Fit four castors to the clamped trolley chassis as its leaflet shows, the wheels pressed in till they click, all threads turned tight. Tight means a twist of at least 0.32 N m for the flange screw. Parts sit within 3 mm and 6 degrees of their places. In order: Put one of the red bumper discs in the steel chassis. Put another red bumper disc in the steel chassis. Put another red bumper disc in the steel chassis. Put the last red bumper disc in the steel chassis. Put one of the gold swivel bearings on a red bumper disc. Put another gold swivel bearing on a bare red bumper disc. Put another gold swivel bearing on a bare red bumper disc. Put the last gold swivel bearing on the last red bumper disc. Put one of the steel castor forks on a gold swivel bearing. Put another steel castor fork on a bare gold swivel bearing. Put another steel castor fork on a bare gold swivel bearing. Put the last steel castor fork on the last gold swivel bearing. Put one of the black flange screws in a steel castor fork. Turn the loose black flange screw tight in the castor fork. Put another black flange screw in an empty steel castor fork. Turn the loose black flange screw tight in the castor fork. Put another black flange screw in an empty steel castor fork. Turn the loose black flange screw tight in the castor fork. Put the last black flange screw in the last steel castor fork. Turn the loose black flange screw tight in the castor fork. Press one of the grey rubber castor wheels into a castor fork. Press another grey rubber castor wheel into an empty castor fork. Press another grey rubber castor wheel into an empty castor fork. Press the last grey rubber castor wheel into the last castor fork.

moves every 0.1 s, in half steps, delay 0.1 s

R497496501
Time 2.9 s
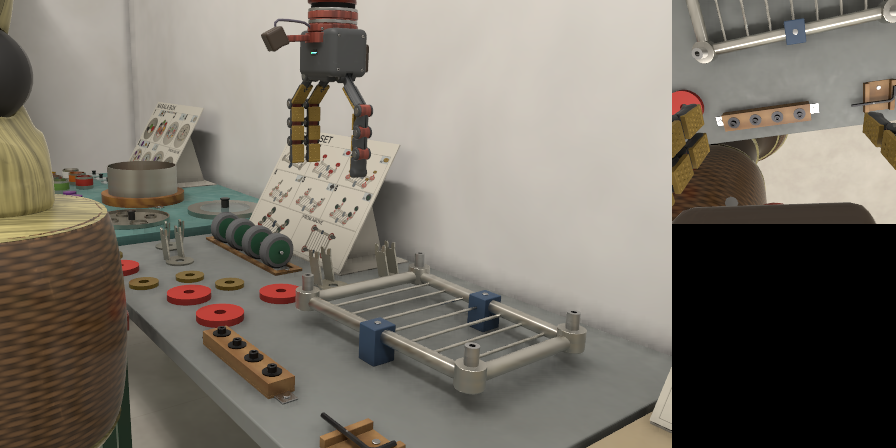C513 R498529459500600500549500413132e413398464

B500496500
B499487500
B498475500
B497464500
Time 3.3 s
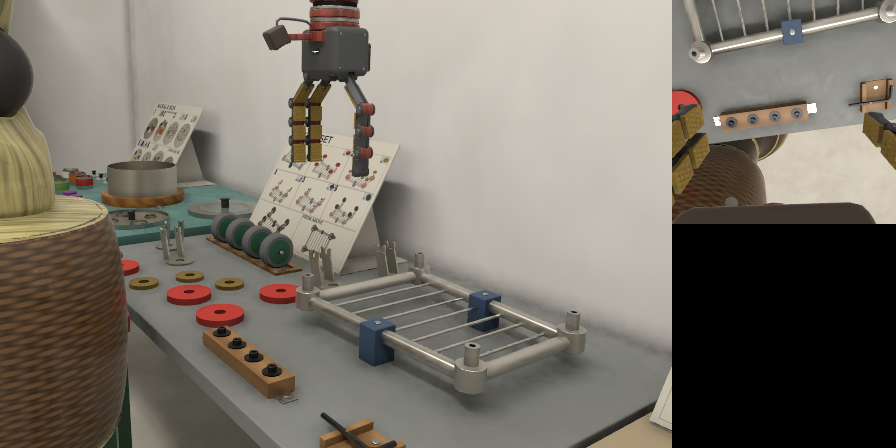C513 R499528457500600499549499413132e414398462

R501500490 B497455500
B497449501
B496446501
B496447500
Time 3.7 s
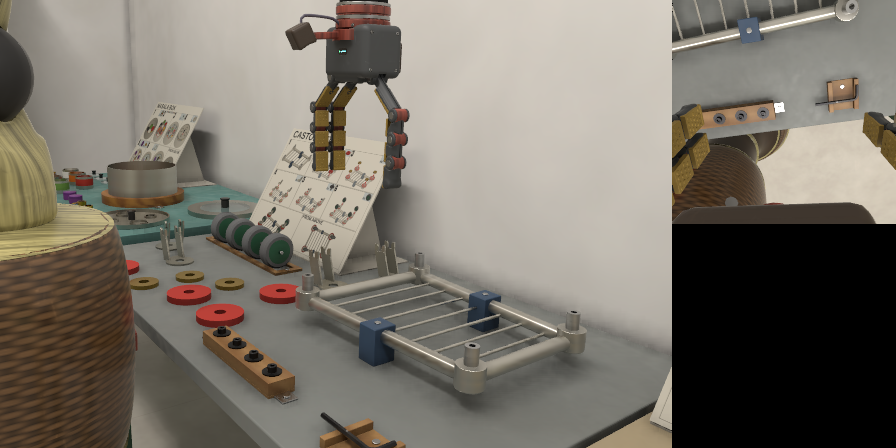C513 R508529438500600500549500413132e422398445

B497452500
B497460500
B498471500
B499483500
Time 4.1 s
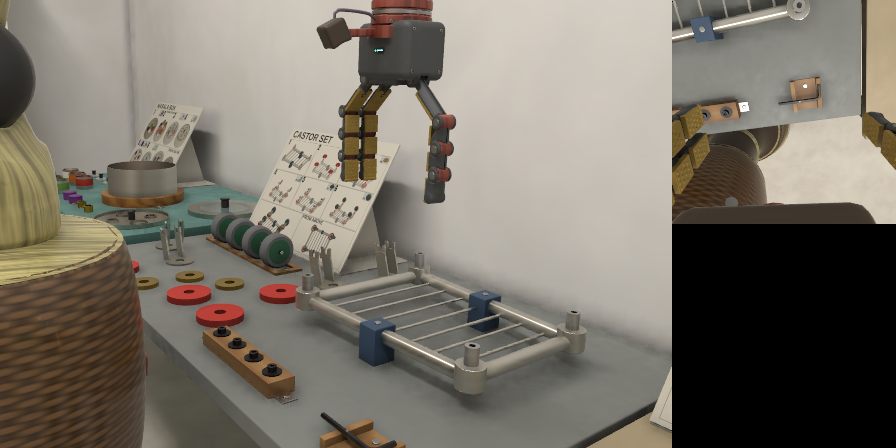C513 R516529420500600500549500413132e430398427

hold
hold
hold
hold
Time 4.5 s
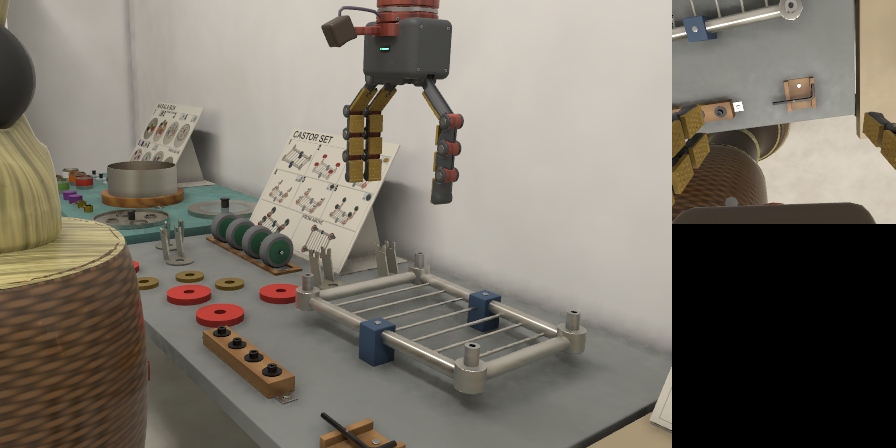C513 R517529419500600500549500413132e432398424

hold
R486506514500500500466
R471516534500498500500
R452532559500496500500
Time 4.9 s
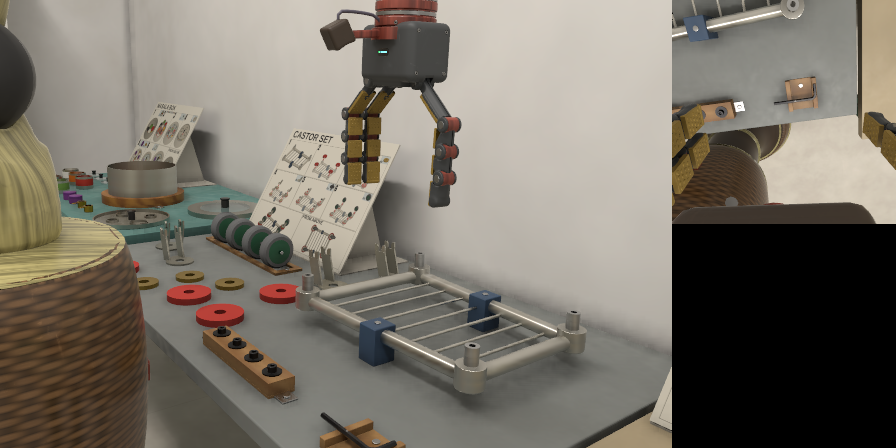C513 R516530421500600500549500413132e432398424

R438542576500494500500
R430548584500494500500
R428550585502494501500
R427552587502494501500
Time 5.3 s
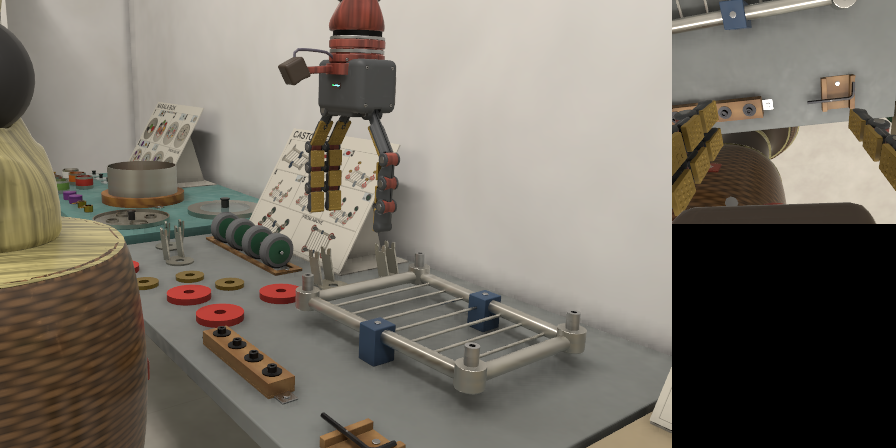C513 R503540437500600499552499415109e428398428

R427552587502494501500
R427550587503494499500
R427552587504494499500
R427552587504494501500
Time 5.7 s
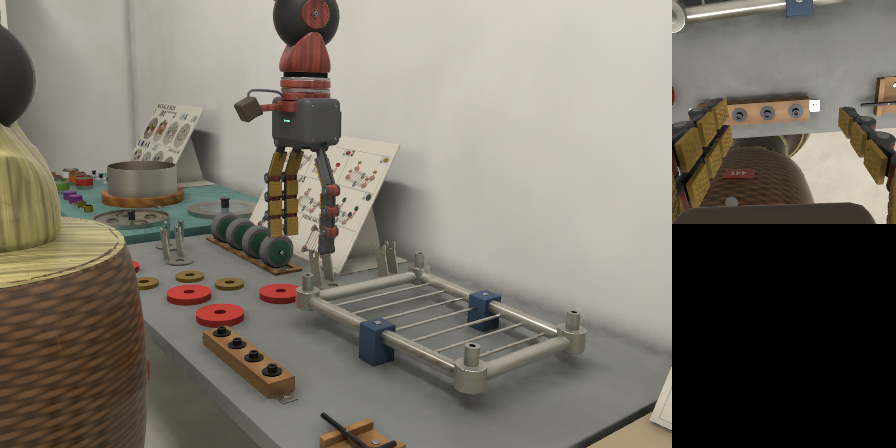C513 R488551455501600499556498417098e427399434

R430552586504494501500
R430552586504494501500
R429552587504494501500
R429552587504494501500
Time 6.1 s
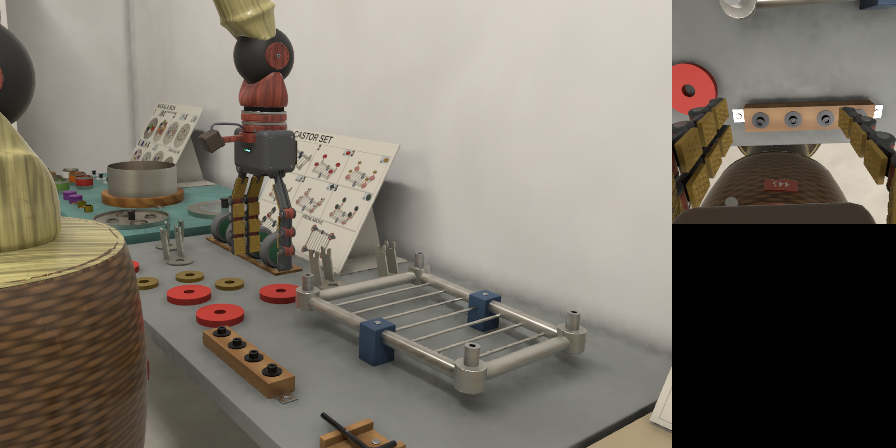C513 R475562471500600499559499419098e429403444

R430552586504494501500
R433552582504494501500
R438552576
R454548554504496501500
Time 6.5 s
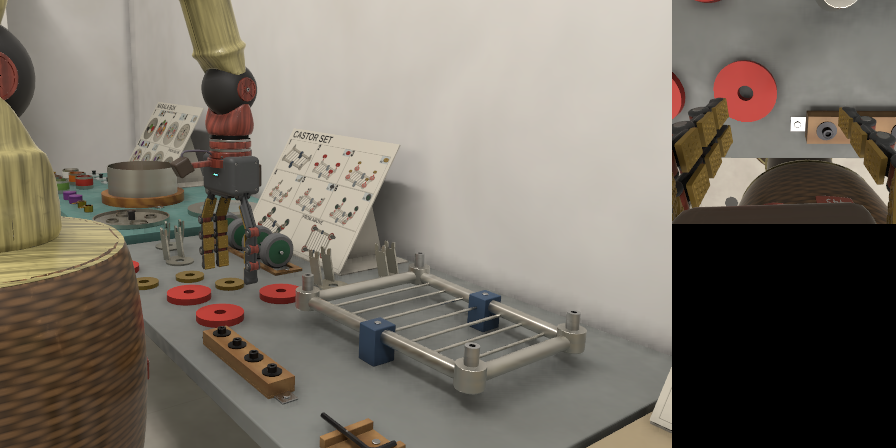C513 R458575492501600498562498422098e430409459

R473538529
R490520511
R497506501
hold
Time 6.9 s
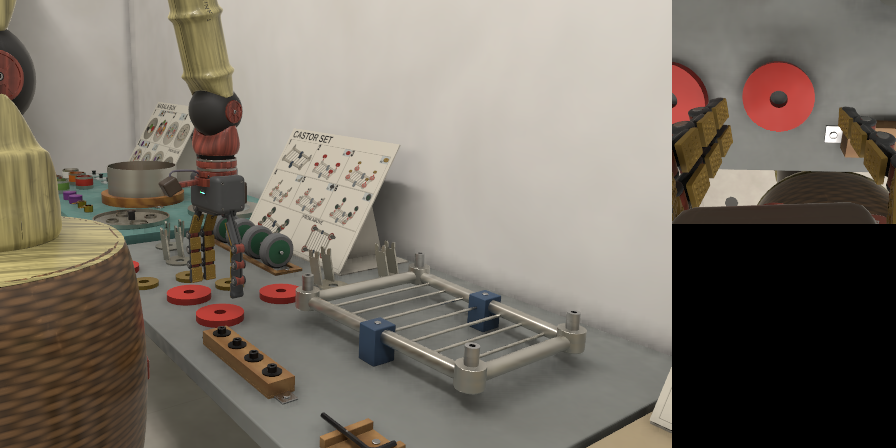C513 R453582498500600499564499423098e431415469

hold
hold
hold
R499494497
R499494496
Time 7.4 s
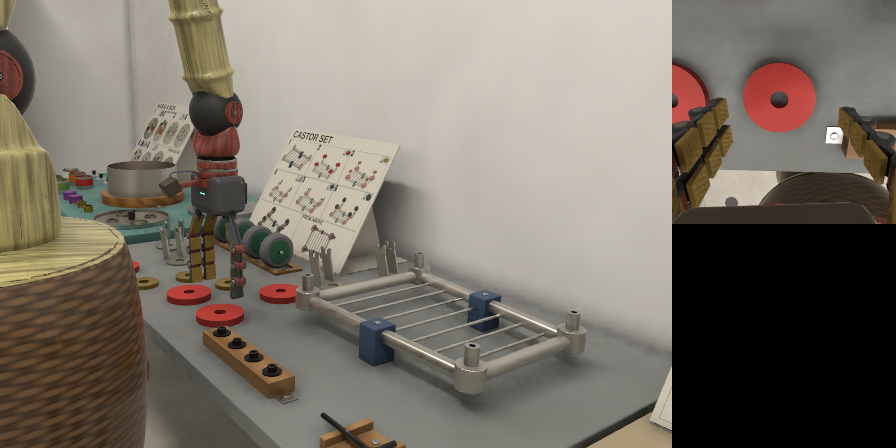C513 R453582498500600500564500423098e431415469

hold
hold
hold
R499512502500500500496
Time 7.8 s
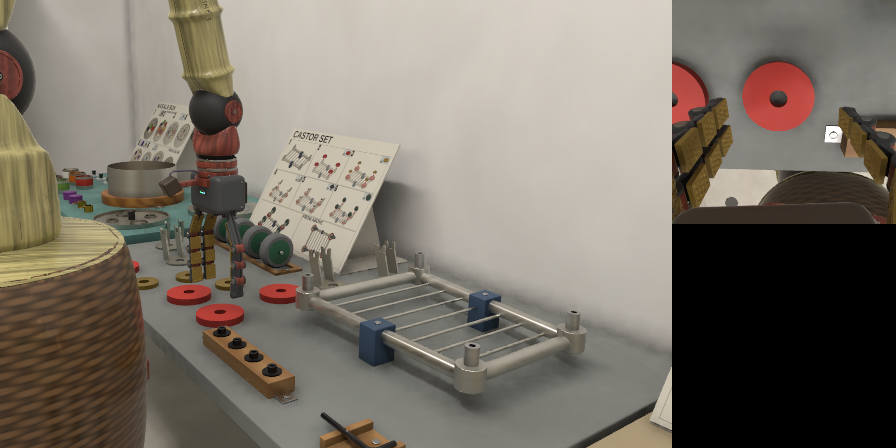C513 R453582498500600500563500423098e431415468

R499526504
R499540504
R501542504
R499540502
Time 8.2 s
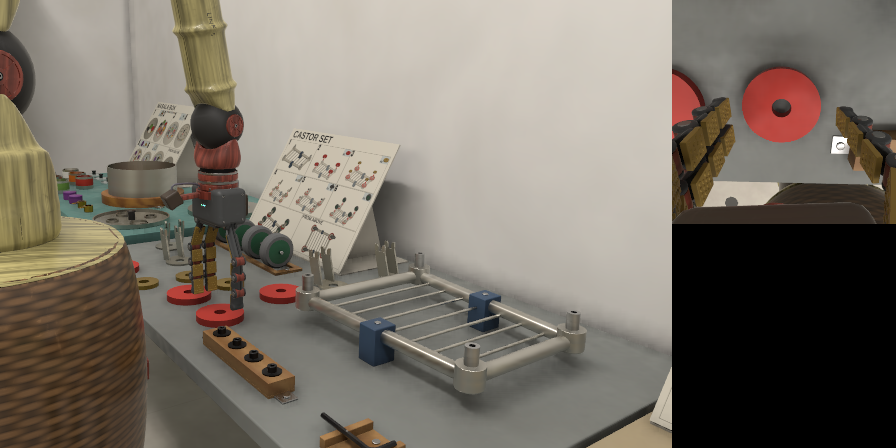C513 R453589499500600500563500423094e434419473

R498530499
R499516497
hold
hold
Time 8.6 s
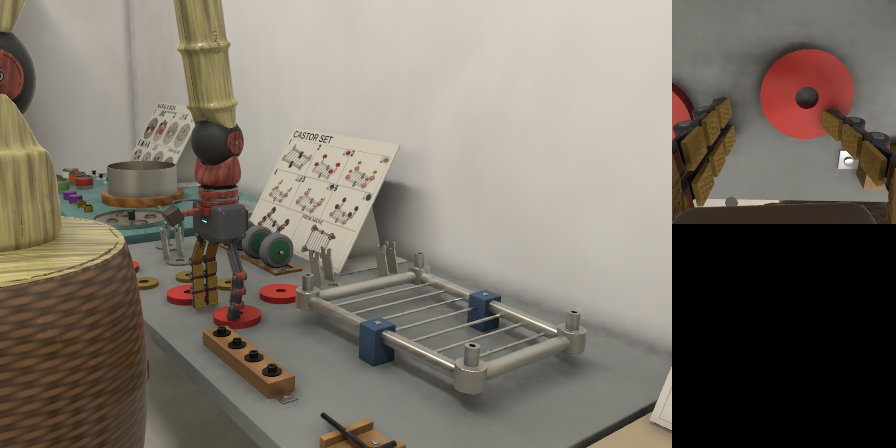C513 R454594500501600499563499423093e436424477

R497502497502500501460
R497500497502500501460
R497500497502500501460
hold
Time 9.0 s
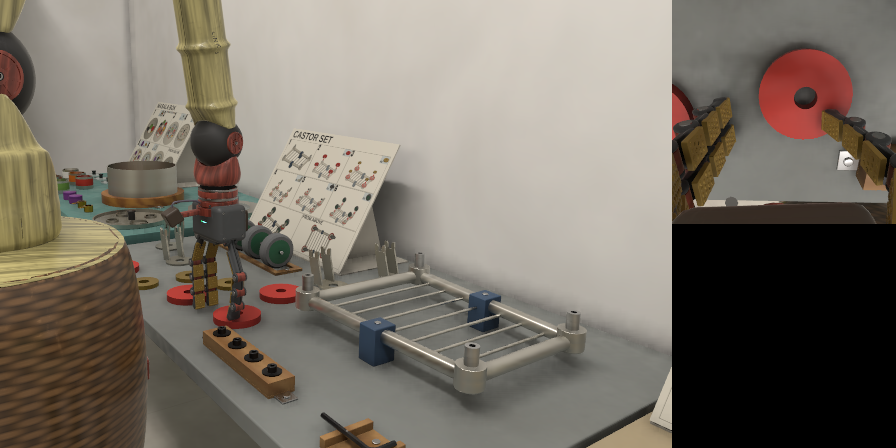C513 R454594500501600500563499423092e436424477

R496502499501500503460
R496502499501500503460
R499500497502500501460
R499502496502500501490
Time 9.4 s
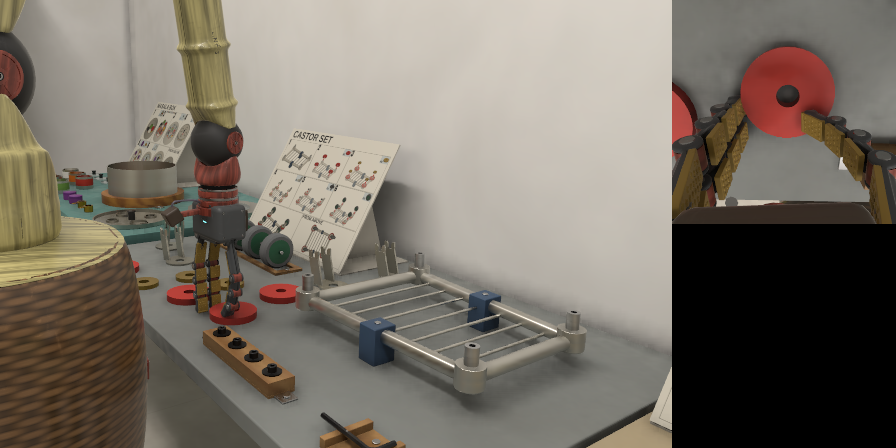C513 R453594500501600500563499423068e436424477

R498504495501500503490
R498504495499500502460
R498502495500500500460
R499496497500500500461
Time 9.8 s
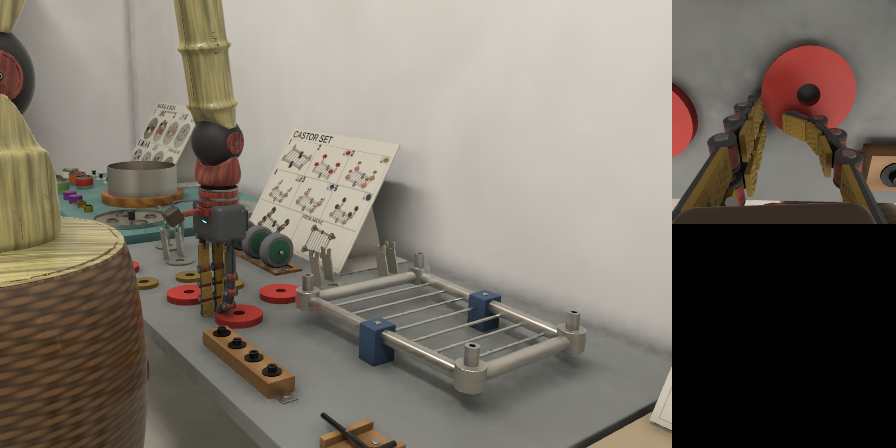C513 R453594500500600500563500423038e437424477

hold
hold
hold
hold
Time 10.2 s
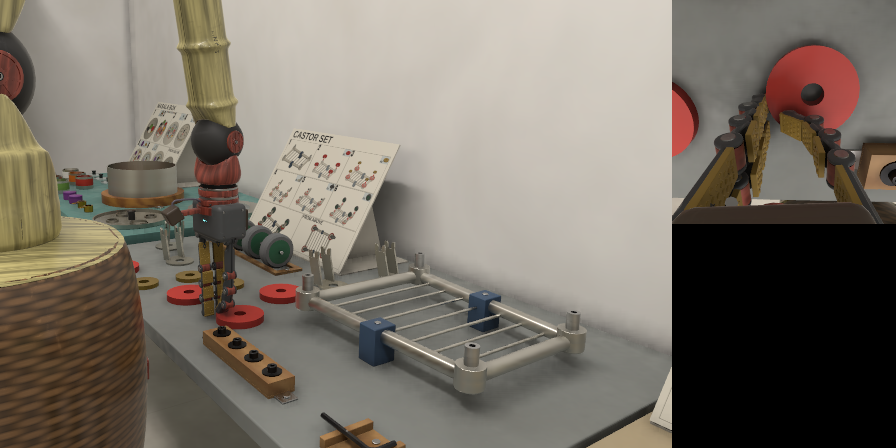C513 R453594500500600500563500423024e436424477

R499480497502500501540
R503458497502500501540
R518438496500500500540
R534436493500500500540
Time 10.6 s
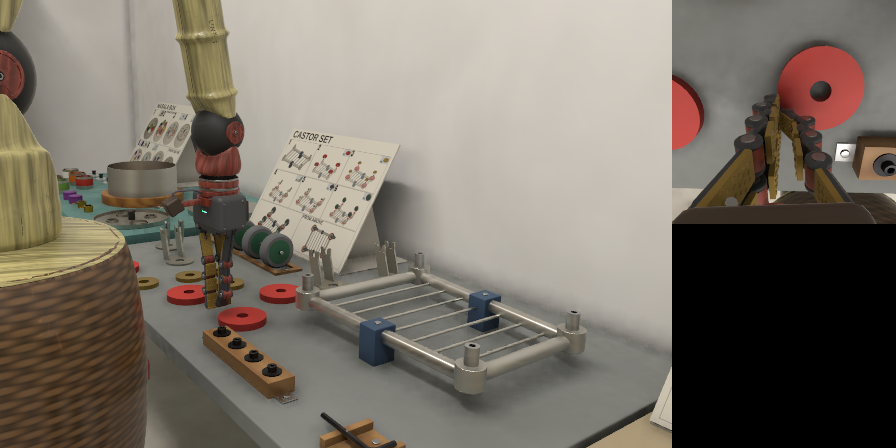C513 R454588500500600501563500423005e435421474

R539464492500500500540
R532496494500500500540
R518508498500500500540
R506502500500500500540
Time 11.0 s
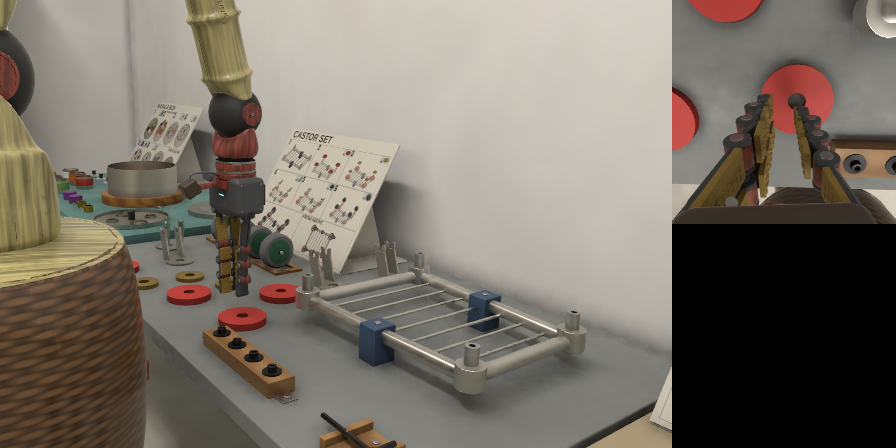C513 R461583499500600501563501423023e435417469

R499496497500500500540
R497496497500500500540
R499496496500500500540
R501498498500500500540
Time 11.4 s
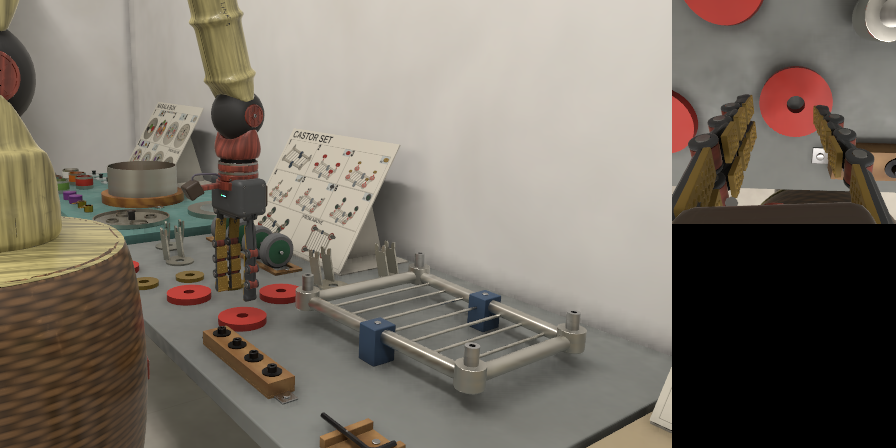C513 R461583499500600501563501423059e436417469

R501498498500500500534
hold
hold
hold
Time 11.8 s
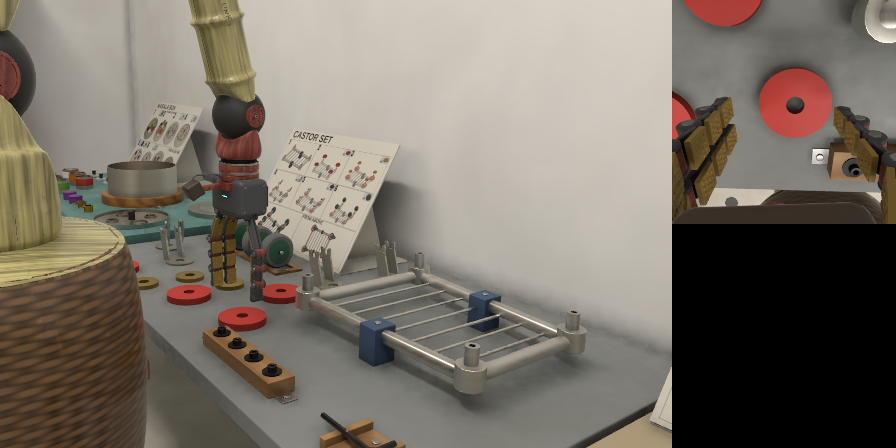C513 R462583499500600500563501423095e436417469

R499496497
hold
R497496497
hold
hold
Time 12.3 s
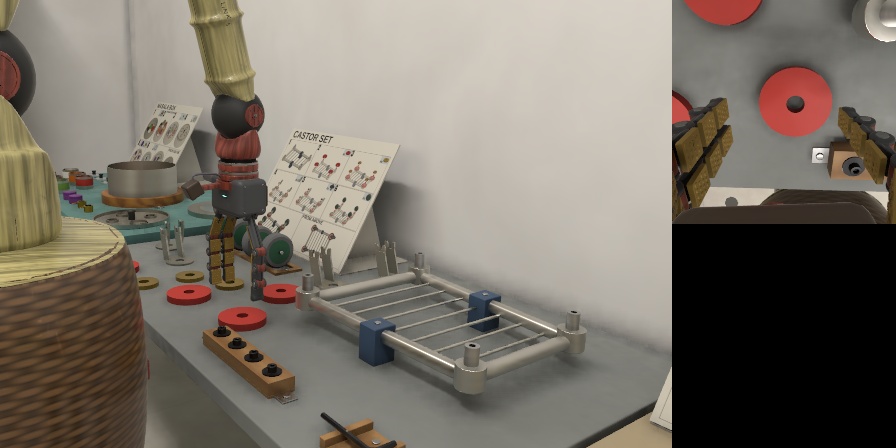C513 R461583499500600500563501423097e436417469

hold
R503510492500500500497
R507524487499500497500
R507534486
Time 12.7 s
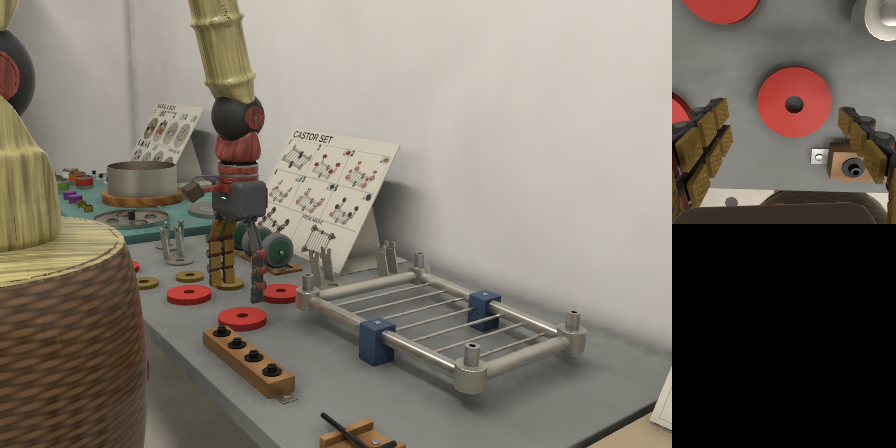C513 R462585498500600500563500423097e437418469

R507536487
R503536491
R501530496
R499516497
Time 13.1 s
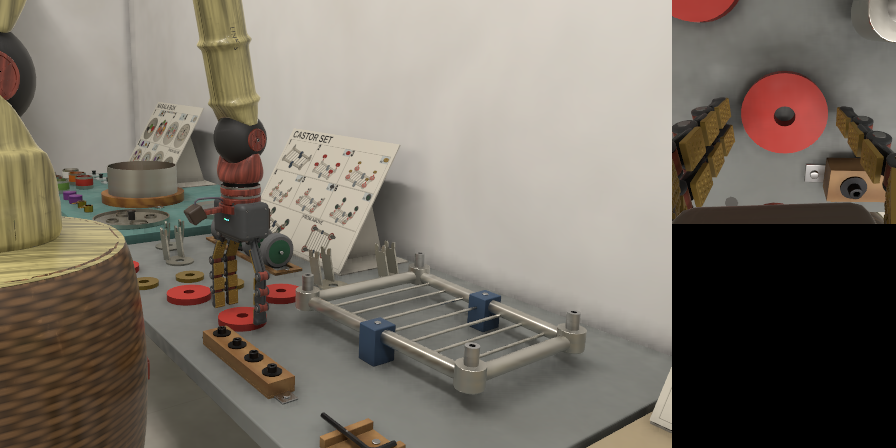C513 R463592496500600500563500423095e441423473

R499502497
hold
R499496497500500500460
R501496498500500500460
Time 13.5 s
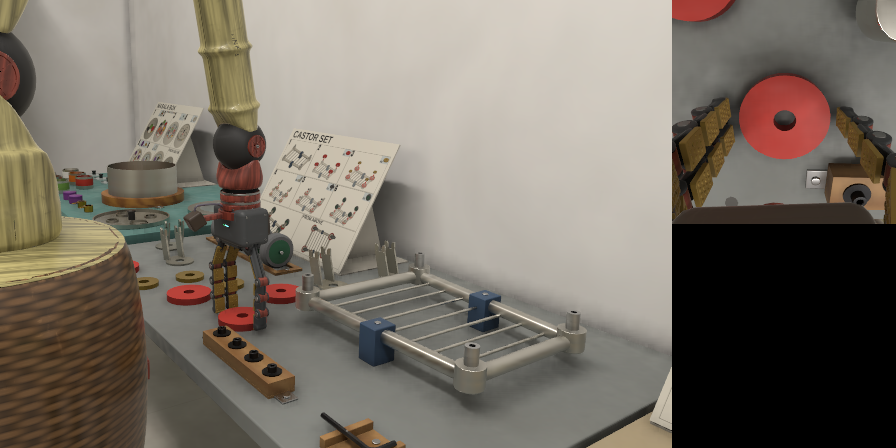C513 R463595496501600500563499423095e443425474

R501498498500500500460
hold
hold
R499496497502500501460
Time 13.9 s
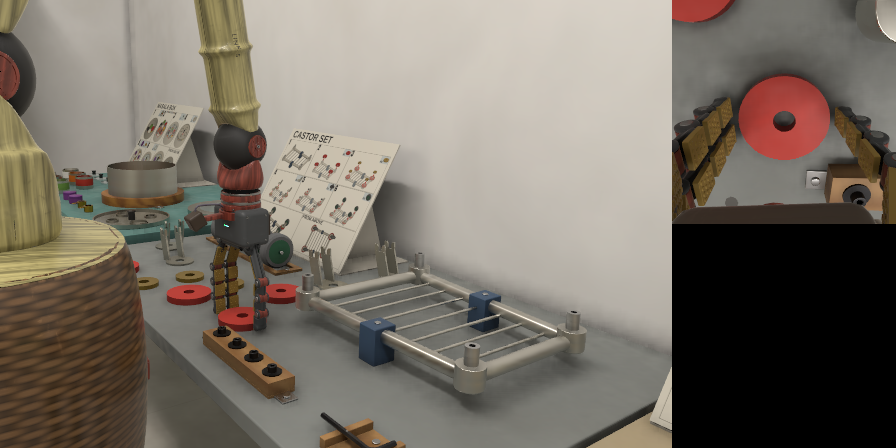C513 R463595496501600500563499423089e443425474

R499496497502500501460
R499496497500500500460
R499496497500500500490
R501496498500500500490
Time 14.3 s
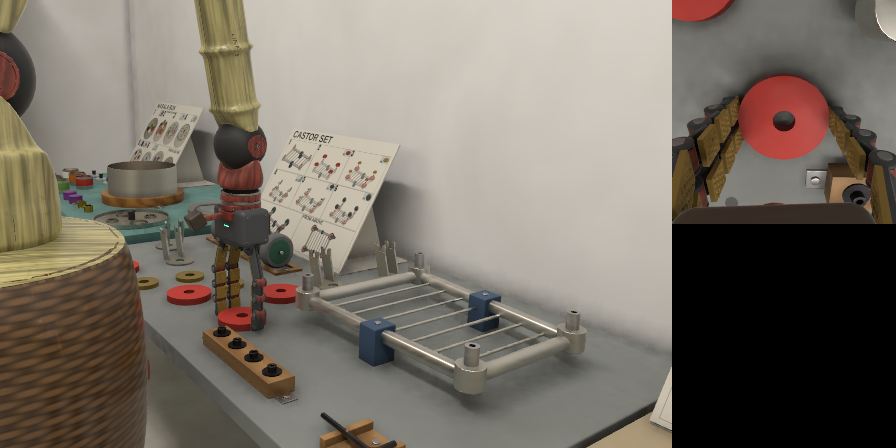C513 R463595496500600500563500423078e443425474

R501498498500500500490
hold
hold
hold
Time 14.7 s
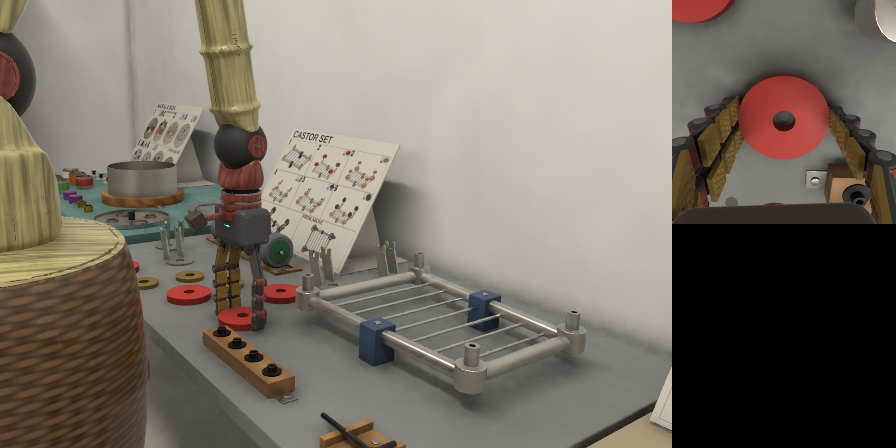C513 R463595496500600500563500423078e443425474

hold
R499474497
R499448496
R512420491
R524406481
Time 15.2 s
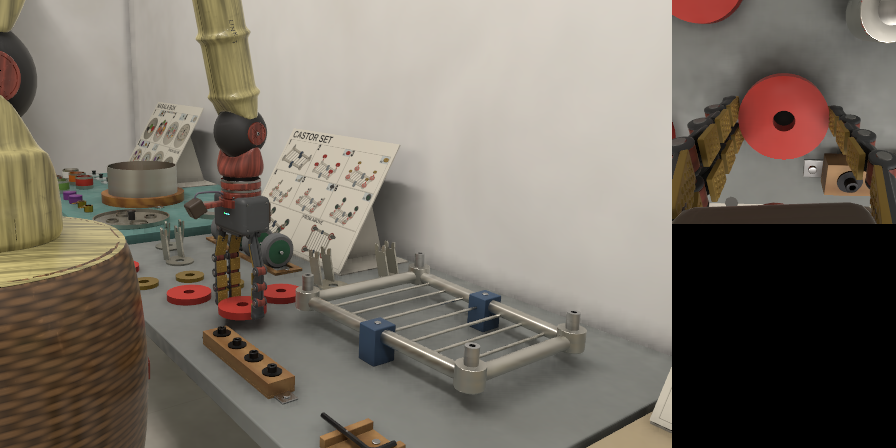C513 R463588496500600500563500423078e440421471

R545398469
R561402458
R585432445
R600466433
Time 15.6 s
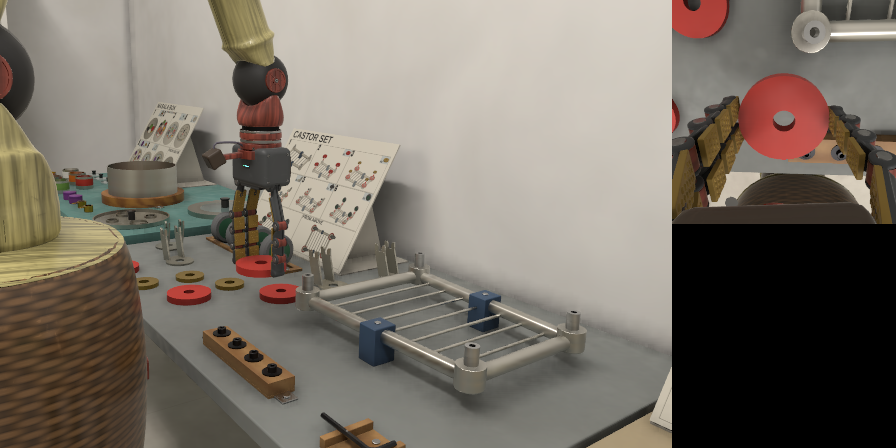C513 R474568489500600501564501423078e434409456

R611490426
R611496425
R609496424
R609496424
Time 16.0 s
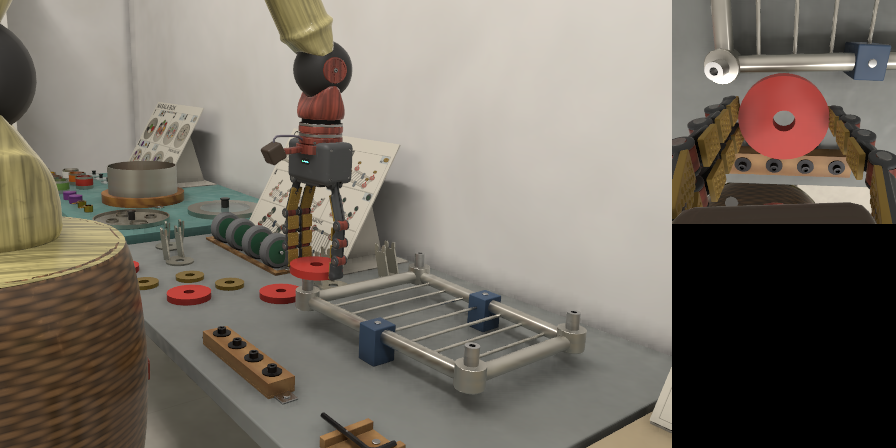C513 R494566477499600501563501423078e443409449

R609498424
R611498426
R611498426
R609500424
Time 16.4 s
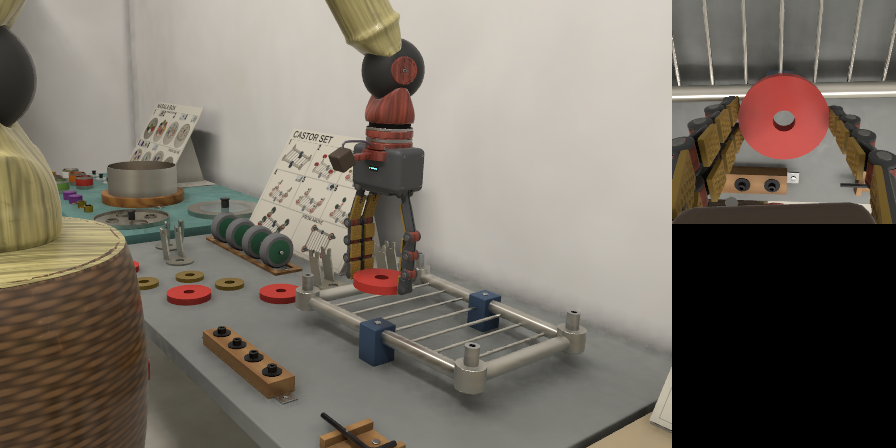C513 R520565459499600501563501423078e455414442

R607500425
R600504431
R575514450
R545522469
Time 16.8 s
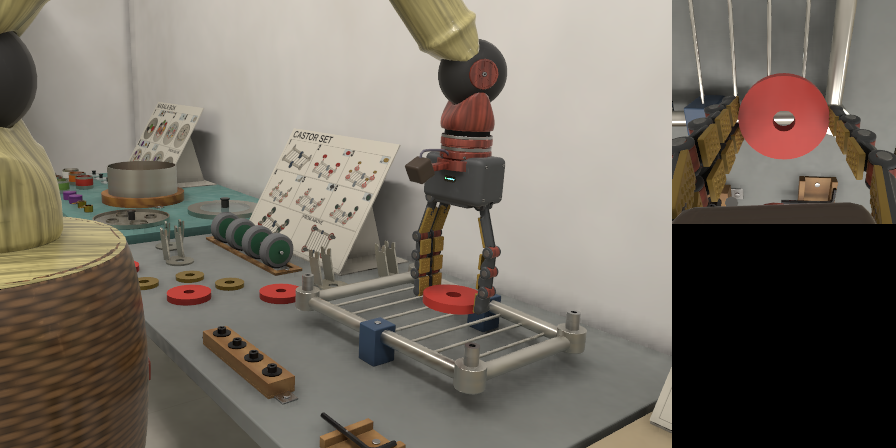C513 R542566445499600500563501423078e468421435

R518514485
R504502495
hold
hold
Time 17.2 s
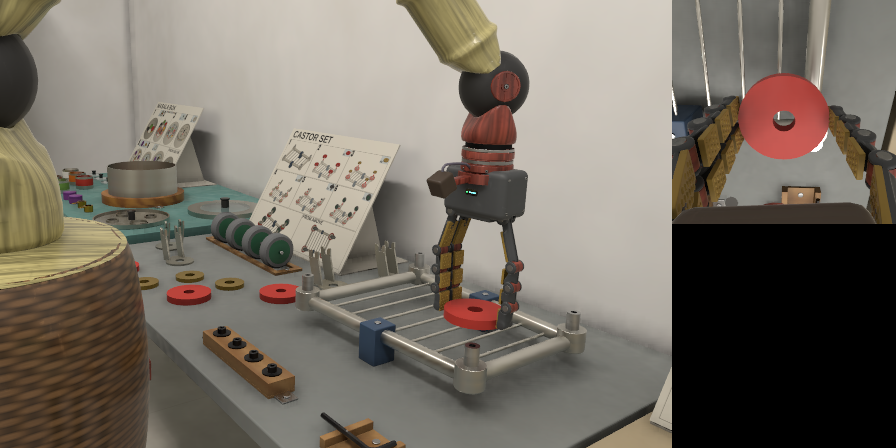C513 R546569442500600500563500423078e473425434

hold
hold
R499498504
hold
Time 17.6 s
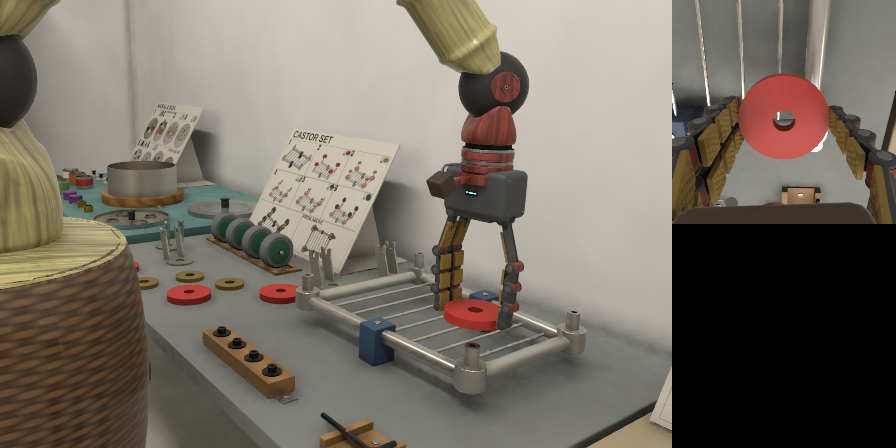C513 R546569442500600500563500423078e473425434

hold
R497496501
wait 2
R491498482
R487498464
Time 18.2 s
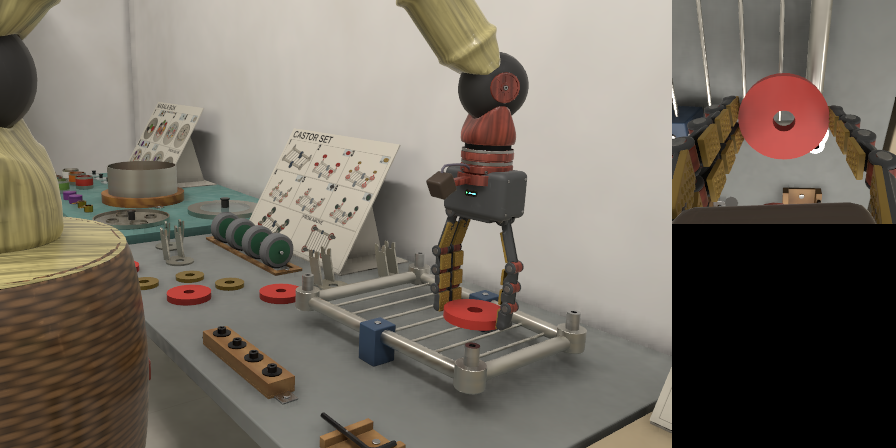C513 R546570442500600500563500423078e473425434

R484500448
R484502443
R487508457
R492510476
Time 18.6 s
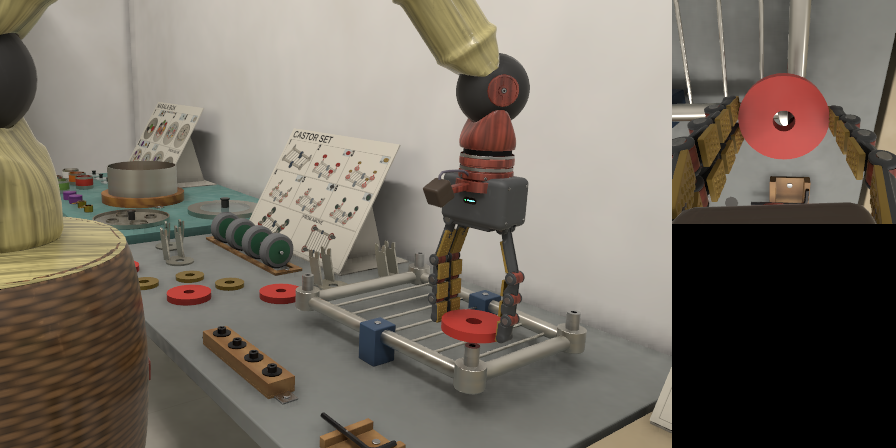C513 R544570433500600500563500423078e472424429

R494514492
R496514499500500500500
R497516501
R497520501
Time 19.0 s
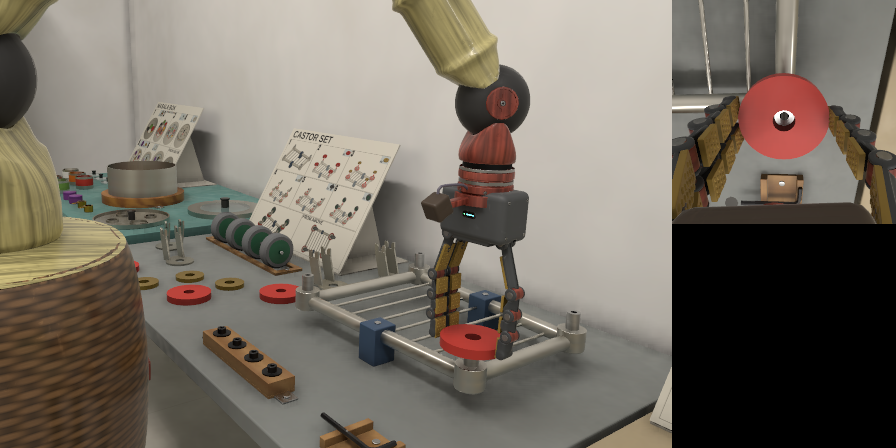C513 R543574429500600500563500423078e473426427

R497524501
R497522501
R496512501
hold
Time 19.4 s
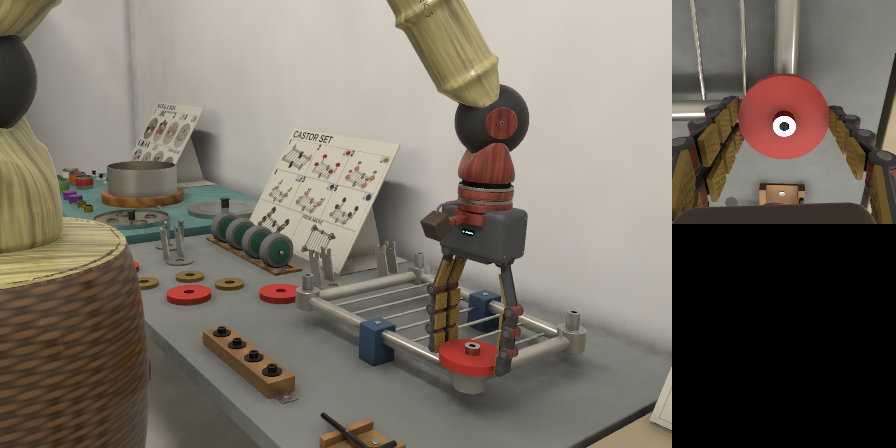C513 R543579429500600500563500423078e476429427

hold
R498500499500500500514
hold
hold
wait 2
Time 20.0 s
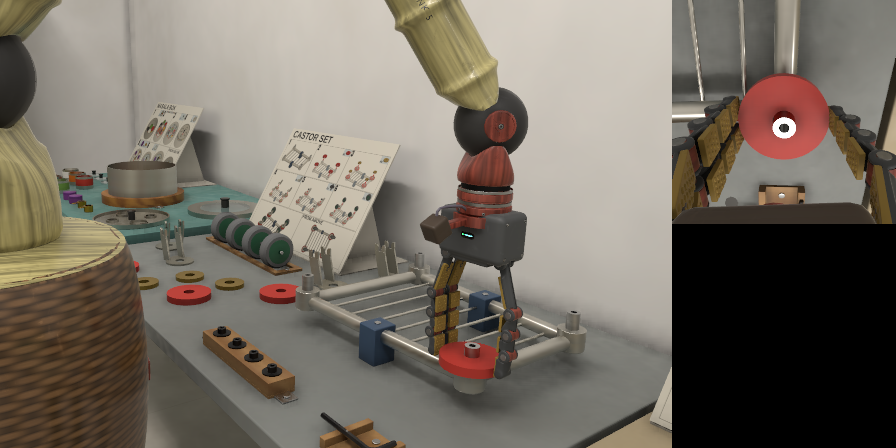C513 R543580429500600500563500423078e476429427

hold
hold
hold
hold
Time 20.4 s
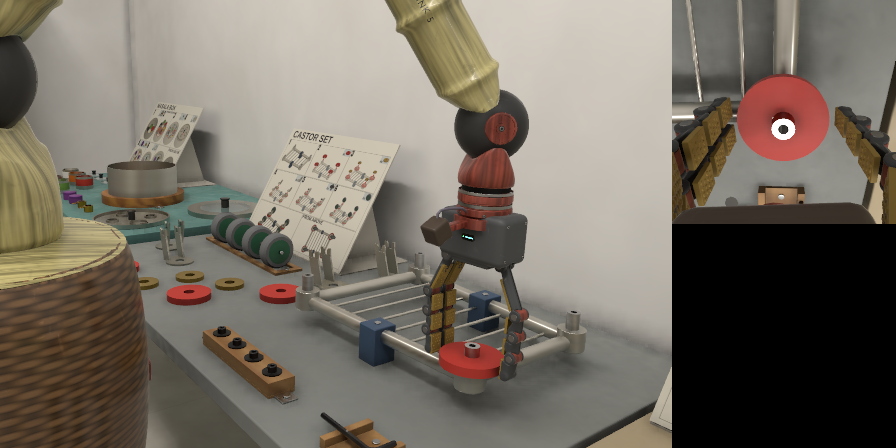C513 R543580429500600500563500423092e476430427

R497496501
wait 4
R496494501
hold
hold
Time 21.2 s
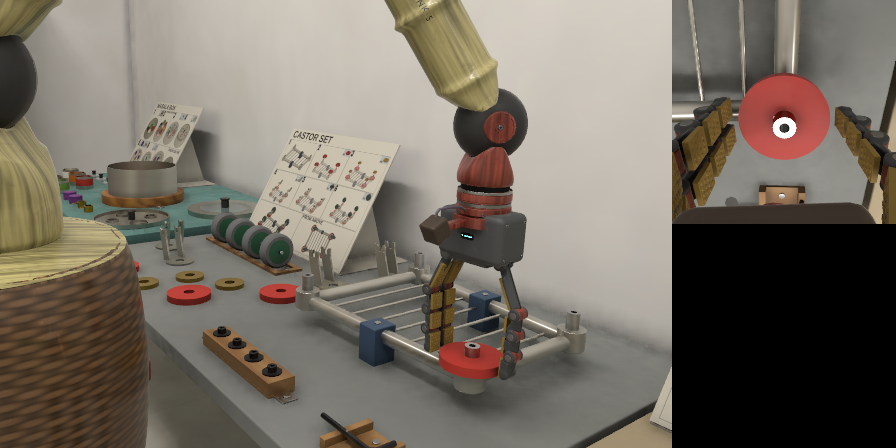C513 R543580429500600500563500423092e476429427

hold
R497476501
R497452501
R497426501
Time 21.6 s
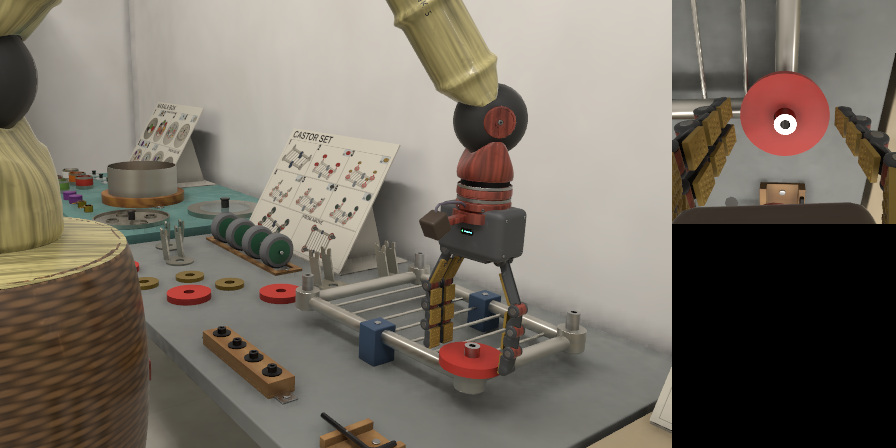C513 R543577429500600500563500423092e475428427

R489420507500500500506
R465434528
R438460555
R417482575
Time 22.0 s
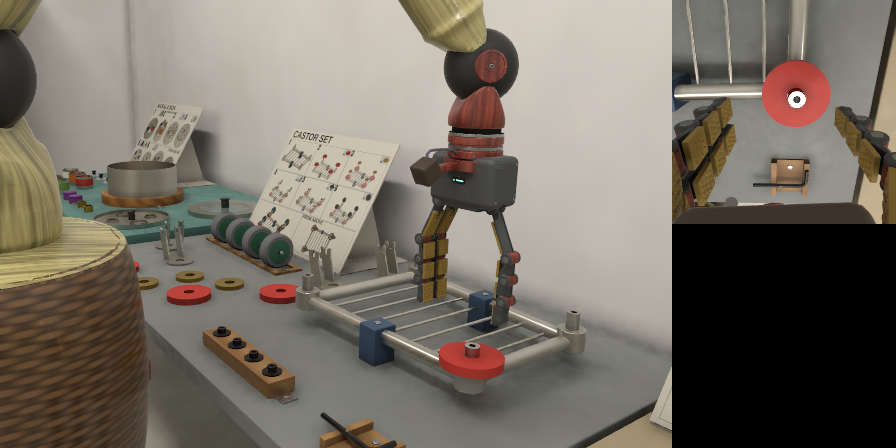C513 R538563433501600500563500423092e466419428

R408492582
R403496583
R404496581
R406496581
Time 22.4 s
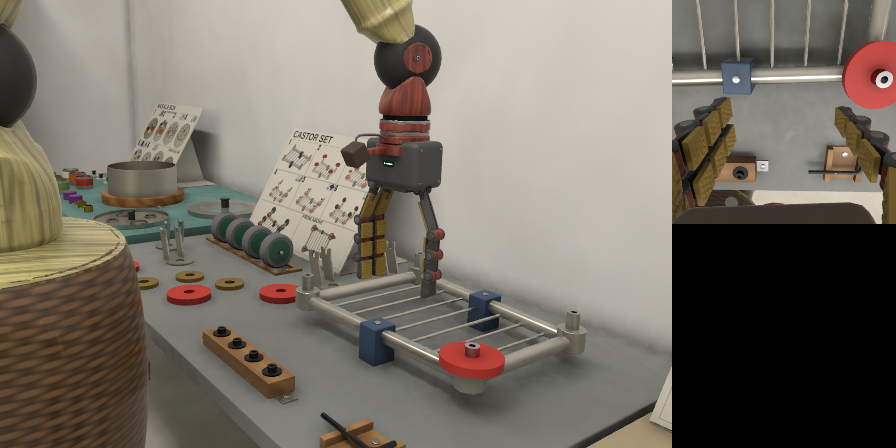C513 R519562450501600499563499423092e454412436

R405498583
R405498583
R403498583
R406498581
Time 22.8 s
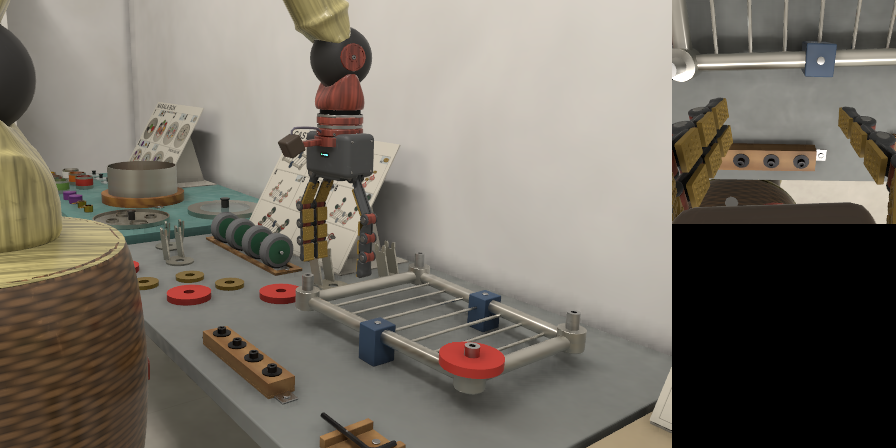C513 R499562468501600499563498423098e443408443

R406498581
R406502581
R406506581
R406514580
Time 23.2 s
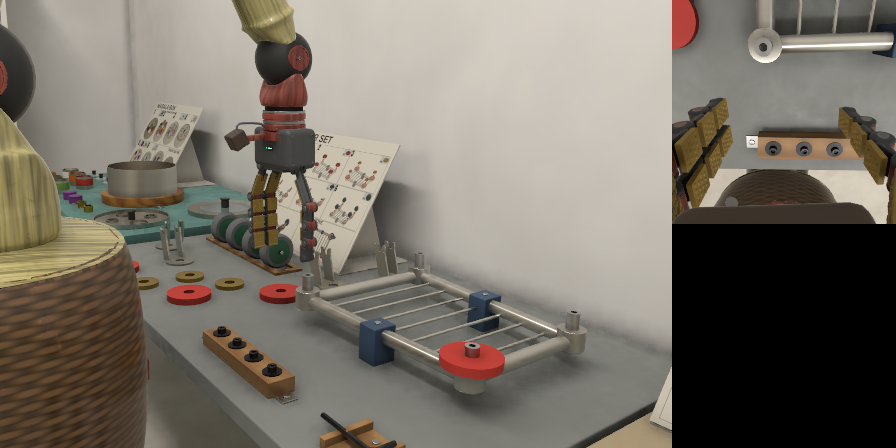C513 R479562486502600499563498423098e433406450

R409524578
R411532579
R411534579
R410536576
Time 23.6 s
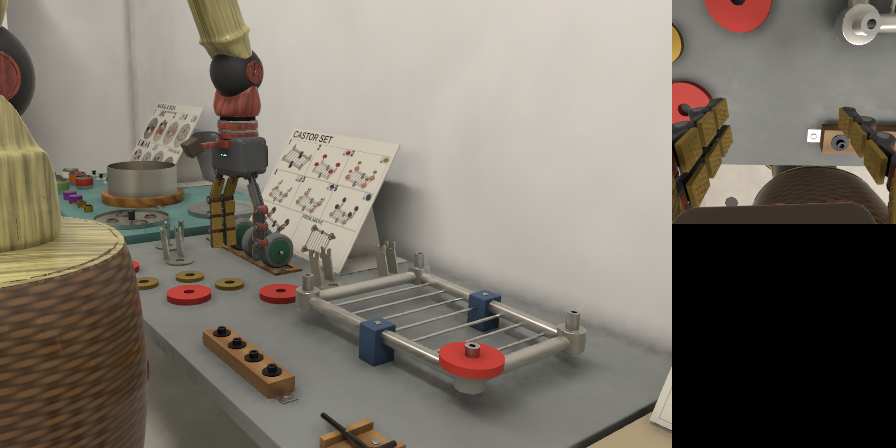C513 R460568503501600499563498423098e427408460

R410536576
R412536575
R421536570
R445538549
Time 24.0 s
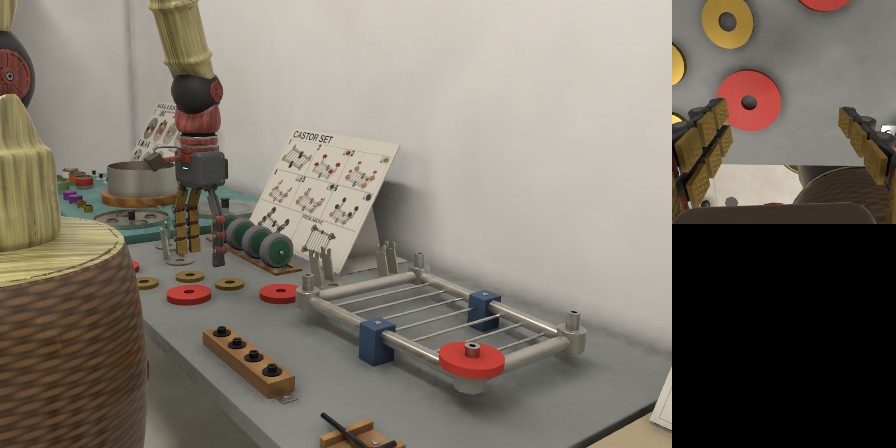C513 R441576519501600499563498423098e421413474

R468536525
R488522509
R497506501
hold
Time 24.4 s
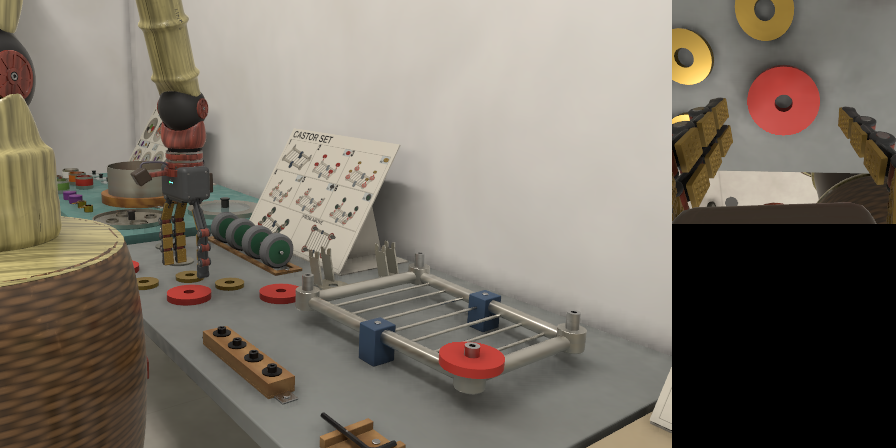C513 R435583524500600500563499423098e419419482

hold
R498498499500500500500
R500500500500500500496
R500510500
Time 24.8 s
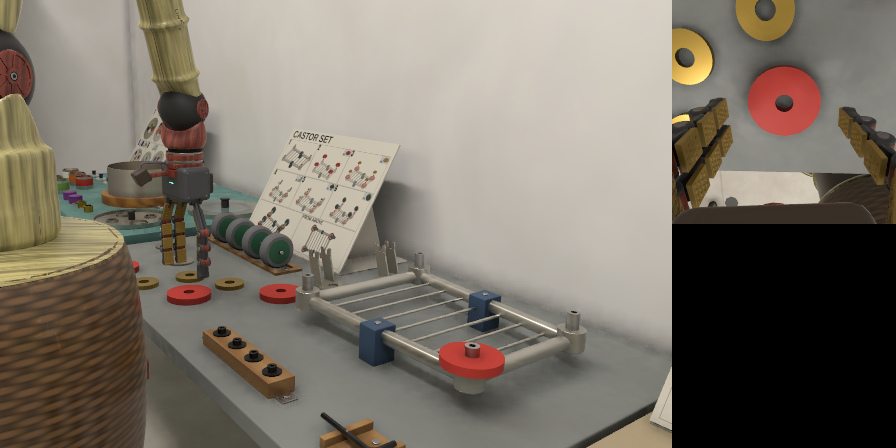C513 R435583524500600500563500423098e419419482

R499524497
R499536497
R499540497
R498536499
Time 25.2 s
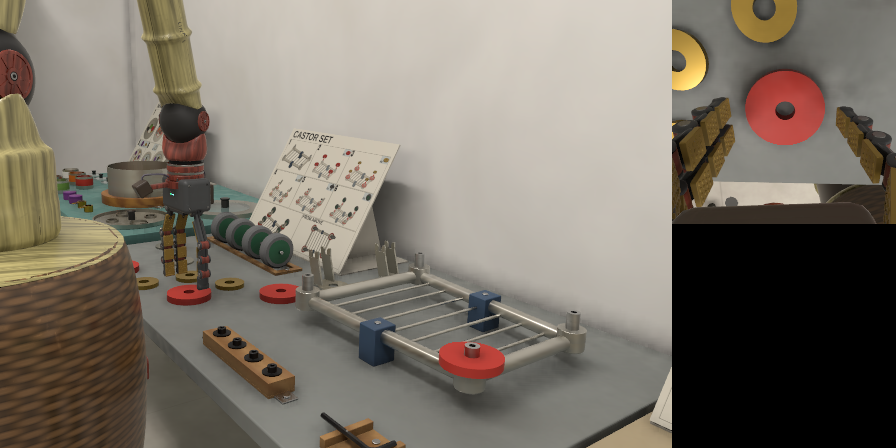C513 R435589524500600500563500423094e421423486

R499528497
R499514496
hold
R499496497
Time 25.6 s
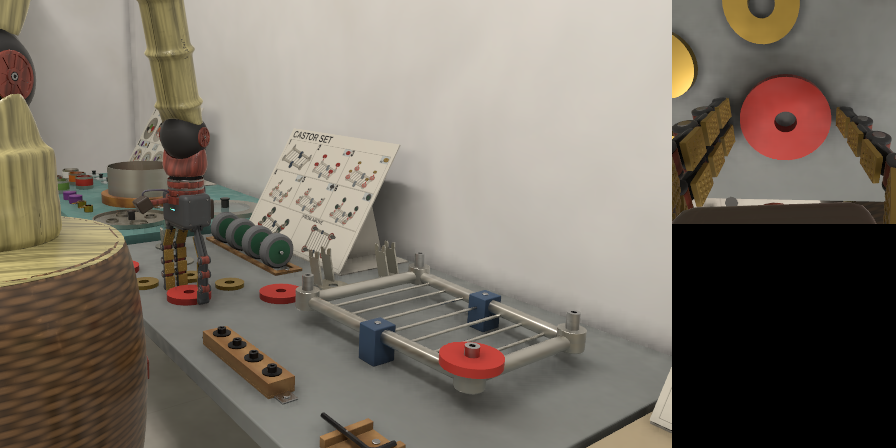C513 R435595525500600500563500423094e422427490

R499496497500500500460
R498498499500500500460
R498498499500500500460
hold
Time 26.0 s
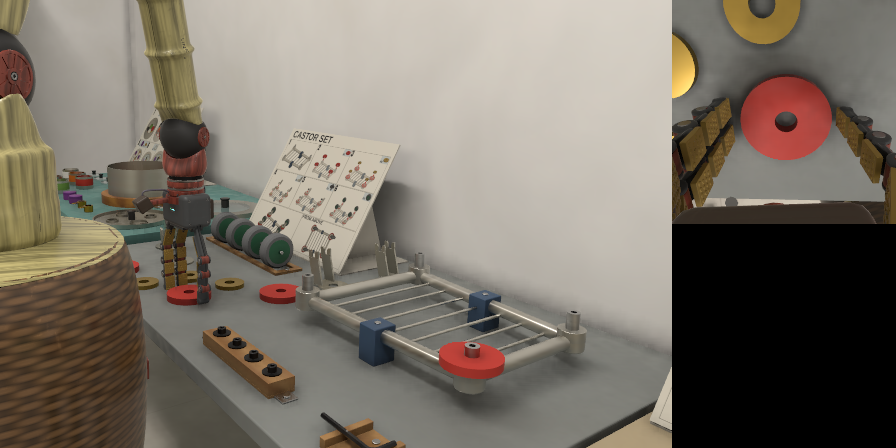C513 R434595525500600500563500423094e422428490

R501496498500500500460
R501496498500500500460
R499496497500500500460
R499496497500500500490
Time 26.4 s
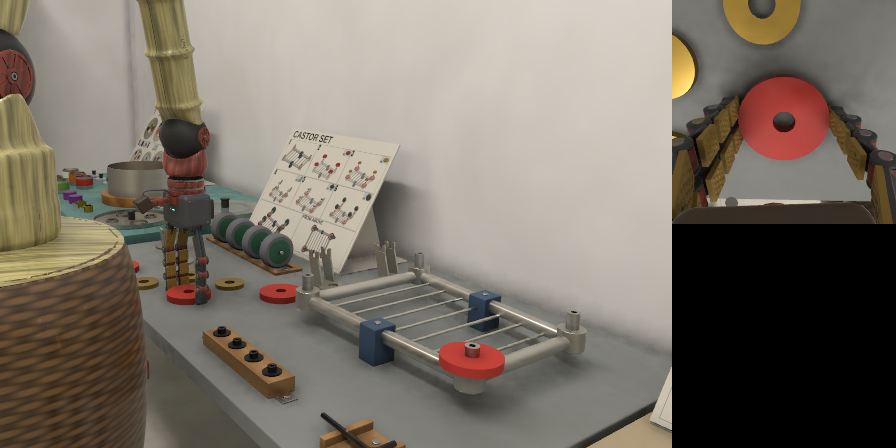C513 R435595525500600500563500423079e422428490

R499496497500500500490
R501496498502500501490
hold
hold
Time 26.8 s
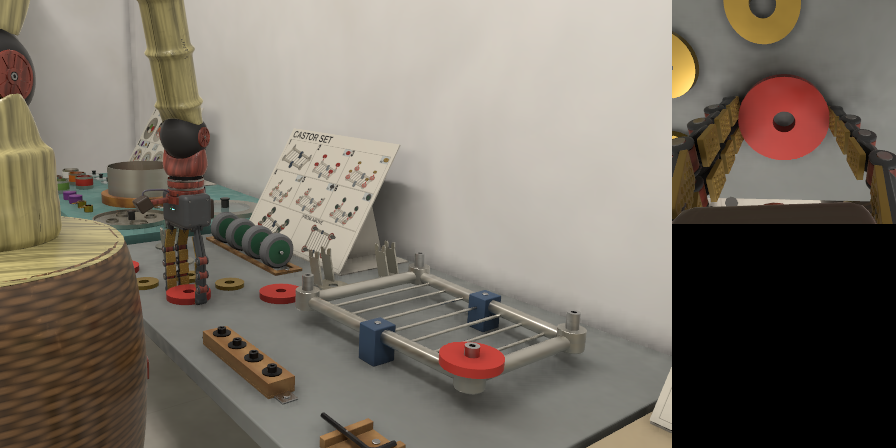C513 R435595525500600500563500423078e422428490

hold
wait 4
R500498494
hold
hold
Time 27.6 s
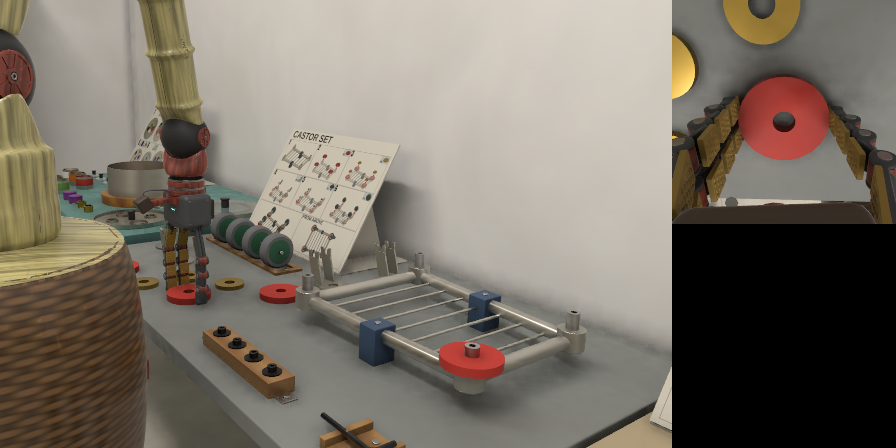C513 R435595525500600500563500423078e422427490

hold
R499476497
R503452497
R527436490
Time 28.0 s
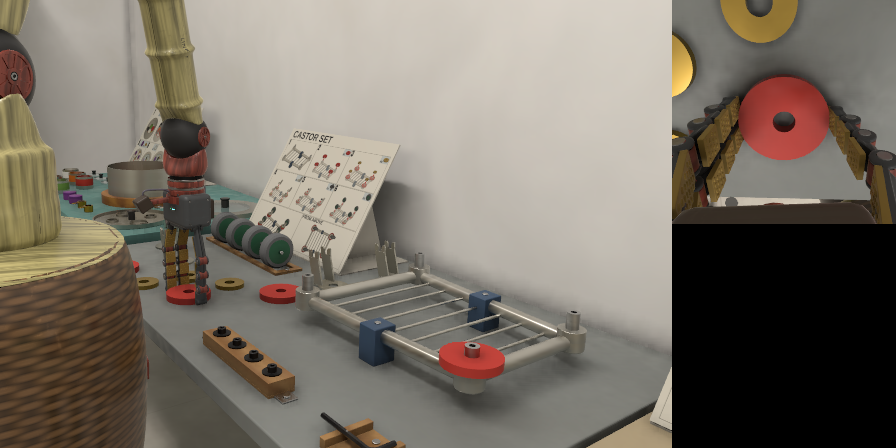C513 R435593524500600500563500423078e422426489

R555434483
R586442477
R605450471
R614456470
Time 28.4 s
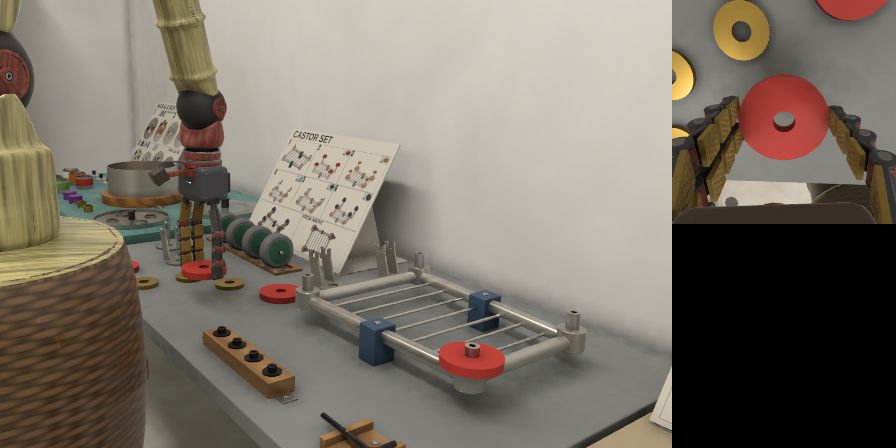C513 R445581521499600501564501423078e425418479

R615456468
R613456468
R613456468
R613462468
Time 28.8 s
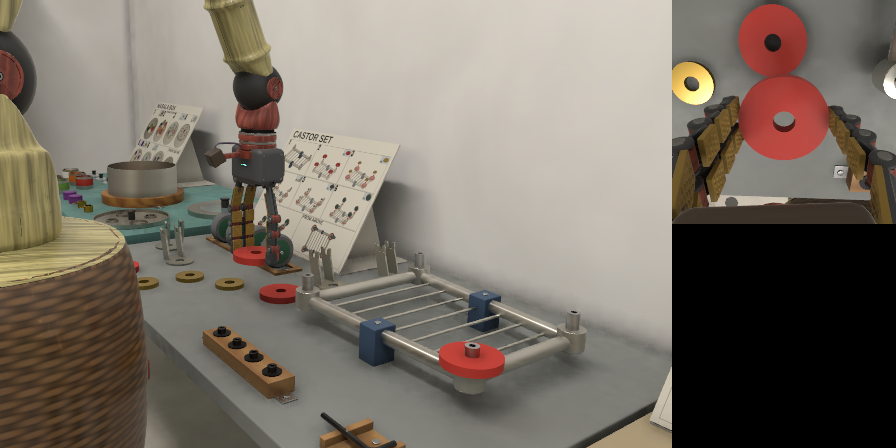C513 R470572515499600501563502423078e435415470

R608470470
R577496478
R543516487
R515518493
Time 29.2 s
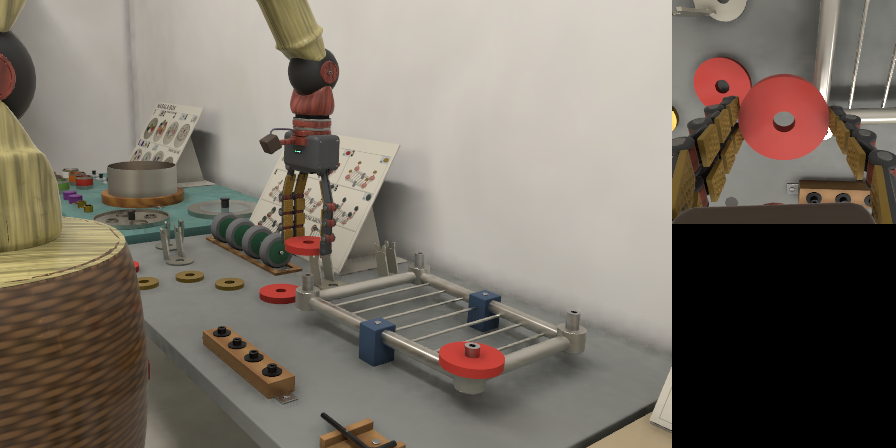C513 R491567510499600501563501423078e443415466

hold
hold
hold
R497500480
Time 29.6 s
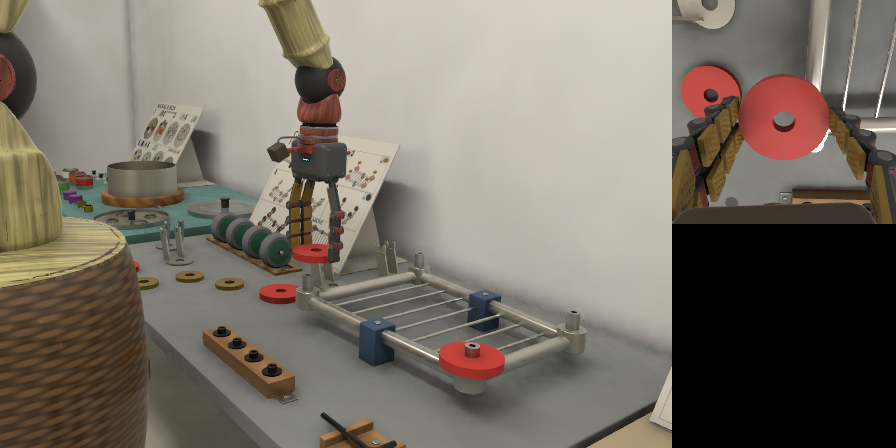C513 R493569509500600500563500423078e445417466

R490502461
R485502446
R484500442
R488506456
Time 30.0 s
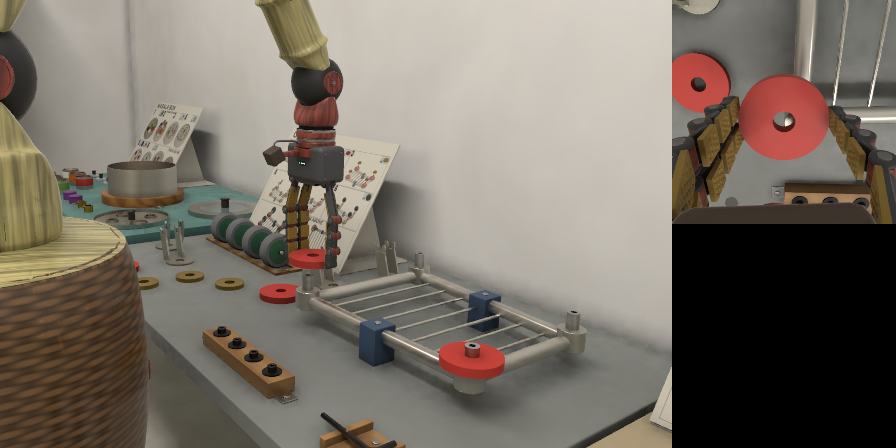C513 R492570503500600500563500423078e444416463

R492512474
R498516489498500499500
R499516496
R499518497
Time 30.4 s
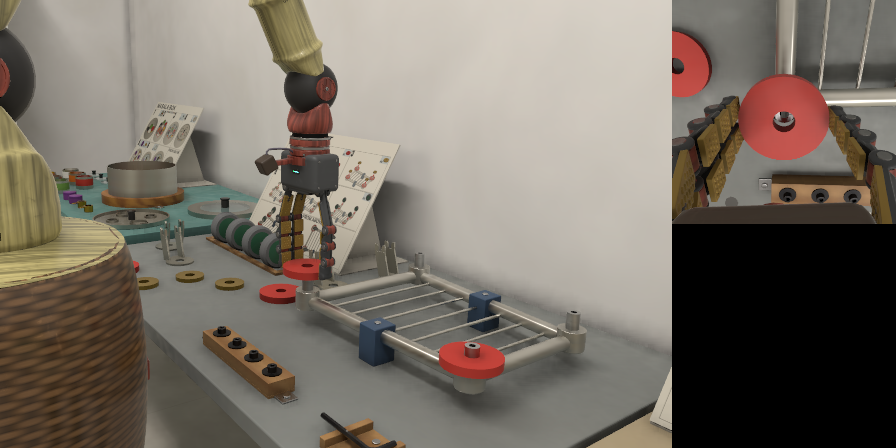C513 R490573496500600500563500423078e445416461

R499520497
R499522497
R499522497
R499512497
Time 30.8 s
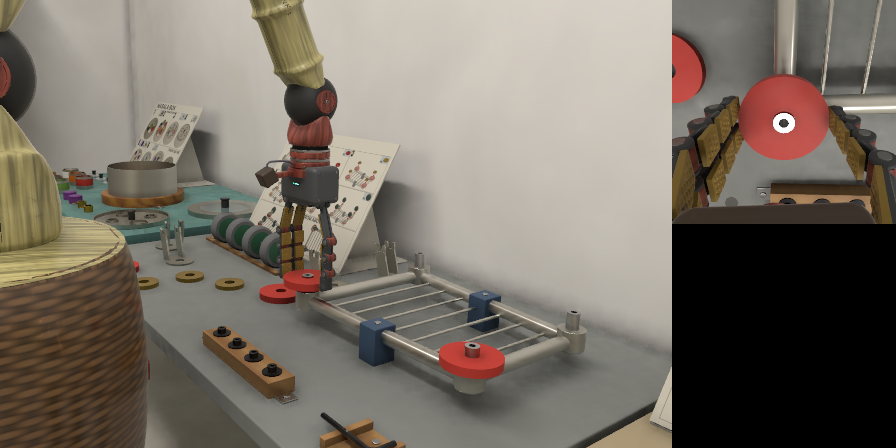C513 R490578496500600500563500423078e448419463

hold
hold
R499498497500500500514
hold
hold
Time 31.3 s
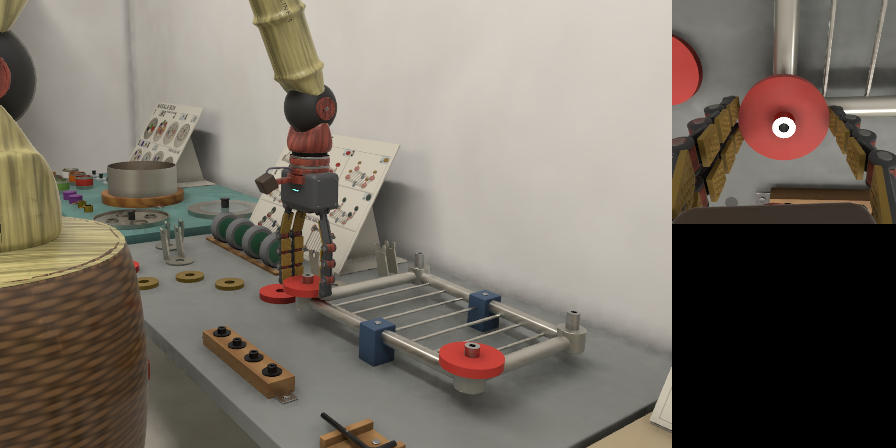C513 R490580496500600500563500423078e448420464

hold
R501498498
hold
hold
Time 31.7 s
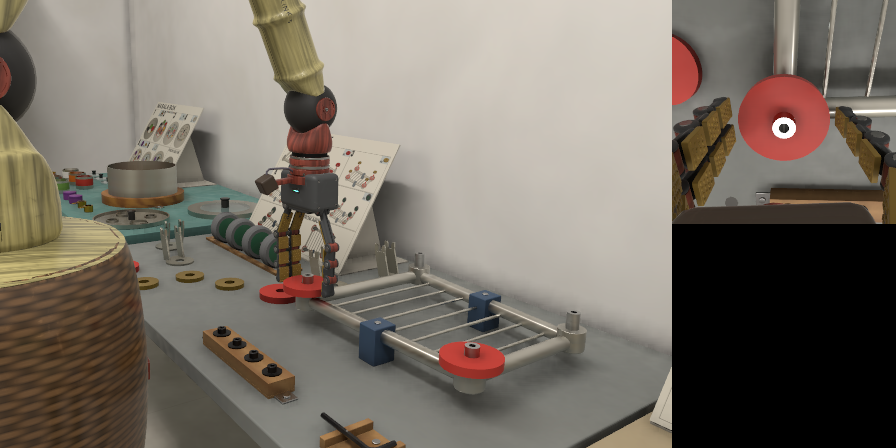C513 R490580496500600500563500423092e449420464

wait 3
R499476497
R498454499
R493432502
R480428508500500500506
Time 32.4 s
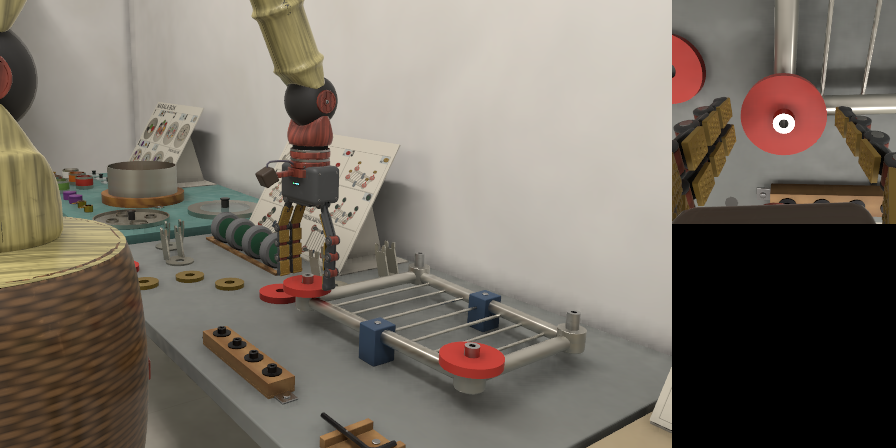C513 R490575497500600500563500423092e446417462

R451446530
R421476551
R402496563
R398504566
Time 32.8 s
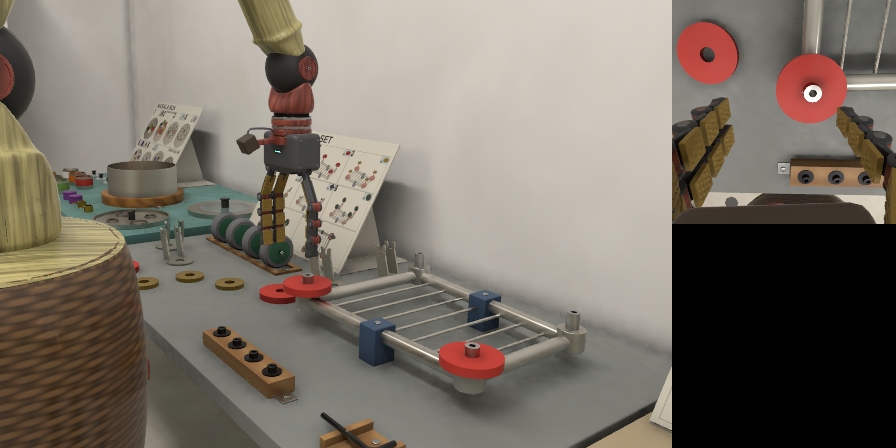C513 R480565503501600500563499423098e436411461

R397510565
R397514564
R397514564
R398514566
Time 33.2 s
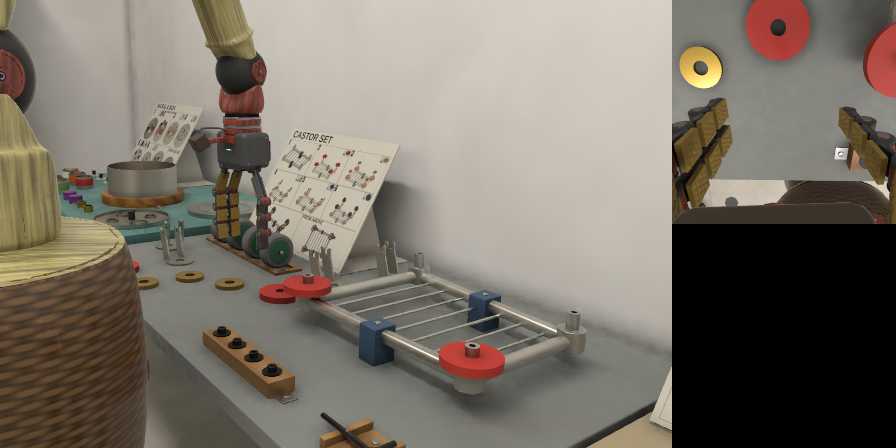C513 R459567517501600499563498423098e426411468

R398516566
R398518566
R397516565
R397516565
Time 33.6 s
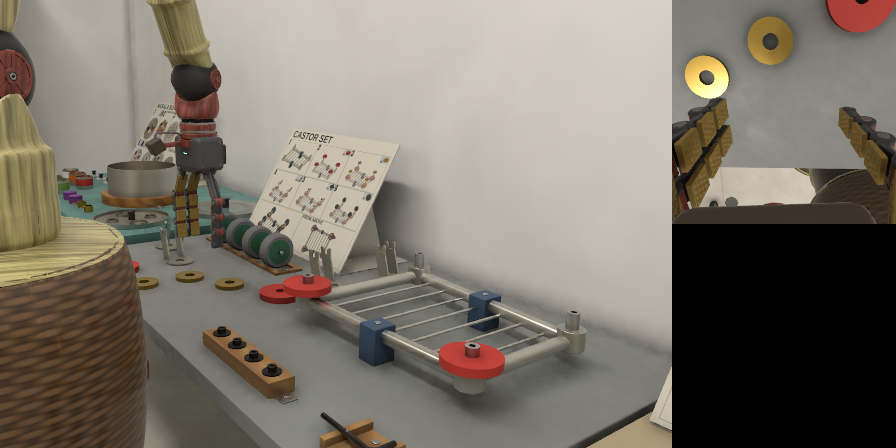C513 R438571531502600499563498423098e417414478

R397516565
R398516566
R398516566
R399516564
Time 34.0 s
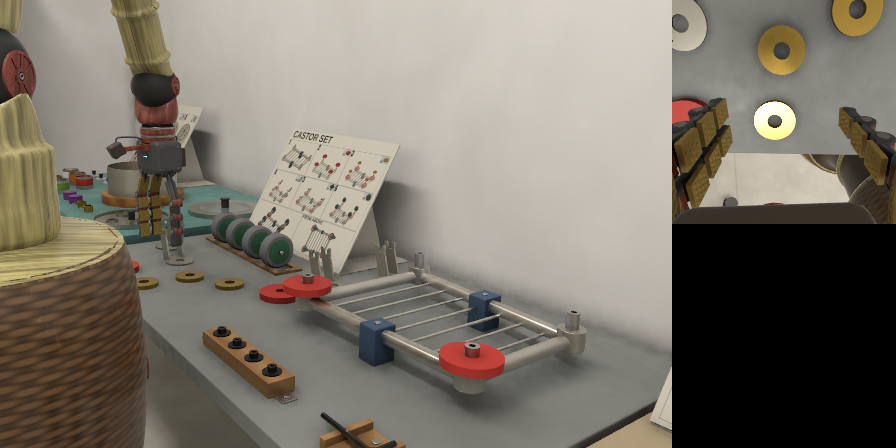C513 R416575546501600499563498423098e407419488

R402516563
R407518559
R435524541
R463528521
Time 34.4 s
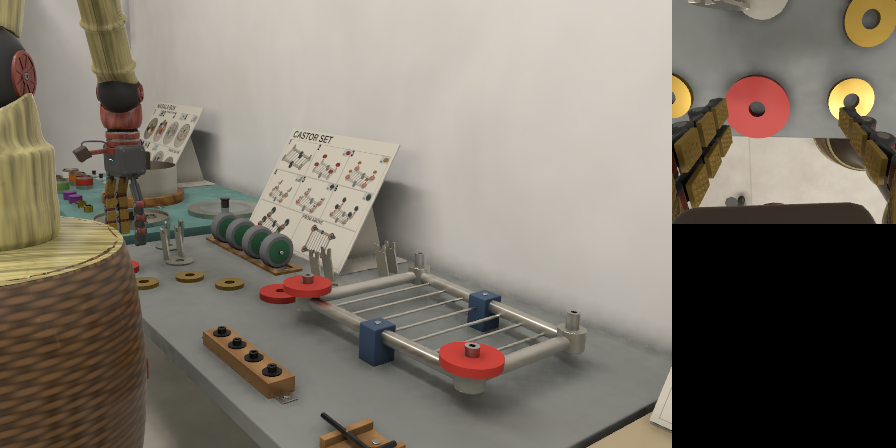C513 R395579559501600499563499423098e396425497

R487520508
hold
R499498497
hold
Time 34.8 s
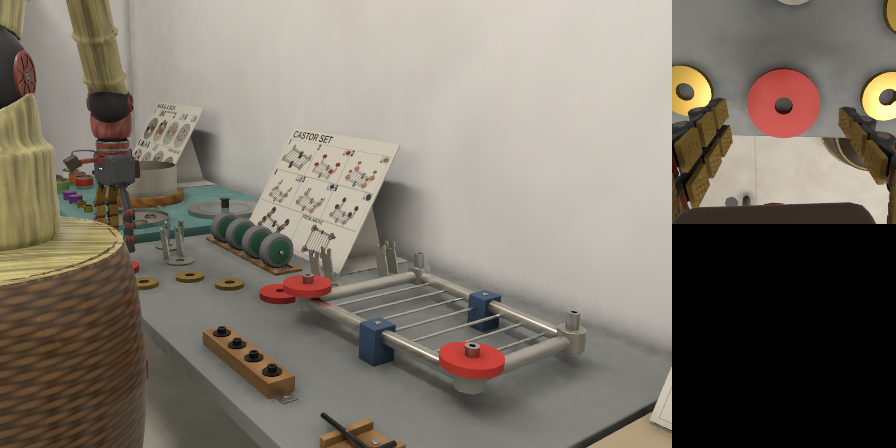C513 R391583562500600500563499423098e394429500

hold
hold
R499510497500500500496
R499524497
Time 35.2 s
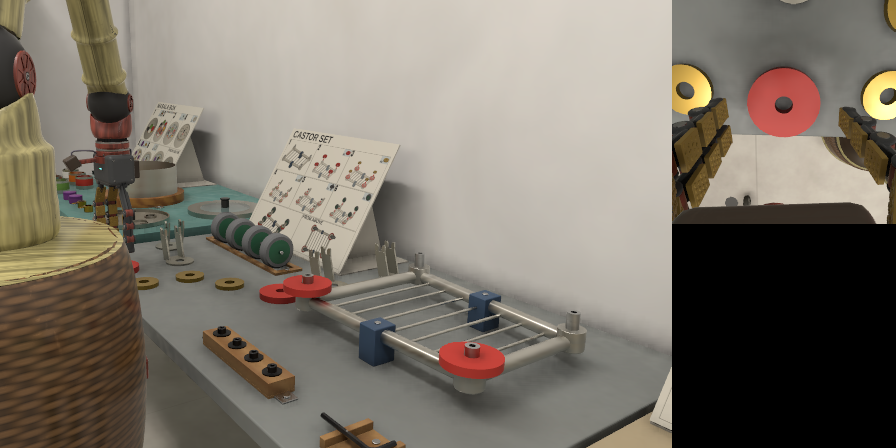C513 R390583562500600500563500423098e394429500

R497536497
R497538497
R498536493
R499528496
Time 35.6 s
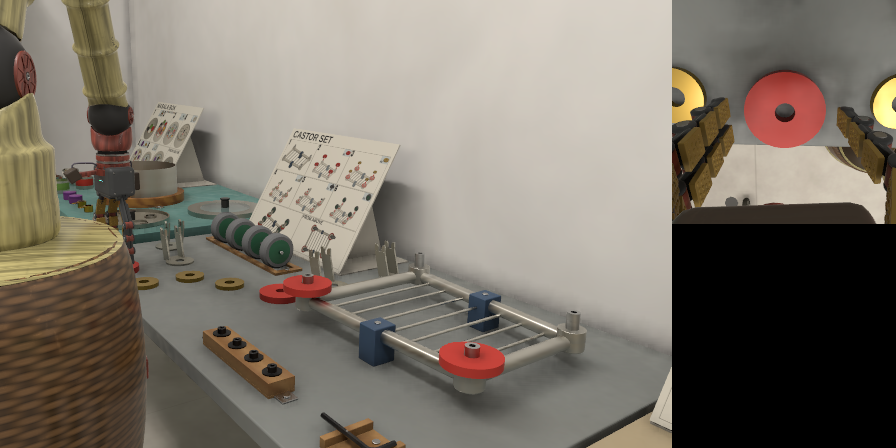C513 R390590562500600499563499423094e394434504

R501514498
hold
hold
R499496497500500500460
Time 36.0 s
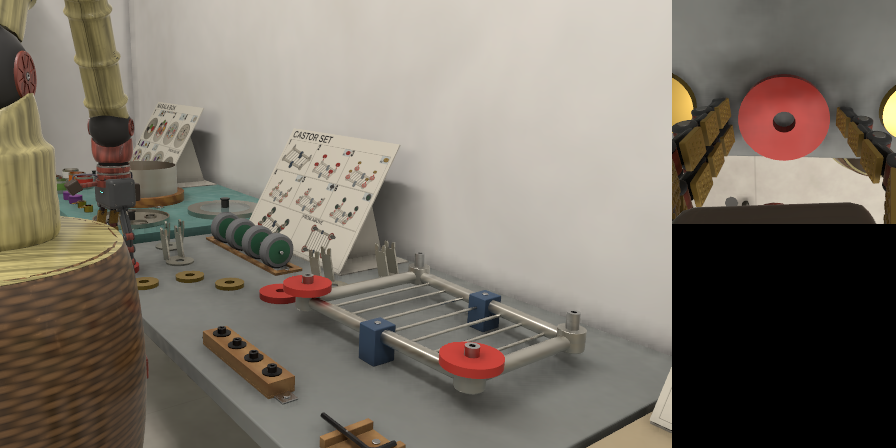C513 R390595562500600500563500423094e394437506

R499498497500500500460
R499498497502500501460
hold
R499496497500500500460
R501496498500500500460
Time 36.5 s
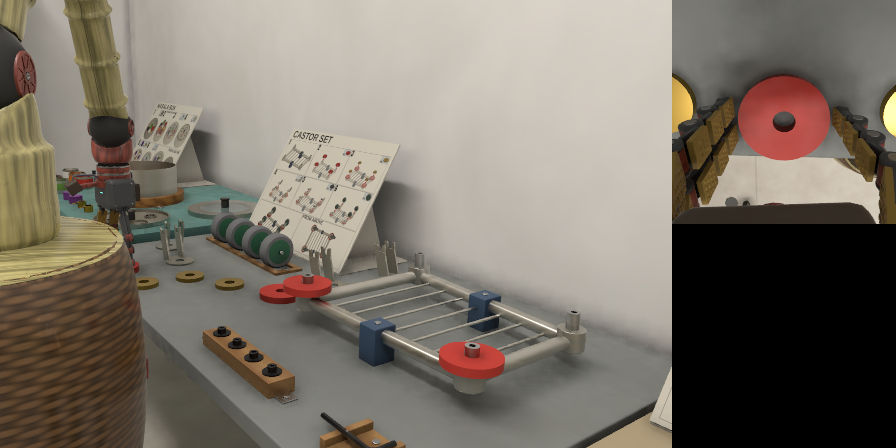C513 R390595562500600500563500423084e394437506

R501496498500500500460
R499496497500500500490
R499496497501500498490
R499496497501500498490
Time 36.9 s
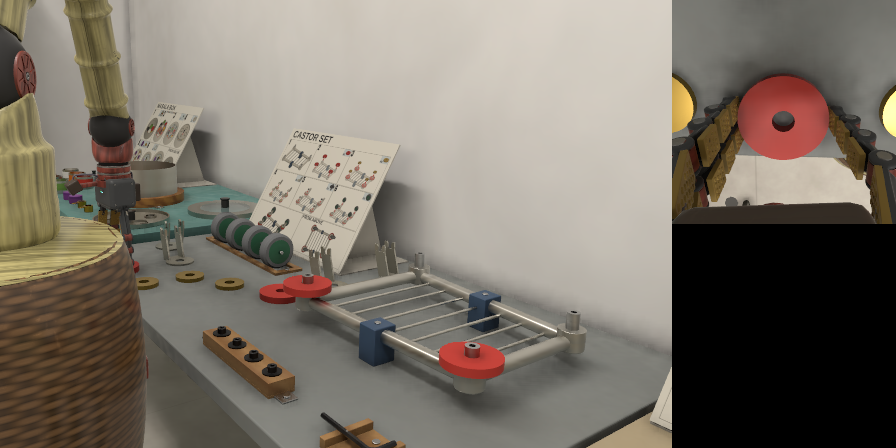C513 R390595562500600500563500423078e394437506

hold
hold
hold
hold
R501476498
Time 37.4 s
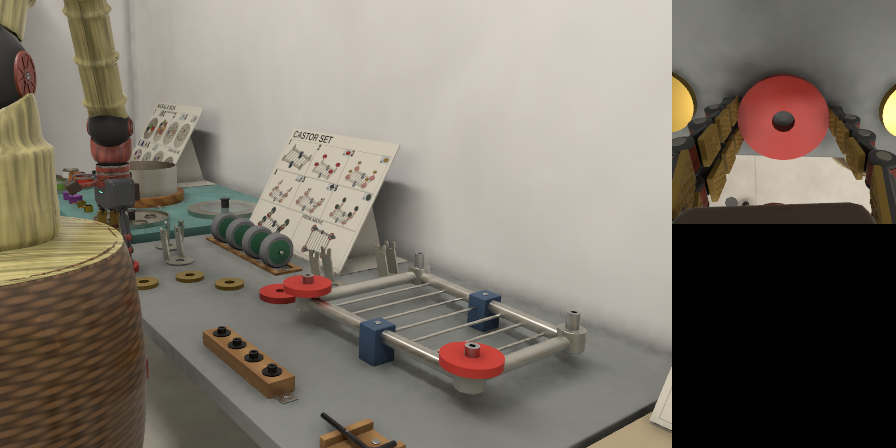C513 R390595562500600500563500423078e393436506

R505454498
R527436497
R555436489
R587444488
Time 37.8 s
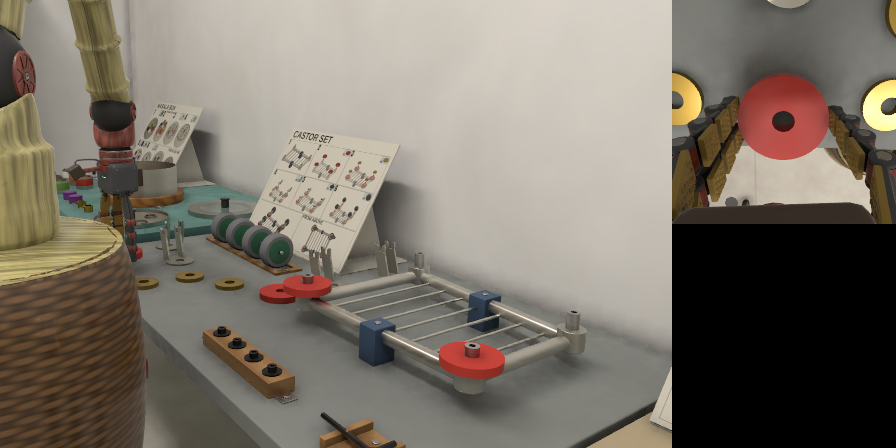C513 R394585562500600501564500423078e395431502

R607456485
R618466484
R620470483
R620474483
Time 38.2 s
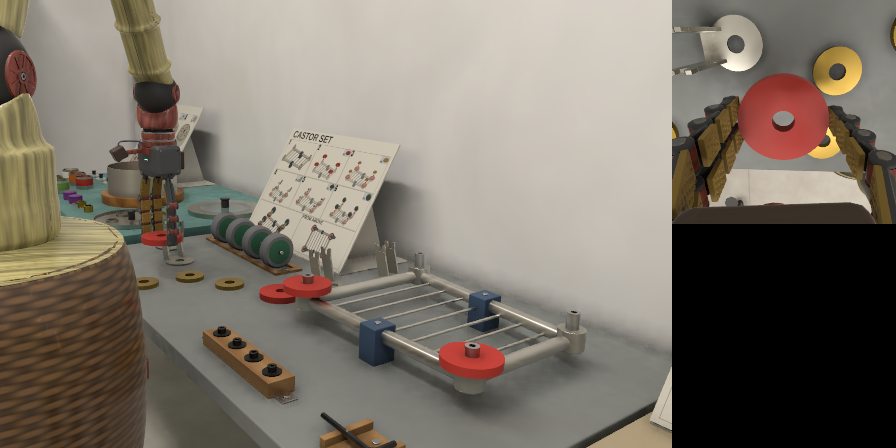C513 R417577559499600500563501423078e407425496

R620476483
R622478484
R622480484
R622482484
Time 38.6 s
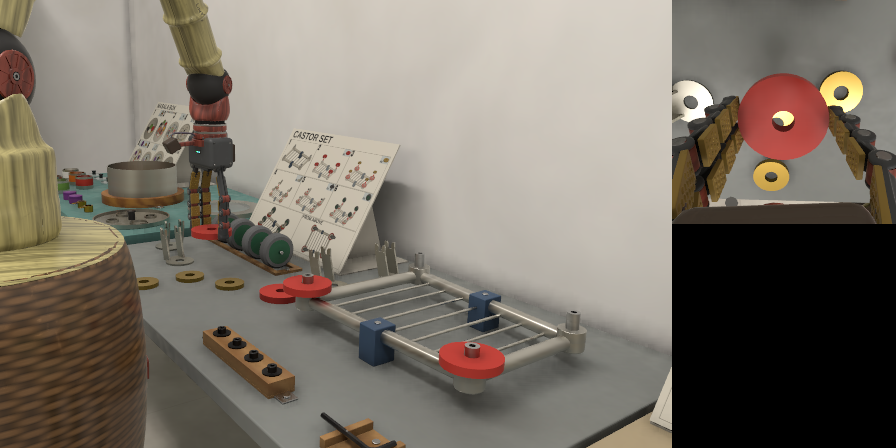C513 R443573556500600500563501423078e420423492

R622484484
R624486484
R623490482
R624490484
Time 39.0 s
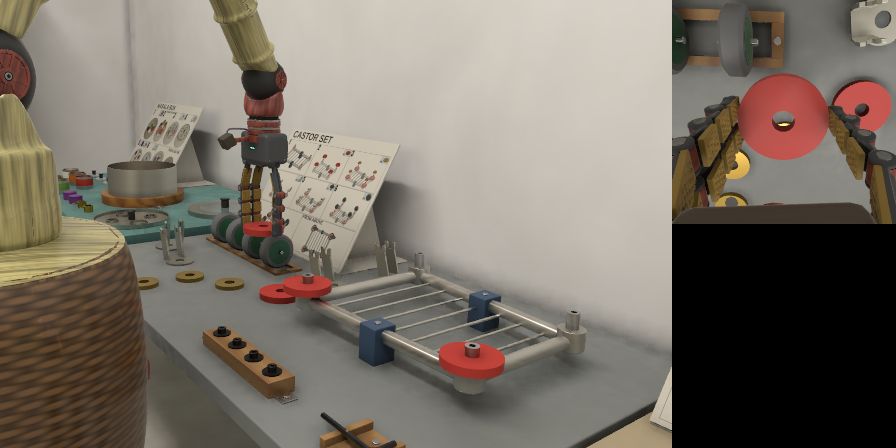C513 R469570553500600500563500423078e432424489

R624490484
R622490484
R622490484
R622488484
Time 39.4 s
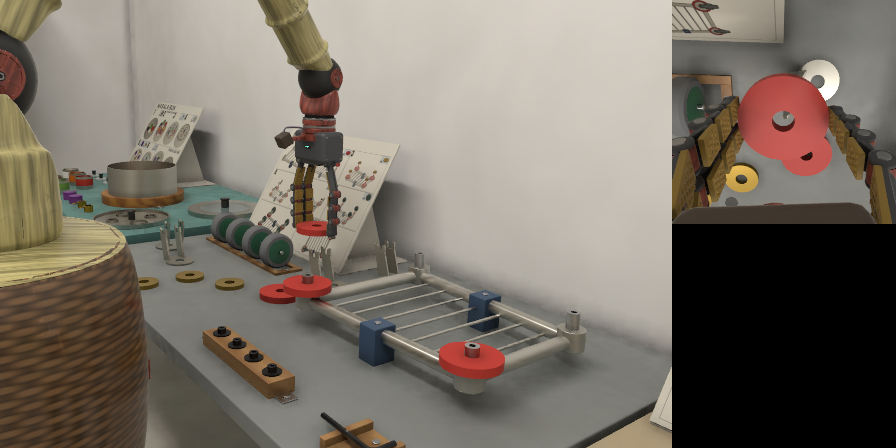C513 R496568550500600500563500423078e446429488

R622490484
R622490484500500500500
R622490484
R620492483
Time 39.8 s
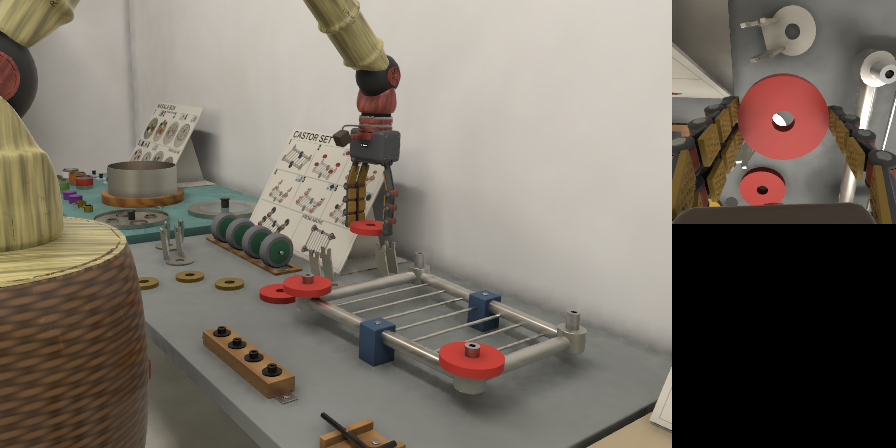C513 R522567547499600500564501423078e459436487

R612496484
R581508488
R547516493
R517512495
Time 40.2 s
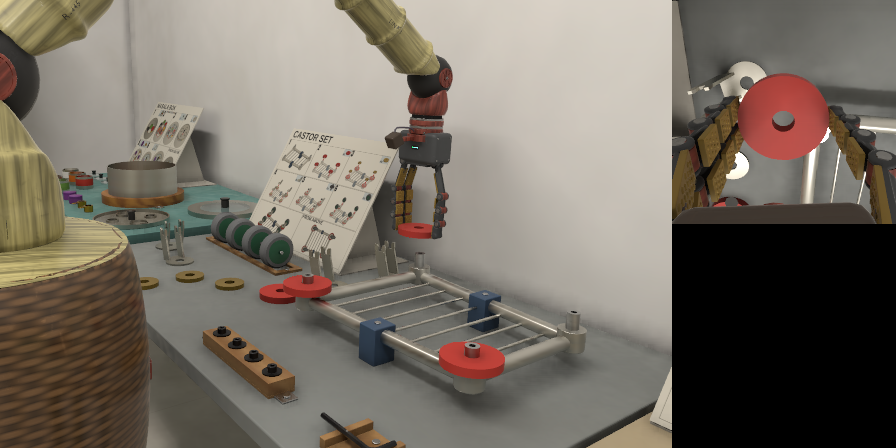C513 R543568545499600500563501423078e471447486

R503500497
hold
hold
R495500479
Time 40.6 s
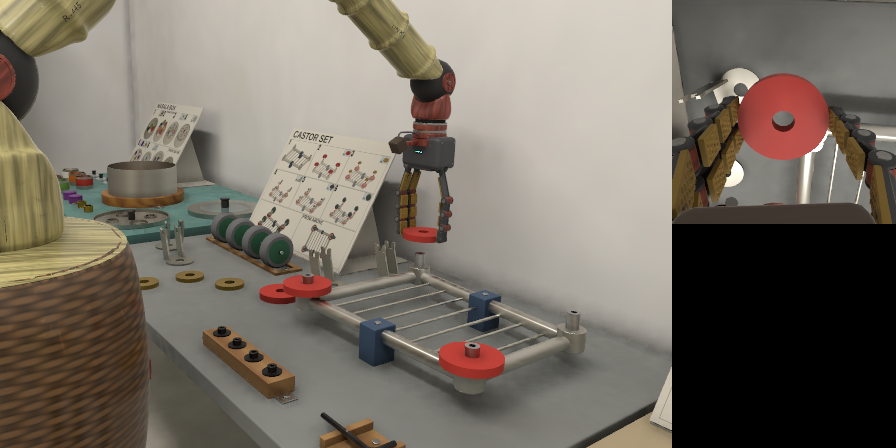C513 R544569545500600500564500423078e473448486

R490502461
R485500446
R484500442
R488506456
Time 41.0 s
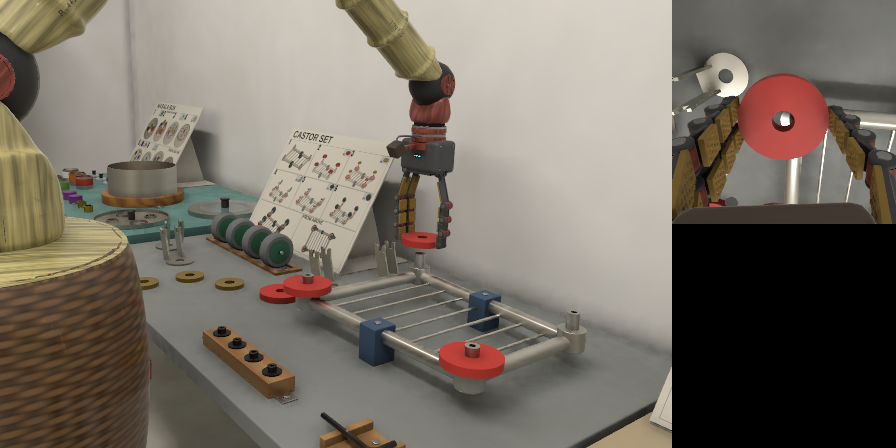C513 R542570537500600500563500423078e472445482

R492514474
R498516489
R499516496
R499516497
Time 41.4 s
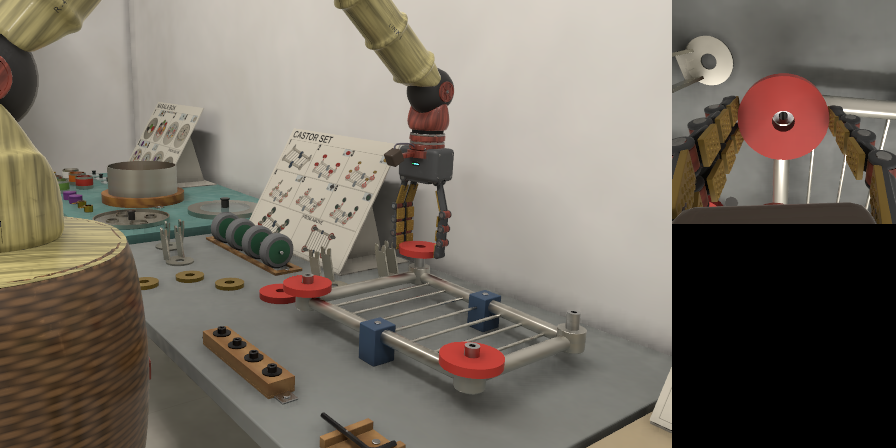C513 R541574532500600500563500423078e472443480

R497518497
R497522497
R499522497
R501512498
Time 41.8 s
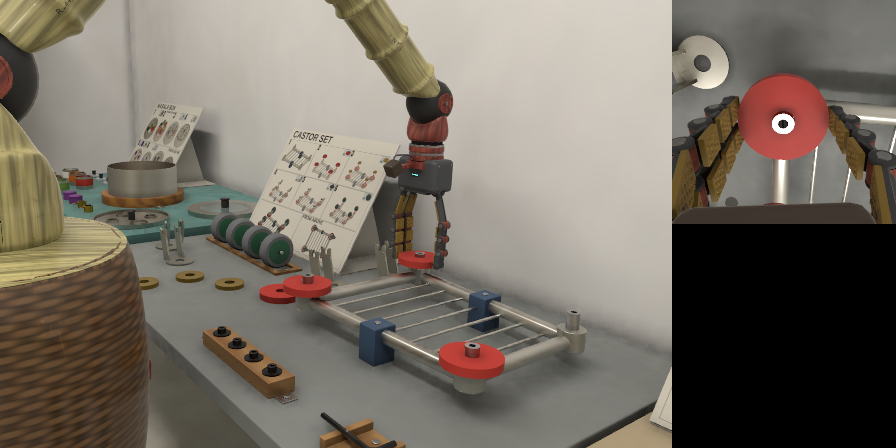C513 R541579532500600500563500423078e473446481

hold
R499500497
hold
R497500497500500500514
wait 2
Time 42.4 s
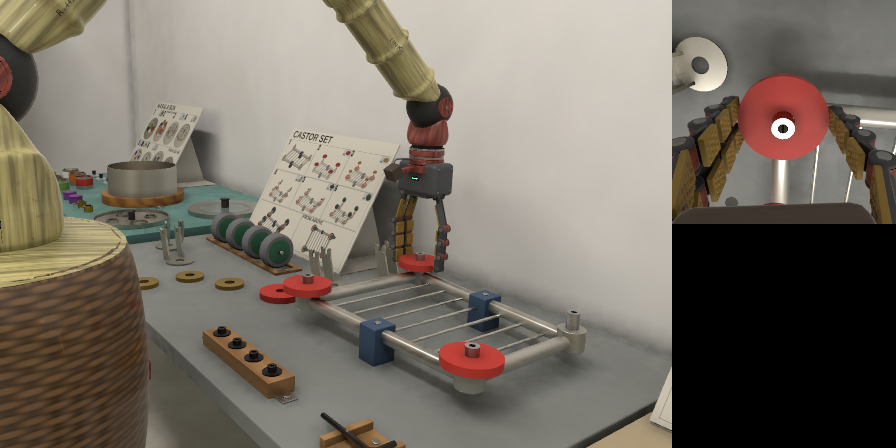C513 R541580532500600500563500423078e474447481

R499498497
hold
hold
hold
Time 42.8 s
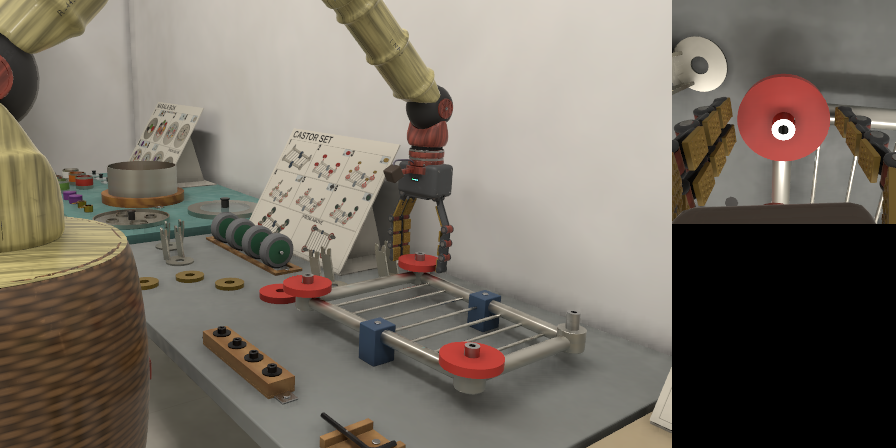C513 R541580532500600500563500423092e474447481

hold
R499474497
R499450497
R499422497
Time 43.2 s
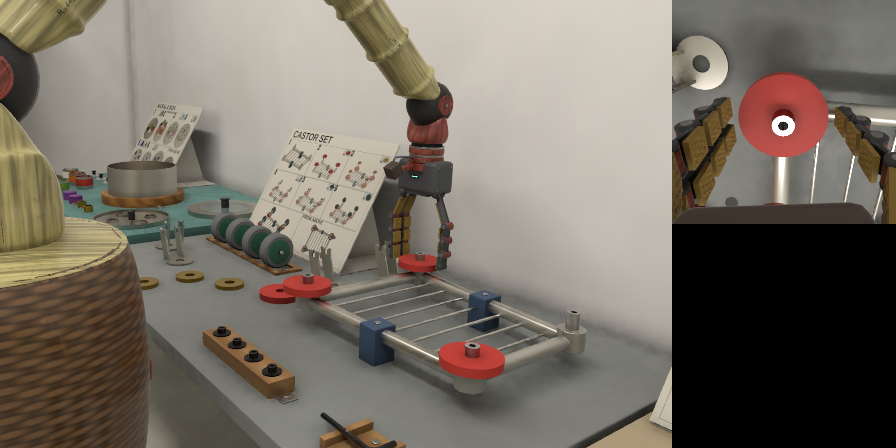C513 R541577532500600500563500423092e473447481

R487416495500500500506
R451436494
R412466492
R384488491
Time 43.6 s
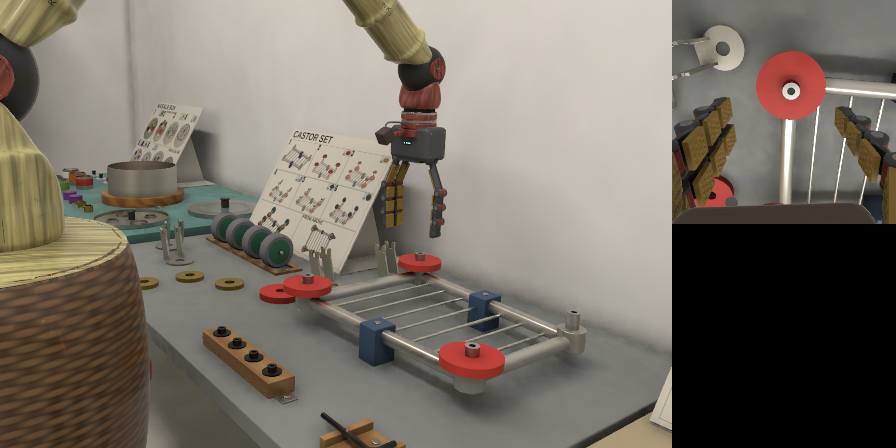C513 R534563531500600500563500423094e467436478

R376494492
R371502489
R371502489
R372502489
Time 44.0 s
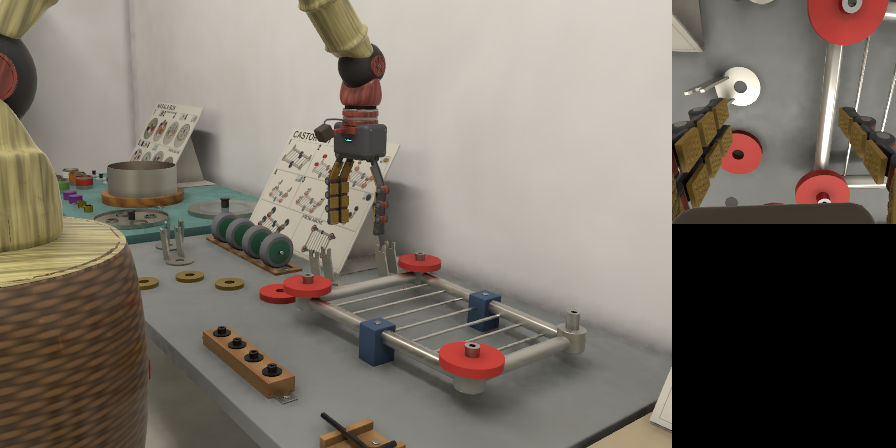C513 R511563530501600500563499423098e453425476

R374504490
R382512491
R397526491
R439552493
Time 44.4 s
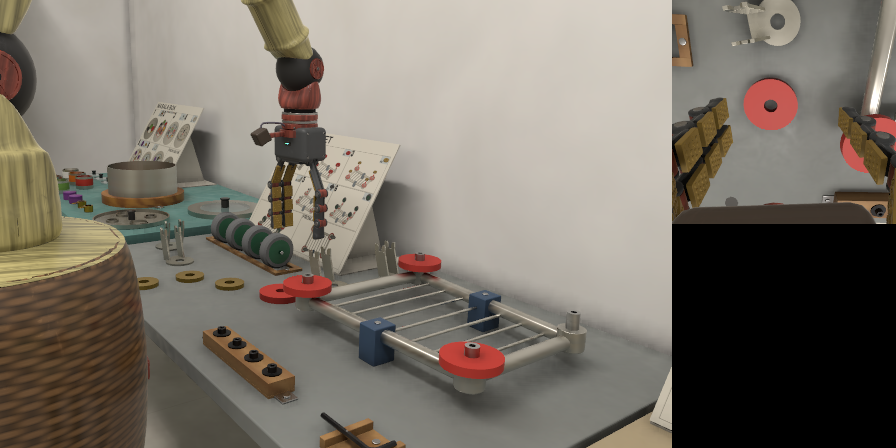C513 R482566528501600500563499423098e439418474

R476574496
R499574497
R501556498
R499526497
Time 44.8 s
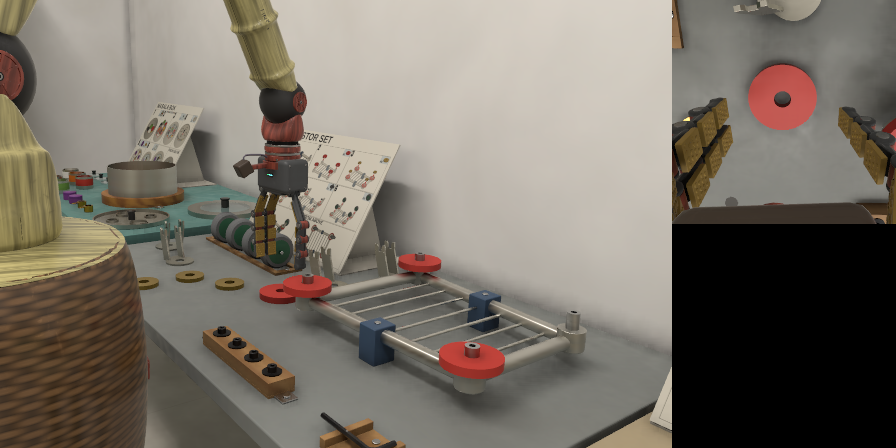C513 R477580528500600499563500423098e440424480

hold
hold
hold
R501512498500500500496
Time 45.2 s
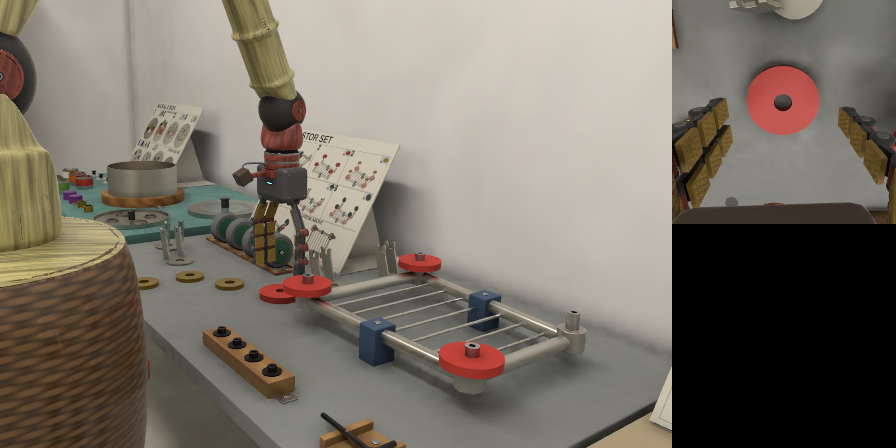C513 R477583528500600500563500423098e441426481

R498526499
R496538499
R498538499
R499534497
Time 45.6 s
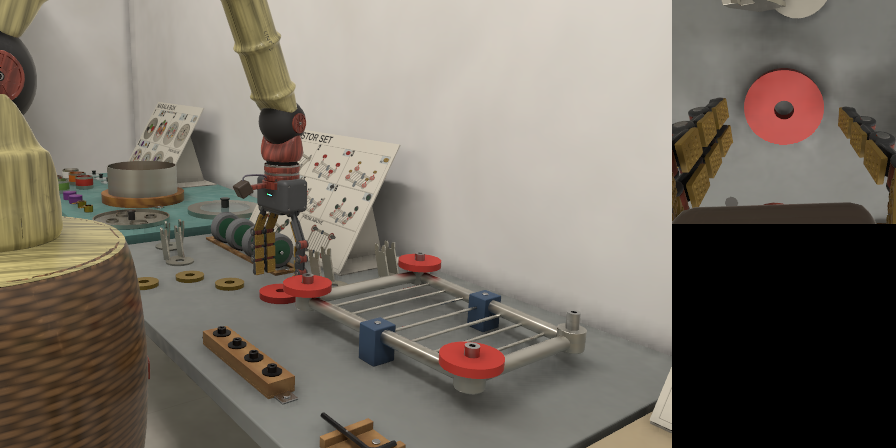C513 R477589528500600499563500423097e443430484

R499526497
R499514497
hold
hold
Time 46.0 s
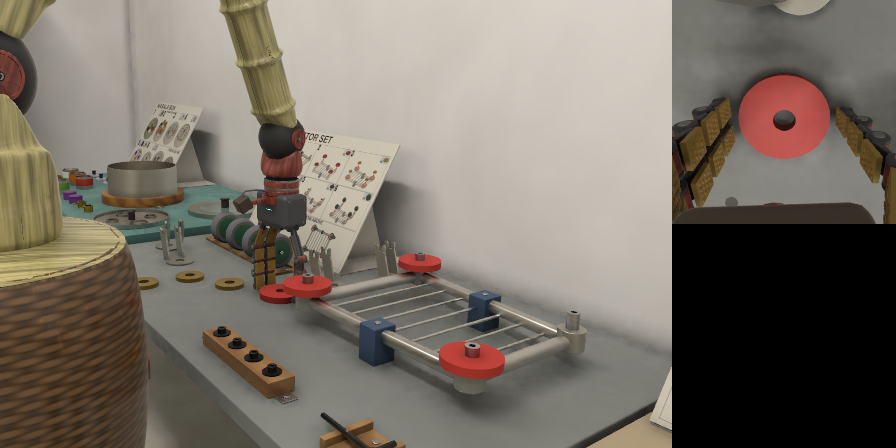C513 R477595528500600500563500423094e445434487

R499496497502500501460
R499496497500500500460
R499496497500500500460
hold
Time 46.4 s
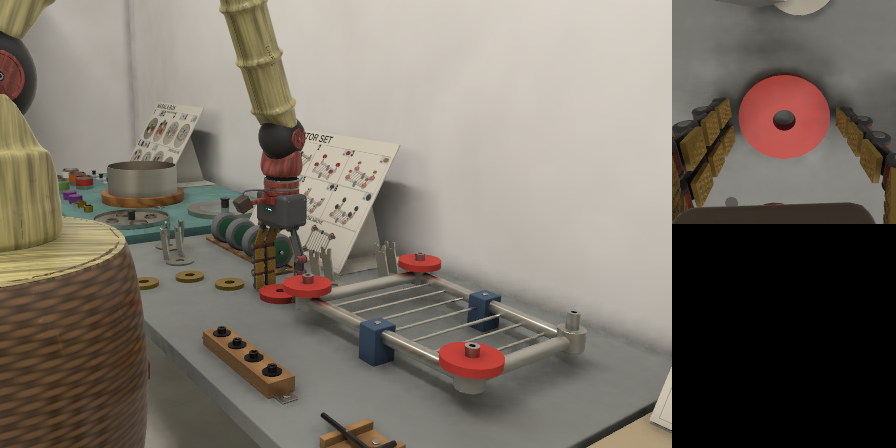C513 R476594528500600500563500423094e445434487

hold
R501498498501500498460
R501498498501500498460
R499498497500500500490
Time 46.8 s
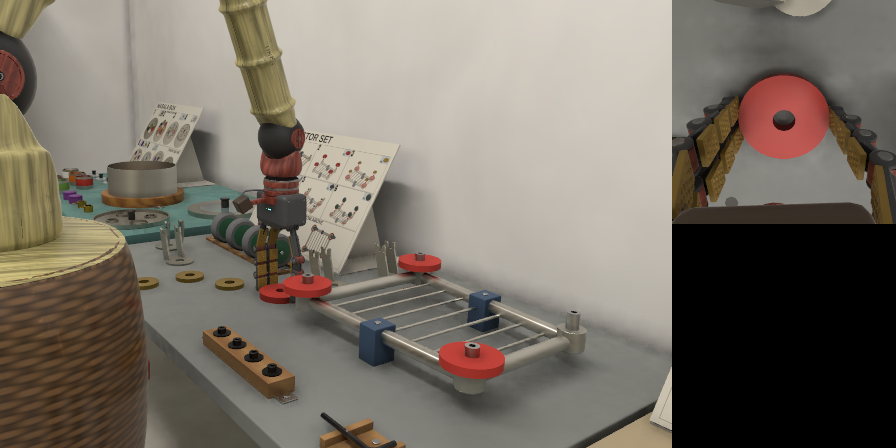C513 R477594528500600500563500423079e445434487

R499498497500500500490
R499498497500500500490
hold
hold
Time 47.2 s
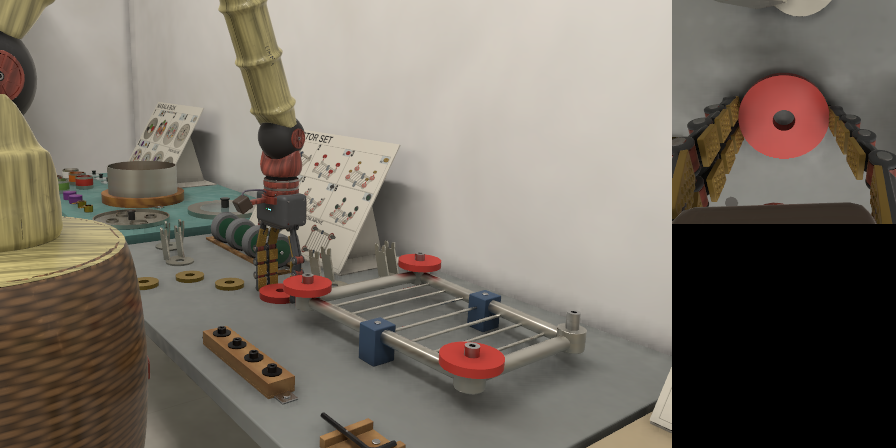C513 R477594528500600500563500423078e445434487

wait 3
R499476497
R501450496
R513422492
R527410482
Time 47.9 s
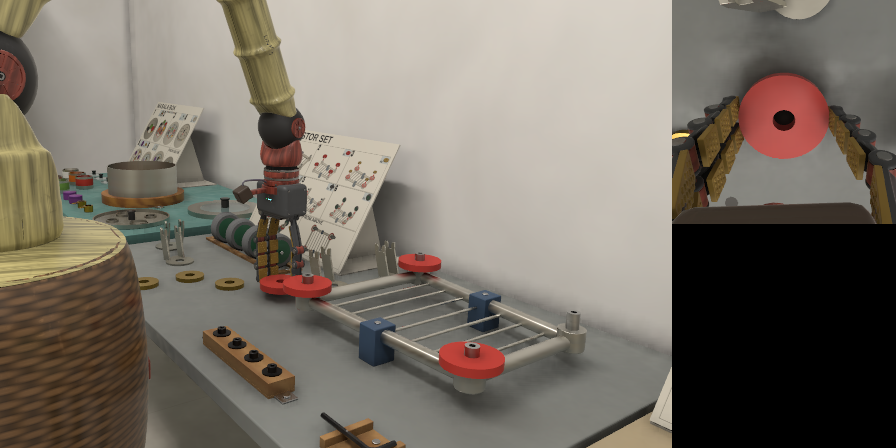C513 R477588528500600500564500423078e444431485

R554408472
R578418459
R598444450
R608468445
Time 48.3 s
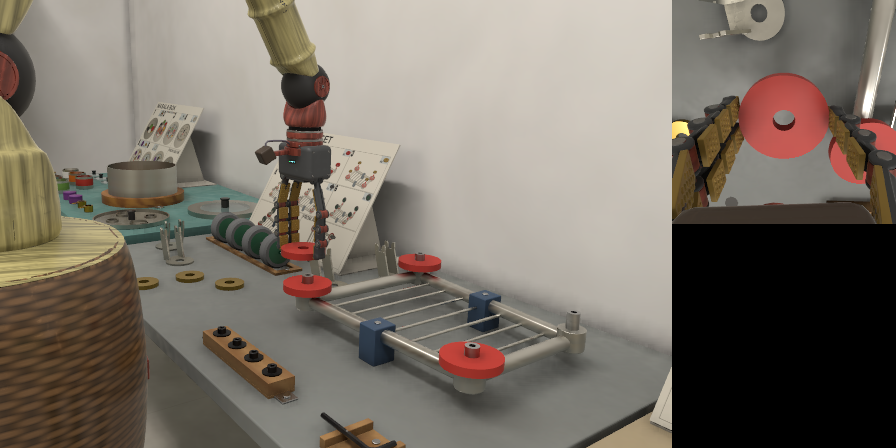C513 R490570522500600501564501423078e443421474

R613484442
R614490440
R615494438
R615494439
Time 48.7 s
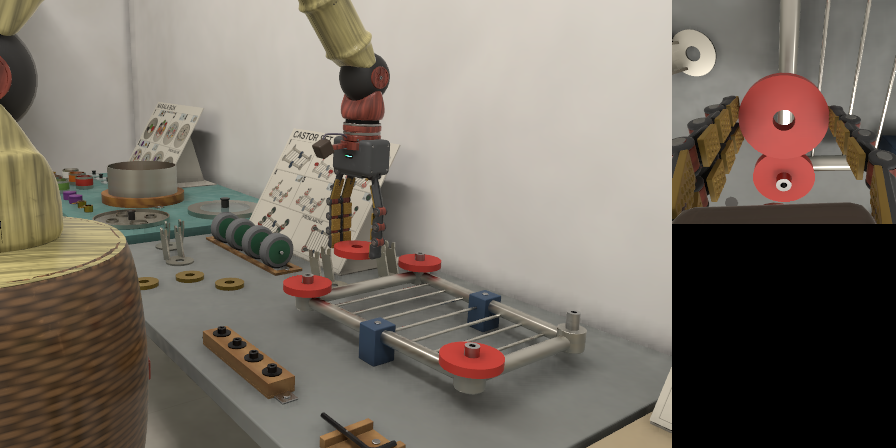C513 R514568510499600500563501423078e454422467

R615494439
R614494440
R614494440
R616494441
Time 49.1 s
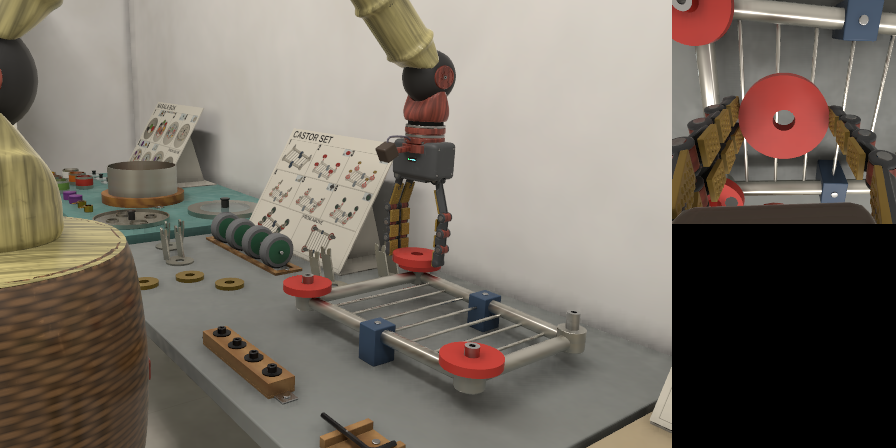C513 R538567498499600500564501423078e466428462

R614494440
R614494440
R614496440
R614496440
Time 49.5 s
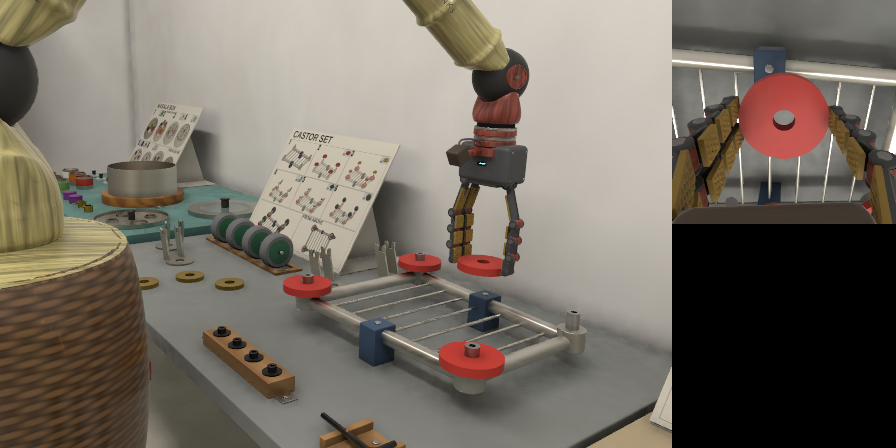C513 R563566486499600500564500423078e479437456

R609498443
R601500447
R573510460
R544518477
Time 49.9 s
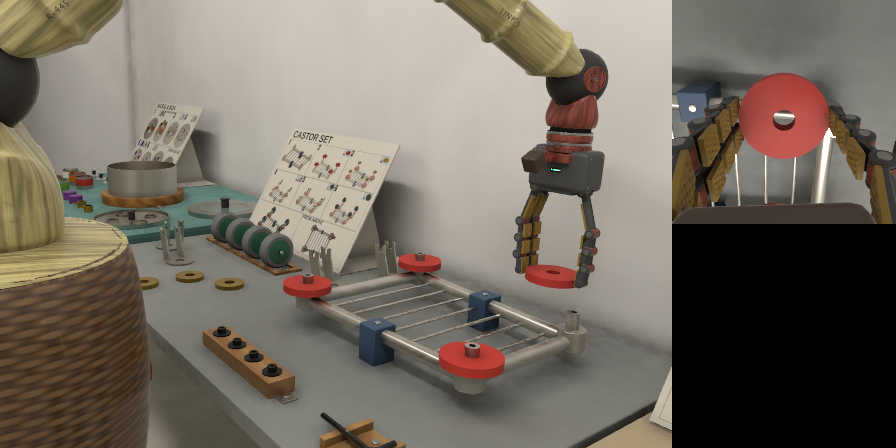C513 R585567474499600500563501423078e492450451

R518512491
R503502499
hold
hold
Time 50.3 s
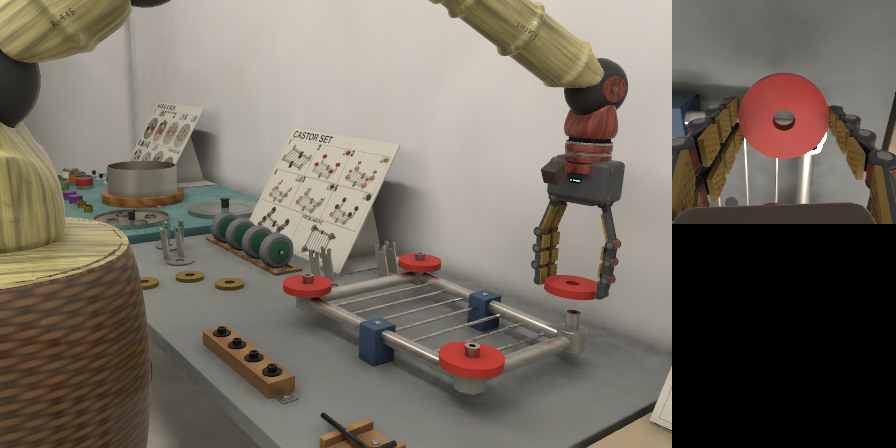C513 R589570472500600500563500423078e496456449

hold
hold
R497496501
R495496502
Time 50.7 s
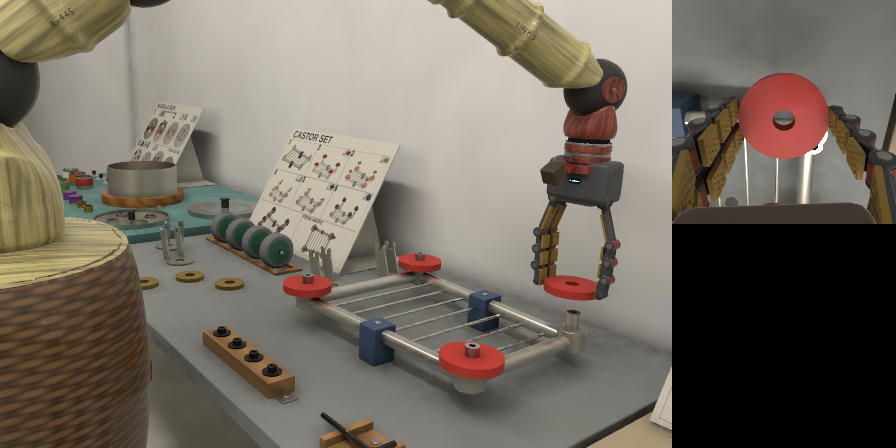C513 R589570472500600500563500423078e496456449

hold
hold
R497494501
hold
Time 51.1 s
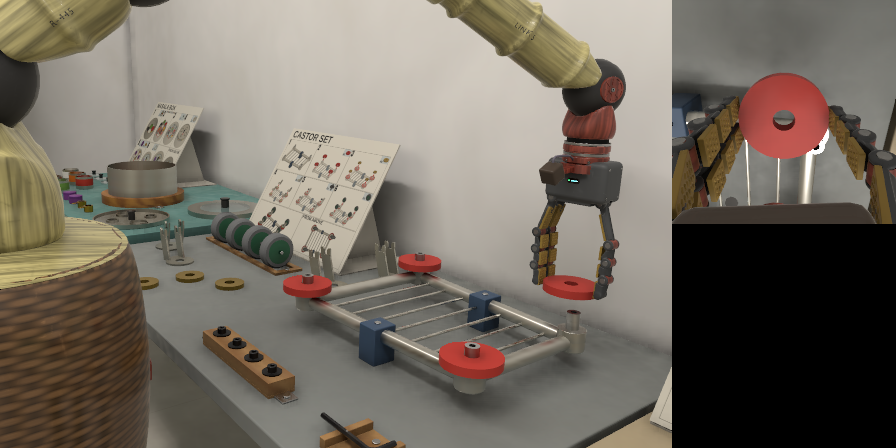C513 R589570473500600500563500423078e496456449

R495496490
R490498473
R486498455
R482498443
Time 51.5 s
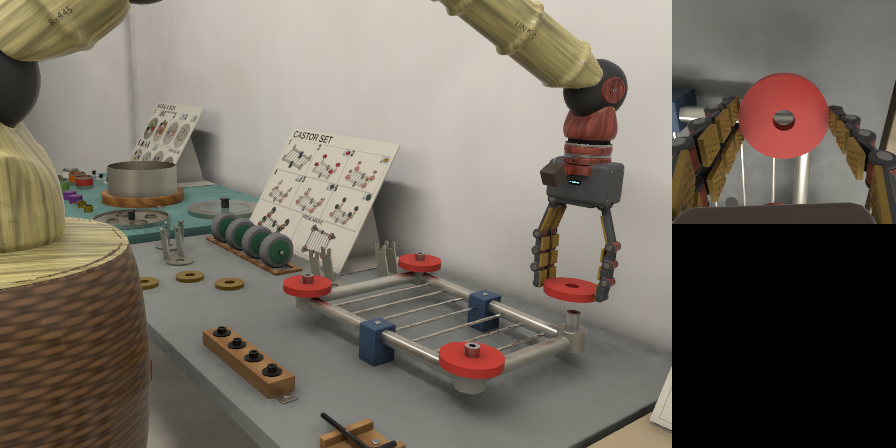C513 R588570469500600500563500423078e495455448

R484502450
R488508466
R493512485
R495514496
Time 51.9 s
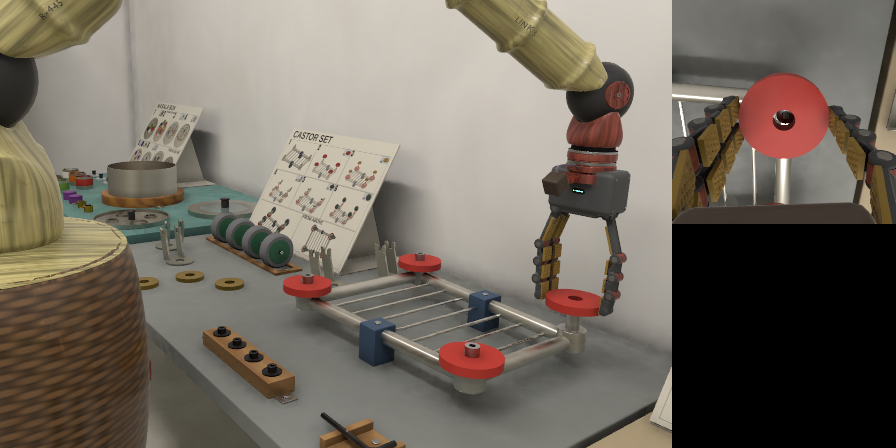C513 R586571460500600500564500423078e494452443

R496516501
R497518501
R497522501
R497524501
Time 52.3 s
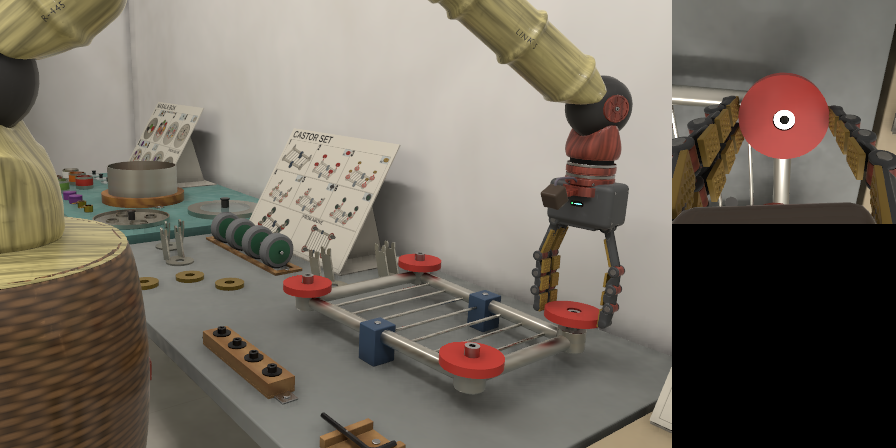C513 R586576460500600500563500423078e495454443

R497518501
hold
hold
R496500501500500500514
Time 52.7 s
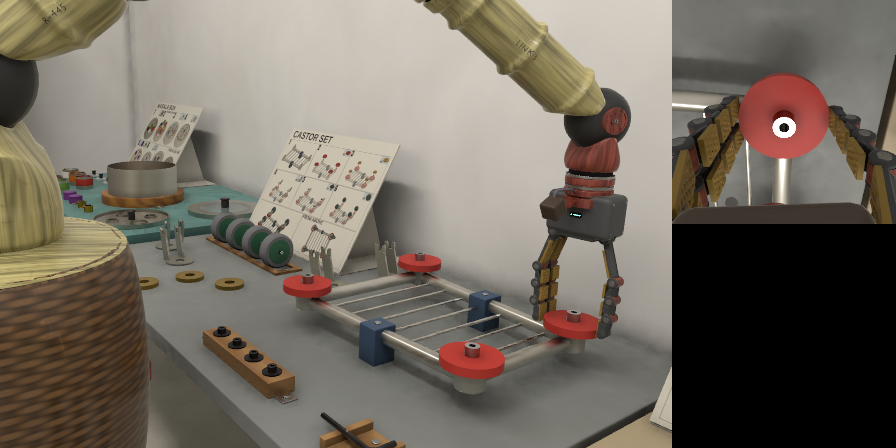C513 R586579460500600500563500423078e496456443

hold
hold
hold
hold
R498494499
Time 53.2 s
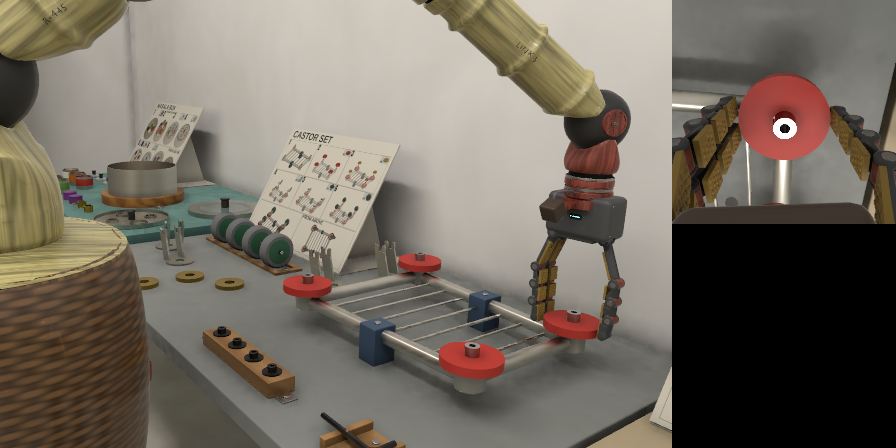C513 R586580460500600500563500423086e496457443

hold
hold
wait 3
R496494501
hold
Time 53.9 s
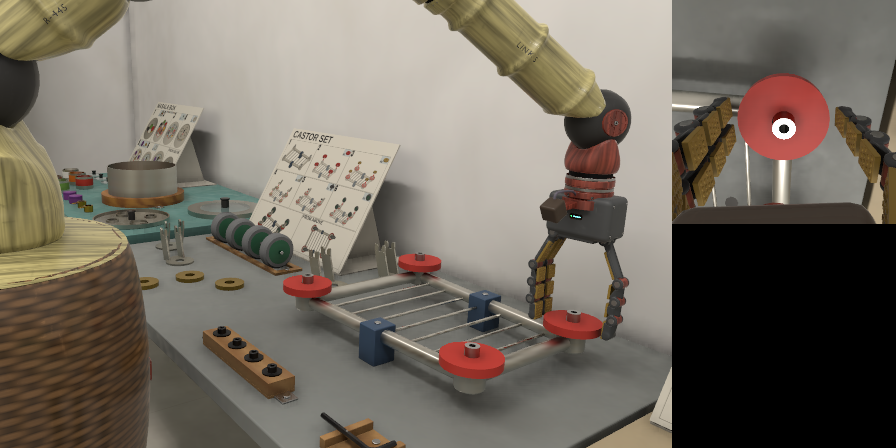C513 R586580460500600500563500423092e496457443

hold
hold
R497472501
R497446501
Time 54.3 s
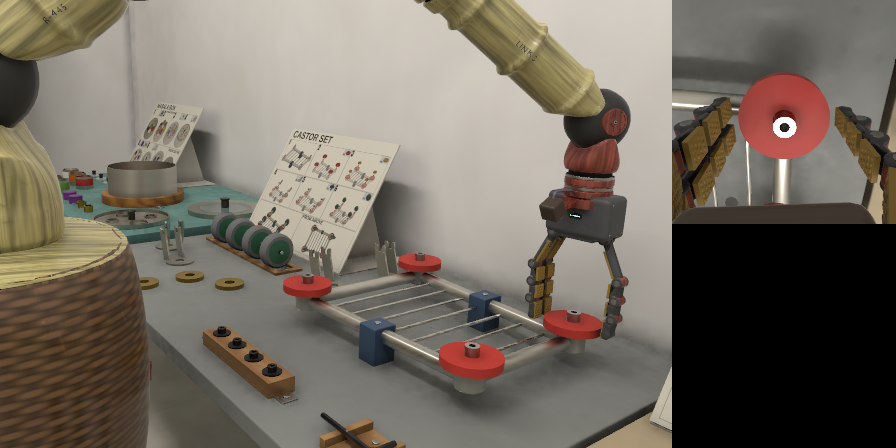C513 R586580460500600500563500423092e496456443

R496420501
R485416505500500500482
R457432525
R420460548
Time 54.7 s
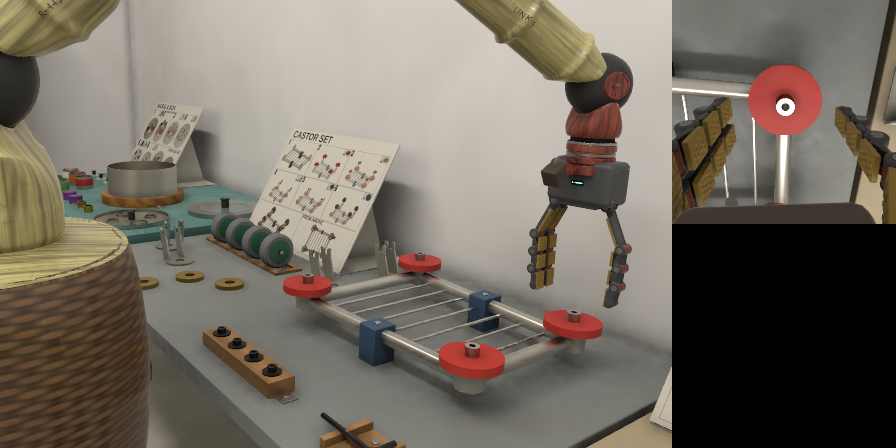C513 R585566460501600500563500423092e492448443

R393484562
R387490568
R385496568
R385496568
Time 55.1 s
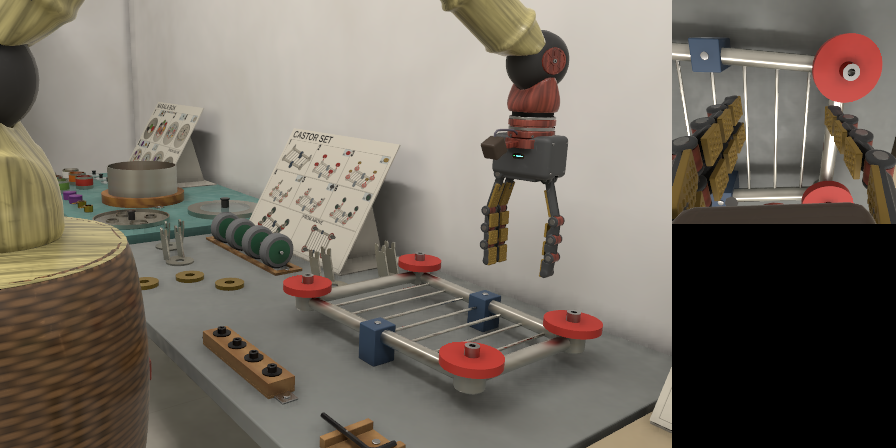C513 R565561472501600500563499423074e479434448

R383496567
R383496567
R386496566
R386498566501500503500
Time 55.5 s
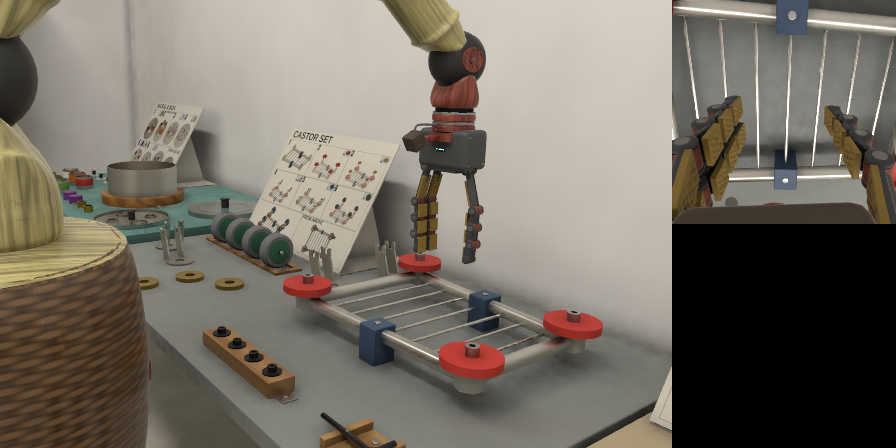C513 R541561486501600500563499423074e466424454

R386498566
R386498566
R388496567
R386496566
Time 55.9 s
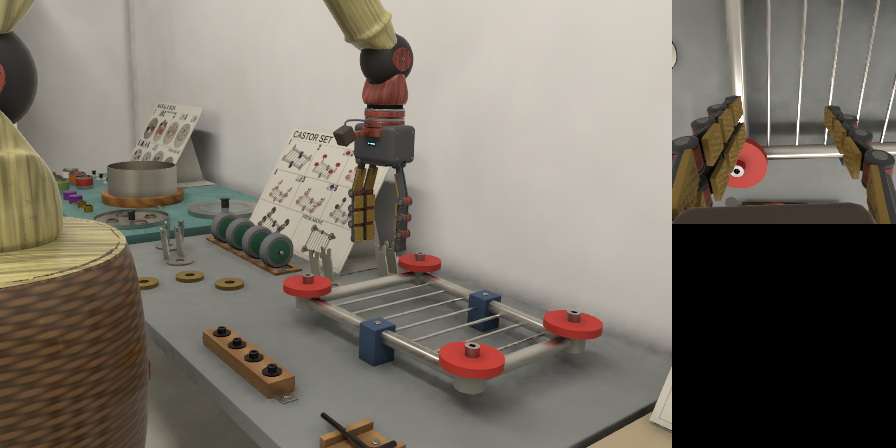C513 R516561501501600500563499423074e453418460

R386496566
R386500566
R388506567
R388514565
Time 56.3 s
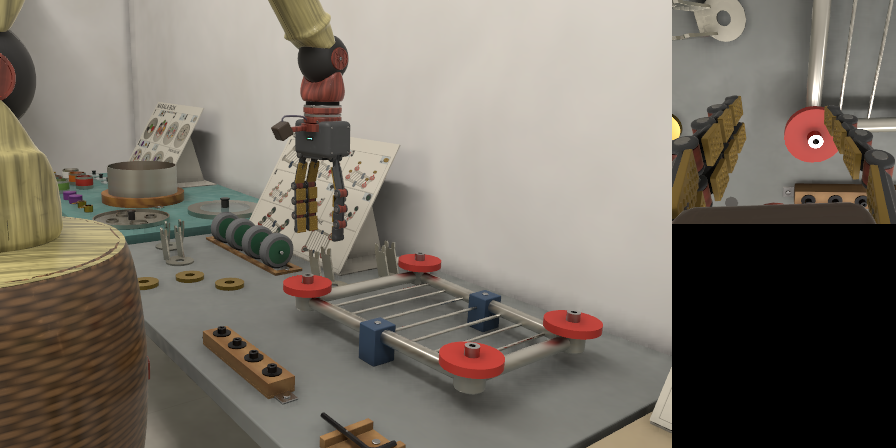C513 R495561513501600499563499423074e440414466

R390524565
R390532565
R391536563
R391534563
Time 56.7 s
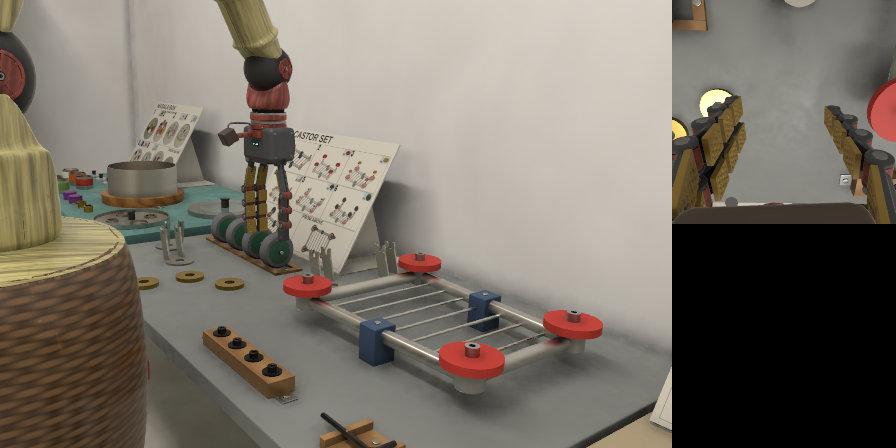C513 R468566529501600499563499423074e431416474

R391532563
R391534563
R393534564
R400534560
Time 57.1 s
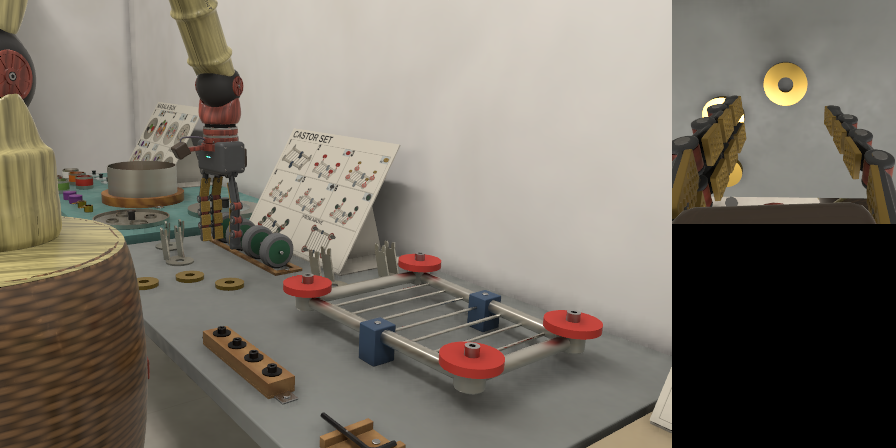C513 R445574543501600499563499423074e422420485

R428536543
R458536523
R484522509
hold
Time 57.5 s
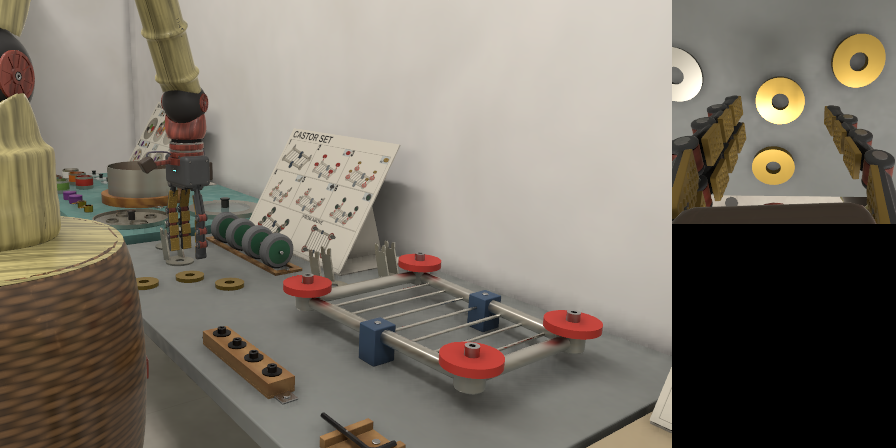C513 R429583552501600499563499423074e415427494

R501498498
hold
hold
hold
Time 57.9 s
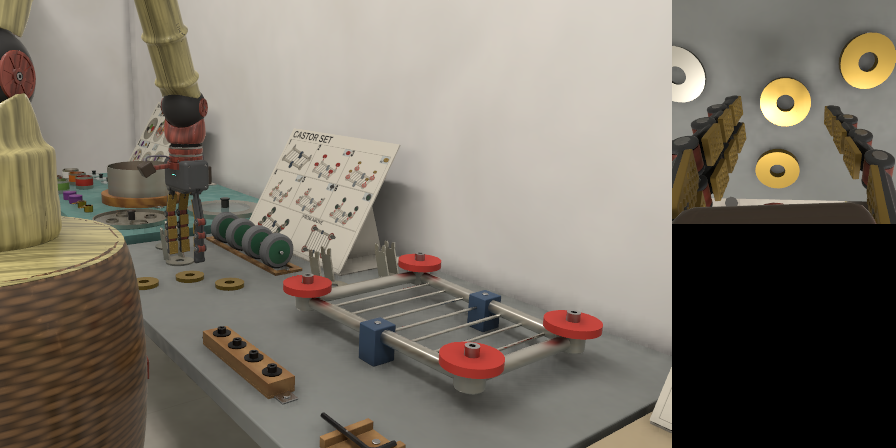C513 R429584552500600500563500423074e415427495

hold
R501496496
hold
hold
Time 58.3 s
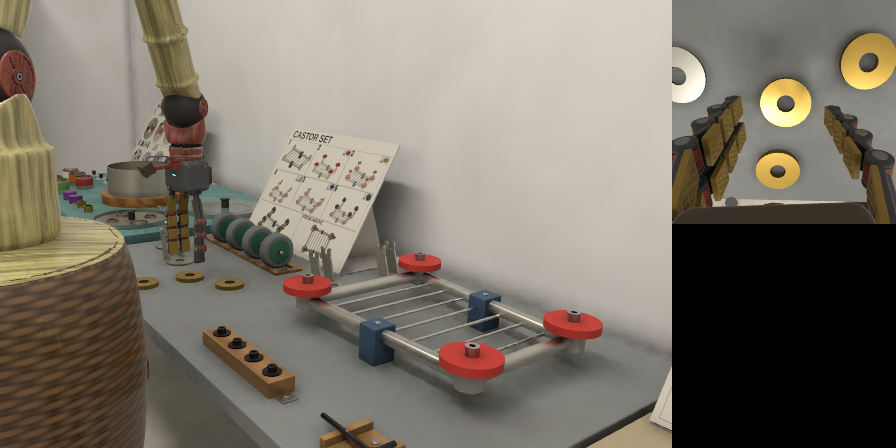C513 R429584552500600500563500423074e415427495

hold
R501518498500500500496
R501538496
R499548496
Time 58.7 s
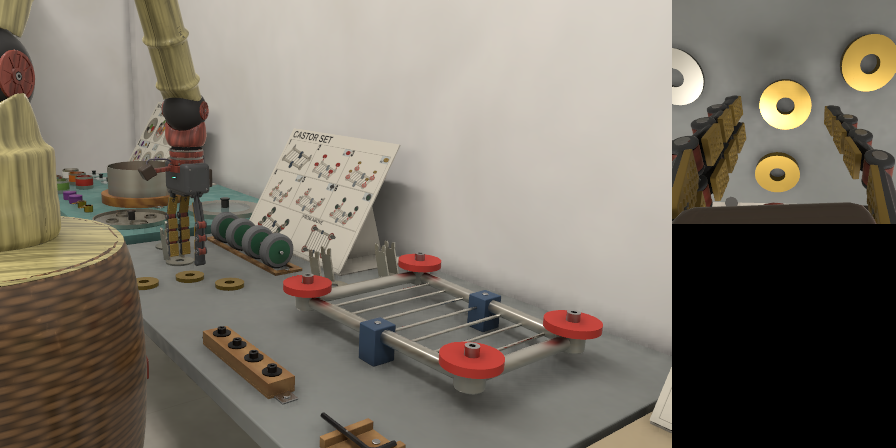C513 R429587552500600500563500423074e416428496

R499540497
R499522497
hold
hold
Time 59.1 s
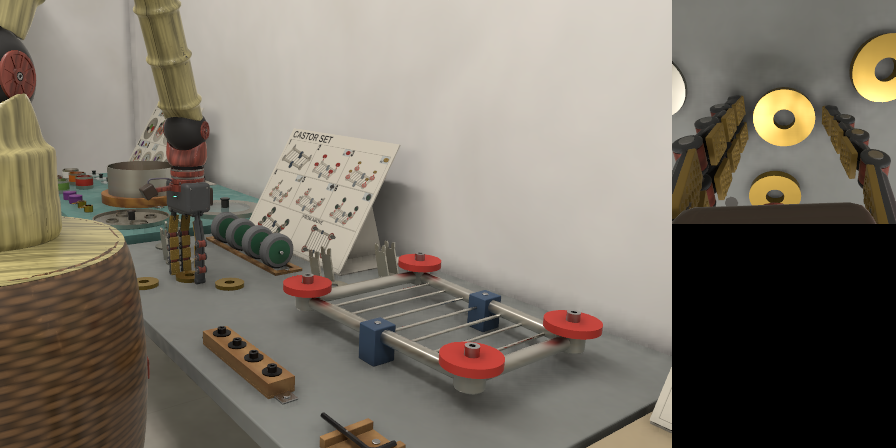C513 R429594552500600500563500423070e417434500

R499494497501500498460
R501496498500500500460
R501498498500500500460
R501498498500500500460
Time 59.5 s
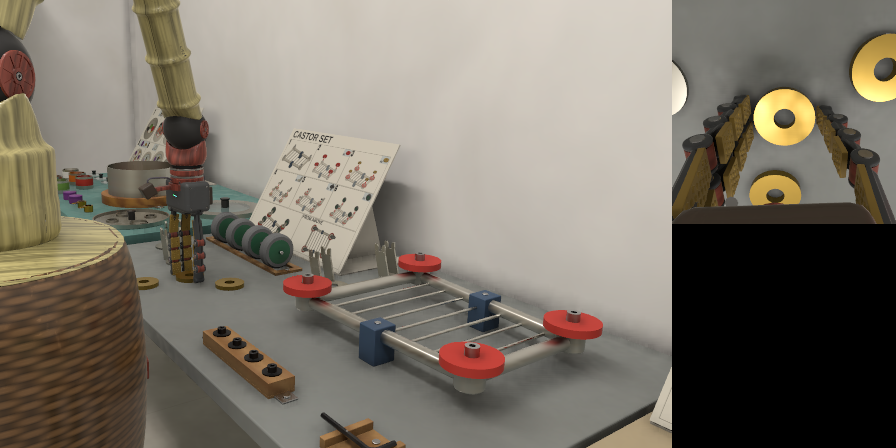C513 R429594552500600500563500423056e417434500

R499496497500500500490
R499496497500500500490
R499496497500500500490
hold
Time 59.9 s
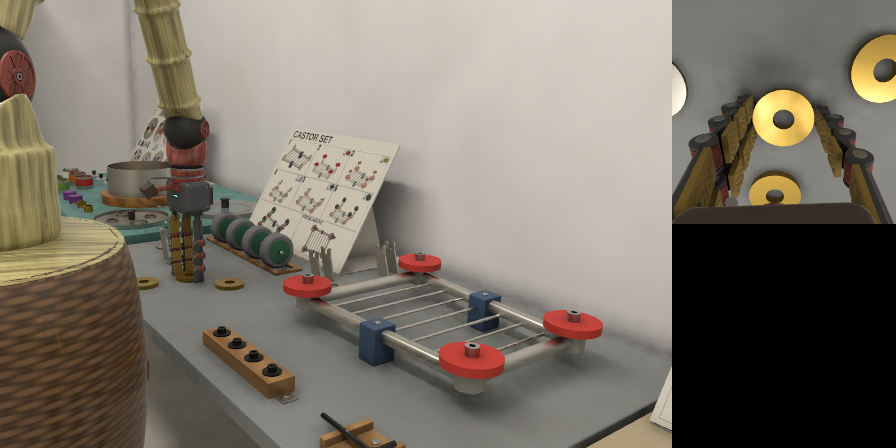C513 R429594552500600500563500423054e417434500

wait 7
R499496496
hold
hold
hold
R499474497
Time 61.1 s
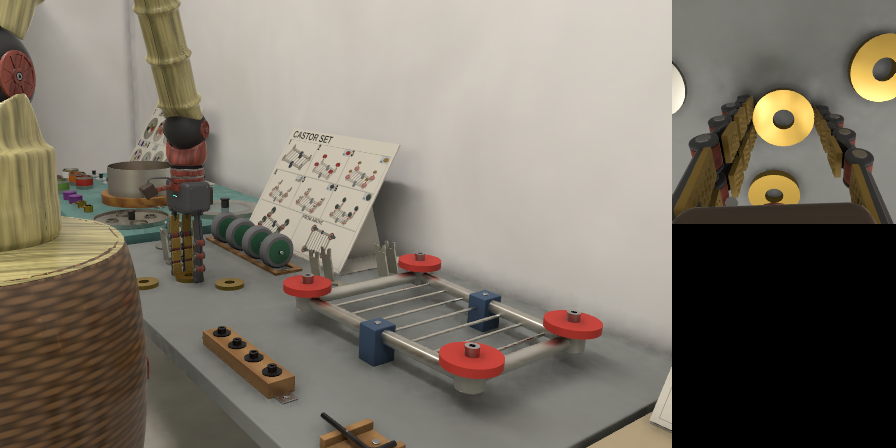C513 R429594552500600500563500423054e417434500

R504450495
R524436481
R551438458
R578448440500500500500
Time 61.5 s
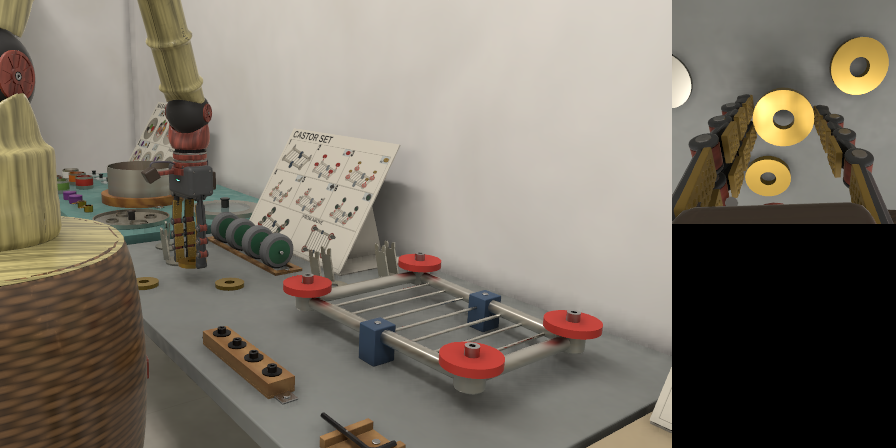C513 R433584549500600500563500423054e417428495

R594460431
R599466424
R599466424
R599464424
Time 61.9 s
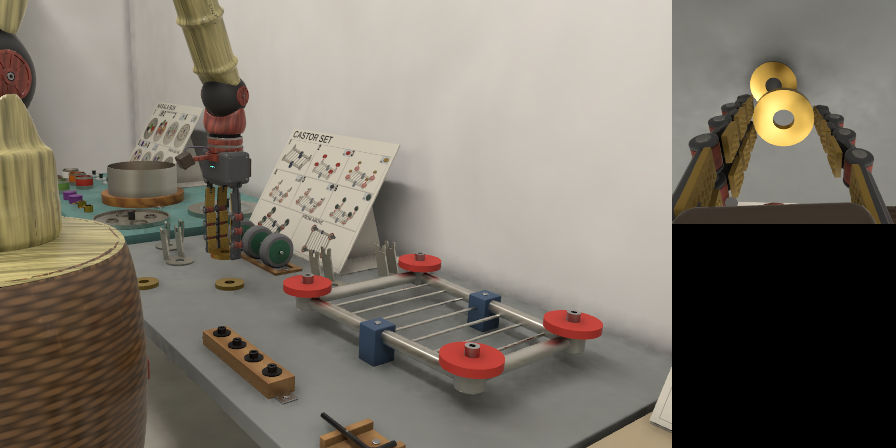C513 R453576535499600501563501423054e426421483

R600464425
R600464425
R600464425
R600466427
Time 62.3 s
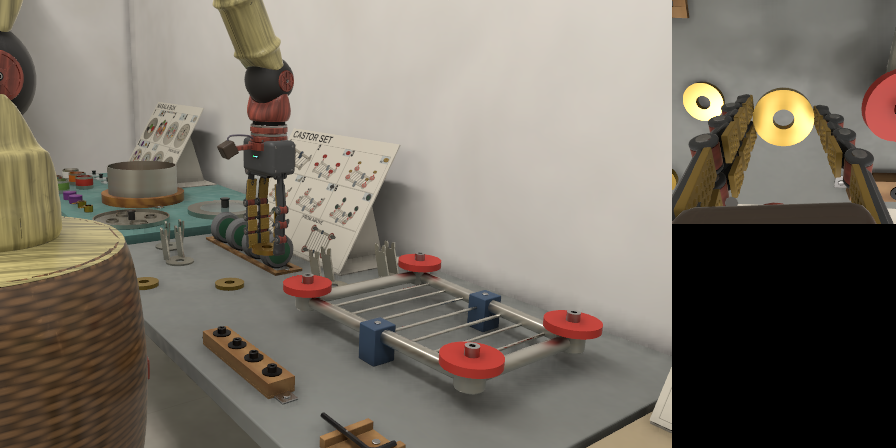C513 R474569520499600501563501423054e434416472

R592474431
R567496449
R536518470
R515518488
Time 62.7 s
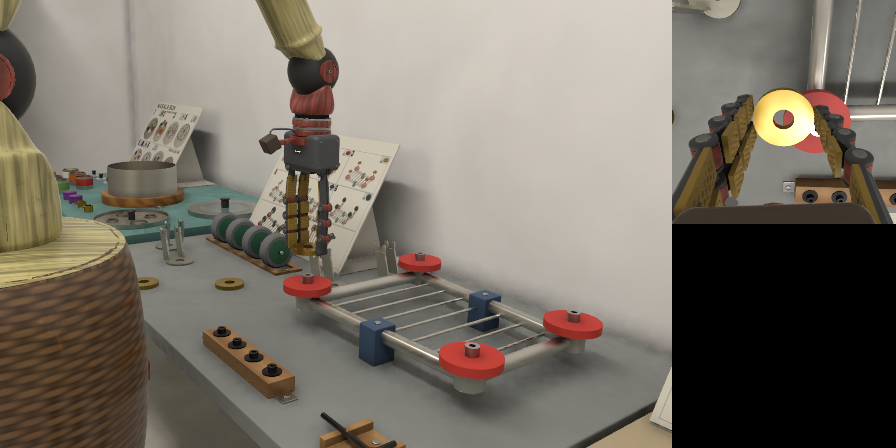C513 R491567507499600500563501422054e441415464

hold
hold
hold
R497498480
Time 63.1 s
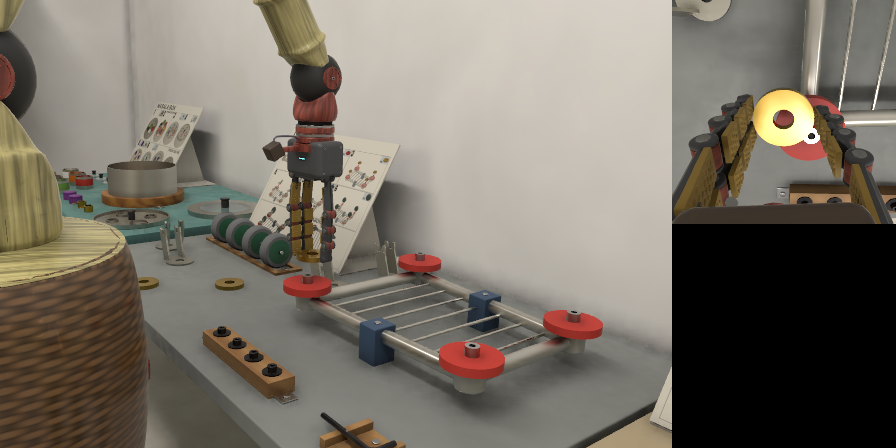C513 R492569507501600500563499423054e443416465

R494500464
R491502452
R490504450
R494508464
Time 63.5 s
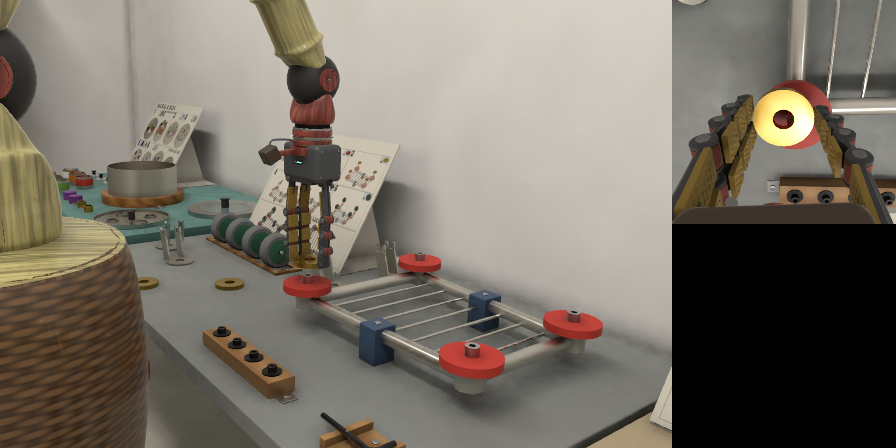C513 R491570500500600500563500423054e443415461

R498514482
R499516496
R498514499
R499514497
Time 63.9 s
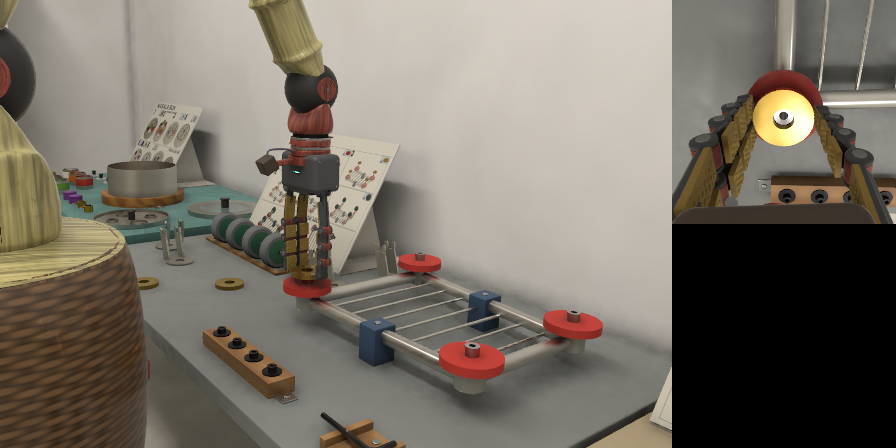C513 R490573497500600500563500423054e444416461

R499516497
R499510497502500501500
hold
R499498497
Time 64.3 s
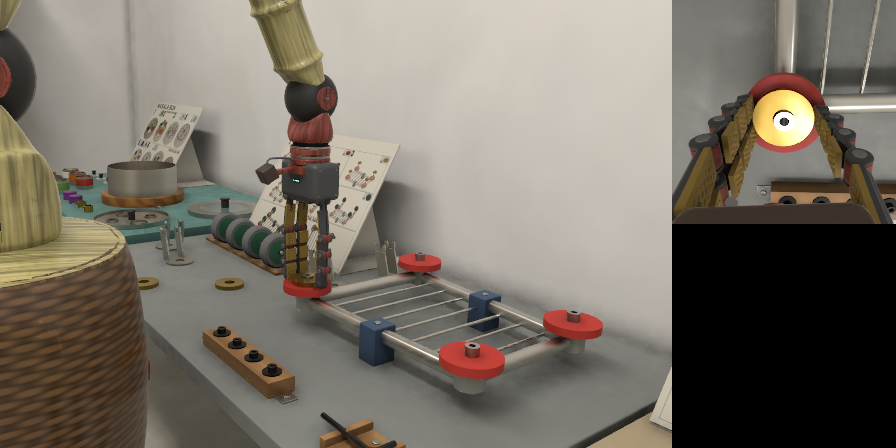C513 R490576497500600500563500423054e446418462

hold
R499498497500500500514
hold
hold
hold
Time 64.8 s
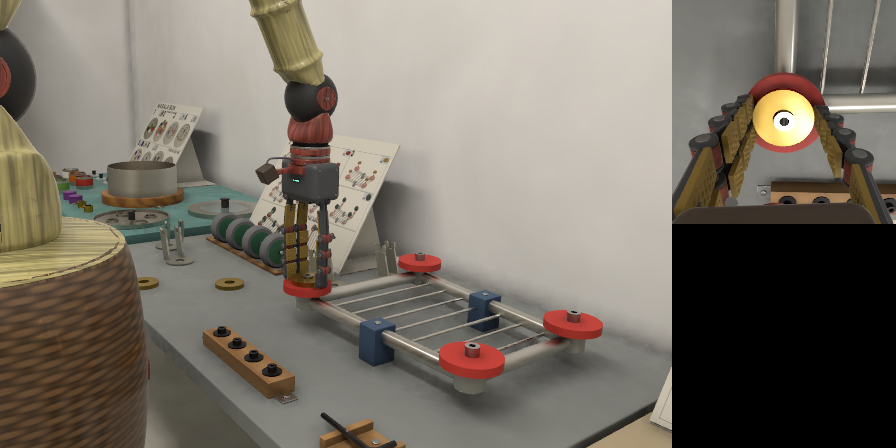C513 R490576497500600500563500423054e446418462

hold
hold
hold
hold
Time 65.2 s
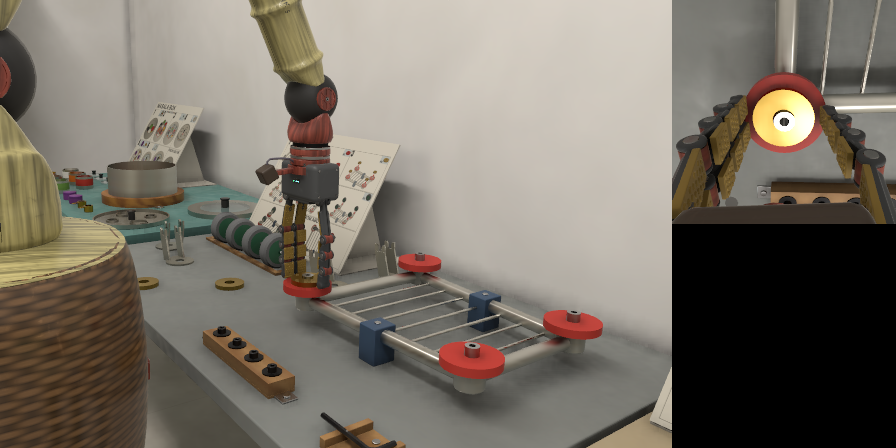C513 R490576497500600500563500423068e446418462

hold
hold
R499474497
R494452500500500500506
R473444512
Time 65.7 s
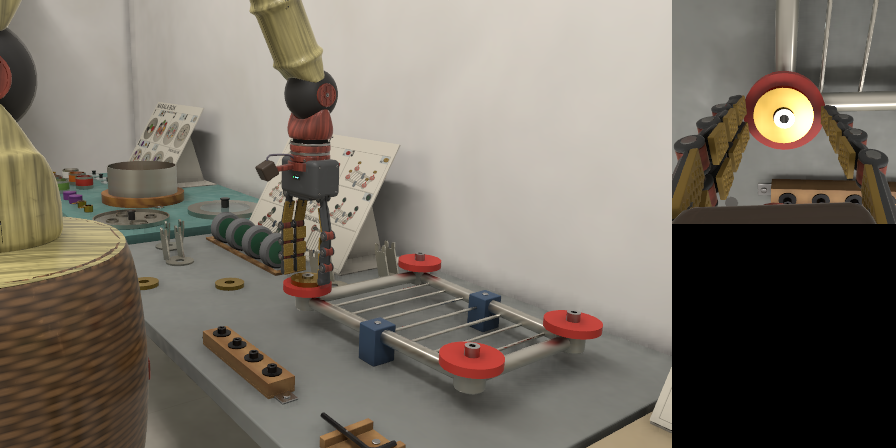C513 R490573497500600500563500423068e445417461

R446452526
R417476543
R398500555
R388516558
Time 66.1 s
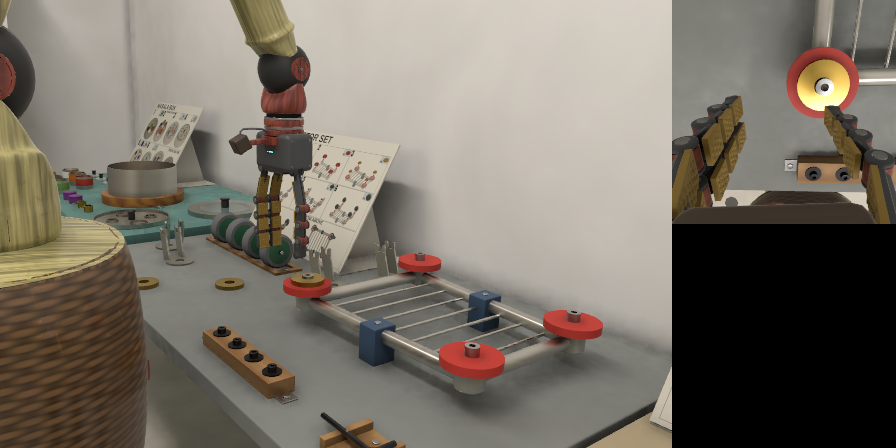C513 R477566504501600500563499423074e435411460

R390518561
R388520558
R388522558
R388522558
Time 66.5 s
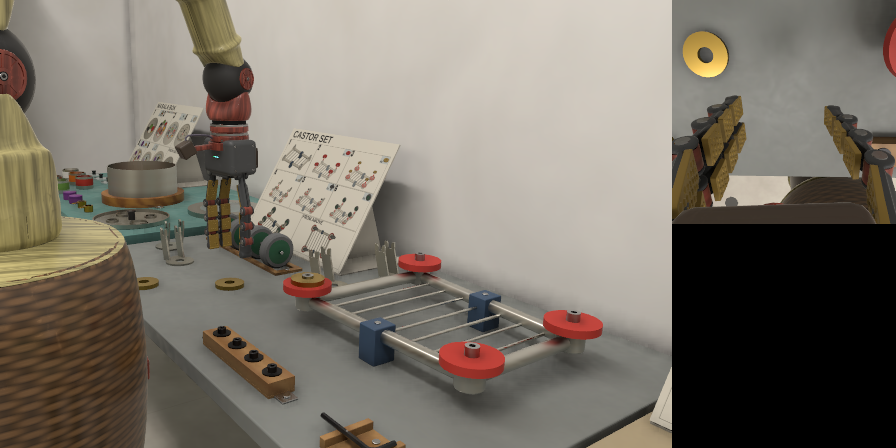C513 R456570515501600499563498423074e425412468

R388522558
R387522558
R388522558
R391524557
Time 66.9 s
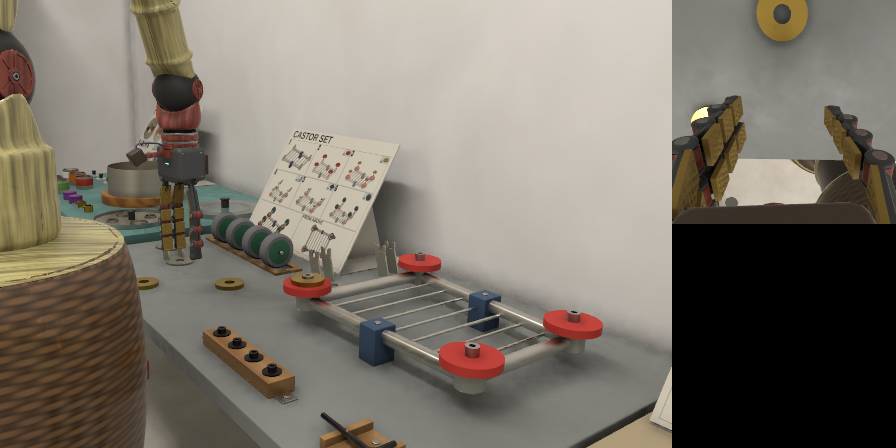C513 R429576530501600499563498423074e415416478

R399526553
R425530539
R454530522
R481518506
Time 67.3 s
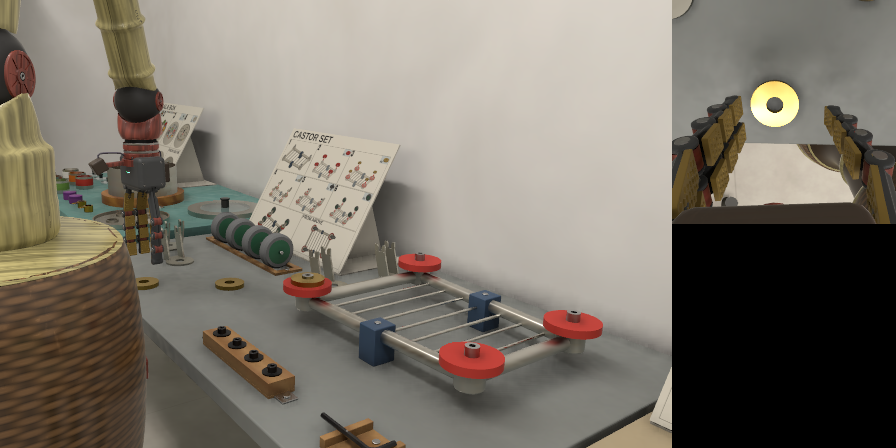C513 R411582540501600499563499423074e405421487

R496504501
hold
hold
R498518499500500500496
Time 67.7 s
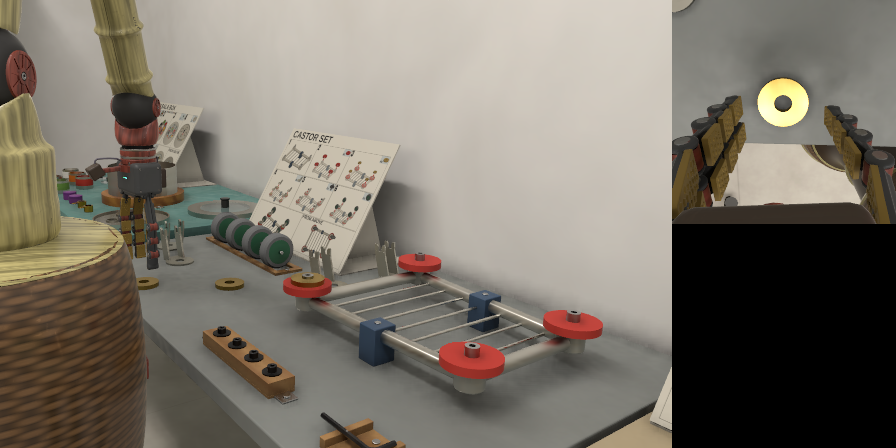C513 R409584540500600500563500423074e405423489

R498538499
R499548497
R501540498
R499522496
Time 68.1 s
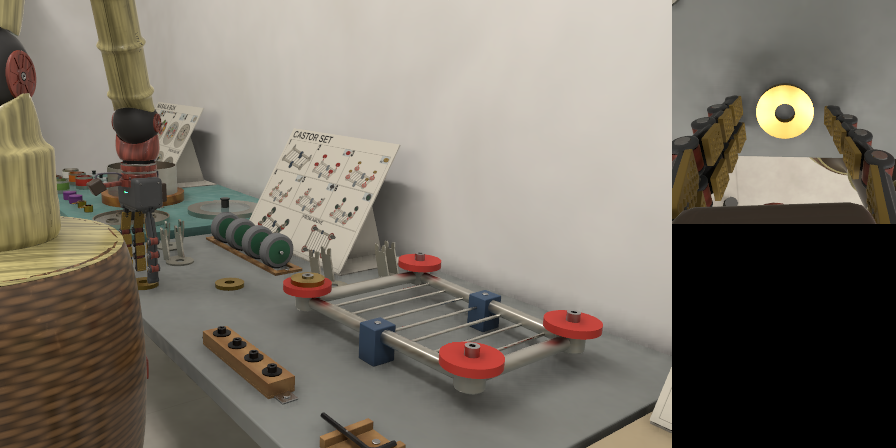C513 R409592541500600499563499423072e405428494

R499504496
hold
R499496497503500499460
R499498497502500501460
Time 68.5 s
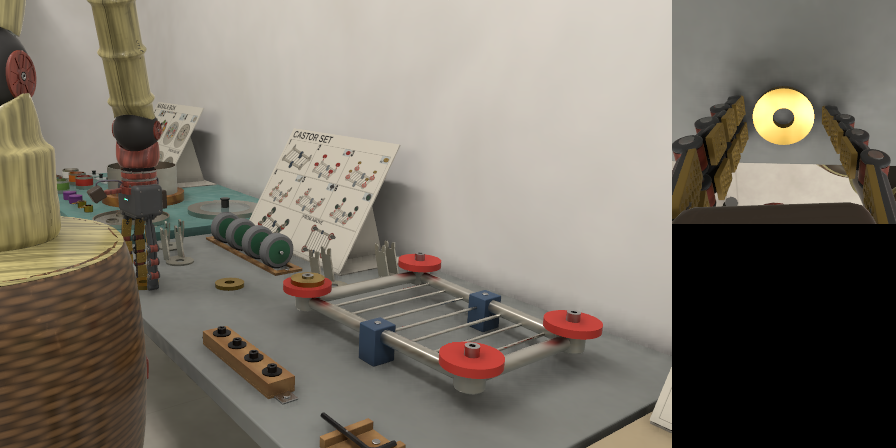C513 R409594540500600500563500423069e405430496

R499498497500500500460
R501496498500500500460
R501496498500500500490
R501496498500500500490
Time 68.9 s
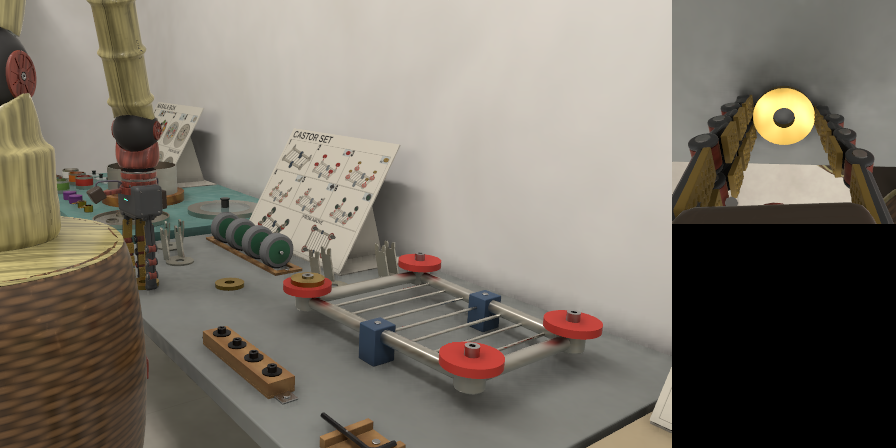C513 R409594540500600500563500423054e405430496

R499496497500500500490
hold
hold
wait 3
R501476498
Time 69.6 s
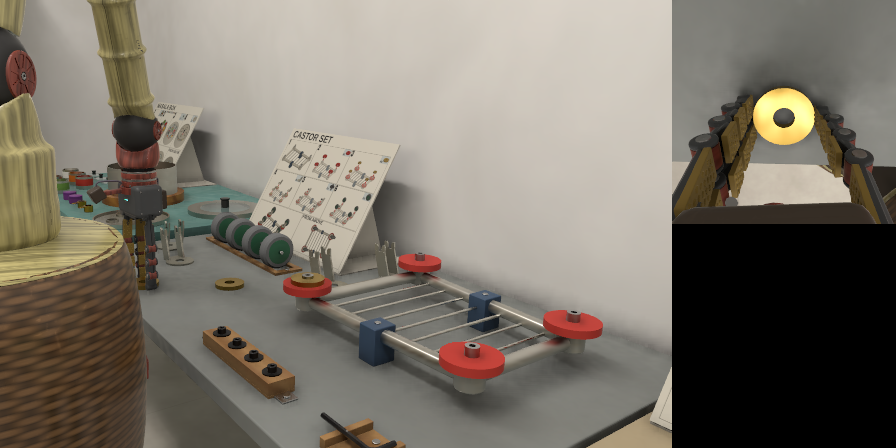C513 R409594540500600500563500423054e405430496

R504454495
R522438480
R547440462
R573452443
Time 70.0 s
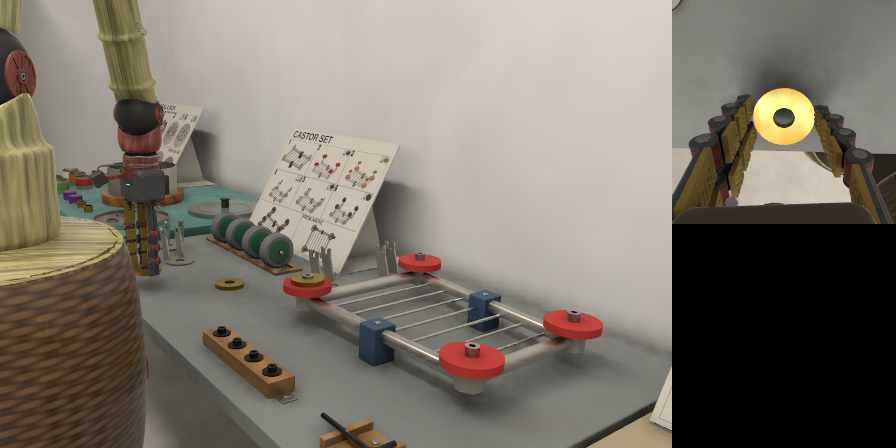C513 R413585538500600501563500423054e406424490

R590464432
R596470426
R597470424
R597470424
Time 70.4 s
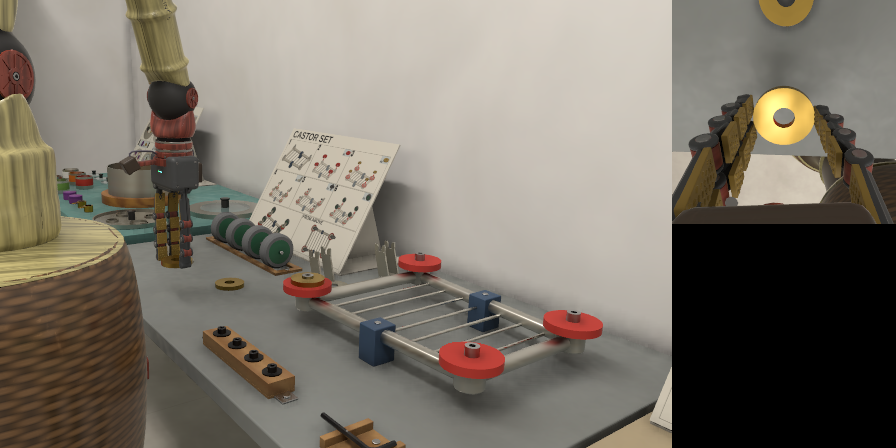C513 R432577524499600501563501423054e415417478

R597470424
R597470424
R597470424
R598470426
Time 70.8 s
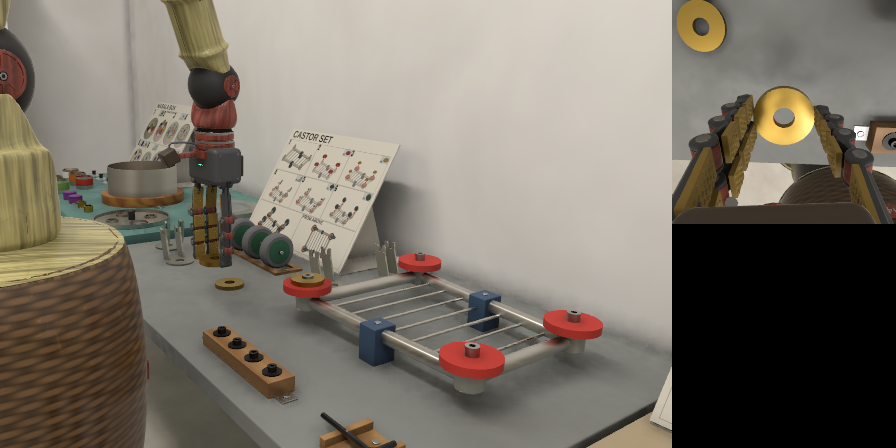C513 R452572508499600501563501423054e424412466

R599472424
R599476424
R599478424
R601484423
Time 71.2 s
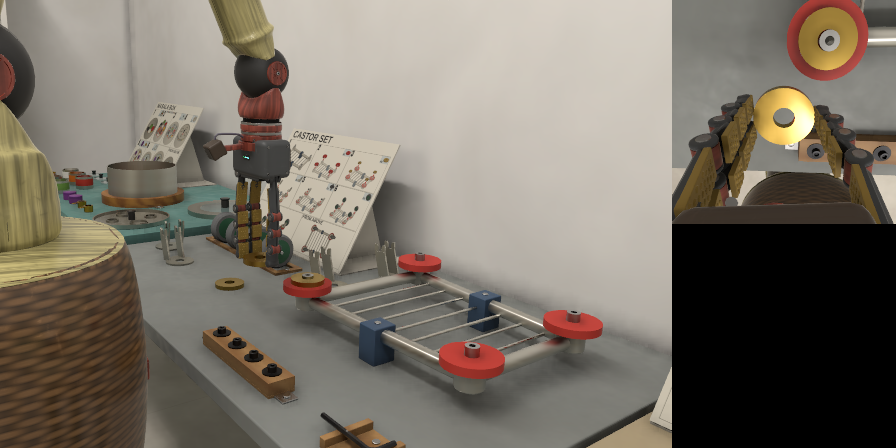C513 R473567493499600501563501423054e431409456

R601488423
R599494422
R601496423
R602498421499500497500
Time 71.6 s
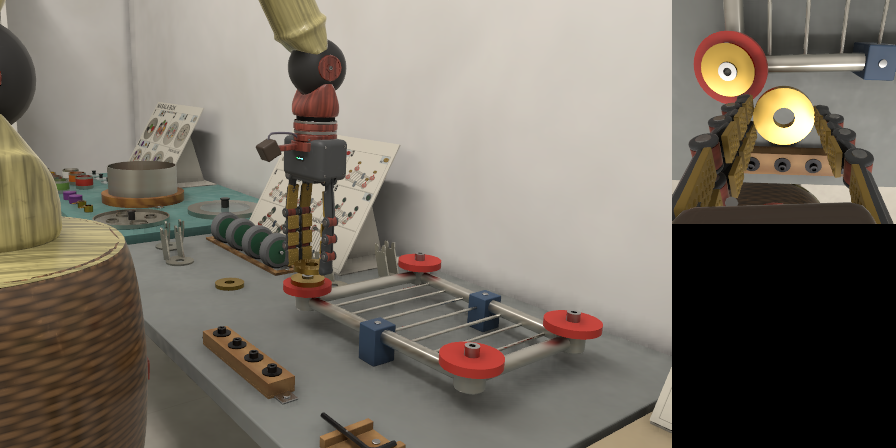C513 R495565477499600501563501423054e440410449

R602496421
R601498423
R601498423
R601498423
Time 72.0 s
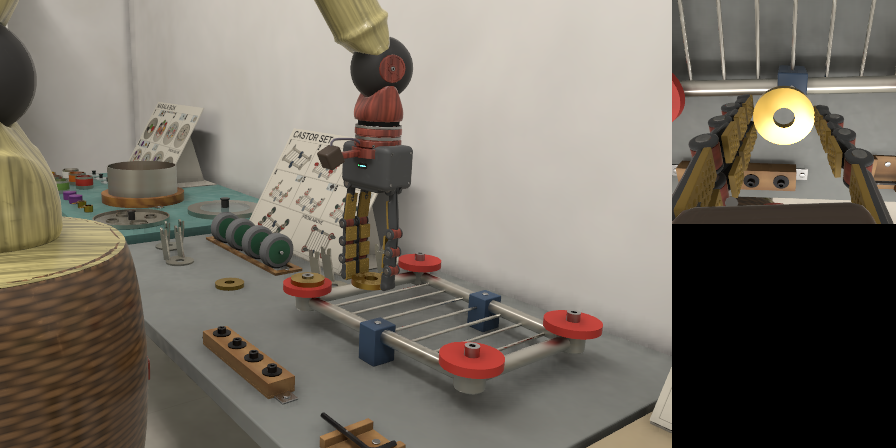C513 R516565461499600501563501423054e452414442

R601498423
R598500426
R592504431
R567514449
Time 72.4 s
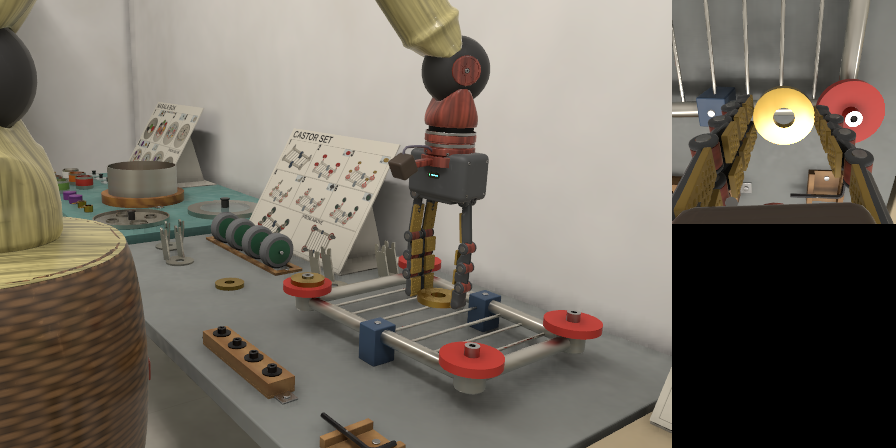C513 R537565446499600501563501423054e464420435

R540520470
R515514488
Re520506503
R497496501
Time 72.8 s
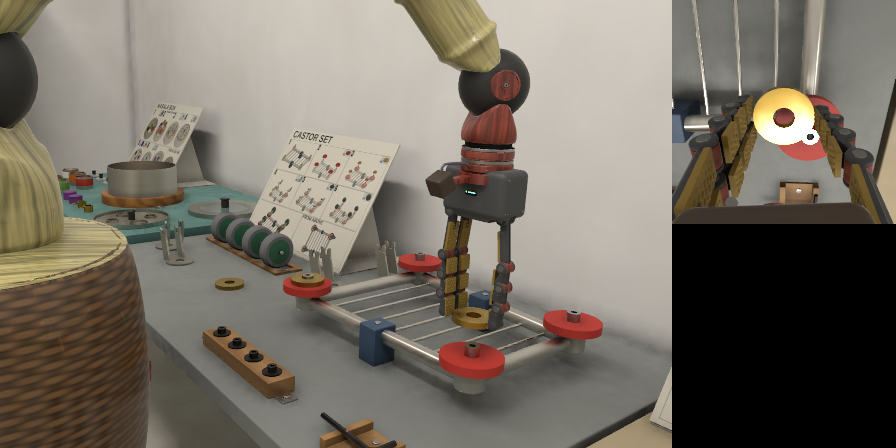C513 R545569440500600500563500423054e471425432

hold
R499498497
R495500483
R490500467
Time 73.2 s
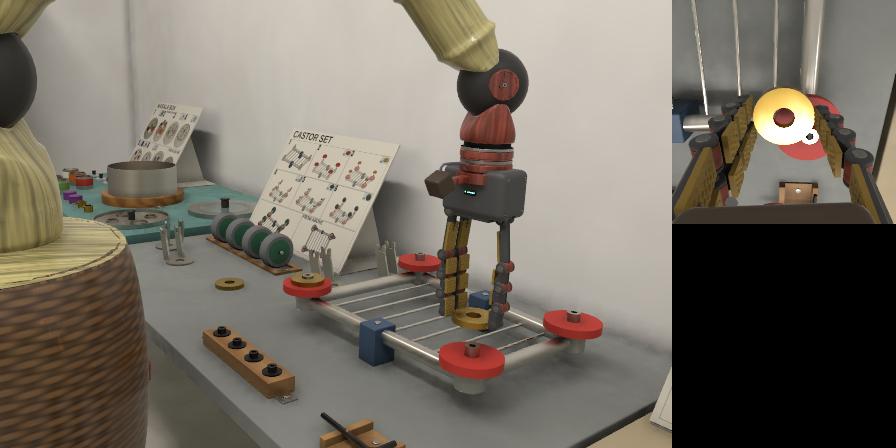C513 R545569439500600500563500423054e472425432

R486500455
R487502453
R490510467
R495514485
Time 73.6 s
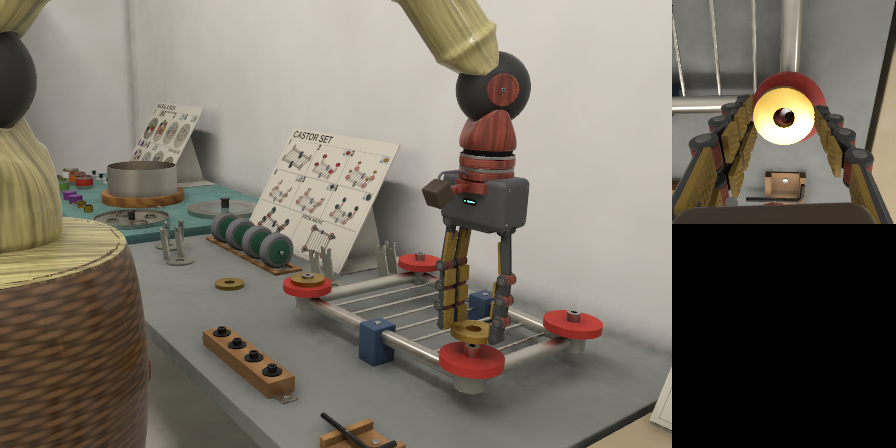C513 R543570430500600501563500423054e471424428

R497514497
R498512499
R497514501
R498516499
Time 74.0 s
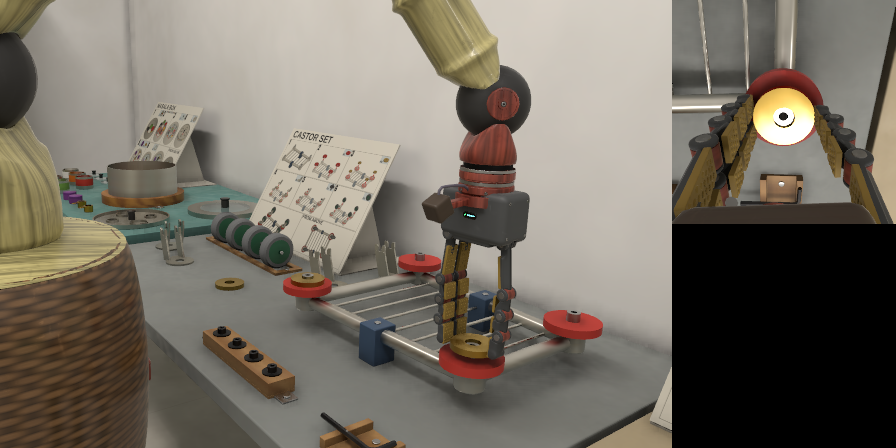C513 R543574429500600500563500423054e473426427

R498510499
hold
hold
R497500501500500500514
hold
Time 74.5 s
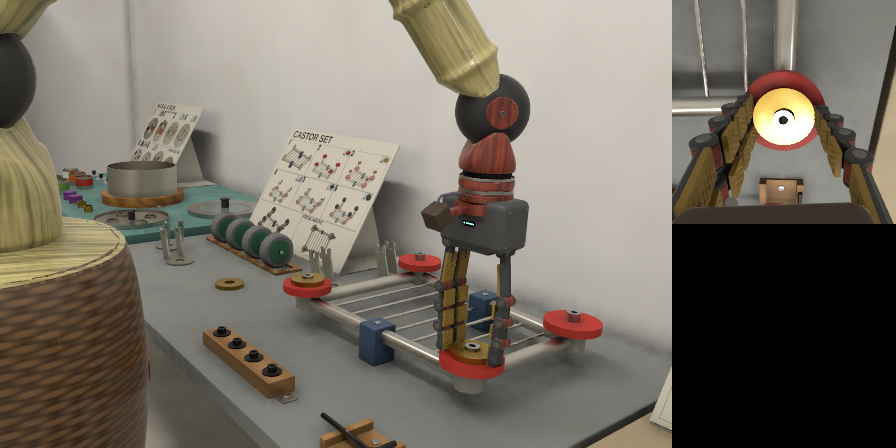C513 R543576429500600500563500423054e474428427

hold
hold
hold
hold
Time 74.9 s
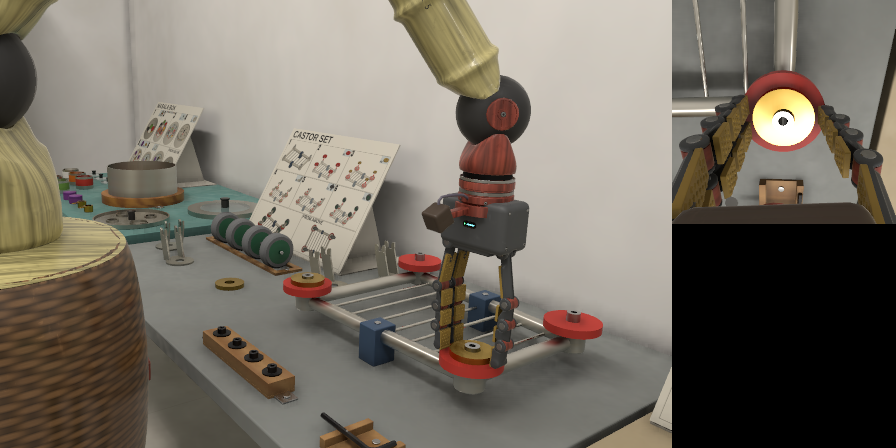C513 R543576429500600500563500423067e474428427

hold
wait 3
R495496502
hold
hold
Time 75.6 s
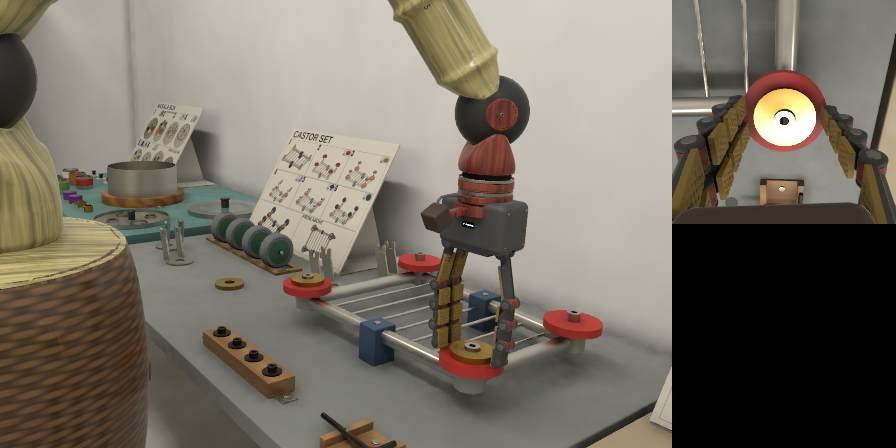C513 R543576429500600500563500423068e474428427

hold
R497474501
R494452504500500500506
R478440520
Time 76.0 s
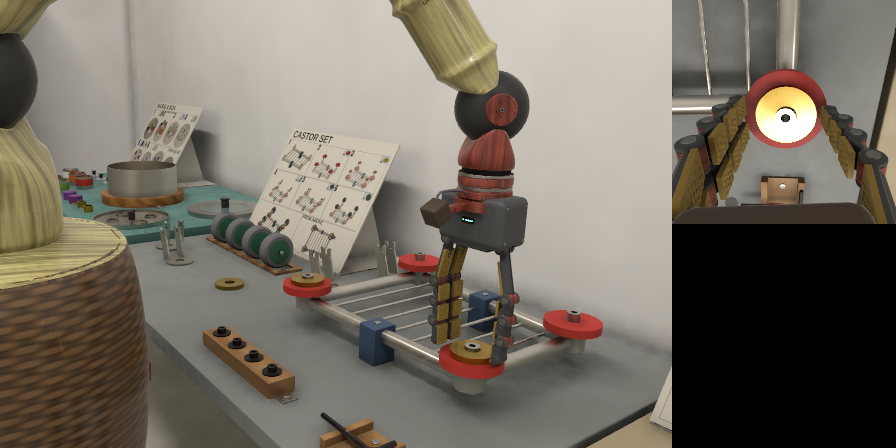C513 R543573430500600500563500423068e473427427

R454448541
R433468565
R414488582
R406500588
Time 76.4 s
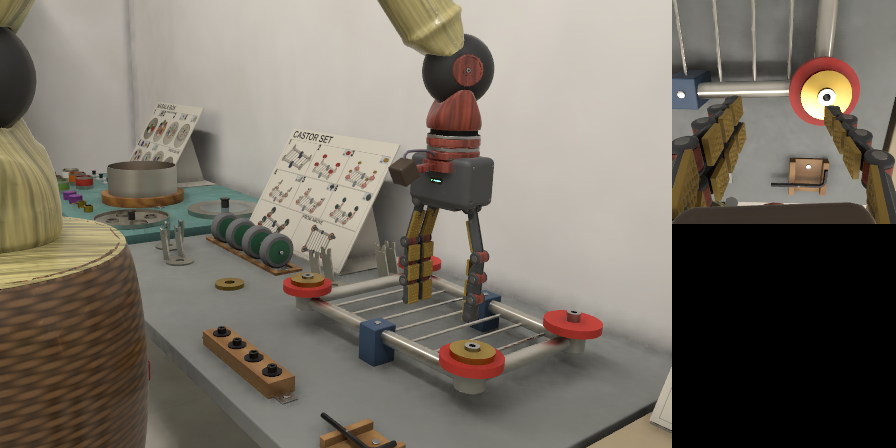C513 R532565440500600500563500423074e463418431

R406498588
R404498587
R406498588
R406498588
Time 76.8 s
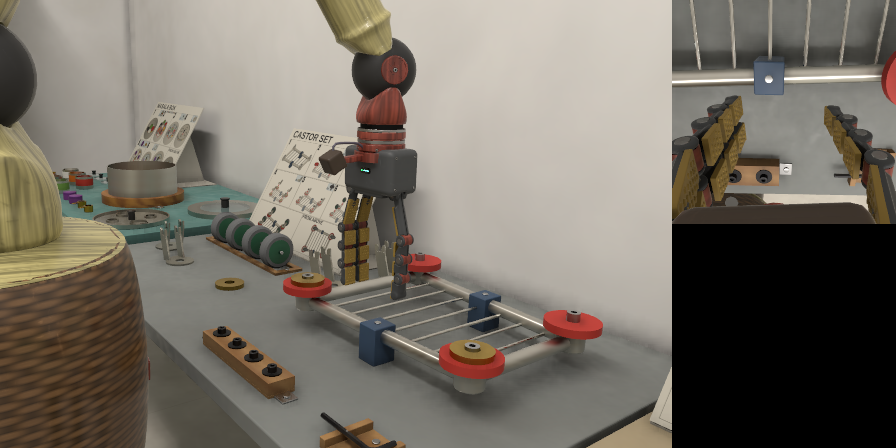C513 R512565458501600499563499423074e452413440

R406500588
R406500588e466488543
R406500588
R406500588
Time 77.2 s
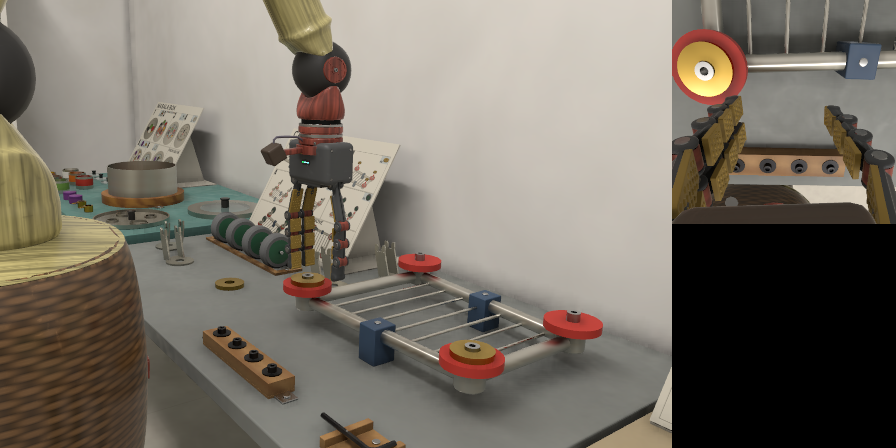C513 R492566477501600499563499423074e442410448

R406504586
R406504586
R408506587
R408508587
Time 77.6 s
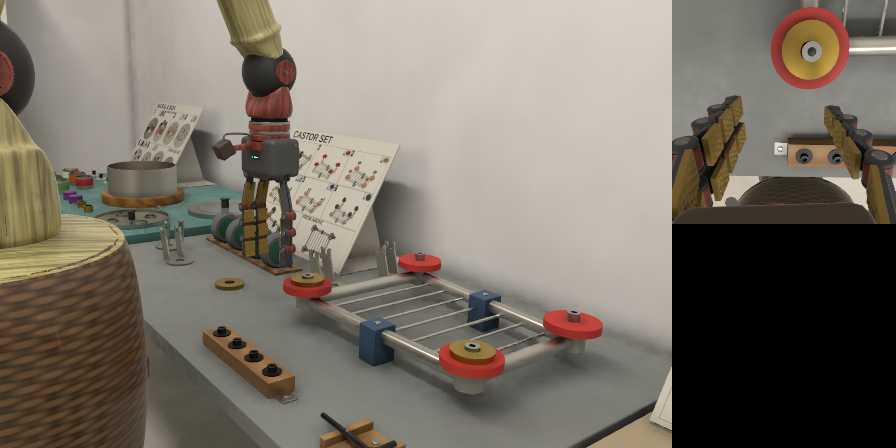C513 R472567496501600499563499423074e433409457

R408510587
R408510588
R408510588
R406510586
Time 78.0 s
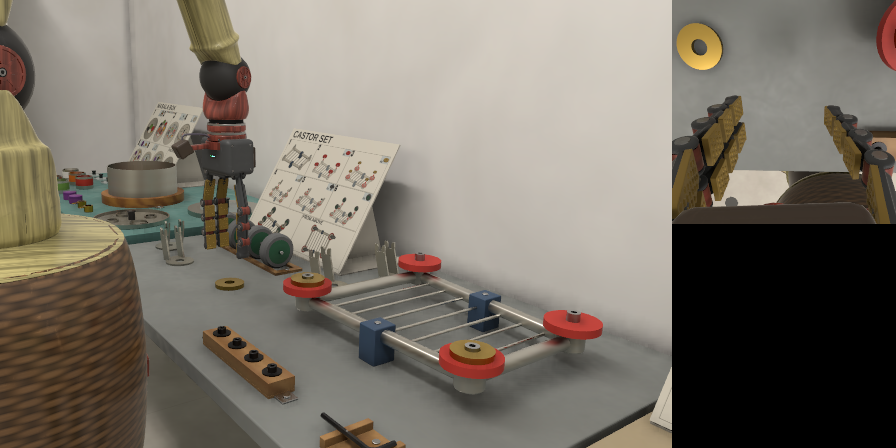C513 R453570515501600499563499423074e425410467

R406510586
R406510586
R408510588
R408510588502500501500
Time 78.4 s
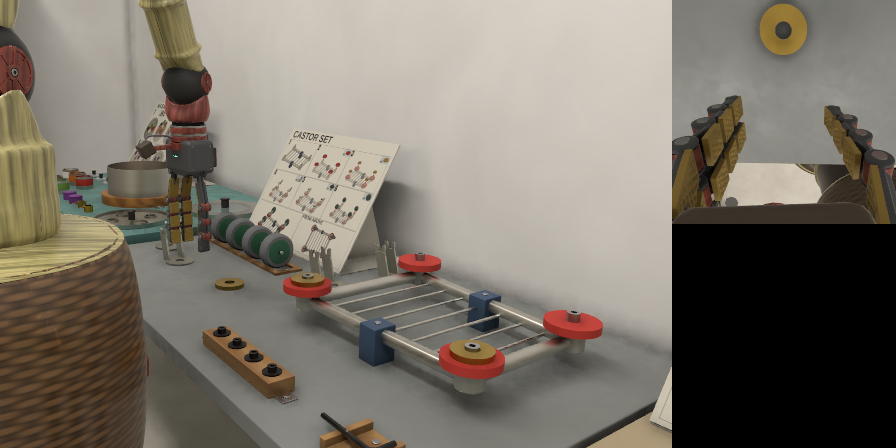C513 R433572533501600499563499423074e417414478

R408510588
R408510588
R408510588
R408508588
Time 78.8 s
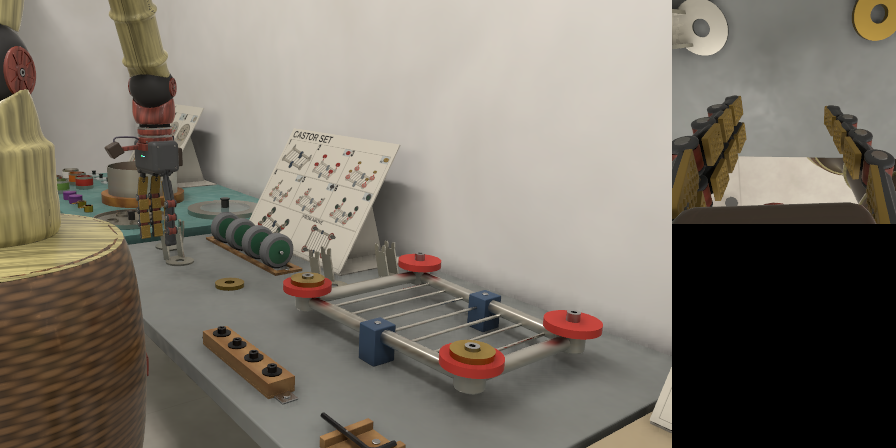C513 R413575552502600499563498423074e407420490

R408508588
R406510588
R406510588
R409512585
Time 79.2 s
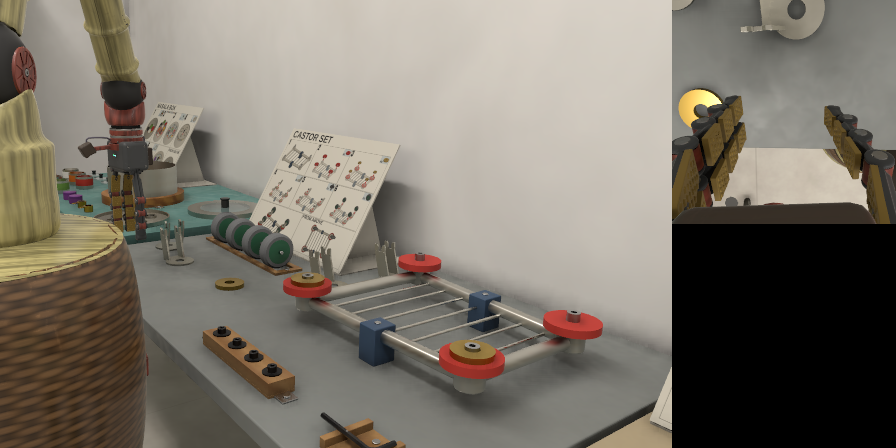C513 R394578570501600499563498423074e397427501

R417514579
R440522557
R462526535
R485516514
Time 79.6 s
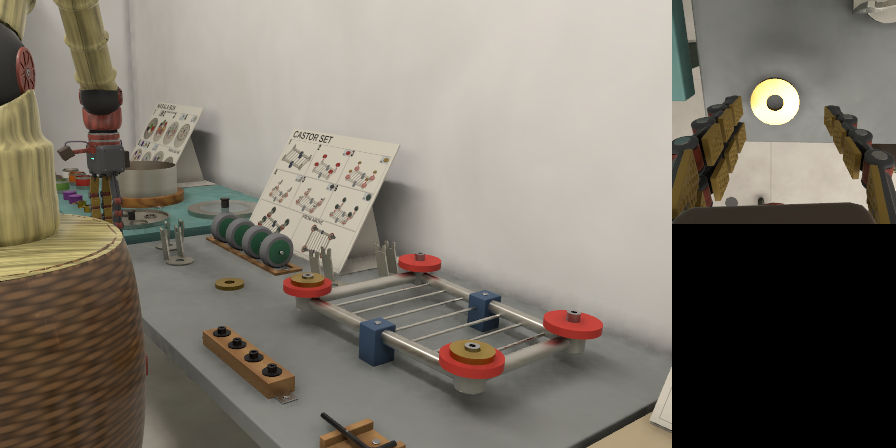C513 R378582585501600499563498423074e388437510

R494502504
hold
hold
hold
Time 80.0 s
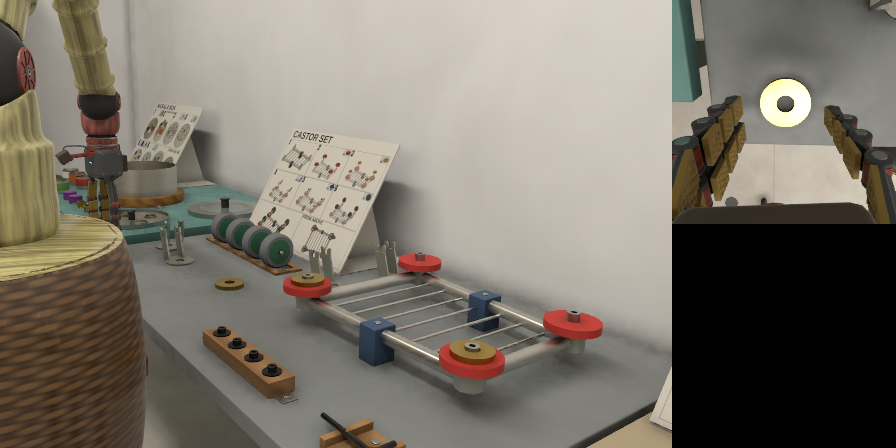C513 R377584586500600500563500423074e387440512

hold
R501498496
hold
hold
hold
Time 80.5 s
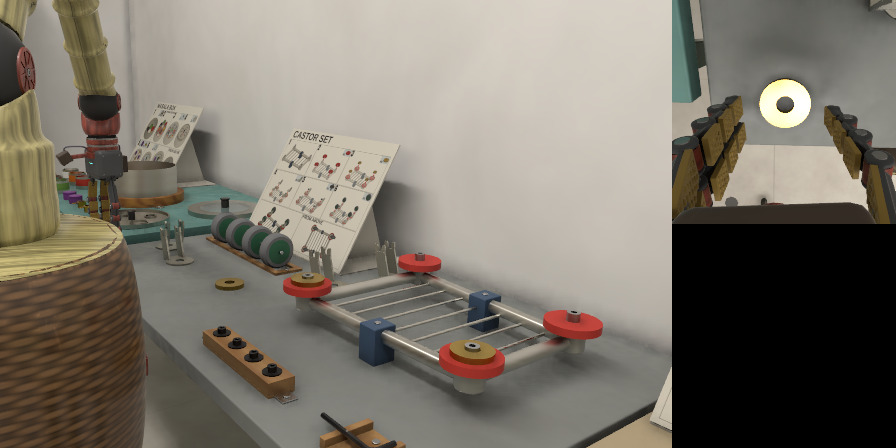C513 R377584586500600500563500423074e387440512

R499516496500500500496
R499538496
R501548496
R501538498
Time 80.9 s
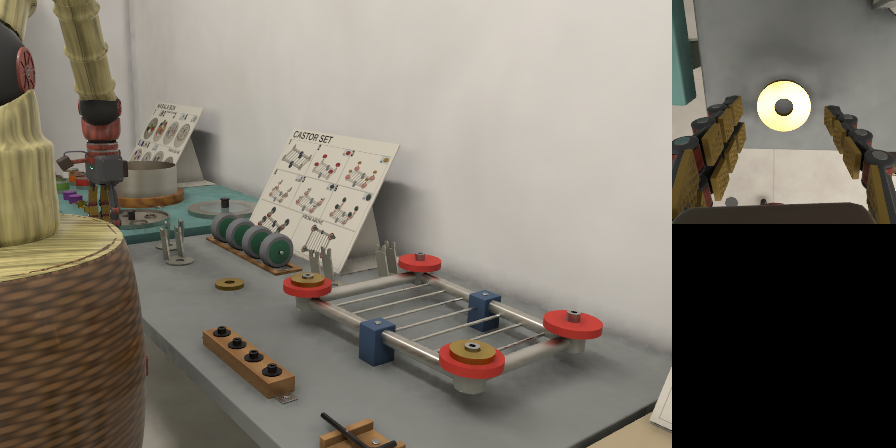C513 R377588586500600500563500423074e387443514

R499520496
R499504496
hold
R499496496502500501460
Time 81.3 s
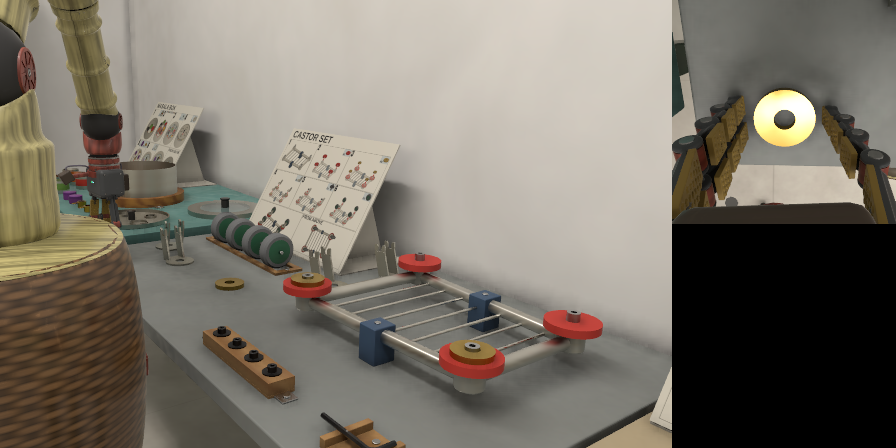C513 R377594586500600500563500423070e387446515

R499496497500500500460
R501496498500500500460
R500496500500500500460
R499498497500500500460
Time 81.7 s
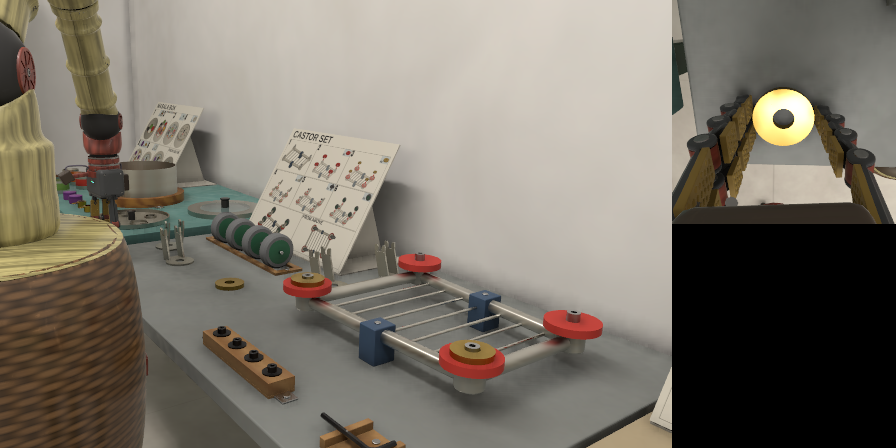C513 R377594586500600500563500423054e387446515

R499498497500500500490
R499498497500500500490
R499498497500500500490
hold
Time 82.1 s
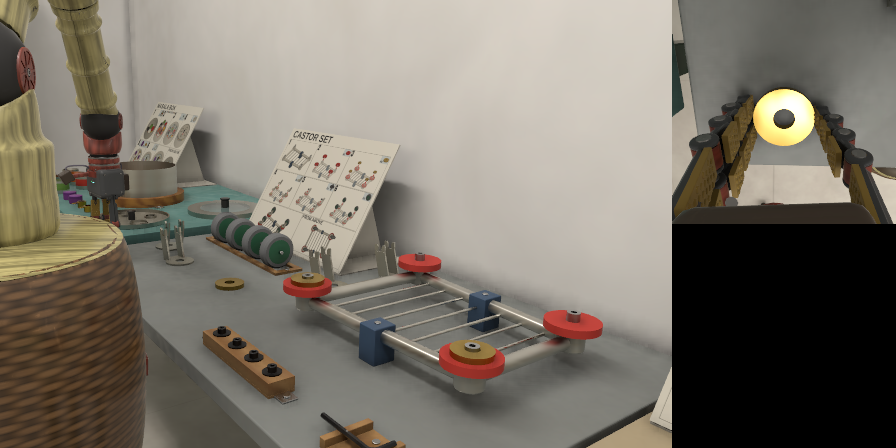C513 R377594586500600500563500423053e387446516

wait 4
R499474497
R503452497
R524428493502500501500
R550420484
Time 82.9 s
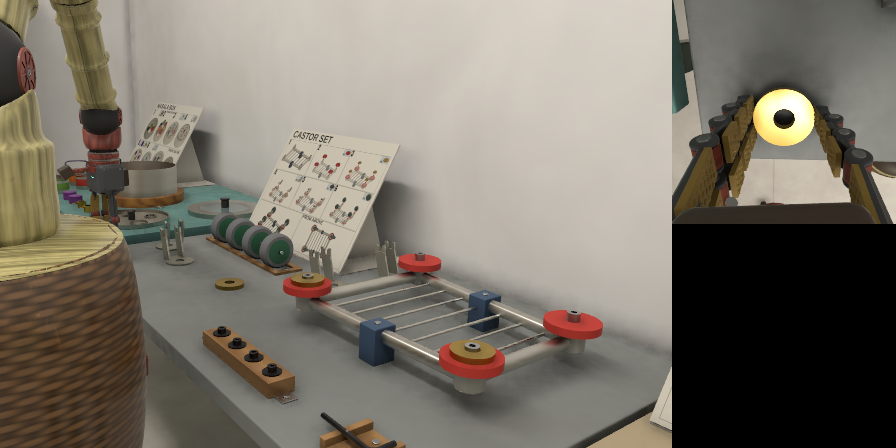C513 R378590586500600500563500423053e387443514

R578422477
R599436471
R613454468
R619466468
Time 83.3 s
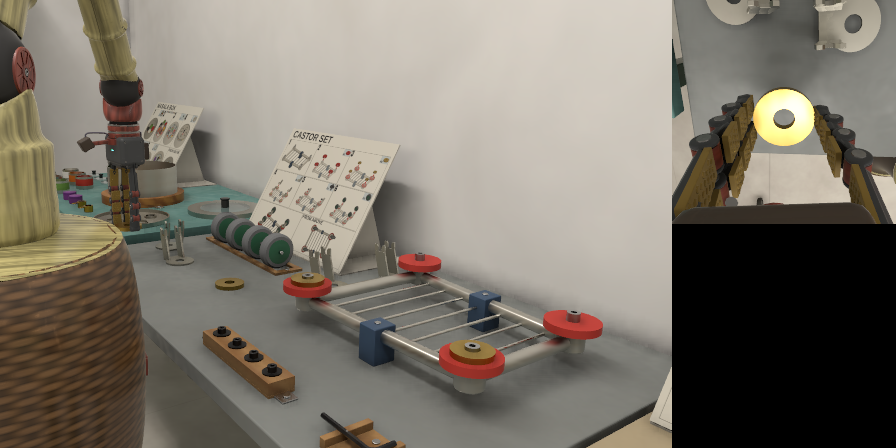C513 R393575582499600501563501423053e396432506

R622478466
R622486466
R623490465
R625490465
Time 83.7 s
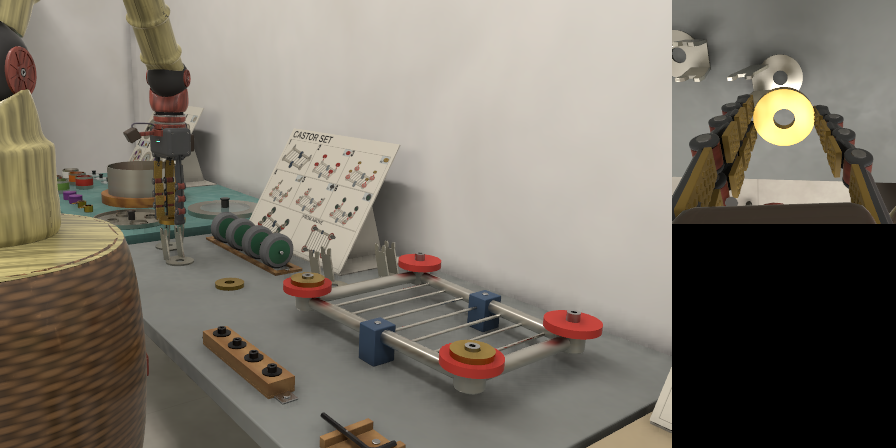C513 R418570575499600500563501423053e409427501

R625490465
R623492465
R624492467
R625492465
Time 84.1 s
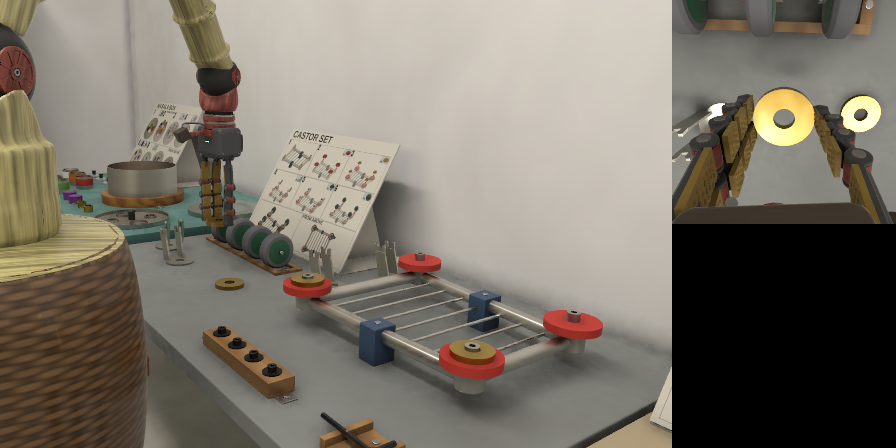C513 R445569568499600501563501423053e422426497

R625490465
R623490465
R622492466
R625492465
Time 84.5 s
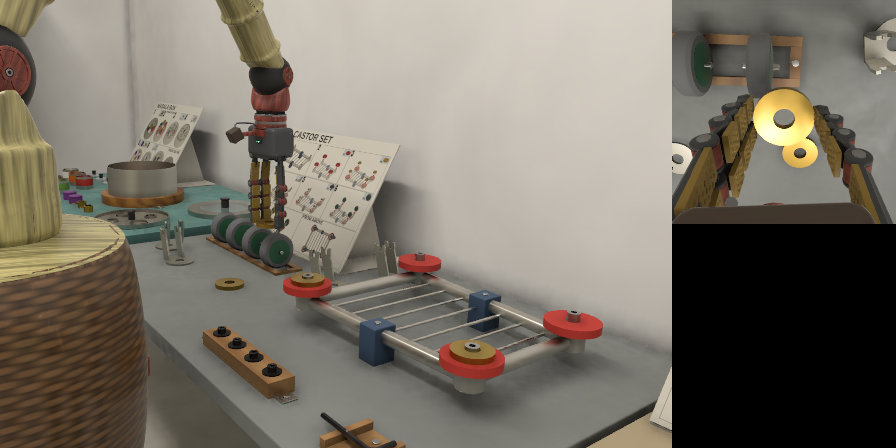C513 R468568562499600500563501423053e435427493

R625490465
R624490467
R622492466
R623492465
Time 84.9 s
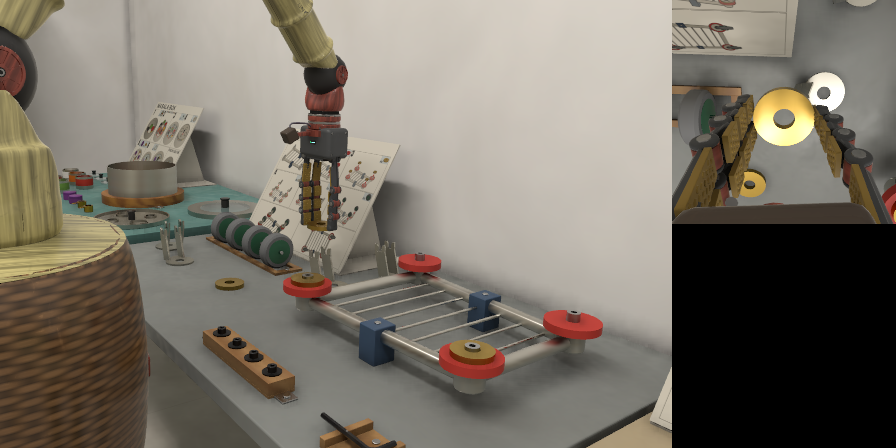C513 R498567555499600500563501423053e448431490

R623490465
R622492466
R619492468
R611498469
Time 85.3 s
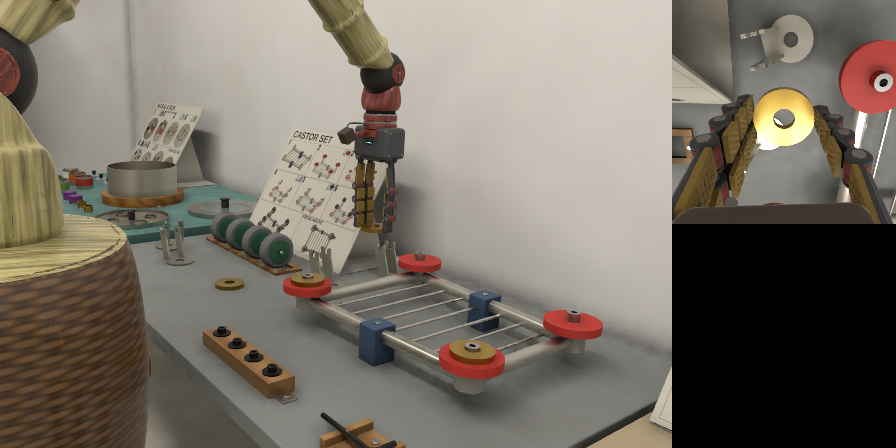C513 R524566548499600500563500423053e462438487

R581508475
R548518483
R520512492
hold
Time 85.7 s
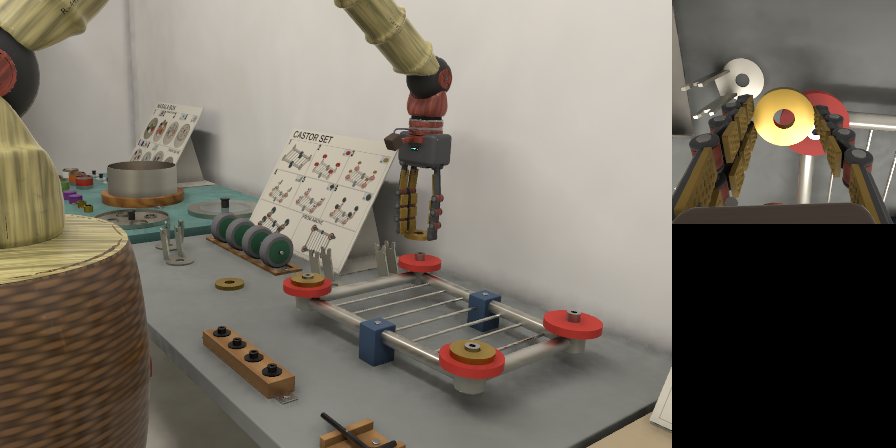C513 R543568543499600500563500423053e472446485

hold
hold
hold
hold
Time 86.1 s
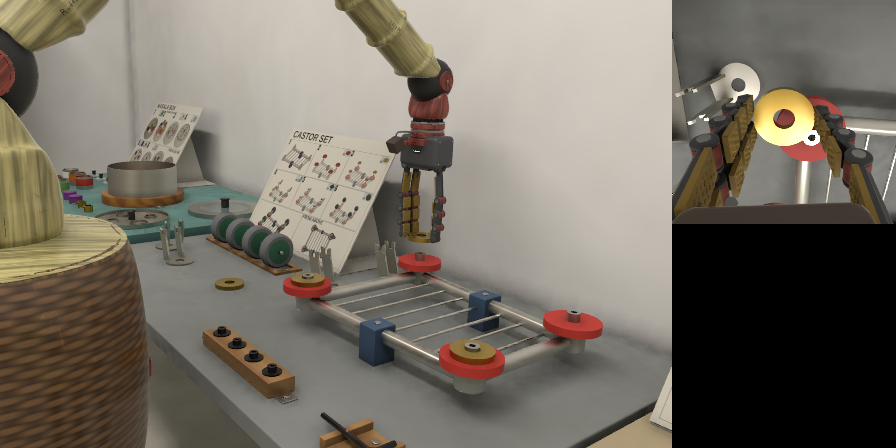C513 R543569543501600500563500423053e472446485

R496498482
R492500463
R488500449
R488502449
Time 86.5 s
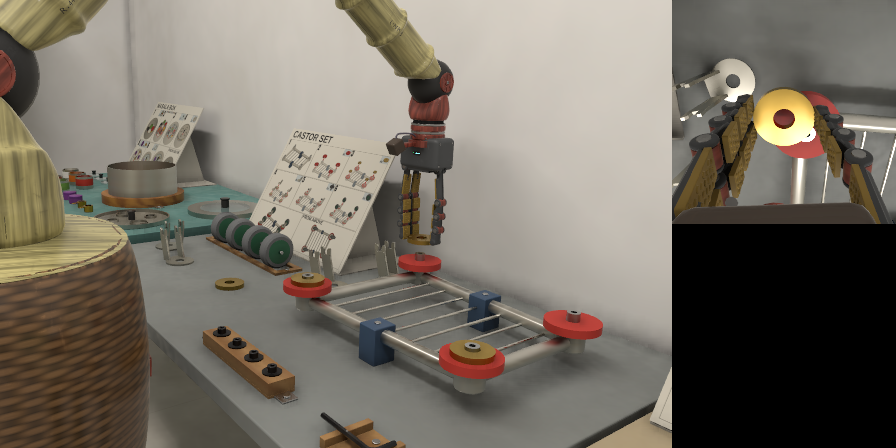C513 R543569540501600500563500423053e472445483

R492508463
R496516482499500502500
R498516495
R501512498
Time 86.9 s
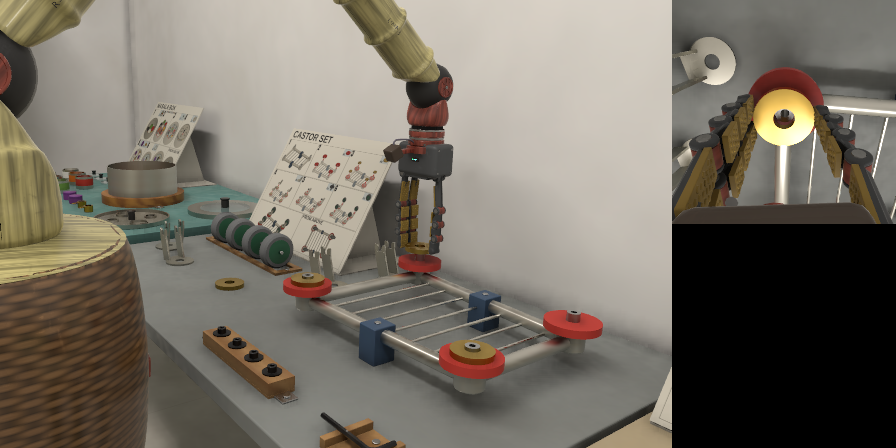C513 R541572532500600500563500423053e472442480

R499514497
R499516497
R499508497
hold
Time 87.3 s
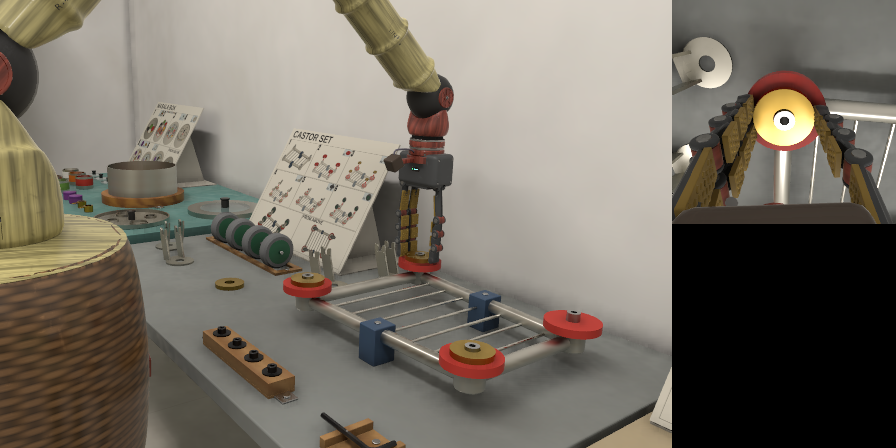C513 R541576532500600500563500423053e473445481

hold
R499502497500500500515
hold
hold
hold
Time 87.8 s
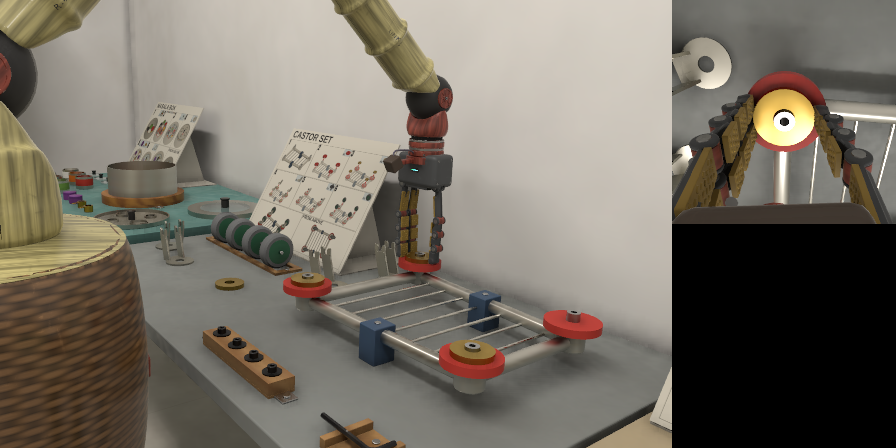C513 R541576532500600500563500423054e473445481

hold
R497498497
hold
hold
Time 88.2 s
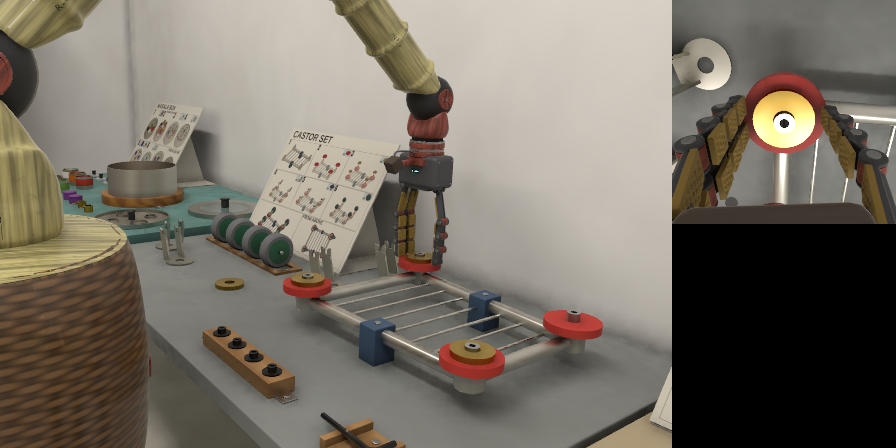C513 R541576533500600500563500423069e473445481

hold
R497476497
R492454497500500500506
R471442503
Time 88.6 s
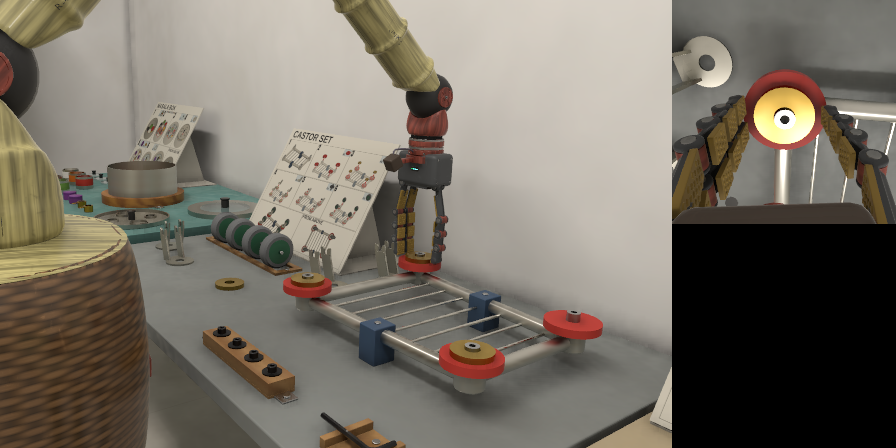C513 R541574532500600500563500423069e472444481

R439454504
R406478507
R382500510
R373512511
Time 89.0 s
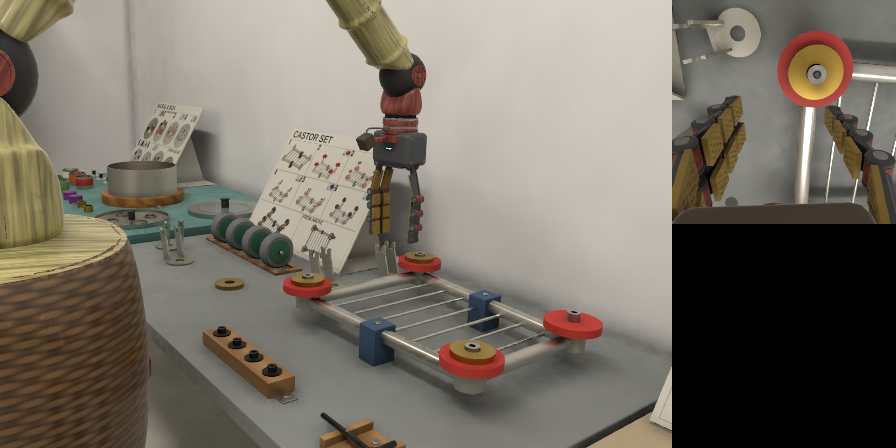C513 R526567534501600500563500423075e464434479

R375512511
R375514511
R373514511
R373516511
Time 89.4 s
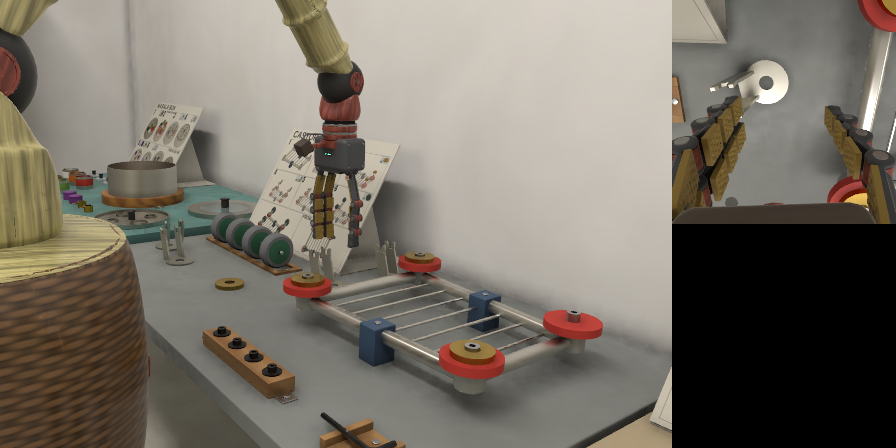C513 R499571537501600500563499422075e451427481

R374516509
R376520510
R375522511
R379526513
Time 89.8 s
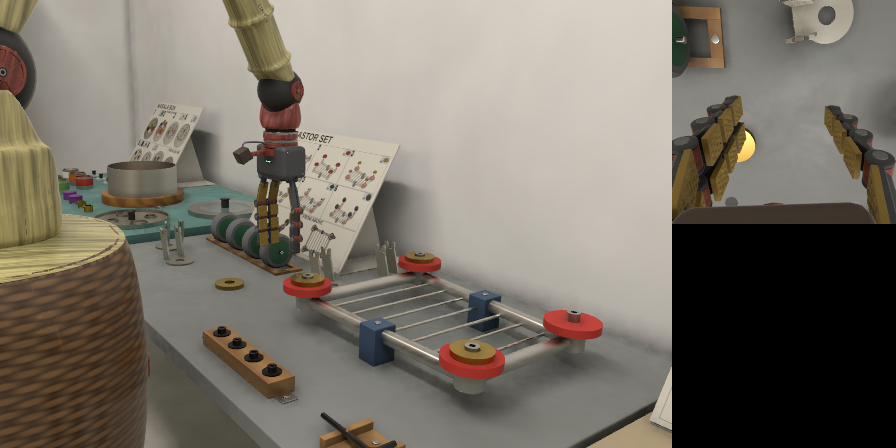C513 R472575540501600500563499422075e438424484

R389528510
R420530506
R453530502
R481518500
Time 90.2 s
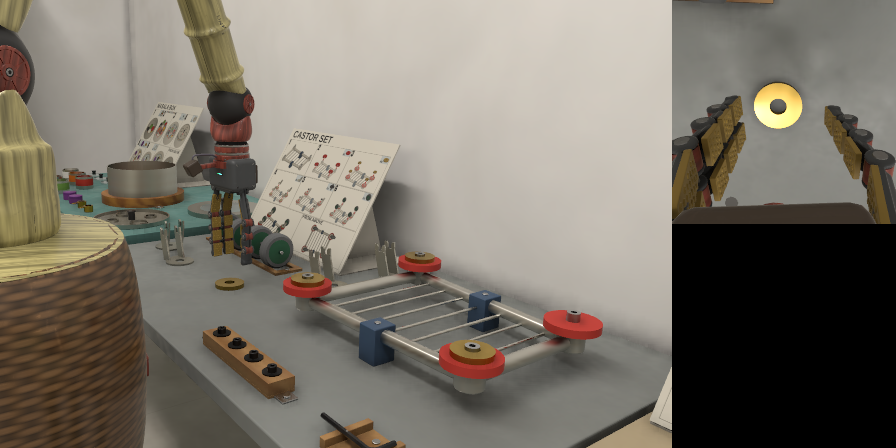C513 R452582542501600500563499423075e428425489

R494504498
hold
hold
hold
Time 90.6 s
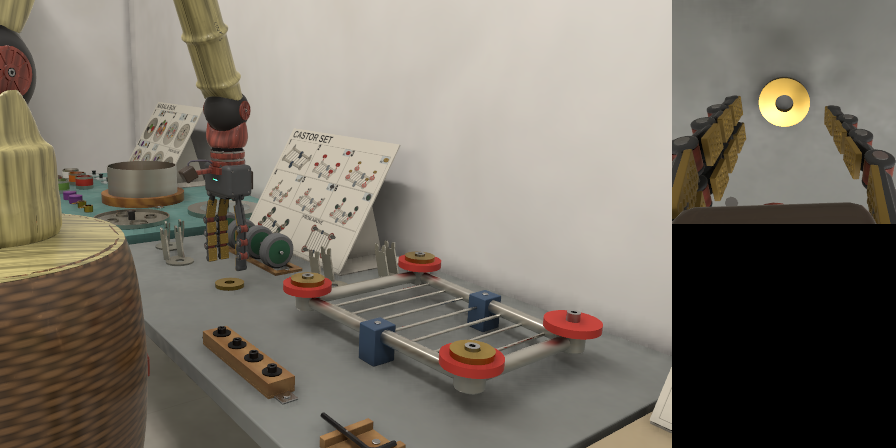C513 R450584542500600500563500423075e427426490

hold
R501518498500500500495
R501538498
R499546497
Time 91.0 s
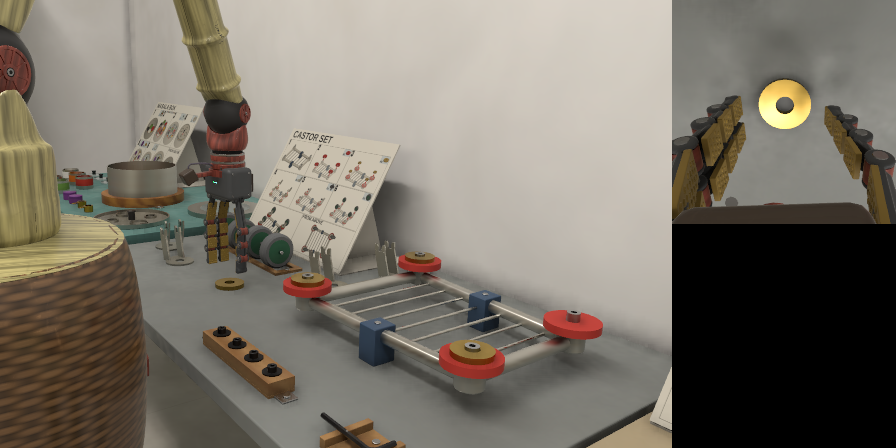C513 R450587542500600500563500423074e428427491

R500538500
R499522497
hold
hold
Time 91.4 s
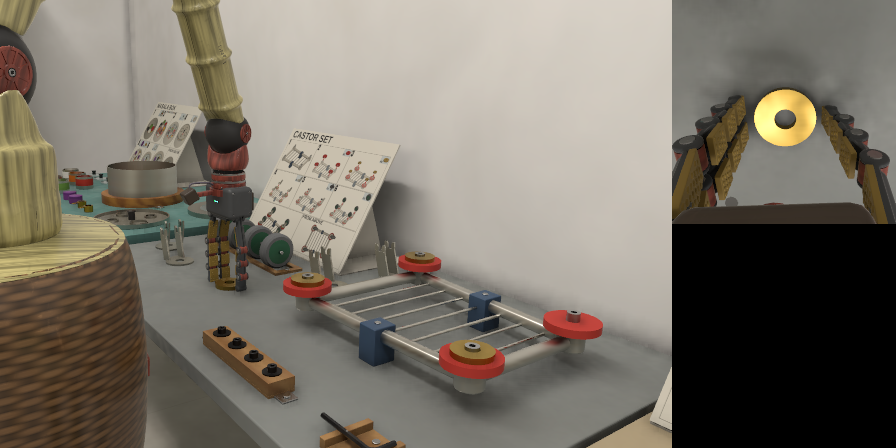C513 R451594542500600500563500423070e430433495

R499496497500500500460
R501498498500500500460
R501496498500500500460
R499496497500500500460
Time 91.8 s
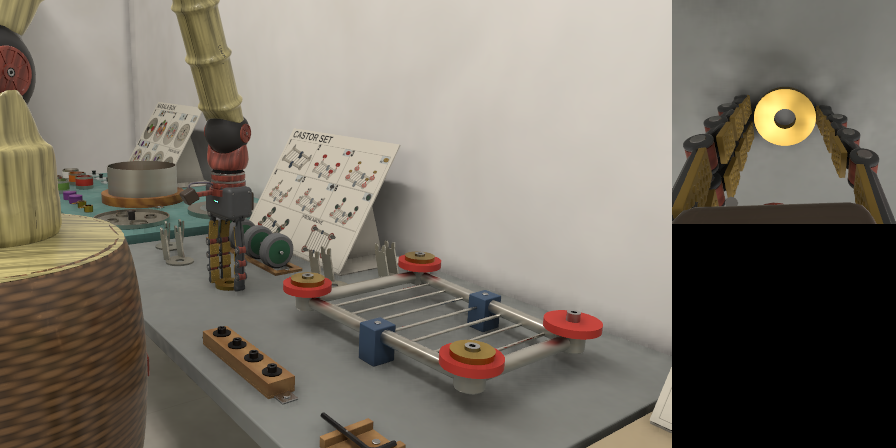C513 R451594542500600500563500423056e430433495

R499496497500500500490
R499496497502500501490
R501496498502500501490
hold
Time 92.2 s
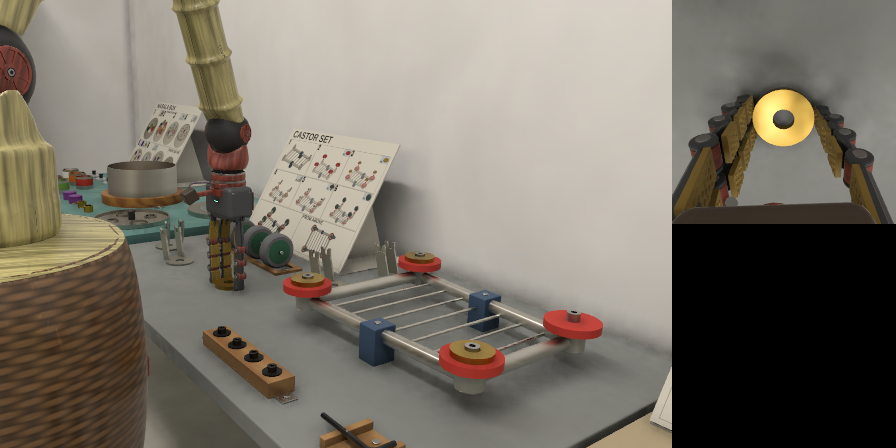C513 R451594542500600500563500423054e430433495

hold
hold
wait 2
R499476497
R502454494
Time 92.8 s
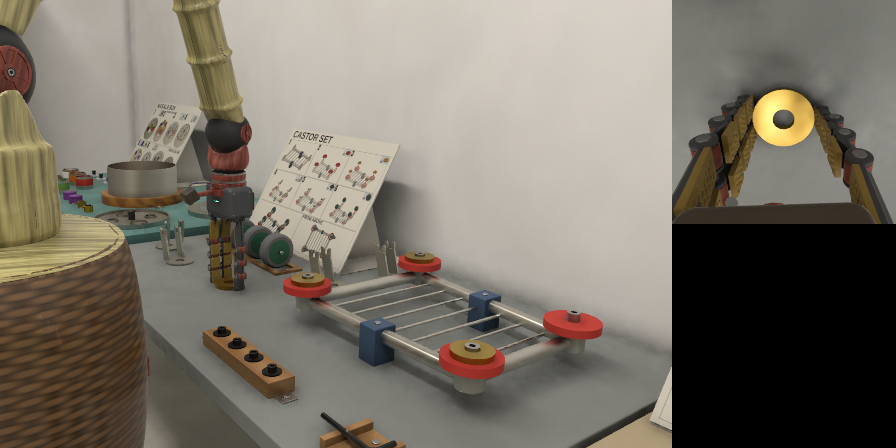C513 R451594542500600500563500423054e430433495

R524438485
R551438469
R580448458
R598462445
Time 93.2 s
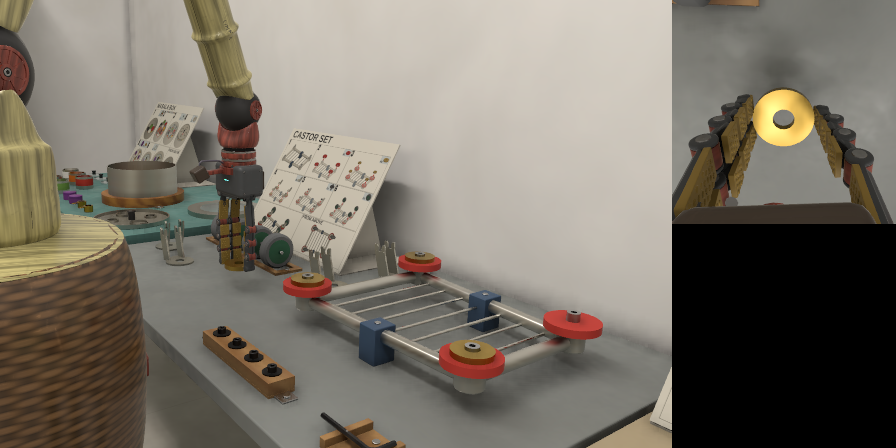C513 R458582538499600501563501423054e431426488

R605470441
R607470442
R605468442
R605470442
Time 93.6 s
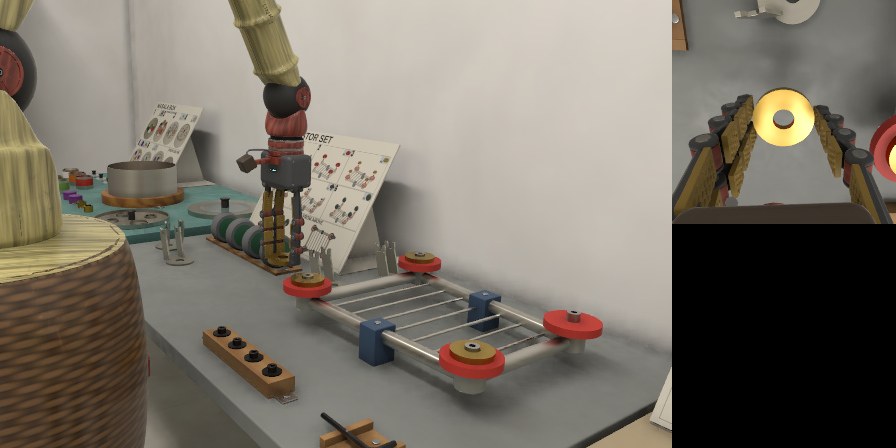C513 R481576526499600501563502423054e441422479

R608474440
R610478441
R608482440
R608486440
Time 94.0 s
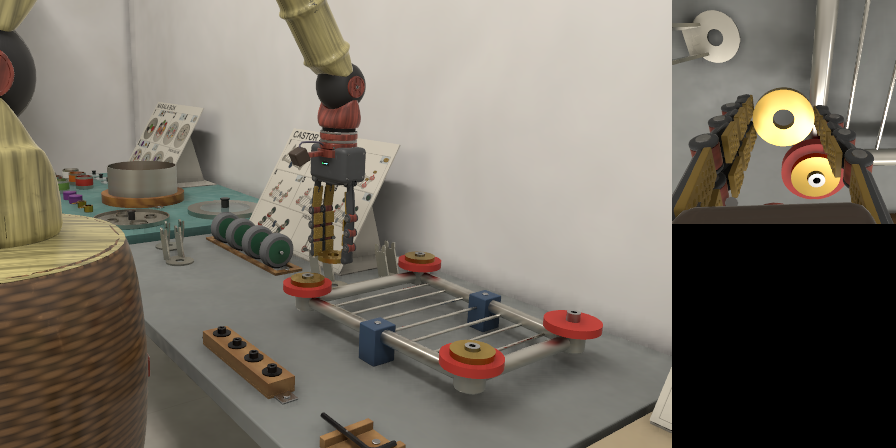C513 R504571514499600501563501423054e451422471

R610488441
R610490441
R610490441
R610490439
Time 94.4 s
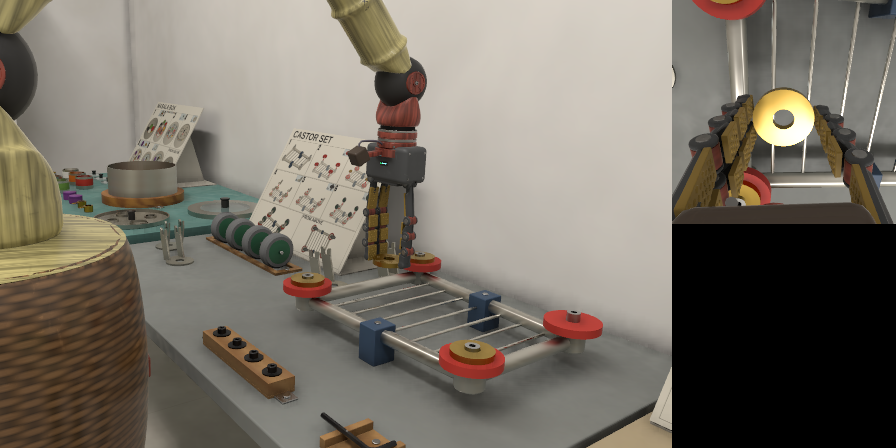C513 R527569502499600501563501423054e462425464

R610490439
R610490441
R610490441
R608490440
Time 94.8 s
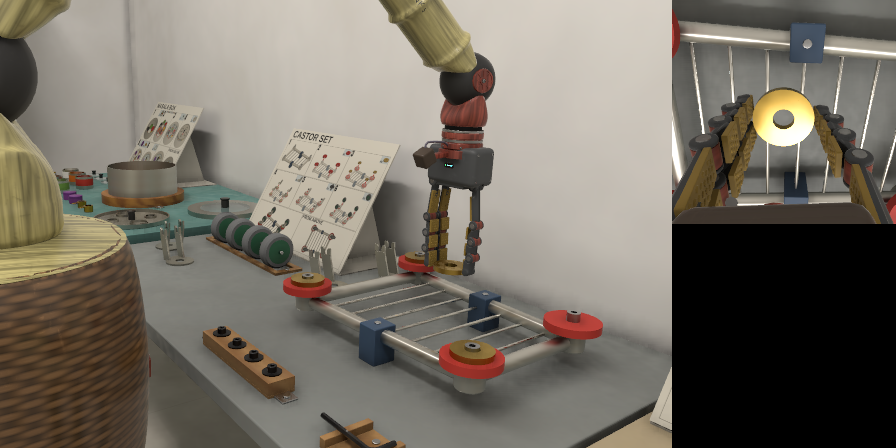C513 R551568490499600500563501423054e474432458

R608490440
R608490440
R605492442
R597496447
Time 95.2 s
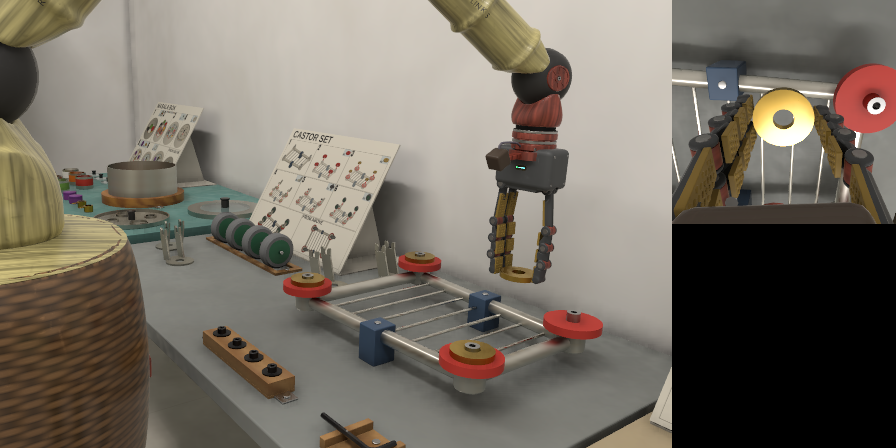C513 R574566477499600500563501423054e486442452

R570508463
R541516478
R516512491
hold
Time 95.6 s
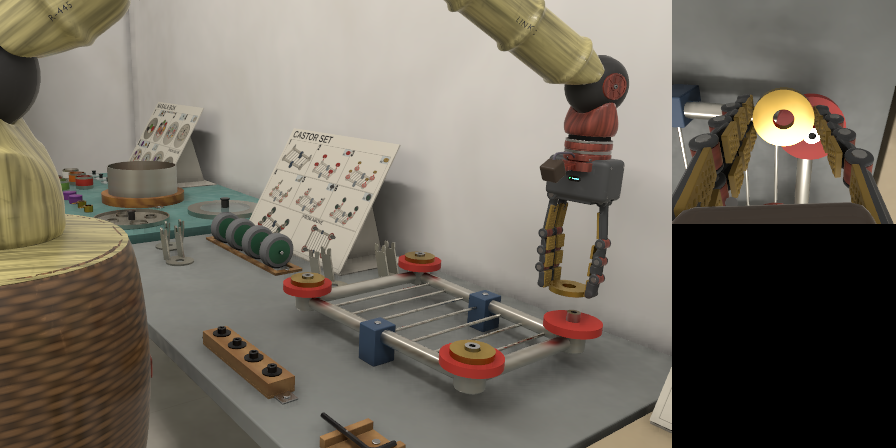C513 R588569470499600500563501423054e495454448

hold
hold
hold
hold
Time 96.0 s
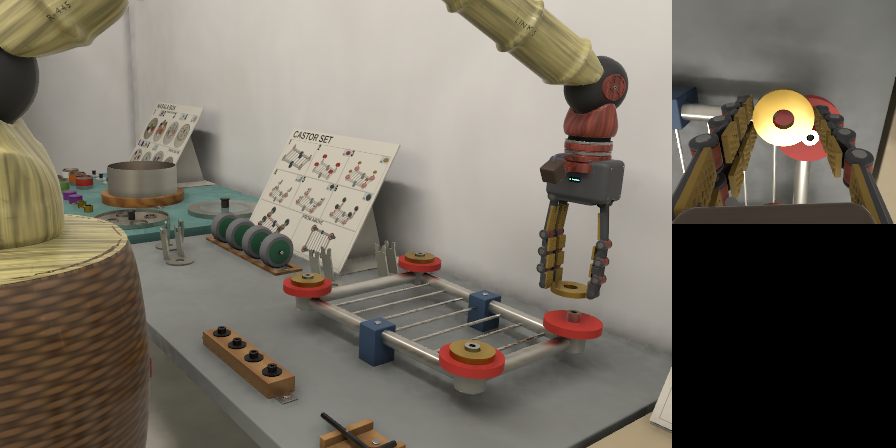C513 R588569470500600500563500423054e495454448

R495496502
R494496504
hold
hold
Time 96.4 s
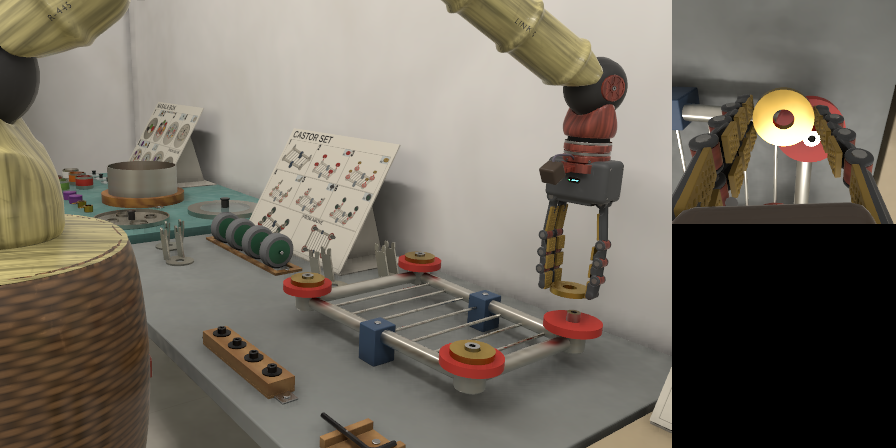C513 R588569471500600500563500423054e495454448

hold
R493496483
R491498465
R487500453
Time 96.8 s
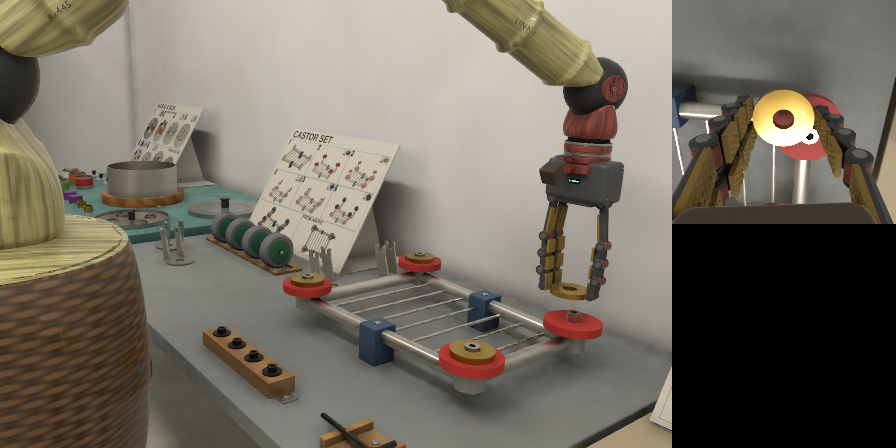C513 R588569468500600500563500423054e495454448

R487502451
R491508465
R496512486
R497514497
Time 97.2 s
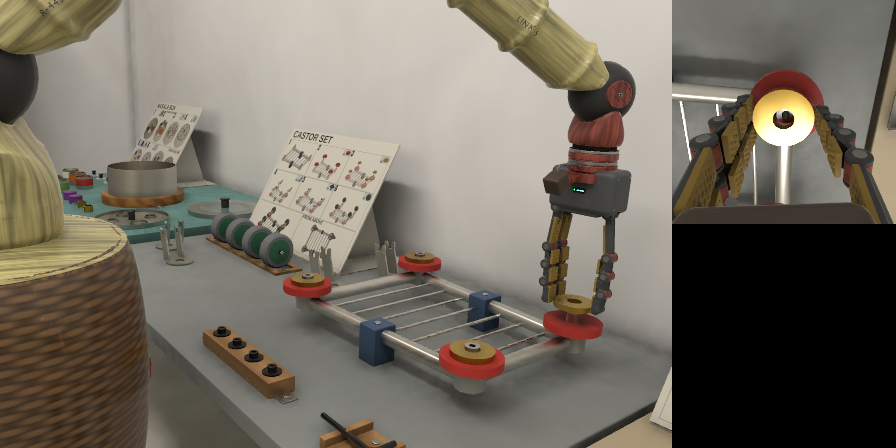C513 R586571460500600501563501423054e495452443

R496514501
R496514501
R496516501
R497510501
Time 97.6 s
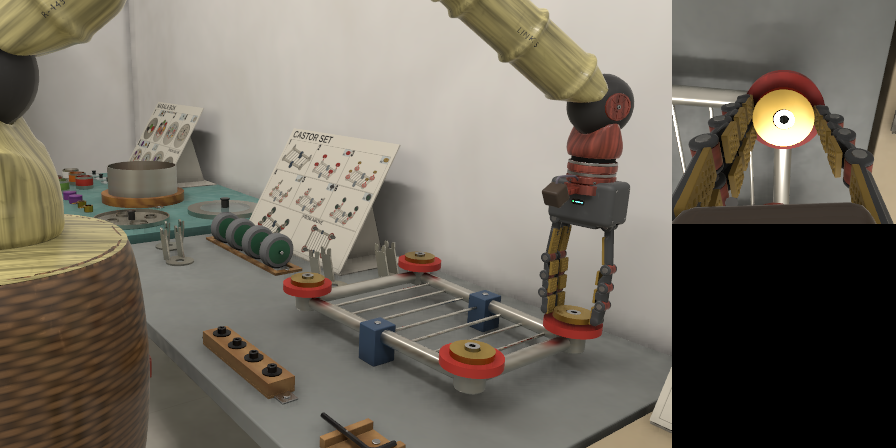C513 R586575460500600500563500423054e496454443

hold
hold
R497502501500500500514
hold
hold
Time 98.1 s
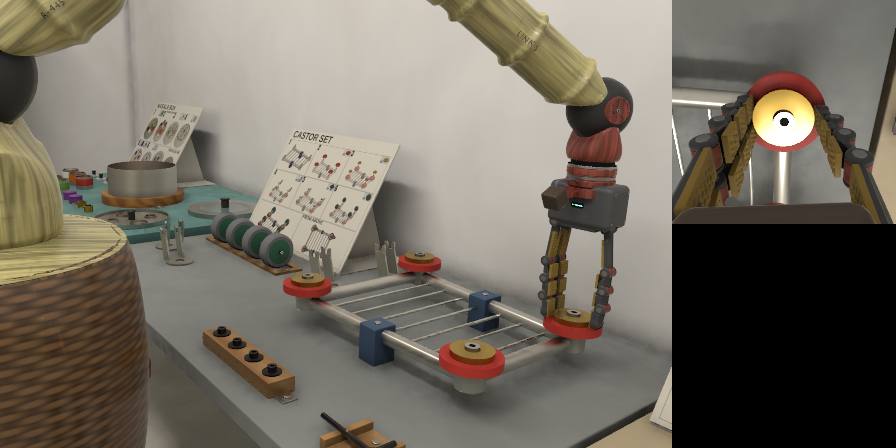C513 R586576460500600500563500423054e496455443

hold
hold
R496500501
hold
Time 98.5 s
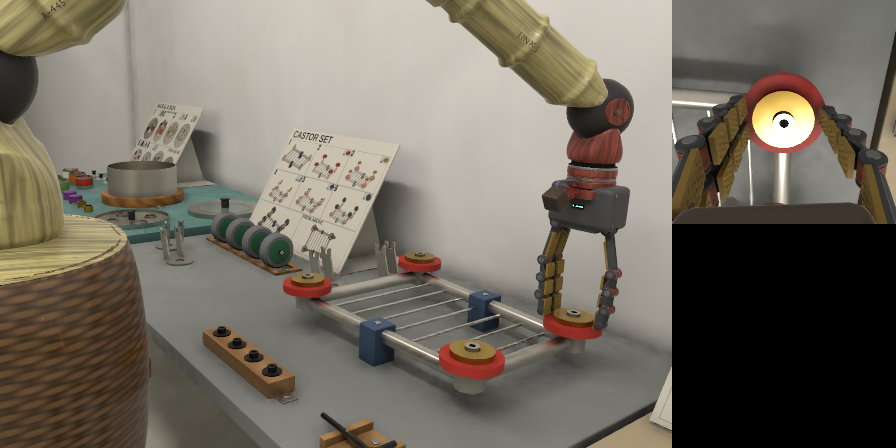C513 R586576460500600500563500423068e496455443

hold
hold
R496498501
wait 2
R496476501
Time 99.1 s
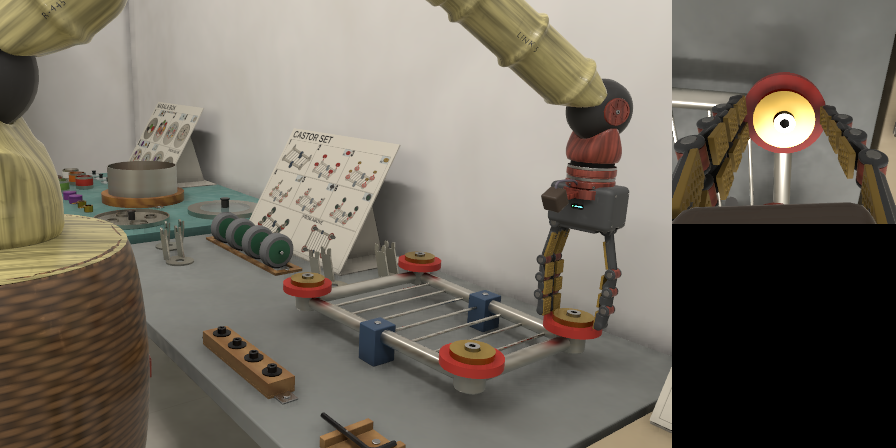C513 R586576460500600500563500423068e496455443

R495454502500498500500
R490432516503492499500
R477432536503482497500
R461454569506464496500
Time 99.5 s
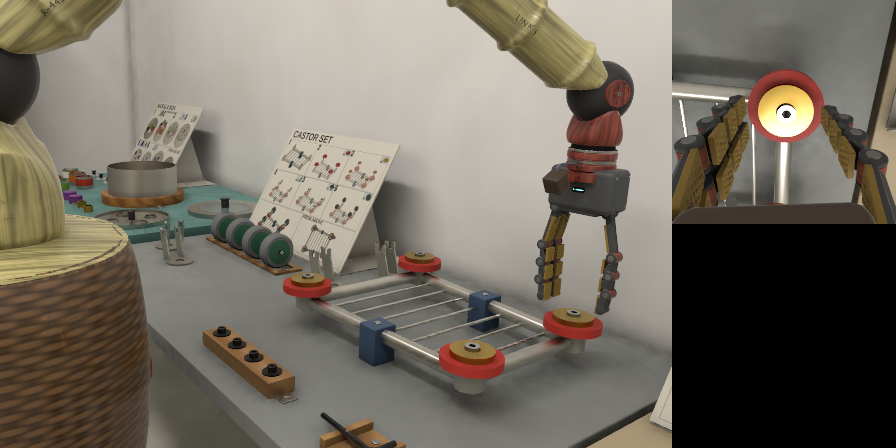C513 R586569461500600501565500424068e494450443

R445482597506450494488
R439500612509444493500
R439498614511442493500
R438498610512442496500
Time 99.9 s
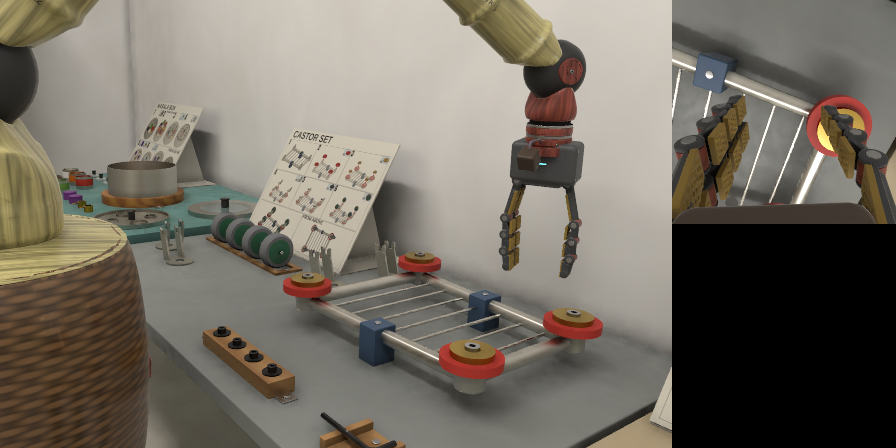C513 R576564480504600506586500449068e485441450

R438496610513442498500
R440496610513442498500
R440498610513442500500
R438500612512442502500
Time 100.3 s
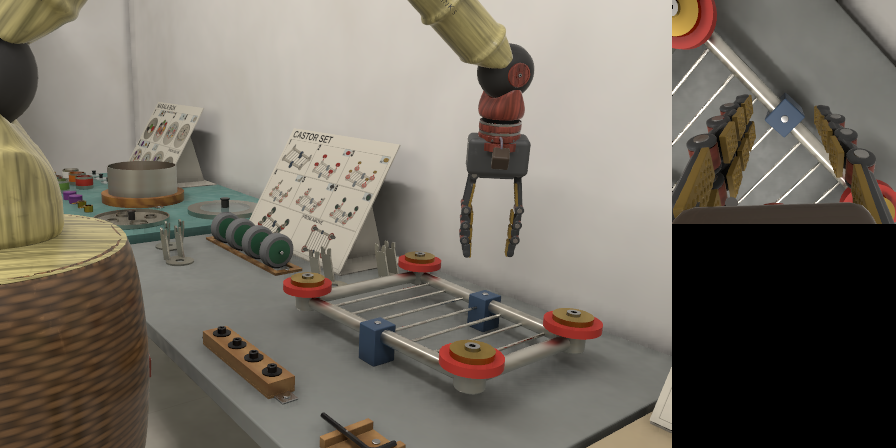C513 R563564503502599515599499490056e479438459

R438498612514442503500
R438498610514442503500
R441498609511442504500
R441498609505442504500
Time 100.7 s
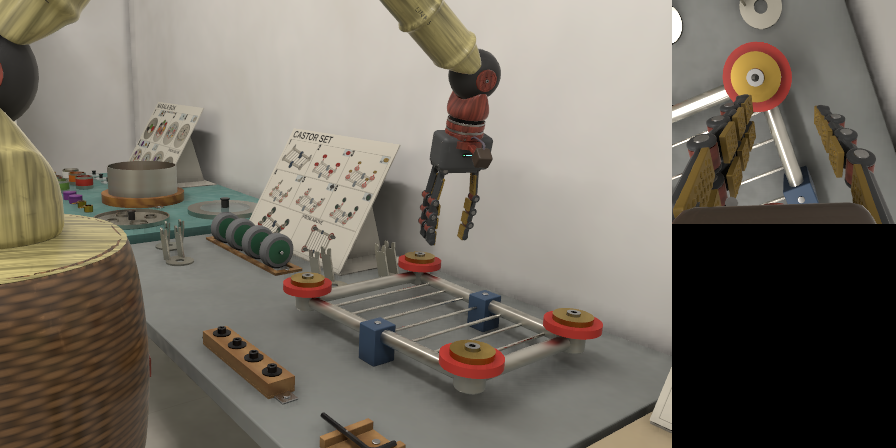C513 R550564527493597522595500532056e477440469

R441500607504444501500
R445510597502456501500
R450520582502470501500
R462524561502484501500
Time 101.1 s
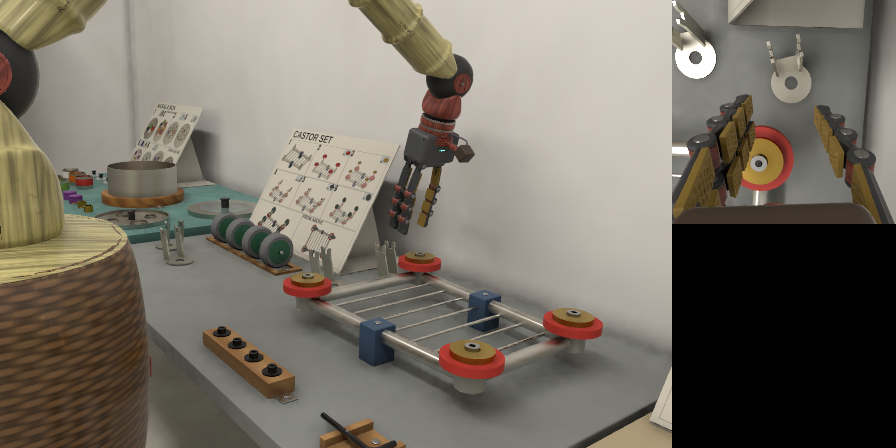C513 R537566550483597519575500566056e474447482

R475522540
R488512517
hold
R499496497502500501500
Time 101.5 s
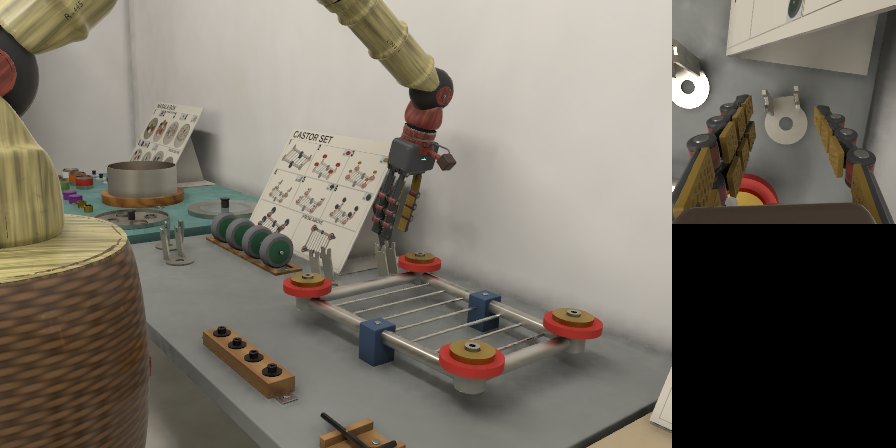C513 R531571560482597518570500571056e473452488

hold
R498500499500498500496
R496512501500490500500
R491526501500484500500
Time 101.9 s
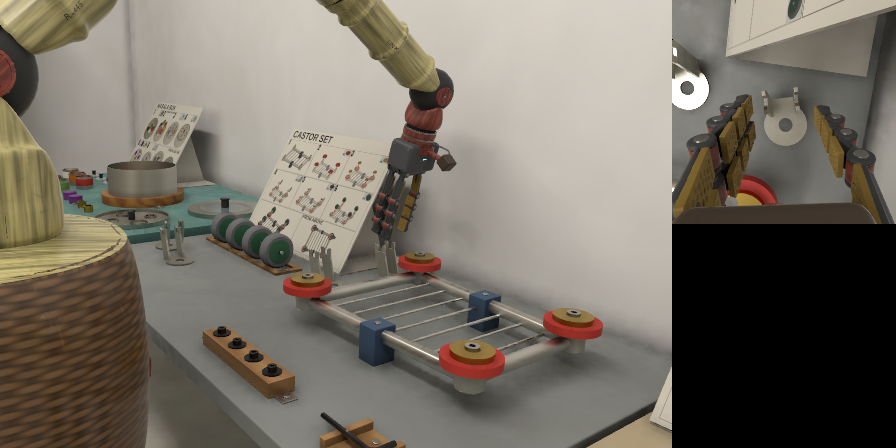C513 R531571560481597518570500571056e473453488

R489542502500488500500
R487550506
R488548504
R490538503503500499500
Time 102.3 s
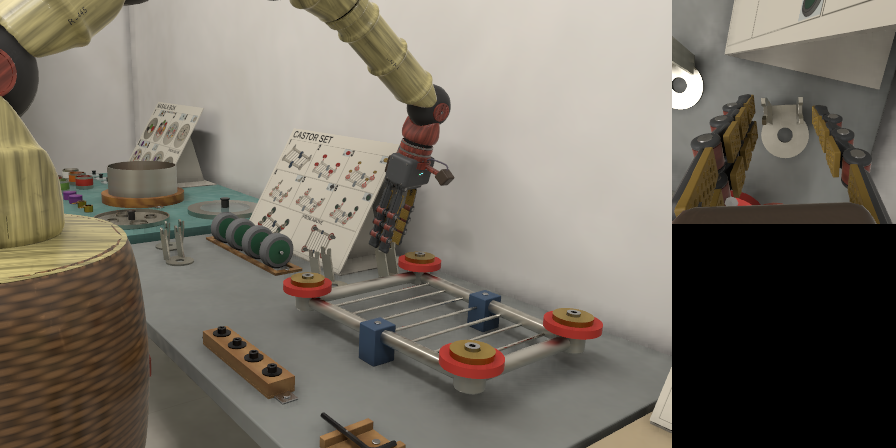C513 R529580562480597516564501577052e474459491

R494518500
R496502499
hold
R499496497500500500460
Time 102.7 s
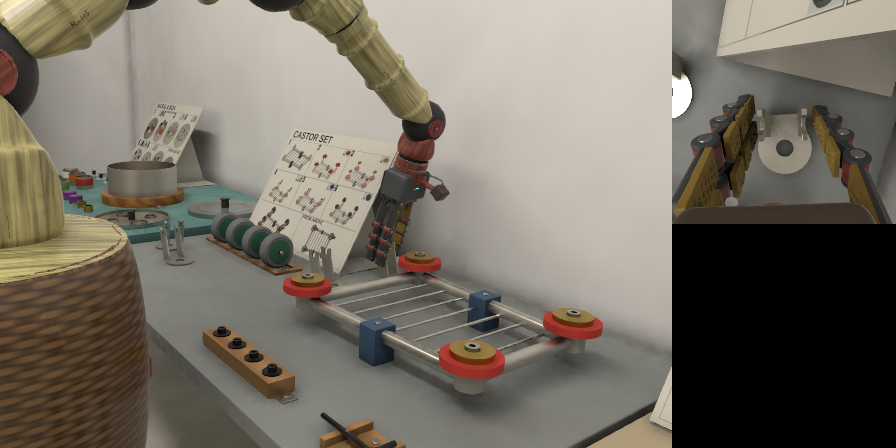C513 R528585563480597517564500577052e475462492

R499498497500500500460
R499498497500500500460
R499496497
R499494497500500500460
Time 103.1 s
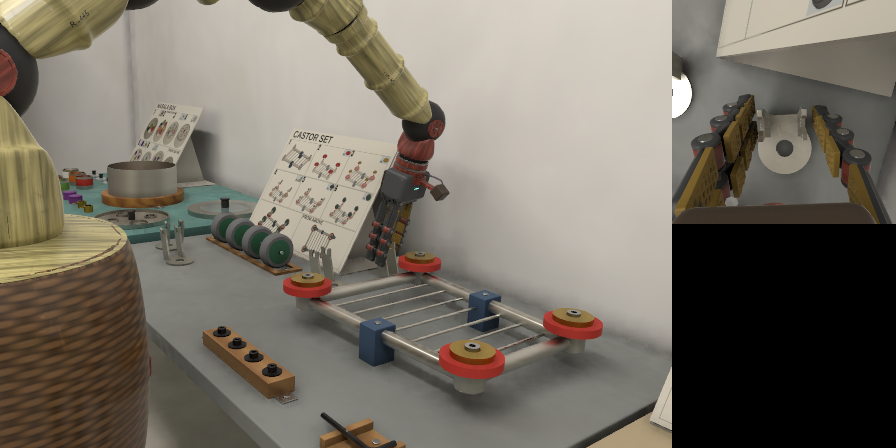C513 R528586563480597517564500577050e475462492

R499494497500500500460
R499496497500500500490
R499496497500500500490
R499496497500500500490
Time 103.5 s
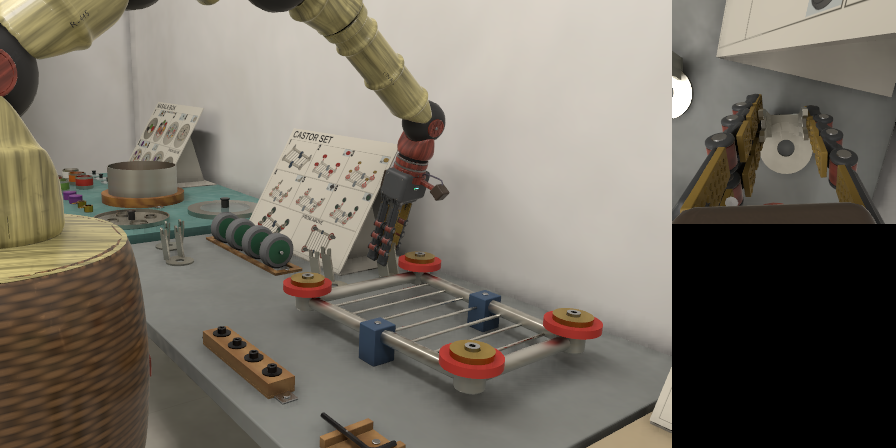C513 R528585563480597516564500577038e475462492

hold
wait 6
R500494494
hold
hold
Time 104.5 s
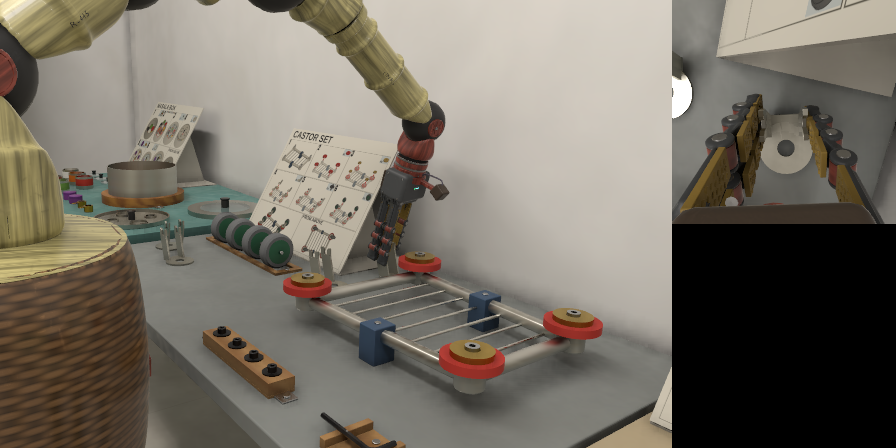C513 R528585562480597516564500577037e475462492

hold
R499472496
R500448494
R502420494
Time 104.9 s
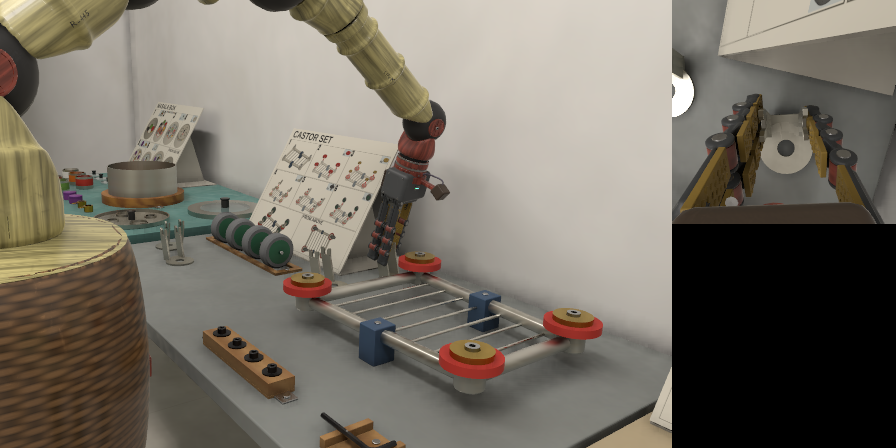C513 R528584562480597516564501577037e475461491

R502410494
R504402495
R505408491500504500500
R516424472500520500500
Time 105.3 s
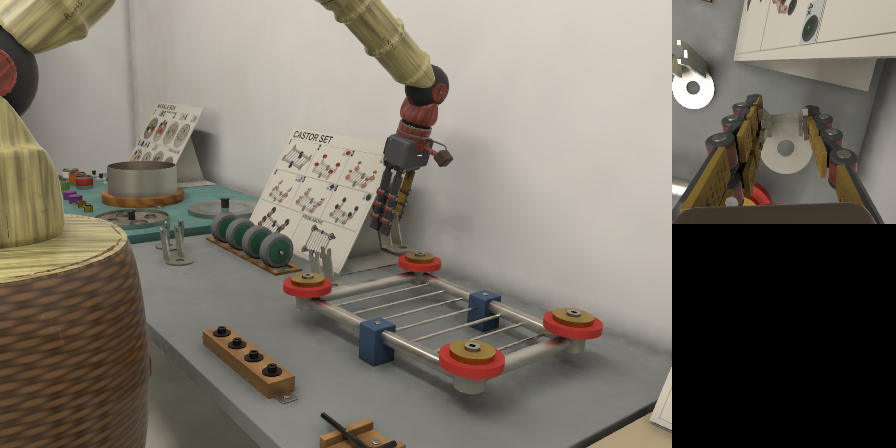C513 R529567561480597517564500577037e472450488

R528446450500540500500
R538470428500560500500
R544488416500572500500
R547496413500578500500
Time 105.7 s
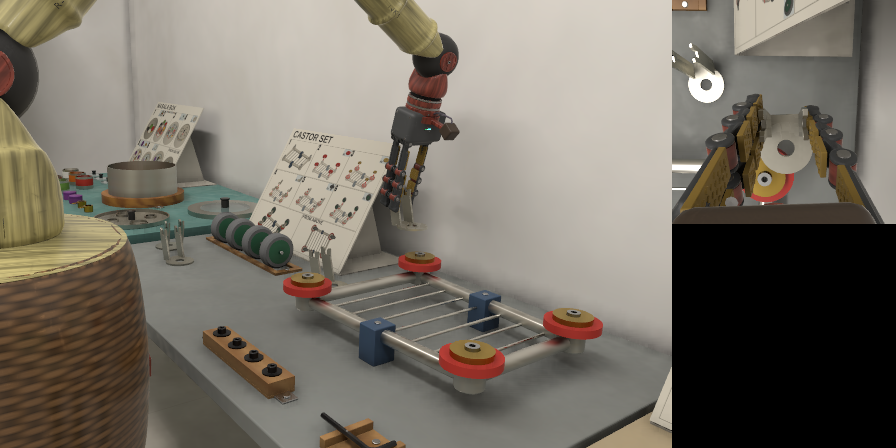C513 R535555552486597521583499556037e470440480

R547496413500578500500
R547496413498578499500
R546496410497578501500
R548496411498576499500
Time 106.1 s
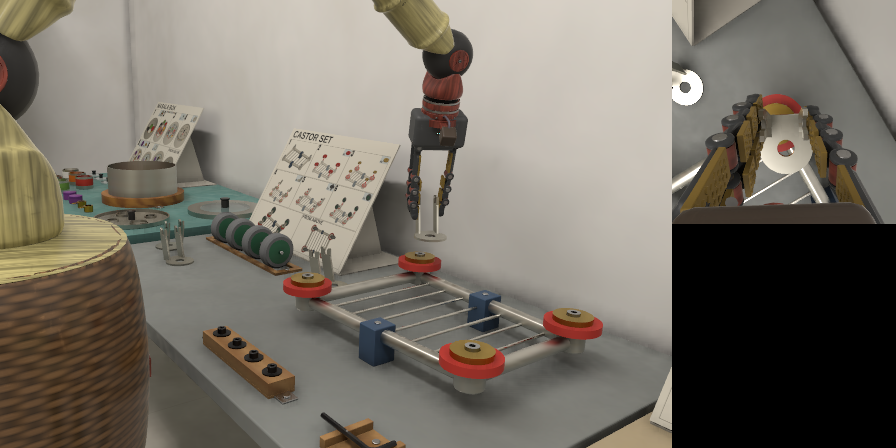C513 R545556534500596527600500502037e469432469

R548496411498576499500
R548496411498578499500
R548496411498578499500
R546496412498578499500
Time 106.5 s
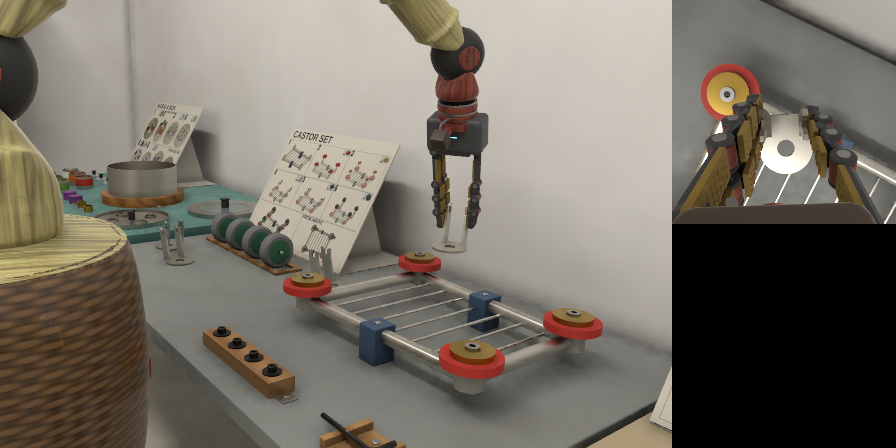C513 R556556516513597522585500447037e469428461

R548496413498578499500
R548496411498578499500
R546498410498578499500
R546498410498578499500
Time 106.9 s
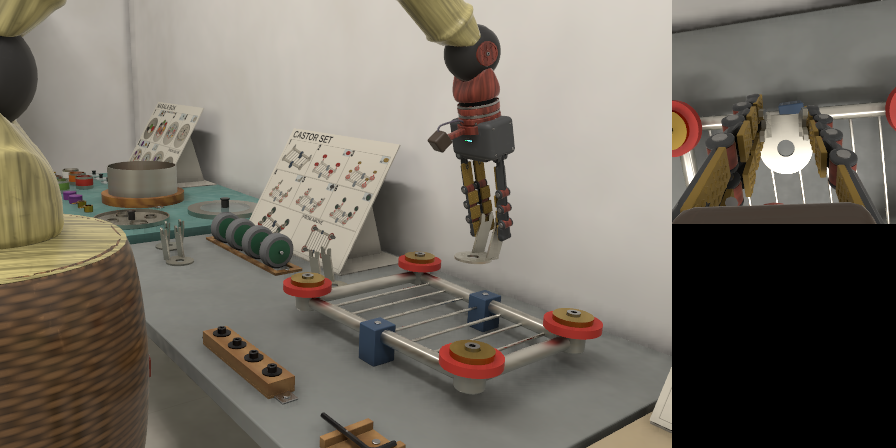C513 R566556497523597512542501409037e471427456

R546496410498578499500
R548496411498578499500
R546498412498578499500
R546496412498578499500
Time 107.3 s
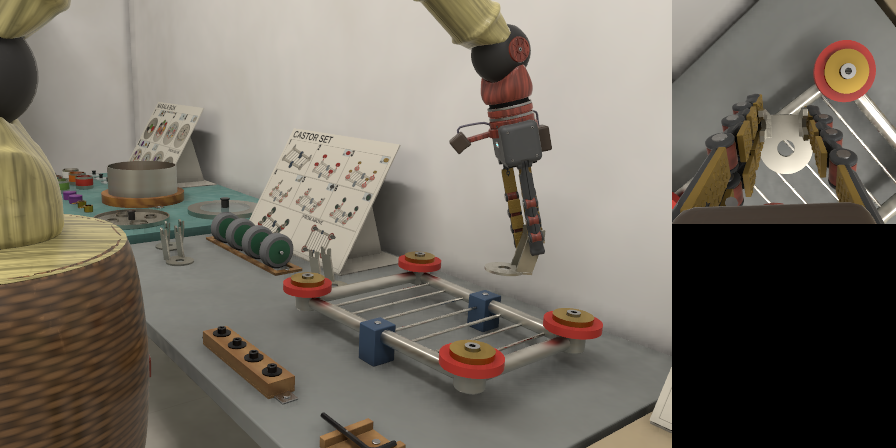C513 R577556478525597497486501401037e476431452

R546496412498578499500
R545498414498578499500
R540502421498572499500
R527518446498548499500
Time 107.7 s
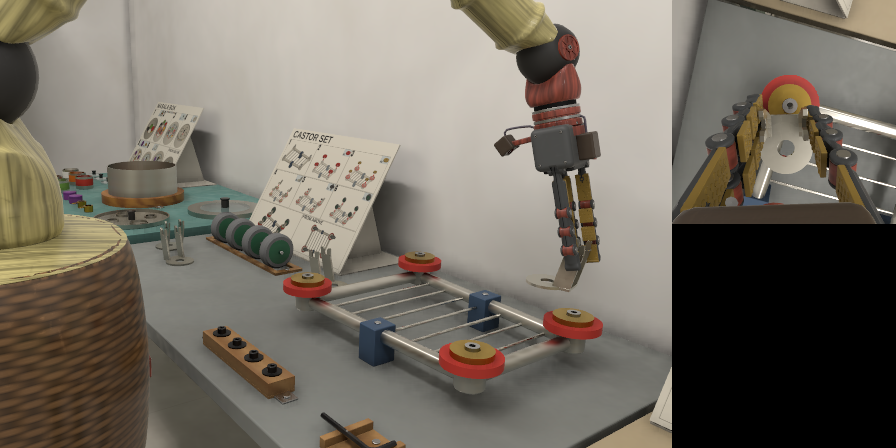C513 R587556460519597484434501425037e484438448

R512532472498524499500
R501522492
R496504501
hold
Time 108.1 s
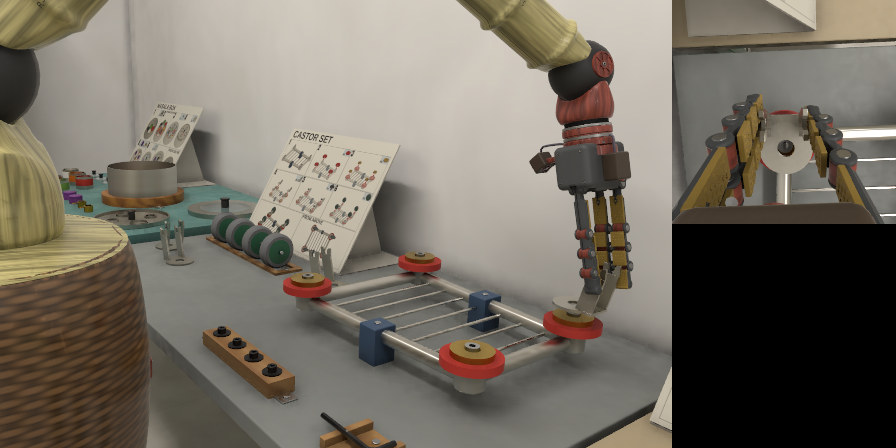C513 R591562452515597479418500443037e490445446

R496494501500500500500
R500496500
R499504502
R497512501
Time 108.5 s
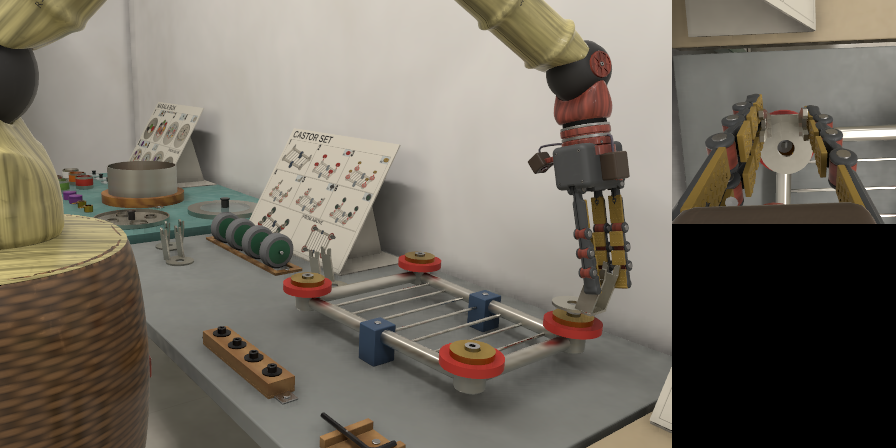C513 R591562452515597479418500442037e490445446

R496514501
R496510501
R496504501
hold
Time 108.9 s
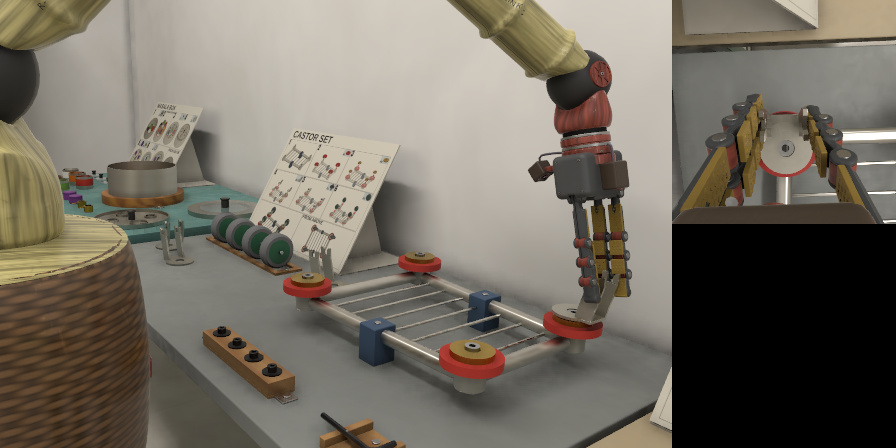C513 R591565452515597479418500442037e491447446

hold
R497498501500500500513
hold
hold
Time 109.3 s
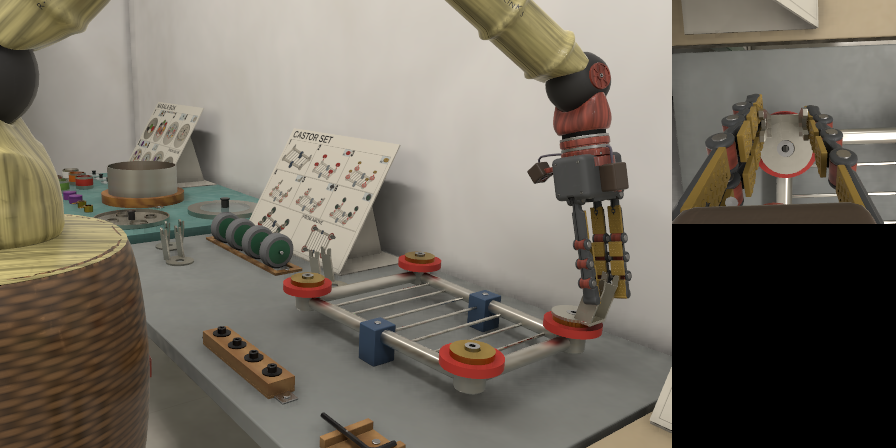C513 R591565452515597479418500442037e491447446

hold
hold
hold
hold
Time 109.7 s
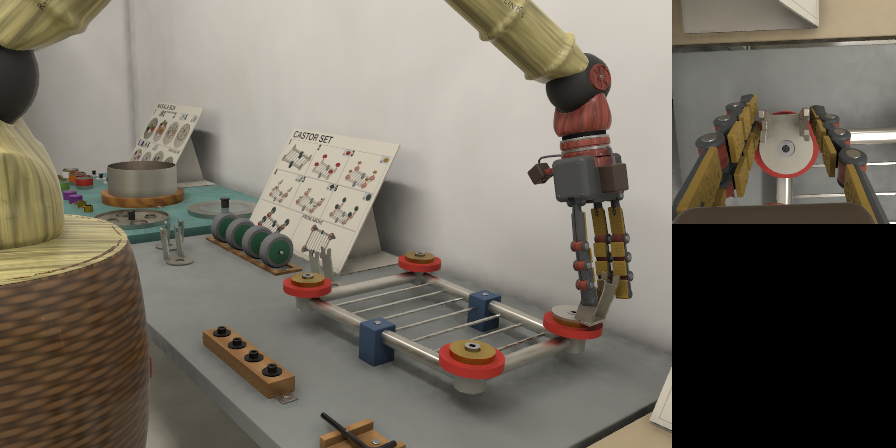C513 R591566452515597479418500442050e491447446

hold
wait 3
R495496502
hold
hold
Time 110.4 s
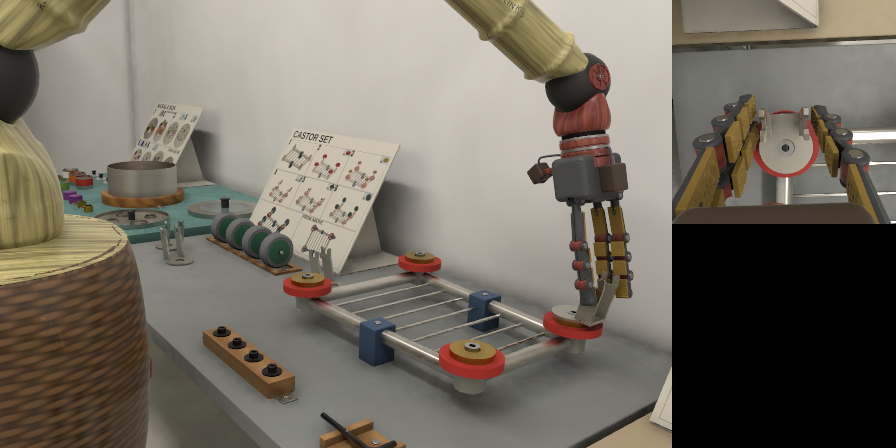C513 R591566452515597479418500442050e491447446

hold
R497478501507500505500
R497460501515500512500
R497440501524500517500
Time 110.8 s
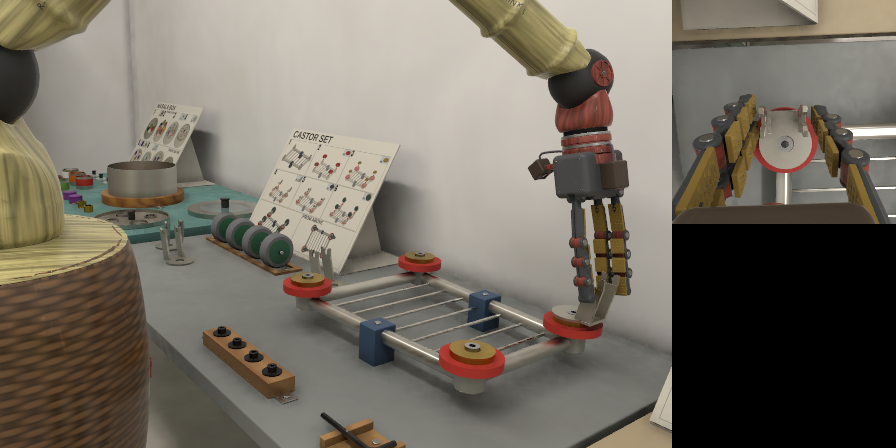C513 R591563453513598482418500442050e491447446

R492438504527500520500
R475446523523500514500
R452466547516498510506
R428488572507496505500
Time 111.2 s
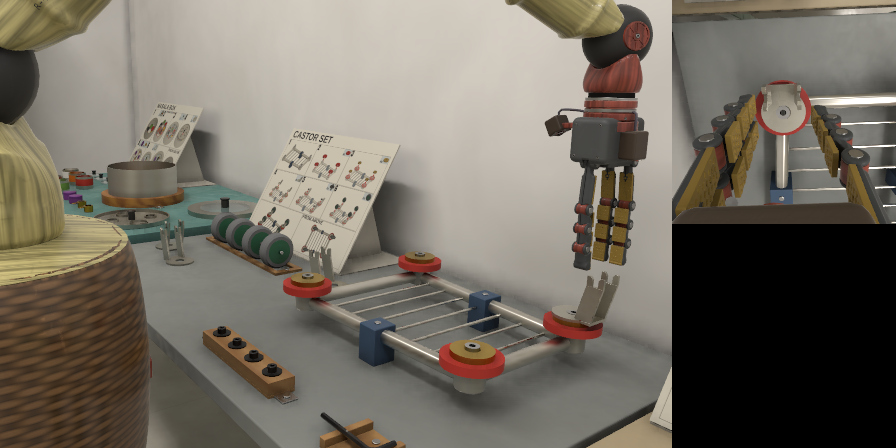C513 R588553456501600498418500442050e491443441

R412504588501494503500
R406512594500494500500
R406512592500494500500
R408512588
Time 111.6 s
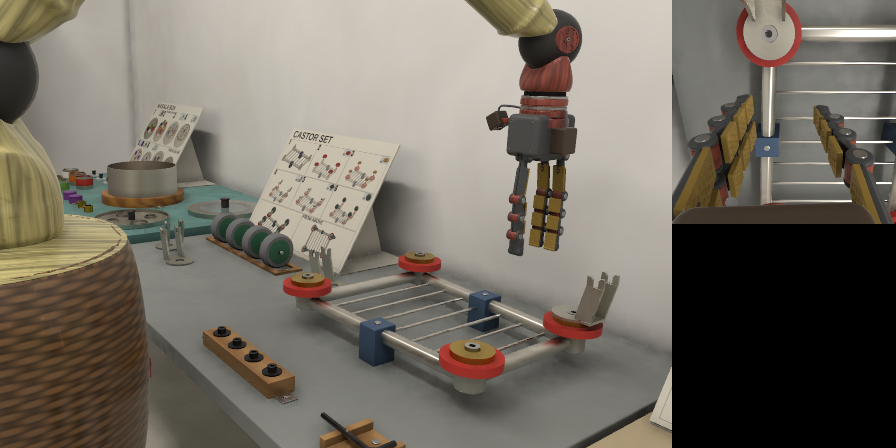C513 R570555474501600500421500439056e482434448

R407512590501496503500
R407512590502494501500
R407514590502494501500
R407514590502494501500
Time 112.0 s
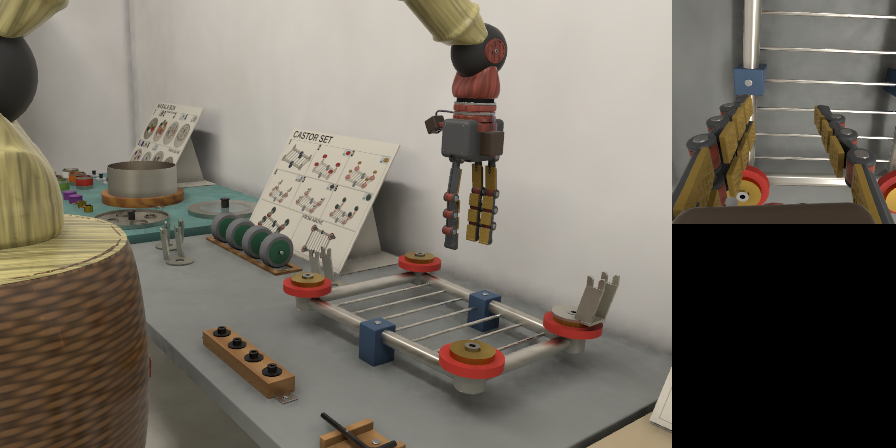C513 R550558493501600500423501436056e472429457

R409514591501494503500
R409512591499494502500
R409512591
R409514589502496501500
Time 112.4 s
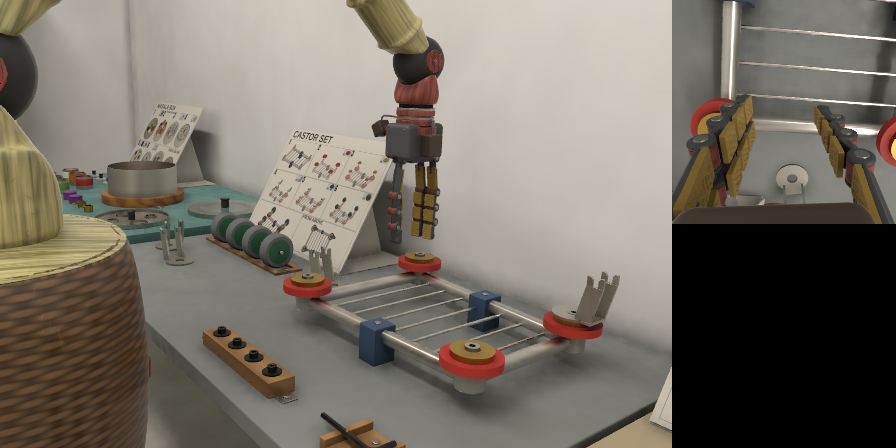C513 R530562513500600499426500433056e463426467

R408512587502494501500
R408512587502494501500
R409512589502494501500
R412516588501494503500
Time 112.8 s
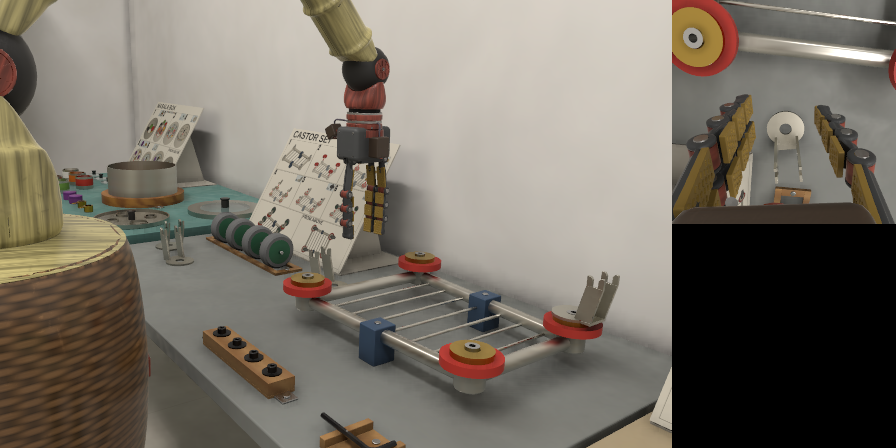C513 R511565533501600499428500430056e454426477

R418518582501494503500
R439524559
R463526534504498501500
R485516512
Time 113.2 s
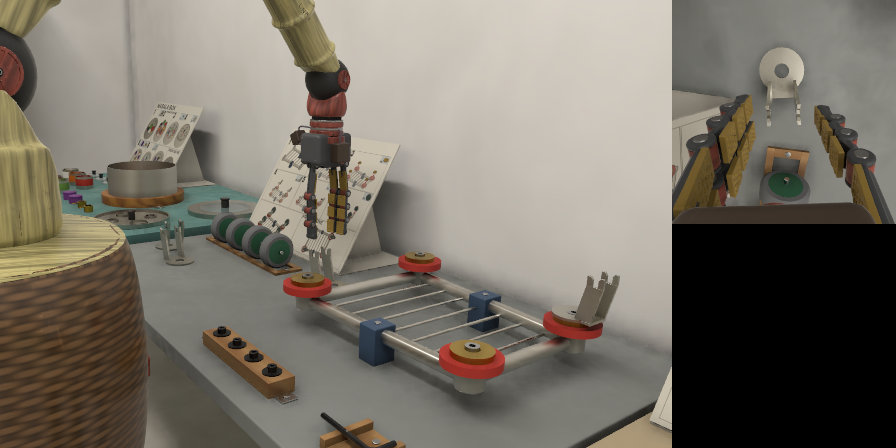C513 R495570548500600499431499428056e447429487

hold
hold
hold
hold
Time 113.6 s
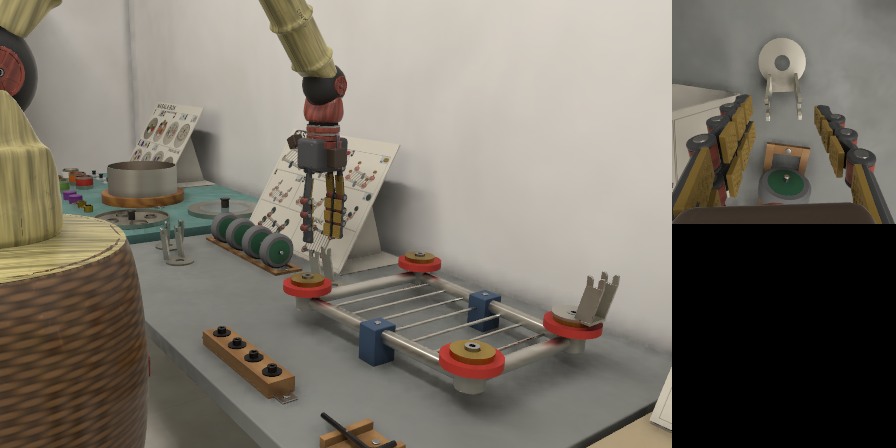C513 R494572549500600500431500427056e447431488

hold
R501498496
hold
hold
R499496496
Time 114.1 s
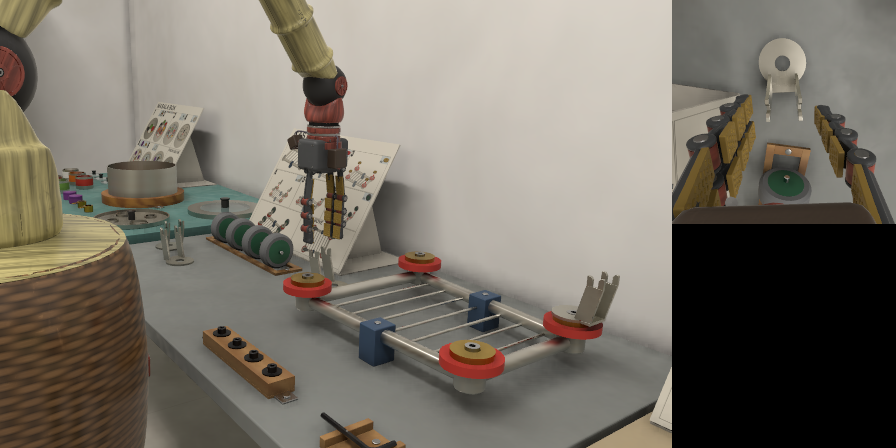C513 R495572549500600500431500427056e447431488

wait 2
R501510498500500500496
R501526498
R499542497
R501548498
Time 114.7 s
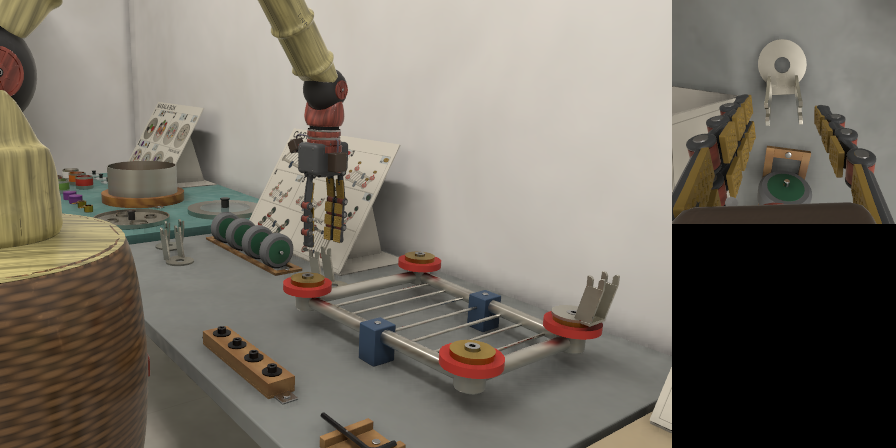C513 R495575549500600500431500427056e448433489

R499544497
R499534497
R499516497
hold
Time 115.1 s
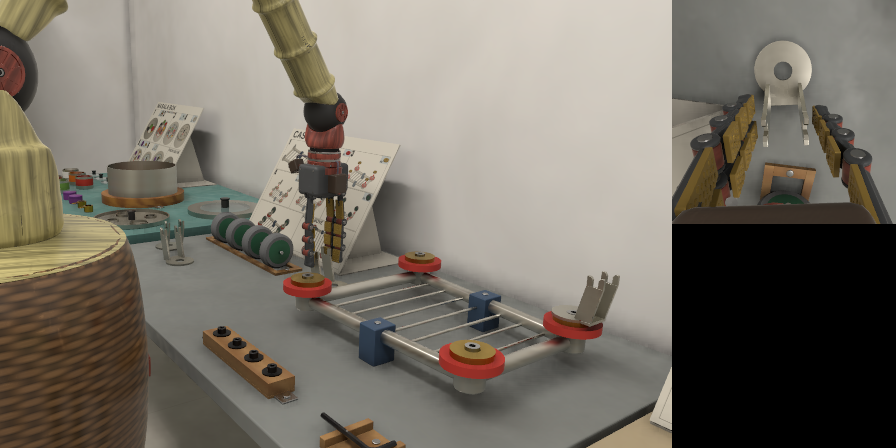C513 R495585549499600500431500427052e451438492

hold
R499494497501500498460
R499496497501500498460
R499496497500500500460
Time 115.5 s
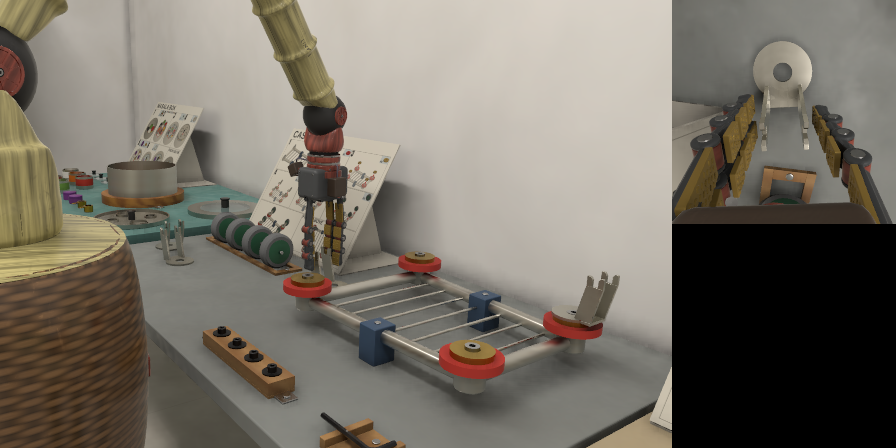C513 R495585549500600500431500427052e451439492

hold
R499496497500500500460
R499496497500500500460
R499496497500500500490
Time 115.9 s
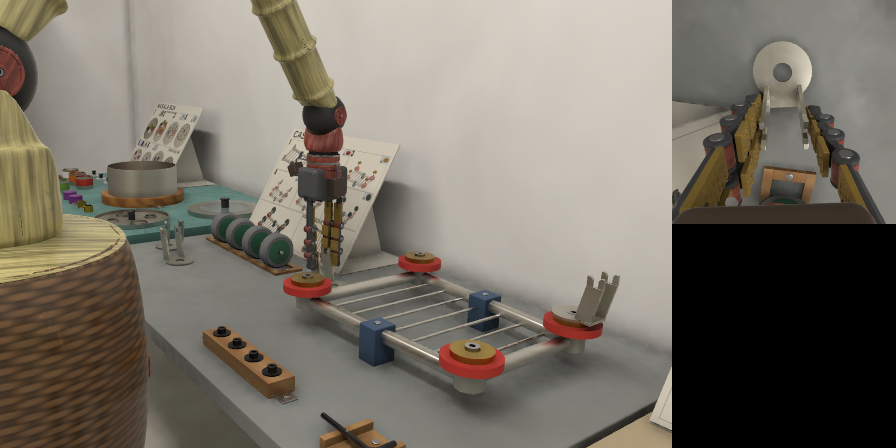C513 R495586549500600500431500428038e451439492

R499496497500500500490
R499496497500500500490
hold
hold
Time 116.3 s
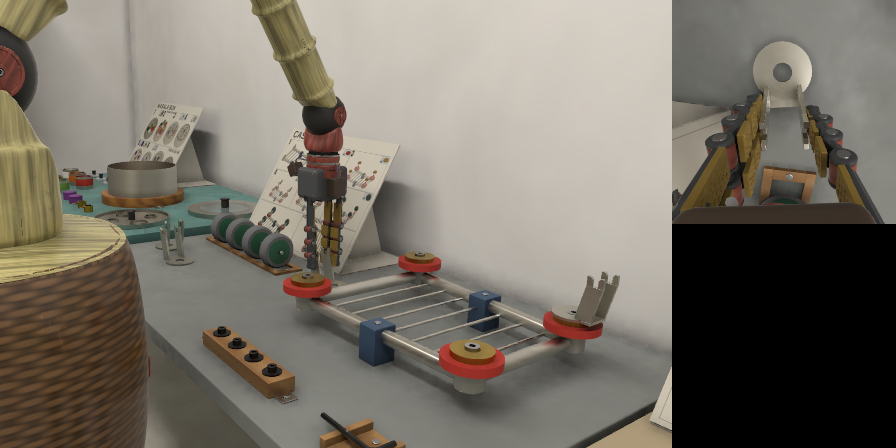C513 R495586549500600500431500428037e451439492

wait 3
R499474497
R501450496500496500500
R515432493502478501500
R527432484500456500500
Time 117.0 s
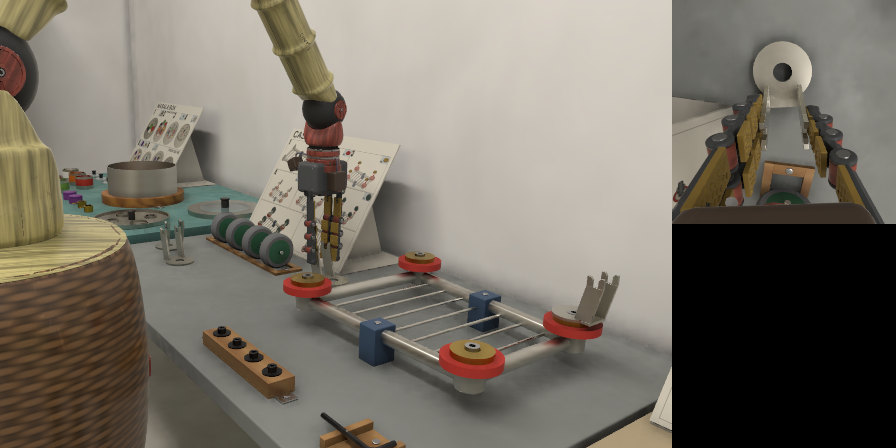C513 R495581549500600500432500427037e450436491

R539440480500438500500
R544450477500426500500
R548456477500420500500
R549458475500420500500
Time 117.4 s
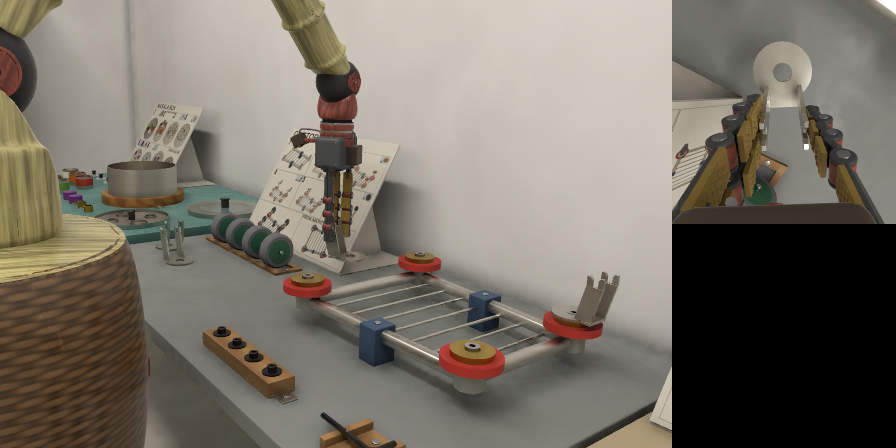C513 R502569545500600501468501405037e451430485

R547458474498420499500
R547460474500420500500
R547466474501420498500
R547474474501420498500
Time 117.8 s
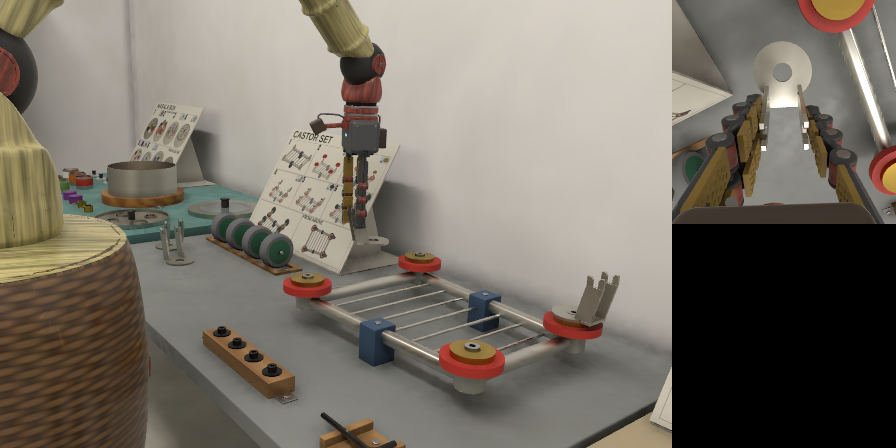C513 R513561541500600500526500404037e454428481

R547480474498420499500
R547484476500420500500
R547488476500420500500
R547490474501420498500
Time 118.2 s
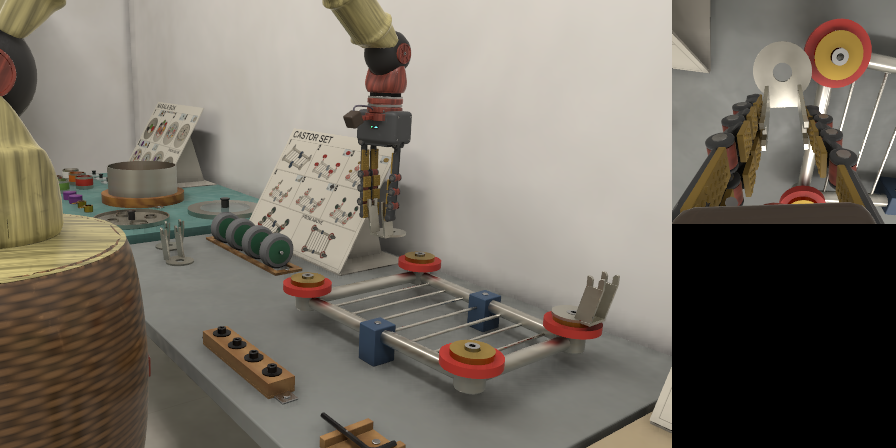C513 R523557536499600500576501435037e458428478

R547492474501420498500
R547494476501420498500
R547496476501420498500
R547498474500420500500
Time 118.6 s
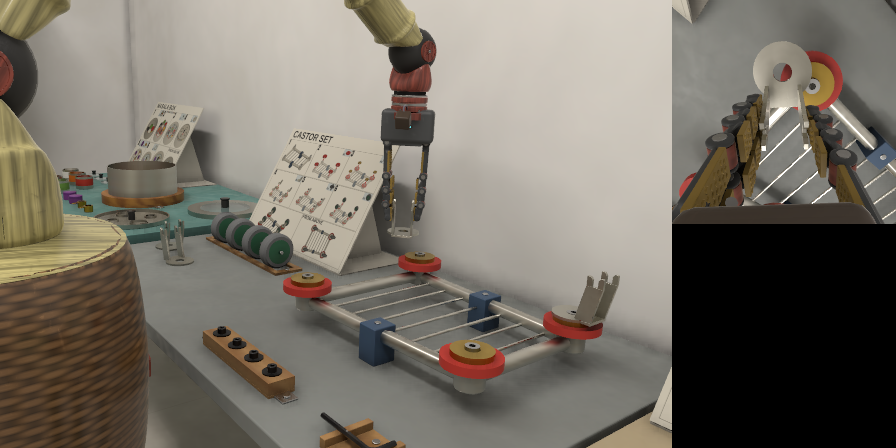C513 R534556531500600500599500488037e463431476

R545500473500420500500
R544502477503426499500
R531516483501446498500
R517526489501468498500
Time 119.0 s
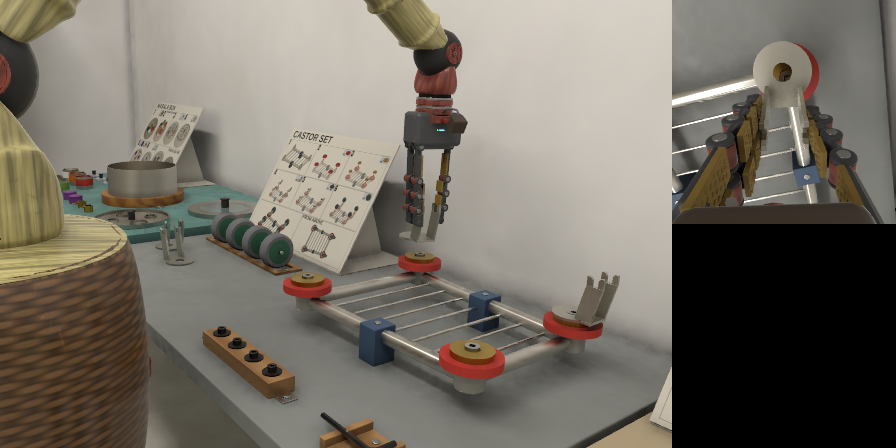C513 R544558526500600500590500544037e469434474

R505520493501486498500
hold
R499494497500500500500
hold
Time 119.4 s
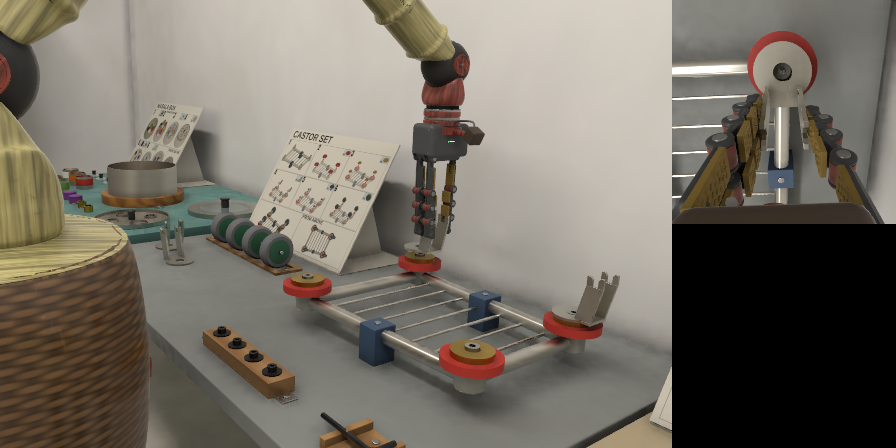C513 R546562525501600500582499557037e471437474

hold
R499504496
R499512496
R499514496
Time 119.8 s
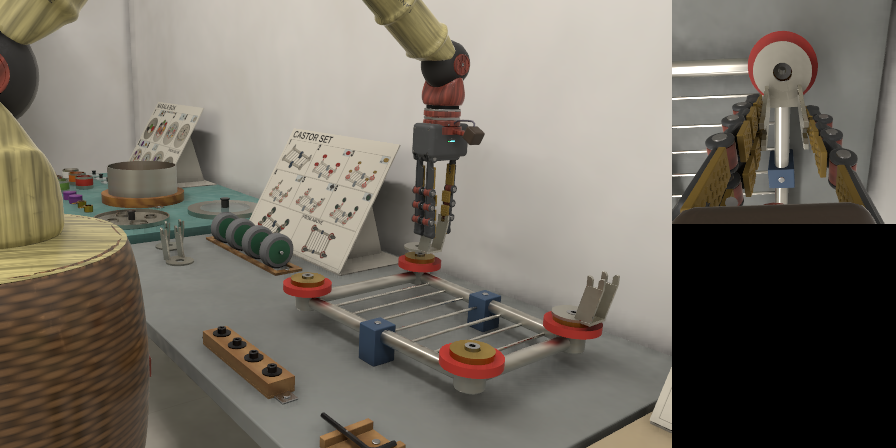C513 R546562525500600500582500557037e471437475

R499510497
hold
hold
R499496497
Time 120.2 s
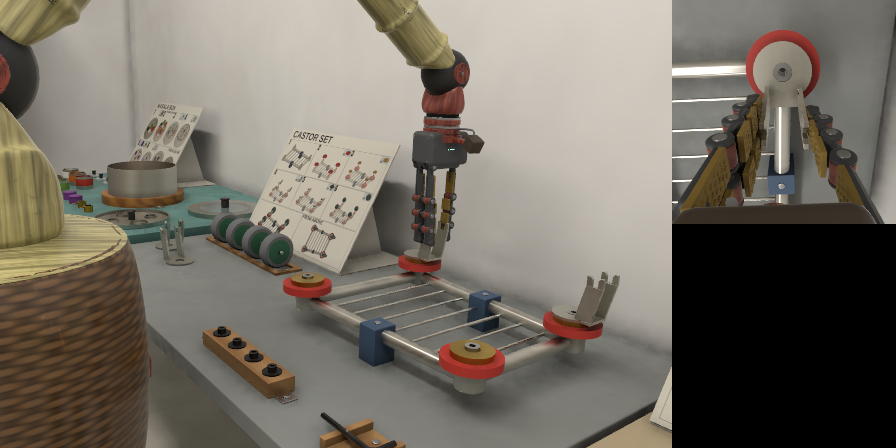C513 R546565525500600500582500557037e472439475

hold
R499496497500500500513
hold
hold
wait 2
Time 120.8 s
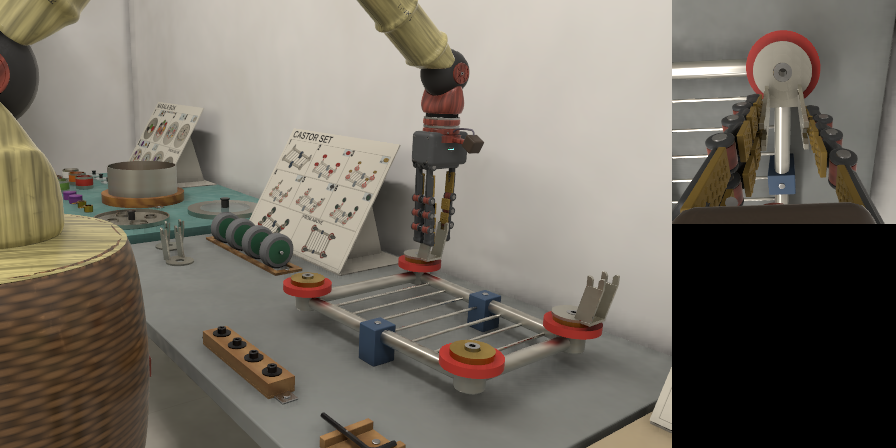C513 R546565525500600500582500557038e472439475

hold
hold
hold
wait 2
R499474497
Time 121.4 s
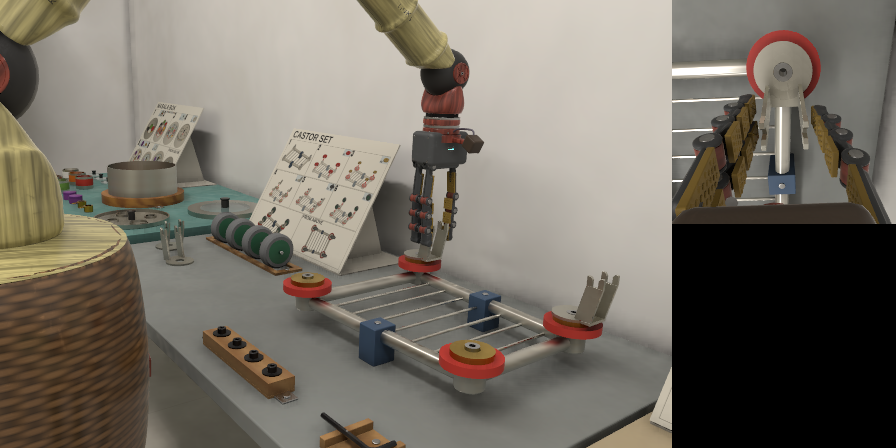C513 R546565525500600500582500557050e472439475

R499448497
R493422502502504501500
R478420507502512501506
R443444529500536500500
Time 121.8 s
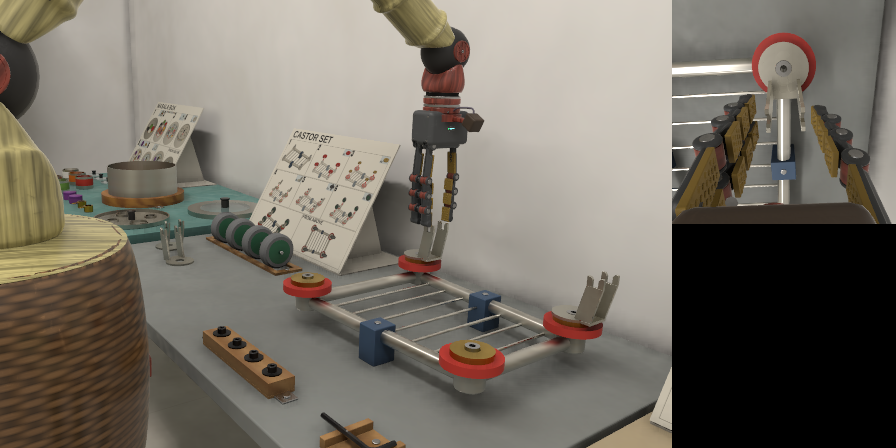C513 R545554526500600501583500555050e470434473

R408480550497558501500
R389502563497570501500
R386508564500574500500
R385512562502576501500
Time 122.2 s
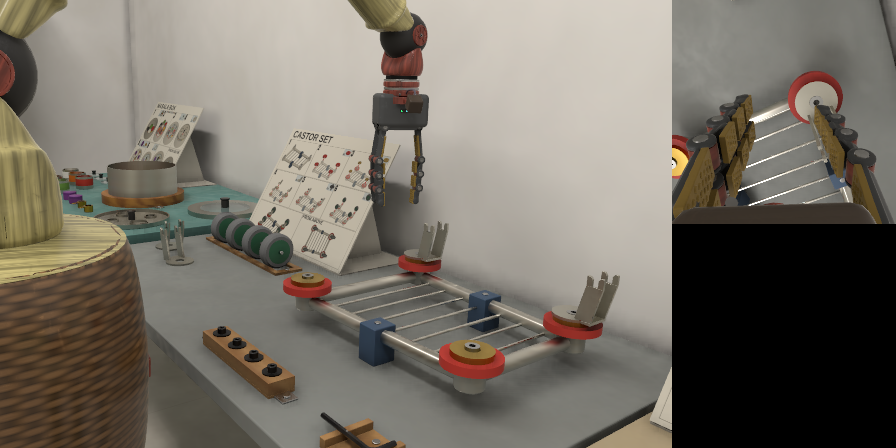C513 R526550537501600500599499516056e459427476

R386514560502576501500
R388514560499574502500
R385514562499574502500
R386514564502574501500
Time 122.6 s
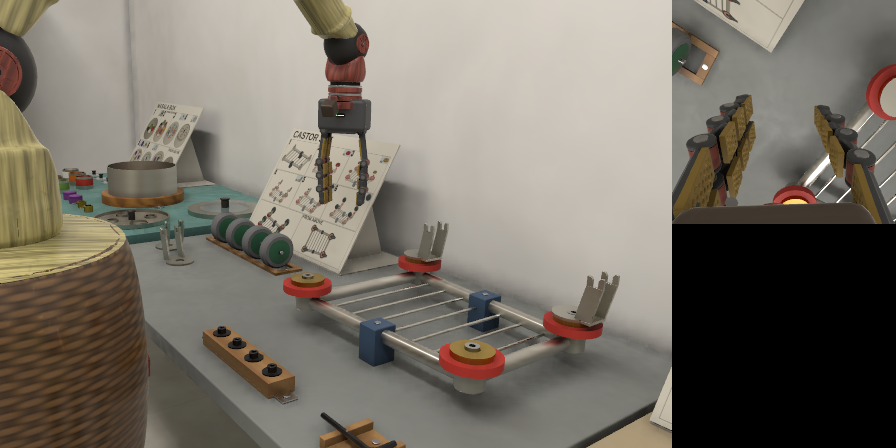C513 R502554550501600499592499461056e448424483

R387514562502574501500
R386514560501574503500
R387514562501576503500
R387514562502576501500
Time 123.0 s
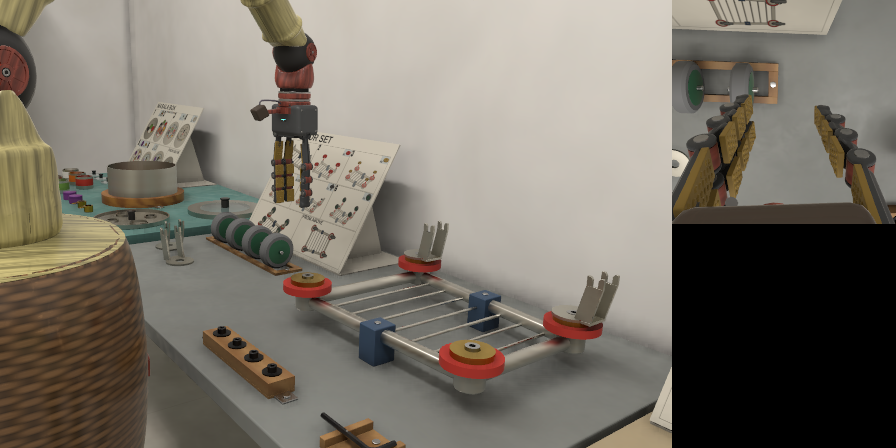C513 R477558564501600499558499419056e437424490

R387514562502574501500
R385514562502574501500
R387514562502574501500
R387514562502574501500
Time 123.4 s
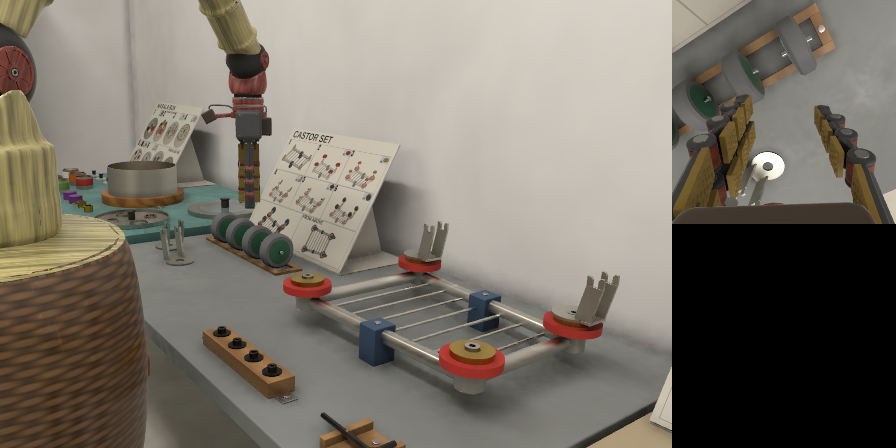C513 R453561578501600499507499400056e426427498

R387514562501574503500
R388514560501576503500
R389514563502576501500
R390512561502572501500
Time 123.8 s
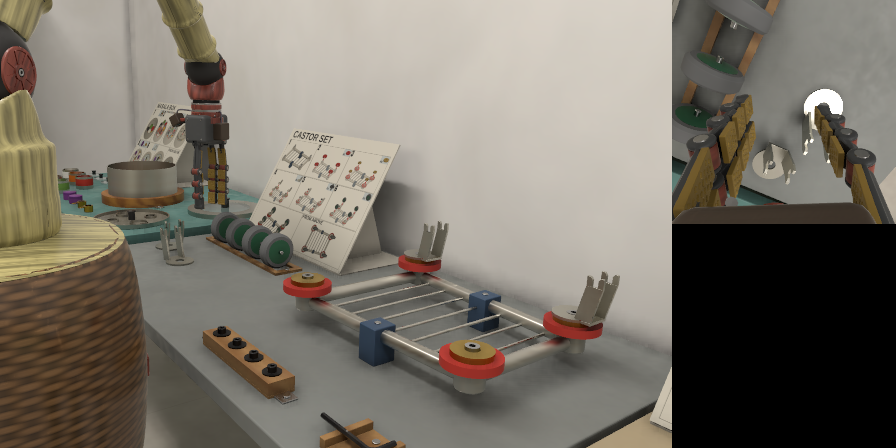C513 R429565591500600499453499412056e415433507

R396514555502568501500
R425522539504550501500
R459528522504528501500
R485520505502512501500
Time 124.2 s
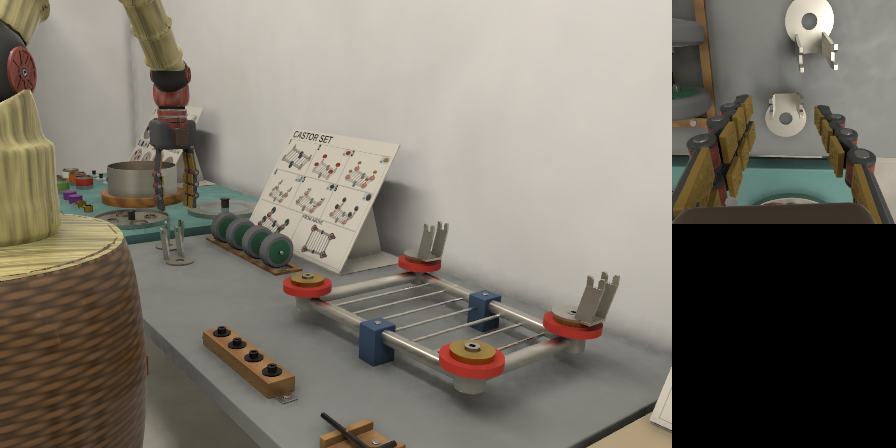C513 R410570602500600499421500439056e405440514

hold
hold
hold
hold
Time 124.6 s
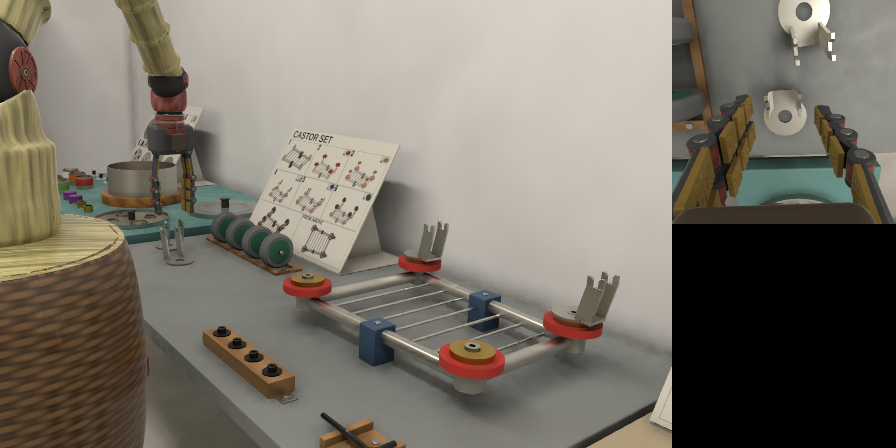C513 R409572603500600500419500441056e404442516

hold
R500510500500500500496
R500526500
R499542497
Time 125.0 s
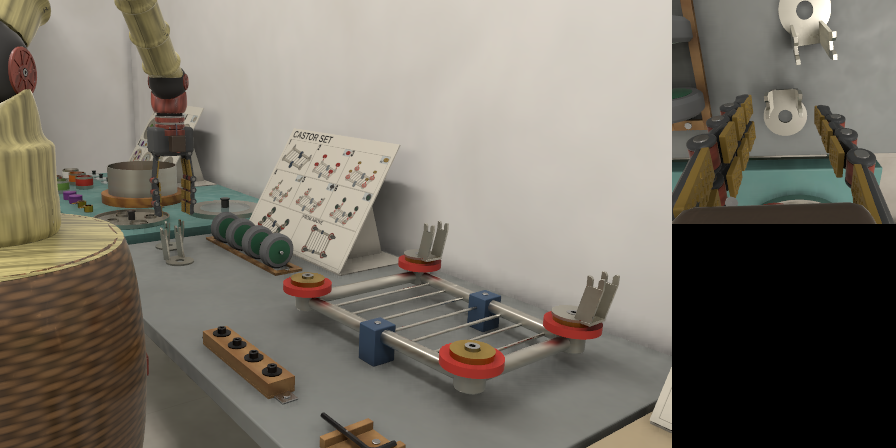C513 R409574603500600500419500441056e404443516

R499546497
R499540497502498501500
R499530497
R499516496
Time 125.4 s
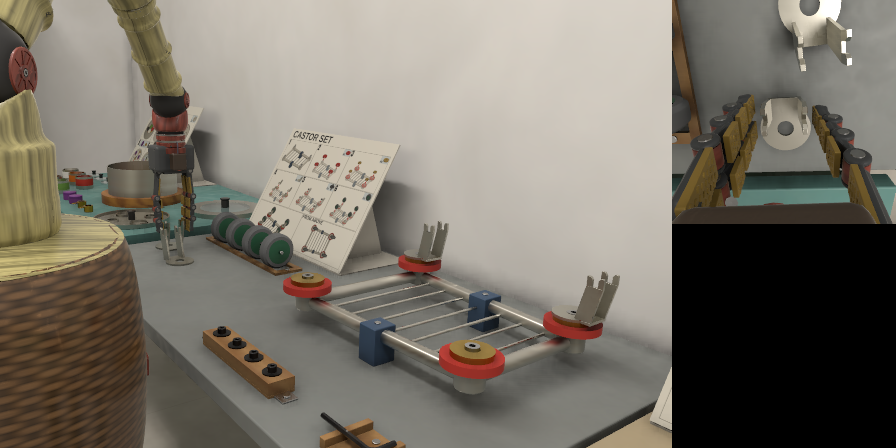C513 R409583603500600500420500441052e404449519

hold
hold
R499496497500500500460
R499496497500500500460
R499496497500500500460
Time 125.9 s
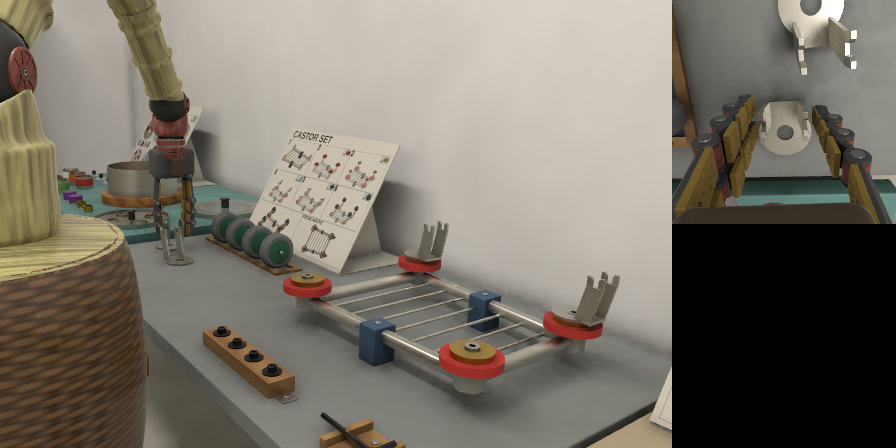C513 R409585603500600500420500440052e404450520

hold
R499496496500500500460
R499496497500500500460
R501496498500500500490
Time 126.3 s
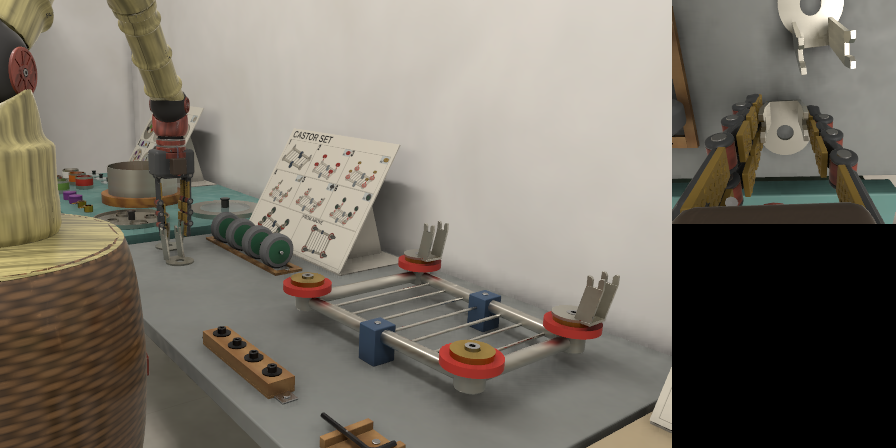C513 R409585603500600500420500440038e404450520

R501496498501500498490
R499496497501500498490
hold
hold
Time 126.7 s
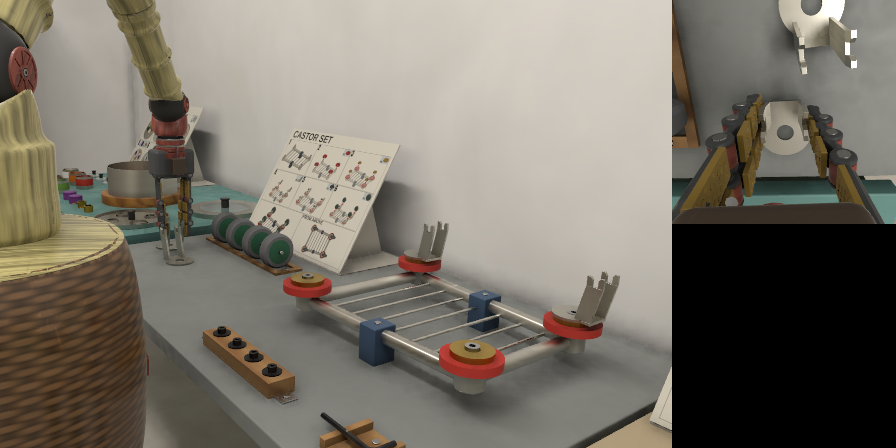C513 R409585603500600500420500440037e404450520

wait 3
R499474496
R499450496
R501422498502500501500
R503412492
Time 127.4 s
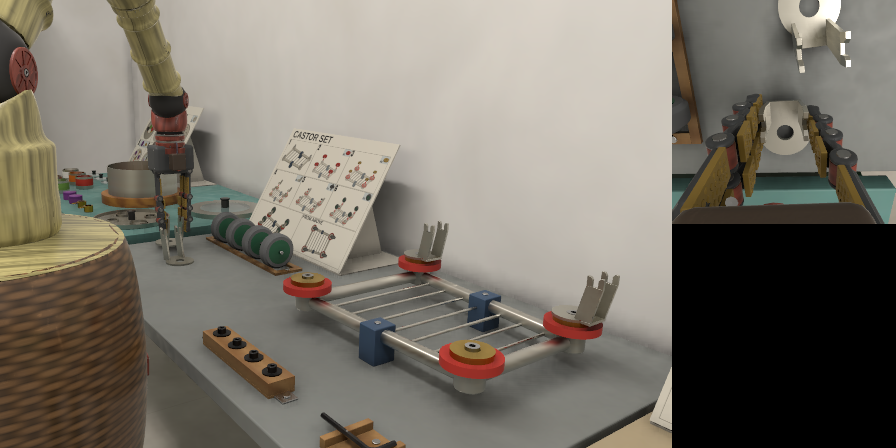C513 R409581603501600500420500440037e404447518

R516414478
R532426456
R553452427
R567474407
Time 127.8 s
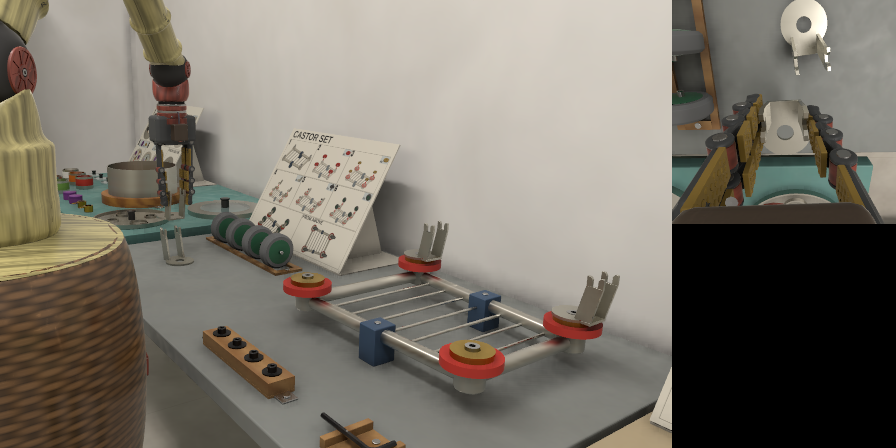C513 R412565598500600501420501440037e405435511

R572488396497502501500
R574490399
R574490399
R574492397
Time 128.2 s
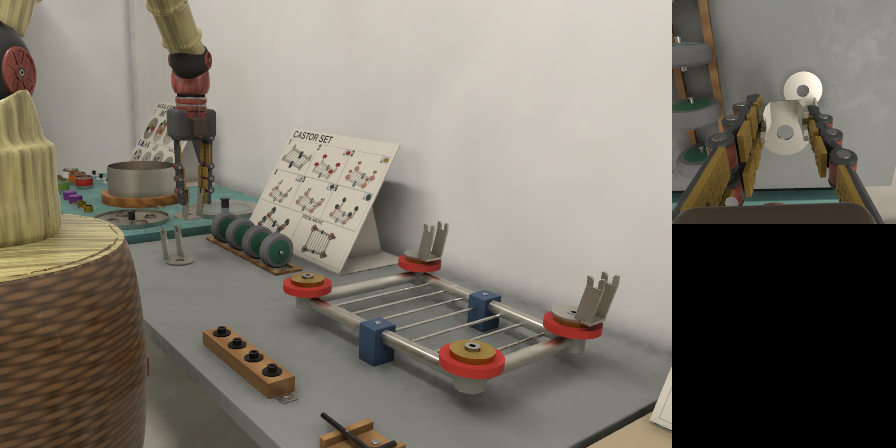C513 R428561578499600501419500441037e413425498

R574490397
R574490397
R574490397499502497500
R574492397
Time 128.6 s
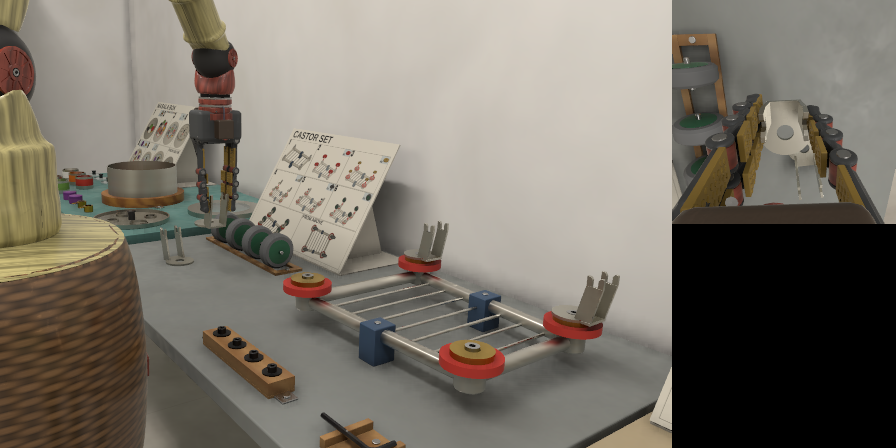C513 R444560557499600501419500441037e420417486

R574490397
R574490399
R574490397
R574490397
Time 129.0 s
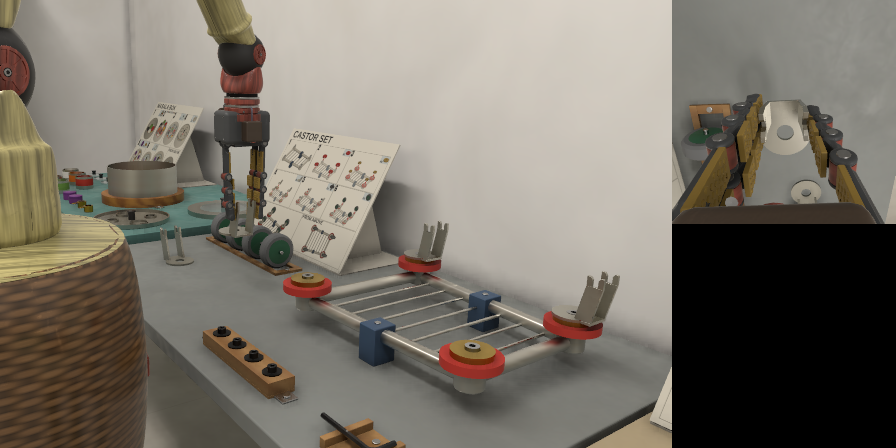C513 R460559536500600501419500442037e425412473

R576490397
R576492397498502499500
R576492399
R574492399
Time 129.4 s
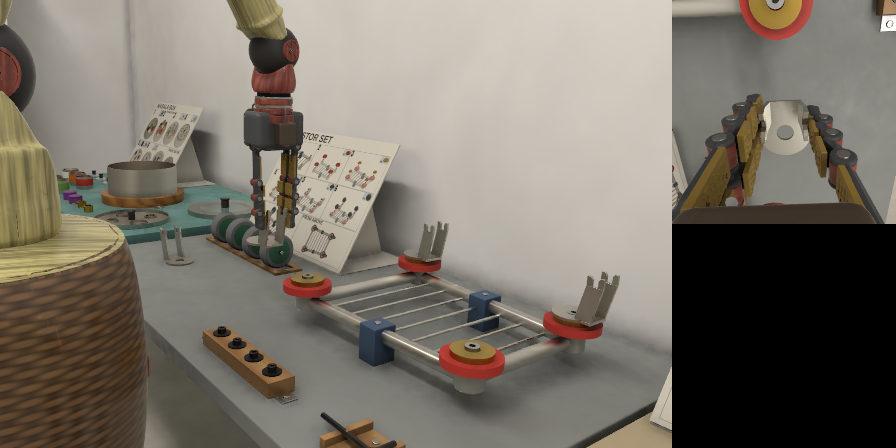C513 R476558514500600501418500442037e431409462

R573494401
R567502407
R547516434
R526526462
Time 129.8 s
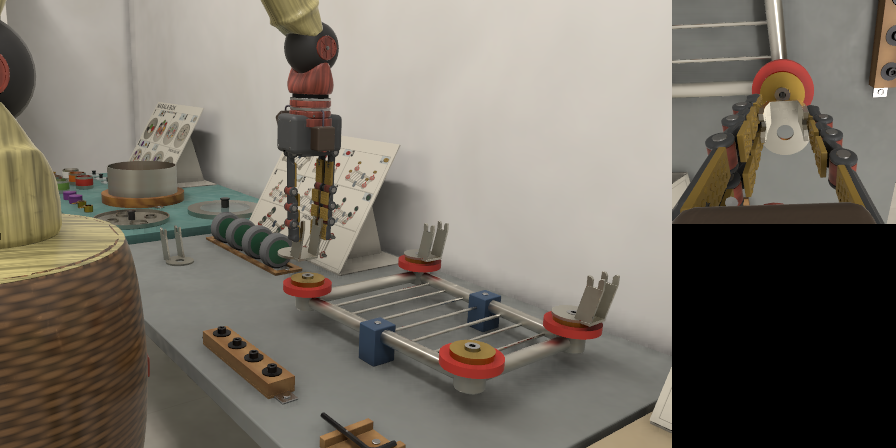C513 R491558494499600501418500443037e437409453

R510518484
R504504495
hold
hold
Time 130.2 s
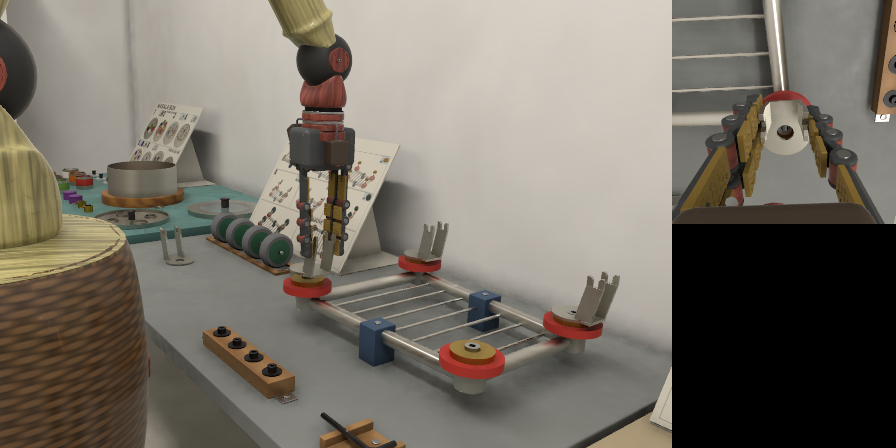C513 R495562489500600500418500442037e441411453

R501502498
R503508499
R501510498
R501508498
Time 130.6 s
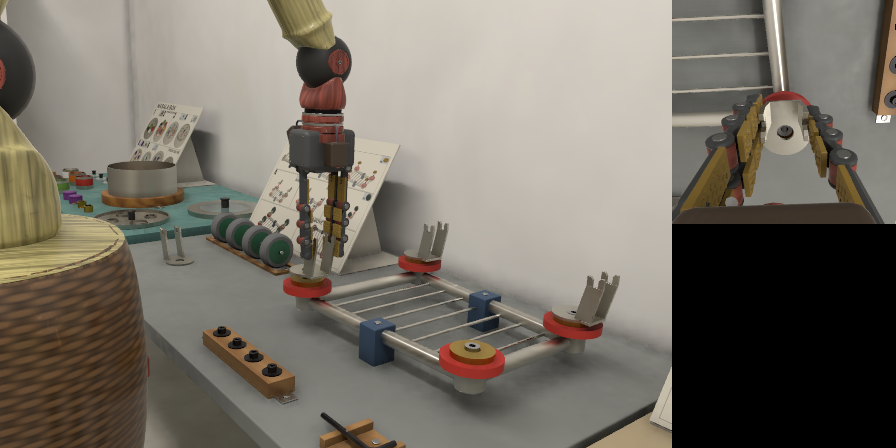C513 R495563489500600500418500442037e442411454

R499506497
R499504497
R499502497
hold
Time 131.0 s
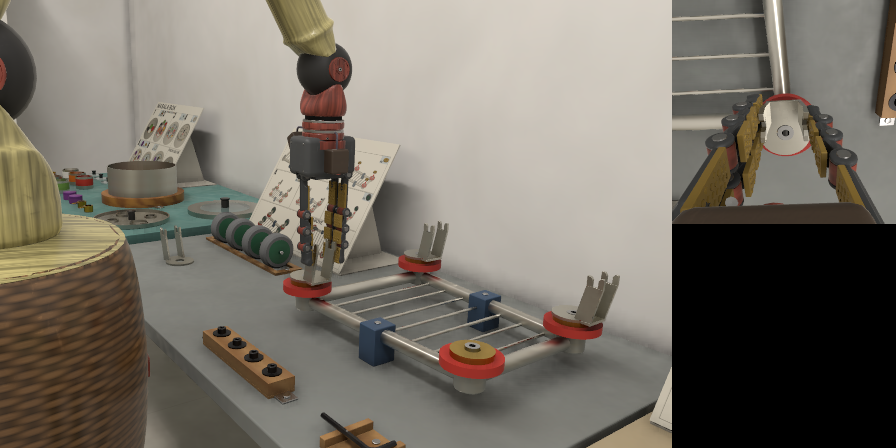C513 R495565489500600500418500442037e443412455

hold
R499500497502500501513
hold
hold
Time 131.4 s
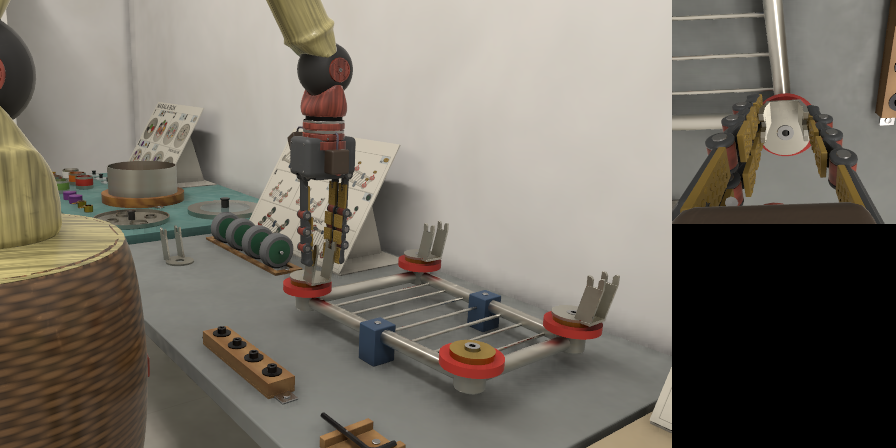C513 R495565489500600500418500442037e443412455

hold
hold
hold
hold
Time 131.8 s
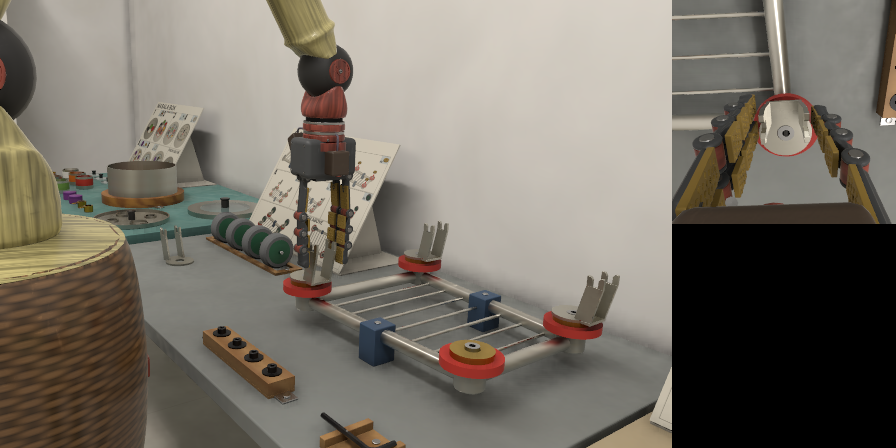C513 R495566489500600500418500442050e443413455

hold
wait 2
R499474497
R498448499
R497424503
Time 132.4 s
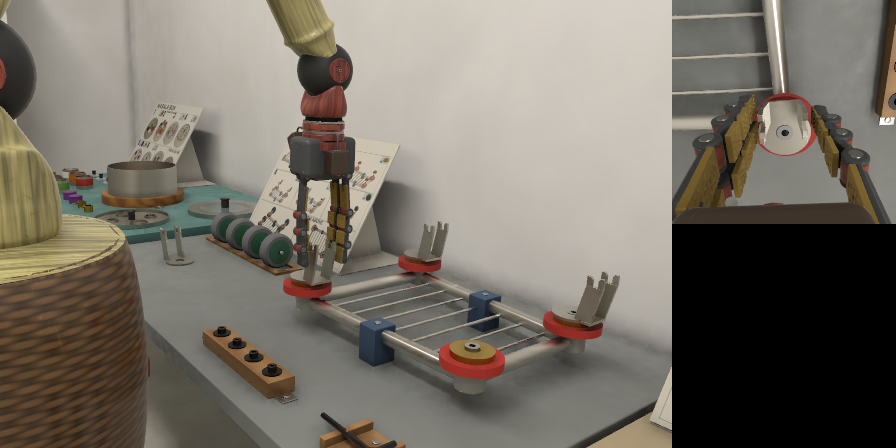C513 R495564489499600500418500442050e442412454

R485420512500500500506
R459444543
R435476577498498499500
R420502595497496501500
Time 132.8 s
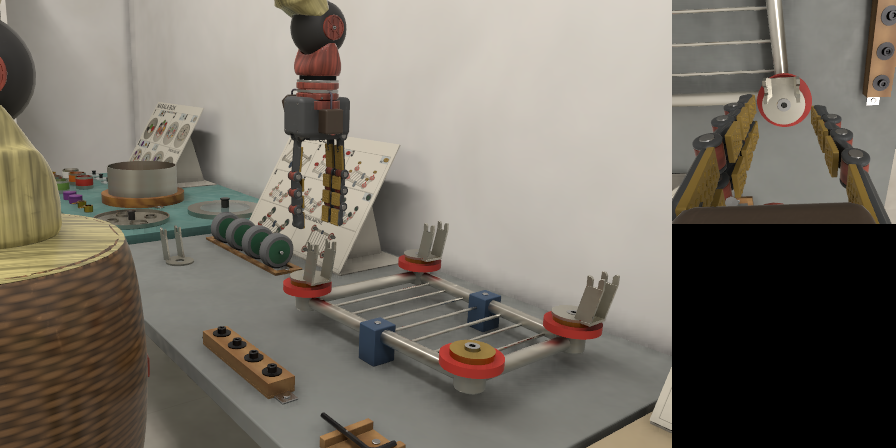C513 R491550493501600501418501443050e433405450

R414512599499496502500
R413518597501496503500
R414520595
R414520593504498501500
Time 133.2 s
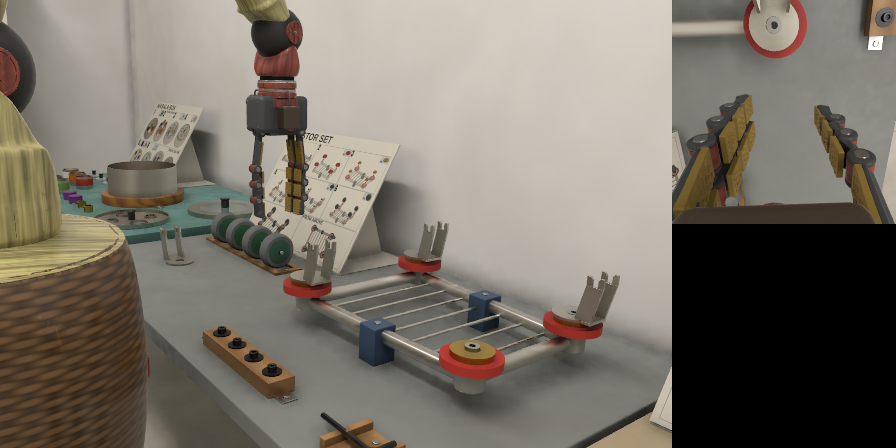C513 R474552514501600499420500440056e427406460

R414520595504496501500
R415520597
R415520597501498503500
R416520596501496503500
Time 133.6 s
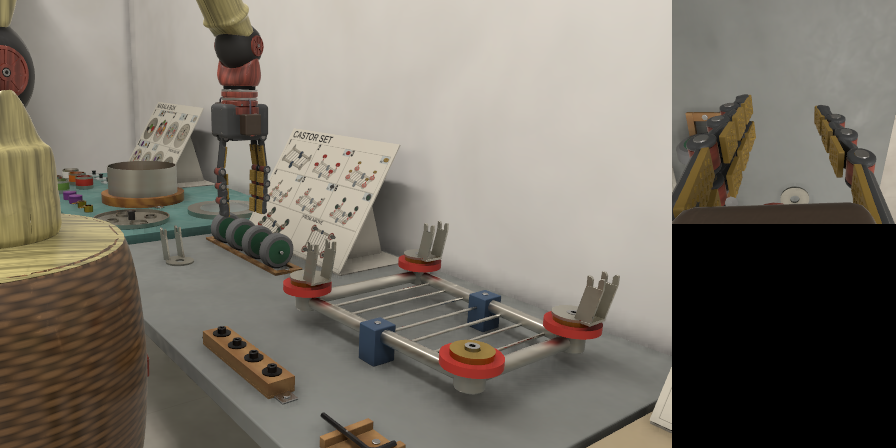C513 R456557535501600499421500439056e423410472

R416520596
R414520595504498501500
R413520597504496501500
R415520597
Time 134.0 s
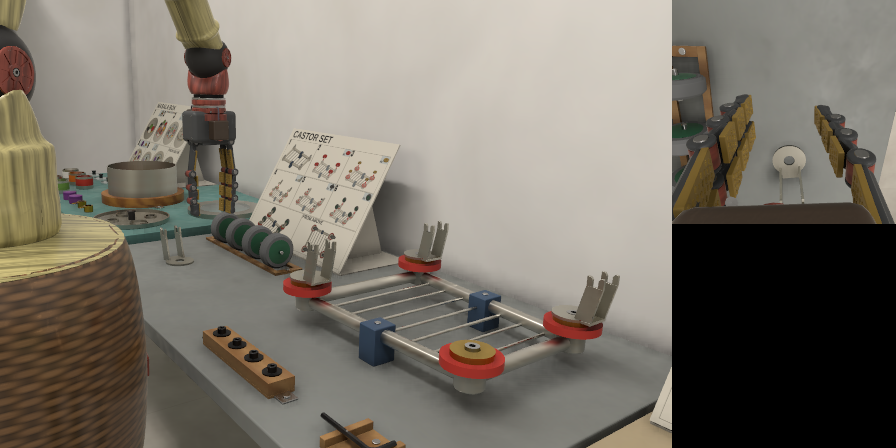C513 R438561556501600499422500437056e417417486

R416522595
R416522594504496501500
R422520589
R444526563
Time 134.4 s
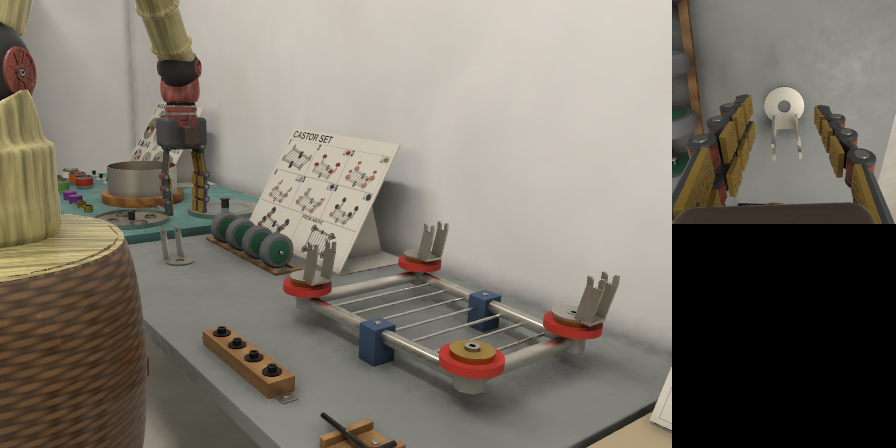C513 R420566576501600499424500435056e409426499

R467532535
R486522510
hold
R501496498
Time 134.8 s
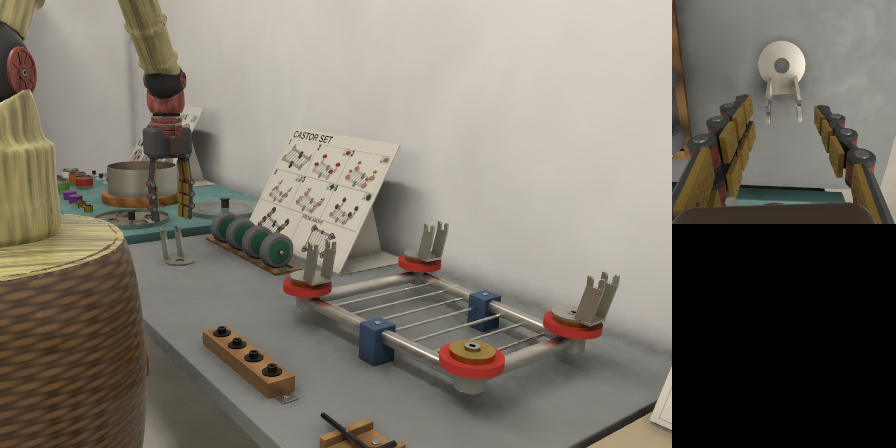C513 R412572586500600500424500435056e405433507

hold
R498498499500500500500
hold
R499506497500498500496
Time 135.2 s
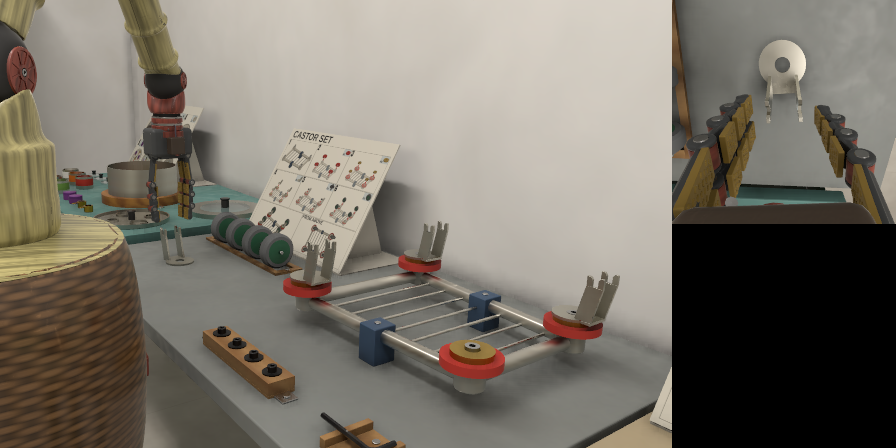C513 R412572586500600500424500435056e405433507

R501518498
R501534498
R500544500
R499546497
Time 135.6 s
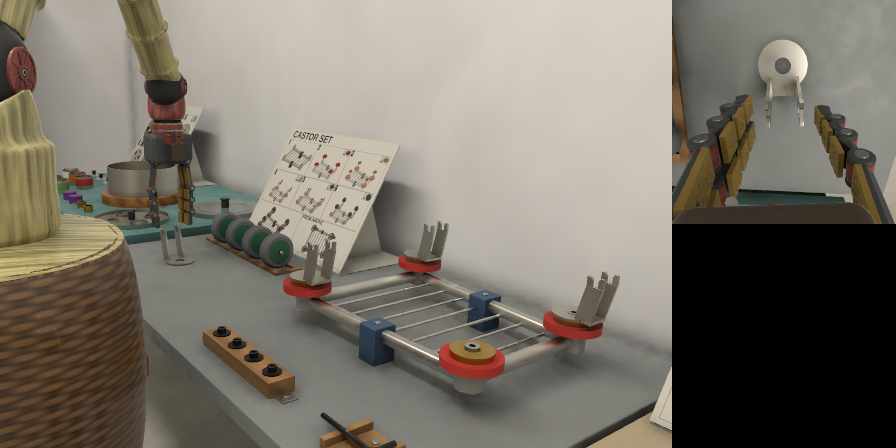C513 R412576586500600500425500434056e405436509

R499540497
R499524497
R499510496
hold
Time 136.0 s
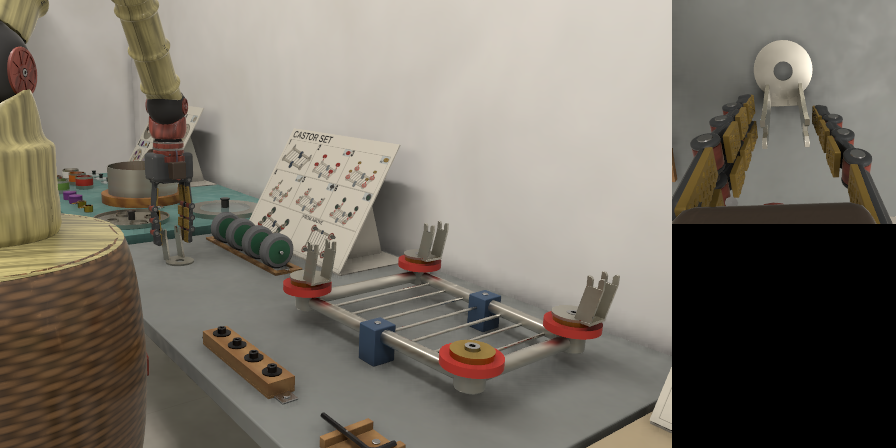C513 R412586586500600500425500434052e406441512

hold
R499496497500500500460
R499496497500500500460
R501496498500500500460
hold
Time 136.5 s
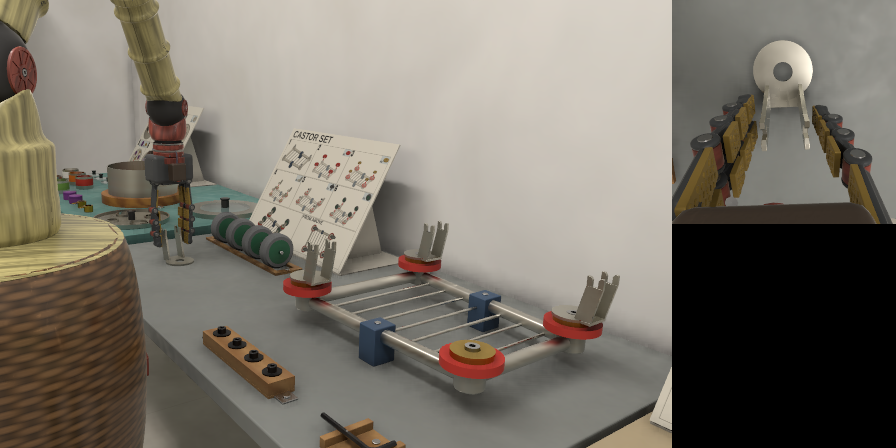C513 R412586586500600500425500434052e406441512

R499496497500500500460
R499496497500500500460
R499496497500500500462
hold
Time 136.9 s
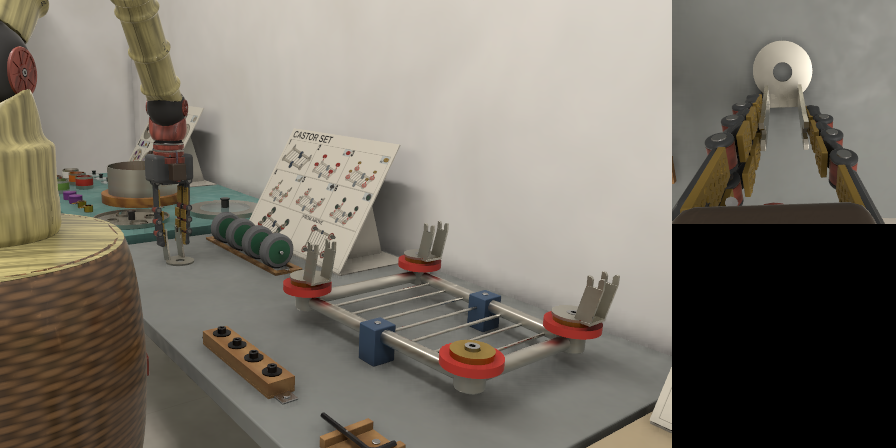C513 R412586586500600500425500434038e406442512

hold
hold
hold
hold
R499474497
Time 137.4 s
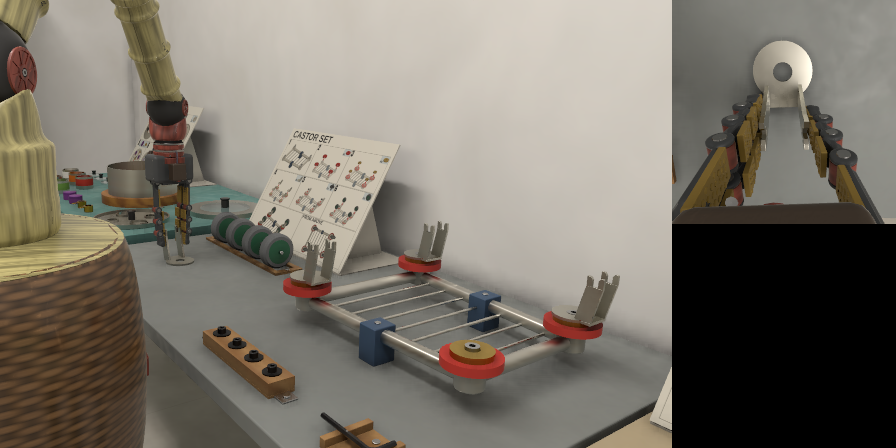C513 R412586586500600500425500434037e406442512

R503450492500498500500
R520432473502486501500
R540434446500474500500
R561442422500462500500
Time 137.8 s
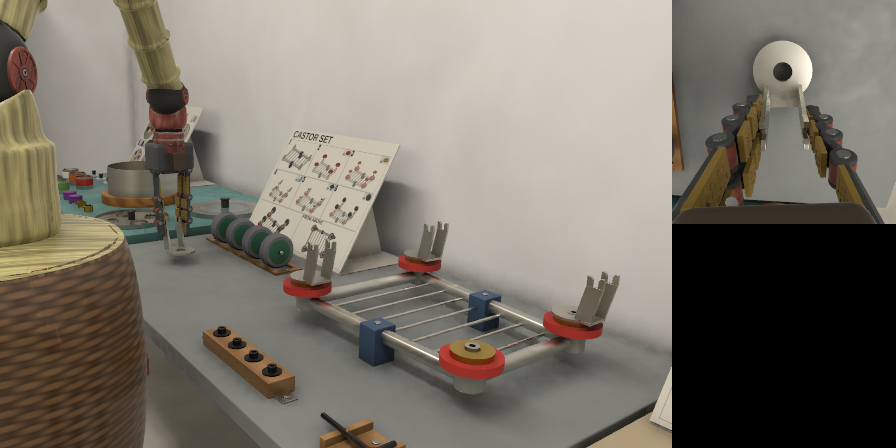C513 R412580586500600500426500433037e406435508

R575452408498452499500
R579460403498448499500
R579460403498450499500
R579460401498450499500
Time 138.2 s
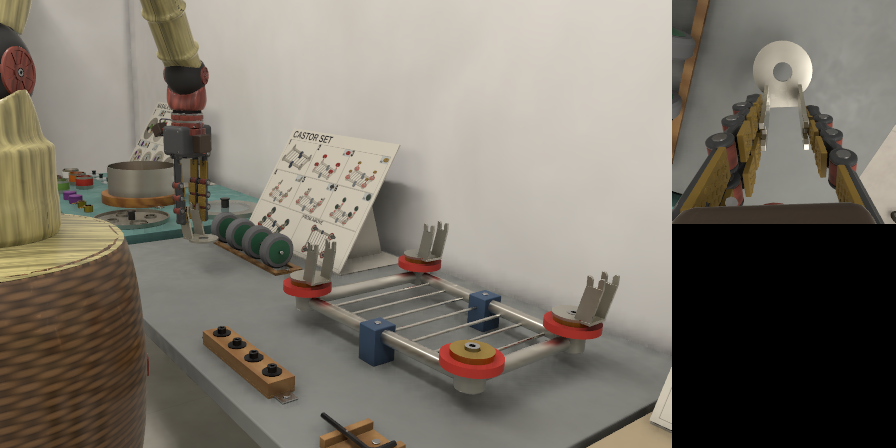C513 R428568567500600501453501411037e413423494

R579458401498448499500
R577460400496448499500
R579460401497448497500
R579460401499448497500
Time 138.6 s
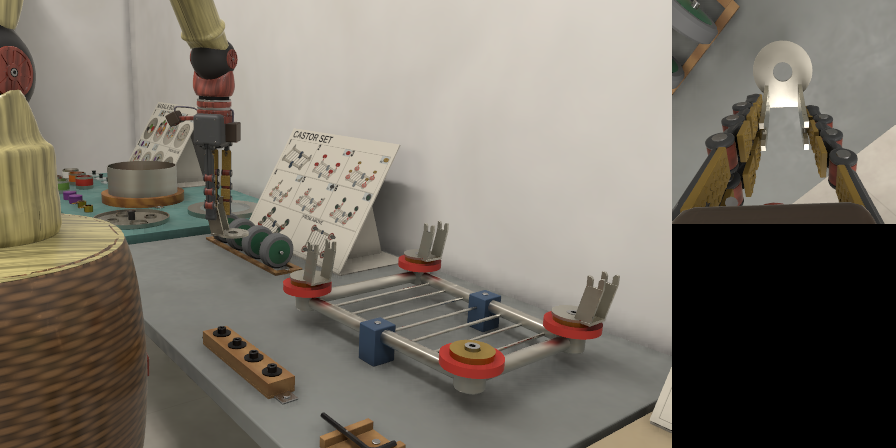C513 R445560546499600501489501401037e420414479

R579458401498448499500
R579458401496450499500
R579460403497450497500
R579460403499448497500
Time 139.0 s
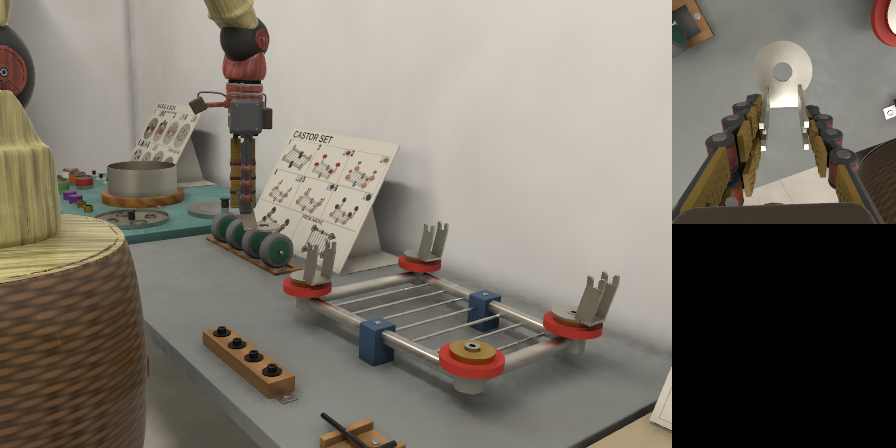C513 R462552525499600501527501404037e424407464

R579460401498448499500
R582466399498448499500
R584472398497448497500
R583480398497446497500
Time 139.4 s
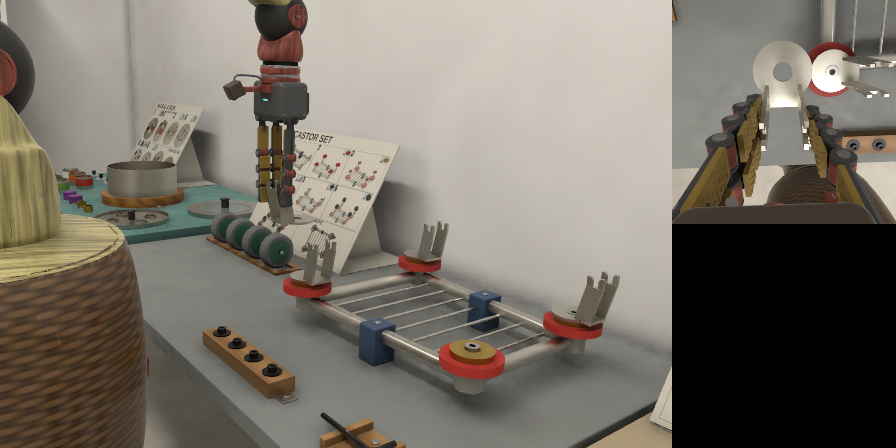C513 R479545505499600501561502421037e426403452

R583488398499446497500
R583496396499446497500
R585500396499448497500
R584504398496448499500
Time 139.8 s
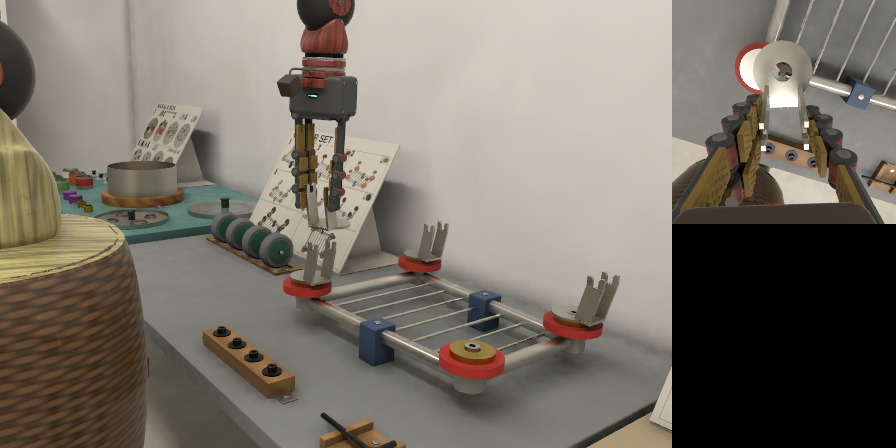C513 R497543484499600502587501450037e431402444

R583510398496446499500
R583518398499446497500
R583522398499448497500
R583524398499448497500
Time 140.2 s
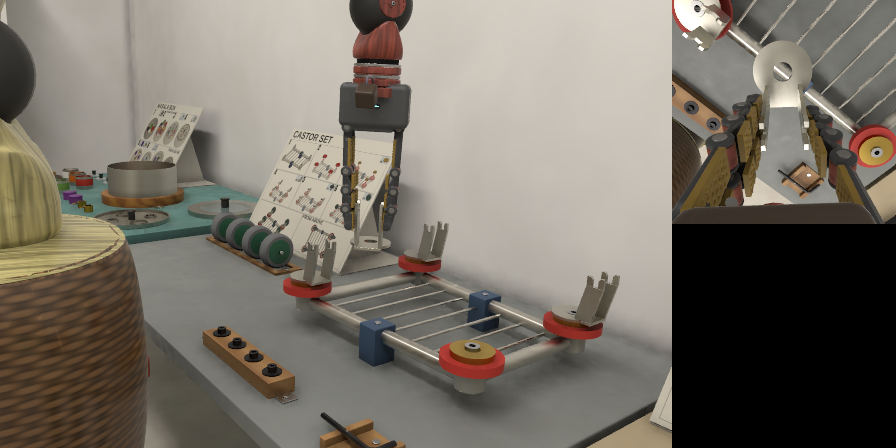C513 R514546463499600501599501487037e442405439

R583524398499448497500
R582524399499448497500
R582524399499448497500
R579528403499448497500
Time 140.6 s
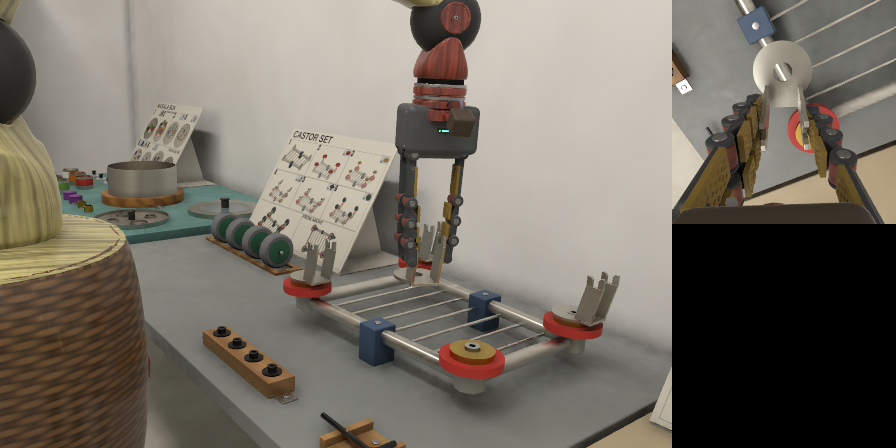C513 R532551441499600501597501525037e455412432

R572532411499452497500
R550536437499466496500
R527536465499482496500
R508522488
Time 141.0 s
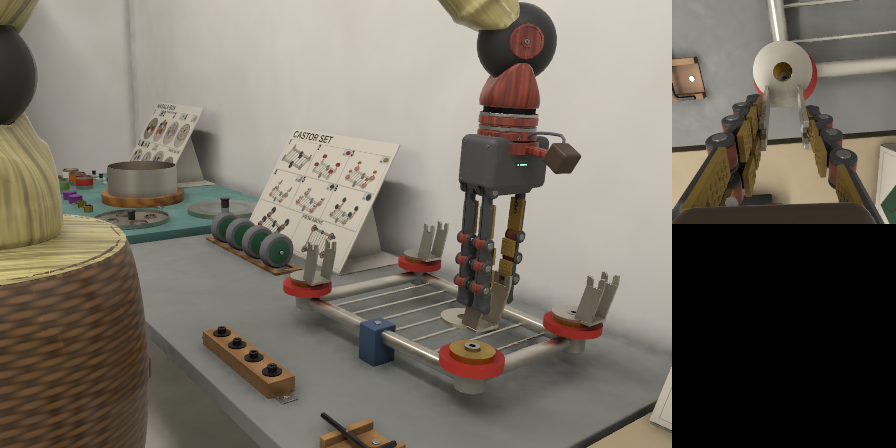C513 R547559423499600501584500555037e468420424

R500506500498498499500
R499496502
hold
hold
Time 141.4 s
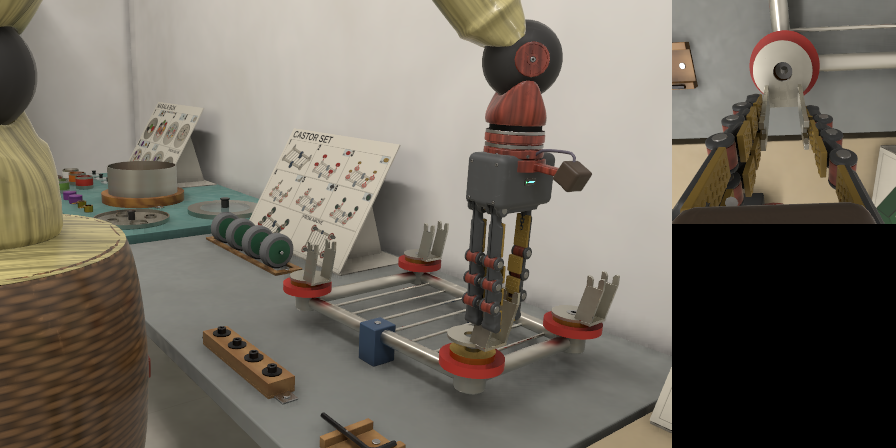C513 R548562422500600500582500558037e470423424

hold
hold
R497496503
hold
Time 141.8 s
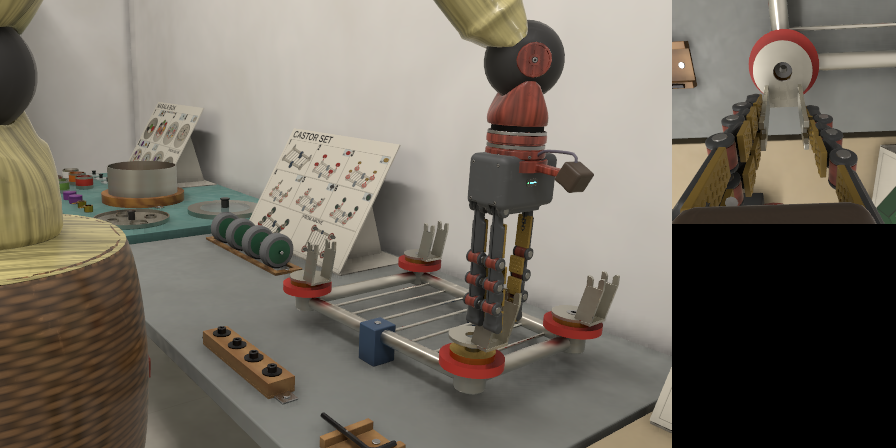C513 R548562422500600500582500557037e470423423

hold
hold
R498502499
R500508500
R498510499
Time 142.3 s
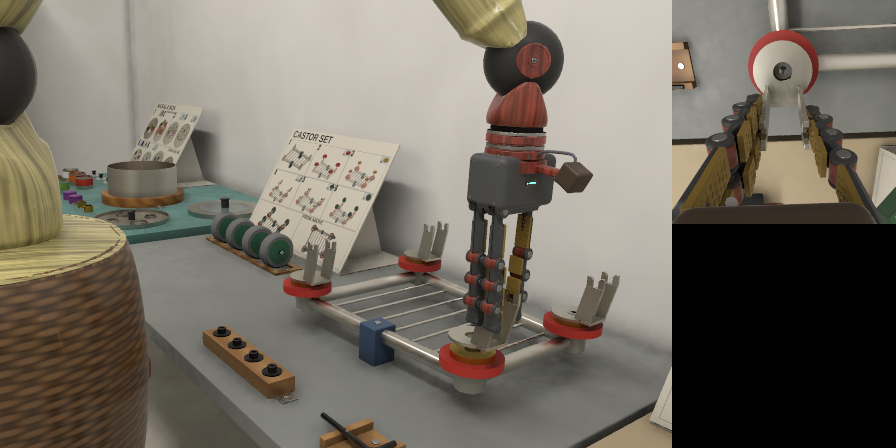C513 R548563422500600500582500557037e470423424

R498506499
R496506501
R497504501
R497502501
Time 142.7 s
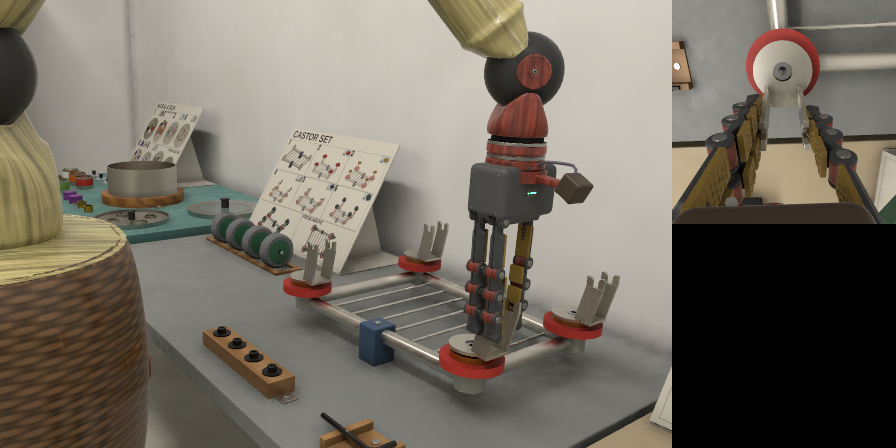C513 R548565422500600500582500557037e472424423

R497498501
hold
hold
R497498501500500500513
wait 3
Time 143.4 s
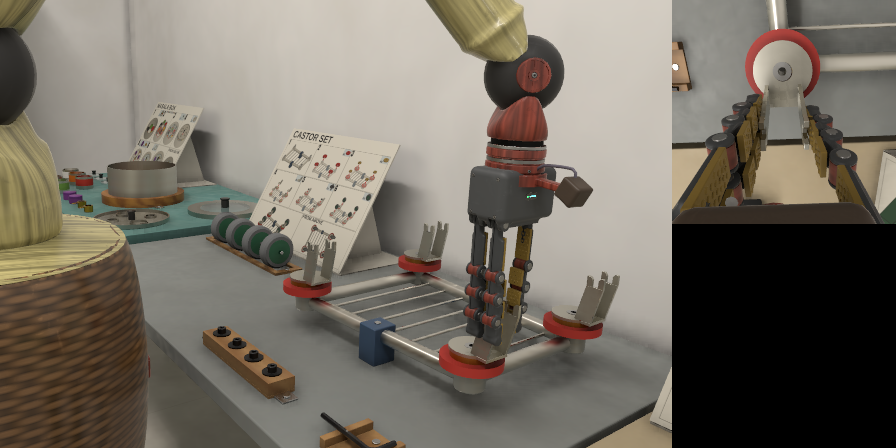C513 R549566422500600500582500557037e472425423

hold
hold
hold
hold
hold
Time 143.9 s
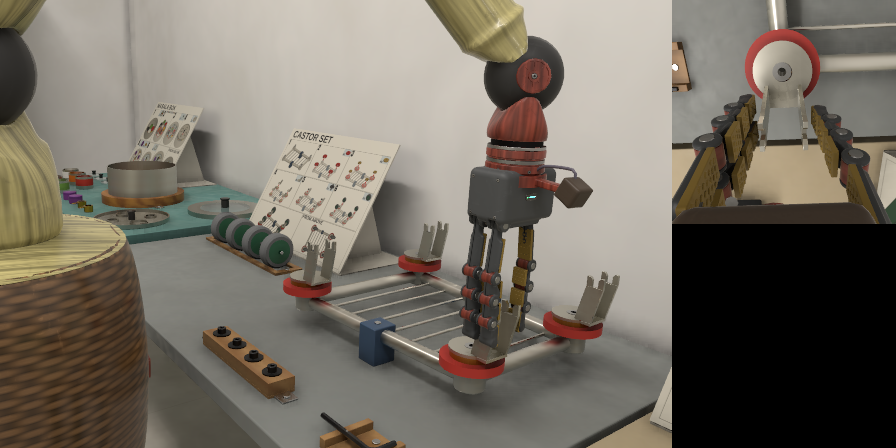C513 R548566422500600500582500557050e472425423

hold
R497476501
R496454501
R496430501
R487422502500502500478
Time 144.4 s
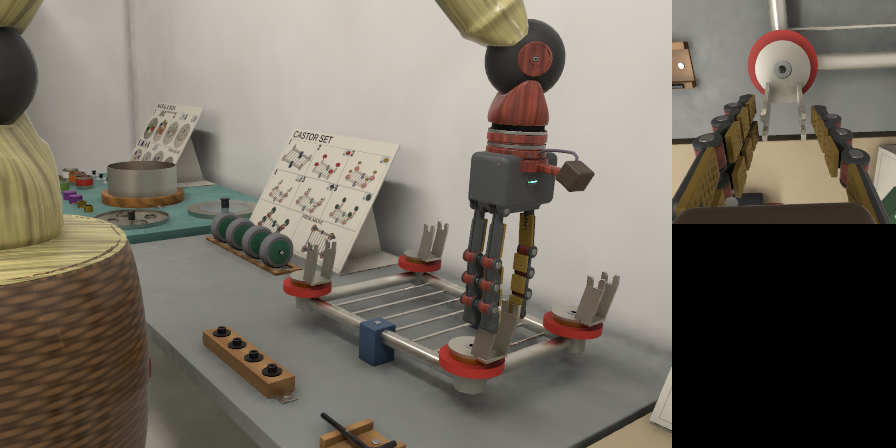C513 R548560422500600500582500557050e470423424

R456438512500510500500
R417466524500520500500
R394494531500524500500
R387512532500526500500
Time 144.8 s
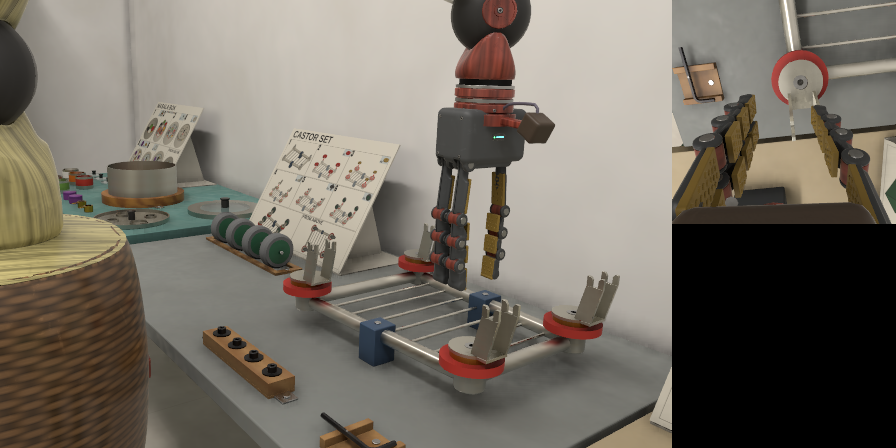C513 R537550425501600500587499549049e459413425

R389534531499526502500
R395548529499526502500
R395554529501524503500
R395552529501524503500
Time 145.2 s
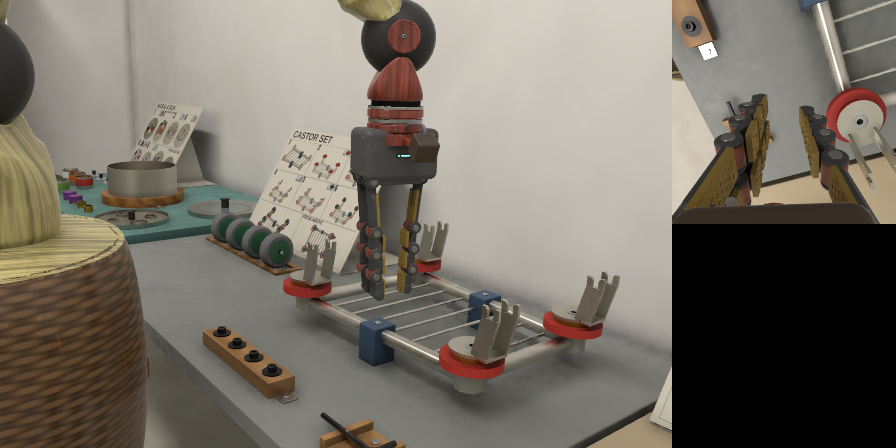C513 R514559431501600500595499532028e447409428

R395550529501524503500
R395552529500524500500
R398552526500524500500
R407550525502522501500
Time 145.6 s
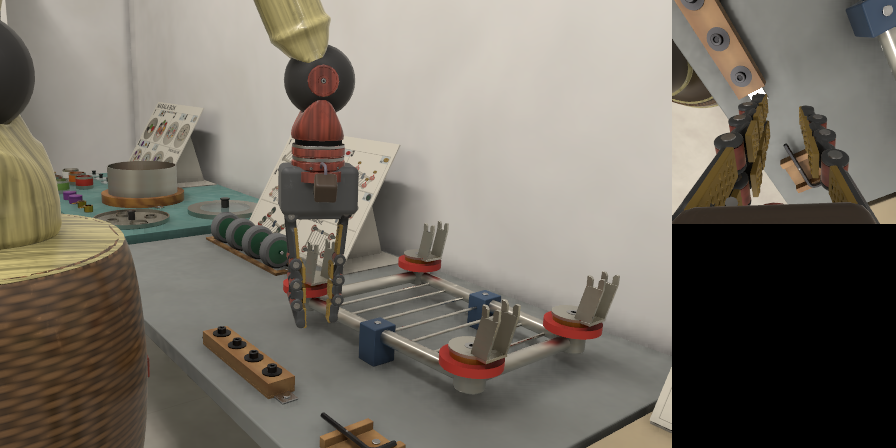C513 R495569437500600500599500516028e442409431

R437546516502514501500
R468540508502508501500
R489522502
hold
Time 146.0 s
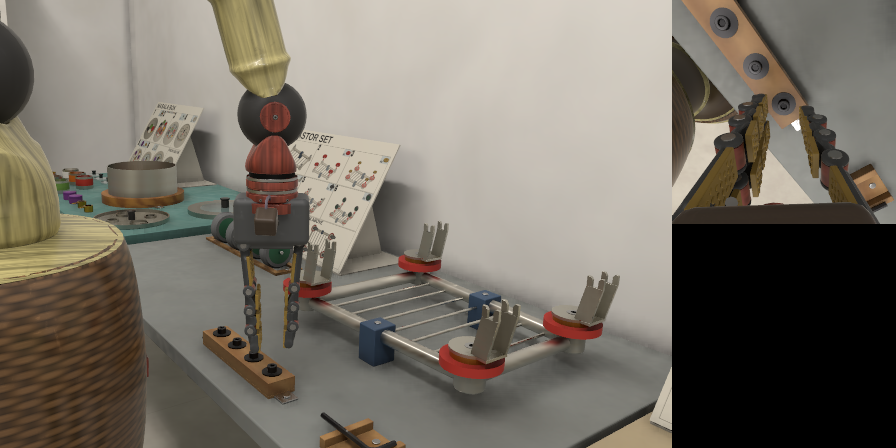C513 R480580441500600500600500504028e444413434

hold
hold
hold
hold
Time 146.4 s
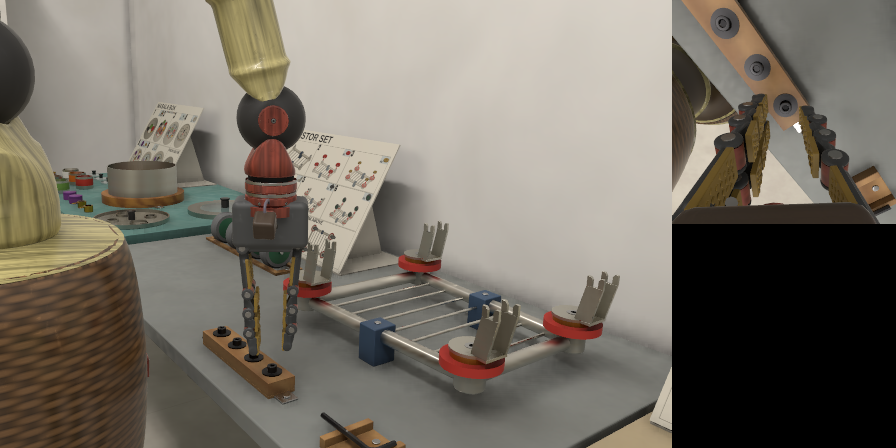C513 R480580441500600500600500504028e444413434

hold
R501498498
hold
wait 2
R499510497500500500494
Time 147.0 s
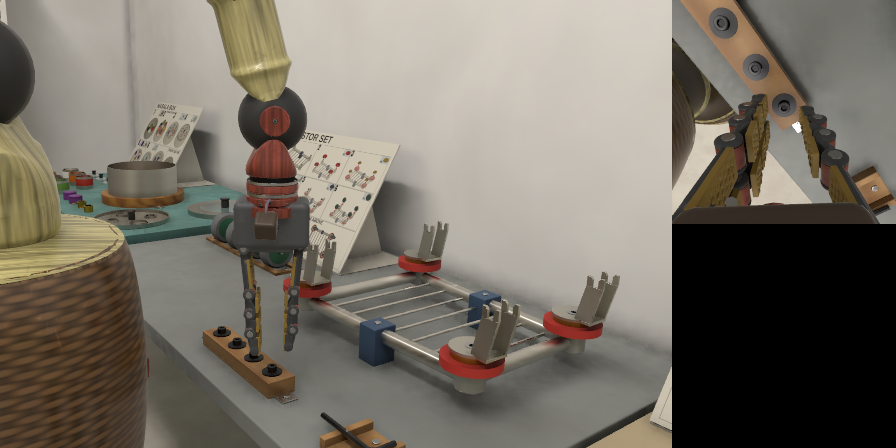C513 R480580441500600500600500504028e444414434

R501522498
R501528498
R501524498
R499520497
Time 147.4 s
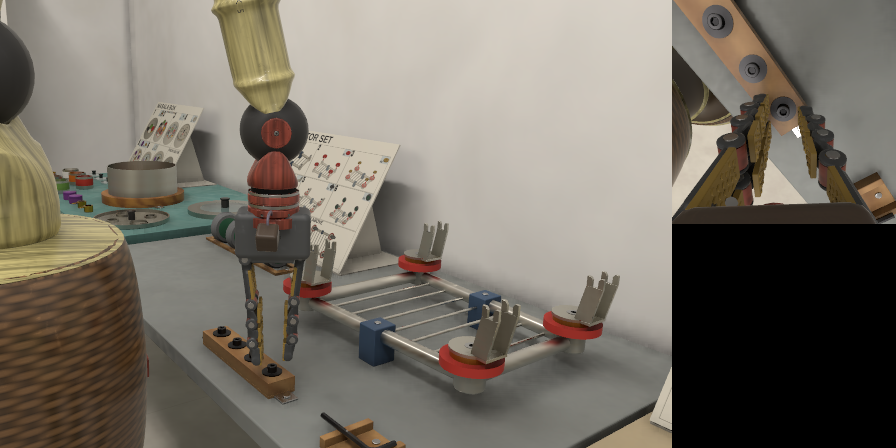C513 R481585440500600500600500504023e448417434

R496516499
R498508499
hold
hold
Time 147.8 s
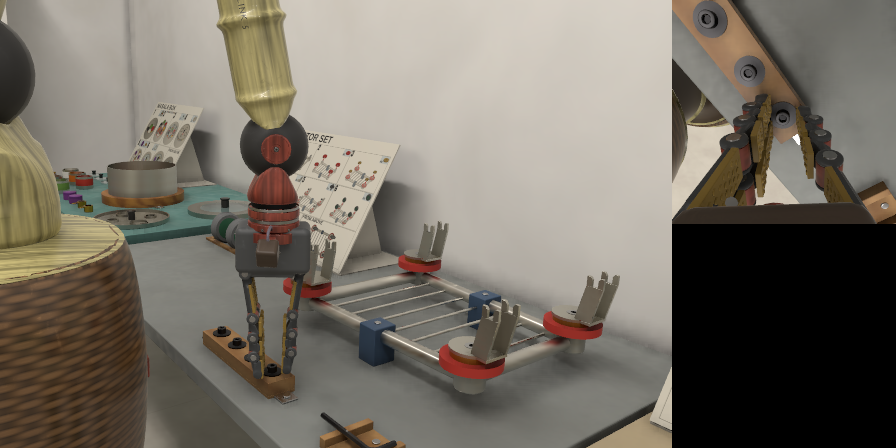C513 R481588440500600500600500504022e451419435

R498500499500500500490
R498500499500500500490
R498500499500500500490
hold
hold
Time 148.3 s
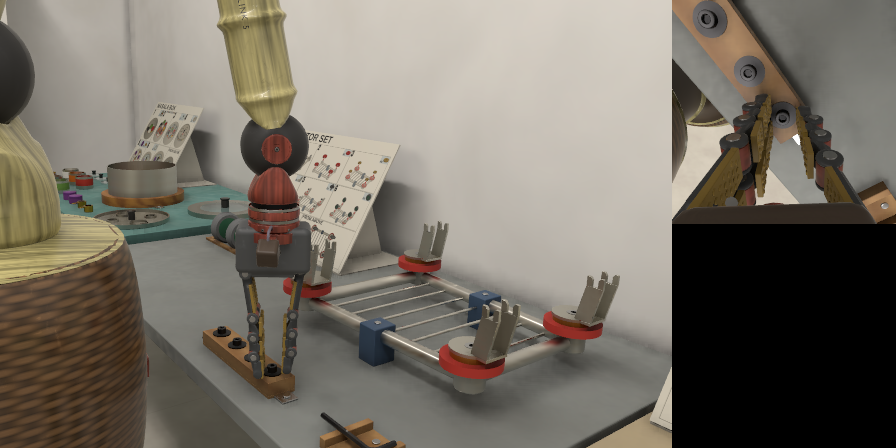C513 R481588440500600500600500504022e451419435

R498498499500500500482
hold
hold
hold
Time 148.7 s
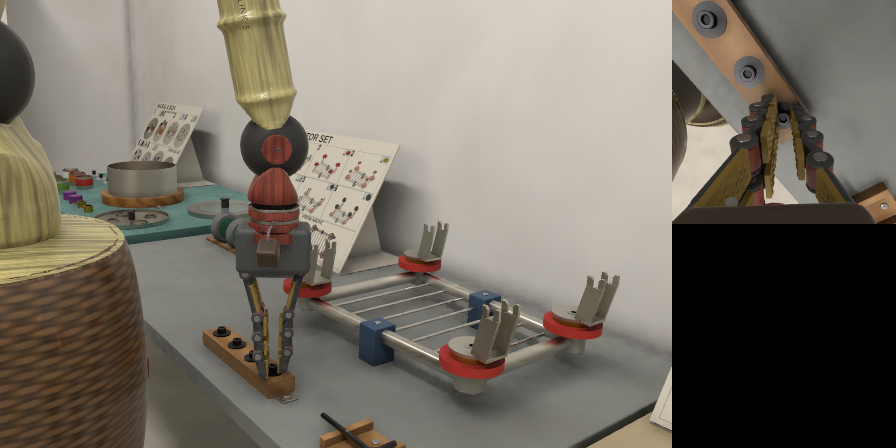C513 R481589440500600500600500504011e451420435

hold
hold
hold
hold
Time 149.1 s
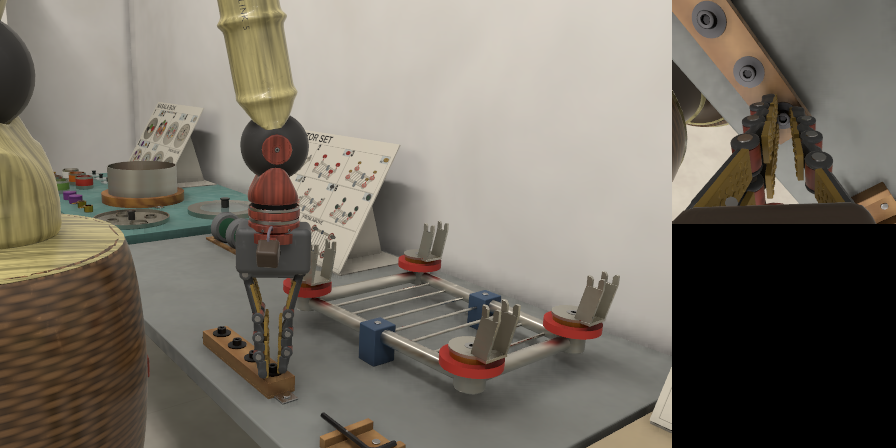C513 R481589440500600500600500504010e451420435

R498482499
R498466499
R505450498
R516444497500502500500
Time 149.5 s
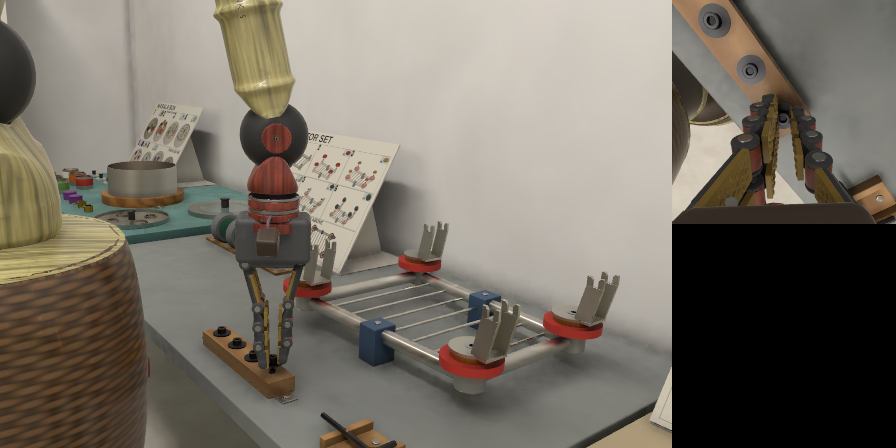C513 R481584440500600500600500504010e449417434

R549444494500508500500
R583450493499514502500
R607454491499518502500
R614456489500520500500
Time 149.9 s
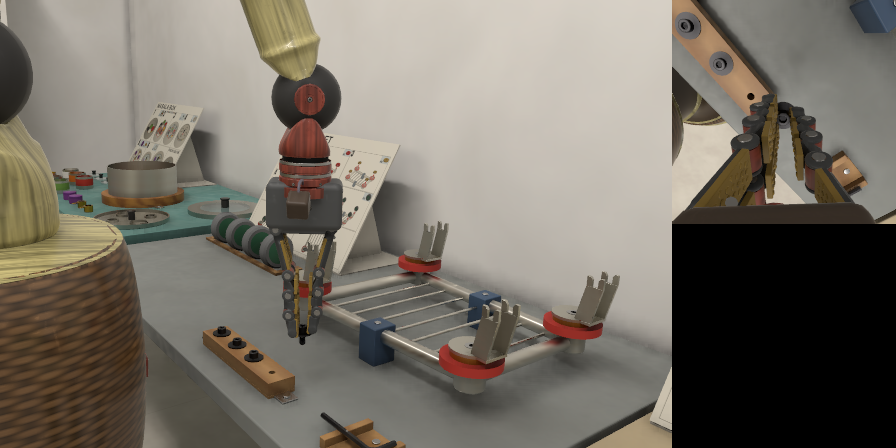C513 R494573439500600500600500497010e445412432

R615456487501520498500
R612454488499520497500
R610454488498520499500
R610454488498520499500
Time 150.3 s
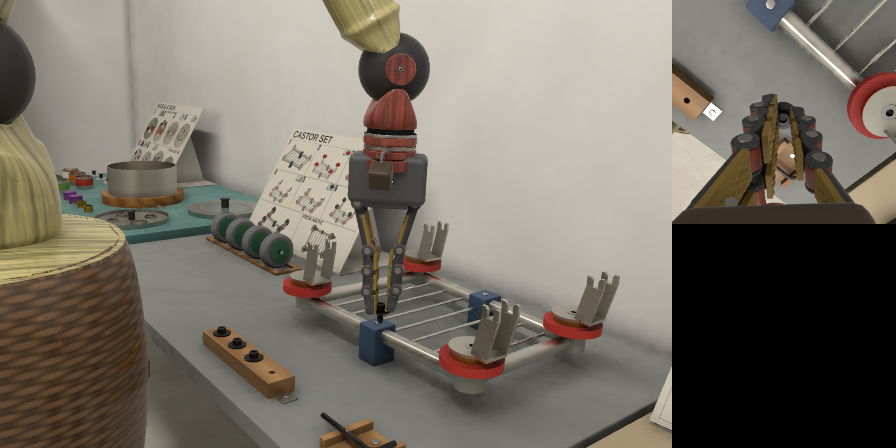C513 R518564437500600500598501482010e452413431

R604460481501518498500
R592466473501514498500
R566478468501508498500
R541488468499504497500
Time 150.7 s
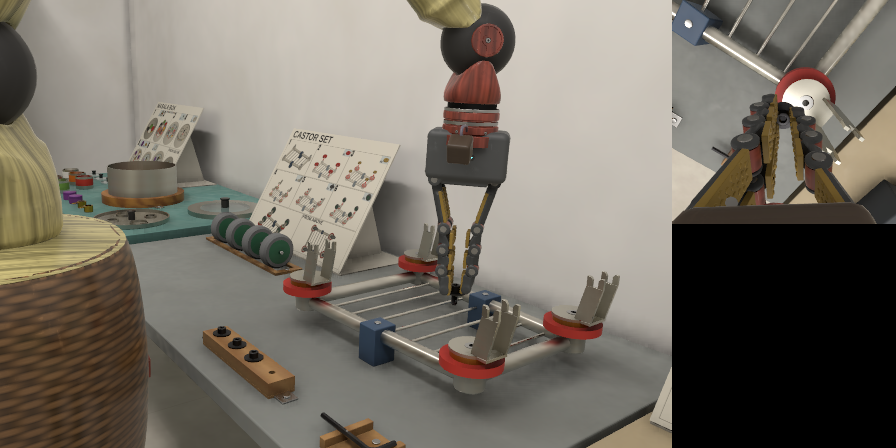C513 R540557433499600500596501471010e462416429

R515494480
hold
R497496501
hold
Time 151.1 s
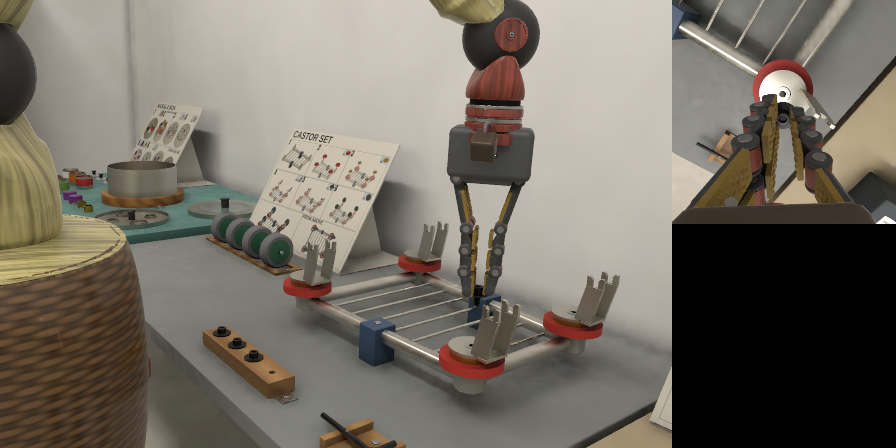C513 R543556429500600500595500470010e464418427

hold
hold
R496496501
R493496502
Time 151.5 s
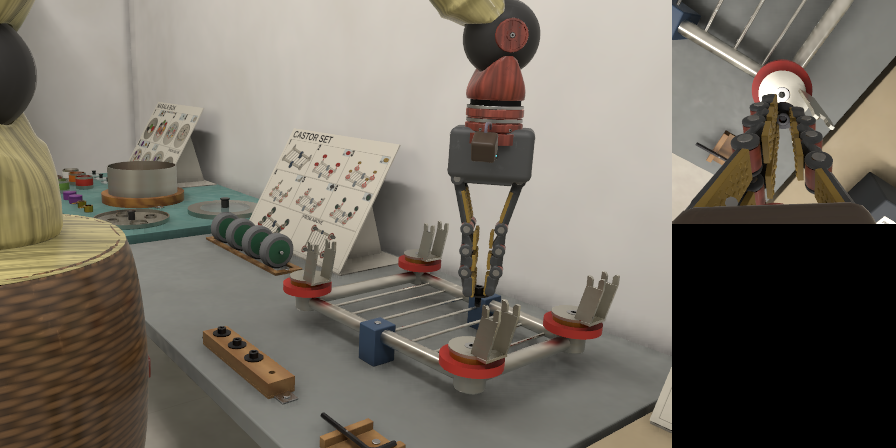C513 R544556429500600500595500470010e464418427

hold
hold
hold
R498514499
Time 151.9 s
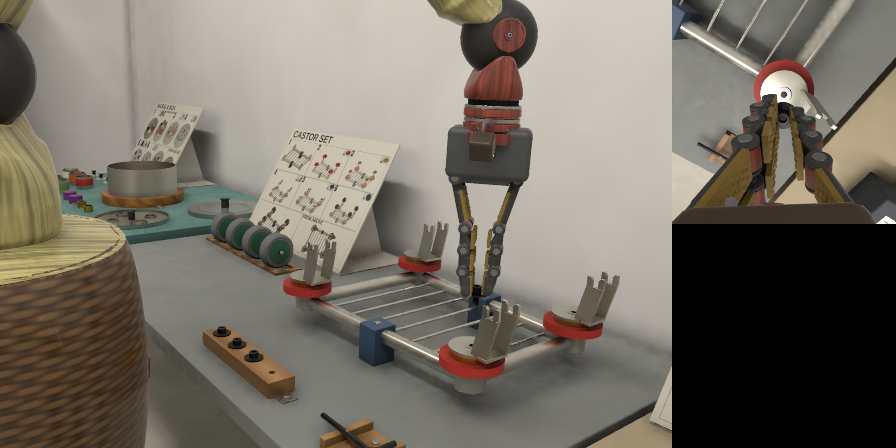C513 R543556429500600500595500470010e464418427

R498530499
R497544501
R497542501
R496536501
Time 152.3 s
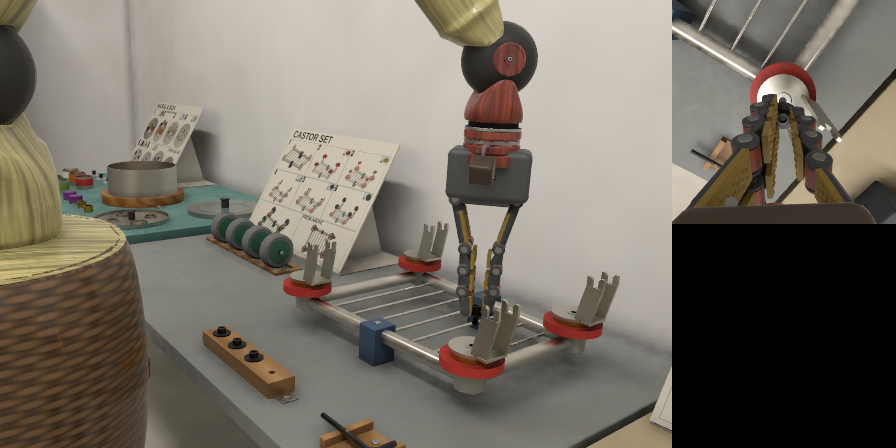C513 R544563429499600500595501470010e467421427

R496528501
R496520501
R497514501
R497512501
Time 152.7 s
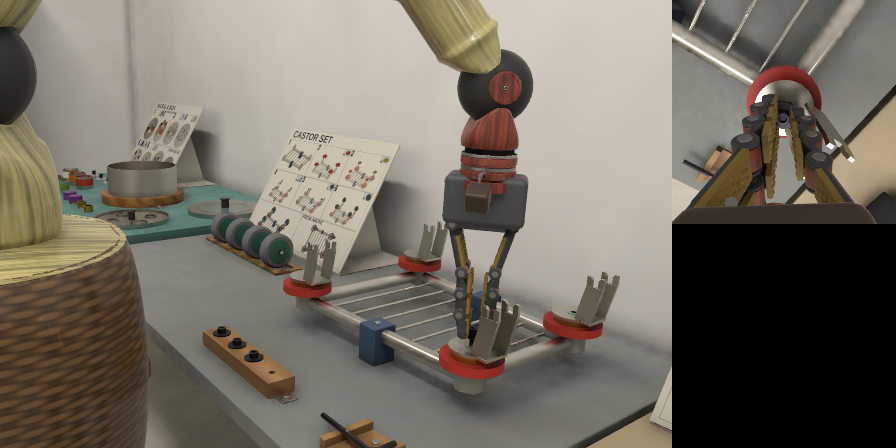C513 R543570429500600500595500470010e470424427

R497510501
R498504499
hold
hold
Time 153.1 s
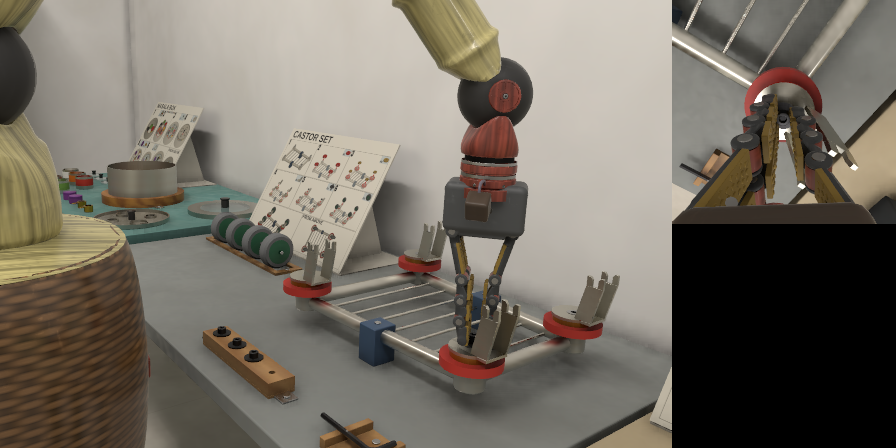C513 R543572429500600500595500470010e472426427

R498500499500540500500
R496500499500582500500
R496496499498598499500
R496494499498594499523
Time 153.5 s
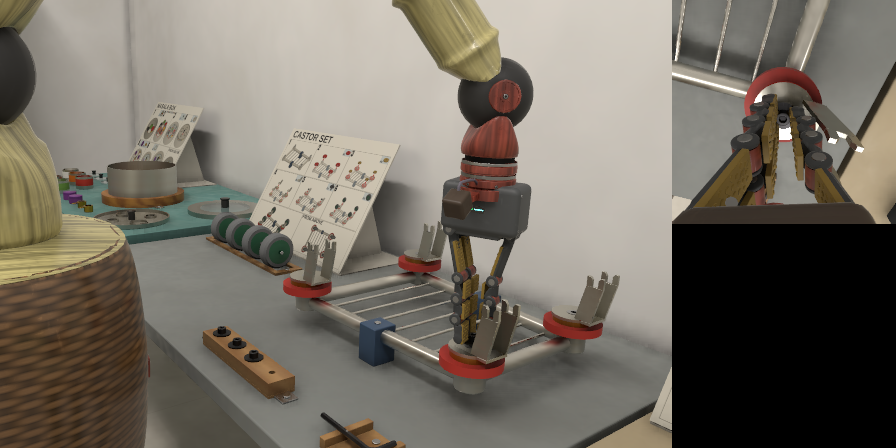C513 R543572429500600500578500437010e472426427

R496494499500560500500
R498494499500522500500
hold
R497494501
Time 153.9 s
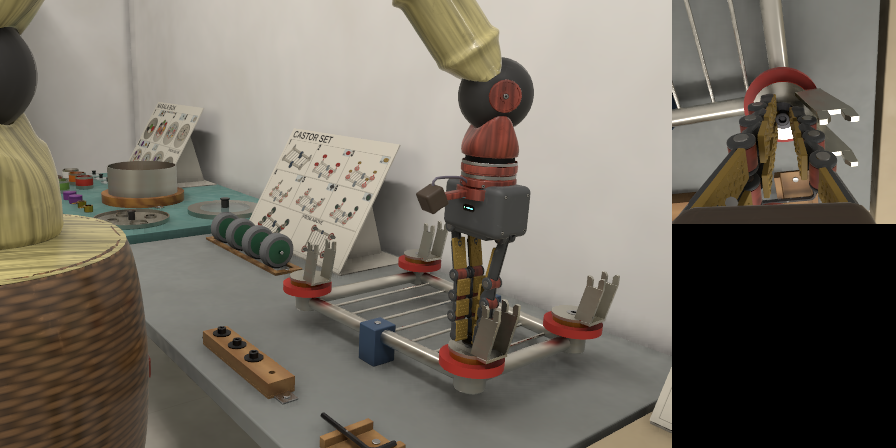C513 R543571429500600500551500414018e471426427

hold
hold
hold
hold
R496502501
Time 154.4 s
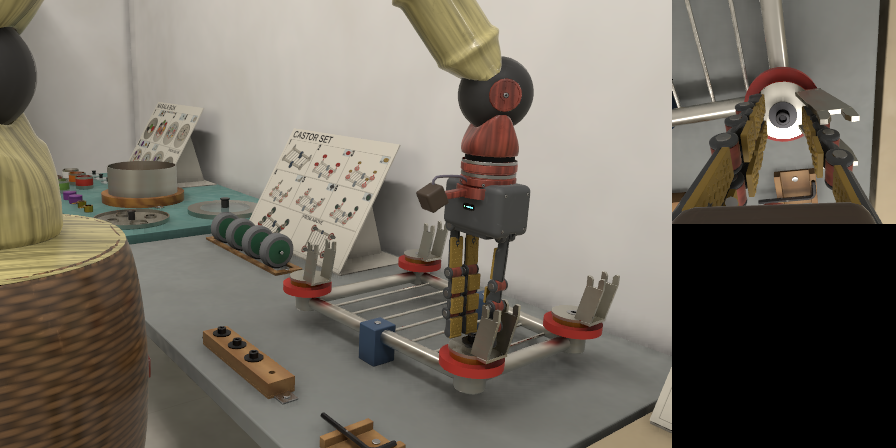C513 R543571429500600500551500414033e471426427

R496508501500500500488
hold
R499500502
hold
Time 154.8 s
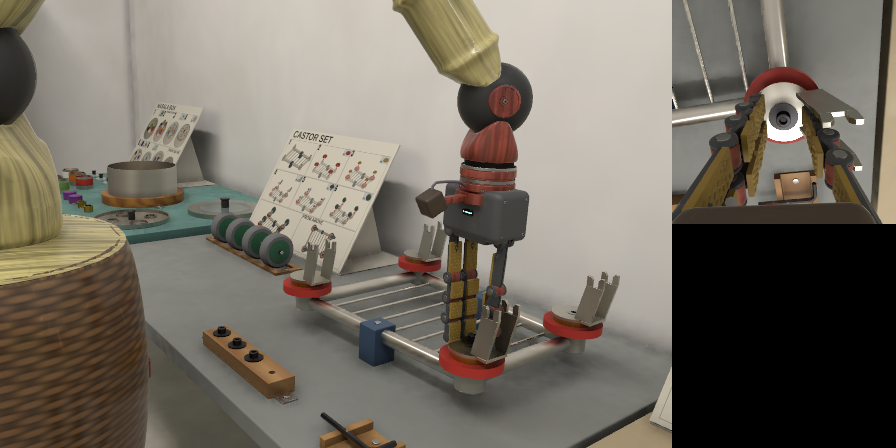C513 R543573429499600500551500414033e472426427

hold
hold
hold
R498496499501500498495
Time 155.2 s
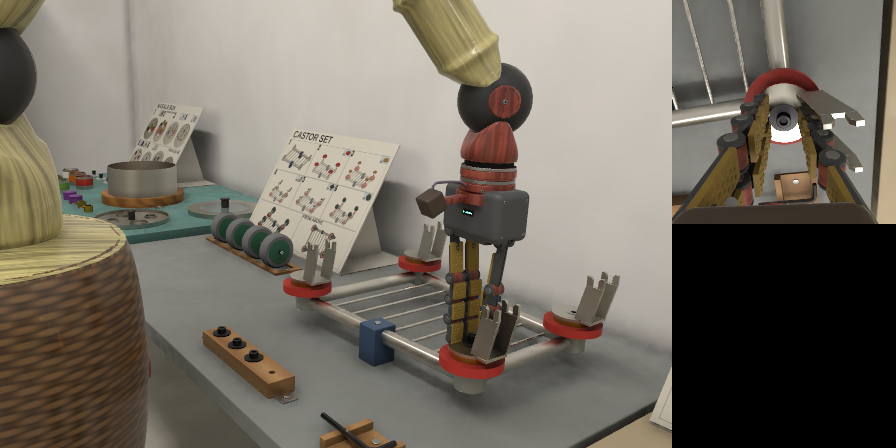C513 R543573429499600500551500414025e472427427

hold
hold
hold
hold
R498496499498548499500
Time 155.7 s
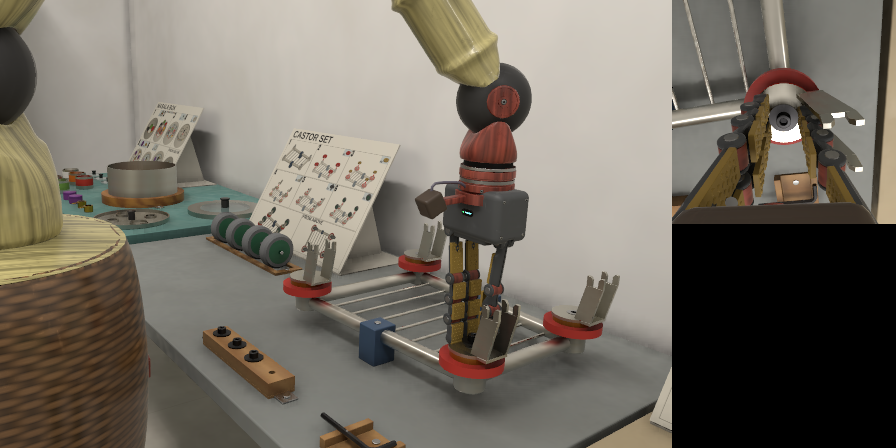C513 R543573429500600500551500414025e472426427

R498496499498596499500
R498496499500618500500
R498496499500618500500
R498496499498618499500
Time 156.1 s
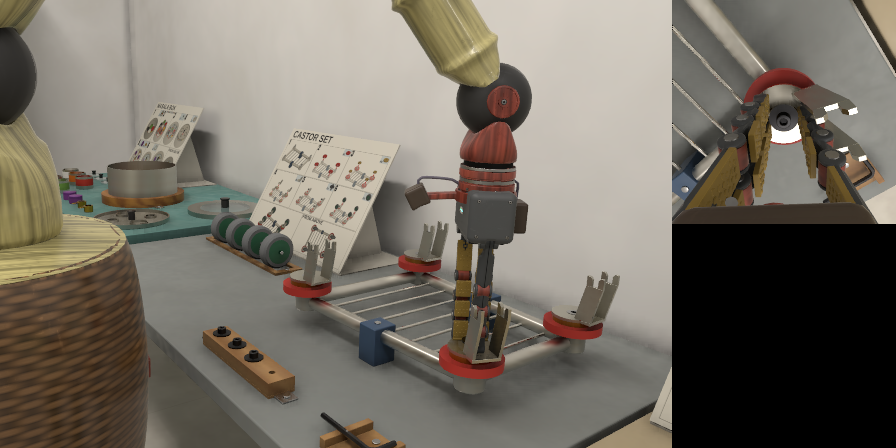C513 R543573429500600501487501401025e472426427

R498496499498618499500
R498496499498618499500
R498496499500618500500
R498496499500616500500
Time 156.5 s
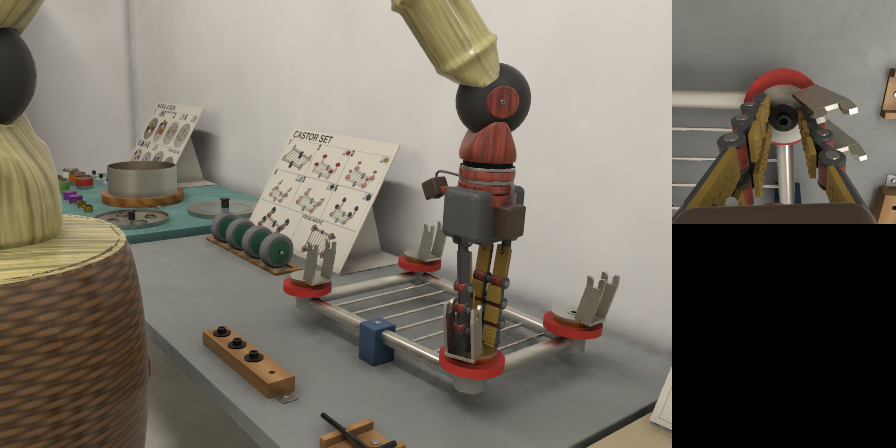C513 R543573429500600500416500446025e472426427

R498496499498616499500
R498496499497618501500
R498496499499618502500
R498496499500618500500
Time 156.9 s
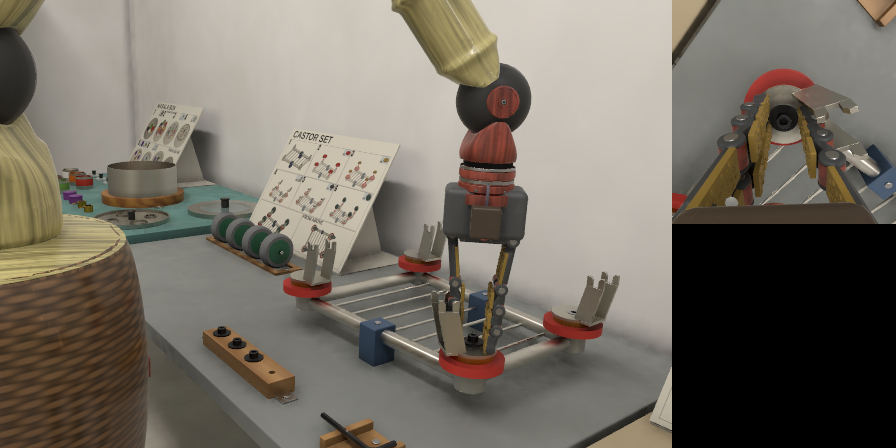C513 R543573429500600500404500528025e472426427

R498496499498618499500
R498496499498618499500
R498496499500610500510
R498496499500570500508
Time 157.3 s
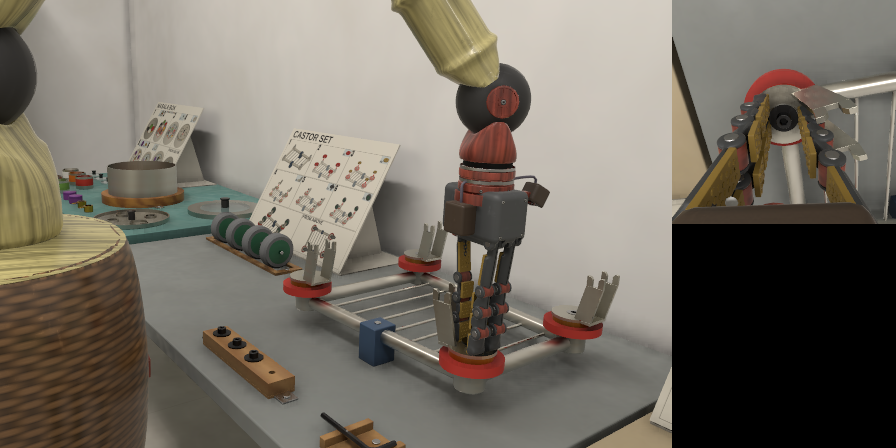C513 R543573429500600500459500591025e472426427

hold
hold
hold
hold
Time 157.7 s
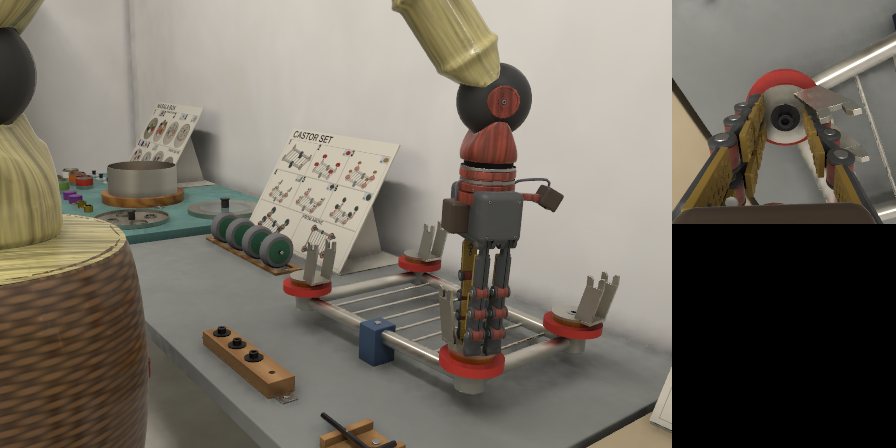C513 R543573429500600500479500598034e472426427

R495498502500492500500
R495498502500452500500
R496498501500406500500
R497498501500382500500
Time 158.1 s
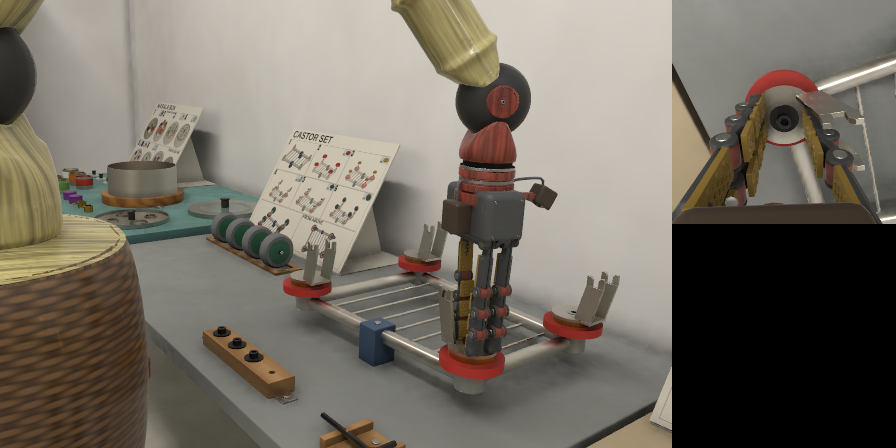C513 R543573429500600500456500590033e472426427

R497498501500378500500
R497498501500380500500
R496498499502380501500
R496498499502378501500
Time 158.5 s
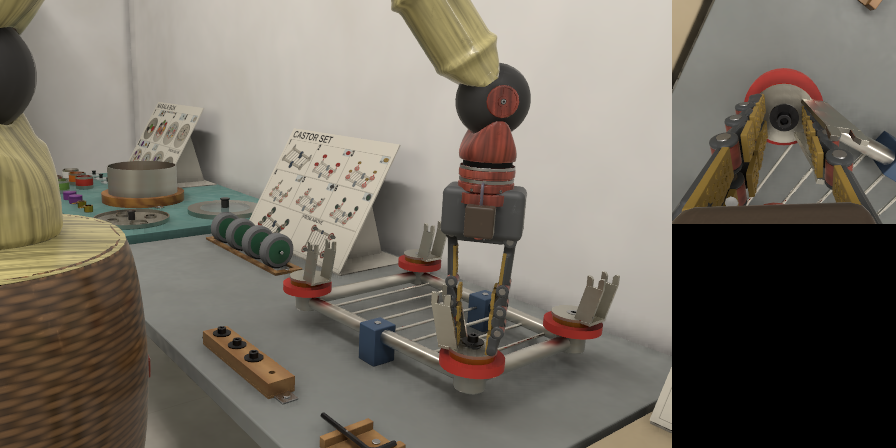C513 R543573429500600500403500523033e472426427

R496498499500378500500
R498498499500380500500
R497498501500380500500
R498498499500380500500
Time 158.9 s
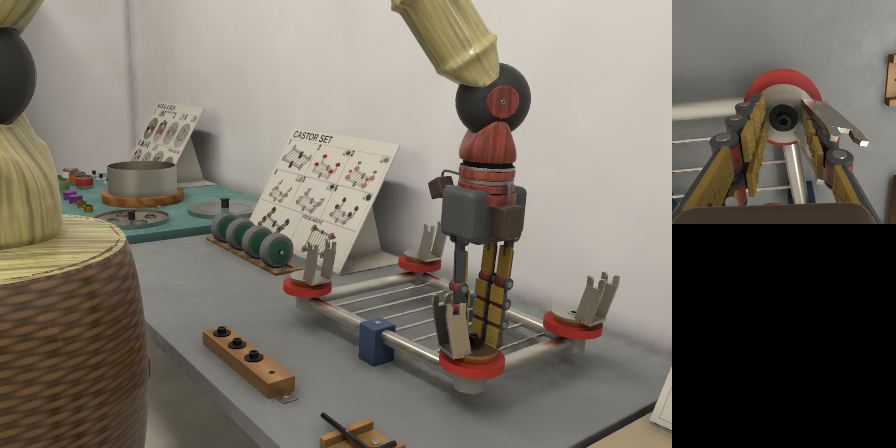C513 R543573429500600500421500439033e472426427

R496498501500380500500
R498498499500378500500
R498498499500378500500
R498498499500380500500
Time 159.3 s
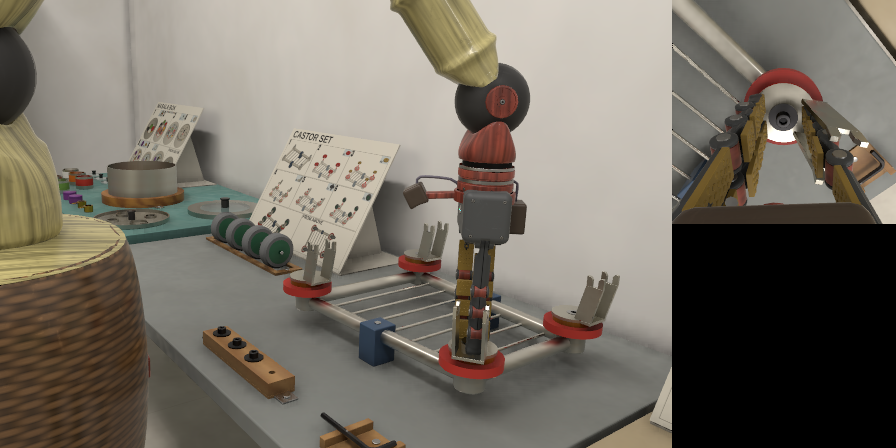C513 R543573429500600500498500400033e472426427

R497498501500380500500
R497498501500380500500
R499498502500378500500
R497498501500378500500
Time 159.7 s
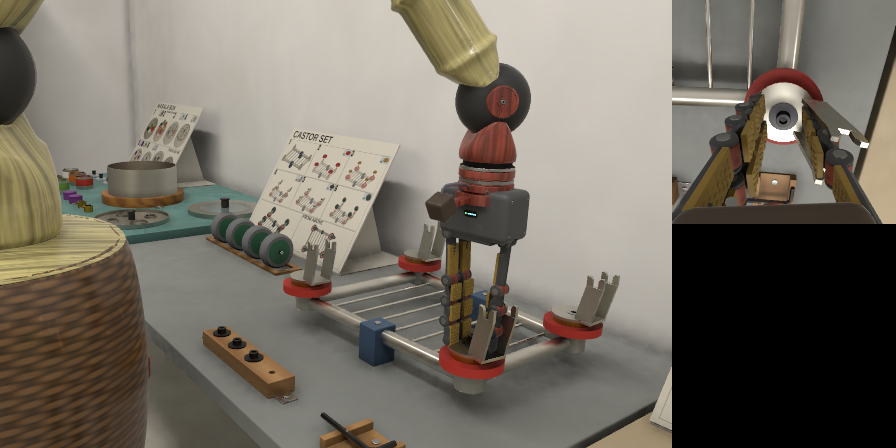C513 R543573429500600500576500435033e472426427

R497498501500380500500
R497498501500380500500
R497498501500380500500
R497498501500380500500
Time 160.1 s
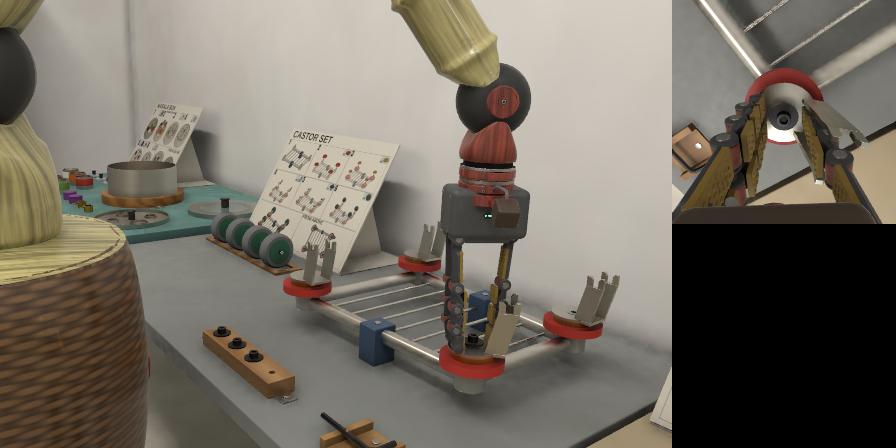C513 R543573429500600500598500519033e472426427

R497498501500378500500
R497498501502378501500
R496498501502388501490
R496498501500430500490
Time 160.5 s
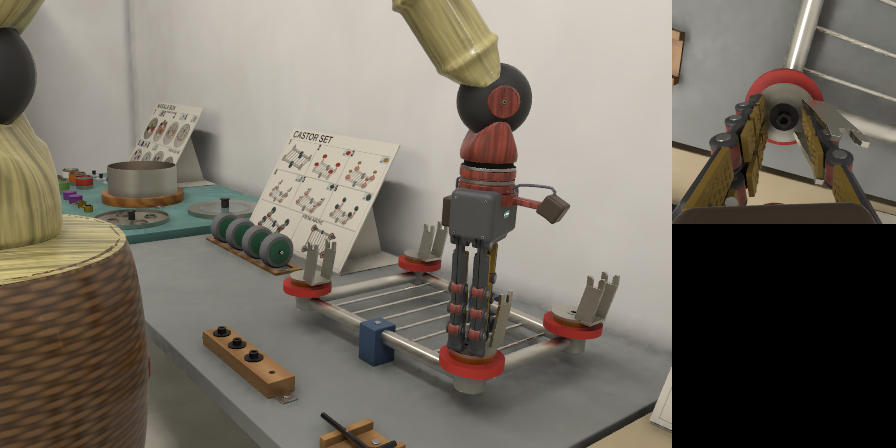C513 R543573429500600500547500588033e472426427

R496498501500474500490
R497498501500496500500
hold
R497498501500500500489
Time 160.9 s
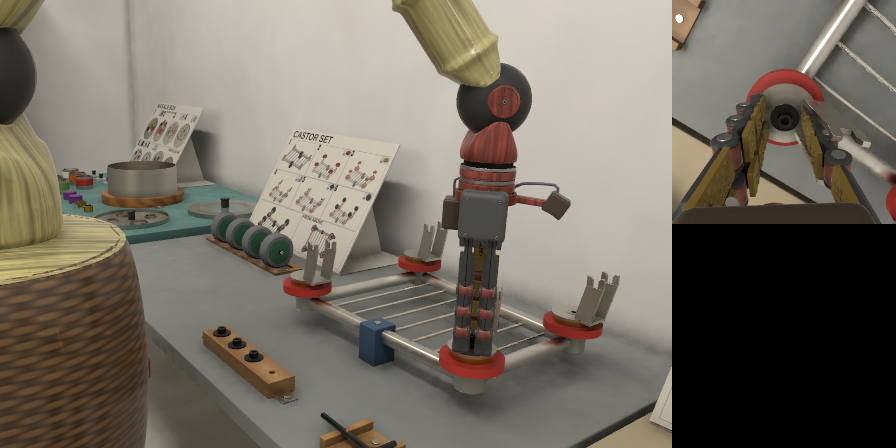C513 R543573429500600500528500596029e472426427

hold
hold
R498496499500500500495
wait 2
R498496499500550500500
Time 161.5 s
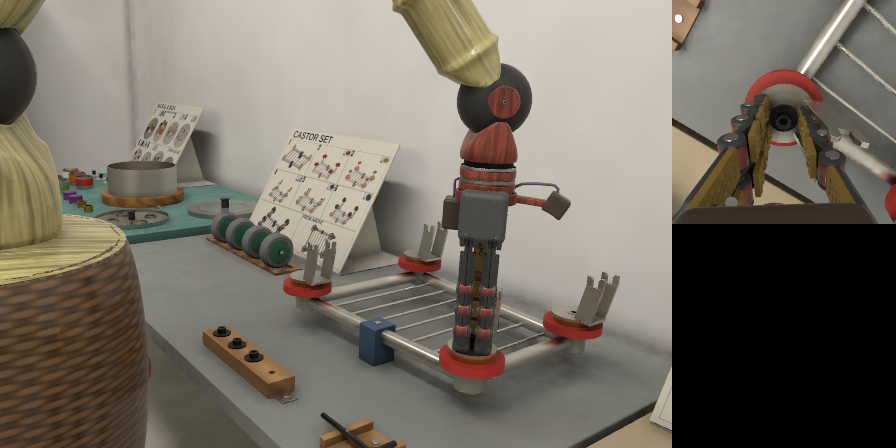C513 R543573429500600500528500596025e472427427

R498496499500600500500
R498496499498620499500
R498496499498620499500
R498496499500620500500
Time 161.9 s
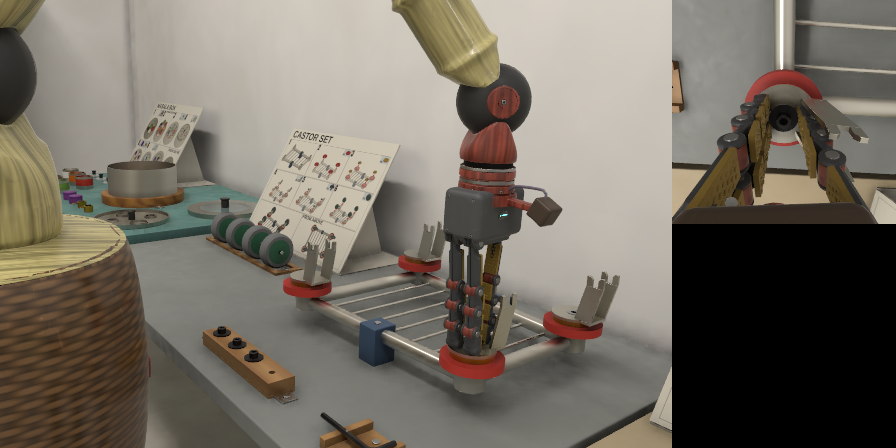C513 R543573429500600500582500557025e472426427

R498496499500622500500
R496496499500622500500
R496496499499620502500
R496496499499620502500
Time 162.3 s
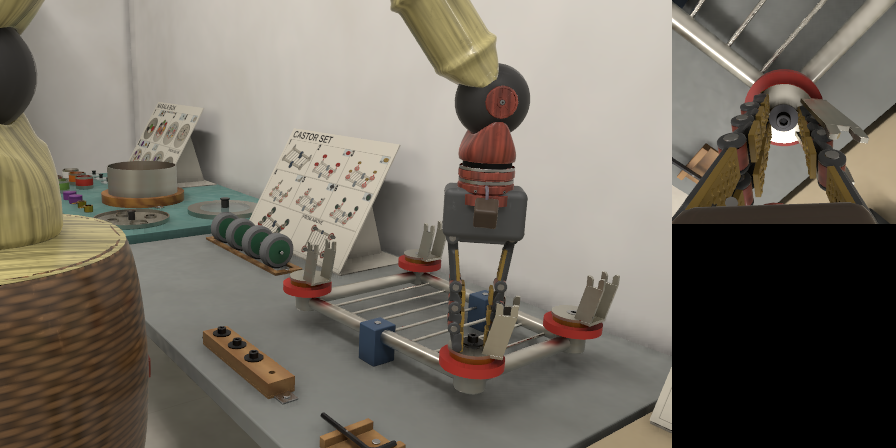C513 R543573429500600500596500472025e472426427

R496496499500622500500
R496496499500622500500
R496496499499620502500
R498496499499620502500
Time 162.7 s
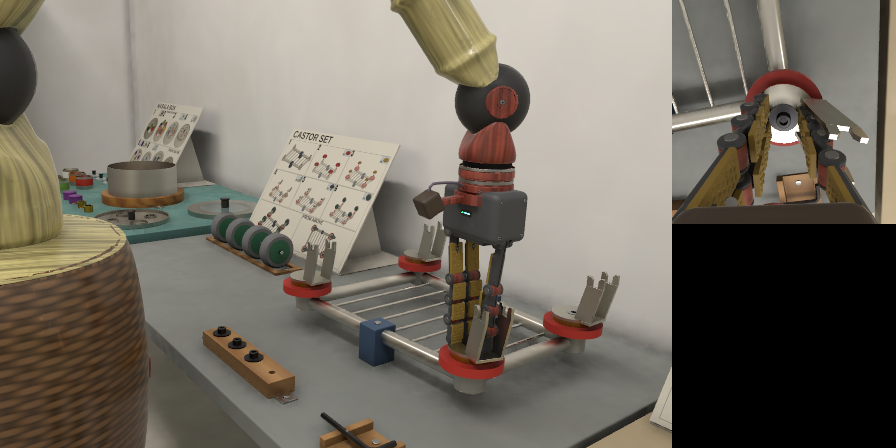C513 R543573429500600500539500408025e472426427

R498496499500622500500
R496496499500622500500
R498496499500620500500
R498496499500620500500
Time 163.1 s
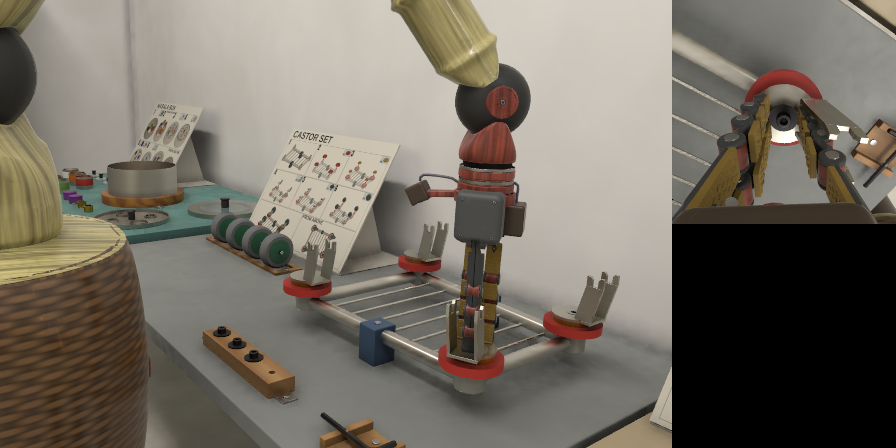C513 R543573429500600500453500412025e472426427

R498496499500622500500
R498496499499622502500
R498496499499620502500
R498496499500620500500
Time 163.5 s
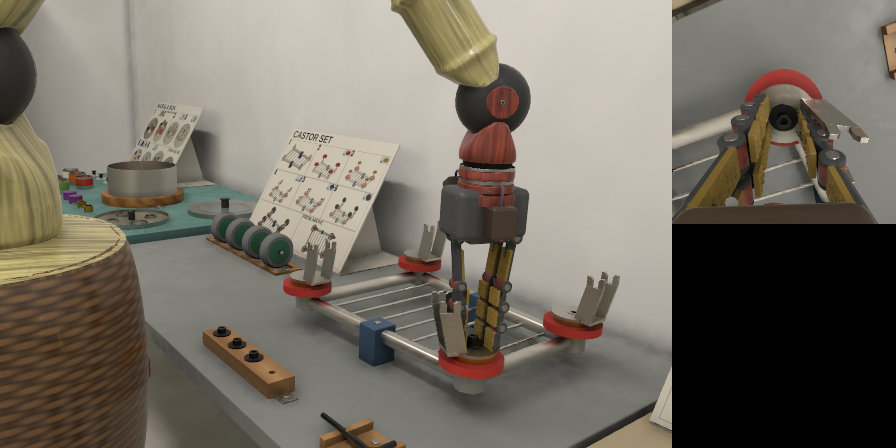C513 R543573429500600500402500481025e472426427

R498496499500622500500
R498496499499622502500
R498496499499620502500
R498496499500620500500
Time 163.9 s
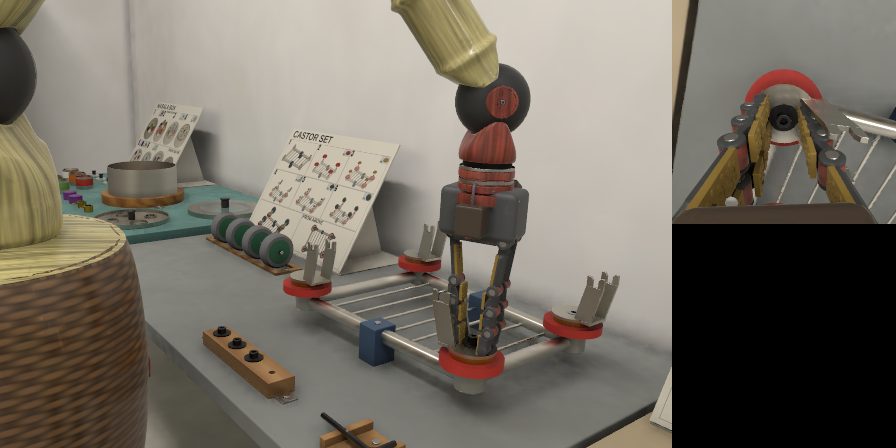C513 R543573429500600500424500565025e472426427

R498496499500614500510
R498496499500572500508
R498496499500526500500
R498496499500504500500
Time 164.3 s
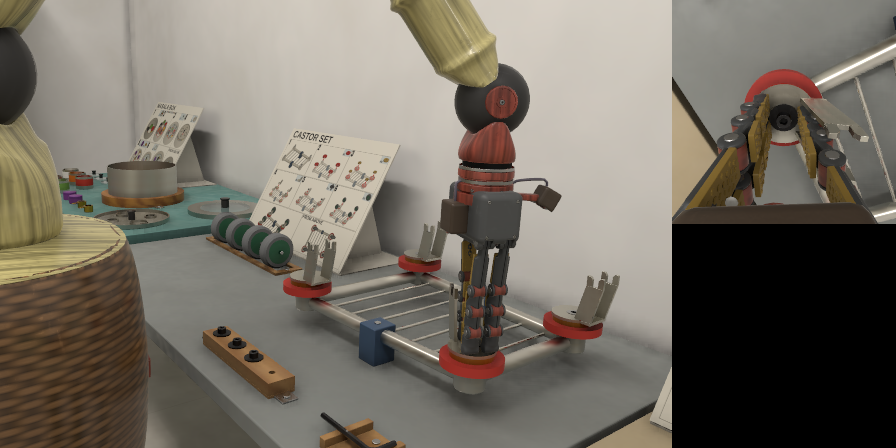C513 R543573429500600500478500598025e472426427

hold
hold
R497498501500492500500
R497498501500450500500
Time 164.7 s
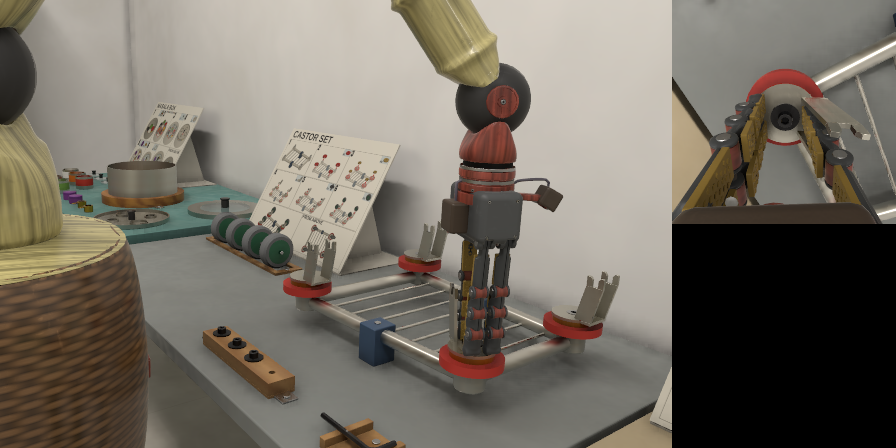C513 R543573429500600500478500598033e472426427

R497498501500406500500
R496498501500384500500
R496498501500378500500
R496498501500378500500
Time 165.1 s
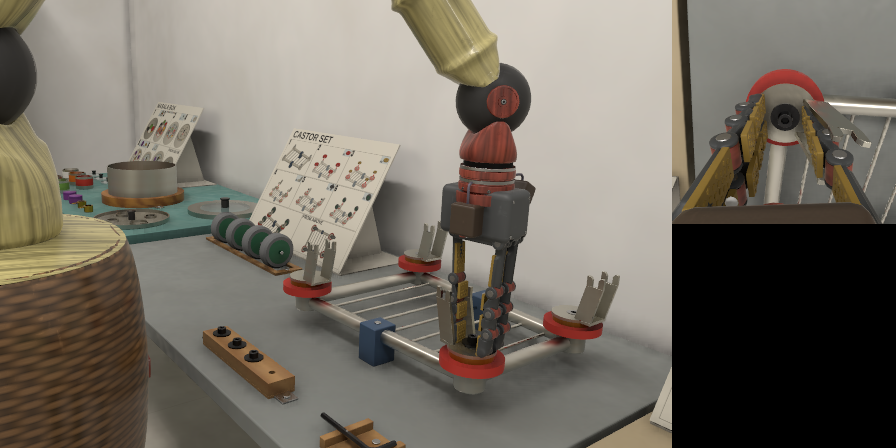C513 R543573429500600500422500563033e472426427

R496498501500380500500
R496498501502380501500
R496498501502378501500
R498498499500378500500
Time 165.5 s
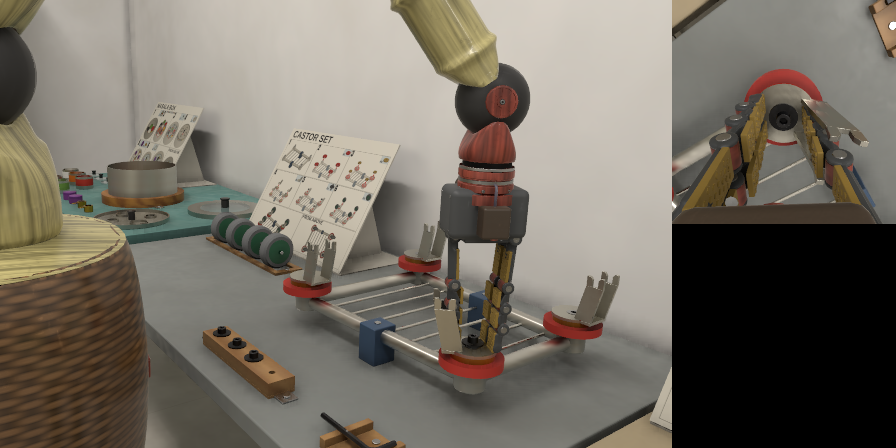C513 R543573429500600501402500479033e472426427

R498498499500380500500
R498498499500380500500
R498498499500378500500
R498498499500378500500
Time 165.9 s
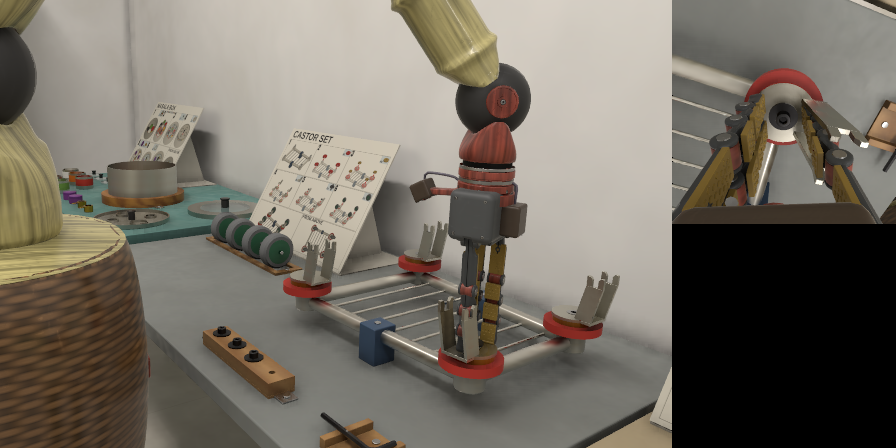C513 R543573429500600500455500411033e472426427

R498498499500380500500
R498498499500380500500
R499498502500378500500
R499498502500378500500
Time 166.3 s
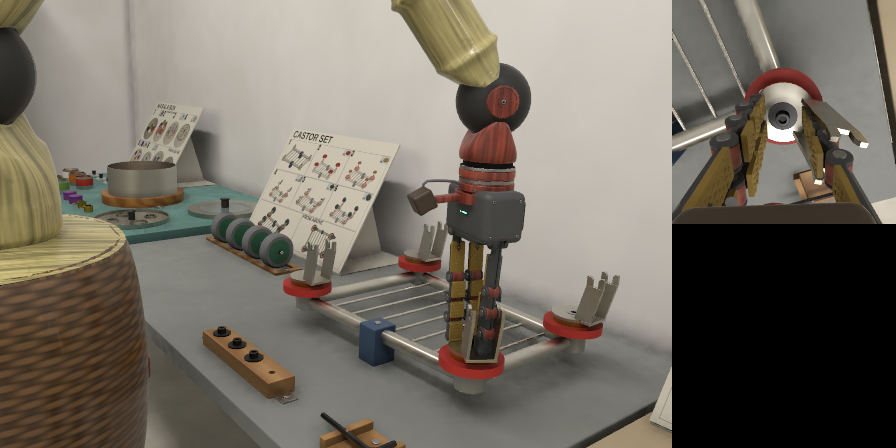C513 R543573429500600500541500409033e472426427

R499498502500380500500
R497498501500380500500
R497498501502380501500
R497498501502380501500
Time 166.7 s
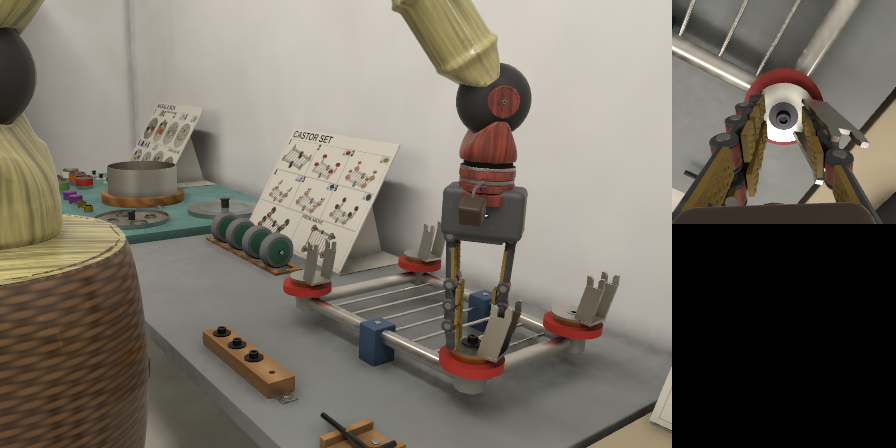C513 R543573429500600500597500475033e472426427

R497498501500380500500
R497498501501378498500
R497498501500378500500
R496498501500380500500
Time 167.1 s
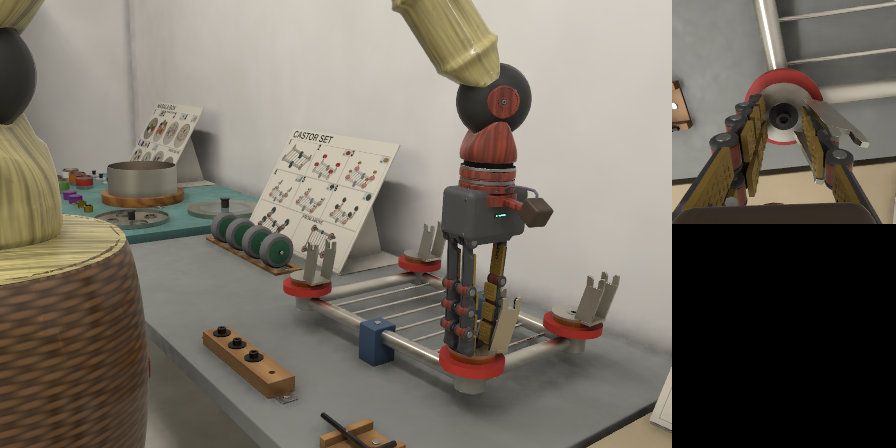C513 R543573429500600500580500560033e472426427

R497498501500388500490
R496498501500428500488
hold
R496498501500496500500
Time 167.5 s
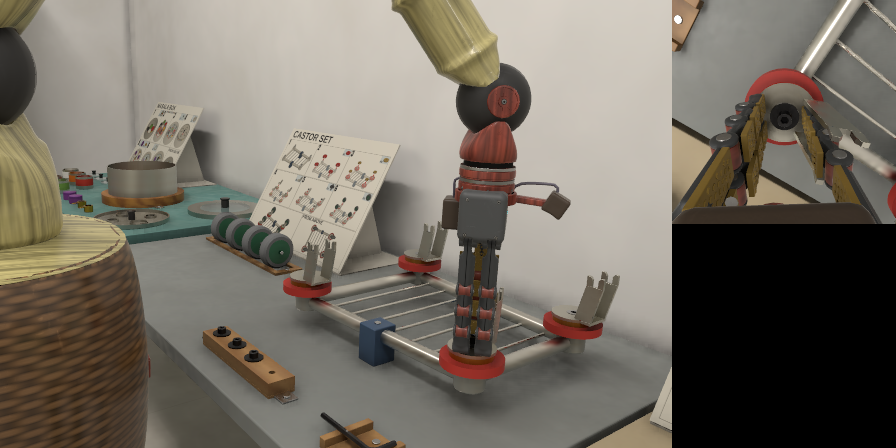C513 R543573429500600500528500596032e472426427

hold
hold
hold
R498496499500500500495
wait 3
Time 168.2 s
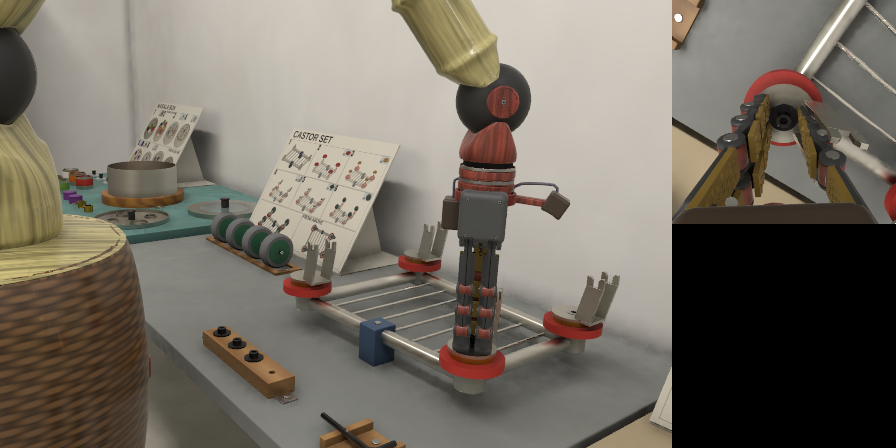C513 R543573429500600500527500596025e472426427

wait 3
R496496499500550500500
R498496499500600500500
R498496499500622500500
R498496499500622500500
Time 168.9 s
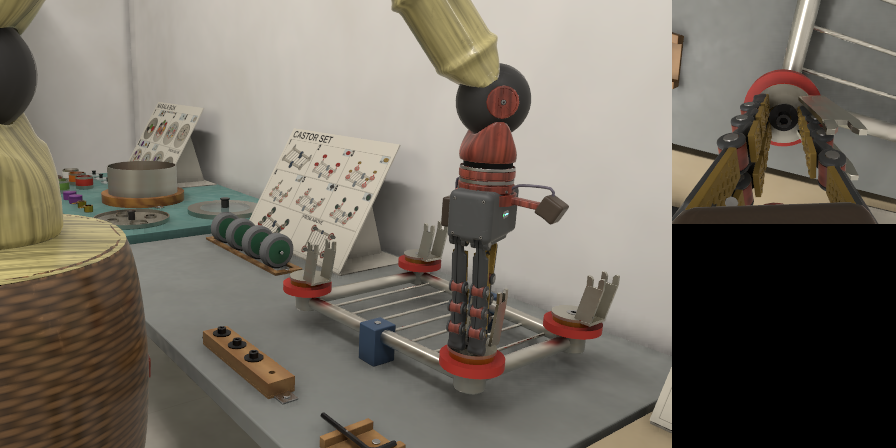C513 R543573429500600500567500574025e472426427

R498496499500622500500
R498496499500622500500
R498496499499622502500
R498496499499620502500
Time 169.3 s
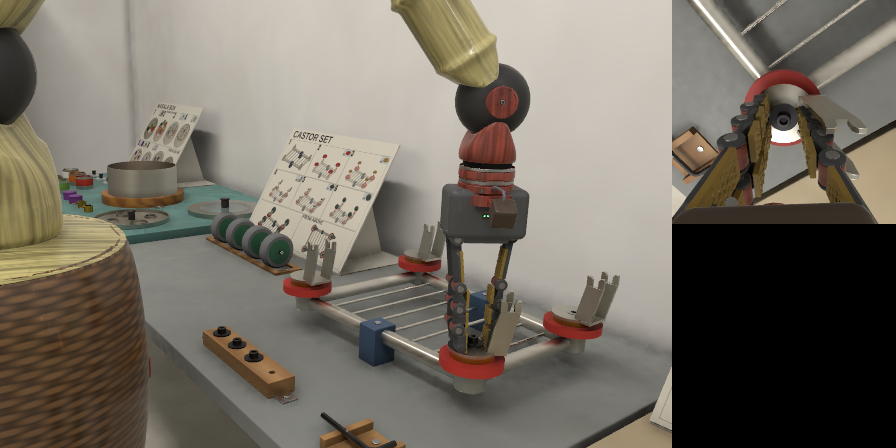C513 R543573429500600500600500494025e472426427

R496496499500620500500
R496496499500622500500
R498496499499622502500
R498496499500622500500
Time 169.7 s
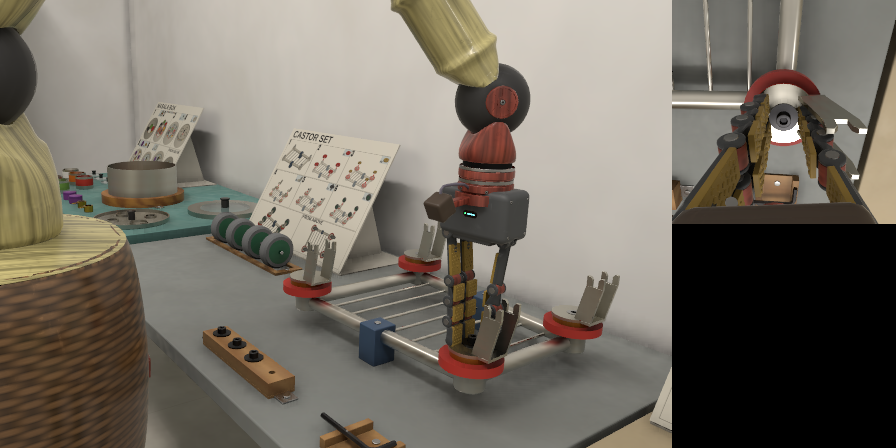C513 R543573429500600500558500419025e472426427

R498496499500620500500
R498496499500620500500
R498496499500622500500
R498496499500622500500
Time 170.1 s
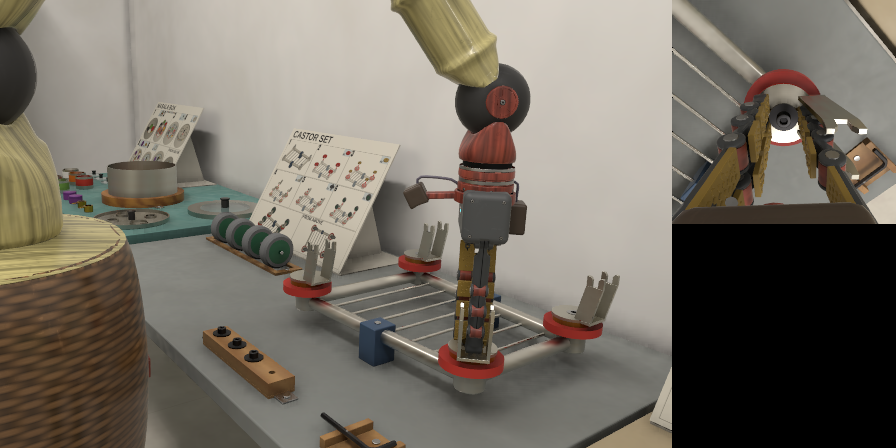C513 R543573429500600500473500404025e472426427

R498496499500620500500
R498496499500620500500
R498496499500622500500
R498496499500622500500
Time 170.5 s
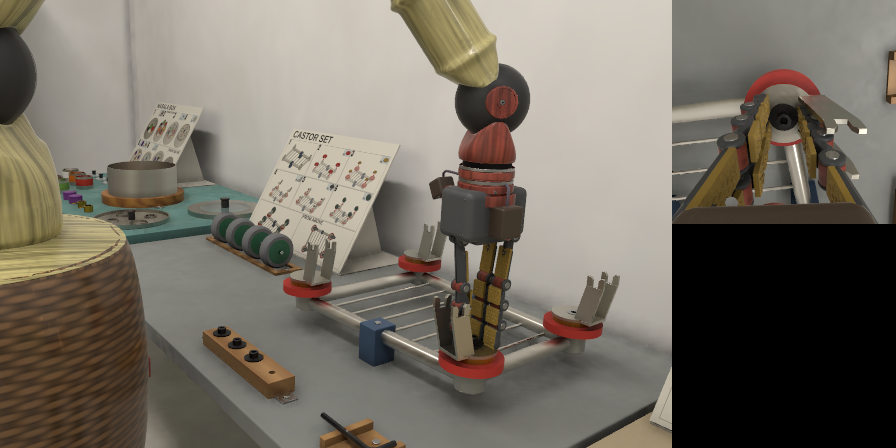C513 R543573429500600500408500460025e472426427

R498496499499622502500
R498496499499622502500
R498496499500620500500
R498496499500620500500
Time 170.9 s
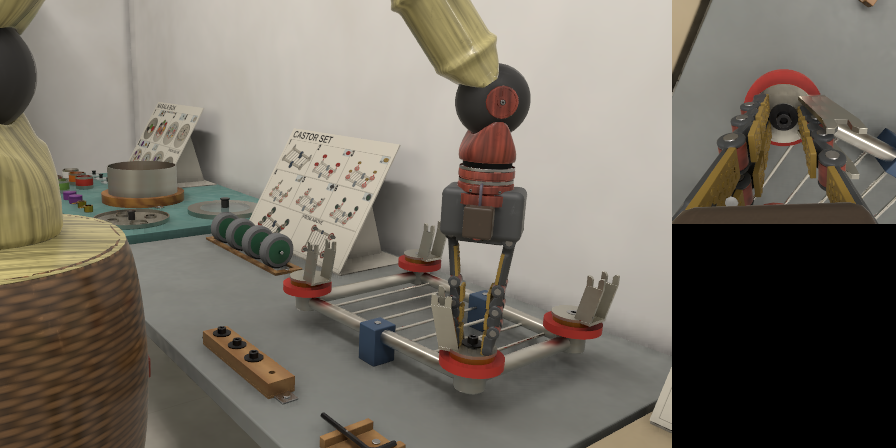C513 R543573429500600500411500546025e472426427

R498496499499622502500
R498496499499614502510
R498496499500572500508
hold
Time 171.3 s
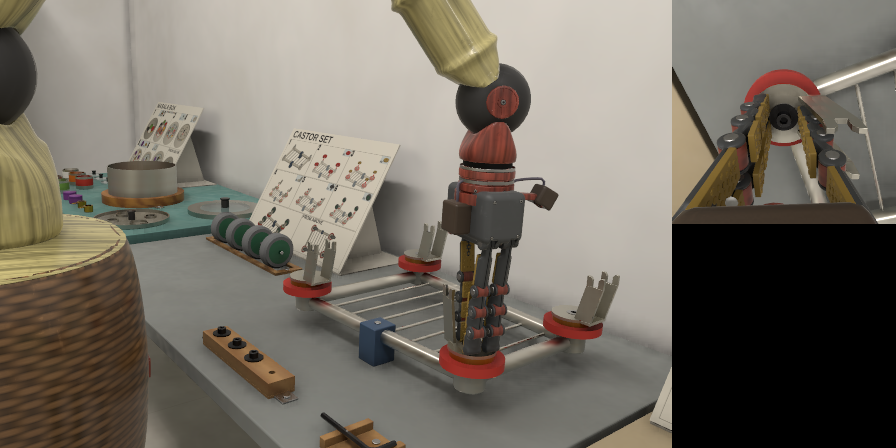C513 R543573429500600500474500597025e472426427

hold
hold
R498496499500500500500
R496498501500492500500
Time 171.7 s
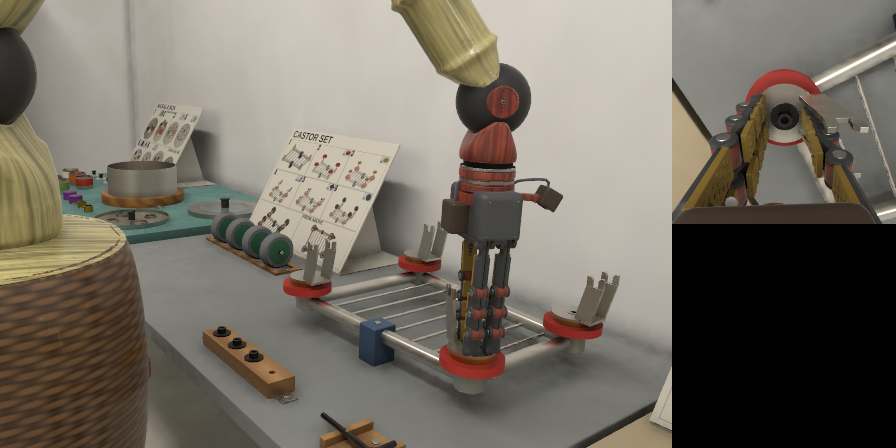C513 R543573429500600500479500598033e472426427

R496498501500452500500
R497498503500406500500
R497498501500382500500
R497498501500378500500
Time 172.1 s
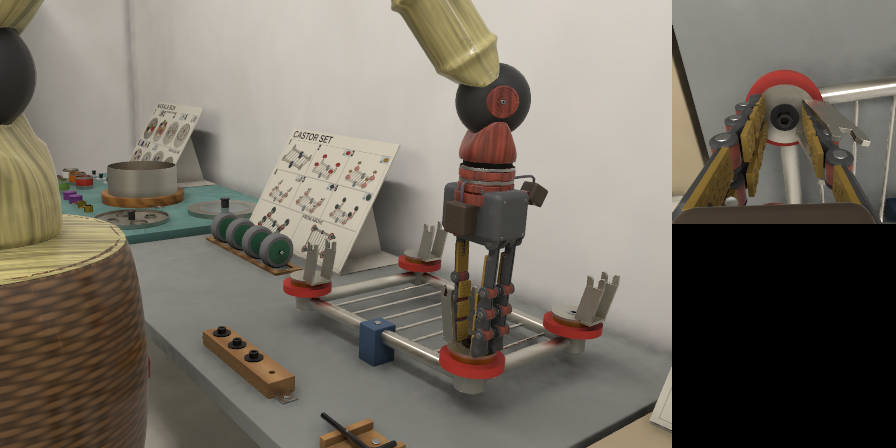C513 R543573429500600500438500578033e472426427

R496498501500380500500
R496498501500380500500
R496498501500378500500
R496498499502378501500
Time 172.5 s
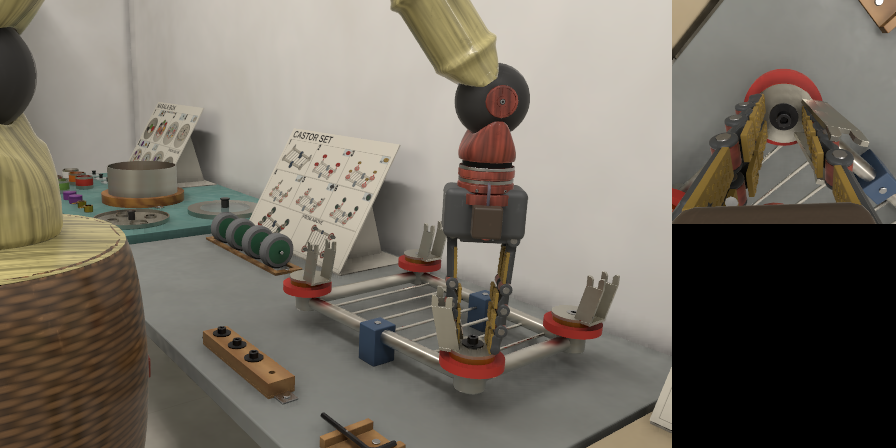C513 R543573429500600500400500501033e472426427

R498498499500380500500
R498498499500380500500
R498498499500380500500
R498498499500380500500
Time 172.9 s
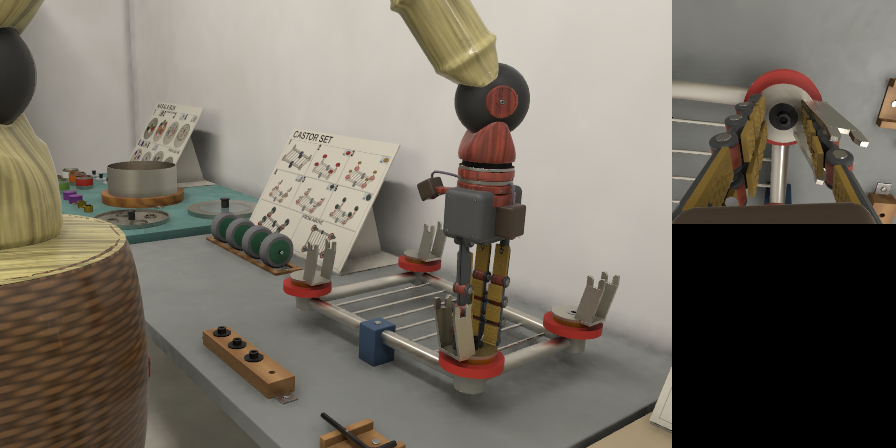C513 R543573429500600500437500423033e472426427

R498498499500378500500
R497498501500378500500
R497498501500380500500
R497498501500380500500
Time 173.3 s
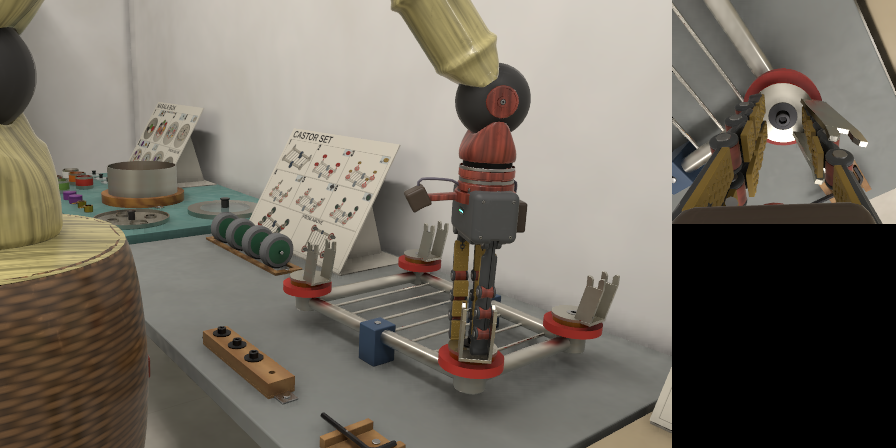C513 R543573429500600500520500402033e472426427

R497498501500378500500
R499498502500378500500
R499498502500380500500
R499498502500380500500
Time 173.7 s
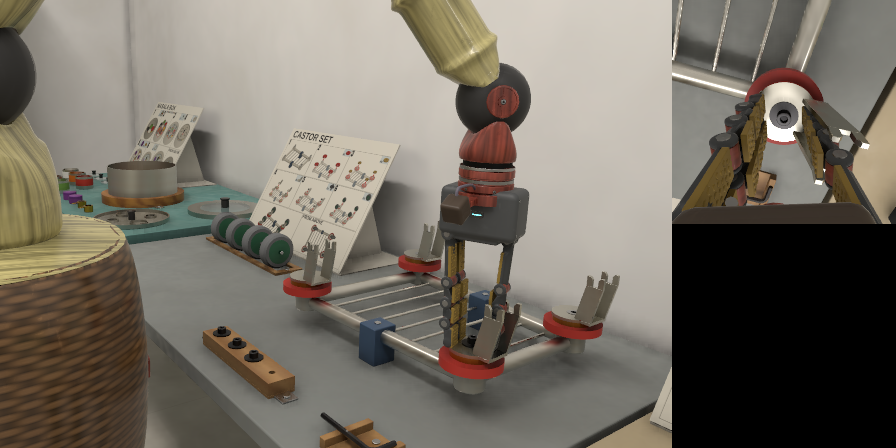C513 R543573429500600500589500454033e472426427

R497498501500380500500
R497498501502380501500
R497498501502378501500
R497498501500378500500
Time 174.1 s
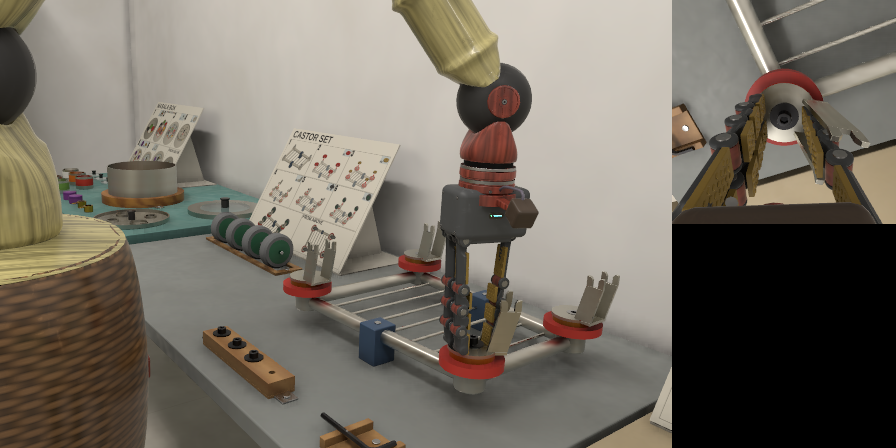C513 R543573429500600500592500540033e472426427

R497498501501380498500
R496498501500388500490
R496498501500428500488
hold
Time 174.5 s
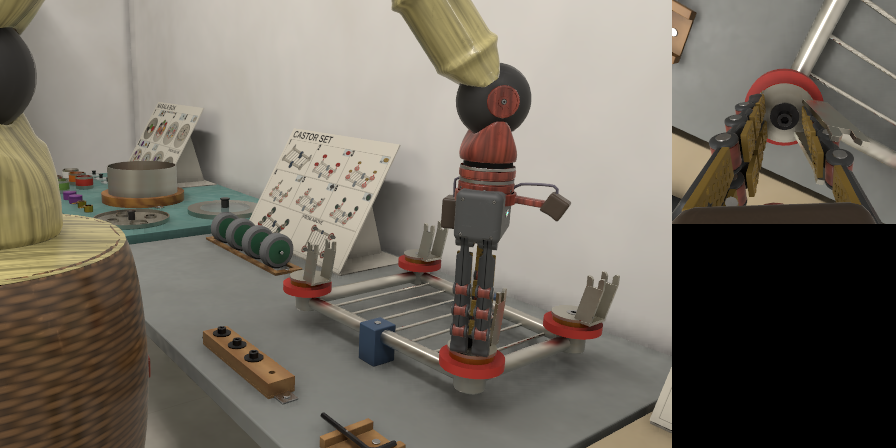C513 R543573429500600500532500595033e472426427

R497498501500496500500
hold
hold
hold
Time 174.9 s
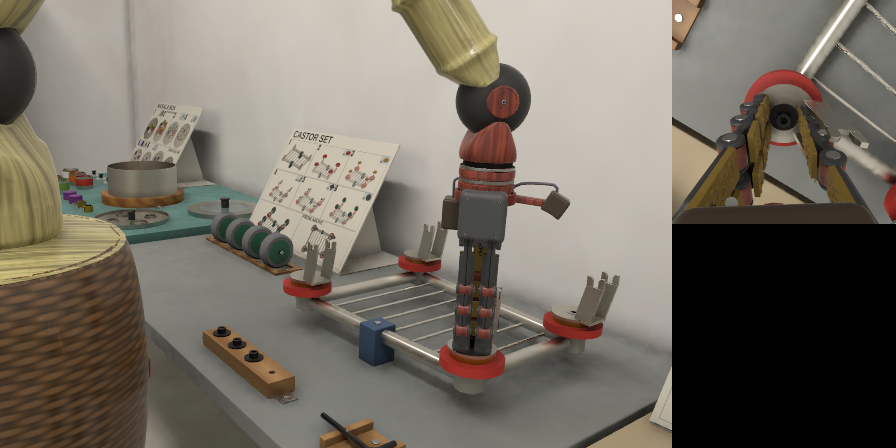C513 R543573429500600500527500596026e472426427

hold
R498498499500500500495
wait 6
R498498499500550500500
R498498499500600500500
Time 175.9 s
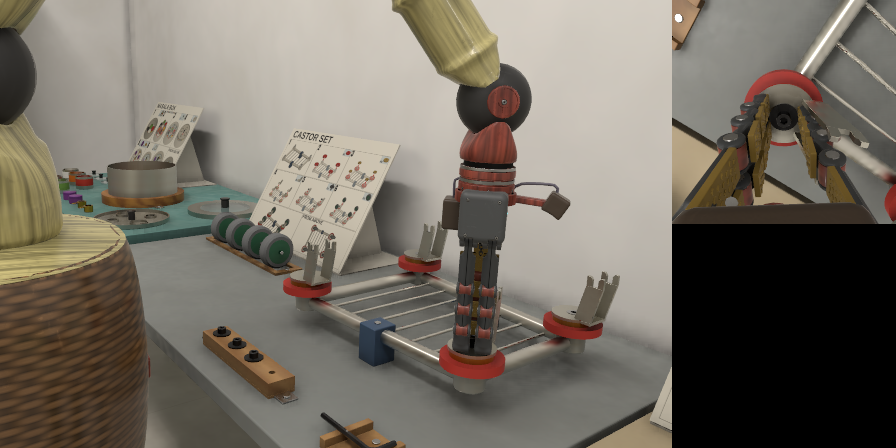C513 R543573429500600500531500595025e472426427

R498498499500620500500
R498498499500622500500
R498496499498622499500
R498496499500620500500
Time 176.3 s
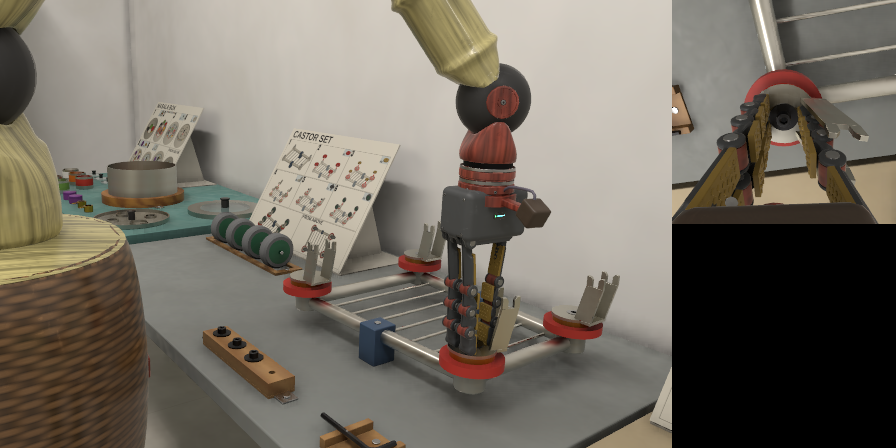C513 R543573429500600500593500537025e472426427

R496496499500620500500
R496496499499622502500
R496496499499622502500
R496496499500620500500
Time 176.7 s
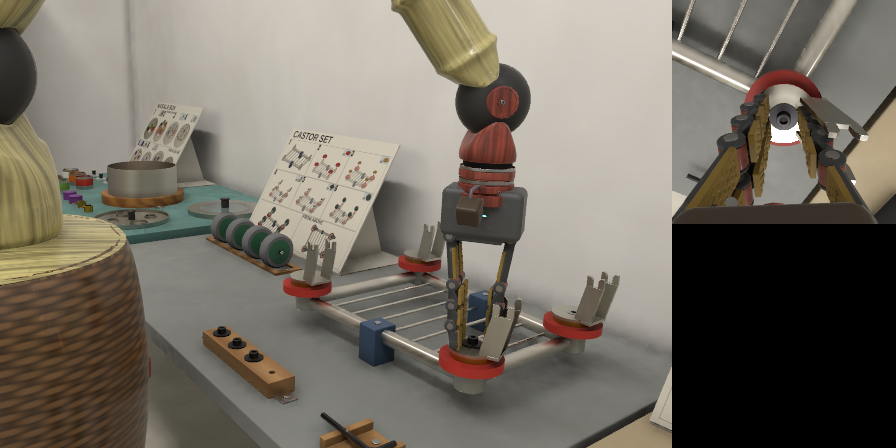C513 R543573429500600500587500451025e472426427

R496496499500620500500
R496496499499622502500
R496496499499622502500
R496496499500620500500
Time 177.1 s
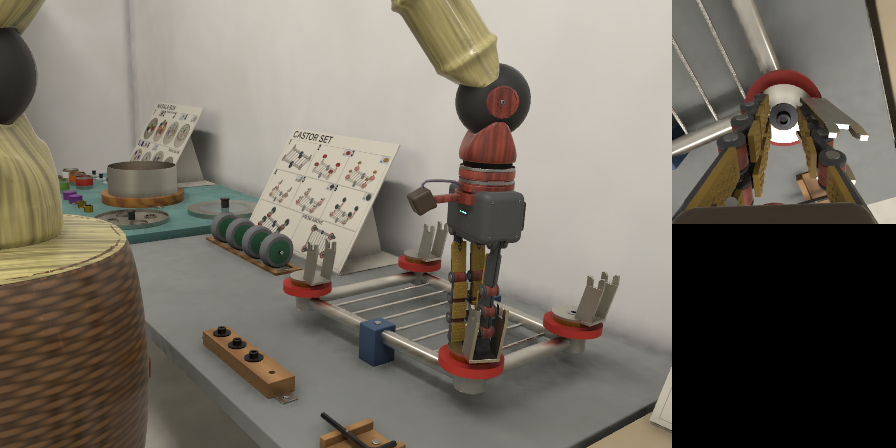C513 R543573429500600500517500401025e472426427

R496496499500620500500
R498496499500622500500
R498496499500622500500
R498496499500620500500
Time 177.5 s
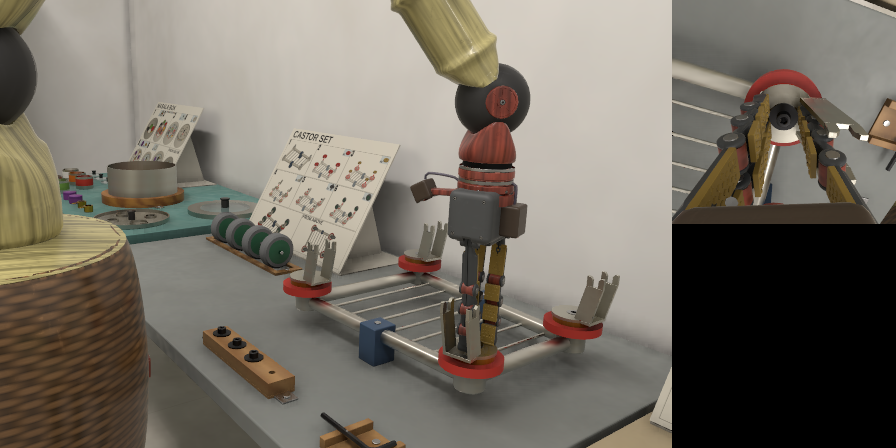C513 R543573429500600500434500425025e472426427

R498496499500620500500
R498496499499622502500
R498496499500622500500
R498496499500620500500
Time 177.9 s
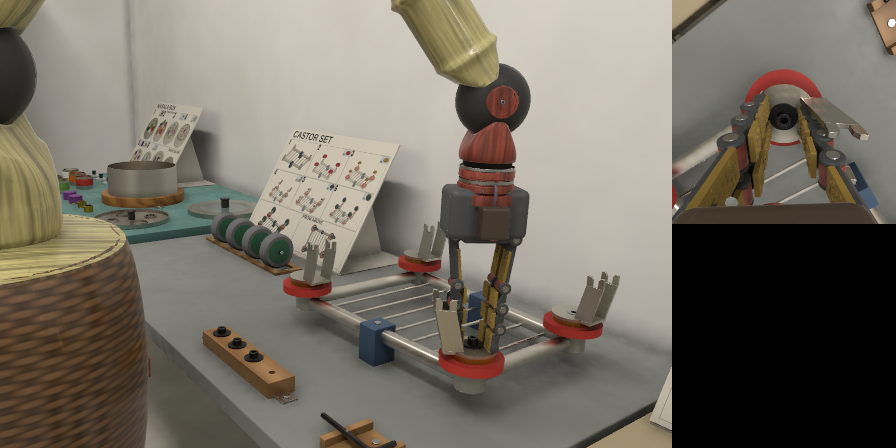C513 R543573429500600500400500504025e472426427

R498496499499620502500
R498496499499622502500
R498496499500622500500
R498496499500612500510
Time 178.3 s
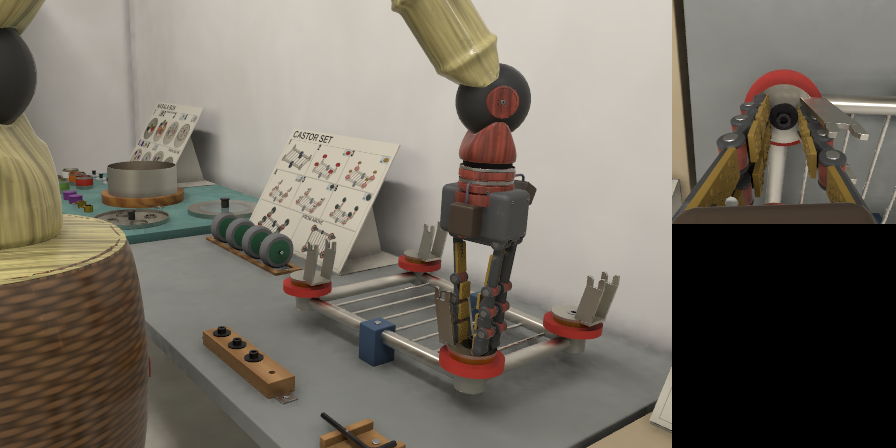C513 R543573429500600500440500580025e472426427

R498496499500572500508
hold
hold
hold
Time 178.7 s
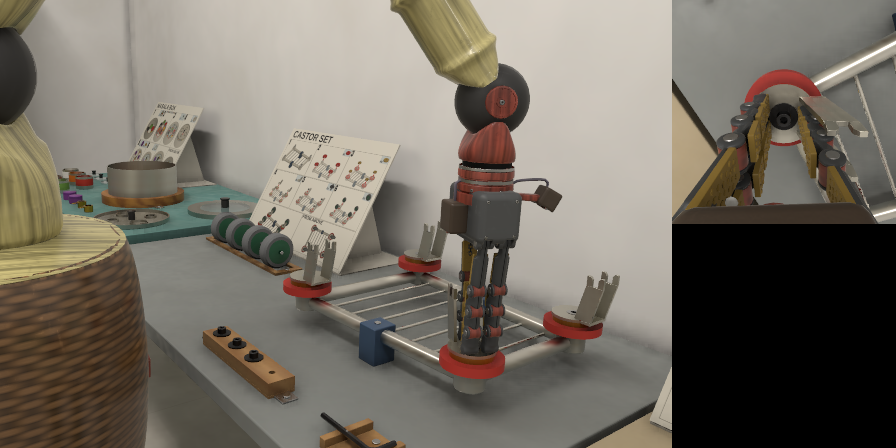C513 R543573429500600500479500598026e472426427

hold
R497498501500492500500
R497498501500452500500
R497498501500406500500
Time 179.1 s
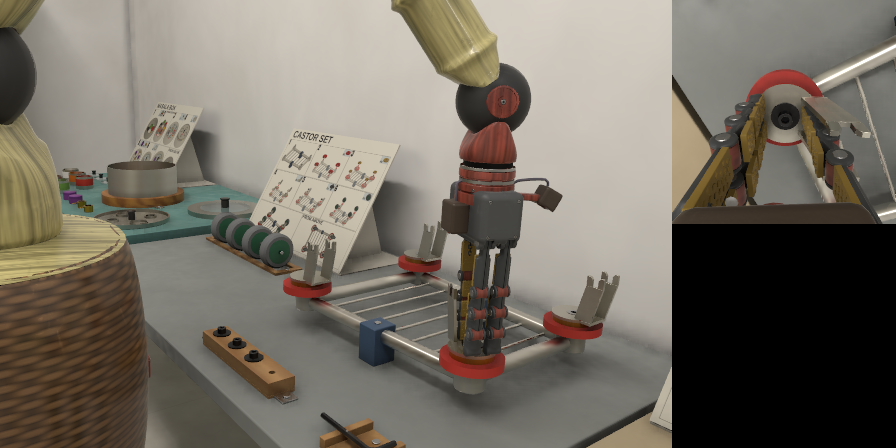C513 R543573429500600500473500596034e472426427

R496498501500382500500
R496498501500378500500
R496498501500380500500
R496498501500380500500
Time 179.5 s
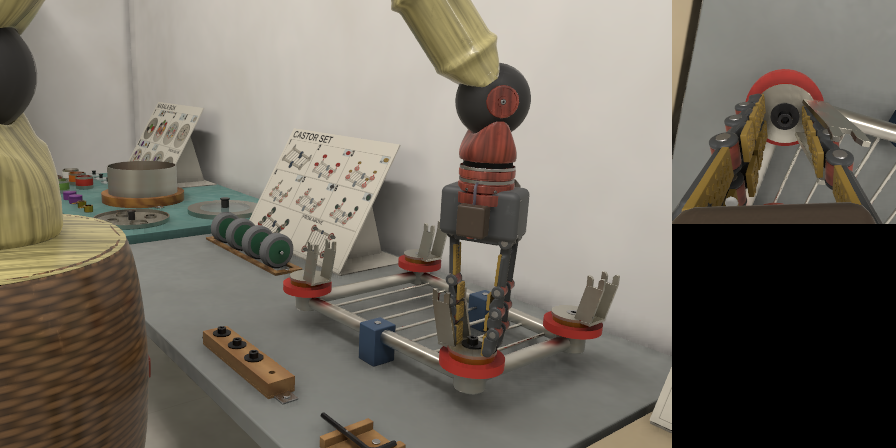C513 R543573429500600500410500544033e472426427

R496498501500378500500
R496498501500378500500
R498498499500380500500
R498498499500380500500
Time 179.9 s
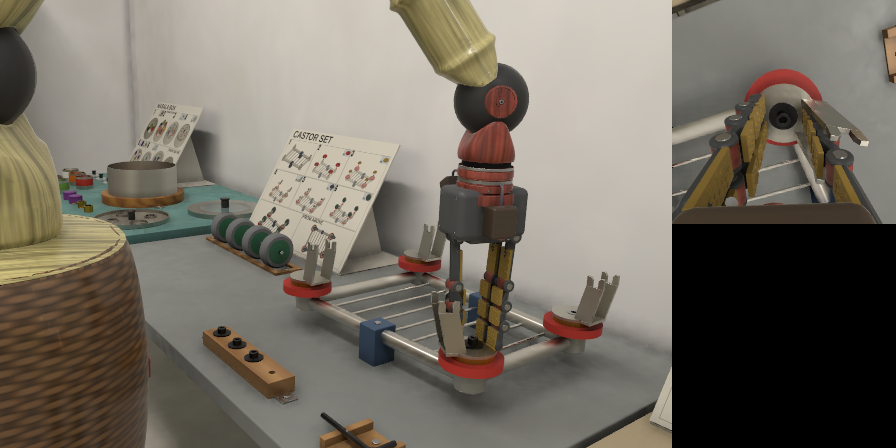C513 R543573429501600500410501457033e472426427

R498498499500380500500
R498498499500378500500
R498498499500378500500
R498498499500380500500
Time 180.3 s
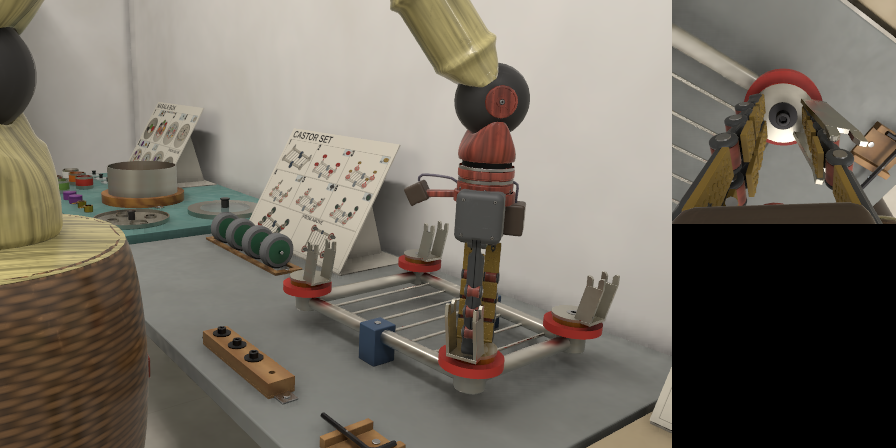C513 R543573429500600500476500403033e472426427

R497498501500380500500
R497498501500378500500
R499498502500378500500
R499498502500380500500
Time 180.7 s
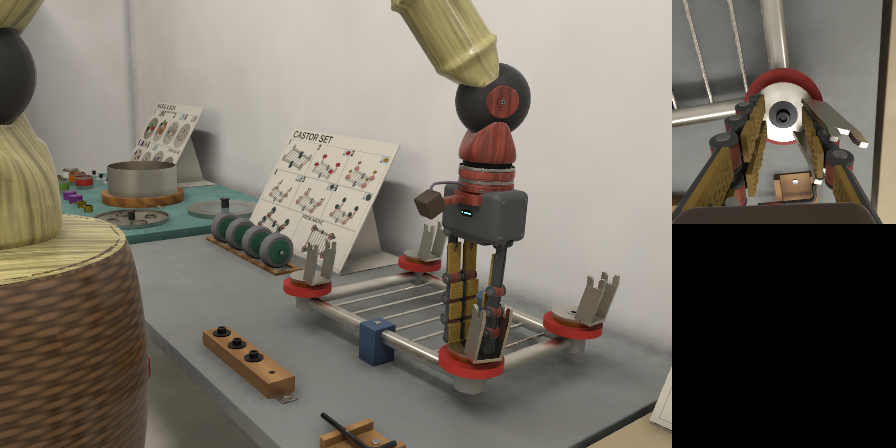C513 R543573429500600500561500421033e472426427

R497498501500380500500
R497498501500380500500
R497498501500380500500
R497498501500380500500
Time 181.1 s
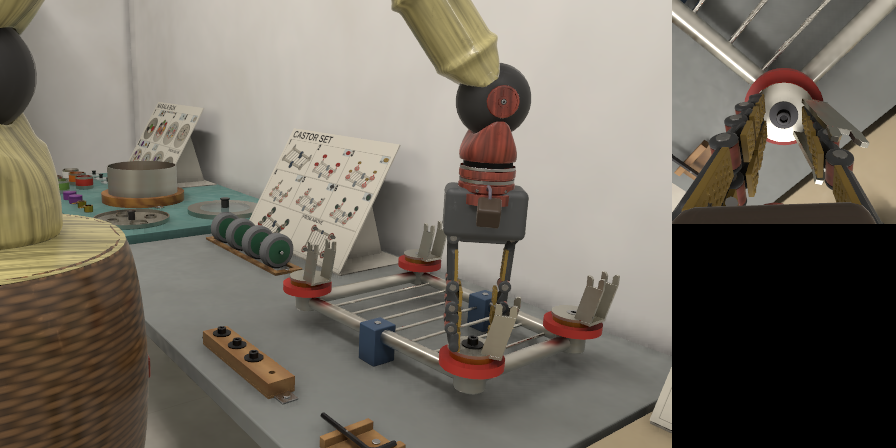C513 R543573429500600500600500497033e472426427

R497498501502378501500
R497498501502378501500
R497498501500380500500
R496498501500388500488
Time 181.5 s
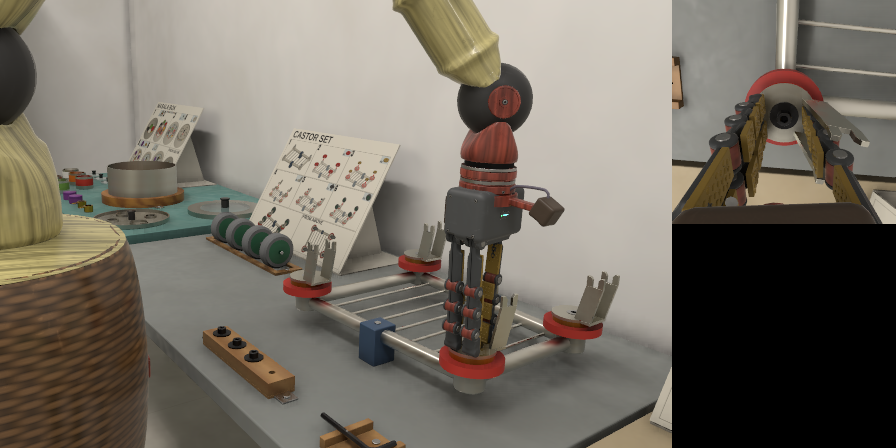C513 R543573429500600500565500576033e472426427

R496498501500428500500
hold
R497498501
R497498501500500500500
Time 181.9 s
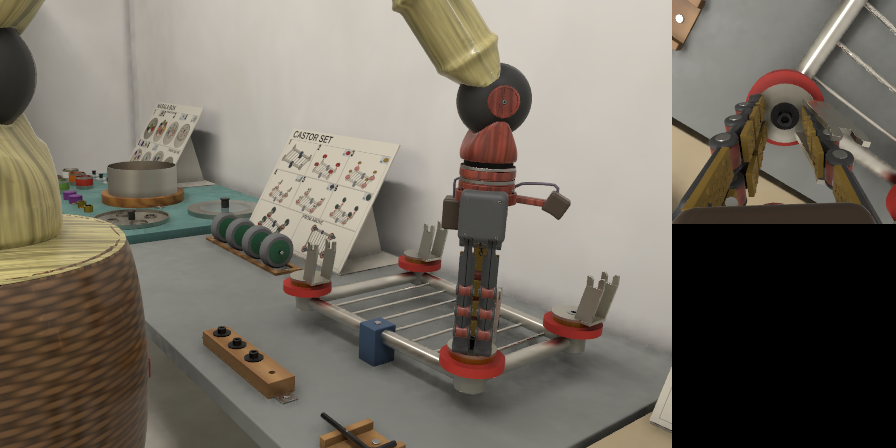C513 R543573429500600500528500596033e472426427

hold
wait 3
R498498499500500500495
hold
hold
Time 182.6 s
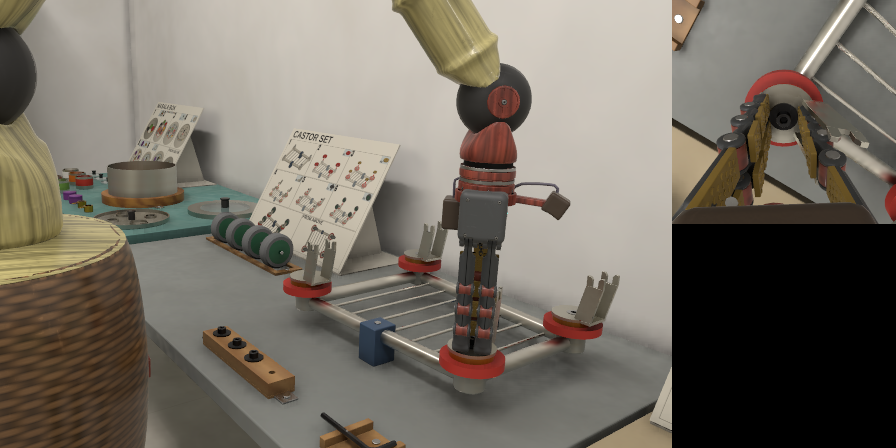C513 R543573429500600500528500596025e472426427

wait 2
R498498499500550500500
R498498499500598500500
R498498499498618499500
R498498499498620499500
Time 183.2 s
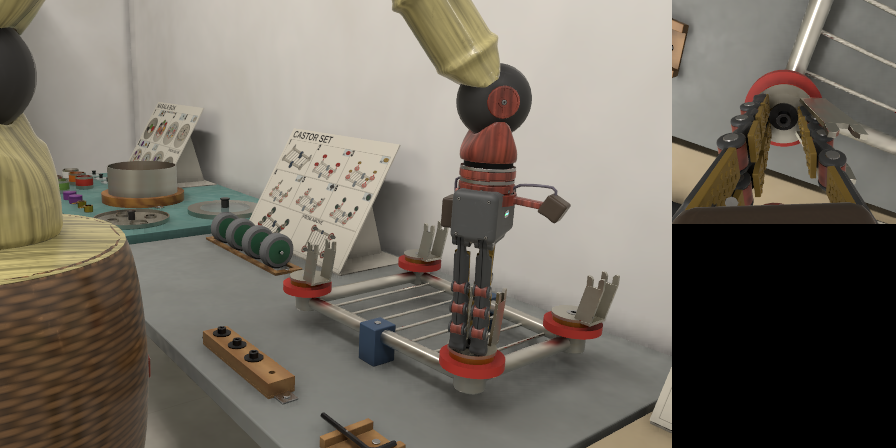C513 R543573429500600500559500581025e472426427

R498498499500622500500
R498498499500622500500
R496498499500620500500
R496498499499620502500
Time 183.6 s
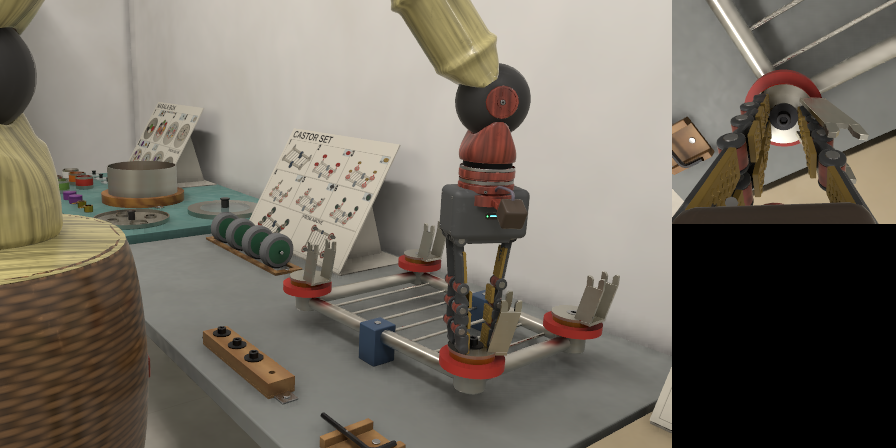C513 R543573429500600500600500506025e472426427

R496498499499620502500
R496498499500620500500
R496498499500620500500
R496498499499620502500
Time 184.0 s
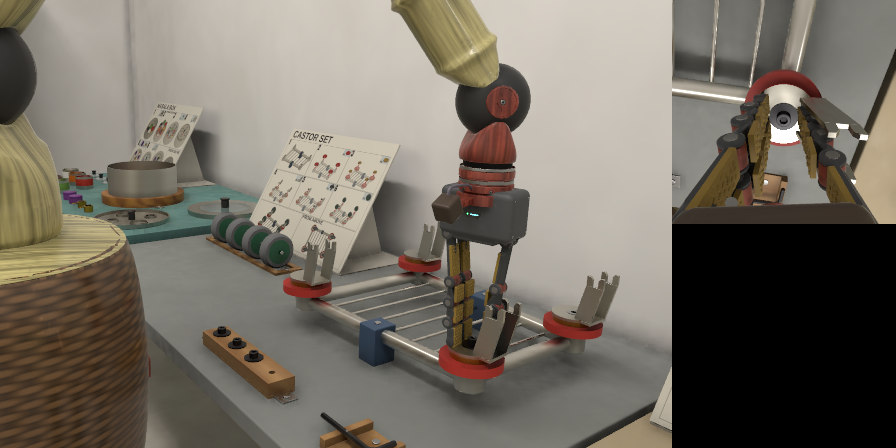C513 R543573429500600500568500427025e472426427

R496498499499620502500
R496498499500620500500
R496498499500620500500
R496498499500612500510
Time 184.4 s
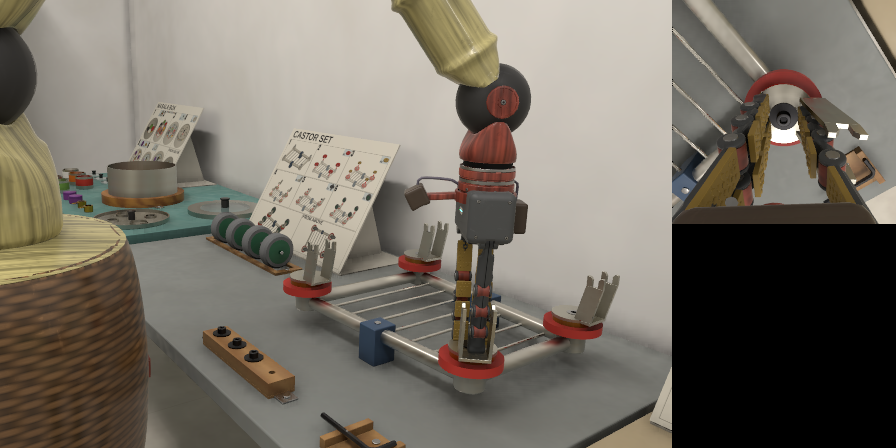C513 R543573429500600500486500401025e472426427

R496498499500572500508
hold
hold
R498498499500500500500
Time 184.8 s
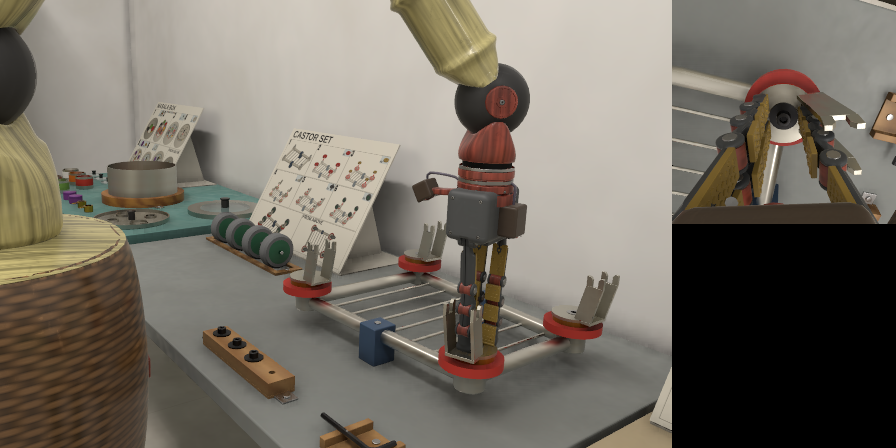C513 R543573429500600500438500422028e472426427

hold
hold
R499496502
R499492502500500500490
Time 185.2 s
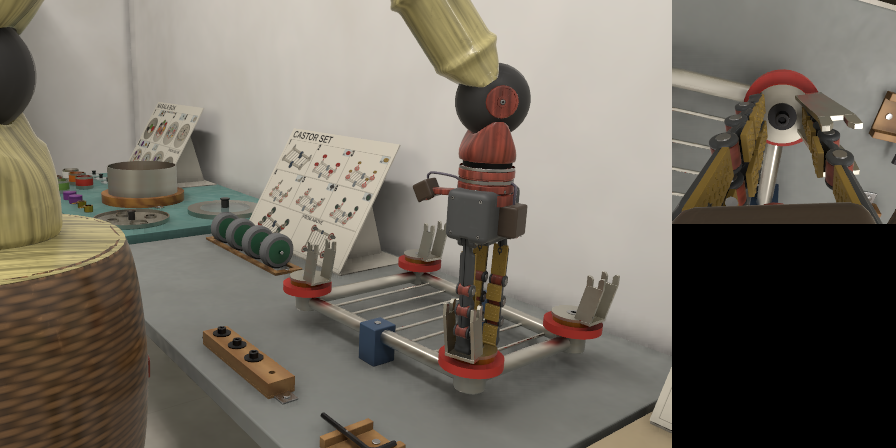C513 R543573429500600500437500422033e472426427

R497490501500500500485
R497492501
hold
hold
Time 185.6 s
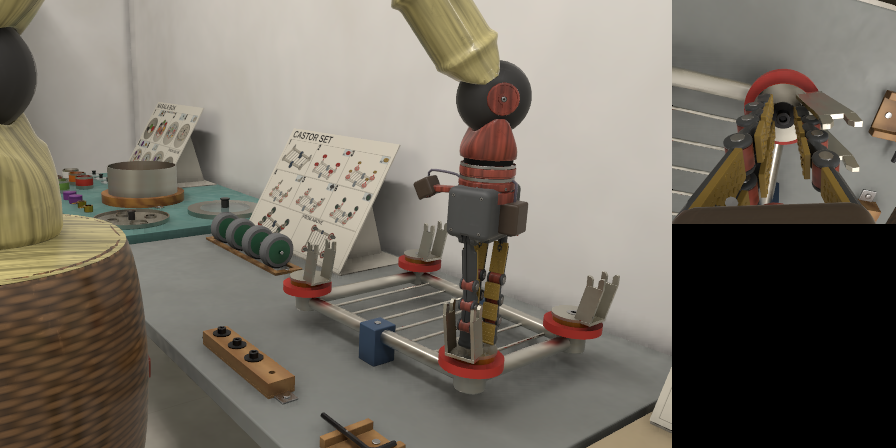C513 R543572429500600500437500422018e472426427

R497500501
R496504501500500500482
hold
R496502499
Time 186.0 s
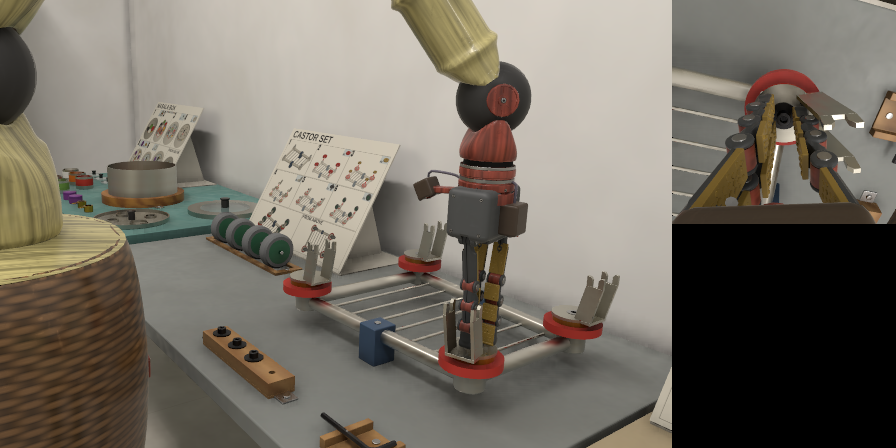C513 R543573429500600500437500422013e472426427

hold
hold
hold
hold
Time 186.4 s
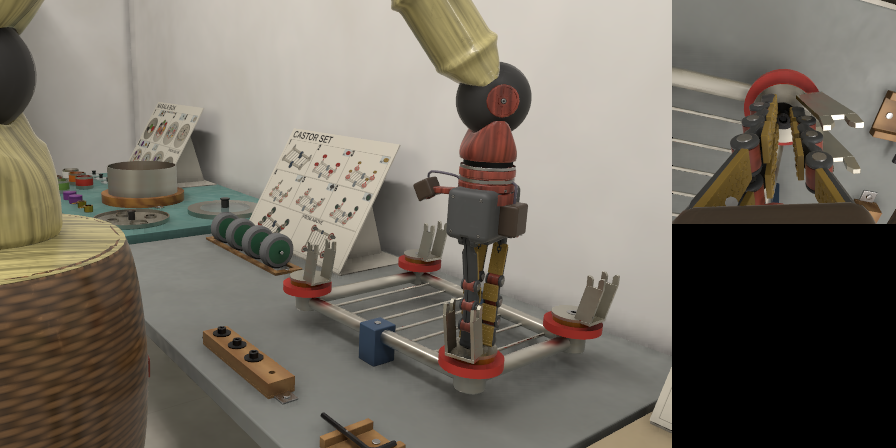C513 R543573429500600500437500422011e472426427

hold
R496508499
R496514499500504500500
R496522499500508500500
R496528499497516501500
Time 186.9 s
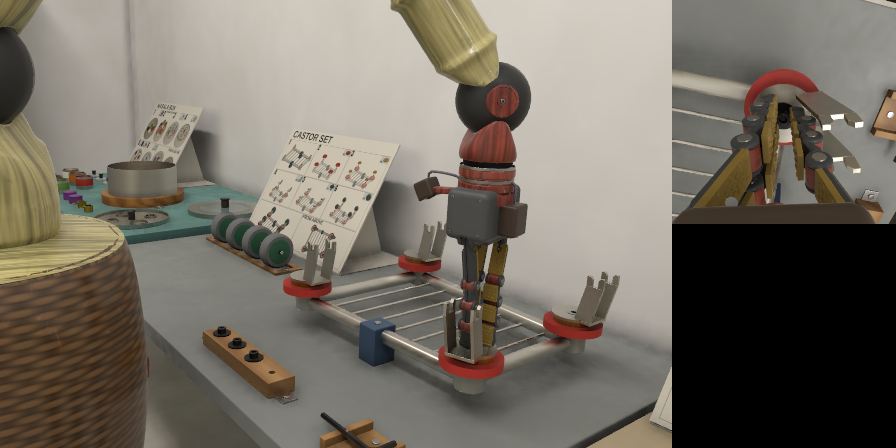C513 R543573429500600501436501424010e472426427

R496532501497534501500
R496534501499552502500
R496538499500562500500
R496540499500564500500
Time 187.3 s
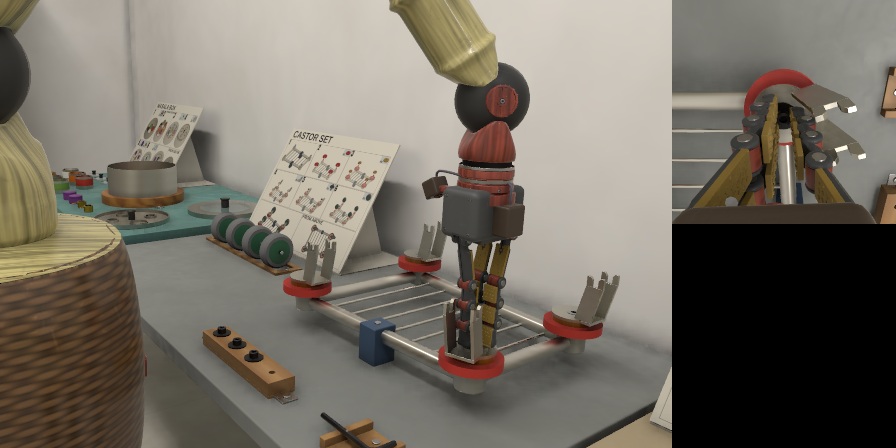C513 R543573429500600500421500438010e473427427

R496540499499564502500
R496540499501566503500
R496540499501566503500
R496540499500566500500
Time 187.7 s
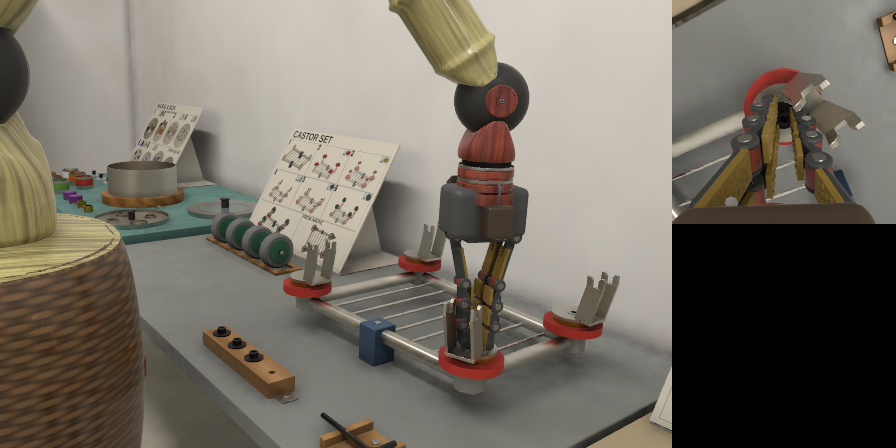C513 R543573429501600500401501483010e473427427

R496540499499566502500
R496540499499562502500
R496540499501542503500
R497540497502520501500
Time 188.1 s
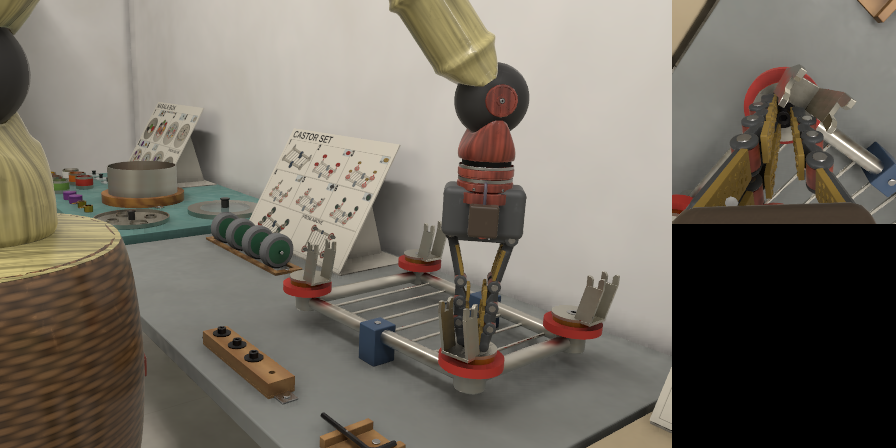C513 R543573430500600499403500524011e473427428

hold
hold
R495530496
R495518496
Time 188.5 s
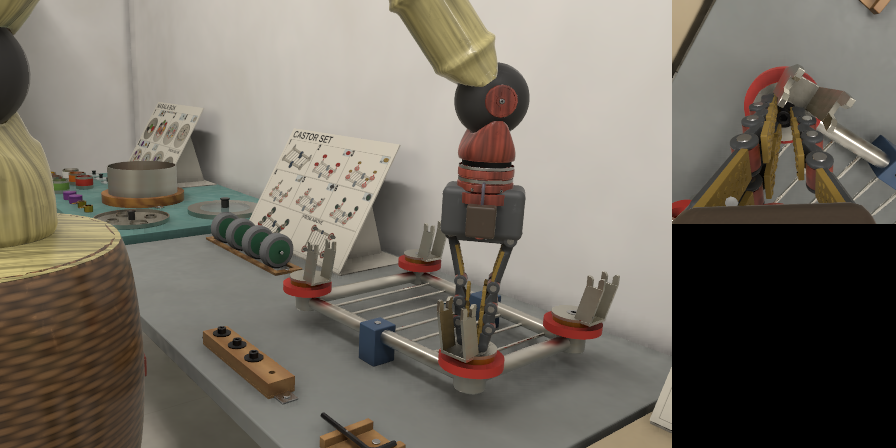C513 R543573430501600500404501528011e473427427

R495508496
R495498496500502500510
R495496496500502500503
R495494496
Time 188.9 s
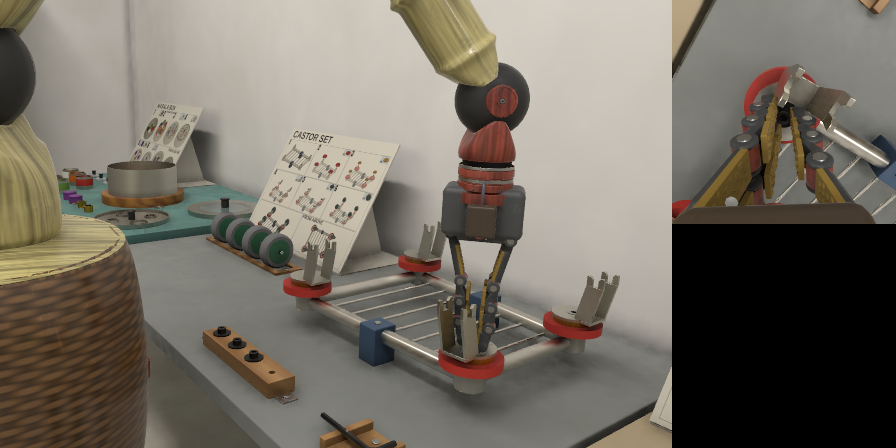C513 R543573430500600500404500528011e472426427

R497486497500496500500
R498478495500480500500
R497482497500444500500
R497490501500410500500
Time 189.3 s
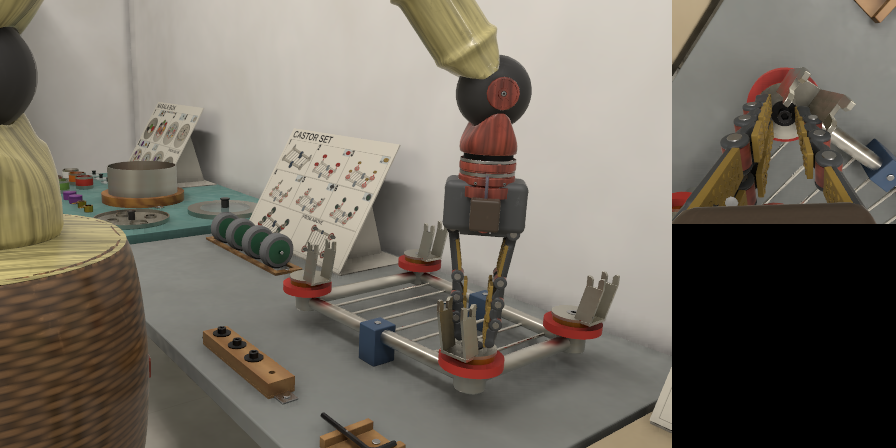C513 R543570429501600500401500517022e471425427

R497498503499394502500
R497498501500390500500
R497498501500388500500
R496496499500388500500
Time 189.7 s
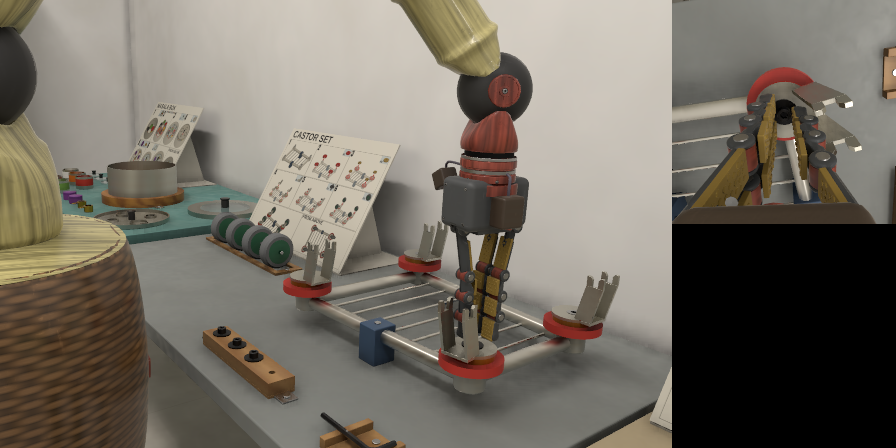C513 R543570429500600500418500443015e471425427

R496496501500390500500
R497496501500390500500
R497496501500388500500
R497496501500388500500
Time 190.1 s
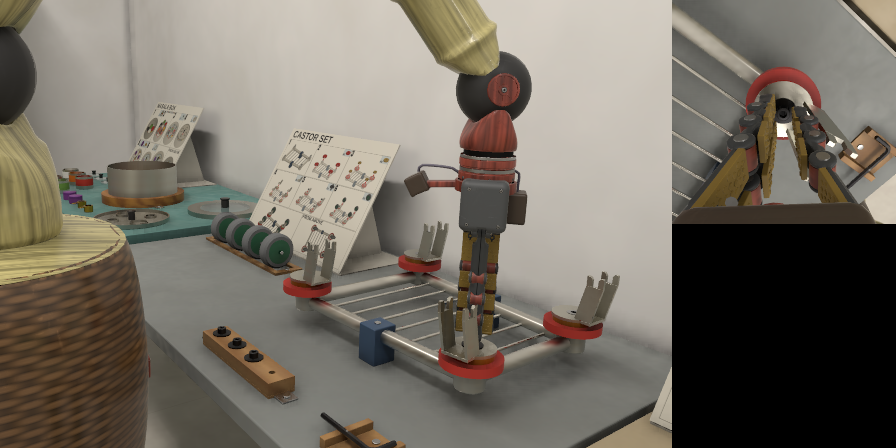C513 R543570429500600500485500401015e471425427

R498496499502390501500
R498496499500390500500
R498498499500390500500
R496498501500388500500
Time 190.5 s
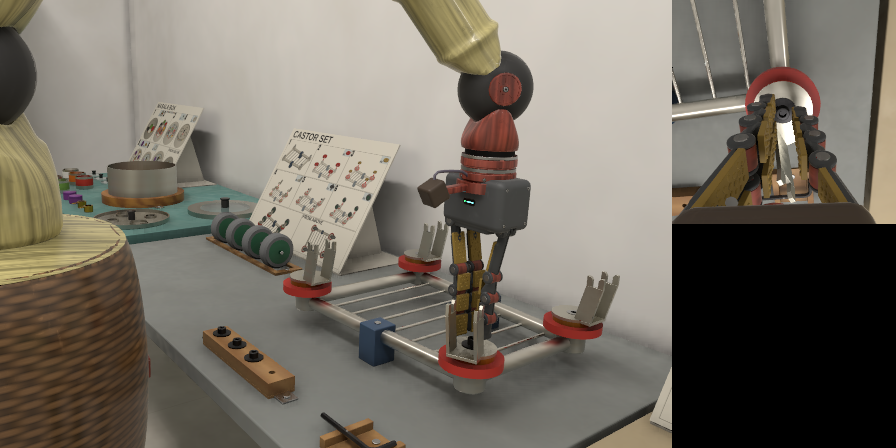C513 R543570429500600500562500422015e471425427

R496496501500388500500
R496496501500388500500
R497496501503390499500
R498496499503394499500
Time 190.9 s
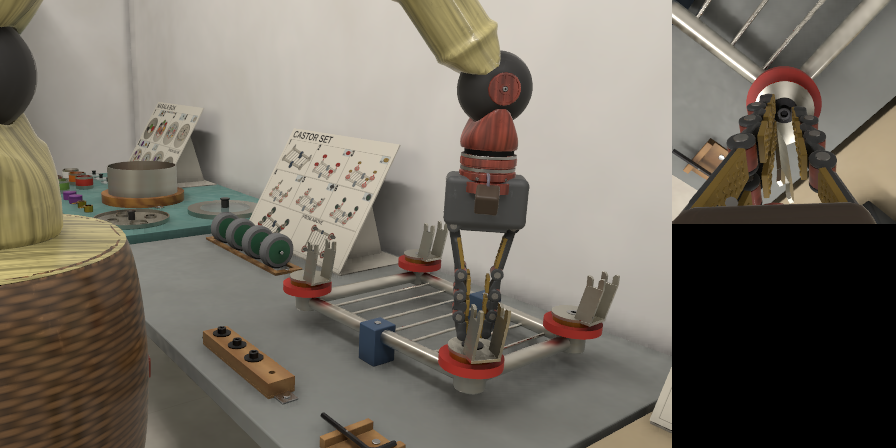C513 R543570429500600500600500492015e471424427

R498496499500420500500
R497498501498452499500
R498498499498478499500
hold
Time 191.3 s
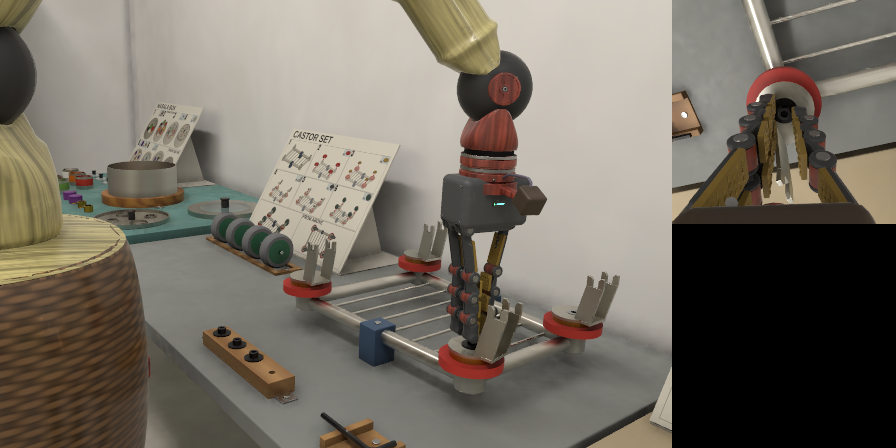C513 R543570429500600500591500541015e471425427

R498496499
hold
R498494499
R498478499
R498458499
R497438501
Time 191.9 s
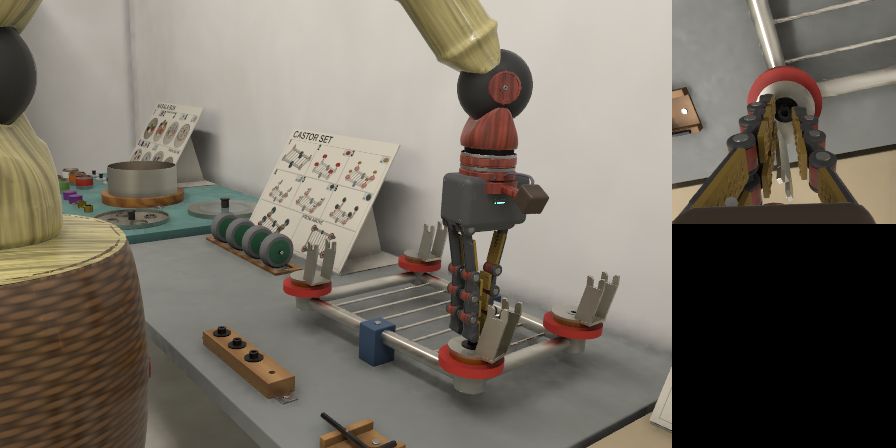C513 R543568429500600500591500542015e470424427

R495428502
R480426508500504500500
R454436516500508500513
R419472527500512500500
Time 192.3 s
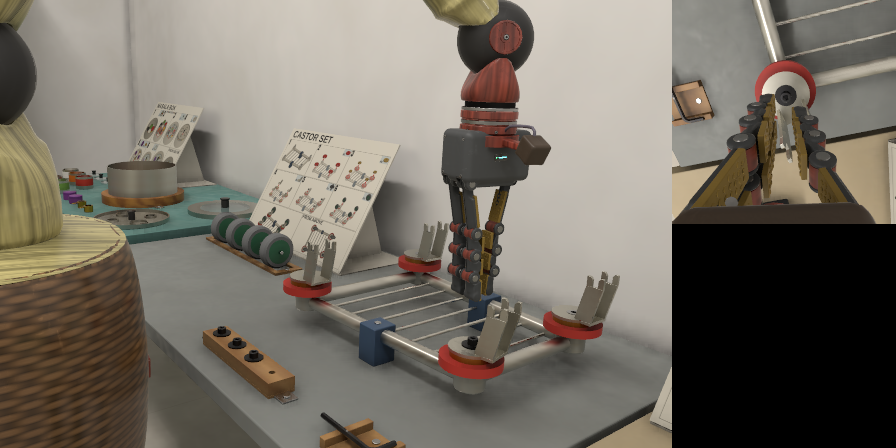C513 R542555430500600500591500541015e462416427

R391512534500516500500
R379540538501518503500
R381546537501518503500
R384548536499518502500
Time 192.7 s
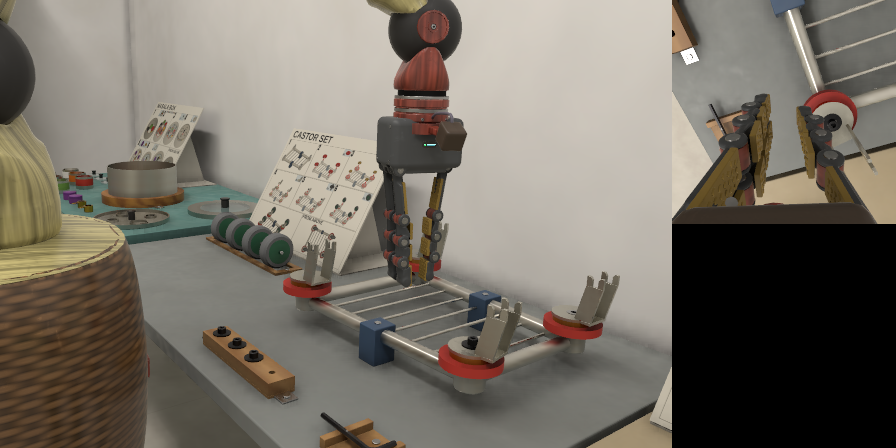C513 R524554435501600500595499533023e450410430

R384548536500518500500
R381548537502520501500
R382548535502520501500
R384548534501518503500
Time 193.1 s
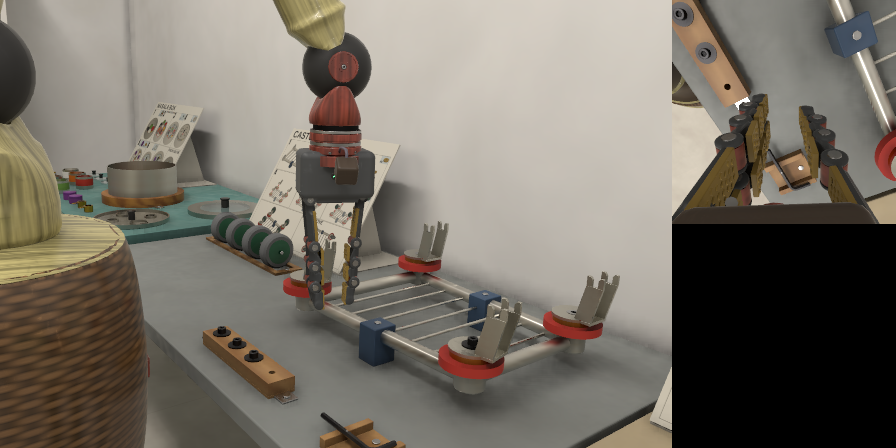C513 R497566444501600500598499517028e441409433

R393546533501516503500
R423546522502512501500
R456540510502506501500
R484524503
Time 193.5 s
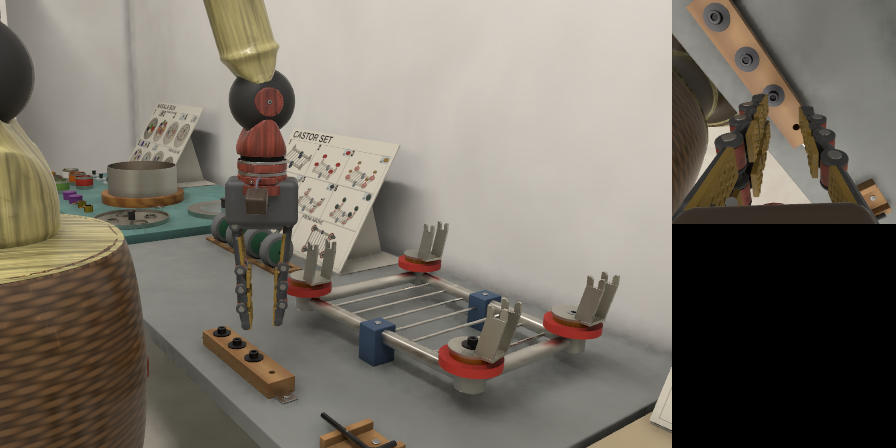C513 R475577450501600500600499506028e439411438

hold
hold
hold
R498498499
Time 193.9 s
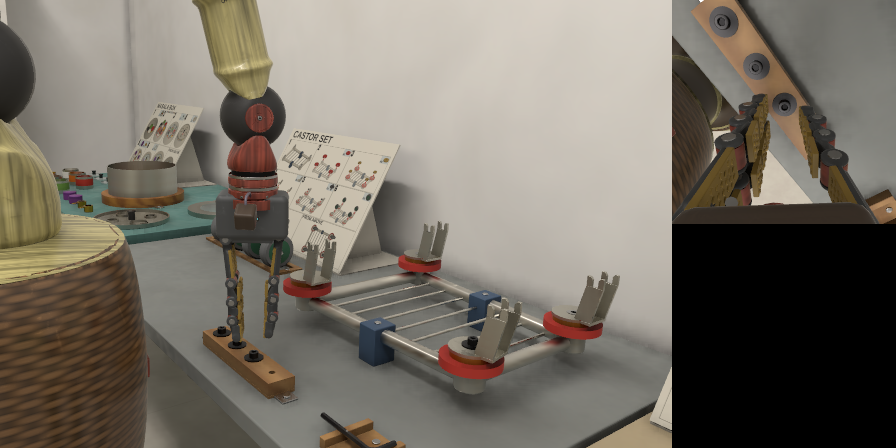C513 R473580451500600500600500505028e441413440

hold
R501504498500500500494
R501516498
R499524497
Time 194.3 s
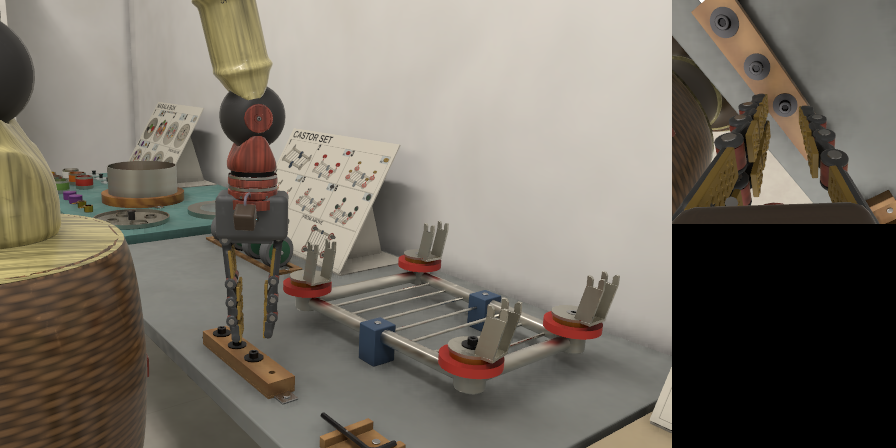C513 R473581451500600500600500505028e441413440

R499526497
R499522497
R498518499
R498512499
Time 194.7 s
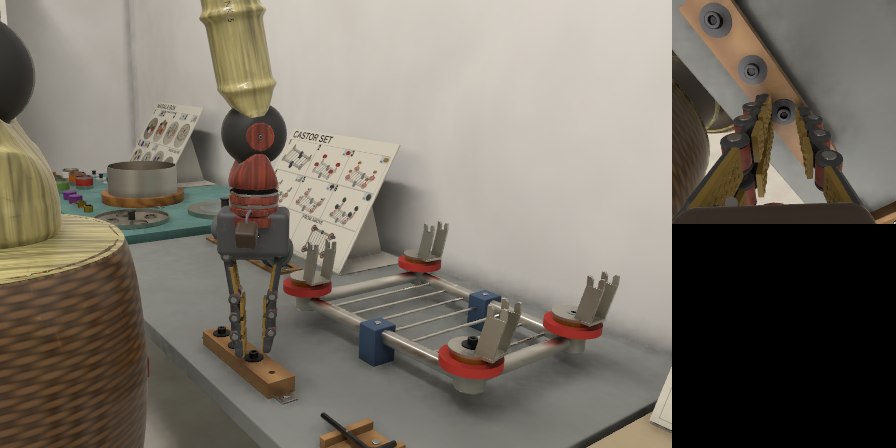C513 R473587451500600500600500505022e446417441

hold
hold
R499500497500500500478
hold
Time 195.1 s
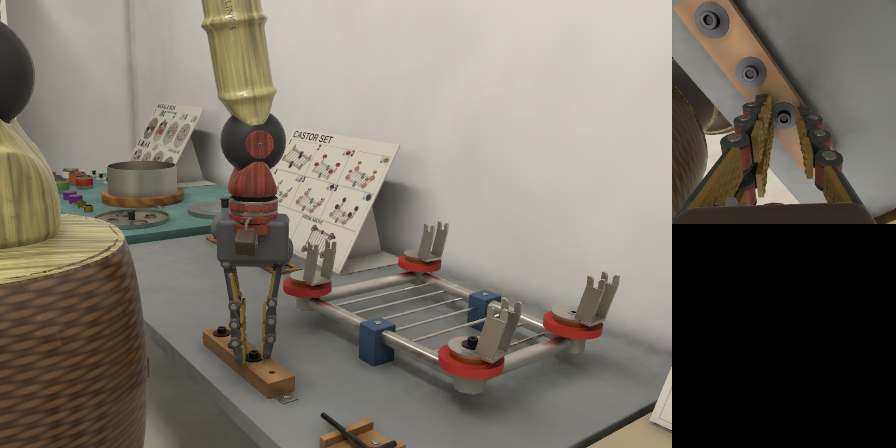C513 R473588451500600500600500505022e448419442

hold
hold
hold
hold
hold
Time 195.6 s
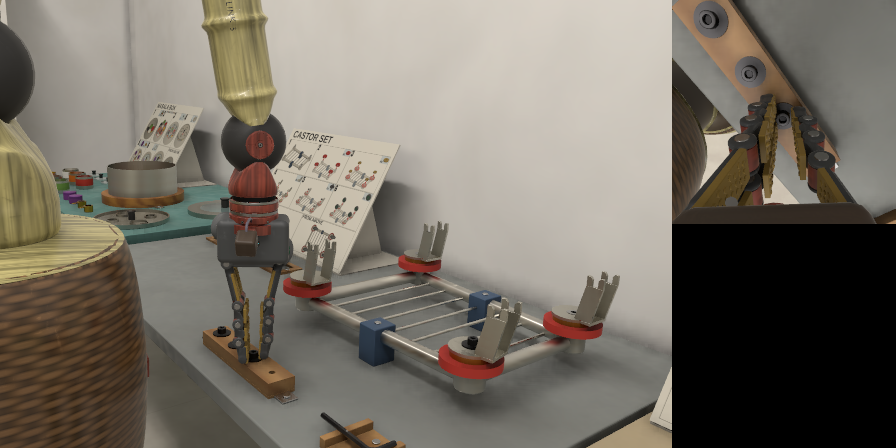C513 R473589451500600500600500505012e448419442

hold
hold
hold
hold
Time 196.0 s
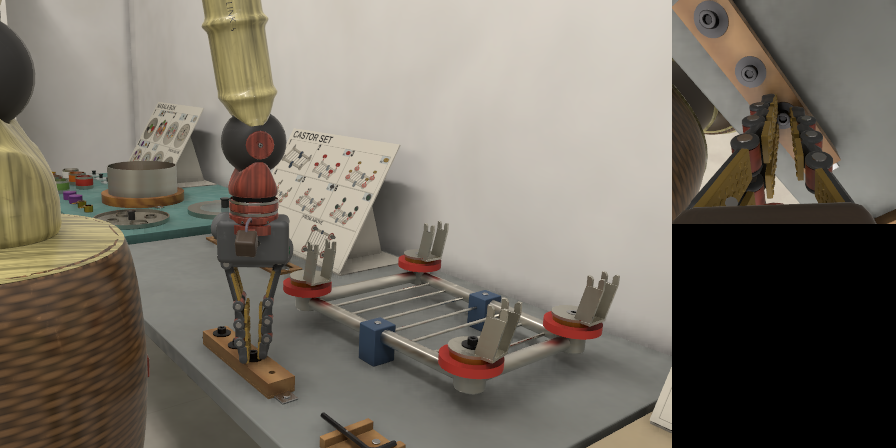C513 R473589451500600500600500505010e448419442

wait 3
R499498497
hold
hold
R499482497
R500464500
R503444503
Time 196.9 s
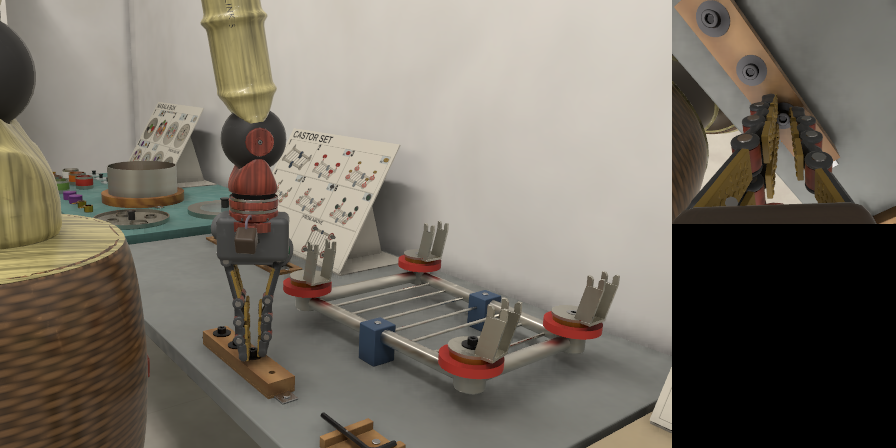C513 R473587451500600500600500505010e447418441

R511434512500502500500
R528424535500506500500
R545418558500508500500
R555414572499508502500
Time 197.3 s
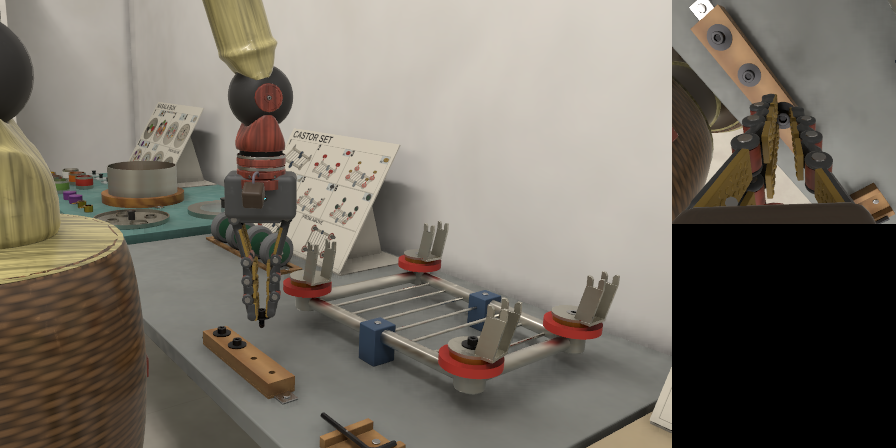C513 R477572456501600500600499502010e437410440

R558412577501508503500
R561414581502510501500
R562422583502510501500
R566438589502510501500
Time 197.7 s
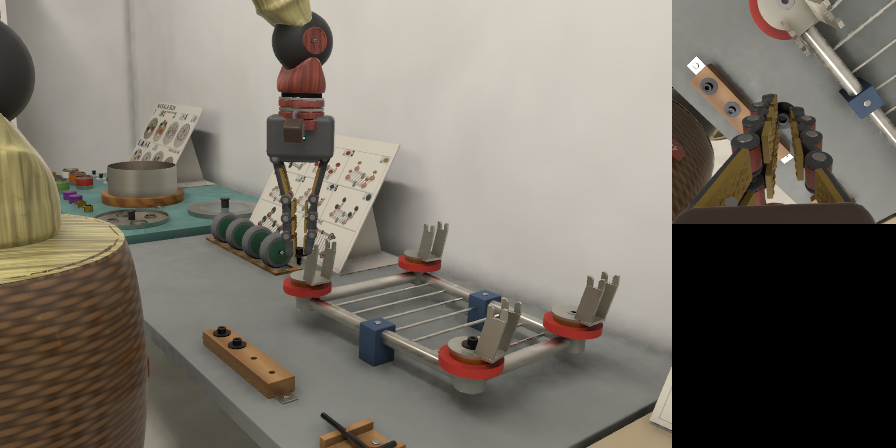C513 R489555472500600499600500495010e431404442

R572458597502512501500
R577480601502512501500
R578496604503512499500
R576504603503512499500
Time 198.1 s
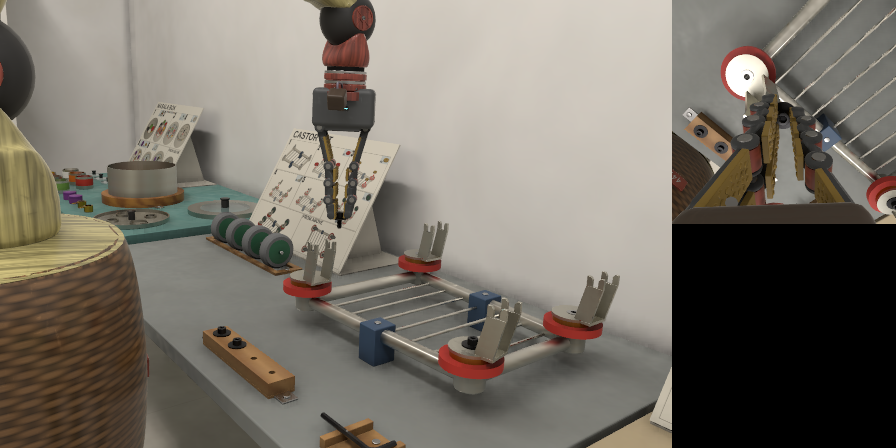C513 R505548493499600499599501487010e439406451

R576506603501512496500
R577508601503512497500
R575510600503512499500
R577510601503512499500
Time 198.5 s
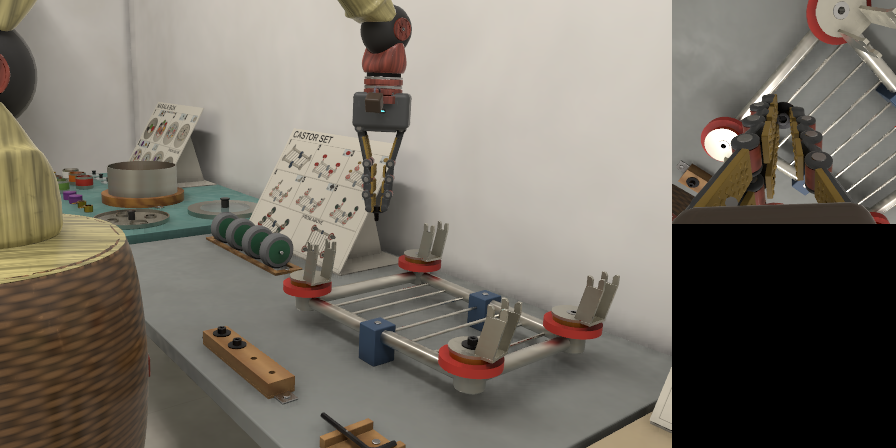C513 R521550516499600499598501479010e452416464

R576512599503512497500
R567520576503510497500
R553528548503508497500
R541520504
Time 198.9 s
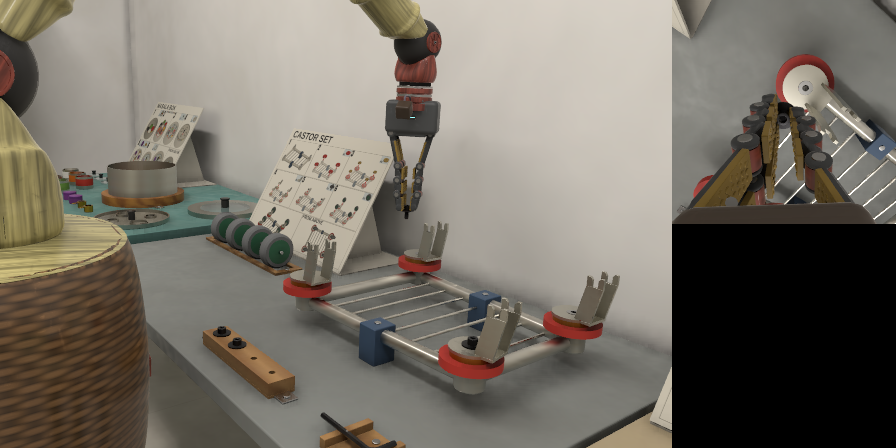C513 R536554535499600499596500471010e463430477

R531506471
R517496470503500499500
R505496485
hold
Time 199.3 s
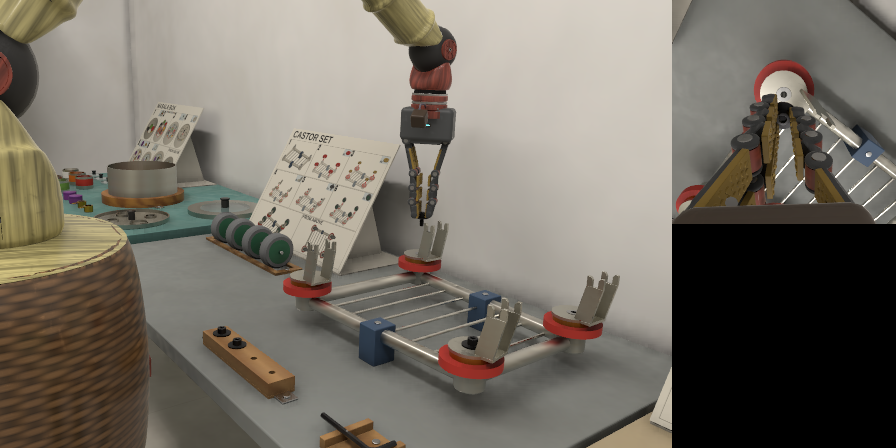C513 R541556532500600501595500470010e467434477

hold
hold
hold
R500492494
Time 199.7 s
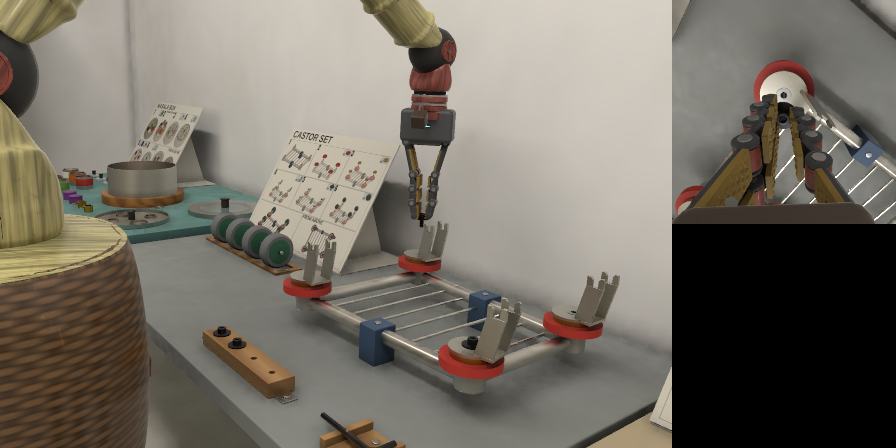C513 R541556532500600500595500470010e468435477

R500492494
hold
hold
hold
R499514497
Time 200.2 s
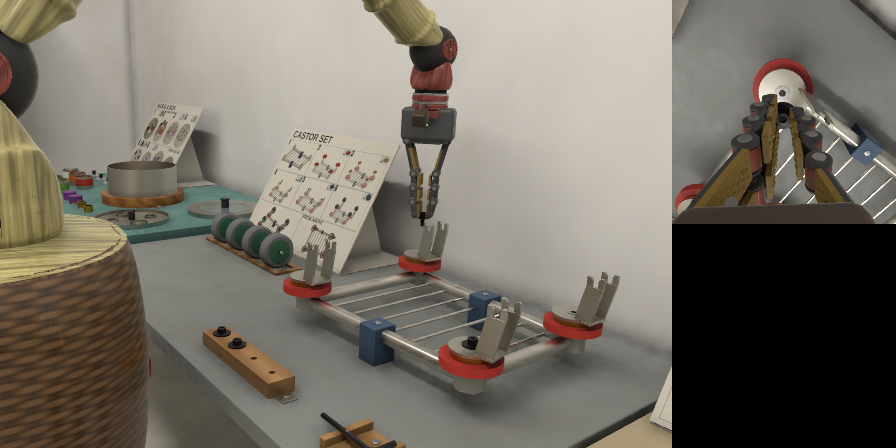C513 R542556532500600500595500470010e468434477

R499530497
R499544497
R500542500
R499538497
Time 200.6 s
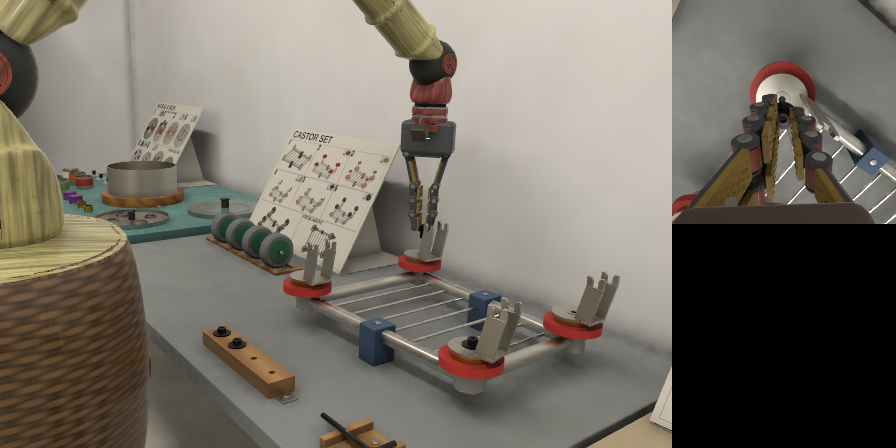C513 R542563532500600500595500470010e469437478

R497528497
R497520497
R499514497
R499512497
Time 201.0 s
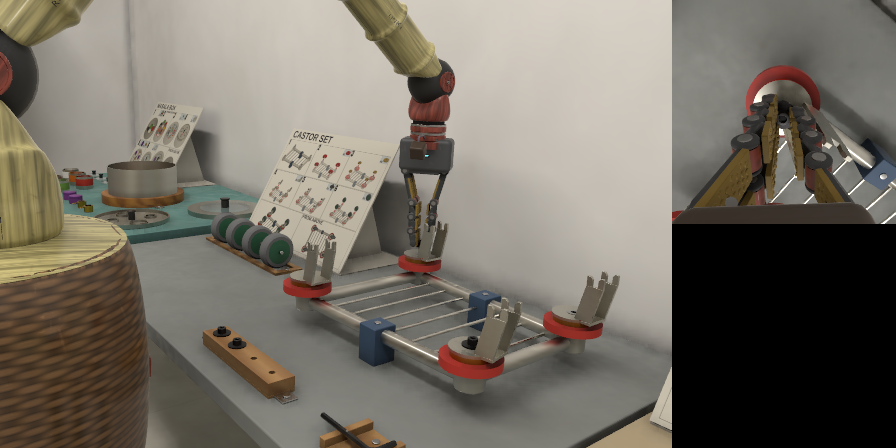C513 R542569532500600500595500470010e471441479

R499510497
R499504497
hold
hold
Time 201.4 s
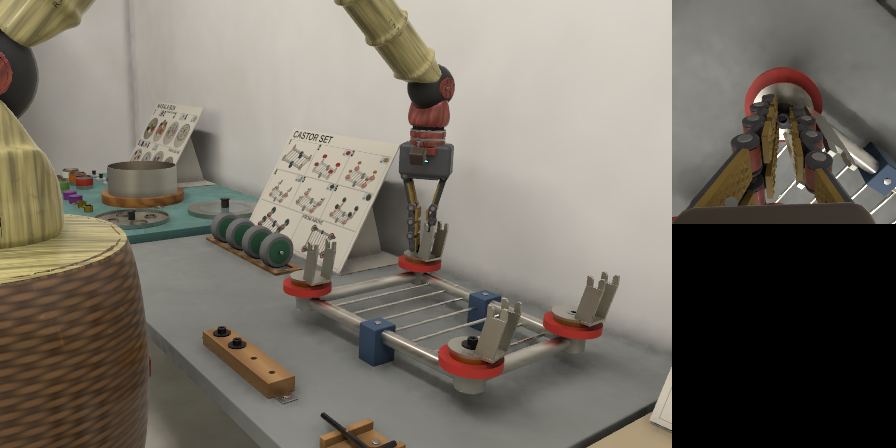C513 R541571532500600500595500470010e472442480

R499498496500540500500
R499498496500582500500
R499494496500598500500
R499492496498592499523
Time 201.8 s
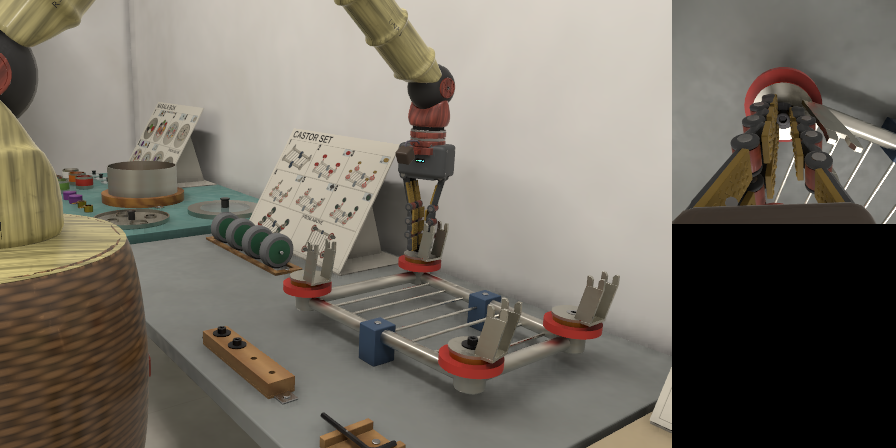C513 R541571532500600500578500437010e472443480

R499492496498558499500
R499492496501522498500
R499492496501504498500
hold
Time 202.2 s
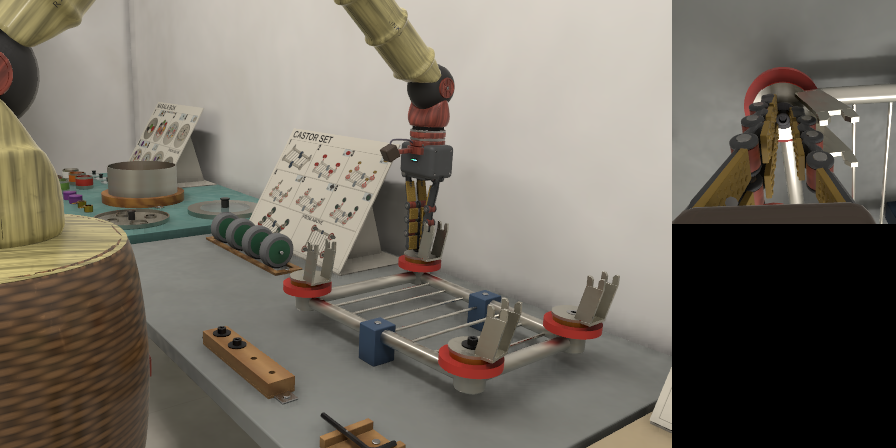C513 R541571532500600500551500414013e471442479

hold
hold
hold
hold
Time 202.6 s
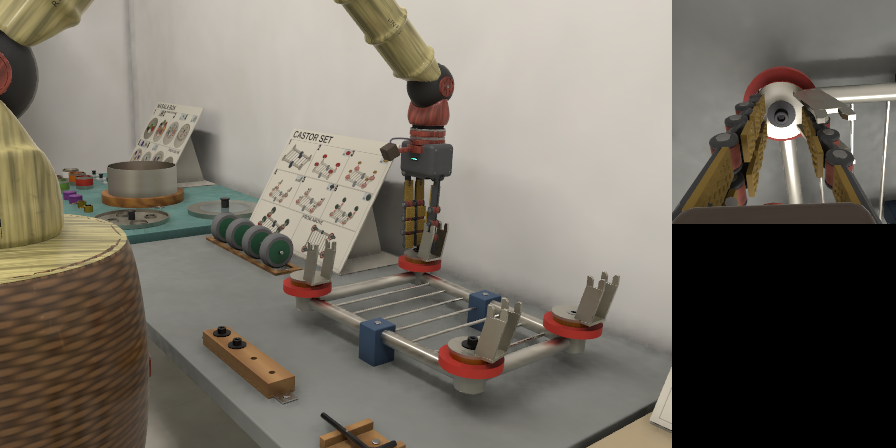C513 R541571532500600500551500414033e471442479

R499502497
R499508497500500500488
hold
hold
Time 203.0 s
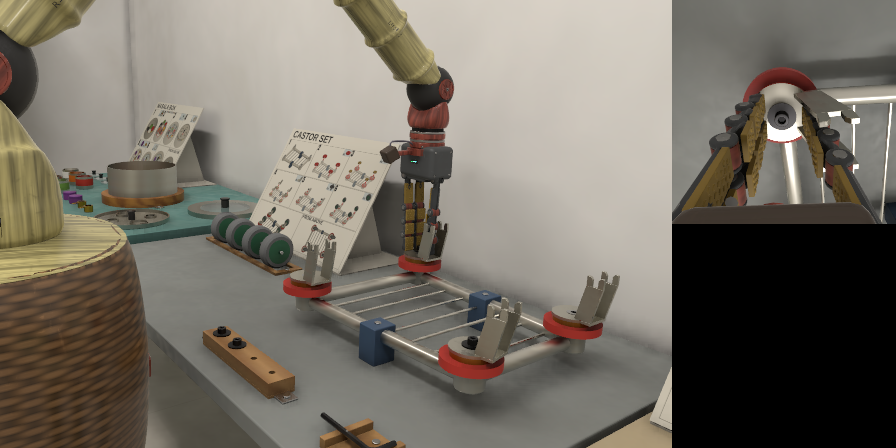C513 R541572532500600500551500414033e472443480

R499496497
hold
hold
hold
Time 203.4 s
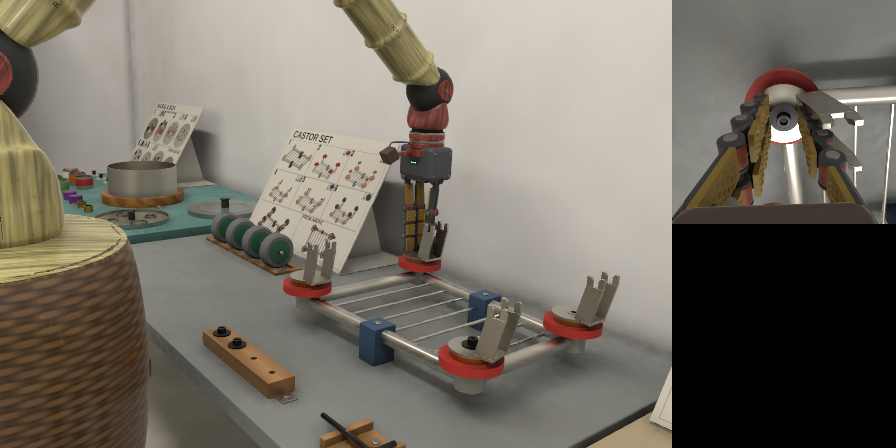C513 R541573532500600500551500414025e472443480

R499496496500500500495
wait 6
R499496496500544500500
R499496496500590500500
R499496496500610500500
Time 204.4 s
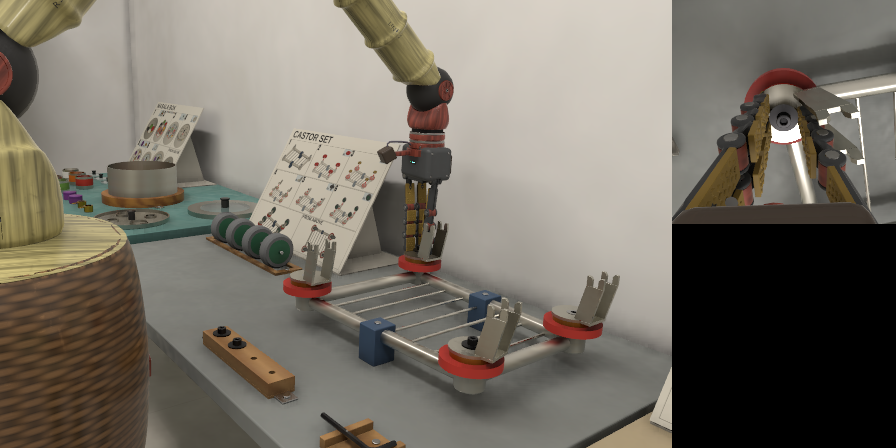C513 R541573532500600500532500405025e472443480

R499496496500612500500
R499496496500612500500
R499496496500612500500
R499496496500612500500
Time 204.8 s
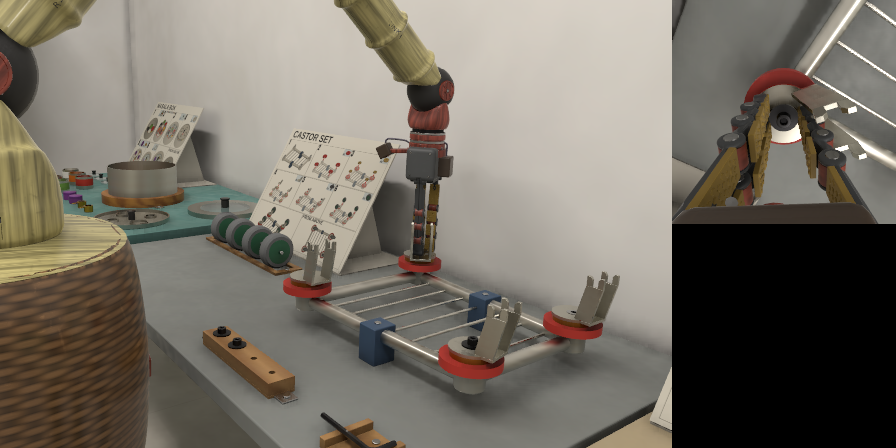C513 R541573532500600500453500412025e472443480

R499496496498612499500
R499496496498612499500
R499496496498612499500
R499496496500610500500
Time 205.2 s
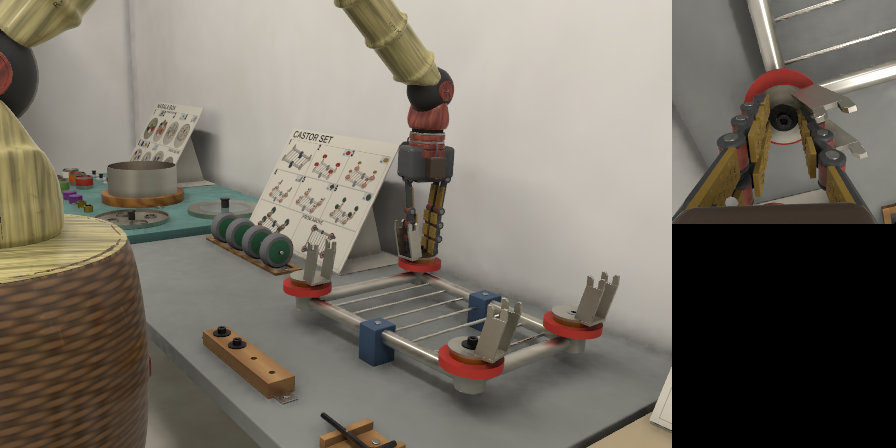C513 R541573532500600500403500474025e472443480

R499496496500610500500
R499496496498612499500
R501496496498604499510
R501496496498566499508
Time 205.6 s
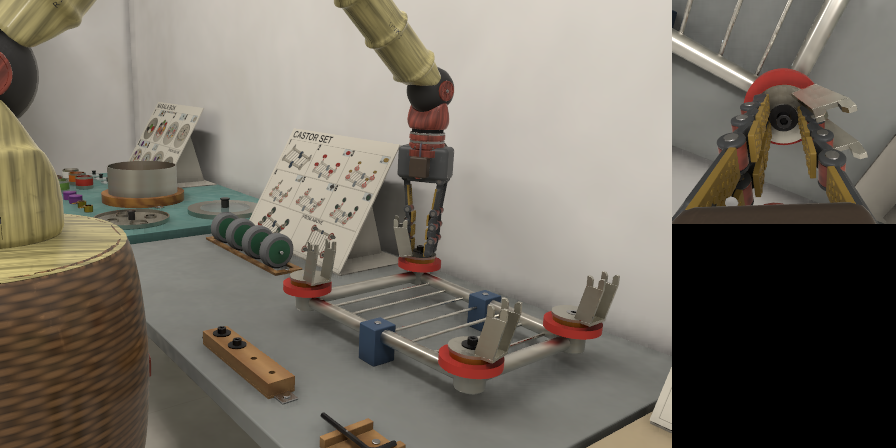C513 R541573532500600500414500552025e472443480

hold
R501496496501504498500
hold
R499496497500500500500
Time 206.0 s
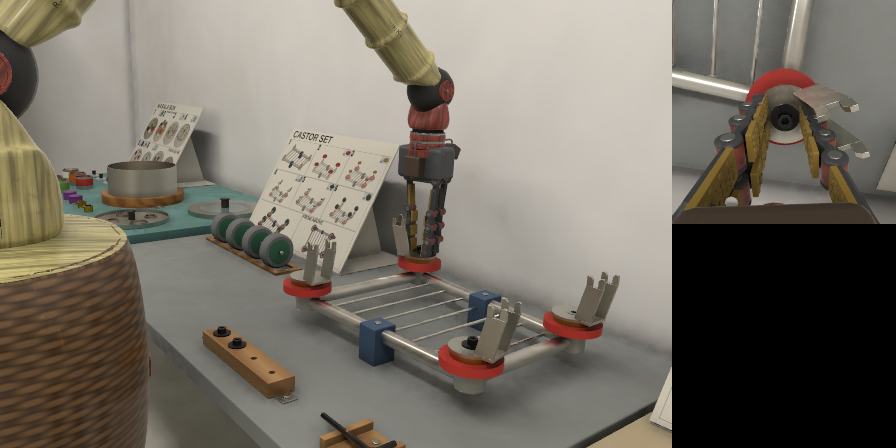C513 R541573532500600500426500568031e472443480

R498498499500492500500
R498498499500450500500
R496496499500406500500
R497496497500382500500
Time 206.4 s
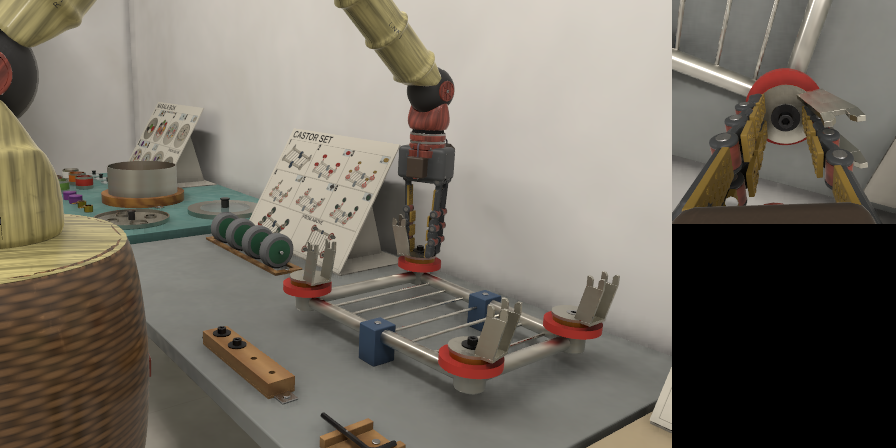C513 R541573532500600500412500548033e472443480

R499496496500378500500
R499496496500378500500
R499496497502378501500
R499496497502378501500
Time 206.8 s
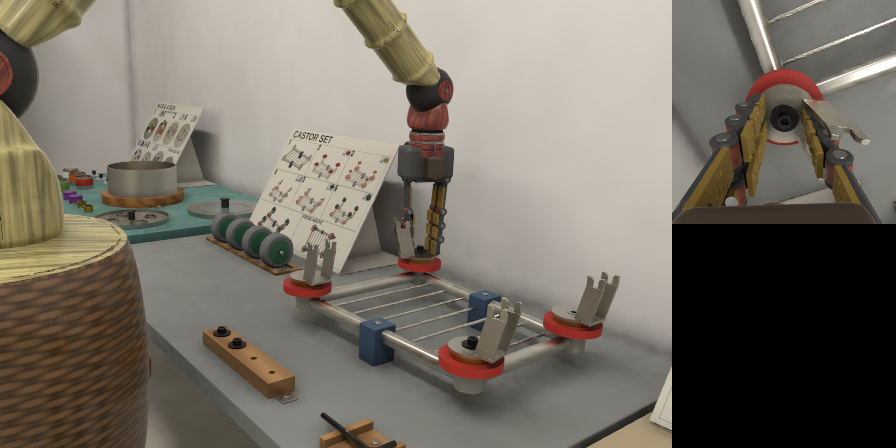C513 R541573532500600500408500461033e472443480

R499496496500380500500
R499496496500380500500
R499496497500378500500
R499496497500378500500
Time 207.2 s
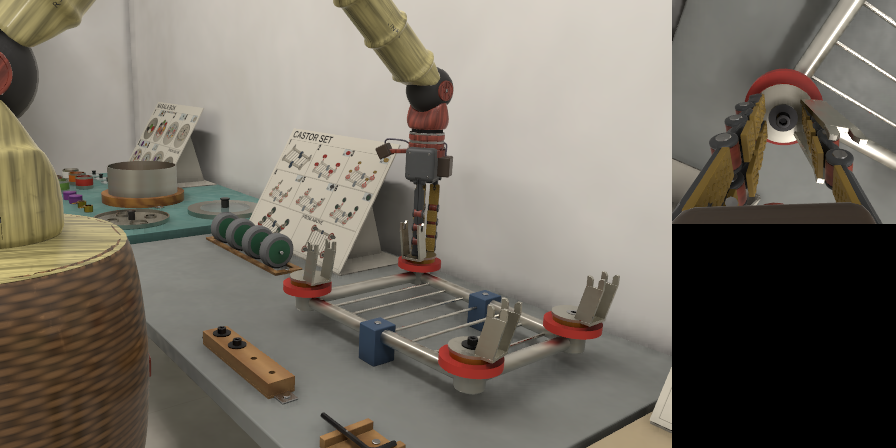C513 R541573532500600500472500404033e472443480

R499496497500378500500
R501498498499378502500
R501498498500378500500
R501496498502378501500
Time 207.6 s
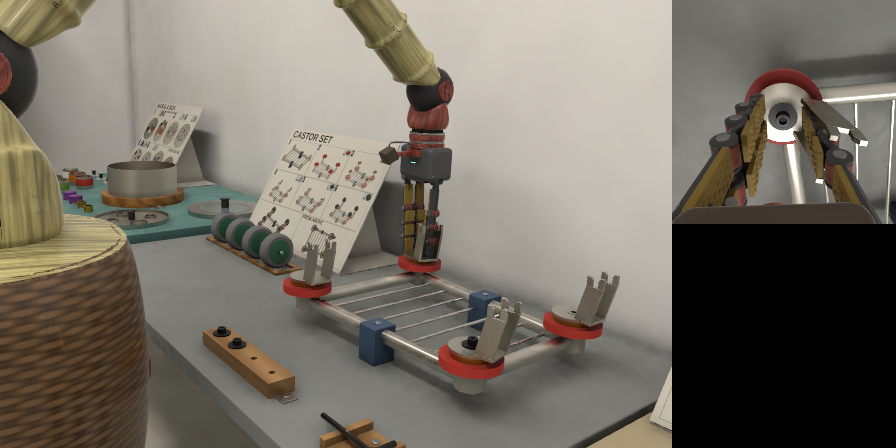C513 R541573532500600500558500418033e472443480

R499496497502378501500
R499496497500378500500
R499496497500378500500
R499496497500378500500
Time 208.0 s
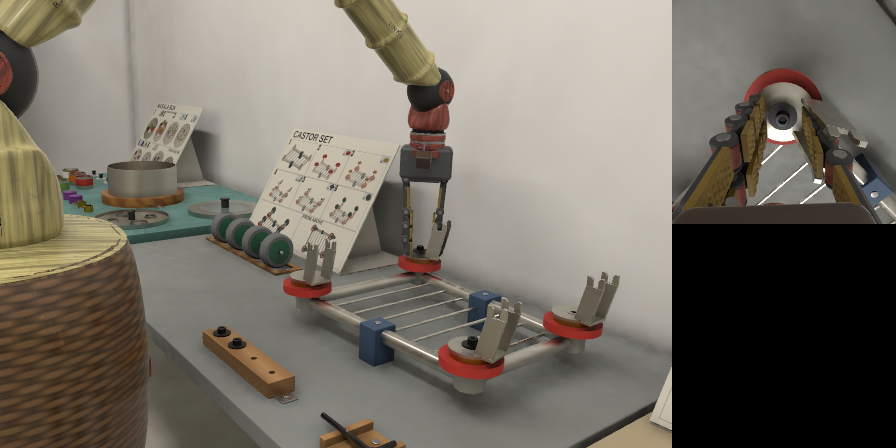C513 R541573532500600500600500495033e472443480

R499496497500380500500
R499498497500380500500
R499496497502378501500
R499496497502378501500
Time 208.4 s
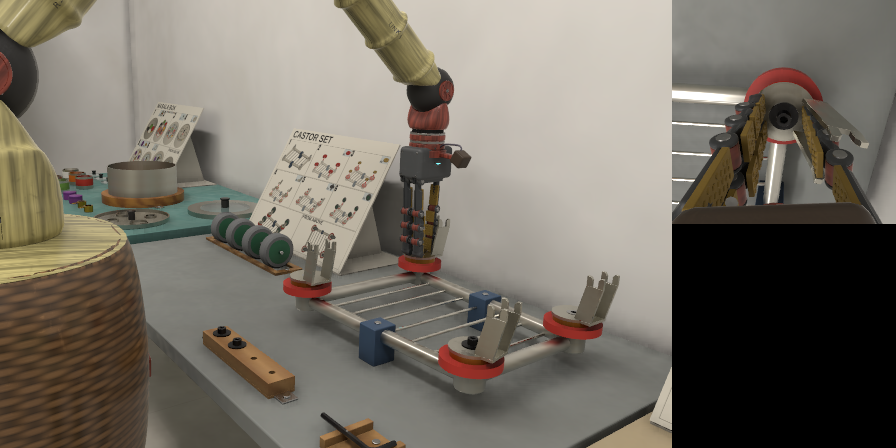C513 R541573532500600500567500574033e472443480

R499496497500378500500
R497496497500378500500
R496496499502386501488
R499498497502428501500
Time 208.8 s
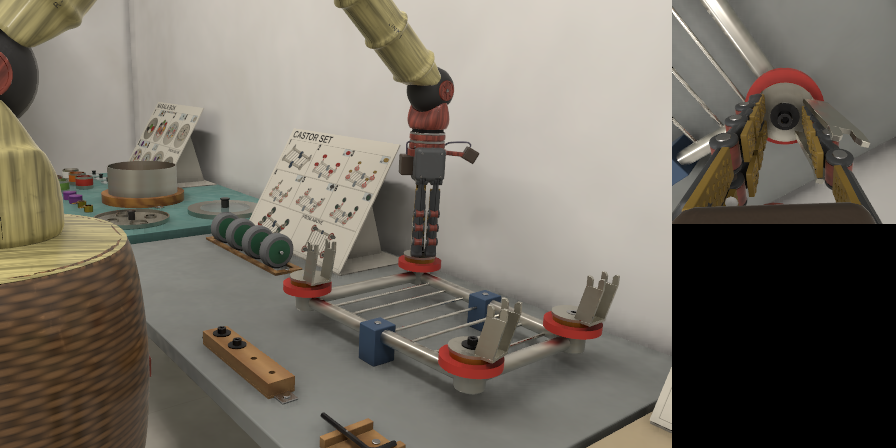C513 R541573532500600500484500599033e472443480

R499498497500474500500
hold
hold
hold
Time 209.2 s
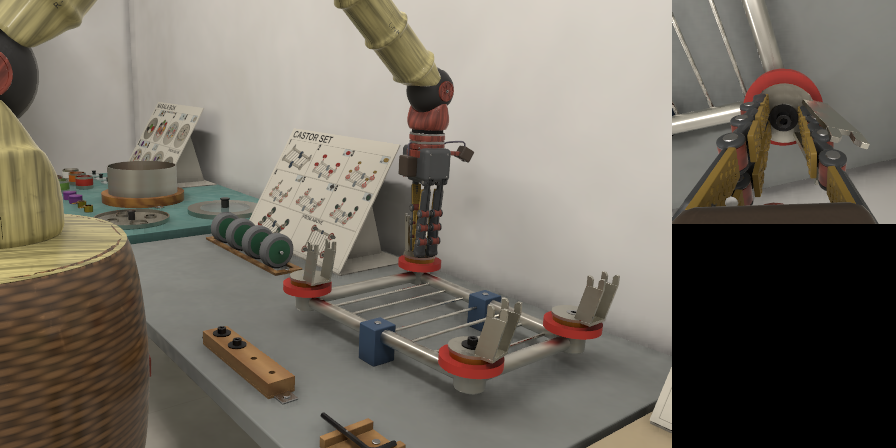C513 R541573532500600500463500593025e472443480

hold
R499496496500500500495
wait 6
R499496496500550500500
R499496496500600500500
R499494496500620500500
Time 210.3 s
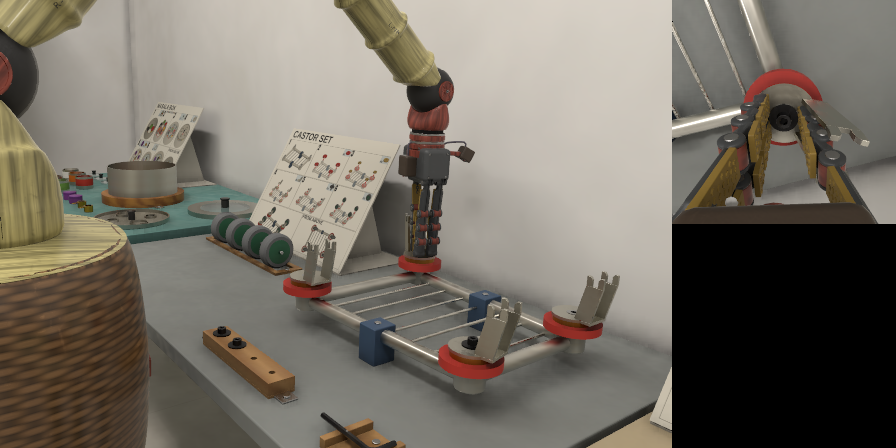C513 R541573532500600500476500597025e472443480

R499494496498622499500
R499494496498624499500
R499494496498624499500
R499494496500622500500
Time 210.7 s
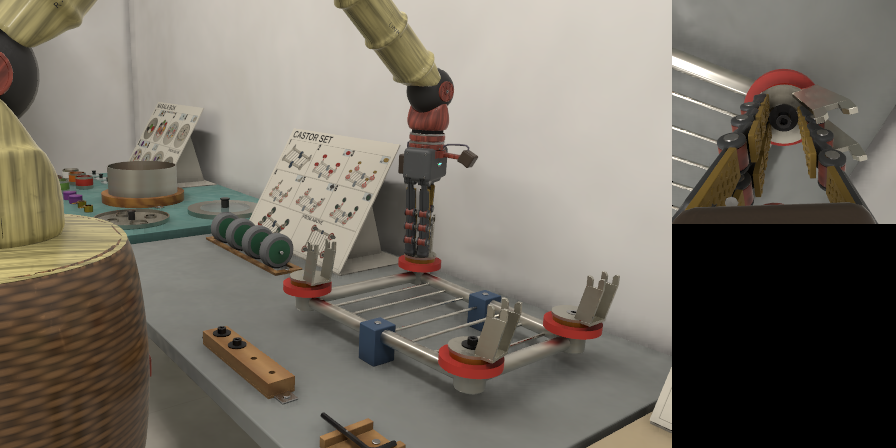C513 R541573532500600500560500580025e472443480

R499494496500622500500
R499494496500624500500
R499494496498624499500
R499494496498622499500
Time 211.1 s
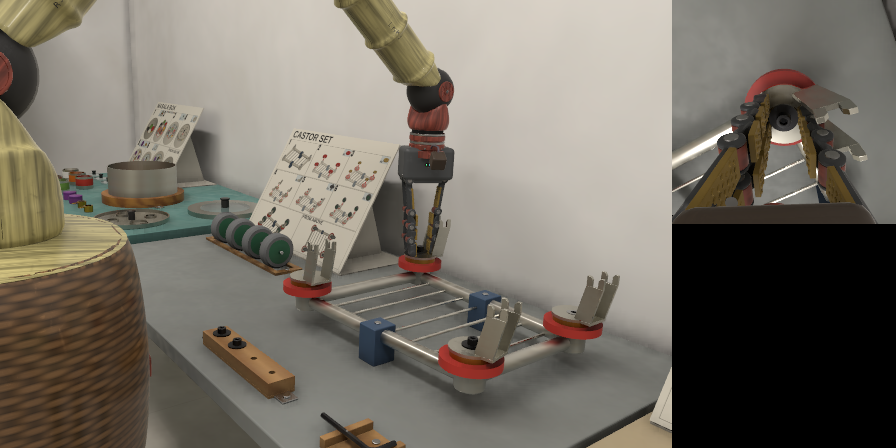C513 R541573532500600500600500503025e472443480

R499494496500622500500
R499494496500622500500
R499494496500622500500
R499494496500622500500
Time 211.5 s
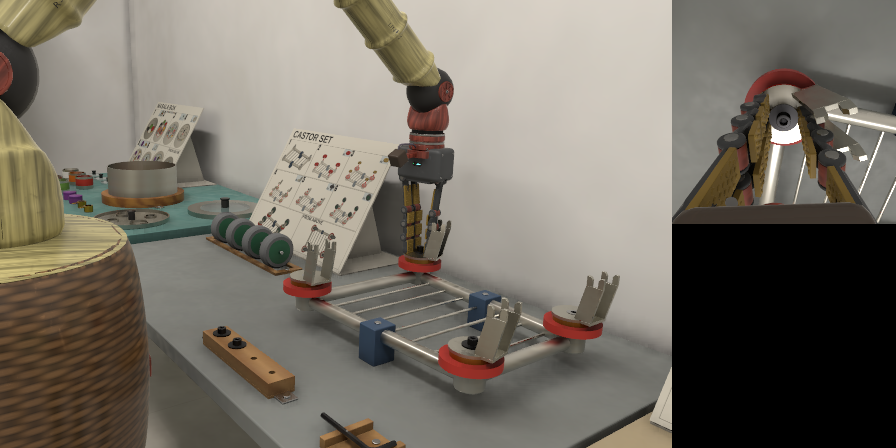C513 R541573532500600500565500424025e472443480

R499494496498624499500
R499494496500624500500
R499494496500622500500
R499494496500622500500
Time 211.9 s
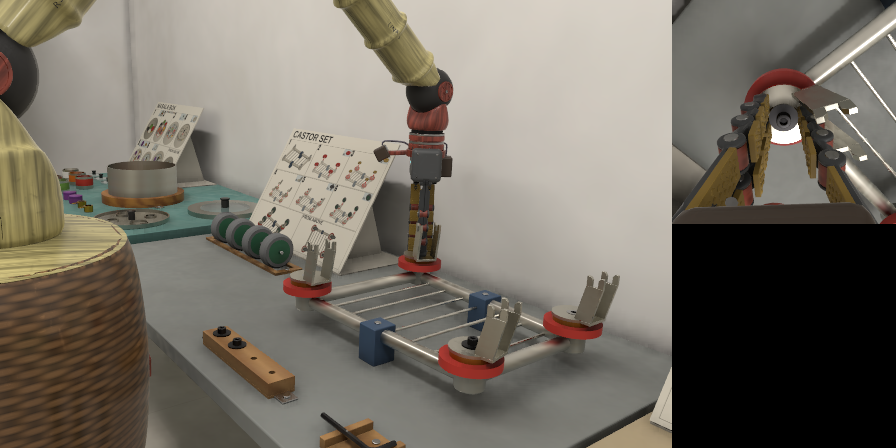C513 R541573532500600500481500402025e472443480

R499494496500622500500
R499494496500622500500
R499494496500622500500
R501494496500624500500
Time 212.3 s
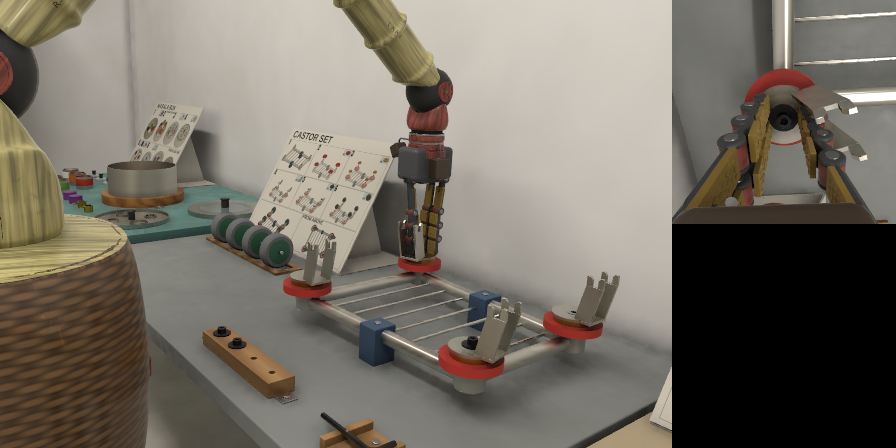C513 R541573532500600500411501454025e472443480

R501494496500624500500
R501494496500622500500
R501494496500614500510
R501494496500572500508
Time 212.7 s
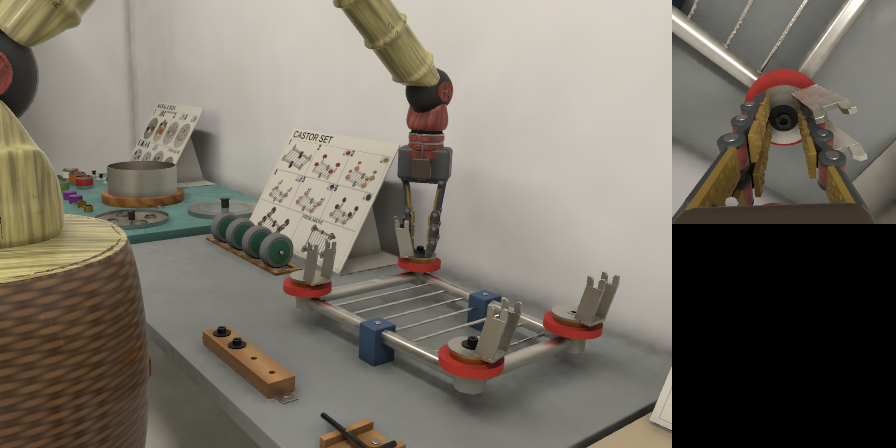C513 R541573532500600500409500541025e472443480

R501494496500528500500
hold
hold
hold
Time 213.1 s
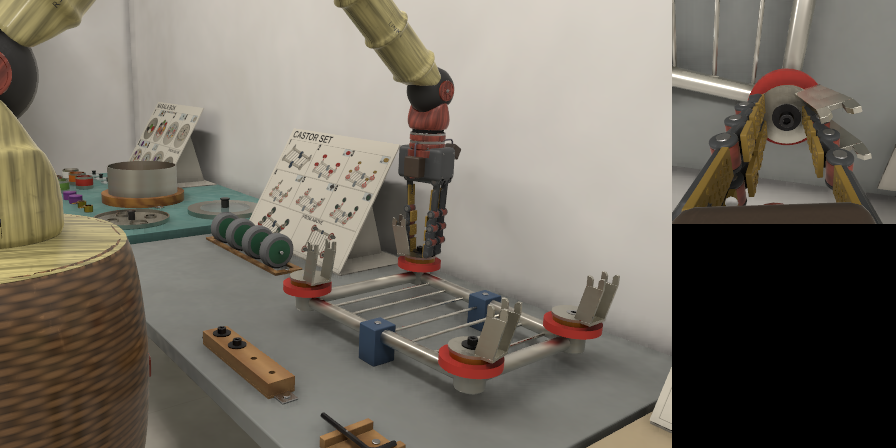C513 R542573532500600500427500568035e472443480

R496496499500492500500
R498496499500450500500
R499496497500404500500
R499498496500382500500
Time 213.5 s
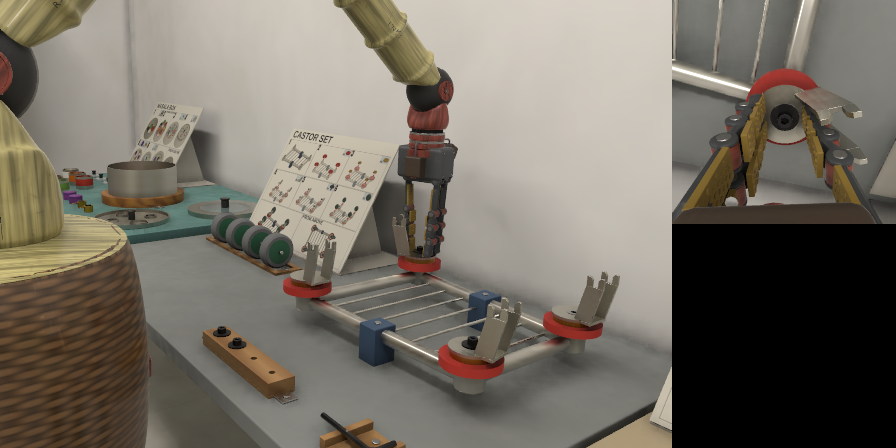C513 R541573532500600500417500556033e472443480

R499498496500380500500
R498496495499378502500
R497496497501378503500
R499496497502378501500
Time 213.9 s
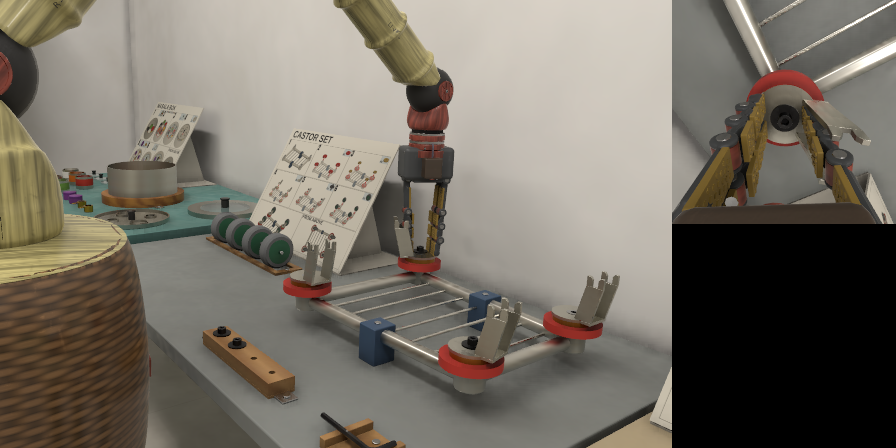C513 R541573532500600500404500472033e472443480

R499496496502378501500
R499496496500378500500
R501496498500378500500
R501498498500378500500
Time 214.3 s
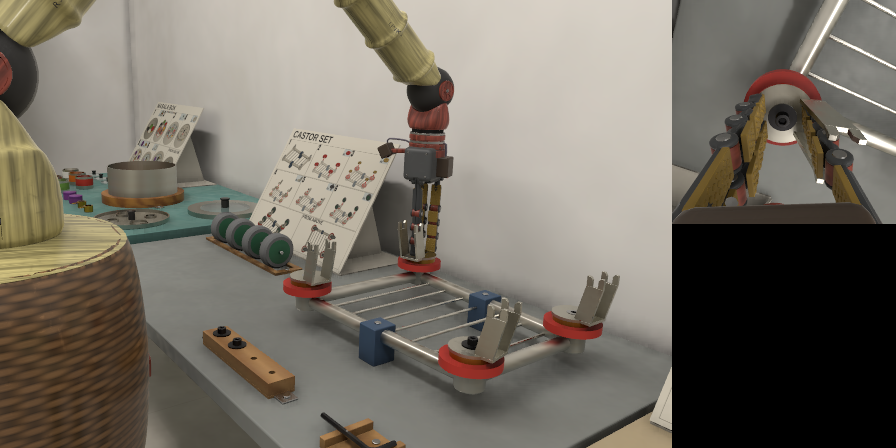C513 R541573532500600500462500408033e472443480

R499496497502380501500
R499496497502380501500
R499496497500378500500
R499496497500378500500
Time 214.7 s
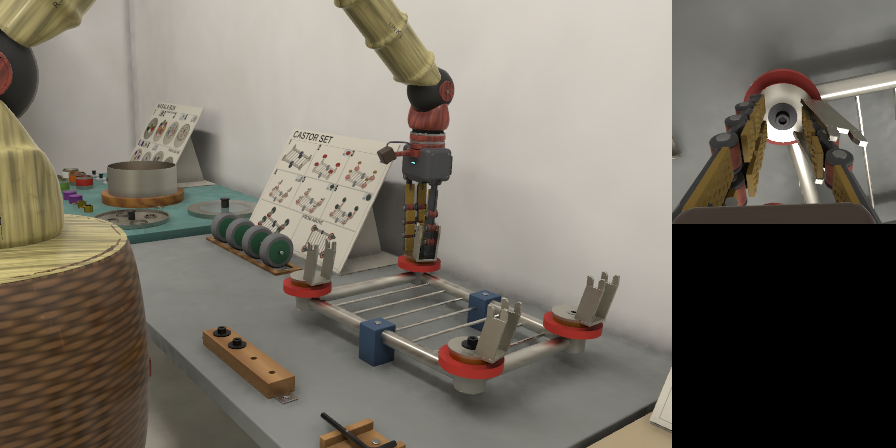C513 R541573532500600500548500412033e472443480

R501496498500378500500
R501496498500378500500
R499496497502378501500
R499496497502378501500
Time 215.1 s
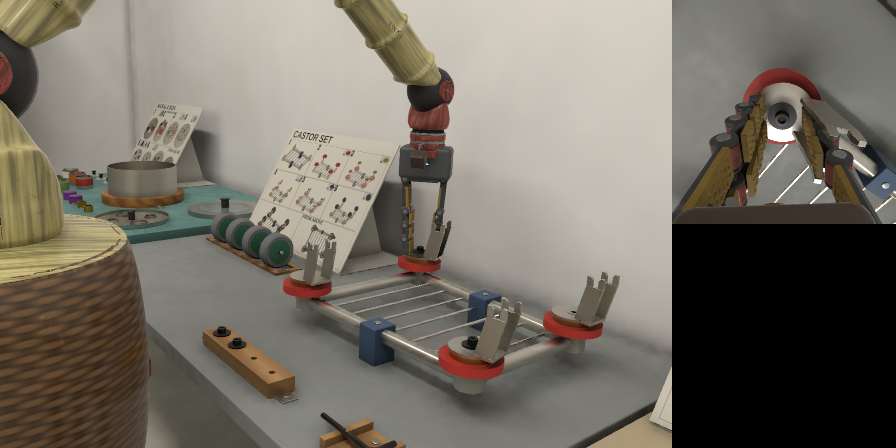C513 R541573532500600500599500483033e472443480

R499496497500378500500
R498498499500378500500
R498498499500380500500
R499496497502380501500
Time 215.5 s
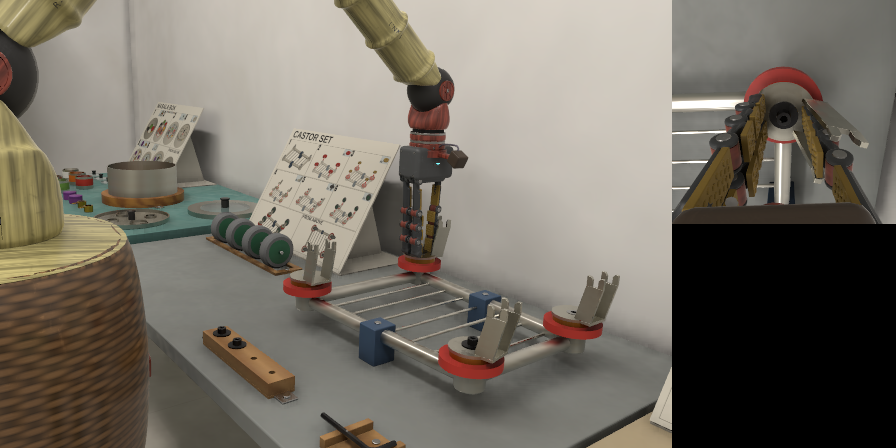C513 R541573532500600500574500567033e472443480

R499496497502378501500
R499496496500378500500
R497496497500386500488
R497496497502428501500
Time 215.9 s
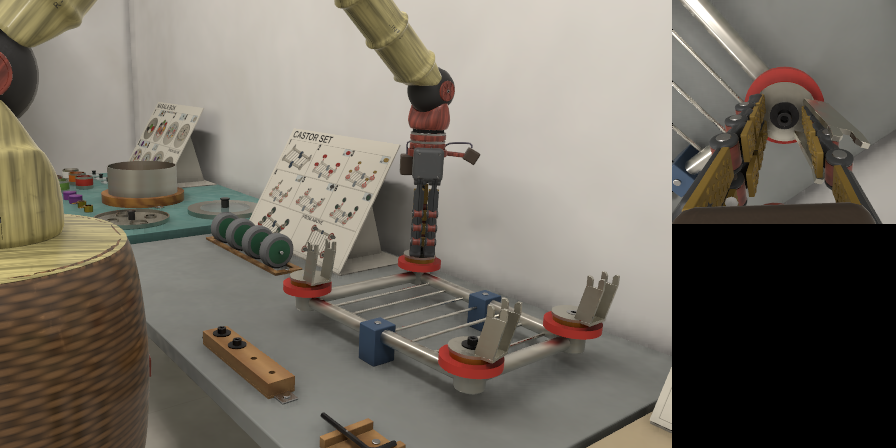C513 R542573532500600500495500600033e472443480

R499496497502474501500
R499496497500496500500
hold
hold
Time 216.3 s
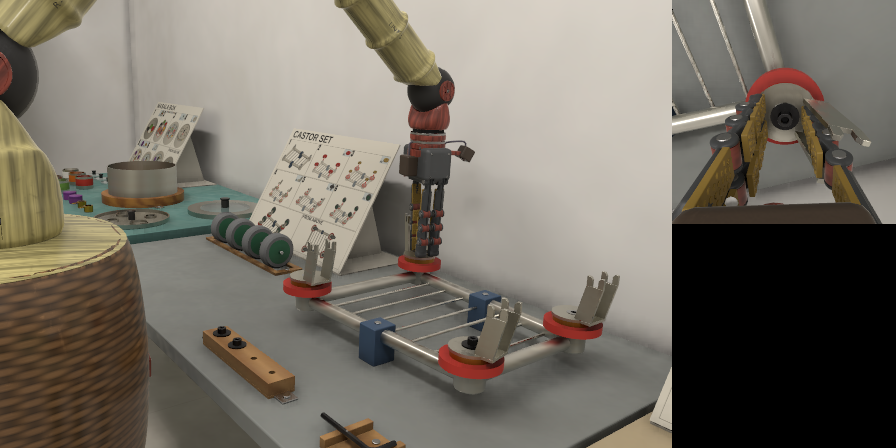C513 R541573532500600500463500593030e472443480

hold
hold
R499496496500500500495
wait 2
R499496496501550498500
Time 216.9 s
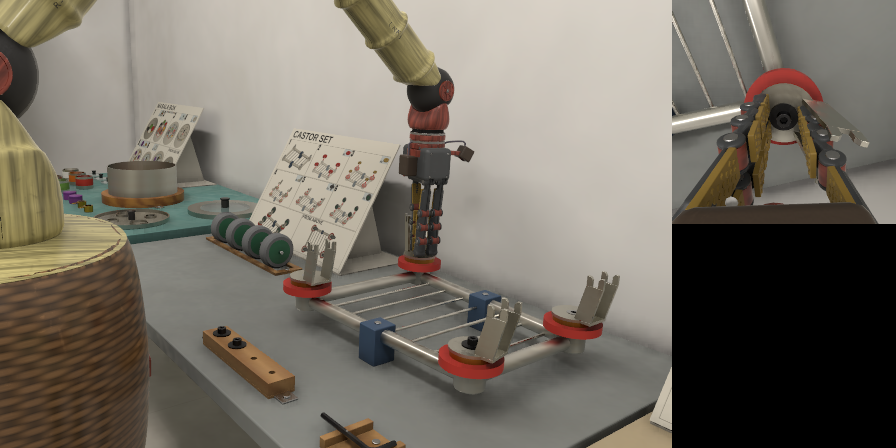C513 R541573532500600500463500593025e472443480

R499496496501600498500
R499496496500622500500
R499496496500622500500
R499496496498622499500
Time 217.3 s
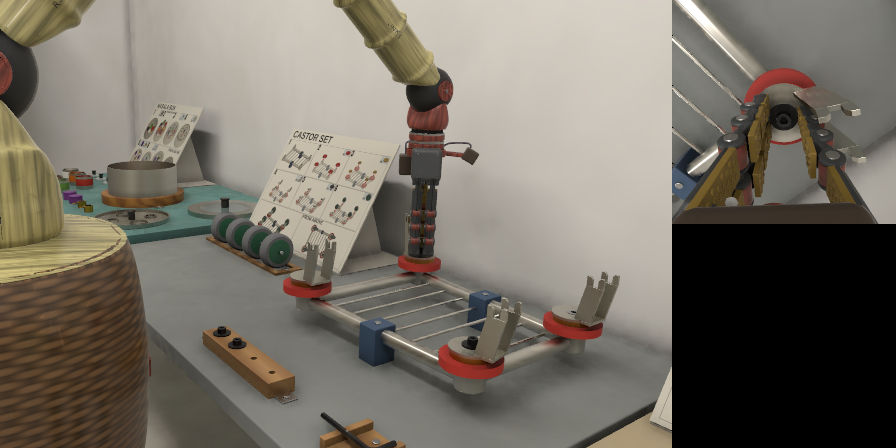C513 R541573532500600500519500598025e472443480

R499496496498624499500
R499496496500624500500
R499496496500622500500
R499496496500622500500
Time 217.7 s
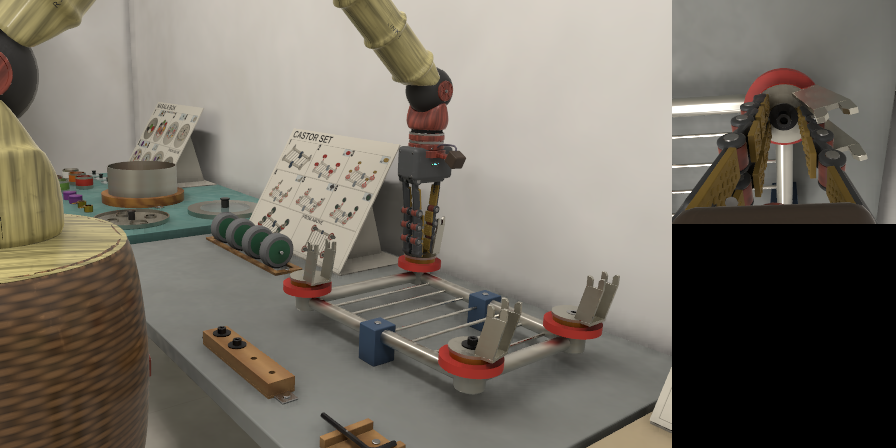C513 R541573532500600500589500546025e472443480

R499496496500624500500
R499496496500624500500
R499496496500622500500
R499496496500622500500
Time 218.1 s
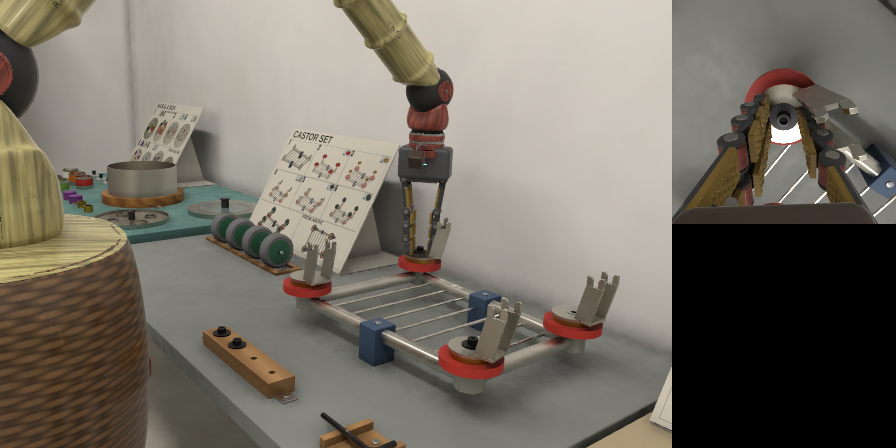C513 R541573532500600500591500459025e472443480

R499496496500624500500
R499496496500624500500
R499496496500622500500
R499496496500622500500
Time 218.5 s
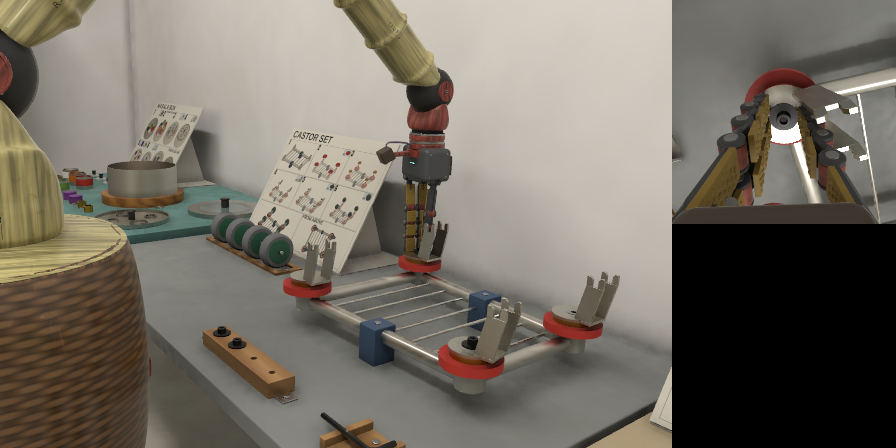C513 R541573532500600500536500407025e472443480

R499496496498622499500
R499496496498624499500
R499496496500624500500
R499496496500622500500
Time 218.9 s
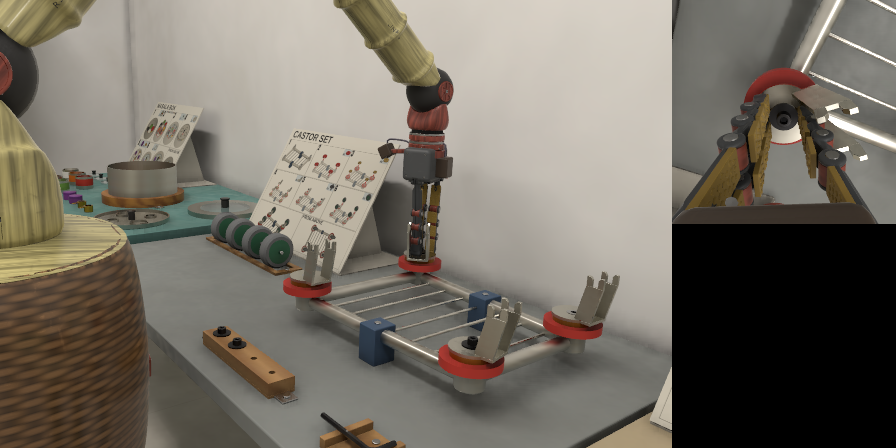C513 R541573532500600500440500420025e472443480

R499494496498622499500
R499494496498622499500
R499494496500622500500
R499494496500624500500
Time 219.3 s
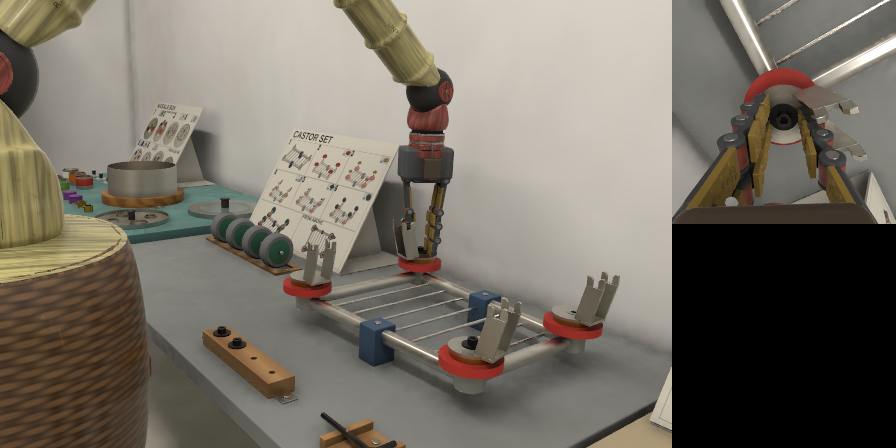C513 R541573532500600500400500496025e472443480

R499494496498616499510
R499494496498574499508
hold
hold
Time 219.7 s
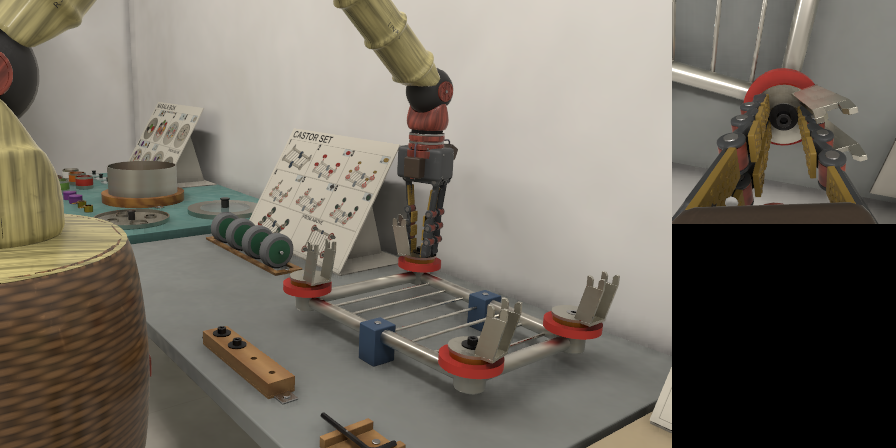C513 R541573532500600500423500564025e472443480

hold
hold
R498496499500492500500
R500496500500450500500
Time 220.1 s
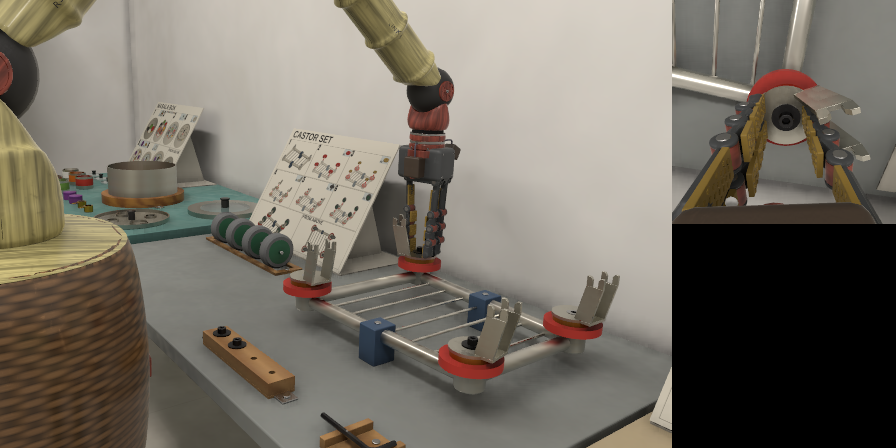C513 R541573532500600500426500567033e472443480

R499498497500406500500
R499496497500384500500
R499496496500378500500
R499496496502378501500
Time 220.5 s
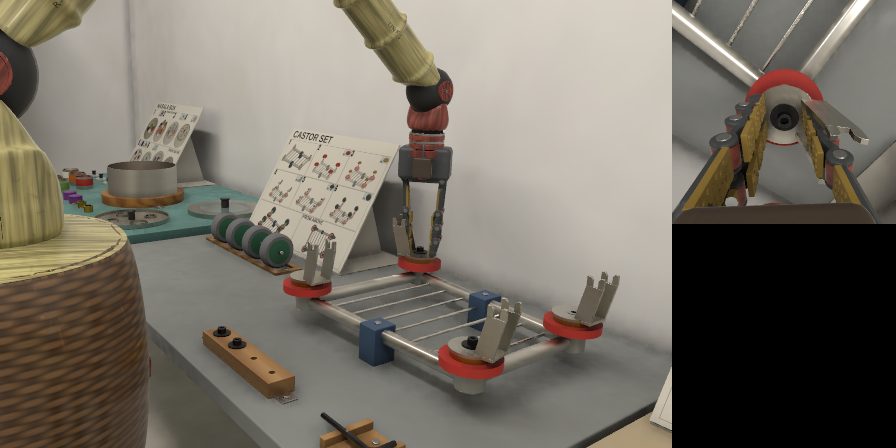C513 R541573532500600500401500517033e472443480

R499498496501378503500
R499496497500378500500
R499496497500378500500
R497496497500378500500
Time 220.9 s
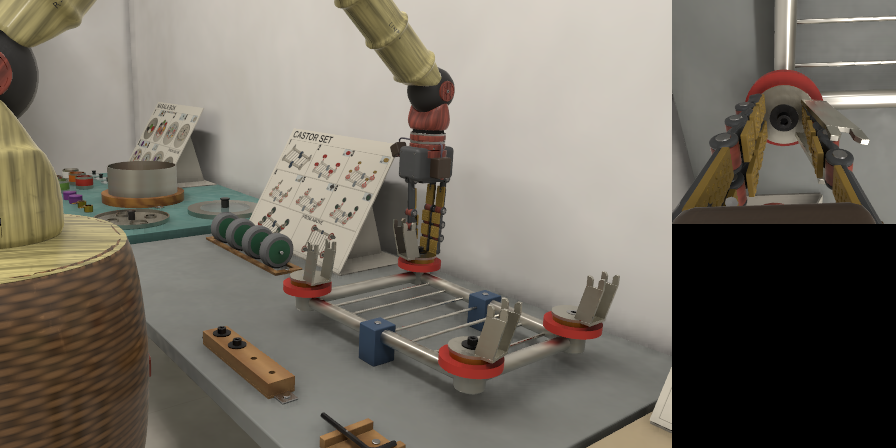C513 R541573532500600500426500433033e472443480

R499496496500378500500
R501496496502380501500
R501496498502380501500
R499498497500378500500
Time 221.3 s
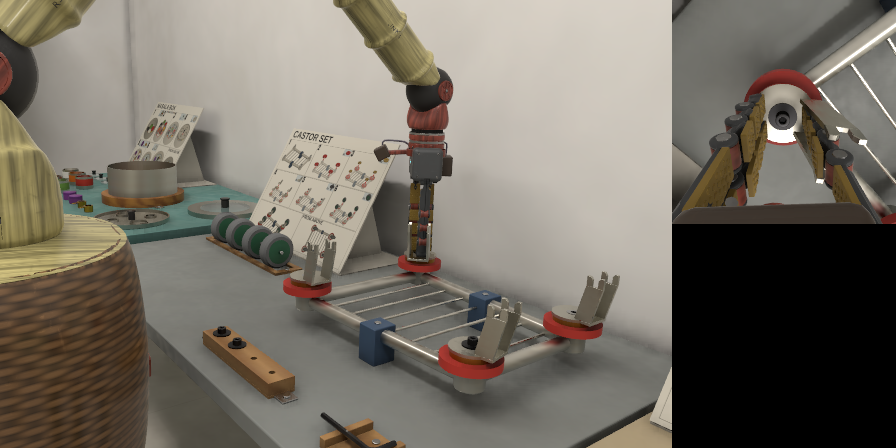C513 R541573532500600500506500400033e472443480

R499498497500378500500
R499496497500378500500
R499496497500378500500
R499496497500378500500
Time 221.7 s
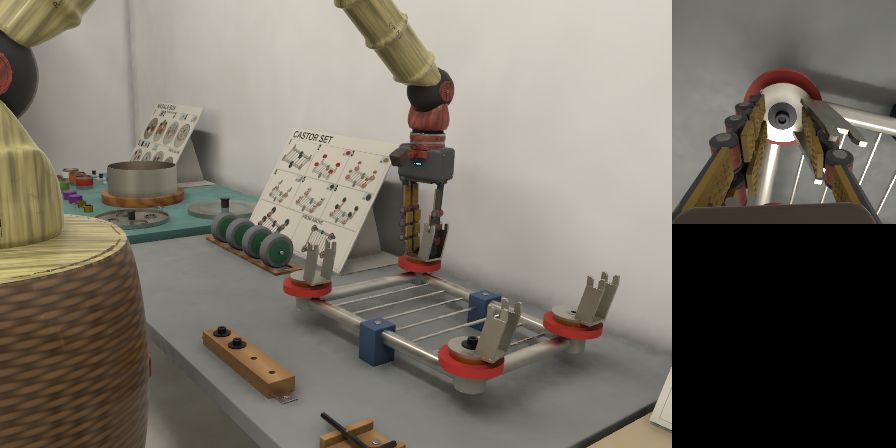C513 R541573532500600500581500442033e472443480

R499496497500378500500
R501496498500378500500
R498496499502378501500
R498496499502378501500
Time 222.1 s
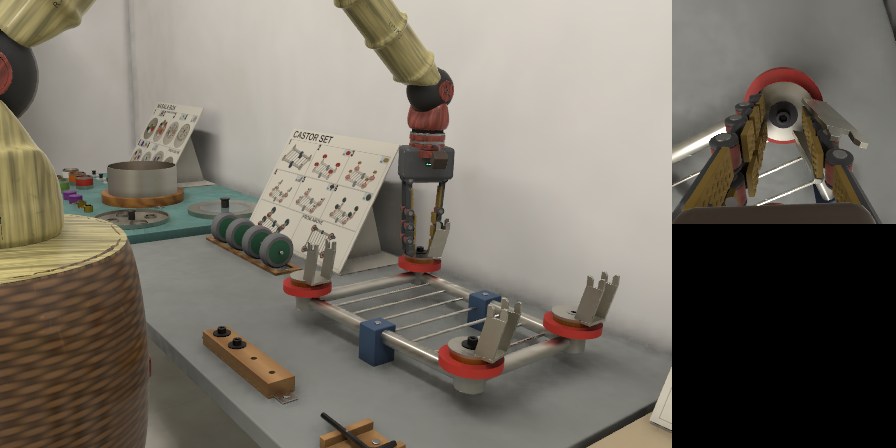C513 R541573532500600500596500528033e472443480

R499496497500380500500
R499496497500380500500
R499498497500378500500
R499498497500378500500
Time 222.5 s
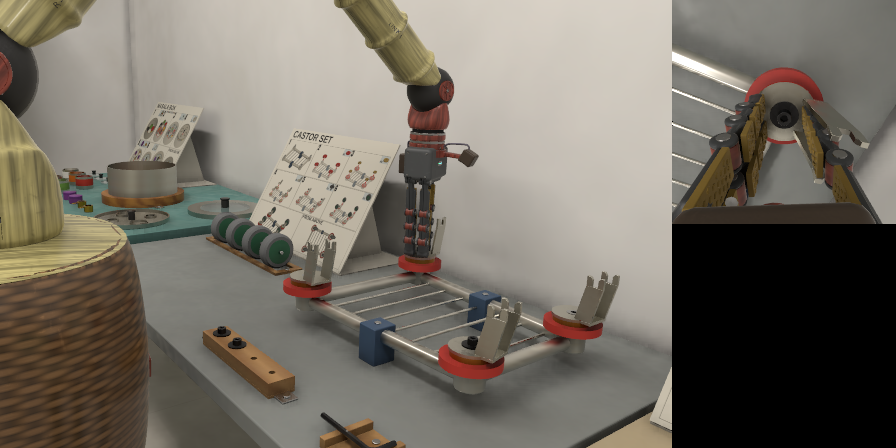C513 R541573532500600500539500592033e472443480

R497496497502386501488
R499496497502428501500
R499496497500474500500
R499496497500496500500
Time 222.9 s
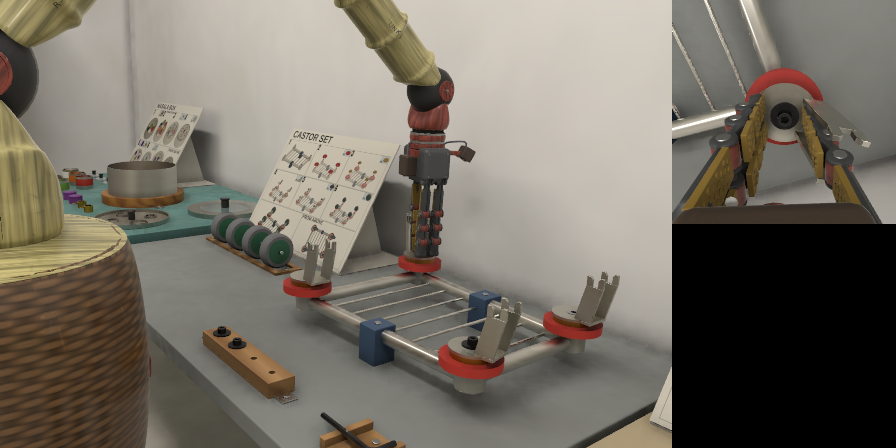C513 R541573532500600500465500594033e472443480

hold
hold
hold
hold
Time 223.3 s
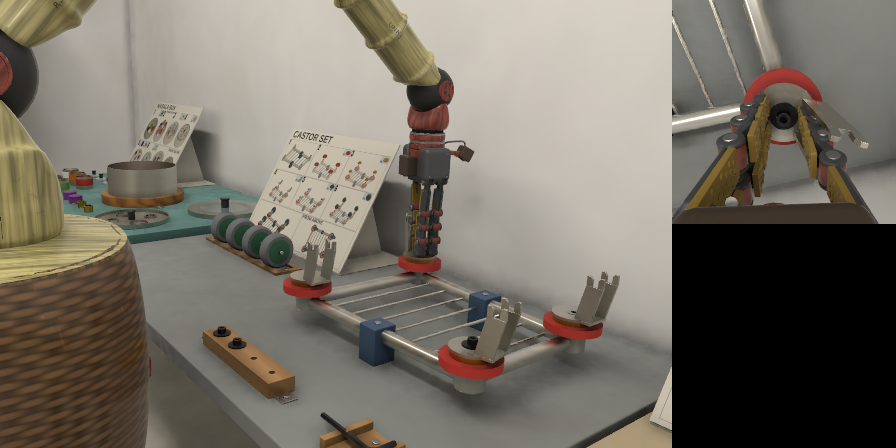C513 R541573532500600500463500593026e472443480

R499496496500500500495
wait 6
R499496496500550500500
R499496496500600500500
R499496496500622500500
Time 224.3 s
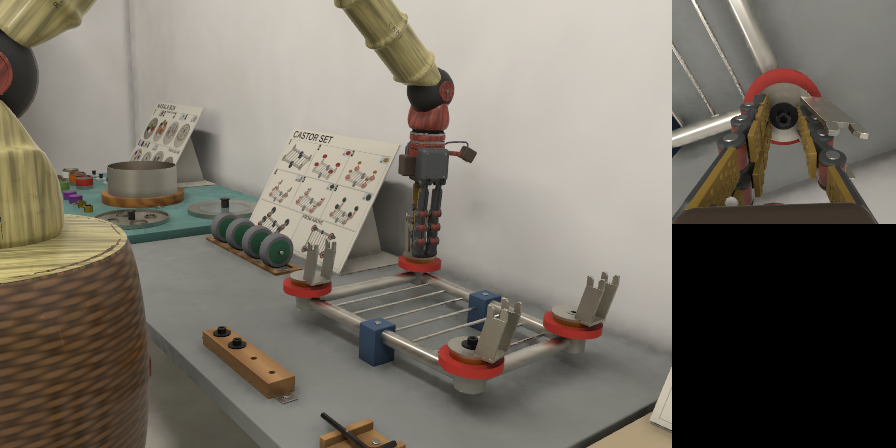C513 R541573532500600500486500599025e472443480

R499496496498622499500
R499496496498622499500
R499496496500622500500
R499496496500622500500
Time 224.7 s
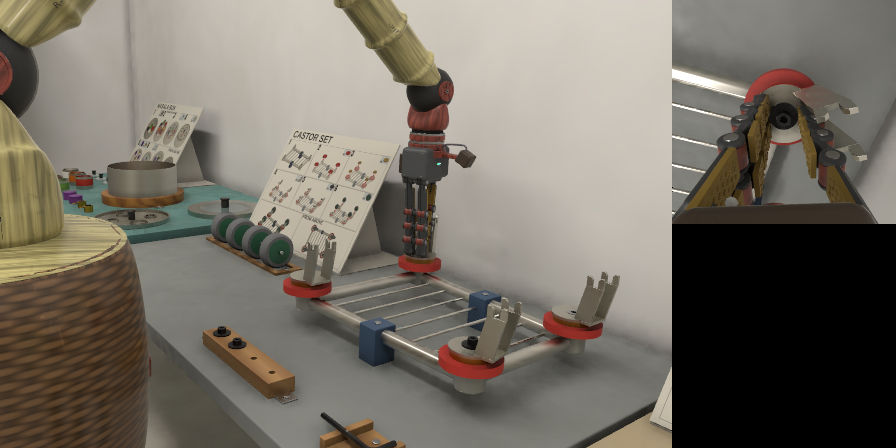C513 R541573532500600500569500573025e472443480

R499496496498622499500
R499496496498622499500
R499496496500622500500
R499496496500622500500
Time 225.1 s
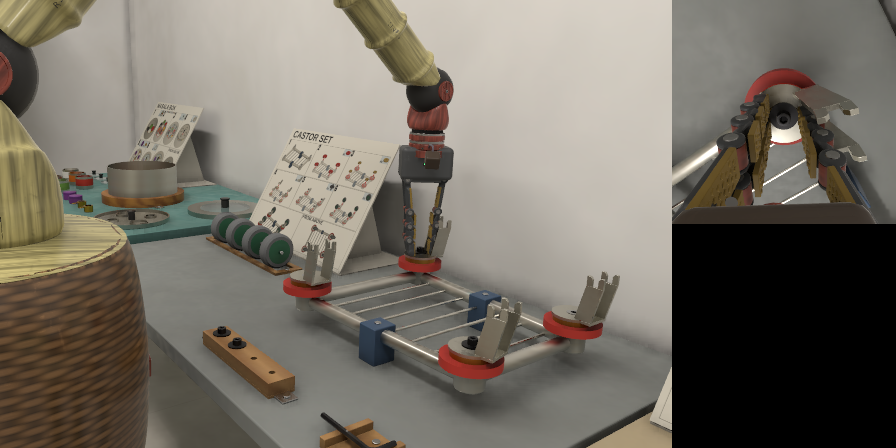C513 R541573532500600500600500492025e472443480

R501496496500622500500
R501496496500622500500
R501496496500622500500
R501496496498622499500
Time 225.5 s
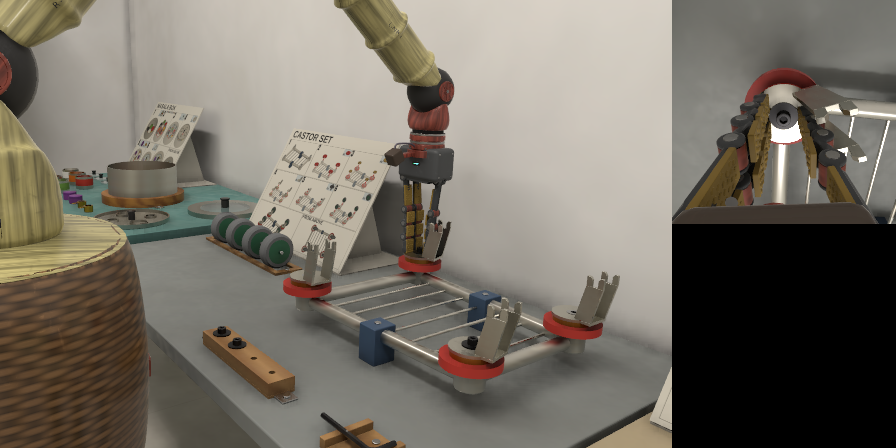C513 R541573532500600500556500417025e472443480

R501496496498622499500
R501496496499622497500
R501496496499622497500
R501496496498622499500
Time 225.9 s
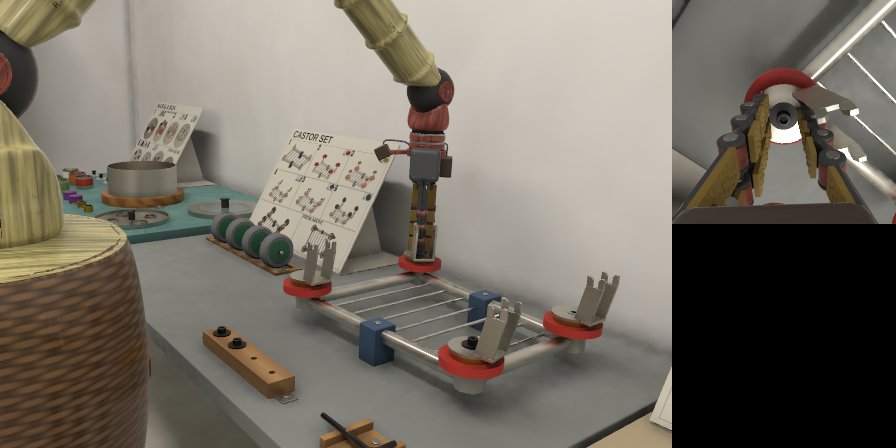C513 R541573532500600500470500405025e472443480

R501496496500622500500
R501494496498622499500
R499494496498622499500
R499494496498622499500
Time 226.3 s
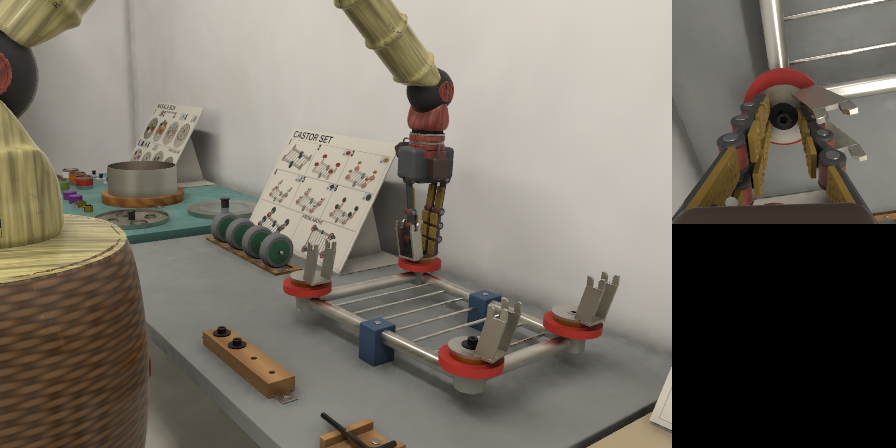C513 R541573532500600500407500464025e472443480

R499494496500622500500
R499494496498622499500
R499494496498614499510
R499494496498572499508
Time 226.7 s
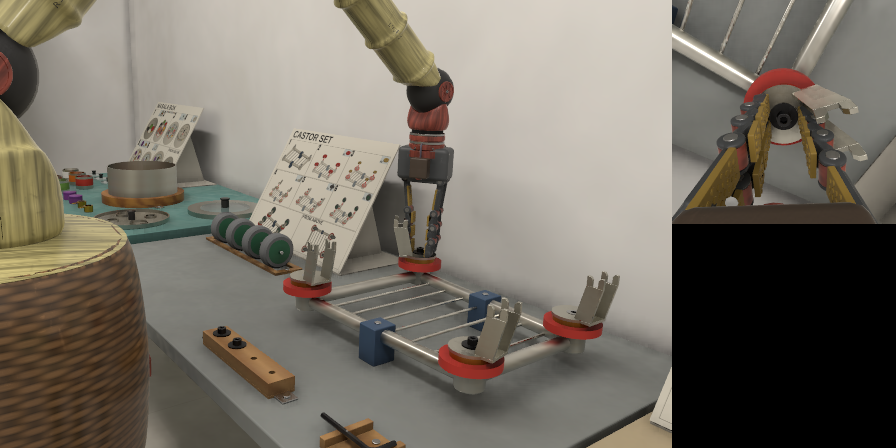C513 R541573532500600500414500550025e472443480

hold
R499494496500504500500
hold
hold
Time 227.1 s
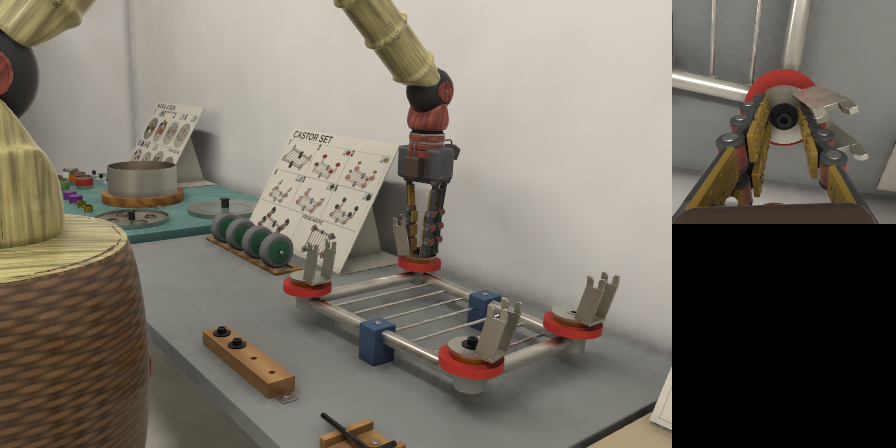C513 R541573532500600500427500568029e472443480

hold
R500498500
R501498498500492500500
R499496497500450500500
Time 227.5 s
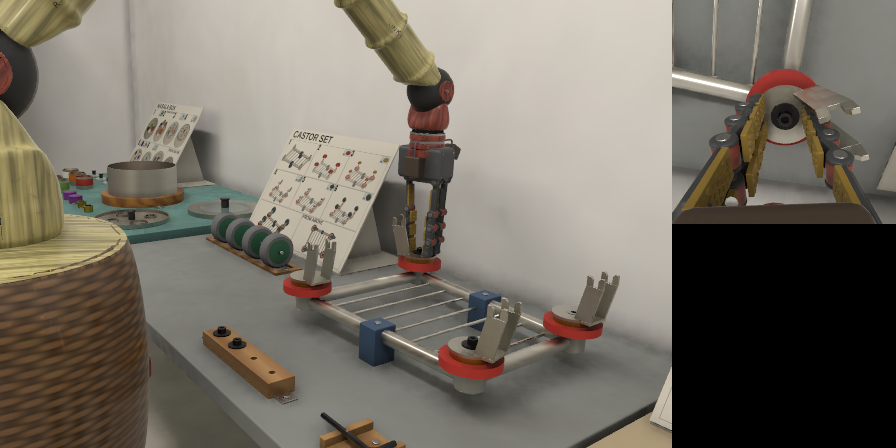C513 R541573532500600500426500567033e472443480

R499496497500404500500
R497496497500382500500
R499496497500380500500
R499498496502378501500
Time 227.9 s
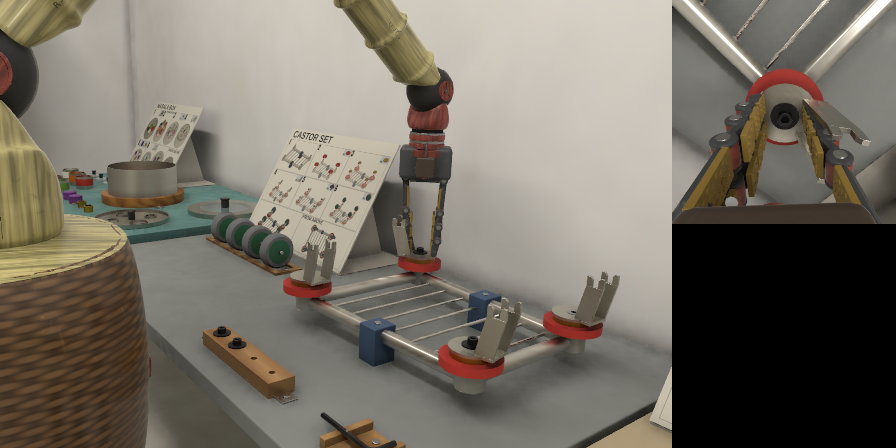C513 R541573532500600500400500505033e472443480

R499498496502378501500
R498496495500378500500
R497496497500378500500
R499496497500378500500
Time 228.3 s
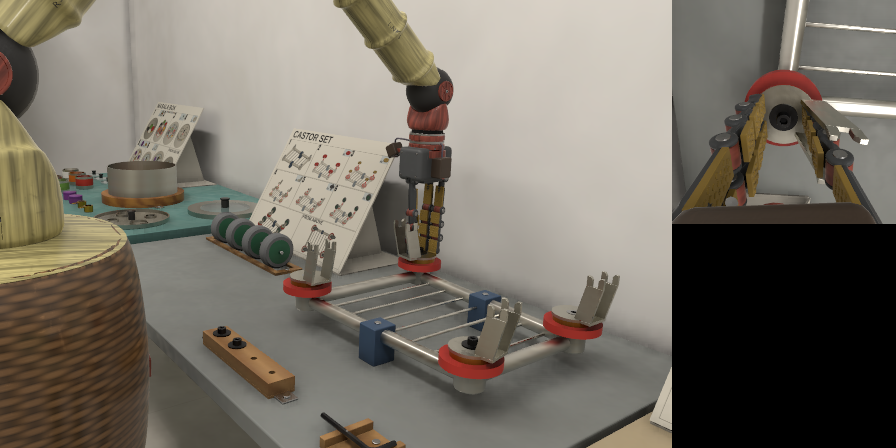C513 R541573532500600500434500425033e472443480

R501496496500378500500
R501496496500378500500
R501496498499380502500
R499496497499380502500
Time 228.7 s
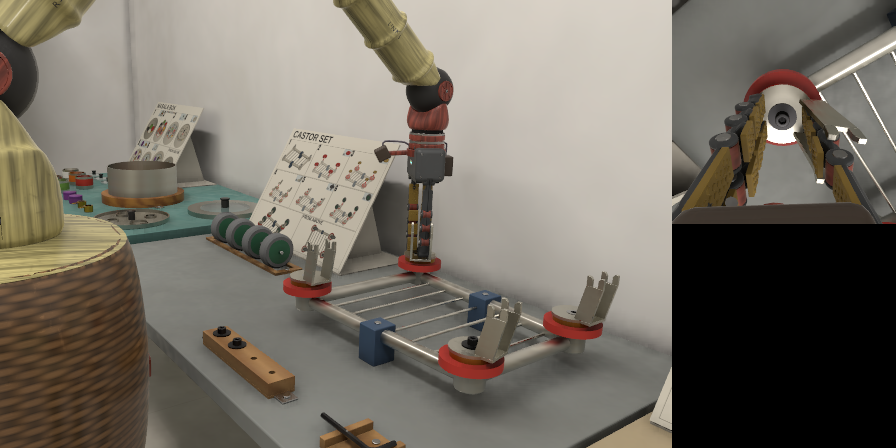C513 R541573532500600500517500401033e472443480

R499496497502378501500
R499496497502378501500
R499496497500378500500
R498496499500378500500
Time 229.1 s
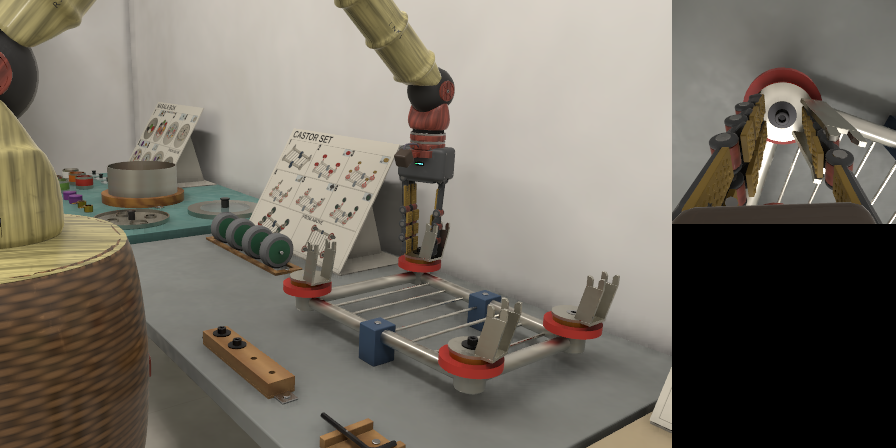C513 R541573532500600500587500451033e472443480

R498498499500378500500
R501498498502378501500
R499496497502378501500
R499496496500378500500
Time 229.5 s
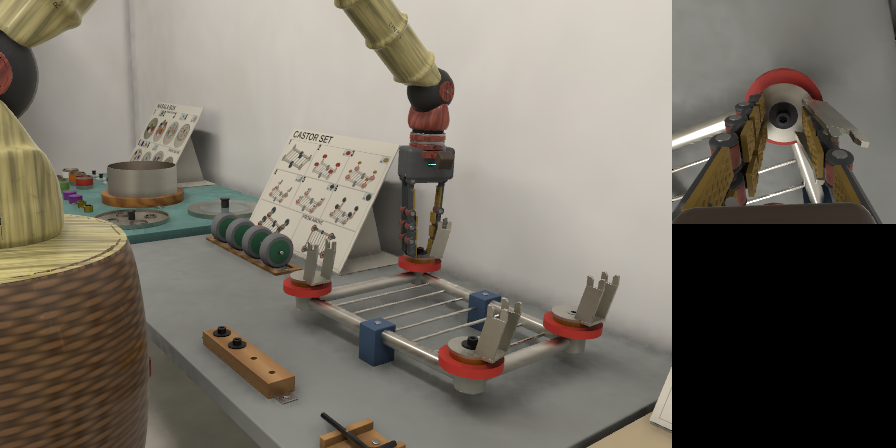C513 R541573532500600500592500538033e472443480

R499496497500378500500
R498496499500380500500
R498496499502380501500
R499496497502378501500
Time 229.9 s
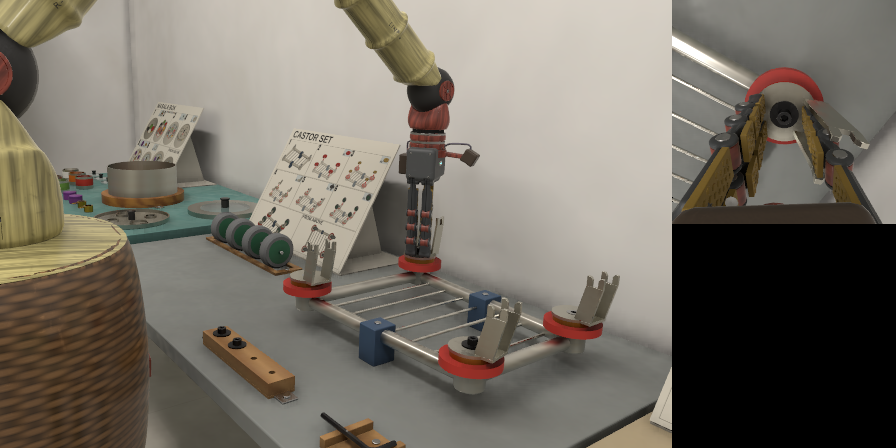C513 R541573532500600500528500596033e472443480

R499496496502386501488
R497498497500428500500
R497498497500474500500
hold
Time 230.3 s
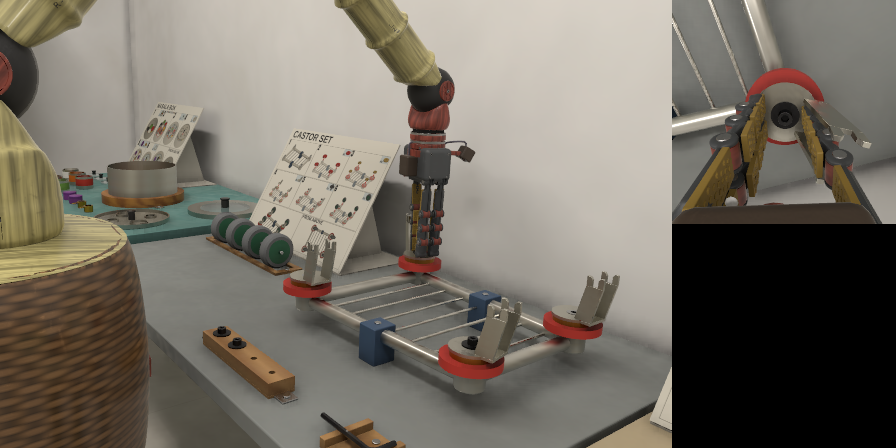C513 R541573532500600500464500593031e472443480

hold
hold
hold
R499496496500500500495
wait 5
R499496496500550500500
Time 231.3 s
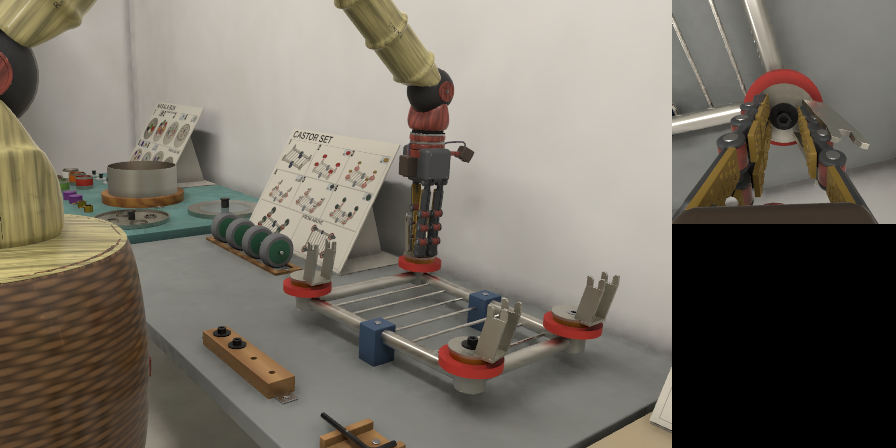C513 R541573532500600500463500593025e472443480

R499496496500600500500
R499496496498620499500
R499496496498622499500
R499496496498624499500
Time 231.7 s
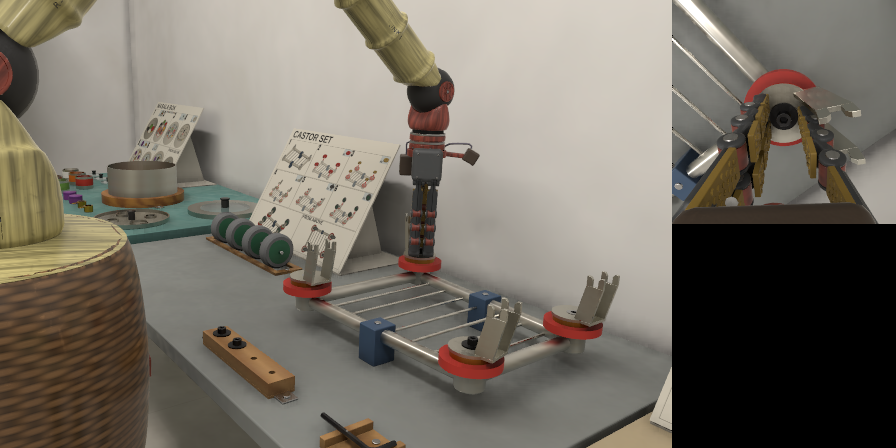C513 R541573532500600500519500598025e472443480

R499496496500624500500
R499496496500622500500
R499496496498622499500
R499496496498622499500
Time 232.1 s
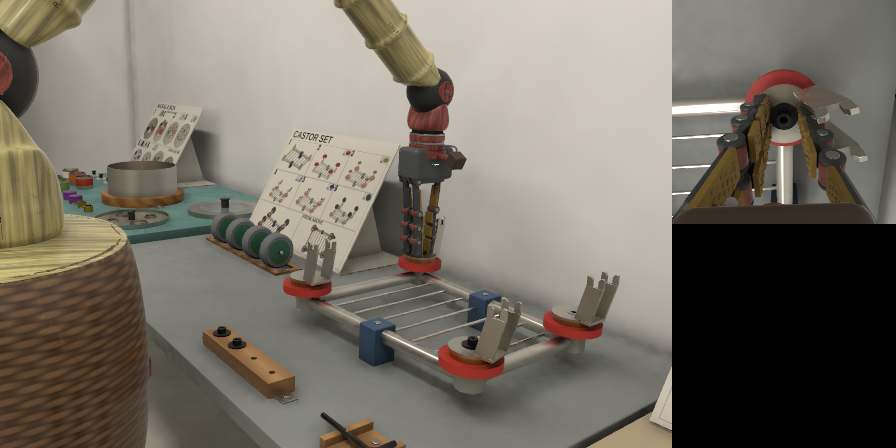C513 R541573532500600500589500546025e472443480

R499496496500622500500
R499496496500622500500
R501496496500622500500
R501496496500622500500
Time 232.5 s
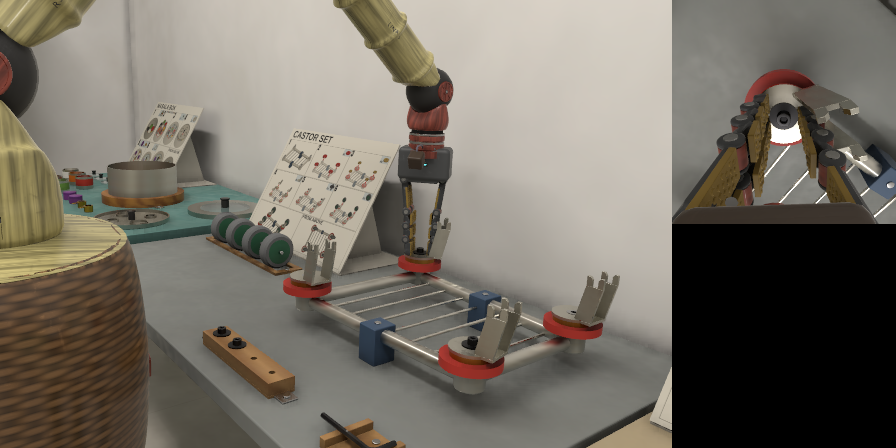C513 R541573532500600500591500459025e472443480

R499496496500622500500
R499496496500622500500
R499496496500622500500
R499496496500622500500
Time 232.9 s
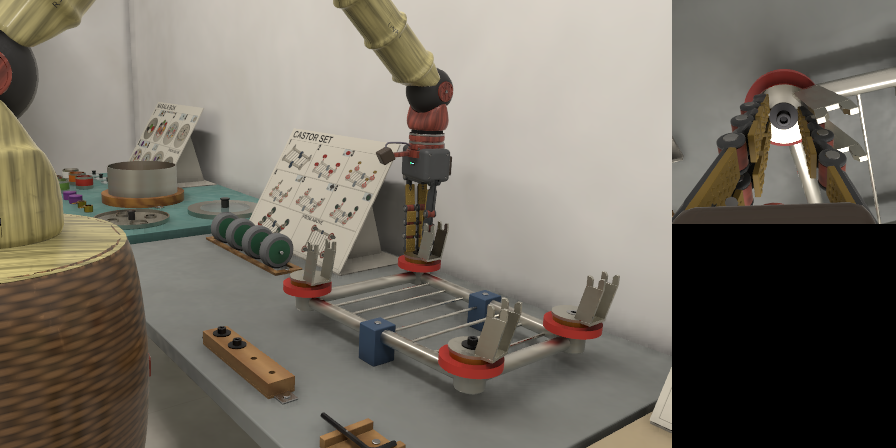C513 R541573532500600500525500403025e472443480

R499496496500614500510
R501496496500572500508
hold
R499496496500504500500
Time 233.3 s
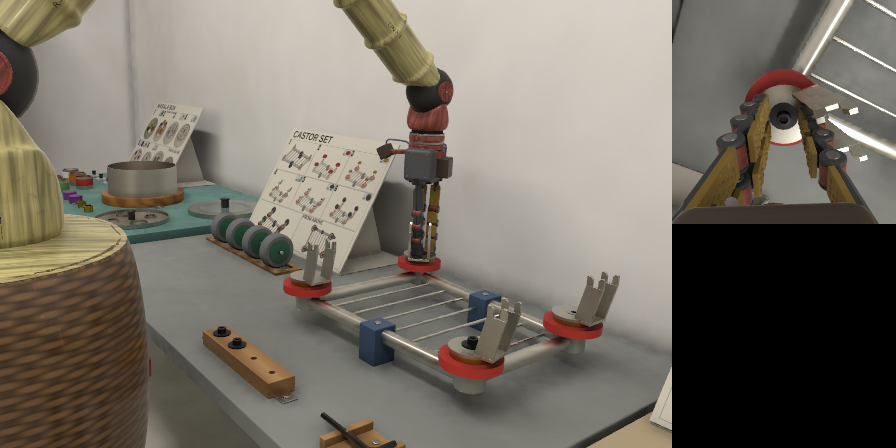C513 R541573532500600500452500412026e472443480

hold
hold
R498496499500494500500
R498494499500466500500
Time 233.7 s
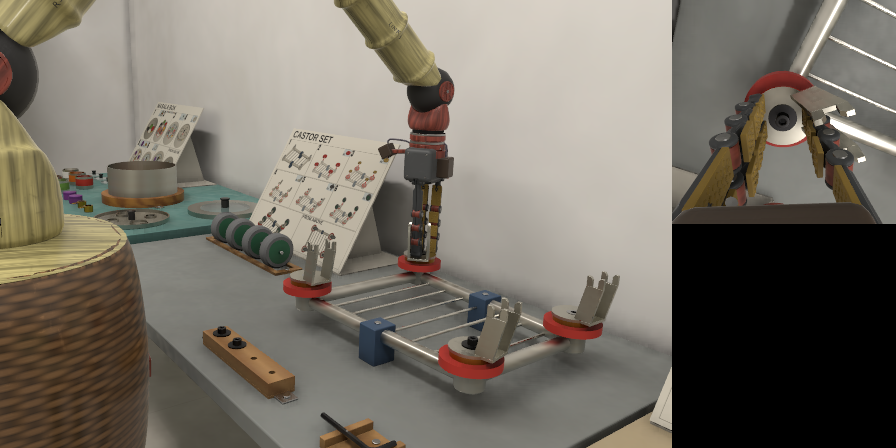C513 R541573532500600500451500413033e472443480

R499490497500440500485
R501490498500452500500
hold
hold
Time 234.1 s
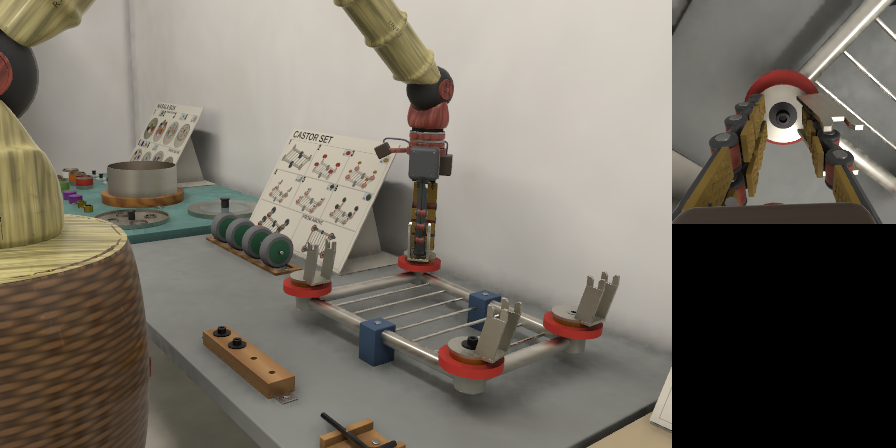C513 R541572532500600500479500402033e472443480

R499496497500500500500
hold
hold
hold
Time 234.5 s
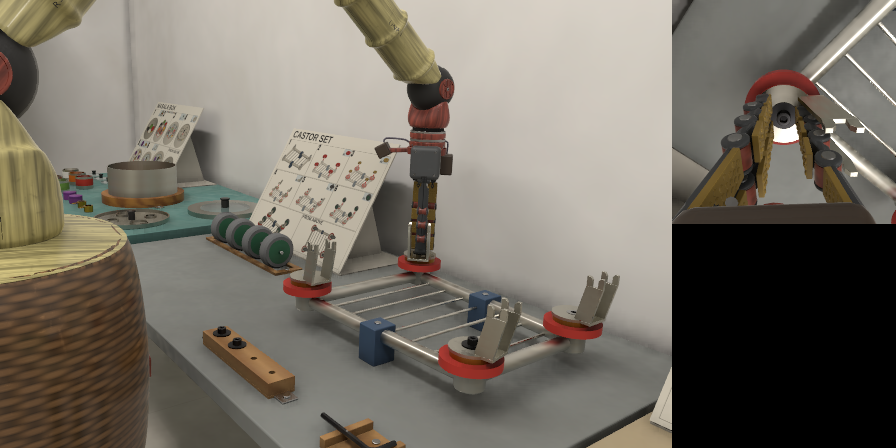C513 R541572532500600500480500402018e472443480

R499498497
R499500496
R498504495500500500482
hold
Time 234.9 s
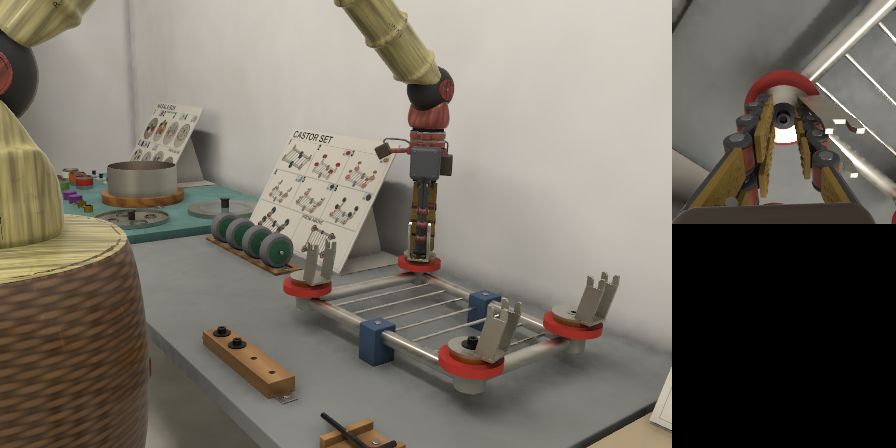C513 R541572532500600500480500402018e472443480

hold
hold
hold
hold
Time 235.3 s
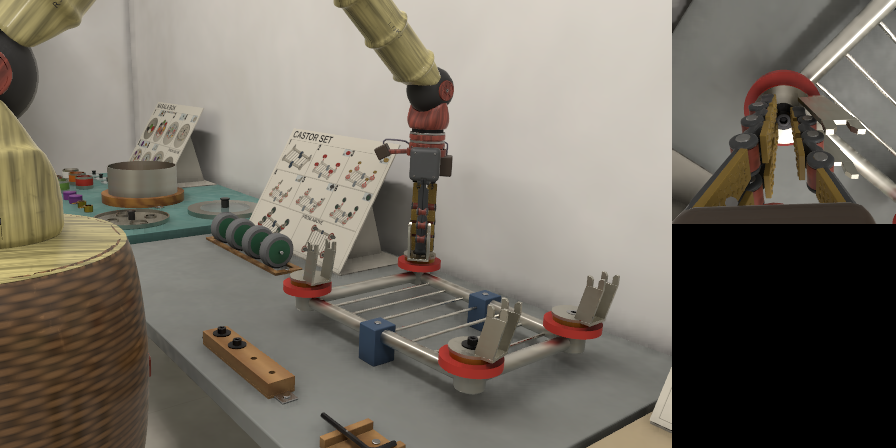C513 R541573532500600500480500402012e472443480

hold
hold
hold
hold
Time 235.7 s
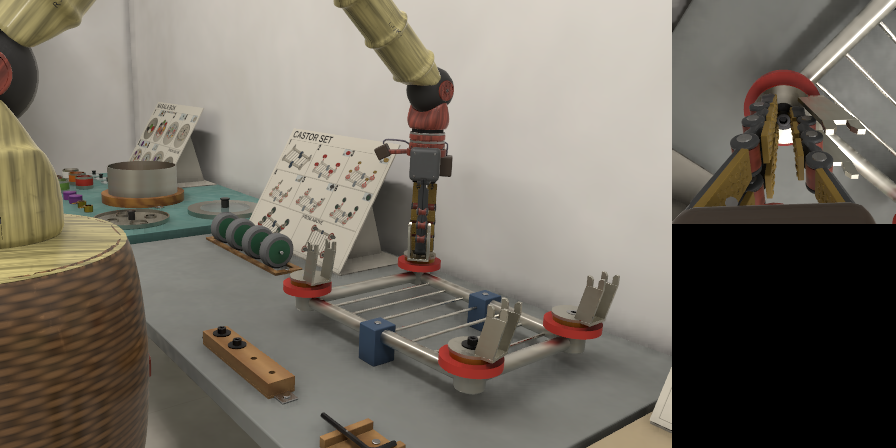C513 R541573532500600500480500402011e472443480

R499506496500502500500
R499512496500504500500
R499520496500508500500
R499526496500516500500
R499530496498530499500
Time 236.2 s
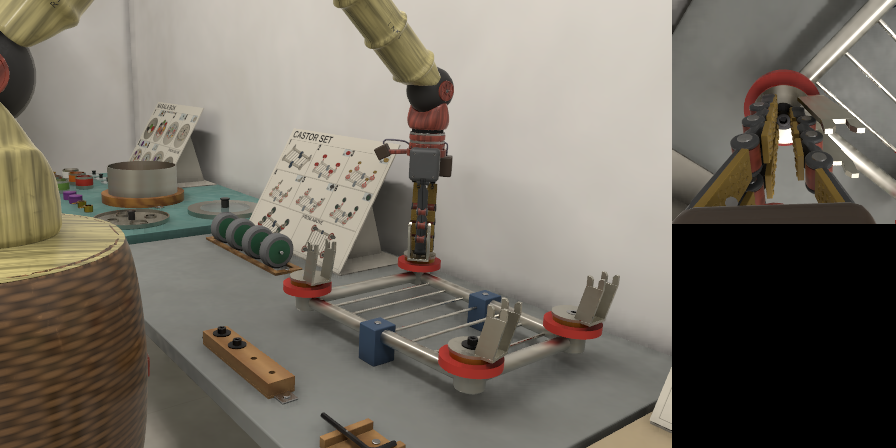C513 R541573532500600501477501403010e472444480

R499534496497546501500
R499536496497554501500
R499538496498556499500
R499538496498556499500
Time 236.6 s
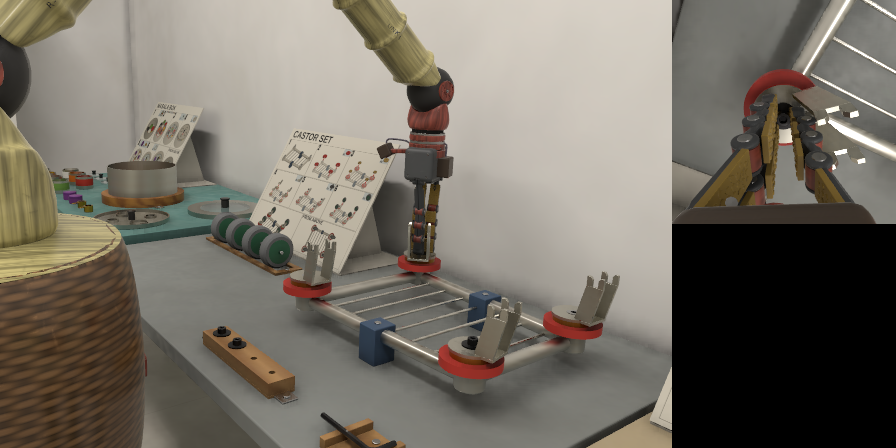C513 R541573532500600501452500412010e473445480

R499538496500558500500
R499538496499558502500
R499538496497558501500
R499538496497558501500
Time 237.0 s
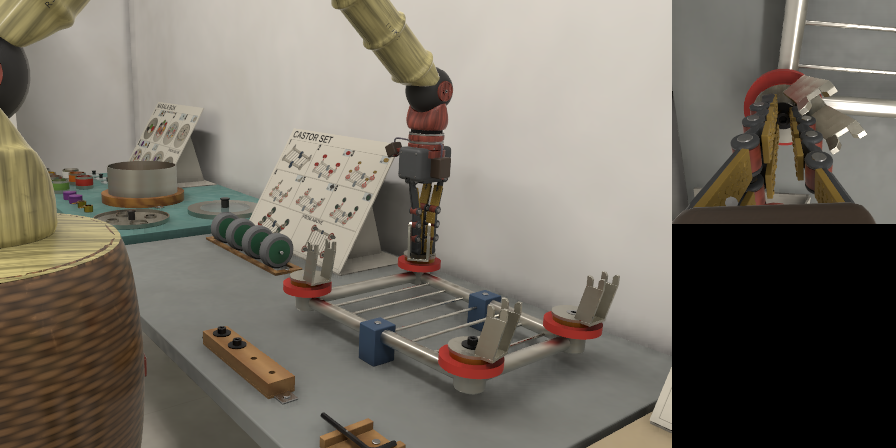C513 R541573532500600501422501437010e473445480

R499538496498554499500
R499538496500536500500
hold
hold
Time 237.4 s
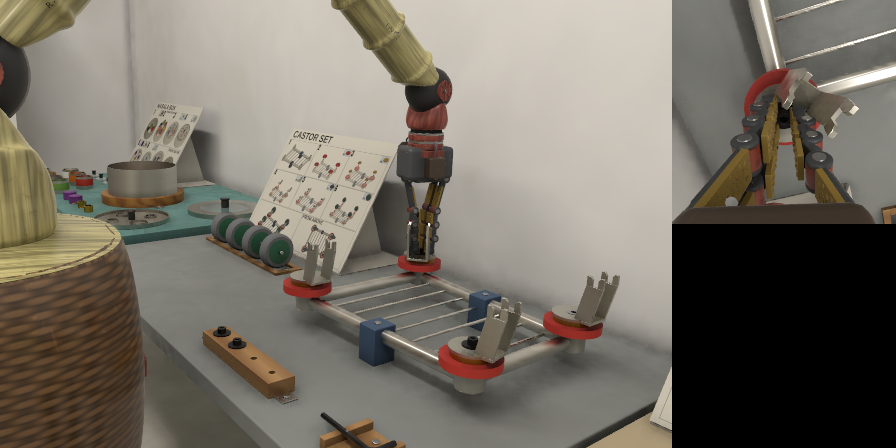C513 R541573532501600500406501465010e473445481

R499528496
R501518496
R499506496500502500500
R499496496500502500510
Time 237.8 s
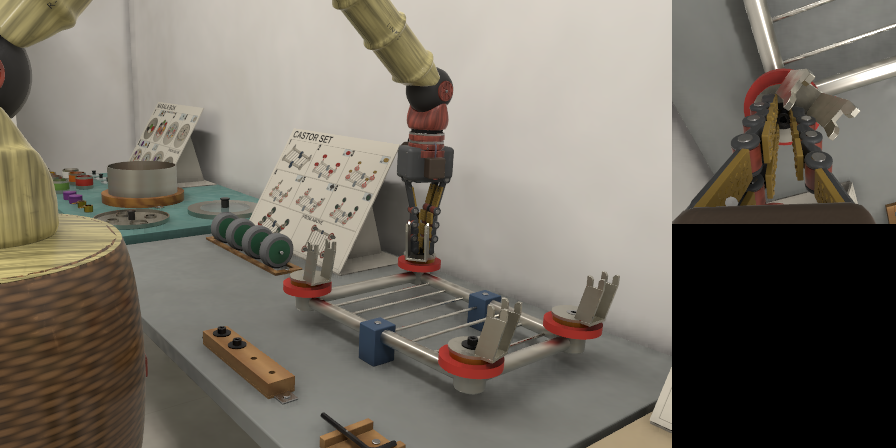C513 R541573532500600500406500467010e473445481

R499494496500502500504
hold
hold
R499492496
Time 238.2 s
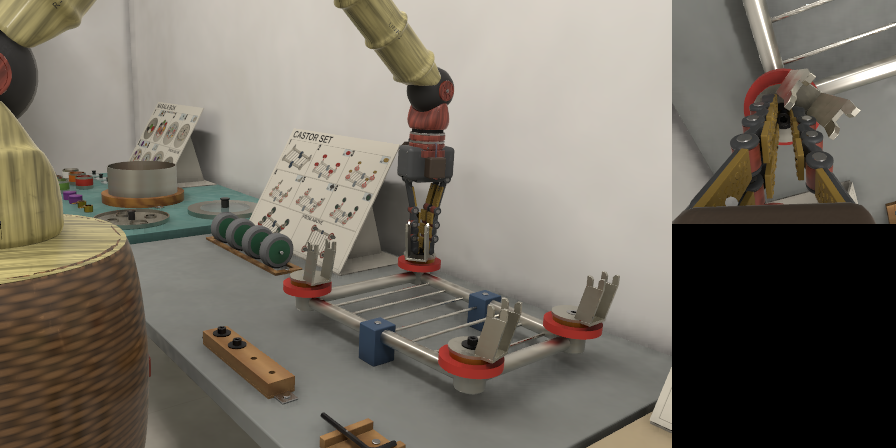C513 R541573532500600500405500468013e472443480

R499486497500494500500
R501478498500478500500
R501480498500440500500
R499490497500404500500
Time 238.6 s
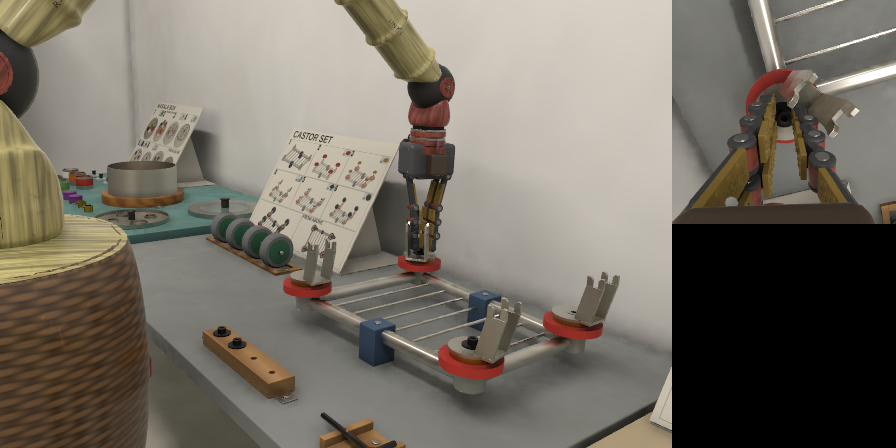C513 R541571532500600500408500461014e471442479

R499496497500386500500
R499496497502382501500
R499496497502380501500
R499496497500380500500
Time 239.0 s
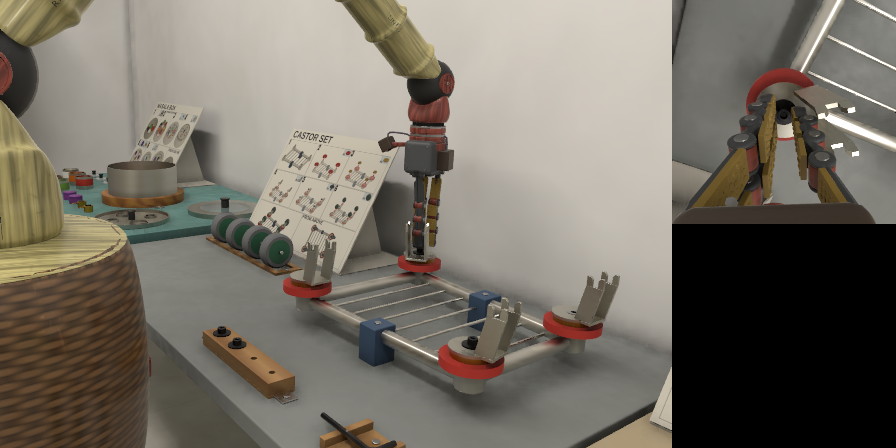C513 R541570532500600500461500408014e471441479

R499496497500382500500
R499496497500382500500
R499496497502382501500
R499496497502382501500
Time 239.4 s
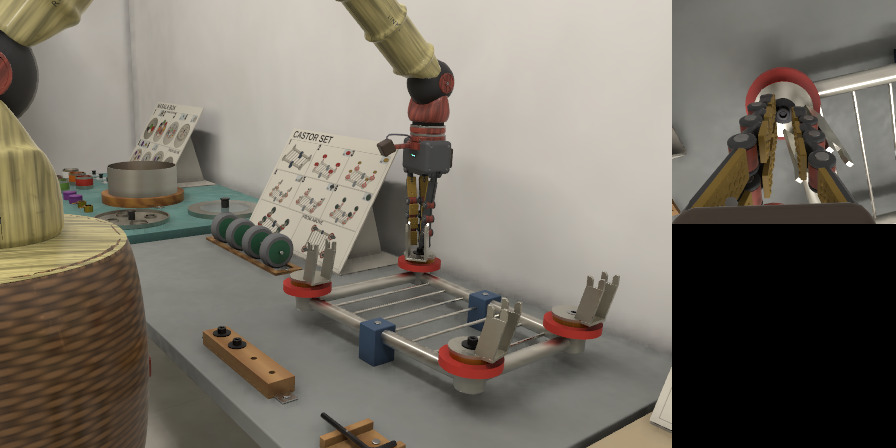C513 R541570532500600500546500411014e471441479

R499496496500382500500
R499496496500380500500
R499496497500380500500
R499496497500386500500
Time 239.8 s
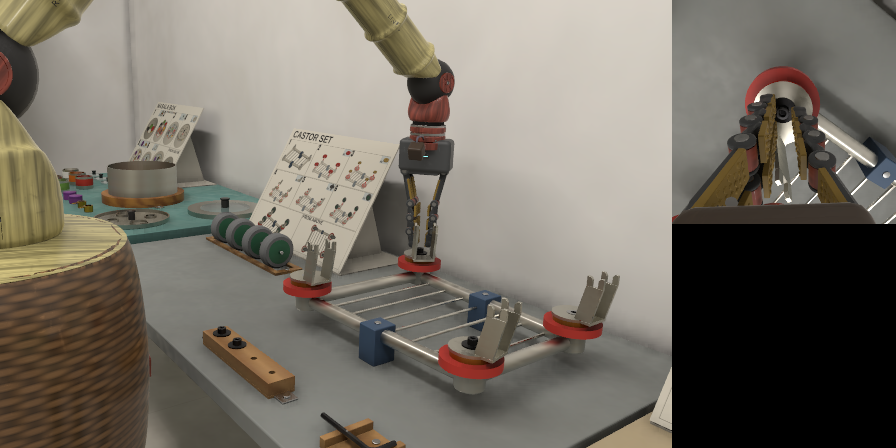C513 R541569532500600500595500467014e471441479

R498496495500416500500
R499496496500450500500
R499496496500478500500
hold
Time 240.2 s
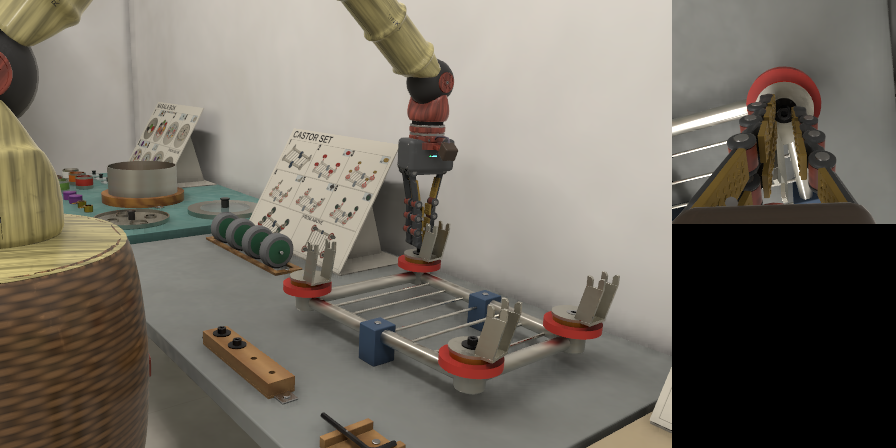C513 R541569532500600500592500540014e471441479

hold
R501480496
R501460496
R499438496
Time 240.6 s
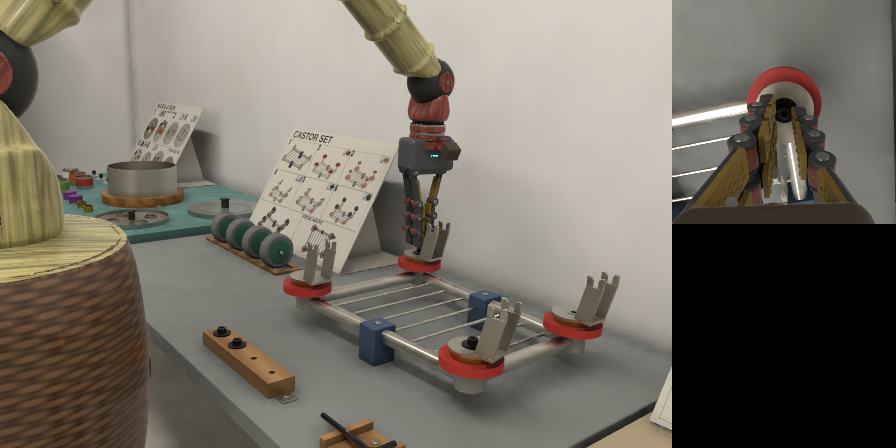C513 R541569532500600500591500542014e471441479

R495430496
R487426489500504500500
R470432477500508500514
R438454453499516502500
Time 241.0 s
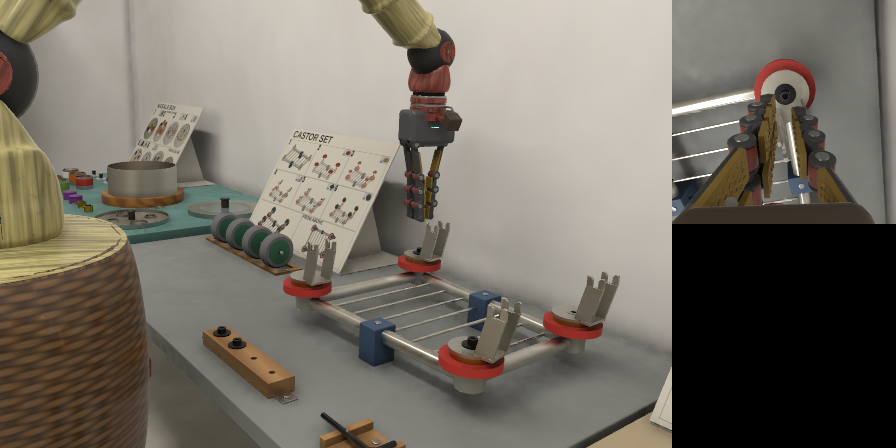C513 R540555531500600500591499541014e466433476

R411480433499522502500
R397496424500526500500
R396496423500526500500
R396496423499526502500
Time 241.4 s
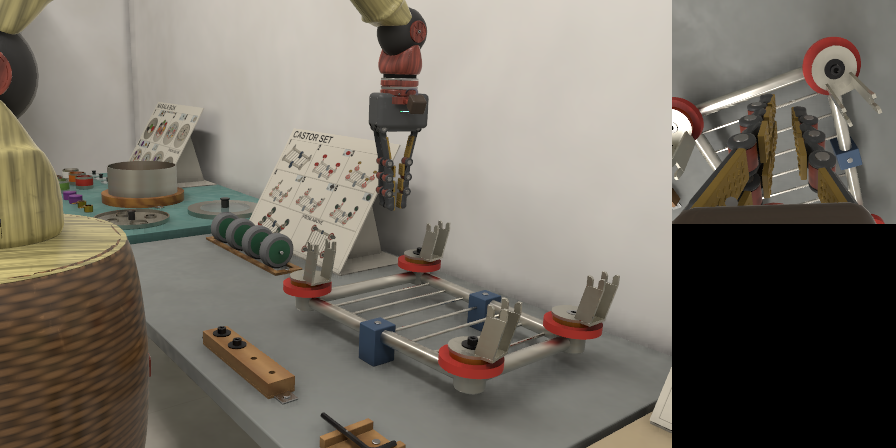C513 R527549521500600500595499530014e454419467

R396498423499526504500
R396498421497526503500
R396498421497526501500
R396496423499526502500
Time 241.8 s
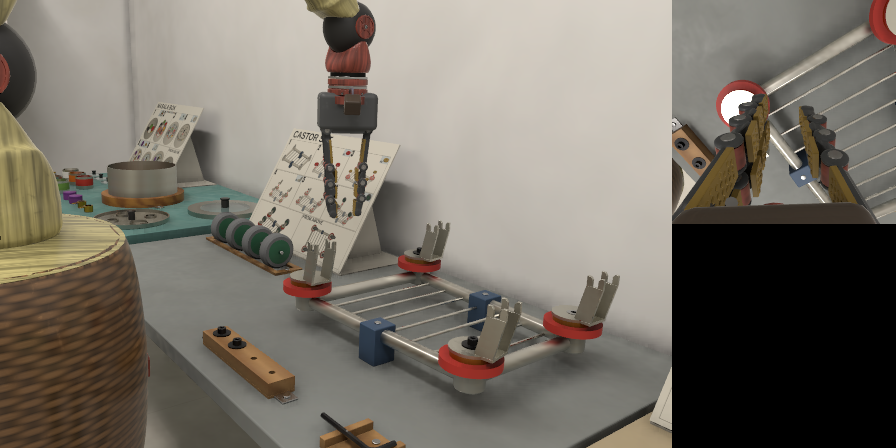C513 R502549503501600500600499509028e440409456

R396500423499528502500
R401516425499526502500
R406538429499524502500
R418566437499522504500
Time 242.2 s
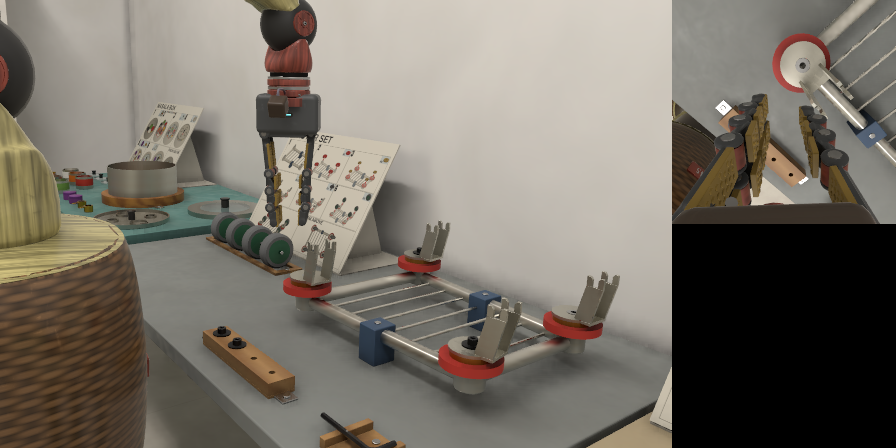C513 R480551487501600501599499489028e425402445

R430584446499518502500
R436592452499516502500
R441588456499514502500
R457572466500510500500
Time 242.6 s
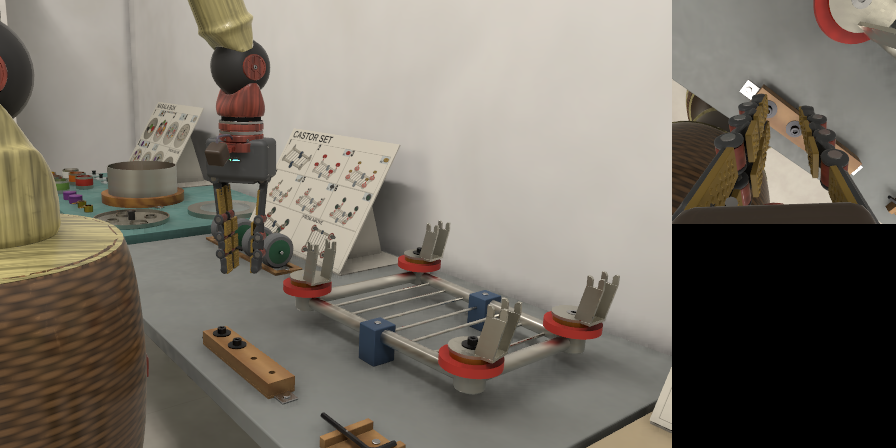C513 R465568475500600500597500475028e426406446

R477550481
R490524492500502500500
R497506497
hold
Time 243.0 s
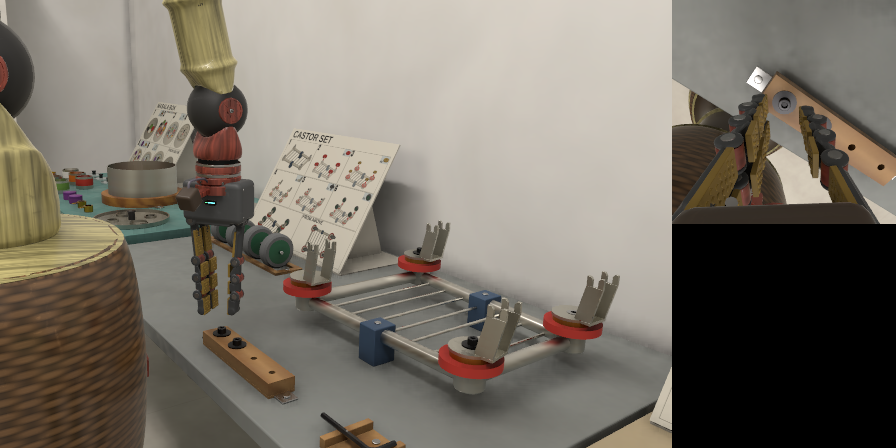C513 R459580471500600500596500470028e432412451

hold
hold
R501498498
R500500500
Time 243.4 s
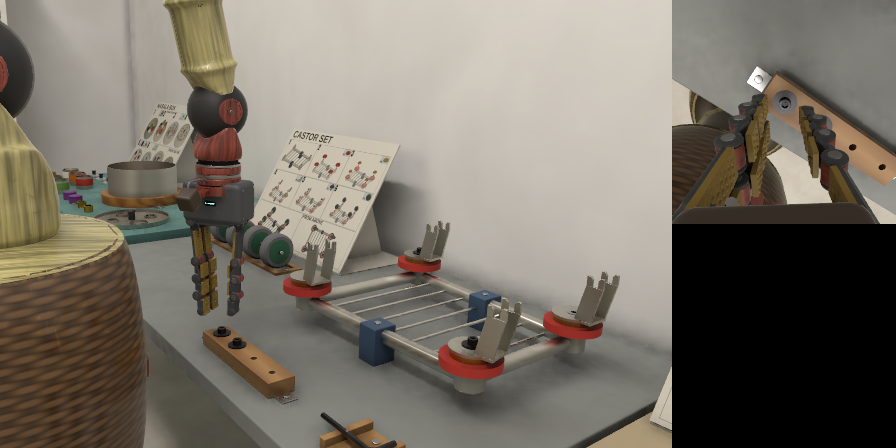C513 R459580471500600500595500470028e432412451

hold
hold
hold
R501510498500500500494
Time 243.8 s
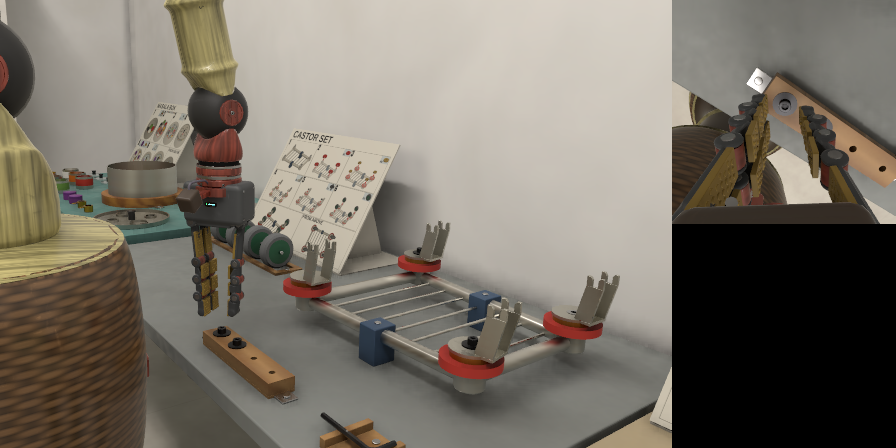C513 R459581471500600500595500470028e432412451

R501522498
R501526498
R501524498
R499520496
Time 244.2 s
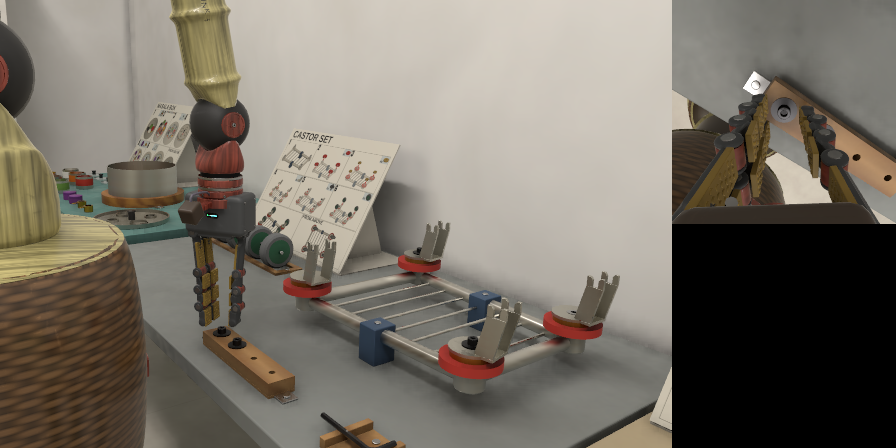C513 R459585472500600500595500470028e436415454

R499516496
R501506498
hold
R499498497501500498490
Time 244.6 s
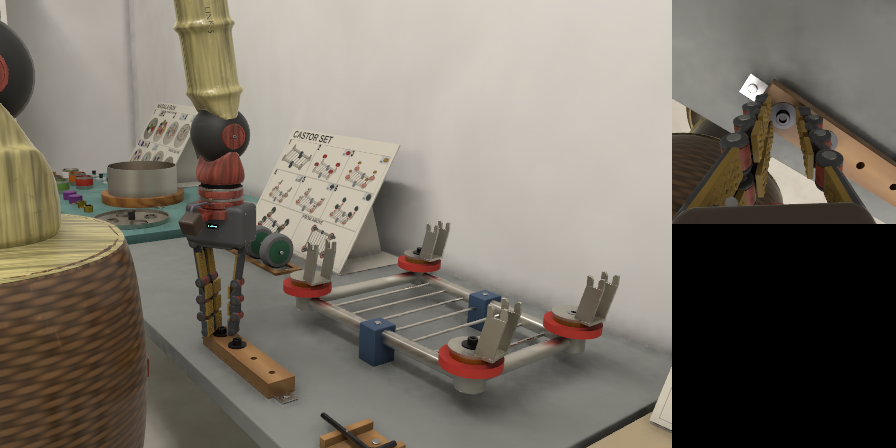C513 R459588471500600500595500470022e438418455

R499498497500500500490
R499498497500500500481
hold
hold
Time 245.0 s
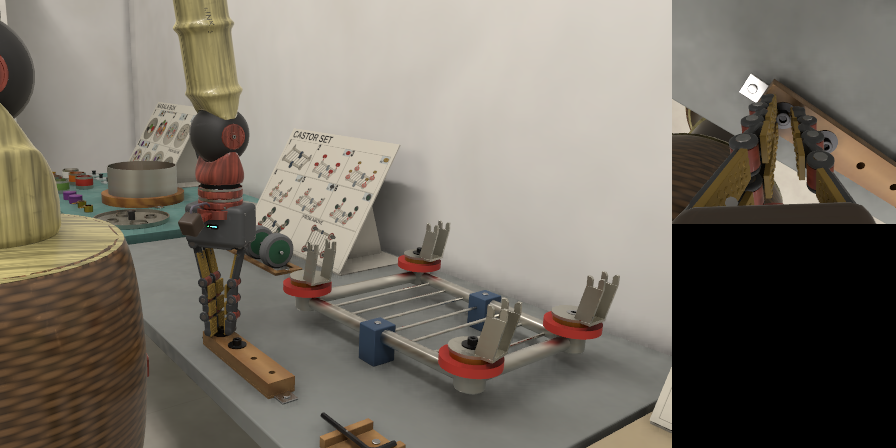C513 R459589471500600500595500470012e438418456

hold
hold
hold
hold
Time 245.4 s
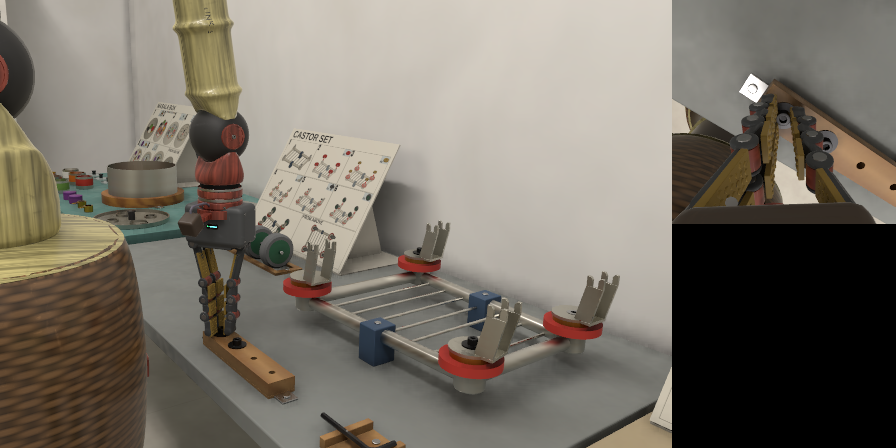C513 R459589471500600500595500470011e438418456

hold
hold
hold
R499482497
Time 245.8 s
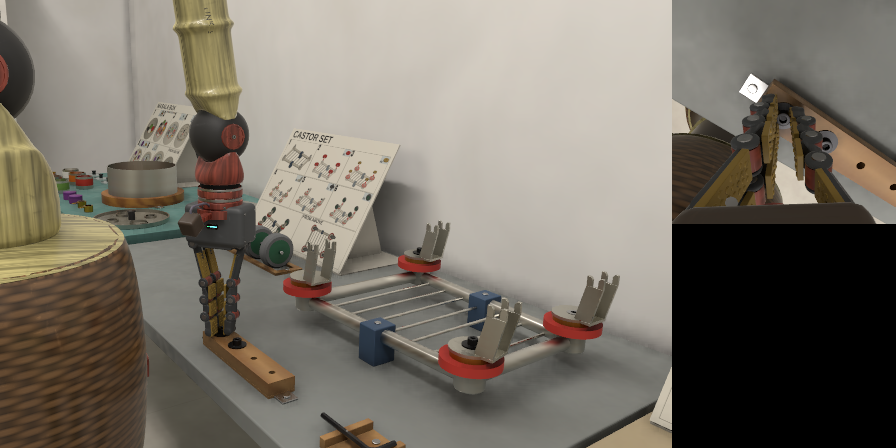C513 R459589471500600500595500470010e438418456

R500464500
R503446503
R511436510
R531428532
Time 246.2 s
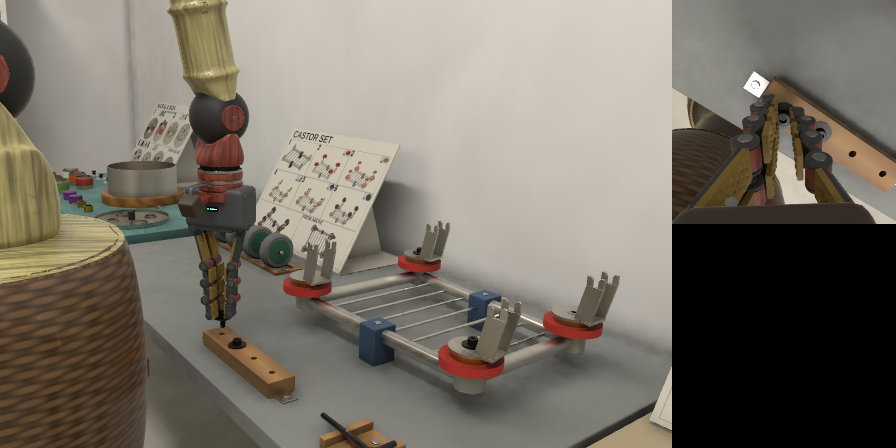C513 R460581472501600500595499470010e434414452

R552424556
R566422572
R570422578
R572422578
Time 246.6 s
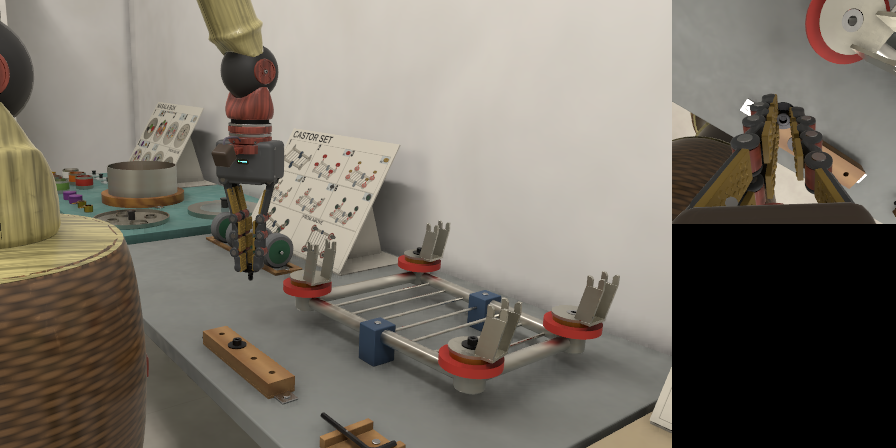C513 R470565484500600499595500470010e428407450

R569430575
R564464560
R558498541
R545512503
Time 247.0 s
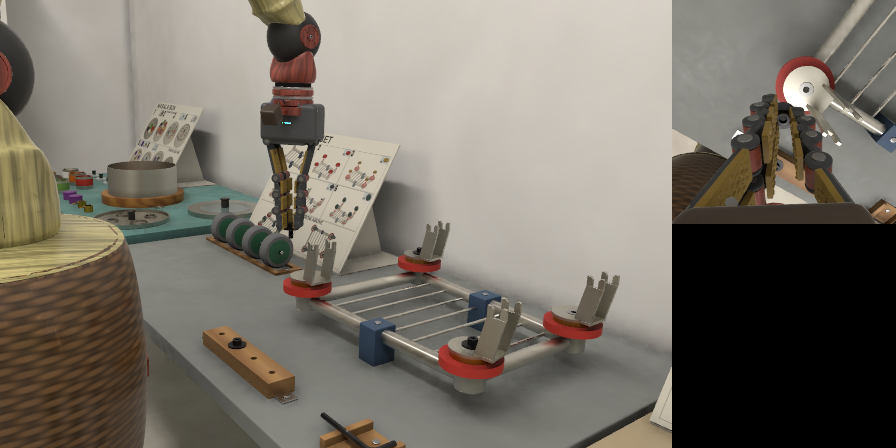C513 R484554499500600499596500470010e431406453

R535504474
R515498469
R503496484
hold
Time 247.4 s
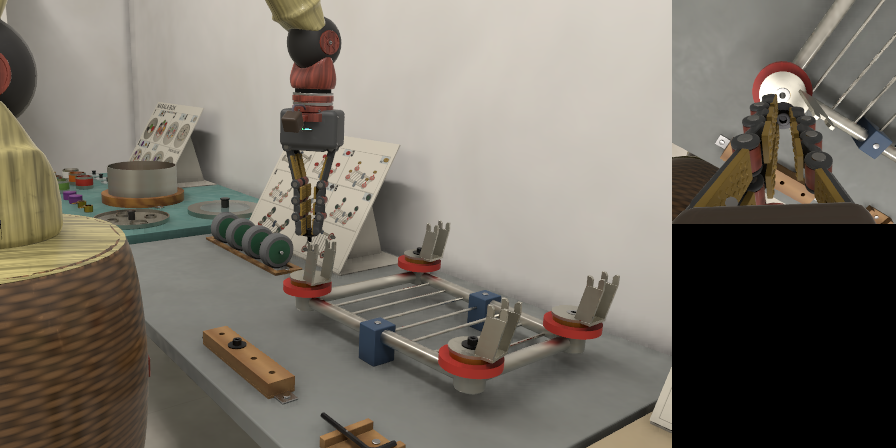C513 R491556496500600500595500470010e436408454

hold
hold
hold
R498512495
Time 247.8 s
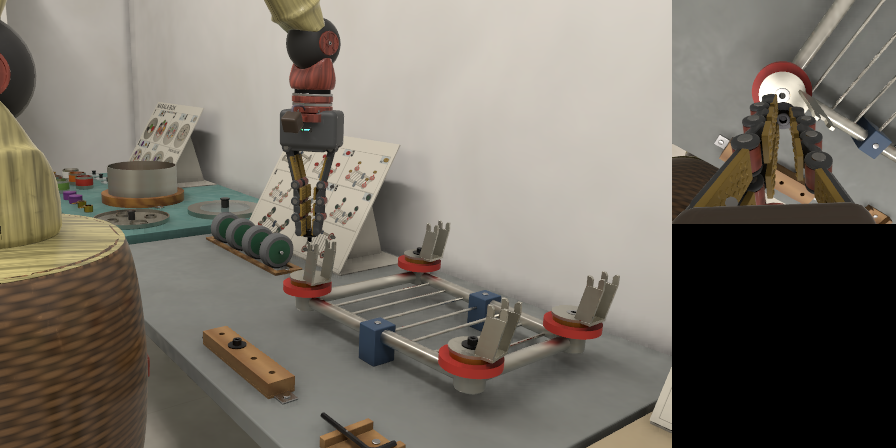C513 R491556497500600500596500470010e436408454

R497530497
R498544499
R498544499
R499538497
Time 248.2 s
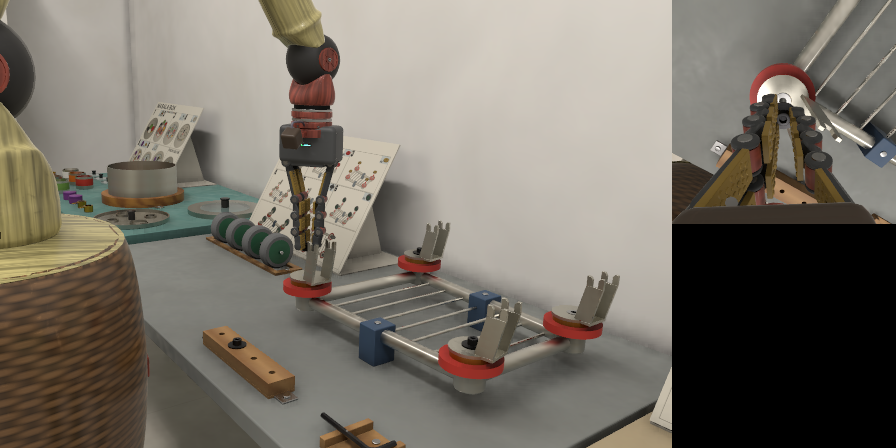C513 R490562496500600499595500470010e439411457

R499526497
R498520495
R497514497
R499512497
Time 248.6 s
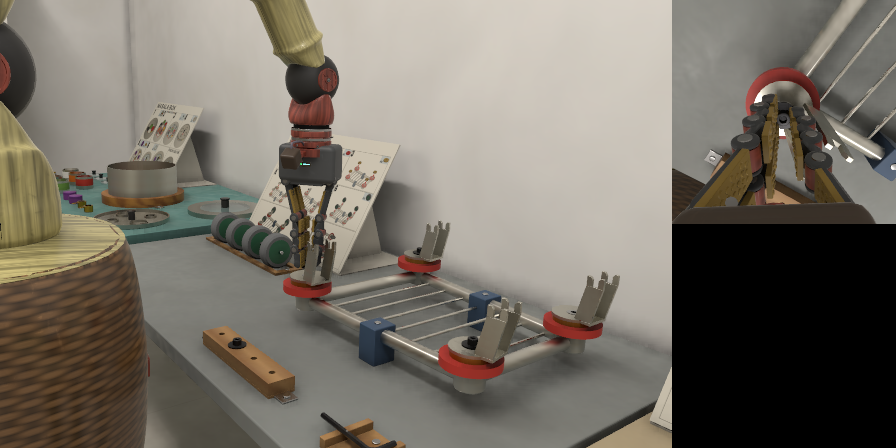C513 R490570496500600500595500470010e443414459

R501510498
R499506497
hold
hold
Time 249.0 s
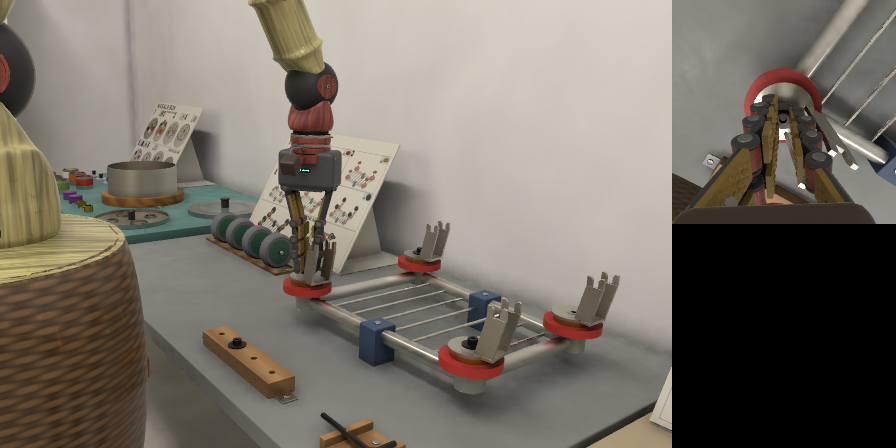C513 R490572496500600500595500470010e444416460

R501500498502540501500
R499498497500582500500
R499496497500598500500
R499494497500592500523
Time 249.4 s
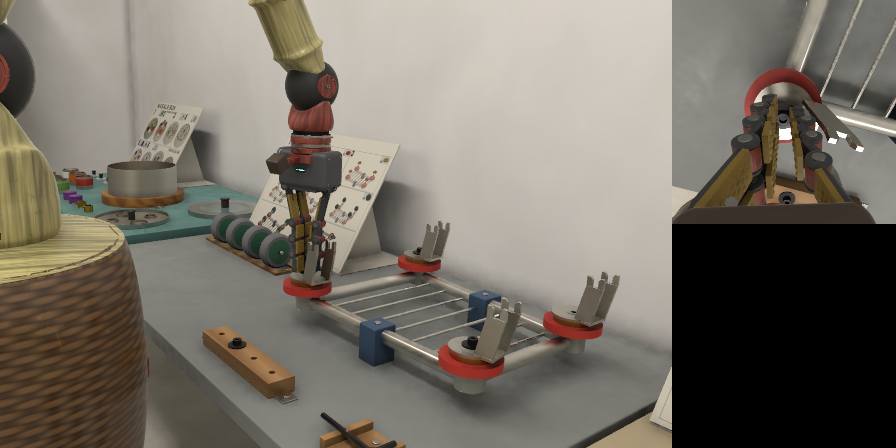C513 R490572496500600499578500437010e444416460

R499492497501560498500
hold
hold
R501492498502500501500
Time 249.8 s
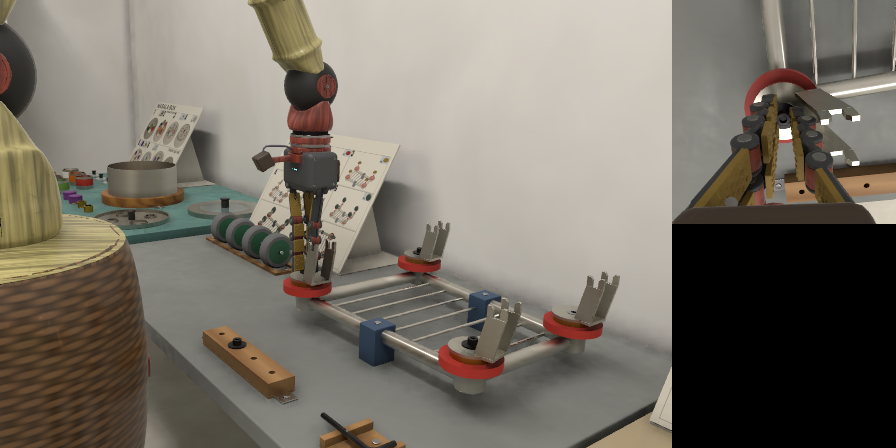C513 R490571496500600500551500414013e443416460

R499498497
hold
R499498497
hold
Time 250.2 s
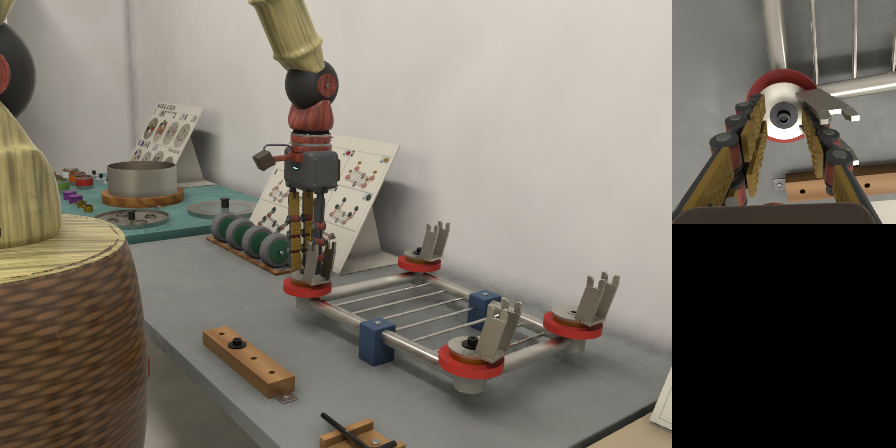C513 R490571496500600500551500414033e444415460

R499502497
R499508497500500500488
R499508497
hold
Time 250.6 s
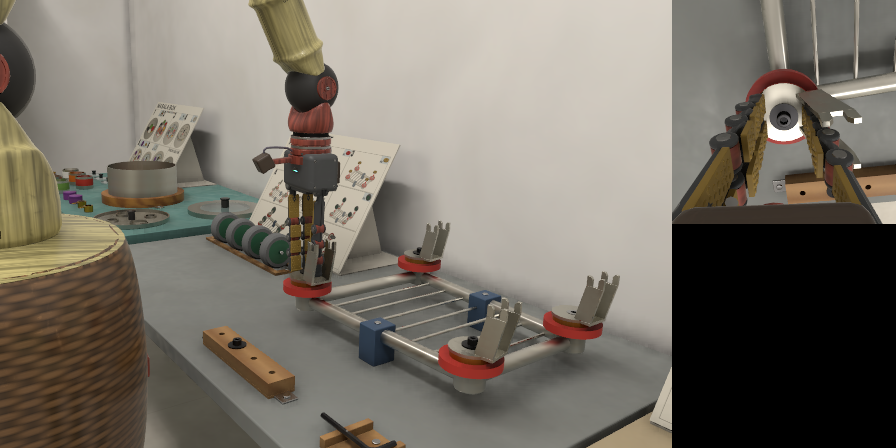C513 R490573496500600500551500414033e444416460

hold
hold
hold
hold
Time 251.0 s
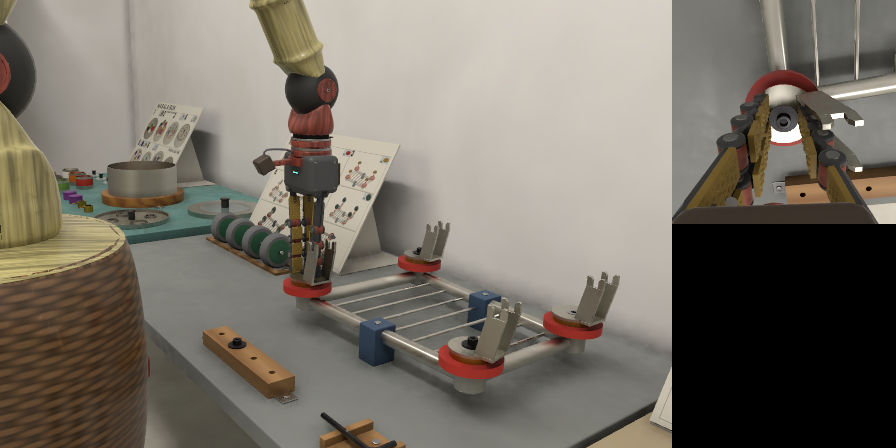C513 R490573496500600500551500414025e444416461

R499496497500500500495
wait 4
R497496497
hold
hold
R497496497500544500500
R497496497500590500500
R497496497500608500500
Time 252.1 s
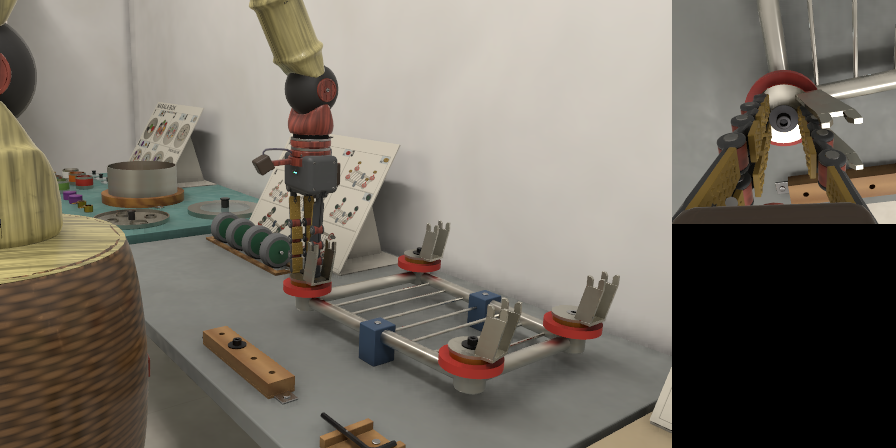C513 R490573496500600500541500409025e444416461

R497496497500610500500
R496496499500610500500
R496496499500610500500
R496496499500612500500
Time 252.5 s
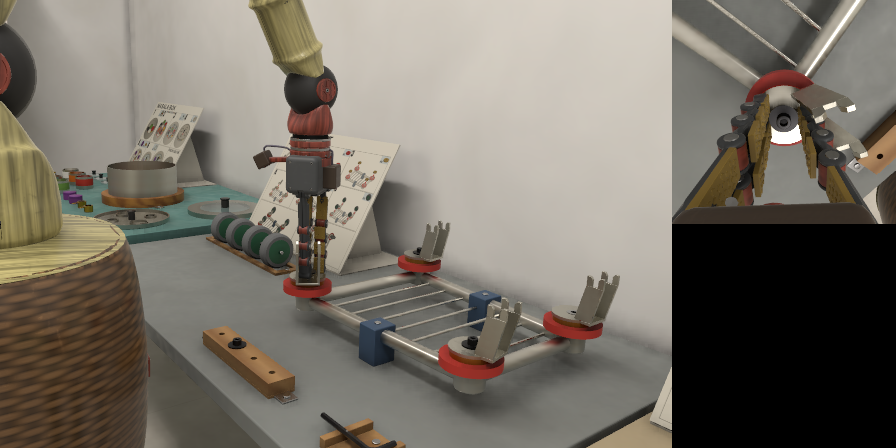C513 R490573496500600500463500407025e444416461

R496496499500612500500
R498496499500610500500
R498496499500610500500
R498496499500610500500
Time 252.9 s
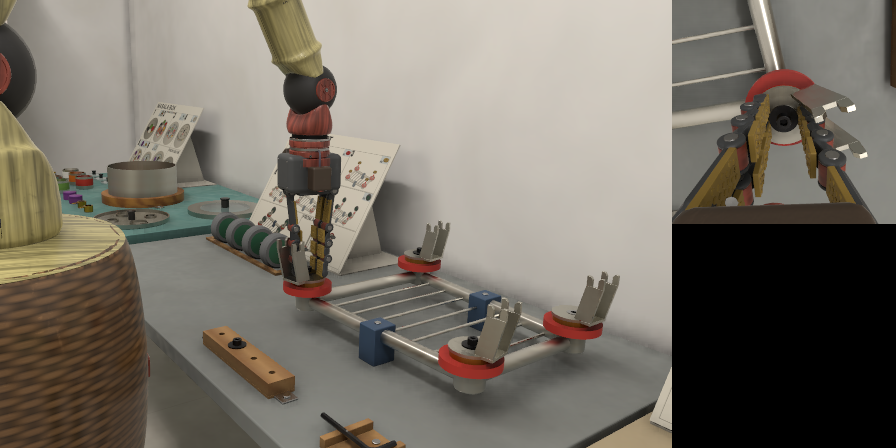C513 R490573496501600500407500462025e444416461

R498496499500610500500
R498496499500610500500
R498496499500604500510
R500496500500566500508
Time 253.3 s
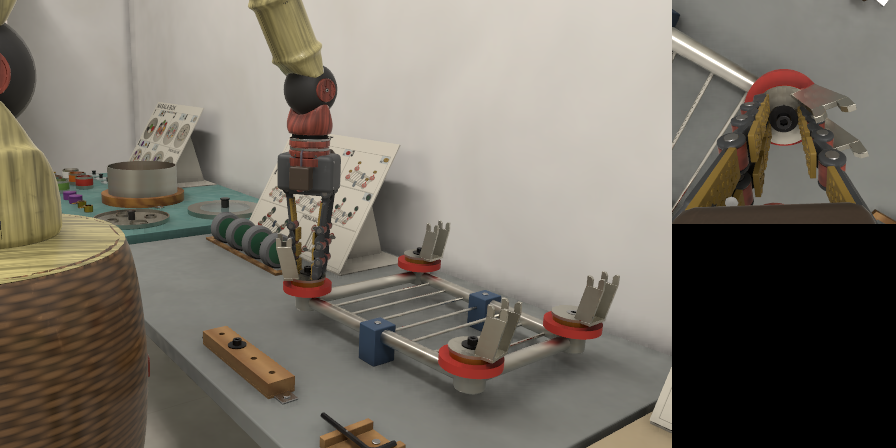C513 R490573496500600499409500540025e444416461

R500496500502526501500
hold
hold
hold
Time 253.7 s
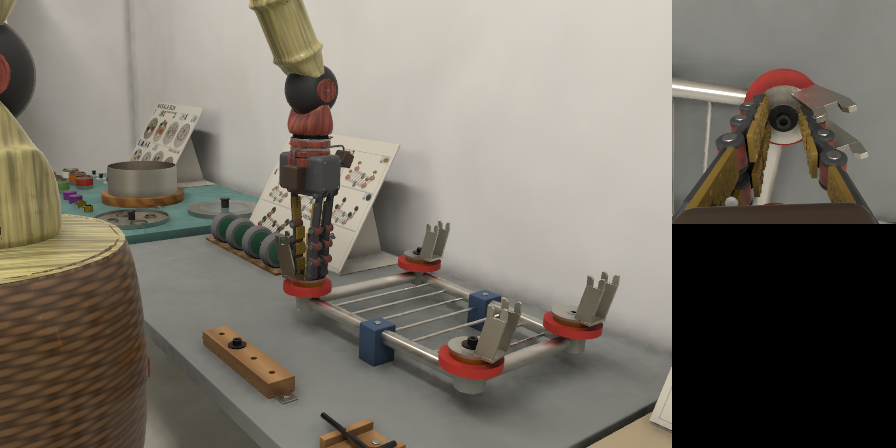C513 R490573496500600500425500566029e444416461

R499496497501492498500
R499496497501450498500
R499496497500406500500
R499498497499384502500
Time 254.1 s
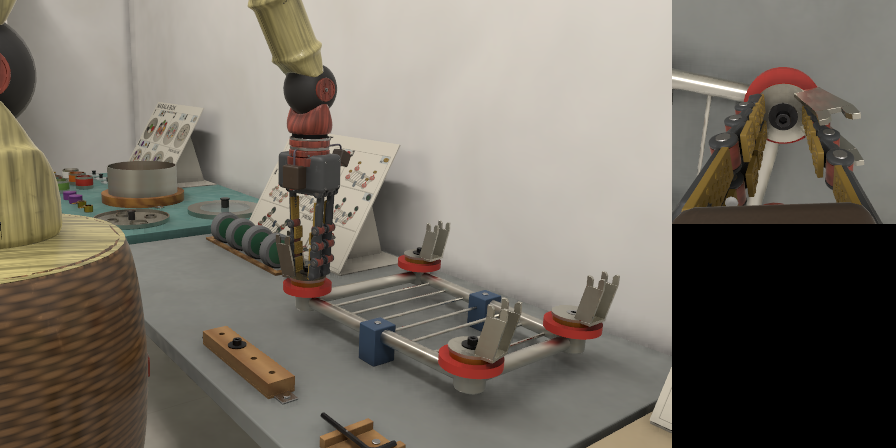C513 R490573497500600500416500554033e444416461

R499498497500378500500
R499498496502378501500
R498496495502378501500
R499496496500378500500
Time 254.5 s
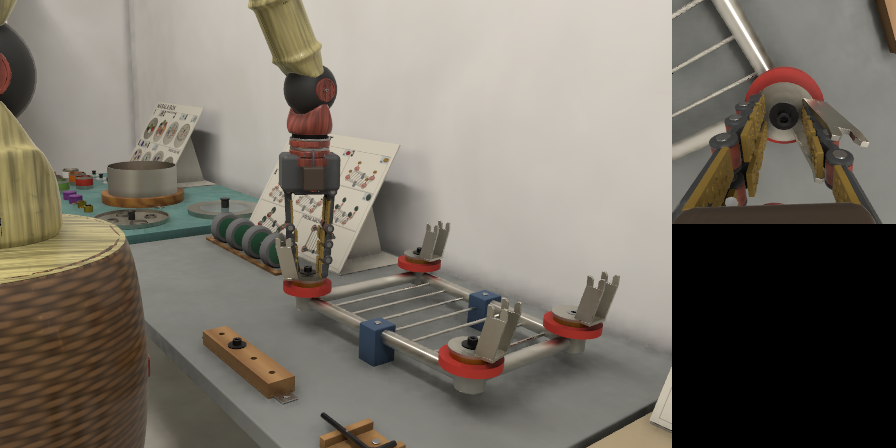C513 R490573497500600500405500470033e444416461

R499498497500378500500
R499498497500378500500
R499498497500378500500
R501496498500378500500
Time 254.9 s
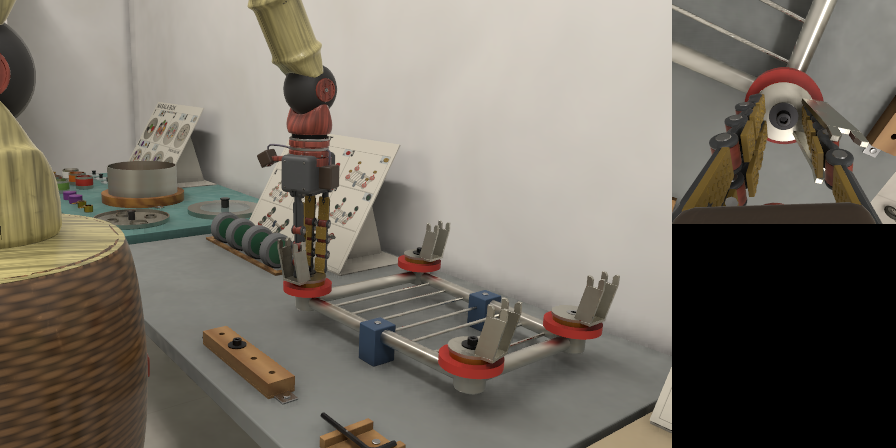C513 R490573496500600500464500407033e444416461

R501496498500378500500
R501496498502378501500
R499498497500378500500
R499498496500380500500
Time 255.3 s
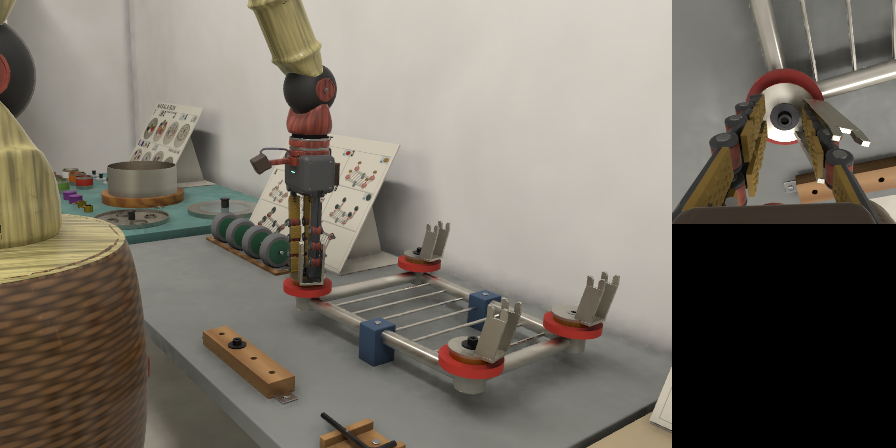C513 R490573496500600500551500414033e444416461

R499496497500380500500
R501496498500378500500
R501496498500378500500
R499498497500378500500
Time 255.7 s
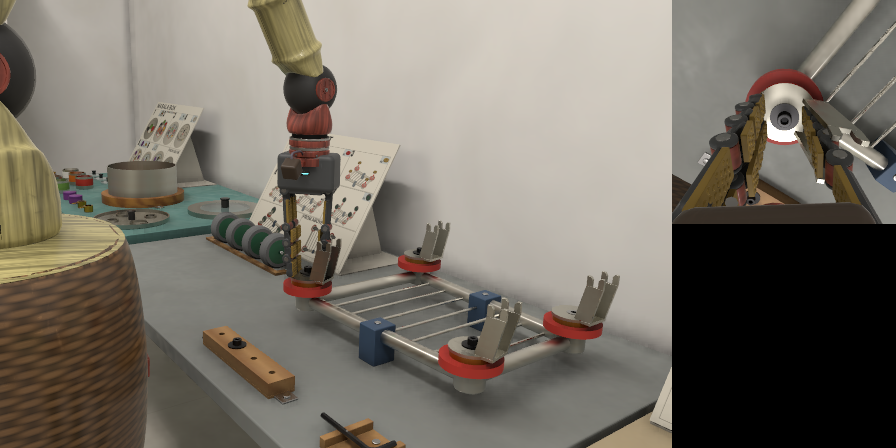C513 R490573496500600500599500486033e444416461

R499498497500378500500
R499496497500378500500
R498496499502378501500
R498496499502378501500
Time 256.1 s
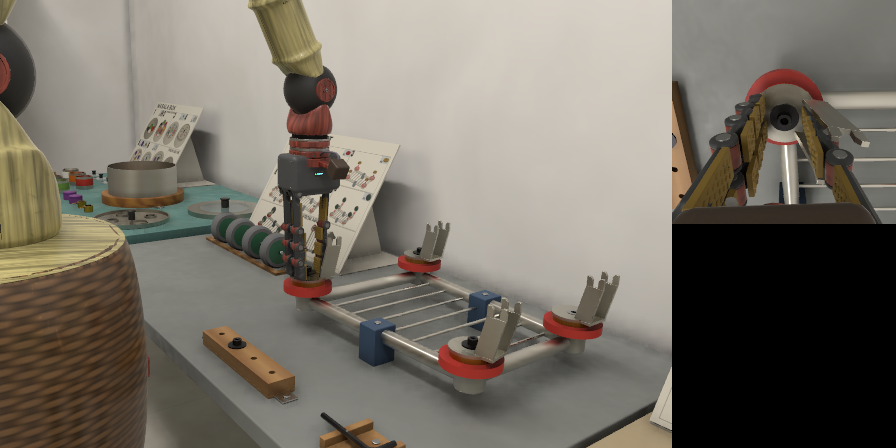C513 R490573496500600500573500569033e444416461

R499498497500378500500
R499498497500378500500
R499498497500388500488
R499496497500428500500
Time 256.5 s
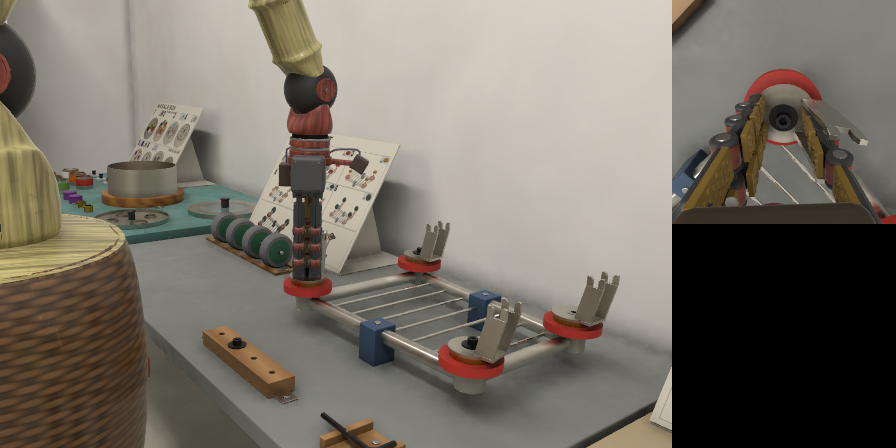C513 R490573496500600500492500600033e444416461

hold
hold
hold
hold
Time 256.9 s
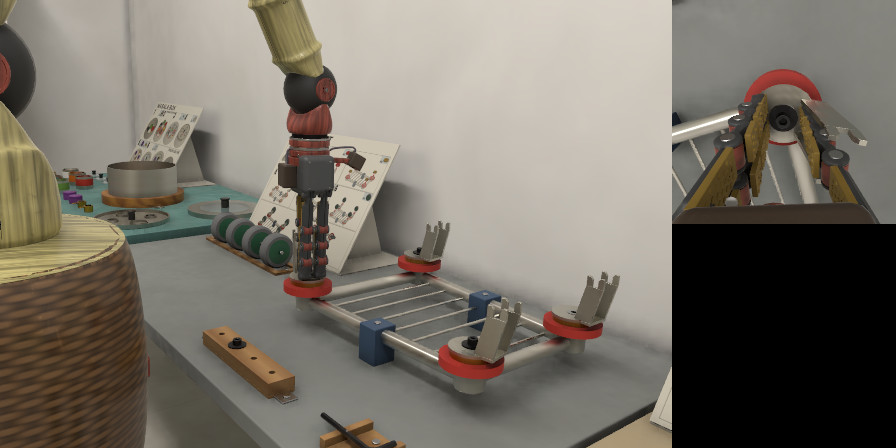C513 R490573496500600500461500592026e444416461

hold
R501496498500500500495
hold
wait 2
R501496498500550500500
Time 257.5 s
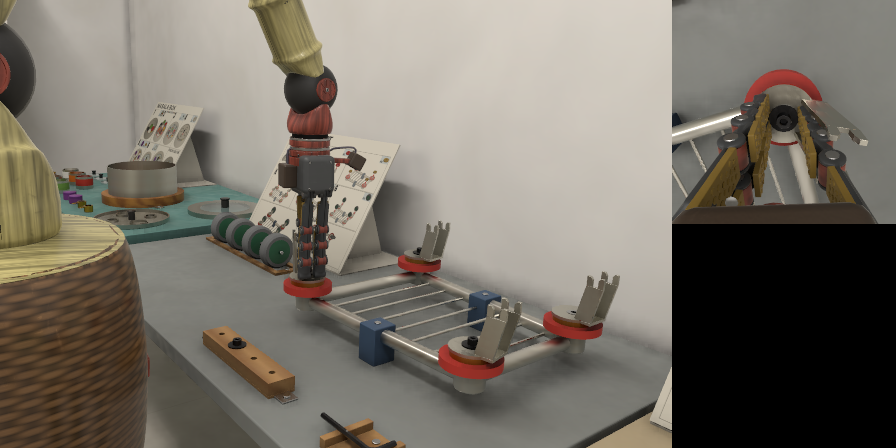C513 R490573496500600500461500592025e444416461

R501496498501600498500
R501496498501620498500
R501496498500620500500
R501496498500622500500
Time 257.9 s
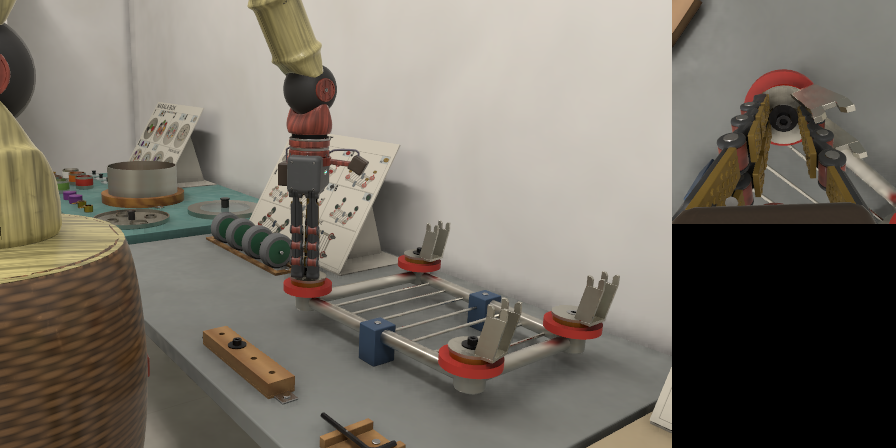C513 R490573496500600500528500596025e444416461

R499496497500622500500
R499496497500622500500
R499496497500622500500
R499496497498622499500
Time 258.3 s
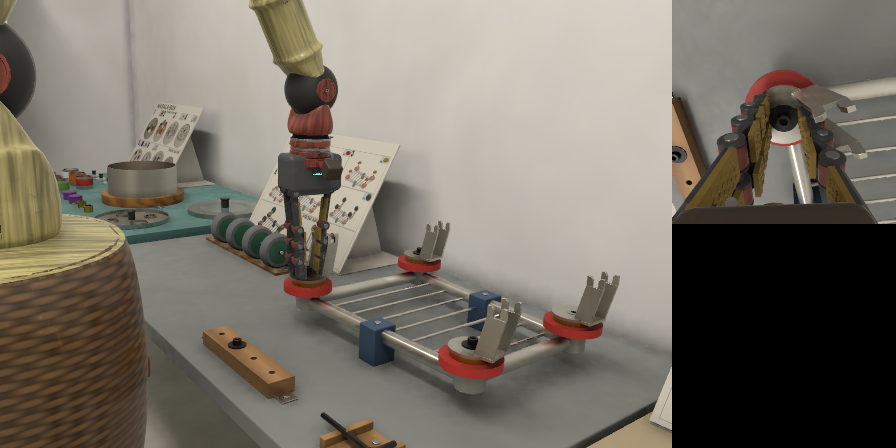C513 R490573497500600500593500538025e444416461

R499496497500622500500
R499496497500622500500
R499496497500622500500
R497496497500622500500
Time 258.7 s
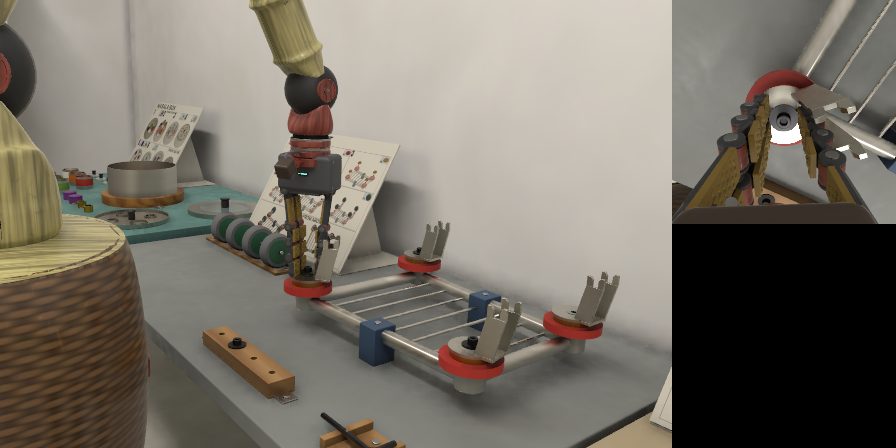C513 R490573496500600500587500451025e444416461

R497496497500622500500
R497496497500622500500
R497496497500622500500
R497496497500622500500
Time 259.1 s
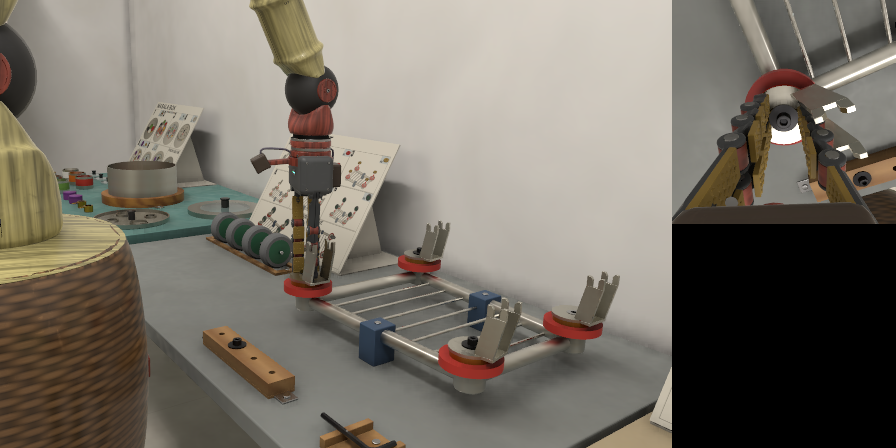C513 R490573496500600500516500401025e444416461

R496496499500622500500
R496496499500622500500
R496496499500622500500
R498496499500622500500
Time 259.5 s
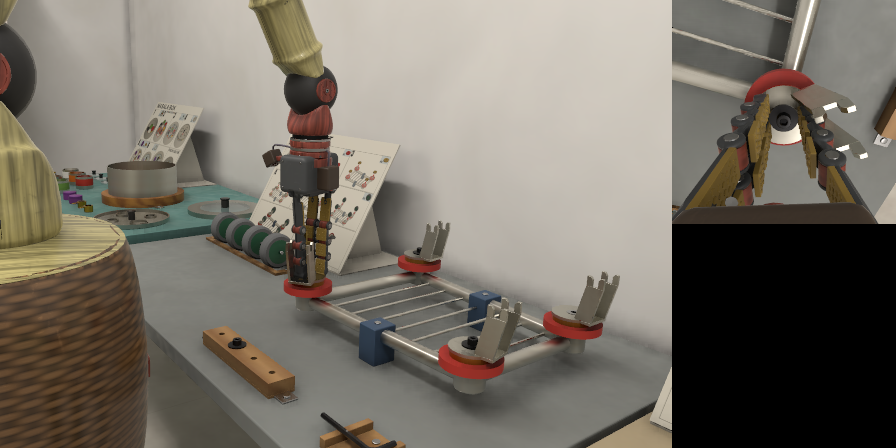C513 R490573496500600500433500426025e444416461

R498496499500622500500
R498494499500622500500
R498494499500622500500
R498494499500622500500
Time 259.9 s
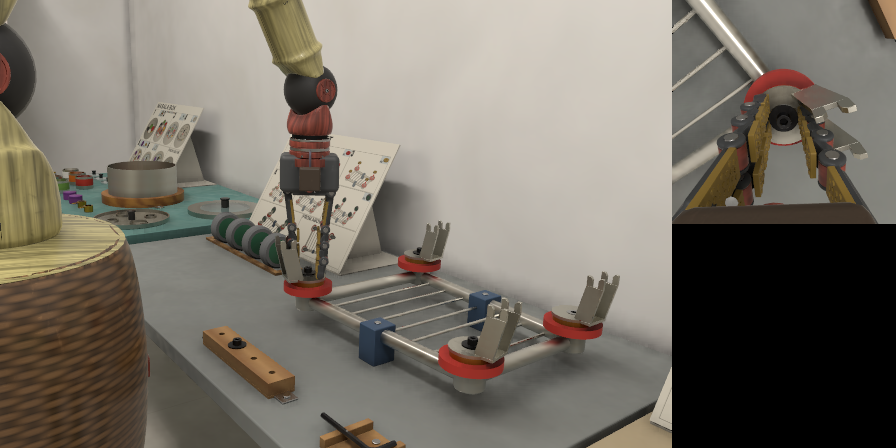C513 R490573496500600500400500506025e444416461

R498494499500612500510
R498494499500572500508
hold
hold
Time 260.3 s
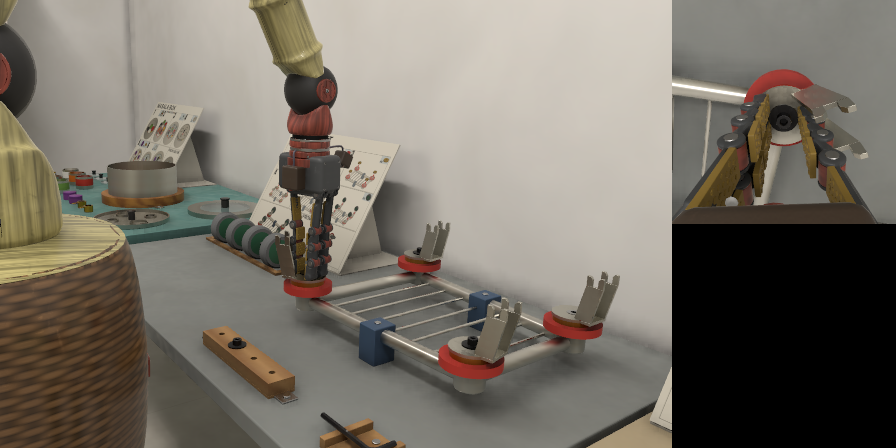C513 R490573496500600500424500565025e444416461

hold
hold
R501498498500492500500
R501498498500450500500
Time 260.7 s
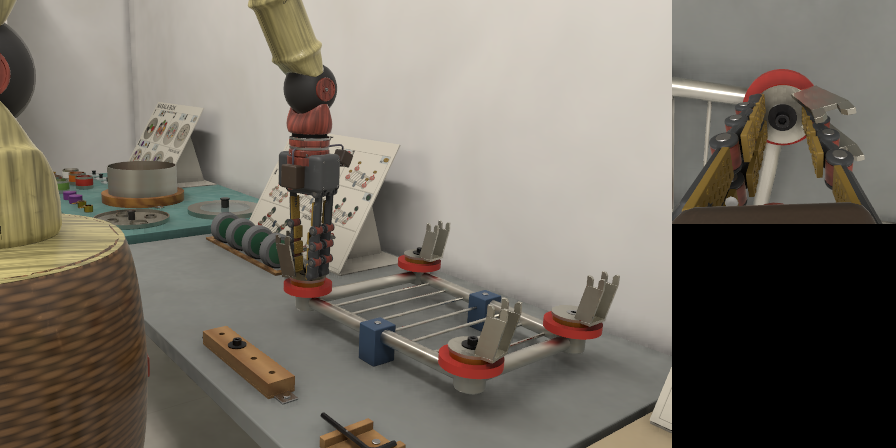C513 R490573496500600500424500565033e444416461

R499498497502406501500
R499496497502384501500
R499496496502378501500
R499498496500378500500
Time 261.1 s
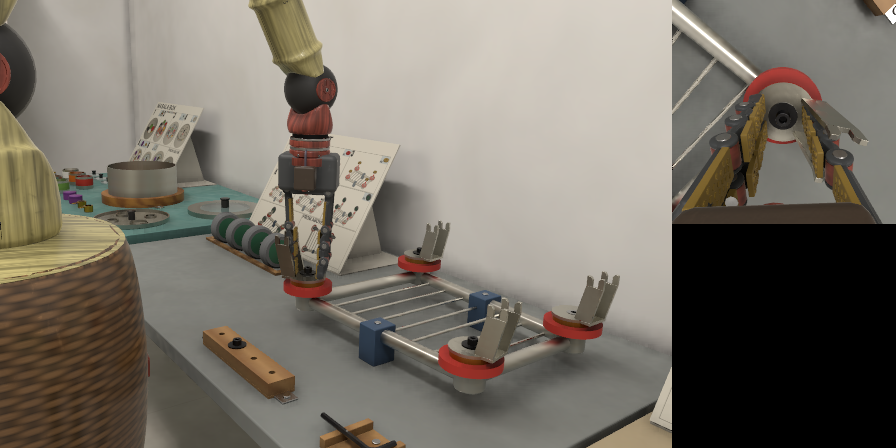C513 R490573497500600500400500503033e444416461

R499498496500378500500
R499496497500378500500
R499496497502378501500
R499498497502378501500
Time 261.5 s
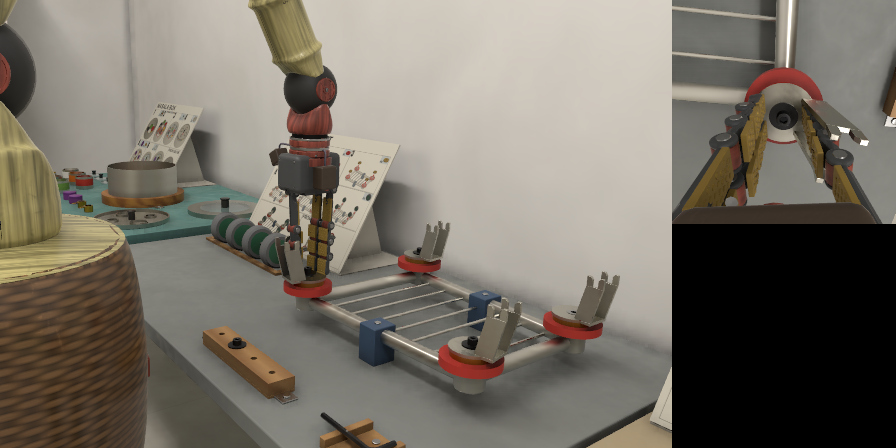C513 R490573496500600500436500424033e444416461

R499498496500378500500
R501496498500378500500
R501496498500378500500
R501498498500380500500
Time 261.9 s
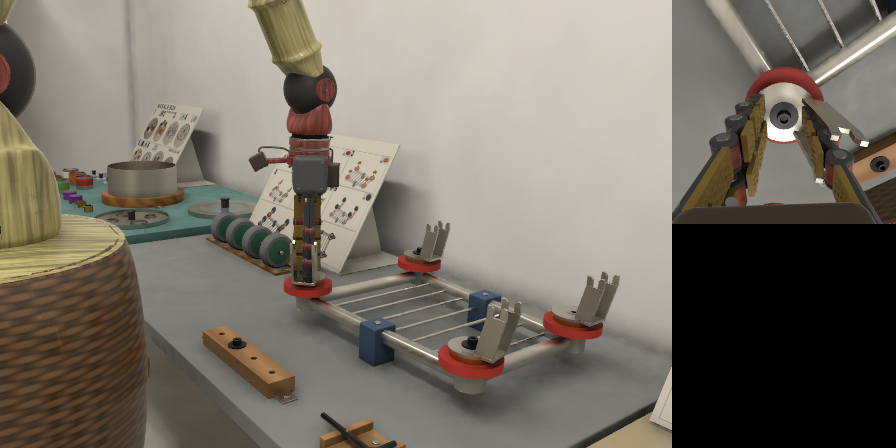C513 R490573496500600500520500402033e444416461

R499498497500380500500
R499496497500378500500
R499496497502378501500
R501496498502378501500
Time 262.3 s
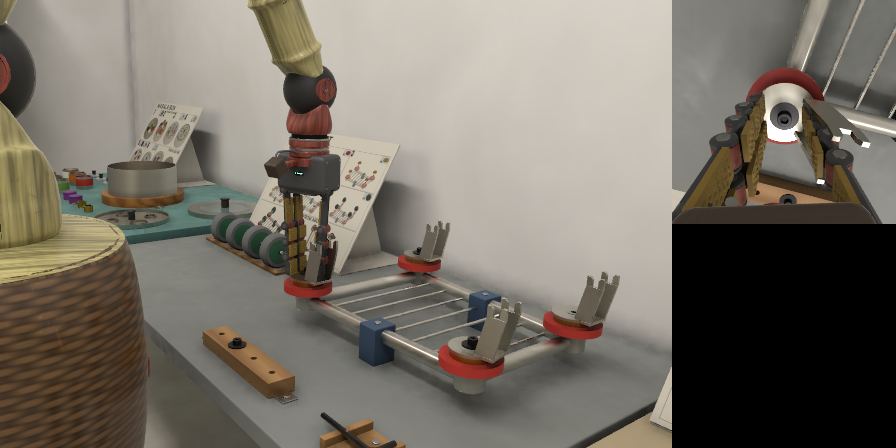C513 R490573496500600500589500454033e444416461

R501498498500378500500
R501498498500378500500
R499496497500378500500
R499496497500378500500
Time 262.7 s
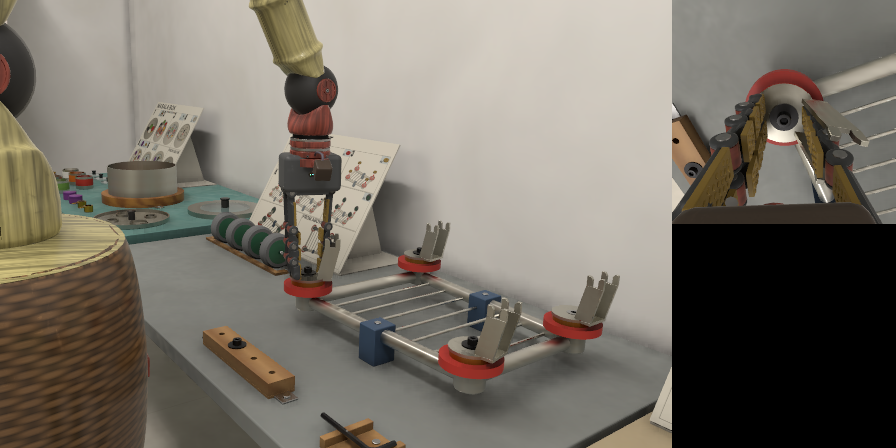C513 R490573496500600500591500541033e445416461

R499496497500378500500
R498498499500380500500
R498496499502380501500
R499496497502378501500
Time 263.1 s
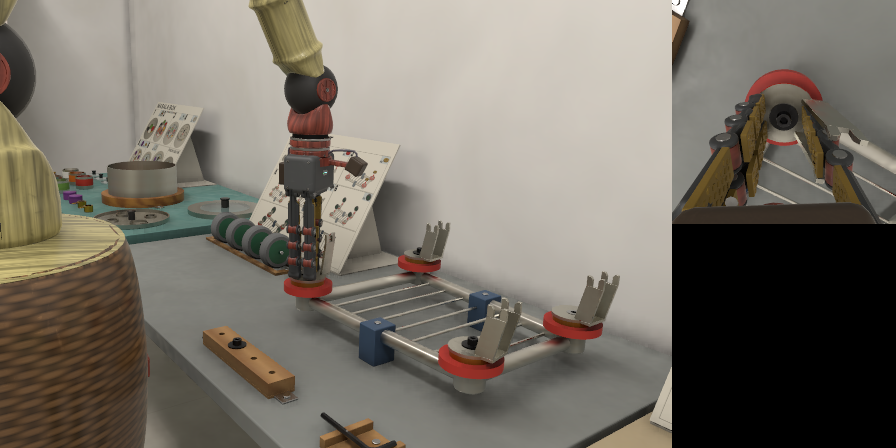C513 R490573497500600500526500597033e444416461

R499496497502386501488
R499498497500428500500
R499498497500472500500
hold
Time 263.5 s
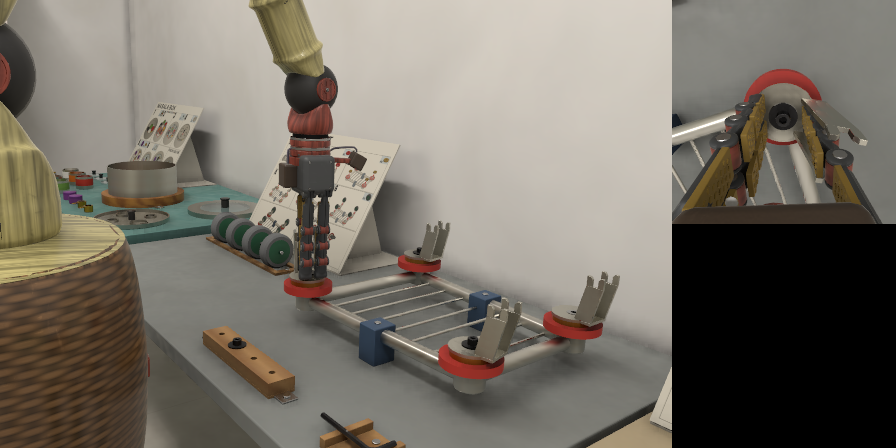C513 R490573497500600500461500592033e444416461

hold
hold
hold
hold
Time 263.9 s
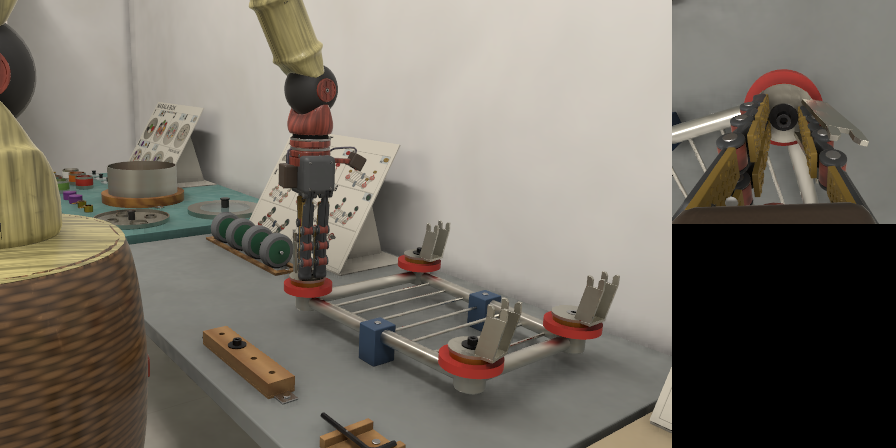C513 R490573496500600500461500592026e445416461

hold
R499496497500500500495
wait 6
R499496497500550500500
R499496497500600500500
R499496497500620500500
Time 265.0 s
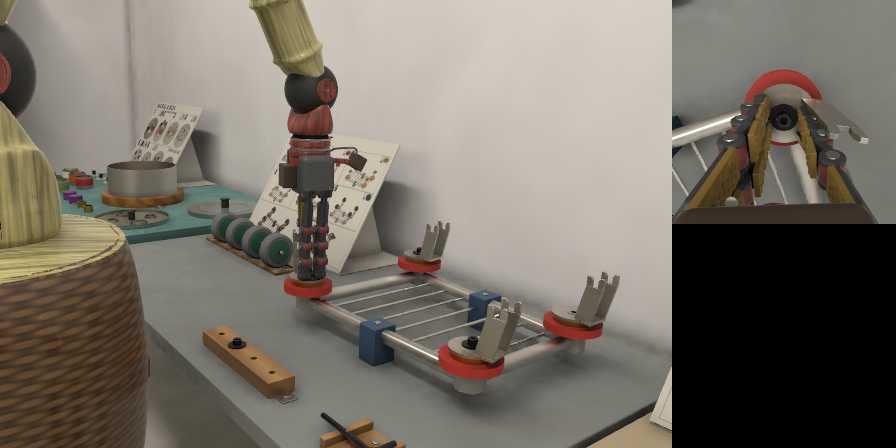C513 R490573496500600500473500596025e444416461

R499496497500622500500
R499496497500622500500
R499496497498622499500
R499496497498622499500
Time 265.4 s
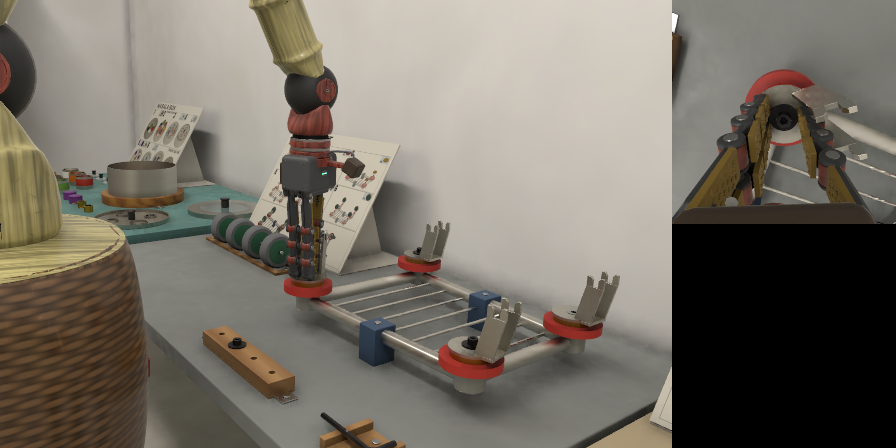C513 R490573496500600500558500581025e444416461

R499496497500622500500
R499496497502622501500
R499496497500622500500
R499496497500622500500
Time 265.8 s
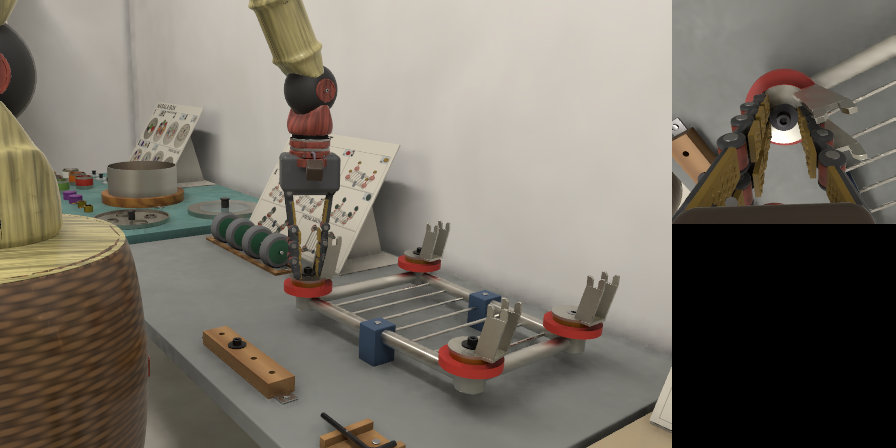C513 R490573496500600500600500505025e444416461

R499496497500622500500
R499496497500622500500
R499496497500622500500
R499496497500622500500
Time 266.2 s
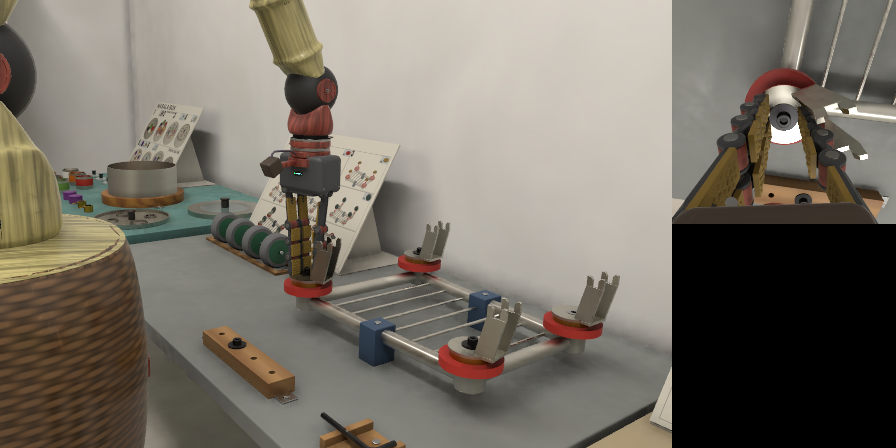C513 R490573496500600500566500425025e445416461

R499496497500622500500
R499496497500622500500
R499494497500622500500
R499494497498622499500
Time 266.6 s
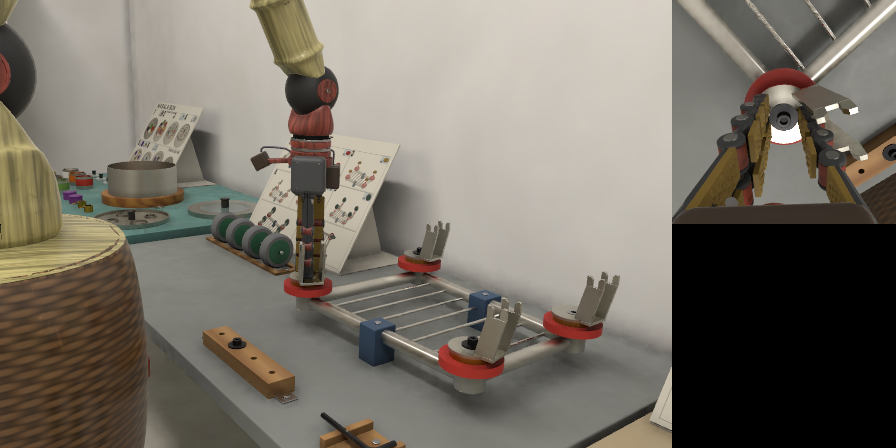C513 R490573496500600500483500401025e445416461

R498494499498622499500
R498494499500620500500
R498494499500622500500
R498494499500622500500
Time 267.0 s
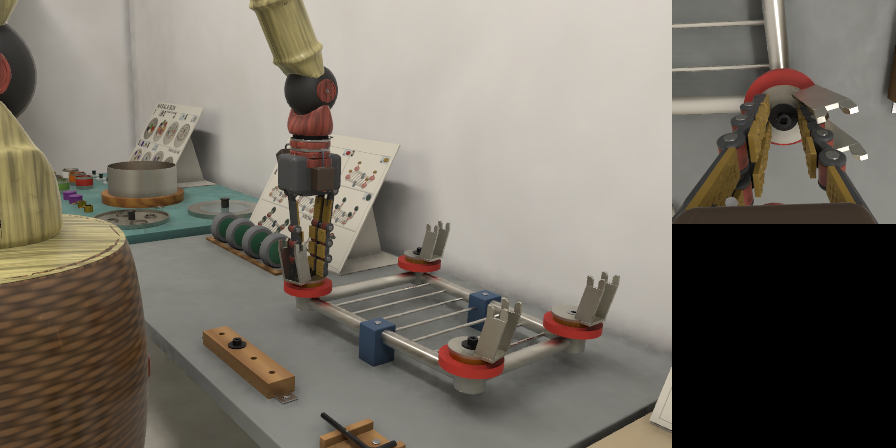C513 R490573496500600500413500451025e445416461

R498494499500622500500
R498494499500622500500
R499494497500614500510
R499494497500572500508
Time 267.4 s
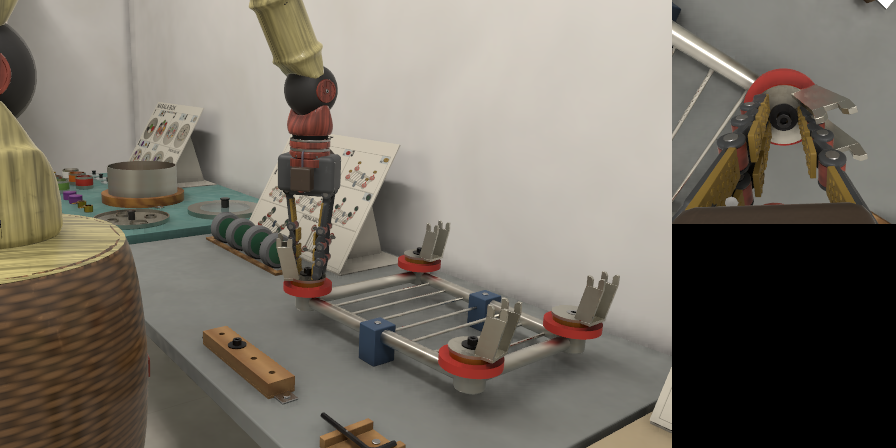C513 R490573496500600500408500538025e445416461

R499494497500528500500
hold
hold
hold
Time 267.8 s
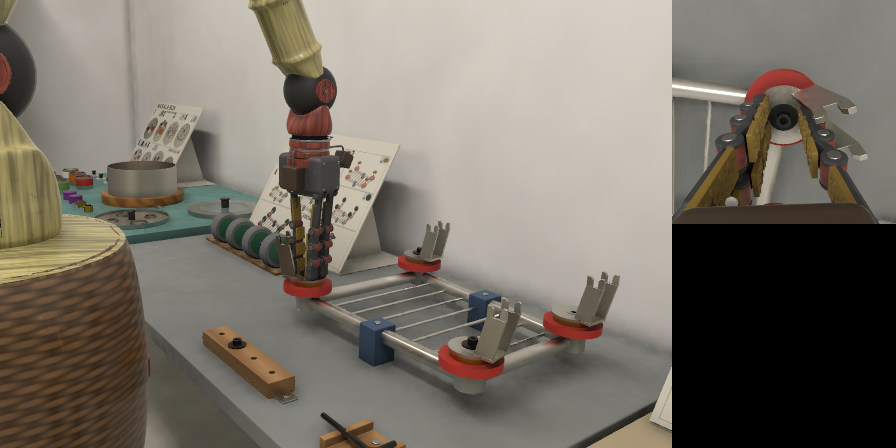C513 R490573496500600500425500566029e444416461

R501494498500492500500
R499496497500450500500
R499498497500404500500
R499498497500382500500
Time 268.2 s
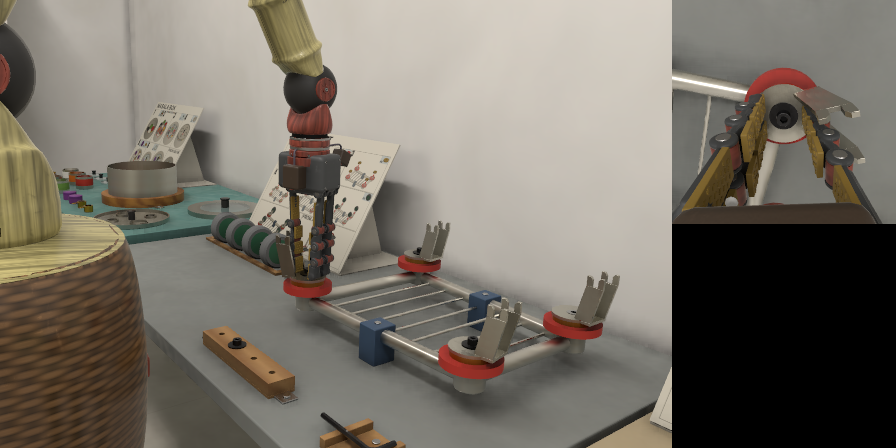C513 R490573496500600500416500554033e444416461

R499498497500380500500
R499498497500378500500
R499498497500378500500
R499496497500378500500
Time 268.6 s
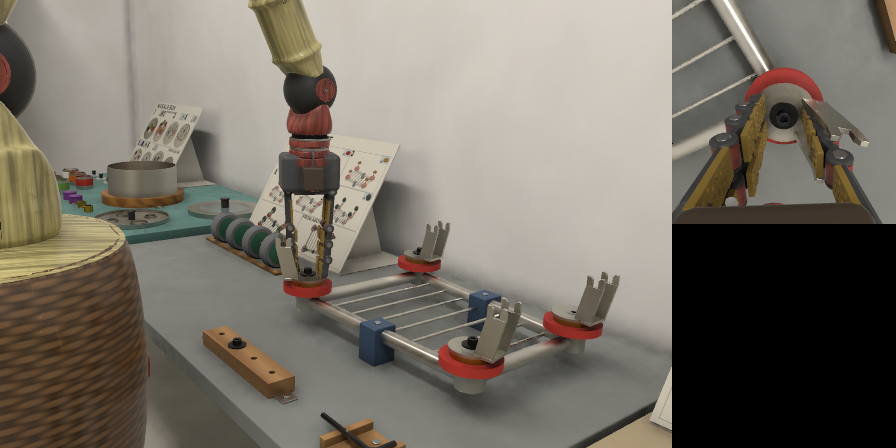C513 R490573496500600500405500469033e444416461

R499496496499378502500
R499496496499378502500
R499498497502380501500
R501498498502380501500
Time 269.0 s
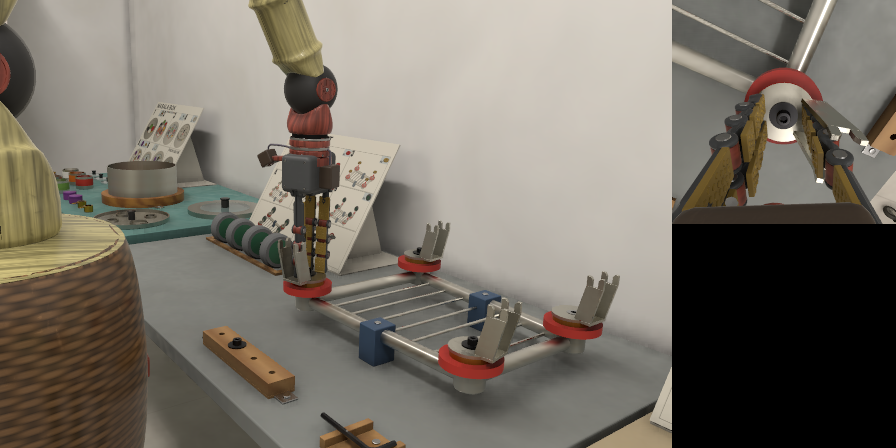C513 R490573496500600500465500406033e445416461

R501496496500378500500
R501496498500378500500
R499496497502378501500
R499498497502378501500
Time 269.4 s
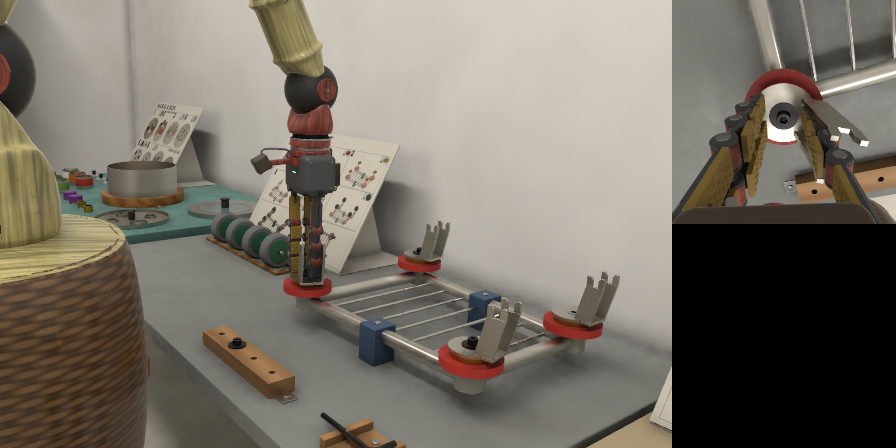C513 R490573496500600500551500414033e445416461

R499498497500378500500
R501496498500378500500
R501496498500378500500
R501496498502378501500
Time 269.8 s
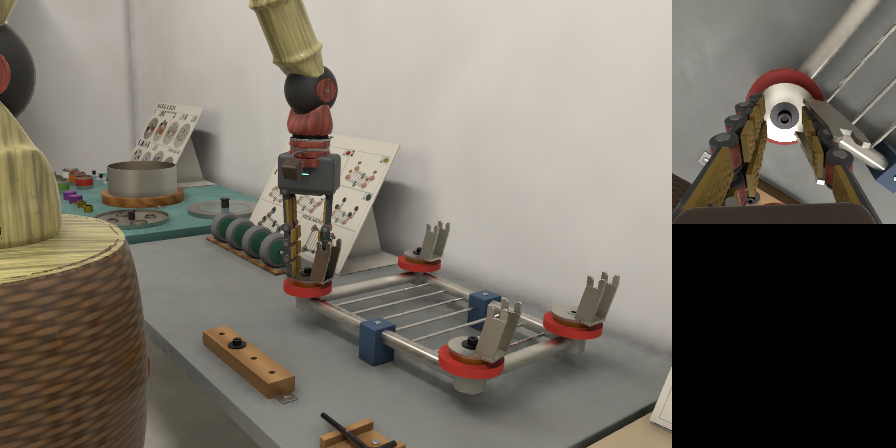C513 R490573496500600500599500486033e445416461

R498498499502378501500
R499498497500380500500
R499496497501378498500
R499496497502378501500
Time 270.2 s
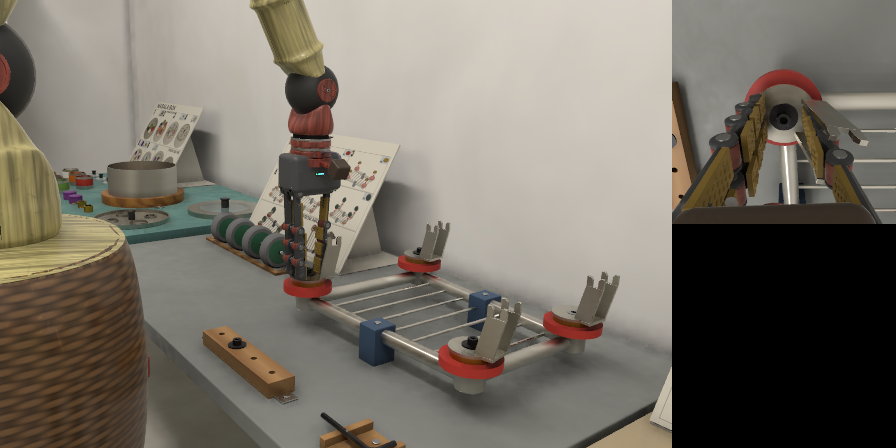C513 R490573496500600500573500568033e445416461

R499496497502378501500
R499498497500378500500
R499498497500386500488
R497498497500428500500
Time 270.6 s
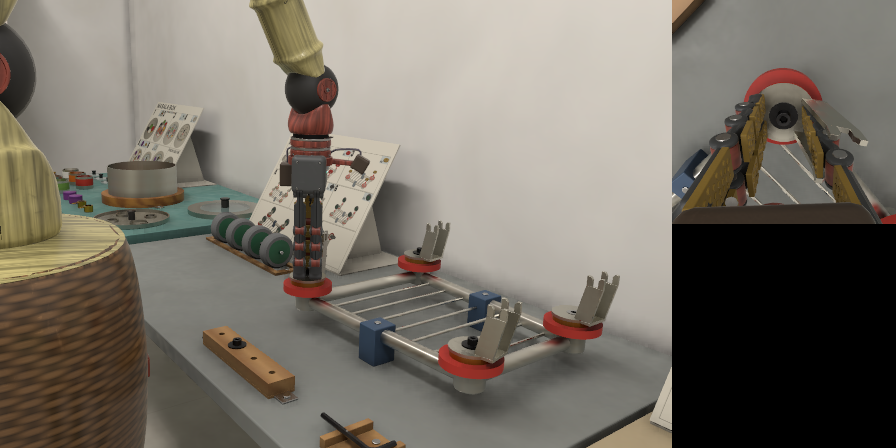C513 R490573496500600500492500600033e445416461

R499496497
hold
hold
hold
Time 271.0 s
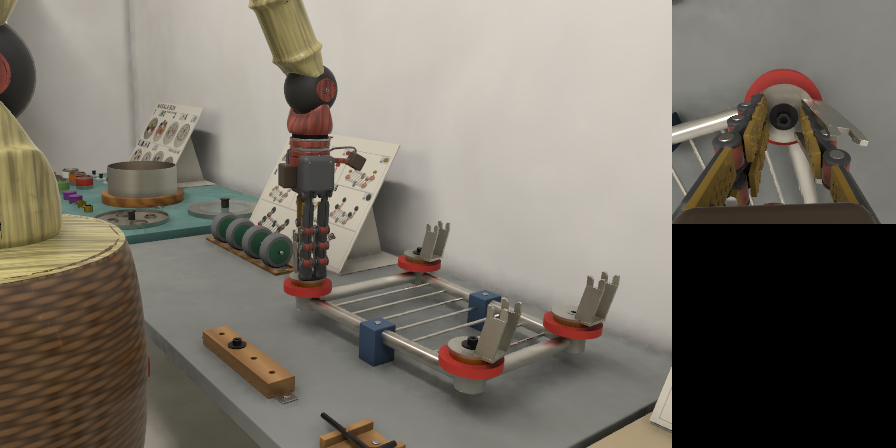C513 R490573496500600500461500592027e444416461

hold
R499498497500500500494
hold
hold
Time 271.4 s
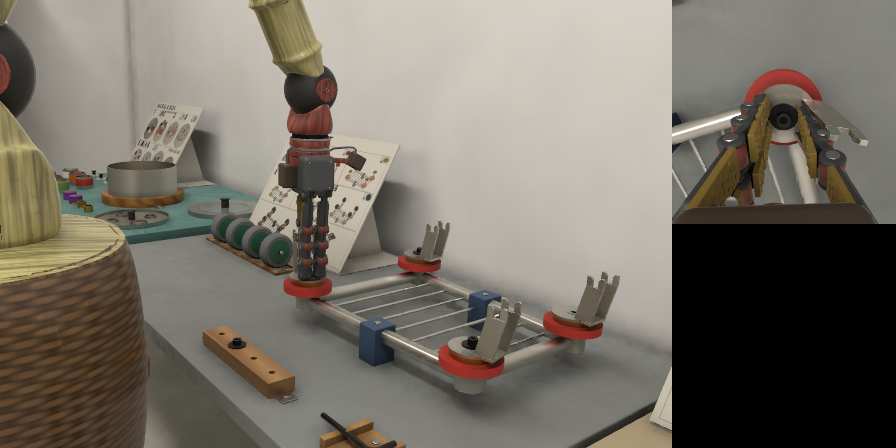C513 R490573496500600500461500592025e444416461

R499498497500550500500
R499498497500598500500
R499498497500620500500
R499496497500622500500
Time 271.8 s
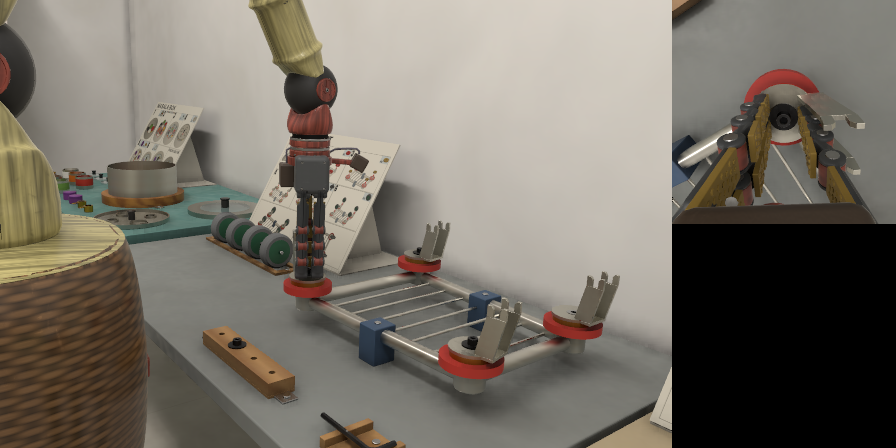C513 R490573496500600500495500600025e445416461

R499496497500622500500
R499496497500622500500
R499496497500622500500
R499496497500622500500
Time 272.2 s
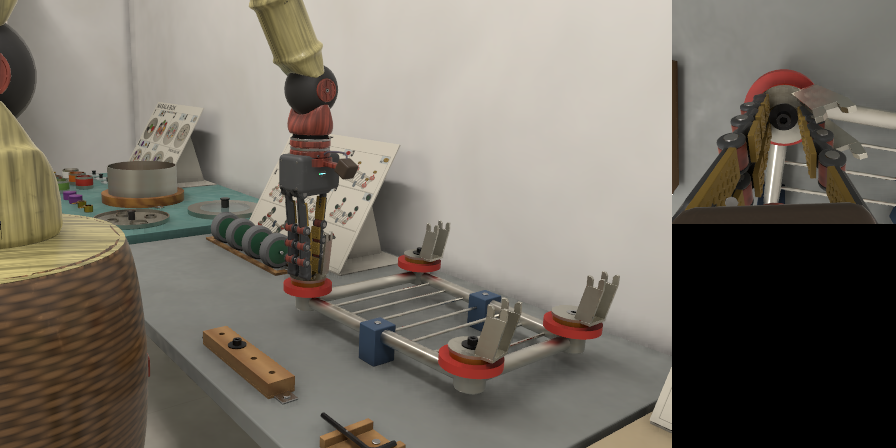C513 R490573496500600500575500566025e445416461

R499496497500622500500
R499496497500622500500
R499496497500622500500
R499496497500622500500
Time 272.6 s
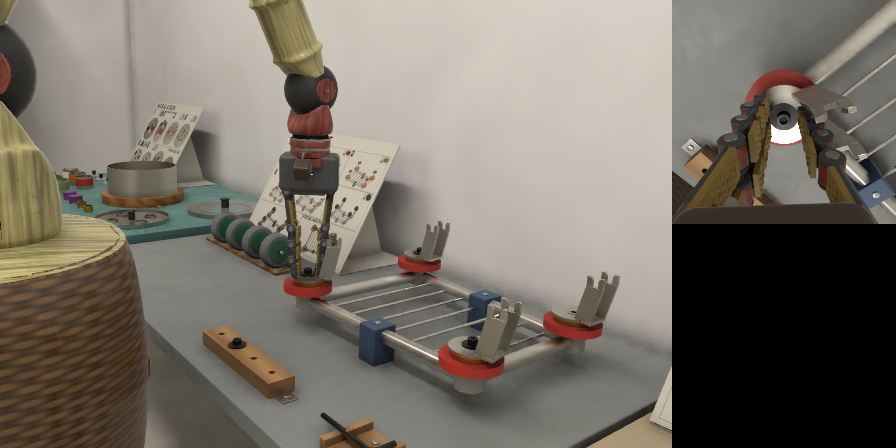C513 R490573496500600500599500483025e444416461

R499496497500622500500
R499496497500622500500
R499496497500622500500
R497496497500622500500
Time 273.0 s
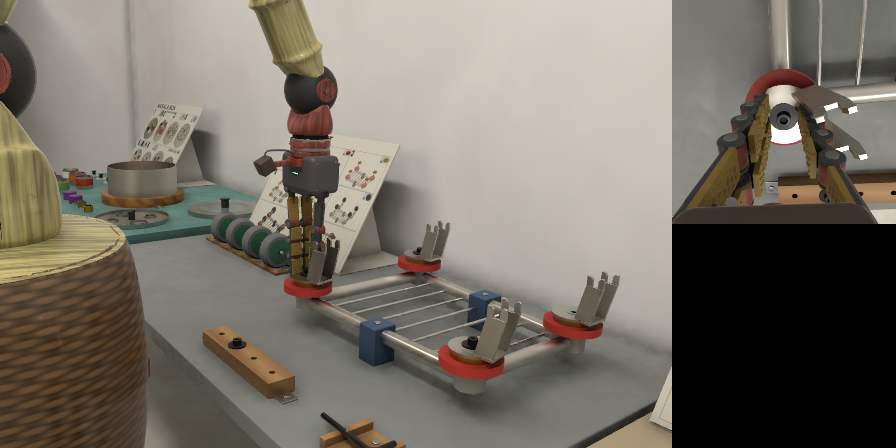C513 R490573496500600500548500412025e445416461

R497496497500622500500
R498496499500622500500
R498496499500622500500
R498496499500622500500
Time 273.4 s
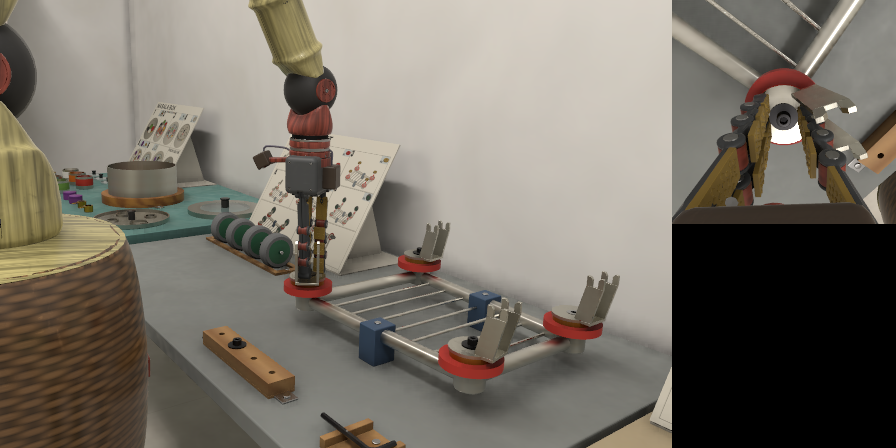C513 R490573496500600500461500408025e444416461

R498496499500620500500
R498496499500620500500
R498496499500622500500
R498496499500622500500
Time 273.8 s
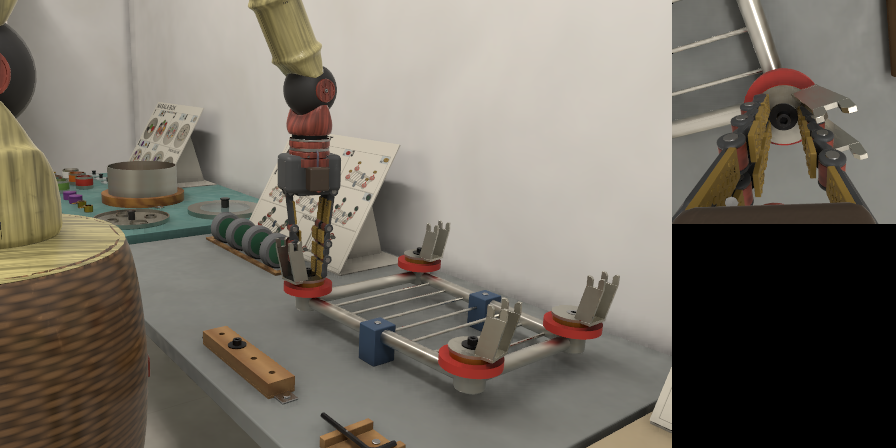C513 R490573496500600500404500472025e444416461

R498496499500622500500
R498494499500614500510
R498494499500572500508
R499494497500528500500
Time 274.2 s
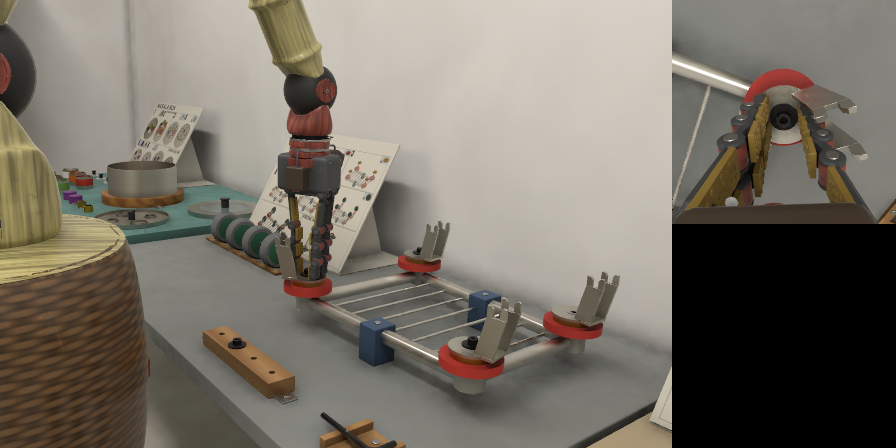C513 R490573496500600500417500556025e444416461

hold
hold
R501496498
R501498498502490501500
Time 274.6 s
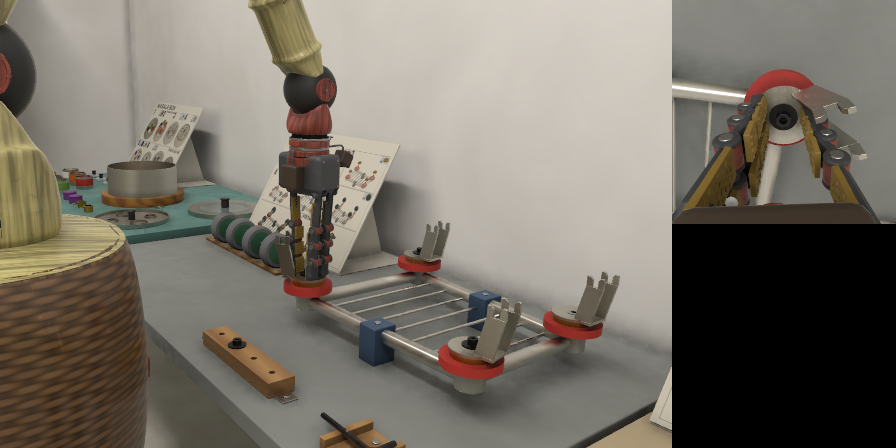C513 R490573496500600500425500566033e444416461

R501498498502450501500
R499498497500406500500
R499496497500382500500
R499496497500378500500
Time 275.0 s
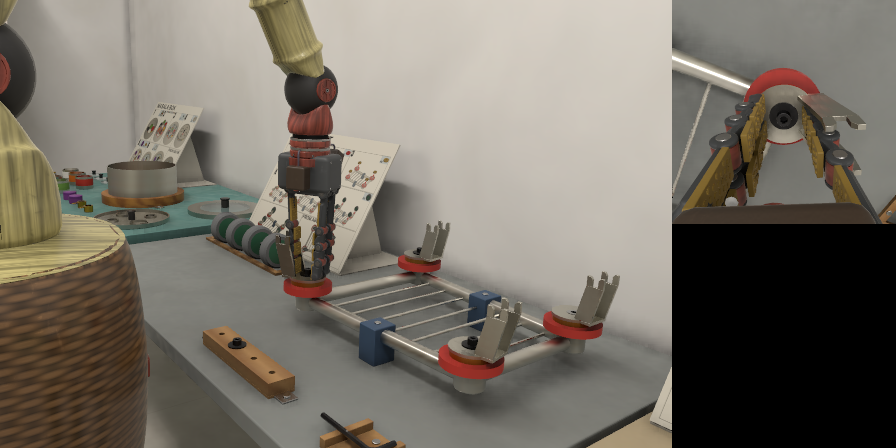C513 R490573496500600500407500536033e444416461

R499496497502378501500
R499498497502378501500
R499498496500378500500
R499498496500378500500
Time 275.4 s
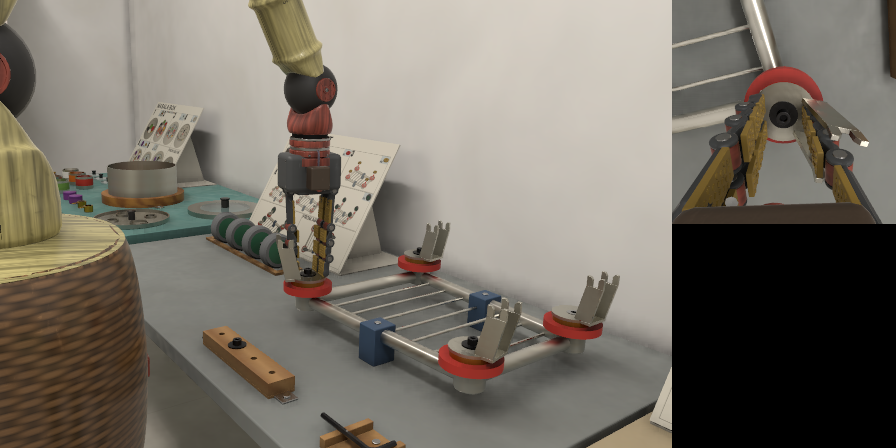C513 R490573497500600500414500449033e444416461

R499496497500378500500
R499496497500378500500
R501496498500378500500
R501498498502380501500
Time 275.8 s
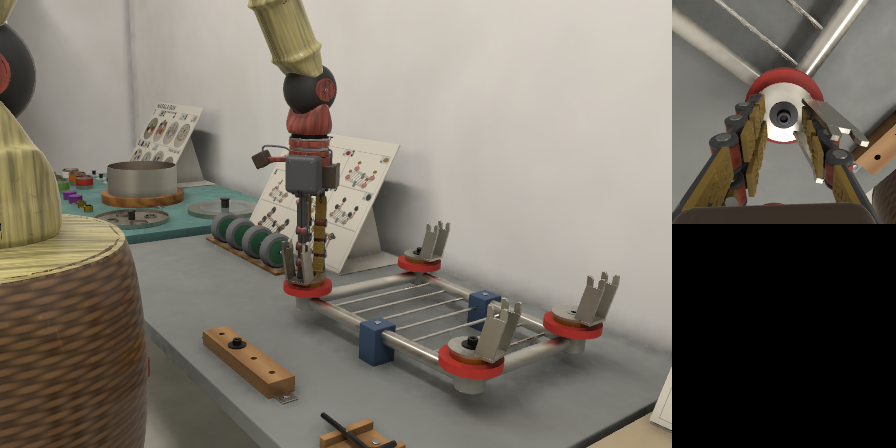C513 R490573496500600500486500401033e444416461

R501498498502380501500
R499498496500378500500
R499496497500378500500
R499496497500378500500
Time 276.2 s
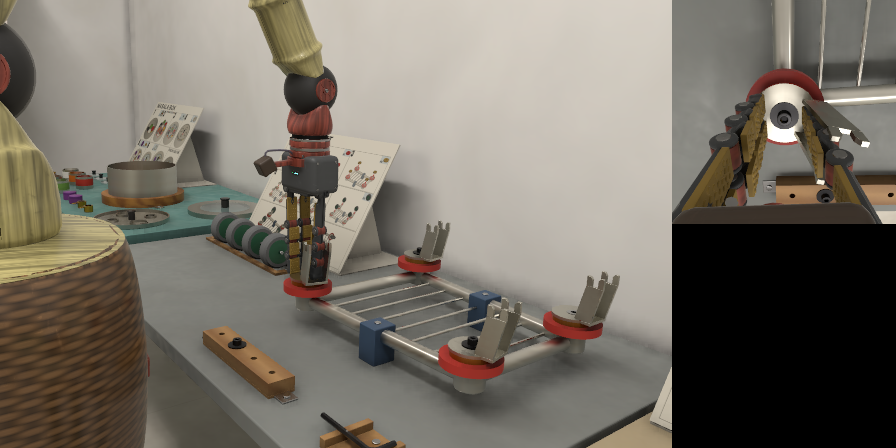C513 R490573496500600500569500427033e445416461

R501496498500378500500
R501496498500378500500
R500496500500378500500
R499498497500378500500
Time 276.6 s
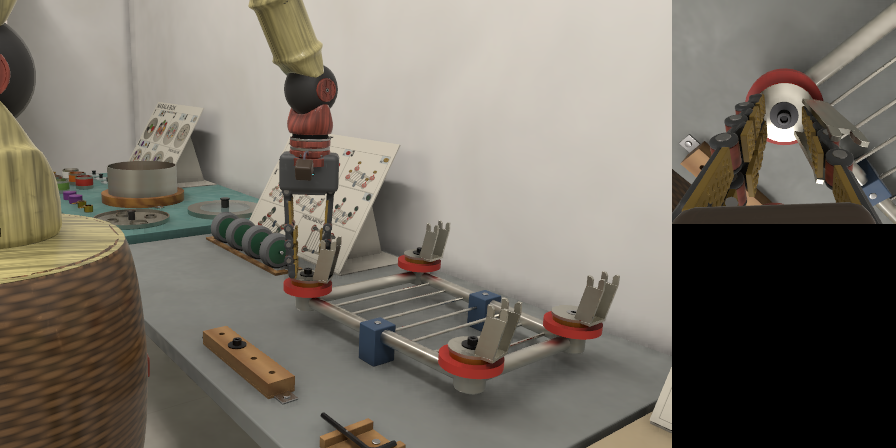C513 R490573496500600500600500508033e445416461

R499498497500378500500
R499498497502378501500
R499496497502380501500
R499496497500380500500
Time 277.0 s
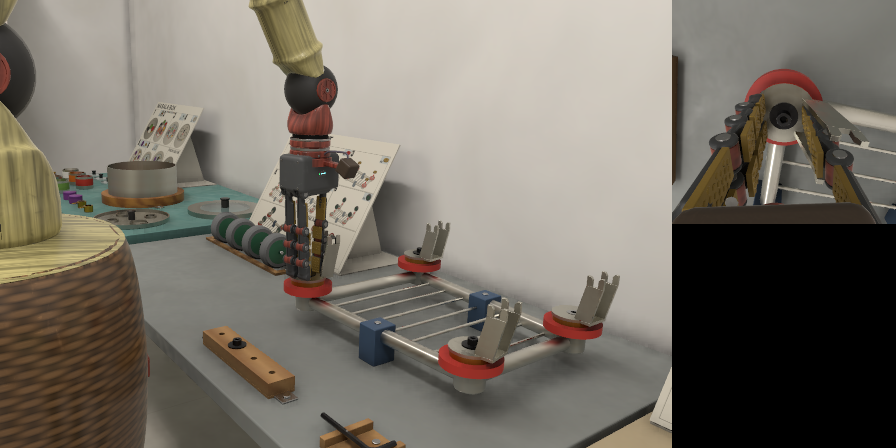C513 R490573496500600500555500583033e445416461

R499496497500378500500
R498498499500386500488
R499498497502428501500
R497498497502472501500
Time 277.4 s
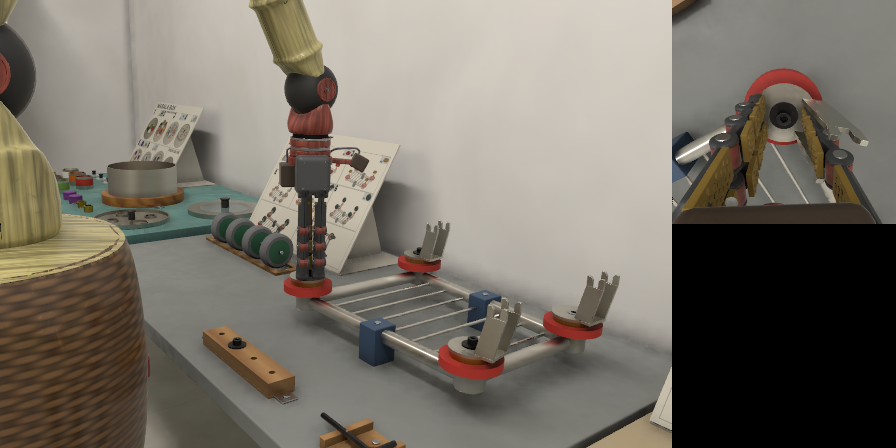C513 R490573496500600500472500596033e445416461

hold
R499496497
hold
hold
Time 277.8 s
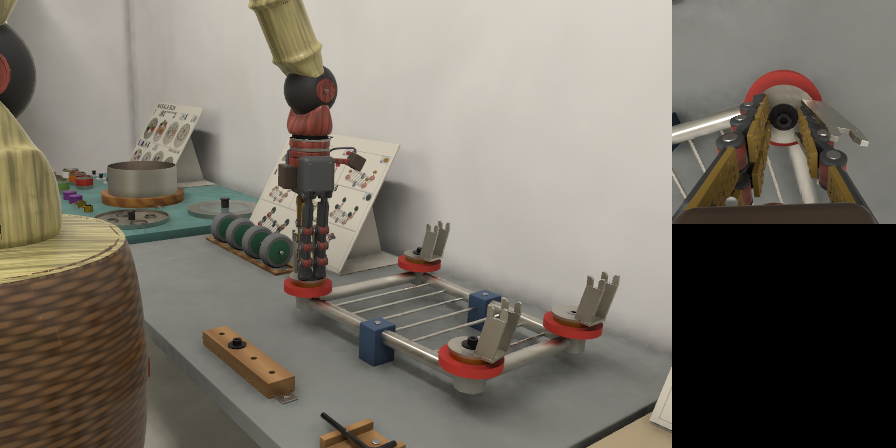C513 R490573496500600500460500592026e445416461

hold
R501496498500500500495
hold
hold
hold
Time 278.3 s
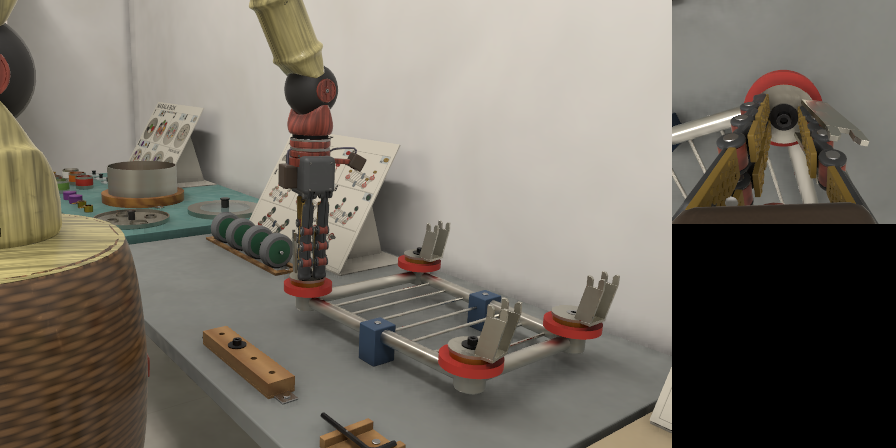C513 R490573496500600500460500592025e445416461

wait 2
R501496498501546498500
R501496498501590498500
R501496498500610500500
R501496498500612500500
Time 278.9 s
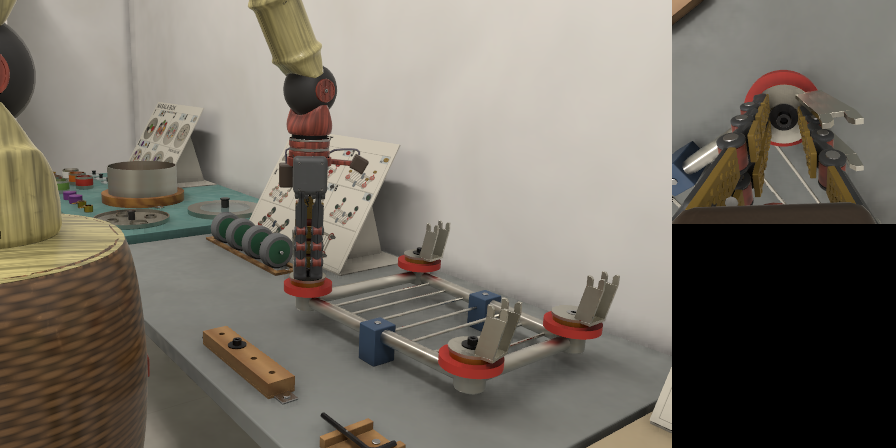C513 R490573496500600500491500600025e445416461

R501496498498610499500
R501496498498610499500
R501496498500610500500
R499496496500610500500
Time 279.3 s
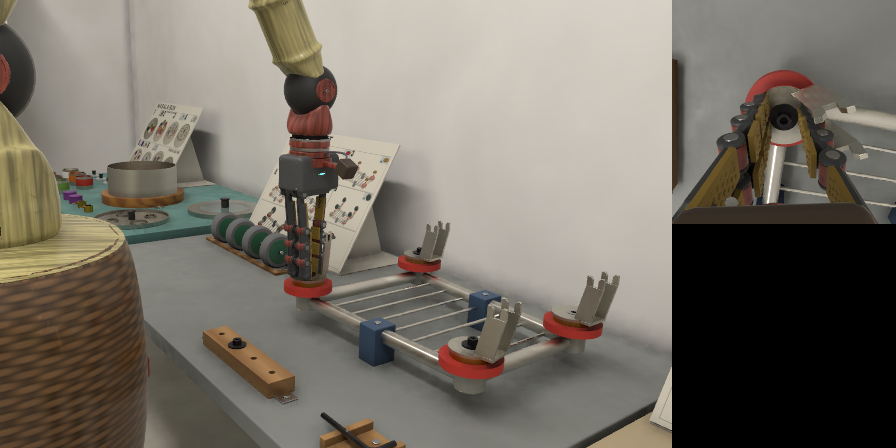C513 R490573497500600500573500568025e445416461

R499496496500610500500
R499496496500610500500
R499496496500610500500
R499496496500610500500
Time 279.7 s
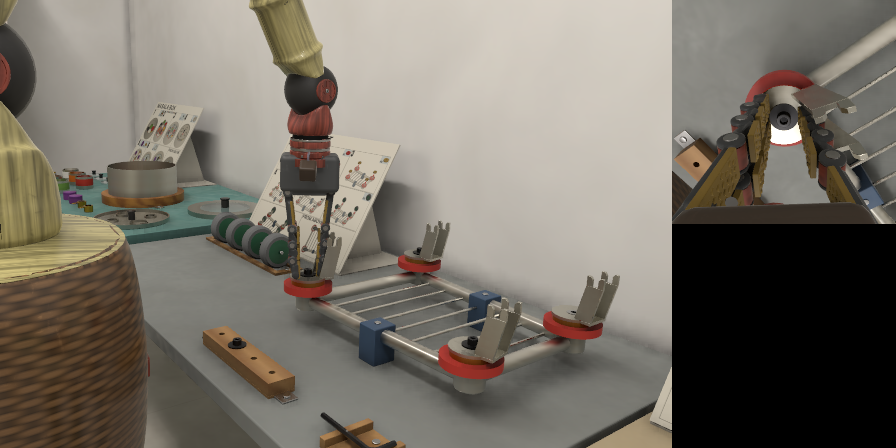C513 R490573497500600500600500494025e445416461

R499496496500610500500
R497496497498612499500
R497496497498612499500
R497496497500610500500
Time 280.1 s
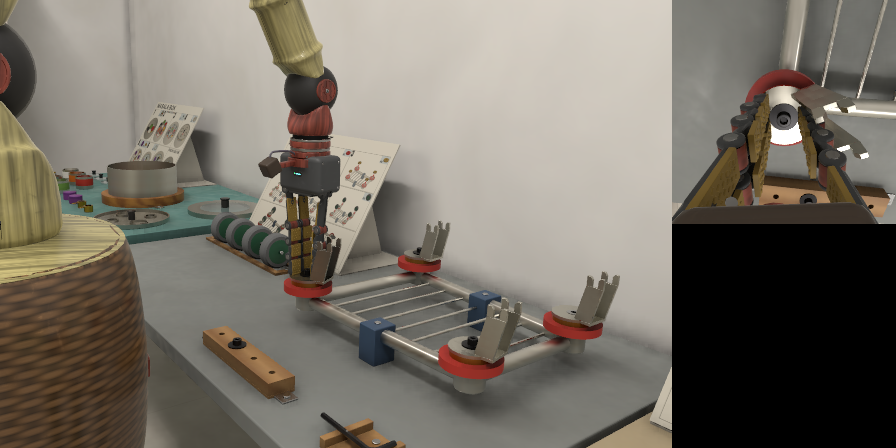C513 R490573496500600500564500423025e445416461

R497496497500610500500
R497496497500610500500
R497496497500610500500
R497496497500602500510
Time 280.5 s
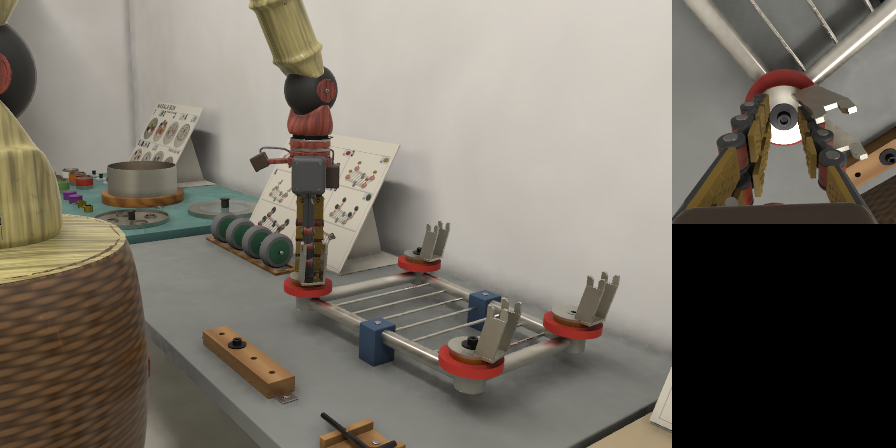C513 R490573496501600500488500401025e445416461

R497498497502564501508
R497502497502524501500
hold
hold
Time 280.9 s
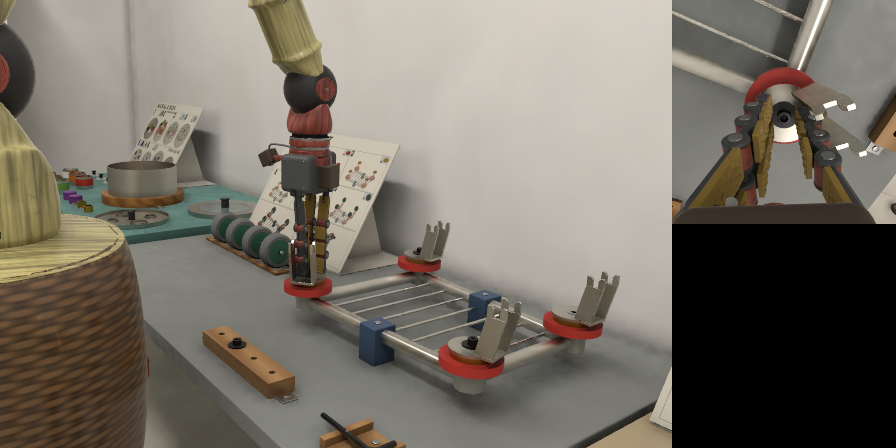C513 R490573496500600500451500413021e444416461

hold
hold
hold
R499500497500494500500
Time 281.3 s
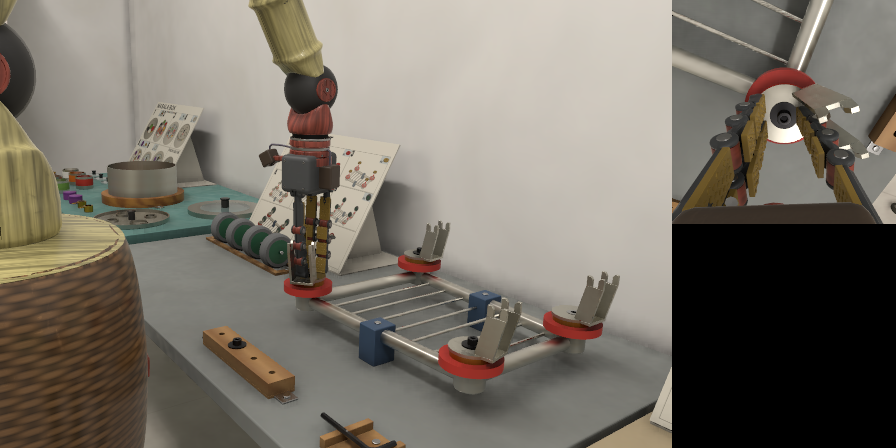C513 R490573496500600500451500413033e445416461

R499496497500462500500
R499492497500434500484
R499492497500448500500
hold
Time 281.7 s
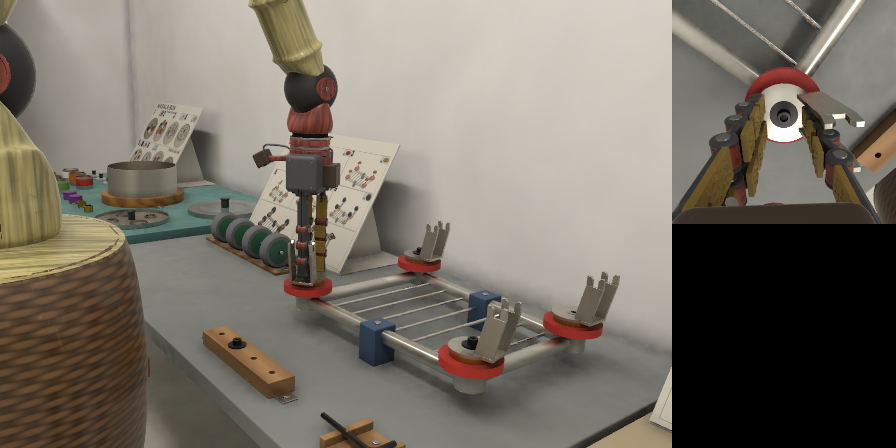C513 R490572496500600500479500402033e444416461

hold
hold
hold
hold
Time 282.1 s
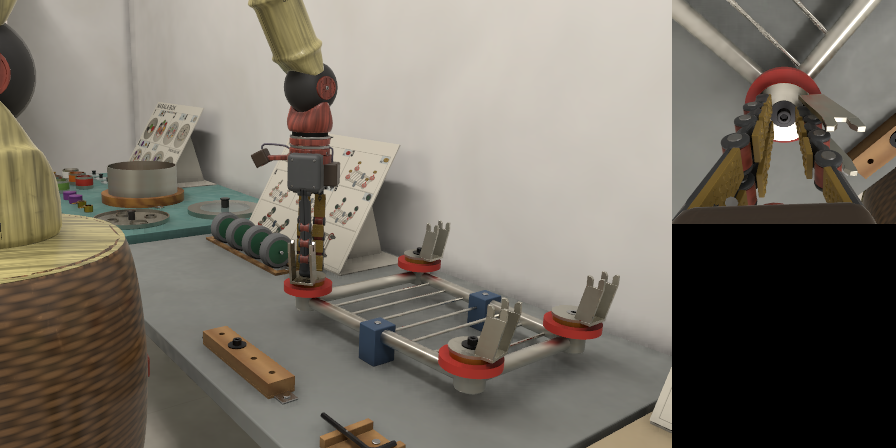C513 R490572496500600500482500402018e444416461

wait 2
R499500497
R499504496502498501482
hold
R499500496500500500500
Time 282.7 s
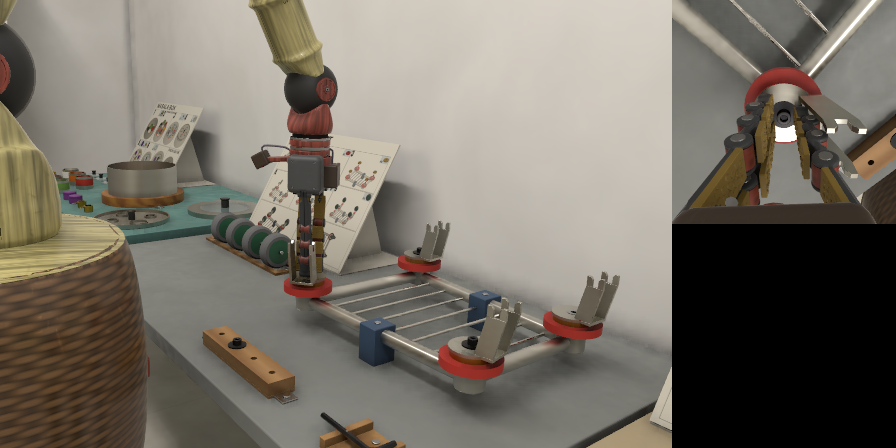C513 R490573496500600500483500401018e445416461

hold
hold
hold
hold
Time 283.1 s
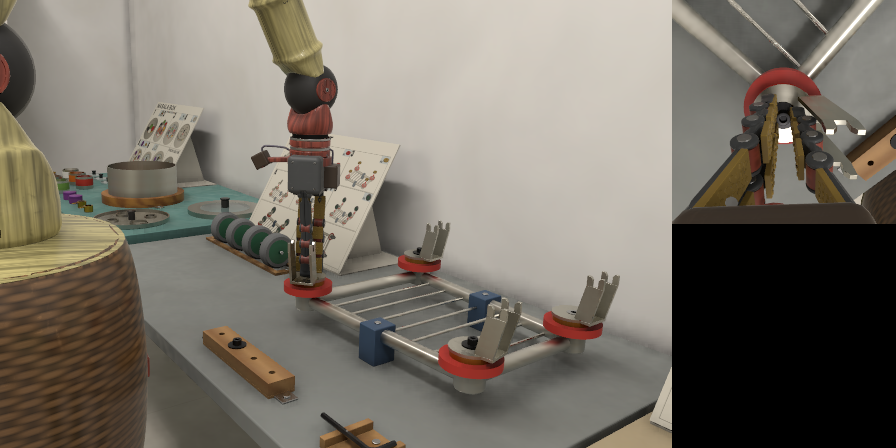C513 R490573496500600500483500401011e445416461

hold
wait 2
R499506497500502500500
R499512497500504500500
R499518497500510500500
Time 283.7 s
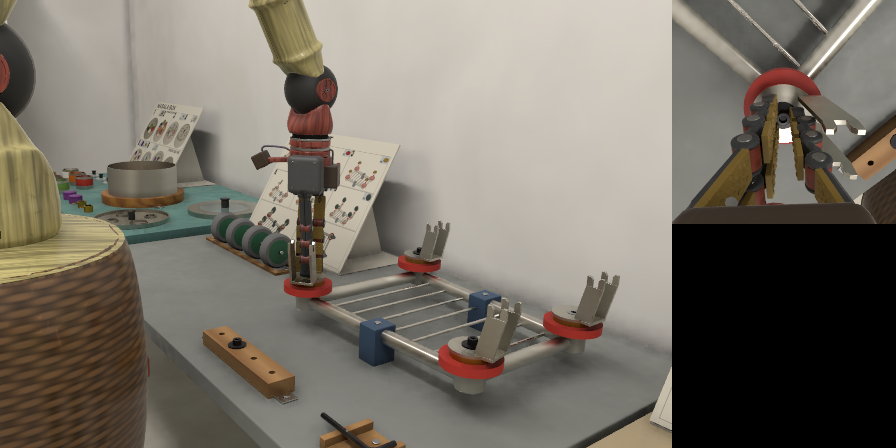C513 R490573496500600500482500402010e445416461

R499522497500516500500
R499526497500530500500
R499530497500546500500
R499532497500556500500
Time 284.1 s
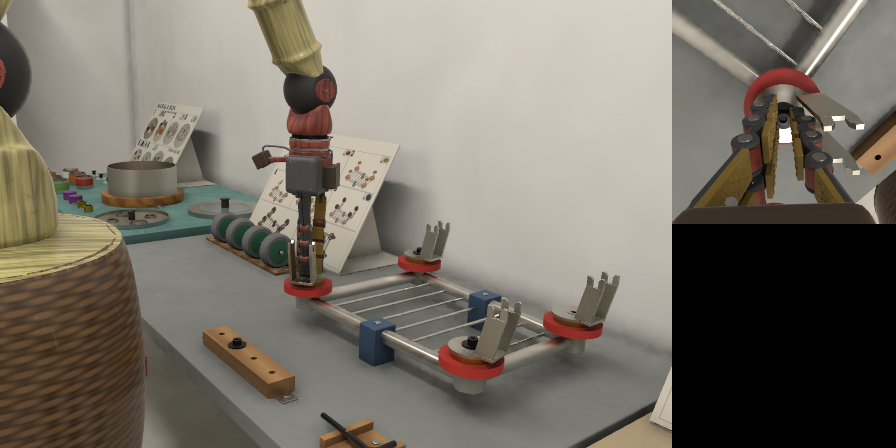C513 R490573496500600500471500404010e445417461

R499534497499558502500
R499534497499558502500
R499534497499558502500
R499536497500558500500
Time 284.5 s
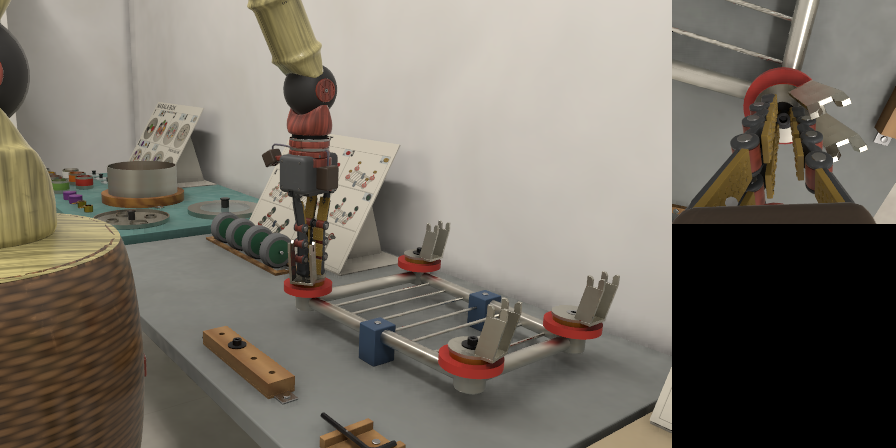C513 R490573496500600501438501422011e446417462

R499536497498558499500
R498536499497558501500
R499536497499556502500
R499536497501538503500
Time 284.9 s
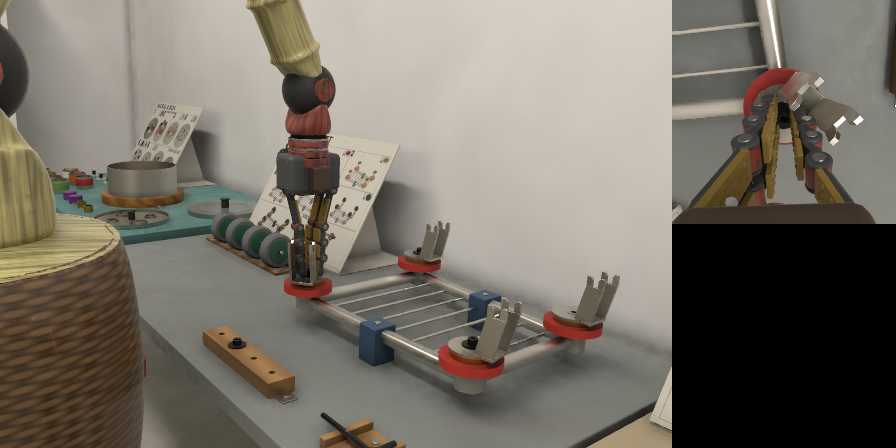C513 R490573496501600500412500452010e445417462

hold
hold
R499526497
R499516497
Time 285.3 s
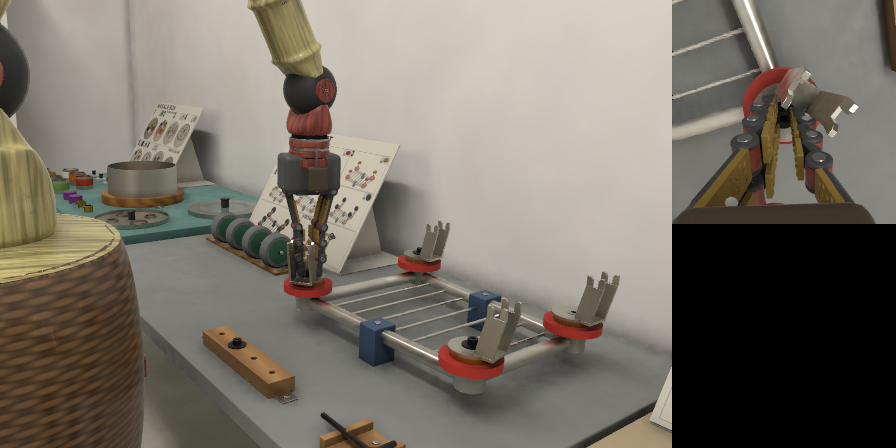C513 R490573496500600500406500465010e446417462

R499504497
R499496497500504500510
R499492497500504500504
R499492497500502500500
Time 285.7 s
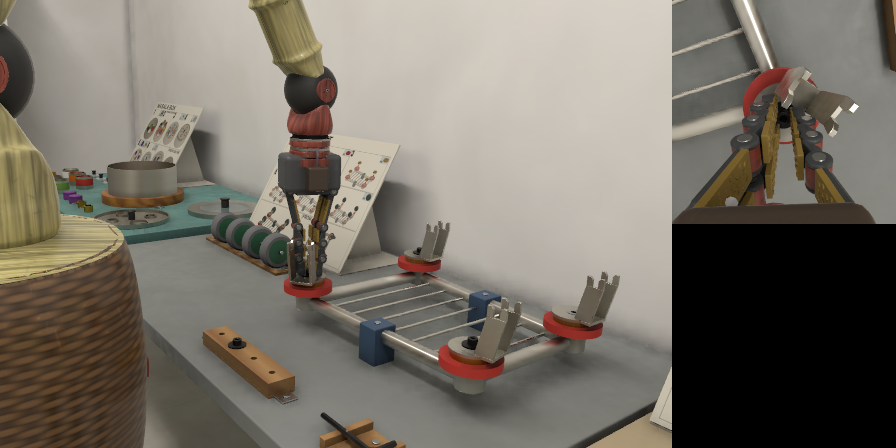C513 R490573496500600500406500466010e445416461

R499484497502494501500
R501476498502480501500
R501480496500442500500
R498492495500404500500
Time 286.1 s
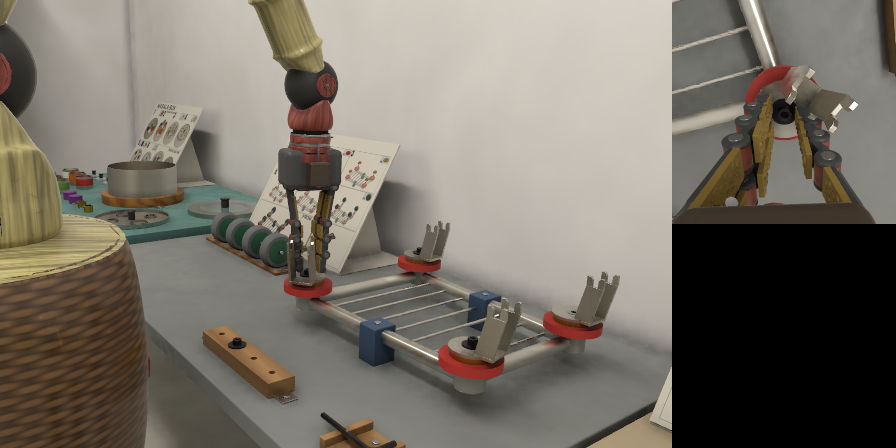C513 R490570497500600500409500460019e443415460

R499498497500386500500
R499498497500384500500
R499498497500382500500
R499496497502382501500
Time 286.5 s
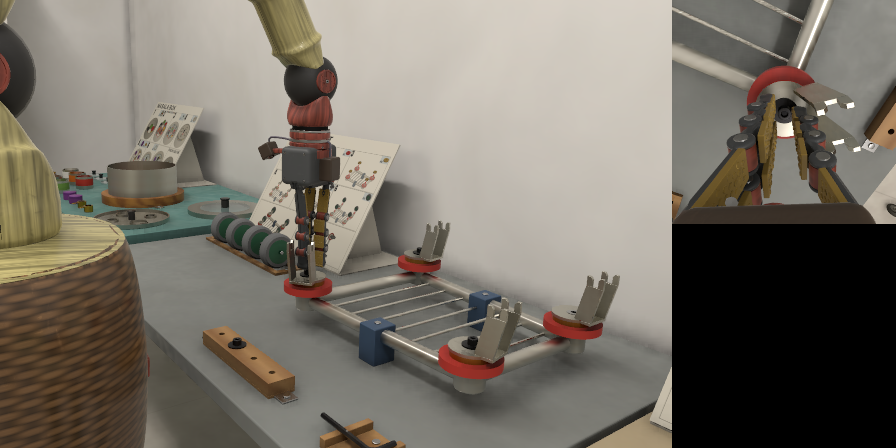C513 R490570496500600500462500407015e443414460

R499496497502382501500
R499496497500382500500
R499498497500382500500
R501496498500382500500
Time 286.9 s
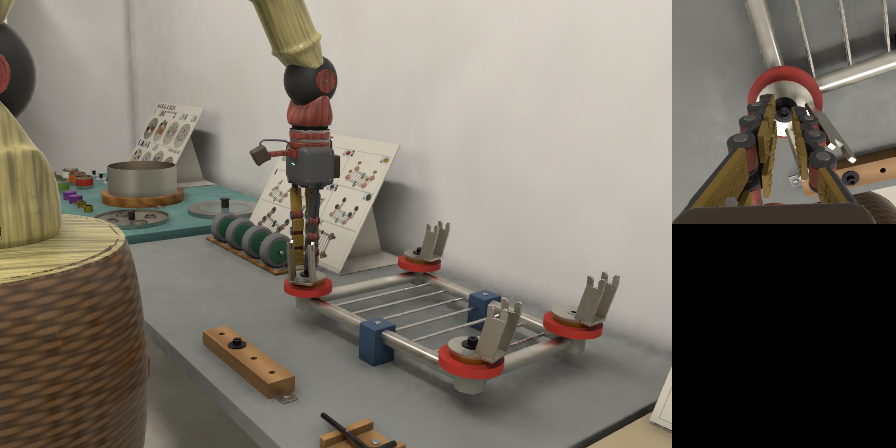C513 R490570496500600500546500411015e443414460

R501496498500382500500
R499496497500382500500
R499498497500382500500
R499498496500388500500
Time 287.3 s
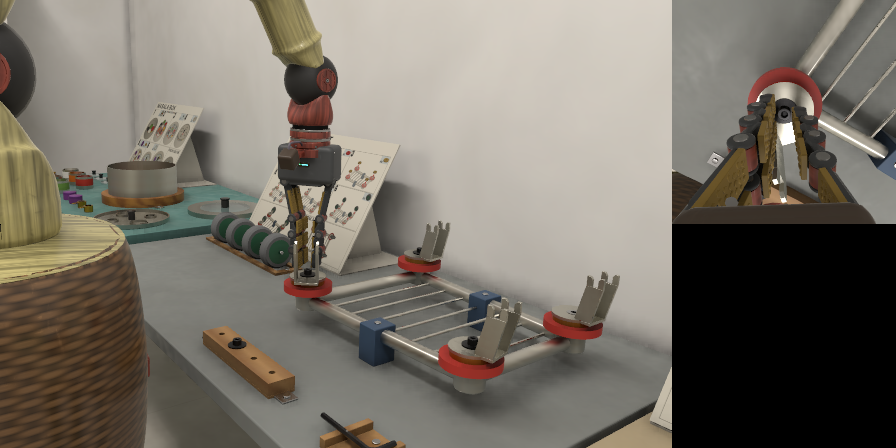C513 R490569497500600500598500478015e443414460

R499496496500416500500
R499496497500450500500
R499498497500478500500
hold
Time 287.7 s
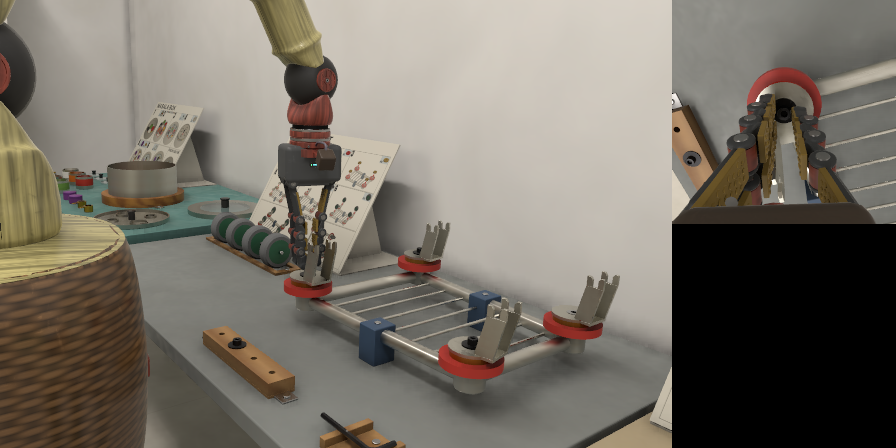C513 R490569497500600500592500539015e443414460

hold
R499480496
R499462496
R501444498
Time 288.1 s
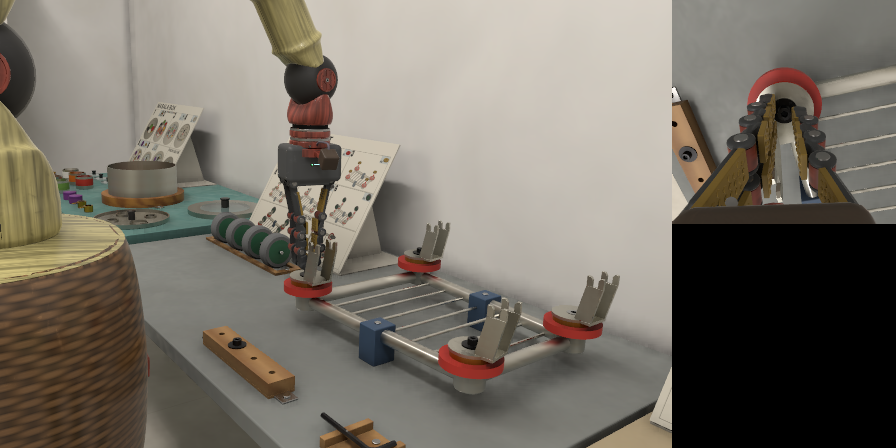C513 R490568496500600500591500542015e442414459

R497438497
R494428492500504500500
R486428478500510500513
R467450448500528500500
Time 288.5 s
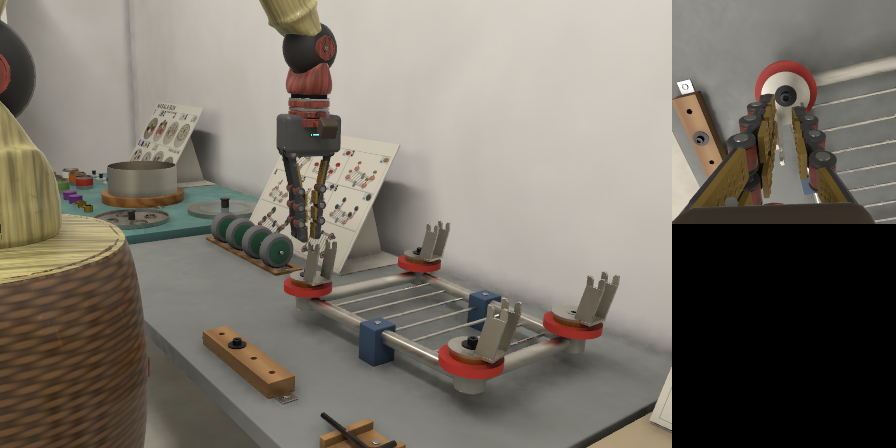C513 R489556496500600500591500541015e435407454

R444486419499546502500
R437522408499554502500
R441550414499552502500
R449572423499546502500
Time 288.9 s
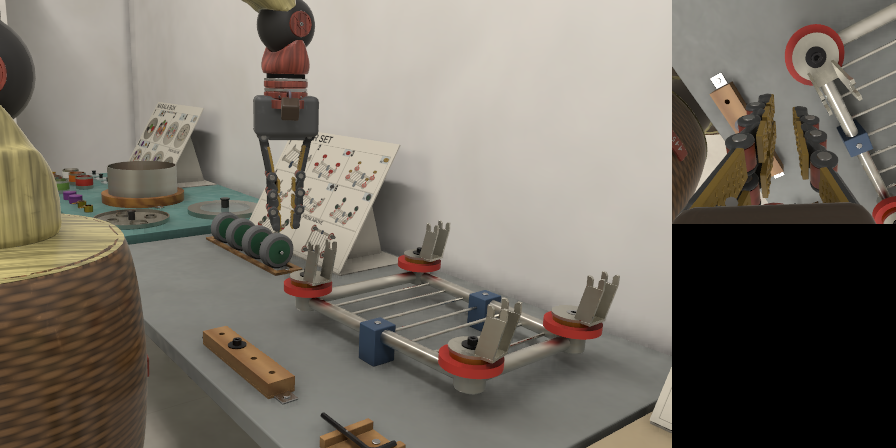C513 R480552482500600500599499513019e425402444

R452584430500542500500
R455584434498538499500
R458578439498534499500
R470564458500522500500
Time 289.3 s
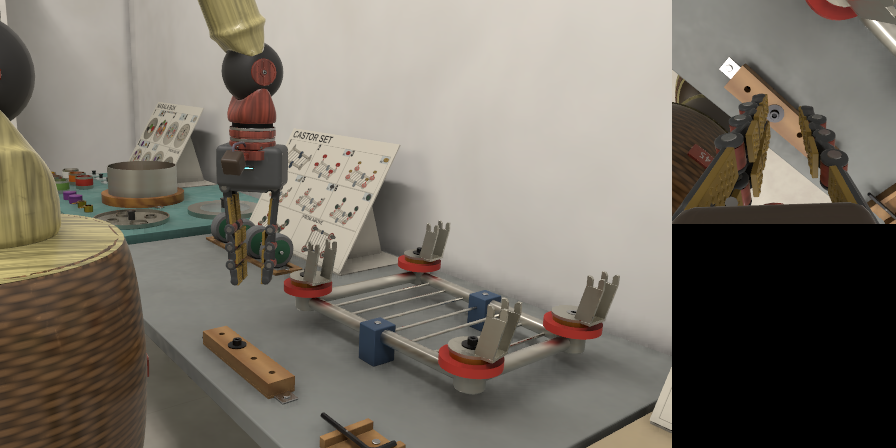C513 R470569467500600500598500481028e430406443

R483548477500510500500
R494524492498504499500
hold
hold
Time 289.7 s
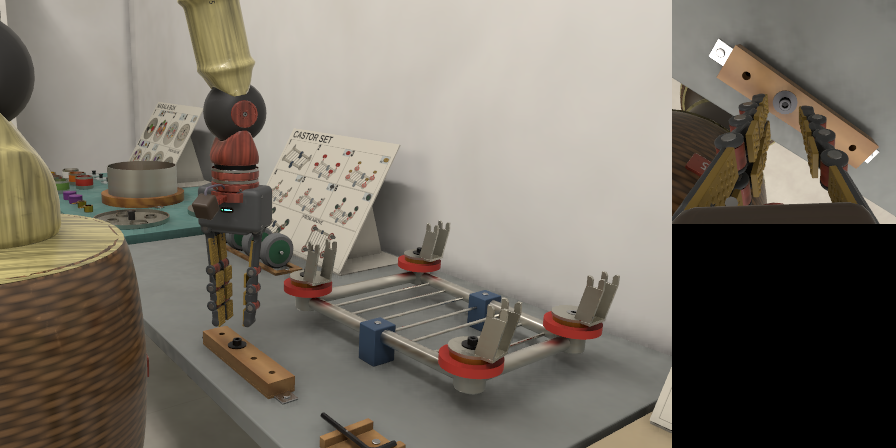C513 R466580461499600500596500471028e437412445

R499496497
R499500497500500500494
R501512498
R501522498
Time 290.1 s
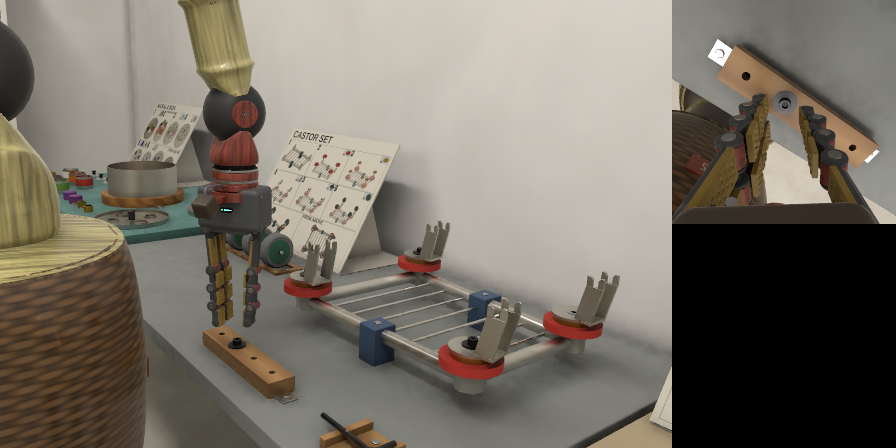C513 R466580461500600500596500470028e437412446

R501526498
R501524498
R499520497503500499500
R499514497
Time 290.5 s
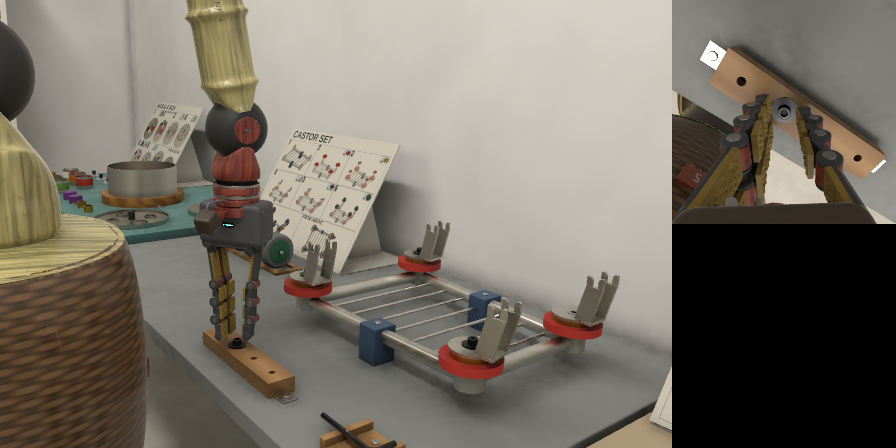C513 R466586461499600499596500471022e442416448

R497508497
hold
R501498498
R501498498500500500478
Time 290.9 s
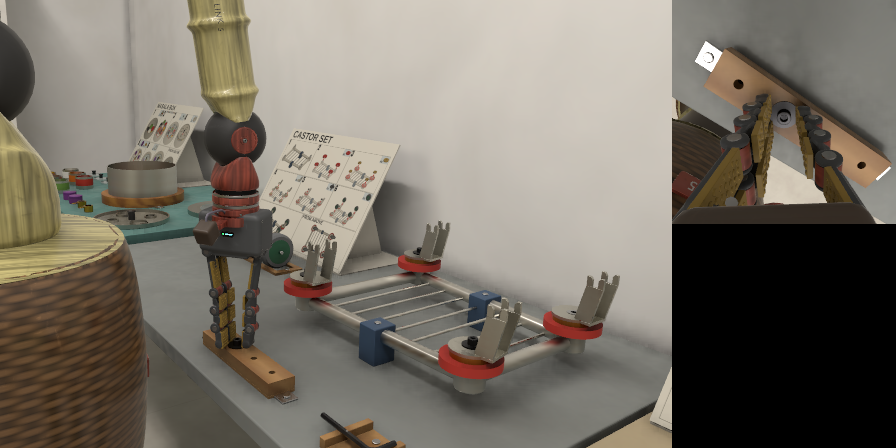C513 R466588461500600500596500471022e444418449

hold
hold
hold
hold
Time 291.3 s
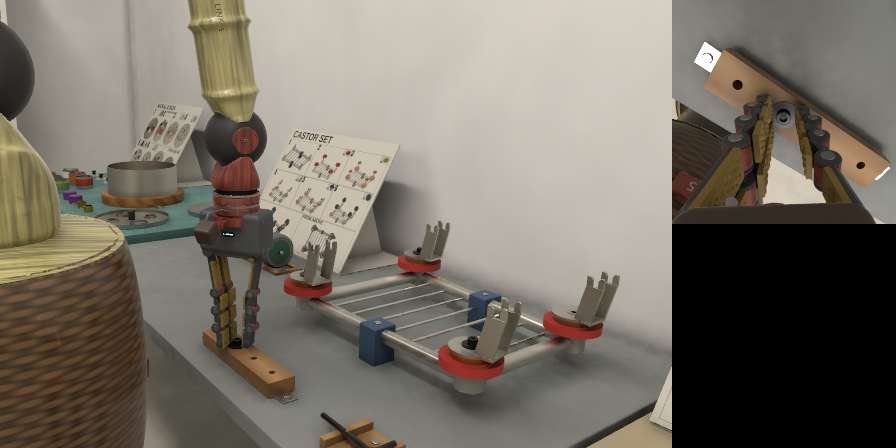C513 R466588461500600500596500470018e444418449

hold
hold
hold
hold
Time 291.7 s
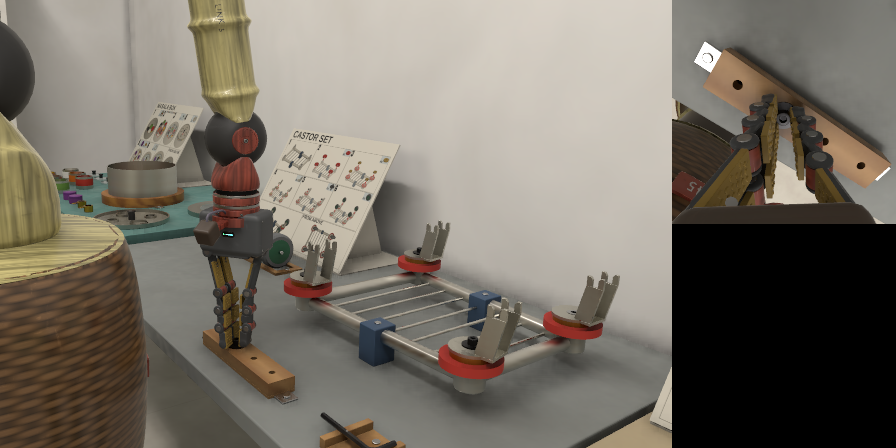C513 R466589461500600500596500471011e444418449

hold
R499482497
R501464498
R505450498
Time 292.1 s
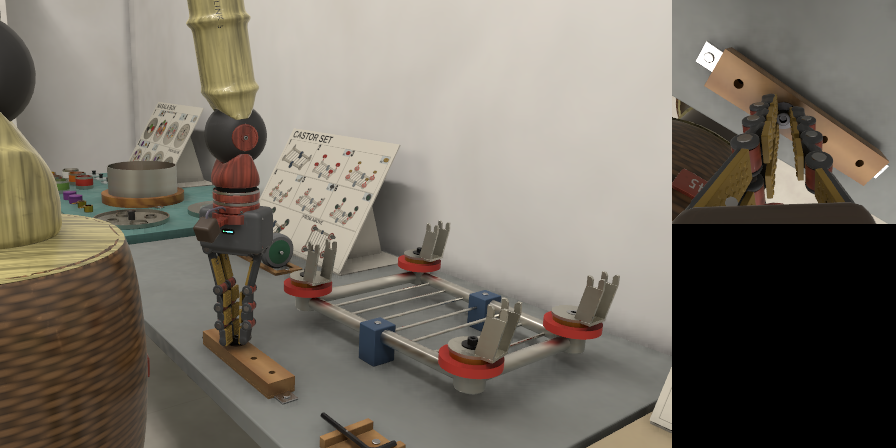C513 R466587461500600500596500471010e443417448

R520446498
R555450500
R592456503
R614464502
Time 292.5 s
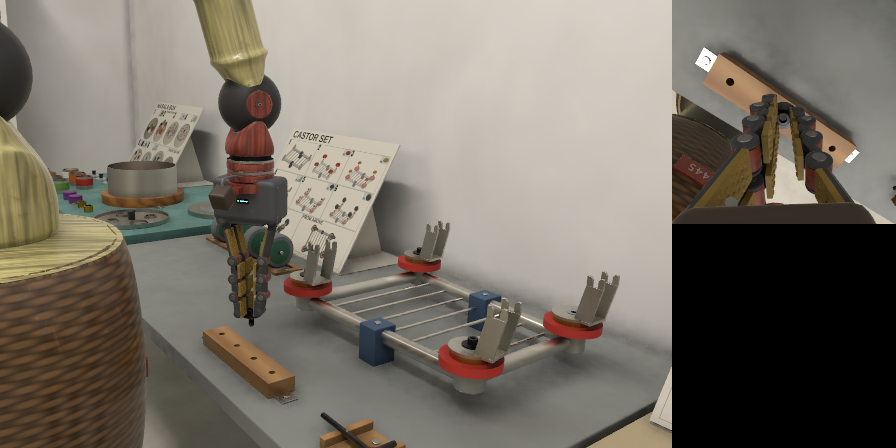C513 R474576461500600501596500471010e437411444

R620468502
R620468502
R618468501
R618470501
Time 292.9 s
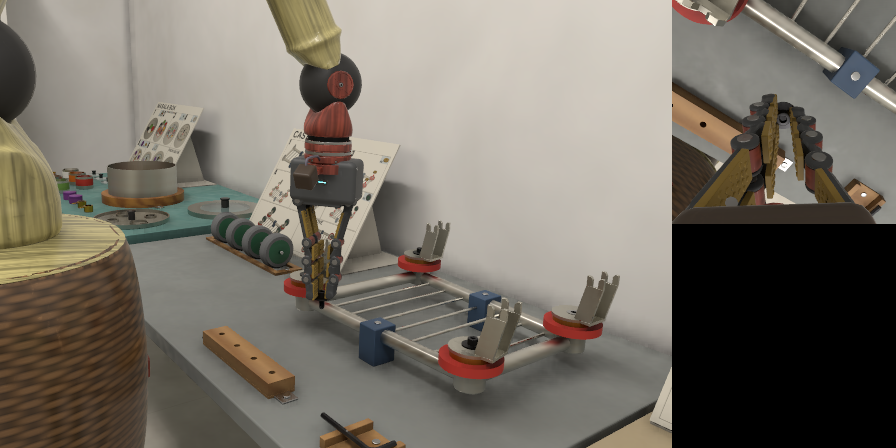C513 R500569462499600500596501471010e446412443

R620472502
R622476502
R624478503
R622478502
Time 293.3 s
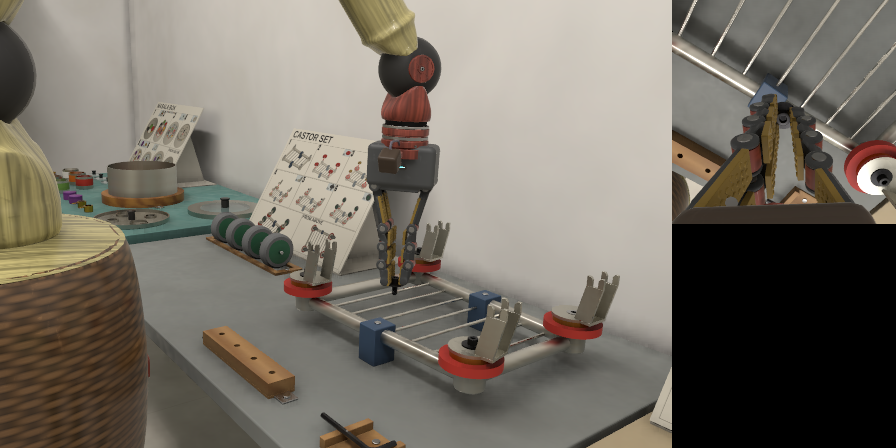C513 R526564463499600500596501471010e457416443

R620478502
R619478504
R621478504
R621478504
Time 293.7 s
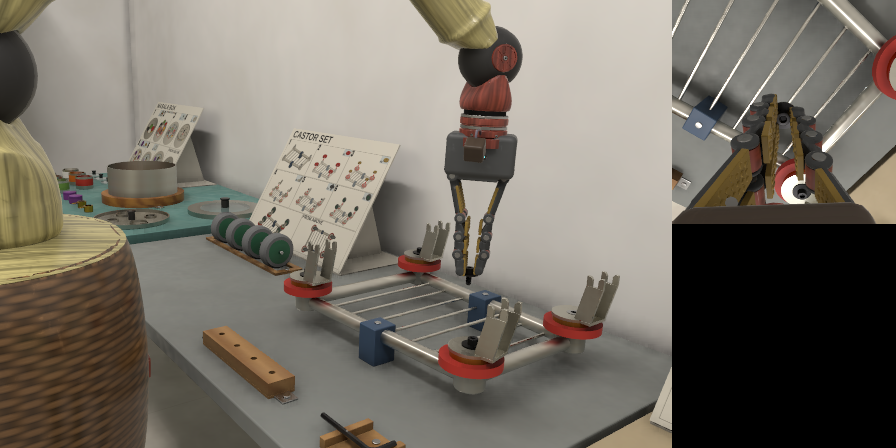C513 R552560464499600500596501471010e471425444

R618480501
R610480494
R599482484
R572488475
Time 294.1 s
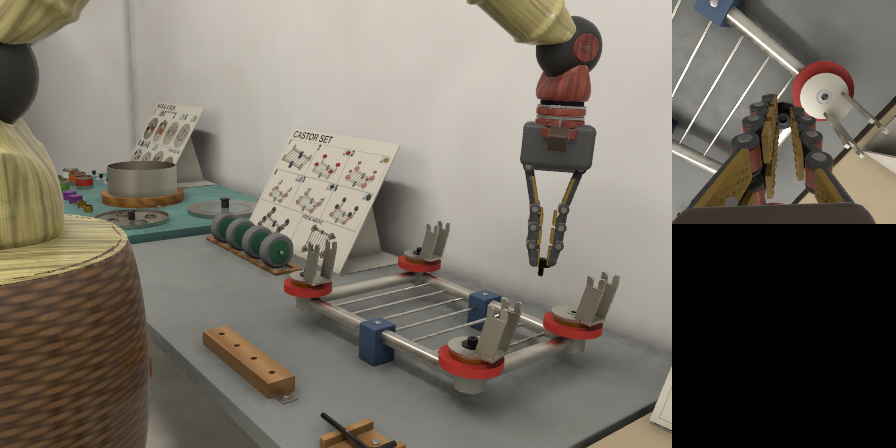C513 R575557464499600500596501471010e485437444

R545494469
R517496481
R503494492
hold
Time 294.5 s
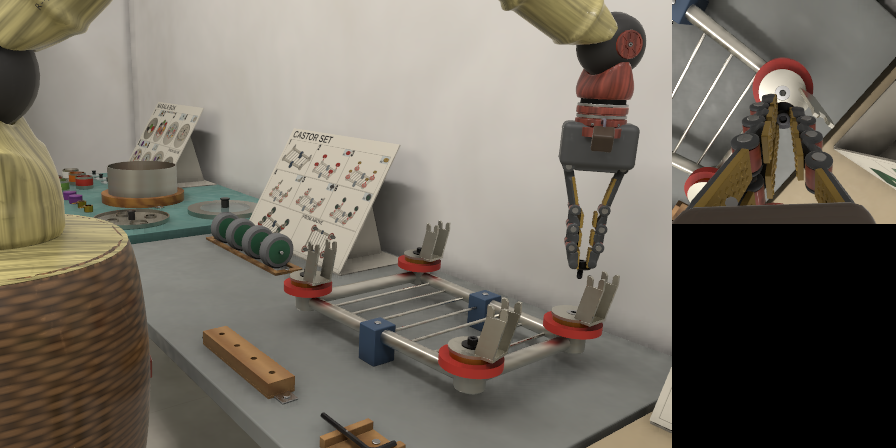C513 R586556459500600501596501471010e491444442

R495496502
R497500501
R497514501
R497530503
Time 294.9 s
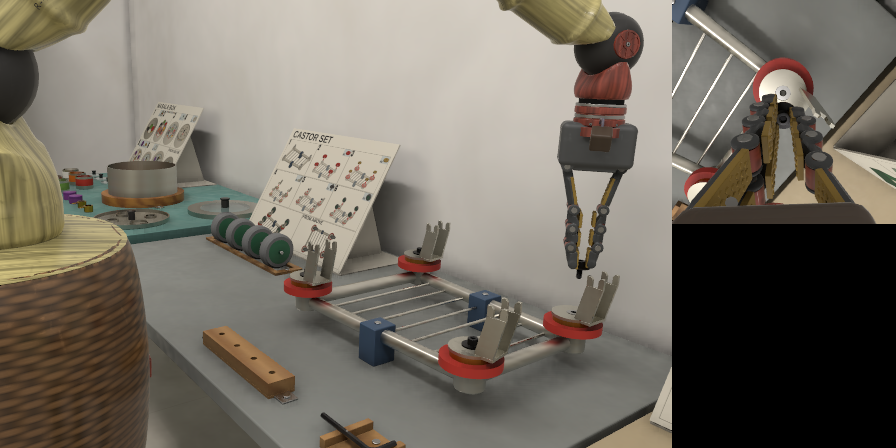C513 R586556459500600500596500471010e491444442

R496540505
R497540503
R496536501
R496530501
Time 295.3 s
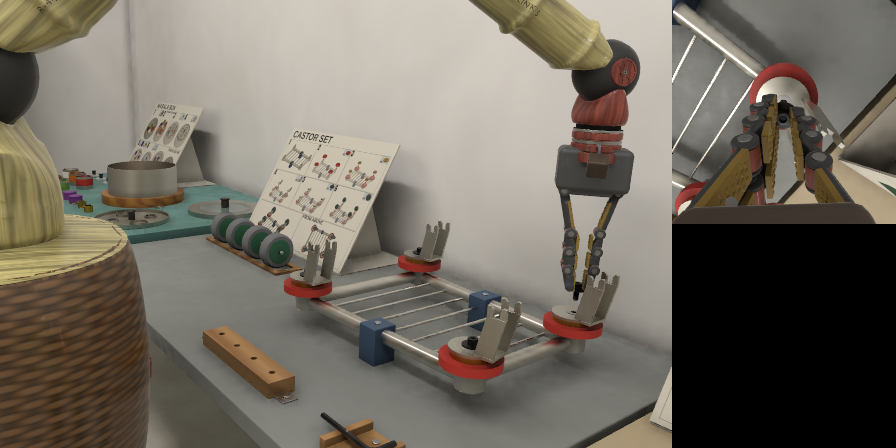C513 R586565460499600500596501471010e493448442

R497520501
R496514501
R497510501
R497510501
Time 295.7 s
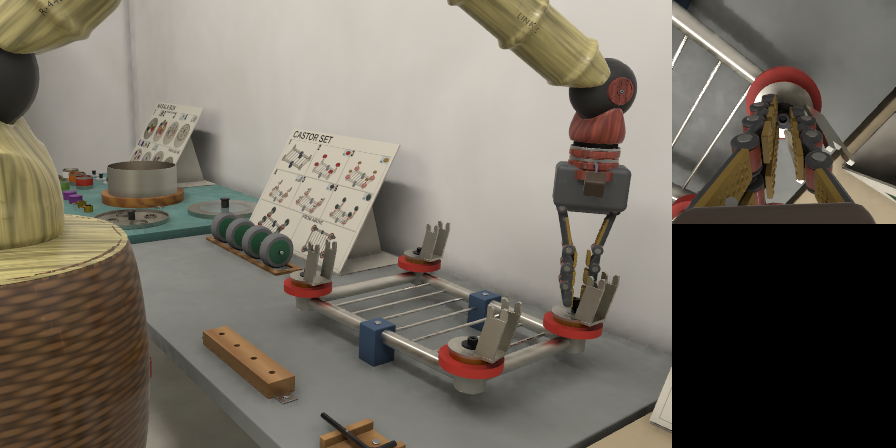C513 R586570460500600500596500471010e494451443

R498506499
hold
hold
R496500501498540499500
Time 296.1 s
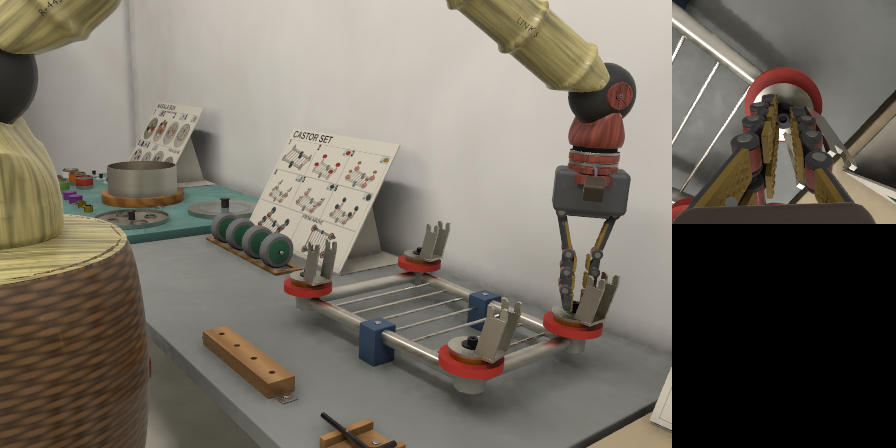C513 R586571460500600500596500471010e495452443

R496498501498580499500
R496496501500598500500
R496494501500594500523
R496494501500560500500
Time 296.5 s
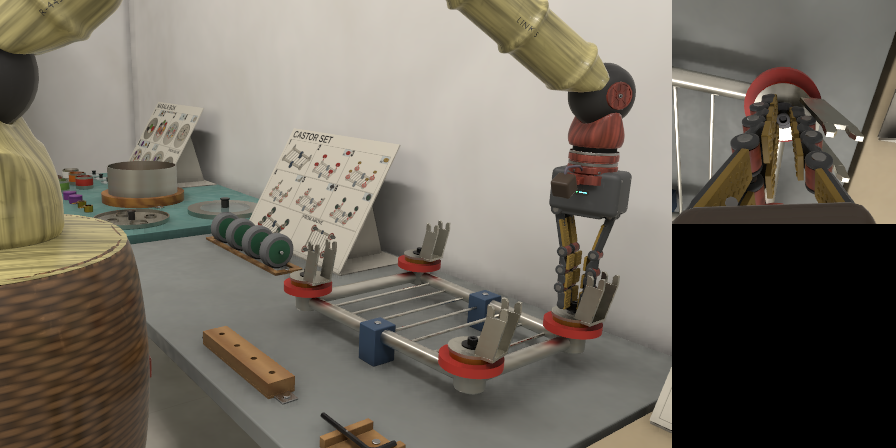C513 R586571459500600500566500425010e495452443

R496492501500522500500
hold
hold
hold
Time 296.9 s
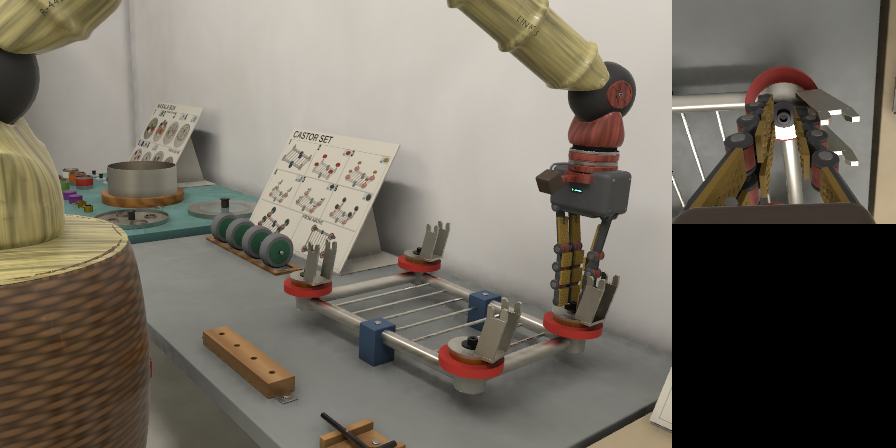C513 R586571460500600500552500414021e494451443

R498498499
hold
hold
R496502501
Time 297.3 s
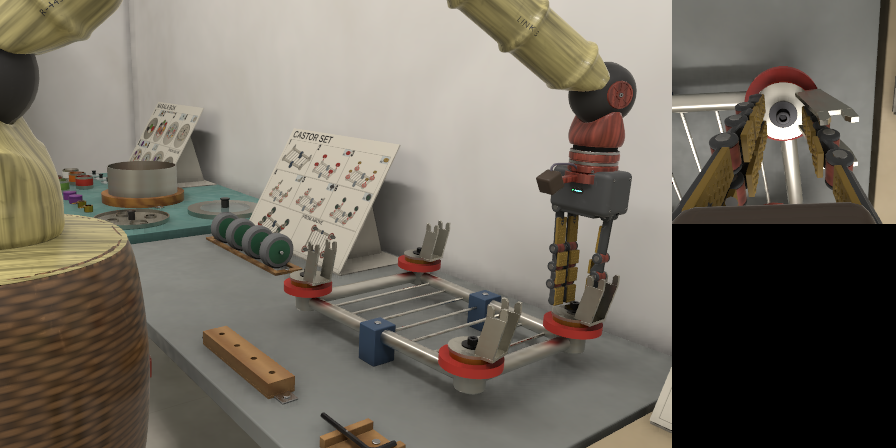C513 R586571459500600500552500414033e495452443

R495508502501500498488
hold
R497498501
hold
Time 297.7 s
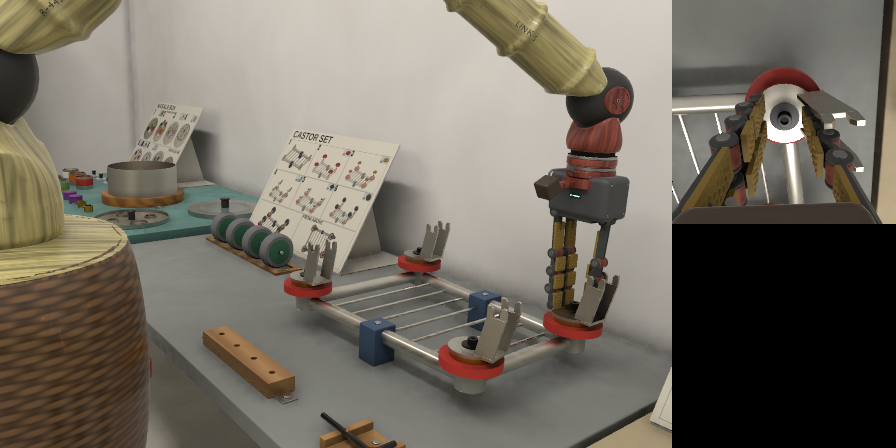C513 R586573460500600500552500414033e495452443

hold
hold
hold
hold
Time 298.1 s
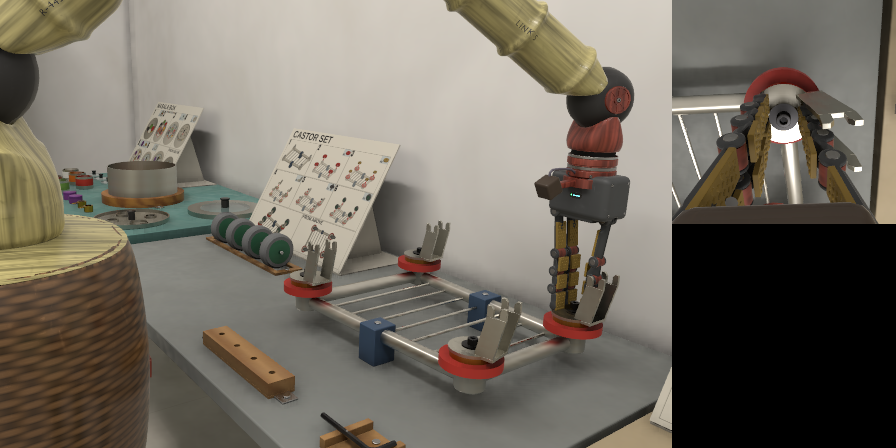C513 R586573459500600500552500415025e495452443

R497496501500500500495
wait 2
R497496501498546499500
R497496501498592499500
R497496501500612500500
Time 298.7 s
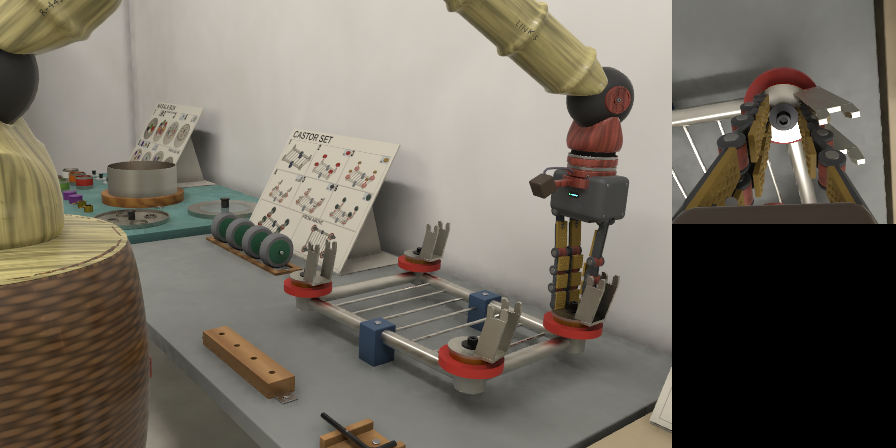C513 R586573460500600500532500405025e495452443

R496496501500612500500
R496496501500612500500
R496496501500614500500
R496496501498614499500
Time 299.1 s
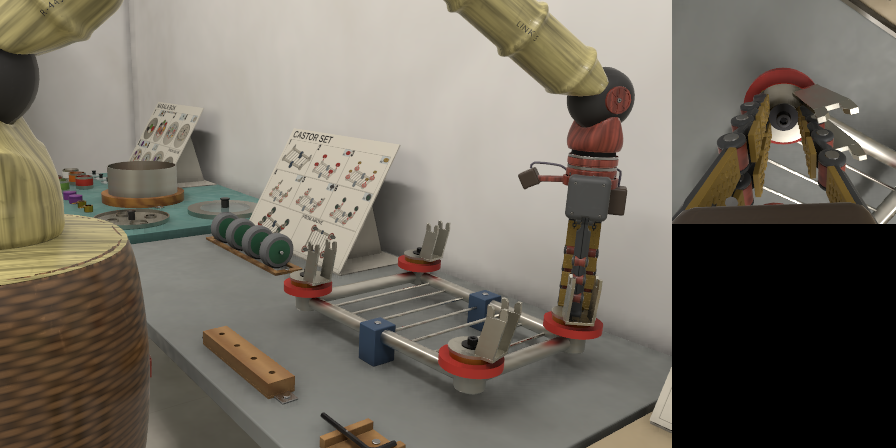C513 R586573460500600500452500412025e495452443

R496496501498612499500
R496496501500612500500
R496496501500612500500
R496496501498612499500
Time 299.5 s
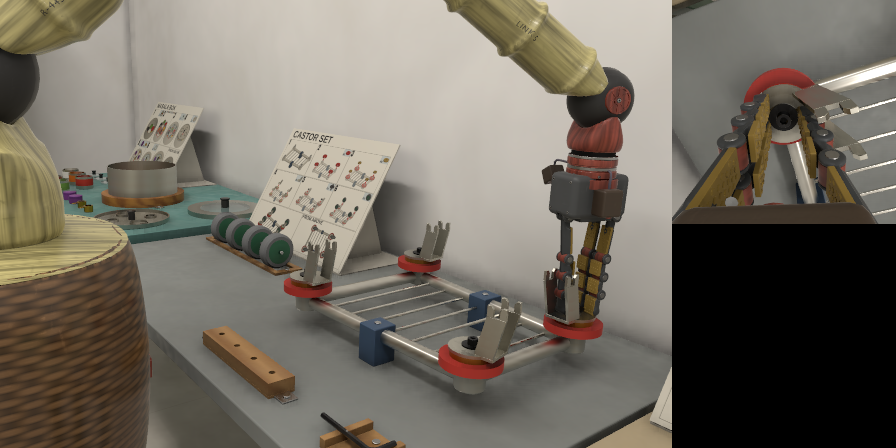C513 R586573460500600500403500477025e495452443

R496496501498612499500
R496496501500614500500
R496496501500614500500
R496496501498612499500
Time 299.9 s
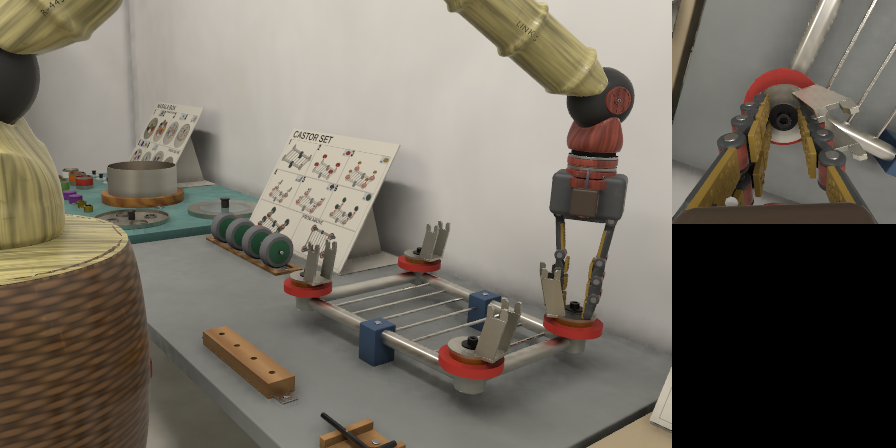C513 R586573460500600500417500556025e495452443

R496496501498604499510
R496496501500566500508
R496496501500526500500
hold
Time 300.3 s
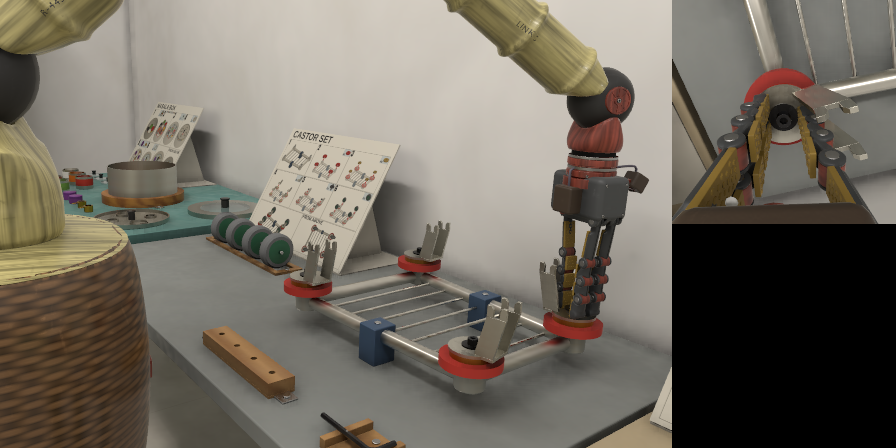C513 R586573460500600500464500593025e495452443

hold
hold
R498498499500490500500
R498496499500450500500
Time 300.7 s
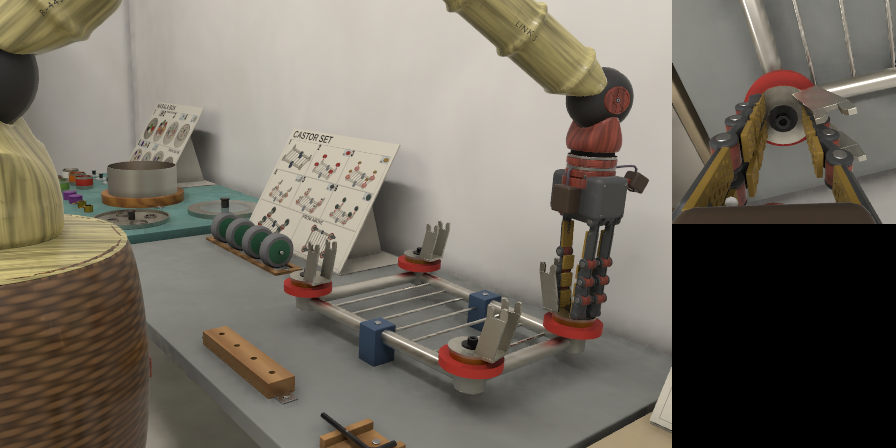C513 R586573460500600500464500593033e495452443

R497496501500406500500
R497496501500382500500
R496496501500378500500
R496496499500378500500
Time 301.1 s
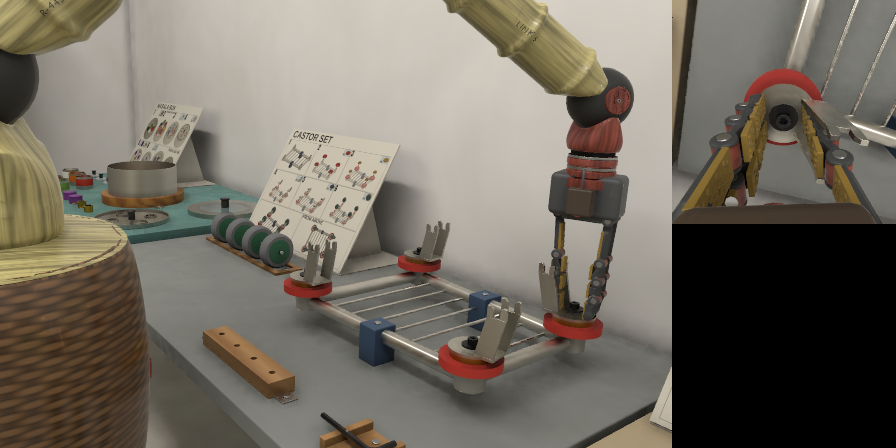C513 R586573460500600500413500549033e495453443

R496496499502378501500
R496496499502378501500
R498496499500380500500
R497496501500380500500
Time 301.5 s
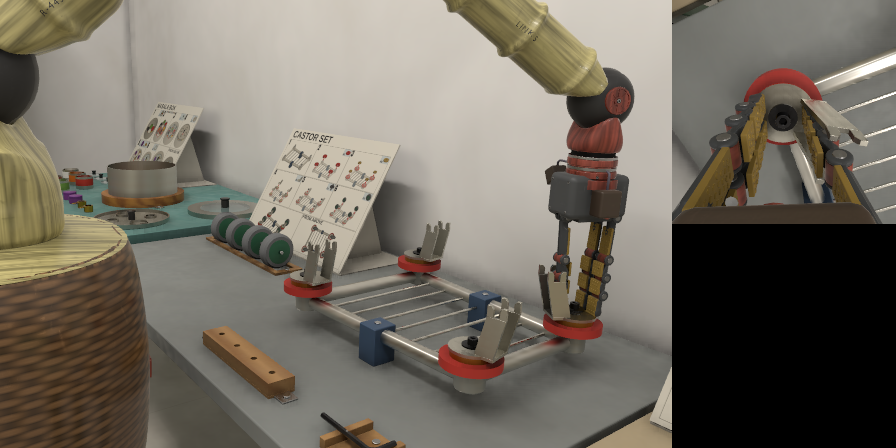C513 R586573459500600500407500463033e495452443

R497496501500378500500
R496496501500378500500
R496496499500378500500
R498496499502378501500
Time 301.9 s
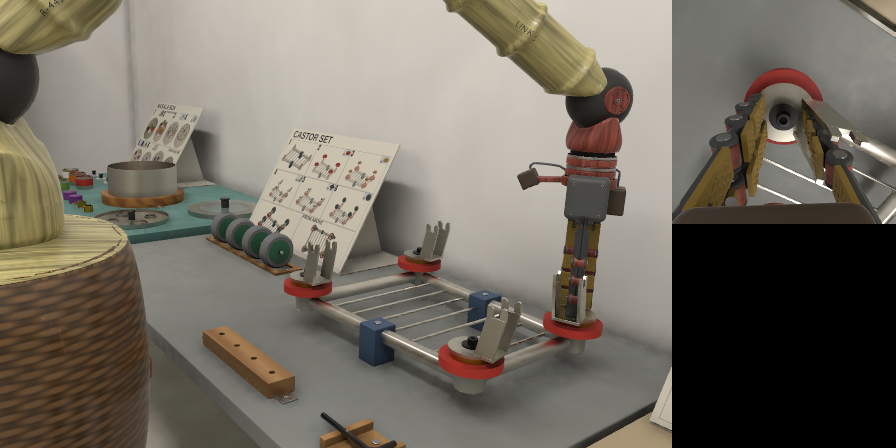C513 R586573460500600500471500404033e495452443

R498496499502378501500
R497496501500378500500
R497496501500378500500
R497496501500380500500
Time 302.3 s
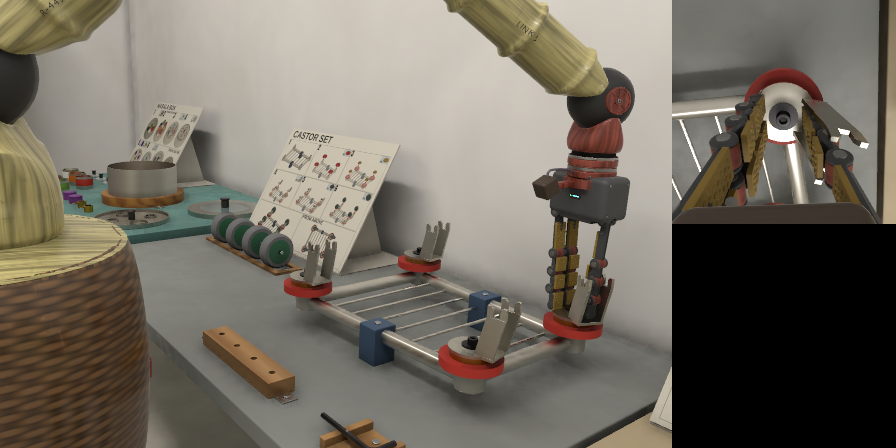C513 R586573459500600500557500418033e495452443

R497496501500380500500
R497496501500378500500
R497496501500378500500
R497496501500378500500
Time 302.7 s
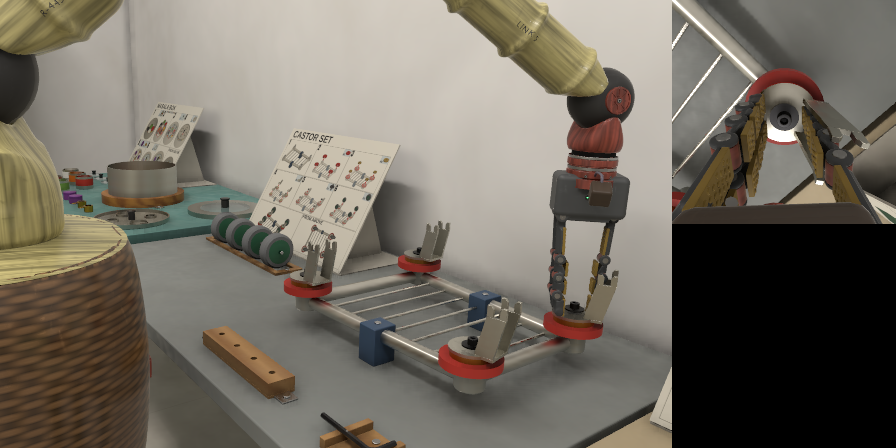C513 R586573459500600500600500493033e495453443

R497496501502378501500
R496496501502378501500
R496496501501378498500
R496496501501378498500
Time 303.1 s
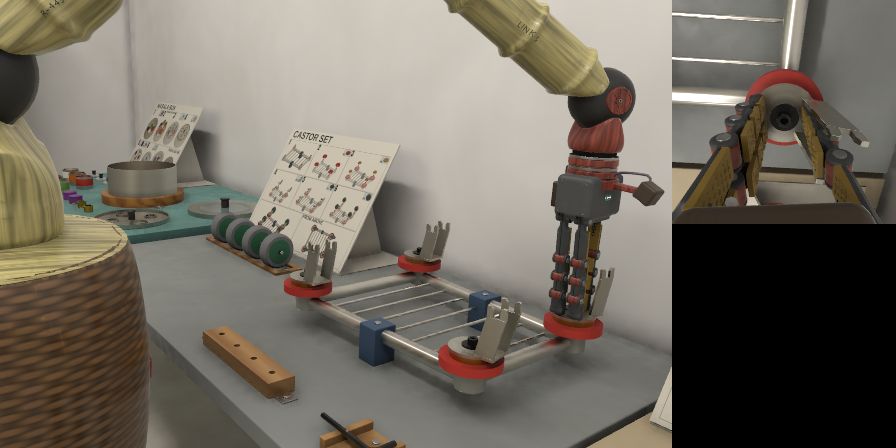C513 R586573459500600500576500565033e495453443

R497496501500388500488
R497498501500428500500
hold
R496496501500496500500
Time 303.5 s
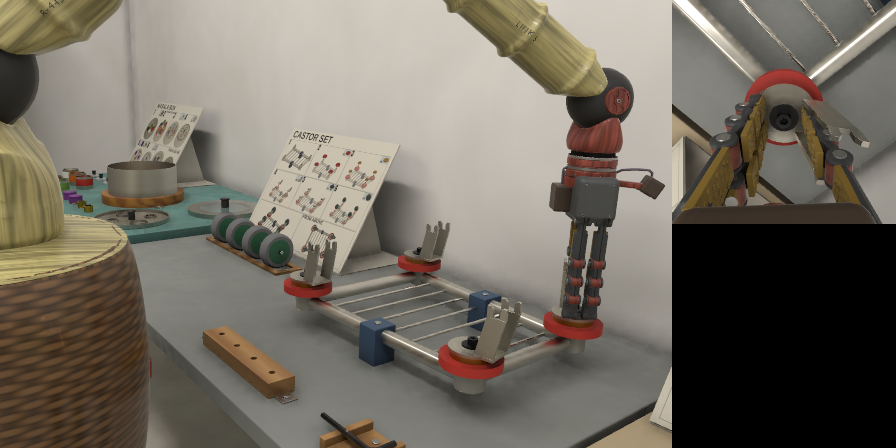C513 R586573460500600500509500600033e495452443

hold
hold
hold
hold
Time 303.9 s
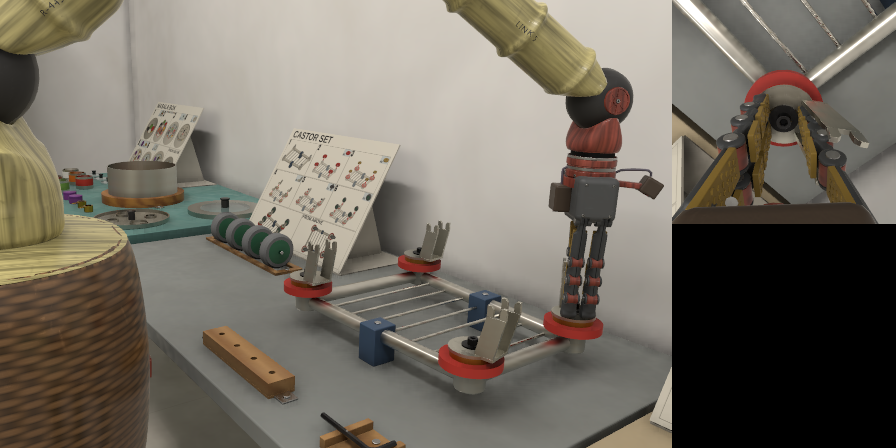C513 R586573460500600500509500600025e495452443

R497496501500500500495
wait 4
R497496503
hold
hold
R497496503500550500500
R497496503500600500500
R497496503500620500500
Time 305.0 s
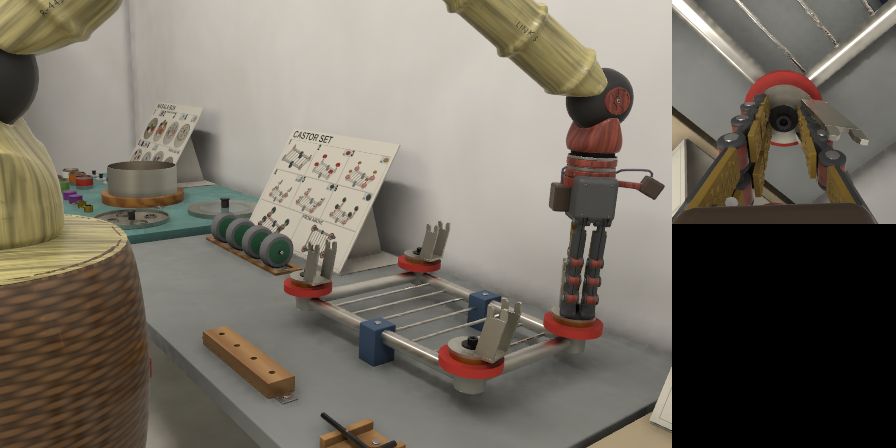C513 R586573460500600500522500598025e495452443

R497496503500622500500
R497496503500624500500
R495496502500624500500
R495496502500622500500
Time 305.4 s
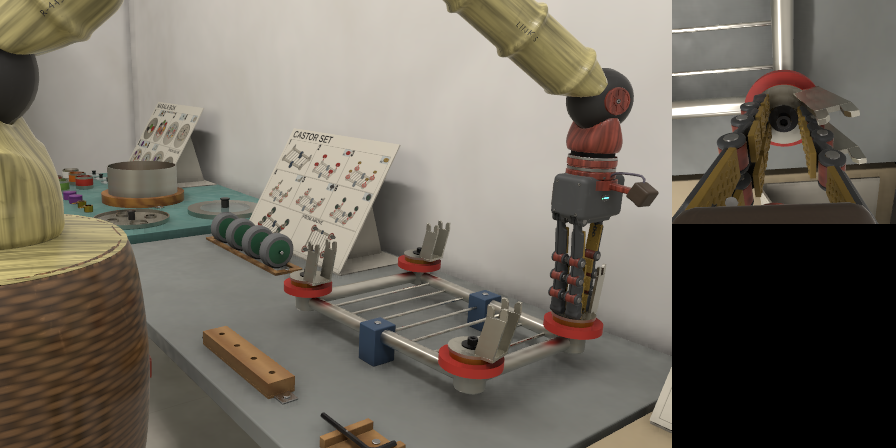C513 R586573460500600500589500545025e495452443

R495496502500622500500
R495496502500624500500
R495494502500624500500
R495496502500624500500
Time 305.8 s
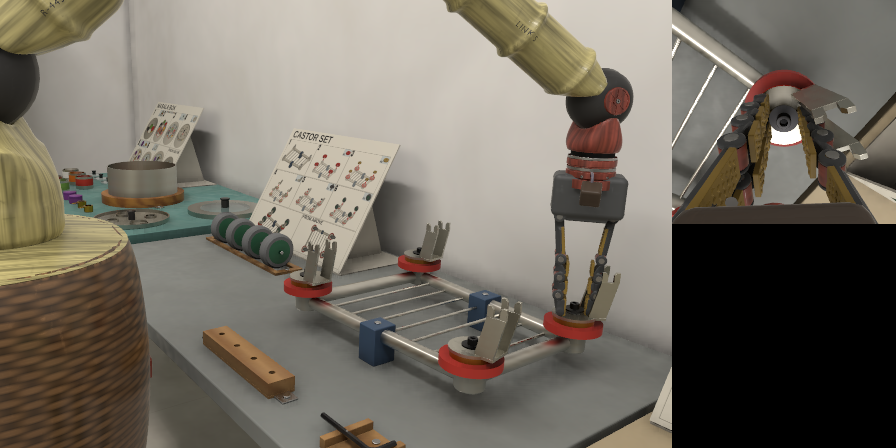C513 R586573460500600500591500458025e495452443

R493494502500622500500
R493494502500622500500
R492494504500624500500
R492494504500624500500
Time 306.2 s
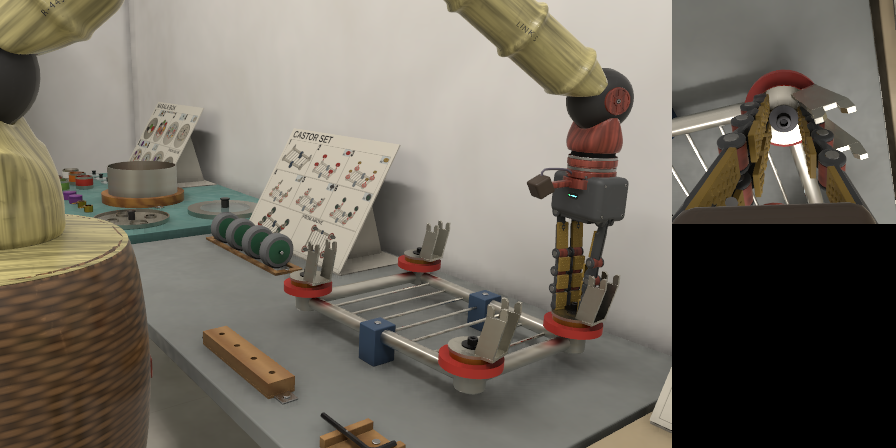C513 R586573460500600500524500403025e495452443

R492494504500624500500
R492496504500622500500
R494494504500622500500
R494496504500624500500
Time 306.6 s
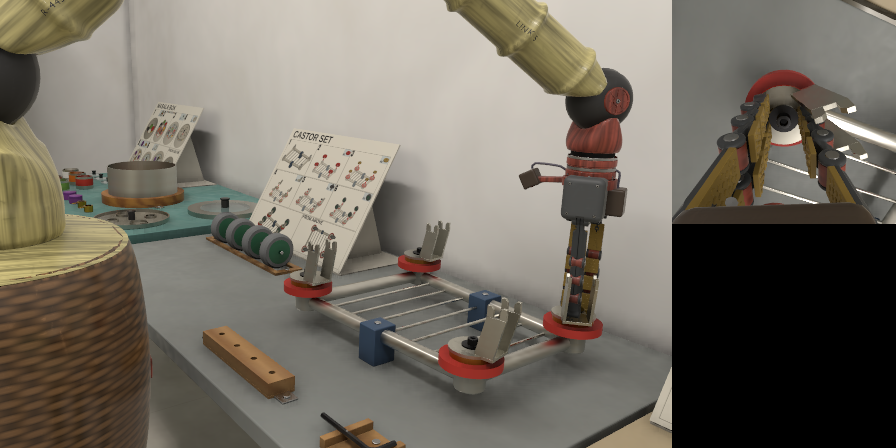C513 R586573459501600500439500421025e494452443

R494496504500624500500
R494496504500622500500
R494496504500622500500
R494496504500624500500
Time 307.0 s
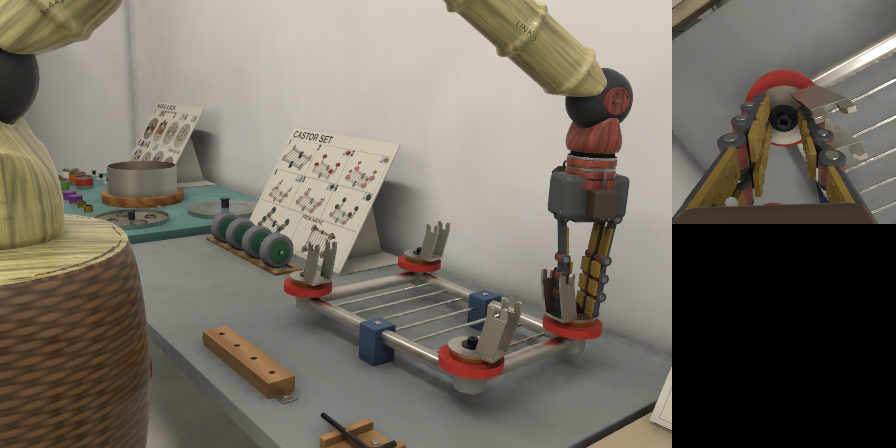C513 R586573459500600500400500498025e495452443

R496496505500624500500
R496496505500624500500
R496494505500616500510
R496494505500574500508
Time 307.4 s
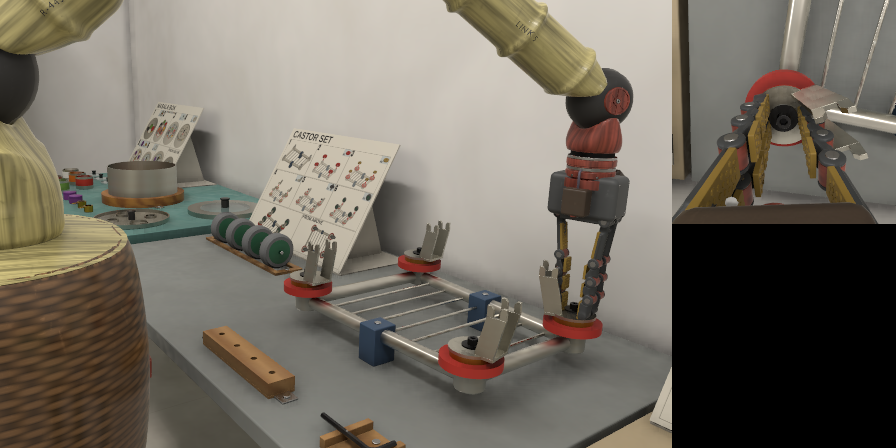C513 R586573460500600500436500577025e495452443

hold
hold
hold
hold
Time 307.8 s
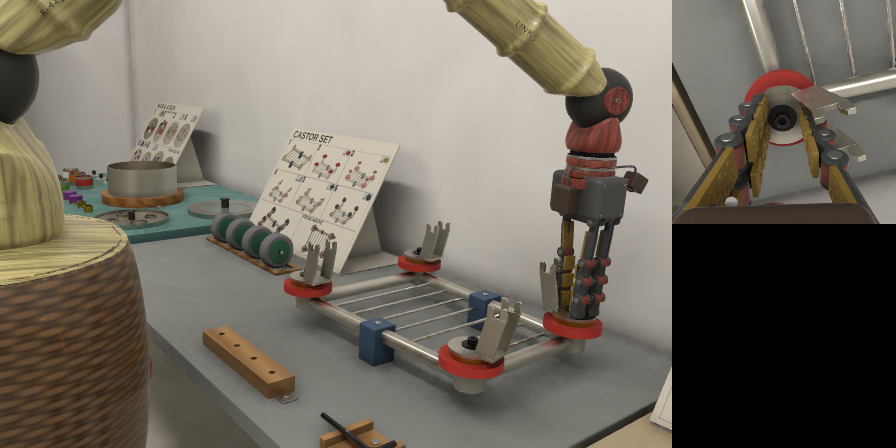C513 R586573460500600500464500593031e495452443

R496498499500492500500
R496498499500452500500
R496496499500406500500
R497496501500382500500
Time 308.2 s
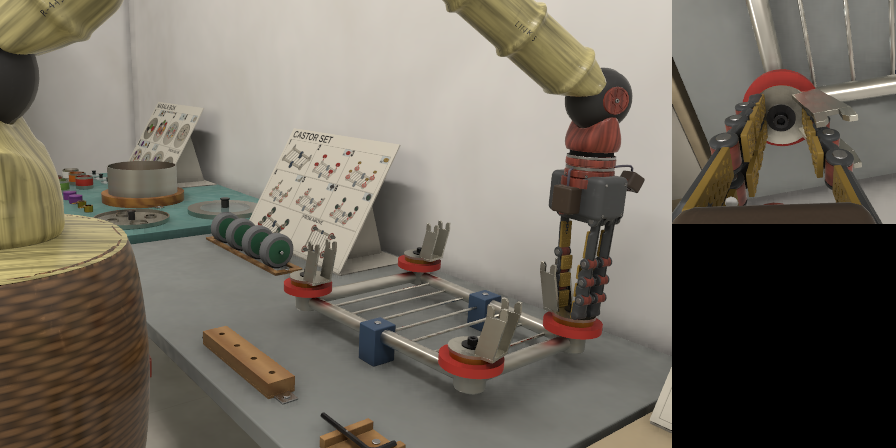C513 R586573460500600500451500587033e495452443

R497496501500378500500
R496496501500378500500
R496496499502378501500
R496496499502380501500
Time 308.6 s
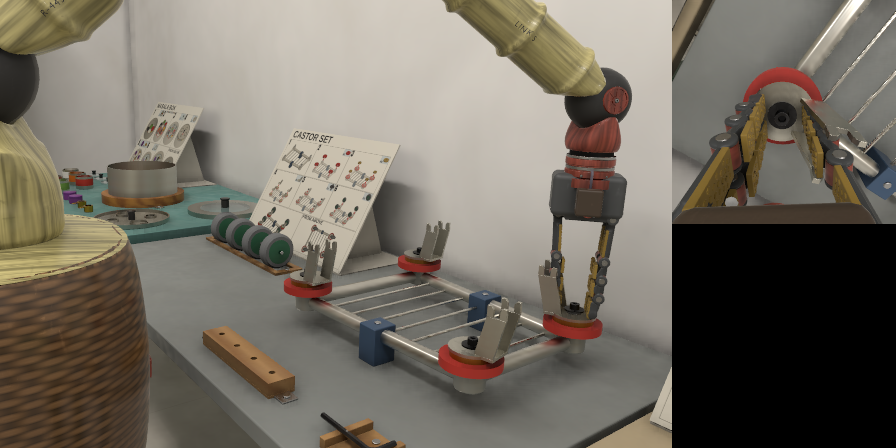C513 R586573460500600500402500518033e495452443

R498496499500380500500
R497496501500378500500
R497496501500378500500
R496496499500378500500
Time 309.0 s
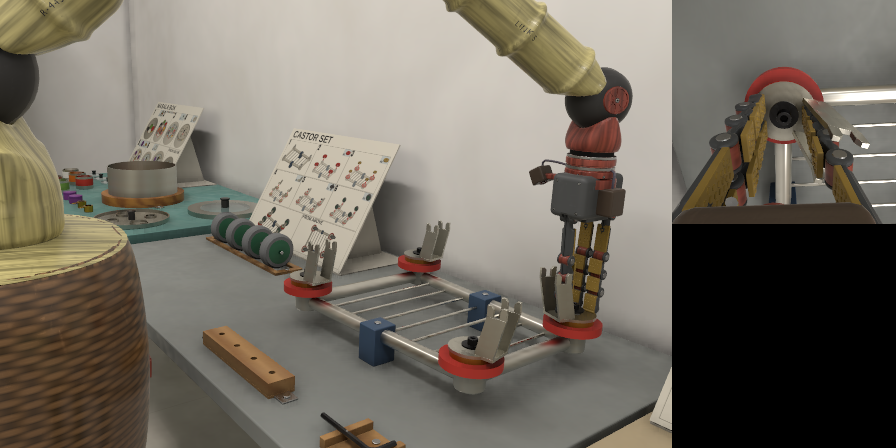C513 R586573460500600500425500434033e495452443

R496496499500378500500
R498496499500378500500
R497496501500378500500
R497496501500378500500
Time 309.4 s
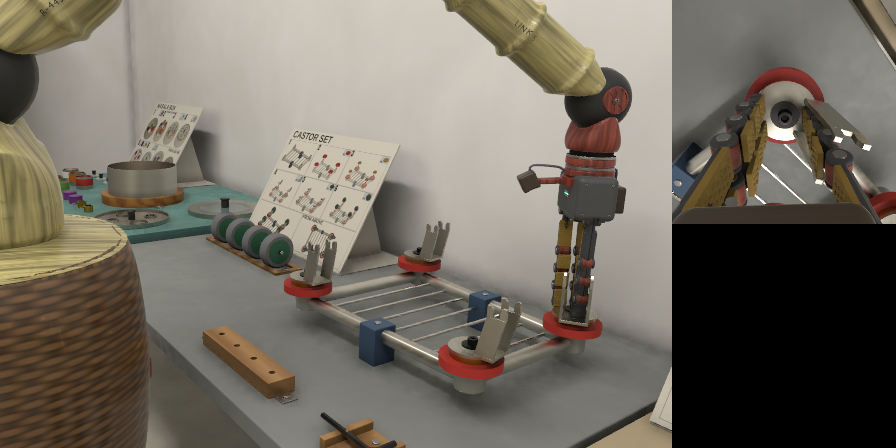C513 R586573460500600500504500400033e495452443

R497496501500380500500
R497496501500380500500
R497496501500378500500
R497496501500378500500
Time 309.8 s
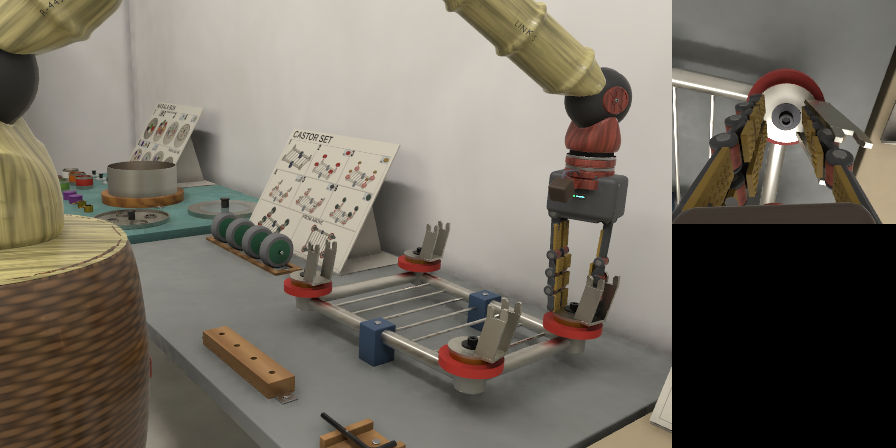C513 R586573460500600500580500441033e495452443

R497496501500378500500
R497496501500378500500
R497496501500378500500
R497496501500378500500
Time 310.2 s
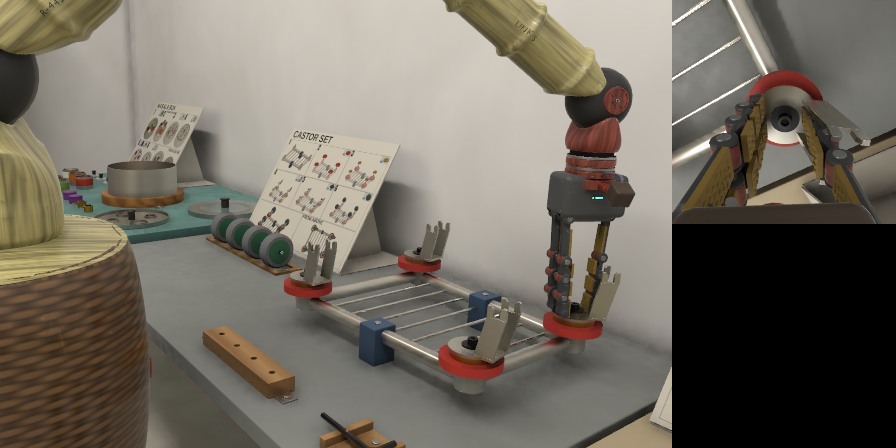C513 R586573460500600500597500526033e495452443

R496496501500378500500
R496496501500380500500
R496496501500388500488
R497496501500428500500
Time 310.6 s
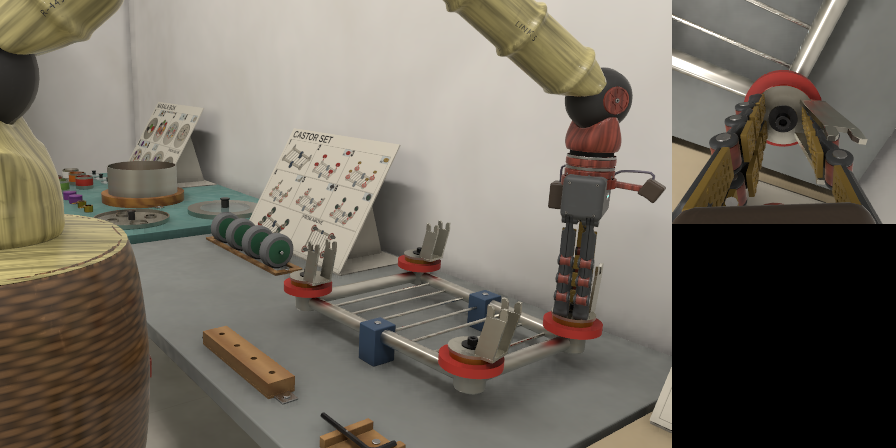C513 R586573460500600500540500592033e495452443

R497496501500472500500
hold
hold
hold
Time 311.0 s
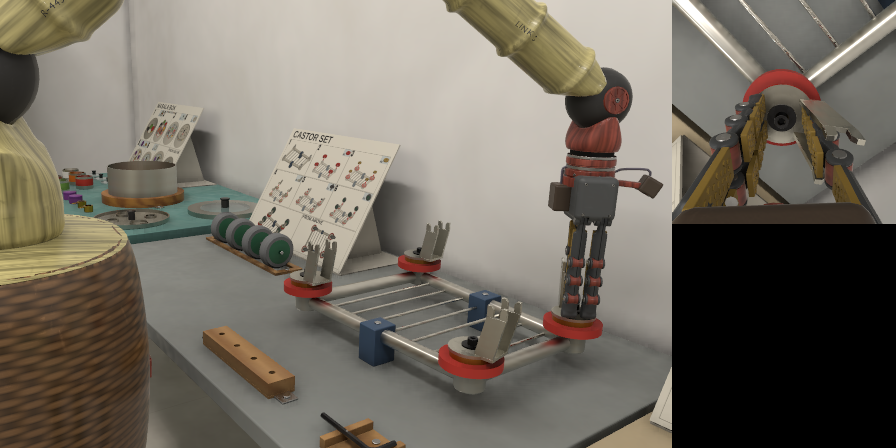C513 R586573460500600500509500600032e495452443

hold
R497496503
hold
R497496503502500501495
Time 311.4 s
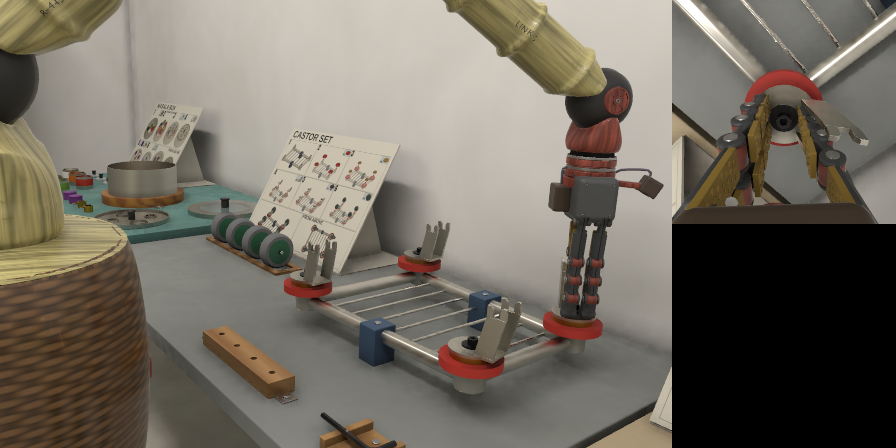C513 R586573460500600499509501600025e495452443

hold
hold
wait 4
R497496503500550500500
R497496503500600500500
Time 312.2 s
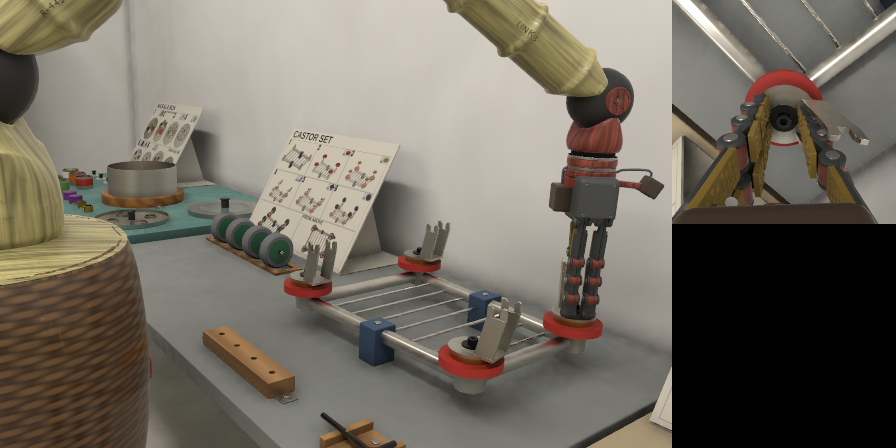C513 R586573460500600500509500600025e495452443

R497496503501622498500
R497496503500624500500
R497496503500624500500
R497496503500622500500
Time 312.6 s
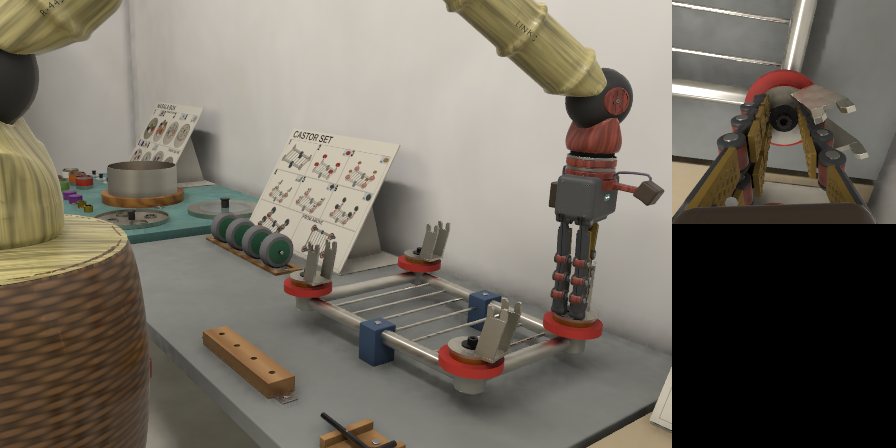C513 R586573460500600500577500564025e495452443

R495496502500622500500
R495496502500624500500
R495496502500624500500
R495496502500624500500
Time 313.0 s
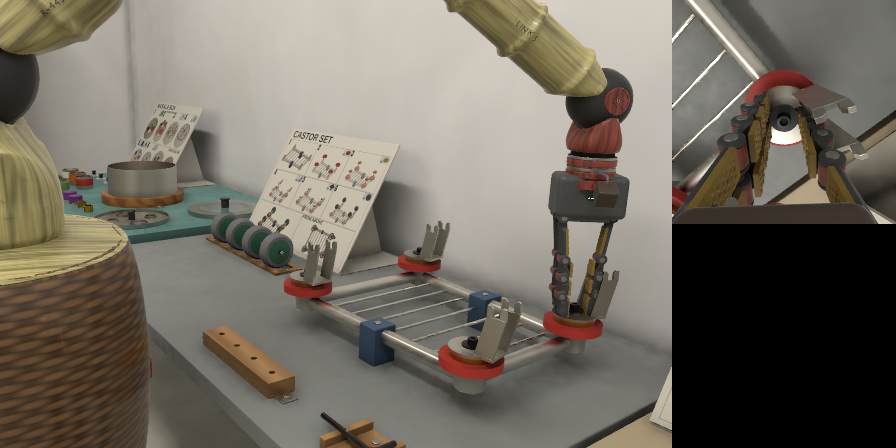C513 R586573460500600500598500480025e495452443

R495496502500624500500
R495496502500624500500
R493496502500624500500
R493496502500624500500
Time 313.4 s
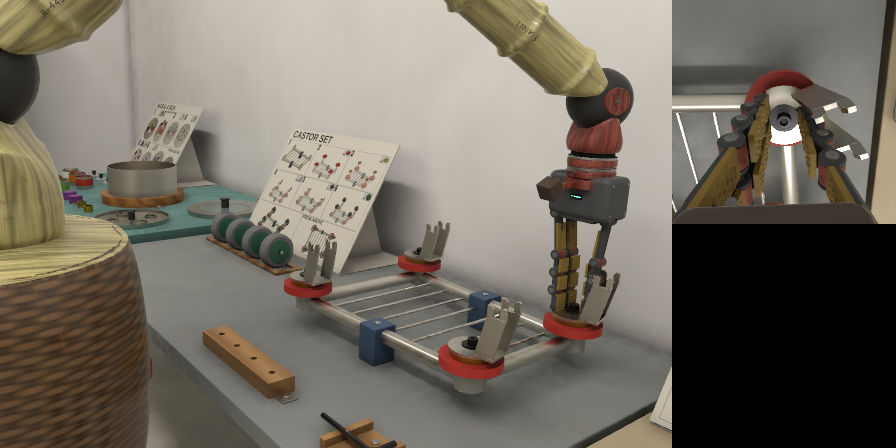C513 R586573460501600500546500411025e495452443

R492496504500624500500
R492496504499624502500
R492496504500624500500
R492496504500624500500
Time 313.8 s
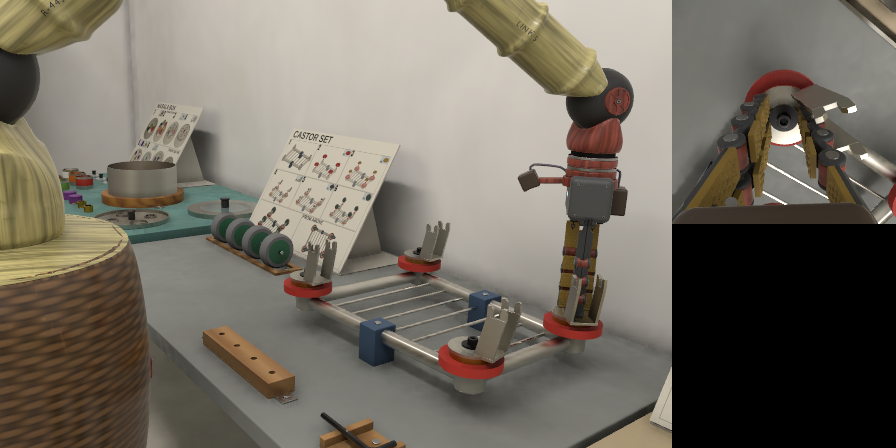C513 R586573459500600500459500409025e495452443

R494496504500624500500
R494496504500624500500
R494496504500626500500
R494496504500624500500
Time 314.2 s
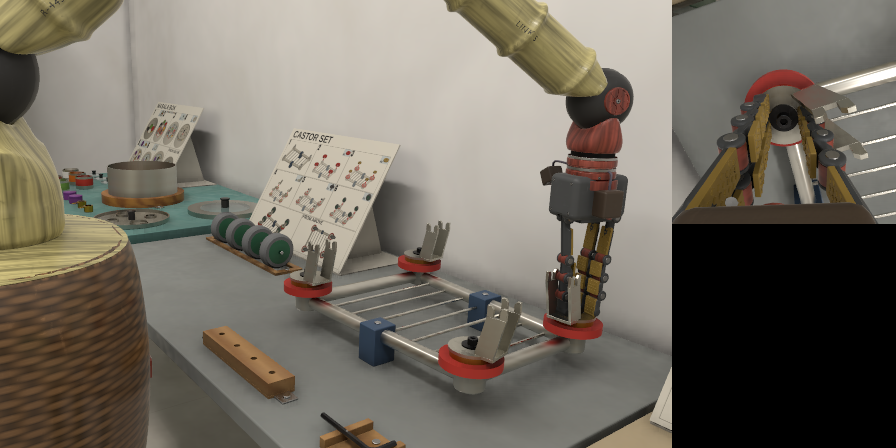C513 R586573459500600500403500475025e495452443

R494496504500624500500
R496496505500624500500
R496496505500624500500
R496496505500616500510
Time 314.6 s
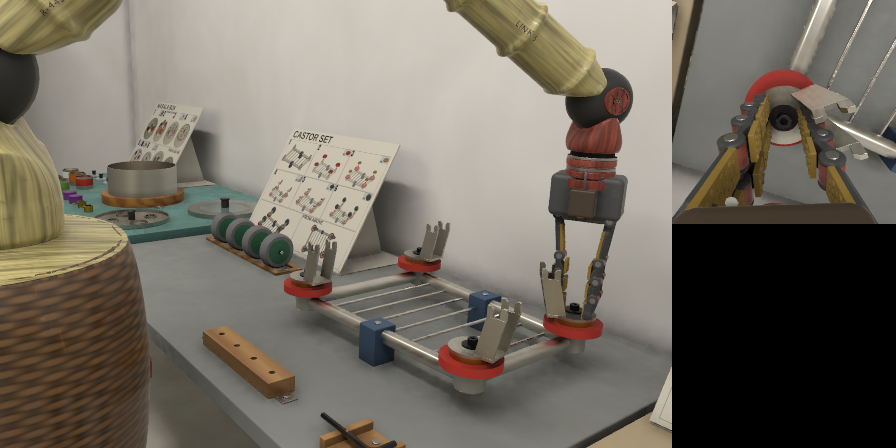C513 R586573459500600500420500560025e495452443

R496496505500574500508
R496496505500530500500
hold
hold
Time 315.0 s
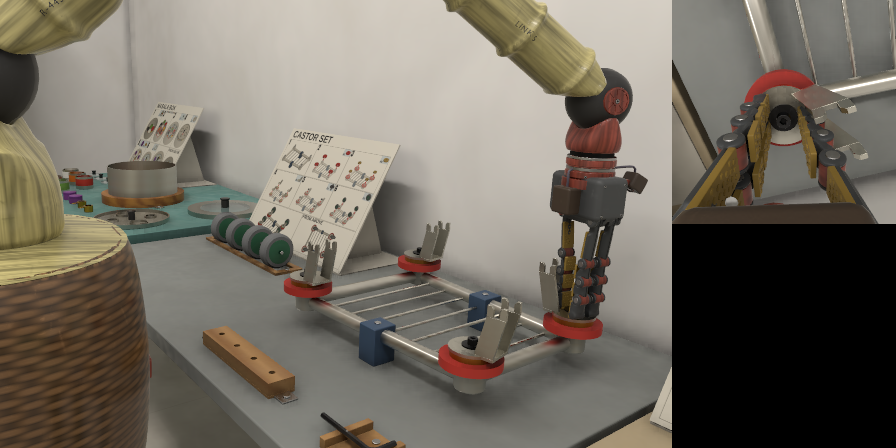C513 R586573460500600500463500593026e495452443

hold
R497496503500494500500
R497496503500452500500
R497496501500406500500
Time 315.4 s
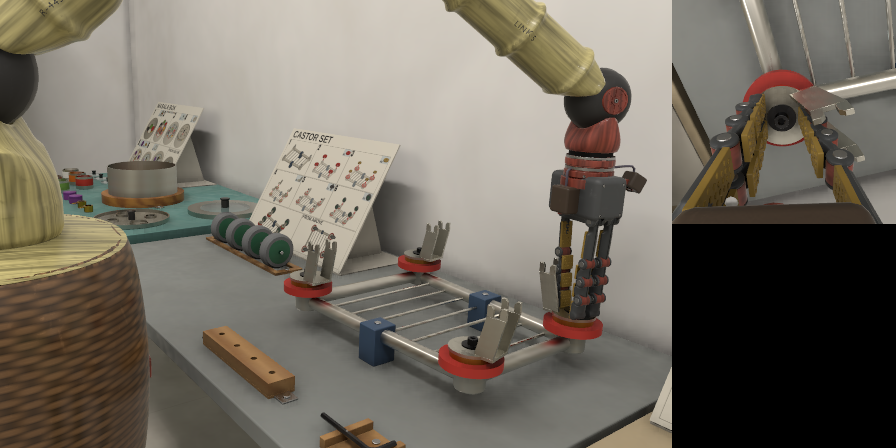C513 R586573460501600500462500592033e495452443

R496496499499382502500
R496496499499378502500
R498496499502378501500
R496496501502378501500
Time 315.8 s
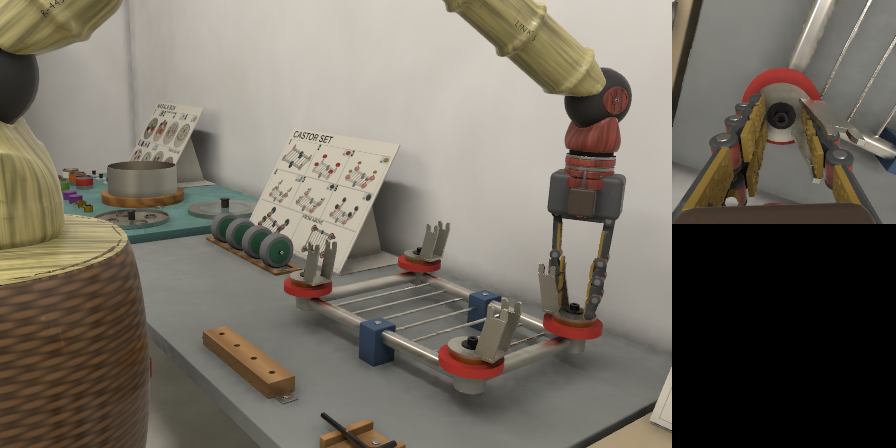C513 R586573460500600499408500539033e495452443

R496496499500378500500
R496496499500380500500
R498496499500380500500
R497496501500378500500
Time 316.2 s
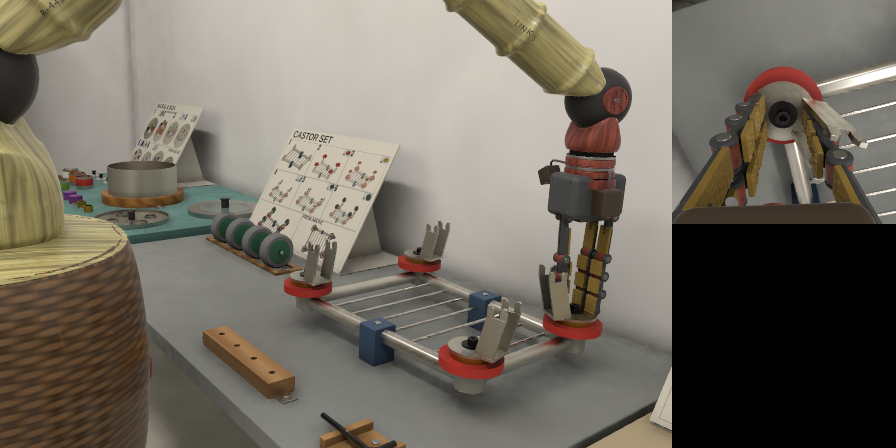C513 R586573460500600500412500453033e495452443

R497496501500378500500
R497496501502378501500
R498496499502378501500
R498496499500378500500
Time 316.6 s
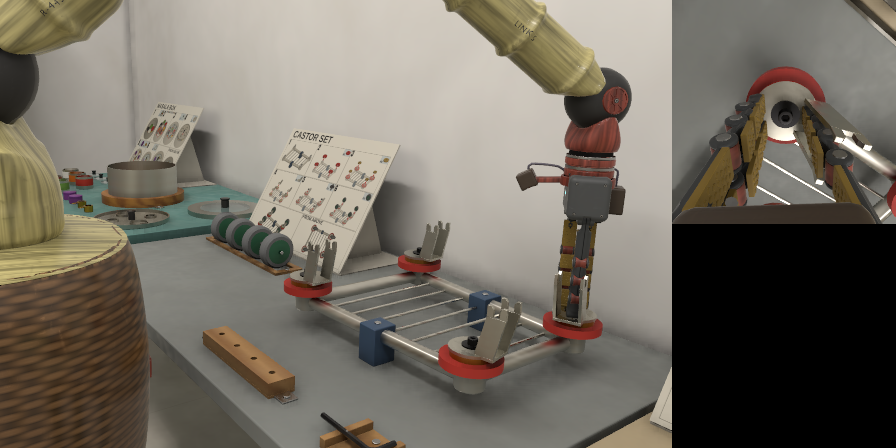C513 R586573460500600500482500402033e495452443

R498496499500378500500
R497496501500380500500
R497496501500380500500
R497496501500378500500
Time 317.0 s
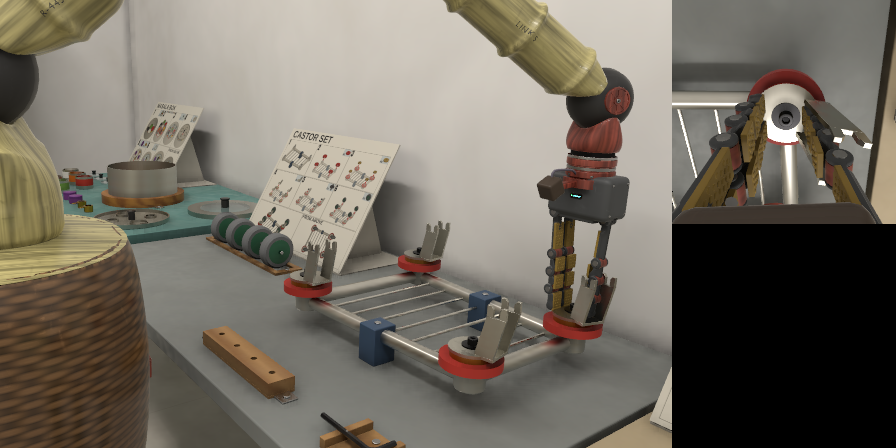C513 R586573460500600500557500418033e495452443

R497496501500378500500
R497496501500378500500
R496496501500378500500
R496496501502378501500
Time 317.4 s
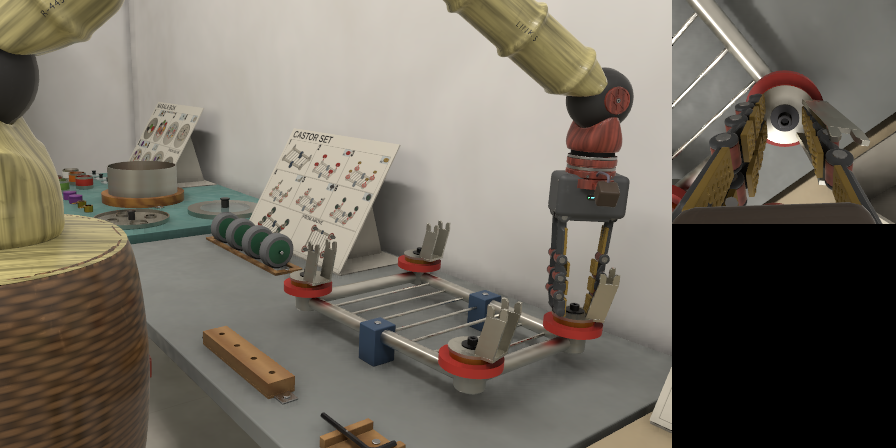C513 R586573460500600500600500504033e495452443

R496496501502378501500
R497496501500378500500
R497496501501380498500
R497496501501388498488
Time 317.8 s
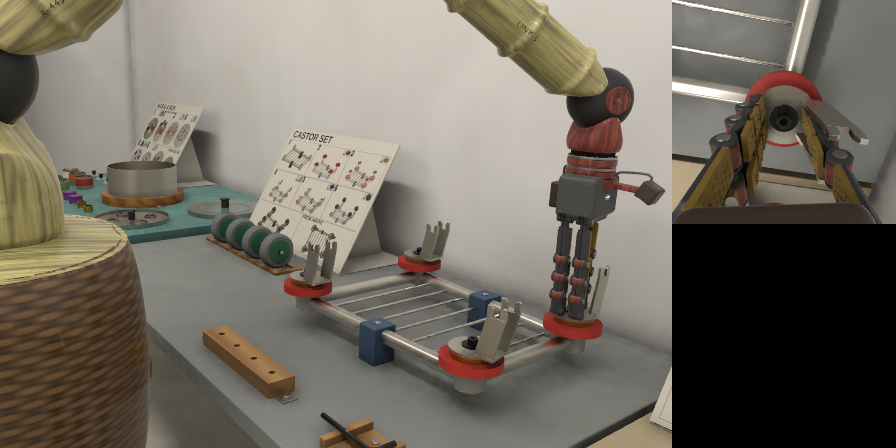C513 R586573460500600500559500581033e495452443

R496496501500428500500
R496496501500472500500
hold
hold
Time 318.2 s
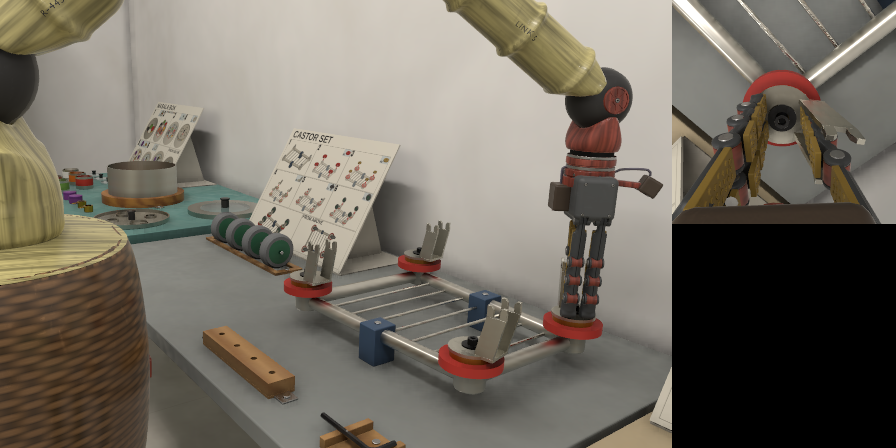C513 R586573460500600500509500600028e495452443

hold
hold
R497496503500500500494
hold
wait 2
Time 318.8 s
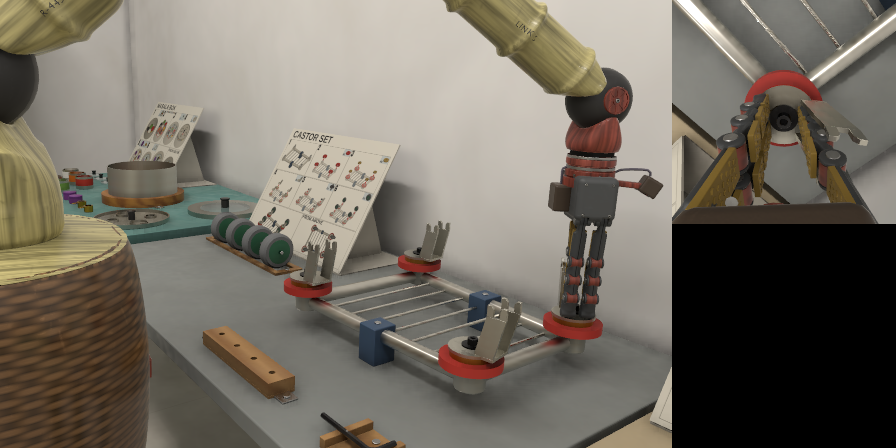C513 R586573460500600499508501600026e495452443

hold
hold
hold
R497496503500550500500
R497496503501600498500
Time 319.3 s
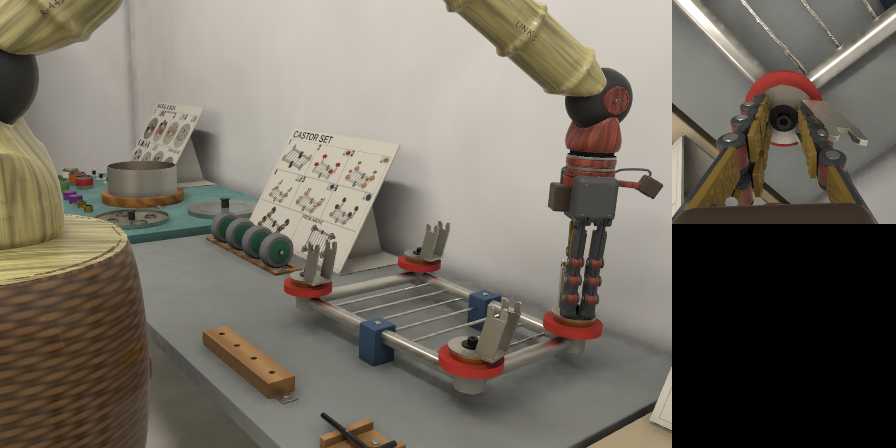C513 R586573460500600499512501599025e495452443

R497496503501622498500
R497496501500624500500
R497496501500624500500
R497496501500624500500
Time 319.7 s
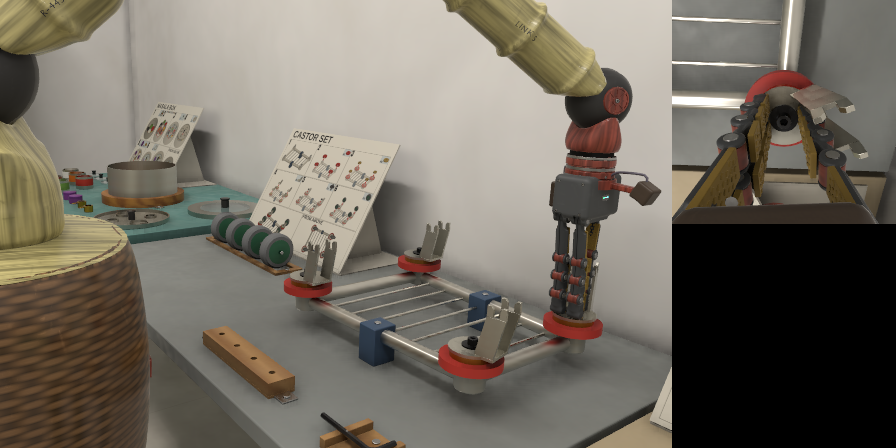C513 R586573460500600500584500555025e495452443

R496496501500622500500
R496496501500622500500
R496496501500622500500
R494496500500622500500
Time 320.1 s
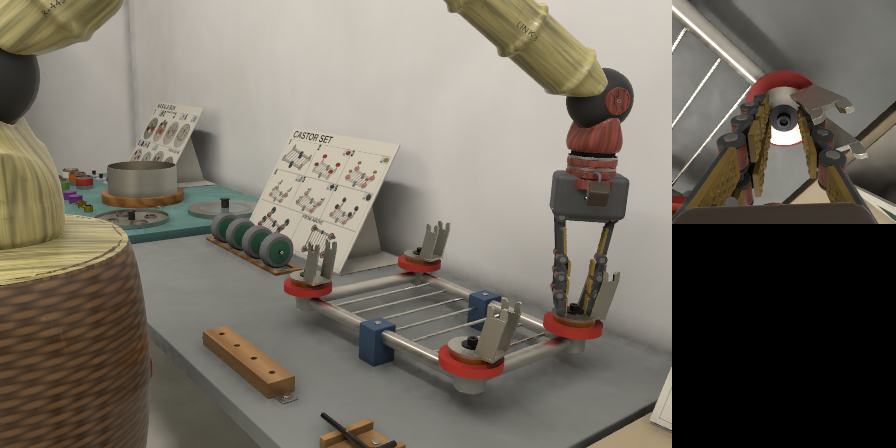C513 R586573460500600500595500468025e495452443

R493496502500622500500
R493496502500622500500
R493496502500622500500
R493496502500622500500
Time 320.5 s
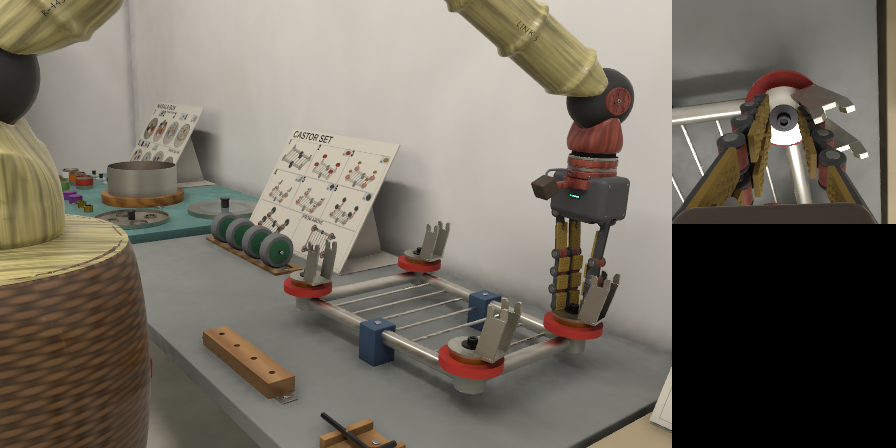C513 R586573460501600500534500406025e495452443

R492496504500622500500
R492496504499622502500
R492496504499622502500
R492496504500622500500
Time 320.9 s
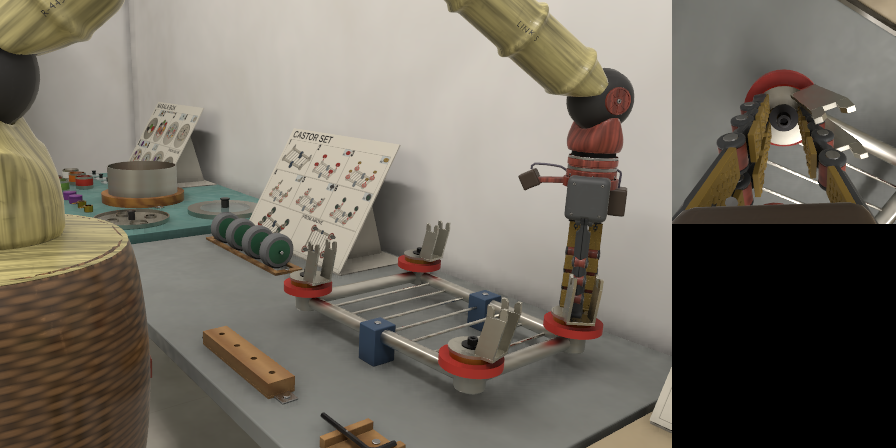C513 R586573459500600500448500415025e495452443

R492496504500622500500
R494496504500622500500
R494496506500622500500
R494496506500620500500
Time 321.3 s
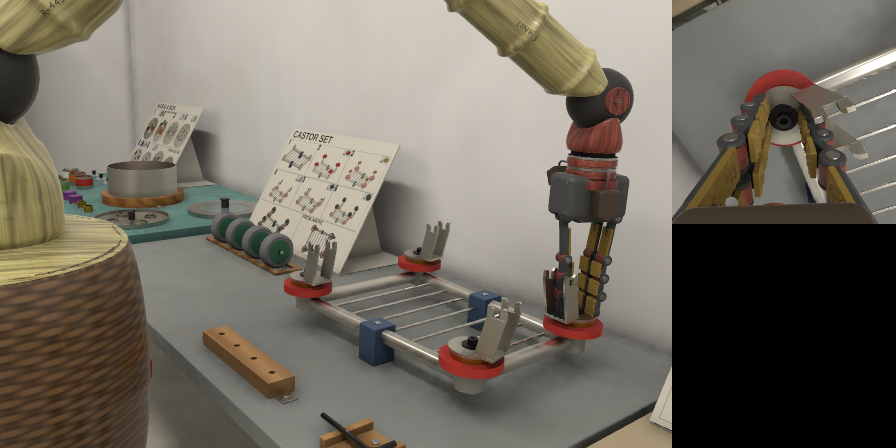C513 R586573459500600500401500488025e495452443

R496496505500620500500
R496496505500622500500
R496496505500624500500
R496496505500614500510
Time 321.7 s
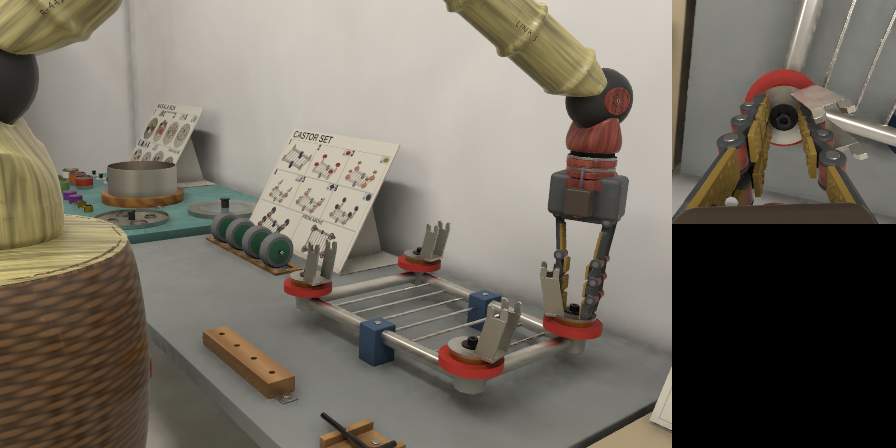C513 R586573460500600500428500569025e495452443

R496496505500572500508
hold
R496496505500504500500
R497496503
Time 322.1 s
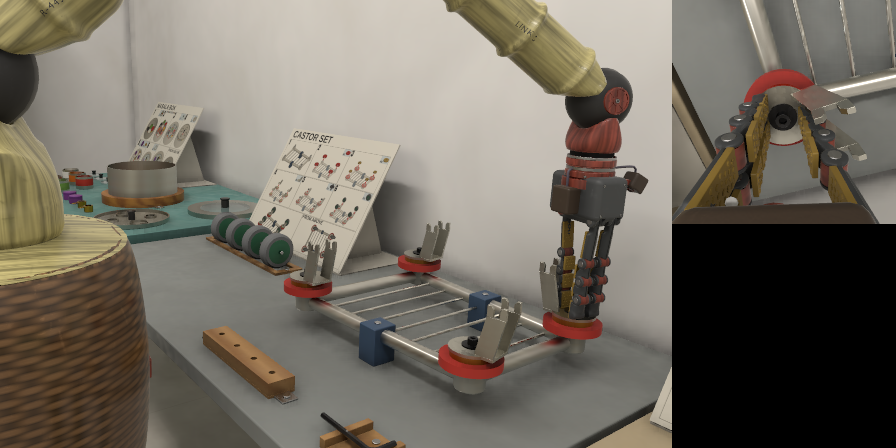C513 R586573460500600500464500593028e495452443

hold
R498496499500492500500
R498496499500450500500
R496496499500404500500
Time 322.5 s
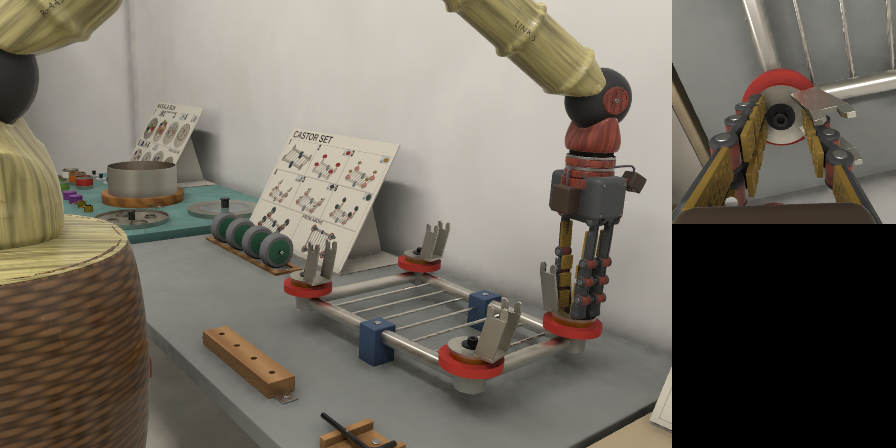C513 R586573460500600500458500591033e495452443

R496496501500382500500
R496496501500380500500
R497496501500378500500
R498496499502378501500
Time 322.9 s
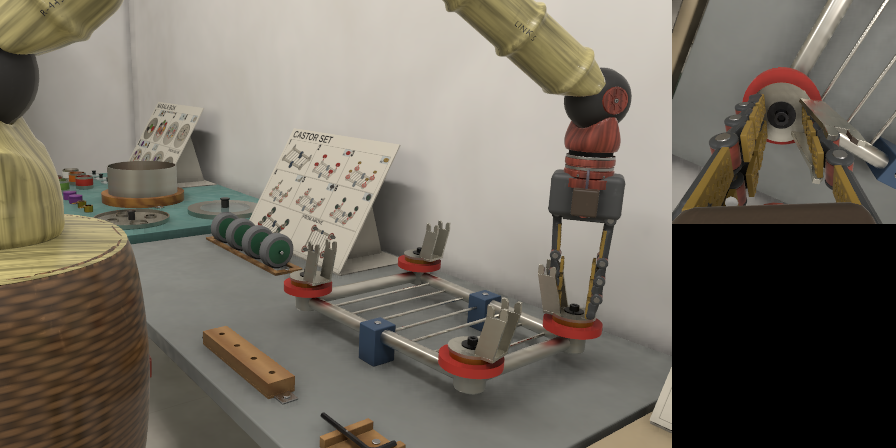C513 R586573460500600500404500529033e495452443

R496496499502378501500
R496496499500378500500
R496496501500378500500
R497496501500378500500
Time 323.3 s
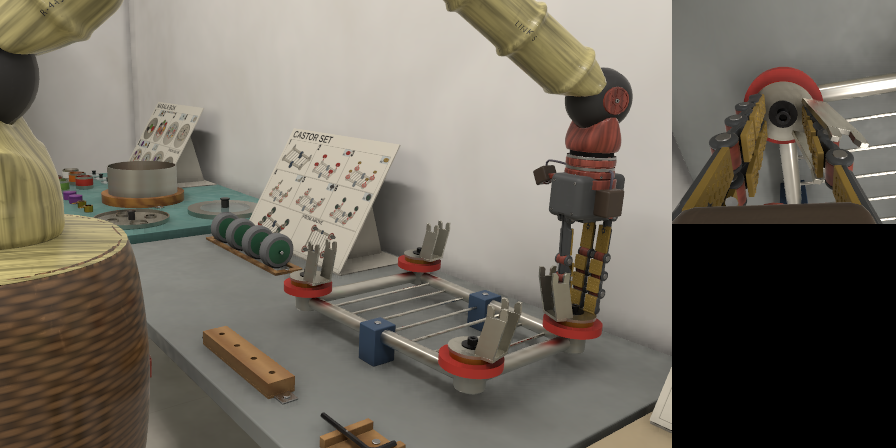C513 R586573460500600500418500443033e495452443

R498496499500380500500
R498496499500380500500
R498496499500378500500
R498496499500378500500
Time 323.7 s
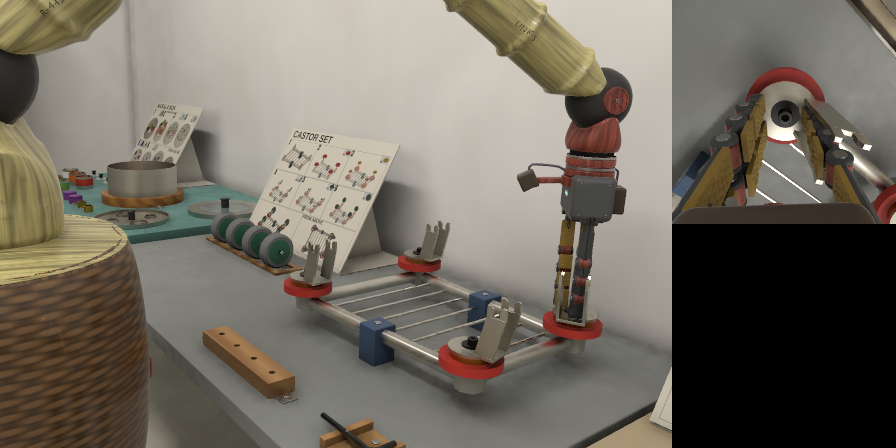C513 R586573460500600500493500400033e495452443

R497496501500378500500
R497496501500378500500
R497496501500378500500
R497496501500378500500
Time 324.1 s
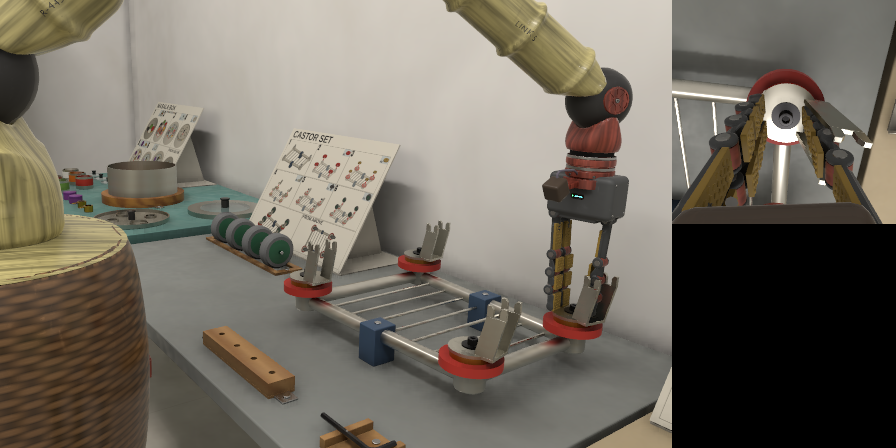C513 R586573460500600500574500432033e495452443

R497496501500378500500
R497496501500380500500
R497496501500380500500
R497496501500378500500
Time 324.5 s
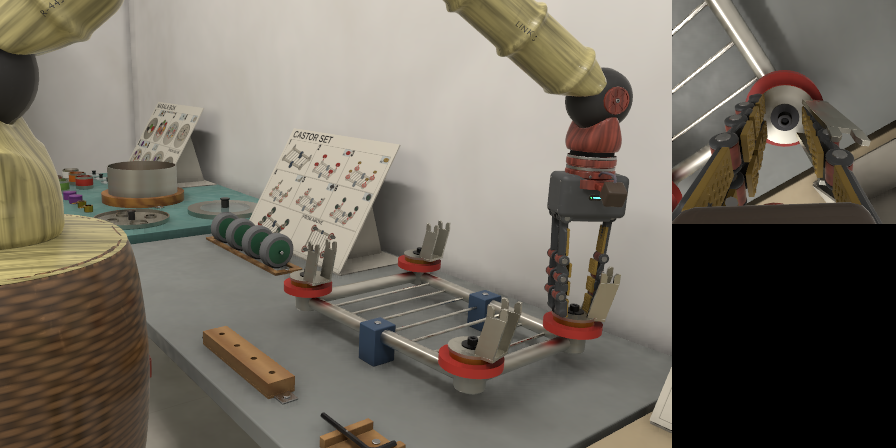C513 R586573460500600500599500515033e495452443

R496496501500378500500
R496496501502378501500
R496496501502378501500
R497496501500386500488
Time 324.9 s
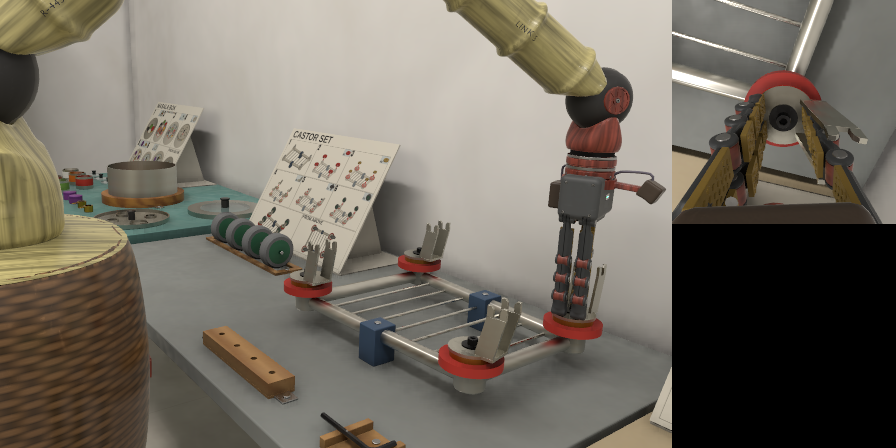C513 R586573460500600500550500587033e495452443

R497496501500428500500
R496496501500474500500
hold
hold
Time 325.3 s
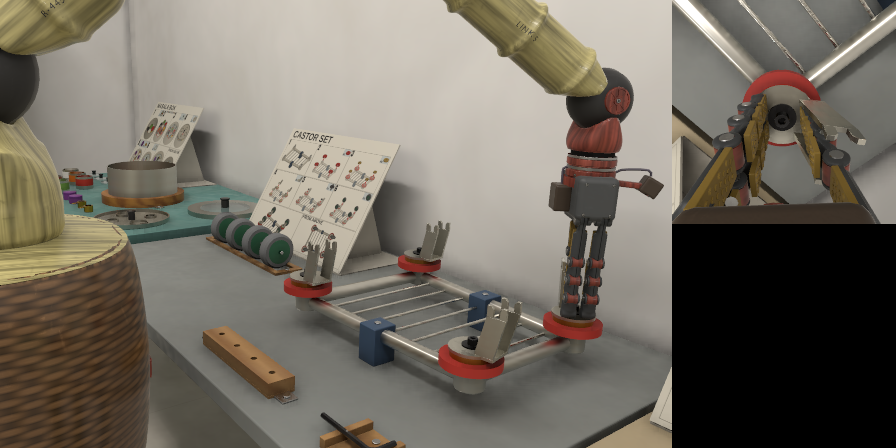C513 R586573460500600500509500600027e495452443

R497496503
hold
R497496503500500500495
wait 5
R497496503501550498500
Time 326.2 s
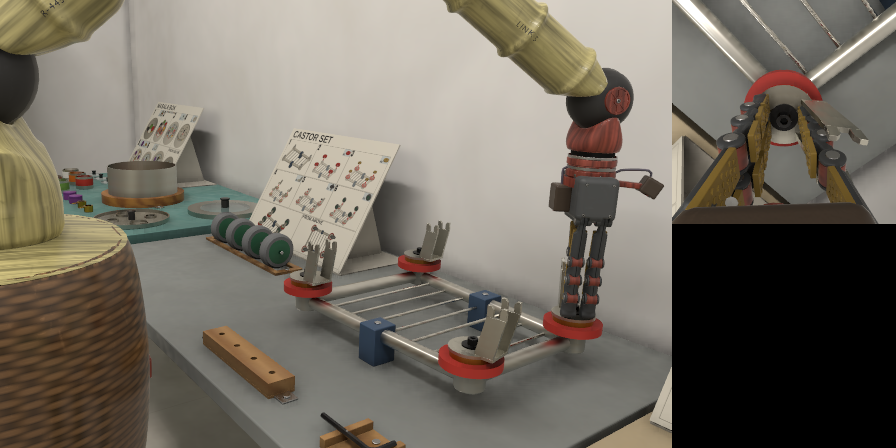C513 R586573460500600500509501600025e495452443

R497496503501600498500
R497496503500620500500
R497496503500622500500
R497496503500624500500
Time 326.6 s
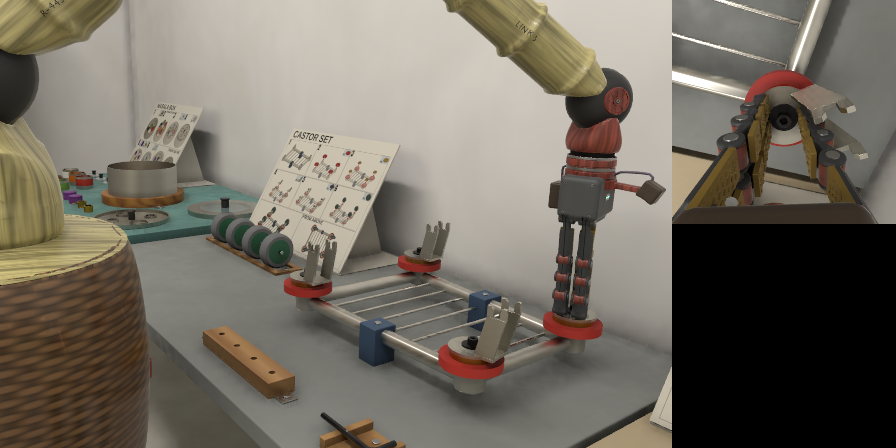C513 R586573460500600500569500572025e495452443

R497496503500624500500
R496496501500624500500
R496496501500622500500
R496496501500622500500
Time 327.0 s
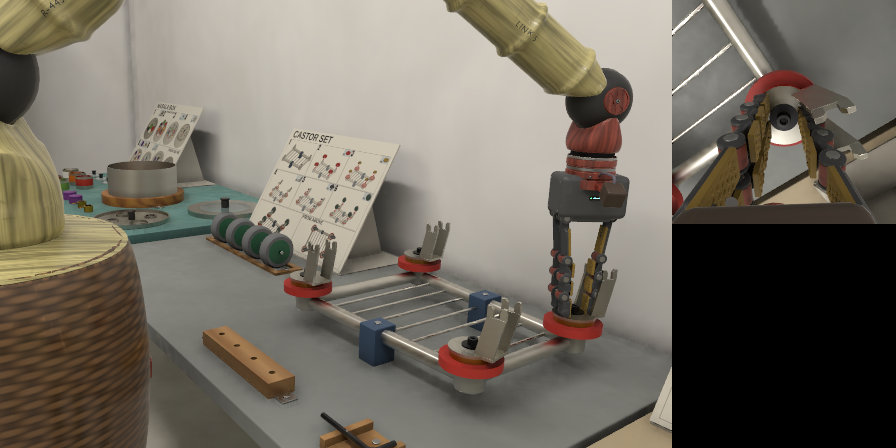C513 R586573460500600500600500491025e495452443

R495496502500624500500
R493496502500624500500
R493496502500624500500
R493498502500624500500
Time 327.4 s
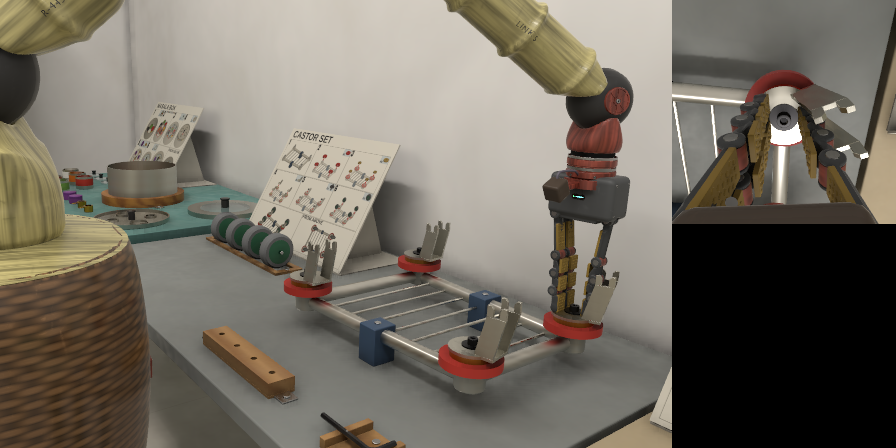C513 R586573460501600500556499417025e495452443

R493498502500624500500
R493498502500622500500
R492498504499614502510
R492498504501574503508
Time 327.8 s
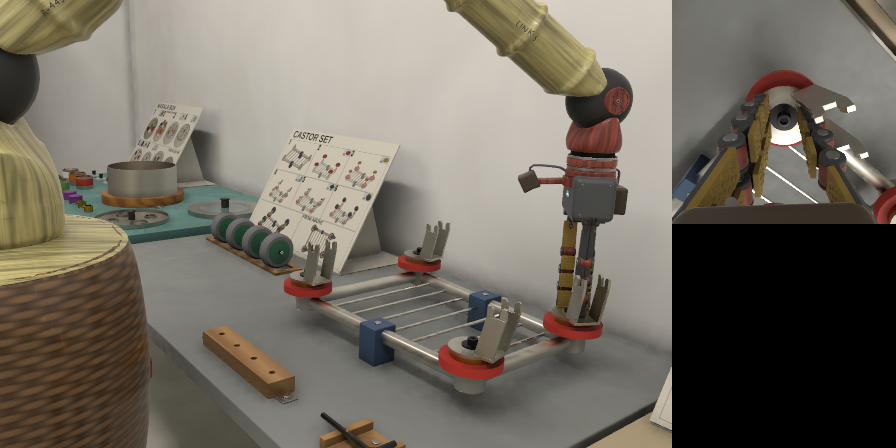C513 R586573460501600499471500404025e495452443

R492498504502530501500
hold
hold
hold
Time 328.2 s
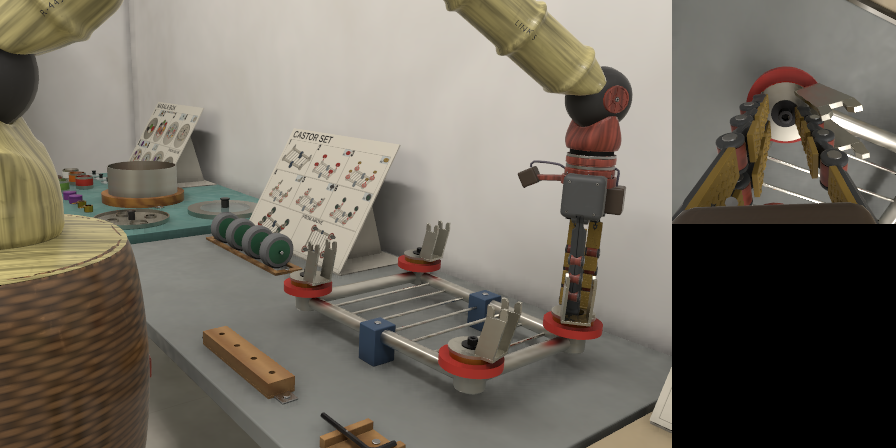C513 R586572460500600500450500413026e495452443

hold
R496496501
R497492501500500500484
hold
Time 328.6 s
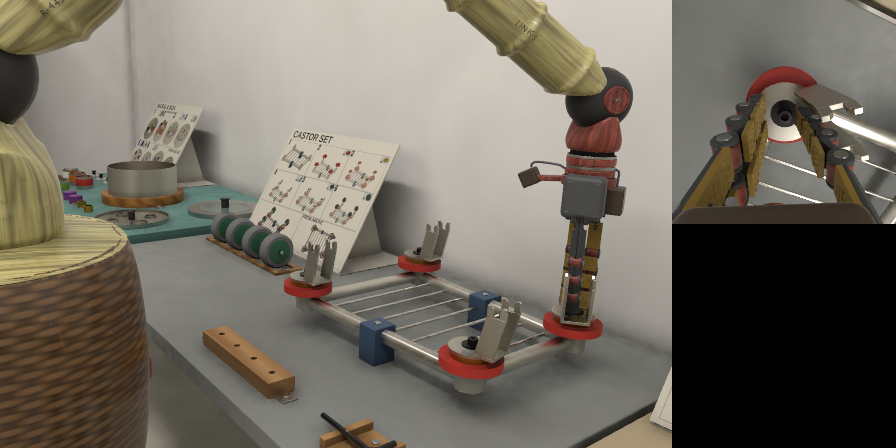C513 R586573460500600500450500413033e495452443

hold
R496494499
hold
hold
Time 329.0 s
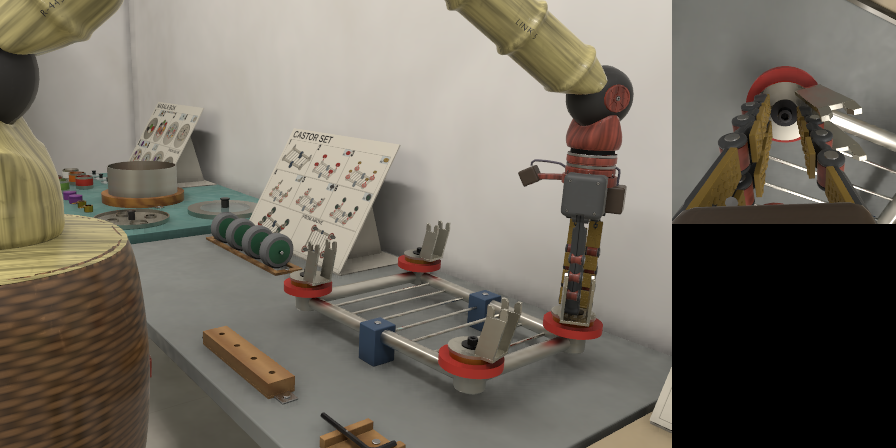C513 R586572460500600500450500413020e495452443

hold
R496500501
R496504501500500500482
hold
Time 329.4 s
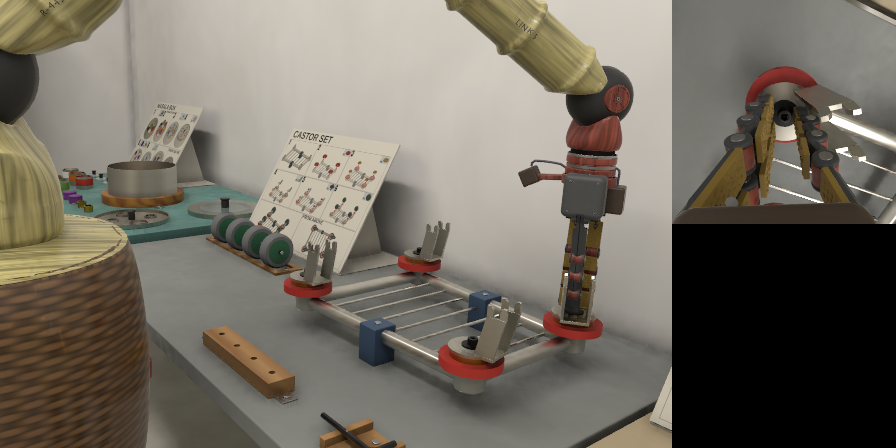C513 R586572460500600500450500413018e495452443

hold
hold
hold
hold
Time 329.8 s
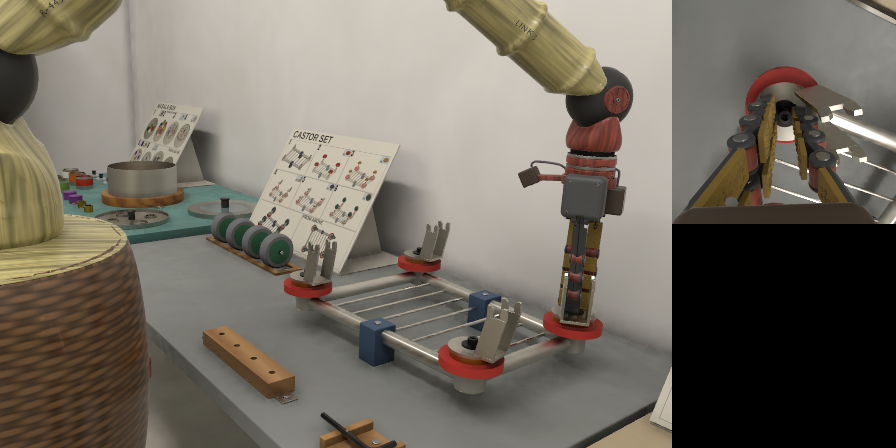C513 R586573460500600500450500413013e495452443

hold
hold
hold
hold
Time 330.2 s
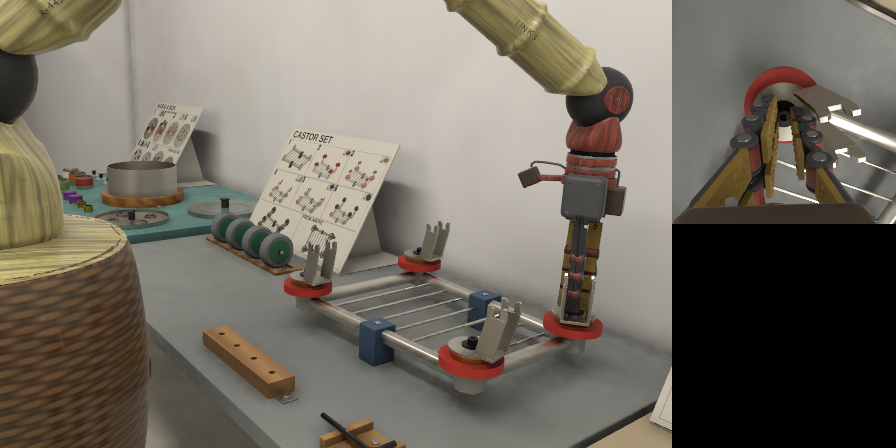C513 R586573460500600500450500413011e495452443

R497506501500502500500
R497514501500506500500
R497520501500510500500
R497526501500516500500
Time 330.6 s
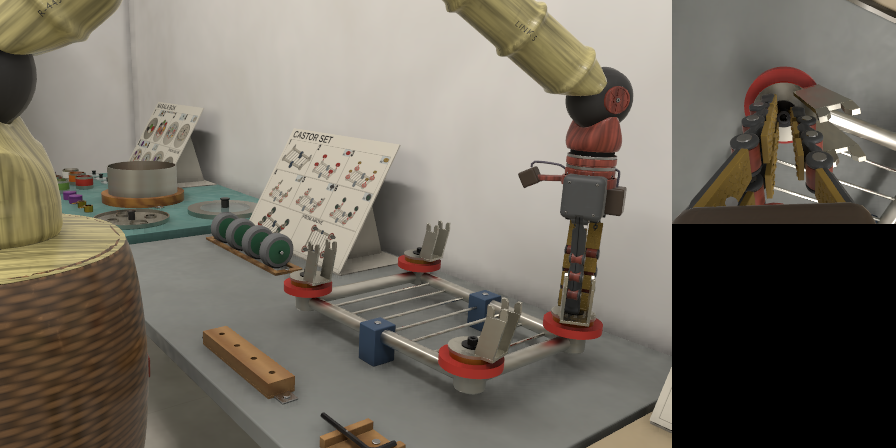C513 R586573460500600500448500415011e495453443

R497530501500532500500
R496534501500550500500
R496536501500562500500
R495540502500564500500
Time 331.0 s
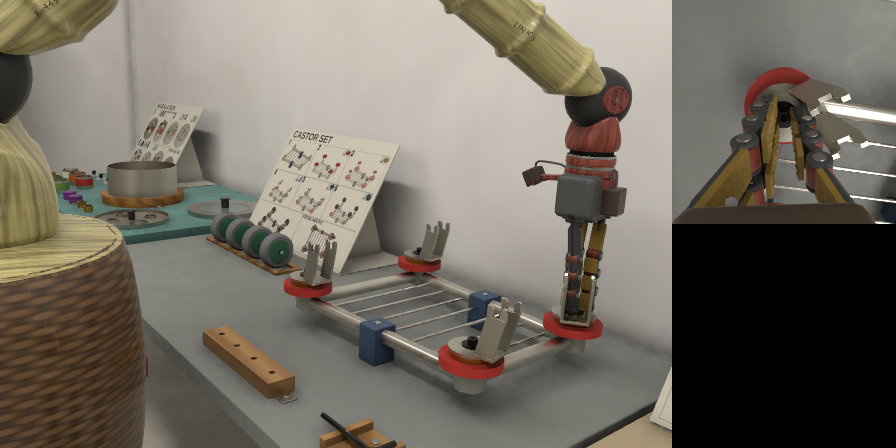C513 R586573460501600500428500431011e496454443

R495540502502564501500
R495540502501564503500
R495540502499564502500
R495540502500566500500
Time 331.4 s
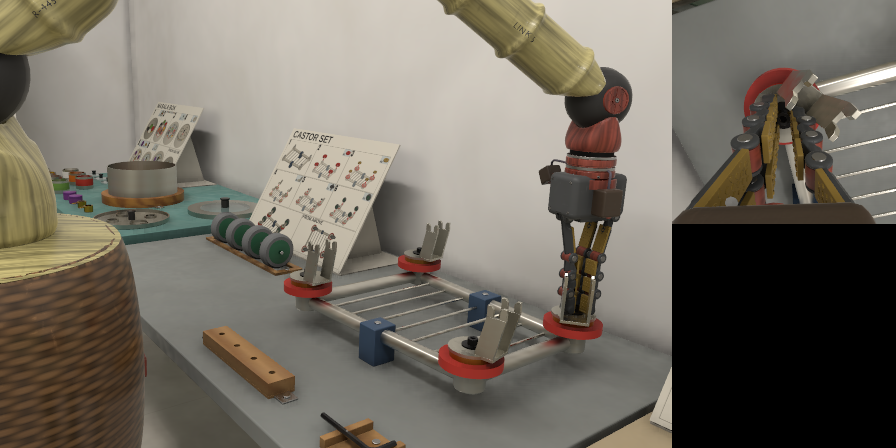C513 R586573460500600500405500468010e496454443

R495540502502566501500
R495540502502562501500
R495540502501542503500
R494540500
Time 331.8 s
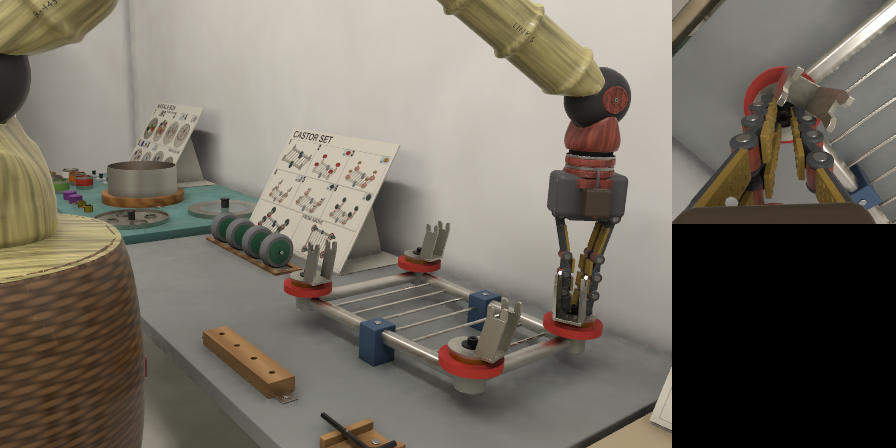C513 R586573460501600499400501509011e496454444

R494540500502506501500
hold
hold
R494528500
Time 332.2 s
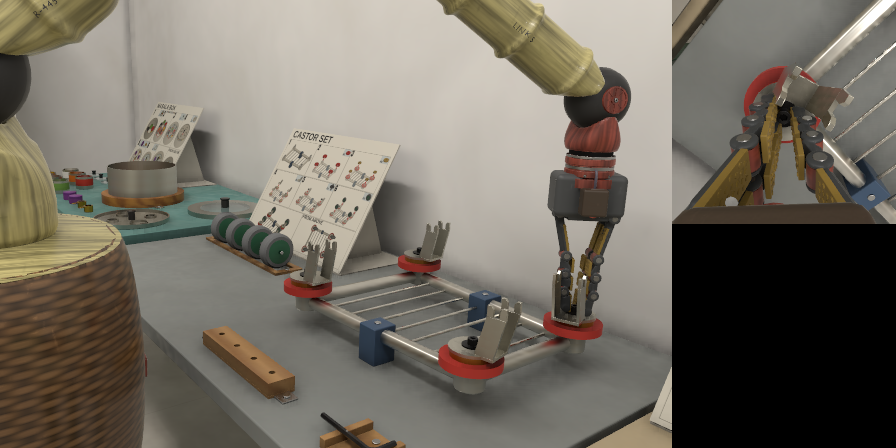C513 R586573460501600499401501513011e496454444

R494518500
R494506500
R494496500502502501510
R494494500502502501503
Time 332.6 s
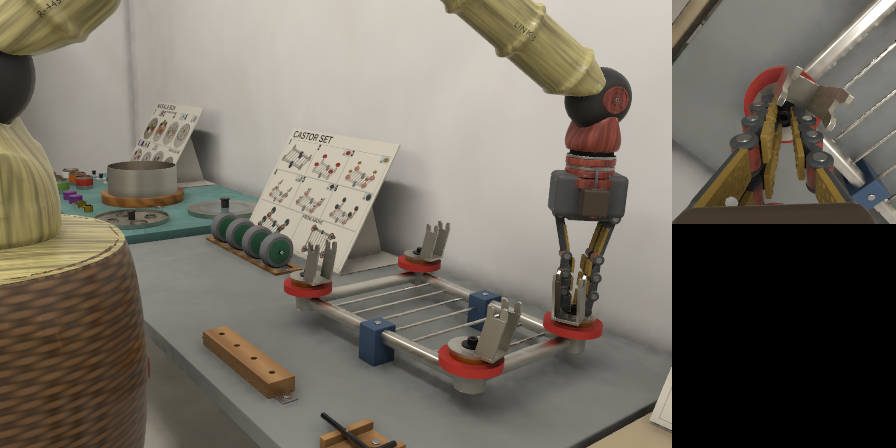C513 R586573460501600500401501513011e495453443

R494492500500500500500
R494484500500494500500
R496476501502480501500
R496478499502442501500
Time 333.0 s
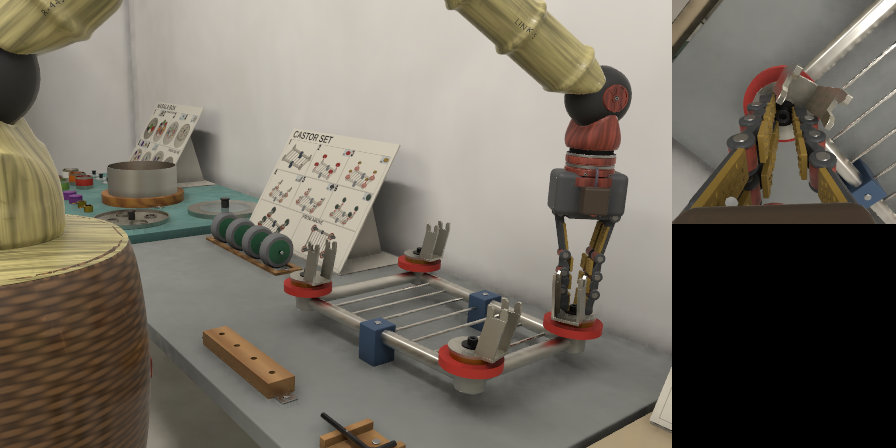C513 R586571460500600500400500509015e494451443

R496490499499404502500
R497498501499384502500
R499498502500380500500
R497498501500380500500
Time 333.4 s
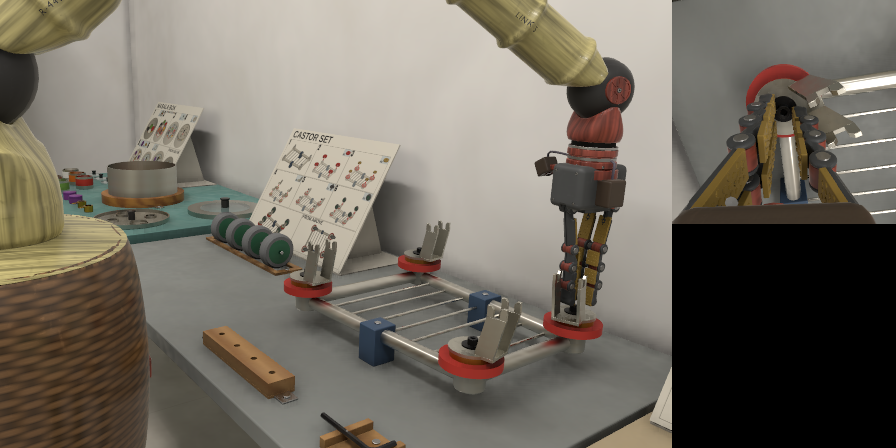C513 R586570460500600500418500443015e494451443

R496494501500380500500
R496494501502380501500
R496496499502380501500
R498498499500380500500
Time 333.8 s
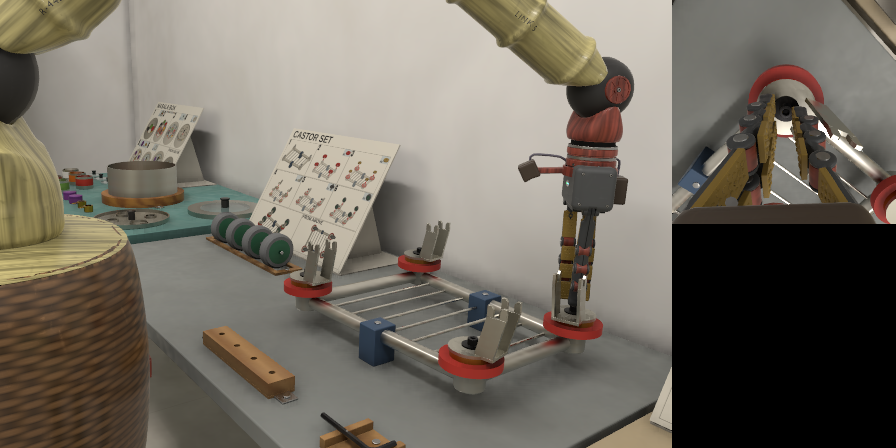C513 R586569460500600500492500400015e494450443

R497498501500382500500
R497496501500382500500
R496494501500380500500
R496494501500380500500
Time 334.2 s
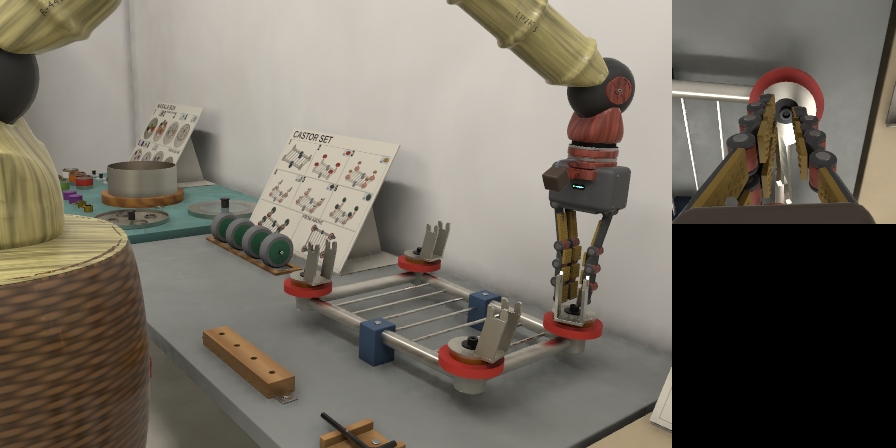C513 R586570460500600500571500430015e494451443

R497496501500380500500
R498496499500380500500
R498496499502386501500
R498496499502416501500
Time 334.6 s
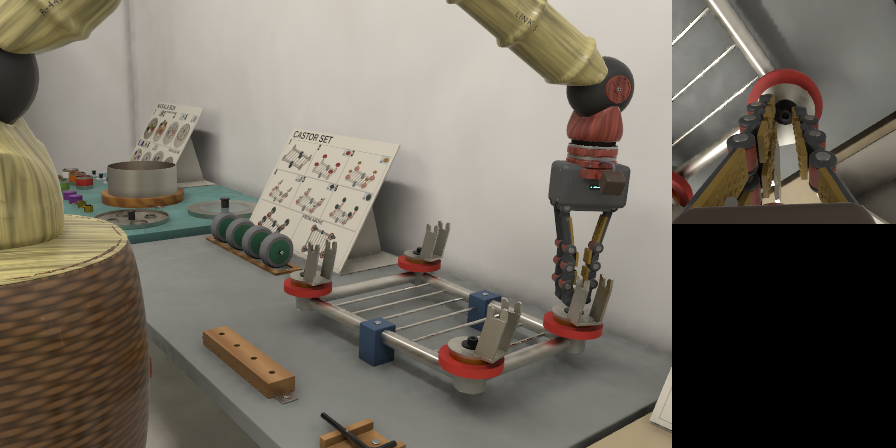C513 R586569460500600500599500510015e494450443

R497496501501450498500
R496496501501478498500
hold
hold
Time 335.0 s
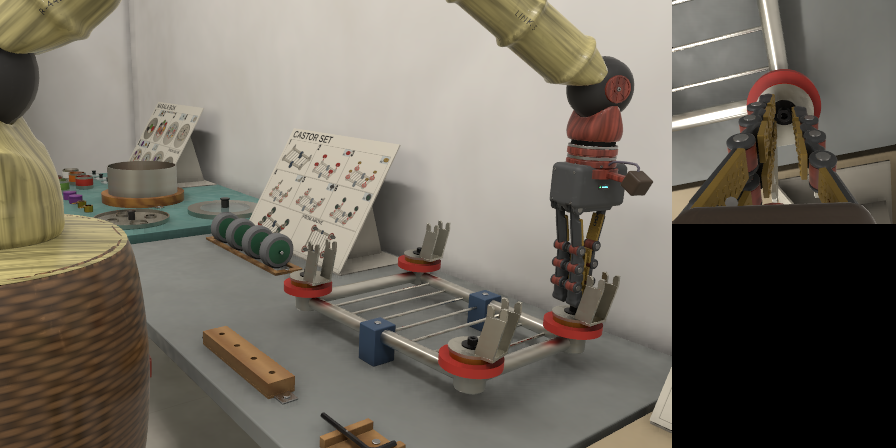C513 R586569460500600500591500542015e494450443

hold
R499498497498540499500
R499496496498580499500
R499496497500598500500
R498496499500600500500
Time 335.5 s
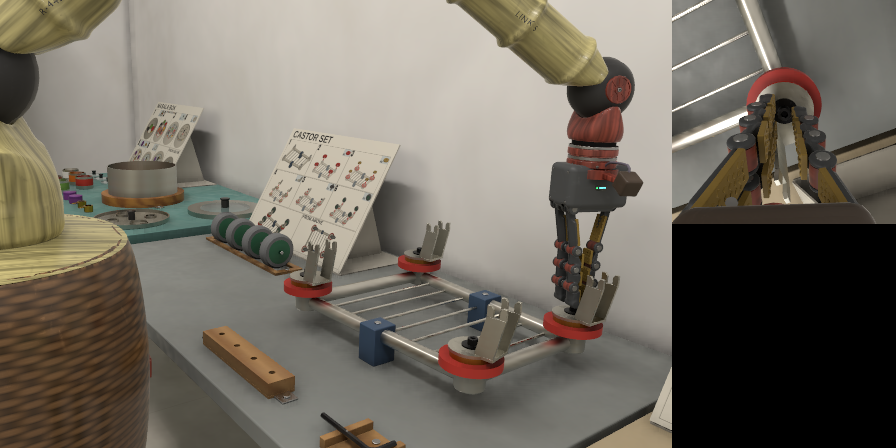C513 R586569460500600500599500515015e494450443

R497496501500600500500
R497496501500600500500
R497496501498600499500
R496496501498592499500
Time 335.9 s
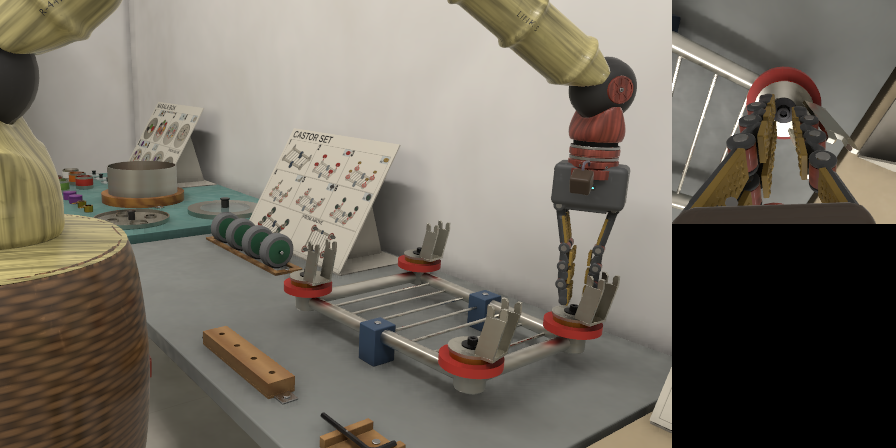C513 R586569460500600500583500445015e494450443

R496496501500558500500
hold
hold
R497496501501500498500
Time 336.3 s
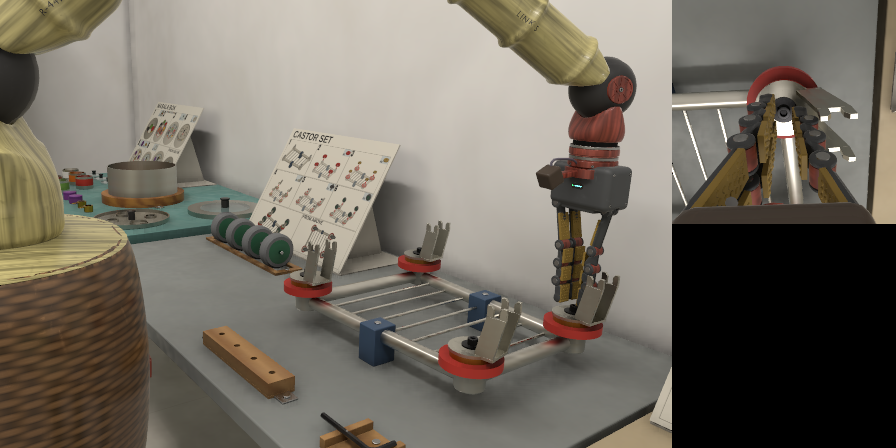C513 R586569459500600500552500414015e494450443

hold
hold
R496502501
R497506501499500502519
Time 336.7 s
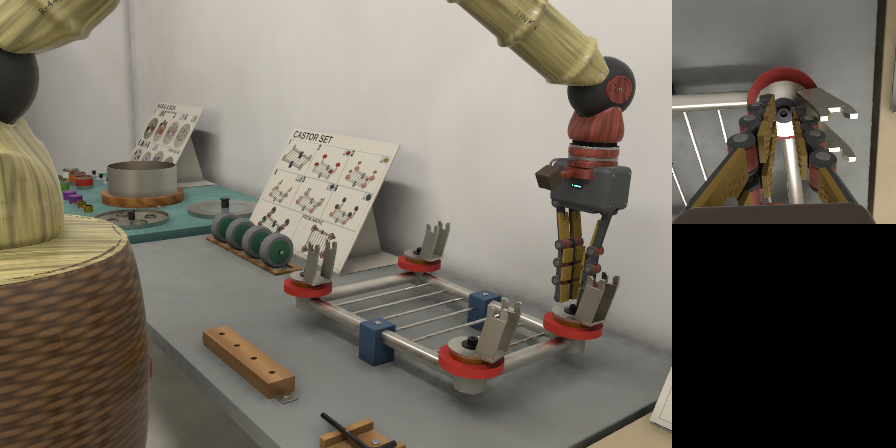C513 R586569460500600500551500414015e494450443

R497506501
hold
hold
hold
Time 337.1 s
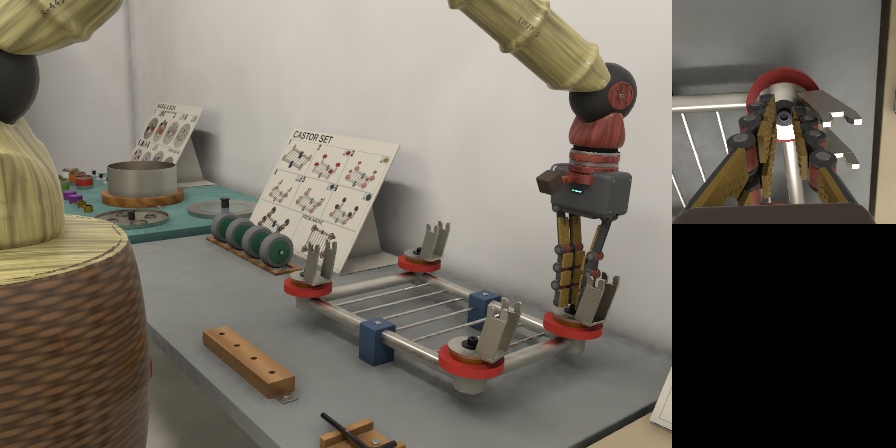C513 R586571460499600500551500414016e495452443

hold
hold
R498496499
R498496499499506497500
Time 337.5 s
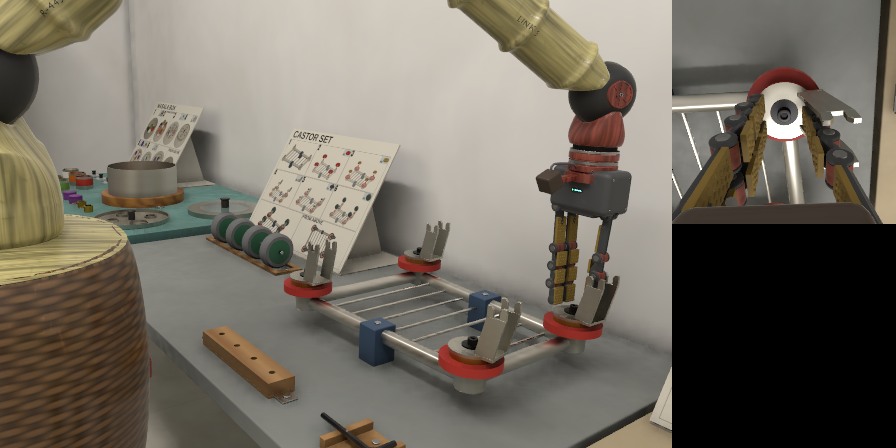C513 R586571460499600500551500414034e495452443

R497496501499538497500
R495498502500574500500
R496500501500594500500
R496502499500596500500
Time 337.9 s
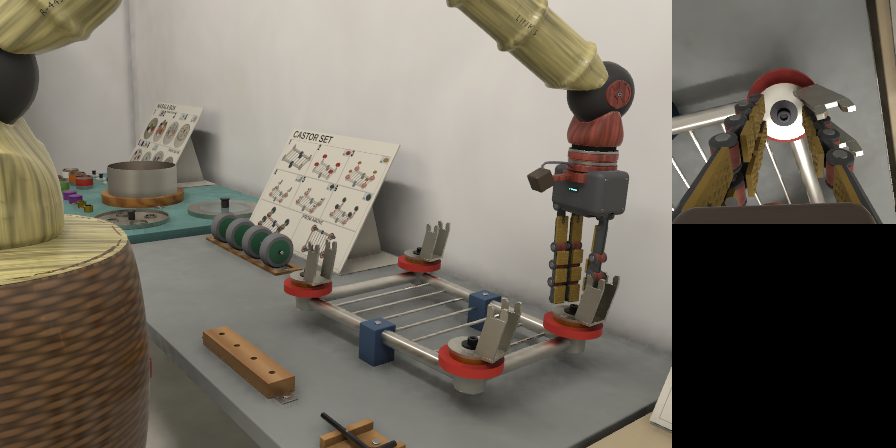C513 R586571460500600500526500404034e495451443

R496500501500596500500
R496500501500590500484
R497498501500556500500
R497496501500520500500
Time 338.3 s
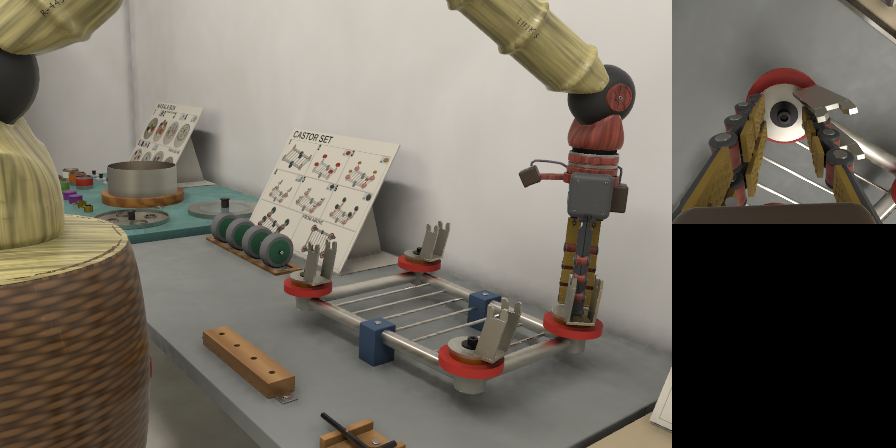C513 R586572460500600500458500409034e495452443

hold
hold
hold
R496498501
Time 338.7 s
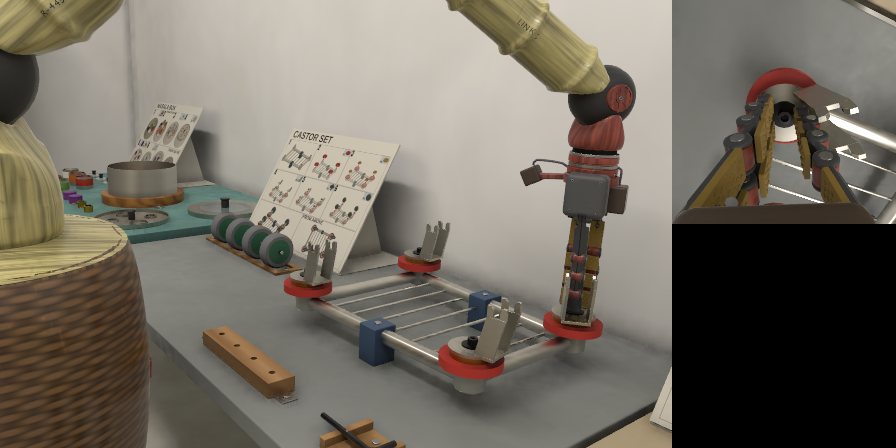C513 R586572460500600500450500413018e495452443

R496500499
R496502499498500499482
hold
R496500501
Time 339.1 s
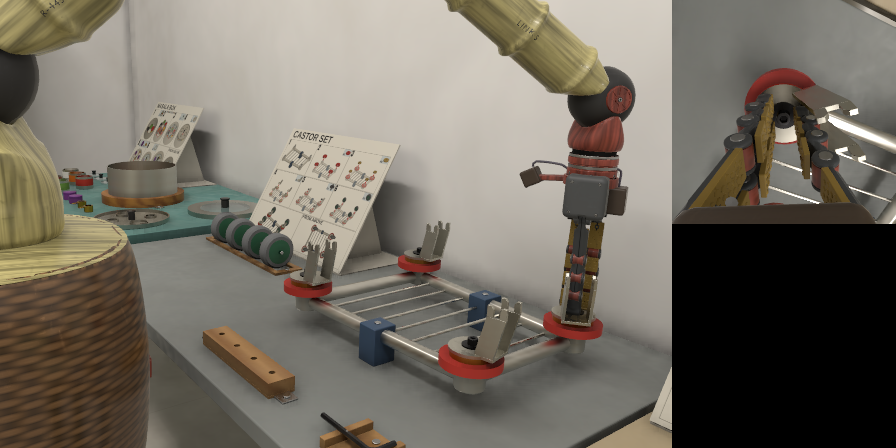C513 R586572459500600500450500413018e495452443

hold
hold
hold
hold
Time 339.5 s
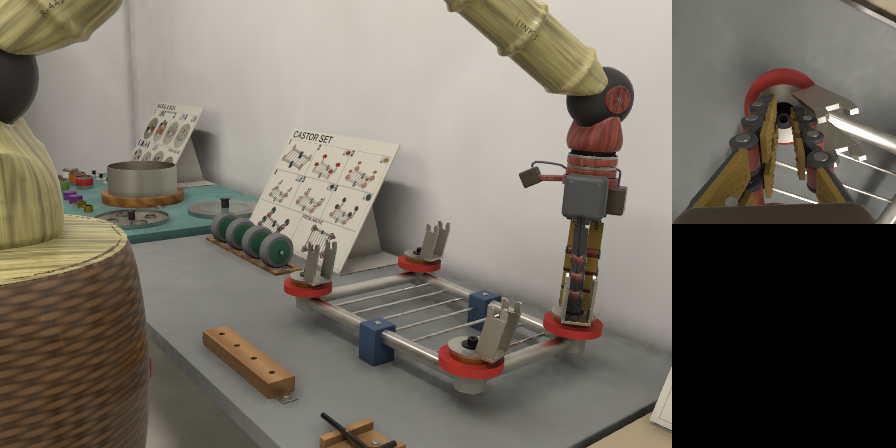C513 R586573459500600499450499413011e495452443

hold
hold
hold
R497506501500502500500
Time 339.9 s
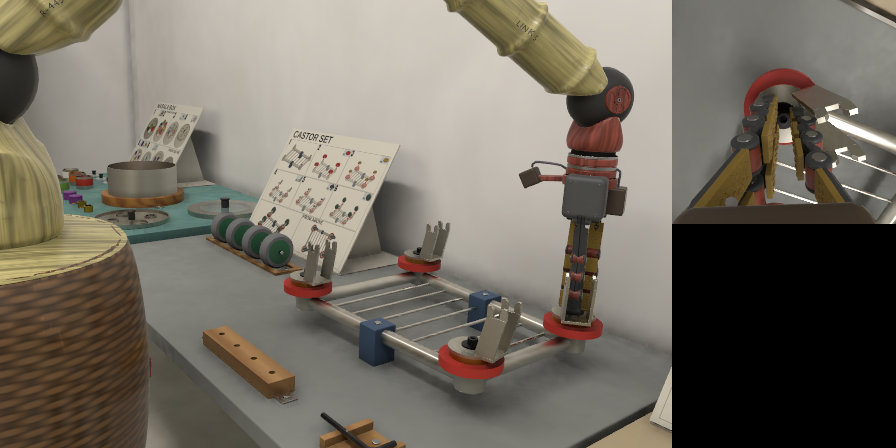C513 R586573459500600499450499413010e495452443

R497514501500506500500
R497520501500510500500
R497526501500516500500
R497530501500534500500
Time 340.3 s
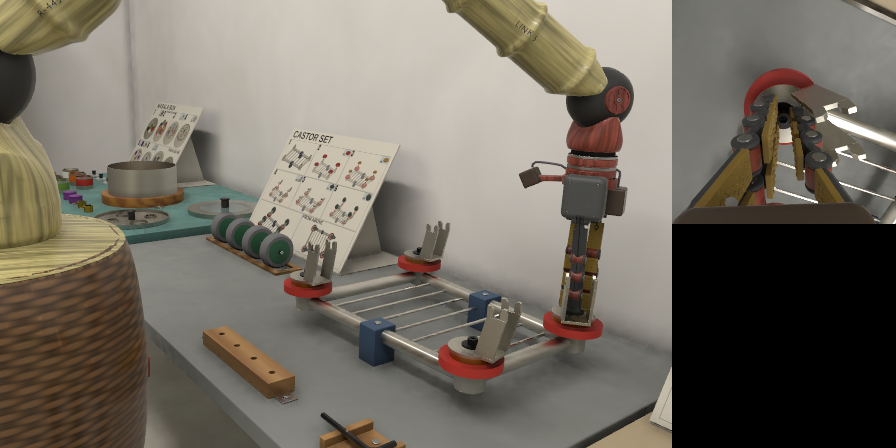C513 R586573459500600500447500415010e495453443

R497534501500552500500
R497536501499562502500
R497538501499564502500
R496540501500566500500
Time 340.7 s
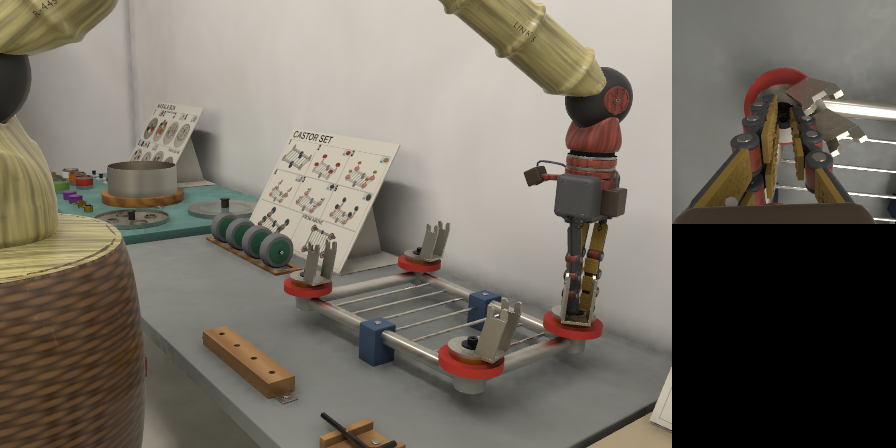C513 R586573459500600500425500434011e496454443

R496540501500566500500
R497540501499564502500
R497540501499564502500
R497540501500566500500
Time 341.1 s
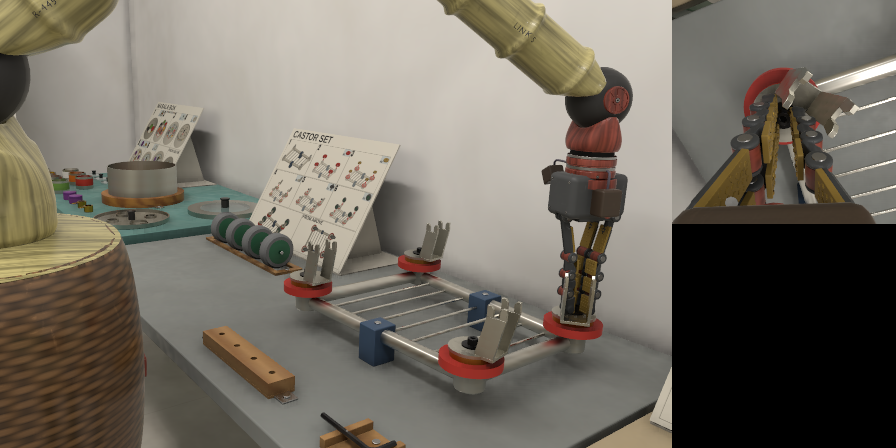C513 R586573460500600500404500473010e496455443

R496540499500562500500
R496540499502542501500
hold
hold
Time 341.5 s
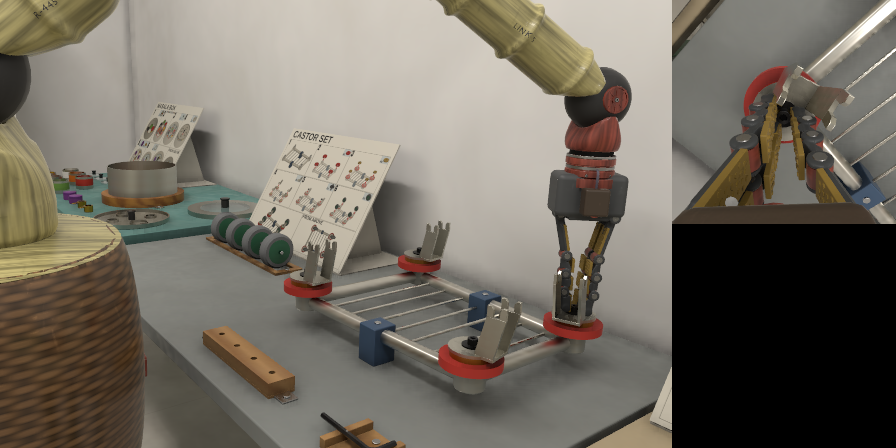C513 R586573460500600499401501511011e496455444

R497528497
R497518497
R497506497
R494496498500502500510
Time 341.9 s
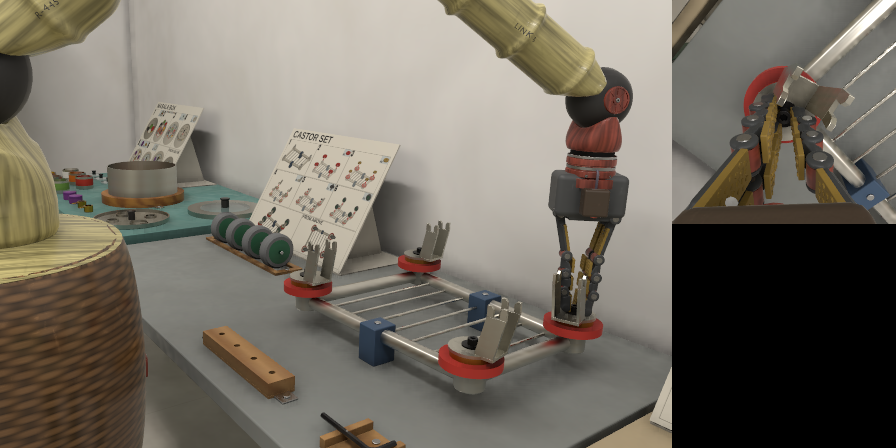C513 R586573460500600500401500513011e496454443

R494494498500502500503
R496492499500500500500
R497484497500494500500
R497476497500480500500
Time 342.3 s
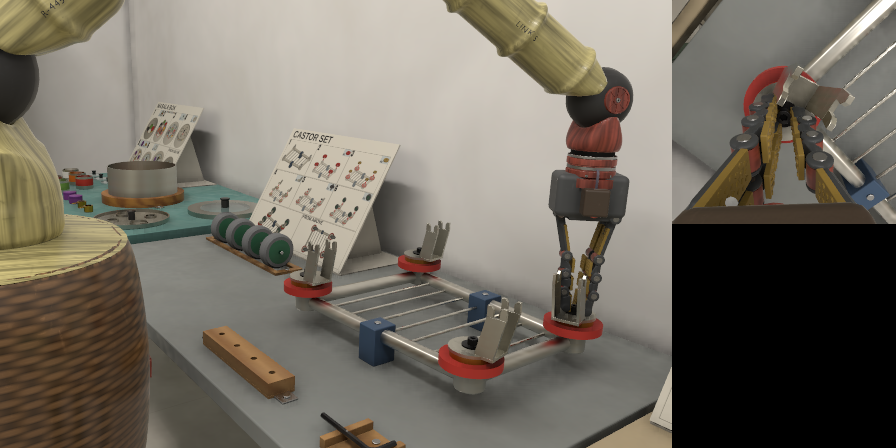C513 R586573460500600499401500512012e495452443

R496478499502442501500
R496490501502404501500
R497498501500384500500
R497498501500380500500
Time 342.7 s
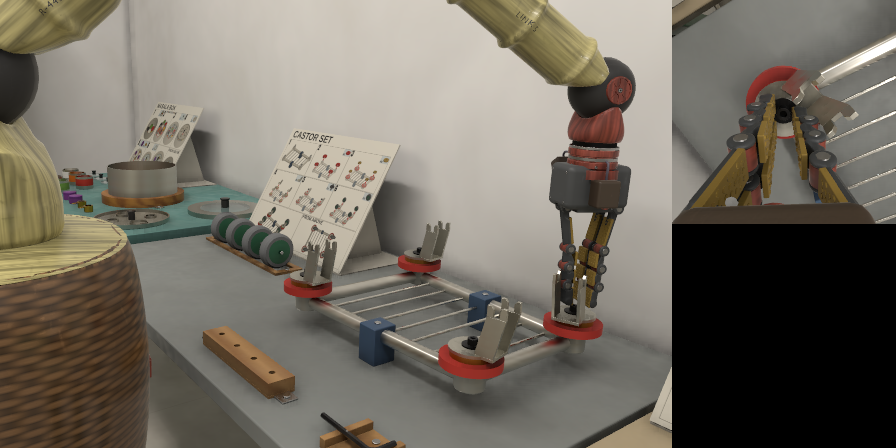C513 R586570460500600500404500472015e494451443

R497496501500380500500
R498494499500380500500
R496494499500380500500
R496496501500382500500
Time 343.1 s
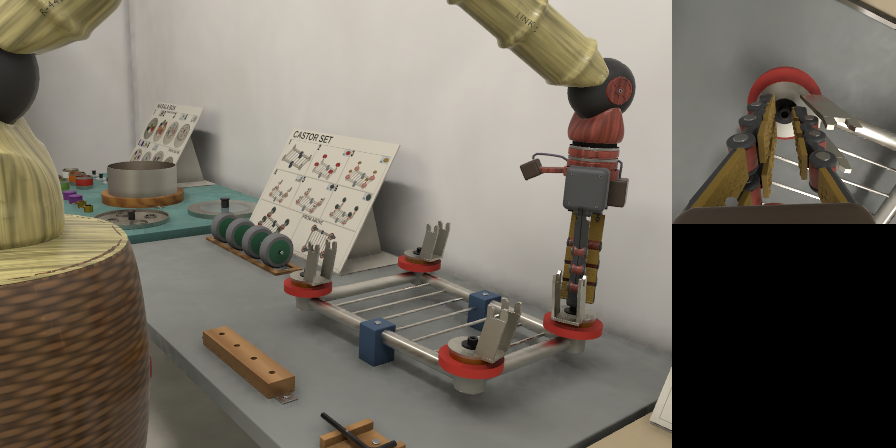C513 R586570460500600500460500408015e494450443

R497496501500382500500
R497496501500380500500
R497496501500380500500
R496496501500380500500
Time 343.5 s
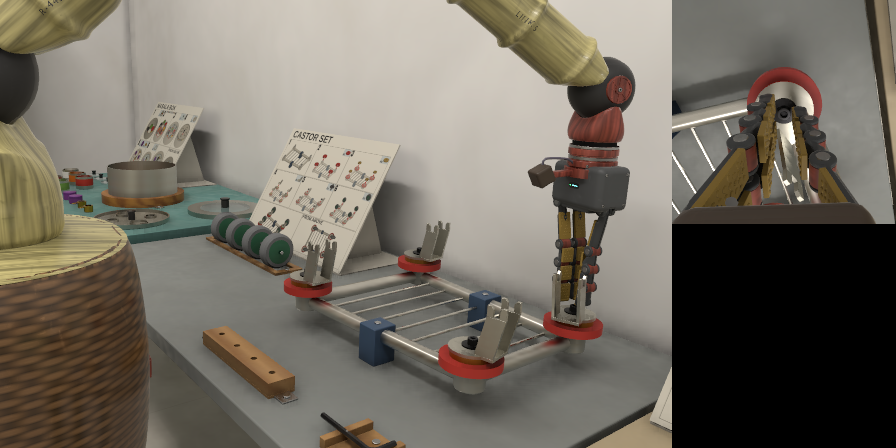C513 R586569460500600500545500411015e494450443

R496496501500380500500
R496496499500380500500
R498496499500380500500
R498496499500386500500
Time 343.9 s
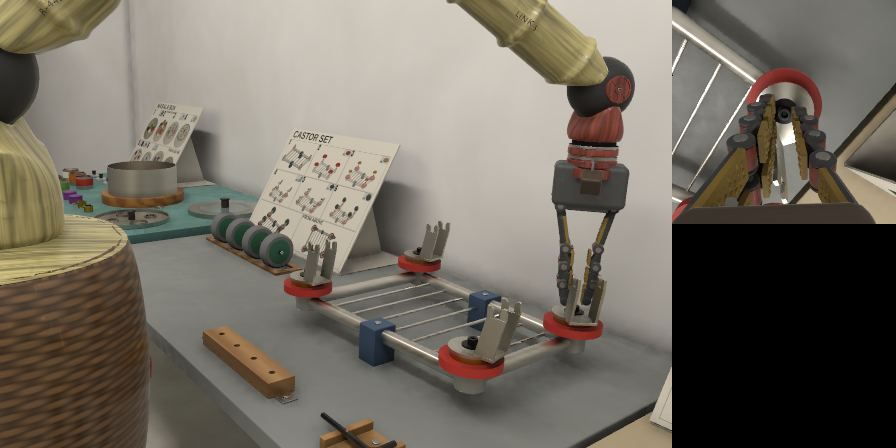C513 R586569460500600500598500478015e494450443

R498496499500416500500
R496496501500450500500
R497496501500478500500
hold
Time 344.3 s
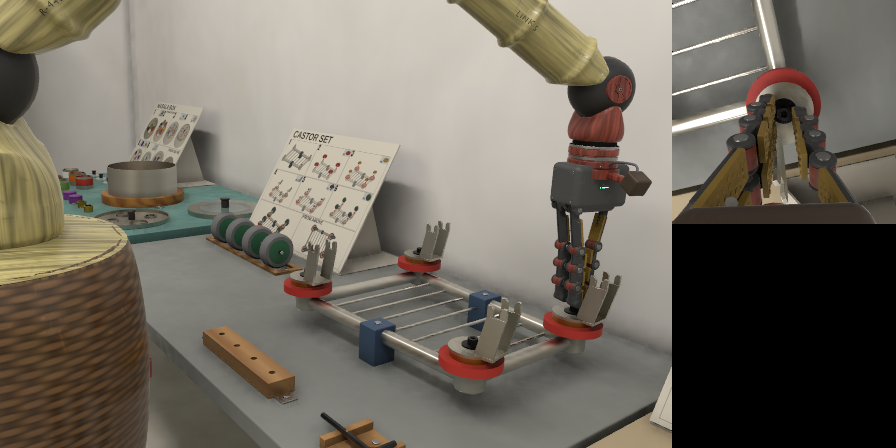C513 R586569460500600500592500540015e494450443

hold
hold
R498478499
R496458499
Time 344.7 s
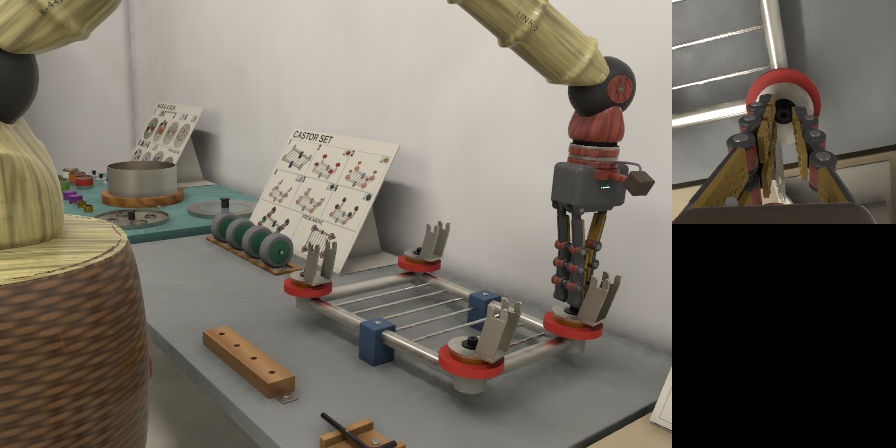C513 R586569460500600500591500542015e494451443

R498438499
R492432504
R477434524500506500500
R456444546500512500529
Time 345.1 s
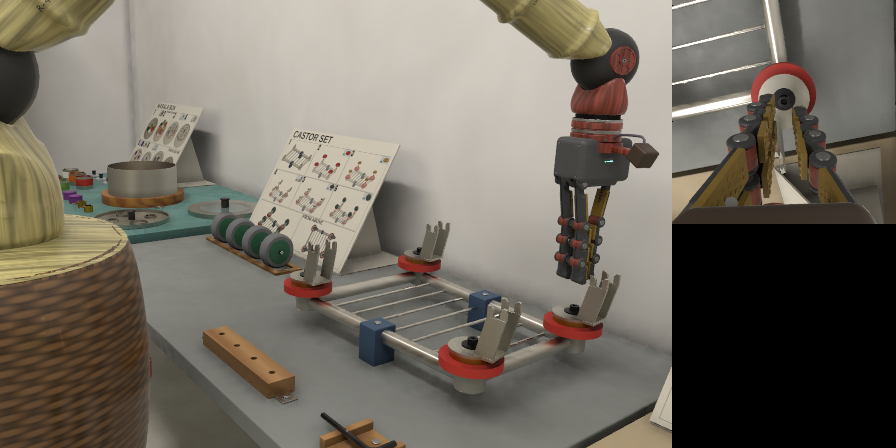C513 R586559460500600500591500542015e491445442

R432466572499518502500
R416484587499524502500
R409498595499526502500
R410496593500526500500
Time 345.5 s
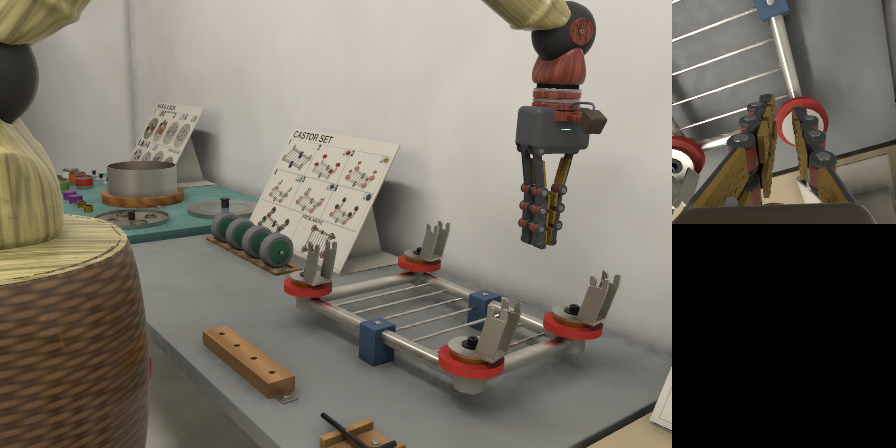C513 R573552473500600500595500530015e482434448

R410496593500526500500
R411496592500526500500
R411498592501524503500
R413496592501524503500
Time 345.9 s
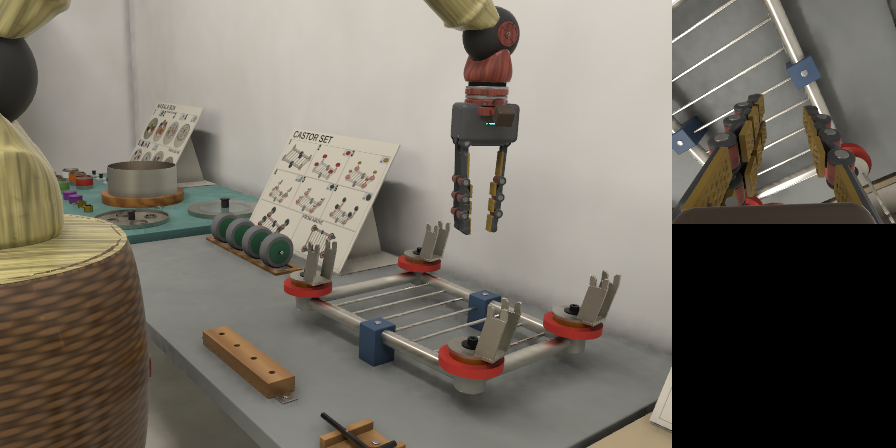C513 R554552493501600499599499511040e471427457

R413496592502526501500
R413498592500526500500
R411500590501526503500
R411502590501524503500
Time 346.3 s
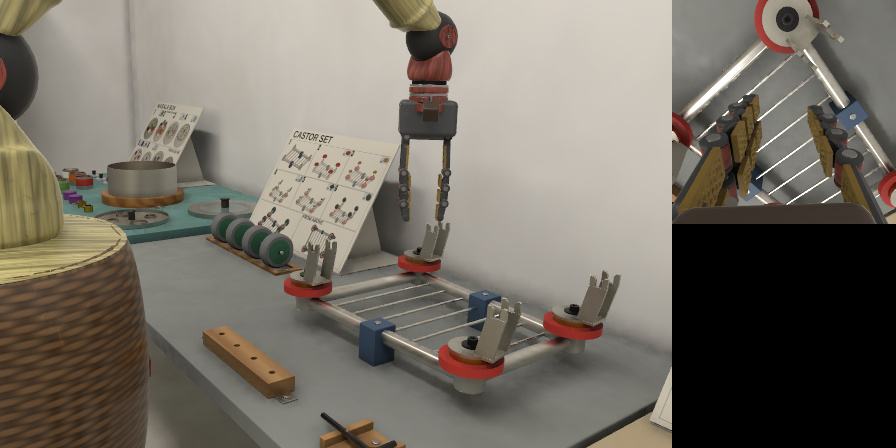C513 R536552513501600499600499492044e462423466

R413504590502524501500
R413506590502526501500
R413510590502526501500
R413512590502524501500
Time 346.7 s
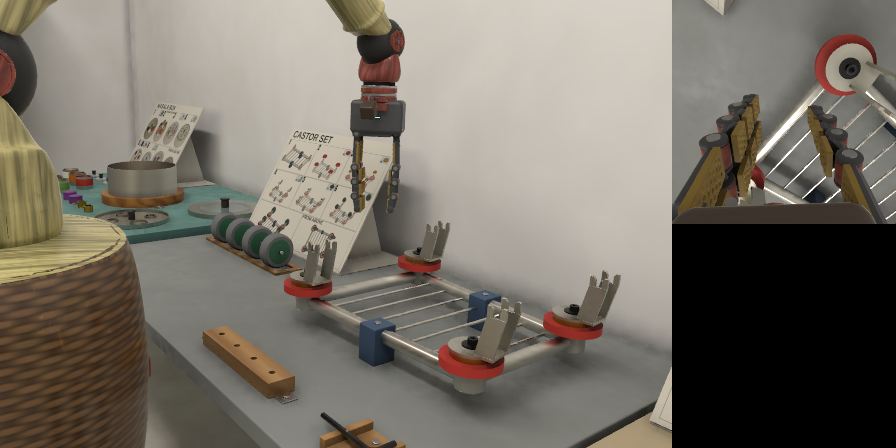C513 R517553533501600499596499474044e453423475

R413512590502524501500
R414510589502526501500
R414510589502526501500
R414512589501526503500
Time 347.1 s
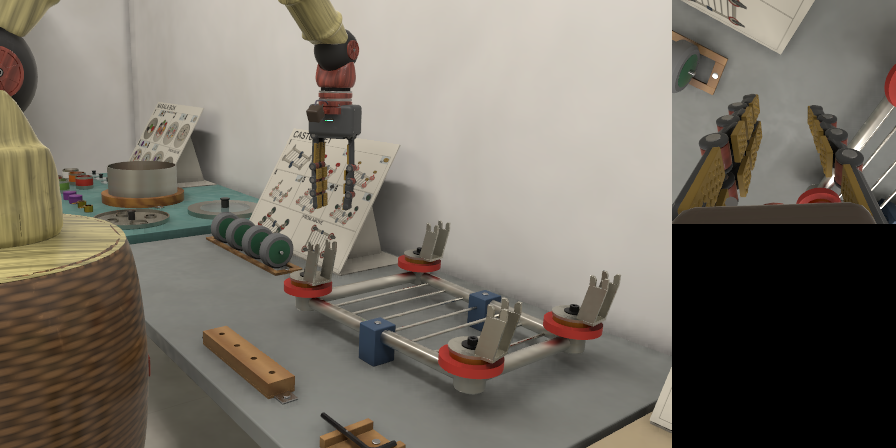C513 R498556553501600499590499456044e445425486

R413512590501524503500
R413512590502524501500
R413510590502526501500
R413510590502526501500
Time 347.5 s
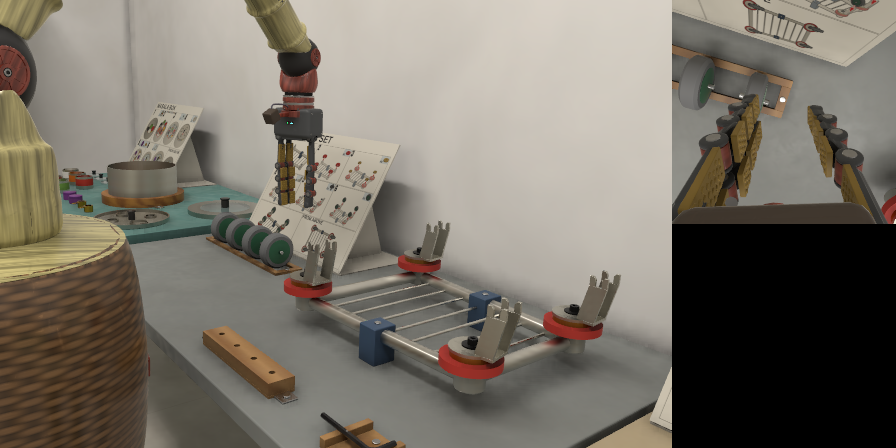C513 R482559570500600499581499442044e438430497

R413512590502524501500
R414512589502524501500
R416512587502524501500
R423516581502524501500
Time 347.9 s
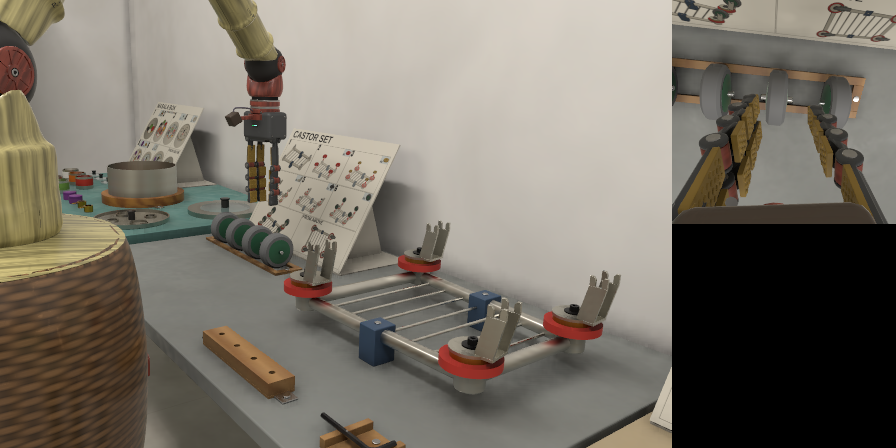C513 R461563592500600498567499426044e429438509

R442522558502518501500
R465524532504510501500
R487514512
R497502501
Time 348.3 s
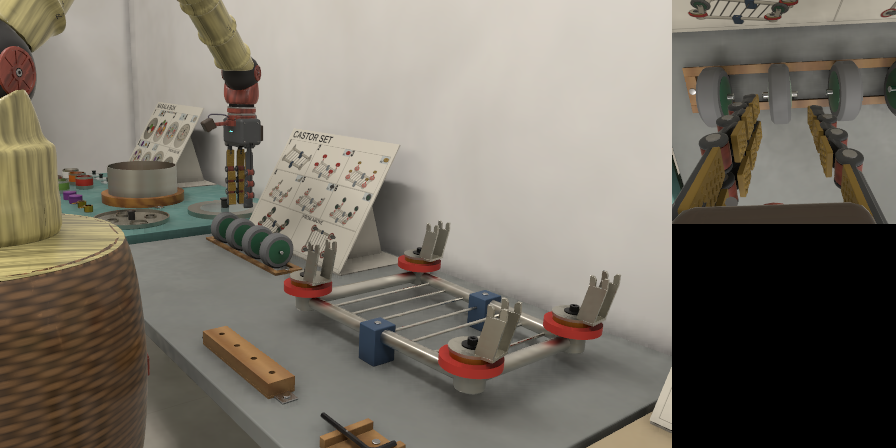C513 R448568606500600498557499418044e424447517

hold
hold
hold
hold
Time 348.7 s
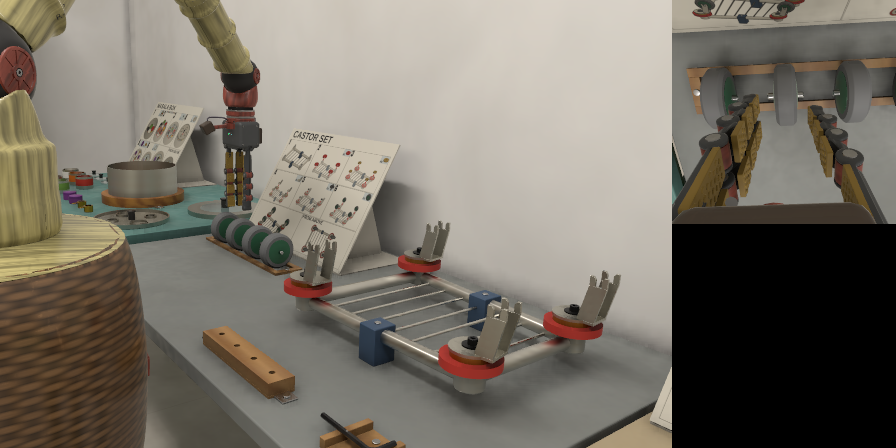C513 R447569606499600500557500418044e424448517

R501496496
R502494494
hold
R499496496
hold
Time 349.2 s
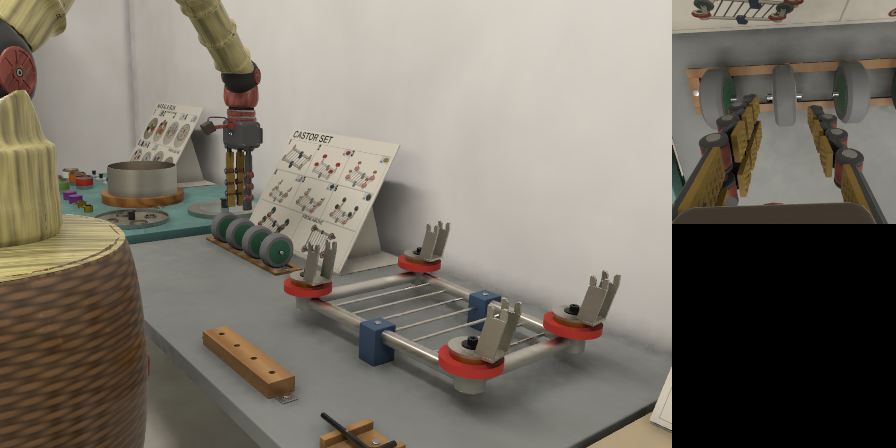C513 R448569606499600500557500418044e424447517

hold
R499510497501500498496
R499526496
R498538495
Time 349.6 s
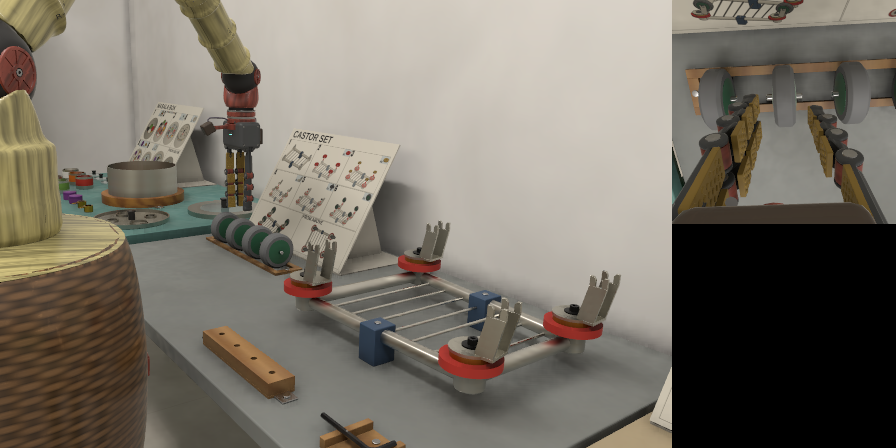C513 R448570606500600500557500418044e424448517

R499540496
R499536496
R499528496
R498514495
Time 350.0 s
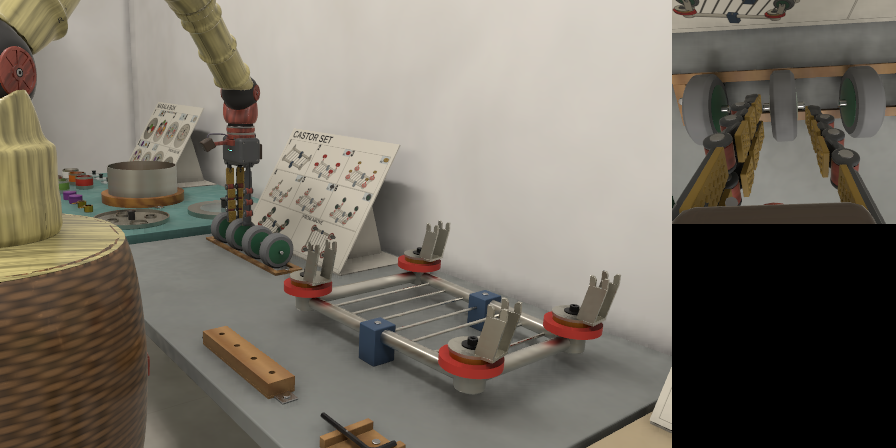C513 R448579606500600500557500418040e424453519

hold
hold
R501496498500500500460
hold
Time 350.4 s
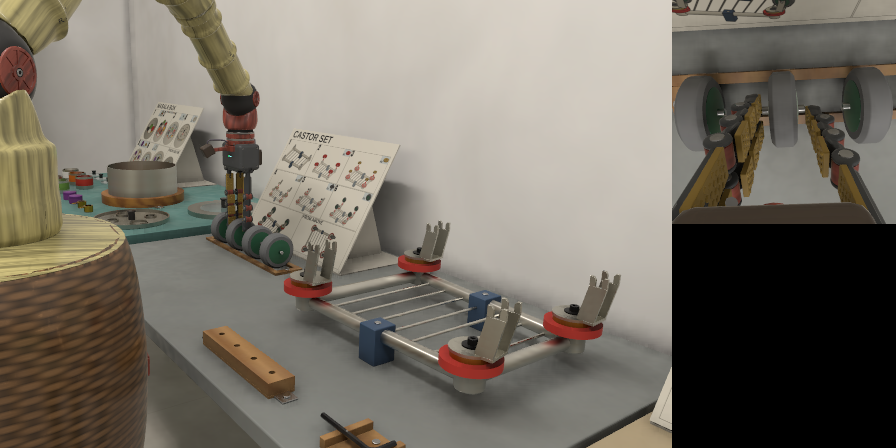C513 R448581606500600500557500418040e424454520

hold
hold
hold
hold
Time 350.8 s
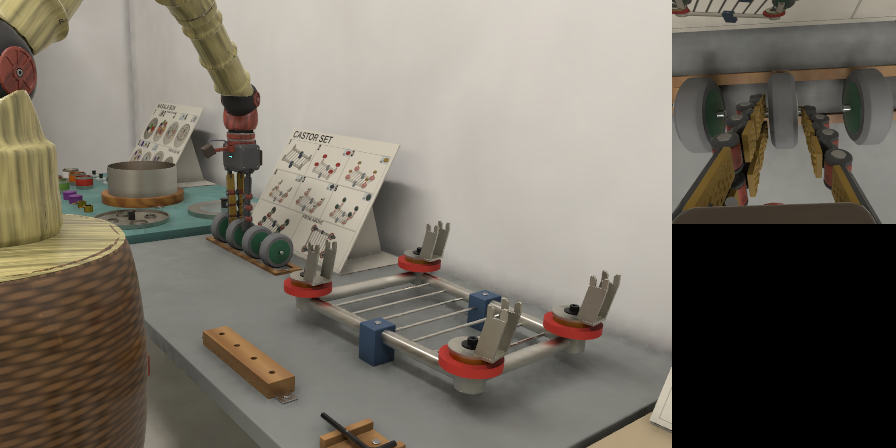C513 R448581606500600500557500418028e424454520

hold
hold
hold
hold
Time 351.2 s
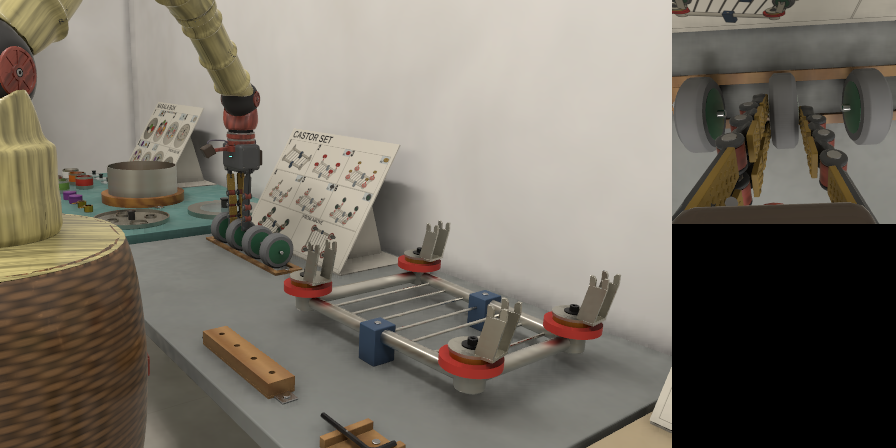C513 R448581606500600500557500418027e424454520

hold
hold
R497494497
hold
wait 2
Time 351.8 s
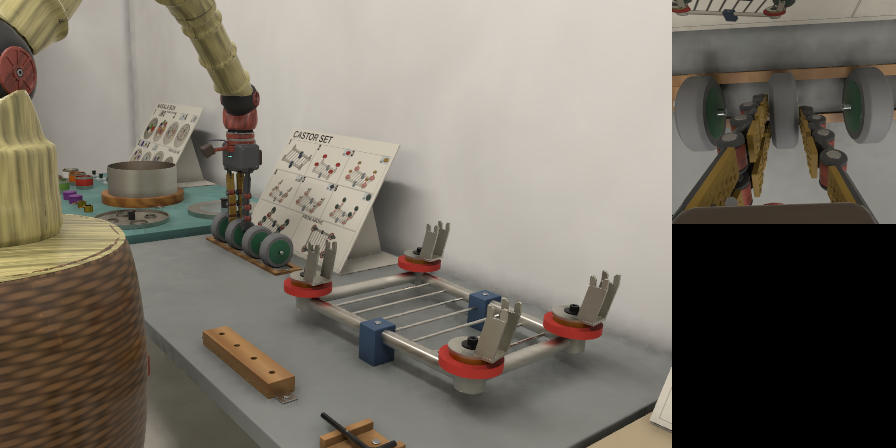C513 R448581606500600500557500418026e424454520

R499472496
R502446494500498500500
R518414485502492501500
R535402468500482500500
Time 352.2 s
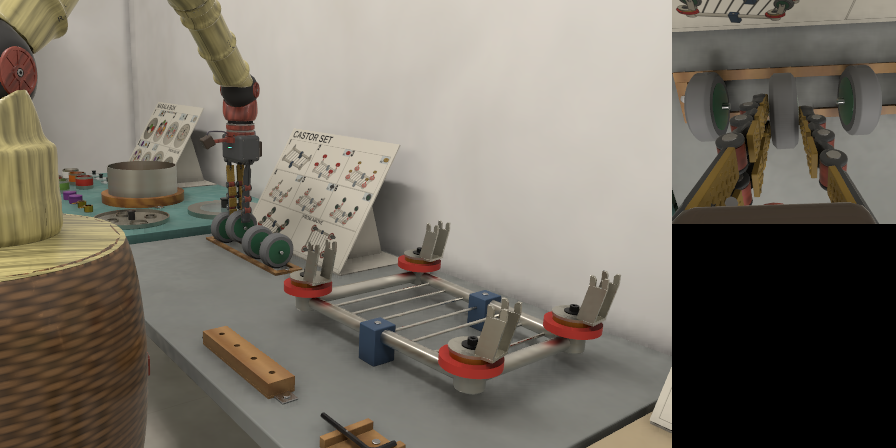C513 R448574605500600500558500419026e424451518

R558404450499472502500
R577420438497462501500
R592442426497456501500
R598458420498452499500
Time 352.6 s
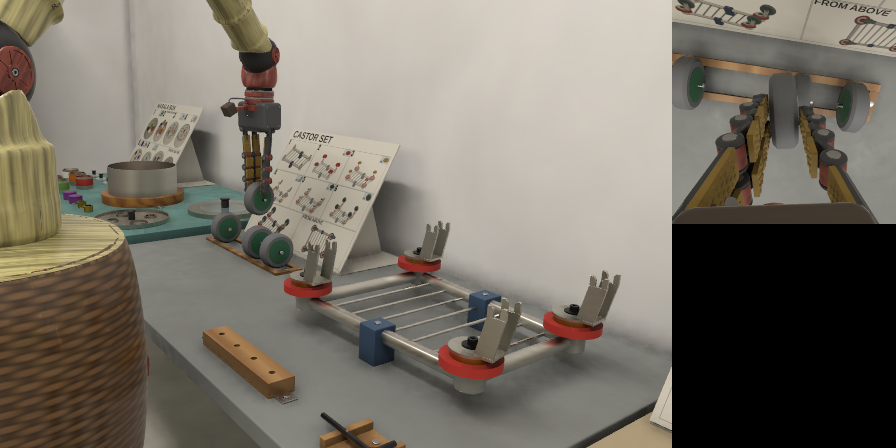C513 R462556595500600501575501434026e428437509

R601468417498450499500
R601470419500448500500
R601472417500448500500
R601472417499450497500
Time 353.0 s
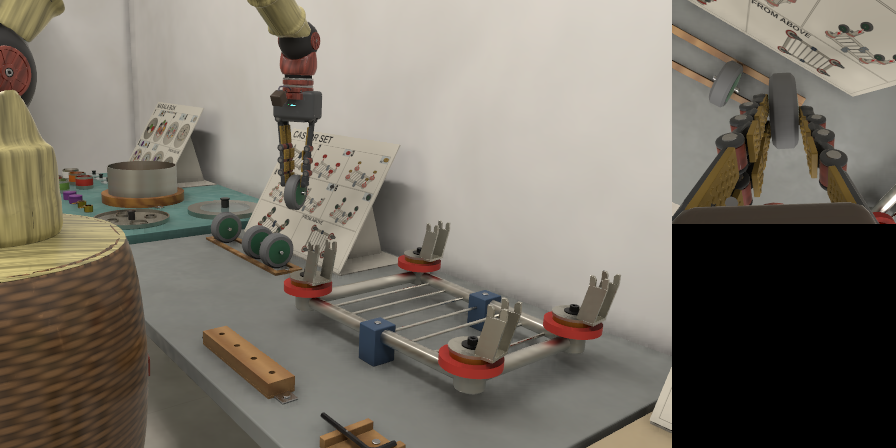C513 R480551580499600500592501461026e438430498

R601470417499450497500
R601472417498450499500
R601472417500450500500
R601472417500450500500
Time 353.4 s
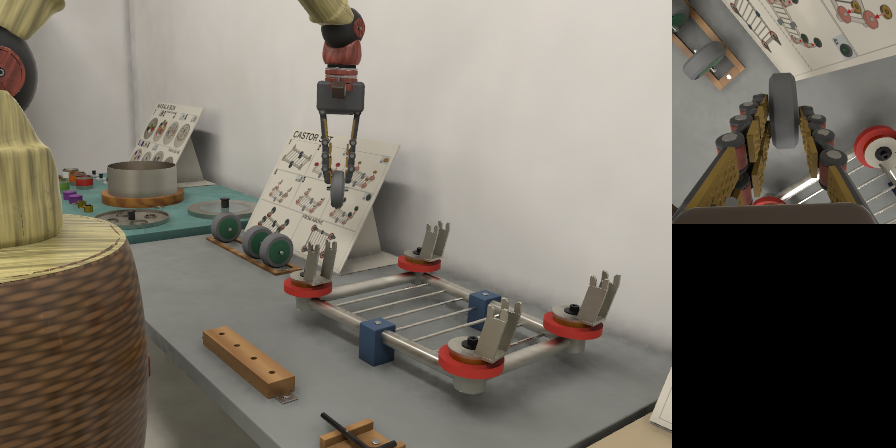C513 R505545561499600500600501502026e447426489

R601470419501448498500
R599472418499448497500
R598474420499450497500
R592482424498454499500
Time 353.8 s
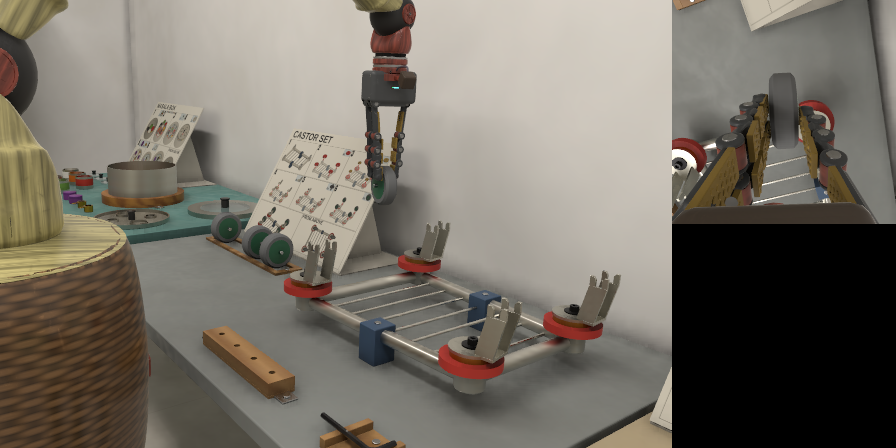C513 R527540544500600500592500539026e456425480

R566502445500468500500
R537522468501482498500
R511520487499492497500
R501504496
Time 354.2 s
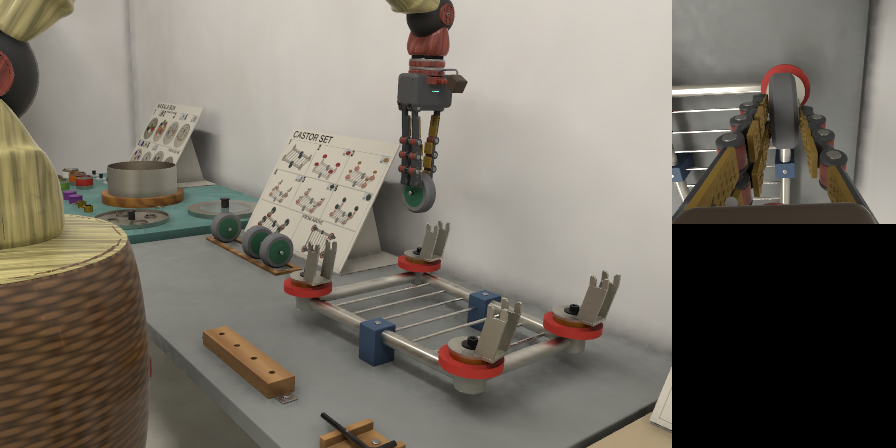C513 R539542534499600500582501557026e463428476

hold
hold
R510496482502496501500
R524498468502490501500
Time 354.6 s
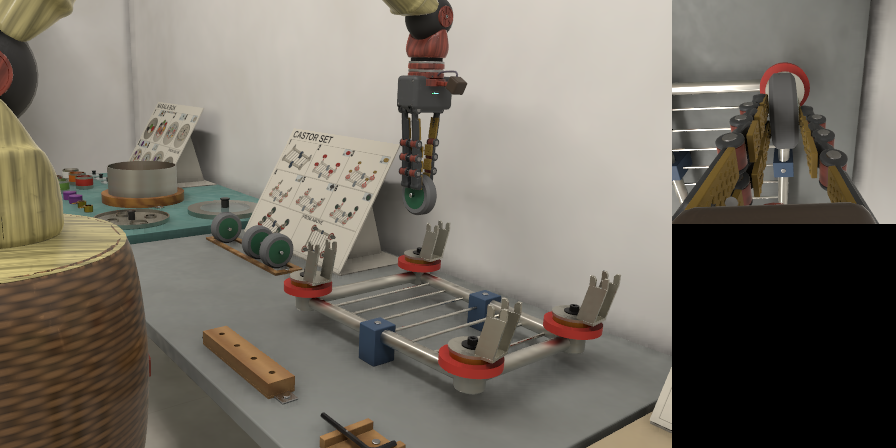C513 R540542534500600500582500558026e464429476

R534500457502484501500
R535506455500484500500
R525520466499488497500
R511534481
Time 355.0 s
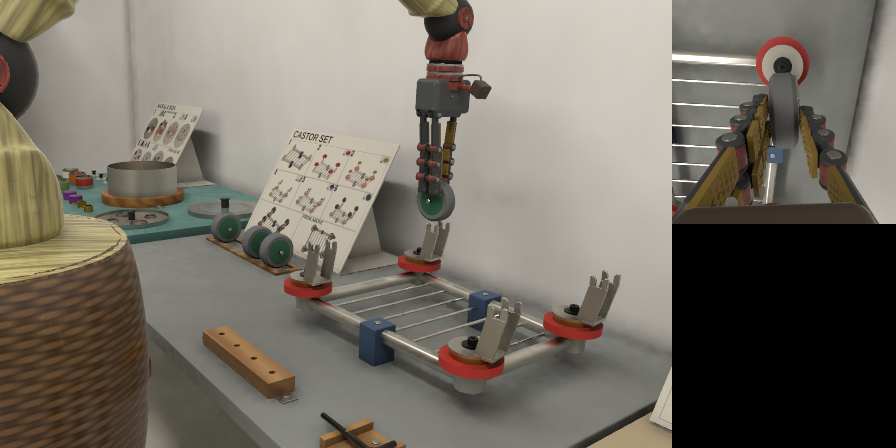C513 R547544526499600500575500566026e467430472

R501540492
R499540497500500500500
R499534497
R499524496
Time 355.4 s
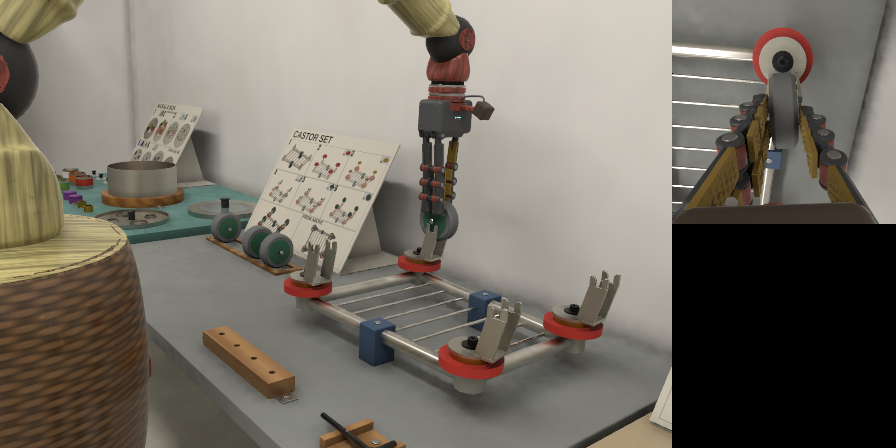C513 R548553525500600499574501567026e470433473

R499516496
R497516497
R497518497
R497526497
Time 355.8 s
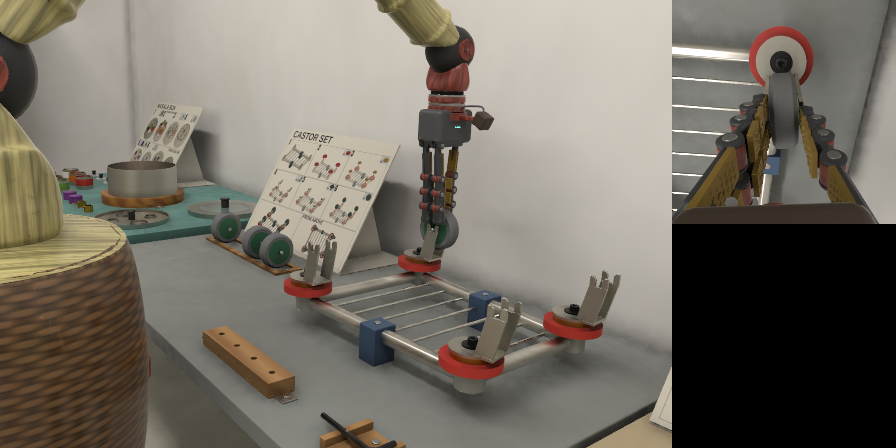C513 R548556525501600500574499567026e471435474

R497528497
R497526497
R497514497
R497500497
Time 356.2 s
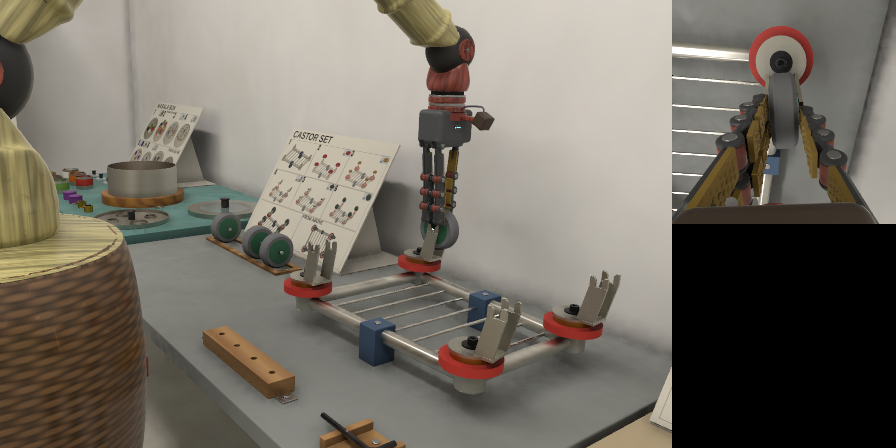C513 R548556525501600500574499567026e472436474

R495492496
R495484496
hold
R498484495
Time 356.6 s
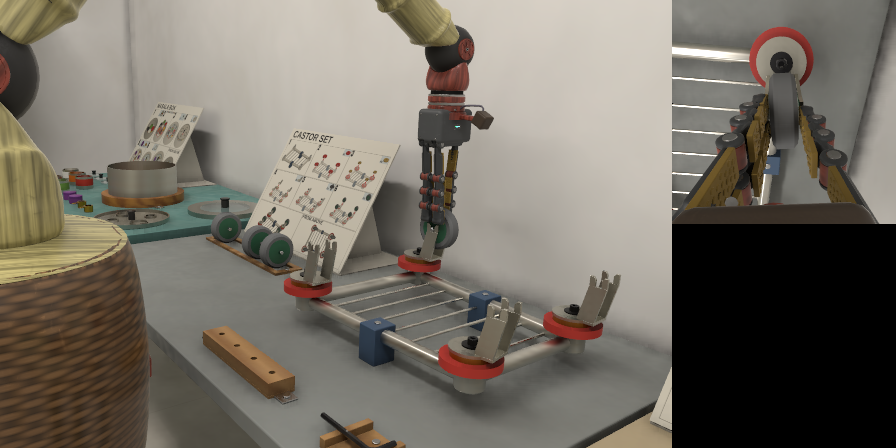C513 R548556525500600500574500567027e471435474

hold
hold
R496492492500514500500
R494496492500524500513
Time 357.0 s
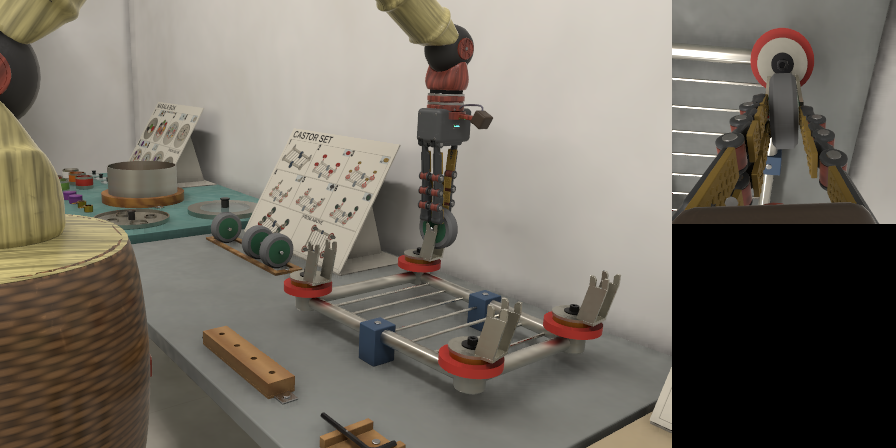C513 R547555525500600500575500566027e470434473

R496496492500520500500
R498496495
hold
hold
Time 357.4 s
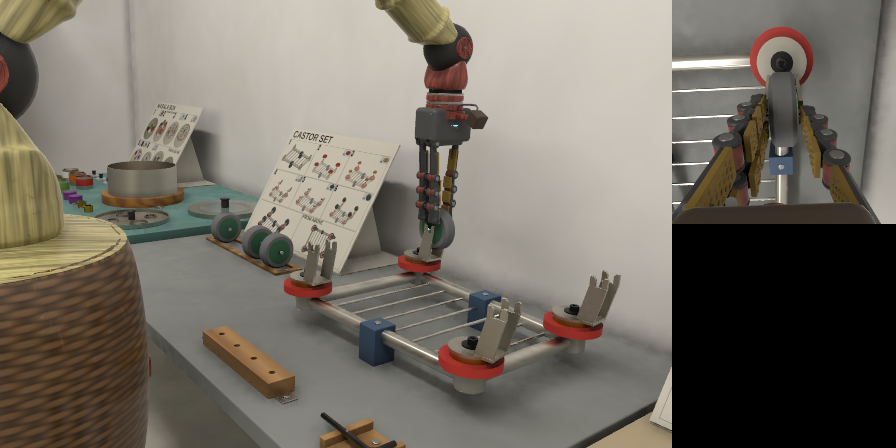C513 R547555524501600500582499557033e470434473

hold
hold
hold
R499474497
R496452501500500500504
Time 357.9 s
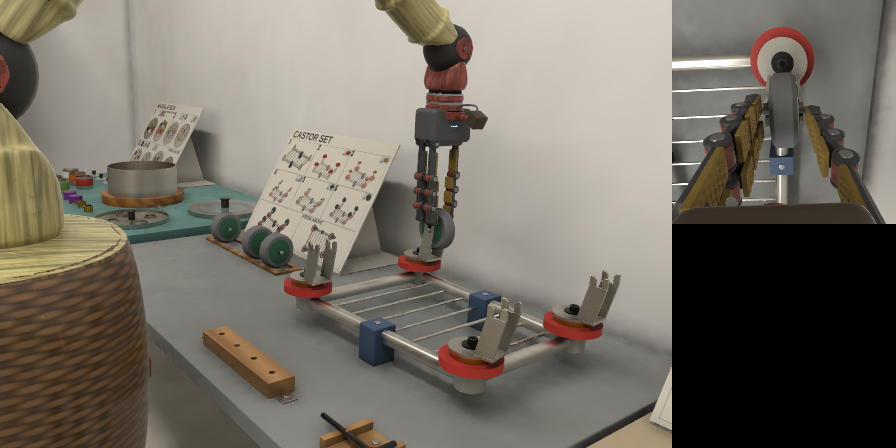C513 R547555524500600500582500557040e470434473

R477442517500508500500
R451450538499520502500
R427472563500530500500
R412494577500536500500
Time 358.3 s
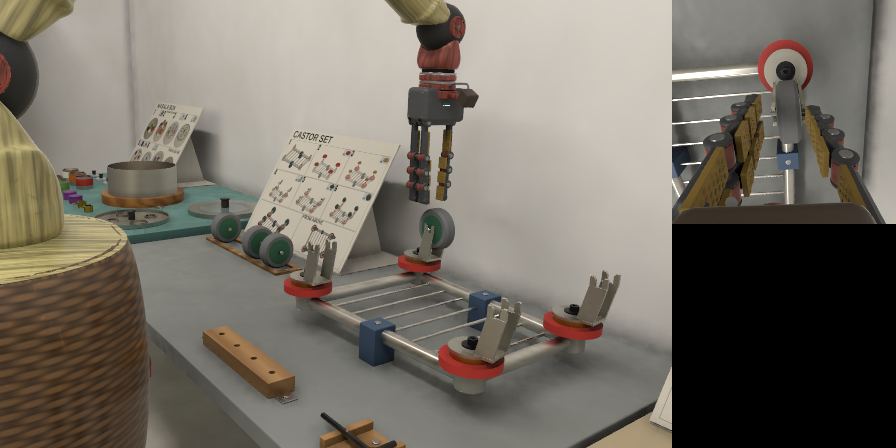C513 R542546528500600500586500551040e465429473

R403510583500538500500
R405512583500540500500
R406514581501540503500
R404516581501538503500
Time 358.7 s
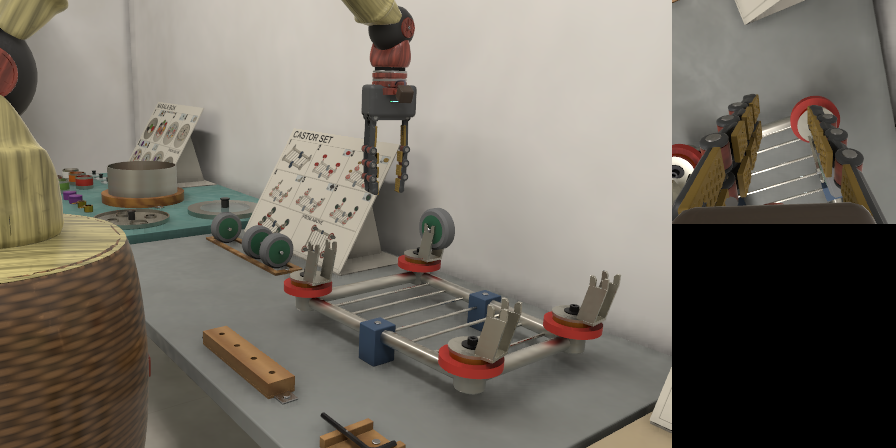C513 R522547546501600500597499526044e455427481

R404518581502538501500
R403516583502538501500
R403516583502540501500
R404516581500540500500
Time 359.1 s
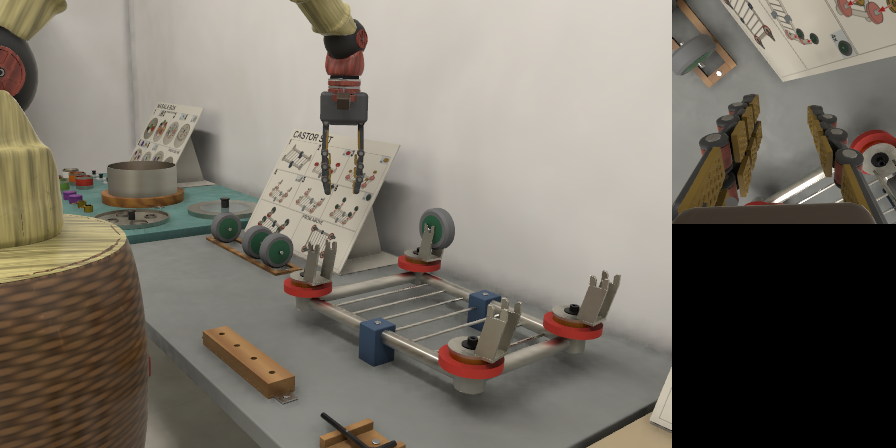C513 R502551564500600500600500497044e447429491

R406516581500538500500
R405514583502538501500
R404516581502538501500
R404516581502540501500
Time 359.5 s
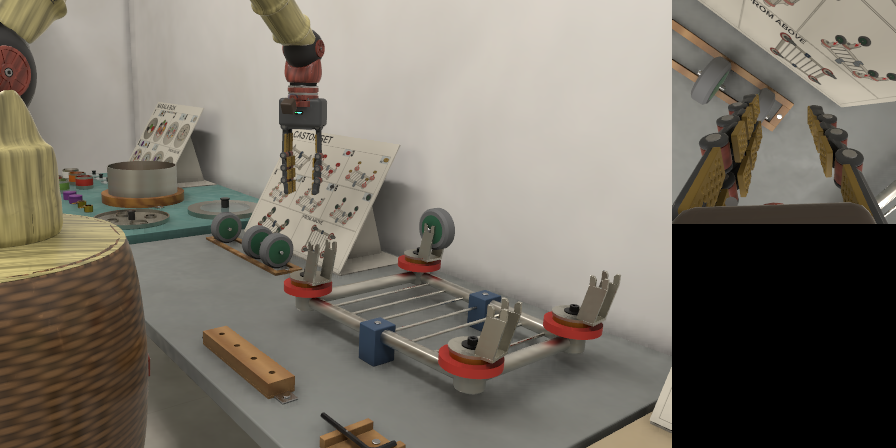C513 R481555582501600499595499469044e438434501

R405516583502540501500
R405516583502538501500
R406516581502538501500
R406516581504538501500
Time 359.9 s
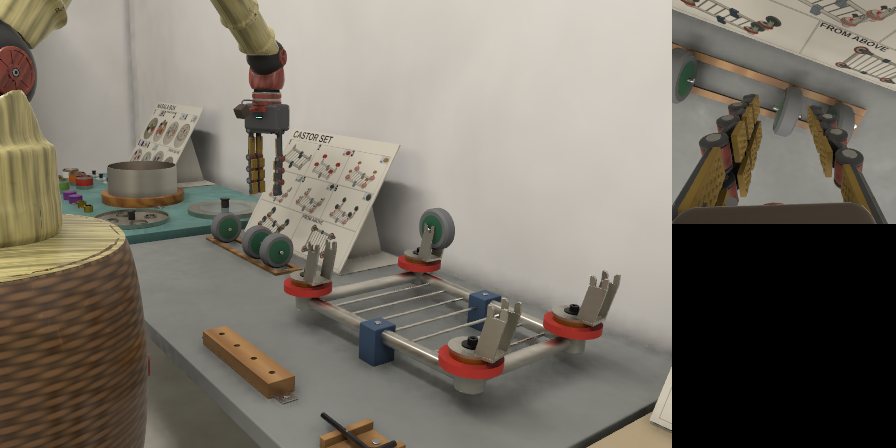C513 R461559600501600499582499443044e429442512

R408516580504538501500
R413518573502536501500
R437524552502526501500
R462528529502516501500
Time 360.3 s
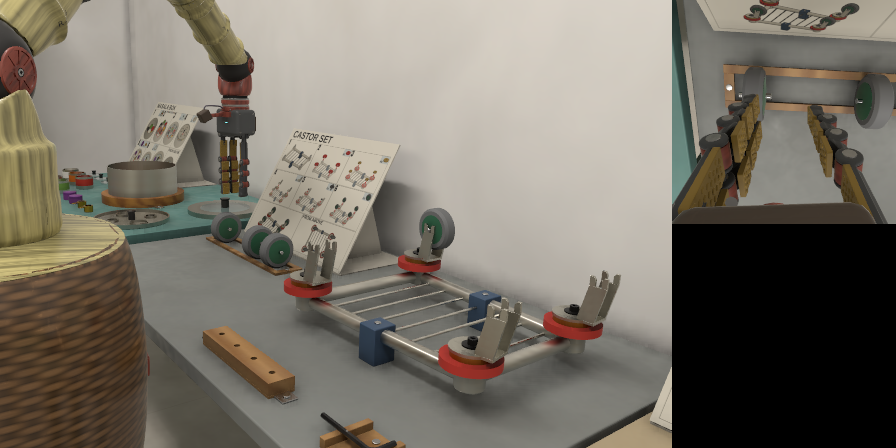C513 R441564618500600499563499422044e420454523

R486516510
hold
hold
hold
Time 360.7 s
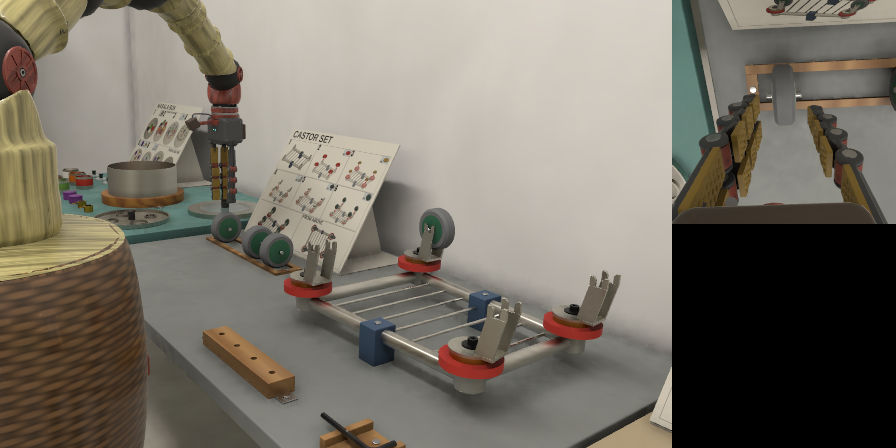C513 R436568622500600499557499418044e418459526

R499514496500500500496
R499530497
R499540496
R501538498503500499500
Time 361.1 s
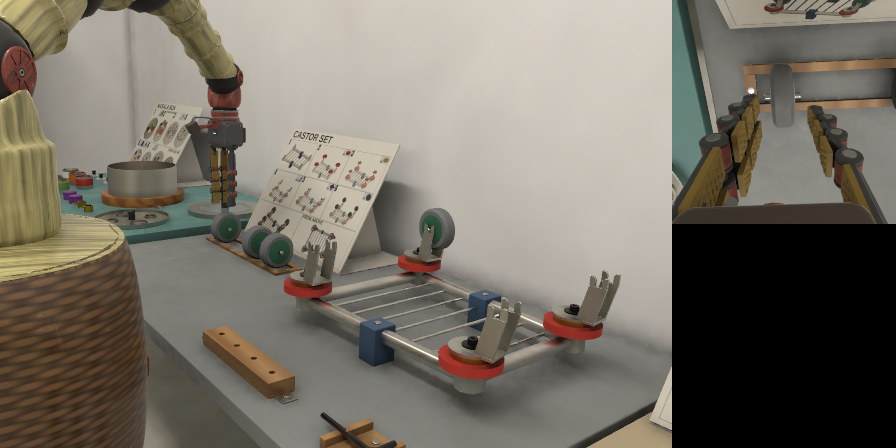C513 R436572622500600499557499418044e418461527

R499536496
R498530495
R499514497
hold
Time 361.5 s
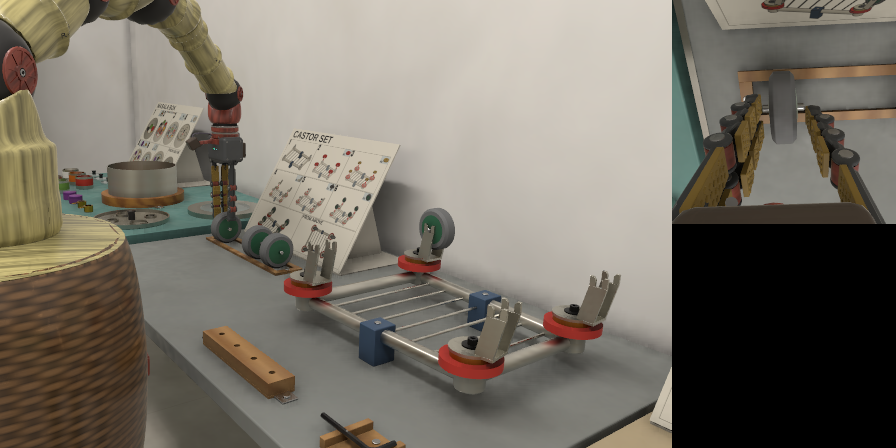C513 R436580622500600500557500418040e418465528

hold
R499496496500500500460
hold
hold
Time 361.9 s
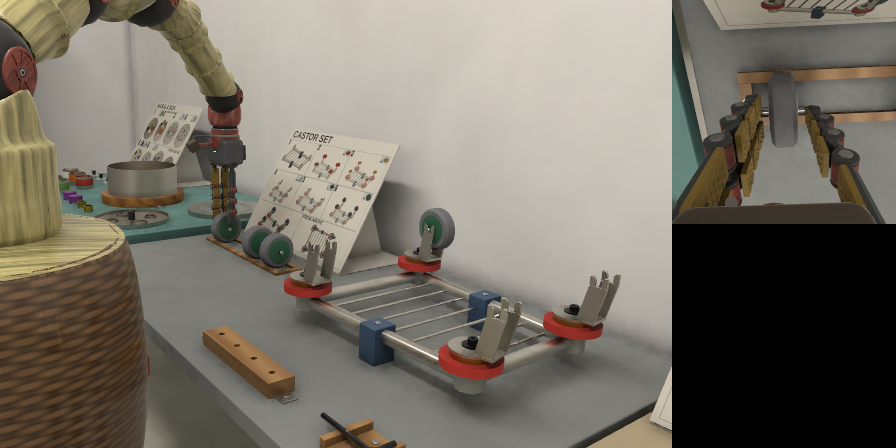C513 R436581622500600500557500418040e418466528

hold
hold
hold
hold
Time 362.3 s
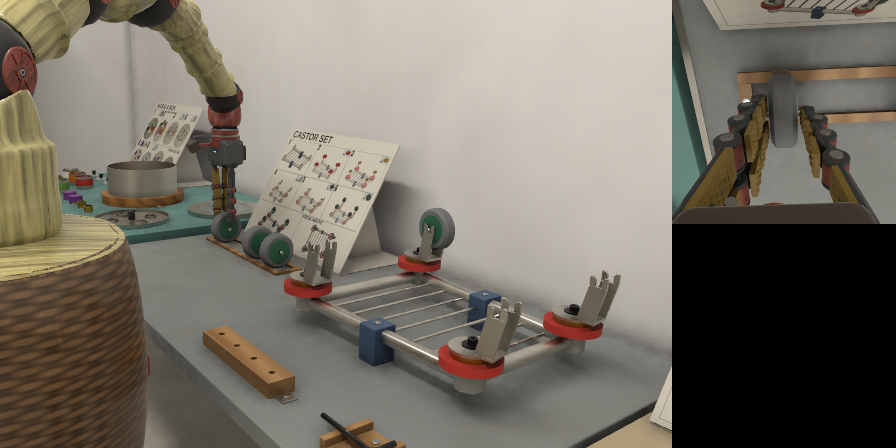C513 R436581622500600500557500418027e418466528

hold
hold
hold
hold
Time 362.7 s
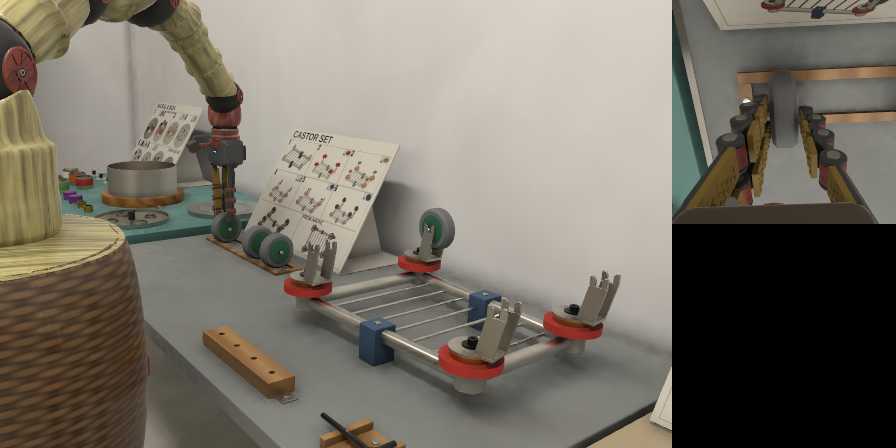C513 R436581622500600500557500418026e418466528

hold
R499472496
R502448488500498500500
R513430462502488501500
R528428427500476500500
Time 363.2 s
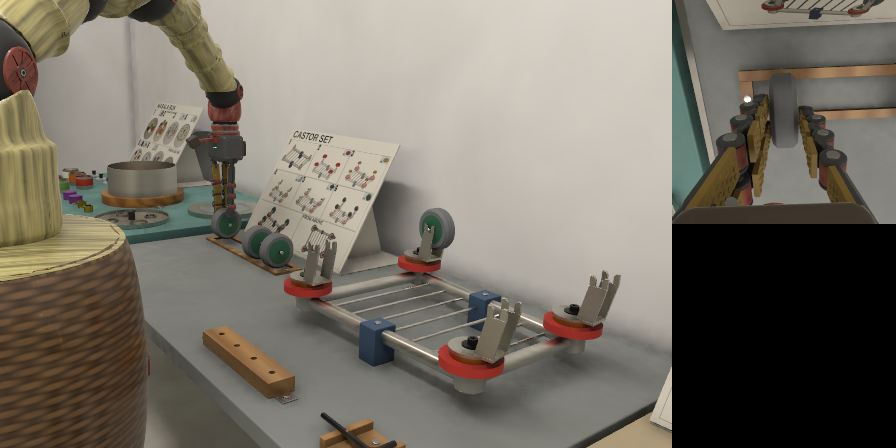C513 R437576622500600500558500418026e418462527

R538428403500466500500
R544432393497462501500
R545442389497460501500
R546448387497458501500
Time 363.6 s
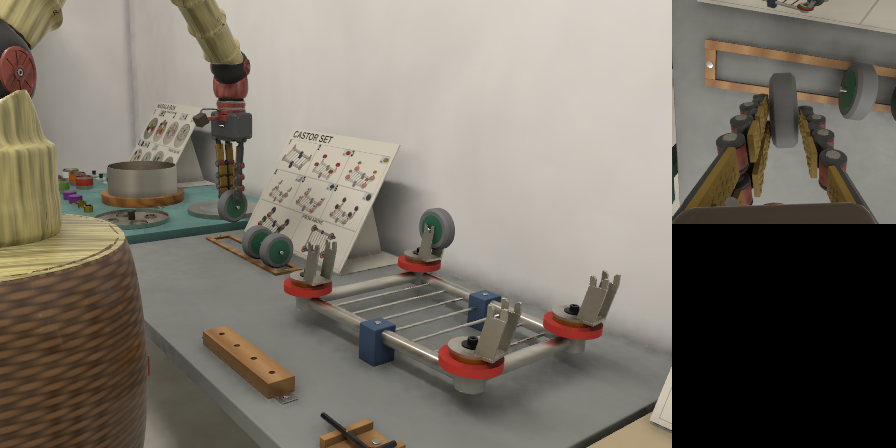C513 R444563604500600501574501433026e421441513

R547458383496458499500
R548464381496458499500
R547468379498456499500
R549468379498456499500
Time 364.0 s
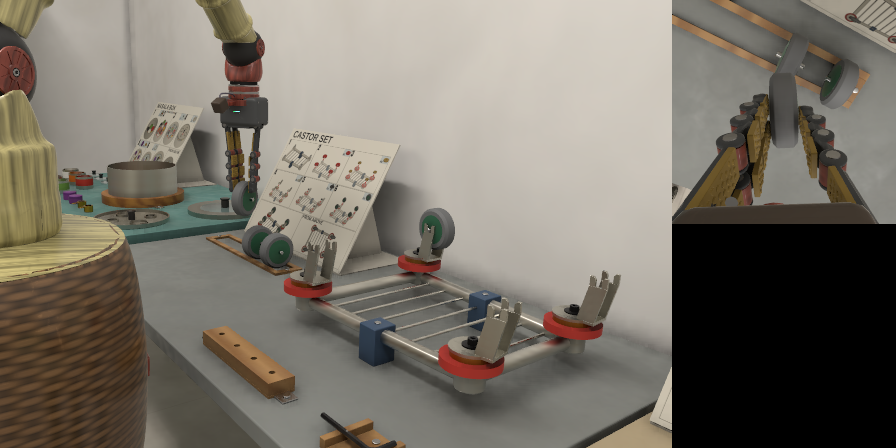C513 R454554579500600501591500459026e424425497

R549470377498456499500
R549470379497456501500
R549470379498456499500
R551470380496456499500
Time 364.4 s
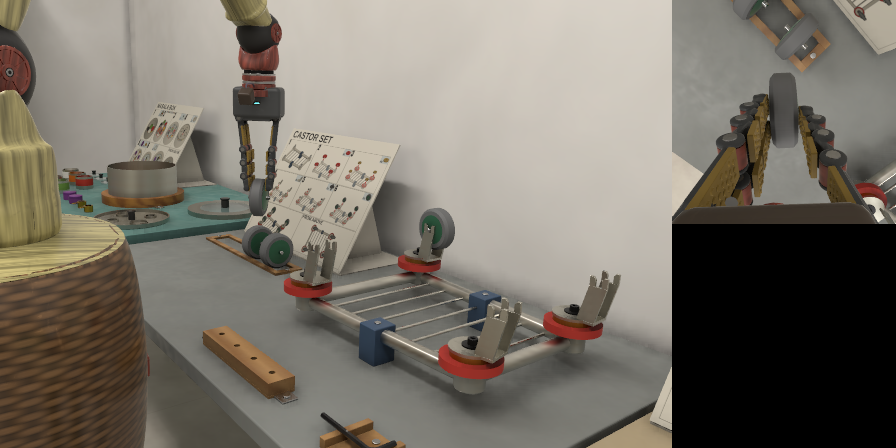C513 R465548554500600501599500490026e427414480

R549470379496456499500
R551472380498456499500
R551472380498456499500
R551472378498456499500
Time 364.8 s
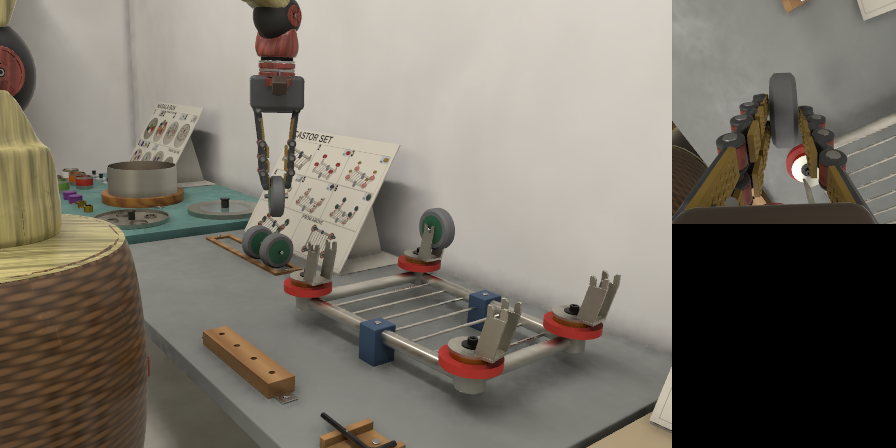C513 R475543529500600501598500522026e427406464

R549474379498456499500
R545482389498460499500
R532502420496470499500
R520522456496482499500
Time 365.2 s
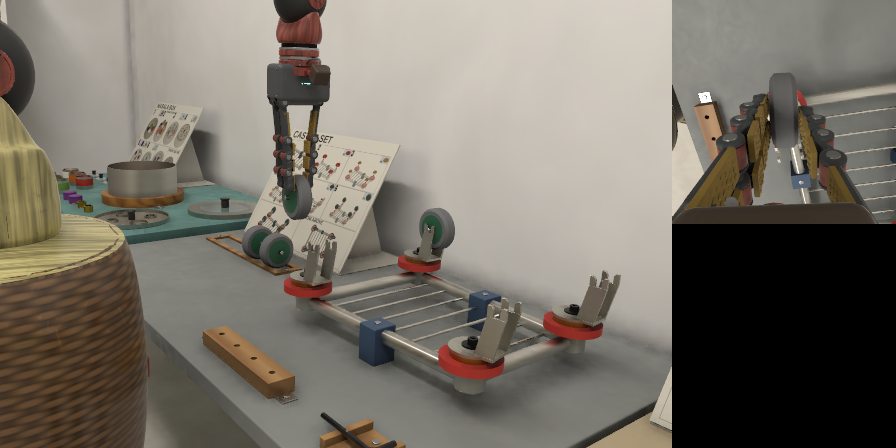C513 R486539504499600502586500551026e426402450

R509520482
hold
hold
hold
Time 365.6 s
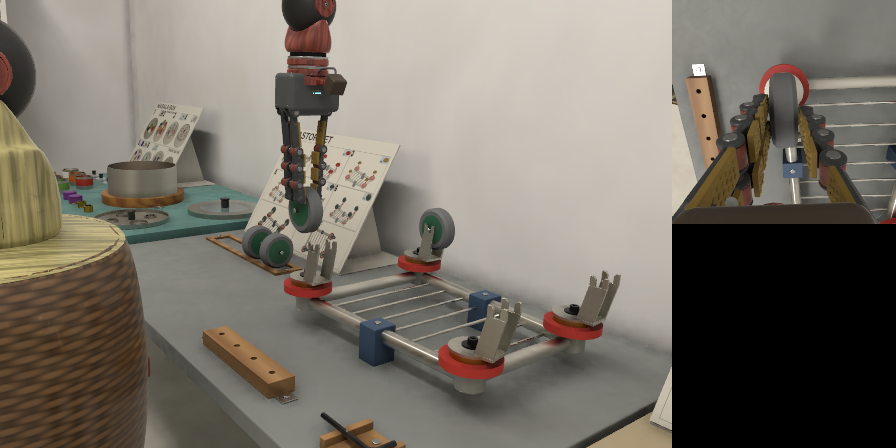C513 R489542499500600500582500557026e428403450

R510496482500498500500
R522498467
R531500454502496501500
R532504452500494500500
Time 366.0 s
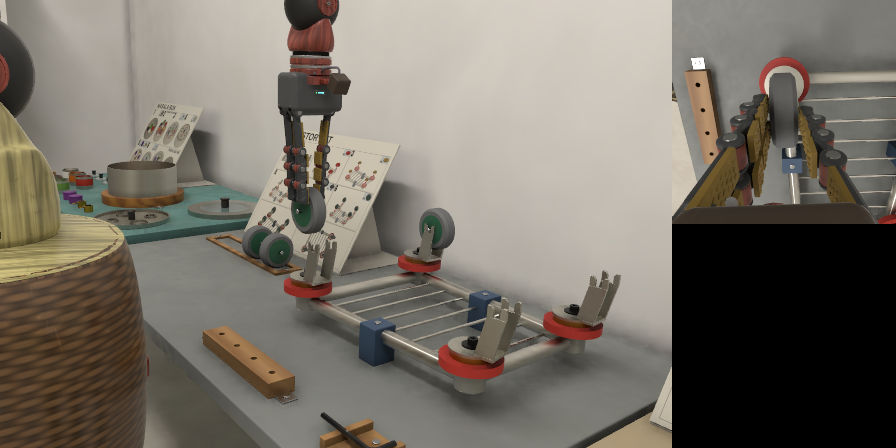C513 R490542497500600500581500558026e429403449

R521518463
R511534481
R503544492
R501540498501500498500
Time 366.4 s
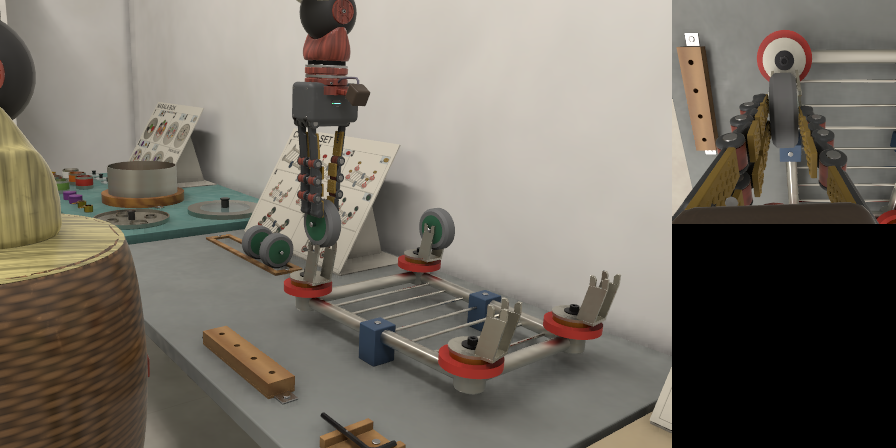C513 R496547488499600500580501560026e433404448

R496532499
R497522497
R499516497
R499516497
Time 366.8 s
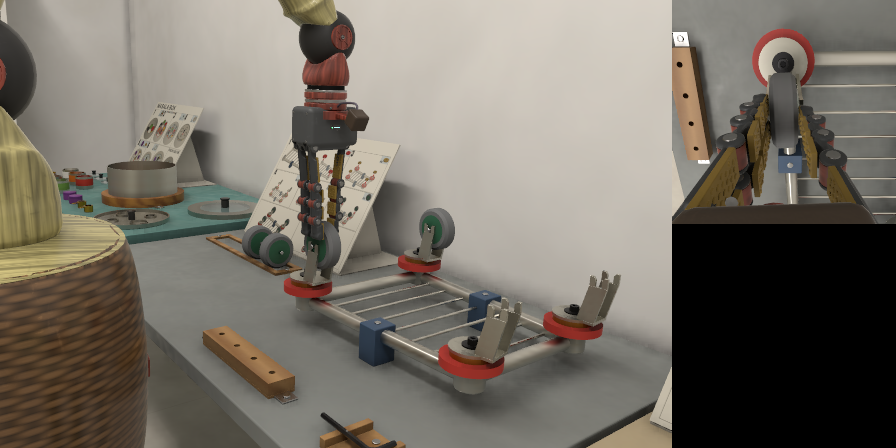C513 R496555489500600500580500560026e437407450

R497520497
R497526497
R496528499
R496526499
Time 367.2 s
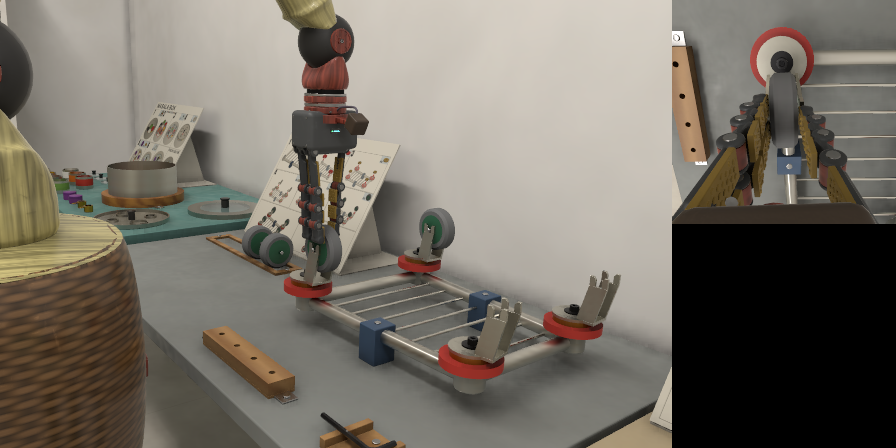C513 R496556488501600500580499560026e438408451

R496514499
R494502498
R494492498
R495486496
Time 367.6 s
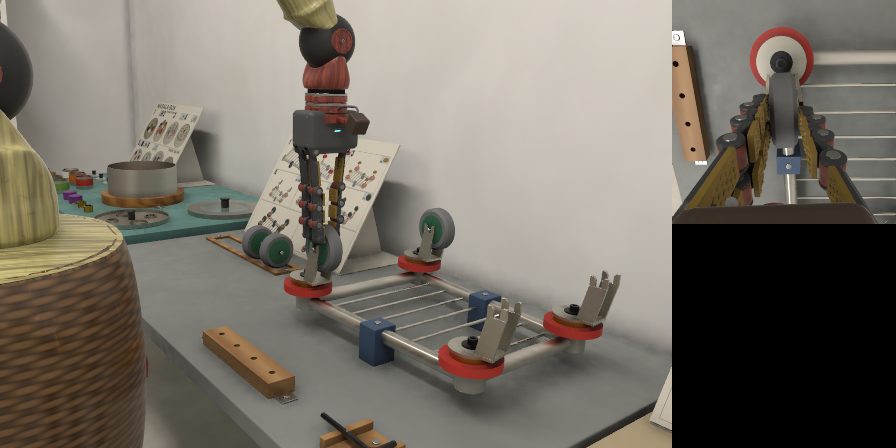C513 R496556489501600500580500561026e438408451

R496484494
R498486495
hold
hold
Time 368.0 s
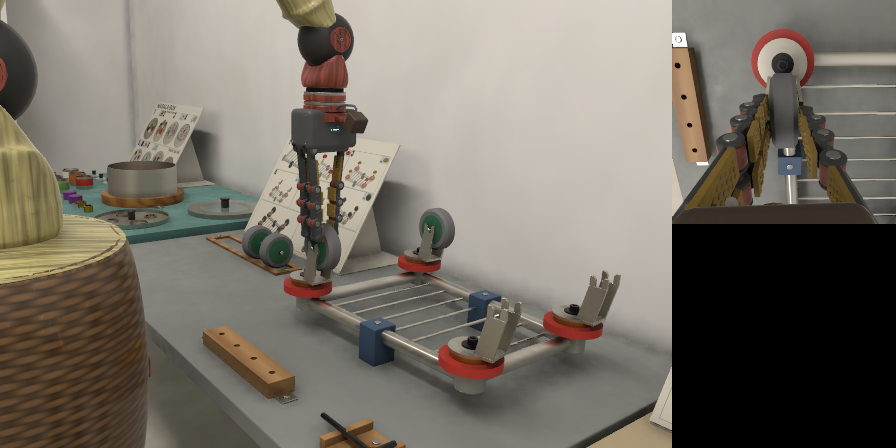C513 R496555489501600500580499560026e437407450

R499492496499504502500
R498496495500508500514
hold
hold
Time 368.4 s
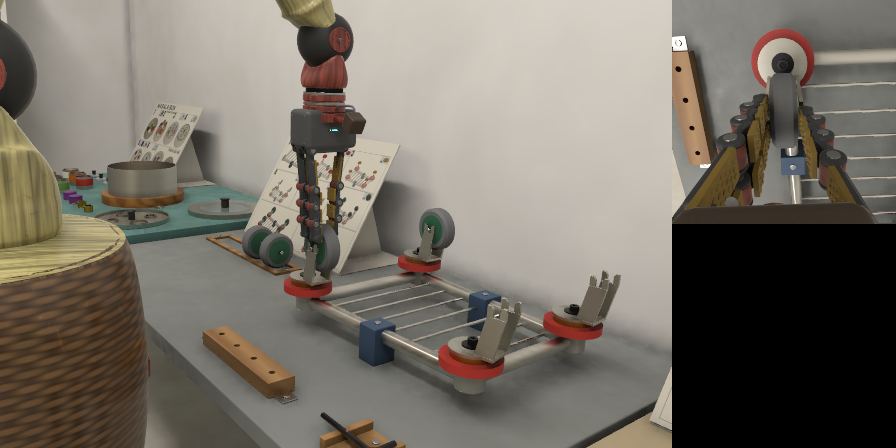C513 R495555489500600501582499558026e437407450

hold
hold
hold
hold
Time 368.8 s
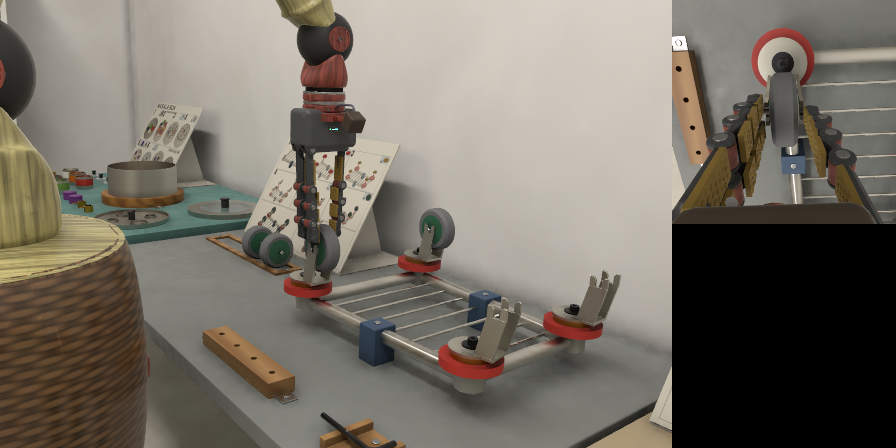C513 R495555488501600500582499557040e437407450

hold
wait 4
R499500497
hold
hold
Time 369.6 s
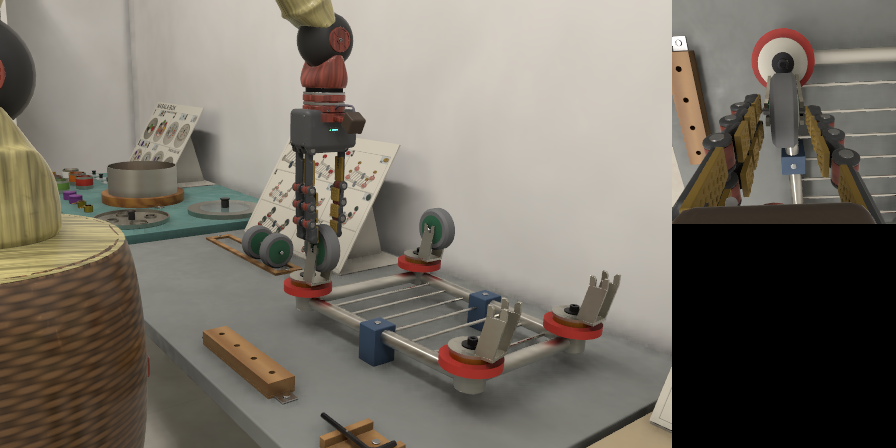C513 R495555488500600500582500557040e437407450

hold
R499476497
R498454499500502500500
R493436513500508500500
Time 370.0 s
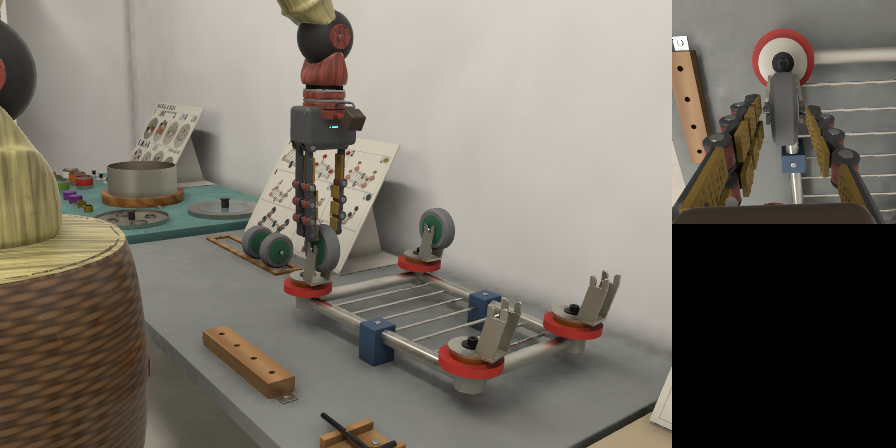C513 R495553489501600500582499557040e436407450

R487438531499514502504
R477460566499530502500
R468488597500544500500
R461510611500550500500
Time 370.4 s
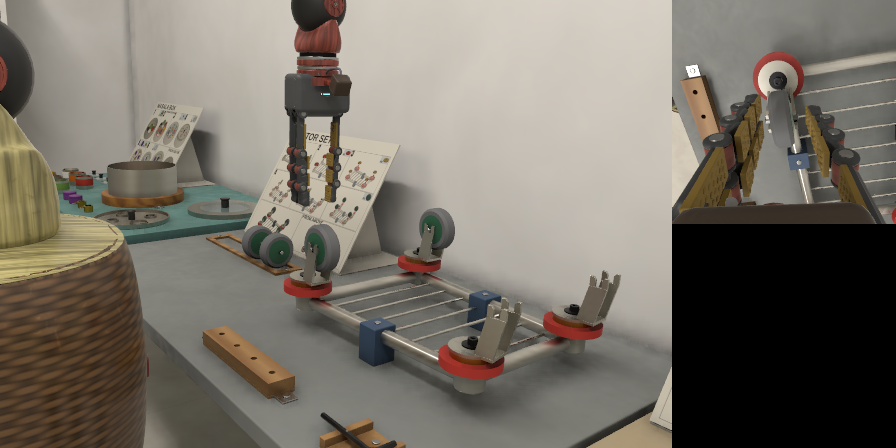C513 R492543499500600500590500543040e430403449

R460516615500550500500
R459522611502550501500
R458526608502550501500
R458528608504550501500
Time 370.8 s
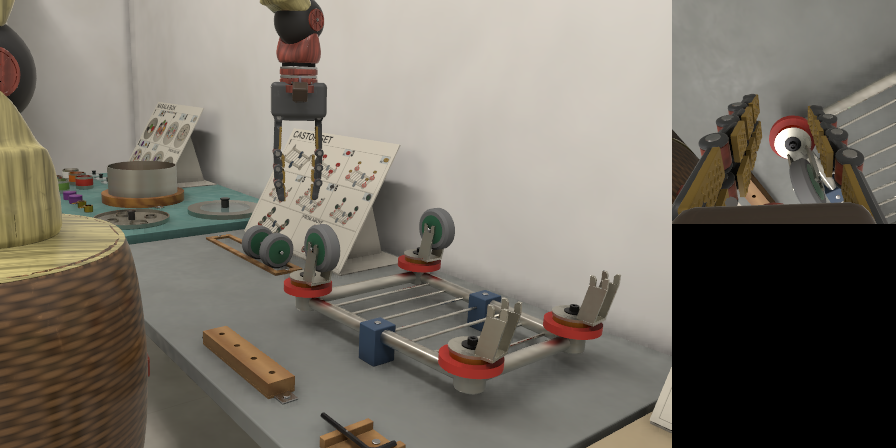C513 R483547523501600499600500508044e431407462

R460528609504550499500
R460528609503550499500
R460528609502550501500
R460528609502552501500
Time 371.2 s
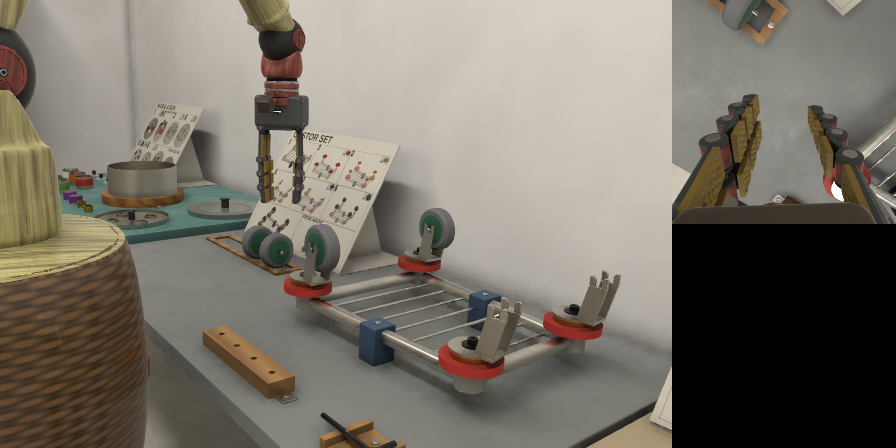C513 R474553547501600499596499471044e432415477

R462528609502552501500
R459528611504550499500
R460530609504550499500
R461528605503548499500
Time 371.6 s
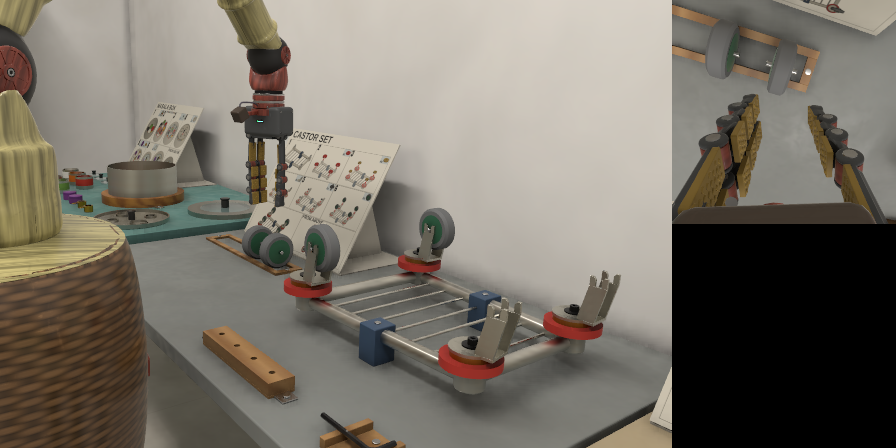C513 R466559571500600499579499438044e431425493

R464528597502544501500
R474532567504532501500
R486534533504518501500
R495520509
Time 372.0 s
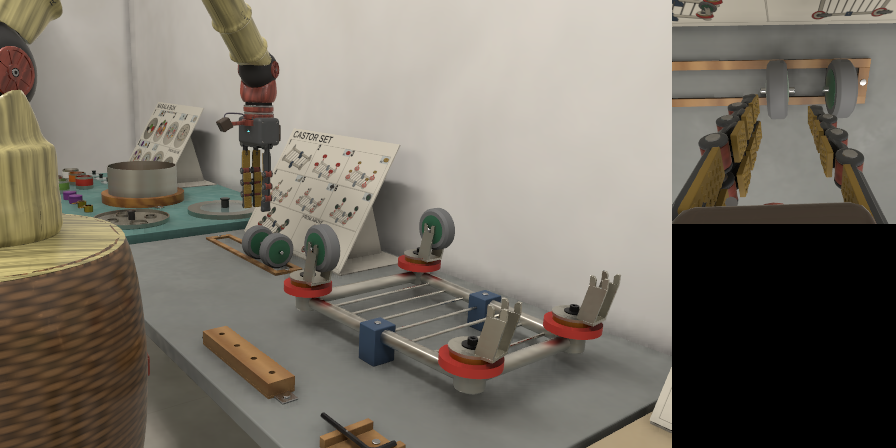C513 R459567588500600499559499419044e429436506

R499504502503502499500
hold
R499498497
R499500497500500500496
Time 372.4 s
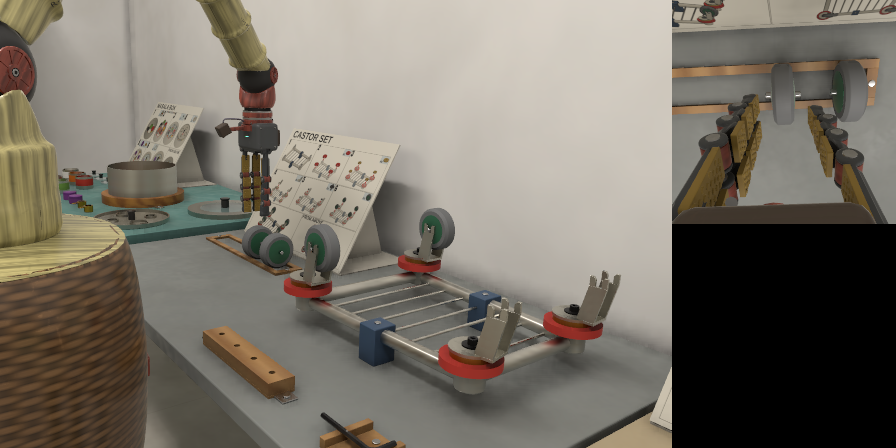C513 R459568589500600500557500418044e429439508

R501512498
R503526499
R501540498
R499542497
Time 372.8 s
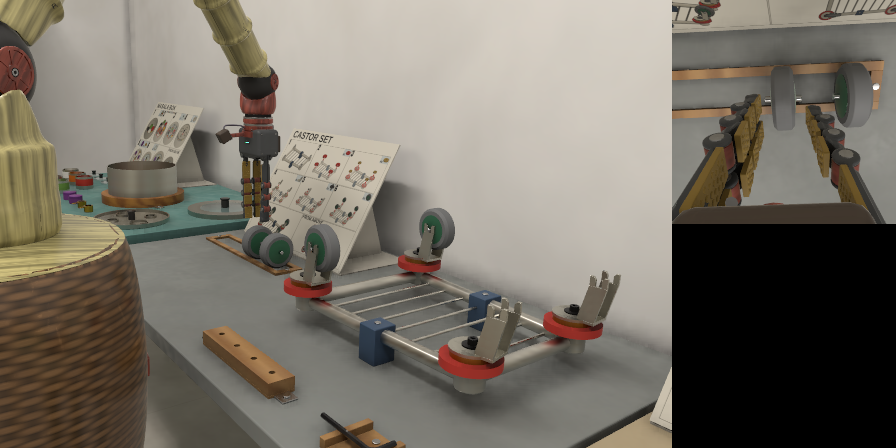C513 R459573590500600499557499418040e430441509

R499538497
R499530496
R499514496
hold
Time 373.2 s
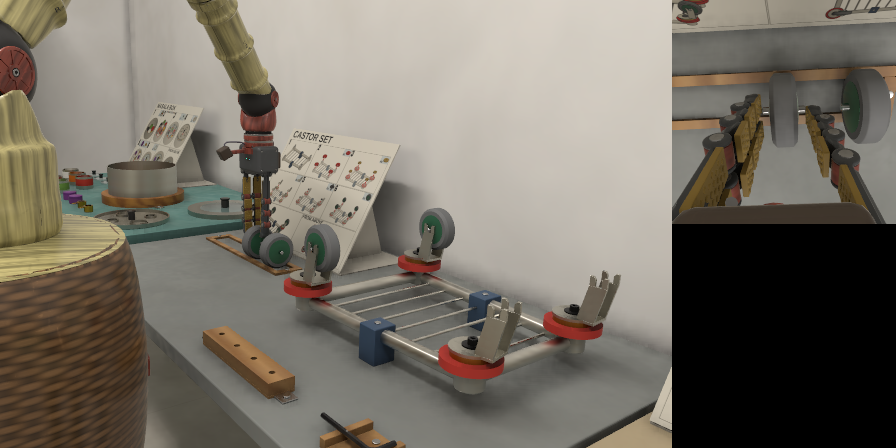C513 R459581590500600499557499418040e431446512

hold
R499496497502500501460
hold
hold
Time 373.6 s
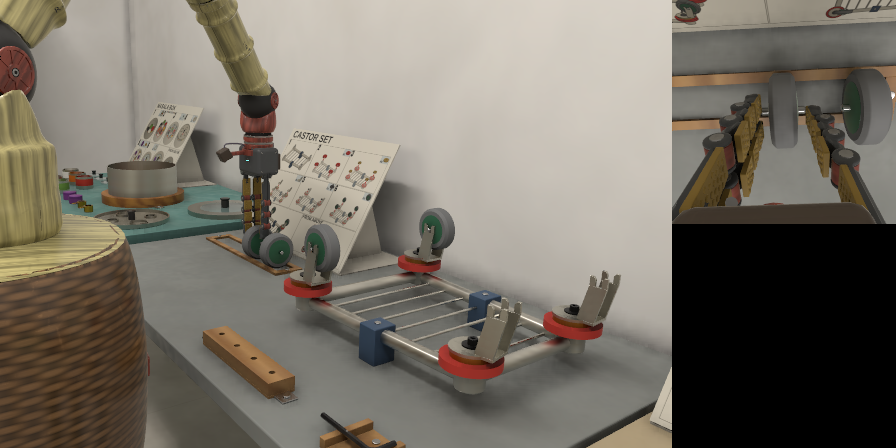C513 R459581590500600500557500418040e431446512

hold
hold
hold
hold
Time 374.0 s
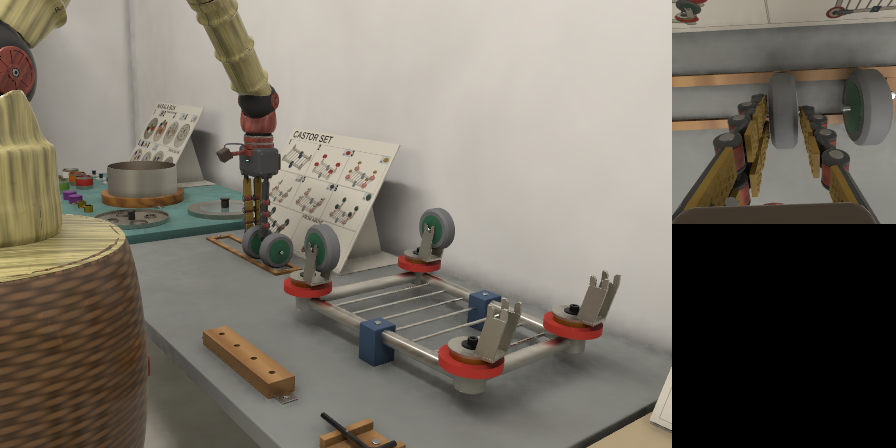C513 R459581590500600500557500418027e431446512

hold
hold
hold
hold
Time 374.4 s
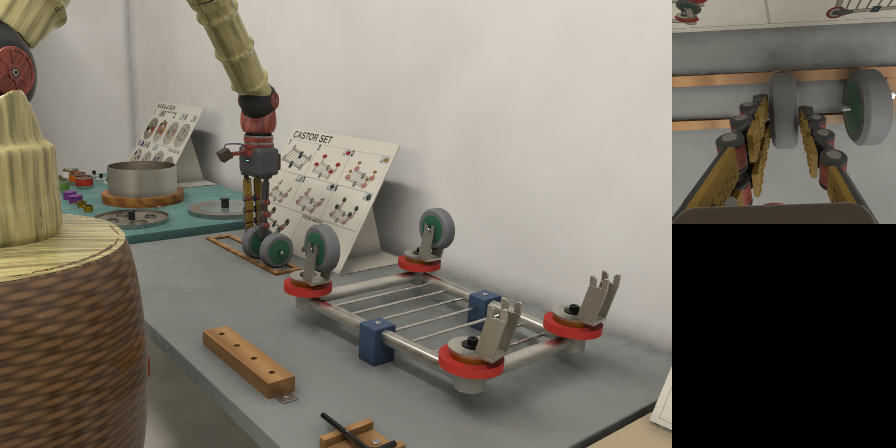C513 R459581590500600500557500418026e431446512

hold
R499474497
R502448494
R508418482500496500500
R518406460500490500500
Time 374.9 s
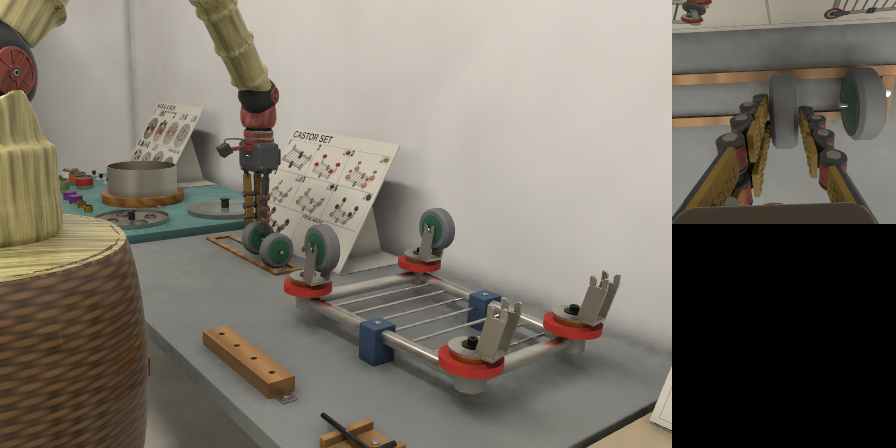C513 R460577590500600500557500418026e430443510

R531404437500482500500
R540414416498476499500
R547432402497474501500
R552446395497472501500
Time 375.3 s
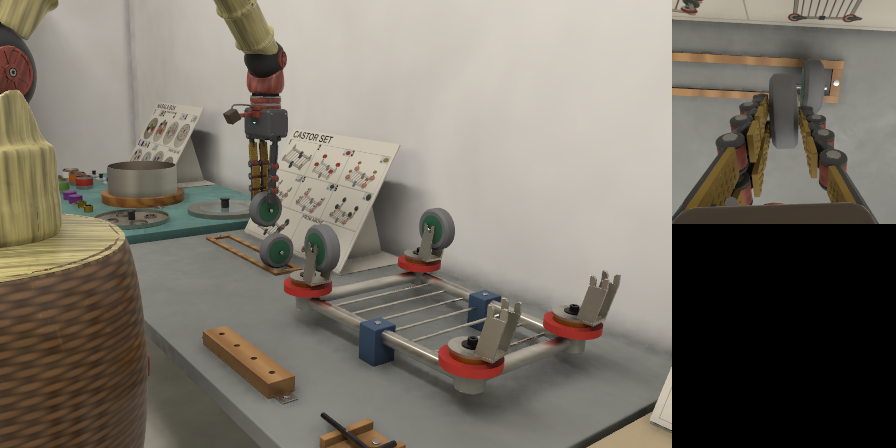C513 R466558578500600501567501425026e431428497

R555456390498470499500
R556458388498468499500
R554460388498468499500
R554460388498468499500
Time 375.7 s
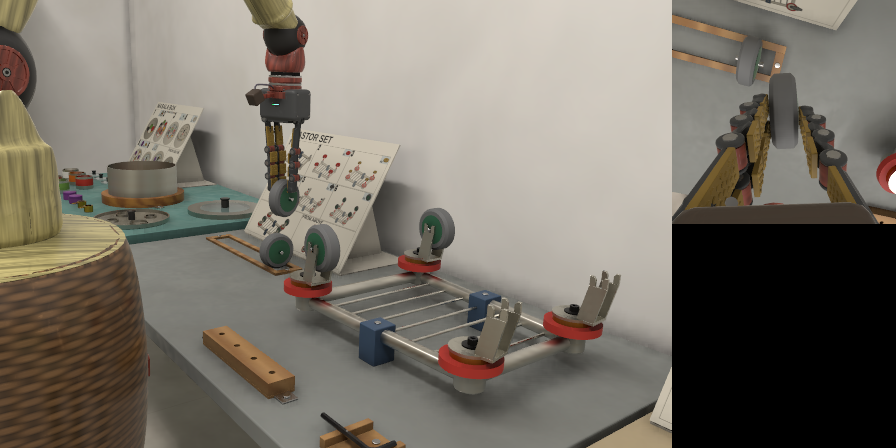C513 R477549555500600501581501442026e433417482

R555460386498468499500
R555460386496468499500
R556460388496468499500
R556462388498468499500
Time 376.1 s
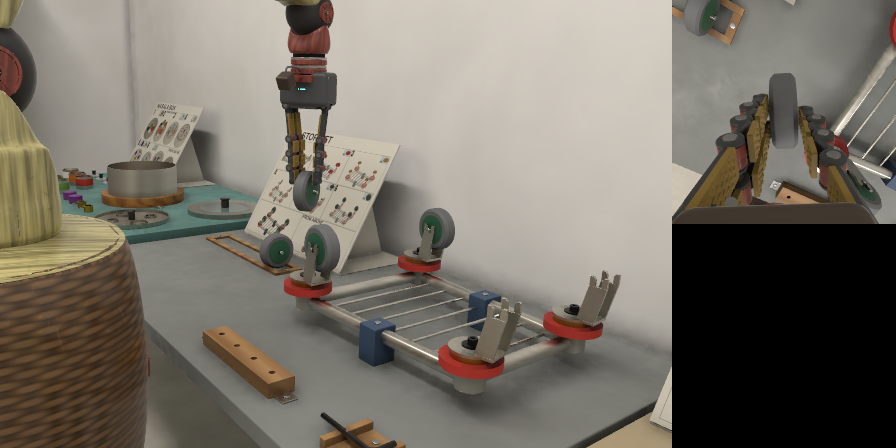C513 R488542535500600502591501459026e434409467

R557464386497468501500
R557470384498468499500
R557478384498468499500
R557486384498468499500
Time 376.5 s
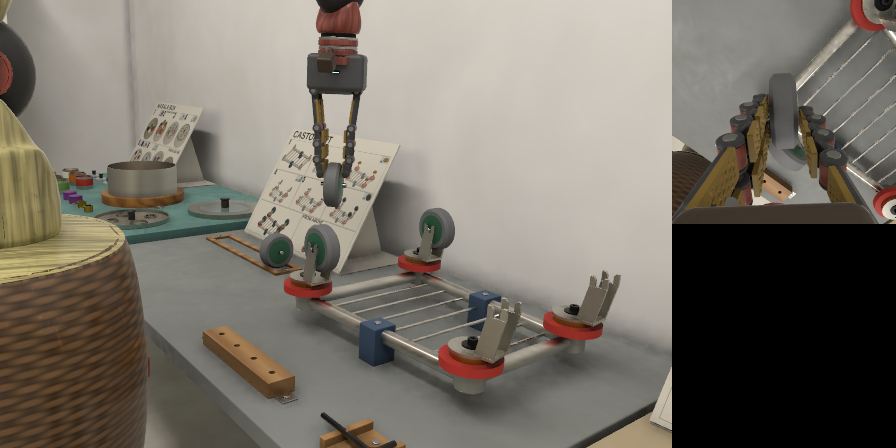C513 R502534509500600501599501485026e434404454

R556498382496468499500
R558504383498468499500
R558508383498466499500
R558508383499466497500
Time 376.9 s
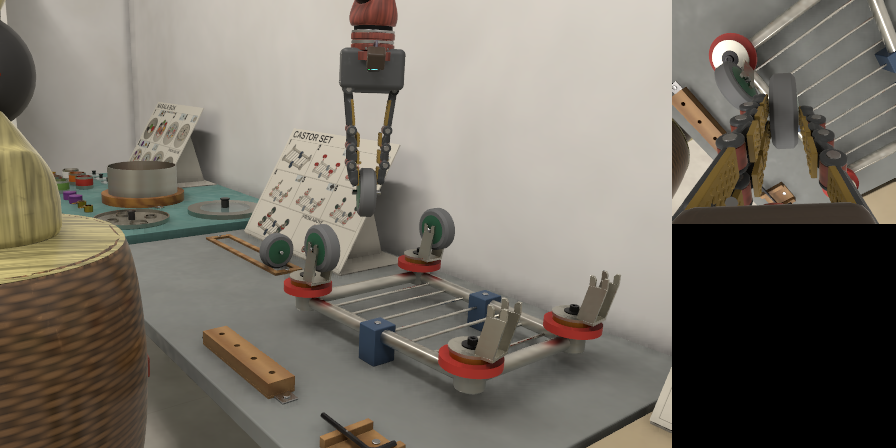C513 R514533485499600501600501508026e438404445

R558508383499468497500
R558508383498468499500
R558510383498466499500
R557510384498466499500
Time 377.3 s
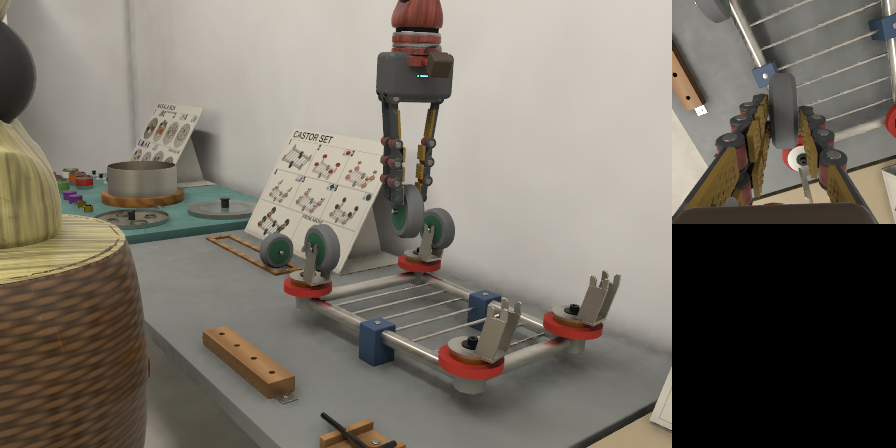C513 R526535461499600501595500532026e444405438

R555512386497468497500
R552514395497472497500
R537522424499478497500
R522528455498486499500
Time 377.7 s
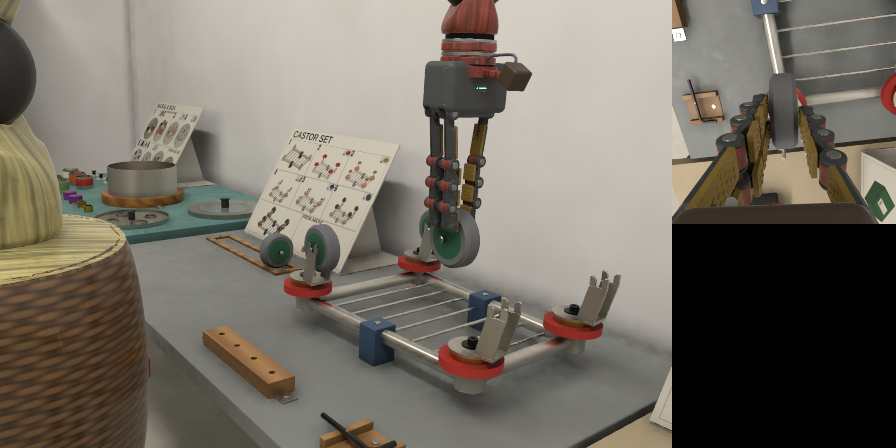C513 R539538437500600501585500552026e453409430

R509518482
R499504496
hold
hold
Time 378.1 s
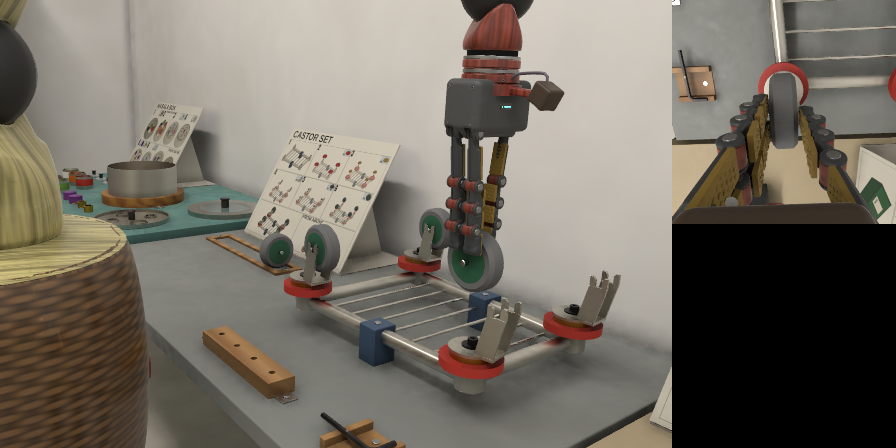C513 R542543431500600500582500558026e457412428

hold
hold
R499498504
R496496505
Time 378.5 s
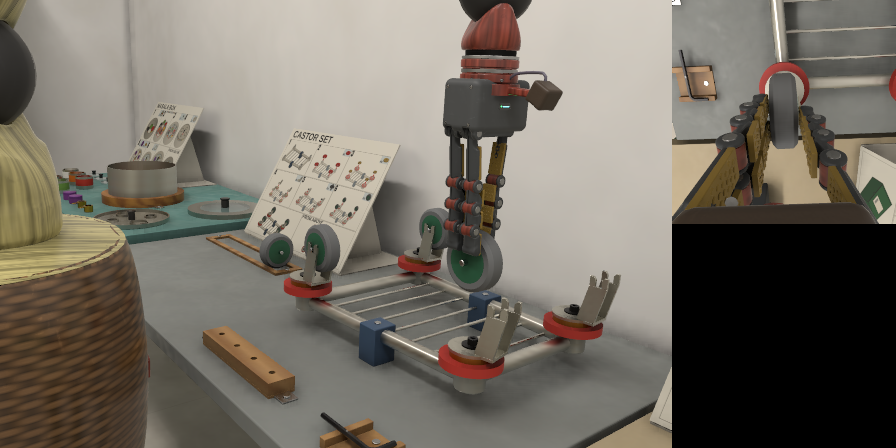C513 R542543431500600500582500557026e457412428

hold
hold
hold
hold
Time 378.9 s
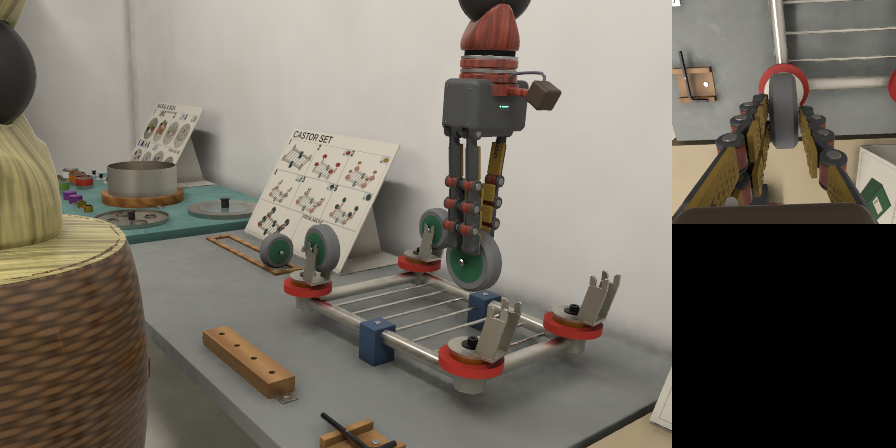C513 R542543432500600500582500558026e457412428

R511498487500492500500
R524498474500484500500
R532500463500478500500
R536504458501476498500
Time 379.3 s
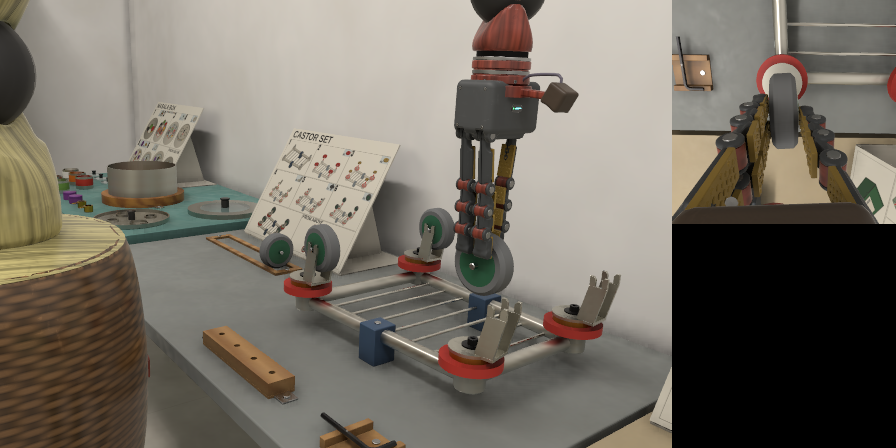C513 R545543428499600500577500564026e459413427

R523520470501482498500
R509534486499490497500
R499540497
R497536501
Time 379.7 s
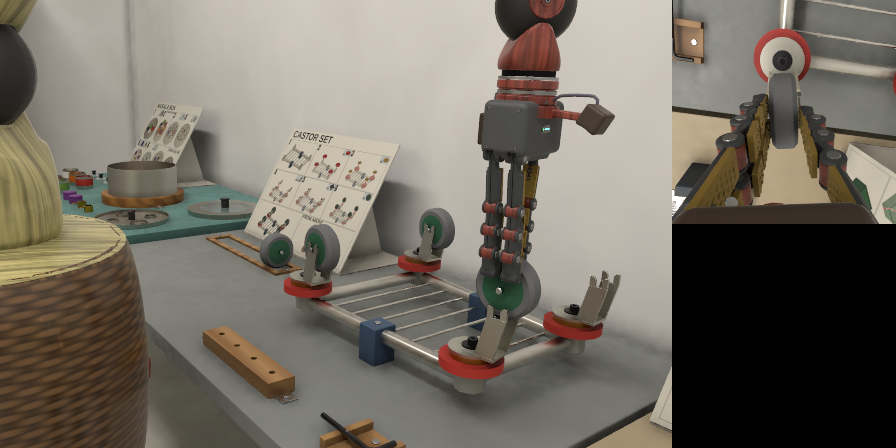C513 R550549423500600500569500572026e465417424

R497532501
R497526501
R497518501
R496516501
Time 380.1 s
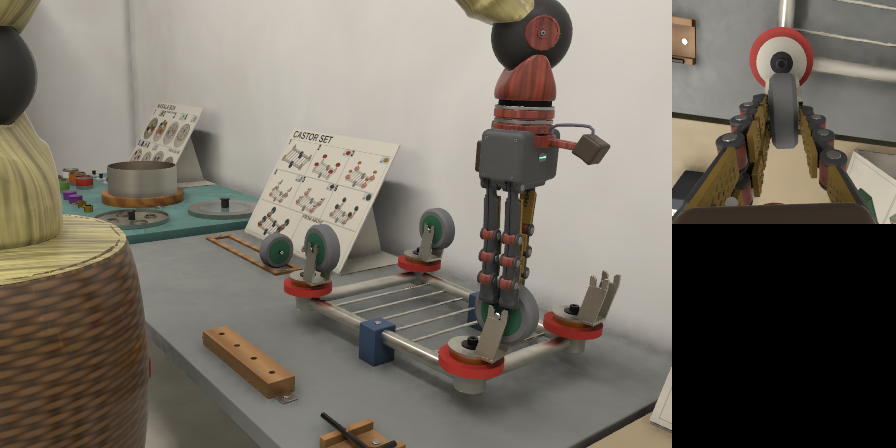C513 R550556423500600500569500572026e468420424

R496522501
R496530501
R496532501
hold
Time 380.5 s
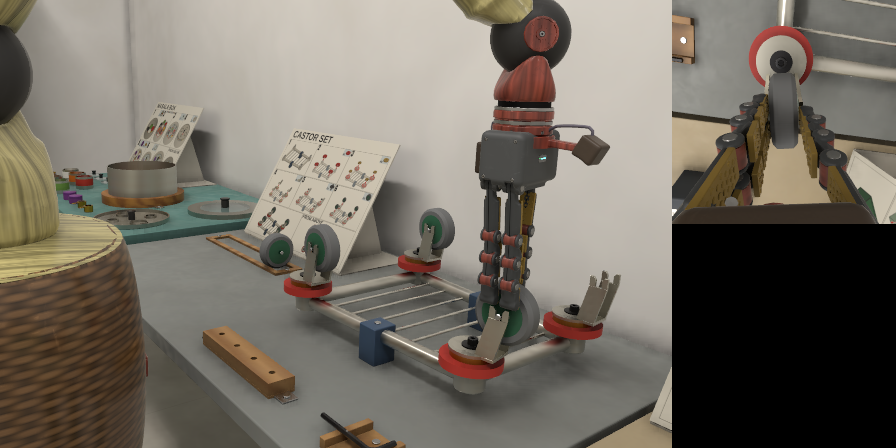C513 R551556423501600500569500572026e469421424

R494518500
R494504500
R494496500
R494488500
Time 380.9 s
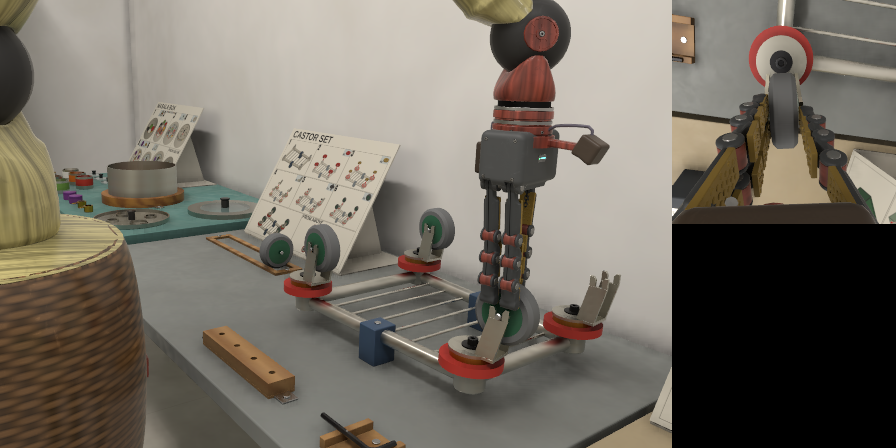C513 R551556423501600499569500572026e469421424

hold
R496488501
hold
hold
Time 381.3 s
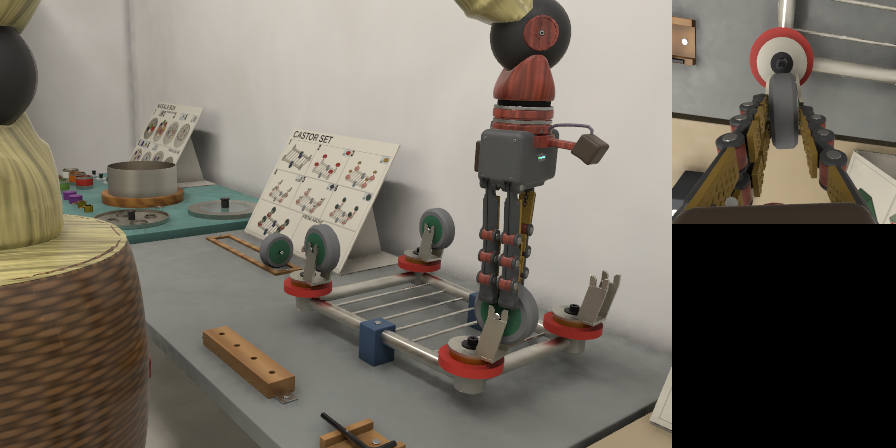C513 R550556423500600500569500572026e468420424

R493494495500522500500
R488500492500540500514
R490500492500530500500
hold
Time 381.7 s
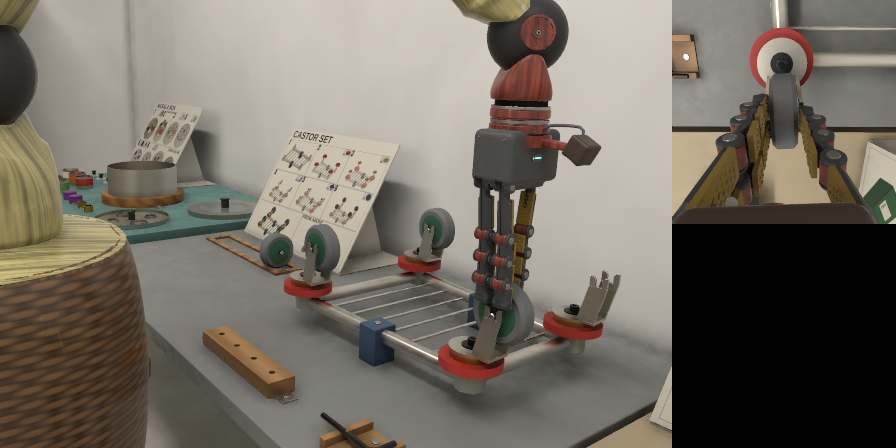C513 R549556422501600500581499559026e467420424

hold
hold
R497496503500500500500
hold
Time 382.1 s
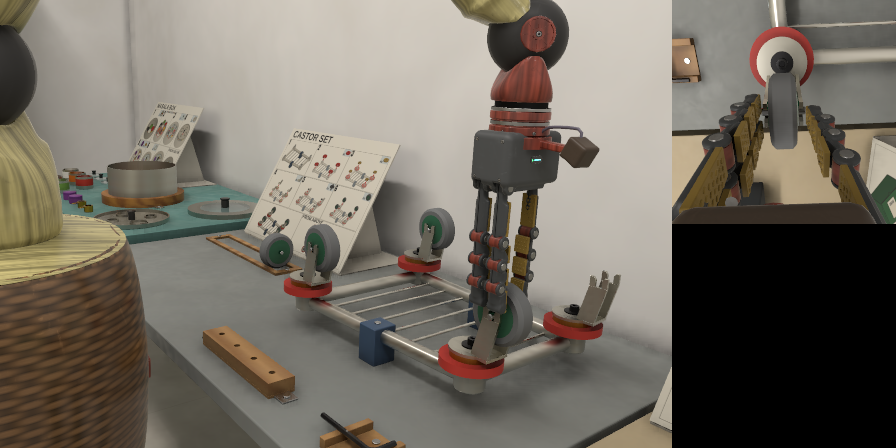C513 R549556421500600500582500558041e467420423

hold
hold
R498498499
hold
R497486501
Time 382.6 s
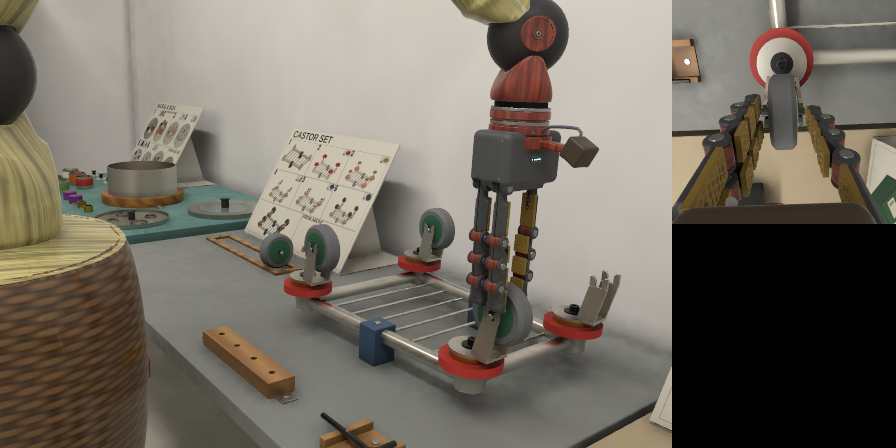C513 R549556421500600500582500557041e467420423

R497464501
R488446515500504500504
R476444538500512500500
R461458569500520500500
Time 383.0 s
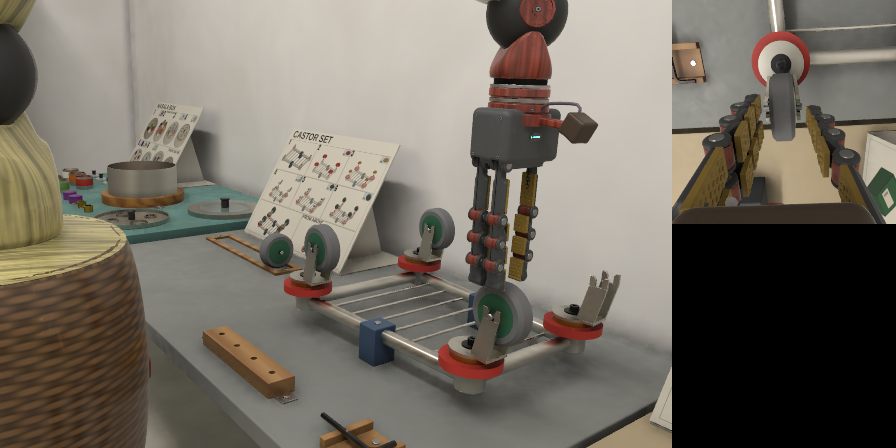C513 R548550422500600500582500557040e464417424

R450478595500528500500
R442494611499532502500
R441498615499532502500
R441496613502534501500
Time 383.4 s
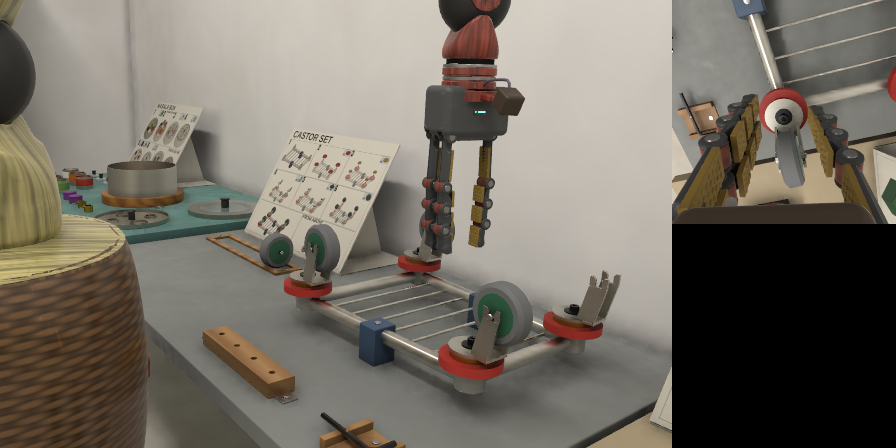C513 R537545444500600499593500537045e456411432

R441496613502534501500
R439496612502534501500
R441498613502532501500
R441498613502532501500
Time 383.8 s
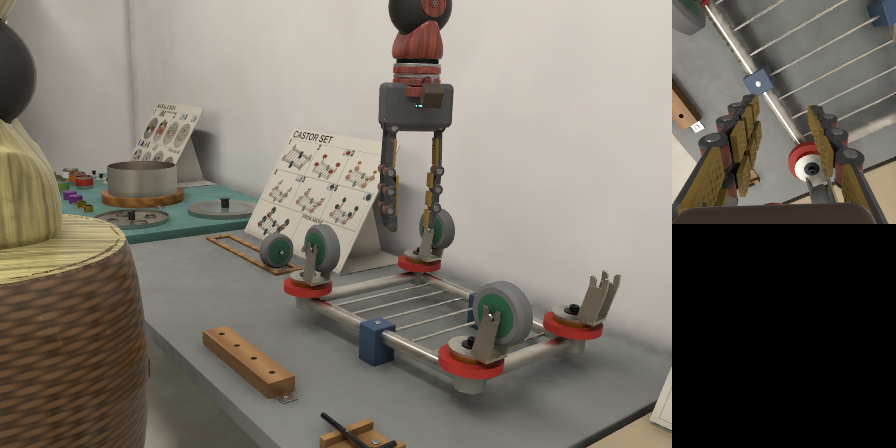C513 R525545468501600499599499513044e449409441

R441498613502534501500
R442500611502534501500
R442502611502534501500
R442506611502534501500
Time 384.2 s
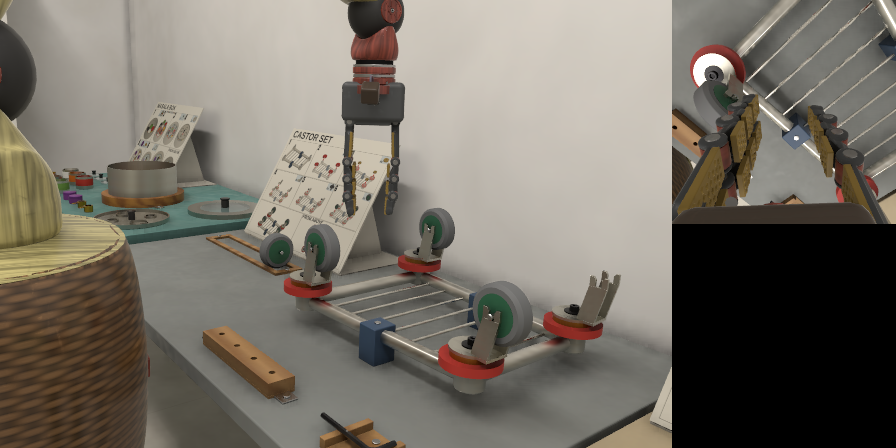C513 R512545492501600499599499488044e443408450

R444512612504532501500
R445520610504532501500
R445524608502532501500
R443528607502532501500
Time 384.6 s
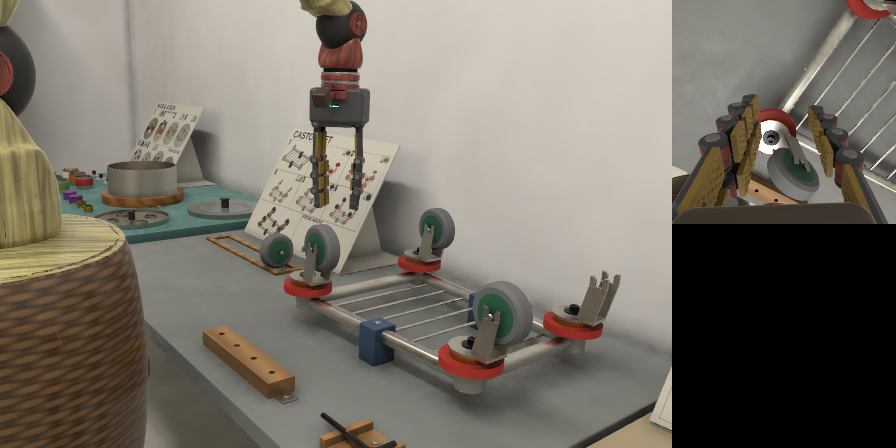C513 R502548513501600499595499468045e441411461

R445528610504532501500
R445530608504534501500
R445528608502534501500
R443530607502532501500
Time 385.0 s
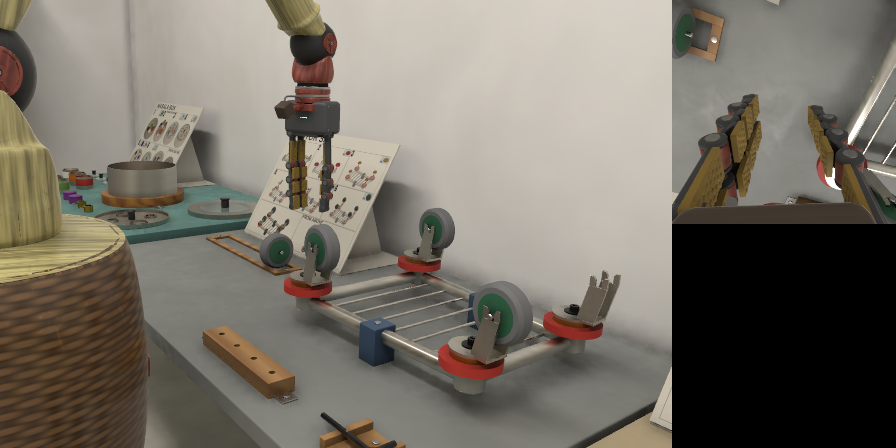C513 R488555540500600499582499443044e439417475

R445528608503532499500
R446530606504532499500
R447530604504530501500
R456532584502524501500
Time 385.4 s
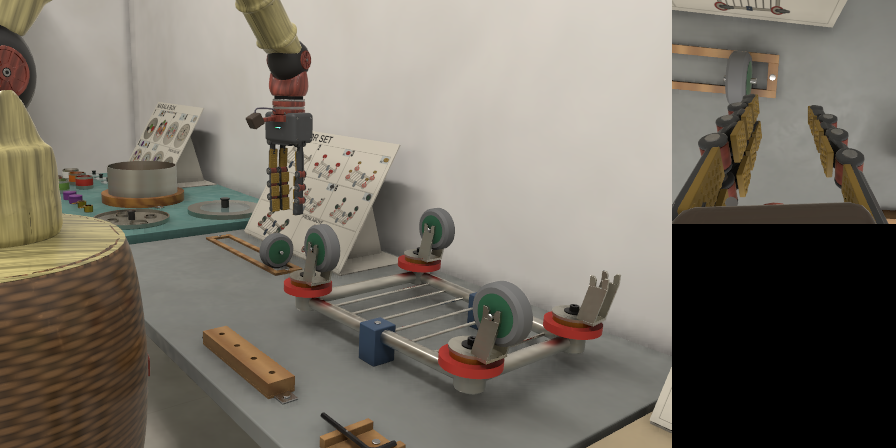C513 R476562563501600499567499425044e436425490

R473534554502516501500
R487526525504510501500
R495512507
hold
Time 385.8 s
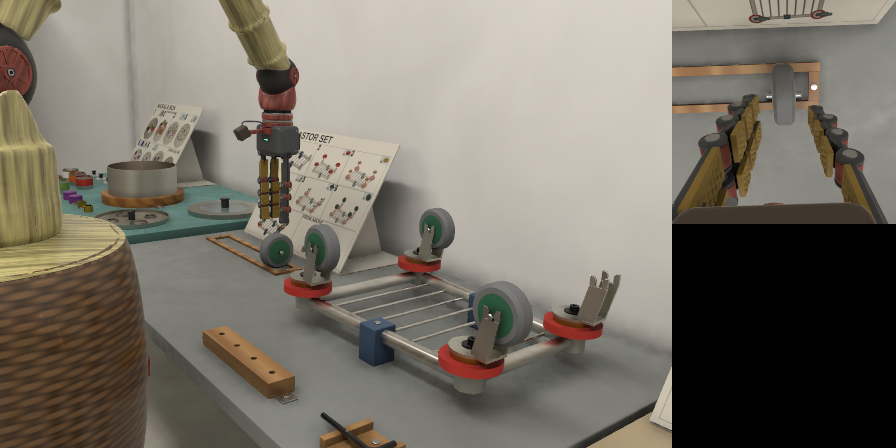C513 R471569574500600499558499418045e435433499

hold
R501496498
hold
hold
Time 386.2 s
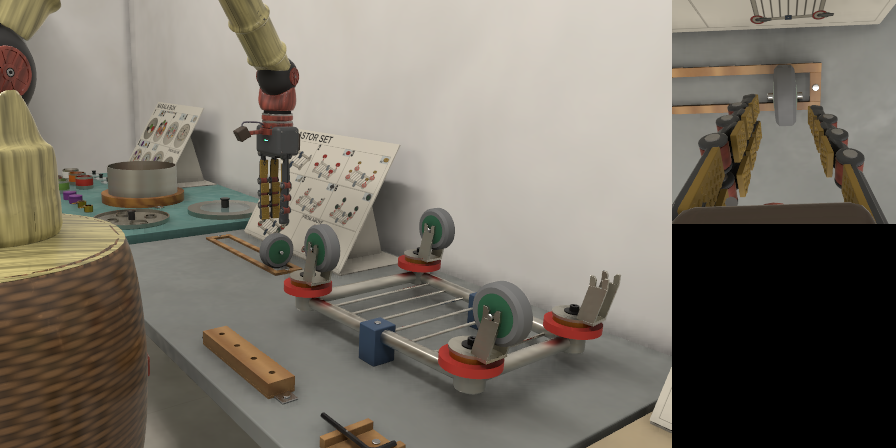C513 R471569574500600500558500418045e435433499

R501496496
R502494494
hold
hold
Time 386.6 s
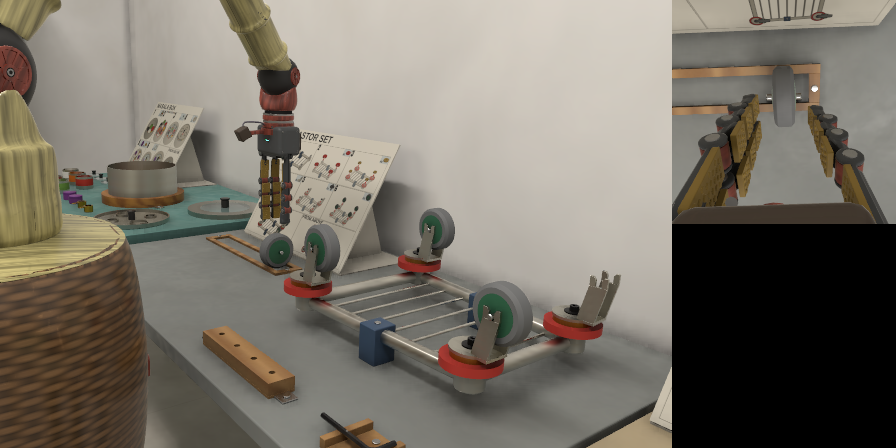C513 R471568573500600500558500418045e435433499

hold
R497512497500500500496
R497528497500502500500
R498540495
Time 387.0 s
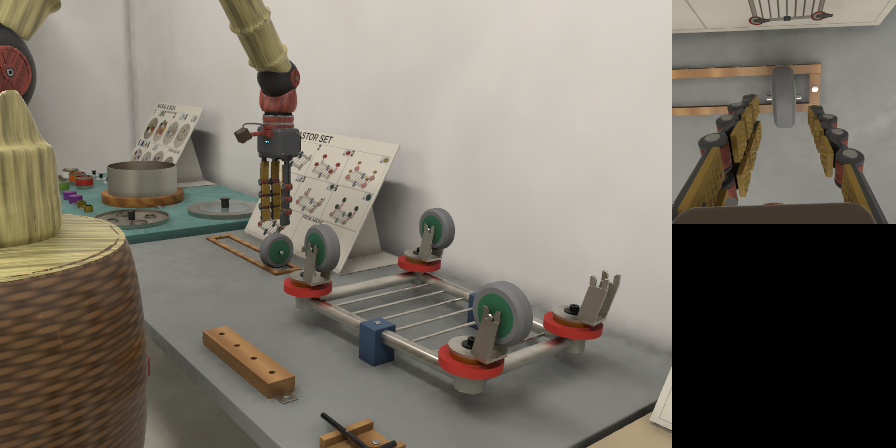C513 R471570573500600500558500418045e435433500

R499540497
R499538496
R499530496
R499516496
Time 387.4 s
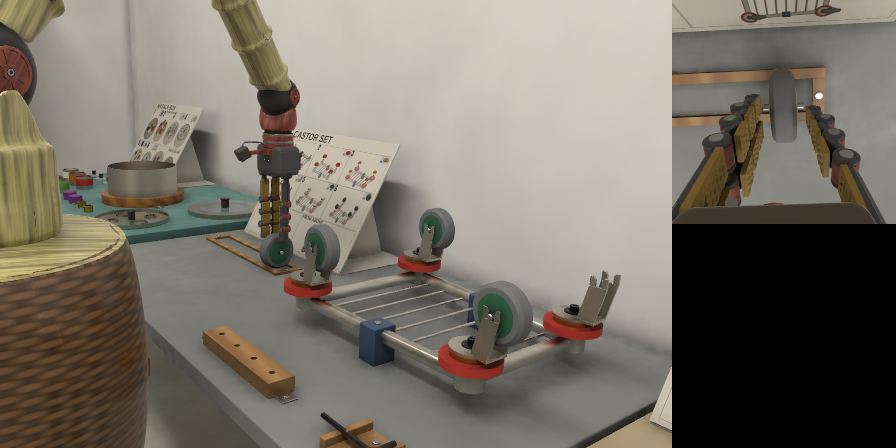C513 R471579573500600500557500418041e437439503

hold
hold
R499496497501500498460
hold
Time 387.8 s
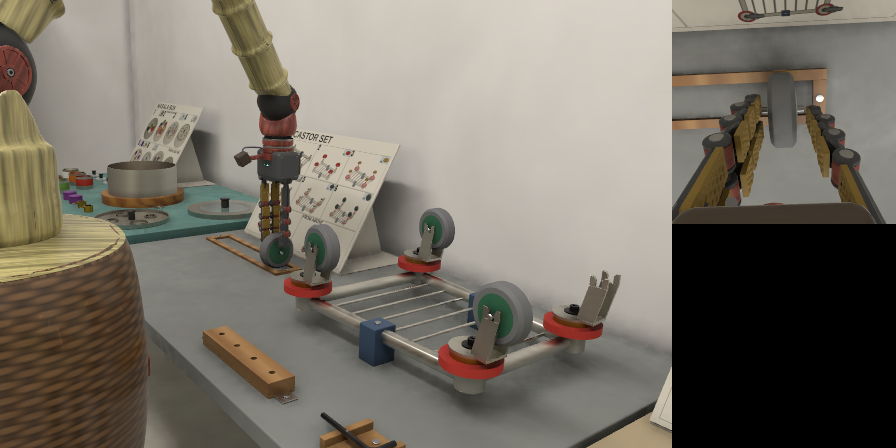C513 R471581573500600500557500418040e437440503

hold
hold
hold
hold
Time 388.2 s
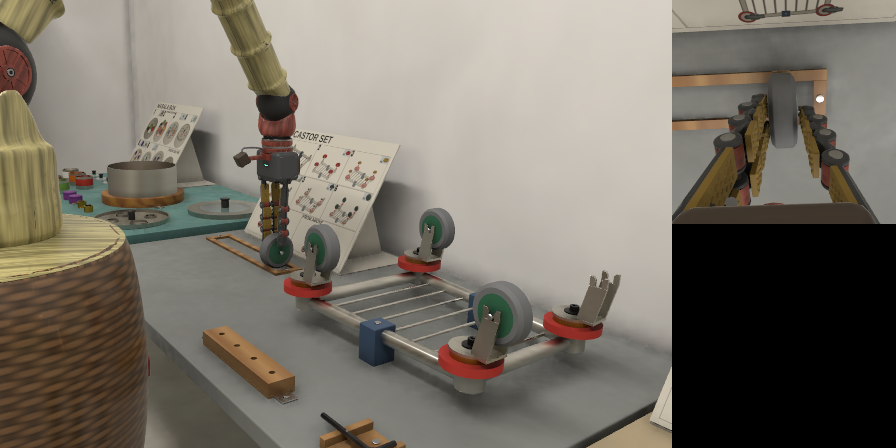C513 R471581573500600500557500418027e437440503

hold
hold
hold
hold
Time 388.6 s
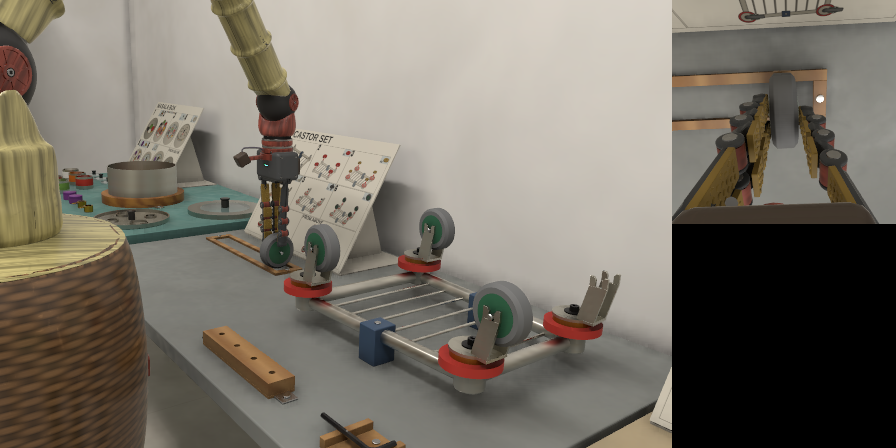C513 R471581573500600500557500418026e437440503

hold
hold
R497494497
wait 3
R499474496
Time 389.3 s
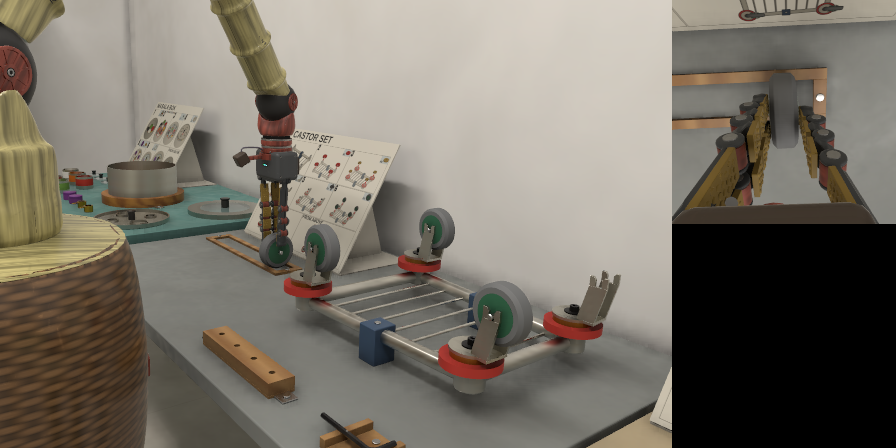C513 R471581573500600500557500418026e437440503

R505452491500498500500
R527436471500490500500
R551440444499480502500
R573444424499472502500
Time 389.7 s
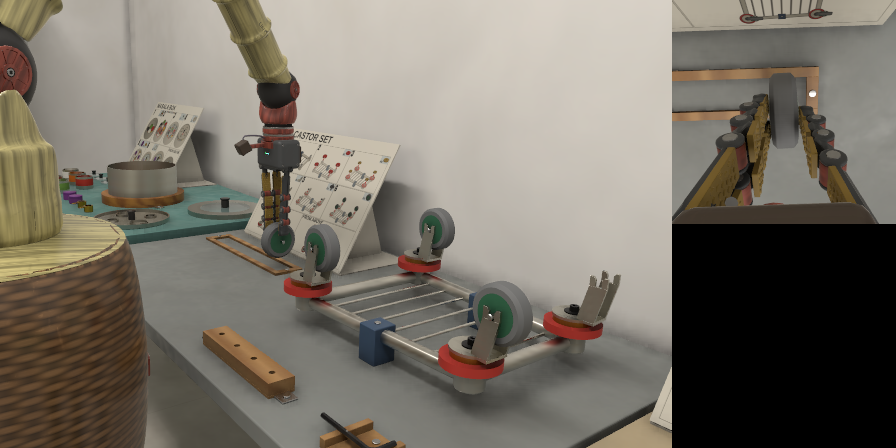C513 R473573571501600500560500420026e436435499

R583450415500466500500
R585452415500466500500
R583452415498466499500
R583452415498466499500
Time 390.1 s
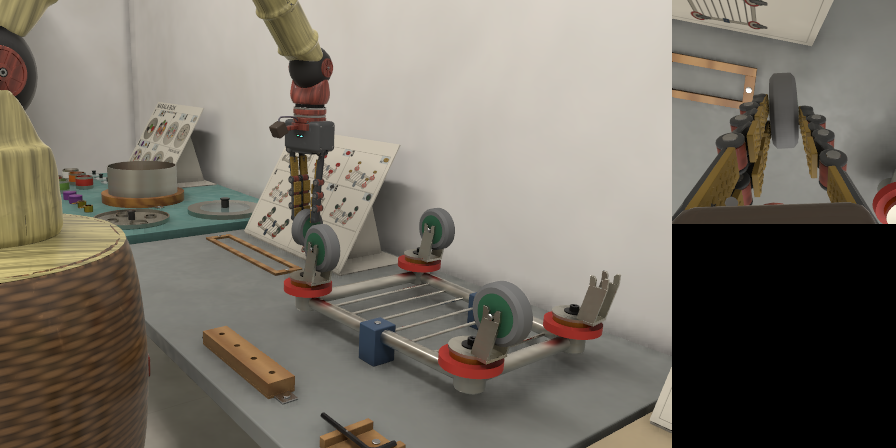C513 R490563554500600501576501435026e443426487

R584452413498464499500
R585450413499466497500
R585452413499466497500
R584452413498466499500
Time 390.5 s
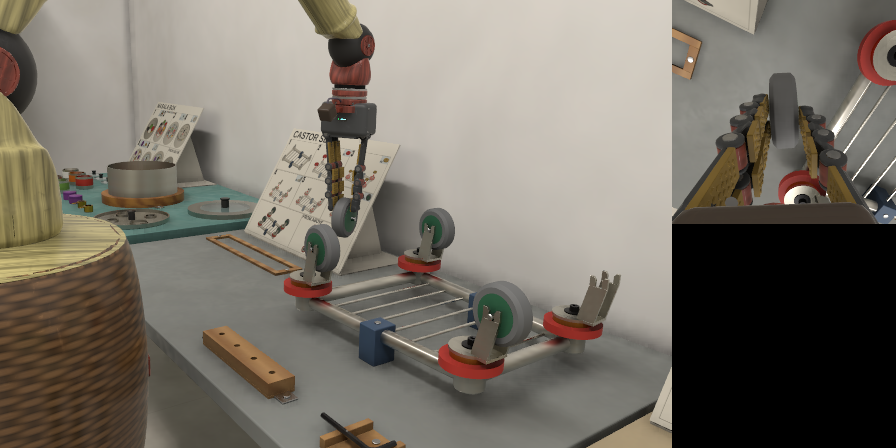C513 R508553536500600501590501457026e449421476

R585452413498466499500
R586456411498464499500
R588460412499464497500
R589468410499464497500
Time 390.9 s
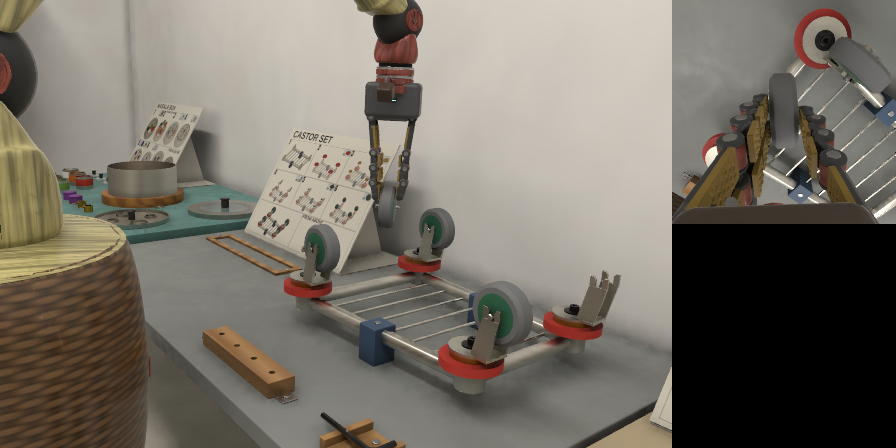C513 R526544518499600501598501481026e455418466

R589476408498464499500
R589484408500464500500
R591490409501464498500
R589494408499464497500
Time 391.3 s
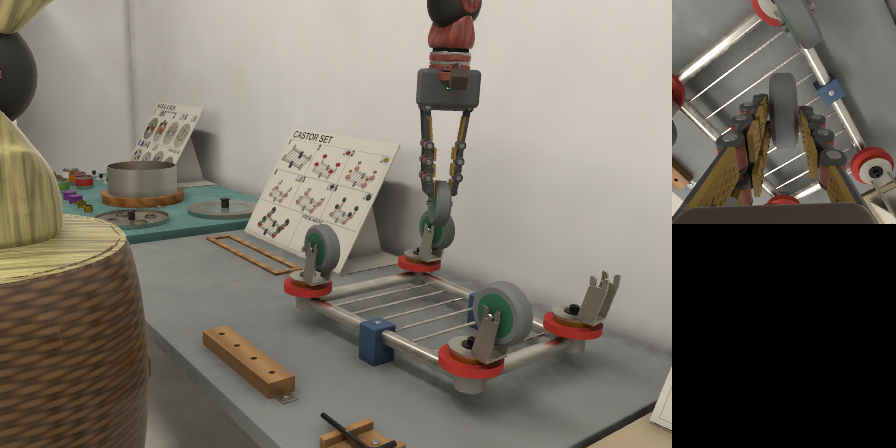C513 R546539500499600501600501508026e463420457

R590494406499464497500
R590494407499464497500
R589494408501464498500
R588496412501464498500
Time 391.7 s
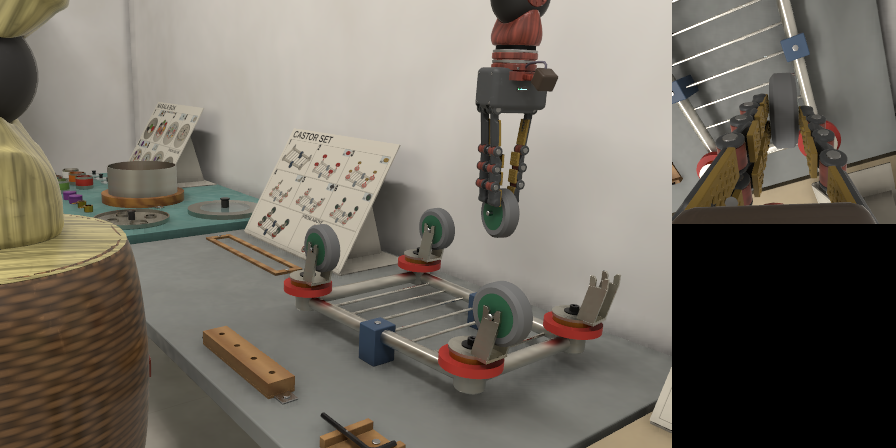C513 R565539480499600500594500534026e474426450

R580502418499466497500
R557512440499476497500
R533518465499486497500
R511514487
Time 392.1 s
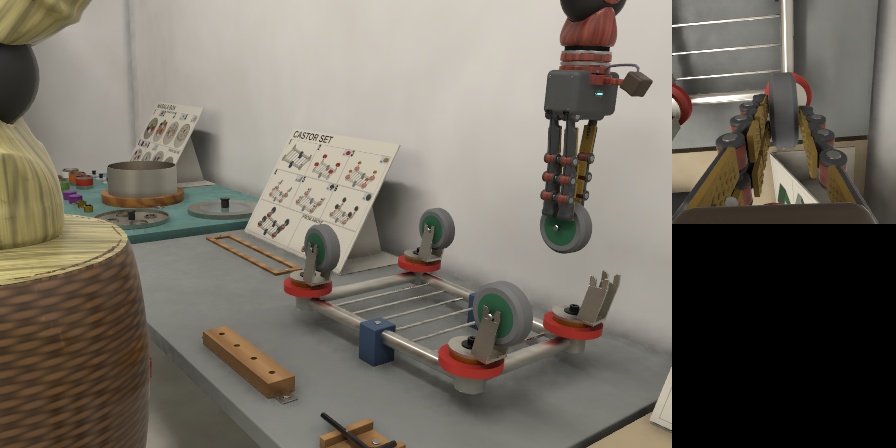C513 R583540463499600501583500555026e485435443

R500502500499498497500
hold
hold
hold
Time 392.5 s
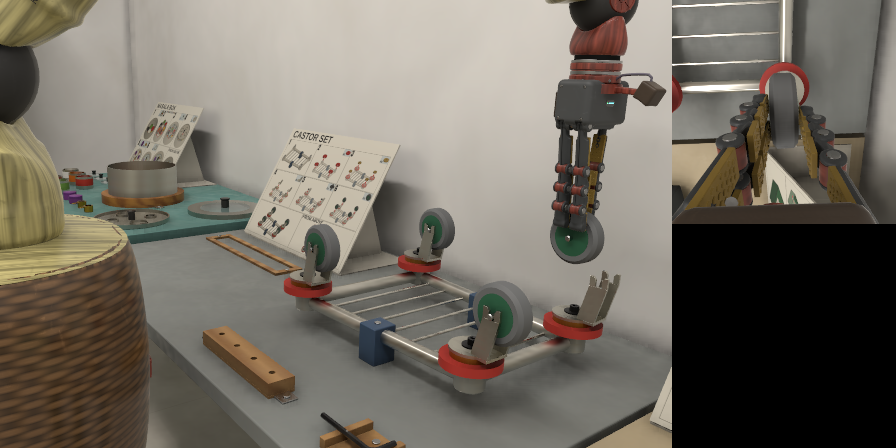C513 R584542462500600500582500557026e486437442

hold
R497496503
R494496504
hold
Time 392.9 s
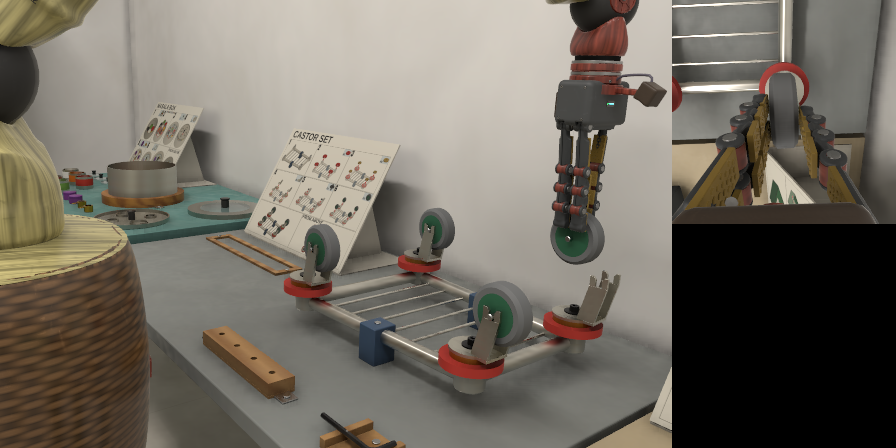C513 R585542462500600500582500557026e486437442

hold
hold
R509496486500496500500
R523498472500492500500
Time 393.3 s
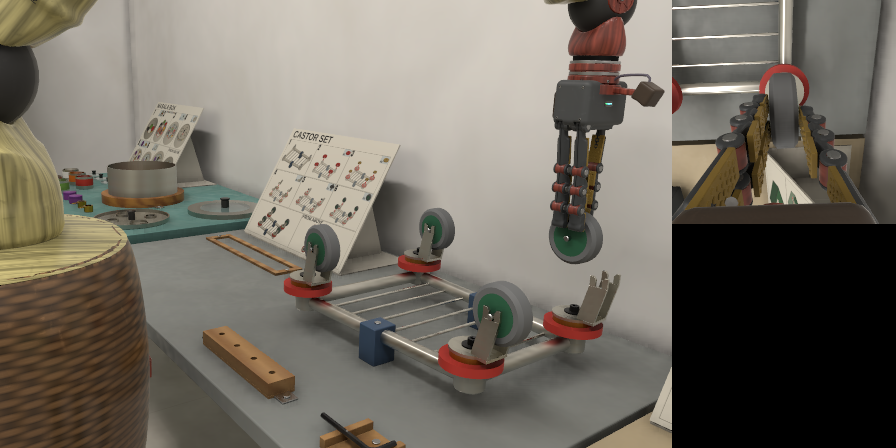C513 R584542462500600500582500557026e486437442

R531500460500488500500
R534504457500488500500
R522520467500492500500
R508536484500496500500
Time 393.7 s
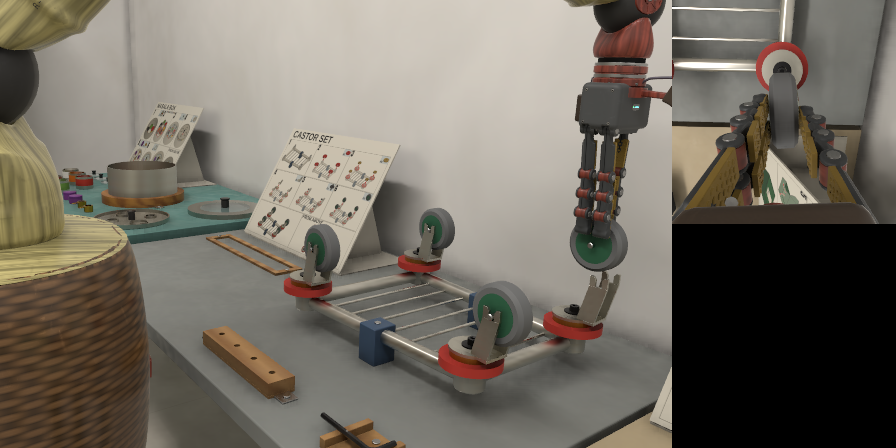C513 R591543455500600500577500563026e491442439

R499540497
R497536501
R496530501
R496526501
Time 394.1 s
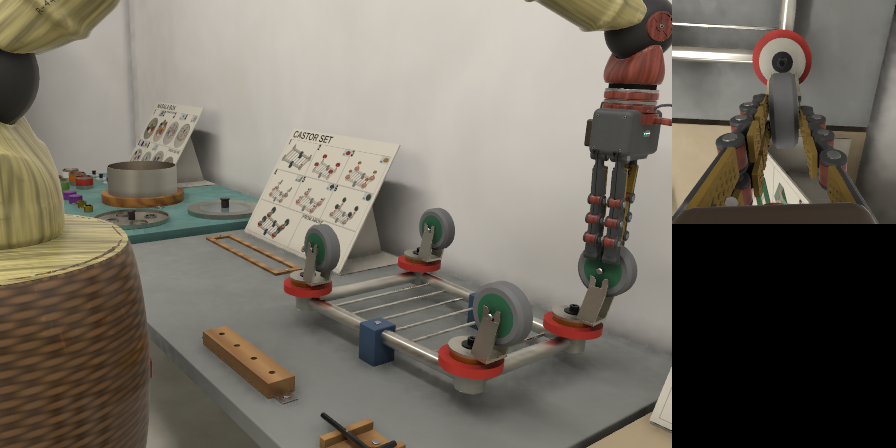C513 R592552453499600500576500565026e494447438

R496518501
R497516501
R496522501
R496528501
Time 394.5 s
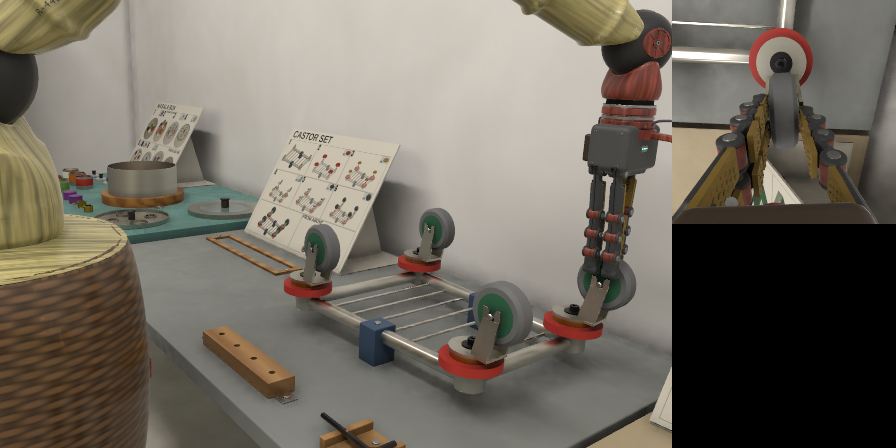C513 R593556452500600500576499565026e495449438

R495530502
hold
R493516502
R493504502500500500500
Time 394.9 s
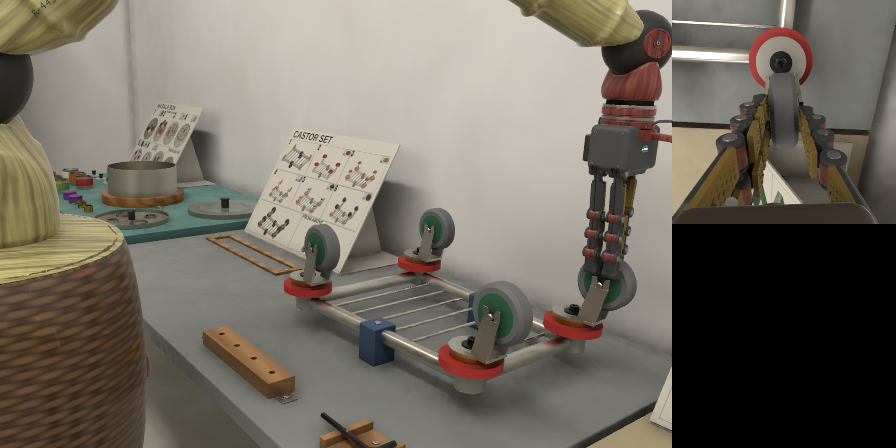C513 R593556452500600500576500565026e496450439

R493494502
R493488502
R494486500
hold
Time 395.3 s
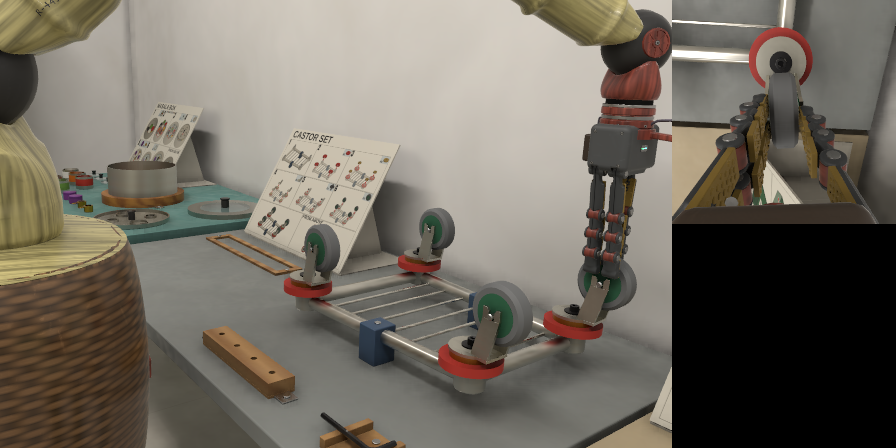C513 R593555453500600500576500565026e494448439

hold
hold
R494494498500510500500
R492498497499518502514
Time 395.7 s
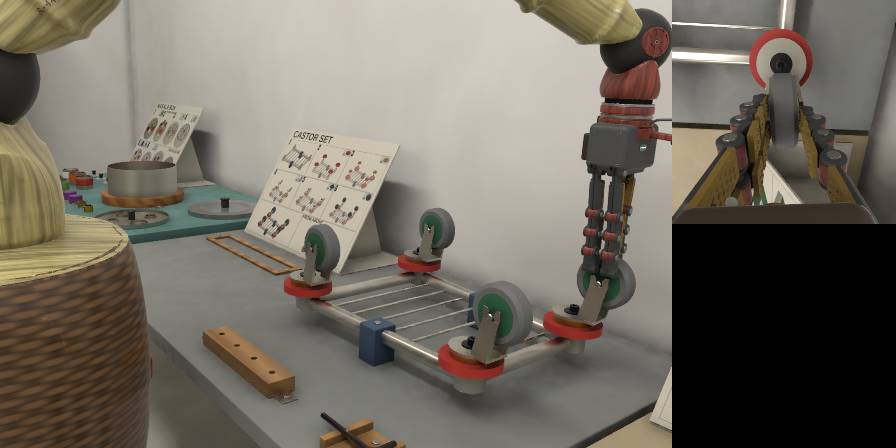C513 R592555453501600501576499565026e494447438

R492500497499514502500
R496500499500506500500
hold
R496498501
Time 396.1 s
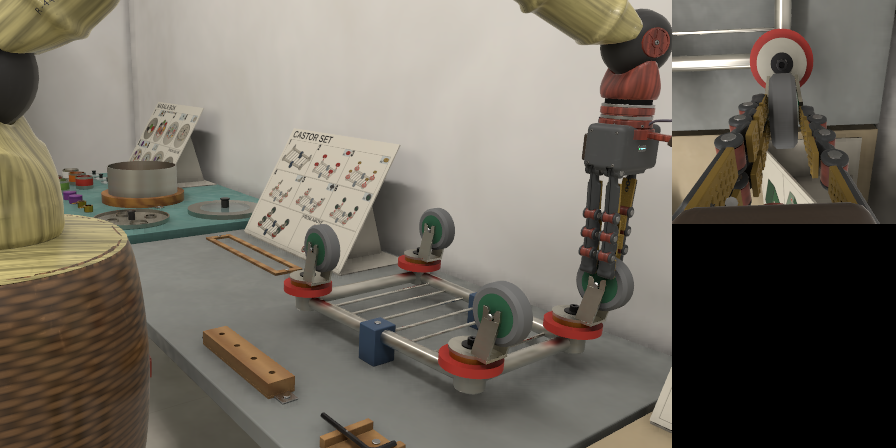C513 R592555452500600501582500558030e494447438

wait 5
R496496501
hold
hold
R496472501
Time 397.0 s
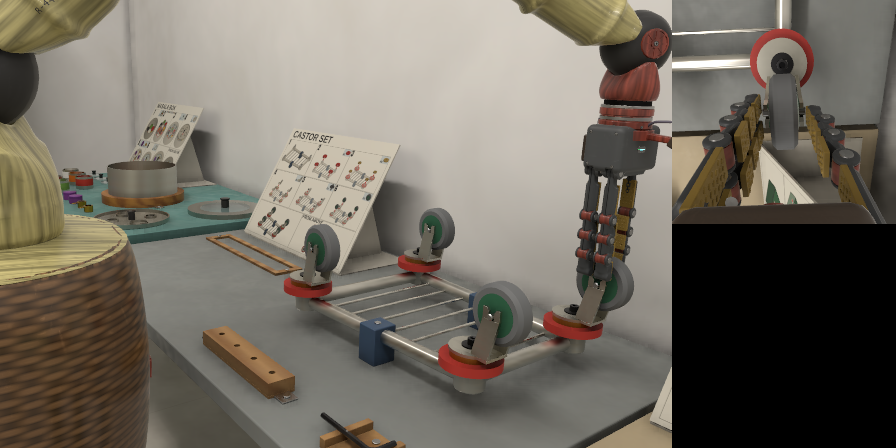C513 R592556452500600501582500557040e494447438

R496444501498500499540
R497412501498500499540
R491398501500500500540
R473394497500500500540
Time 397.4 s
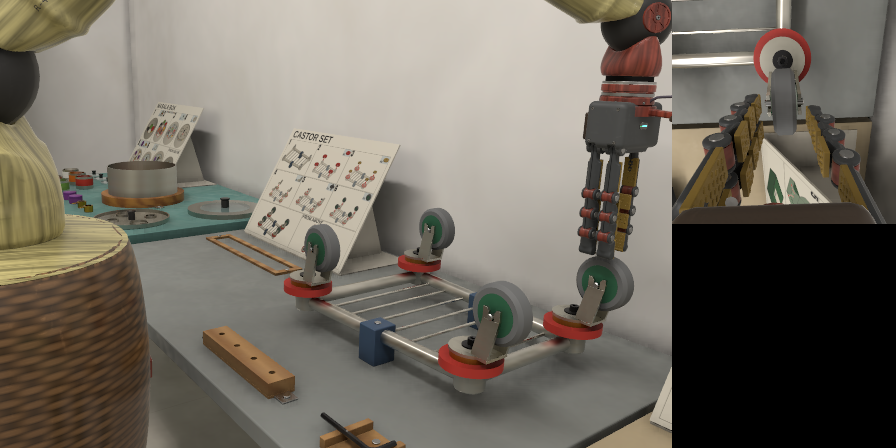C513 R591546452500600500582500557040e492443438

R448402492500500500540
R415426489500500500540
R393450486499500502540
R405472488499500502540
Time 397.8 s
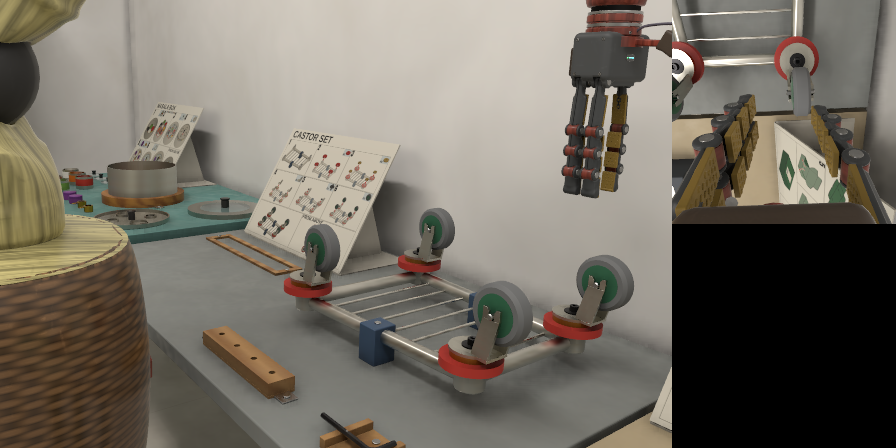C513 R582527450501600500582499557055e480427436

R433484491499500502540
R465496496501500504540
R489498500501500503540
R500498500499500502540
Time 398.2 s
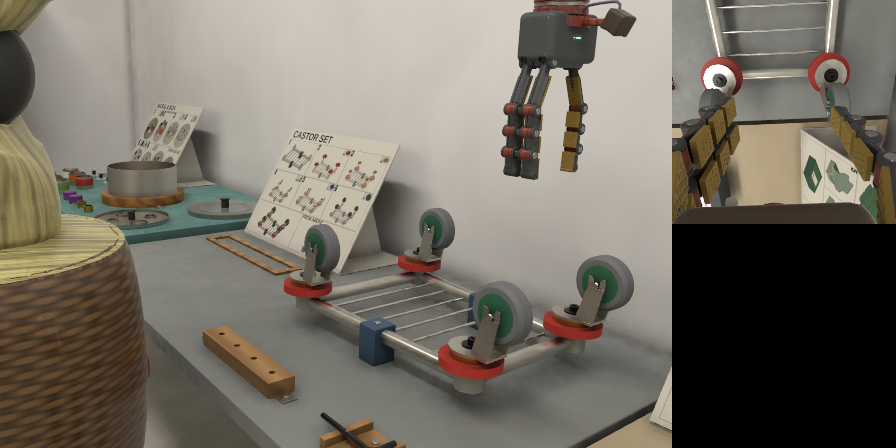C513 R566523448501600500582499557090e468417435

R498496499499500502533
R496496501500500500500
hold
hold
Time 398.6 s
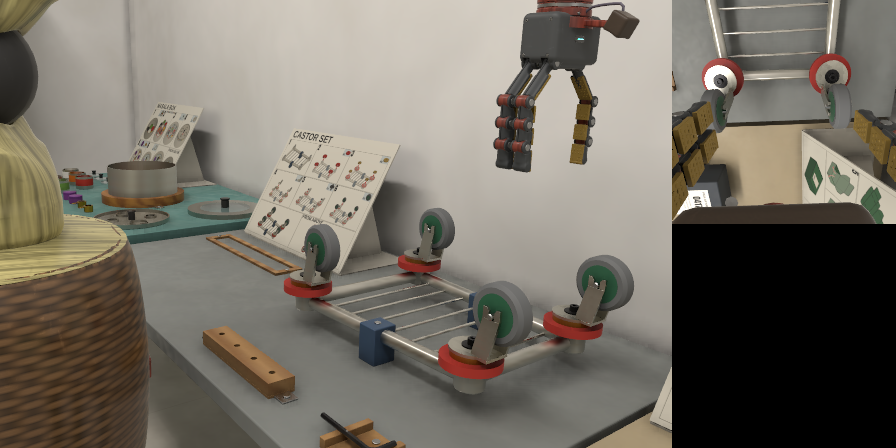C513 R567523448500600500582500557125e469417435

hold
hold
hold
hold
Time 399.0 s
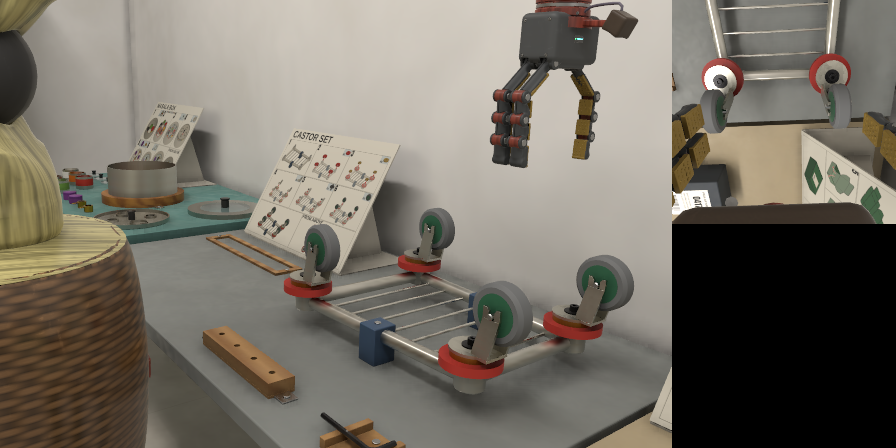C513 R567523448500600500582500557132e469417435

hold
hold
R496496501
hold
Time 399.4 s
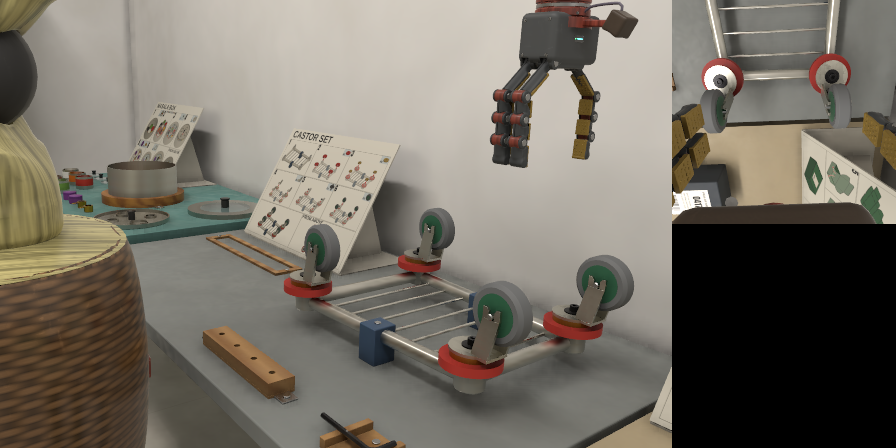C513 R567523448500600500582500557132e469417435

hold
hold
hold
hold
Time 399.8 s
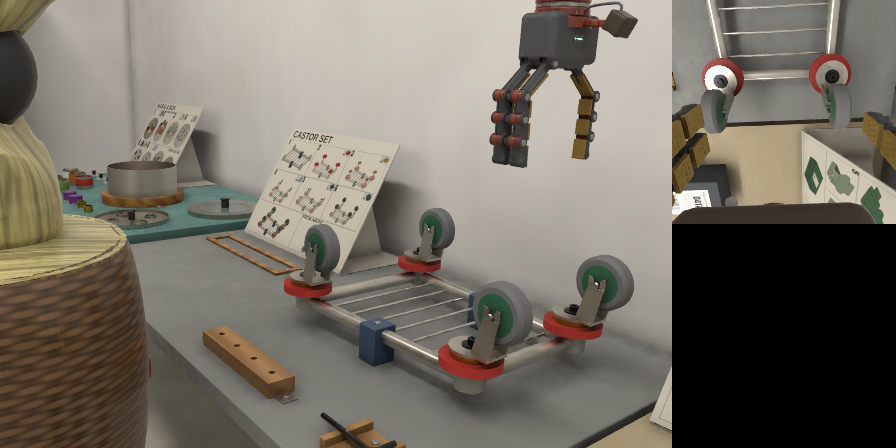C513 R567523448500600500582500557132e468417435

done
